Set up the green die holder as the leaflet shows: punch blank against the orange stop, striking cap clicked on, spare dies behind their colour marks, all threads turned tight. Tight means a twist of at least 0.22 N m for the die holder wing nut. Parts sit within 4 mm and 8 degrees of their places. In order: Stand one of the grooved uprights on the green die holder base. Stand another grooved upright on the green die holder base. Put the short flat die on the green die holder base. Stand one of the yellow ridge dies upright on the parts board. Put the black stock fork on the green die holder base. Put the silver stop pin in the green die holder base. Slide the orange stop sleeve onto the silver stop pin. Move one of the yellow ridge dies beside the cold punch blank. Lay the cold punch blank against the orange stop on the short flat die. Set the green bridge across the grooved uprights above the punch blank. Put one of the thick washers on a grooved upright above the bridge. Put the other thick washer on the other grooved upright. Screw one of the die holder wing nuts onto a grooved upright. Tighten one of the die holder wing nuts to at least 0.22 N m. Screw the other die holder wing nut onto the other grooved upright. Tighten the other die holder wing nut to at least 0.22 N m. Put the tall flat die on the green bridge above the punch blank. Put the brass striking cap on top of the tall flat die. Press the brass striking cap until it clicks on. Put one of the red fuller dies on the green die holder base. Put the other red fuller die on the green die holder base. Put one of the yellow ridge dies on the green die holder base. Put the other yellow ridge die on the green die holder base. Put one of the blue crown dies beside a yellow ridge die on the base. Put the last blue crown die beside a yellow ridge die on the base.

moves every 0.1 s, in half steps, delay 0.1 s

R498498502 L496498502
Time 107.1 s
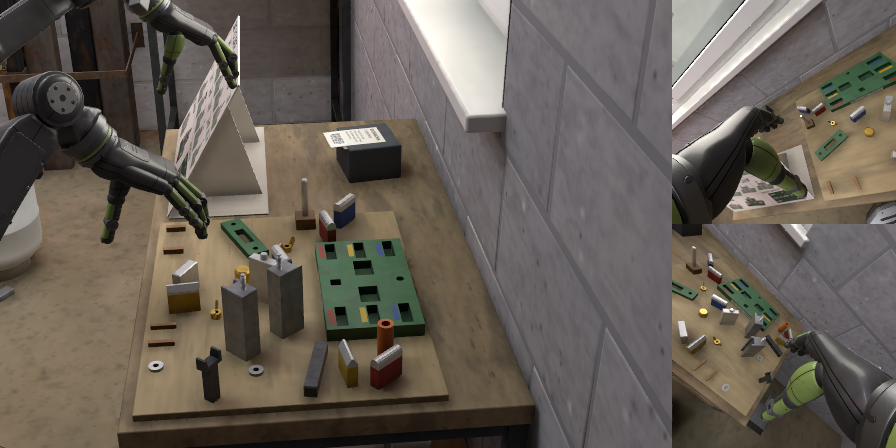C529 R439658527500600499597500526096t515488623i521606624m504606625r487607622l472604602e383650465 L441648634500600500403500474096t515512623i521394624m504394625r487393622l472396602e383619693

hold
R497498508504500502500
R496500518512500503500
R497502530519502506500
R496502543527502512500e498496500
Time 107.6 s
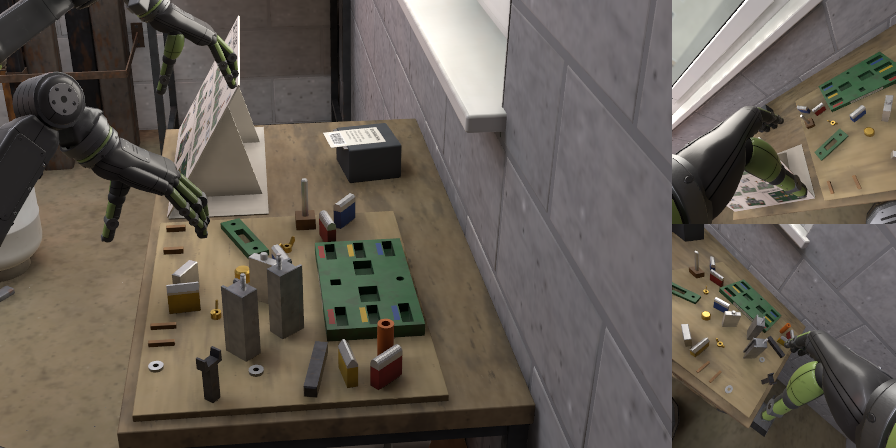C529 R438658529499600504597500526096t515488623i521606624m504606625r487607622l472604602e384652465 L441648634500600500403500474096t515512623i521394624m504394625r487393622l472396602e383619693

R492498553535504515500e502498500
R491498563542504521500e510510501
R490492571550506526500e510514505
R489484579557508533500e517516507
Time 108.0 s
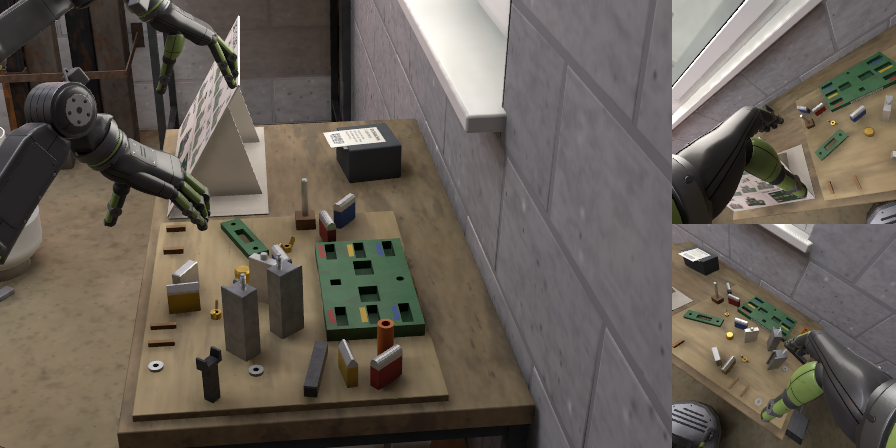C529 R437659542485593533597507524096t515488623i521606624m504606625r487607622l472604602e386653466 L441648634500600500403500474096t515512623i521394624m504394625r487393622l472396602e383619693

R487476583562510541500e517518507
R489462583566514549500e517514509
R491452581569516558500e517514509
R496440575572518568500e517518509
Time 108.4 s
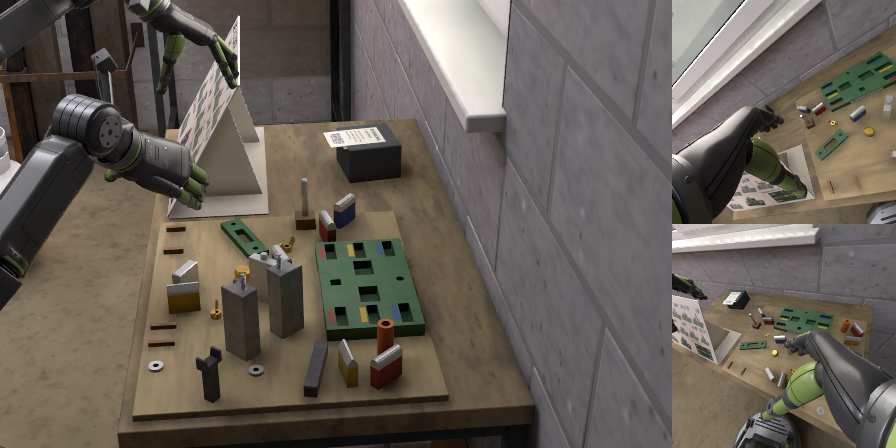C529 R434653559467565568594524523096t515488623i521606624m504606625r487607622l472604602e389656467 L441648634500600500403500474096t515512623i521394624m504394625r487393622l472396602e383619693

R506430568575518578500e521520512
R521424556576518588500e521520512
R538420543575518600500e523520514
R555424530573518610500e526518518 L498498500
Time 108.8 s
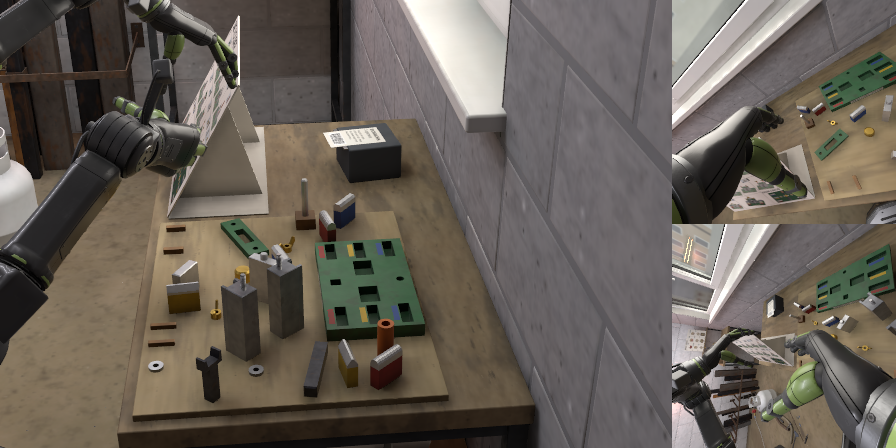C529 R436636575460496592574558534096t515488623i521606624m504606625r487607622l472604602e394660470 L441648634500600500403500474096t515512623i521394624m504394625r487393622l472396602e383619693

R570432518572516616500e523516516
R585444509572512620500e528510520
R594458500573508624500e528510520
R598470496571506629500e530500522
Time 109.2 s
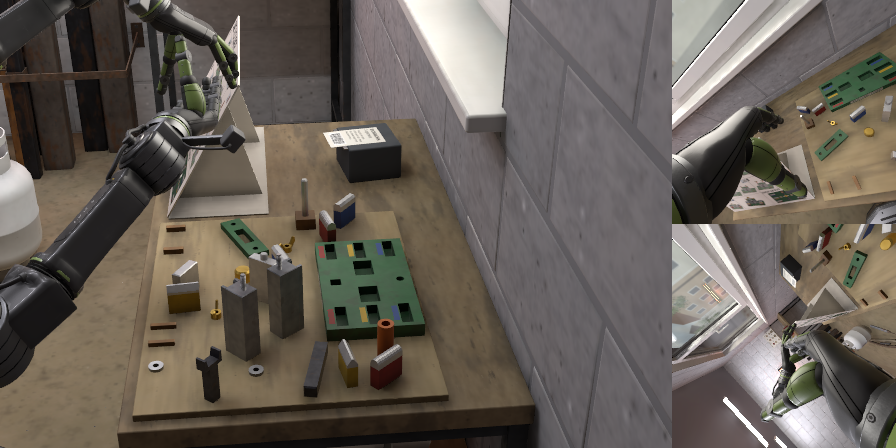C529 R453619578506430572519571568096t515488623i521606624m504606625r487607622l472604602e400663474 L441648634500600500403500474096t515512623i521394624m504394625r487393622l472396602e383619693

R588478495569502625500e528490518
R572482496566500617500
R552484498561498609500 L496498502
R532484499556498600500
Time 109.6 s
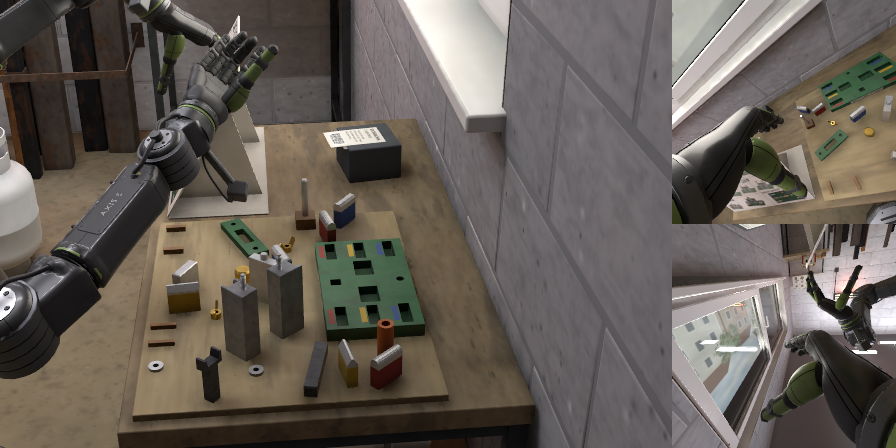C529 R476615575573441533474520594096t515488623i521606624m504606625r487607622l472604602e406662478 L442648634500600500403500474096t515512623i521394624m504394625r487393622l472396602e383619693

R518490501552500596500
R506502501548502592500
R498518502544504593500e509456507 Le500500500
R492534503540510595500e504450506
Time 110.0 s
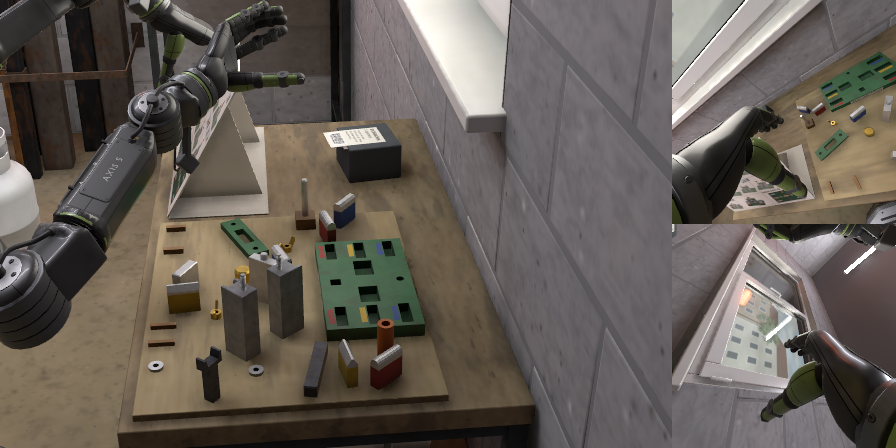C529 R483616574598495519481462590096t515488623i521606624m504606625r487607622l472604602e409653480 L441648634500600500403500474096t515512623i521394624m504394625r487393622l472396602e383619693

R486546499536516593500e505452508
R480556496529522588500e505460508
R475558488525528582500e503462508
R469558485520532577500e501460508
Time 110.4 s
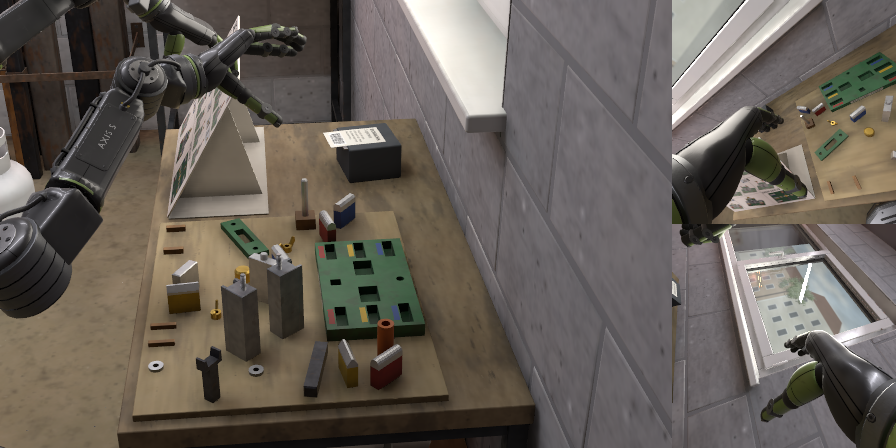C529 R480628573582555516526439575096t515488623i521606624m504606625r487607622l472604602e410643481 L441648634500600500403500474096t515512623i521394624m504394625r487393622l472396602e383619693

R464554481514534569500e501464508
R460548477509534561500e501468508
R460542473507534556500e499472506
R460534473504534548500e499472508
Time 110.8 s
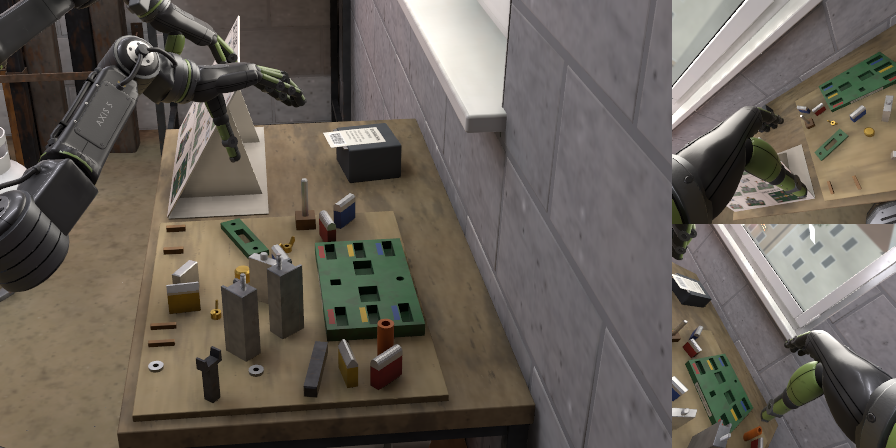C529 R471642569546588510571457555096t515488623i521606624m504606625r487607622l472604602e410635483 L441648634500600500403500474096t515512623i521394624m504394625r487393622l472396602e383619693

R460528473499534542500e499474506
R462522475499530534500e499476508
R464516477496526528500e498482504
R468512481496524524500e500484506
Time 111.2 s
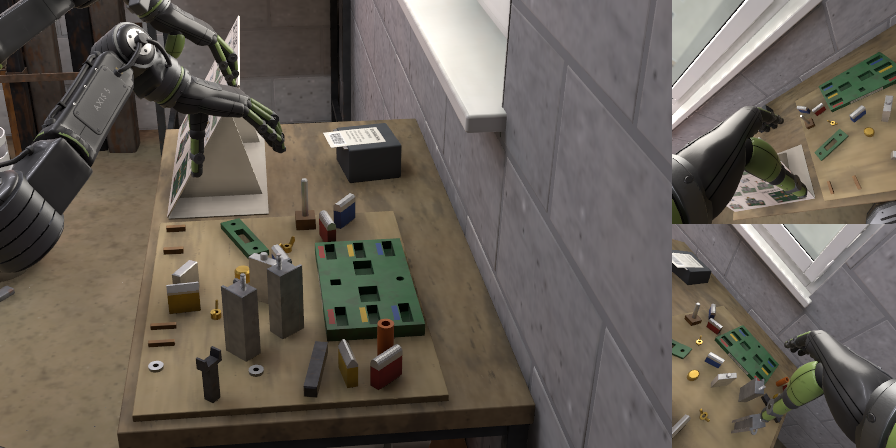C529 R461650562514599503594485532096t515488623i521606624m504606625r487607622l472604602e409629484 L441648634500600500403500474096t515512623i521394624m504394625r487393622l472396602e383619693

R475508484498520520500e498486504
R481506488497514514500e498490502
R485502491497510508500
R490498497
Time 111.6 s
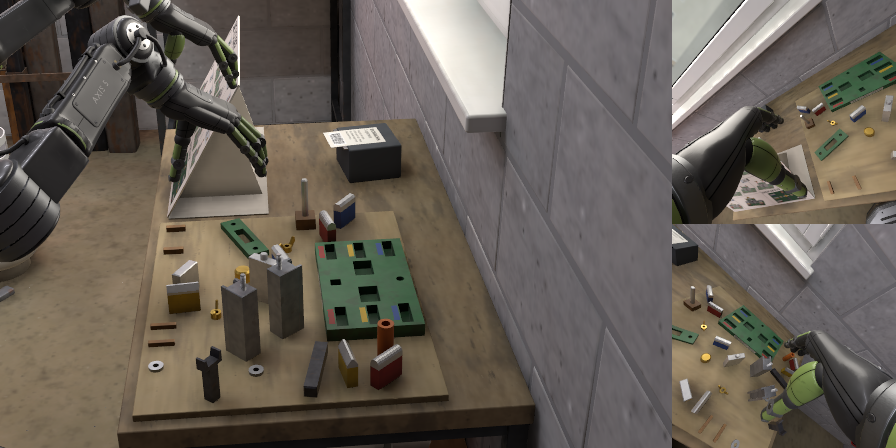C529 R456652559502600501598498520096t515488623i521606624m504606625r487607622l472604602e408627484 L441648634500600500403500474096t515512623i521394624m504394625r487393622l472396602e383619693

hold
R498496502500500500500
R498498502
hold
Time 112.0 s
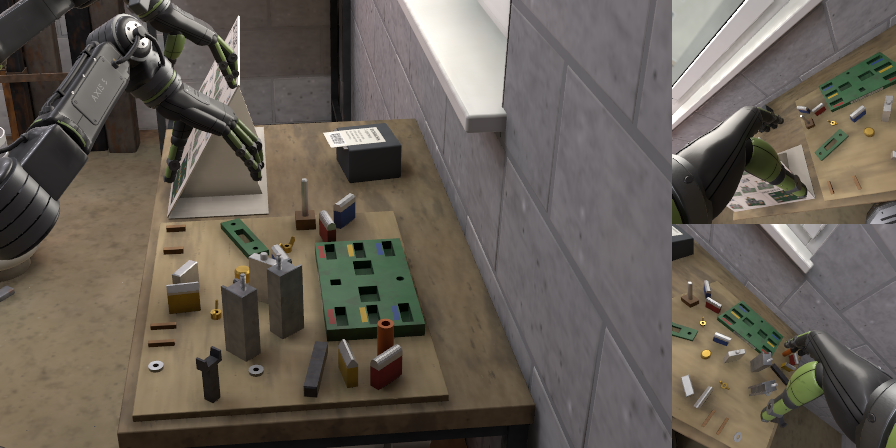C529 R455652558500600500598500518096t515488623i521606624m504606625r487607622l472604602e408627484 L441648634500600500403500474096t515512623i521394624m504394625r487393622l472396602e383619693

hold
Rr500497501
Ri501500500m501500500r500476499l501488505
Ri502500500m502500500r501442481l505457504
Ri502500500r502440455l507437480
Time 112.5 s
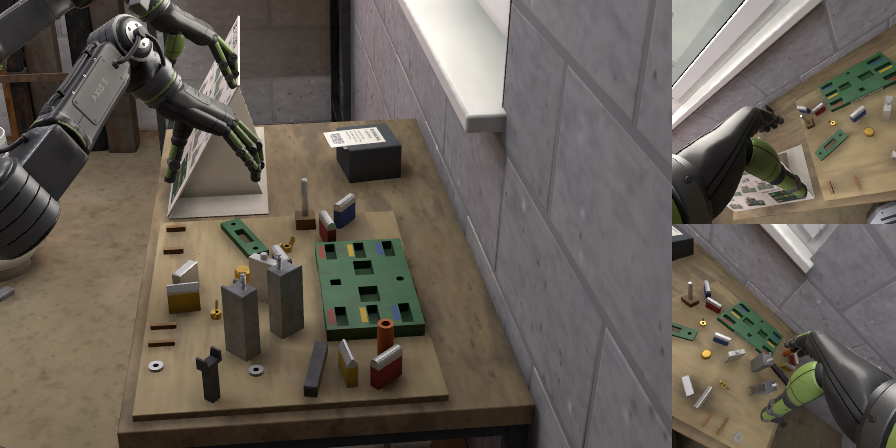C529 R455652558500600500598500518096t515488623i521606624m504606625r487599623l472602604e408627484 L441648634500600500403500474096t515512623i521394624m504394625r487393622l472396602e383619693

Rr502463451l505450456
Rr501489468l503479458
Rr501499489
Rl500502493
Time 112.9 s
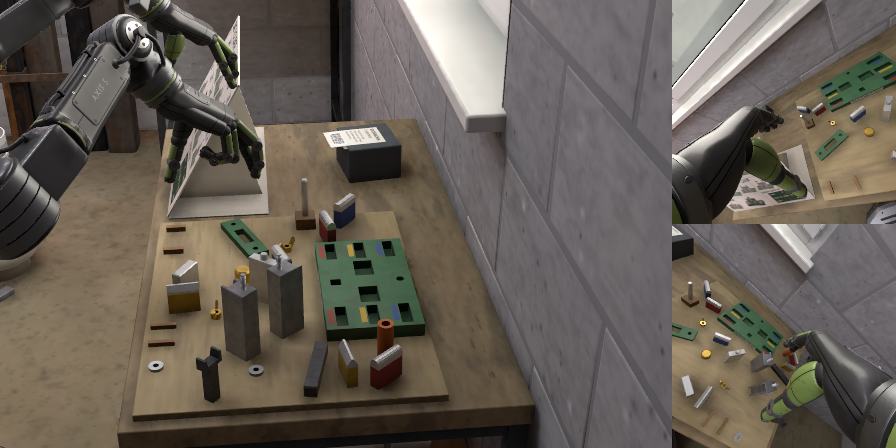C529 R455652558500600500598500518096t515488623i523606624m506606625r489540573l478537568e408627484 L441648634500600500403500474096t515512623i521394624m504394625r487393622l472396602e383619693

R498496500500498500500t500508501i501489501m500492500r500501495l500501496
R500494502500490500500t500512501i501485501m500488500
R504496502500478500500t500513501i500487500m500488500
R510500501500466500500t500512500i500489500m500488500r500500499
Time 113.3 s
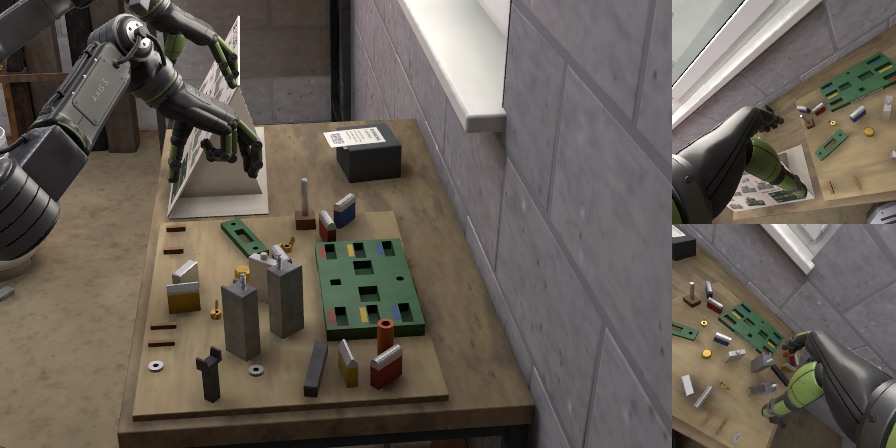C529 R455652558500600500598500521087t515495624i524595626m506599625r490540567l479539560e408627484 L441648634500600500403500474096t515512623i521394624m504394625r487393622l472396602e383619693

R514504501500454502500t500513500i500488500m500488500
R516506503500444502500t500513500i500488500m500488500
R518510502500440500500t500512500i500495500m500488500
R520512502500438500500t500504500i500495500m500495500
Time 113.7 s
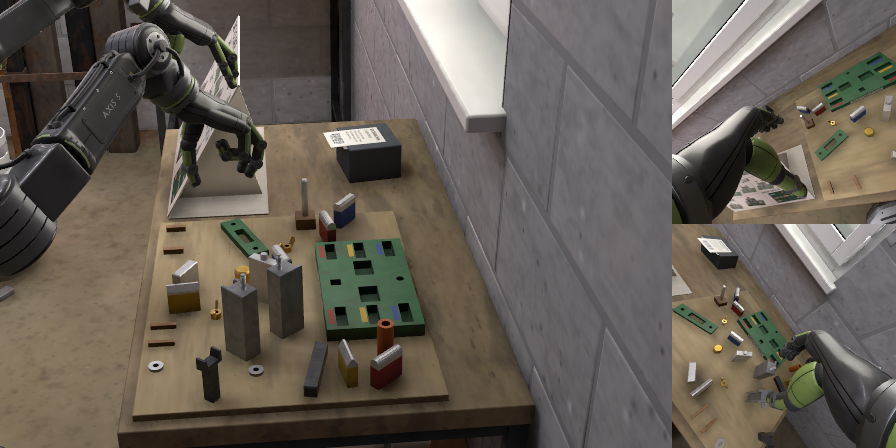C529 R459653558499600500586501552057t515511624i524580625m506584625r490540566l479539560e408631482 L441648634500600500403500474096t515512623i521394624m504394625r487393622l472396602e383619693

R520512502500438500500t500502500m501495500e508514503
R518514502500436500500t500499500i500499500m500499500e515510511
R518516502500438500500t500511498i499495499m500493498r500500498l500500499e522508518
R518518502500438500500t500502500i500499500m500499500r501500500l501500500
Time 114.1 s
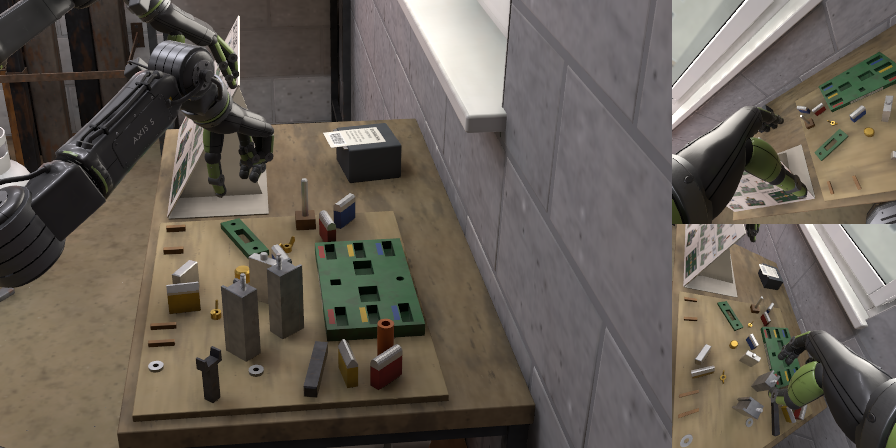C529 R464656558499600500553500585046t515516624i524576625m506577625r490540566l479539560e410635483 L441648634500600500403500474096t515512623i521394624m504394625r487393622l472396602e383619693

R520518502500436498500t501511498i500494499m500494499r500500498l500500499
R520518502500436498500t500497501i500502501m500502501r500500501l500500501
R518522502498436500500
R518524502498438500500
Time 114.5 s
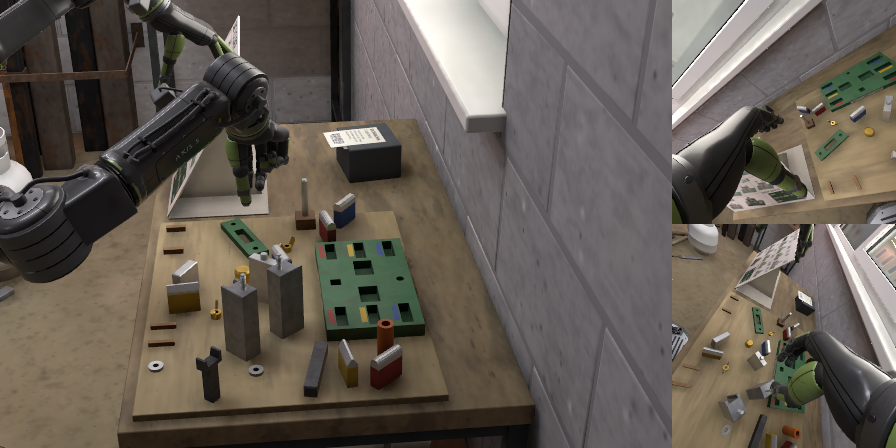C529 R469660558500600500509500600033t516524623i524572625m506572625r490540565l479539559e417637489 L441648634500600500403500474096t515512623i521394624m504394625r487393622l472396602e383619693

R520526502500438500500i500501500
R520530500500438500500t500499500e540506565
R518536502500440500500e536504567
R516540503500444500500
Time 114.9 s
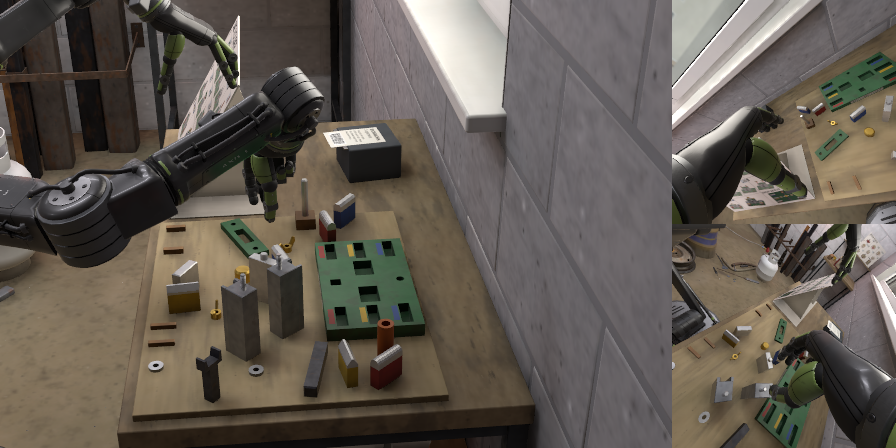C529 R474667558499600500463500593041t515519625i523575626m506575625r490540566l478539560e425639502 L442648634500600500403500474096t515512623i521394624m504394625r487393622l472396602e383619693

R512542501500454498500
R508540501498470498500
R502532500498484500500
R498518500500492500500
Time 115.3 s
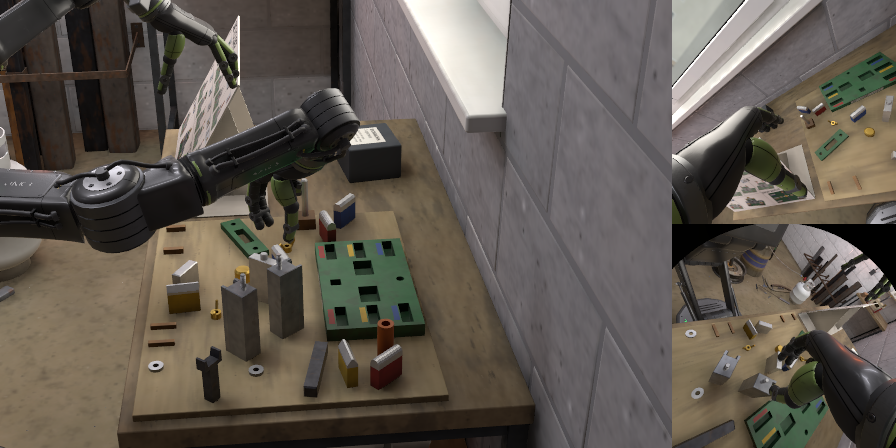C529 R477676559500600500434500575042t515519624i523575626m506575625r490540566l478539560e431642513 L442648634500600500403500474096t515512623i521394624m504394625r487393622l472396602e383619693

hold
hold
hold
hold
R496496502
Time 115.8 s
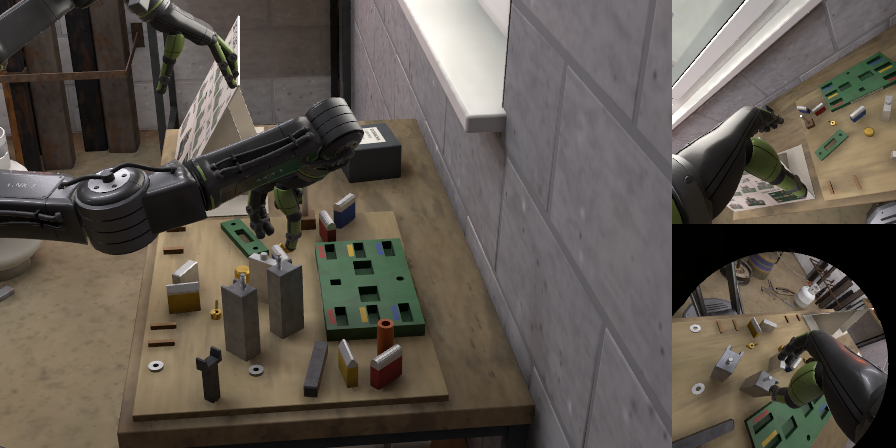C529 R477679558500600500432500573042t515519624i523575626m506575625r490540566l478539560e431643514 L441648634500600500403500474096t515512623i521394624m504394625r487393622l472396602e383619693

R496494502
R496494502
hold
hold
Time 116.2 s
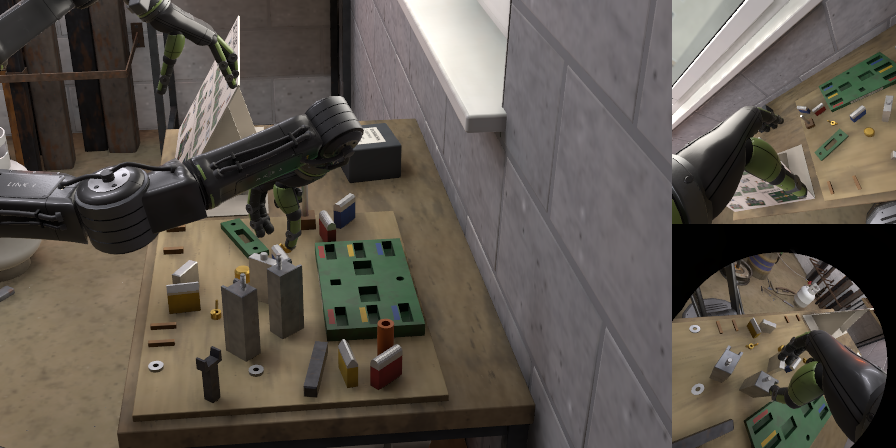C529 R477678559500600500432500573042t515519624i523575626m506575625r490540566l478539560e431643514 L441648634500600500403500474096t515512623i521394624m504394625r487393622l472396602e383619693

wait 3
R500500500
R504500498500502500500
R504502498
R504506498502502500500
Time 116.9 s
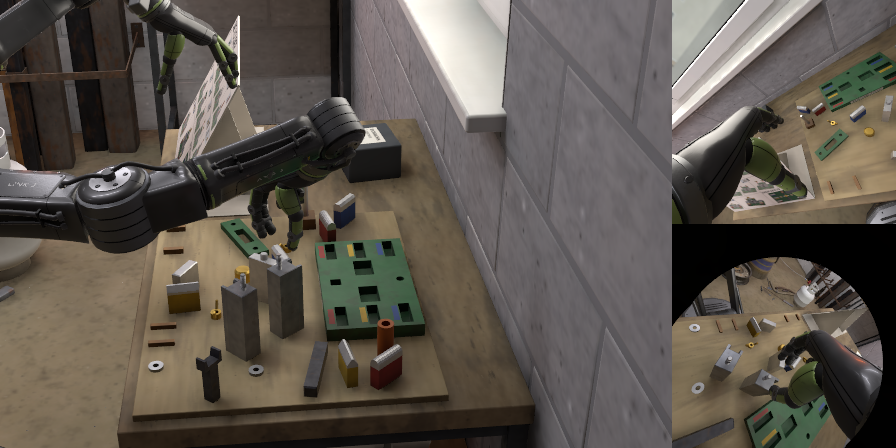C529 R478679558500600500432500574042t515519624i523575626m506575625r490540566l478539560e431643514 L441648634500600500403500474096t515512623i521394624m504394625r487393622l472396602e383619693

R502520498
R500536498
R496548500
R496552502e502520498
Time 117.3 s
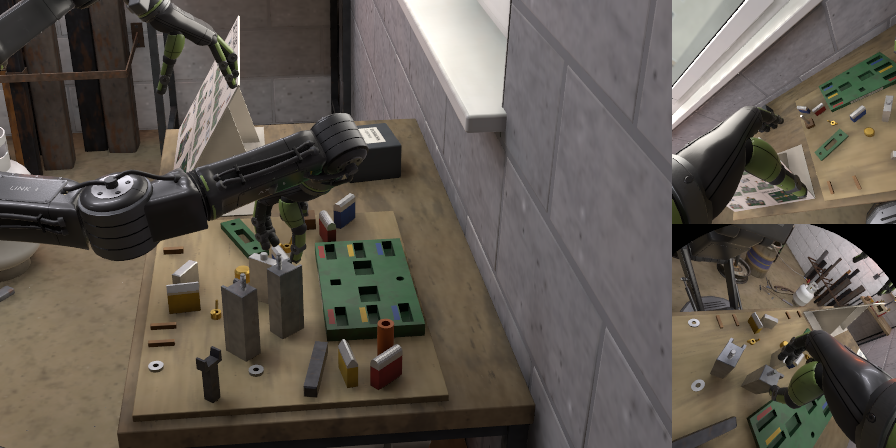C529 R479685558500600501433499574042t515519624i523575626m506575625r490540566l478539560e432646514 L441648634500600500403500474096t515512623i521394624m504394625r487393622l472396602e383619693

R496544502
R496530502
R496516500
R498502500
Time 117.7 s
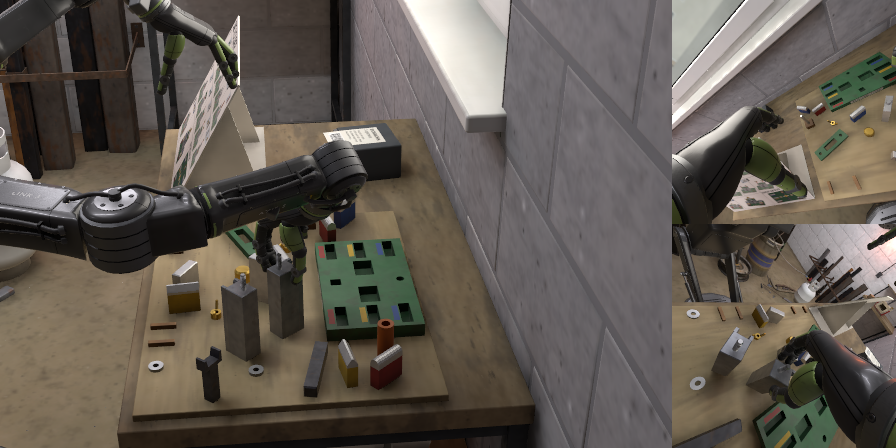C529 R479694558500600501433499574042t515519624i523575626m506575625r490540566l478539560e431650513 L442648634500600500403500474096t515512623i521394624m504394625r487393622l472396602e383619693

hold
hold
Rt500505500i500494500m500495500
hold
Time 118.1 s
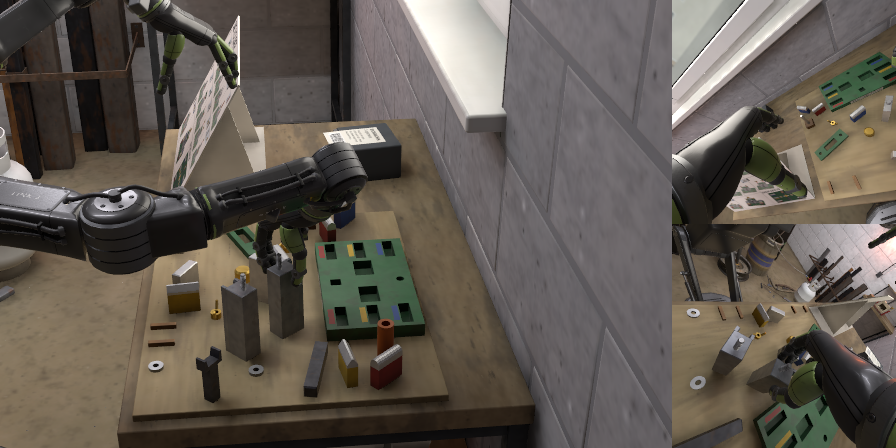C529 R479694558500600501433499574042t515519624i523575626m506575625r490540566l478539560e431650513 L441648634500600500403500474096t515512623i521394624m504394625r487393622l472396602e383619693

Rt500505500i500494500m500495500
Rt500505500i500494500m500495500
R496498502t500504500i500494500m500495500
Rt500499500i500494500m500495500
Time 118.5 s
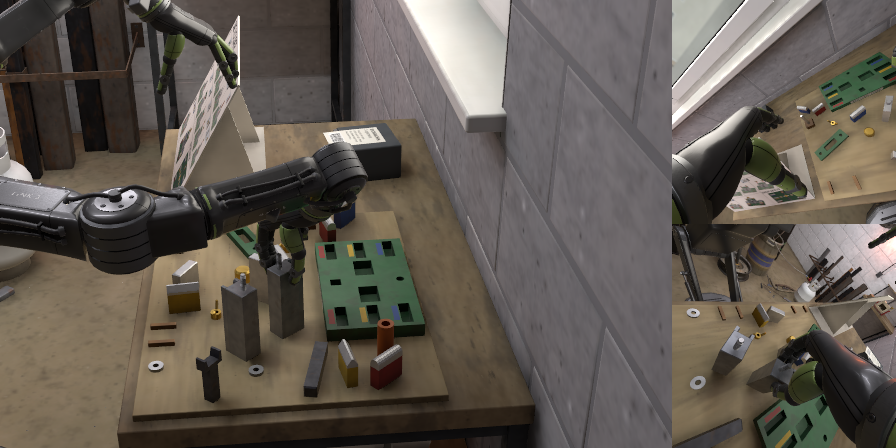C529 R479694558500600501433499574028t515524625i523567626m506568625r490540566l478539560e431650513 L441648634500600500403500474096t515512623i521394624m504394625r487393622l472396602e383619693

Ri500499500m500495500
Rt501509499i500495499m500498499l501500499
Rt502522495i499490497m500493497r500500497l501500498
Rt503532489i498485495m500488494l501500497
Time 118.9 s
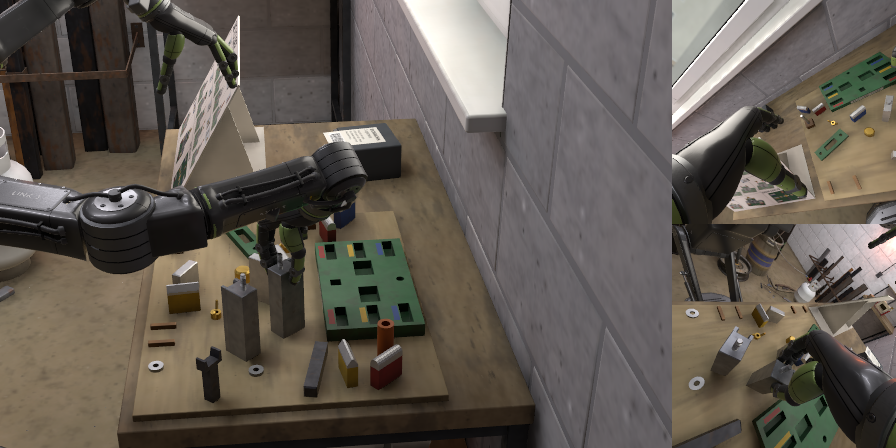C529 R479694558500600501433499574026t515524625i524565626m506566626r490540566l479539560e431650513 L441648634500600500403500474096t515512623i521394624m504394625r487393622l472396602e383619693

Rt504533488i498483494m499486494r500500497
Rt505533488i497482494m499485494r500500497l500500497
Rr500500497
Rr500500497l500500498
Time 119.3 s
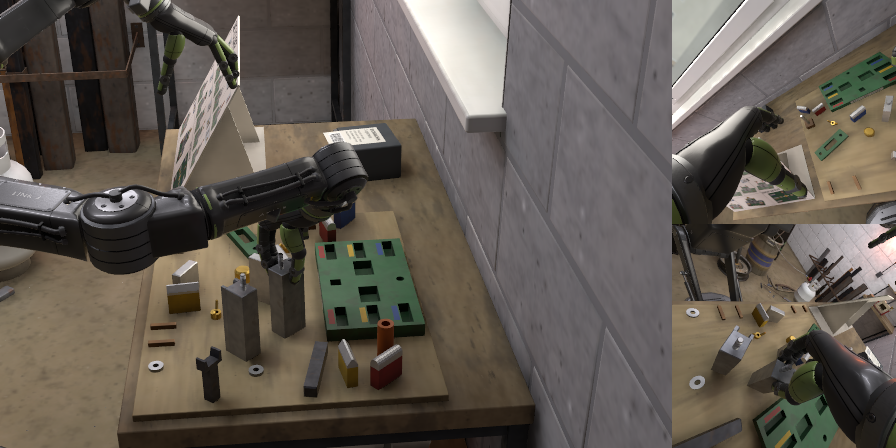C529 R479694558500600501433499574024t514526625i523564626m506565625r490540561l479540556e431650513 L441648634500600500403500474096t515512623i521394624m504394625r487393622l472396602e383619693

Rt505533487r500500497l501501498
R496496500
R498482502500502500500r500501497l500501498
R500468506500508500500
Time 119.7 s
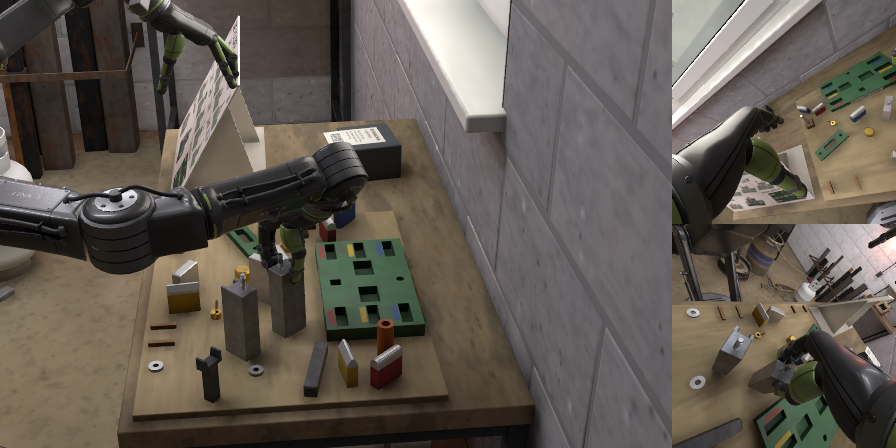C529 R479694558500600501433499574024t514526625i523564626m506565625r490540559l479540554e431650513 L442648634500600500403500474096t515512623i521394624m504394625r487393622l472396602e383619693

R505460514500518498500
R508460521500528498500r499501499l500501498
R510460523500534498500
R512466523502536500500
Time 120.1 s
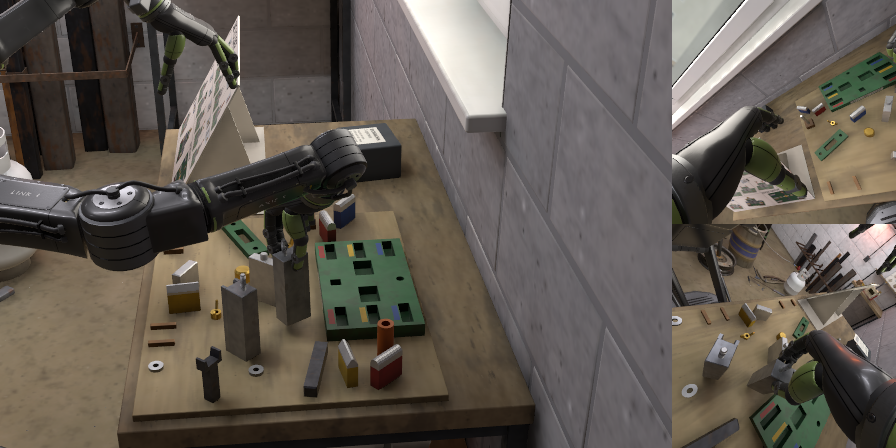C529 R481689561500600500445500584024t515526624i523565626m506565626r490541557l478541552e431648512 L442648634500600500403500474096t515512623i521394624m504394625r487393622l472396602e383619693

R514474523502538500500i498481493r500502499e496488494
R514480525500538500500e498490494 Le502506500
R514480523500538498500e498490494
R512480525500536498500
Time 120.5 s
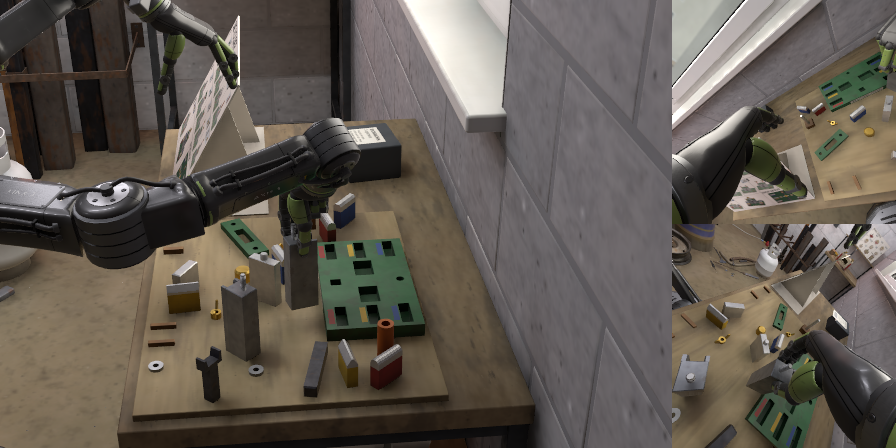C529 R485685565499600501471499596024t515526624i524565626m506566626r490543556l478542551e430646511 L442648634500600500403500474096t515512623i521394624m504394625r487393622l472396602e383619693

R512484523500536500500
R514482523500538498500
R514484523500538498500
R514484523500536500500
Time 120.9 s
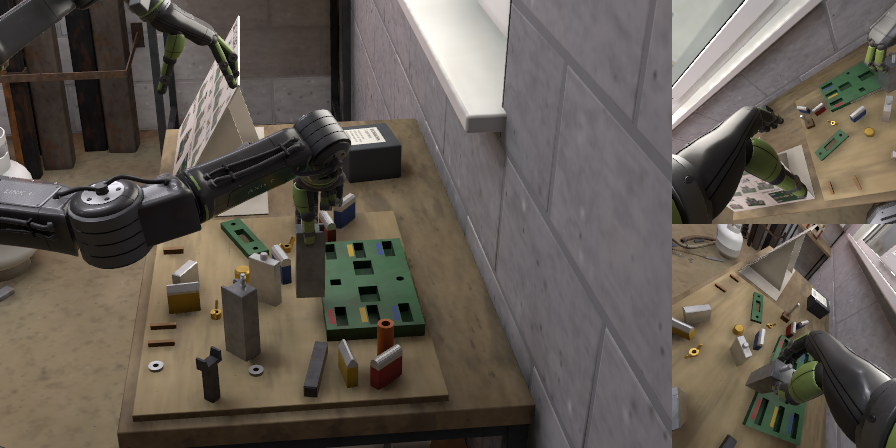C529 R489683570500600500499500600024t515526624i524565626m506566626r490543556l478542551e429645509 L442648634500600500403500474096t515512623i521394624m504394625r487393622l472396602e383619693

R512486523500538500500
R512486523500538498500
R514486523500538498500e500482504
R514484523500538500500e503480510
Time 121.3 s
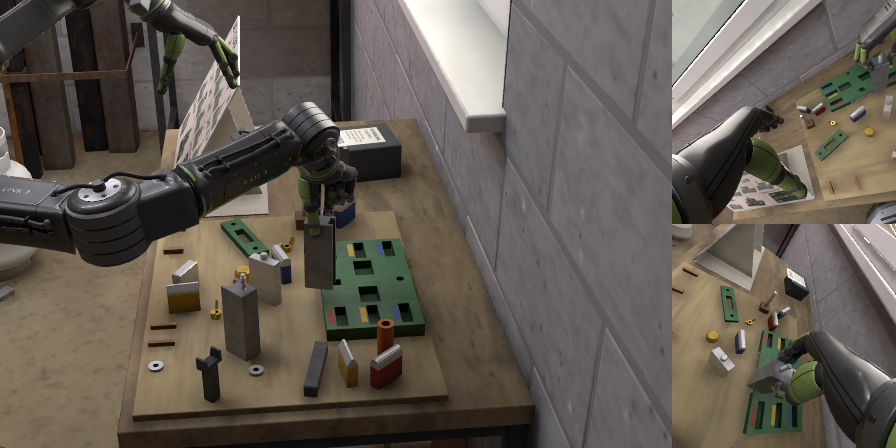C529 R493682575500600501530500595024t515526624i524565626m506566626r490543556l478542551e429643508 L442648634500600500403500474096t515512623i521394624m504394625r487393622l472396602e383619693

R514486523500538500500e503482512
R514488523500536498500e503486512
R514488523500536498500e503486514
R514488525500538498500e506484520
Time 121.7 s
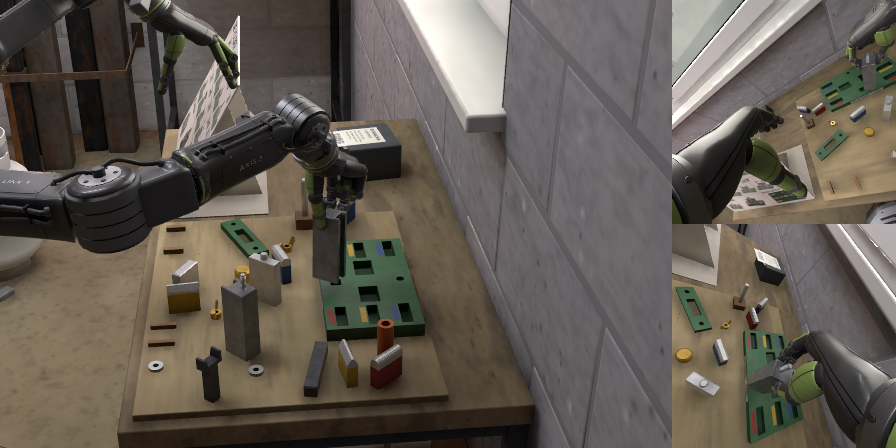C529 R497682579499600501552500585024t515526624i524565626m506566626r490543556l478542551e429640509 L442648634500600500403500474096t515512623i521394624m504394625r487393622l472396602e383619693

R512490523500538500500e506480524
R512488523500538500500e506482526
R514488523500538500500t505532488m499484493e506482530
R514488523500538498500e507480534
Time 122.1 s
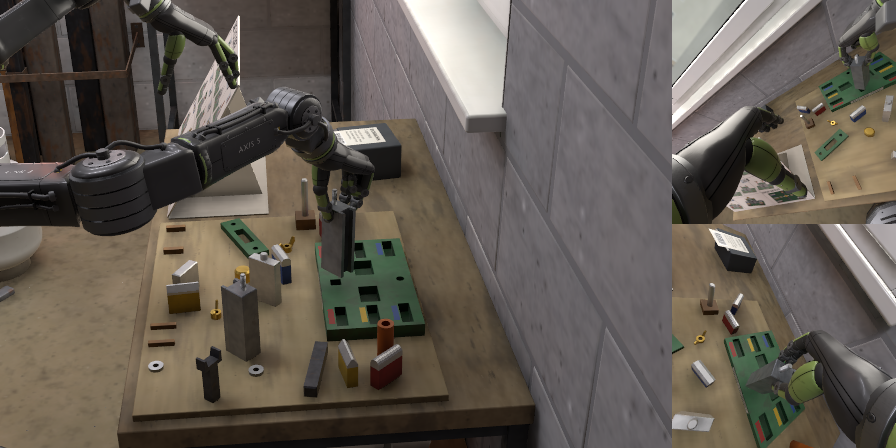C529 R500682584499600501574500567024t515526625i524565626m506565626r490543556l478542551e430637513 L442648634499600500403500474096t515512623i521394624m504394625r487393622l472396602e383619693

R514492523500538498500e507480538
R514492523500538500500e507484542
R514490521500538500500e508486544
R514492521500536500500e508488548
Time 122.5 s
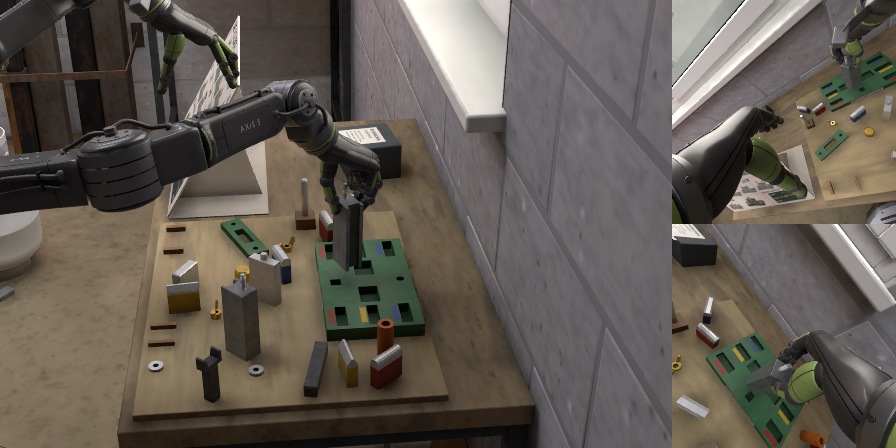C529 R504682589499600501590500544024t516526625i524565626m506565626r490543556l478542551e431633520 L442648634500600500403500474096t515512623i521394624m504394625r487393622l472396602e383619693

R512494521500534498500e508490549
R510496519500532498500e508496548
R507496515500526500500e505500542
R505496512500520500500e505500538
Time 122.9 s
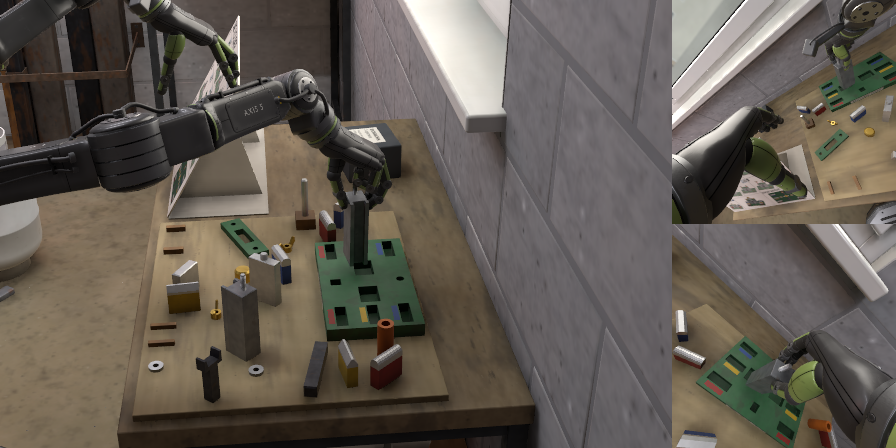C529 R508683593500600501598500521024t516526625i524565626m506565626r490543556l478542551e433631529 L442648634500600500403500474096t515512623i521394624m504394625r487393622l472396602e383619693

R503496508500516500500e504502530
R502496506500512498500e502502522
R500498504500508498500
R498498502500506500500
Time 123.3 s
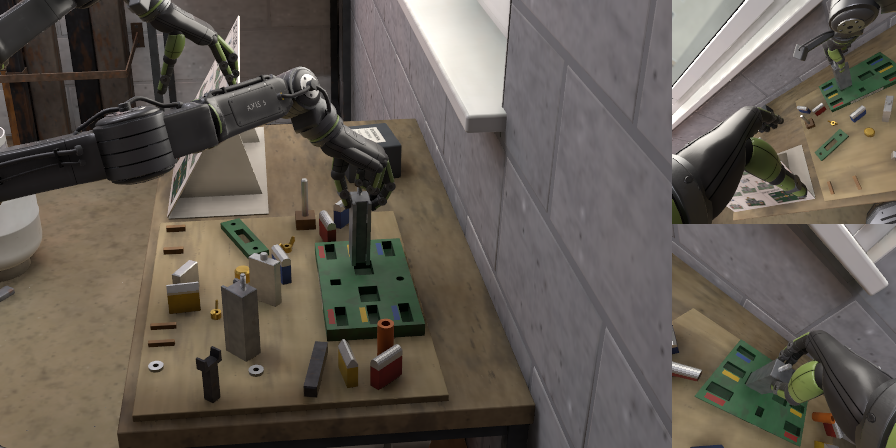C529 R509684595500600501600500510024t516526625i524565626m506565626r490543556l478542551e433631534 L442648634500600500403500474096t515512623i521394624m504394625r487393622l472396602e383619693

R498498502
R496500502
hold
hold
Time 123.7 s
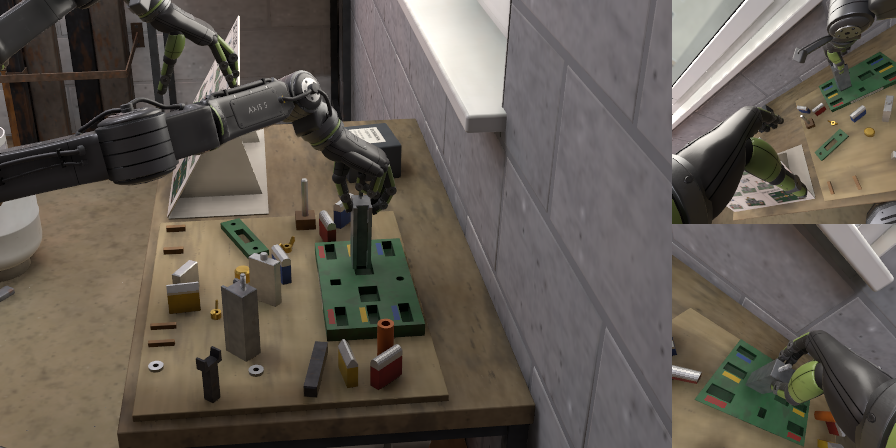C529 R510686595499600501600501508024t516526625i524565626m506565626r490543556l478542551e434632535 L442648634500600500403500474096t515512623i521394624m504394625r487393622l472396602e383619693

hold
hold
hold
R496488498
hold
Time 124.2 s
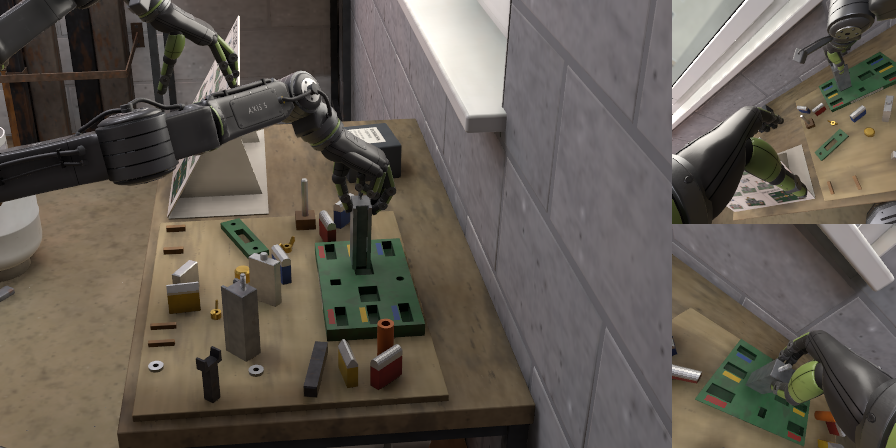C529 R510686595499600501600500508024t516526625i524565626m506565626r490543556l478542551e434632535 L442648634500600500403500474096t515512623i521394624m504394625r487393622l472396602e383619693

hold
hold
hold
Rt503533488m500485493
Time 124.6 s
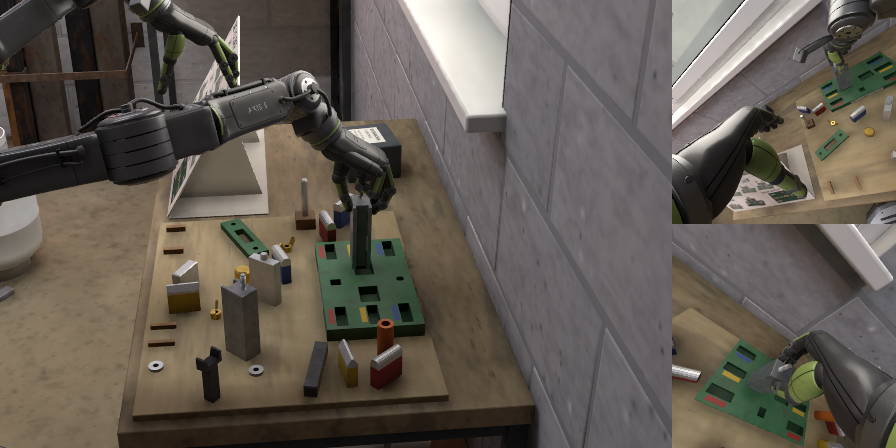C529 R510686595499600501600500508024t516526625i524565626m506565626r490543556l478542551e434632535 L442648634500600500403500474096t515512623i521394624m504394625r487393622l472396602e383619693

hold
hold
hold
R496492498
R498494498
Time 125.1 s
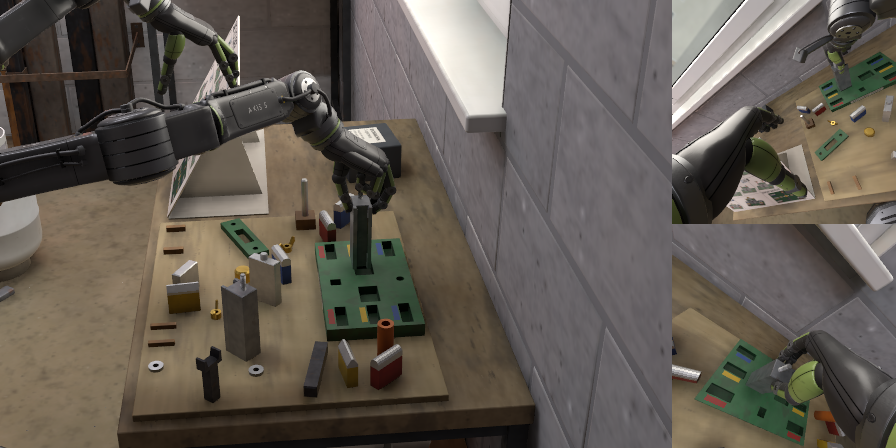C529 R510686595499600501600500508024t516526625i524564626m507565626r490543556l478542551e434632535 L442648634500600500403500474096t515512623i521394624m504394625r487393622l472396602e383619693

R502496498
R504494498500498500500
R500496498
R498498500
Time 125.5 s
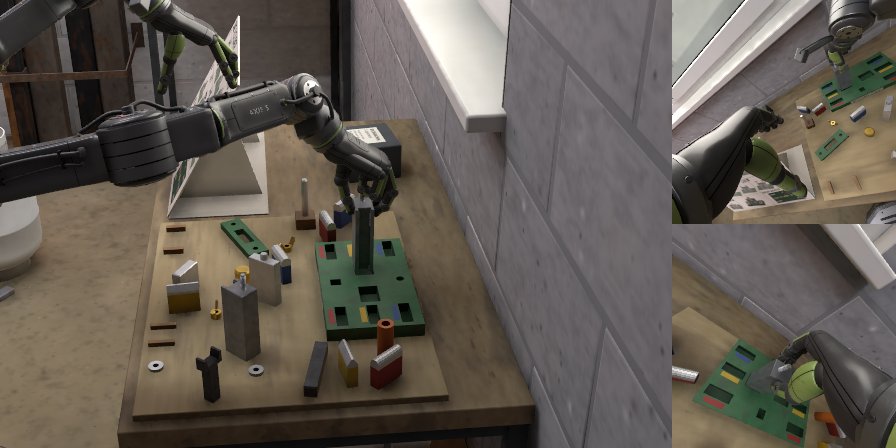C529 R511687595499600501600501508024t515526625i524564626m507565626r490543556l478542551e434633535 L442648634500600500403500474096t515512623i521394624m504394625r487393622l472396602e383619693

R496500500
R494500500
R494502500
R496502500498500498500
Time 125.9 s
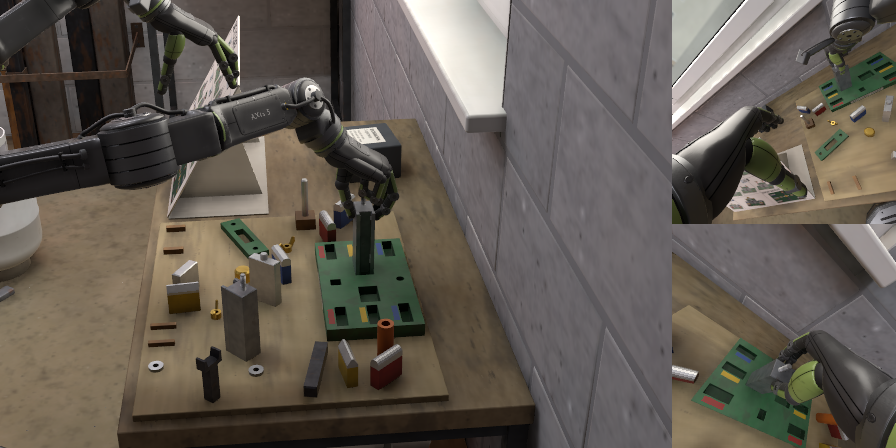C529 R511689595499600501600500508024t515526625i524564626m507565626r490543556l478542551e434634535 L442648634500600500403500474096t515512623i521394624m504394625r487393622l472396602e383619693

R496502500
R494500502
R494500500
R494498500
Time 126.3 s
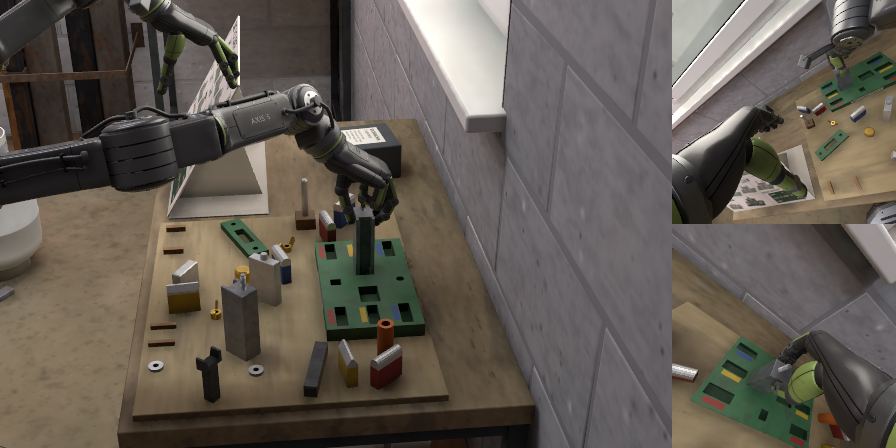C529 R511691595500600500600500509024t516526625i524564626m507565626r490543556l478542551e434635535 L442648634500600500403500474096t515512623i521394624m504394625r487393622l472396602e383619693

R496498500
R496494500
hold
hold
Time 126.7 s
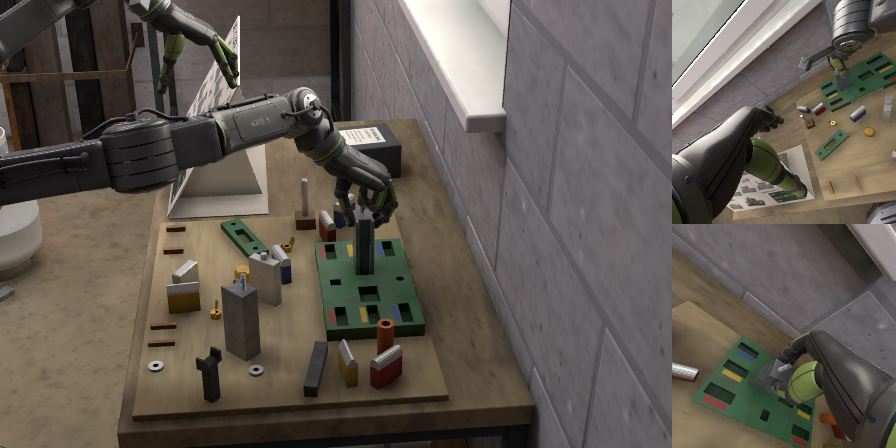C529 R510692595500600500600500508024t515526625i524564626m507565625r490543556l478542551e434635535 L441648634500600500403500474096t515512623i521394624m504394625r487393622l472396602e383619693

R496500500t502525492i498486495m499489495
R496500500500500498500t501509498i499495499m500496499
Rt500499500i500501500m500501500
Rt500497500i500503500m500503500
Rt500495500i500505500m500505500
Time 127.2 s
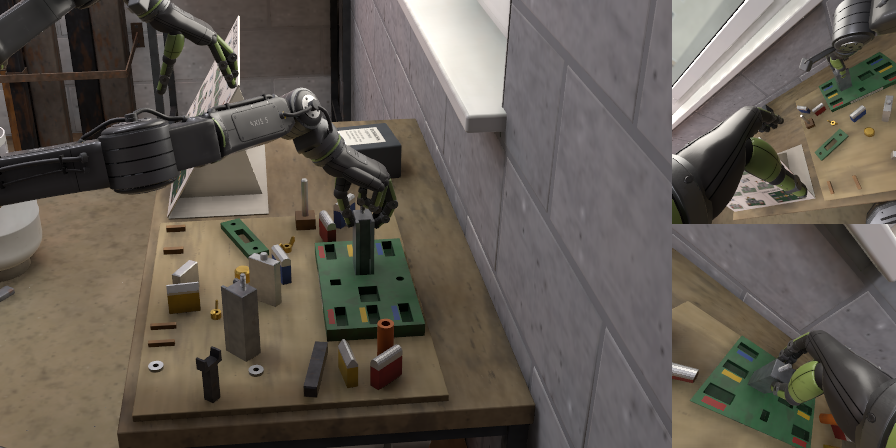C529 R510692595501600500600499508026t515525625i524566626m507566626r490543556l478542551e434635535 L441648634500600500403500474096t515512623i521394624m504394625r487393622l472396602e383619693

Rt500491499i500512499m500511499r500498504l500498504
R496498498t500494499i499509499m500508499r500499504l500499503
Rt500498500i499505500m499504500r500498507l501498506
R498496498i499500500
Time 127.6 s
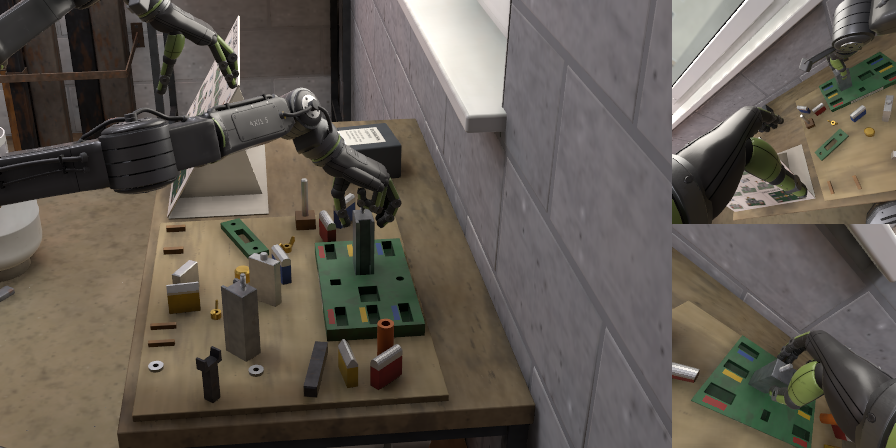C529 R510693595501600500600499509044t515517624i524576626m507576625r490541559l478540553e434635535 L441648634500600500403500474096t515512623i521394624m504394625r487393622l472396602e383619693

R498482498i500499500r500500503l500500503
R498462500t500501500r500500502l500500502e497480508
R496438498r500500502l500500502
R489422493500496502500
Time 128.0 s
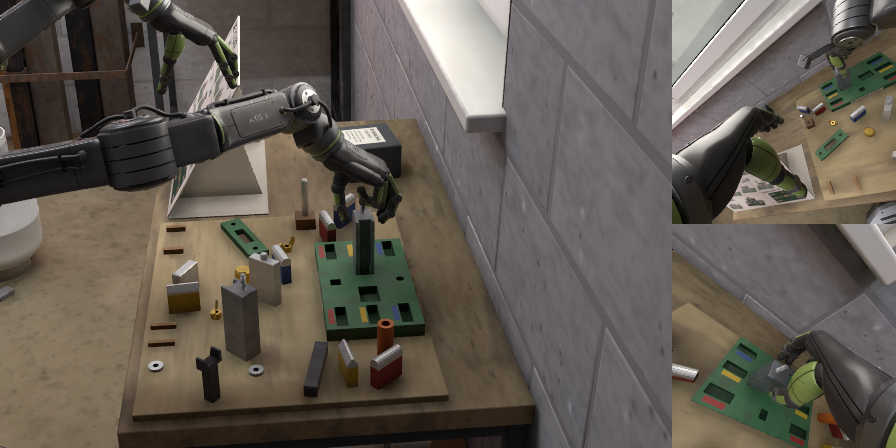C529 R510689595501600500600499508043t515518625i523576626m506576626r490541564l478540558e434633535 L441648634500600500403500474096t515512623i521394624m504394625r487393622l472396602e383619693

R467432465500486502500r500500501
R445454438500476502500
R433474421500470500500e470486386
R429486420500468500500e462494387
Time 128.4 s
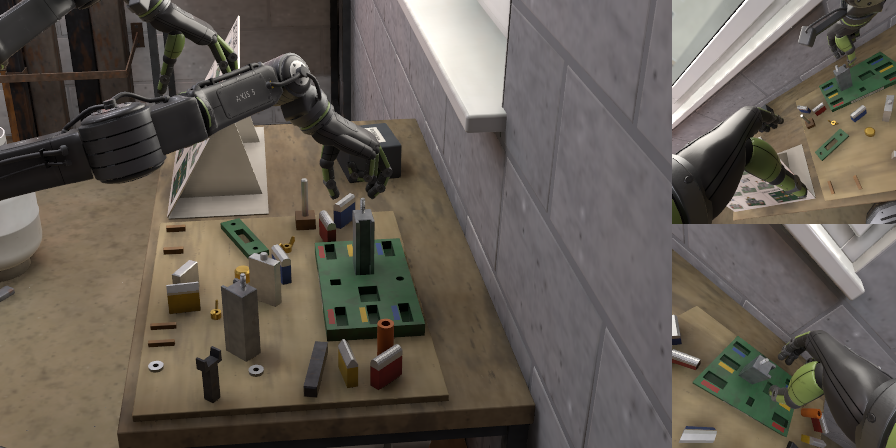C529 R504676588500600500598500518043t515518625i524576626m506576626r490541565l478539559e431627524 L441648634500600500403500474096t515512623i521394624m504394625r487393622l472396602e383619693

R427492420500466502500
R427494424500466502500
R427498424500468502500
R425500424500468502500
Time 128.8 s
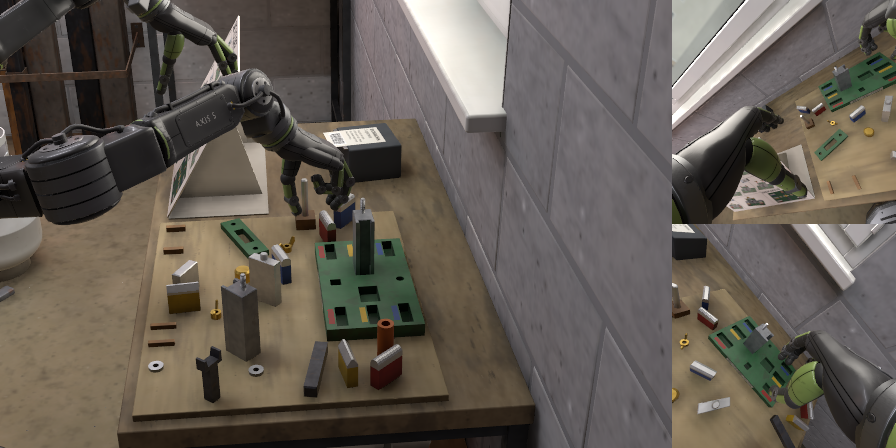C529 R489674571501600501591499541043t515518625i524576626m506576626r490541565l478539559e421628499 L441648634500600500403500474096t515512623i521394624m504394625r487393622l472396602e383619693

R425504422498466502500
R427506424498466502500
R432510427500468502500e434532435
R439516437500472502500
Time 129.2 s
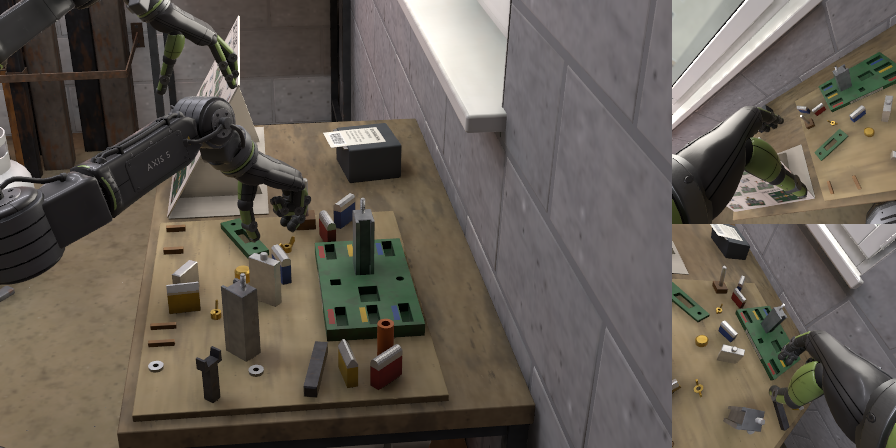C529 R474674554500600500578499562043t515518625i524576626m506576626r490541565l478539559e408635481 L441648634500600500403500474096t515512623i521394624m504394625r487393622l472396602e383619693

R454518456500480502500
R472520474498488502500
R487512489
hold
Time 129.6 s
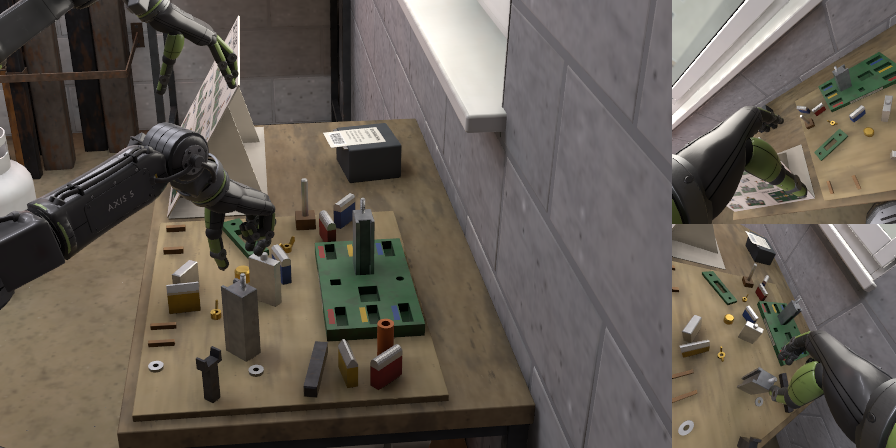C529 R464678544500600501568500573043t515518625i524576626m506576626r490541565l478539559e397641472 L441648634500600500403500474096t515512623i521394624m504394625r487393622l472396602e383619693

R498498500500500500500
hold
hold
hold
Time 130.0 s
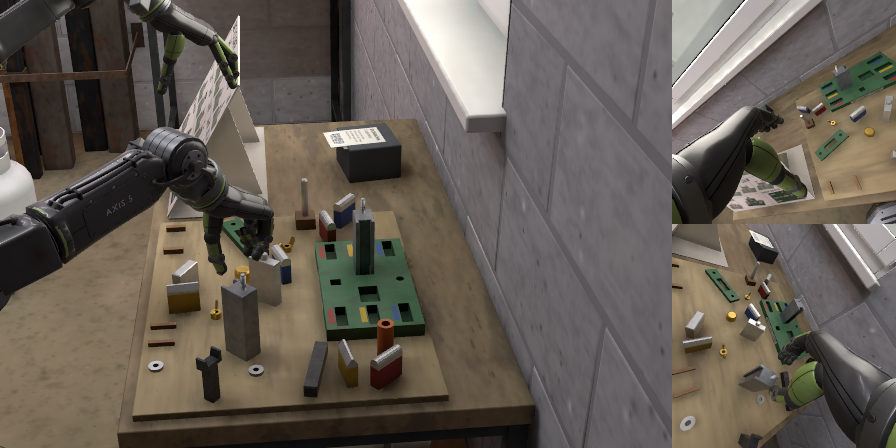C529 R464679544500600500567500574043t515518625i524576626m506576626r490541565l478539559e397641472 L442648634500600500403500474096t515512623i521394624m504394625r487393622l472396602e383619693

hold
R498498504
hold
hold
R498498502
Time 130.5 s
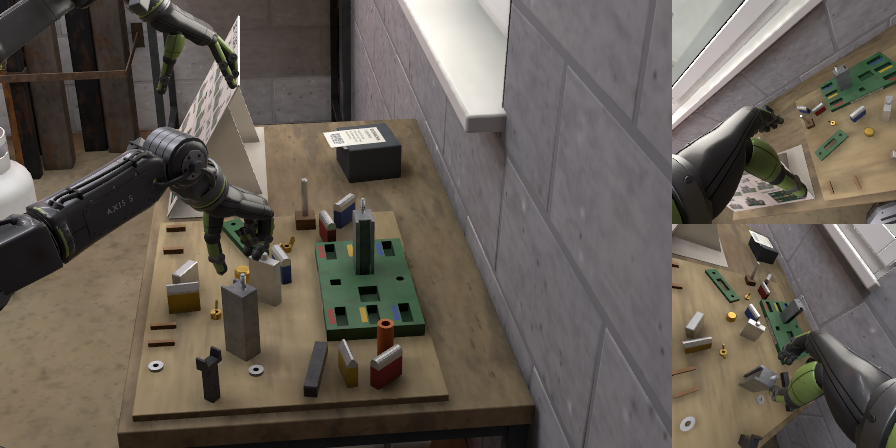C529 R464679544500600500567500574043t515518625i524576626m506576626r490541565l478539559e397641472 L441648634500600500403500474096t515512623i521394624m504394625r487393622l472396602e383619693

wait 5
R498502502
R498508502
R496522502502500500500
R496536500
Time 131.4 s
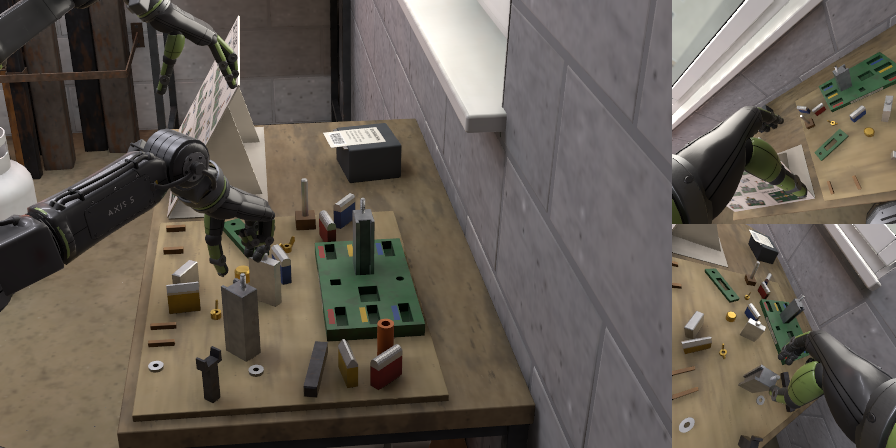C529 R464680544500600500567500574043t515518625i524576626m506576626r490541565l478539559e397642472 L441648634500600500403500474096t515512623i521394624m504394625r487393622l472396602e383619693

R498546500
R498548502
R496540502500498498500
R496528502
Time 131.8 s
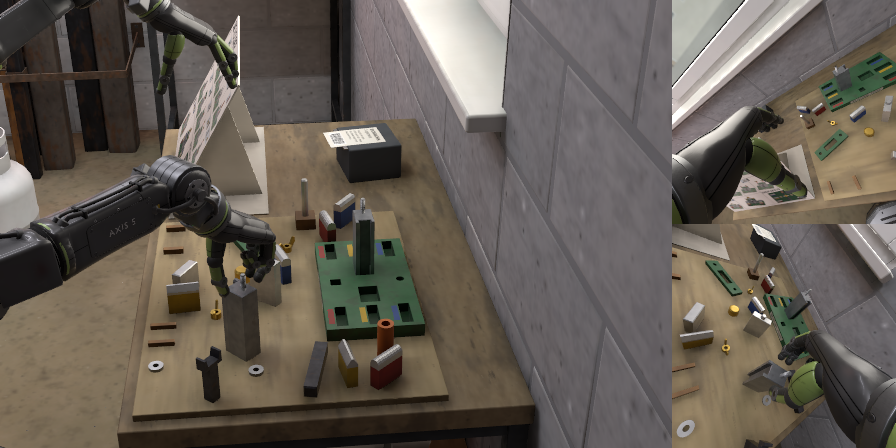C529 R464690544500600501568499574043t515518625i524576626m506576626r490541565l478539559e397644471 L441648634500600500403500474096t515512623i521394624m504394625r487393622l472396602e383619693

R496514502
hold
hold
hold
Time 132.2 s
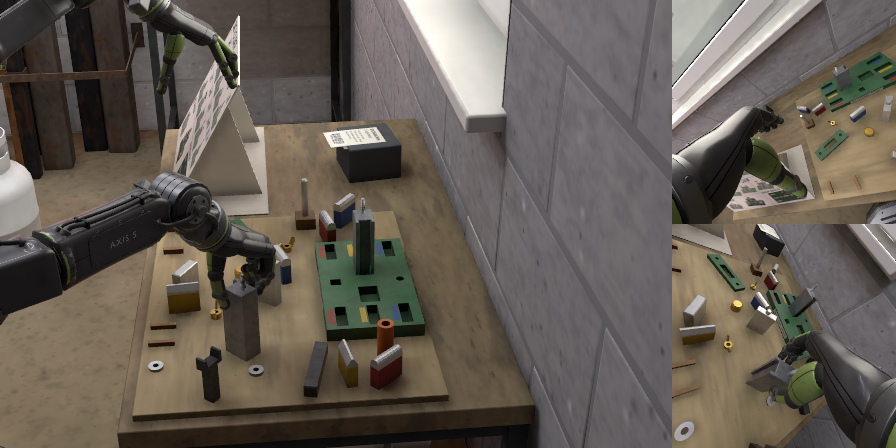C529 R464694544500600501567499574043t515518625i524576626m506576626r490541565l478539559e396645471 L441648634500600500403500474096t515512623i521394624m504394625r487393622l472396602e383619693

Rt500505500i500495500m500495500
hold
Rt500505500i500495500m500494500
Rt500504500i500495500m500494500
Rt500504500i500495500m500494500
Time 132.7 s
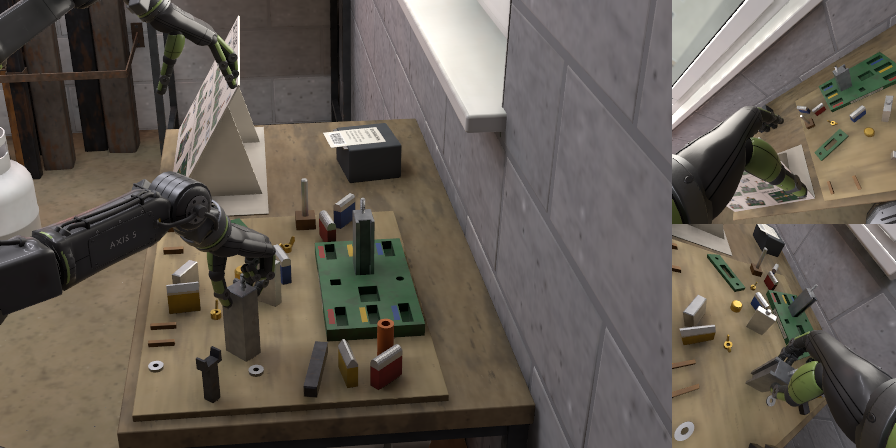C529 R464694544500600501567499574032t515523625i524570626m506570626r490541565l478539559e396645471 L441648634500600500403500474096t515512623i521394624m504394625r487393622l472396602e383619693

Rt500504500i500494500m500494500
Rt500502500i500499500m500500499
Rt500511497i499494498m500494497r500500499l501500499
Rt502523493i499489497m500489495r500500497l501500497
Rt503531488i498484494m499484493
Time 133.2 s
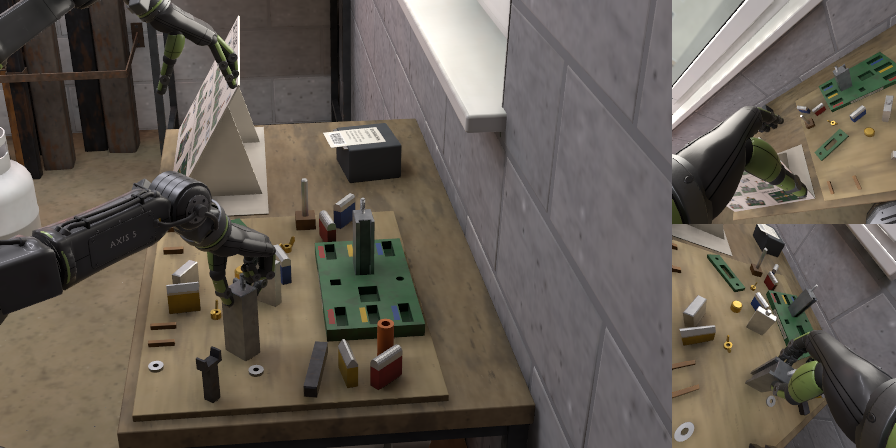C529 R464694544500600501567499574026t516526624i524567626m506567625r490541565l479539559e396645471 L441648634500600500403500474096t515512623i521394624m504394625r487393622l472396602e383619693

Ri498484495r500500497
Ri498483495m499483494r500500497l500500498
Rm500484494l501500498
Rt502529489r500500497l501501498
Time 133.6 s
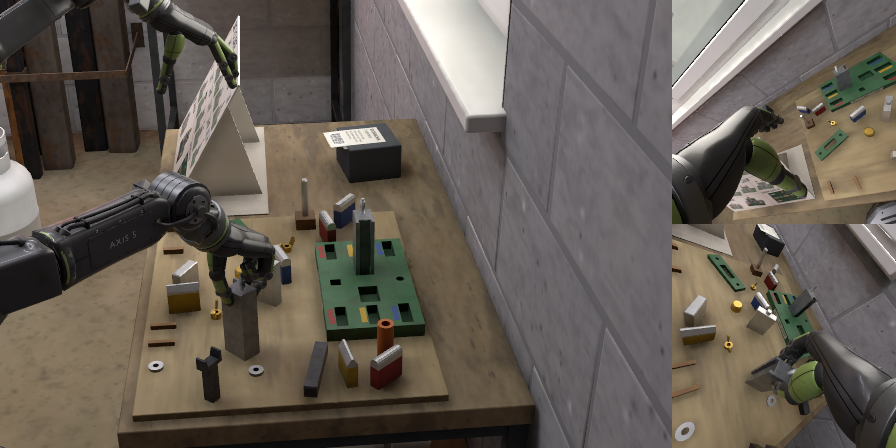C529 R464694544500600501567499574024t516527624i524567625m506566625r490540561l479539555e396645471 L441648634500600500403500474096t515512623i521394624m504394625r487393622l472396602e383619693

Rl500501498
R500488502500502500500t502530489r500501497l500500498
R504474504l500500498
R519458514500508500500
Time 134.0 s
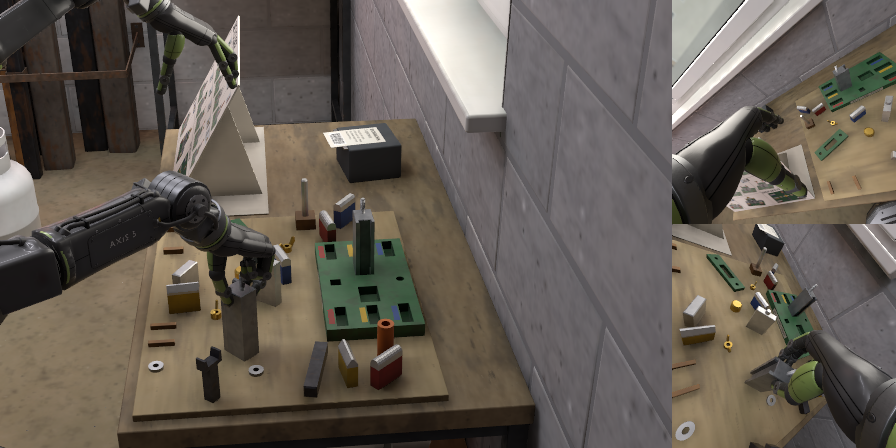C529 R464694544500600501568500574024t516527624i525566626m507566626r490541558l479540553e396645471 L442648634500600500403500474096t515512623i521394624m504394625r487393622l472396602e383619693

R541444533500520498500r499501498l500501499e541464531
R560440545500530498500e558458547
R573450552500534498500e565464557
R577468554500536500500e568468567
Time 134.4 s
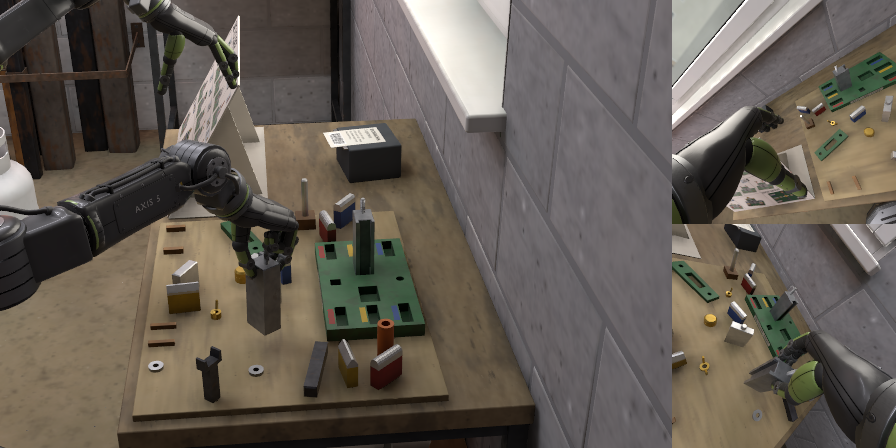C529 R475685551500600501579500562024t516527624i525566626m507566626r490542556l478541552e404639477 L442648634500600500403500474096t515512623i521394624m504394625r487393622l472396602e383619693

R577478552500536500500e564468573
R577480552500536498500e561472579
R577482552498538498500e557478586
R572488550498536498500e551482588
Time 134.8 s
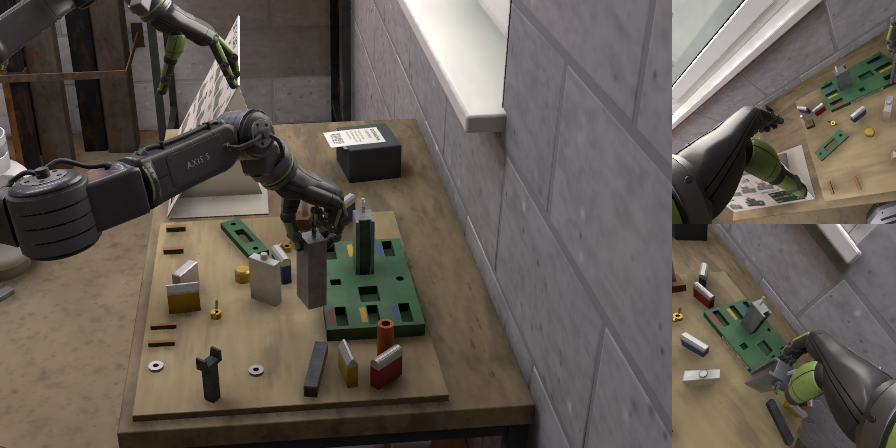C529 R492682562499600501592501539024t516527624i525566626m507566626r490542556l478541551e418633492 L442648634499600500403500474096t515512623i521394624m504394625r487393622l472396602e383619693

R566492547500532498500e543488585
R555494538500528498500r500501499l500501499e534496575
R543496529500522498500e528500566
R530498522500516498500e518502551
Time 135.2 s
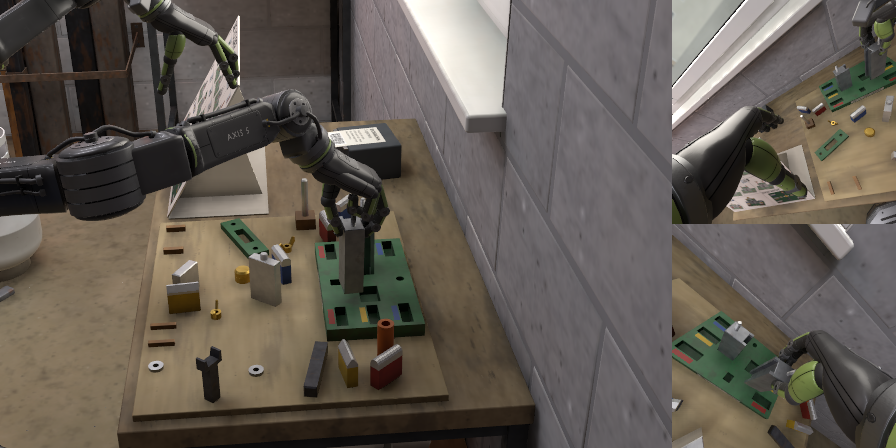C529 R506683571499600501599501517024t516527624i525566626m507566626r490542556l478542551e428631510 L442648634500600500403500474096t515512623i521394624m504394625r487393622l472396602e383619693

R521498516500512498500e513502541
R515500511500508498500
R509502507500504498500
R502502506
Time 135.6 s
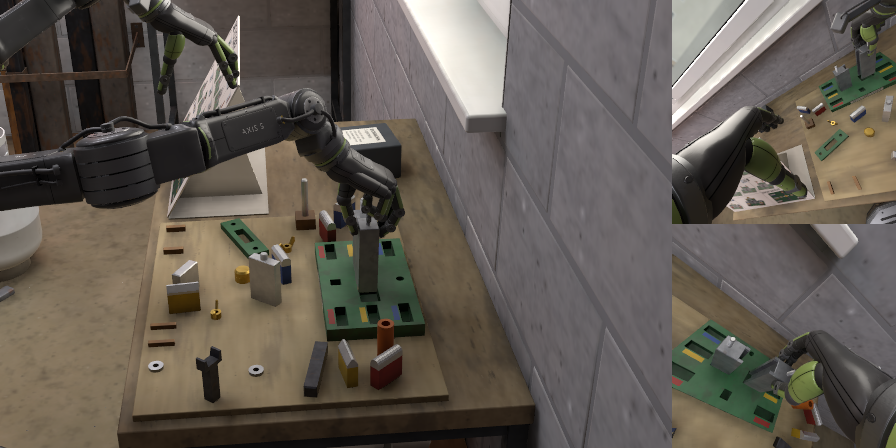C529 R512685574499600501600501509024t516527624i525566626m507566626r490543555l478542551e431632519 L442648634500600500403500474096t515512623i521394624m504394625r487393622l472396602e383619693

R498500502500502500500
R498496500
hold
hold
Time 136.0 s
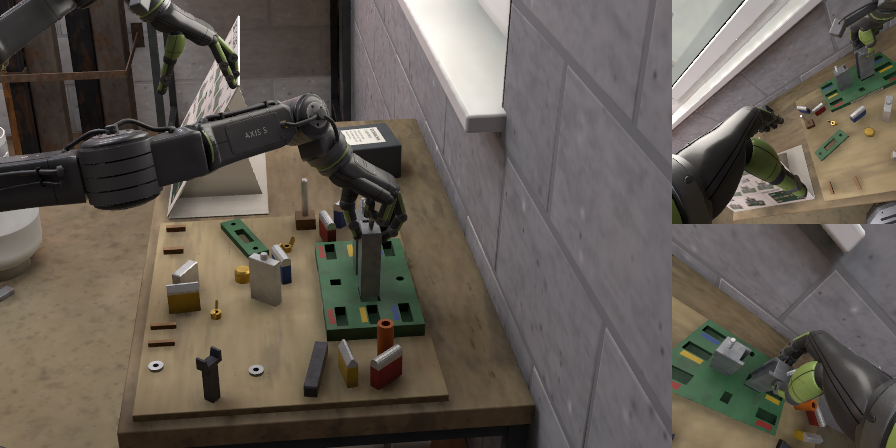C529 R512687574499600501600501508024t516527624i525566626m507566626r490543555l478542551e431632520 L442648634500600500403500474096t515512623i521394624m504394625r487393622l472396602e383619693

hold
hold
hold
R494488500
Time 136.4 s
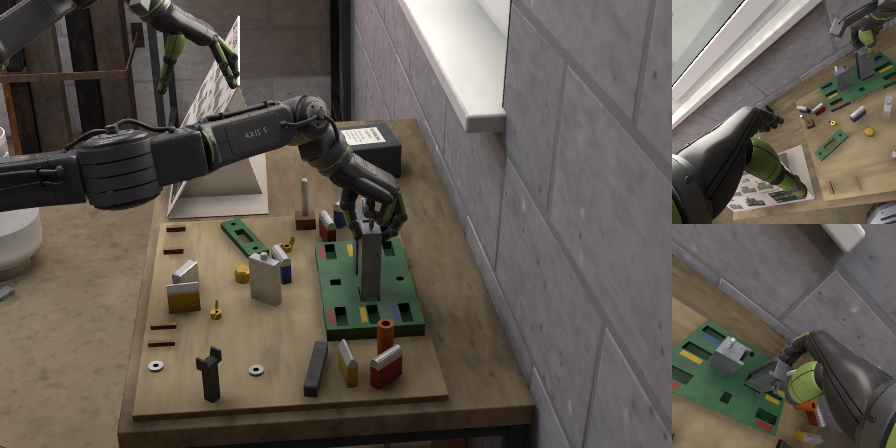C529 R512687574499600501600501508024t516527624i525566626m507566626r490543555l478542551e431632520 L442648634500600500403500474096t515512623i521394624m504394625r487393622l472396602e383619693

R492488501
hold
hold
hold
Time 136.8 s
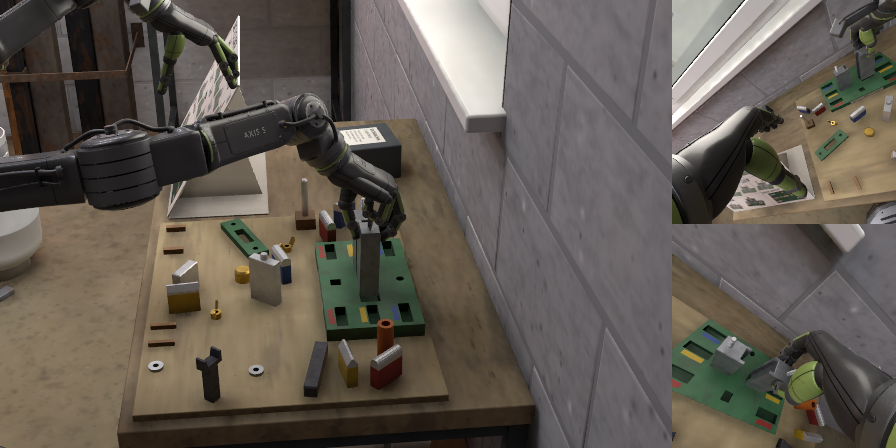C529 R512687574499600501600501508024t516527624i525566626m507566626r490543555l478542551e431632519 L442648634500600500403500474096t515512623i521394624m504394625r487393622l472396602e383619693

Rt504531488i497484494
hold
R496490502
hold
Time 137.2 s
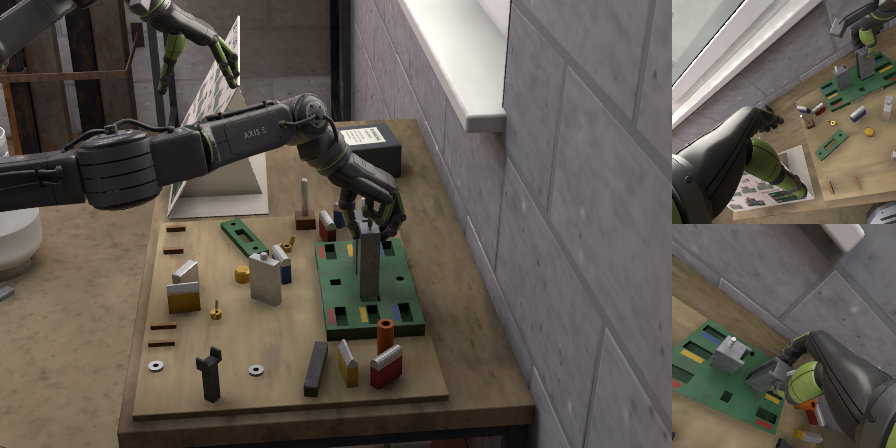C529 R512687574499600501600501508024t516527624i524566625m506566626r490543555l478542551e431632519 L442648634500600500403500474096t515512623i521394624m504394625r487393622l472396602e383619693

hold
R496490500
R498492500
R500494498
hold
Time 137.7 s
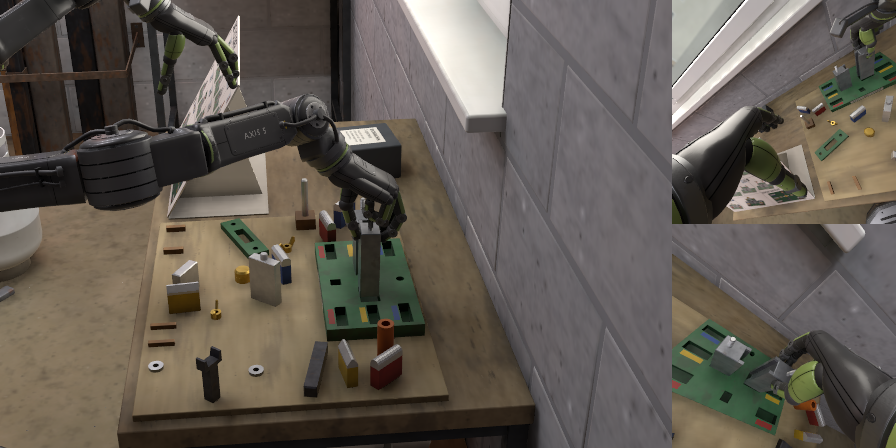C529 R512687574499600501600501508024t516527624i524566625m506566626r490543555l478542551e431632519 L442648634500600500403500474096t515512623i521394624m504394625r487393622l472396602e383619693

R498494500
R496498500
R496500502498498498500
R494500502
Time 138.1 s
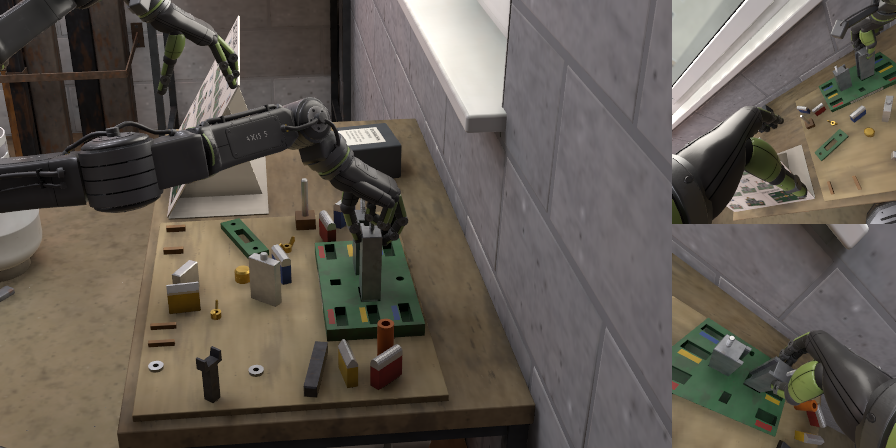C529 R512688574499600501600501508024t516527624i524566625m506566626r490543555l478542551e431633519 L442648634500600500403500474096t515512623i521394624m504394625r487393622l472396602e383619693

R494500502
R496502502
R496500502500500498500
R494498502t502531489
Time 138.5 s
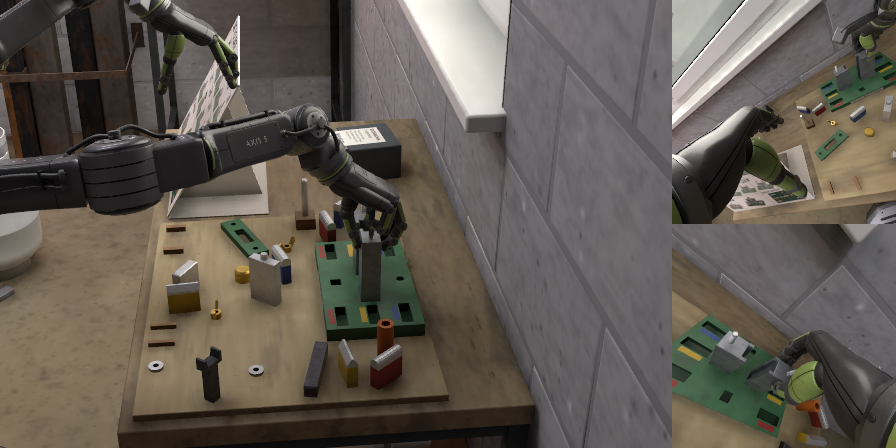C529 R512691574500600500600500509024t516527624i524566625m506566626r490543555l478542551e432634519 L442648634500600500403500474096t515512623i521394624m504394625r487393622l472396602e383619693

R494498500
R494500502500500498500
R496498502
R496494500
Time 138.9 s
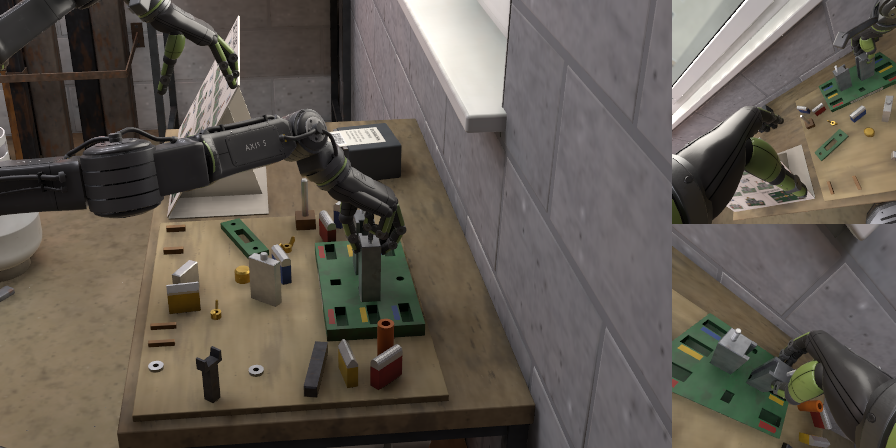C529 R512693574501600500600499509024t516527625i524566625m506566626r490543555l478542551e432635519 L442648634500600500403500474096t515512623i521394624m504394625r487393622l472396602e383619693

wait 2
R496500500t502524492i498488496m499489495
Rt501508498i499496499m500496499
R496498500t500499500i500501500m500501500
Rt500497500i500503500m500503500
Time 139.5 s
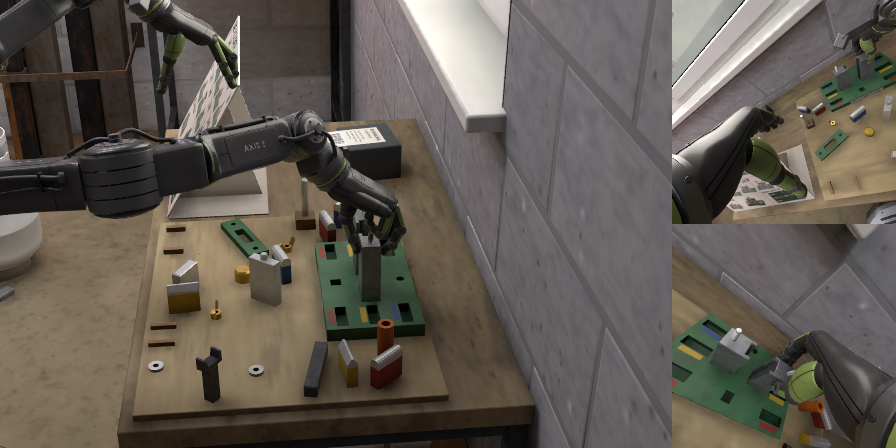C529 R512693574501600500600499509025t516526624i524566625m506566626r490543555l478542551e432635519 L441648634500600500403500474096t515512623i521394624m504394625r487393622l472396602e383619693

Rt500495500i500505500m500505500
Rt500493500i500508500m500507500r500499504l500498504
Rt500495500i500504500m500505500l500499503
Rt500499500r500498507l501498506
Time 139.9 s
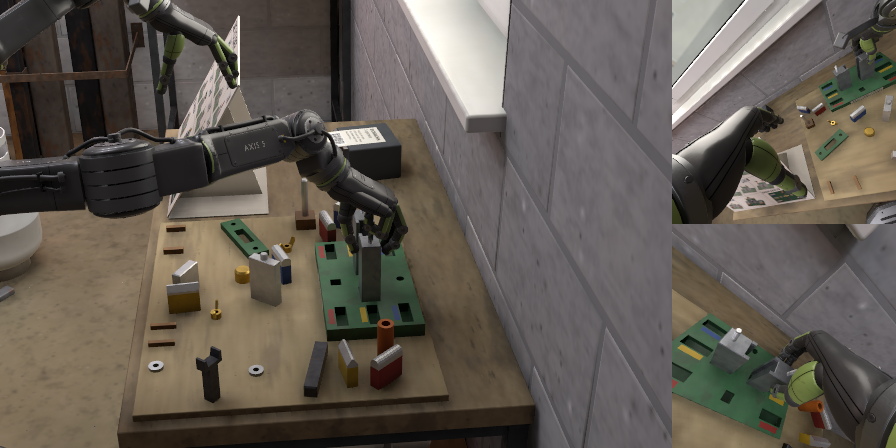C529 R512693574501600500600499509036t516521625i524572626m506572626r490542556l478541551e432635519 L441648634500600500403500474096t515512623i521394624m504394625r487393622l472396602e383619693

R496496500m500500499r500499503l501500503
R498482500r500500502l500500503
R498462500r500500502l500500502
R494436500498502500500e495472506
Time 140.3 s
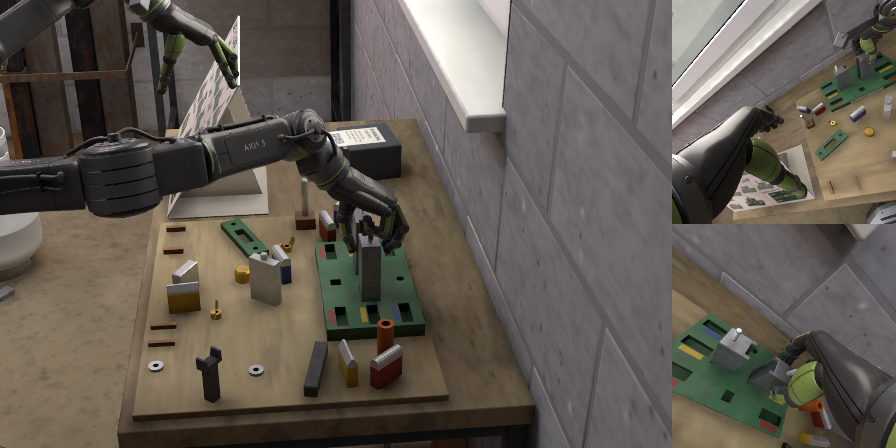C529 R512691574501600500600499509039t516520625i524574625m506574625r490541562l478540556e432635519 L441648634500600500403500474096t515512623i521394624m504394625r487393622l472396602e383619693

R484422501498504500500r500500502e492462505
R451442508498510500500r500500502l501500501e485460489
R415472513498518500500r500500502e482464479
R397492513498522500500e482470477
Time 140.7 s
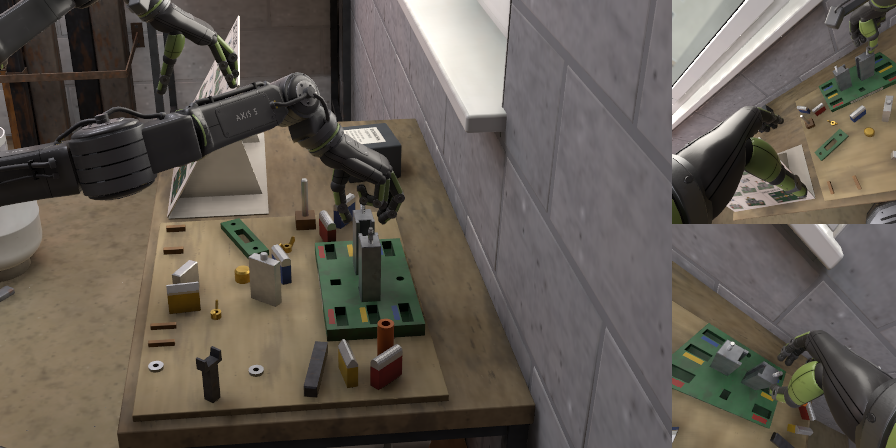C529 R507679575501600499600499505039t516520625i524574625m506574625r490541564l478540558e429627518 L441648634500600500403500474096t515512623i521394624m504394625r487393622l472396602e383619693

R393502513496522502500l500499501e487476487
R395510515496522502500e492482497
R397516517496522502500e495482506
R395520517496524502500e497482512
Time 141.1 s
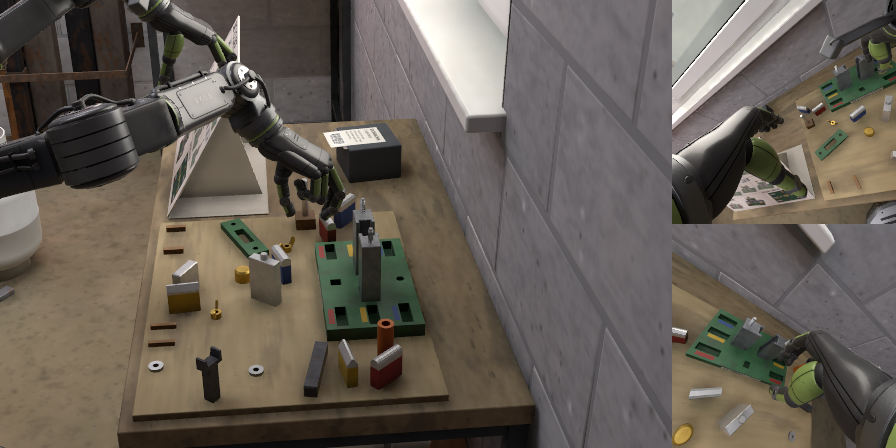C529 R485679578500600497599500489039t516520625i524574625m506574625r490541566l478539560e426622514 L441648634500600500403500474096t515512623i521394624m504394625r487393622l472396602e383619693

R395522517496524502500e502486520
R395528515496522502500e504490528
R397532515498522502500e507492536
R401536514498520502500e509496541
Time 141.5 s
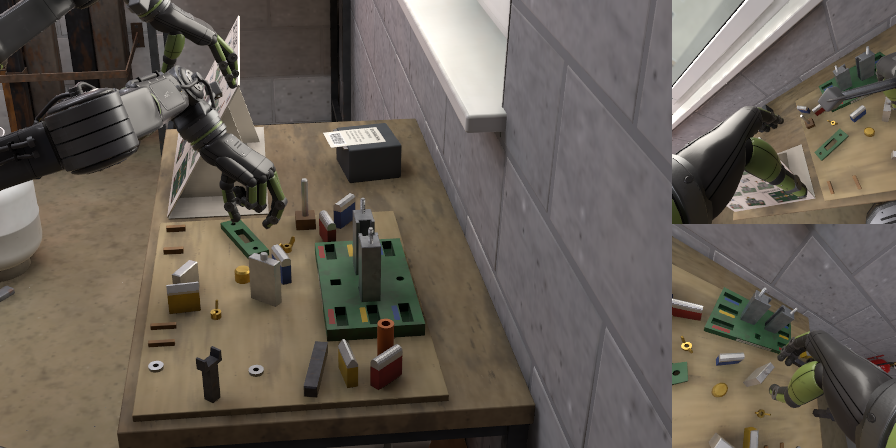C529 R463684581498600495596500472039t516520625i524574625m506574625r490541566l478539560e426618518 L441648634500600500403500474096t515512623i521394624m504394625r487393622l472396602e383619693

R403542516496520504500
R415550515496518504500
R431554512498514502500
R454550506500510502500
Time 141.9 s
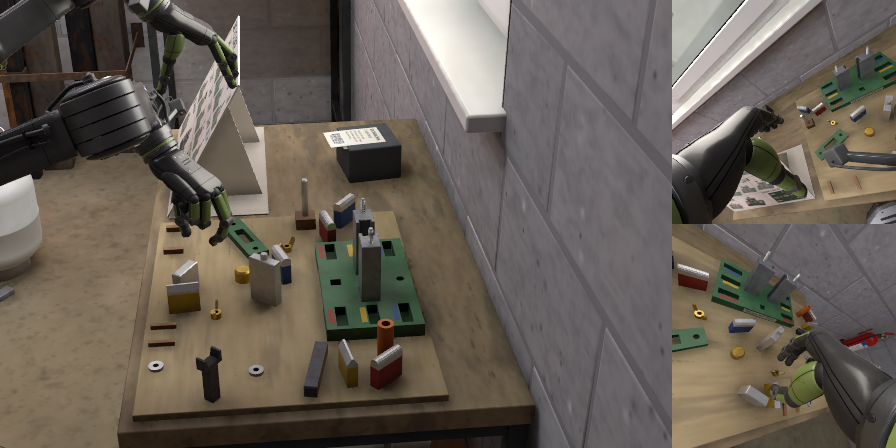C529 R443693584496600493591501458039t516520625i524574625m506574625r490541566l478539560e428619527 L441648634500600500403500474096t515512623i521394624m504394625r487393622l472396602e383619693

R476538502
R490520501
hold
hold
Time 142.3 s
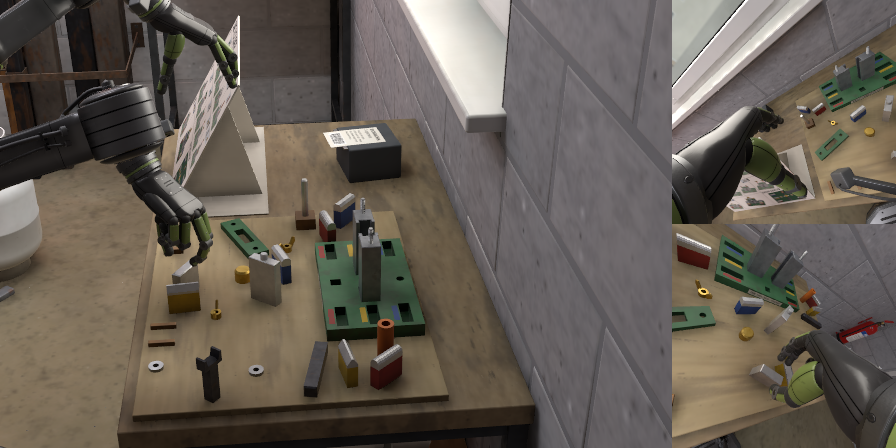C529 R437702585495600493589501454039t516520625i524574625m506574625r490541566l478539560e431623533 L441648634500600500403500474096t515512623i521394624m504394625r487393622l472396602e383619693

hold
hold
R500498498
R502500498
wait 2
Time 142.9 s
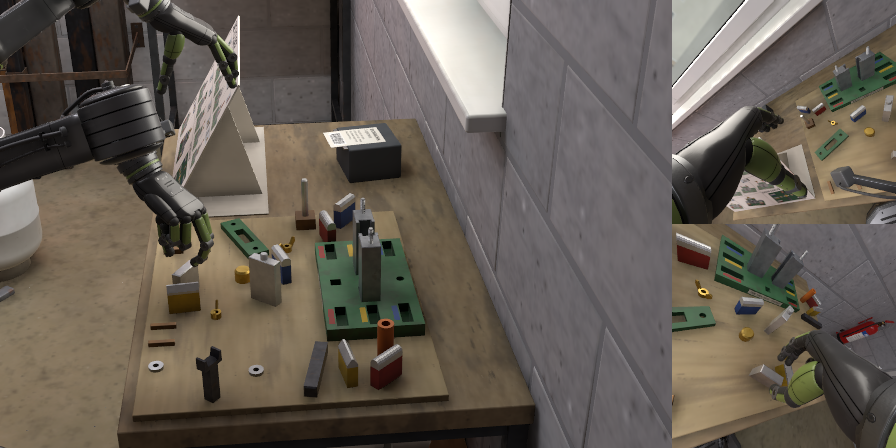C529 R437702585495600493589502454039t516520625i524574625m506574625r490541566l478539560e431623532 L441648634500600500403500474096t515512623i521394624m504394625r487393622l472396602e383619693

R498498498
hold
Rr500496502l502498502
Rr500500507l501501507
Rr499502508l500501507
Rr498502509l498501507
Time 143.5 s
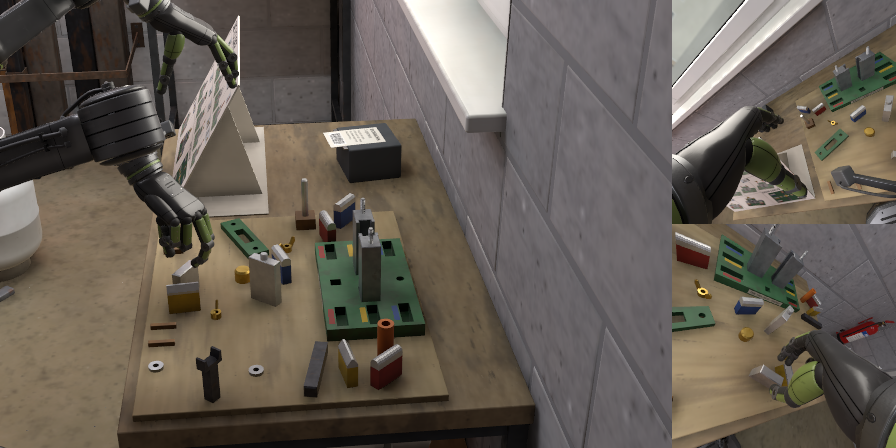C529 R437702585495600493589502454039t516520625i524574625m506574625r490539570l479538564e431623532 L441648634500600500403500474096t515512623i521394624m504394625r487393622l472396602e383619693

Rr498503509l498502507
Rr499504509l499503507
Rr500505509l499504507
Rr500505508l499504507
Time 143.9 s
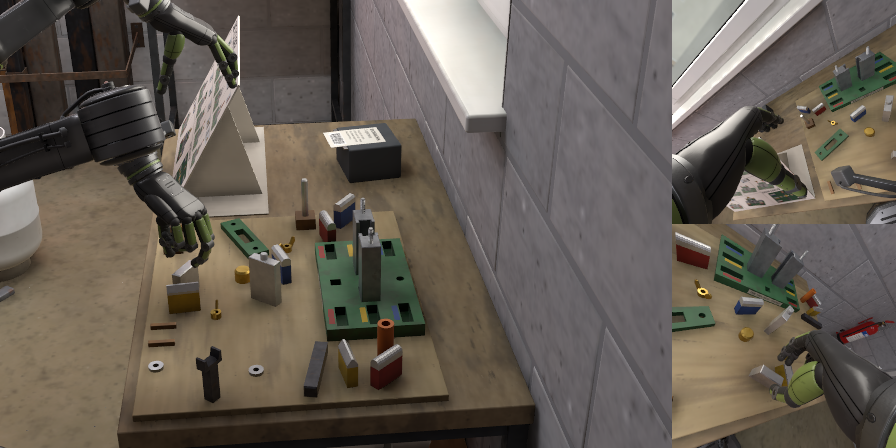C529 R438702585495600493589502454039t516520625i524574625m506574625r488543582l477541573e431623532 L441648634500600500403500474096t515512623i521394624m504394625r487393622l472396602e383619693

Rr500506508l500505507
Rr500507508l500506507
Rr500507508l500506506
Rr500508507l499507506
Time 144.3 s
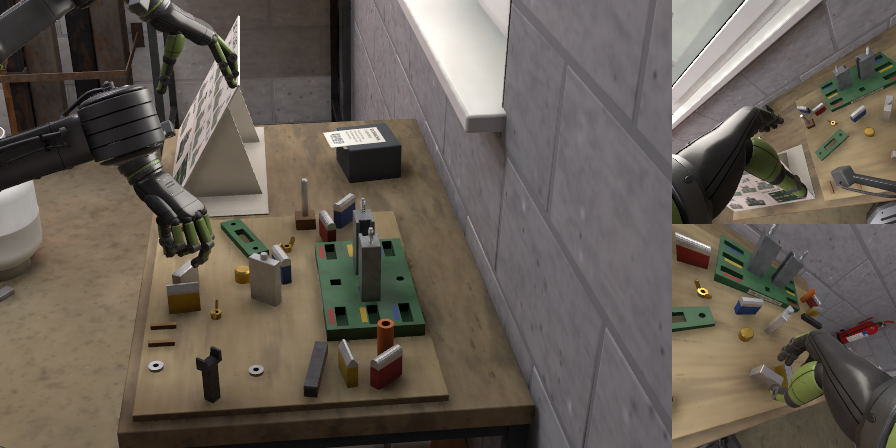C529 R438702585495600493589502454039t516520625i524574625m506574625r488551593l476547582e431623532 L441648634500600500403500474096t515512623i521394624m504394625r487393622l472396602e383619693

Rr500509507l500508506
Rr500510506l500508505
Rr500510506l500507504
Rr500511505l500505504
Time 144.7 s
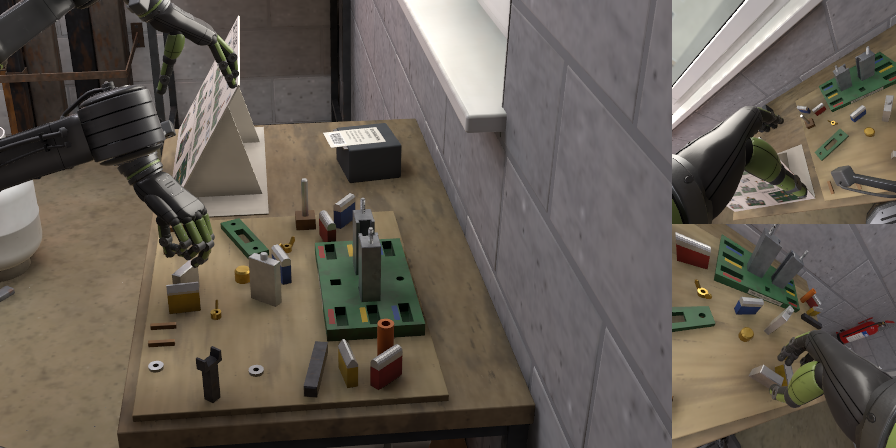C529 R437702585495600493589502454039t516520625i524574625m506574625r488562602l476557589e431623532 L441648634500600500403500474096t515512623i521394624m504394625r487393622l472396602e383619693

Rr500509505
Rr500507504l501502503
Rr500505504l501502503
Rr500504503l500502503
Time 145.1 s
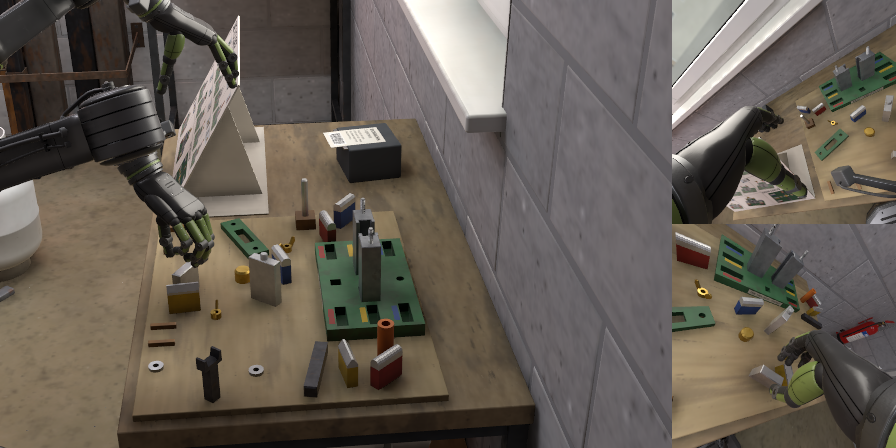C529 R437702585495600493589502454038t516520625i524574625m506574625r488573608l477561594e431623532 L441648634500600500403500474096t515512623i521394624m504394625r487393622l472396602e383619693

Rr500503503l500503503
R498502500r500503503l500503503
R496506502498500498500r500503503l500503503
R496518502r500504503l500503503
R496526500r500504503l500503502e505512512
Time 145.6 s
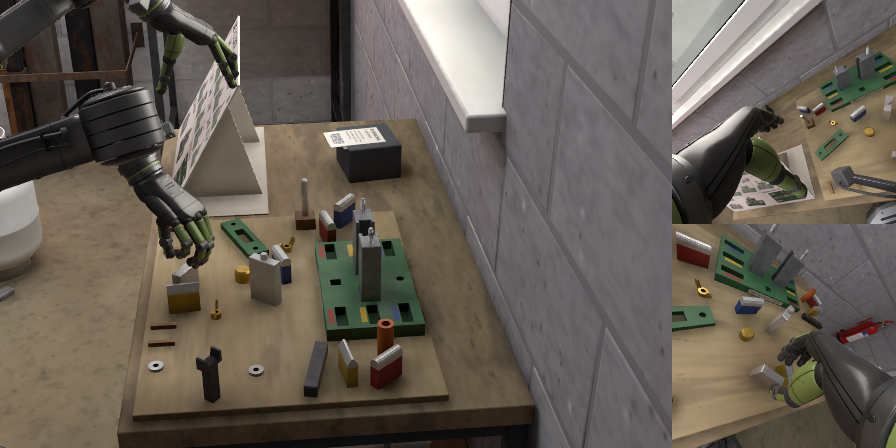C529 R437703585495600493589501454039t516520625i524574625m506574625r488578613l477565598e431624533 L441648634500600500403500474096t515512623i521394624m504394625r487393622l472396602e383619693

R496528498r500504503l500504502e505512508
R498522500r500504502l500504502
R498510498r500504502l500503502
Rr500505502l500503502
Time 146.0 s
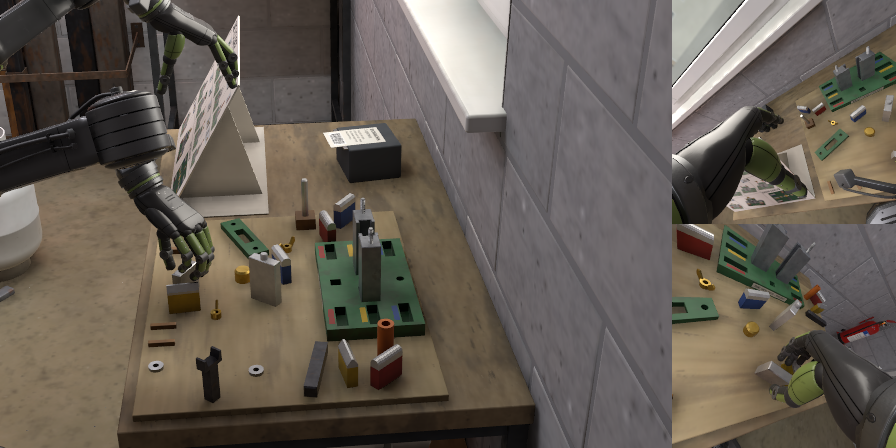C529 R437709585495600492589500454039t516520625i524574625m506574625r488584616l477570601e432627535 L441648634500600500403500474096t515512623i521394624m504394625r487393622l472396602e383619693

Rr500505502l500503502
Rr500505502l500503502
Rr500505502l500504501
Rt501516500i498493501m497493502r500505501l500504501
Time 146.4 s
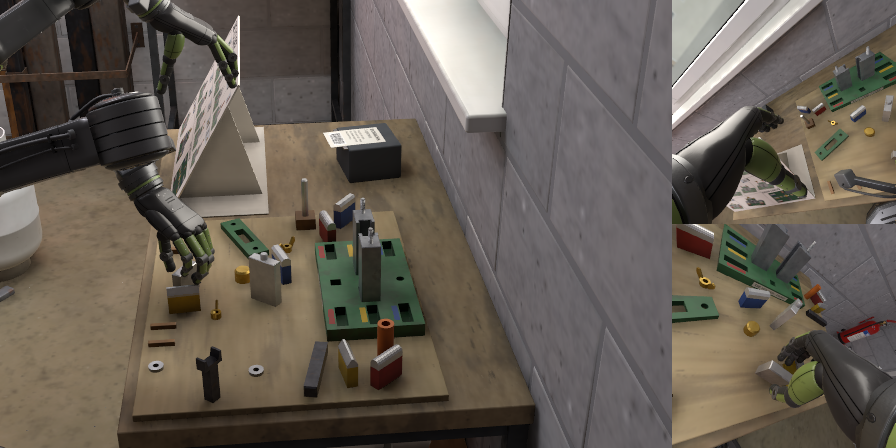C529 R437709585496600492589500454039t516520625i524574625m506574625r488589619l476574604e432627535 L441648634500600500403500474096t515512623i521394624m504394625r487393622l472396602e383619693

Rt501518500r500505501l500504501
Ri498493501m498492502r500505501l500503501
R498498500i499492500m500490499r500504501l500503501
Rt500505499i499491499m501490498r500504501l500504501
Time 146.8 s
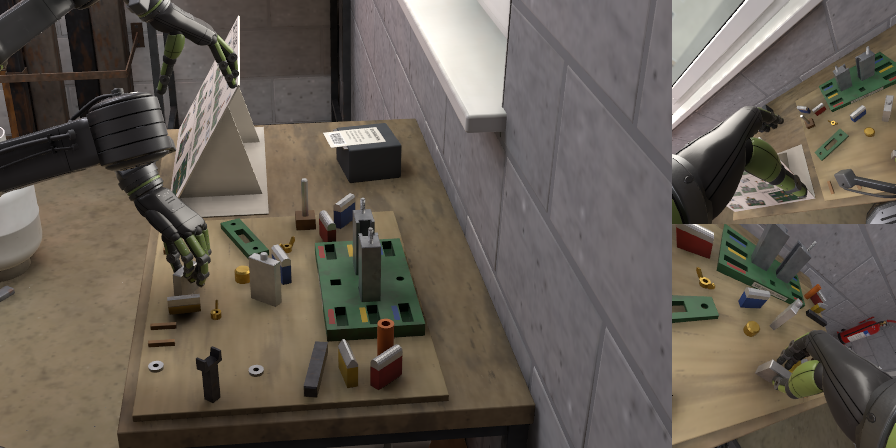C529 R437709585495600492589500454015t516536625i521566627m503566627r488597621l476579606e432627535 L441648634500600500403500474096t515512623i521394624m504394625r487393622l472396602e383619693

Rt500507498i500491499m501488497r500505501l499504501
Rt500511496i500488497m501488496r500505500l499504501
Ri499486496m500488495r500505500l499504500
Rt499514495r500505500l500505500
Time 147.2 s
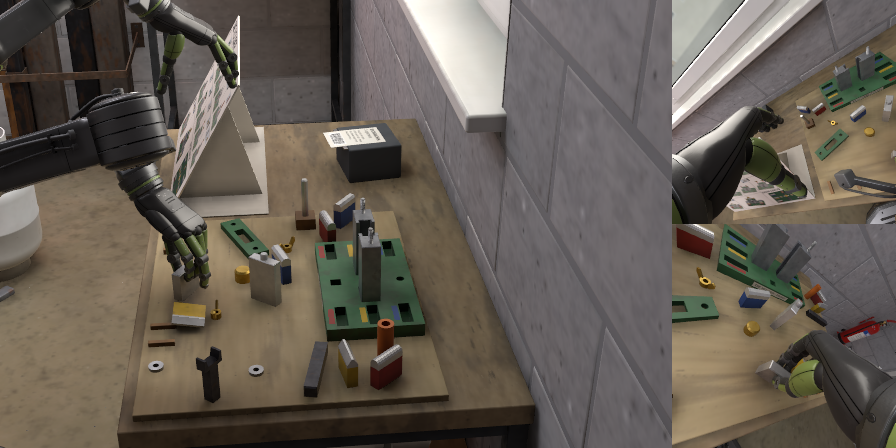C529 R437709585496600492589500454011t516534625i522560627m504560627r488602622l475584607e432627535 L441648634500600500403500474096t515512623i521394624m504394625r487393622l472396602e383619693

Rt499518494l500505500
Rt499523493i500490496l500504500
R498498500
hold
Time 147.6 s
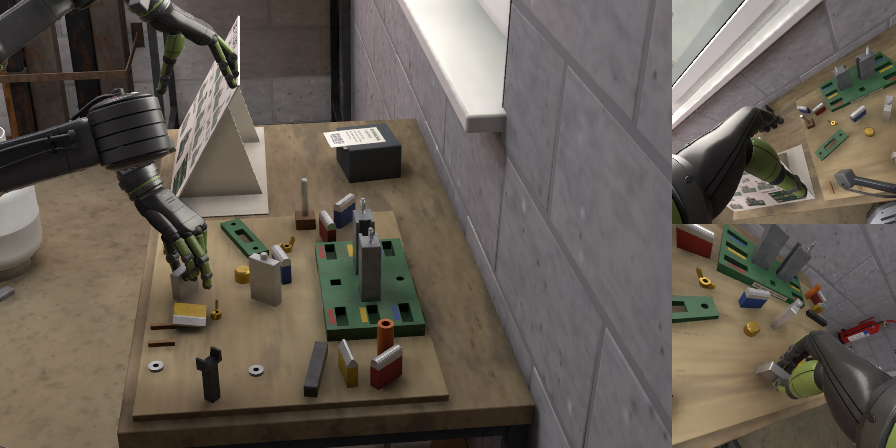C529 R437709585496600492589500454011t516532625i521558626m503558626r488607622l475590607e432627535 L441648634500600500403500474096t515512623i521394624m504394625r487393622l472396602e383619693

hold
R500482500
R504462500
R520438498500496500500
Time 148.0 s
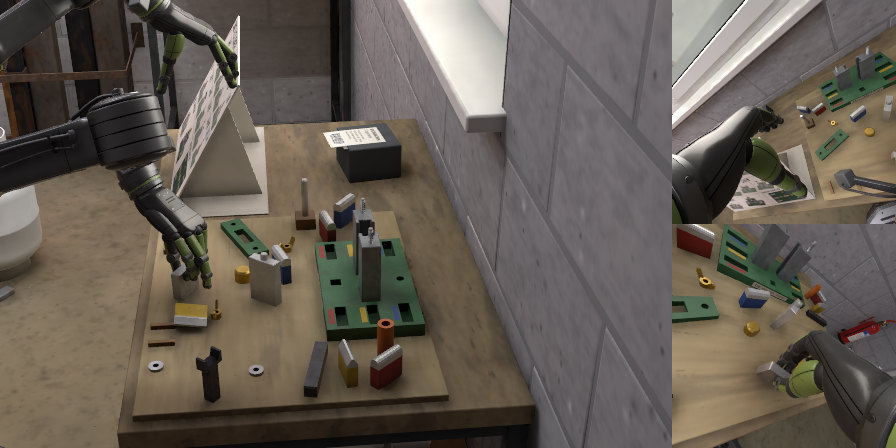C529 R437708585495600492589501454011t515533626i522559626m503559626r488607622l475591607e432626535 L441648634500600500403500474096t515512623i521394624m504394625r487393622l472396602e383619693

R540424499500492500500
R562422499500486500500e481464459
R578430500500482500500e483474463
R590440499500482500500e489486467
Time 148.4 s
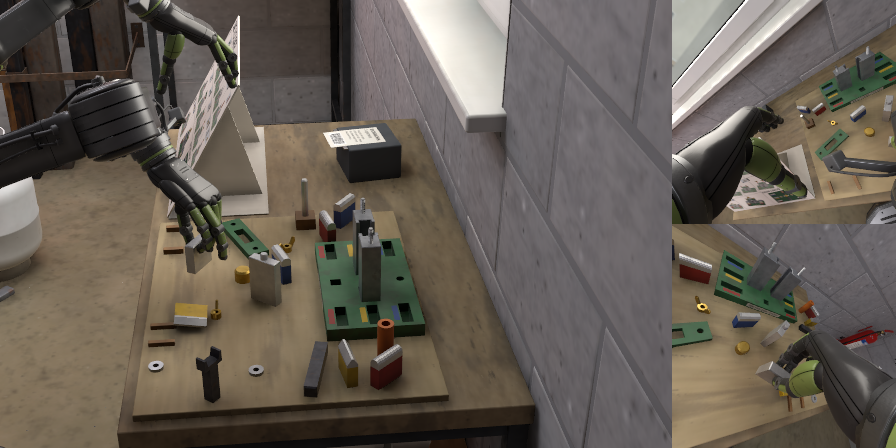C529 R446694585495600492592501460011t515533626i522559626m503559626r488607622l475591607e429620528 L441648634500600500403500474096t515512623i521394624m504394625r487393622l472396602e383619693

R594448498500480498500e494496474
R596454500500478498500e497500482
R596458500500478498500e499504490
R596462500502478498500e504510500
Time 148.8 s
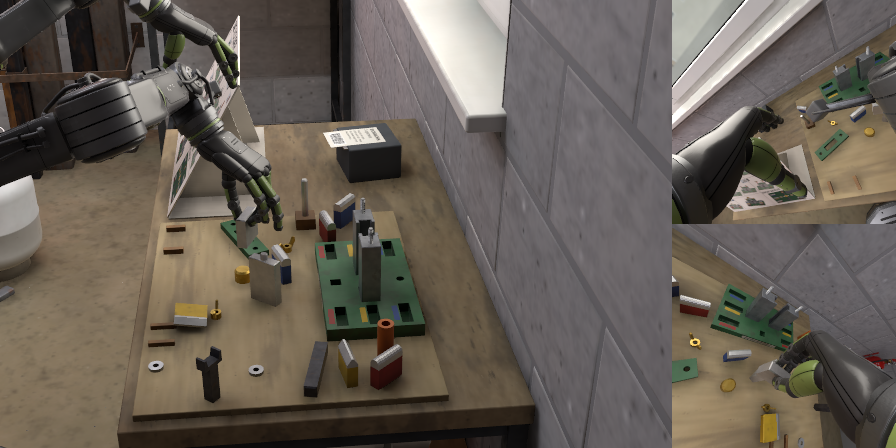C529 R467683585497600492597501474011t515533626i522559626m503559626r488607622l475591607e427618523 L442648634500600500403500474096t515512623i521394624m504394625r487393622l472396602e383619693

R598466500502478500500e506514505
R600472500500478500500e509516513
R602476502500478498500e514520525
R598482502500478498500e517524533
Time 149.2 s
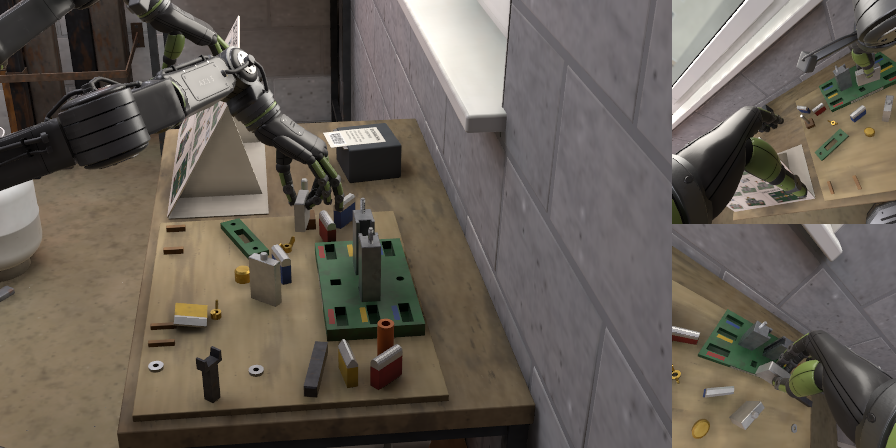C529 R492676584498600492600501492011t515533626i522559626m503559626r488607622l475591607e429621525 L441648634500600500403500474096t515512623i521394624m504394625r487393622l472396602e383619693

R589490503500480498500e517528539
R566498503502484498500e515526535
R542506502502490498500
R518508502500494498500
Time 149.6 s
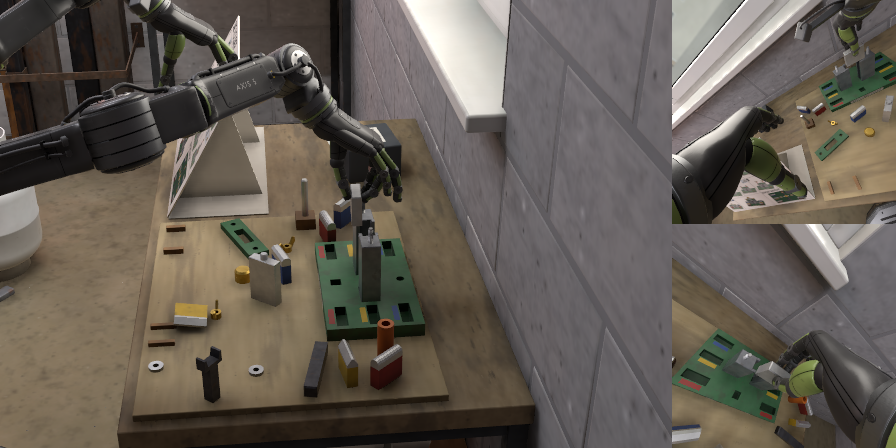C529 R508674584499600492600501504011t515533626i522559626m503559626r488607622l475591607e431625530 L442648634500600500403500474096t515512623i521394624m504394625r487393622l472396602e383619693

R502508502
R496504502
hold
hold
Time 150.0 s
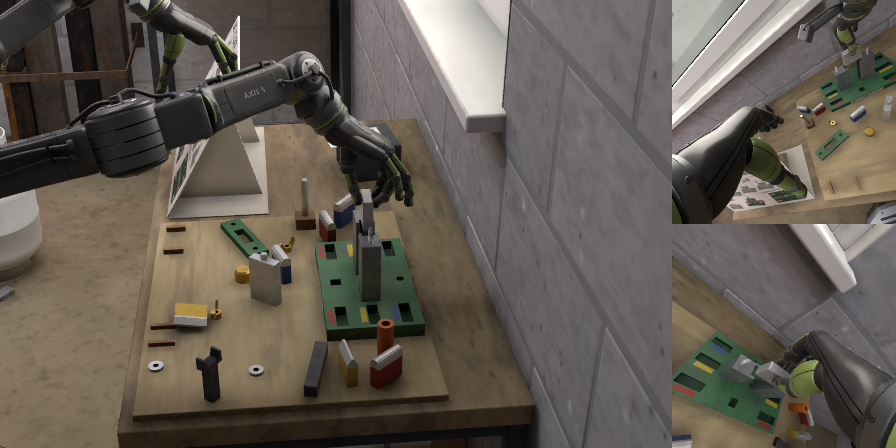C529 R511677584500600492600500507011t515533626i522559626m503559626r488607622l475591607e432627532 L441648634500600500403500474096t515512623i521394624m504394625r487393622l472396602e383619693

hold
hold
R496496502
R494494502
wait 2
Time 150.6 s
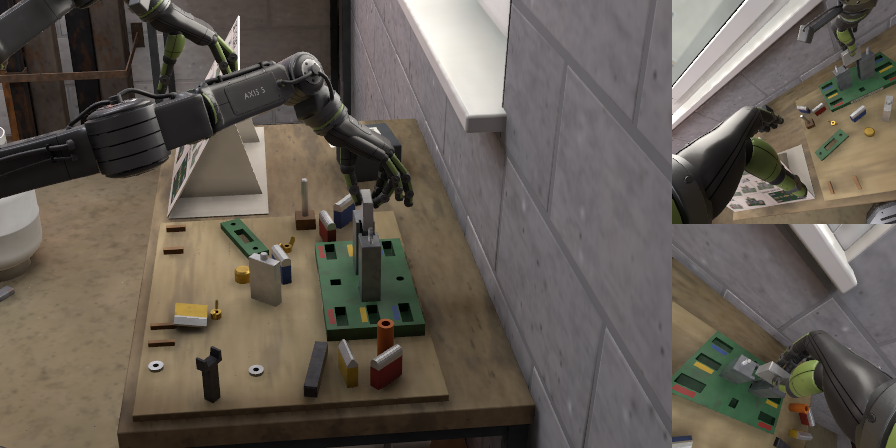C529 R511677584500600492600500507011t515533626i522559626m503559626r488607622l475591607e432627532 L441648634500600500403500474096t515512623i521394624m504394625r487393622l472396602e383619693

hold
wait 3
R498498500502498500500
R500500500502496502500
R500504500502496504500
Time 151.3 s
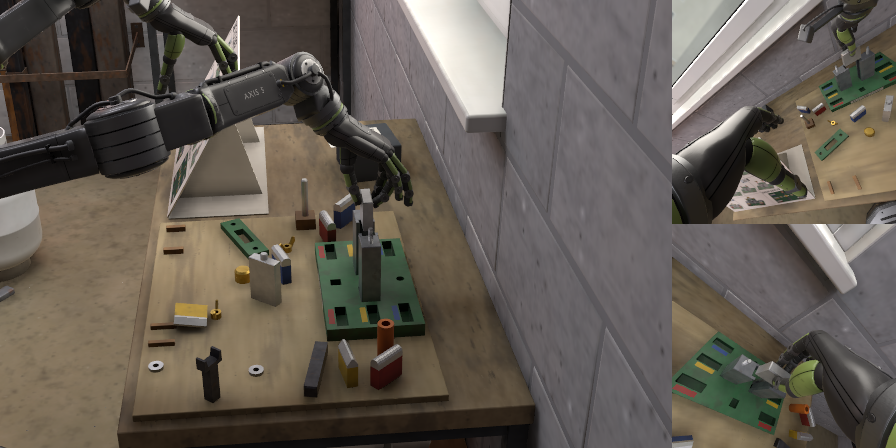C529 R511677584500600493600500508011t515533626i522559626m503559626r488607622l475591607e432627531 L441648634500600500403500474096t515512623i521394624m504394625r487393622l472396602e383619693

R498504500
R496506500
R496506500
R496506500
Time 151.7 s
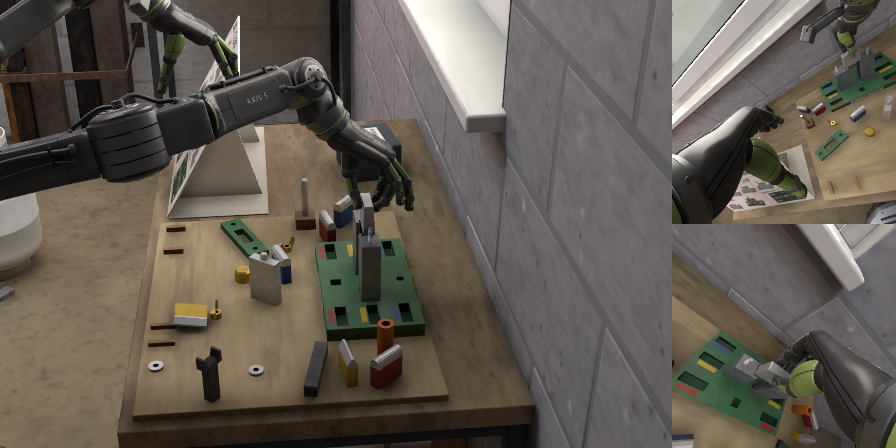C529 R511679585499600493600502509011t515533626i522559626m503559626r488607622l475591607e433629531 L441648634500600500403500474096t515512623i521394624m504394625r487393622l472396602e383619693

R496506500
R498504500
hold
hold
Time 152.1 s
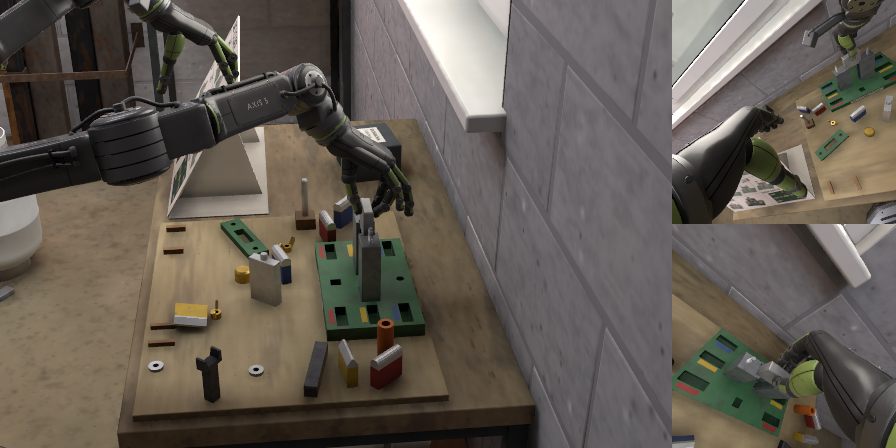C529 R511681584499600493600502509011t515533626i522559626m503559626r488607622l475591607e433630531 L441648634500600500403500474096t515512623i521394624m504394625r487393622l472396602e383619693

hold
R496510500
R496526500498500500500
R496538500498500498500
R496542502
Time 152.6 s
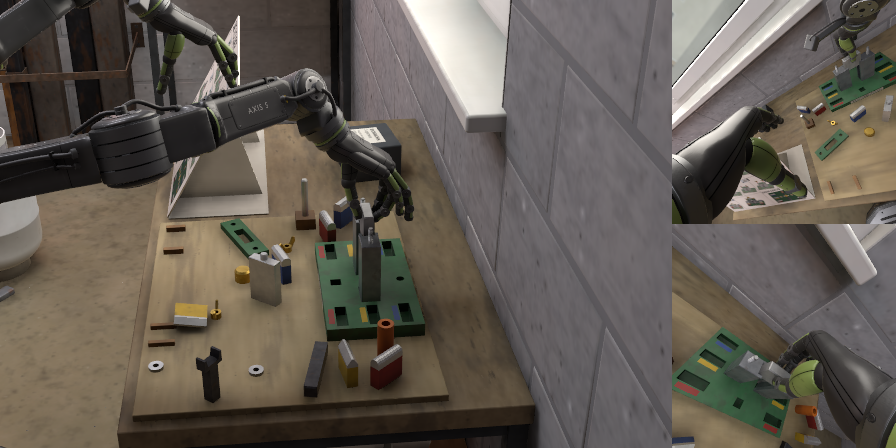C529 R511684584499600493600502509011t515533626i522559626m503559626r488607622l475591607e433631531 L441648634500600500403500474096t515512623i521394624m504394625r487393622l472396602e383619693

R496544500e504518504
R496544500500500498500e502514504
R496542502
R496540500
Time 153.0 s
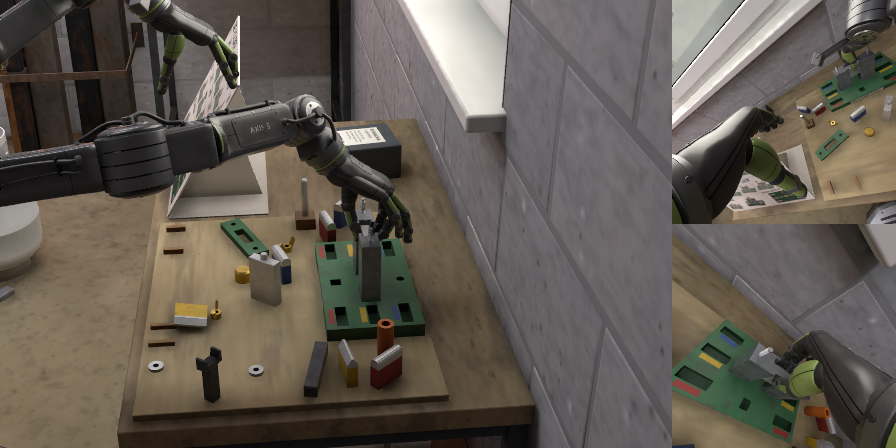C529 R511695585500600492600501509011t515533626i522559626m503559626r488607622l475591607e434635531 L441648634500600500403500474096t515512623i521394624m504394625r487393622l472396602e383619693

R496536500
R496528500
R496512500
hold
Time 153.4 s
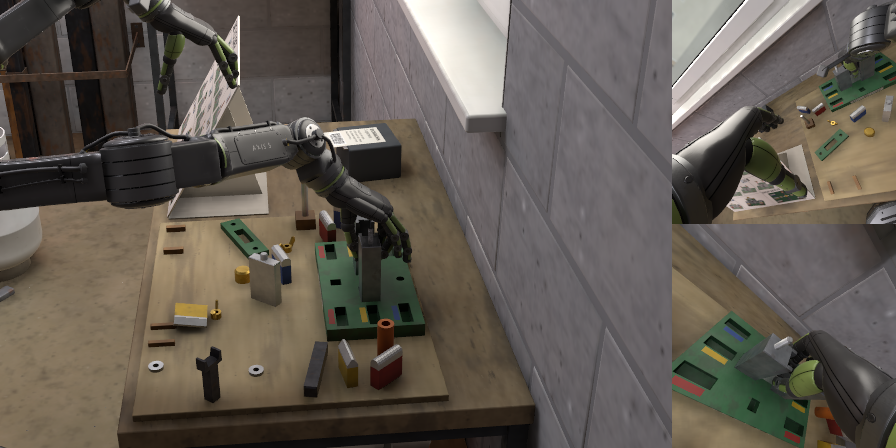C529 R511703585500600492600500509011t515533626i522559626m503559626r488607622l475591607e435639531 L442648634500600500403500474096t515512623i521394624m504394625r487393622l472396602e383619693

hold
hold
Rt500492499i500506500m500508500l499505499
Rt501484499i500507500m500508499
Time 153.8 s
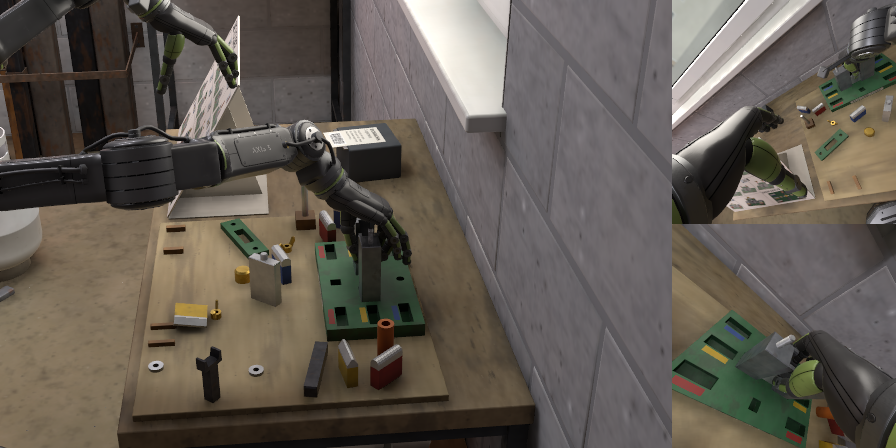C529 R511703585500600492600500509011t515533626i522559626m503559626r488607622l475591607e435639531 L441648634500600500403500474096t515512623i521394624m504394625r487393622l472396602e383619693

R498498502t503484499i499507500m500508499l499505499
R498500500t501486499i500508500m500507500l499505498
Rt499500500i500504500m500503501l499505498
Rt498506500m501501500l499505498
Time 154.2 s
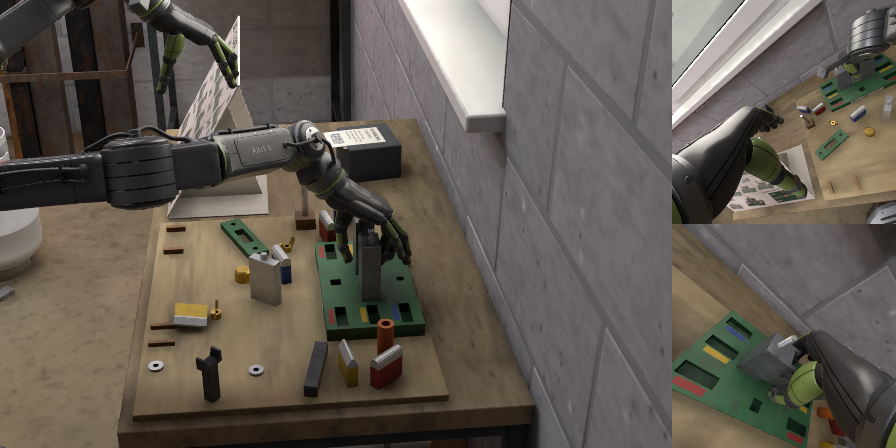C529 R511704585500600492600500509037t517516624i521568626m503569626r488607622l473599605e435639531 L441648634500600500403500474096t515512623i521394624m504394625r487393622l472396602e383619693

Rt499508500
Rl499503498
hold
hold
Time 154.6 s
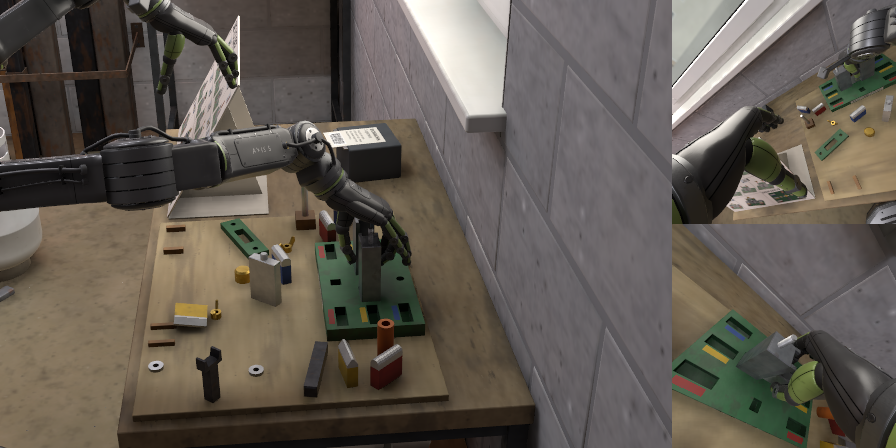C529 R511704585500600492600500509030t515524624i522569626m504569625r488607622l472602603e435639531 L441648634500600500403500474096t515512623i521394624m504394625r487393622l472396602e383619693

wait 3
Ri499500499
hold
R498496500
hold
R498494500
R498480498
R498458498
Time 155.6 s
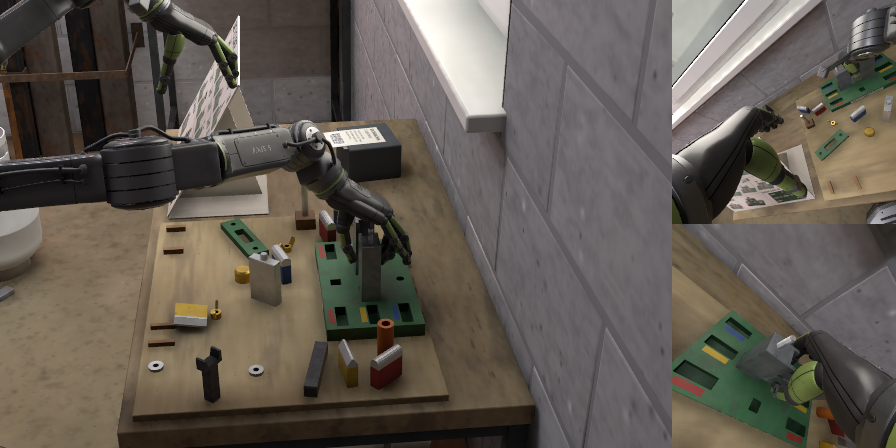C529 R511703585500600492600500509030t515524624i521569625m504569625r488607622l473601604e435639531 L441648634500600500403500474096t515512623i521394624m504394625r487393622l472396602e383619693

R498430498
R496408500e492460503
R498398498e491454507
R498406500
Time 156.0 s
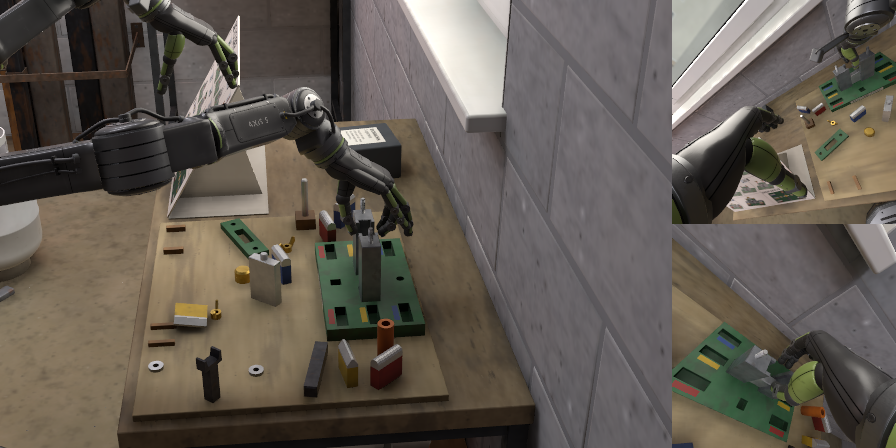C529 R511687584501600492600500509030t515524624i521569625m504569625r488607622l473601604e434633530 L441648634500600500403500474096t515512623i521394624m504394625r487393622l472396602e383619693

R496444500
R498480500
hold
hold
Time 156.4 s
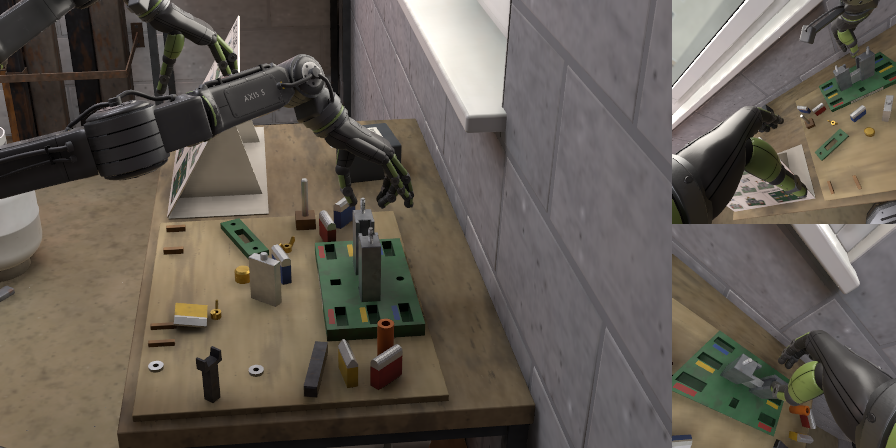C529 R511678584500600492600500509030t515524624i521569625m504569625r488607622l473602604e432628531 L441648634500600500403500474096t515512623i521394624m504394625r487393622l472396602e383619693

hold
hold
R484490495502494500500t500486500i503514500m502514500r500454492l503468505
R471484490502484500500t500483500i503517500m502517500r502432461l506441487
R452488482504470502500r502444447l506442459
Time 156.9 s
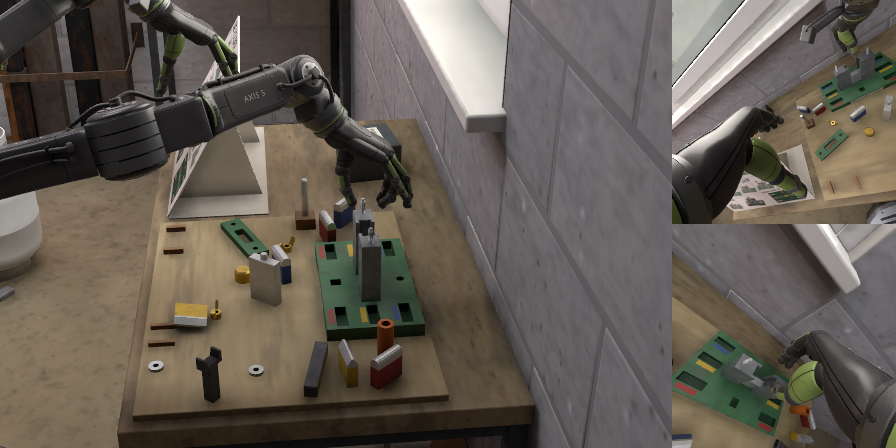C529 R510677584500600493599500511035t515522624i521572625m505572626r488595623l473595607e432628530 L441648634500600500403500474096t515512623i521394624m504394625r487393622l472396602e383619693

R432496478506458503500i501506500l505472453
R415506473508448503500r501498483l501495473e472512400
R407512470510440505500m500501500l500501491e465522399
R403518470511438507500r500500498l500501497e462534405
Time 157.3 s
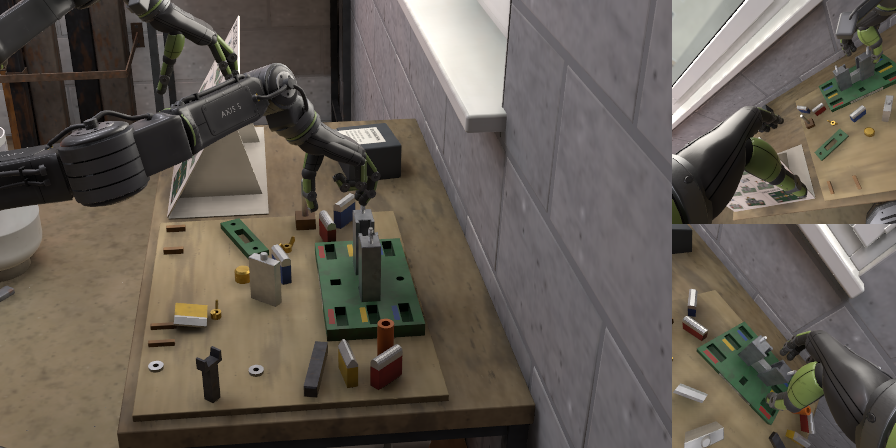C529 R497677580501600497592500539064t515507624i524586625m506586625r490539571l479539564e427628511 L441648634500600500403500474096t515512623i521394624m504394625r487393622l472396602e383619693

R403522472509438507500r500500498l500501497e463540419
R403526472507438509500r500500498e464544431
R403532472507436509500r500500498e467540445
R403538472505436512500
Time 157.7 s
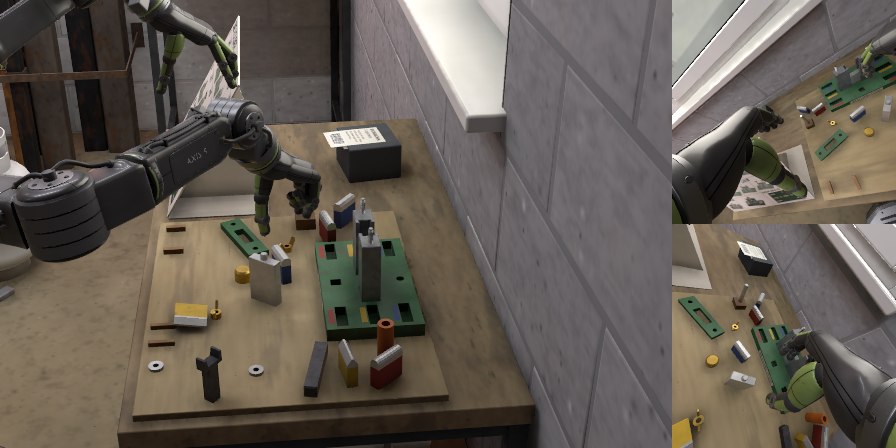C529 R477681574497600503565500576064t515507624i524586625m506586625r490540568l479539560e419636493 L441648634500600500403500474096t515512623i521394624m504394625r487393622l472396602e383619693

R403542472505438512500
R404550474503438512500r500501499
R406558476503440512500
R420566479501448510500
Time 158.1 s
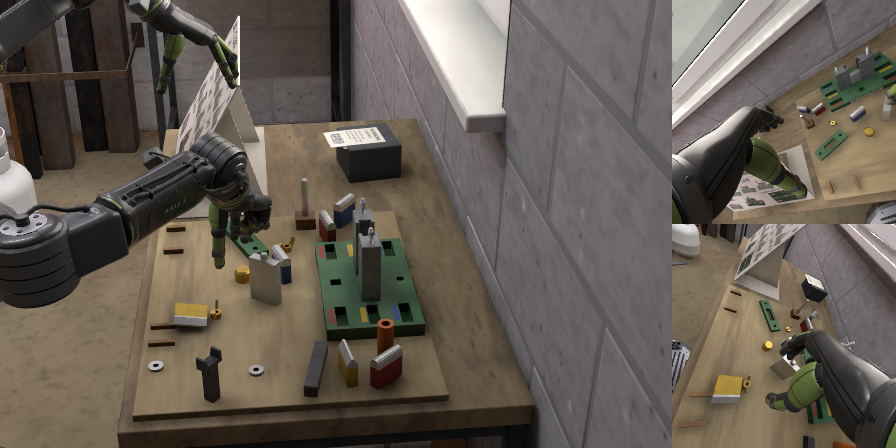C529 R456691568489599503524500597064t515507624i524586625m506586625r490540567l479539560e413644484 L441648634500600500403500474096t515512623i521394624m504394625r487393622l472396602e383619693

R439566485501460508500e498520498
R461556491500476506500
R480542498500488502500
R492522501
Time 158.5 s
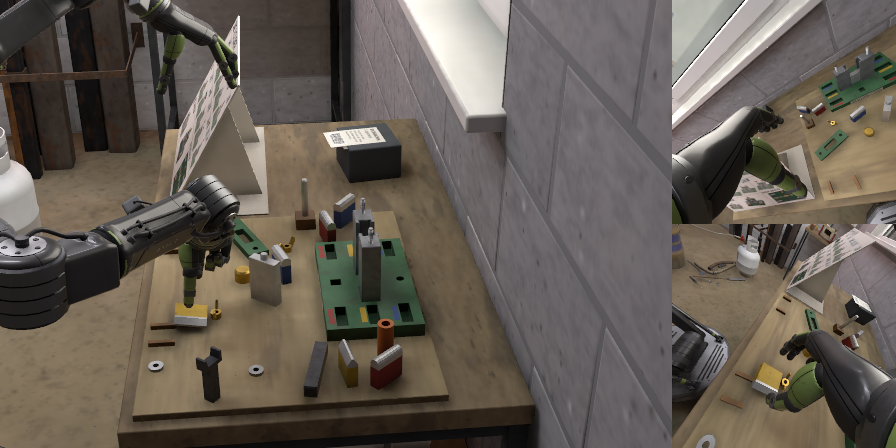C529 R443704564483599500494499600064t515507624i524586625m506586625r490540566l479539560e411649482 L441648634500600500403500474096t515512623i521394624m504394625r487393622l472396602e383619693

R496506500
hold
hold
hold
hold
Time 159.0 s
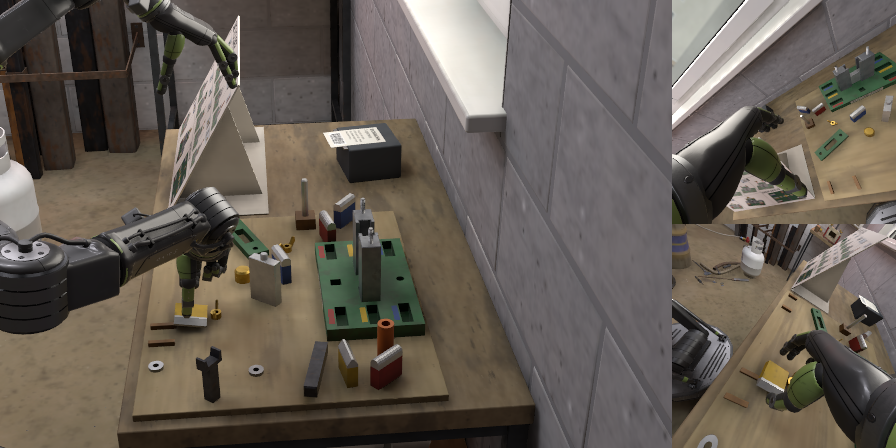C529 R442708564483599500492499600064t515507624i524586625m506586625r490540566l479539560e411650482 L441648634500600500403500474096t515512623i521394624m504394625r487393622l472396602e383619693

hold
hold
hold
R498498504
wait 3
R498516502498500500500
R500534502
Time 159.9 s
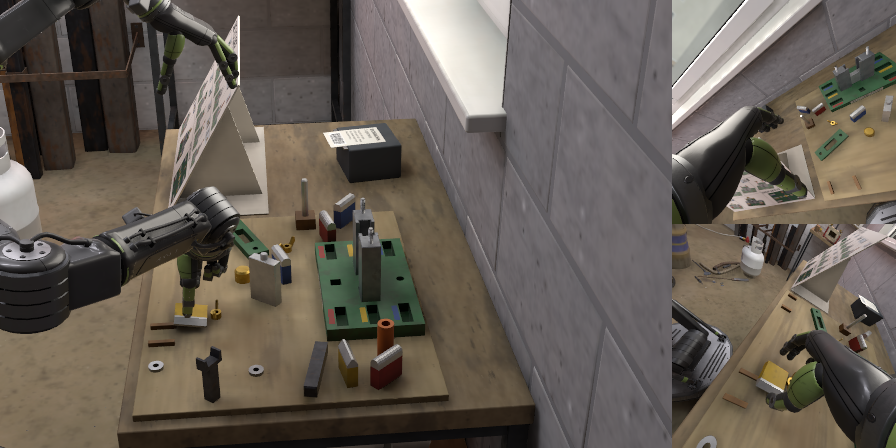C529 R442708564483599500492499600064t515507624i524586625m506586625r490540566l479539560e411650482 L441648634500600500403500474096t515512623i521394624m504394625r487393622l472396602e383619693

R500540502
R498532502
R498518502500500500500
hold
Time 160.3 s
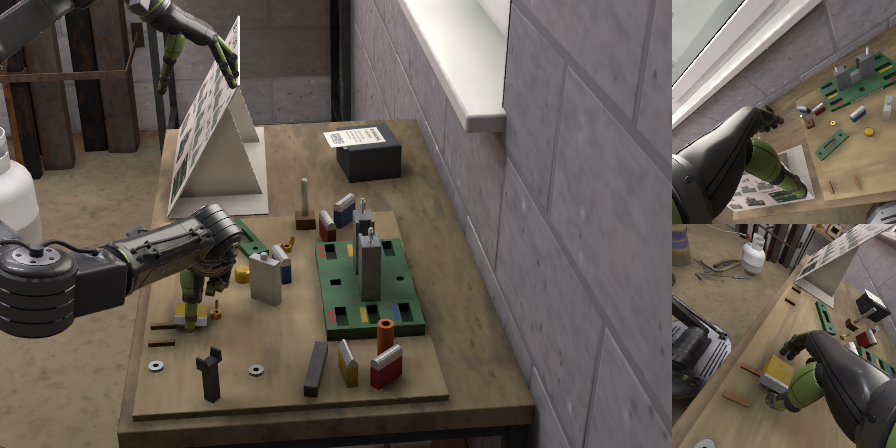C529 R442715564483599499492500600064t515507624i524586625m506586625r490540566l479539560e412653483 L442648634500600500403500474096t515512623i521394624m504394625r487393622l472396602e383619693

hold
hold
Rt500505500i500495500m500495500
hold
Rt500505500i500495500m500495500
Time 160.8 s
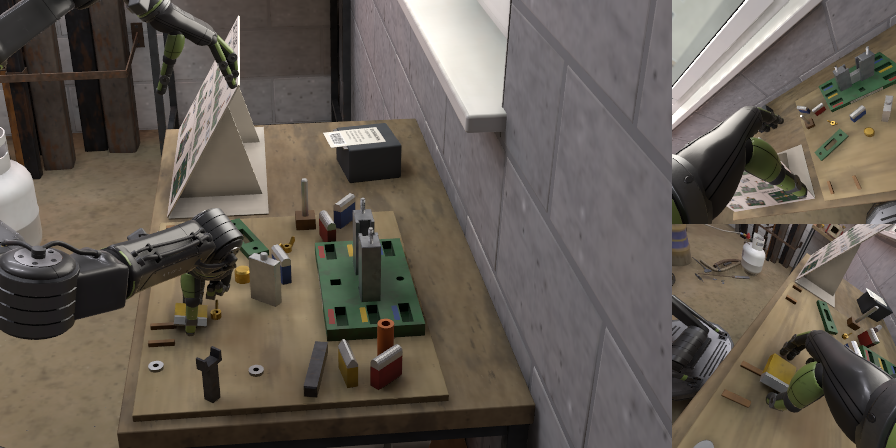C529 R442716564483599499492500600062t515508624i524585625m506585625r490540566l479539560e412653483 L441648634500600500403500474096t515512623i521394624m504394625r487393622l472396602e383619693

Rt499505500i500495500m500495500
Ri500495500m500495500
Rt500504500i500495500m500495500
Rt500499500i500495500m500495500
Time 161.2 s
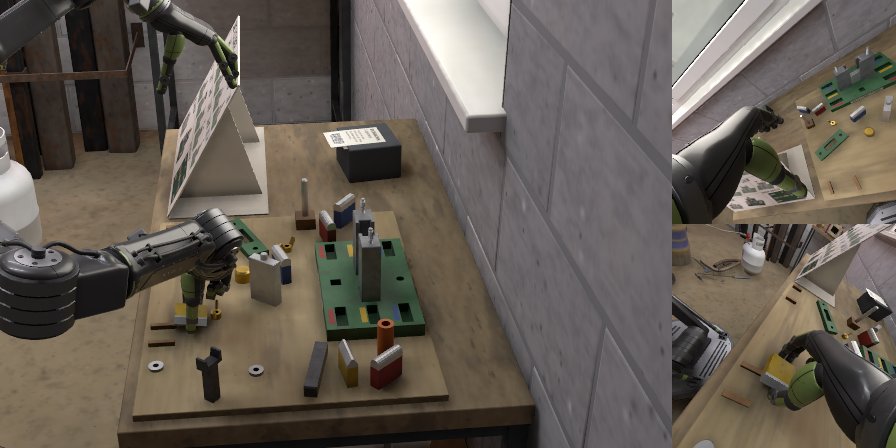C529 R442716564483599499492500600050t515513624i524578625m506578625r490540566l479539560e412653483 L441648634500600500403500474096t515512623i521394624m504394625r487393622l472396602e383619693

Ri500499500m500498500
Rt500508500i500497500m500497499r500500499l500500499
Rt501517498i499495499m500495498r500500497l500500497
R496498500t502523496i499491498m500492497
Rr500500497l501500497
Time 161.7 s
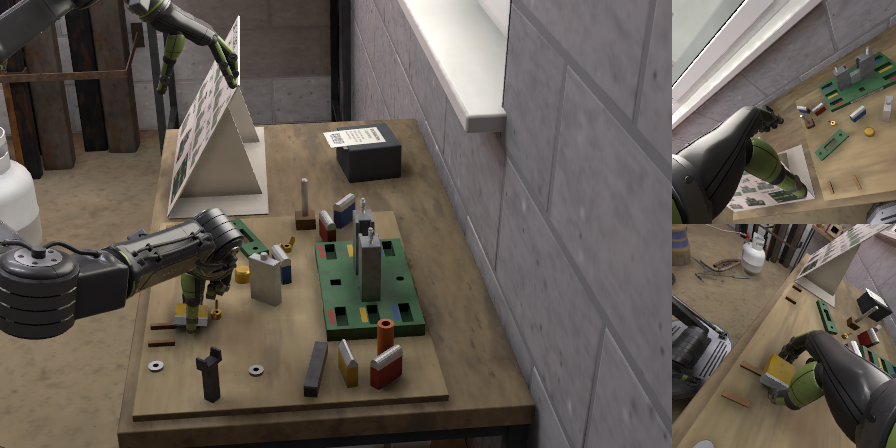C529 R443716564483599499492500600046t515515625i524575625m506576625r490540565l479540558e412653483 L441648634500600500403500474096t515512623i521394624m504394625r487393622l472396602e383619693

Rt502521496i499488498m500489497r500500497l501501498
Rr500500497l501501498
Rr500500497l500500498
Rr500500497l500500498
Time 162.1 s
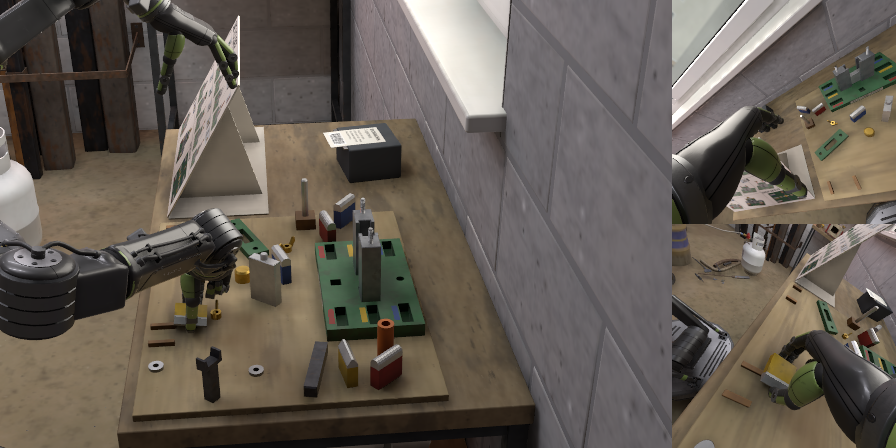C529 R442716564483599499492500600045t515516624i524575625m506576625r490540561l479540555e412653483 L441648634500600500403500474096t515512623i521394624m504394625r487393622l472396602e383619693

hold
R498488500r500501497l500501498
R498470500
R497458512500506498500
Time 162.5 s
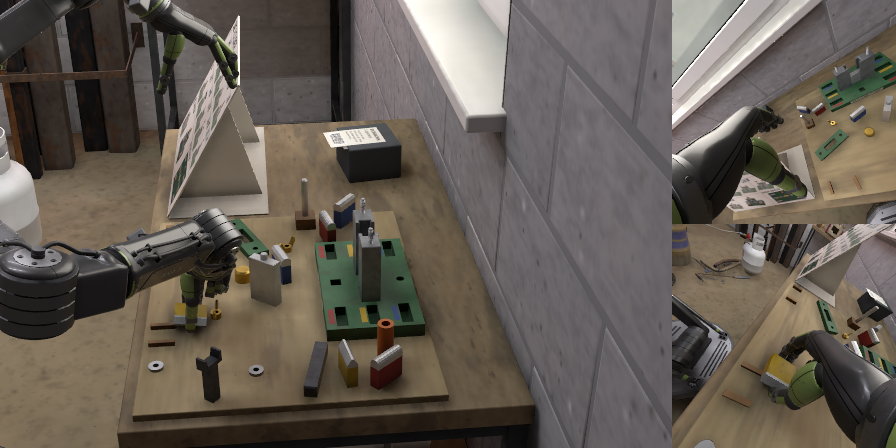C529 R442716564483598498492500600045t515516624i524575625m506576625r490540558l479541553e412653483 L441648634500600500403500474096t515512623i521394624m504394625r487393622l472396602e383619693

R493454533500516494500r499501499l500501499
R490464549499526492500
R489480561499532490500e511476511
R487492565499536488500r500502499
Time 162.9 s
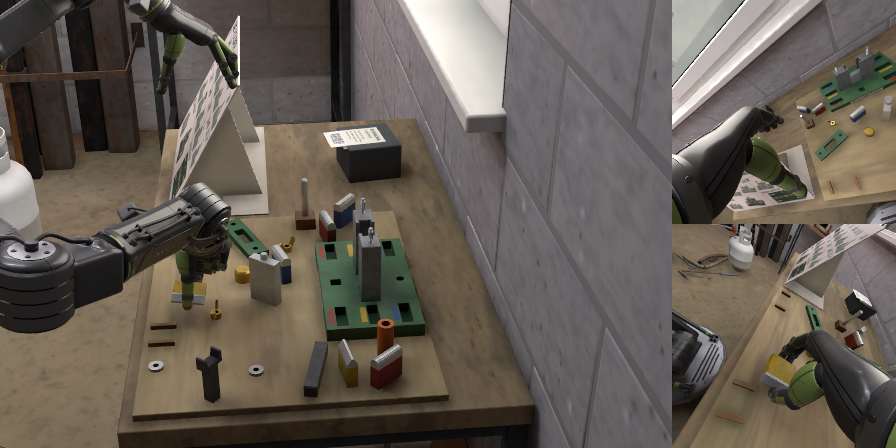C529 R442708572487599500507501600045t515516624i524575625m506576625r490542557l478542551e413649484 L441648634500600500403500474096t515512623i521394624m504394625r487393622l472396602e383619693

R487498565499536488500
R487504565499536488500
R487510565497536488500
R490516553499528490500
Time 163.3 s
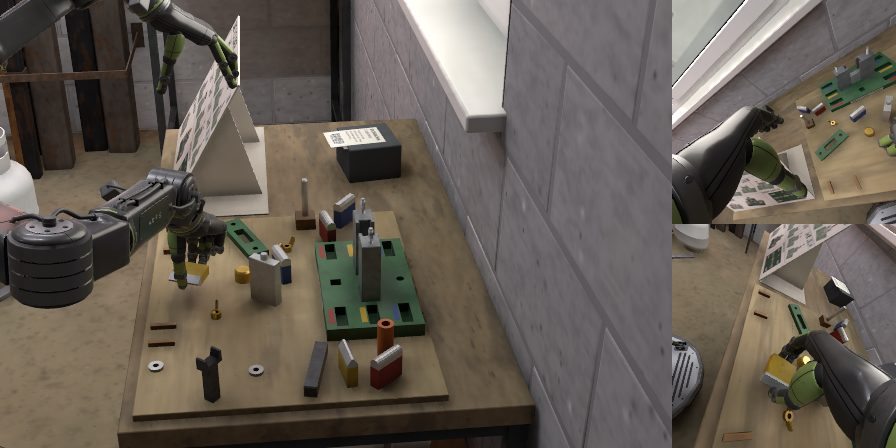C529 R440709584495600501529501596045t515516624i524575625m506576625r490543556l478542551e418646489 L441648634500600500403500474096t515512623i521394624m504394625r487393622l472396602e383619693

R493524533500518494500
R495524512
R498510502
hold
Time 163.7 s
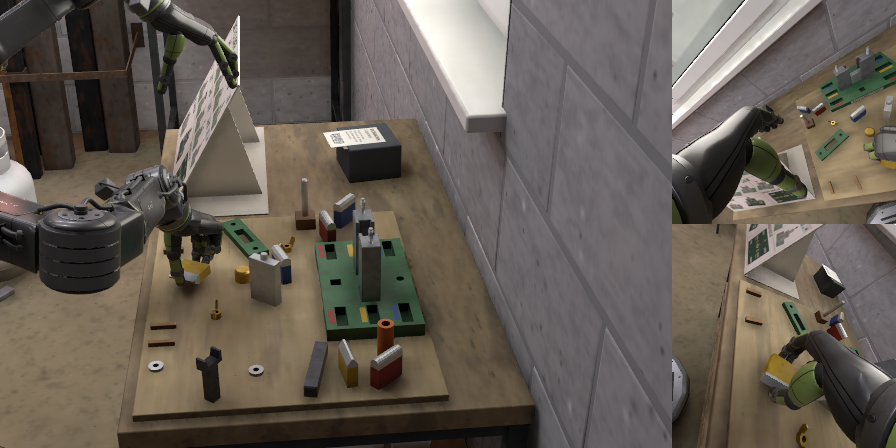C529 R439714592499600500543500590045t515516624i524575625m506576625r490543556l478542551e423648496 L441648634500600500403500474096t515512623i521394624m504394625r487393622l472396602e383619693

hold
hold
hold
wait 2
R498498500502500500500
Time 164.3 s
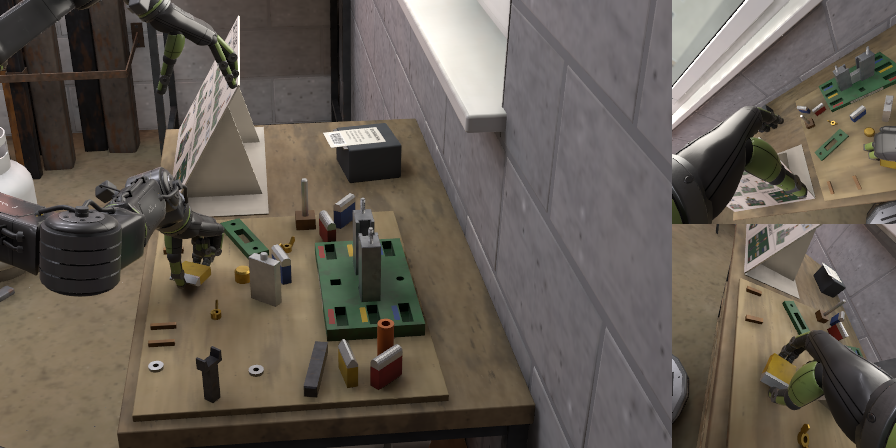C529 R439714592499600500543500590045t515516624i524575625m506576625r490543556l478542551e423648496 L441648634500600500403500474096t515512623i521394624m504394625r487393622l472396602e383619693

R500502502
R502506502500500502500
R500508502500500502500
R498506500
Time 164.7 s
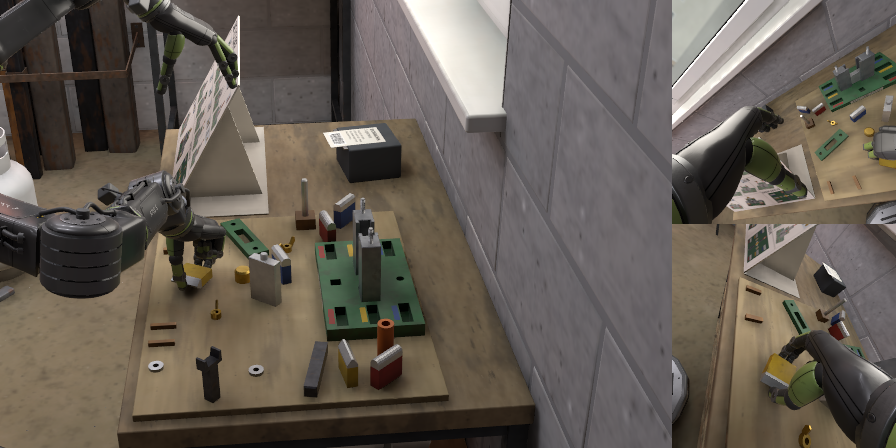C529 R440716592498600501543500590045t515516624i524575625m506576625r490543556l478542551e423649496 L441648634500600500403500474096t515512623i521394624m504394625r487393622l472396602e383619693

R498506500
R498504500
R496504500
R496502500
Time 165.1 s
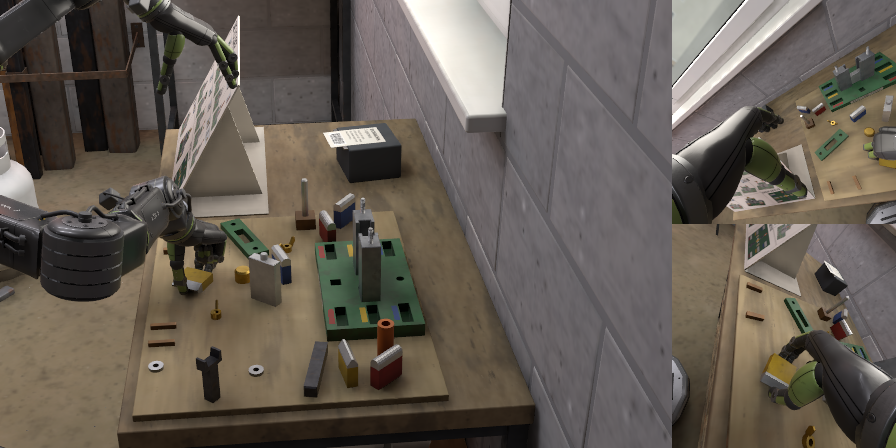C529 R440717592498600501543500590045t515516624i524575625m506576625r490543556l478542551e423650496 L441648634500600500403500474096t515512623i521394624m504394625r487393622l472396602e383619693

R498496500
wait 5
R498498500t500518497i500490499m499491499
Rt500507499i500496499m500496499
Rt500499500i500501500m500501500
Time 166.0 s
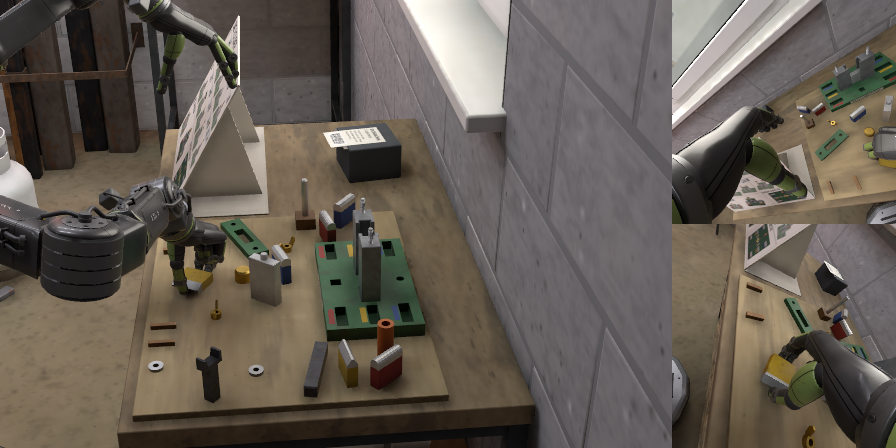C529 R440717592498600501543500590045t515516624i524575625m506576625r490543556l478542551e423650496 L441648634500600500403500474096t515512623i521394624m504394625r487393622l472396602e383619693

Rt500497500i499503500m500503500
Rt500496500i500505500m500505500
Rt500492500i500510500m500510500r500498504l501498502
Rt500494500i500508500r500499503l500499503
Rr500498507l501498505
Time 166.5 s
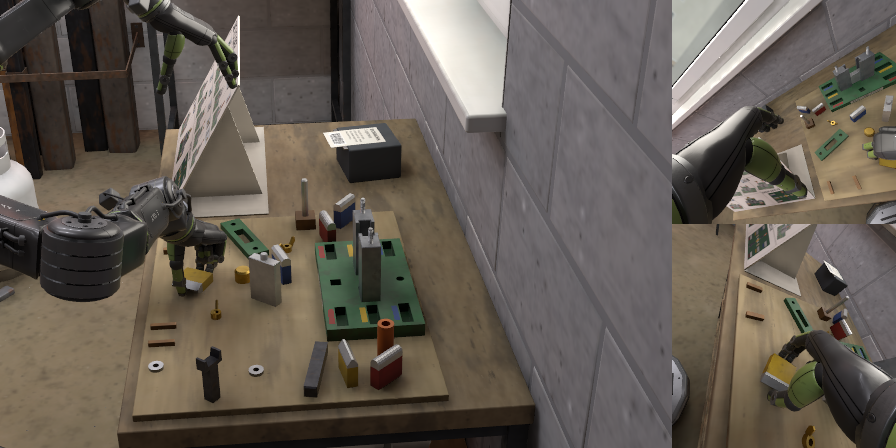C529 R440717592498600501543500590056t515510624i524581625m506581625r490543557l478542552e423650496 L441648634500600500403500474096t515512623i521394624m504394625r487393622l472396602e383619693

Rl500499504
Rr500500504
Rt500501500m500499500r500500502l500500502
R496484500t500501500r500500502
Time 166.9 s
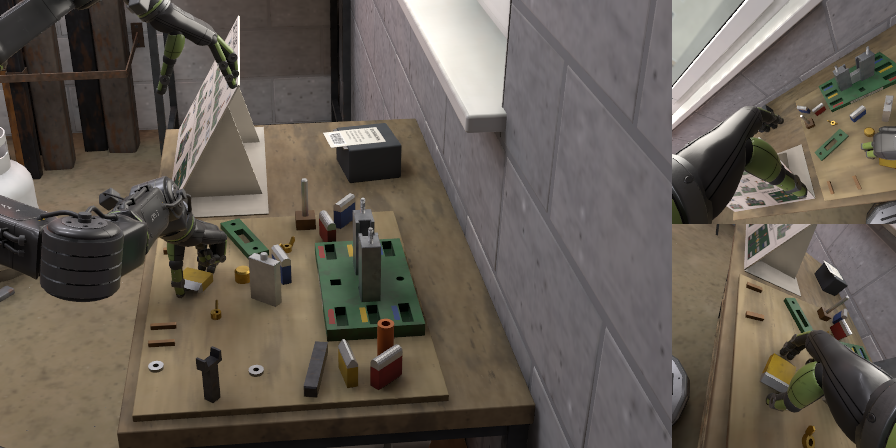C529 R440717592498600501543500590065t515506624i524586625m506587625r490541564l478540557e423650496 L441648634500600500403500474096t515512623i521394624m504394625r487393622l472396602e383619693

R498466500l500500502
R498456502500500498500
R498456502r500499501
R498470500l501500501
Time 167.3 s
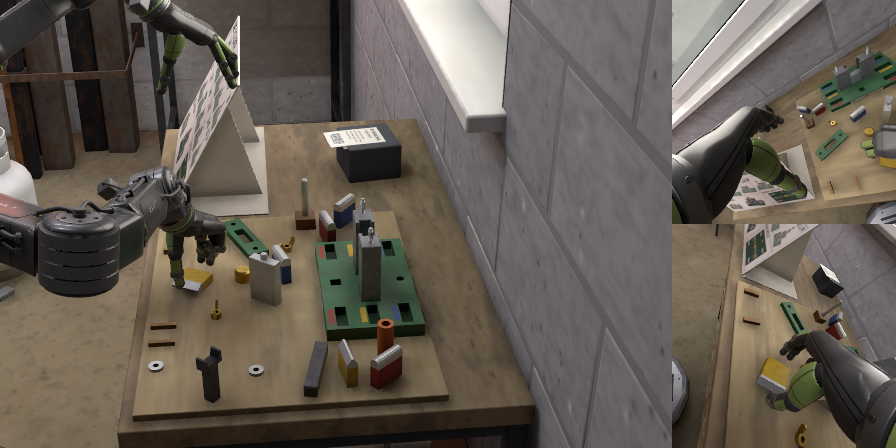C529 R440712592499600501543499590064t515507624i524586625m506586625r490541565l478540559e423648495 L441648634500600500403500474096t515512623i521394624m504394625r487393622l472396602e383619693

R498488500
hold
hold
hold
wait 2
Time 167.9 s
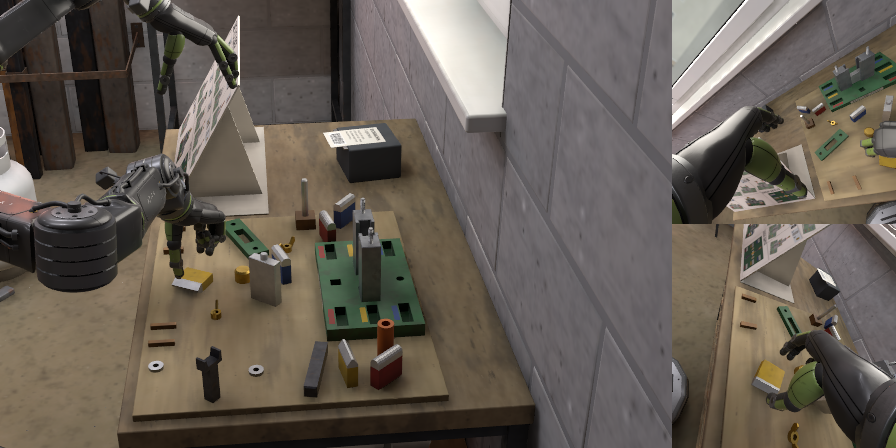C529 R440708592499600501543499590064t515507624i524586625m506586625r490540566l479539560e422646495 L441648634500600500403500474096t515512623i521394624m504394625r487393622l472396602e383619693

Rt500499500i500501500
Rt500495501i498506501m499490498
Rt500489500i495513500m498467479
Rt500484499i494514499m499461461
Rt500486498i494512498m501472458
Ri496507498
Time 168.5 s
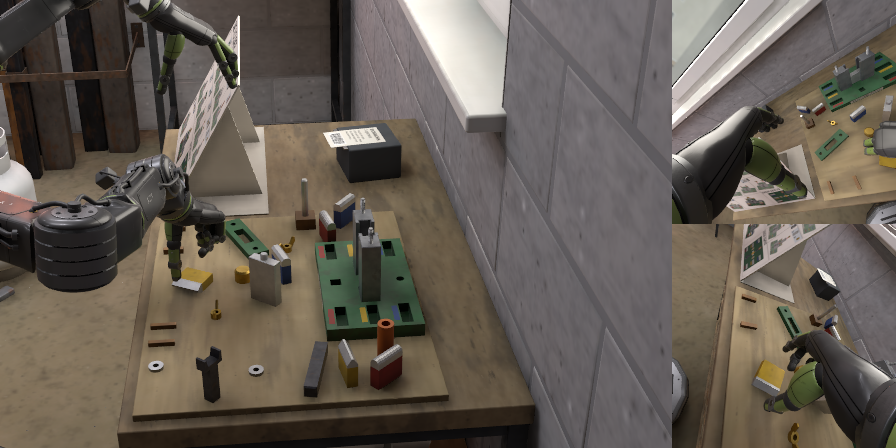C529 R440708592499600501543499590065t515496625i519599626m505554604r490540566l479539560e422646495 L441648634500600500403500474096t515512623i521394624m504394625r487393622l472396602e383619693

hold
Rm501499494
Rm501500496
R498498500498496496500t500511501i500483502
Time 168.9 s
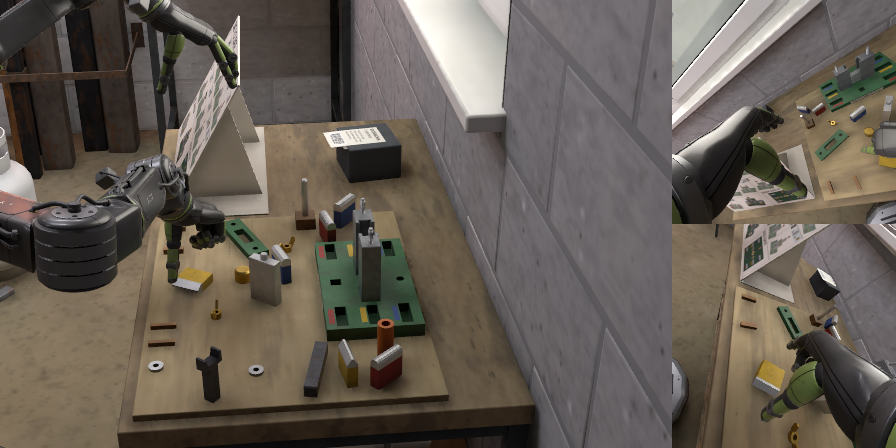C529 R440708592499600501543499590071t515488623i515606624m506543577r490540566l479539560e422646495 L441648634500600500403500474096t515512623i521394624m504394625r487393622l472396602e383619693

R496496500495488492500
R494496500495476488500t500514501i500486501
R494498500494464480500t500511500i500497500
R494500499494454474500t500505500i500497500
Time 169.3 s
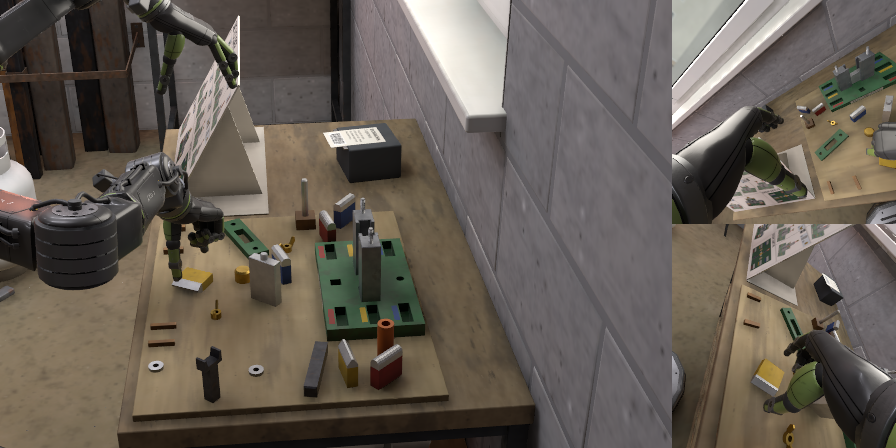C529 R440708592504600499534500594052t515500624i515589626m507543575r490540566l479539560e422645496 L441648634500600500403500474096t515512623i521394624m504394625r487393622l472396602e383619693

R490500497496446470500t500501500i500500499e496492496
R492500497499444468500t500509500i500490500m500500498r500500499l500500499e491492487
R492498495503444468500t500501500i500499500m499500500r500501500l500499500
R492500495505442469500t500512500i500489500m500500498r500501499l500500499
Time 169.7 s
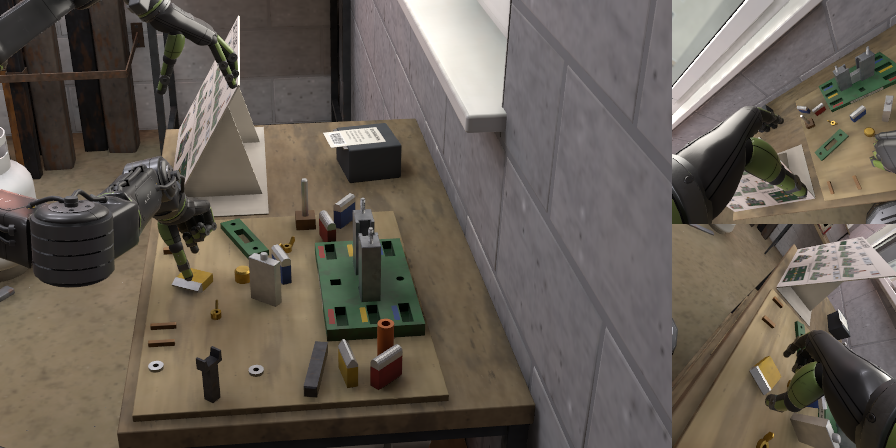C529 R439708591526597502497499600043t515507625i515586625m507543574r490540566l479539560e421644494 L441648634500600500403500474096t515512623i521394624m504394625r487393622l472396602e383619693

R494500495507442469500t500497500i500504500m500500501r500500501l500500501
R495502492511444469500
R495502492516444471500
R496502494518444474500e478552472 Le500500502
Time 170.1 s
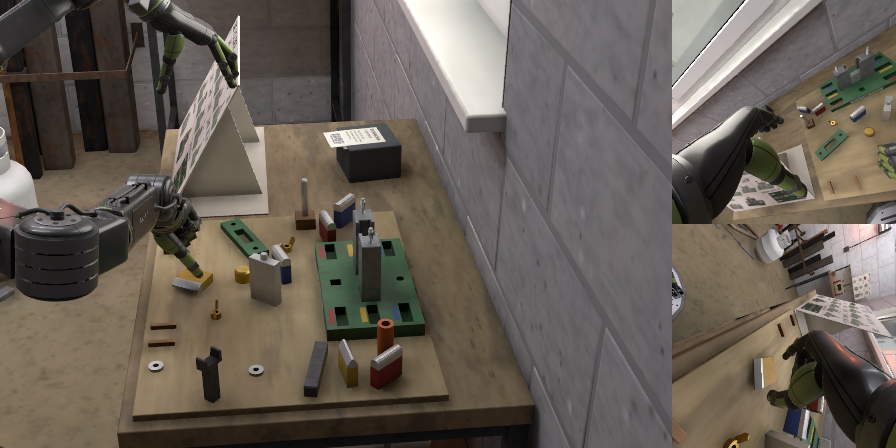C529 R439708590543588522456499590039t515510625i515584626m506543574r490540566l479539560e417646489 L441648634500600500403500474096t515512623i521394624m504394625r487393622l472396602e383620693

R496502494520446476500e476568476
R498502494520448478500e479568484
R500502494520450480500
R500502496521454484500
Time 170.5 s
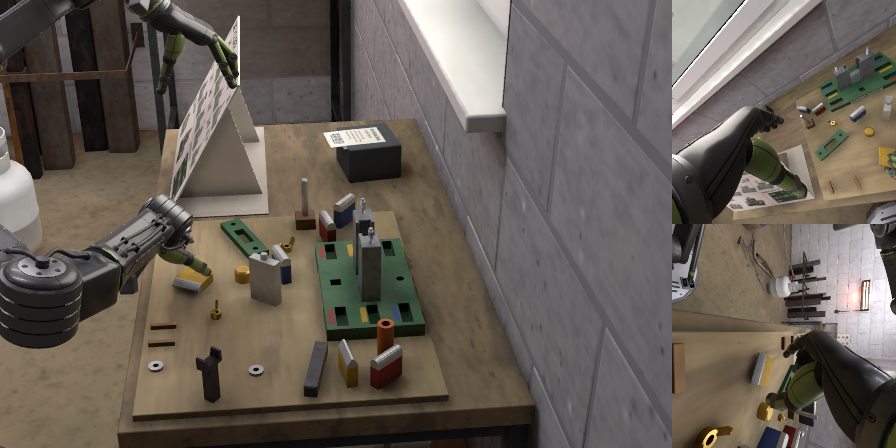C529 R439709590543575550425499566043t515507625i515586626m506543575r490540566l479539560e412659484 L441648634500600500403500474096t515512623i521394624m504394625r487393622l472396602e383619693

R500502498517464489500
R498502500511478493500
R498500502506490498500
hold
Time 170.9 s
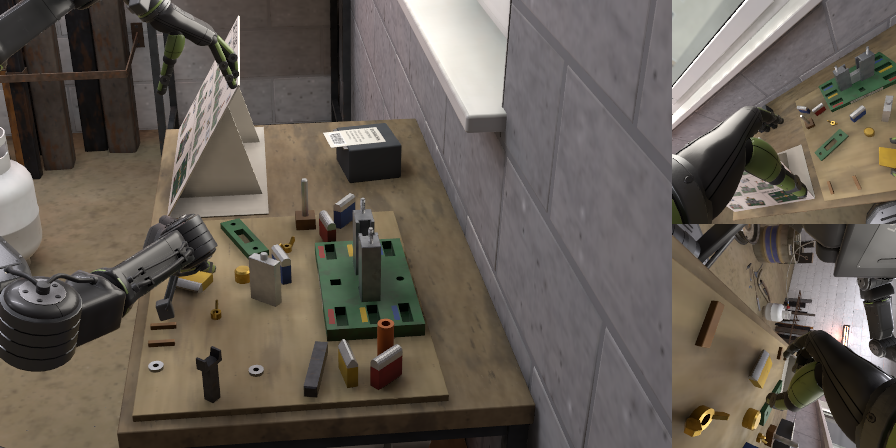C529 R439709589533564569410500544043t515507625i515586626m506543575r490540566l479539560e411665484 L442648634500600500403500474096t515512623i521394624m504394625r487393622l472396602e383619693

hold
R496498500
hold
hold
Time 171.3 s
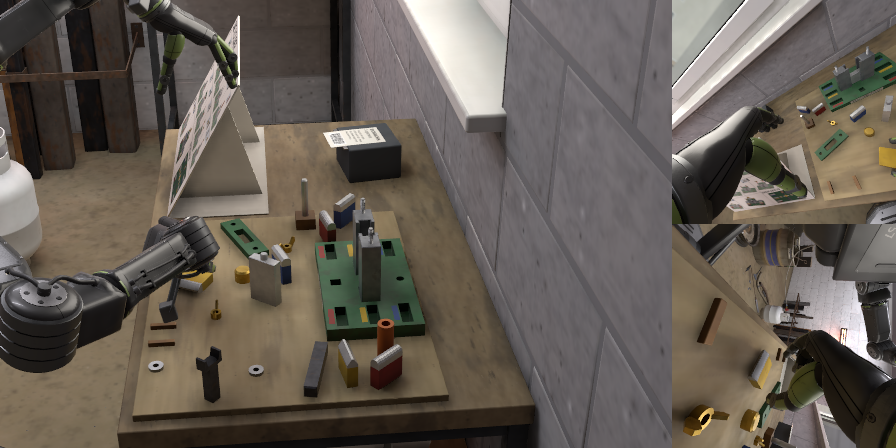C529 R439709589533563570410499543043t515507625i515586626m506543575r490540566l479539560e411665484 L441648634500600500403500474096t515512623i521394624m504394625r487393622l472396602e383619693

hold
R498518500498500498500
R498536500
R498538502
R498532502
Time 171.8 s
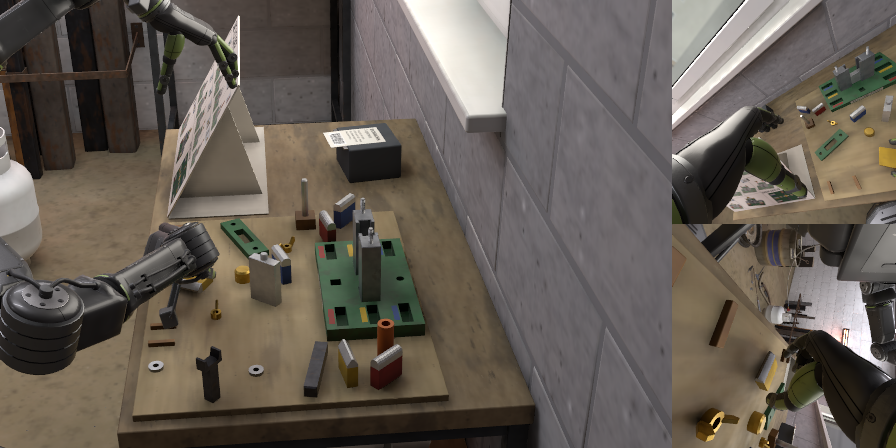C529 R439713589533564570409500543043t515507625i515586626m506543575r490540566l479539560e411667484 L441648634500600500403500474096t515512623i521394624m504394625r487393622l472396602e383619693

R498518500
hold
R498498500
hold
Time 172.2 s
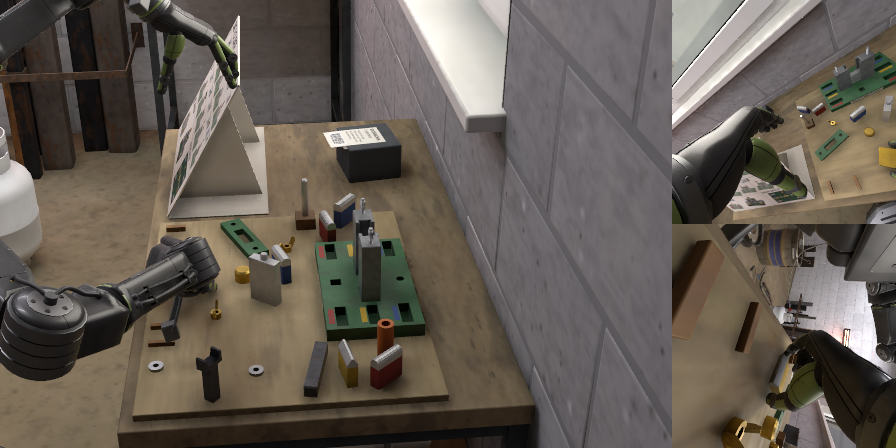C529 R439718589533564570410500543043t515507625i515586626m506543575r490540566l479539560e411669485 L441648634500600500403500474096t515512623i521394624m504394625r487393622l472396602e383619693

Rt500504500i500496500
hold
Rt500504500i500496500
Rt500503500i500496500
Rt500503500i500496500
Rt500503500i500495500
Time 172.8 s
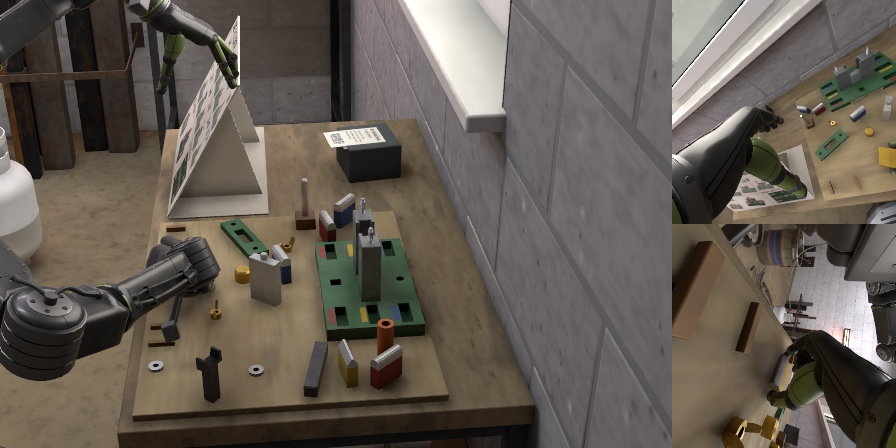C529 R439718589533564569410500543036t515511625i515581626m506543575r490540566l479539560e411669485 L441648634500600500403500474096t515512623i521394624m504394625r487393622l472396602e383619693

Rt500503500i500495500
Rt500504500i500494500
Rt500504500i500500499
Ri500496499r500500499l500500499
Rt501511498i501488498m500500497r500500497l500500498
Rt501518497i502480497l501500497
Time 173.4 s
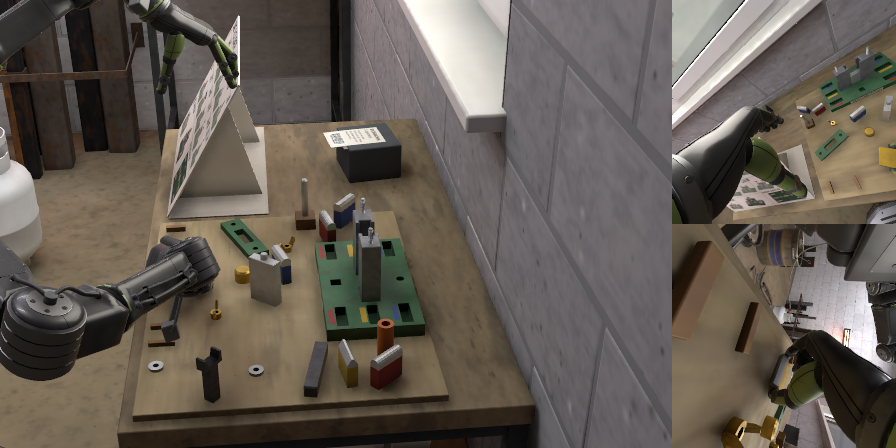C529 R439718589533564569410500543030t515515625i515578625m506543575r490540566l479539560e411669485 L441648634500600500403500474096t515512623i521394624m504394625r487393622l472396602e383619693

Rt501519496i502479496m500500497r500500497
Rt501521496i502478495m500500497r500500497l501501497
Rm500500497r500500497
Rm500500497r500500497l500500498
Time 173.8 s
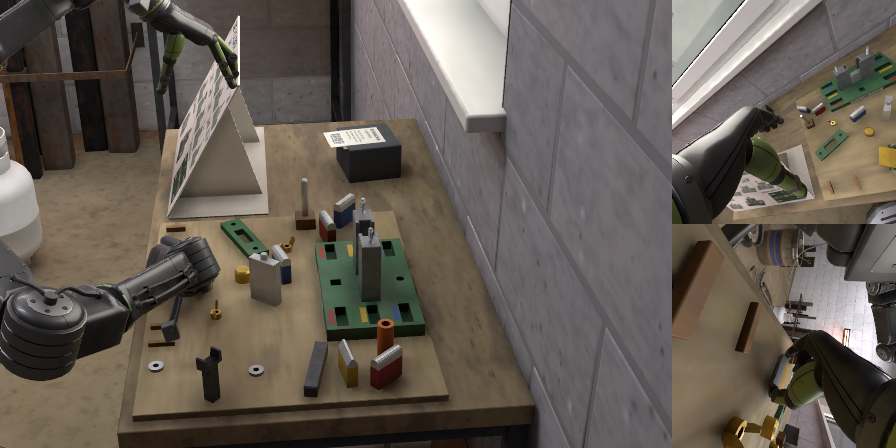C529 R439718589533564570410500543028t515516624i515575625m506544571r490540563l479540557e411669485 L441648634500600500403500474096t515512623i521394624m504394625r487393622l472396602e383619693

Rm500500497r500500497l500500498
R498494502
R498478502m500500497r500501497l500501498e504486500
R498460502498500500500
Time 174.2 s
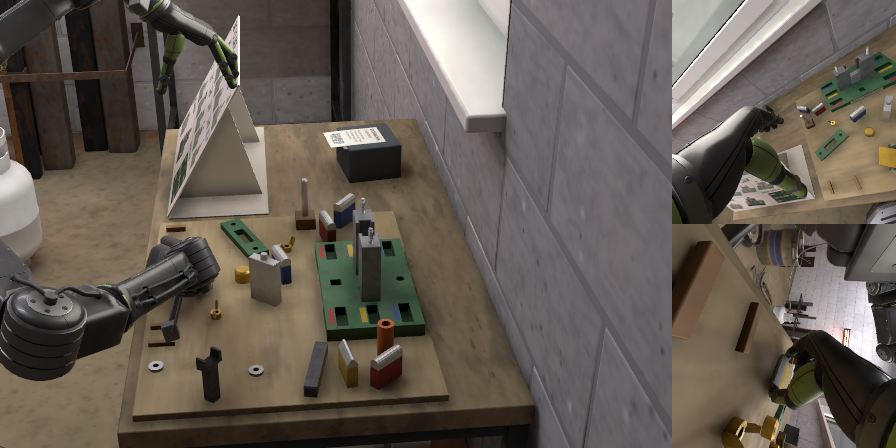C529 R439718589533564569410500543028t515516624i515575625m506544567r490540559l479540554e411669485 L441648634500600500403500474096t515512623i521394624m504394625r487393622l472396602e383619693

R496460502492510503500m500500497l500501498
R494468502487522507500m500501498r499501499
R494478504483528511500
R497486506481530512500
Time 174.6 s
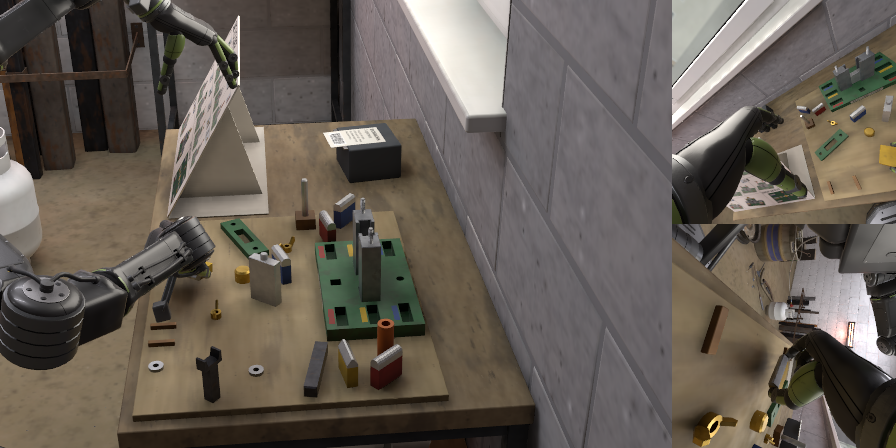C529 R439711589536569563413500550029t516516624i515575625m506544564r490541557l478541552e412663484 L441648634500600500403500474096t515512623i521394624m504394625r487393622l472396602e383619693

R497490506481530514500t500521496m500501499r500502499
R497490506483530513500
R497492506483532515500
R497492506483532517500e517474517
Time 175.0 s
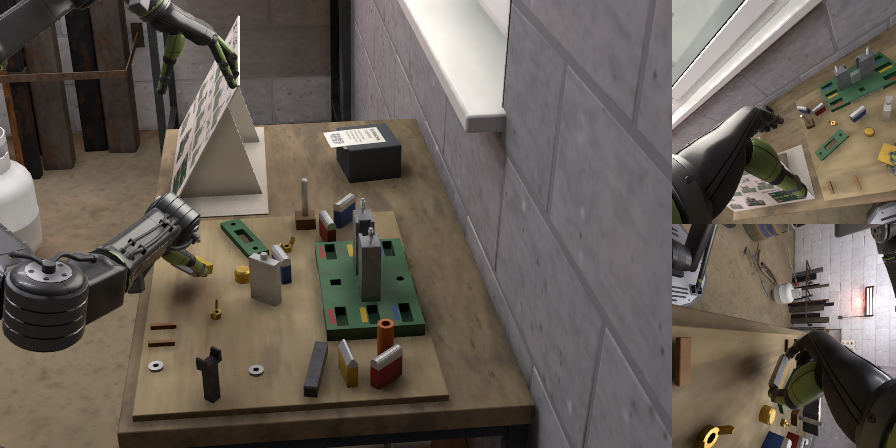C529 R439710590541580544426500567029t515516624i515575625m506545563r490543556l478541551e414658485 L442648634500600500403500474096t515512623i521394624m504394625r487393622l472396602e383619693

R497490506485532517500e518472519
R497492506485532517500
R497492506488532519500
R498492504488530519500
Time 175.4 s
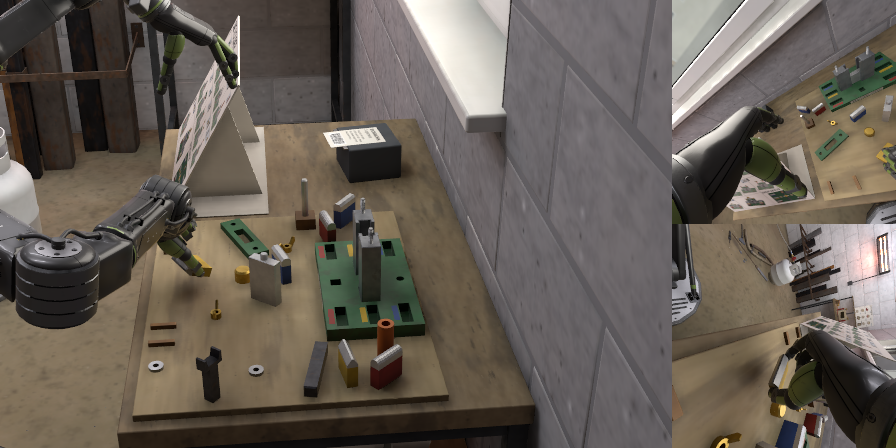C529 R438709590538589525444500583029t515516624i514575625m506545563r490543556l478541551e418653489 L441648634500600500403500474096t515512623i521394624m504394625r487393622l472396602e383619693

R500492504490530521500
R500494504490532521500
R500494506492532521500
R499494506494532521500
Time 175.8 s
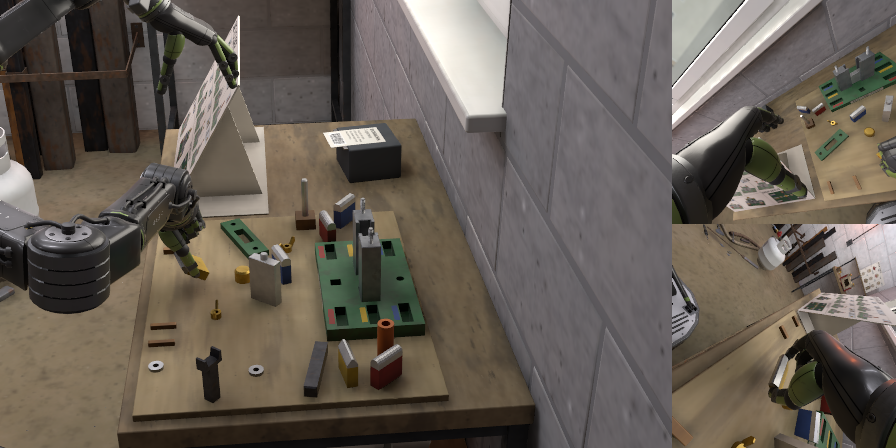C529 R438709591527596510465500594029t515516624i514575625m506545563r490543556l478541551e420651493 L441648634500600500403500474096t515512623i521394624m504394625r487393622l472396602e383619693

R498494504496530522500t499521496e507490511
R500494502496530522500
R500492502496532522500
R500494502498532522500
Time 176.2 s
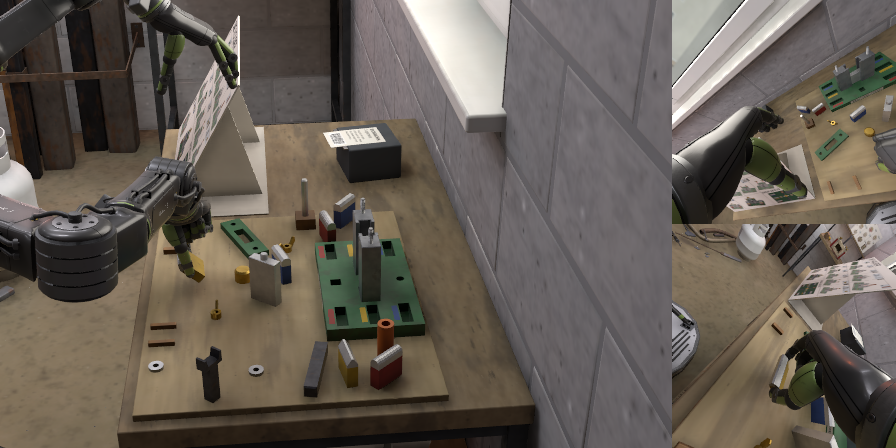C529 R438708591512599502487500599029t514516624i514575625m506545563r490543556l478541551e422649495 L441648634500600500403500474096t515512623i521394624m504394625r487393622l472396602e383620693

R500494504500530522500
R500496502502530522500
R500496502502530522500
R500496502504530522500
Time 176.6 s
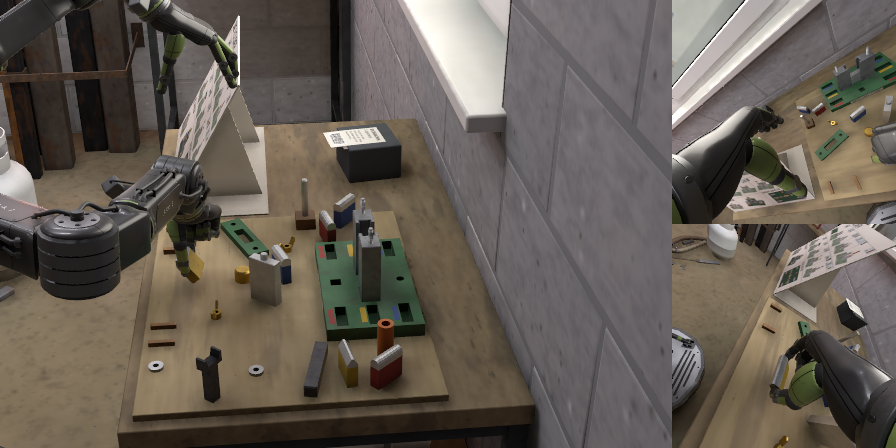C529 R438708591495600501511500599029t513516624i514575625m506545563r490543556l478541551e422649495 L441648634500600500403500474096t515512623i521394624m504394625r487393622l472396602e383620693

R500494500506530522500e496498494
R500496500506532522500t503521496
R500496500508532521500
R500498500510530521500
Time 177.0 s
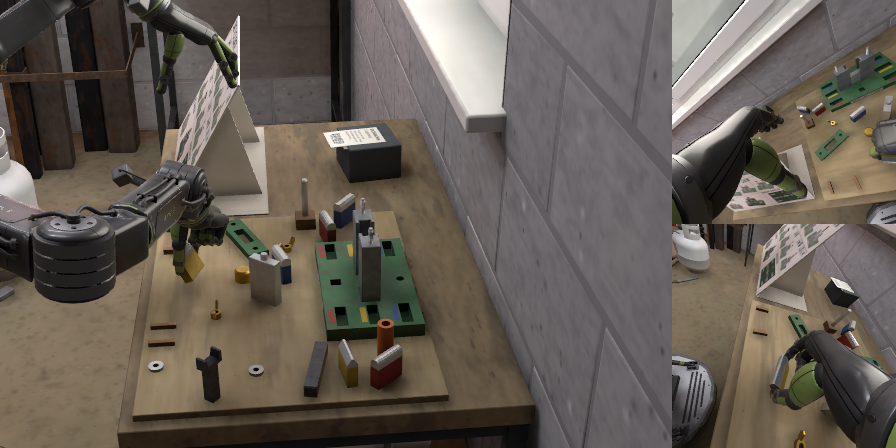C529 R438708592479597508533500594029t513516624i514575625m506545563r490543556l478541551e421649494 L441648634500600500403500474096t515512623i521394624m504394625r487393622l472396602e383619693

R500494500510530519500
R498496498510530519500
R498498498512530519500
R498498498514532519500
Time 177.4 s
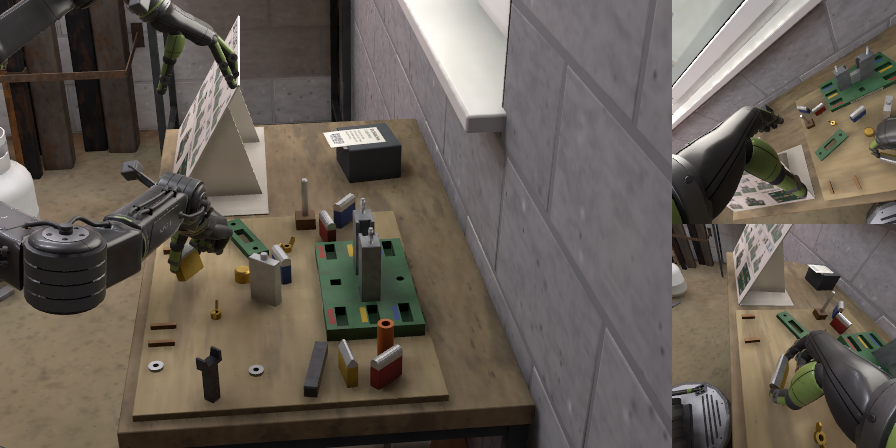C529 R438707592467592521554500584029t513516624i514575625m506545563r490543556l478541551e419651490 L441648634500600500403500474096t515512623i521394624m504394625r487393622l472396602e383619693

R498496500515530517500
R498498498515530517500
R496498498515530515500e482504479
R496500498517530515500
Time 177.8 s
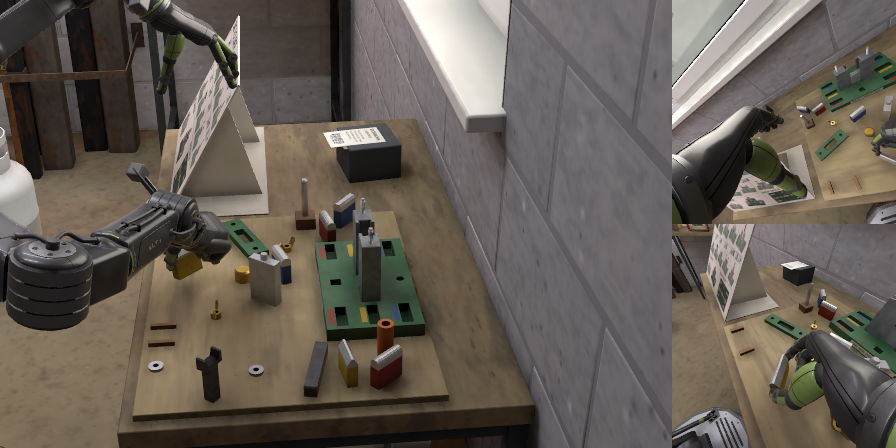C529 R438707592462584539572500570029t513516624i514575625m506545563r490543556l478541551e415653486 L441648634500600500403500474096t515512623i521394624m504394625r487393622l472396602e383619693

R496506500513520509500
R496514500506512505500
R498510502
hold
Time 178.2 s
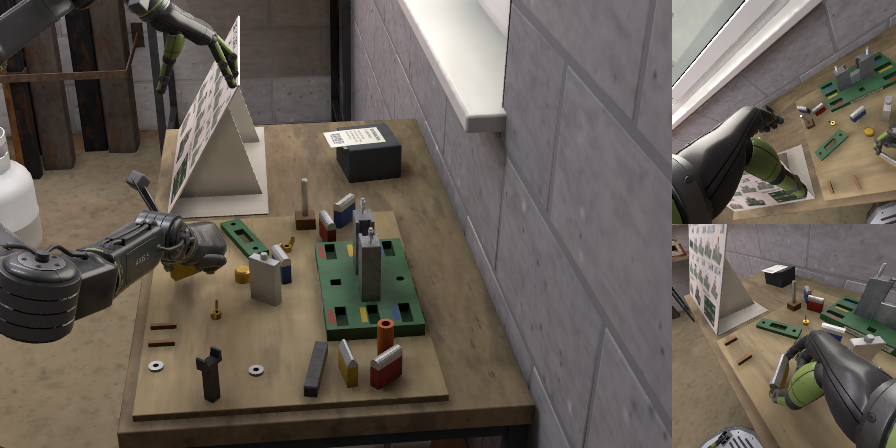C529 R438709592463577553582500557029t513516624i514575625m506545563r490543556l478541551e412655483 L441648634500600500403500474096t515512623i521394624m504394625r487393622l472396602e383619693

hold
hold
R496496500
hold
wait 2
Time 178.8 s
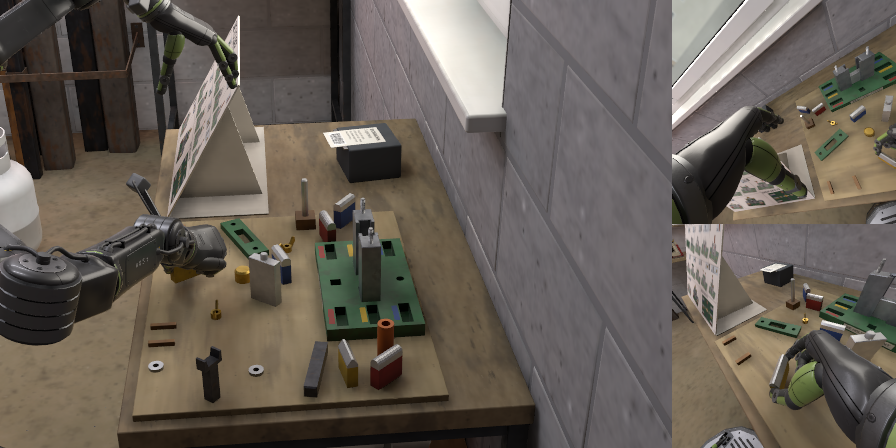C529 R438710592463577553582500557029t513516624i514575625m506545563r490543556l478541551e412655483 L441648634500600500403500474096t515512623i521394624m504394625r487393622l472396602e383619693

R498500502502500502500
R498504502502500504500
R496506502
R496506502
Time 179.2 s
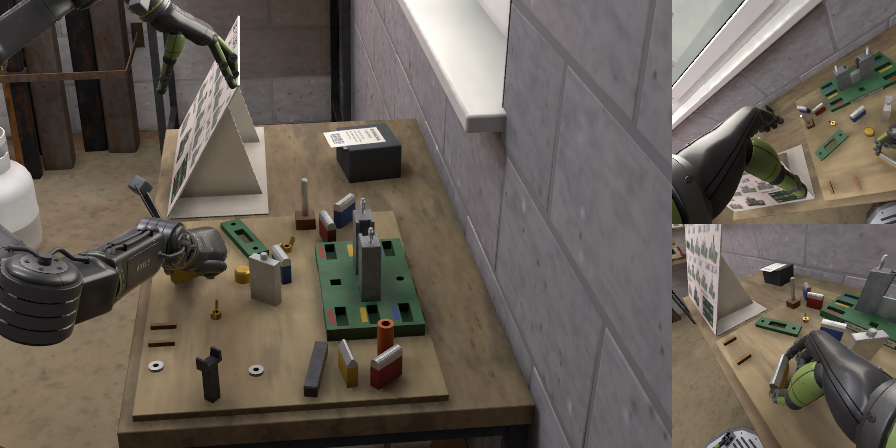C529 R438711592462575554582501557029t513516624i514575625m506545563r490543556l478541551e412656483 L441648634500600500403500474096t515512623i521394624m504394625r487393622l472396602e383619693

R498506502
R498506500
R498504500
R498502502
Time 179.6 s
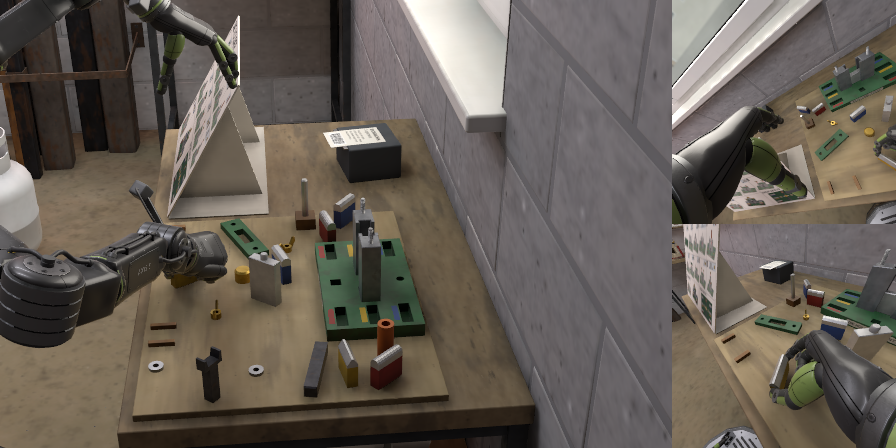C529 R437713592462575554582501557029t513516624i514575625m506545563r490543556l478541551e413657484 L441648634500600500403500474096t515512623i521394624m504394625r487393622l472396602e383619693

R498496500
R498496500
hold
hold
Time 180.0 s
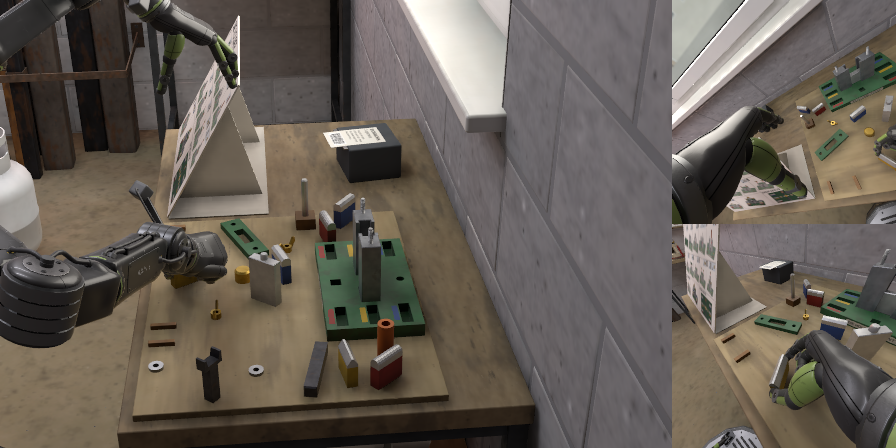C529 R438713592462575554582501557029t514516624i514575625m506545563r490543556l478541551e413657484 L441648634500600500403500474096t515512623i521394624m504394625r487393622l472396602e383619693

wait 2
Rt503520496i503480496
R496498502t501510499i501491499
Rt500499500i500501500
Rt500498500i500502500
Rt500496500i500504500
Rt500491500i500510500m500499503r500498502l500499502
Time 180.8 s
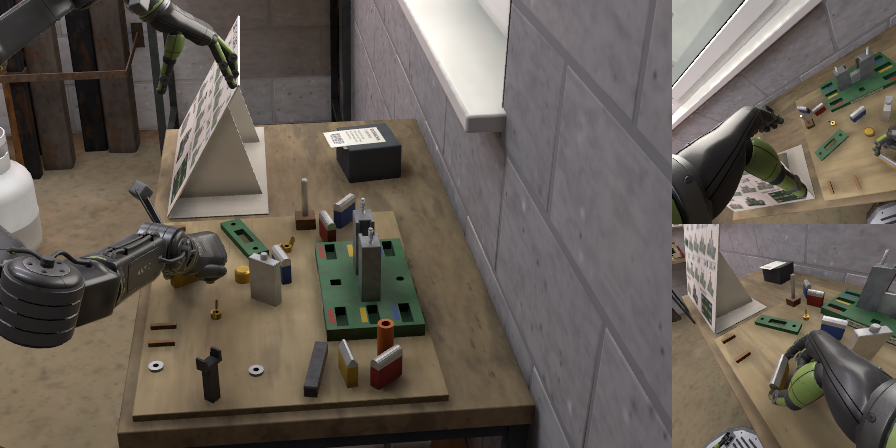C529 R437713593462575554582501557033t514514624i514578625m506545563r490543556l478541551e413657484 L441648634500600500403500474096t515512623i521394624m504394625r487393622l472396602e383619693

Rt501492500m500498507r500499504l501497503
Rt501496500i500506500m500498507r500497504l500498505
Rm500499507r500499505
Ri501500500m500500505r500500504l501500503
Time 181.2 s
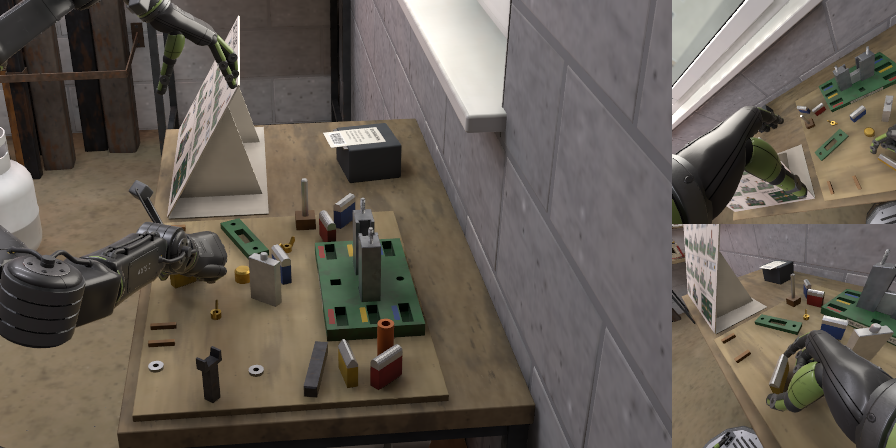C529 R437713593462575554582501557044t514506625i514587625m506543569r490540560l478539555e413657484 L441648634500600500403500474096t515512623i521394624m504394625r487393622l472396602e383619693

Rr500500504l501500502
R500492498498500498500r500500502l501500502
R505484492494500495500m500500501r500500502
R507474489487500489500r500500502l500500502
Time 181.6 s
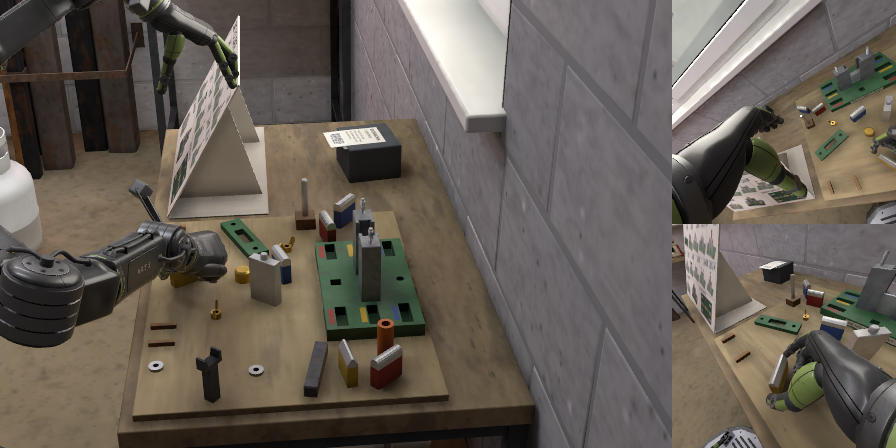C529 R438712592463576553582501557043t515507625i515586625m506543573r490540564l479539558e413657484 L441648634500600500403500474096t515512623i521394624m504394625r487393622l472396602e383619693

R505468492481500486500l500500501
R504466496477500484500
R500470500474500482500
R496476504479500484500
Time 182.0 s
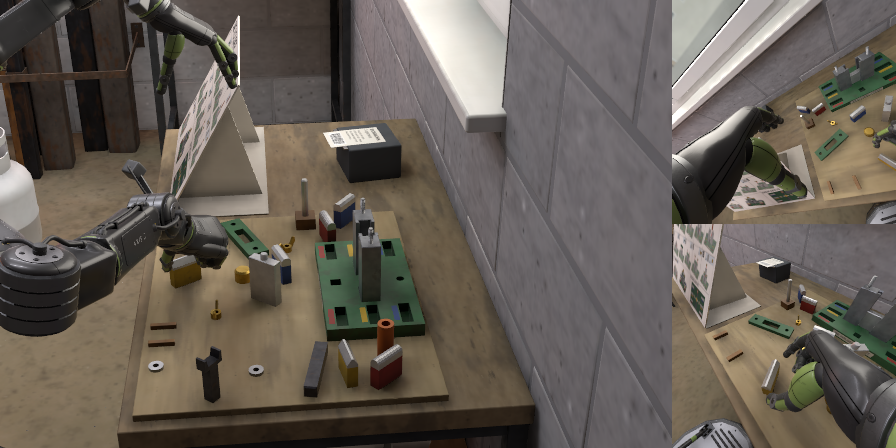C529 R440706590471587541582501557043t515507625i515586625m506543574r490540566l479539560e413653484 L441648634500600500403500474096t515512623i521394624m504394625r487393622l472396602e383619693

R496482504485500489500
R496488502491500493500
hold
hold
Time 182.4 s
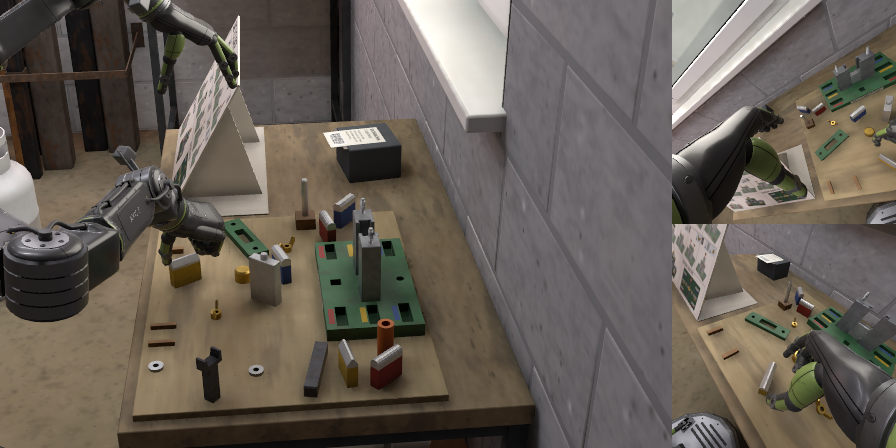C529 R439703590478592532582500557043t515507625i515586625m506543574r490540566l479539560e415650486 L441648634500600500403500474096t515512623i521394624m504394625r487393622l472396602e383619693

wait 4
Ri500501500m500500501
Rt500496501i502506501m499501512
Rt500489500i505512500m498511532
Rt500484499i506513500m499539546
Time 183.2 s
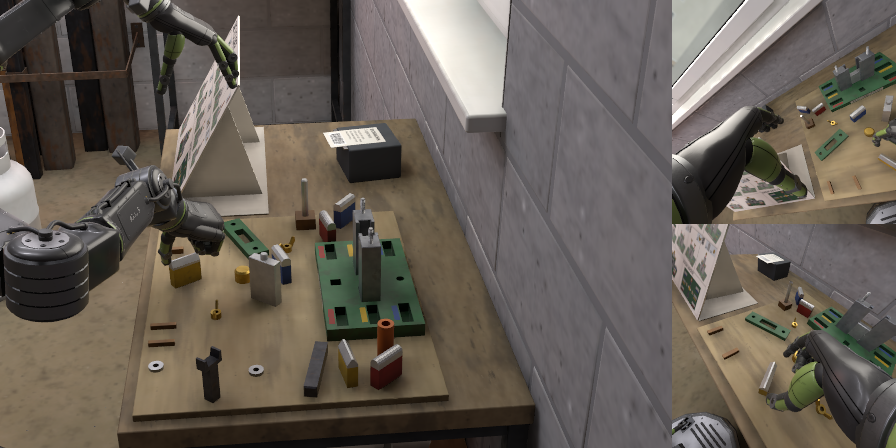C529 R439703590478592532582500557045t515506625i516589626m506543577r490540566l479539560e415650486 L441648634500600500403500474096t515512623i521394624m504394625r487393622l472396602e383619693

Rt501486498i506512499m501559537
Ri504508498m502545517
Rm502526502
Rm500511499
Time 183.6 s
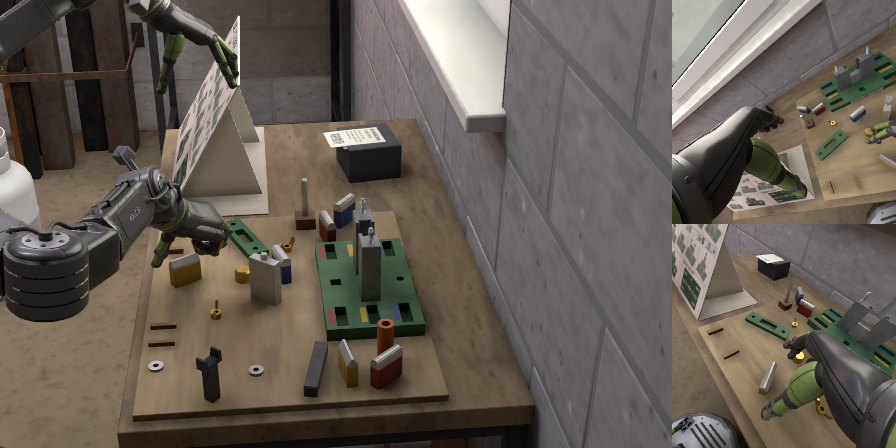C529 R439703590478592532582500557096t515489623i523603625m506596626r490540566l479539560e415650486 L441648634500600500403500474096t515512623i521394624m504394625r487393622l472396602e383619693

hold
R498492498t500511501i500490500m500488500
R500484496498496500500i500489500m500487500
R501478488498488498500t499514501i500490500m500488500
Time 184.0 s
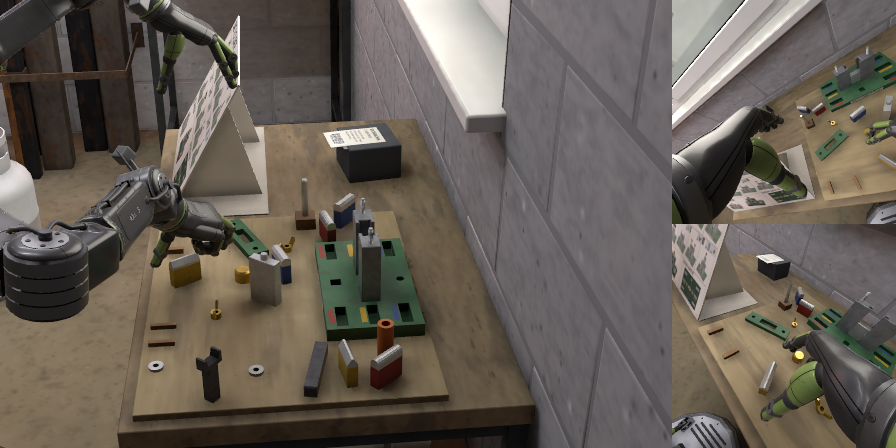C529 R439703590478592532582500557096t516491624i523601626m506603625r490540566l479539560e415650486 L441648634500600500403500474096t515512623i521394624m504394625r487393622l472396602e383619693

R504476476498480494500t499512500i500491499m500488500
R507476463497474492500t500512500i500489500m500488500
R508476455497466490500t500511500i500489500m500488500
R510478449497460488500t500511500i500488500m500488500
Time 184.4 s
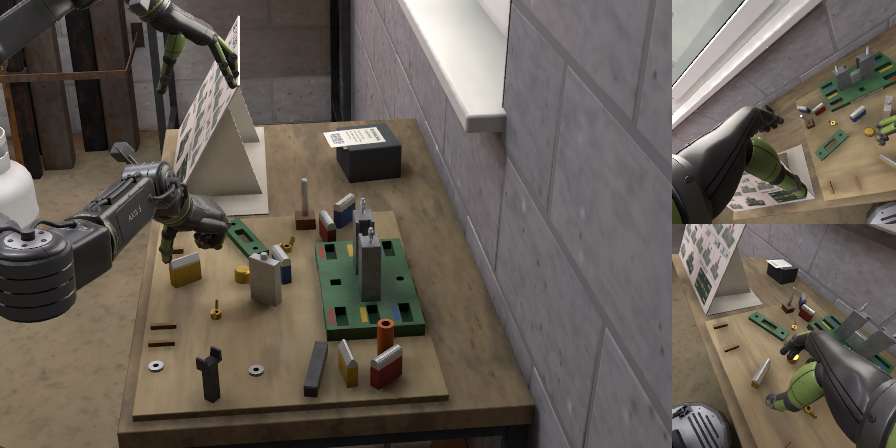C529 R441699584477593527574499567062t515508625i523585625m506585625r490540566l479539560e411648482 L441648634500600500403500474096t515512623i521394624m504394625r487393622l472396602e383619693

R512482447499458488500t500510500i500488500m500488500
R509486445499456488500t500509500i500490500m500495500
R509486445501456486500t500508500m500495500
R509486445501456486500t500503500
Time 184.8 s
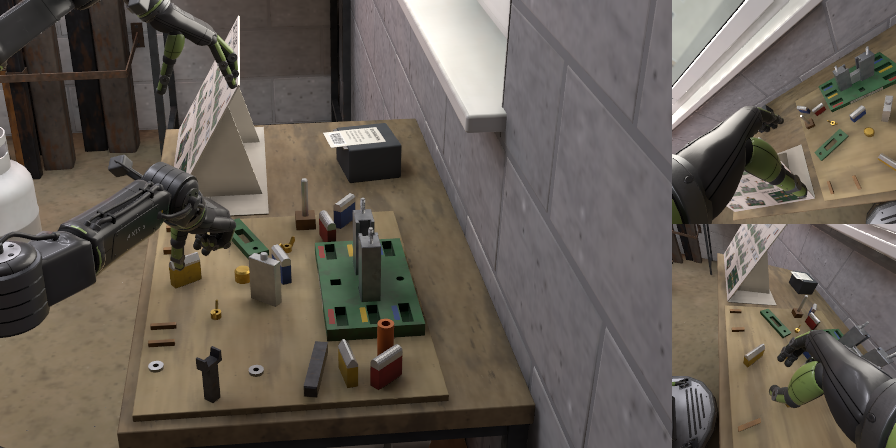C529 R443695572479596519550494586036t515520625i523571626m506571625r490540566l479539560e405648477 L441648634500600500403500474096t515512623i521394624m504394625r487393622l472396602e383619693

R509490443501454488500i500499500m500499500
R509490443503454488500t501506498i500496499m500496499r500500499l500500499
R509492445505456488500t500502500i500499500m500499500r499500500l500501500e494498499
R509492445505456488500r499500500
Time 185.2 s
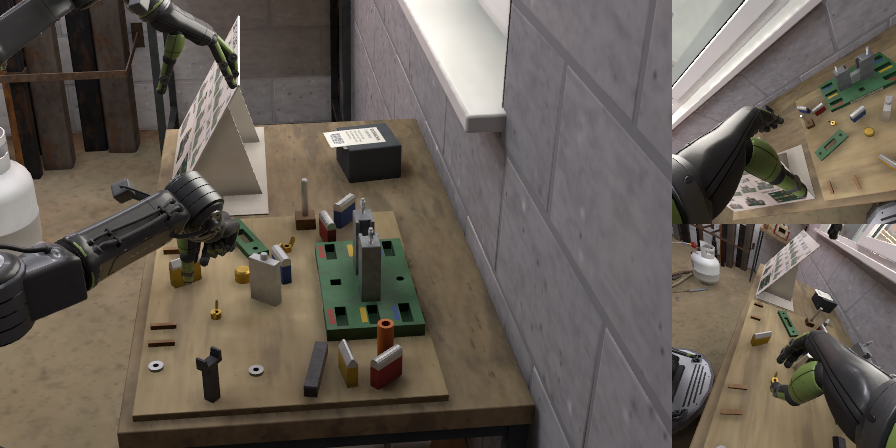C529 R446693559483597515518488598029t515525624i523568625m506569625r490540566l479539559e402650474 L441648634500600500403500474096t515512623i521394624m504394625r487393622l472396602e383619693

R509492443505456488500i500502500r500500501l500500501
R509494443505456490500
R511496443507456489500
R511496443509456491500
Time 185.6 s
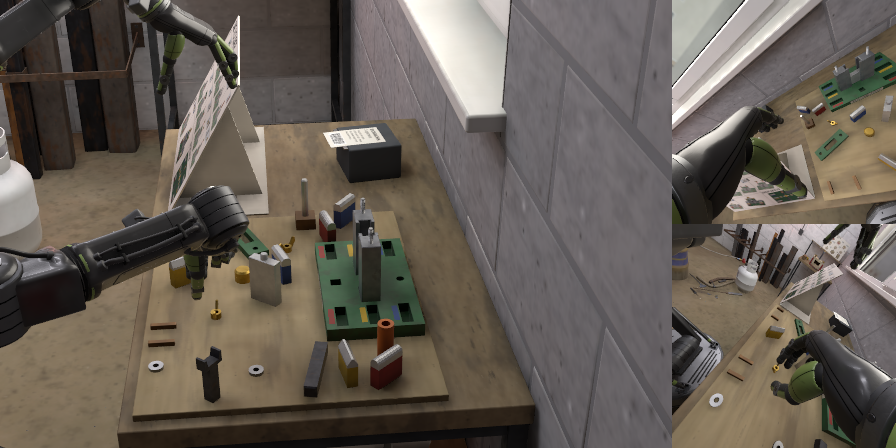C529 R448692547487598514485484598028t515525625i523568625m506568625r490540566l478539560e402650474 L441648634500600500403500474096t515512623i521394624m504394625r487393622l472396602e383619693

R511498441509456491500
R511498443509456491500
R511500443509456493500
R511502443510456495500e528498520
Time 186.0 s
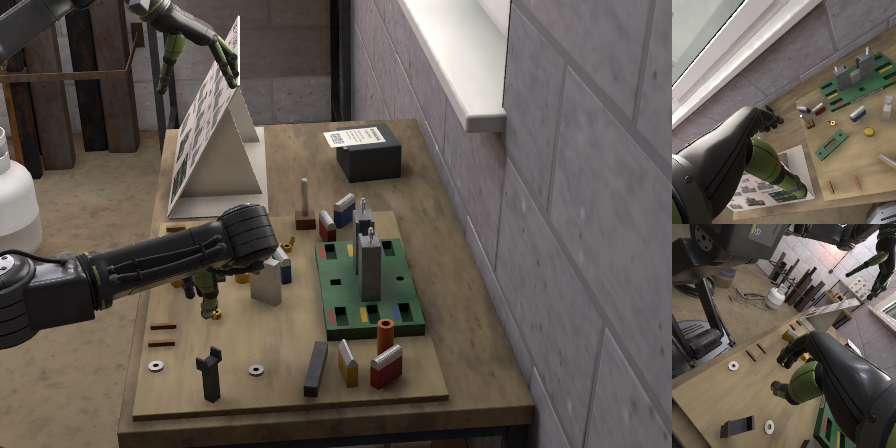C529 R451691534489598518454479586028t515525625i523568625m506568625r490540566l478539560e405651477 L441648634500600500403500474096t515512623i521394624m504394625r487393622l472396602e383619693

R509502445510458495500e528498522
R508504453508464495500e526500522
R507508461506470498500e524502520
R505508469506476498500e522498518
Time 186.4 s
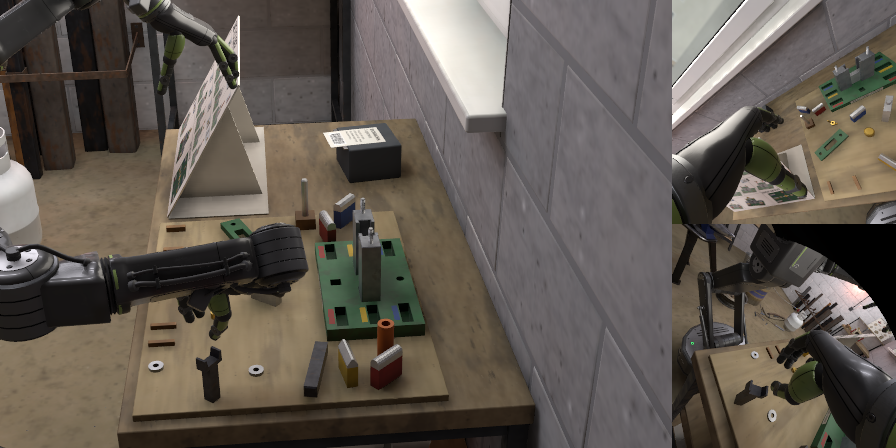C529 R454693522486597522429475566028t515525625i523568625m506568625r490540566l478539560e410651481 L442648634500600500403500474096t515512623i521394624m504394625r487393622l472396602e383620693

R504512480504482498500e517488517 Le502500498
R501508490e511484511
R498502496
hold
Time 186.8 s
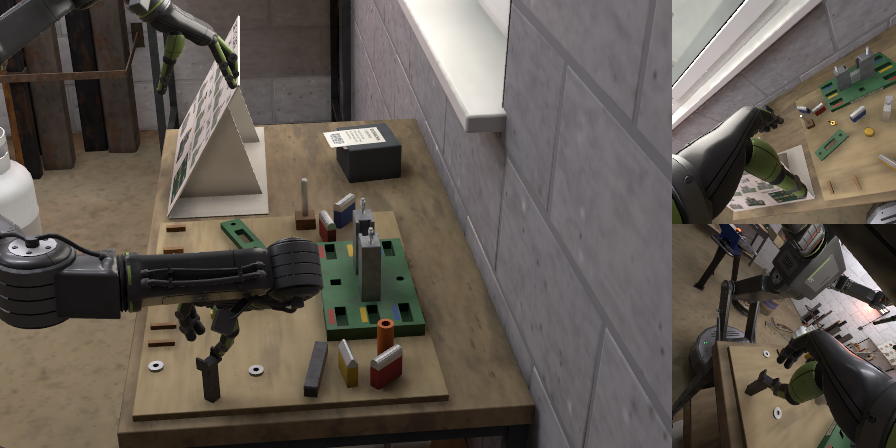C529 R455695517484596524421474555028t515525625i523568625m506568625r490540566l478539560e413649484 L441648634500600500403500474096t515512623i521394624m504394625r487393622l472396602e383619693

hold
hold
R498498502500498500500
hold
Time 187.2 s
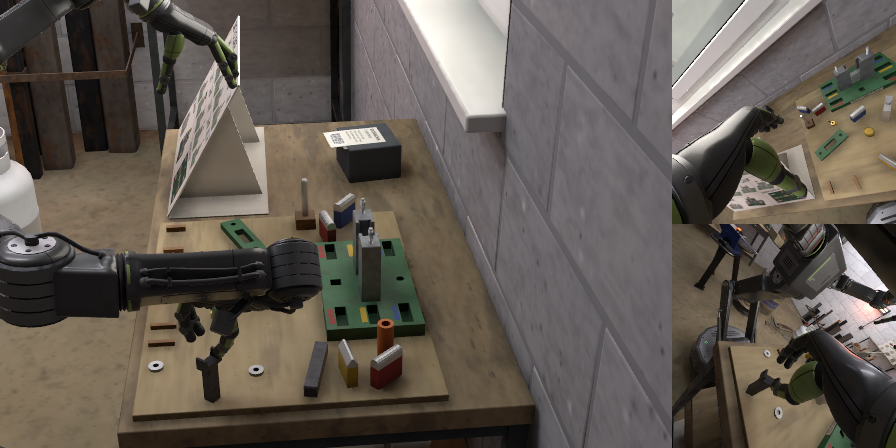C529 R455695517485596523421474556028t515525625i523568625m506568625r490540566l478539560e413649484 L441648634500600500403500474096t515512623i521394624m504394625r487393622l472396602e383619693

hold
hold
R498500502500498500500
R498508502500496500500
R498522502
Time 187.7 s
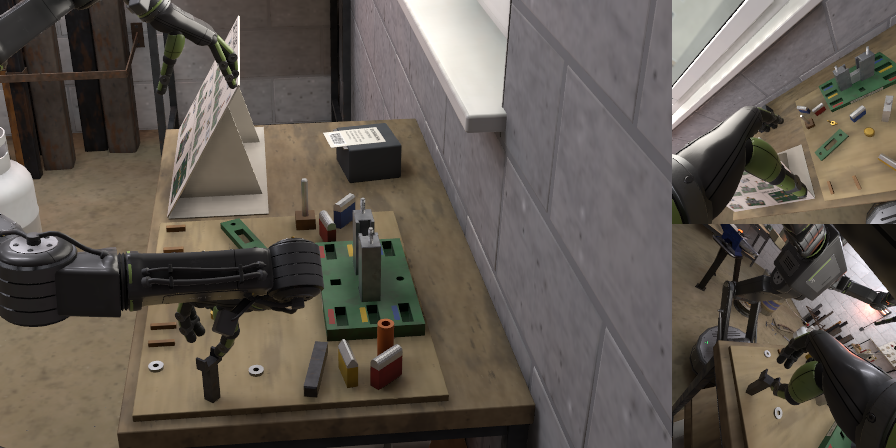C529 R455696517484596523420474554028t515525625i523568625m506568625r490540566l478539560e413649484 L441648634500600500403500474096t515512623i521394624m504394625r487393622l472396602e383619693

R498534502e507506507 Le502502498
R498534502
R498526502
R496514502
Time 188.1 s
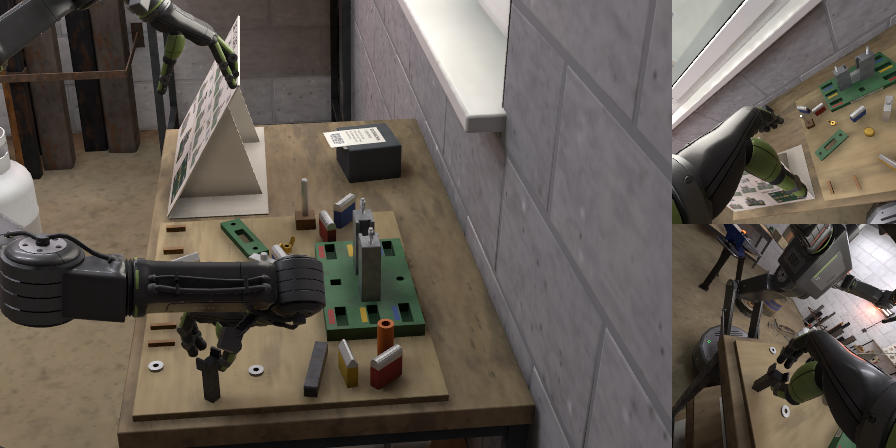C529 R455702517484596523420474553028t515525625i523568625m506568625r490540566l478539560e414651485 L441648634500600500403500474096t515512623i521394624m504394625r487393622l472396602e383620693

hold
hold
R498496500
Rt500506500i500496500m500495500
hold
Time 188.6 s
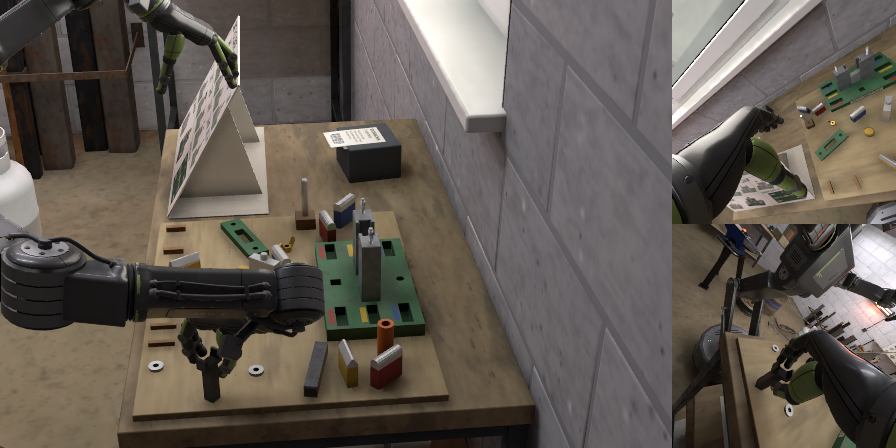C529 R455704517484596523420474553028t515525625i523568625m506568625r490540566l478539560e414652485 L441648634500600500403500474096t515512623i521394624m504394625r487393622l472396602e383620693

Rt500506500i500496500m500495500
Rt500505500i500496500m500495500
Rt500505500i500496500m500495500
Rt500500499i500496501m500497500
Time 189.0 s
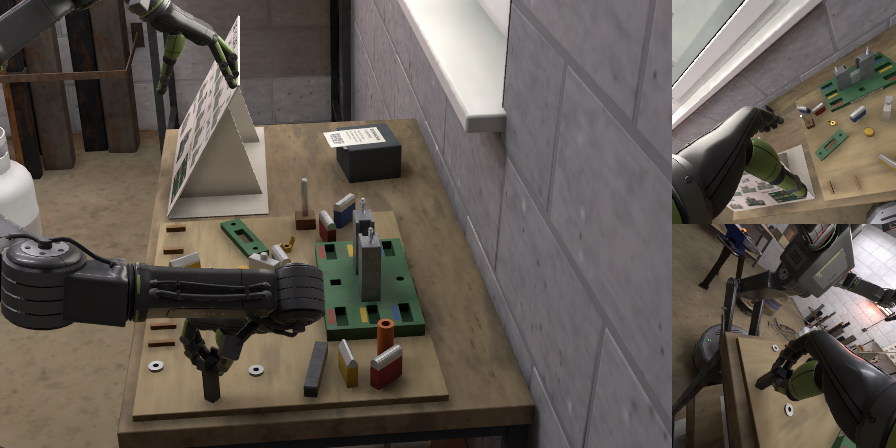C529 R455704517484596523420474553016t515532625i523564625m506562625r490540566l478539560e414652485 L441648634500600500403500474096t515512623i521394624m504394625r487393622l472396602e383620693

Rt500504499i500499500m500498499
Rt501513496i499496498m500495497r500500498l501500498
Rt502520493i499494497m500492496r500500497
Rt502521492i499492497m499491496l501501497
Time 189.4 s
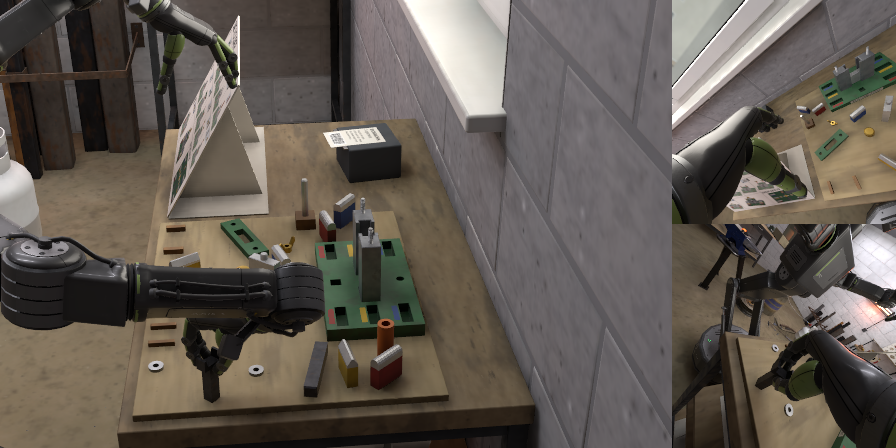C529 R455704517484596523420474553013t515533625i523562625m506561625r490540566l478539560e414652485 L441648634500600500403500474096t515512623i521394624m504394625r487393622l472396602e383620693

Rm499490496r500500497
Rt501519493i499491497r500500497l501500497
Rr500500497l500500498
Rr500500497l500500498
Rr500500497l500500498
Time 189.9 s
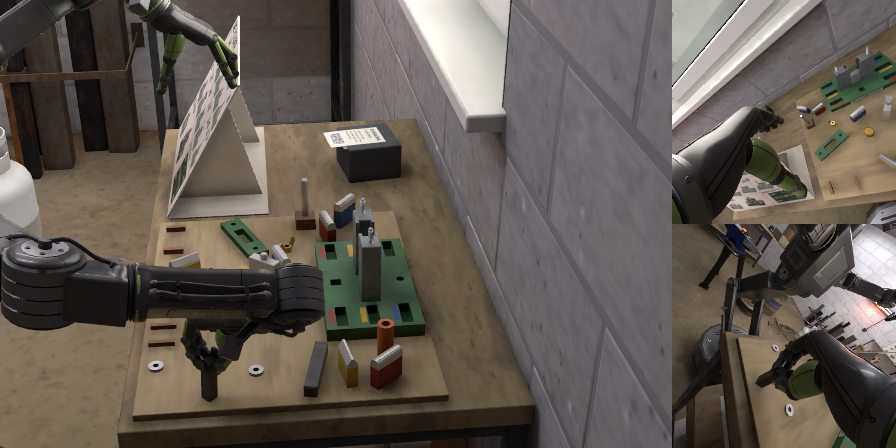C529 R455704517484596523420474553011t516535624i524561625m506560625r490540561l479540555e414652485 L441648634500600500403500474096t515512623i521394624m504394625r487393622l472396602e383620693

R498494502
R500480506500504500500r500501497l500501498
R503466512500510500500
R512462525498528498500
R522466542498544498500r500501499l500501499
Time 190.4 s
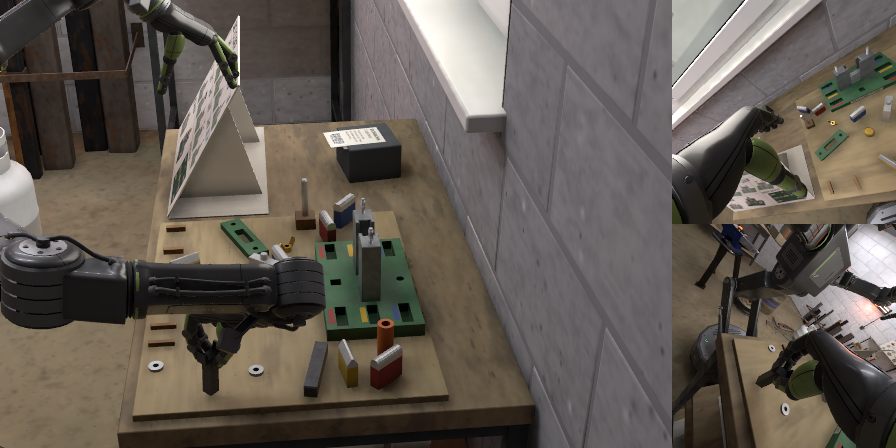C529 R456701518485596524422474556011t516535624i524561625m506560625r490541557l478541552e414651485 L442648634500600500403500474096t515512623i521394624m504394625r487393622l472396602e383620693

R527472554498556498500
R531478560498562498500e476490480
R533480563498566498500r499501499e478490480
R533484563498566498500e476492480
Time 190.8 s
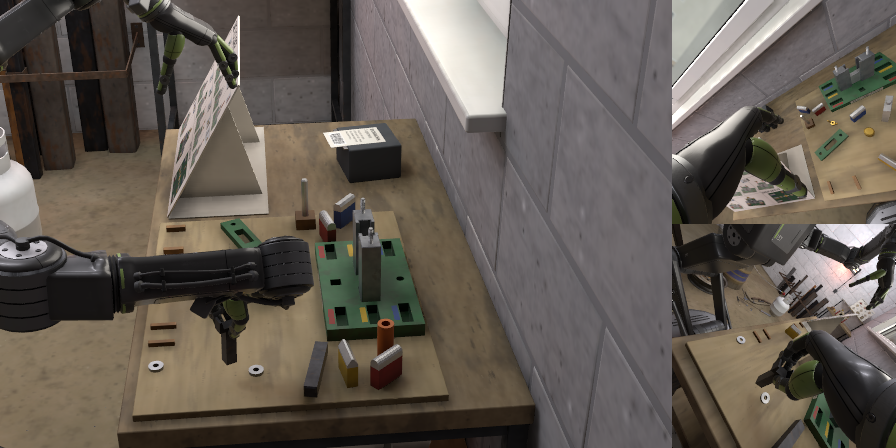C529 R463696528495597525449476582011t516535624i524561625m506560625r490542557l478542551e410649481 L441648634500600500403500474096t515512623i521394624m504394625r487393622l472396602e383620693

R533486563500566498500e478494482
R533486563500568498500
R533490563498568498500
R536492565496566500500
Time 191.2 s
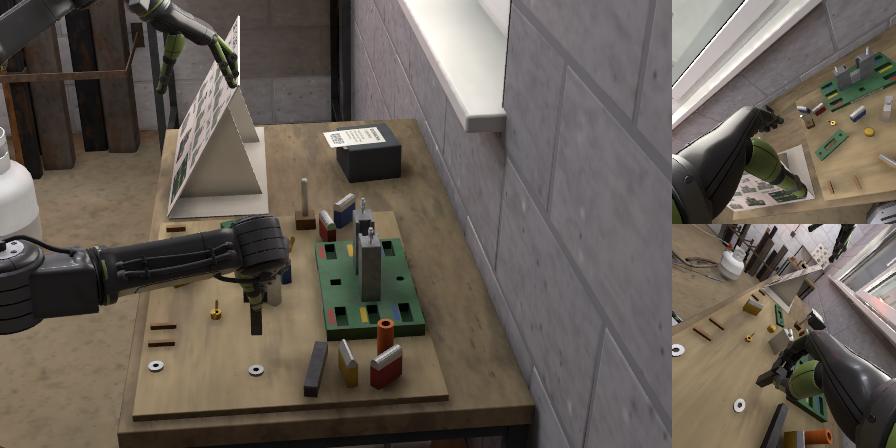C529 R471693542507597523494477597011t516535624i524561625m506560625r490542556l478542551e406647477 L441648634500600500403500474096t515512623i521394624m504394625r487393622l472396602e383619693

R536492565496566500500
R536492565496566498500e518464519
R531492558498558498500e522452526
R526492550498550498500
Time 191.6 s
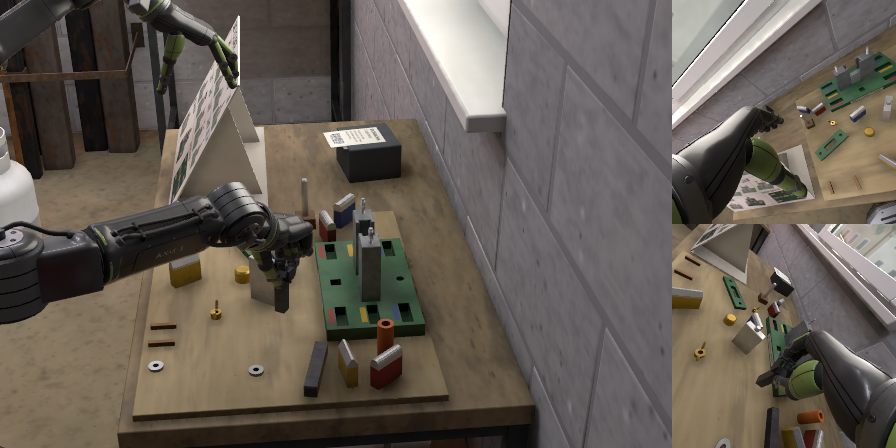C529 R480692555515598515541480589011t516535624i524561625m506560625r490542556l478542551e407643479 L442648634500600500403500474096t515512623i521394624m504394625r487393622l472396602e383620693

R524496546498548498500
R526496548498548498500e538474545
R526496550498548500500e544492550
R531498554500554500500
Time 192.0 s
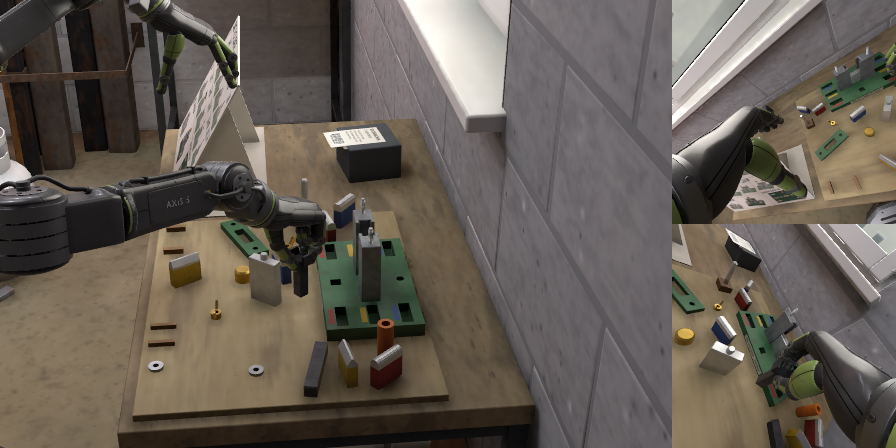C529 R486692565518598507570482569011t516535624i524561625m506560625r490542556l478542551e414634487 L441648634500600500403500474096t515512623i521394624m504394625r487393622l472396602e383619693

R535500559500560500500
R535500563500562500500
R533504559498560500500
R526510546498548500500e538496593
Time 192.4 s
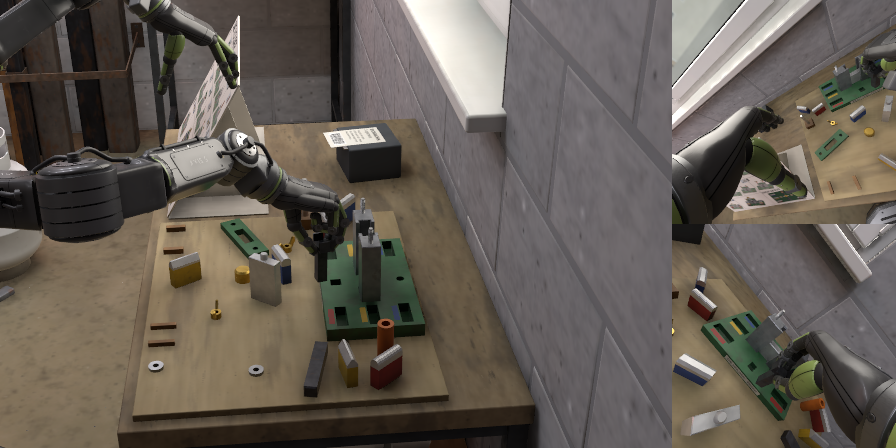C529 R494693577518598499593484534011t516535624i524561625m506560625r490542556l478542551e425633504 L442648634500600500403500474096t515512623i521394624m504394625r487393622l472396602e383619693

R515516531500532500500e524502566
R505514514500516500500e513506537
R500504504500506500500
Rt500518494r500501500
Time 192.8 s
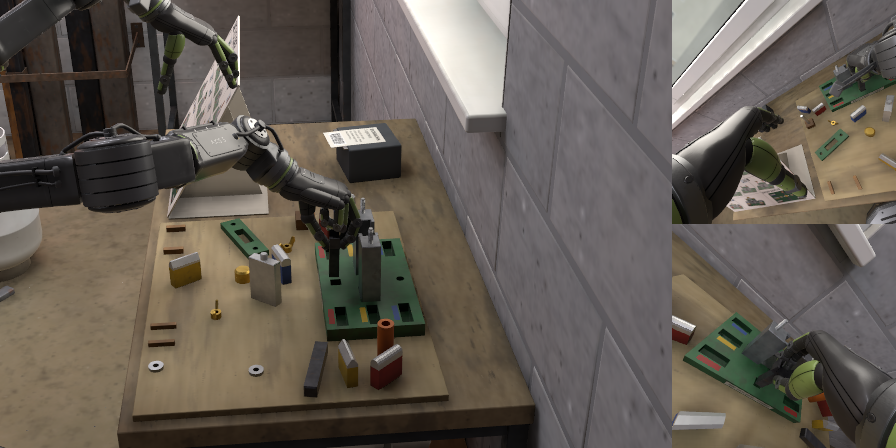C529 R498696584516598494598485509011t516535624i524561625m506560625r490542556l478542551e431633518 L441648634500600500403500474096t515512623i521394624m504394625r487393622l472396602e383619693

hold
R498498500
hold
hold
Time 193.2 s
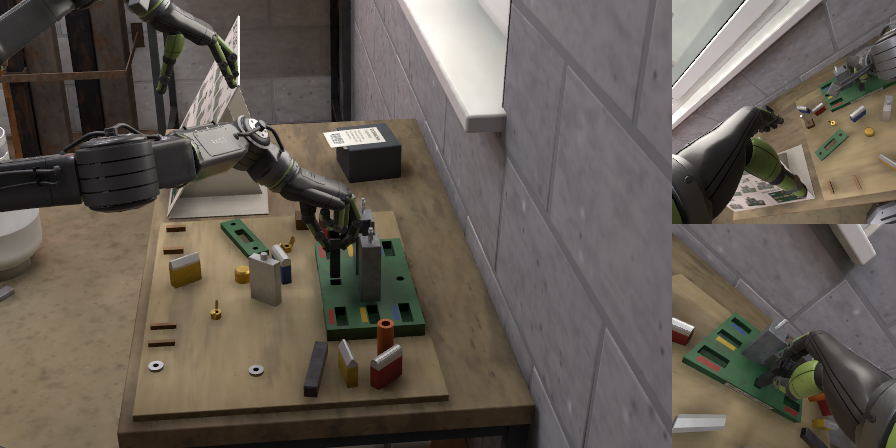C529 R498696584516598494598484509011t515534624i524561625m506560625r490543556l478542551e431633519 L441648634500600500403500474096t515512623i521394624m504394625r487393622l472396602e383619693

R498498498
hold
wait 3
Rt501519493m500491496
hold
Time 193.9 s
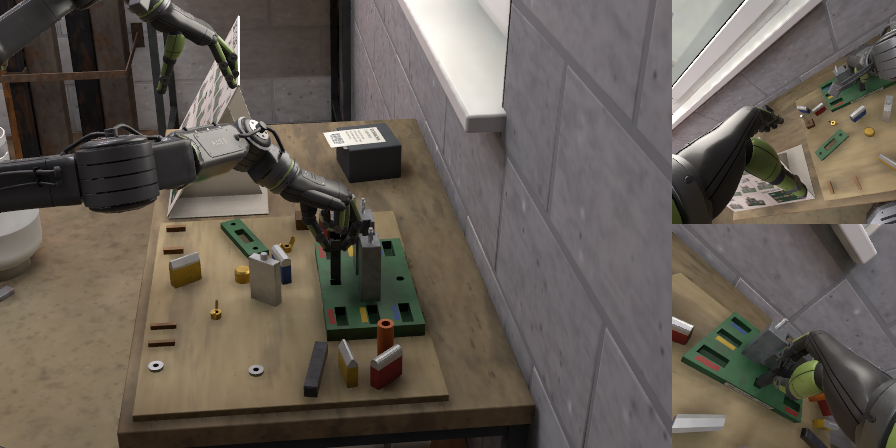C529 R498697583516598494598485509011t515534624i524561625m506560625r490543556l478542551e431633519 L441648634500600500403500474096t515512623i521394624m504394625r487393622l472396602e383619693

hold
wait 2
R496494500
hold
hold
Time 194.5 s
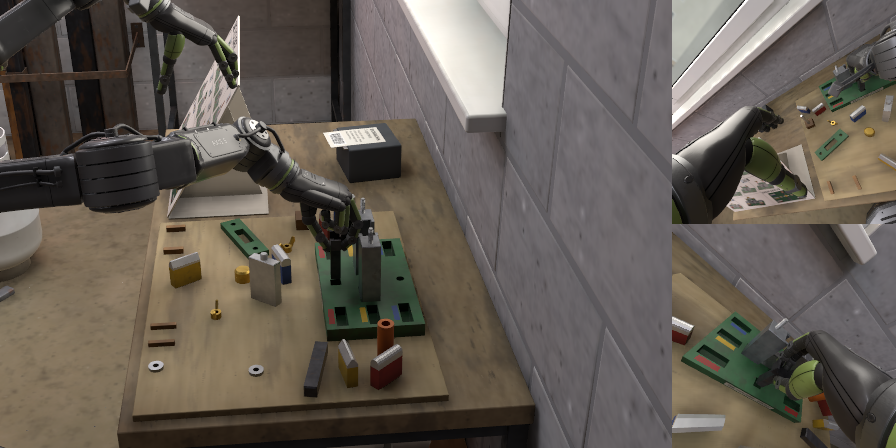C529 R498697583516599494598485509011t515534624i524561625m507560625r490543556l478542551e431633518 L441648634500600500403500474096t515512623i521394624m504394625r487393622l472396602e383619693

hold
R498498500
R498502498500498500500
R496504498498496500500
R496506498t502519493
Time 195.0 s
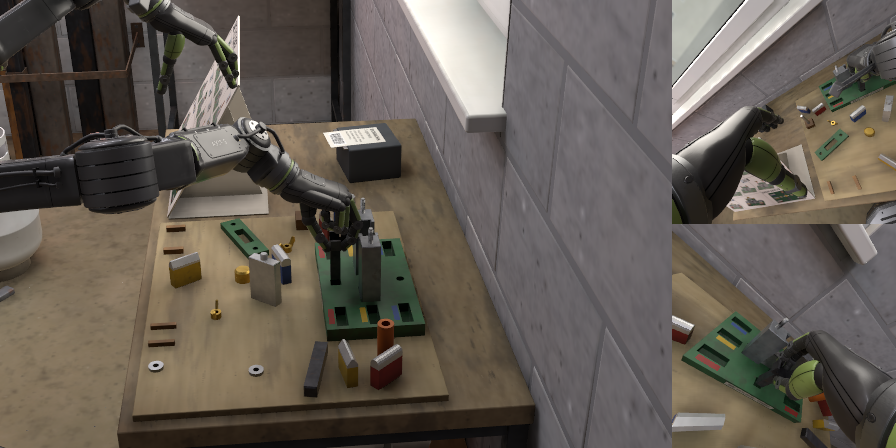C529 R498697583516599494598485510011t515534624i524561625m507560625r490543556l478542551e431633518 L441648634500600500403500474096t515512623i521394624m504394625r487393622l472396602e383619693

R496506500
R498506502
R498506502
R498508500
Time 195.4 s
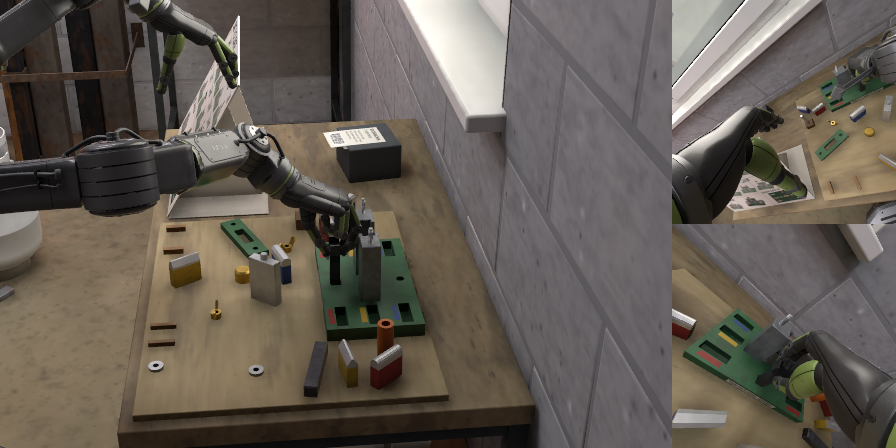C529 R498699583516598493598485511011t515534624i524561625m507560625r490543556l478542551e431634518 L441648634500600500403500474096t515512623i521394624m504394625r487393622l472396602e383619693

R496508500
R496506500
R498506500
R498506500
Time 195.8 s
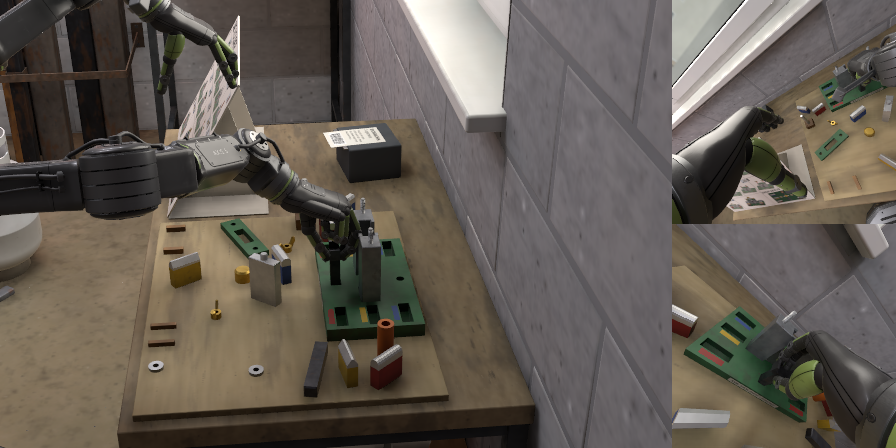C529 R498701583516598493598485511011t515534624i524561625m507560625r490543556l478542551e432636518 L441648634500600500403500474096t515512623i521394624m504394625r487393622l472396602e383619693

R498504500
hold
hold
R496496500
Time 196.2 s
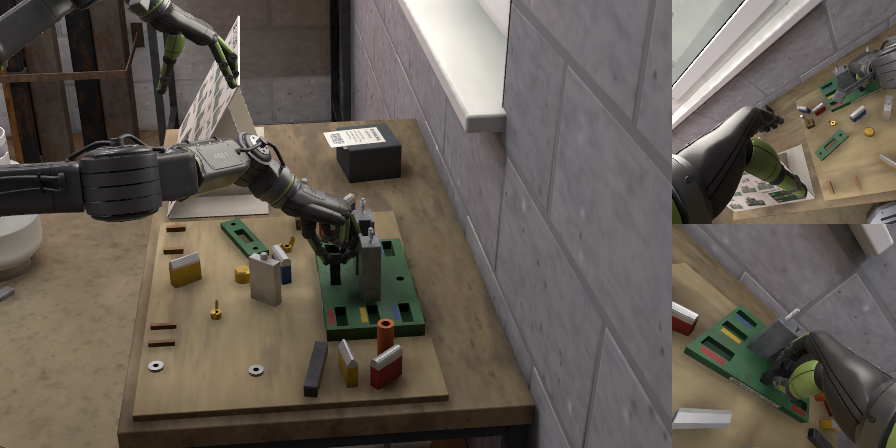C529 R498703583516598493598485511011t515534624i524561625m507560625r490543556l478542551e432637519 L441648634500600500403500474096t515512623i521394624m504394625r487393622l472396602e383619693

hold
R498498500t501510497i499496499m499495498
Rt500499500i500499500m500499500
Rt500498500i500502500m500502500
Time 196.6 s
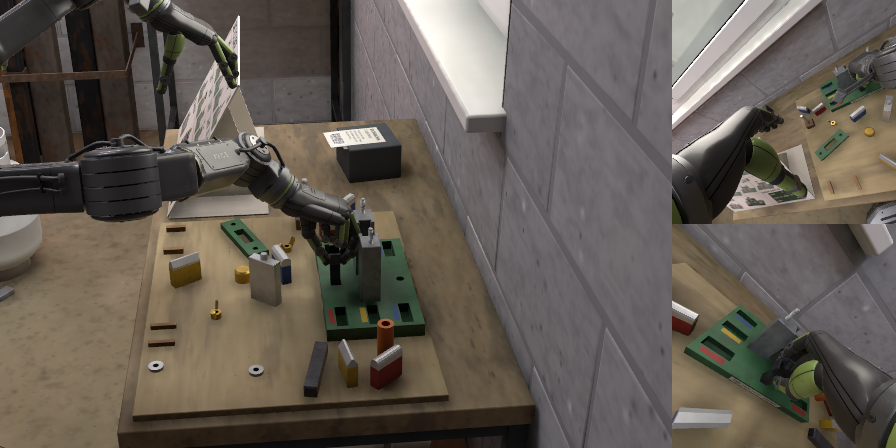C529 R498703583516598493598485511012t515534624i523561625m506560625r490543556l478542551e432637518 L441648634500600500403500474096t515512623i521394624m504394625r487393622l472396602e383619693

Rt500496500i500504500m500504500
Rt500495500i500506500m500506500r500499502l500499501
Rr500500504l500498504
Ri500501500r500499504l500499503
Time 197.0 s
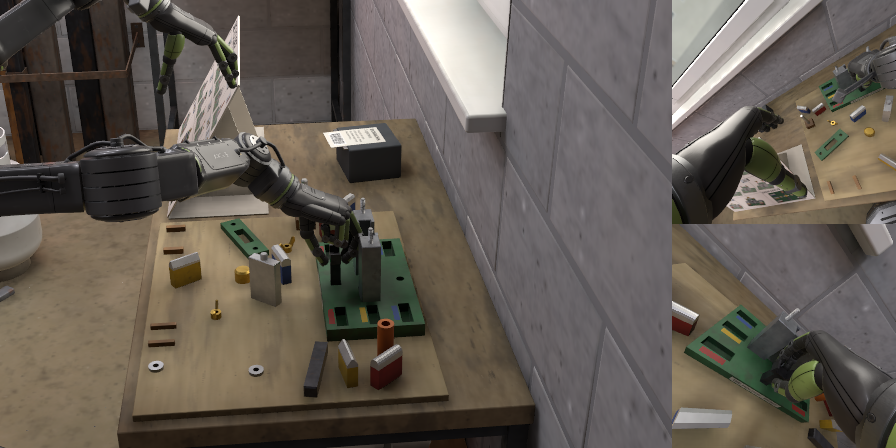C529 R498703583516598493598485511022t515529625i524565625m507565625r490542557l478541552e432637519 L441648634500600500403500474096t515512623i521394624m504394625r487393622l472396602e383619693

Ri500501501r500497504l501498503
R498486500r500497504l501499504
R498470500r500498504
R498444500r500500502l500501503e494474499
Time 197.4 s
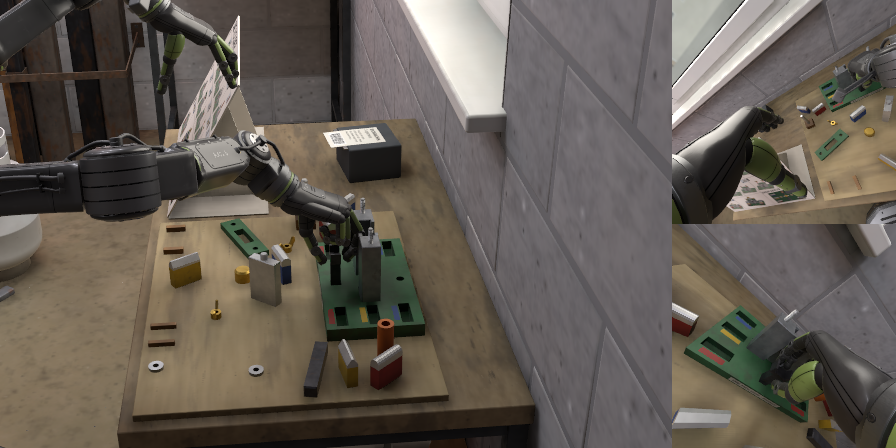C529 R498701583516598493598485511025t515527625i524566626m507567625r490540563l478539557e432636518 L441648634500600500403500474096t515512623i521394624m504394625r487393622l472396602e383619693

R500418498502500504500r500500502l500500502e490460497
R500400498505500512500e488456497
R500398498508498519500r500501501e488462499
R502414500508498521500r500501501
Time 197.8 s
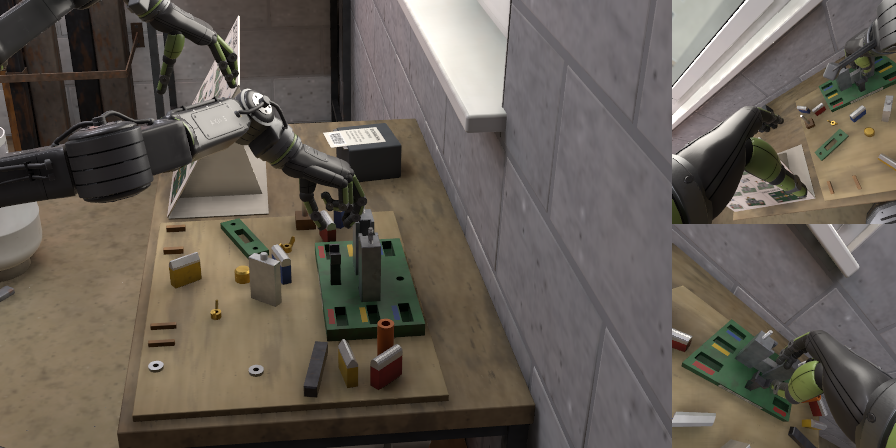C529 R498684583510599496599490510025t515527625i523566626m507567625r490539565l478539560e429629517 L441648634500600500403500474096t515512623i521394624m504394625r487393622l472396602e383619693

R502436500507498517500
R500462502505500512500
R498484500
hold
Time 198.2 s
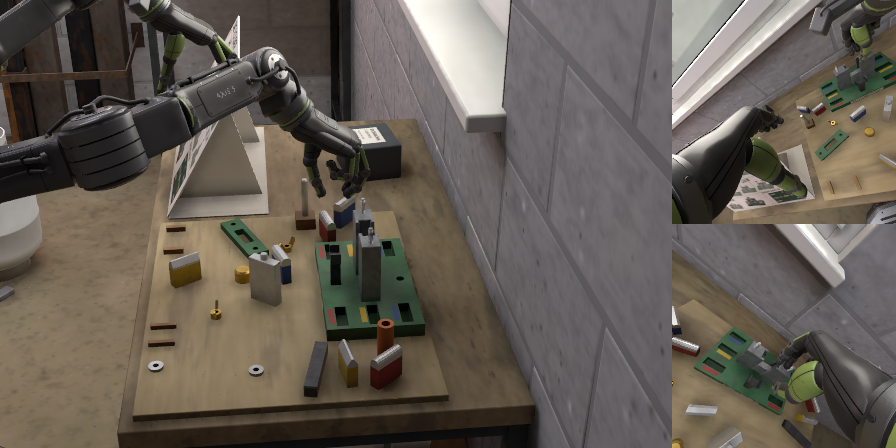C529 R498672583499600501599501511025t515527625i523566626m507567625r490540566l478539560e428625518 L441648634500600500403500474096t515512623i521394624m504394625r487393622l472396602e383619693

hold
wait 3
R498500498
hold
R498498500
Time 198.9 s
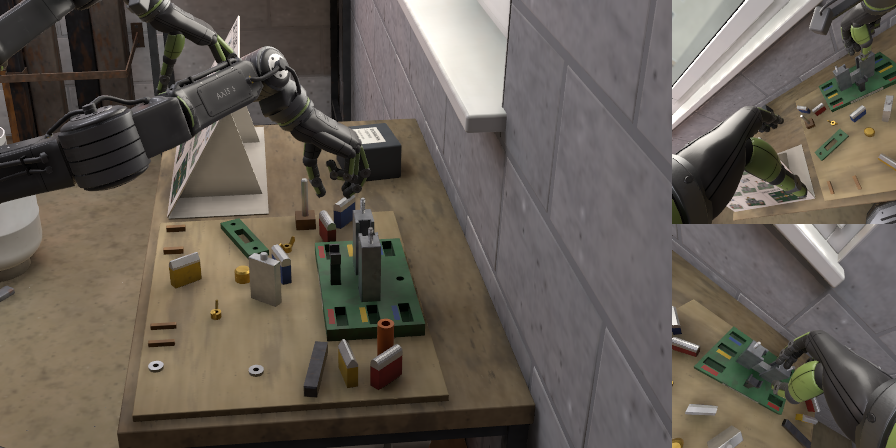C529 R498672583499600501599501511025t515527625i523566626m507567625r490540566l478539560e428625518 L441648634500600500403500474096t515512623i521394624m504394625r487393622l472396602e383619693

hold
R498496500
R498488500e500490502 L498488500e500492500
R498472500e500474502 L498472500e500474500
R496454500e500460504 L496456500e500460500
R496446500e500456504 L496448500e502456498
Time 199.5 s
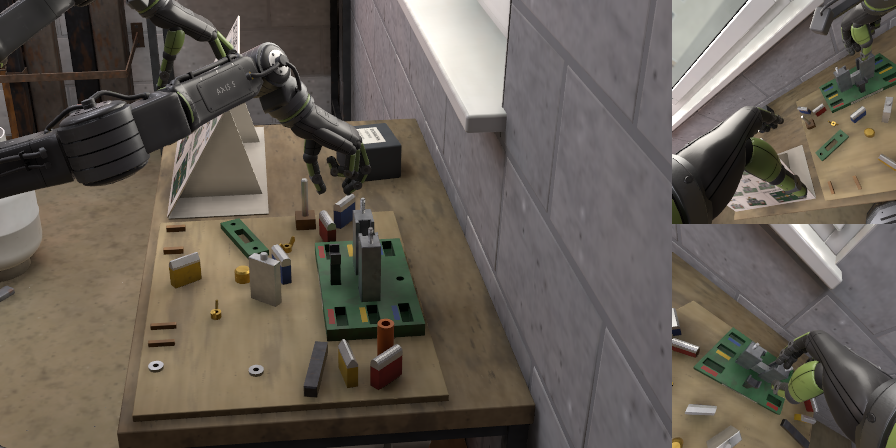C529 R498670583499600501599501511025t515527625i523566626m507567625r490540566l478539560e428622518 L442645634500600500403500474096t515512623i521394624m504394625r487393622l472396602e383617693

R498448500e500458504 L496448500e502458498
R498454500e502460504 L498456500e502460498
R496458500e502462504 L498460500e502462500
R496464500e502464502 L498464500e502464502
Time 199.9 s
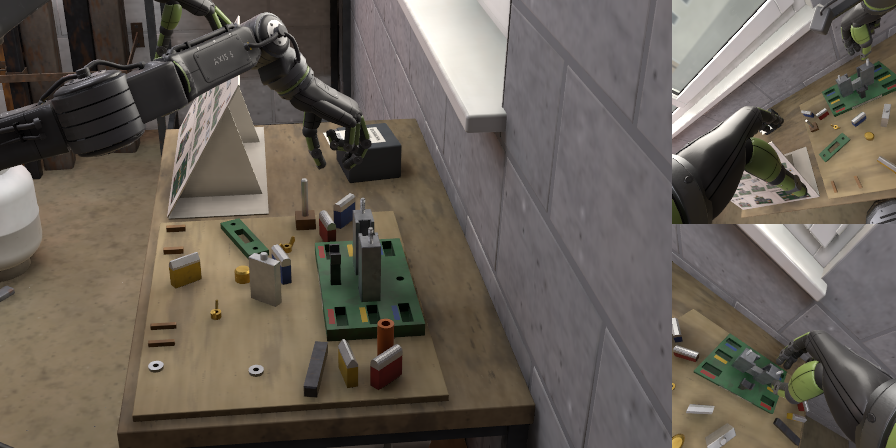C529 R498659583499600501599501511025t515527625i523566626m507567625r490540566l478539560e428612518 L441635634500600500403500474096t515512623i521394624m504394625r487393622l472396602e383607693

R498476500e502472502 L496476500e502472504
hold
hold
R496500500
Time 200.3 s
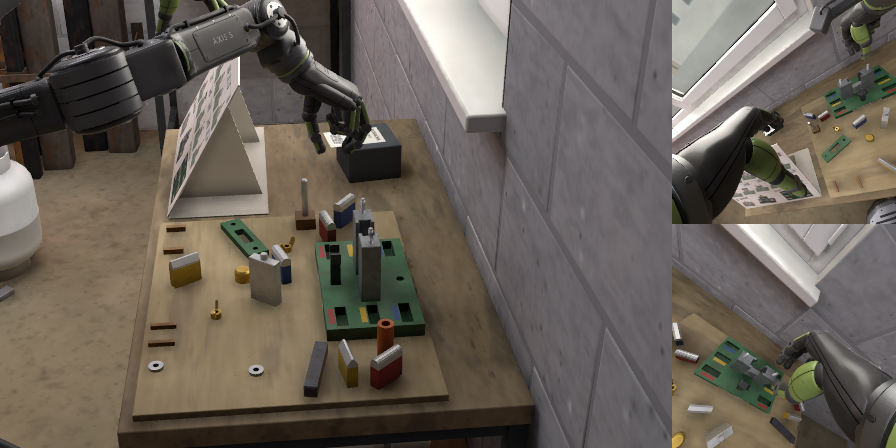C529 R498654583499600501599501511025t515527625i523566626m507567625r490540566l478539560e428606518 L441630634500600500403500474096t515512623i521394624m504394625r487393622l472396602e383601693

hold
hold
B499498503
B498494513
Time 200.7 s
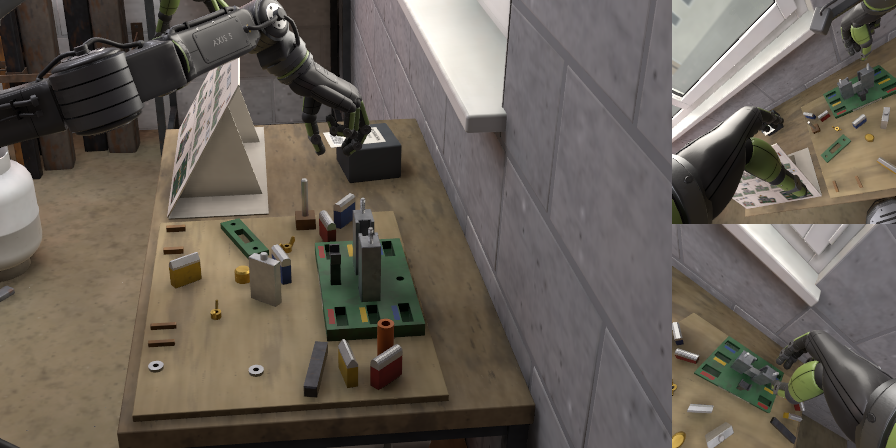C529 R498654583499600501599501511025t515527625i523566626m507567625r490540566l478539560e428606518 L441630634500600500403500474096t515512623i521394624m504394625r487393622l472396602e383601693

B496487527
B494480541
B493474553
B492470562
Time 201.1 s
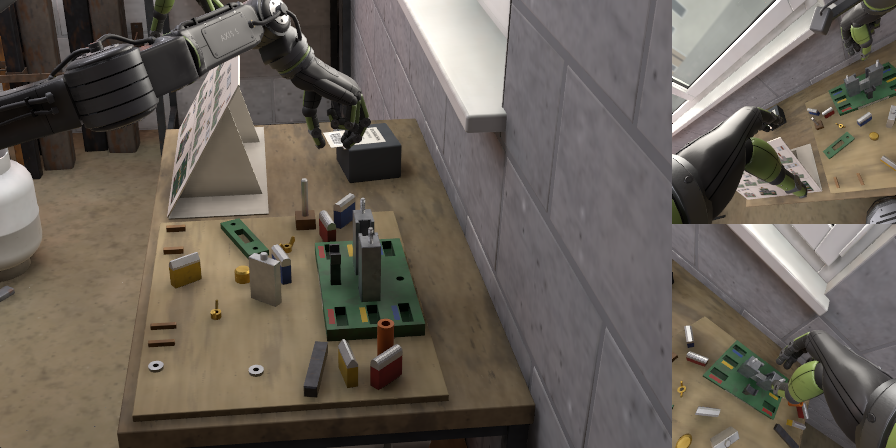C529 R498654591499600501598501518025t515527625i523566626m507567625r490540566l478539560e433606520 L438630637500600500406499467096t515512623i521394624m504394625r487393622l472396602e375601691

B491466569
B491464572
B491464574
B491465571
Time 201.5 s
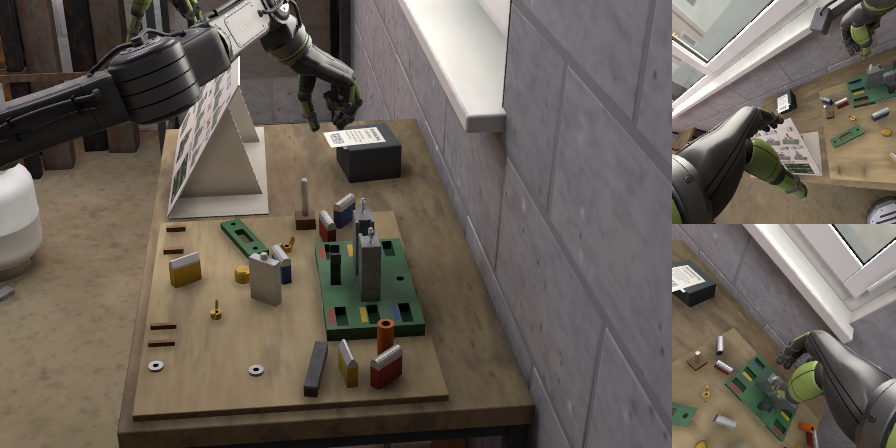C529 R495654608499600501593501538025t515527625i523566626m507567625r490540566l478539560e446606527 L427630642500600500414500449096t515512623i521394624m504394625r487393622l472396602e355601683

B491468567
B493472558
B494477548
B495482536
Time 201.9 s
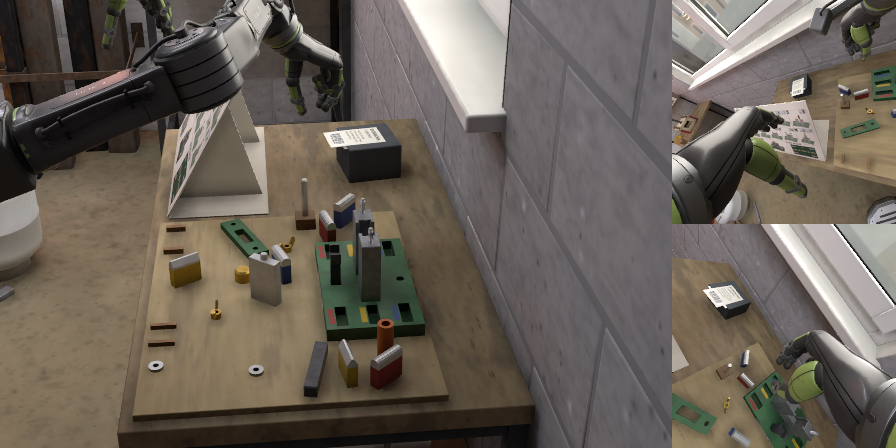C529 R489654626499600501583501556025t515527625i523566626m507567625r490540566l478539560e457606537 L415630645500600500426500432096t515512623i521394624m504394625r487393622l472396602e336601671

B496489522
hold
hold
hold
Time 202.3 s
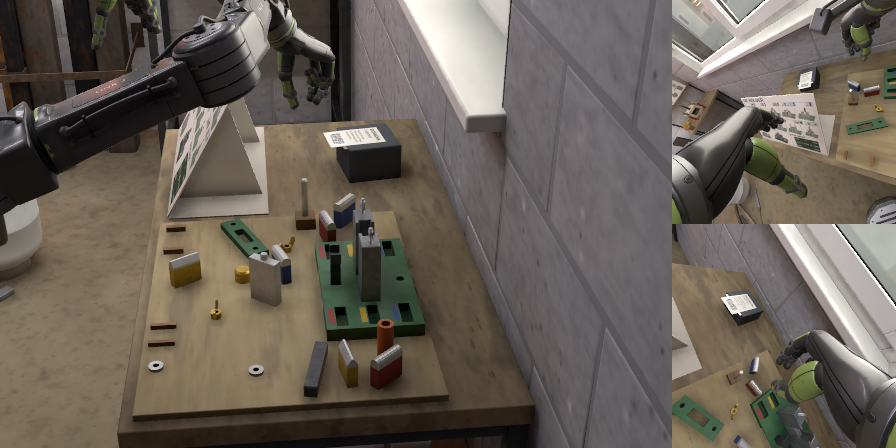C529 R486654632499600500579501562025t515527625i523566626m507567625r490540566l478539560e460606541 L411630645500600500432500427096t515512623i521394624m504394625r487393622l472396602e330601666

hold
hold
hold
E497500
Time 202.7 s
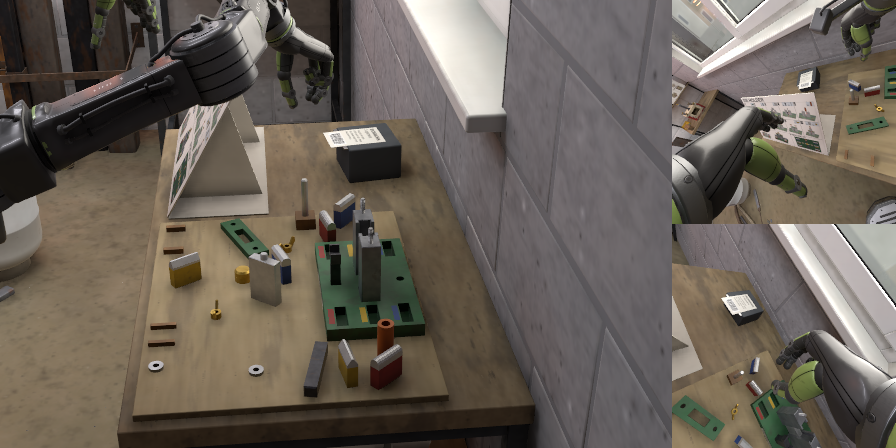C529 R486654632499600500579501561025t515527625i523566626m507567625r490540566l478539560e460606540 L411630646500600500431500427096t515512623i521394624m504394625r487393622l472396602e330601666

E480502
E454505
E434507
E434506
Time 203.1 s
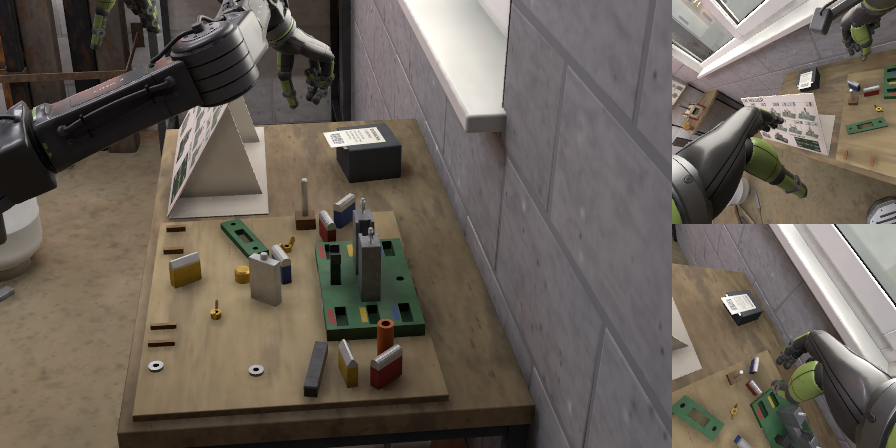C529 R486654632499600500579501561025t515527625i523566626m507567625r490540566l478539560e460606540 L411630646500600500431500427096t515512623i521394624m504394625r487393622l472396602e330601666

E455504
hold
hold
hold
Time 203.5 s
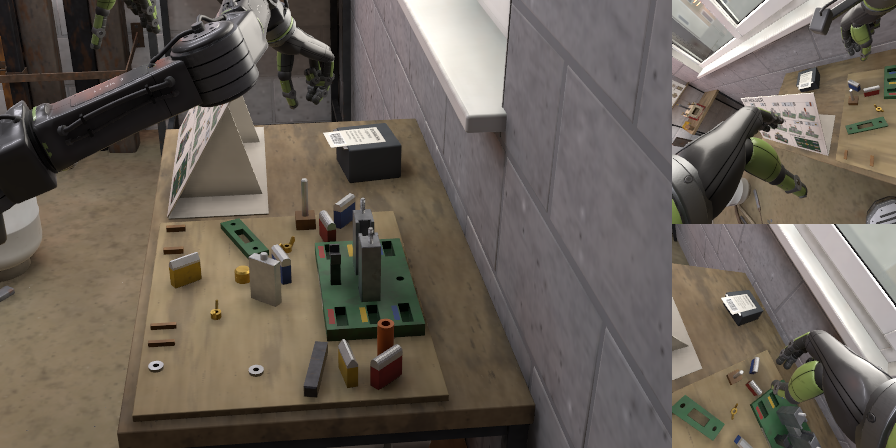C529 R486654632499600500579501561025t515527625i523566626m507567625r490540566l478539560e460606540 L411630646500600500431500427096t515512623i521394624m504394625r487393622l472396602e330601666

hold
hold
hold
R497510506500496500500t500501500i500499500m500499500
R496528513500490500500
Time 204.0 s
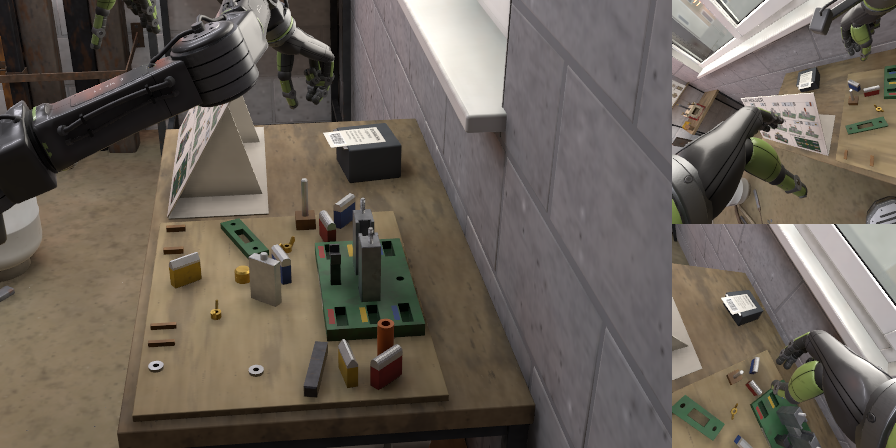C529 R486654632499600500579501562025t515527625i523566626m507567625r490540566l478539560e460606540 L411630646500600500431500427096t515512623i521394624m504394625r487393622l472396602e330601666

R495550521500486500500
R496570526500484498500
R496586528500482498500
R494592523500484500500e502542525
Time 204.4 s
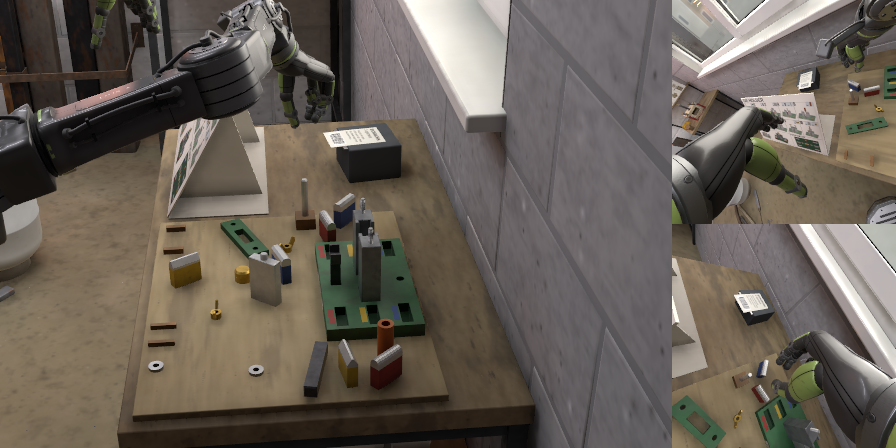C529 R486667637499600500572500570023t515528625i523566626m507566625r490540566l478539560e461612543 L411630646500600500431500427096t515512623i521394624m504394625r487393622l472396602e330601666

R495590517502488500500
R494582511502492498500
R495562505
R498540502500498500500
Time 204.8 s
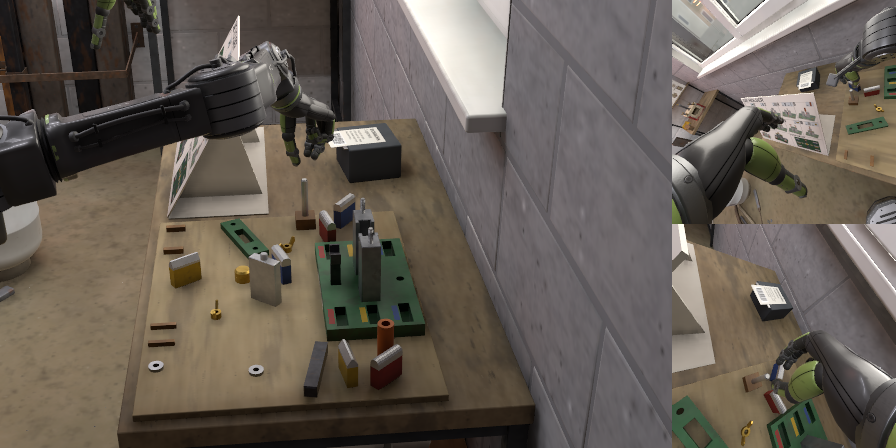C529 R485687641500600500566500575023t515528625i523566626m507566625r490540566l478539560e462622547 L411630646500600500431500427096t515512623i521394624m504394625r487393622l472396602e330601666

R498518500
hold
hold
hold
hold
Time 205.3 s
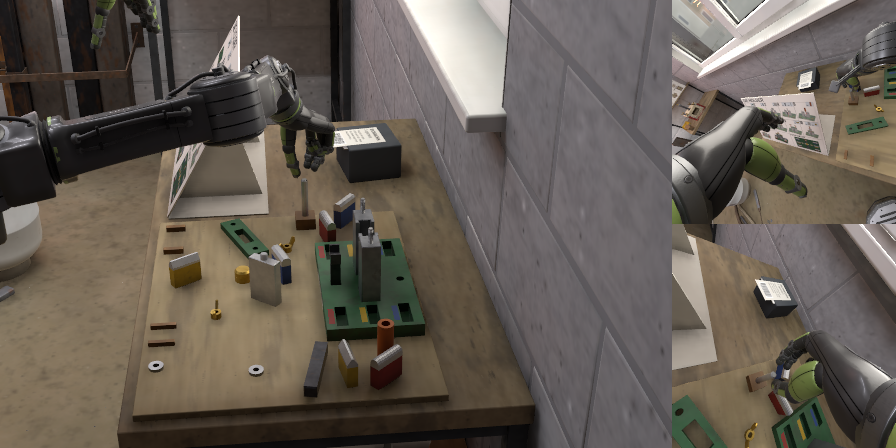C529 R485691641500600500565500576023t515528625i523566626m507566625r490540566l478539560e462625548 L411630646500600500431500427096t515512623i521394624m504394625r487393622l472396602e330601666

hold
R498496500
hold
R496496499
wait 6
R498500500
R498506500
R496522499
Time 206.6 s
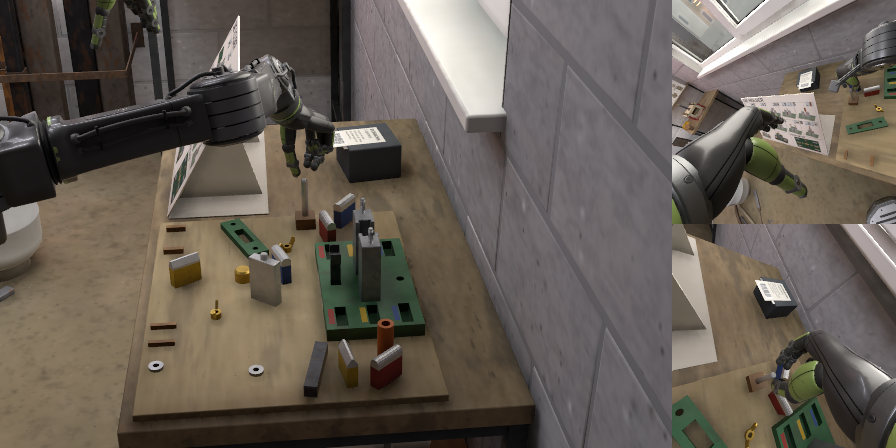C529 R485690641500600500565500576023t515528625i523566626m507566625r490540566l478539560e462625548 L411630646500600500431500427096t515512623i521394624m504394625r487393622l472396602e330601666

R496534497
R498534498
R498526500502500498500e498514510
R498514500e497502506
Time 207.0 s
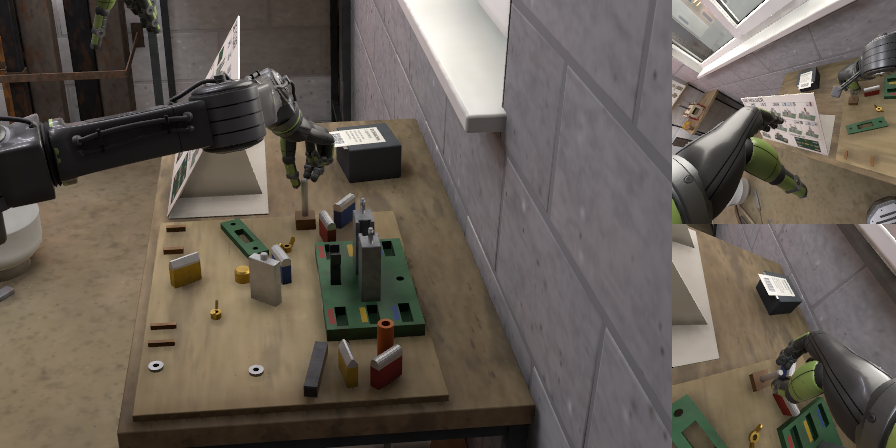C529 R485697641500600500565500576023t515528625i523566626m507566625r490540566l478539560e462628549 L411630646500600500431500427096t515512623i521394624m504394625r487393622l472396602e330601666

Re497500504
R496498497
R496498497
Rt500506500i500494500m500495500
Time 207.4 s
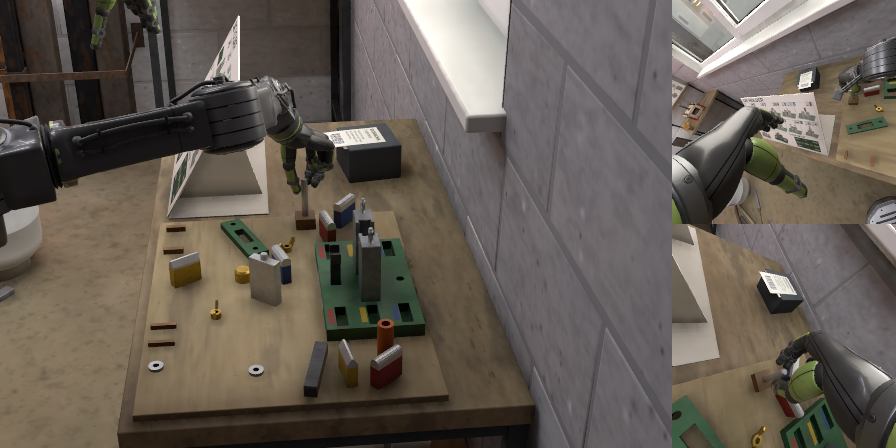C529 R485699641500600501565499576023t515528625i523566626m507566625r490540566l478539560e462628549 L411630646500600500431500427096t515512623i521394624m504394625r487393622l472396602e330602665

hold
Rt500506500i500493500m500494500
Rt500505500i500493500m500494500
Rt500505500i500493500m500494500
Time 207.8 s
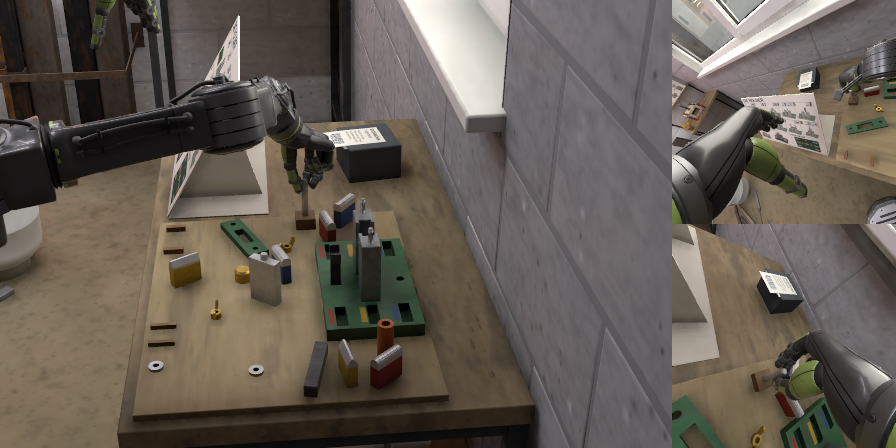C529 R485699642500600501565499576012t515533625i524560626m507561625r490540566l478539560e462628549 L411630646500600500431500427096t515512623i521394624m504394625r487393622l472396602e330602665

Rt500505500i500493500m500494500
Rt500503499i500497499m500499499
Rt500507497i499497498m499497498r500500498l501501499
Rt500509497i499497498r500500497l501501497
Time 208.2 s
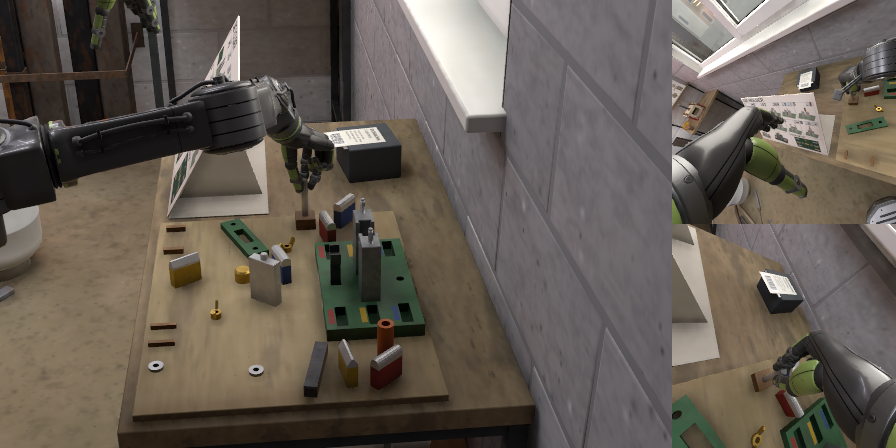C529 R485699642500600501565499576005t515535625i524554627m507556626r490540566l478539560e462628549 L411630646500600500431500427096t515512623i521394624m504394625r487393622l472396602e330602665

Rt501510497i499496498m499495498
Rt501509498m500495498r500500497l501500497
Rt501508498r500500497
Ri499496499l500500498
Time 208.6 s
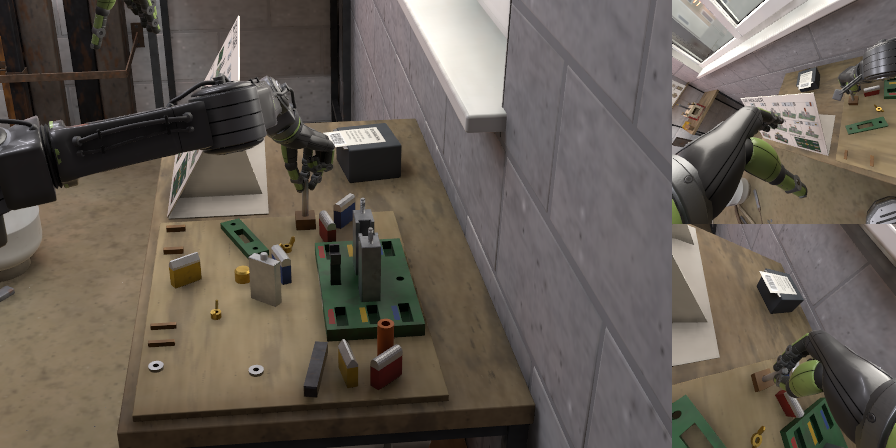C529 R485699641500600501565499576003t515538624i524553625m506557626r490540563l479540557e462628549 L411630646500600500431500427096t515512623i521394624m504394625r487393622l472396602e330602665

R498494500r500500497l500500498
R498480500
R499462496r500501498l500501498
R507442485
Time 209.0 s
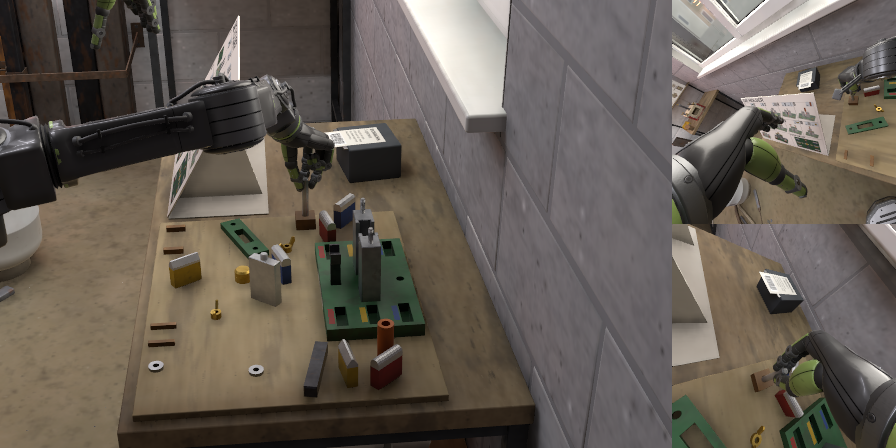C529 R485698642500600501565499576003t516537625i524553626m506557626r490540559l479540554e462628549 L411630646500600500431500427096t515512623i521394624m504394625r487393622l472396602e330602665

R517428472
R530422454r500501499l500501499
R540426440e511468445
R545432432e510472441
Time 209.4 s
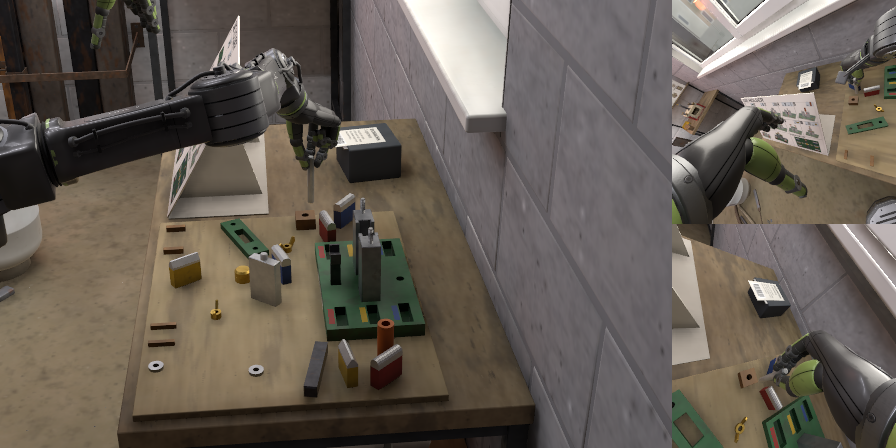C529 R489684636500600501565499576003t516537625i524553626m506557626r490541558l478541553e464622542 L411630646500600500431500427096t515512623i521394624m504394625r487393622l472396602e330602665

R548436431e507478442
R550444429
R550446427
R551454423
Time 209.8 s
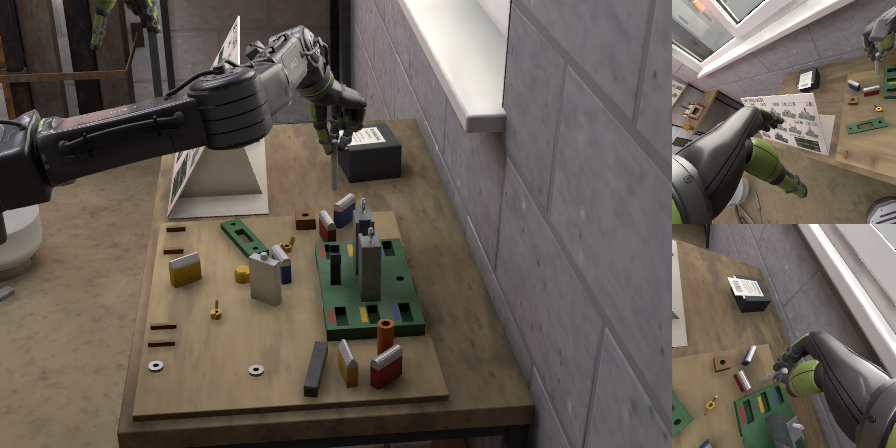C529 R500671621500600501565499576003t516537625i524553626m506557626r490542558l478541552e465617528 L411630646500600500431500427096t515512623i521394624m504394625r487393622l472396602e330601666

R553460422
R556474420
R556490420e499506457
R551516423498500502500
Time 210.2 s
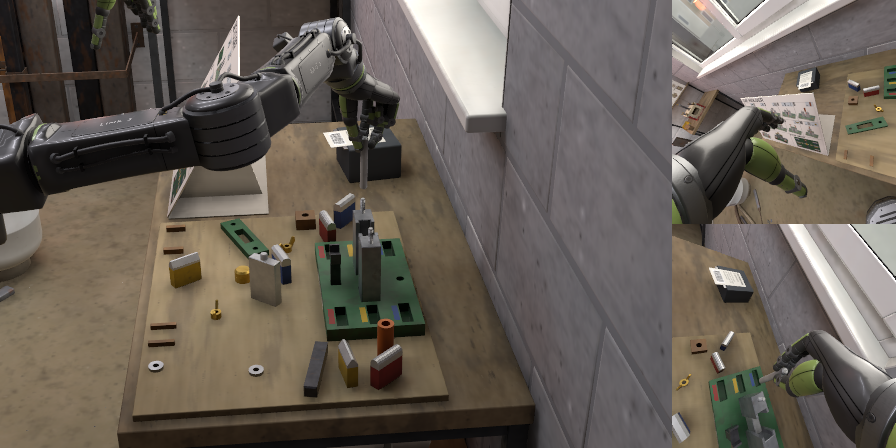C529 R512663604500600502565499576003t516537625i524553626m506557626r490542558l478541552e466618515 L411630645500600500431500427096t515512623i521394624m504394625r487393622l472396602e330601666

R548540431
R537568445
R524584461
R512588478
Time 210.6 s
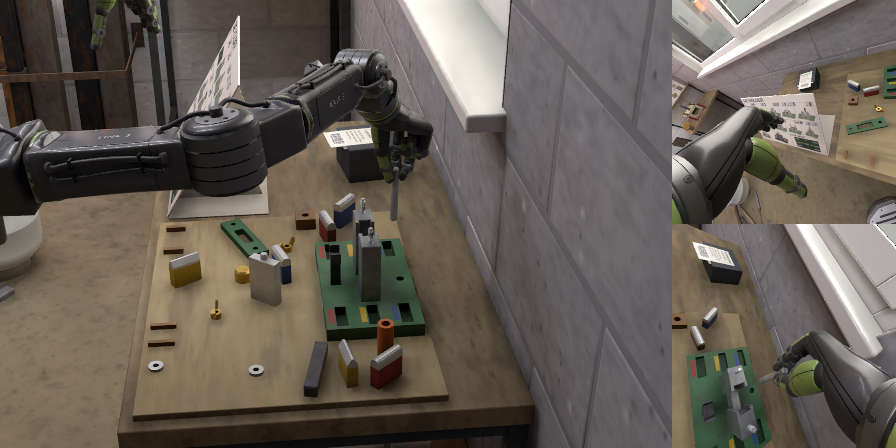C529 R523672589499600501565500576003t516537625i524553626m506557626r490542558l478541552e465623507 L411630646500600500431500427096t515512623i521394624m504394625r487393622l472396602e330601666

R504582487e502528500
R499562496e503516509
R496542499
R496518499
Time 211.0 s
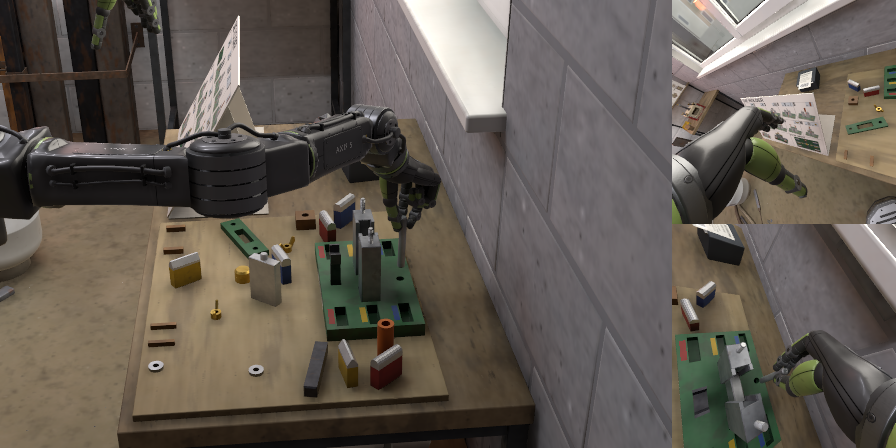C529 R525690585500600500565500576003t516537625i524553626m506557626r490542558l478541552e466629506 L411630646500600500431500427096t515512623i521394624m504394625r487393622l472396602e330602666

hold
R496496499
hold
hold
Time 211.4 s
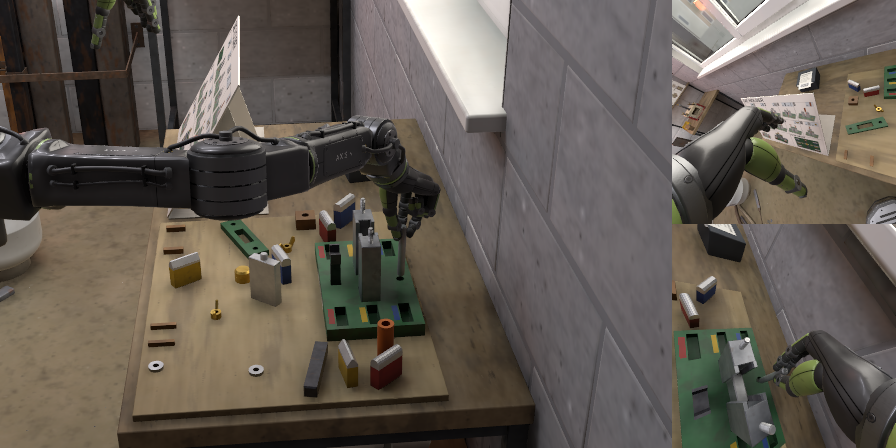C529 R525692585500600500565500576003t516537625i524553626m506557626r490542558l478541552e466629506 L411630646500600500431500427096t515512623i521394624m504394625r487393622l472396602e330602666

hold
hold
Rt499508497m500494497
hold
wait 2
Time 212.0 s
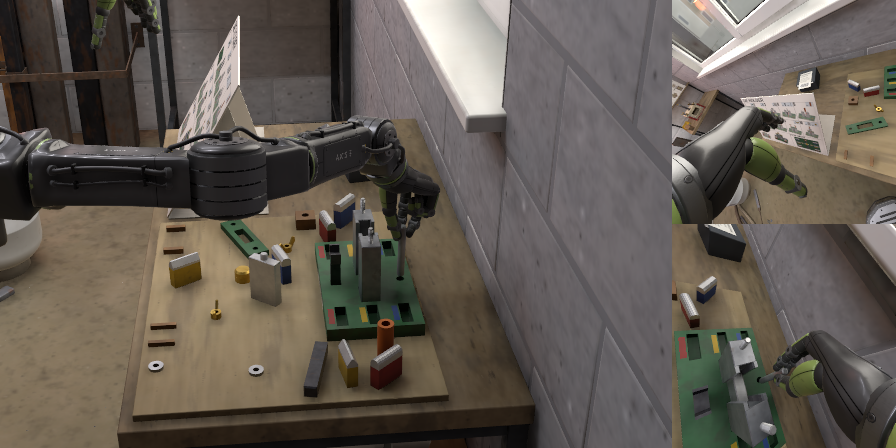C529 R525692585500600500565500576003t515537624i524553626m507556625r490542558l478541552e466629507 L411630646500600500431500427096t515512623i521394624m504394625r487393622l472396602e330602666

hold
R496496501
hold
hold
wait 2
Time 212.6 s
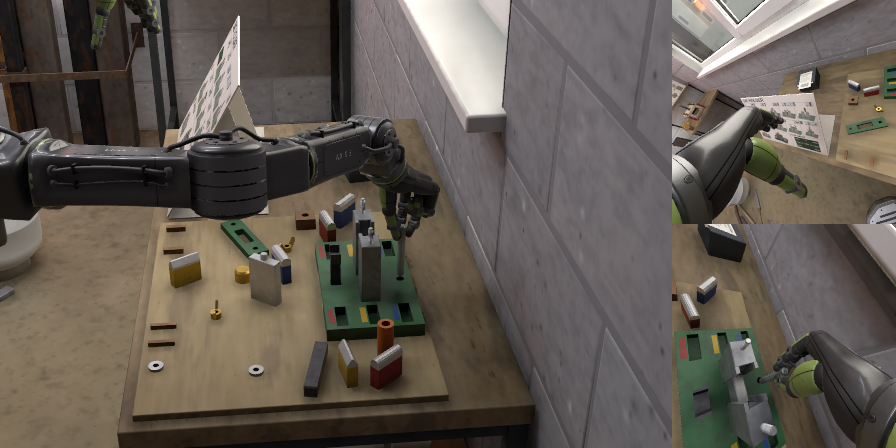C529 R525692585500600500565500576003t515537624i524553626m507556625r490542558l478541552e466629507 L411630646500600500431500427096t515512623i521394624m504394625r487393622l472396602e330602666

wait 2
R496498499502500498500
R494502501507500497500
R494506501507500497500
R496508499
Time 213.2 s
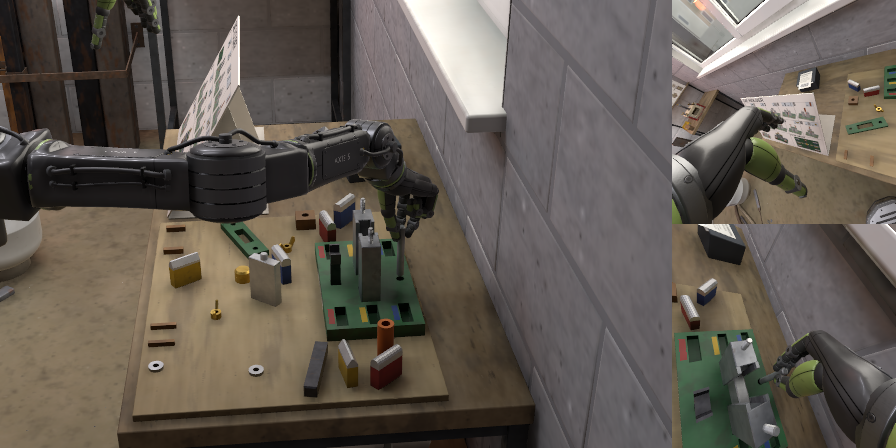C529 R525693586501600503565497576003t515537624i524553626m507556625r490542558l478541552e466630506 L411630646500600500431500427096t515512623i521394624m504394625r487393622l472396602e330602666

R496506499
R496506499t501508498
R496506501
R496508501
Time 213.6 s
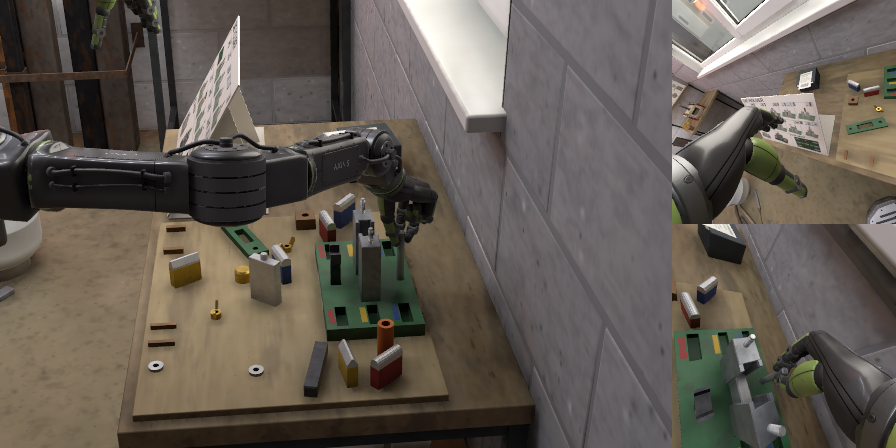C529 R525696586501600504565496576003t515537625i524553626m507556625r490542558l478541552e466631505 L411630646500600500431500427096t515512623i521394624m504394625r487393622l472396602e330602666

R496506499
R496506499
R498506500
R498506500
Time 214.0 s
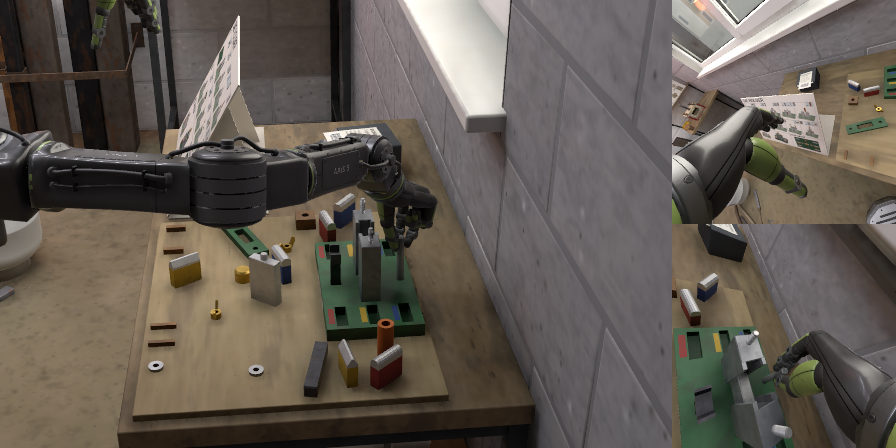C529 R525698586501600504565496576003t515537625i524553626m507556625r490542558l478541552e466632506 L411630646500600500431500427096t515512623i521394624m504394625r487393622l472396602e330602666

R496504499
hold
R496500499
hold
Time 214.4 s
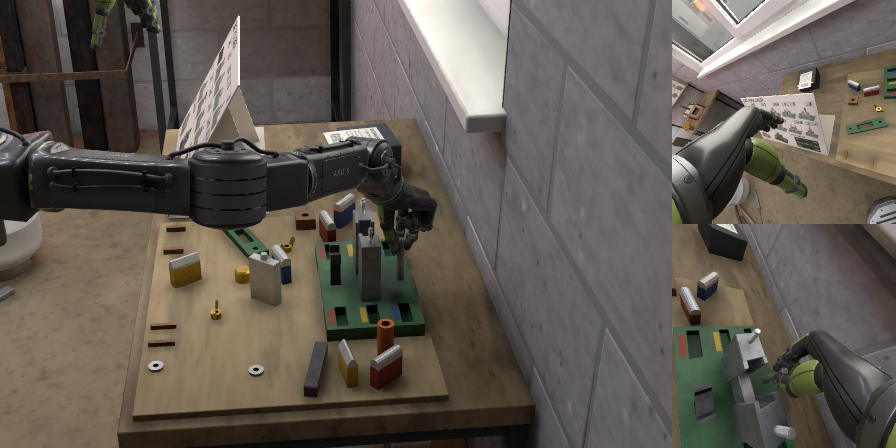C529 R525699586501600504565496576003t515537625i524553626m507556625r490542558l478541552e466632506 L411630646500600500431500427096t515512623i521394624m504394625r487393622l472396602e330602666

hold
Rt500504499i499498500m500498499
Rt500499500i500500501m500499500
Rt500498500i500502500m500502500
Rt500496500i500504499m500504500
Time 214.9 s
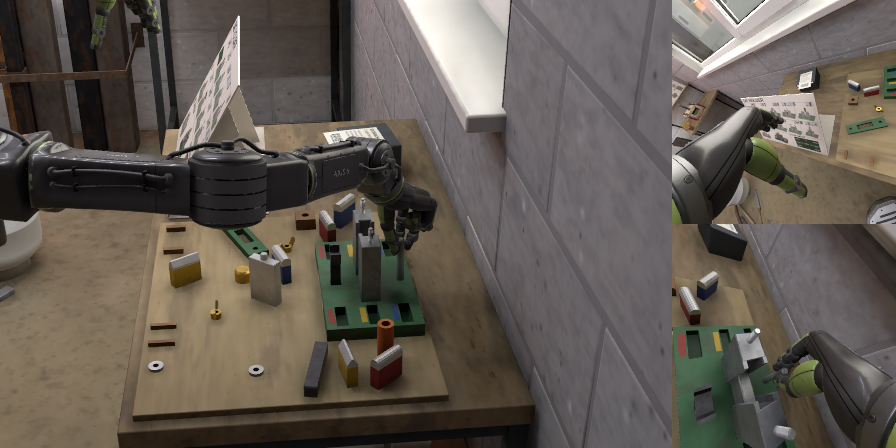C529 R525699586501600504565496576005t516536625i524554627m507557625r490542558l478541552e466632506 L411630646500600500431500427096t515512623i521394624m504394625r487393622l472396602e330602666

Rt500493500i500509499m500509500r500500502l500500502
Rt500494499i500511499r500499504l500498504
Rt500497499i500508499m500503500l500499503
Rr500500504l501498504
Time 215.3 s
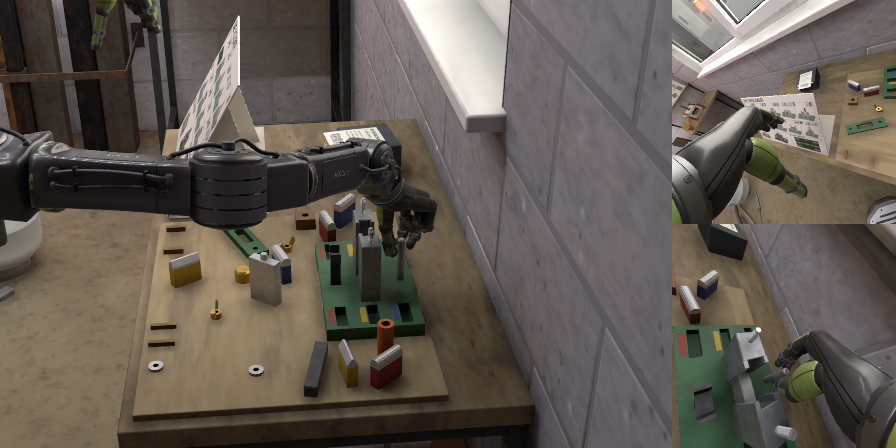C529 R525699586501600504565496576020t515529624i524563626m507565625r490541561l478540555e466632506 L411630646500600500431500427096t515512623i521394624m504394625r487393622l472396602e330602666

R496486499t500501500r500501503
R496470499r500500502l501499503
R497446493500502500500r500500502
R495422481500508500500i500499500
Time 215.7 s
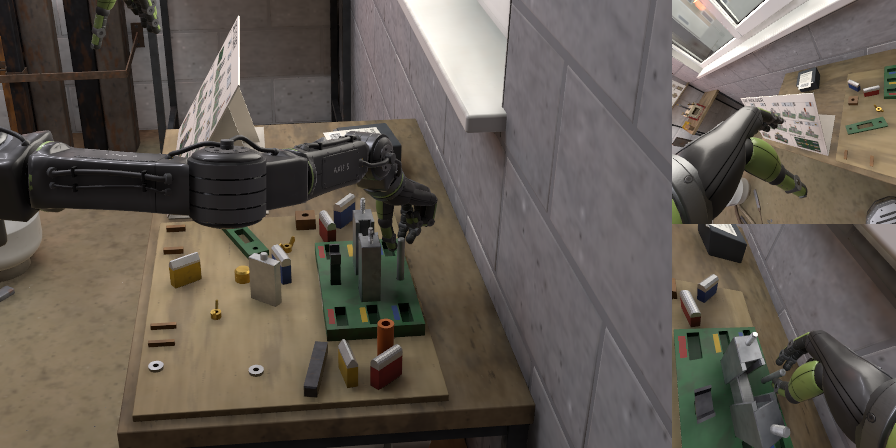C529 R525695585501600504565496576019t515530624i524564625m507564625r490541564l479539558e466632505 L411630646500600500431500427096t515512623i521394624m504394625r487393622l472396602e330602666

R490424460500518500500r500499501l500500501e488472460
R486446437498530500500r500499501e484476449
R484472422498536502500
R483492418498538502500
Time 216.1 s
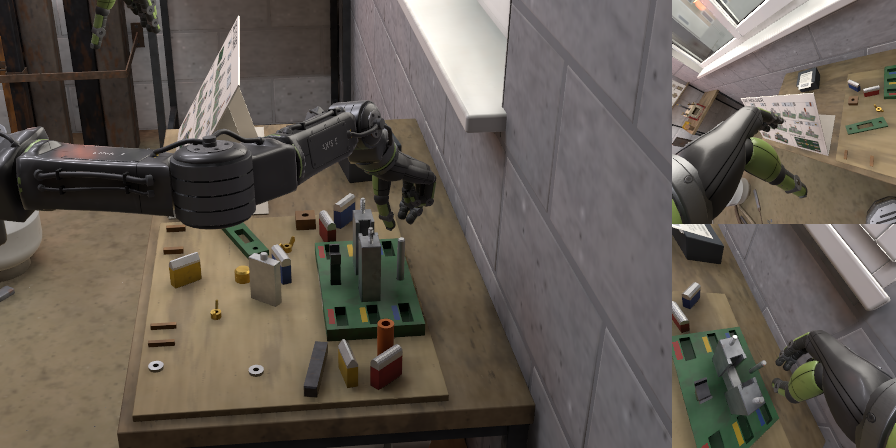C529 R523682575502600503577497564019t515530624i524563625m507564625r490540566l479539560e463626496 L411630646500600500431500427096t515512623i521394624m504394625r487393622l472396602e330601666

R485506421498538502500
R484514422498538502500
R484520422498538502500
R483526420498538502500
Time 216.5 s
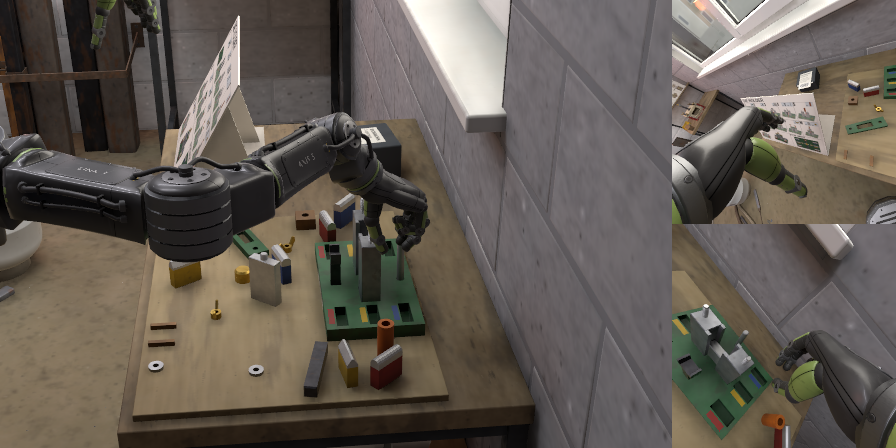C529 R520685558501600502592498539019t515530624i524563625m507564625r490540566l479539560e458629484 L411630645500600500431500427096t515512623i521394624m504394625r487393622l472396602e330601666

R484536422500536502500
R486544427500534502500
R487544441498528502500
R490540464498518502500
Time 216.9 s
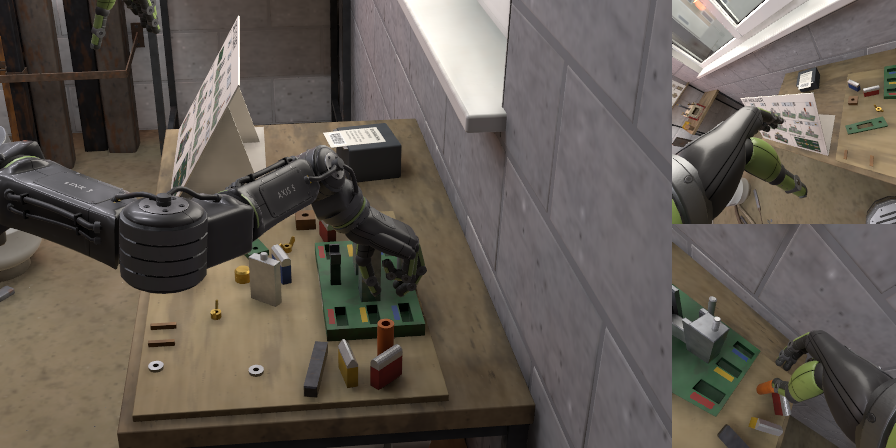C529 R517693541500600501599500514019t515530624i524563625m507564625r490540566l479539560e452633474 L411630645500600500431500427096t515512623i521394624m504394625r487393622l472396602e330602666

R495526483500508500500
R497510495
hold
hold
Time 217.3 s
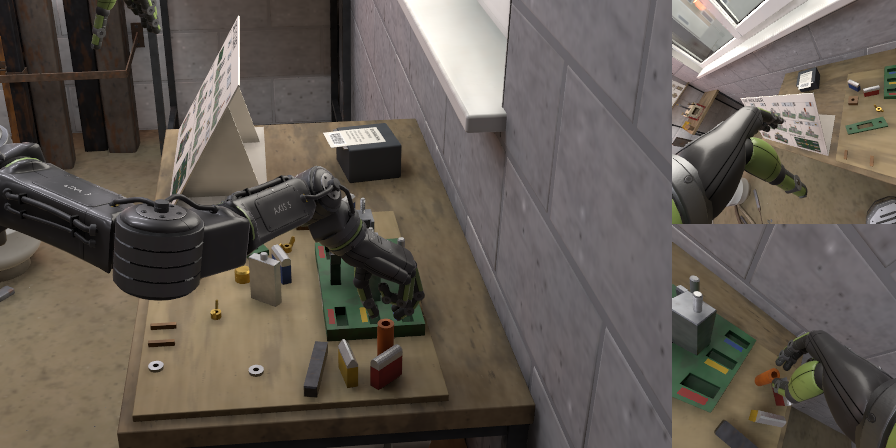C529 R516698538500600501600500508019t515530624i524563625m507564625r490540566l479539560e451634472 L411630646500600500431500427096t515512623i521394624m504394625r487393622l472396602e330602666

hold
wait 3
R498500500t500492500i500508500m500508500
R498502500500502500500
Rm500506500
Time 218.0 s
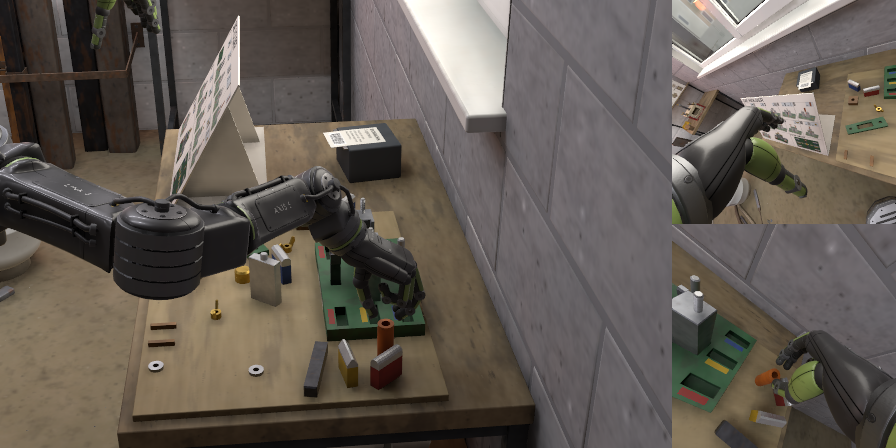C529 R516699538500600501600500508026t515526624i524567625m507568625r490540566l479539560e451634473 L411630646500600500431500427096t515512623i521394624m504394625r487393622l472396602e330602666

R498504500
R496516499
R496526499
R498526500
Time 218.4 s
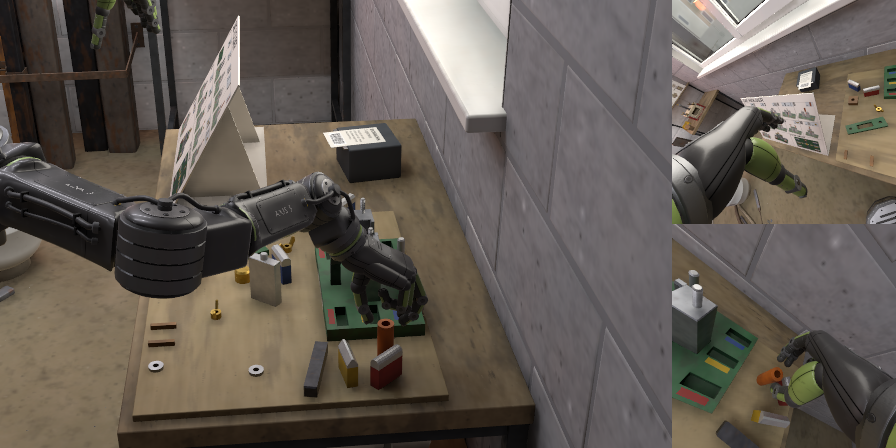C529 R516702538499600501600501507034t515522624i524571625m507571625r490540566l479539560e451634473 L411630646500600500431500427096t515512623i521394624m504394625r487393622l472396602e330602666

R498522500
R496512501
hold
hold
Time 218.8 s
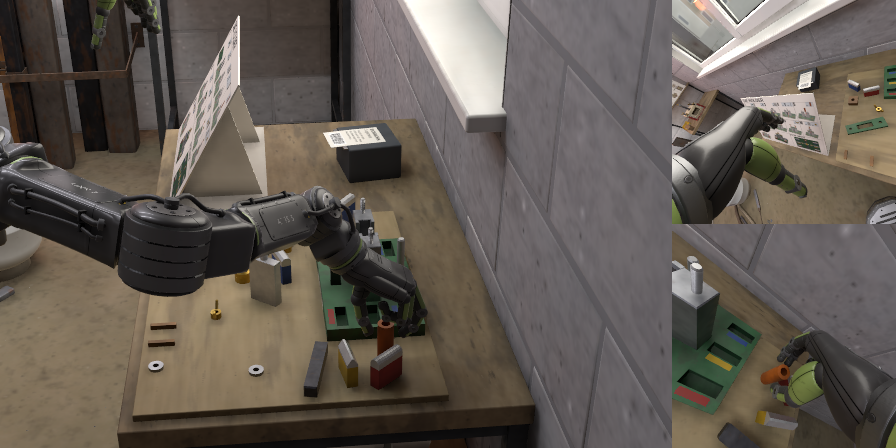C529 R516706538499600501600500507034t515522624i524571625m507571625r490540566l479539560e452634474 L411630646500600500431500427096t515512623i521394624m504394625r487393622l472396602e330602666

hold
Rt500505500i500496500m500495500
hold
Rm500495500
Rt500504500i500496500m500495500
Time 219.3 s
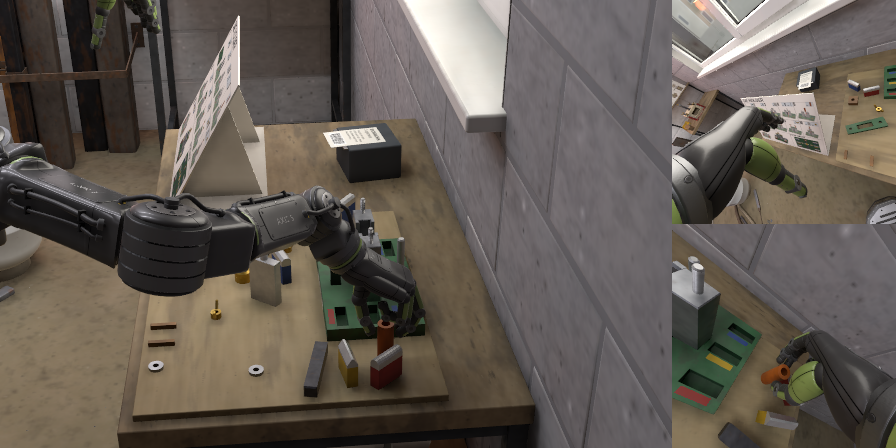C529 R516706538500600501600500507026t515526624i524568625m507567625r490540566l479539560e452634474 L411630646500600500431500427096t515512623i521394624m504394625r487393622l472396602e330602666

Rm500495500
Rt500503500i500496500m500495500
Rt500504500i500496500m500495500
Rt499499500i500496500m500500499
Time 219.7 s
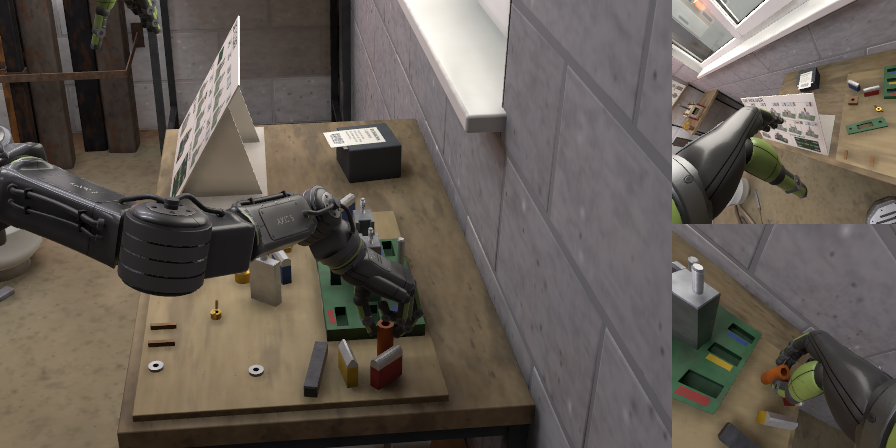C529 R516706538500600501600500507019t516529624i524564625m507562626r490540566l479539560e452634474 L411630646500600500431500427096t515512623i521394624m504394625r487393622l472396602e330602666

Ri500496500m500501499
Rt500504499i499500500m500497499
Rt501510498i499499499m499494499r500500498l500501498
Rt501509498i499500499m499495499r500500497l501500497
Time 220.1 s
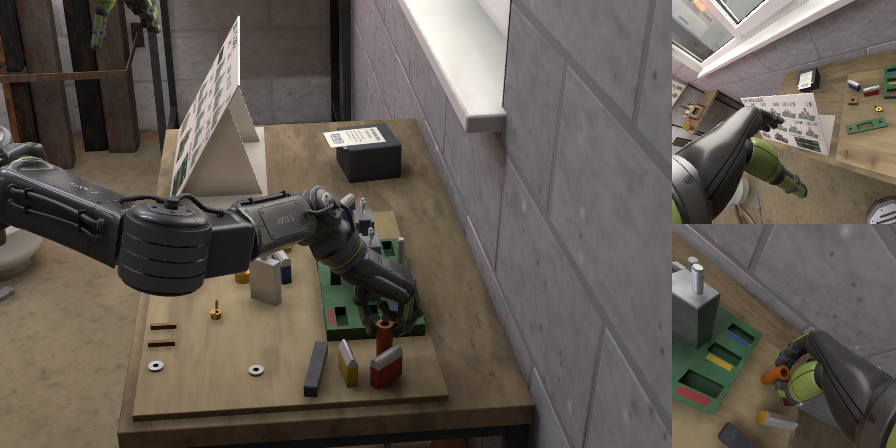C529 R516706538500600501600500507018t515528624i524562625m507562625r490540566l479539560e452634474 L411630646500600500431500427096t515512623i521394624m504394625r487393622l472396602e330602666

Ri500498499l501500497
Rt501508498i500497499m500495498r500500497l501500497
Rr500500497
Rt500508498l500500498
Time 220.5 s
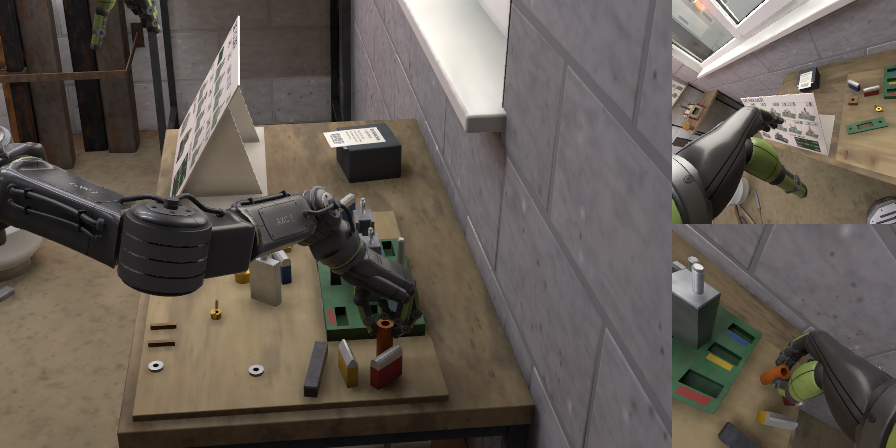C529 R516706538500600501600500507017t516530624i524563625m506561625r491540562l479539556e452634474 L411630646500600500431500427096t515512623i521394624m504394625r487393622l472396602e330602666

Ri499496499r499500497l500500498
Rl500500498
Rt500509498m500495498r500501497l500501498
R498488500r500501498l500501498
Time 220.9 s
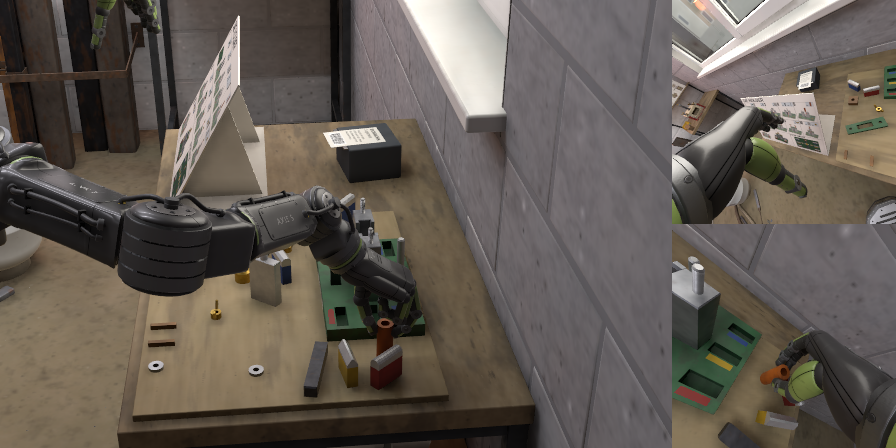C529 R516706538500600501600500507017t516530624i523562625m506561625r490540559l479539553e452634474 L411630646500600500431500427096t515512623i521394624m504394625r487393622l472396602e330602666

R498474500
R499452506
R500430514t499509498r500501499l500501499
R501416529
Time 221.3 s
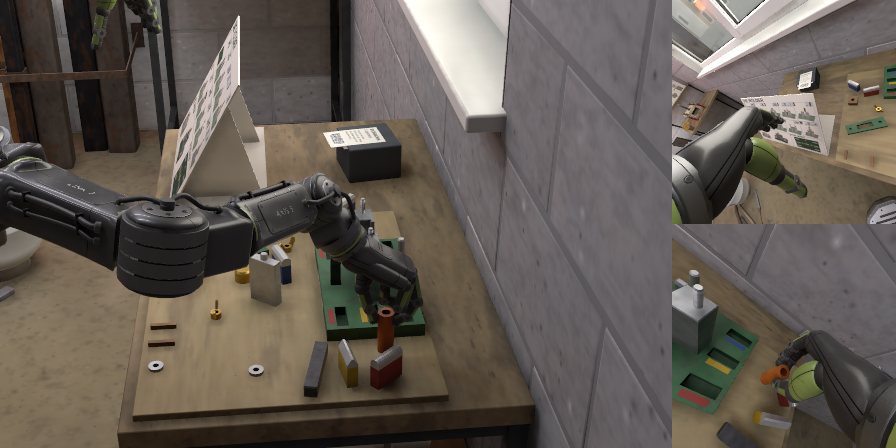C529 R517699539500600501600500507017t516530624i523562625m506561625r490541557l479540552e452634474 L411630645500600500431500427096t515512623i521394624m504394625r487393622l472396602e330602666

R504412547t499511497m500494498r500502499
R508420564498500500500t500511497l500501500e530470551
R512430575m500493497e535464560
R513440583e535464571
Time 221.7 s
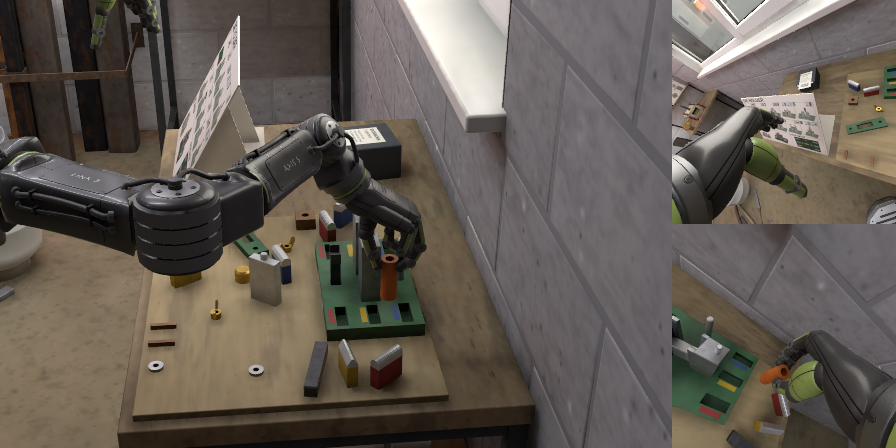C529 R518683550499600500600501507016t515530624i523562625m506561626r490543556l478542551e455630479 L411630646500600500431500427096t515512623i521394624m504394625r487393622l472396602e330601666

R512452587
R514460591
R511474593
R512490591
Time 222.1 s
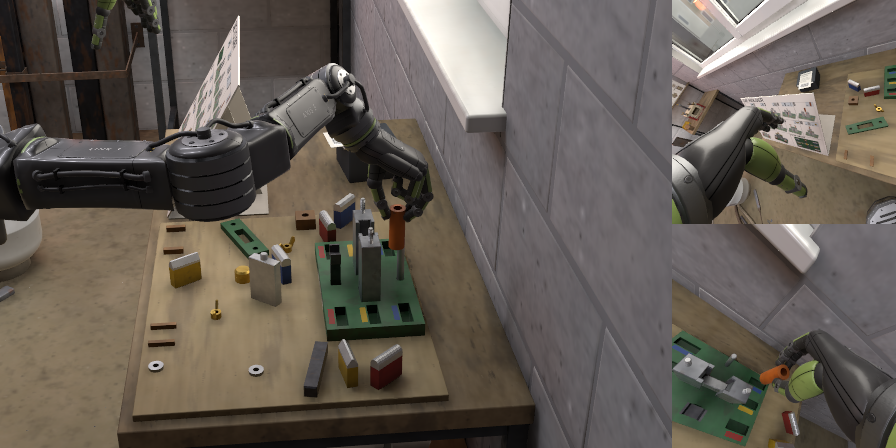C529 R522674569499600500600501507016t515530624i523562625m507561625r490543556l478542551e463623496 L411630646500600500431500427096t515512623i521394624m504394625r487393622l472396602e330601666

R511510583
R507524560e508500562
R501528531e504506535
R498520510e502508514
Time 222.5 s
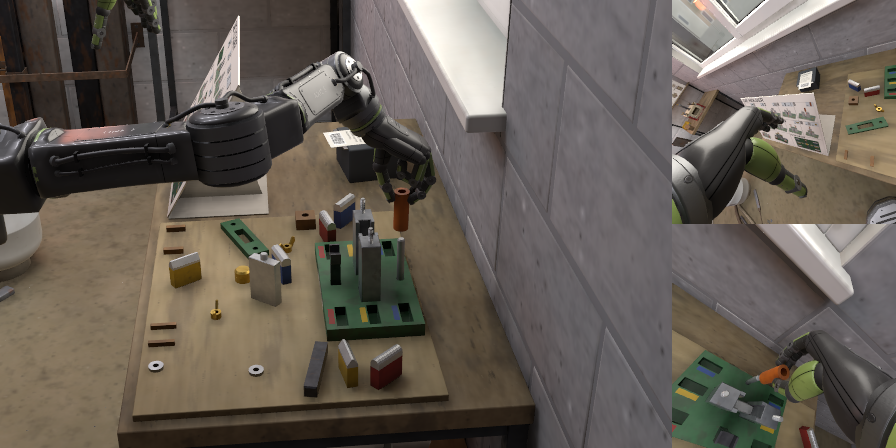C529 R525677585499600500600501507016t515530624i523562625m507561625r490543556l478542551e466622513 L411630646500600500431500427096t515512623i521394624m504394625r487393622l472396602e330601666

R498508502e501502508
hold
hold
hold
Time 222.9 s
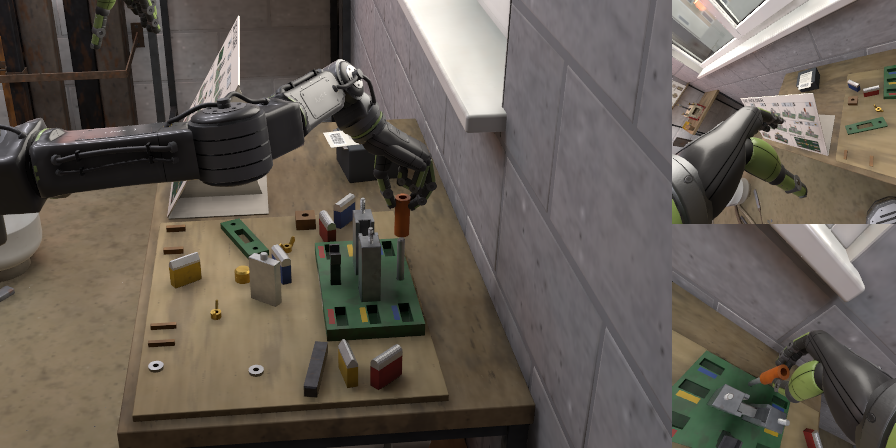C529 R525679585499600500600501507016t515530624i523562625m507561625r490543556l478542551e466622515 L411630645500600500431500427096t515512623i521394624m504394625r487393622l472396602e330601666

hold
hold
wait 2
R496500501
R495506503498498500500
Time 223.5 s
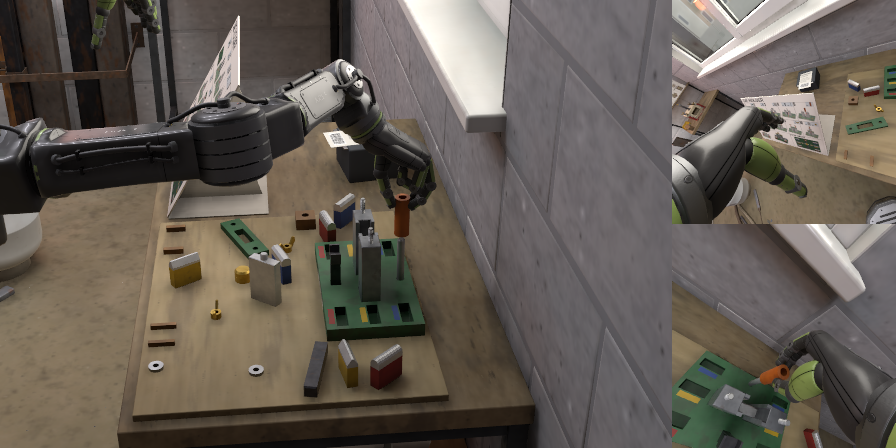C529 R525679586499600500600501507016t515530624i523562625m507561625r490543556l478542551e466622515 L411630646500600500431500427096t515512623i521394624m504394625r487393622l472396602e330601666

R495508503
R496506501
R498506500
R496506497
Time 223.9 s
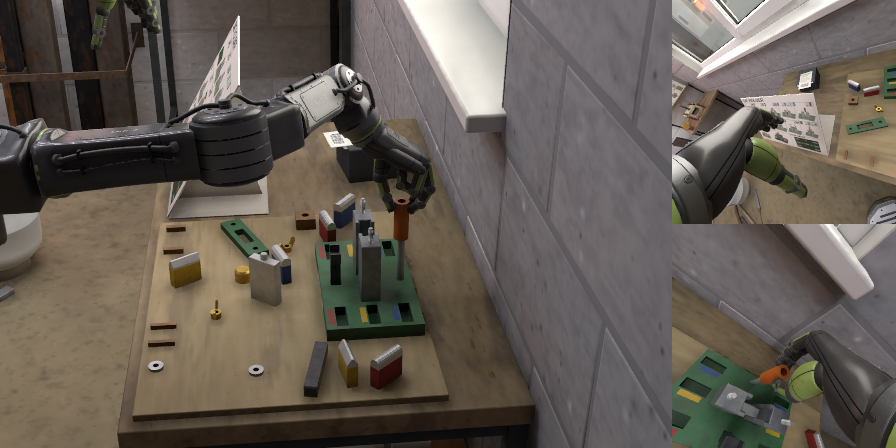C529 R525682586499600499600501508016t515530624i523562625m507561625r490543556l478542551e467623516 L411630646500600500431500427096t515512623i521394624m504394625r487393622l472396602e330601666

R496506497
R496506499
hold
R496498501
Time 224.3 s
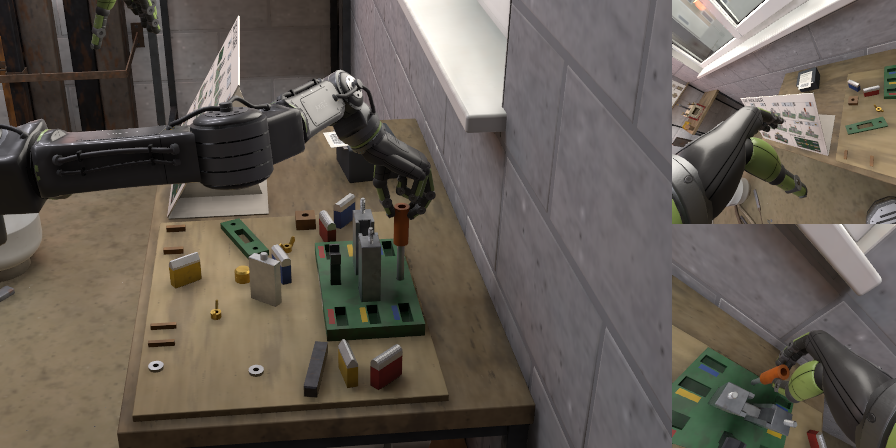C529 R525684586499600499600501508016t515530624i523562625m507561625r490543556l478542551e467624516 L411630646500600500431500427096t515512623i521394624m504394625r487393622l472396602e330601666

hold
hold
R496510499500502500500
R496524499
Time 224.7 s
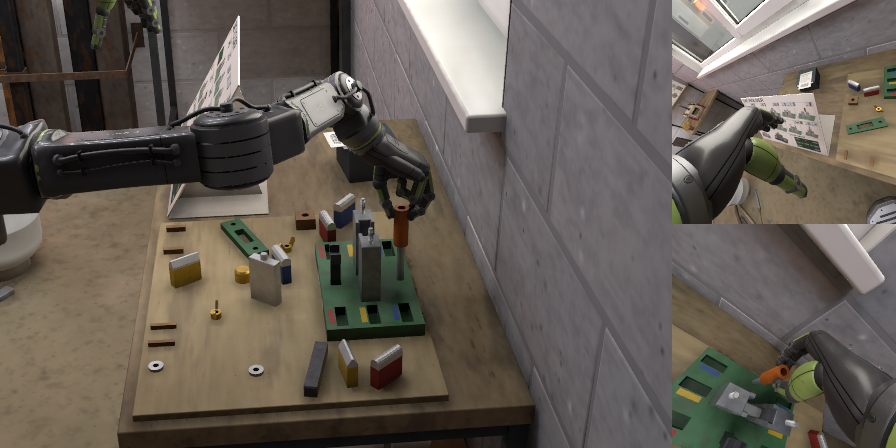C529 R525684586499600499600501508016t515530624i523562625m507561625r490543556l478542551e467624516 L411630646500600500431500427096t515512623i521394624m504394625r487393622l472396602e330601666

R498536500498502500500
R498540500
R496542499
R496540499t501511497m499492496
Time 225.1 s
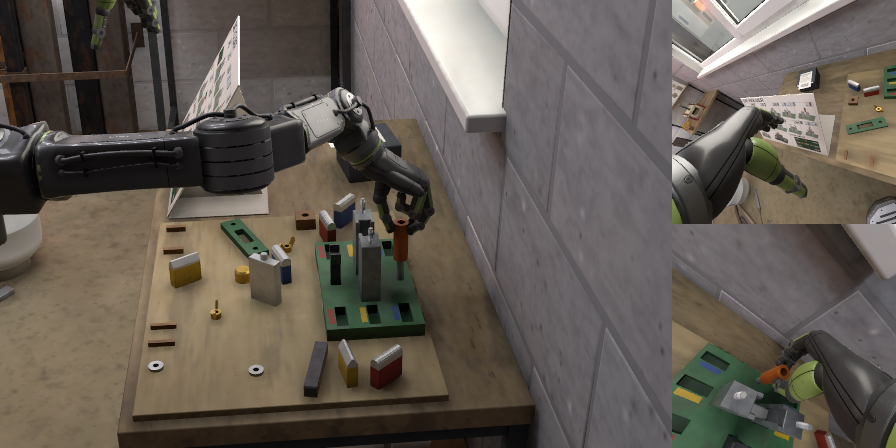C529 R525693586499600498600501506016t515530624i523562625m507561625r490543556l478542551e467628518 L411630646500600500431500427096t515512623i521394624m504394625r487393622l472396602e330601666

R496534501
R496524501
R496512501
R496500499
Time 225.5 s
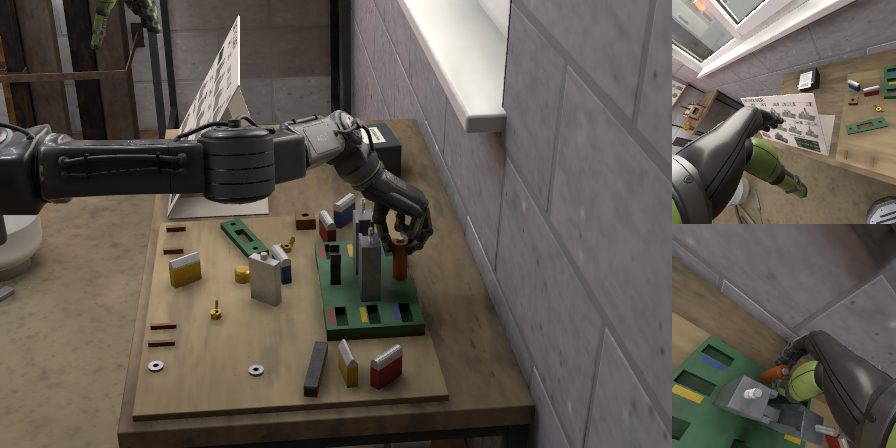C529 R525700586499600498600501506016t516530624i523562625m506560625r490543556l478542551e467631519 L411630646500600500431500427096t515512623i521394624m504394625r487393622l472396602e330601666

hold
hold
R498500500t500508498i500497500m500495498
Rt500503499i500499500m500498499
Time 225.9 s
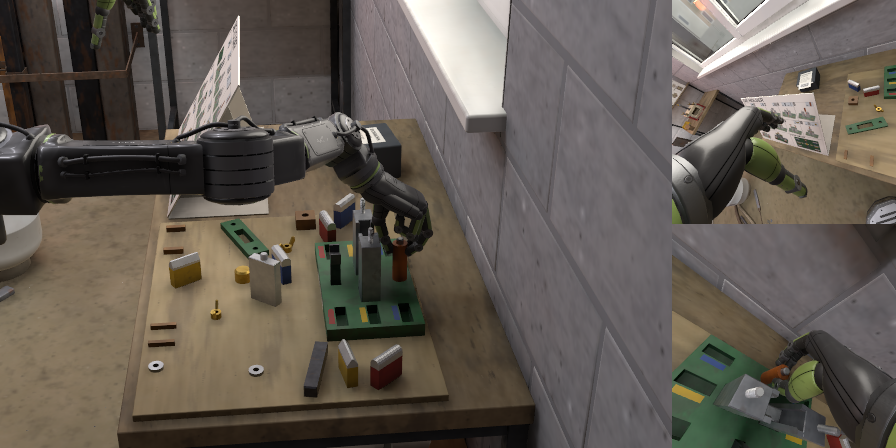C529 R525700586500600498600501506016t516530624i523562625m506560625r490543556l478542551e467631519 L411630646500600500431500427096t515512623i521394624m504394625r487393622l472396602e330601666

Rt500499500i500501500m500501500
Rt500497500i500503500m500503500
Rt500495500i500505500m500505500
Rt500495500i500506500m500508500r500500503l501498502
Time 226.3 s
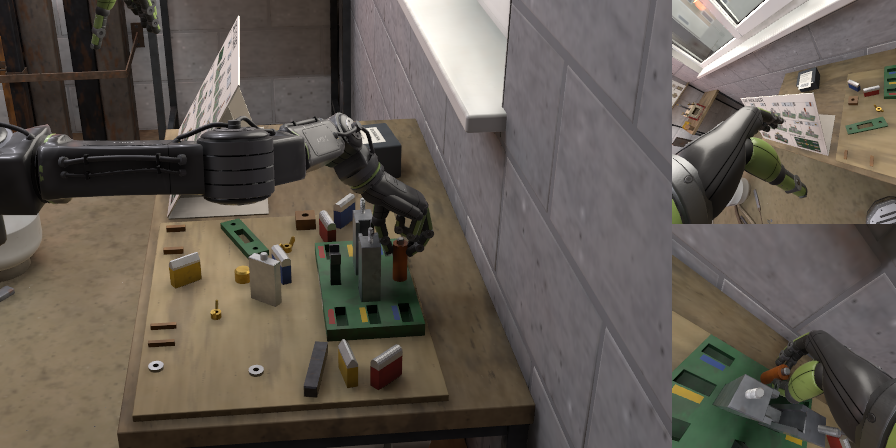C529 R525701586499600498600501506019t516528624i524564625m506562625r490543556l478542551e467631519 L411630646500600500431500427096t515512623i521394624m504394625r487393622l472396602e330601666

R496496499i500504500m500507500r500499504l500499503
Rt500499500m500504500r500498507l500499504e499494504
R496492499m500501500r500499504l500499503
R498478502r499501503l501497504
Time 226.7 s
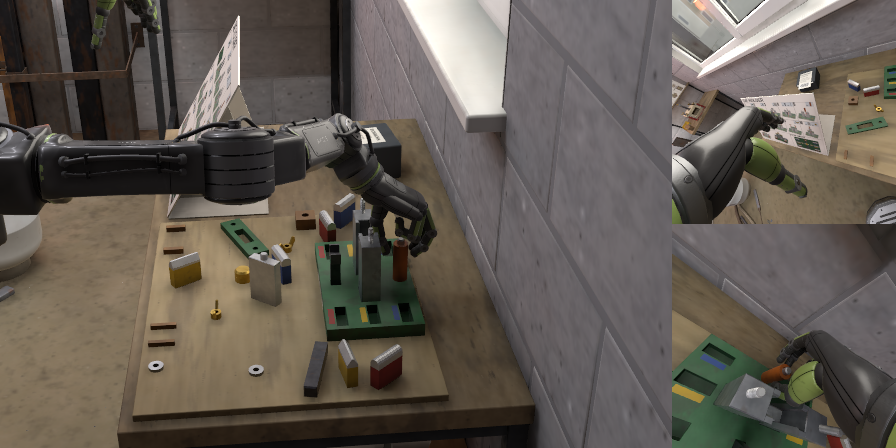C529 R525701586499600498600501506031t515524624i524569625m506570625r490541560l478541554e467631519 L411630646500600500431500427096t515512623i521394624m504394625r487393622l472396602e330601666

R498460500r500500502l501498503
R497432495r500500502
R493412491498498500500l500500501
R485412467492498499500r500499501l500501501e495466471
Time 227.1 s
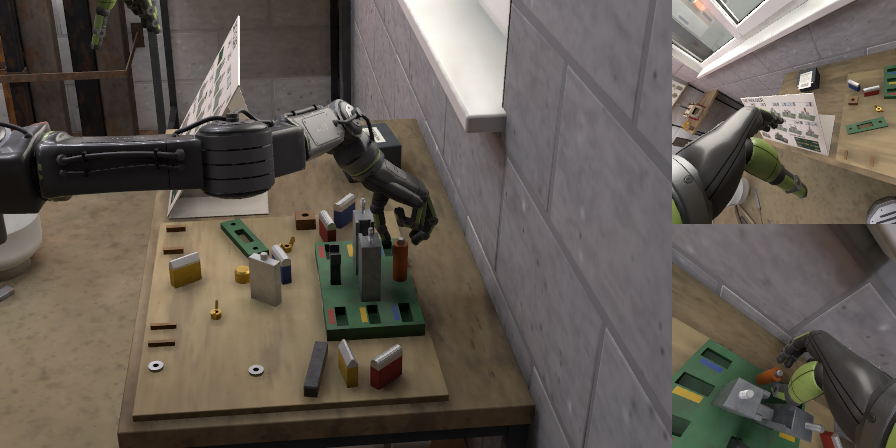C529 R525693586499600498600501506031t515524624i524569625m506570625r490541564l479538558e467628517 L411630646500600500431500427096t515512623i521394624m504394625r487393622l472396602e330601666

R471428439484496497500r500499501e492470452
R463454415478492496500r500499501l500501501e488482435
R461478404476492498500e485496429
R459500400476492498500e482506426
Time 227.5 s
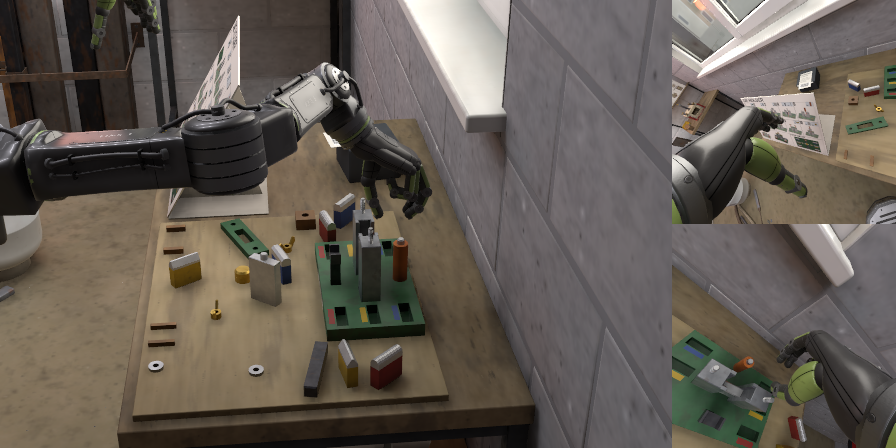C529 R520678574502599489599500510031t515524624i524569625m506570625r490540565l479539559e465622506 L411630646500600500431500427096t515512623i521394624m504394625r487393622l472396602e330601666

R459514402476492498500
R459526404476492496500
R458534408476490496500
R459544412478492496500
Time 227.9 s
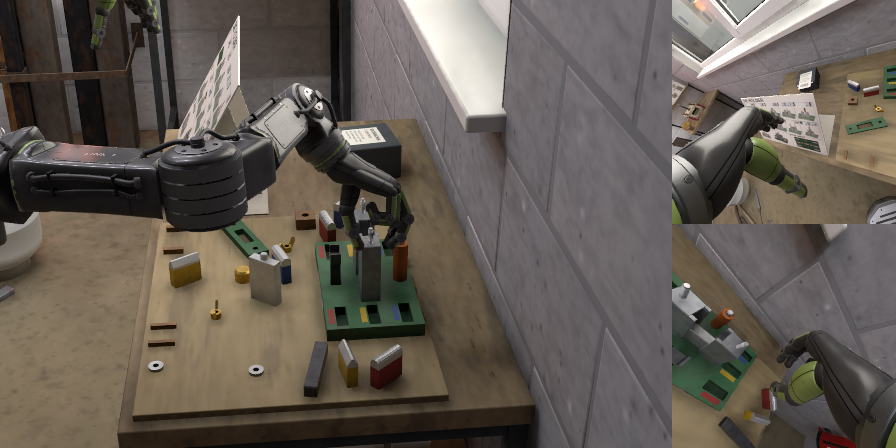C529 R512681552505596472599500516031t515524624i524569625m506570625r490540566l478539559e460625489 L411630645500600500431500427096t515512623i521394624m504394625r487393622l472396602e330601666

R463554417478494496500
R469564430482494497500
R474568445486494498500
R481560467492496499500
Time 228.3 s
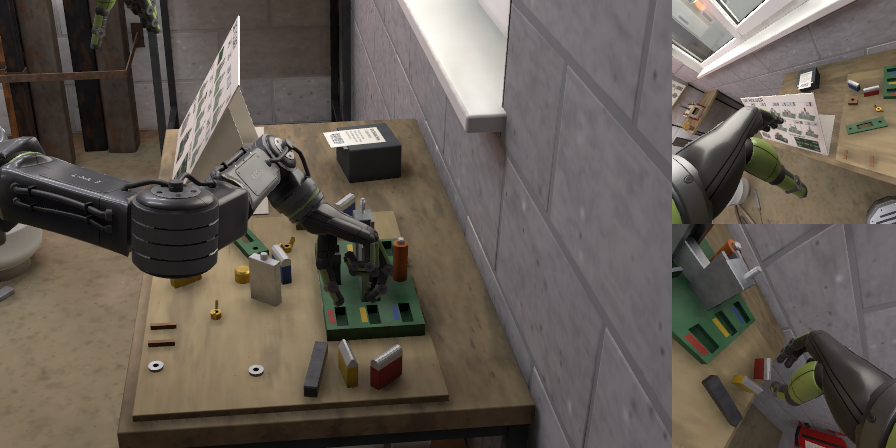C529 R504693534509590458598500522031t515524624i524569625m506570625r490540566l478539559e454632477 L411630645500600500431500427096t515512623i521394624m504394625r487393622l472396602e330601666

R490544486
R494522497
hold
R498496502500500500500
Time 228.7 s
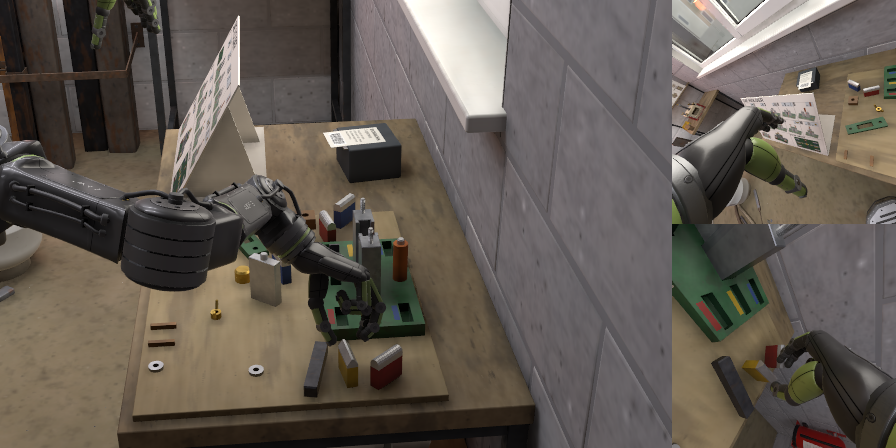C529 R502703529511588455597500524031t515524624i524569625m506570625r490540566l478539559e453633476 L411630646500600500431500427096t515512623i521394624m504394625r487393622l472396602e330601666

R498496500
hold
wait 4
R498500500
R498508500
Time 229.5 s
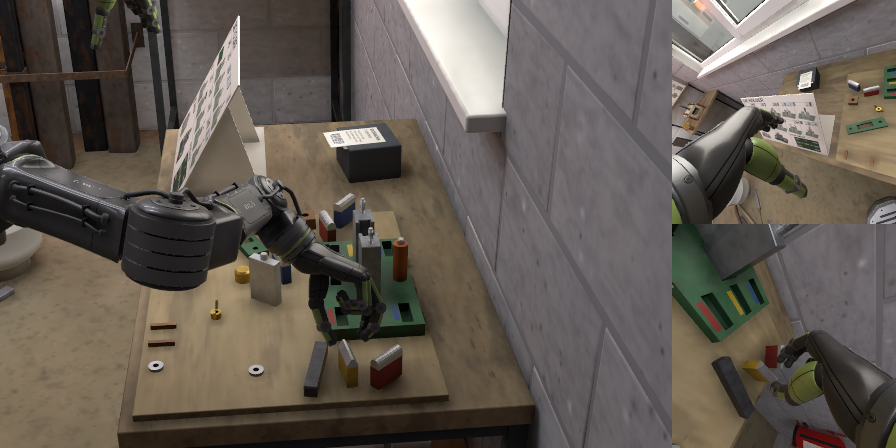C529 R502703529511588455597500524031t515524624i524569625m506570625r490540566l478539559e453633476 L411630646500600500431500427096t515512623i521394624m504394625r487393622l472396602e330601666

R498524500
R496536499
R496538499
R496532499
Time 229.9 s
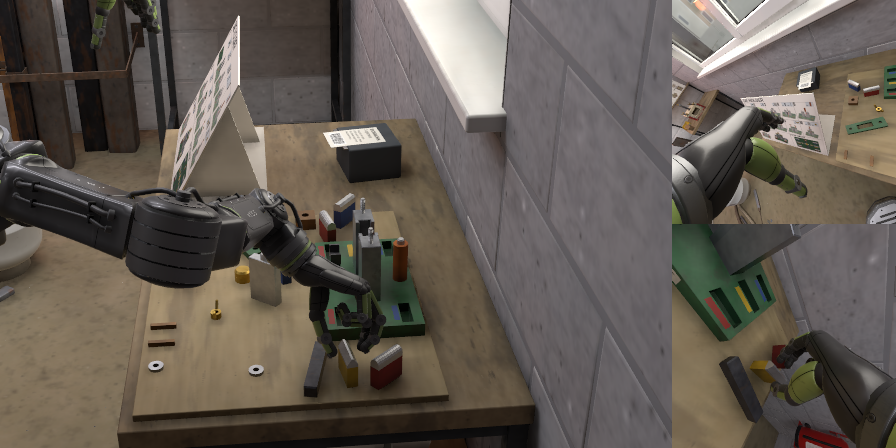C529 R502709529511588454597501524031t515524624i524569625m506570625r490540566l478539559e454634477 L411630646500600500431500427096t515512623i521394624m504394625r487393622l472396602e330601666

R496516499
hold
hold
Rt500505500i500495500m500496500
hold
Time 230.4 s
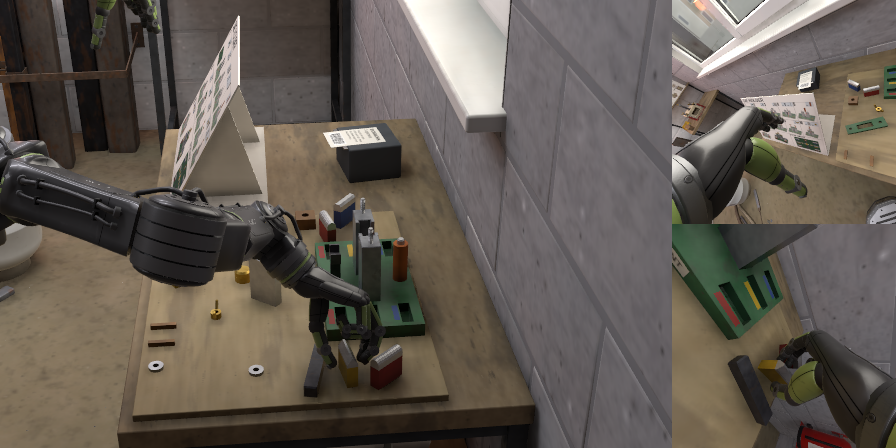C529 R502712529511588454597500523030t515524624i524569625m506570625r490540566l478539559e455634479 L411630646500600500431500427096t515512623i521394624m504394625r487393622l472396602e330601666

Rt500505500i500495500m500496500
Rt499505500i500495500m500496500
Ri500495500m500496500
Rt500504500i500495500m500496500
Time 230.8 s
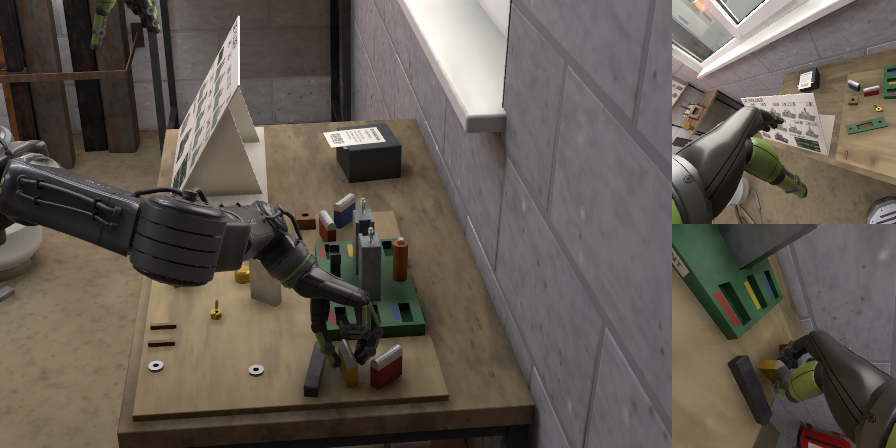C529 R502712529511588454597500523018t515531624i524562625m506564625r490540566l478539559e455634479 L411630646500600500431500427096t515512623i521394624m504394625r487393622l472396602e330601666

Rt500505500i500499500m500496500
Rt501500500i500501500m500496500
Rt500502499i500498499m501500500
Rt501511497i499493498m500496498r500500499l500500499
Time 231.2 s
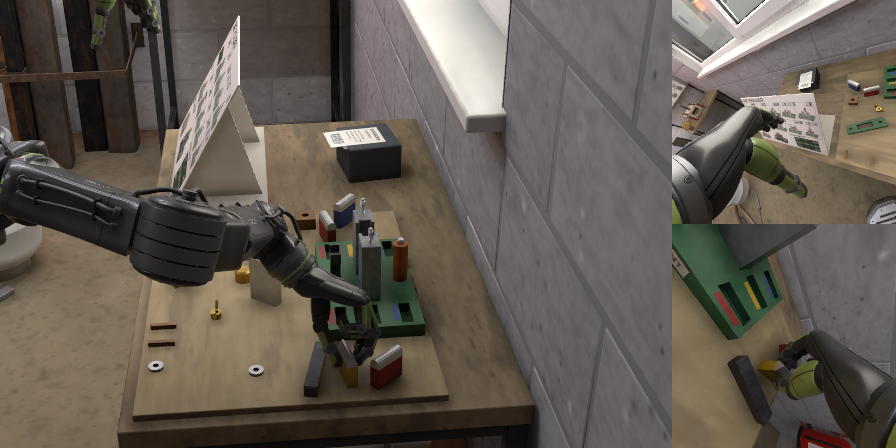C529 R502712529511588454597500523014t515532625i524562626m506561626r490540566l478539559e455634479 L411630646500600500431500427096t515512623i521394624m504394625r487393622l472396602e330601666

R498498502t502521493i498489497m500492496r500500497l500500497
Rt503527489i497487495m499489494l501500497
Rm499489495r500500497
Ri498487495m499488495r500500497l501501498
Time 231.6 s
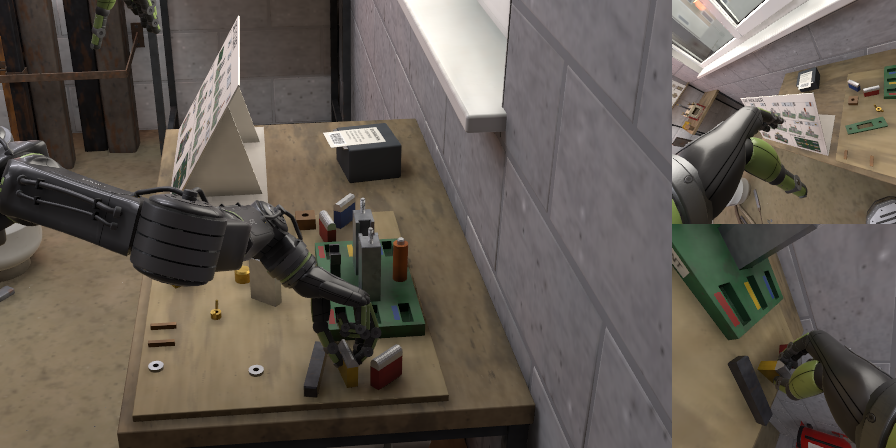C529 R502712529511588454597500523011t515535624i523560625m506560625r490540563l479539557e455634479 L411630646500600500431500427096t515512623i521394624m504394625r487393622l472396602e330601666

Rl501501498
Rt503524490i498486495r500500497l500500498
Rr500500497l500500498
R498494500
R498482500r500501498l500501498
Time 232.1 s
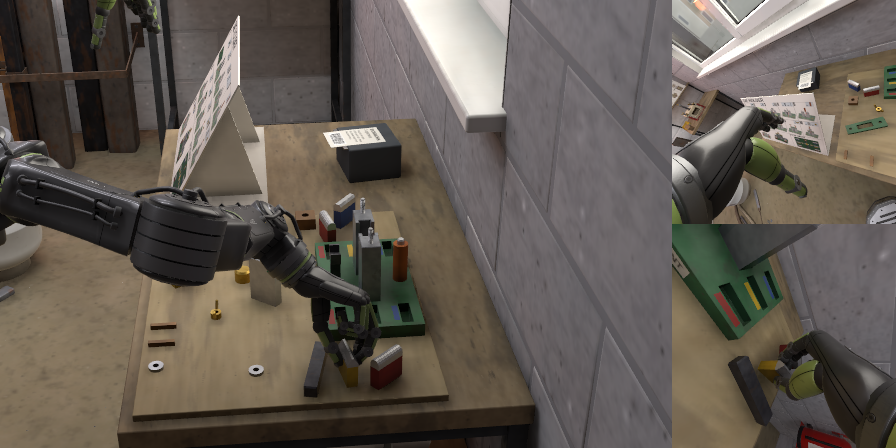C529 R502712529511588454597500523010t515535624i524560625m506560625r490540559l479540554e455634479 L411630646500600500431500427096t515512623i521394624m504394625r487393622l472396602e330601666

R493468503
R479456517
R462450532r499501499l500501499
R443462550
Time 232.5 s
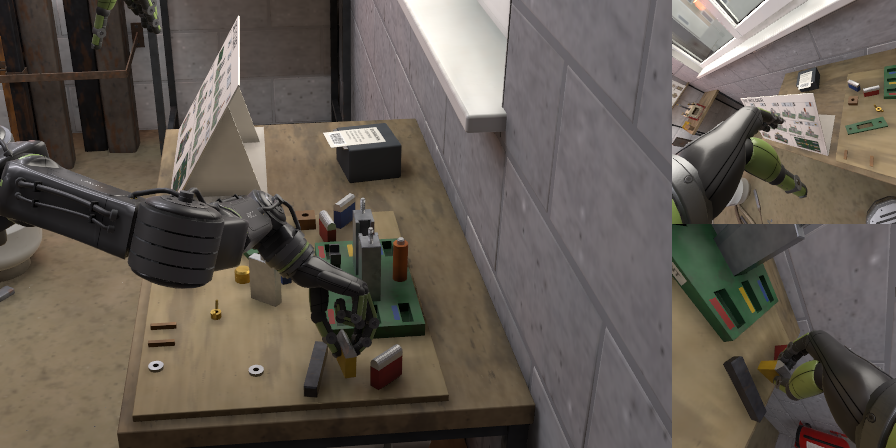C529 R501707530511589455597500523010t515535624i524560625m506560625r491541557l479541552e454634478 L411630645500600500431500427096t515512623i521394624m504394625r487393622l472396602e330601666

R433480562
R429496565r500501499
R429506563498498500500
R434516556e531502574
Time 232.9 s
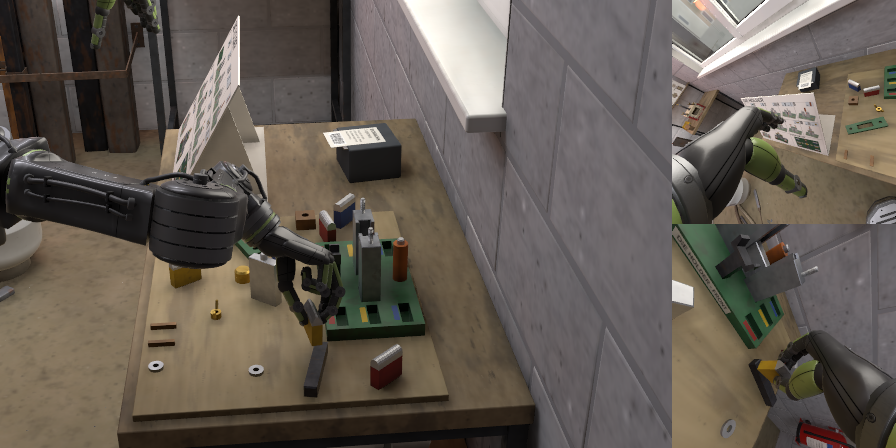C529 R488703543511588455597500524010t515535624i524560625m506560625r490542557l478542551e460633487 L411630646500600500431500427096t515512623i521394624m504394625r487393622l472396602e330601666

R446522548e525502571
R462524532e518504554
R477522517
R489512504
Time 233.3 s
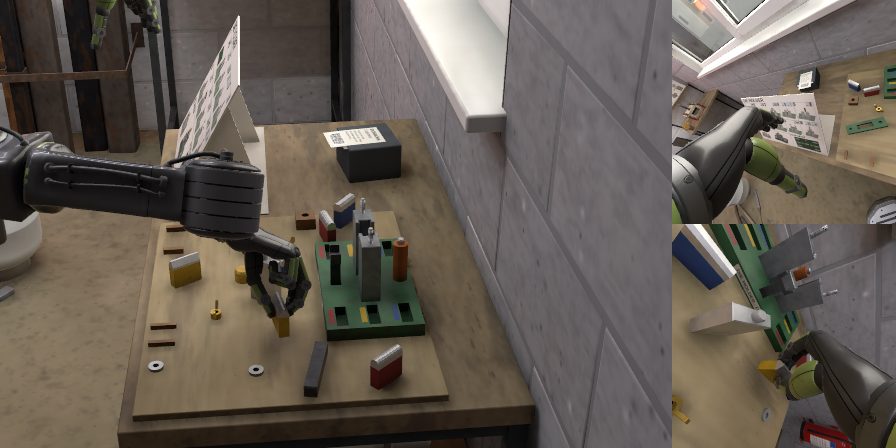C529 R477708553512588454597500525010t515535624i524560625m506560625r490542556l478542551e465634502 L411630646500600500431500427096t515512623i521394624m504394625r487393622l472396602e330601666

R496500501502500500500
hold
hold
hold
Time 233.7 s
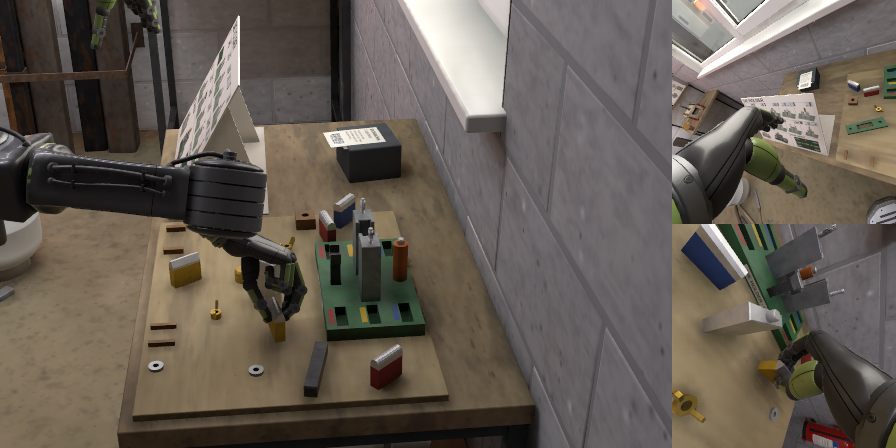C529 R476710554511588454597500524010t515535624i524560625m506560625r490542556l478542551e465635503 L411630645500600500431500427096t515512623i521394624m504394625r487393622l472396602e330601666

hold
hold
hold
R498498500500500498500
R496502499501502496500
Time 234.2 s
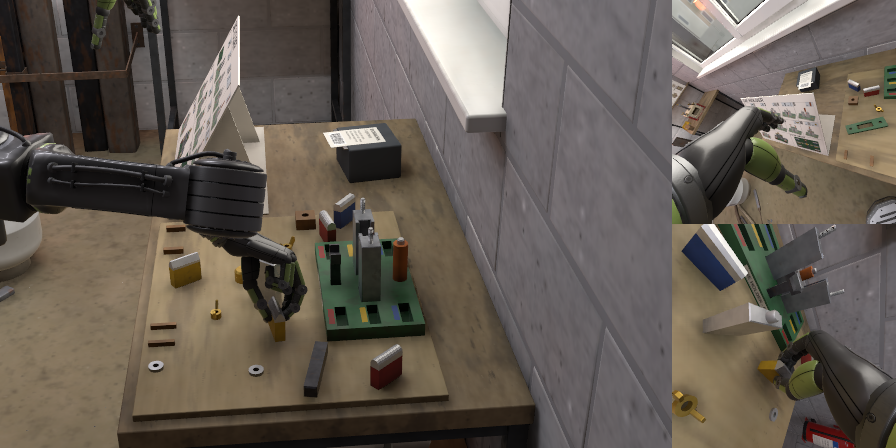C529 R476710554511588454597500525010t515535624i524560625m506560625r490542556l478542551e465635503 L411630646500600500431500427096t515512623i521394624m504394625r487393622l472396602e330601666

R496504499501502496500
R496504499
R498504500500500498500
R498504500
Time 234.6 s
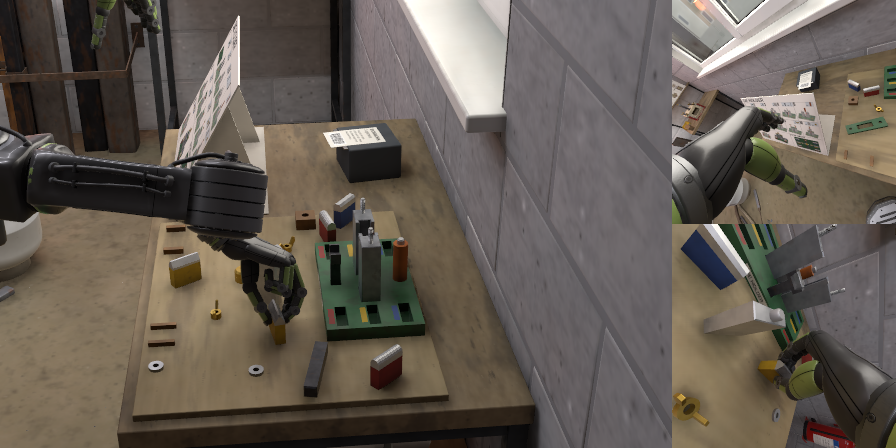C529 R476712554513588455597498524010t515535624i524560625m506560625r490542556l478542551e465635504 L411630646500600500431500427096t515512623i521394624m504394625r487393622l472396602e330601666

R496502499
R496500499
R498496500
hold
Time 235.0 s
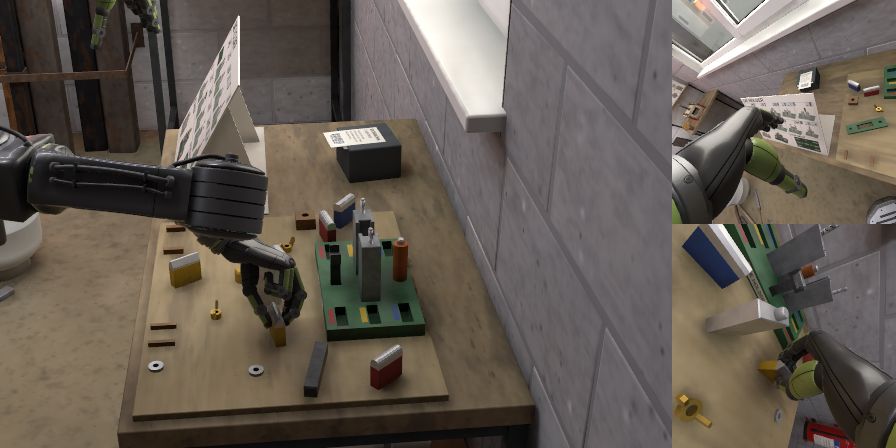C529 R476713554513588455597498524010t515535624i523560625m506560625r490542556l478542551e466636504 L411630646500600500431500427096t515512623i521394624m504394625r487393622l472396602e330601666

R498496500
hold
hold
hold
R496498501t502515495i499492497m500492496
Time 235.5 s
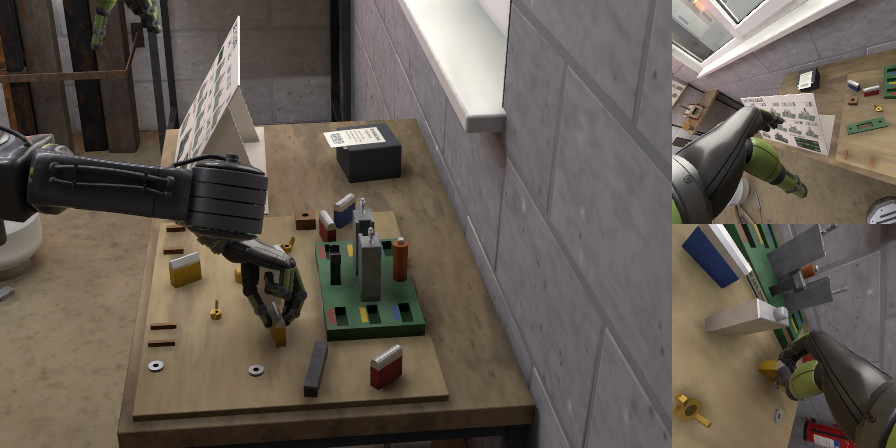C529 R476712554513588455597498524010t515535624i523560625m506560625r490542556l478542551e466636504 L411630646500600500431500427096t515512623i521394624m504394625r487393622l472396602e330601666

Rt500503500i500499500m500499500
Rt500498500i500502500m500502500
Rt500497500i500504500m500504500
Rt500494500i500506500m500506500r500499501l500499501
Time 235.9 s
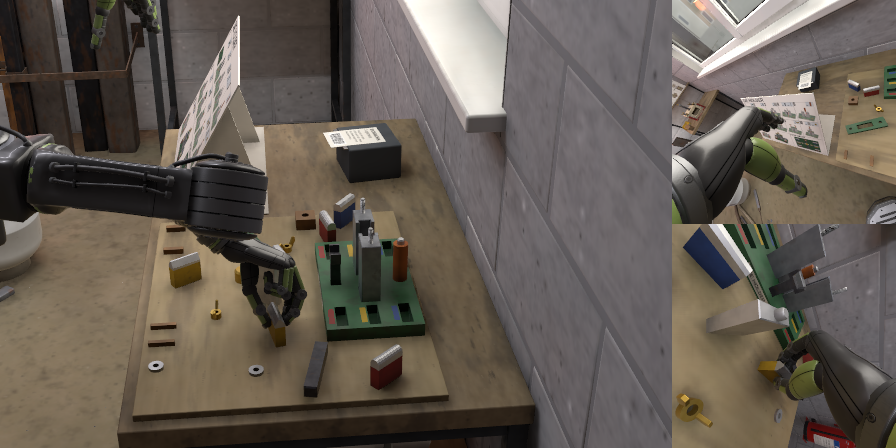C529 R476712554513588455597498524014t514532625i524561626m506562625r490542556l478542551e466636505 L411630646500600500431500427096t515512623i521394624m504394625r487393622l472396602e330601666

Rt501494500i500505500r500497503l500500503
Rt501496500m500502500r500499506l500498505
Rt501499500r500499505l500499503
R498492500l501498504
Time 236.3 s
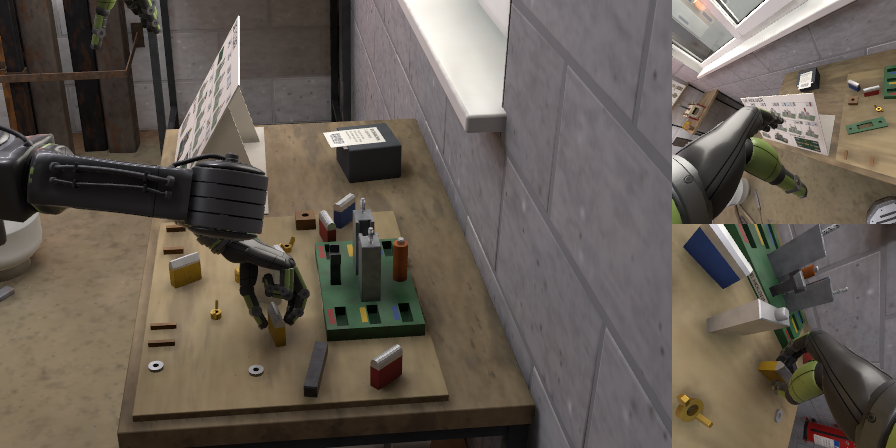C529 R476713554513588455597498524025t515527625i524567625m506567625r490540561l478540555e466636505 L411630646500600500431500427096t515512623i521394624m504394625r487393622l472396602e330601666

R498482500r500500502
R498470498r500500502l501499503
R498460498r500500502
R498460500r500500502
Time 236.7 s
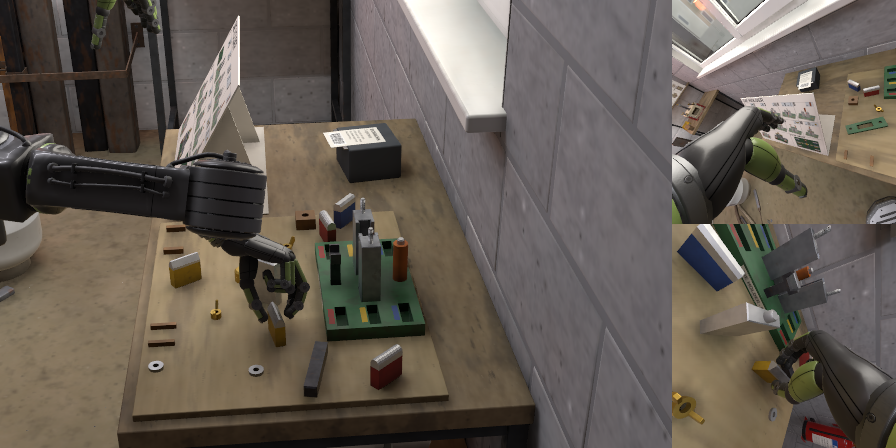C529 R476708554513588455597498524025t515527625i524567625m506567625r490540564l479539558e465635503 L411630646500600500431500427096t515512623i521394624m504394625r487393622l472396602e330601666

R496476499l500500501
Rr500500501
hold
hold
hold
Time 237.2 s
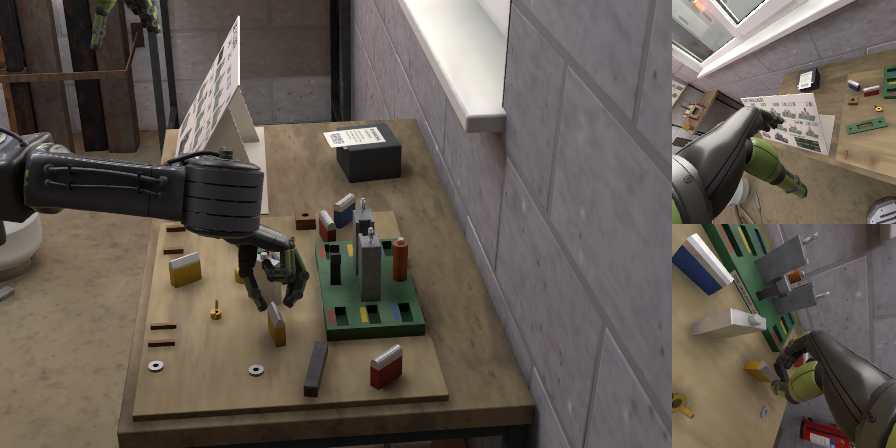C529 R476704554513588455597498524025t515527625i524567625m506567625r490540566l479539560e465633501 L411630646500600500431500427096t515512623i521394624m504394625r487393622l472396602e330601666

hold
Rt500498500i500504501m500498499
Rt499487502i498515503m499487489
Rt500473501i497529501m499479472
Rt500468499i494530498m500479461
Rt500473497i494523496m501493465
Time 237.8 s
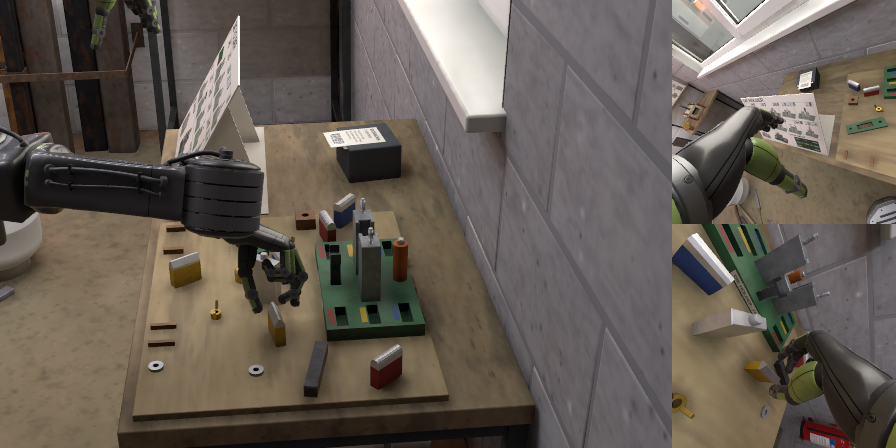C529 R476704554513588455597498524038t514514626i522583628m505553612r490540566l479539560e465633501 L411630646500600500431500427096t515512623i521394624m504394625r487393622l472396602e330601666

Rt500485497i495511497m501498481
Rm500499492
Rm500499495
hold
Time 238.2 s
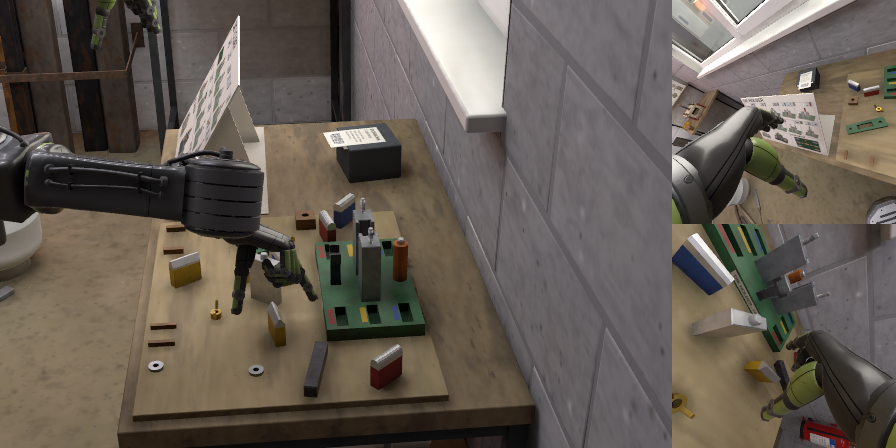C529 R476704554513588455597498524071t515488623i516605624m506543578r490540566l479539560e465633501 L411630646500600500431500427096t515512623i521394624m504394625r487393622l472396602e330601666

Rt500503501i499495501m500501498
R498494500t500511501i499483501
R500492498
R501490494500502500500t500513500i500487500
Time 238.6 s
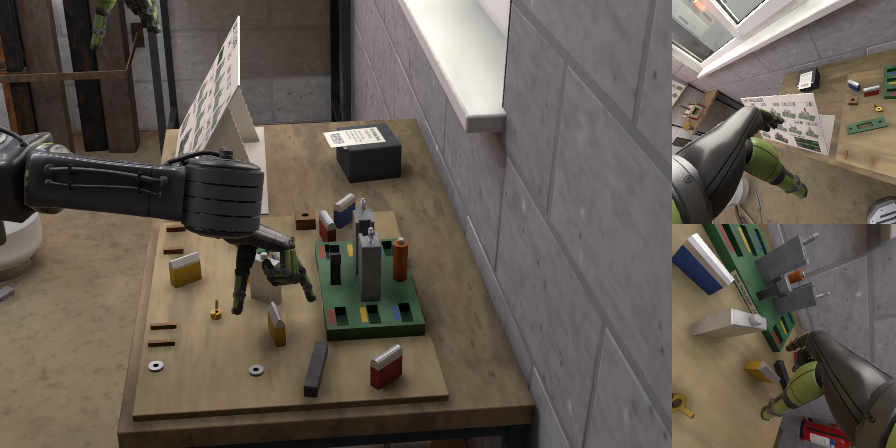C529 R476704554513588455597498524064t515492624i515598625m506544574r490540566l479539560e465633501 L411630646500600500431500427096t515512623i521394624m504394625r487393622l472396602e330601666

R503492492500504500500t500511500i500487500
R506492489500506500500t500513500i500487500
R506494487500508500500t500513500i500488500
R509496483500508500500t500511500i500495500
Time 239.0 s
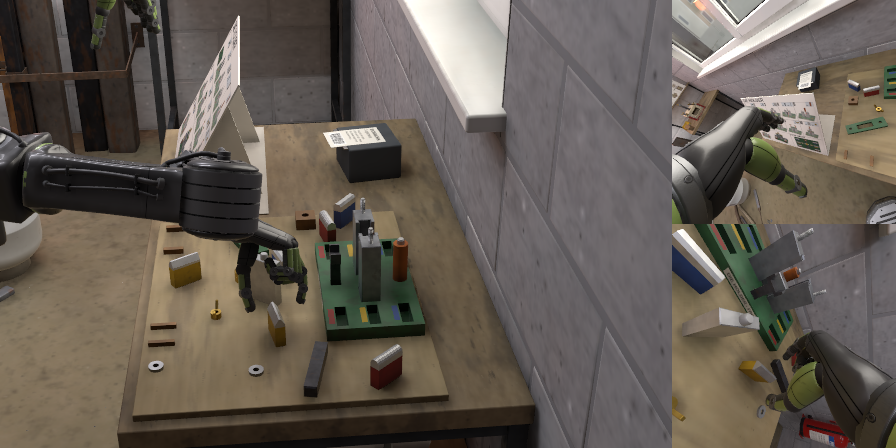C529 R477703552512588455598498521039t515508624i515579625m506544574r490540566l479539560e464633499 L411630646500600500431500427096t515512623i521394624m504394625r487393622l472396602e330601666

R511496482500508500500t500510500i500496500
R511496480500510500500t500505500i500498500
R511498480500512500500t501504499i501491499m500500499r500501500l500500499
R514498478500512500500t500501500i500498500m501500500l501500500
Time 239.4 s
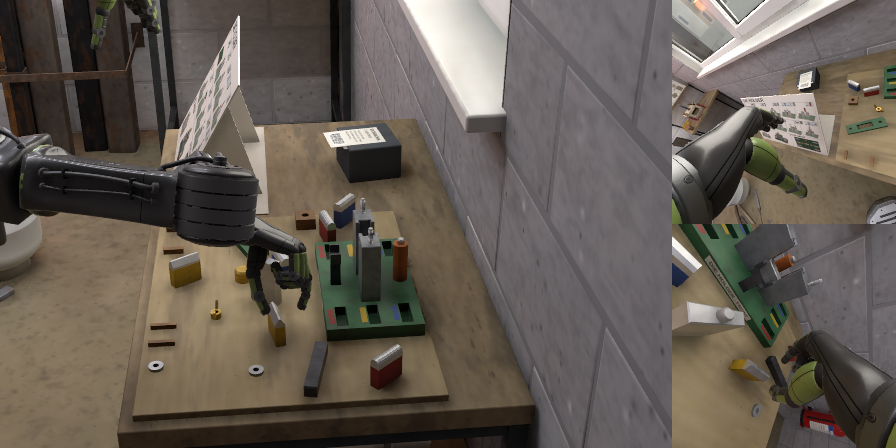C529 R479703548508588454599499514023t515520624i515573625m506544574r490540566l479539560e463633496 L411630646500600500431500427096t515512623i521394624m504394625r487393622l472396602e330601666

R516500476500512500500t501507499i501493499m500500499
R516502474500512500500t501521495i502482495m500500497r500500498l500501498
R514502474500512502500t500501500i500499500m500500501r500500501l500501500
R514502474500512502500i499507502l500500501
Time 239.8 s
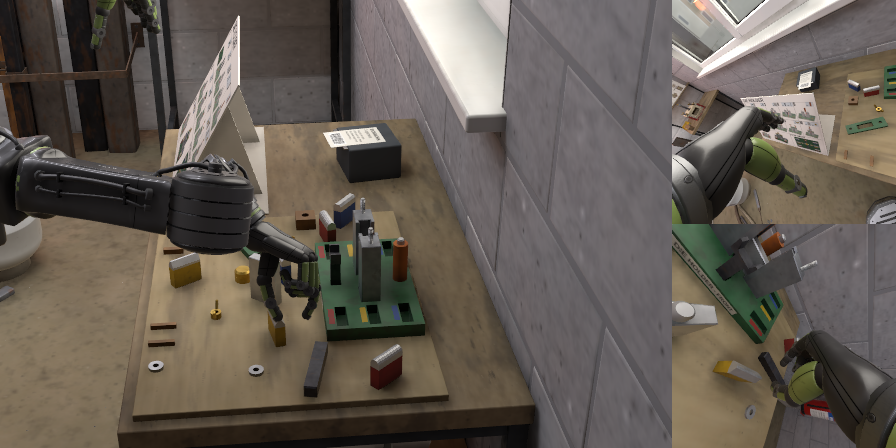C529 R483703543504588454600499505009t516529623i516563624m506543573r490541565l479539559e462633493 L411630646500600500431500427096t515512623i521394624m504394625r487393622l472396602e330601666

R516504476500512500500m500500502
R516506476500512500500e501498496
R514506478500512500500
R513506480500512500500
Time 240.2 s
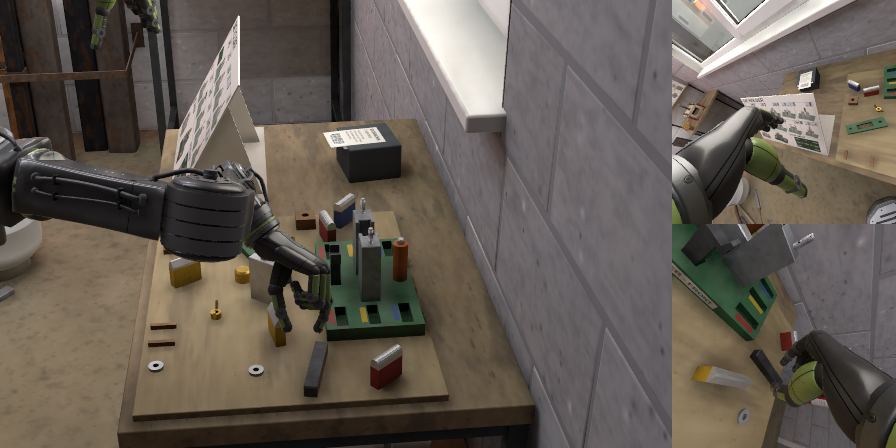C529 R487705537498588453600500496017t515524624i515569626m507543574r490540566l479539560e461633490 L411630646500600500431500427096t515512623i521394624m504394625r487393622l472396602e330601666

R511508480500510500500
R509508483500508500500
R507510485500506500500
R504510488500506500500
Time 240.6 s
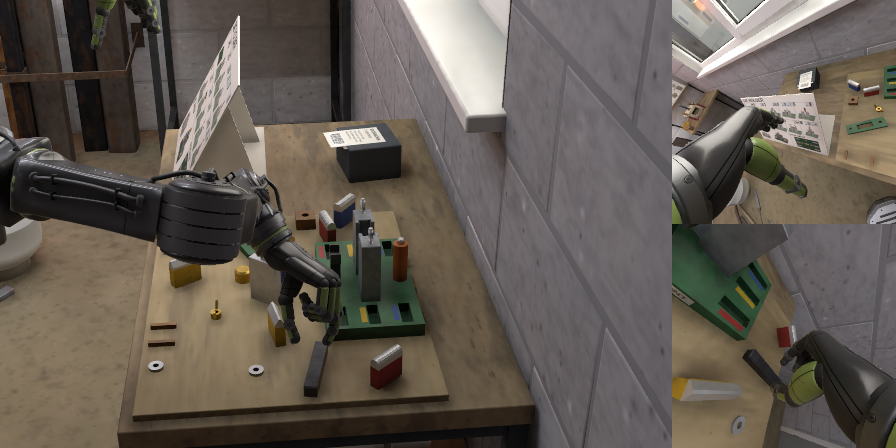C529 R490707533494588454599501489018t515523624i515569626m507543574r490540566l479539560e460634488 L411630646500600500431500427096t515512623i521394624m504394625r487393622l472396602e330601666

R503510492
R501508496500502500500
R498506498
hold
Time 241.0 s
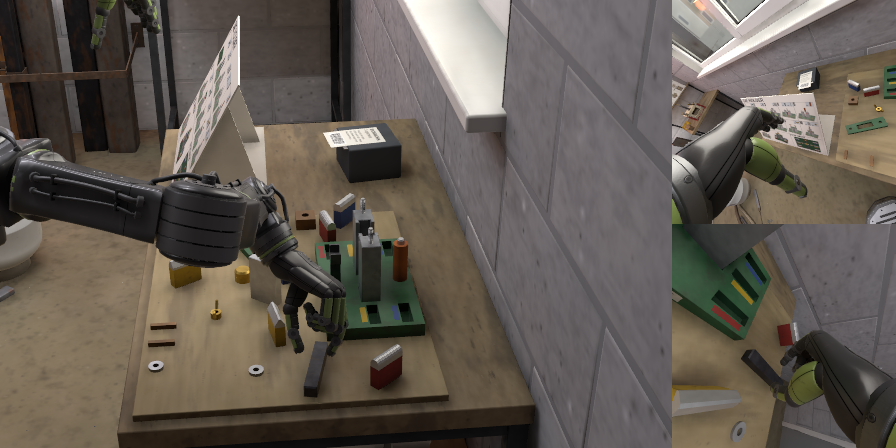C529 R491710531493588454599501485018t515523624i515569626m507543574r490540566l479539560e460634488 L411630646500600500431500427096t515512623i521394624m504394625r487393622l472396602e330601666

hold
hold
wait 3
R498502500
R498506498
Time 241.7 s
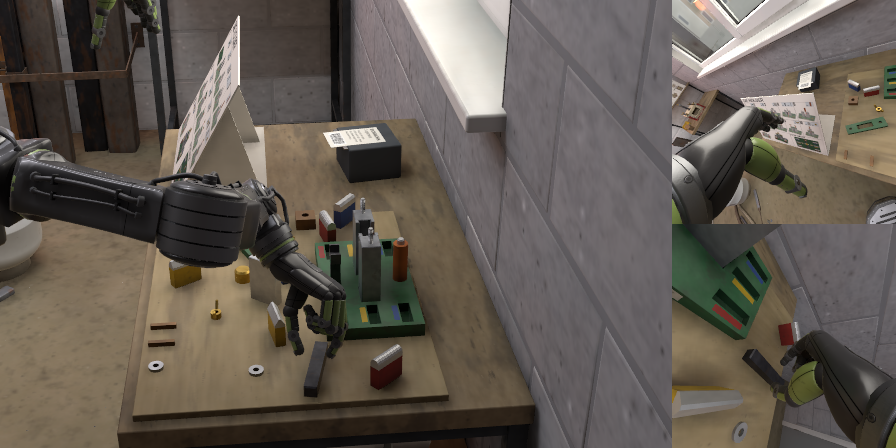C529 R491710531492588454599501485018t515523624i515569626m507543574r490540566l479539560e460635488 L411630646500600500431500427096t515512623i521394624m504394625r487393622l472396602e330601666

R498516500
R498524500
R496524499
R496518499
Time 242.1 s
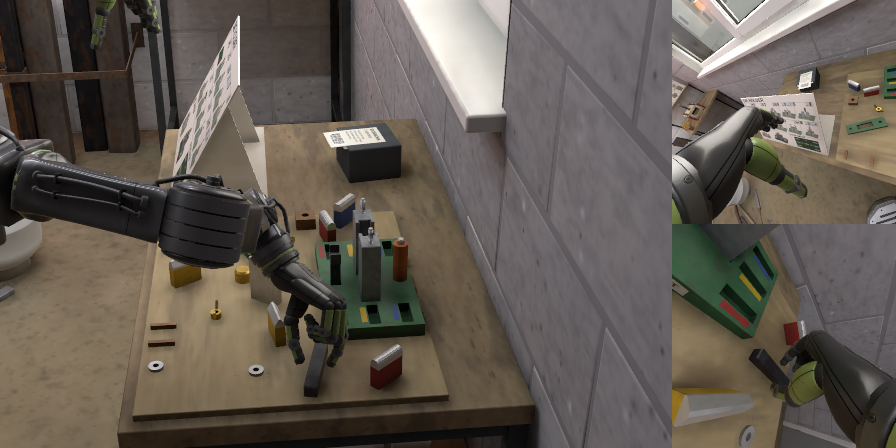C529 R491715531492588454599501485018t515523624i515569626m507543574r490540566l479539560e461636490 L411630646500600500431500427096t515512623i521394624m504394625r487393622l472396602e330601666

R498508502
hold
R498498500
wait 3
Rt500504501i500494500
hold
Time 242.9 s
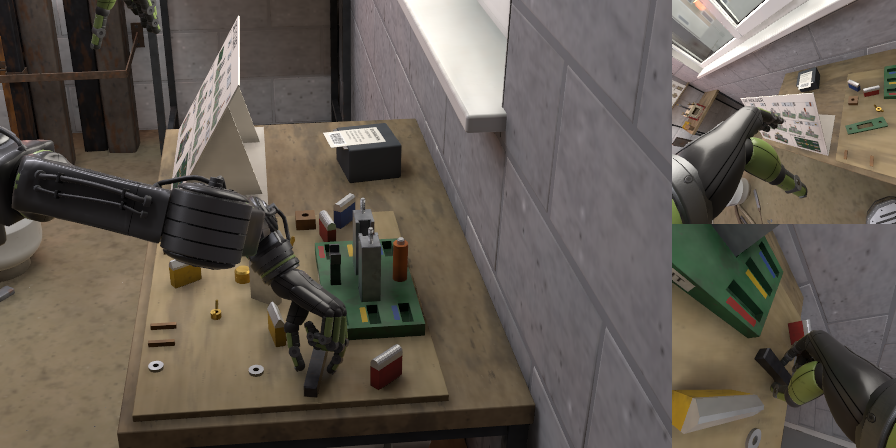C529 R491717531492588454599501485018t515523624i515569626m507543574r490540566l479539560e461637491 L411630646500600500431500427096t515512623i521394624m504394625r487393622l472396602e330601666

Rt500505500i500494500
Rt500506500i500494500
Rt500506500i501494500
Rt500505500i500497500
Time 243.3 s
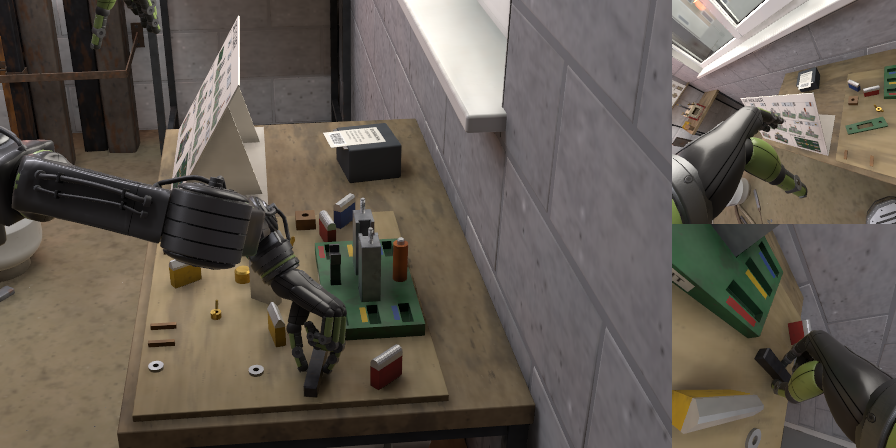C529 R491717531492588454599501485009t515529625i515563626m507543574r490540566l479539560e461637491 L411630646500600500431500427096t515512623i521394624m504394625r487393622l472396602e330601666

Rt500503499i501496499
Rt500507497i501491497m500500499r500500498l500500499
Rt501511496i502487495m500500497r500500497l500500497
Rt501513496l501500497
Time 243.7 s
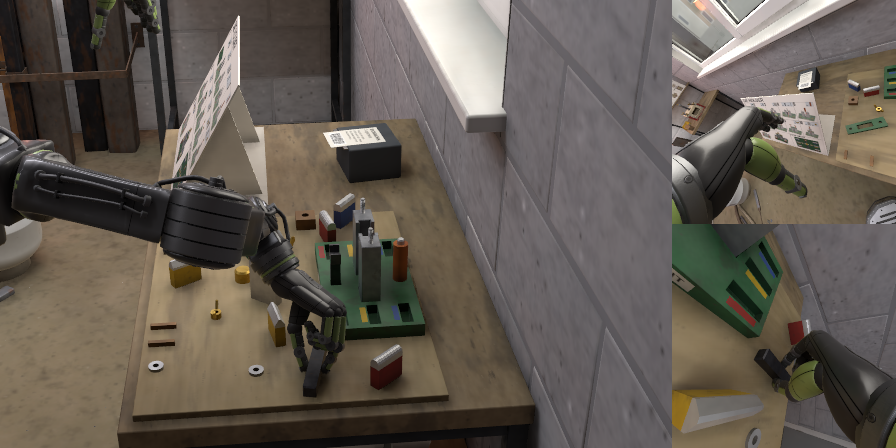C529 R491717531492588454599501485007t515530624i516560626m507543574r490540565l479539559e461637491 L411630646500600500431500427096t515512623i521394624m504394625r487393622l472396602e330601666

Rm500500497r500500497
Ri502489497m500500497r500500497l501501497
Rm500500497
Rm500500497r500500497l500500498
Rt501512497m500500497r500500497l500500498
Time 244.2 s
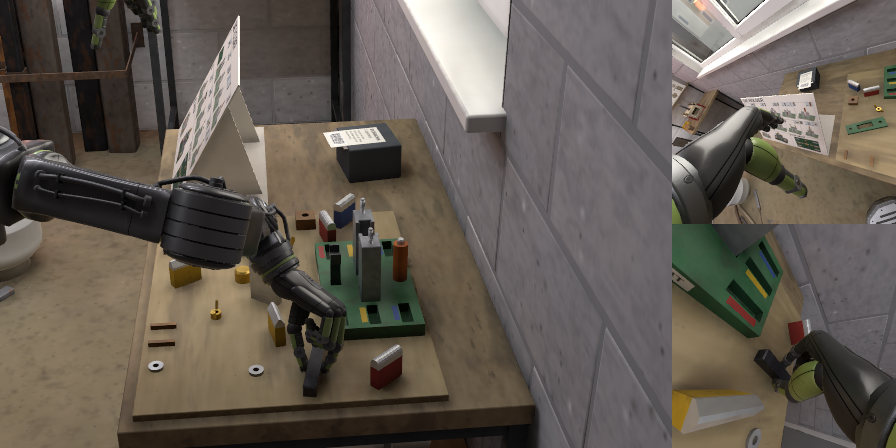C529 R491717531492588454599501485006t515530624i516559626m507544569r490540561l479540555e461637491 L411630646500600500431500427096t515512623i521394624m504394625r487393622l472396602e330601666

R498488502
R498470502m500500497r500501497l500501498
R499446508498492498500
R501420520498480498500
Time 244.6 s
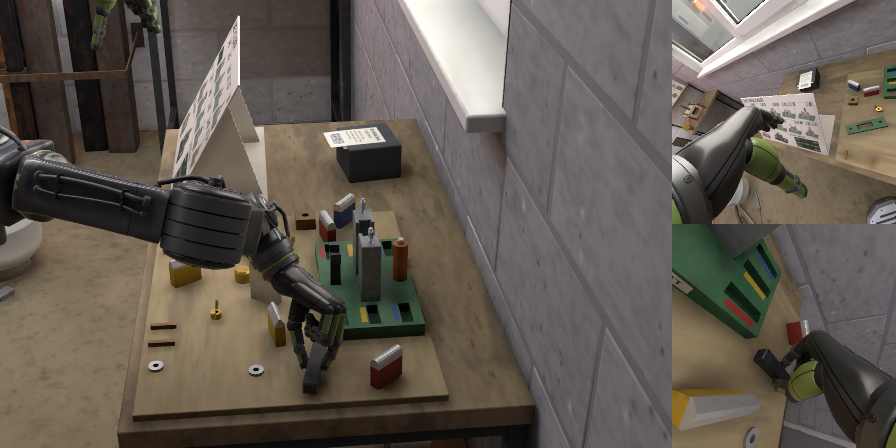C529 R491715531492588454599501485006t515531624i516560626m507544566r491540558l479540553e461636490 L411630646500600500431500427096t515512623i521394624m504394625r487393622l472396602e330601666

R504410539500464500500m500501498r499501499l500501499e493476483 Le502500498
R506410554500448500500e492478487
R508420562500440500500e492482487
R508432564500438500500r500501499
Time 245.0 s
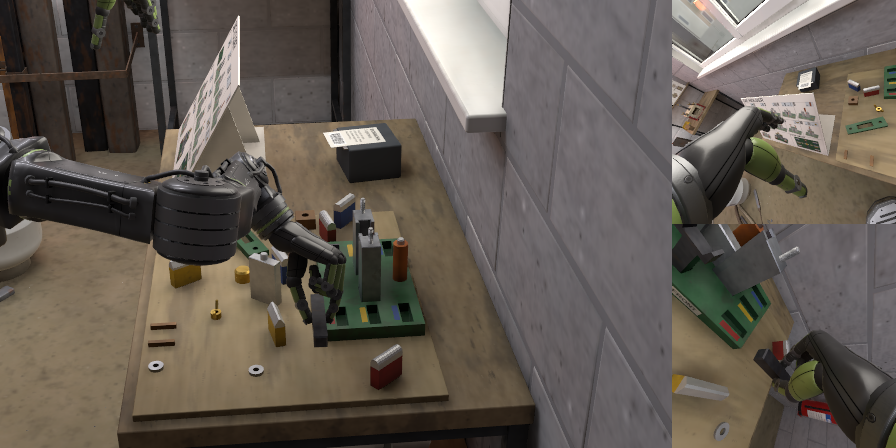C529 R493698539505588453599500511007t515531624i516560626m507545563r490542557l478541551e459632486 L411630646500600500431500427096t515512623i521394624m504394625r487393622l472396602e330601666

R508442562500436500500
R508448562500436500500
R508454562500438500500
R510458562500436498500
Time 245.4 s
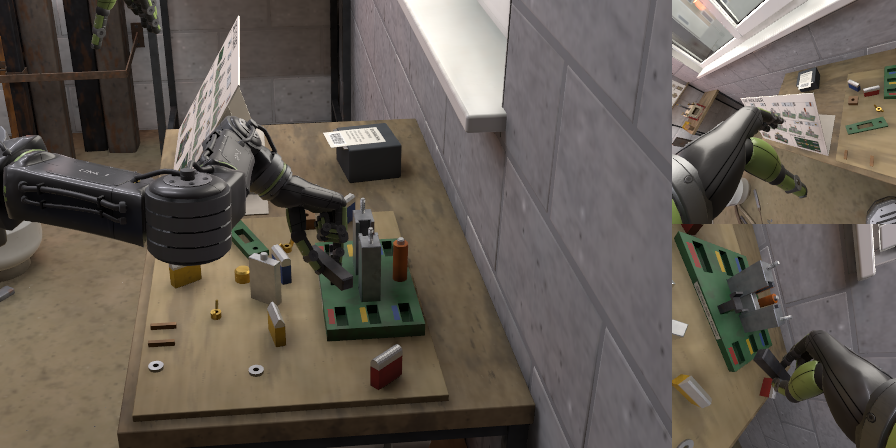C529 R496685553525588461583501555007t516531624i516560626m507545563r490542556l478542551e457630483 L411630646500600500431500427096t515512623i521394624m504394625r487393622l472396602e330601666

R510464560500436498500
R508468560502438500500
R508472560502438500500
R510478560500436500500e506488513
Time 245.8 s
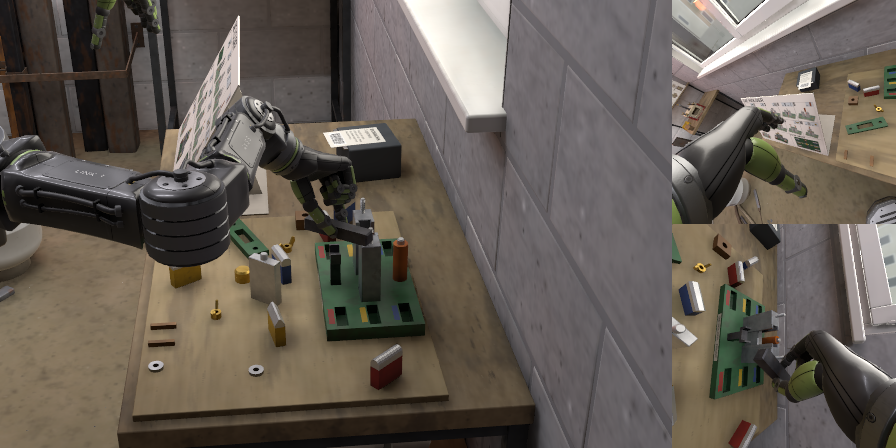C529 R500678567541588477549500587007t516531624i516560626m507545563r490542556l478542551e457629482 L411630646500600500431500427096t515512623i521394624m504394625r487393622l472396602e330601666

R511492558500436500500e511486522
R511512558500438500500
R507540546500452500500
R502568523502474500500
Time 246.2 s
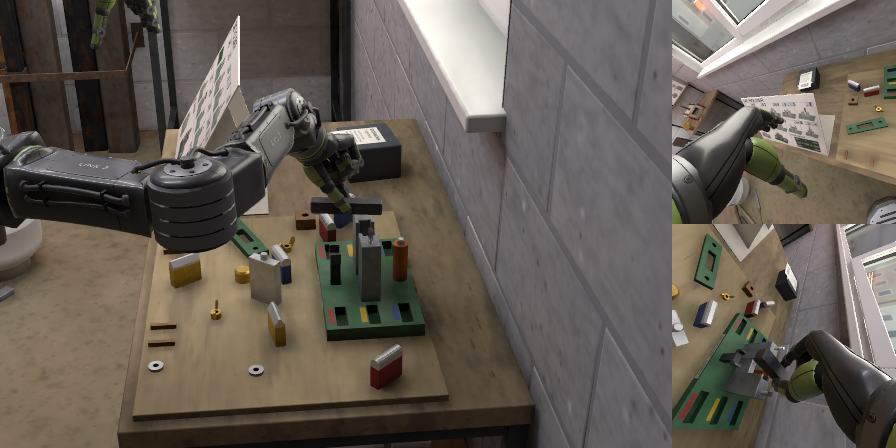C529 R503677581547588498504500600007t516531624i516560626m507545563r490542556l478542551e459627487 L411630646500600500431500427096t515512623i521394624m504394625r487393622l472396602e330601666

R497576504
R492560497
R492534497
R494512499
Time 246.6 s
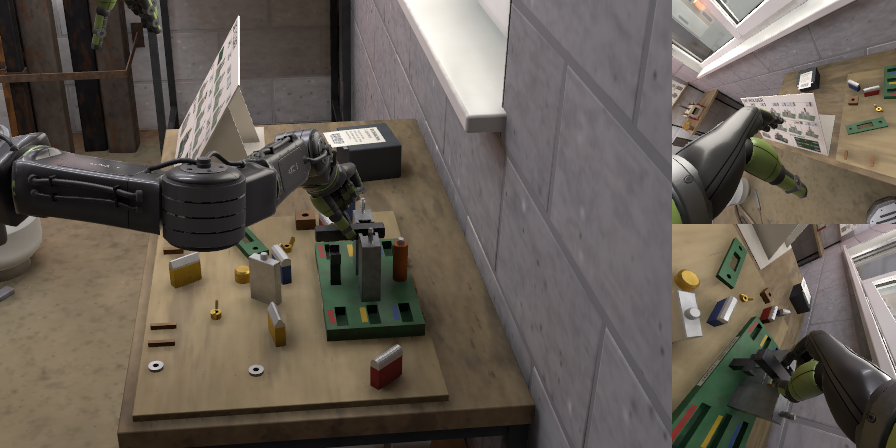C529 R504691584546588504493499600007t516531624i516560626m507545563r490542556l478542551e461630490 L411630646500600500431500427096t515512623i521394624m504394625r487393622l472396602e330601666

hold
hold
Rt502512497
hold
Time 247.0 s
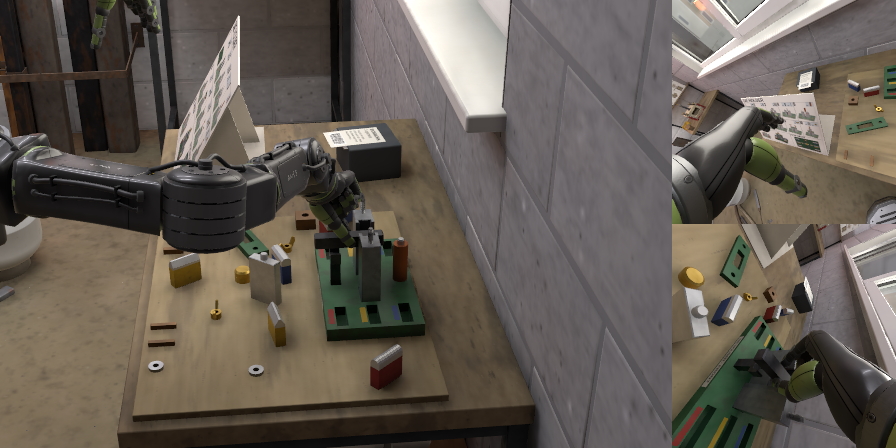C529 R504694584547588504493499600007t516531624i516560626m507545563r490542556l478542551e461631490 L411630646500600500431500427096t515512623i521394624m504394625r487393622l472396602e330601666

hold
hold
hold
hold
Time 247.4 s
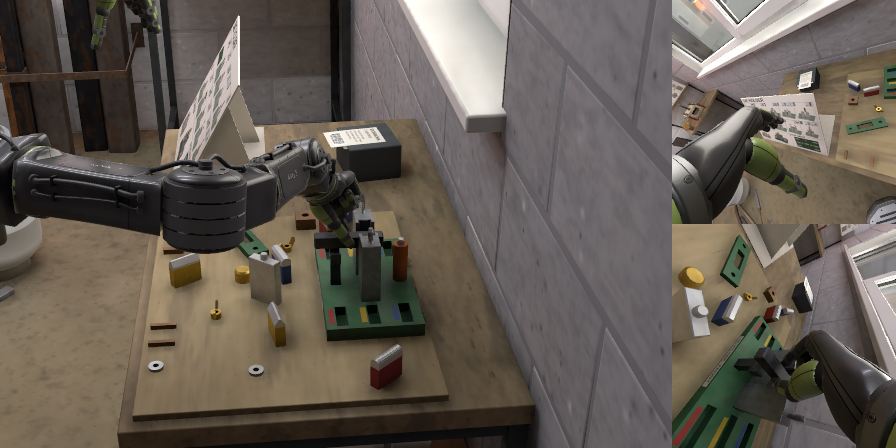C529 R504694584547588504493499600007t517531625i516560626m507545563r490542556l478542551e461631490 L411630646500600500431500427096t515512623i521394624m504394625r487393622l472396602e330601666

R498500502500498502500
R498504502
R498506502502498502500
R498506500
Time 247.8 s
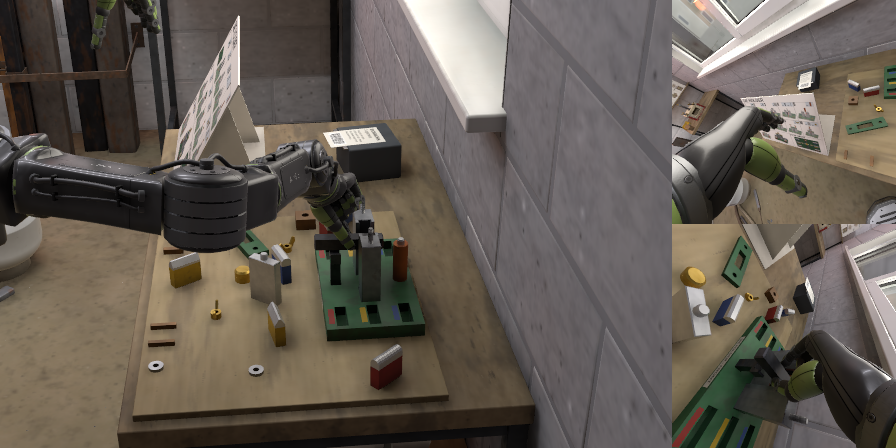C529 R504695584545589505492499600007t517531625i516560626m507545563r490542556l478542551e461631490 L411630646500600500431500427096t515512623i521394624m504394625r487393622l472396602e330601666

R496506499
R494504499
R496504501
R496506501t499512497
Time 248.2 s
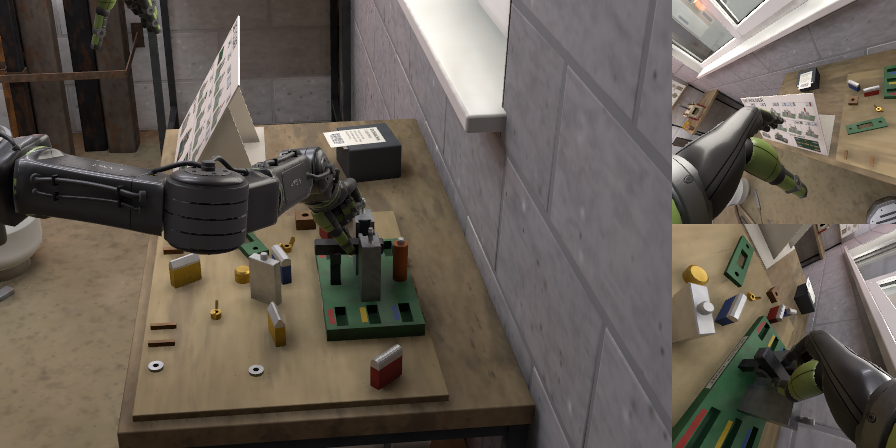C529 R504697584545589506491498600007t517531625i516560626m507545563r490542556l478542551e461631491 L411630646500600500431500427096t515512623i521394624m504394625r487393622l472396602e330601666

R496508499
R496504499
hold
hold
hold
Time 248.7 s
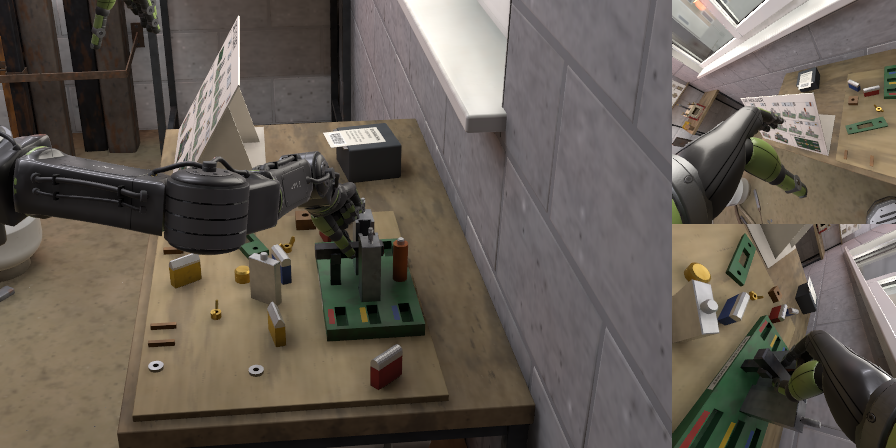C529 R504699584545589506491498600007t515531625i516560626m507545563r490542556l478542551e461632491 L411630646500600500431500427096t515512623i521394624m504394625r487393622l472396602e330601666

R498500500t501506498i501494498
Rt501500500i501500500
R496500499t500498500i500502500
Rt500496500i499504500
Rt500493500i499509500m500500502r500499502l500499501
Rt500495500i499508499m500499505r500497503l500499504
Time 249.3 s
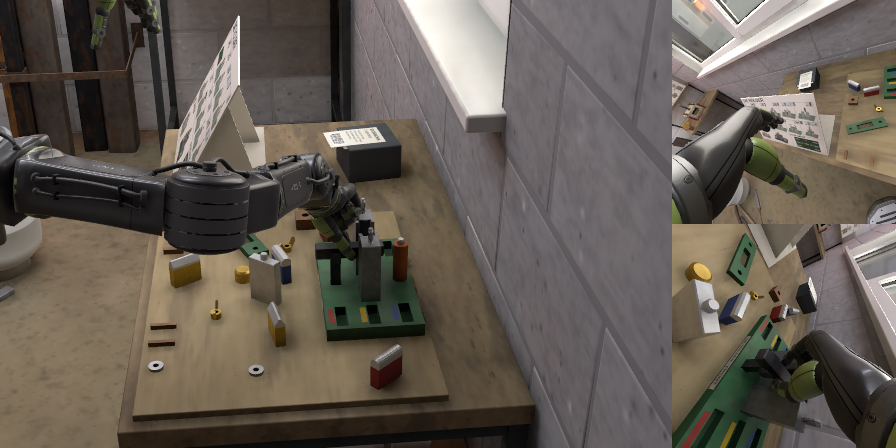C529 R504699584545589505491498600011t515528625i516563626m507545563r490542556l478542551e462632491 L411630646500600500431500427096t515512623i521394624m504394625r487393622l472396602e330601666

Rt500498500i500504499m500499504r500498506l500499503
Rt500501500m500499507r500499504l501499505
R498486500i500499500m499500506r500500503l500500503
R498468500m499500505r500500502l500500503
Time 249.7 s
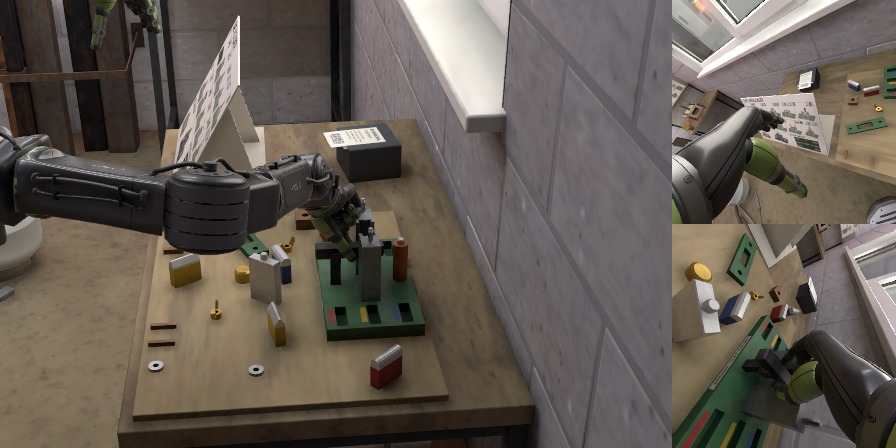C529 R504699584545589505491498600017t516525625i516569625m507543570r490540562l478540556e462632491 L411630646500600500431500427096t515512623i521394624m504394625r487393622l472396602e330601666

R487462496499504504500r500500502e495486491
R469468489500512514500m500500502r500500502e494488487
R458480483502520525500r500500502l501500501e491496480
R451492480503522529500r500500502e491498482
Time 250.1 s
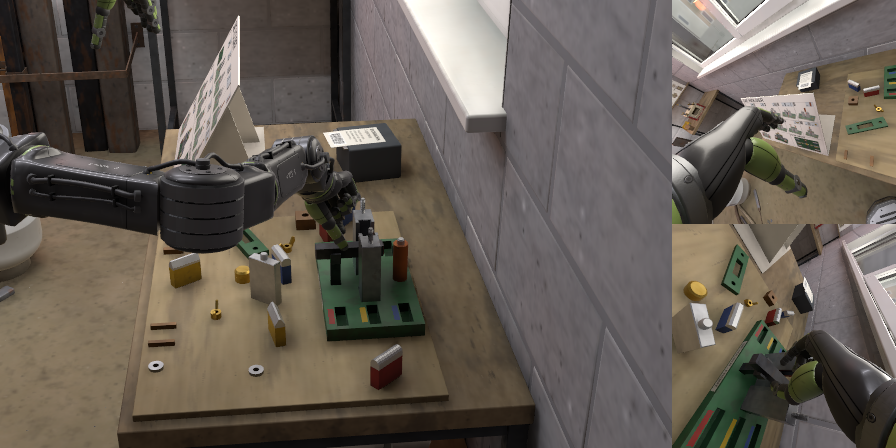C529 R500693583539592503497497600016t516525625i516569625m506543574r490540564l478540558e461630489 L411630646500600500431500427096t515512623i521394624m504394625r487393622l472396602e330601666

R449504478503522529500l500499501e489500478
R449510480503522529500l500499501e491508480
R458520483502518525500e492510485
R473528490502510514500e498508498
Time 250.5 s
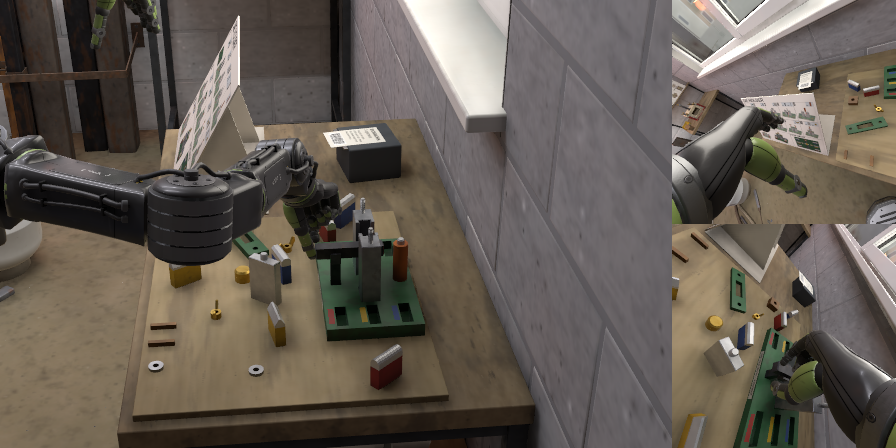C529 R489695578518598501514496599016t516525625i516569625m506543574r490540566l478539559e458631484 L411630645500600500431500427096t515512623i521394624m504394625r487393622l472396602e330601666

R488524496
R494510499
R496500499500500500500
hold
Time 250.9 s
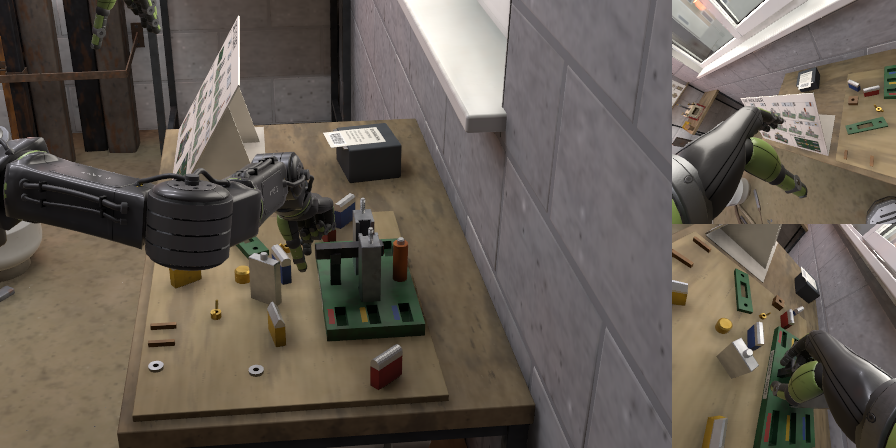C529 R487699577514599502517496598016t516525625i516569625m506543574r490540566l479539560e458632483 L411630646500600500431500427096t515512623i521394624m504394625r487393622l472396602e330601666

hold
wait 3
R504498501
R512496502
R516496501
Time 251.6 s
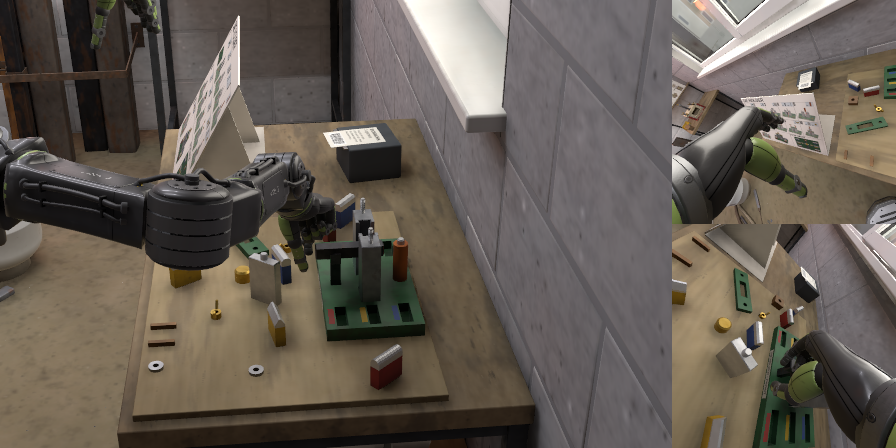C529 R488699577514599502517496598016t516525625i516569625m506543574r490540566l479539560e458632483 L411630646500600500431500427096t515512623i521394624m504394625r487393622l472396602e330601666

R516496501
R514498500i499500500
R512498502
R508498501
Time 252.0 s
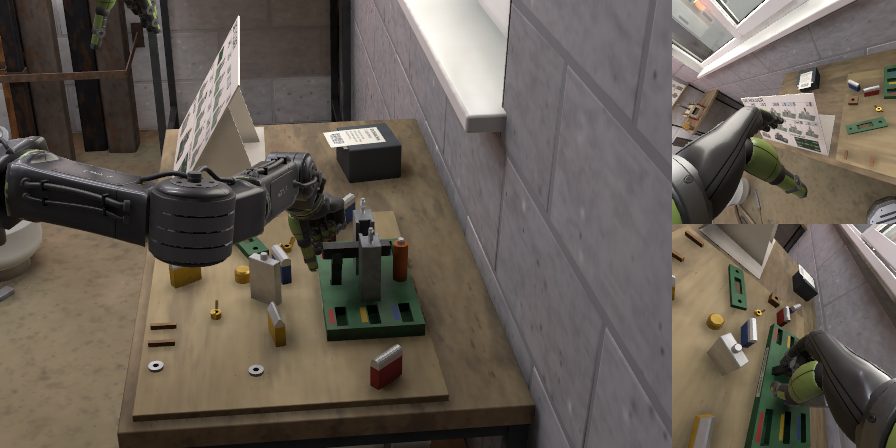C529 R492699578514599502517496598016t516525625i515568625m506543574r490540566l479539560e459632485 L411630646500600500431500427096t515512623i521394624m504394625r487393622l472396602e330601666

R502496500
hold
hold
R492492501
R486486500
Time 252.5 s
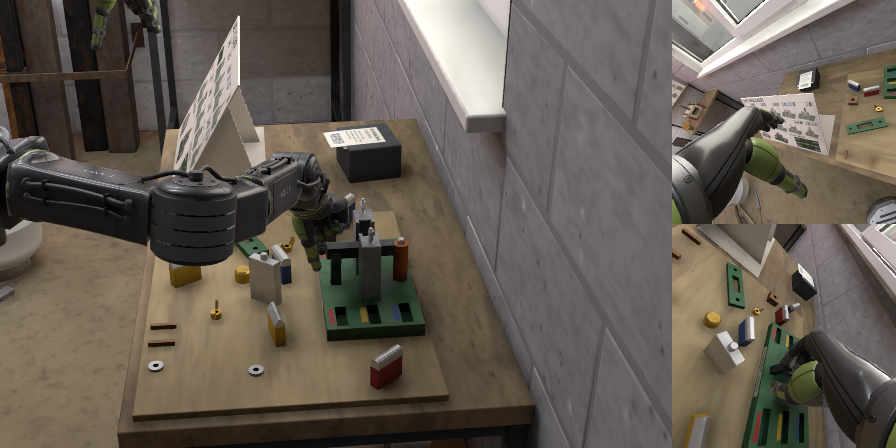C529 R492699578514599502517496598016t516525625i515568625m506543574r490540566l479539560e459632485 L411630646500600500431500427096t515512623i521394624m504394625r487393622l472396602e330601666

R488474498
R494466499
R496476499
hold
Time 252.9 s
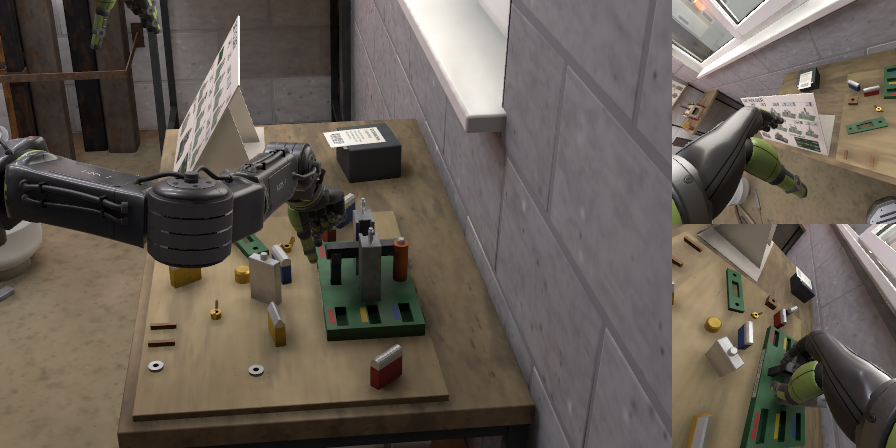C529 R491694577514599502517496598016t516525625i515569625m506543574r490540566l479539560e458631483 L411630646500600500431500427096t515512623i521394624m504394625r487393622l472396602e330601666

hold
hold
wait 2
Rt499496500i500505501m500500504
Rt499485502i501516502m499501519
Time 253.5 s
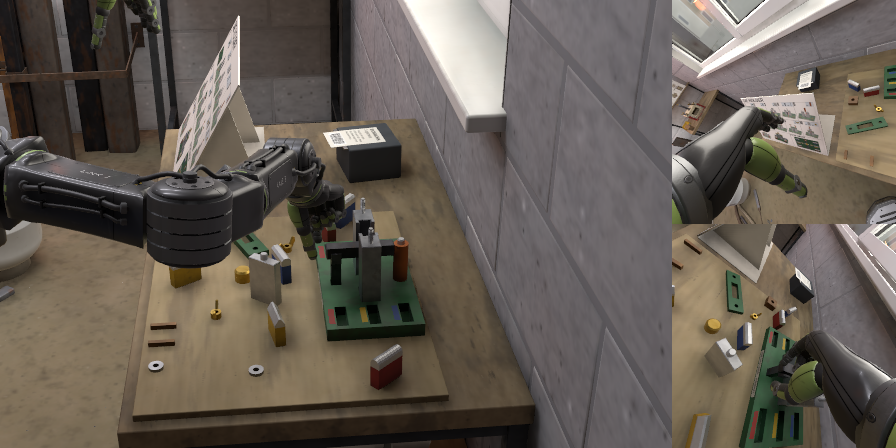C529 R491693577514599502517496598016t516525625i515569625m506543575r490540566l479539560e458631483 L411630646500600500431500427096t515512623i521394624m504394625r487393622l472396602e330601666

Rt499472501i504528501m498529544
Rt500469498i507529498m498555545
Rt501478496i505519497m500553528
Ri505509498m502536507
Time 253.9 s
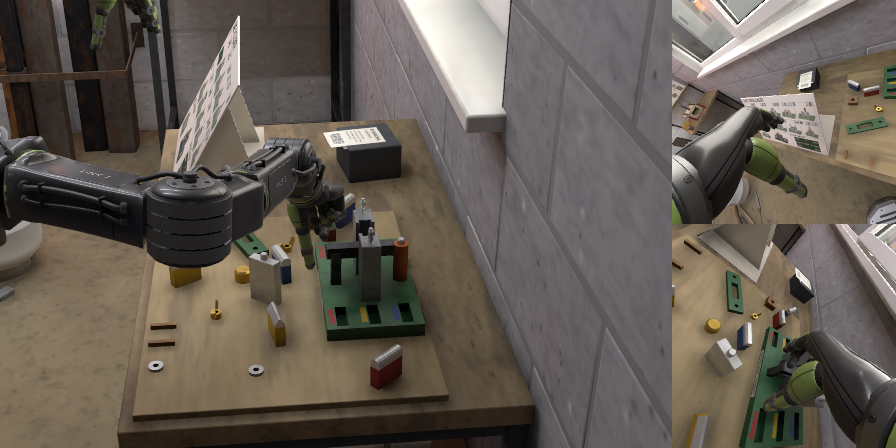C529 R491693577514599502517496598080t515495625i520599626m504581624r490540566l479539560e458631483 L411630646500600500431500427096t515512623i521394624m504394625r487393622l472396602e330601666

Rm502516500
Rm501508499
hold
hold
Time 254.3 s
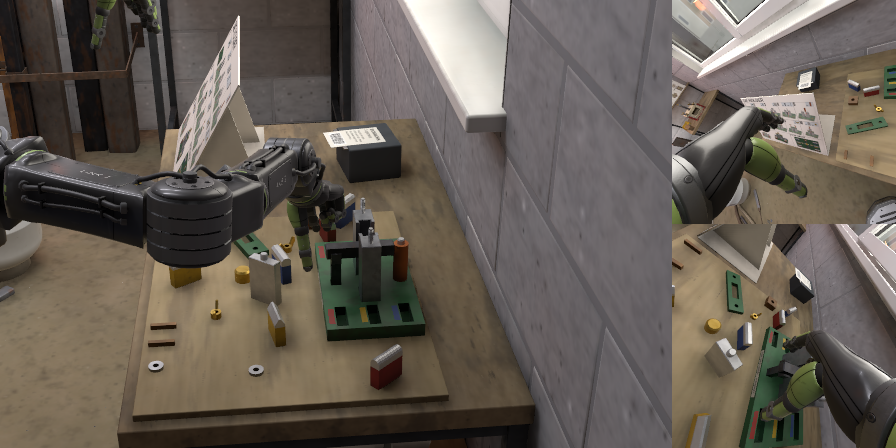C529 R491693577514599502517496598096t515488623i523604625m506606625r490540566l479539560e458631483 L411630646500600500431500427096t515512623i521394624m504394625r487393622l472396602e330601666

R495490505500504500500t500515501i500491500m500491500
R490484513500506500500t500518501i500489500m500488500
R482482523500512502500t499516501i500489500m500488500
R474488534499518504500t499514500i500490500m500488500
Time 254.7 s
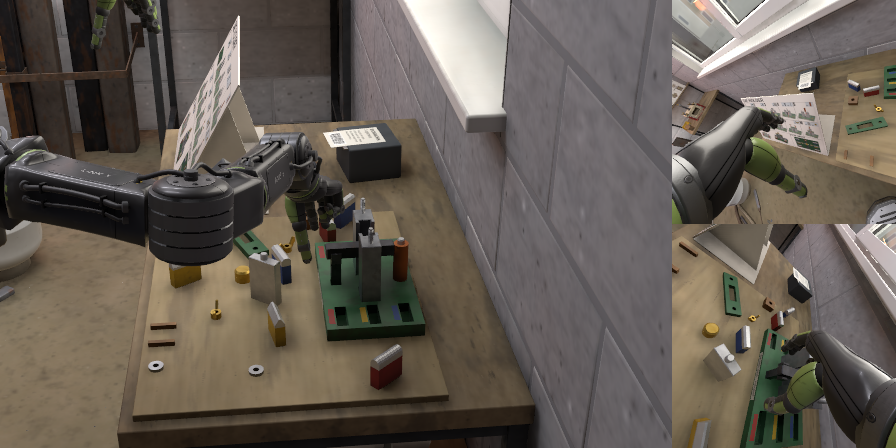C529 R489691580513599501523496597074t515505624i523592625m506595625r490540566l479539560e459630485 L411630645500600500431500427096t515512623i521394624m504394625r487393622l472396602e330601666

R466494549499526504500t500507500i500488500m500488500
R458500558501532504500t500506500i500489500m500488500e523486556
R453504565501534504500t500506500i500500499m500499500e525488569
R453506567501536504500t501519498i500496500m500494499r500501498l500500498e525492585
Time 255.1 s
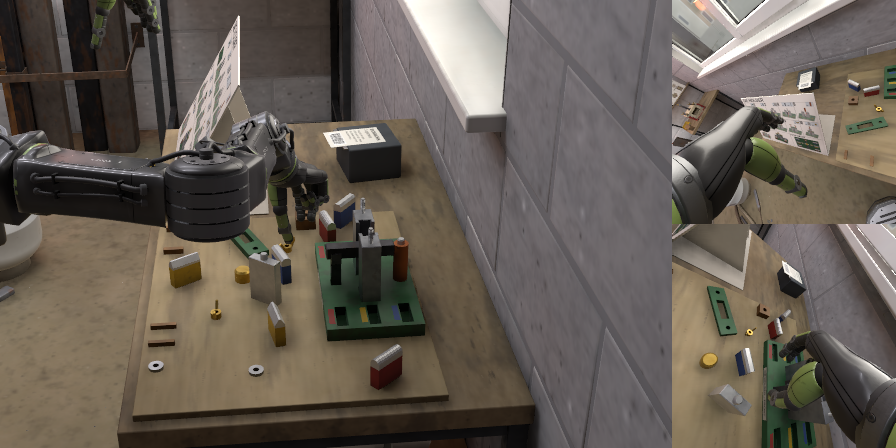C529 R482691590510599499540497592054t515513624i523581626m506582625r490540566l479539560e462629493 L411630646500600500431500427096t515512623i521394624m504394625r487393622l472396602e330601666

R452510569501538506500t500504500m500497500r500501500l501500500e522492589
R453512567503538507500t501513498i499488499m500488498r500501498l501500498
R453518567503538505500t500490501i501500500m500500501r500500502l500500501
R453522565503536505500i501503500l500500501
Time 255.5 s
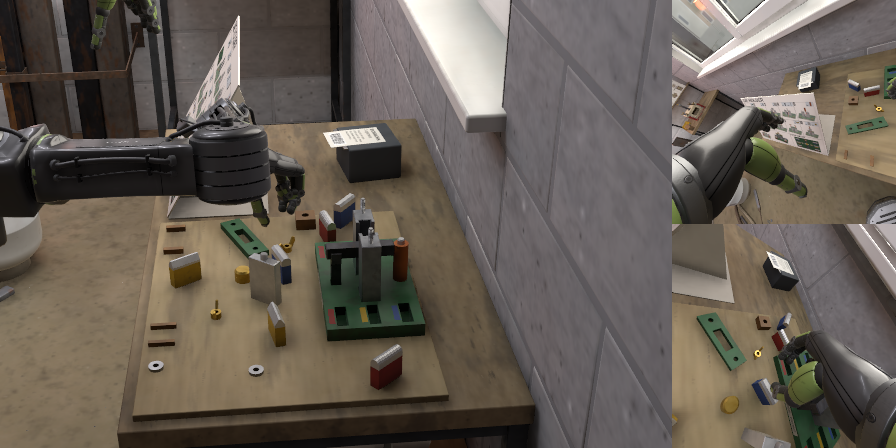C529 R473694605505600497564499577034t516525623i523574625m506575624r490541564l479539558e467627512 L411630646500600500431500427096t515512623i521394624m504394625r487393622l472396602e330601665

R453526565503534505500
R455530564503534505500i500502500e492516600
R458534558504532503500e487520593
R464536549504528503500e483524578
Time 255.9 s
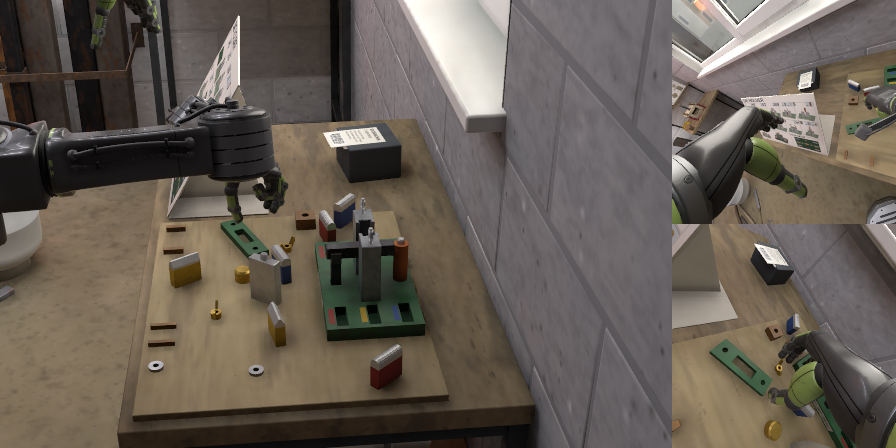C529 R463701619501600498581500558050t515514624i524579625m506580626r490541566l479539560e466631533 L411630646500600500431500427096t515512623i521394624m504394625r487393622l472396602e330601665

R472538536504520503500
R482536523502514502500
R490528513502508500500
R495520505
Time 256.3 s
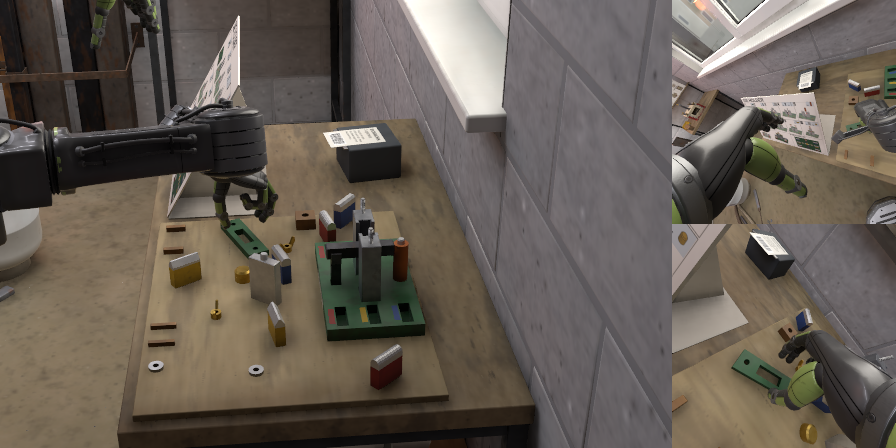C529 R458709627499600500589501546050t515514624i524579625m506580626r490541566l479539560e463636547 L411630646500600500431500427096t515512623i521394624m504394625r487393622l472396602e330601665

R498510500
R498502500500500500500
hold
hold
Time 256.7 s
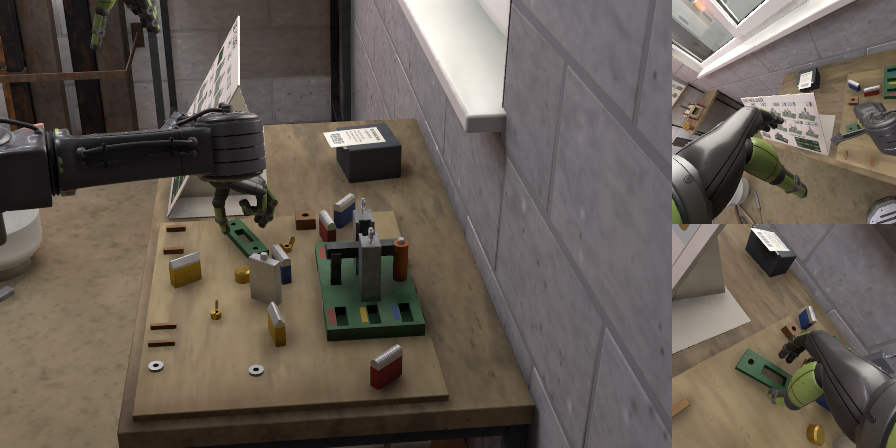C529 R458712627499600500589501546050t515514624i524579625m506580626r490541566l479539560e462638548 L411630646500600500431500427096t515512623i521394624m504394625r487393622l472396602e330601665

hold
hold
R501498496
hold
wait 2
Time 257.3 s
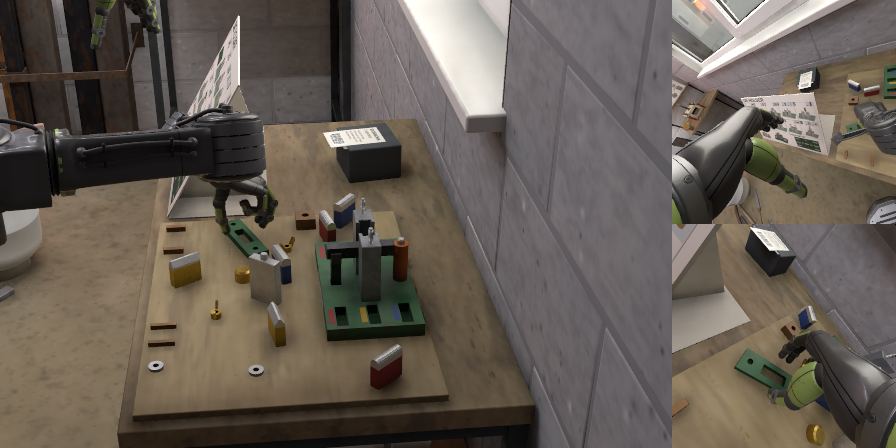C529 R458712627499600500589501546050t515514624i524579625m506580626r490541566l479539560e462638548 L411630646500600500431500427096t515512623i521394624m504394625r487393622l472396602e330601665

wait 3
R498502498
R498506498
R498514500
R496522499
R496522497
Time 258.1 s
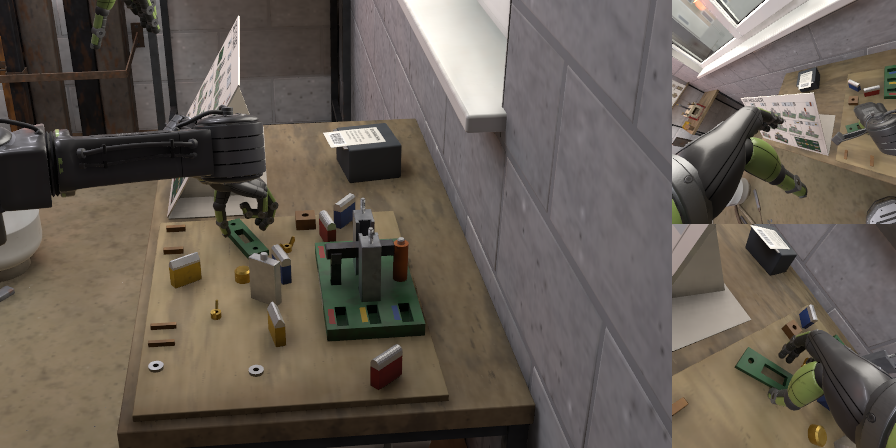C529 R458713627499600500589500546050t515514624i524579625m506580626r490541566l479539560e462639548 L411630646500600500431500427096t515512623i521394624m504394625r487393622l472396602e330601665

R500516498
R500508500
hold
hold
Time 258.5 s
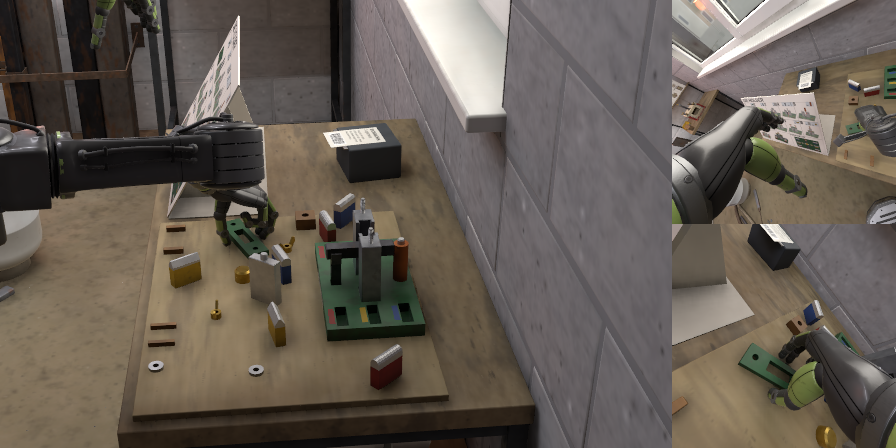C529 R458718627499600500589500546050t515514624i524579625m506579626r490541566l479539560e462642549 L411630646500600500431500427096t515512623i521394624m504394625r487393622l472396602e330601665

hold
Rt500506500i500495500m501494500
hold
Ri500495500m500494500
Rt500504500i500495500m500494500
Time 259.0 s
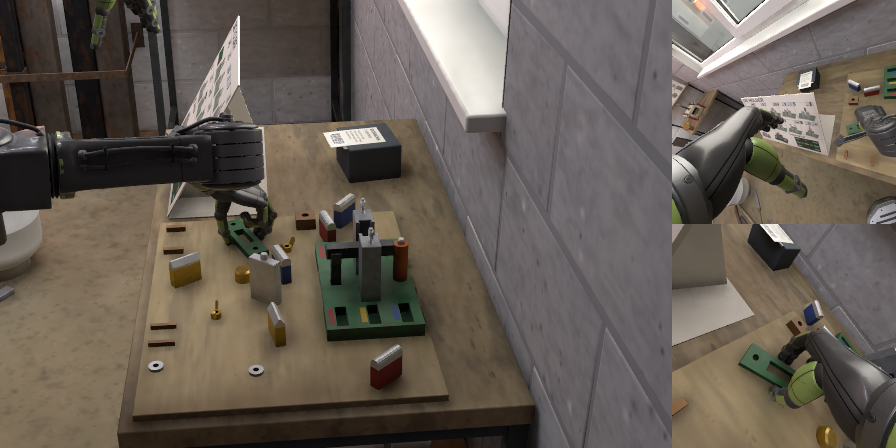C529 R458718627500600500589500546041t515519624i524575625m507575626r490541566l479539560e462642549 L411630646500600500431500427096t515512623i521394624m504394625r487393622l472396602e330601665

Rt500504500i500495500m500494500
R498498498t500504500i500495500m500494500
Rt500501500i499500500m500498499
Rt500508498i499497499m500496498r500500499l500500499
Rt501517496i499494498m499492497r500500497l500500497
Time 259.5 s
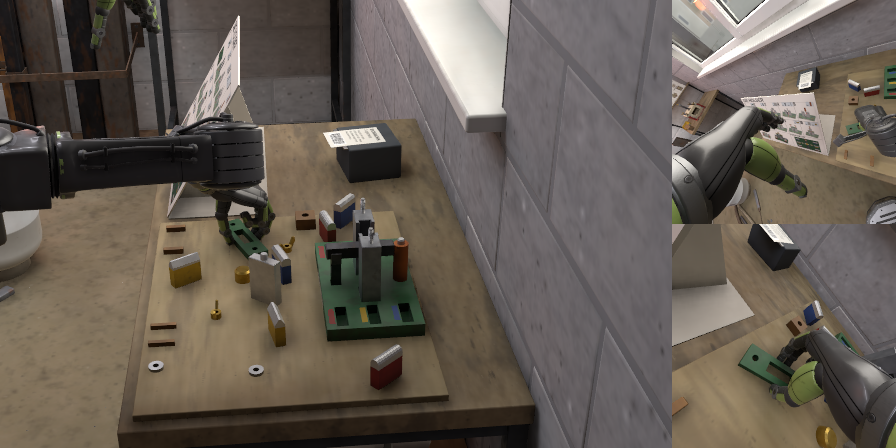C529 R458718627500600500589500546036t515520625i524571625m507571626r490541566l479539560e462642549 L411630646500600500431500427096t515512623i521394624m504394625r487393622l472396602e330601665

Rt501521495i499491498m499490497l501500497
Rr500500497
Ri499491498m500489496r500500497l501501497
hold
Rr500500497l500500498
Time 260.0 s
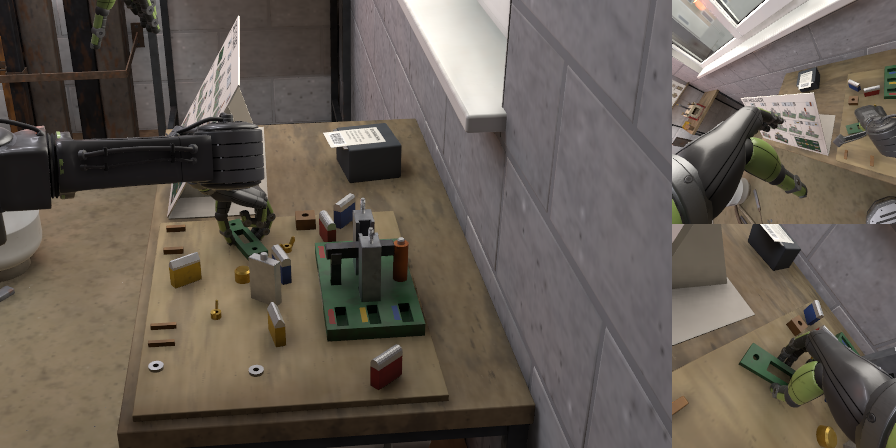C529 R458718627499600500589500546033t515522624i523570625m506570625r490540562l479539556e462642549 L411630646500600500431500427096t515512623i521394624m504394625r487393622l472396602e330601665

Rt501520495r500500497l500500498
R498488498
R498472498r500501497l500501498e502478500
R507448495500502498500
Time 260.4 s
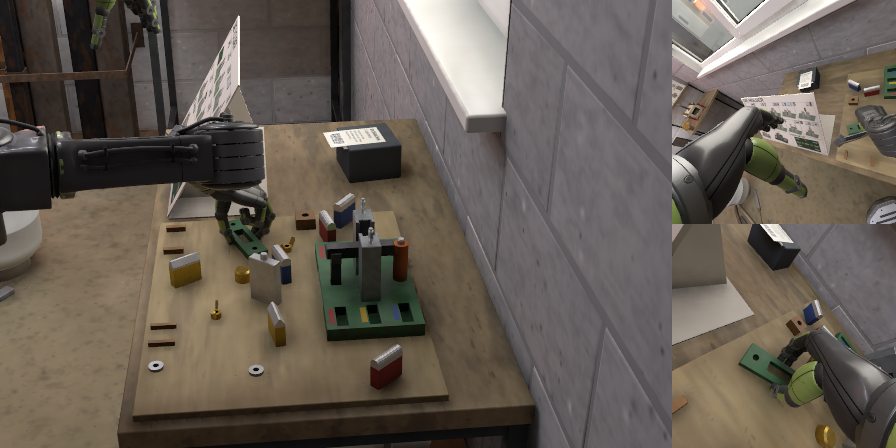C529 R458717627499600500589501546033t515522624i523570625m507570625r491540559l479540553e462642548 L411630646500600500431500427096t515512623i521394624m504394625r487393622l472396602e330601665

R519426485500504498500
R533414471500506500500r499501499l500501499
R547412459500510500500
R559422451500514500500e513462443
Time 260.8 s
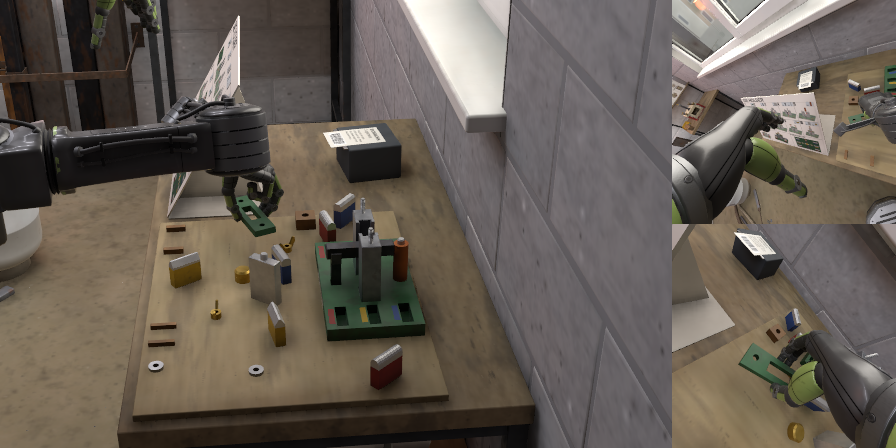C529 R464702623500600500591500542033t515522624i523570625m507570625r490542557l479541551e464634543 L411630646500600500431500427096t515512623i521394624m504394625r487393622l472396602e330601665

R566432446500514500500i500491498m499490497r500501499e509466443
R570438444500514500500e508474438
R570448440498516500500e503480442
R574446441500516500500e501478441
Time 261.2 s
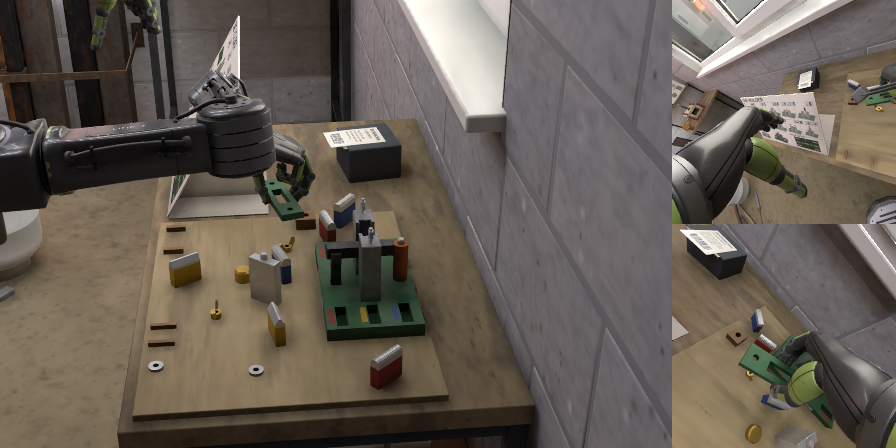C529 R478688611499600500595501532033t515522624i524570625m506570625r490542556l478542551e467627530 L411630646500600500431500427096t515512623i521394624m504394625r487393622l472396602e330601666

R573456437500516500500
R577454439500518498500
R577468438498518500500
R577470439500516500500
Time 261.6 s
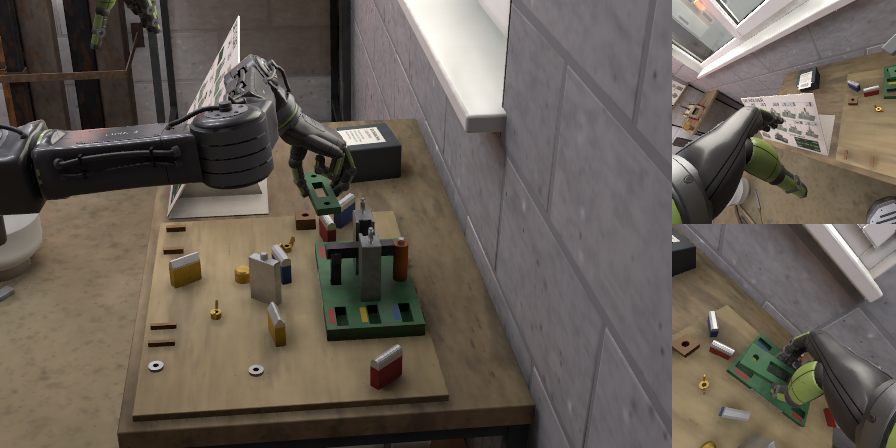C529 R495680597499600500598501520033t515522624i524570625m506570625r490543556l478542551e467624517 L411630645500600500431500427096t515512623i521394624m504394625r487393622l472396602e330601665

R572478441500516500500e496496465
R557490450500514500500e497498479
R536504467498508498500e498506486
R515510484498504498500e500508498
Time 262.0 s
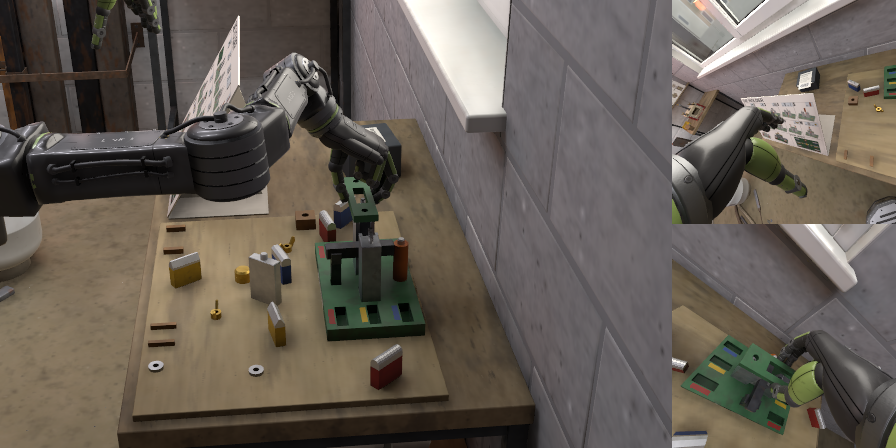C529 R510678585499600500600501509033t515522624i524570625m506570625r490543556l478542551e466624508 L411630645500600500431500427096t515512623i521394624m504394625r487393622l472396602e330601666

R503504496e500504500
Re501498506
hold
R496494499
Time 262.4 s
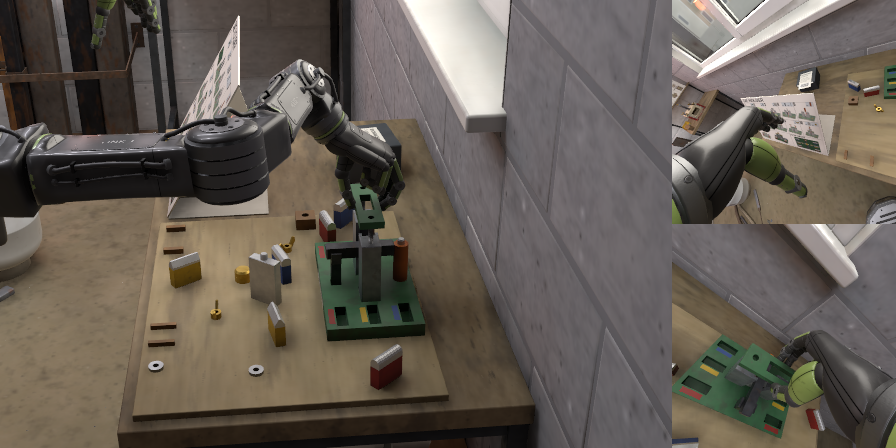C529 R511679584499600500600501508033t515522624i524570625m506570625r490543556l478542551e466625508 L411630646500600500431500427096t515512623i521394624m504394625r487393622l472396602e330601666

hold
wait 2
R494494499
hold
hold
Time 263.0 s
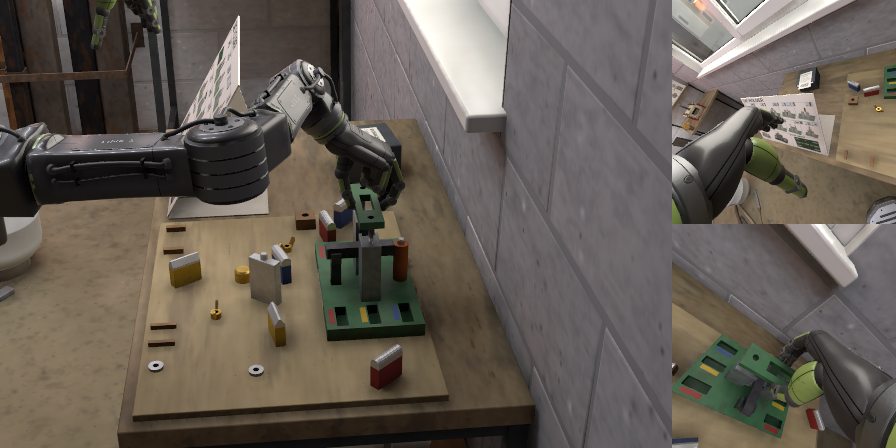C529 R511679584499600500600501508033t515522624i524570625m506570625r490543556l478542551e466625508 L411630646500600500431500427096t515512623i521394624m504394625r487393622l472396602e330601666

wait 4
R498496502
R497500504502500500500
R497502504
R498504500
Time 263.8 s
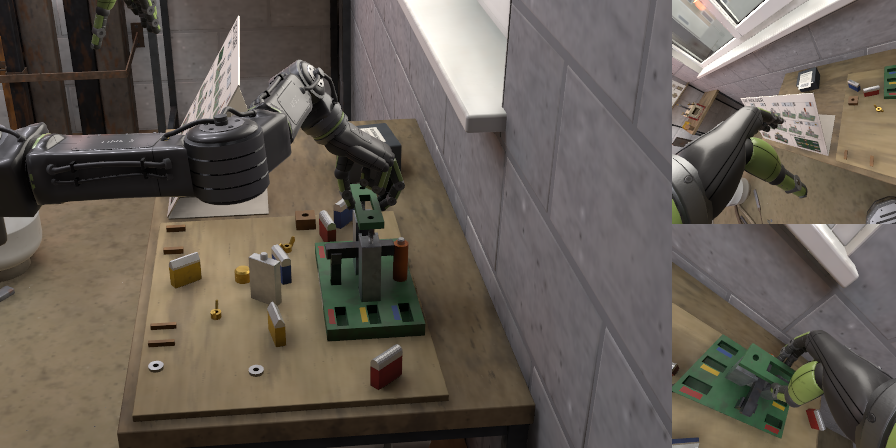C529 R511679585499600500600501508033t515522624i524570625m506570625r490543556l478542551e466625508 L411630646500600500431500427096t515512623i521394624m504394625r487393622l472396602e330601666

R496504499
R496506499
R496504499
R496506499
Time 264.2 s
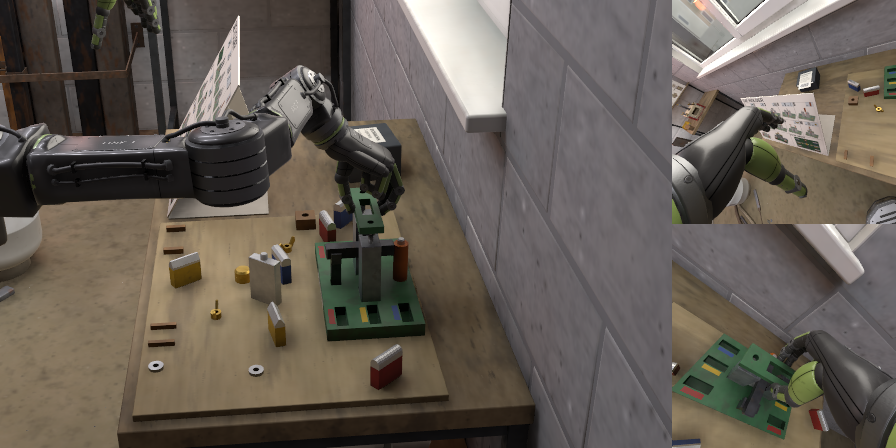C529 R511681585499600501600501508033t515522624i524570625m506570625r490543556l478542551e466626508 L411630646500600500431500427096t515512623i521394624m504394625r487393622l472396602e330601666

R496506499
R496506499
R496504499
R496504499
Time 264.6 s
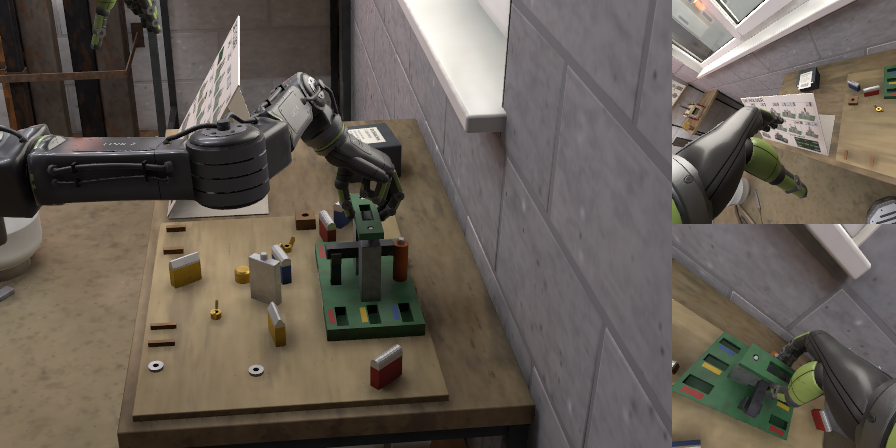C529 R511684585499600501600501508033t515522624i524570625m506570625r490543556l478542551e466627508 L411630646500600500431500427096t515512623i521394624m504394625r487393622l472396602e330601666

R496504501
R498506502
R498506500
R496506499
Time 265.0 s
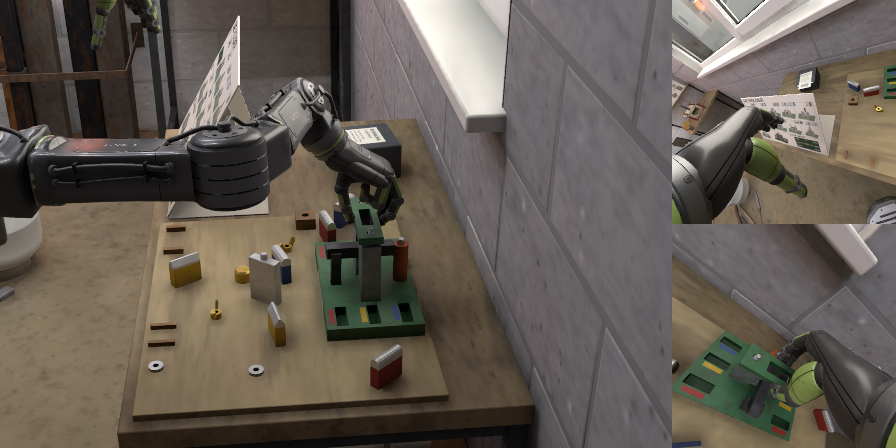C529 R511686585499600501600501508033t515522624i524570625m506570626r490543556l478542551e466627509 L411630646500600500431500427096t515512623i521394624m504394625r487393622l472396602e330601666

R496502499
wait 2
R496498499t501510498i499495499m500495498
Rt499500500i500500501m500499500
Rt500498500i500502500m500502500
Rt500496500i500504500m500504500
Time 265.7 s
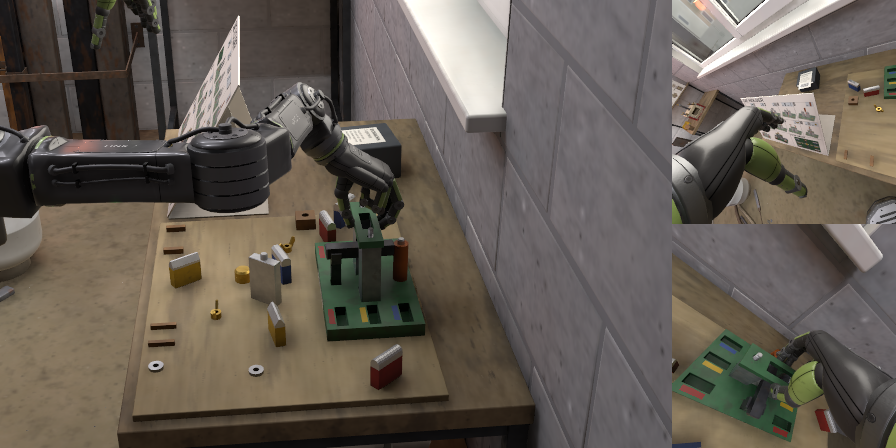C529 R511687585499600501600501508034t515522624i524571625m506571626r490543556l478542551e466628509 L411630646500600500431500427096t515512623i521394624m504394625r487393622l472396602e330601666

Rt500495500i500506500m500507500r500499502l500499501
Ri500505500r500497503l501497503
R498498500m500503500r500498506l500498505
Rr500499504
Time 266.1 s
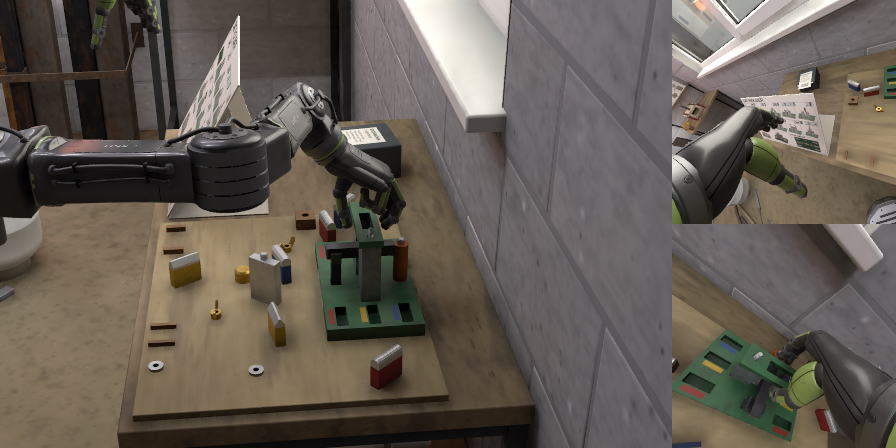C529 R511687585499600501600501508045t515517624i524577625m506577626r490541558l478540552e466628509 L411630646500600500431500427096t515512623i521394624m504394625r487393622l472396602e330601666

R496488499r500500503l500500503
R496470499r500500502
R496468499r500500502l501500502
R496482499t500501500r500500502
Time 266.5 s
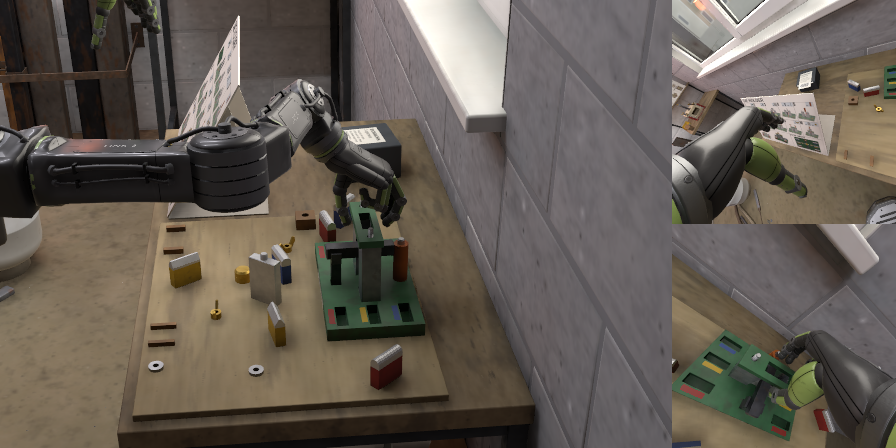C529 R511685585499600501600501508047t515516624i524577625m506578626r490540563l478539557e466627508 L411630646500600500431500427096t515512623i521394624m504394625r487393622l472396602e330601666

Rr500500502l501500502
Rr500500502l500500502
hold
hold
hold
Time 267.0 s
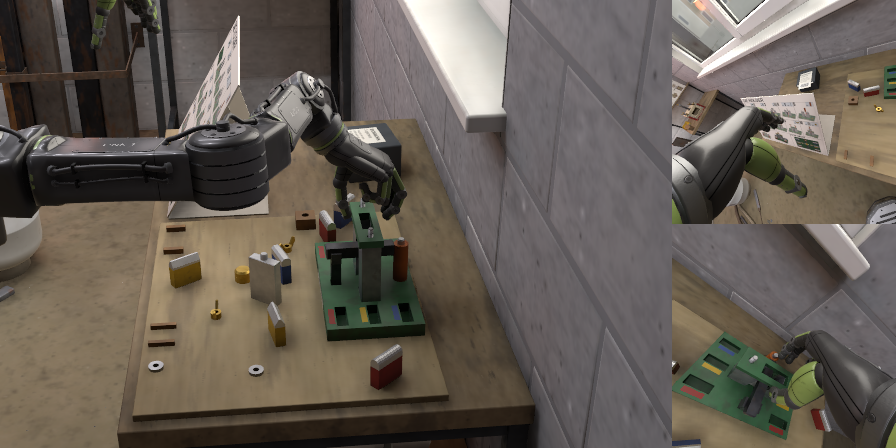C529 R511683585499600501600501508046t515516624i524577625m506578626r490540566l478539560e466627508 L411630646500600500431500427096t515512623i521394624m504394625r487393622l472396602e330601666

Rt500497500i499504501m500495498
Rt500488501i497513501m499479487
Rt500479500i495521500m499471471
Rt500476498i493520498m500473458
Rt500482497i494515497m501487464
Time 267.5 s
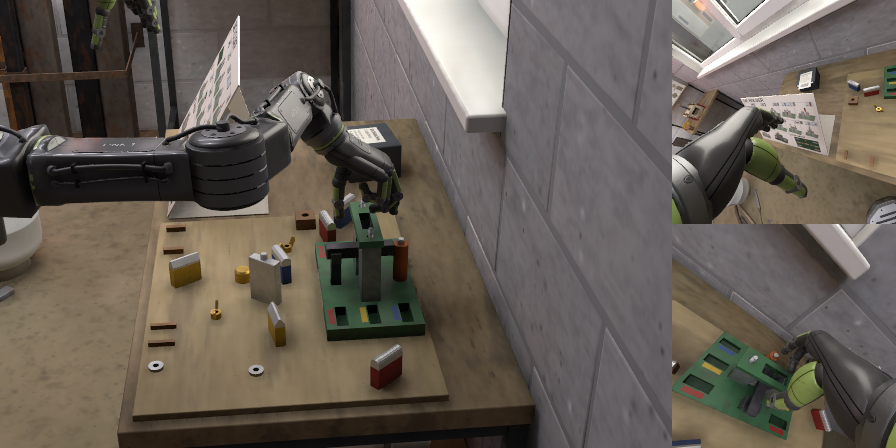C529 R511683585499600501600501508057t515501625i520595626m505552604r490540566l478539560e466627508 L411630646500600500431500427096t515512623i521394624m504394625r487393622l472396602e330601666

Rt501491498m501495482
Rm500499494
Rm500500497
hold
hold
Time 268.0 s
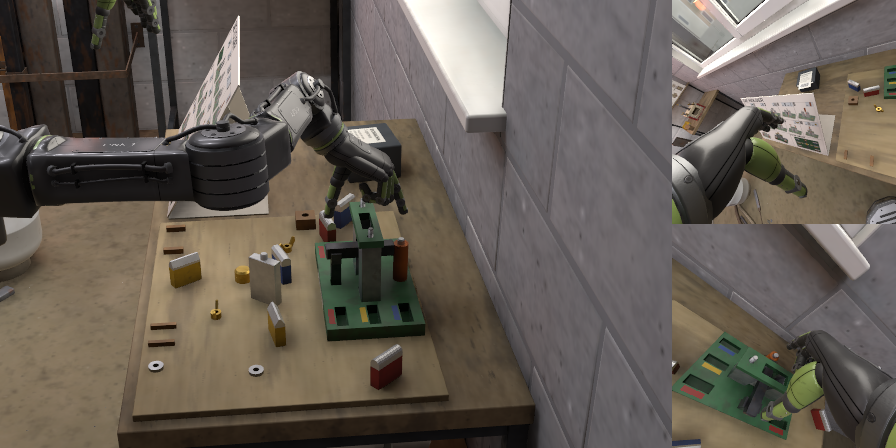C529 R511683585499600501600501508071t515488623i515605624m506543575r490540566l478539560e466627508 L411630646500600500431500427096t515512623i521394624m504394625r487393622l472396602e330601666

R489490494498492500500t500515502i500485502
R478484488498482500500t500517498i500482498
R463484478500472500500t500516496i500485496
R450490470500462502500t499511489i500487484
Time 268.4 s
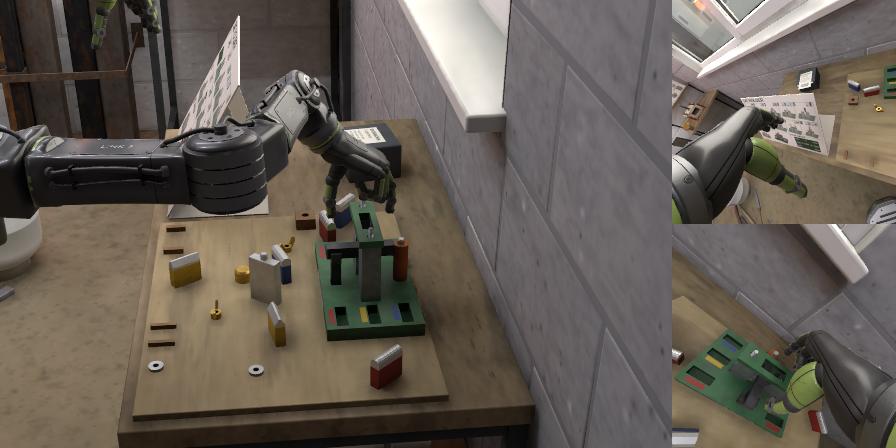C529 R508681583499600500599501517048t516503623i515589624m506544575r490540566l478539560e466627506 L411630646500600500431500427096t515512623i521394624m504394625r487393622l472396602e330601666

R441496462500450502500t500511485i501489485
R434498459500444502500t501512488i501490489
R430502458500442502500t501510493i501496498
R430506458500440502500t500506497i500496498m500500499r500500499l500500499
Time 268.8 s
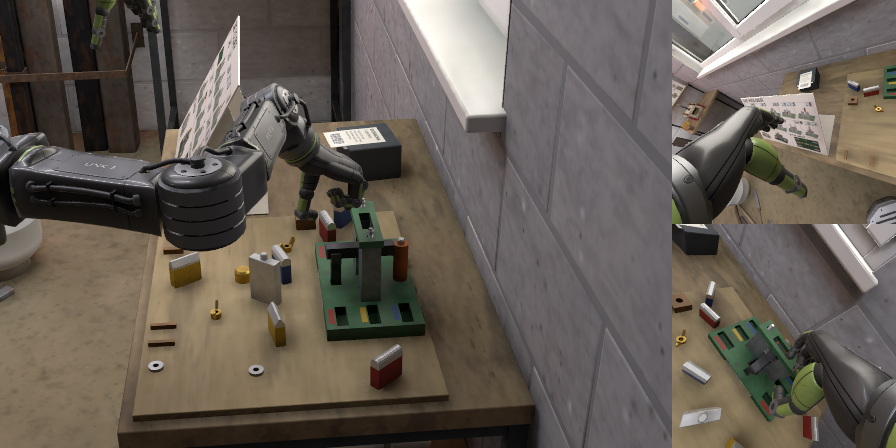C529 R495681575499600499585501552027t516517608i516575608m506544575r490540566l478539560e461629489 L411630645500600500431500427096t515512623i521394624m504394625r487393622l472396602e330601666

R430508456500440502500t501504499i501496500r500500501l501500500
R430510456498442502500
R430512458498442502500i500498500r500500501
R430514458498440502500t500502499i501495498r500500499l500500499
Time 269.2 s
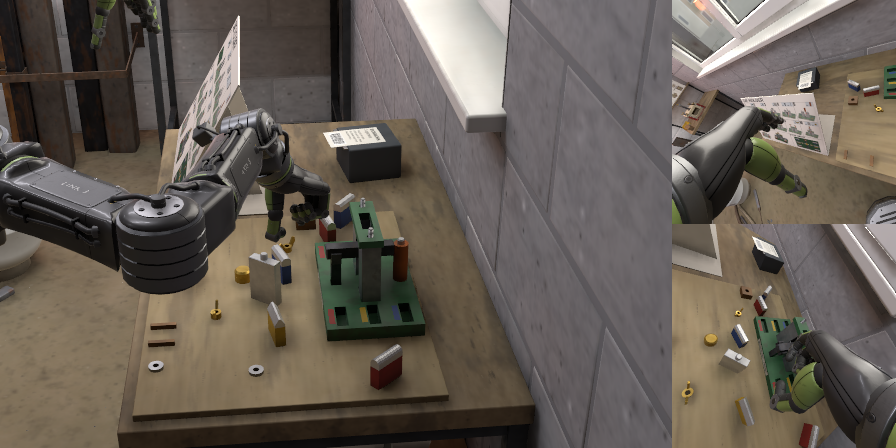C529 R481683566499600498555502584020t517523606i517571608m506544574r490540566l479539560e452632474 L411630646500600500431500427096t515512623i521394624m504394625r487393622l472396602e330601666

R430516456500440502500t500510497i502488495m500500497r500500497l500500498
R428520456498440502500t499501500i500498500m500500501r500500499l499500500e460516461
R430522458498440502500t500498501i499505502r500500501l500500501e465518468
R430524458498440500500m500500502
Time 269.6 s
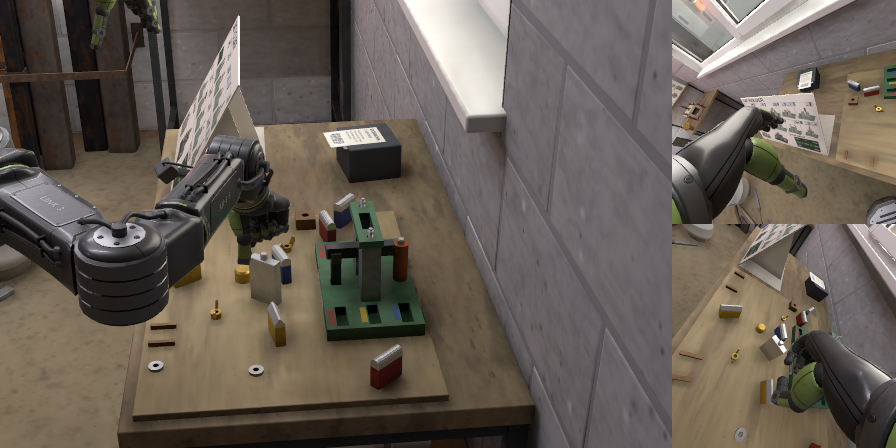C529 R466688556500600497513503599012t517527605i518565606m506543573r490540565l478539559e443635464 L411630646500600500431500427096t515512623i521394624m504394625r487393622l472396602e330602666

R430526456498440500500
R430532456498440502500
R430536458498440500500t500499500
R430542456498442500500e482510489
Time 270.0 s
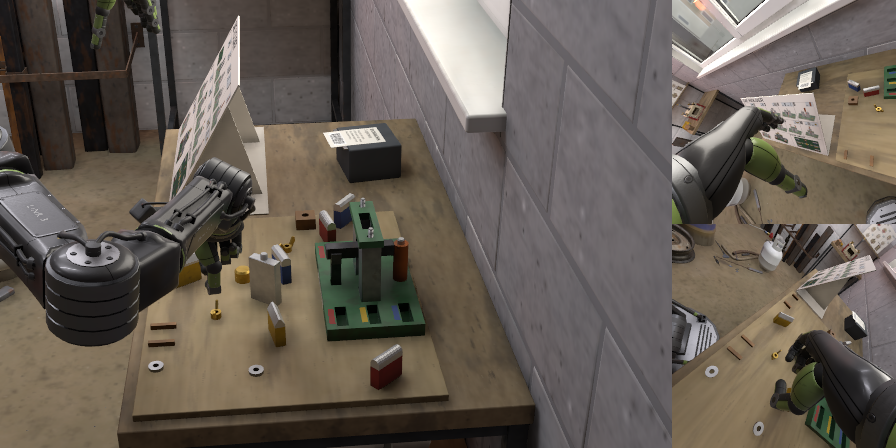C529 R451694547502600497469504595018t517524606i517571608m506544574r490540566l479539560e436637458 L411630646500600500431500427096t515512623i521394624m504394625r487393622l472396602e330602666

R430552456498442500500
R434560459498444500500
R445568467498454500500
R459568477500466500500
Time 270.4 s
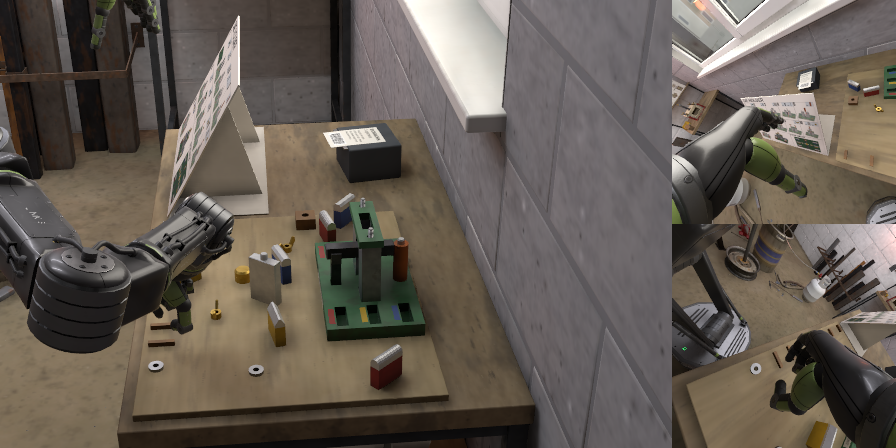C529 R437707538504600496433505574019t517523606i517571608m506544574r490540566l479539560e433638456 L411630646500600500431500427096t515512623i521394624m504394625r487393622l472396602e330601666

R478556486500480500500
R489538494500492500500
R494518499
R496504499500500498500
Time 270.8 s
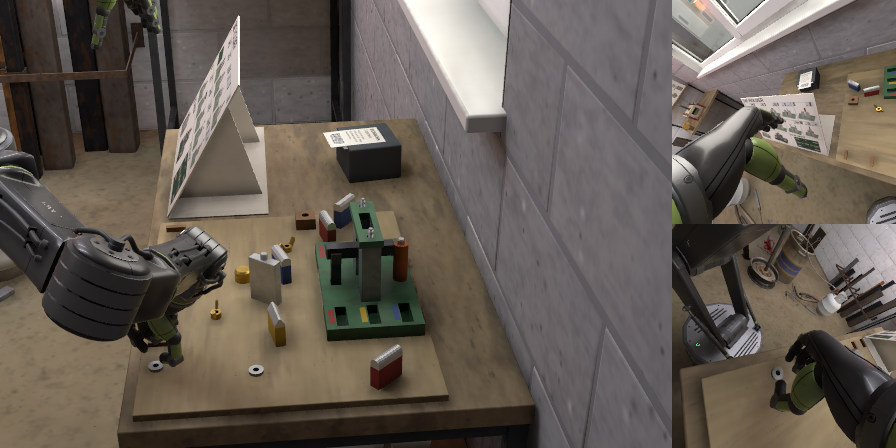C529 R433718536504600497424505565019t517523606i517571608m506544574r490540566l479539560e437637459 L411630646500600500431500427096t515512623i521394624m504394625r487393622l472396602e330602666

hold
hold
hold
hold
R500498502
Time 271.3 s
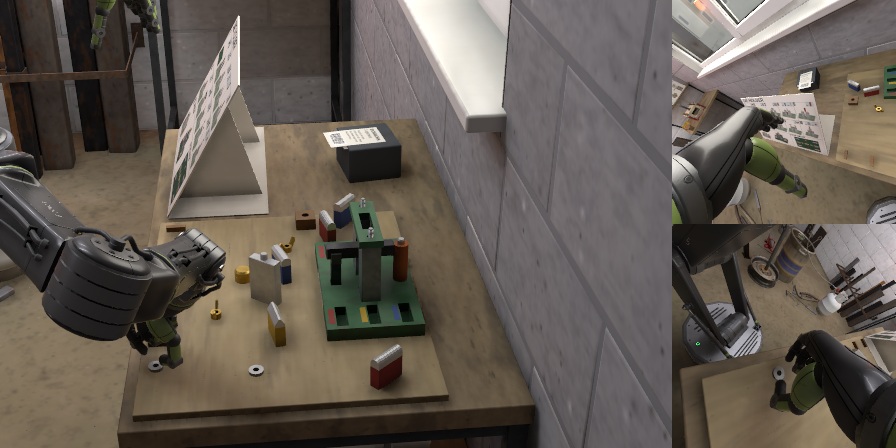C529 R433718536505600497424506565019t517523606i517571608m506544574r490540566l479539560e437637459 L411630646500600500431500427096t515512623i521394624m504394625r487393622l472396602e330601666

hold
hold
R498498502
hold
hold
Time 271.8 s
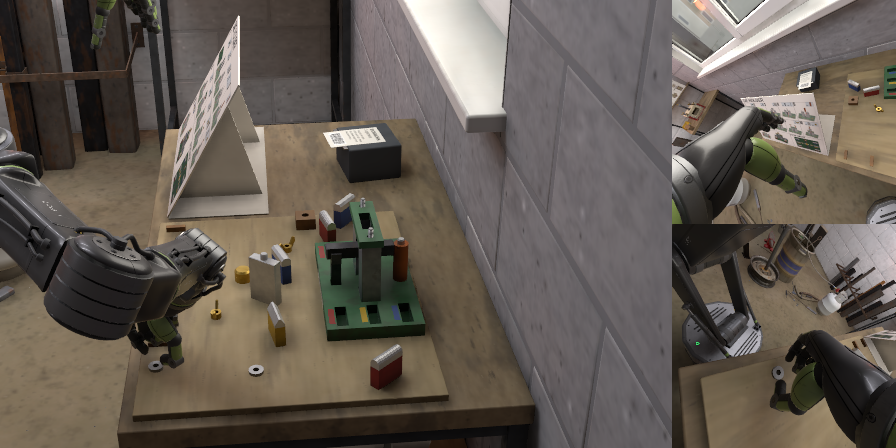C529 R433718536505600497424506565019t517523606i517571608m506544574r490540566l479539560e438637459 L411630646500600500431500427096t515512623i521394624m504394625r487393622l472396602e330601666

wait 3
R498502498
R498508498
R496518499500500502500
R496524499
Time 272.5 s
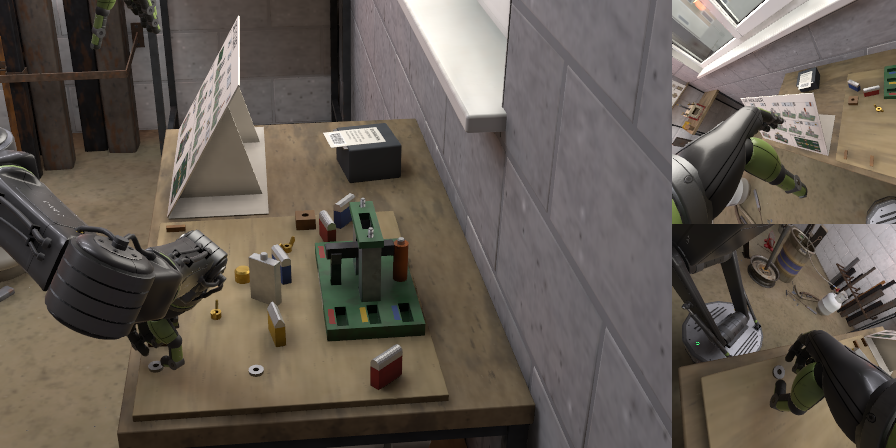C529 R433719536505600497424506565019t517523606i517571608m506544574r490540566l479539560e438637460 L411630646500600500431500427096t515512623i521394624m504394625r487393622l472396602e330601666

R496516499
R498504500
hold
hold
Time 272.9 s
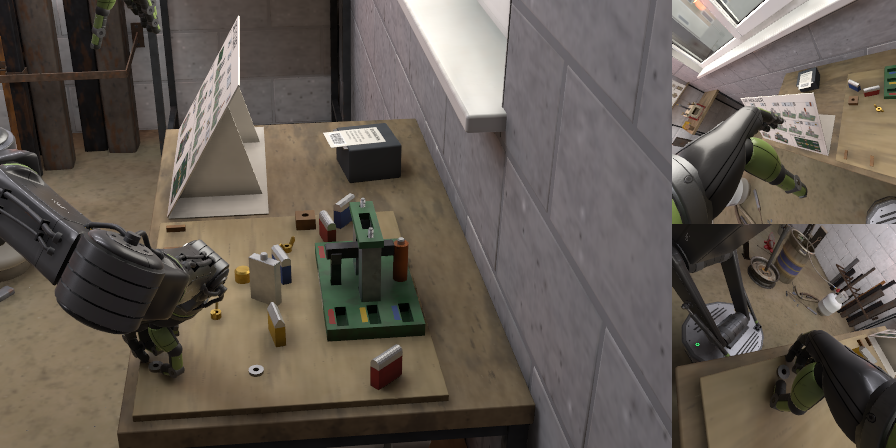C529 R433722536504600497424505565018t517523606i517570606m506543574r490540566l479539560e440636461 L411630646500600500431500427096t515512623i521394624m504394625r487393622l472396602e330601666

Rt500505500i500496501
hold
hold
Rt500502500i500496501
Ri500496501
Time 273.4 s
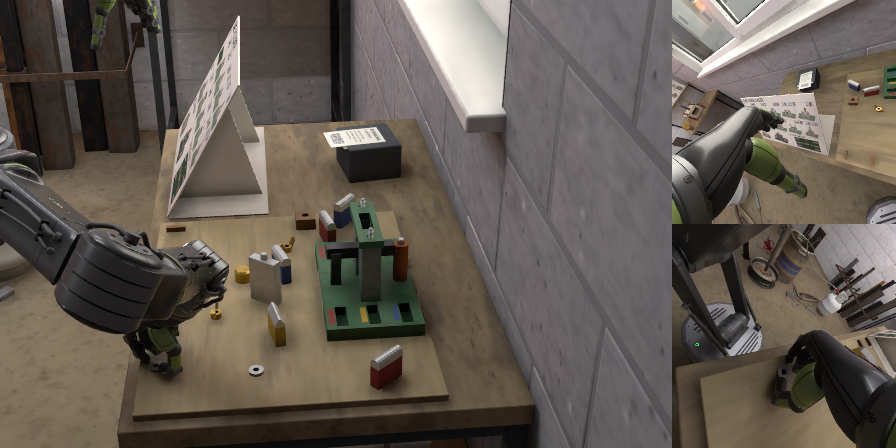C529 R433722536504600497424505565013t517528606i517567607m506543574r490540566l479539560e440637461 L411630646500600500431500427096t515512623i521394624m504394625r487393622l472396602e330601665

R500504498t500502500
Rt500503500i500496501
Ri500496501
Rt500503500
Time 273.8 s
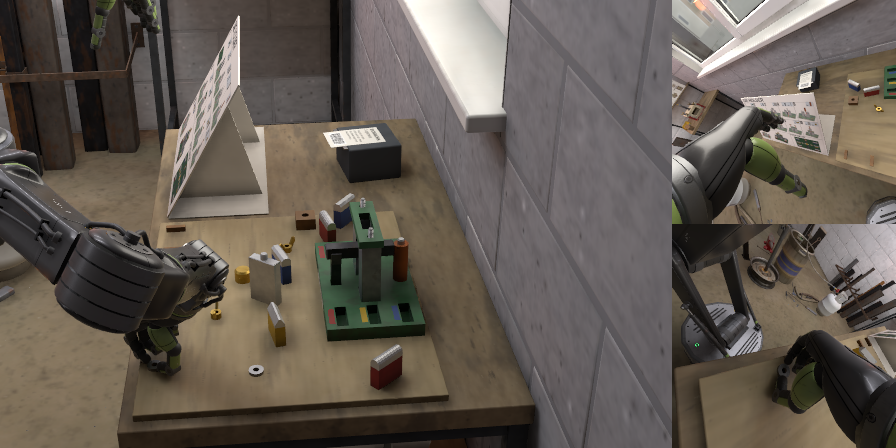C529 R432722537503600497424504565008t517530607i518564607m506543574r490540566l479539560e440636462 L411630646500600500431500427096t515512623i521394624m504394625r487393622l472396602e330601665

Rt500499499i500499500
Rt501501498i501498499m500500498r500500498l500500498
Rt501502498i501497499m500500497r500500497l501500497
Ri500497500m500500497
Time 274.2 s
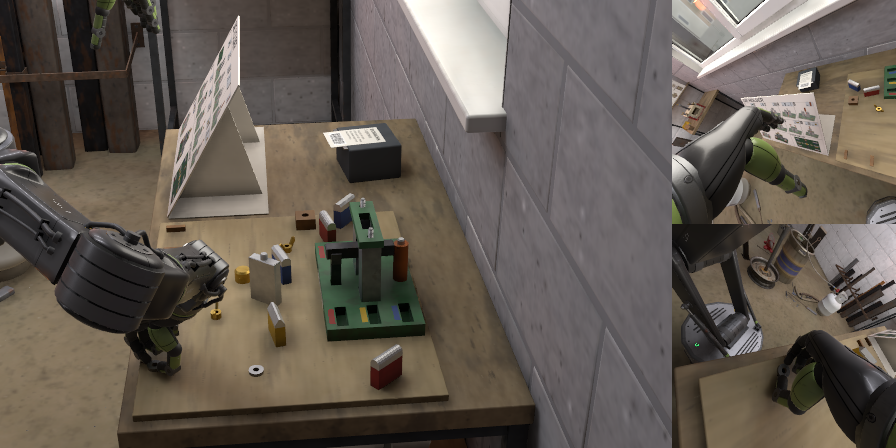C529 R433722537504600497424505565008t517531606i518563606m506543573r490540565l479539559e440637462 L411630646500600500431500427096t515512623i521394624m504394625r487393622l472396602e330601666

Rm500500497r500500497l501501497
Rt500502500m500500497r500500497
Rm500500497r500500497l500500498
R500502498m500500497r500500497l500500498
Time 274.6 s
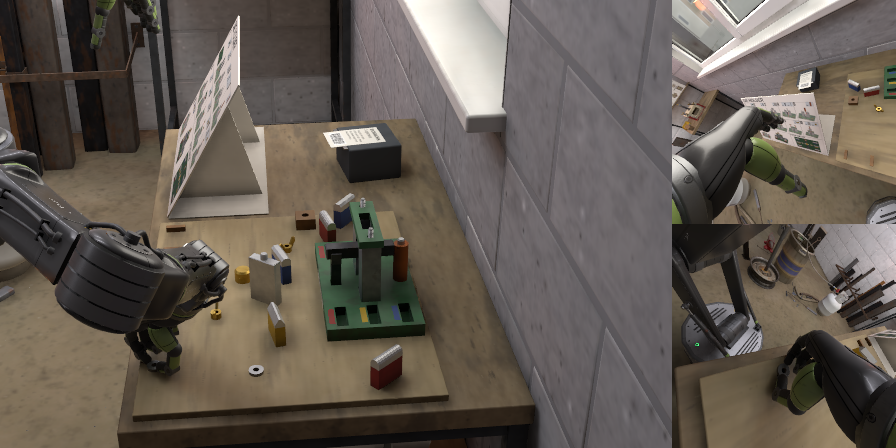C529 R433722536504600497424505565007t518531606i518563607m506543569r490540561l479540555e440637462 L411630646500600500431500427096t515512623i521394624m504394625r487393622l472396602e330601665

hold
Ri501496499m500500497r500501498l500501498
hold
hold
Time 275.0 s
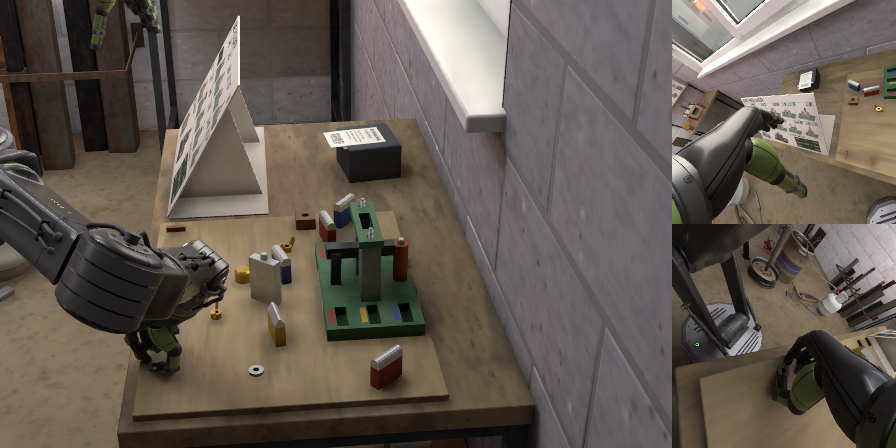C529 R433722536504600497424505565007t518531606i518563607m506543566r491540558l479540553e440637461 L411630646500600500431500427096t515512623i521394624m504394625r487393622l472396602e330601665

Rm500501499r499501499l500501499
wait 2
R498484498e497494495
R500462500
R511436510500504498500t499503499r500501500
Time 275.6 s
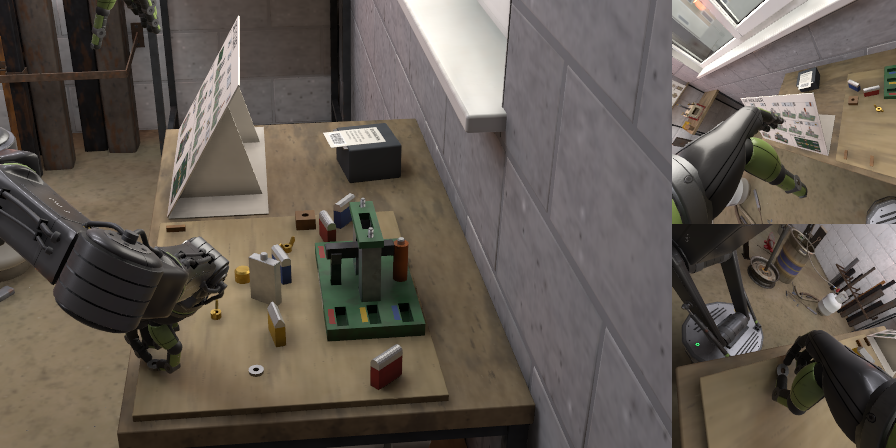C529 R433720536504600497424505565007t518531606i518562607m506544564r490541557l478541552e440636461 L411630646500600500431500427096t515512623i521394624m504394625r487393622l472396602e330601666

R525418522500512498500
R545418538500520500500
R560428552500524500500
R571438560498528500500
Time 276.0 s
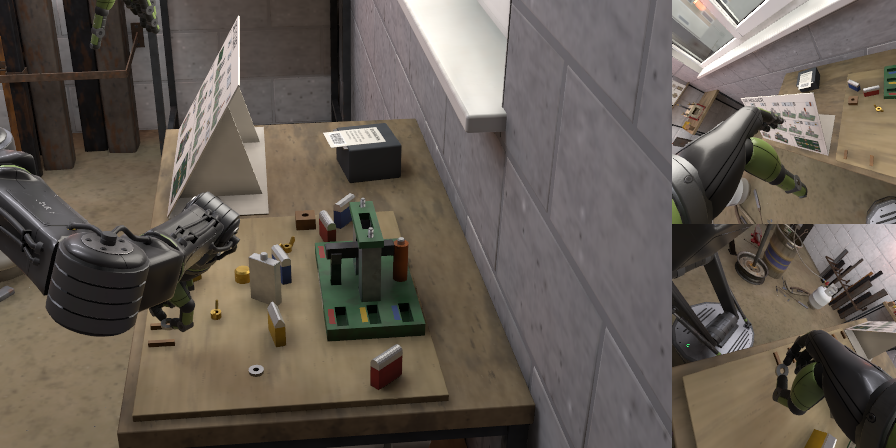C529 R440704542504600497432505573007t517531606i518562607m506544564r490542557l478541552e438636459 L411630645500600500431500427096t515512623i521394624m504394625r487393622l472396602e330601666

R575446563500530500500
R579452563500532500500
R581456566500532498500
R579462565500532498500
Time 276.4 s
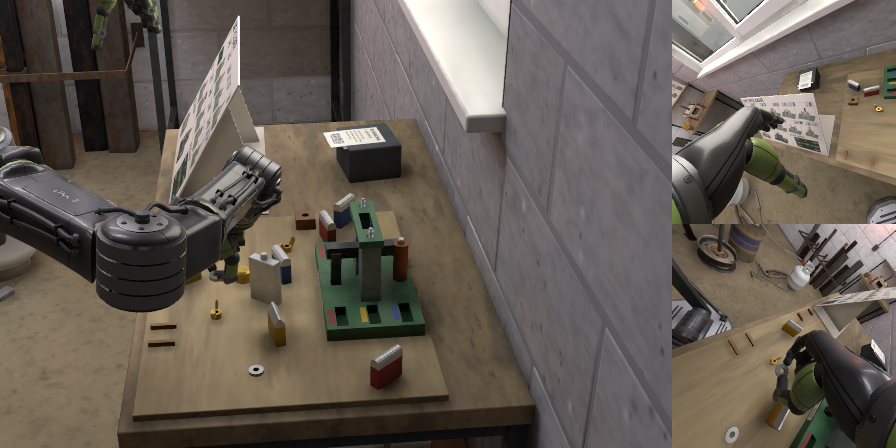C529 R458693556502600495450505586007t517531606i518562607m506544564r490542557l478541552e447634468 L411630646500600500431500427096t515512623i521394624m504394625r487393622l472396602e330601666

R581466566500532498500
R583468566500532498500
R582470568500534498500e536482565
R582474566500534498500e534476568
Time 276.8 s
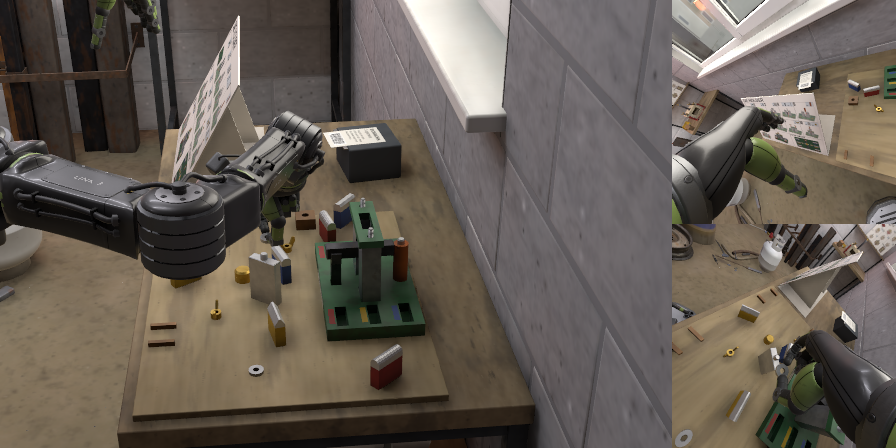C529 R476686570501600495472505596007t517531606i518562607m506544564r490542557l478541552e456632480 L411630646500600500431500427096t515512623i521394624m504394625r487393622l472396602e330601666

R584476568502534498500t501504498
R583478566500534498500
R582480566500534498500
R581488566500532498500
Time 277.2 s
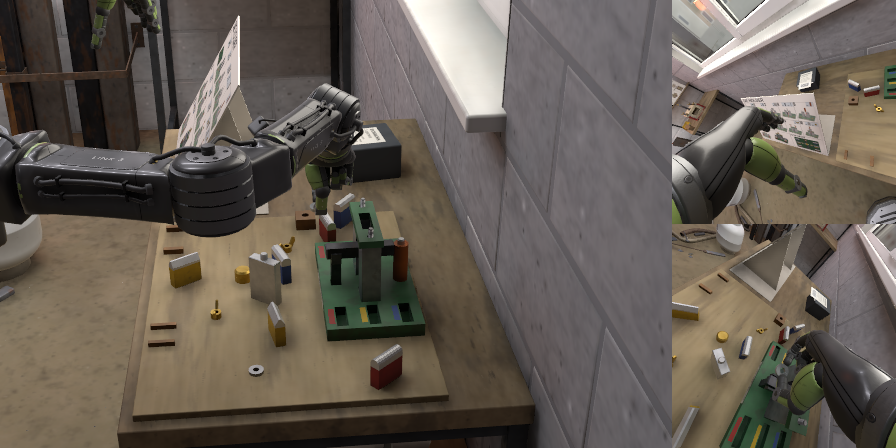C529 R495681585500600495498505600007t517531606i518562607m506544564r490542557l478541552e463628496 L411630646500600500431500427096t515512623i521394624m504394625r487393622l472396602e330601666

R575496561500530498500e517492584
R554506543501522496500e510494562
R532514526501514496500
R513512508
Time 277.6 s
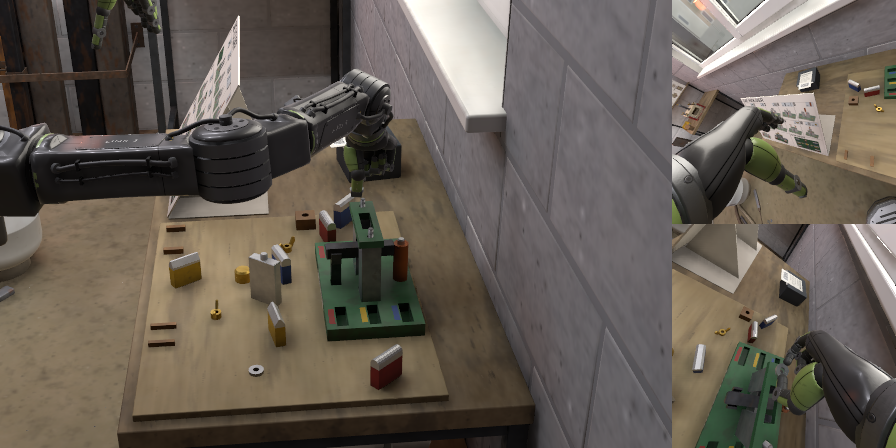C529 R510682596499600495517505598007t518531606i518562607m506544564r490542557l478541552e466626512 L411630646500600500431500427096t515512623i521394624m504394625r487393622l472396602e330601666

hold
hold
hold
R496498501
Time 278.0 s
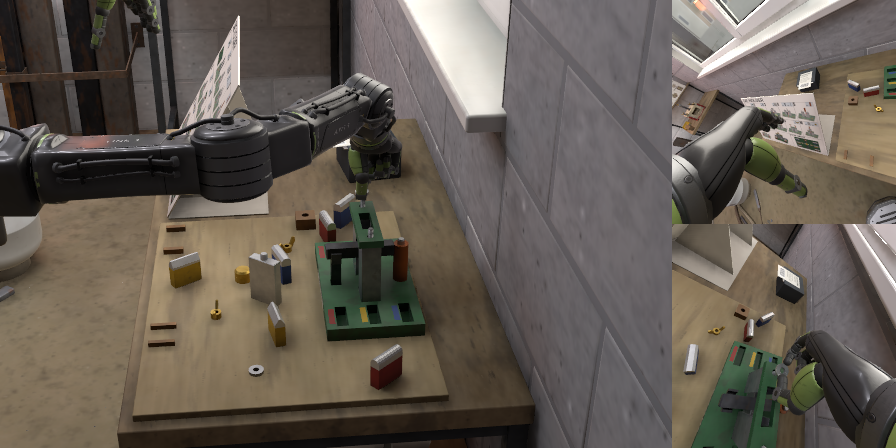C529 R511683597500600496518504598007t518531606i518562607m506544564r490542557l478541552e467627514 L411630645500600500431500427096t515512623i521394624m504394625r487393622l472396602e330601665

hold
hold
R494498499
hold
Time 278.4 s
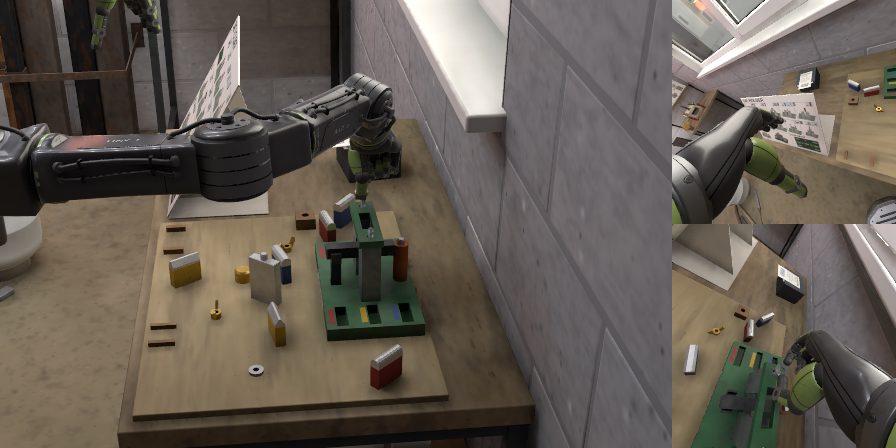C529 R511683597500600495518505598007t518531606i518562607m506544564r490542557l478541552e467627514 L411630646500600500431500427096t515512623i521394624m504394625r487393622l472396602e330601666

R496496499
hold
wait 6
R496496497
hold
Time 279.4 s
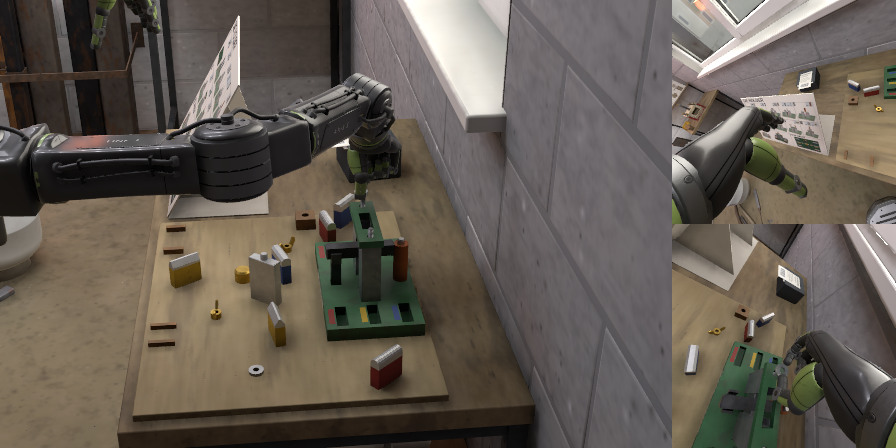C529 R511683597500600495518505598007t518531606i518562607m506544564r490542557l478541552e467627514 L411630646500600500431500427096t515512623i521394624m504394625r487393622l472396602e330601666

hold
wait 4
R498498500498500502500
R500500500493500505500
R500500500491500507500
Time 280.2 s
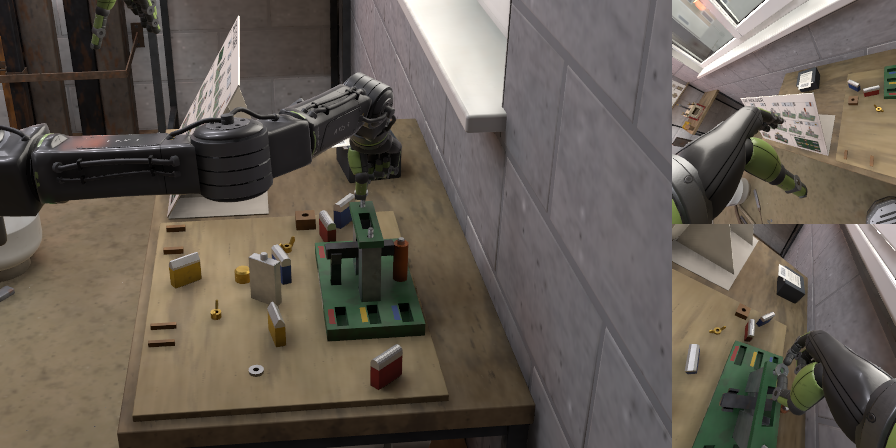C529 R511683597498600494518506598007t518531606i518562607m506544564r490542557l478541552e467627514 L411630646500600500431500427096t515512623i521394624m504394625r487393622l472396602e330601666

R500500500489500506500
R500502500491500505500
R498504500
R496506499
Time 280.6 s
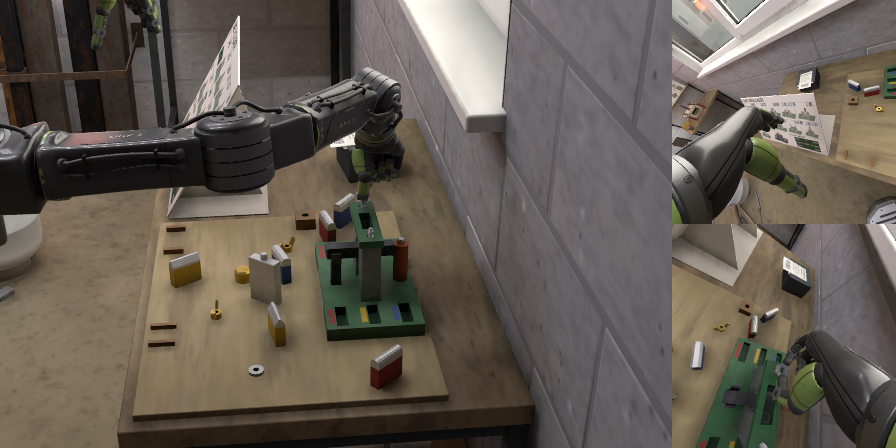C529 R511684597494599487518513598007t518531606i518562607m506544564r490542557l478541552e467627519 L411630646500600500431500427096t515512623i521394624m504394625r487393622l472396602e330601666

R496506499
R498506500
R498506500
R496506499
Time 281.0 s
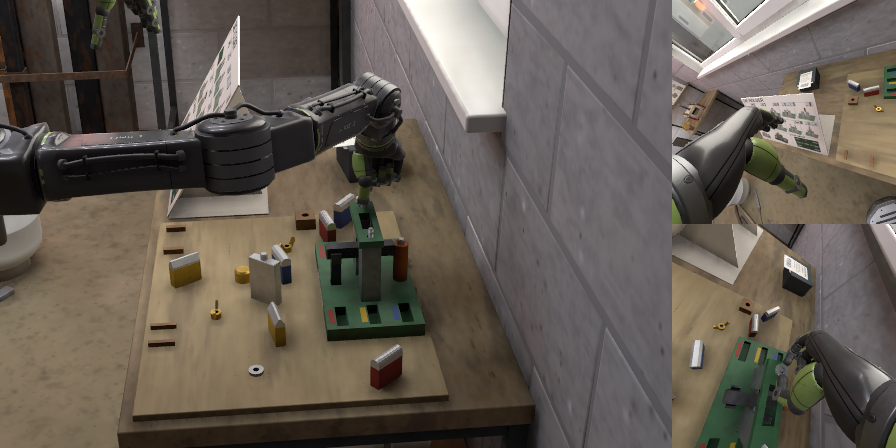C529 R511686597494599488518513598007t518531606i518562607m506544564r490542557l478541552e467628519 L411630645500600500431500427096t515512623i521394624m504394625r487393622l472396602e330601665

R496506499
R496506499
R496506499
R496504499
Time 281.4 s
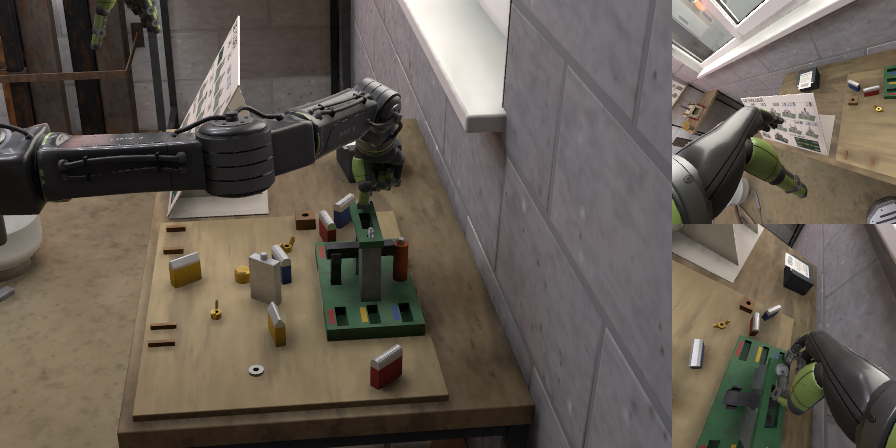C529 R511688597494599487518513597007t518531606i518562607m506544564r490542557l478541552e467629519 L411630646500600500431500427096t515512623i521394624m504394625r487393622l472396602e330601665

hold
hold
Rt500502500i500498500
Rt500499500i500499500
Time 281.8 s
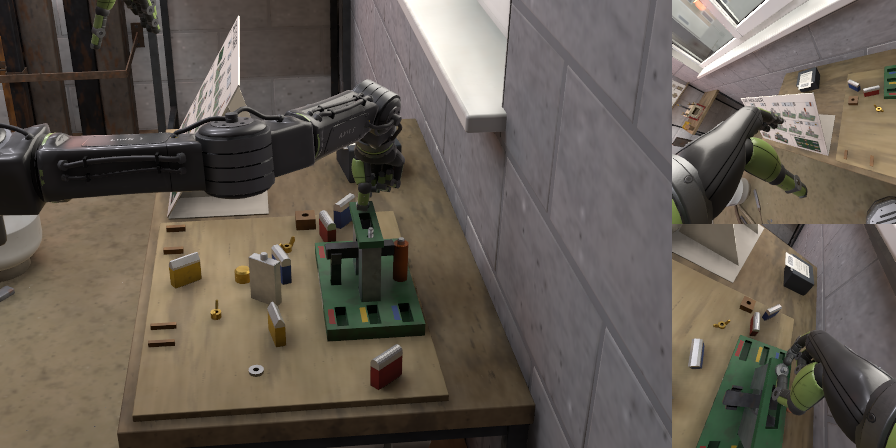C529 R511689597494599488518513598007t518531606i518562607m506544564r490542557l478541552e467629519 L411630646500600500431500427096t515512623i521394624m504394625r487393622l472396602e330601666

Rt500498500i500502500
Rt500495501i500505500
Rt500494501i499508501m500499503r500500502l500499502
Ri498508501m500499506l501498503
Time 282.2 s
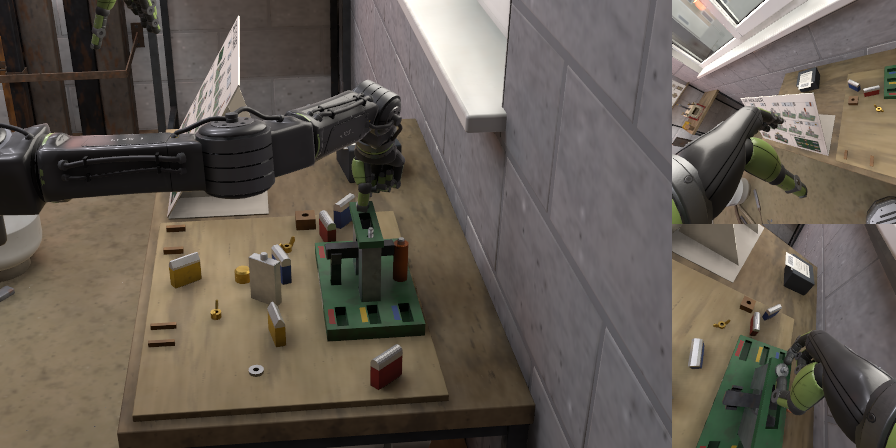C529 R511689596494599488518513598012t517528607i519564606m506544564r490542557l478541552e467629519 L411630646500600500431500427096t515512623i521394624m504394625r487393622l472396602e330601666

Rt499498499i498507501m500500506r500497504l501498503
Ri498506502m500500506r500497504l501498503
R496490499500502500500m500500504r500498504l500499503
R495474495500504500500m500500503r500500502
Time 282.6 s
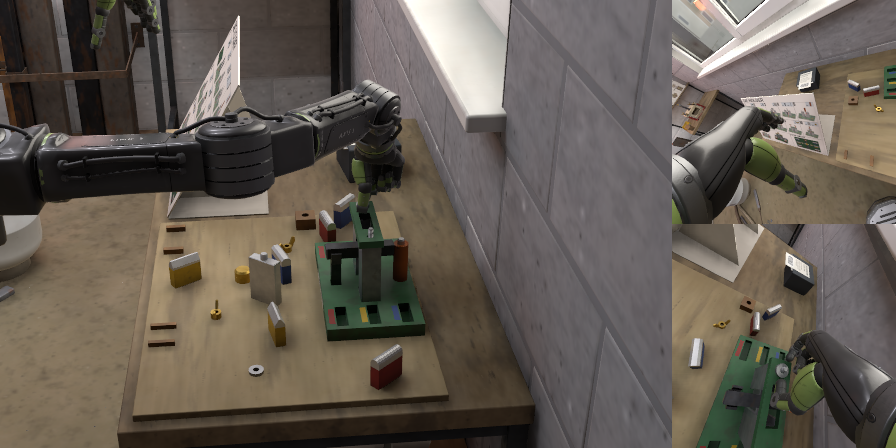C529 R511688596494599488518513598018t517525606i517572607m506543572r490539562l479539556e467629519 L411630646500600500431500427096t515512623i521394624m504394625r487393622l472396602e330601666

R487462482500516498500i500499500r500500502l500500502
R474464461500534498500i500497499
R463476441500548498500i500496499r500500502l501500502e485476415
R454490432502558498500r500501501e480482410
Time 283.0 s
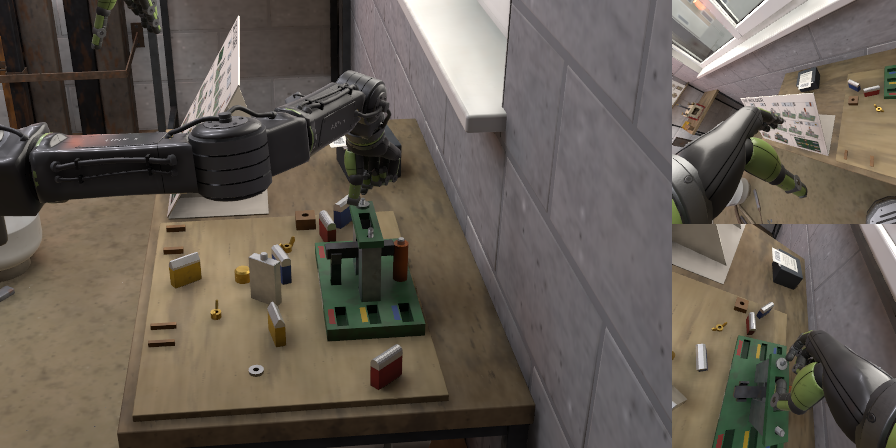C529 R508683591493599489535513593018t517524606i517571608m506544574r490539565l479538558e466626511 L411630646500600500431500427096t515512623i521394624m504394625r487393622l472396602e330601665

R452502431502564498500i500499500r500501501l500501501
R452510432502564498500
R454514434500564498500
R454516432500566498500
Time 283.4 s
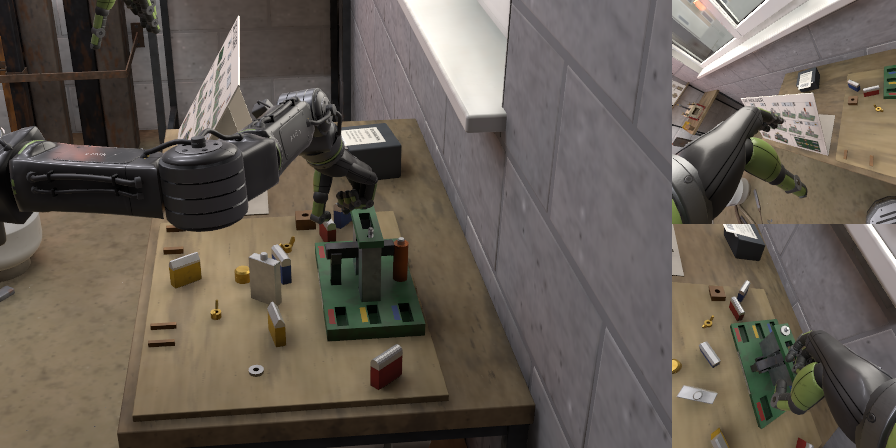C529 R498684576490599495573511567017t516525606i517570608m506544574r490540566l479539559e461624492 L411630645500600500431500427096t515512623i521394624m504394625r487393622l472396602e330601666

R454520432500564498500
R452524431500564498500
R452528431498564500500
R452532431498566500500
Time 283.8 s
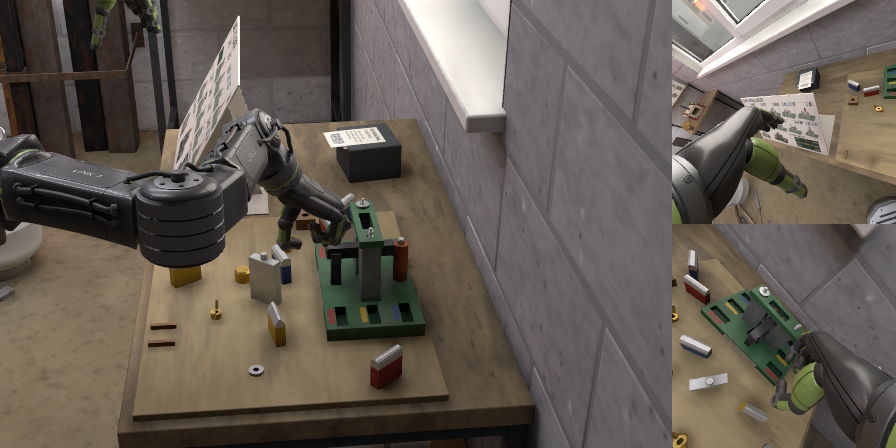C529 R487690559490600500598510520017t516525606i517570608m506544574r490540566l478539560e455630479 L411630646500600500431500427096t515512623i521394624m504394625r487393622l472396602e330601666

R452536431498566498500
R452540431498564498500
R453548430496564499500
R452554431496564499500
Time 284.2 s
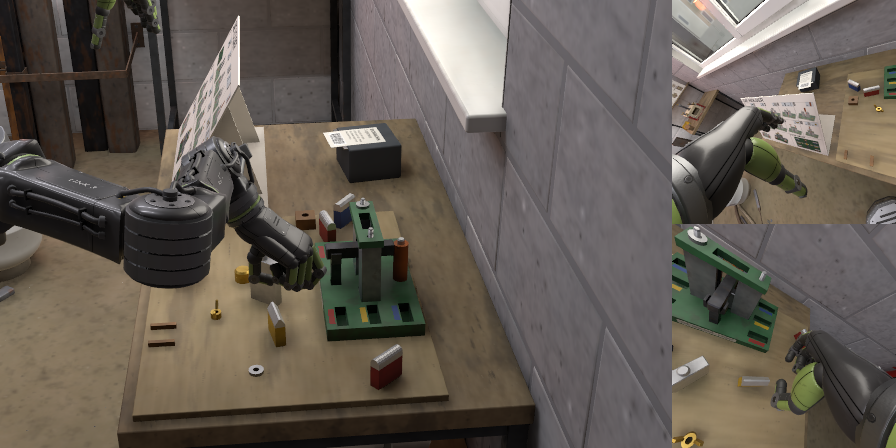C529 R478698546493600503597508478017t516525606i517570608m506544574r490540566l478539560e453632476 L411630646500600500431500427096t515512623i521394624m504394625r487393622l472396602e330601666

R456562436498560500500
R462570445498552500500
R470566461498538500500
R483552479498522500500
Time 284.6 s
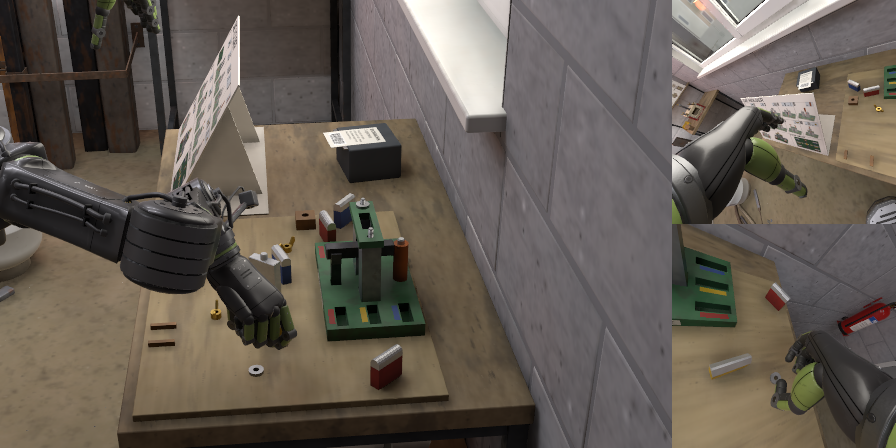C529 R470712533494600504580507440017t516525606i517570608m506544574r490540566l478539560e453635476 L411630646500600500431500427096t515512623i521394624m504394625r487393622l472396602e330601666

R491532492
R494514499500502502500
hold
R498496500
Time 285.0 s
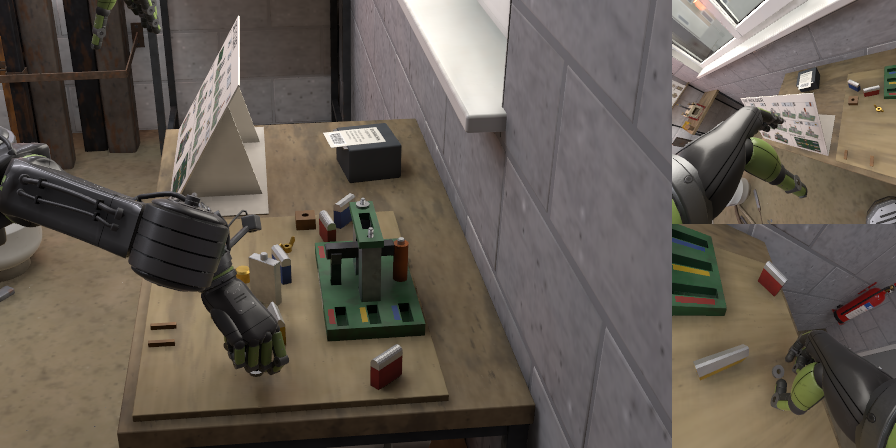C529 R468718532494600504576507435017t516525606i517570608m506544574r490540566l478539560e455636479 L411630646500600500431500427096t515512623i521394624m504394625r487393622l472396602e330601666

hold
hold
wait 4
R500500500500500498500
R500506502
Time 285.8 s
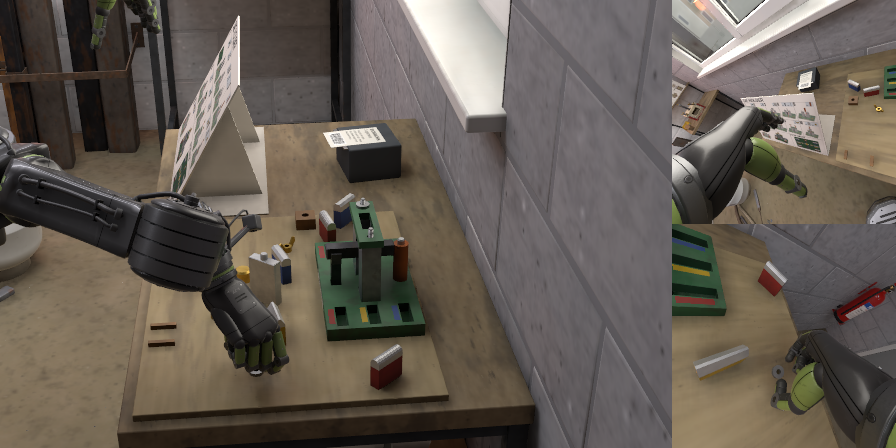C529 R468718532494600504576507435017t516525606i517570608m506544574r490540566l478539560e455636478 L411630646500600500431500427096t515512623i521394624m504394625r487393622l472396602e330601666

R498518502500500498500
R498524500
R498516500
hold
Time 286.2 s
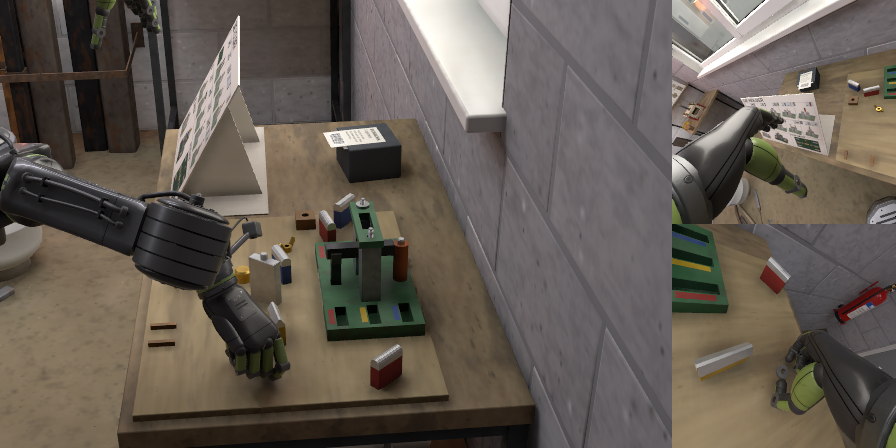C529 R469722532495600504576506435017t516525606i517570608m506544574r490540566l478539560e456636480 L411630646500600500431500427096t515512623i521394624m504394625r487393622l472396602e330601666

Ri500500501
hold
R496502499t501504500i500496501
hold
Rt501504500
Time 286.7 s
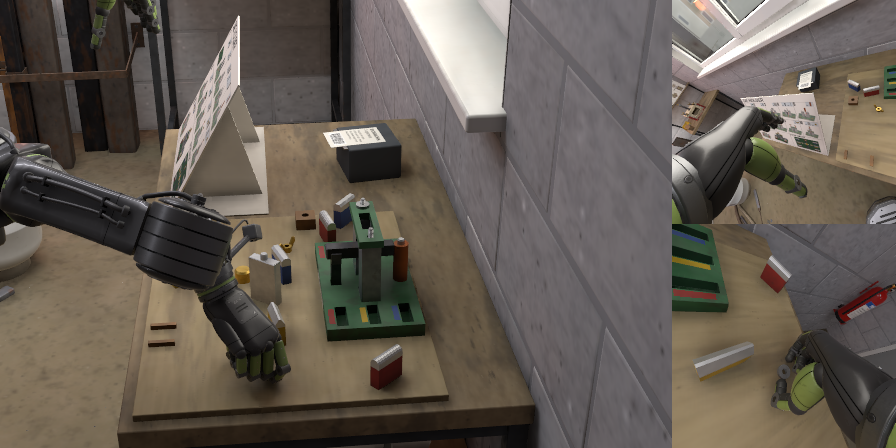C529 R469722532496600504576506435016t517525606i517569607m506544574r490540566l478539560e456637481 L411630646500600500431500427096t515512623i521394624m504394625r487393622l472396602e330601666

R496504501i500496501
Rt500502500i500496501
Ri500496501
Rt500502500i500496501
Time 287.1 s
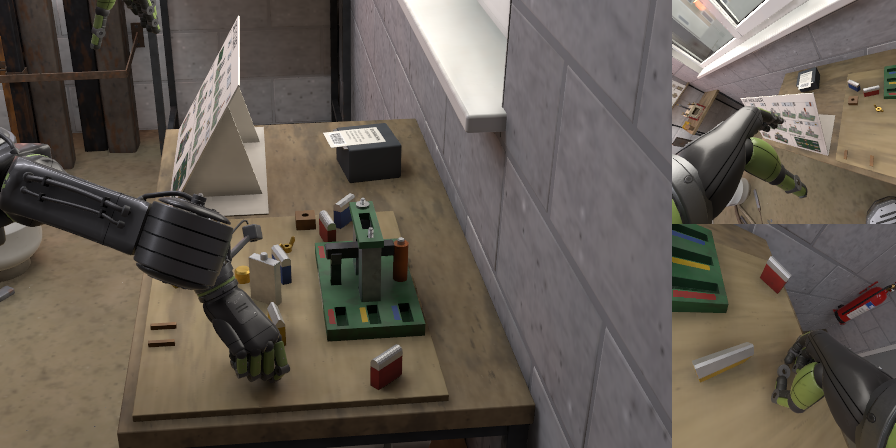C529 R469722532496600504576505435010t517529606i518565607m506544574r490540566l478539560e456637481 L411630645500600500431500427096t515512623i521394624m504394625r487393622l472396602e330601666

Rt500503500i500496501
Ri500496501
Rt500499499i500499500
Rt500501498i500497498m500500498r500500498l500500498
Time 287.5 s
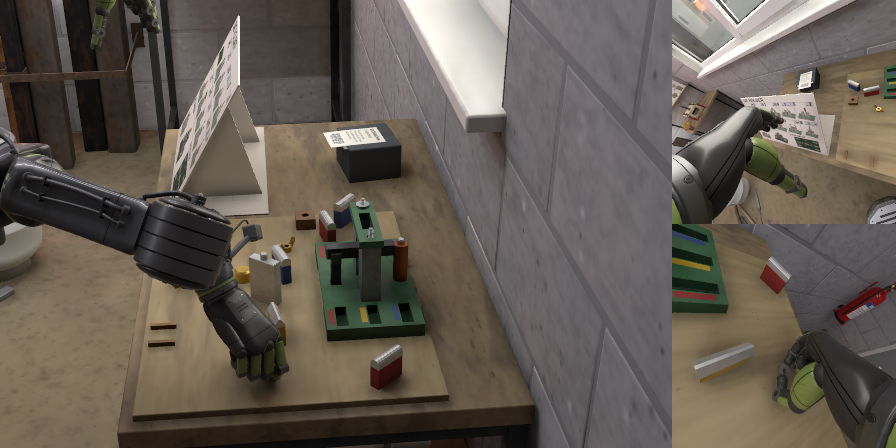C529 R469722532496600504576505435007t517531607i518563608m506544574r490540566l478539560e456637481 L411630646500600500431500427096t515512623i521394624m504394625r487393622l472396602e330601666

Rt500502498m500500497r500500497l501500497
Rm500500497r500500497
Ri500497500m500500497r500500497l501501497
Rm500500497r500500497
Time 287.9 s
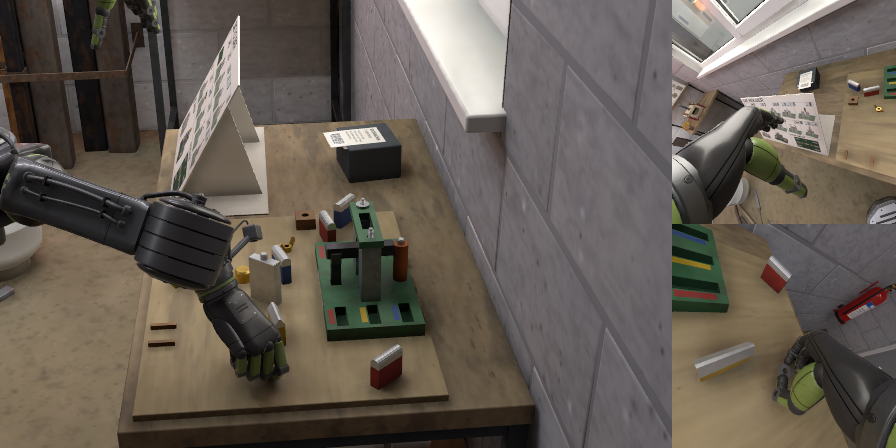C529 R469723532496600504576505435007t517531605i518563606m506544571r490540563l479539557e456637481 L411630646500600500431500427096t515512623i521394624m504394625r487393622l472396602e330601666

Rm500500497r500500497l500500498
Rm500500497r500500497l500500498
hold
R496500499m500500497r500501498l500501498
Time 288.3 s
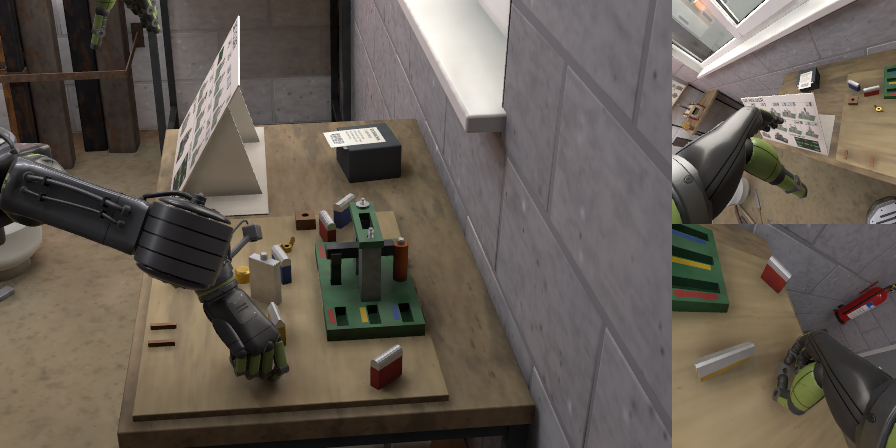C529 R469723532496600504576505435007t517532605i518563606m506544567r490540560l479540554e456637481 L411630646500600500431500427096t515512623i521394624m504394625r487393622l472396602e330601666

R496486499
R496466499
R503440505500498500500t501503500i501496499m500501500r499502499
R512420512500492500500
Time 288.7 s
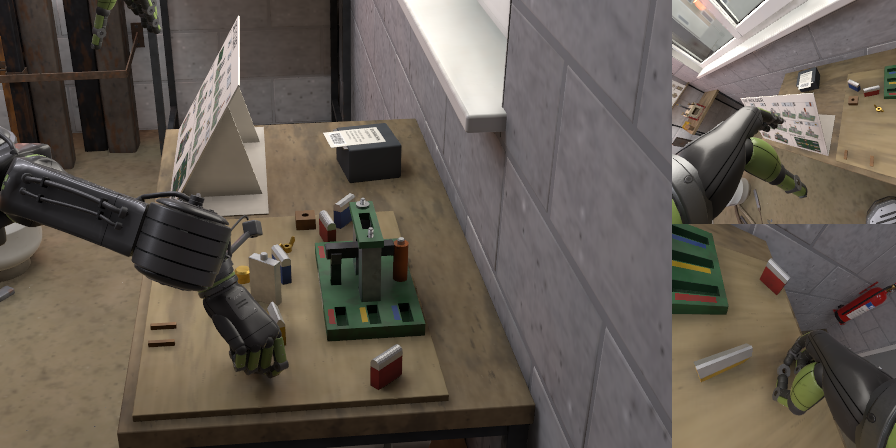C529 R469720532495600504576506435007t517532606i518563607m506544564r490541558l478541552e455636479 L411630646500600500431500427096t515512623i521394624m504394625r487393622l472396602e330601666

R524414524500486500500
R538416539500480500500
R551424549500474500500
R556432556500470500500
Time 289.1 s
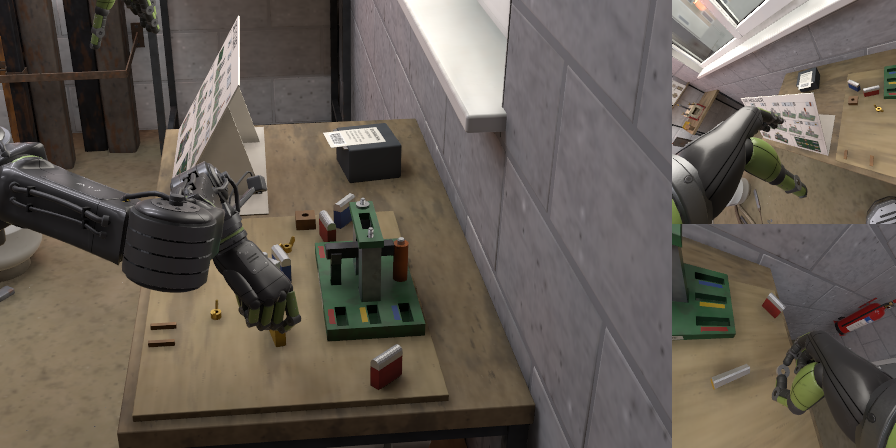C529 R475702537495600504582506443007t518531607i518562607m506545565r490542557l478541552e454634476 L411630645500600500431500427096t515512623i521394624m504394625r487393622l472396602e330601666

R559442558500468498500
R561448561500464498500
R563452563500464500500
R563458563500464500500t499504498i500496499
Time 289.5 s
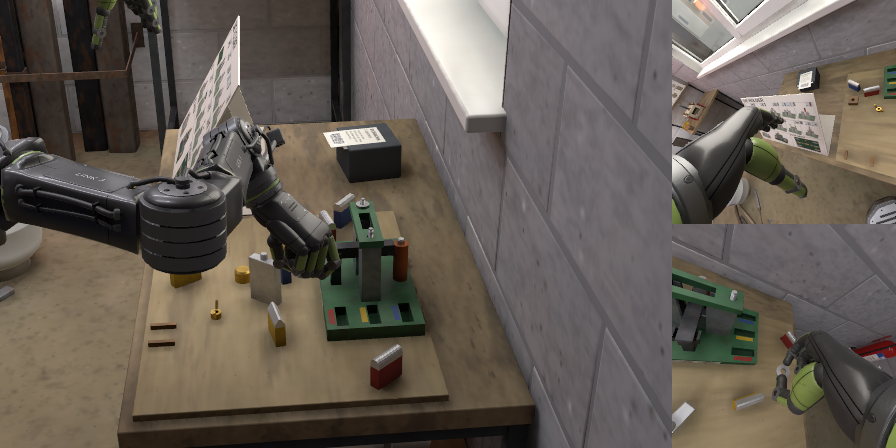C529 R488690549494600503593507464007t518531607i518562607m506545565r490542557l478541552e457631482 L411630646500600500431500427096t515512623i521394624m504394625r487393622l472396602e330601666

R563464563500464498500
R565470563502466498500e517480543
R559480560502468498500
R552488553500470498500
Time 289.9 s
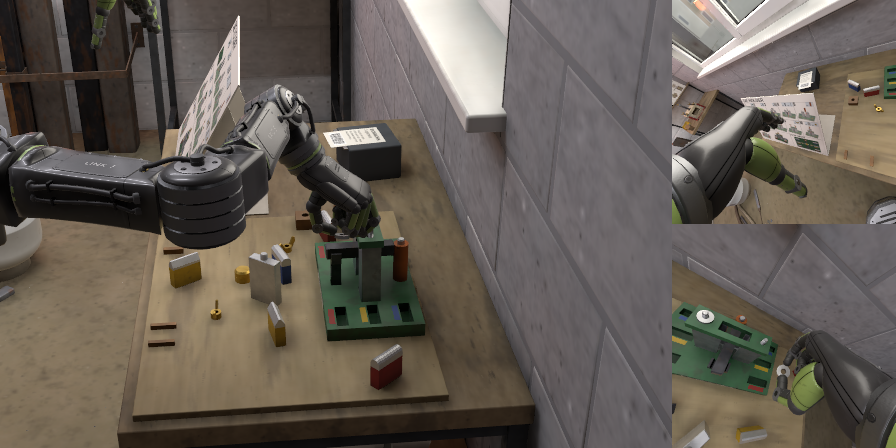C529 R503682563493600501599507490007t517531607i518562608m506545565r490542557l478541552e461627491 L411630646500600500431500427096t515512623i521394624m504394625r487393622l472396602e330601666

R537502536500478498500
R521514522502488498500
hold
R498504500500498500500
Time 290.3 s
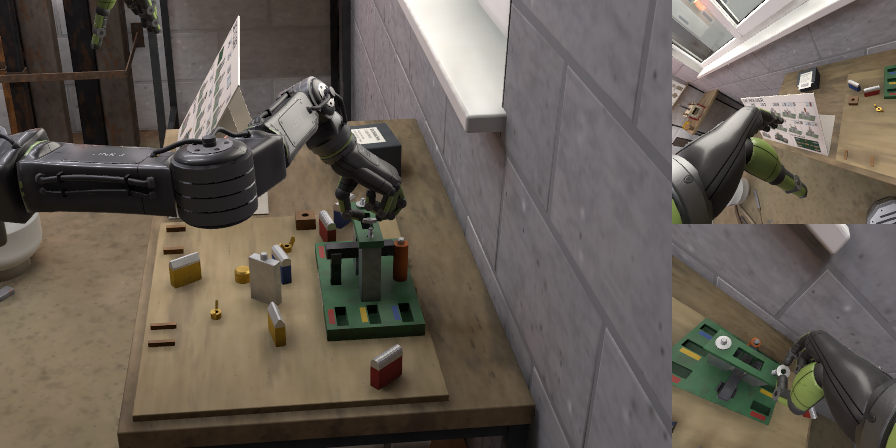C529 R512682572493600501600507507007t517531607i518562608m506545565r490542557l478541552e463627498 L411630646500600500431500427096t515512623i521394624m504394625r487393622l472396602e330601665

R496498499
R496498499500500498500
hold
hold
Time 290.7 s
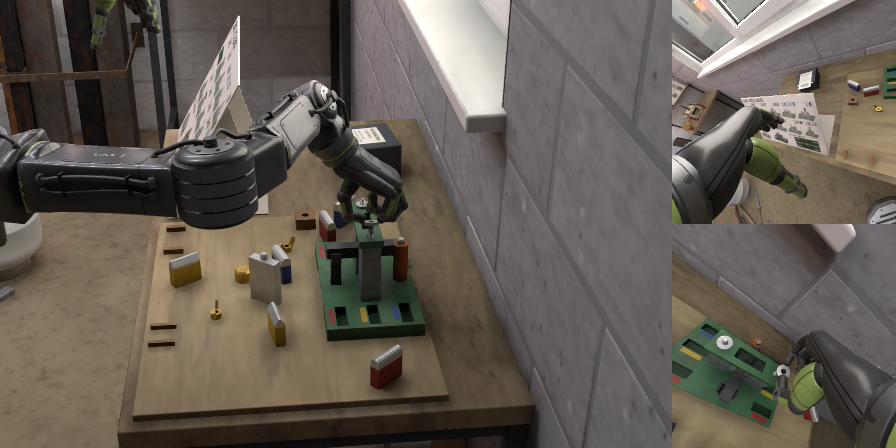C529 R512683572493600501599506508007t517531607i518562608m506545565r490542557l478541552e464627498 L411630645500600500431500427096t515512623i521394624m504394625r487393622l472396602e330601665

hold
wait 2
R498498500506500503500
R498498500513500504500
R498498498517498505500
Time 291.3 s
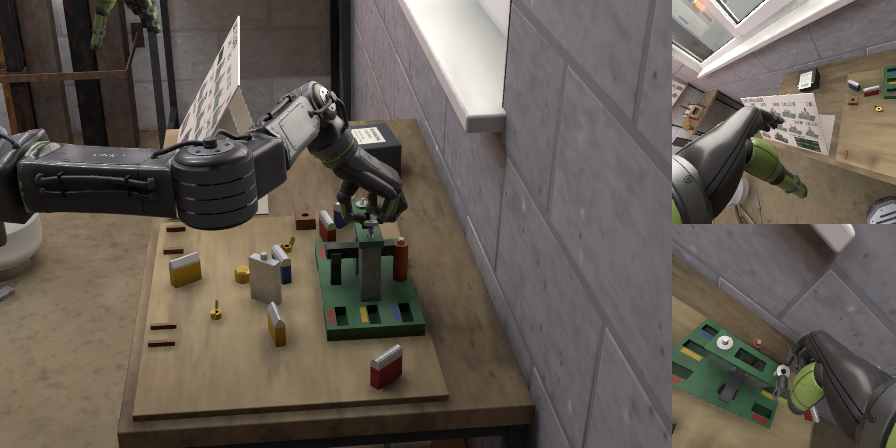C529 R512683572493600503599507508007t517531607i518562608m506545565r490542557l478541552e463627497 L411630646500600500431500427096t515512623i521394624m504394625r487393622l472396602e330602665

R496498497519498505500
R496498497519500505500
R496498499519500505500
R498498500518498503500
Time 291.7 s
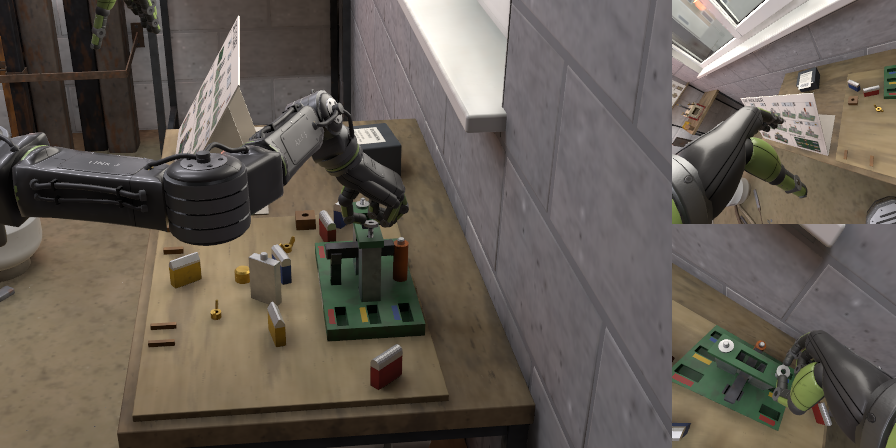C529 R512684572489598516599509510007t517531607i518562608m506545565r490542557l478541552e462629492 L411630645500600500431500427096t515512623i521394624m504394625r487393622l472396602e330602665

R498498498516498503500
hold
R496498499504500501500
Rt501504499i501495497
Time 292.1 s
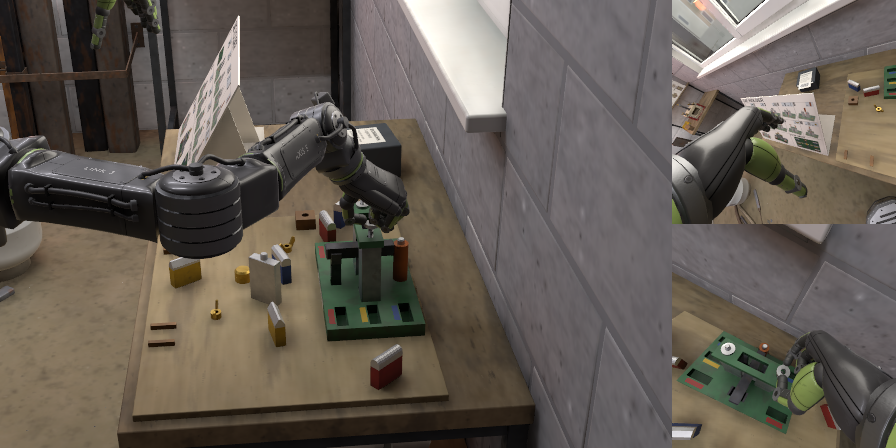C529 R512684572487596526599510512007t517531607i518562608m506545565r490542557l478541552e460630488 L411630646500600500431500427096t515512623i521394624m504394625r487393622l472396602e330602665

hold
hold
R498496500
hold
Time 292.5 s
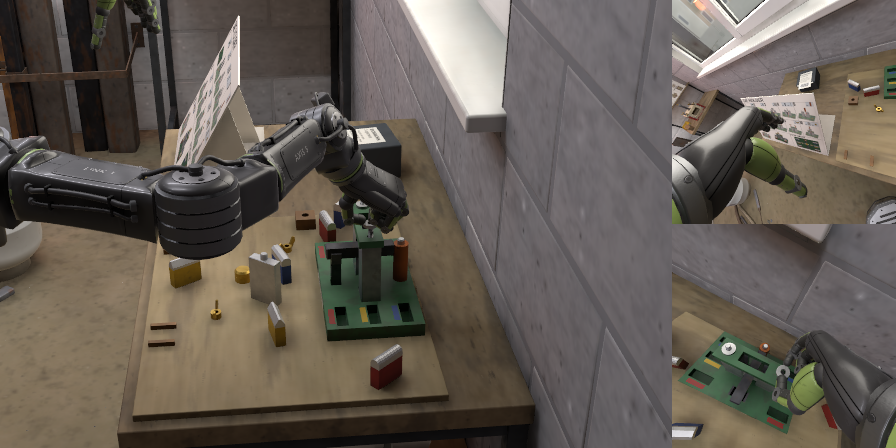C529 R512684572487595527599510512008t518531607i518562607m506545565r490542557l478541552e460630488 L411630646500600500431500427096t515512623i521394624m504394625r487393622l472396602e330602666

hold
hold
R496496499499500504500
R498498500498500512500
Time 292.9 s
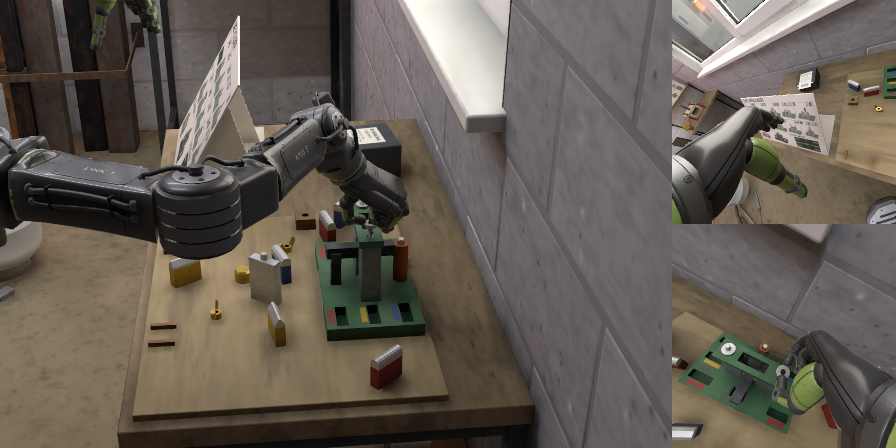C529 R512684572487595527599511512008t518531607i518562607m506545565r490542557l478541552e460630488 L411630646500600500431500427096t515512623i521394624m504394625r487393622l472396602e330602665

R498498498499502516500
R498498498499502518500
R496498499500500514500
R496502501
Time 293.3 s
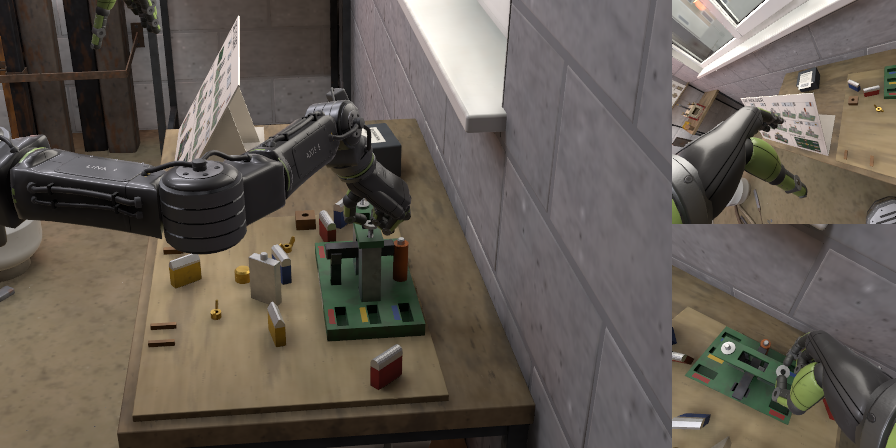C529 R512684572475593527597523511008t518531607i518562607m506545565r490542557l478541552e461630490 L411630646500600500431500427096t515512623i521394624m504394625r487393622l472396602e330602665

R496506499
R496508499
R496510499
R496510499t500505497i500497499
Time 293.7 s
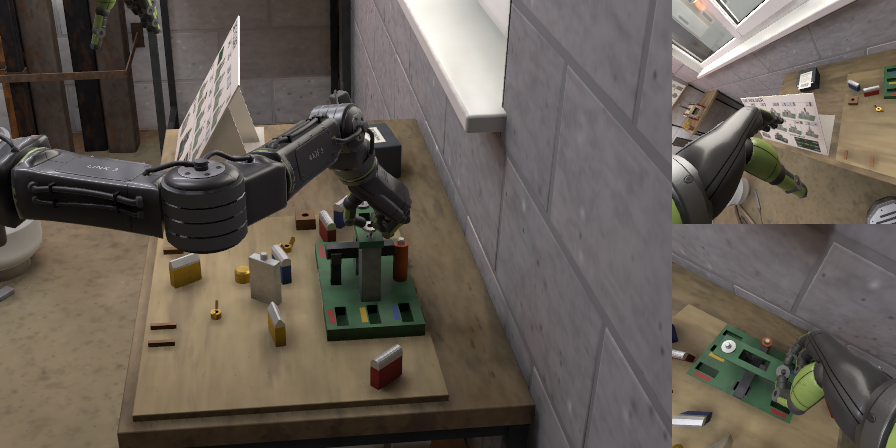C529 R512685572474593527597524511008t518530608i518561607m506545565r490542557l478541552e461630490 L411630646500600500431500427096t515512623i521394624m504394625r487393622l472396602e330602665

R498494500
hold
hold
hold
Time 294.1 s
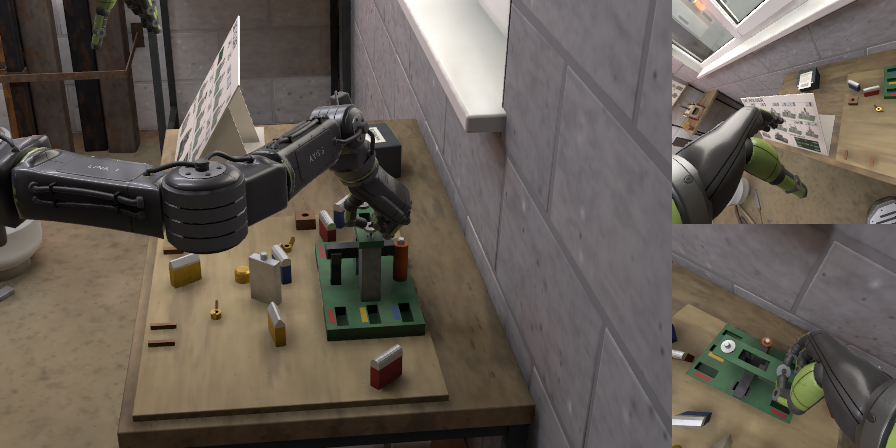C529 R512686572474593527596524511007t518531607i518561607m506545565r490542557l478541552e461630490 L411630646500600500431500427096t515512623i521394624m504394625r487393622l472396602e330602665

hold
hold
R496486499
R496476499
R496480499
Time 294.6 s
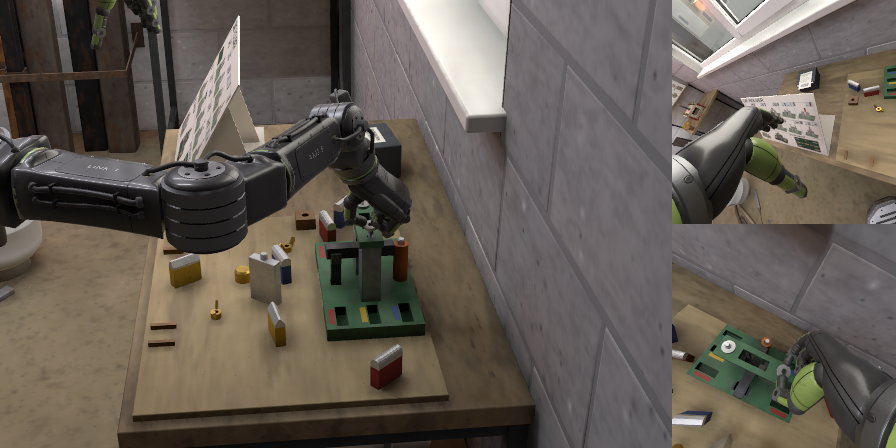C529 R512684572474593527597524511007t518531607i518561607m506545565r490542557l478541552e461630490 L411630646500600500431500427096t515512623i521394624m504394625r487393622l472396602e330602665

hold
hold
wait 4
R496498499498500502500
R496502501493500503500
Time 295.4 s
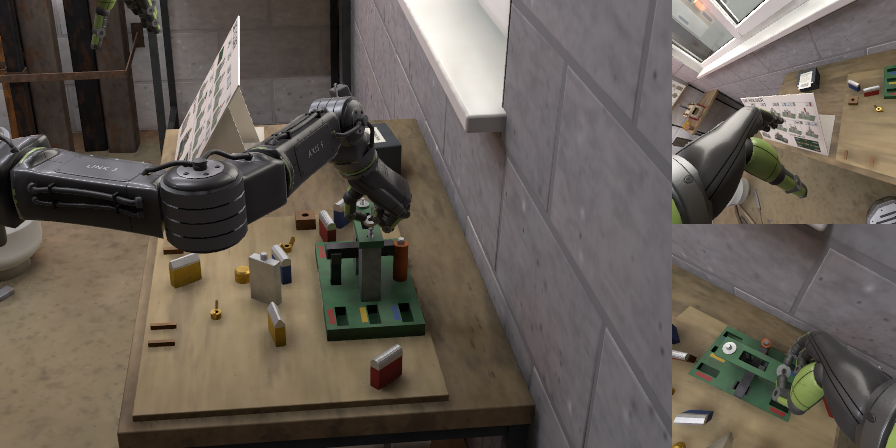C529 R512683572474593527597524511007t518531607i518561607m506545565r490542557l478541552e461630490 L411630646500600500431500427096t515512623i521394624m504394625r487393622l472396602e330602665

R497504504489500504500
R497504504489500506500
R498506502491500505500
R498506500
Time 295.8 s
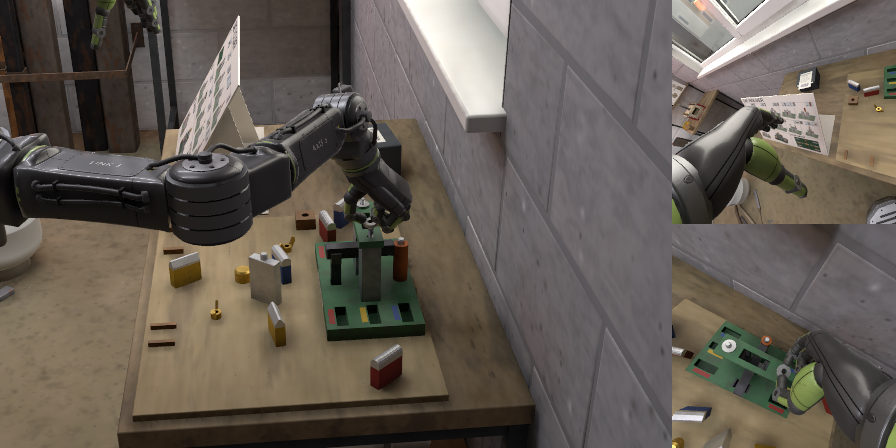C529 R512684572471593521596528509007t518531607i518561607m506545565r490542557l478541552e462629494 L411630646500600500431500427096t515512623i521394624m504394625r487393622l472396602e330602665

R496506499
R496506499500500500500
R496508499
R496506499
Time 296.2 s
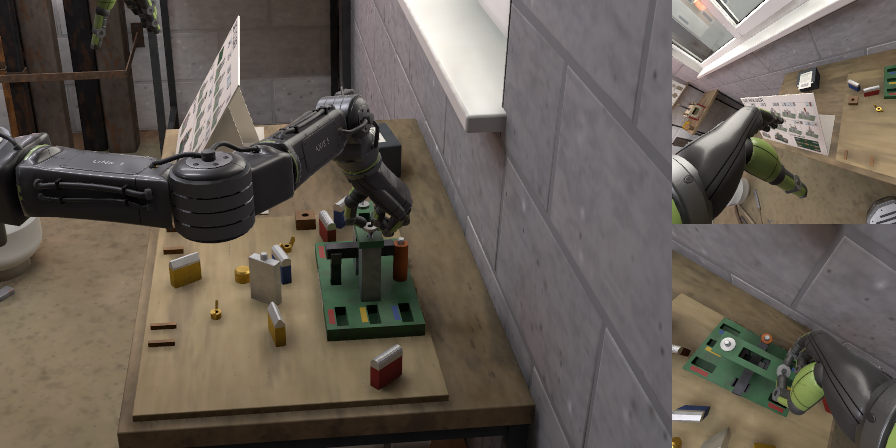C529 R512686572470593519595529509007t518531607i518561607m506545565r490542557l478541552e463630495 L411630646500600500431500427096t515512623i521394624m504394625r487393622l472396602e330602665

R498506500
R498506500
R496506499
R496506499
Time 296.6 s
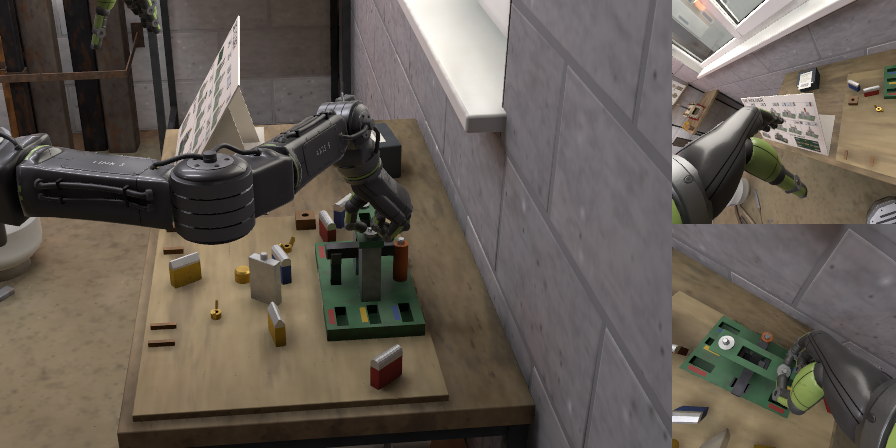C529 R512688572469593519595529509007t517531607i518561607m506545565r490542557l478541552e463630495 L411630646500600500431500427096t515512623i521394624m504394625r487393622l472396602e330602665

R496496499t501505497i500498501
hold
hold
hold
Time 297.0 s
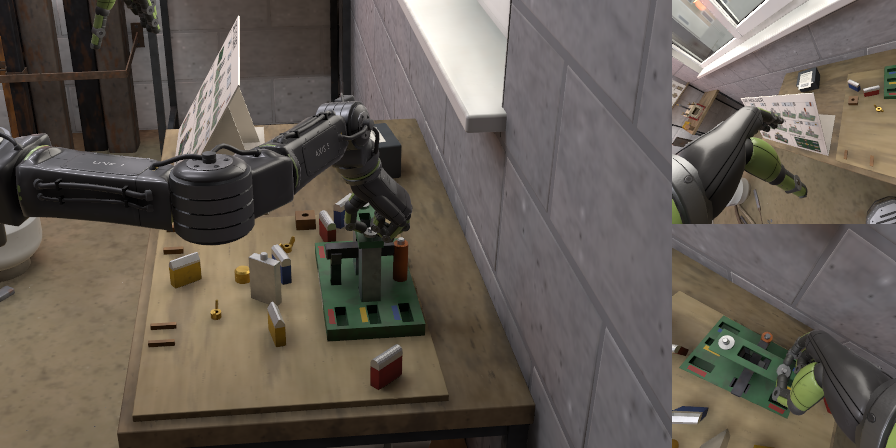C529 R512688572470593519595529509006t518532606i518561607m506545565r490542557l478541552e463630495 L411630646500600500431500427096t515512623i521394624m504394625r487393622l472396602e330602665

hold
hold
Rt500504498
Rt500501499i500499500
Rt500499500i500501500
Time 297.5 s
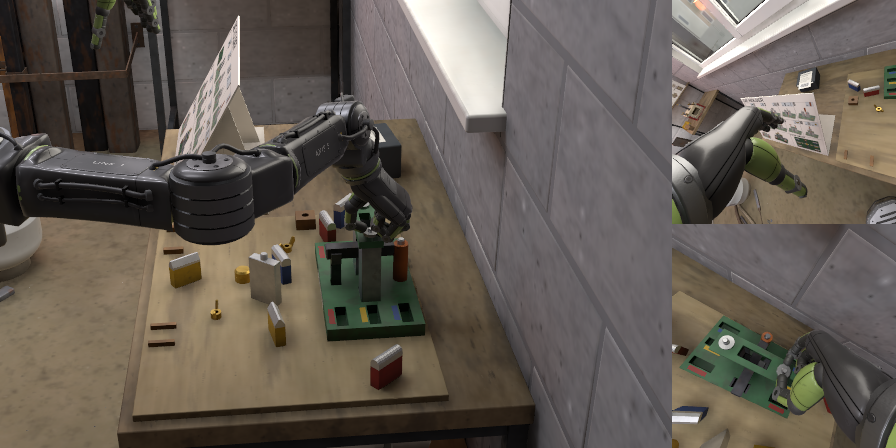C529 R512688572470593519595529509006t518532607i518561607m506545565r490542557l478541552e463630495 L411630646500600500431500427096t515512623i521394624m504394625r487393622l472396602e330602665

Rt500497500i500503500
Rt500495500i499505500
Rt500493501i499509501m500499504r500500502l500500502
Rt499495500i498509501m500500506
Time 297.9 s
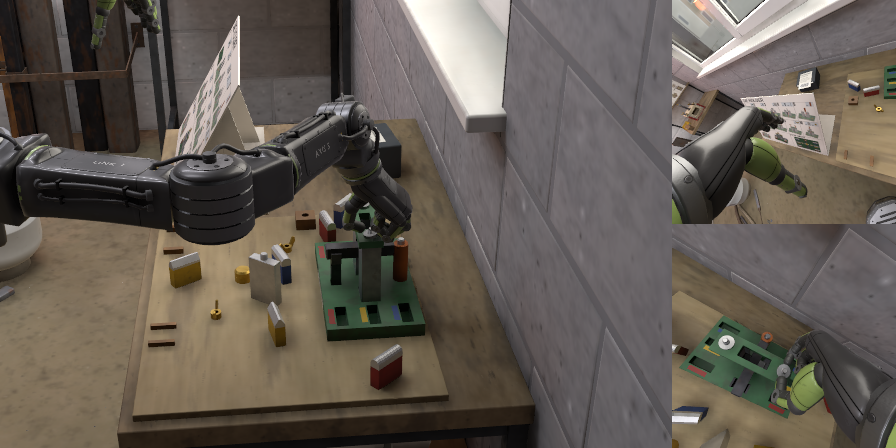C529 R512688572470593519595529509012t518528607i518563606m506545565r490542557l478541552e463630495 L411630646500600500431500427096t515512623i521394624m504394625r487393622l472396602e330602665

Ri499509501m500499507r500498506l500498505
Rt499500499i499506501m500500505
R496488501500498500500r500500503l500500503
R493474503500494500500m500500502r500500502l501500502
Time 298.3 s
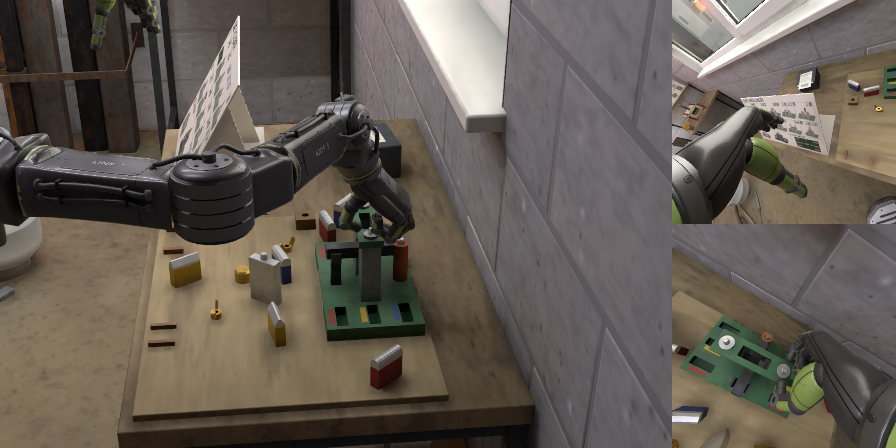C529 R512688572470593519595529509019t517524606i517572607m506544573r490540563l478539557e463630495 L411630646500600500431500427096t515512623i521394624m504394625r487393622l472396602e330602665

R488470512498482498500i500499501r500500502
R483476519499472496500i500496500
R480482525499466494500r500500502l500500501
R479486527499464494500
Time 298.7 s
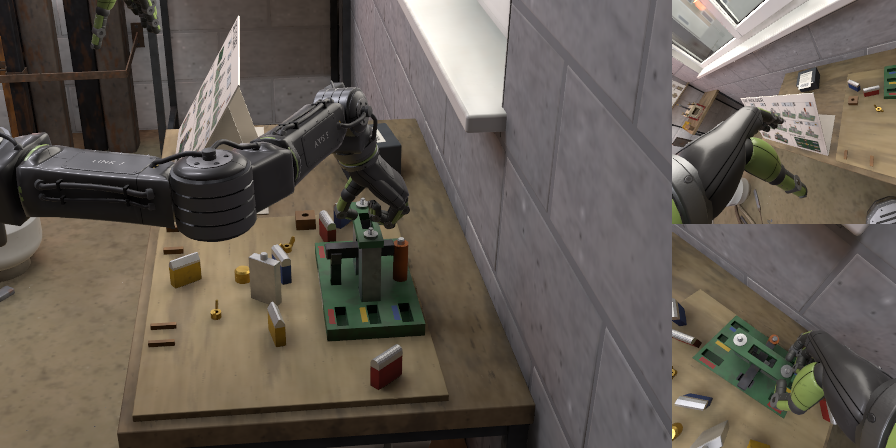C529 R510683575469594514593527523018t517524606i517571608m506544574r490541565l479539559e463629496 L411630646500600500431500427096t515512623i521394624m504394625r487393622l472396602e330602665

R477490527499464496500i500499500
R477492527499462494500
R477492527499462494500
R477494527499462494500
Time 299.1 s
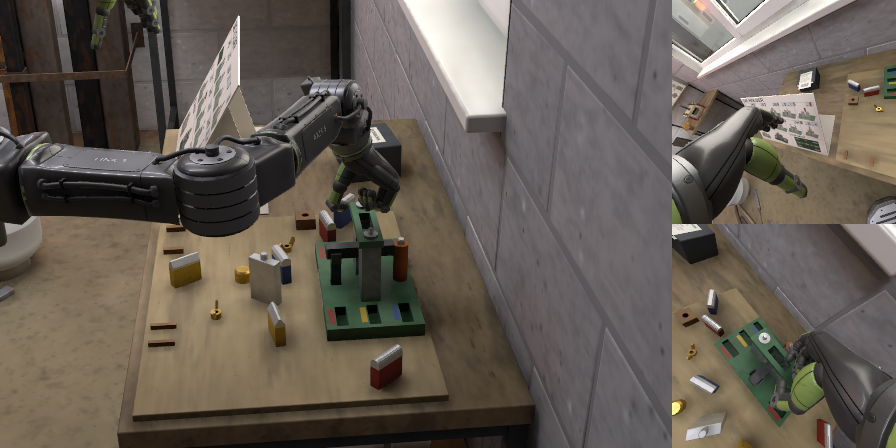C529 R506682580471596504584523548017t517525606i517570608m506544574r490541566l478539560e464629498 L411630646500600500431500427096t515512623i521394624m504394625r487393622l472396602e330602665

R477494527501464494500
R477496527501464494500e505496519
R477496527501464494500e503494517
R477496527501462494500
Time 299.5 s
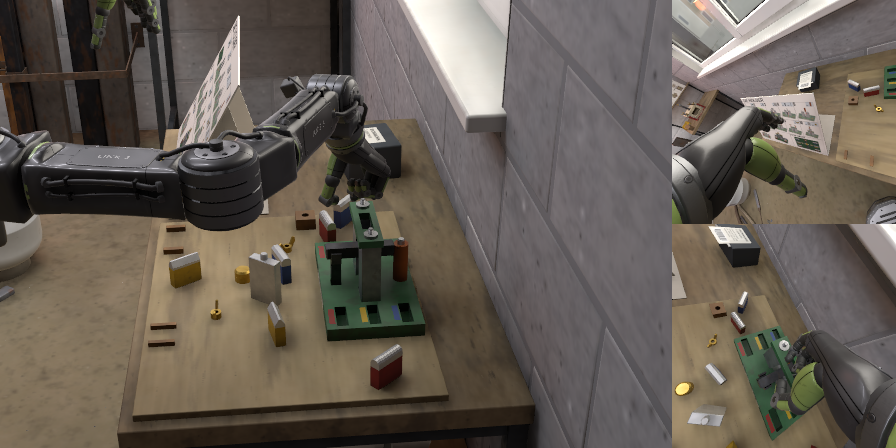C529 R501681586475597496569520570017t517524606i517570608m506544574r490541566l478539560e465629501 L411630646500600500431500427096t515512623i521394624m504394625r487393622l472396602e330601665

R478496525503462494500
R478498525503464496500
R478500523503468496500
R481498519503472496500
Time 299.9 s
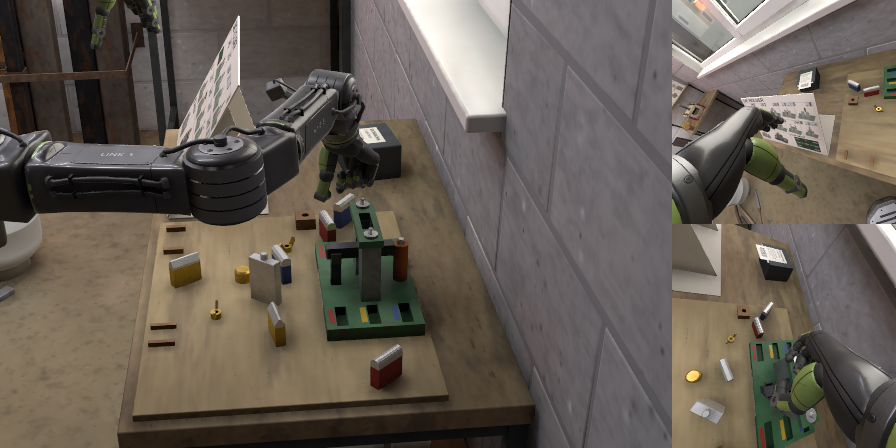C529 R498681592481598492548517586017t517524606i517570608m506544574r490541566l478539560e466629505 L411630646500600500431500427096t515512623i521394624m504394625r487393622l472396602e330602665

R486496512501482496500
R493498503500494498500
hold
hold
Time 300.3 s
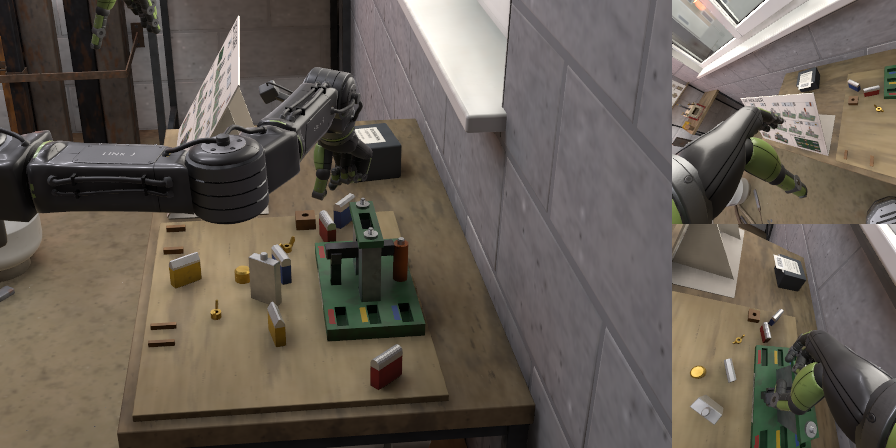C529 R496681594484598491538515591017t517524606i517570608m506544574r490541566l478539560e466630507 L411630646500600500431500427096t515512623i521394624m504394625r487393622l472396602e330602665

hold
Rt501498504i500503505m500500504
Rt501490513i500513514m499502520
Rt500477517i502526516m498522540
Rt499469513i504529510m500548545
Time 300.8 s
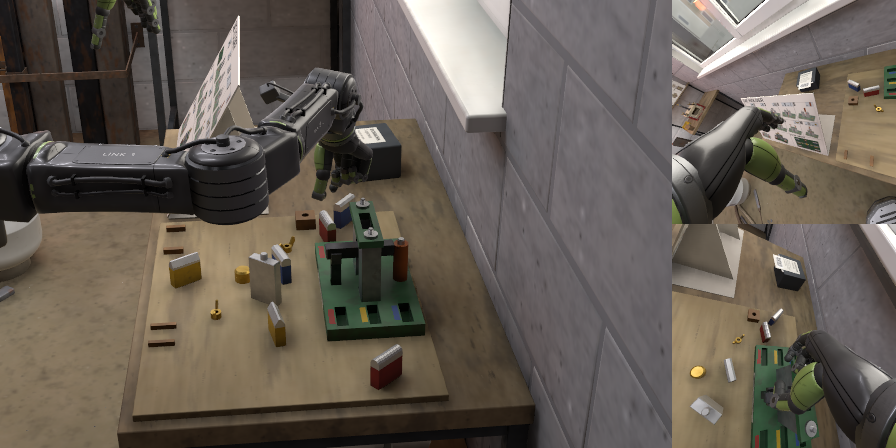C529 R496681594484598491539515591022t517521611i516575615m506543581r490541566l478539560e466630507 L411630646500600500431500427096t515512623i521394624m504394625r487393622l472396602e330602665

Rt499475504i506521502m501551529
Rt498487499i505509499m502541509
Rt499494498m501522500
hold
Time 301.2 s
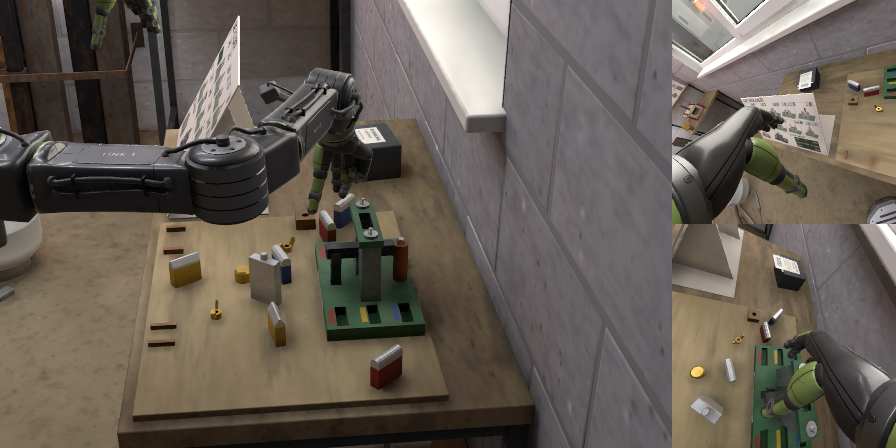C529 R496681594484598491539515591095t516491624i522605625m506596626r490541566l478539560e466630507 L411630646500600500431500427096t515512623i521394624m504394625r487393622l472396602e330602665

Rt500498500
hold
Rt500509502i500495501m500495500
R496494501500498500500t500517502i500485501m500488500
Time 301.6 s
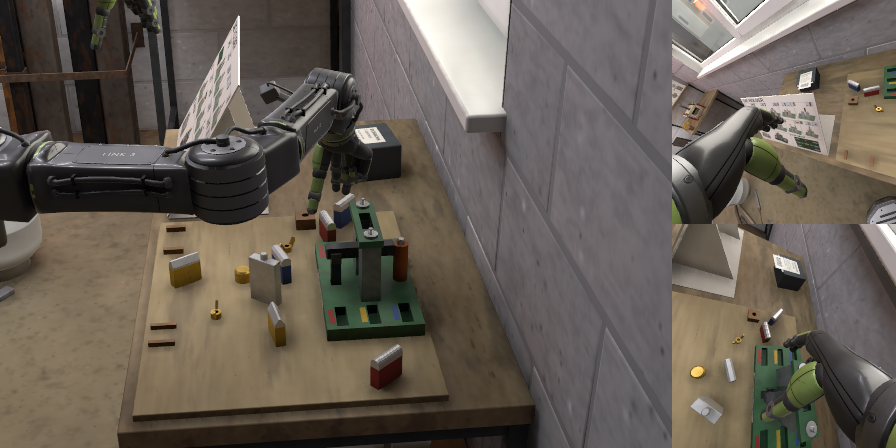C529 R496681594484598491539515591096t515487623i523605624m506606625r490541566l478539560e466630507 L411630646500600500431500427096t515512623i521394624m504394625r487393622l472396602e330602665

R493492505500494500500m500487500
R491492509500490498500t499511500i501489500m500488500
R489494508500486498500t499510499i501489499m500488500
R486498512502482498500t500512500i500489500m500488500
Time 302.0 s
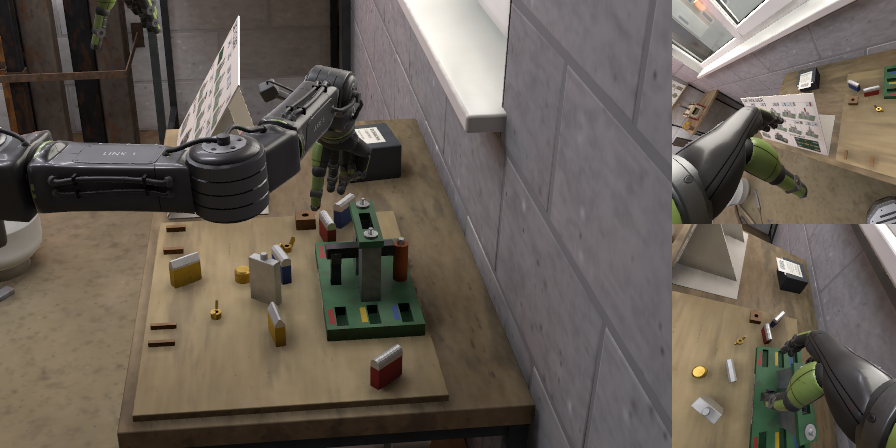C529 R495680595484598490535515593072t515504625i523590625m506593625r490541566l478539560e466630508 L411630646500600500431500427096t515512623i521394624m504394625r487393622l472396602e330602665

R486502514503478496500t500512500i500488500m500488500
R483504518503474496500t500511500i500488500m500488500
R480504521503470496500t500509500i500488500m500488500
R480508521505468497500t500509500i500495500m500489500
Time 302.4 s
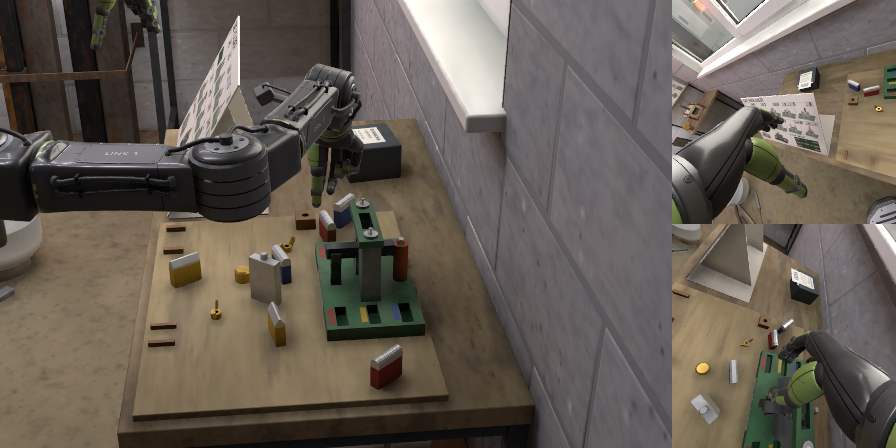C529 R493681598488599490520513597043t515518625i524575625m506577625r490541566l478539560e467631510 L411630646500600500431500427096t515512623i521394624m504394625r487393622l472396602e330602665

R478510521505466497500t500503500i500495500m500495500e502508523
R480512521505466497500t500504500m500497500e502506527
R480512523505468497500t501506498i499496499m500497499r500500499
R478516523504468499500t500502500i500499500m500499500r500499500
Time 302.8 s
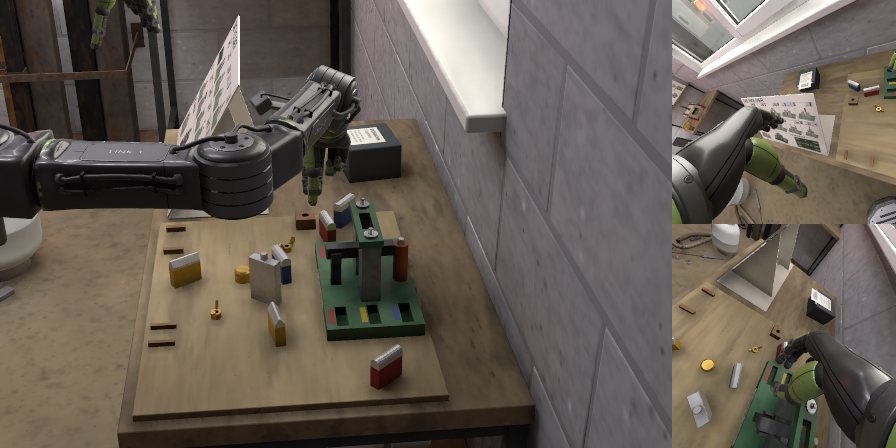C529 R490684602493599490495509599027t515525625i524567625m506568625r490541566l478539560e467633515 L411630646500600500431500427096t515512623i521394624m504394625r487393622l472396602e330601665

R478514521504466499500t501507498i500497499m500497499r500500499l501500499
R480516521504466499500t500498501i500501501m500500501r500499500l501500500
R478518521504466499500
R478520521506468499500r500500501
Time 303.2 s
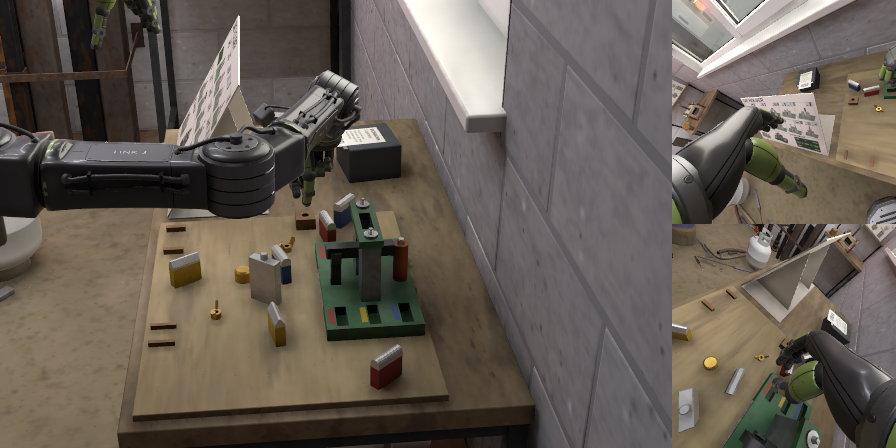C529 R486688607497600492471506595019t516531623i524564625m506565625r490540566l479539559e467636521 L411630646500600500431500427096t515512623i521394624m504394625r487393622l472396602e330601665

R480522521506468499500
R480524523506466499500
R478528523504466499500
R480530521504468499500
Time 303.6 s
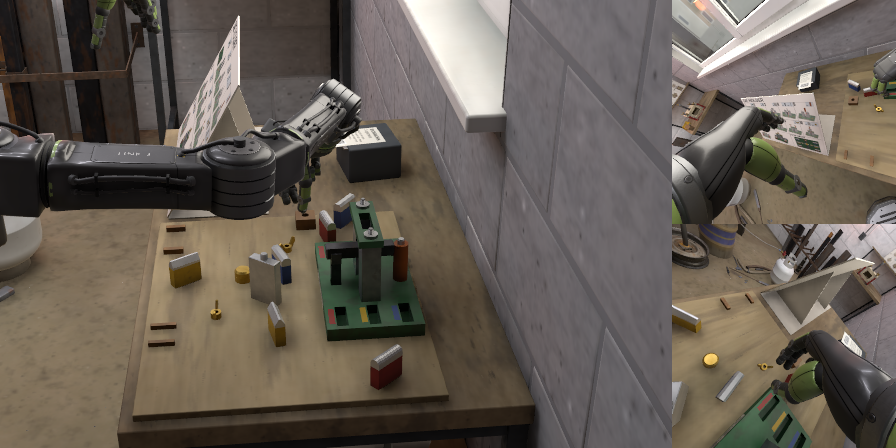C529 R482693612499600496448503585024t515527625i523566626m506566626r490540566l479539560e467640528 L411630646500600500431500427096t515512623i521394624m504394625r487393622l472396602e330601665

R483534519504470499500e491514543
R483536516504474501500
R486536514504478501500
R488534510502484500500
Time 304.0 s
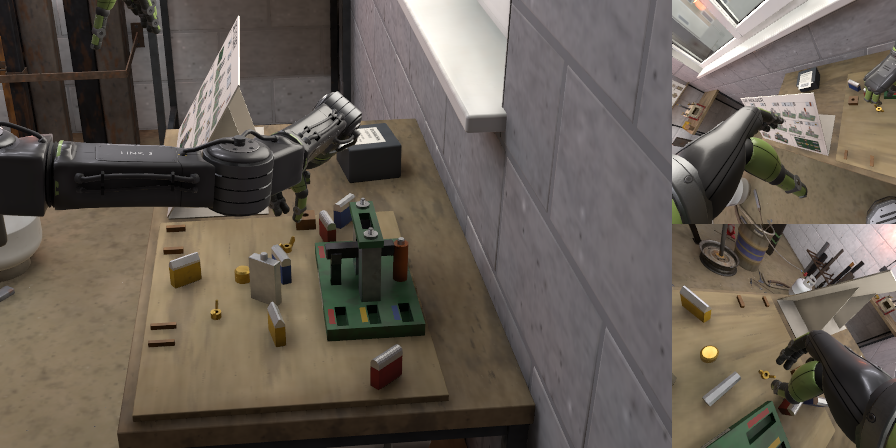C529 R479701617500600499430501572024t515527625i523566626m506566626r490540566l479539560e465644537 L411630646500600500431500427096t515512623i521394624m504394625r487393622l472396602e330602665

R493530507502490500500
R496522501
R496514499500498498500
R496506499
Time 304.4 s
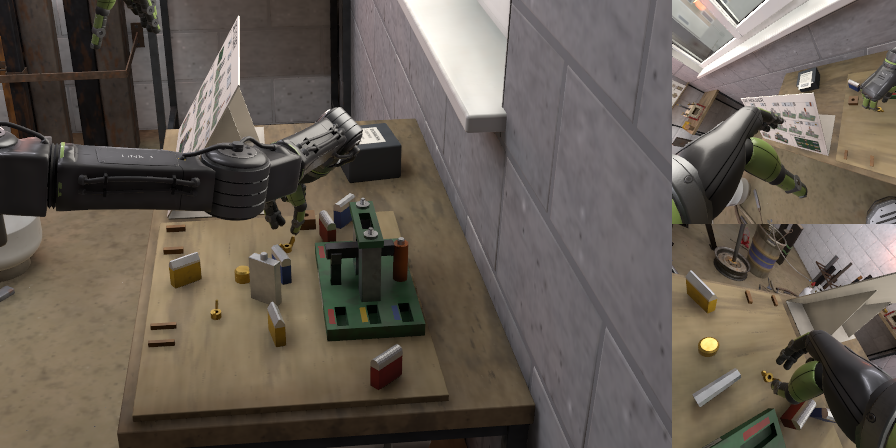C529 R478708619499600501424499565024t515527625i523566626m506566626r490540566l479539560e463648541 L411630646500600500431500427096t515512623i521394624m504394625r487393622l472396602e330601665

hold
R498498500500500500500
hold
hold
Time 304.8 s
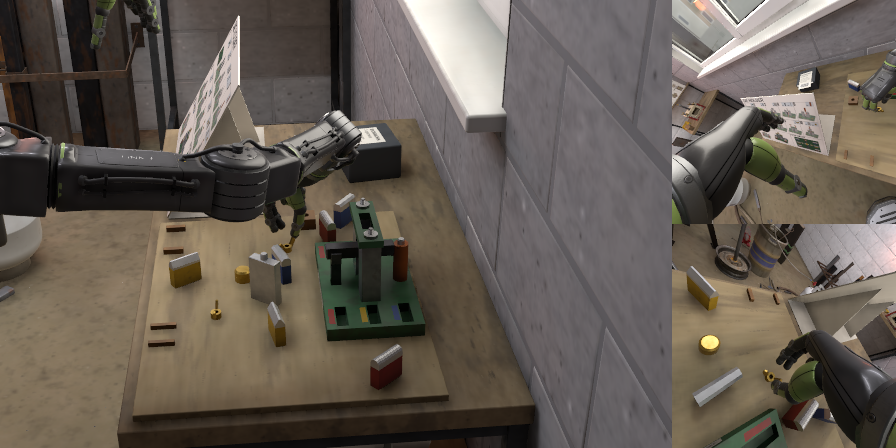C529 R478709619500600501424500565024t515527625i523566626m506566626r490540566l479539560e463649542 L411630646500600500431500427096t515512623i521394624m504394625r487393622l472396602e330601665

hold
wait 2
R496500497500502500500
R496506497
R496522499500502500500
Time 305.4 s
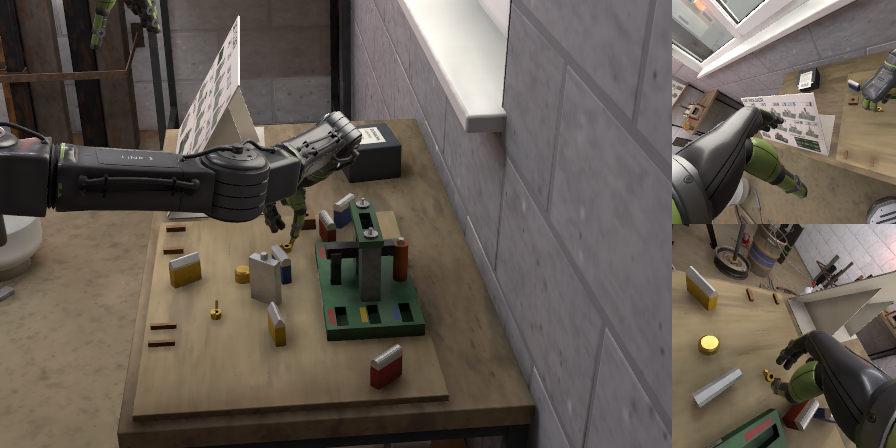C529 R478710619500600500424500566024t515527625i523566626m506566626r490540566l479539560e463649542 L411630646500600500431500427096t515512623i521394624m504394625r487393622l472396602e330601665

R498534500
R496534499
R498526500
R498514500
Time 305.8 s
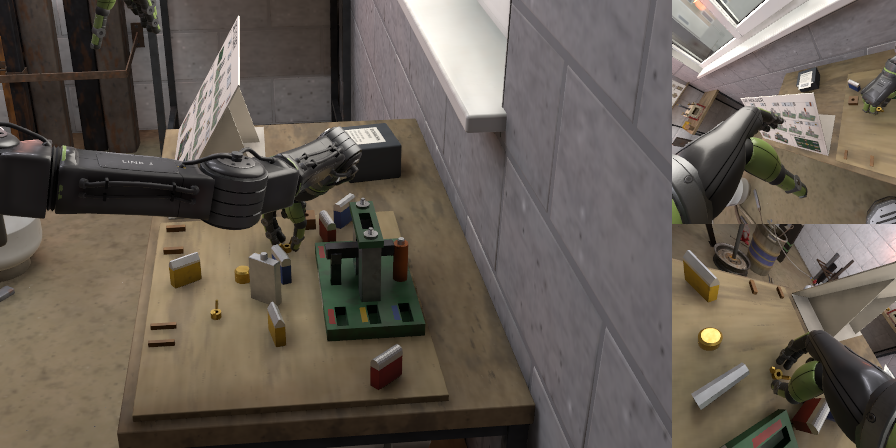C529 R478717619500600500425500566024t515527625i523566626m506566626r490540566l479539560e462653543 L411630646500600500431500427096t515512623i521394624m504394625r487393622l472396602e330601665

hold
hold
hold
Rt499506500i500494500m500494500
hold
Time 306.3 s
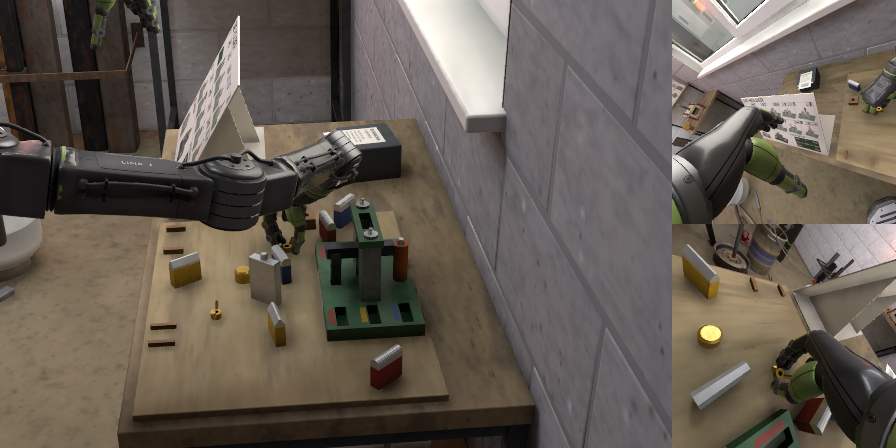C529 R478717619500600500425500566024t515527625i523566626m506566626r490540566l479539560e462653543 L411630646500600500431500427096t515512623i521394624m504394625r487393622l472396602e330601665

Rt500507500i500493500m500494500
Rt500506499i500493499m500494499
Rt500507499i500493499m500494499
Rt500502499m500494499
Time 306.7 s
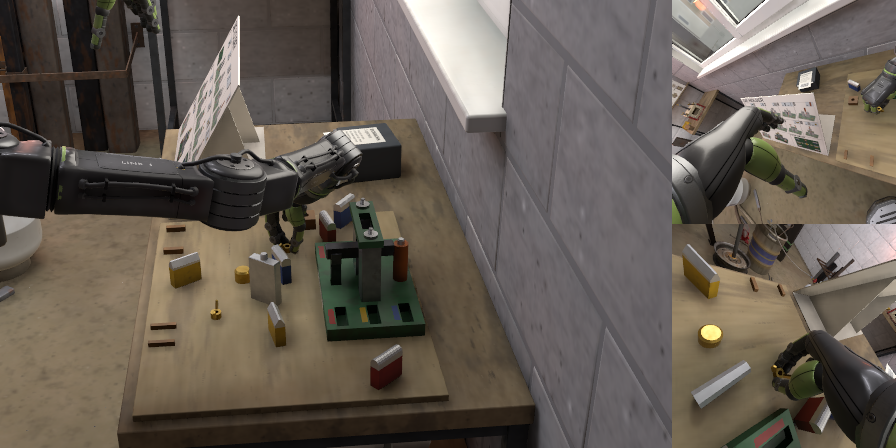C529 R478717619500600500425500566012t515532625i524558626m506558625r490540566l479539560e462653543 L411630646500600500431500427096t515512623i521394624m504394625r487393622l472396602e330602665

Rt500505498i500498499m500499499r500500499
Rt501510497i499497498m500498498r500500497l500500498
Rt501512497
Ri499496499r500500497l501500497
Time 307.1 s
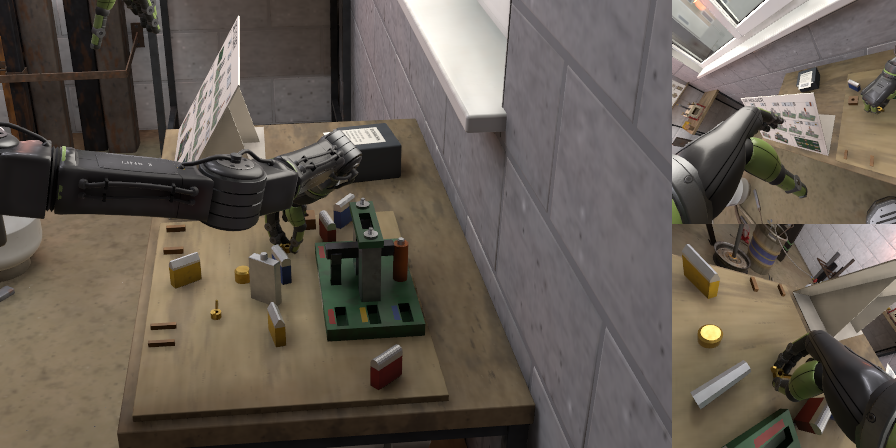C529 R478717619500600500425500566010t515532624i524557625m506557625r490540565l479539558e462653543 L411630646500600500431500427096t515512623i521394624m504394625r487393622l472396602e330602665

Rr500500497
Rr500500497l501501498
Rm500497499r500500497l500500498
R494498499
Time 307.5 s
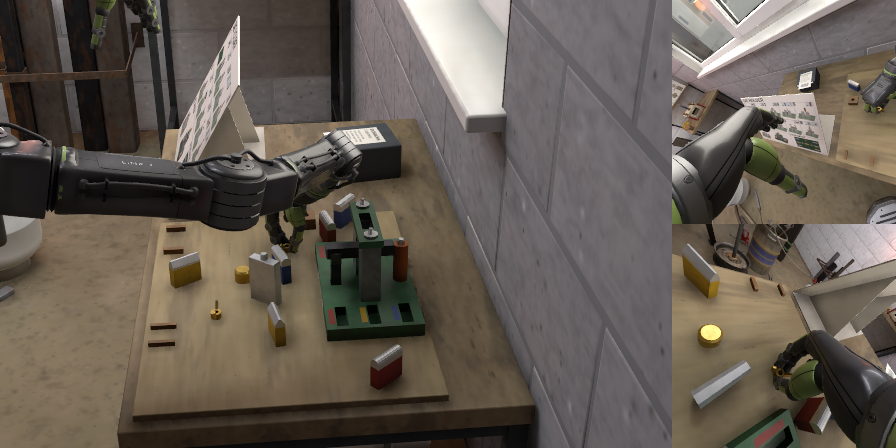C529 R478717619500600500425500566009t515533624i524557626m506557625r490540561l479540556e462653543 L411630646500600500431500427096t515512623i521394624m504394625r487393622l472396602e330602665

R496484497r500501497l500500498
R499466496500502500500
R507438493500508500500t502509498i499495498m499496498r500501497l500501498e511466484
R516418486500514500500e514456474
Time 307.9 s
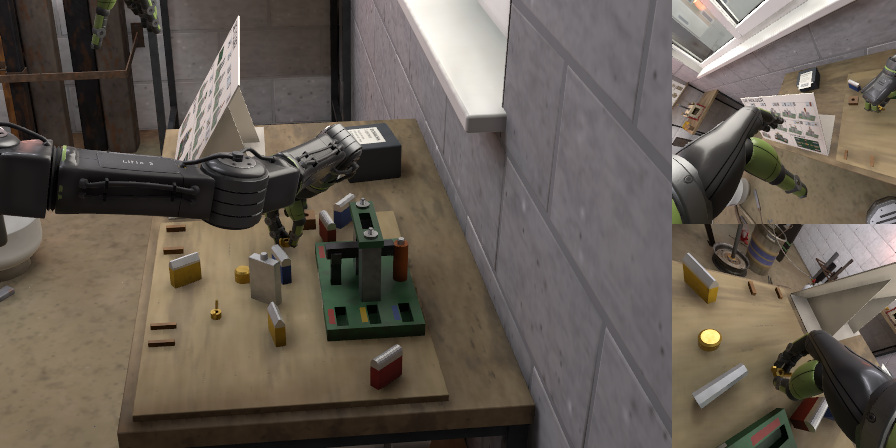C529 R478713618500600500426500567009t514534624i524558626m507558625r490541558l479540553e462652542 L411630646500600500431500427096t515512623i521394624m504394625r487393622l472396602e330601665

R532406475500526500500e517454458
R547404463500538500500r500501499l500501499e516456442
R560408455500548500500e512458437
R569416452500556500500e508462438
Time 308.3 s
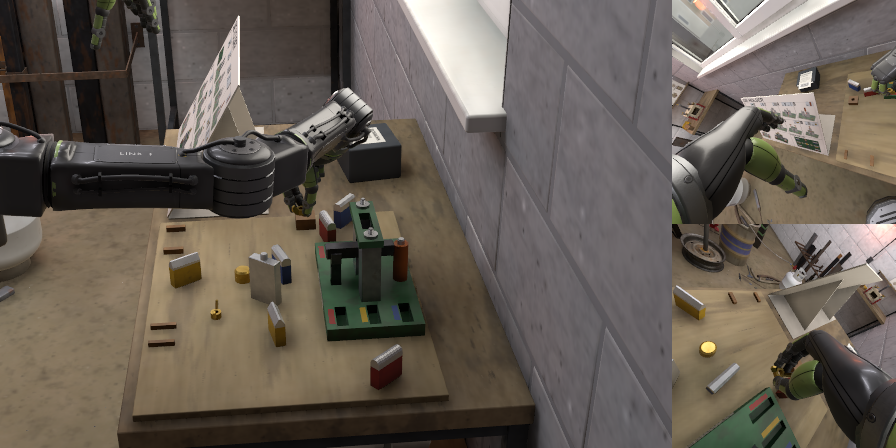C529 R487693612500600501443499582009t515534625i524558626m506557625r490541557l478541552e466642532 L411630646500600500431500427096t515512623i521394624m504394625r487393622l472396602e330601665

R571430451500560500500i498494498r499501499l500501499e504468440
R571440449500558500500e502470448
R564454454500554500500
R555470460500546500500
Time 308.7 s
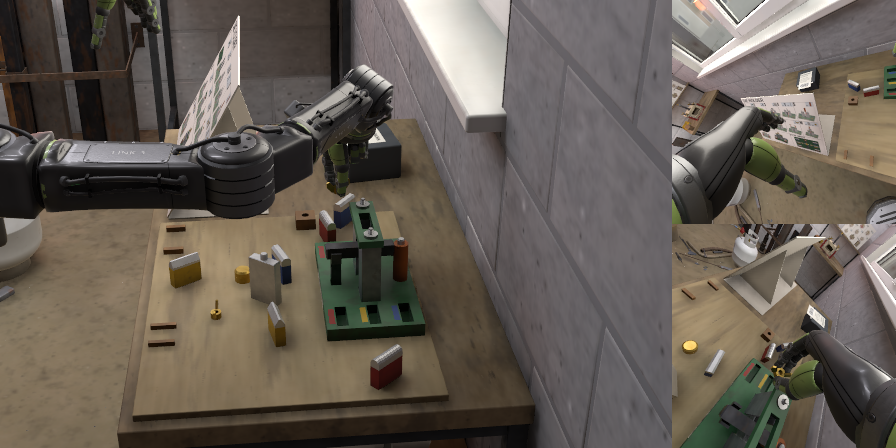C529 R503679601500600501483499598009t515534625i524558626m506557625r490542556l478542551e467634518 L411630645500600500431500427096t515512623i521394624m504394625r487393622l472396602e330601665

R537490474500532500500
R521504483500520500500
R507506493
hold
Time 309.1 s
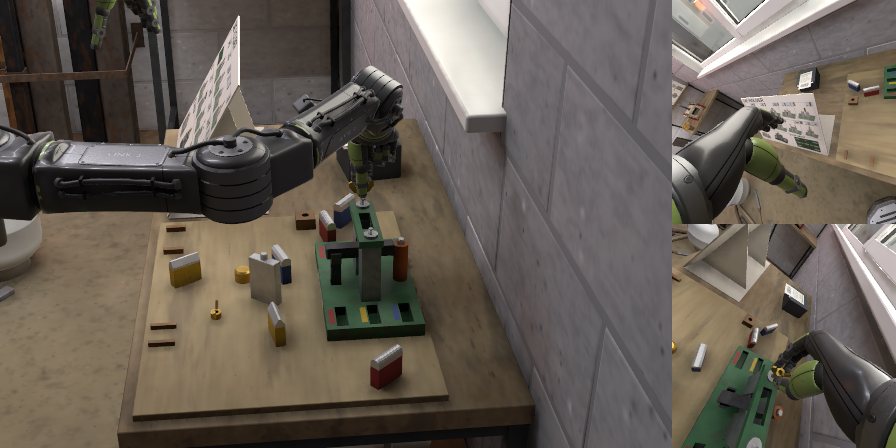C529 R510678596499600501504499600009t515534625i523558626m506557625r490542556l478542551e467633513 L411630646500600500431500427096t515512623i521394624m504394625r487393622l472396602e330601665

R496498499500500498500
hold
hold
hold
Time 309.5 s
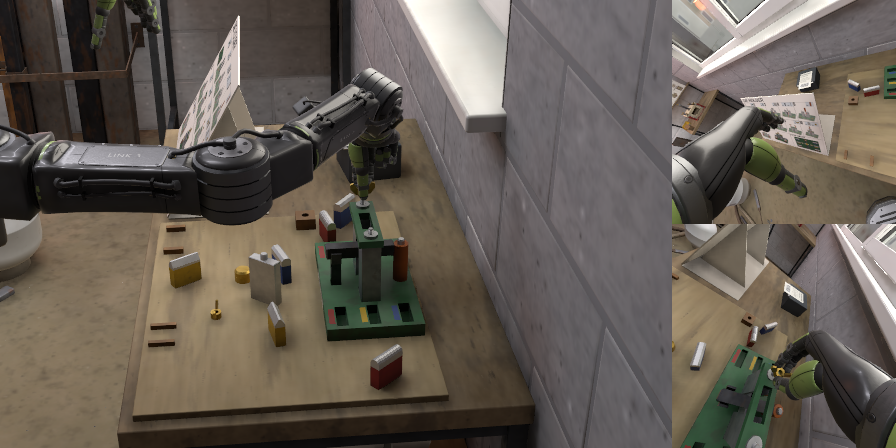C529 R510678596500600501505499600009t515534625i523558626m506557625r490542556l478542551e467633512 L411630646500600500431500427096t515512623i521394624m504394625r487393622l472396602e330601665

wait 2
R498498502500500502500
R499502504503500507500
R499506504505500507500m500497499r500501500
R498508502501500504500
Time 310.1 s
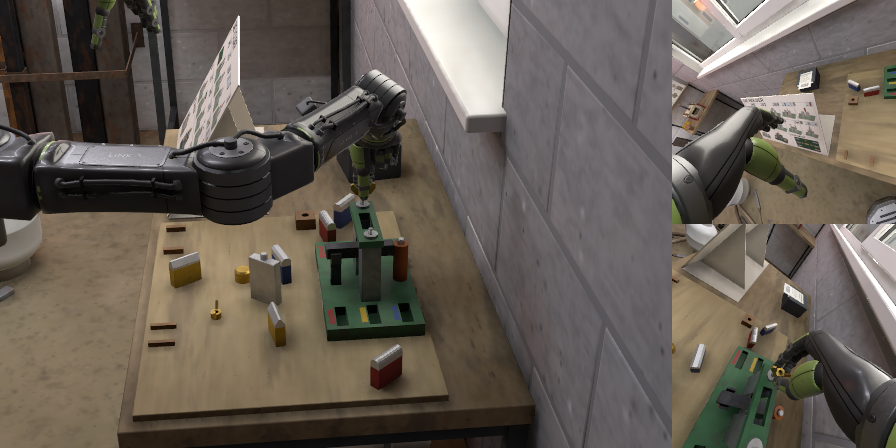C529 R511679596497600503505498600009t515534625i523558626m506557625r490542556l478542551e467633513 L411630646500600500431500427096t515512623i521394624m504394625r487393622l472396602e330601665

R496506501
R496506501
R496506499
R496506499
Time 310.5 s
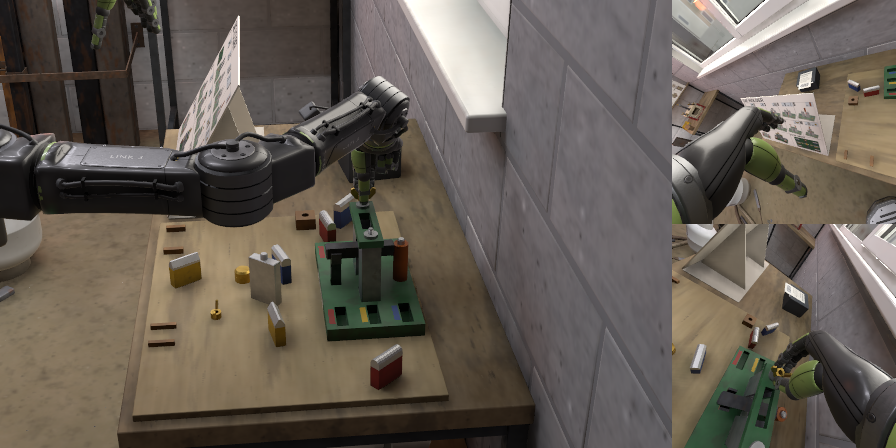C529 R511681597495600503505498600009t515534625i523558626m506557625r490543556l478542551e467635514 L411630646500600500431500427096t515512623i521394624m504394625r487393622l472396602e330601665

R496504499
R496496499
hold
R498498500
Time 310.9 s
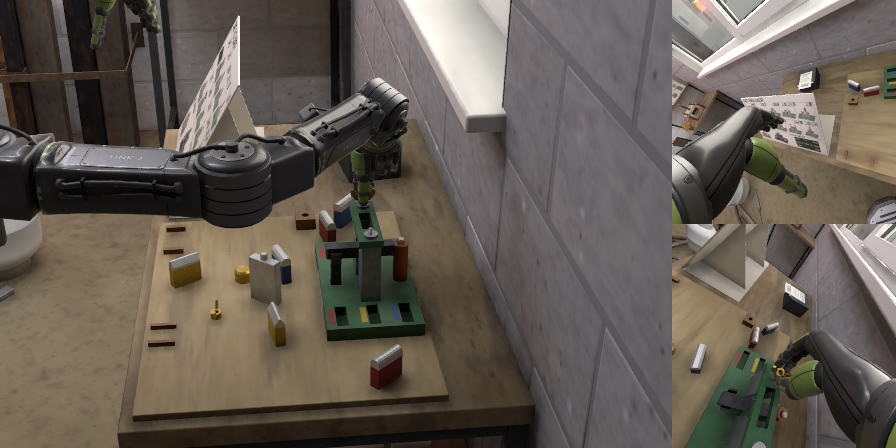C529 R511682597495600503505498600009t515534625i524558626m506557625r490543556l478542551e467635514 L411630646500600500431500427096t515512623i521394624m504394625r487393622l472396602e330601665

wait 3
Rt502508498m500498499
Rt501504499i500497499m500499500
Rt500499500i500501500m500501500
Rt500497500i500503500m500503500
R496498499t500495500i500504500m500505500
Rt500495500i500505500m500506500r500499502l500499501
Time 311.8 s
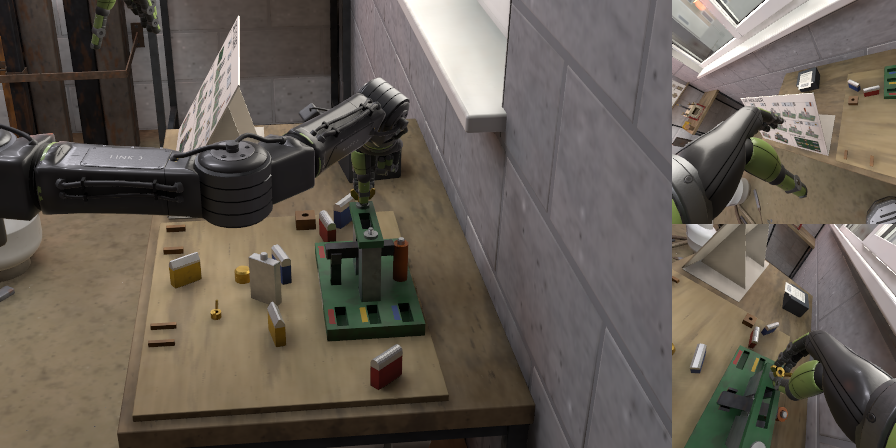C529 R511682597495600503505498600012t515532625i524560626m506558625r490543556l478542551e467635514 L411630646500600500431500427096t515512623i521394624m504394625r487393622l472396602e330601665

Rt500498500r500498506l501497503
Ri500502500r500499504l501498506
Rr500497504l501499504
R494492501496508497500r500498504l500500502
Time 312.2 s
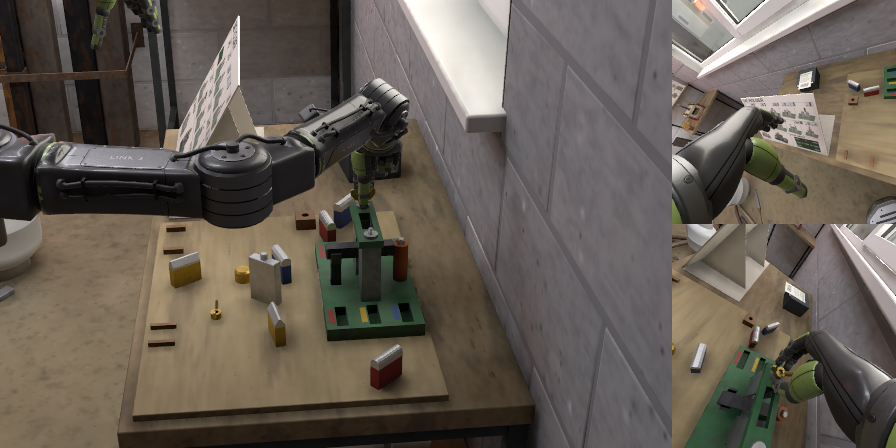C529 R511682597495600503505498600021t515528625i524565626m506564625r490541560l478540554e467635514 L411630646500600500431500427096t515512623i521394624m504394625r487393622l472396602e330601665

R489488504489520492500l500500502
R489486504487542492500
R493488503490564498500r500500502
R498492502494578501500r500501502l501500502
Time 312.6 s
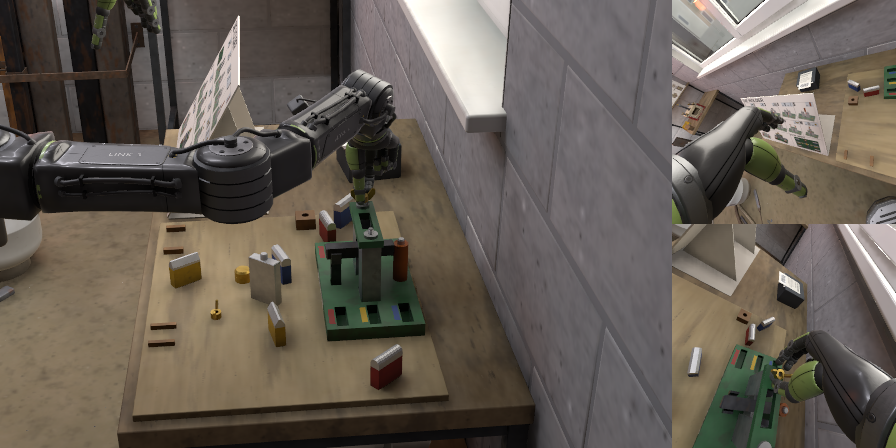C529 R510680597499600496527504596021t515529625i524565626m506564625r490539564l478540557e467631511 L411630646500600500431500427096t515512623i521394624m504394625r487393622l472396602e330601665

R500496502498584500500
R500498502500588500500
R500498502502594500500m501500500l500499501
R502498500502600500500
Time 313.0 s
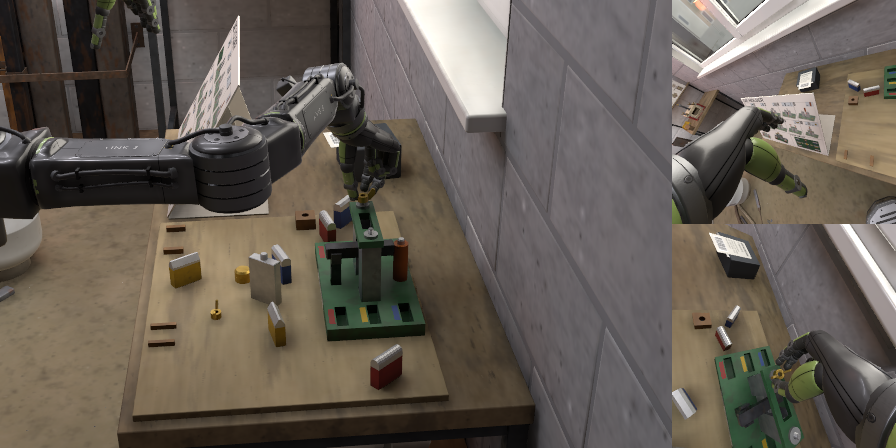C529 R510680597495600496573507568021t515529625i524565626m506565625r490540566l479540559e467629512 L411630646500600500431500427096t515512623i521394624m504394625r487393622l472396602e330601665

R500498500500604500500t500501500m500499500
R500496500500606500500m500498500
R500496498500608500500
R500498498500608500500e489490595
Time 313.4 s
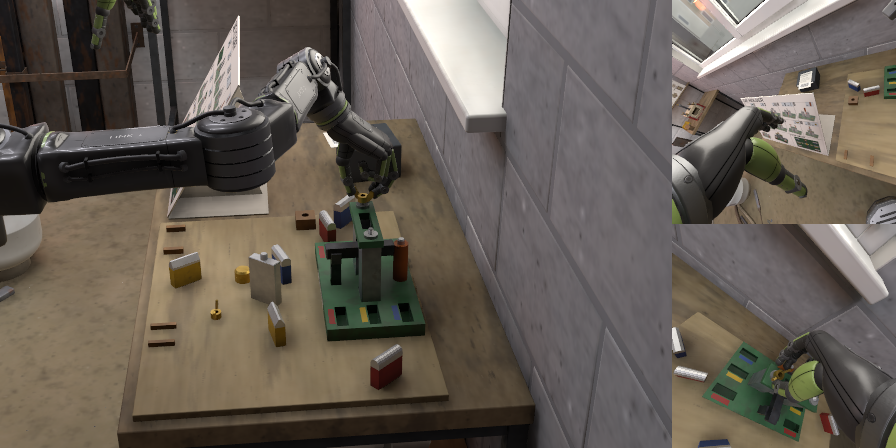C529 R510680598493600501600507499022t514528625i524565626m507565626r490540566l478539560e467627524 L411630646500600500431500427096t515512623i521394624m504394625r487393622l472396602e330601665

R498498498500606500500t501502499
R496494497500606498500
R497496495500598500500t502502499m499498499
R497496495500590500500
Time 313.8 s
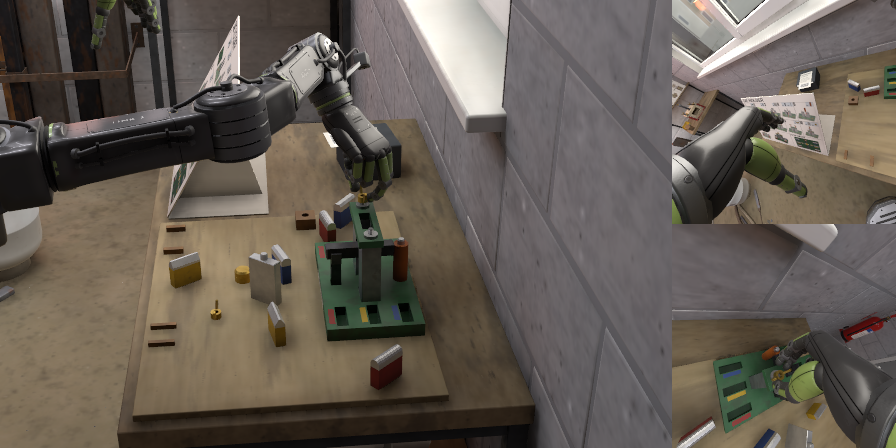C529 R511680597495600506569508428021t514529624i524565626m507565626r490540566l478539560e464627543 L411630646500600500431500427096t515512623i521394624m504394625r487393622l472396602e330601665

R494498497500562500500
R494498499500526500500t502502500
R496498497
R496496497500500500500t501500500
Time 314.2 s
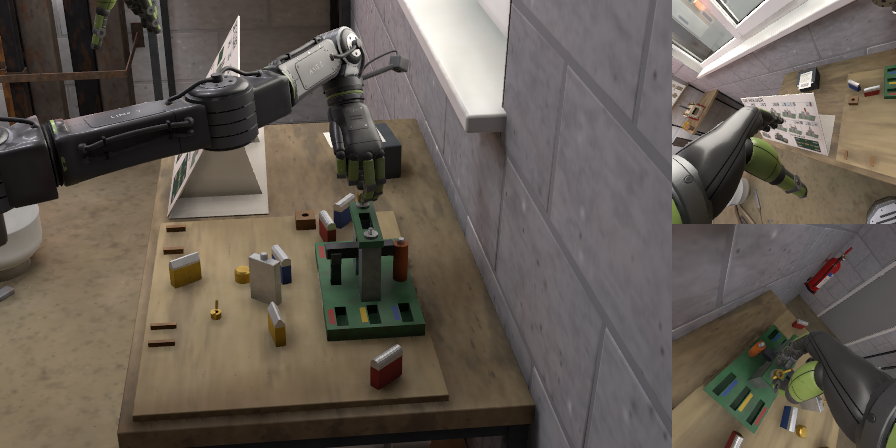C529 R511680597498600507530508405020t515530624i524565626m506565626r490540566l478539560e459629556 L411630646500600500431500427096t515512623i521394624m504394625r487393622l472396602e330601665

hold
Rt500500501
R498492500500474498500t499500500m500497499e510486477
R498484502500438498500
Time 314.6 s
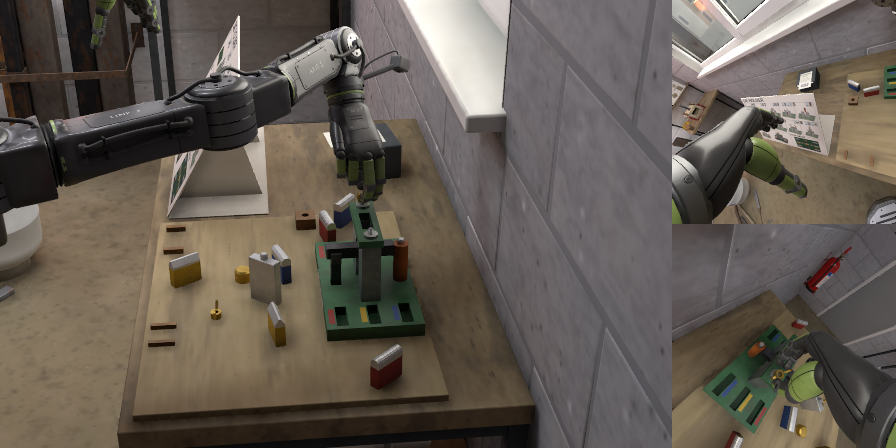C529 R511680597497600507529508405020t516529624i524565626m506565625r490540566l478539560e459629556 L411630646500600500431500427096t515512623i521394624m504394625r487393622l472396602e330601665

R496480499500416500500
R496478497500400500500m500501500
R496480499500388500500
R496486501500382500500m500502501e515492405
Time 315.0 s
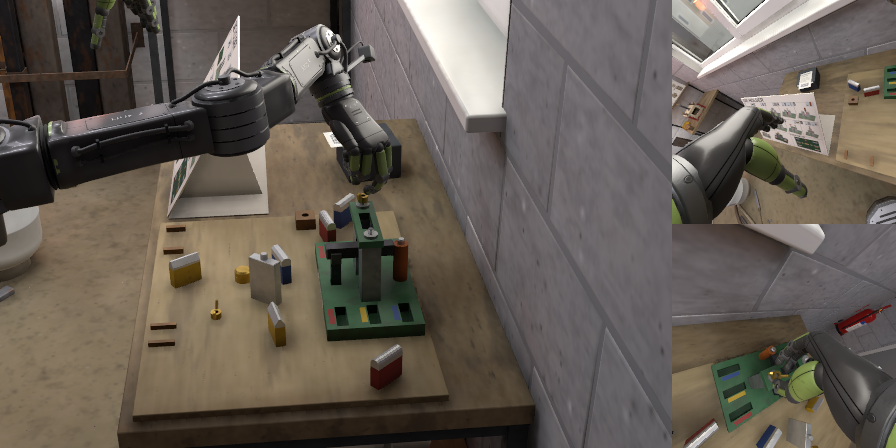C529 R511677598495600505577508437019t515530624i524565626m506562625r490540566l478539560e465625540 L411630646500600500431500427096t515512623i521394624m504394625r487393622l472396602e330601665

R493492503500380500500e509498408
R492496501500382500500e504506415
R494498501500386500500
R494498499500396500500
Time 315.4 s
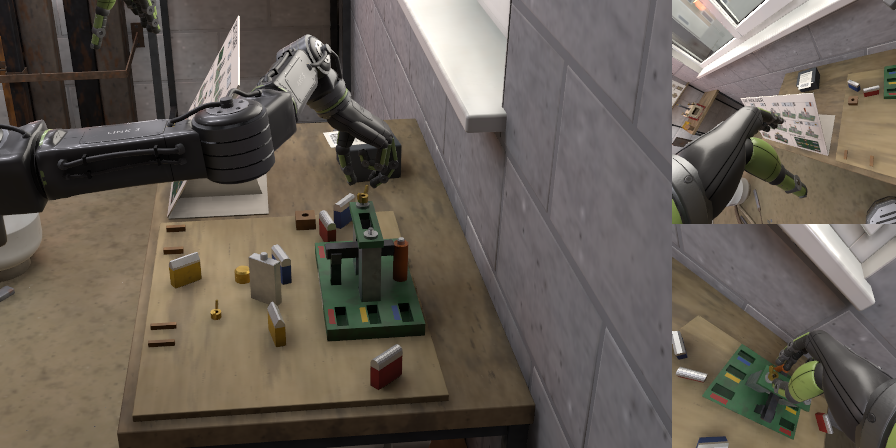C529 R510675598493600499598507520020t515530624i524565626m506564625r490540566l478539560e467625519 L411630646500600500431500427096t515512623i521394624m504394625r487393622l472396602e330601665

R494498499500404500500
R496496499502408500500
R496498497502410500500
R496498497500412500500
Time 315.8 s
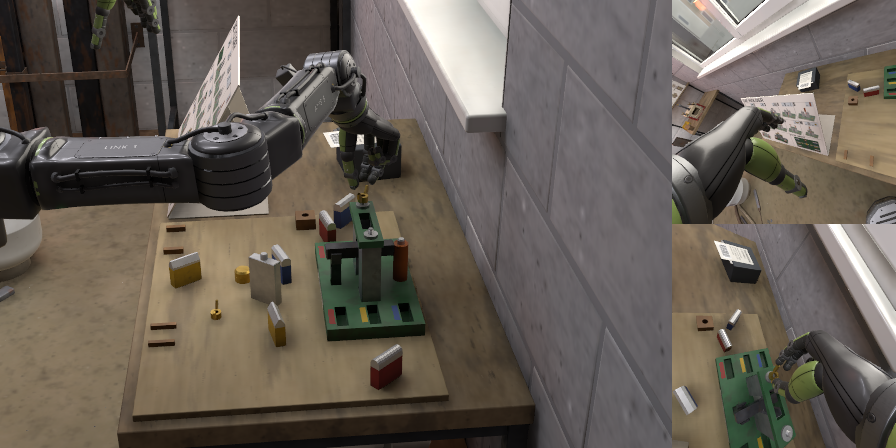C529 R510675597496600495558507581020t515530624i524565626m506564625r490540566l478539560e467629511 L411630646500600500431500427096t515512623i521394624m504394625r487393622l472396602e330602665

R496498497498408500500
R496498497500406500500
R494498499500410500500
R494498499500426498500
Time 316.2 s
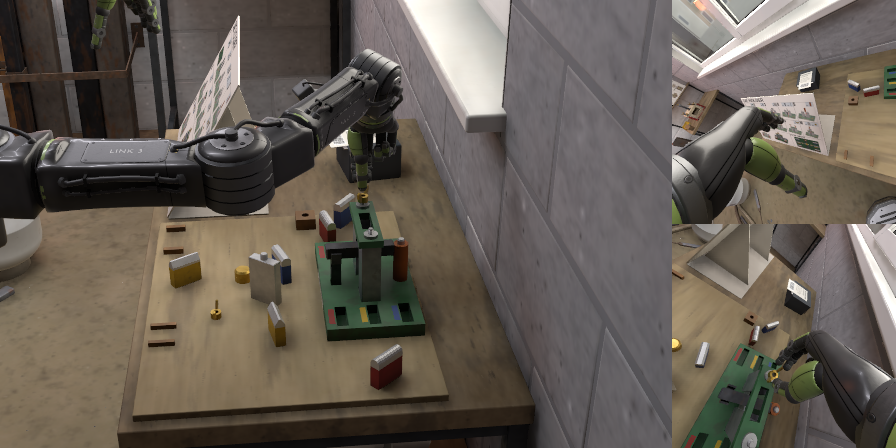C529 R510675597500600494495506600020t515530624i524565626m506564625r490540566l478539560e467632519 L411630646500600500431500427096t515512623i521394624m504394625r487393622l472396602e330602665

R494500499500446498500
R497502495500454500500
R499502496500456500500
R498502498498456498500
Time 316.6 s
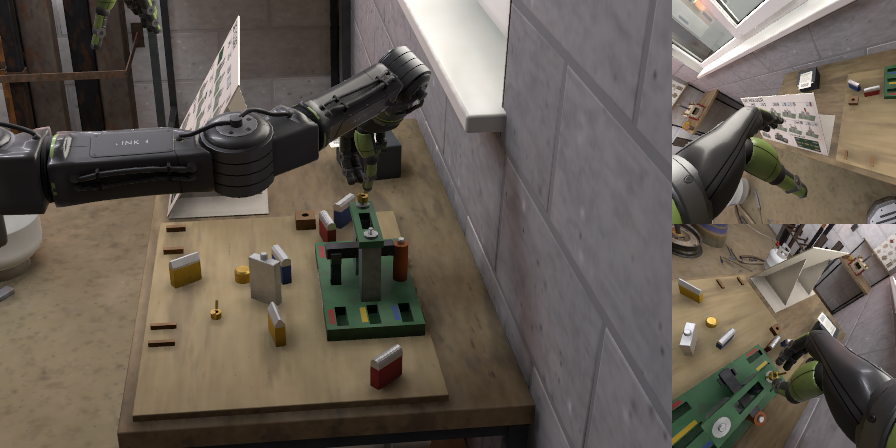C529 R510676596503600495451506587020t515530624i524565626m506564625r490540566l478539560e467633533 L411630646500600500431500427096t515512623i521394624m504394625r487393622l472396602e330602665

R494510499498470498500
R492520501
R496518497500510500500
R496508497500530500500
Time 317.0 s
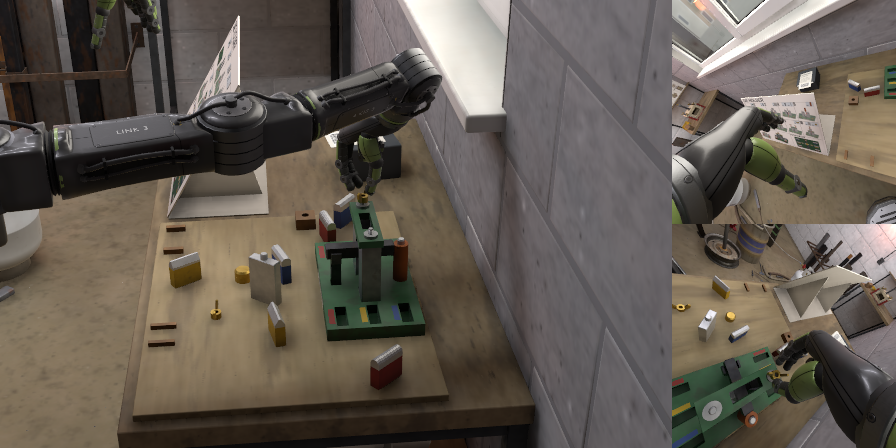C529 R510679597504600496433506574020t515530624i524565626m506564625r490540566l478539560e464633545 L411630646500600500431500427096t515512623i521394624m504394625r487393622l472396602e330601665

R496500497500544500500e516506424
R494498497500546500500
R494498501502544500500
R495498503500554498500
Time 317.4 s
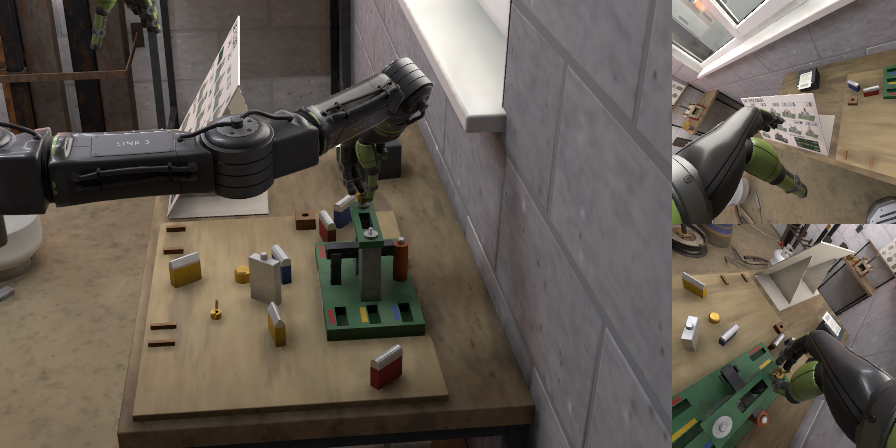C529 R510680596503600494456506590020t515530624i524565626m506565626r490540566l478539560e467634530 L411630645500600500431500427096t515512623i521394624m504394625r487393622l472396602e330601665

R498498502500574498500
R500498500500590500500
R500496500502592500500m500499499e494482448
R498496502502588500500
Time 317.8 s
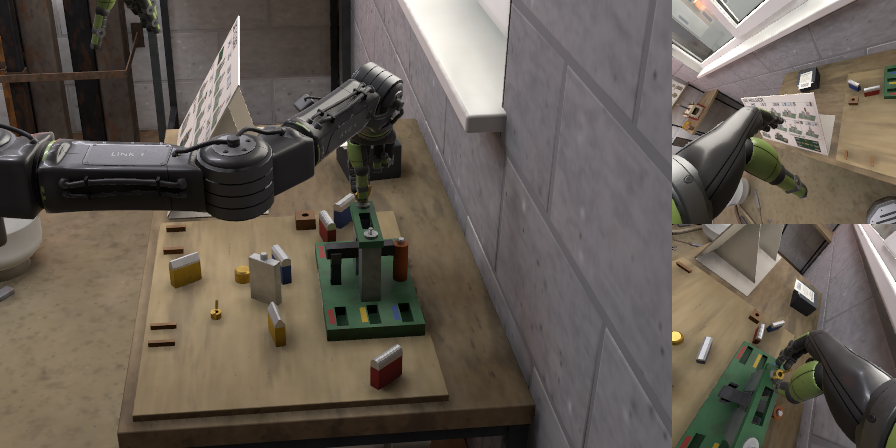C529 R510680597500600493507507600021t515529624i524565626m506565626r490540566l478539560e467634516 L411630646500600500431500427096t515512623i521394624m504394625r487393622l472396602e330602665

R498498502502586500500
R500498502500588500500
R500496502500590500500m500497499
R500496502500596500500
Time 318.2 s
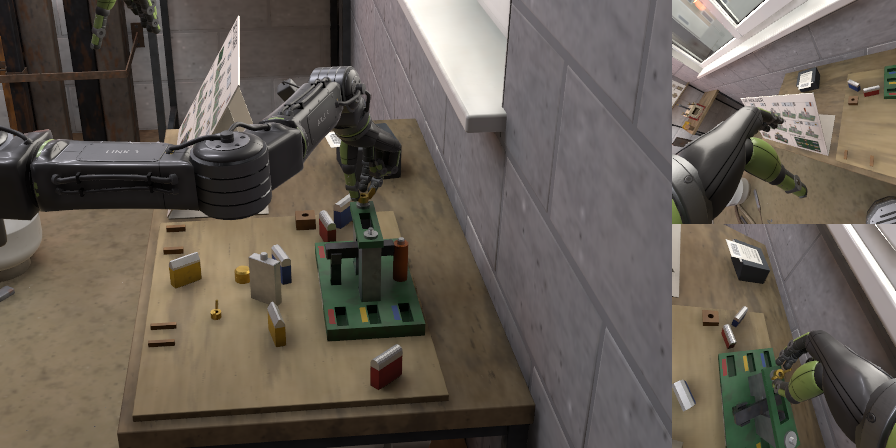C529 R510680597495600495565507575021t515529624i524565626m507566625r490540566l478539560e467630511 L411630646500600500431500427096t515512623i521394624m504394625r487393622l472396602e330601665

R500496500502604500500e503484555
R500496500502612500500t501500500m499497499
R500496498500618498500
R500496498500620500500e492498602
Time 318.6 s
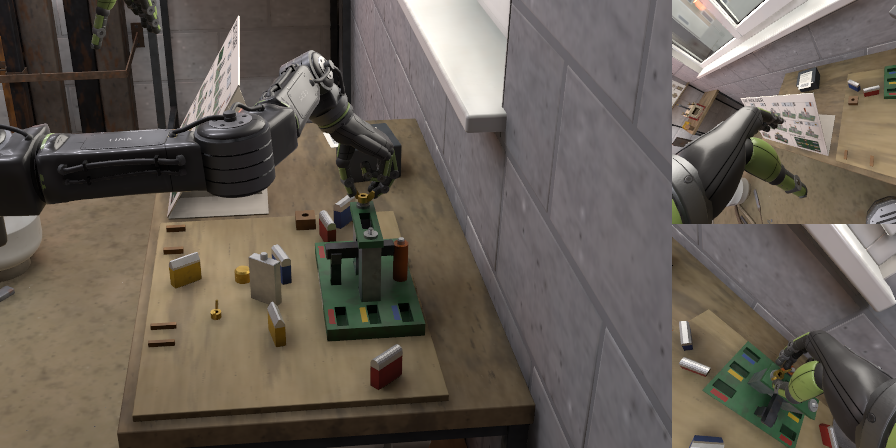C529 R510680598493600501599507509021t514529624i524565626m507565625r490540566l478539560e467628521 L411630646500600500431500427096t515512623i521394624m504394625r487393622l472396602e330601665

R498496498500620500500
R496496497500614500500
R496498497500604500500m500498500e471508607
R496498497500592500500t501502501
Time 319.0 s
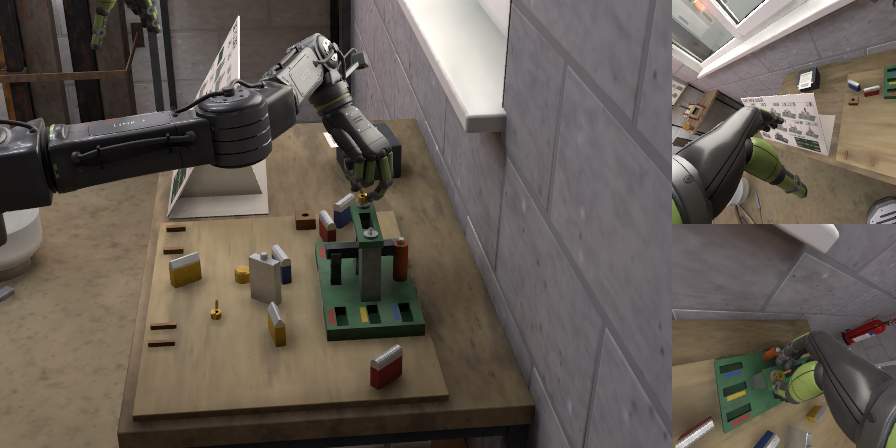C529 R511680597495600506570508429021t514528624i524565626m506564625r490540566l478539560e464628542 L411630646500600500431500427096t515512623i521394624m504394625r487393622l472396602e330601665

R494496497500566500500
R494498499500530500500t502502500
hold
hold
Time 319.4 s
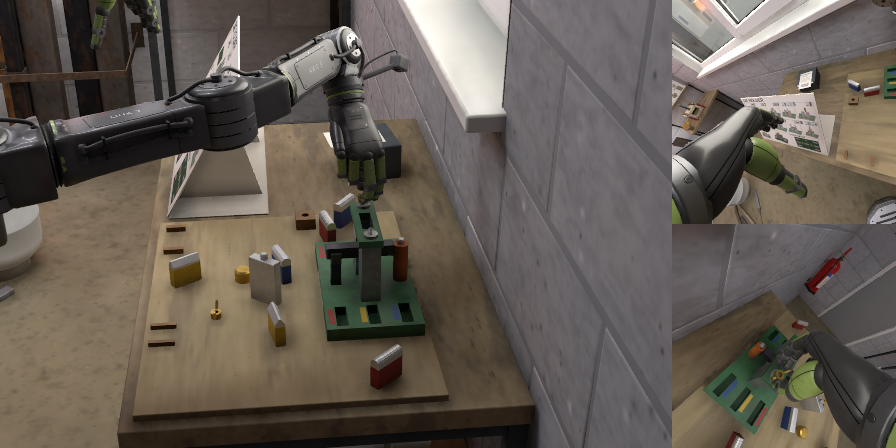C529 R511680597498600507529507405020t515530625i524565626m506565626r490540566l478539560e459630556 L411630646500600500431500427096t515512623i521394624m504394625r487393622l472396602e330601665

R496496497500492500500
R496490499500462500500
R496484501500430500500m500498499
R496480499500410500500t499500500e528478417
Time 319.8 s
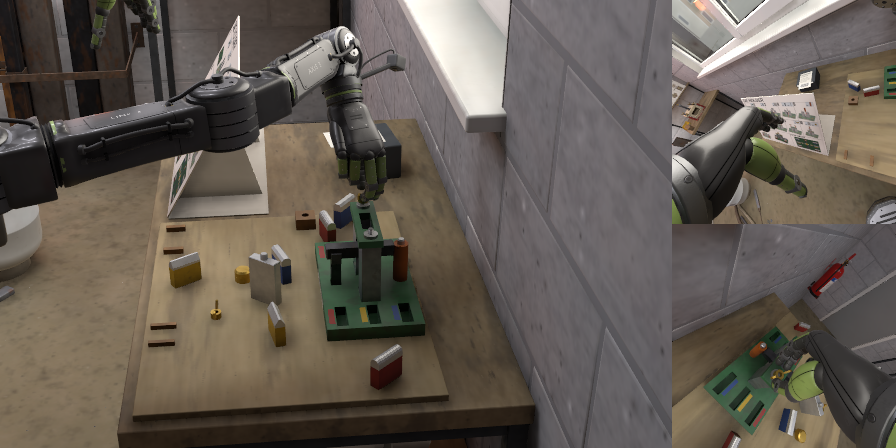C529 R511680597497600507540507409019t516530625i524565626m506563625r490540566l478539560e461629553 L411630646500600500431500427096t515512623i521394624m504394625r487393622l472396602e330601665

R496478499500396500500m500501500e523478407
R494482499500386502500t499499500e520490404
R494490501500382502500m500502501e513498405
R495494503500382500500e507504410
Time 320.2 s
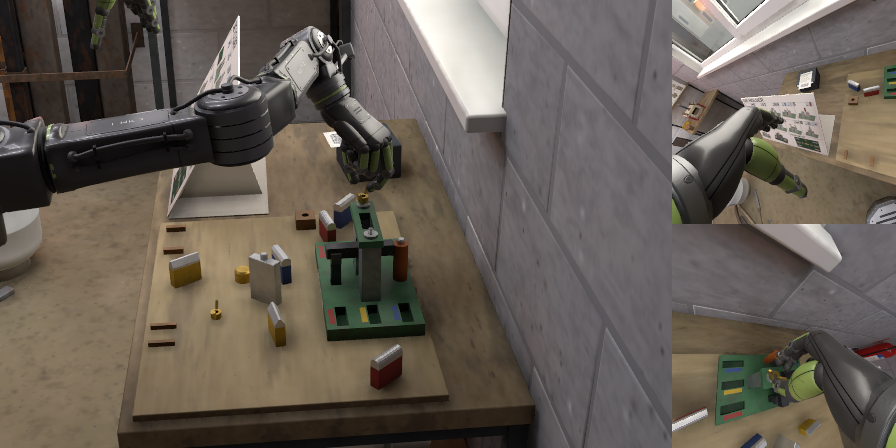C529 R510676597493600503592508462019t515530625i524565626m506563625r490540566l478539560e466625533 L411630646500600500431500427096t515512623i521394624m504394625r487393622l472396602e330601665

R494496501500384500500m500501500
R494496499500388500500
R494496499500396500500
R494498499502404500500
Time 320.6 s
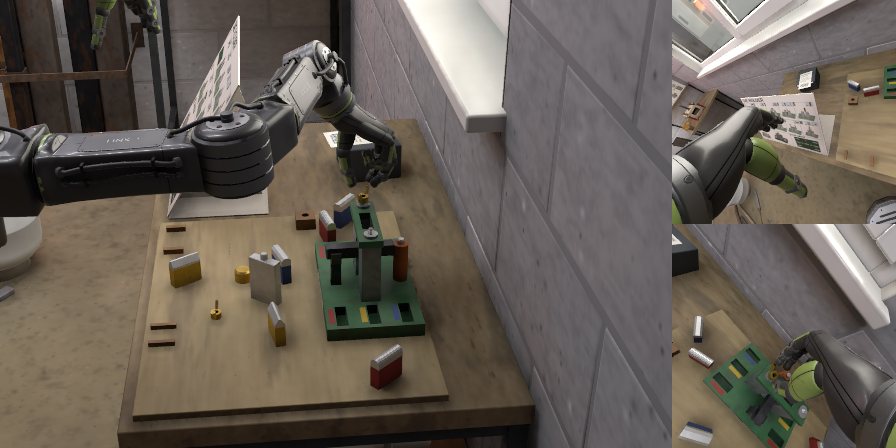C529 R510675597493600497589507545021t515529625i524565626m506564625r490540566l478539560e467627515 L411630646500600500431500427096t515512623i521394624m504394625r487393622l472396602e330602665

R494498499502410500500e500508490
R496498497500412500500
R496496499500410500500
R496498499500408500500
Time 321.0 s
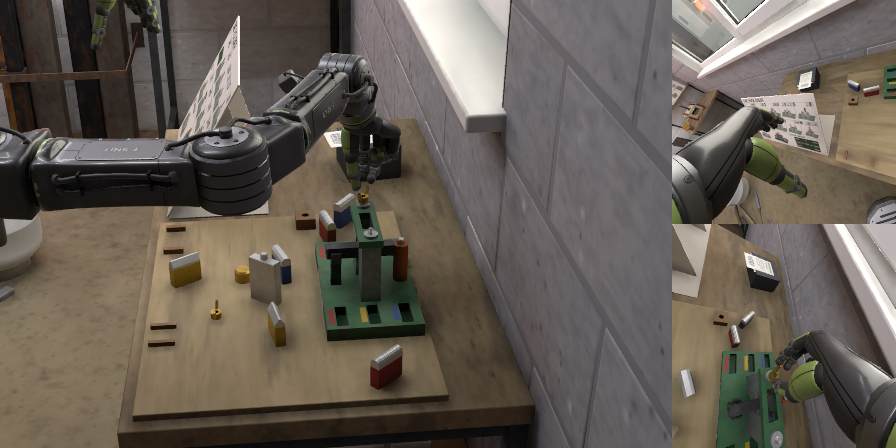C529 R510675597497600494540507592021t515529625i524565626m506565625r490540566l478539560e467630512 L411630646500600500431500427096t515512623i521394624m504394625r487393622l472396602e330601665

R496496497500406500500
R494498497500412500500
R494500499500430500500
R496502497500446498500
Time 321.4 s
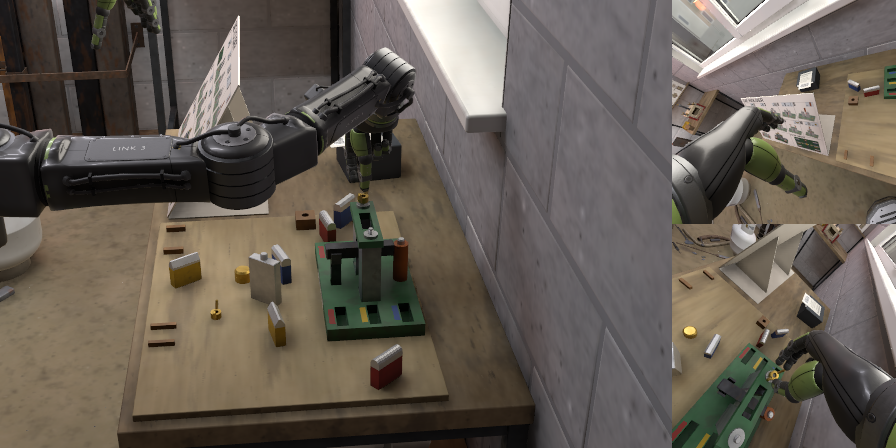C529 R510675597501600494474506596021t515529625i524565626m506565625r490540566l478539560e467633524 L411630646500600500431500427096t515512623i521394624m504394625r487393622l472396602e330601665

R496502497500452498500
R496502497498454498500
R496506497498460500500
R494516499500478500500
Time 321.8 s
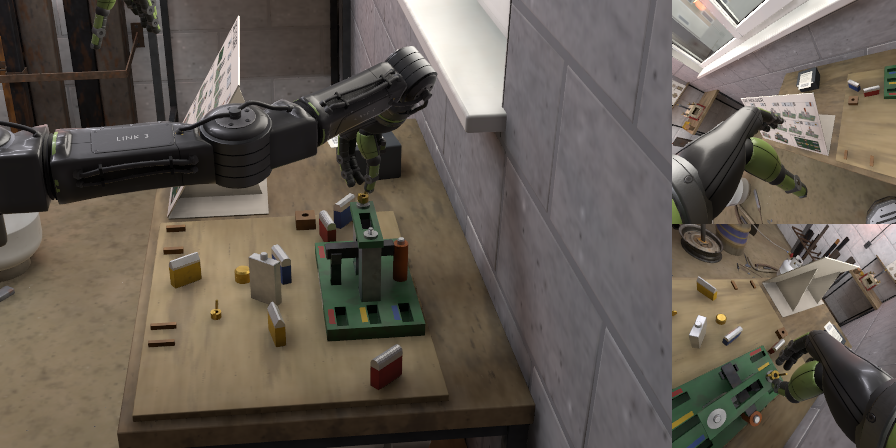C529 R510676596504600496440506580021t515529625i524565626m506565625r490540566l478539560e465632539 L411630645500600500431500427096t515512623i521394624m504394625r487393622l472396602e330601665

R494520499500502500500
R497514495498526498500
R497504495500542498500
R494498497502548500500
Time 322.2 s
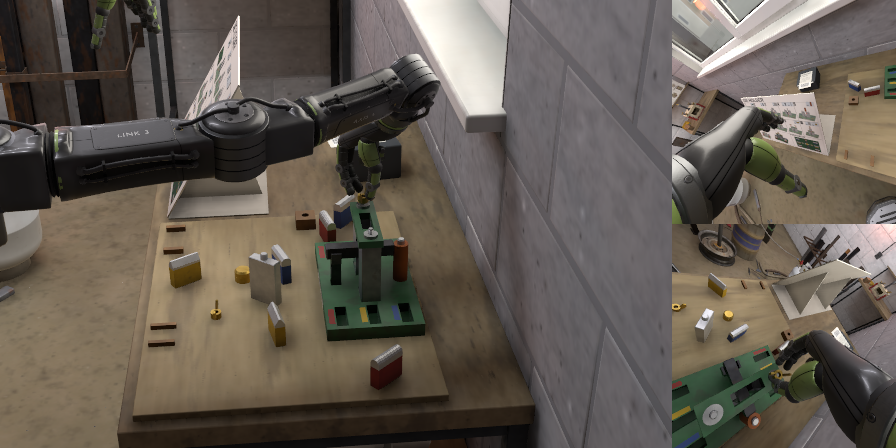C529 R510680597504600495439507579021t515529625i524565626m506565625r490540566l478539560e465634540 L411630646500600500431500427096t515512623i521394624m504394625r487393622l472396602e330601665

R494496501502548500500
R495496503500556500500
R497498504500574500500
R498498502500588500500e499488431
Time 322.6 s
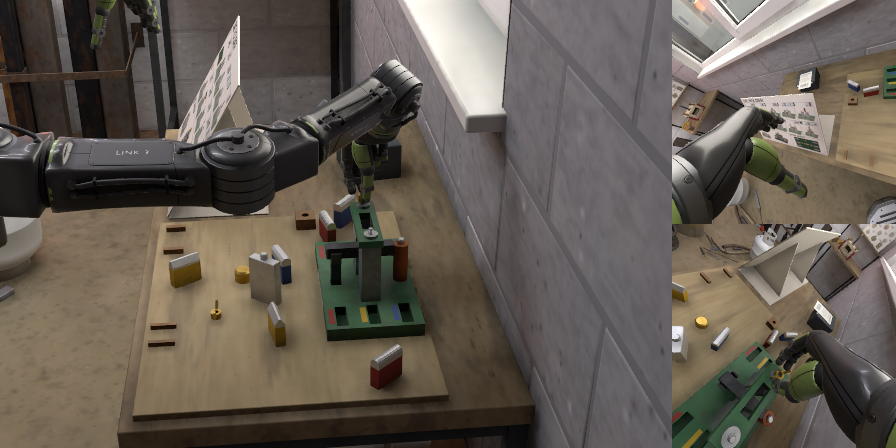C529 R509680597502600494473507596021t515529625i524565626m506565625r490540566l478539560e467636524 L411630645500600500431500427096t515512623i521394624m504394625r487393622l472396602e330601665

R498498500502592500500m500499500
R500498500502590500500
R500498502500592500500
R500496502500592500500m500498500
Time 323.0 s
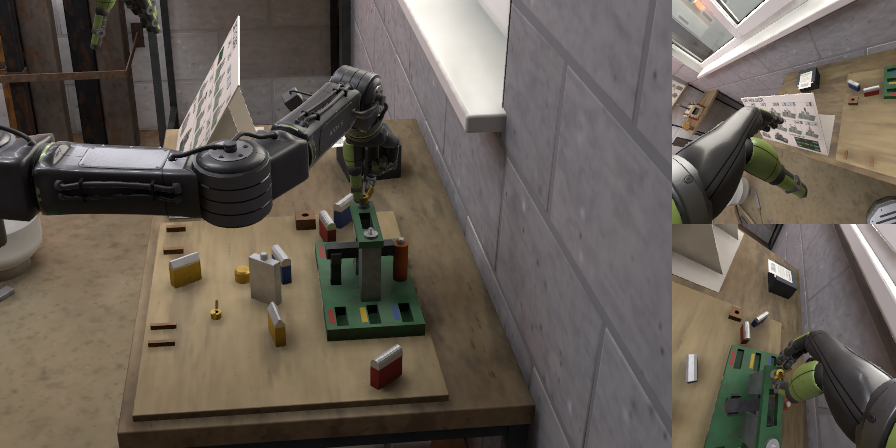C529 R510680597497600494537506593022t515529625i524565626m506566626r490540566l478539560e467634512 L411630645500600500431500427096t515512623i521394624m504394625r487393622l472396602e330602665

R500496502502592500500m500497500e501482516
R500498500502598500500
R500498500500606500500m499497499e503484557
R500498500500614500500
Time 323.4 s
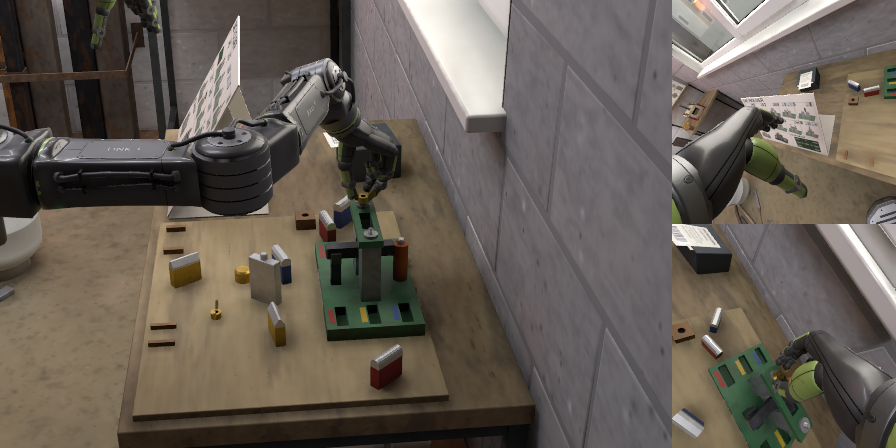C529 R510680598493600498588507548021t515529625i524565626m507565626r490540566l478539560e467630514 L411630646500600500431500427096t515512623i521394624m504394625r487393622l472396602e330601666

R500496498500620500500
R500496498500620500500m500497499e490496600
R499496496500620500500
R497494495500614500500
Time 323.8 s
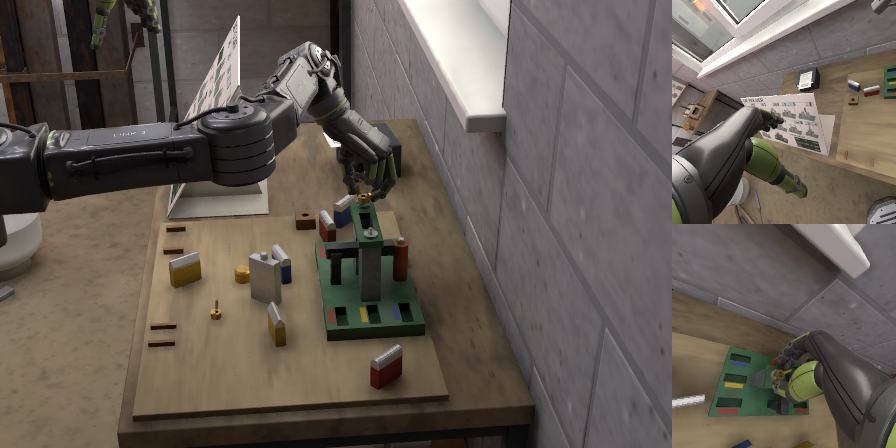C529 R511681598493600504593508464021t515529625i524565626m506564626r490540566l478539560e466629532 L411630646500600500431500427096t515512623i521394624m504394625r487393622l472396602e330601665

R494496497498602500500m500498499
R494498497498590500500t501502500
R494498497500562500500
hold
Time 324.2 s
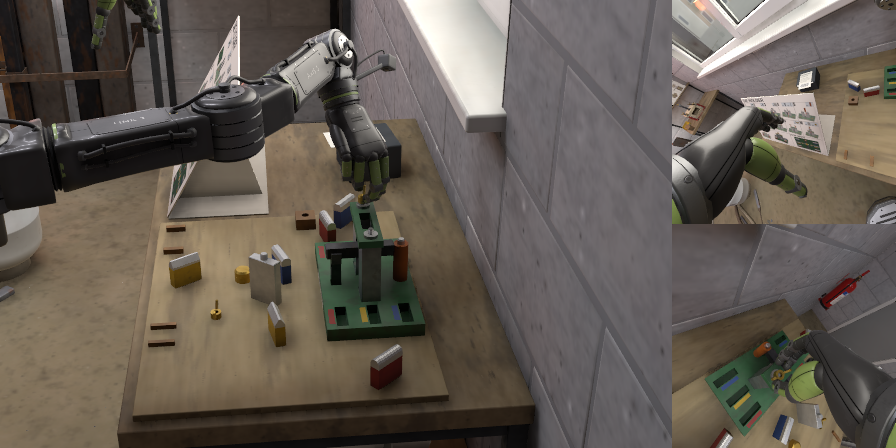C529 R511681597497600507541508409021t514529625i524565626m507565626r490540566l478539560e461631552 L411630646500600500431500427096t515512623i521394624m504394625r487393622l472396602e330601665

hold
R496496497500500500500t500500499
hold
Rm499497499
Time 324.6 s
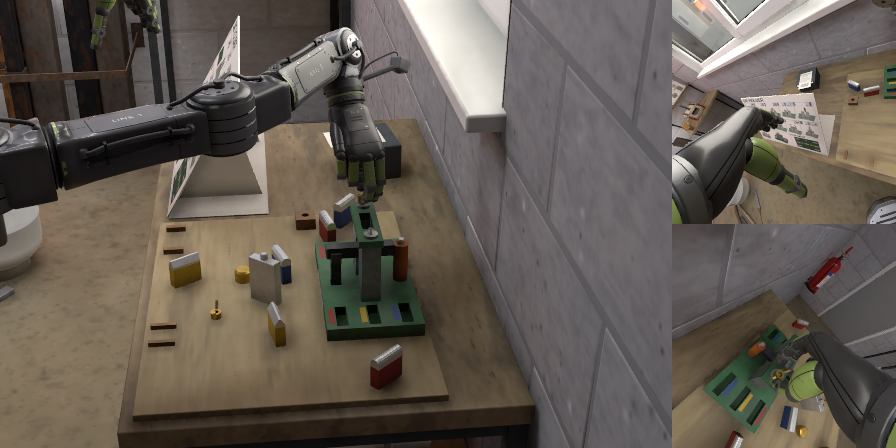C529 R511681597497600508530508405020t515530625i524565626m507564625r490540566l478539560e459631556 L411630645500600500431500427096t515512623i521394624m504394625r487393622l472396602e330601665

R496496499500498498500m499497498
R496492499500474498500e512490478
R496484501500438500500t500500501e523480445
R496478501500416500500
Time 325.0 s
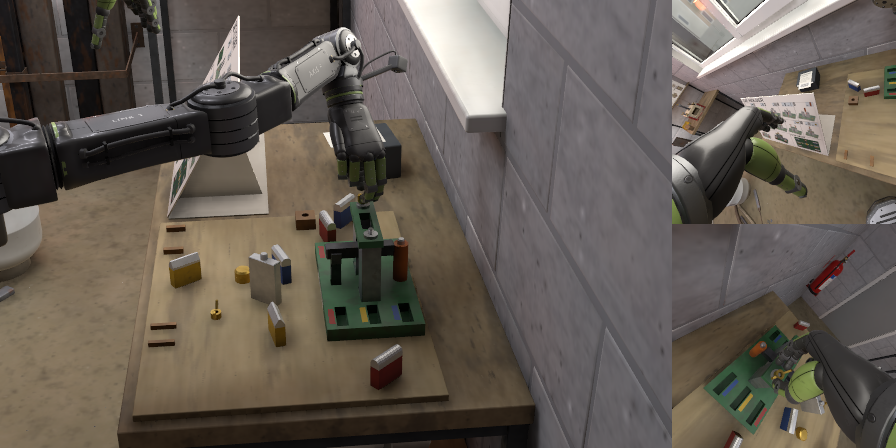C529 R511680597497600507537508407020t515530624i524565626m506564624r490540566l478539560e460630553 L411630646500600500431500427096t515512623i521394624m504394625r487393622l472396602e330601665

R496480499500400498500m500500501
R496480499500388498500m501502502
R496486501500384500500e515494407
R493492503500382500500e508498410
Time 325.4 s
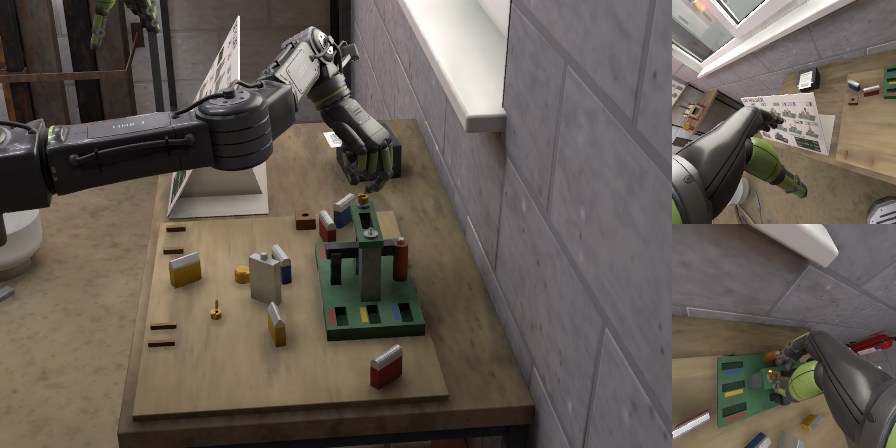C529 R510676598494600504589507456019t515529625i524565626m506563625r490540566l478539560e466627534 L411630646500600500431500427096t515512623i521394624m504394625r487393622l472396602e330601665

R494496501500382500500m500501500e503504417
R494498499500386500500
R494498499500394500500
R494496499500404500500
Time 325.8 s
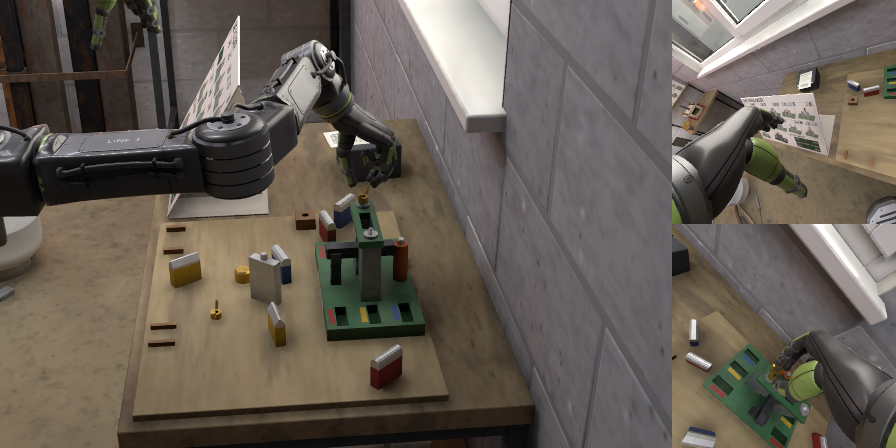C529 R510676597493600498591507540020t515529625i524565626m506564625r490540566l478539560e467628515 L411630646500600500431500427096t515512623i521394624m504394625r487393622l472396602e330602665

R496496499500408500500
R496498499500410500500
R496498499500412500500
R496498497500410500500
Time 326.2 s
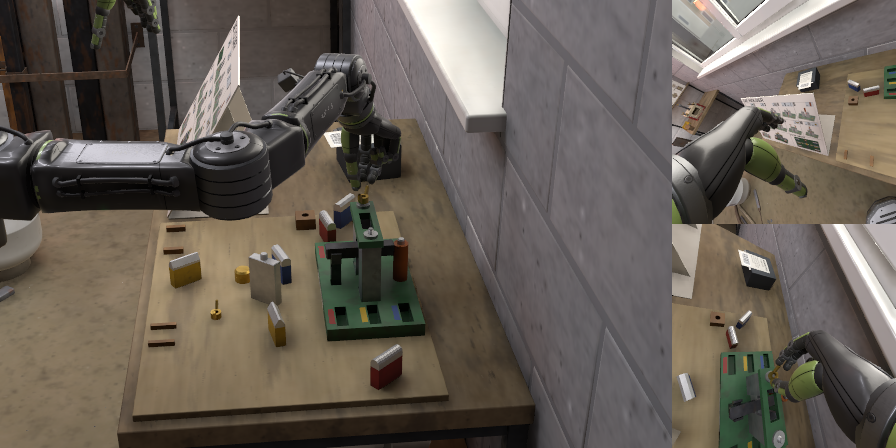C529 R510675597497600494544507590020t515529625i524565626m506564625r490540566l478539560e467631512 L411630646500600500431500427096t515512623i521394624m504394625r487393622l472396602e330602665

R497498495500406500500
R494498497500408500500
R494500499500426500500
R494502499500446500500
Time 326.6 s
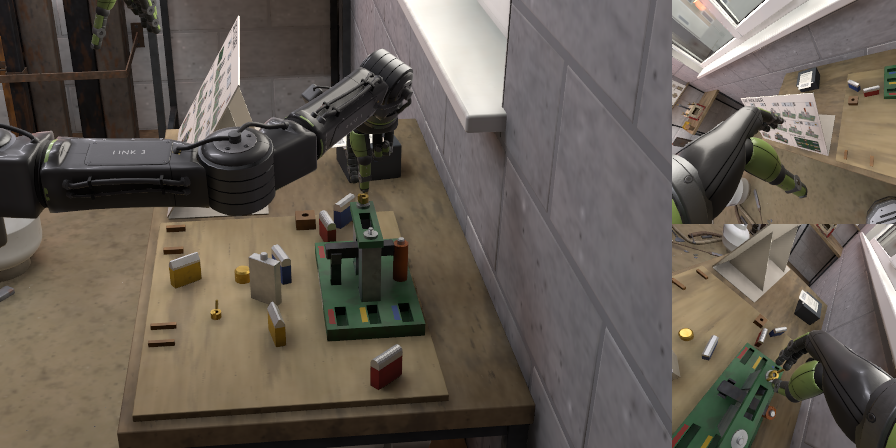C529 R510675597501600494478506597020t515529625i524565626m506564625r490540566l478539560e467634523 L411630646500600500431500427096t515512623i521394624m504394625r487393622l472396602e330602665

R496502497500454498500
R498500498500456498500
R498500498498458498500
R494508499498468500500
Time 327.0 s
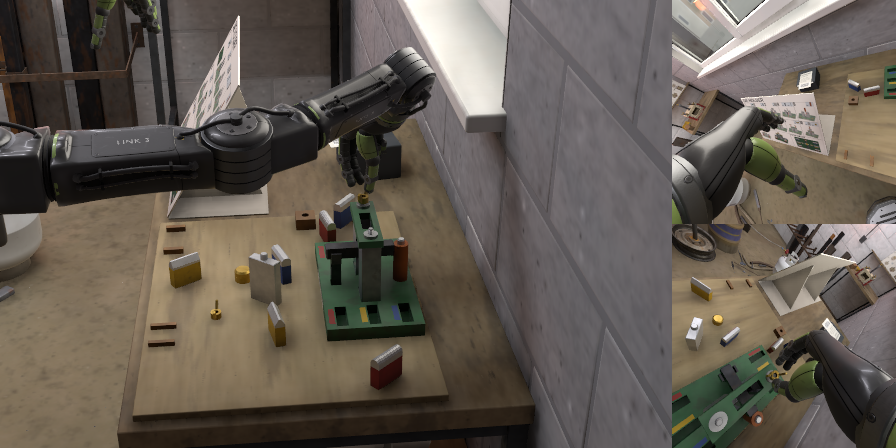C529 R510676596503600496444505583020t515529625i524565626m506564625r490540566l478539560e466633537 L411630646500600500431500427096t515512623i521394624m504394625r487393622l472396602e330601665

R492520499
R494520497500508498500
R497510495500530498500
R497500495500542500500
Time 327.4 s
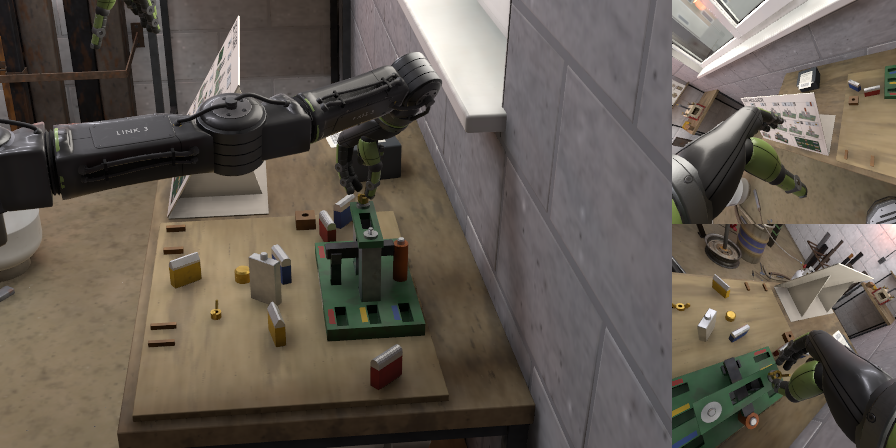C529 R510680597504600495435506576020t515529625i524565626m506564625r490540566l478539560e464634544 L411630646500600500431500427096t515512623i521394624m504394625r487393622l472396602e330601665

R494498497500544500500
R494496501502544500500
R495498503502552500500e505504442
R497498504500570500500
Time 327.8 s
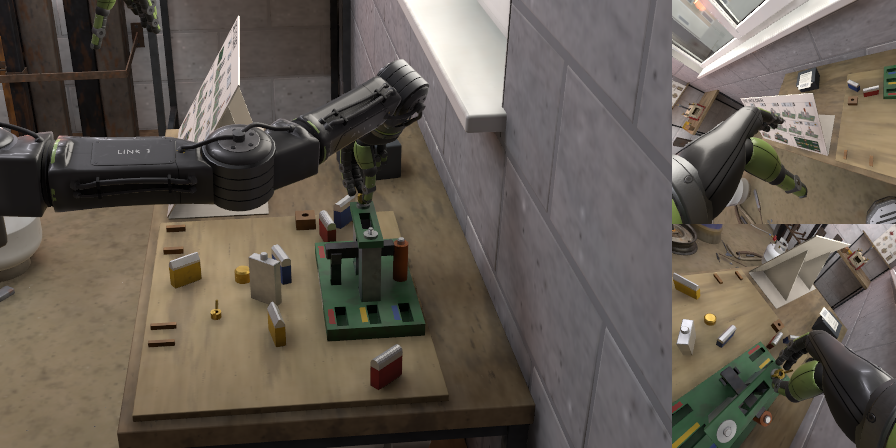C529 R510680596502600494462506592020t515529625i524565626m506564625r490540566l478539560e467637528 L411630645500600500431500427096t515512623i521394624m504394625r487393622l472396602e330601665

R498498502500588500500
R498498500502592500500
R498496500502592500500e498484461
R500496502500590500500
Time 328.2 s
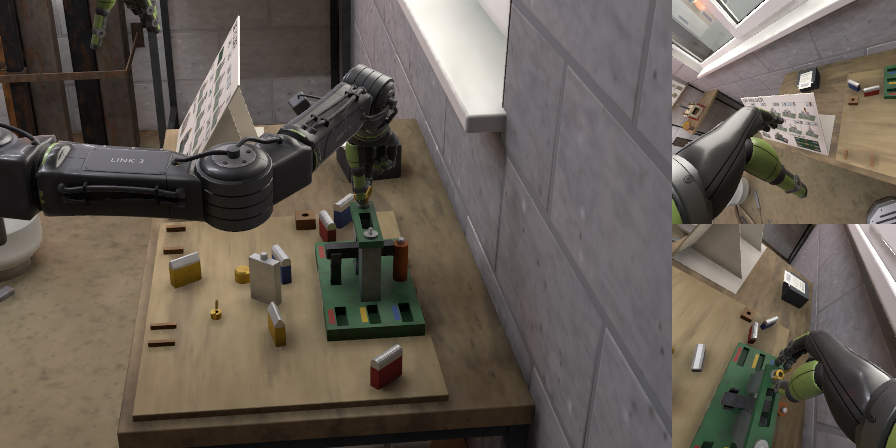C529 R510680597498600494520506598021t514529625i524565626m507565626r490540566l478539560e467637514 L411630646500600500431500427096t515512623i521394624m504394625r487393622l472396602e330601665

R500498502500590500500m499498499e500480500
R500498502500592500500
R500496502500598500500m500497499e502482535
R500498500500606500500
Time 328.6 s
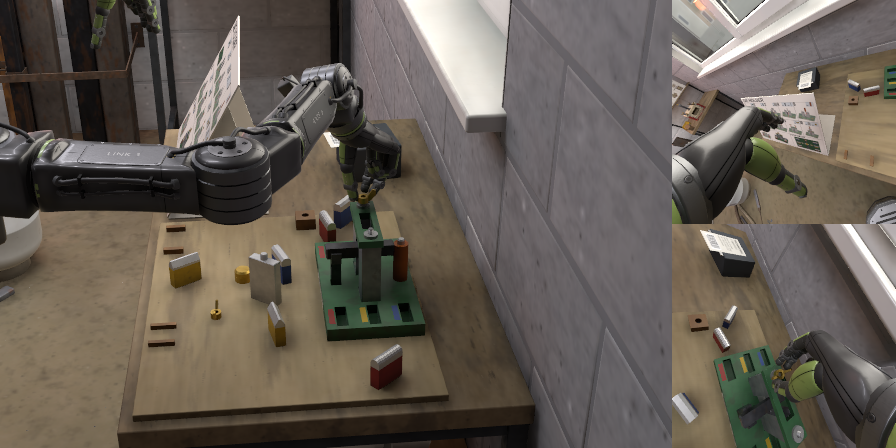C529 R510680598494600496576507564021t515529625i524565626m506566625r490540566l478539560e467632512 L411630646500600500431500427096t515512623i521394624m504394625r487393622l472396602e330601666

R500496498500614498500
R500496498502618498500e498492587
R500496498500620500500
R498496498500620500500m499497500
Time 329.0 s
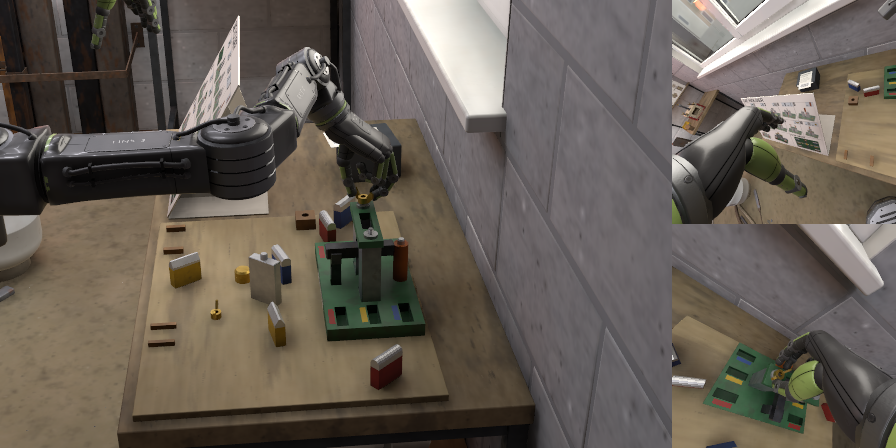C529 R510681598493600502599507487021t515529625i524565626m507565625r490540566l478539560e467630526 L411630646500600500431500427096t515512623i521394624m504394625r487393622l472396602e330601665

R496496497500614500500t501501499
R496496497500602500500e471506603
R496498497500592500500
R494498497500566500500m500498499
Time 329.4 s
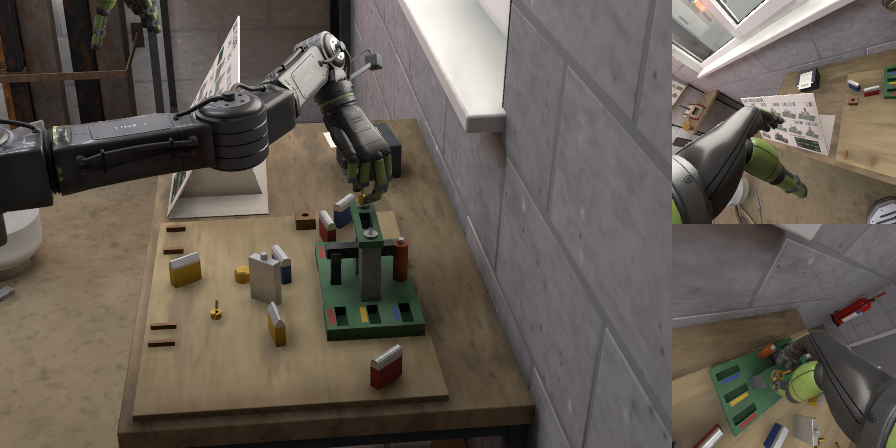C529 R511681597496600507556508418021t514529624i524565626m506564626r490540566l478539560e463631547 L411630646500600500431500427096t515512623i521394624m504394625r487393622l472396602e330601665

R492498499500530500500
hold
Rm500498498
hold
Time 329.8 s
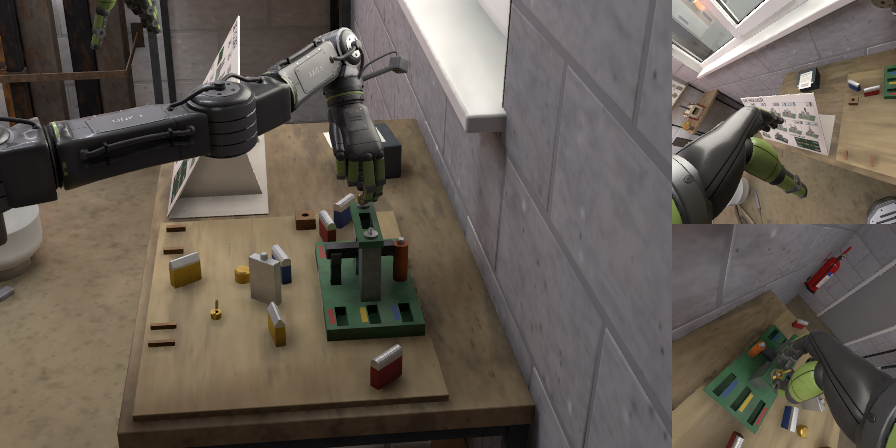C529 R511681597498600507529508405020t515529624i524565626m506565626r490540566l478539560e459632556 L411630646500600500431500427096t515512623i521394624m504394625r487393622l472396602e330601665

R498492500500478500500
R498484502500442500500e521486445
R496480499500418500500
R494480497500400500500m500501501
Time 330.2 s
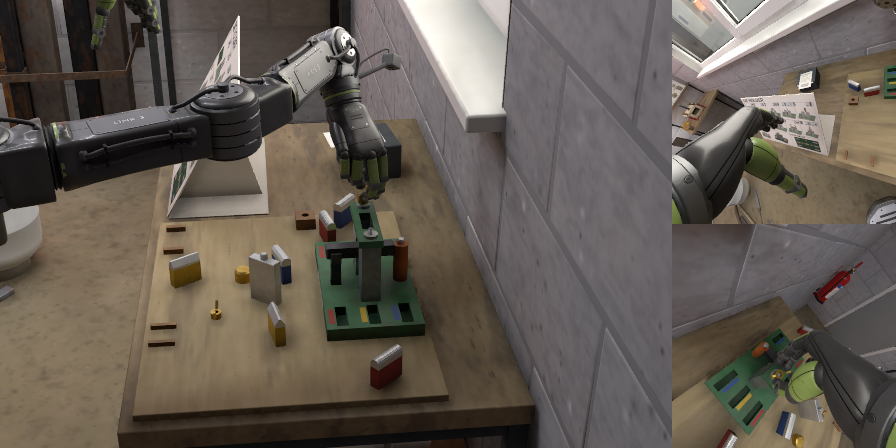C529 R511679598497600507548508413020t515529624i524565626m506563624r490540566l478539560e462630550 L411630646500600500431500427096t515512623i521394624m504394625r487393622l472396602e330601665

R496480499500388500500
R496486501500384500500e515494405
R495492503500382500500e509498408
R493496503500382500500e504504415
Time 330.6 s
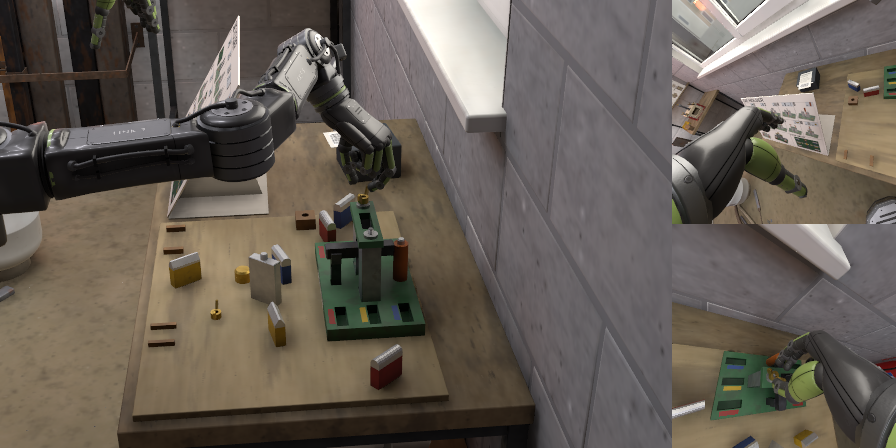C529 R510676597493600503596507474020t515529624i524565626m506564625r490540566l478539560e467628529 L411630645500600500431500427096t515512623i521394624m504394625r487393622l472396602e330601665

R492498501500386500500
R494498499500392500500
R496496499500402500500
R496496499502408500500
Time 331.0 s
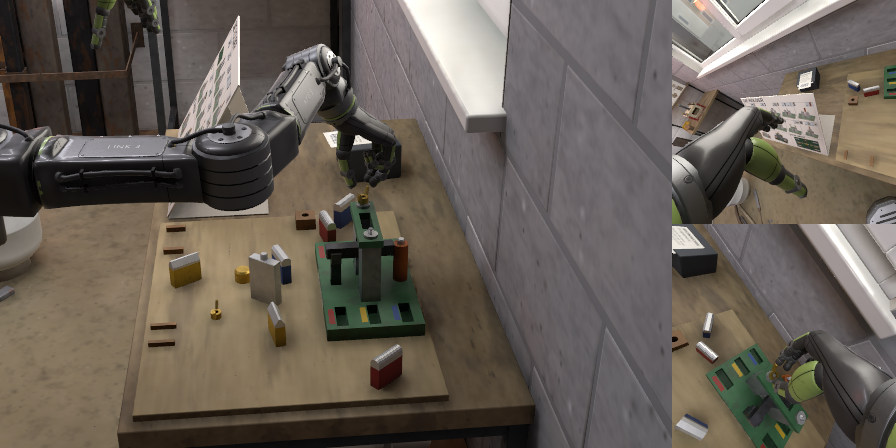C529 R510676597494600496583507555020t515529624i524565626m506564625r490540566l478539560e467630514 L411630646500600500431500427096t515512623i521394624m504394625r487393622l472396602e330601666

R496498497502408500500
R496500497500408500500
R494498499500408500500
R494496497500406500500
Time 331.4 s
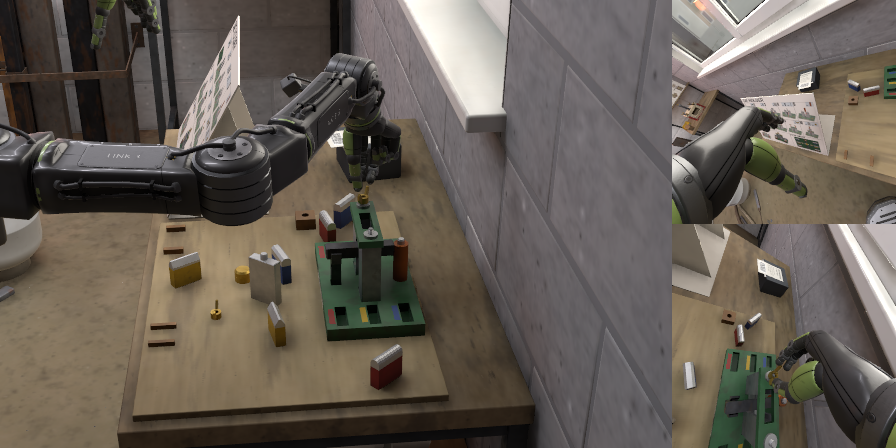C529 R510676597498600494529506596020t515530624i524565626m506564625r490540566l478539560e467633513 L411630646500600500431500427096t515512623i521394624m504394625r487393622l472396602e330601666

R496498497500408500500e502498577
R496500499500426498500
R496498499500446498500
R496500497500456500500
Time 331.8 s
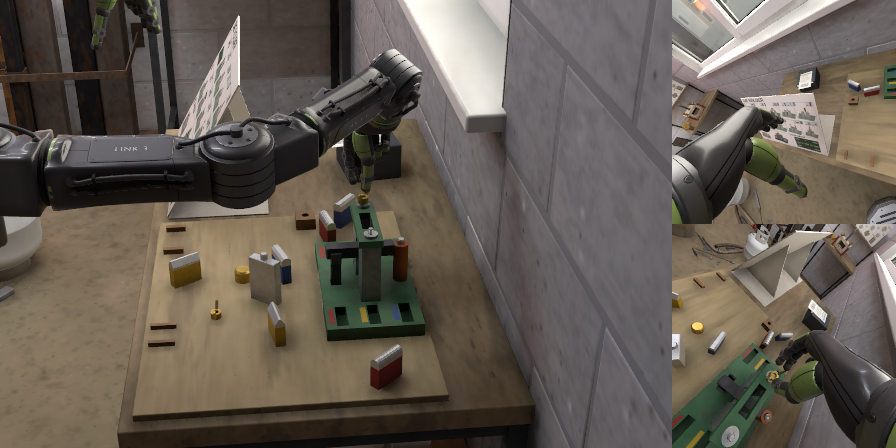C529 R510676597502600495467506594020t515530624i524565626m506564625r490540566l478539560e467634527 L411630646500600500431500427096t515512623i521394624m504394625r487393622l472396602e330602665

R497502495498458500500
R496502497498456498500
R494508499500468498500
R494520499500486500500
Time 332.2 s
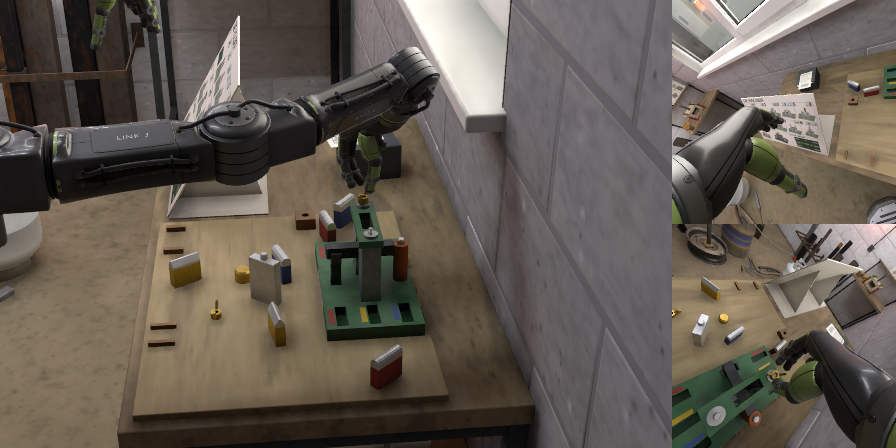C529 R510677596504600496438506578020t515530624i524565626m506564625r490540566l478539560e465632542 L411630645500600500431500427096t515512623i521394624m504394625r487393622l472396602e330601665

R496520497498508500500
R494510497498528500500
R495500495500542498500
R494498497502546498500
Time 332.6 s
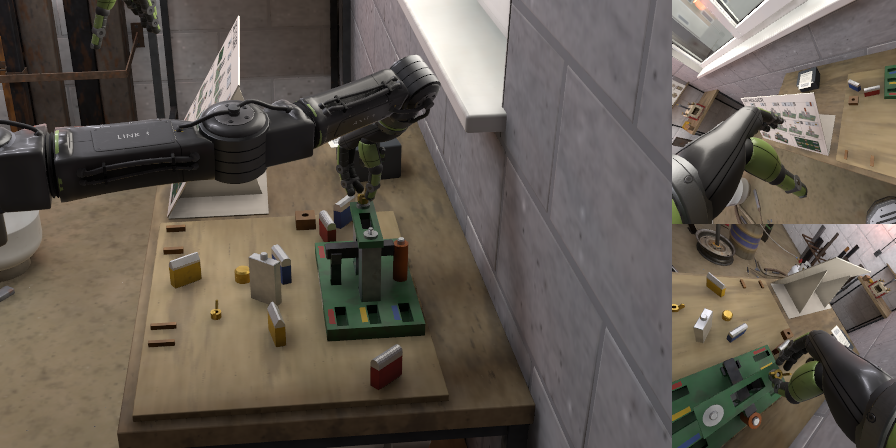C529 R510681597504600495440506580020t515530624i524565626m506564625r490540566l478539560e465635540 L411630646500600500431500427096t515512623i521394624m504394625r487393622l472396602e330601665

R494496501502544500500e506502440
R495498503500550500500
R497498504500570500500
R498498502500588500500
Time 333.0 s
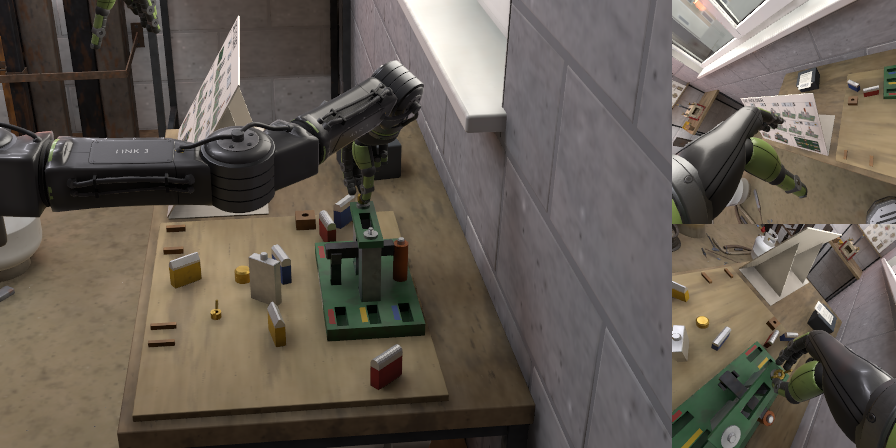C529 R510680597502600493478507597020t515529624i524565626m506565625r490540566l478539560e467636520 L411630646500600500431500427096t515512623i521394624m504394625r487393622l472396602e330601665

R498498500502592500500
R500496502502592500500
R500496502502590500500m500499500e499482482
R500498502500590500500
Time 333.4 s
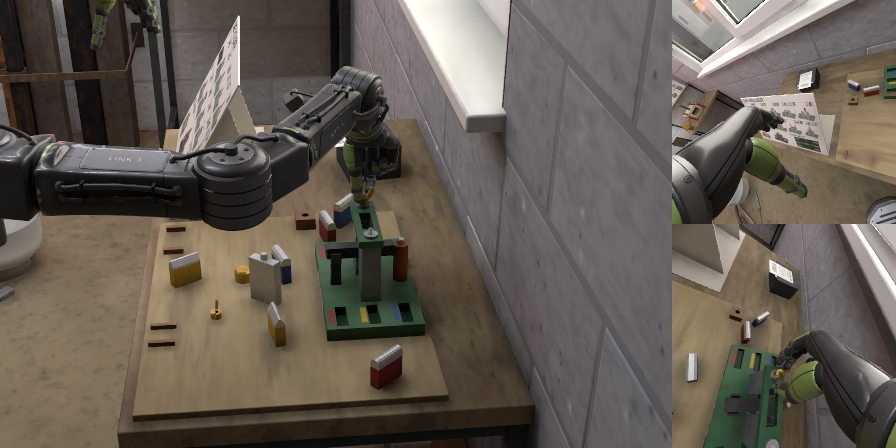C529 R510680597497600494536507593021t515529624i524565626m506565625r490540566l478539560e467635512 L411630645500600500431500427096t515512623i521394624m504394625r487393622l472396602e330601665

R500498502500592500500
R500498502500598500500
R500496500502606500500m499498500
R500496500502614500500t500500501
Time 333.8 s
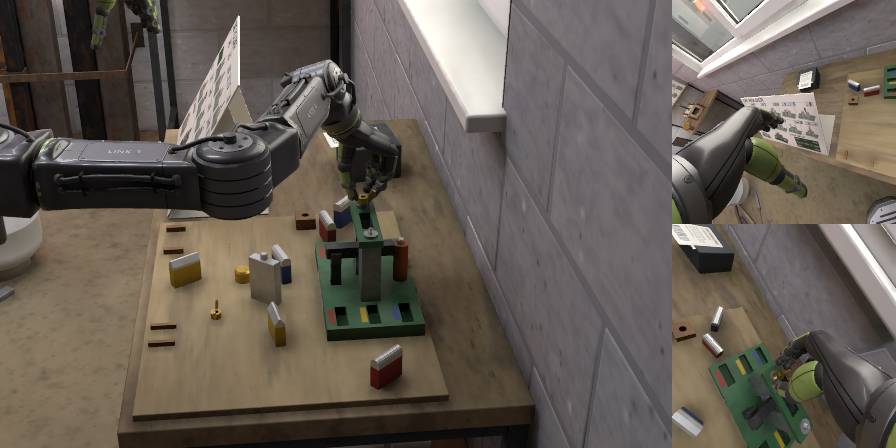C529 R510681598493600497587507549021t515529624i524565626m507565626r490540566l478539560e467632514 L411630646500600500431500427096t515512623i521394624m504394625r487393622l472396602e330601666

R500496498500618500500e498496589
R500498498500620500500m500498499
R498496498500620500500e484500609
R497496495498614500500m500498499
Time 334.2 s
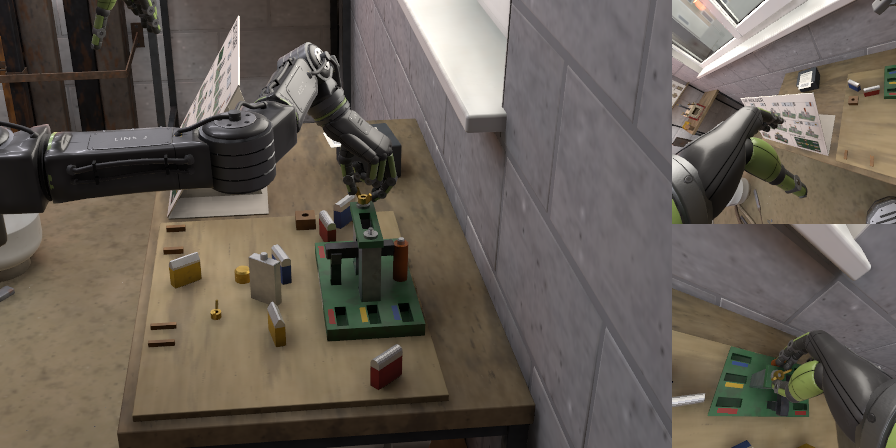C529 R511681598493600504594508466022t514528625i524565626m506565626r490540566l478539560e467631531 L411630646500600500431500427096t515512623i521394624m504394625r487393622l472396602e330601665

R497498495498602500500t501502499
R496498497500592500500
R494498497500566500500m500498499
R494498497500530500500
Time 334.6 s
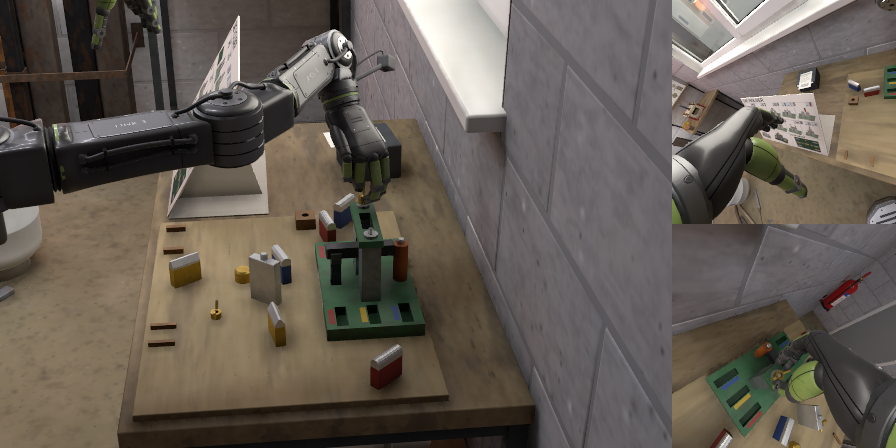C529 R511681597498600507536508407021t514529624i524565626m506565626r490540566l478539560e460633555 L411630646500600500431500427096t515512623i521394624m504394625r487393622l472396602e330601666

Rt501501500
hold
hold
R496492499500476500500
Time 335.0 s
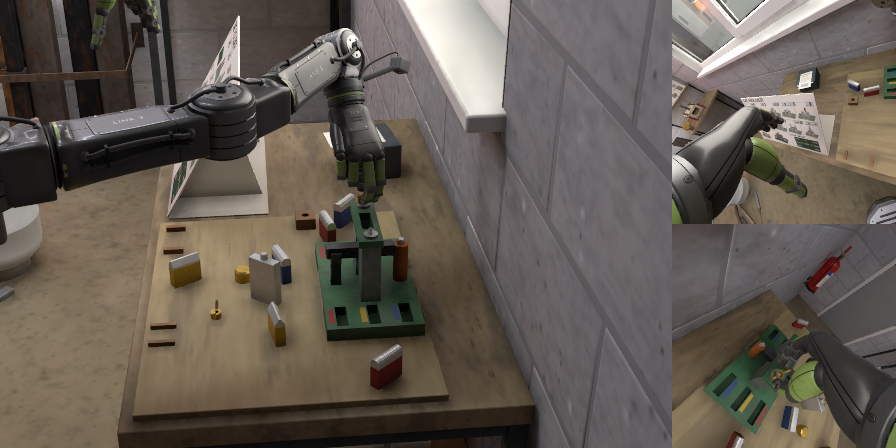C529 R511681597498600507529508405020t515530624i524565626m506565625r490540566l478539560e459633556 L411630646500600500431500427096t515512623i521394624m504394625r487393622l472396602e330601665

R496484501500442500500e523486443 Le502502498
R496480501500418498500t500499500e529480424
R496480499500400500500t500499500
R496480499500388500500m500501501
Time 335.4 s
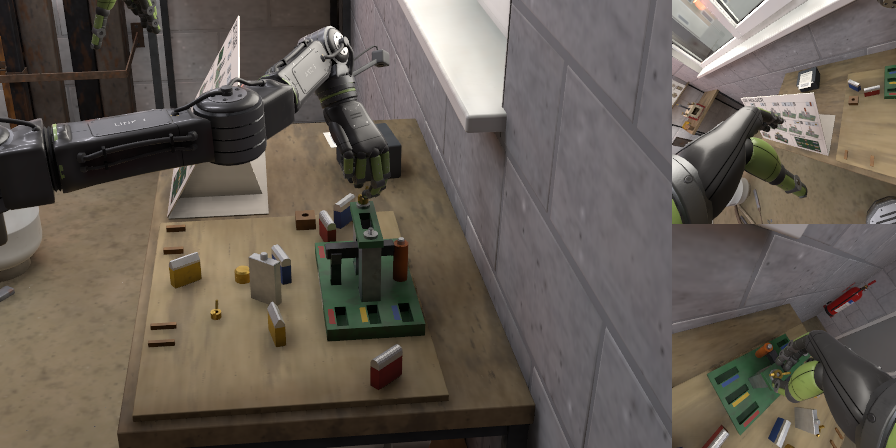C529 R511679598496600506562507422019t515530624i524565626m506563625r490540566l478539560e463630545 L411630646500600500431500427096t515512623i521394624m504394625r487393622l472396602e330601665

R496484501500384500500
R493492503500382500500e509498408
R494496501500382500500
R492496501500384500500
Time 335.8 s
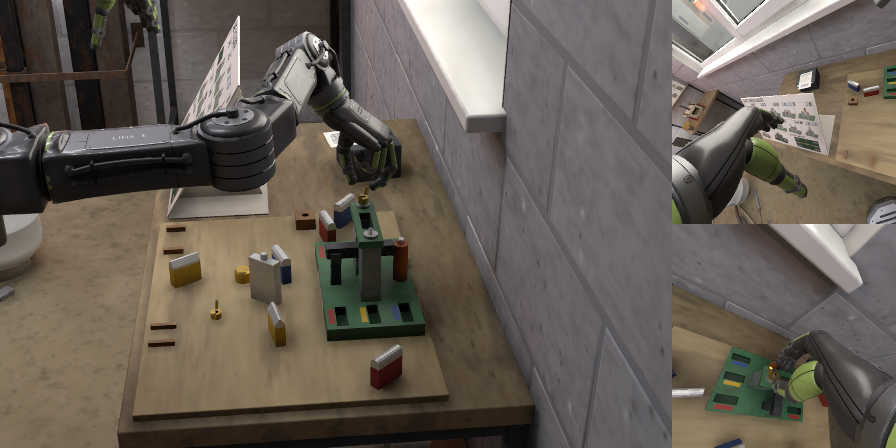C529 R510676598493600501600507496020t515529624i524565626m506564626r490540566l478539560e467629524 L411630645500600500431500427096t515512623i521394624m504394625r487393622l472396602e330601665

R494496499500394500500
R496498499502402500500
R496498499502408500500
R496498497500410500500
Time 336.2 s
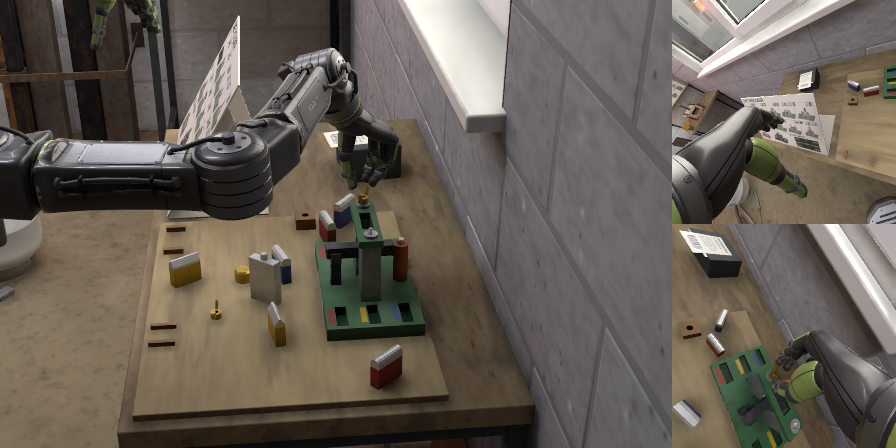C529 R510676597495600496572507569020t515529624i524565626m506564626r490540566l478539560e467632512 L411630645500600500431500427096t515512623i521394624m504394625r487393622l472396602e330601665

R496498497500408500500e505508521
R496498499500406500500
R496496497500406500500
R494498497500410500500
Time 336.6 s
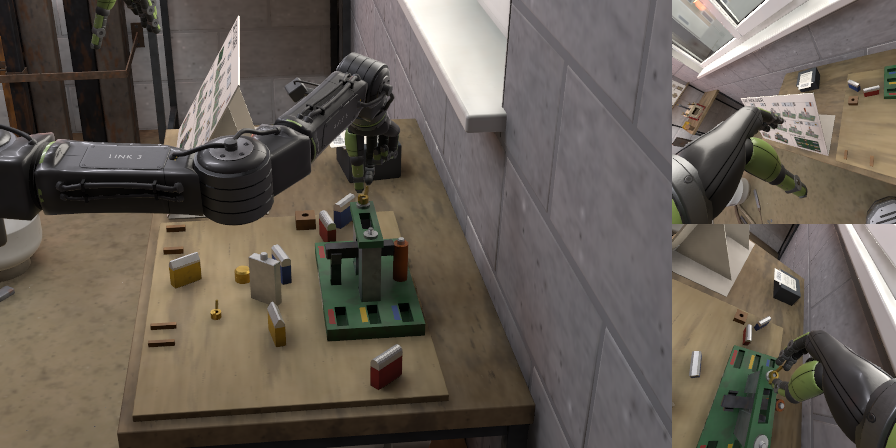C529 R510675597499600494512506599020t515529624i524565626m506564626r490540566l478539560e467634515 L411630646500600500431500427096t515512623i521394624m504394625r487393622l472396602e330601665

R494500499500426498500
R496500499500444498500
R496500497498454500500
R496500497500456500500
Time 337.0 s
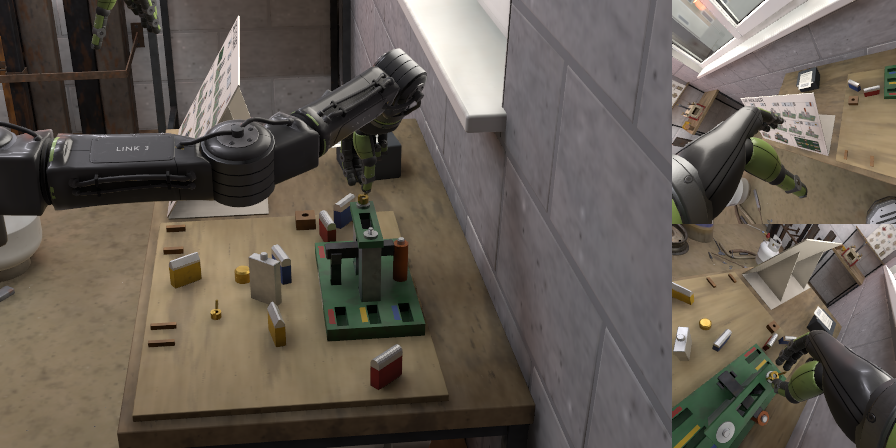C529 R510676597502600495458506591020t515529624i524565626m506564626r490540566l478539560e467635530 L411630646500600500431500427096t515512623i521394624m504394625r487393622l472396602e330601665

R496502497500458498500
R496510497498468498500
R494520499
R494520499498508500500
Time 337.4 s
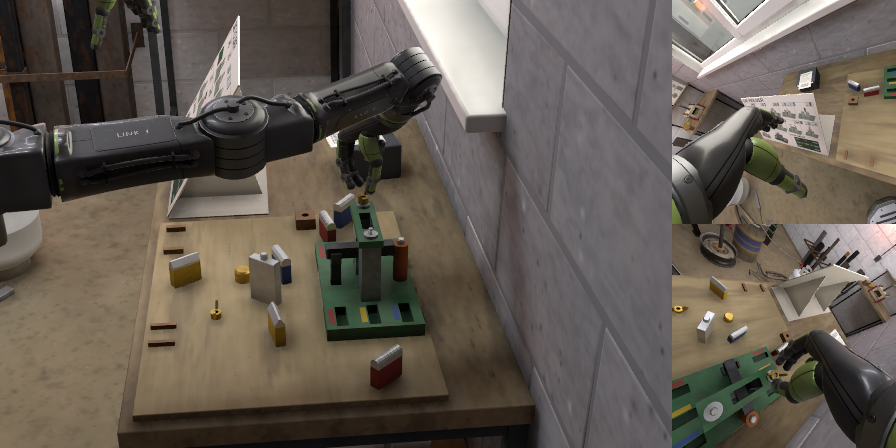C529 R510678597504600496434506575020t515529624i524565626m506564626r490540566l478539560e464632545 L411630646500600500431500427096t515512623i521394624m504394625r487393622l472396602e330601665

R497510495500530500500
R497500495502542500500e519512422
R494496497502544500500
R494496501500544500500
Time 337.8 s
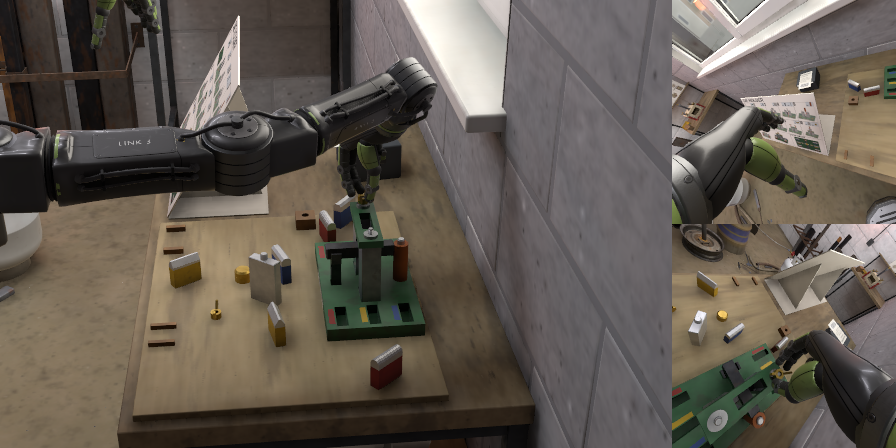C529 R510681596503600495447506585020t515529624i524565626m506564626r490540566l478539560e466636535 L411630646500600500431500427096t515512623i521394624m504394625r487393622l472396602e330601665

R495498503500552498500
R497500504500570498500
R498498502502588500500
R498496500502592500500m500500499
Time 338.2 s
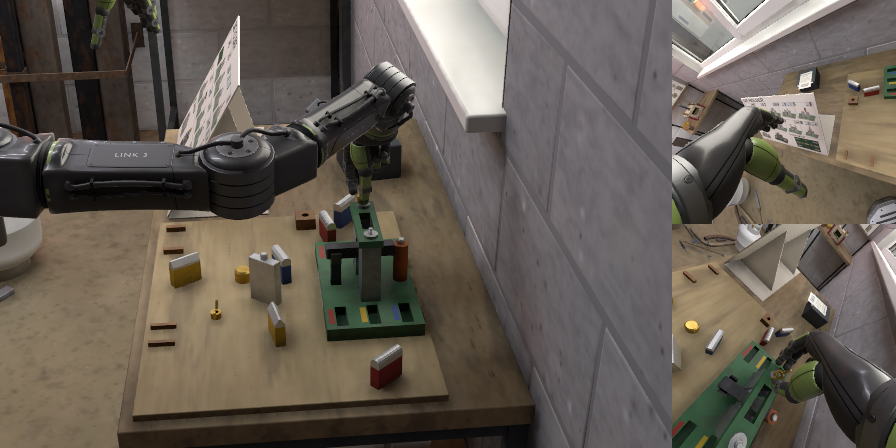C529 R510681597501600493486507599021t515529624i524565626m506564626r490540566l478539560e467637521 L411630646500600500431500427096t515512623i521394624m504394625r487393622l472396602e330601665

R498496500502590500500e498482461
R500498502502590500500
R500496502500592500500
R500496502500592500500m499498500
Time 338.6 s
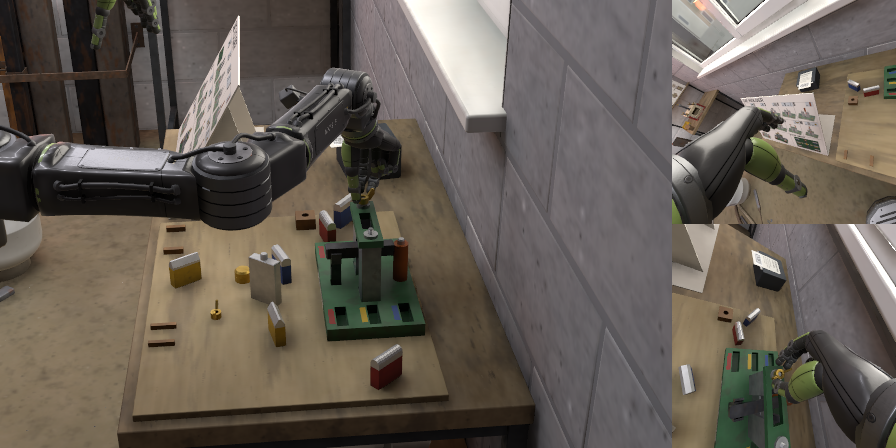C529 R510681597496600495550506586022t515529624i524565626m507566625r490540566l478539560e467634511 L411630645500600500431500427096t515512623i521394624m504394625r487393622l472396602e330601665

R500496502502598500500
R500496500502606500500m500497499
R500496500500612500500t500501500m500497499
R500498498500618500500
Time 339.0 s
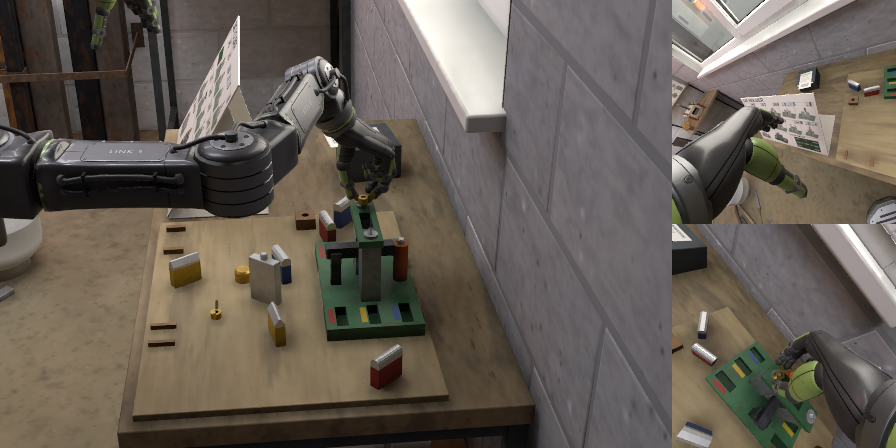C529 R510681598493600499595507531022t515529624i524565626m506566626r490540566l478539560e467632517 L411630646500600500431500427096t515512623i521394624m504394625r487393622l472396602e330601665

R500496498500620500500m499497499
R498496498500620500500e484500609
R496496497500616500500m500497499
R497496495500606500500
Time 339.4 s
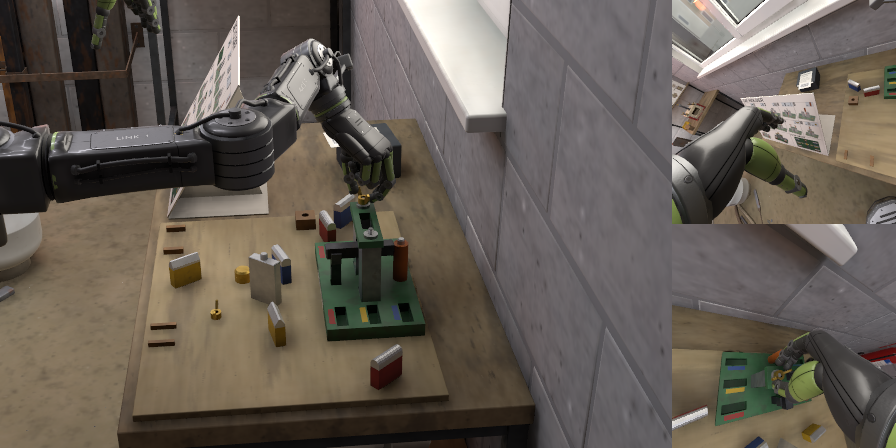C529 R511681598494600505584508446021t514529625i524565626m506565625r490540566l478539560e466632537 L411630646500600500431500427096t515512623i521394624m504394625r487393622l472396602e330601665

R495498495498594500500
R494498497498564500500
R494498499500528500500t501501500
hold
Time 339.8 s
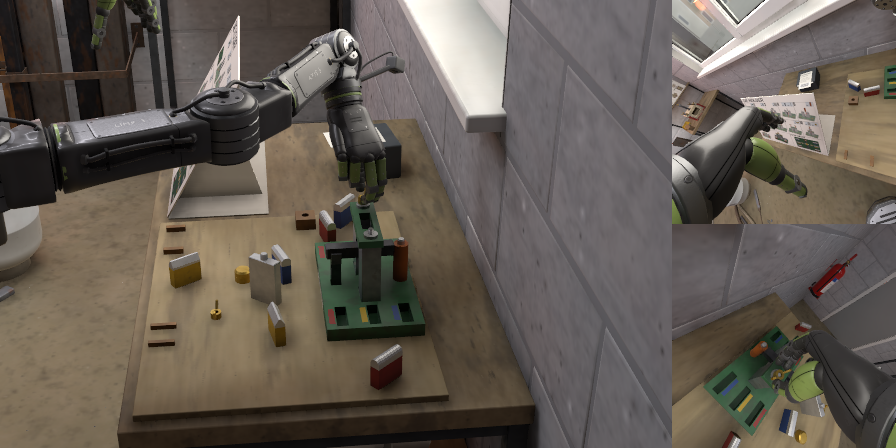C529 R511681597498600507530507405021t515529625i524565626m507564625r490540566l478539560e459633556 L411630646500600500431500427096t515512623i521394624m504394625r487393622l472396602e330601665

hold
R496490499500460500500e516490464 Le500502500
R496482501500422500500
R496478499500404500500
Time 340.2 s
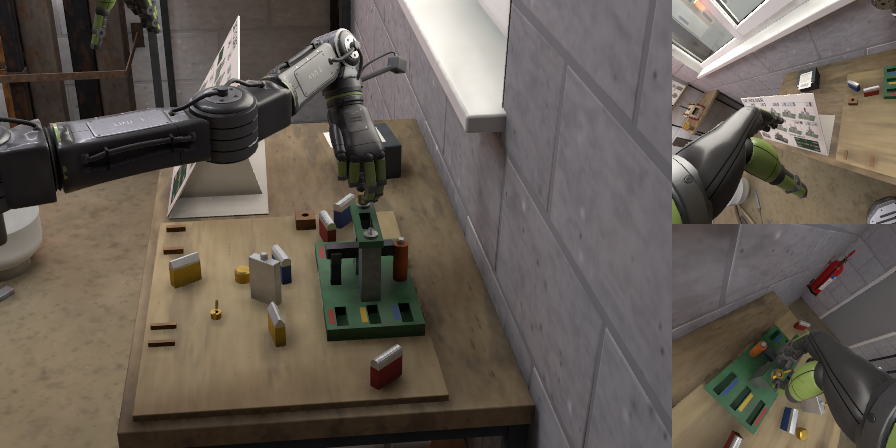C529 R511680597497600507540508409020t515529625i524565626m506564625r490540566l478539560e461632553 L411630646500600500431500427096t515512623i521394624m504394625r487393622l472396602e330601665

R496478499500394500500m500501501
R496482501500384500500m500502501e519490406
R495488503500380500500e512494403
R494494501500382500500e506500412
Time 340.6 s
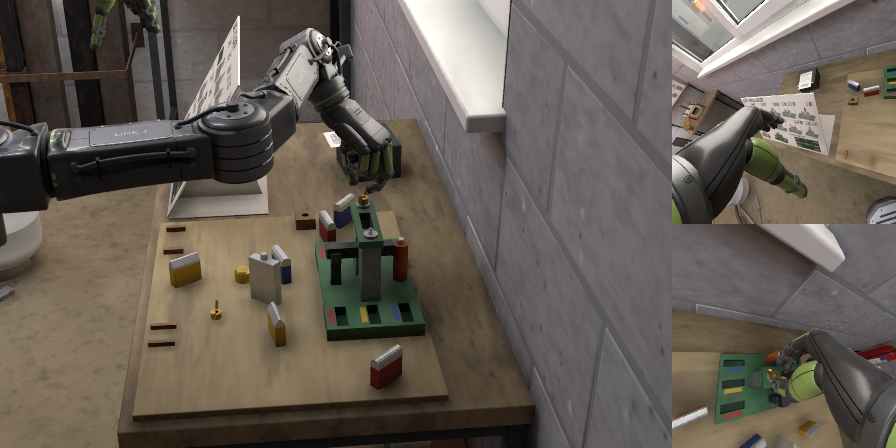C529 R510677598493600503593507464019t515530625i524565626m506563625r490540566l478539560e467630532 L411630646500600500431500427096t515512623i521394624m504394625r487393622l472396602e330601665

R494496501500384500500
R494498501500388500500
R494498499502396500500
R496496499502402500500
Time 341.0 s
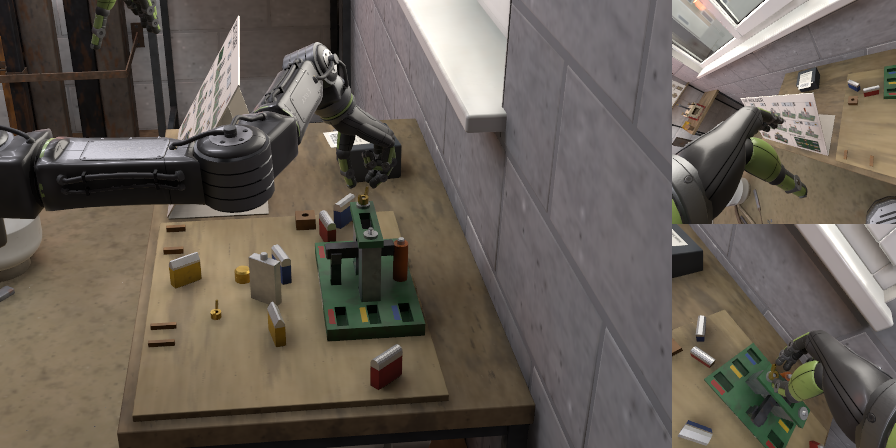C529 R510676598494600497588507548020t515530625i524565626m506564625r490540566l478539560e467631515 L411630645500600500431500427096t515512623i521394624m504394625r487393622l472396602e330601665

R496496499502406500500
R496498497500408500500
R496498497500408500500e504510535
R496498497500406500500
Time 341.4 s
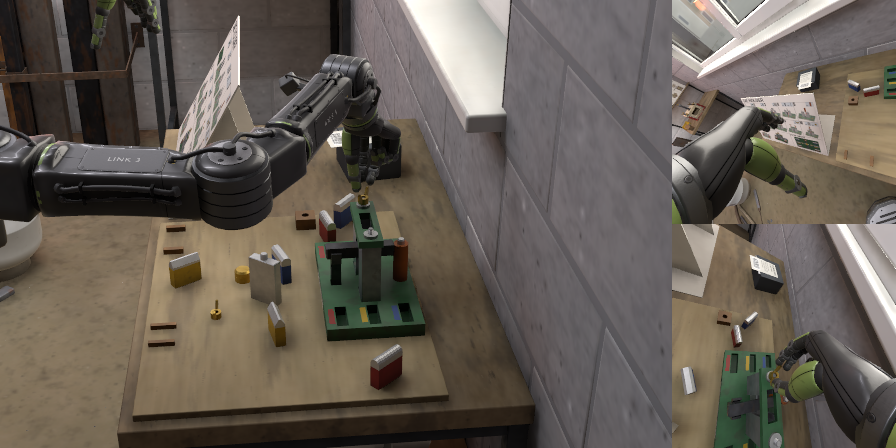C529 R510676597497600494535507593020t515530625i524565626m506564625r490540566l478539560e467634512 L411630646500600500431500427096t515512623i521394624m504394625r487393622l472396602e330601665

R496498497500404500500
R494498499500420498500
R494500499500440498500
R496500497500452498500
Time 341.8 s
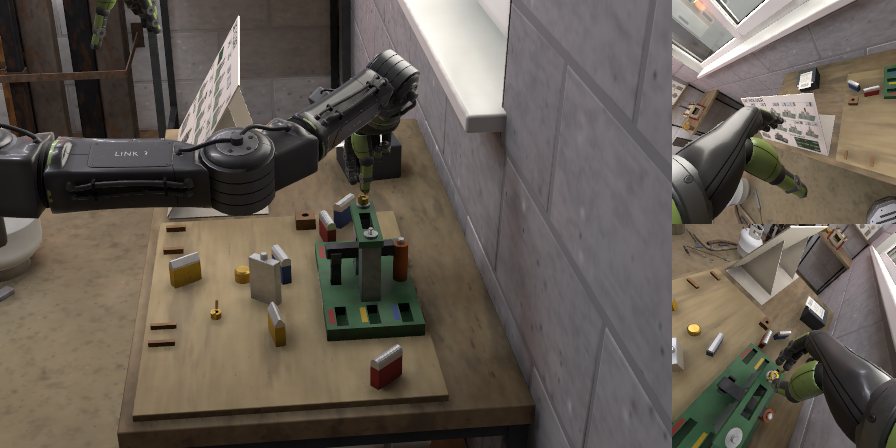C529 R510676597501600494471506595020t515530625i524565626m506564625r490540566l478539560e467636526 L411630646500600500431500427096t515512623i521394624m504394625r487393622l472396602e330601665

R497500495500456500500
R498500498498458500500
R496504499498462498500
R494516499498478498500
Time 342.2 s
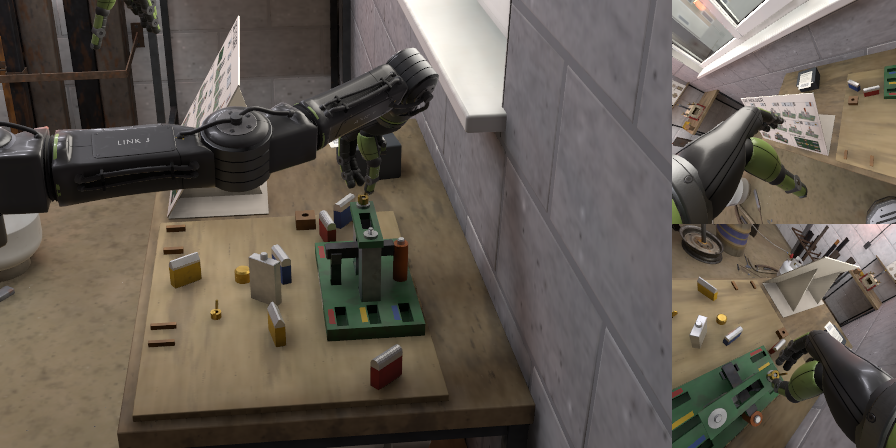C529 R510677596503600496440505580020t515530625i524565626m506564625r490540566l478539560e465634540 L411630645500600500431500427096t515512623i521394624m504394625r487393622l472396602e330601665

R494522497500498500500
R494516497500522500500
R494504497500538500500e520516426
R494498497500544500500
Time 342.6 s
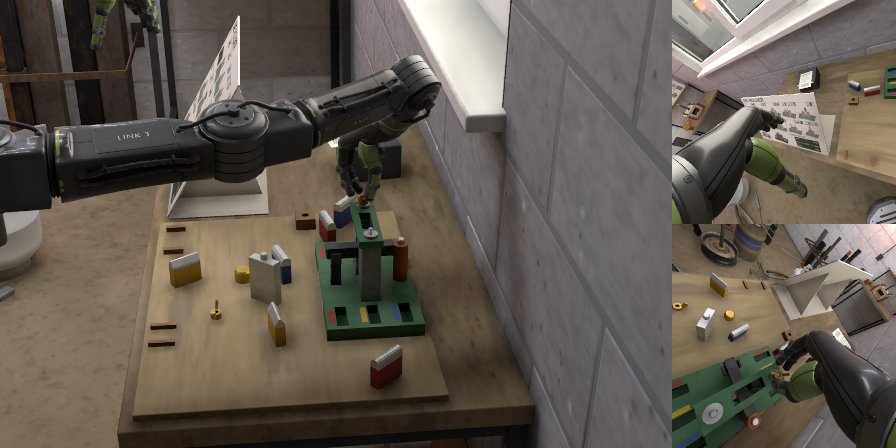C529 R510681597504600495438506578020t515530625i524565626m506564625r490540566l478539560e465635541 L411630646500600500431500427096t515512623i521394624m504394625r487393622l472396602e330601665

R494496499500544500500
R496498501502546500500
R497498504502562498500
R498498502500582498500
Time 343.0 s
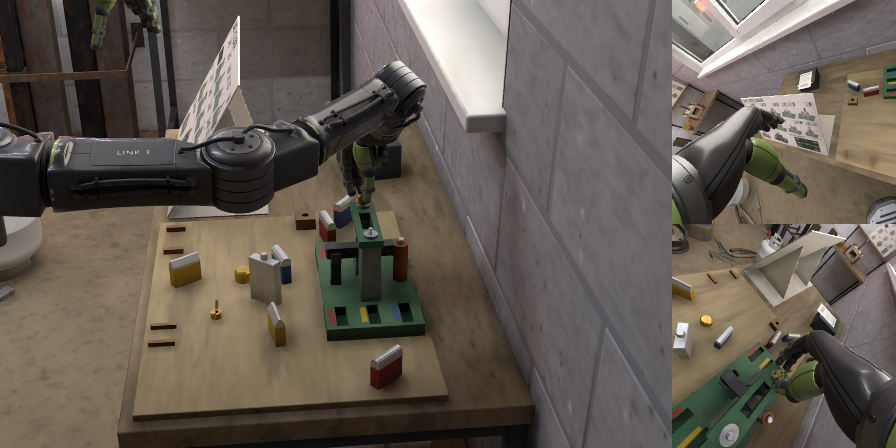C529 R510681597501600494472506596020t515529625i524565626m506564626r490540566l478539560e467638522 L411630646500600500431500427096t515512623i521394624m504394625r487393622l472396602e330601665

R498498502500592500500e498488437
R498498502502592500500
R498496502502590500500
R500498502502590500500m500499499
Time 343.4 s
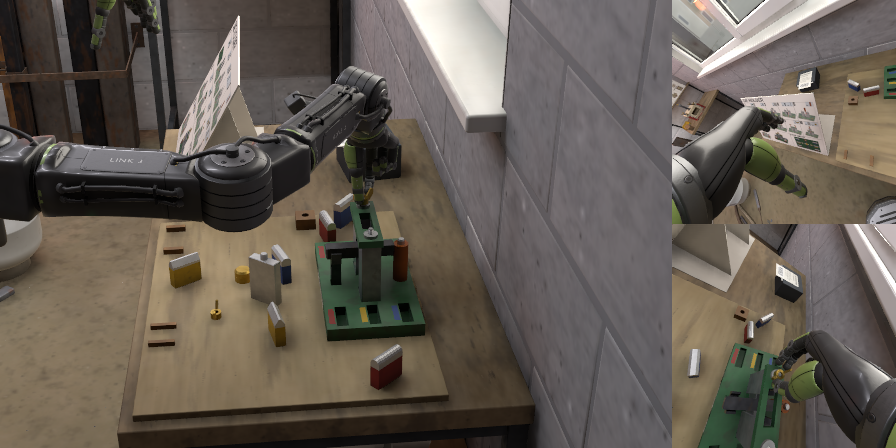C529 R510681597498600494530506595021t515529625i524565626m506565626r490540566l478539560e467636513 L411630645500600500431500427096t515512623i521394624m504394625r487393622l472396602e330601665

R500498502500594500500
R500496502500596500500
R500496500502602500500
R500496500502610500500m499498499
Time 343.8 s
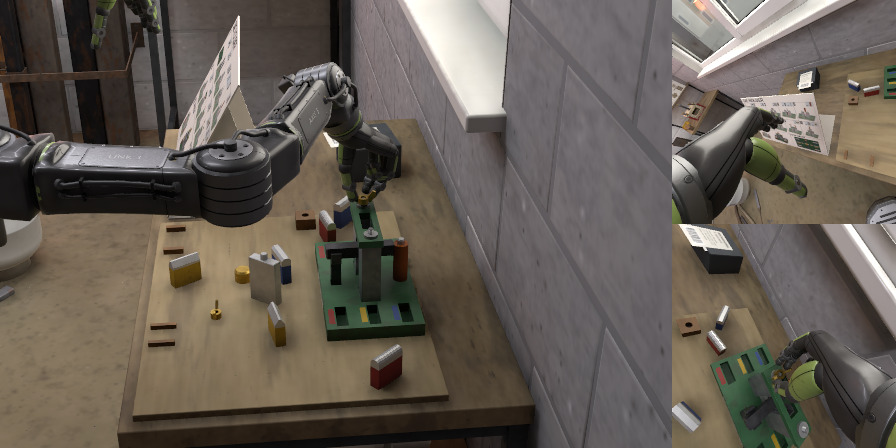C529 R510681598494600497583507555021t515529625i524565626m507566625r490540566l478539560e467634513 L411630646500600500431500427096t515512623i521394624m504394625r487393622l472396602e330601665

R500496500500616500500t500500499
R500496498500620500500e494494600
R500496498500620500500m500497500
R499496496500618500500
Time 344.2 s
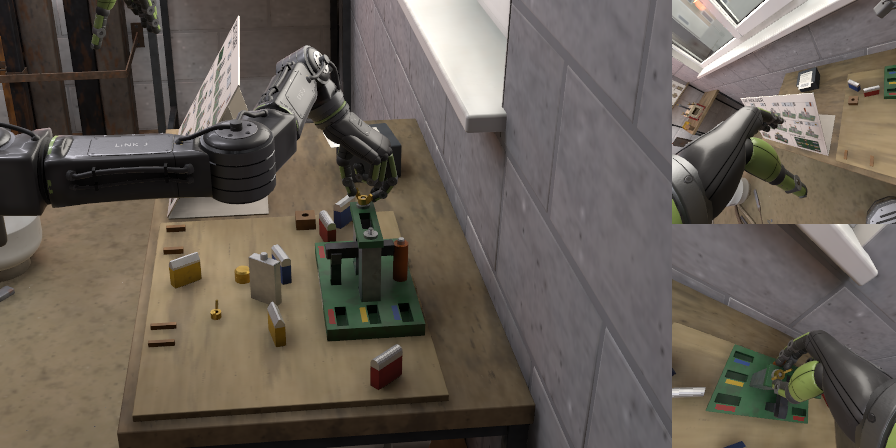C529 R510681598493600503596508474021t515529624i524565626m506565625r490540566l478539560e467633529 L411630646500600500431500427096t515512623i521394624m504394625r487393622l472396602e330601665

R497498495500610500500t501503500i500497500m500499500
R494498497500598500500t502508499i499495499m500498499r500500498l501501498
R494498497500578500500t502510498i499494498m500496498r500500497
R494498497500542500500t501505499i500498499m500497499r500500497l501500497
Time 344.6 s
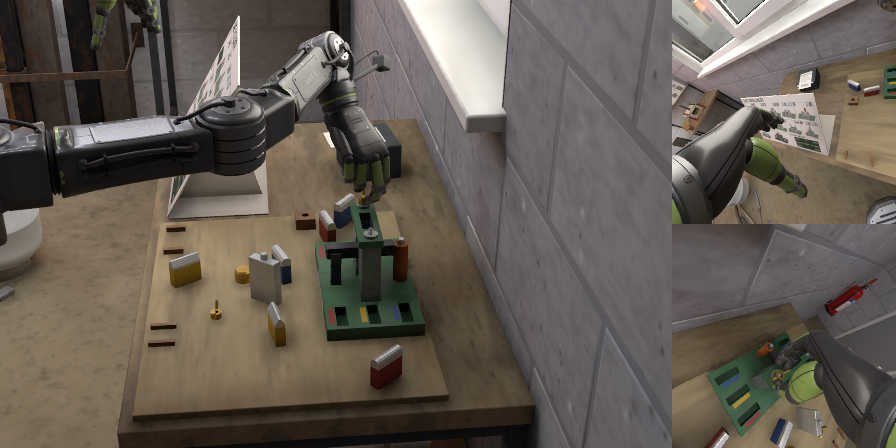C529 R511681597497600508541508409017t515531624i523561625m506565625r490540565l479539559e460634554 L411630646500600500431500427096t515512623i521394624m504394625r487393622l472396602e330601665

Rt501500500r500500497l500500497
Rr500500497
Rt500498501r500501498l500501498
R496496499500500500500m500499500l500501500
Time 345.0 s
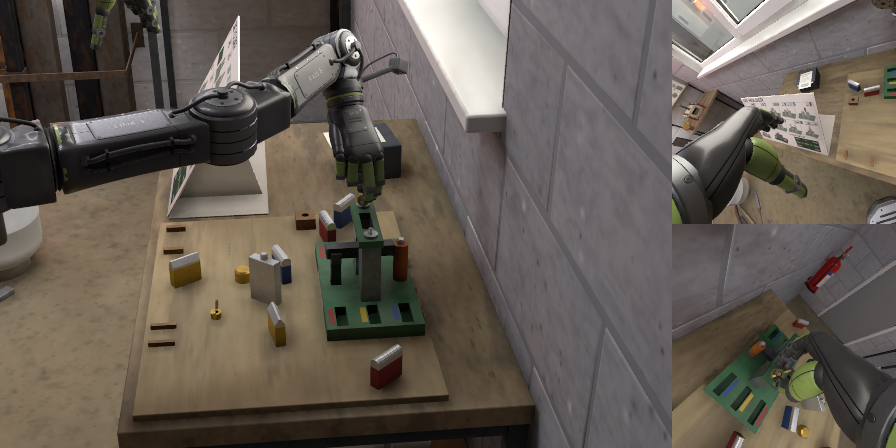C529 R511681597498600508530508405014t515532624i524560624m506564625r490540561l479540555e459634556 L411630646500600500431500427096t515512623i521394624m504394625r487393622l472396602e330601665

R496496499500498500500r500501501l500500501
R498490502500468500500i500500501r500500502e512492474
R498484502500432500500t500498500i500504501m500501500r500499505l501499504e524488439
R496480499500410500500m500501500r500499503l501499503e530488418
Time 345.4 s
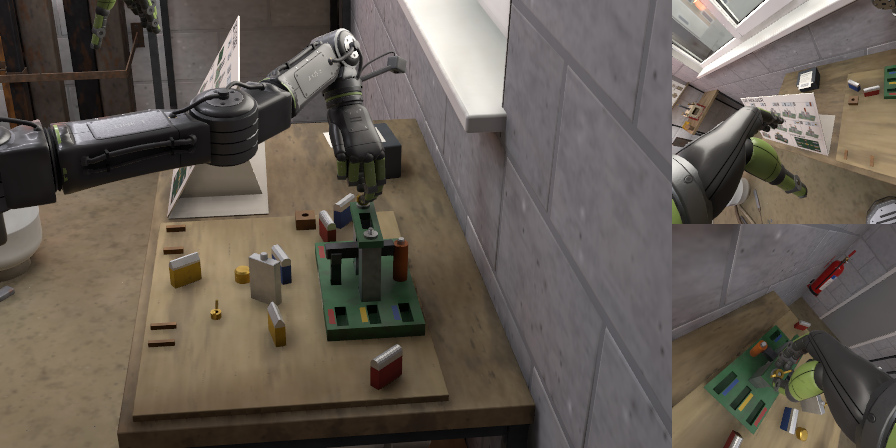C529 R511681598497600507539508408015t515531624i524560625m507564625r490541562l478540556e461634553 L411630646500600500431500427096t515512623i521394624m504394625r487393622l472396602e330601665

R494480497500396500500r500500502e527492409
R496478499500386500500r500500501l500500501e520486402
R494490501500382500500
R493494503500380500500
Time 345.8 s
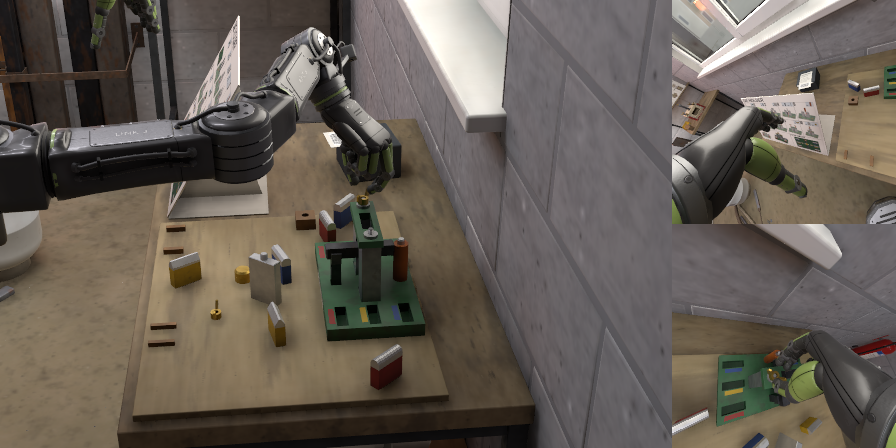C529 R511677597493600504591507459020t515530624i524564626m507565625r490540565l479539559e466631533 L411630645500600500431500427096t515512623i521394624m504394625r487393622l472396602e330601665

R493494503500380500500
R494496501500384500500e498510435
R494498499500394500500
R496496499502400500500
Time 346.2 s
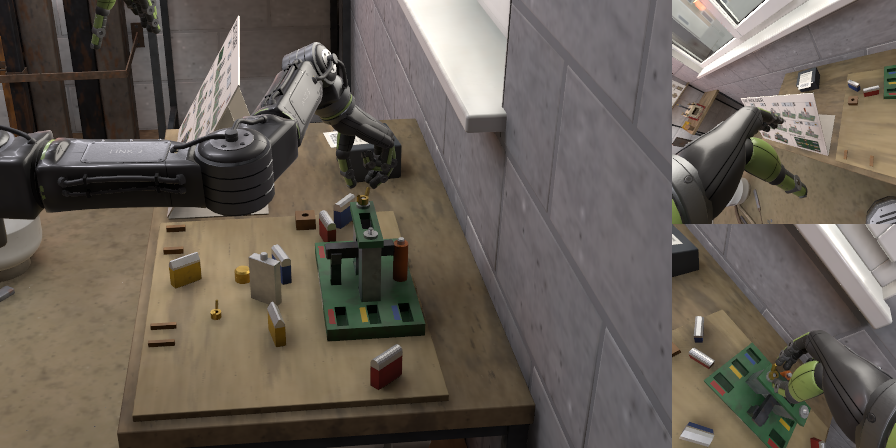C529 R510676597493600497589507545020t515530624i524564626m507565625r490540566l479539560e467632515 L411630645500600500431500427096t515512623i521394624m504394625r487393622l472396602e330601665

R496498499502406500500
R496498497502408500500
R496498497500408500500
R496498497500406500500e504504551
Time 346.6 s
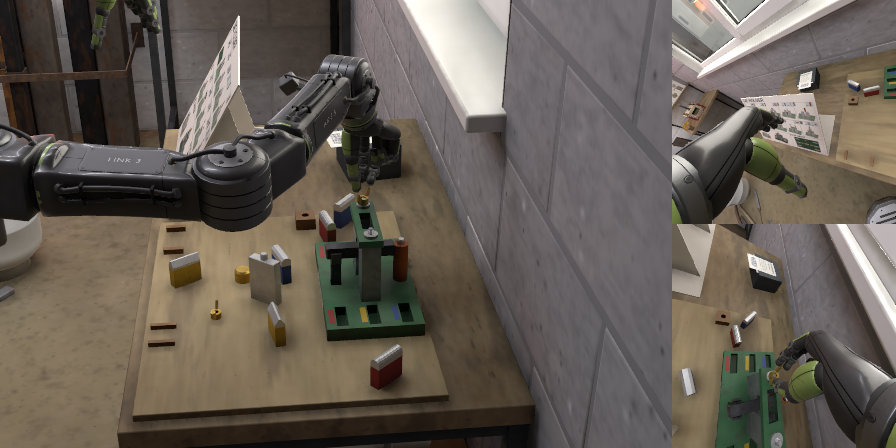C529 R509676597497600494537507593020t515530624i524564626m507565625r490540566l479539560e467635512 L411630646500600500431500427096t515512623i521394624m504394625r487393622l472396602e330601665

R496498499500404500500
R496496499500416498500
R494498499500436498500
R494500497500452498500
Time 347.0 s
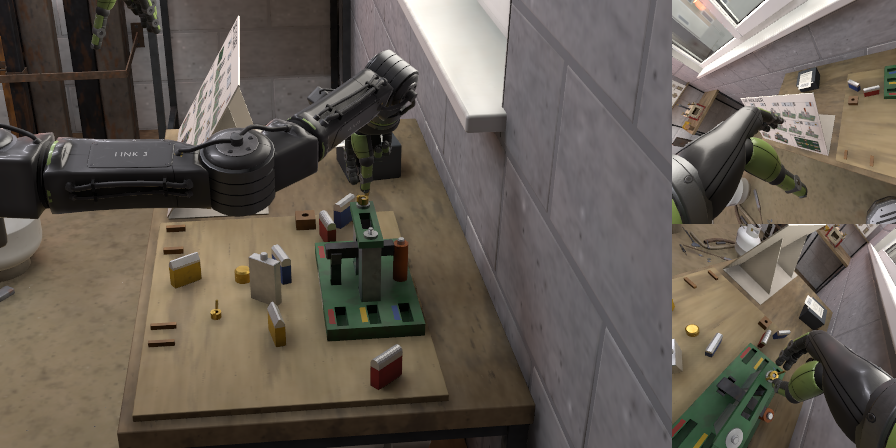C529 R510676597501600494472506596020t515530624i524564626m507565625r490540566l479539560e467636525 L411630646500600500431500427096t515512623i521394624m504394625r487393622l472396602e330601665

R496502497500456500500
R498502498498456500500
R496504499498462498500
R494516499500478498500
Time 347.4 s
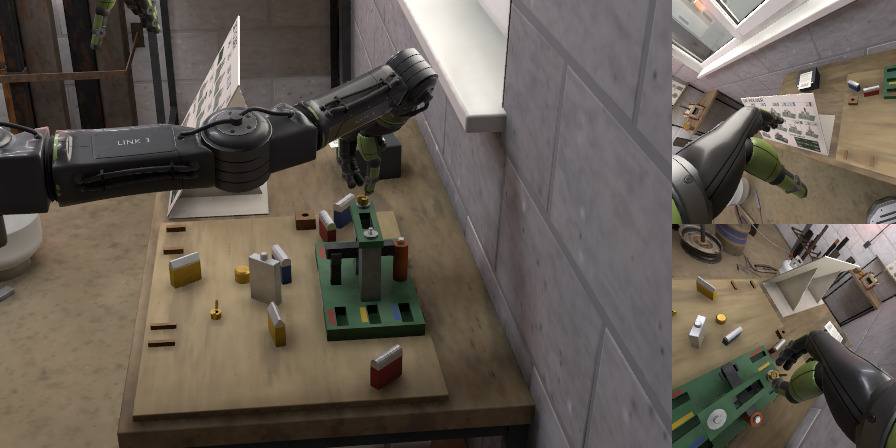C529 R510677597503600495441506580020t515530624i524564626m507565625r490540566l479539560e465634540 L411630645500600500431500427096t515512623i521394624m504394625r487393622l472396602e330601665

R494522497500498500500
R495514495498522500500
R496502497500540500500
R496498497502546500500e512512425
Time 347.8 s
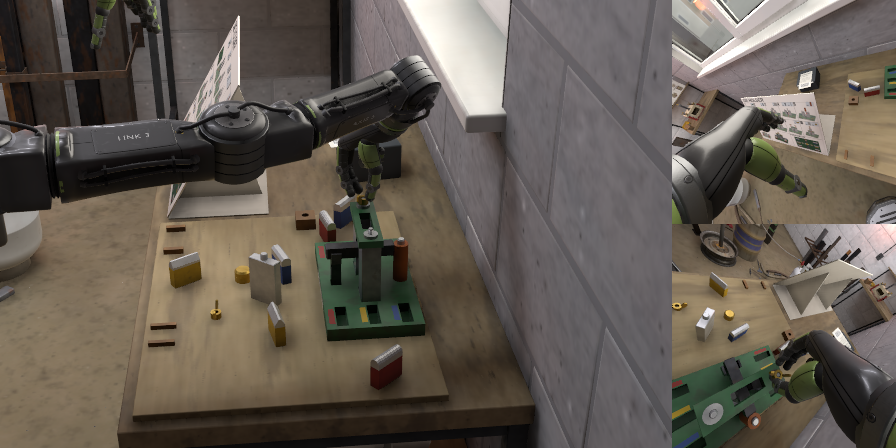C529 R510681597504600495438507578020t515530624i524564626m507565625r490540566l479539560e465636541 L411630646500600500431500427096t515512623i521394624m504394625r487393622l472396602e330601665

R494498501502546500500
R493498503500548500500
R495498503500566500500
R498498502500586500500
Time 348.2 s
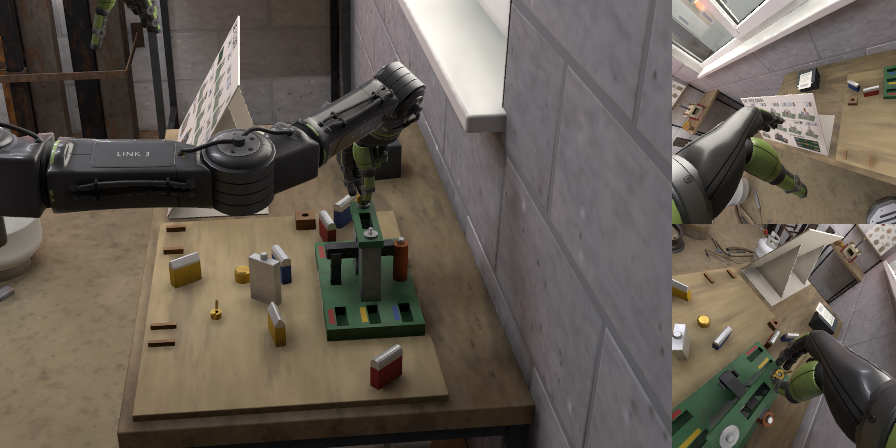C529 R510681597501600494475506597020t515530624i524564626m507565625r490540566l479539560e467638522 L411630646500600500431500427096t515512623i521394624m504394625r487393622l472396602e330601665

R498498500500594500500e496490435
R498496500502592500500
R498496502502590500500
R499498504500590500500m499498499
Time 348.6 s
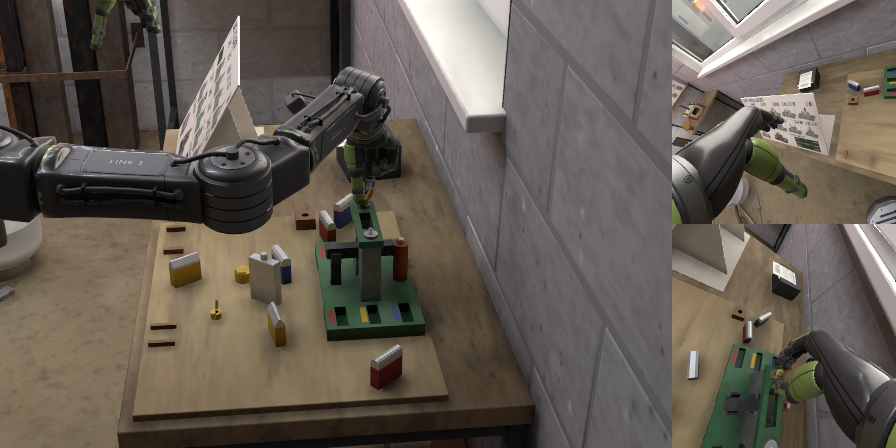C529 R510681597497600494533507594021t515529624i524564626m507566626r490540566l479539560e467636512 L411630645500600500431500427096t515512623i521394624m504394625r487393622l472396602e330601665

R500498502500592500500m499497499
R500496502500596500500
R500496500500604500500m500497499
R500496500500612500500
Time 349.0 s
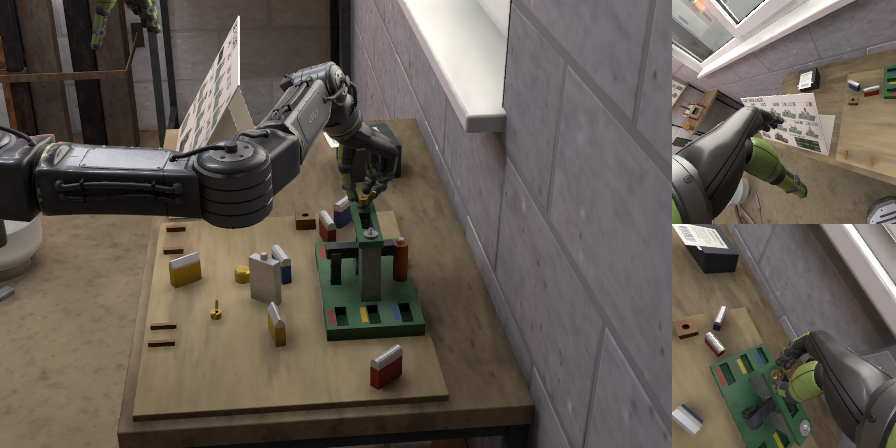C529 R510681598493600498590507544021t515529624i524564626m506566625r490540566l479539560e467634517 L411630646500600500431500427096t515512623i521394624m504394625r487393622l472396602e330601665

R500496498500618498500m500496499
R500496498500620498500
R498496498500620500500e487496607
R496496497500616500500t501501500
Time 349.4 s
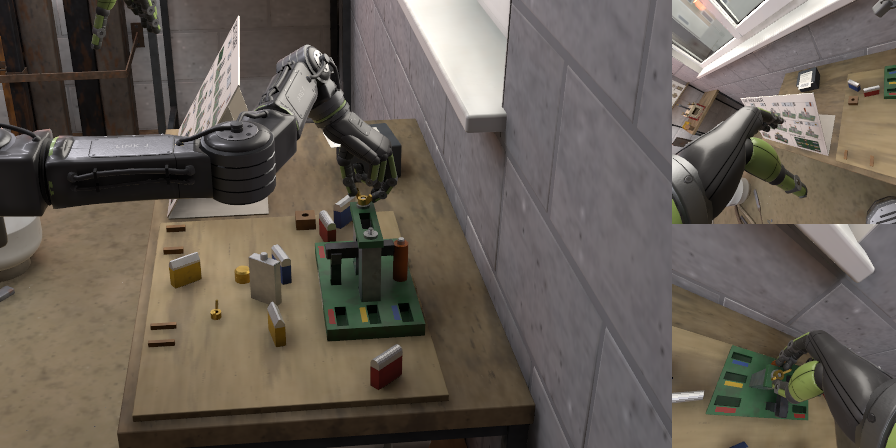C529 R511681598493600503595507470020t515529624i524564626m506564625r490540566l479539560e467635530 L411630646500600500431500427096t515512623i521394624m504394625r487393622l472396602e330601665

R496496497500606500500
R496498497500594500500
R494498497500572500500
R494498499500536500500
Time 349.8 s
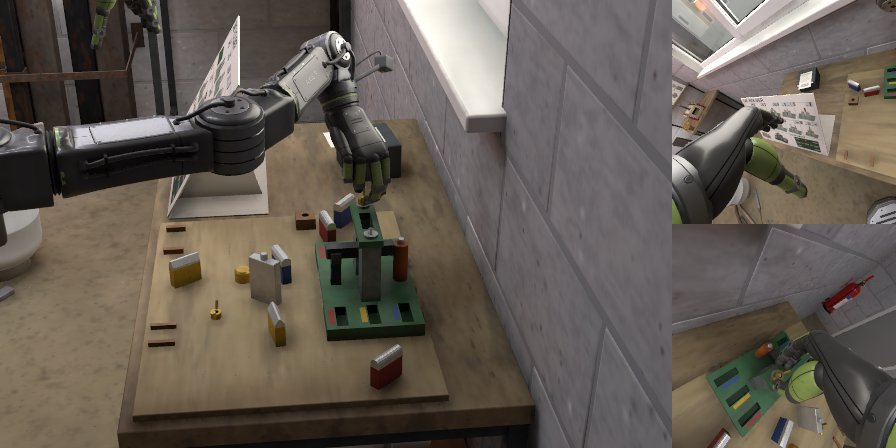C529 R511681597498600507539508408020t515529624i524564626m506564625r490540566l479539560e460634555 L411630646500600500431500427096t515512623i521394624m504394625r487393622l472396602e330601665

R494498499
hold
hold
R496490501500464500500
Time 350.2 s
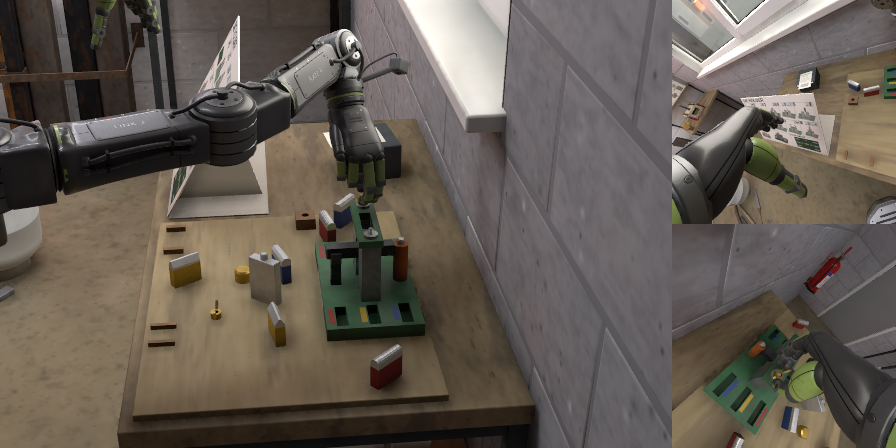C529 R511681597498600507530507405020t515529624i524564626m506564625r490540566l479539560e459634556 L411630646500600500431500427096t515512623i521394624m504394625r487393622l472396602e330601665

R496482501500428500500e530490430
R496478499500408500500e530484416
R496478499500394500500m500501500e527488411
R496484501500386500500e520496404
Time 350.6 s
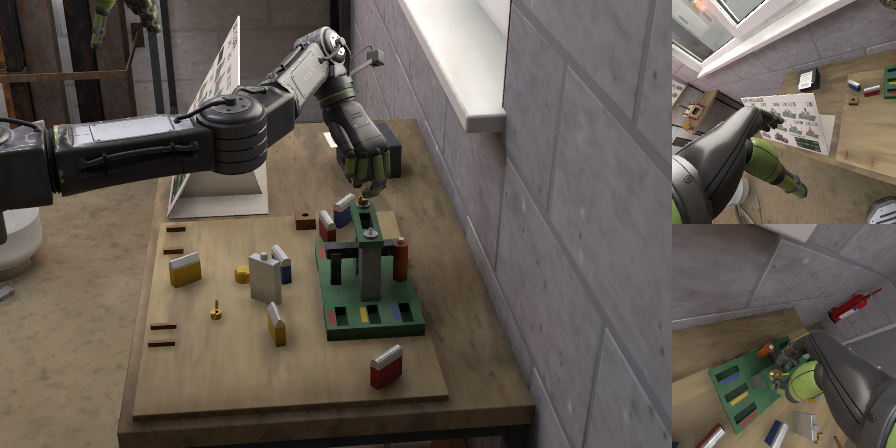C529 R511678598495600506568507427018t515530624i524564626m506562625r490540566l479539560e464632543 L411630646500600500431500427096t515512623i521394624m504394625r487393622l472396602e330601665

R496486501500382500500m500502501e513496405
R494494501500382500500e507506408
R494496501500380500500
R494498501500384500500
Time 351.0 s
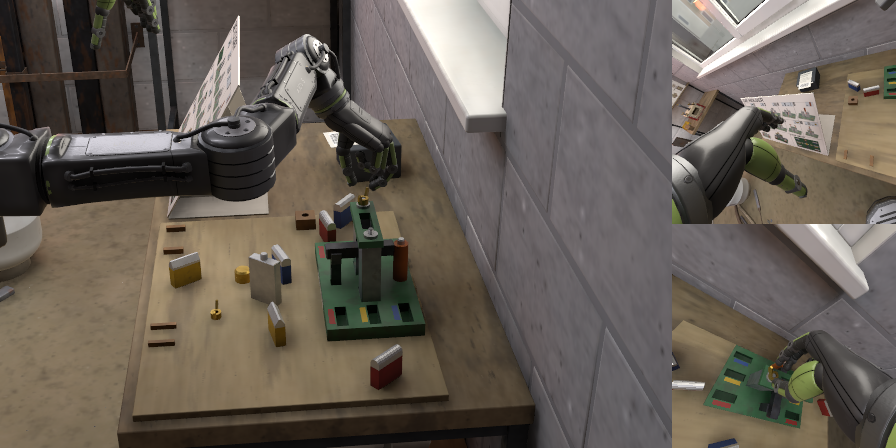C529 R510676598493600500600507505019t515530624i524564626m506564625r490540566l479539560e467632523 L411630645500600500431500427096t515512623i521394624m504394625r487393622l472396602e330601665

R494498499502394500500
R496498499502402500500e498506473
R496496499500406500500
R496496497500408500500
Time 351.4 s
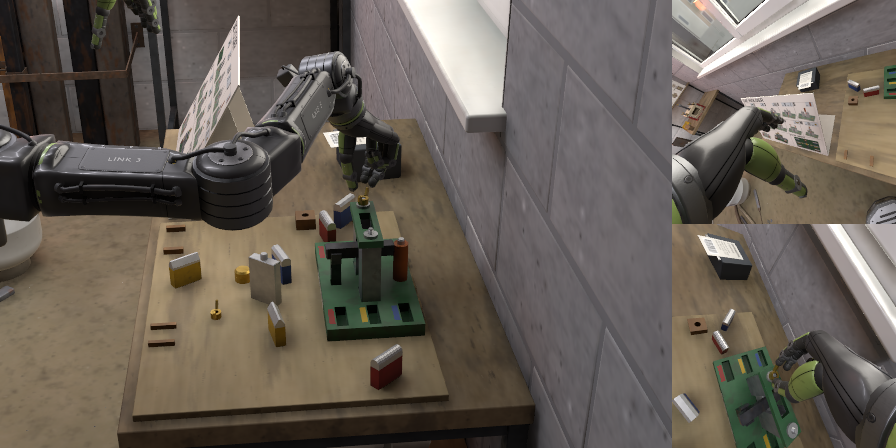C529 R509676597495600495565507576019t515530624i524564626m506564626r490540566l479539560e467634512 L411630645500600500431500427096t515512623i521394624m504394625r487393622l472396602e330601665

R496498497500406500500
R496498497500404500500
R494498499500404500500
R494498499502420500500
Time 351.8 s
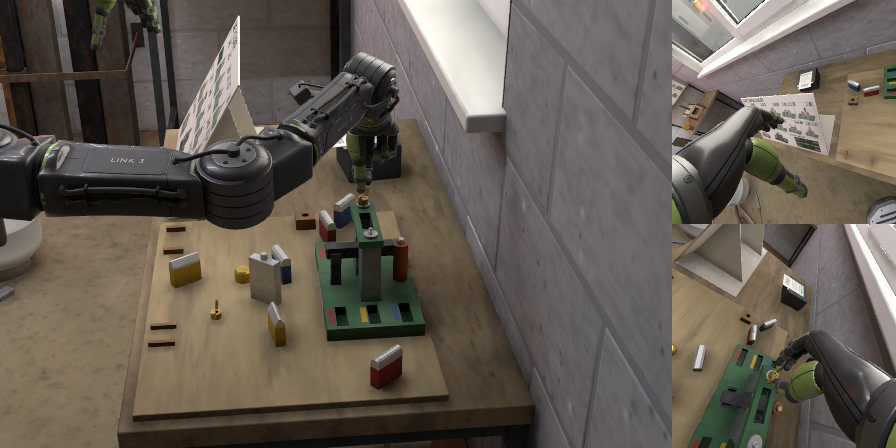C529 R510676597499600493501507600019t515530624i524564626m506564626r490540566l479539560e467636518 L411630646500600500431500427096t515512623i521394624m504394625r487393622l472396602e330601665

R496500499500440498500
R496500497500452498500
R497500495500454498500
R499502496498454498500
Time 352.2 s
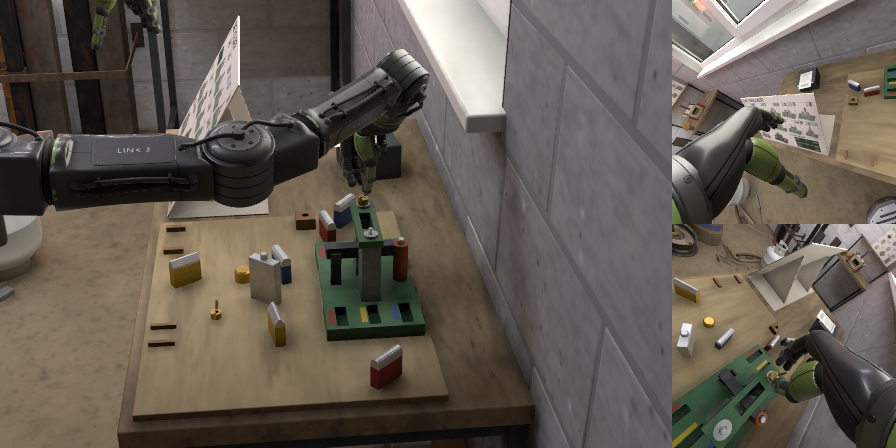C529 R510677597503600495454506588019t515530624i524564626m506564626r490540566l479539560e467636532 L411630646500600500431500427096t515512623i521394624m504394625r487393622l472396602e330601665

R496508499498464500500
R494516501498482500500
R494520499498502500500
R496512497500526498500
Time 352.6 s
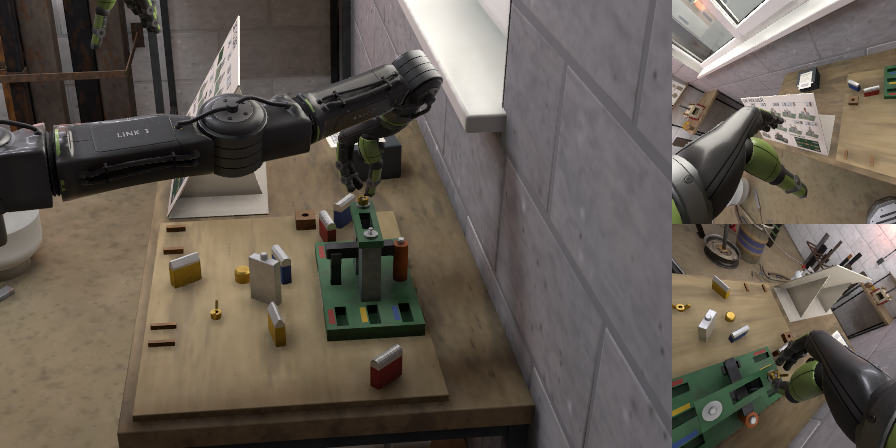C529 R510679597504600496433506574019t515530624i524564626m506564626r490540566l479539560e463633546 L411630646500600500431500427096t515512623i521394624m504394625r487393622l472396602e330601665

R495504495500542498500e522520414
R495498495502546500500
R494496499502544500500
R495496503500552500500
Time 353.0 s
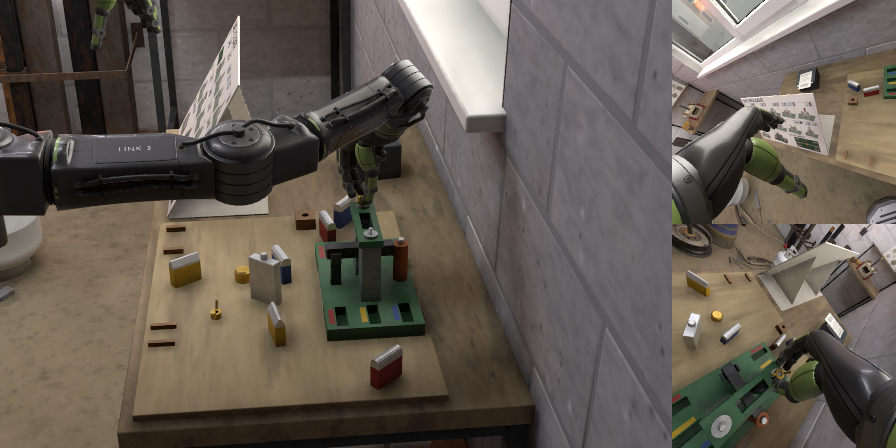C529 R510681596503600494454506588019t515530624i524564626m506564626r490540566l479539560e467637531 L411630645500600500431500427096t515512623i521394624m504394625r487393622l472396602e330601665

R497498504500572500500
R498498502500590500500
R498498500502592500500e499490443
R498498502502590500500m500499499
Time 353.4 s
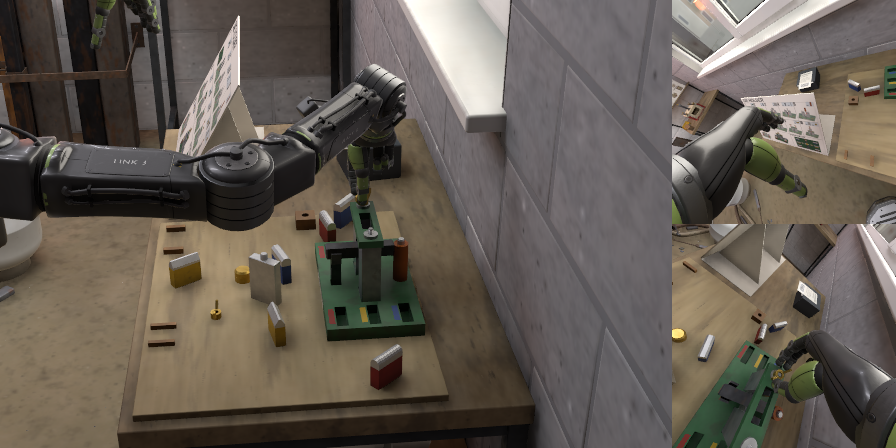C529 R510681597500600493503507600020t515529624i524564626m506565626r490540566l479539560e467639517 L411630646500600500431500427096t515512623i521394624m504394625r487393622l472396602e330601665

R498498502502590500500
R500498502502592500500
R500496502500594500500m500498499
R500496502500598500500
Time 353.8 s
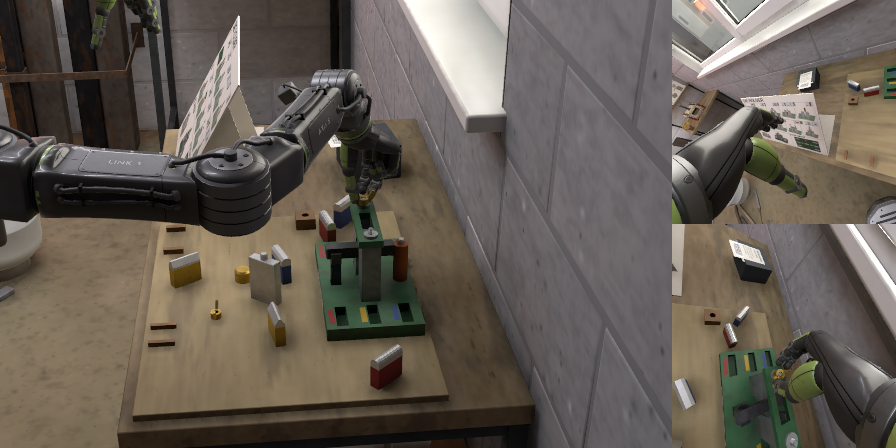C529 R510681597495600496564506576021t515529624i524564626m507566625r490540566l479539560e467636511 L411630646500600500431500427096t515512623i521394624m504394625r487393622l472396602e330601665

R500496500500606500500
R500496500500612500500m499497499
R500496500500614500500
R498496500500582498500
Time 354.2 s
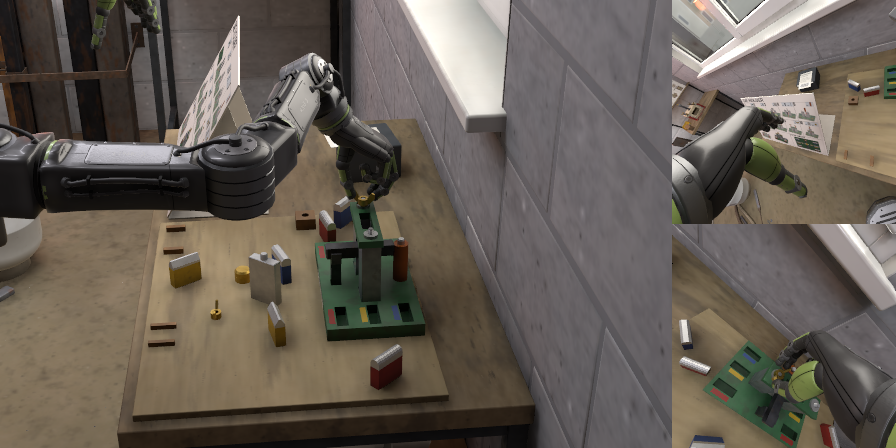C529 R510681598492600500599508510021t515529624i524564626m507566625r490540566l479539560e467635521 L411630646500600500431500427096t515512623i521394624m504394625r487393622l472396602e330601665

R496496497500536498500
Rm500496499
Rm500495499
Rt503502500
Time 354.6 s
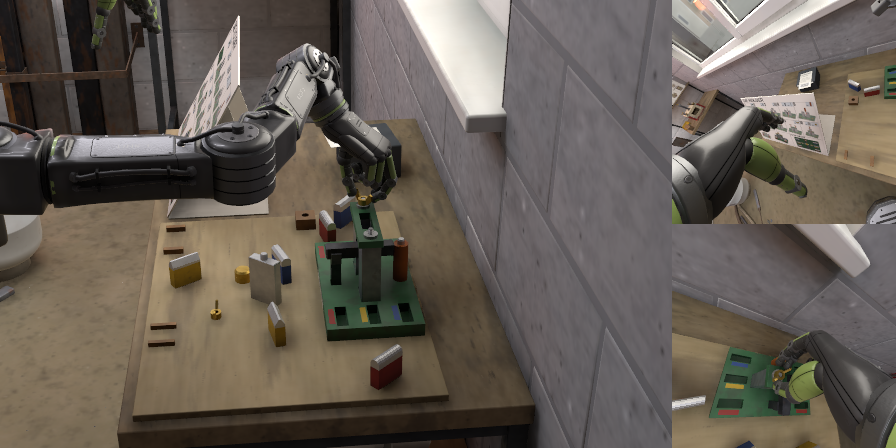C529 R510681598494600503596507473022t513528624i524564626m506566625r490540566l479539560e467636529 L411630646500600500431500427096t515512623i521394624m504394625r487393622l472396602e330601665

R496496499500510500500m499495499
R496496499500524500500t503502500e497496528
R496498499500532500500t504503499m499494498
R496498499500532502500m499494498
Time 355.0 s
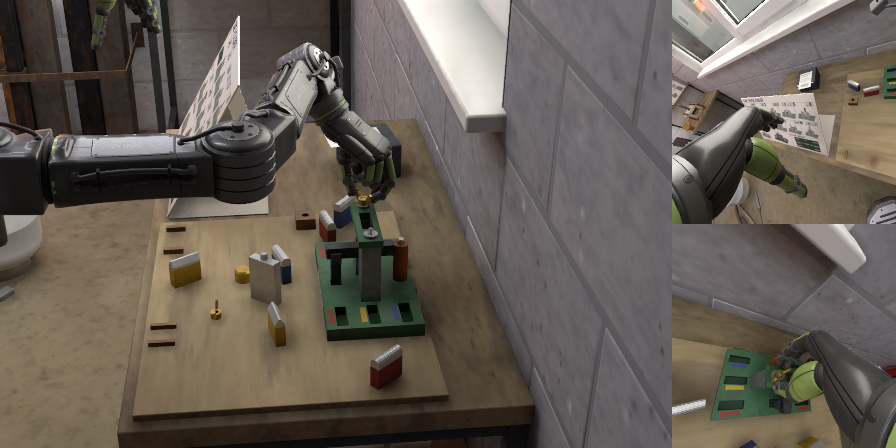C529 R511681598494600504594507465022t514528625i524564626m507566626r490540566l479539560e467635531 L411630646500600500431500427096t515512623i521394624m504394625r487393622l472396602e330601665

R496496497500534502500
R496496497500534500500
R494496499500534500500t505504500
R494496499500534500500t505505499m498494497
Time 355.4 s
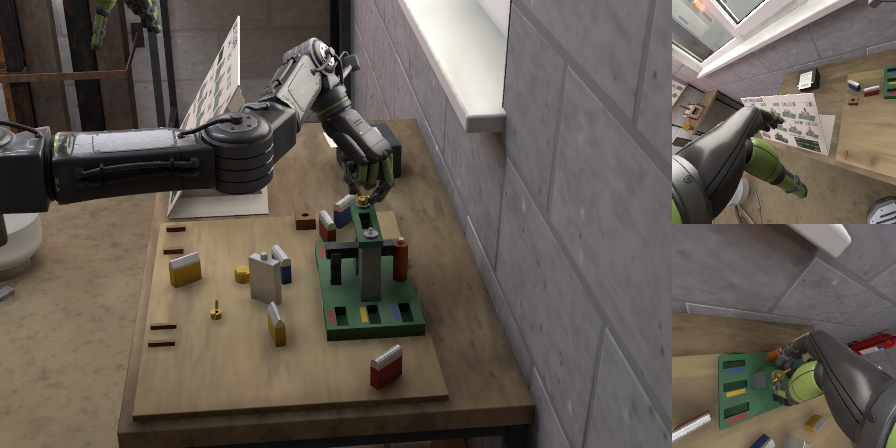C529 R511681598494600505582508444022t513527624i524564626m507565626r490540566l479539560e466635537 L411630646500600500431500427096t515512623i521394624m504394625r487393622l472396602e330601665

R494496499500534500500t506505499m498493497
R496496497500534500500t506506499
R496496497500528500500t507506499e491494531
R494496499500520500500
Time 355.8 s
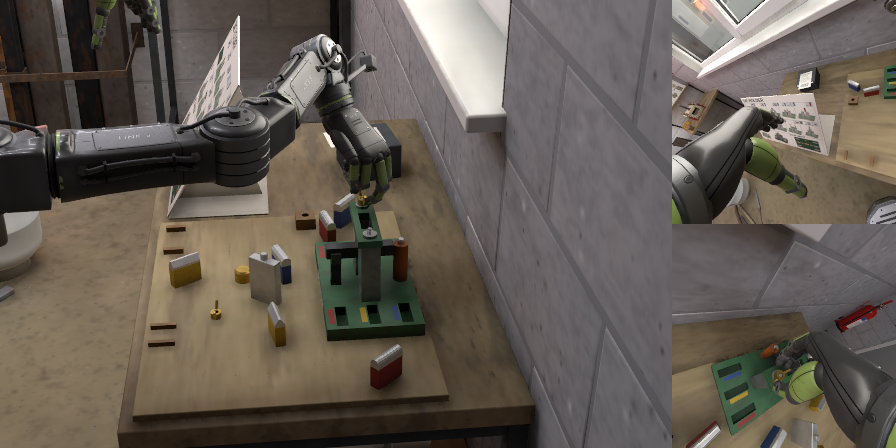C529 R511681597496600506566508425023t513527624i524564626m506566626r490540566l479539560e464636544 L411630646500600500431500427096t515512623i521394624m504394625r487393622l472396602e330601665

R496496499500494500500t508507499
R496498499500488500500t509507499m499492497
Rt509507499
Rt508507499
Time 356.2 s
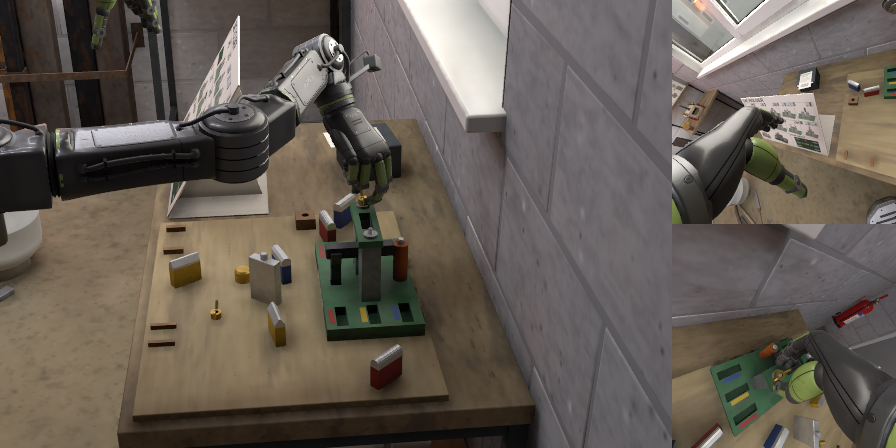C529 R511681597496600506565507425022t514528624i524564626m506565626r490540566l479539560e464635544 L411630646500600500431500427096t515512623i521394624m504394625r487393622l472396602e330601665

Rt508508499
R496496499500500500500t509506499i500502500m500494497
R494496499500494500500
R494496499500488500500t509505498i500502500
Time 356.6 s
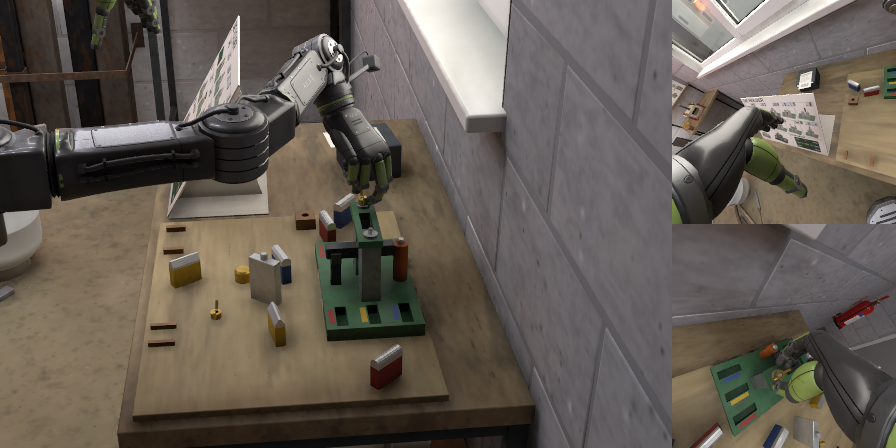C529 R511681598496600506566507425022t515528625i524565626m506566625r490540566l479539560e464635544 L411630646500600500431500427096t515512623i521394624m504394625r487393622l472396602e330601665

R496494499500478500500
R496490499500470500500t507504498
R496482499500466500500t505503499m499495498
R490470498500468500500
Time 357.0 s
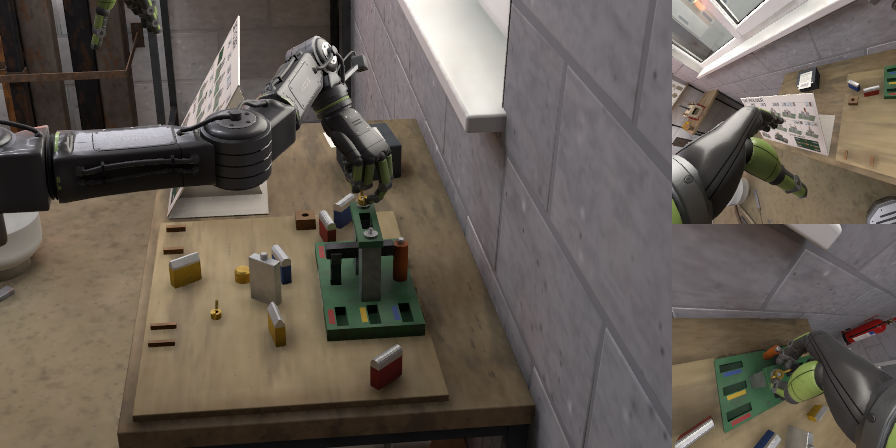C529 R511681597495600505579508439021t519529624i524566626m506564624r490540566l479539560e465635539 L411630646500600500431500427096t515512623i521394624m504394625r487393622l472396602e330601665

R470460487498476500500t501503500
R447462475498482500500t496498501m499498499
R425484462498486498500t494496501m500504501
R408508453498486498500m501505502e504490438 Le502502500
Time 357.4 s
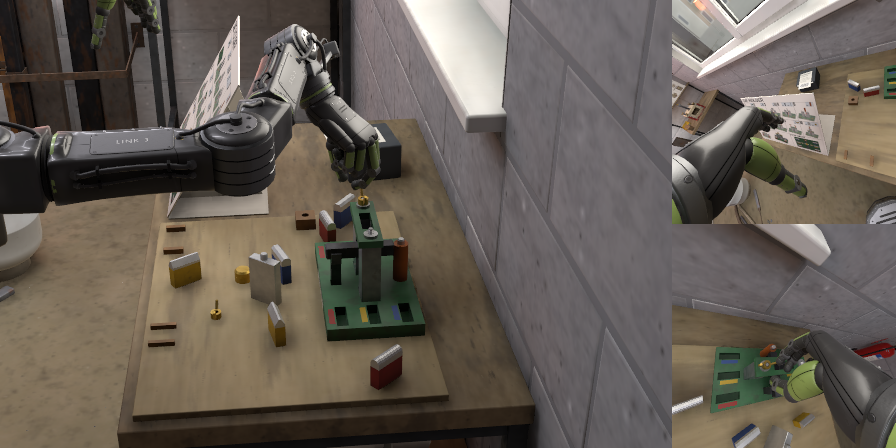C529 R503674594495600504589506454018t519530624i524566626m505561623r490540566l479539560e467633531 L411630646500600500431500427096t515512623i521394624m504394625r487393622l472396602e330601665

R405522450496486497500t497498500e501478441
R405528450496488497500e498474447
R404536452498488500500t499499500e497488457
R406542454498488500500m500501500
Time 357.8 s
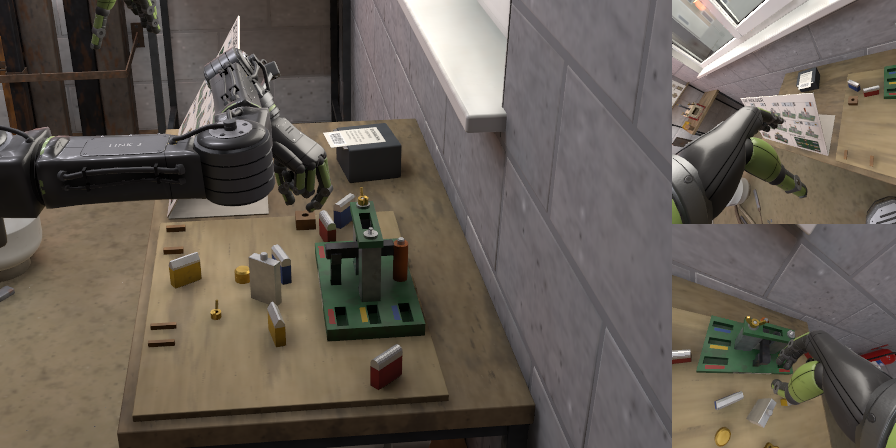C529 R483679583497600502593503463023t515528624i524566626m506566625r490540566l479539560e467630518 L411630646500600500431499427096t515512623i521394624m504394625r487393622l472396602e330601665

R408544455498488500500
R412550455498488500500
R416560458498488500500
R421566463498490500500
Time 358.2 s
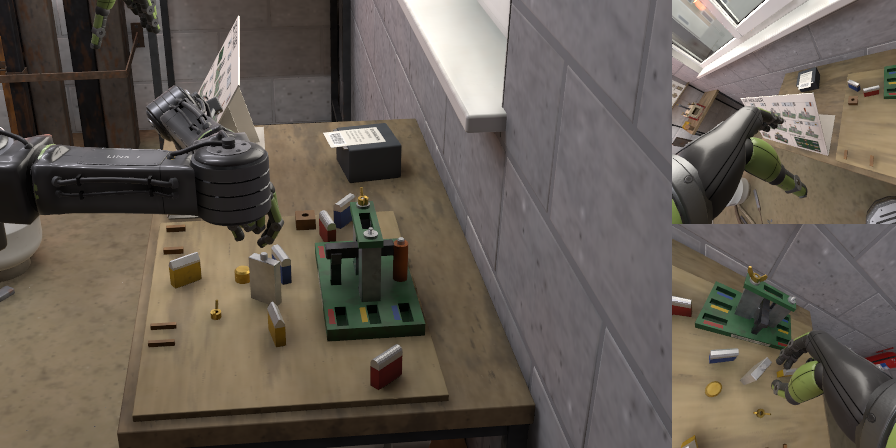C529 R464690574499600500596501472024t515527624i524566626m507566625r490540566l479539560e467633511 L411630646500600500431500427096t515512623i521394624m504394625r487393622l472396602e330602665

R434572469498492500500e501532506
R451570478500494500500e498530512
R471558489500496500500
R486542496
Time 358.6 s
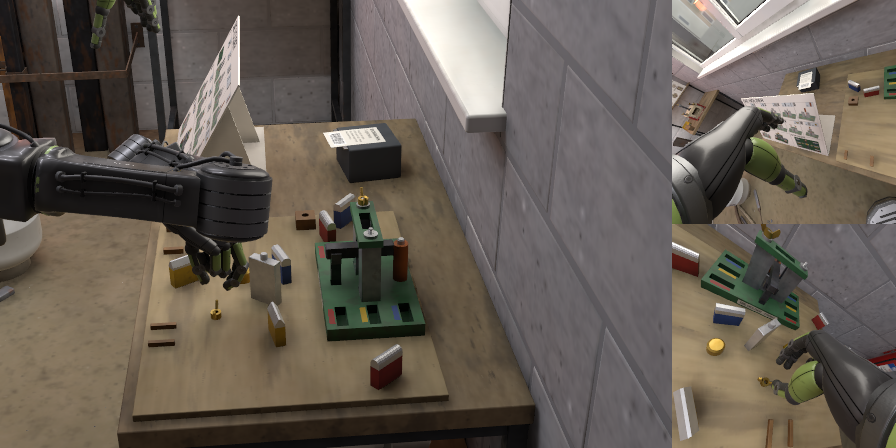C529 R452705568500600499597500478024t515527624i524566626m506566625r490540566l479539560e467640512 L411630646500600500431500427096t515512623i521394624m504394625r487393622l472396602e330601665

R494518499
hold
hold
hold
hold
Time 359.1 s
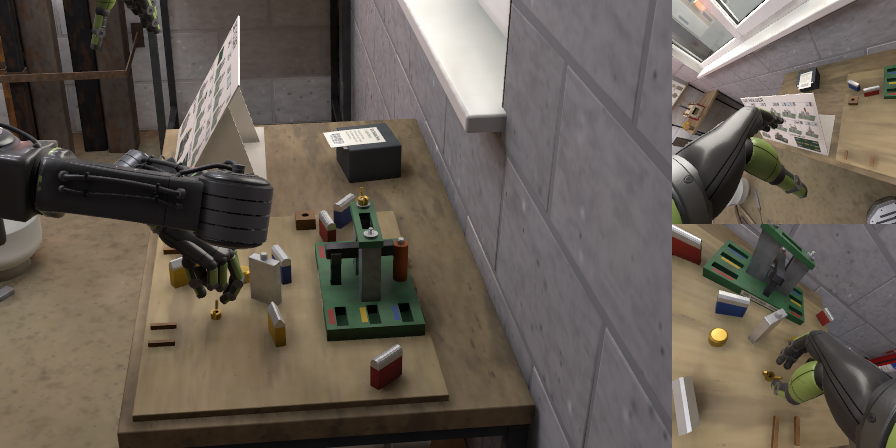C529 R451709568500600499598500478024t515527624i524566626m506566625r490540566l479539560e466643513 L411630646500600500431500427096t515512623i521394624m504394625r487393622l472396602e330601665

hold
R500498500
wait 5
R498502500
R496508499
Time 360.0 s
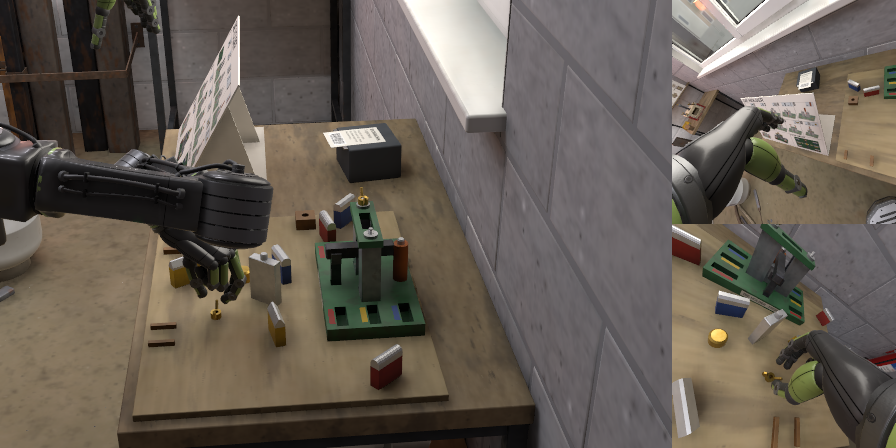C529 R451709568500600499598500478024t515527624i524566626m506566625r490540566l479539560e466643513 L411630646500600500431500427096t515512623i521394624m504394625r487393622l472396602e330601665

R496522499
R496534499
R498536500
R498528500
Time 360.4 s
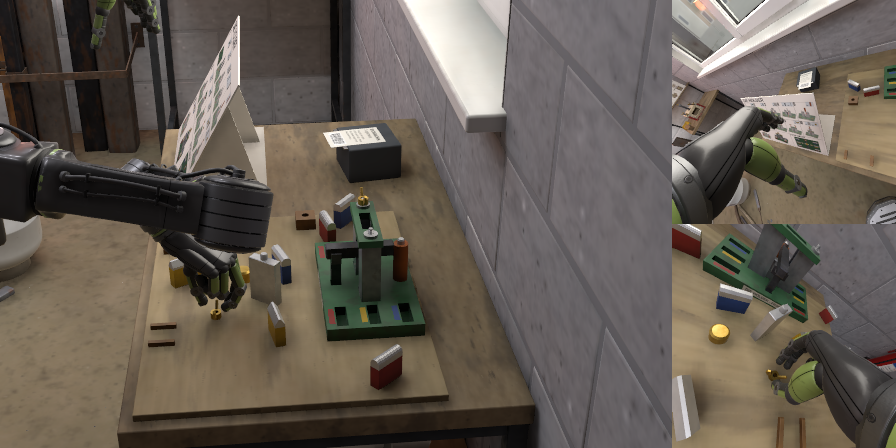C529 R451714568500600499598500478024t515527624i524566626m506566625r490540566l479539560e466646513 L411630646500600500431500427096t515512623i521394624m504394625r487393622l472396602e330601665

R496514499
hold
hold
hold
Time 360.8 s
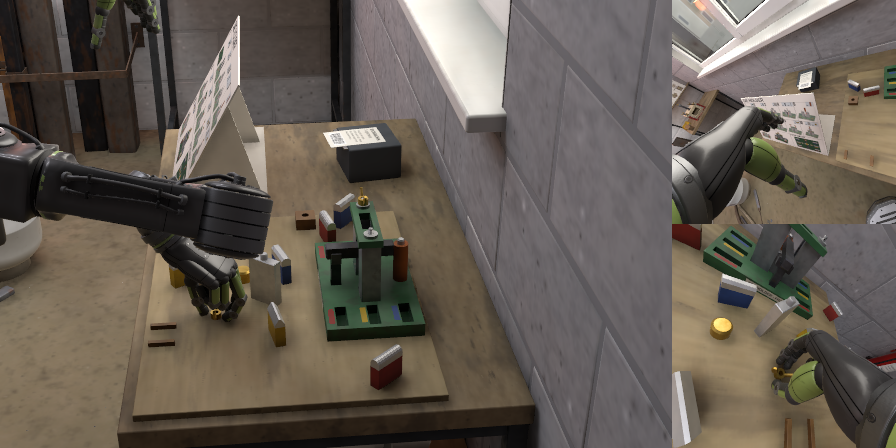C529 R451718568500600499598500478024t515528624i524567625m506566625r490540566l479539560e466648514 L411630646500600500431500427096t515512623i521394624m504394625r487393622l472396602e330601665

Rt500504500i500495500m500496500
hold
Ri500494500m500496500
Rt500504500i500493499m500495500
R496502499i500493499
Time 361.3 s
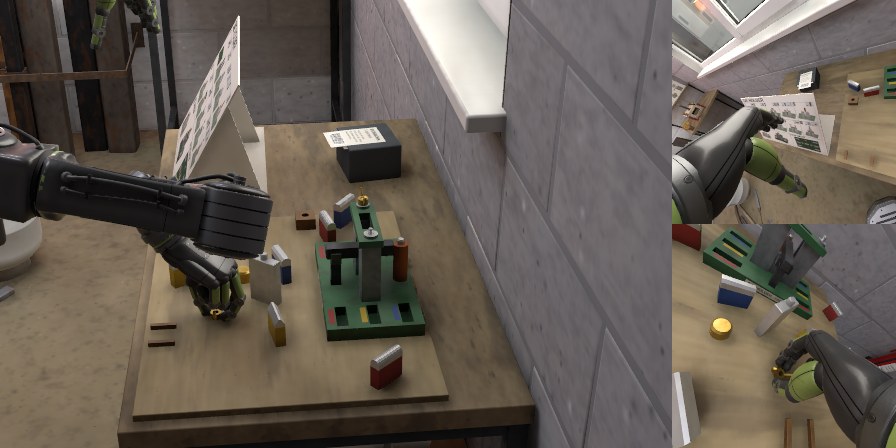C529 R452718568500600499598500478017t515531624i524564626m506563625r490540566l479539560e466648514 L411630646500600500431500427096t515512623i521394624m504394625r487393622l472396602e330601665

Rt500504500i500493499m500495500
Rt500499500i500495500m499500500
Rt500502499i499499499m500499499
Rt501506498i499498499m500497498r500500498l500500498
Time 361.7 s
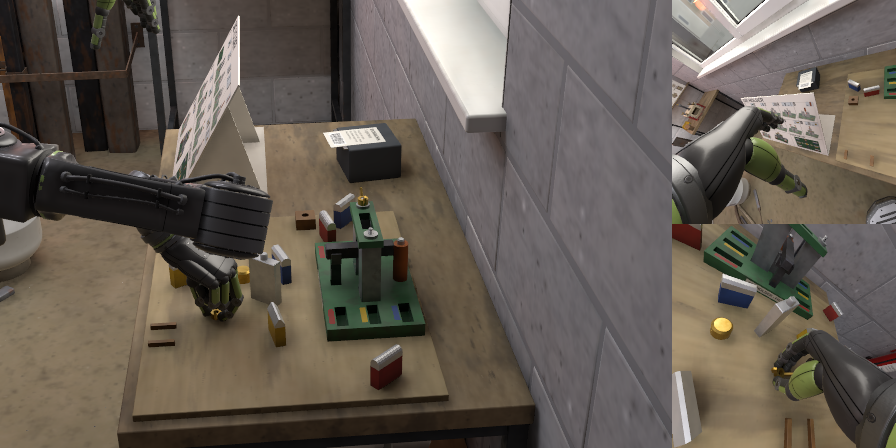C529 R451718568500600499598500478010t515533624i524557626m506559626r490540566l479539560e466648514 L411630646500600500431500427096t515512623i521394624m504394625r487393622l472396602e330601665

Rt501509498r500500497l501500497
Rt501508498
Ri499497499m500497499r500500497l501501497
Rt501507498m500496499r500500497
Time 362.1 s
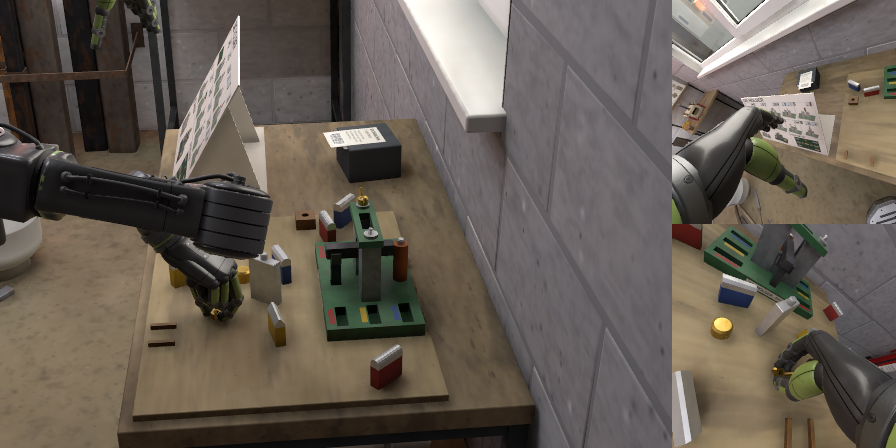C529 R451718568500600499598500478009t515534624i524558625m506559625r490540563l479539557e466648514 L411630646500600500431500427096t515512623i521394624m504394625r487393622l472396602e330601665

Rl500500498
Rr500500497l500500498
R498492498
R500474498r500501497l500501498
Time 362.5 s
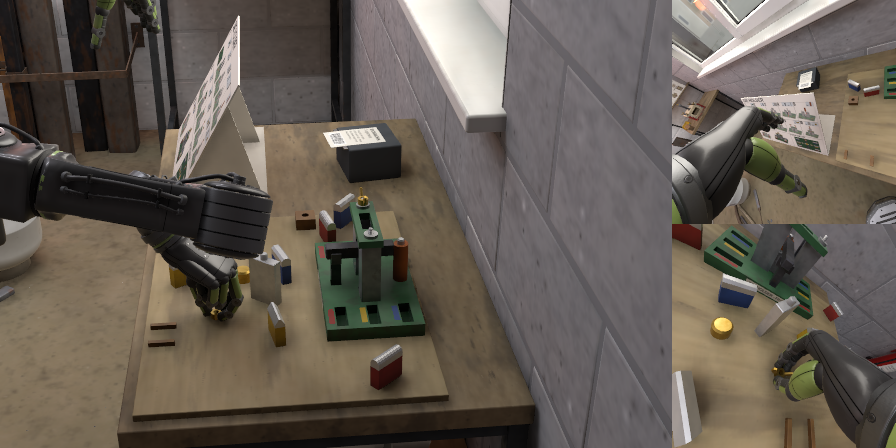C529 R451718568500600499598500478009t515534624i524558625m507559625r490540560l479540554e466648514 L411630646500600500431500427096t515512623i521394624m504394625r487393622l472396602e330601665

R508448501500494500500e505468485
R522424502500482500500e502450464
R542412503500466500500r499501499l500501499e492446434
R564410504500450500500e481448404
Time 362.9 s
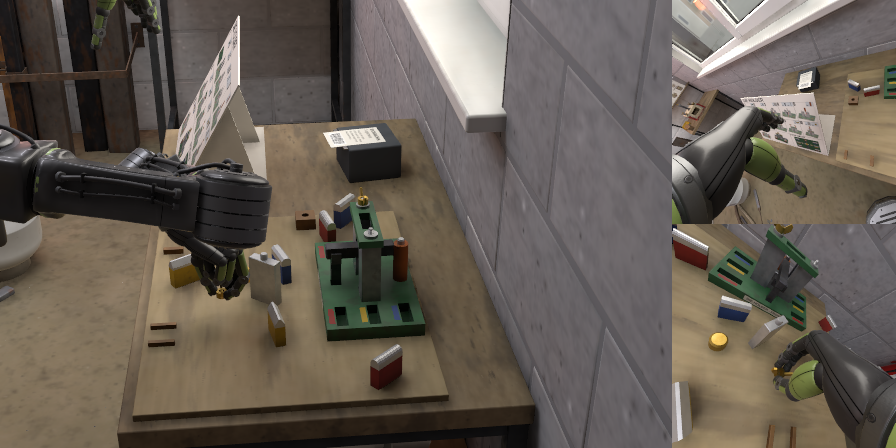C529 R455706568499600499599501487009t515534624i523558625m507559625r490541557l479541552e466641509 L411630646500600500431500427096t515512623i521394624m504394625r487393622l472396602e330601665

R578416505502440500500
R582430505502438500500r500501499l500501499
R586440506500436498500
R586450506500434498500
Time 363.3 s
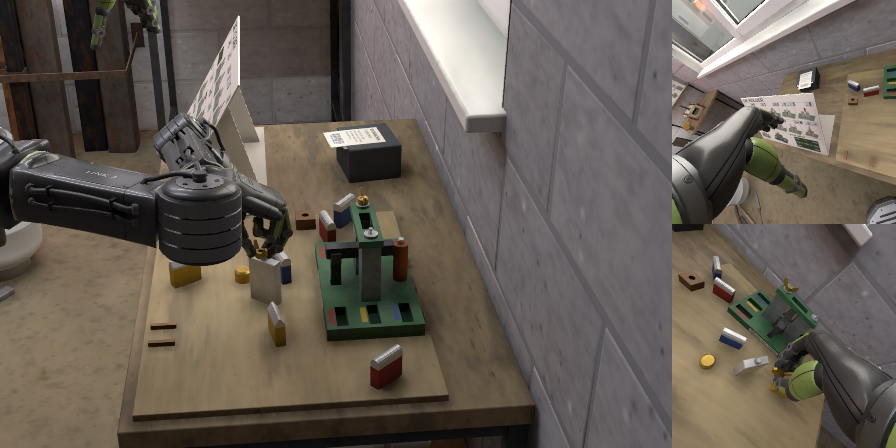C529 R472689569499600500595501531009t515534624i523558625m507559625r490542556l478542551e460633488 L411630645500600500431500427096t515512623i521394624m504394625r487393622l472396602e330601665

R584456506500434500500
R584460506500434500500
R584466506502434498500
R582472505502436498500
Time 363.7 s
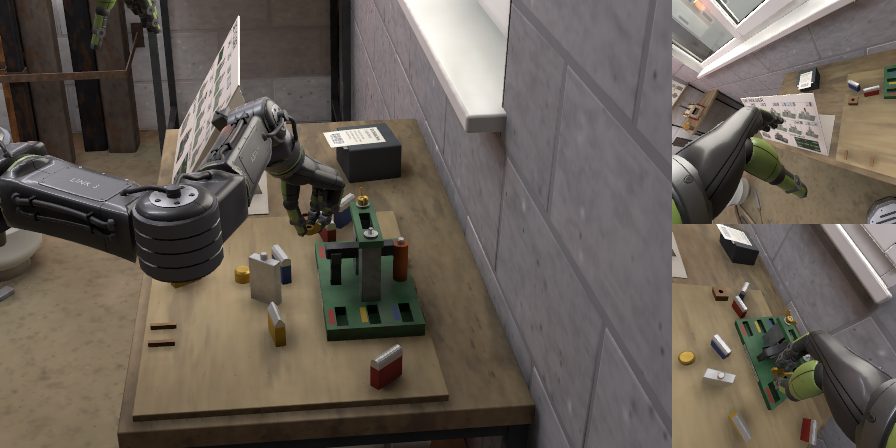C529 R491680570498600500569501572009t515534624i523558625m507559625r490542556l478542551e455632479 L411630646500600500431500427096t515512623i521394624m504394625r487393622l472396602e330601665

R578476505500440498500
R570484505500444498500
R556494505502452498500e523490548
R536508504500468498500e518498537
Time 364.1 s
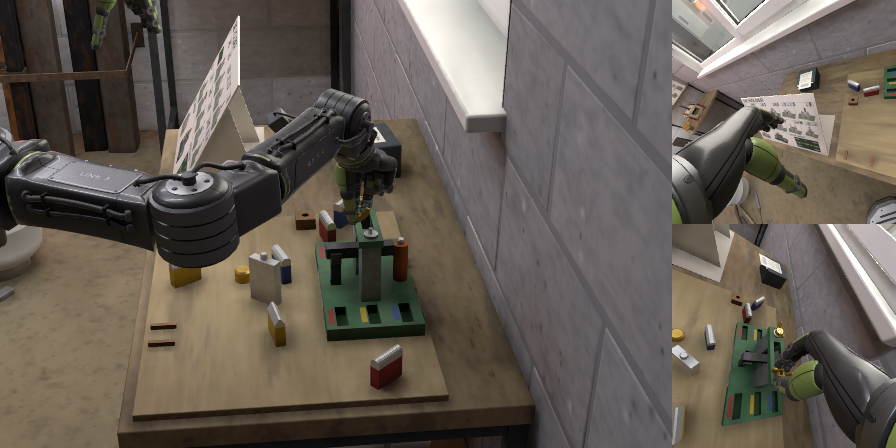C529 R508676571499600501533500594009t515534624i523558625m507559625r490542556l478542551e459631485 L411630646500600500431500427096t515512623i521394624m504394625r487393622l472396602e330601665

R518510501500482498500e510502524
R504508499
hold
hold
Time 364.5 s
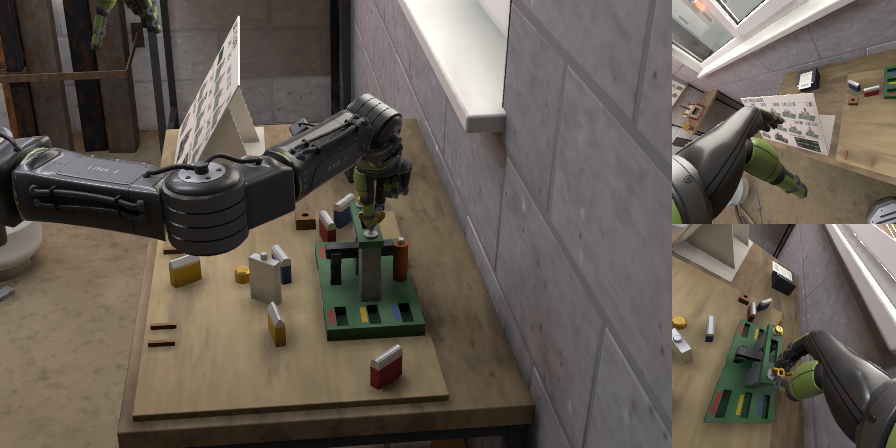C529 R513679571499600501522499598009t515534624i523558625m507559625r490542556l478542551e461631491 L411630646500600500431500427096t515512623i521394624m504394625r487393622l472396602e330601665

hold
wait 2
R494498499
hold
hold
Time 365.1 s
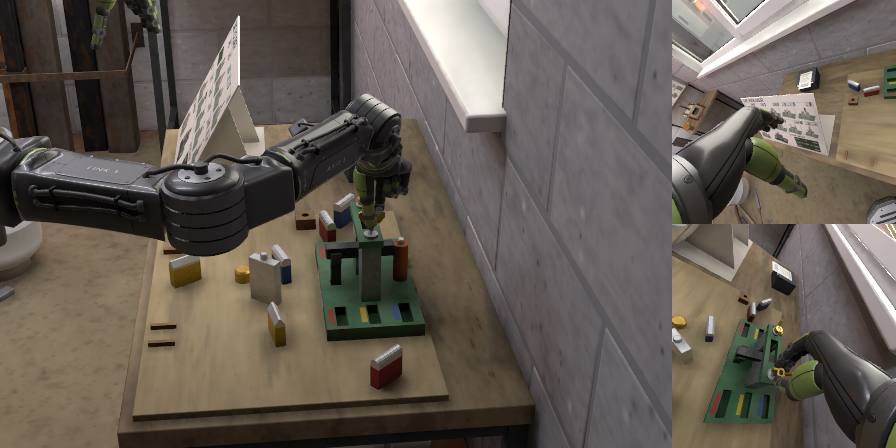C529 R512679571499600501522499598009t515534624i523558625m507559625r490542556l478542551e461631490 L411630646500600500431500427096t515512623i521394624m504394625r487393622l472396602e330601665

hold
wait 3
R496498501502500498500
R496500501505500497500
R496504501505500497500
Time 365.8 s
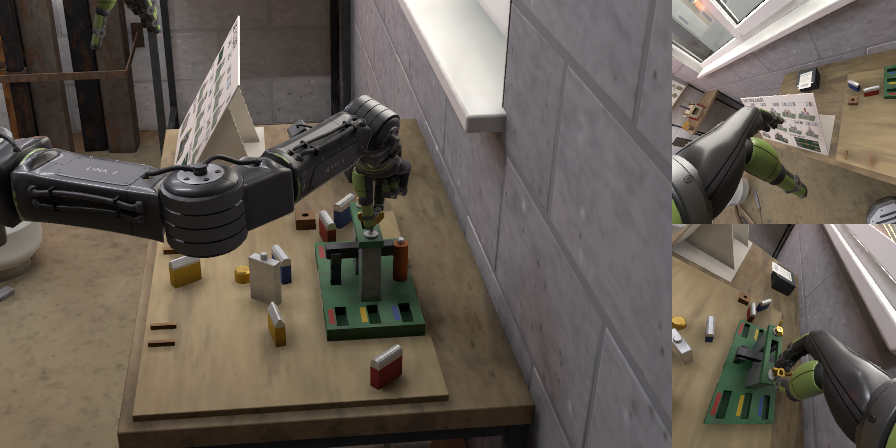C529 R512679572500600502522498597009t515534624i523558625m507559625r490542556l478542551e461631490 L411630646500600500431500427096t515512623i521394624m504394625r487393622l472396602e330601665

R496506501
R496506501
R496506499
R496506499
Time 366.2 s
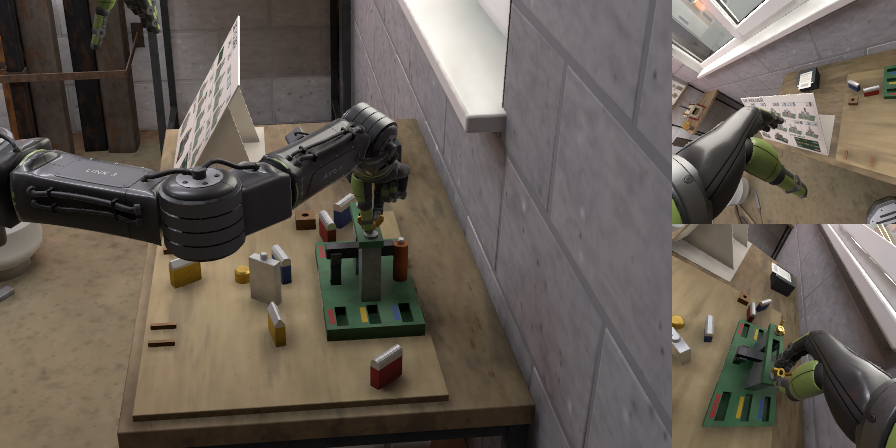C529 R512681572501600504522496597009t515534624i523558625m507559625r490542556l478542551e461632489 L411630646500600500431500427096t515512623i521394624m504394625r487393622l472396602e330601665

R496506499
R496506499
R496502499
R496496499
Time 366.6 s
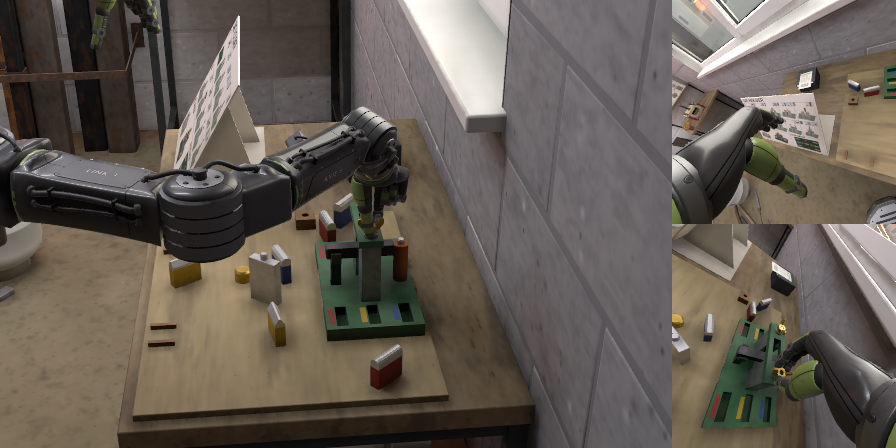C529 R512682572501600504522496597009t515534624i523558625m507559625r490542556l478542551e461632489 L411630646500600500431500427096t515512623i521394624m504394625r487393622l472396602e330601665

hold
hold
hold
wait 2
Rt500504499i500498499m500497499
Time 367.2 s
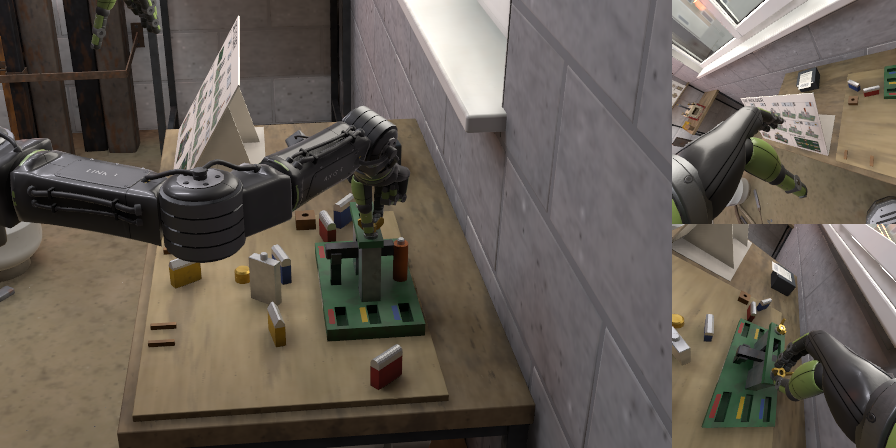C529 R512682572501600504522496597010t515534624i524558625m507559626r490542556l478542551e461632489 L411630646500600500431500427096t515512623i521394624m504394625r487393622l472396602e330601665

Rt500501500i500499500m500499500
Rt500498500i500502500m500502500
Rt500496500i500504500m500504500
hold
Rt500498500
Ri500503500m500502500r500499502l500499501
Rr500497503l501498504
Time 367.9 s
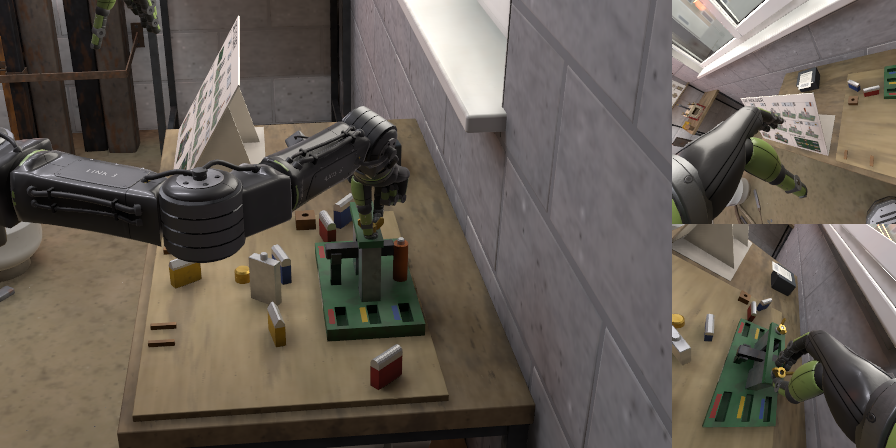C529 R512682572501600504522496597017t515530624i524562625m507563626r490542556l478542551e461632489 L411630646500600500431500427096t515512623i521394624m504394625r487393622l472396602e330601665

R496494501498504500500t500499500r500499506l500499503
R495490505491514503500r500499504l501498505
R495488507487530504500r500500503l500500503
R497488506489554504500r500500502l500500503
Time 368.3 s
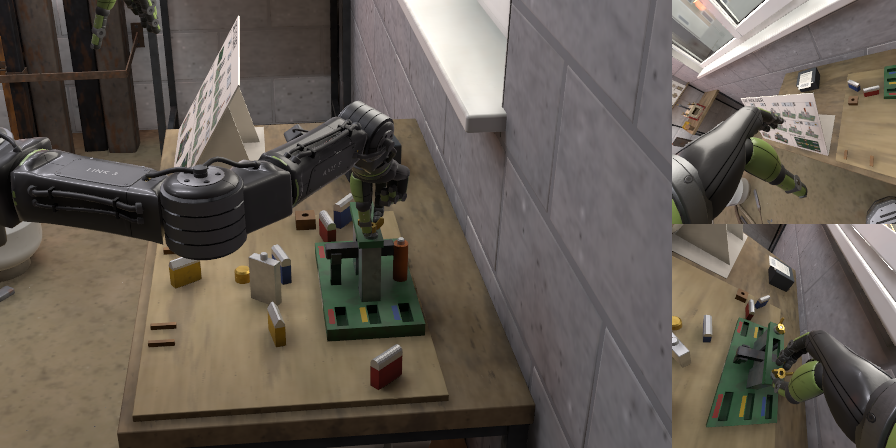C529 R512681572500600500529500596020t515530624i524564625m507564626r490540562l478540556e461632490 L411630645500600500431500427096t515512623i521394624m504394625r487393622l472396602e330601665

R498492502491574505500r500500502l500500502
R500494502496586501500r500500502
R500496502500590500500r500500502
R500496500502594500500r500500502l501500501
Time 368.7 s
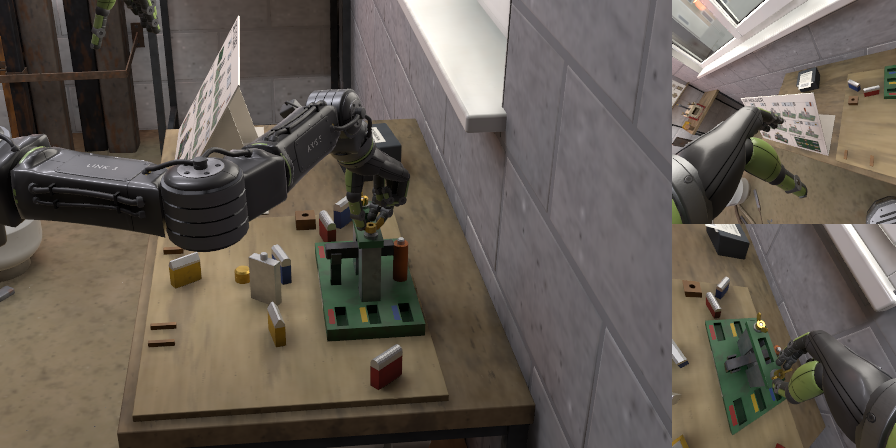C529 R512680573495600496575507566020t514529624i524564625m507565626r490540564l478540558e461630491 L411630646500600500431500427096t515512623i521394624m504394625r487393622l472396602e330601665

R500496500500598500500m499499499e515484545
R502496500500604498500t501500501m499498499l500499501
R502496500500606498500l500499501
R500498498500608500500t501502500e517492582
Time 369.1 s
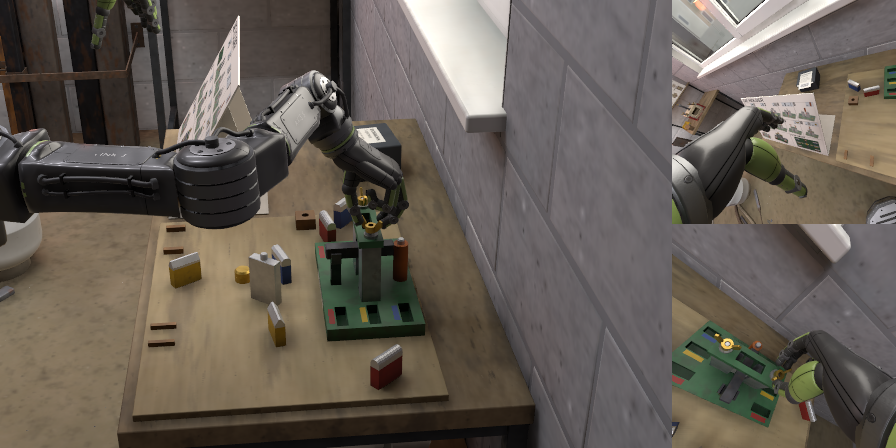C529 R512680573493600501600507498021t514528624i524564625m506565625r490540566l479539559e464627499 L411630646500600500431500427096t515512623i521394624m504394625r487393622l472396602e330601665

R498496498500608500500t501507498i499498500m500497499r500501499l500500499
R498496498500606500500i499497499r500500497l501500497e509492593
R499496496500606500500m500497499
R497496495500606500500t501502500i500499500r500500497l501500497e500502589
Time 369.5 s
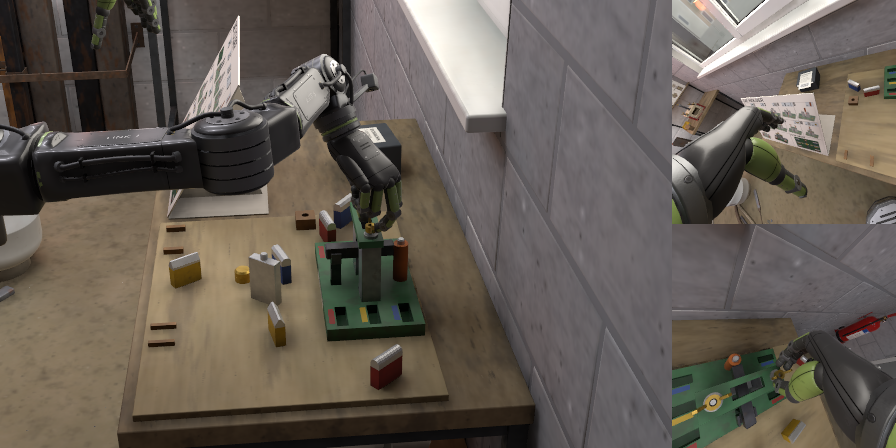C529 R513680573495600506568508427017t514531624i523562625m506564625r490540564l479539558e467626516 L411630646500600500431500427096t515512623i521394624m504394625r487393622l472396602e330601665

R495500495500604500500i501501501e494490588
R496498497500570500500t501500500m500499500r500501498l500501499
R496494499500528500500r500501499
R496496497500506500500t501499500m500499500r500501500
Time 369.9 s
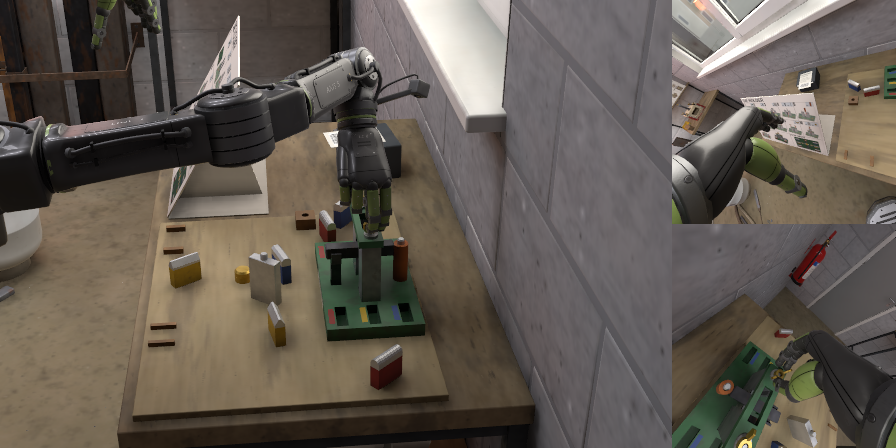C529 R513680572499600507514508401017t514532624i524562625m506564625r490540561l479540556e466624532 L411630646500600500431500427096t515512623i521394624m504394625r487393622l472396602e330601665

Ri500501500r500500501l500500501
R496496499500496500500r500500502
R498488502500458500500l500500502e502484478
R497478504500412498500r500500502e502472438
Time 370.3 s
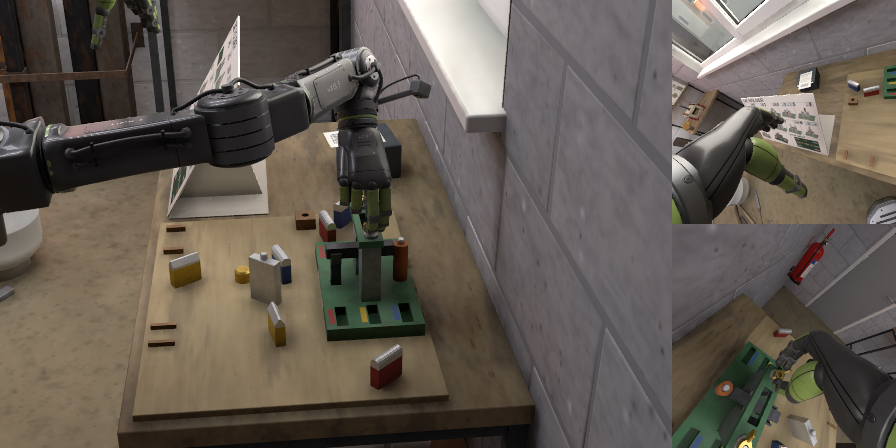C529 R513680572498600507518508402018t515530624i524563625m506564625r490541563l479540556e466625532 L411630646500600500431500427096t515512623i521394624m504394625r487393622l472396602e330601665

R496474501500388498500t500499500i500501500m500501500r500500502l500500502e500476413
R494478501500382500500r500500502e497490408
R496484501500382500500r500500502e493500408
R496492501500380500500l500499501e488510409
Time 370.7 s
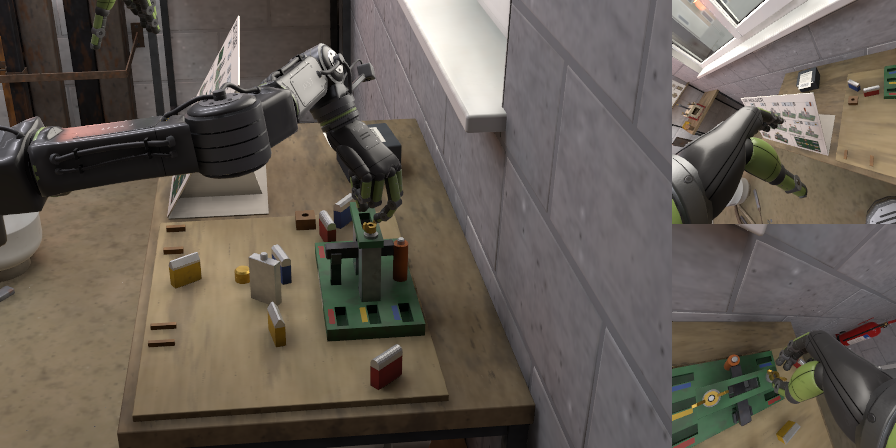C529 R512676573494600505584508447020t515530624i524564625m506564625r490541565l478540559e466620516 L411630645500600500431500427096t515512623i521394624m504394625r487393622l472396602e330601665

R493496503500382500500e485520415
R493498503500386500500
R494496501500392500500
R494498499500402500500
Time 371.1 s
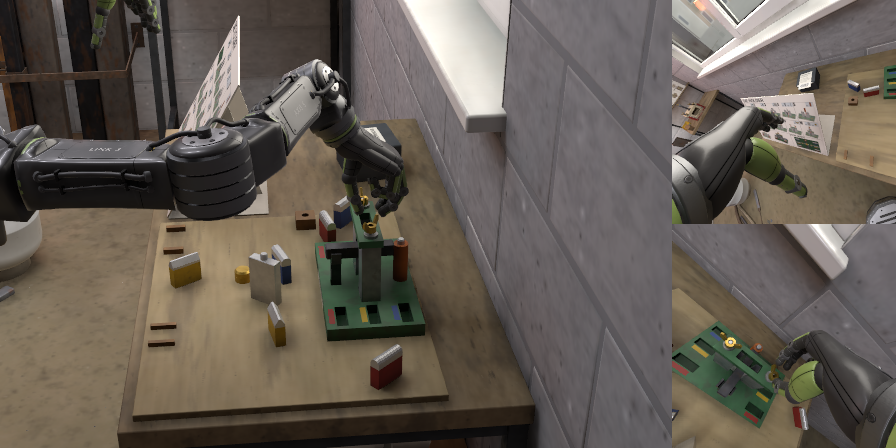C529 R512675573493600498595507530020t515530624i524564625m506564625r490541566l478539560e463623497 L411630645500600500431500427096t515512623i521394624m504394625r487393622l472396602e330601665

R496496497500408500500e492508476
R496498497500410500500
R496496499502410500500
R496498497500410502500
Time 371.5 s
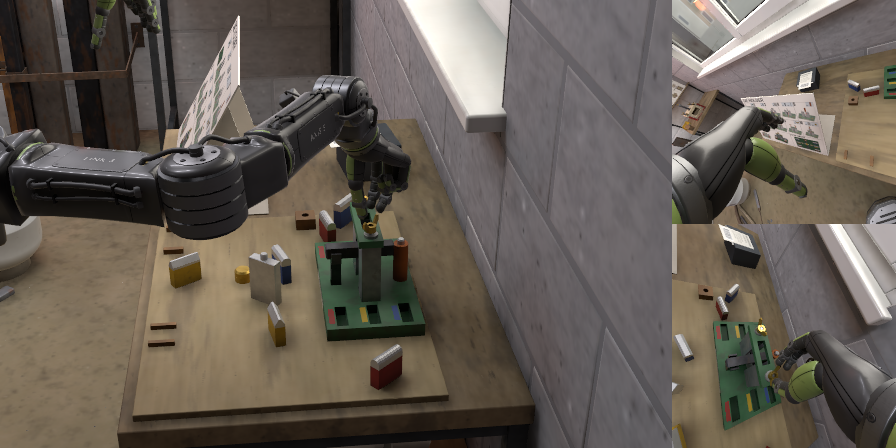C529 R512675573496600495554507584020t515530624i524564625m506564625r490541566l478539560e461626491 L411630646500600500431500427096t515512623i521394624m504394625r487393622l472396602e330601665

R496496497500410500500
R496498499500408500500e520528554
R494502499500400500500
R494510497500392500500
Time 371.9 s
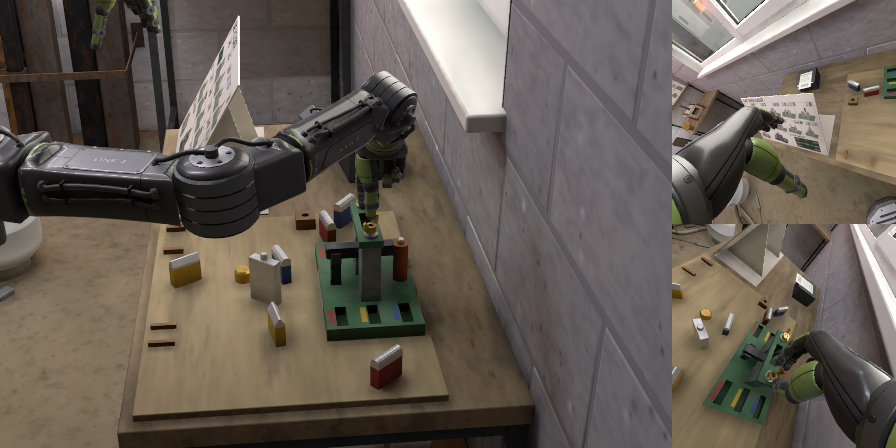C529 R512675572500600494489506599020t515530624i524564625m506564625r490541566l478539560e464629498 L411630646500600500431500427096t515512623i521394624m504394625r487393622l472396602e330601666

R496514497502420500500
R494522499500466500500
R496518497498526498500
R496508497498578498500
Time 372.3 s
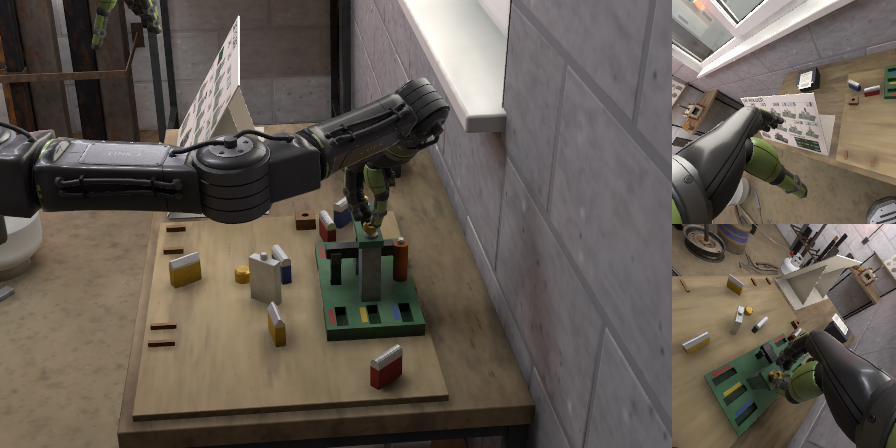C529 R512679572503600495449506586020t515530624i524564625m506564625r490541566l478539560e467633512 L411630646500600500431499427096t515512623i521394624m504394625r487393622l472396602e330601666

R498498500500602498500
R497496504502600500500
R499496504502596500500
R499498504500592498500
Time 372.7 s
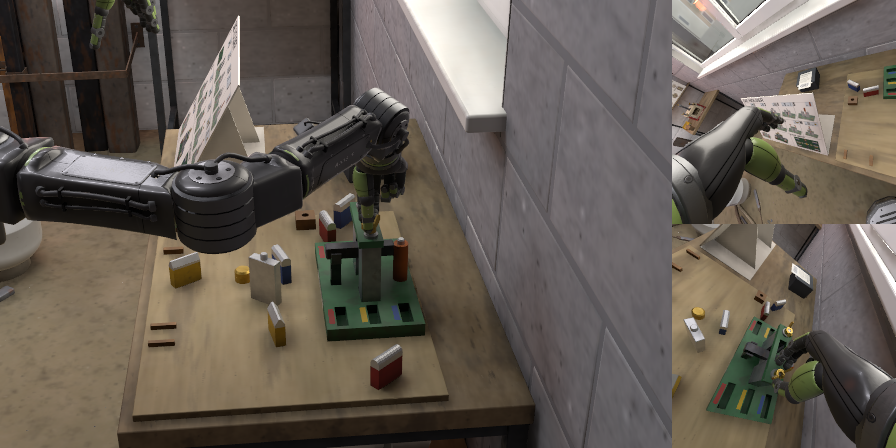C529 R511680572498600494516507598021t515529624i524564625m507566626r490541566l478539560e463633496 L411630645500600500431500427096t515512623i521394624m504394625r487393622l472396602e330601665

R499498504500590498500m499498499
R500496502502590500500e497490495
R500496500502590500500
R500496500500594500500m500498500e510488528
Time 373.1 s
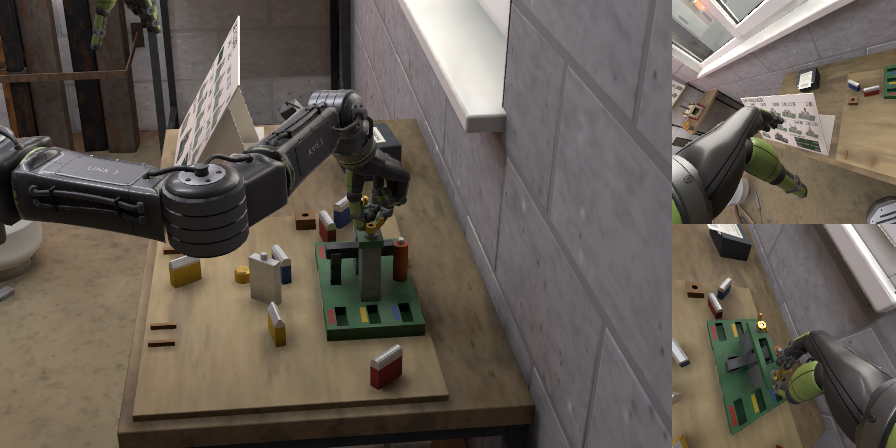C529 R512680573494600496574507567021t514529624i524564625m506565625r490541566l478539560e461632491 L411630646500600500431500427096t515512623i521394624m504394625r487393622l472396602e330601666

R500498500500602500500
R500496500500612498500e520482566
R500496498500618500500
R500496498500620500500m500497499
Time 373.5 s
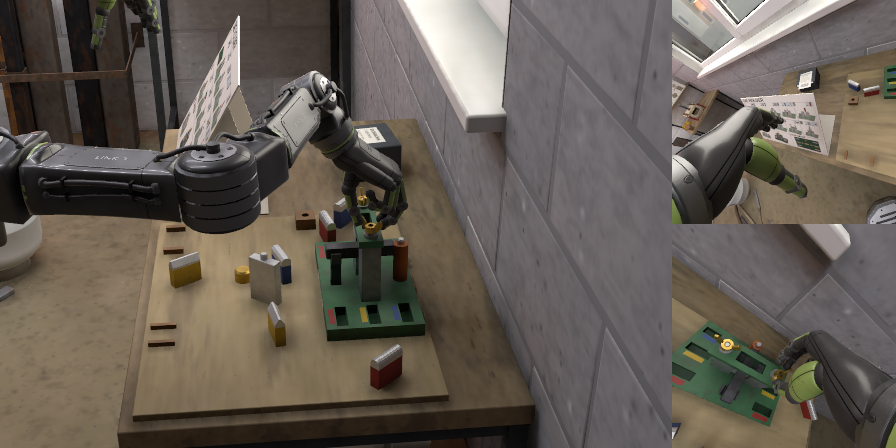C529 R512680573493600501600507496021t514529624i524564625m506565626r490541566l478539560e464629499 L411630646500600500431500427096t515512623i521394624m504394625r487393622l472396602e330601665

R500496498500622500500
R499496496500620500500e510500603
R497498495500620500500t501501501e502496600
R494500497498618502500e493480604
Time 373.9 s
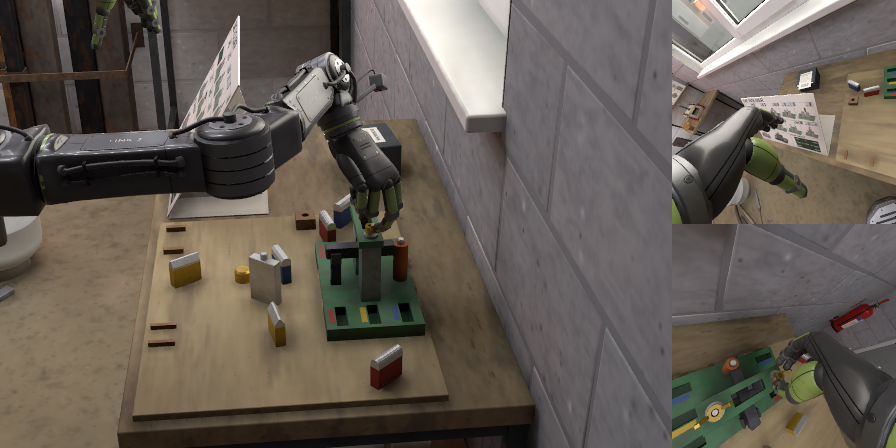C529 R513680573496600507559508420021t514528624i524564625m507564625r490541566l478539560e467628518 L411630646500600500431500427096t515512623i521394624m504394625r487393622l472396602e330601665

R494496497498584500500t502502500e492478576
R496492499500536498500
hold
Rm499498499
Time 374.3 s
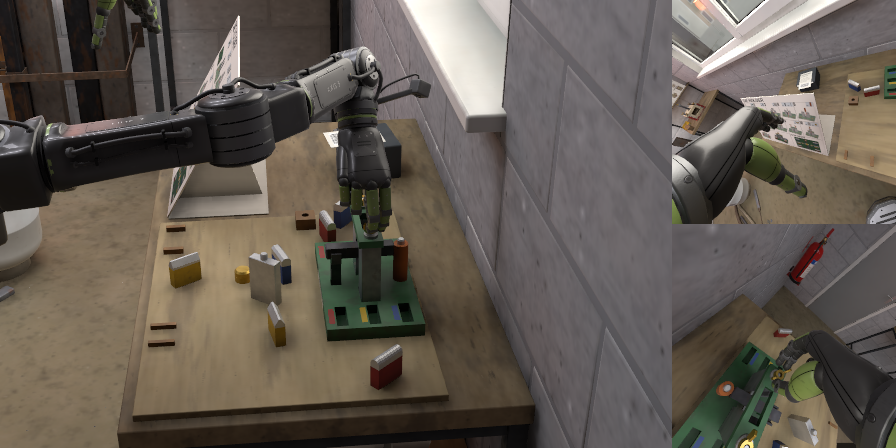C529 R513680572499600507513507401020t515529625i524564625m507564625r490541566l478539560e466625532 L411630646500600500431500427096t515512623i521394624m504394625r487393622l472396602e330601665

R496498499500498500500
R496490501500464500500
R497480504500416500500
R496474501500390500500t499500500e501474421
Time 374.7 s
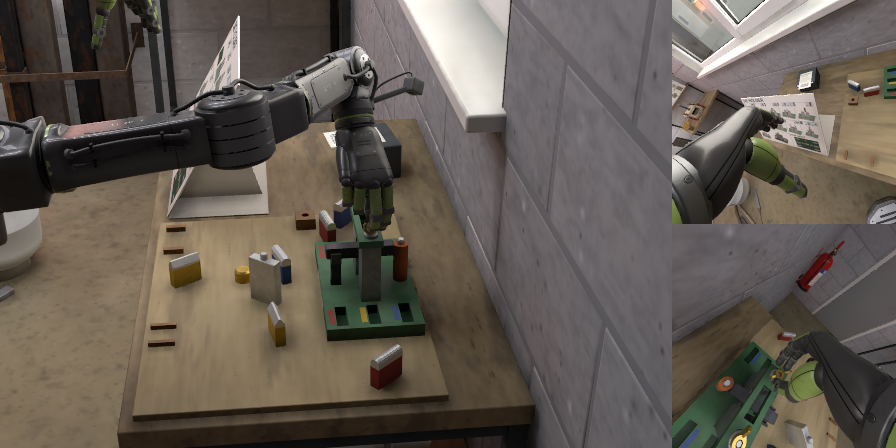C529 R513679573497600507532508406019t516530624i524564625m506563625r490541566l478539560e466624530 L411630646500600500431500427096t515512623i521394624m504394625r487393622l472396602e330601665

R494476499500382500500m501501500
R494484501500382500500
R495492503500382500500
R495496503500382500500m500501501e484514412
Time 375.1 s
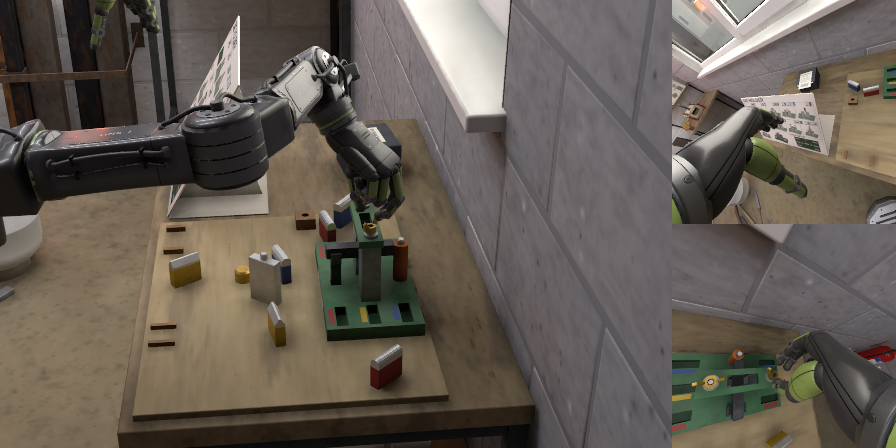C529 R512676573493600503593508465019t515530624i524564625m506564625r490541566l478539560e466621511 L411630645500600500431500427096t515512623i521394624m504394625r487393622l472396602e330601665

R494496501500384500500
R494496501500392500500
R494498499500402500500
R496498499500408500500
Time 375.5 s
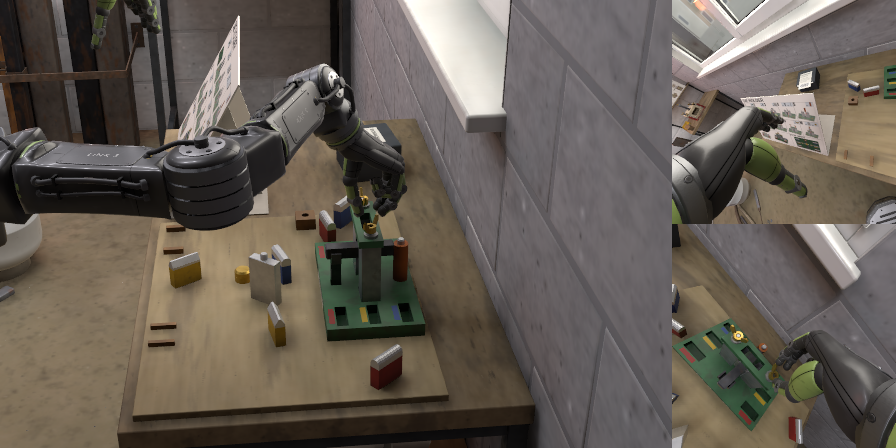C529 R512675573494600497589507545020t515530624i524564625m506565626r490541566l478539560e462625494 L411630645500600500431500427096t515512623i521394624m504394625r487393622l472396602e330601665

R496496499502410500500e497504491
R496498497502410500500
R496496497500410500500
R494498497498408500500
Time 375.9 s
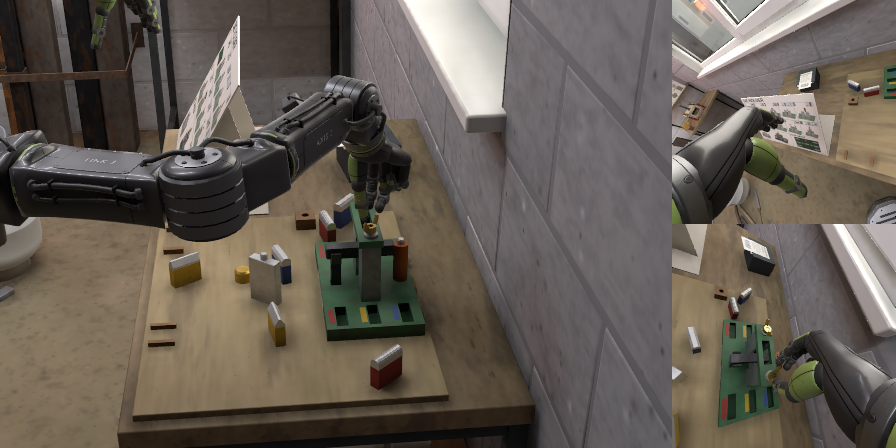C529 R512675572497600495541506591020t515530624i524564625m506565626r490541566l478539560e461627491 L411630646500600500431500427096t515512623i521394624m504394625r487393622l472396602e330601665

R494496499500406500500e520520554
R496500499500400500500e522534575
R496508497500390500500
R494516497500416500500
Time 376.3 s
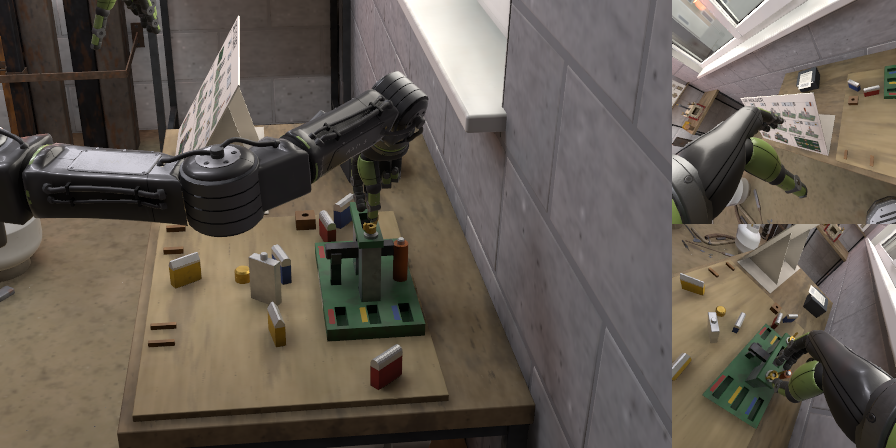C529 R512676572502600494471506595020t515530625i524564625m506565626r490541566l478539560e465631502 L411630646500600500431500427096t515512623i521394624m504394625r487393622l472396602e330601665

R494522499500464500500
R496520499498526500500
R496508499498578500500
R496500499500602498500
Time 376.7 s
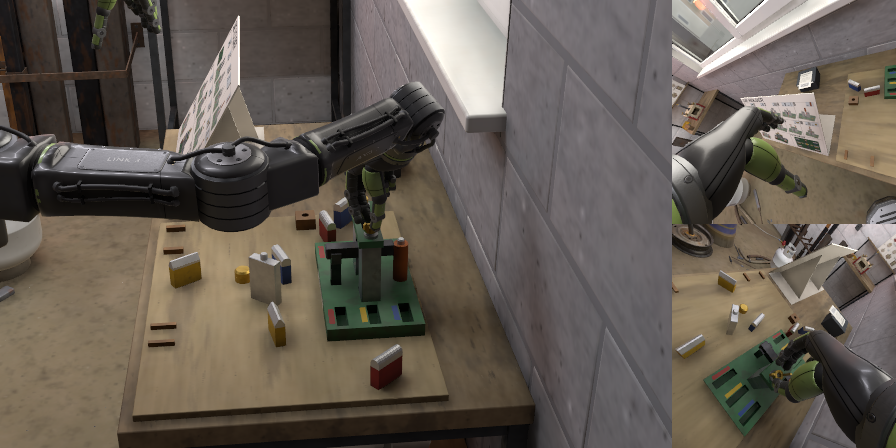C529 R512680572502600493462507592020t515530624i524564625m506565626r490541566l478539560e466634509 L411630646500600500431499427096t515512623i521394624m504394625r487393622l472396602e330601665

R498496502502600498500
R499496504502594498500e482490448
R499496504500592498500m500498499
R499498504500592500500
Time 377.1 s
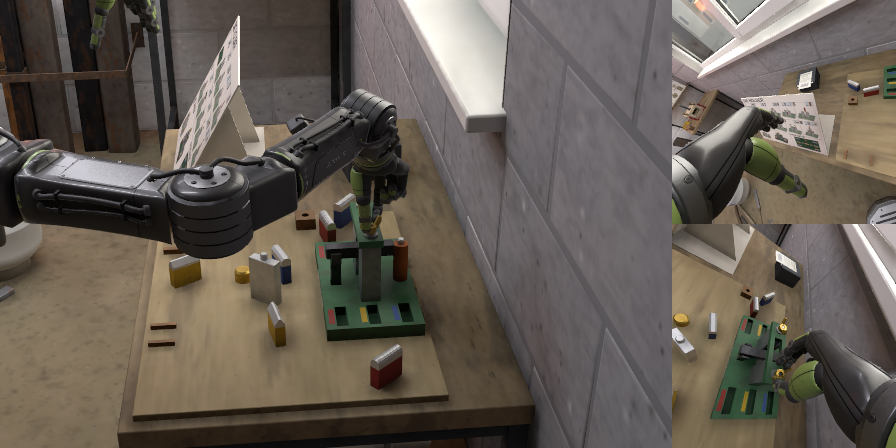C529 R511680572497600494533507594021t514529625i524564625m507566626r490541566l478539560e462633494 L411630645500600500431500427096t515512623i521394624m504394625r487393622l472396602e330601665

R500498502502590500500t501500500
R500496500502592498500m499498499
R500496500500592498500e508490524
R500496500500600500500
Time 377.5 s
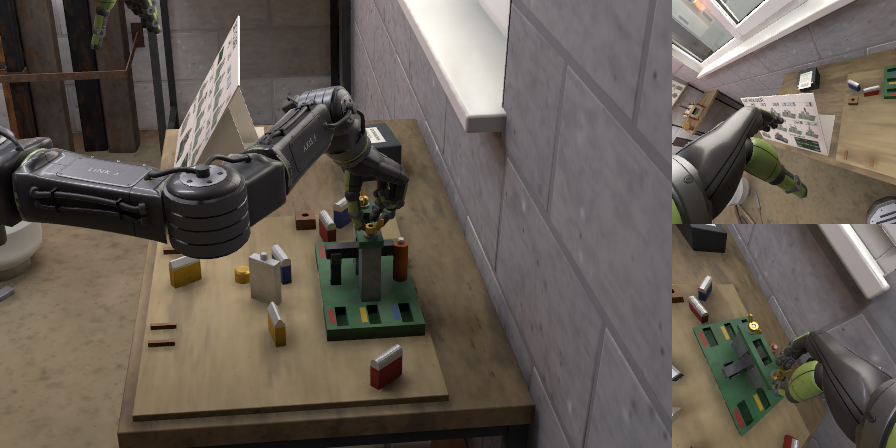C529 R512681573494600497585507553021t515529625i524564625m506565625r490541566l478539560e462632491 L411630646500600500431500427096t515512623i521394624m504394625r487393622l472396602e330601665

R500496500500612500500
R500496498500620500500m500497499e521488582
R500496498500622500500
R499496496500620500500e514486600
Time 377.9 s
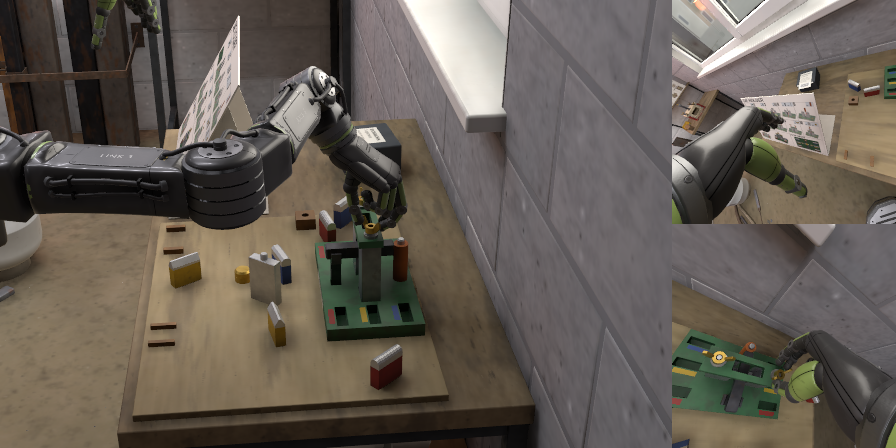C529 R512681573493600503596508473021t515529625i524564625m506565625r490541566l478539560e465630503 L411630646500600500431499427096t515512623i521394624m504394625r487393622l472396602e330601665

R499496496500620500500
R497496495500620500500e504500602
R494500497498618500500e494486600
R494496497498584500500e492474576
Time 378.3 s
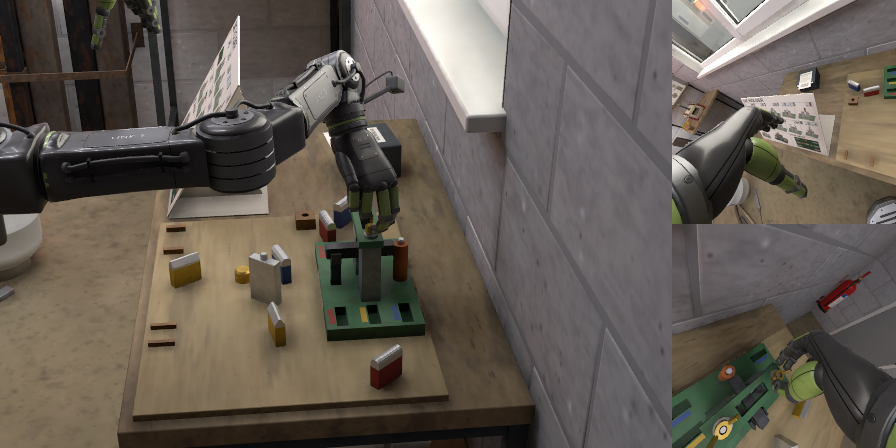C529 R513681572497600508539508408021t515529625i524564625m506564625r490541566l478539560e467629523 L411630646500600500431500427096t515512623i521394624m504394625r487393622l472396602e330601665

R496492499500536498500
hold
R496498497500500500500
R496498499
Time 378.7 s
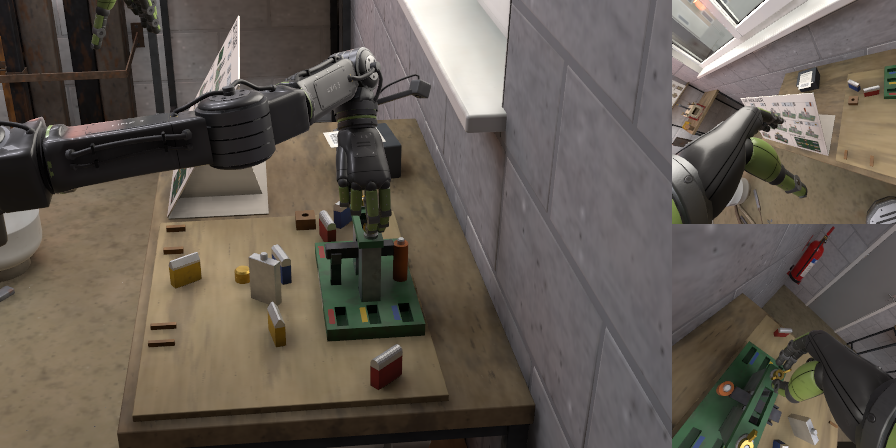C529 R513680572499600508513508401021t515529625i524564625m506565625r490541566l478539560e466625532 L411630645500600500431500427096t515512623i521394624m504394625r487393622l472396602e330601665

R496496501500498500500
R498488502500464500500e501478484
R498480502500416500500e501466443
R496474499500388500500e501474419
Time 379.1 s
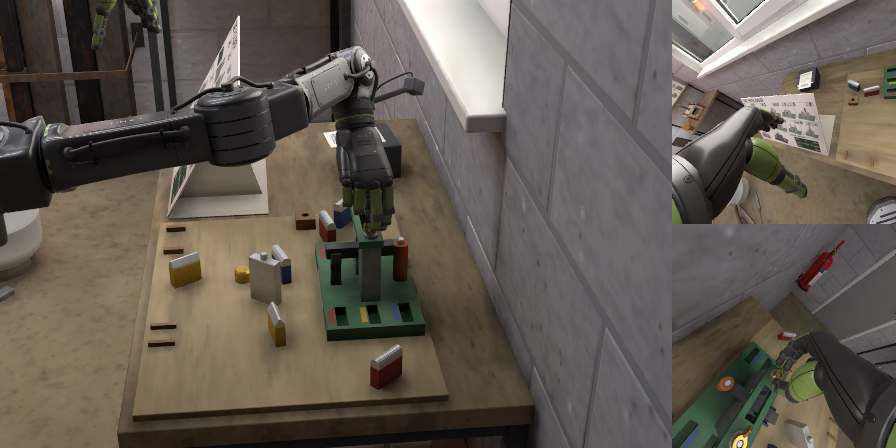C529 R513679573498600507532508405020t515529625i524564625m506563625r490541566l478539560e466623530 L411630646500600500431500427096t515512623i521394624m504394625r487393622l472396602e330601665

R494476499500382500500m500501501e498490411
R496484501500382500500e495508408
R495490503500382500500e490516409
R495498503500382500500m500501500e485518415
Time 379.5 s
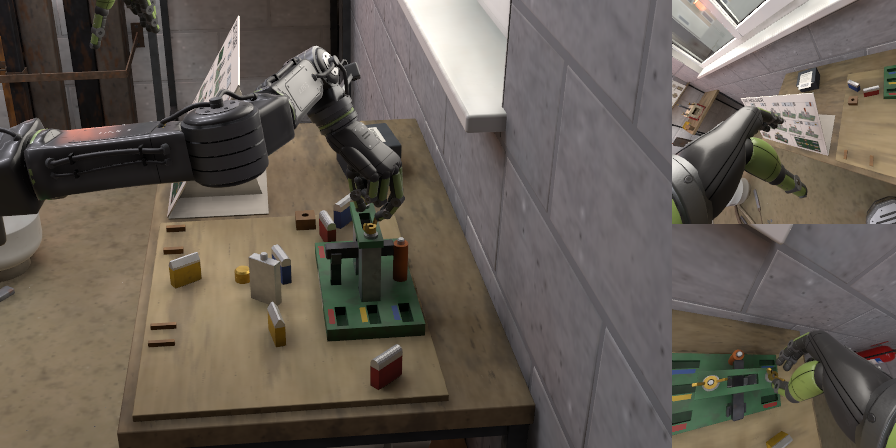C529 R512676573493600503593508464020t515529625i524564625m506564625r490541566l478539560e466620511 L411630645500600500431500427096t515512623i521394624m504394625r487393622l472396602e330601665

R493496503500384500500
R492496501500392500500
R494496499500400500500
R496498497502406500500
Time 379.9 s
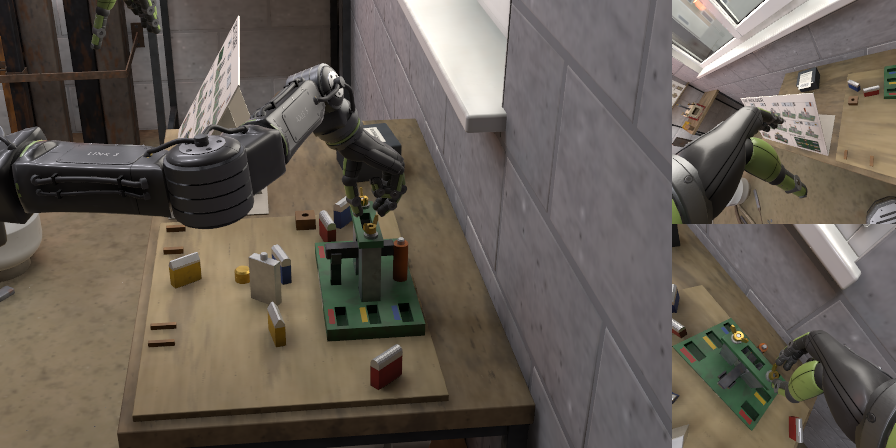C529 R512675573493600497589507545020t515529625i524564625m506564625r490541566l478539560e462625494 L411630646500600500431500427096t515512623i521394624m504394625r487393622l472396602e330601665

R496498499502410500500
R496498497500412500500e503502507
R496498497500412500500
R496496499500408500500
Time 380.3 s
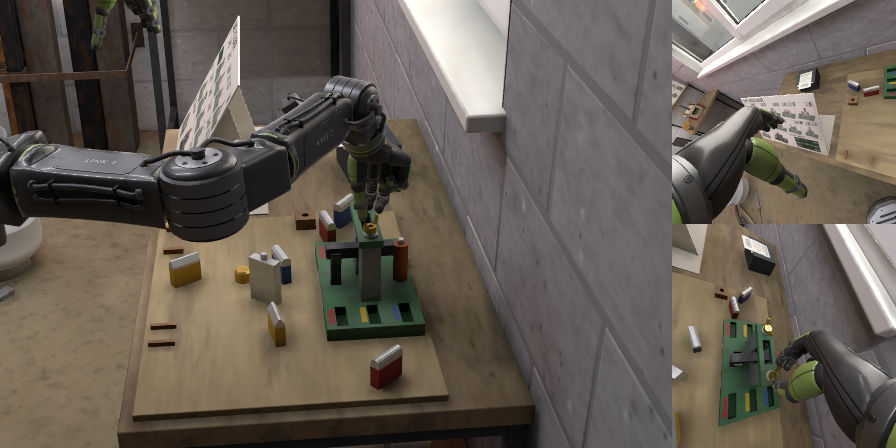C529 R512675572497600494541507591020t515529625i524564625m506564625r490541566l478539560e461627491 L411630646500600500431500427096t515512623i521394624m504394625r487393622l472396602e330601665

R496498499500406500500e520524554
R496500499500400500500
R495508495500394500500
R494512497502416500500
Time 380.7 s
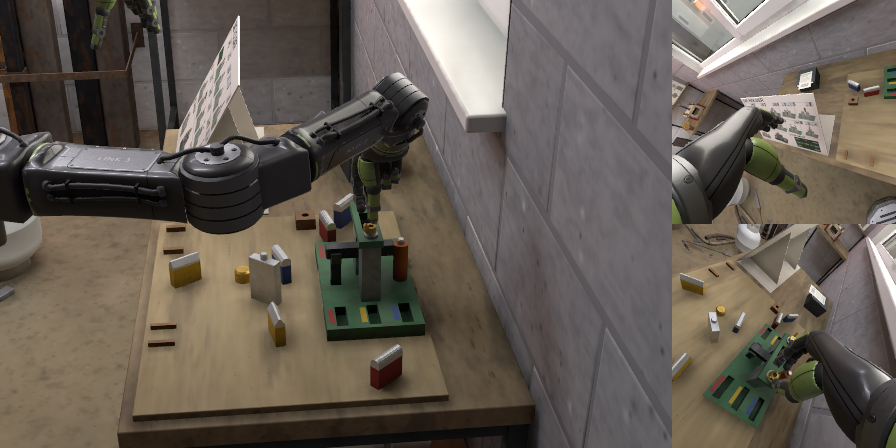C529 R512676572502600494471506596020t515529625i524564625m506564625r490541566l478539560e465630502 L411630646500600500431500427096t515512623i521394624m504394625r487393622l472396602e330601665

R494522499500460500500
R496520499498520498500
R498510500498576498500
R498500500500602498500
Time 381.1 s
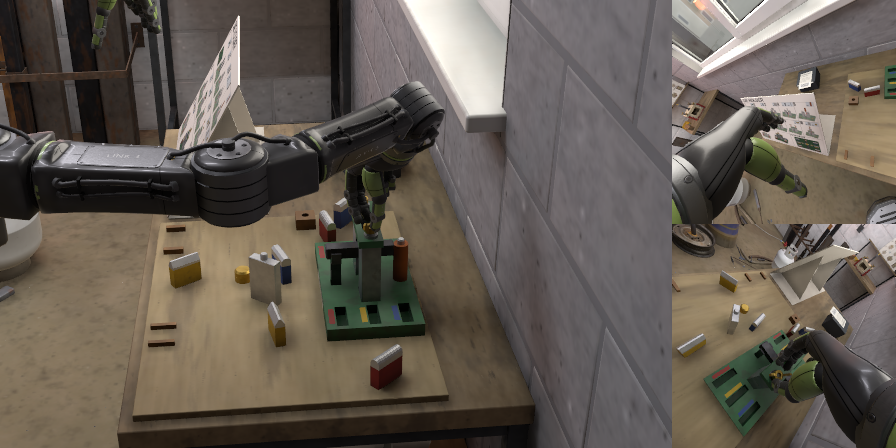C529 R512680572503600494460507591020t515529625i524564625m506564625r490541566l478539560e467633510 L411630646500600500431499427096t515512623i521394624m504394625r487393622l472396602e330601665

R496496501502600500500
R497496504502594498500
R499498504500592498500
R499498504500590498500m500497499
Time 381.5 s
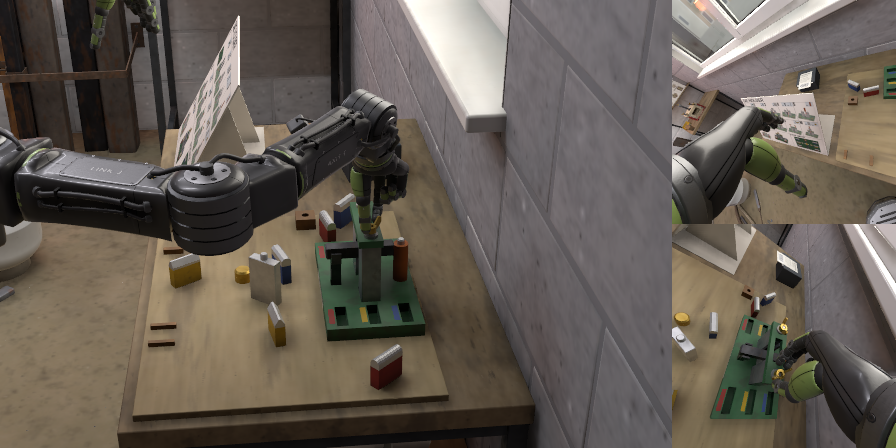C529 R511680572498600494531507595021t515529625i524564625m506566626r490541566l478539560e462632494 L411630645500600500431500427096t515512623i521394624m504394625r487393622l472396602e330601665

R500496502502590500500
R500496500502592500500e503490509
R500496500500594500500
R500496500500600498500e514482541
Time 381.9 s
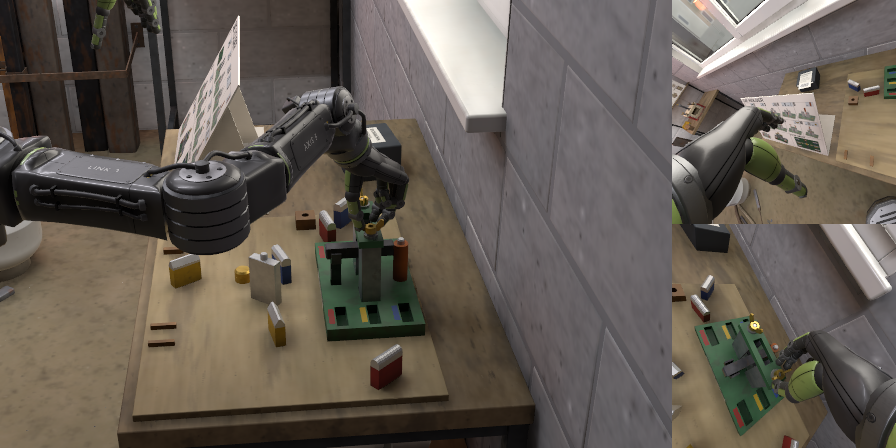C529 R512681573494600497583507555021t515529625i524564625m507565625r490541566l478539560e462631491 L411630646500600500431500427096t515512623i521394624m504394625r487393622l472396602e330601665

R500498500500610498500m500497499
R502496498500618500500
R500496498500622500500m499497499e519488594
R498496498500620500500t500501499
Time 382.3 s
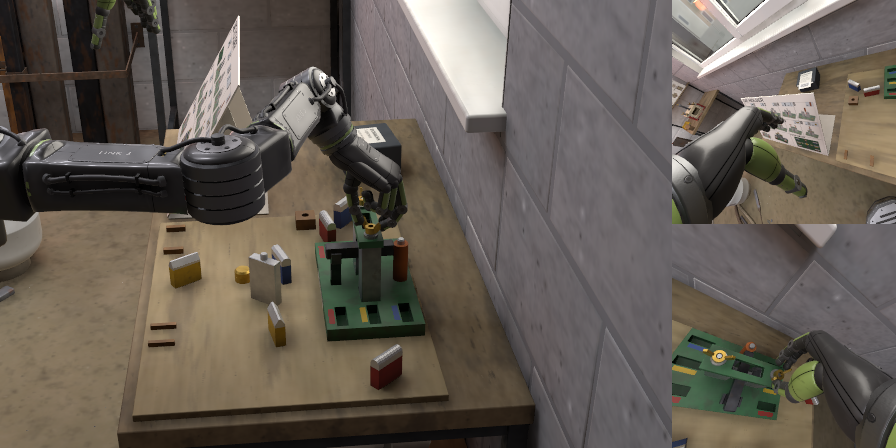C529 R512681573493600503597508476021t515529625i524564625m507565625r490541566l478539560e465628503 L411630646500600500431500427096t515512623i521394624m504394625r487393622l472396602e330601665

R498496498500620500500
R497498495500620500500t500502499e502500600
R495498495498620500500e494482602
R494494497498588500500t501502500e490474577
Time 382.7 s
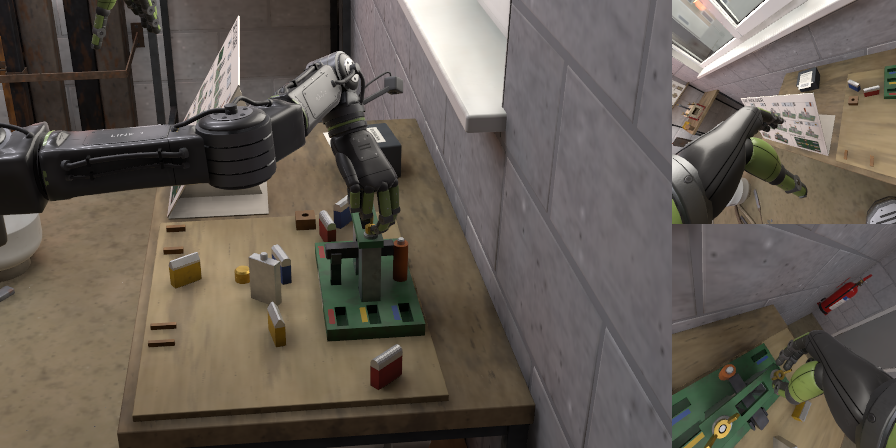C529 R513681572497600507541508409020t515529624i524564625m506564625r490541566l478539560e467627523 L411630646500600500431500427096t515512623i521394624m504394625r487393622l472396602e330601665

R496494499500542498500
Rt501500500
Rm500497499
R496496499500498500500
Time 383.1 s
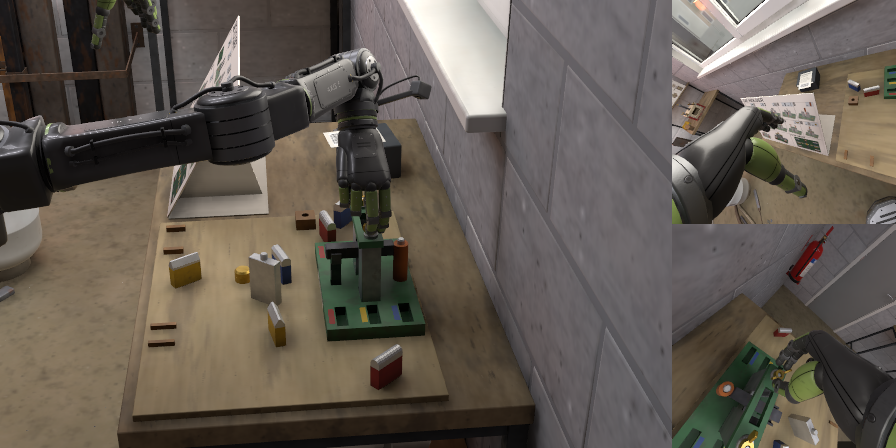C529 R513681572499600508513508401020t515530624i524564625m506564625r490541566l478539560e466624532 L411630646500600500431500427096t515512623i521394624m504394625r487393622l472396602e330601665

R498490502500468500500
R497480504500420500500t500500501
R496474501500390500500m500499500
R494476499500382500500m500502500e498486411
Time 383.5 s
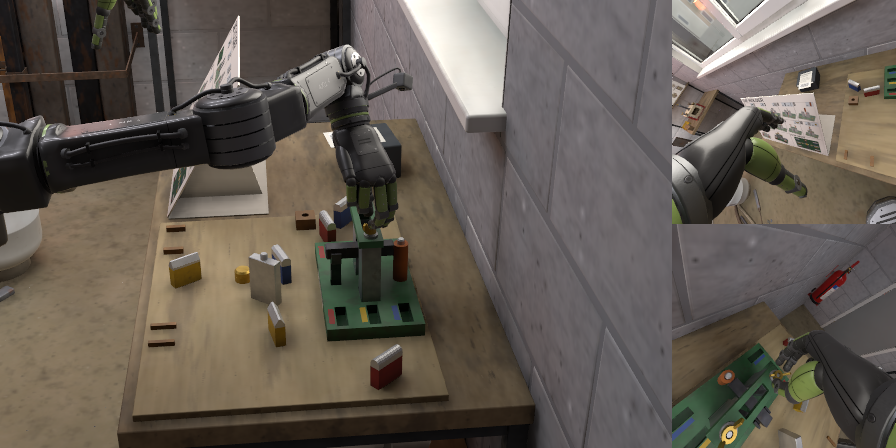C529 R513678573496600507549508413019t515529624i524564625m506562624r490541566l478539560e466622527 L411630646500600500431499427096t515512623i521394624m504394625r487393622l472396602e330601665

R496482501500380500500m500502501e493494408
R495490503500380500500e488504409
R493496503500382500500t500500499e485512415
R494498501500384500500
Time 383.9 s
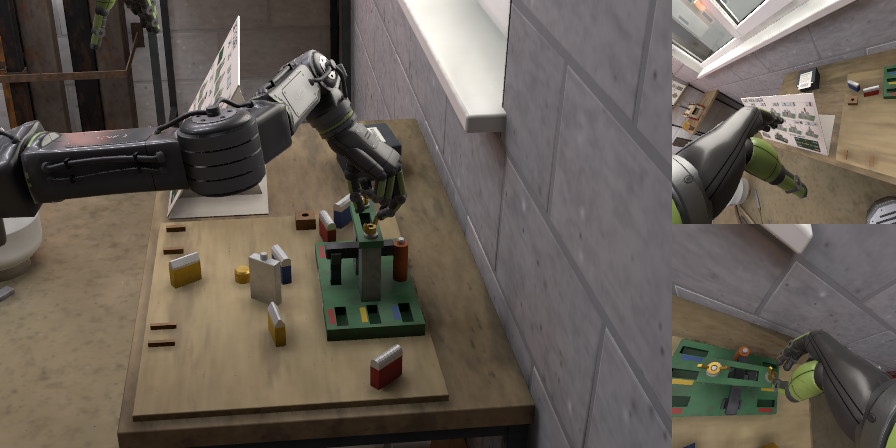C529 R512676573493600502598508484020t515529625i524564625m506564625r490541566l478539560e465621506 L411630645500600500431500427096t515512623i521394624m504394625r487393622l472396602e330601665

R494498501500390500500
R494498499500402500500
R496496499500408500500
R496496499500410500500
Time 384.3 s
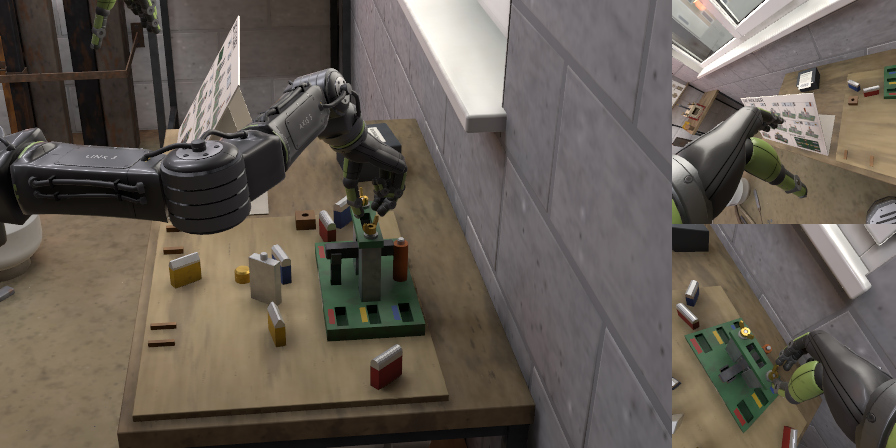C529 R512676573494600496581507559020t515529624i524564625m506564626r490541566l478539560e462625493 L411630645500600500431500427096t515512623i521394624m504394625r487393622l472396602e330601665

R496498497500410500500
R494498497500410500500e507504517
R494498497500408500500
R496496499500408500500e520524552
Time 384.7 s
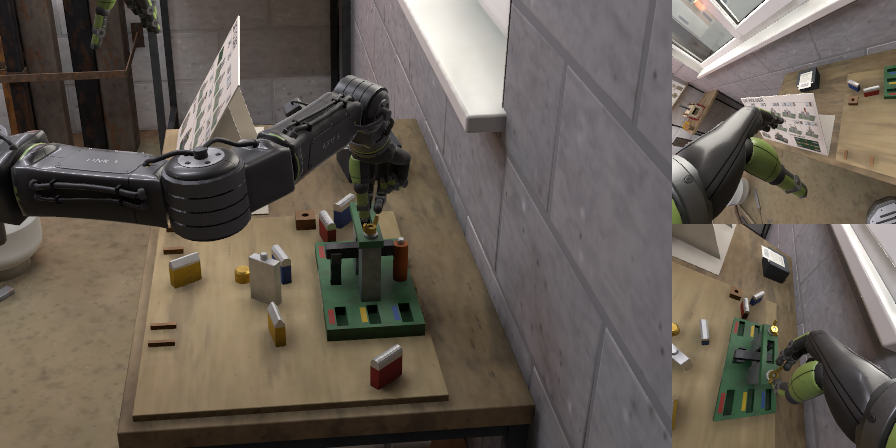C529 R512675572498600494527507596020t515529624i524564625m506564626r490541566l478539560e462627492 L411630646500600500431500427096t515512623i521394624m504394625r487393622l472396602e330601665

R496500499500402500500
R494508497500392500500
R496512497502412500500
R496520499500456500500
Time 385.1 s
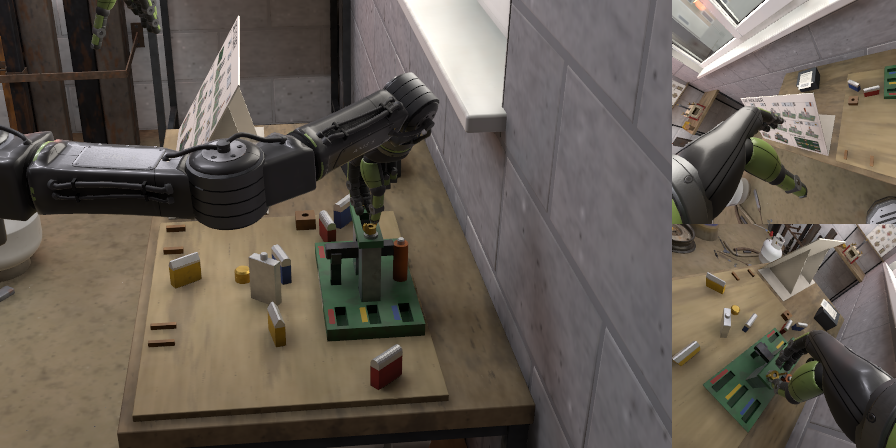C529 R512677572503600495456506589020t515529624i524564625m506564626r490541566l478539560e466631506 L411630646500600500431500427096t515512623i521394624m504394625r487393622l472396602e330601666

R496520499498514500500
R496510499498570498500
R496502497500598498500
R496496499502600498500
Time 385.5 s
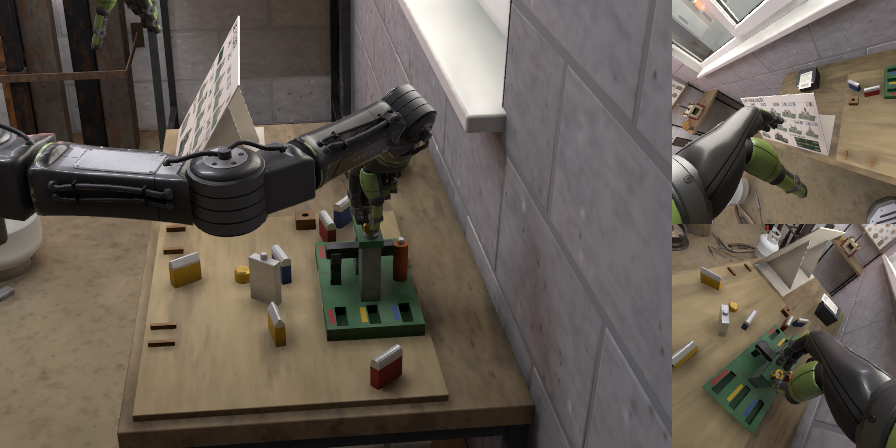C529 R512680572502600493476507597020t515529624i524564625m506564626r490541566l478539560e466633505 L411630646500600500431500427096t515512623i521394624m504394625r487393622l472396602e330601665

R497496504502596498500
R501498504500594500500m500498499
R501498504500590500500
R500496502500590498500m500498499
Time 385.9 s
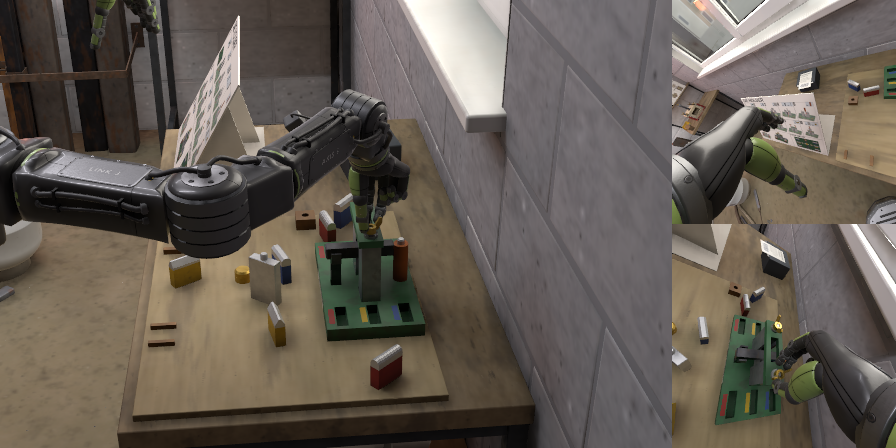C529 R512681572496600494545507589021t515529624i524564625m506565626r490541566l478539560e462633492 L411630646500600500431500427096t515512623i521394624m504394625r487393622l472396602e330601665

R500496500502590498500m500498499e501490506
R500496500502592498500
R500496500500600500500
R500496500500610500500
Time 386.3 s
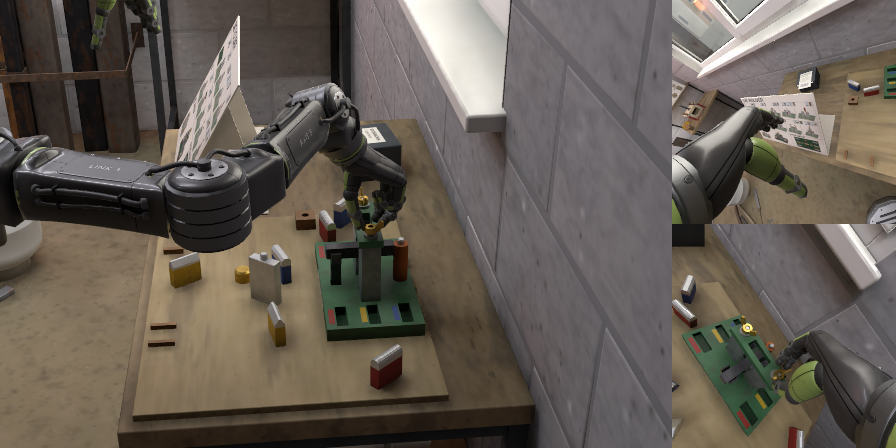C529 R512681573493600498591507541021t515529624i524564625m507565625r490541566l478539560e462631492 L411630646500600500431500427096t515512623i521394624m504394625r487393622l472396602e330601665

R500496500500618500500e521486580
R500496498500620500500
R501496496500622500500m499497499e515486598
R499496496500620500500
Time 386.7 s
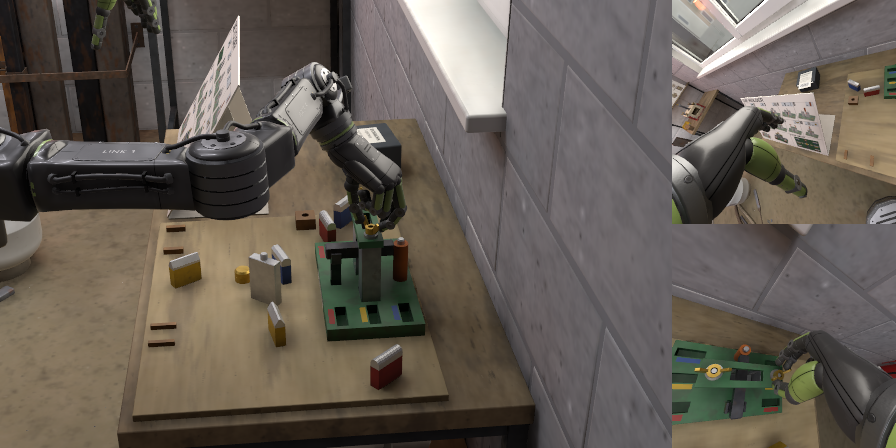C529 R513681573493600504590508457022t515528624i524564625m507565625r490541566l478539560e466629507 L411630646500600500431500427096t515512623i521394624m504394625r487393622l472396602e330601665

R496496497498620500500t500502500e503500604
R494500497498620500500e495484605
R494496497500594500500e491474580
R496492499500544498500m500498500
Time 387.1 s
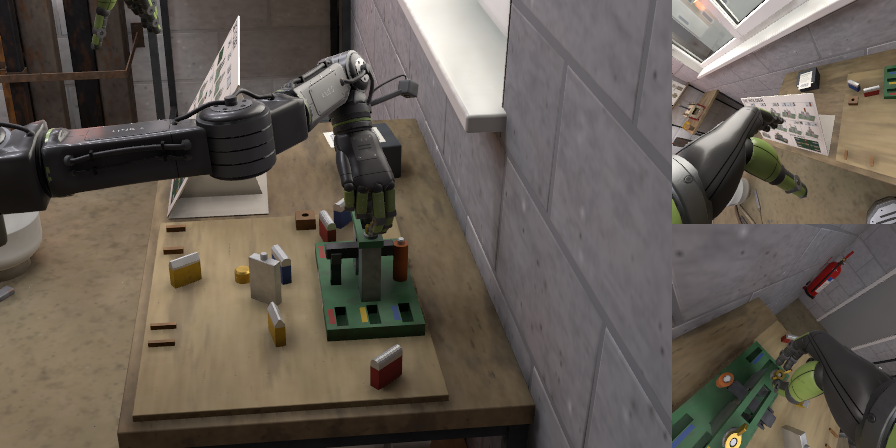C529 R513681572498600507524508403020t515529624i524564625m506564625r490541566l478539560e467627528 L411630646500600500431500427096t515512623i521394624m504394625r487393622l472396602e330601665

hold
R496498499500500500500
R496498499t501500500
R496492501500474500500m500498499
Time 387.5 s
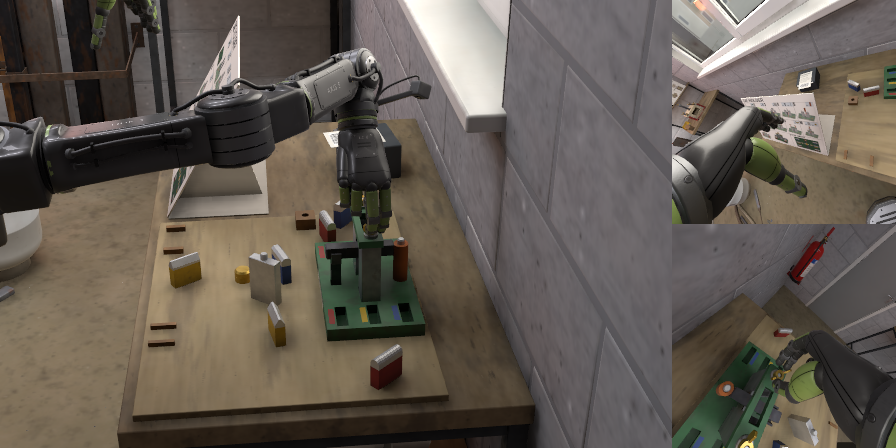C529 R513681572499600508513508401020t515530624i524564625m506564625r490541566l478539560e466625532 L411630645500600500431500427096t515512623i521394624m504394625r487393622l472396602e330601665

R498482502500426500500
R496476501500392500500e503478421
R496476499500382500500m500501500e498482411
R496482501500380500500e493494406
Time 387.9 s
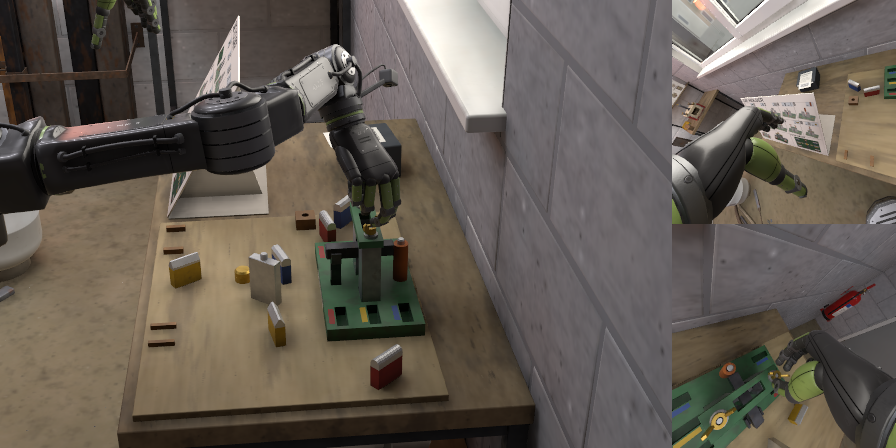C529 R513678573495600506566508425019t515530624i524564625m506562625r490541566l478539560e467622522 L411630646500600500431500427096t515512623i521394624m504394625r487393622l472396602e330601665

R494490501500380500500m500502501e489506407
R493494503500384500500e485514415
R493496503500386500500
R494496501500390500500
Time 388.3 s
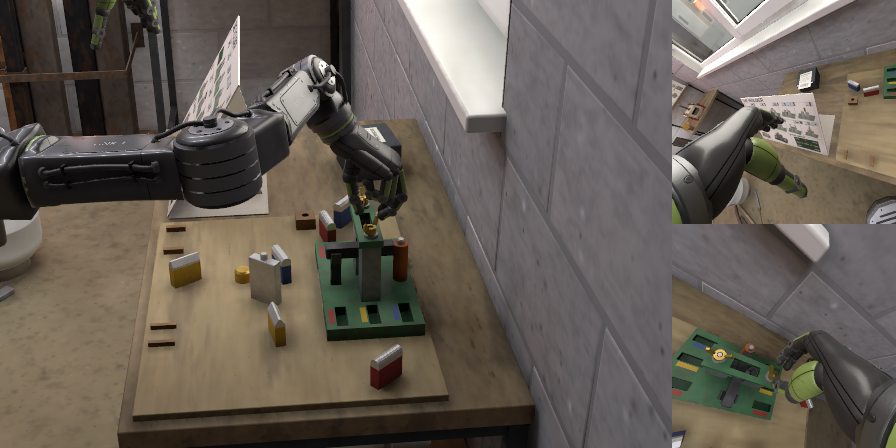C529 R512676573492600500600508503020t515530624i524564625m506564625r490541566l478539560e464623502 L411630645500600500431500427096t515512623i521394624m504394625r487393622l472396602e330601665

R494498499500398500500
R496498499500406500500
R496498499502410500500e494506485
R496498497502412500500
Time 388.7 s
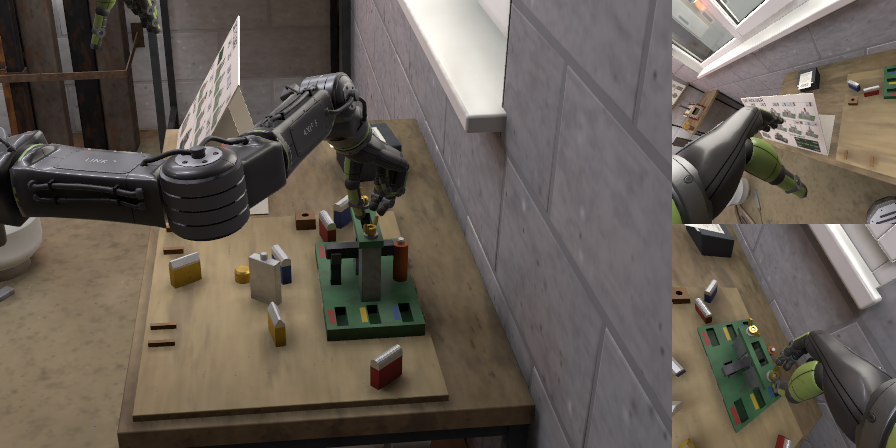C529 R511676573495600495564507576020t515530624i524564625m506564625r490541566l478539560e461627491 L411630646500600500431500427096t515512623i521394624m504394625r487393622l472396602e330601665

R496494497500412500500
R496496497500410500500
R496496499500408500500e518518550
R496500499500400500500e521532570
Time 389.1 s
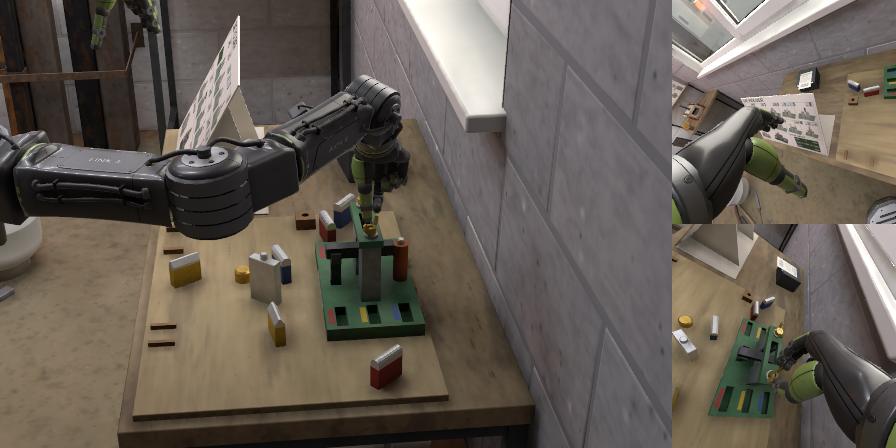C529 R512675572499600494512507599020t515530624i524564625m506564625r490541566l478539560e462628494 L411630646500600500431500427096t515512623i521394624m504394625r487393622l472396602e330601665

R494508497500390500500
R494514497500410500500
R496520499500452498500
R496520499500512498500
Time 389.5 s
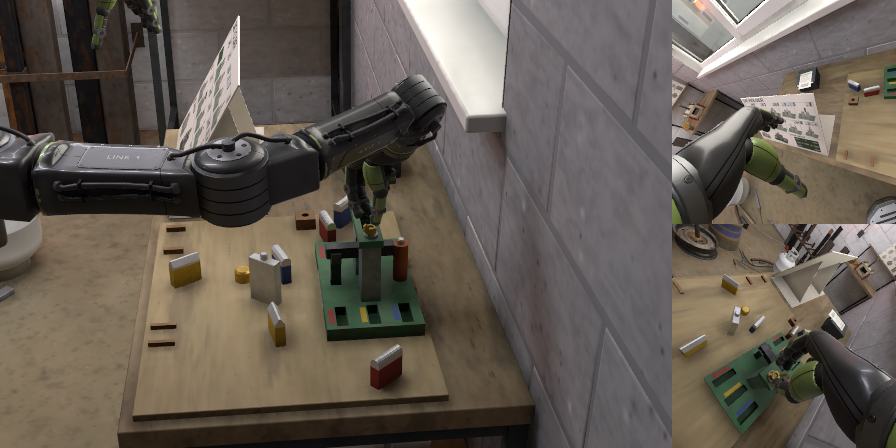C529 R512678572503600495448506585020t515530624i524564625m506564625r490541566l478539560e467633511 L411630646500600500431500427096t515512623i521394624m504394625r487393622l472396602e330601665

R496512497498570500500
R496500497500600500500
R496496501500600498500
R497496504500596498500
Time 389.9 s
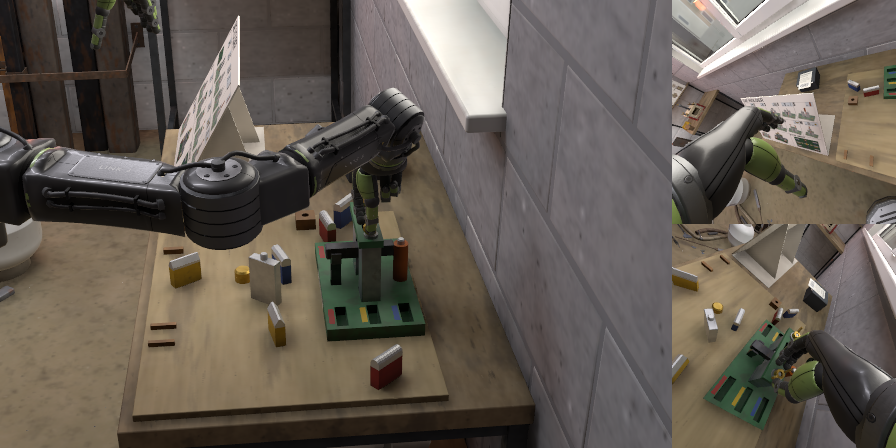C529 R511681572500600493496507600021t515530624i524564625m506566626r490541566l478539560e465634500 L411630645500600500431500427096t515512623i521394624m504394625r487393622l472396602e330601665

R499498504502592498500m500498499e484486463
R501498504502590500500m500497499
R500496502502590500500m500497499
R500498500500590500500t500501500
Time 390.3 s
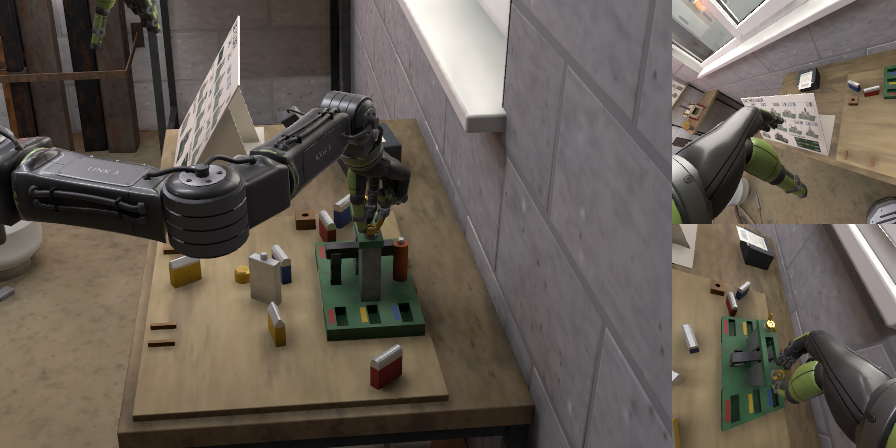C529 R512681573495600495559507580021t515529624i524564625m506565626r490541566l478539560e461632491 L411630646500600500431500427096t515512623i521394624m504394625r487393622l472396602e330601665

R500496500500592500500
R500496502500600500500m500497499e514488541
R500496500500610498500
R500496498500618498500
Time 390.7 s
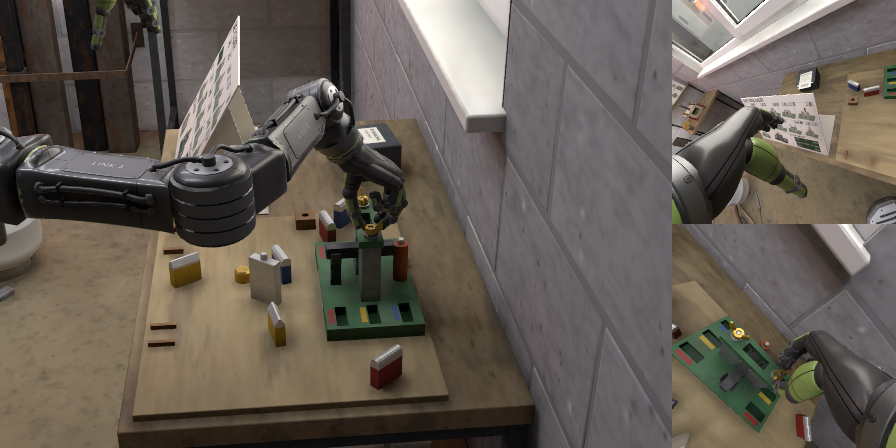C529 R512681573492600499597508522021t515529624i524564625m507565626r490541566l478539560e463631495 L411630646500600500431500427096t515512623i521394624m504394625r487393622l472396602e330601665

R500496498500622500500m499497499e519488592
R500496498500622500500
R498496498500620500500
R496498497500620500500e504504602
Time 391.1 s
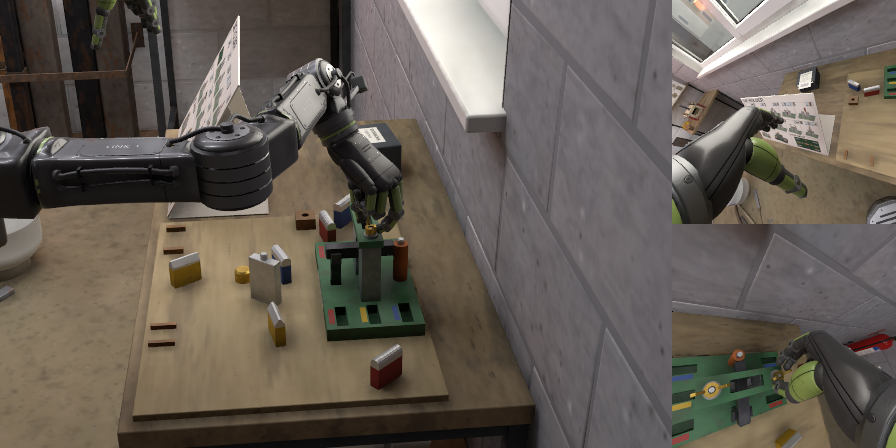C529 R513681573494600506578508437021t514529625i524564625m506564625r490541566l478539560e467629512 L411630646500600500431500427096t515512623i521394624m504394625r487393622l472396602e330601665

R495498495500620502500e496482601
R494496497500592500500e493474580
R496494499500546500500
R496496499500512500500
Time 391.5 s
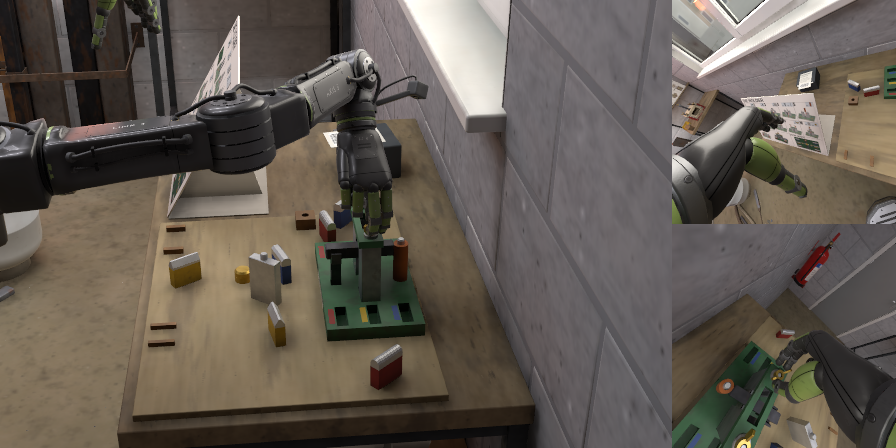C529 R513681572499600508515508401020t515529624i524564625m506564625r490541566l478539560e466626531 L411630646500600500431500427096t515512623i521394624m504394625r487393622l472396602e330601665

hold
hold
R496486501500450500500
R495476503500400500500m500498499e503476430
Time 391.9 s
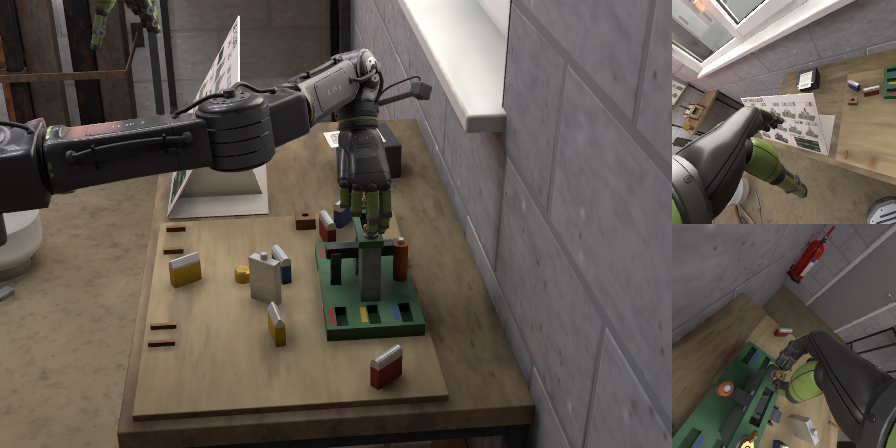C529 R513681572498600508517508402020t515529624i524564625m506564625r490541566l478539560e466626532 L411630645500600500431500427096t515512623i521394624m504394625r487393622l472396602e330601665

R496474501500382498500e500478411
R494480501500382498500m500501500e496490410
R494486501500380500500m500502501e491498407
R495492503498382500500
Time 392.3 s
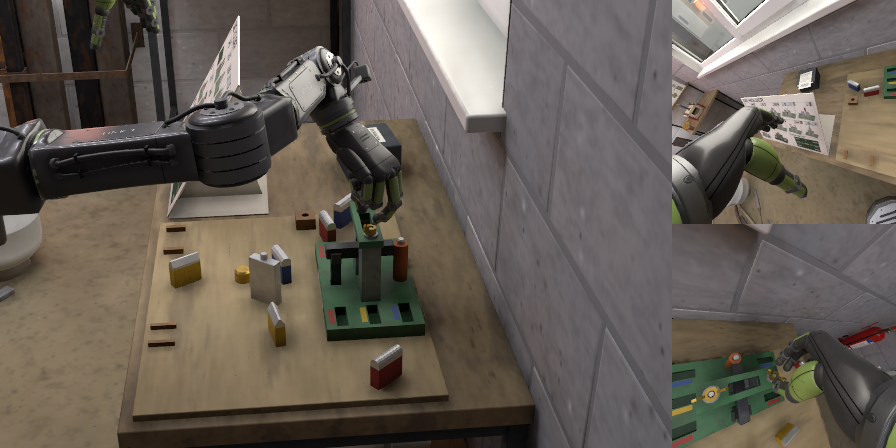C529 R512676573494600505587508451019t515530624i524564625m506563625r490541566l478539560e466622514 L411630645500600500431500427096t515512623i521394624m504394625r487393622l472396602e330601665

R495496503500384500500
R494498501500386500500
R494498499500394500500
R494496499500402500500
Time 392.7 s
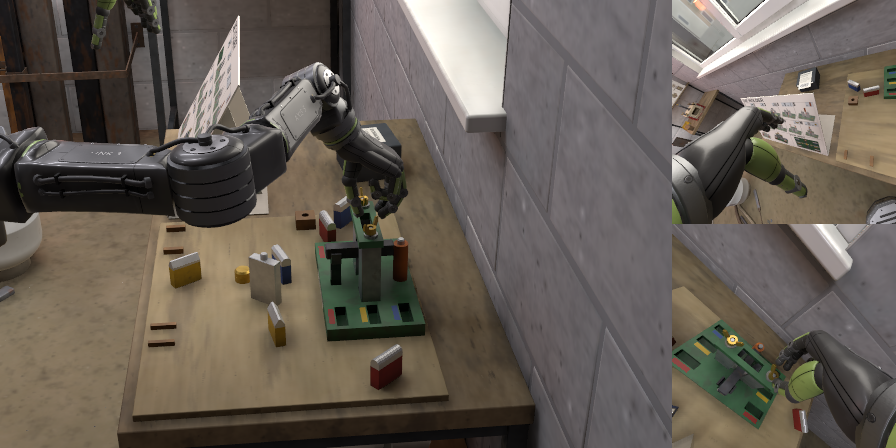C529 R512676573493600498594507533020t515530624i524564625m506564625r490541566l478539560e463625496 L411630646500600500431500427096t515512623i521394624m504394625r487393622l472396602e330601665

R496496499500408500500
R496498497500410500500e499504496
R496498497502410500500
R496496497502410500500
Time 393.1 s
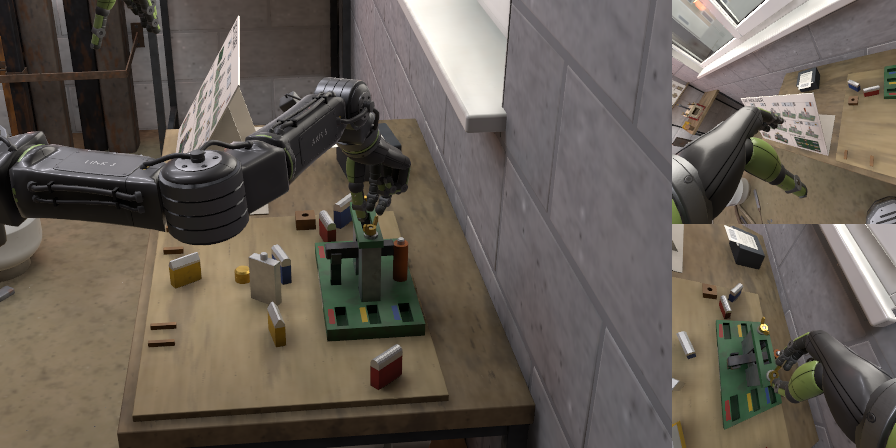C529 R512676572496600494551507586020t515530624i524564625m506564625r490541566l478539560e461628491 L411630646500600500431500427096t515512623i521394624m504394625r487393622l472396602e330601665

R496498497500408500500
R496498499498406500500e522526562
R494502499500396500500
R494510497500394500500
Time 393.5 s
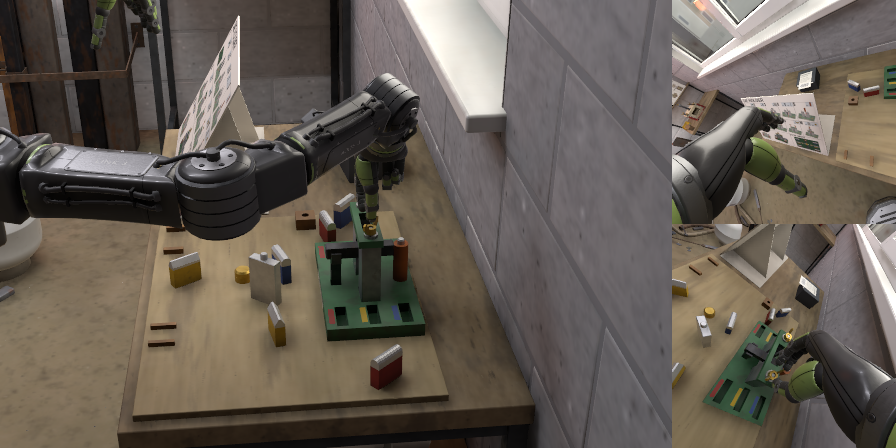C529 R512676572501600493485507599020t515530624i524564625m506564625r490541566l478539560e464630499 L411630646500600500431500427096t515512623i521394624m504394625r487393622l472396602e330601665

R496516499500430500500
R494524499500482500500
R496516497498542498500
R498504498498588498500
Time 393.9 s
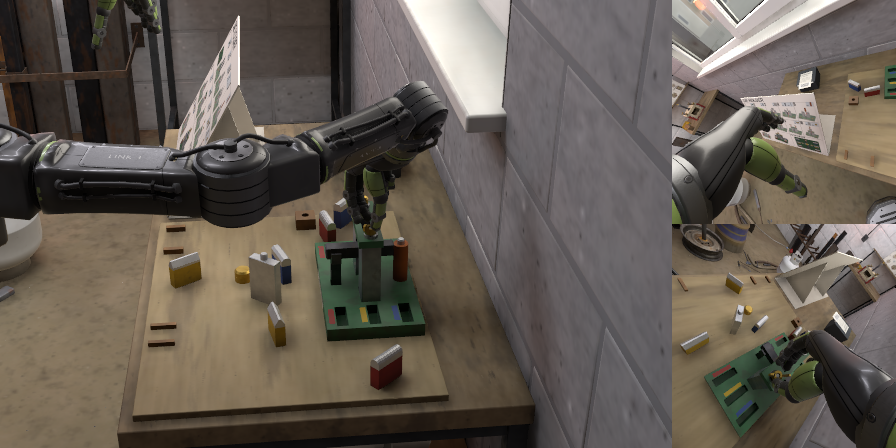C529 R512681572503600494458507591020t515530624i524564625m506564625r490541566l478539560e466634508 L411630646500600500431499427096t515512623i521394624m504394625r487393622l472396602e330601665

R496498499500604500500
R495498503502600500500
R499498504502594498500
R499498504500590498500m500498499
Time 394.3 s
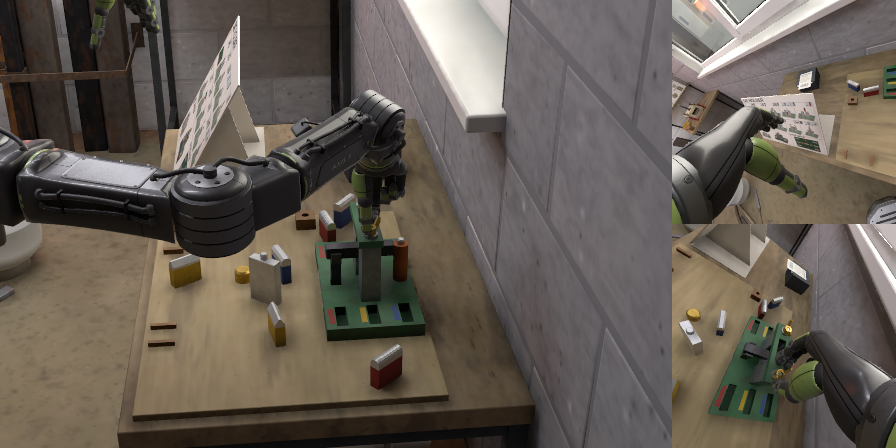C529 R511681572498600494522507597021t515529624i524564625m506566626r490541566l478539560e463634495 L411630645500600500431500427096t515512623i521394624m504394625r487393622l472396602e330601665

R499496504500590498500m500497499
R500496502500590500500
R500496500502592500500t501500500e505490517
R500498500500594498500
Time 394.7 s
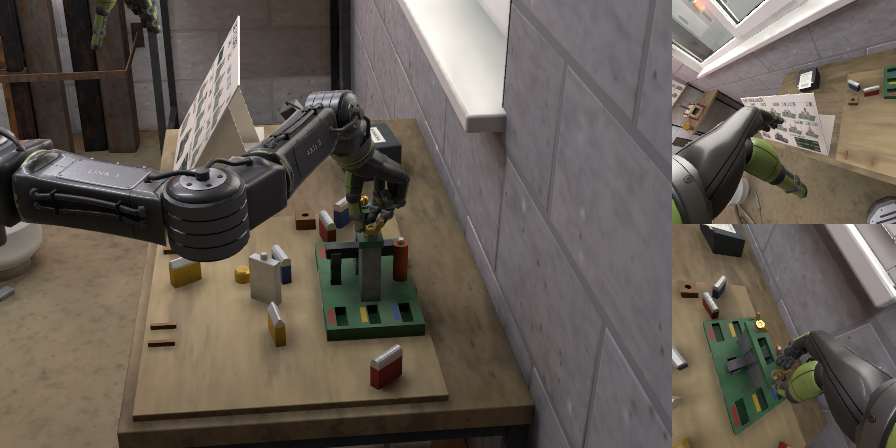C529 R512681573494600496577507563021t515529624i524564625m506565626r490541566l478539560e461633491 L411630646500600500431500427096t515512623i521394624m504394625r487393622l472396602e330601665

R500496500500604498500e516486549
R500496500500616500500m500497499
R500496498500620500500
R500498498500620500500e517492594
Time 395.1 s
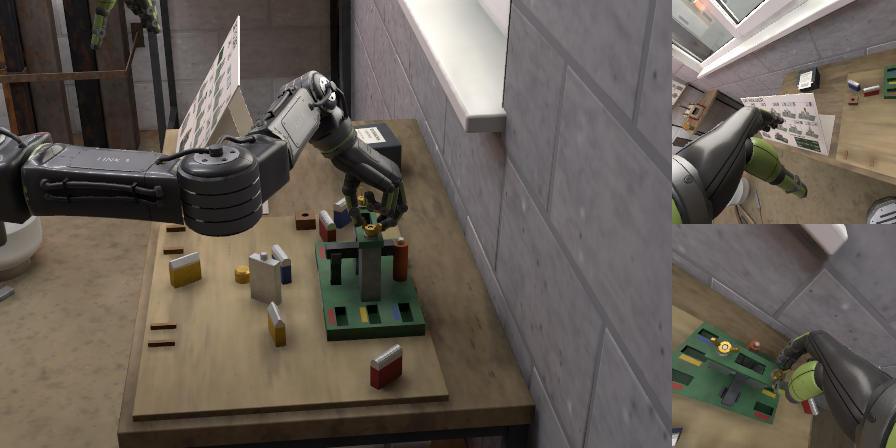C529 R512681573493600502599508489021t515529625i524564625m507565626r490541566l478539560e465630500 L411630646500600500431500427096t515512623i521394624m504394625r487393622l472396602e330601665

R498496498500620500500t500501500
R499494496500620500500
R497498495500620500500e500486601
R494498497498612500500e492468598
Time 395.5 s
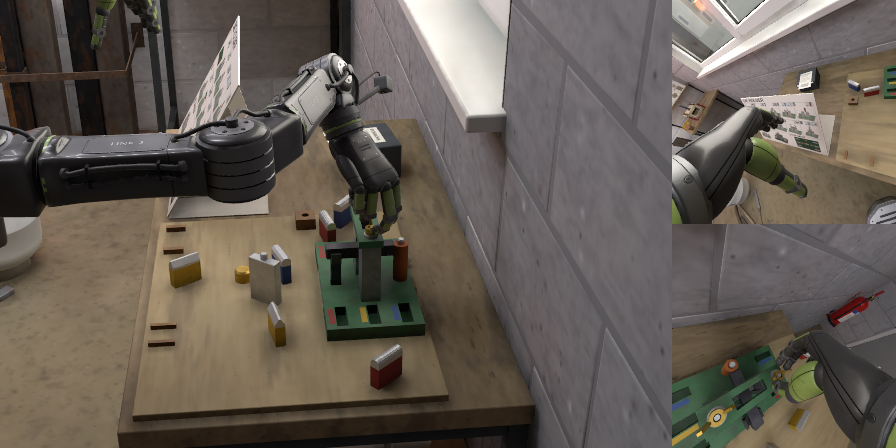C529 R513681572496600507553508416021t515528625i524564625m507564625r490541566l478539560e467630520 L411630646500600500431500427096t515512623i521394624m504394625r487393622l472396602e330601665

R494494499498570500500
R496494499500526500500
R496496497m499497499
hold
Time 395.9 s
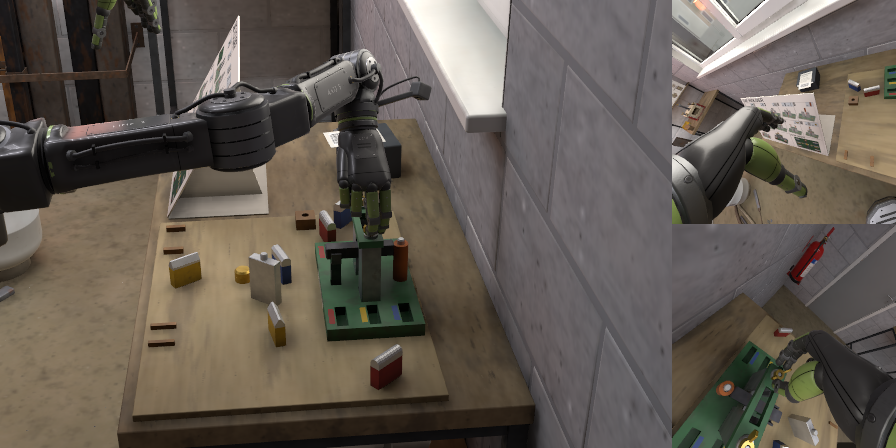C529 R513681572499600507513508401020t515529625i524564625m507565625r490541566l478539560e466626532 L411630646500600500431500427096t515512623i521394624m504394625r487393622l472396602e330601665

R496496499500492498500
R496486501500450498500e503484468
R498478502500406500500e503476434
R496476501500386500500m500499500e500480415
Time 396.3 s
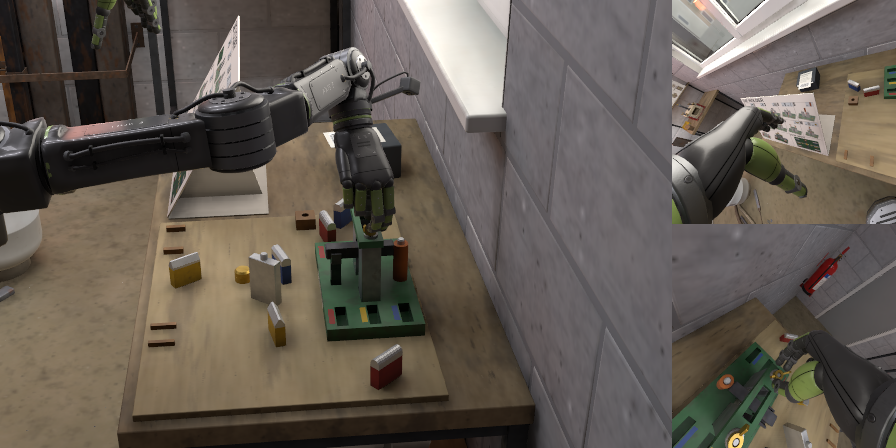C529 R513680573497600507538508408019t515529625i524564625m506563625r490541566l478539560e467625529 L411630646500600500431500427096t515512623i521394624m504394625r487393622l472396602e330601665

R494480501500382500500m500502501e496488412
R496484501500380500500
R495492503500380500500
R493498503500382500500
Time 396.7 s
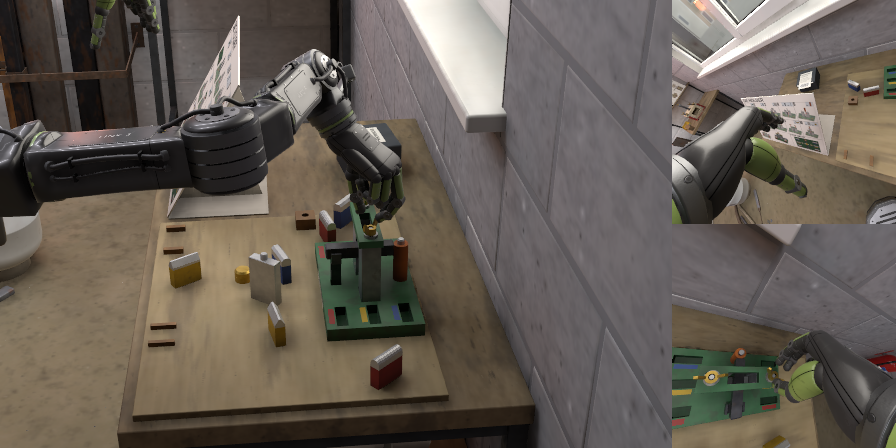C529 R512676573493600503595508471020t515529625i524564625m506564625r490541566l478539560e466622509 L411630645500600500431500427096t515512623i521394624m504394625r487393622l472396602e330601665

R494498501500386500500
R494498499500396500500e483512445
R494496499500404500500
R496496499500408500500
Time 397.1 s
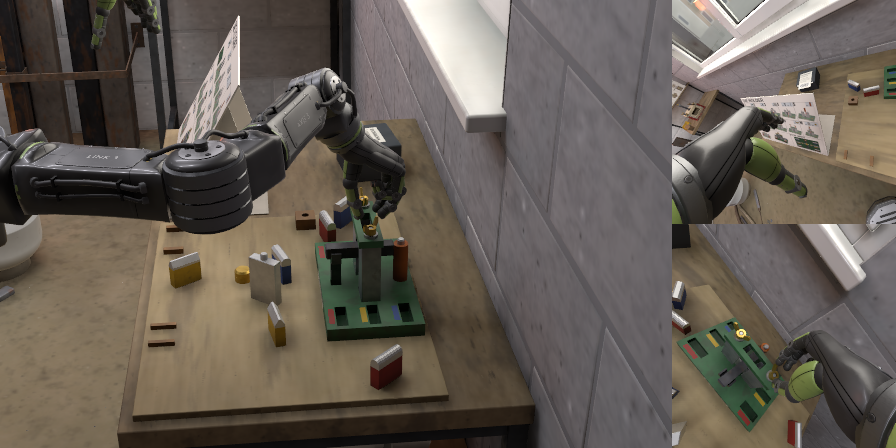C529 R512676573494600497586507550020t515529625i524564625m506564626r490541566l478539560e462626493 L411630645500600500431500427096t515512623i521394624m504394625r487393622l472396602e330601665

R496498499500410500500
R496498497500410500500
R496496497500410500500
R496496497500410500500
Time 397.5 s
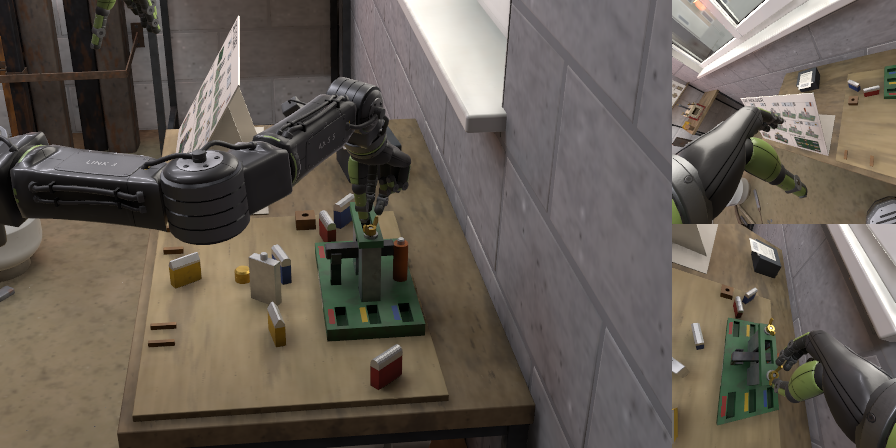C529 R512676572497600494536507593020t515529625i524564625m506564626r490541566l478539560e461628492 L411630646500600500431500427096t515512623i521394624m504394625r487393622l472396602e330601665

R496498499500406500500e519522558
R494502499500394500500e525532585
R494510497500392500500
R496518497500430500500
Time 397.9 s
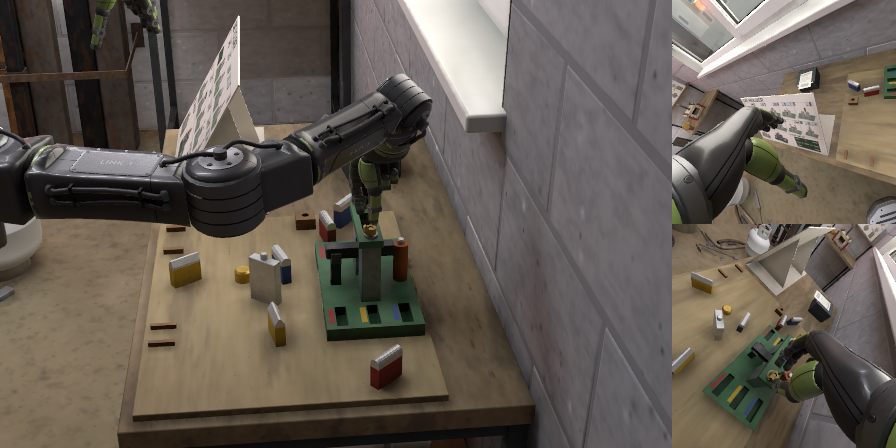C529 R512677572502600494464506593020t515529625i524564625m506564626r490541566l478539560e465632504 L411630646500600500431500427096t515512623i521394624m504394625r487393622l472396602e330601665

R496522499500482500500
R496516499498544500500
R496506497498590500500
R496498499500602498500
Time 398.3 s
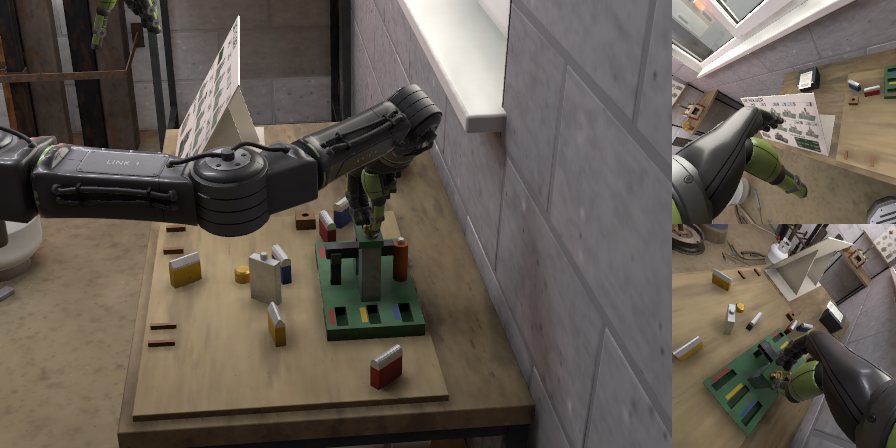C529 R512681572502600493467507594020t515529625i524564625m506564626r490541566l478539560e466635508 L411630646500600500431500427096t515512623i521394624m504394625r487393622l472396602e330601665

R496496501502598498500e482490434
R499498504500594498500m501498499
R501498504500592500500
R499498504502590498500
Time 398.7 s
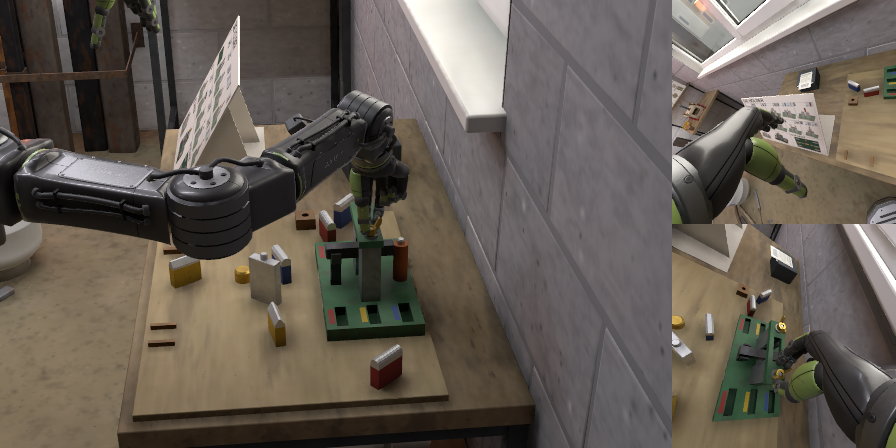C529 R512681572496600494545508589021t515529625i524564625m507565626r490541566l478539560e462633492 L411630646500600500431500427096t515512623i521394624m504394625r487393622l472396602e330601665

R500496502502590498500m500498499
R500496500500592500500m499498499e504490515
R500496500500594500500
R500496500500604500500m499497499e516486549
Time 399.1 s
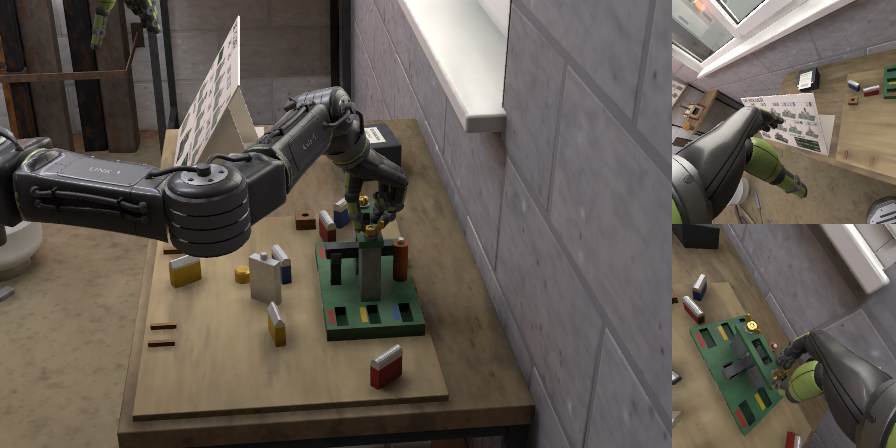C529 R512681573493600497587508549021t515529625i524564625m507565625r490541566l478539560e462632492 L411630645500600500431500427096t515512623i521394624m504394625r487393622l472396602e330601665

R500496500500614500500
R500496498500620498500
R498496498500622498500e518496592
R498496498500622500500
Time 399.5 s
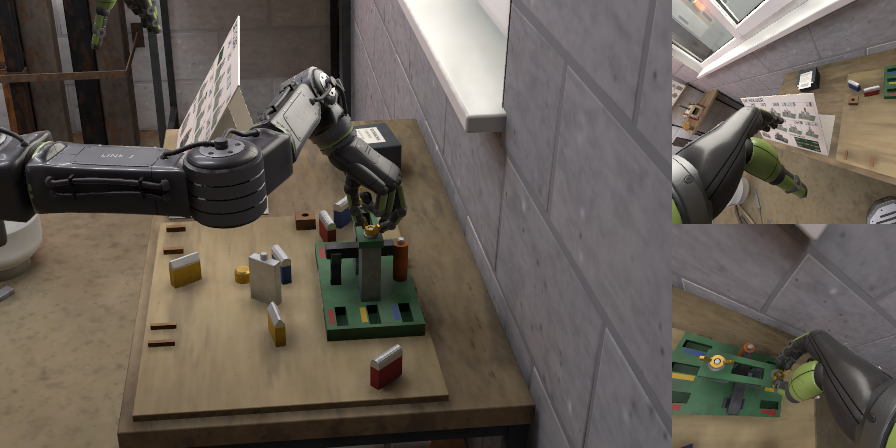C529 R512681573493600504594508467021t515529625i524564625m506565625r490541566l478539560e466630505 L411630646500600500431500427096t515512623i521394624m504394625r487393622l472396602e330601665

R499496496500620500500e508500603
R497498495500618502500m500497499e500492599
R495498495498612502500e493476596
R494496497498570500500
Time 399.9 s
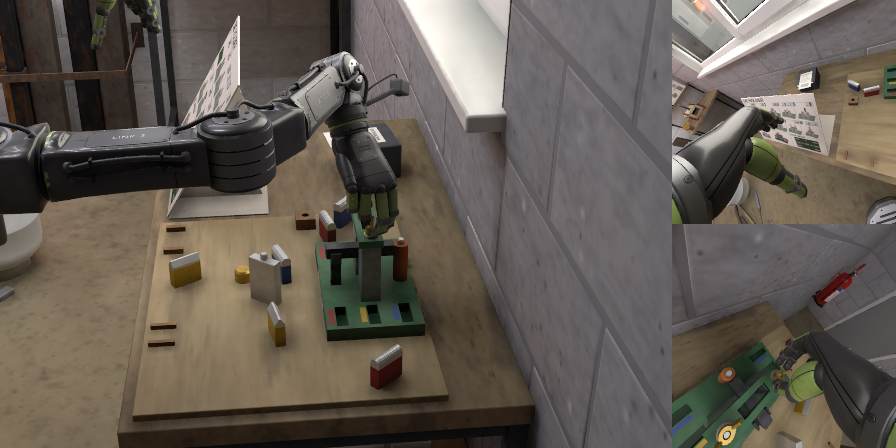C529 R513682572497600508533508406020t515529625i524564625m506564625r490541566l478539560e467629525 L411630646500600500431500427096t515512623i521394624m504394625r487393622l472396602e330601665

R496494499500524498500
Rm499498500
hold
R496494501500492500500e498490502
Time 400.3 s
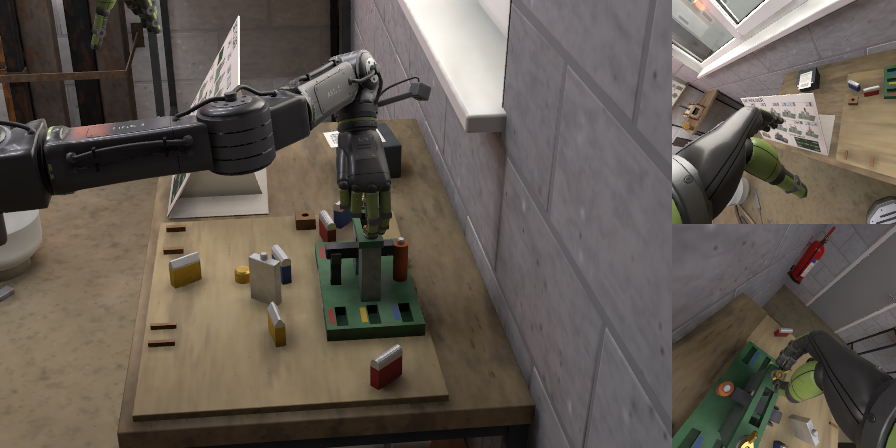C529 R513681572499600508514508401020t515529625i524564625m506564625r490541566l478539560e466627532 L411630645500600500431500427096t515512623i521394624m504394625r487393622l472396602e330601665

R497486504500450500500e500472474
R497478504500406500500m500498499e500466435
R494474501500386500500m500499499e500476415
R494478499500382500500m501501500
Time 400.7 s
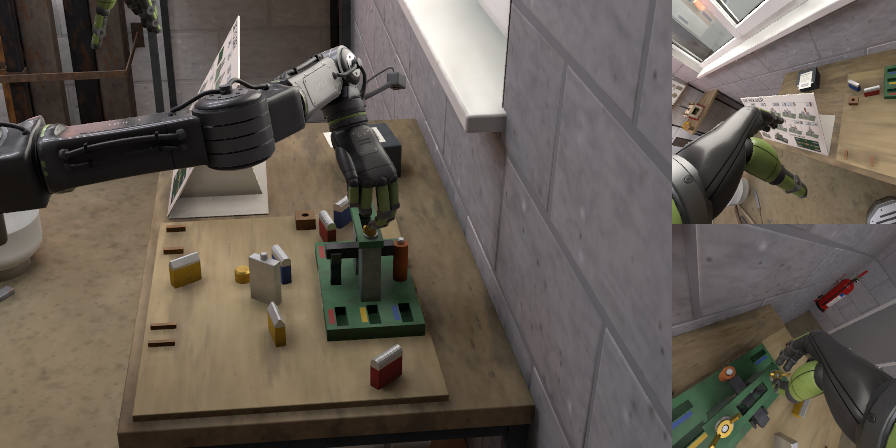C529 R513679573496600507557508418019t515529625i524564625m506562625r490541566l478539560e466622525 L411630646500600500431500427096t515512623i521394624m504394625r487393622l472396602e330601665

R496486501500380500500m501502501
R495494503500382500500
R495496503500384500500m500501500
R494496501500386500500
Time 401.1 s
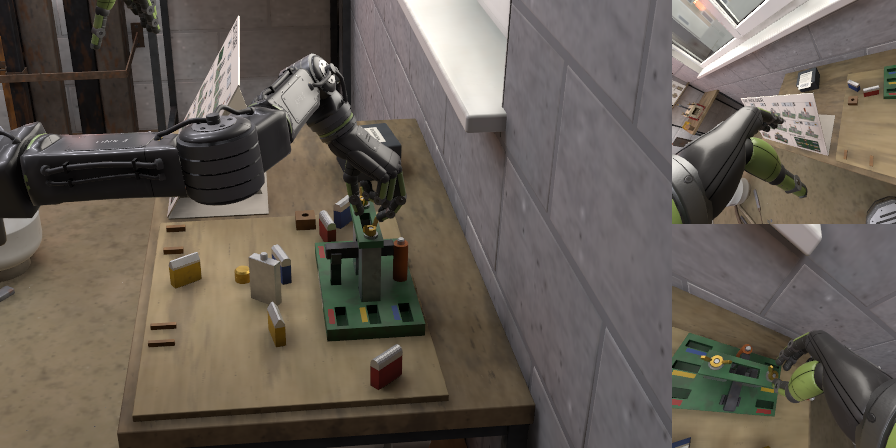C529 R512676573492600501599508492020t515529625i524564625m507564626r490541566l478539560e465623504 L411630645500600500431500427096t515512623i521394624m504394625r487393622l472396602e330601665

R494498499500394500500
R494498499502402500500e488510464
R496496499502408500500
R496496499500412500500
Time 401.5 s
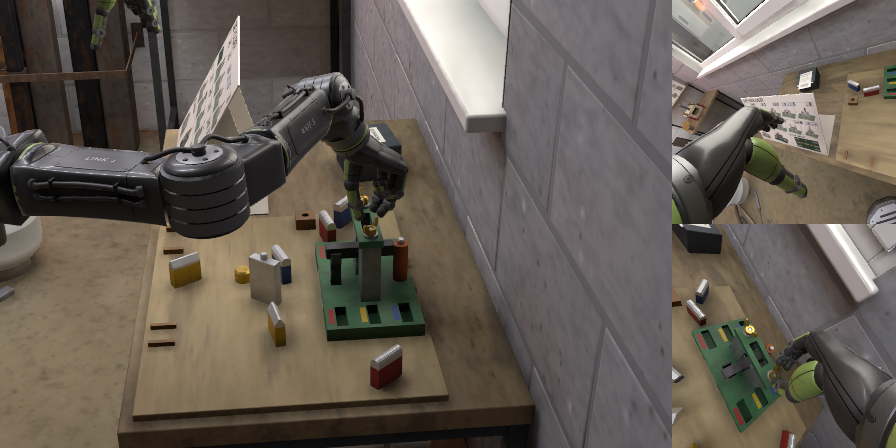C529 R511676573494600496576507565020t515529625i524564625m506564625r490541566l478539560e461626492 L411630645500600500431500427096t515512623i521394624m504394625r487393622l472396602e330601665

R496498497500412500500
R496498497500410500500
R496498497500408500500
R494496499500406500500e521524558
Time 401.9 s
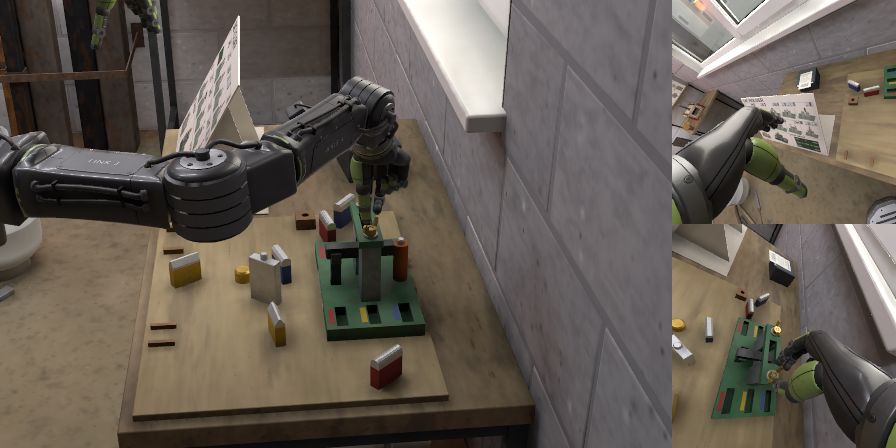C529 R512676572498600493521507598020t515529625i524564625m506564625r490541566l478539560e462628493 L411630646500600500431500427096t515512623i521394624m504394625r487393622l472396602e330601665

R494500499500398500500
R494510497500396500500
R496516499502428500500
R496522499500476500500
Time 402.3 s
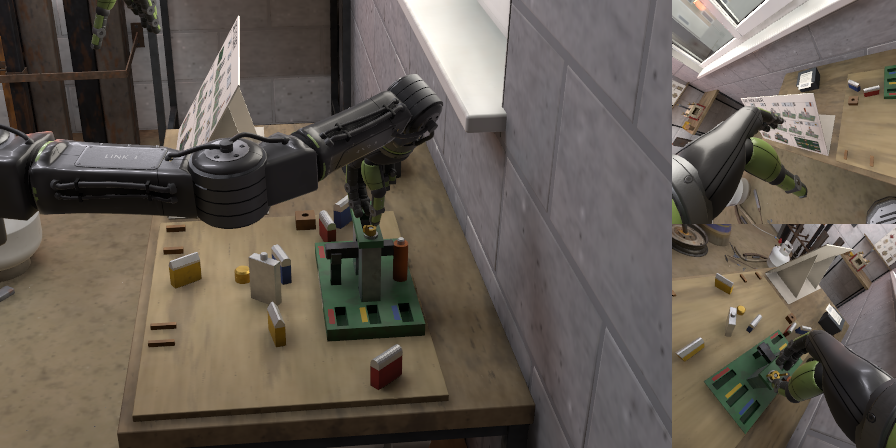C529 R512678572503600495451506587020t515529625i524564625m506564625r490541566l478539560e466632509 L411630646500600500431500427096t515512623i521394624m504394625r487393622l472396602e330601666

R496518497498536498500
R496506497498582498500
R496498499500600498500
R497496504502600500500
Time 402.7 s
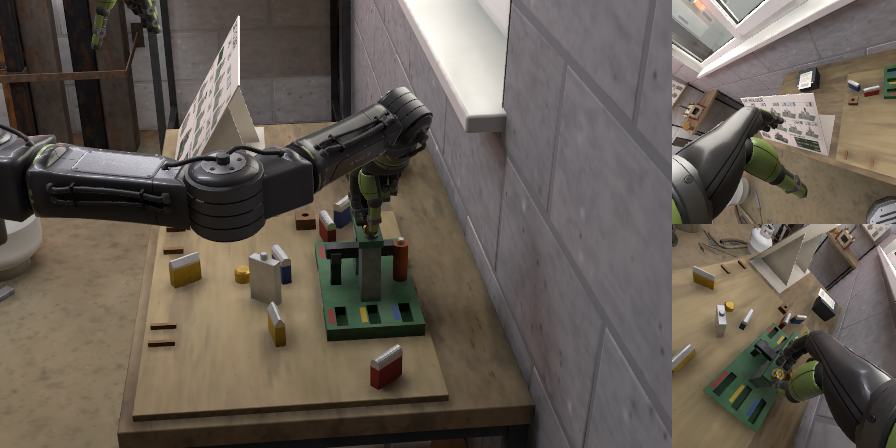C529 R511681572501600493482507598020t515529625i524564625m506565625r490541566l478539560e465634503 L411630645500600500431500427096t515512623i521394624m504394625r487393622l472396602e330601665

R499498504502594498500e484488451 Le502502498
R499498504502588498500
R499496504502588500500
R500496502500588500500
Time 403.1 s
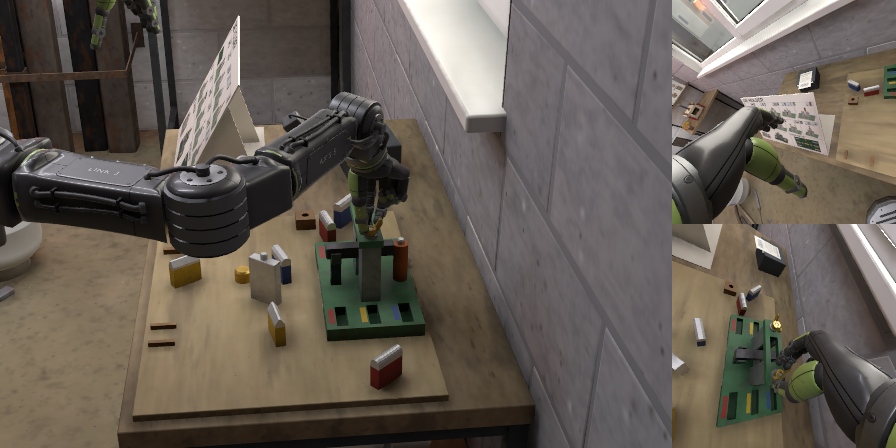C529 R511681573496600495549507587021t515529625i524564625m507565625r490541566l478539560e462632492 L411630646500600500431500427096t515512623i521394624m504394625r487393622l472396602e330601665

R500496500500590500500m499498500
R500496500500598500500
R500498500500604500500e517490547
R500498500500608498500
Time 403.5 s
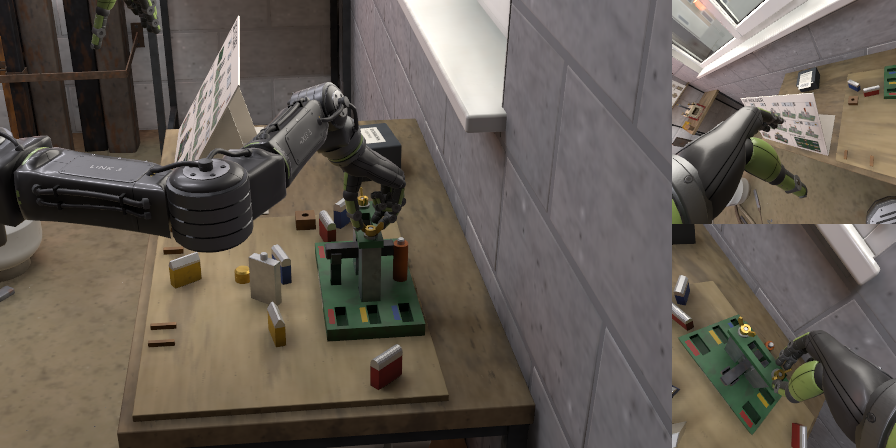C529 R512681573492600498593508536021t514529625i524564625m506566626r490541566l478539560e462631493 L411630646500600500431500427096t515512623i521394624m504394625r487393622l472396602e330601665

R500496498500608498500m500497499
R500498498500578500500
R498496498500534500500t502501499
R496496497500508500500t503502499m500496498
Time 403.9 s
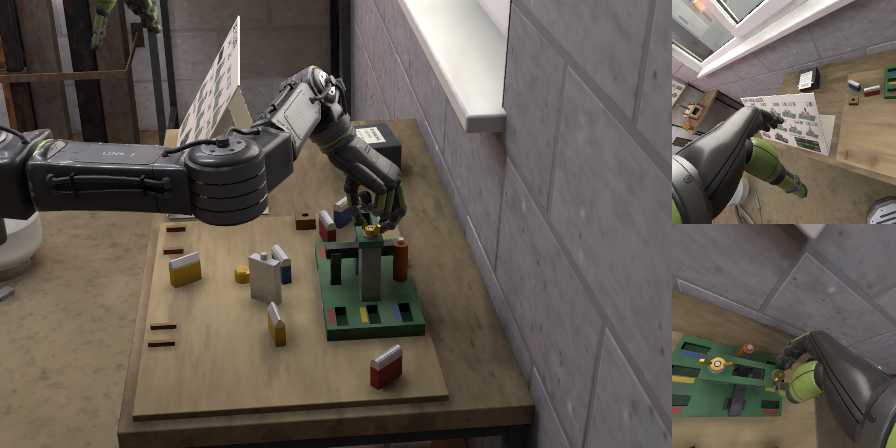C529 R512681573493600503596508473022t513528625i524564625m506566626r490541566l478539560e466630505 L411630646500600500431500427096t515512623i521394624m504394625r487393622l472396602e330600665

Rt504503499
Rm499496498
Rt504504500
R496496499500512500500e502490514
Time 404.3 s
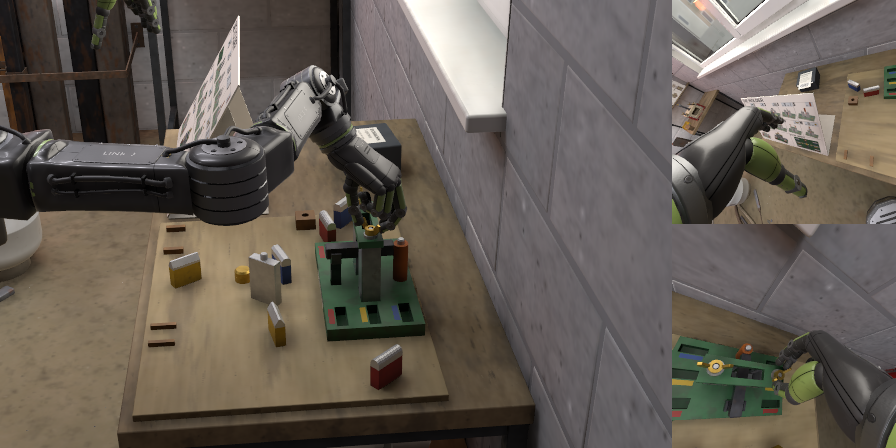C529 R512681573493600503596507472022t514528624i524564625m507565625r490541566l478539560e466630506 L411630645500600500431500427096t515512623i521394624m504394625r487393622l472396602e330600665

R496496499500526500500
R496496497500532500500t504504499
R496496497500534500500t504504499m499495498
R496496497500534500500
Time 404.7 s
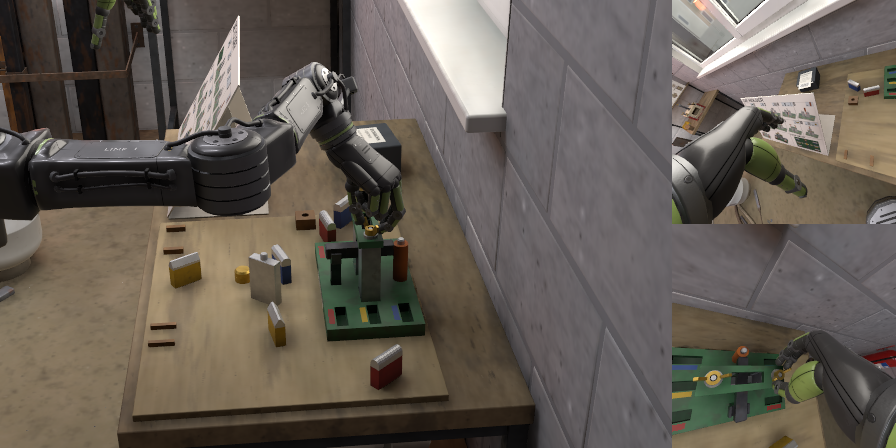C529 R512681573494600504589508455022t514528624i524564625m507566625r490541566l478539560e466629510 L411630646500600500431500427096t515512623i521394624m504394625r487393622l472396602e330601665

R496496497500534500500t504505499
R496496497500534500500t505505499m499494498
R496496499500532500500
R496496499500526500500t506506499
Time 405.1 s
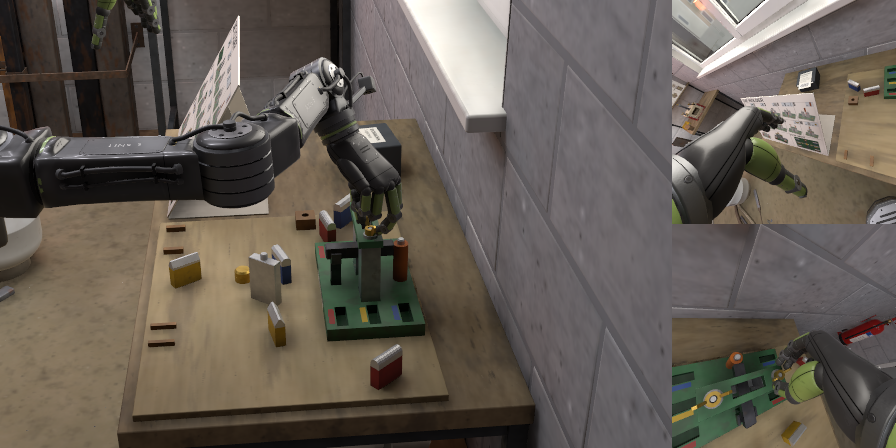C529 R513681573495600506575508435022t514528624i524564625m507566625r490541566l478539560e467629515 L411630646500600500431500427096t515512623i521394624m504394625r487393622l472396602e330601665

R494496499498518500500
R494496497498514500500m499493498
R496496499500500500500t507507499
Rt508507499
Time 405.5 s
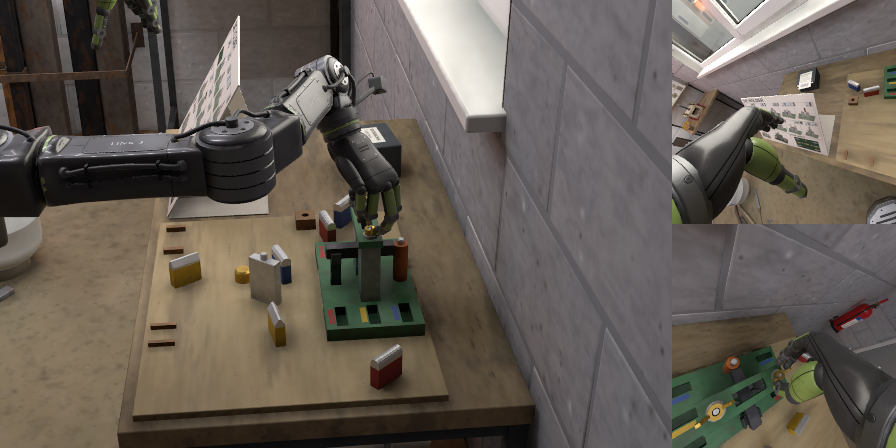C529 R513681573495600506567507426022t513528624i524564625m507566626r490541566l478539560e467629518 L411630646500600500431500427096t515512623i521394624m504394625r487393622l472396602e330601665

Rt508507499m498492497
hold
Rt508507499
R496496499500500500500t508504499i500504500m499495497
R496496499500494500500t508503499m499496497
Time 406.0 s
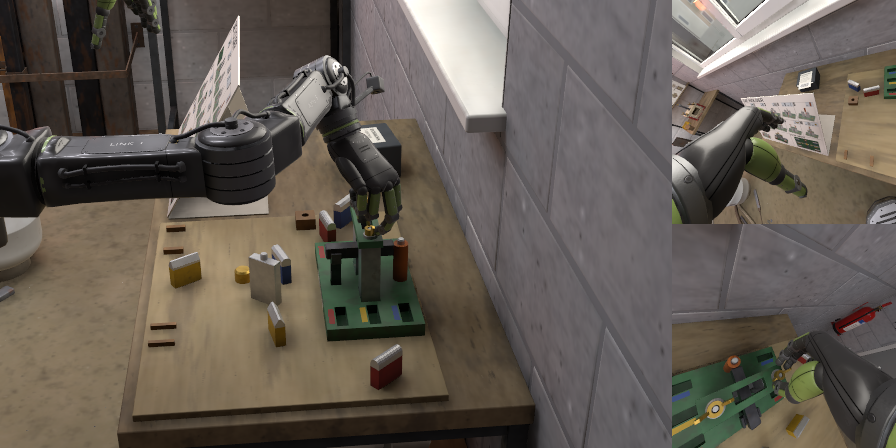C529 R513681573495600506570508429022t514528625i524564625m506566626r490541566l478539560e467630518 L411630646500600500431500427096t515512623i521394624m504394625r487393622l472396602e330601665

R496496499500486500500t509503499m499497498
R496492499500474500500t508502499m499497498
R496486501500462500500
R489466502498456500500t506501499m499498499
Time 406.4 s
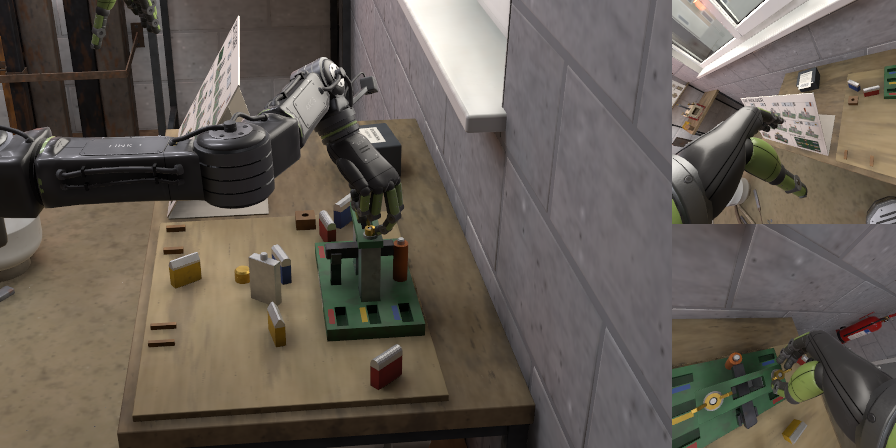C529 R513681573494600505578508437024t517528624i524568625m506566625r490541566l478539560e467630515 L411630646500600500431500427096t515512623i521394624m504394625r487393622l472396602e330601665

R479448503498454498500t503501499m500499499
R463460504500450498500t497498500m500501500
R446482506498444498500t494497501m501503501
R436498506498440498500t494497501m501504502e489500454
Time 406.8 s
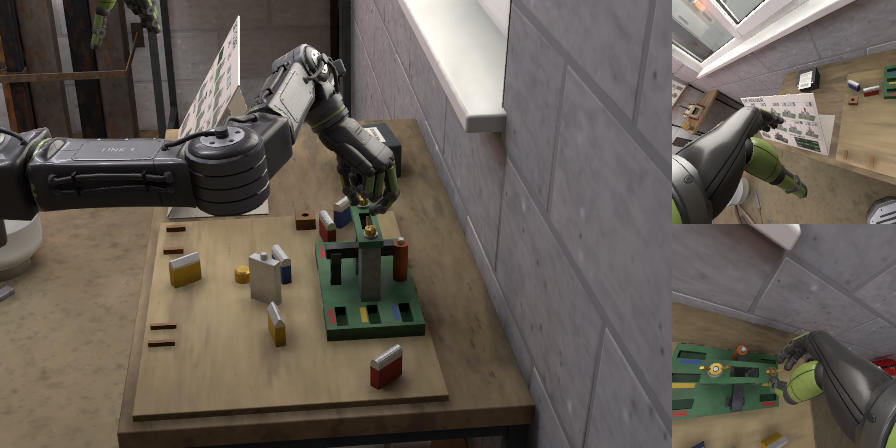C529 R509674573494600503595507468023t521528623i524568625m505564623r490541566l478539560e466628507 L411630646500600500431500427096t515512623i521394624m504394625r487393622l472396602e330601665

R434506508500440498500e487500453
R434512508500440498500
R436514508500440498500
R436516508500440498500
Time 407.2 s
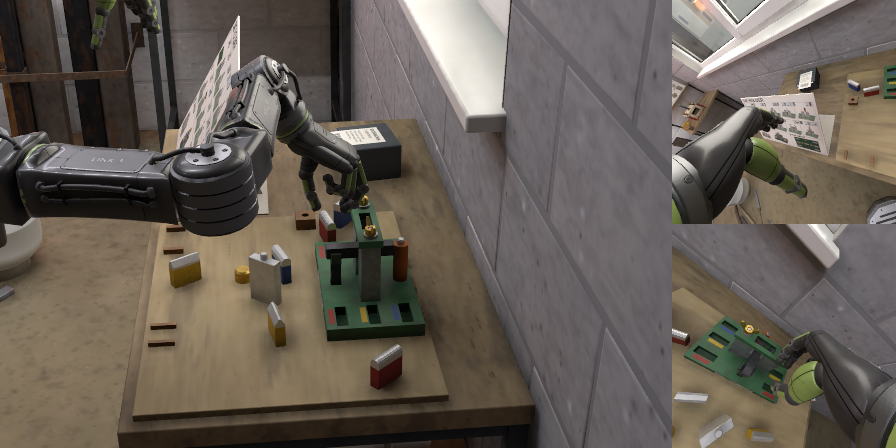C529 R495675575496600500599504513028t516526624i524568625m506568625r490541566l478539560e463629496 L411630646500600500431500427096t515512623i521394624m504394625r487393622l472396602e330601665

R436520508500440498500
R436526508502440498500
R436530508502440498500
R440536507502444498500
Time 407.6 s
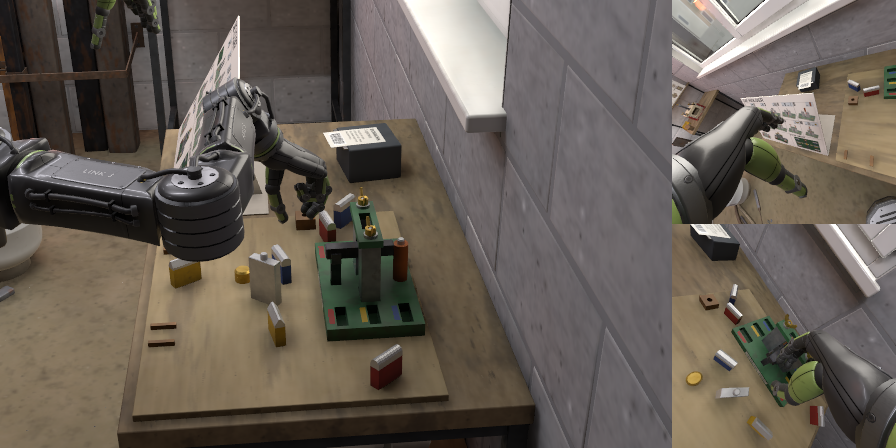C529 R482680577499600499583502556028t515526624i524568625m506568625r490541566l478539560e460631487 L411630646500600500431500427096t515512623i521394624m504394625r487393622l472396602e330601665

R446542506502452500500
R461542504502466500500
R477538502502482500500
R490524500500492500500
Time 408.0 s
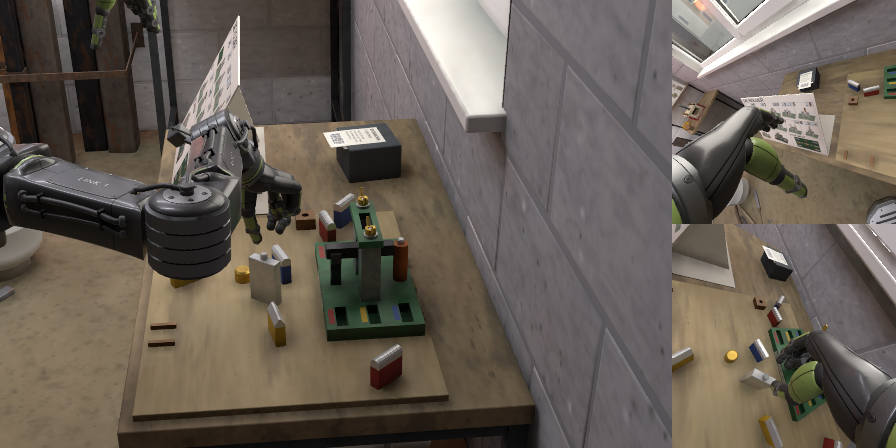C529 R471689578500600500558500581028t515526624i524568625m506568625r490541566l478539560e457634482 L411630646500600500431500427096t515512623i521394624m504394625r487393622l472396602e330601665

hold
hold
hold
hold
hold
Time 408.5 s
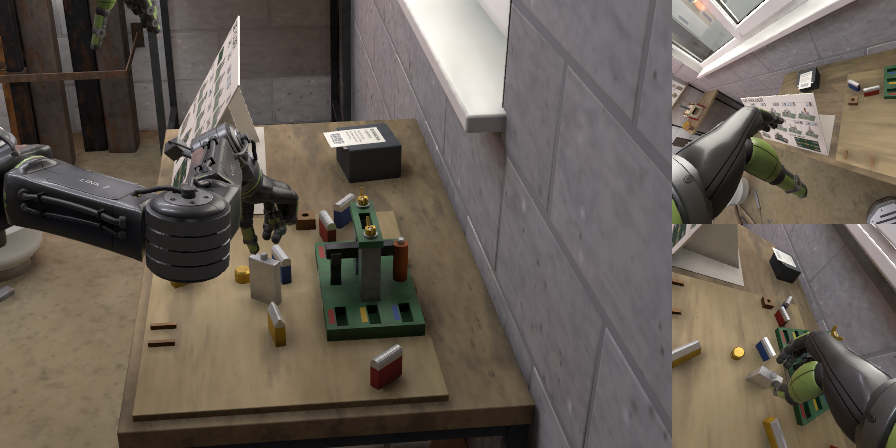C529 R471692578500600500555500583028t515526624i524568625m506568625r490541566l478539560e457635482 L411630646500600500431500427096t515512623i521394624m504394625r487393622l472396602e330601665

hold
R498502502
R498508502
R496524501
R496536499
R498538500502500500500
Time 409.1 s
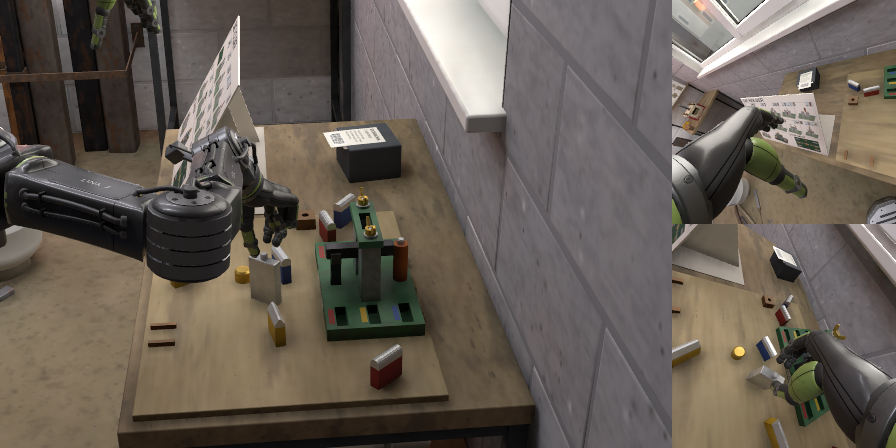C529 R471695579500600500556500583028t515526624i524568625m506568625r490541566l478539560e458635483 L411630646500600500431500427096t515512623i521394624m504394625r487393622l472396602e330601665

R498532500e505500509
R496518499
hold
hold
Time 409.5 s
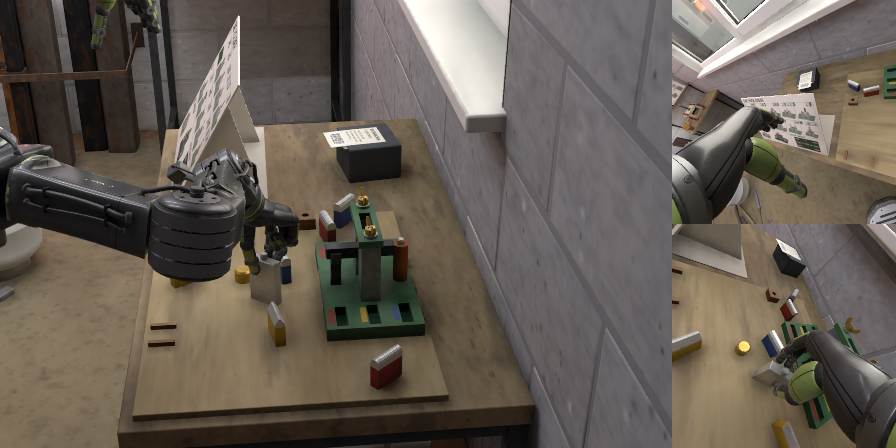C529 R471702579500600501556500583028t515526624i524568625m506568625r490541566l478539560e458636484 L411630646500600500431500427096t515512623i521394624m504394625r487393622l472396602e330601665

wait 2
Rt500505500i500495500m500495500
hold
Rt500505500i500495500m500495500
Rt499504500i500495500m500495500
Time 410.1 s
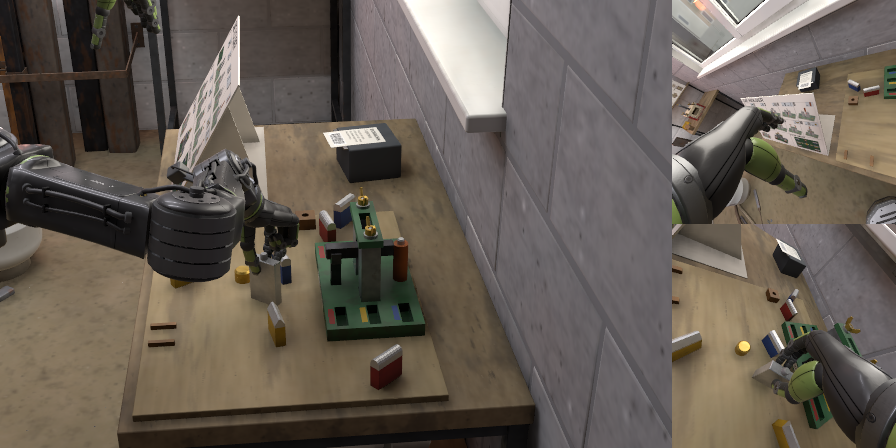C529 R471702579500600501556500583021t516529624i524565625m506565625r490541566l478539560e458636484 L411630646500600500431500427096t515512623i521394624m504394625r487393622l472396602e330601665

Rt499504500i500495500m500495500
Rt500504500i500495500m500495500
Rt500504499i499498499m500498499
Rt501514496i499494498m500494497r500500498l501501498
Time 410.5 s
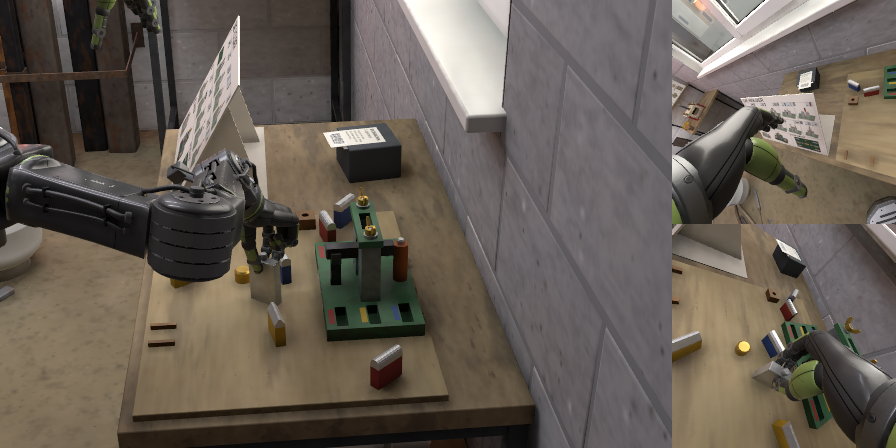C529 R471702579500600501556500583013t515532625i524560626m506560626r490541566l478539560e458636484 L411630646500600500431500427096t515512623i521394624m504394625r487393622l472396602e330601665

Rt503523491i498490496m499490495r500500497
Rt503525490i498488495m499488494l501501497
Rt503525490i498487495m499487494r500500497
Rr500500497l500500498
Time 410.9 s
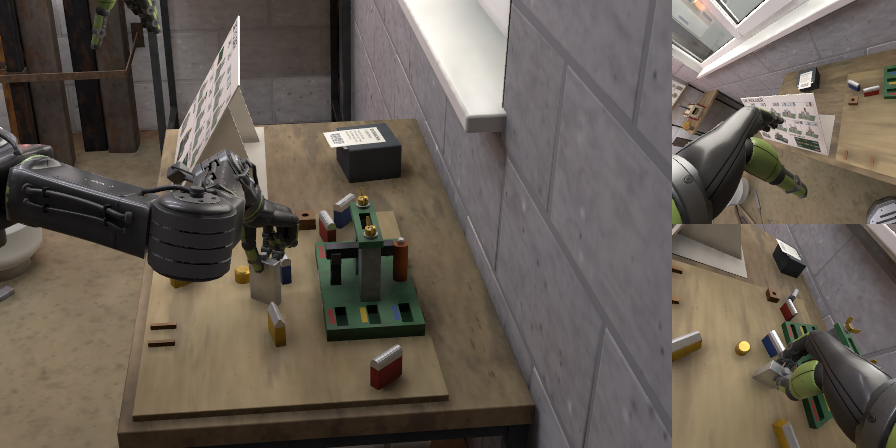C529 R471702579500600501556500583011t515534624i524560625m506560625r490541564l479540557e458636484 L411630646500600500431500427096t515512623i521394624m504394625r487393622l472396602e330601665

Rl500500498
Rr500500497l500500498
hold
R498494502r499500497l500501498
R498478500
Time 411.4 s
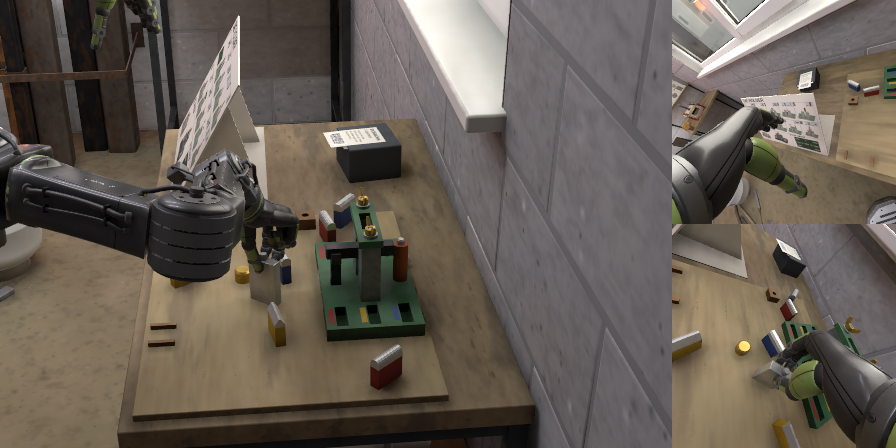C529 R471702579500600501556500583010t515534624i524559625m506560625r491541560l479540554e458636484 L411630646500600500431500427096t515512623i521394624m504394625r487393622l472396602e330601665

R502458500500502500500
R510430502500508500500r500501498l500501498
R519406505500516500500
R535400508500524498500
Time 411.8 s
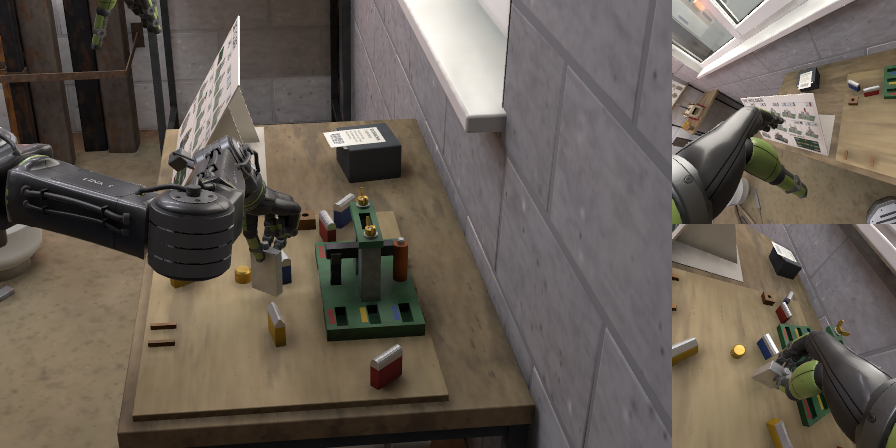C529 R472695579499600501558500582011t515534624i524559625m506560625r490541557l478541552e458635483 L411630646500600500431500427096t515512623i521394624m504394625r487393622l472396602e330601665

R549406510500532500500r500502499
R557418509498538500500
R557430509498538500500
R555440509500538498500
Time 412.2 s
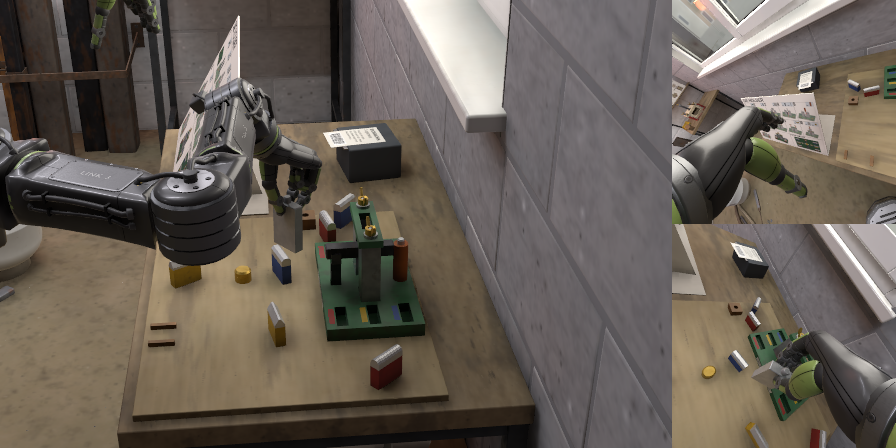C529 R482676580499600501575500567010t515534624i524559625m506560625r490543556l478542551e460631487 L411630646500600500431500427096t515512623i521394624m504394625r487393622l472396602e330601665

R555446509500538498500
R555452509500538498500e513474543
R555456509500538498500
R557460509500538500500
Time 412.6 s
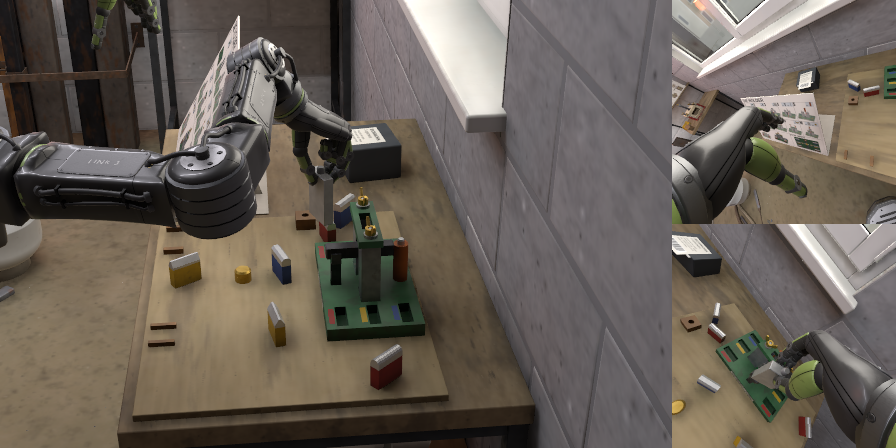C529 R495665582499600501590500543011t515534624i525559625m506560625r490543556l478542551e463626496 L411630646500600500431500427096t515512623i521394624m504394625r487393622l472396602e330601665

R555468509500536500500
R551484508500534498500
R543500507498530498500
R524520504498518498500
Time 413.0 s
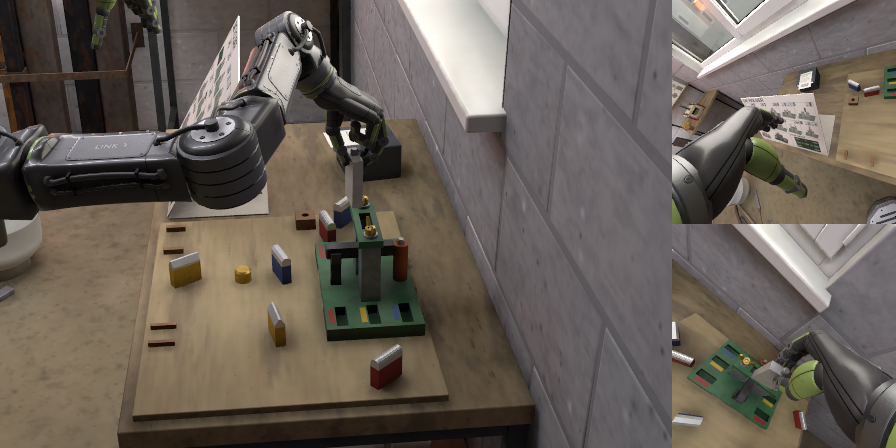C529 R508660584499600501599501517010t515534624i525559625m506560625r490543556l478542551e465623506 L411630646500600500431500427096t515512623i521394624m504394625r487393622l472396602e330601665

R506530501500506498500
R496524499
R494512497
hold
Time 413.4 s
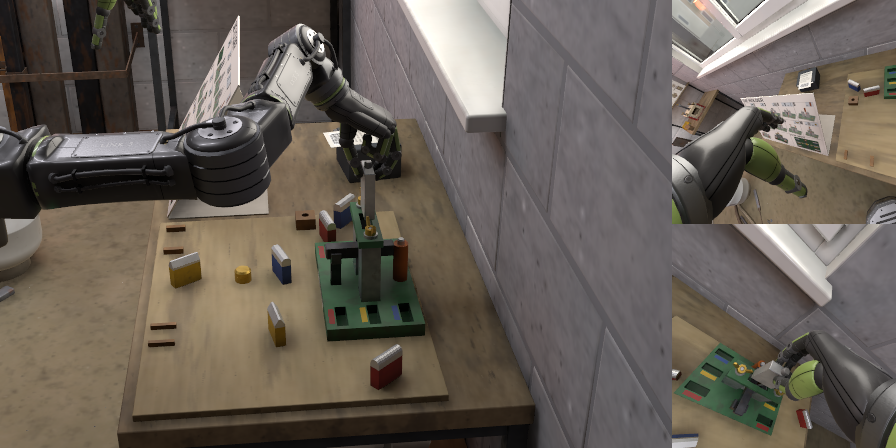C529 R511666585499600501600501509011t515534624i525559625m506560625r490543556l478542551e466625508 L411630646500600500431500427096t515512623i521394624m504394625r487393622l472396602e330601665

hold
hold
R496494501
hold
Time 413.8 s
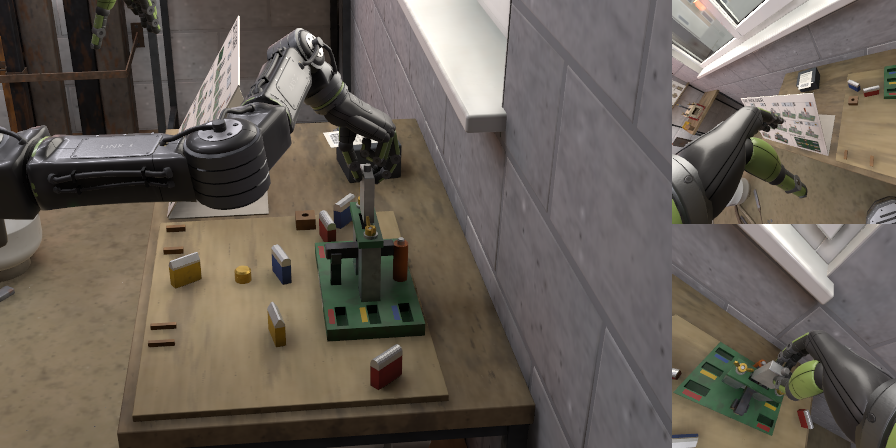C529 R511667584500600501600500509011t515534624i525559625m506560625r490543556l478542551e466625508 L411630646500600500431500427096t515512623i521394624m504394625r487393622l472396602e330601665

hold
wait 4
R496496501
R496500501498500500500
R496504499
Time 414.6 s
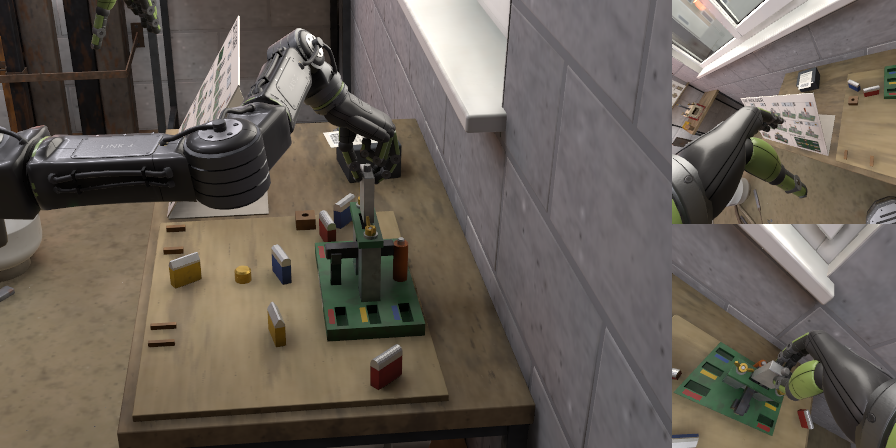C529 R511667585500600501600500509011t515534624i525559625m506560625r490543556l478542551e466625508 L411630646500600500431500427096t515512623i521394624m504394625r487393622l472396602e330601665

R496504499
R496504499
R496504499
R496504499
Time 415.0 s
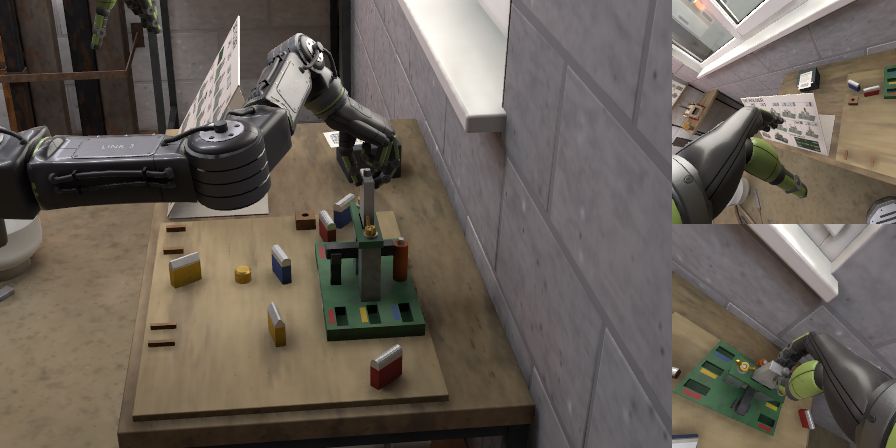C529 R511669585500600500600500509011t515534624i525559625m506560625r490543556l478542551e466626509 L411630646500600500431500427096t515512623i521394624m504394625r487393622l472396602e330601665

R496504499
hold
hold
hold
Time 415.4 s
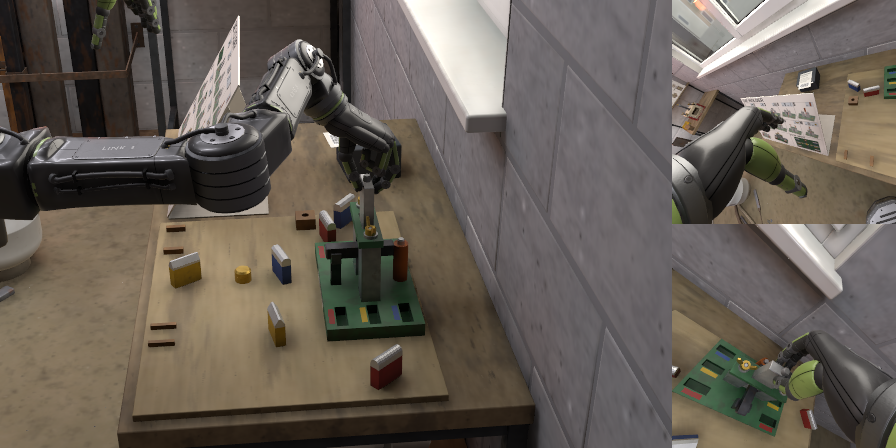C529 R511671585500600500600500509011t515534624i525559625m506560625r490543556l478542551e466627508 L411630646500600500431500427096t515512623i521394624m504394625r487393622l472396602e330601665

hold
hold
R496492499
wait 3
R496502499
R496512499
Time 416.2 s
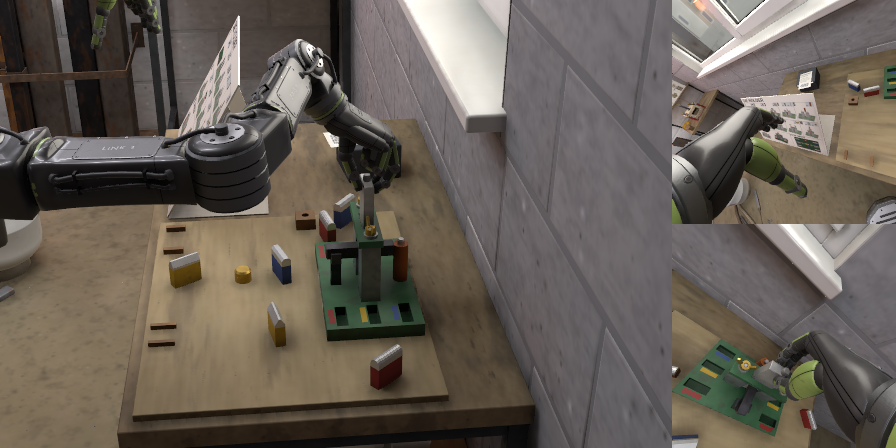C529 R511671585500600500600500509011t515534624i525559625m506560625r490543556l478542551e466627508 L411630646500600500431500427096t515512623i521394624m504394625r487393622l472396602e330601665

R496524499
R496528501
R496524501e500506500
R496514499e500502500
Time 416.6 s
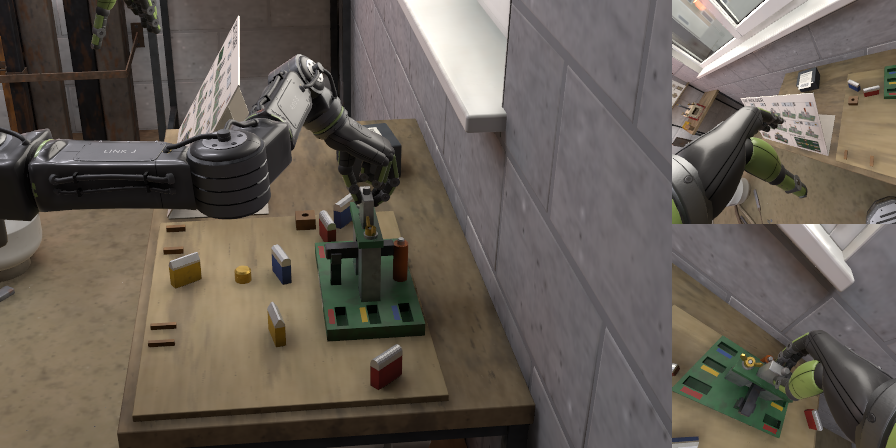C529 R511678585500600500600500509011t515534624i525559625m506560625r490543556l478542551e466629508 L411630646500600500431500427096t515512623i521394624m504394625r487393622l472396602e330601665

R496502499e500502500
Re500496502
hold
hold
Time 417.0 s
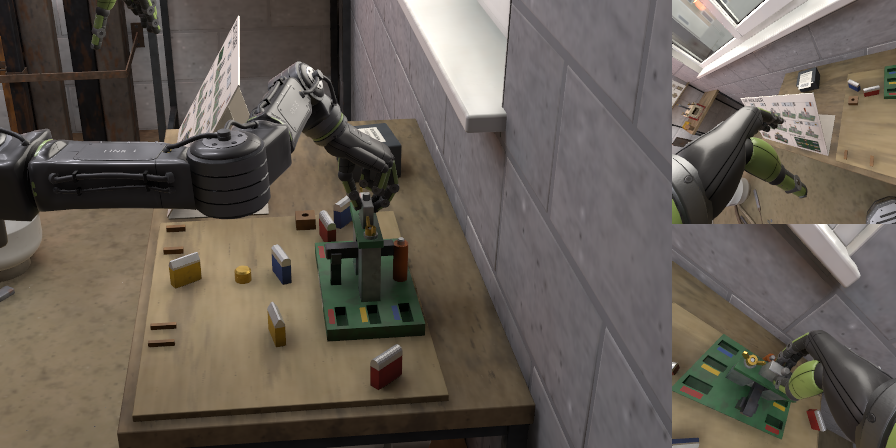C529 R511679585500600500600500509010t515534624i525559625m506560625r490543556l478542551e466629508 L411630646500600500431500427096t515512623i521394624m504394625r487393622l472396602e330601665

R496498499t501519493i497490497m500490496
Rt500507498i499497499m500497499
Rt500499500i500501500m500501500
Rt500497500i501503500m500503500
Rt500495500i501505500m500505500
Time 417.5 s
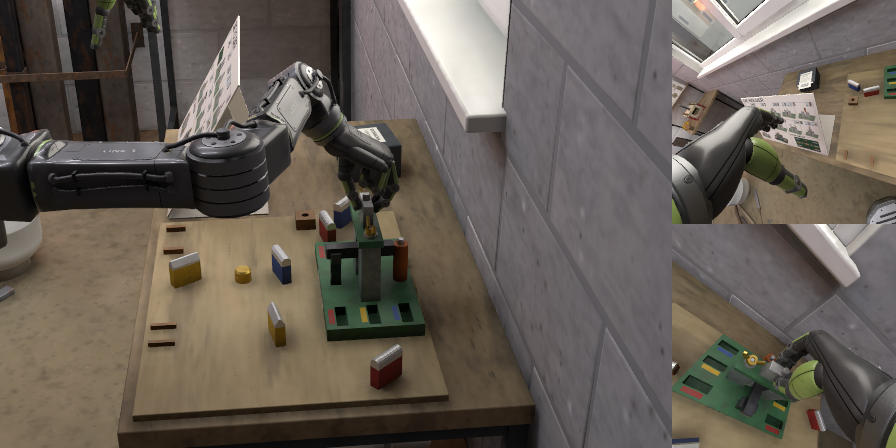C529 R511679585500600500600500509014t515532624i524561625m506561626r490543556l478542551e466629508 L411630646500600500431500427096t515512623i521394624m504394625r487393622l472396602e330601665

Rt500486499i500514499m500514499r500498504l500498504
Rt500489500i499511500m500511500r500499504l500499503
Ri499507500m500507500r500498507l501498506
Rl501500503
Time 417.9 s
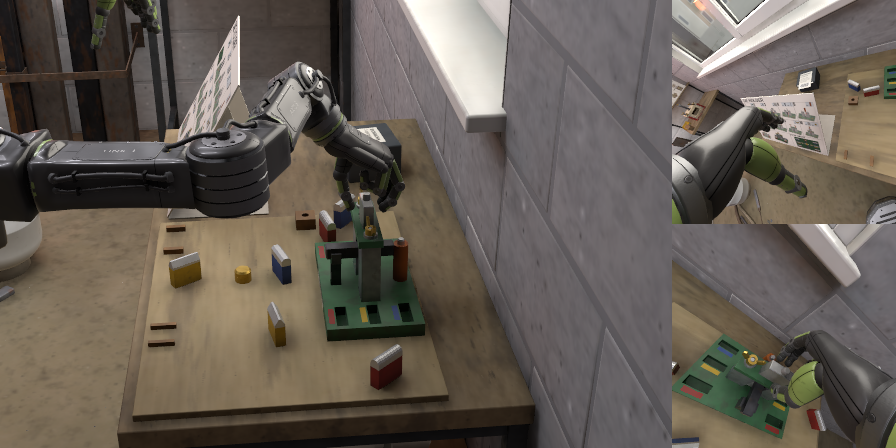C529 R511680585500600500600500509038t515521624i524573625m506573625r490542559l478540554e466629508 L411630646500600500431500427096t515512623i521394624m504394625r487393622l472396602e330601665

Rr500500504l500500503
R498494502r500500502l500500502
R498480502r500500502
R494460501500498500500
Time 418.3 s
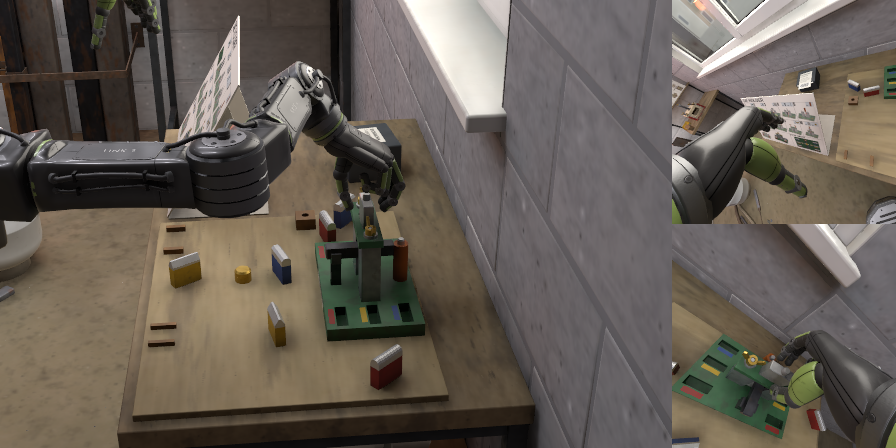C529 R511679585500600500600500509039t515520624i524574625m506574626r490541564l478540558e466629508 L411630646500600500431500427096t515512623i521394624m504394625r487393622l472396602e330601665

R480442501500490500500r500500501l501500501
R461436506500478500500
R429466513500460500500
R404506519500446500500
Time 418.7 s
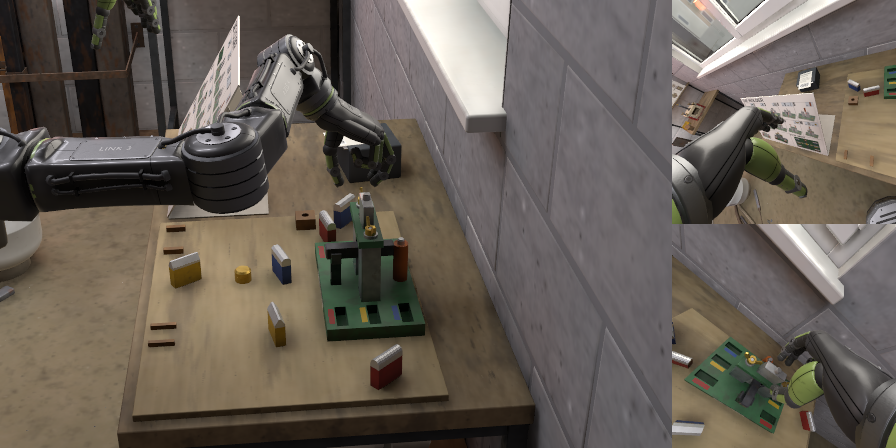C529 R505668586500600500598500521039t515520624i524574625m506574626r490541565l479540559e466626506 L411630646500600500431500427096t515512623i521394624m504394625r487393622l472396602e330601665

R391536521500438500500
R391552521500438500500e494516473
R396566520500440500500e495514479
R400576518500444502500
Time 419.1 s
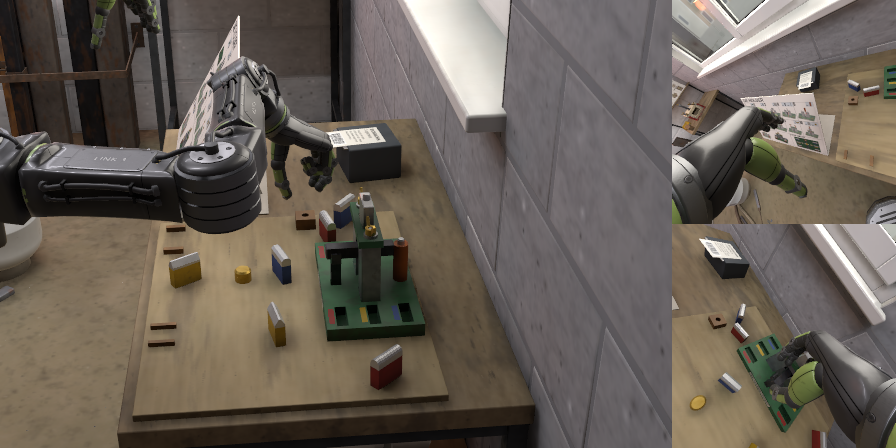C529 R483677591501600500579499561039t515520624i524574625m506574626r490541566l479540559e464629499 L411630645500600500431500427096t515512623i521394624m504394625r487393622l472396602e330601665

R408584518500448502500
R419590515500454502500
R435590512502464502500
R452584508502476502500
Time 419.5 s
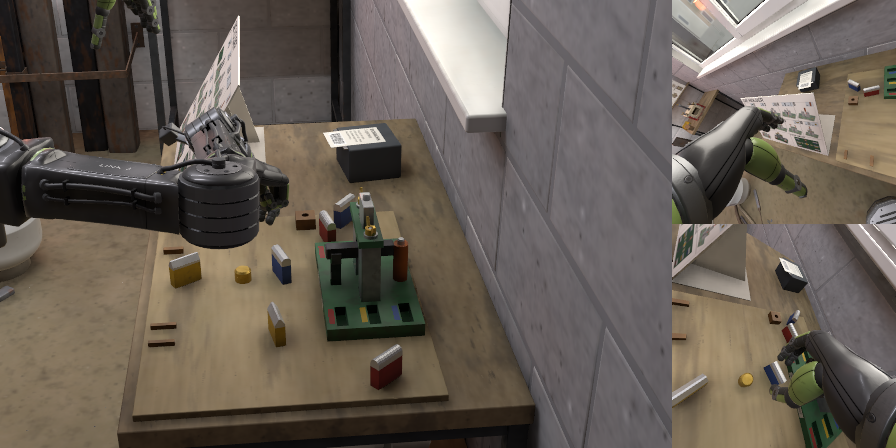C529 R465696594500600499552500586039t515520624i524574625m506574626r490541566l479540559e464634499 L411630646500600500431500427096t515512623i521394624m504394625r487393622l472396602e330601665

R473566506500486500500
R488546502500494500500
R494522499
hold
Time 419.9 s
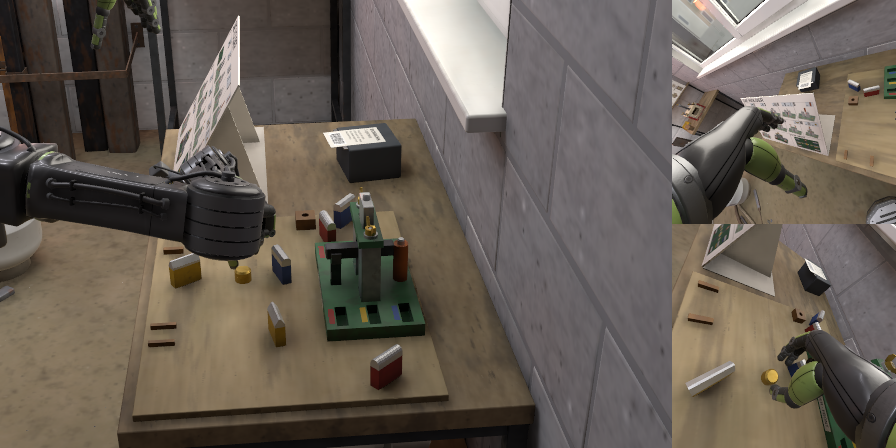C529 R460709595500600500543501590039t515520624i524574625m506574626r490541566l479540559e465640501 L411630646500600500431500427096t515512623i521394624m504394625r487393622l472396602e330601665

hold
hold
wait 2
R500498502
hold
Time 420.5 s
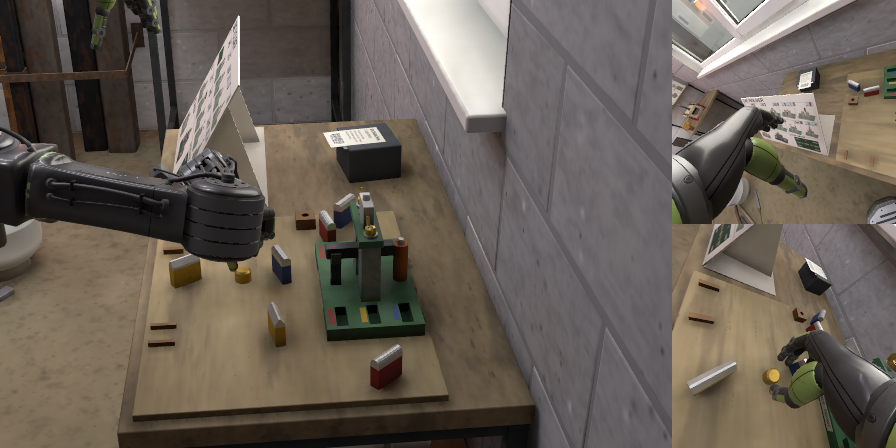C529 R460709595500600500543500590039t515520624i524574625m506574626r490541566l479540559e465640501 L411630646500600500431500427096t515512623i521394624m504394625r487393622l472396602e330601665

hold
R498498500
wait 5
R496502499
R496506499500500498500
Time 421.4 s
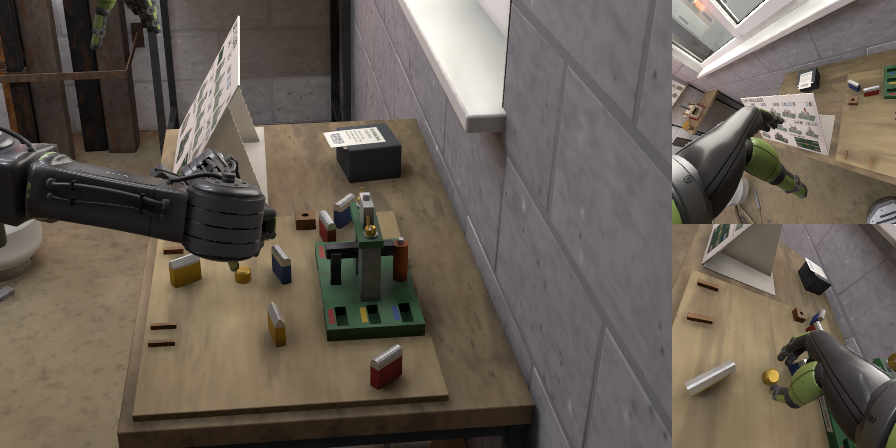C529 R460709595500600500543500590039t515520624i524574625m506574626r490541566l479540559e465641501 L411630646500600500431500427096t515512623i521394624m504394625r487393622l472396602e330601665

R496518499
R496530499e503504509
R496530499e503504509
R498522500e501508508
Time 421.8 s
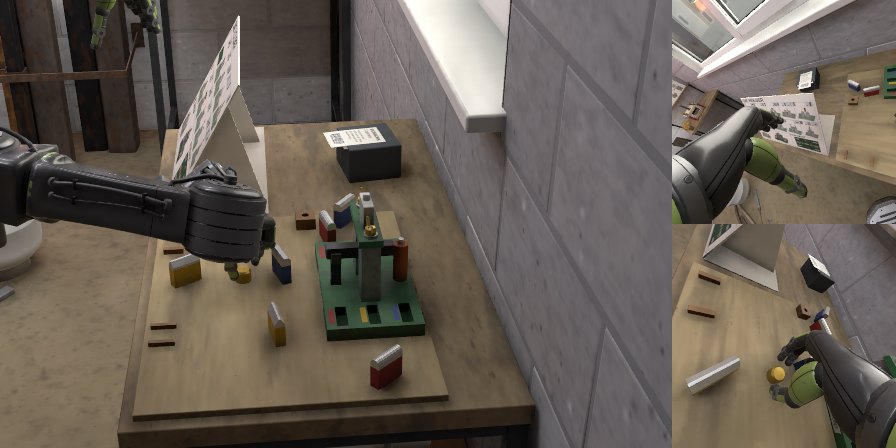C529 R460715595501600500543500590039t515520624i524574625m506574626r490541566l479540559e465642502 L411630646500600500431500427096t515512623i521394624m504394625r487393622l472396602e330601665

R496512499e500510502
Re500504502
hold
hold
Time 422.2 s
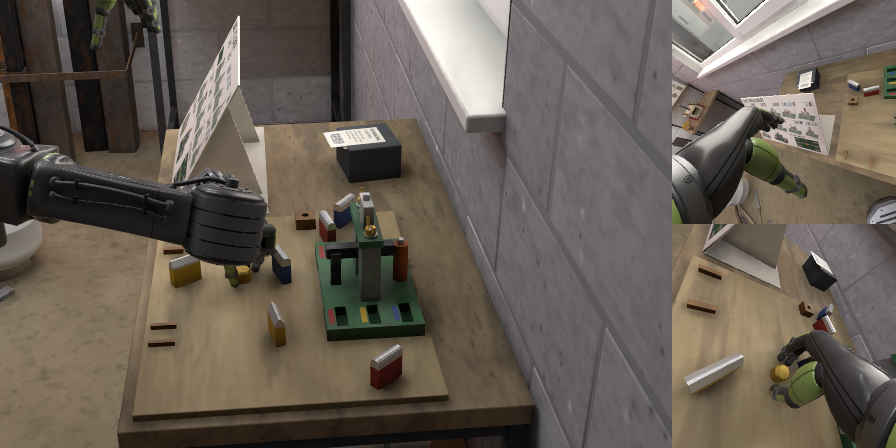C529 R460717595501600500543500590039t515520624i524574625m506574626r490541566l479540559e465643503 L411630646500600500431500427096t515512623i521394624m504394625r487393622l472396602e330601665

Rt500505500i500495500m500494500
hold
Rt500505500i500495500m500494500
Rt500504500i500495500m500494500
Rt500504500i500495500m500494500
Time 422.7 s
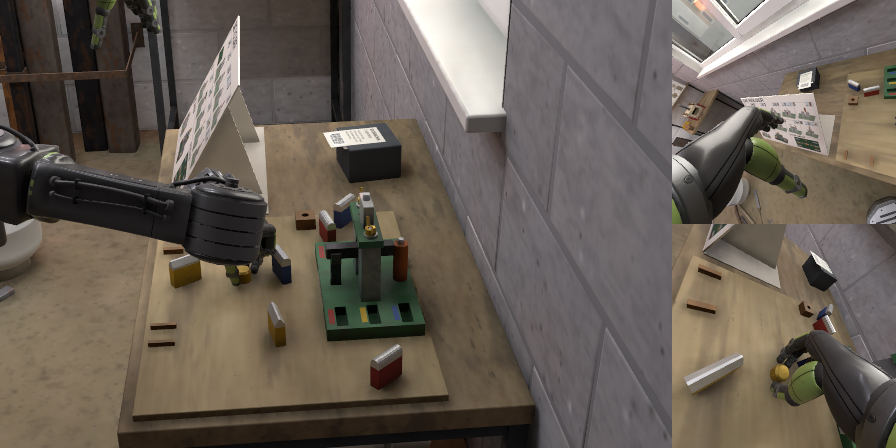C529 R460717595501600500543500590029t515524624i524569625m506568626r490541566l479540559e465643503 L411630646500600500431500427096t515512623i521394624m504394625r487393622l472396602e330601665

Rt500504500i500495500m500494500
Rt500499500i500495500m500499499
Rt500502500i500499500m500498499
Rt501507498i499499499m500496498
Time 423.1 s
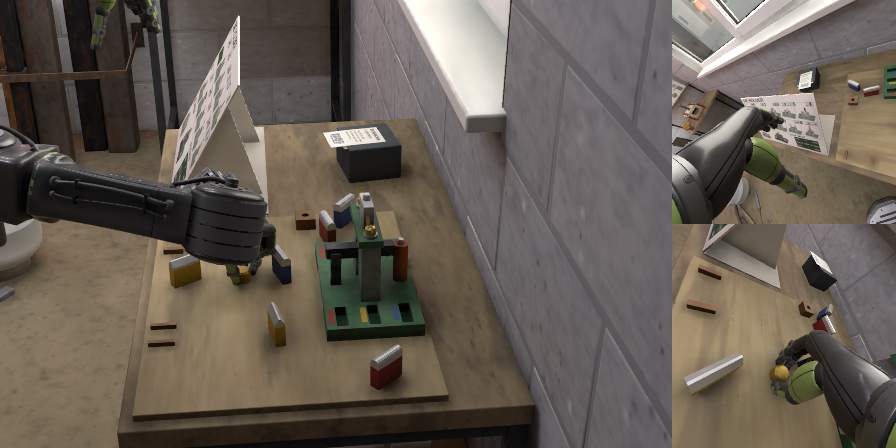C529 R460717595501600500543500590023t515526625i524564626m506563626r490541566l479540559e465643503 L411630646500600500431500427096t515512623i521394624m504394625r487393622l472396602e330601665

Rt501511498i499498499m500495499r500500497l500500497
Rt501507498i500498499m500497499
Rt500507499m500496499r500500497
Rt500508498i499497499r500500497l500500498
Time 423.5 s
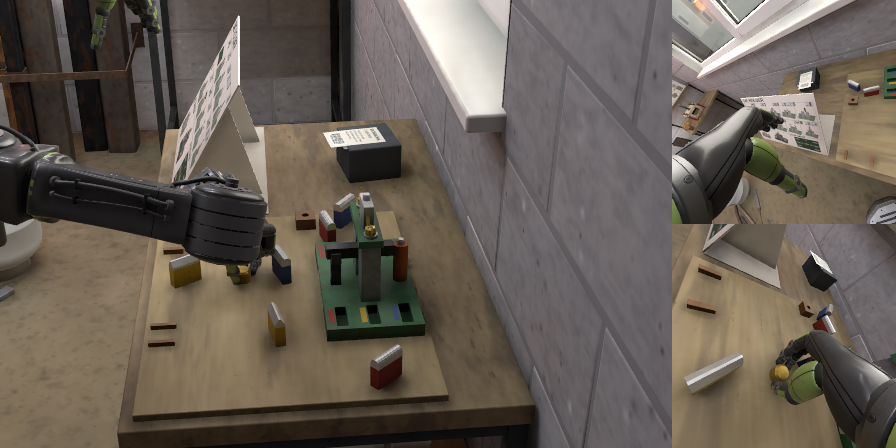C529 R460717595501600500543500590022t515527624i524564625m506563626r490541563l479540557e465643503 L411630646500600500431500427096t515512623i521394624m504394625r487393622l472396602e330601665

Ri499496499l500501498
Rr500500497l501501498
Rr500500497l501501498
hold
R498496500r500501498l500500498
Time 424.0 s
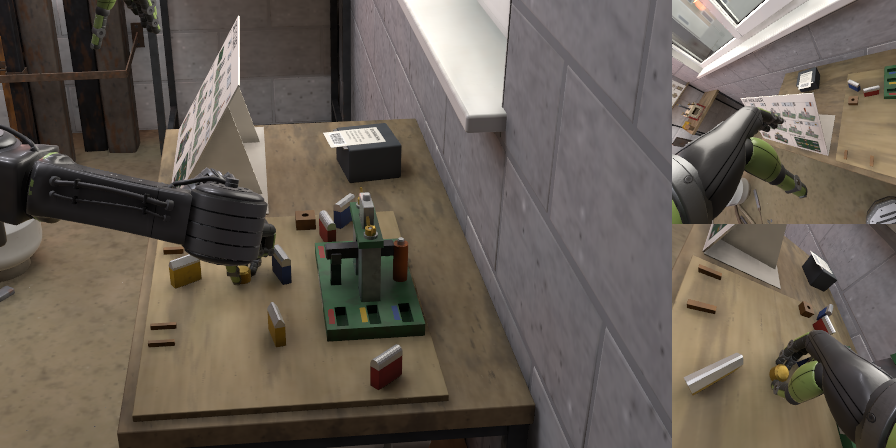C529 R460717595501600500543500590021t515527624i524564625m506563626r490541559l479541554e465643503 L411630646500600500431500427096t515512623i521394624m504394625r487393622l472396602e330601665

R498480500
R500458500
R509432497500504500500m500495498r499501499l500501499
R521412493500508500500
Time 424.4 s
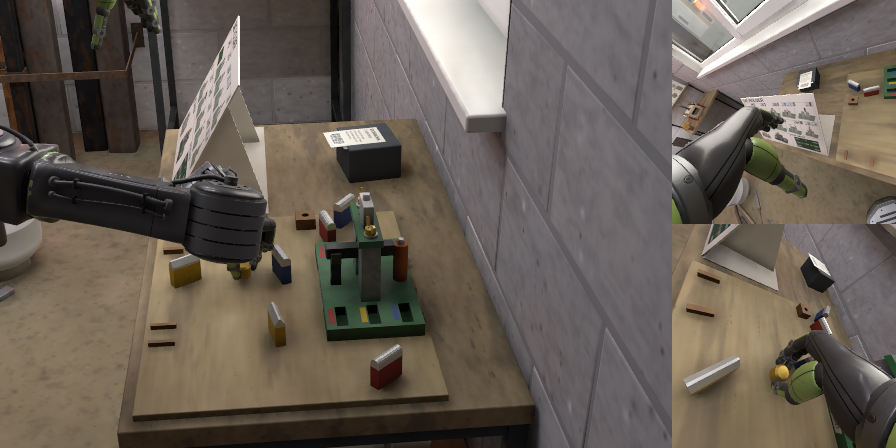C529 R461711595500600500544500590021t515527624i524564625m506563626r490541557l479541552e465640501 L411630646500600500431500427096t515512623i521394624m504394625r487393622l472396602e330601665

R538402492500512500500t500509498r499501499
R552404490500514500500t500510498i499495499r500501499
R565410486500518500500t500512497m500494498
R574418484500522500500e496470489 Le502502500
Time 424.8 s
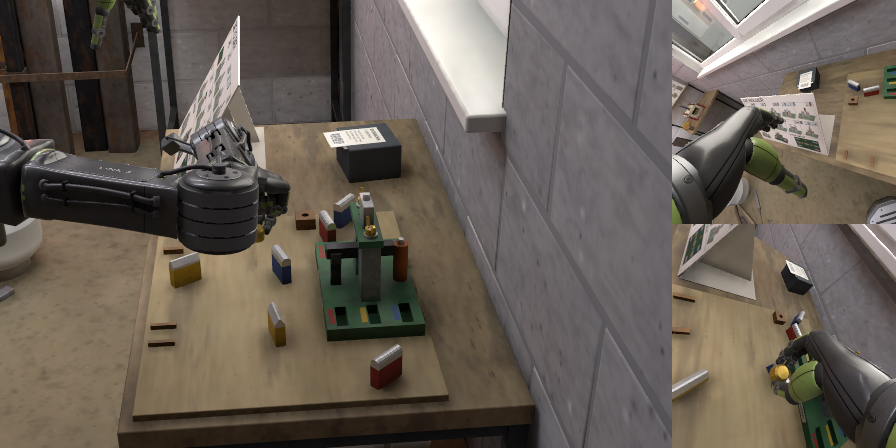C529 R469694594500600500551500586021t515527624i524564625m506563626r490542556l478542551e464635497 L411630645500600500431500427096t515512623i521394624m504394625r487393622l472396602e330601665

R580424485500524500500t500511497
R584430483498526500500
R588438482498528500500
R590442482500528498500
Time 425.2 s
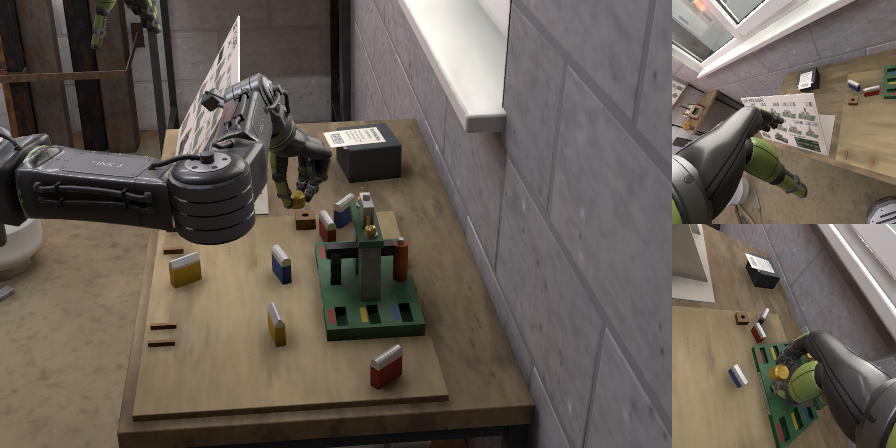C529 R486678590499600500565500576021t515528624i524564625m506563626r490543556l478542551e463630495 L411630646500600500431500427096t515512623i521394624m504394625r487393622l472396602e330601665

R590454482500528498500
R586466484500526498500
R563488486500520498500
R536504492500512498500
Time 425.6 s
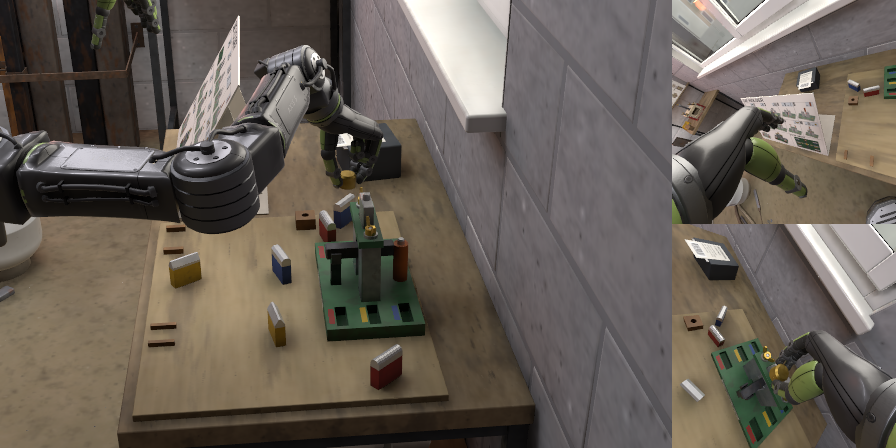C529 R506668586499600500579500561021t515528624i524564625m506563626r490543556l478542551e464627498 L411630646500600500431500427096t515512623i521394624m504394625r487393622l472396602e330601665

R513508496
hold
hold
R496496501
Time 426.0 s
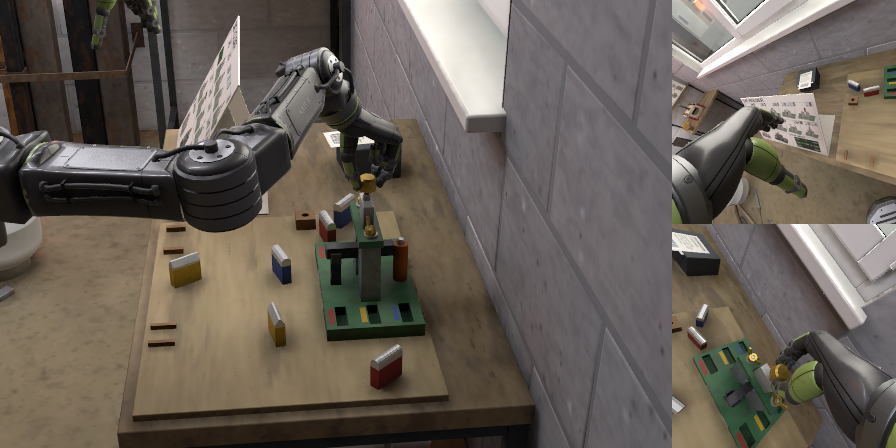C529 R511669584500600500583500557021t515528624i524564625m506563626r490543556l478542551e464628499 L411630646500600500431500427096t515512623i521394624m504394625r487393622l472396602e330601665

hold
hold
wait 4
R494496499
hold
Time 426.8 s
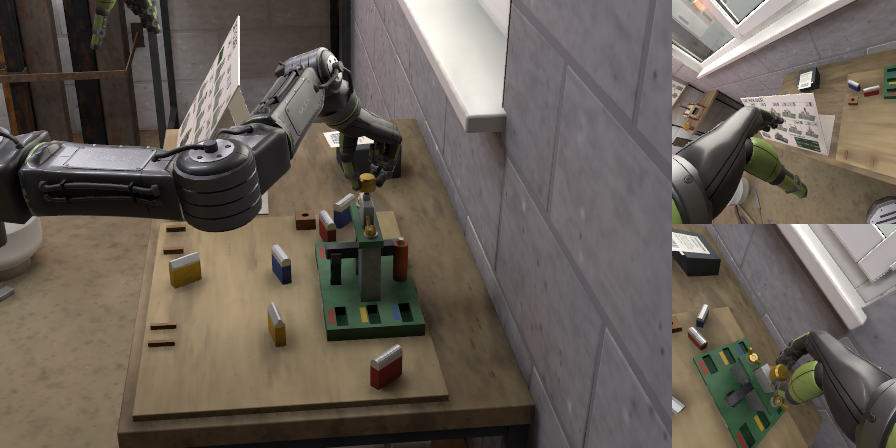C529 R511669585500600500582500557021t515528624i524564625m506563626r490543556l478542551e464628499 L411630646500600500431500427096t515512623i521394624m504394625r487393622l472396602e330601665

hold
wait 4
R496498499498500498500
R494500499499500494500
R494504501499500494500
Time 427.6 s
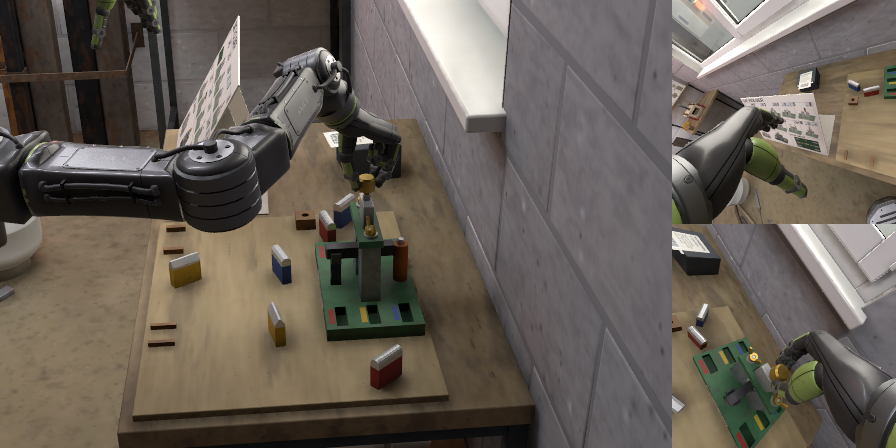C529 R511670584501600500582499557021t515528624i524564625m506563626r490543556l478542551e464628499 L411630646500600500431500427096t515512623i521394624m504394625r487393622l472396602e330601665

R496506499
R496506499
R496506499
R496506499
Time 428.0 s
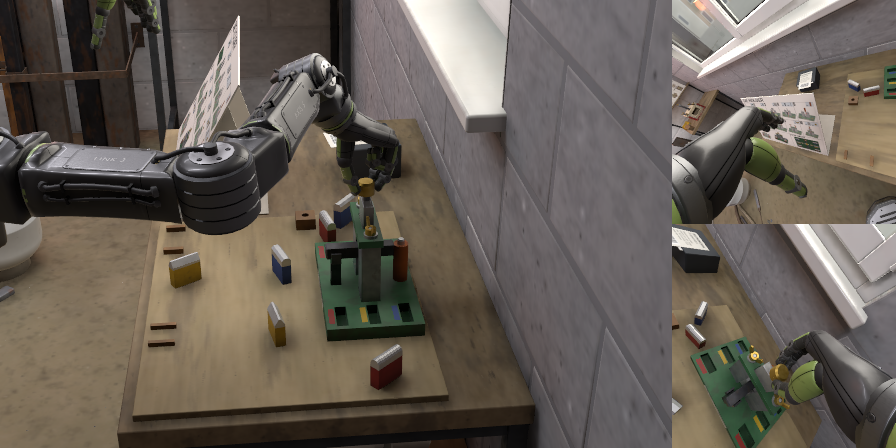C529 R511672584503600500582498557021t515528624i524564625m506563626r490543556l478542551e464629499 L411630646500600500431500427096t515512623i521394624m504394625r487393622l472396602e330601665

R498506500e500494502
R496506499
R496504501
R496504499
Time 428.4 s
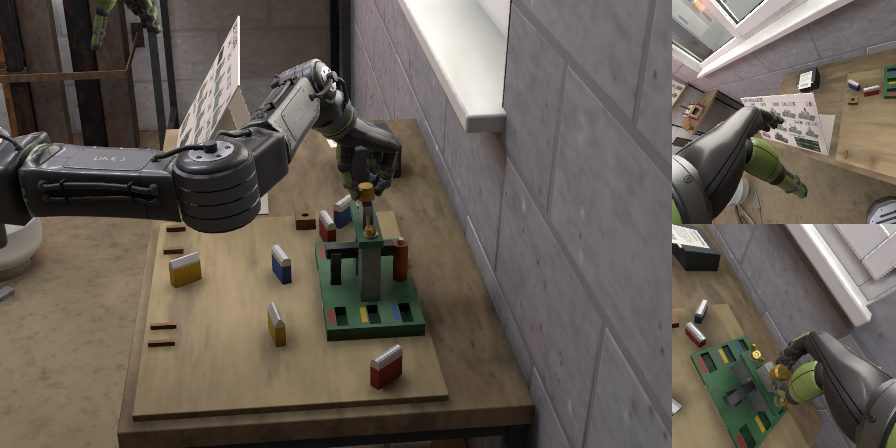C529 R511673584503600500582498557021t515528624i524564625m506563626r490543556l478542551e464628498 L411630646500600500431500427096t515512623i521394624m504394625r487393622l472396602e330601665

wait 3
Rt500505499i500497499m500497499
Rt500499500i500499500m500499500
Rt500498500i500502500m500502500
Rt500496500i500505500m500504500
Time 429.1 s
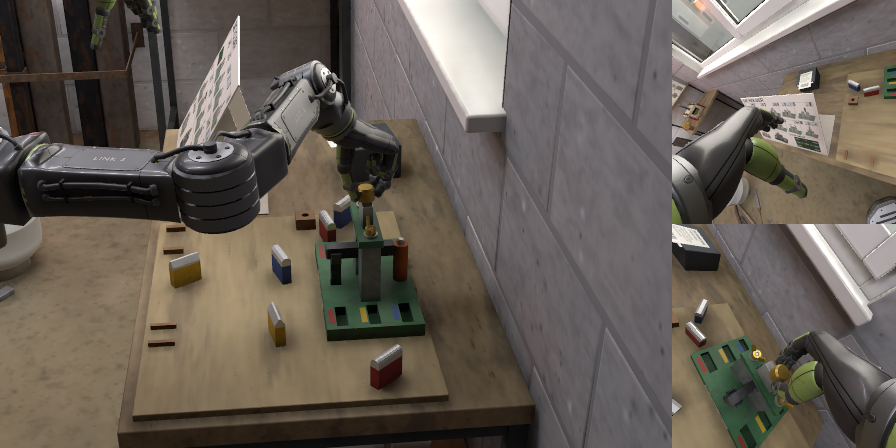C529 R511674584503600500582497557023t515526624i524564626m506563626r490543556l478542551e464628498 L411630646500600500431500427096t515512623i521394624m504394625r487393622l472396602e330601665

Rt500496500i500505500m500505500
R496498501500500498500t500498500
Rm500504500r500499501l500499501
R498496500t500501500r500498504l500500503
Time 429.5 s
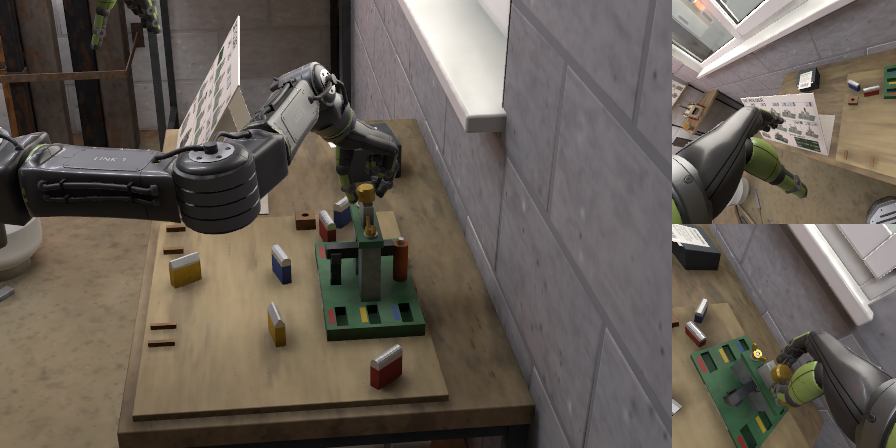C529 R511675585504600500582497557031t515523624i524569626m506569626r490543556l478542551e464628498 L411630646500600500431500427096t515512623i521394624m504394625r487393622l472396602e330601665

R498488500m500501499l500499504
R496474499r500499507l501497504
R500468502501500504500l501498504
R507472507501500508500r500500504l501499504
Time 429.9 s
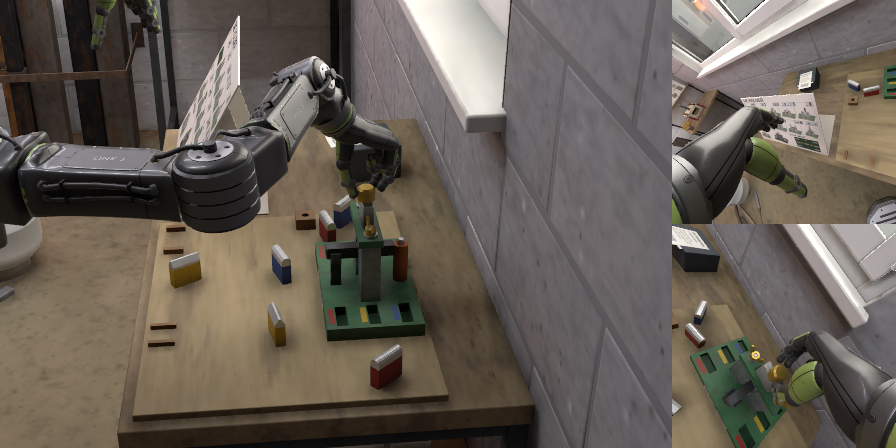C529 R511671584503600500582497557031t515524624i524570626m506570625r490540562l479539556e464628498 L411630646500600500431500427096t515512623i521394624m504394625r487393622l472396602e330601665

R516480513501500506500r500500502
R525490518
R523498518r500500501l500500501
R511498510
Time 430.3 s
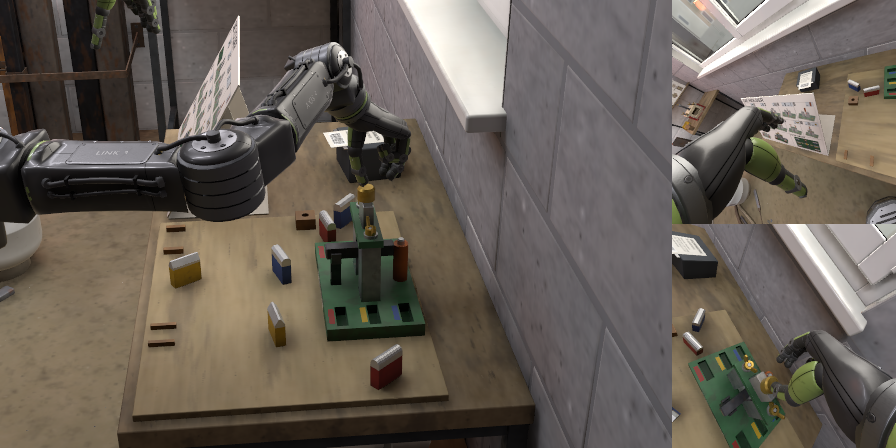C529 R515669588499600500582500557031t515524624i524570626m506570625r490540565l479539559e465627503 L411630646500600500431500427096t515512623i521394624m504394625r487393622l472396602e330601665

hold
hold
hold
hold
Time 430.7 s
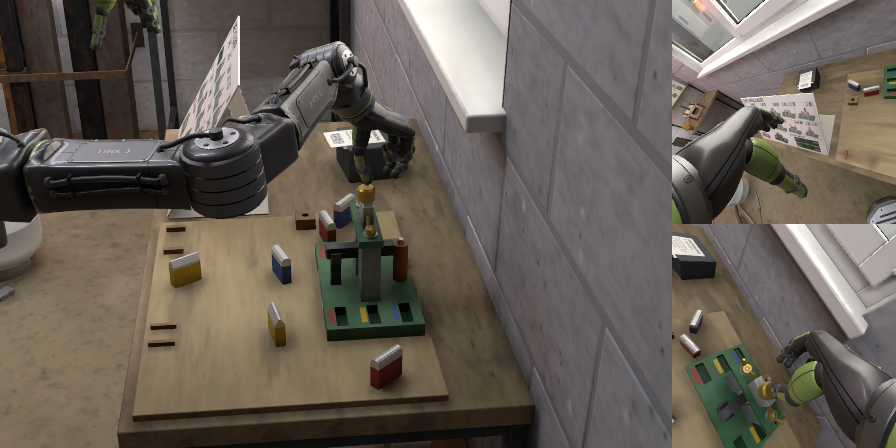C529 R516669588500600500582500557031t515524624i524570626m506570625r490540566l479539560e465627505 L411630645500600500431500427096t515512623i521394624m504394625r487393622l472396602e330601665

hold
R498502500
R498508500
R496510499
R496512499
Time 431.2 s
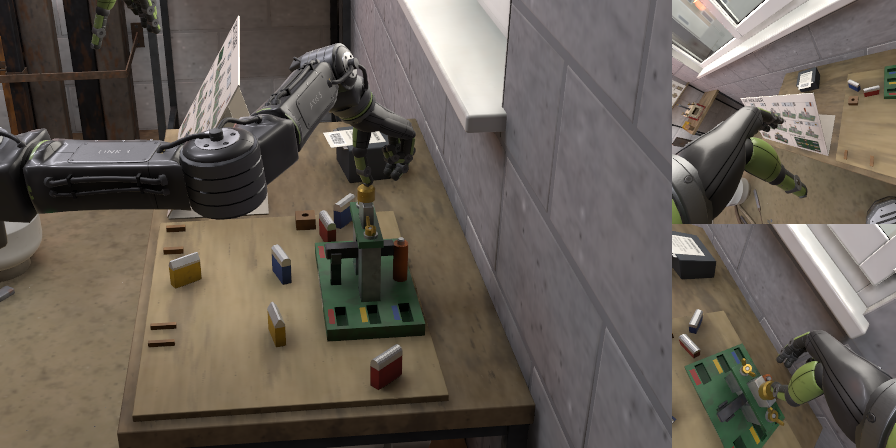C529 R517669588500600501582500557031t515524624i524570626m506570625r490540566l479539560e465627505 L411630646500600500431500427096t515512623i521394624m504394625r487393622l472396602e330601665

R498516498
R498520498
R498524498t501498501
R498528498
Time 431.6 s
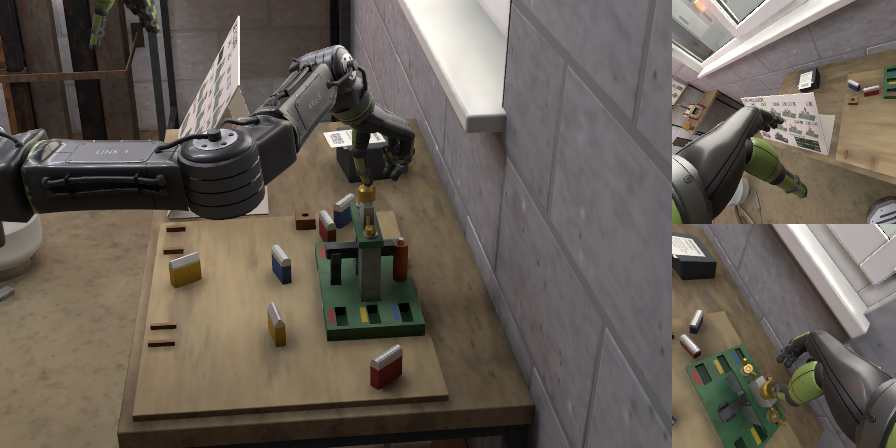C529 R516670588500600501582499557030t515525624i524570626m506570625r490540566l479539560e465627505 L411630645500600500431500427096t515512623i521394624m504394625r487393622l472396602e330601665

R498532498
R498538498t501497501
R500542498t502497502
R502500500500500500500t503496502
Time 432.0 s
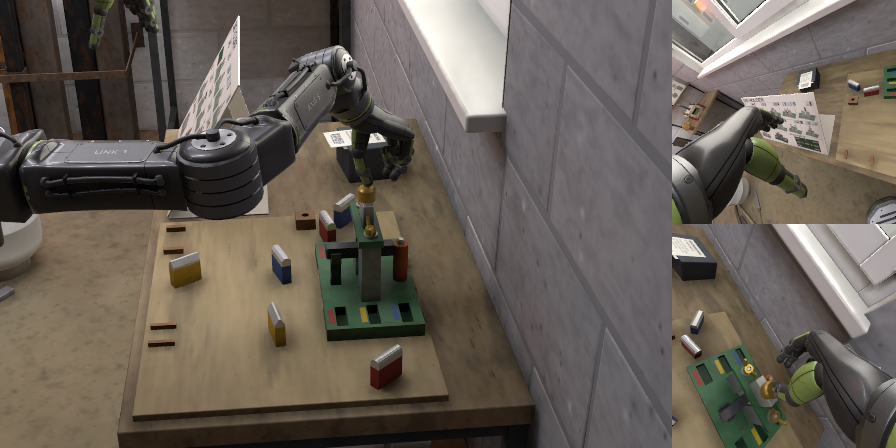C529 R516670589500600502582499557029t513526623i524570626m506570625r490540566l479539560e465628505 L410630645500600500431500427096t515512623i521394624m504394625r487393622l472396602e330601665

R502500498498500500500
hold
Rt500501500
R493504495t499503499
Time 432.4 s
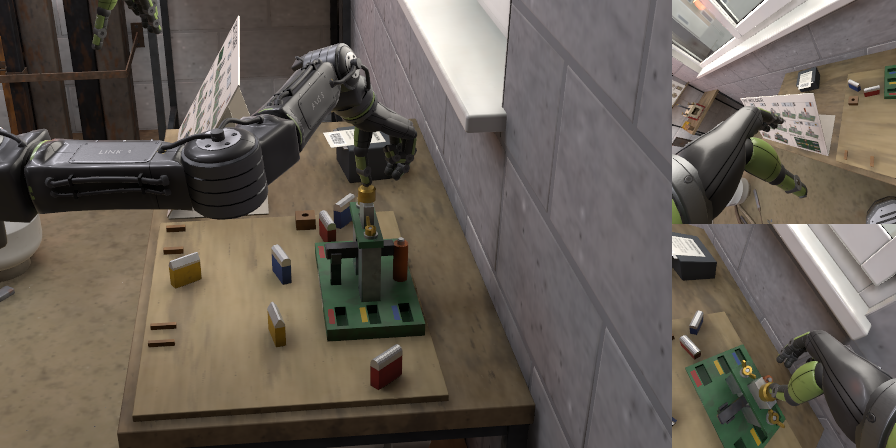C529 R517669589499600501582501557034t516521625i524570626m506570625r490540566l479539560e466627506 L412630646499600500431499427096t515512623i521394624m504394625r487393622l472396602e330601665

hold
R496502497t499502499
R498496498
R497490495
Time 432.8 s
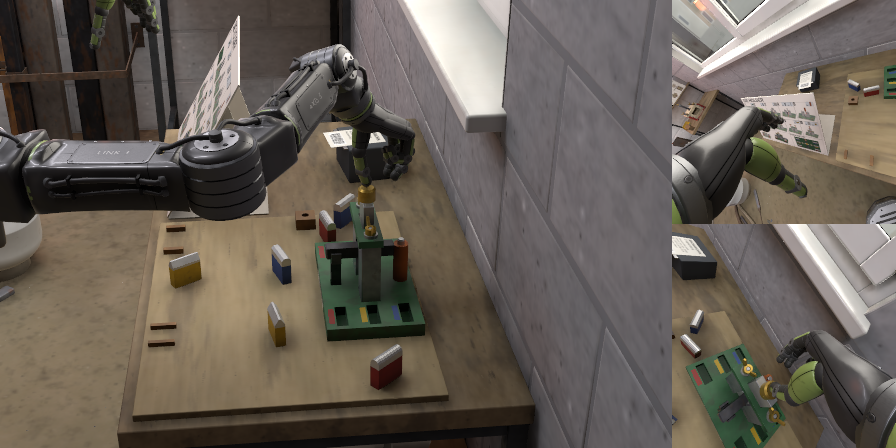C529 R516670588499600501582500557032t516523624i524570626m506570625r490540566l479539560e465628505 L411630645500600500431500427096t515512623i521394624m504394625r487393622l472396602e330601665

R489488492t499501500
R476488486
R471492481t499500500
R473496481t500499500
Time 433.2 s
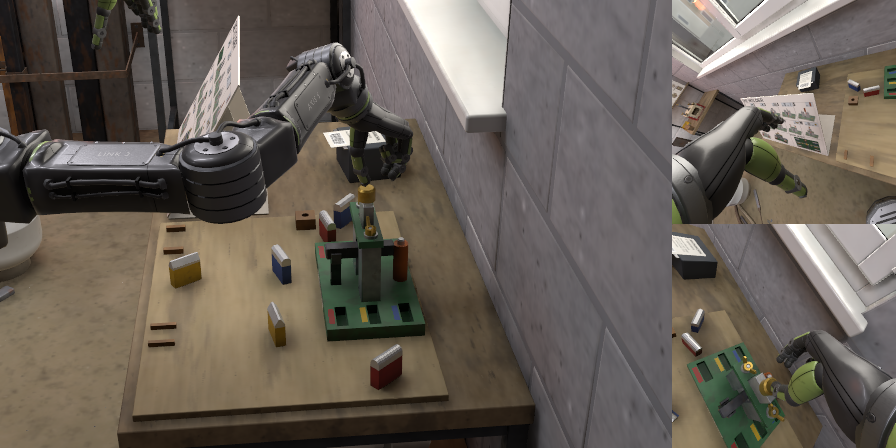C529 R515668587500600501582500557030t515524624i524570626m506570625r490540566l479539560e465627502 L411630646500600500431499427096t515512623i521394624m504394625r487393622l472396602e330601665

R482498489
hold
hold
hold
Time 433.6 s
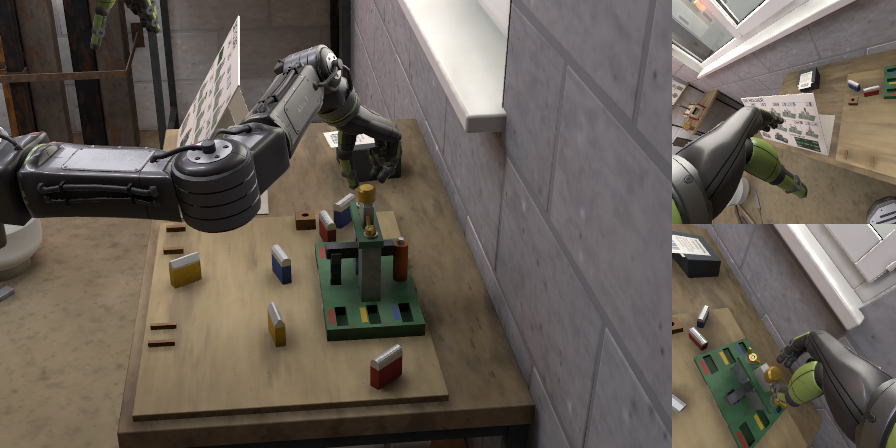C529 R511668584500600501582500557031t515523624i524570626m506570625r490540566l479539560e464628499 L411630646500600500431500427096t515512623i521394624m504394625r487393622l472396602e330601665

R496510501498500500500
R496522501
R496526501
R496522499500500502500
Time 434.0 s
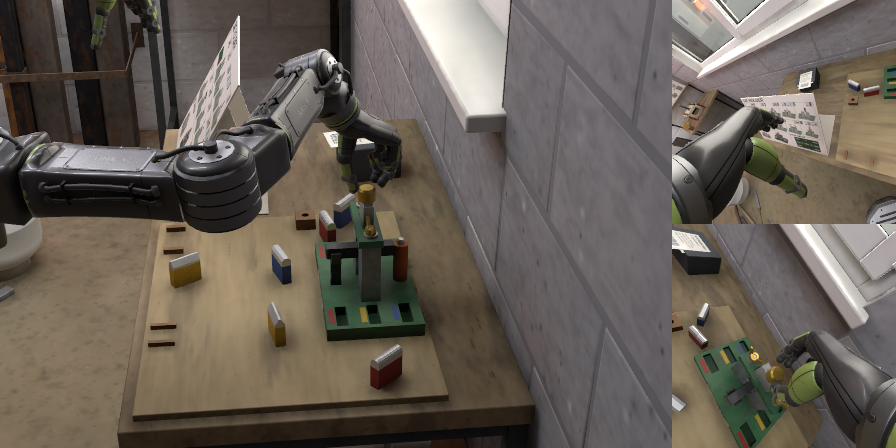C529 R511671585500600500582500557031t515523624i524570626m506570625r490540566l479539560e464629499 L411630646500600500431500427096t515512623i521394624m504394625r487393622l472396602e330601665

hold
R498500500
hold
hold
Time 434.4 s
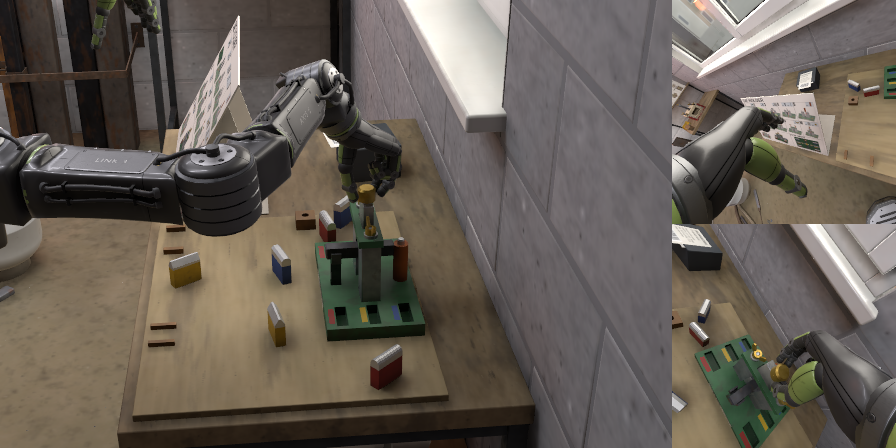C529 R511674584499600500582501557031t515523624i524570626m506570625r490540566l479539560e464629499 L411630646500600500431500427096t515512623i521394624m504394625r487393622l472396602e330601665

Rt500505500i500494500m500495500
hold
Ri500494500m500495500
Rt500501500i500494500m500495500
Rt500503499i499497499m500499499
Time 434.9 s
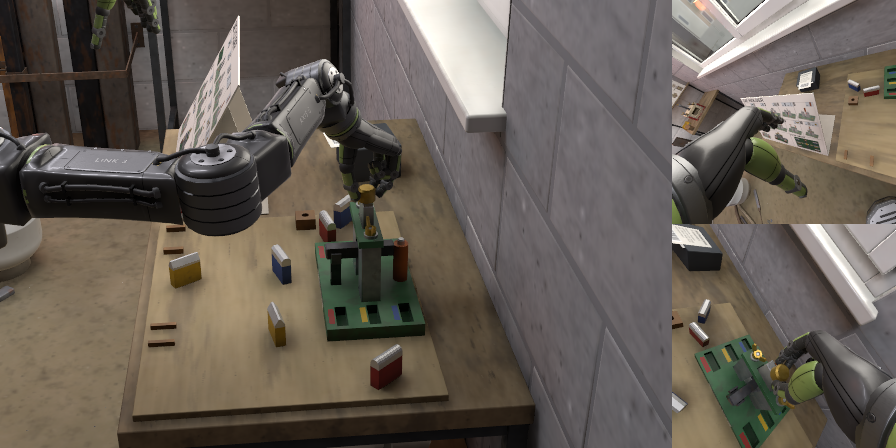C529 R511674585499600500582501557023t515527624i524564626m506566625r490540566l479539560e464629499 L411630646500600500431500427096t515512623i521394624m504394625r487393622l472396602e330601665

R496498499t501509498i499496499m500497499r500500498l500500498
Rt501514496i499495498m500496498r500500497l501500497
hold
Rt501513497i499493498m500494498r500500497l501501497
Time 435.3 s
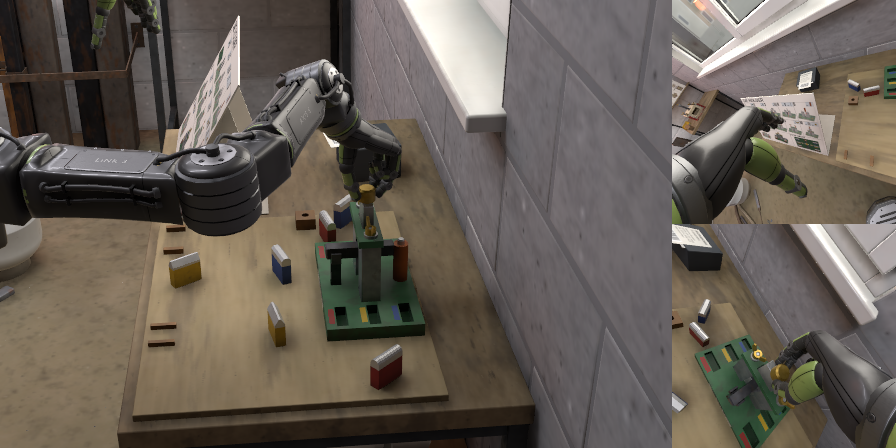C529 R511674585499600500582501557021t515528624i524563626m506565625r490540564l479539557e464629499 L411630646500600500431500427096t515512623i521394624m504394625r487393622l472396602e330601665

Rm500493498r500500497
Rl500500498
Rr500500497l500500498
hold
Rr500501497l500501498
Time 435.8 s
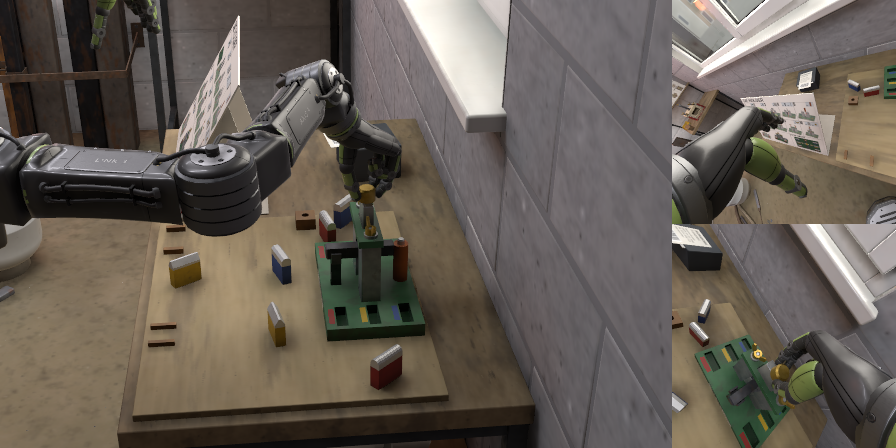C529 R511674584499600500582501557021t515529624i524563626m506565625r490540560l479540554e464630499 L411630646500600500431500427096t515512623i521394624m504394625r487393622l472396602e330601665

R496492499
R496490499
R498490500r499501498l500501499
hold
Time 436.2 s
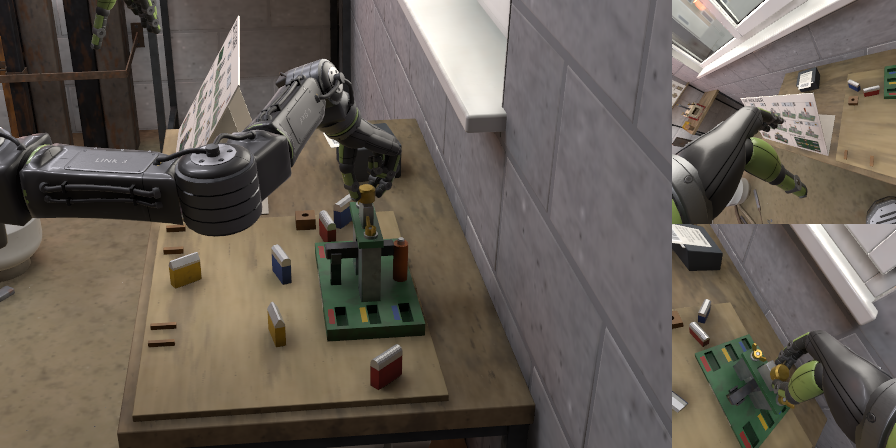C529 R511674584499600500582501557021t515528624i524563626m506565625r490541558l479540552e464629499 L411630646500600500431500427096t515512623i521394624m504394625r487393622l472396602e330601665

R496490499500500498500
hold
hold
hold
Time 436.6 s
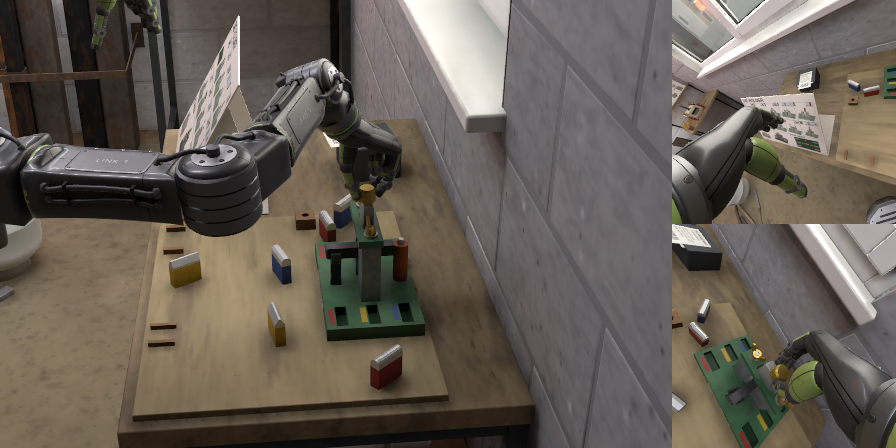C529 R511674584499600500582501557021t515528624i524563626m506565626r490542556l478541551e464629499 L411630646500600500431500427096t515512623i521394624m504394625r487393622l472396602e330601665

R496496499
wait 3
Rt501508498i499496498m500496498r500501500
Rt500501500i500499500m500499500r500500499
Rt500498500i500502500m500502500r500499500
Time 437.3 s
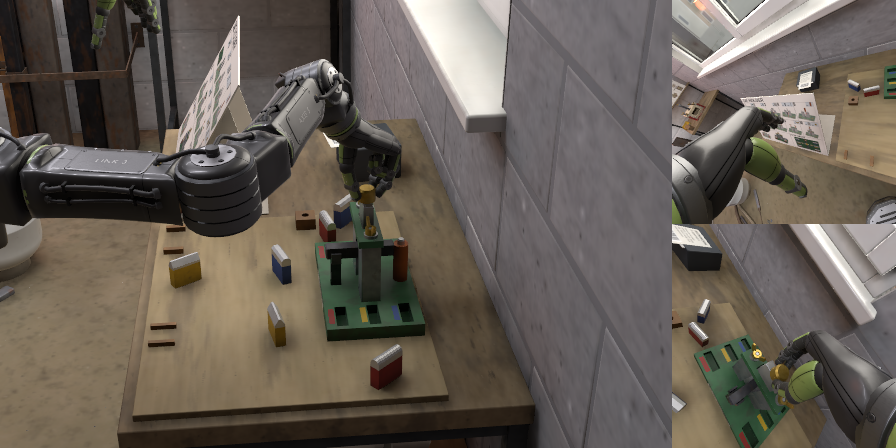C529 R511674584499600500582501557021t515528624i524564625m506565625r490542556l478541551e464629499 L411630646500600500431500427096t515512623i521394624m504394625r487393622l472396602e330601665

Rt500496500i500504500m500504500r500499500
Rt500494500i500508500m500507500r500500502l500499501
Ri499507500m500505500r500500504l500499504
Rt500498500i499504500r500499503l500499503
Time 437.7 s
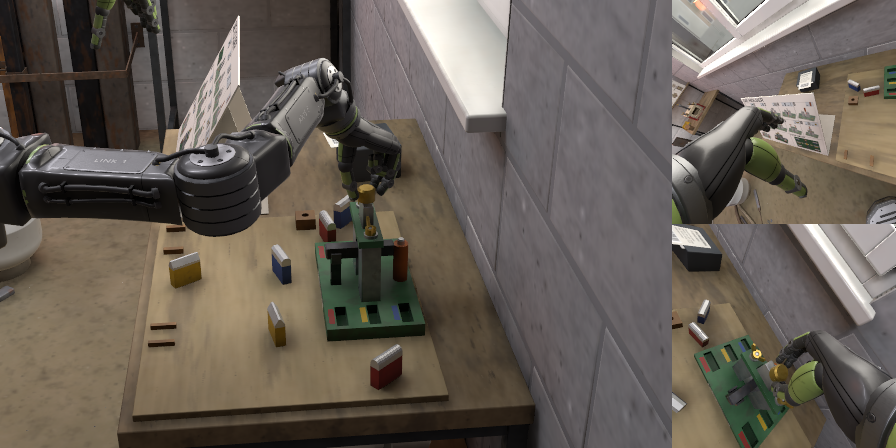C529 R511673584499600500582501557034t515522625i524571626m506571626r490541558l478540553e464629499 L411630646500600500431500427096t515512623i521394624m504394625r487393622l472396602e330601665

Rr500499506l501498503
R496492499i500499500l501498503
R496474499r500500504l501499503
R497462491498506500500r500500502
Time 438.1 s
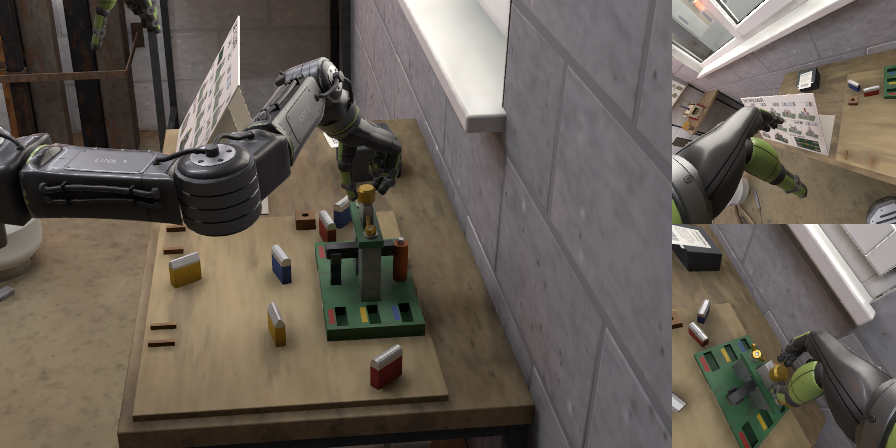C529 R511673584499600500582501557035t515522624i524572626m506572626r490540564l479538557e464629499 L411630646500600500431500427096t515512623i521394624m504394625r487393622l472396602e330601665

R501466470494522497500r500500502l500500502
R503480446491538494500
R506498428489550494500
R505512418487556496500l501501501
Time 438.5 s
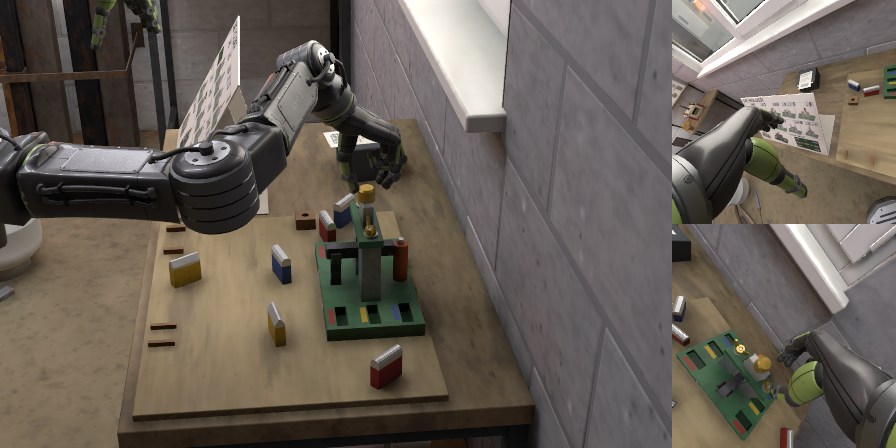C529 R512667576501600495592501539034t515522624i524571626m506572626r490540566l478538559e463628497 L411630646500600500431500427096t515512623i521394624m504394625r487393622l472396602e330601665

R506520416485558495500
R505526418484560497500
R507534418484560499500
R509538416484560501500e501502504
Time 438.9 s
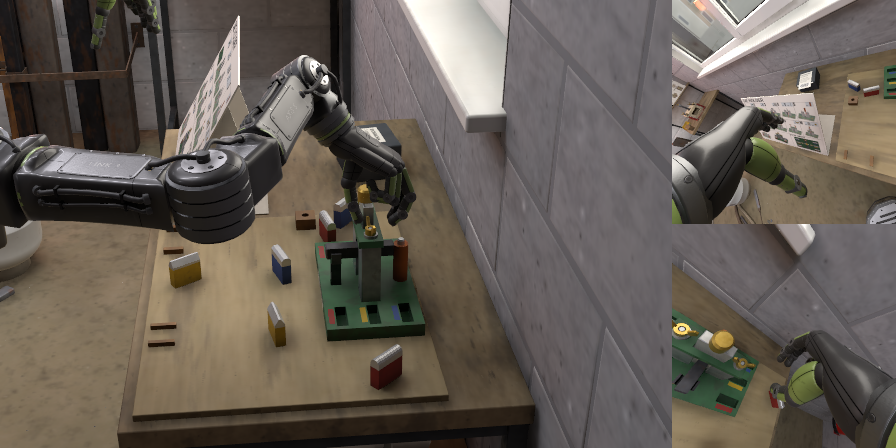C529 R513673557498599484600501495034t515522624i524571626m506572626r490540566l479539560e463629494 L411630645500600500431500427096t515512623i521394624m504394625r487393622l472396602e330601665

R508542416485560504500
R508548416485558504500
R508562416485558506500
R507572422487554508500
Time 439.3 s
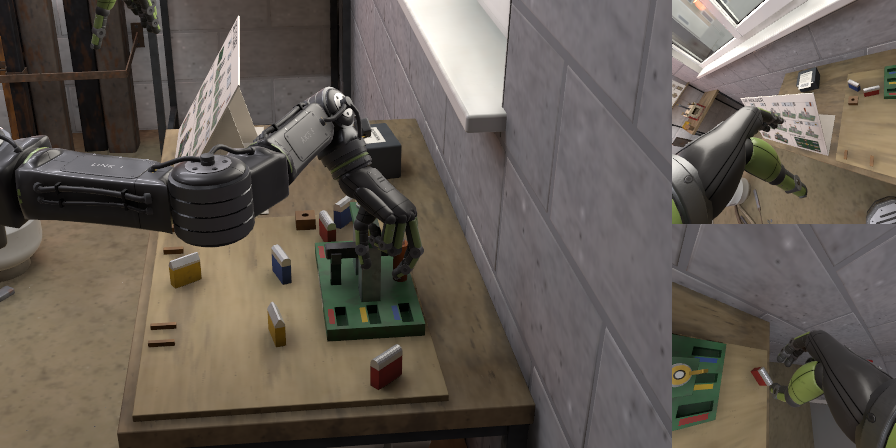C529 R515683539486596477588501453034t515522624i524571626m506572626r490540566l479539560e463631494 L411630646500600500431500427096t515512623i521394624m504394625r487393622l472396602e330601665

R506576440491542507500
R503570458493528503500
R500554478496516501500
R497532491
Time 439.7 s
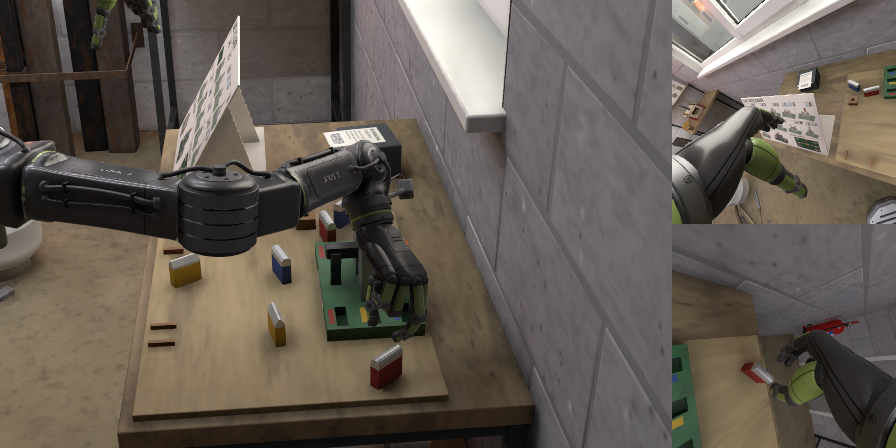C529 R516699527475594476571501430034t515522624i524571626m506572626r490540566l479539560e464636497 L411630646500600500431500427096t515512623i521394624m504394625r487393622l472396602e330601665

R496514499
hold
hold
hold
R498496500
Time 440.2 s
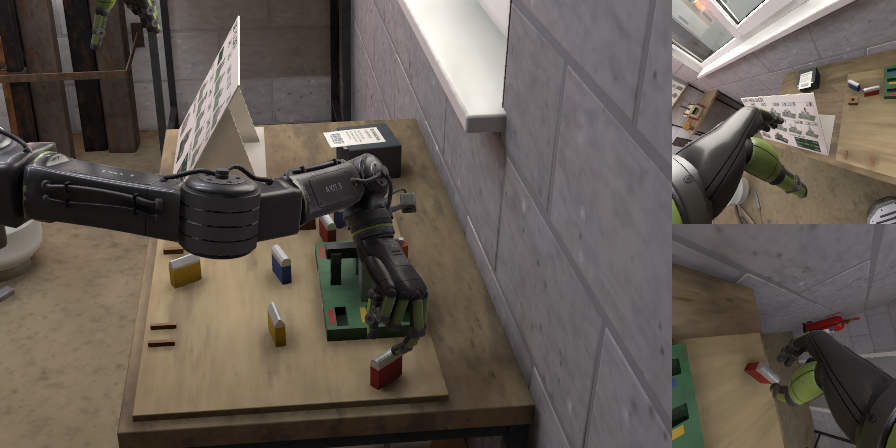C529 R516703526475594476570500429034t515522624i524571626m506572626r490540566l479539560e464637498 L411630646500600500431500427096t515512623i521394624m504394625r487393622l472396602e330601665

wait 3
R496500499
R498506500e501496504
R498522500
R498532502
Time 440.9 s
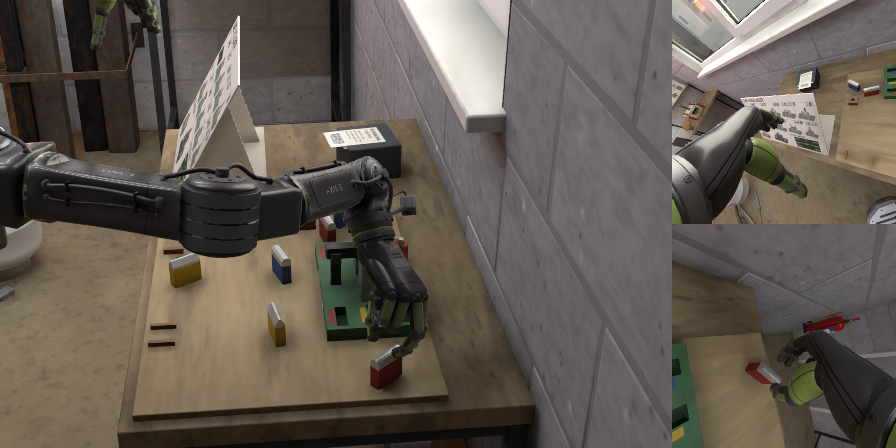C529 R516705526475594476570500429034t515522624i524571626m506572626r490540566l479539560e464637499 L411630646500600500431500427096t515512623i521394624m504394625r487393622l472396602e330602665

R496534499
R496528499502500500500
R496514499
hold
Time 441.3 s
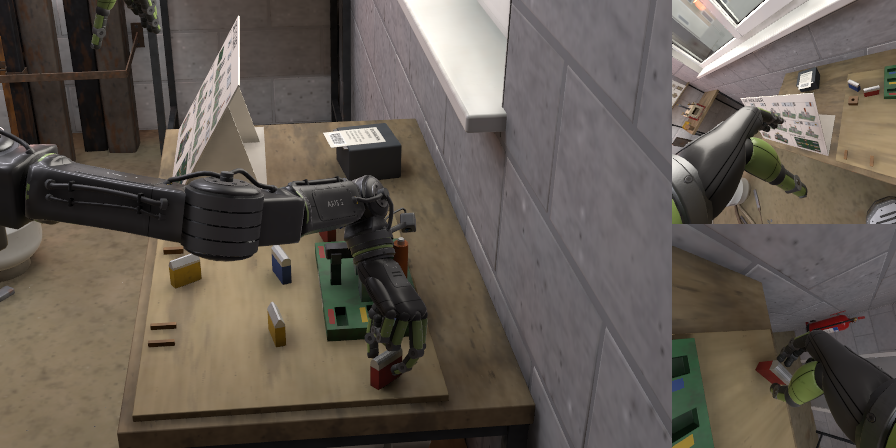C529 R516711526475594476570501429034t515522624i524571626m506572626r490540566l479539560e464639500 L411630646500600500431500427096t515512623i521394624m504394625r487393622l472396602e330602665

hold
Rt500505500i500494500m500494500
hold
R498498500t500505500i500494500m500494500
Rt500505500i500494500m500494500
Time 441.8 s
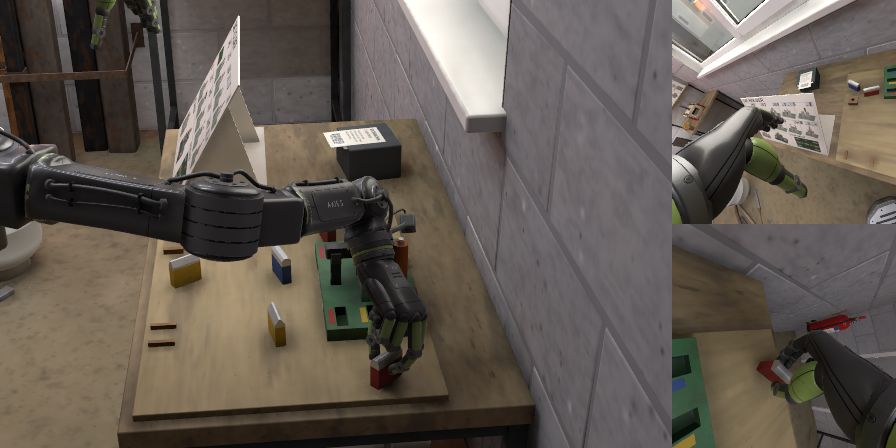C529 R516711526475594477570501429025t515526624i524566626m506567626r490540566l479539560e464639500 L411630646500600500431500427096t515512623i521394624m504394625r487393622l472396602e330602665

Rt500504500i500494500m500494500
Rt500504500i500493500m500494500
Rt500504500i500493500m500494500
Rt500505500i500499499m500494499
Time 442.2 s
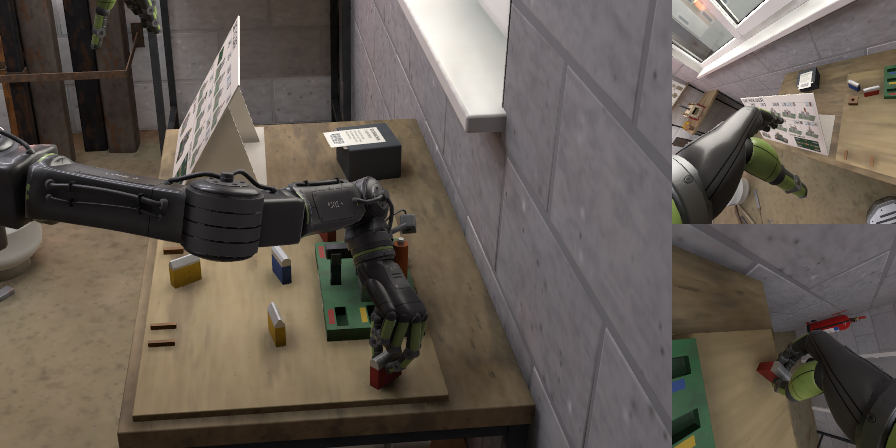C529 R516712526475594477570501429014t515531625i524560626m507560626r490540566l479539560e464640500 L411630646500600500431500427096t515512623i521394624m504394625r487393622l472396602e330602665

Rt501506498i499496498m500497498
Rt502516495i498492497m499494496r500500497l500500498
Rt503524490i497487495m499489494
Rt503525490i497487495m499488494r500500497l501500497
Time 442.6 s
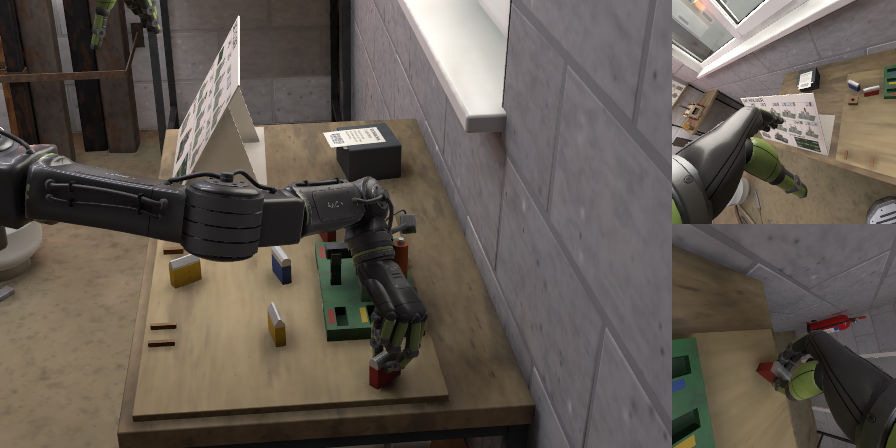C529 R516712526475594477570501429011t515532624i524558626m506558625r490540565l479539559e464640500 L411630646500600500431500427096t515512623i521394624m504394625r487393622l472396602e330602665

Rt503525490i497486495m499487494r500500497
Ri498486495r500500497l501500497
Rm499488494r500500497
Rr500500497l500500498
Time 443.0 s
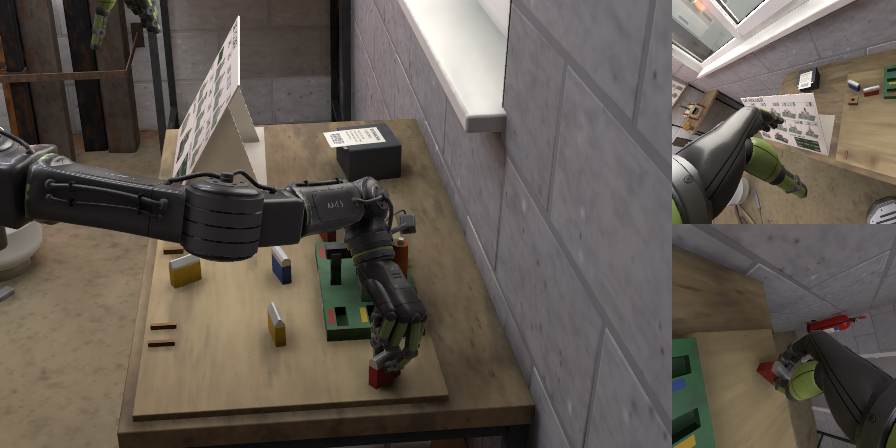C529 R516712526475594477570501429010t515533624i524558626m506558625r490540561l479539555e464640500 L411630646500600500431500427096t515512623i521394624m504394625r487393622l472396602e330602665

Rr500501497l500500498
hold
Rr500501498l500501498
R498496500
hold
Rr499501499l500501499
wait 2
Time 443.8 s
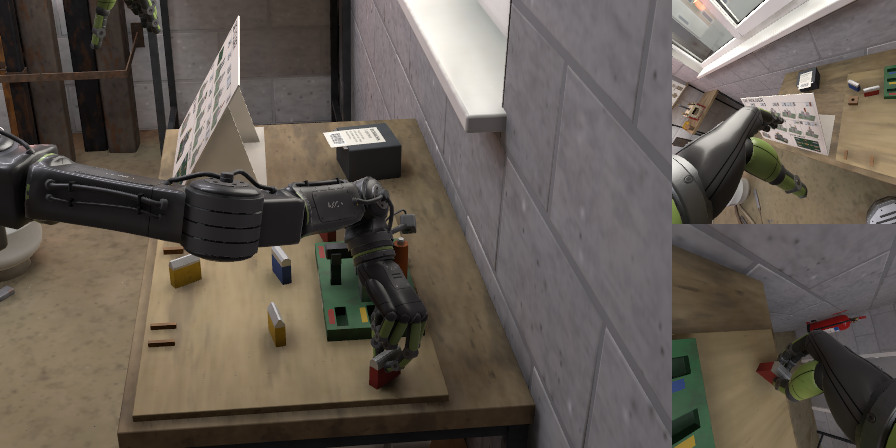C529 R516712526475594477570501429010t515533624i524558626m506558625r490541557l478541552e464640500 L411630646500600500431500427096t515512623i521394624m504394625r487393622l472396602e330602665

R498478500r500502499l500501499
R494458501
R473444504
R447440512500496500500
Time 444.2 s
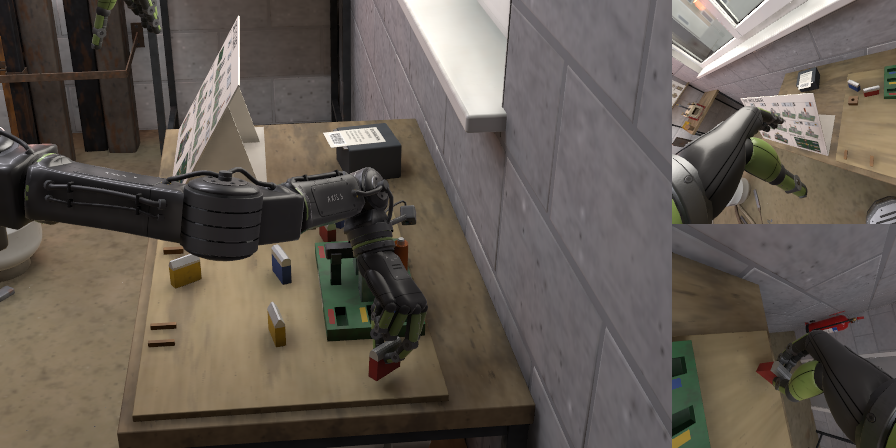C529 R516707526475594477570501429010t515533624i524558626m506558625r490543556l478542551e464638499 L411630646500600500431500427096t515512623i521394624m504394625r487393622l472396602e330602665

R429446535500488500500
R424454559498480500500e503484505
R430458580498476500500e510484528
R443460592500472500500e513488545
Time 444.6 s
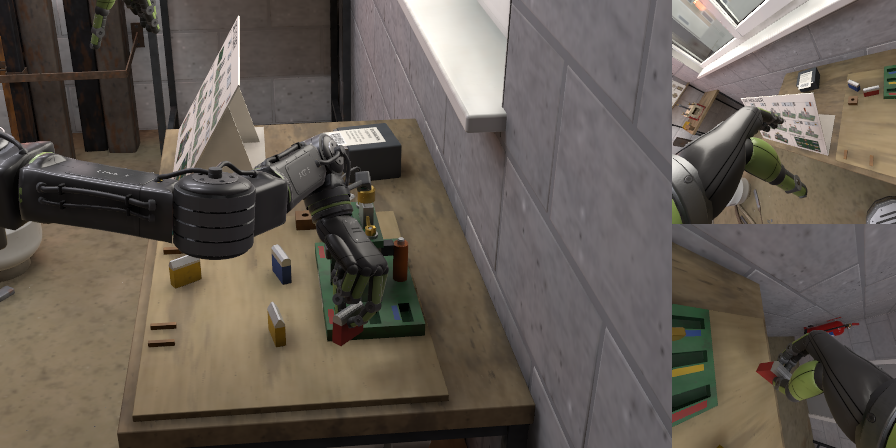C529 R501696535478594474578500437010t515533624i524558626m506558625r490543556l478542551e463635495 L411630645500600500431500427096t515512623i521394624m504394625r487393622l472396602e330601665

R454466598500470502500e515492555
R459468601500470502500e515480571
R467472604500470500500e513464583
R473474605500468500500e506448586
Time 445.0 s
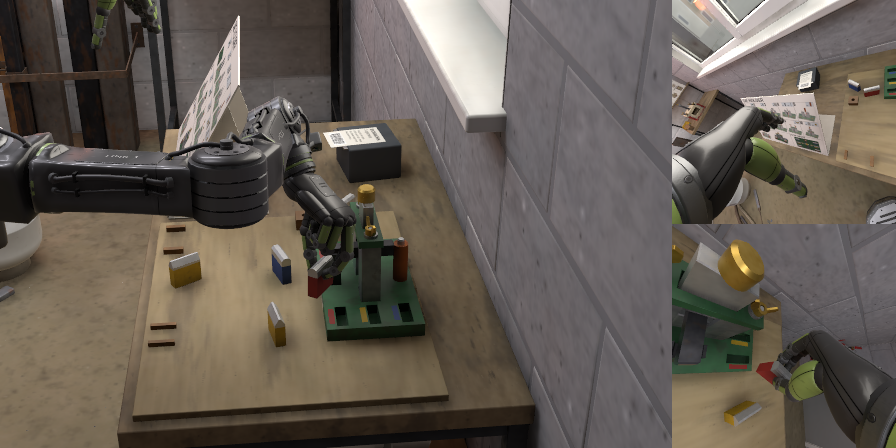C529 R493690557484594469590501456010t515533624i524558626m506558625r490543556l478542551e466632507 L411630646500600500431500427096t515512623i521394624m504394625r487393622l472396602e330601665

R476480608502468500500e500452587
R482484609502468500500e496472585
R488492610500466500500
R495502609500466500500
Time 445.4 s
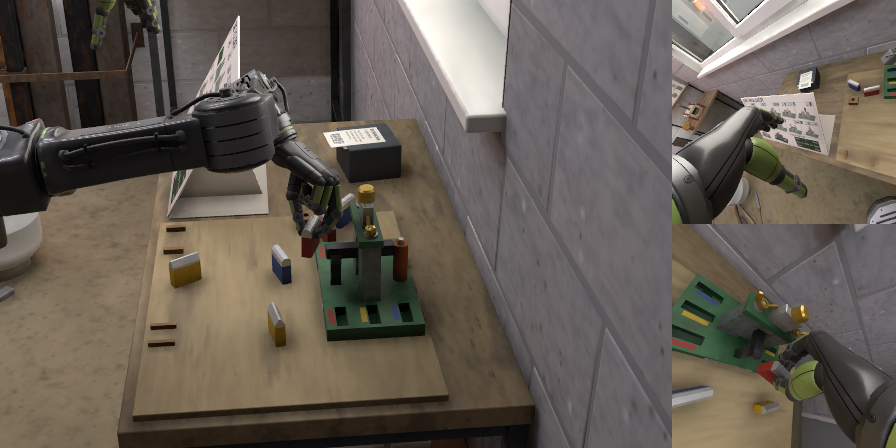C529 R489687580492594467598501479010t515533624i524558626m506558625r490543556l478542551e466623525 L411630646500600500431500427096t515512623i521394624m504394625r487393622l472396602e330601665

R503518604500470500500
R512530599502472500500
R519548580502476500500
R525560557502482500500
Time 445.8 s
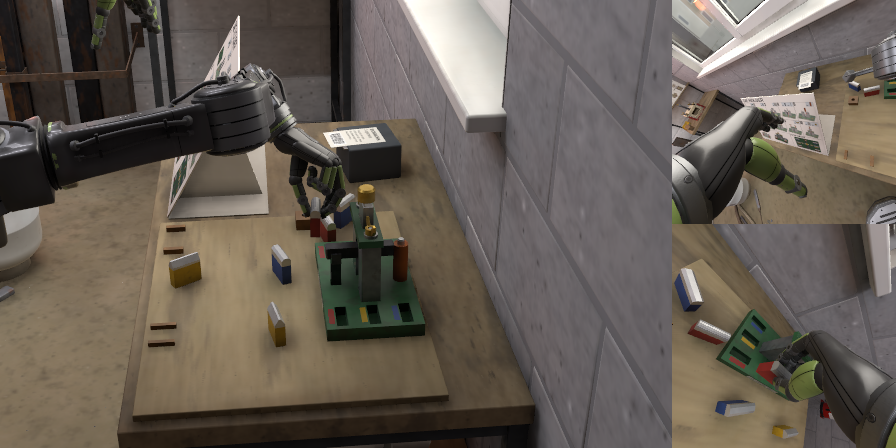C529 R492692603499594465600502501010t515533624i524558626m506558625r490543556l478542551e464626543 L411630646500600500431500427096t515512623i521394624m504394625r487393622l472396602e330601665

R524556528500490498500
R517540509
R508520499t502525490
R502504498502500500500
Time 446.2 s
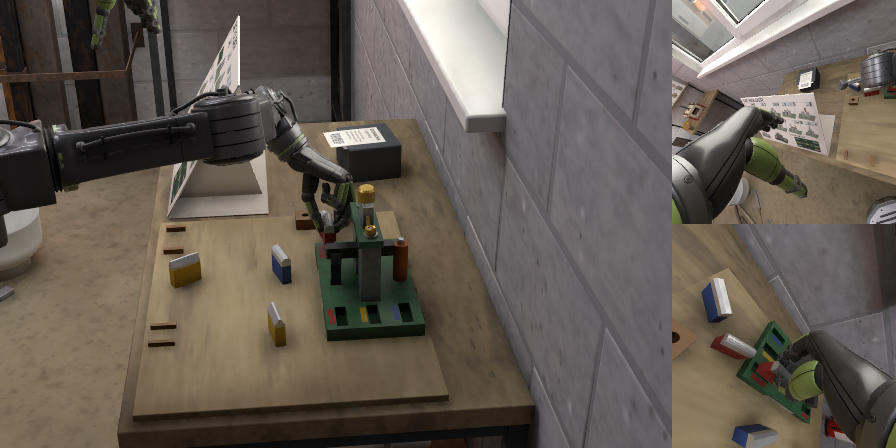C529 R497703609502594465600501507010t515533624i524558626m506558625r490543556l478542551e462633551 L411630646500600500431500427096t515512623i521394624m504394625r487393622l472396602e330601665

hold
hold
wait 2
R496496497
hold
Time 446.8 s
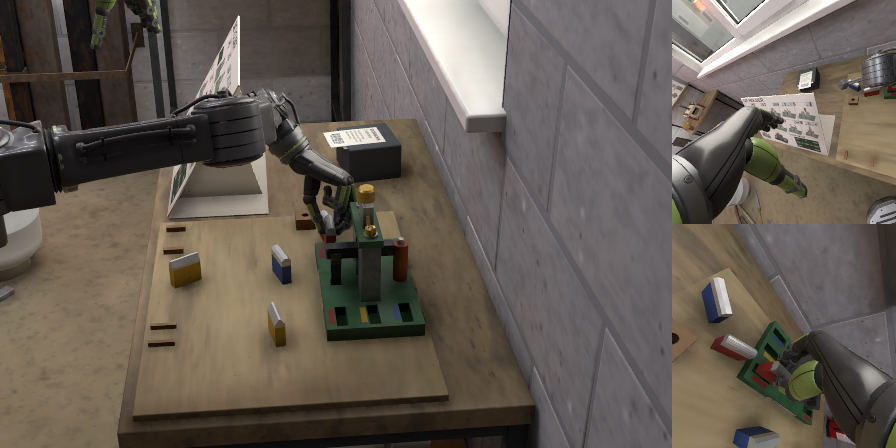C529 R497704609501594466600501507010t515533624i524558626m506558625r490543556l478542551e462634551 L411630646500600500431500427096t515512623i521394624m504394625r487393622l472396602e330601665

R498496498
hold
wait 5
R496496499500500498500
R496500499503500494500
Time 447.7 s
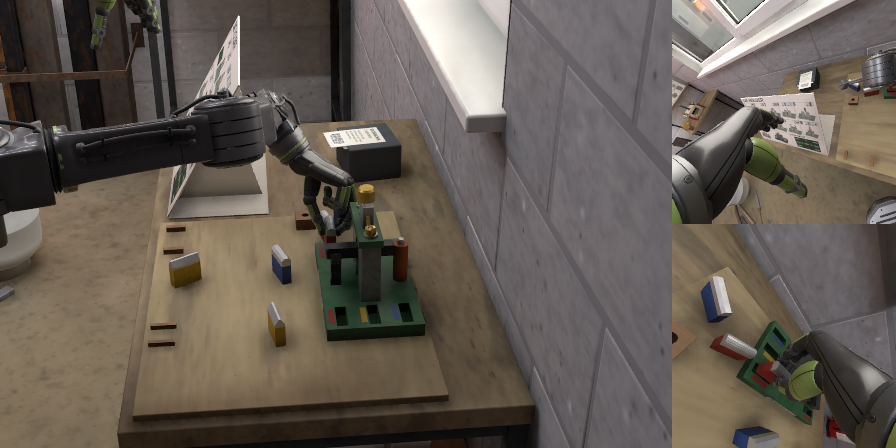C529 R497704608501594466600501507010t515533624i524558626m506558625r490543556l478542551e462634550 L411630646500600500431500427096t515512623i521394624m504394625r487393622l472396602e330601665

R498504500505500493500
R498506500
R498504500
R498504500
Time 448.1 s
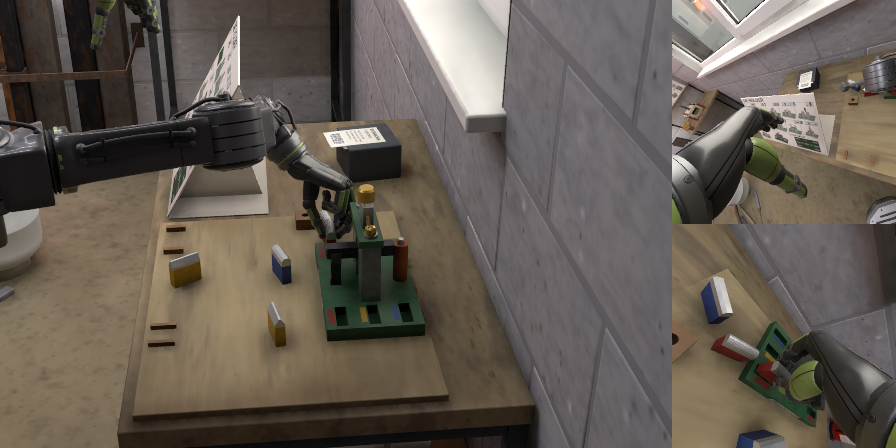C529 R497706609505595468600498507010t515533624i524558626m506558625r490543556l478542551e462635550 L411630646500600500431500427096t515512623i521394624m504394625r487393622l472396602e330601665

R496506499
R496506499
R496506499
R498506500
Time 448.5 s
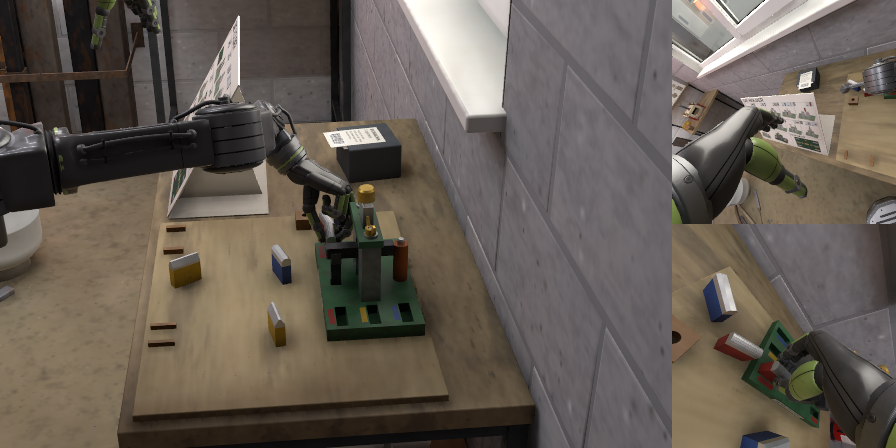C529 R497708609505595468600497507010t515533624i524558626m506558625r490543556l478542551e462636550 L411630646500600500431500427096t515512623i521394624m504394625r487393622l472396602e330601665

R498506500
R498504500
R496502499
hold
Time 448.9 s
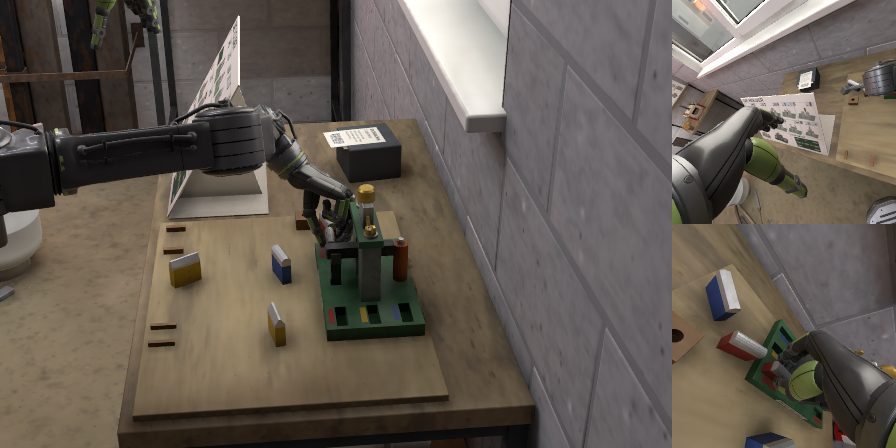C529 R497710609505595468600498507010t515533624i524558626m506558625r490543556l478542551e462637551 L411630646500600500431500427096t515512623i521394624m504394625r487393622l472396602e330601665

hold
hold
R498500498t501519493i498489496m500491496
Rt500507498i499496499m500497499
Rt500499500i500501500m500501500
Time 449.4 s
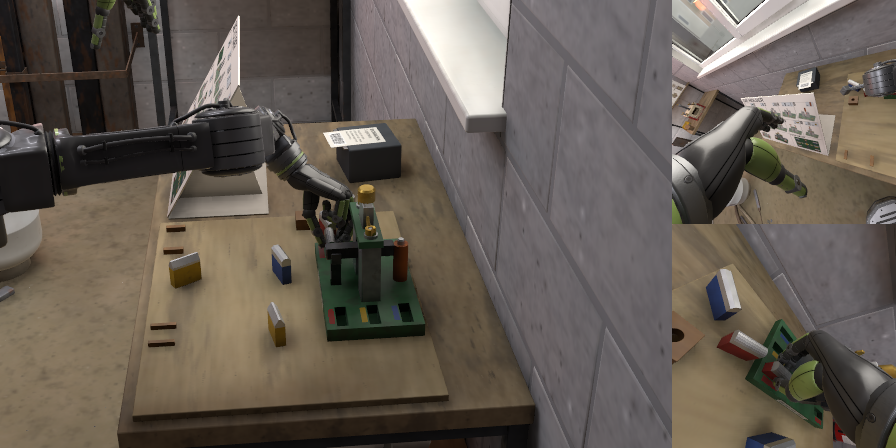C529 R497710609505595468600497507011t514532624i524557626m507558625r490543556l478542551e462638551 L411630646500600500431500427096t515512623i521394624m504394625r487393622l472396602e330601665

Rt500497500i500504500m499503500
Rt500495500i500505500m500505500
Rt501492500i500511499m500510499r500498504l501498503
Rt501495500i500508500m500507500l500499503
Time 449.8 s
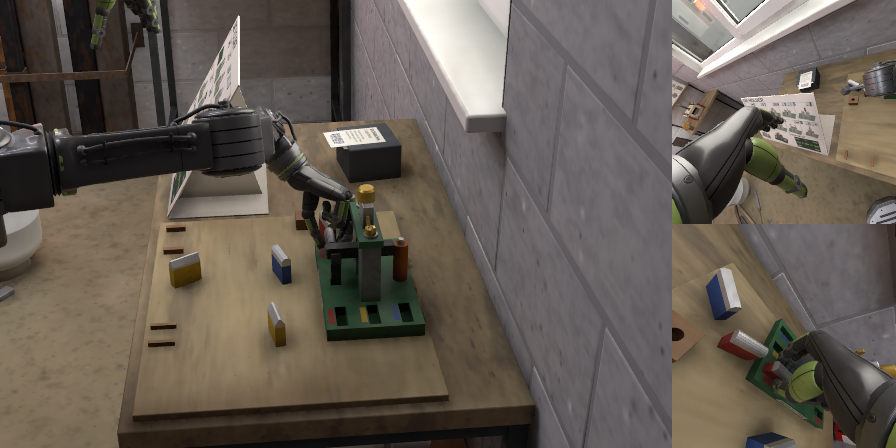C529 R497711609505595468600498507020t514528624i524562626m506563626r490543556l478542551e462638551 L411630646500600500431500427096t515512623i521394624m504394625r487393622l472396602e330601665

Rt500498500m500504500r500498507l501498506
R498494500t500501500i499501500r500500504l500499503
R498478500i499499500r500500502l501498503
R498462502r500500502l501499503
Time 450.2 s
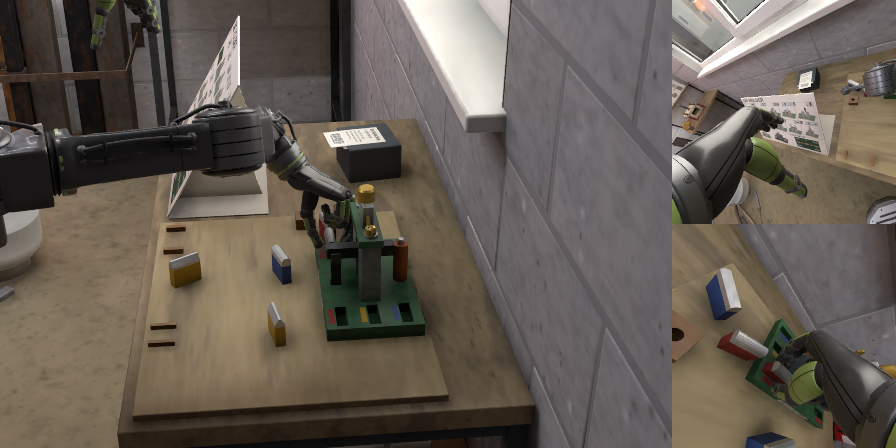C529 R497709609505595468600498507029t515525624i524569626m506568625r490541562l478539556e462637550 L411630646500600500431500427096t515512623i521394624m504394625r487393622l472396602e330601665

R496454512508496501500
R496454526516490503500r500500502e504476488
R494468539523484506500r500500502e505484485
R494484548527480506500l500500501e505496485
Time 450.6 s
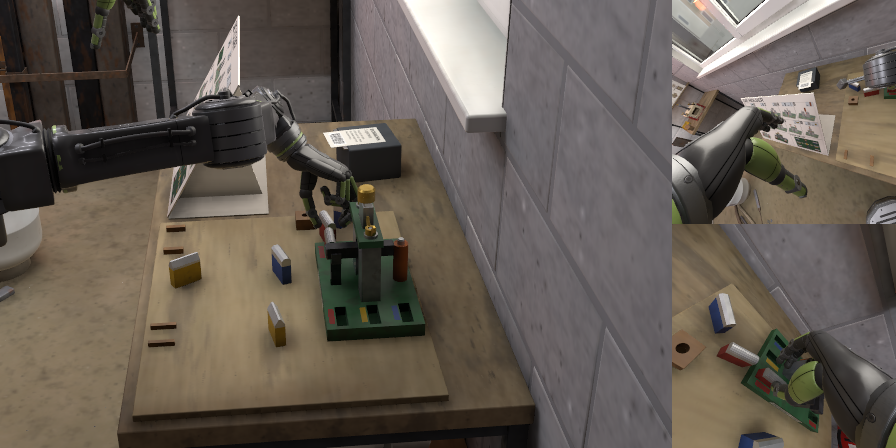C529 R497701613505597476599498512028t515525624i523568626m506568625r490541565l479539559e463633548 L411630646500600500431500427096t515512623i521394624m504394625r487393622l472396602e330601665

R492498549527478508500r500499501
R495498546527480508500
R497506534521486507500
R496508522513492504500
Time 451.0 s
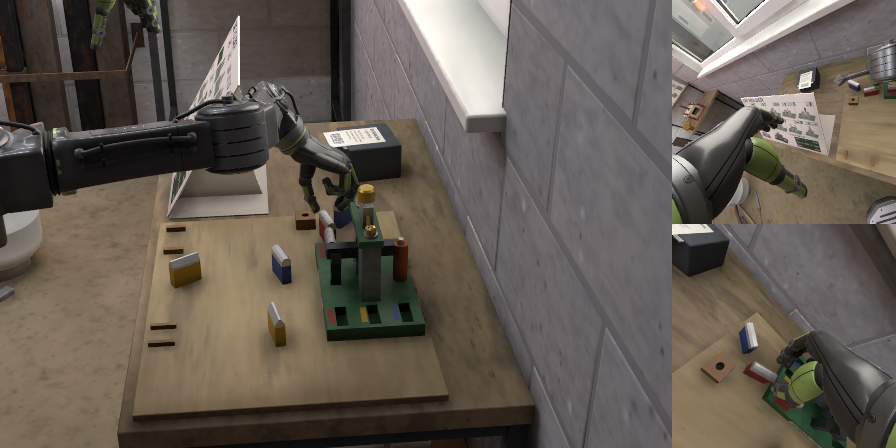C529 R496701624501600496596500527028t515525624i523568626m506568625r490540566l479539560e464634545 L411630646500600500431500427096t515512623i521394624m504394625r487393622l472396602e330601665

R496504512508496501500
R496500501502498500500
hold
hold
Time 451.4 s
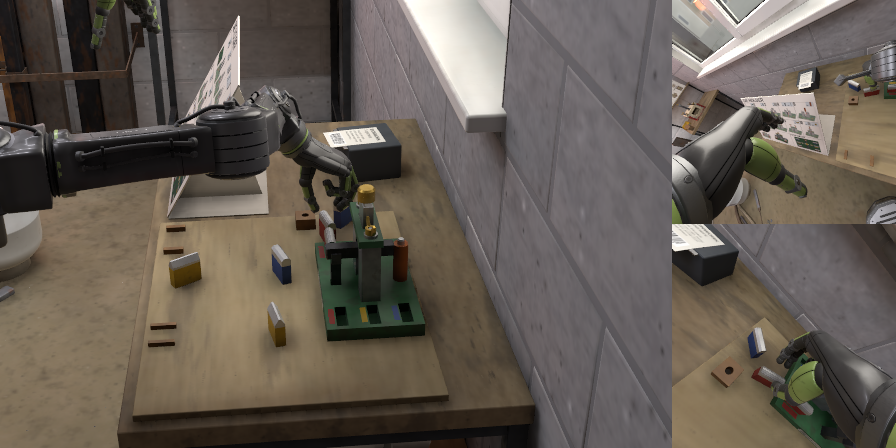C529 R496702626500600500596500529028t515525624i523568626m506568625r490540566l479539560e464635545 L411630646500600500431500427096t515512623i521394624m504394625r487393622l472396602e330601665

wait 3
R498502500
R498508500
R498522500
R498532500
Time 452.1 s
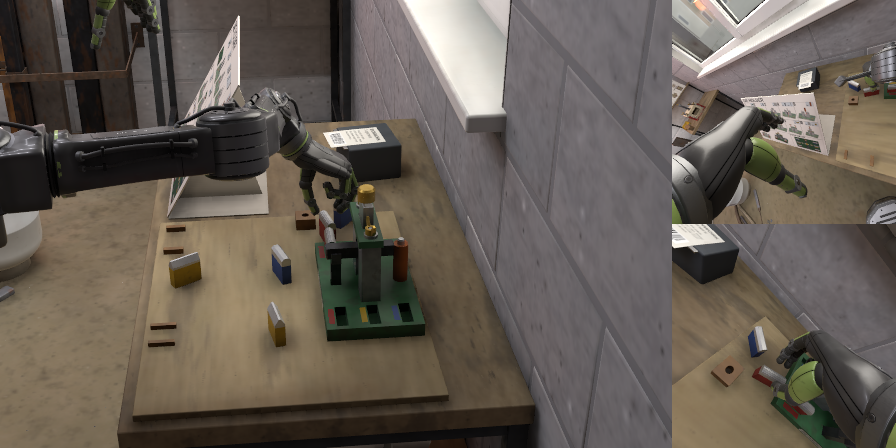C529 R496704626500600500596500529028t515525624i523568626m506568625r490540566l479539560e464636545 L411630646500600500431500427096t515512623i521394624m504394625r487393622l472396602e330601665

R498534500
R496528499
R496514499
hold
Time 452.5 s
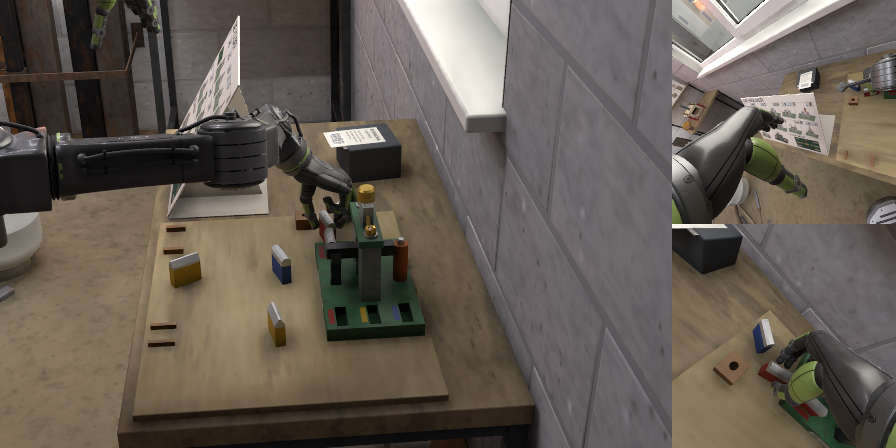C529 R496711626500600500596500529028t515525624i523568626m506568625r490540566l479539560e463640546 L411630646500600500431500427096t515512623i521394624m504394625r487393622l472396602e330601665

hold
hold
Rt500505500i500494500m500495500
hold
Ri500494500m500495500
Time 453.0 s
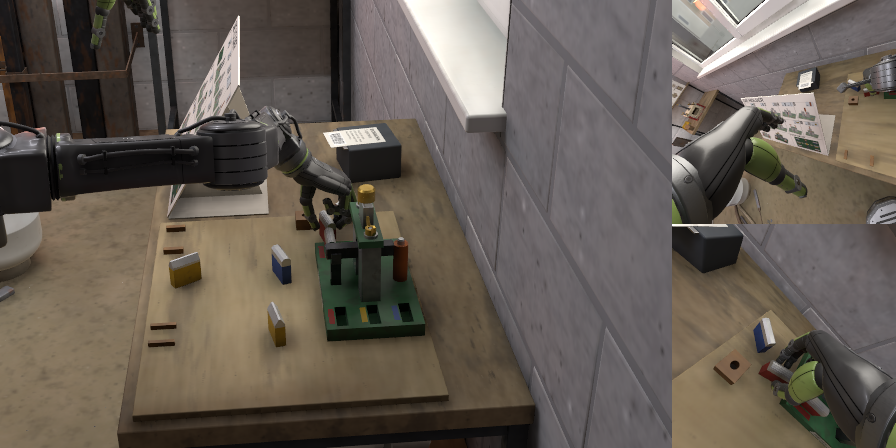C529 R496711626500600500596500529023t515527624i523565626m506566625r490540566l479539560e463640546 L411630646500600500431500427096t515512623i521394624m504394625r487393622l472396602e330601665

Rt500504500i500494500m500495500
Rt500504500i500494500m500495500
Rt500504500i500498499m500495500
Rt500501500i500497499m500499500
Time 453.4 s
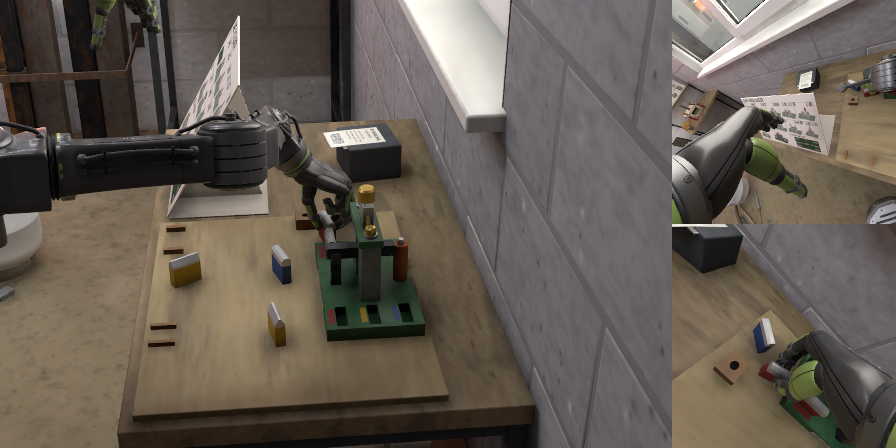C529 R496711626500600500596500529014t515531625i524559626m506560626r490540566l479539560e463640546 L411630646500600500431500427096t515512623i521394624m504394625r487393622l472396602e330601665

Rt501510497i499493498m500496498r500500499l500501499
Rt502519493i498488496m499491495r500500497l501500497
Rt503525490i497486495m499488494
Rr500500497l501500497
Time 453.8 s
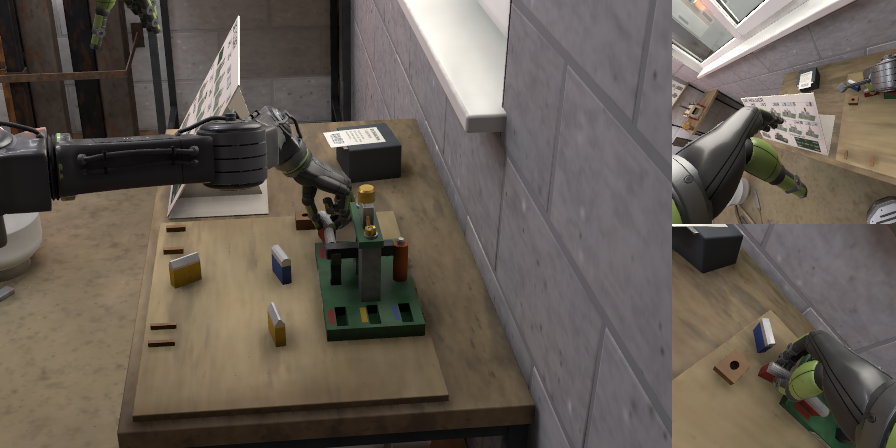C529 R496711626500600500596500529011t515533624i524558626m506559625r490540564l479539558e463640546 L411630646500600500431500427096t515512623i521394624m504394625r487393622l472396602e330601665

Rt503525491i498486495r500500497l501500497
hold
Rt503525490r500500497l500500498
hold
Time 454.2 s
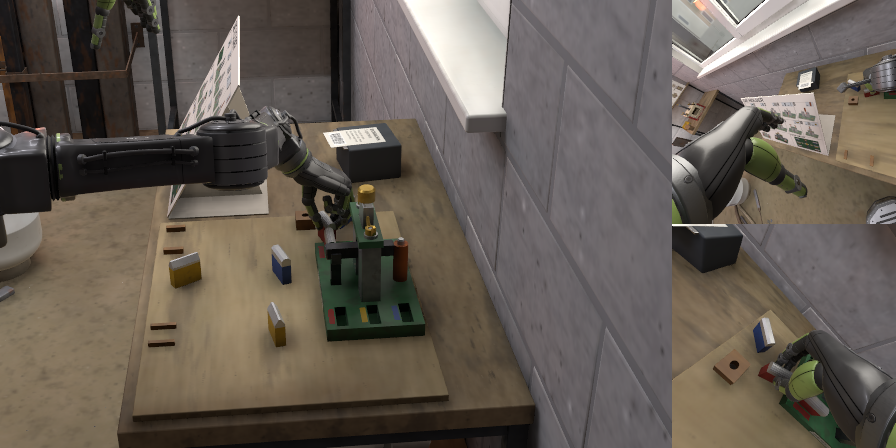C529 R496711626500600500596500529010t515533624i524557626m506559625r490540561l480539555e463640546 L411630646500600500431500427096t515512623i521394624m504394625r487393622l472396602e330601665

Rr500501497l500501498
hold
hold
Rt504525490r499501499l500501499
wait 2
R498480500r500501499l500501499
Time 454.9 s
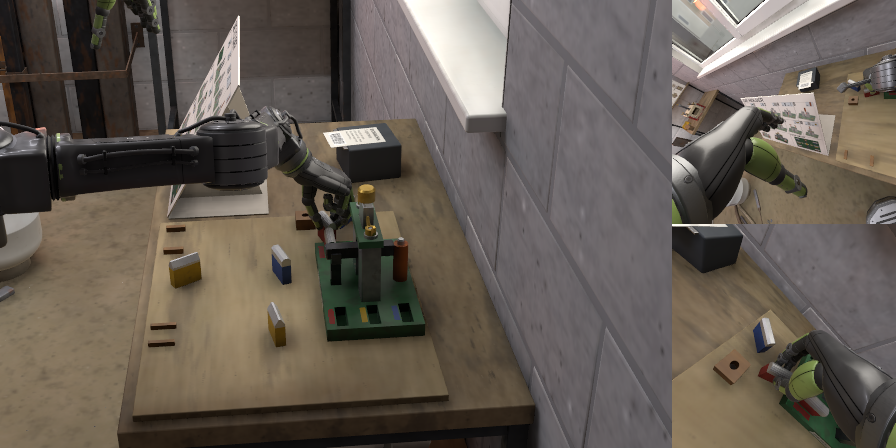C529 R496711626500600500596500529010t515533624i525557626m506559625r490541557l479541552e463640546 L411630646500600500431500427096t515512623i521394624m504394625r487393622l472396602e330601665

R496462499e502480500
R490436496e504462490
R480418489
R470408471502502500500
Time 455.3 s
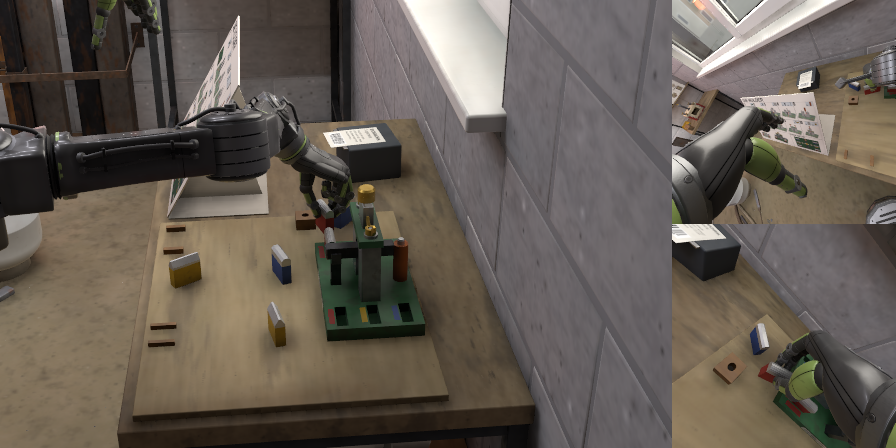C529 R494702626500600500596500529010t515533624i525558626m506559625r490542556l478542551e464636545 L411630646500600500431500427096t515512623i521394624m504394625r487393622l472396602e330602665

R464426448500504500500
R470440424500508500500
R476460409500510502500e509476420
R486480398498510502500
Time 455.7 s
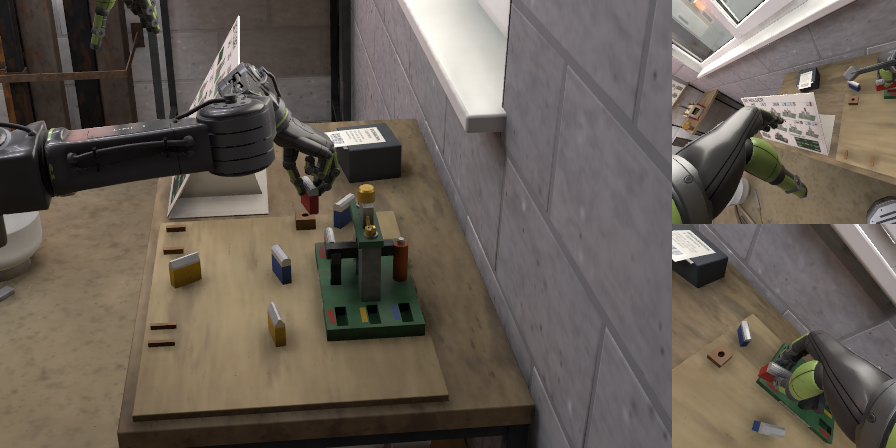C529 R488688614500600501597500525010t515533624i525558626m506559625r490542556l478542551e466628533 L411630646500600500431500427096t515512623i521394624m504394625r487393622l472396602e330601665

R495494396498510500500t504525490i496485494r500501499
R501504397500510500500
R505512395500510500500
R510520398498510502500
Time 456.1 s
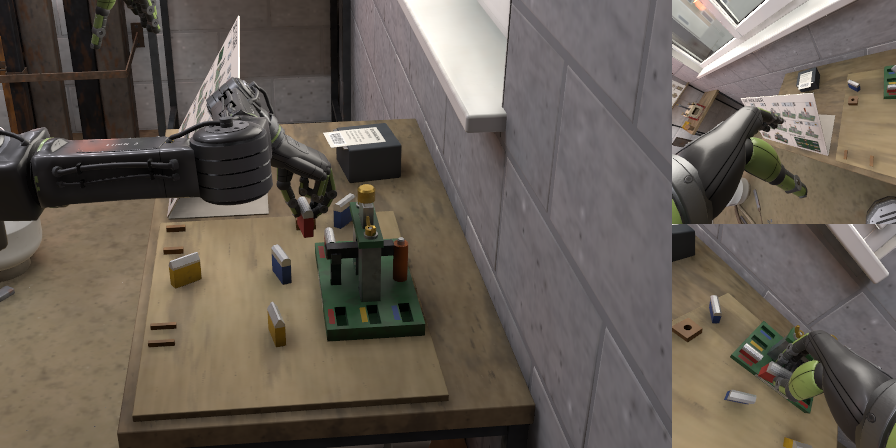C529 R487688591500600501598500518010t515533624i523558626m506559625r490543556l478542551e467628513 L411630646500600500431500427096t515512623i521394624m504394625r487393622l472396602e330602665

R514524403498510502500e483512420
R519530408500508500500
R526534413500508500500
R535538423498508500500
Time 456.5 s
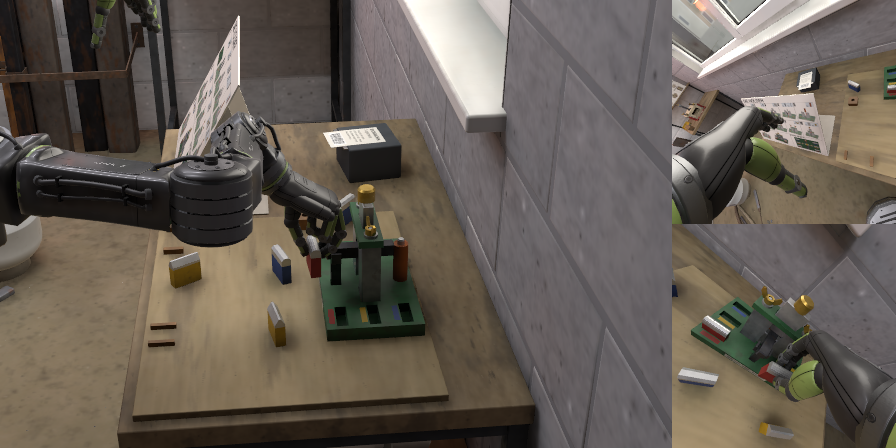C529 R491694570500600500599500512010t515533624i523558626m506559625r490543556l478542551e463631494 L411630646500600500431500427096t515512623i521394624m504394625r487393622l472396602e330601665

R540534440500506500500
R534528463500504500500
R525520484
R512508498
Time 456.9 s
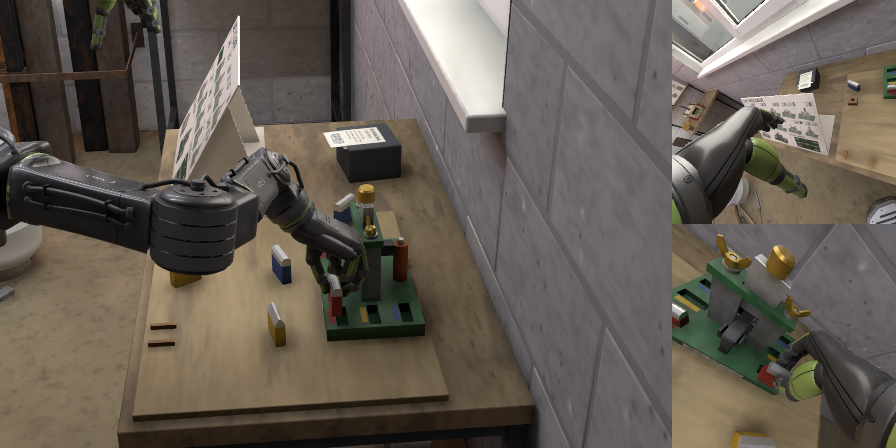C529 R499702559499600500600501508010t515533624i523558626m506559625r490543556l478542551e458634485 L411630645500600500431500427096t515512623i521394624m504394625r487393622l472396602e330601665

hold
hold
hold
hold
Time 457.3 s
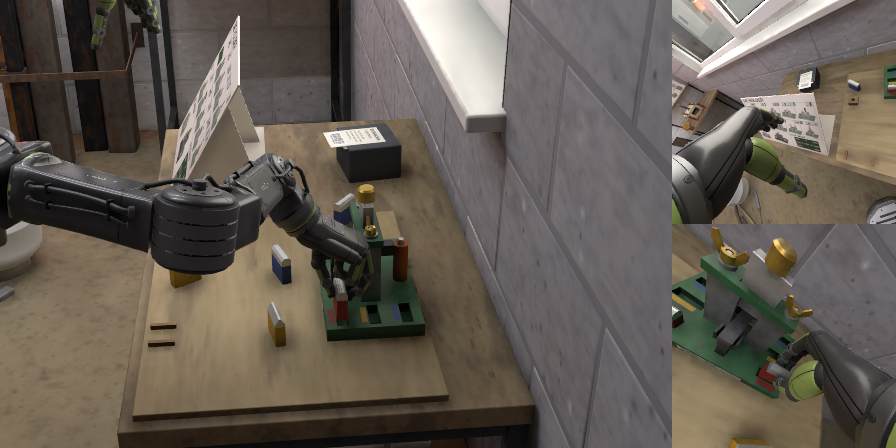C529 R501703559499600500600501508010t515533624i523558626m506559625r490543556l478542551e459634485 L411630646500600500431500427096t515512623i521394624m504394625r487393622l472396602e330601665

hold
hold
R498496502
R498498500503504496500
R498502500505508495500
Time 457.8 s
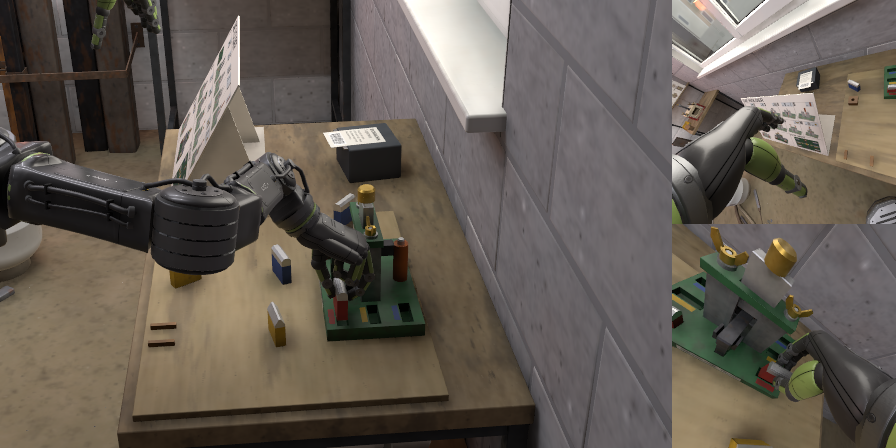C529 R501703559500600500600500507010t515533624i523558626m506559625r490543556l478542551e459634485 L411630646500600500431500427096t515512623i521394624m504394625r487393622l472396602e330601665

R496504497505506497500
R496504499
R498506500
R498506502
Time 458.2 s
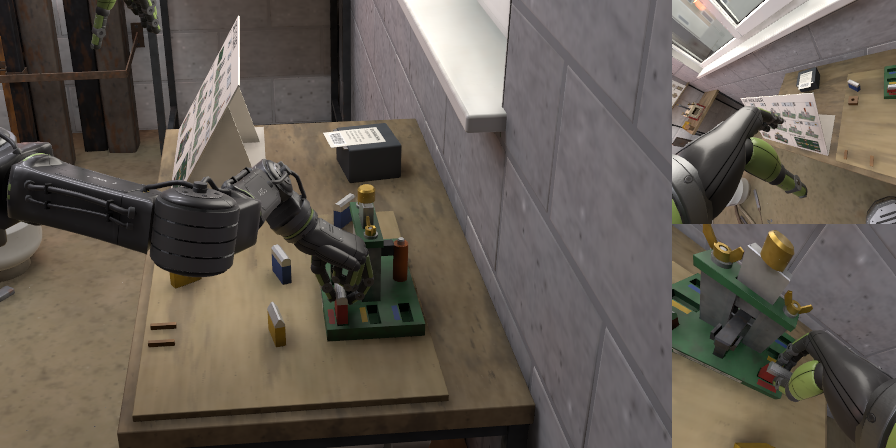C529 R501705559502600503600498504010t515533624i523558626m506559625r490543556l478542551e459635485 L411630646500600500431500427096t515512623i521394624m504394625r487393622l472396602e330601665

R498506500
R496506499
R496506499
R496504499
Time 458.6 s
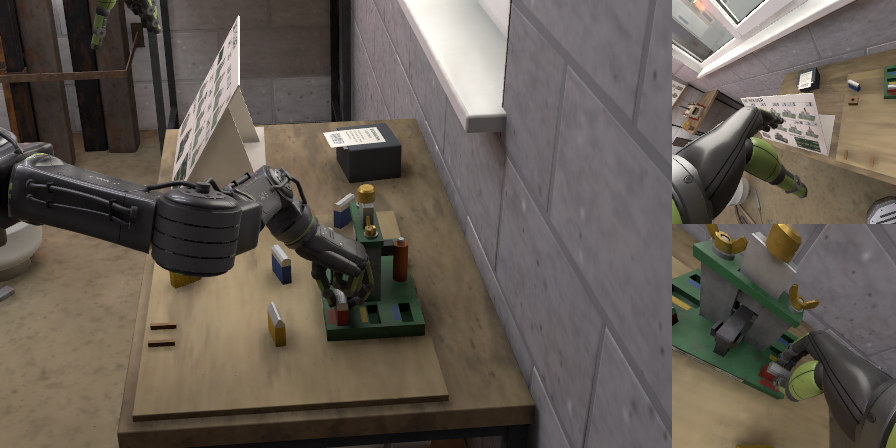C529 R501708559502600502600498504010t515533624i523558626m506559625r490543556l478542551e459636486 L411630646500600500431500427096t515512623i521394624m504394625r487393622l472396602e330601665

R498504500
R498504500
hold
hold
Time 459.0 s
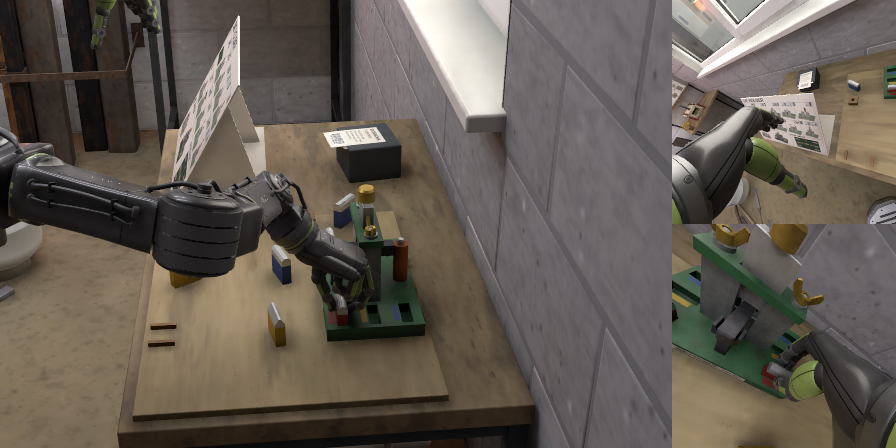C529 R501710559502600503600498504010t515533624i523558626m506559625r490543556l478542551e459636486 L411630646500600500431500427096t515512623i521394624m504394625r487393622l472396602e330601665

R496500499t502519493i498489495m500492496
Rt501507498i499496499m500497499
R496498499t500499500i500501500m500501500
Rt500497500i500503500m500503500
Rt500495500i500505500m500505500
Rt500492500i500511499m500509500r500500503l500499504
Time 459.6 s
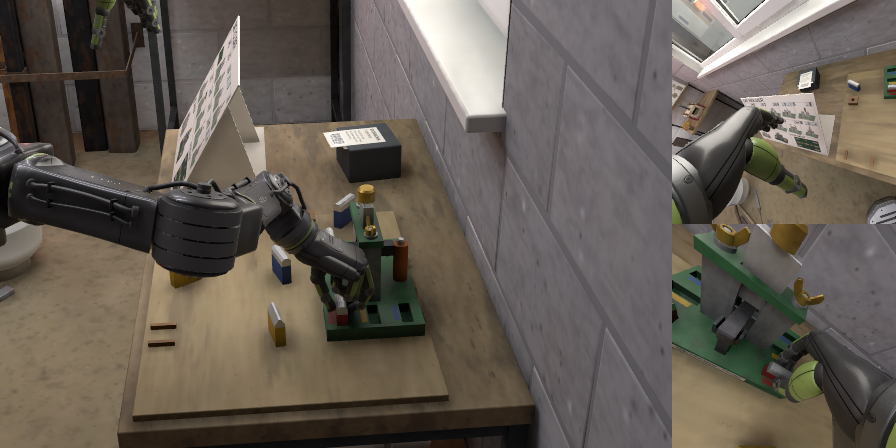C529 R501710559502600503600498504017t515530624i523561626m506562625r490543556l478542551e459636486 L411630646500600500431500427096t515512623i521394624m504394625r487393622l472396602e330601665

Rt500495500i500508499m500506500r500499504l500499503
Ri500504500r500498507l501498506
R498494500r500499504l500499503
R498484500r500501504l500500503
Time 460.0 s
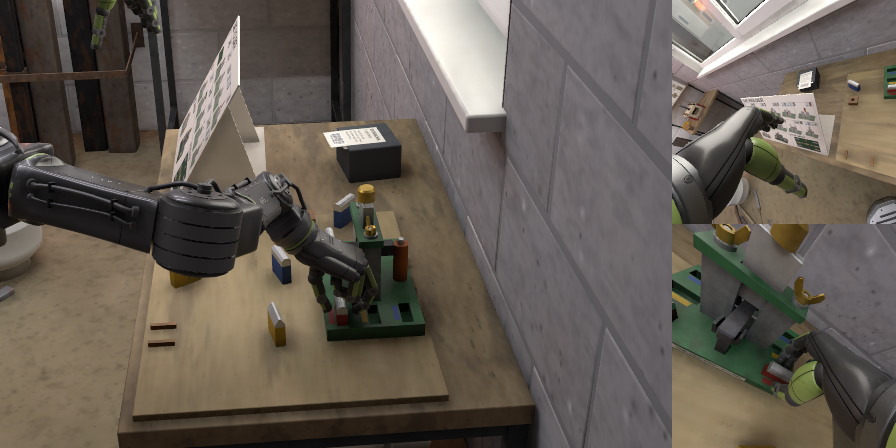C529 R501710559502600502600498504029t515525624i523569626m506568625r490541561l478540556e459636486 L411630646500600500431500427096t515512623i521394624m504394625r487393622l472396602e330601665

R496470499r500500502l500500502
R486456498496498499500r500500502
R472450497490494500500
R454462497482488499500r500499501l501500501
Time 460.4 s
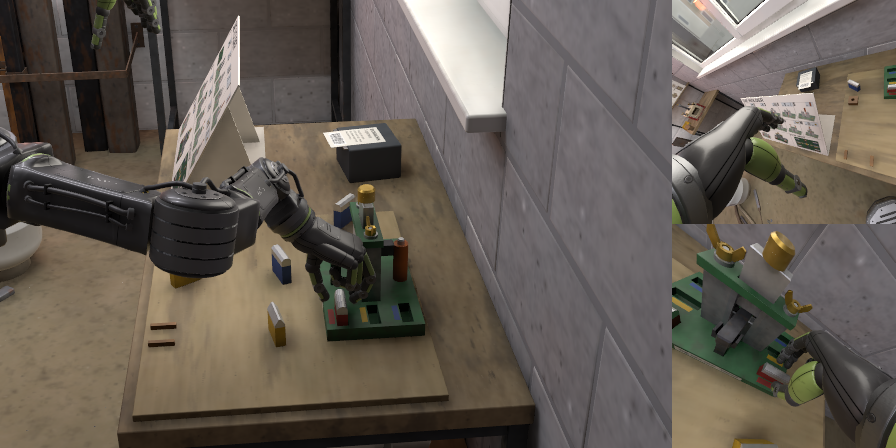C529 R499703558502600501600498505029t515525624i523569626m506568625r490541564l478539558e458635485 L411630646500600500431500427096t515512623i521394624m504394625r487393622l472396602e330601665

R438482494474486500500r500499501e506490513 Le502500498
R432492495472484499500r500499501e509492522
R432496495472484497500e512496528
R437502492474486498500e511498530
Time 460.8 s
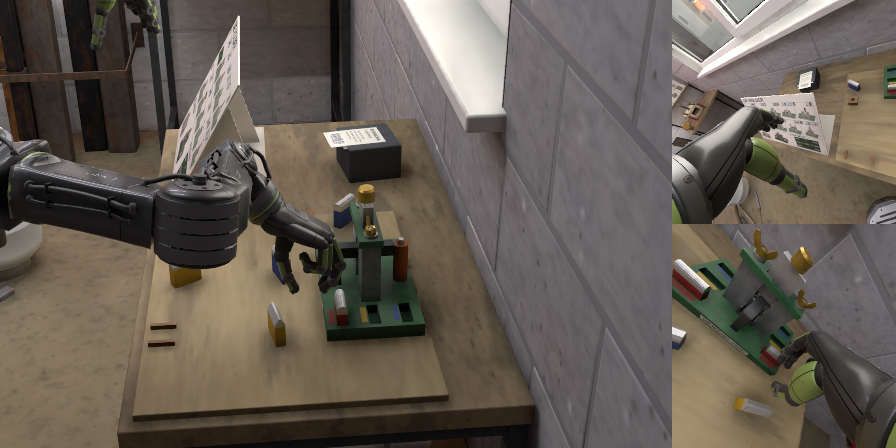C529 R487700557503598483599500516029t515525624i523569626m506568625r490540565l479539559e459633486 L411630646500600500431500427096t515512623i521394624m504394625r487393622l472396602e330601665

R444506493478488496500
R456510495482492497500
R470512497488494498500
R484508499
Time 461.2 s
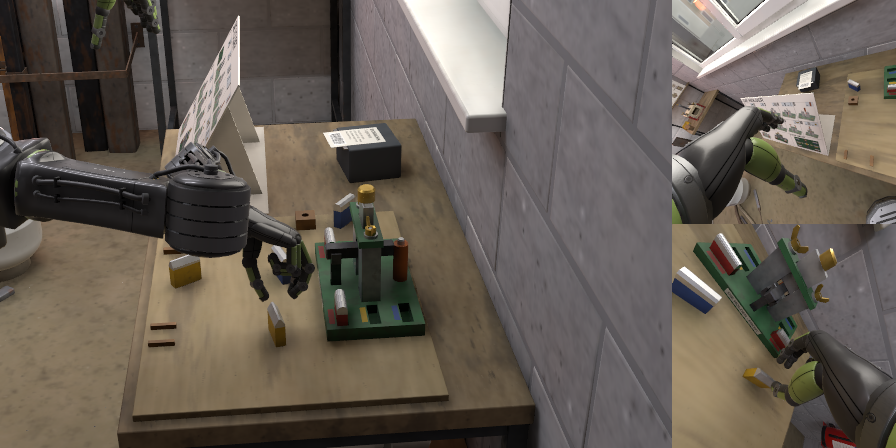C529 R476701555508595468597500524029t515525624i523569626m506568625r490540566l479539559e462633492 L411630646500600500431500427096t515512623i521394624m504394625r487393622l472396602e330601665

hold
hold
hold
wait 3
R498502502498498500500
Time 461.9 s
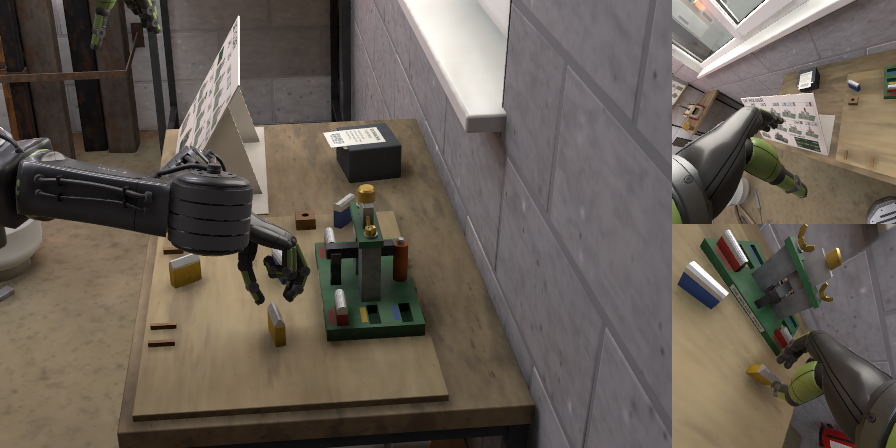C529 R475702555508594467597501525029t515525624i523569626m506568625r490540566l479539559e462634493 L411630646500600500431500427096t515512623i521394624m504394625r487393622l472396602e330601665

R498508502498494500500
R496522501
R496536499
R496538499
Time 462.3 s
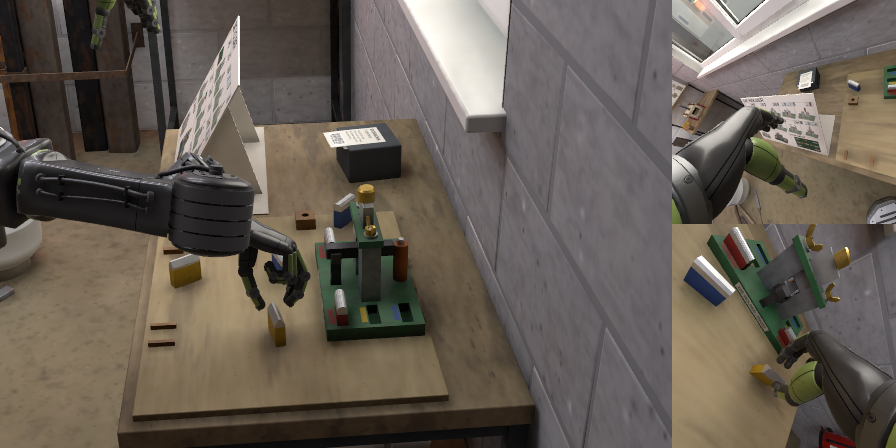C529 R475706555509594467596501527029t515525624i523569626m506568625r490540566l479539559e462634494 L411630646500600500431500427096t515512623i521394624m504394625r487393622l472396602e330601665

R496530499
R496516499
hold
hold
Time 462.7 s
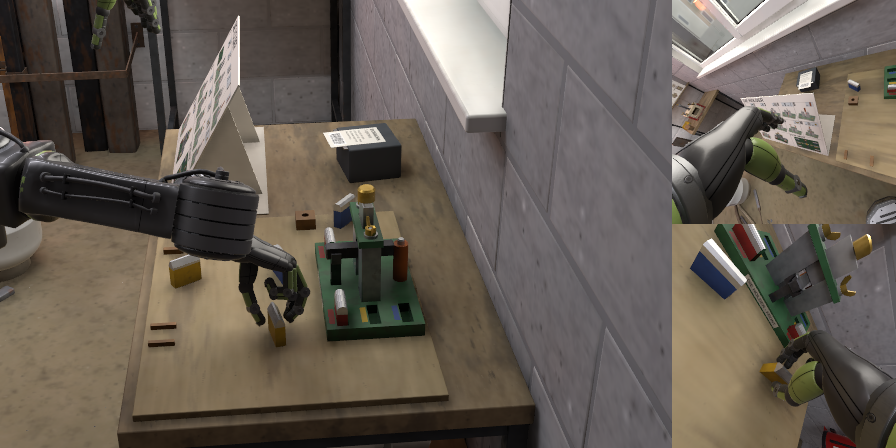C529 R475712555509594467596501527029t515525624i523569626m506568625r490540566l479539559e463637496 L411630646500600500431500427096t515512623i521394624m504394625r487393622l472396602e330601665

hold
Rt500504500i500494499m500495500
hold
Rt500504500i500494500m500495500
Rt500504500i500496500m500495500
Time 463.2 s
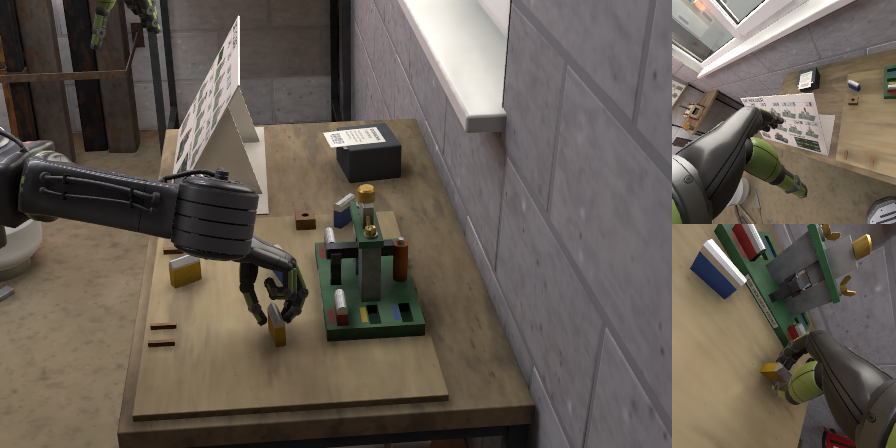C529 R475712555509594467596501527021t515528624i523563625m506564625r490540566l479539559e463637496 L411630646500600500431500427096t515512623i521394624m504394625r487393622l472396602e330601665

Rt500504500i500496500m500495500
Rt500504500m500495500
Rt500504500i500501500m500497500
Rt500505498i500498499m500498498
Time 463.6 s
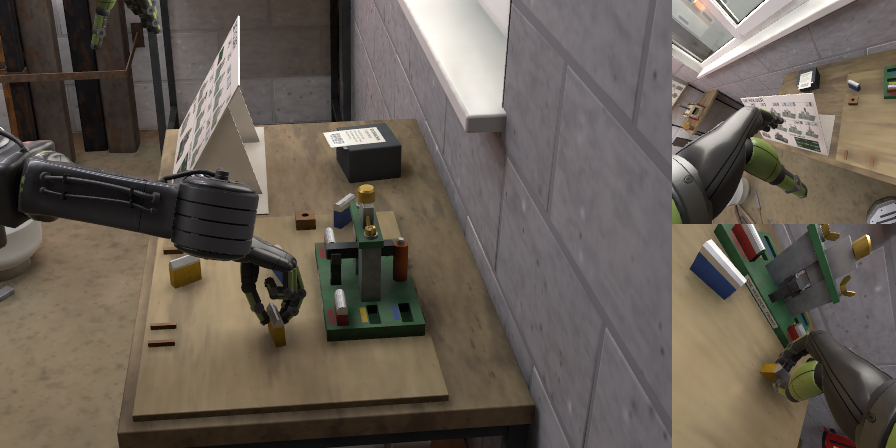C529 R475712555509594467596501527014t515531624i523560625m506560626r490540566l479539559e463637495 L411630646500600500431500427096t515512623i521394624m504394625r487393622l472396602e330601665

Rt501514495i499493497m500493496r500500498l500500498
Rt502522491i498488496m499488494r500500497
Rt502523491i498488496m499488494l501500497
R498496502m499488494r500500497
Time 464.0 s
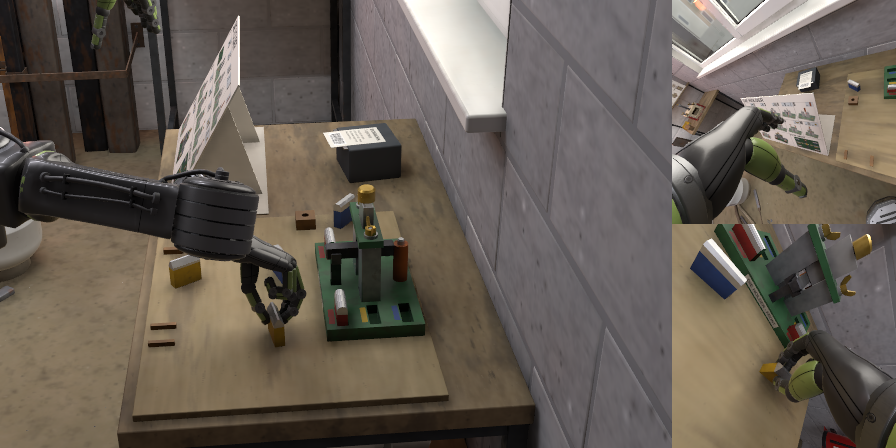C529 R475712555509594467596501527011t515534623i523560625m506559625r490540563l479540557e463637495 L411630646500600500431500427096t515512623i521394624m504394625r487393622l472396602e330601665

Rr500500497l501500498
R498496502500500500500l500500498
Rr500500497l500500498
R498486502
R498470502r500501497l500501498
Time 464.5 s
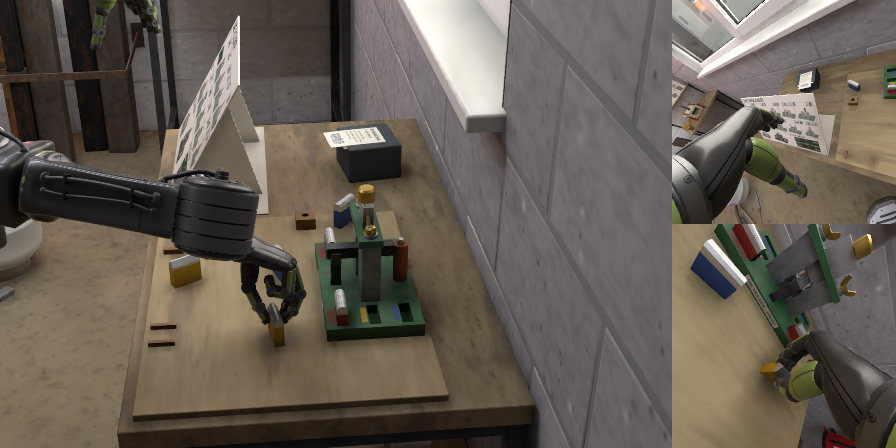C529 R475712555508594467596501527011t515534623i523559625m505559625r491540560l479540554e463637496 L411630646500600500431500427096t515512623i521394624m504394625r487393622l472396602e330601665

R498446510500502500500e502480500
R496422526500504500500e507470519 Le500500500
R496412550500504500500r499501499l500501499e513464547
R499416569498506500500 Le504504501
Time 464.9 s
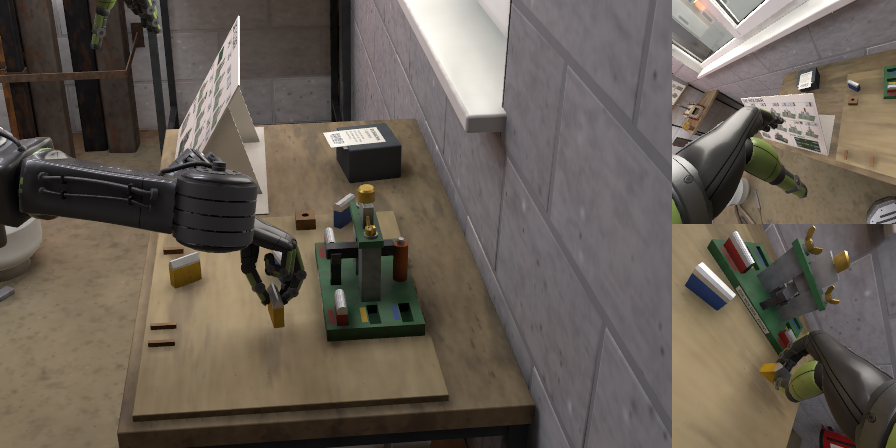C529 R475702558508594467597501526011t515534623i523560625m505559625r491541557l479541552e463633496 L411630645500600500431500427096t515512623i521394624m504394625r487393622l472396602e330601665

R505426584498510498500
R508436590500510500500r500501499l500501499e511470595
R515442596500510500500e504464598
R523450597500510498500
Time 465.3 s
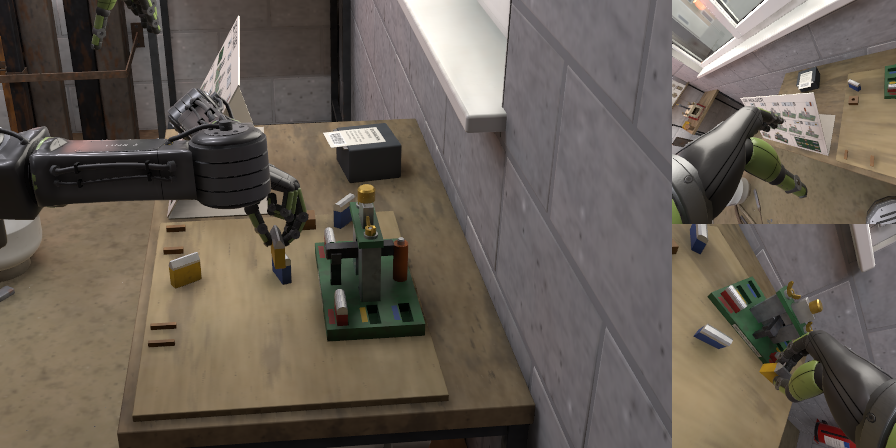C529 R477686575506594466598501520011t515534623i523560625m505559625r490542557l478542552e467627513 L411630646500600500431500427096t515512623i521394624m504394625r487393622l472396602e330601665

R533460595500510498500
R544466592500510498500
R557478586500508500500
R572486579500506498500e481498580
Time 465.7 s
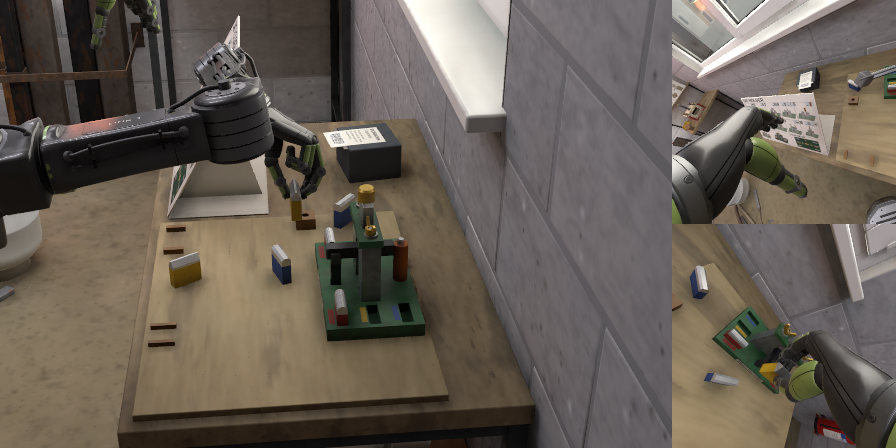C529 R484678596503594465599501512011t515534623i523560625m505559625r490542556l478542551e465623534 L411630646500600500431500427096t515512623i521394624m504394625r487393622l472396602e330601665

R585496560500506498500e480506572
R596504544e480514562
R581530523e486528548
R549564508e493542531
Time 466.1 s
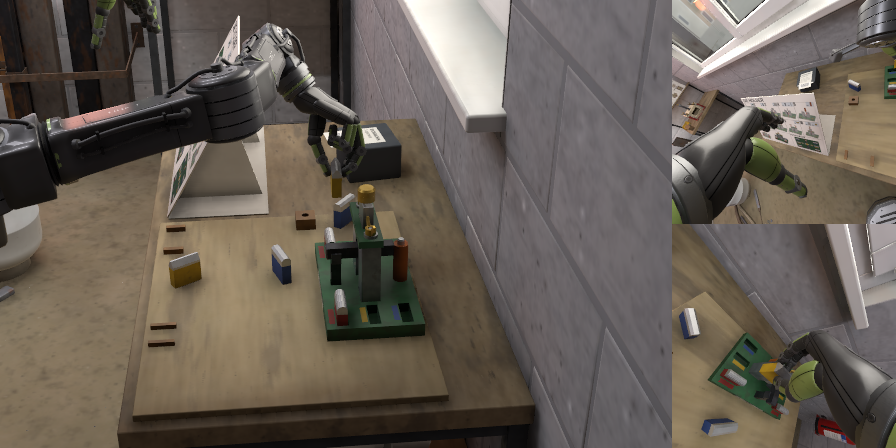C529 R502677610500594465600502508011t515534623i523560625m505559625r490542556l478542551e461624550 L411630646500600500431500427096t515512623i521394624m504394625r487393622l472396602e330601665

R518590499e497550516
R505598497e498554512
R499584496502500498500e496546510
R496562497e496536513
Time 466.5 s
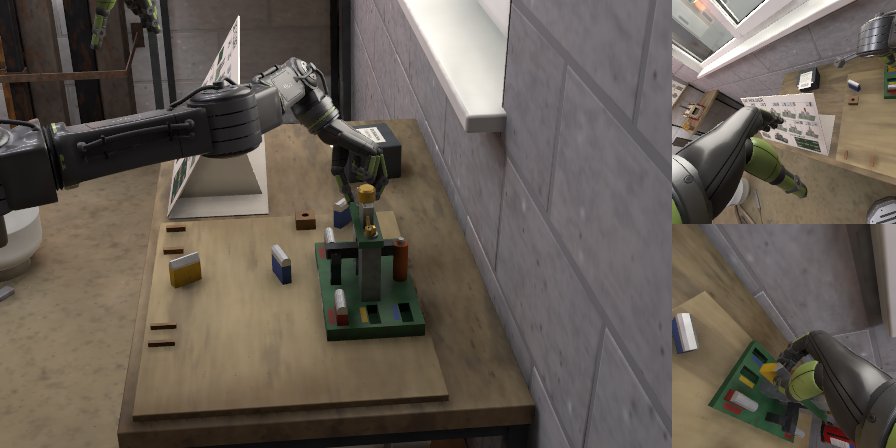C529 R509695611501594465600502508011t515534623i523560625m505559625r490542556l478542551e460633554 L411630646500600500431500427096t515512623i521394624m504394625r487393622l472396602e330601665

R498534500
hold
R496498499
hold
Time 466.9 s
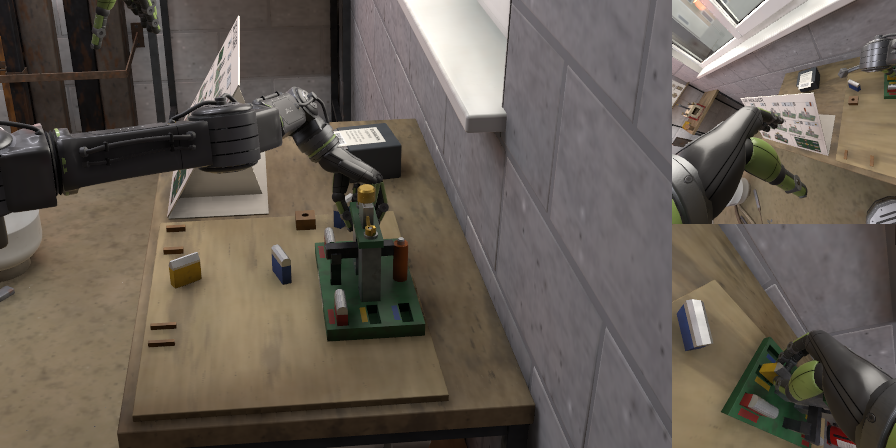C529 R509704611502594466600501507011t515534623i523560625m505559625r490542556l478542551e460638555 L411630646500600500431500427096t515512623i521394624m504394625r487393622l472396602e330601665

R496496497
hold
hold
Rt501521492i498488496r500501500
hold
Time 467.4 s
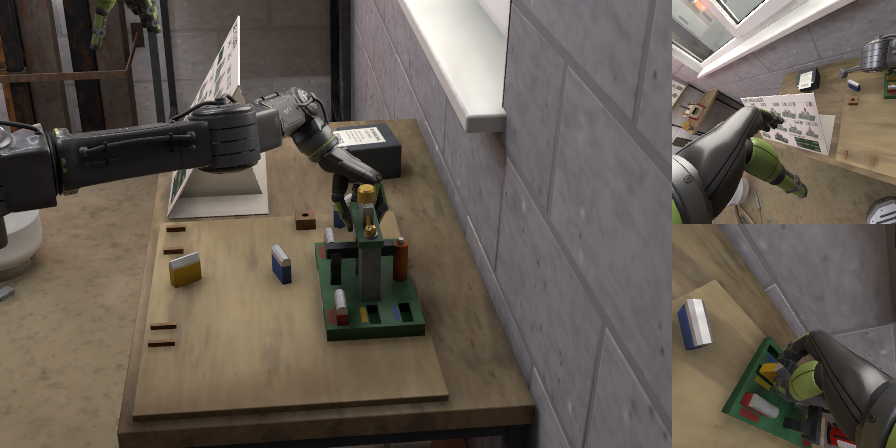C529 R509704611502594466600501508011t515534623i523560625m505559625r490542556l478542551e460638555 L411630646500600500431500427096t515512623i521394624m504394625r487393622l472396602e330601665

hold
hold
hold
R498494498
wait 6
R496498497
R496500497500496498500
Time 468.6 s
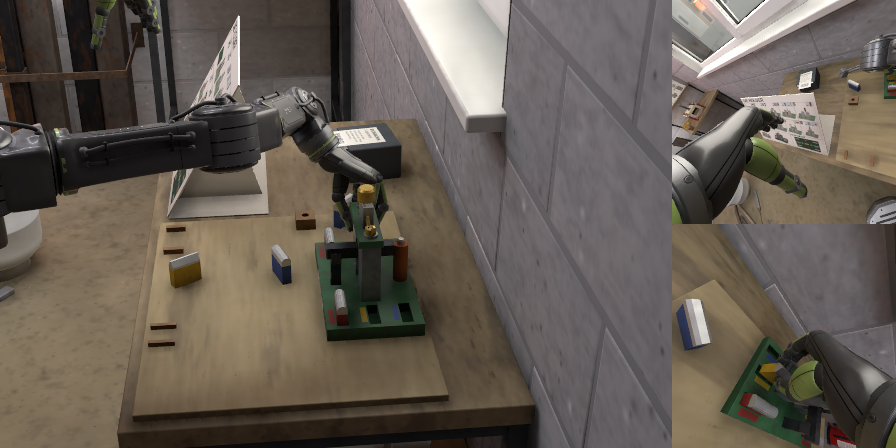C529 R509704611502594466600501508011t515534623i523559625m505559625r490543556l478542551e460638555 L411630646500600500431500427096t515512623i521394624m504394625r487393622l472396602e330601665

R496504497501496496500
R496504497
R496506499
R498506500
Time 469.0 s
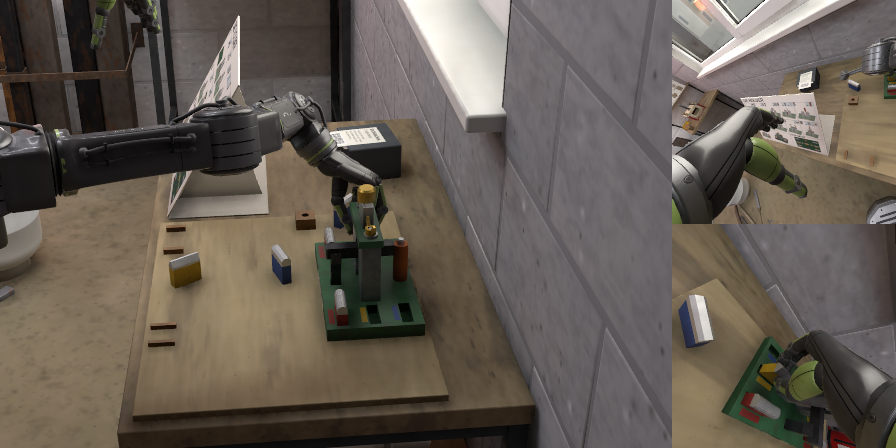C529 R509706611504594466600499509011t515534623i523559625m505559625r490543556l478542551e460639554 L411630646500600500431500427096t515512623i521394624m504394625r487393622l472396602e330601665

R496506499
R496504499
R498508498
R498506500
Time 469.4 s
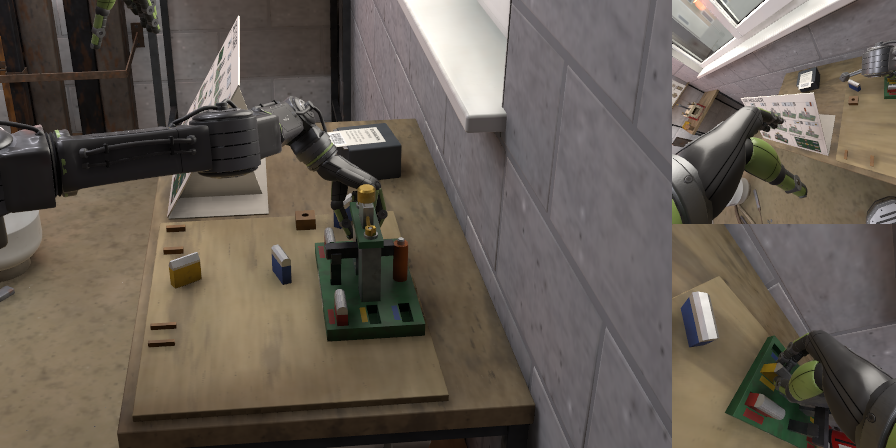C529 R509708611504594466600499509011t515534623i523559625m505559625r490543556l478542551e460640554 L411630646500600500431500427096t515512623i521394624m504394625r487393622l472396602e330601665

R496506499
R496504499
R496502499
hold
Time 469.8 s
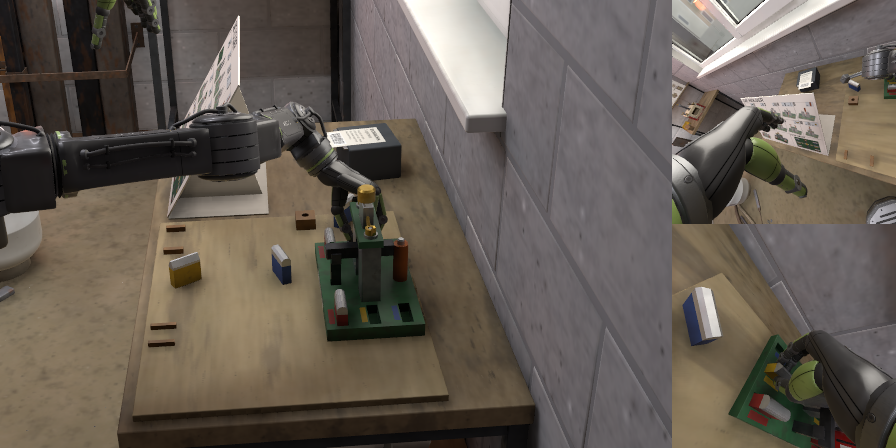C529 R509710611504594466600499509011t515534623i523559625m505559625r490543556l478542551e460641555 L411630646500600500431500427096t515512623i521394624m504394625r487393622l472396602e330601665

hold
R498498498t500511497i499494498m500494498
Rt501500500i500499500m500499500
Rt500498500i500502500m500502500
Rt500496500i500504500m500504500
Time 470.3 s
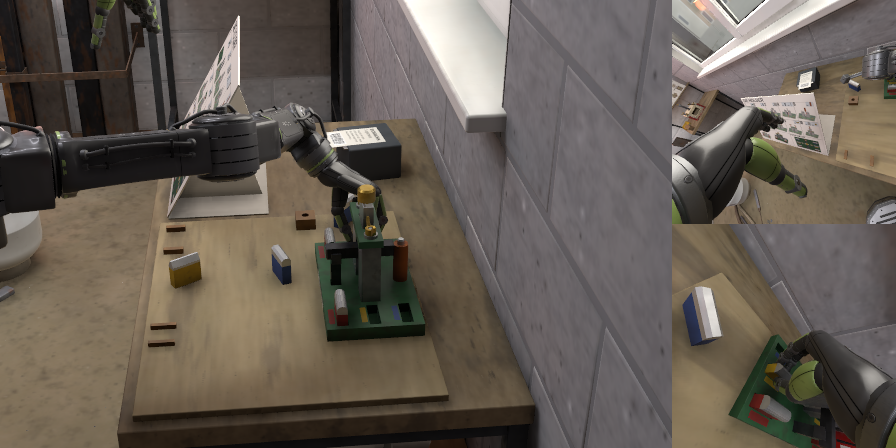C529 R509710611504594466600499509013t514532624i523560625m505560625r490543556l478542551e460641555 L411630646500600500431500427096t515512623i521394624m504394625r487393622l472396602e330601665

Rt500494500i500508500m500508500r500499502l500499501
Rt500494500r500498504l501498505
R496498499t501496500r500499503l500499503
Rm501501500r500499506l501498505
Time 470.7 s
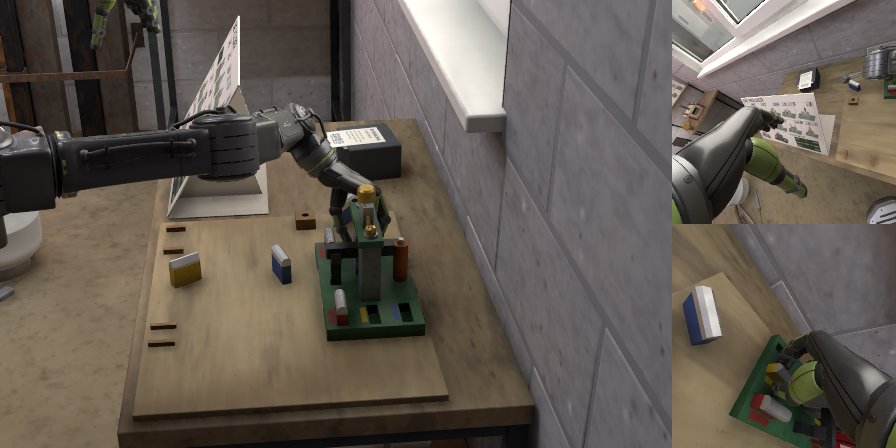C529 R509711611504594466600499509027t514526624i523567625m505568625r490541559l478541554e460641555 L411630646500600500431500427096t515512623i521394624m504394625r487393622l472396602e330601665

R498488500l500499504
R498470498r500499505
R498444498r500500502l500500502
R498420498r500500502e505456493
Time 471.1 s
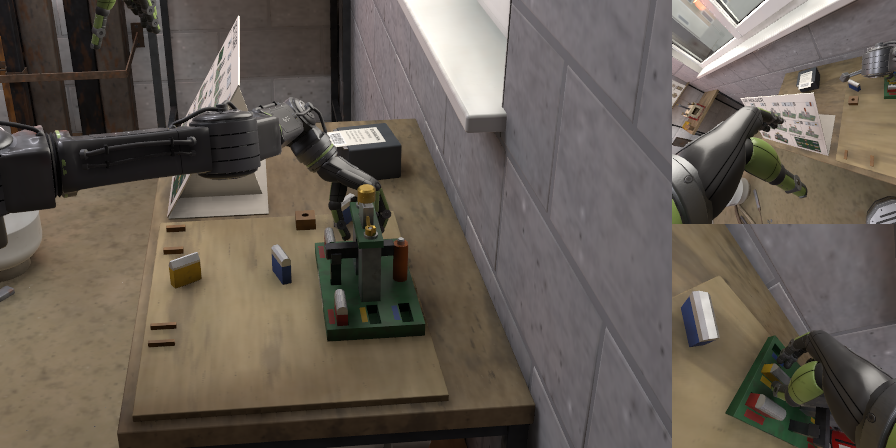C529 R509707611504594466600499509028t515525624i523568625m506568625r490540565l478539558e460640554 L411630646500600500431500427096t515512623i521394624m504394625r487393622l472396602e330601665

R485410493502488500500
R460420487508468503500l501500501
R440438480512454504500
R429458476513444506500
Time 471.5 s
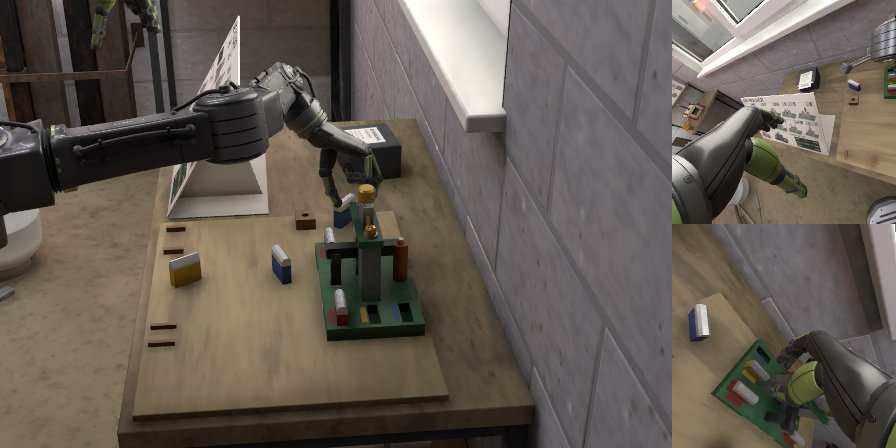C529 R504690610508595471597500525028t515525624i523568626m506568625r490540566l479539559e463630545 L411630646500600500431500427096t515512623i521394624m504394625r487393622l472396602e330601665

R423478477513440508500
R422492479513438510500e509500408
R422498479513438510500e503502409
R422502479512438512500e497506416
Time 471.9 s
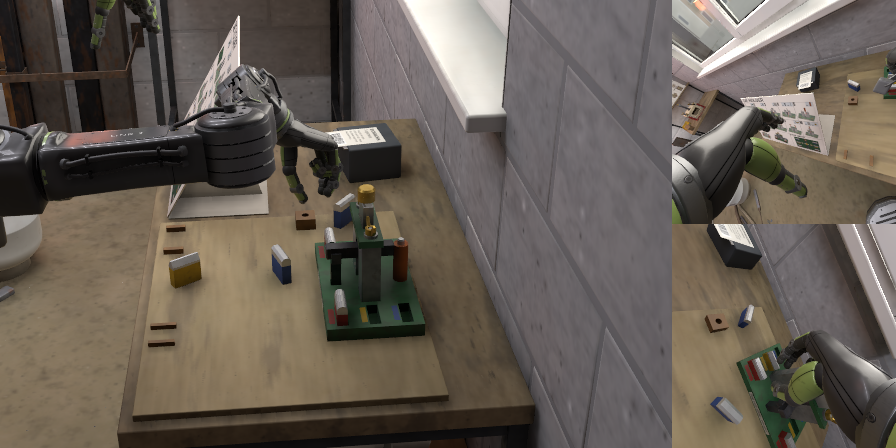C529 R488685606513598485577499564028t515525624i523568626m506568625r490540566l479539560e467627523 L411630645500600500431500427096t515512623i521394624m504394625r487393622l472396602e330601665

R422506479510438514500
R424506482508436515500
R424512480505436517500
R426514482503438517500
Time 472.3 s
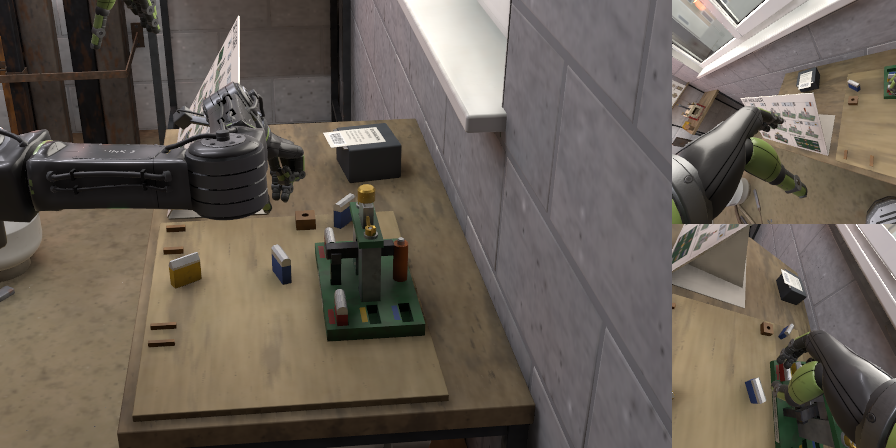C529 R472687602508600497539500592028t515525624i523568625m506568625r490540566l479539560e466629507 L411630645500600500431500427096t515512623i521394624m504394625r487393622l472396602e330601665

R426516482503438517500
R426518484501438516500
R426520484499438516500
R426526484497438518500
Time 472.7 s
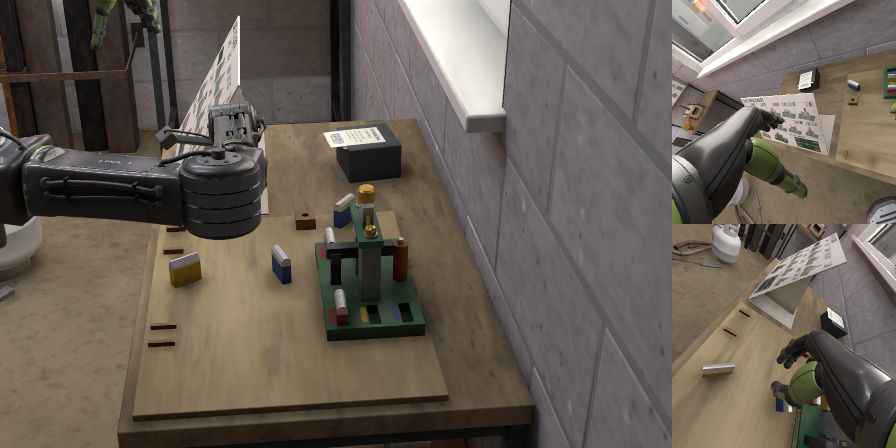C529 R456691598497600500494500600028t515525624i523568626m506568625r490540566l479539560e465632500 L411630646500600500431500427096t515512623i521394624m504394625r487393622l472396602e330601665

R428528484495440515500e508514526
R434530485496444513500e507516532
R443532489496454512500e507518534
R459532491495468507500
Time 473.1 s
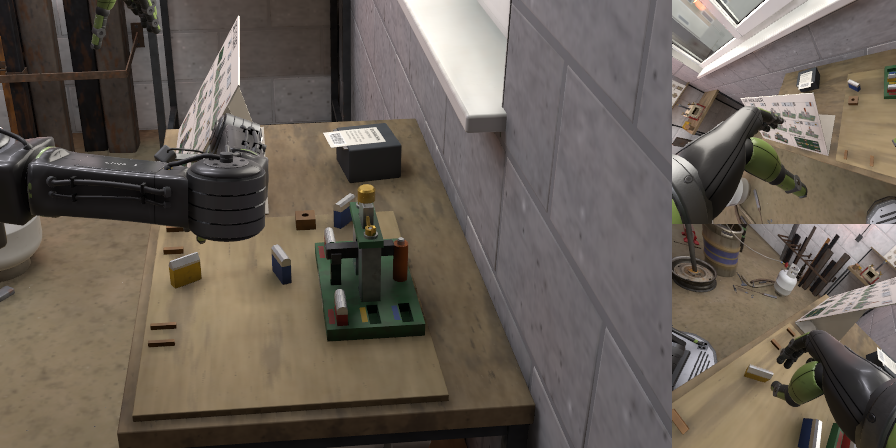C529 R441697595487599494453499588028t515525624i523568625m506568625r490540566l479539560e466635504 L411630646500600500431500427096t515512623i521394624m504394625r487393622l472396602e330601665

R476524496497482504500
R488512498498492502500
hold
hold
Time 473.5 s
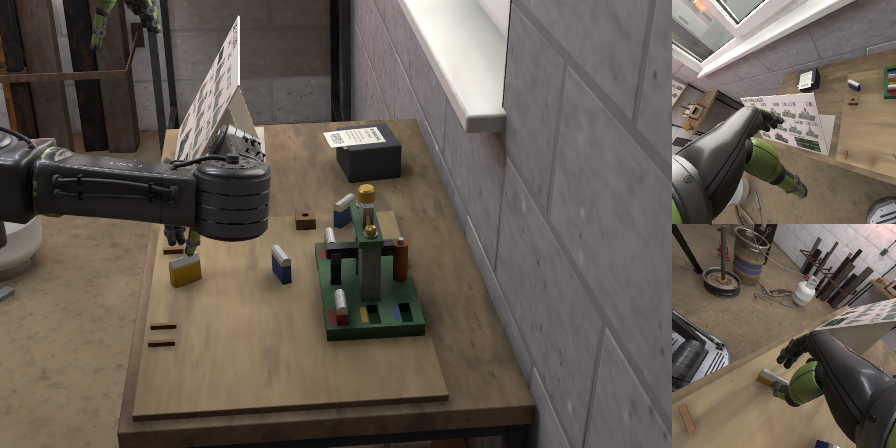C529 R437702594486598490442500582028t515525624i523568626m506568625r490540566l479539560e466638509 L411630646500600500431500427096t515512623i521394624m504394625r487393622l472396602e330601665

hold
hold
R498500500
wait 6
R498502502
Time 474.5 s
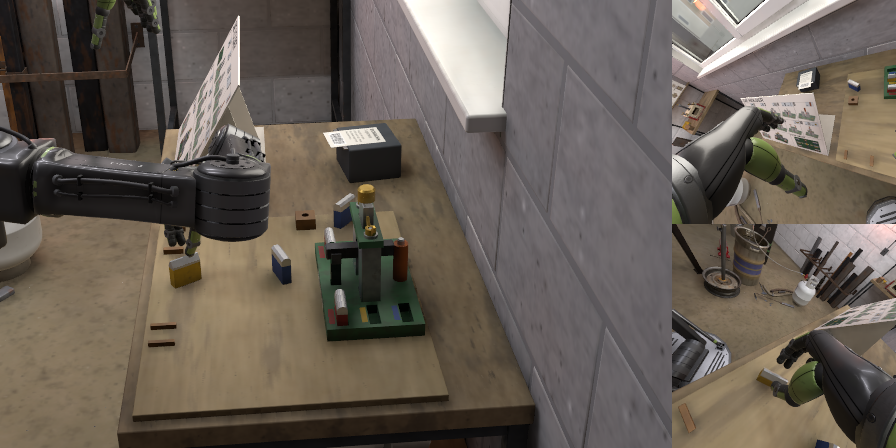C529 R437702594486598490442500582028t515525624i523568626m506568625r490540566l479539560e466638509 L411630646500600500431500427096t515512623i521394624m504394625r487393622l472396602e330601665

R498508502502500500500
R496522499
R496534499
R496536499
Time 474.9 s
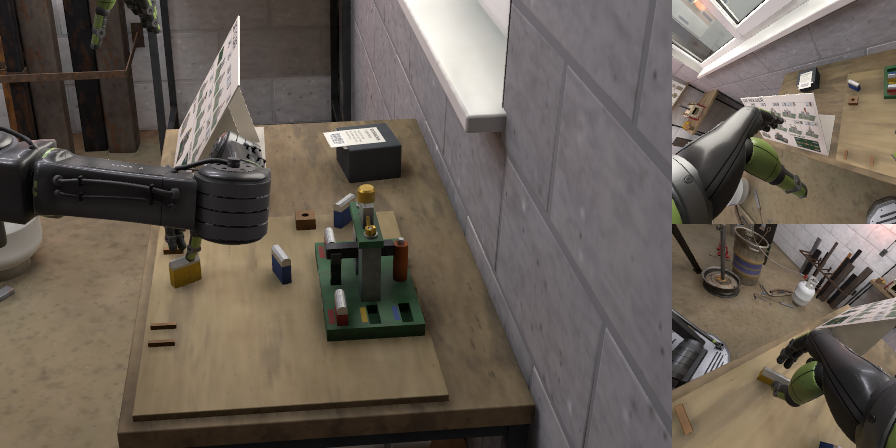C529 R437707594485598491442499582028t515525624i523568626m506568625r490540566l479539560e466640509 L411630646500600500431500427096t515512623i521394624m504394625r487393622l472396602e330601665

R498528502
R498516500
hold
hold
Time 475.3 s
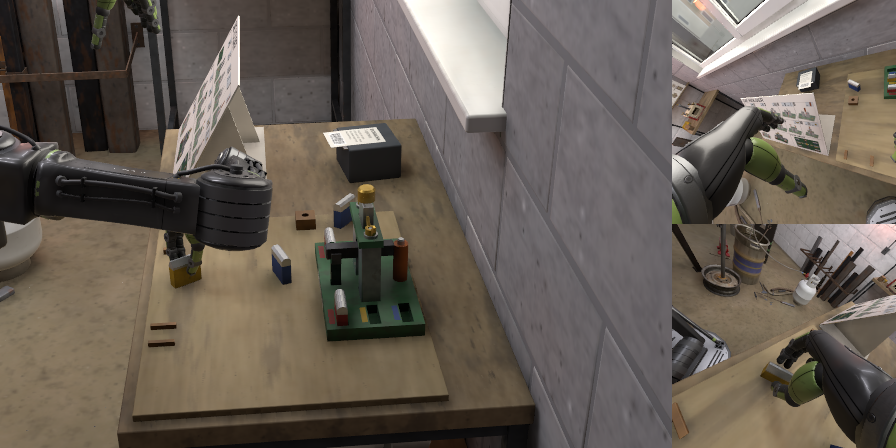C529 R437711594485598491442499582028t515525624i523568625m506568625r490540566l479539560e466642510 L411630646500600500431500427096t515512623i521394624m504394625r487393622l472396602e330601665

hold
Rt500503501i501495500m500495500
hold
Rt500504500i500494500m500495500
Rt500505500i500494500m500494500
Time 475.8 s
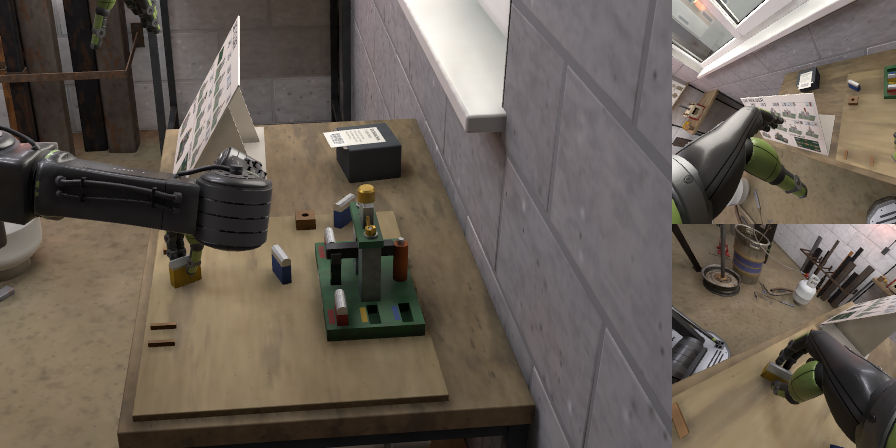C529 R437711594486599491442499582022t515527625i524564626m506564626r490540566l479539560e466642510 L411630646500600500431500427096t515512623i521394624m504394625r487393622l472396602e330601665

Rt500505500i500494500m500495500
Rt500504500i500494500m500494500
Rt500501499i500498499m500499499
Rt501510497i499495498m499495497r500500499l500500499
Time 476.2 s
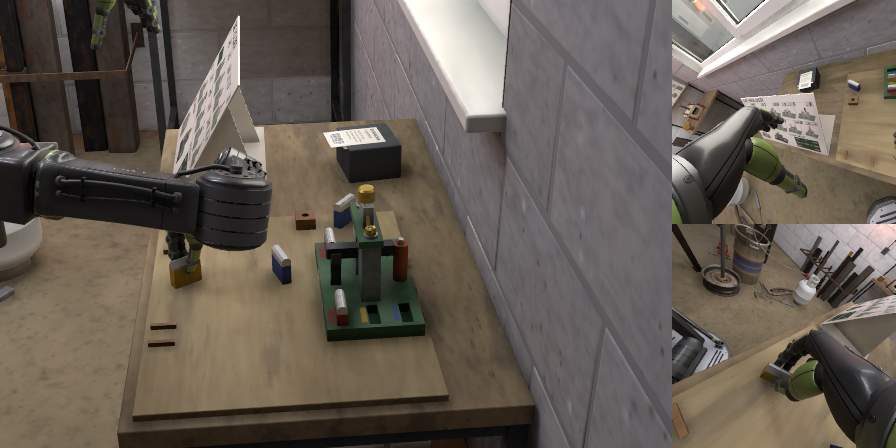C529 R437711594486599491442499582013t515530625i524559626m507559626r490540566l479539560e466642510 L411630646500600500431500427096t515512623i521394624m504394625r487393622l472396602e330601665

Rt502521493i498491496m499491495r500500497l500500497
Rt503526490i497488495m499488494
Rr500500497l501500497
Ri498487495r500500497l501500498
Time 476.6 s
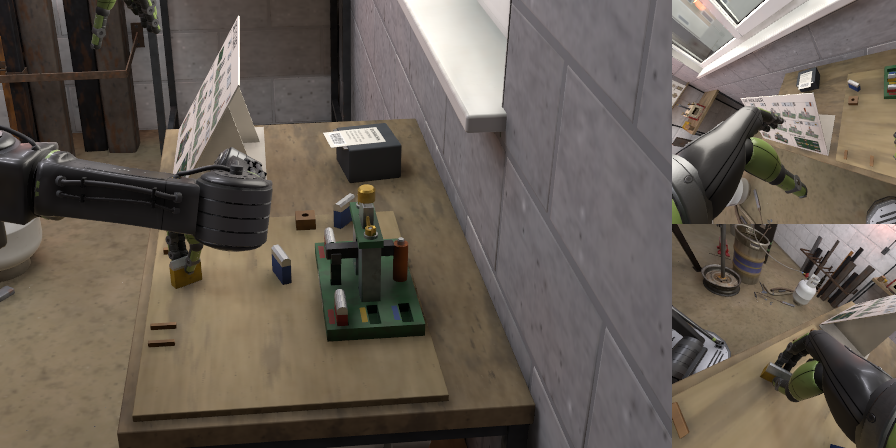C529 R437711594486598491442499582011t515533624i523558625m506558625r490540563l479539557e466642510 L411630646500600500431500427096t515512623i521394624m504394625r487393622l472396602e330601665

Rt502524491l501500498
Rr500500497l500500498
hold
R498486500500502498500r500500497l500500498
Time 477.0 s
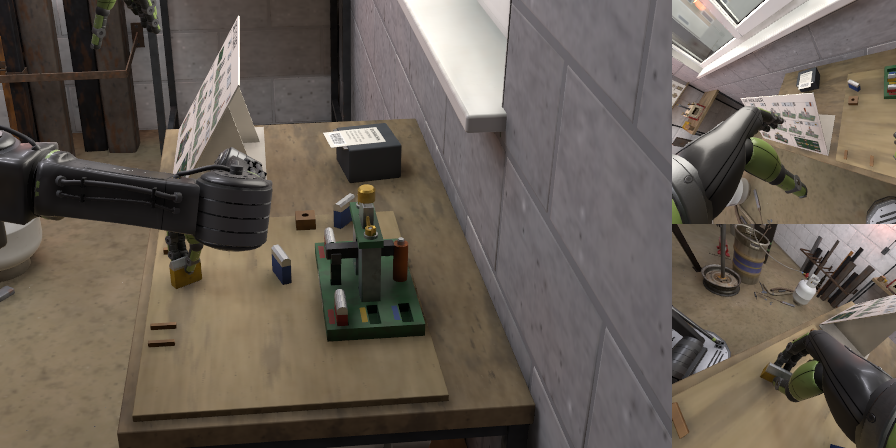C529 R437711594486598491442499582010t515533624i525558625m506558625r491540560l479540554e466642510 L411630646500600500431500427096t515512623i521394624m504394625r487393622l472396602e330601665

R498468498498504498500
R500452490493516495500
R502442478484532489500r499501498l500501499
R505444470476546488500e498452477 Le502502500
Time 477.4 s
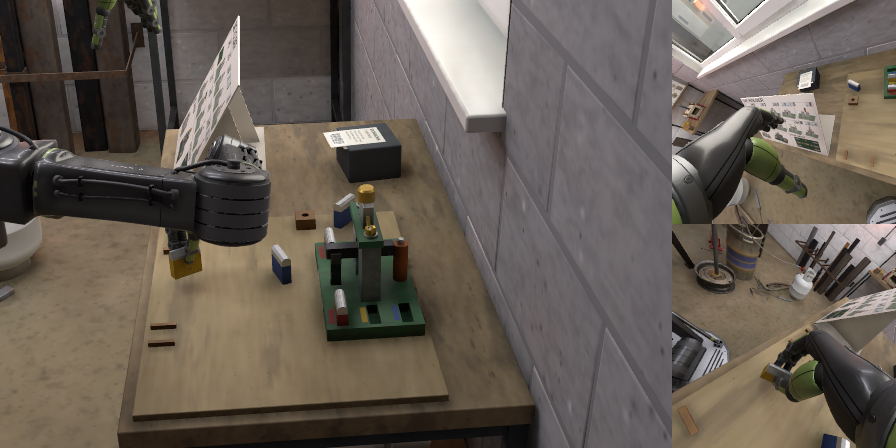C529 R437705592487598488450504586010t515533624i525558625m506558625r491540558l479540553e466639508 L411630646500600500431500427096t515512623i521394624m504394625r487393622l472396602e330601665

R512450465473554490500e495458479
R518458462473560494500r500502499l500501499e493468470
R523464461476562498500e491476468
R527468460480564501500
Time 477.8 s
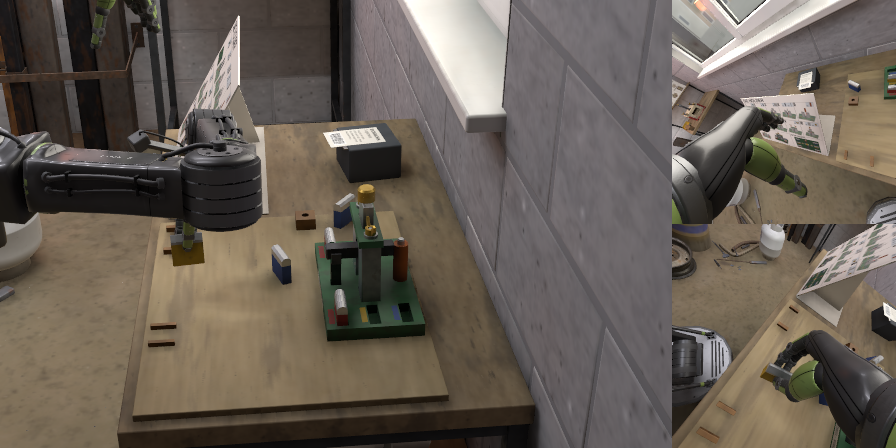C529 R440695584485595474489524596010t515533624i525558625m506558625r490542556l478541551e465630502 L411630646500600500431500427096t515512623i521394624m504394625r487393622l472396602e330601665

R533466461486564500500
R535476459492566501500
R539478458498566500500
R546480457502566498500
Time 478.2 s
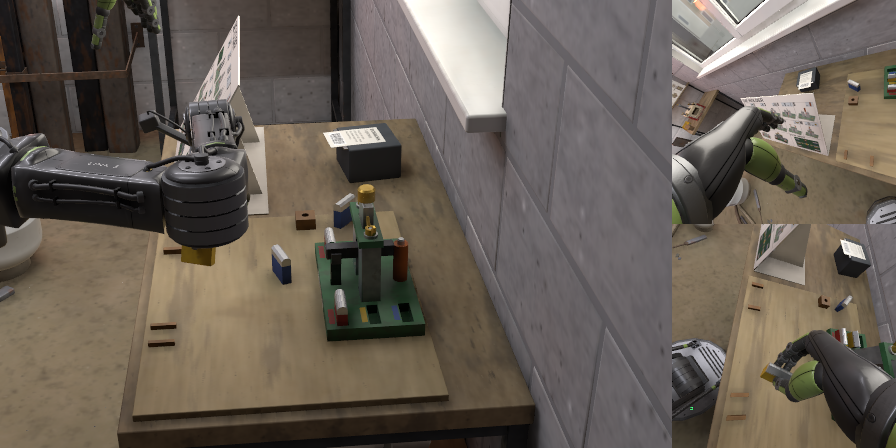C529 R447690575471593477534532588010t515533624i525558625m506558625r490543556l478541551e461629491 L411630646500600500431500427096t515512623i521394624m504394625r487393622l472396602e330601665

R551482458507566495500
R559486461509564491500
R565490464510562487500
R576496466509562483500
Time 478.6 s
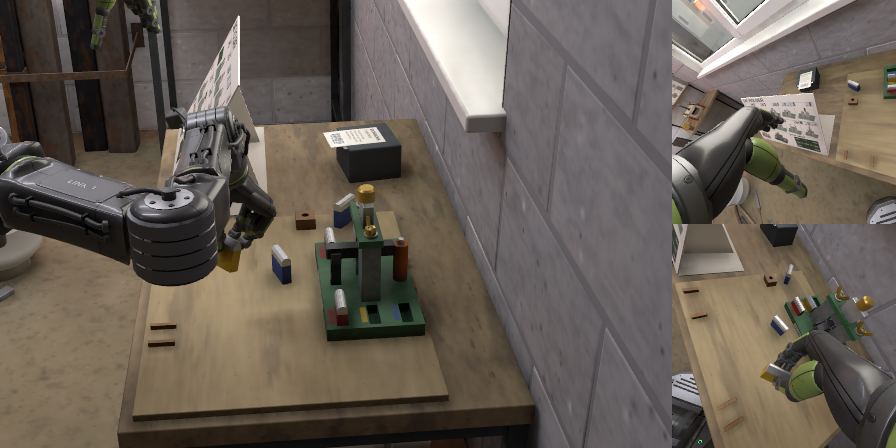C529 R460687567469595498573526563010t515533624i525558625m506558625r490543556l478541551e454632477 L411630645500600500431500427096t515512623i521394624m504394625r487393622l472396602e330601665

R590502468509562479500t503525490
R601508474510556477500
R611514479508546477500
R618520487503536480500
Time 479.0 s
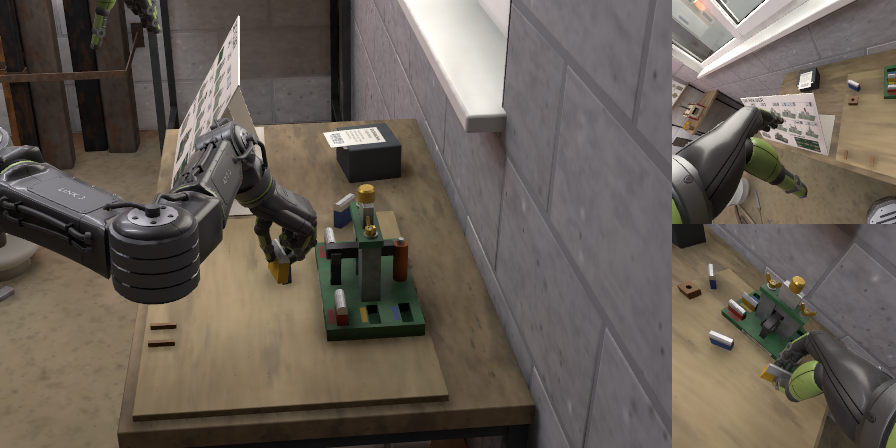C529 R485690560489598516597508522010t515533624i525558625m506558625r490543556l478541551e450634472 L411630646500600500431500427096t515512623i521394624m504394625r487393622l472396602e330602665

R620524495502526486500
R611530502502518490500
R595536503e529492545 Le502500498
R562538504498502498500
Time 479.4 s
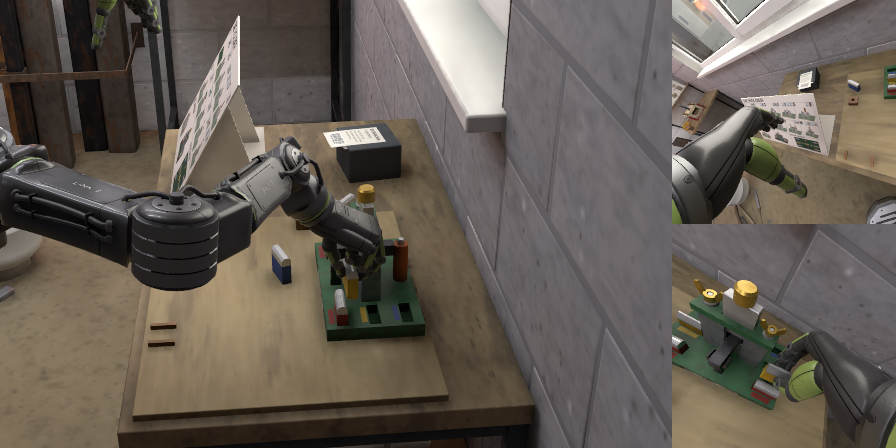C529 R507696559498598517600501508010t515533624i525558625m506558625r490543556l478541551e454634477 L411630646500600500431500427096t515512623i521394624m504394625r487393622l472396602e330602665

R526536504
R500532502500500498500
hold
R496498501
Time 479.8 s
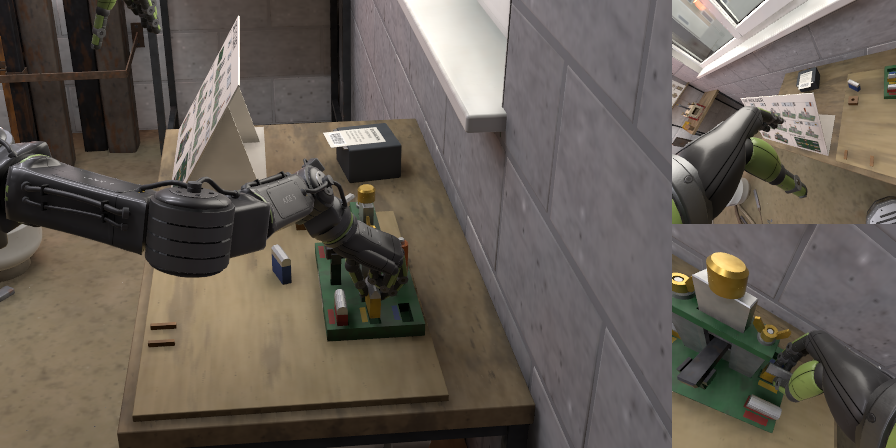C529 R513704559498598517600500507010t515533624i525558625m506558625r490543556l478541551e457634483 L411630646500600500431500427096t515512623i521394624m504394625r487393622l472396602e330601665

hold
hold
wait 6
R496492499t504525490i496486495m500489495
hold
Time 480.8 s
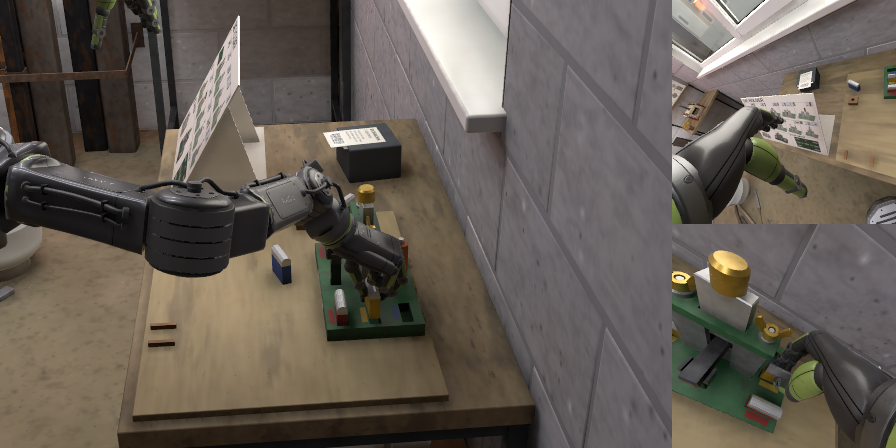C529 R513704560499598517600500508010t515533624i525558625m506558625r490543556l478541551e458634483 L411630646500600500431500427096t515512623i521394624m504394625r487393622l472396602e330601665

R498494500
hold
hold
R498498502500504498500
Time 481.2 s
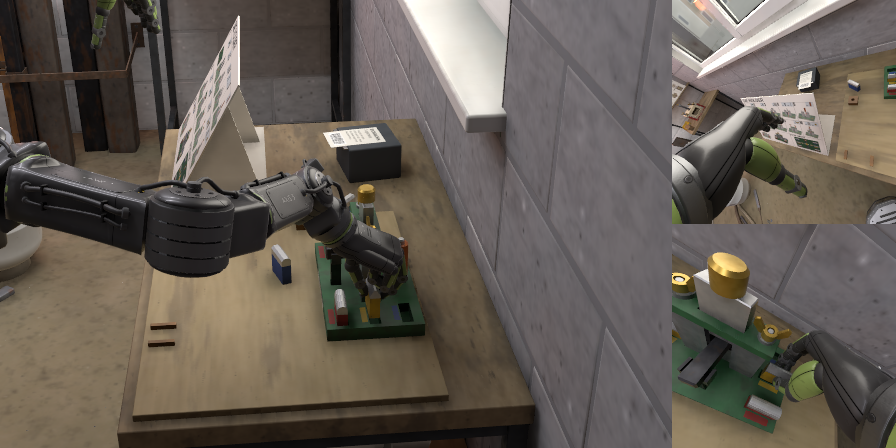C529 R513704560499598517600500508010t515533624i523558626m507558625r490543556l478541551e457634483 L411630646500600500431500427096t515512623i521394624m504394625r487393622l472396602e330601665

R498500502500506498500
R498502502
R498504500
R498506500
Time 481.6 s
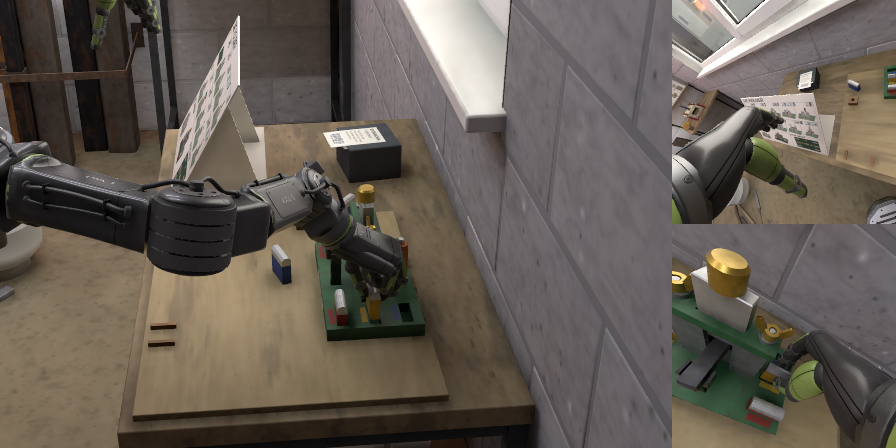C529 R513705560500598517600499505010t515533624i523558626m507558625r490543556l478541551e458634484 L411630646500600500431500427096t515512623i521394624m504394625r487393622l472396602e330601665

R496506499
R496506499
R496506499
R496506499
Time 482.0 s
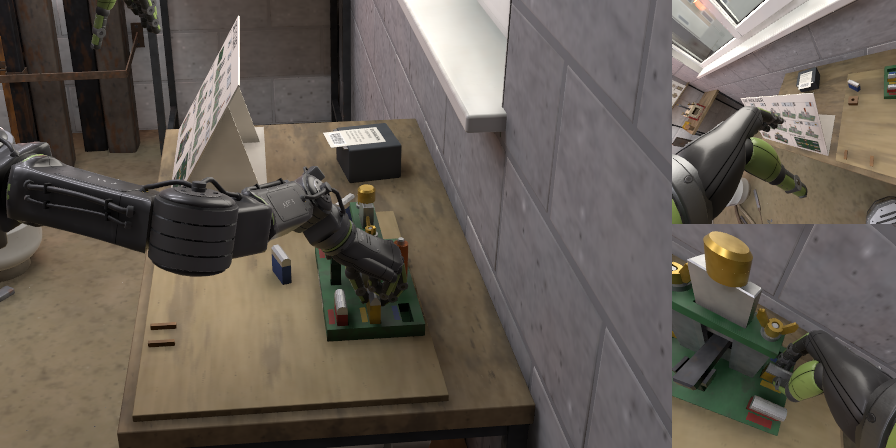C529 R513707560500598517600499505010t515533624i523558626m507558625r490543556l478541551e458634484 L411630646500600500431500427096t515512623i521394624m504394625r487393622l472396602e330601665

R496504501
R496504501
R496504499
hold
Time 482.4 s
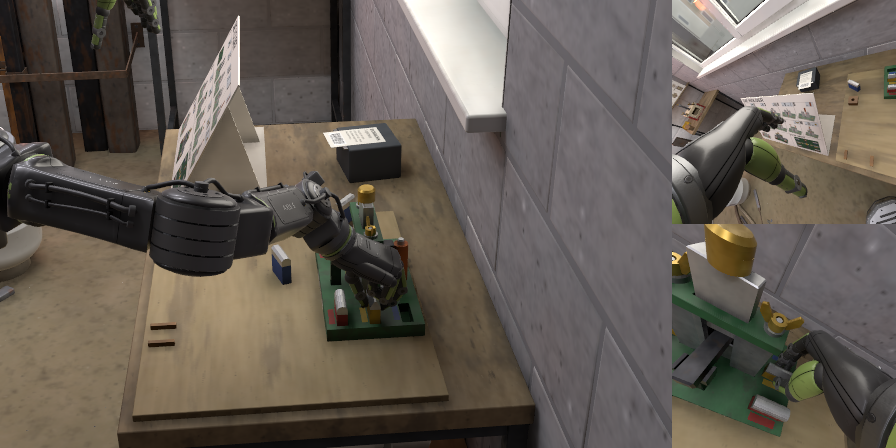C529 R513709560500598517600499505010t515533624i523558626m507558625r490543556l478541551e459635485 L411630646500600500431500427096t515512623i521394624m504394625r487393622l472396602e330601665

R498498500
hold
hold
R496496499t503519493i499490496m498492496
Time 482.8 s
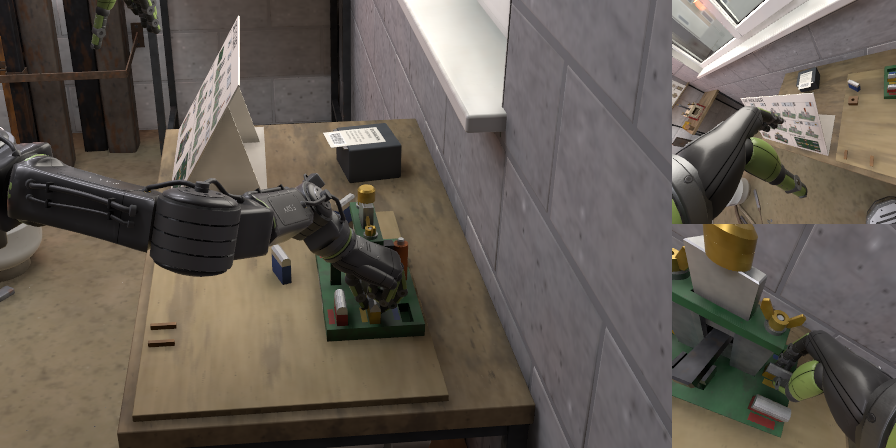C529 R513710560500598517600499505010t515533624i523558626m507558625r490543556l478541551e459635485 L411630646500600500431500427096t515512623i521394624m504394625r487393622l472396602e330601665

Rt501507498i500496499m499497499
Rt500499500i500501500m500501500
Rt500497500i499503500m501503500
Rt500495500i500505500m501505500
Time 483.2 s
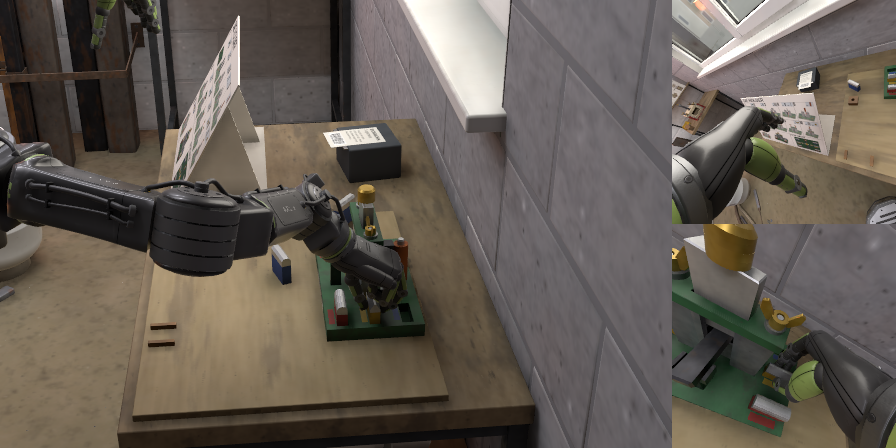C529 R513710560500598517600499505014t515531624i524559626m507560625r490543556l478541551e459635485 L411630646500600500431500427096t515512623i521394624m504394625r487393622l472396602e330601665

Rt500492500i500511500m500510500r500500503l500500503
Rt500495500i500508500m500507500r500499504l500499503
Rt500498500m499504500r500498507l501498506
R498496500t500501500r500499504
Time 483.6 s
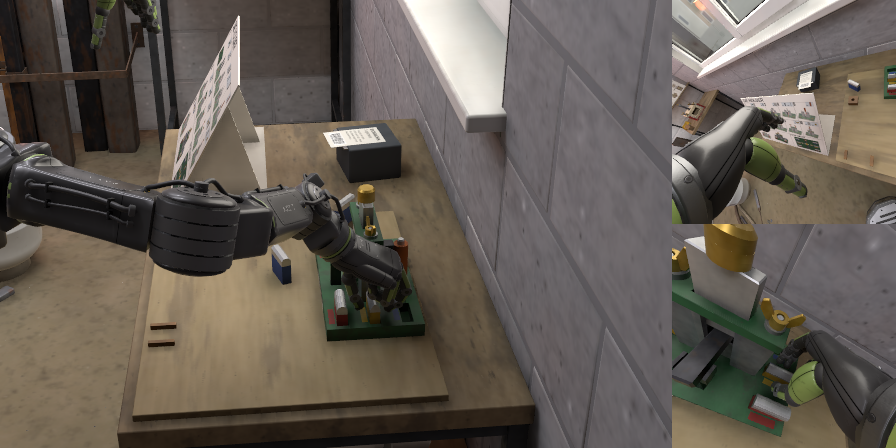C529 R513710560500598517600499505029t515524624i523569626m507569625r490542559l478541554e459635485 L411630646500600500431500427096t515512623i521394624m504394625r487393622l472396602e330601665

R498480500i501499500r500500503l500500503
R494462499r500500502l500500502
R472450499r500500502l500500502
R445444499r500500502
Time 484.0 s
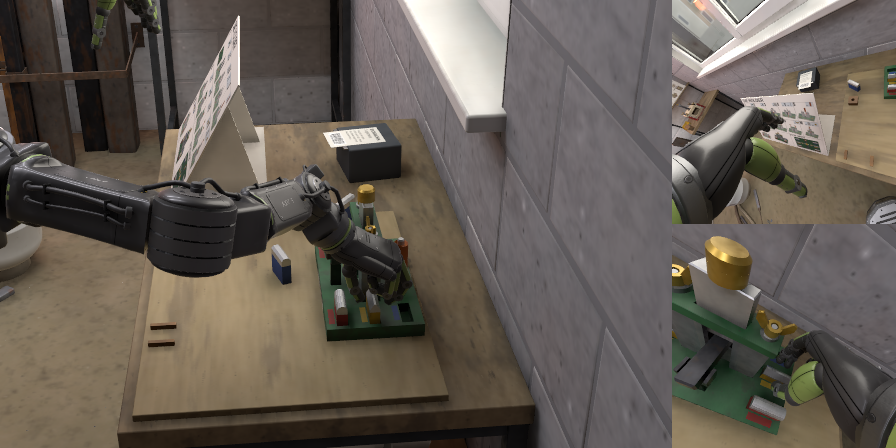C529 R513705560500598518600499505028t515525624i524568626m506569625r490541564l478540558e458635484 L411630646500600500431500427096t515512623i521394624m504394625r487393622l472396602e330601665

R421448501496498499500r500500502
R406456507494496499500r500499501
R398462518492494501500
R398468530490492500500
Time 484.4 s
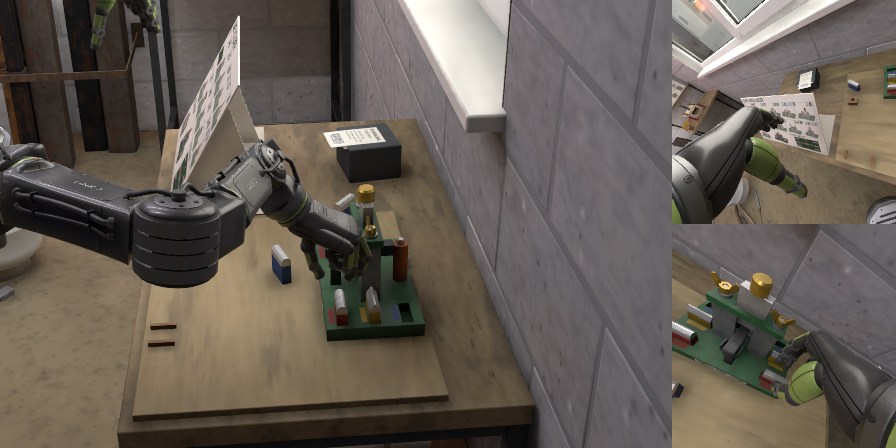C529 R495695561500599515600499507028t515525624i524568626m506569625r490540566l478539559e455634478 L411630645500600500431500427096t515512623i521394624m504394625r487393622l472396602e330601665

R402474545488488500500e527482547 Le502498498
R408482558484486499500
R419492574478482498500
R431506588476480498500
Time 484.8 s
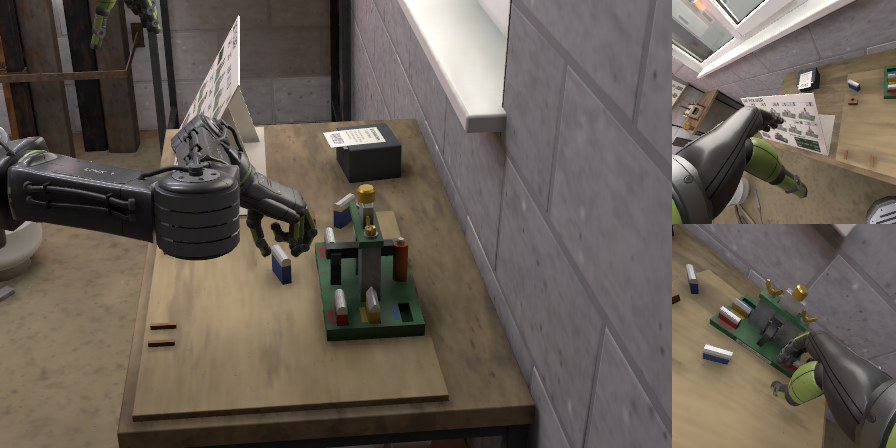C529 R475690571500600504599499516028t515525624i524568626m506569625r490540566l479539559e460631487 L411630646500600500431500427096t515512623i521394624m504394625r487393622l472396602e330601665

R452518596474478496500e533480645
R474528599475478494500e519486643
R499536591477480492500e506498623
R520540574483482493500e497510595
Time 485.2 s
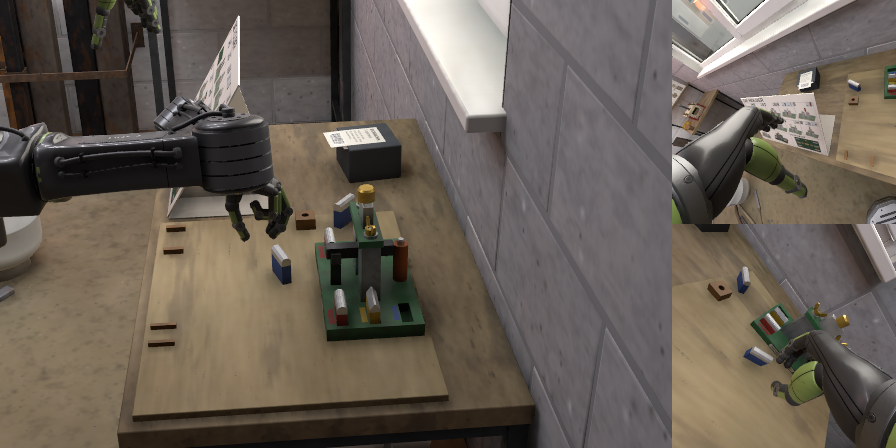C529 R468695591504599485595501532028t515525624i524568626m506569625r490540566l479539559e467627517 L411630646500600500431500427096t515512623i521394624m504394625r487393622l472396602e330601665

R531534546490488496500
R531520521496496497500
R519508505
hold
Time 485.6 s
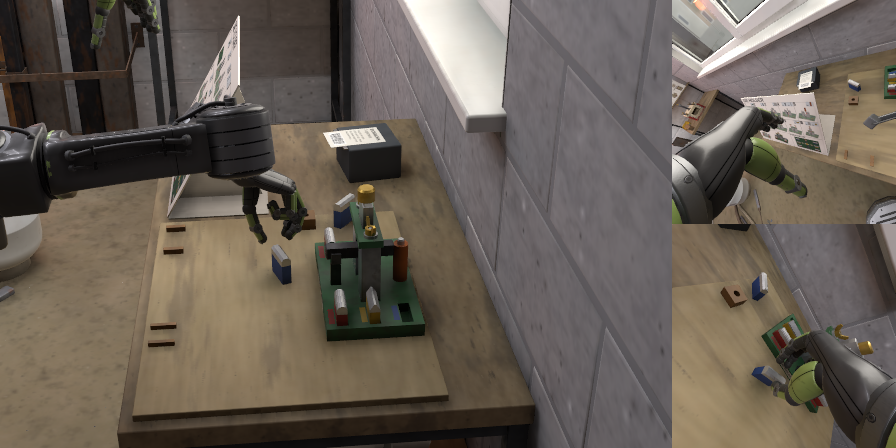C529 R474702600508597478593501538028t515525624i524568626m506569625r490540566l479539559e466629531 L411630646500600500431500427096t515512623i521394624m504394625r487393622l472396602e330602665

hold
hold
hold
hold
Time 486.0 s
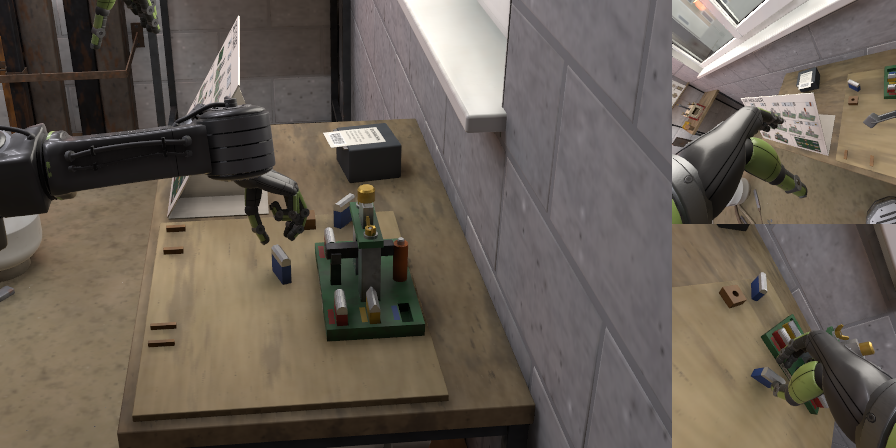C529 R475702600508597479593501538028t515525624i524568626m506569625r490540566l479539559e467629531 L411630646500600500431500427096t515512623i521394624m504394625r487393622l472396602e330602665

R498500498
hold
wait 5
R498502500500498500500
R498508500
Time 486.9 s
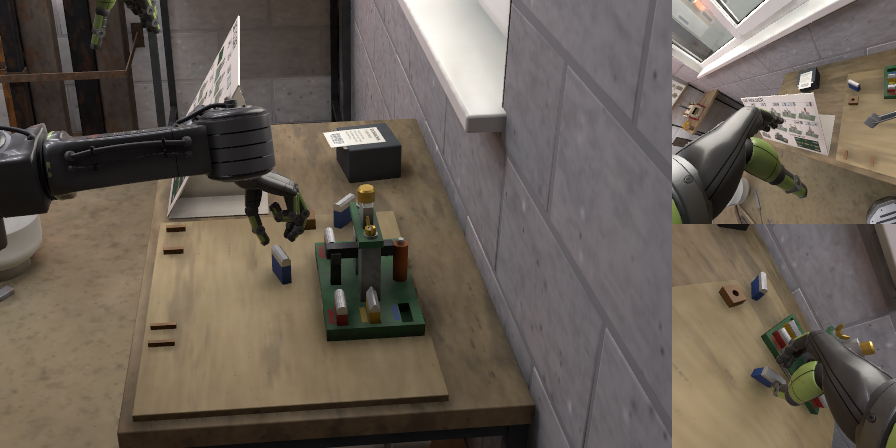C529 R475702600508597479593501538028t515525624i524568626m506569625r490540566l479539559e467629531 L411630646500600500431500427096t515512623i521394624m504394625r487393622l472396602e330602665

R498522498
R498532500
R498534500
R498528500
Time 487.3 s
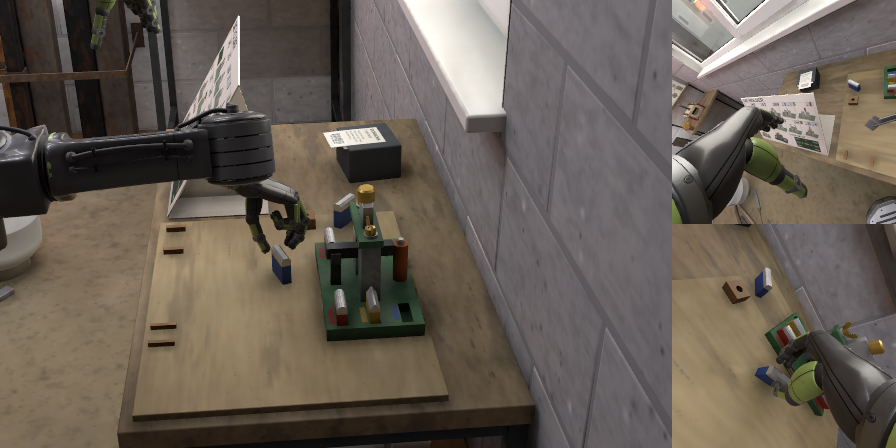C529 R475707600508597479592501539028t515525624i524568626m506569625r490540566l479539559e467632531 L411630646500600500431500427096t515512623i521394624m504394625r487393622l472396602e330602665

R496516499
hold
R498496500
hold
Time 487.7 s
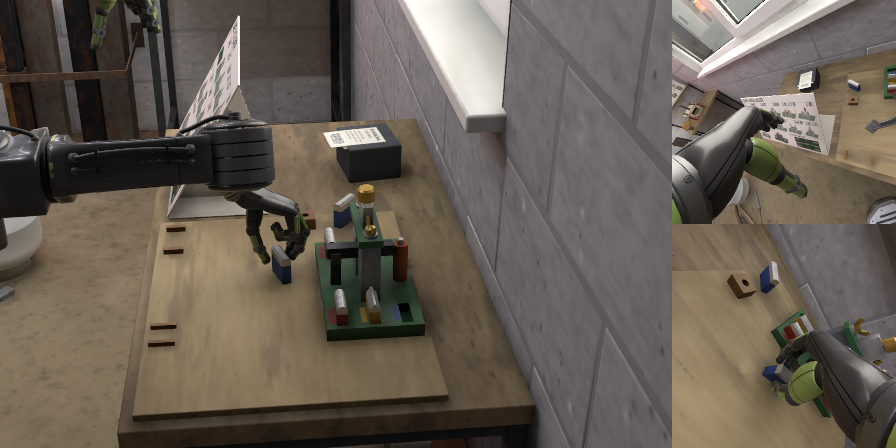C529 R475711600508597479592501539028t515525624i524568626m506569625r490540566l479539559e467634532 L411630646500600500431500427096t515512623i521394624m504394625r487393622l472396602e330602665

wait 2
Rt500505500i500494500m500495500
hold
Ri500493500m500495500
Rt500504500i500493500m500495500
Ri500493500m500495500
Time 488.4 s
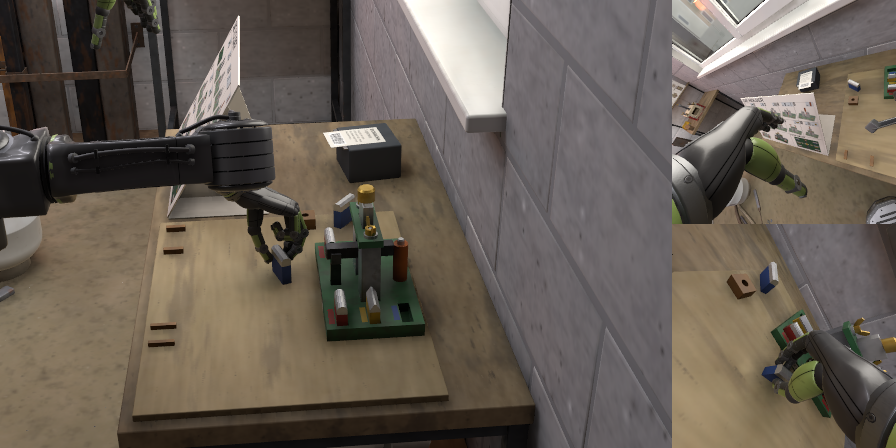C529 R475711600508597479592501539018t515530624i524562626m506564625r490540566l479539559e467634532 L411630646500600500431500427096t515512623i521394624m504394625r487393622l472396602e330602665

Rt500504500i499498499m500495500
Rt500499500m500494500
Rt501505499i499494499m500498499
Rt502515495i499489497m499494496r500500498l500500498
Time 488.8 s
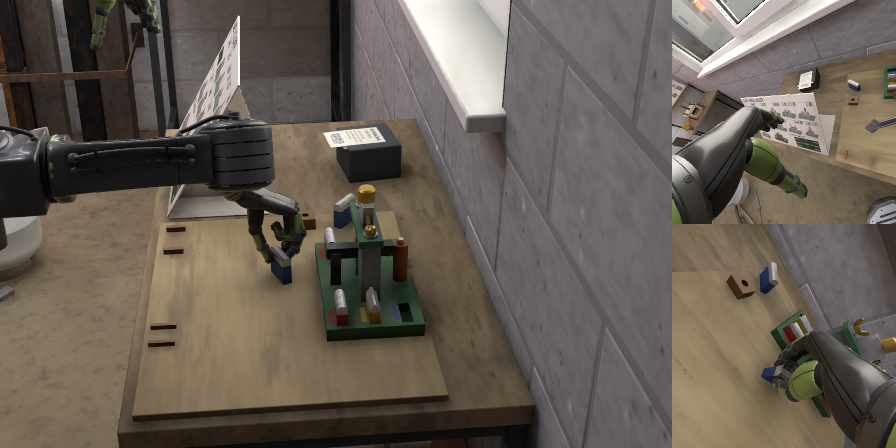C529 R475711600508597479592501539014t515530625i524559626m507559626r490540566l479539559e467634532 L411630646500600500431500427096t515512623i521394624m504394625r487393622l472396602e330602665

Rt503525491i498486495m499490494r500500497
Rt503528489i497486494m499489494r500500497l501500497
Rr500500497
Rr500500497l501501498
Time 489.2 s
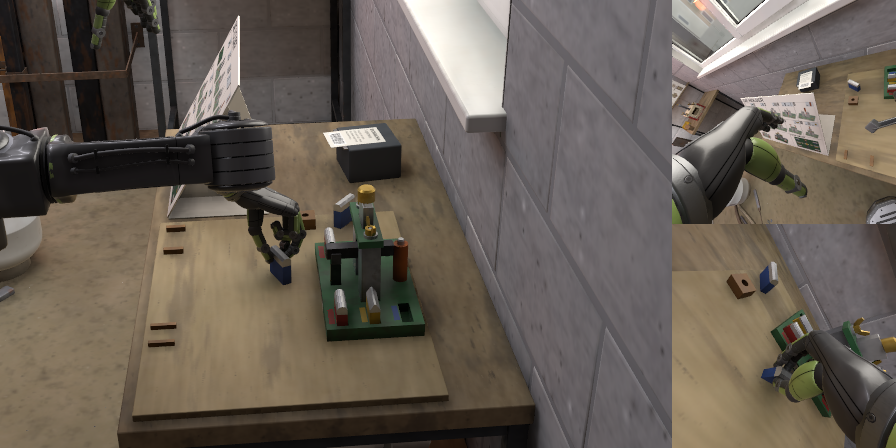C529 R475711600508597479592501539011t514532624i525556626m506558625r490540563l479539557e467634532 L411630646500600500431500427096t515512623i521394624m504394625r487393622l472396602e330602665

Rt504526490r500500497l501501498
Rr500500497l500500498
R498488500l500500498
R500470500m500489495r500501497l500500498
R508444503e501470494
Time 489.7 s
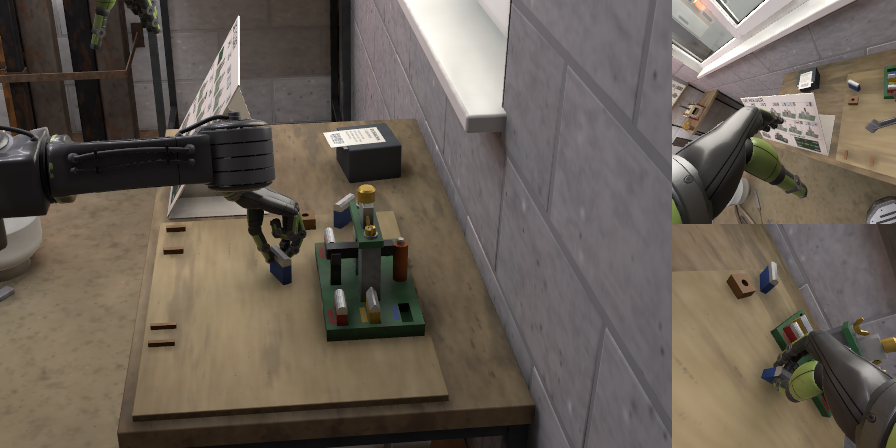C529 R475711600508597479592501539010t514532624i525556626m506558625r491540559l479540554e467634532 L411630646500600500431500427096t515512623i521394624m504394625r487393622l472396602e330602665

R517418505500504500500i496486494l500501498e499458494 Le502498502
R531404509500508500500e496454497
R543406511498510500500t505526490m498489495r499501499e496464499
R554400517500510498500e495464507
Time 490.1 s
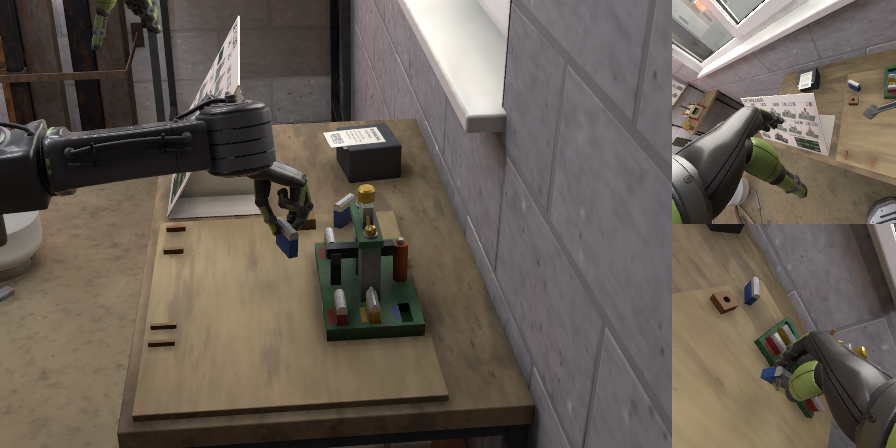C529 R479696601507597479593501536010t514532624i524556626m507558625r491541557l479541551e466626530 L411631646499600500431499427096t515512623i521394624m504394625r487393622l472396602e330601665

R562408520500512498500e493468517
R567416521500514500500r500502499l500501500e492472527
R575422522500516500500e490476537
R583438526500516498500e488484549
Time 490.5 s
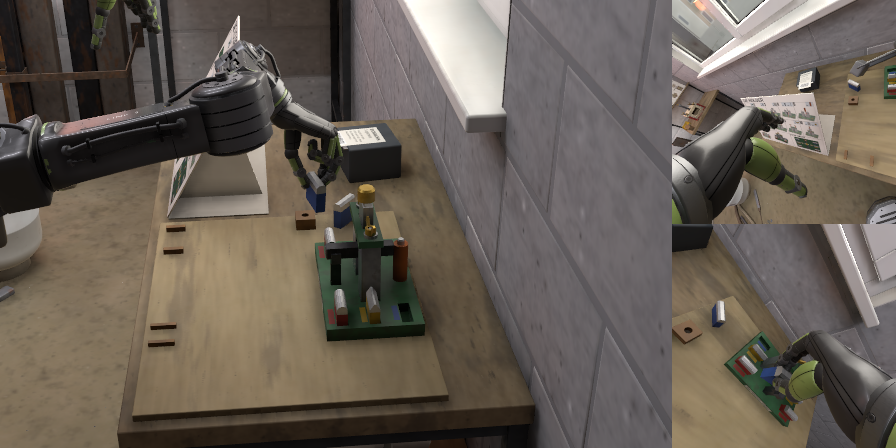C529 R493677605505597478596501527010t515532624i523556626m506558625r490542556l478542551e465619532 L411630646500600500431500427096t515512623i521394624m504394625r487393622l472396602e330601665

R591458527500518498500e485496565
R589494527500518498500e484514574
R577540525500516498500e484538574
R556578517498512498500e484554562
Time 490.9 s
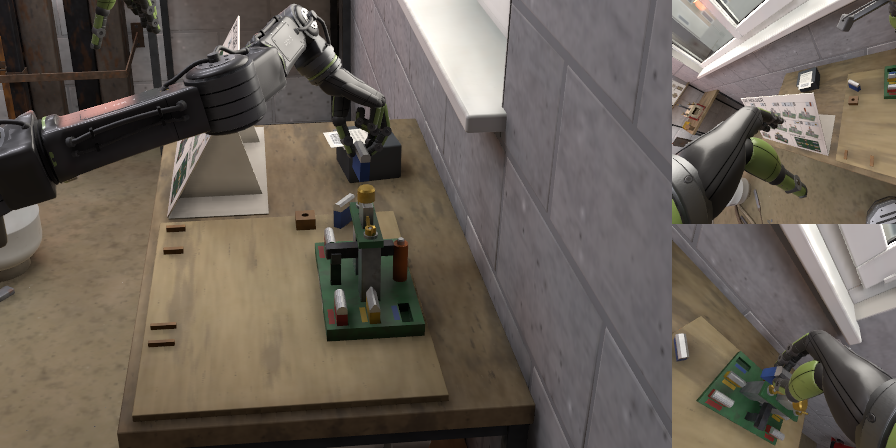C529 R512669610502598478599502514010t515532624i523556626m506558625r490543556l478542551e462618544 L411630646500600500431500427096t515512623i521394624m504394625r487393622l472396602e330601665

R533598509e489560545
R515604505500504498500e491560533
R504600501
R500582500
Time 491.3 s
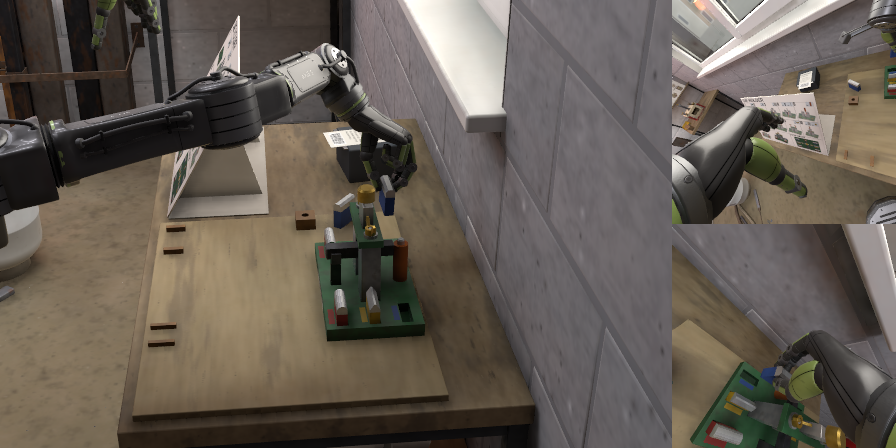C529 R521689613500597477600502508010t515532624i523556626m506558625r490543556l478542551e460630554 L411630646500600500431500427096t515512623i521394624m504394625r487393622l472396602e330601665

R496562499
R496532499
R494510497
hold
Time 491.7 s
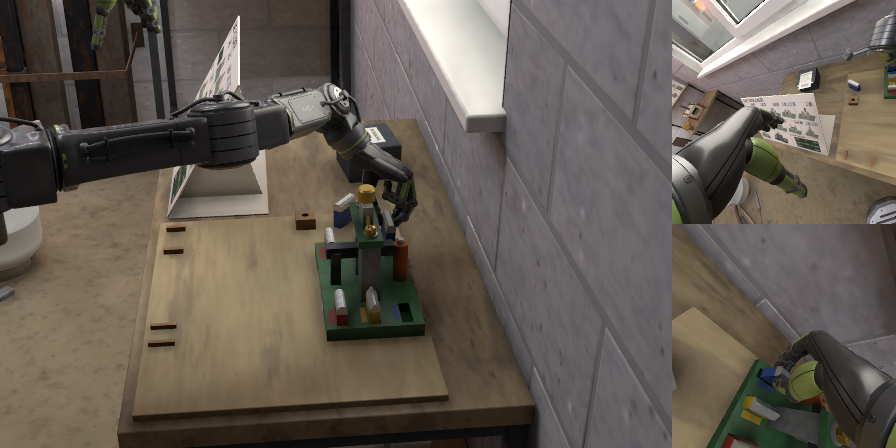C529 R522703613501597477600501508010t515532624i523556626m506558625r490543556l478542551e459638557 L411630646500600500431500427096t515512623i521394624m504394625r487393622l472396602e330601665

R496494497
hold
hold
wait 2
R494494499
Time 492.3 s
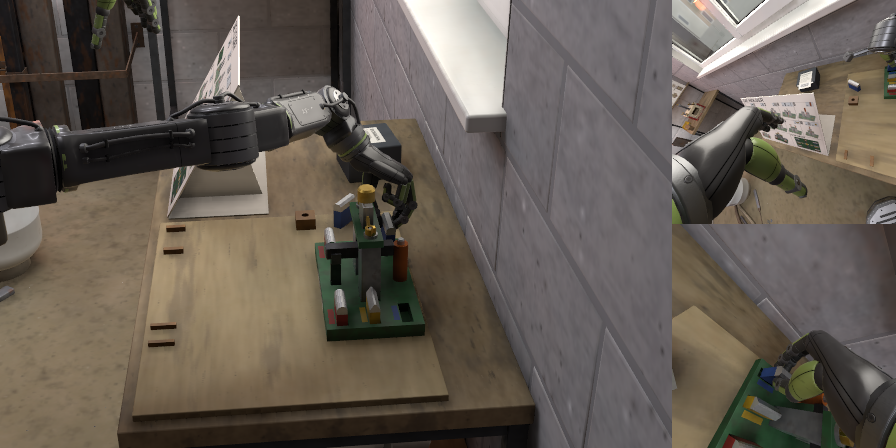C529 R522704613501597477600501508010t515532624i523556626m506558625r490543556l478542551e459638556 L411630646500600500431500427096t515512623i521394624m504394625r487393622l472396602e330601665

hold
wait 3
Rt503526490i497484494m499491496
hold
hold
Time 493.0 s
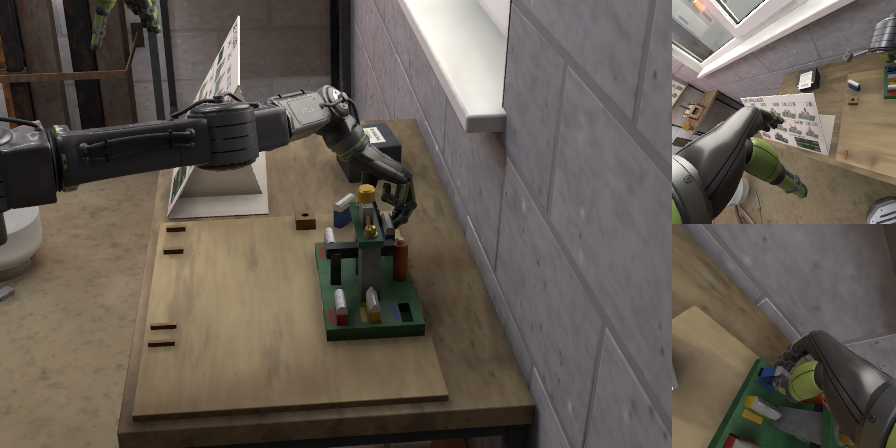C529 R521704613501597477600501508011t515532624i523557626m506558625r490543556l478542551e459638556 L411630646500600500431500427096t515512623i521394624m504394625r487393622l472396602e330601665

R496496499498500498500
R498496500495504495500
R498498502491506494500
R498498502491506494500
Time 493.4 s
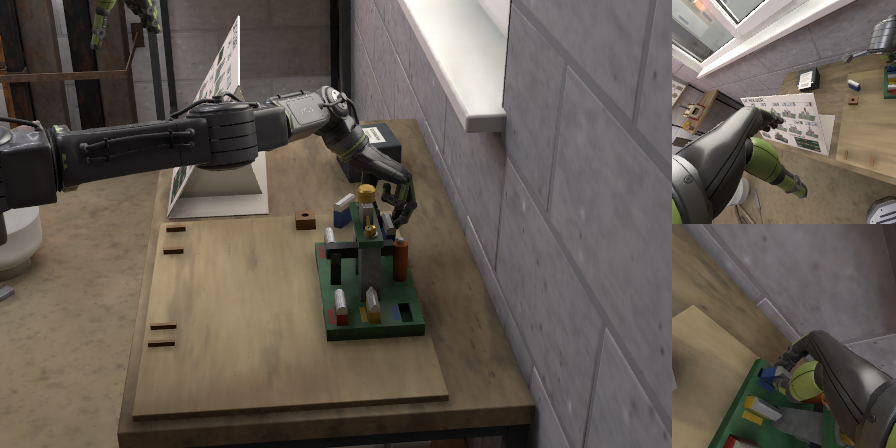C529 R522704613502597476600500506010t514532624i523556626m505558625r490543556l478542551e458638558 L411630646500600500431500427096t515512623i521394624m504394625r487393622l472396602e330601665

R498500502493504495500
R498504500
R496506497
R497504495
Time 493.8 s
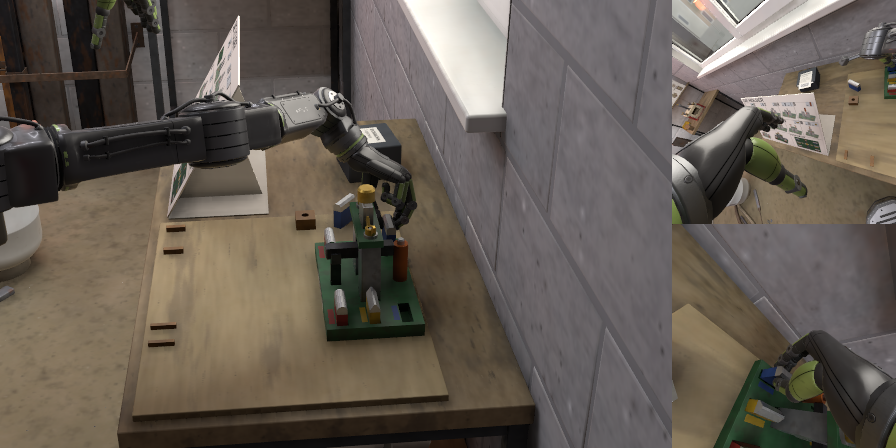C529 R522705614504596471600497503010t514532624i523556626m505558625r490543556l478542551e455640563 L411630646500600500431500427096t515512623i521394624m504394625r487393622l472396602e330601665

R496504497
R496506497
R494506499
R494506499
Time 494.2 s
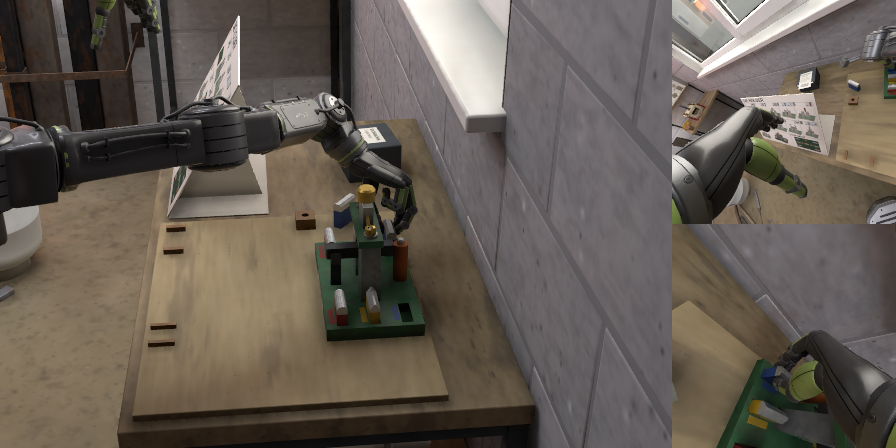C529 R522707613504596471600497503010t514532624i523556626m505558625r490543556l478542551e455642563 L411630646500600500431500427096t515512623i521394624m504394625r487393622l472396602e330601665

R496504497
R496504497
R496502497
hold
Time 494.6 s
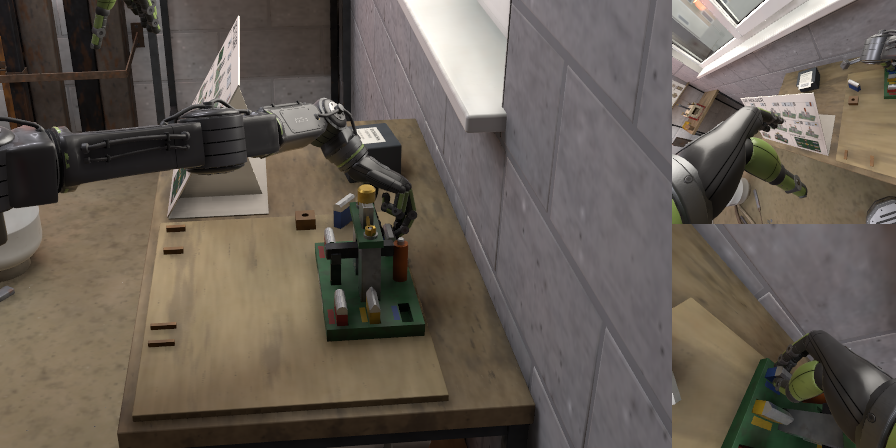C529 R522710614504596471600497503010t514532624i523556626m505558625r490543556l478542551e454643564 L411630646500600500431500427096t515512623i521394624m504394625r487393622l472396602e330601665

hold
hold
R496498497t503520494i498487495m500493497
Rt501507498i499496498m500497499
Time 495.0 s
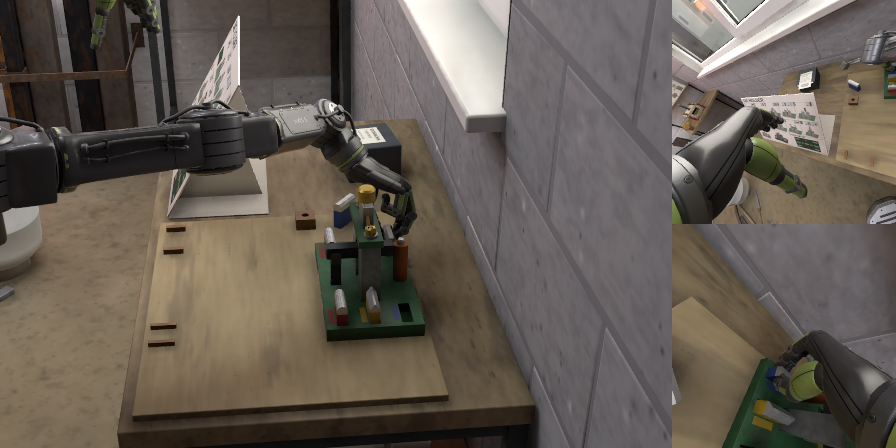C529 R522710614504596471600497503010t514532624i523556626m505558625r490543556l478542551e454644564 L411630646500600500431500427096t515512623i521394624m504394625r487393622l472396602e330601665

Rt500499500i500501500m500501500
Rt500497500i500504500m500503500
Rt500496500i500505500m500505500
R496498497t501492500i500513500m500509500r500498504l501498503
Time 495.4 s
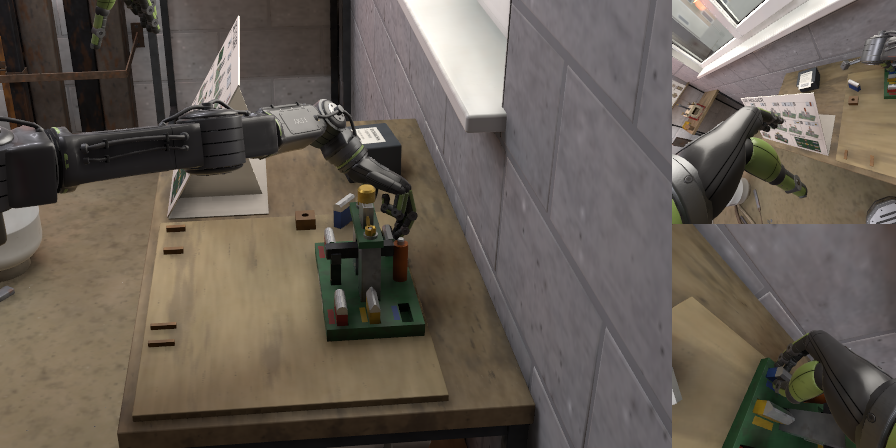C529 R522710614504596471600497503016t513529624i523559626m506560626r490543556l478542551e454644564 L411630646500600500431500427096t515512623i521394624m504394625r487393622l472396602e330601665

Rt501495500i500510500l500499503
Rt501499500i500506500r500498507l500499504
Rm501501500r500500504l500499502
Rr500500502l501498504
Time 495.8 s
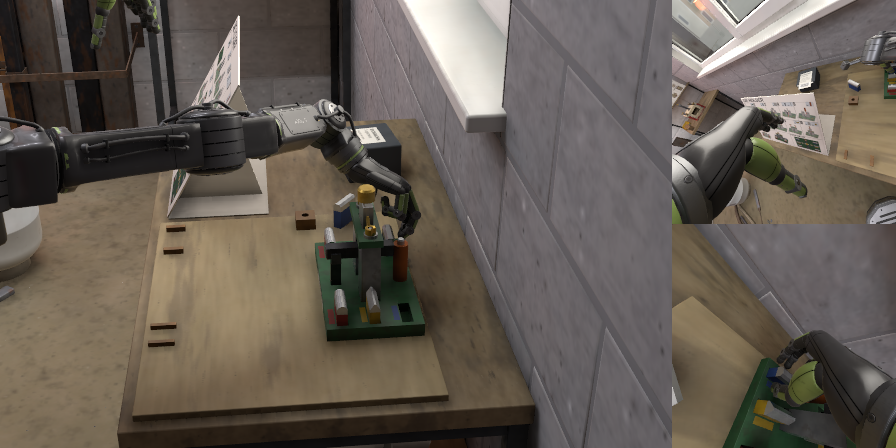C529 R522710614504596471600497503030t514524624i523569626m506568626r490541561l478541555e454644564 L411630646500600500431500427096t515512623i521394624m504394625r487393622l472396602e330601665

R496494497r500500502
R496482497l501499503
R496466499502502500500r500500502
R491452509510508500500r500500502l500500501
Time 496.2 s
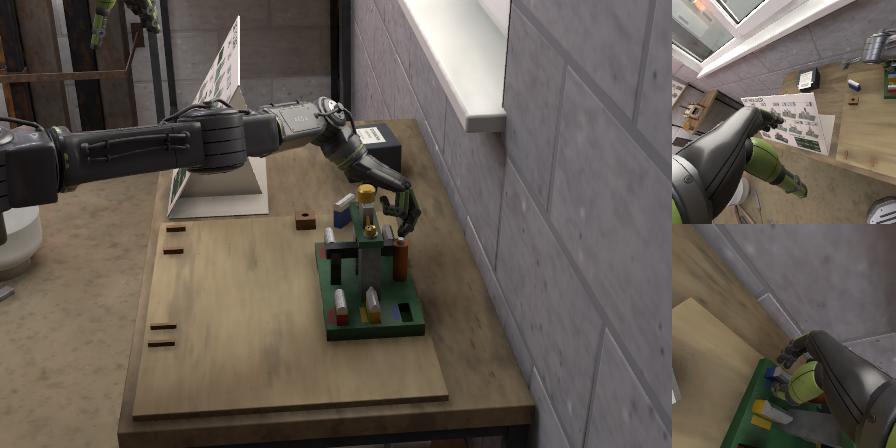C529 R522708614504596471600497503029t515525624i523569626m507568626r490541564l479539559e454643564 L411630646500600500431500427096t515512623i521394624m504394625r487393622l472396602e330601665

R481448519520514499500
R471460532531522499500r500499501e507476497
R462478545541532499500e499484504
R457490550545536497500
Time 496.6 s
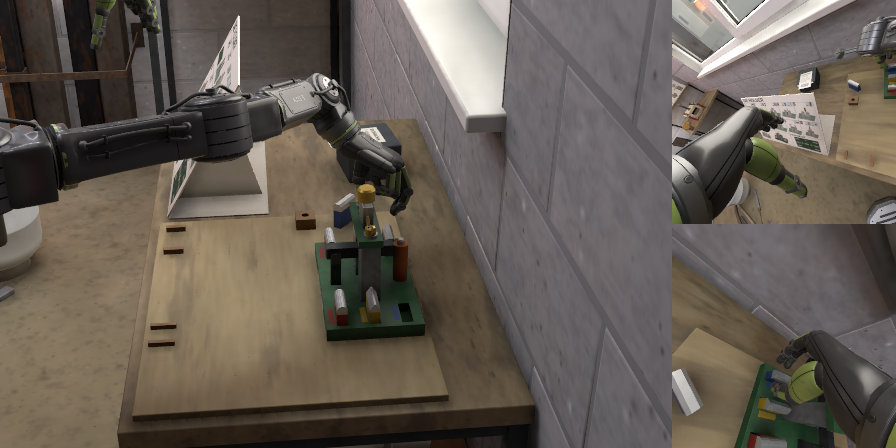C529 R518700620502599488599497489029t515525624i523569626m507568626r490540566l479539559e457637561 L411630646500600500431500427096t515512623i521394624m504394625r487393622l472396602e330601665

R455490551546536493500
R456500550544534489500
R456504550545534487500
R460506546541532486500
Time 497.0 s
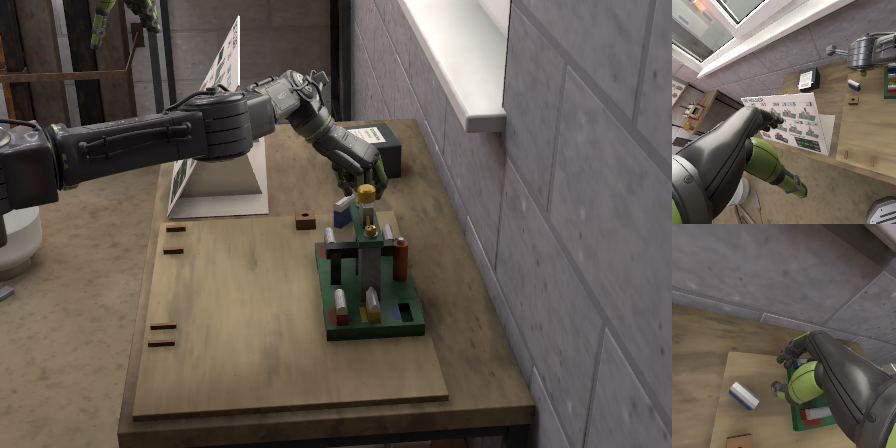C529 R509699633510597520593499463029t515525624i523569626m507568626r490540566l479539559e457636561 L411630646500600500431500427096t515512623i521394624m504394625r487393622l472396602e330601665

R463510541533528485500
R471514530524520488500
R481514517515512492500e487510518
R493508507507506497500
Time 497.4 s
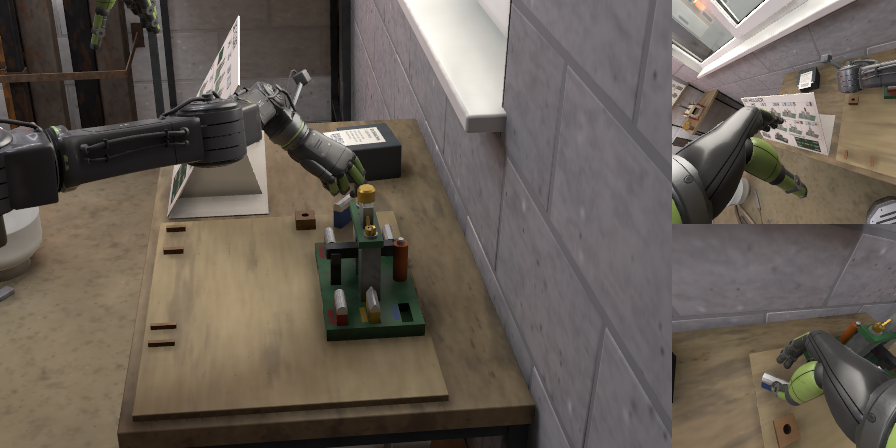C529 R503702642524589538584500446029t515525624i523569626m507568626r490540566l479539559e454640564 L411630646500600500431500427096t515512623i521394624m504394625r487393622l472396602e330601665

R498500502
hold
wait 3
R501498496
hold
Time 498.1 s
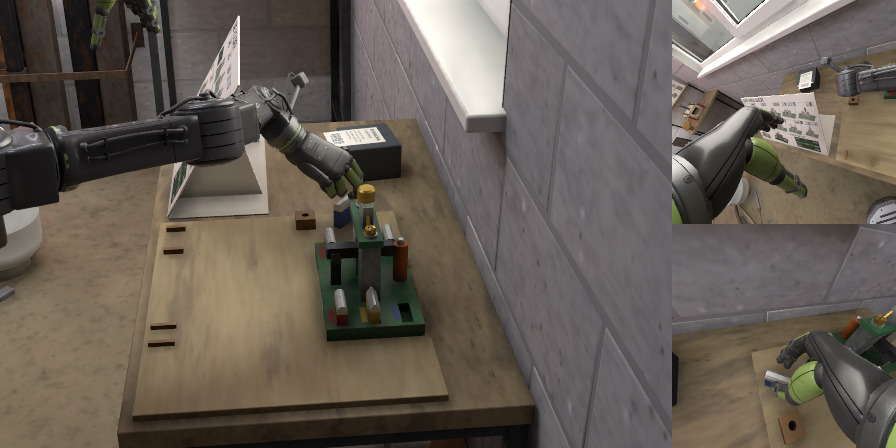C529 R503702642525589539583500445029t515525624i523569626m507568626r490540566l479539559e453641566 L411630646500600500431500427096t515512623i521394624m504394625r487393622l472396602e330601665

hold
R498498498
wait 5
R498502498
R498508500502500500500
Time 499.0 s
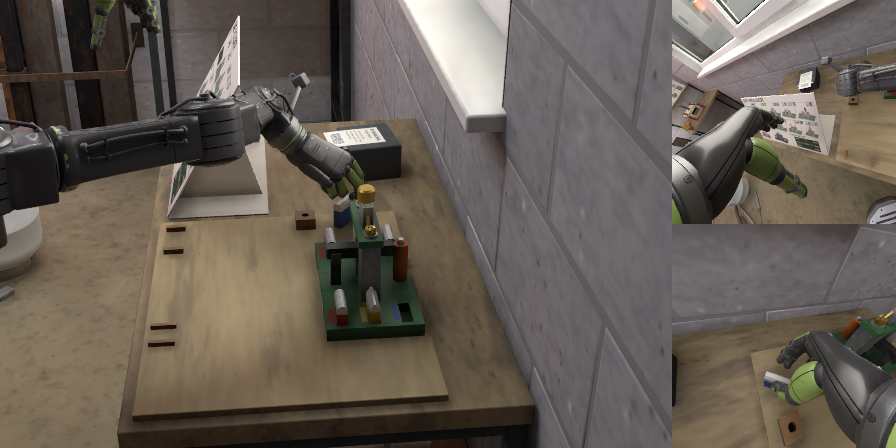C529 R503703642525589539583500445029t515525624i523569626m507568626r490540566l479539559e453641565 L411630646500600500431500427096t515512623i521394624m504394625r487393622l472396602e330601665

R496522499
R496532497
R498534498
R498528498
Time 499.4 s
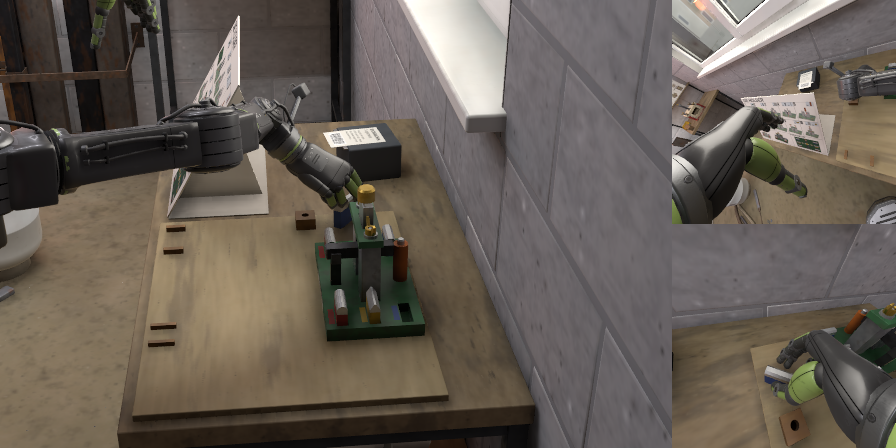C529 R503709642525588539583501445029t515525624i523569626m507568626r490540566l479539559e453644566 L411630646500600500431500427096t515512623i521394624m504394625r487393622l472396602e330601665

R498514498
hold
hold
hold
hold
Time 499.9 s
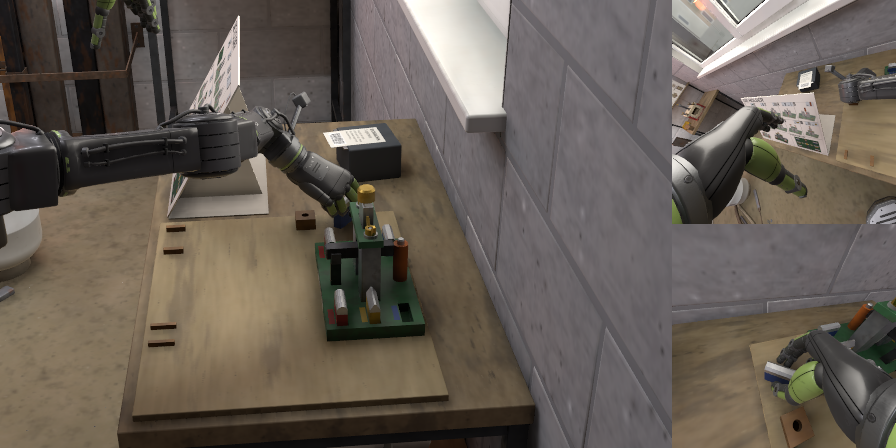C529 R503712642525588539583501445029t515525624i523569626m507568626r490540566l479539559e452646567 L411630646500600500431500427096t515512623i521394624m504394625r487393622l472396602e330601665

Rt500506500i500493500m500494500
hold
Ri500492499m500494500
Rt500505500i500492499m500494500
Rt500505500m500494500
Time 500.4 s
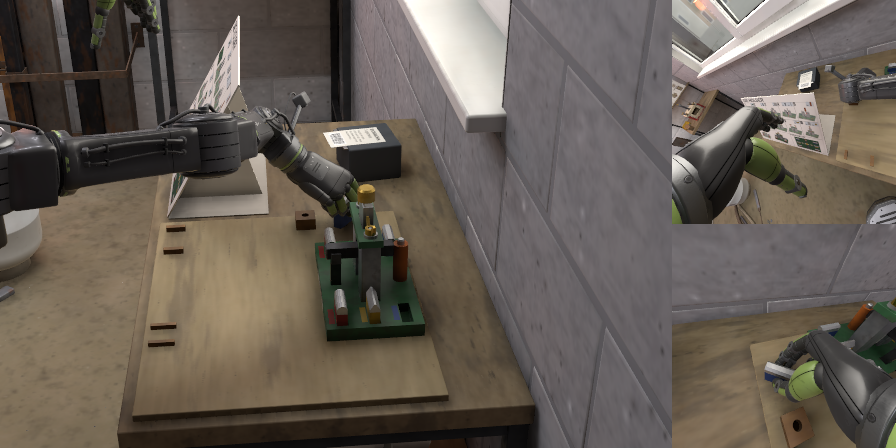C529 R503712642525588539583501445016t515531624i523561626m507562626r490540566l479539559e452646567 L411630646500600500431500427096t515512623i521394624m504394625r487393622l472396602e330601665

Rt501500500i500499500m500494500
Rt501509497i499496498m499496497r500500499
Rt502520493i499492497m499492495r500500497l500501498
Rt503527489i498488495m499489493l501500497
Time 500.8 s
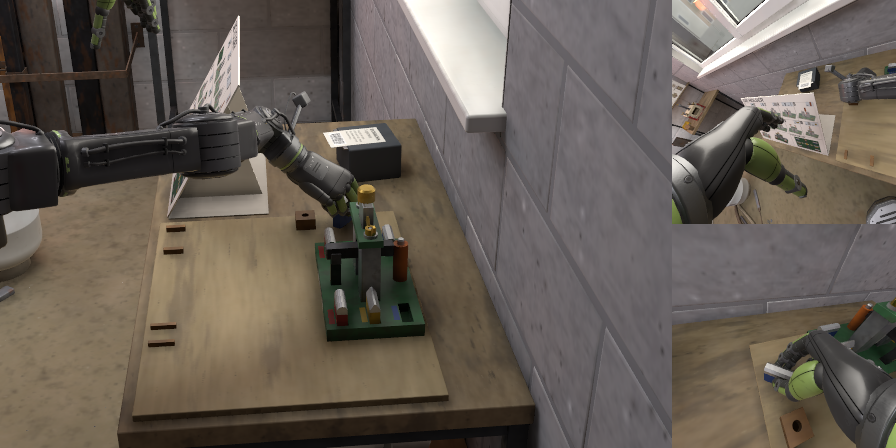C529 R503712642525588539583501445012t515532625i523559625m506559626r490540565l479539559e452646567 L411630646500600500431500427096t515512623i521394624m504394625r487393622l472396602e330601665

Rr500500497l501501497
Rt503525490i498487495m499488494r500500497l501501498
Rr500500497l500500498
Rr500500497l500500498
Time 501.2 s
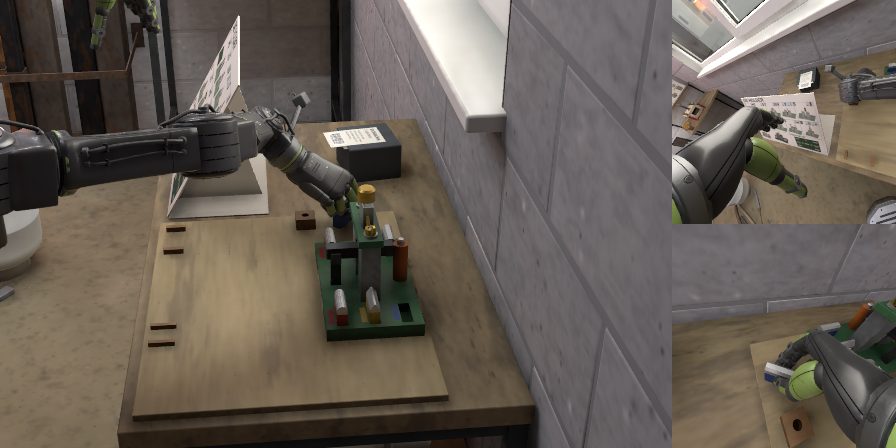C529 R503712642525588539583501445010t515533624i524558625m506559625r490540561l479540556e452646567 L411630646500600500431500427096t515512623i521394624m504394625r487393622l472396602e330601665

hold
Rr500501497l500501498
hold
hold
Rr499501499l500501498
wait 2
R498478498r500501499
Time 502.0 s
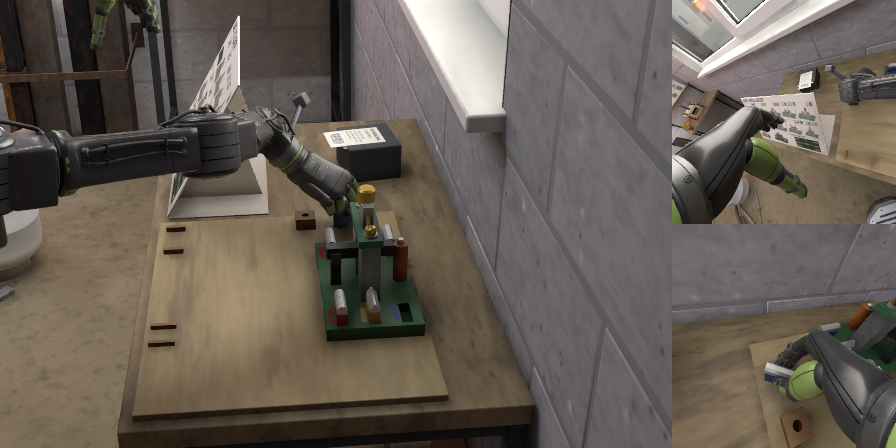C529 R503712642525588539583501445010t515533624i524558625m506559625r490541557l478541551e452646567 L411630646500600500431500427096t515512623i521394624m504394625r487393622l472396602e330601665

R499458496
R502430490
R503412482500498500500e520448477 Le502502500
R506398473500494500500e528438462
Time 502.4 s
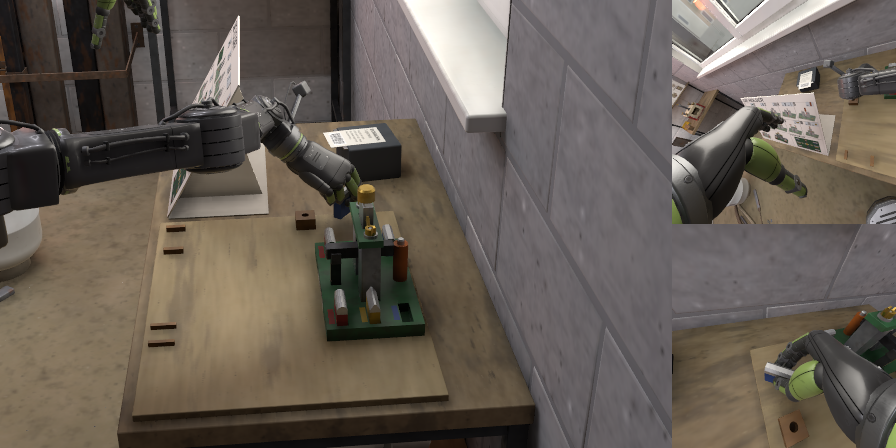C529 R504702641525588540584501445010t515533624i524558625m506559625r490542556l478541551e455639563 L411630646500600500431500427096t515512623i521394624m504394625r487393622l472396602e330601665

R511398459500492500500e531444448
R513404447500488500500e532448430
R516408440500486500500
R519420430498484500500
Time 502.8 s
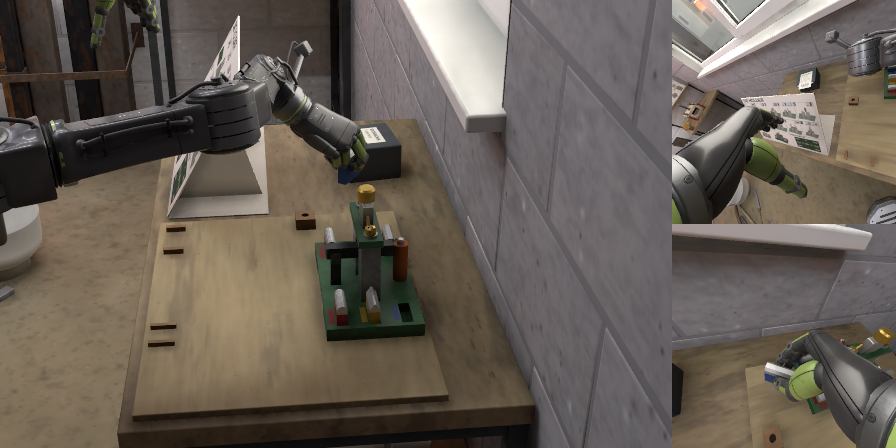C529 R506683634523588541587501450010t515533624i524558625m506559625r490542556l478541551e461629552 L411630646500600500431500427096t515512623i521394624m504394625r487393622l472396602e330601665

R523420423500484498500
R522434414500482500500
R522442412500480500500e510484398
R525452407500478500500e503488393
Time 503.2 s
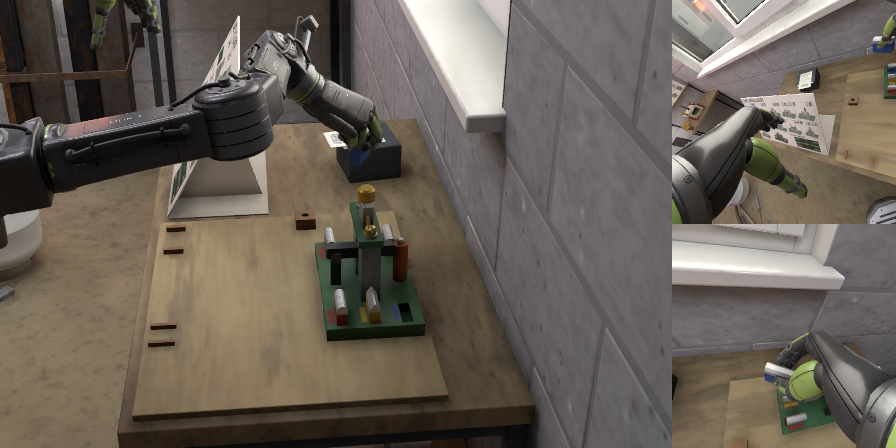C529 R510668618518588544592500462010t515533624i524558625m506559625r490542556l478541551e466622531 L411630646500600500431500427096t515512623i521394624m504394625r487393622l472396602e330601665

R526462405500478500500e495496392
R527474399500478500500
R527484397500476500500
R527498399500476500500
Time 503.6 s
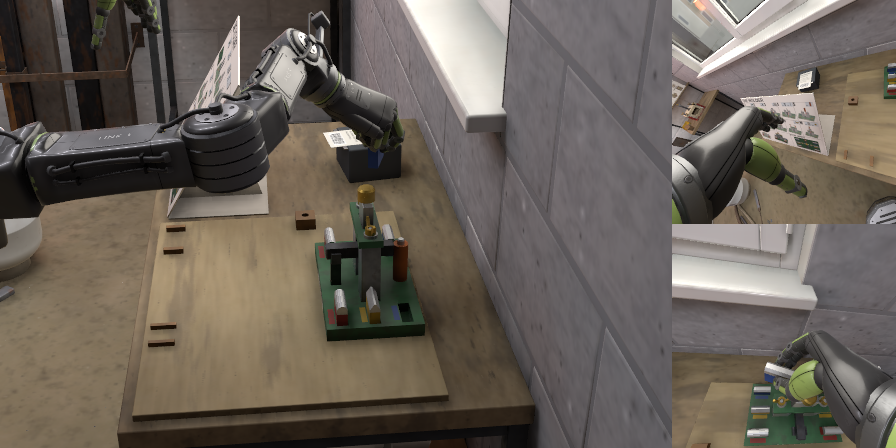C529 R516660597511588546597500477010t515533624i524558625m506559625r490542556l478541551e465622507 L411630646500600500431500427096t515512623i521394624m504394625r487393622l472396602e330601665

R526514401500476500500
R525534407500478500500
R522550414500480500500
R518566428500484500500
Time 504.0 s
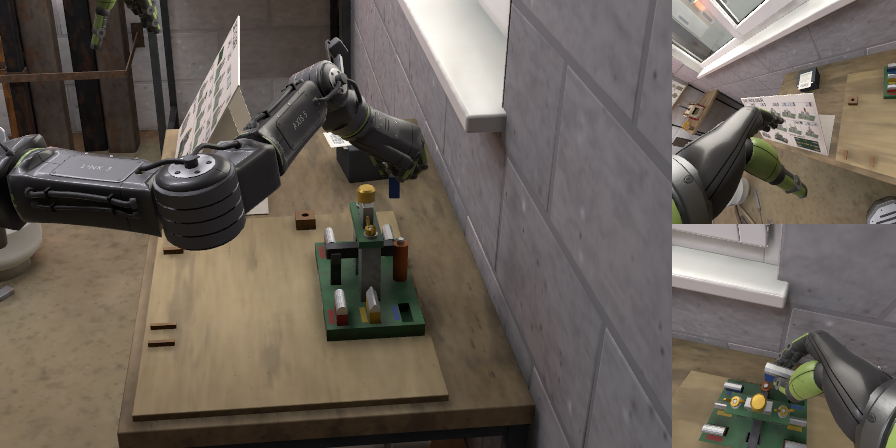C529 R522664575502588548600500495010t515533624i524558625m506559625r490542556l478541551e459628487 L411630645500600500431500427096t515512623i521394624m504394625r487393622l472396602e330601665

R514578441500486500500
R507590457500490500500i497486495r500501499
R503594472500494500500
R501596484
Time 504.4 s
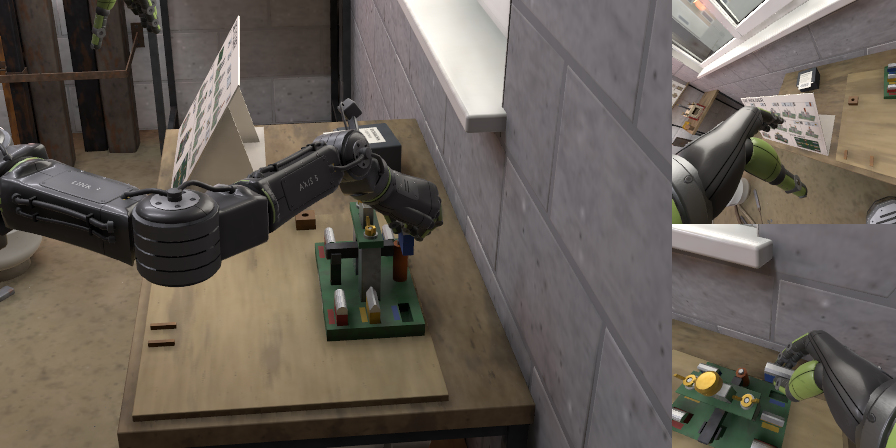C529 R526681562497588548600500505010t514533624i524558625m506559625r490542556l478541551e455633478 L411630646500600500431500427096t515512623i521394624m504394625r487393622l472396602e330602665

R497586493500498500500e510508514
R496566497e512504516
R496542499e512504516
R496520499e505502509
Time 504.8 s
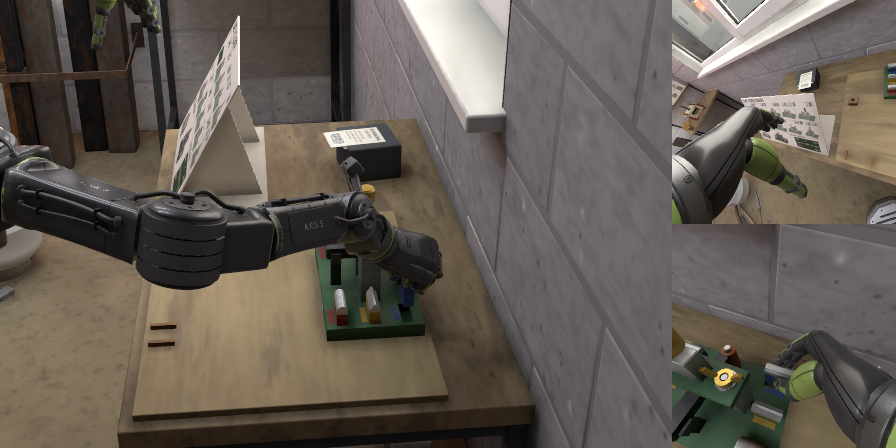C529 R526700560496588547600500507010t514533624i524558625m506559625r490543556l478541551e456635480 L411630646500600500431500427096t515512623i521394624m504394625r487393622l472396602e330601665

hold
R496494499
hold
hold
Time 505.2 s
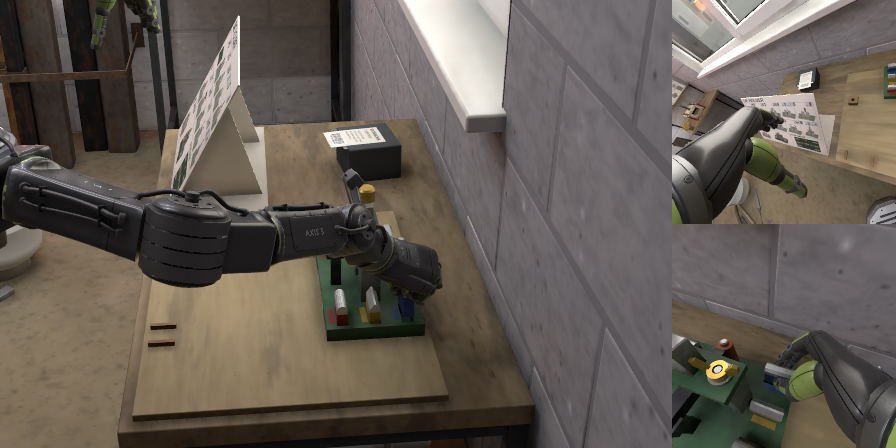C529 R526704560496588547600500507010t514533624i524558625m506559625r490543556l478541551e456636481 L411630646500600500431500427096t515512623i521394624m504394625r487393622l472396602e330601665

hold
R496494501
hold
hold
R496496501
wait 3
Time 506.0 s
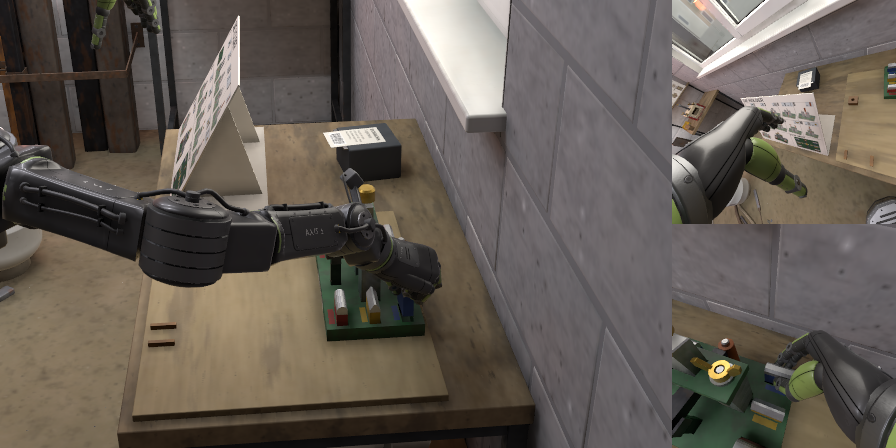C529 R526704560496588547600500507010t514533624i524558625m506559625r490543556l478541551e456636481 L411630646500600500431500427096t515512623i521394624m504394625r487393622l472396602e330601665

hold
R496494499t505525490i496486494m500489495
hold
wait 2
R498498500502502500500
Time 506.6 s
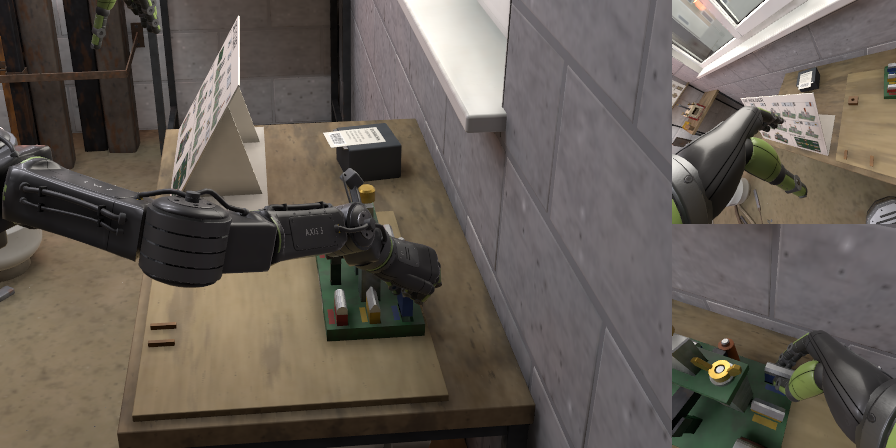C529 R526704560496588547600500507010t515533624i522558625m507559625r490543556l478541551e456636481 L411630646500600500431500427096t515512623i521394624m504394625r487393622l472396602e330601665

R498500500504504501500
R496504499504506501500
R496506499
R496506499
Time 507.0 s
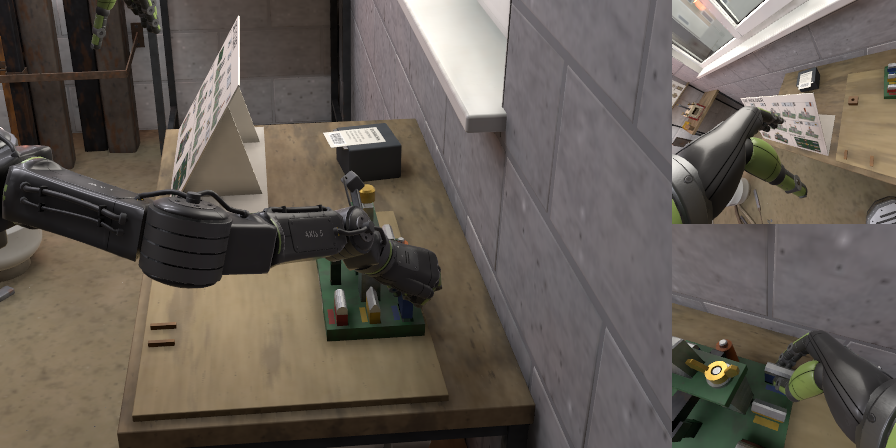C529 R526705560497587549600501504010t515533624i522558625m507559625r490543556l478541551e456636481 L411630646500600500431500427096t515512623i521394624m504394625r487393622l472396602e330601665

R498504502
R498506500
R496506499
R496506499
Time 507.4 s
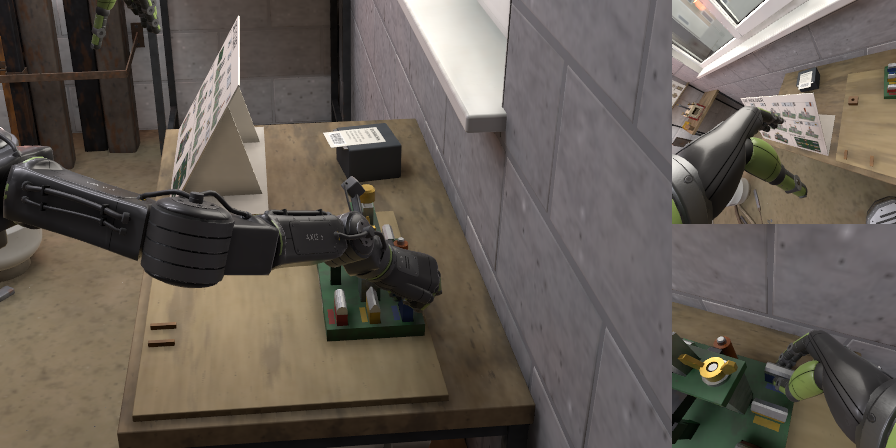C529 R526707560497587549600501504010t515533624i522558625m507559625r490543556l478541551e457636482 L411630646500600500431500427096t515512623i521394624m504394625r487393622l472396602e330601665

R496506499
R496506499
R496504501
R496502501
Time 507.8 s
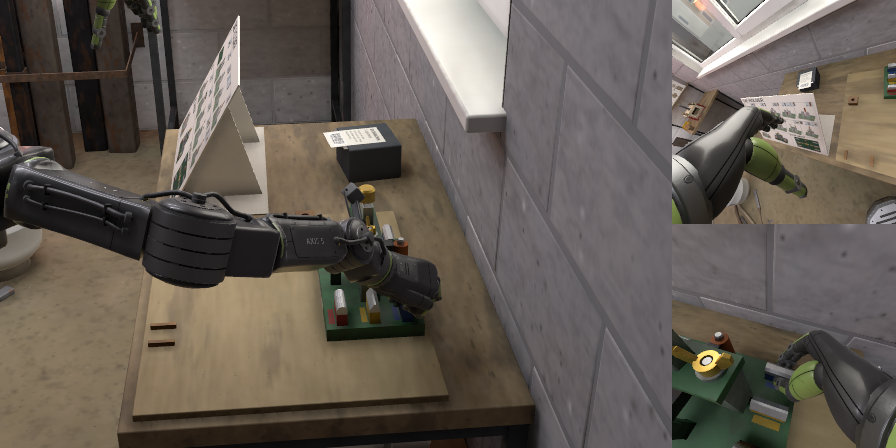C529 R526709560497587549600501504010t515533624i522558625m507559625r490543556l478541551e457637482 L411630646500600500431500427096t515512623i521394624m504394625r487393622l472396602e330601665

hold
R496498499
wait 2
R496500499t502513496i500493498m499494498
Rt499500500i500499500m500499500
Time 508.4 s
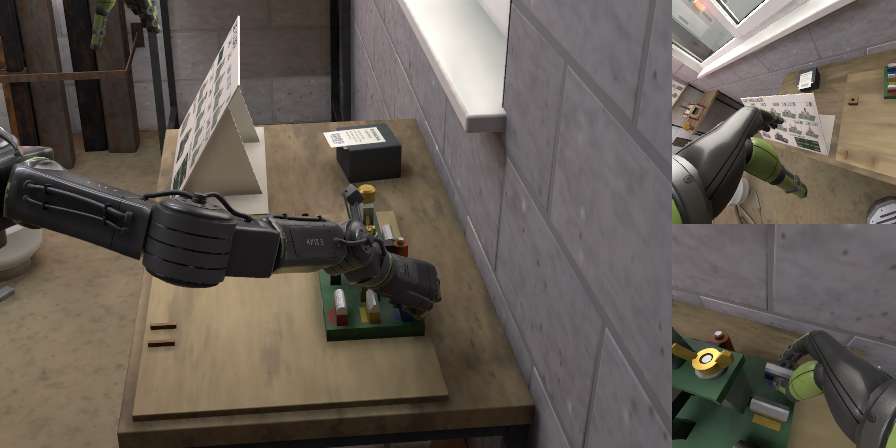C529 R526710560497587549600501504010t515533624i522558625m507559625r490543556l478541551e457637483 L411630646500600500431500427096t515512623i521394624m504394625r487393622l472396602e330601665

Rt500498500i500502500m500502500
Rt500496500i499504500m500504500
Rt501491500i500511500m500511500r500499502l500499501
Rt501490500i500512500m500512500r500498506l500498505
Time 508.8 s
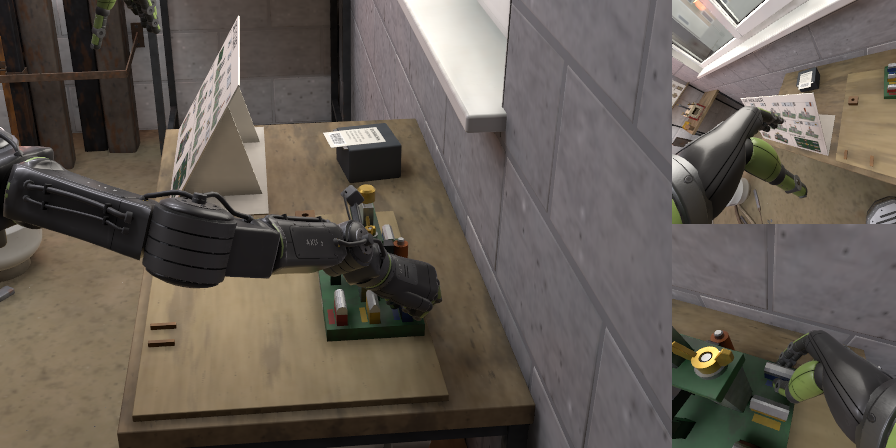C529 R526710560497587549600501504017t514529624i522561626m507562626r490543556l478541551e457637483 L411630646500600500431500427096t515512623i521394624m504394625r487393622l472396602e330601665

Rt500494500i501508500m500508500r500499504l501498505
Rr500497504l501498504
Rr500499505l501500504
Rt500501500
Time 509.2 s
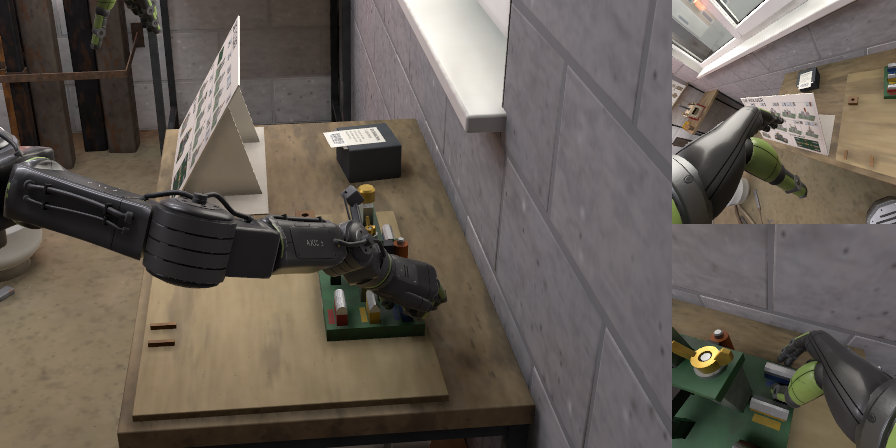C529 R526710560497587549600501504035t515522624i523571626m507572626r490540561l479539556e457637483 L411630646500600500431500427096t515512623i521394624m504394625r487393622l472396602e330601665

R498486500r500501503l500500503
R498470500
R494448501r500500501l500500501
R490428500
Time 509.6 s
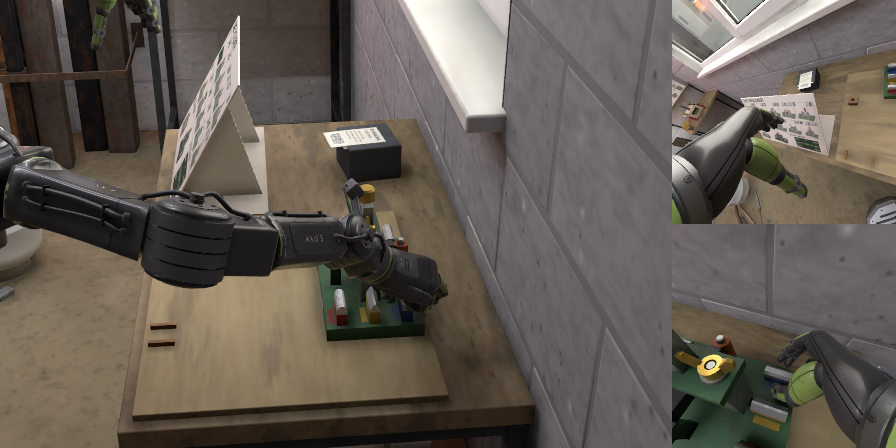C529 R526706560497587549600501504034t515522624i523571626m507572626r490540565l479539560e457637482 L411630646500600500431500427096t515512623i521394624m504394625r487393622l472396602e330601665

R470424497
R432438495498500500500
R405450497496500499500
R401454500494500499500
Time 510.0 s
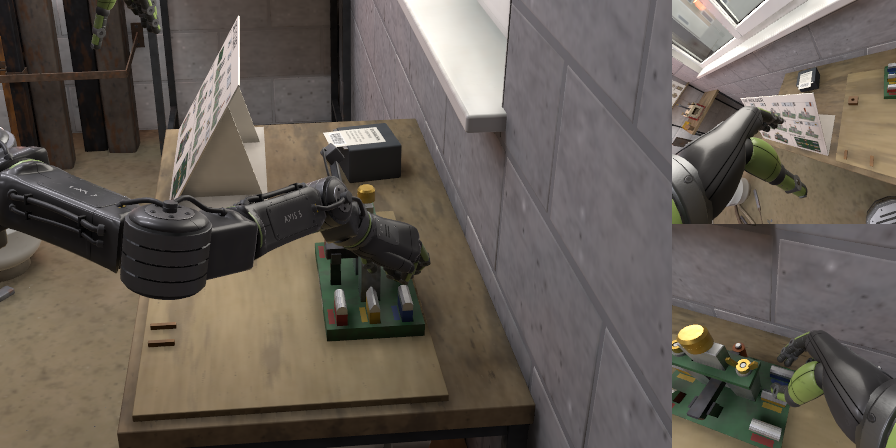C529 R516693560498587548600501504034t515523624i523571626m507572626r490540566l479539560e452635474 L411630646500600500431500427096t515512623i521394624m504394625r487393622l472396602e330601665

R400452504490500498500
R401450508486500500500
R404448517482500501500
R407448523476498500500
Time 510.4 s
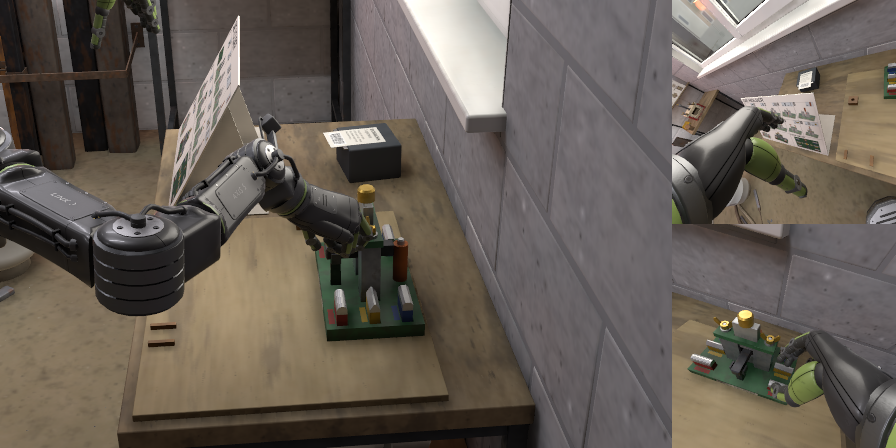C529 R495682561499591541600500503034t515523624i523571626m507572626r490540566l479539560e447635468 L411630646500600500431500427096t515512623i521394624m504394625r487393622l472396602e330601665

R414448531470498499500
R425452536466500499500e554472578
R443462539464500498500e558464592
R459474538466498499500e549462599
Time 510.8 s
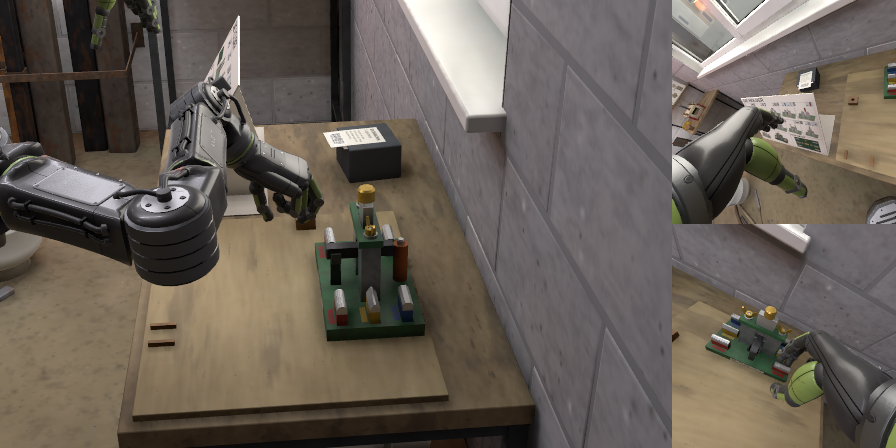C529 R479672566499598520600500503034t515523624i523571626m507572626r490540566l479539560e454632477 L411630646500600500431500427096t515512623i521394624m504394625r487393622l472396602e330601665

R474490532470498499500e537472583
R486504522480500499500e523482560
R492512511490500500500e511494534
Re504500513
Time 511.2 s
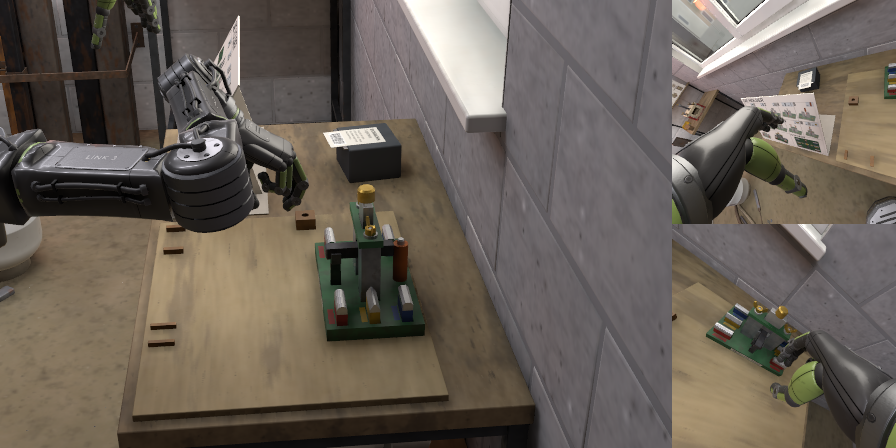C529 R474672572500600501600500504034t515523624i523571626m507572626r490540566l479539560e462625494 L411630646500600500431500427096t515512623i521394624m504394625r487393622l472396602e330601665

R496500499498500500500
hold
hold
hold
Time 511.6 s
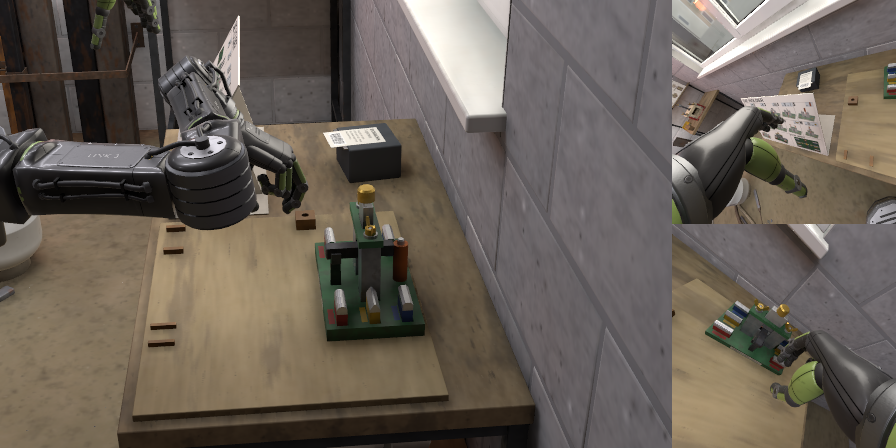C529 R474673572500600500600500504034t515523624i523571626m507572626r490540566l479539560e463625496 L411630645500600500431500427096t515512623i521394624m504394625r487393622l472396602e330601665

hold
hold
hold
hold
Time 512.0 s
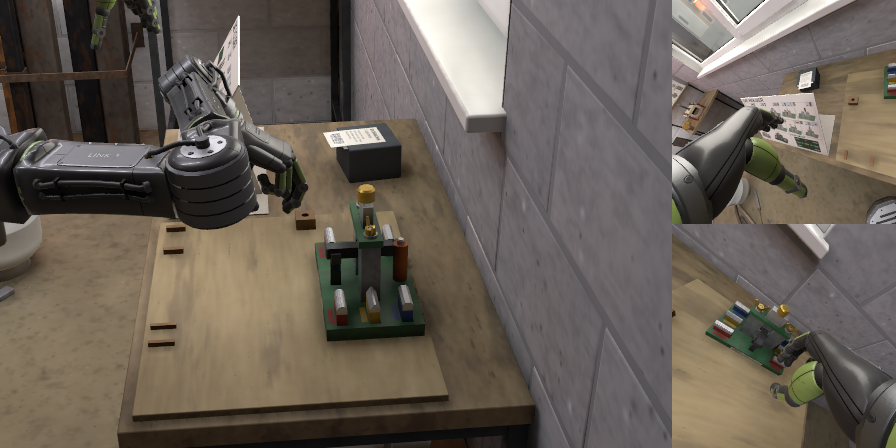C529 R474673572500600500600500504034t515523624i523571626m507572626r490540566l479539560e463625496 L411630646500600500431500427096t515512623i521394624m504394625r487393622l472396602e330601665

hold
hold
hold
hold
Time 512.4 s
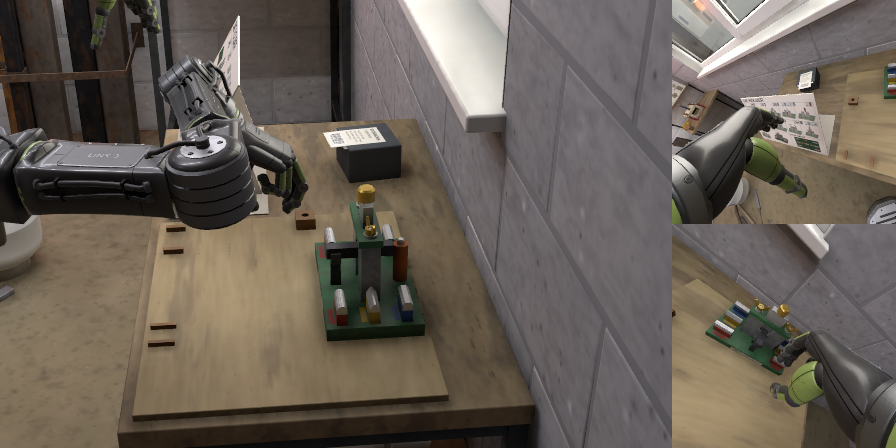C529 R474673572500600500600500504034t515523624i523571626m507572626r490540566l479539560e463625496 L411630646500600500431500427096t515512623i521394624m504394625r487393622l472396602e330601665

done
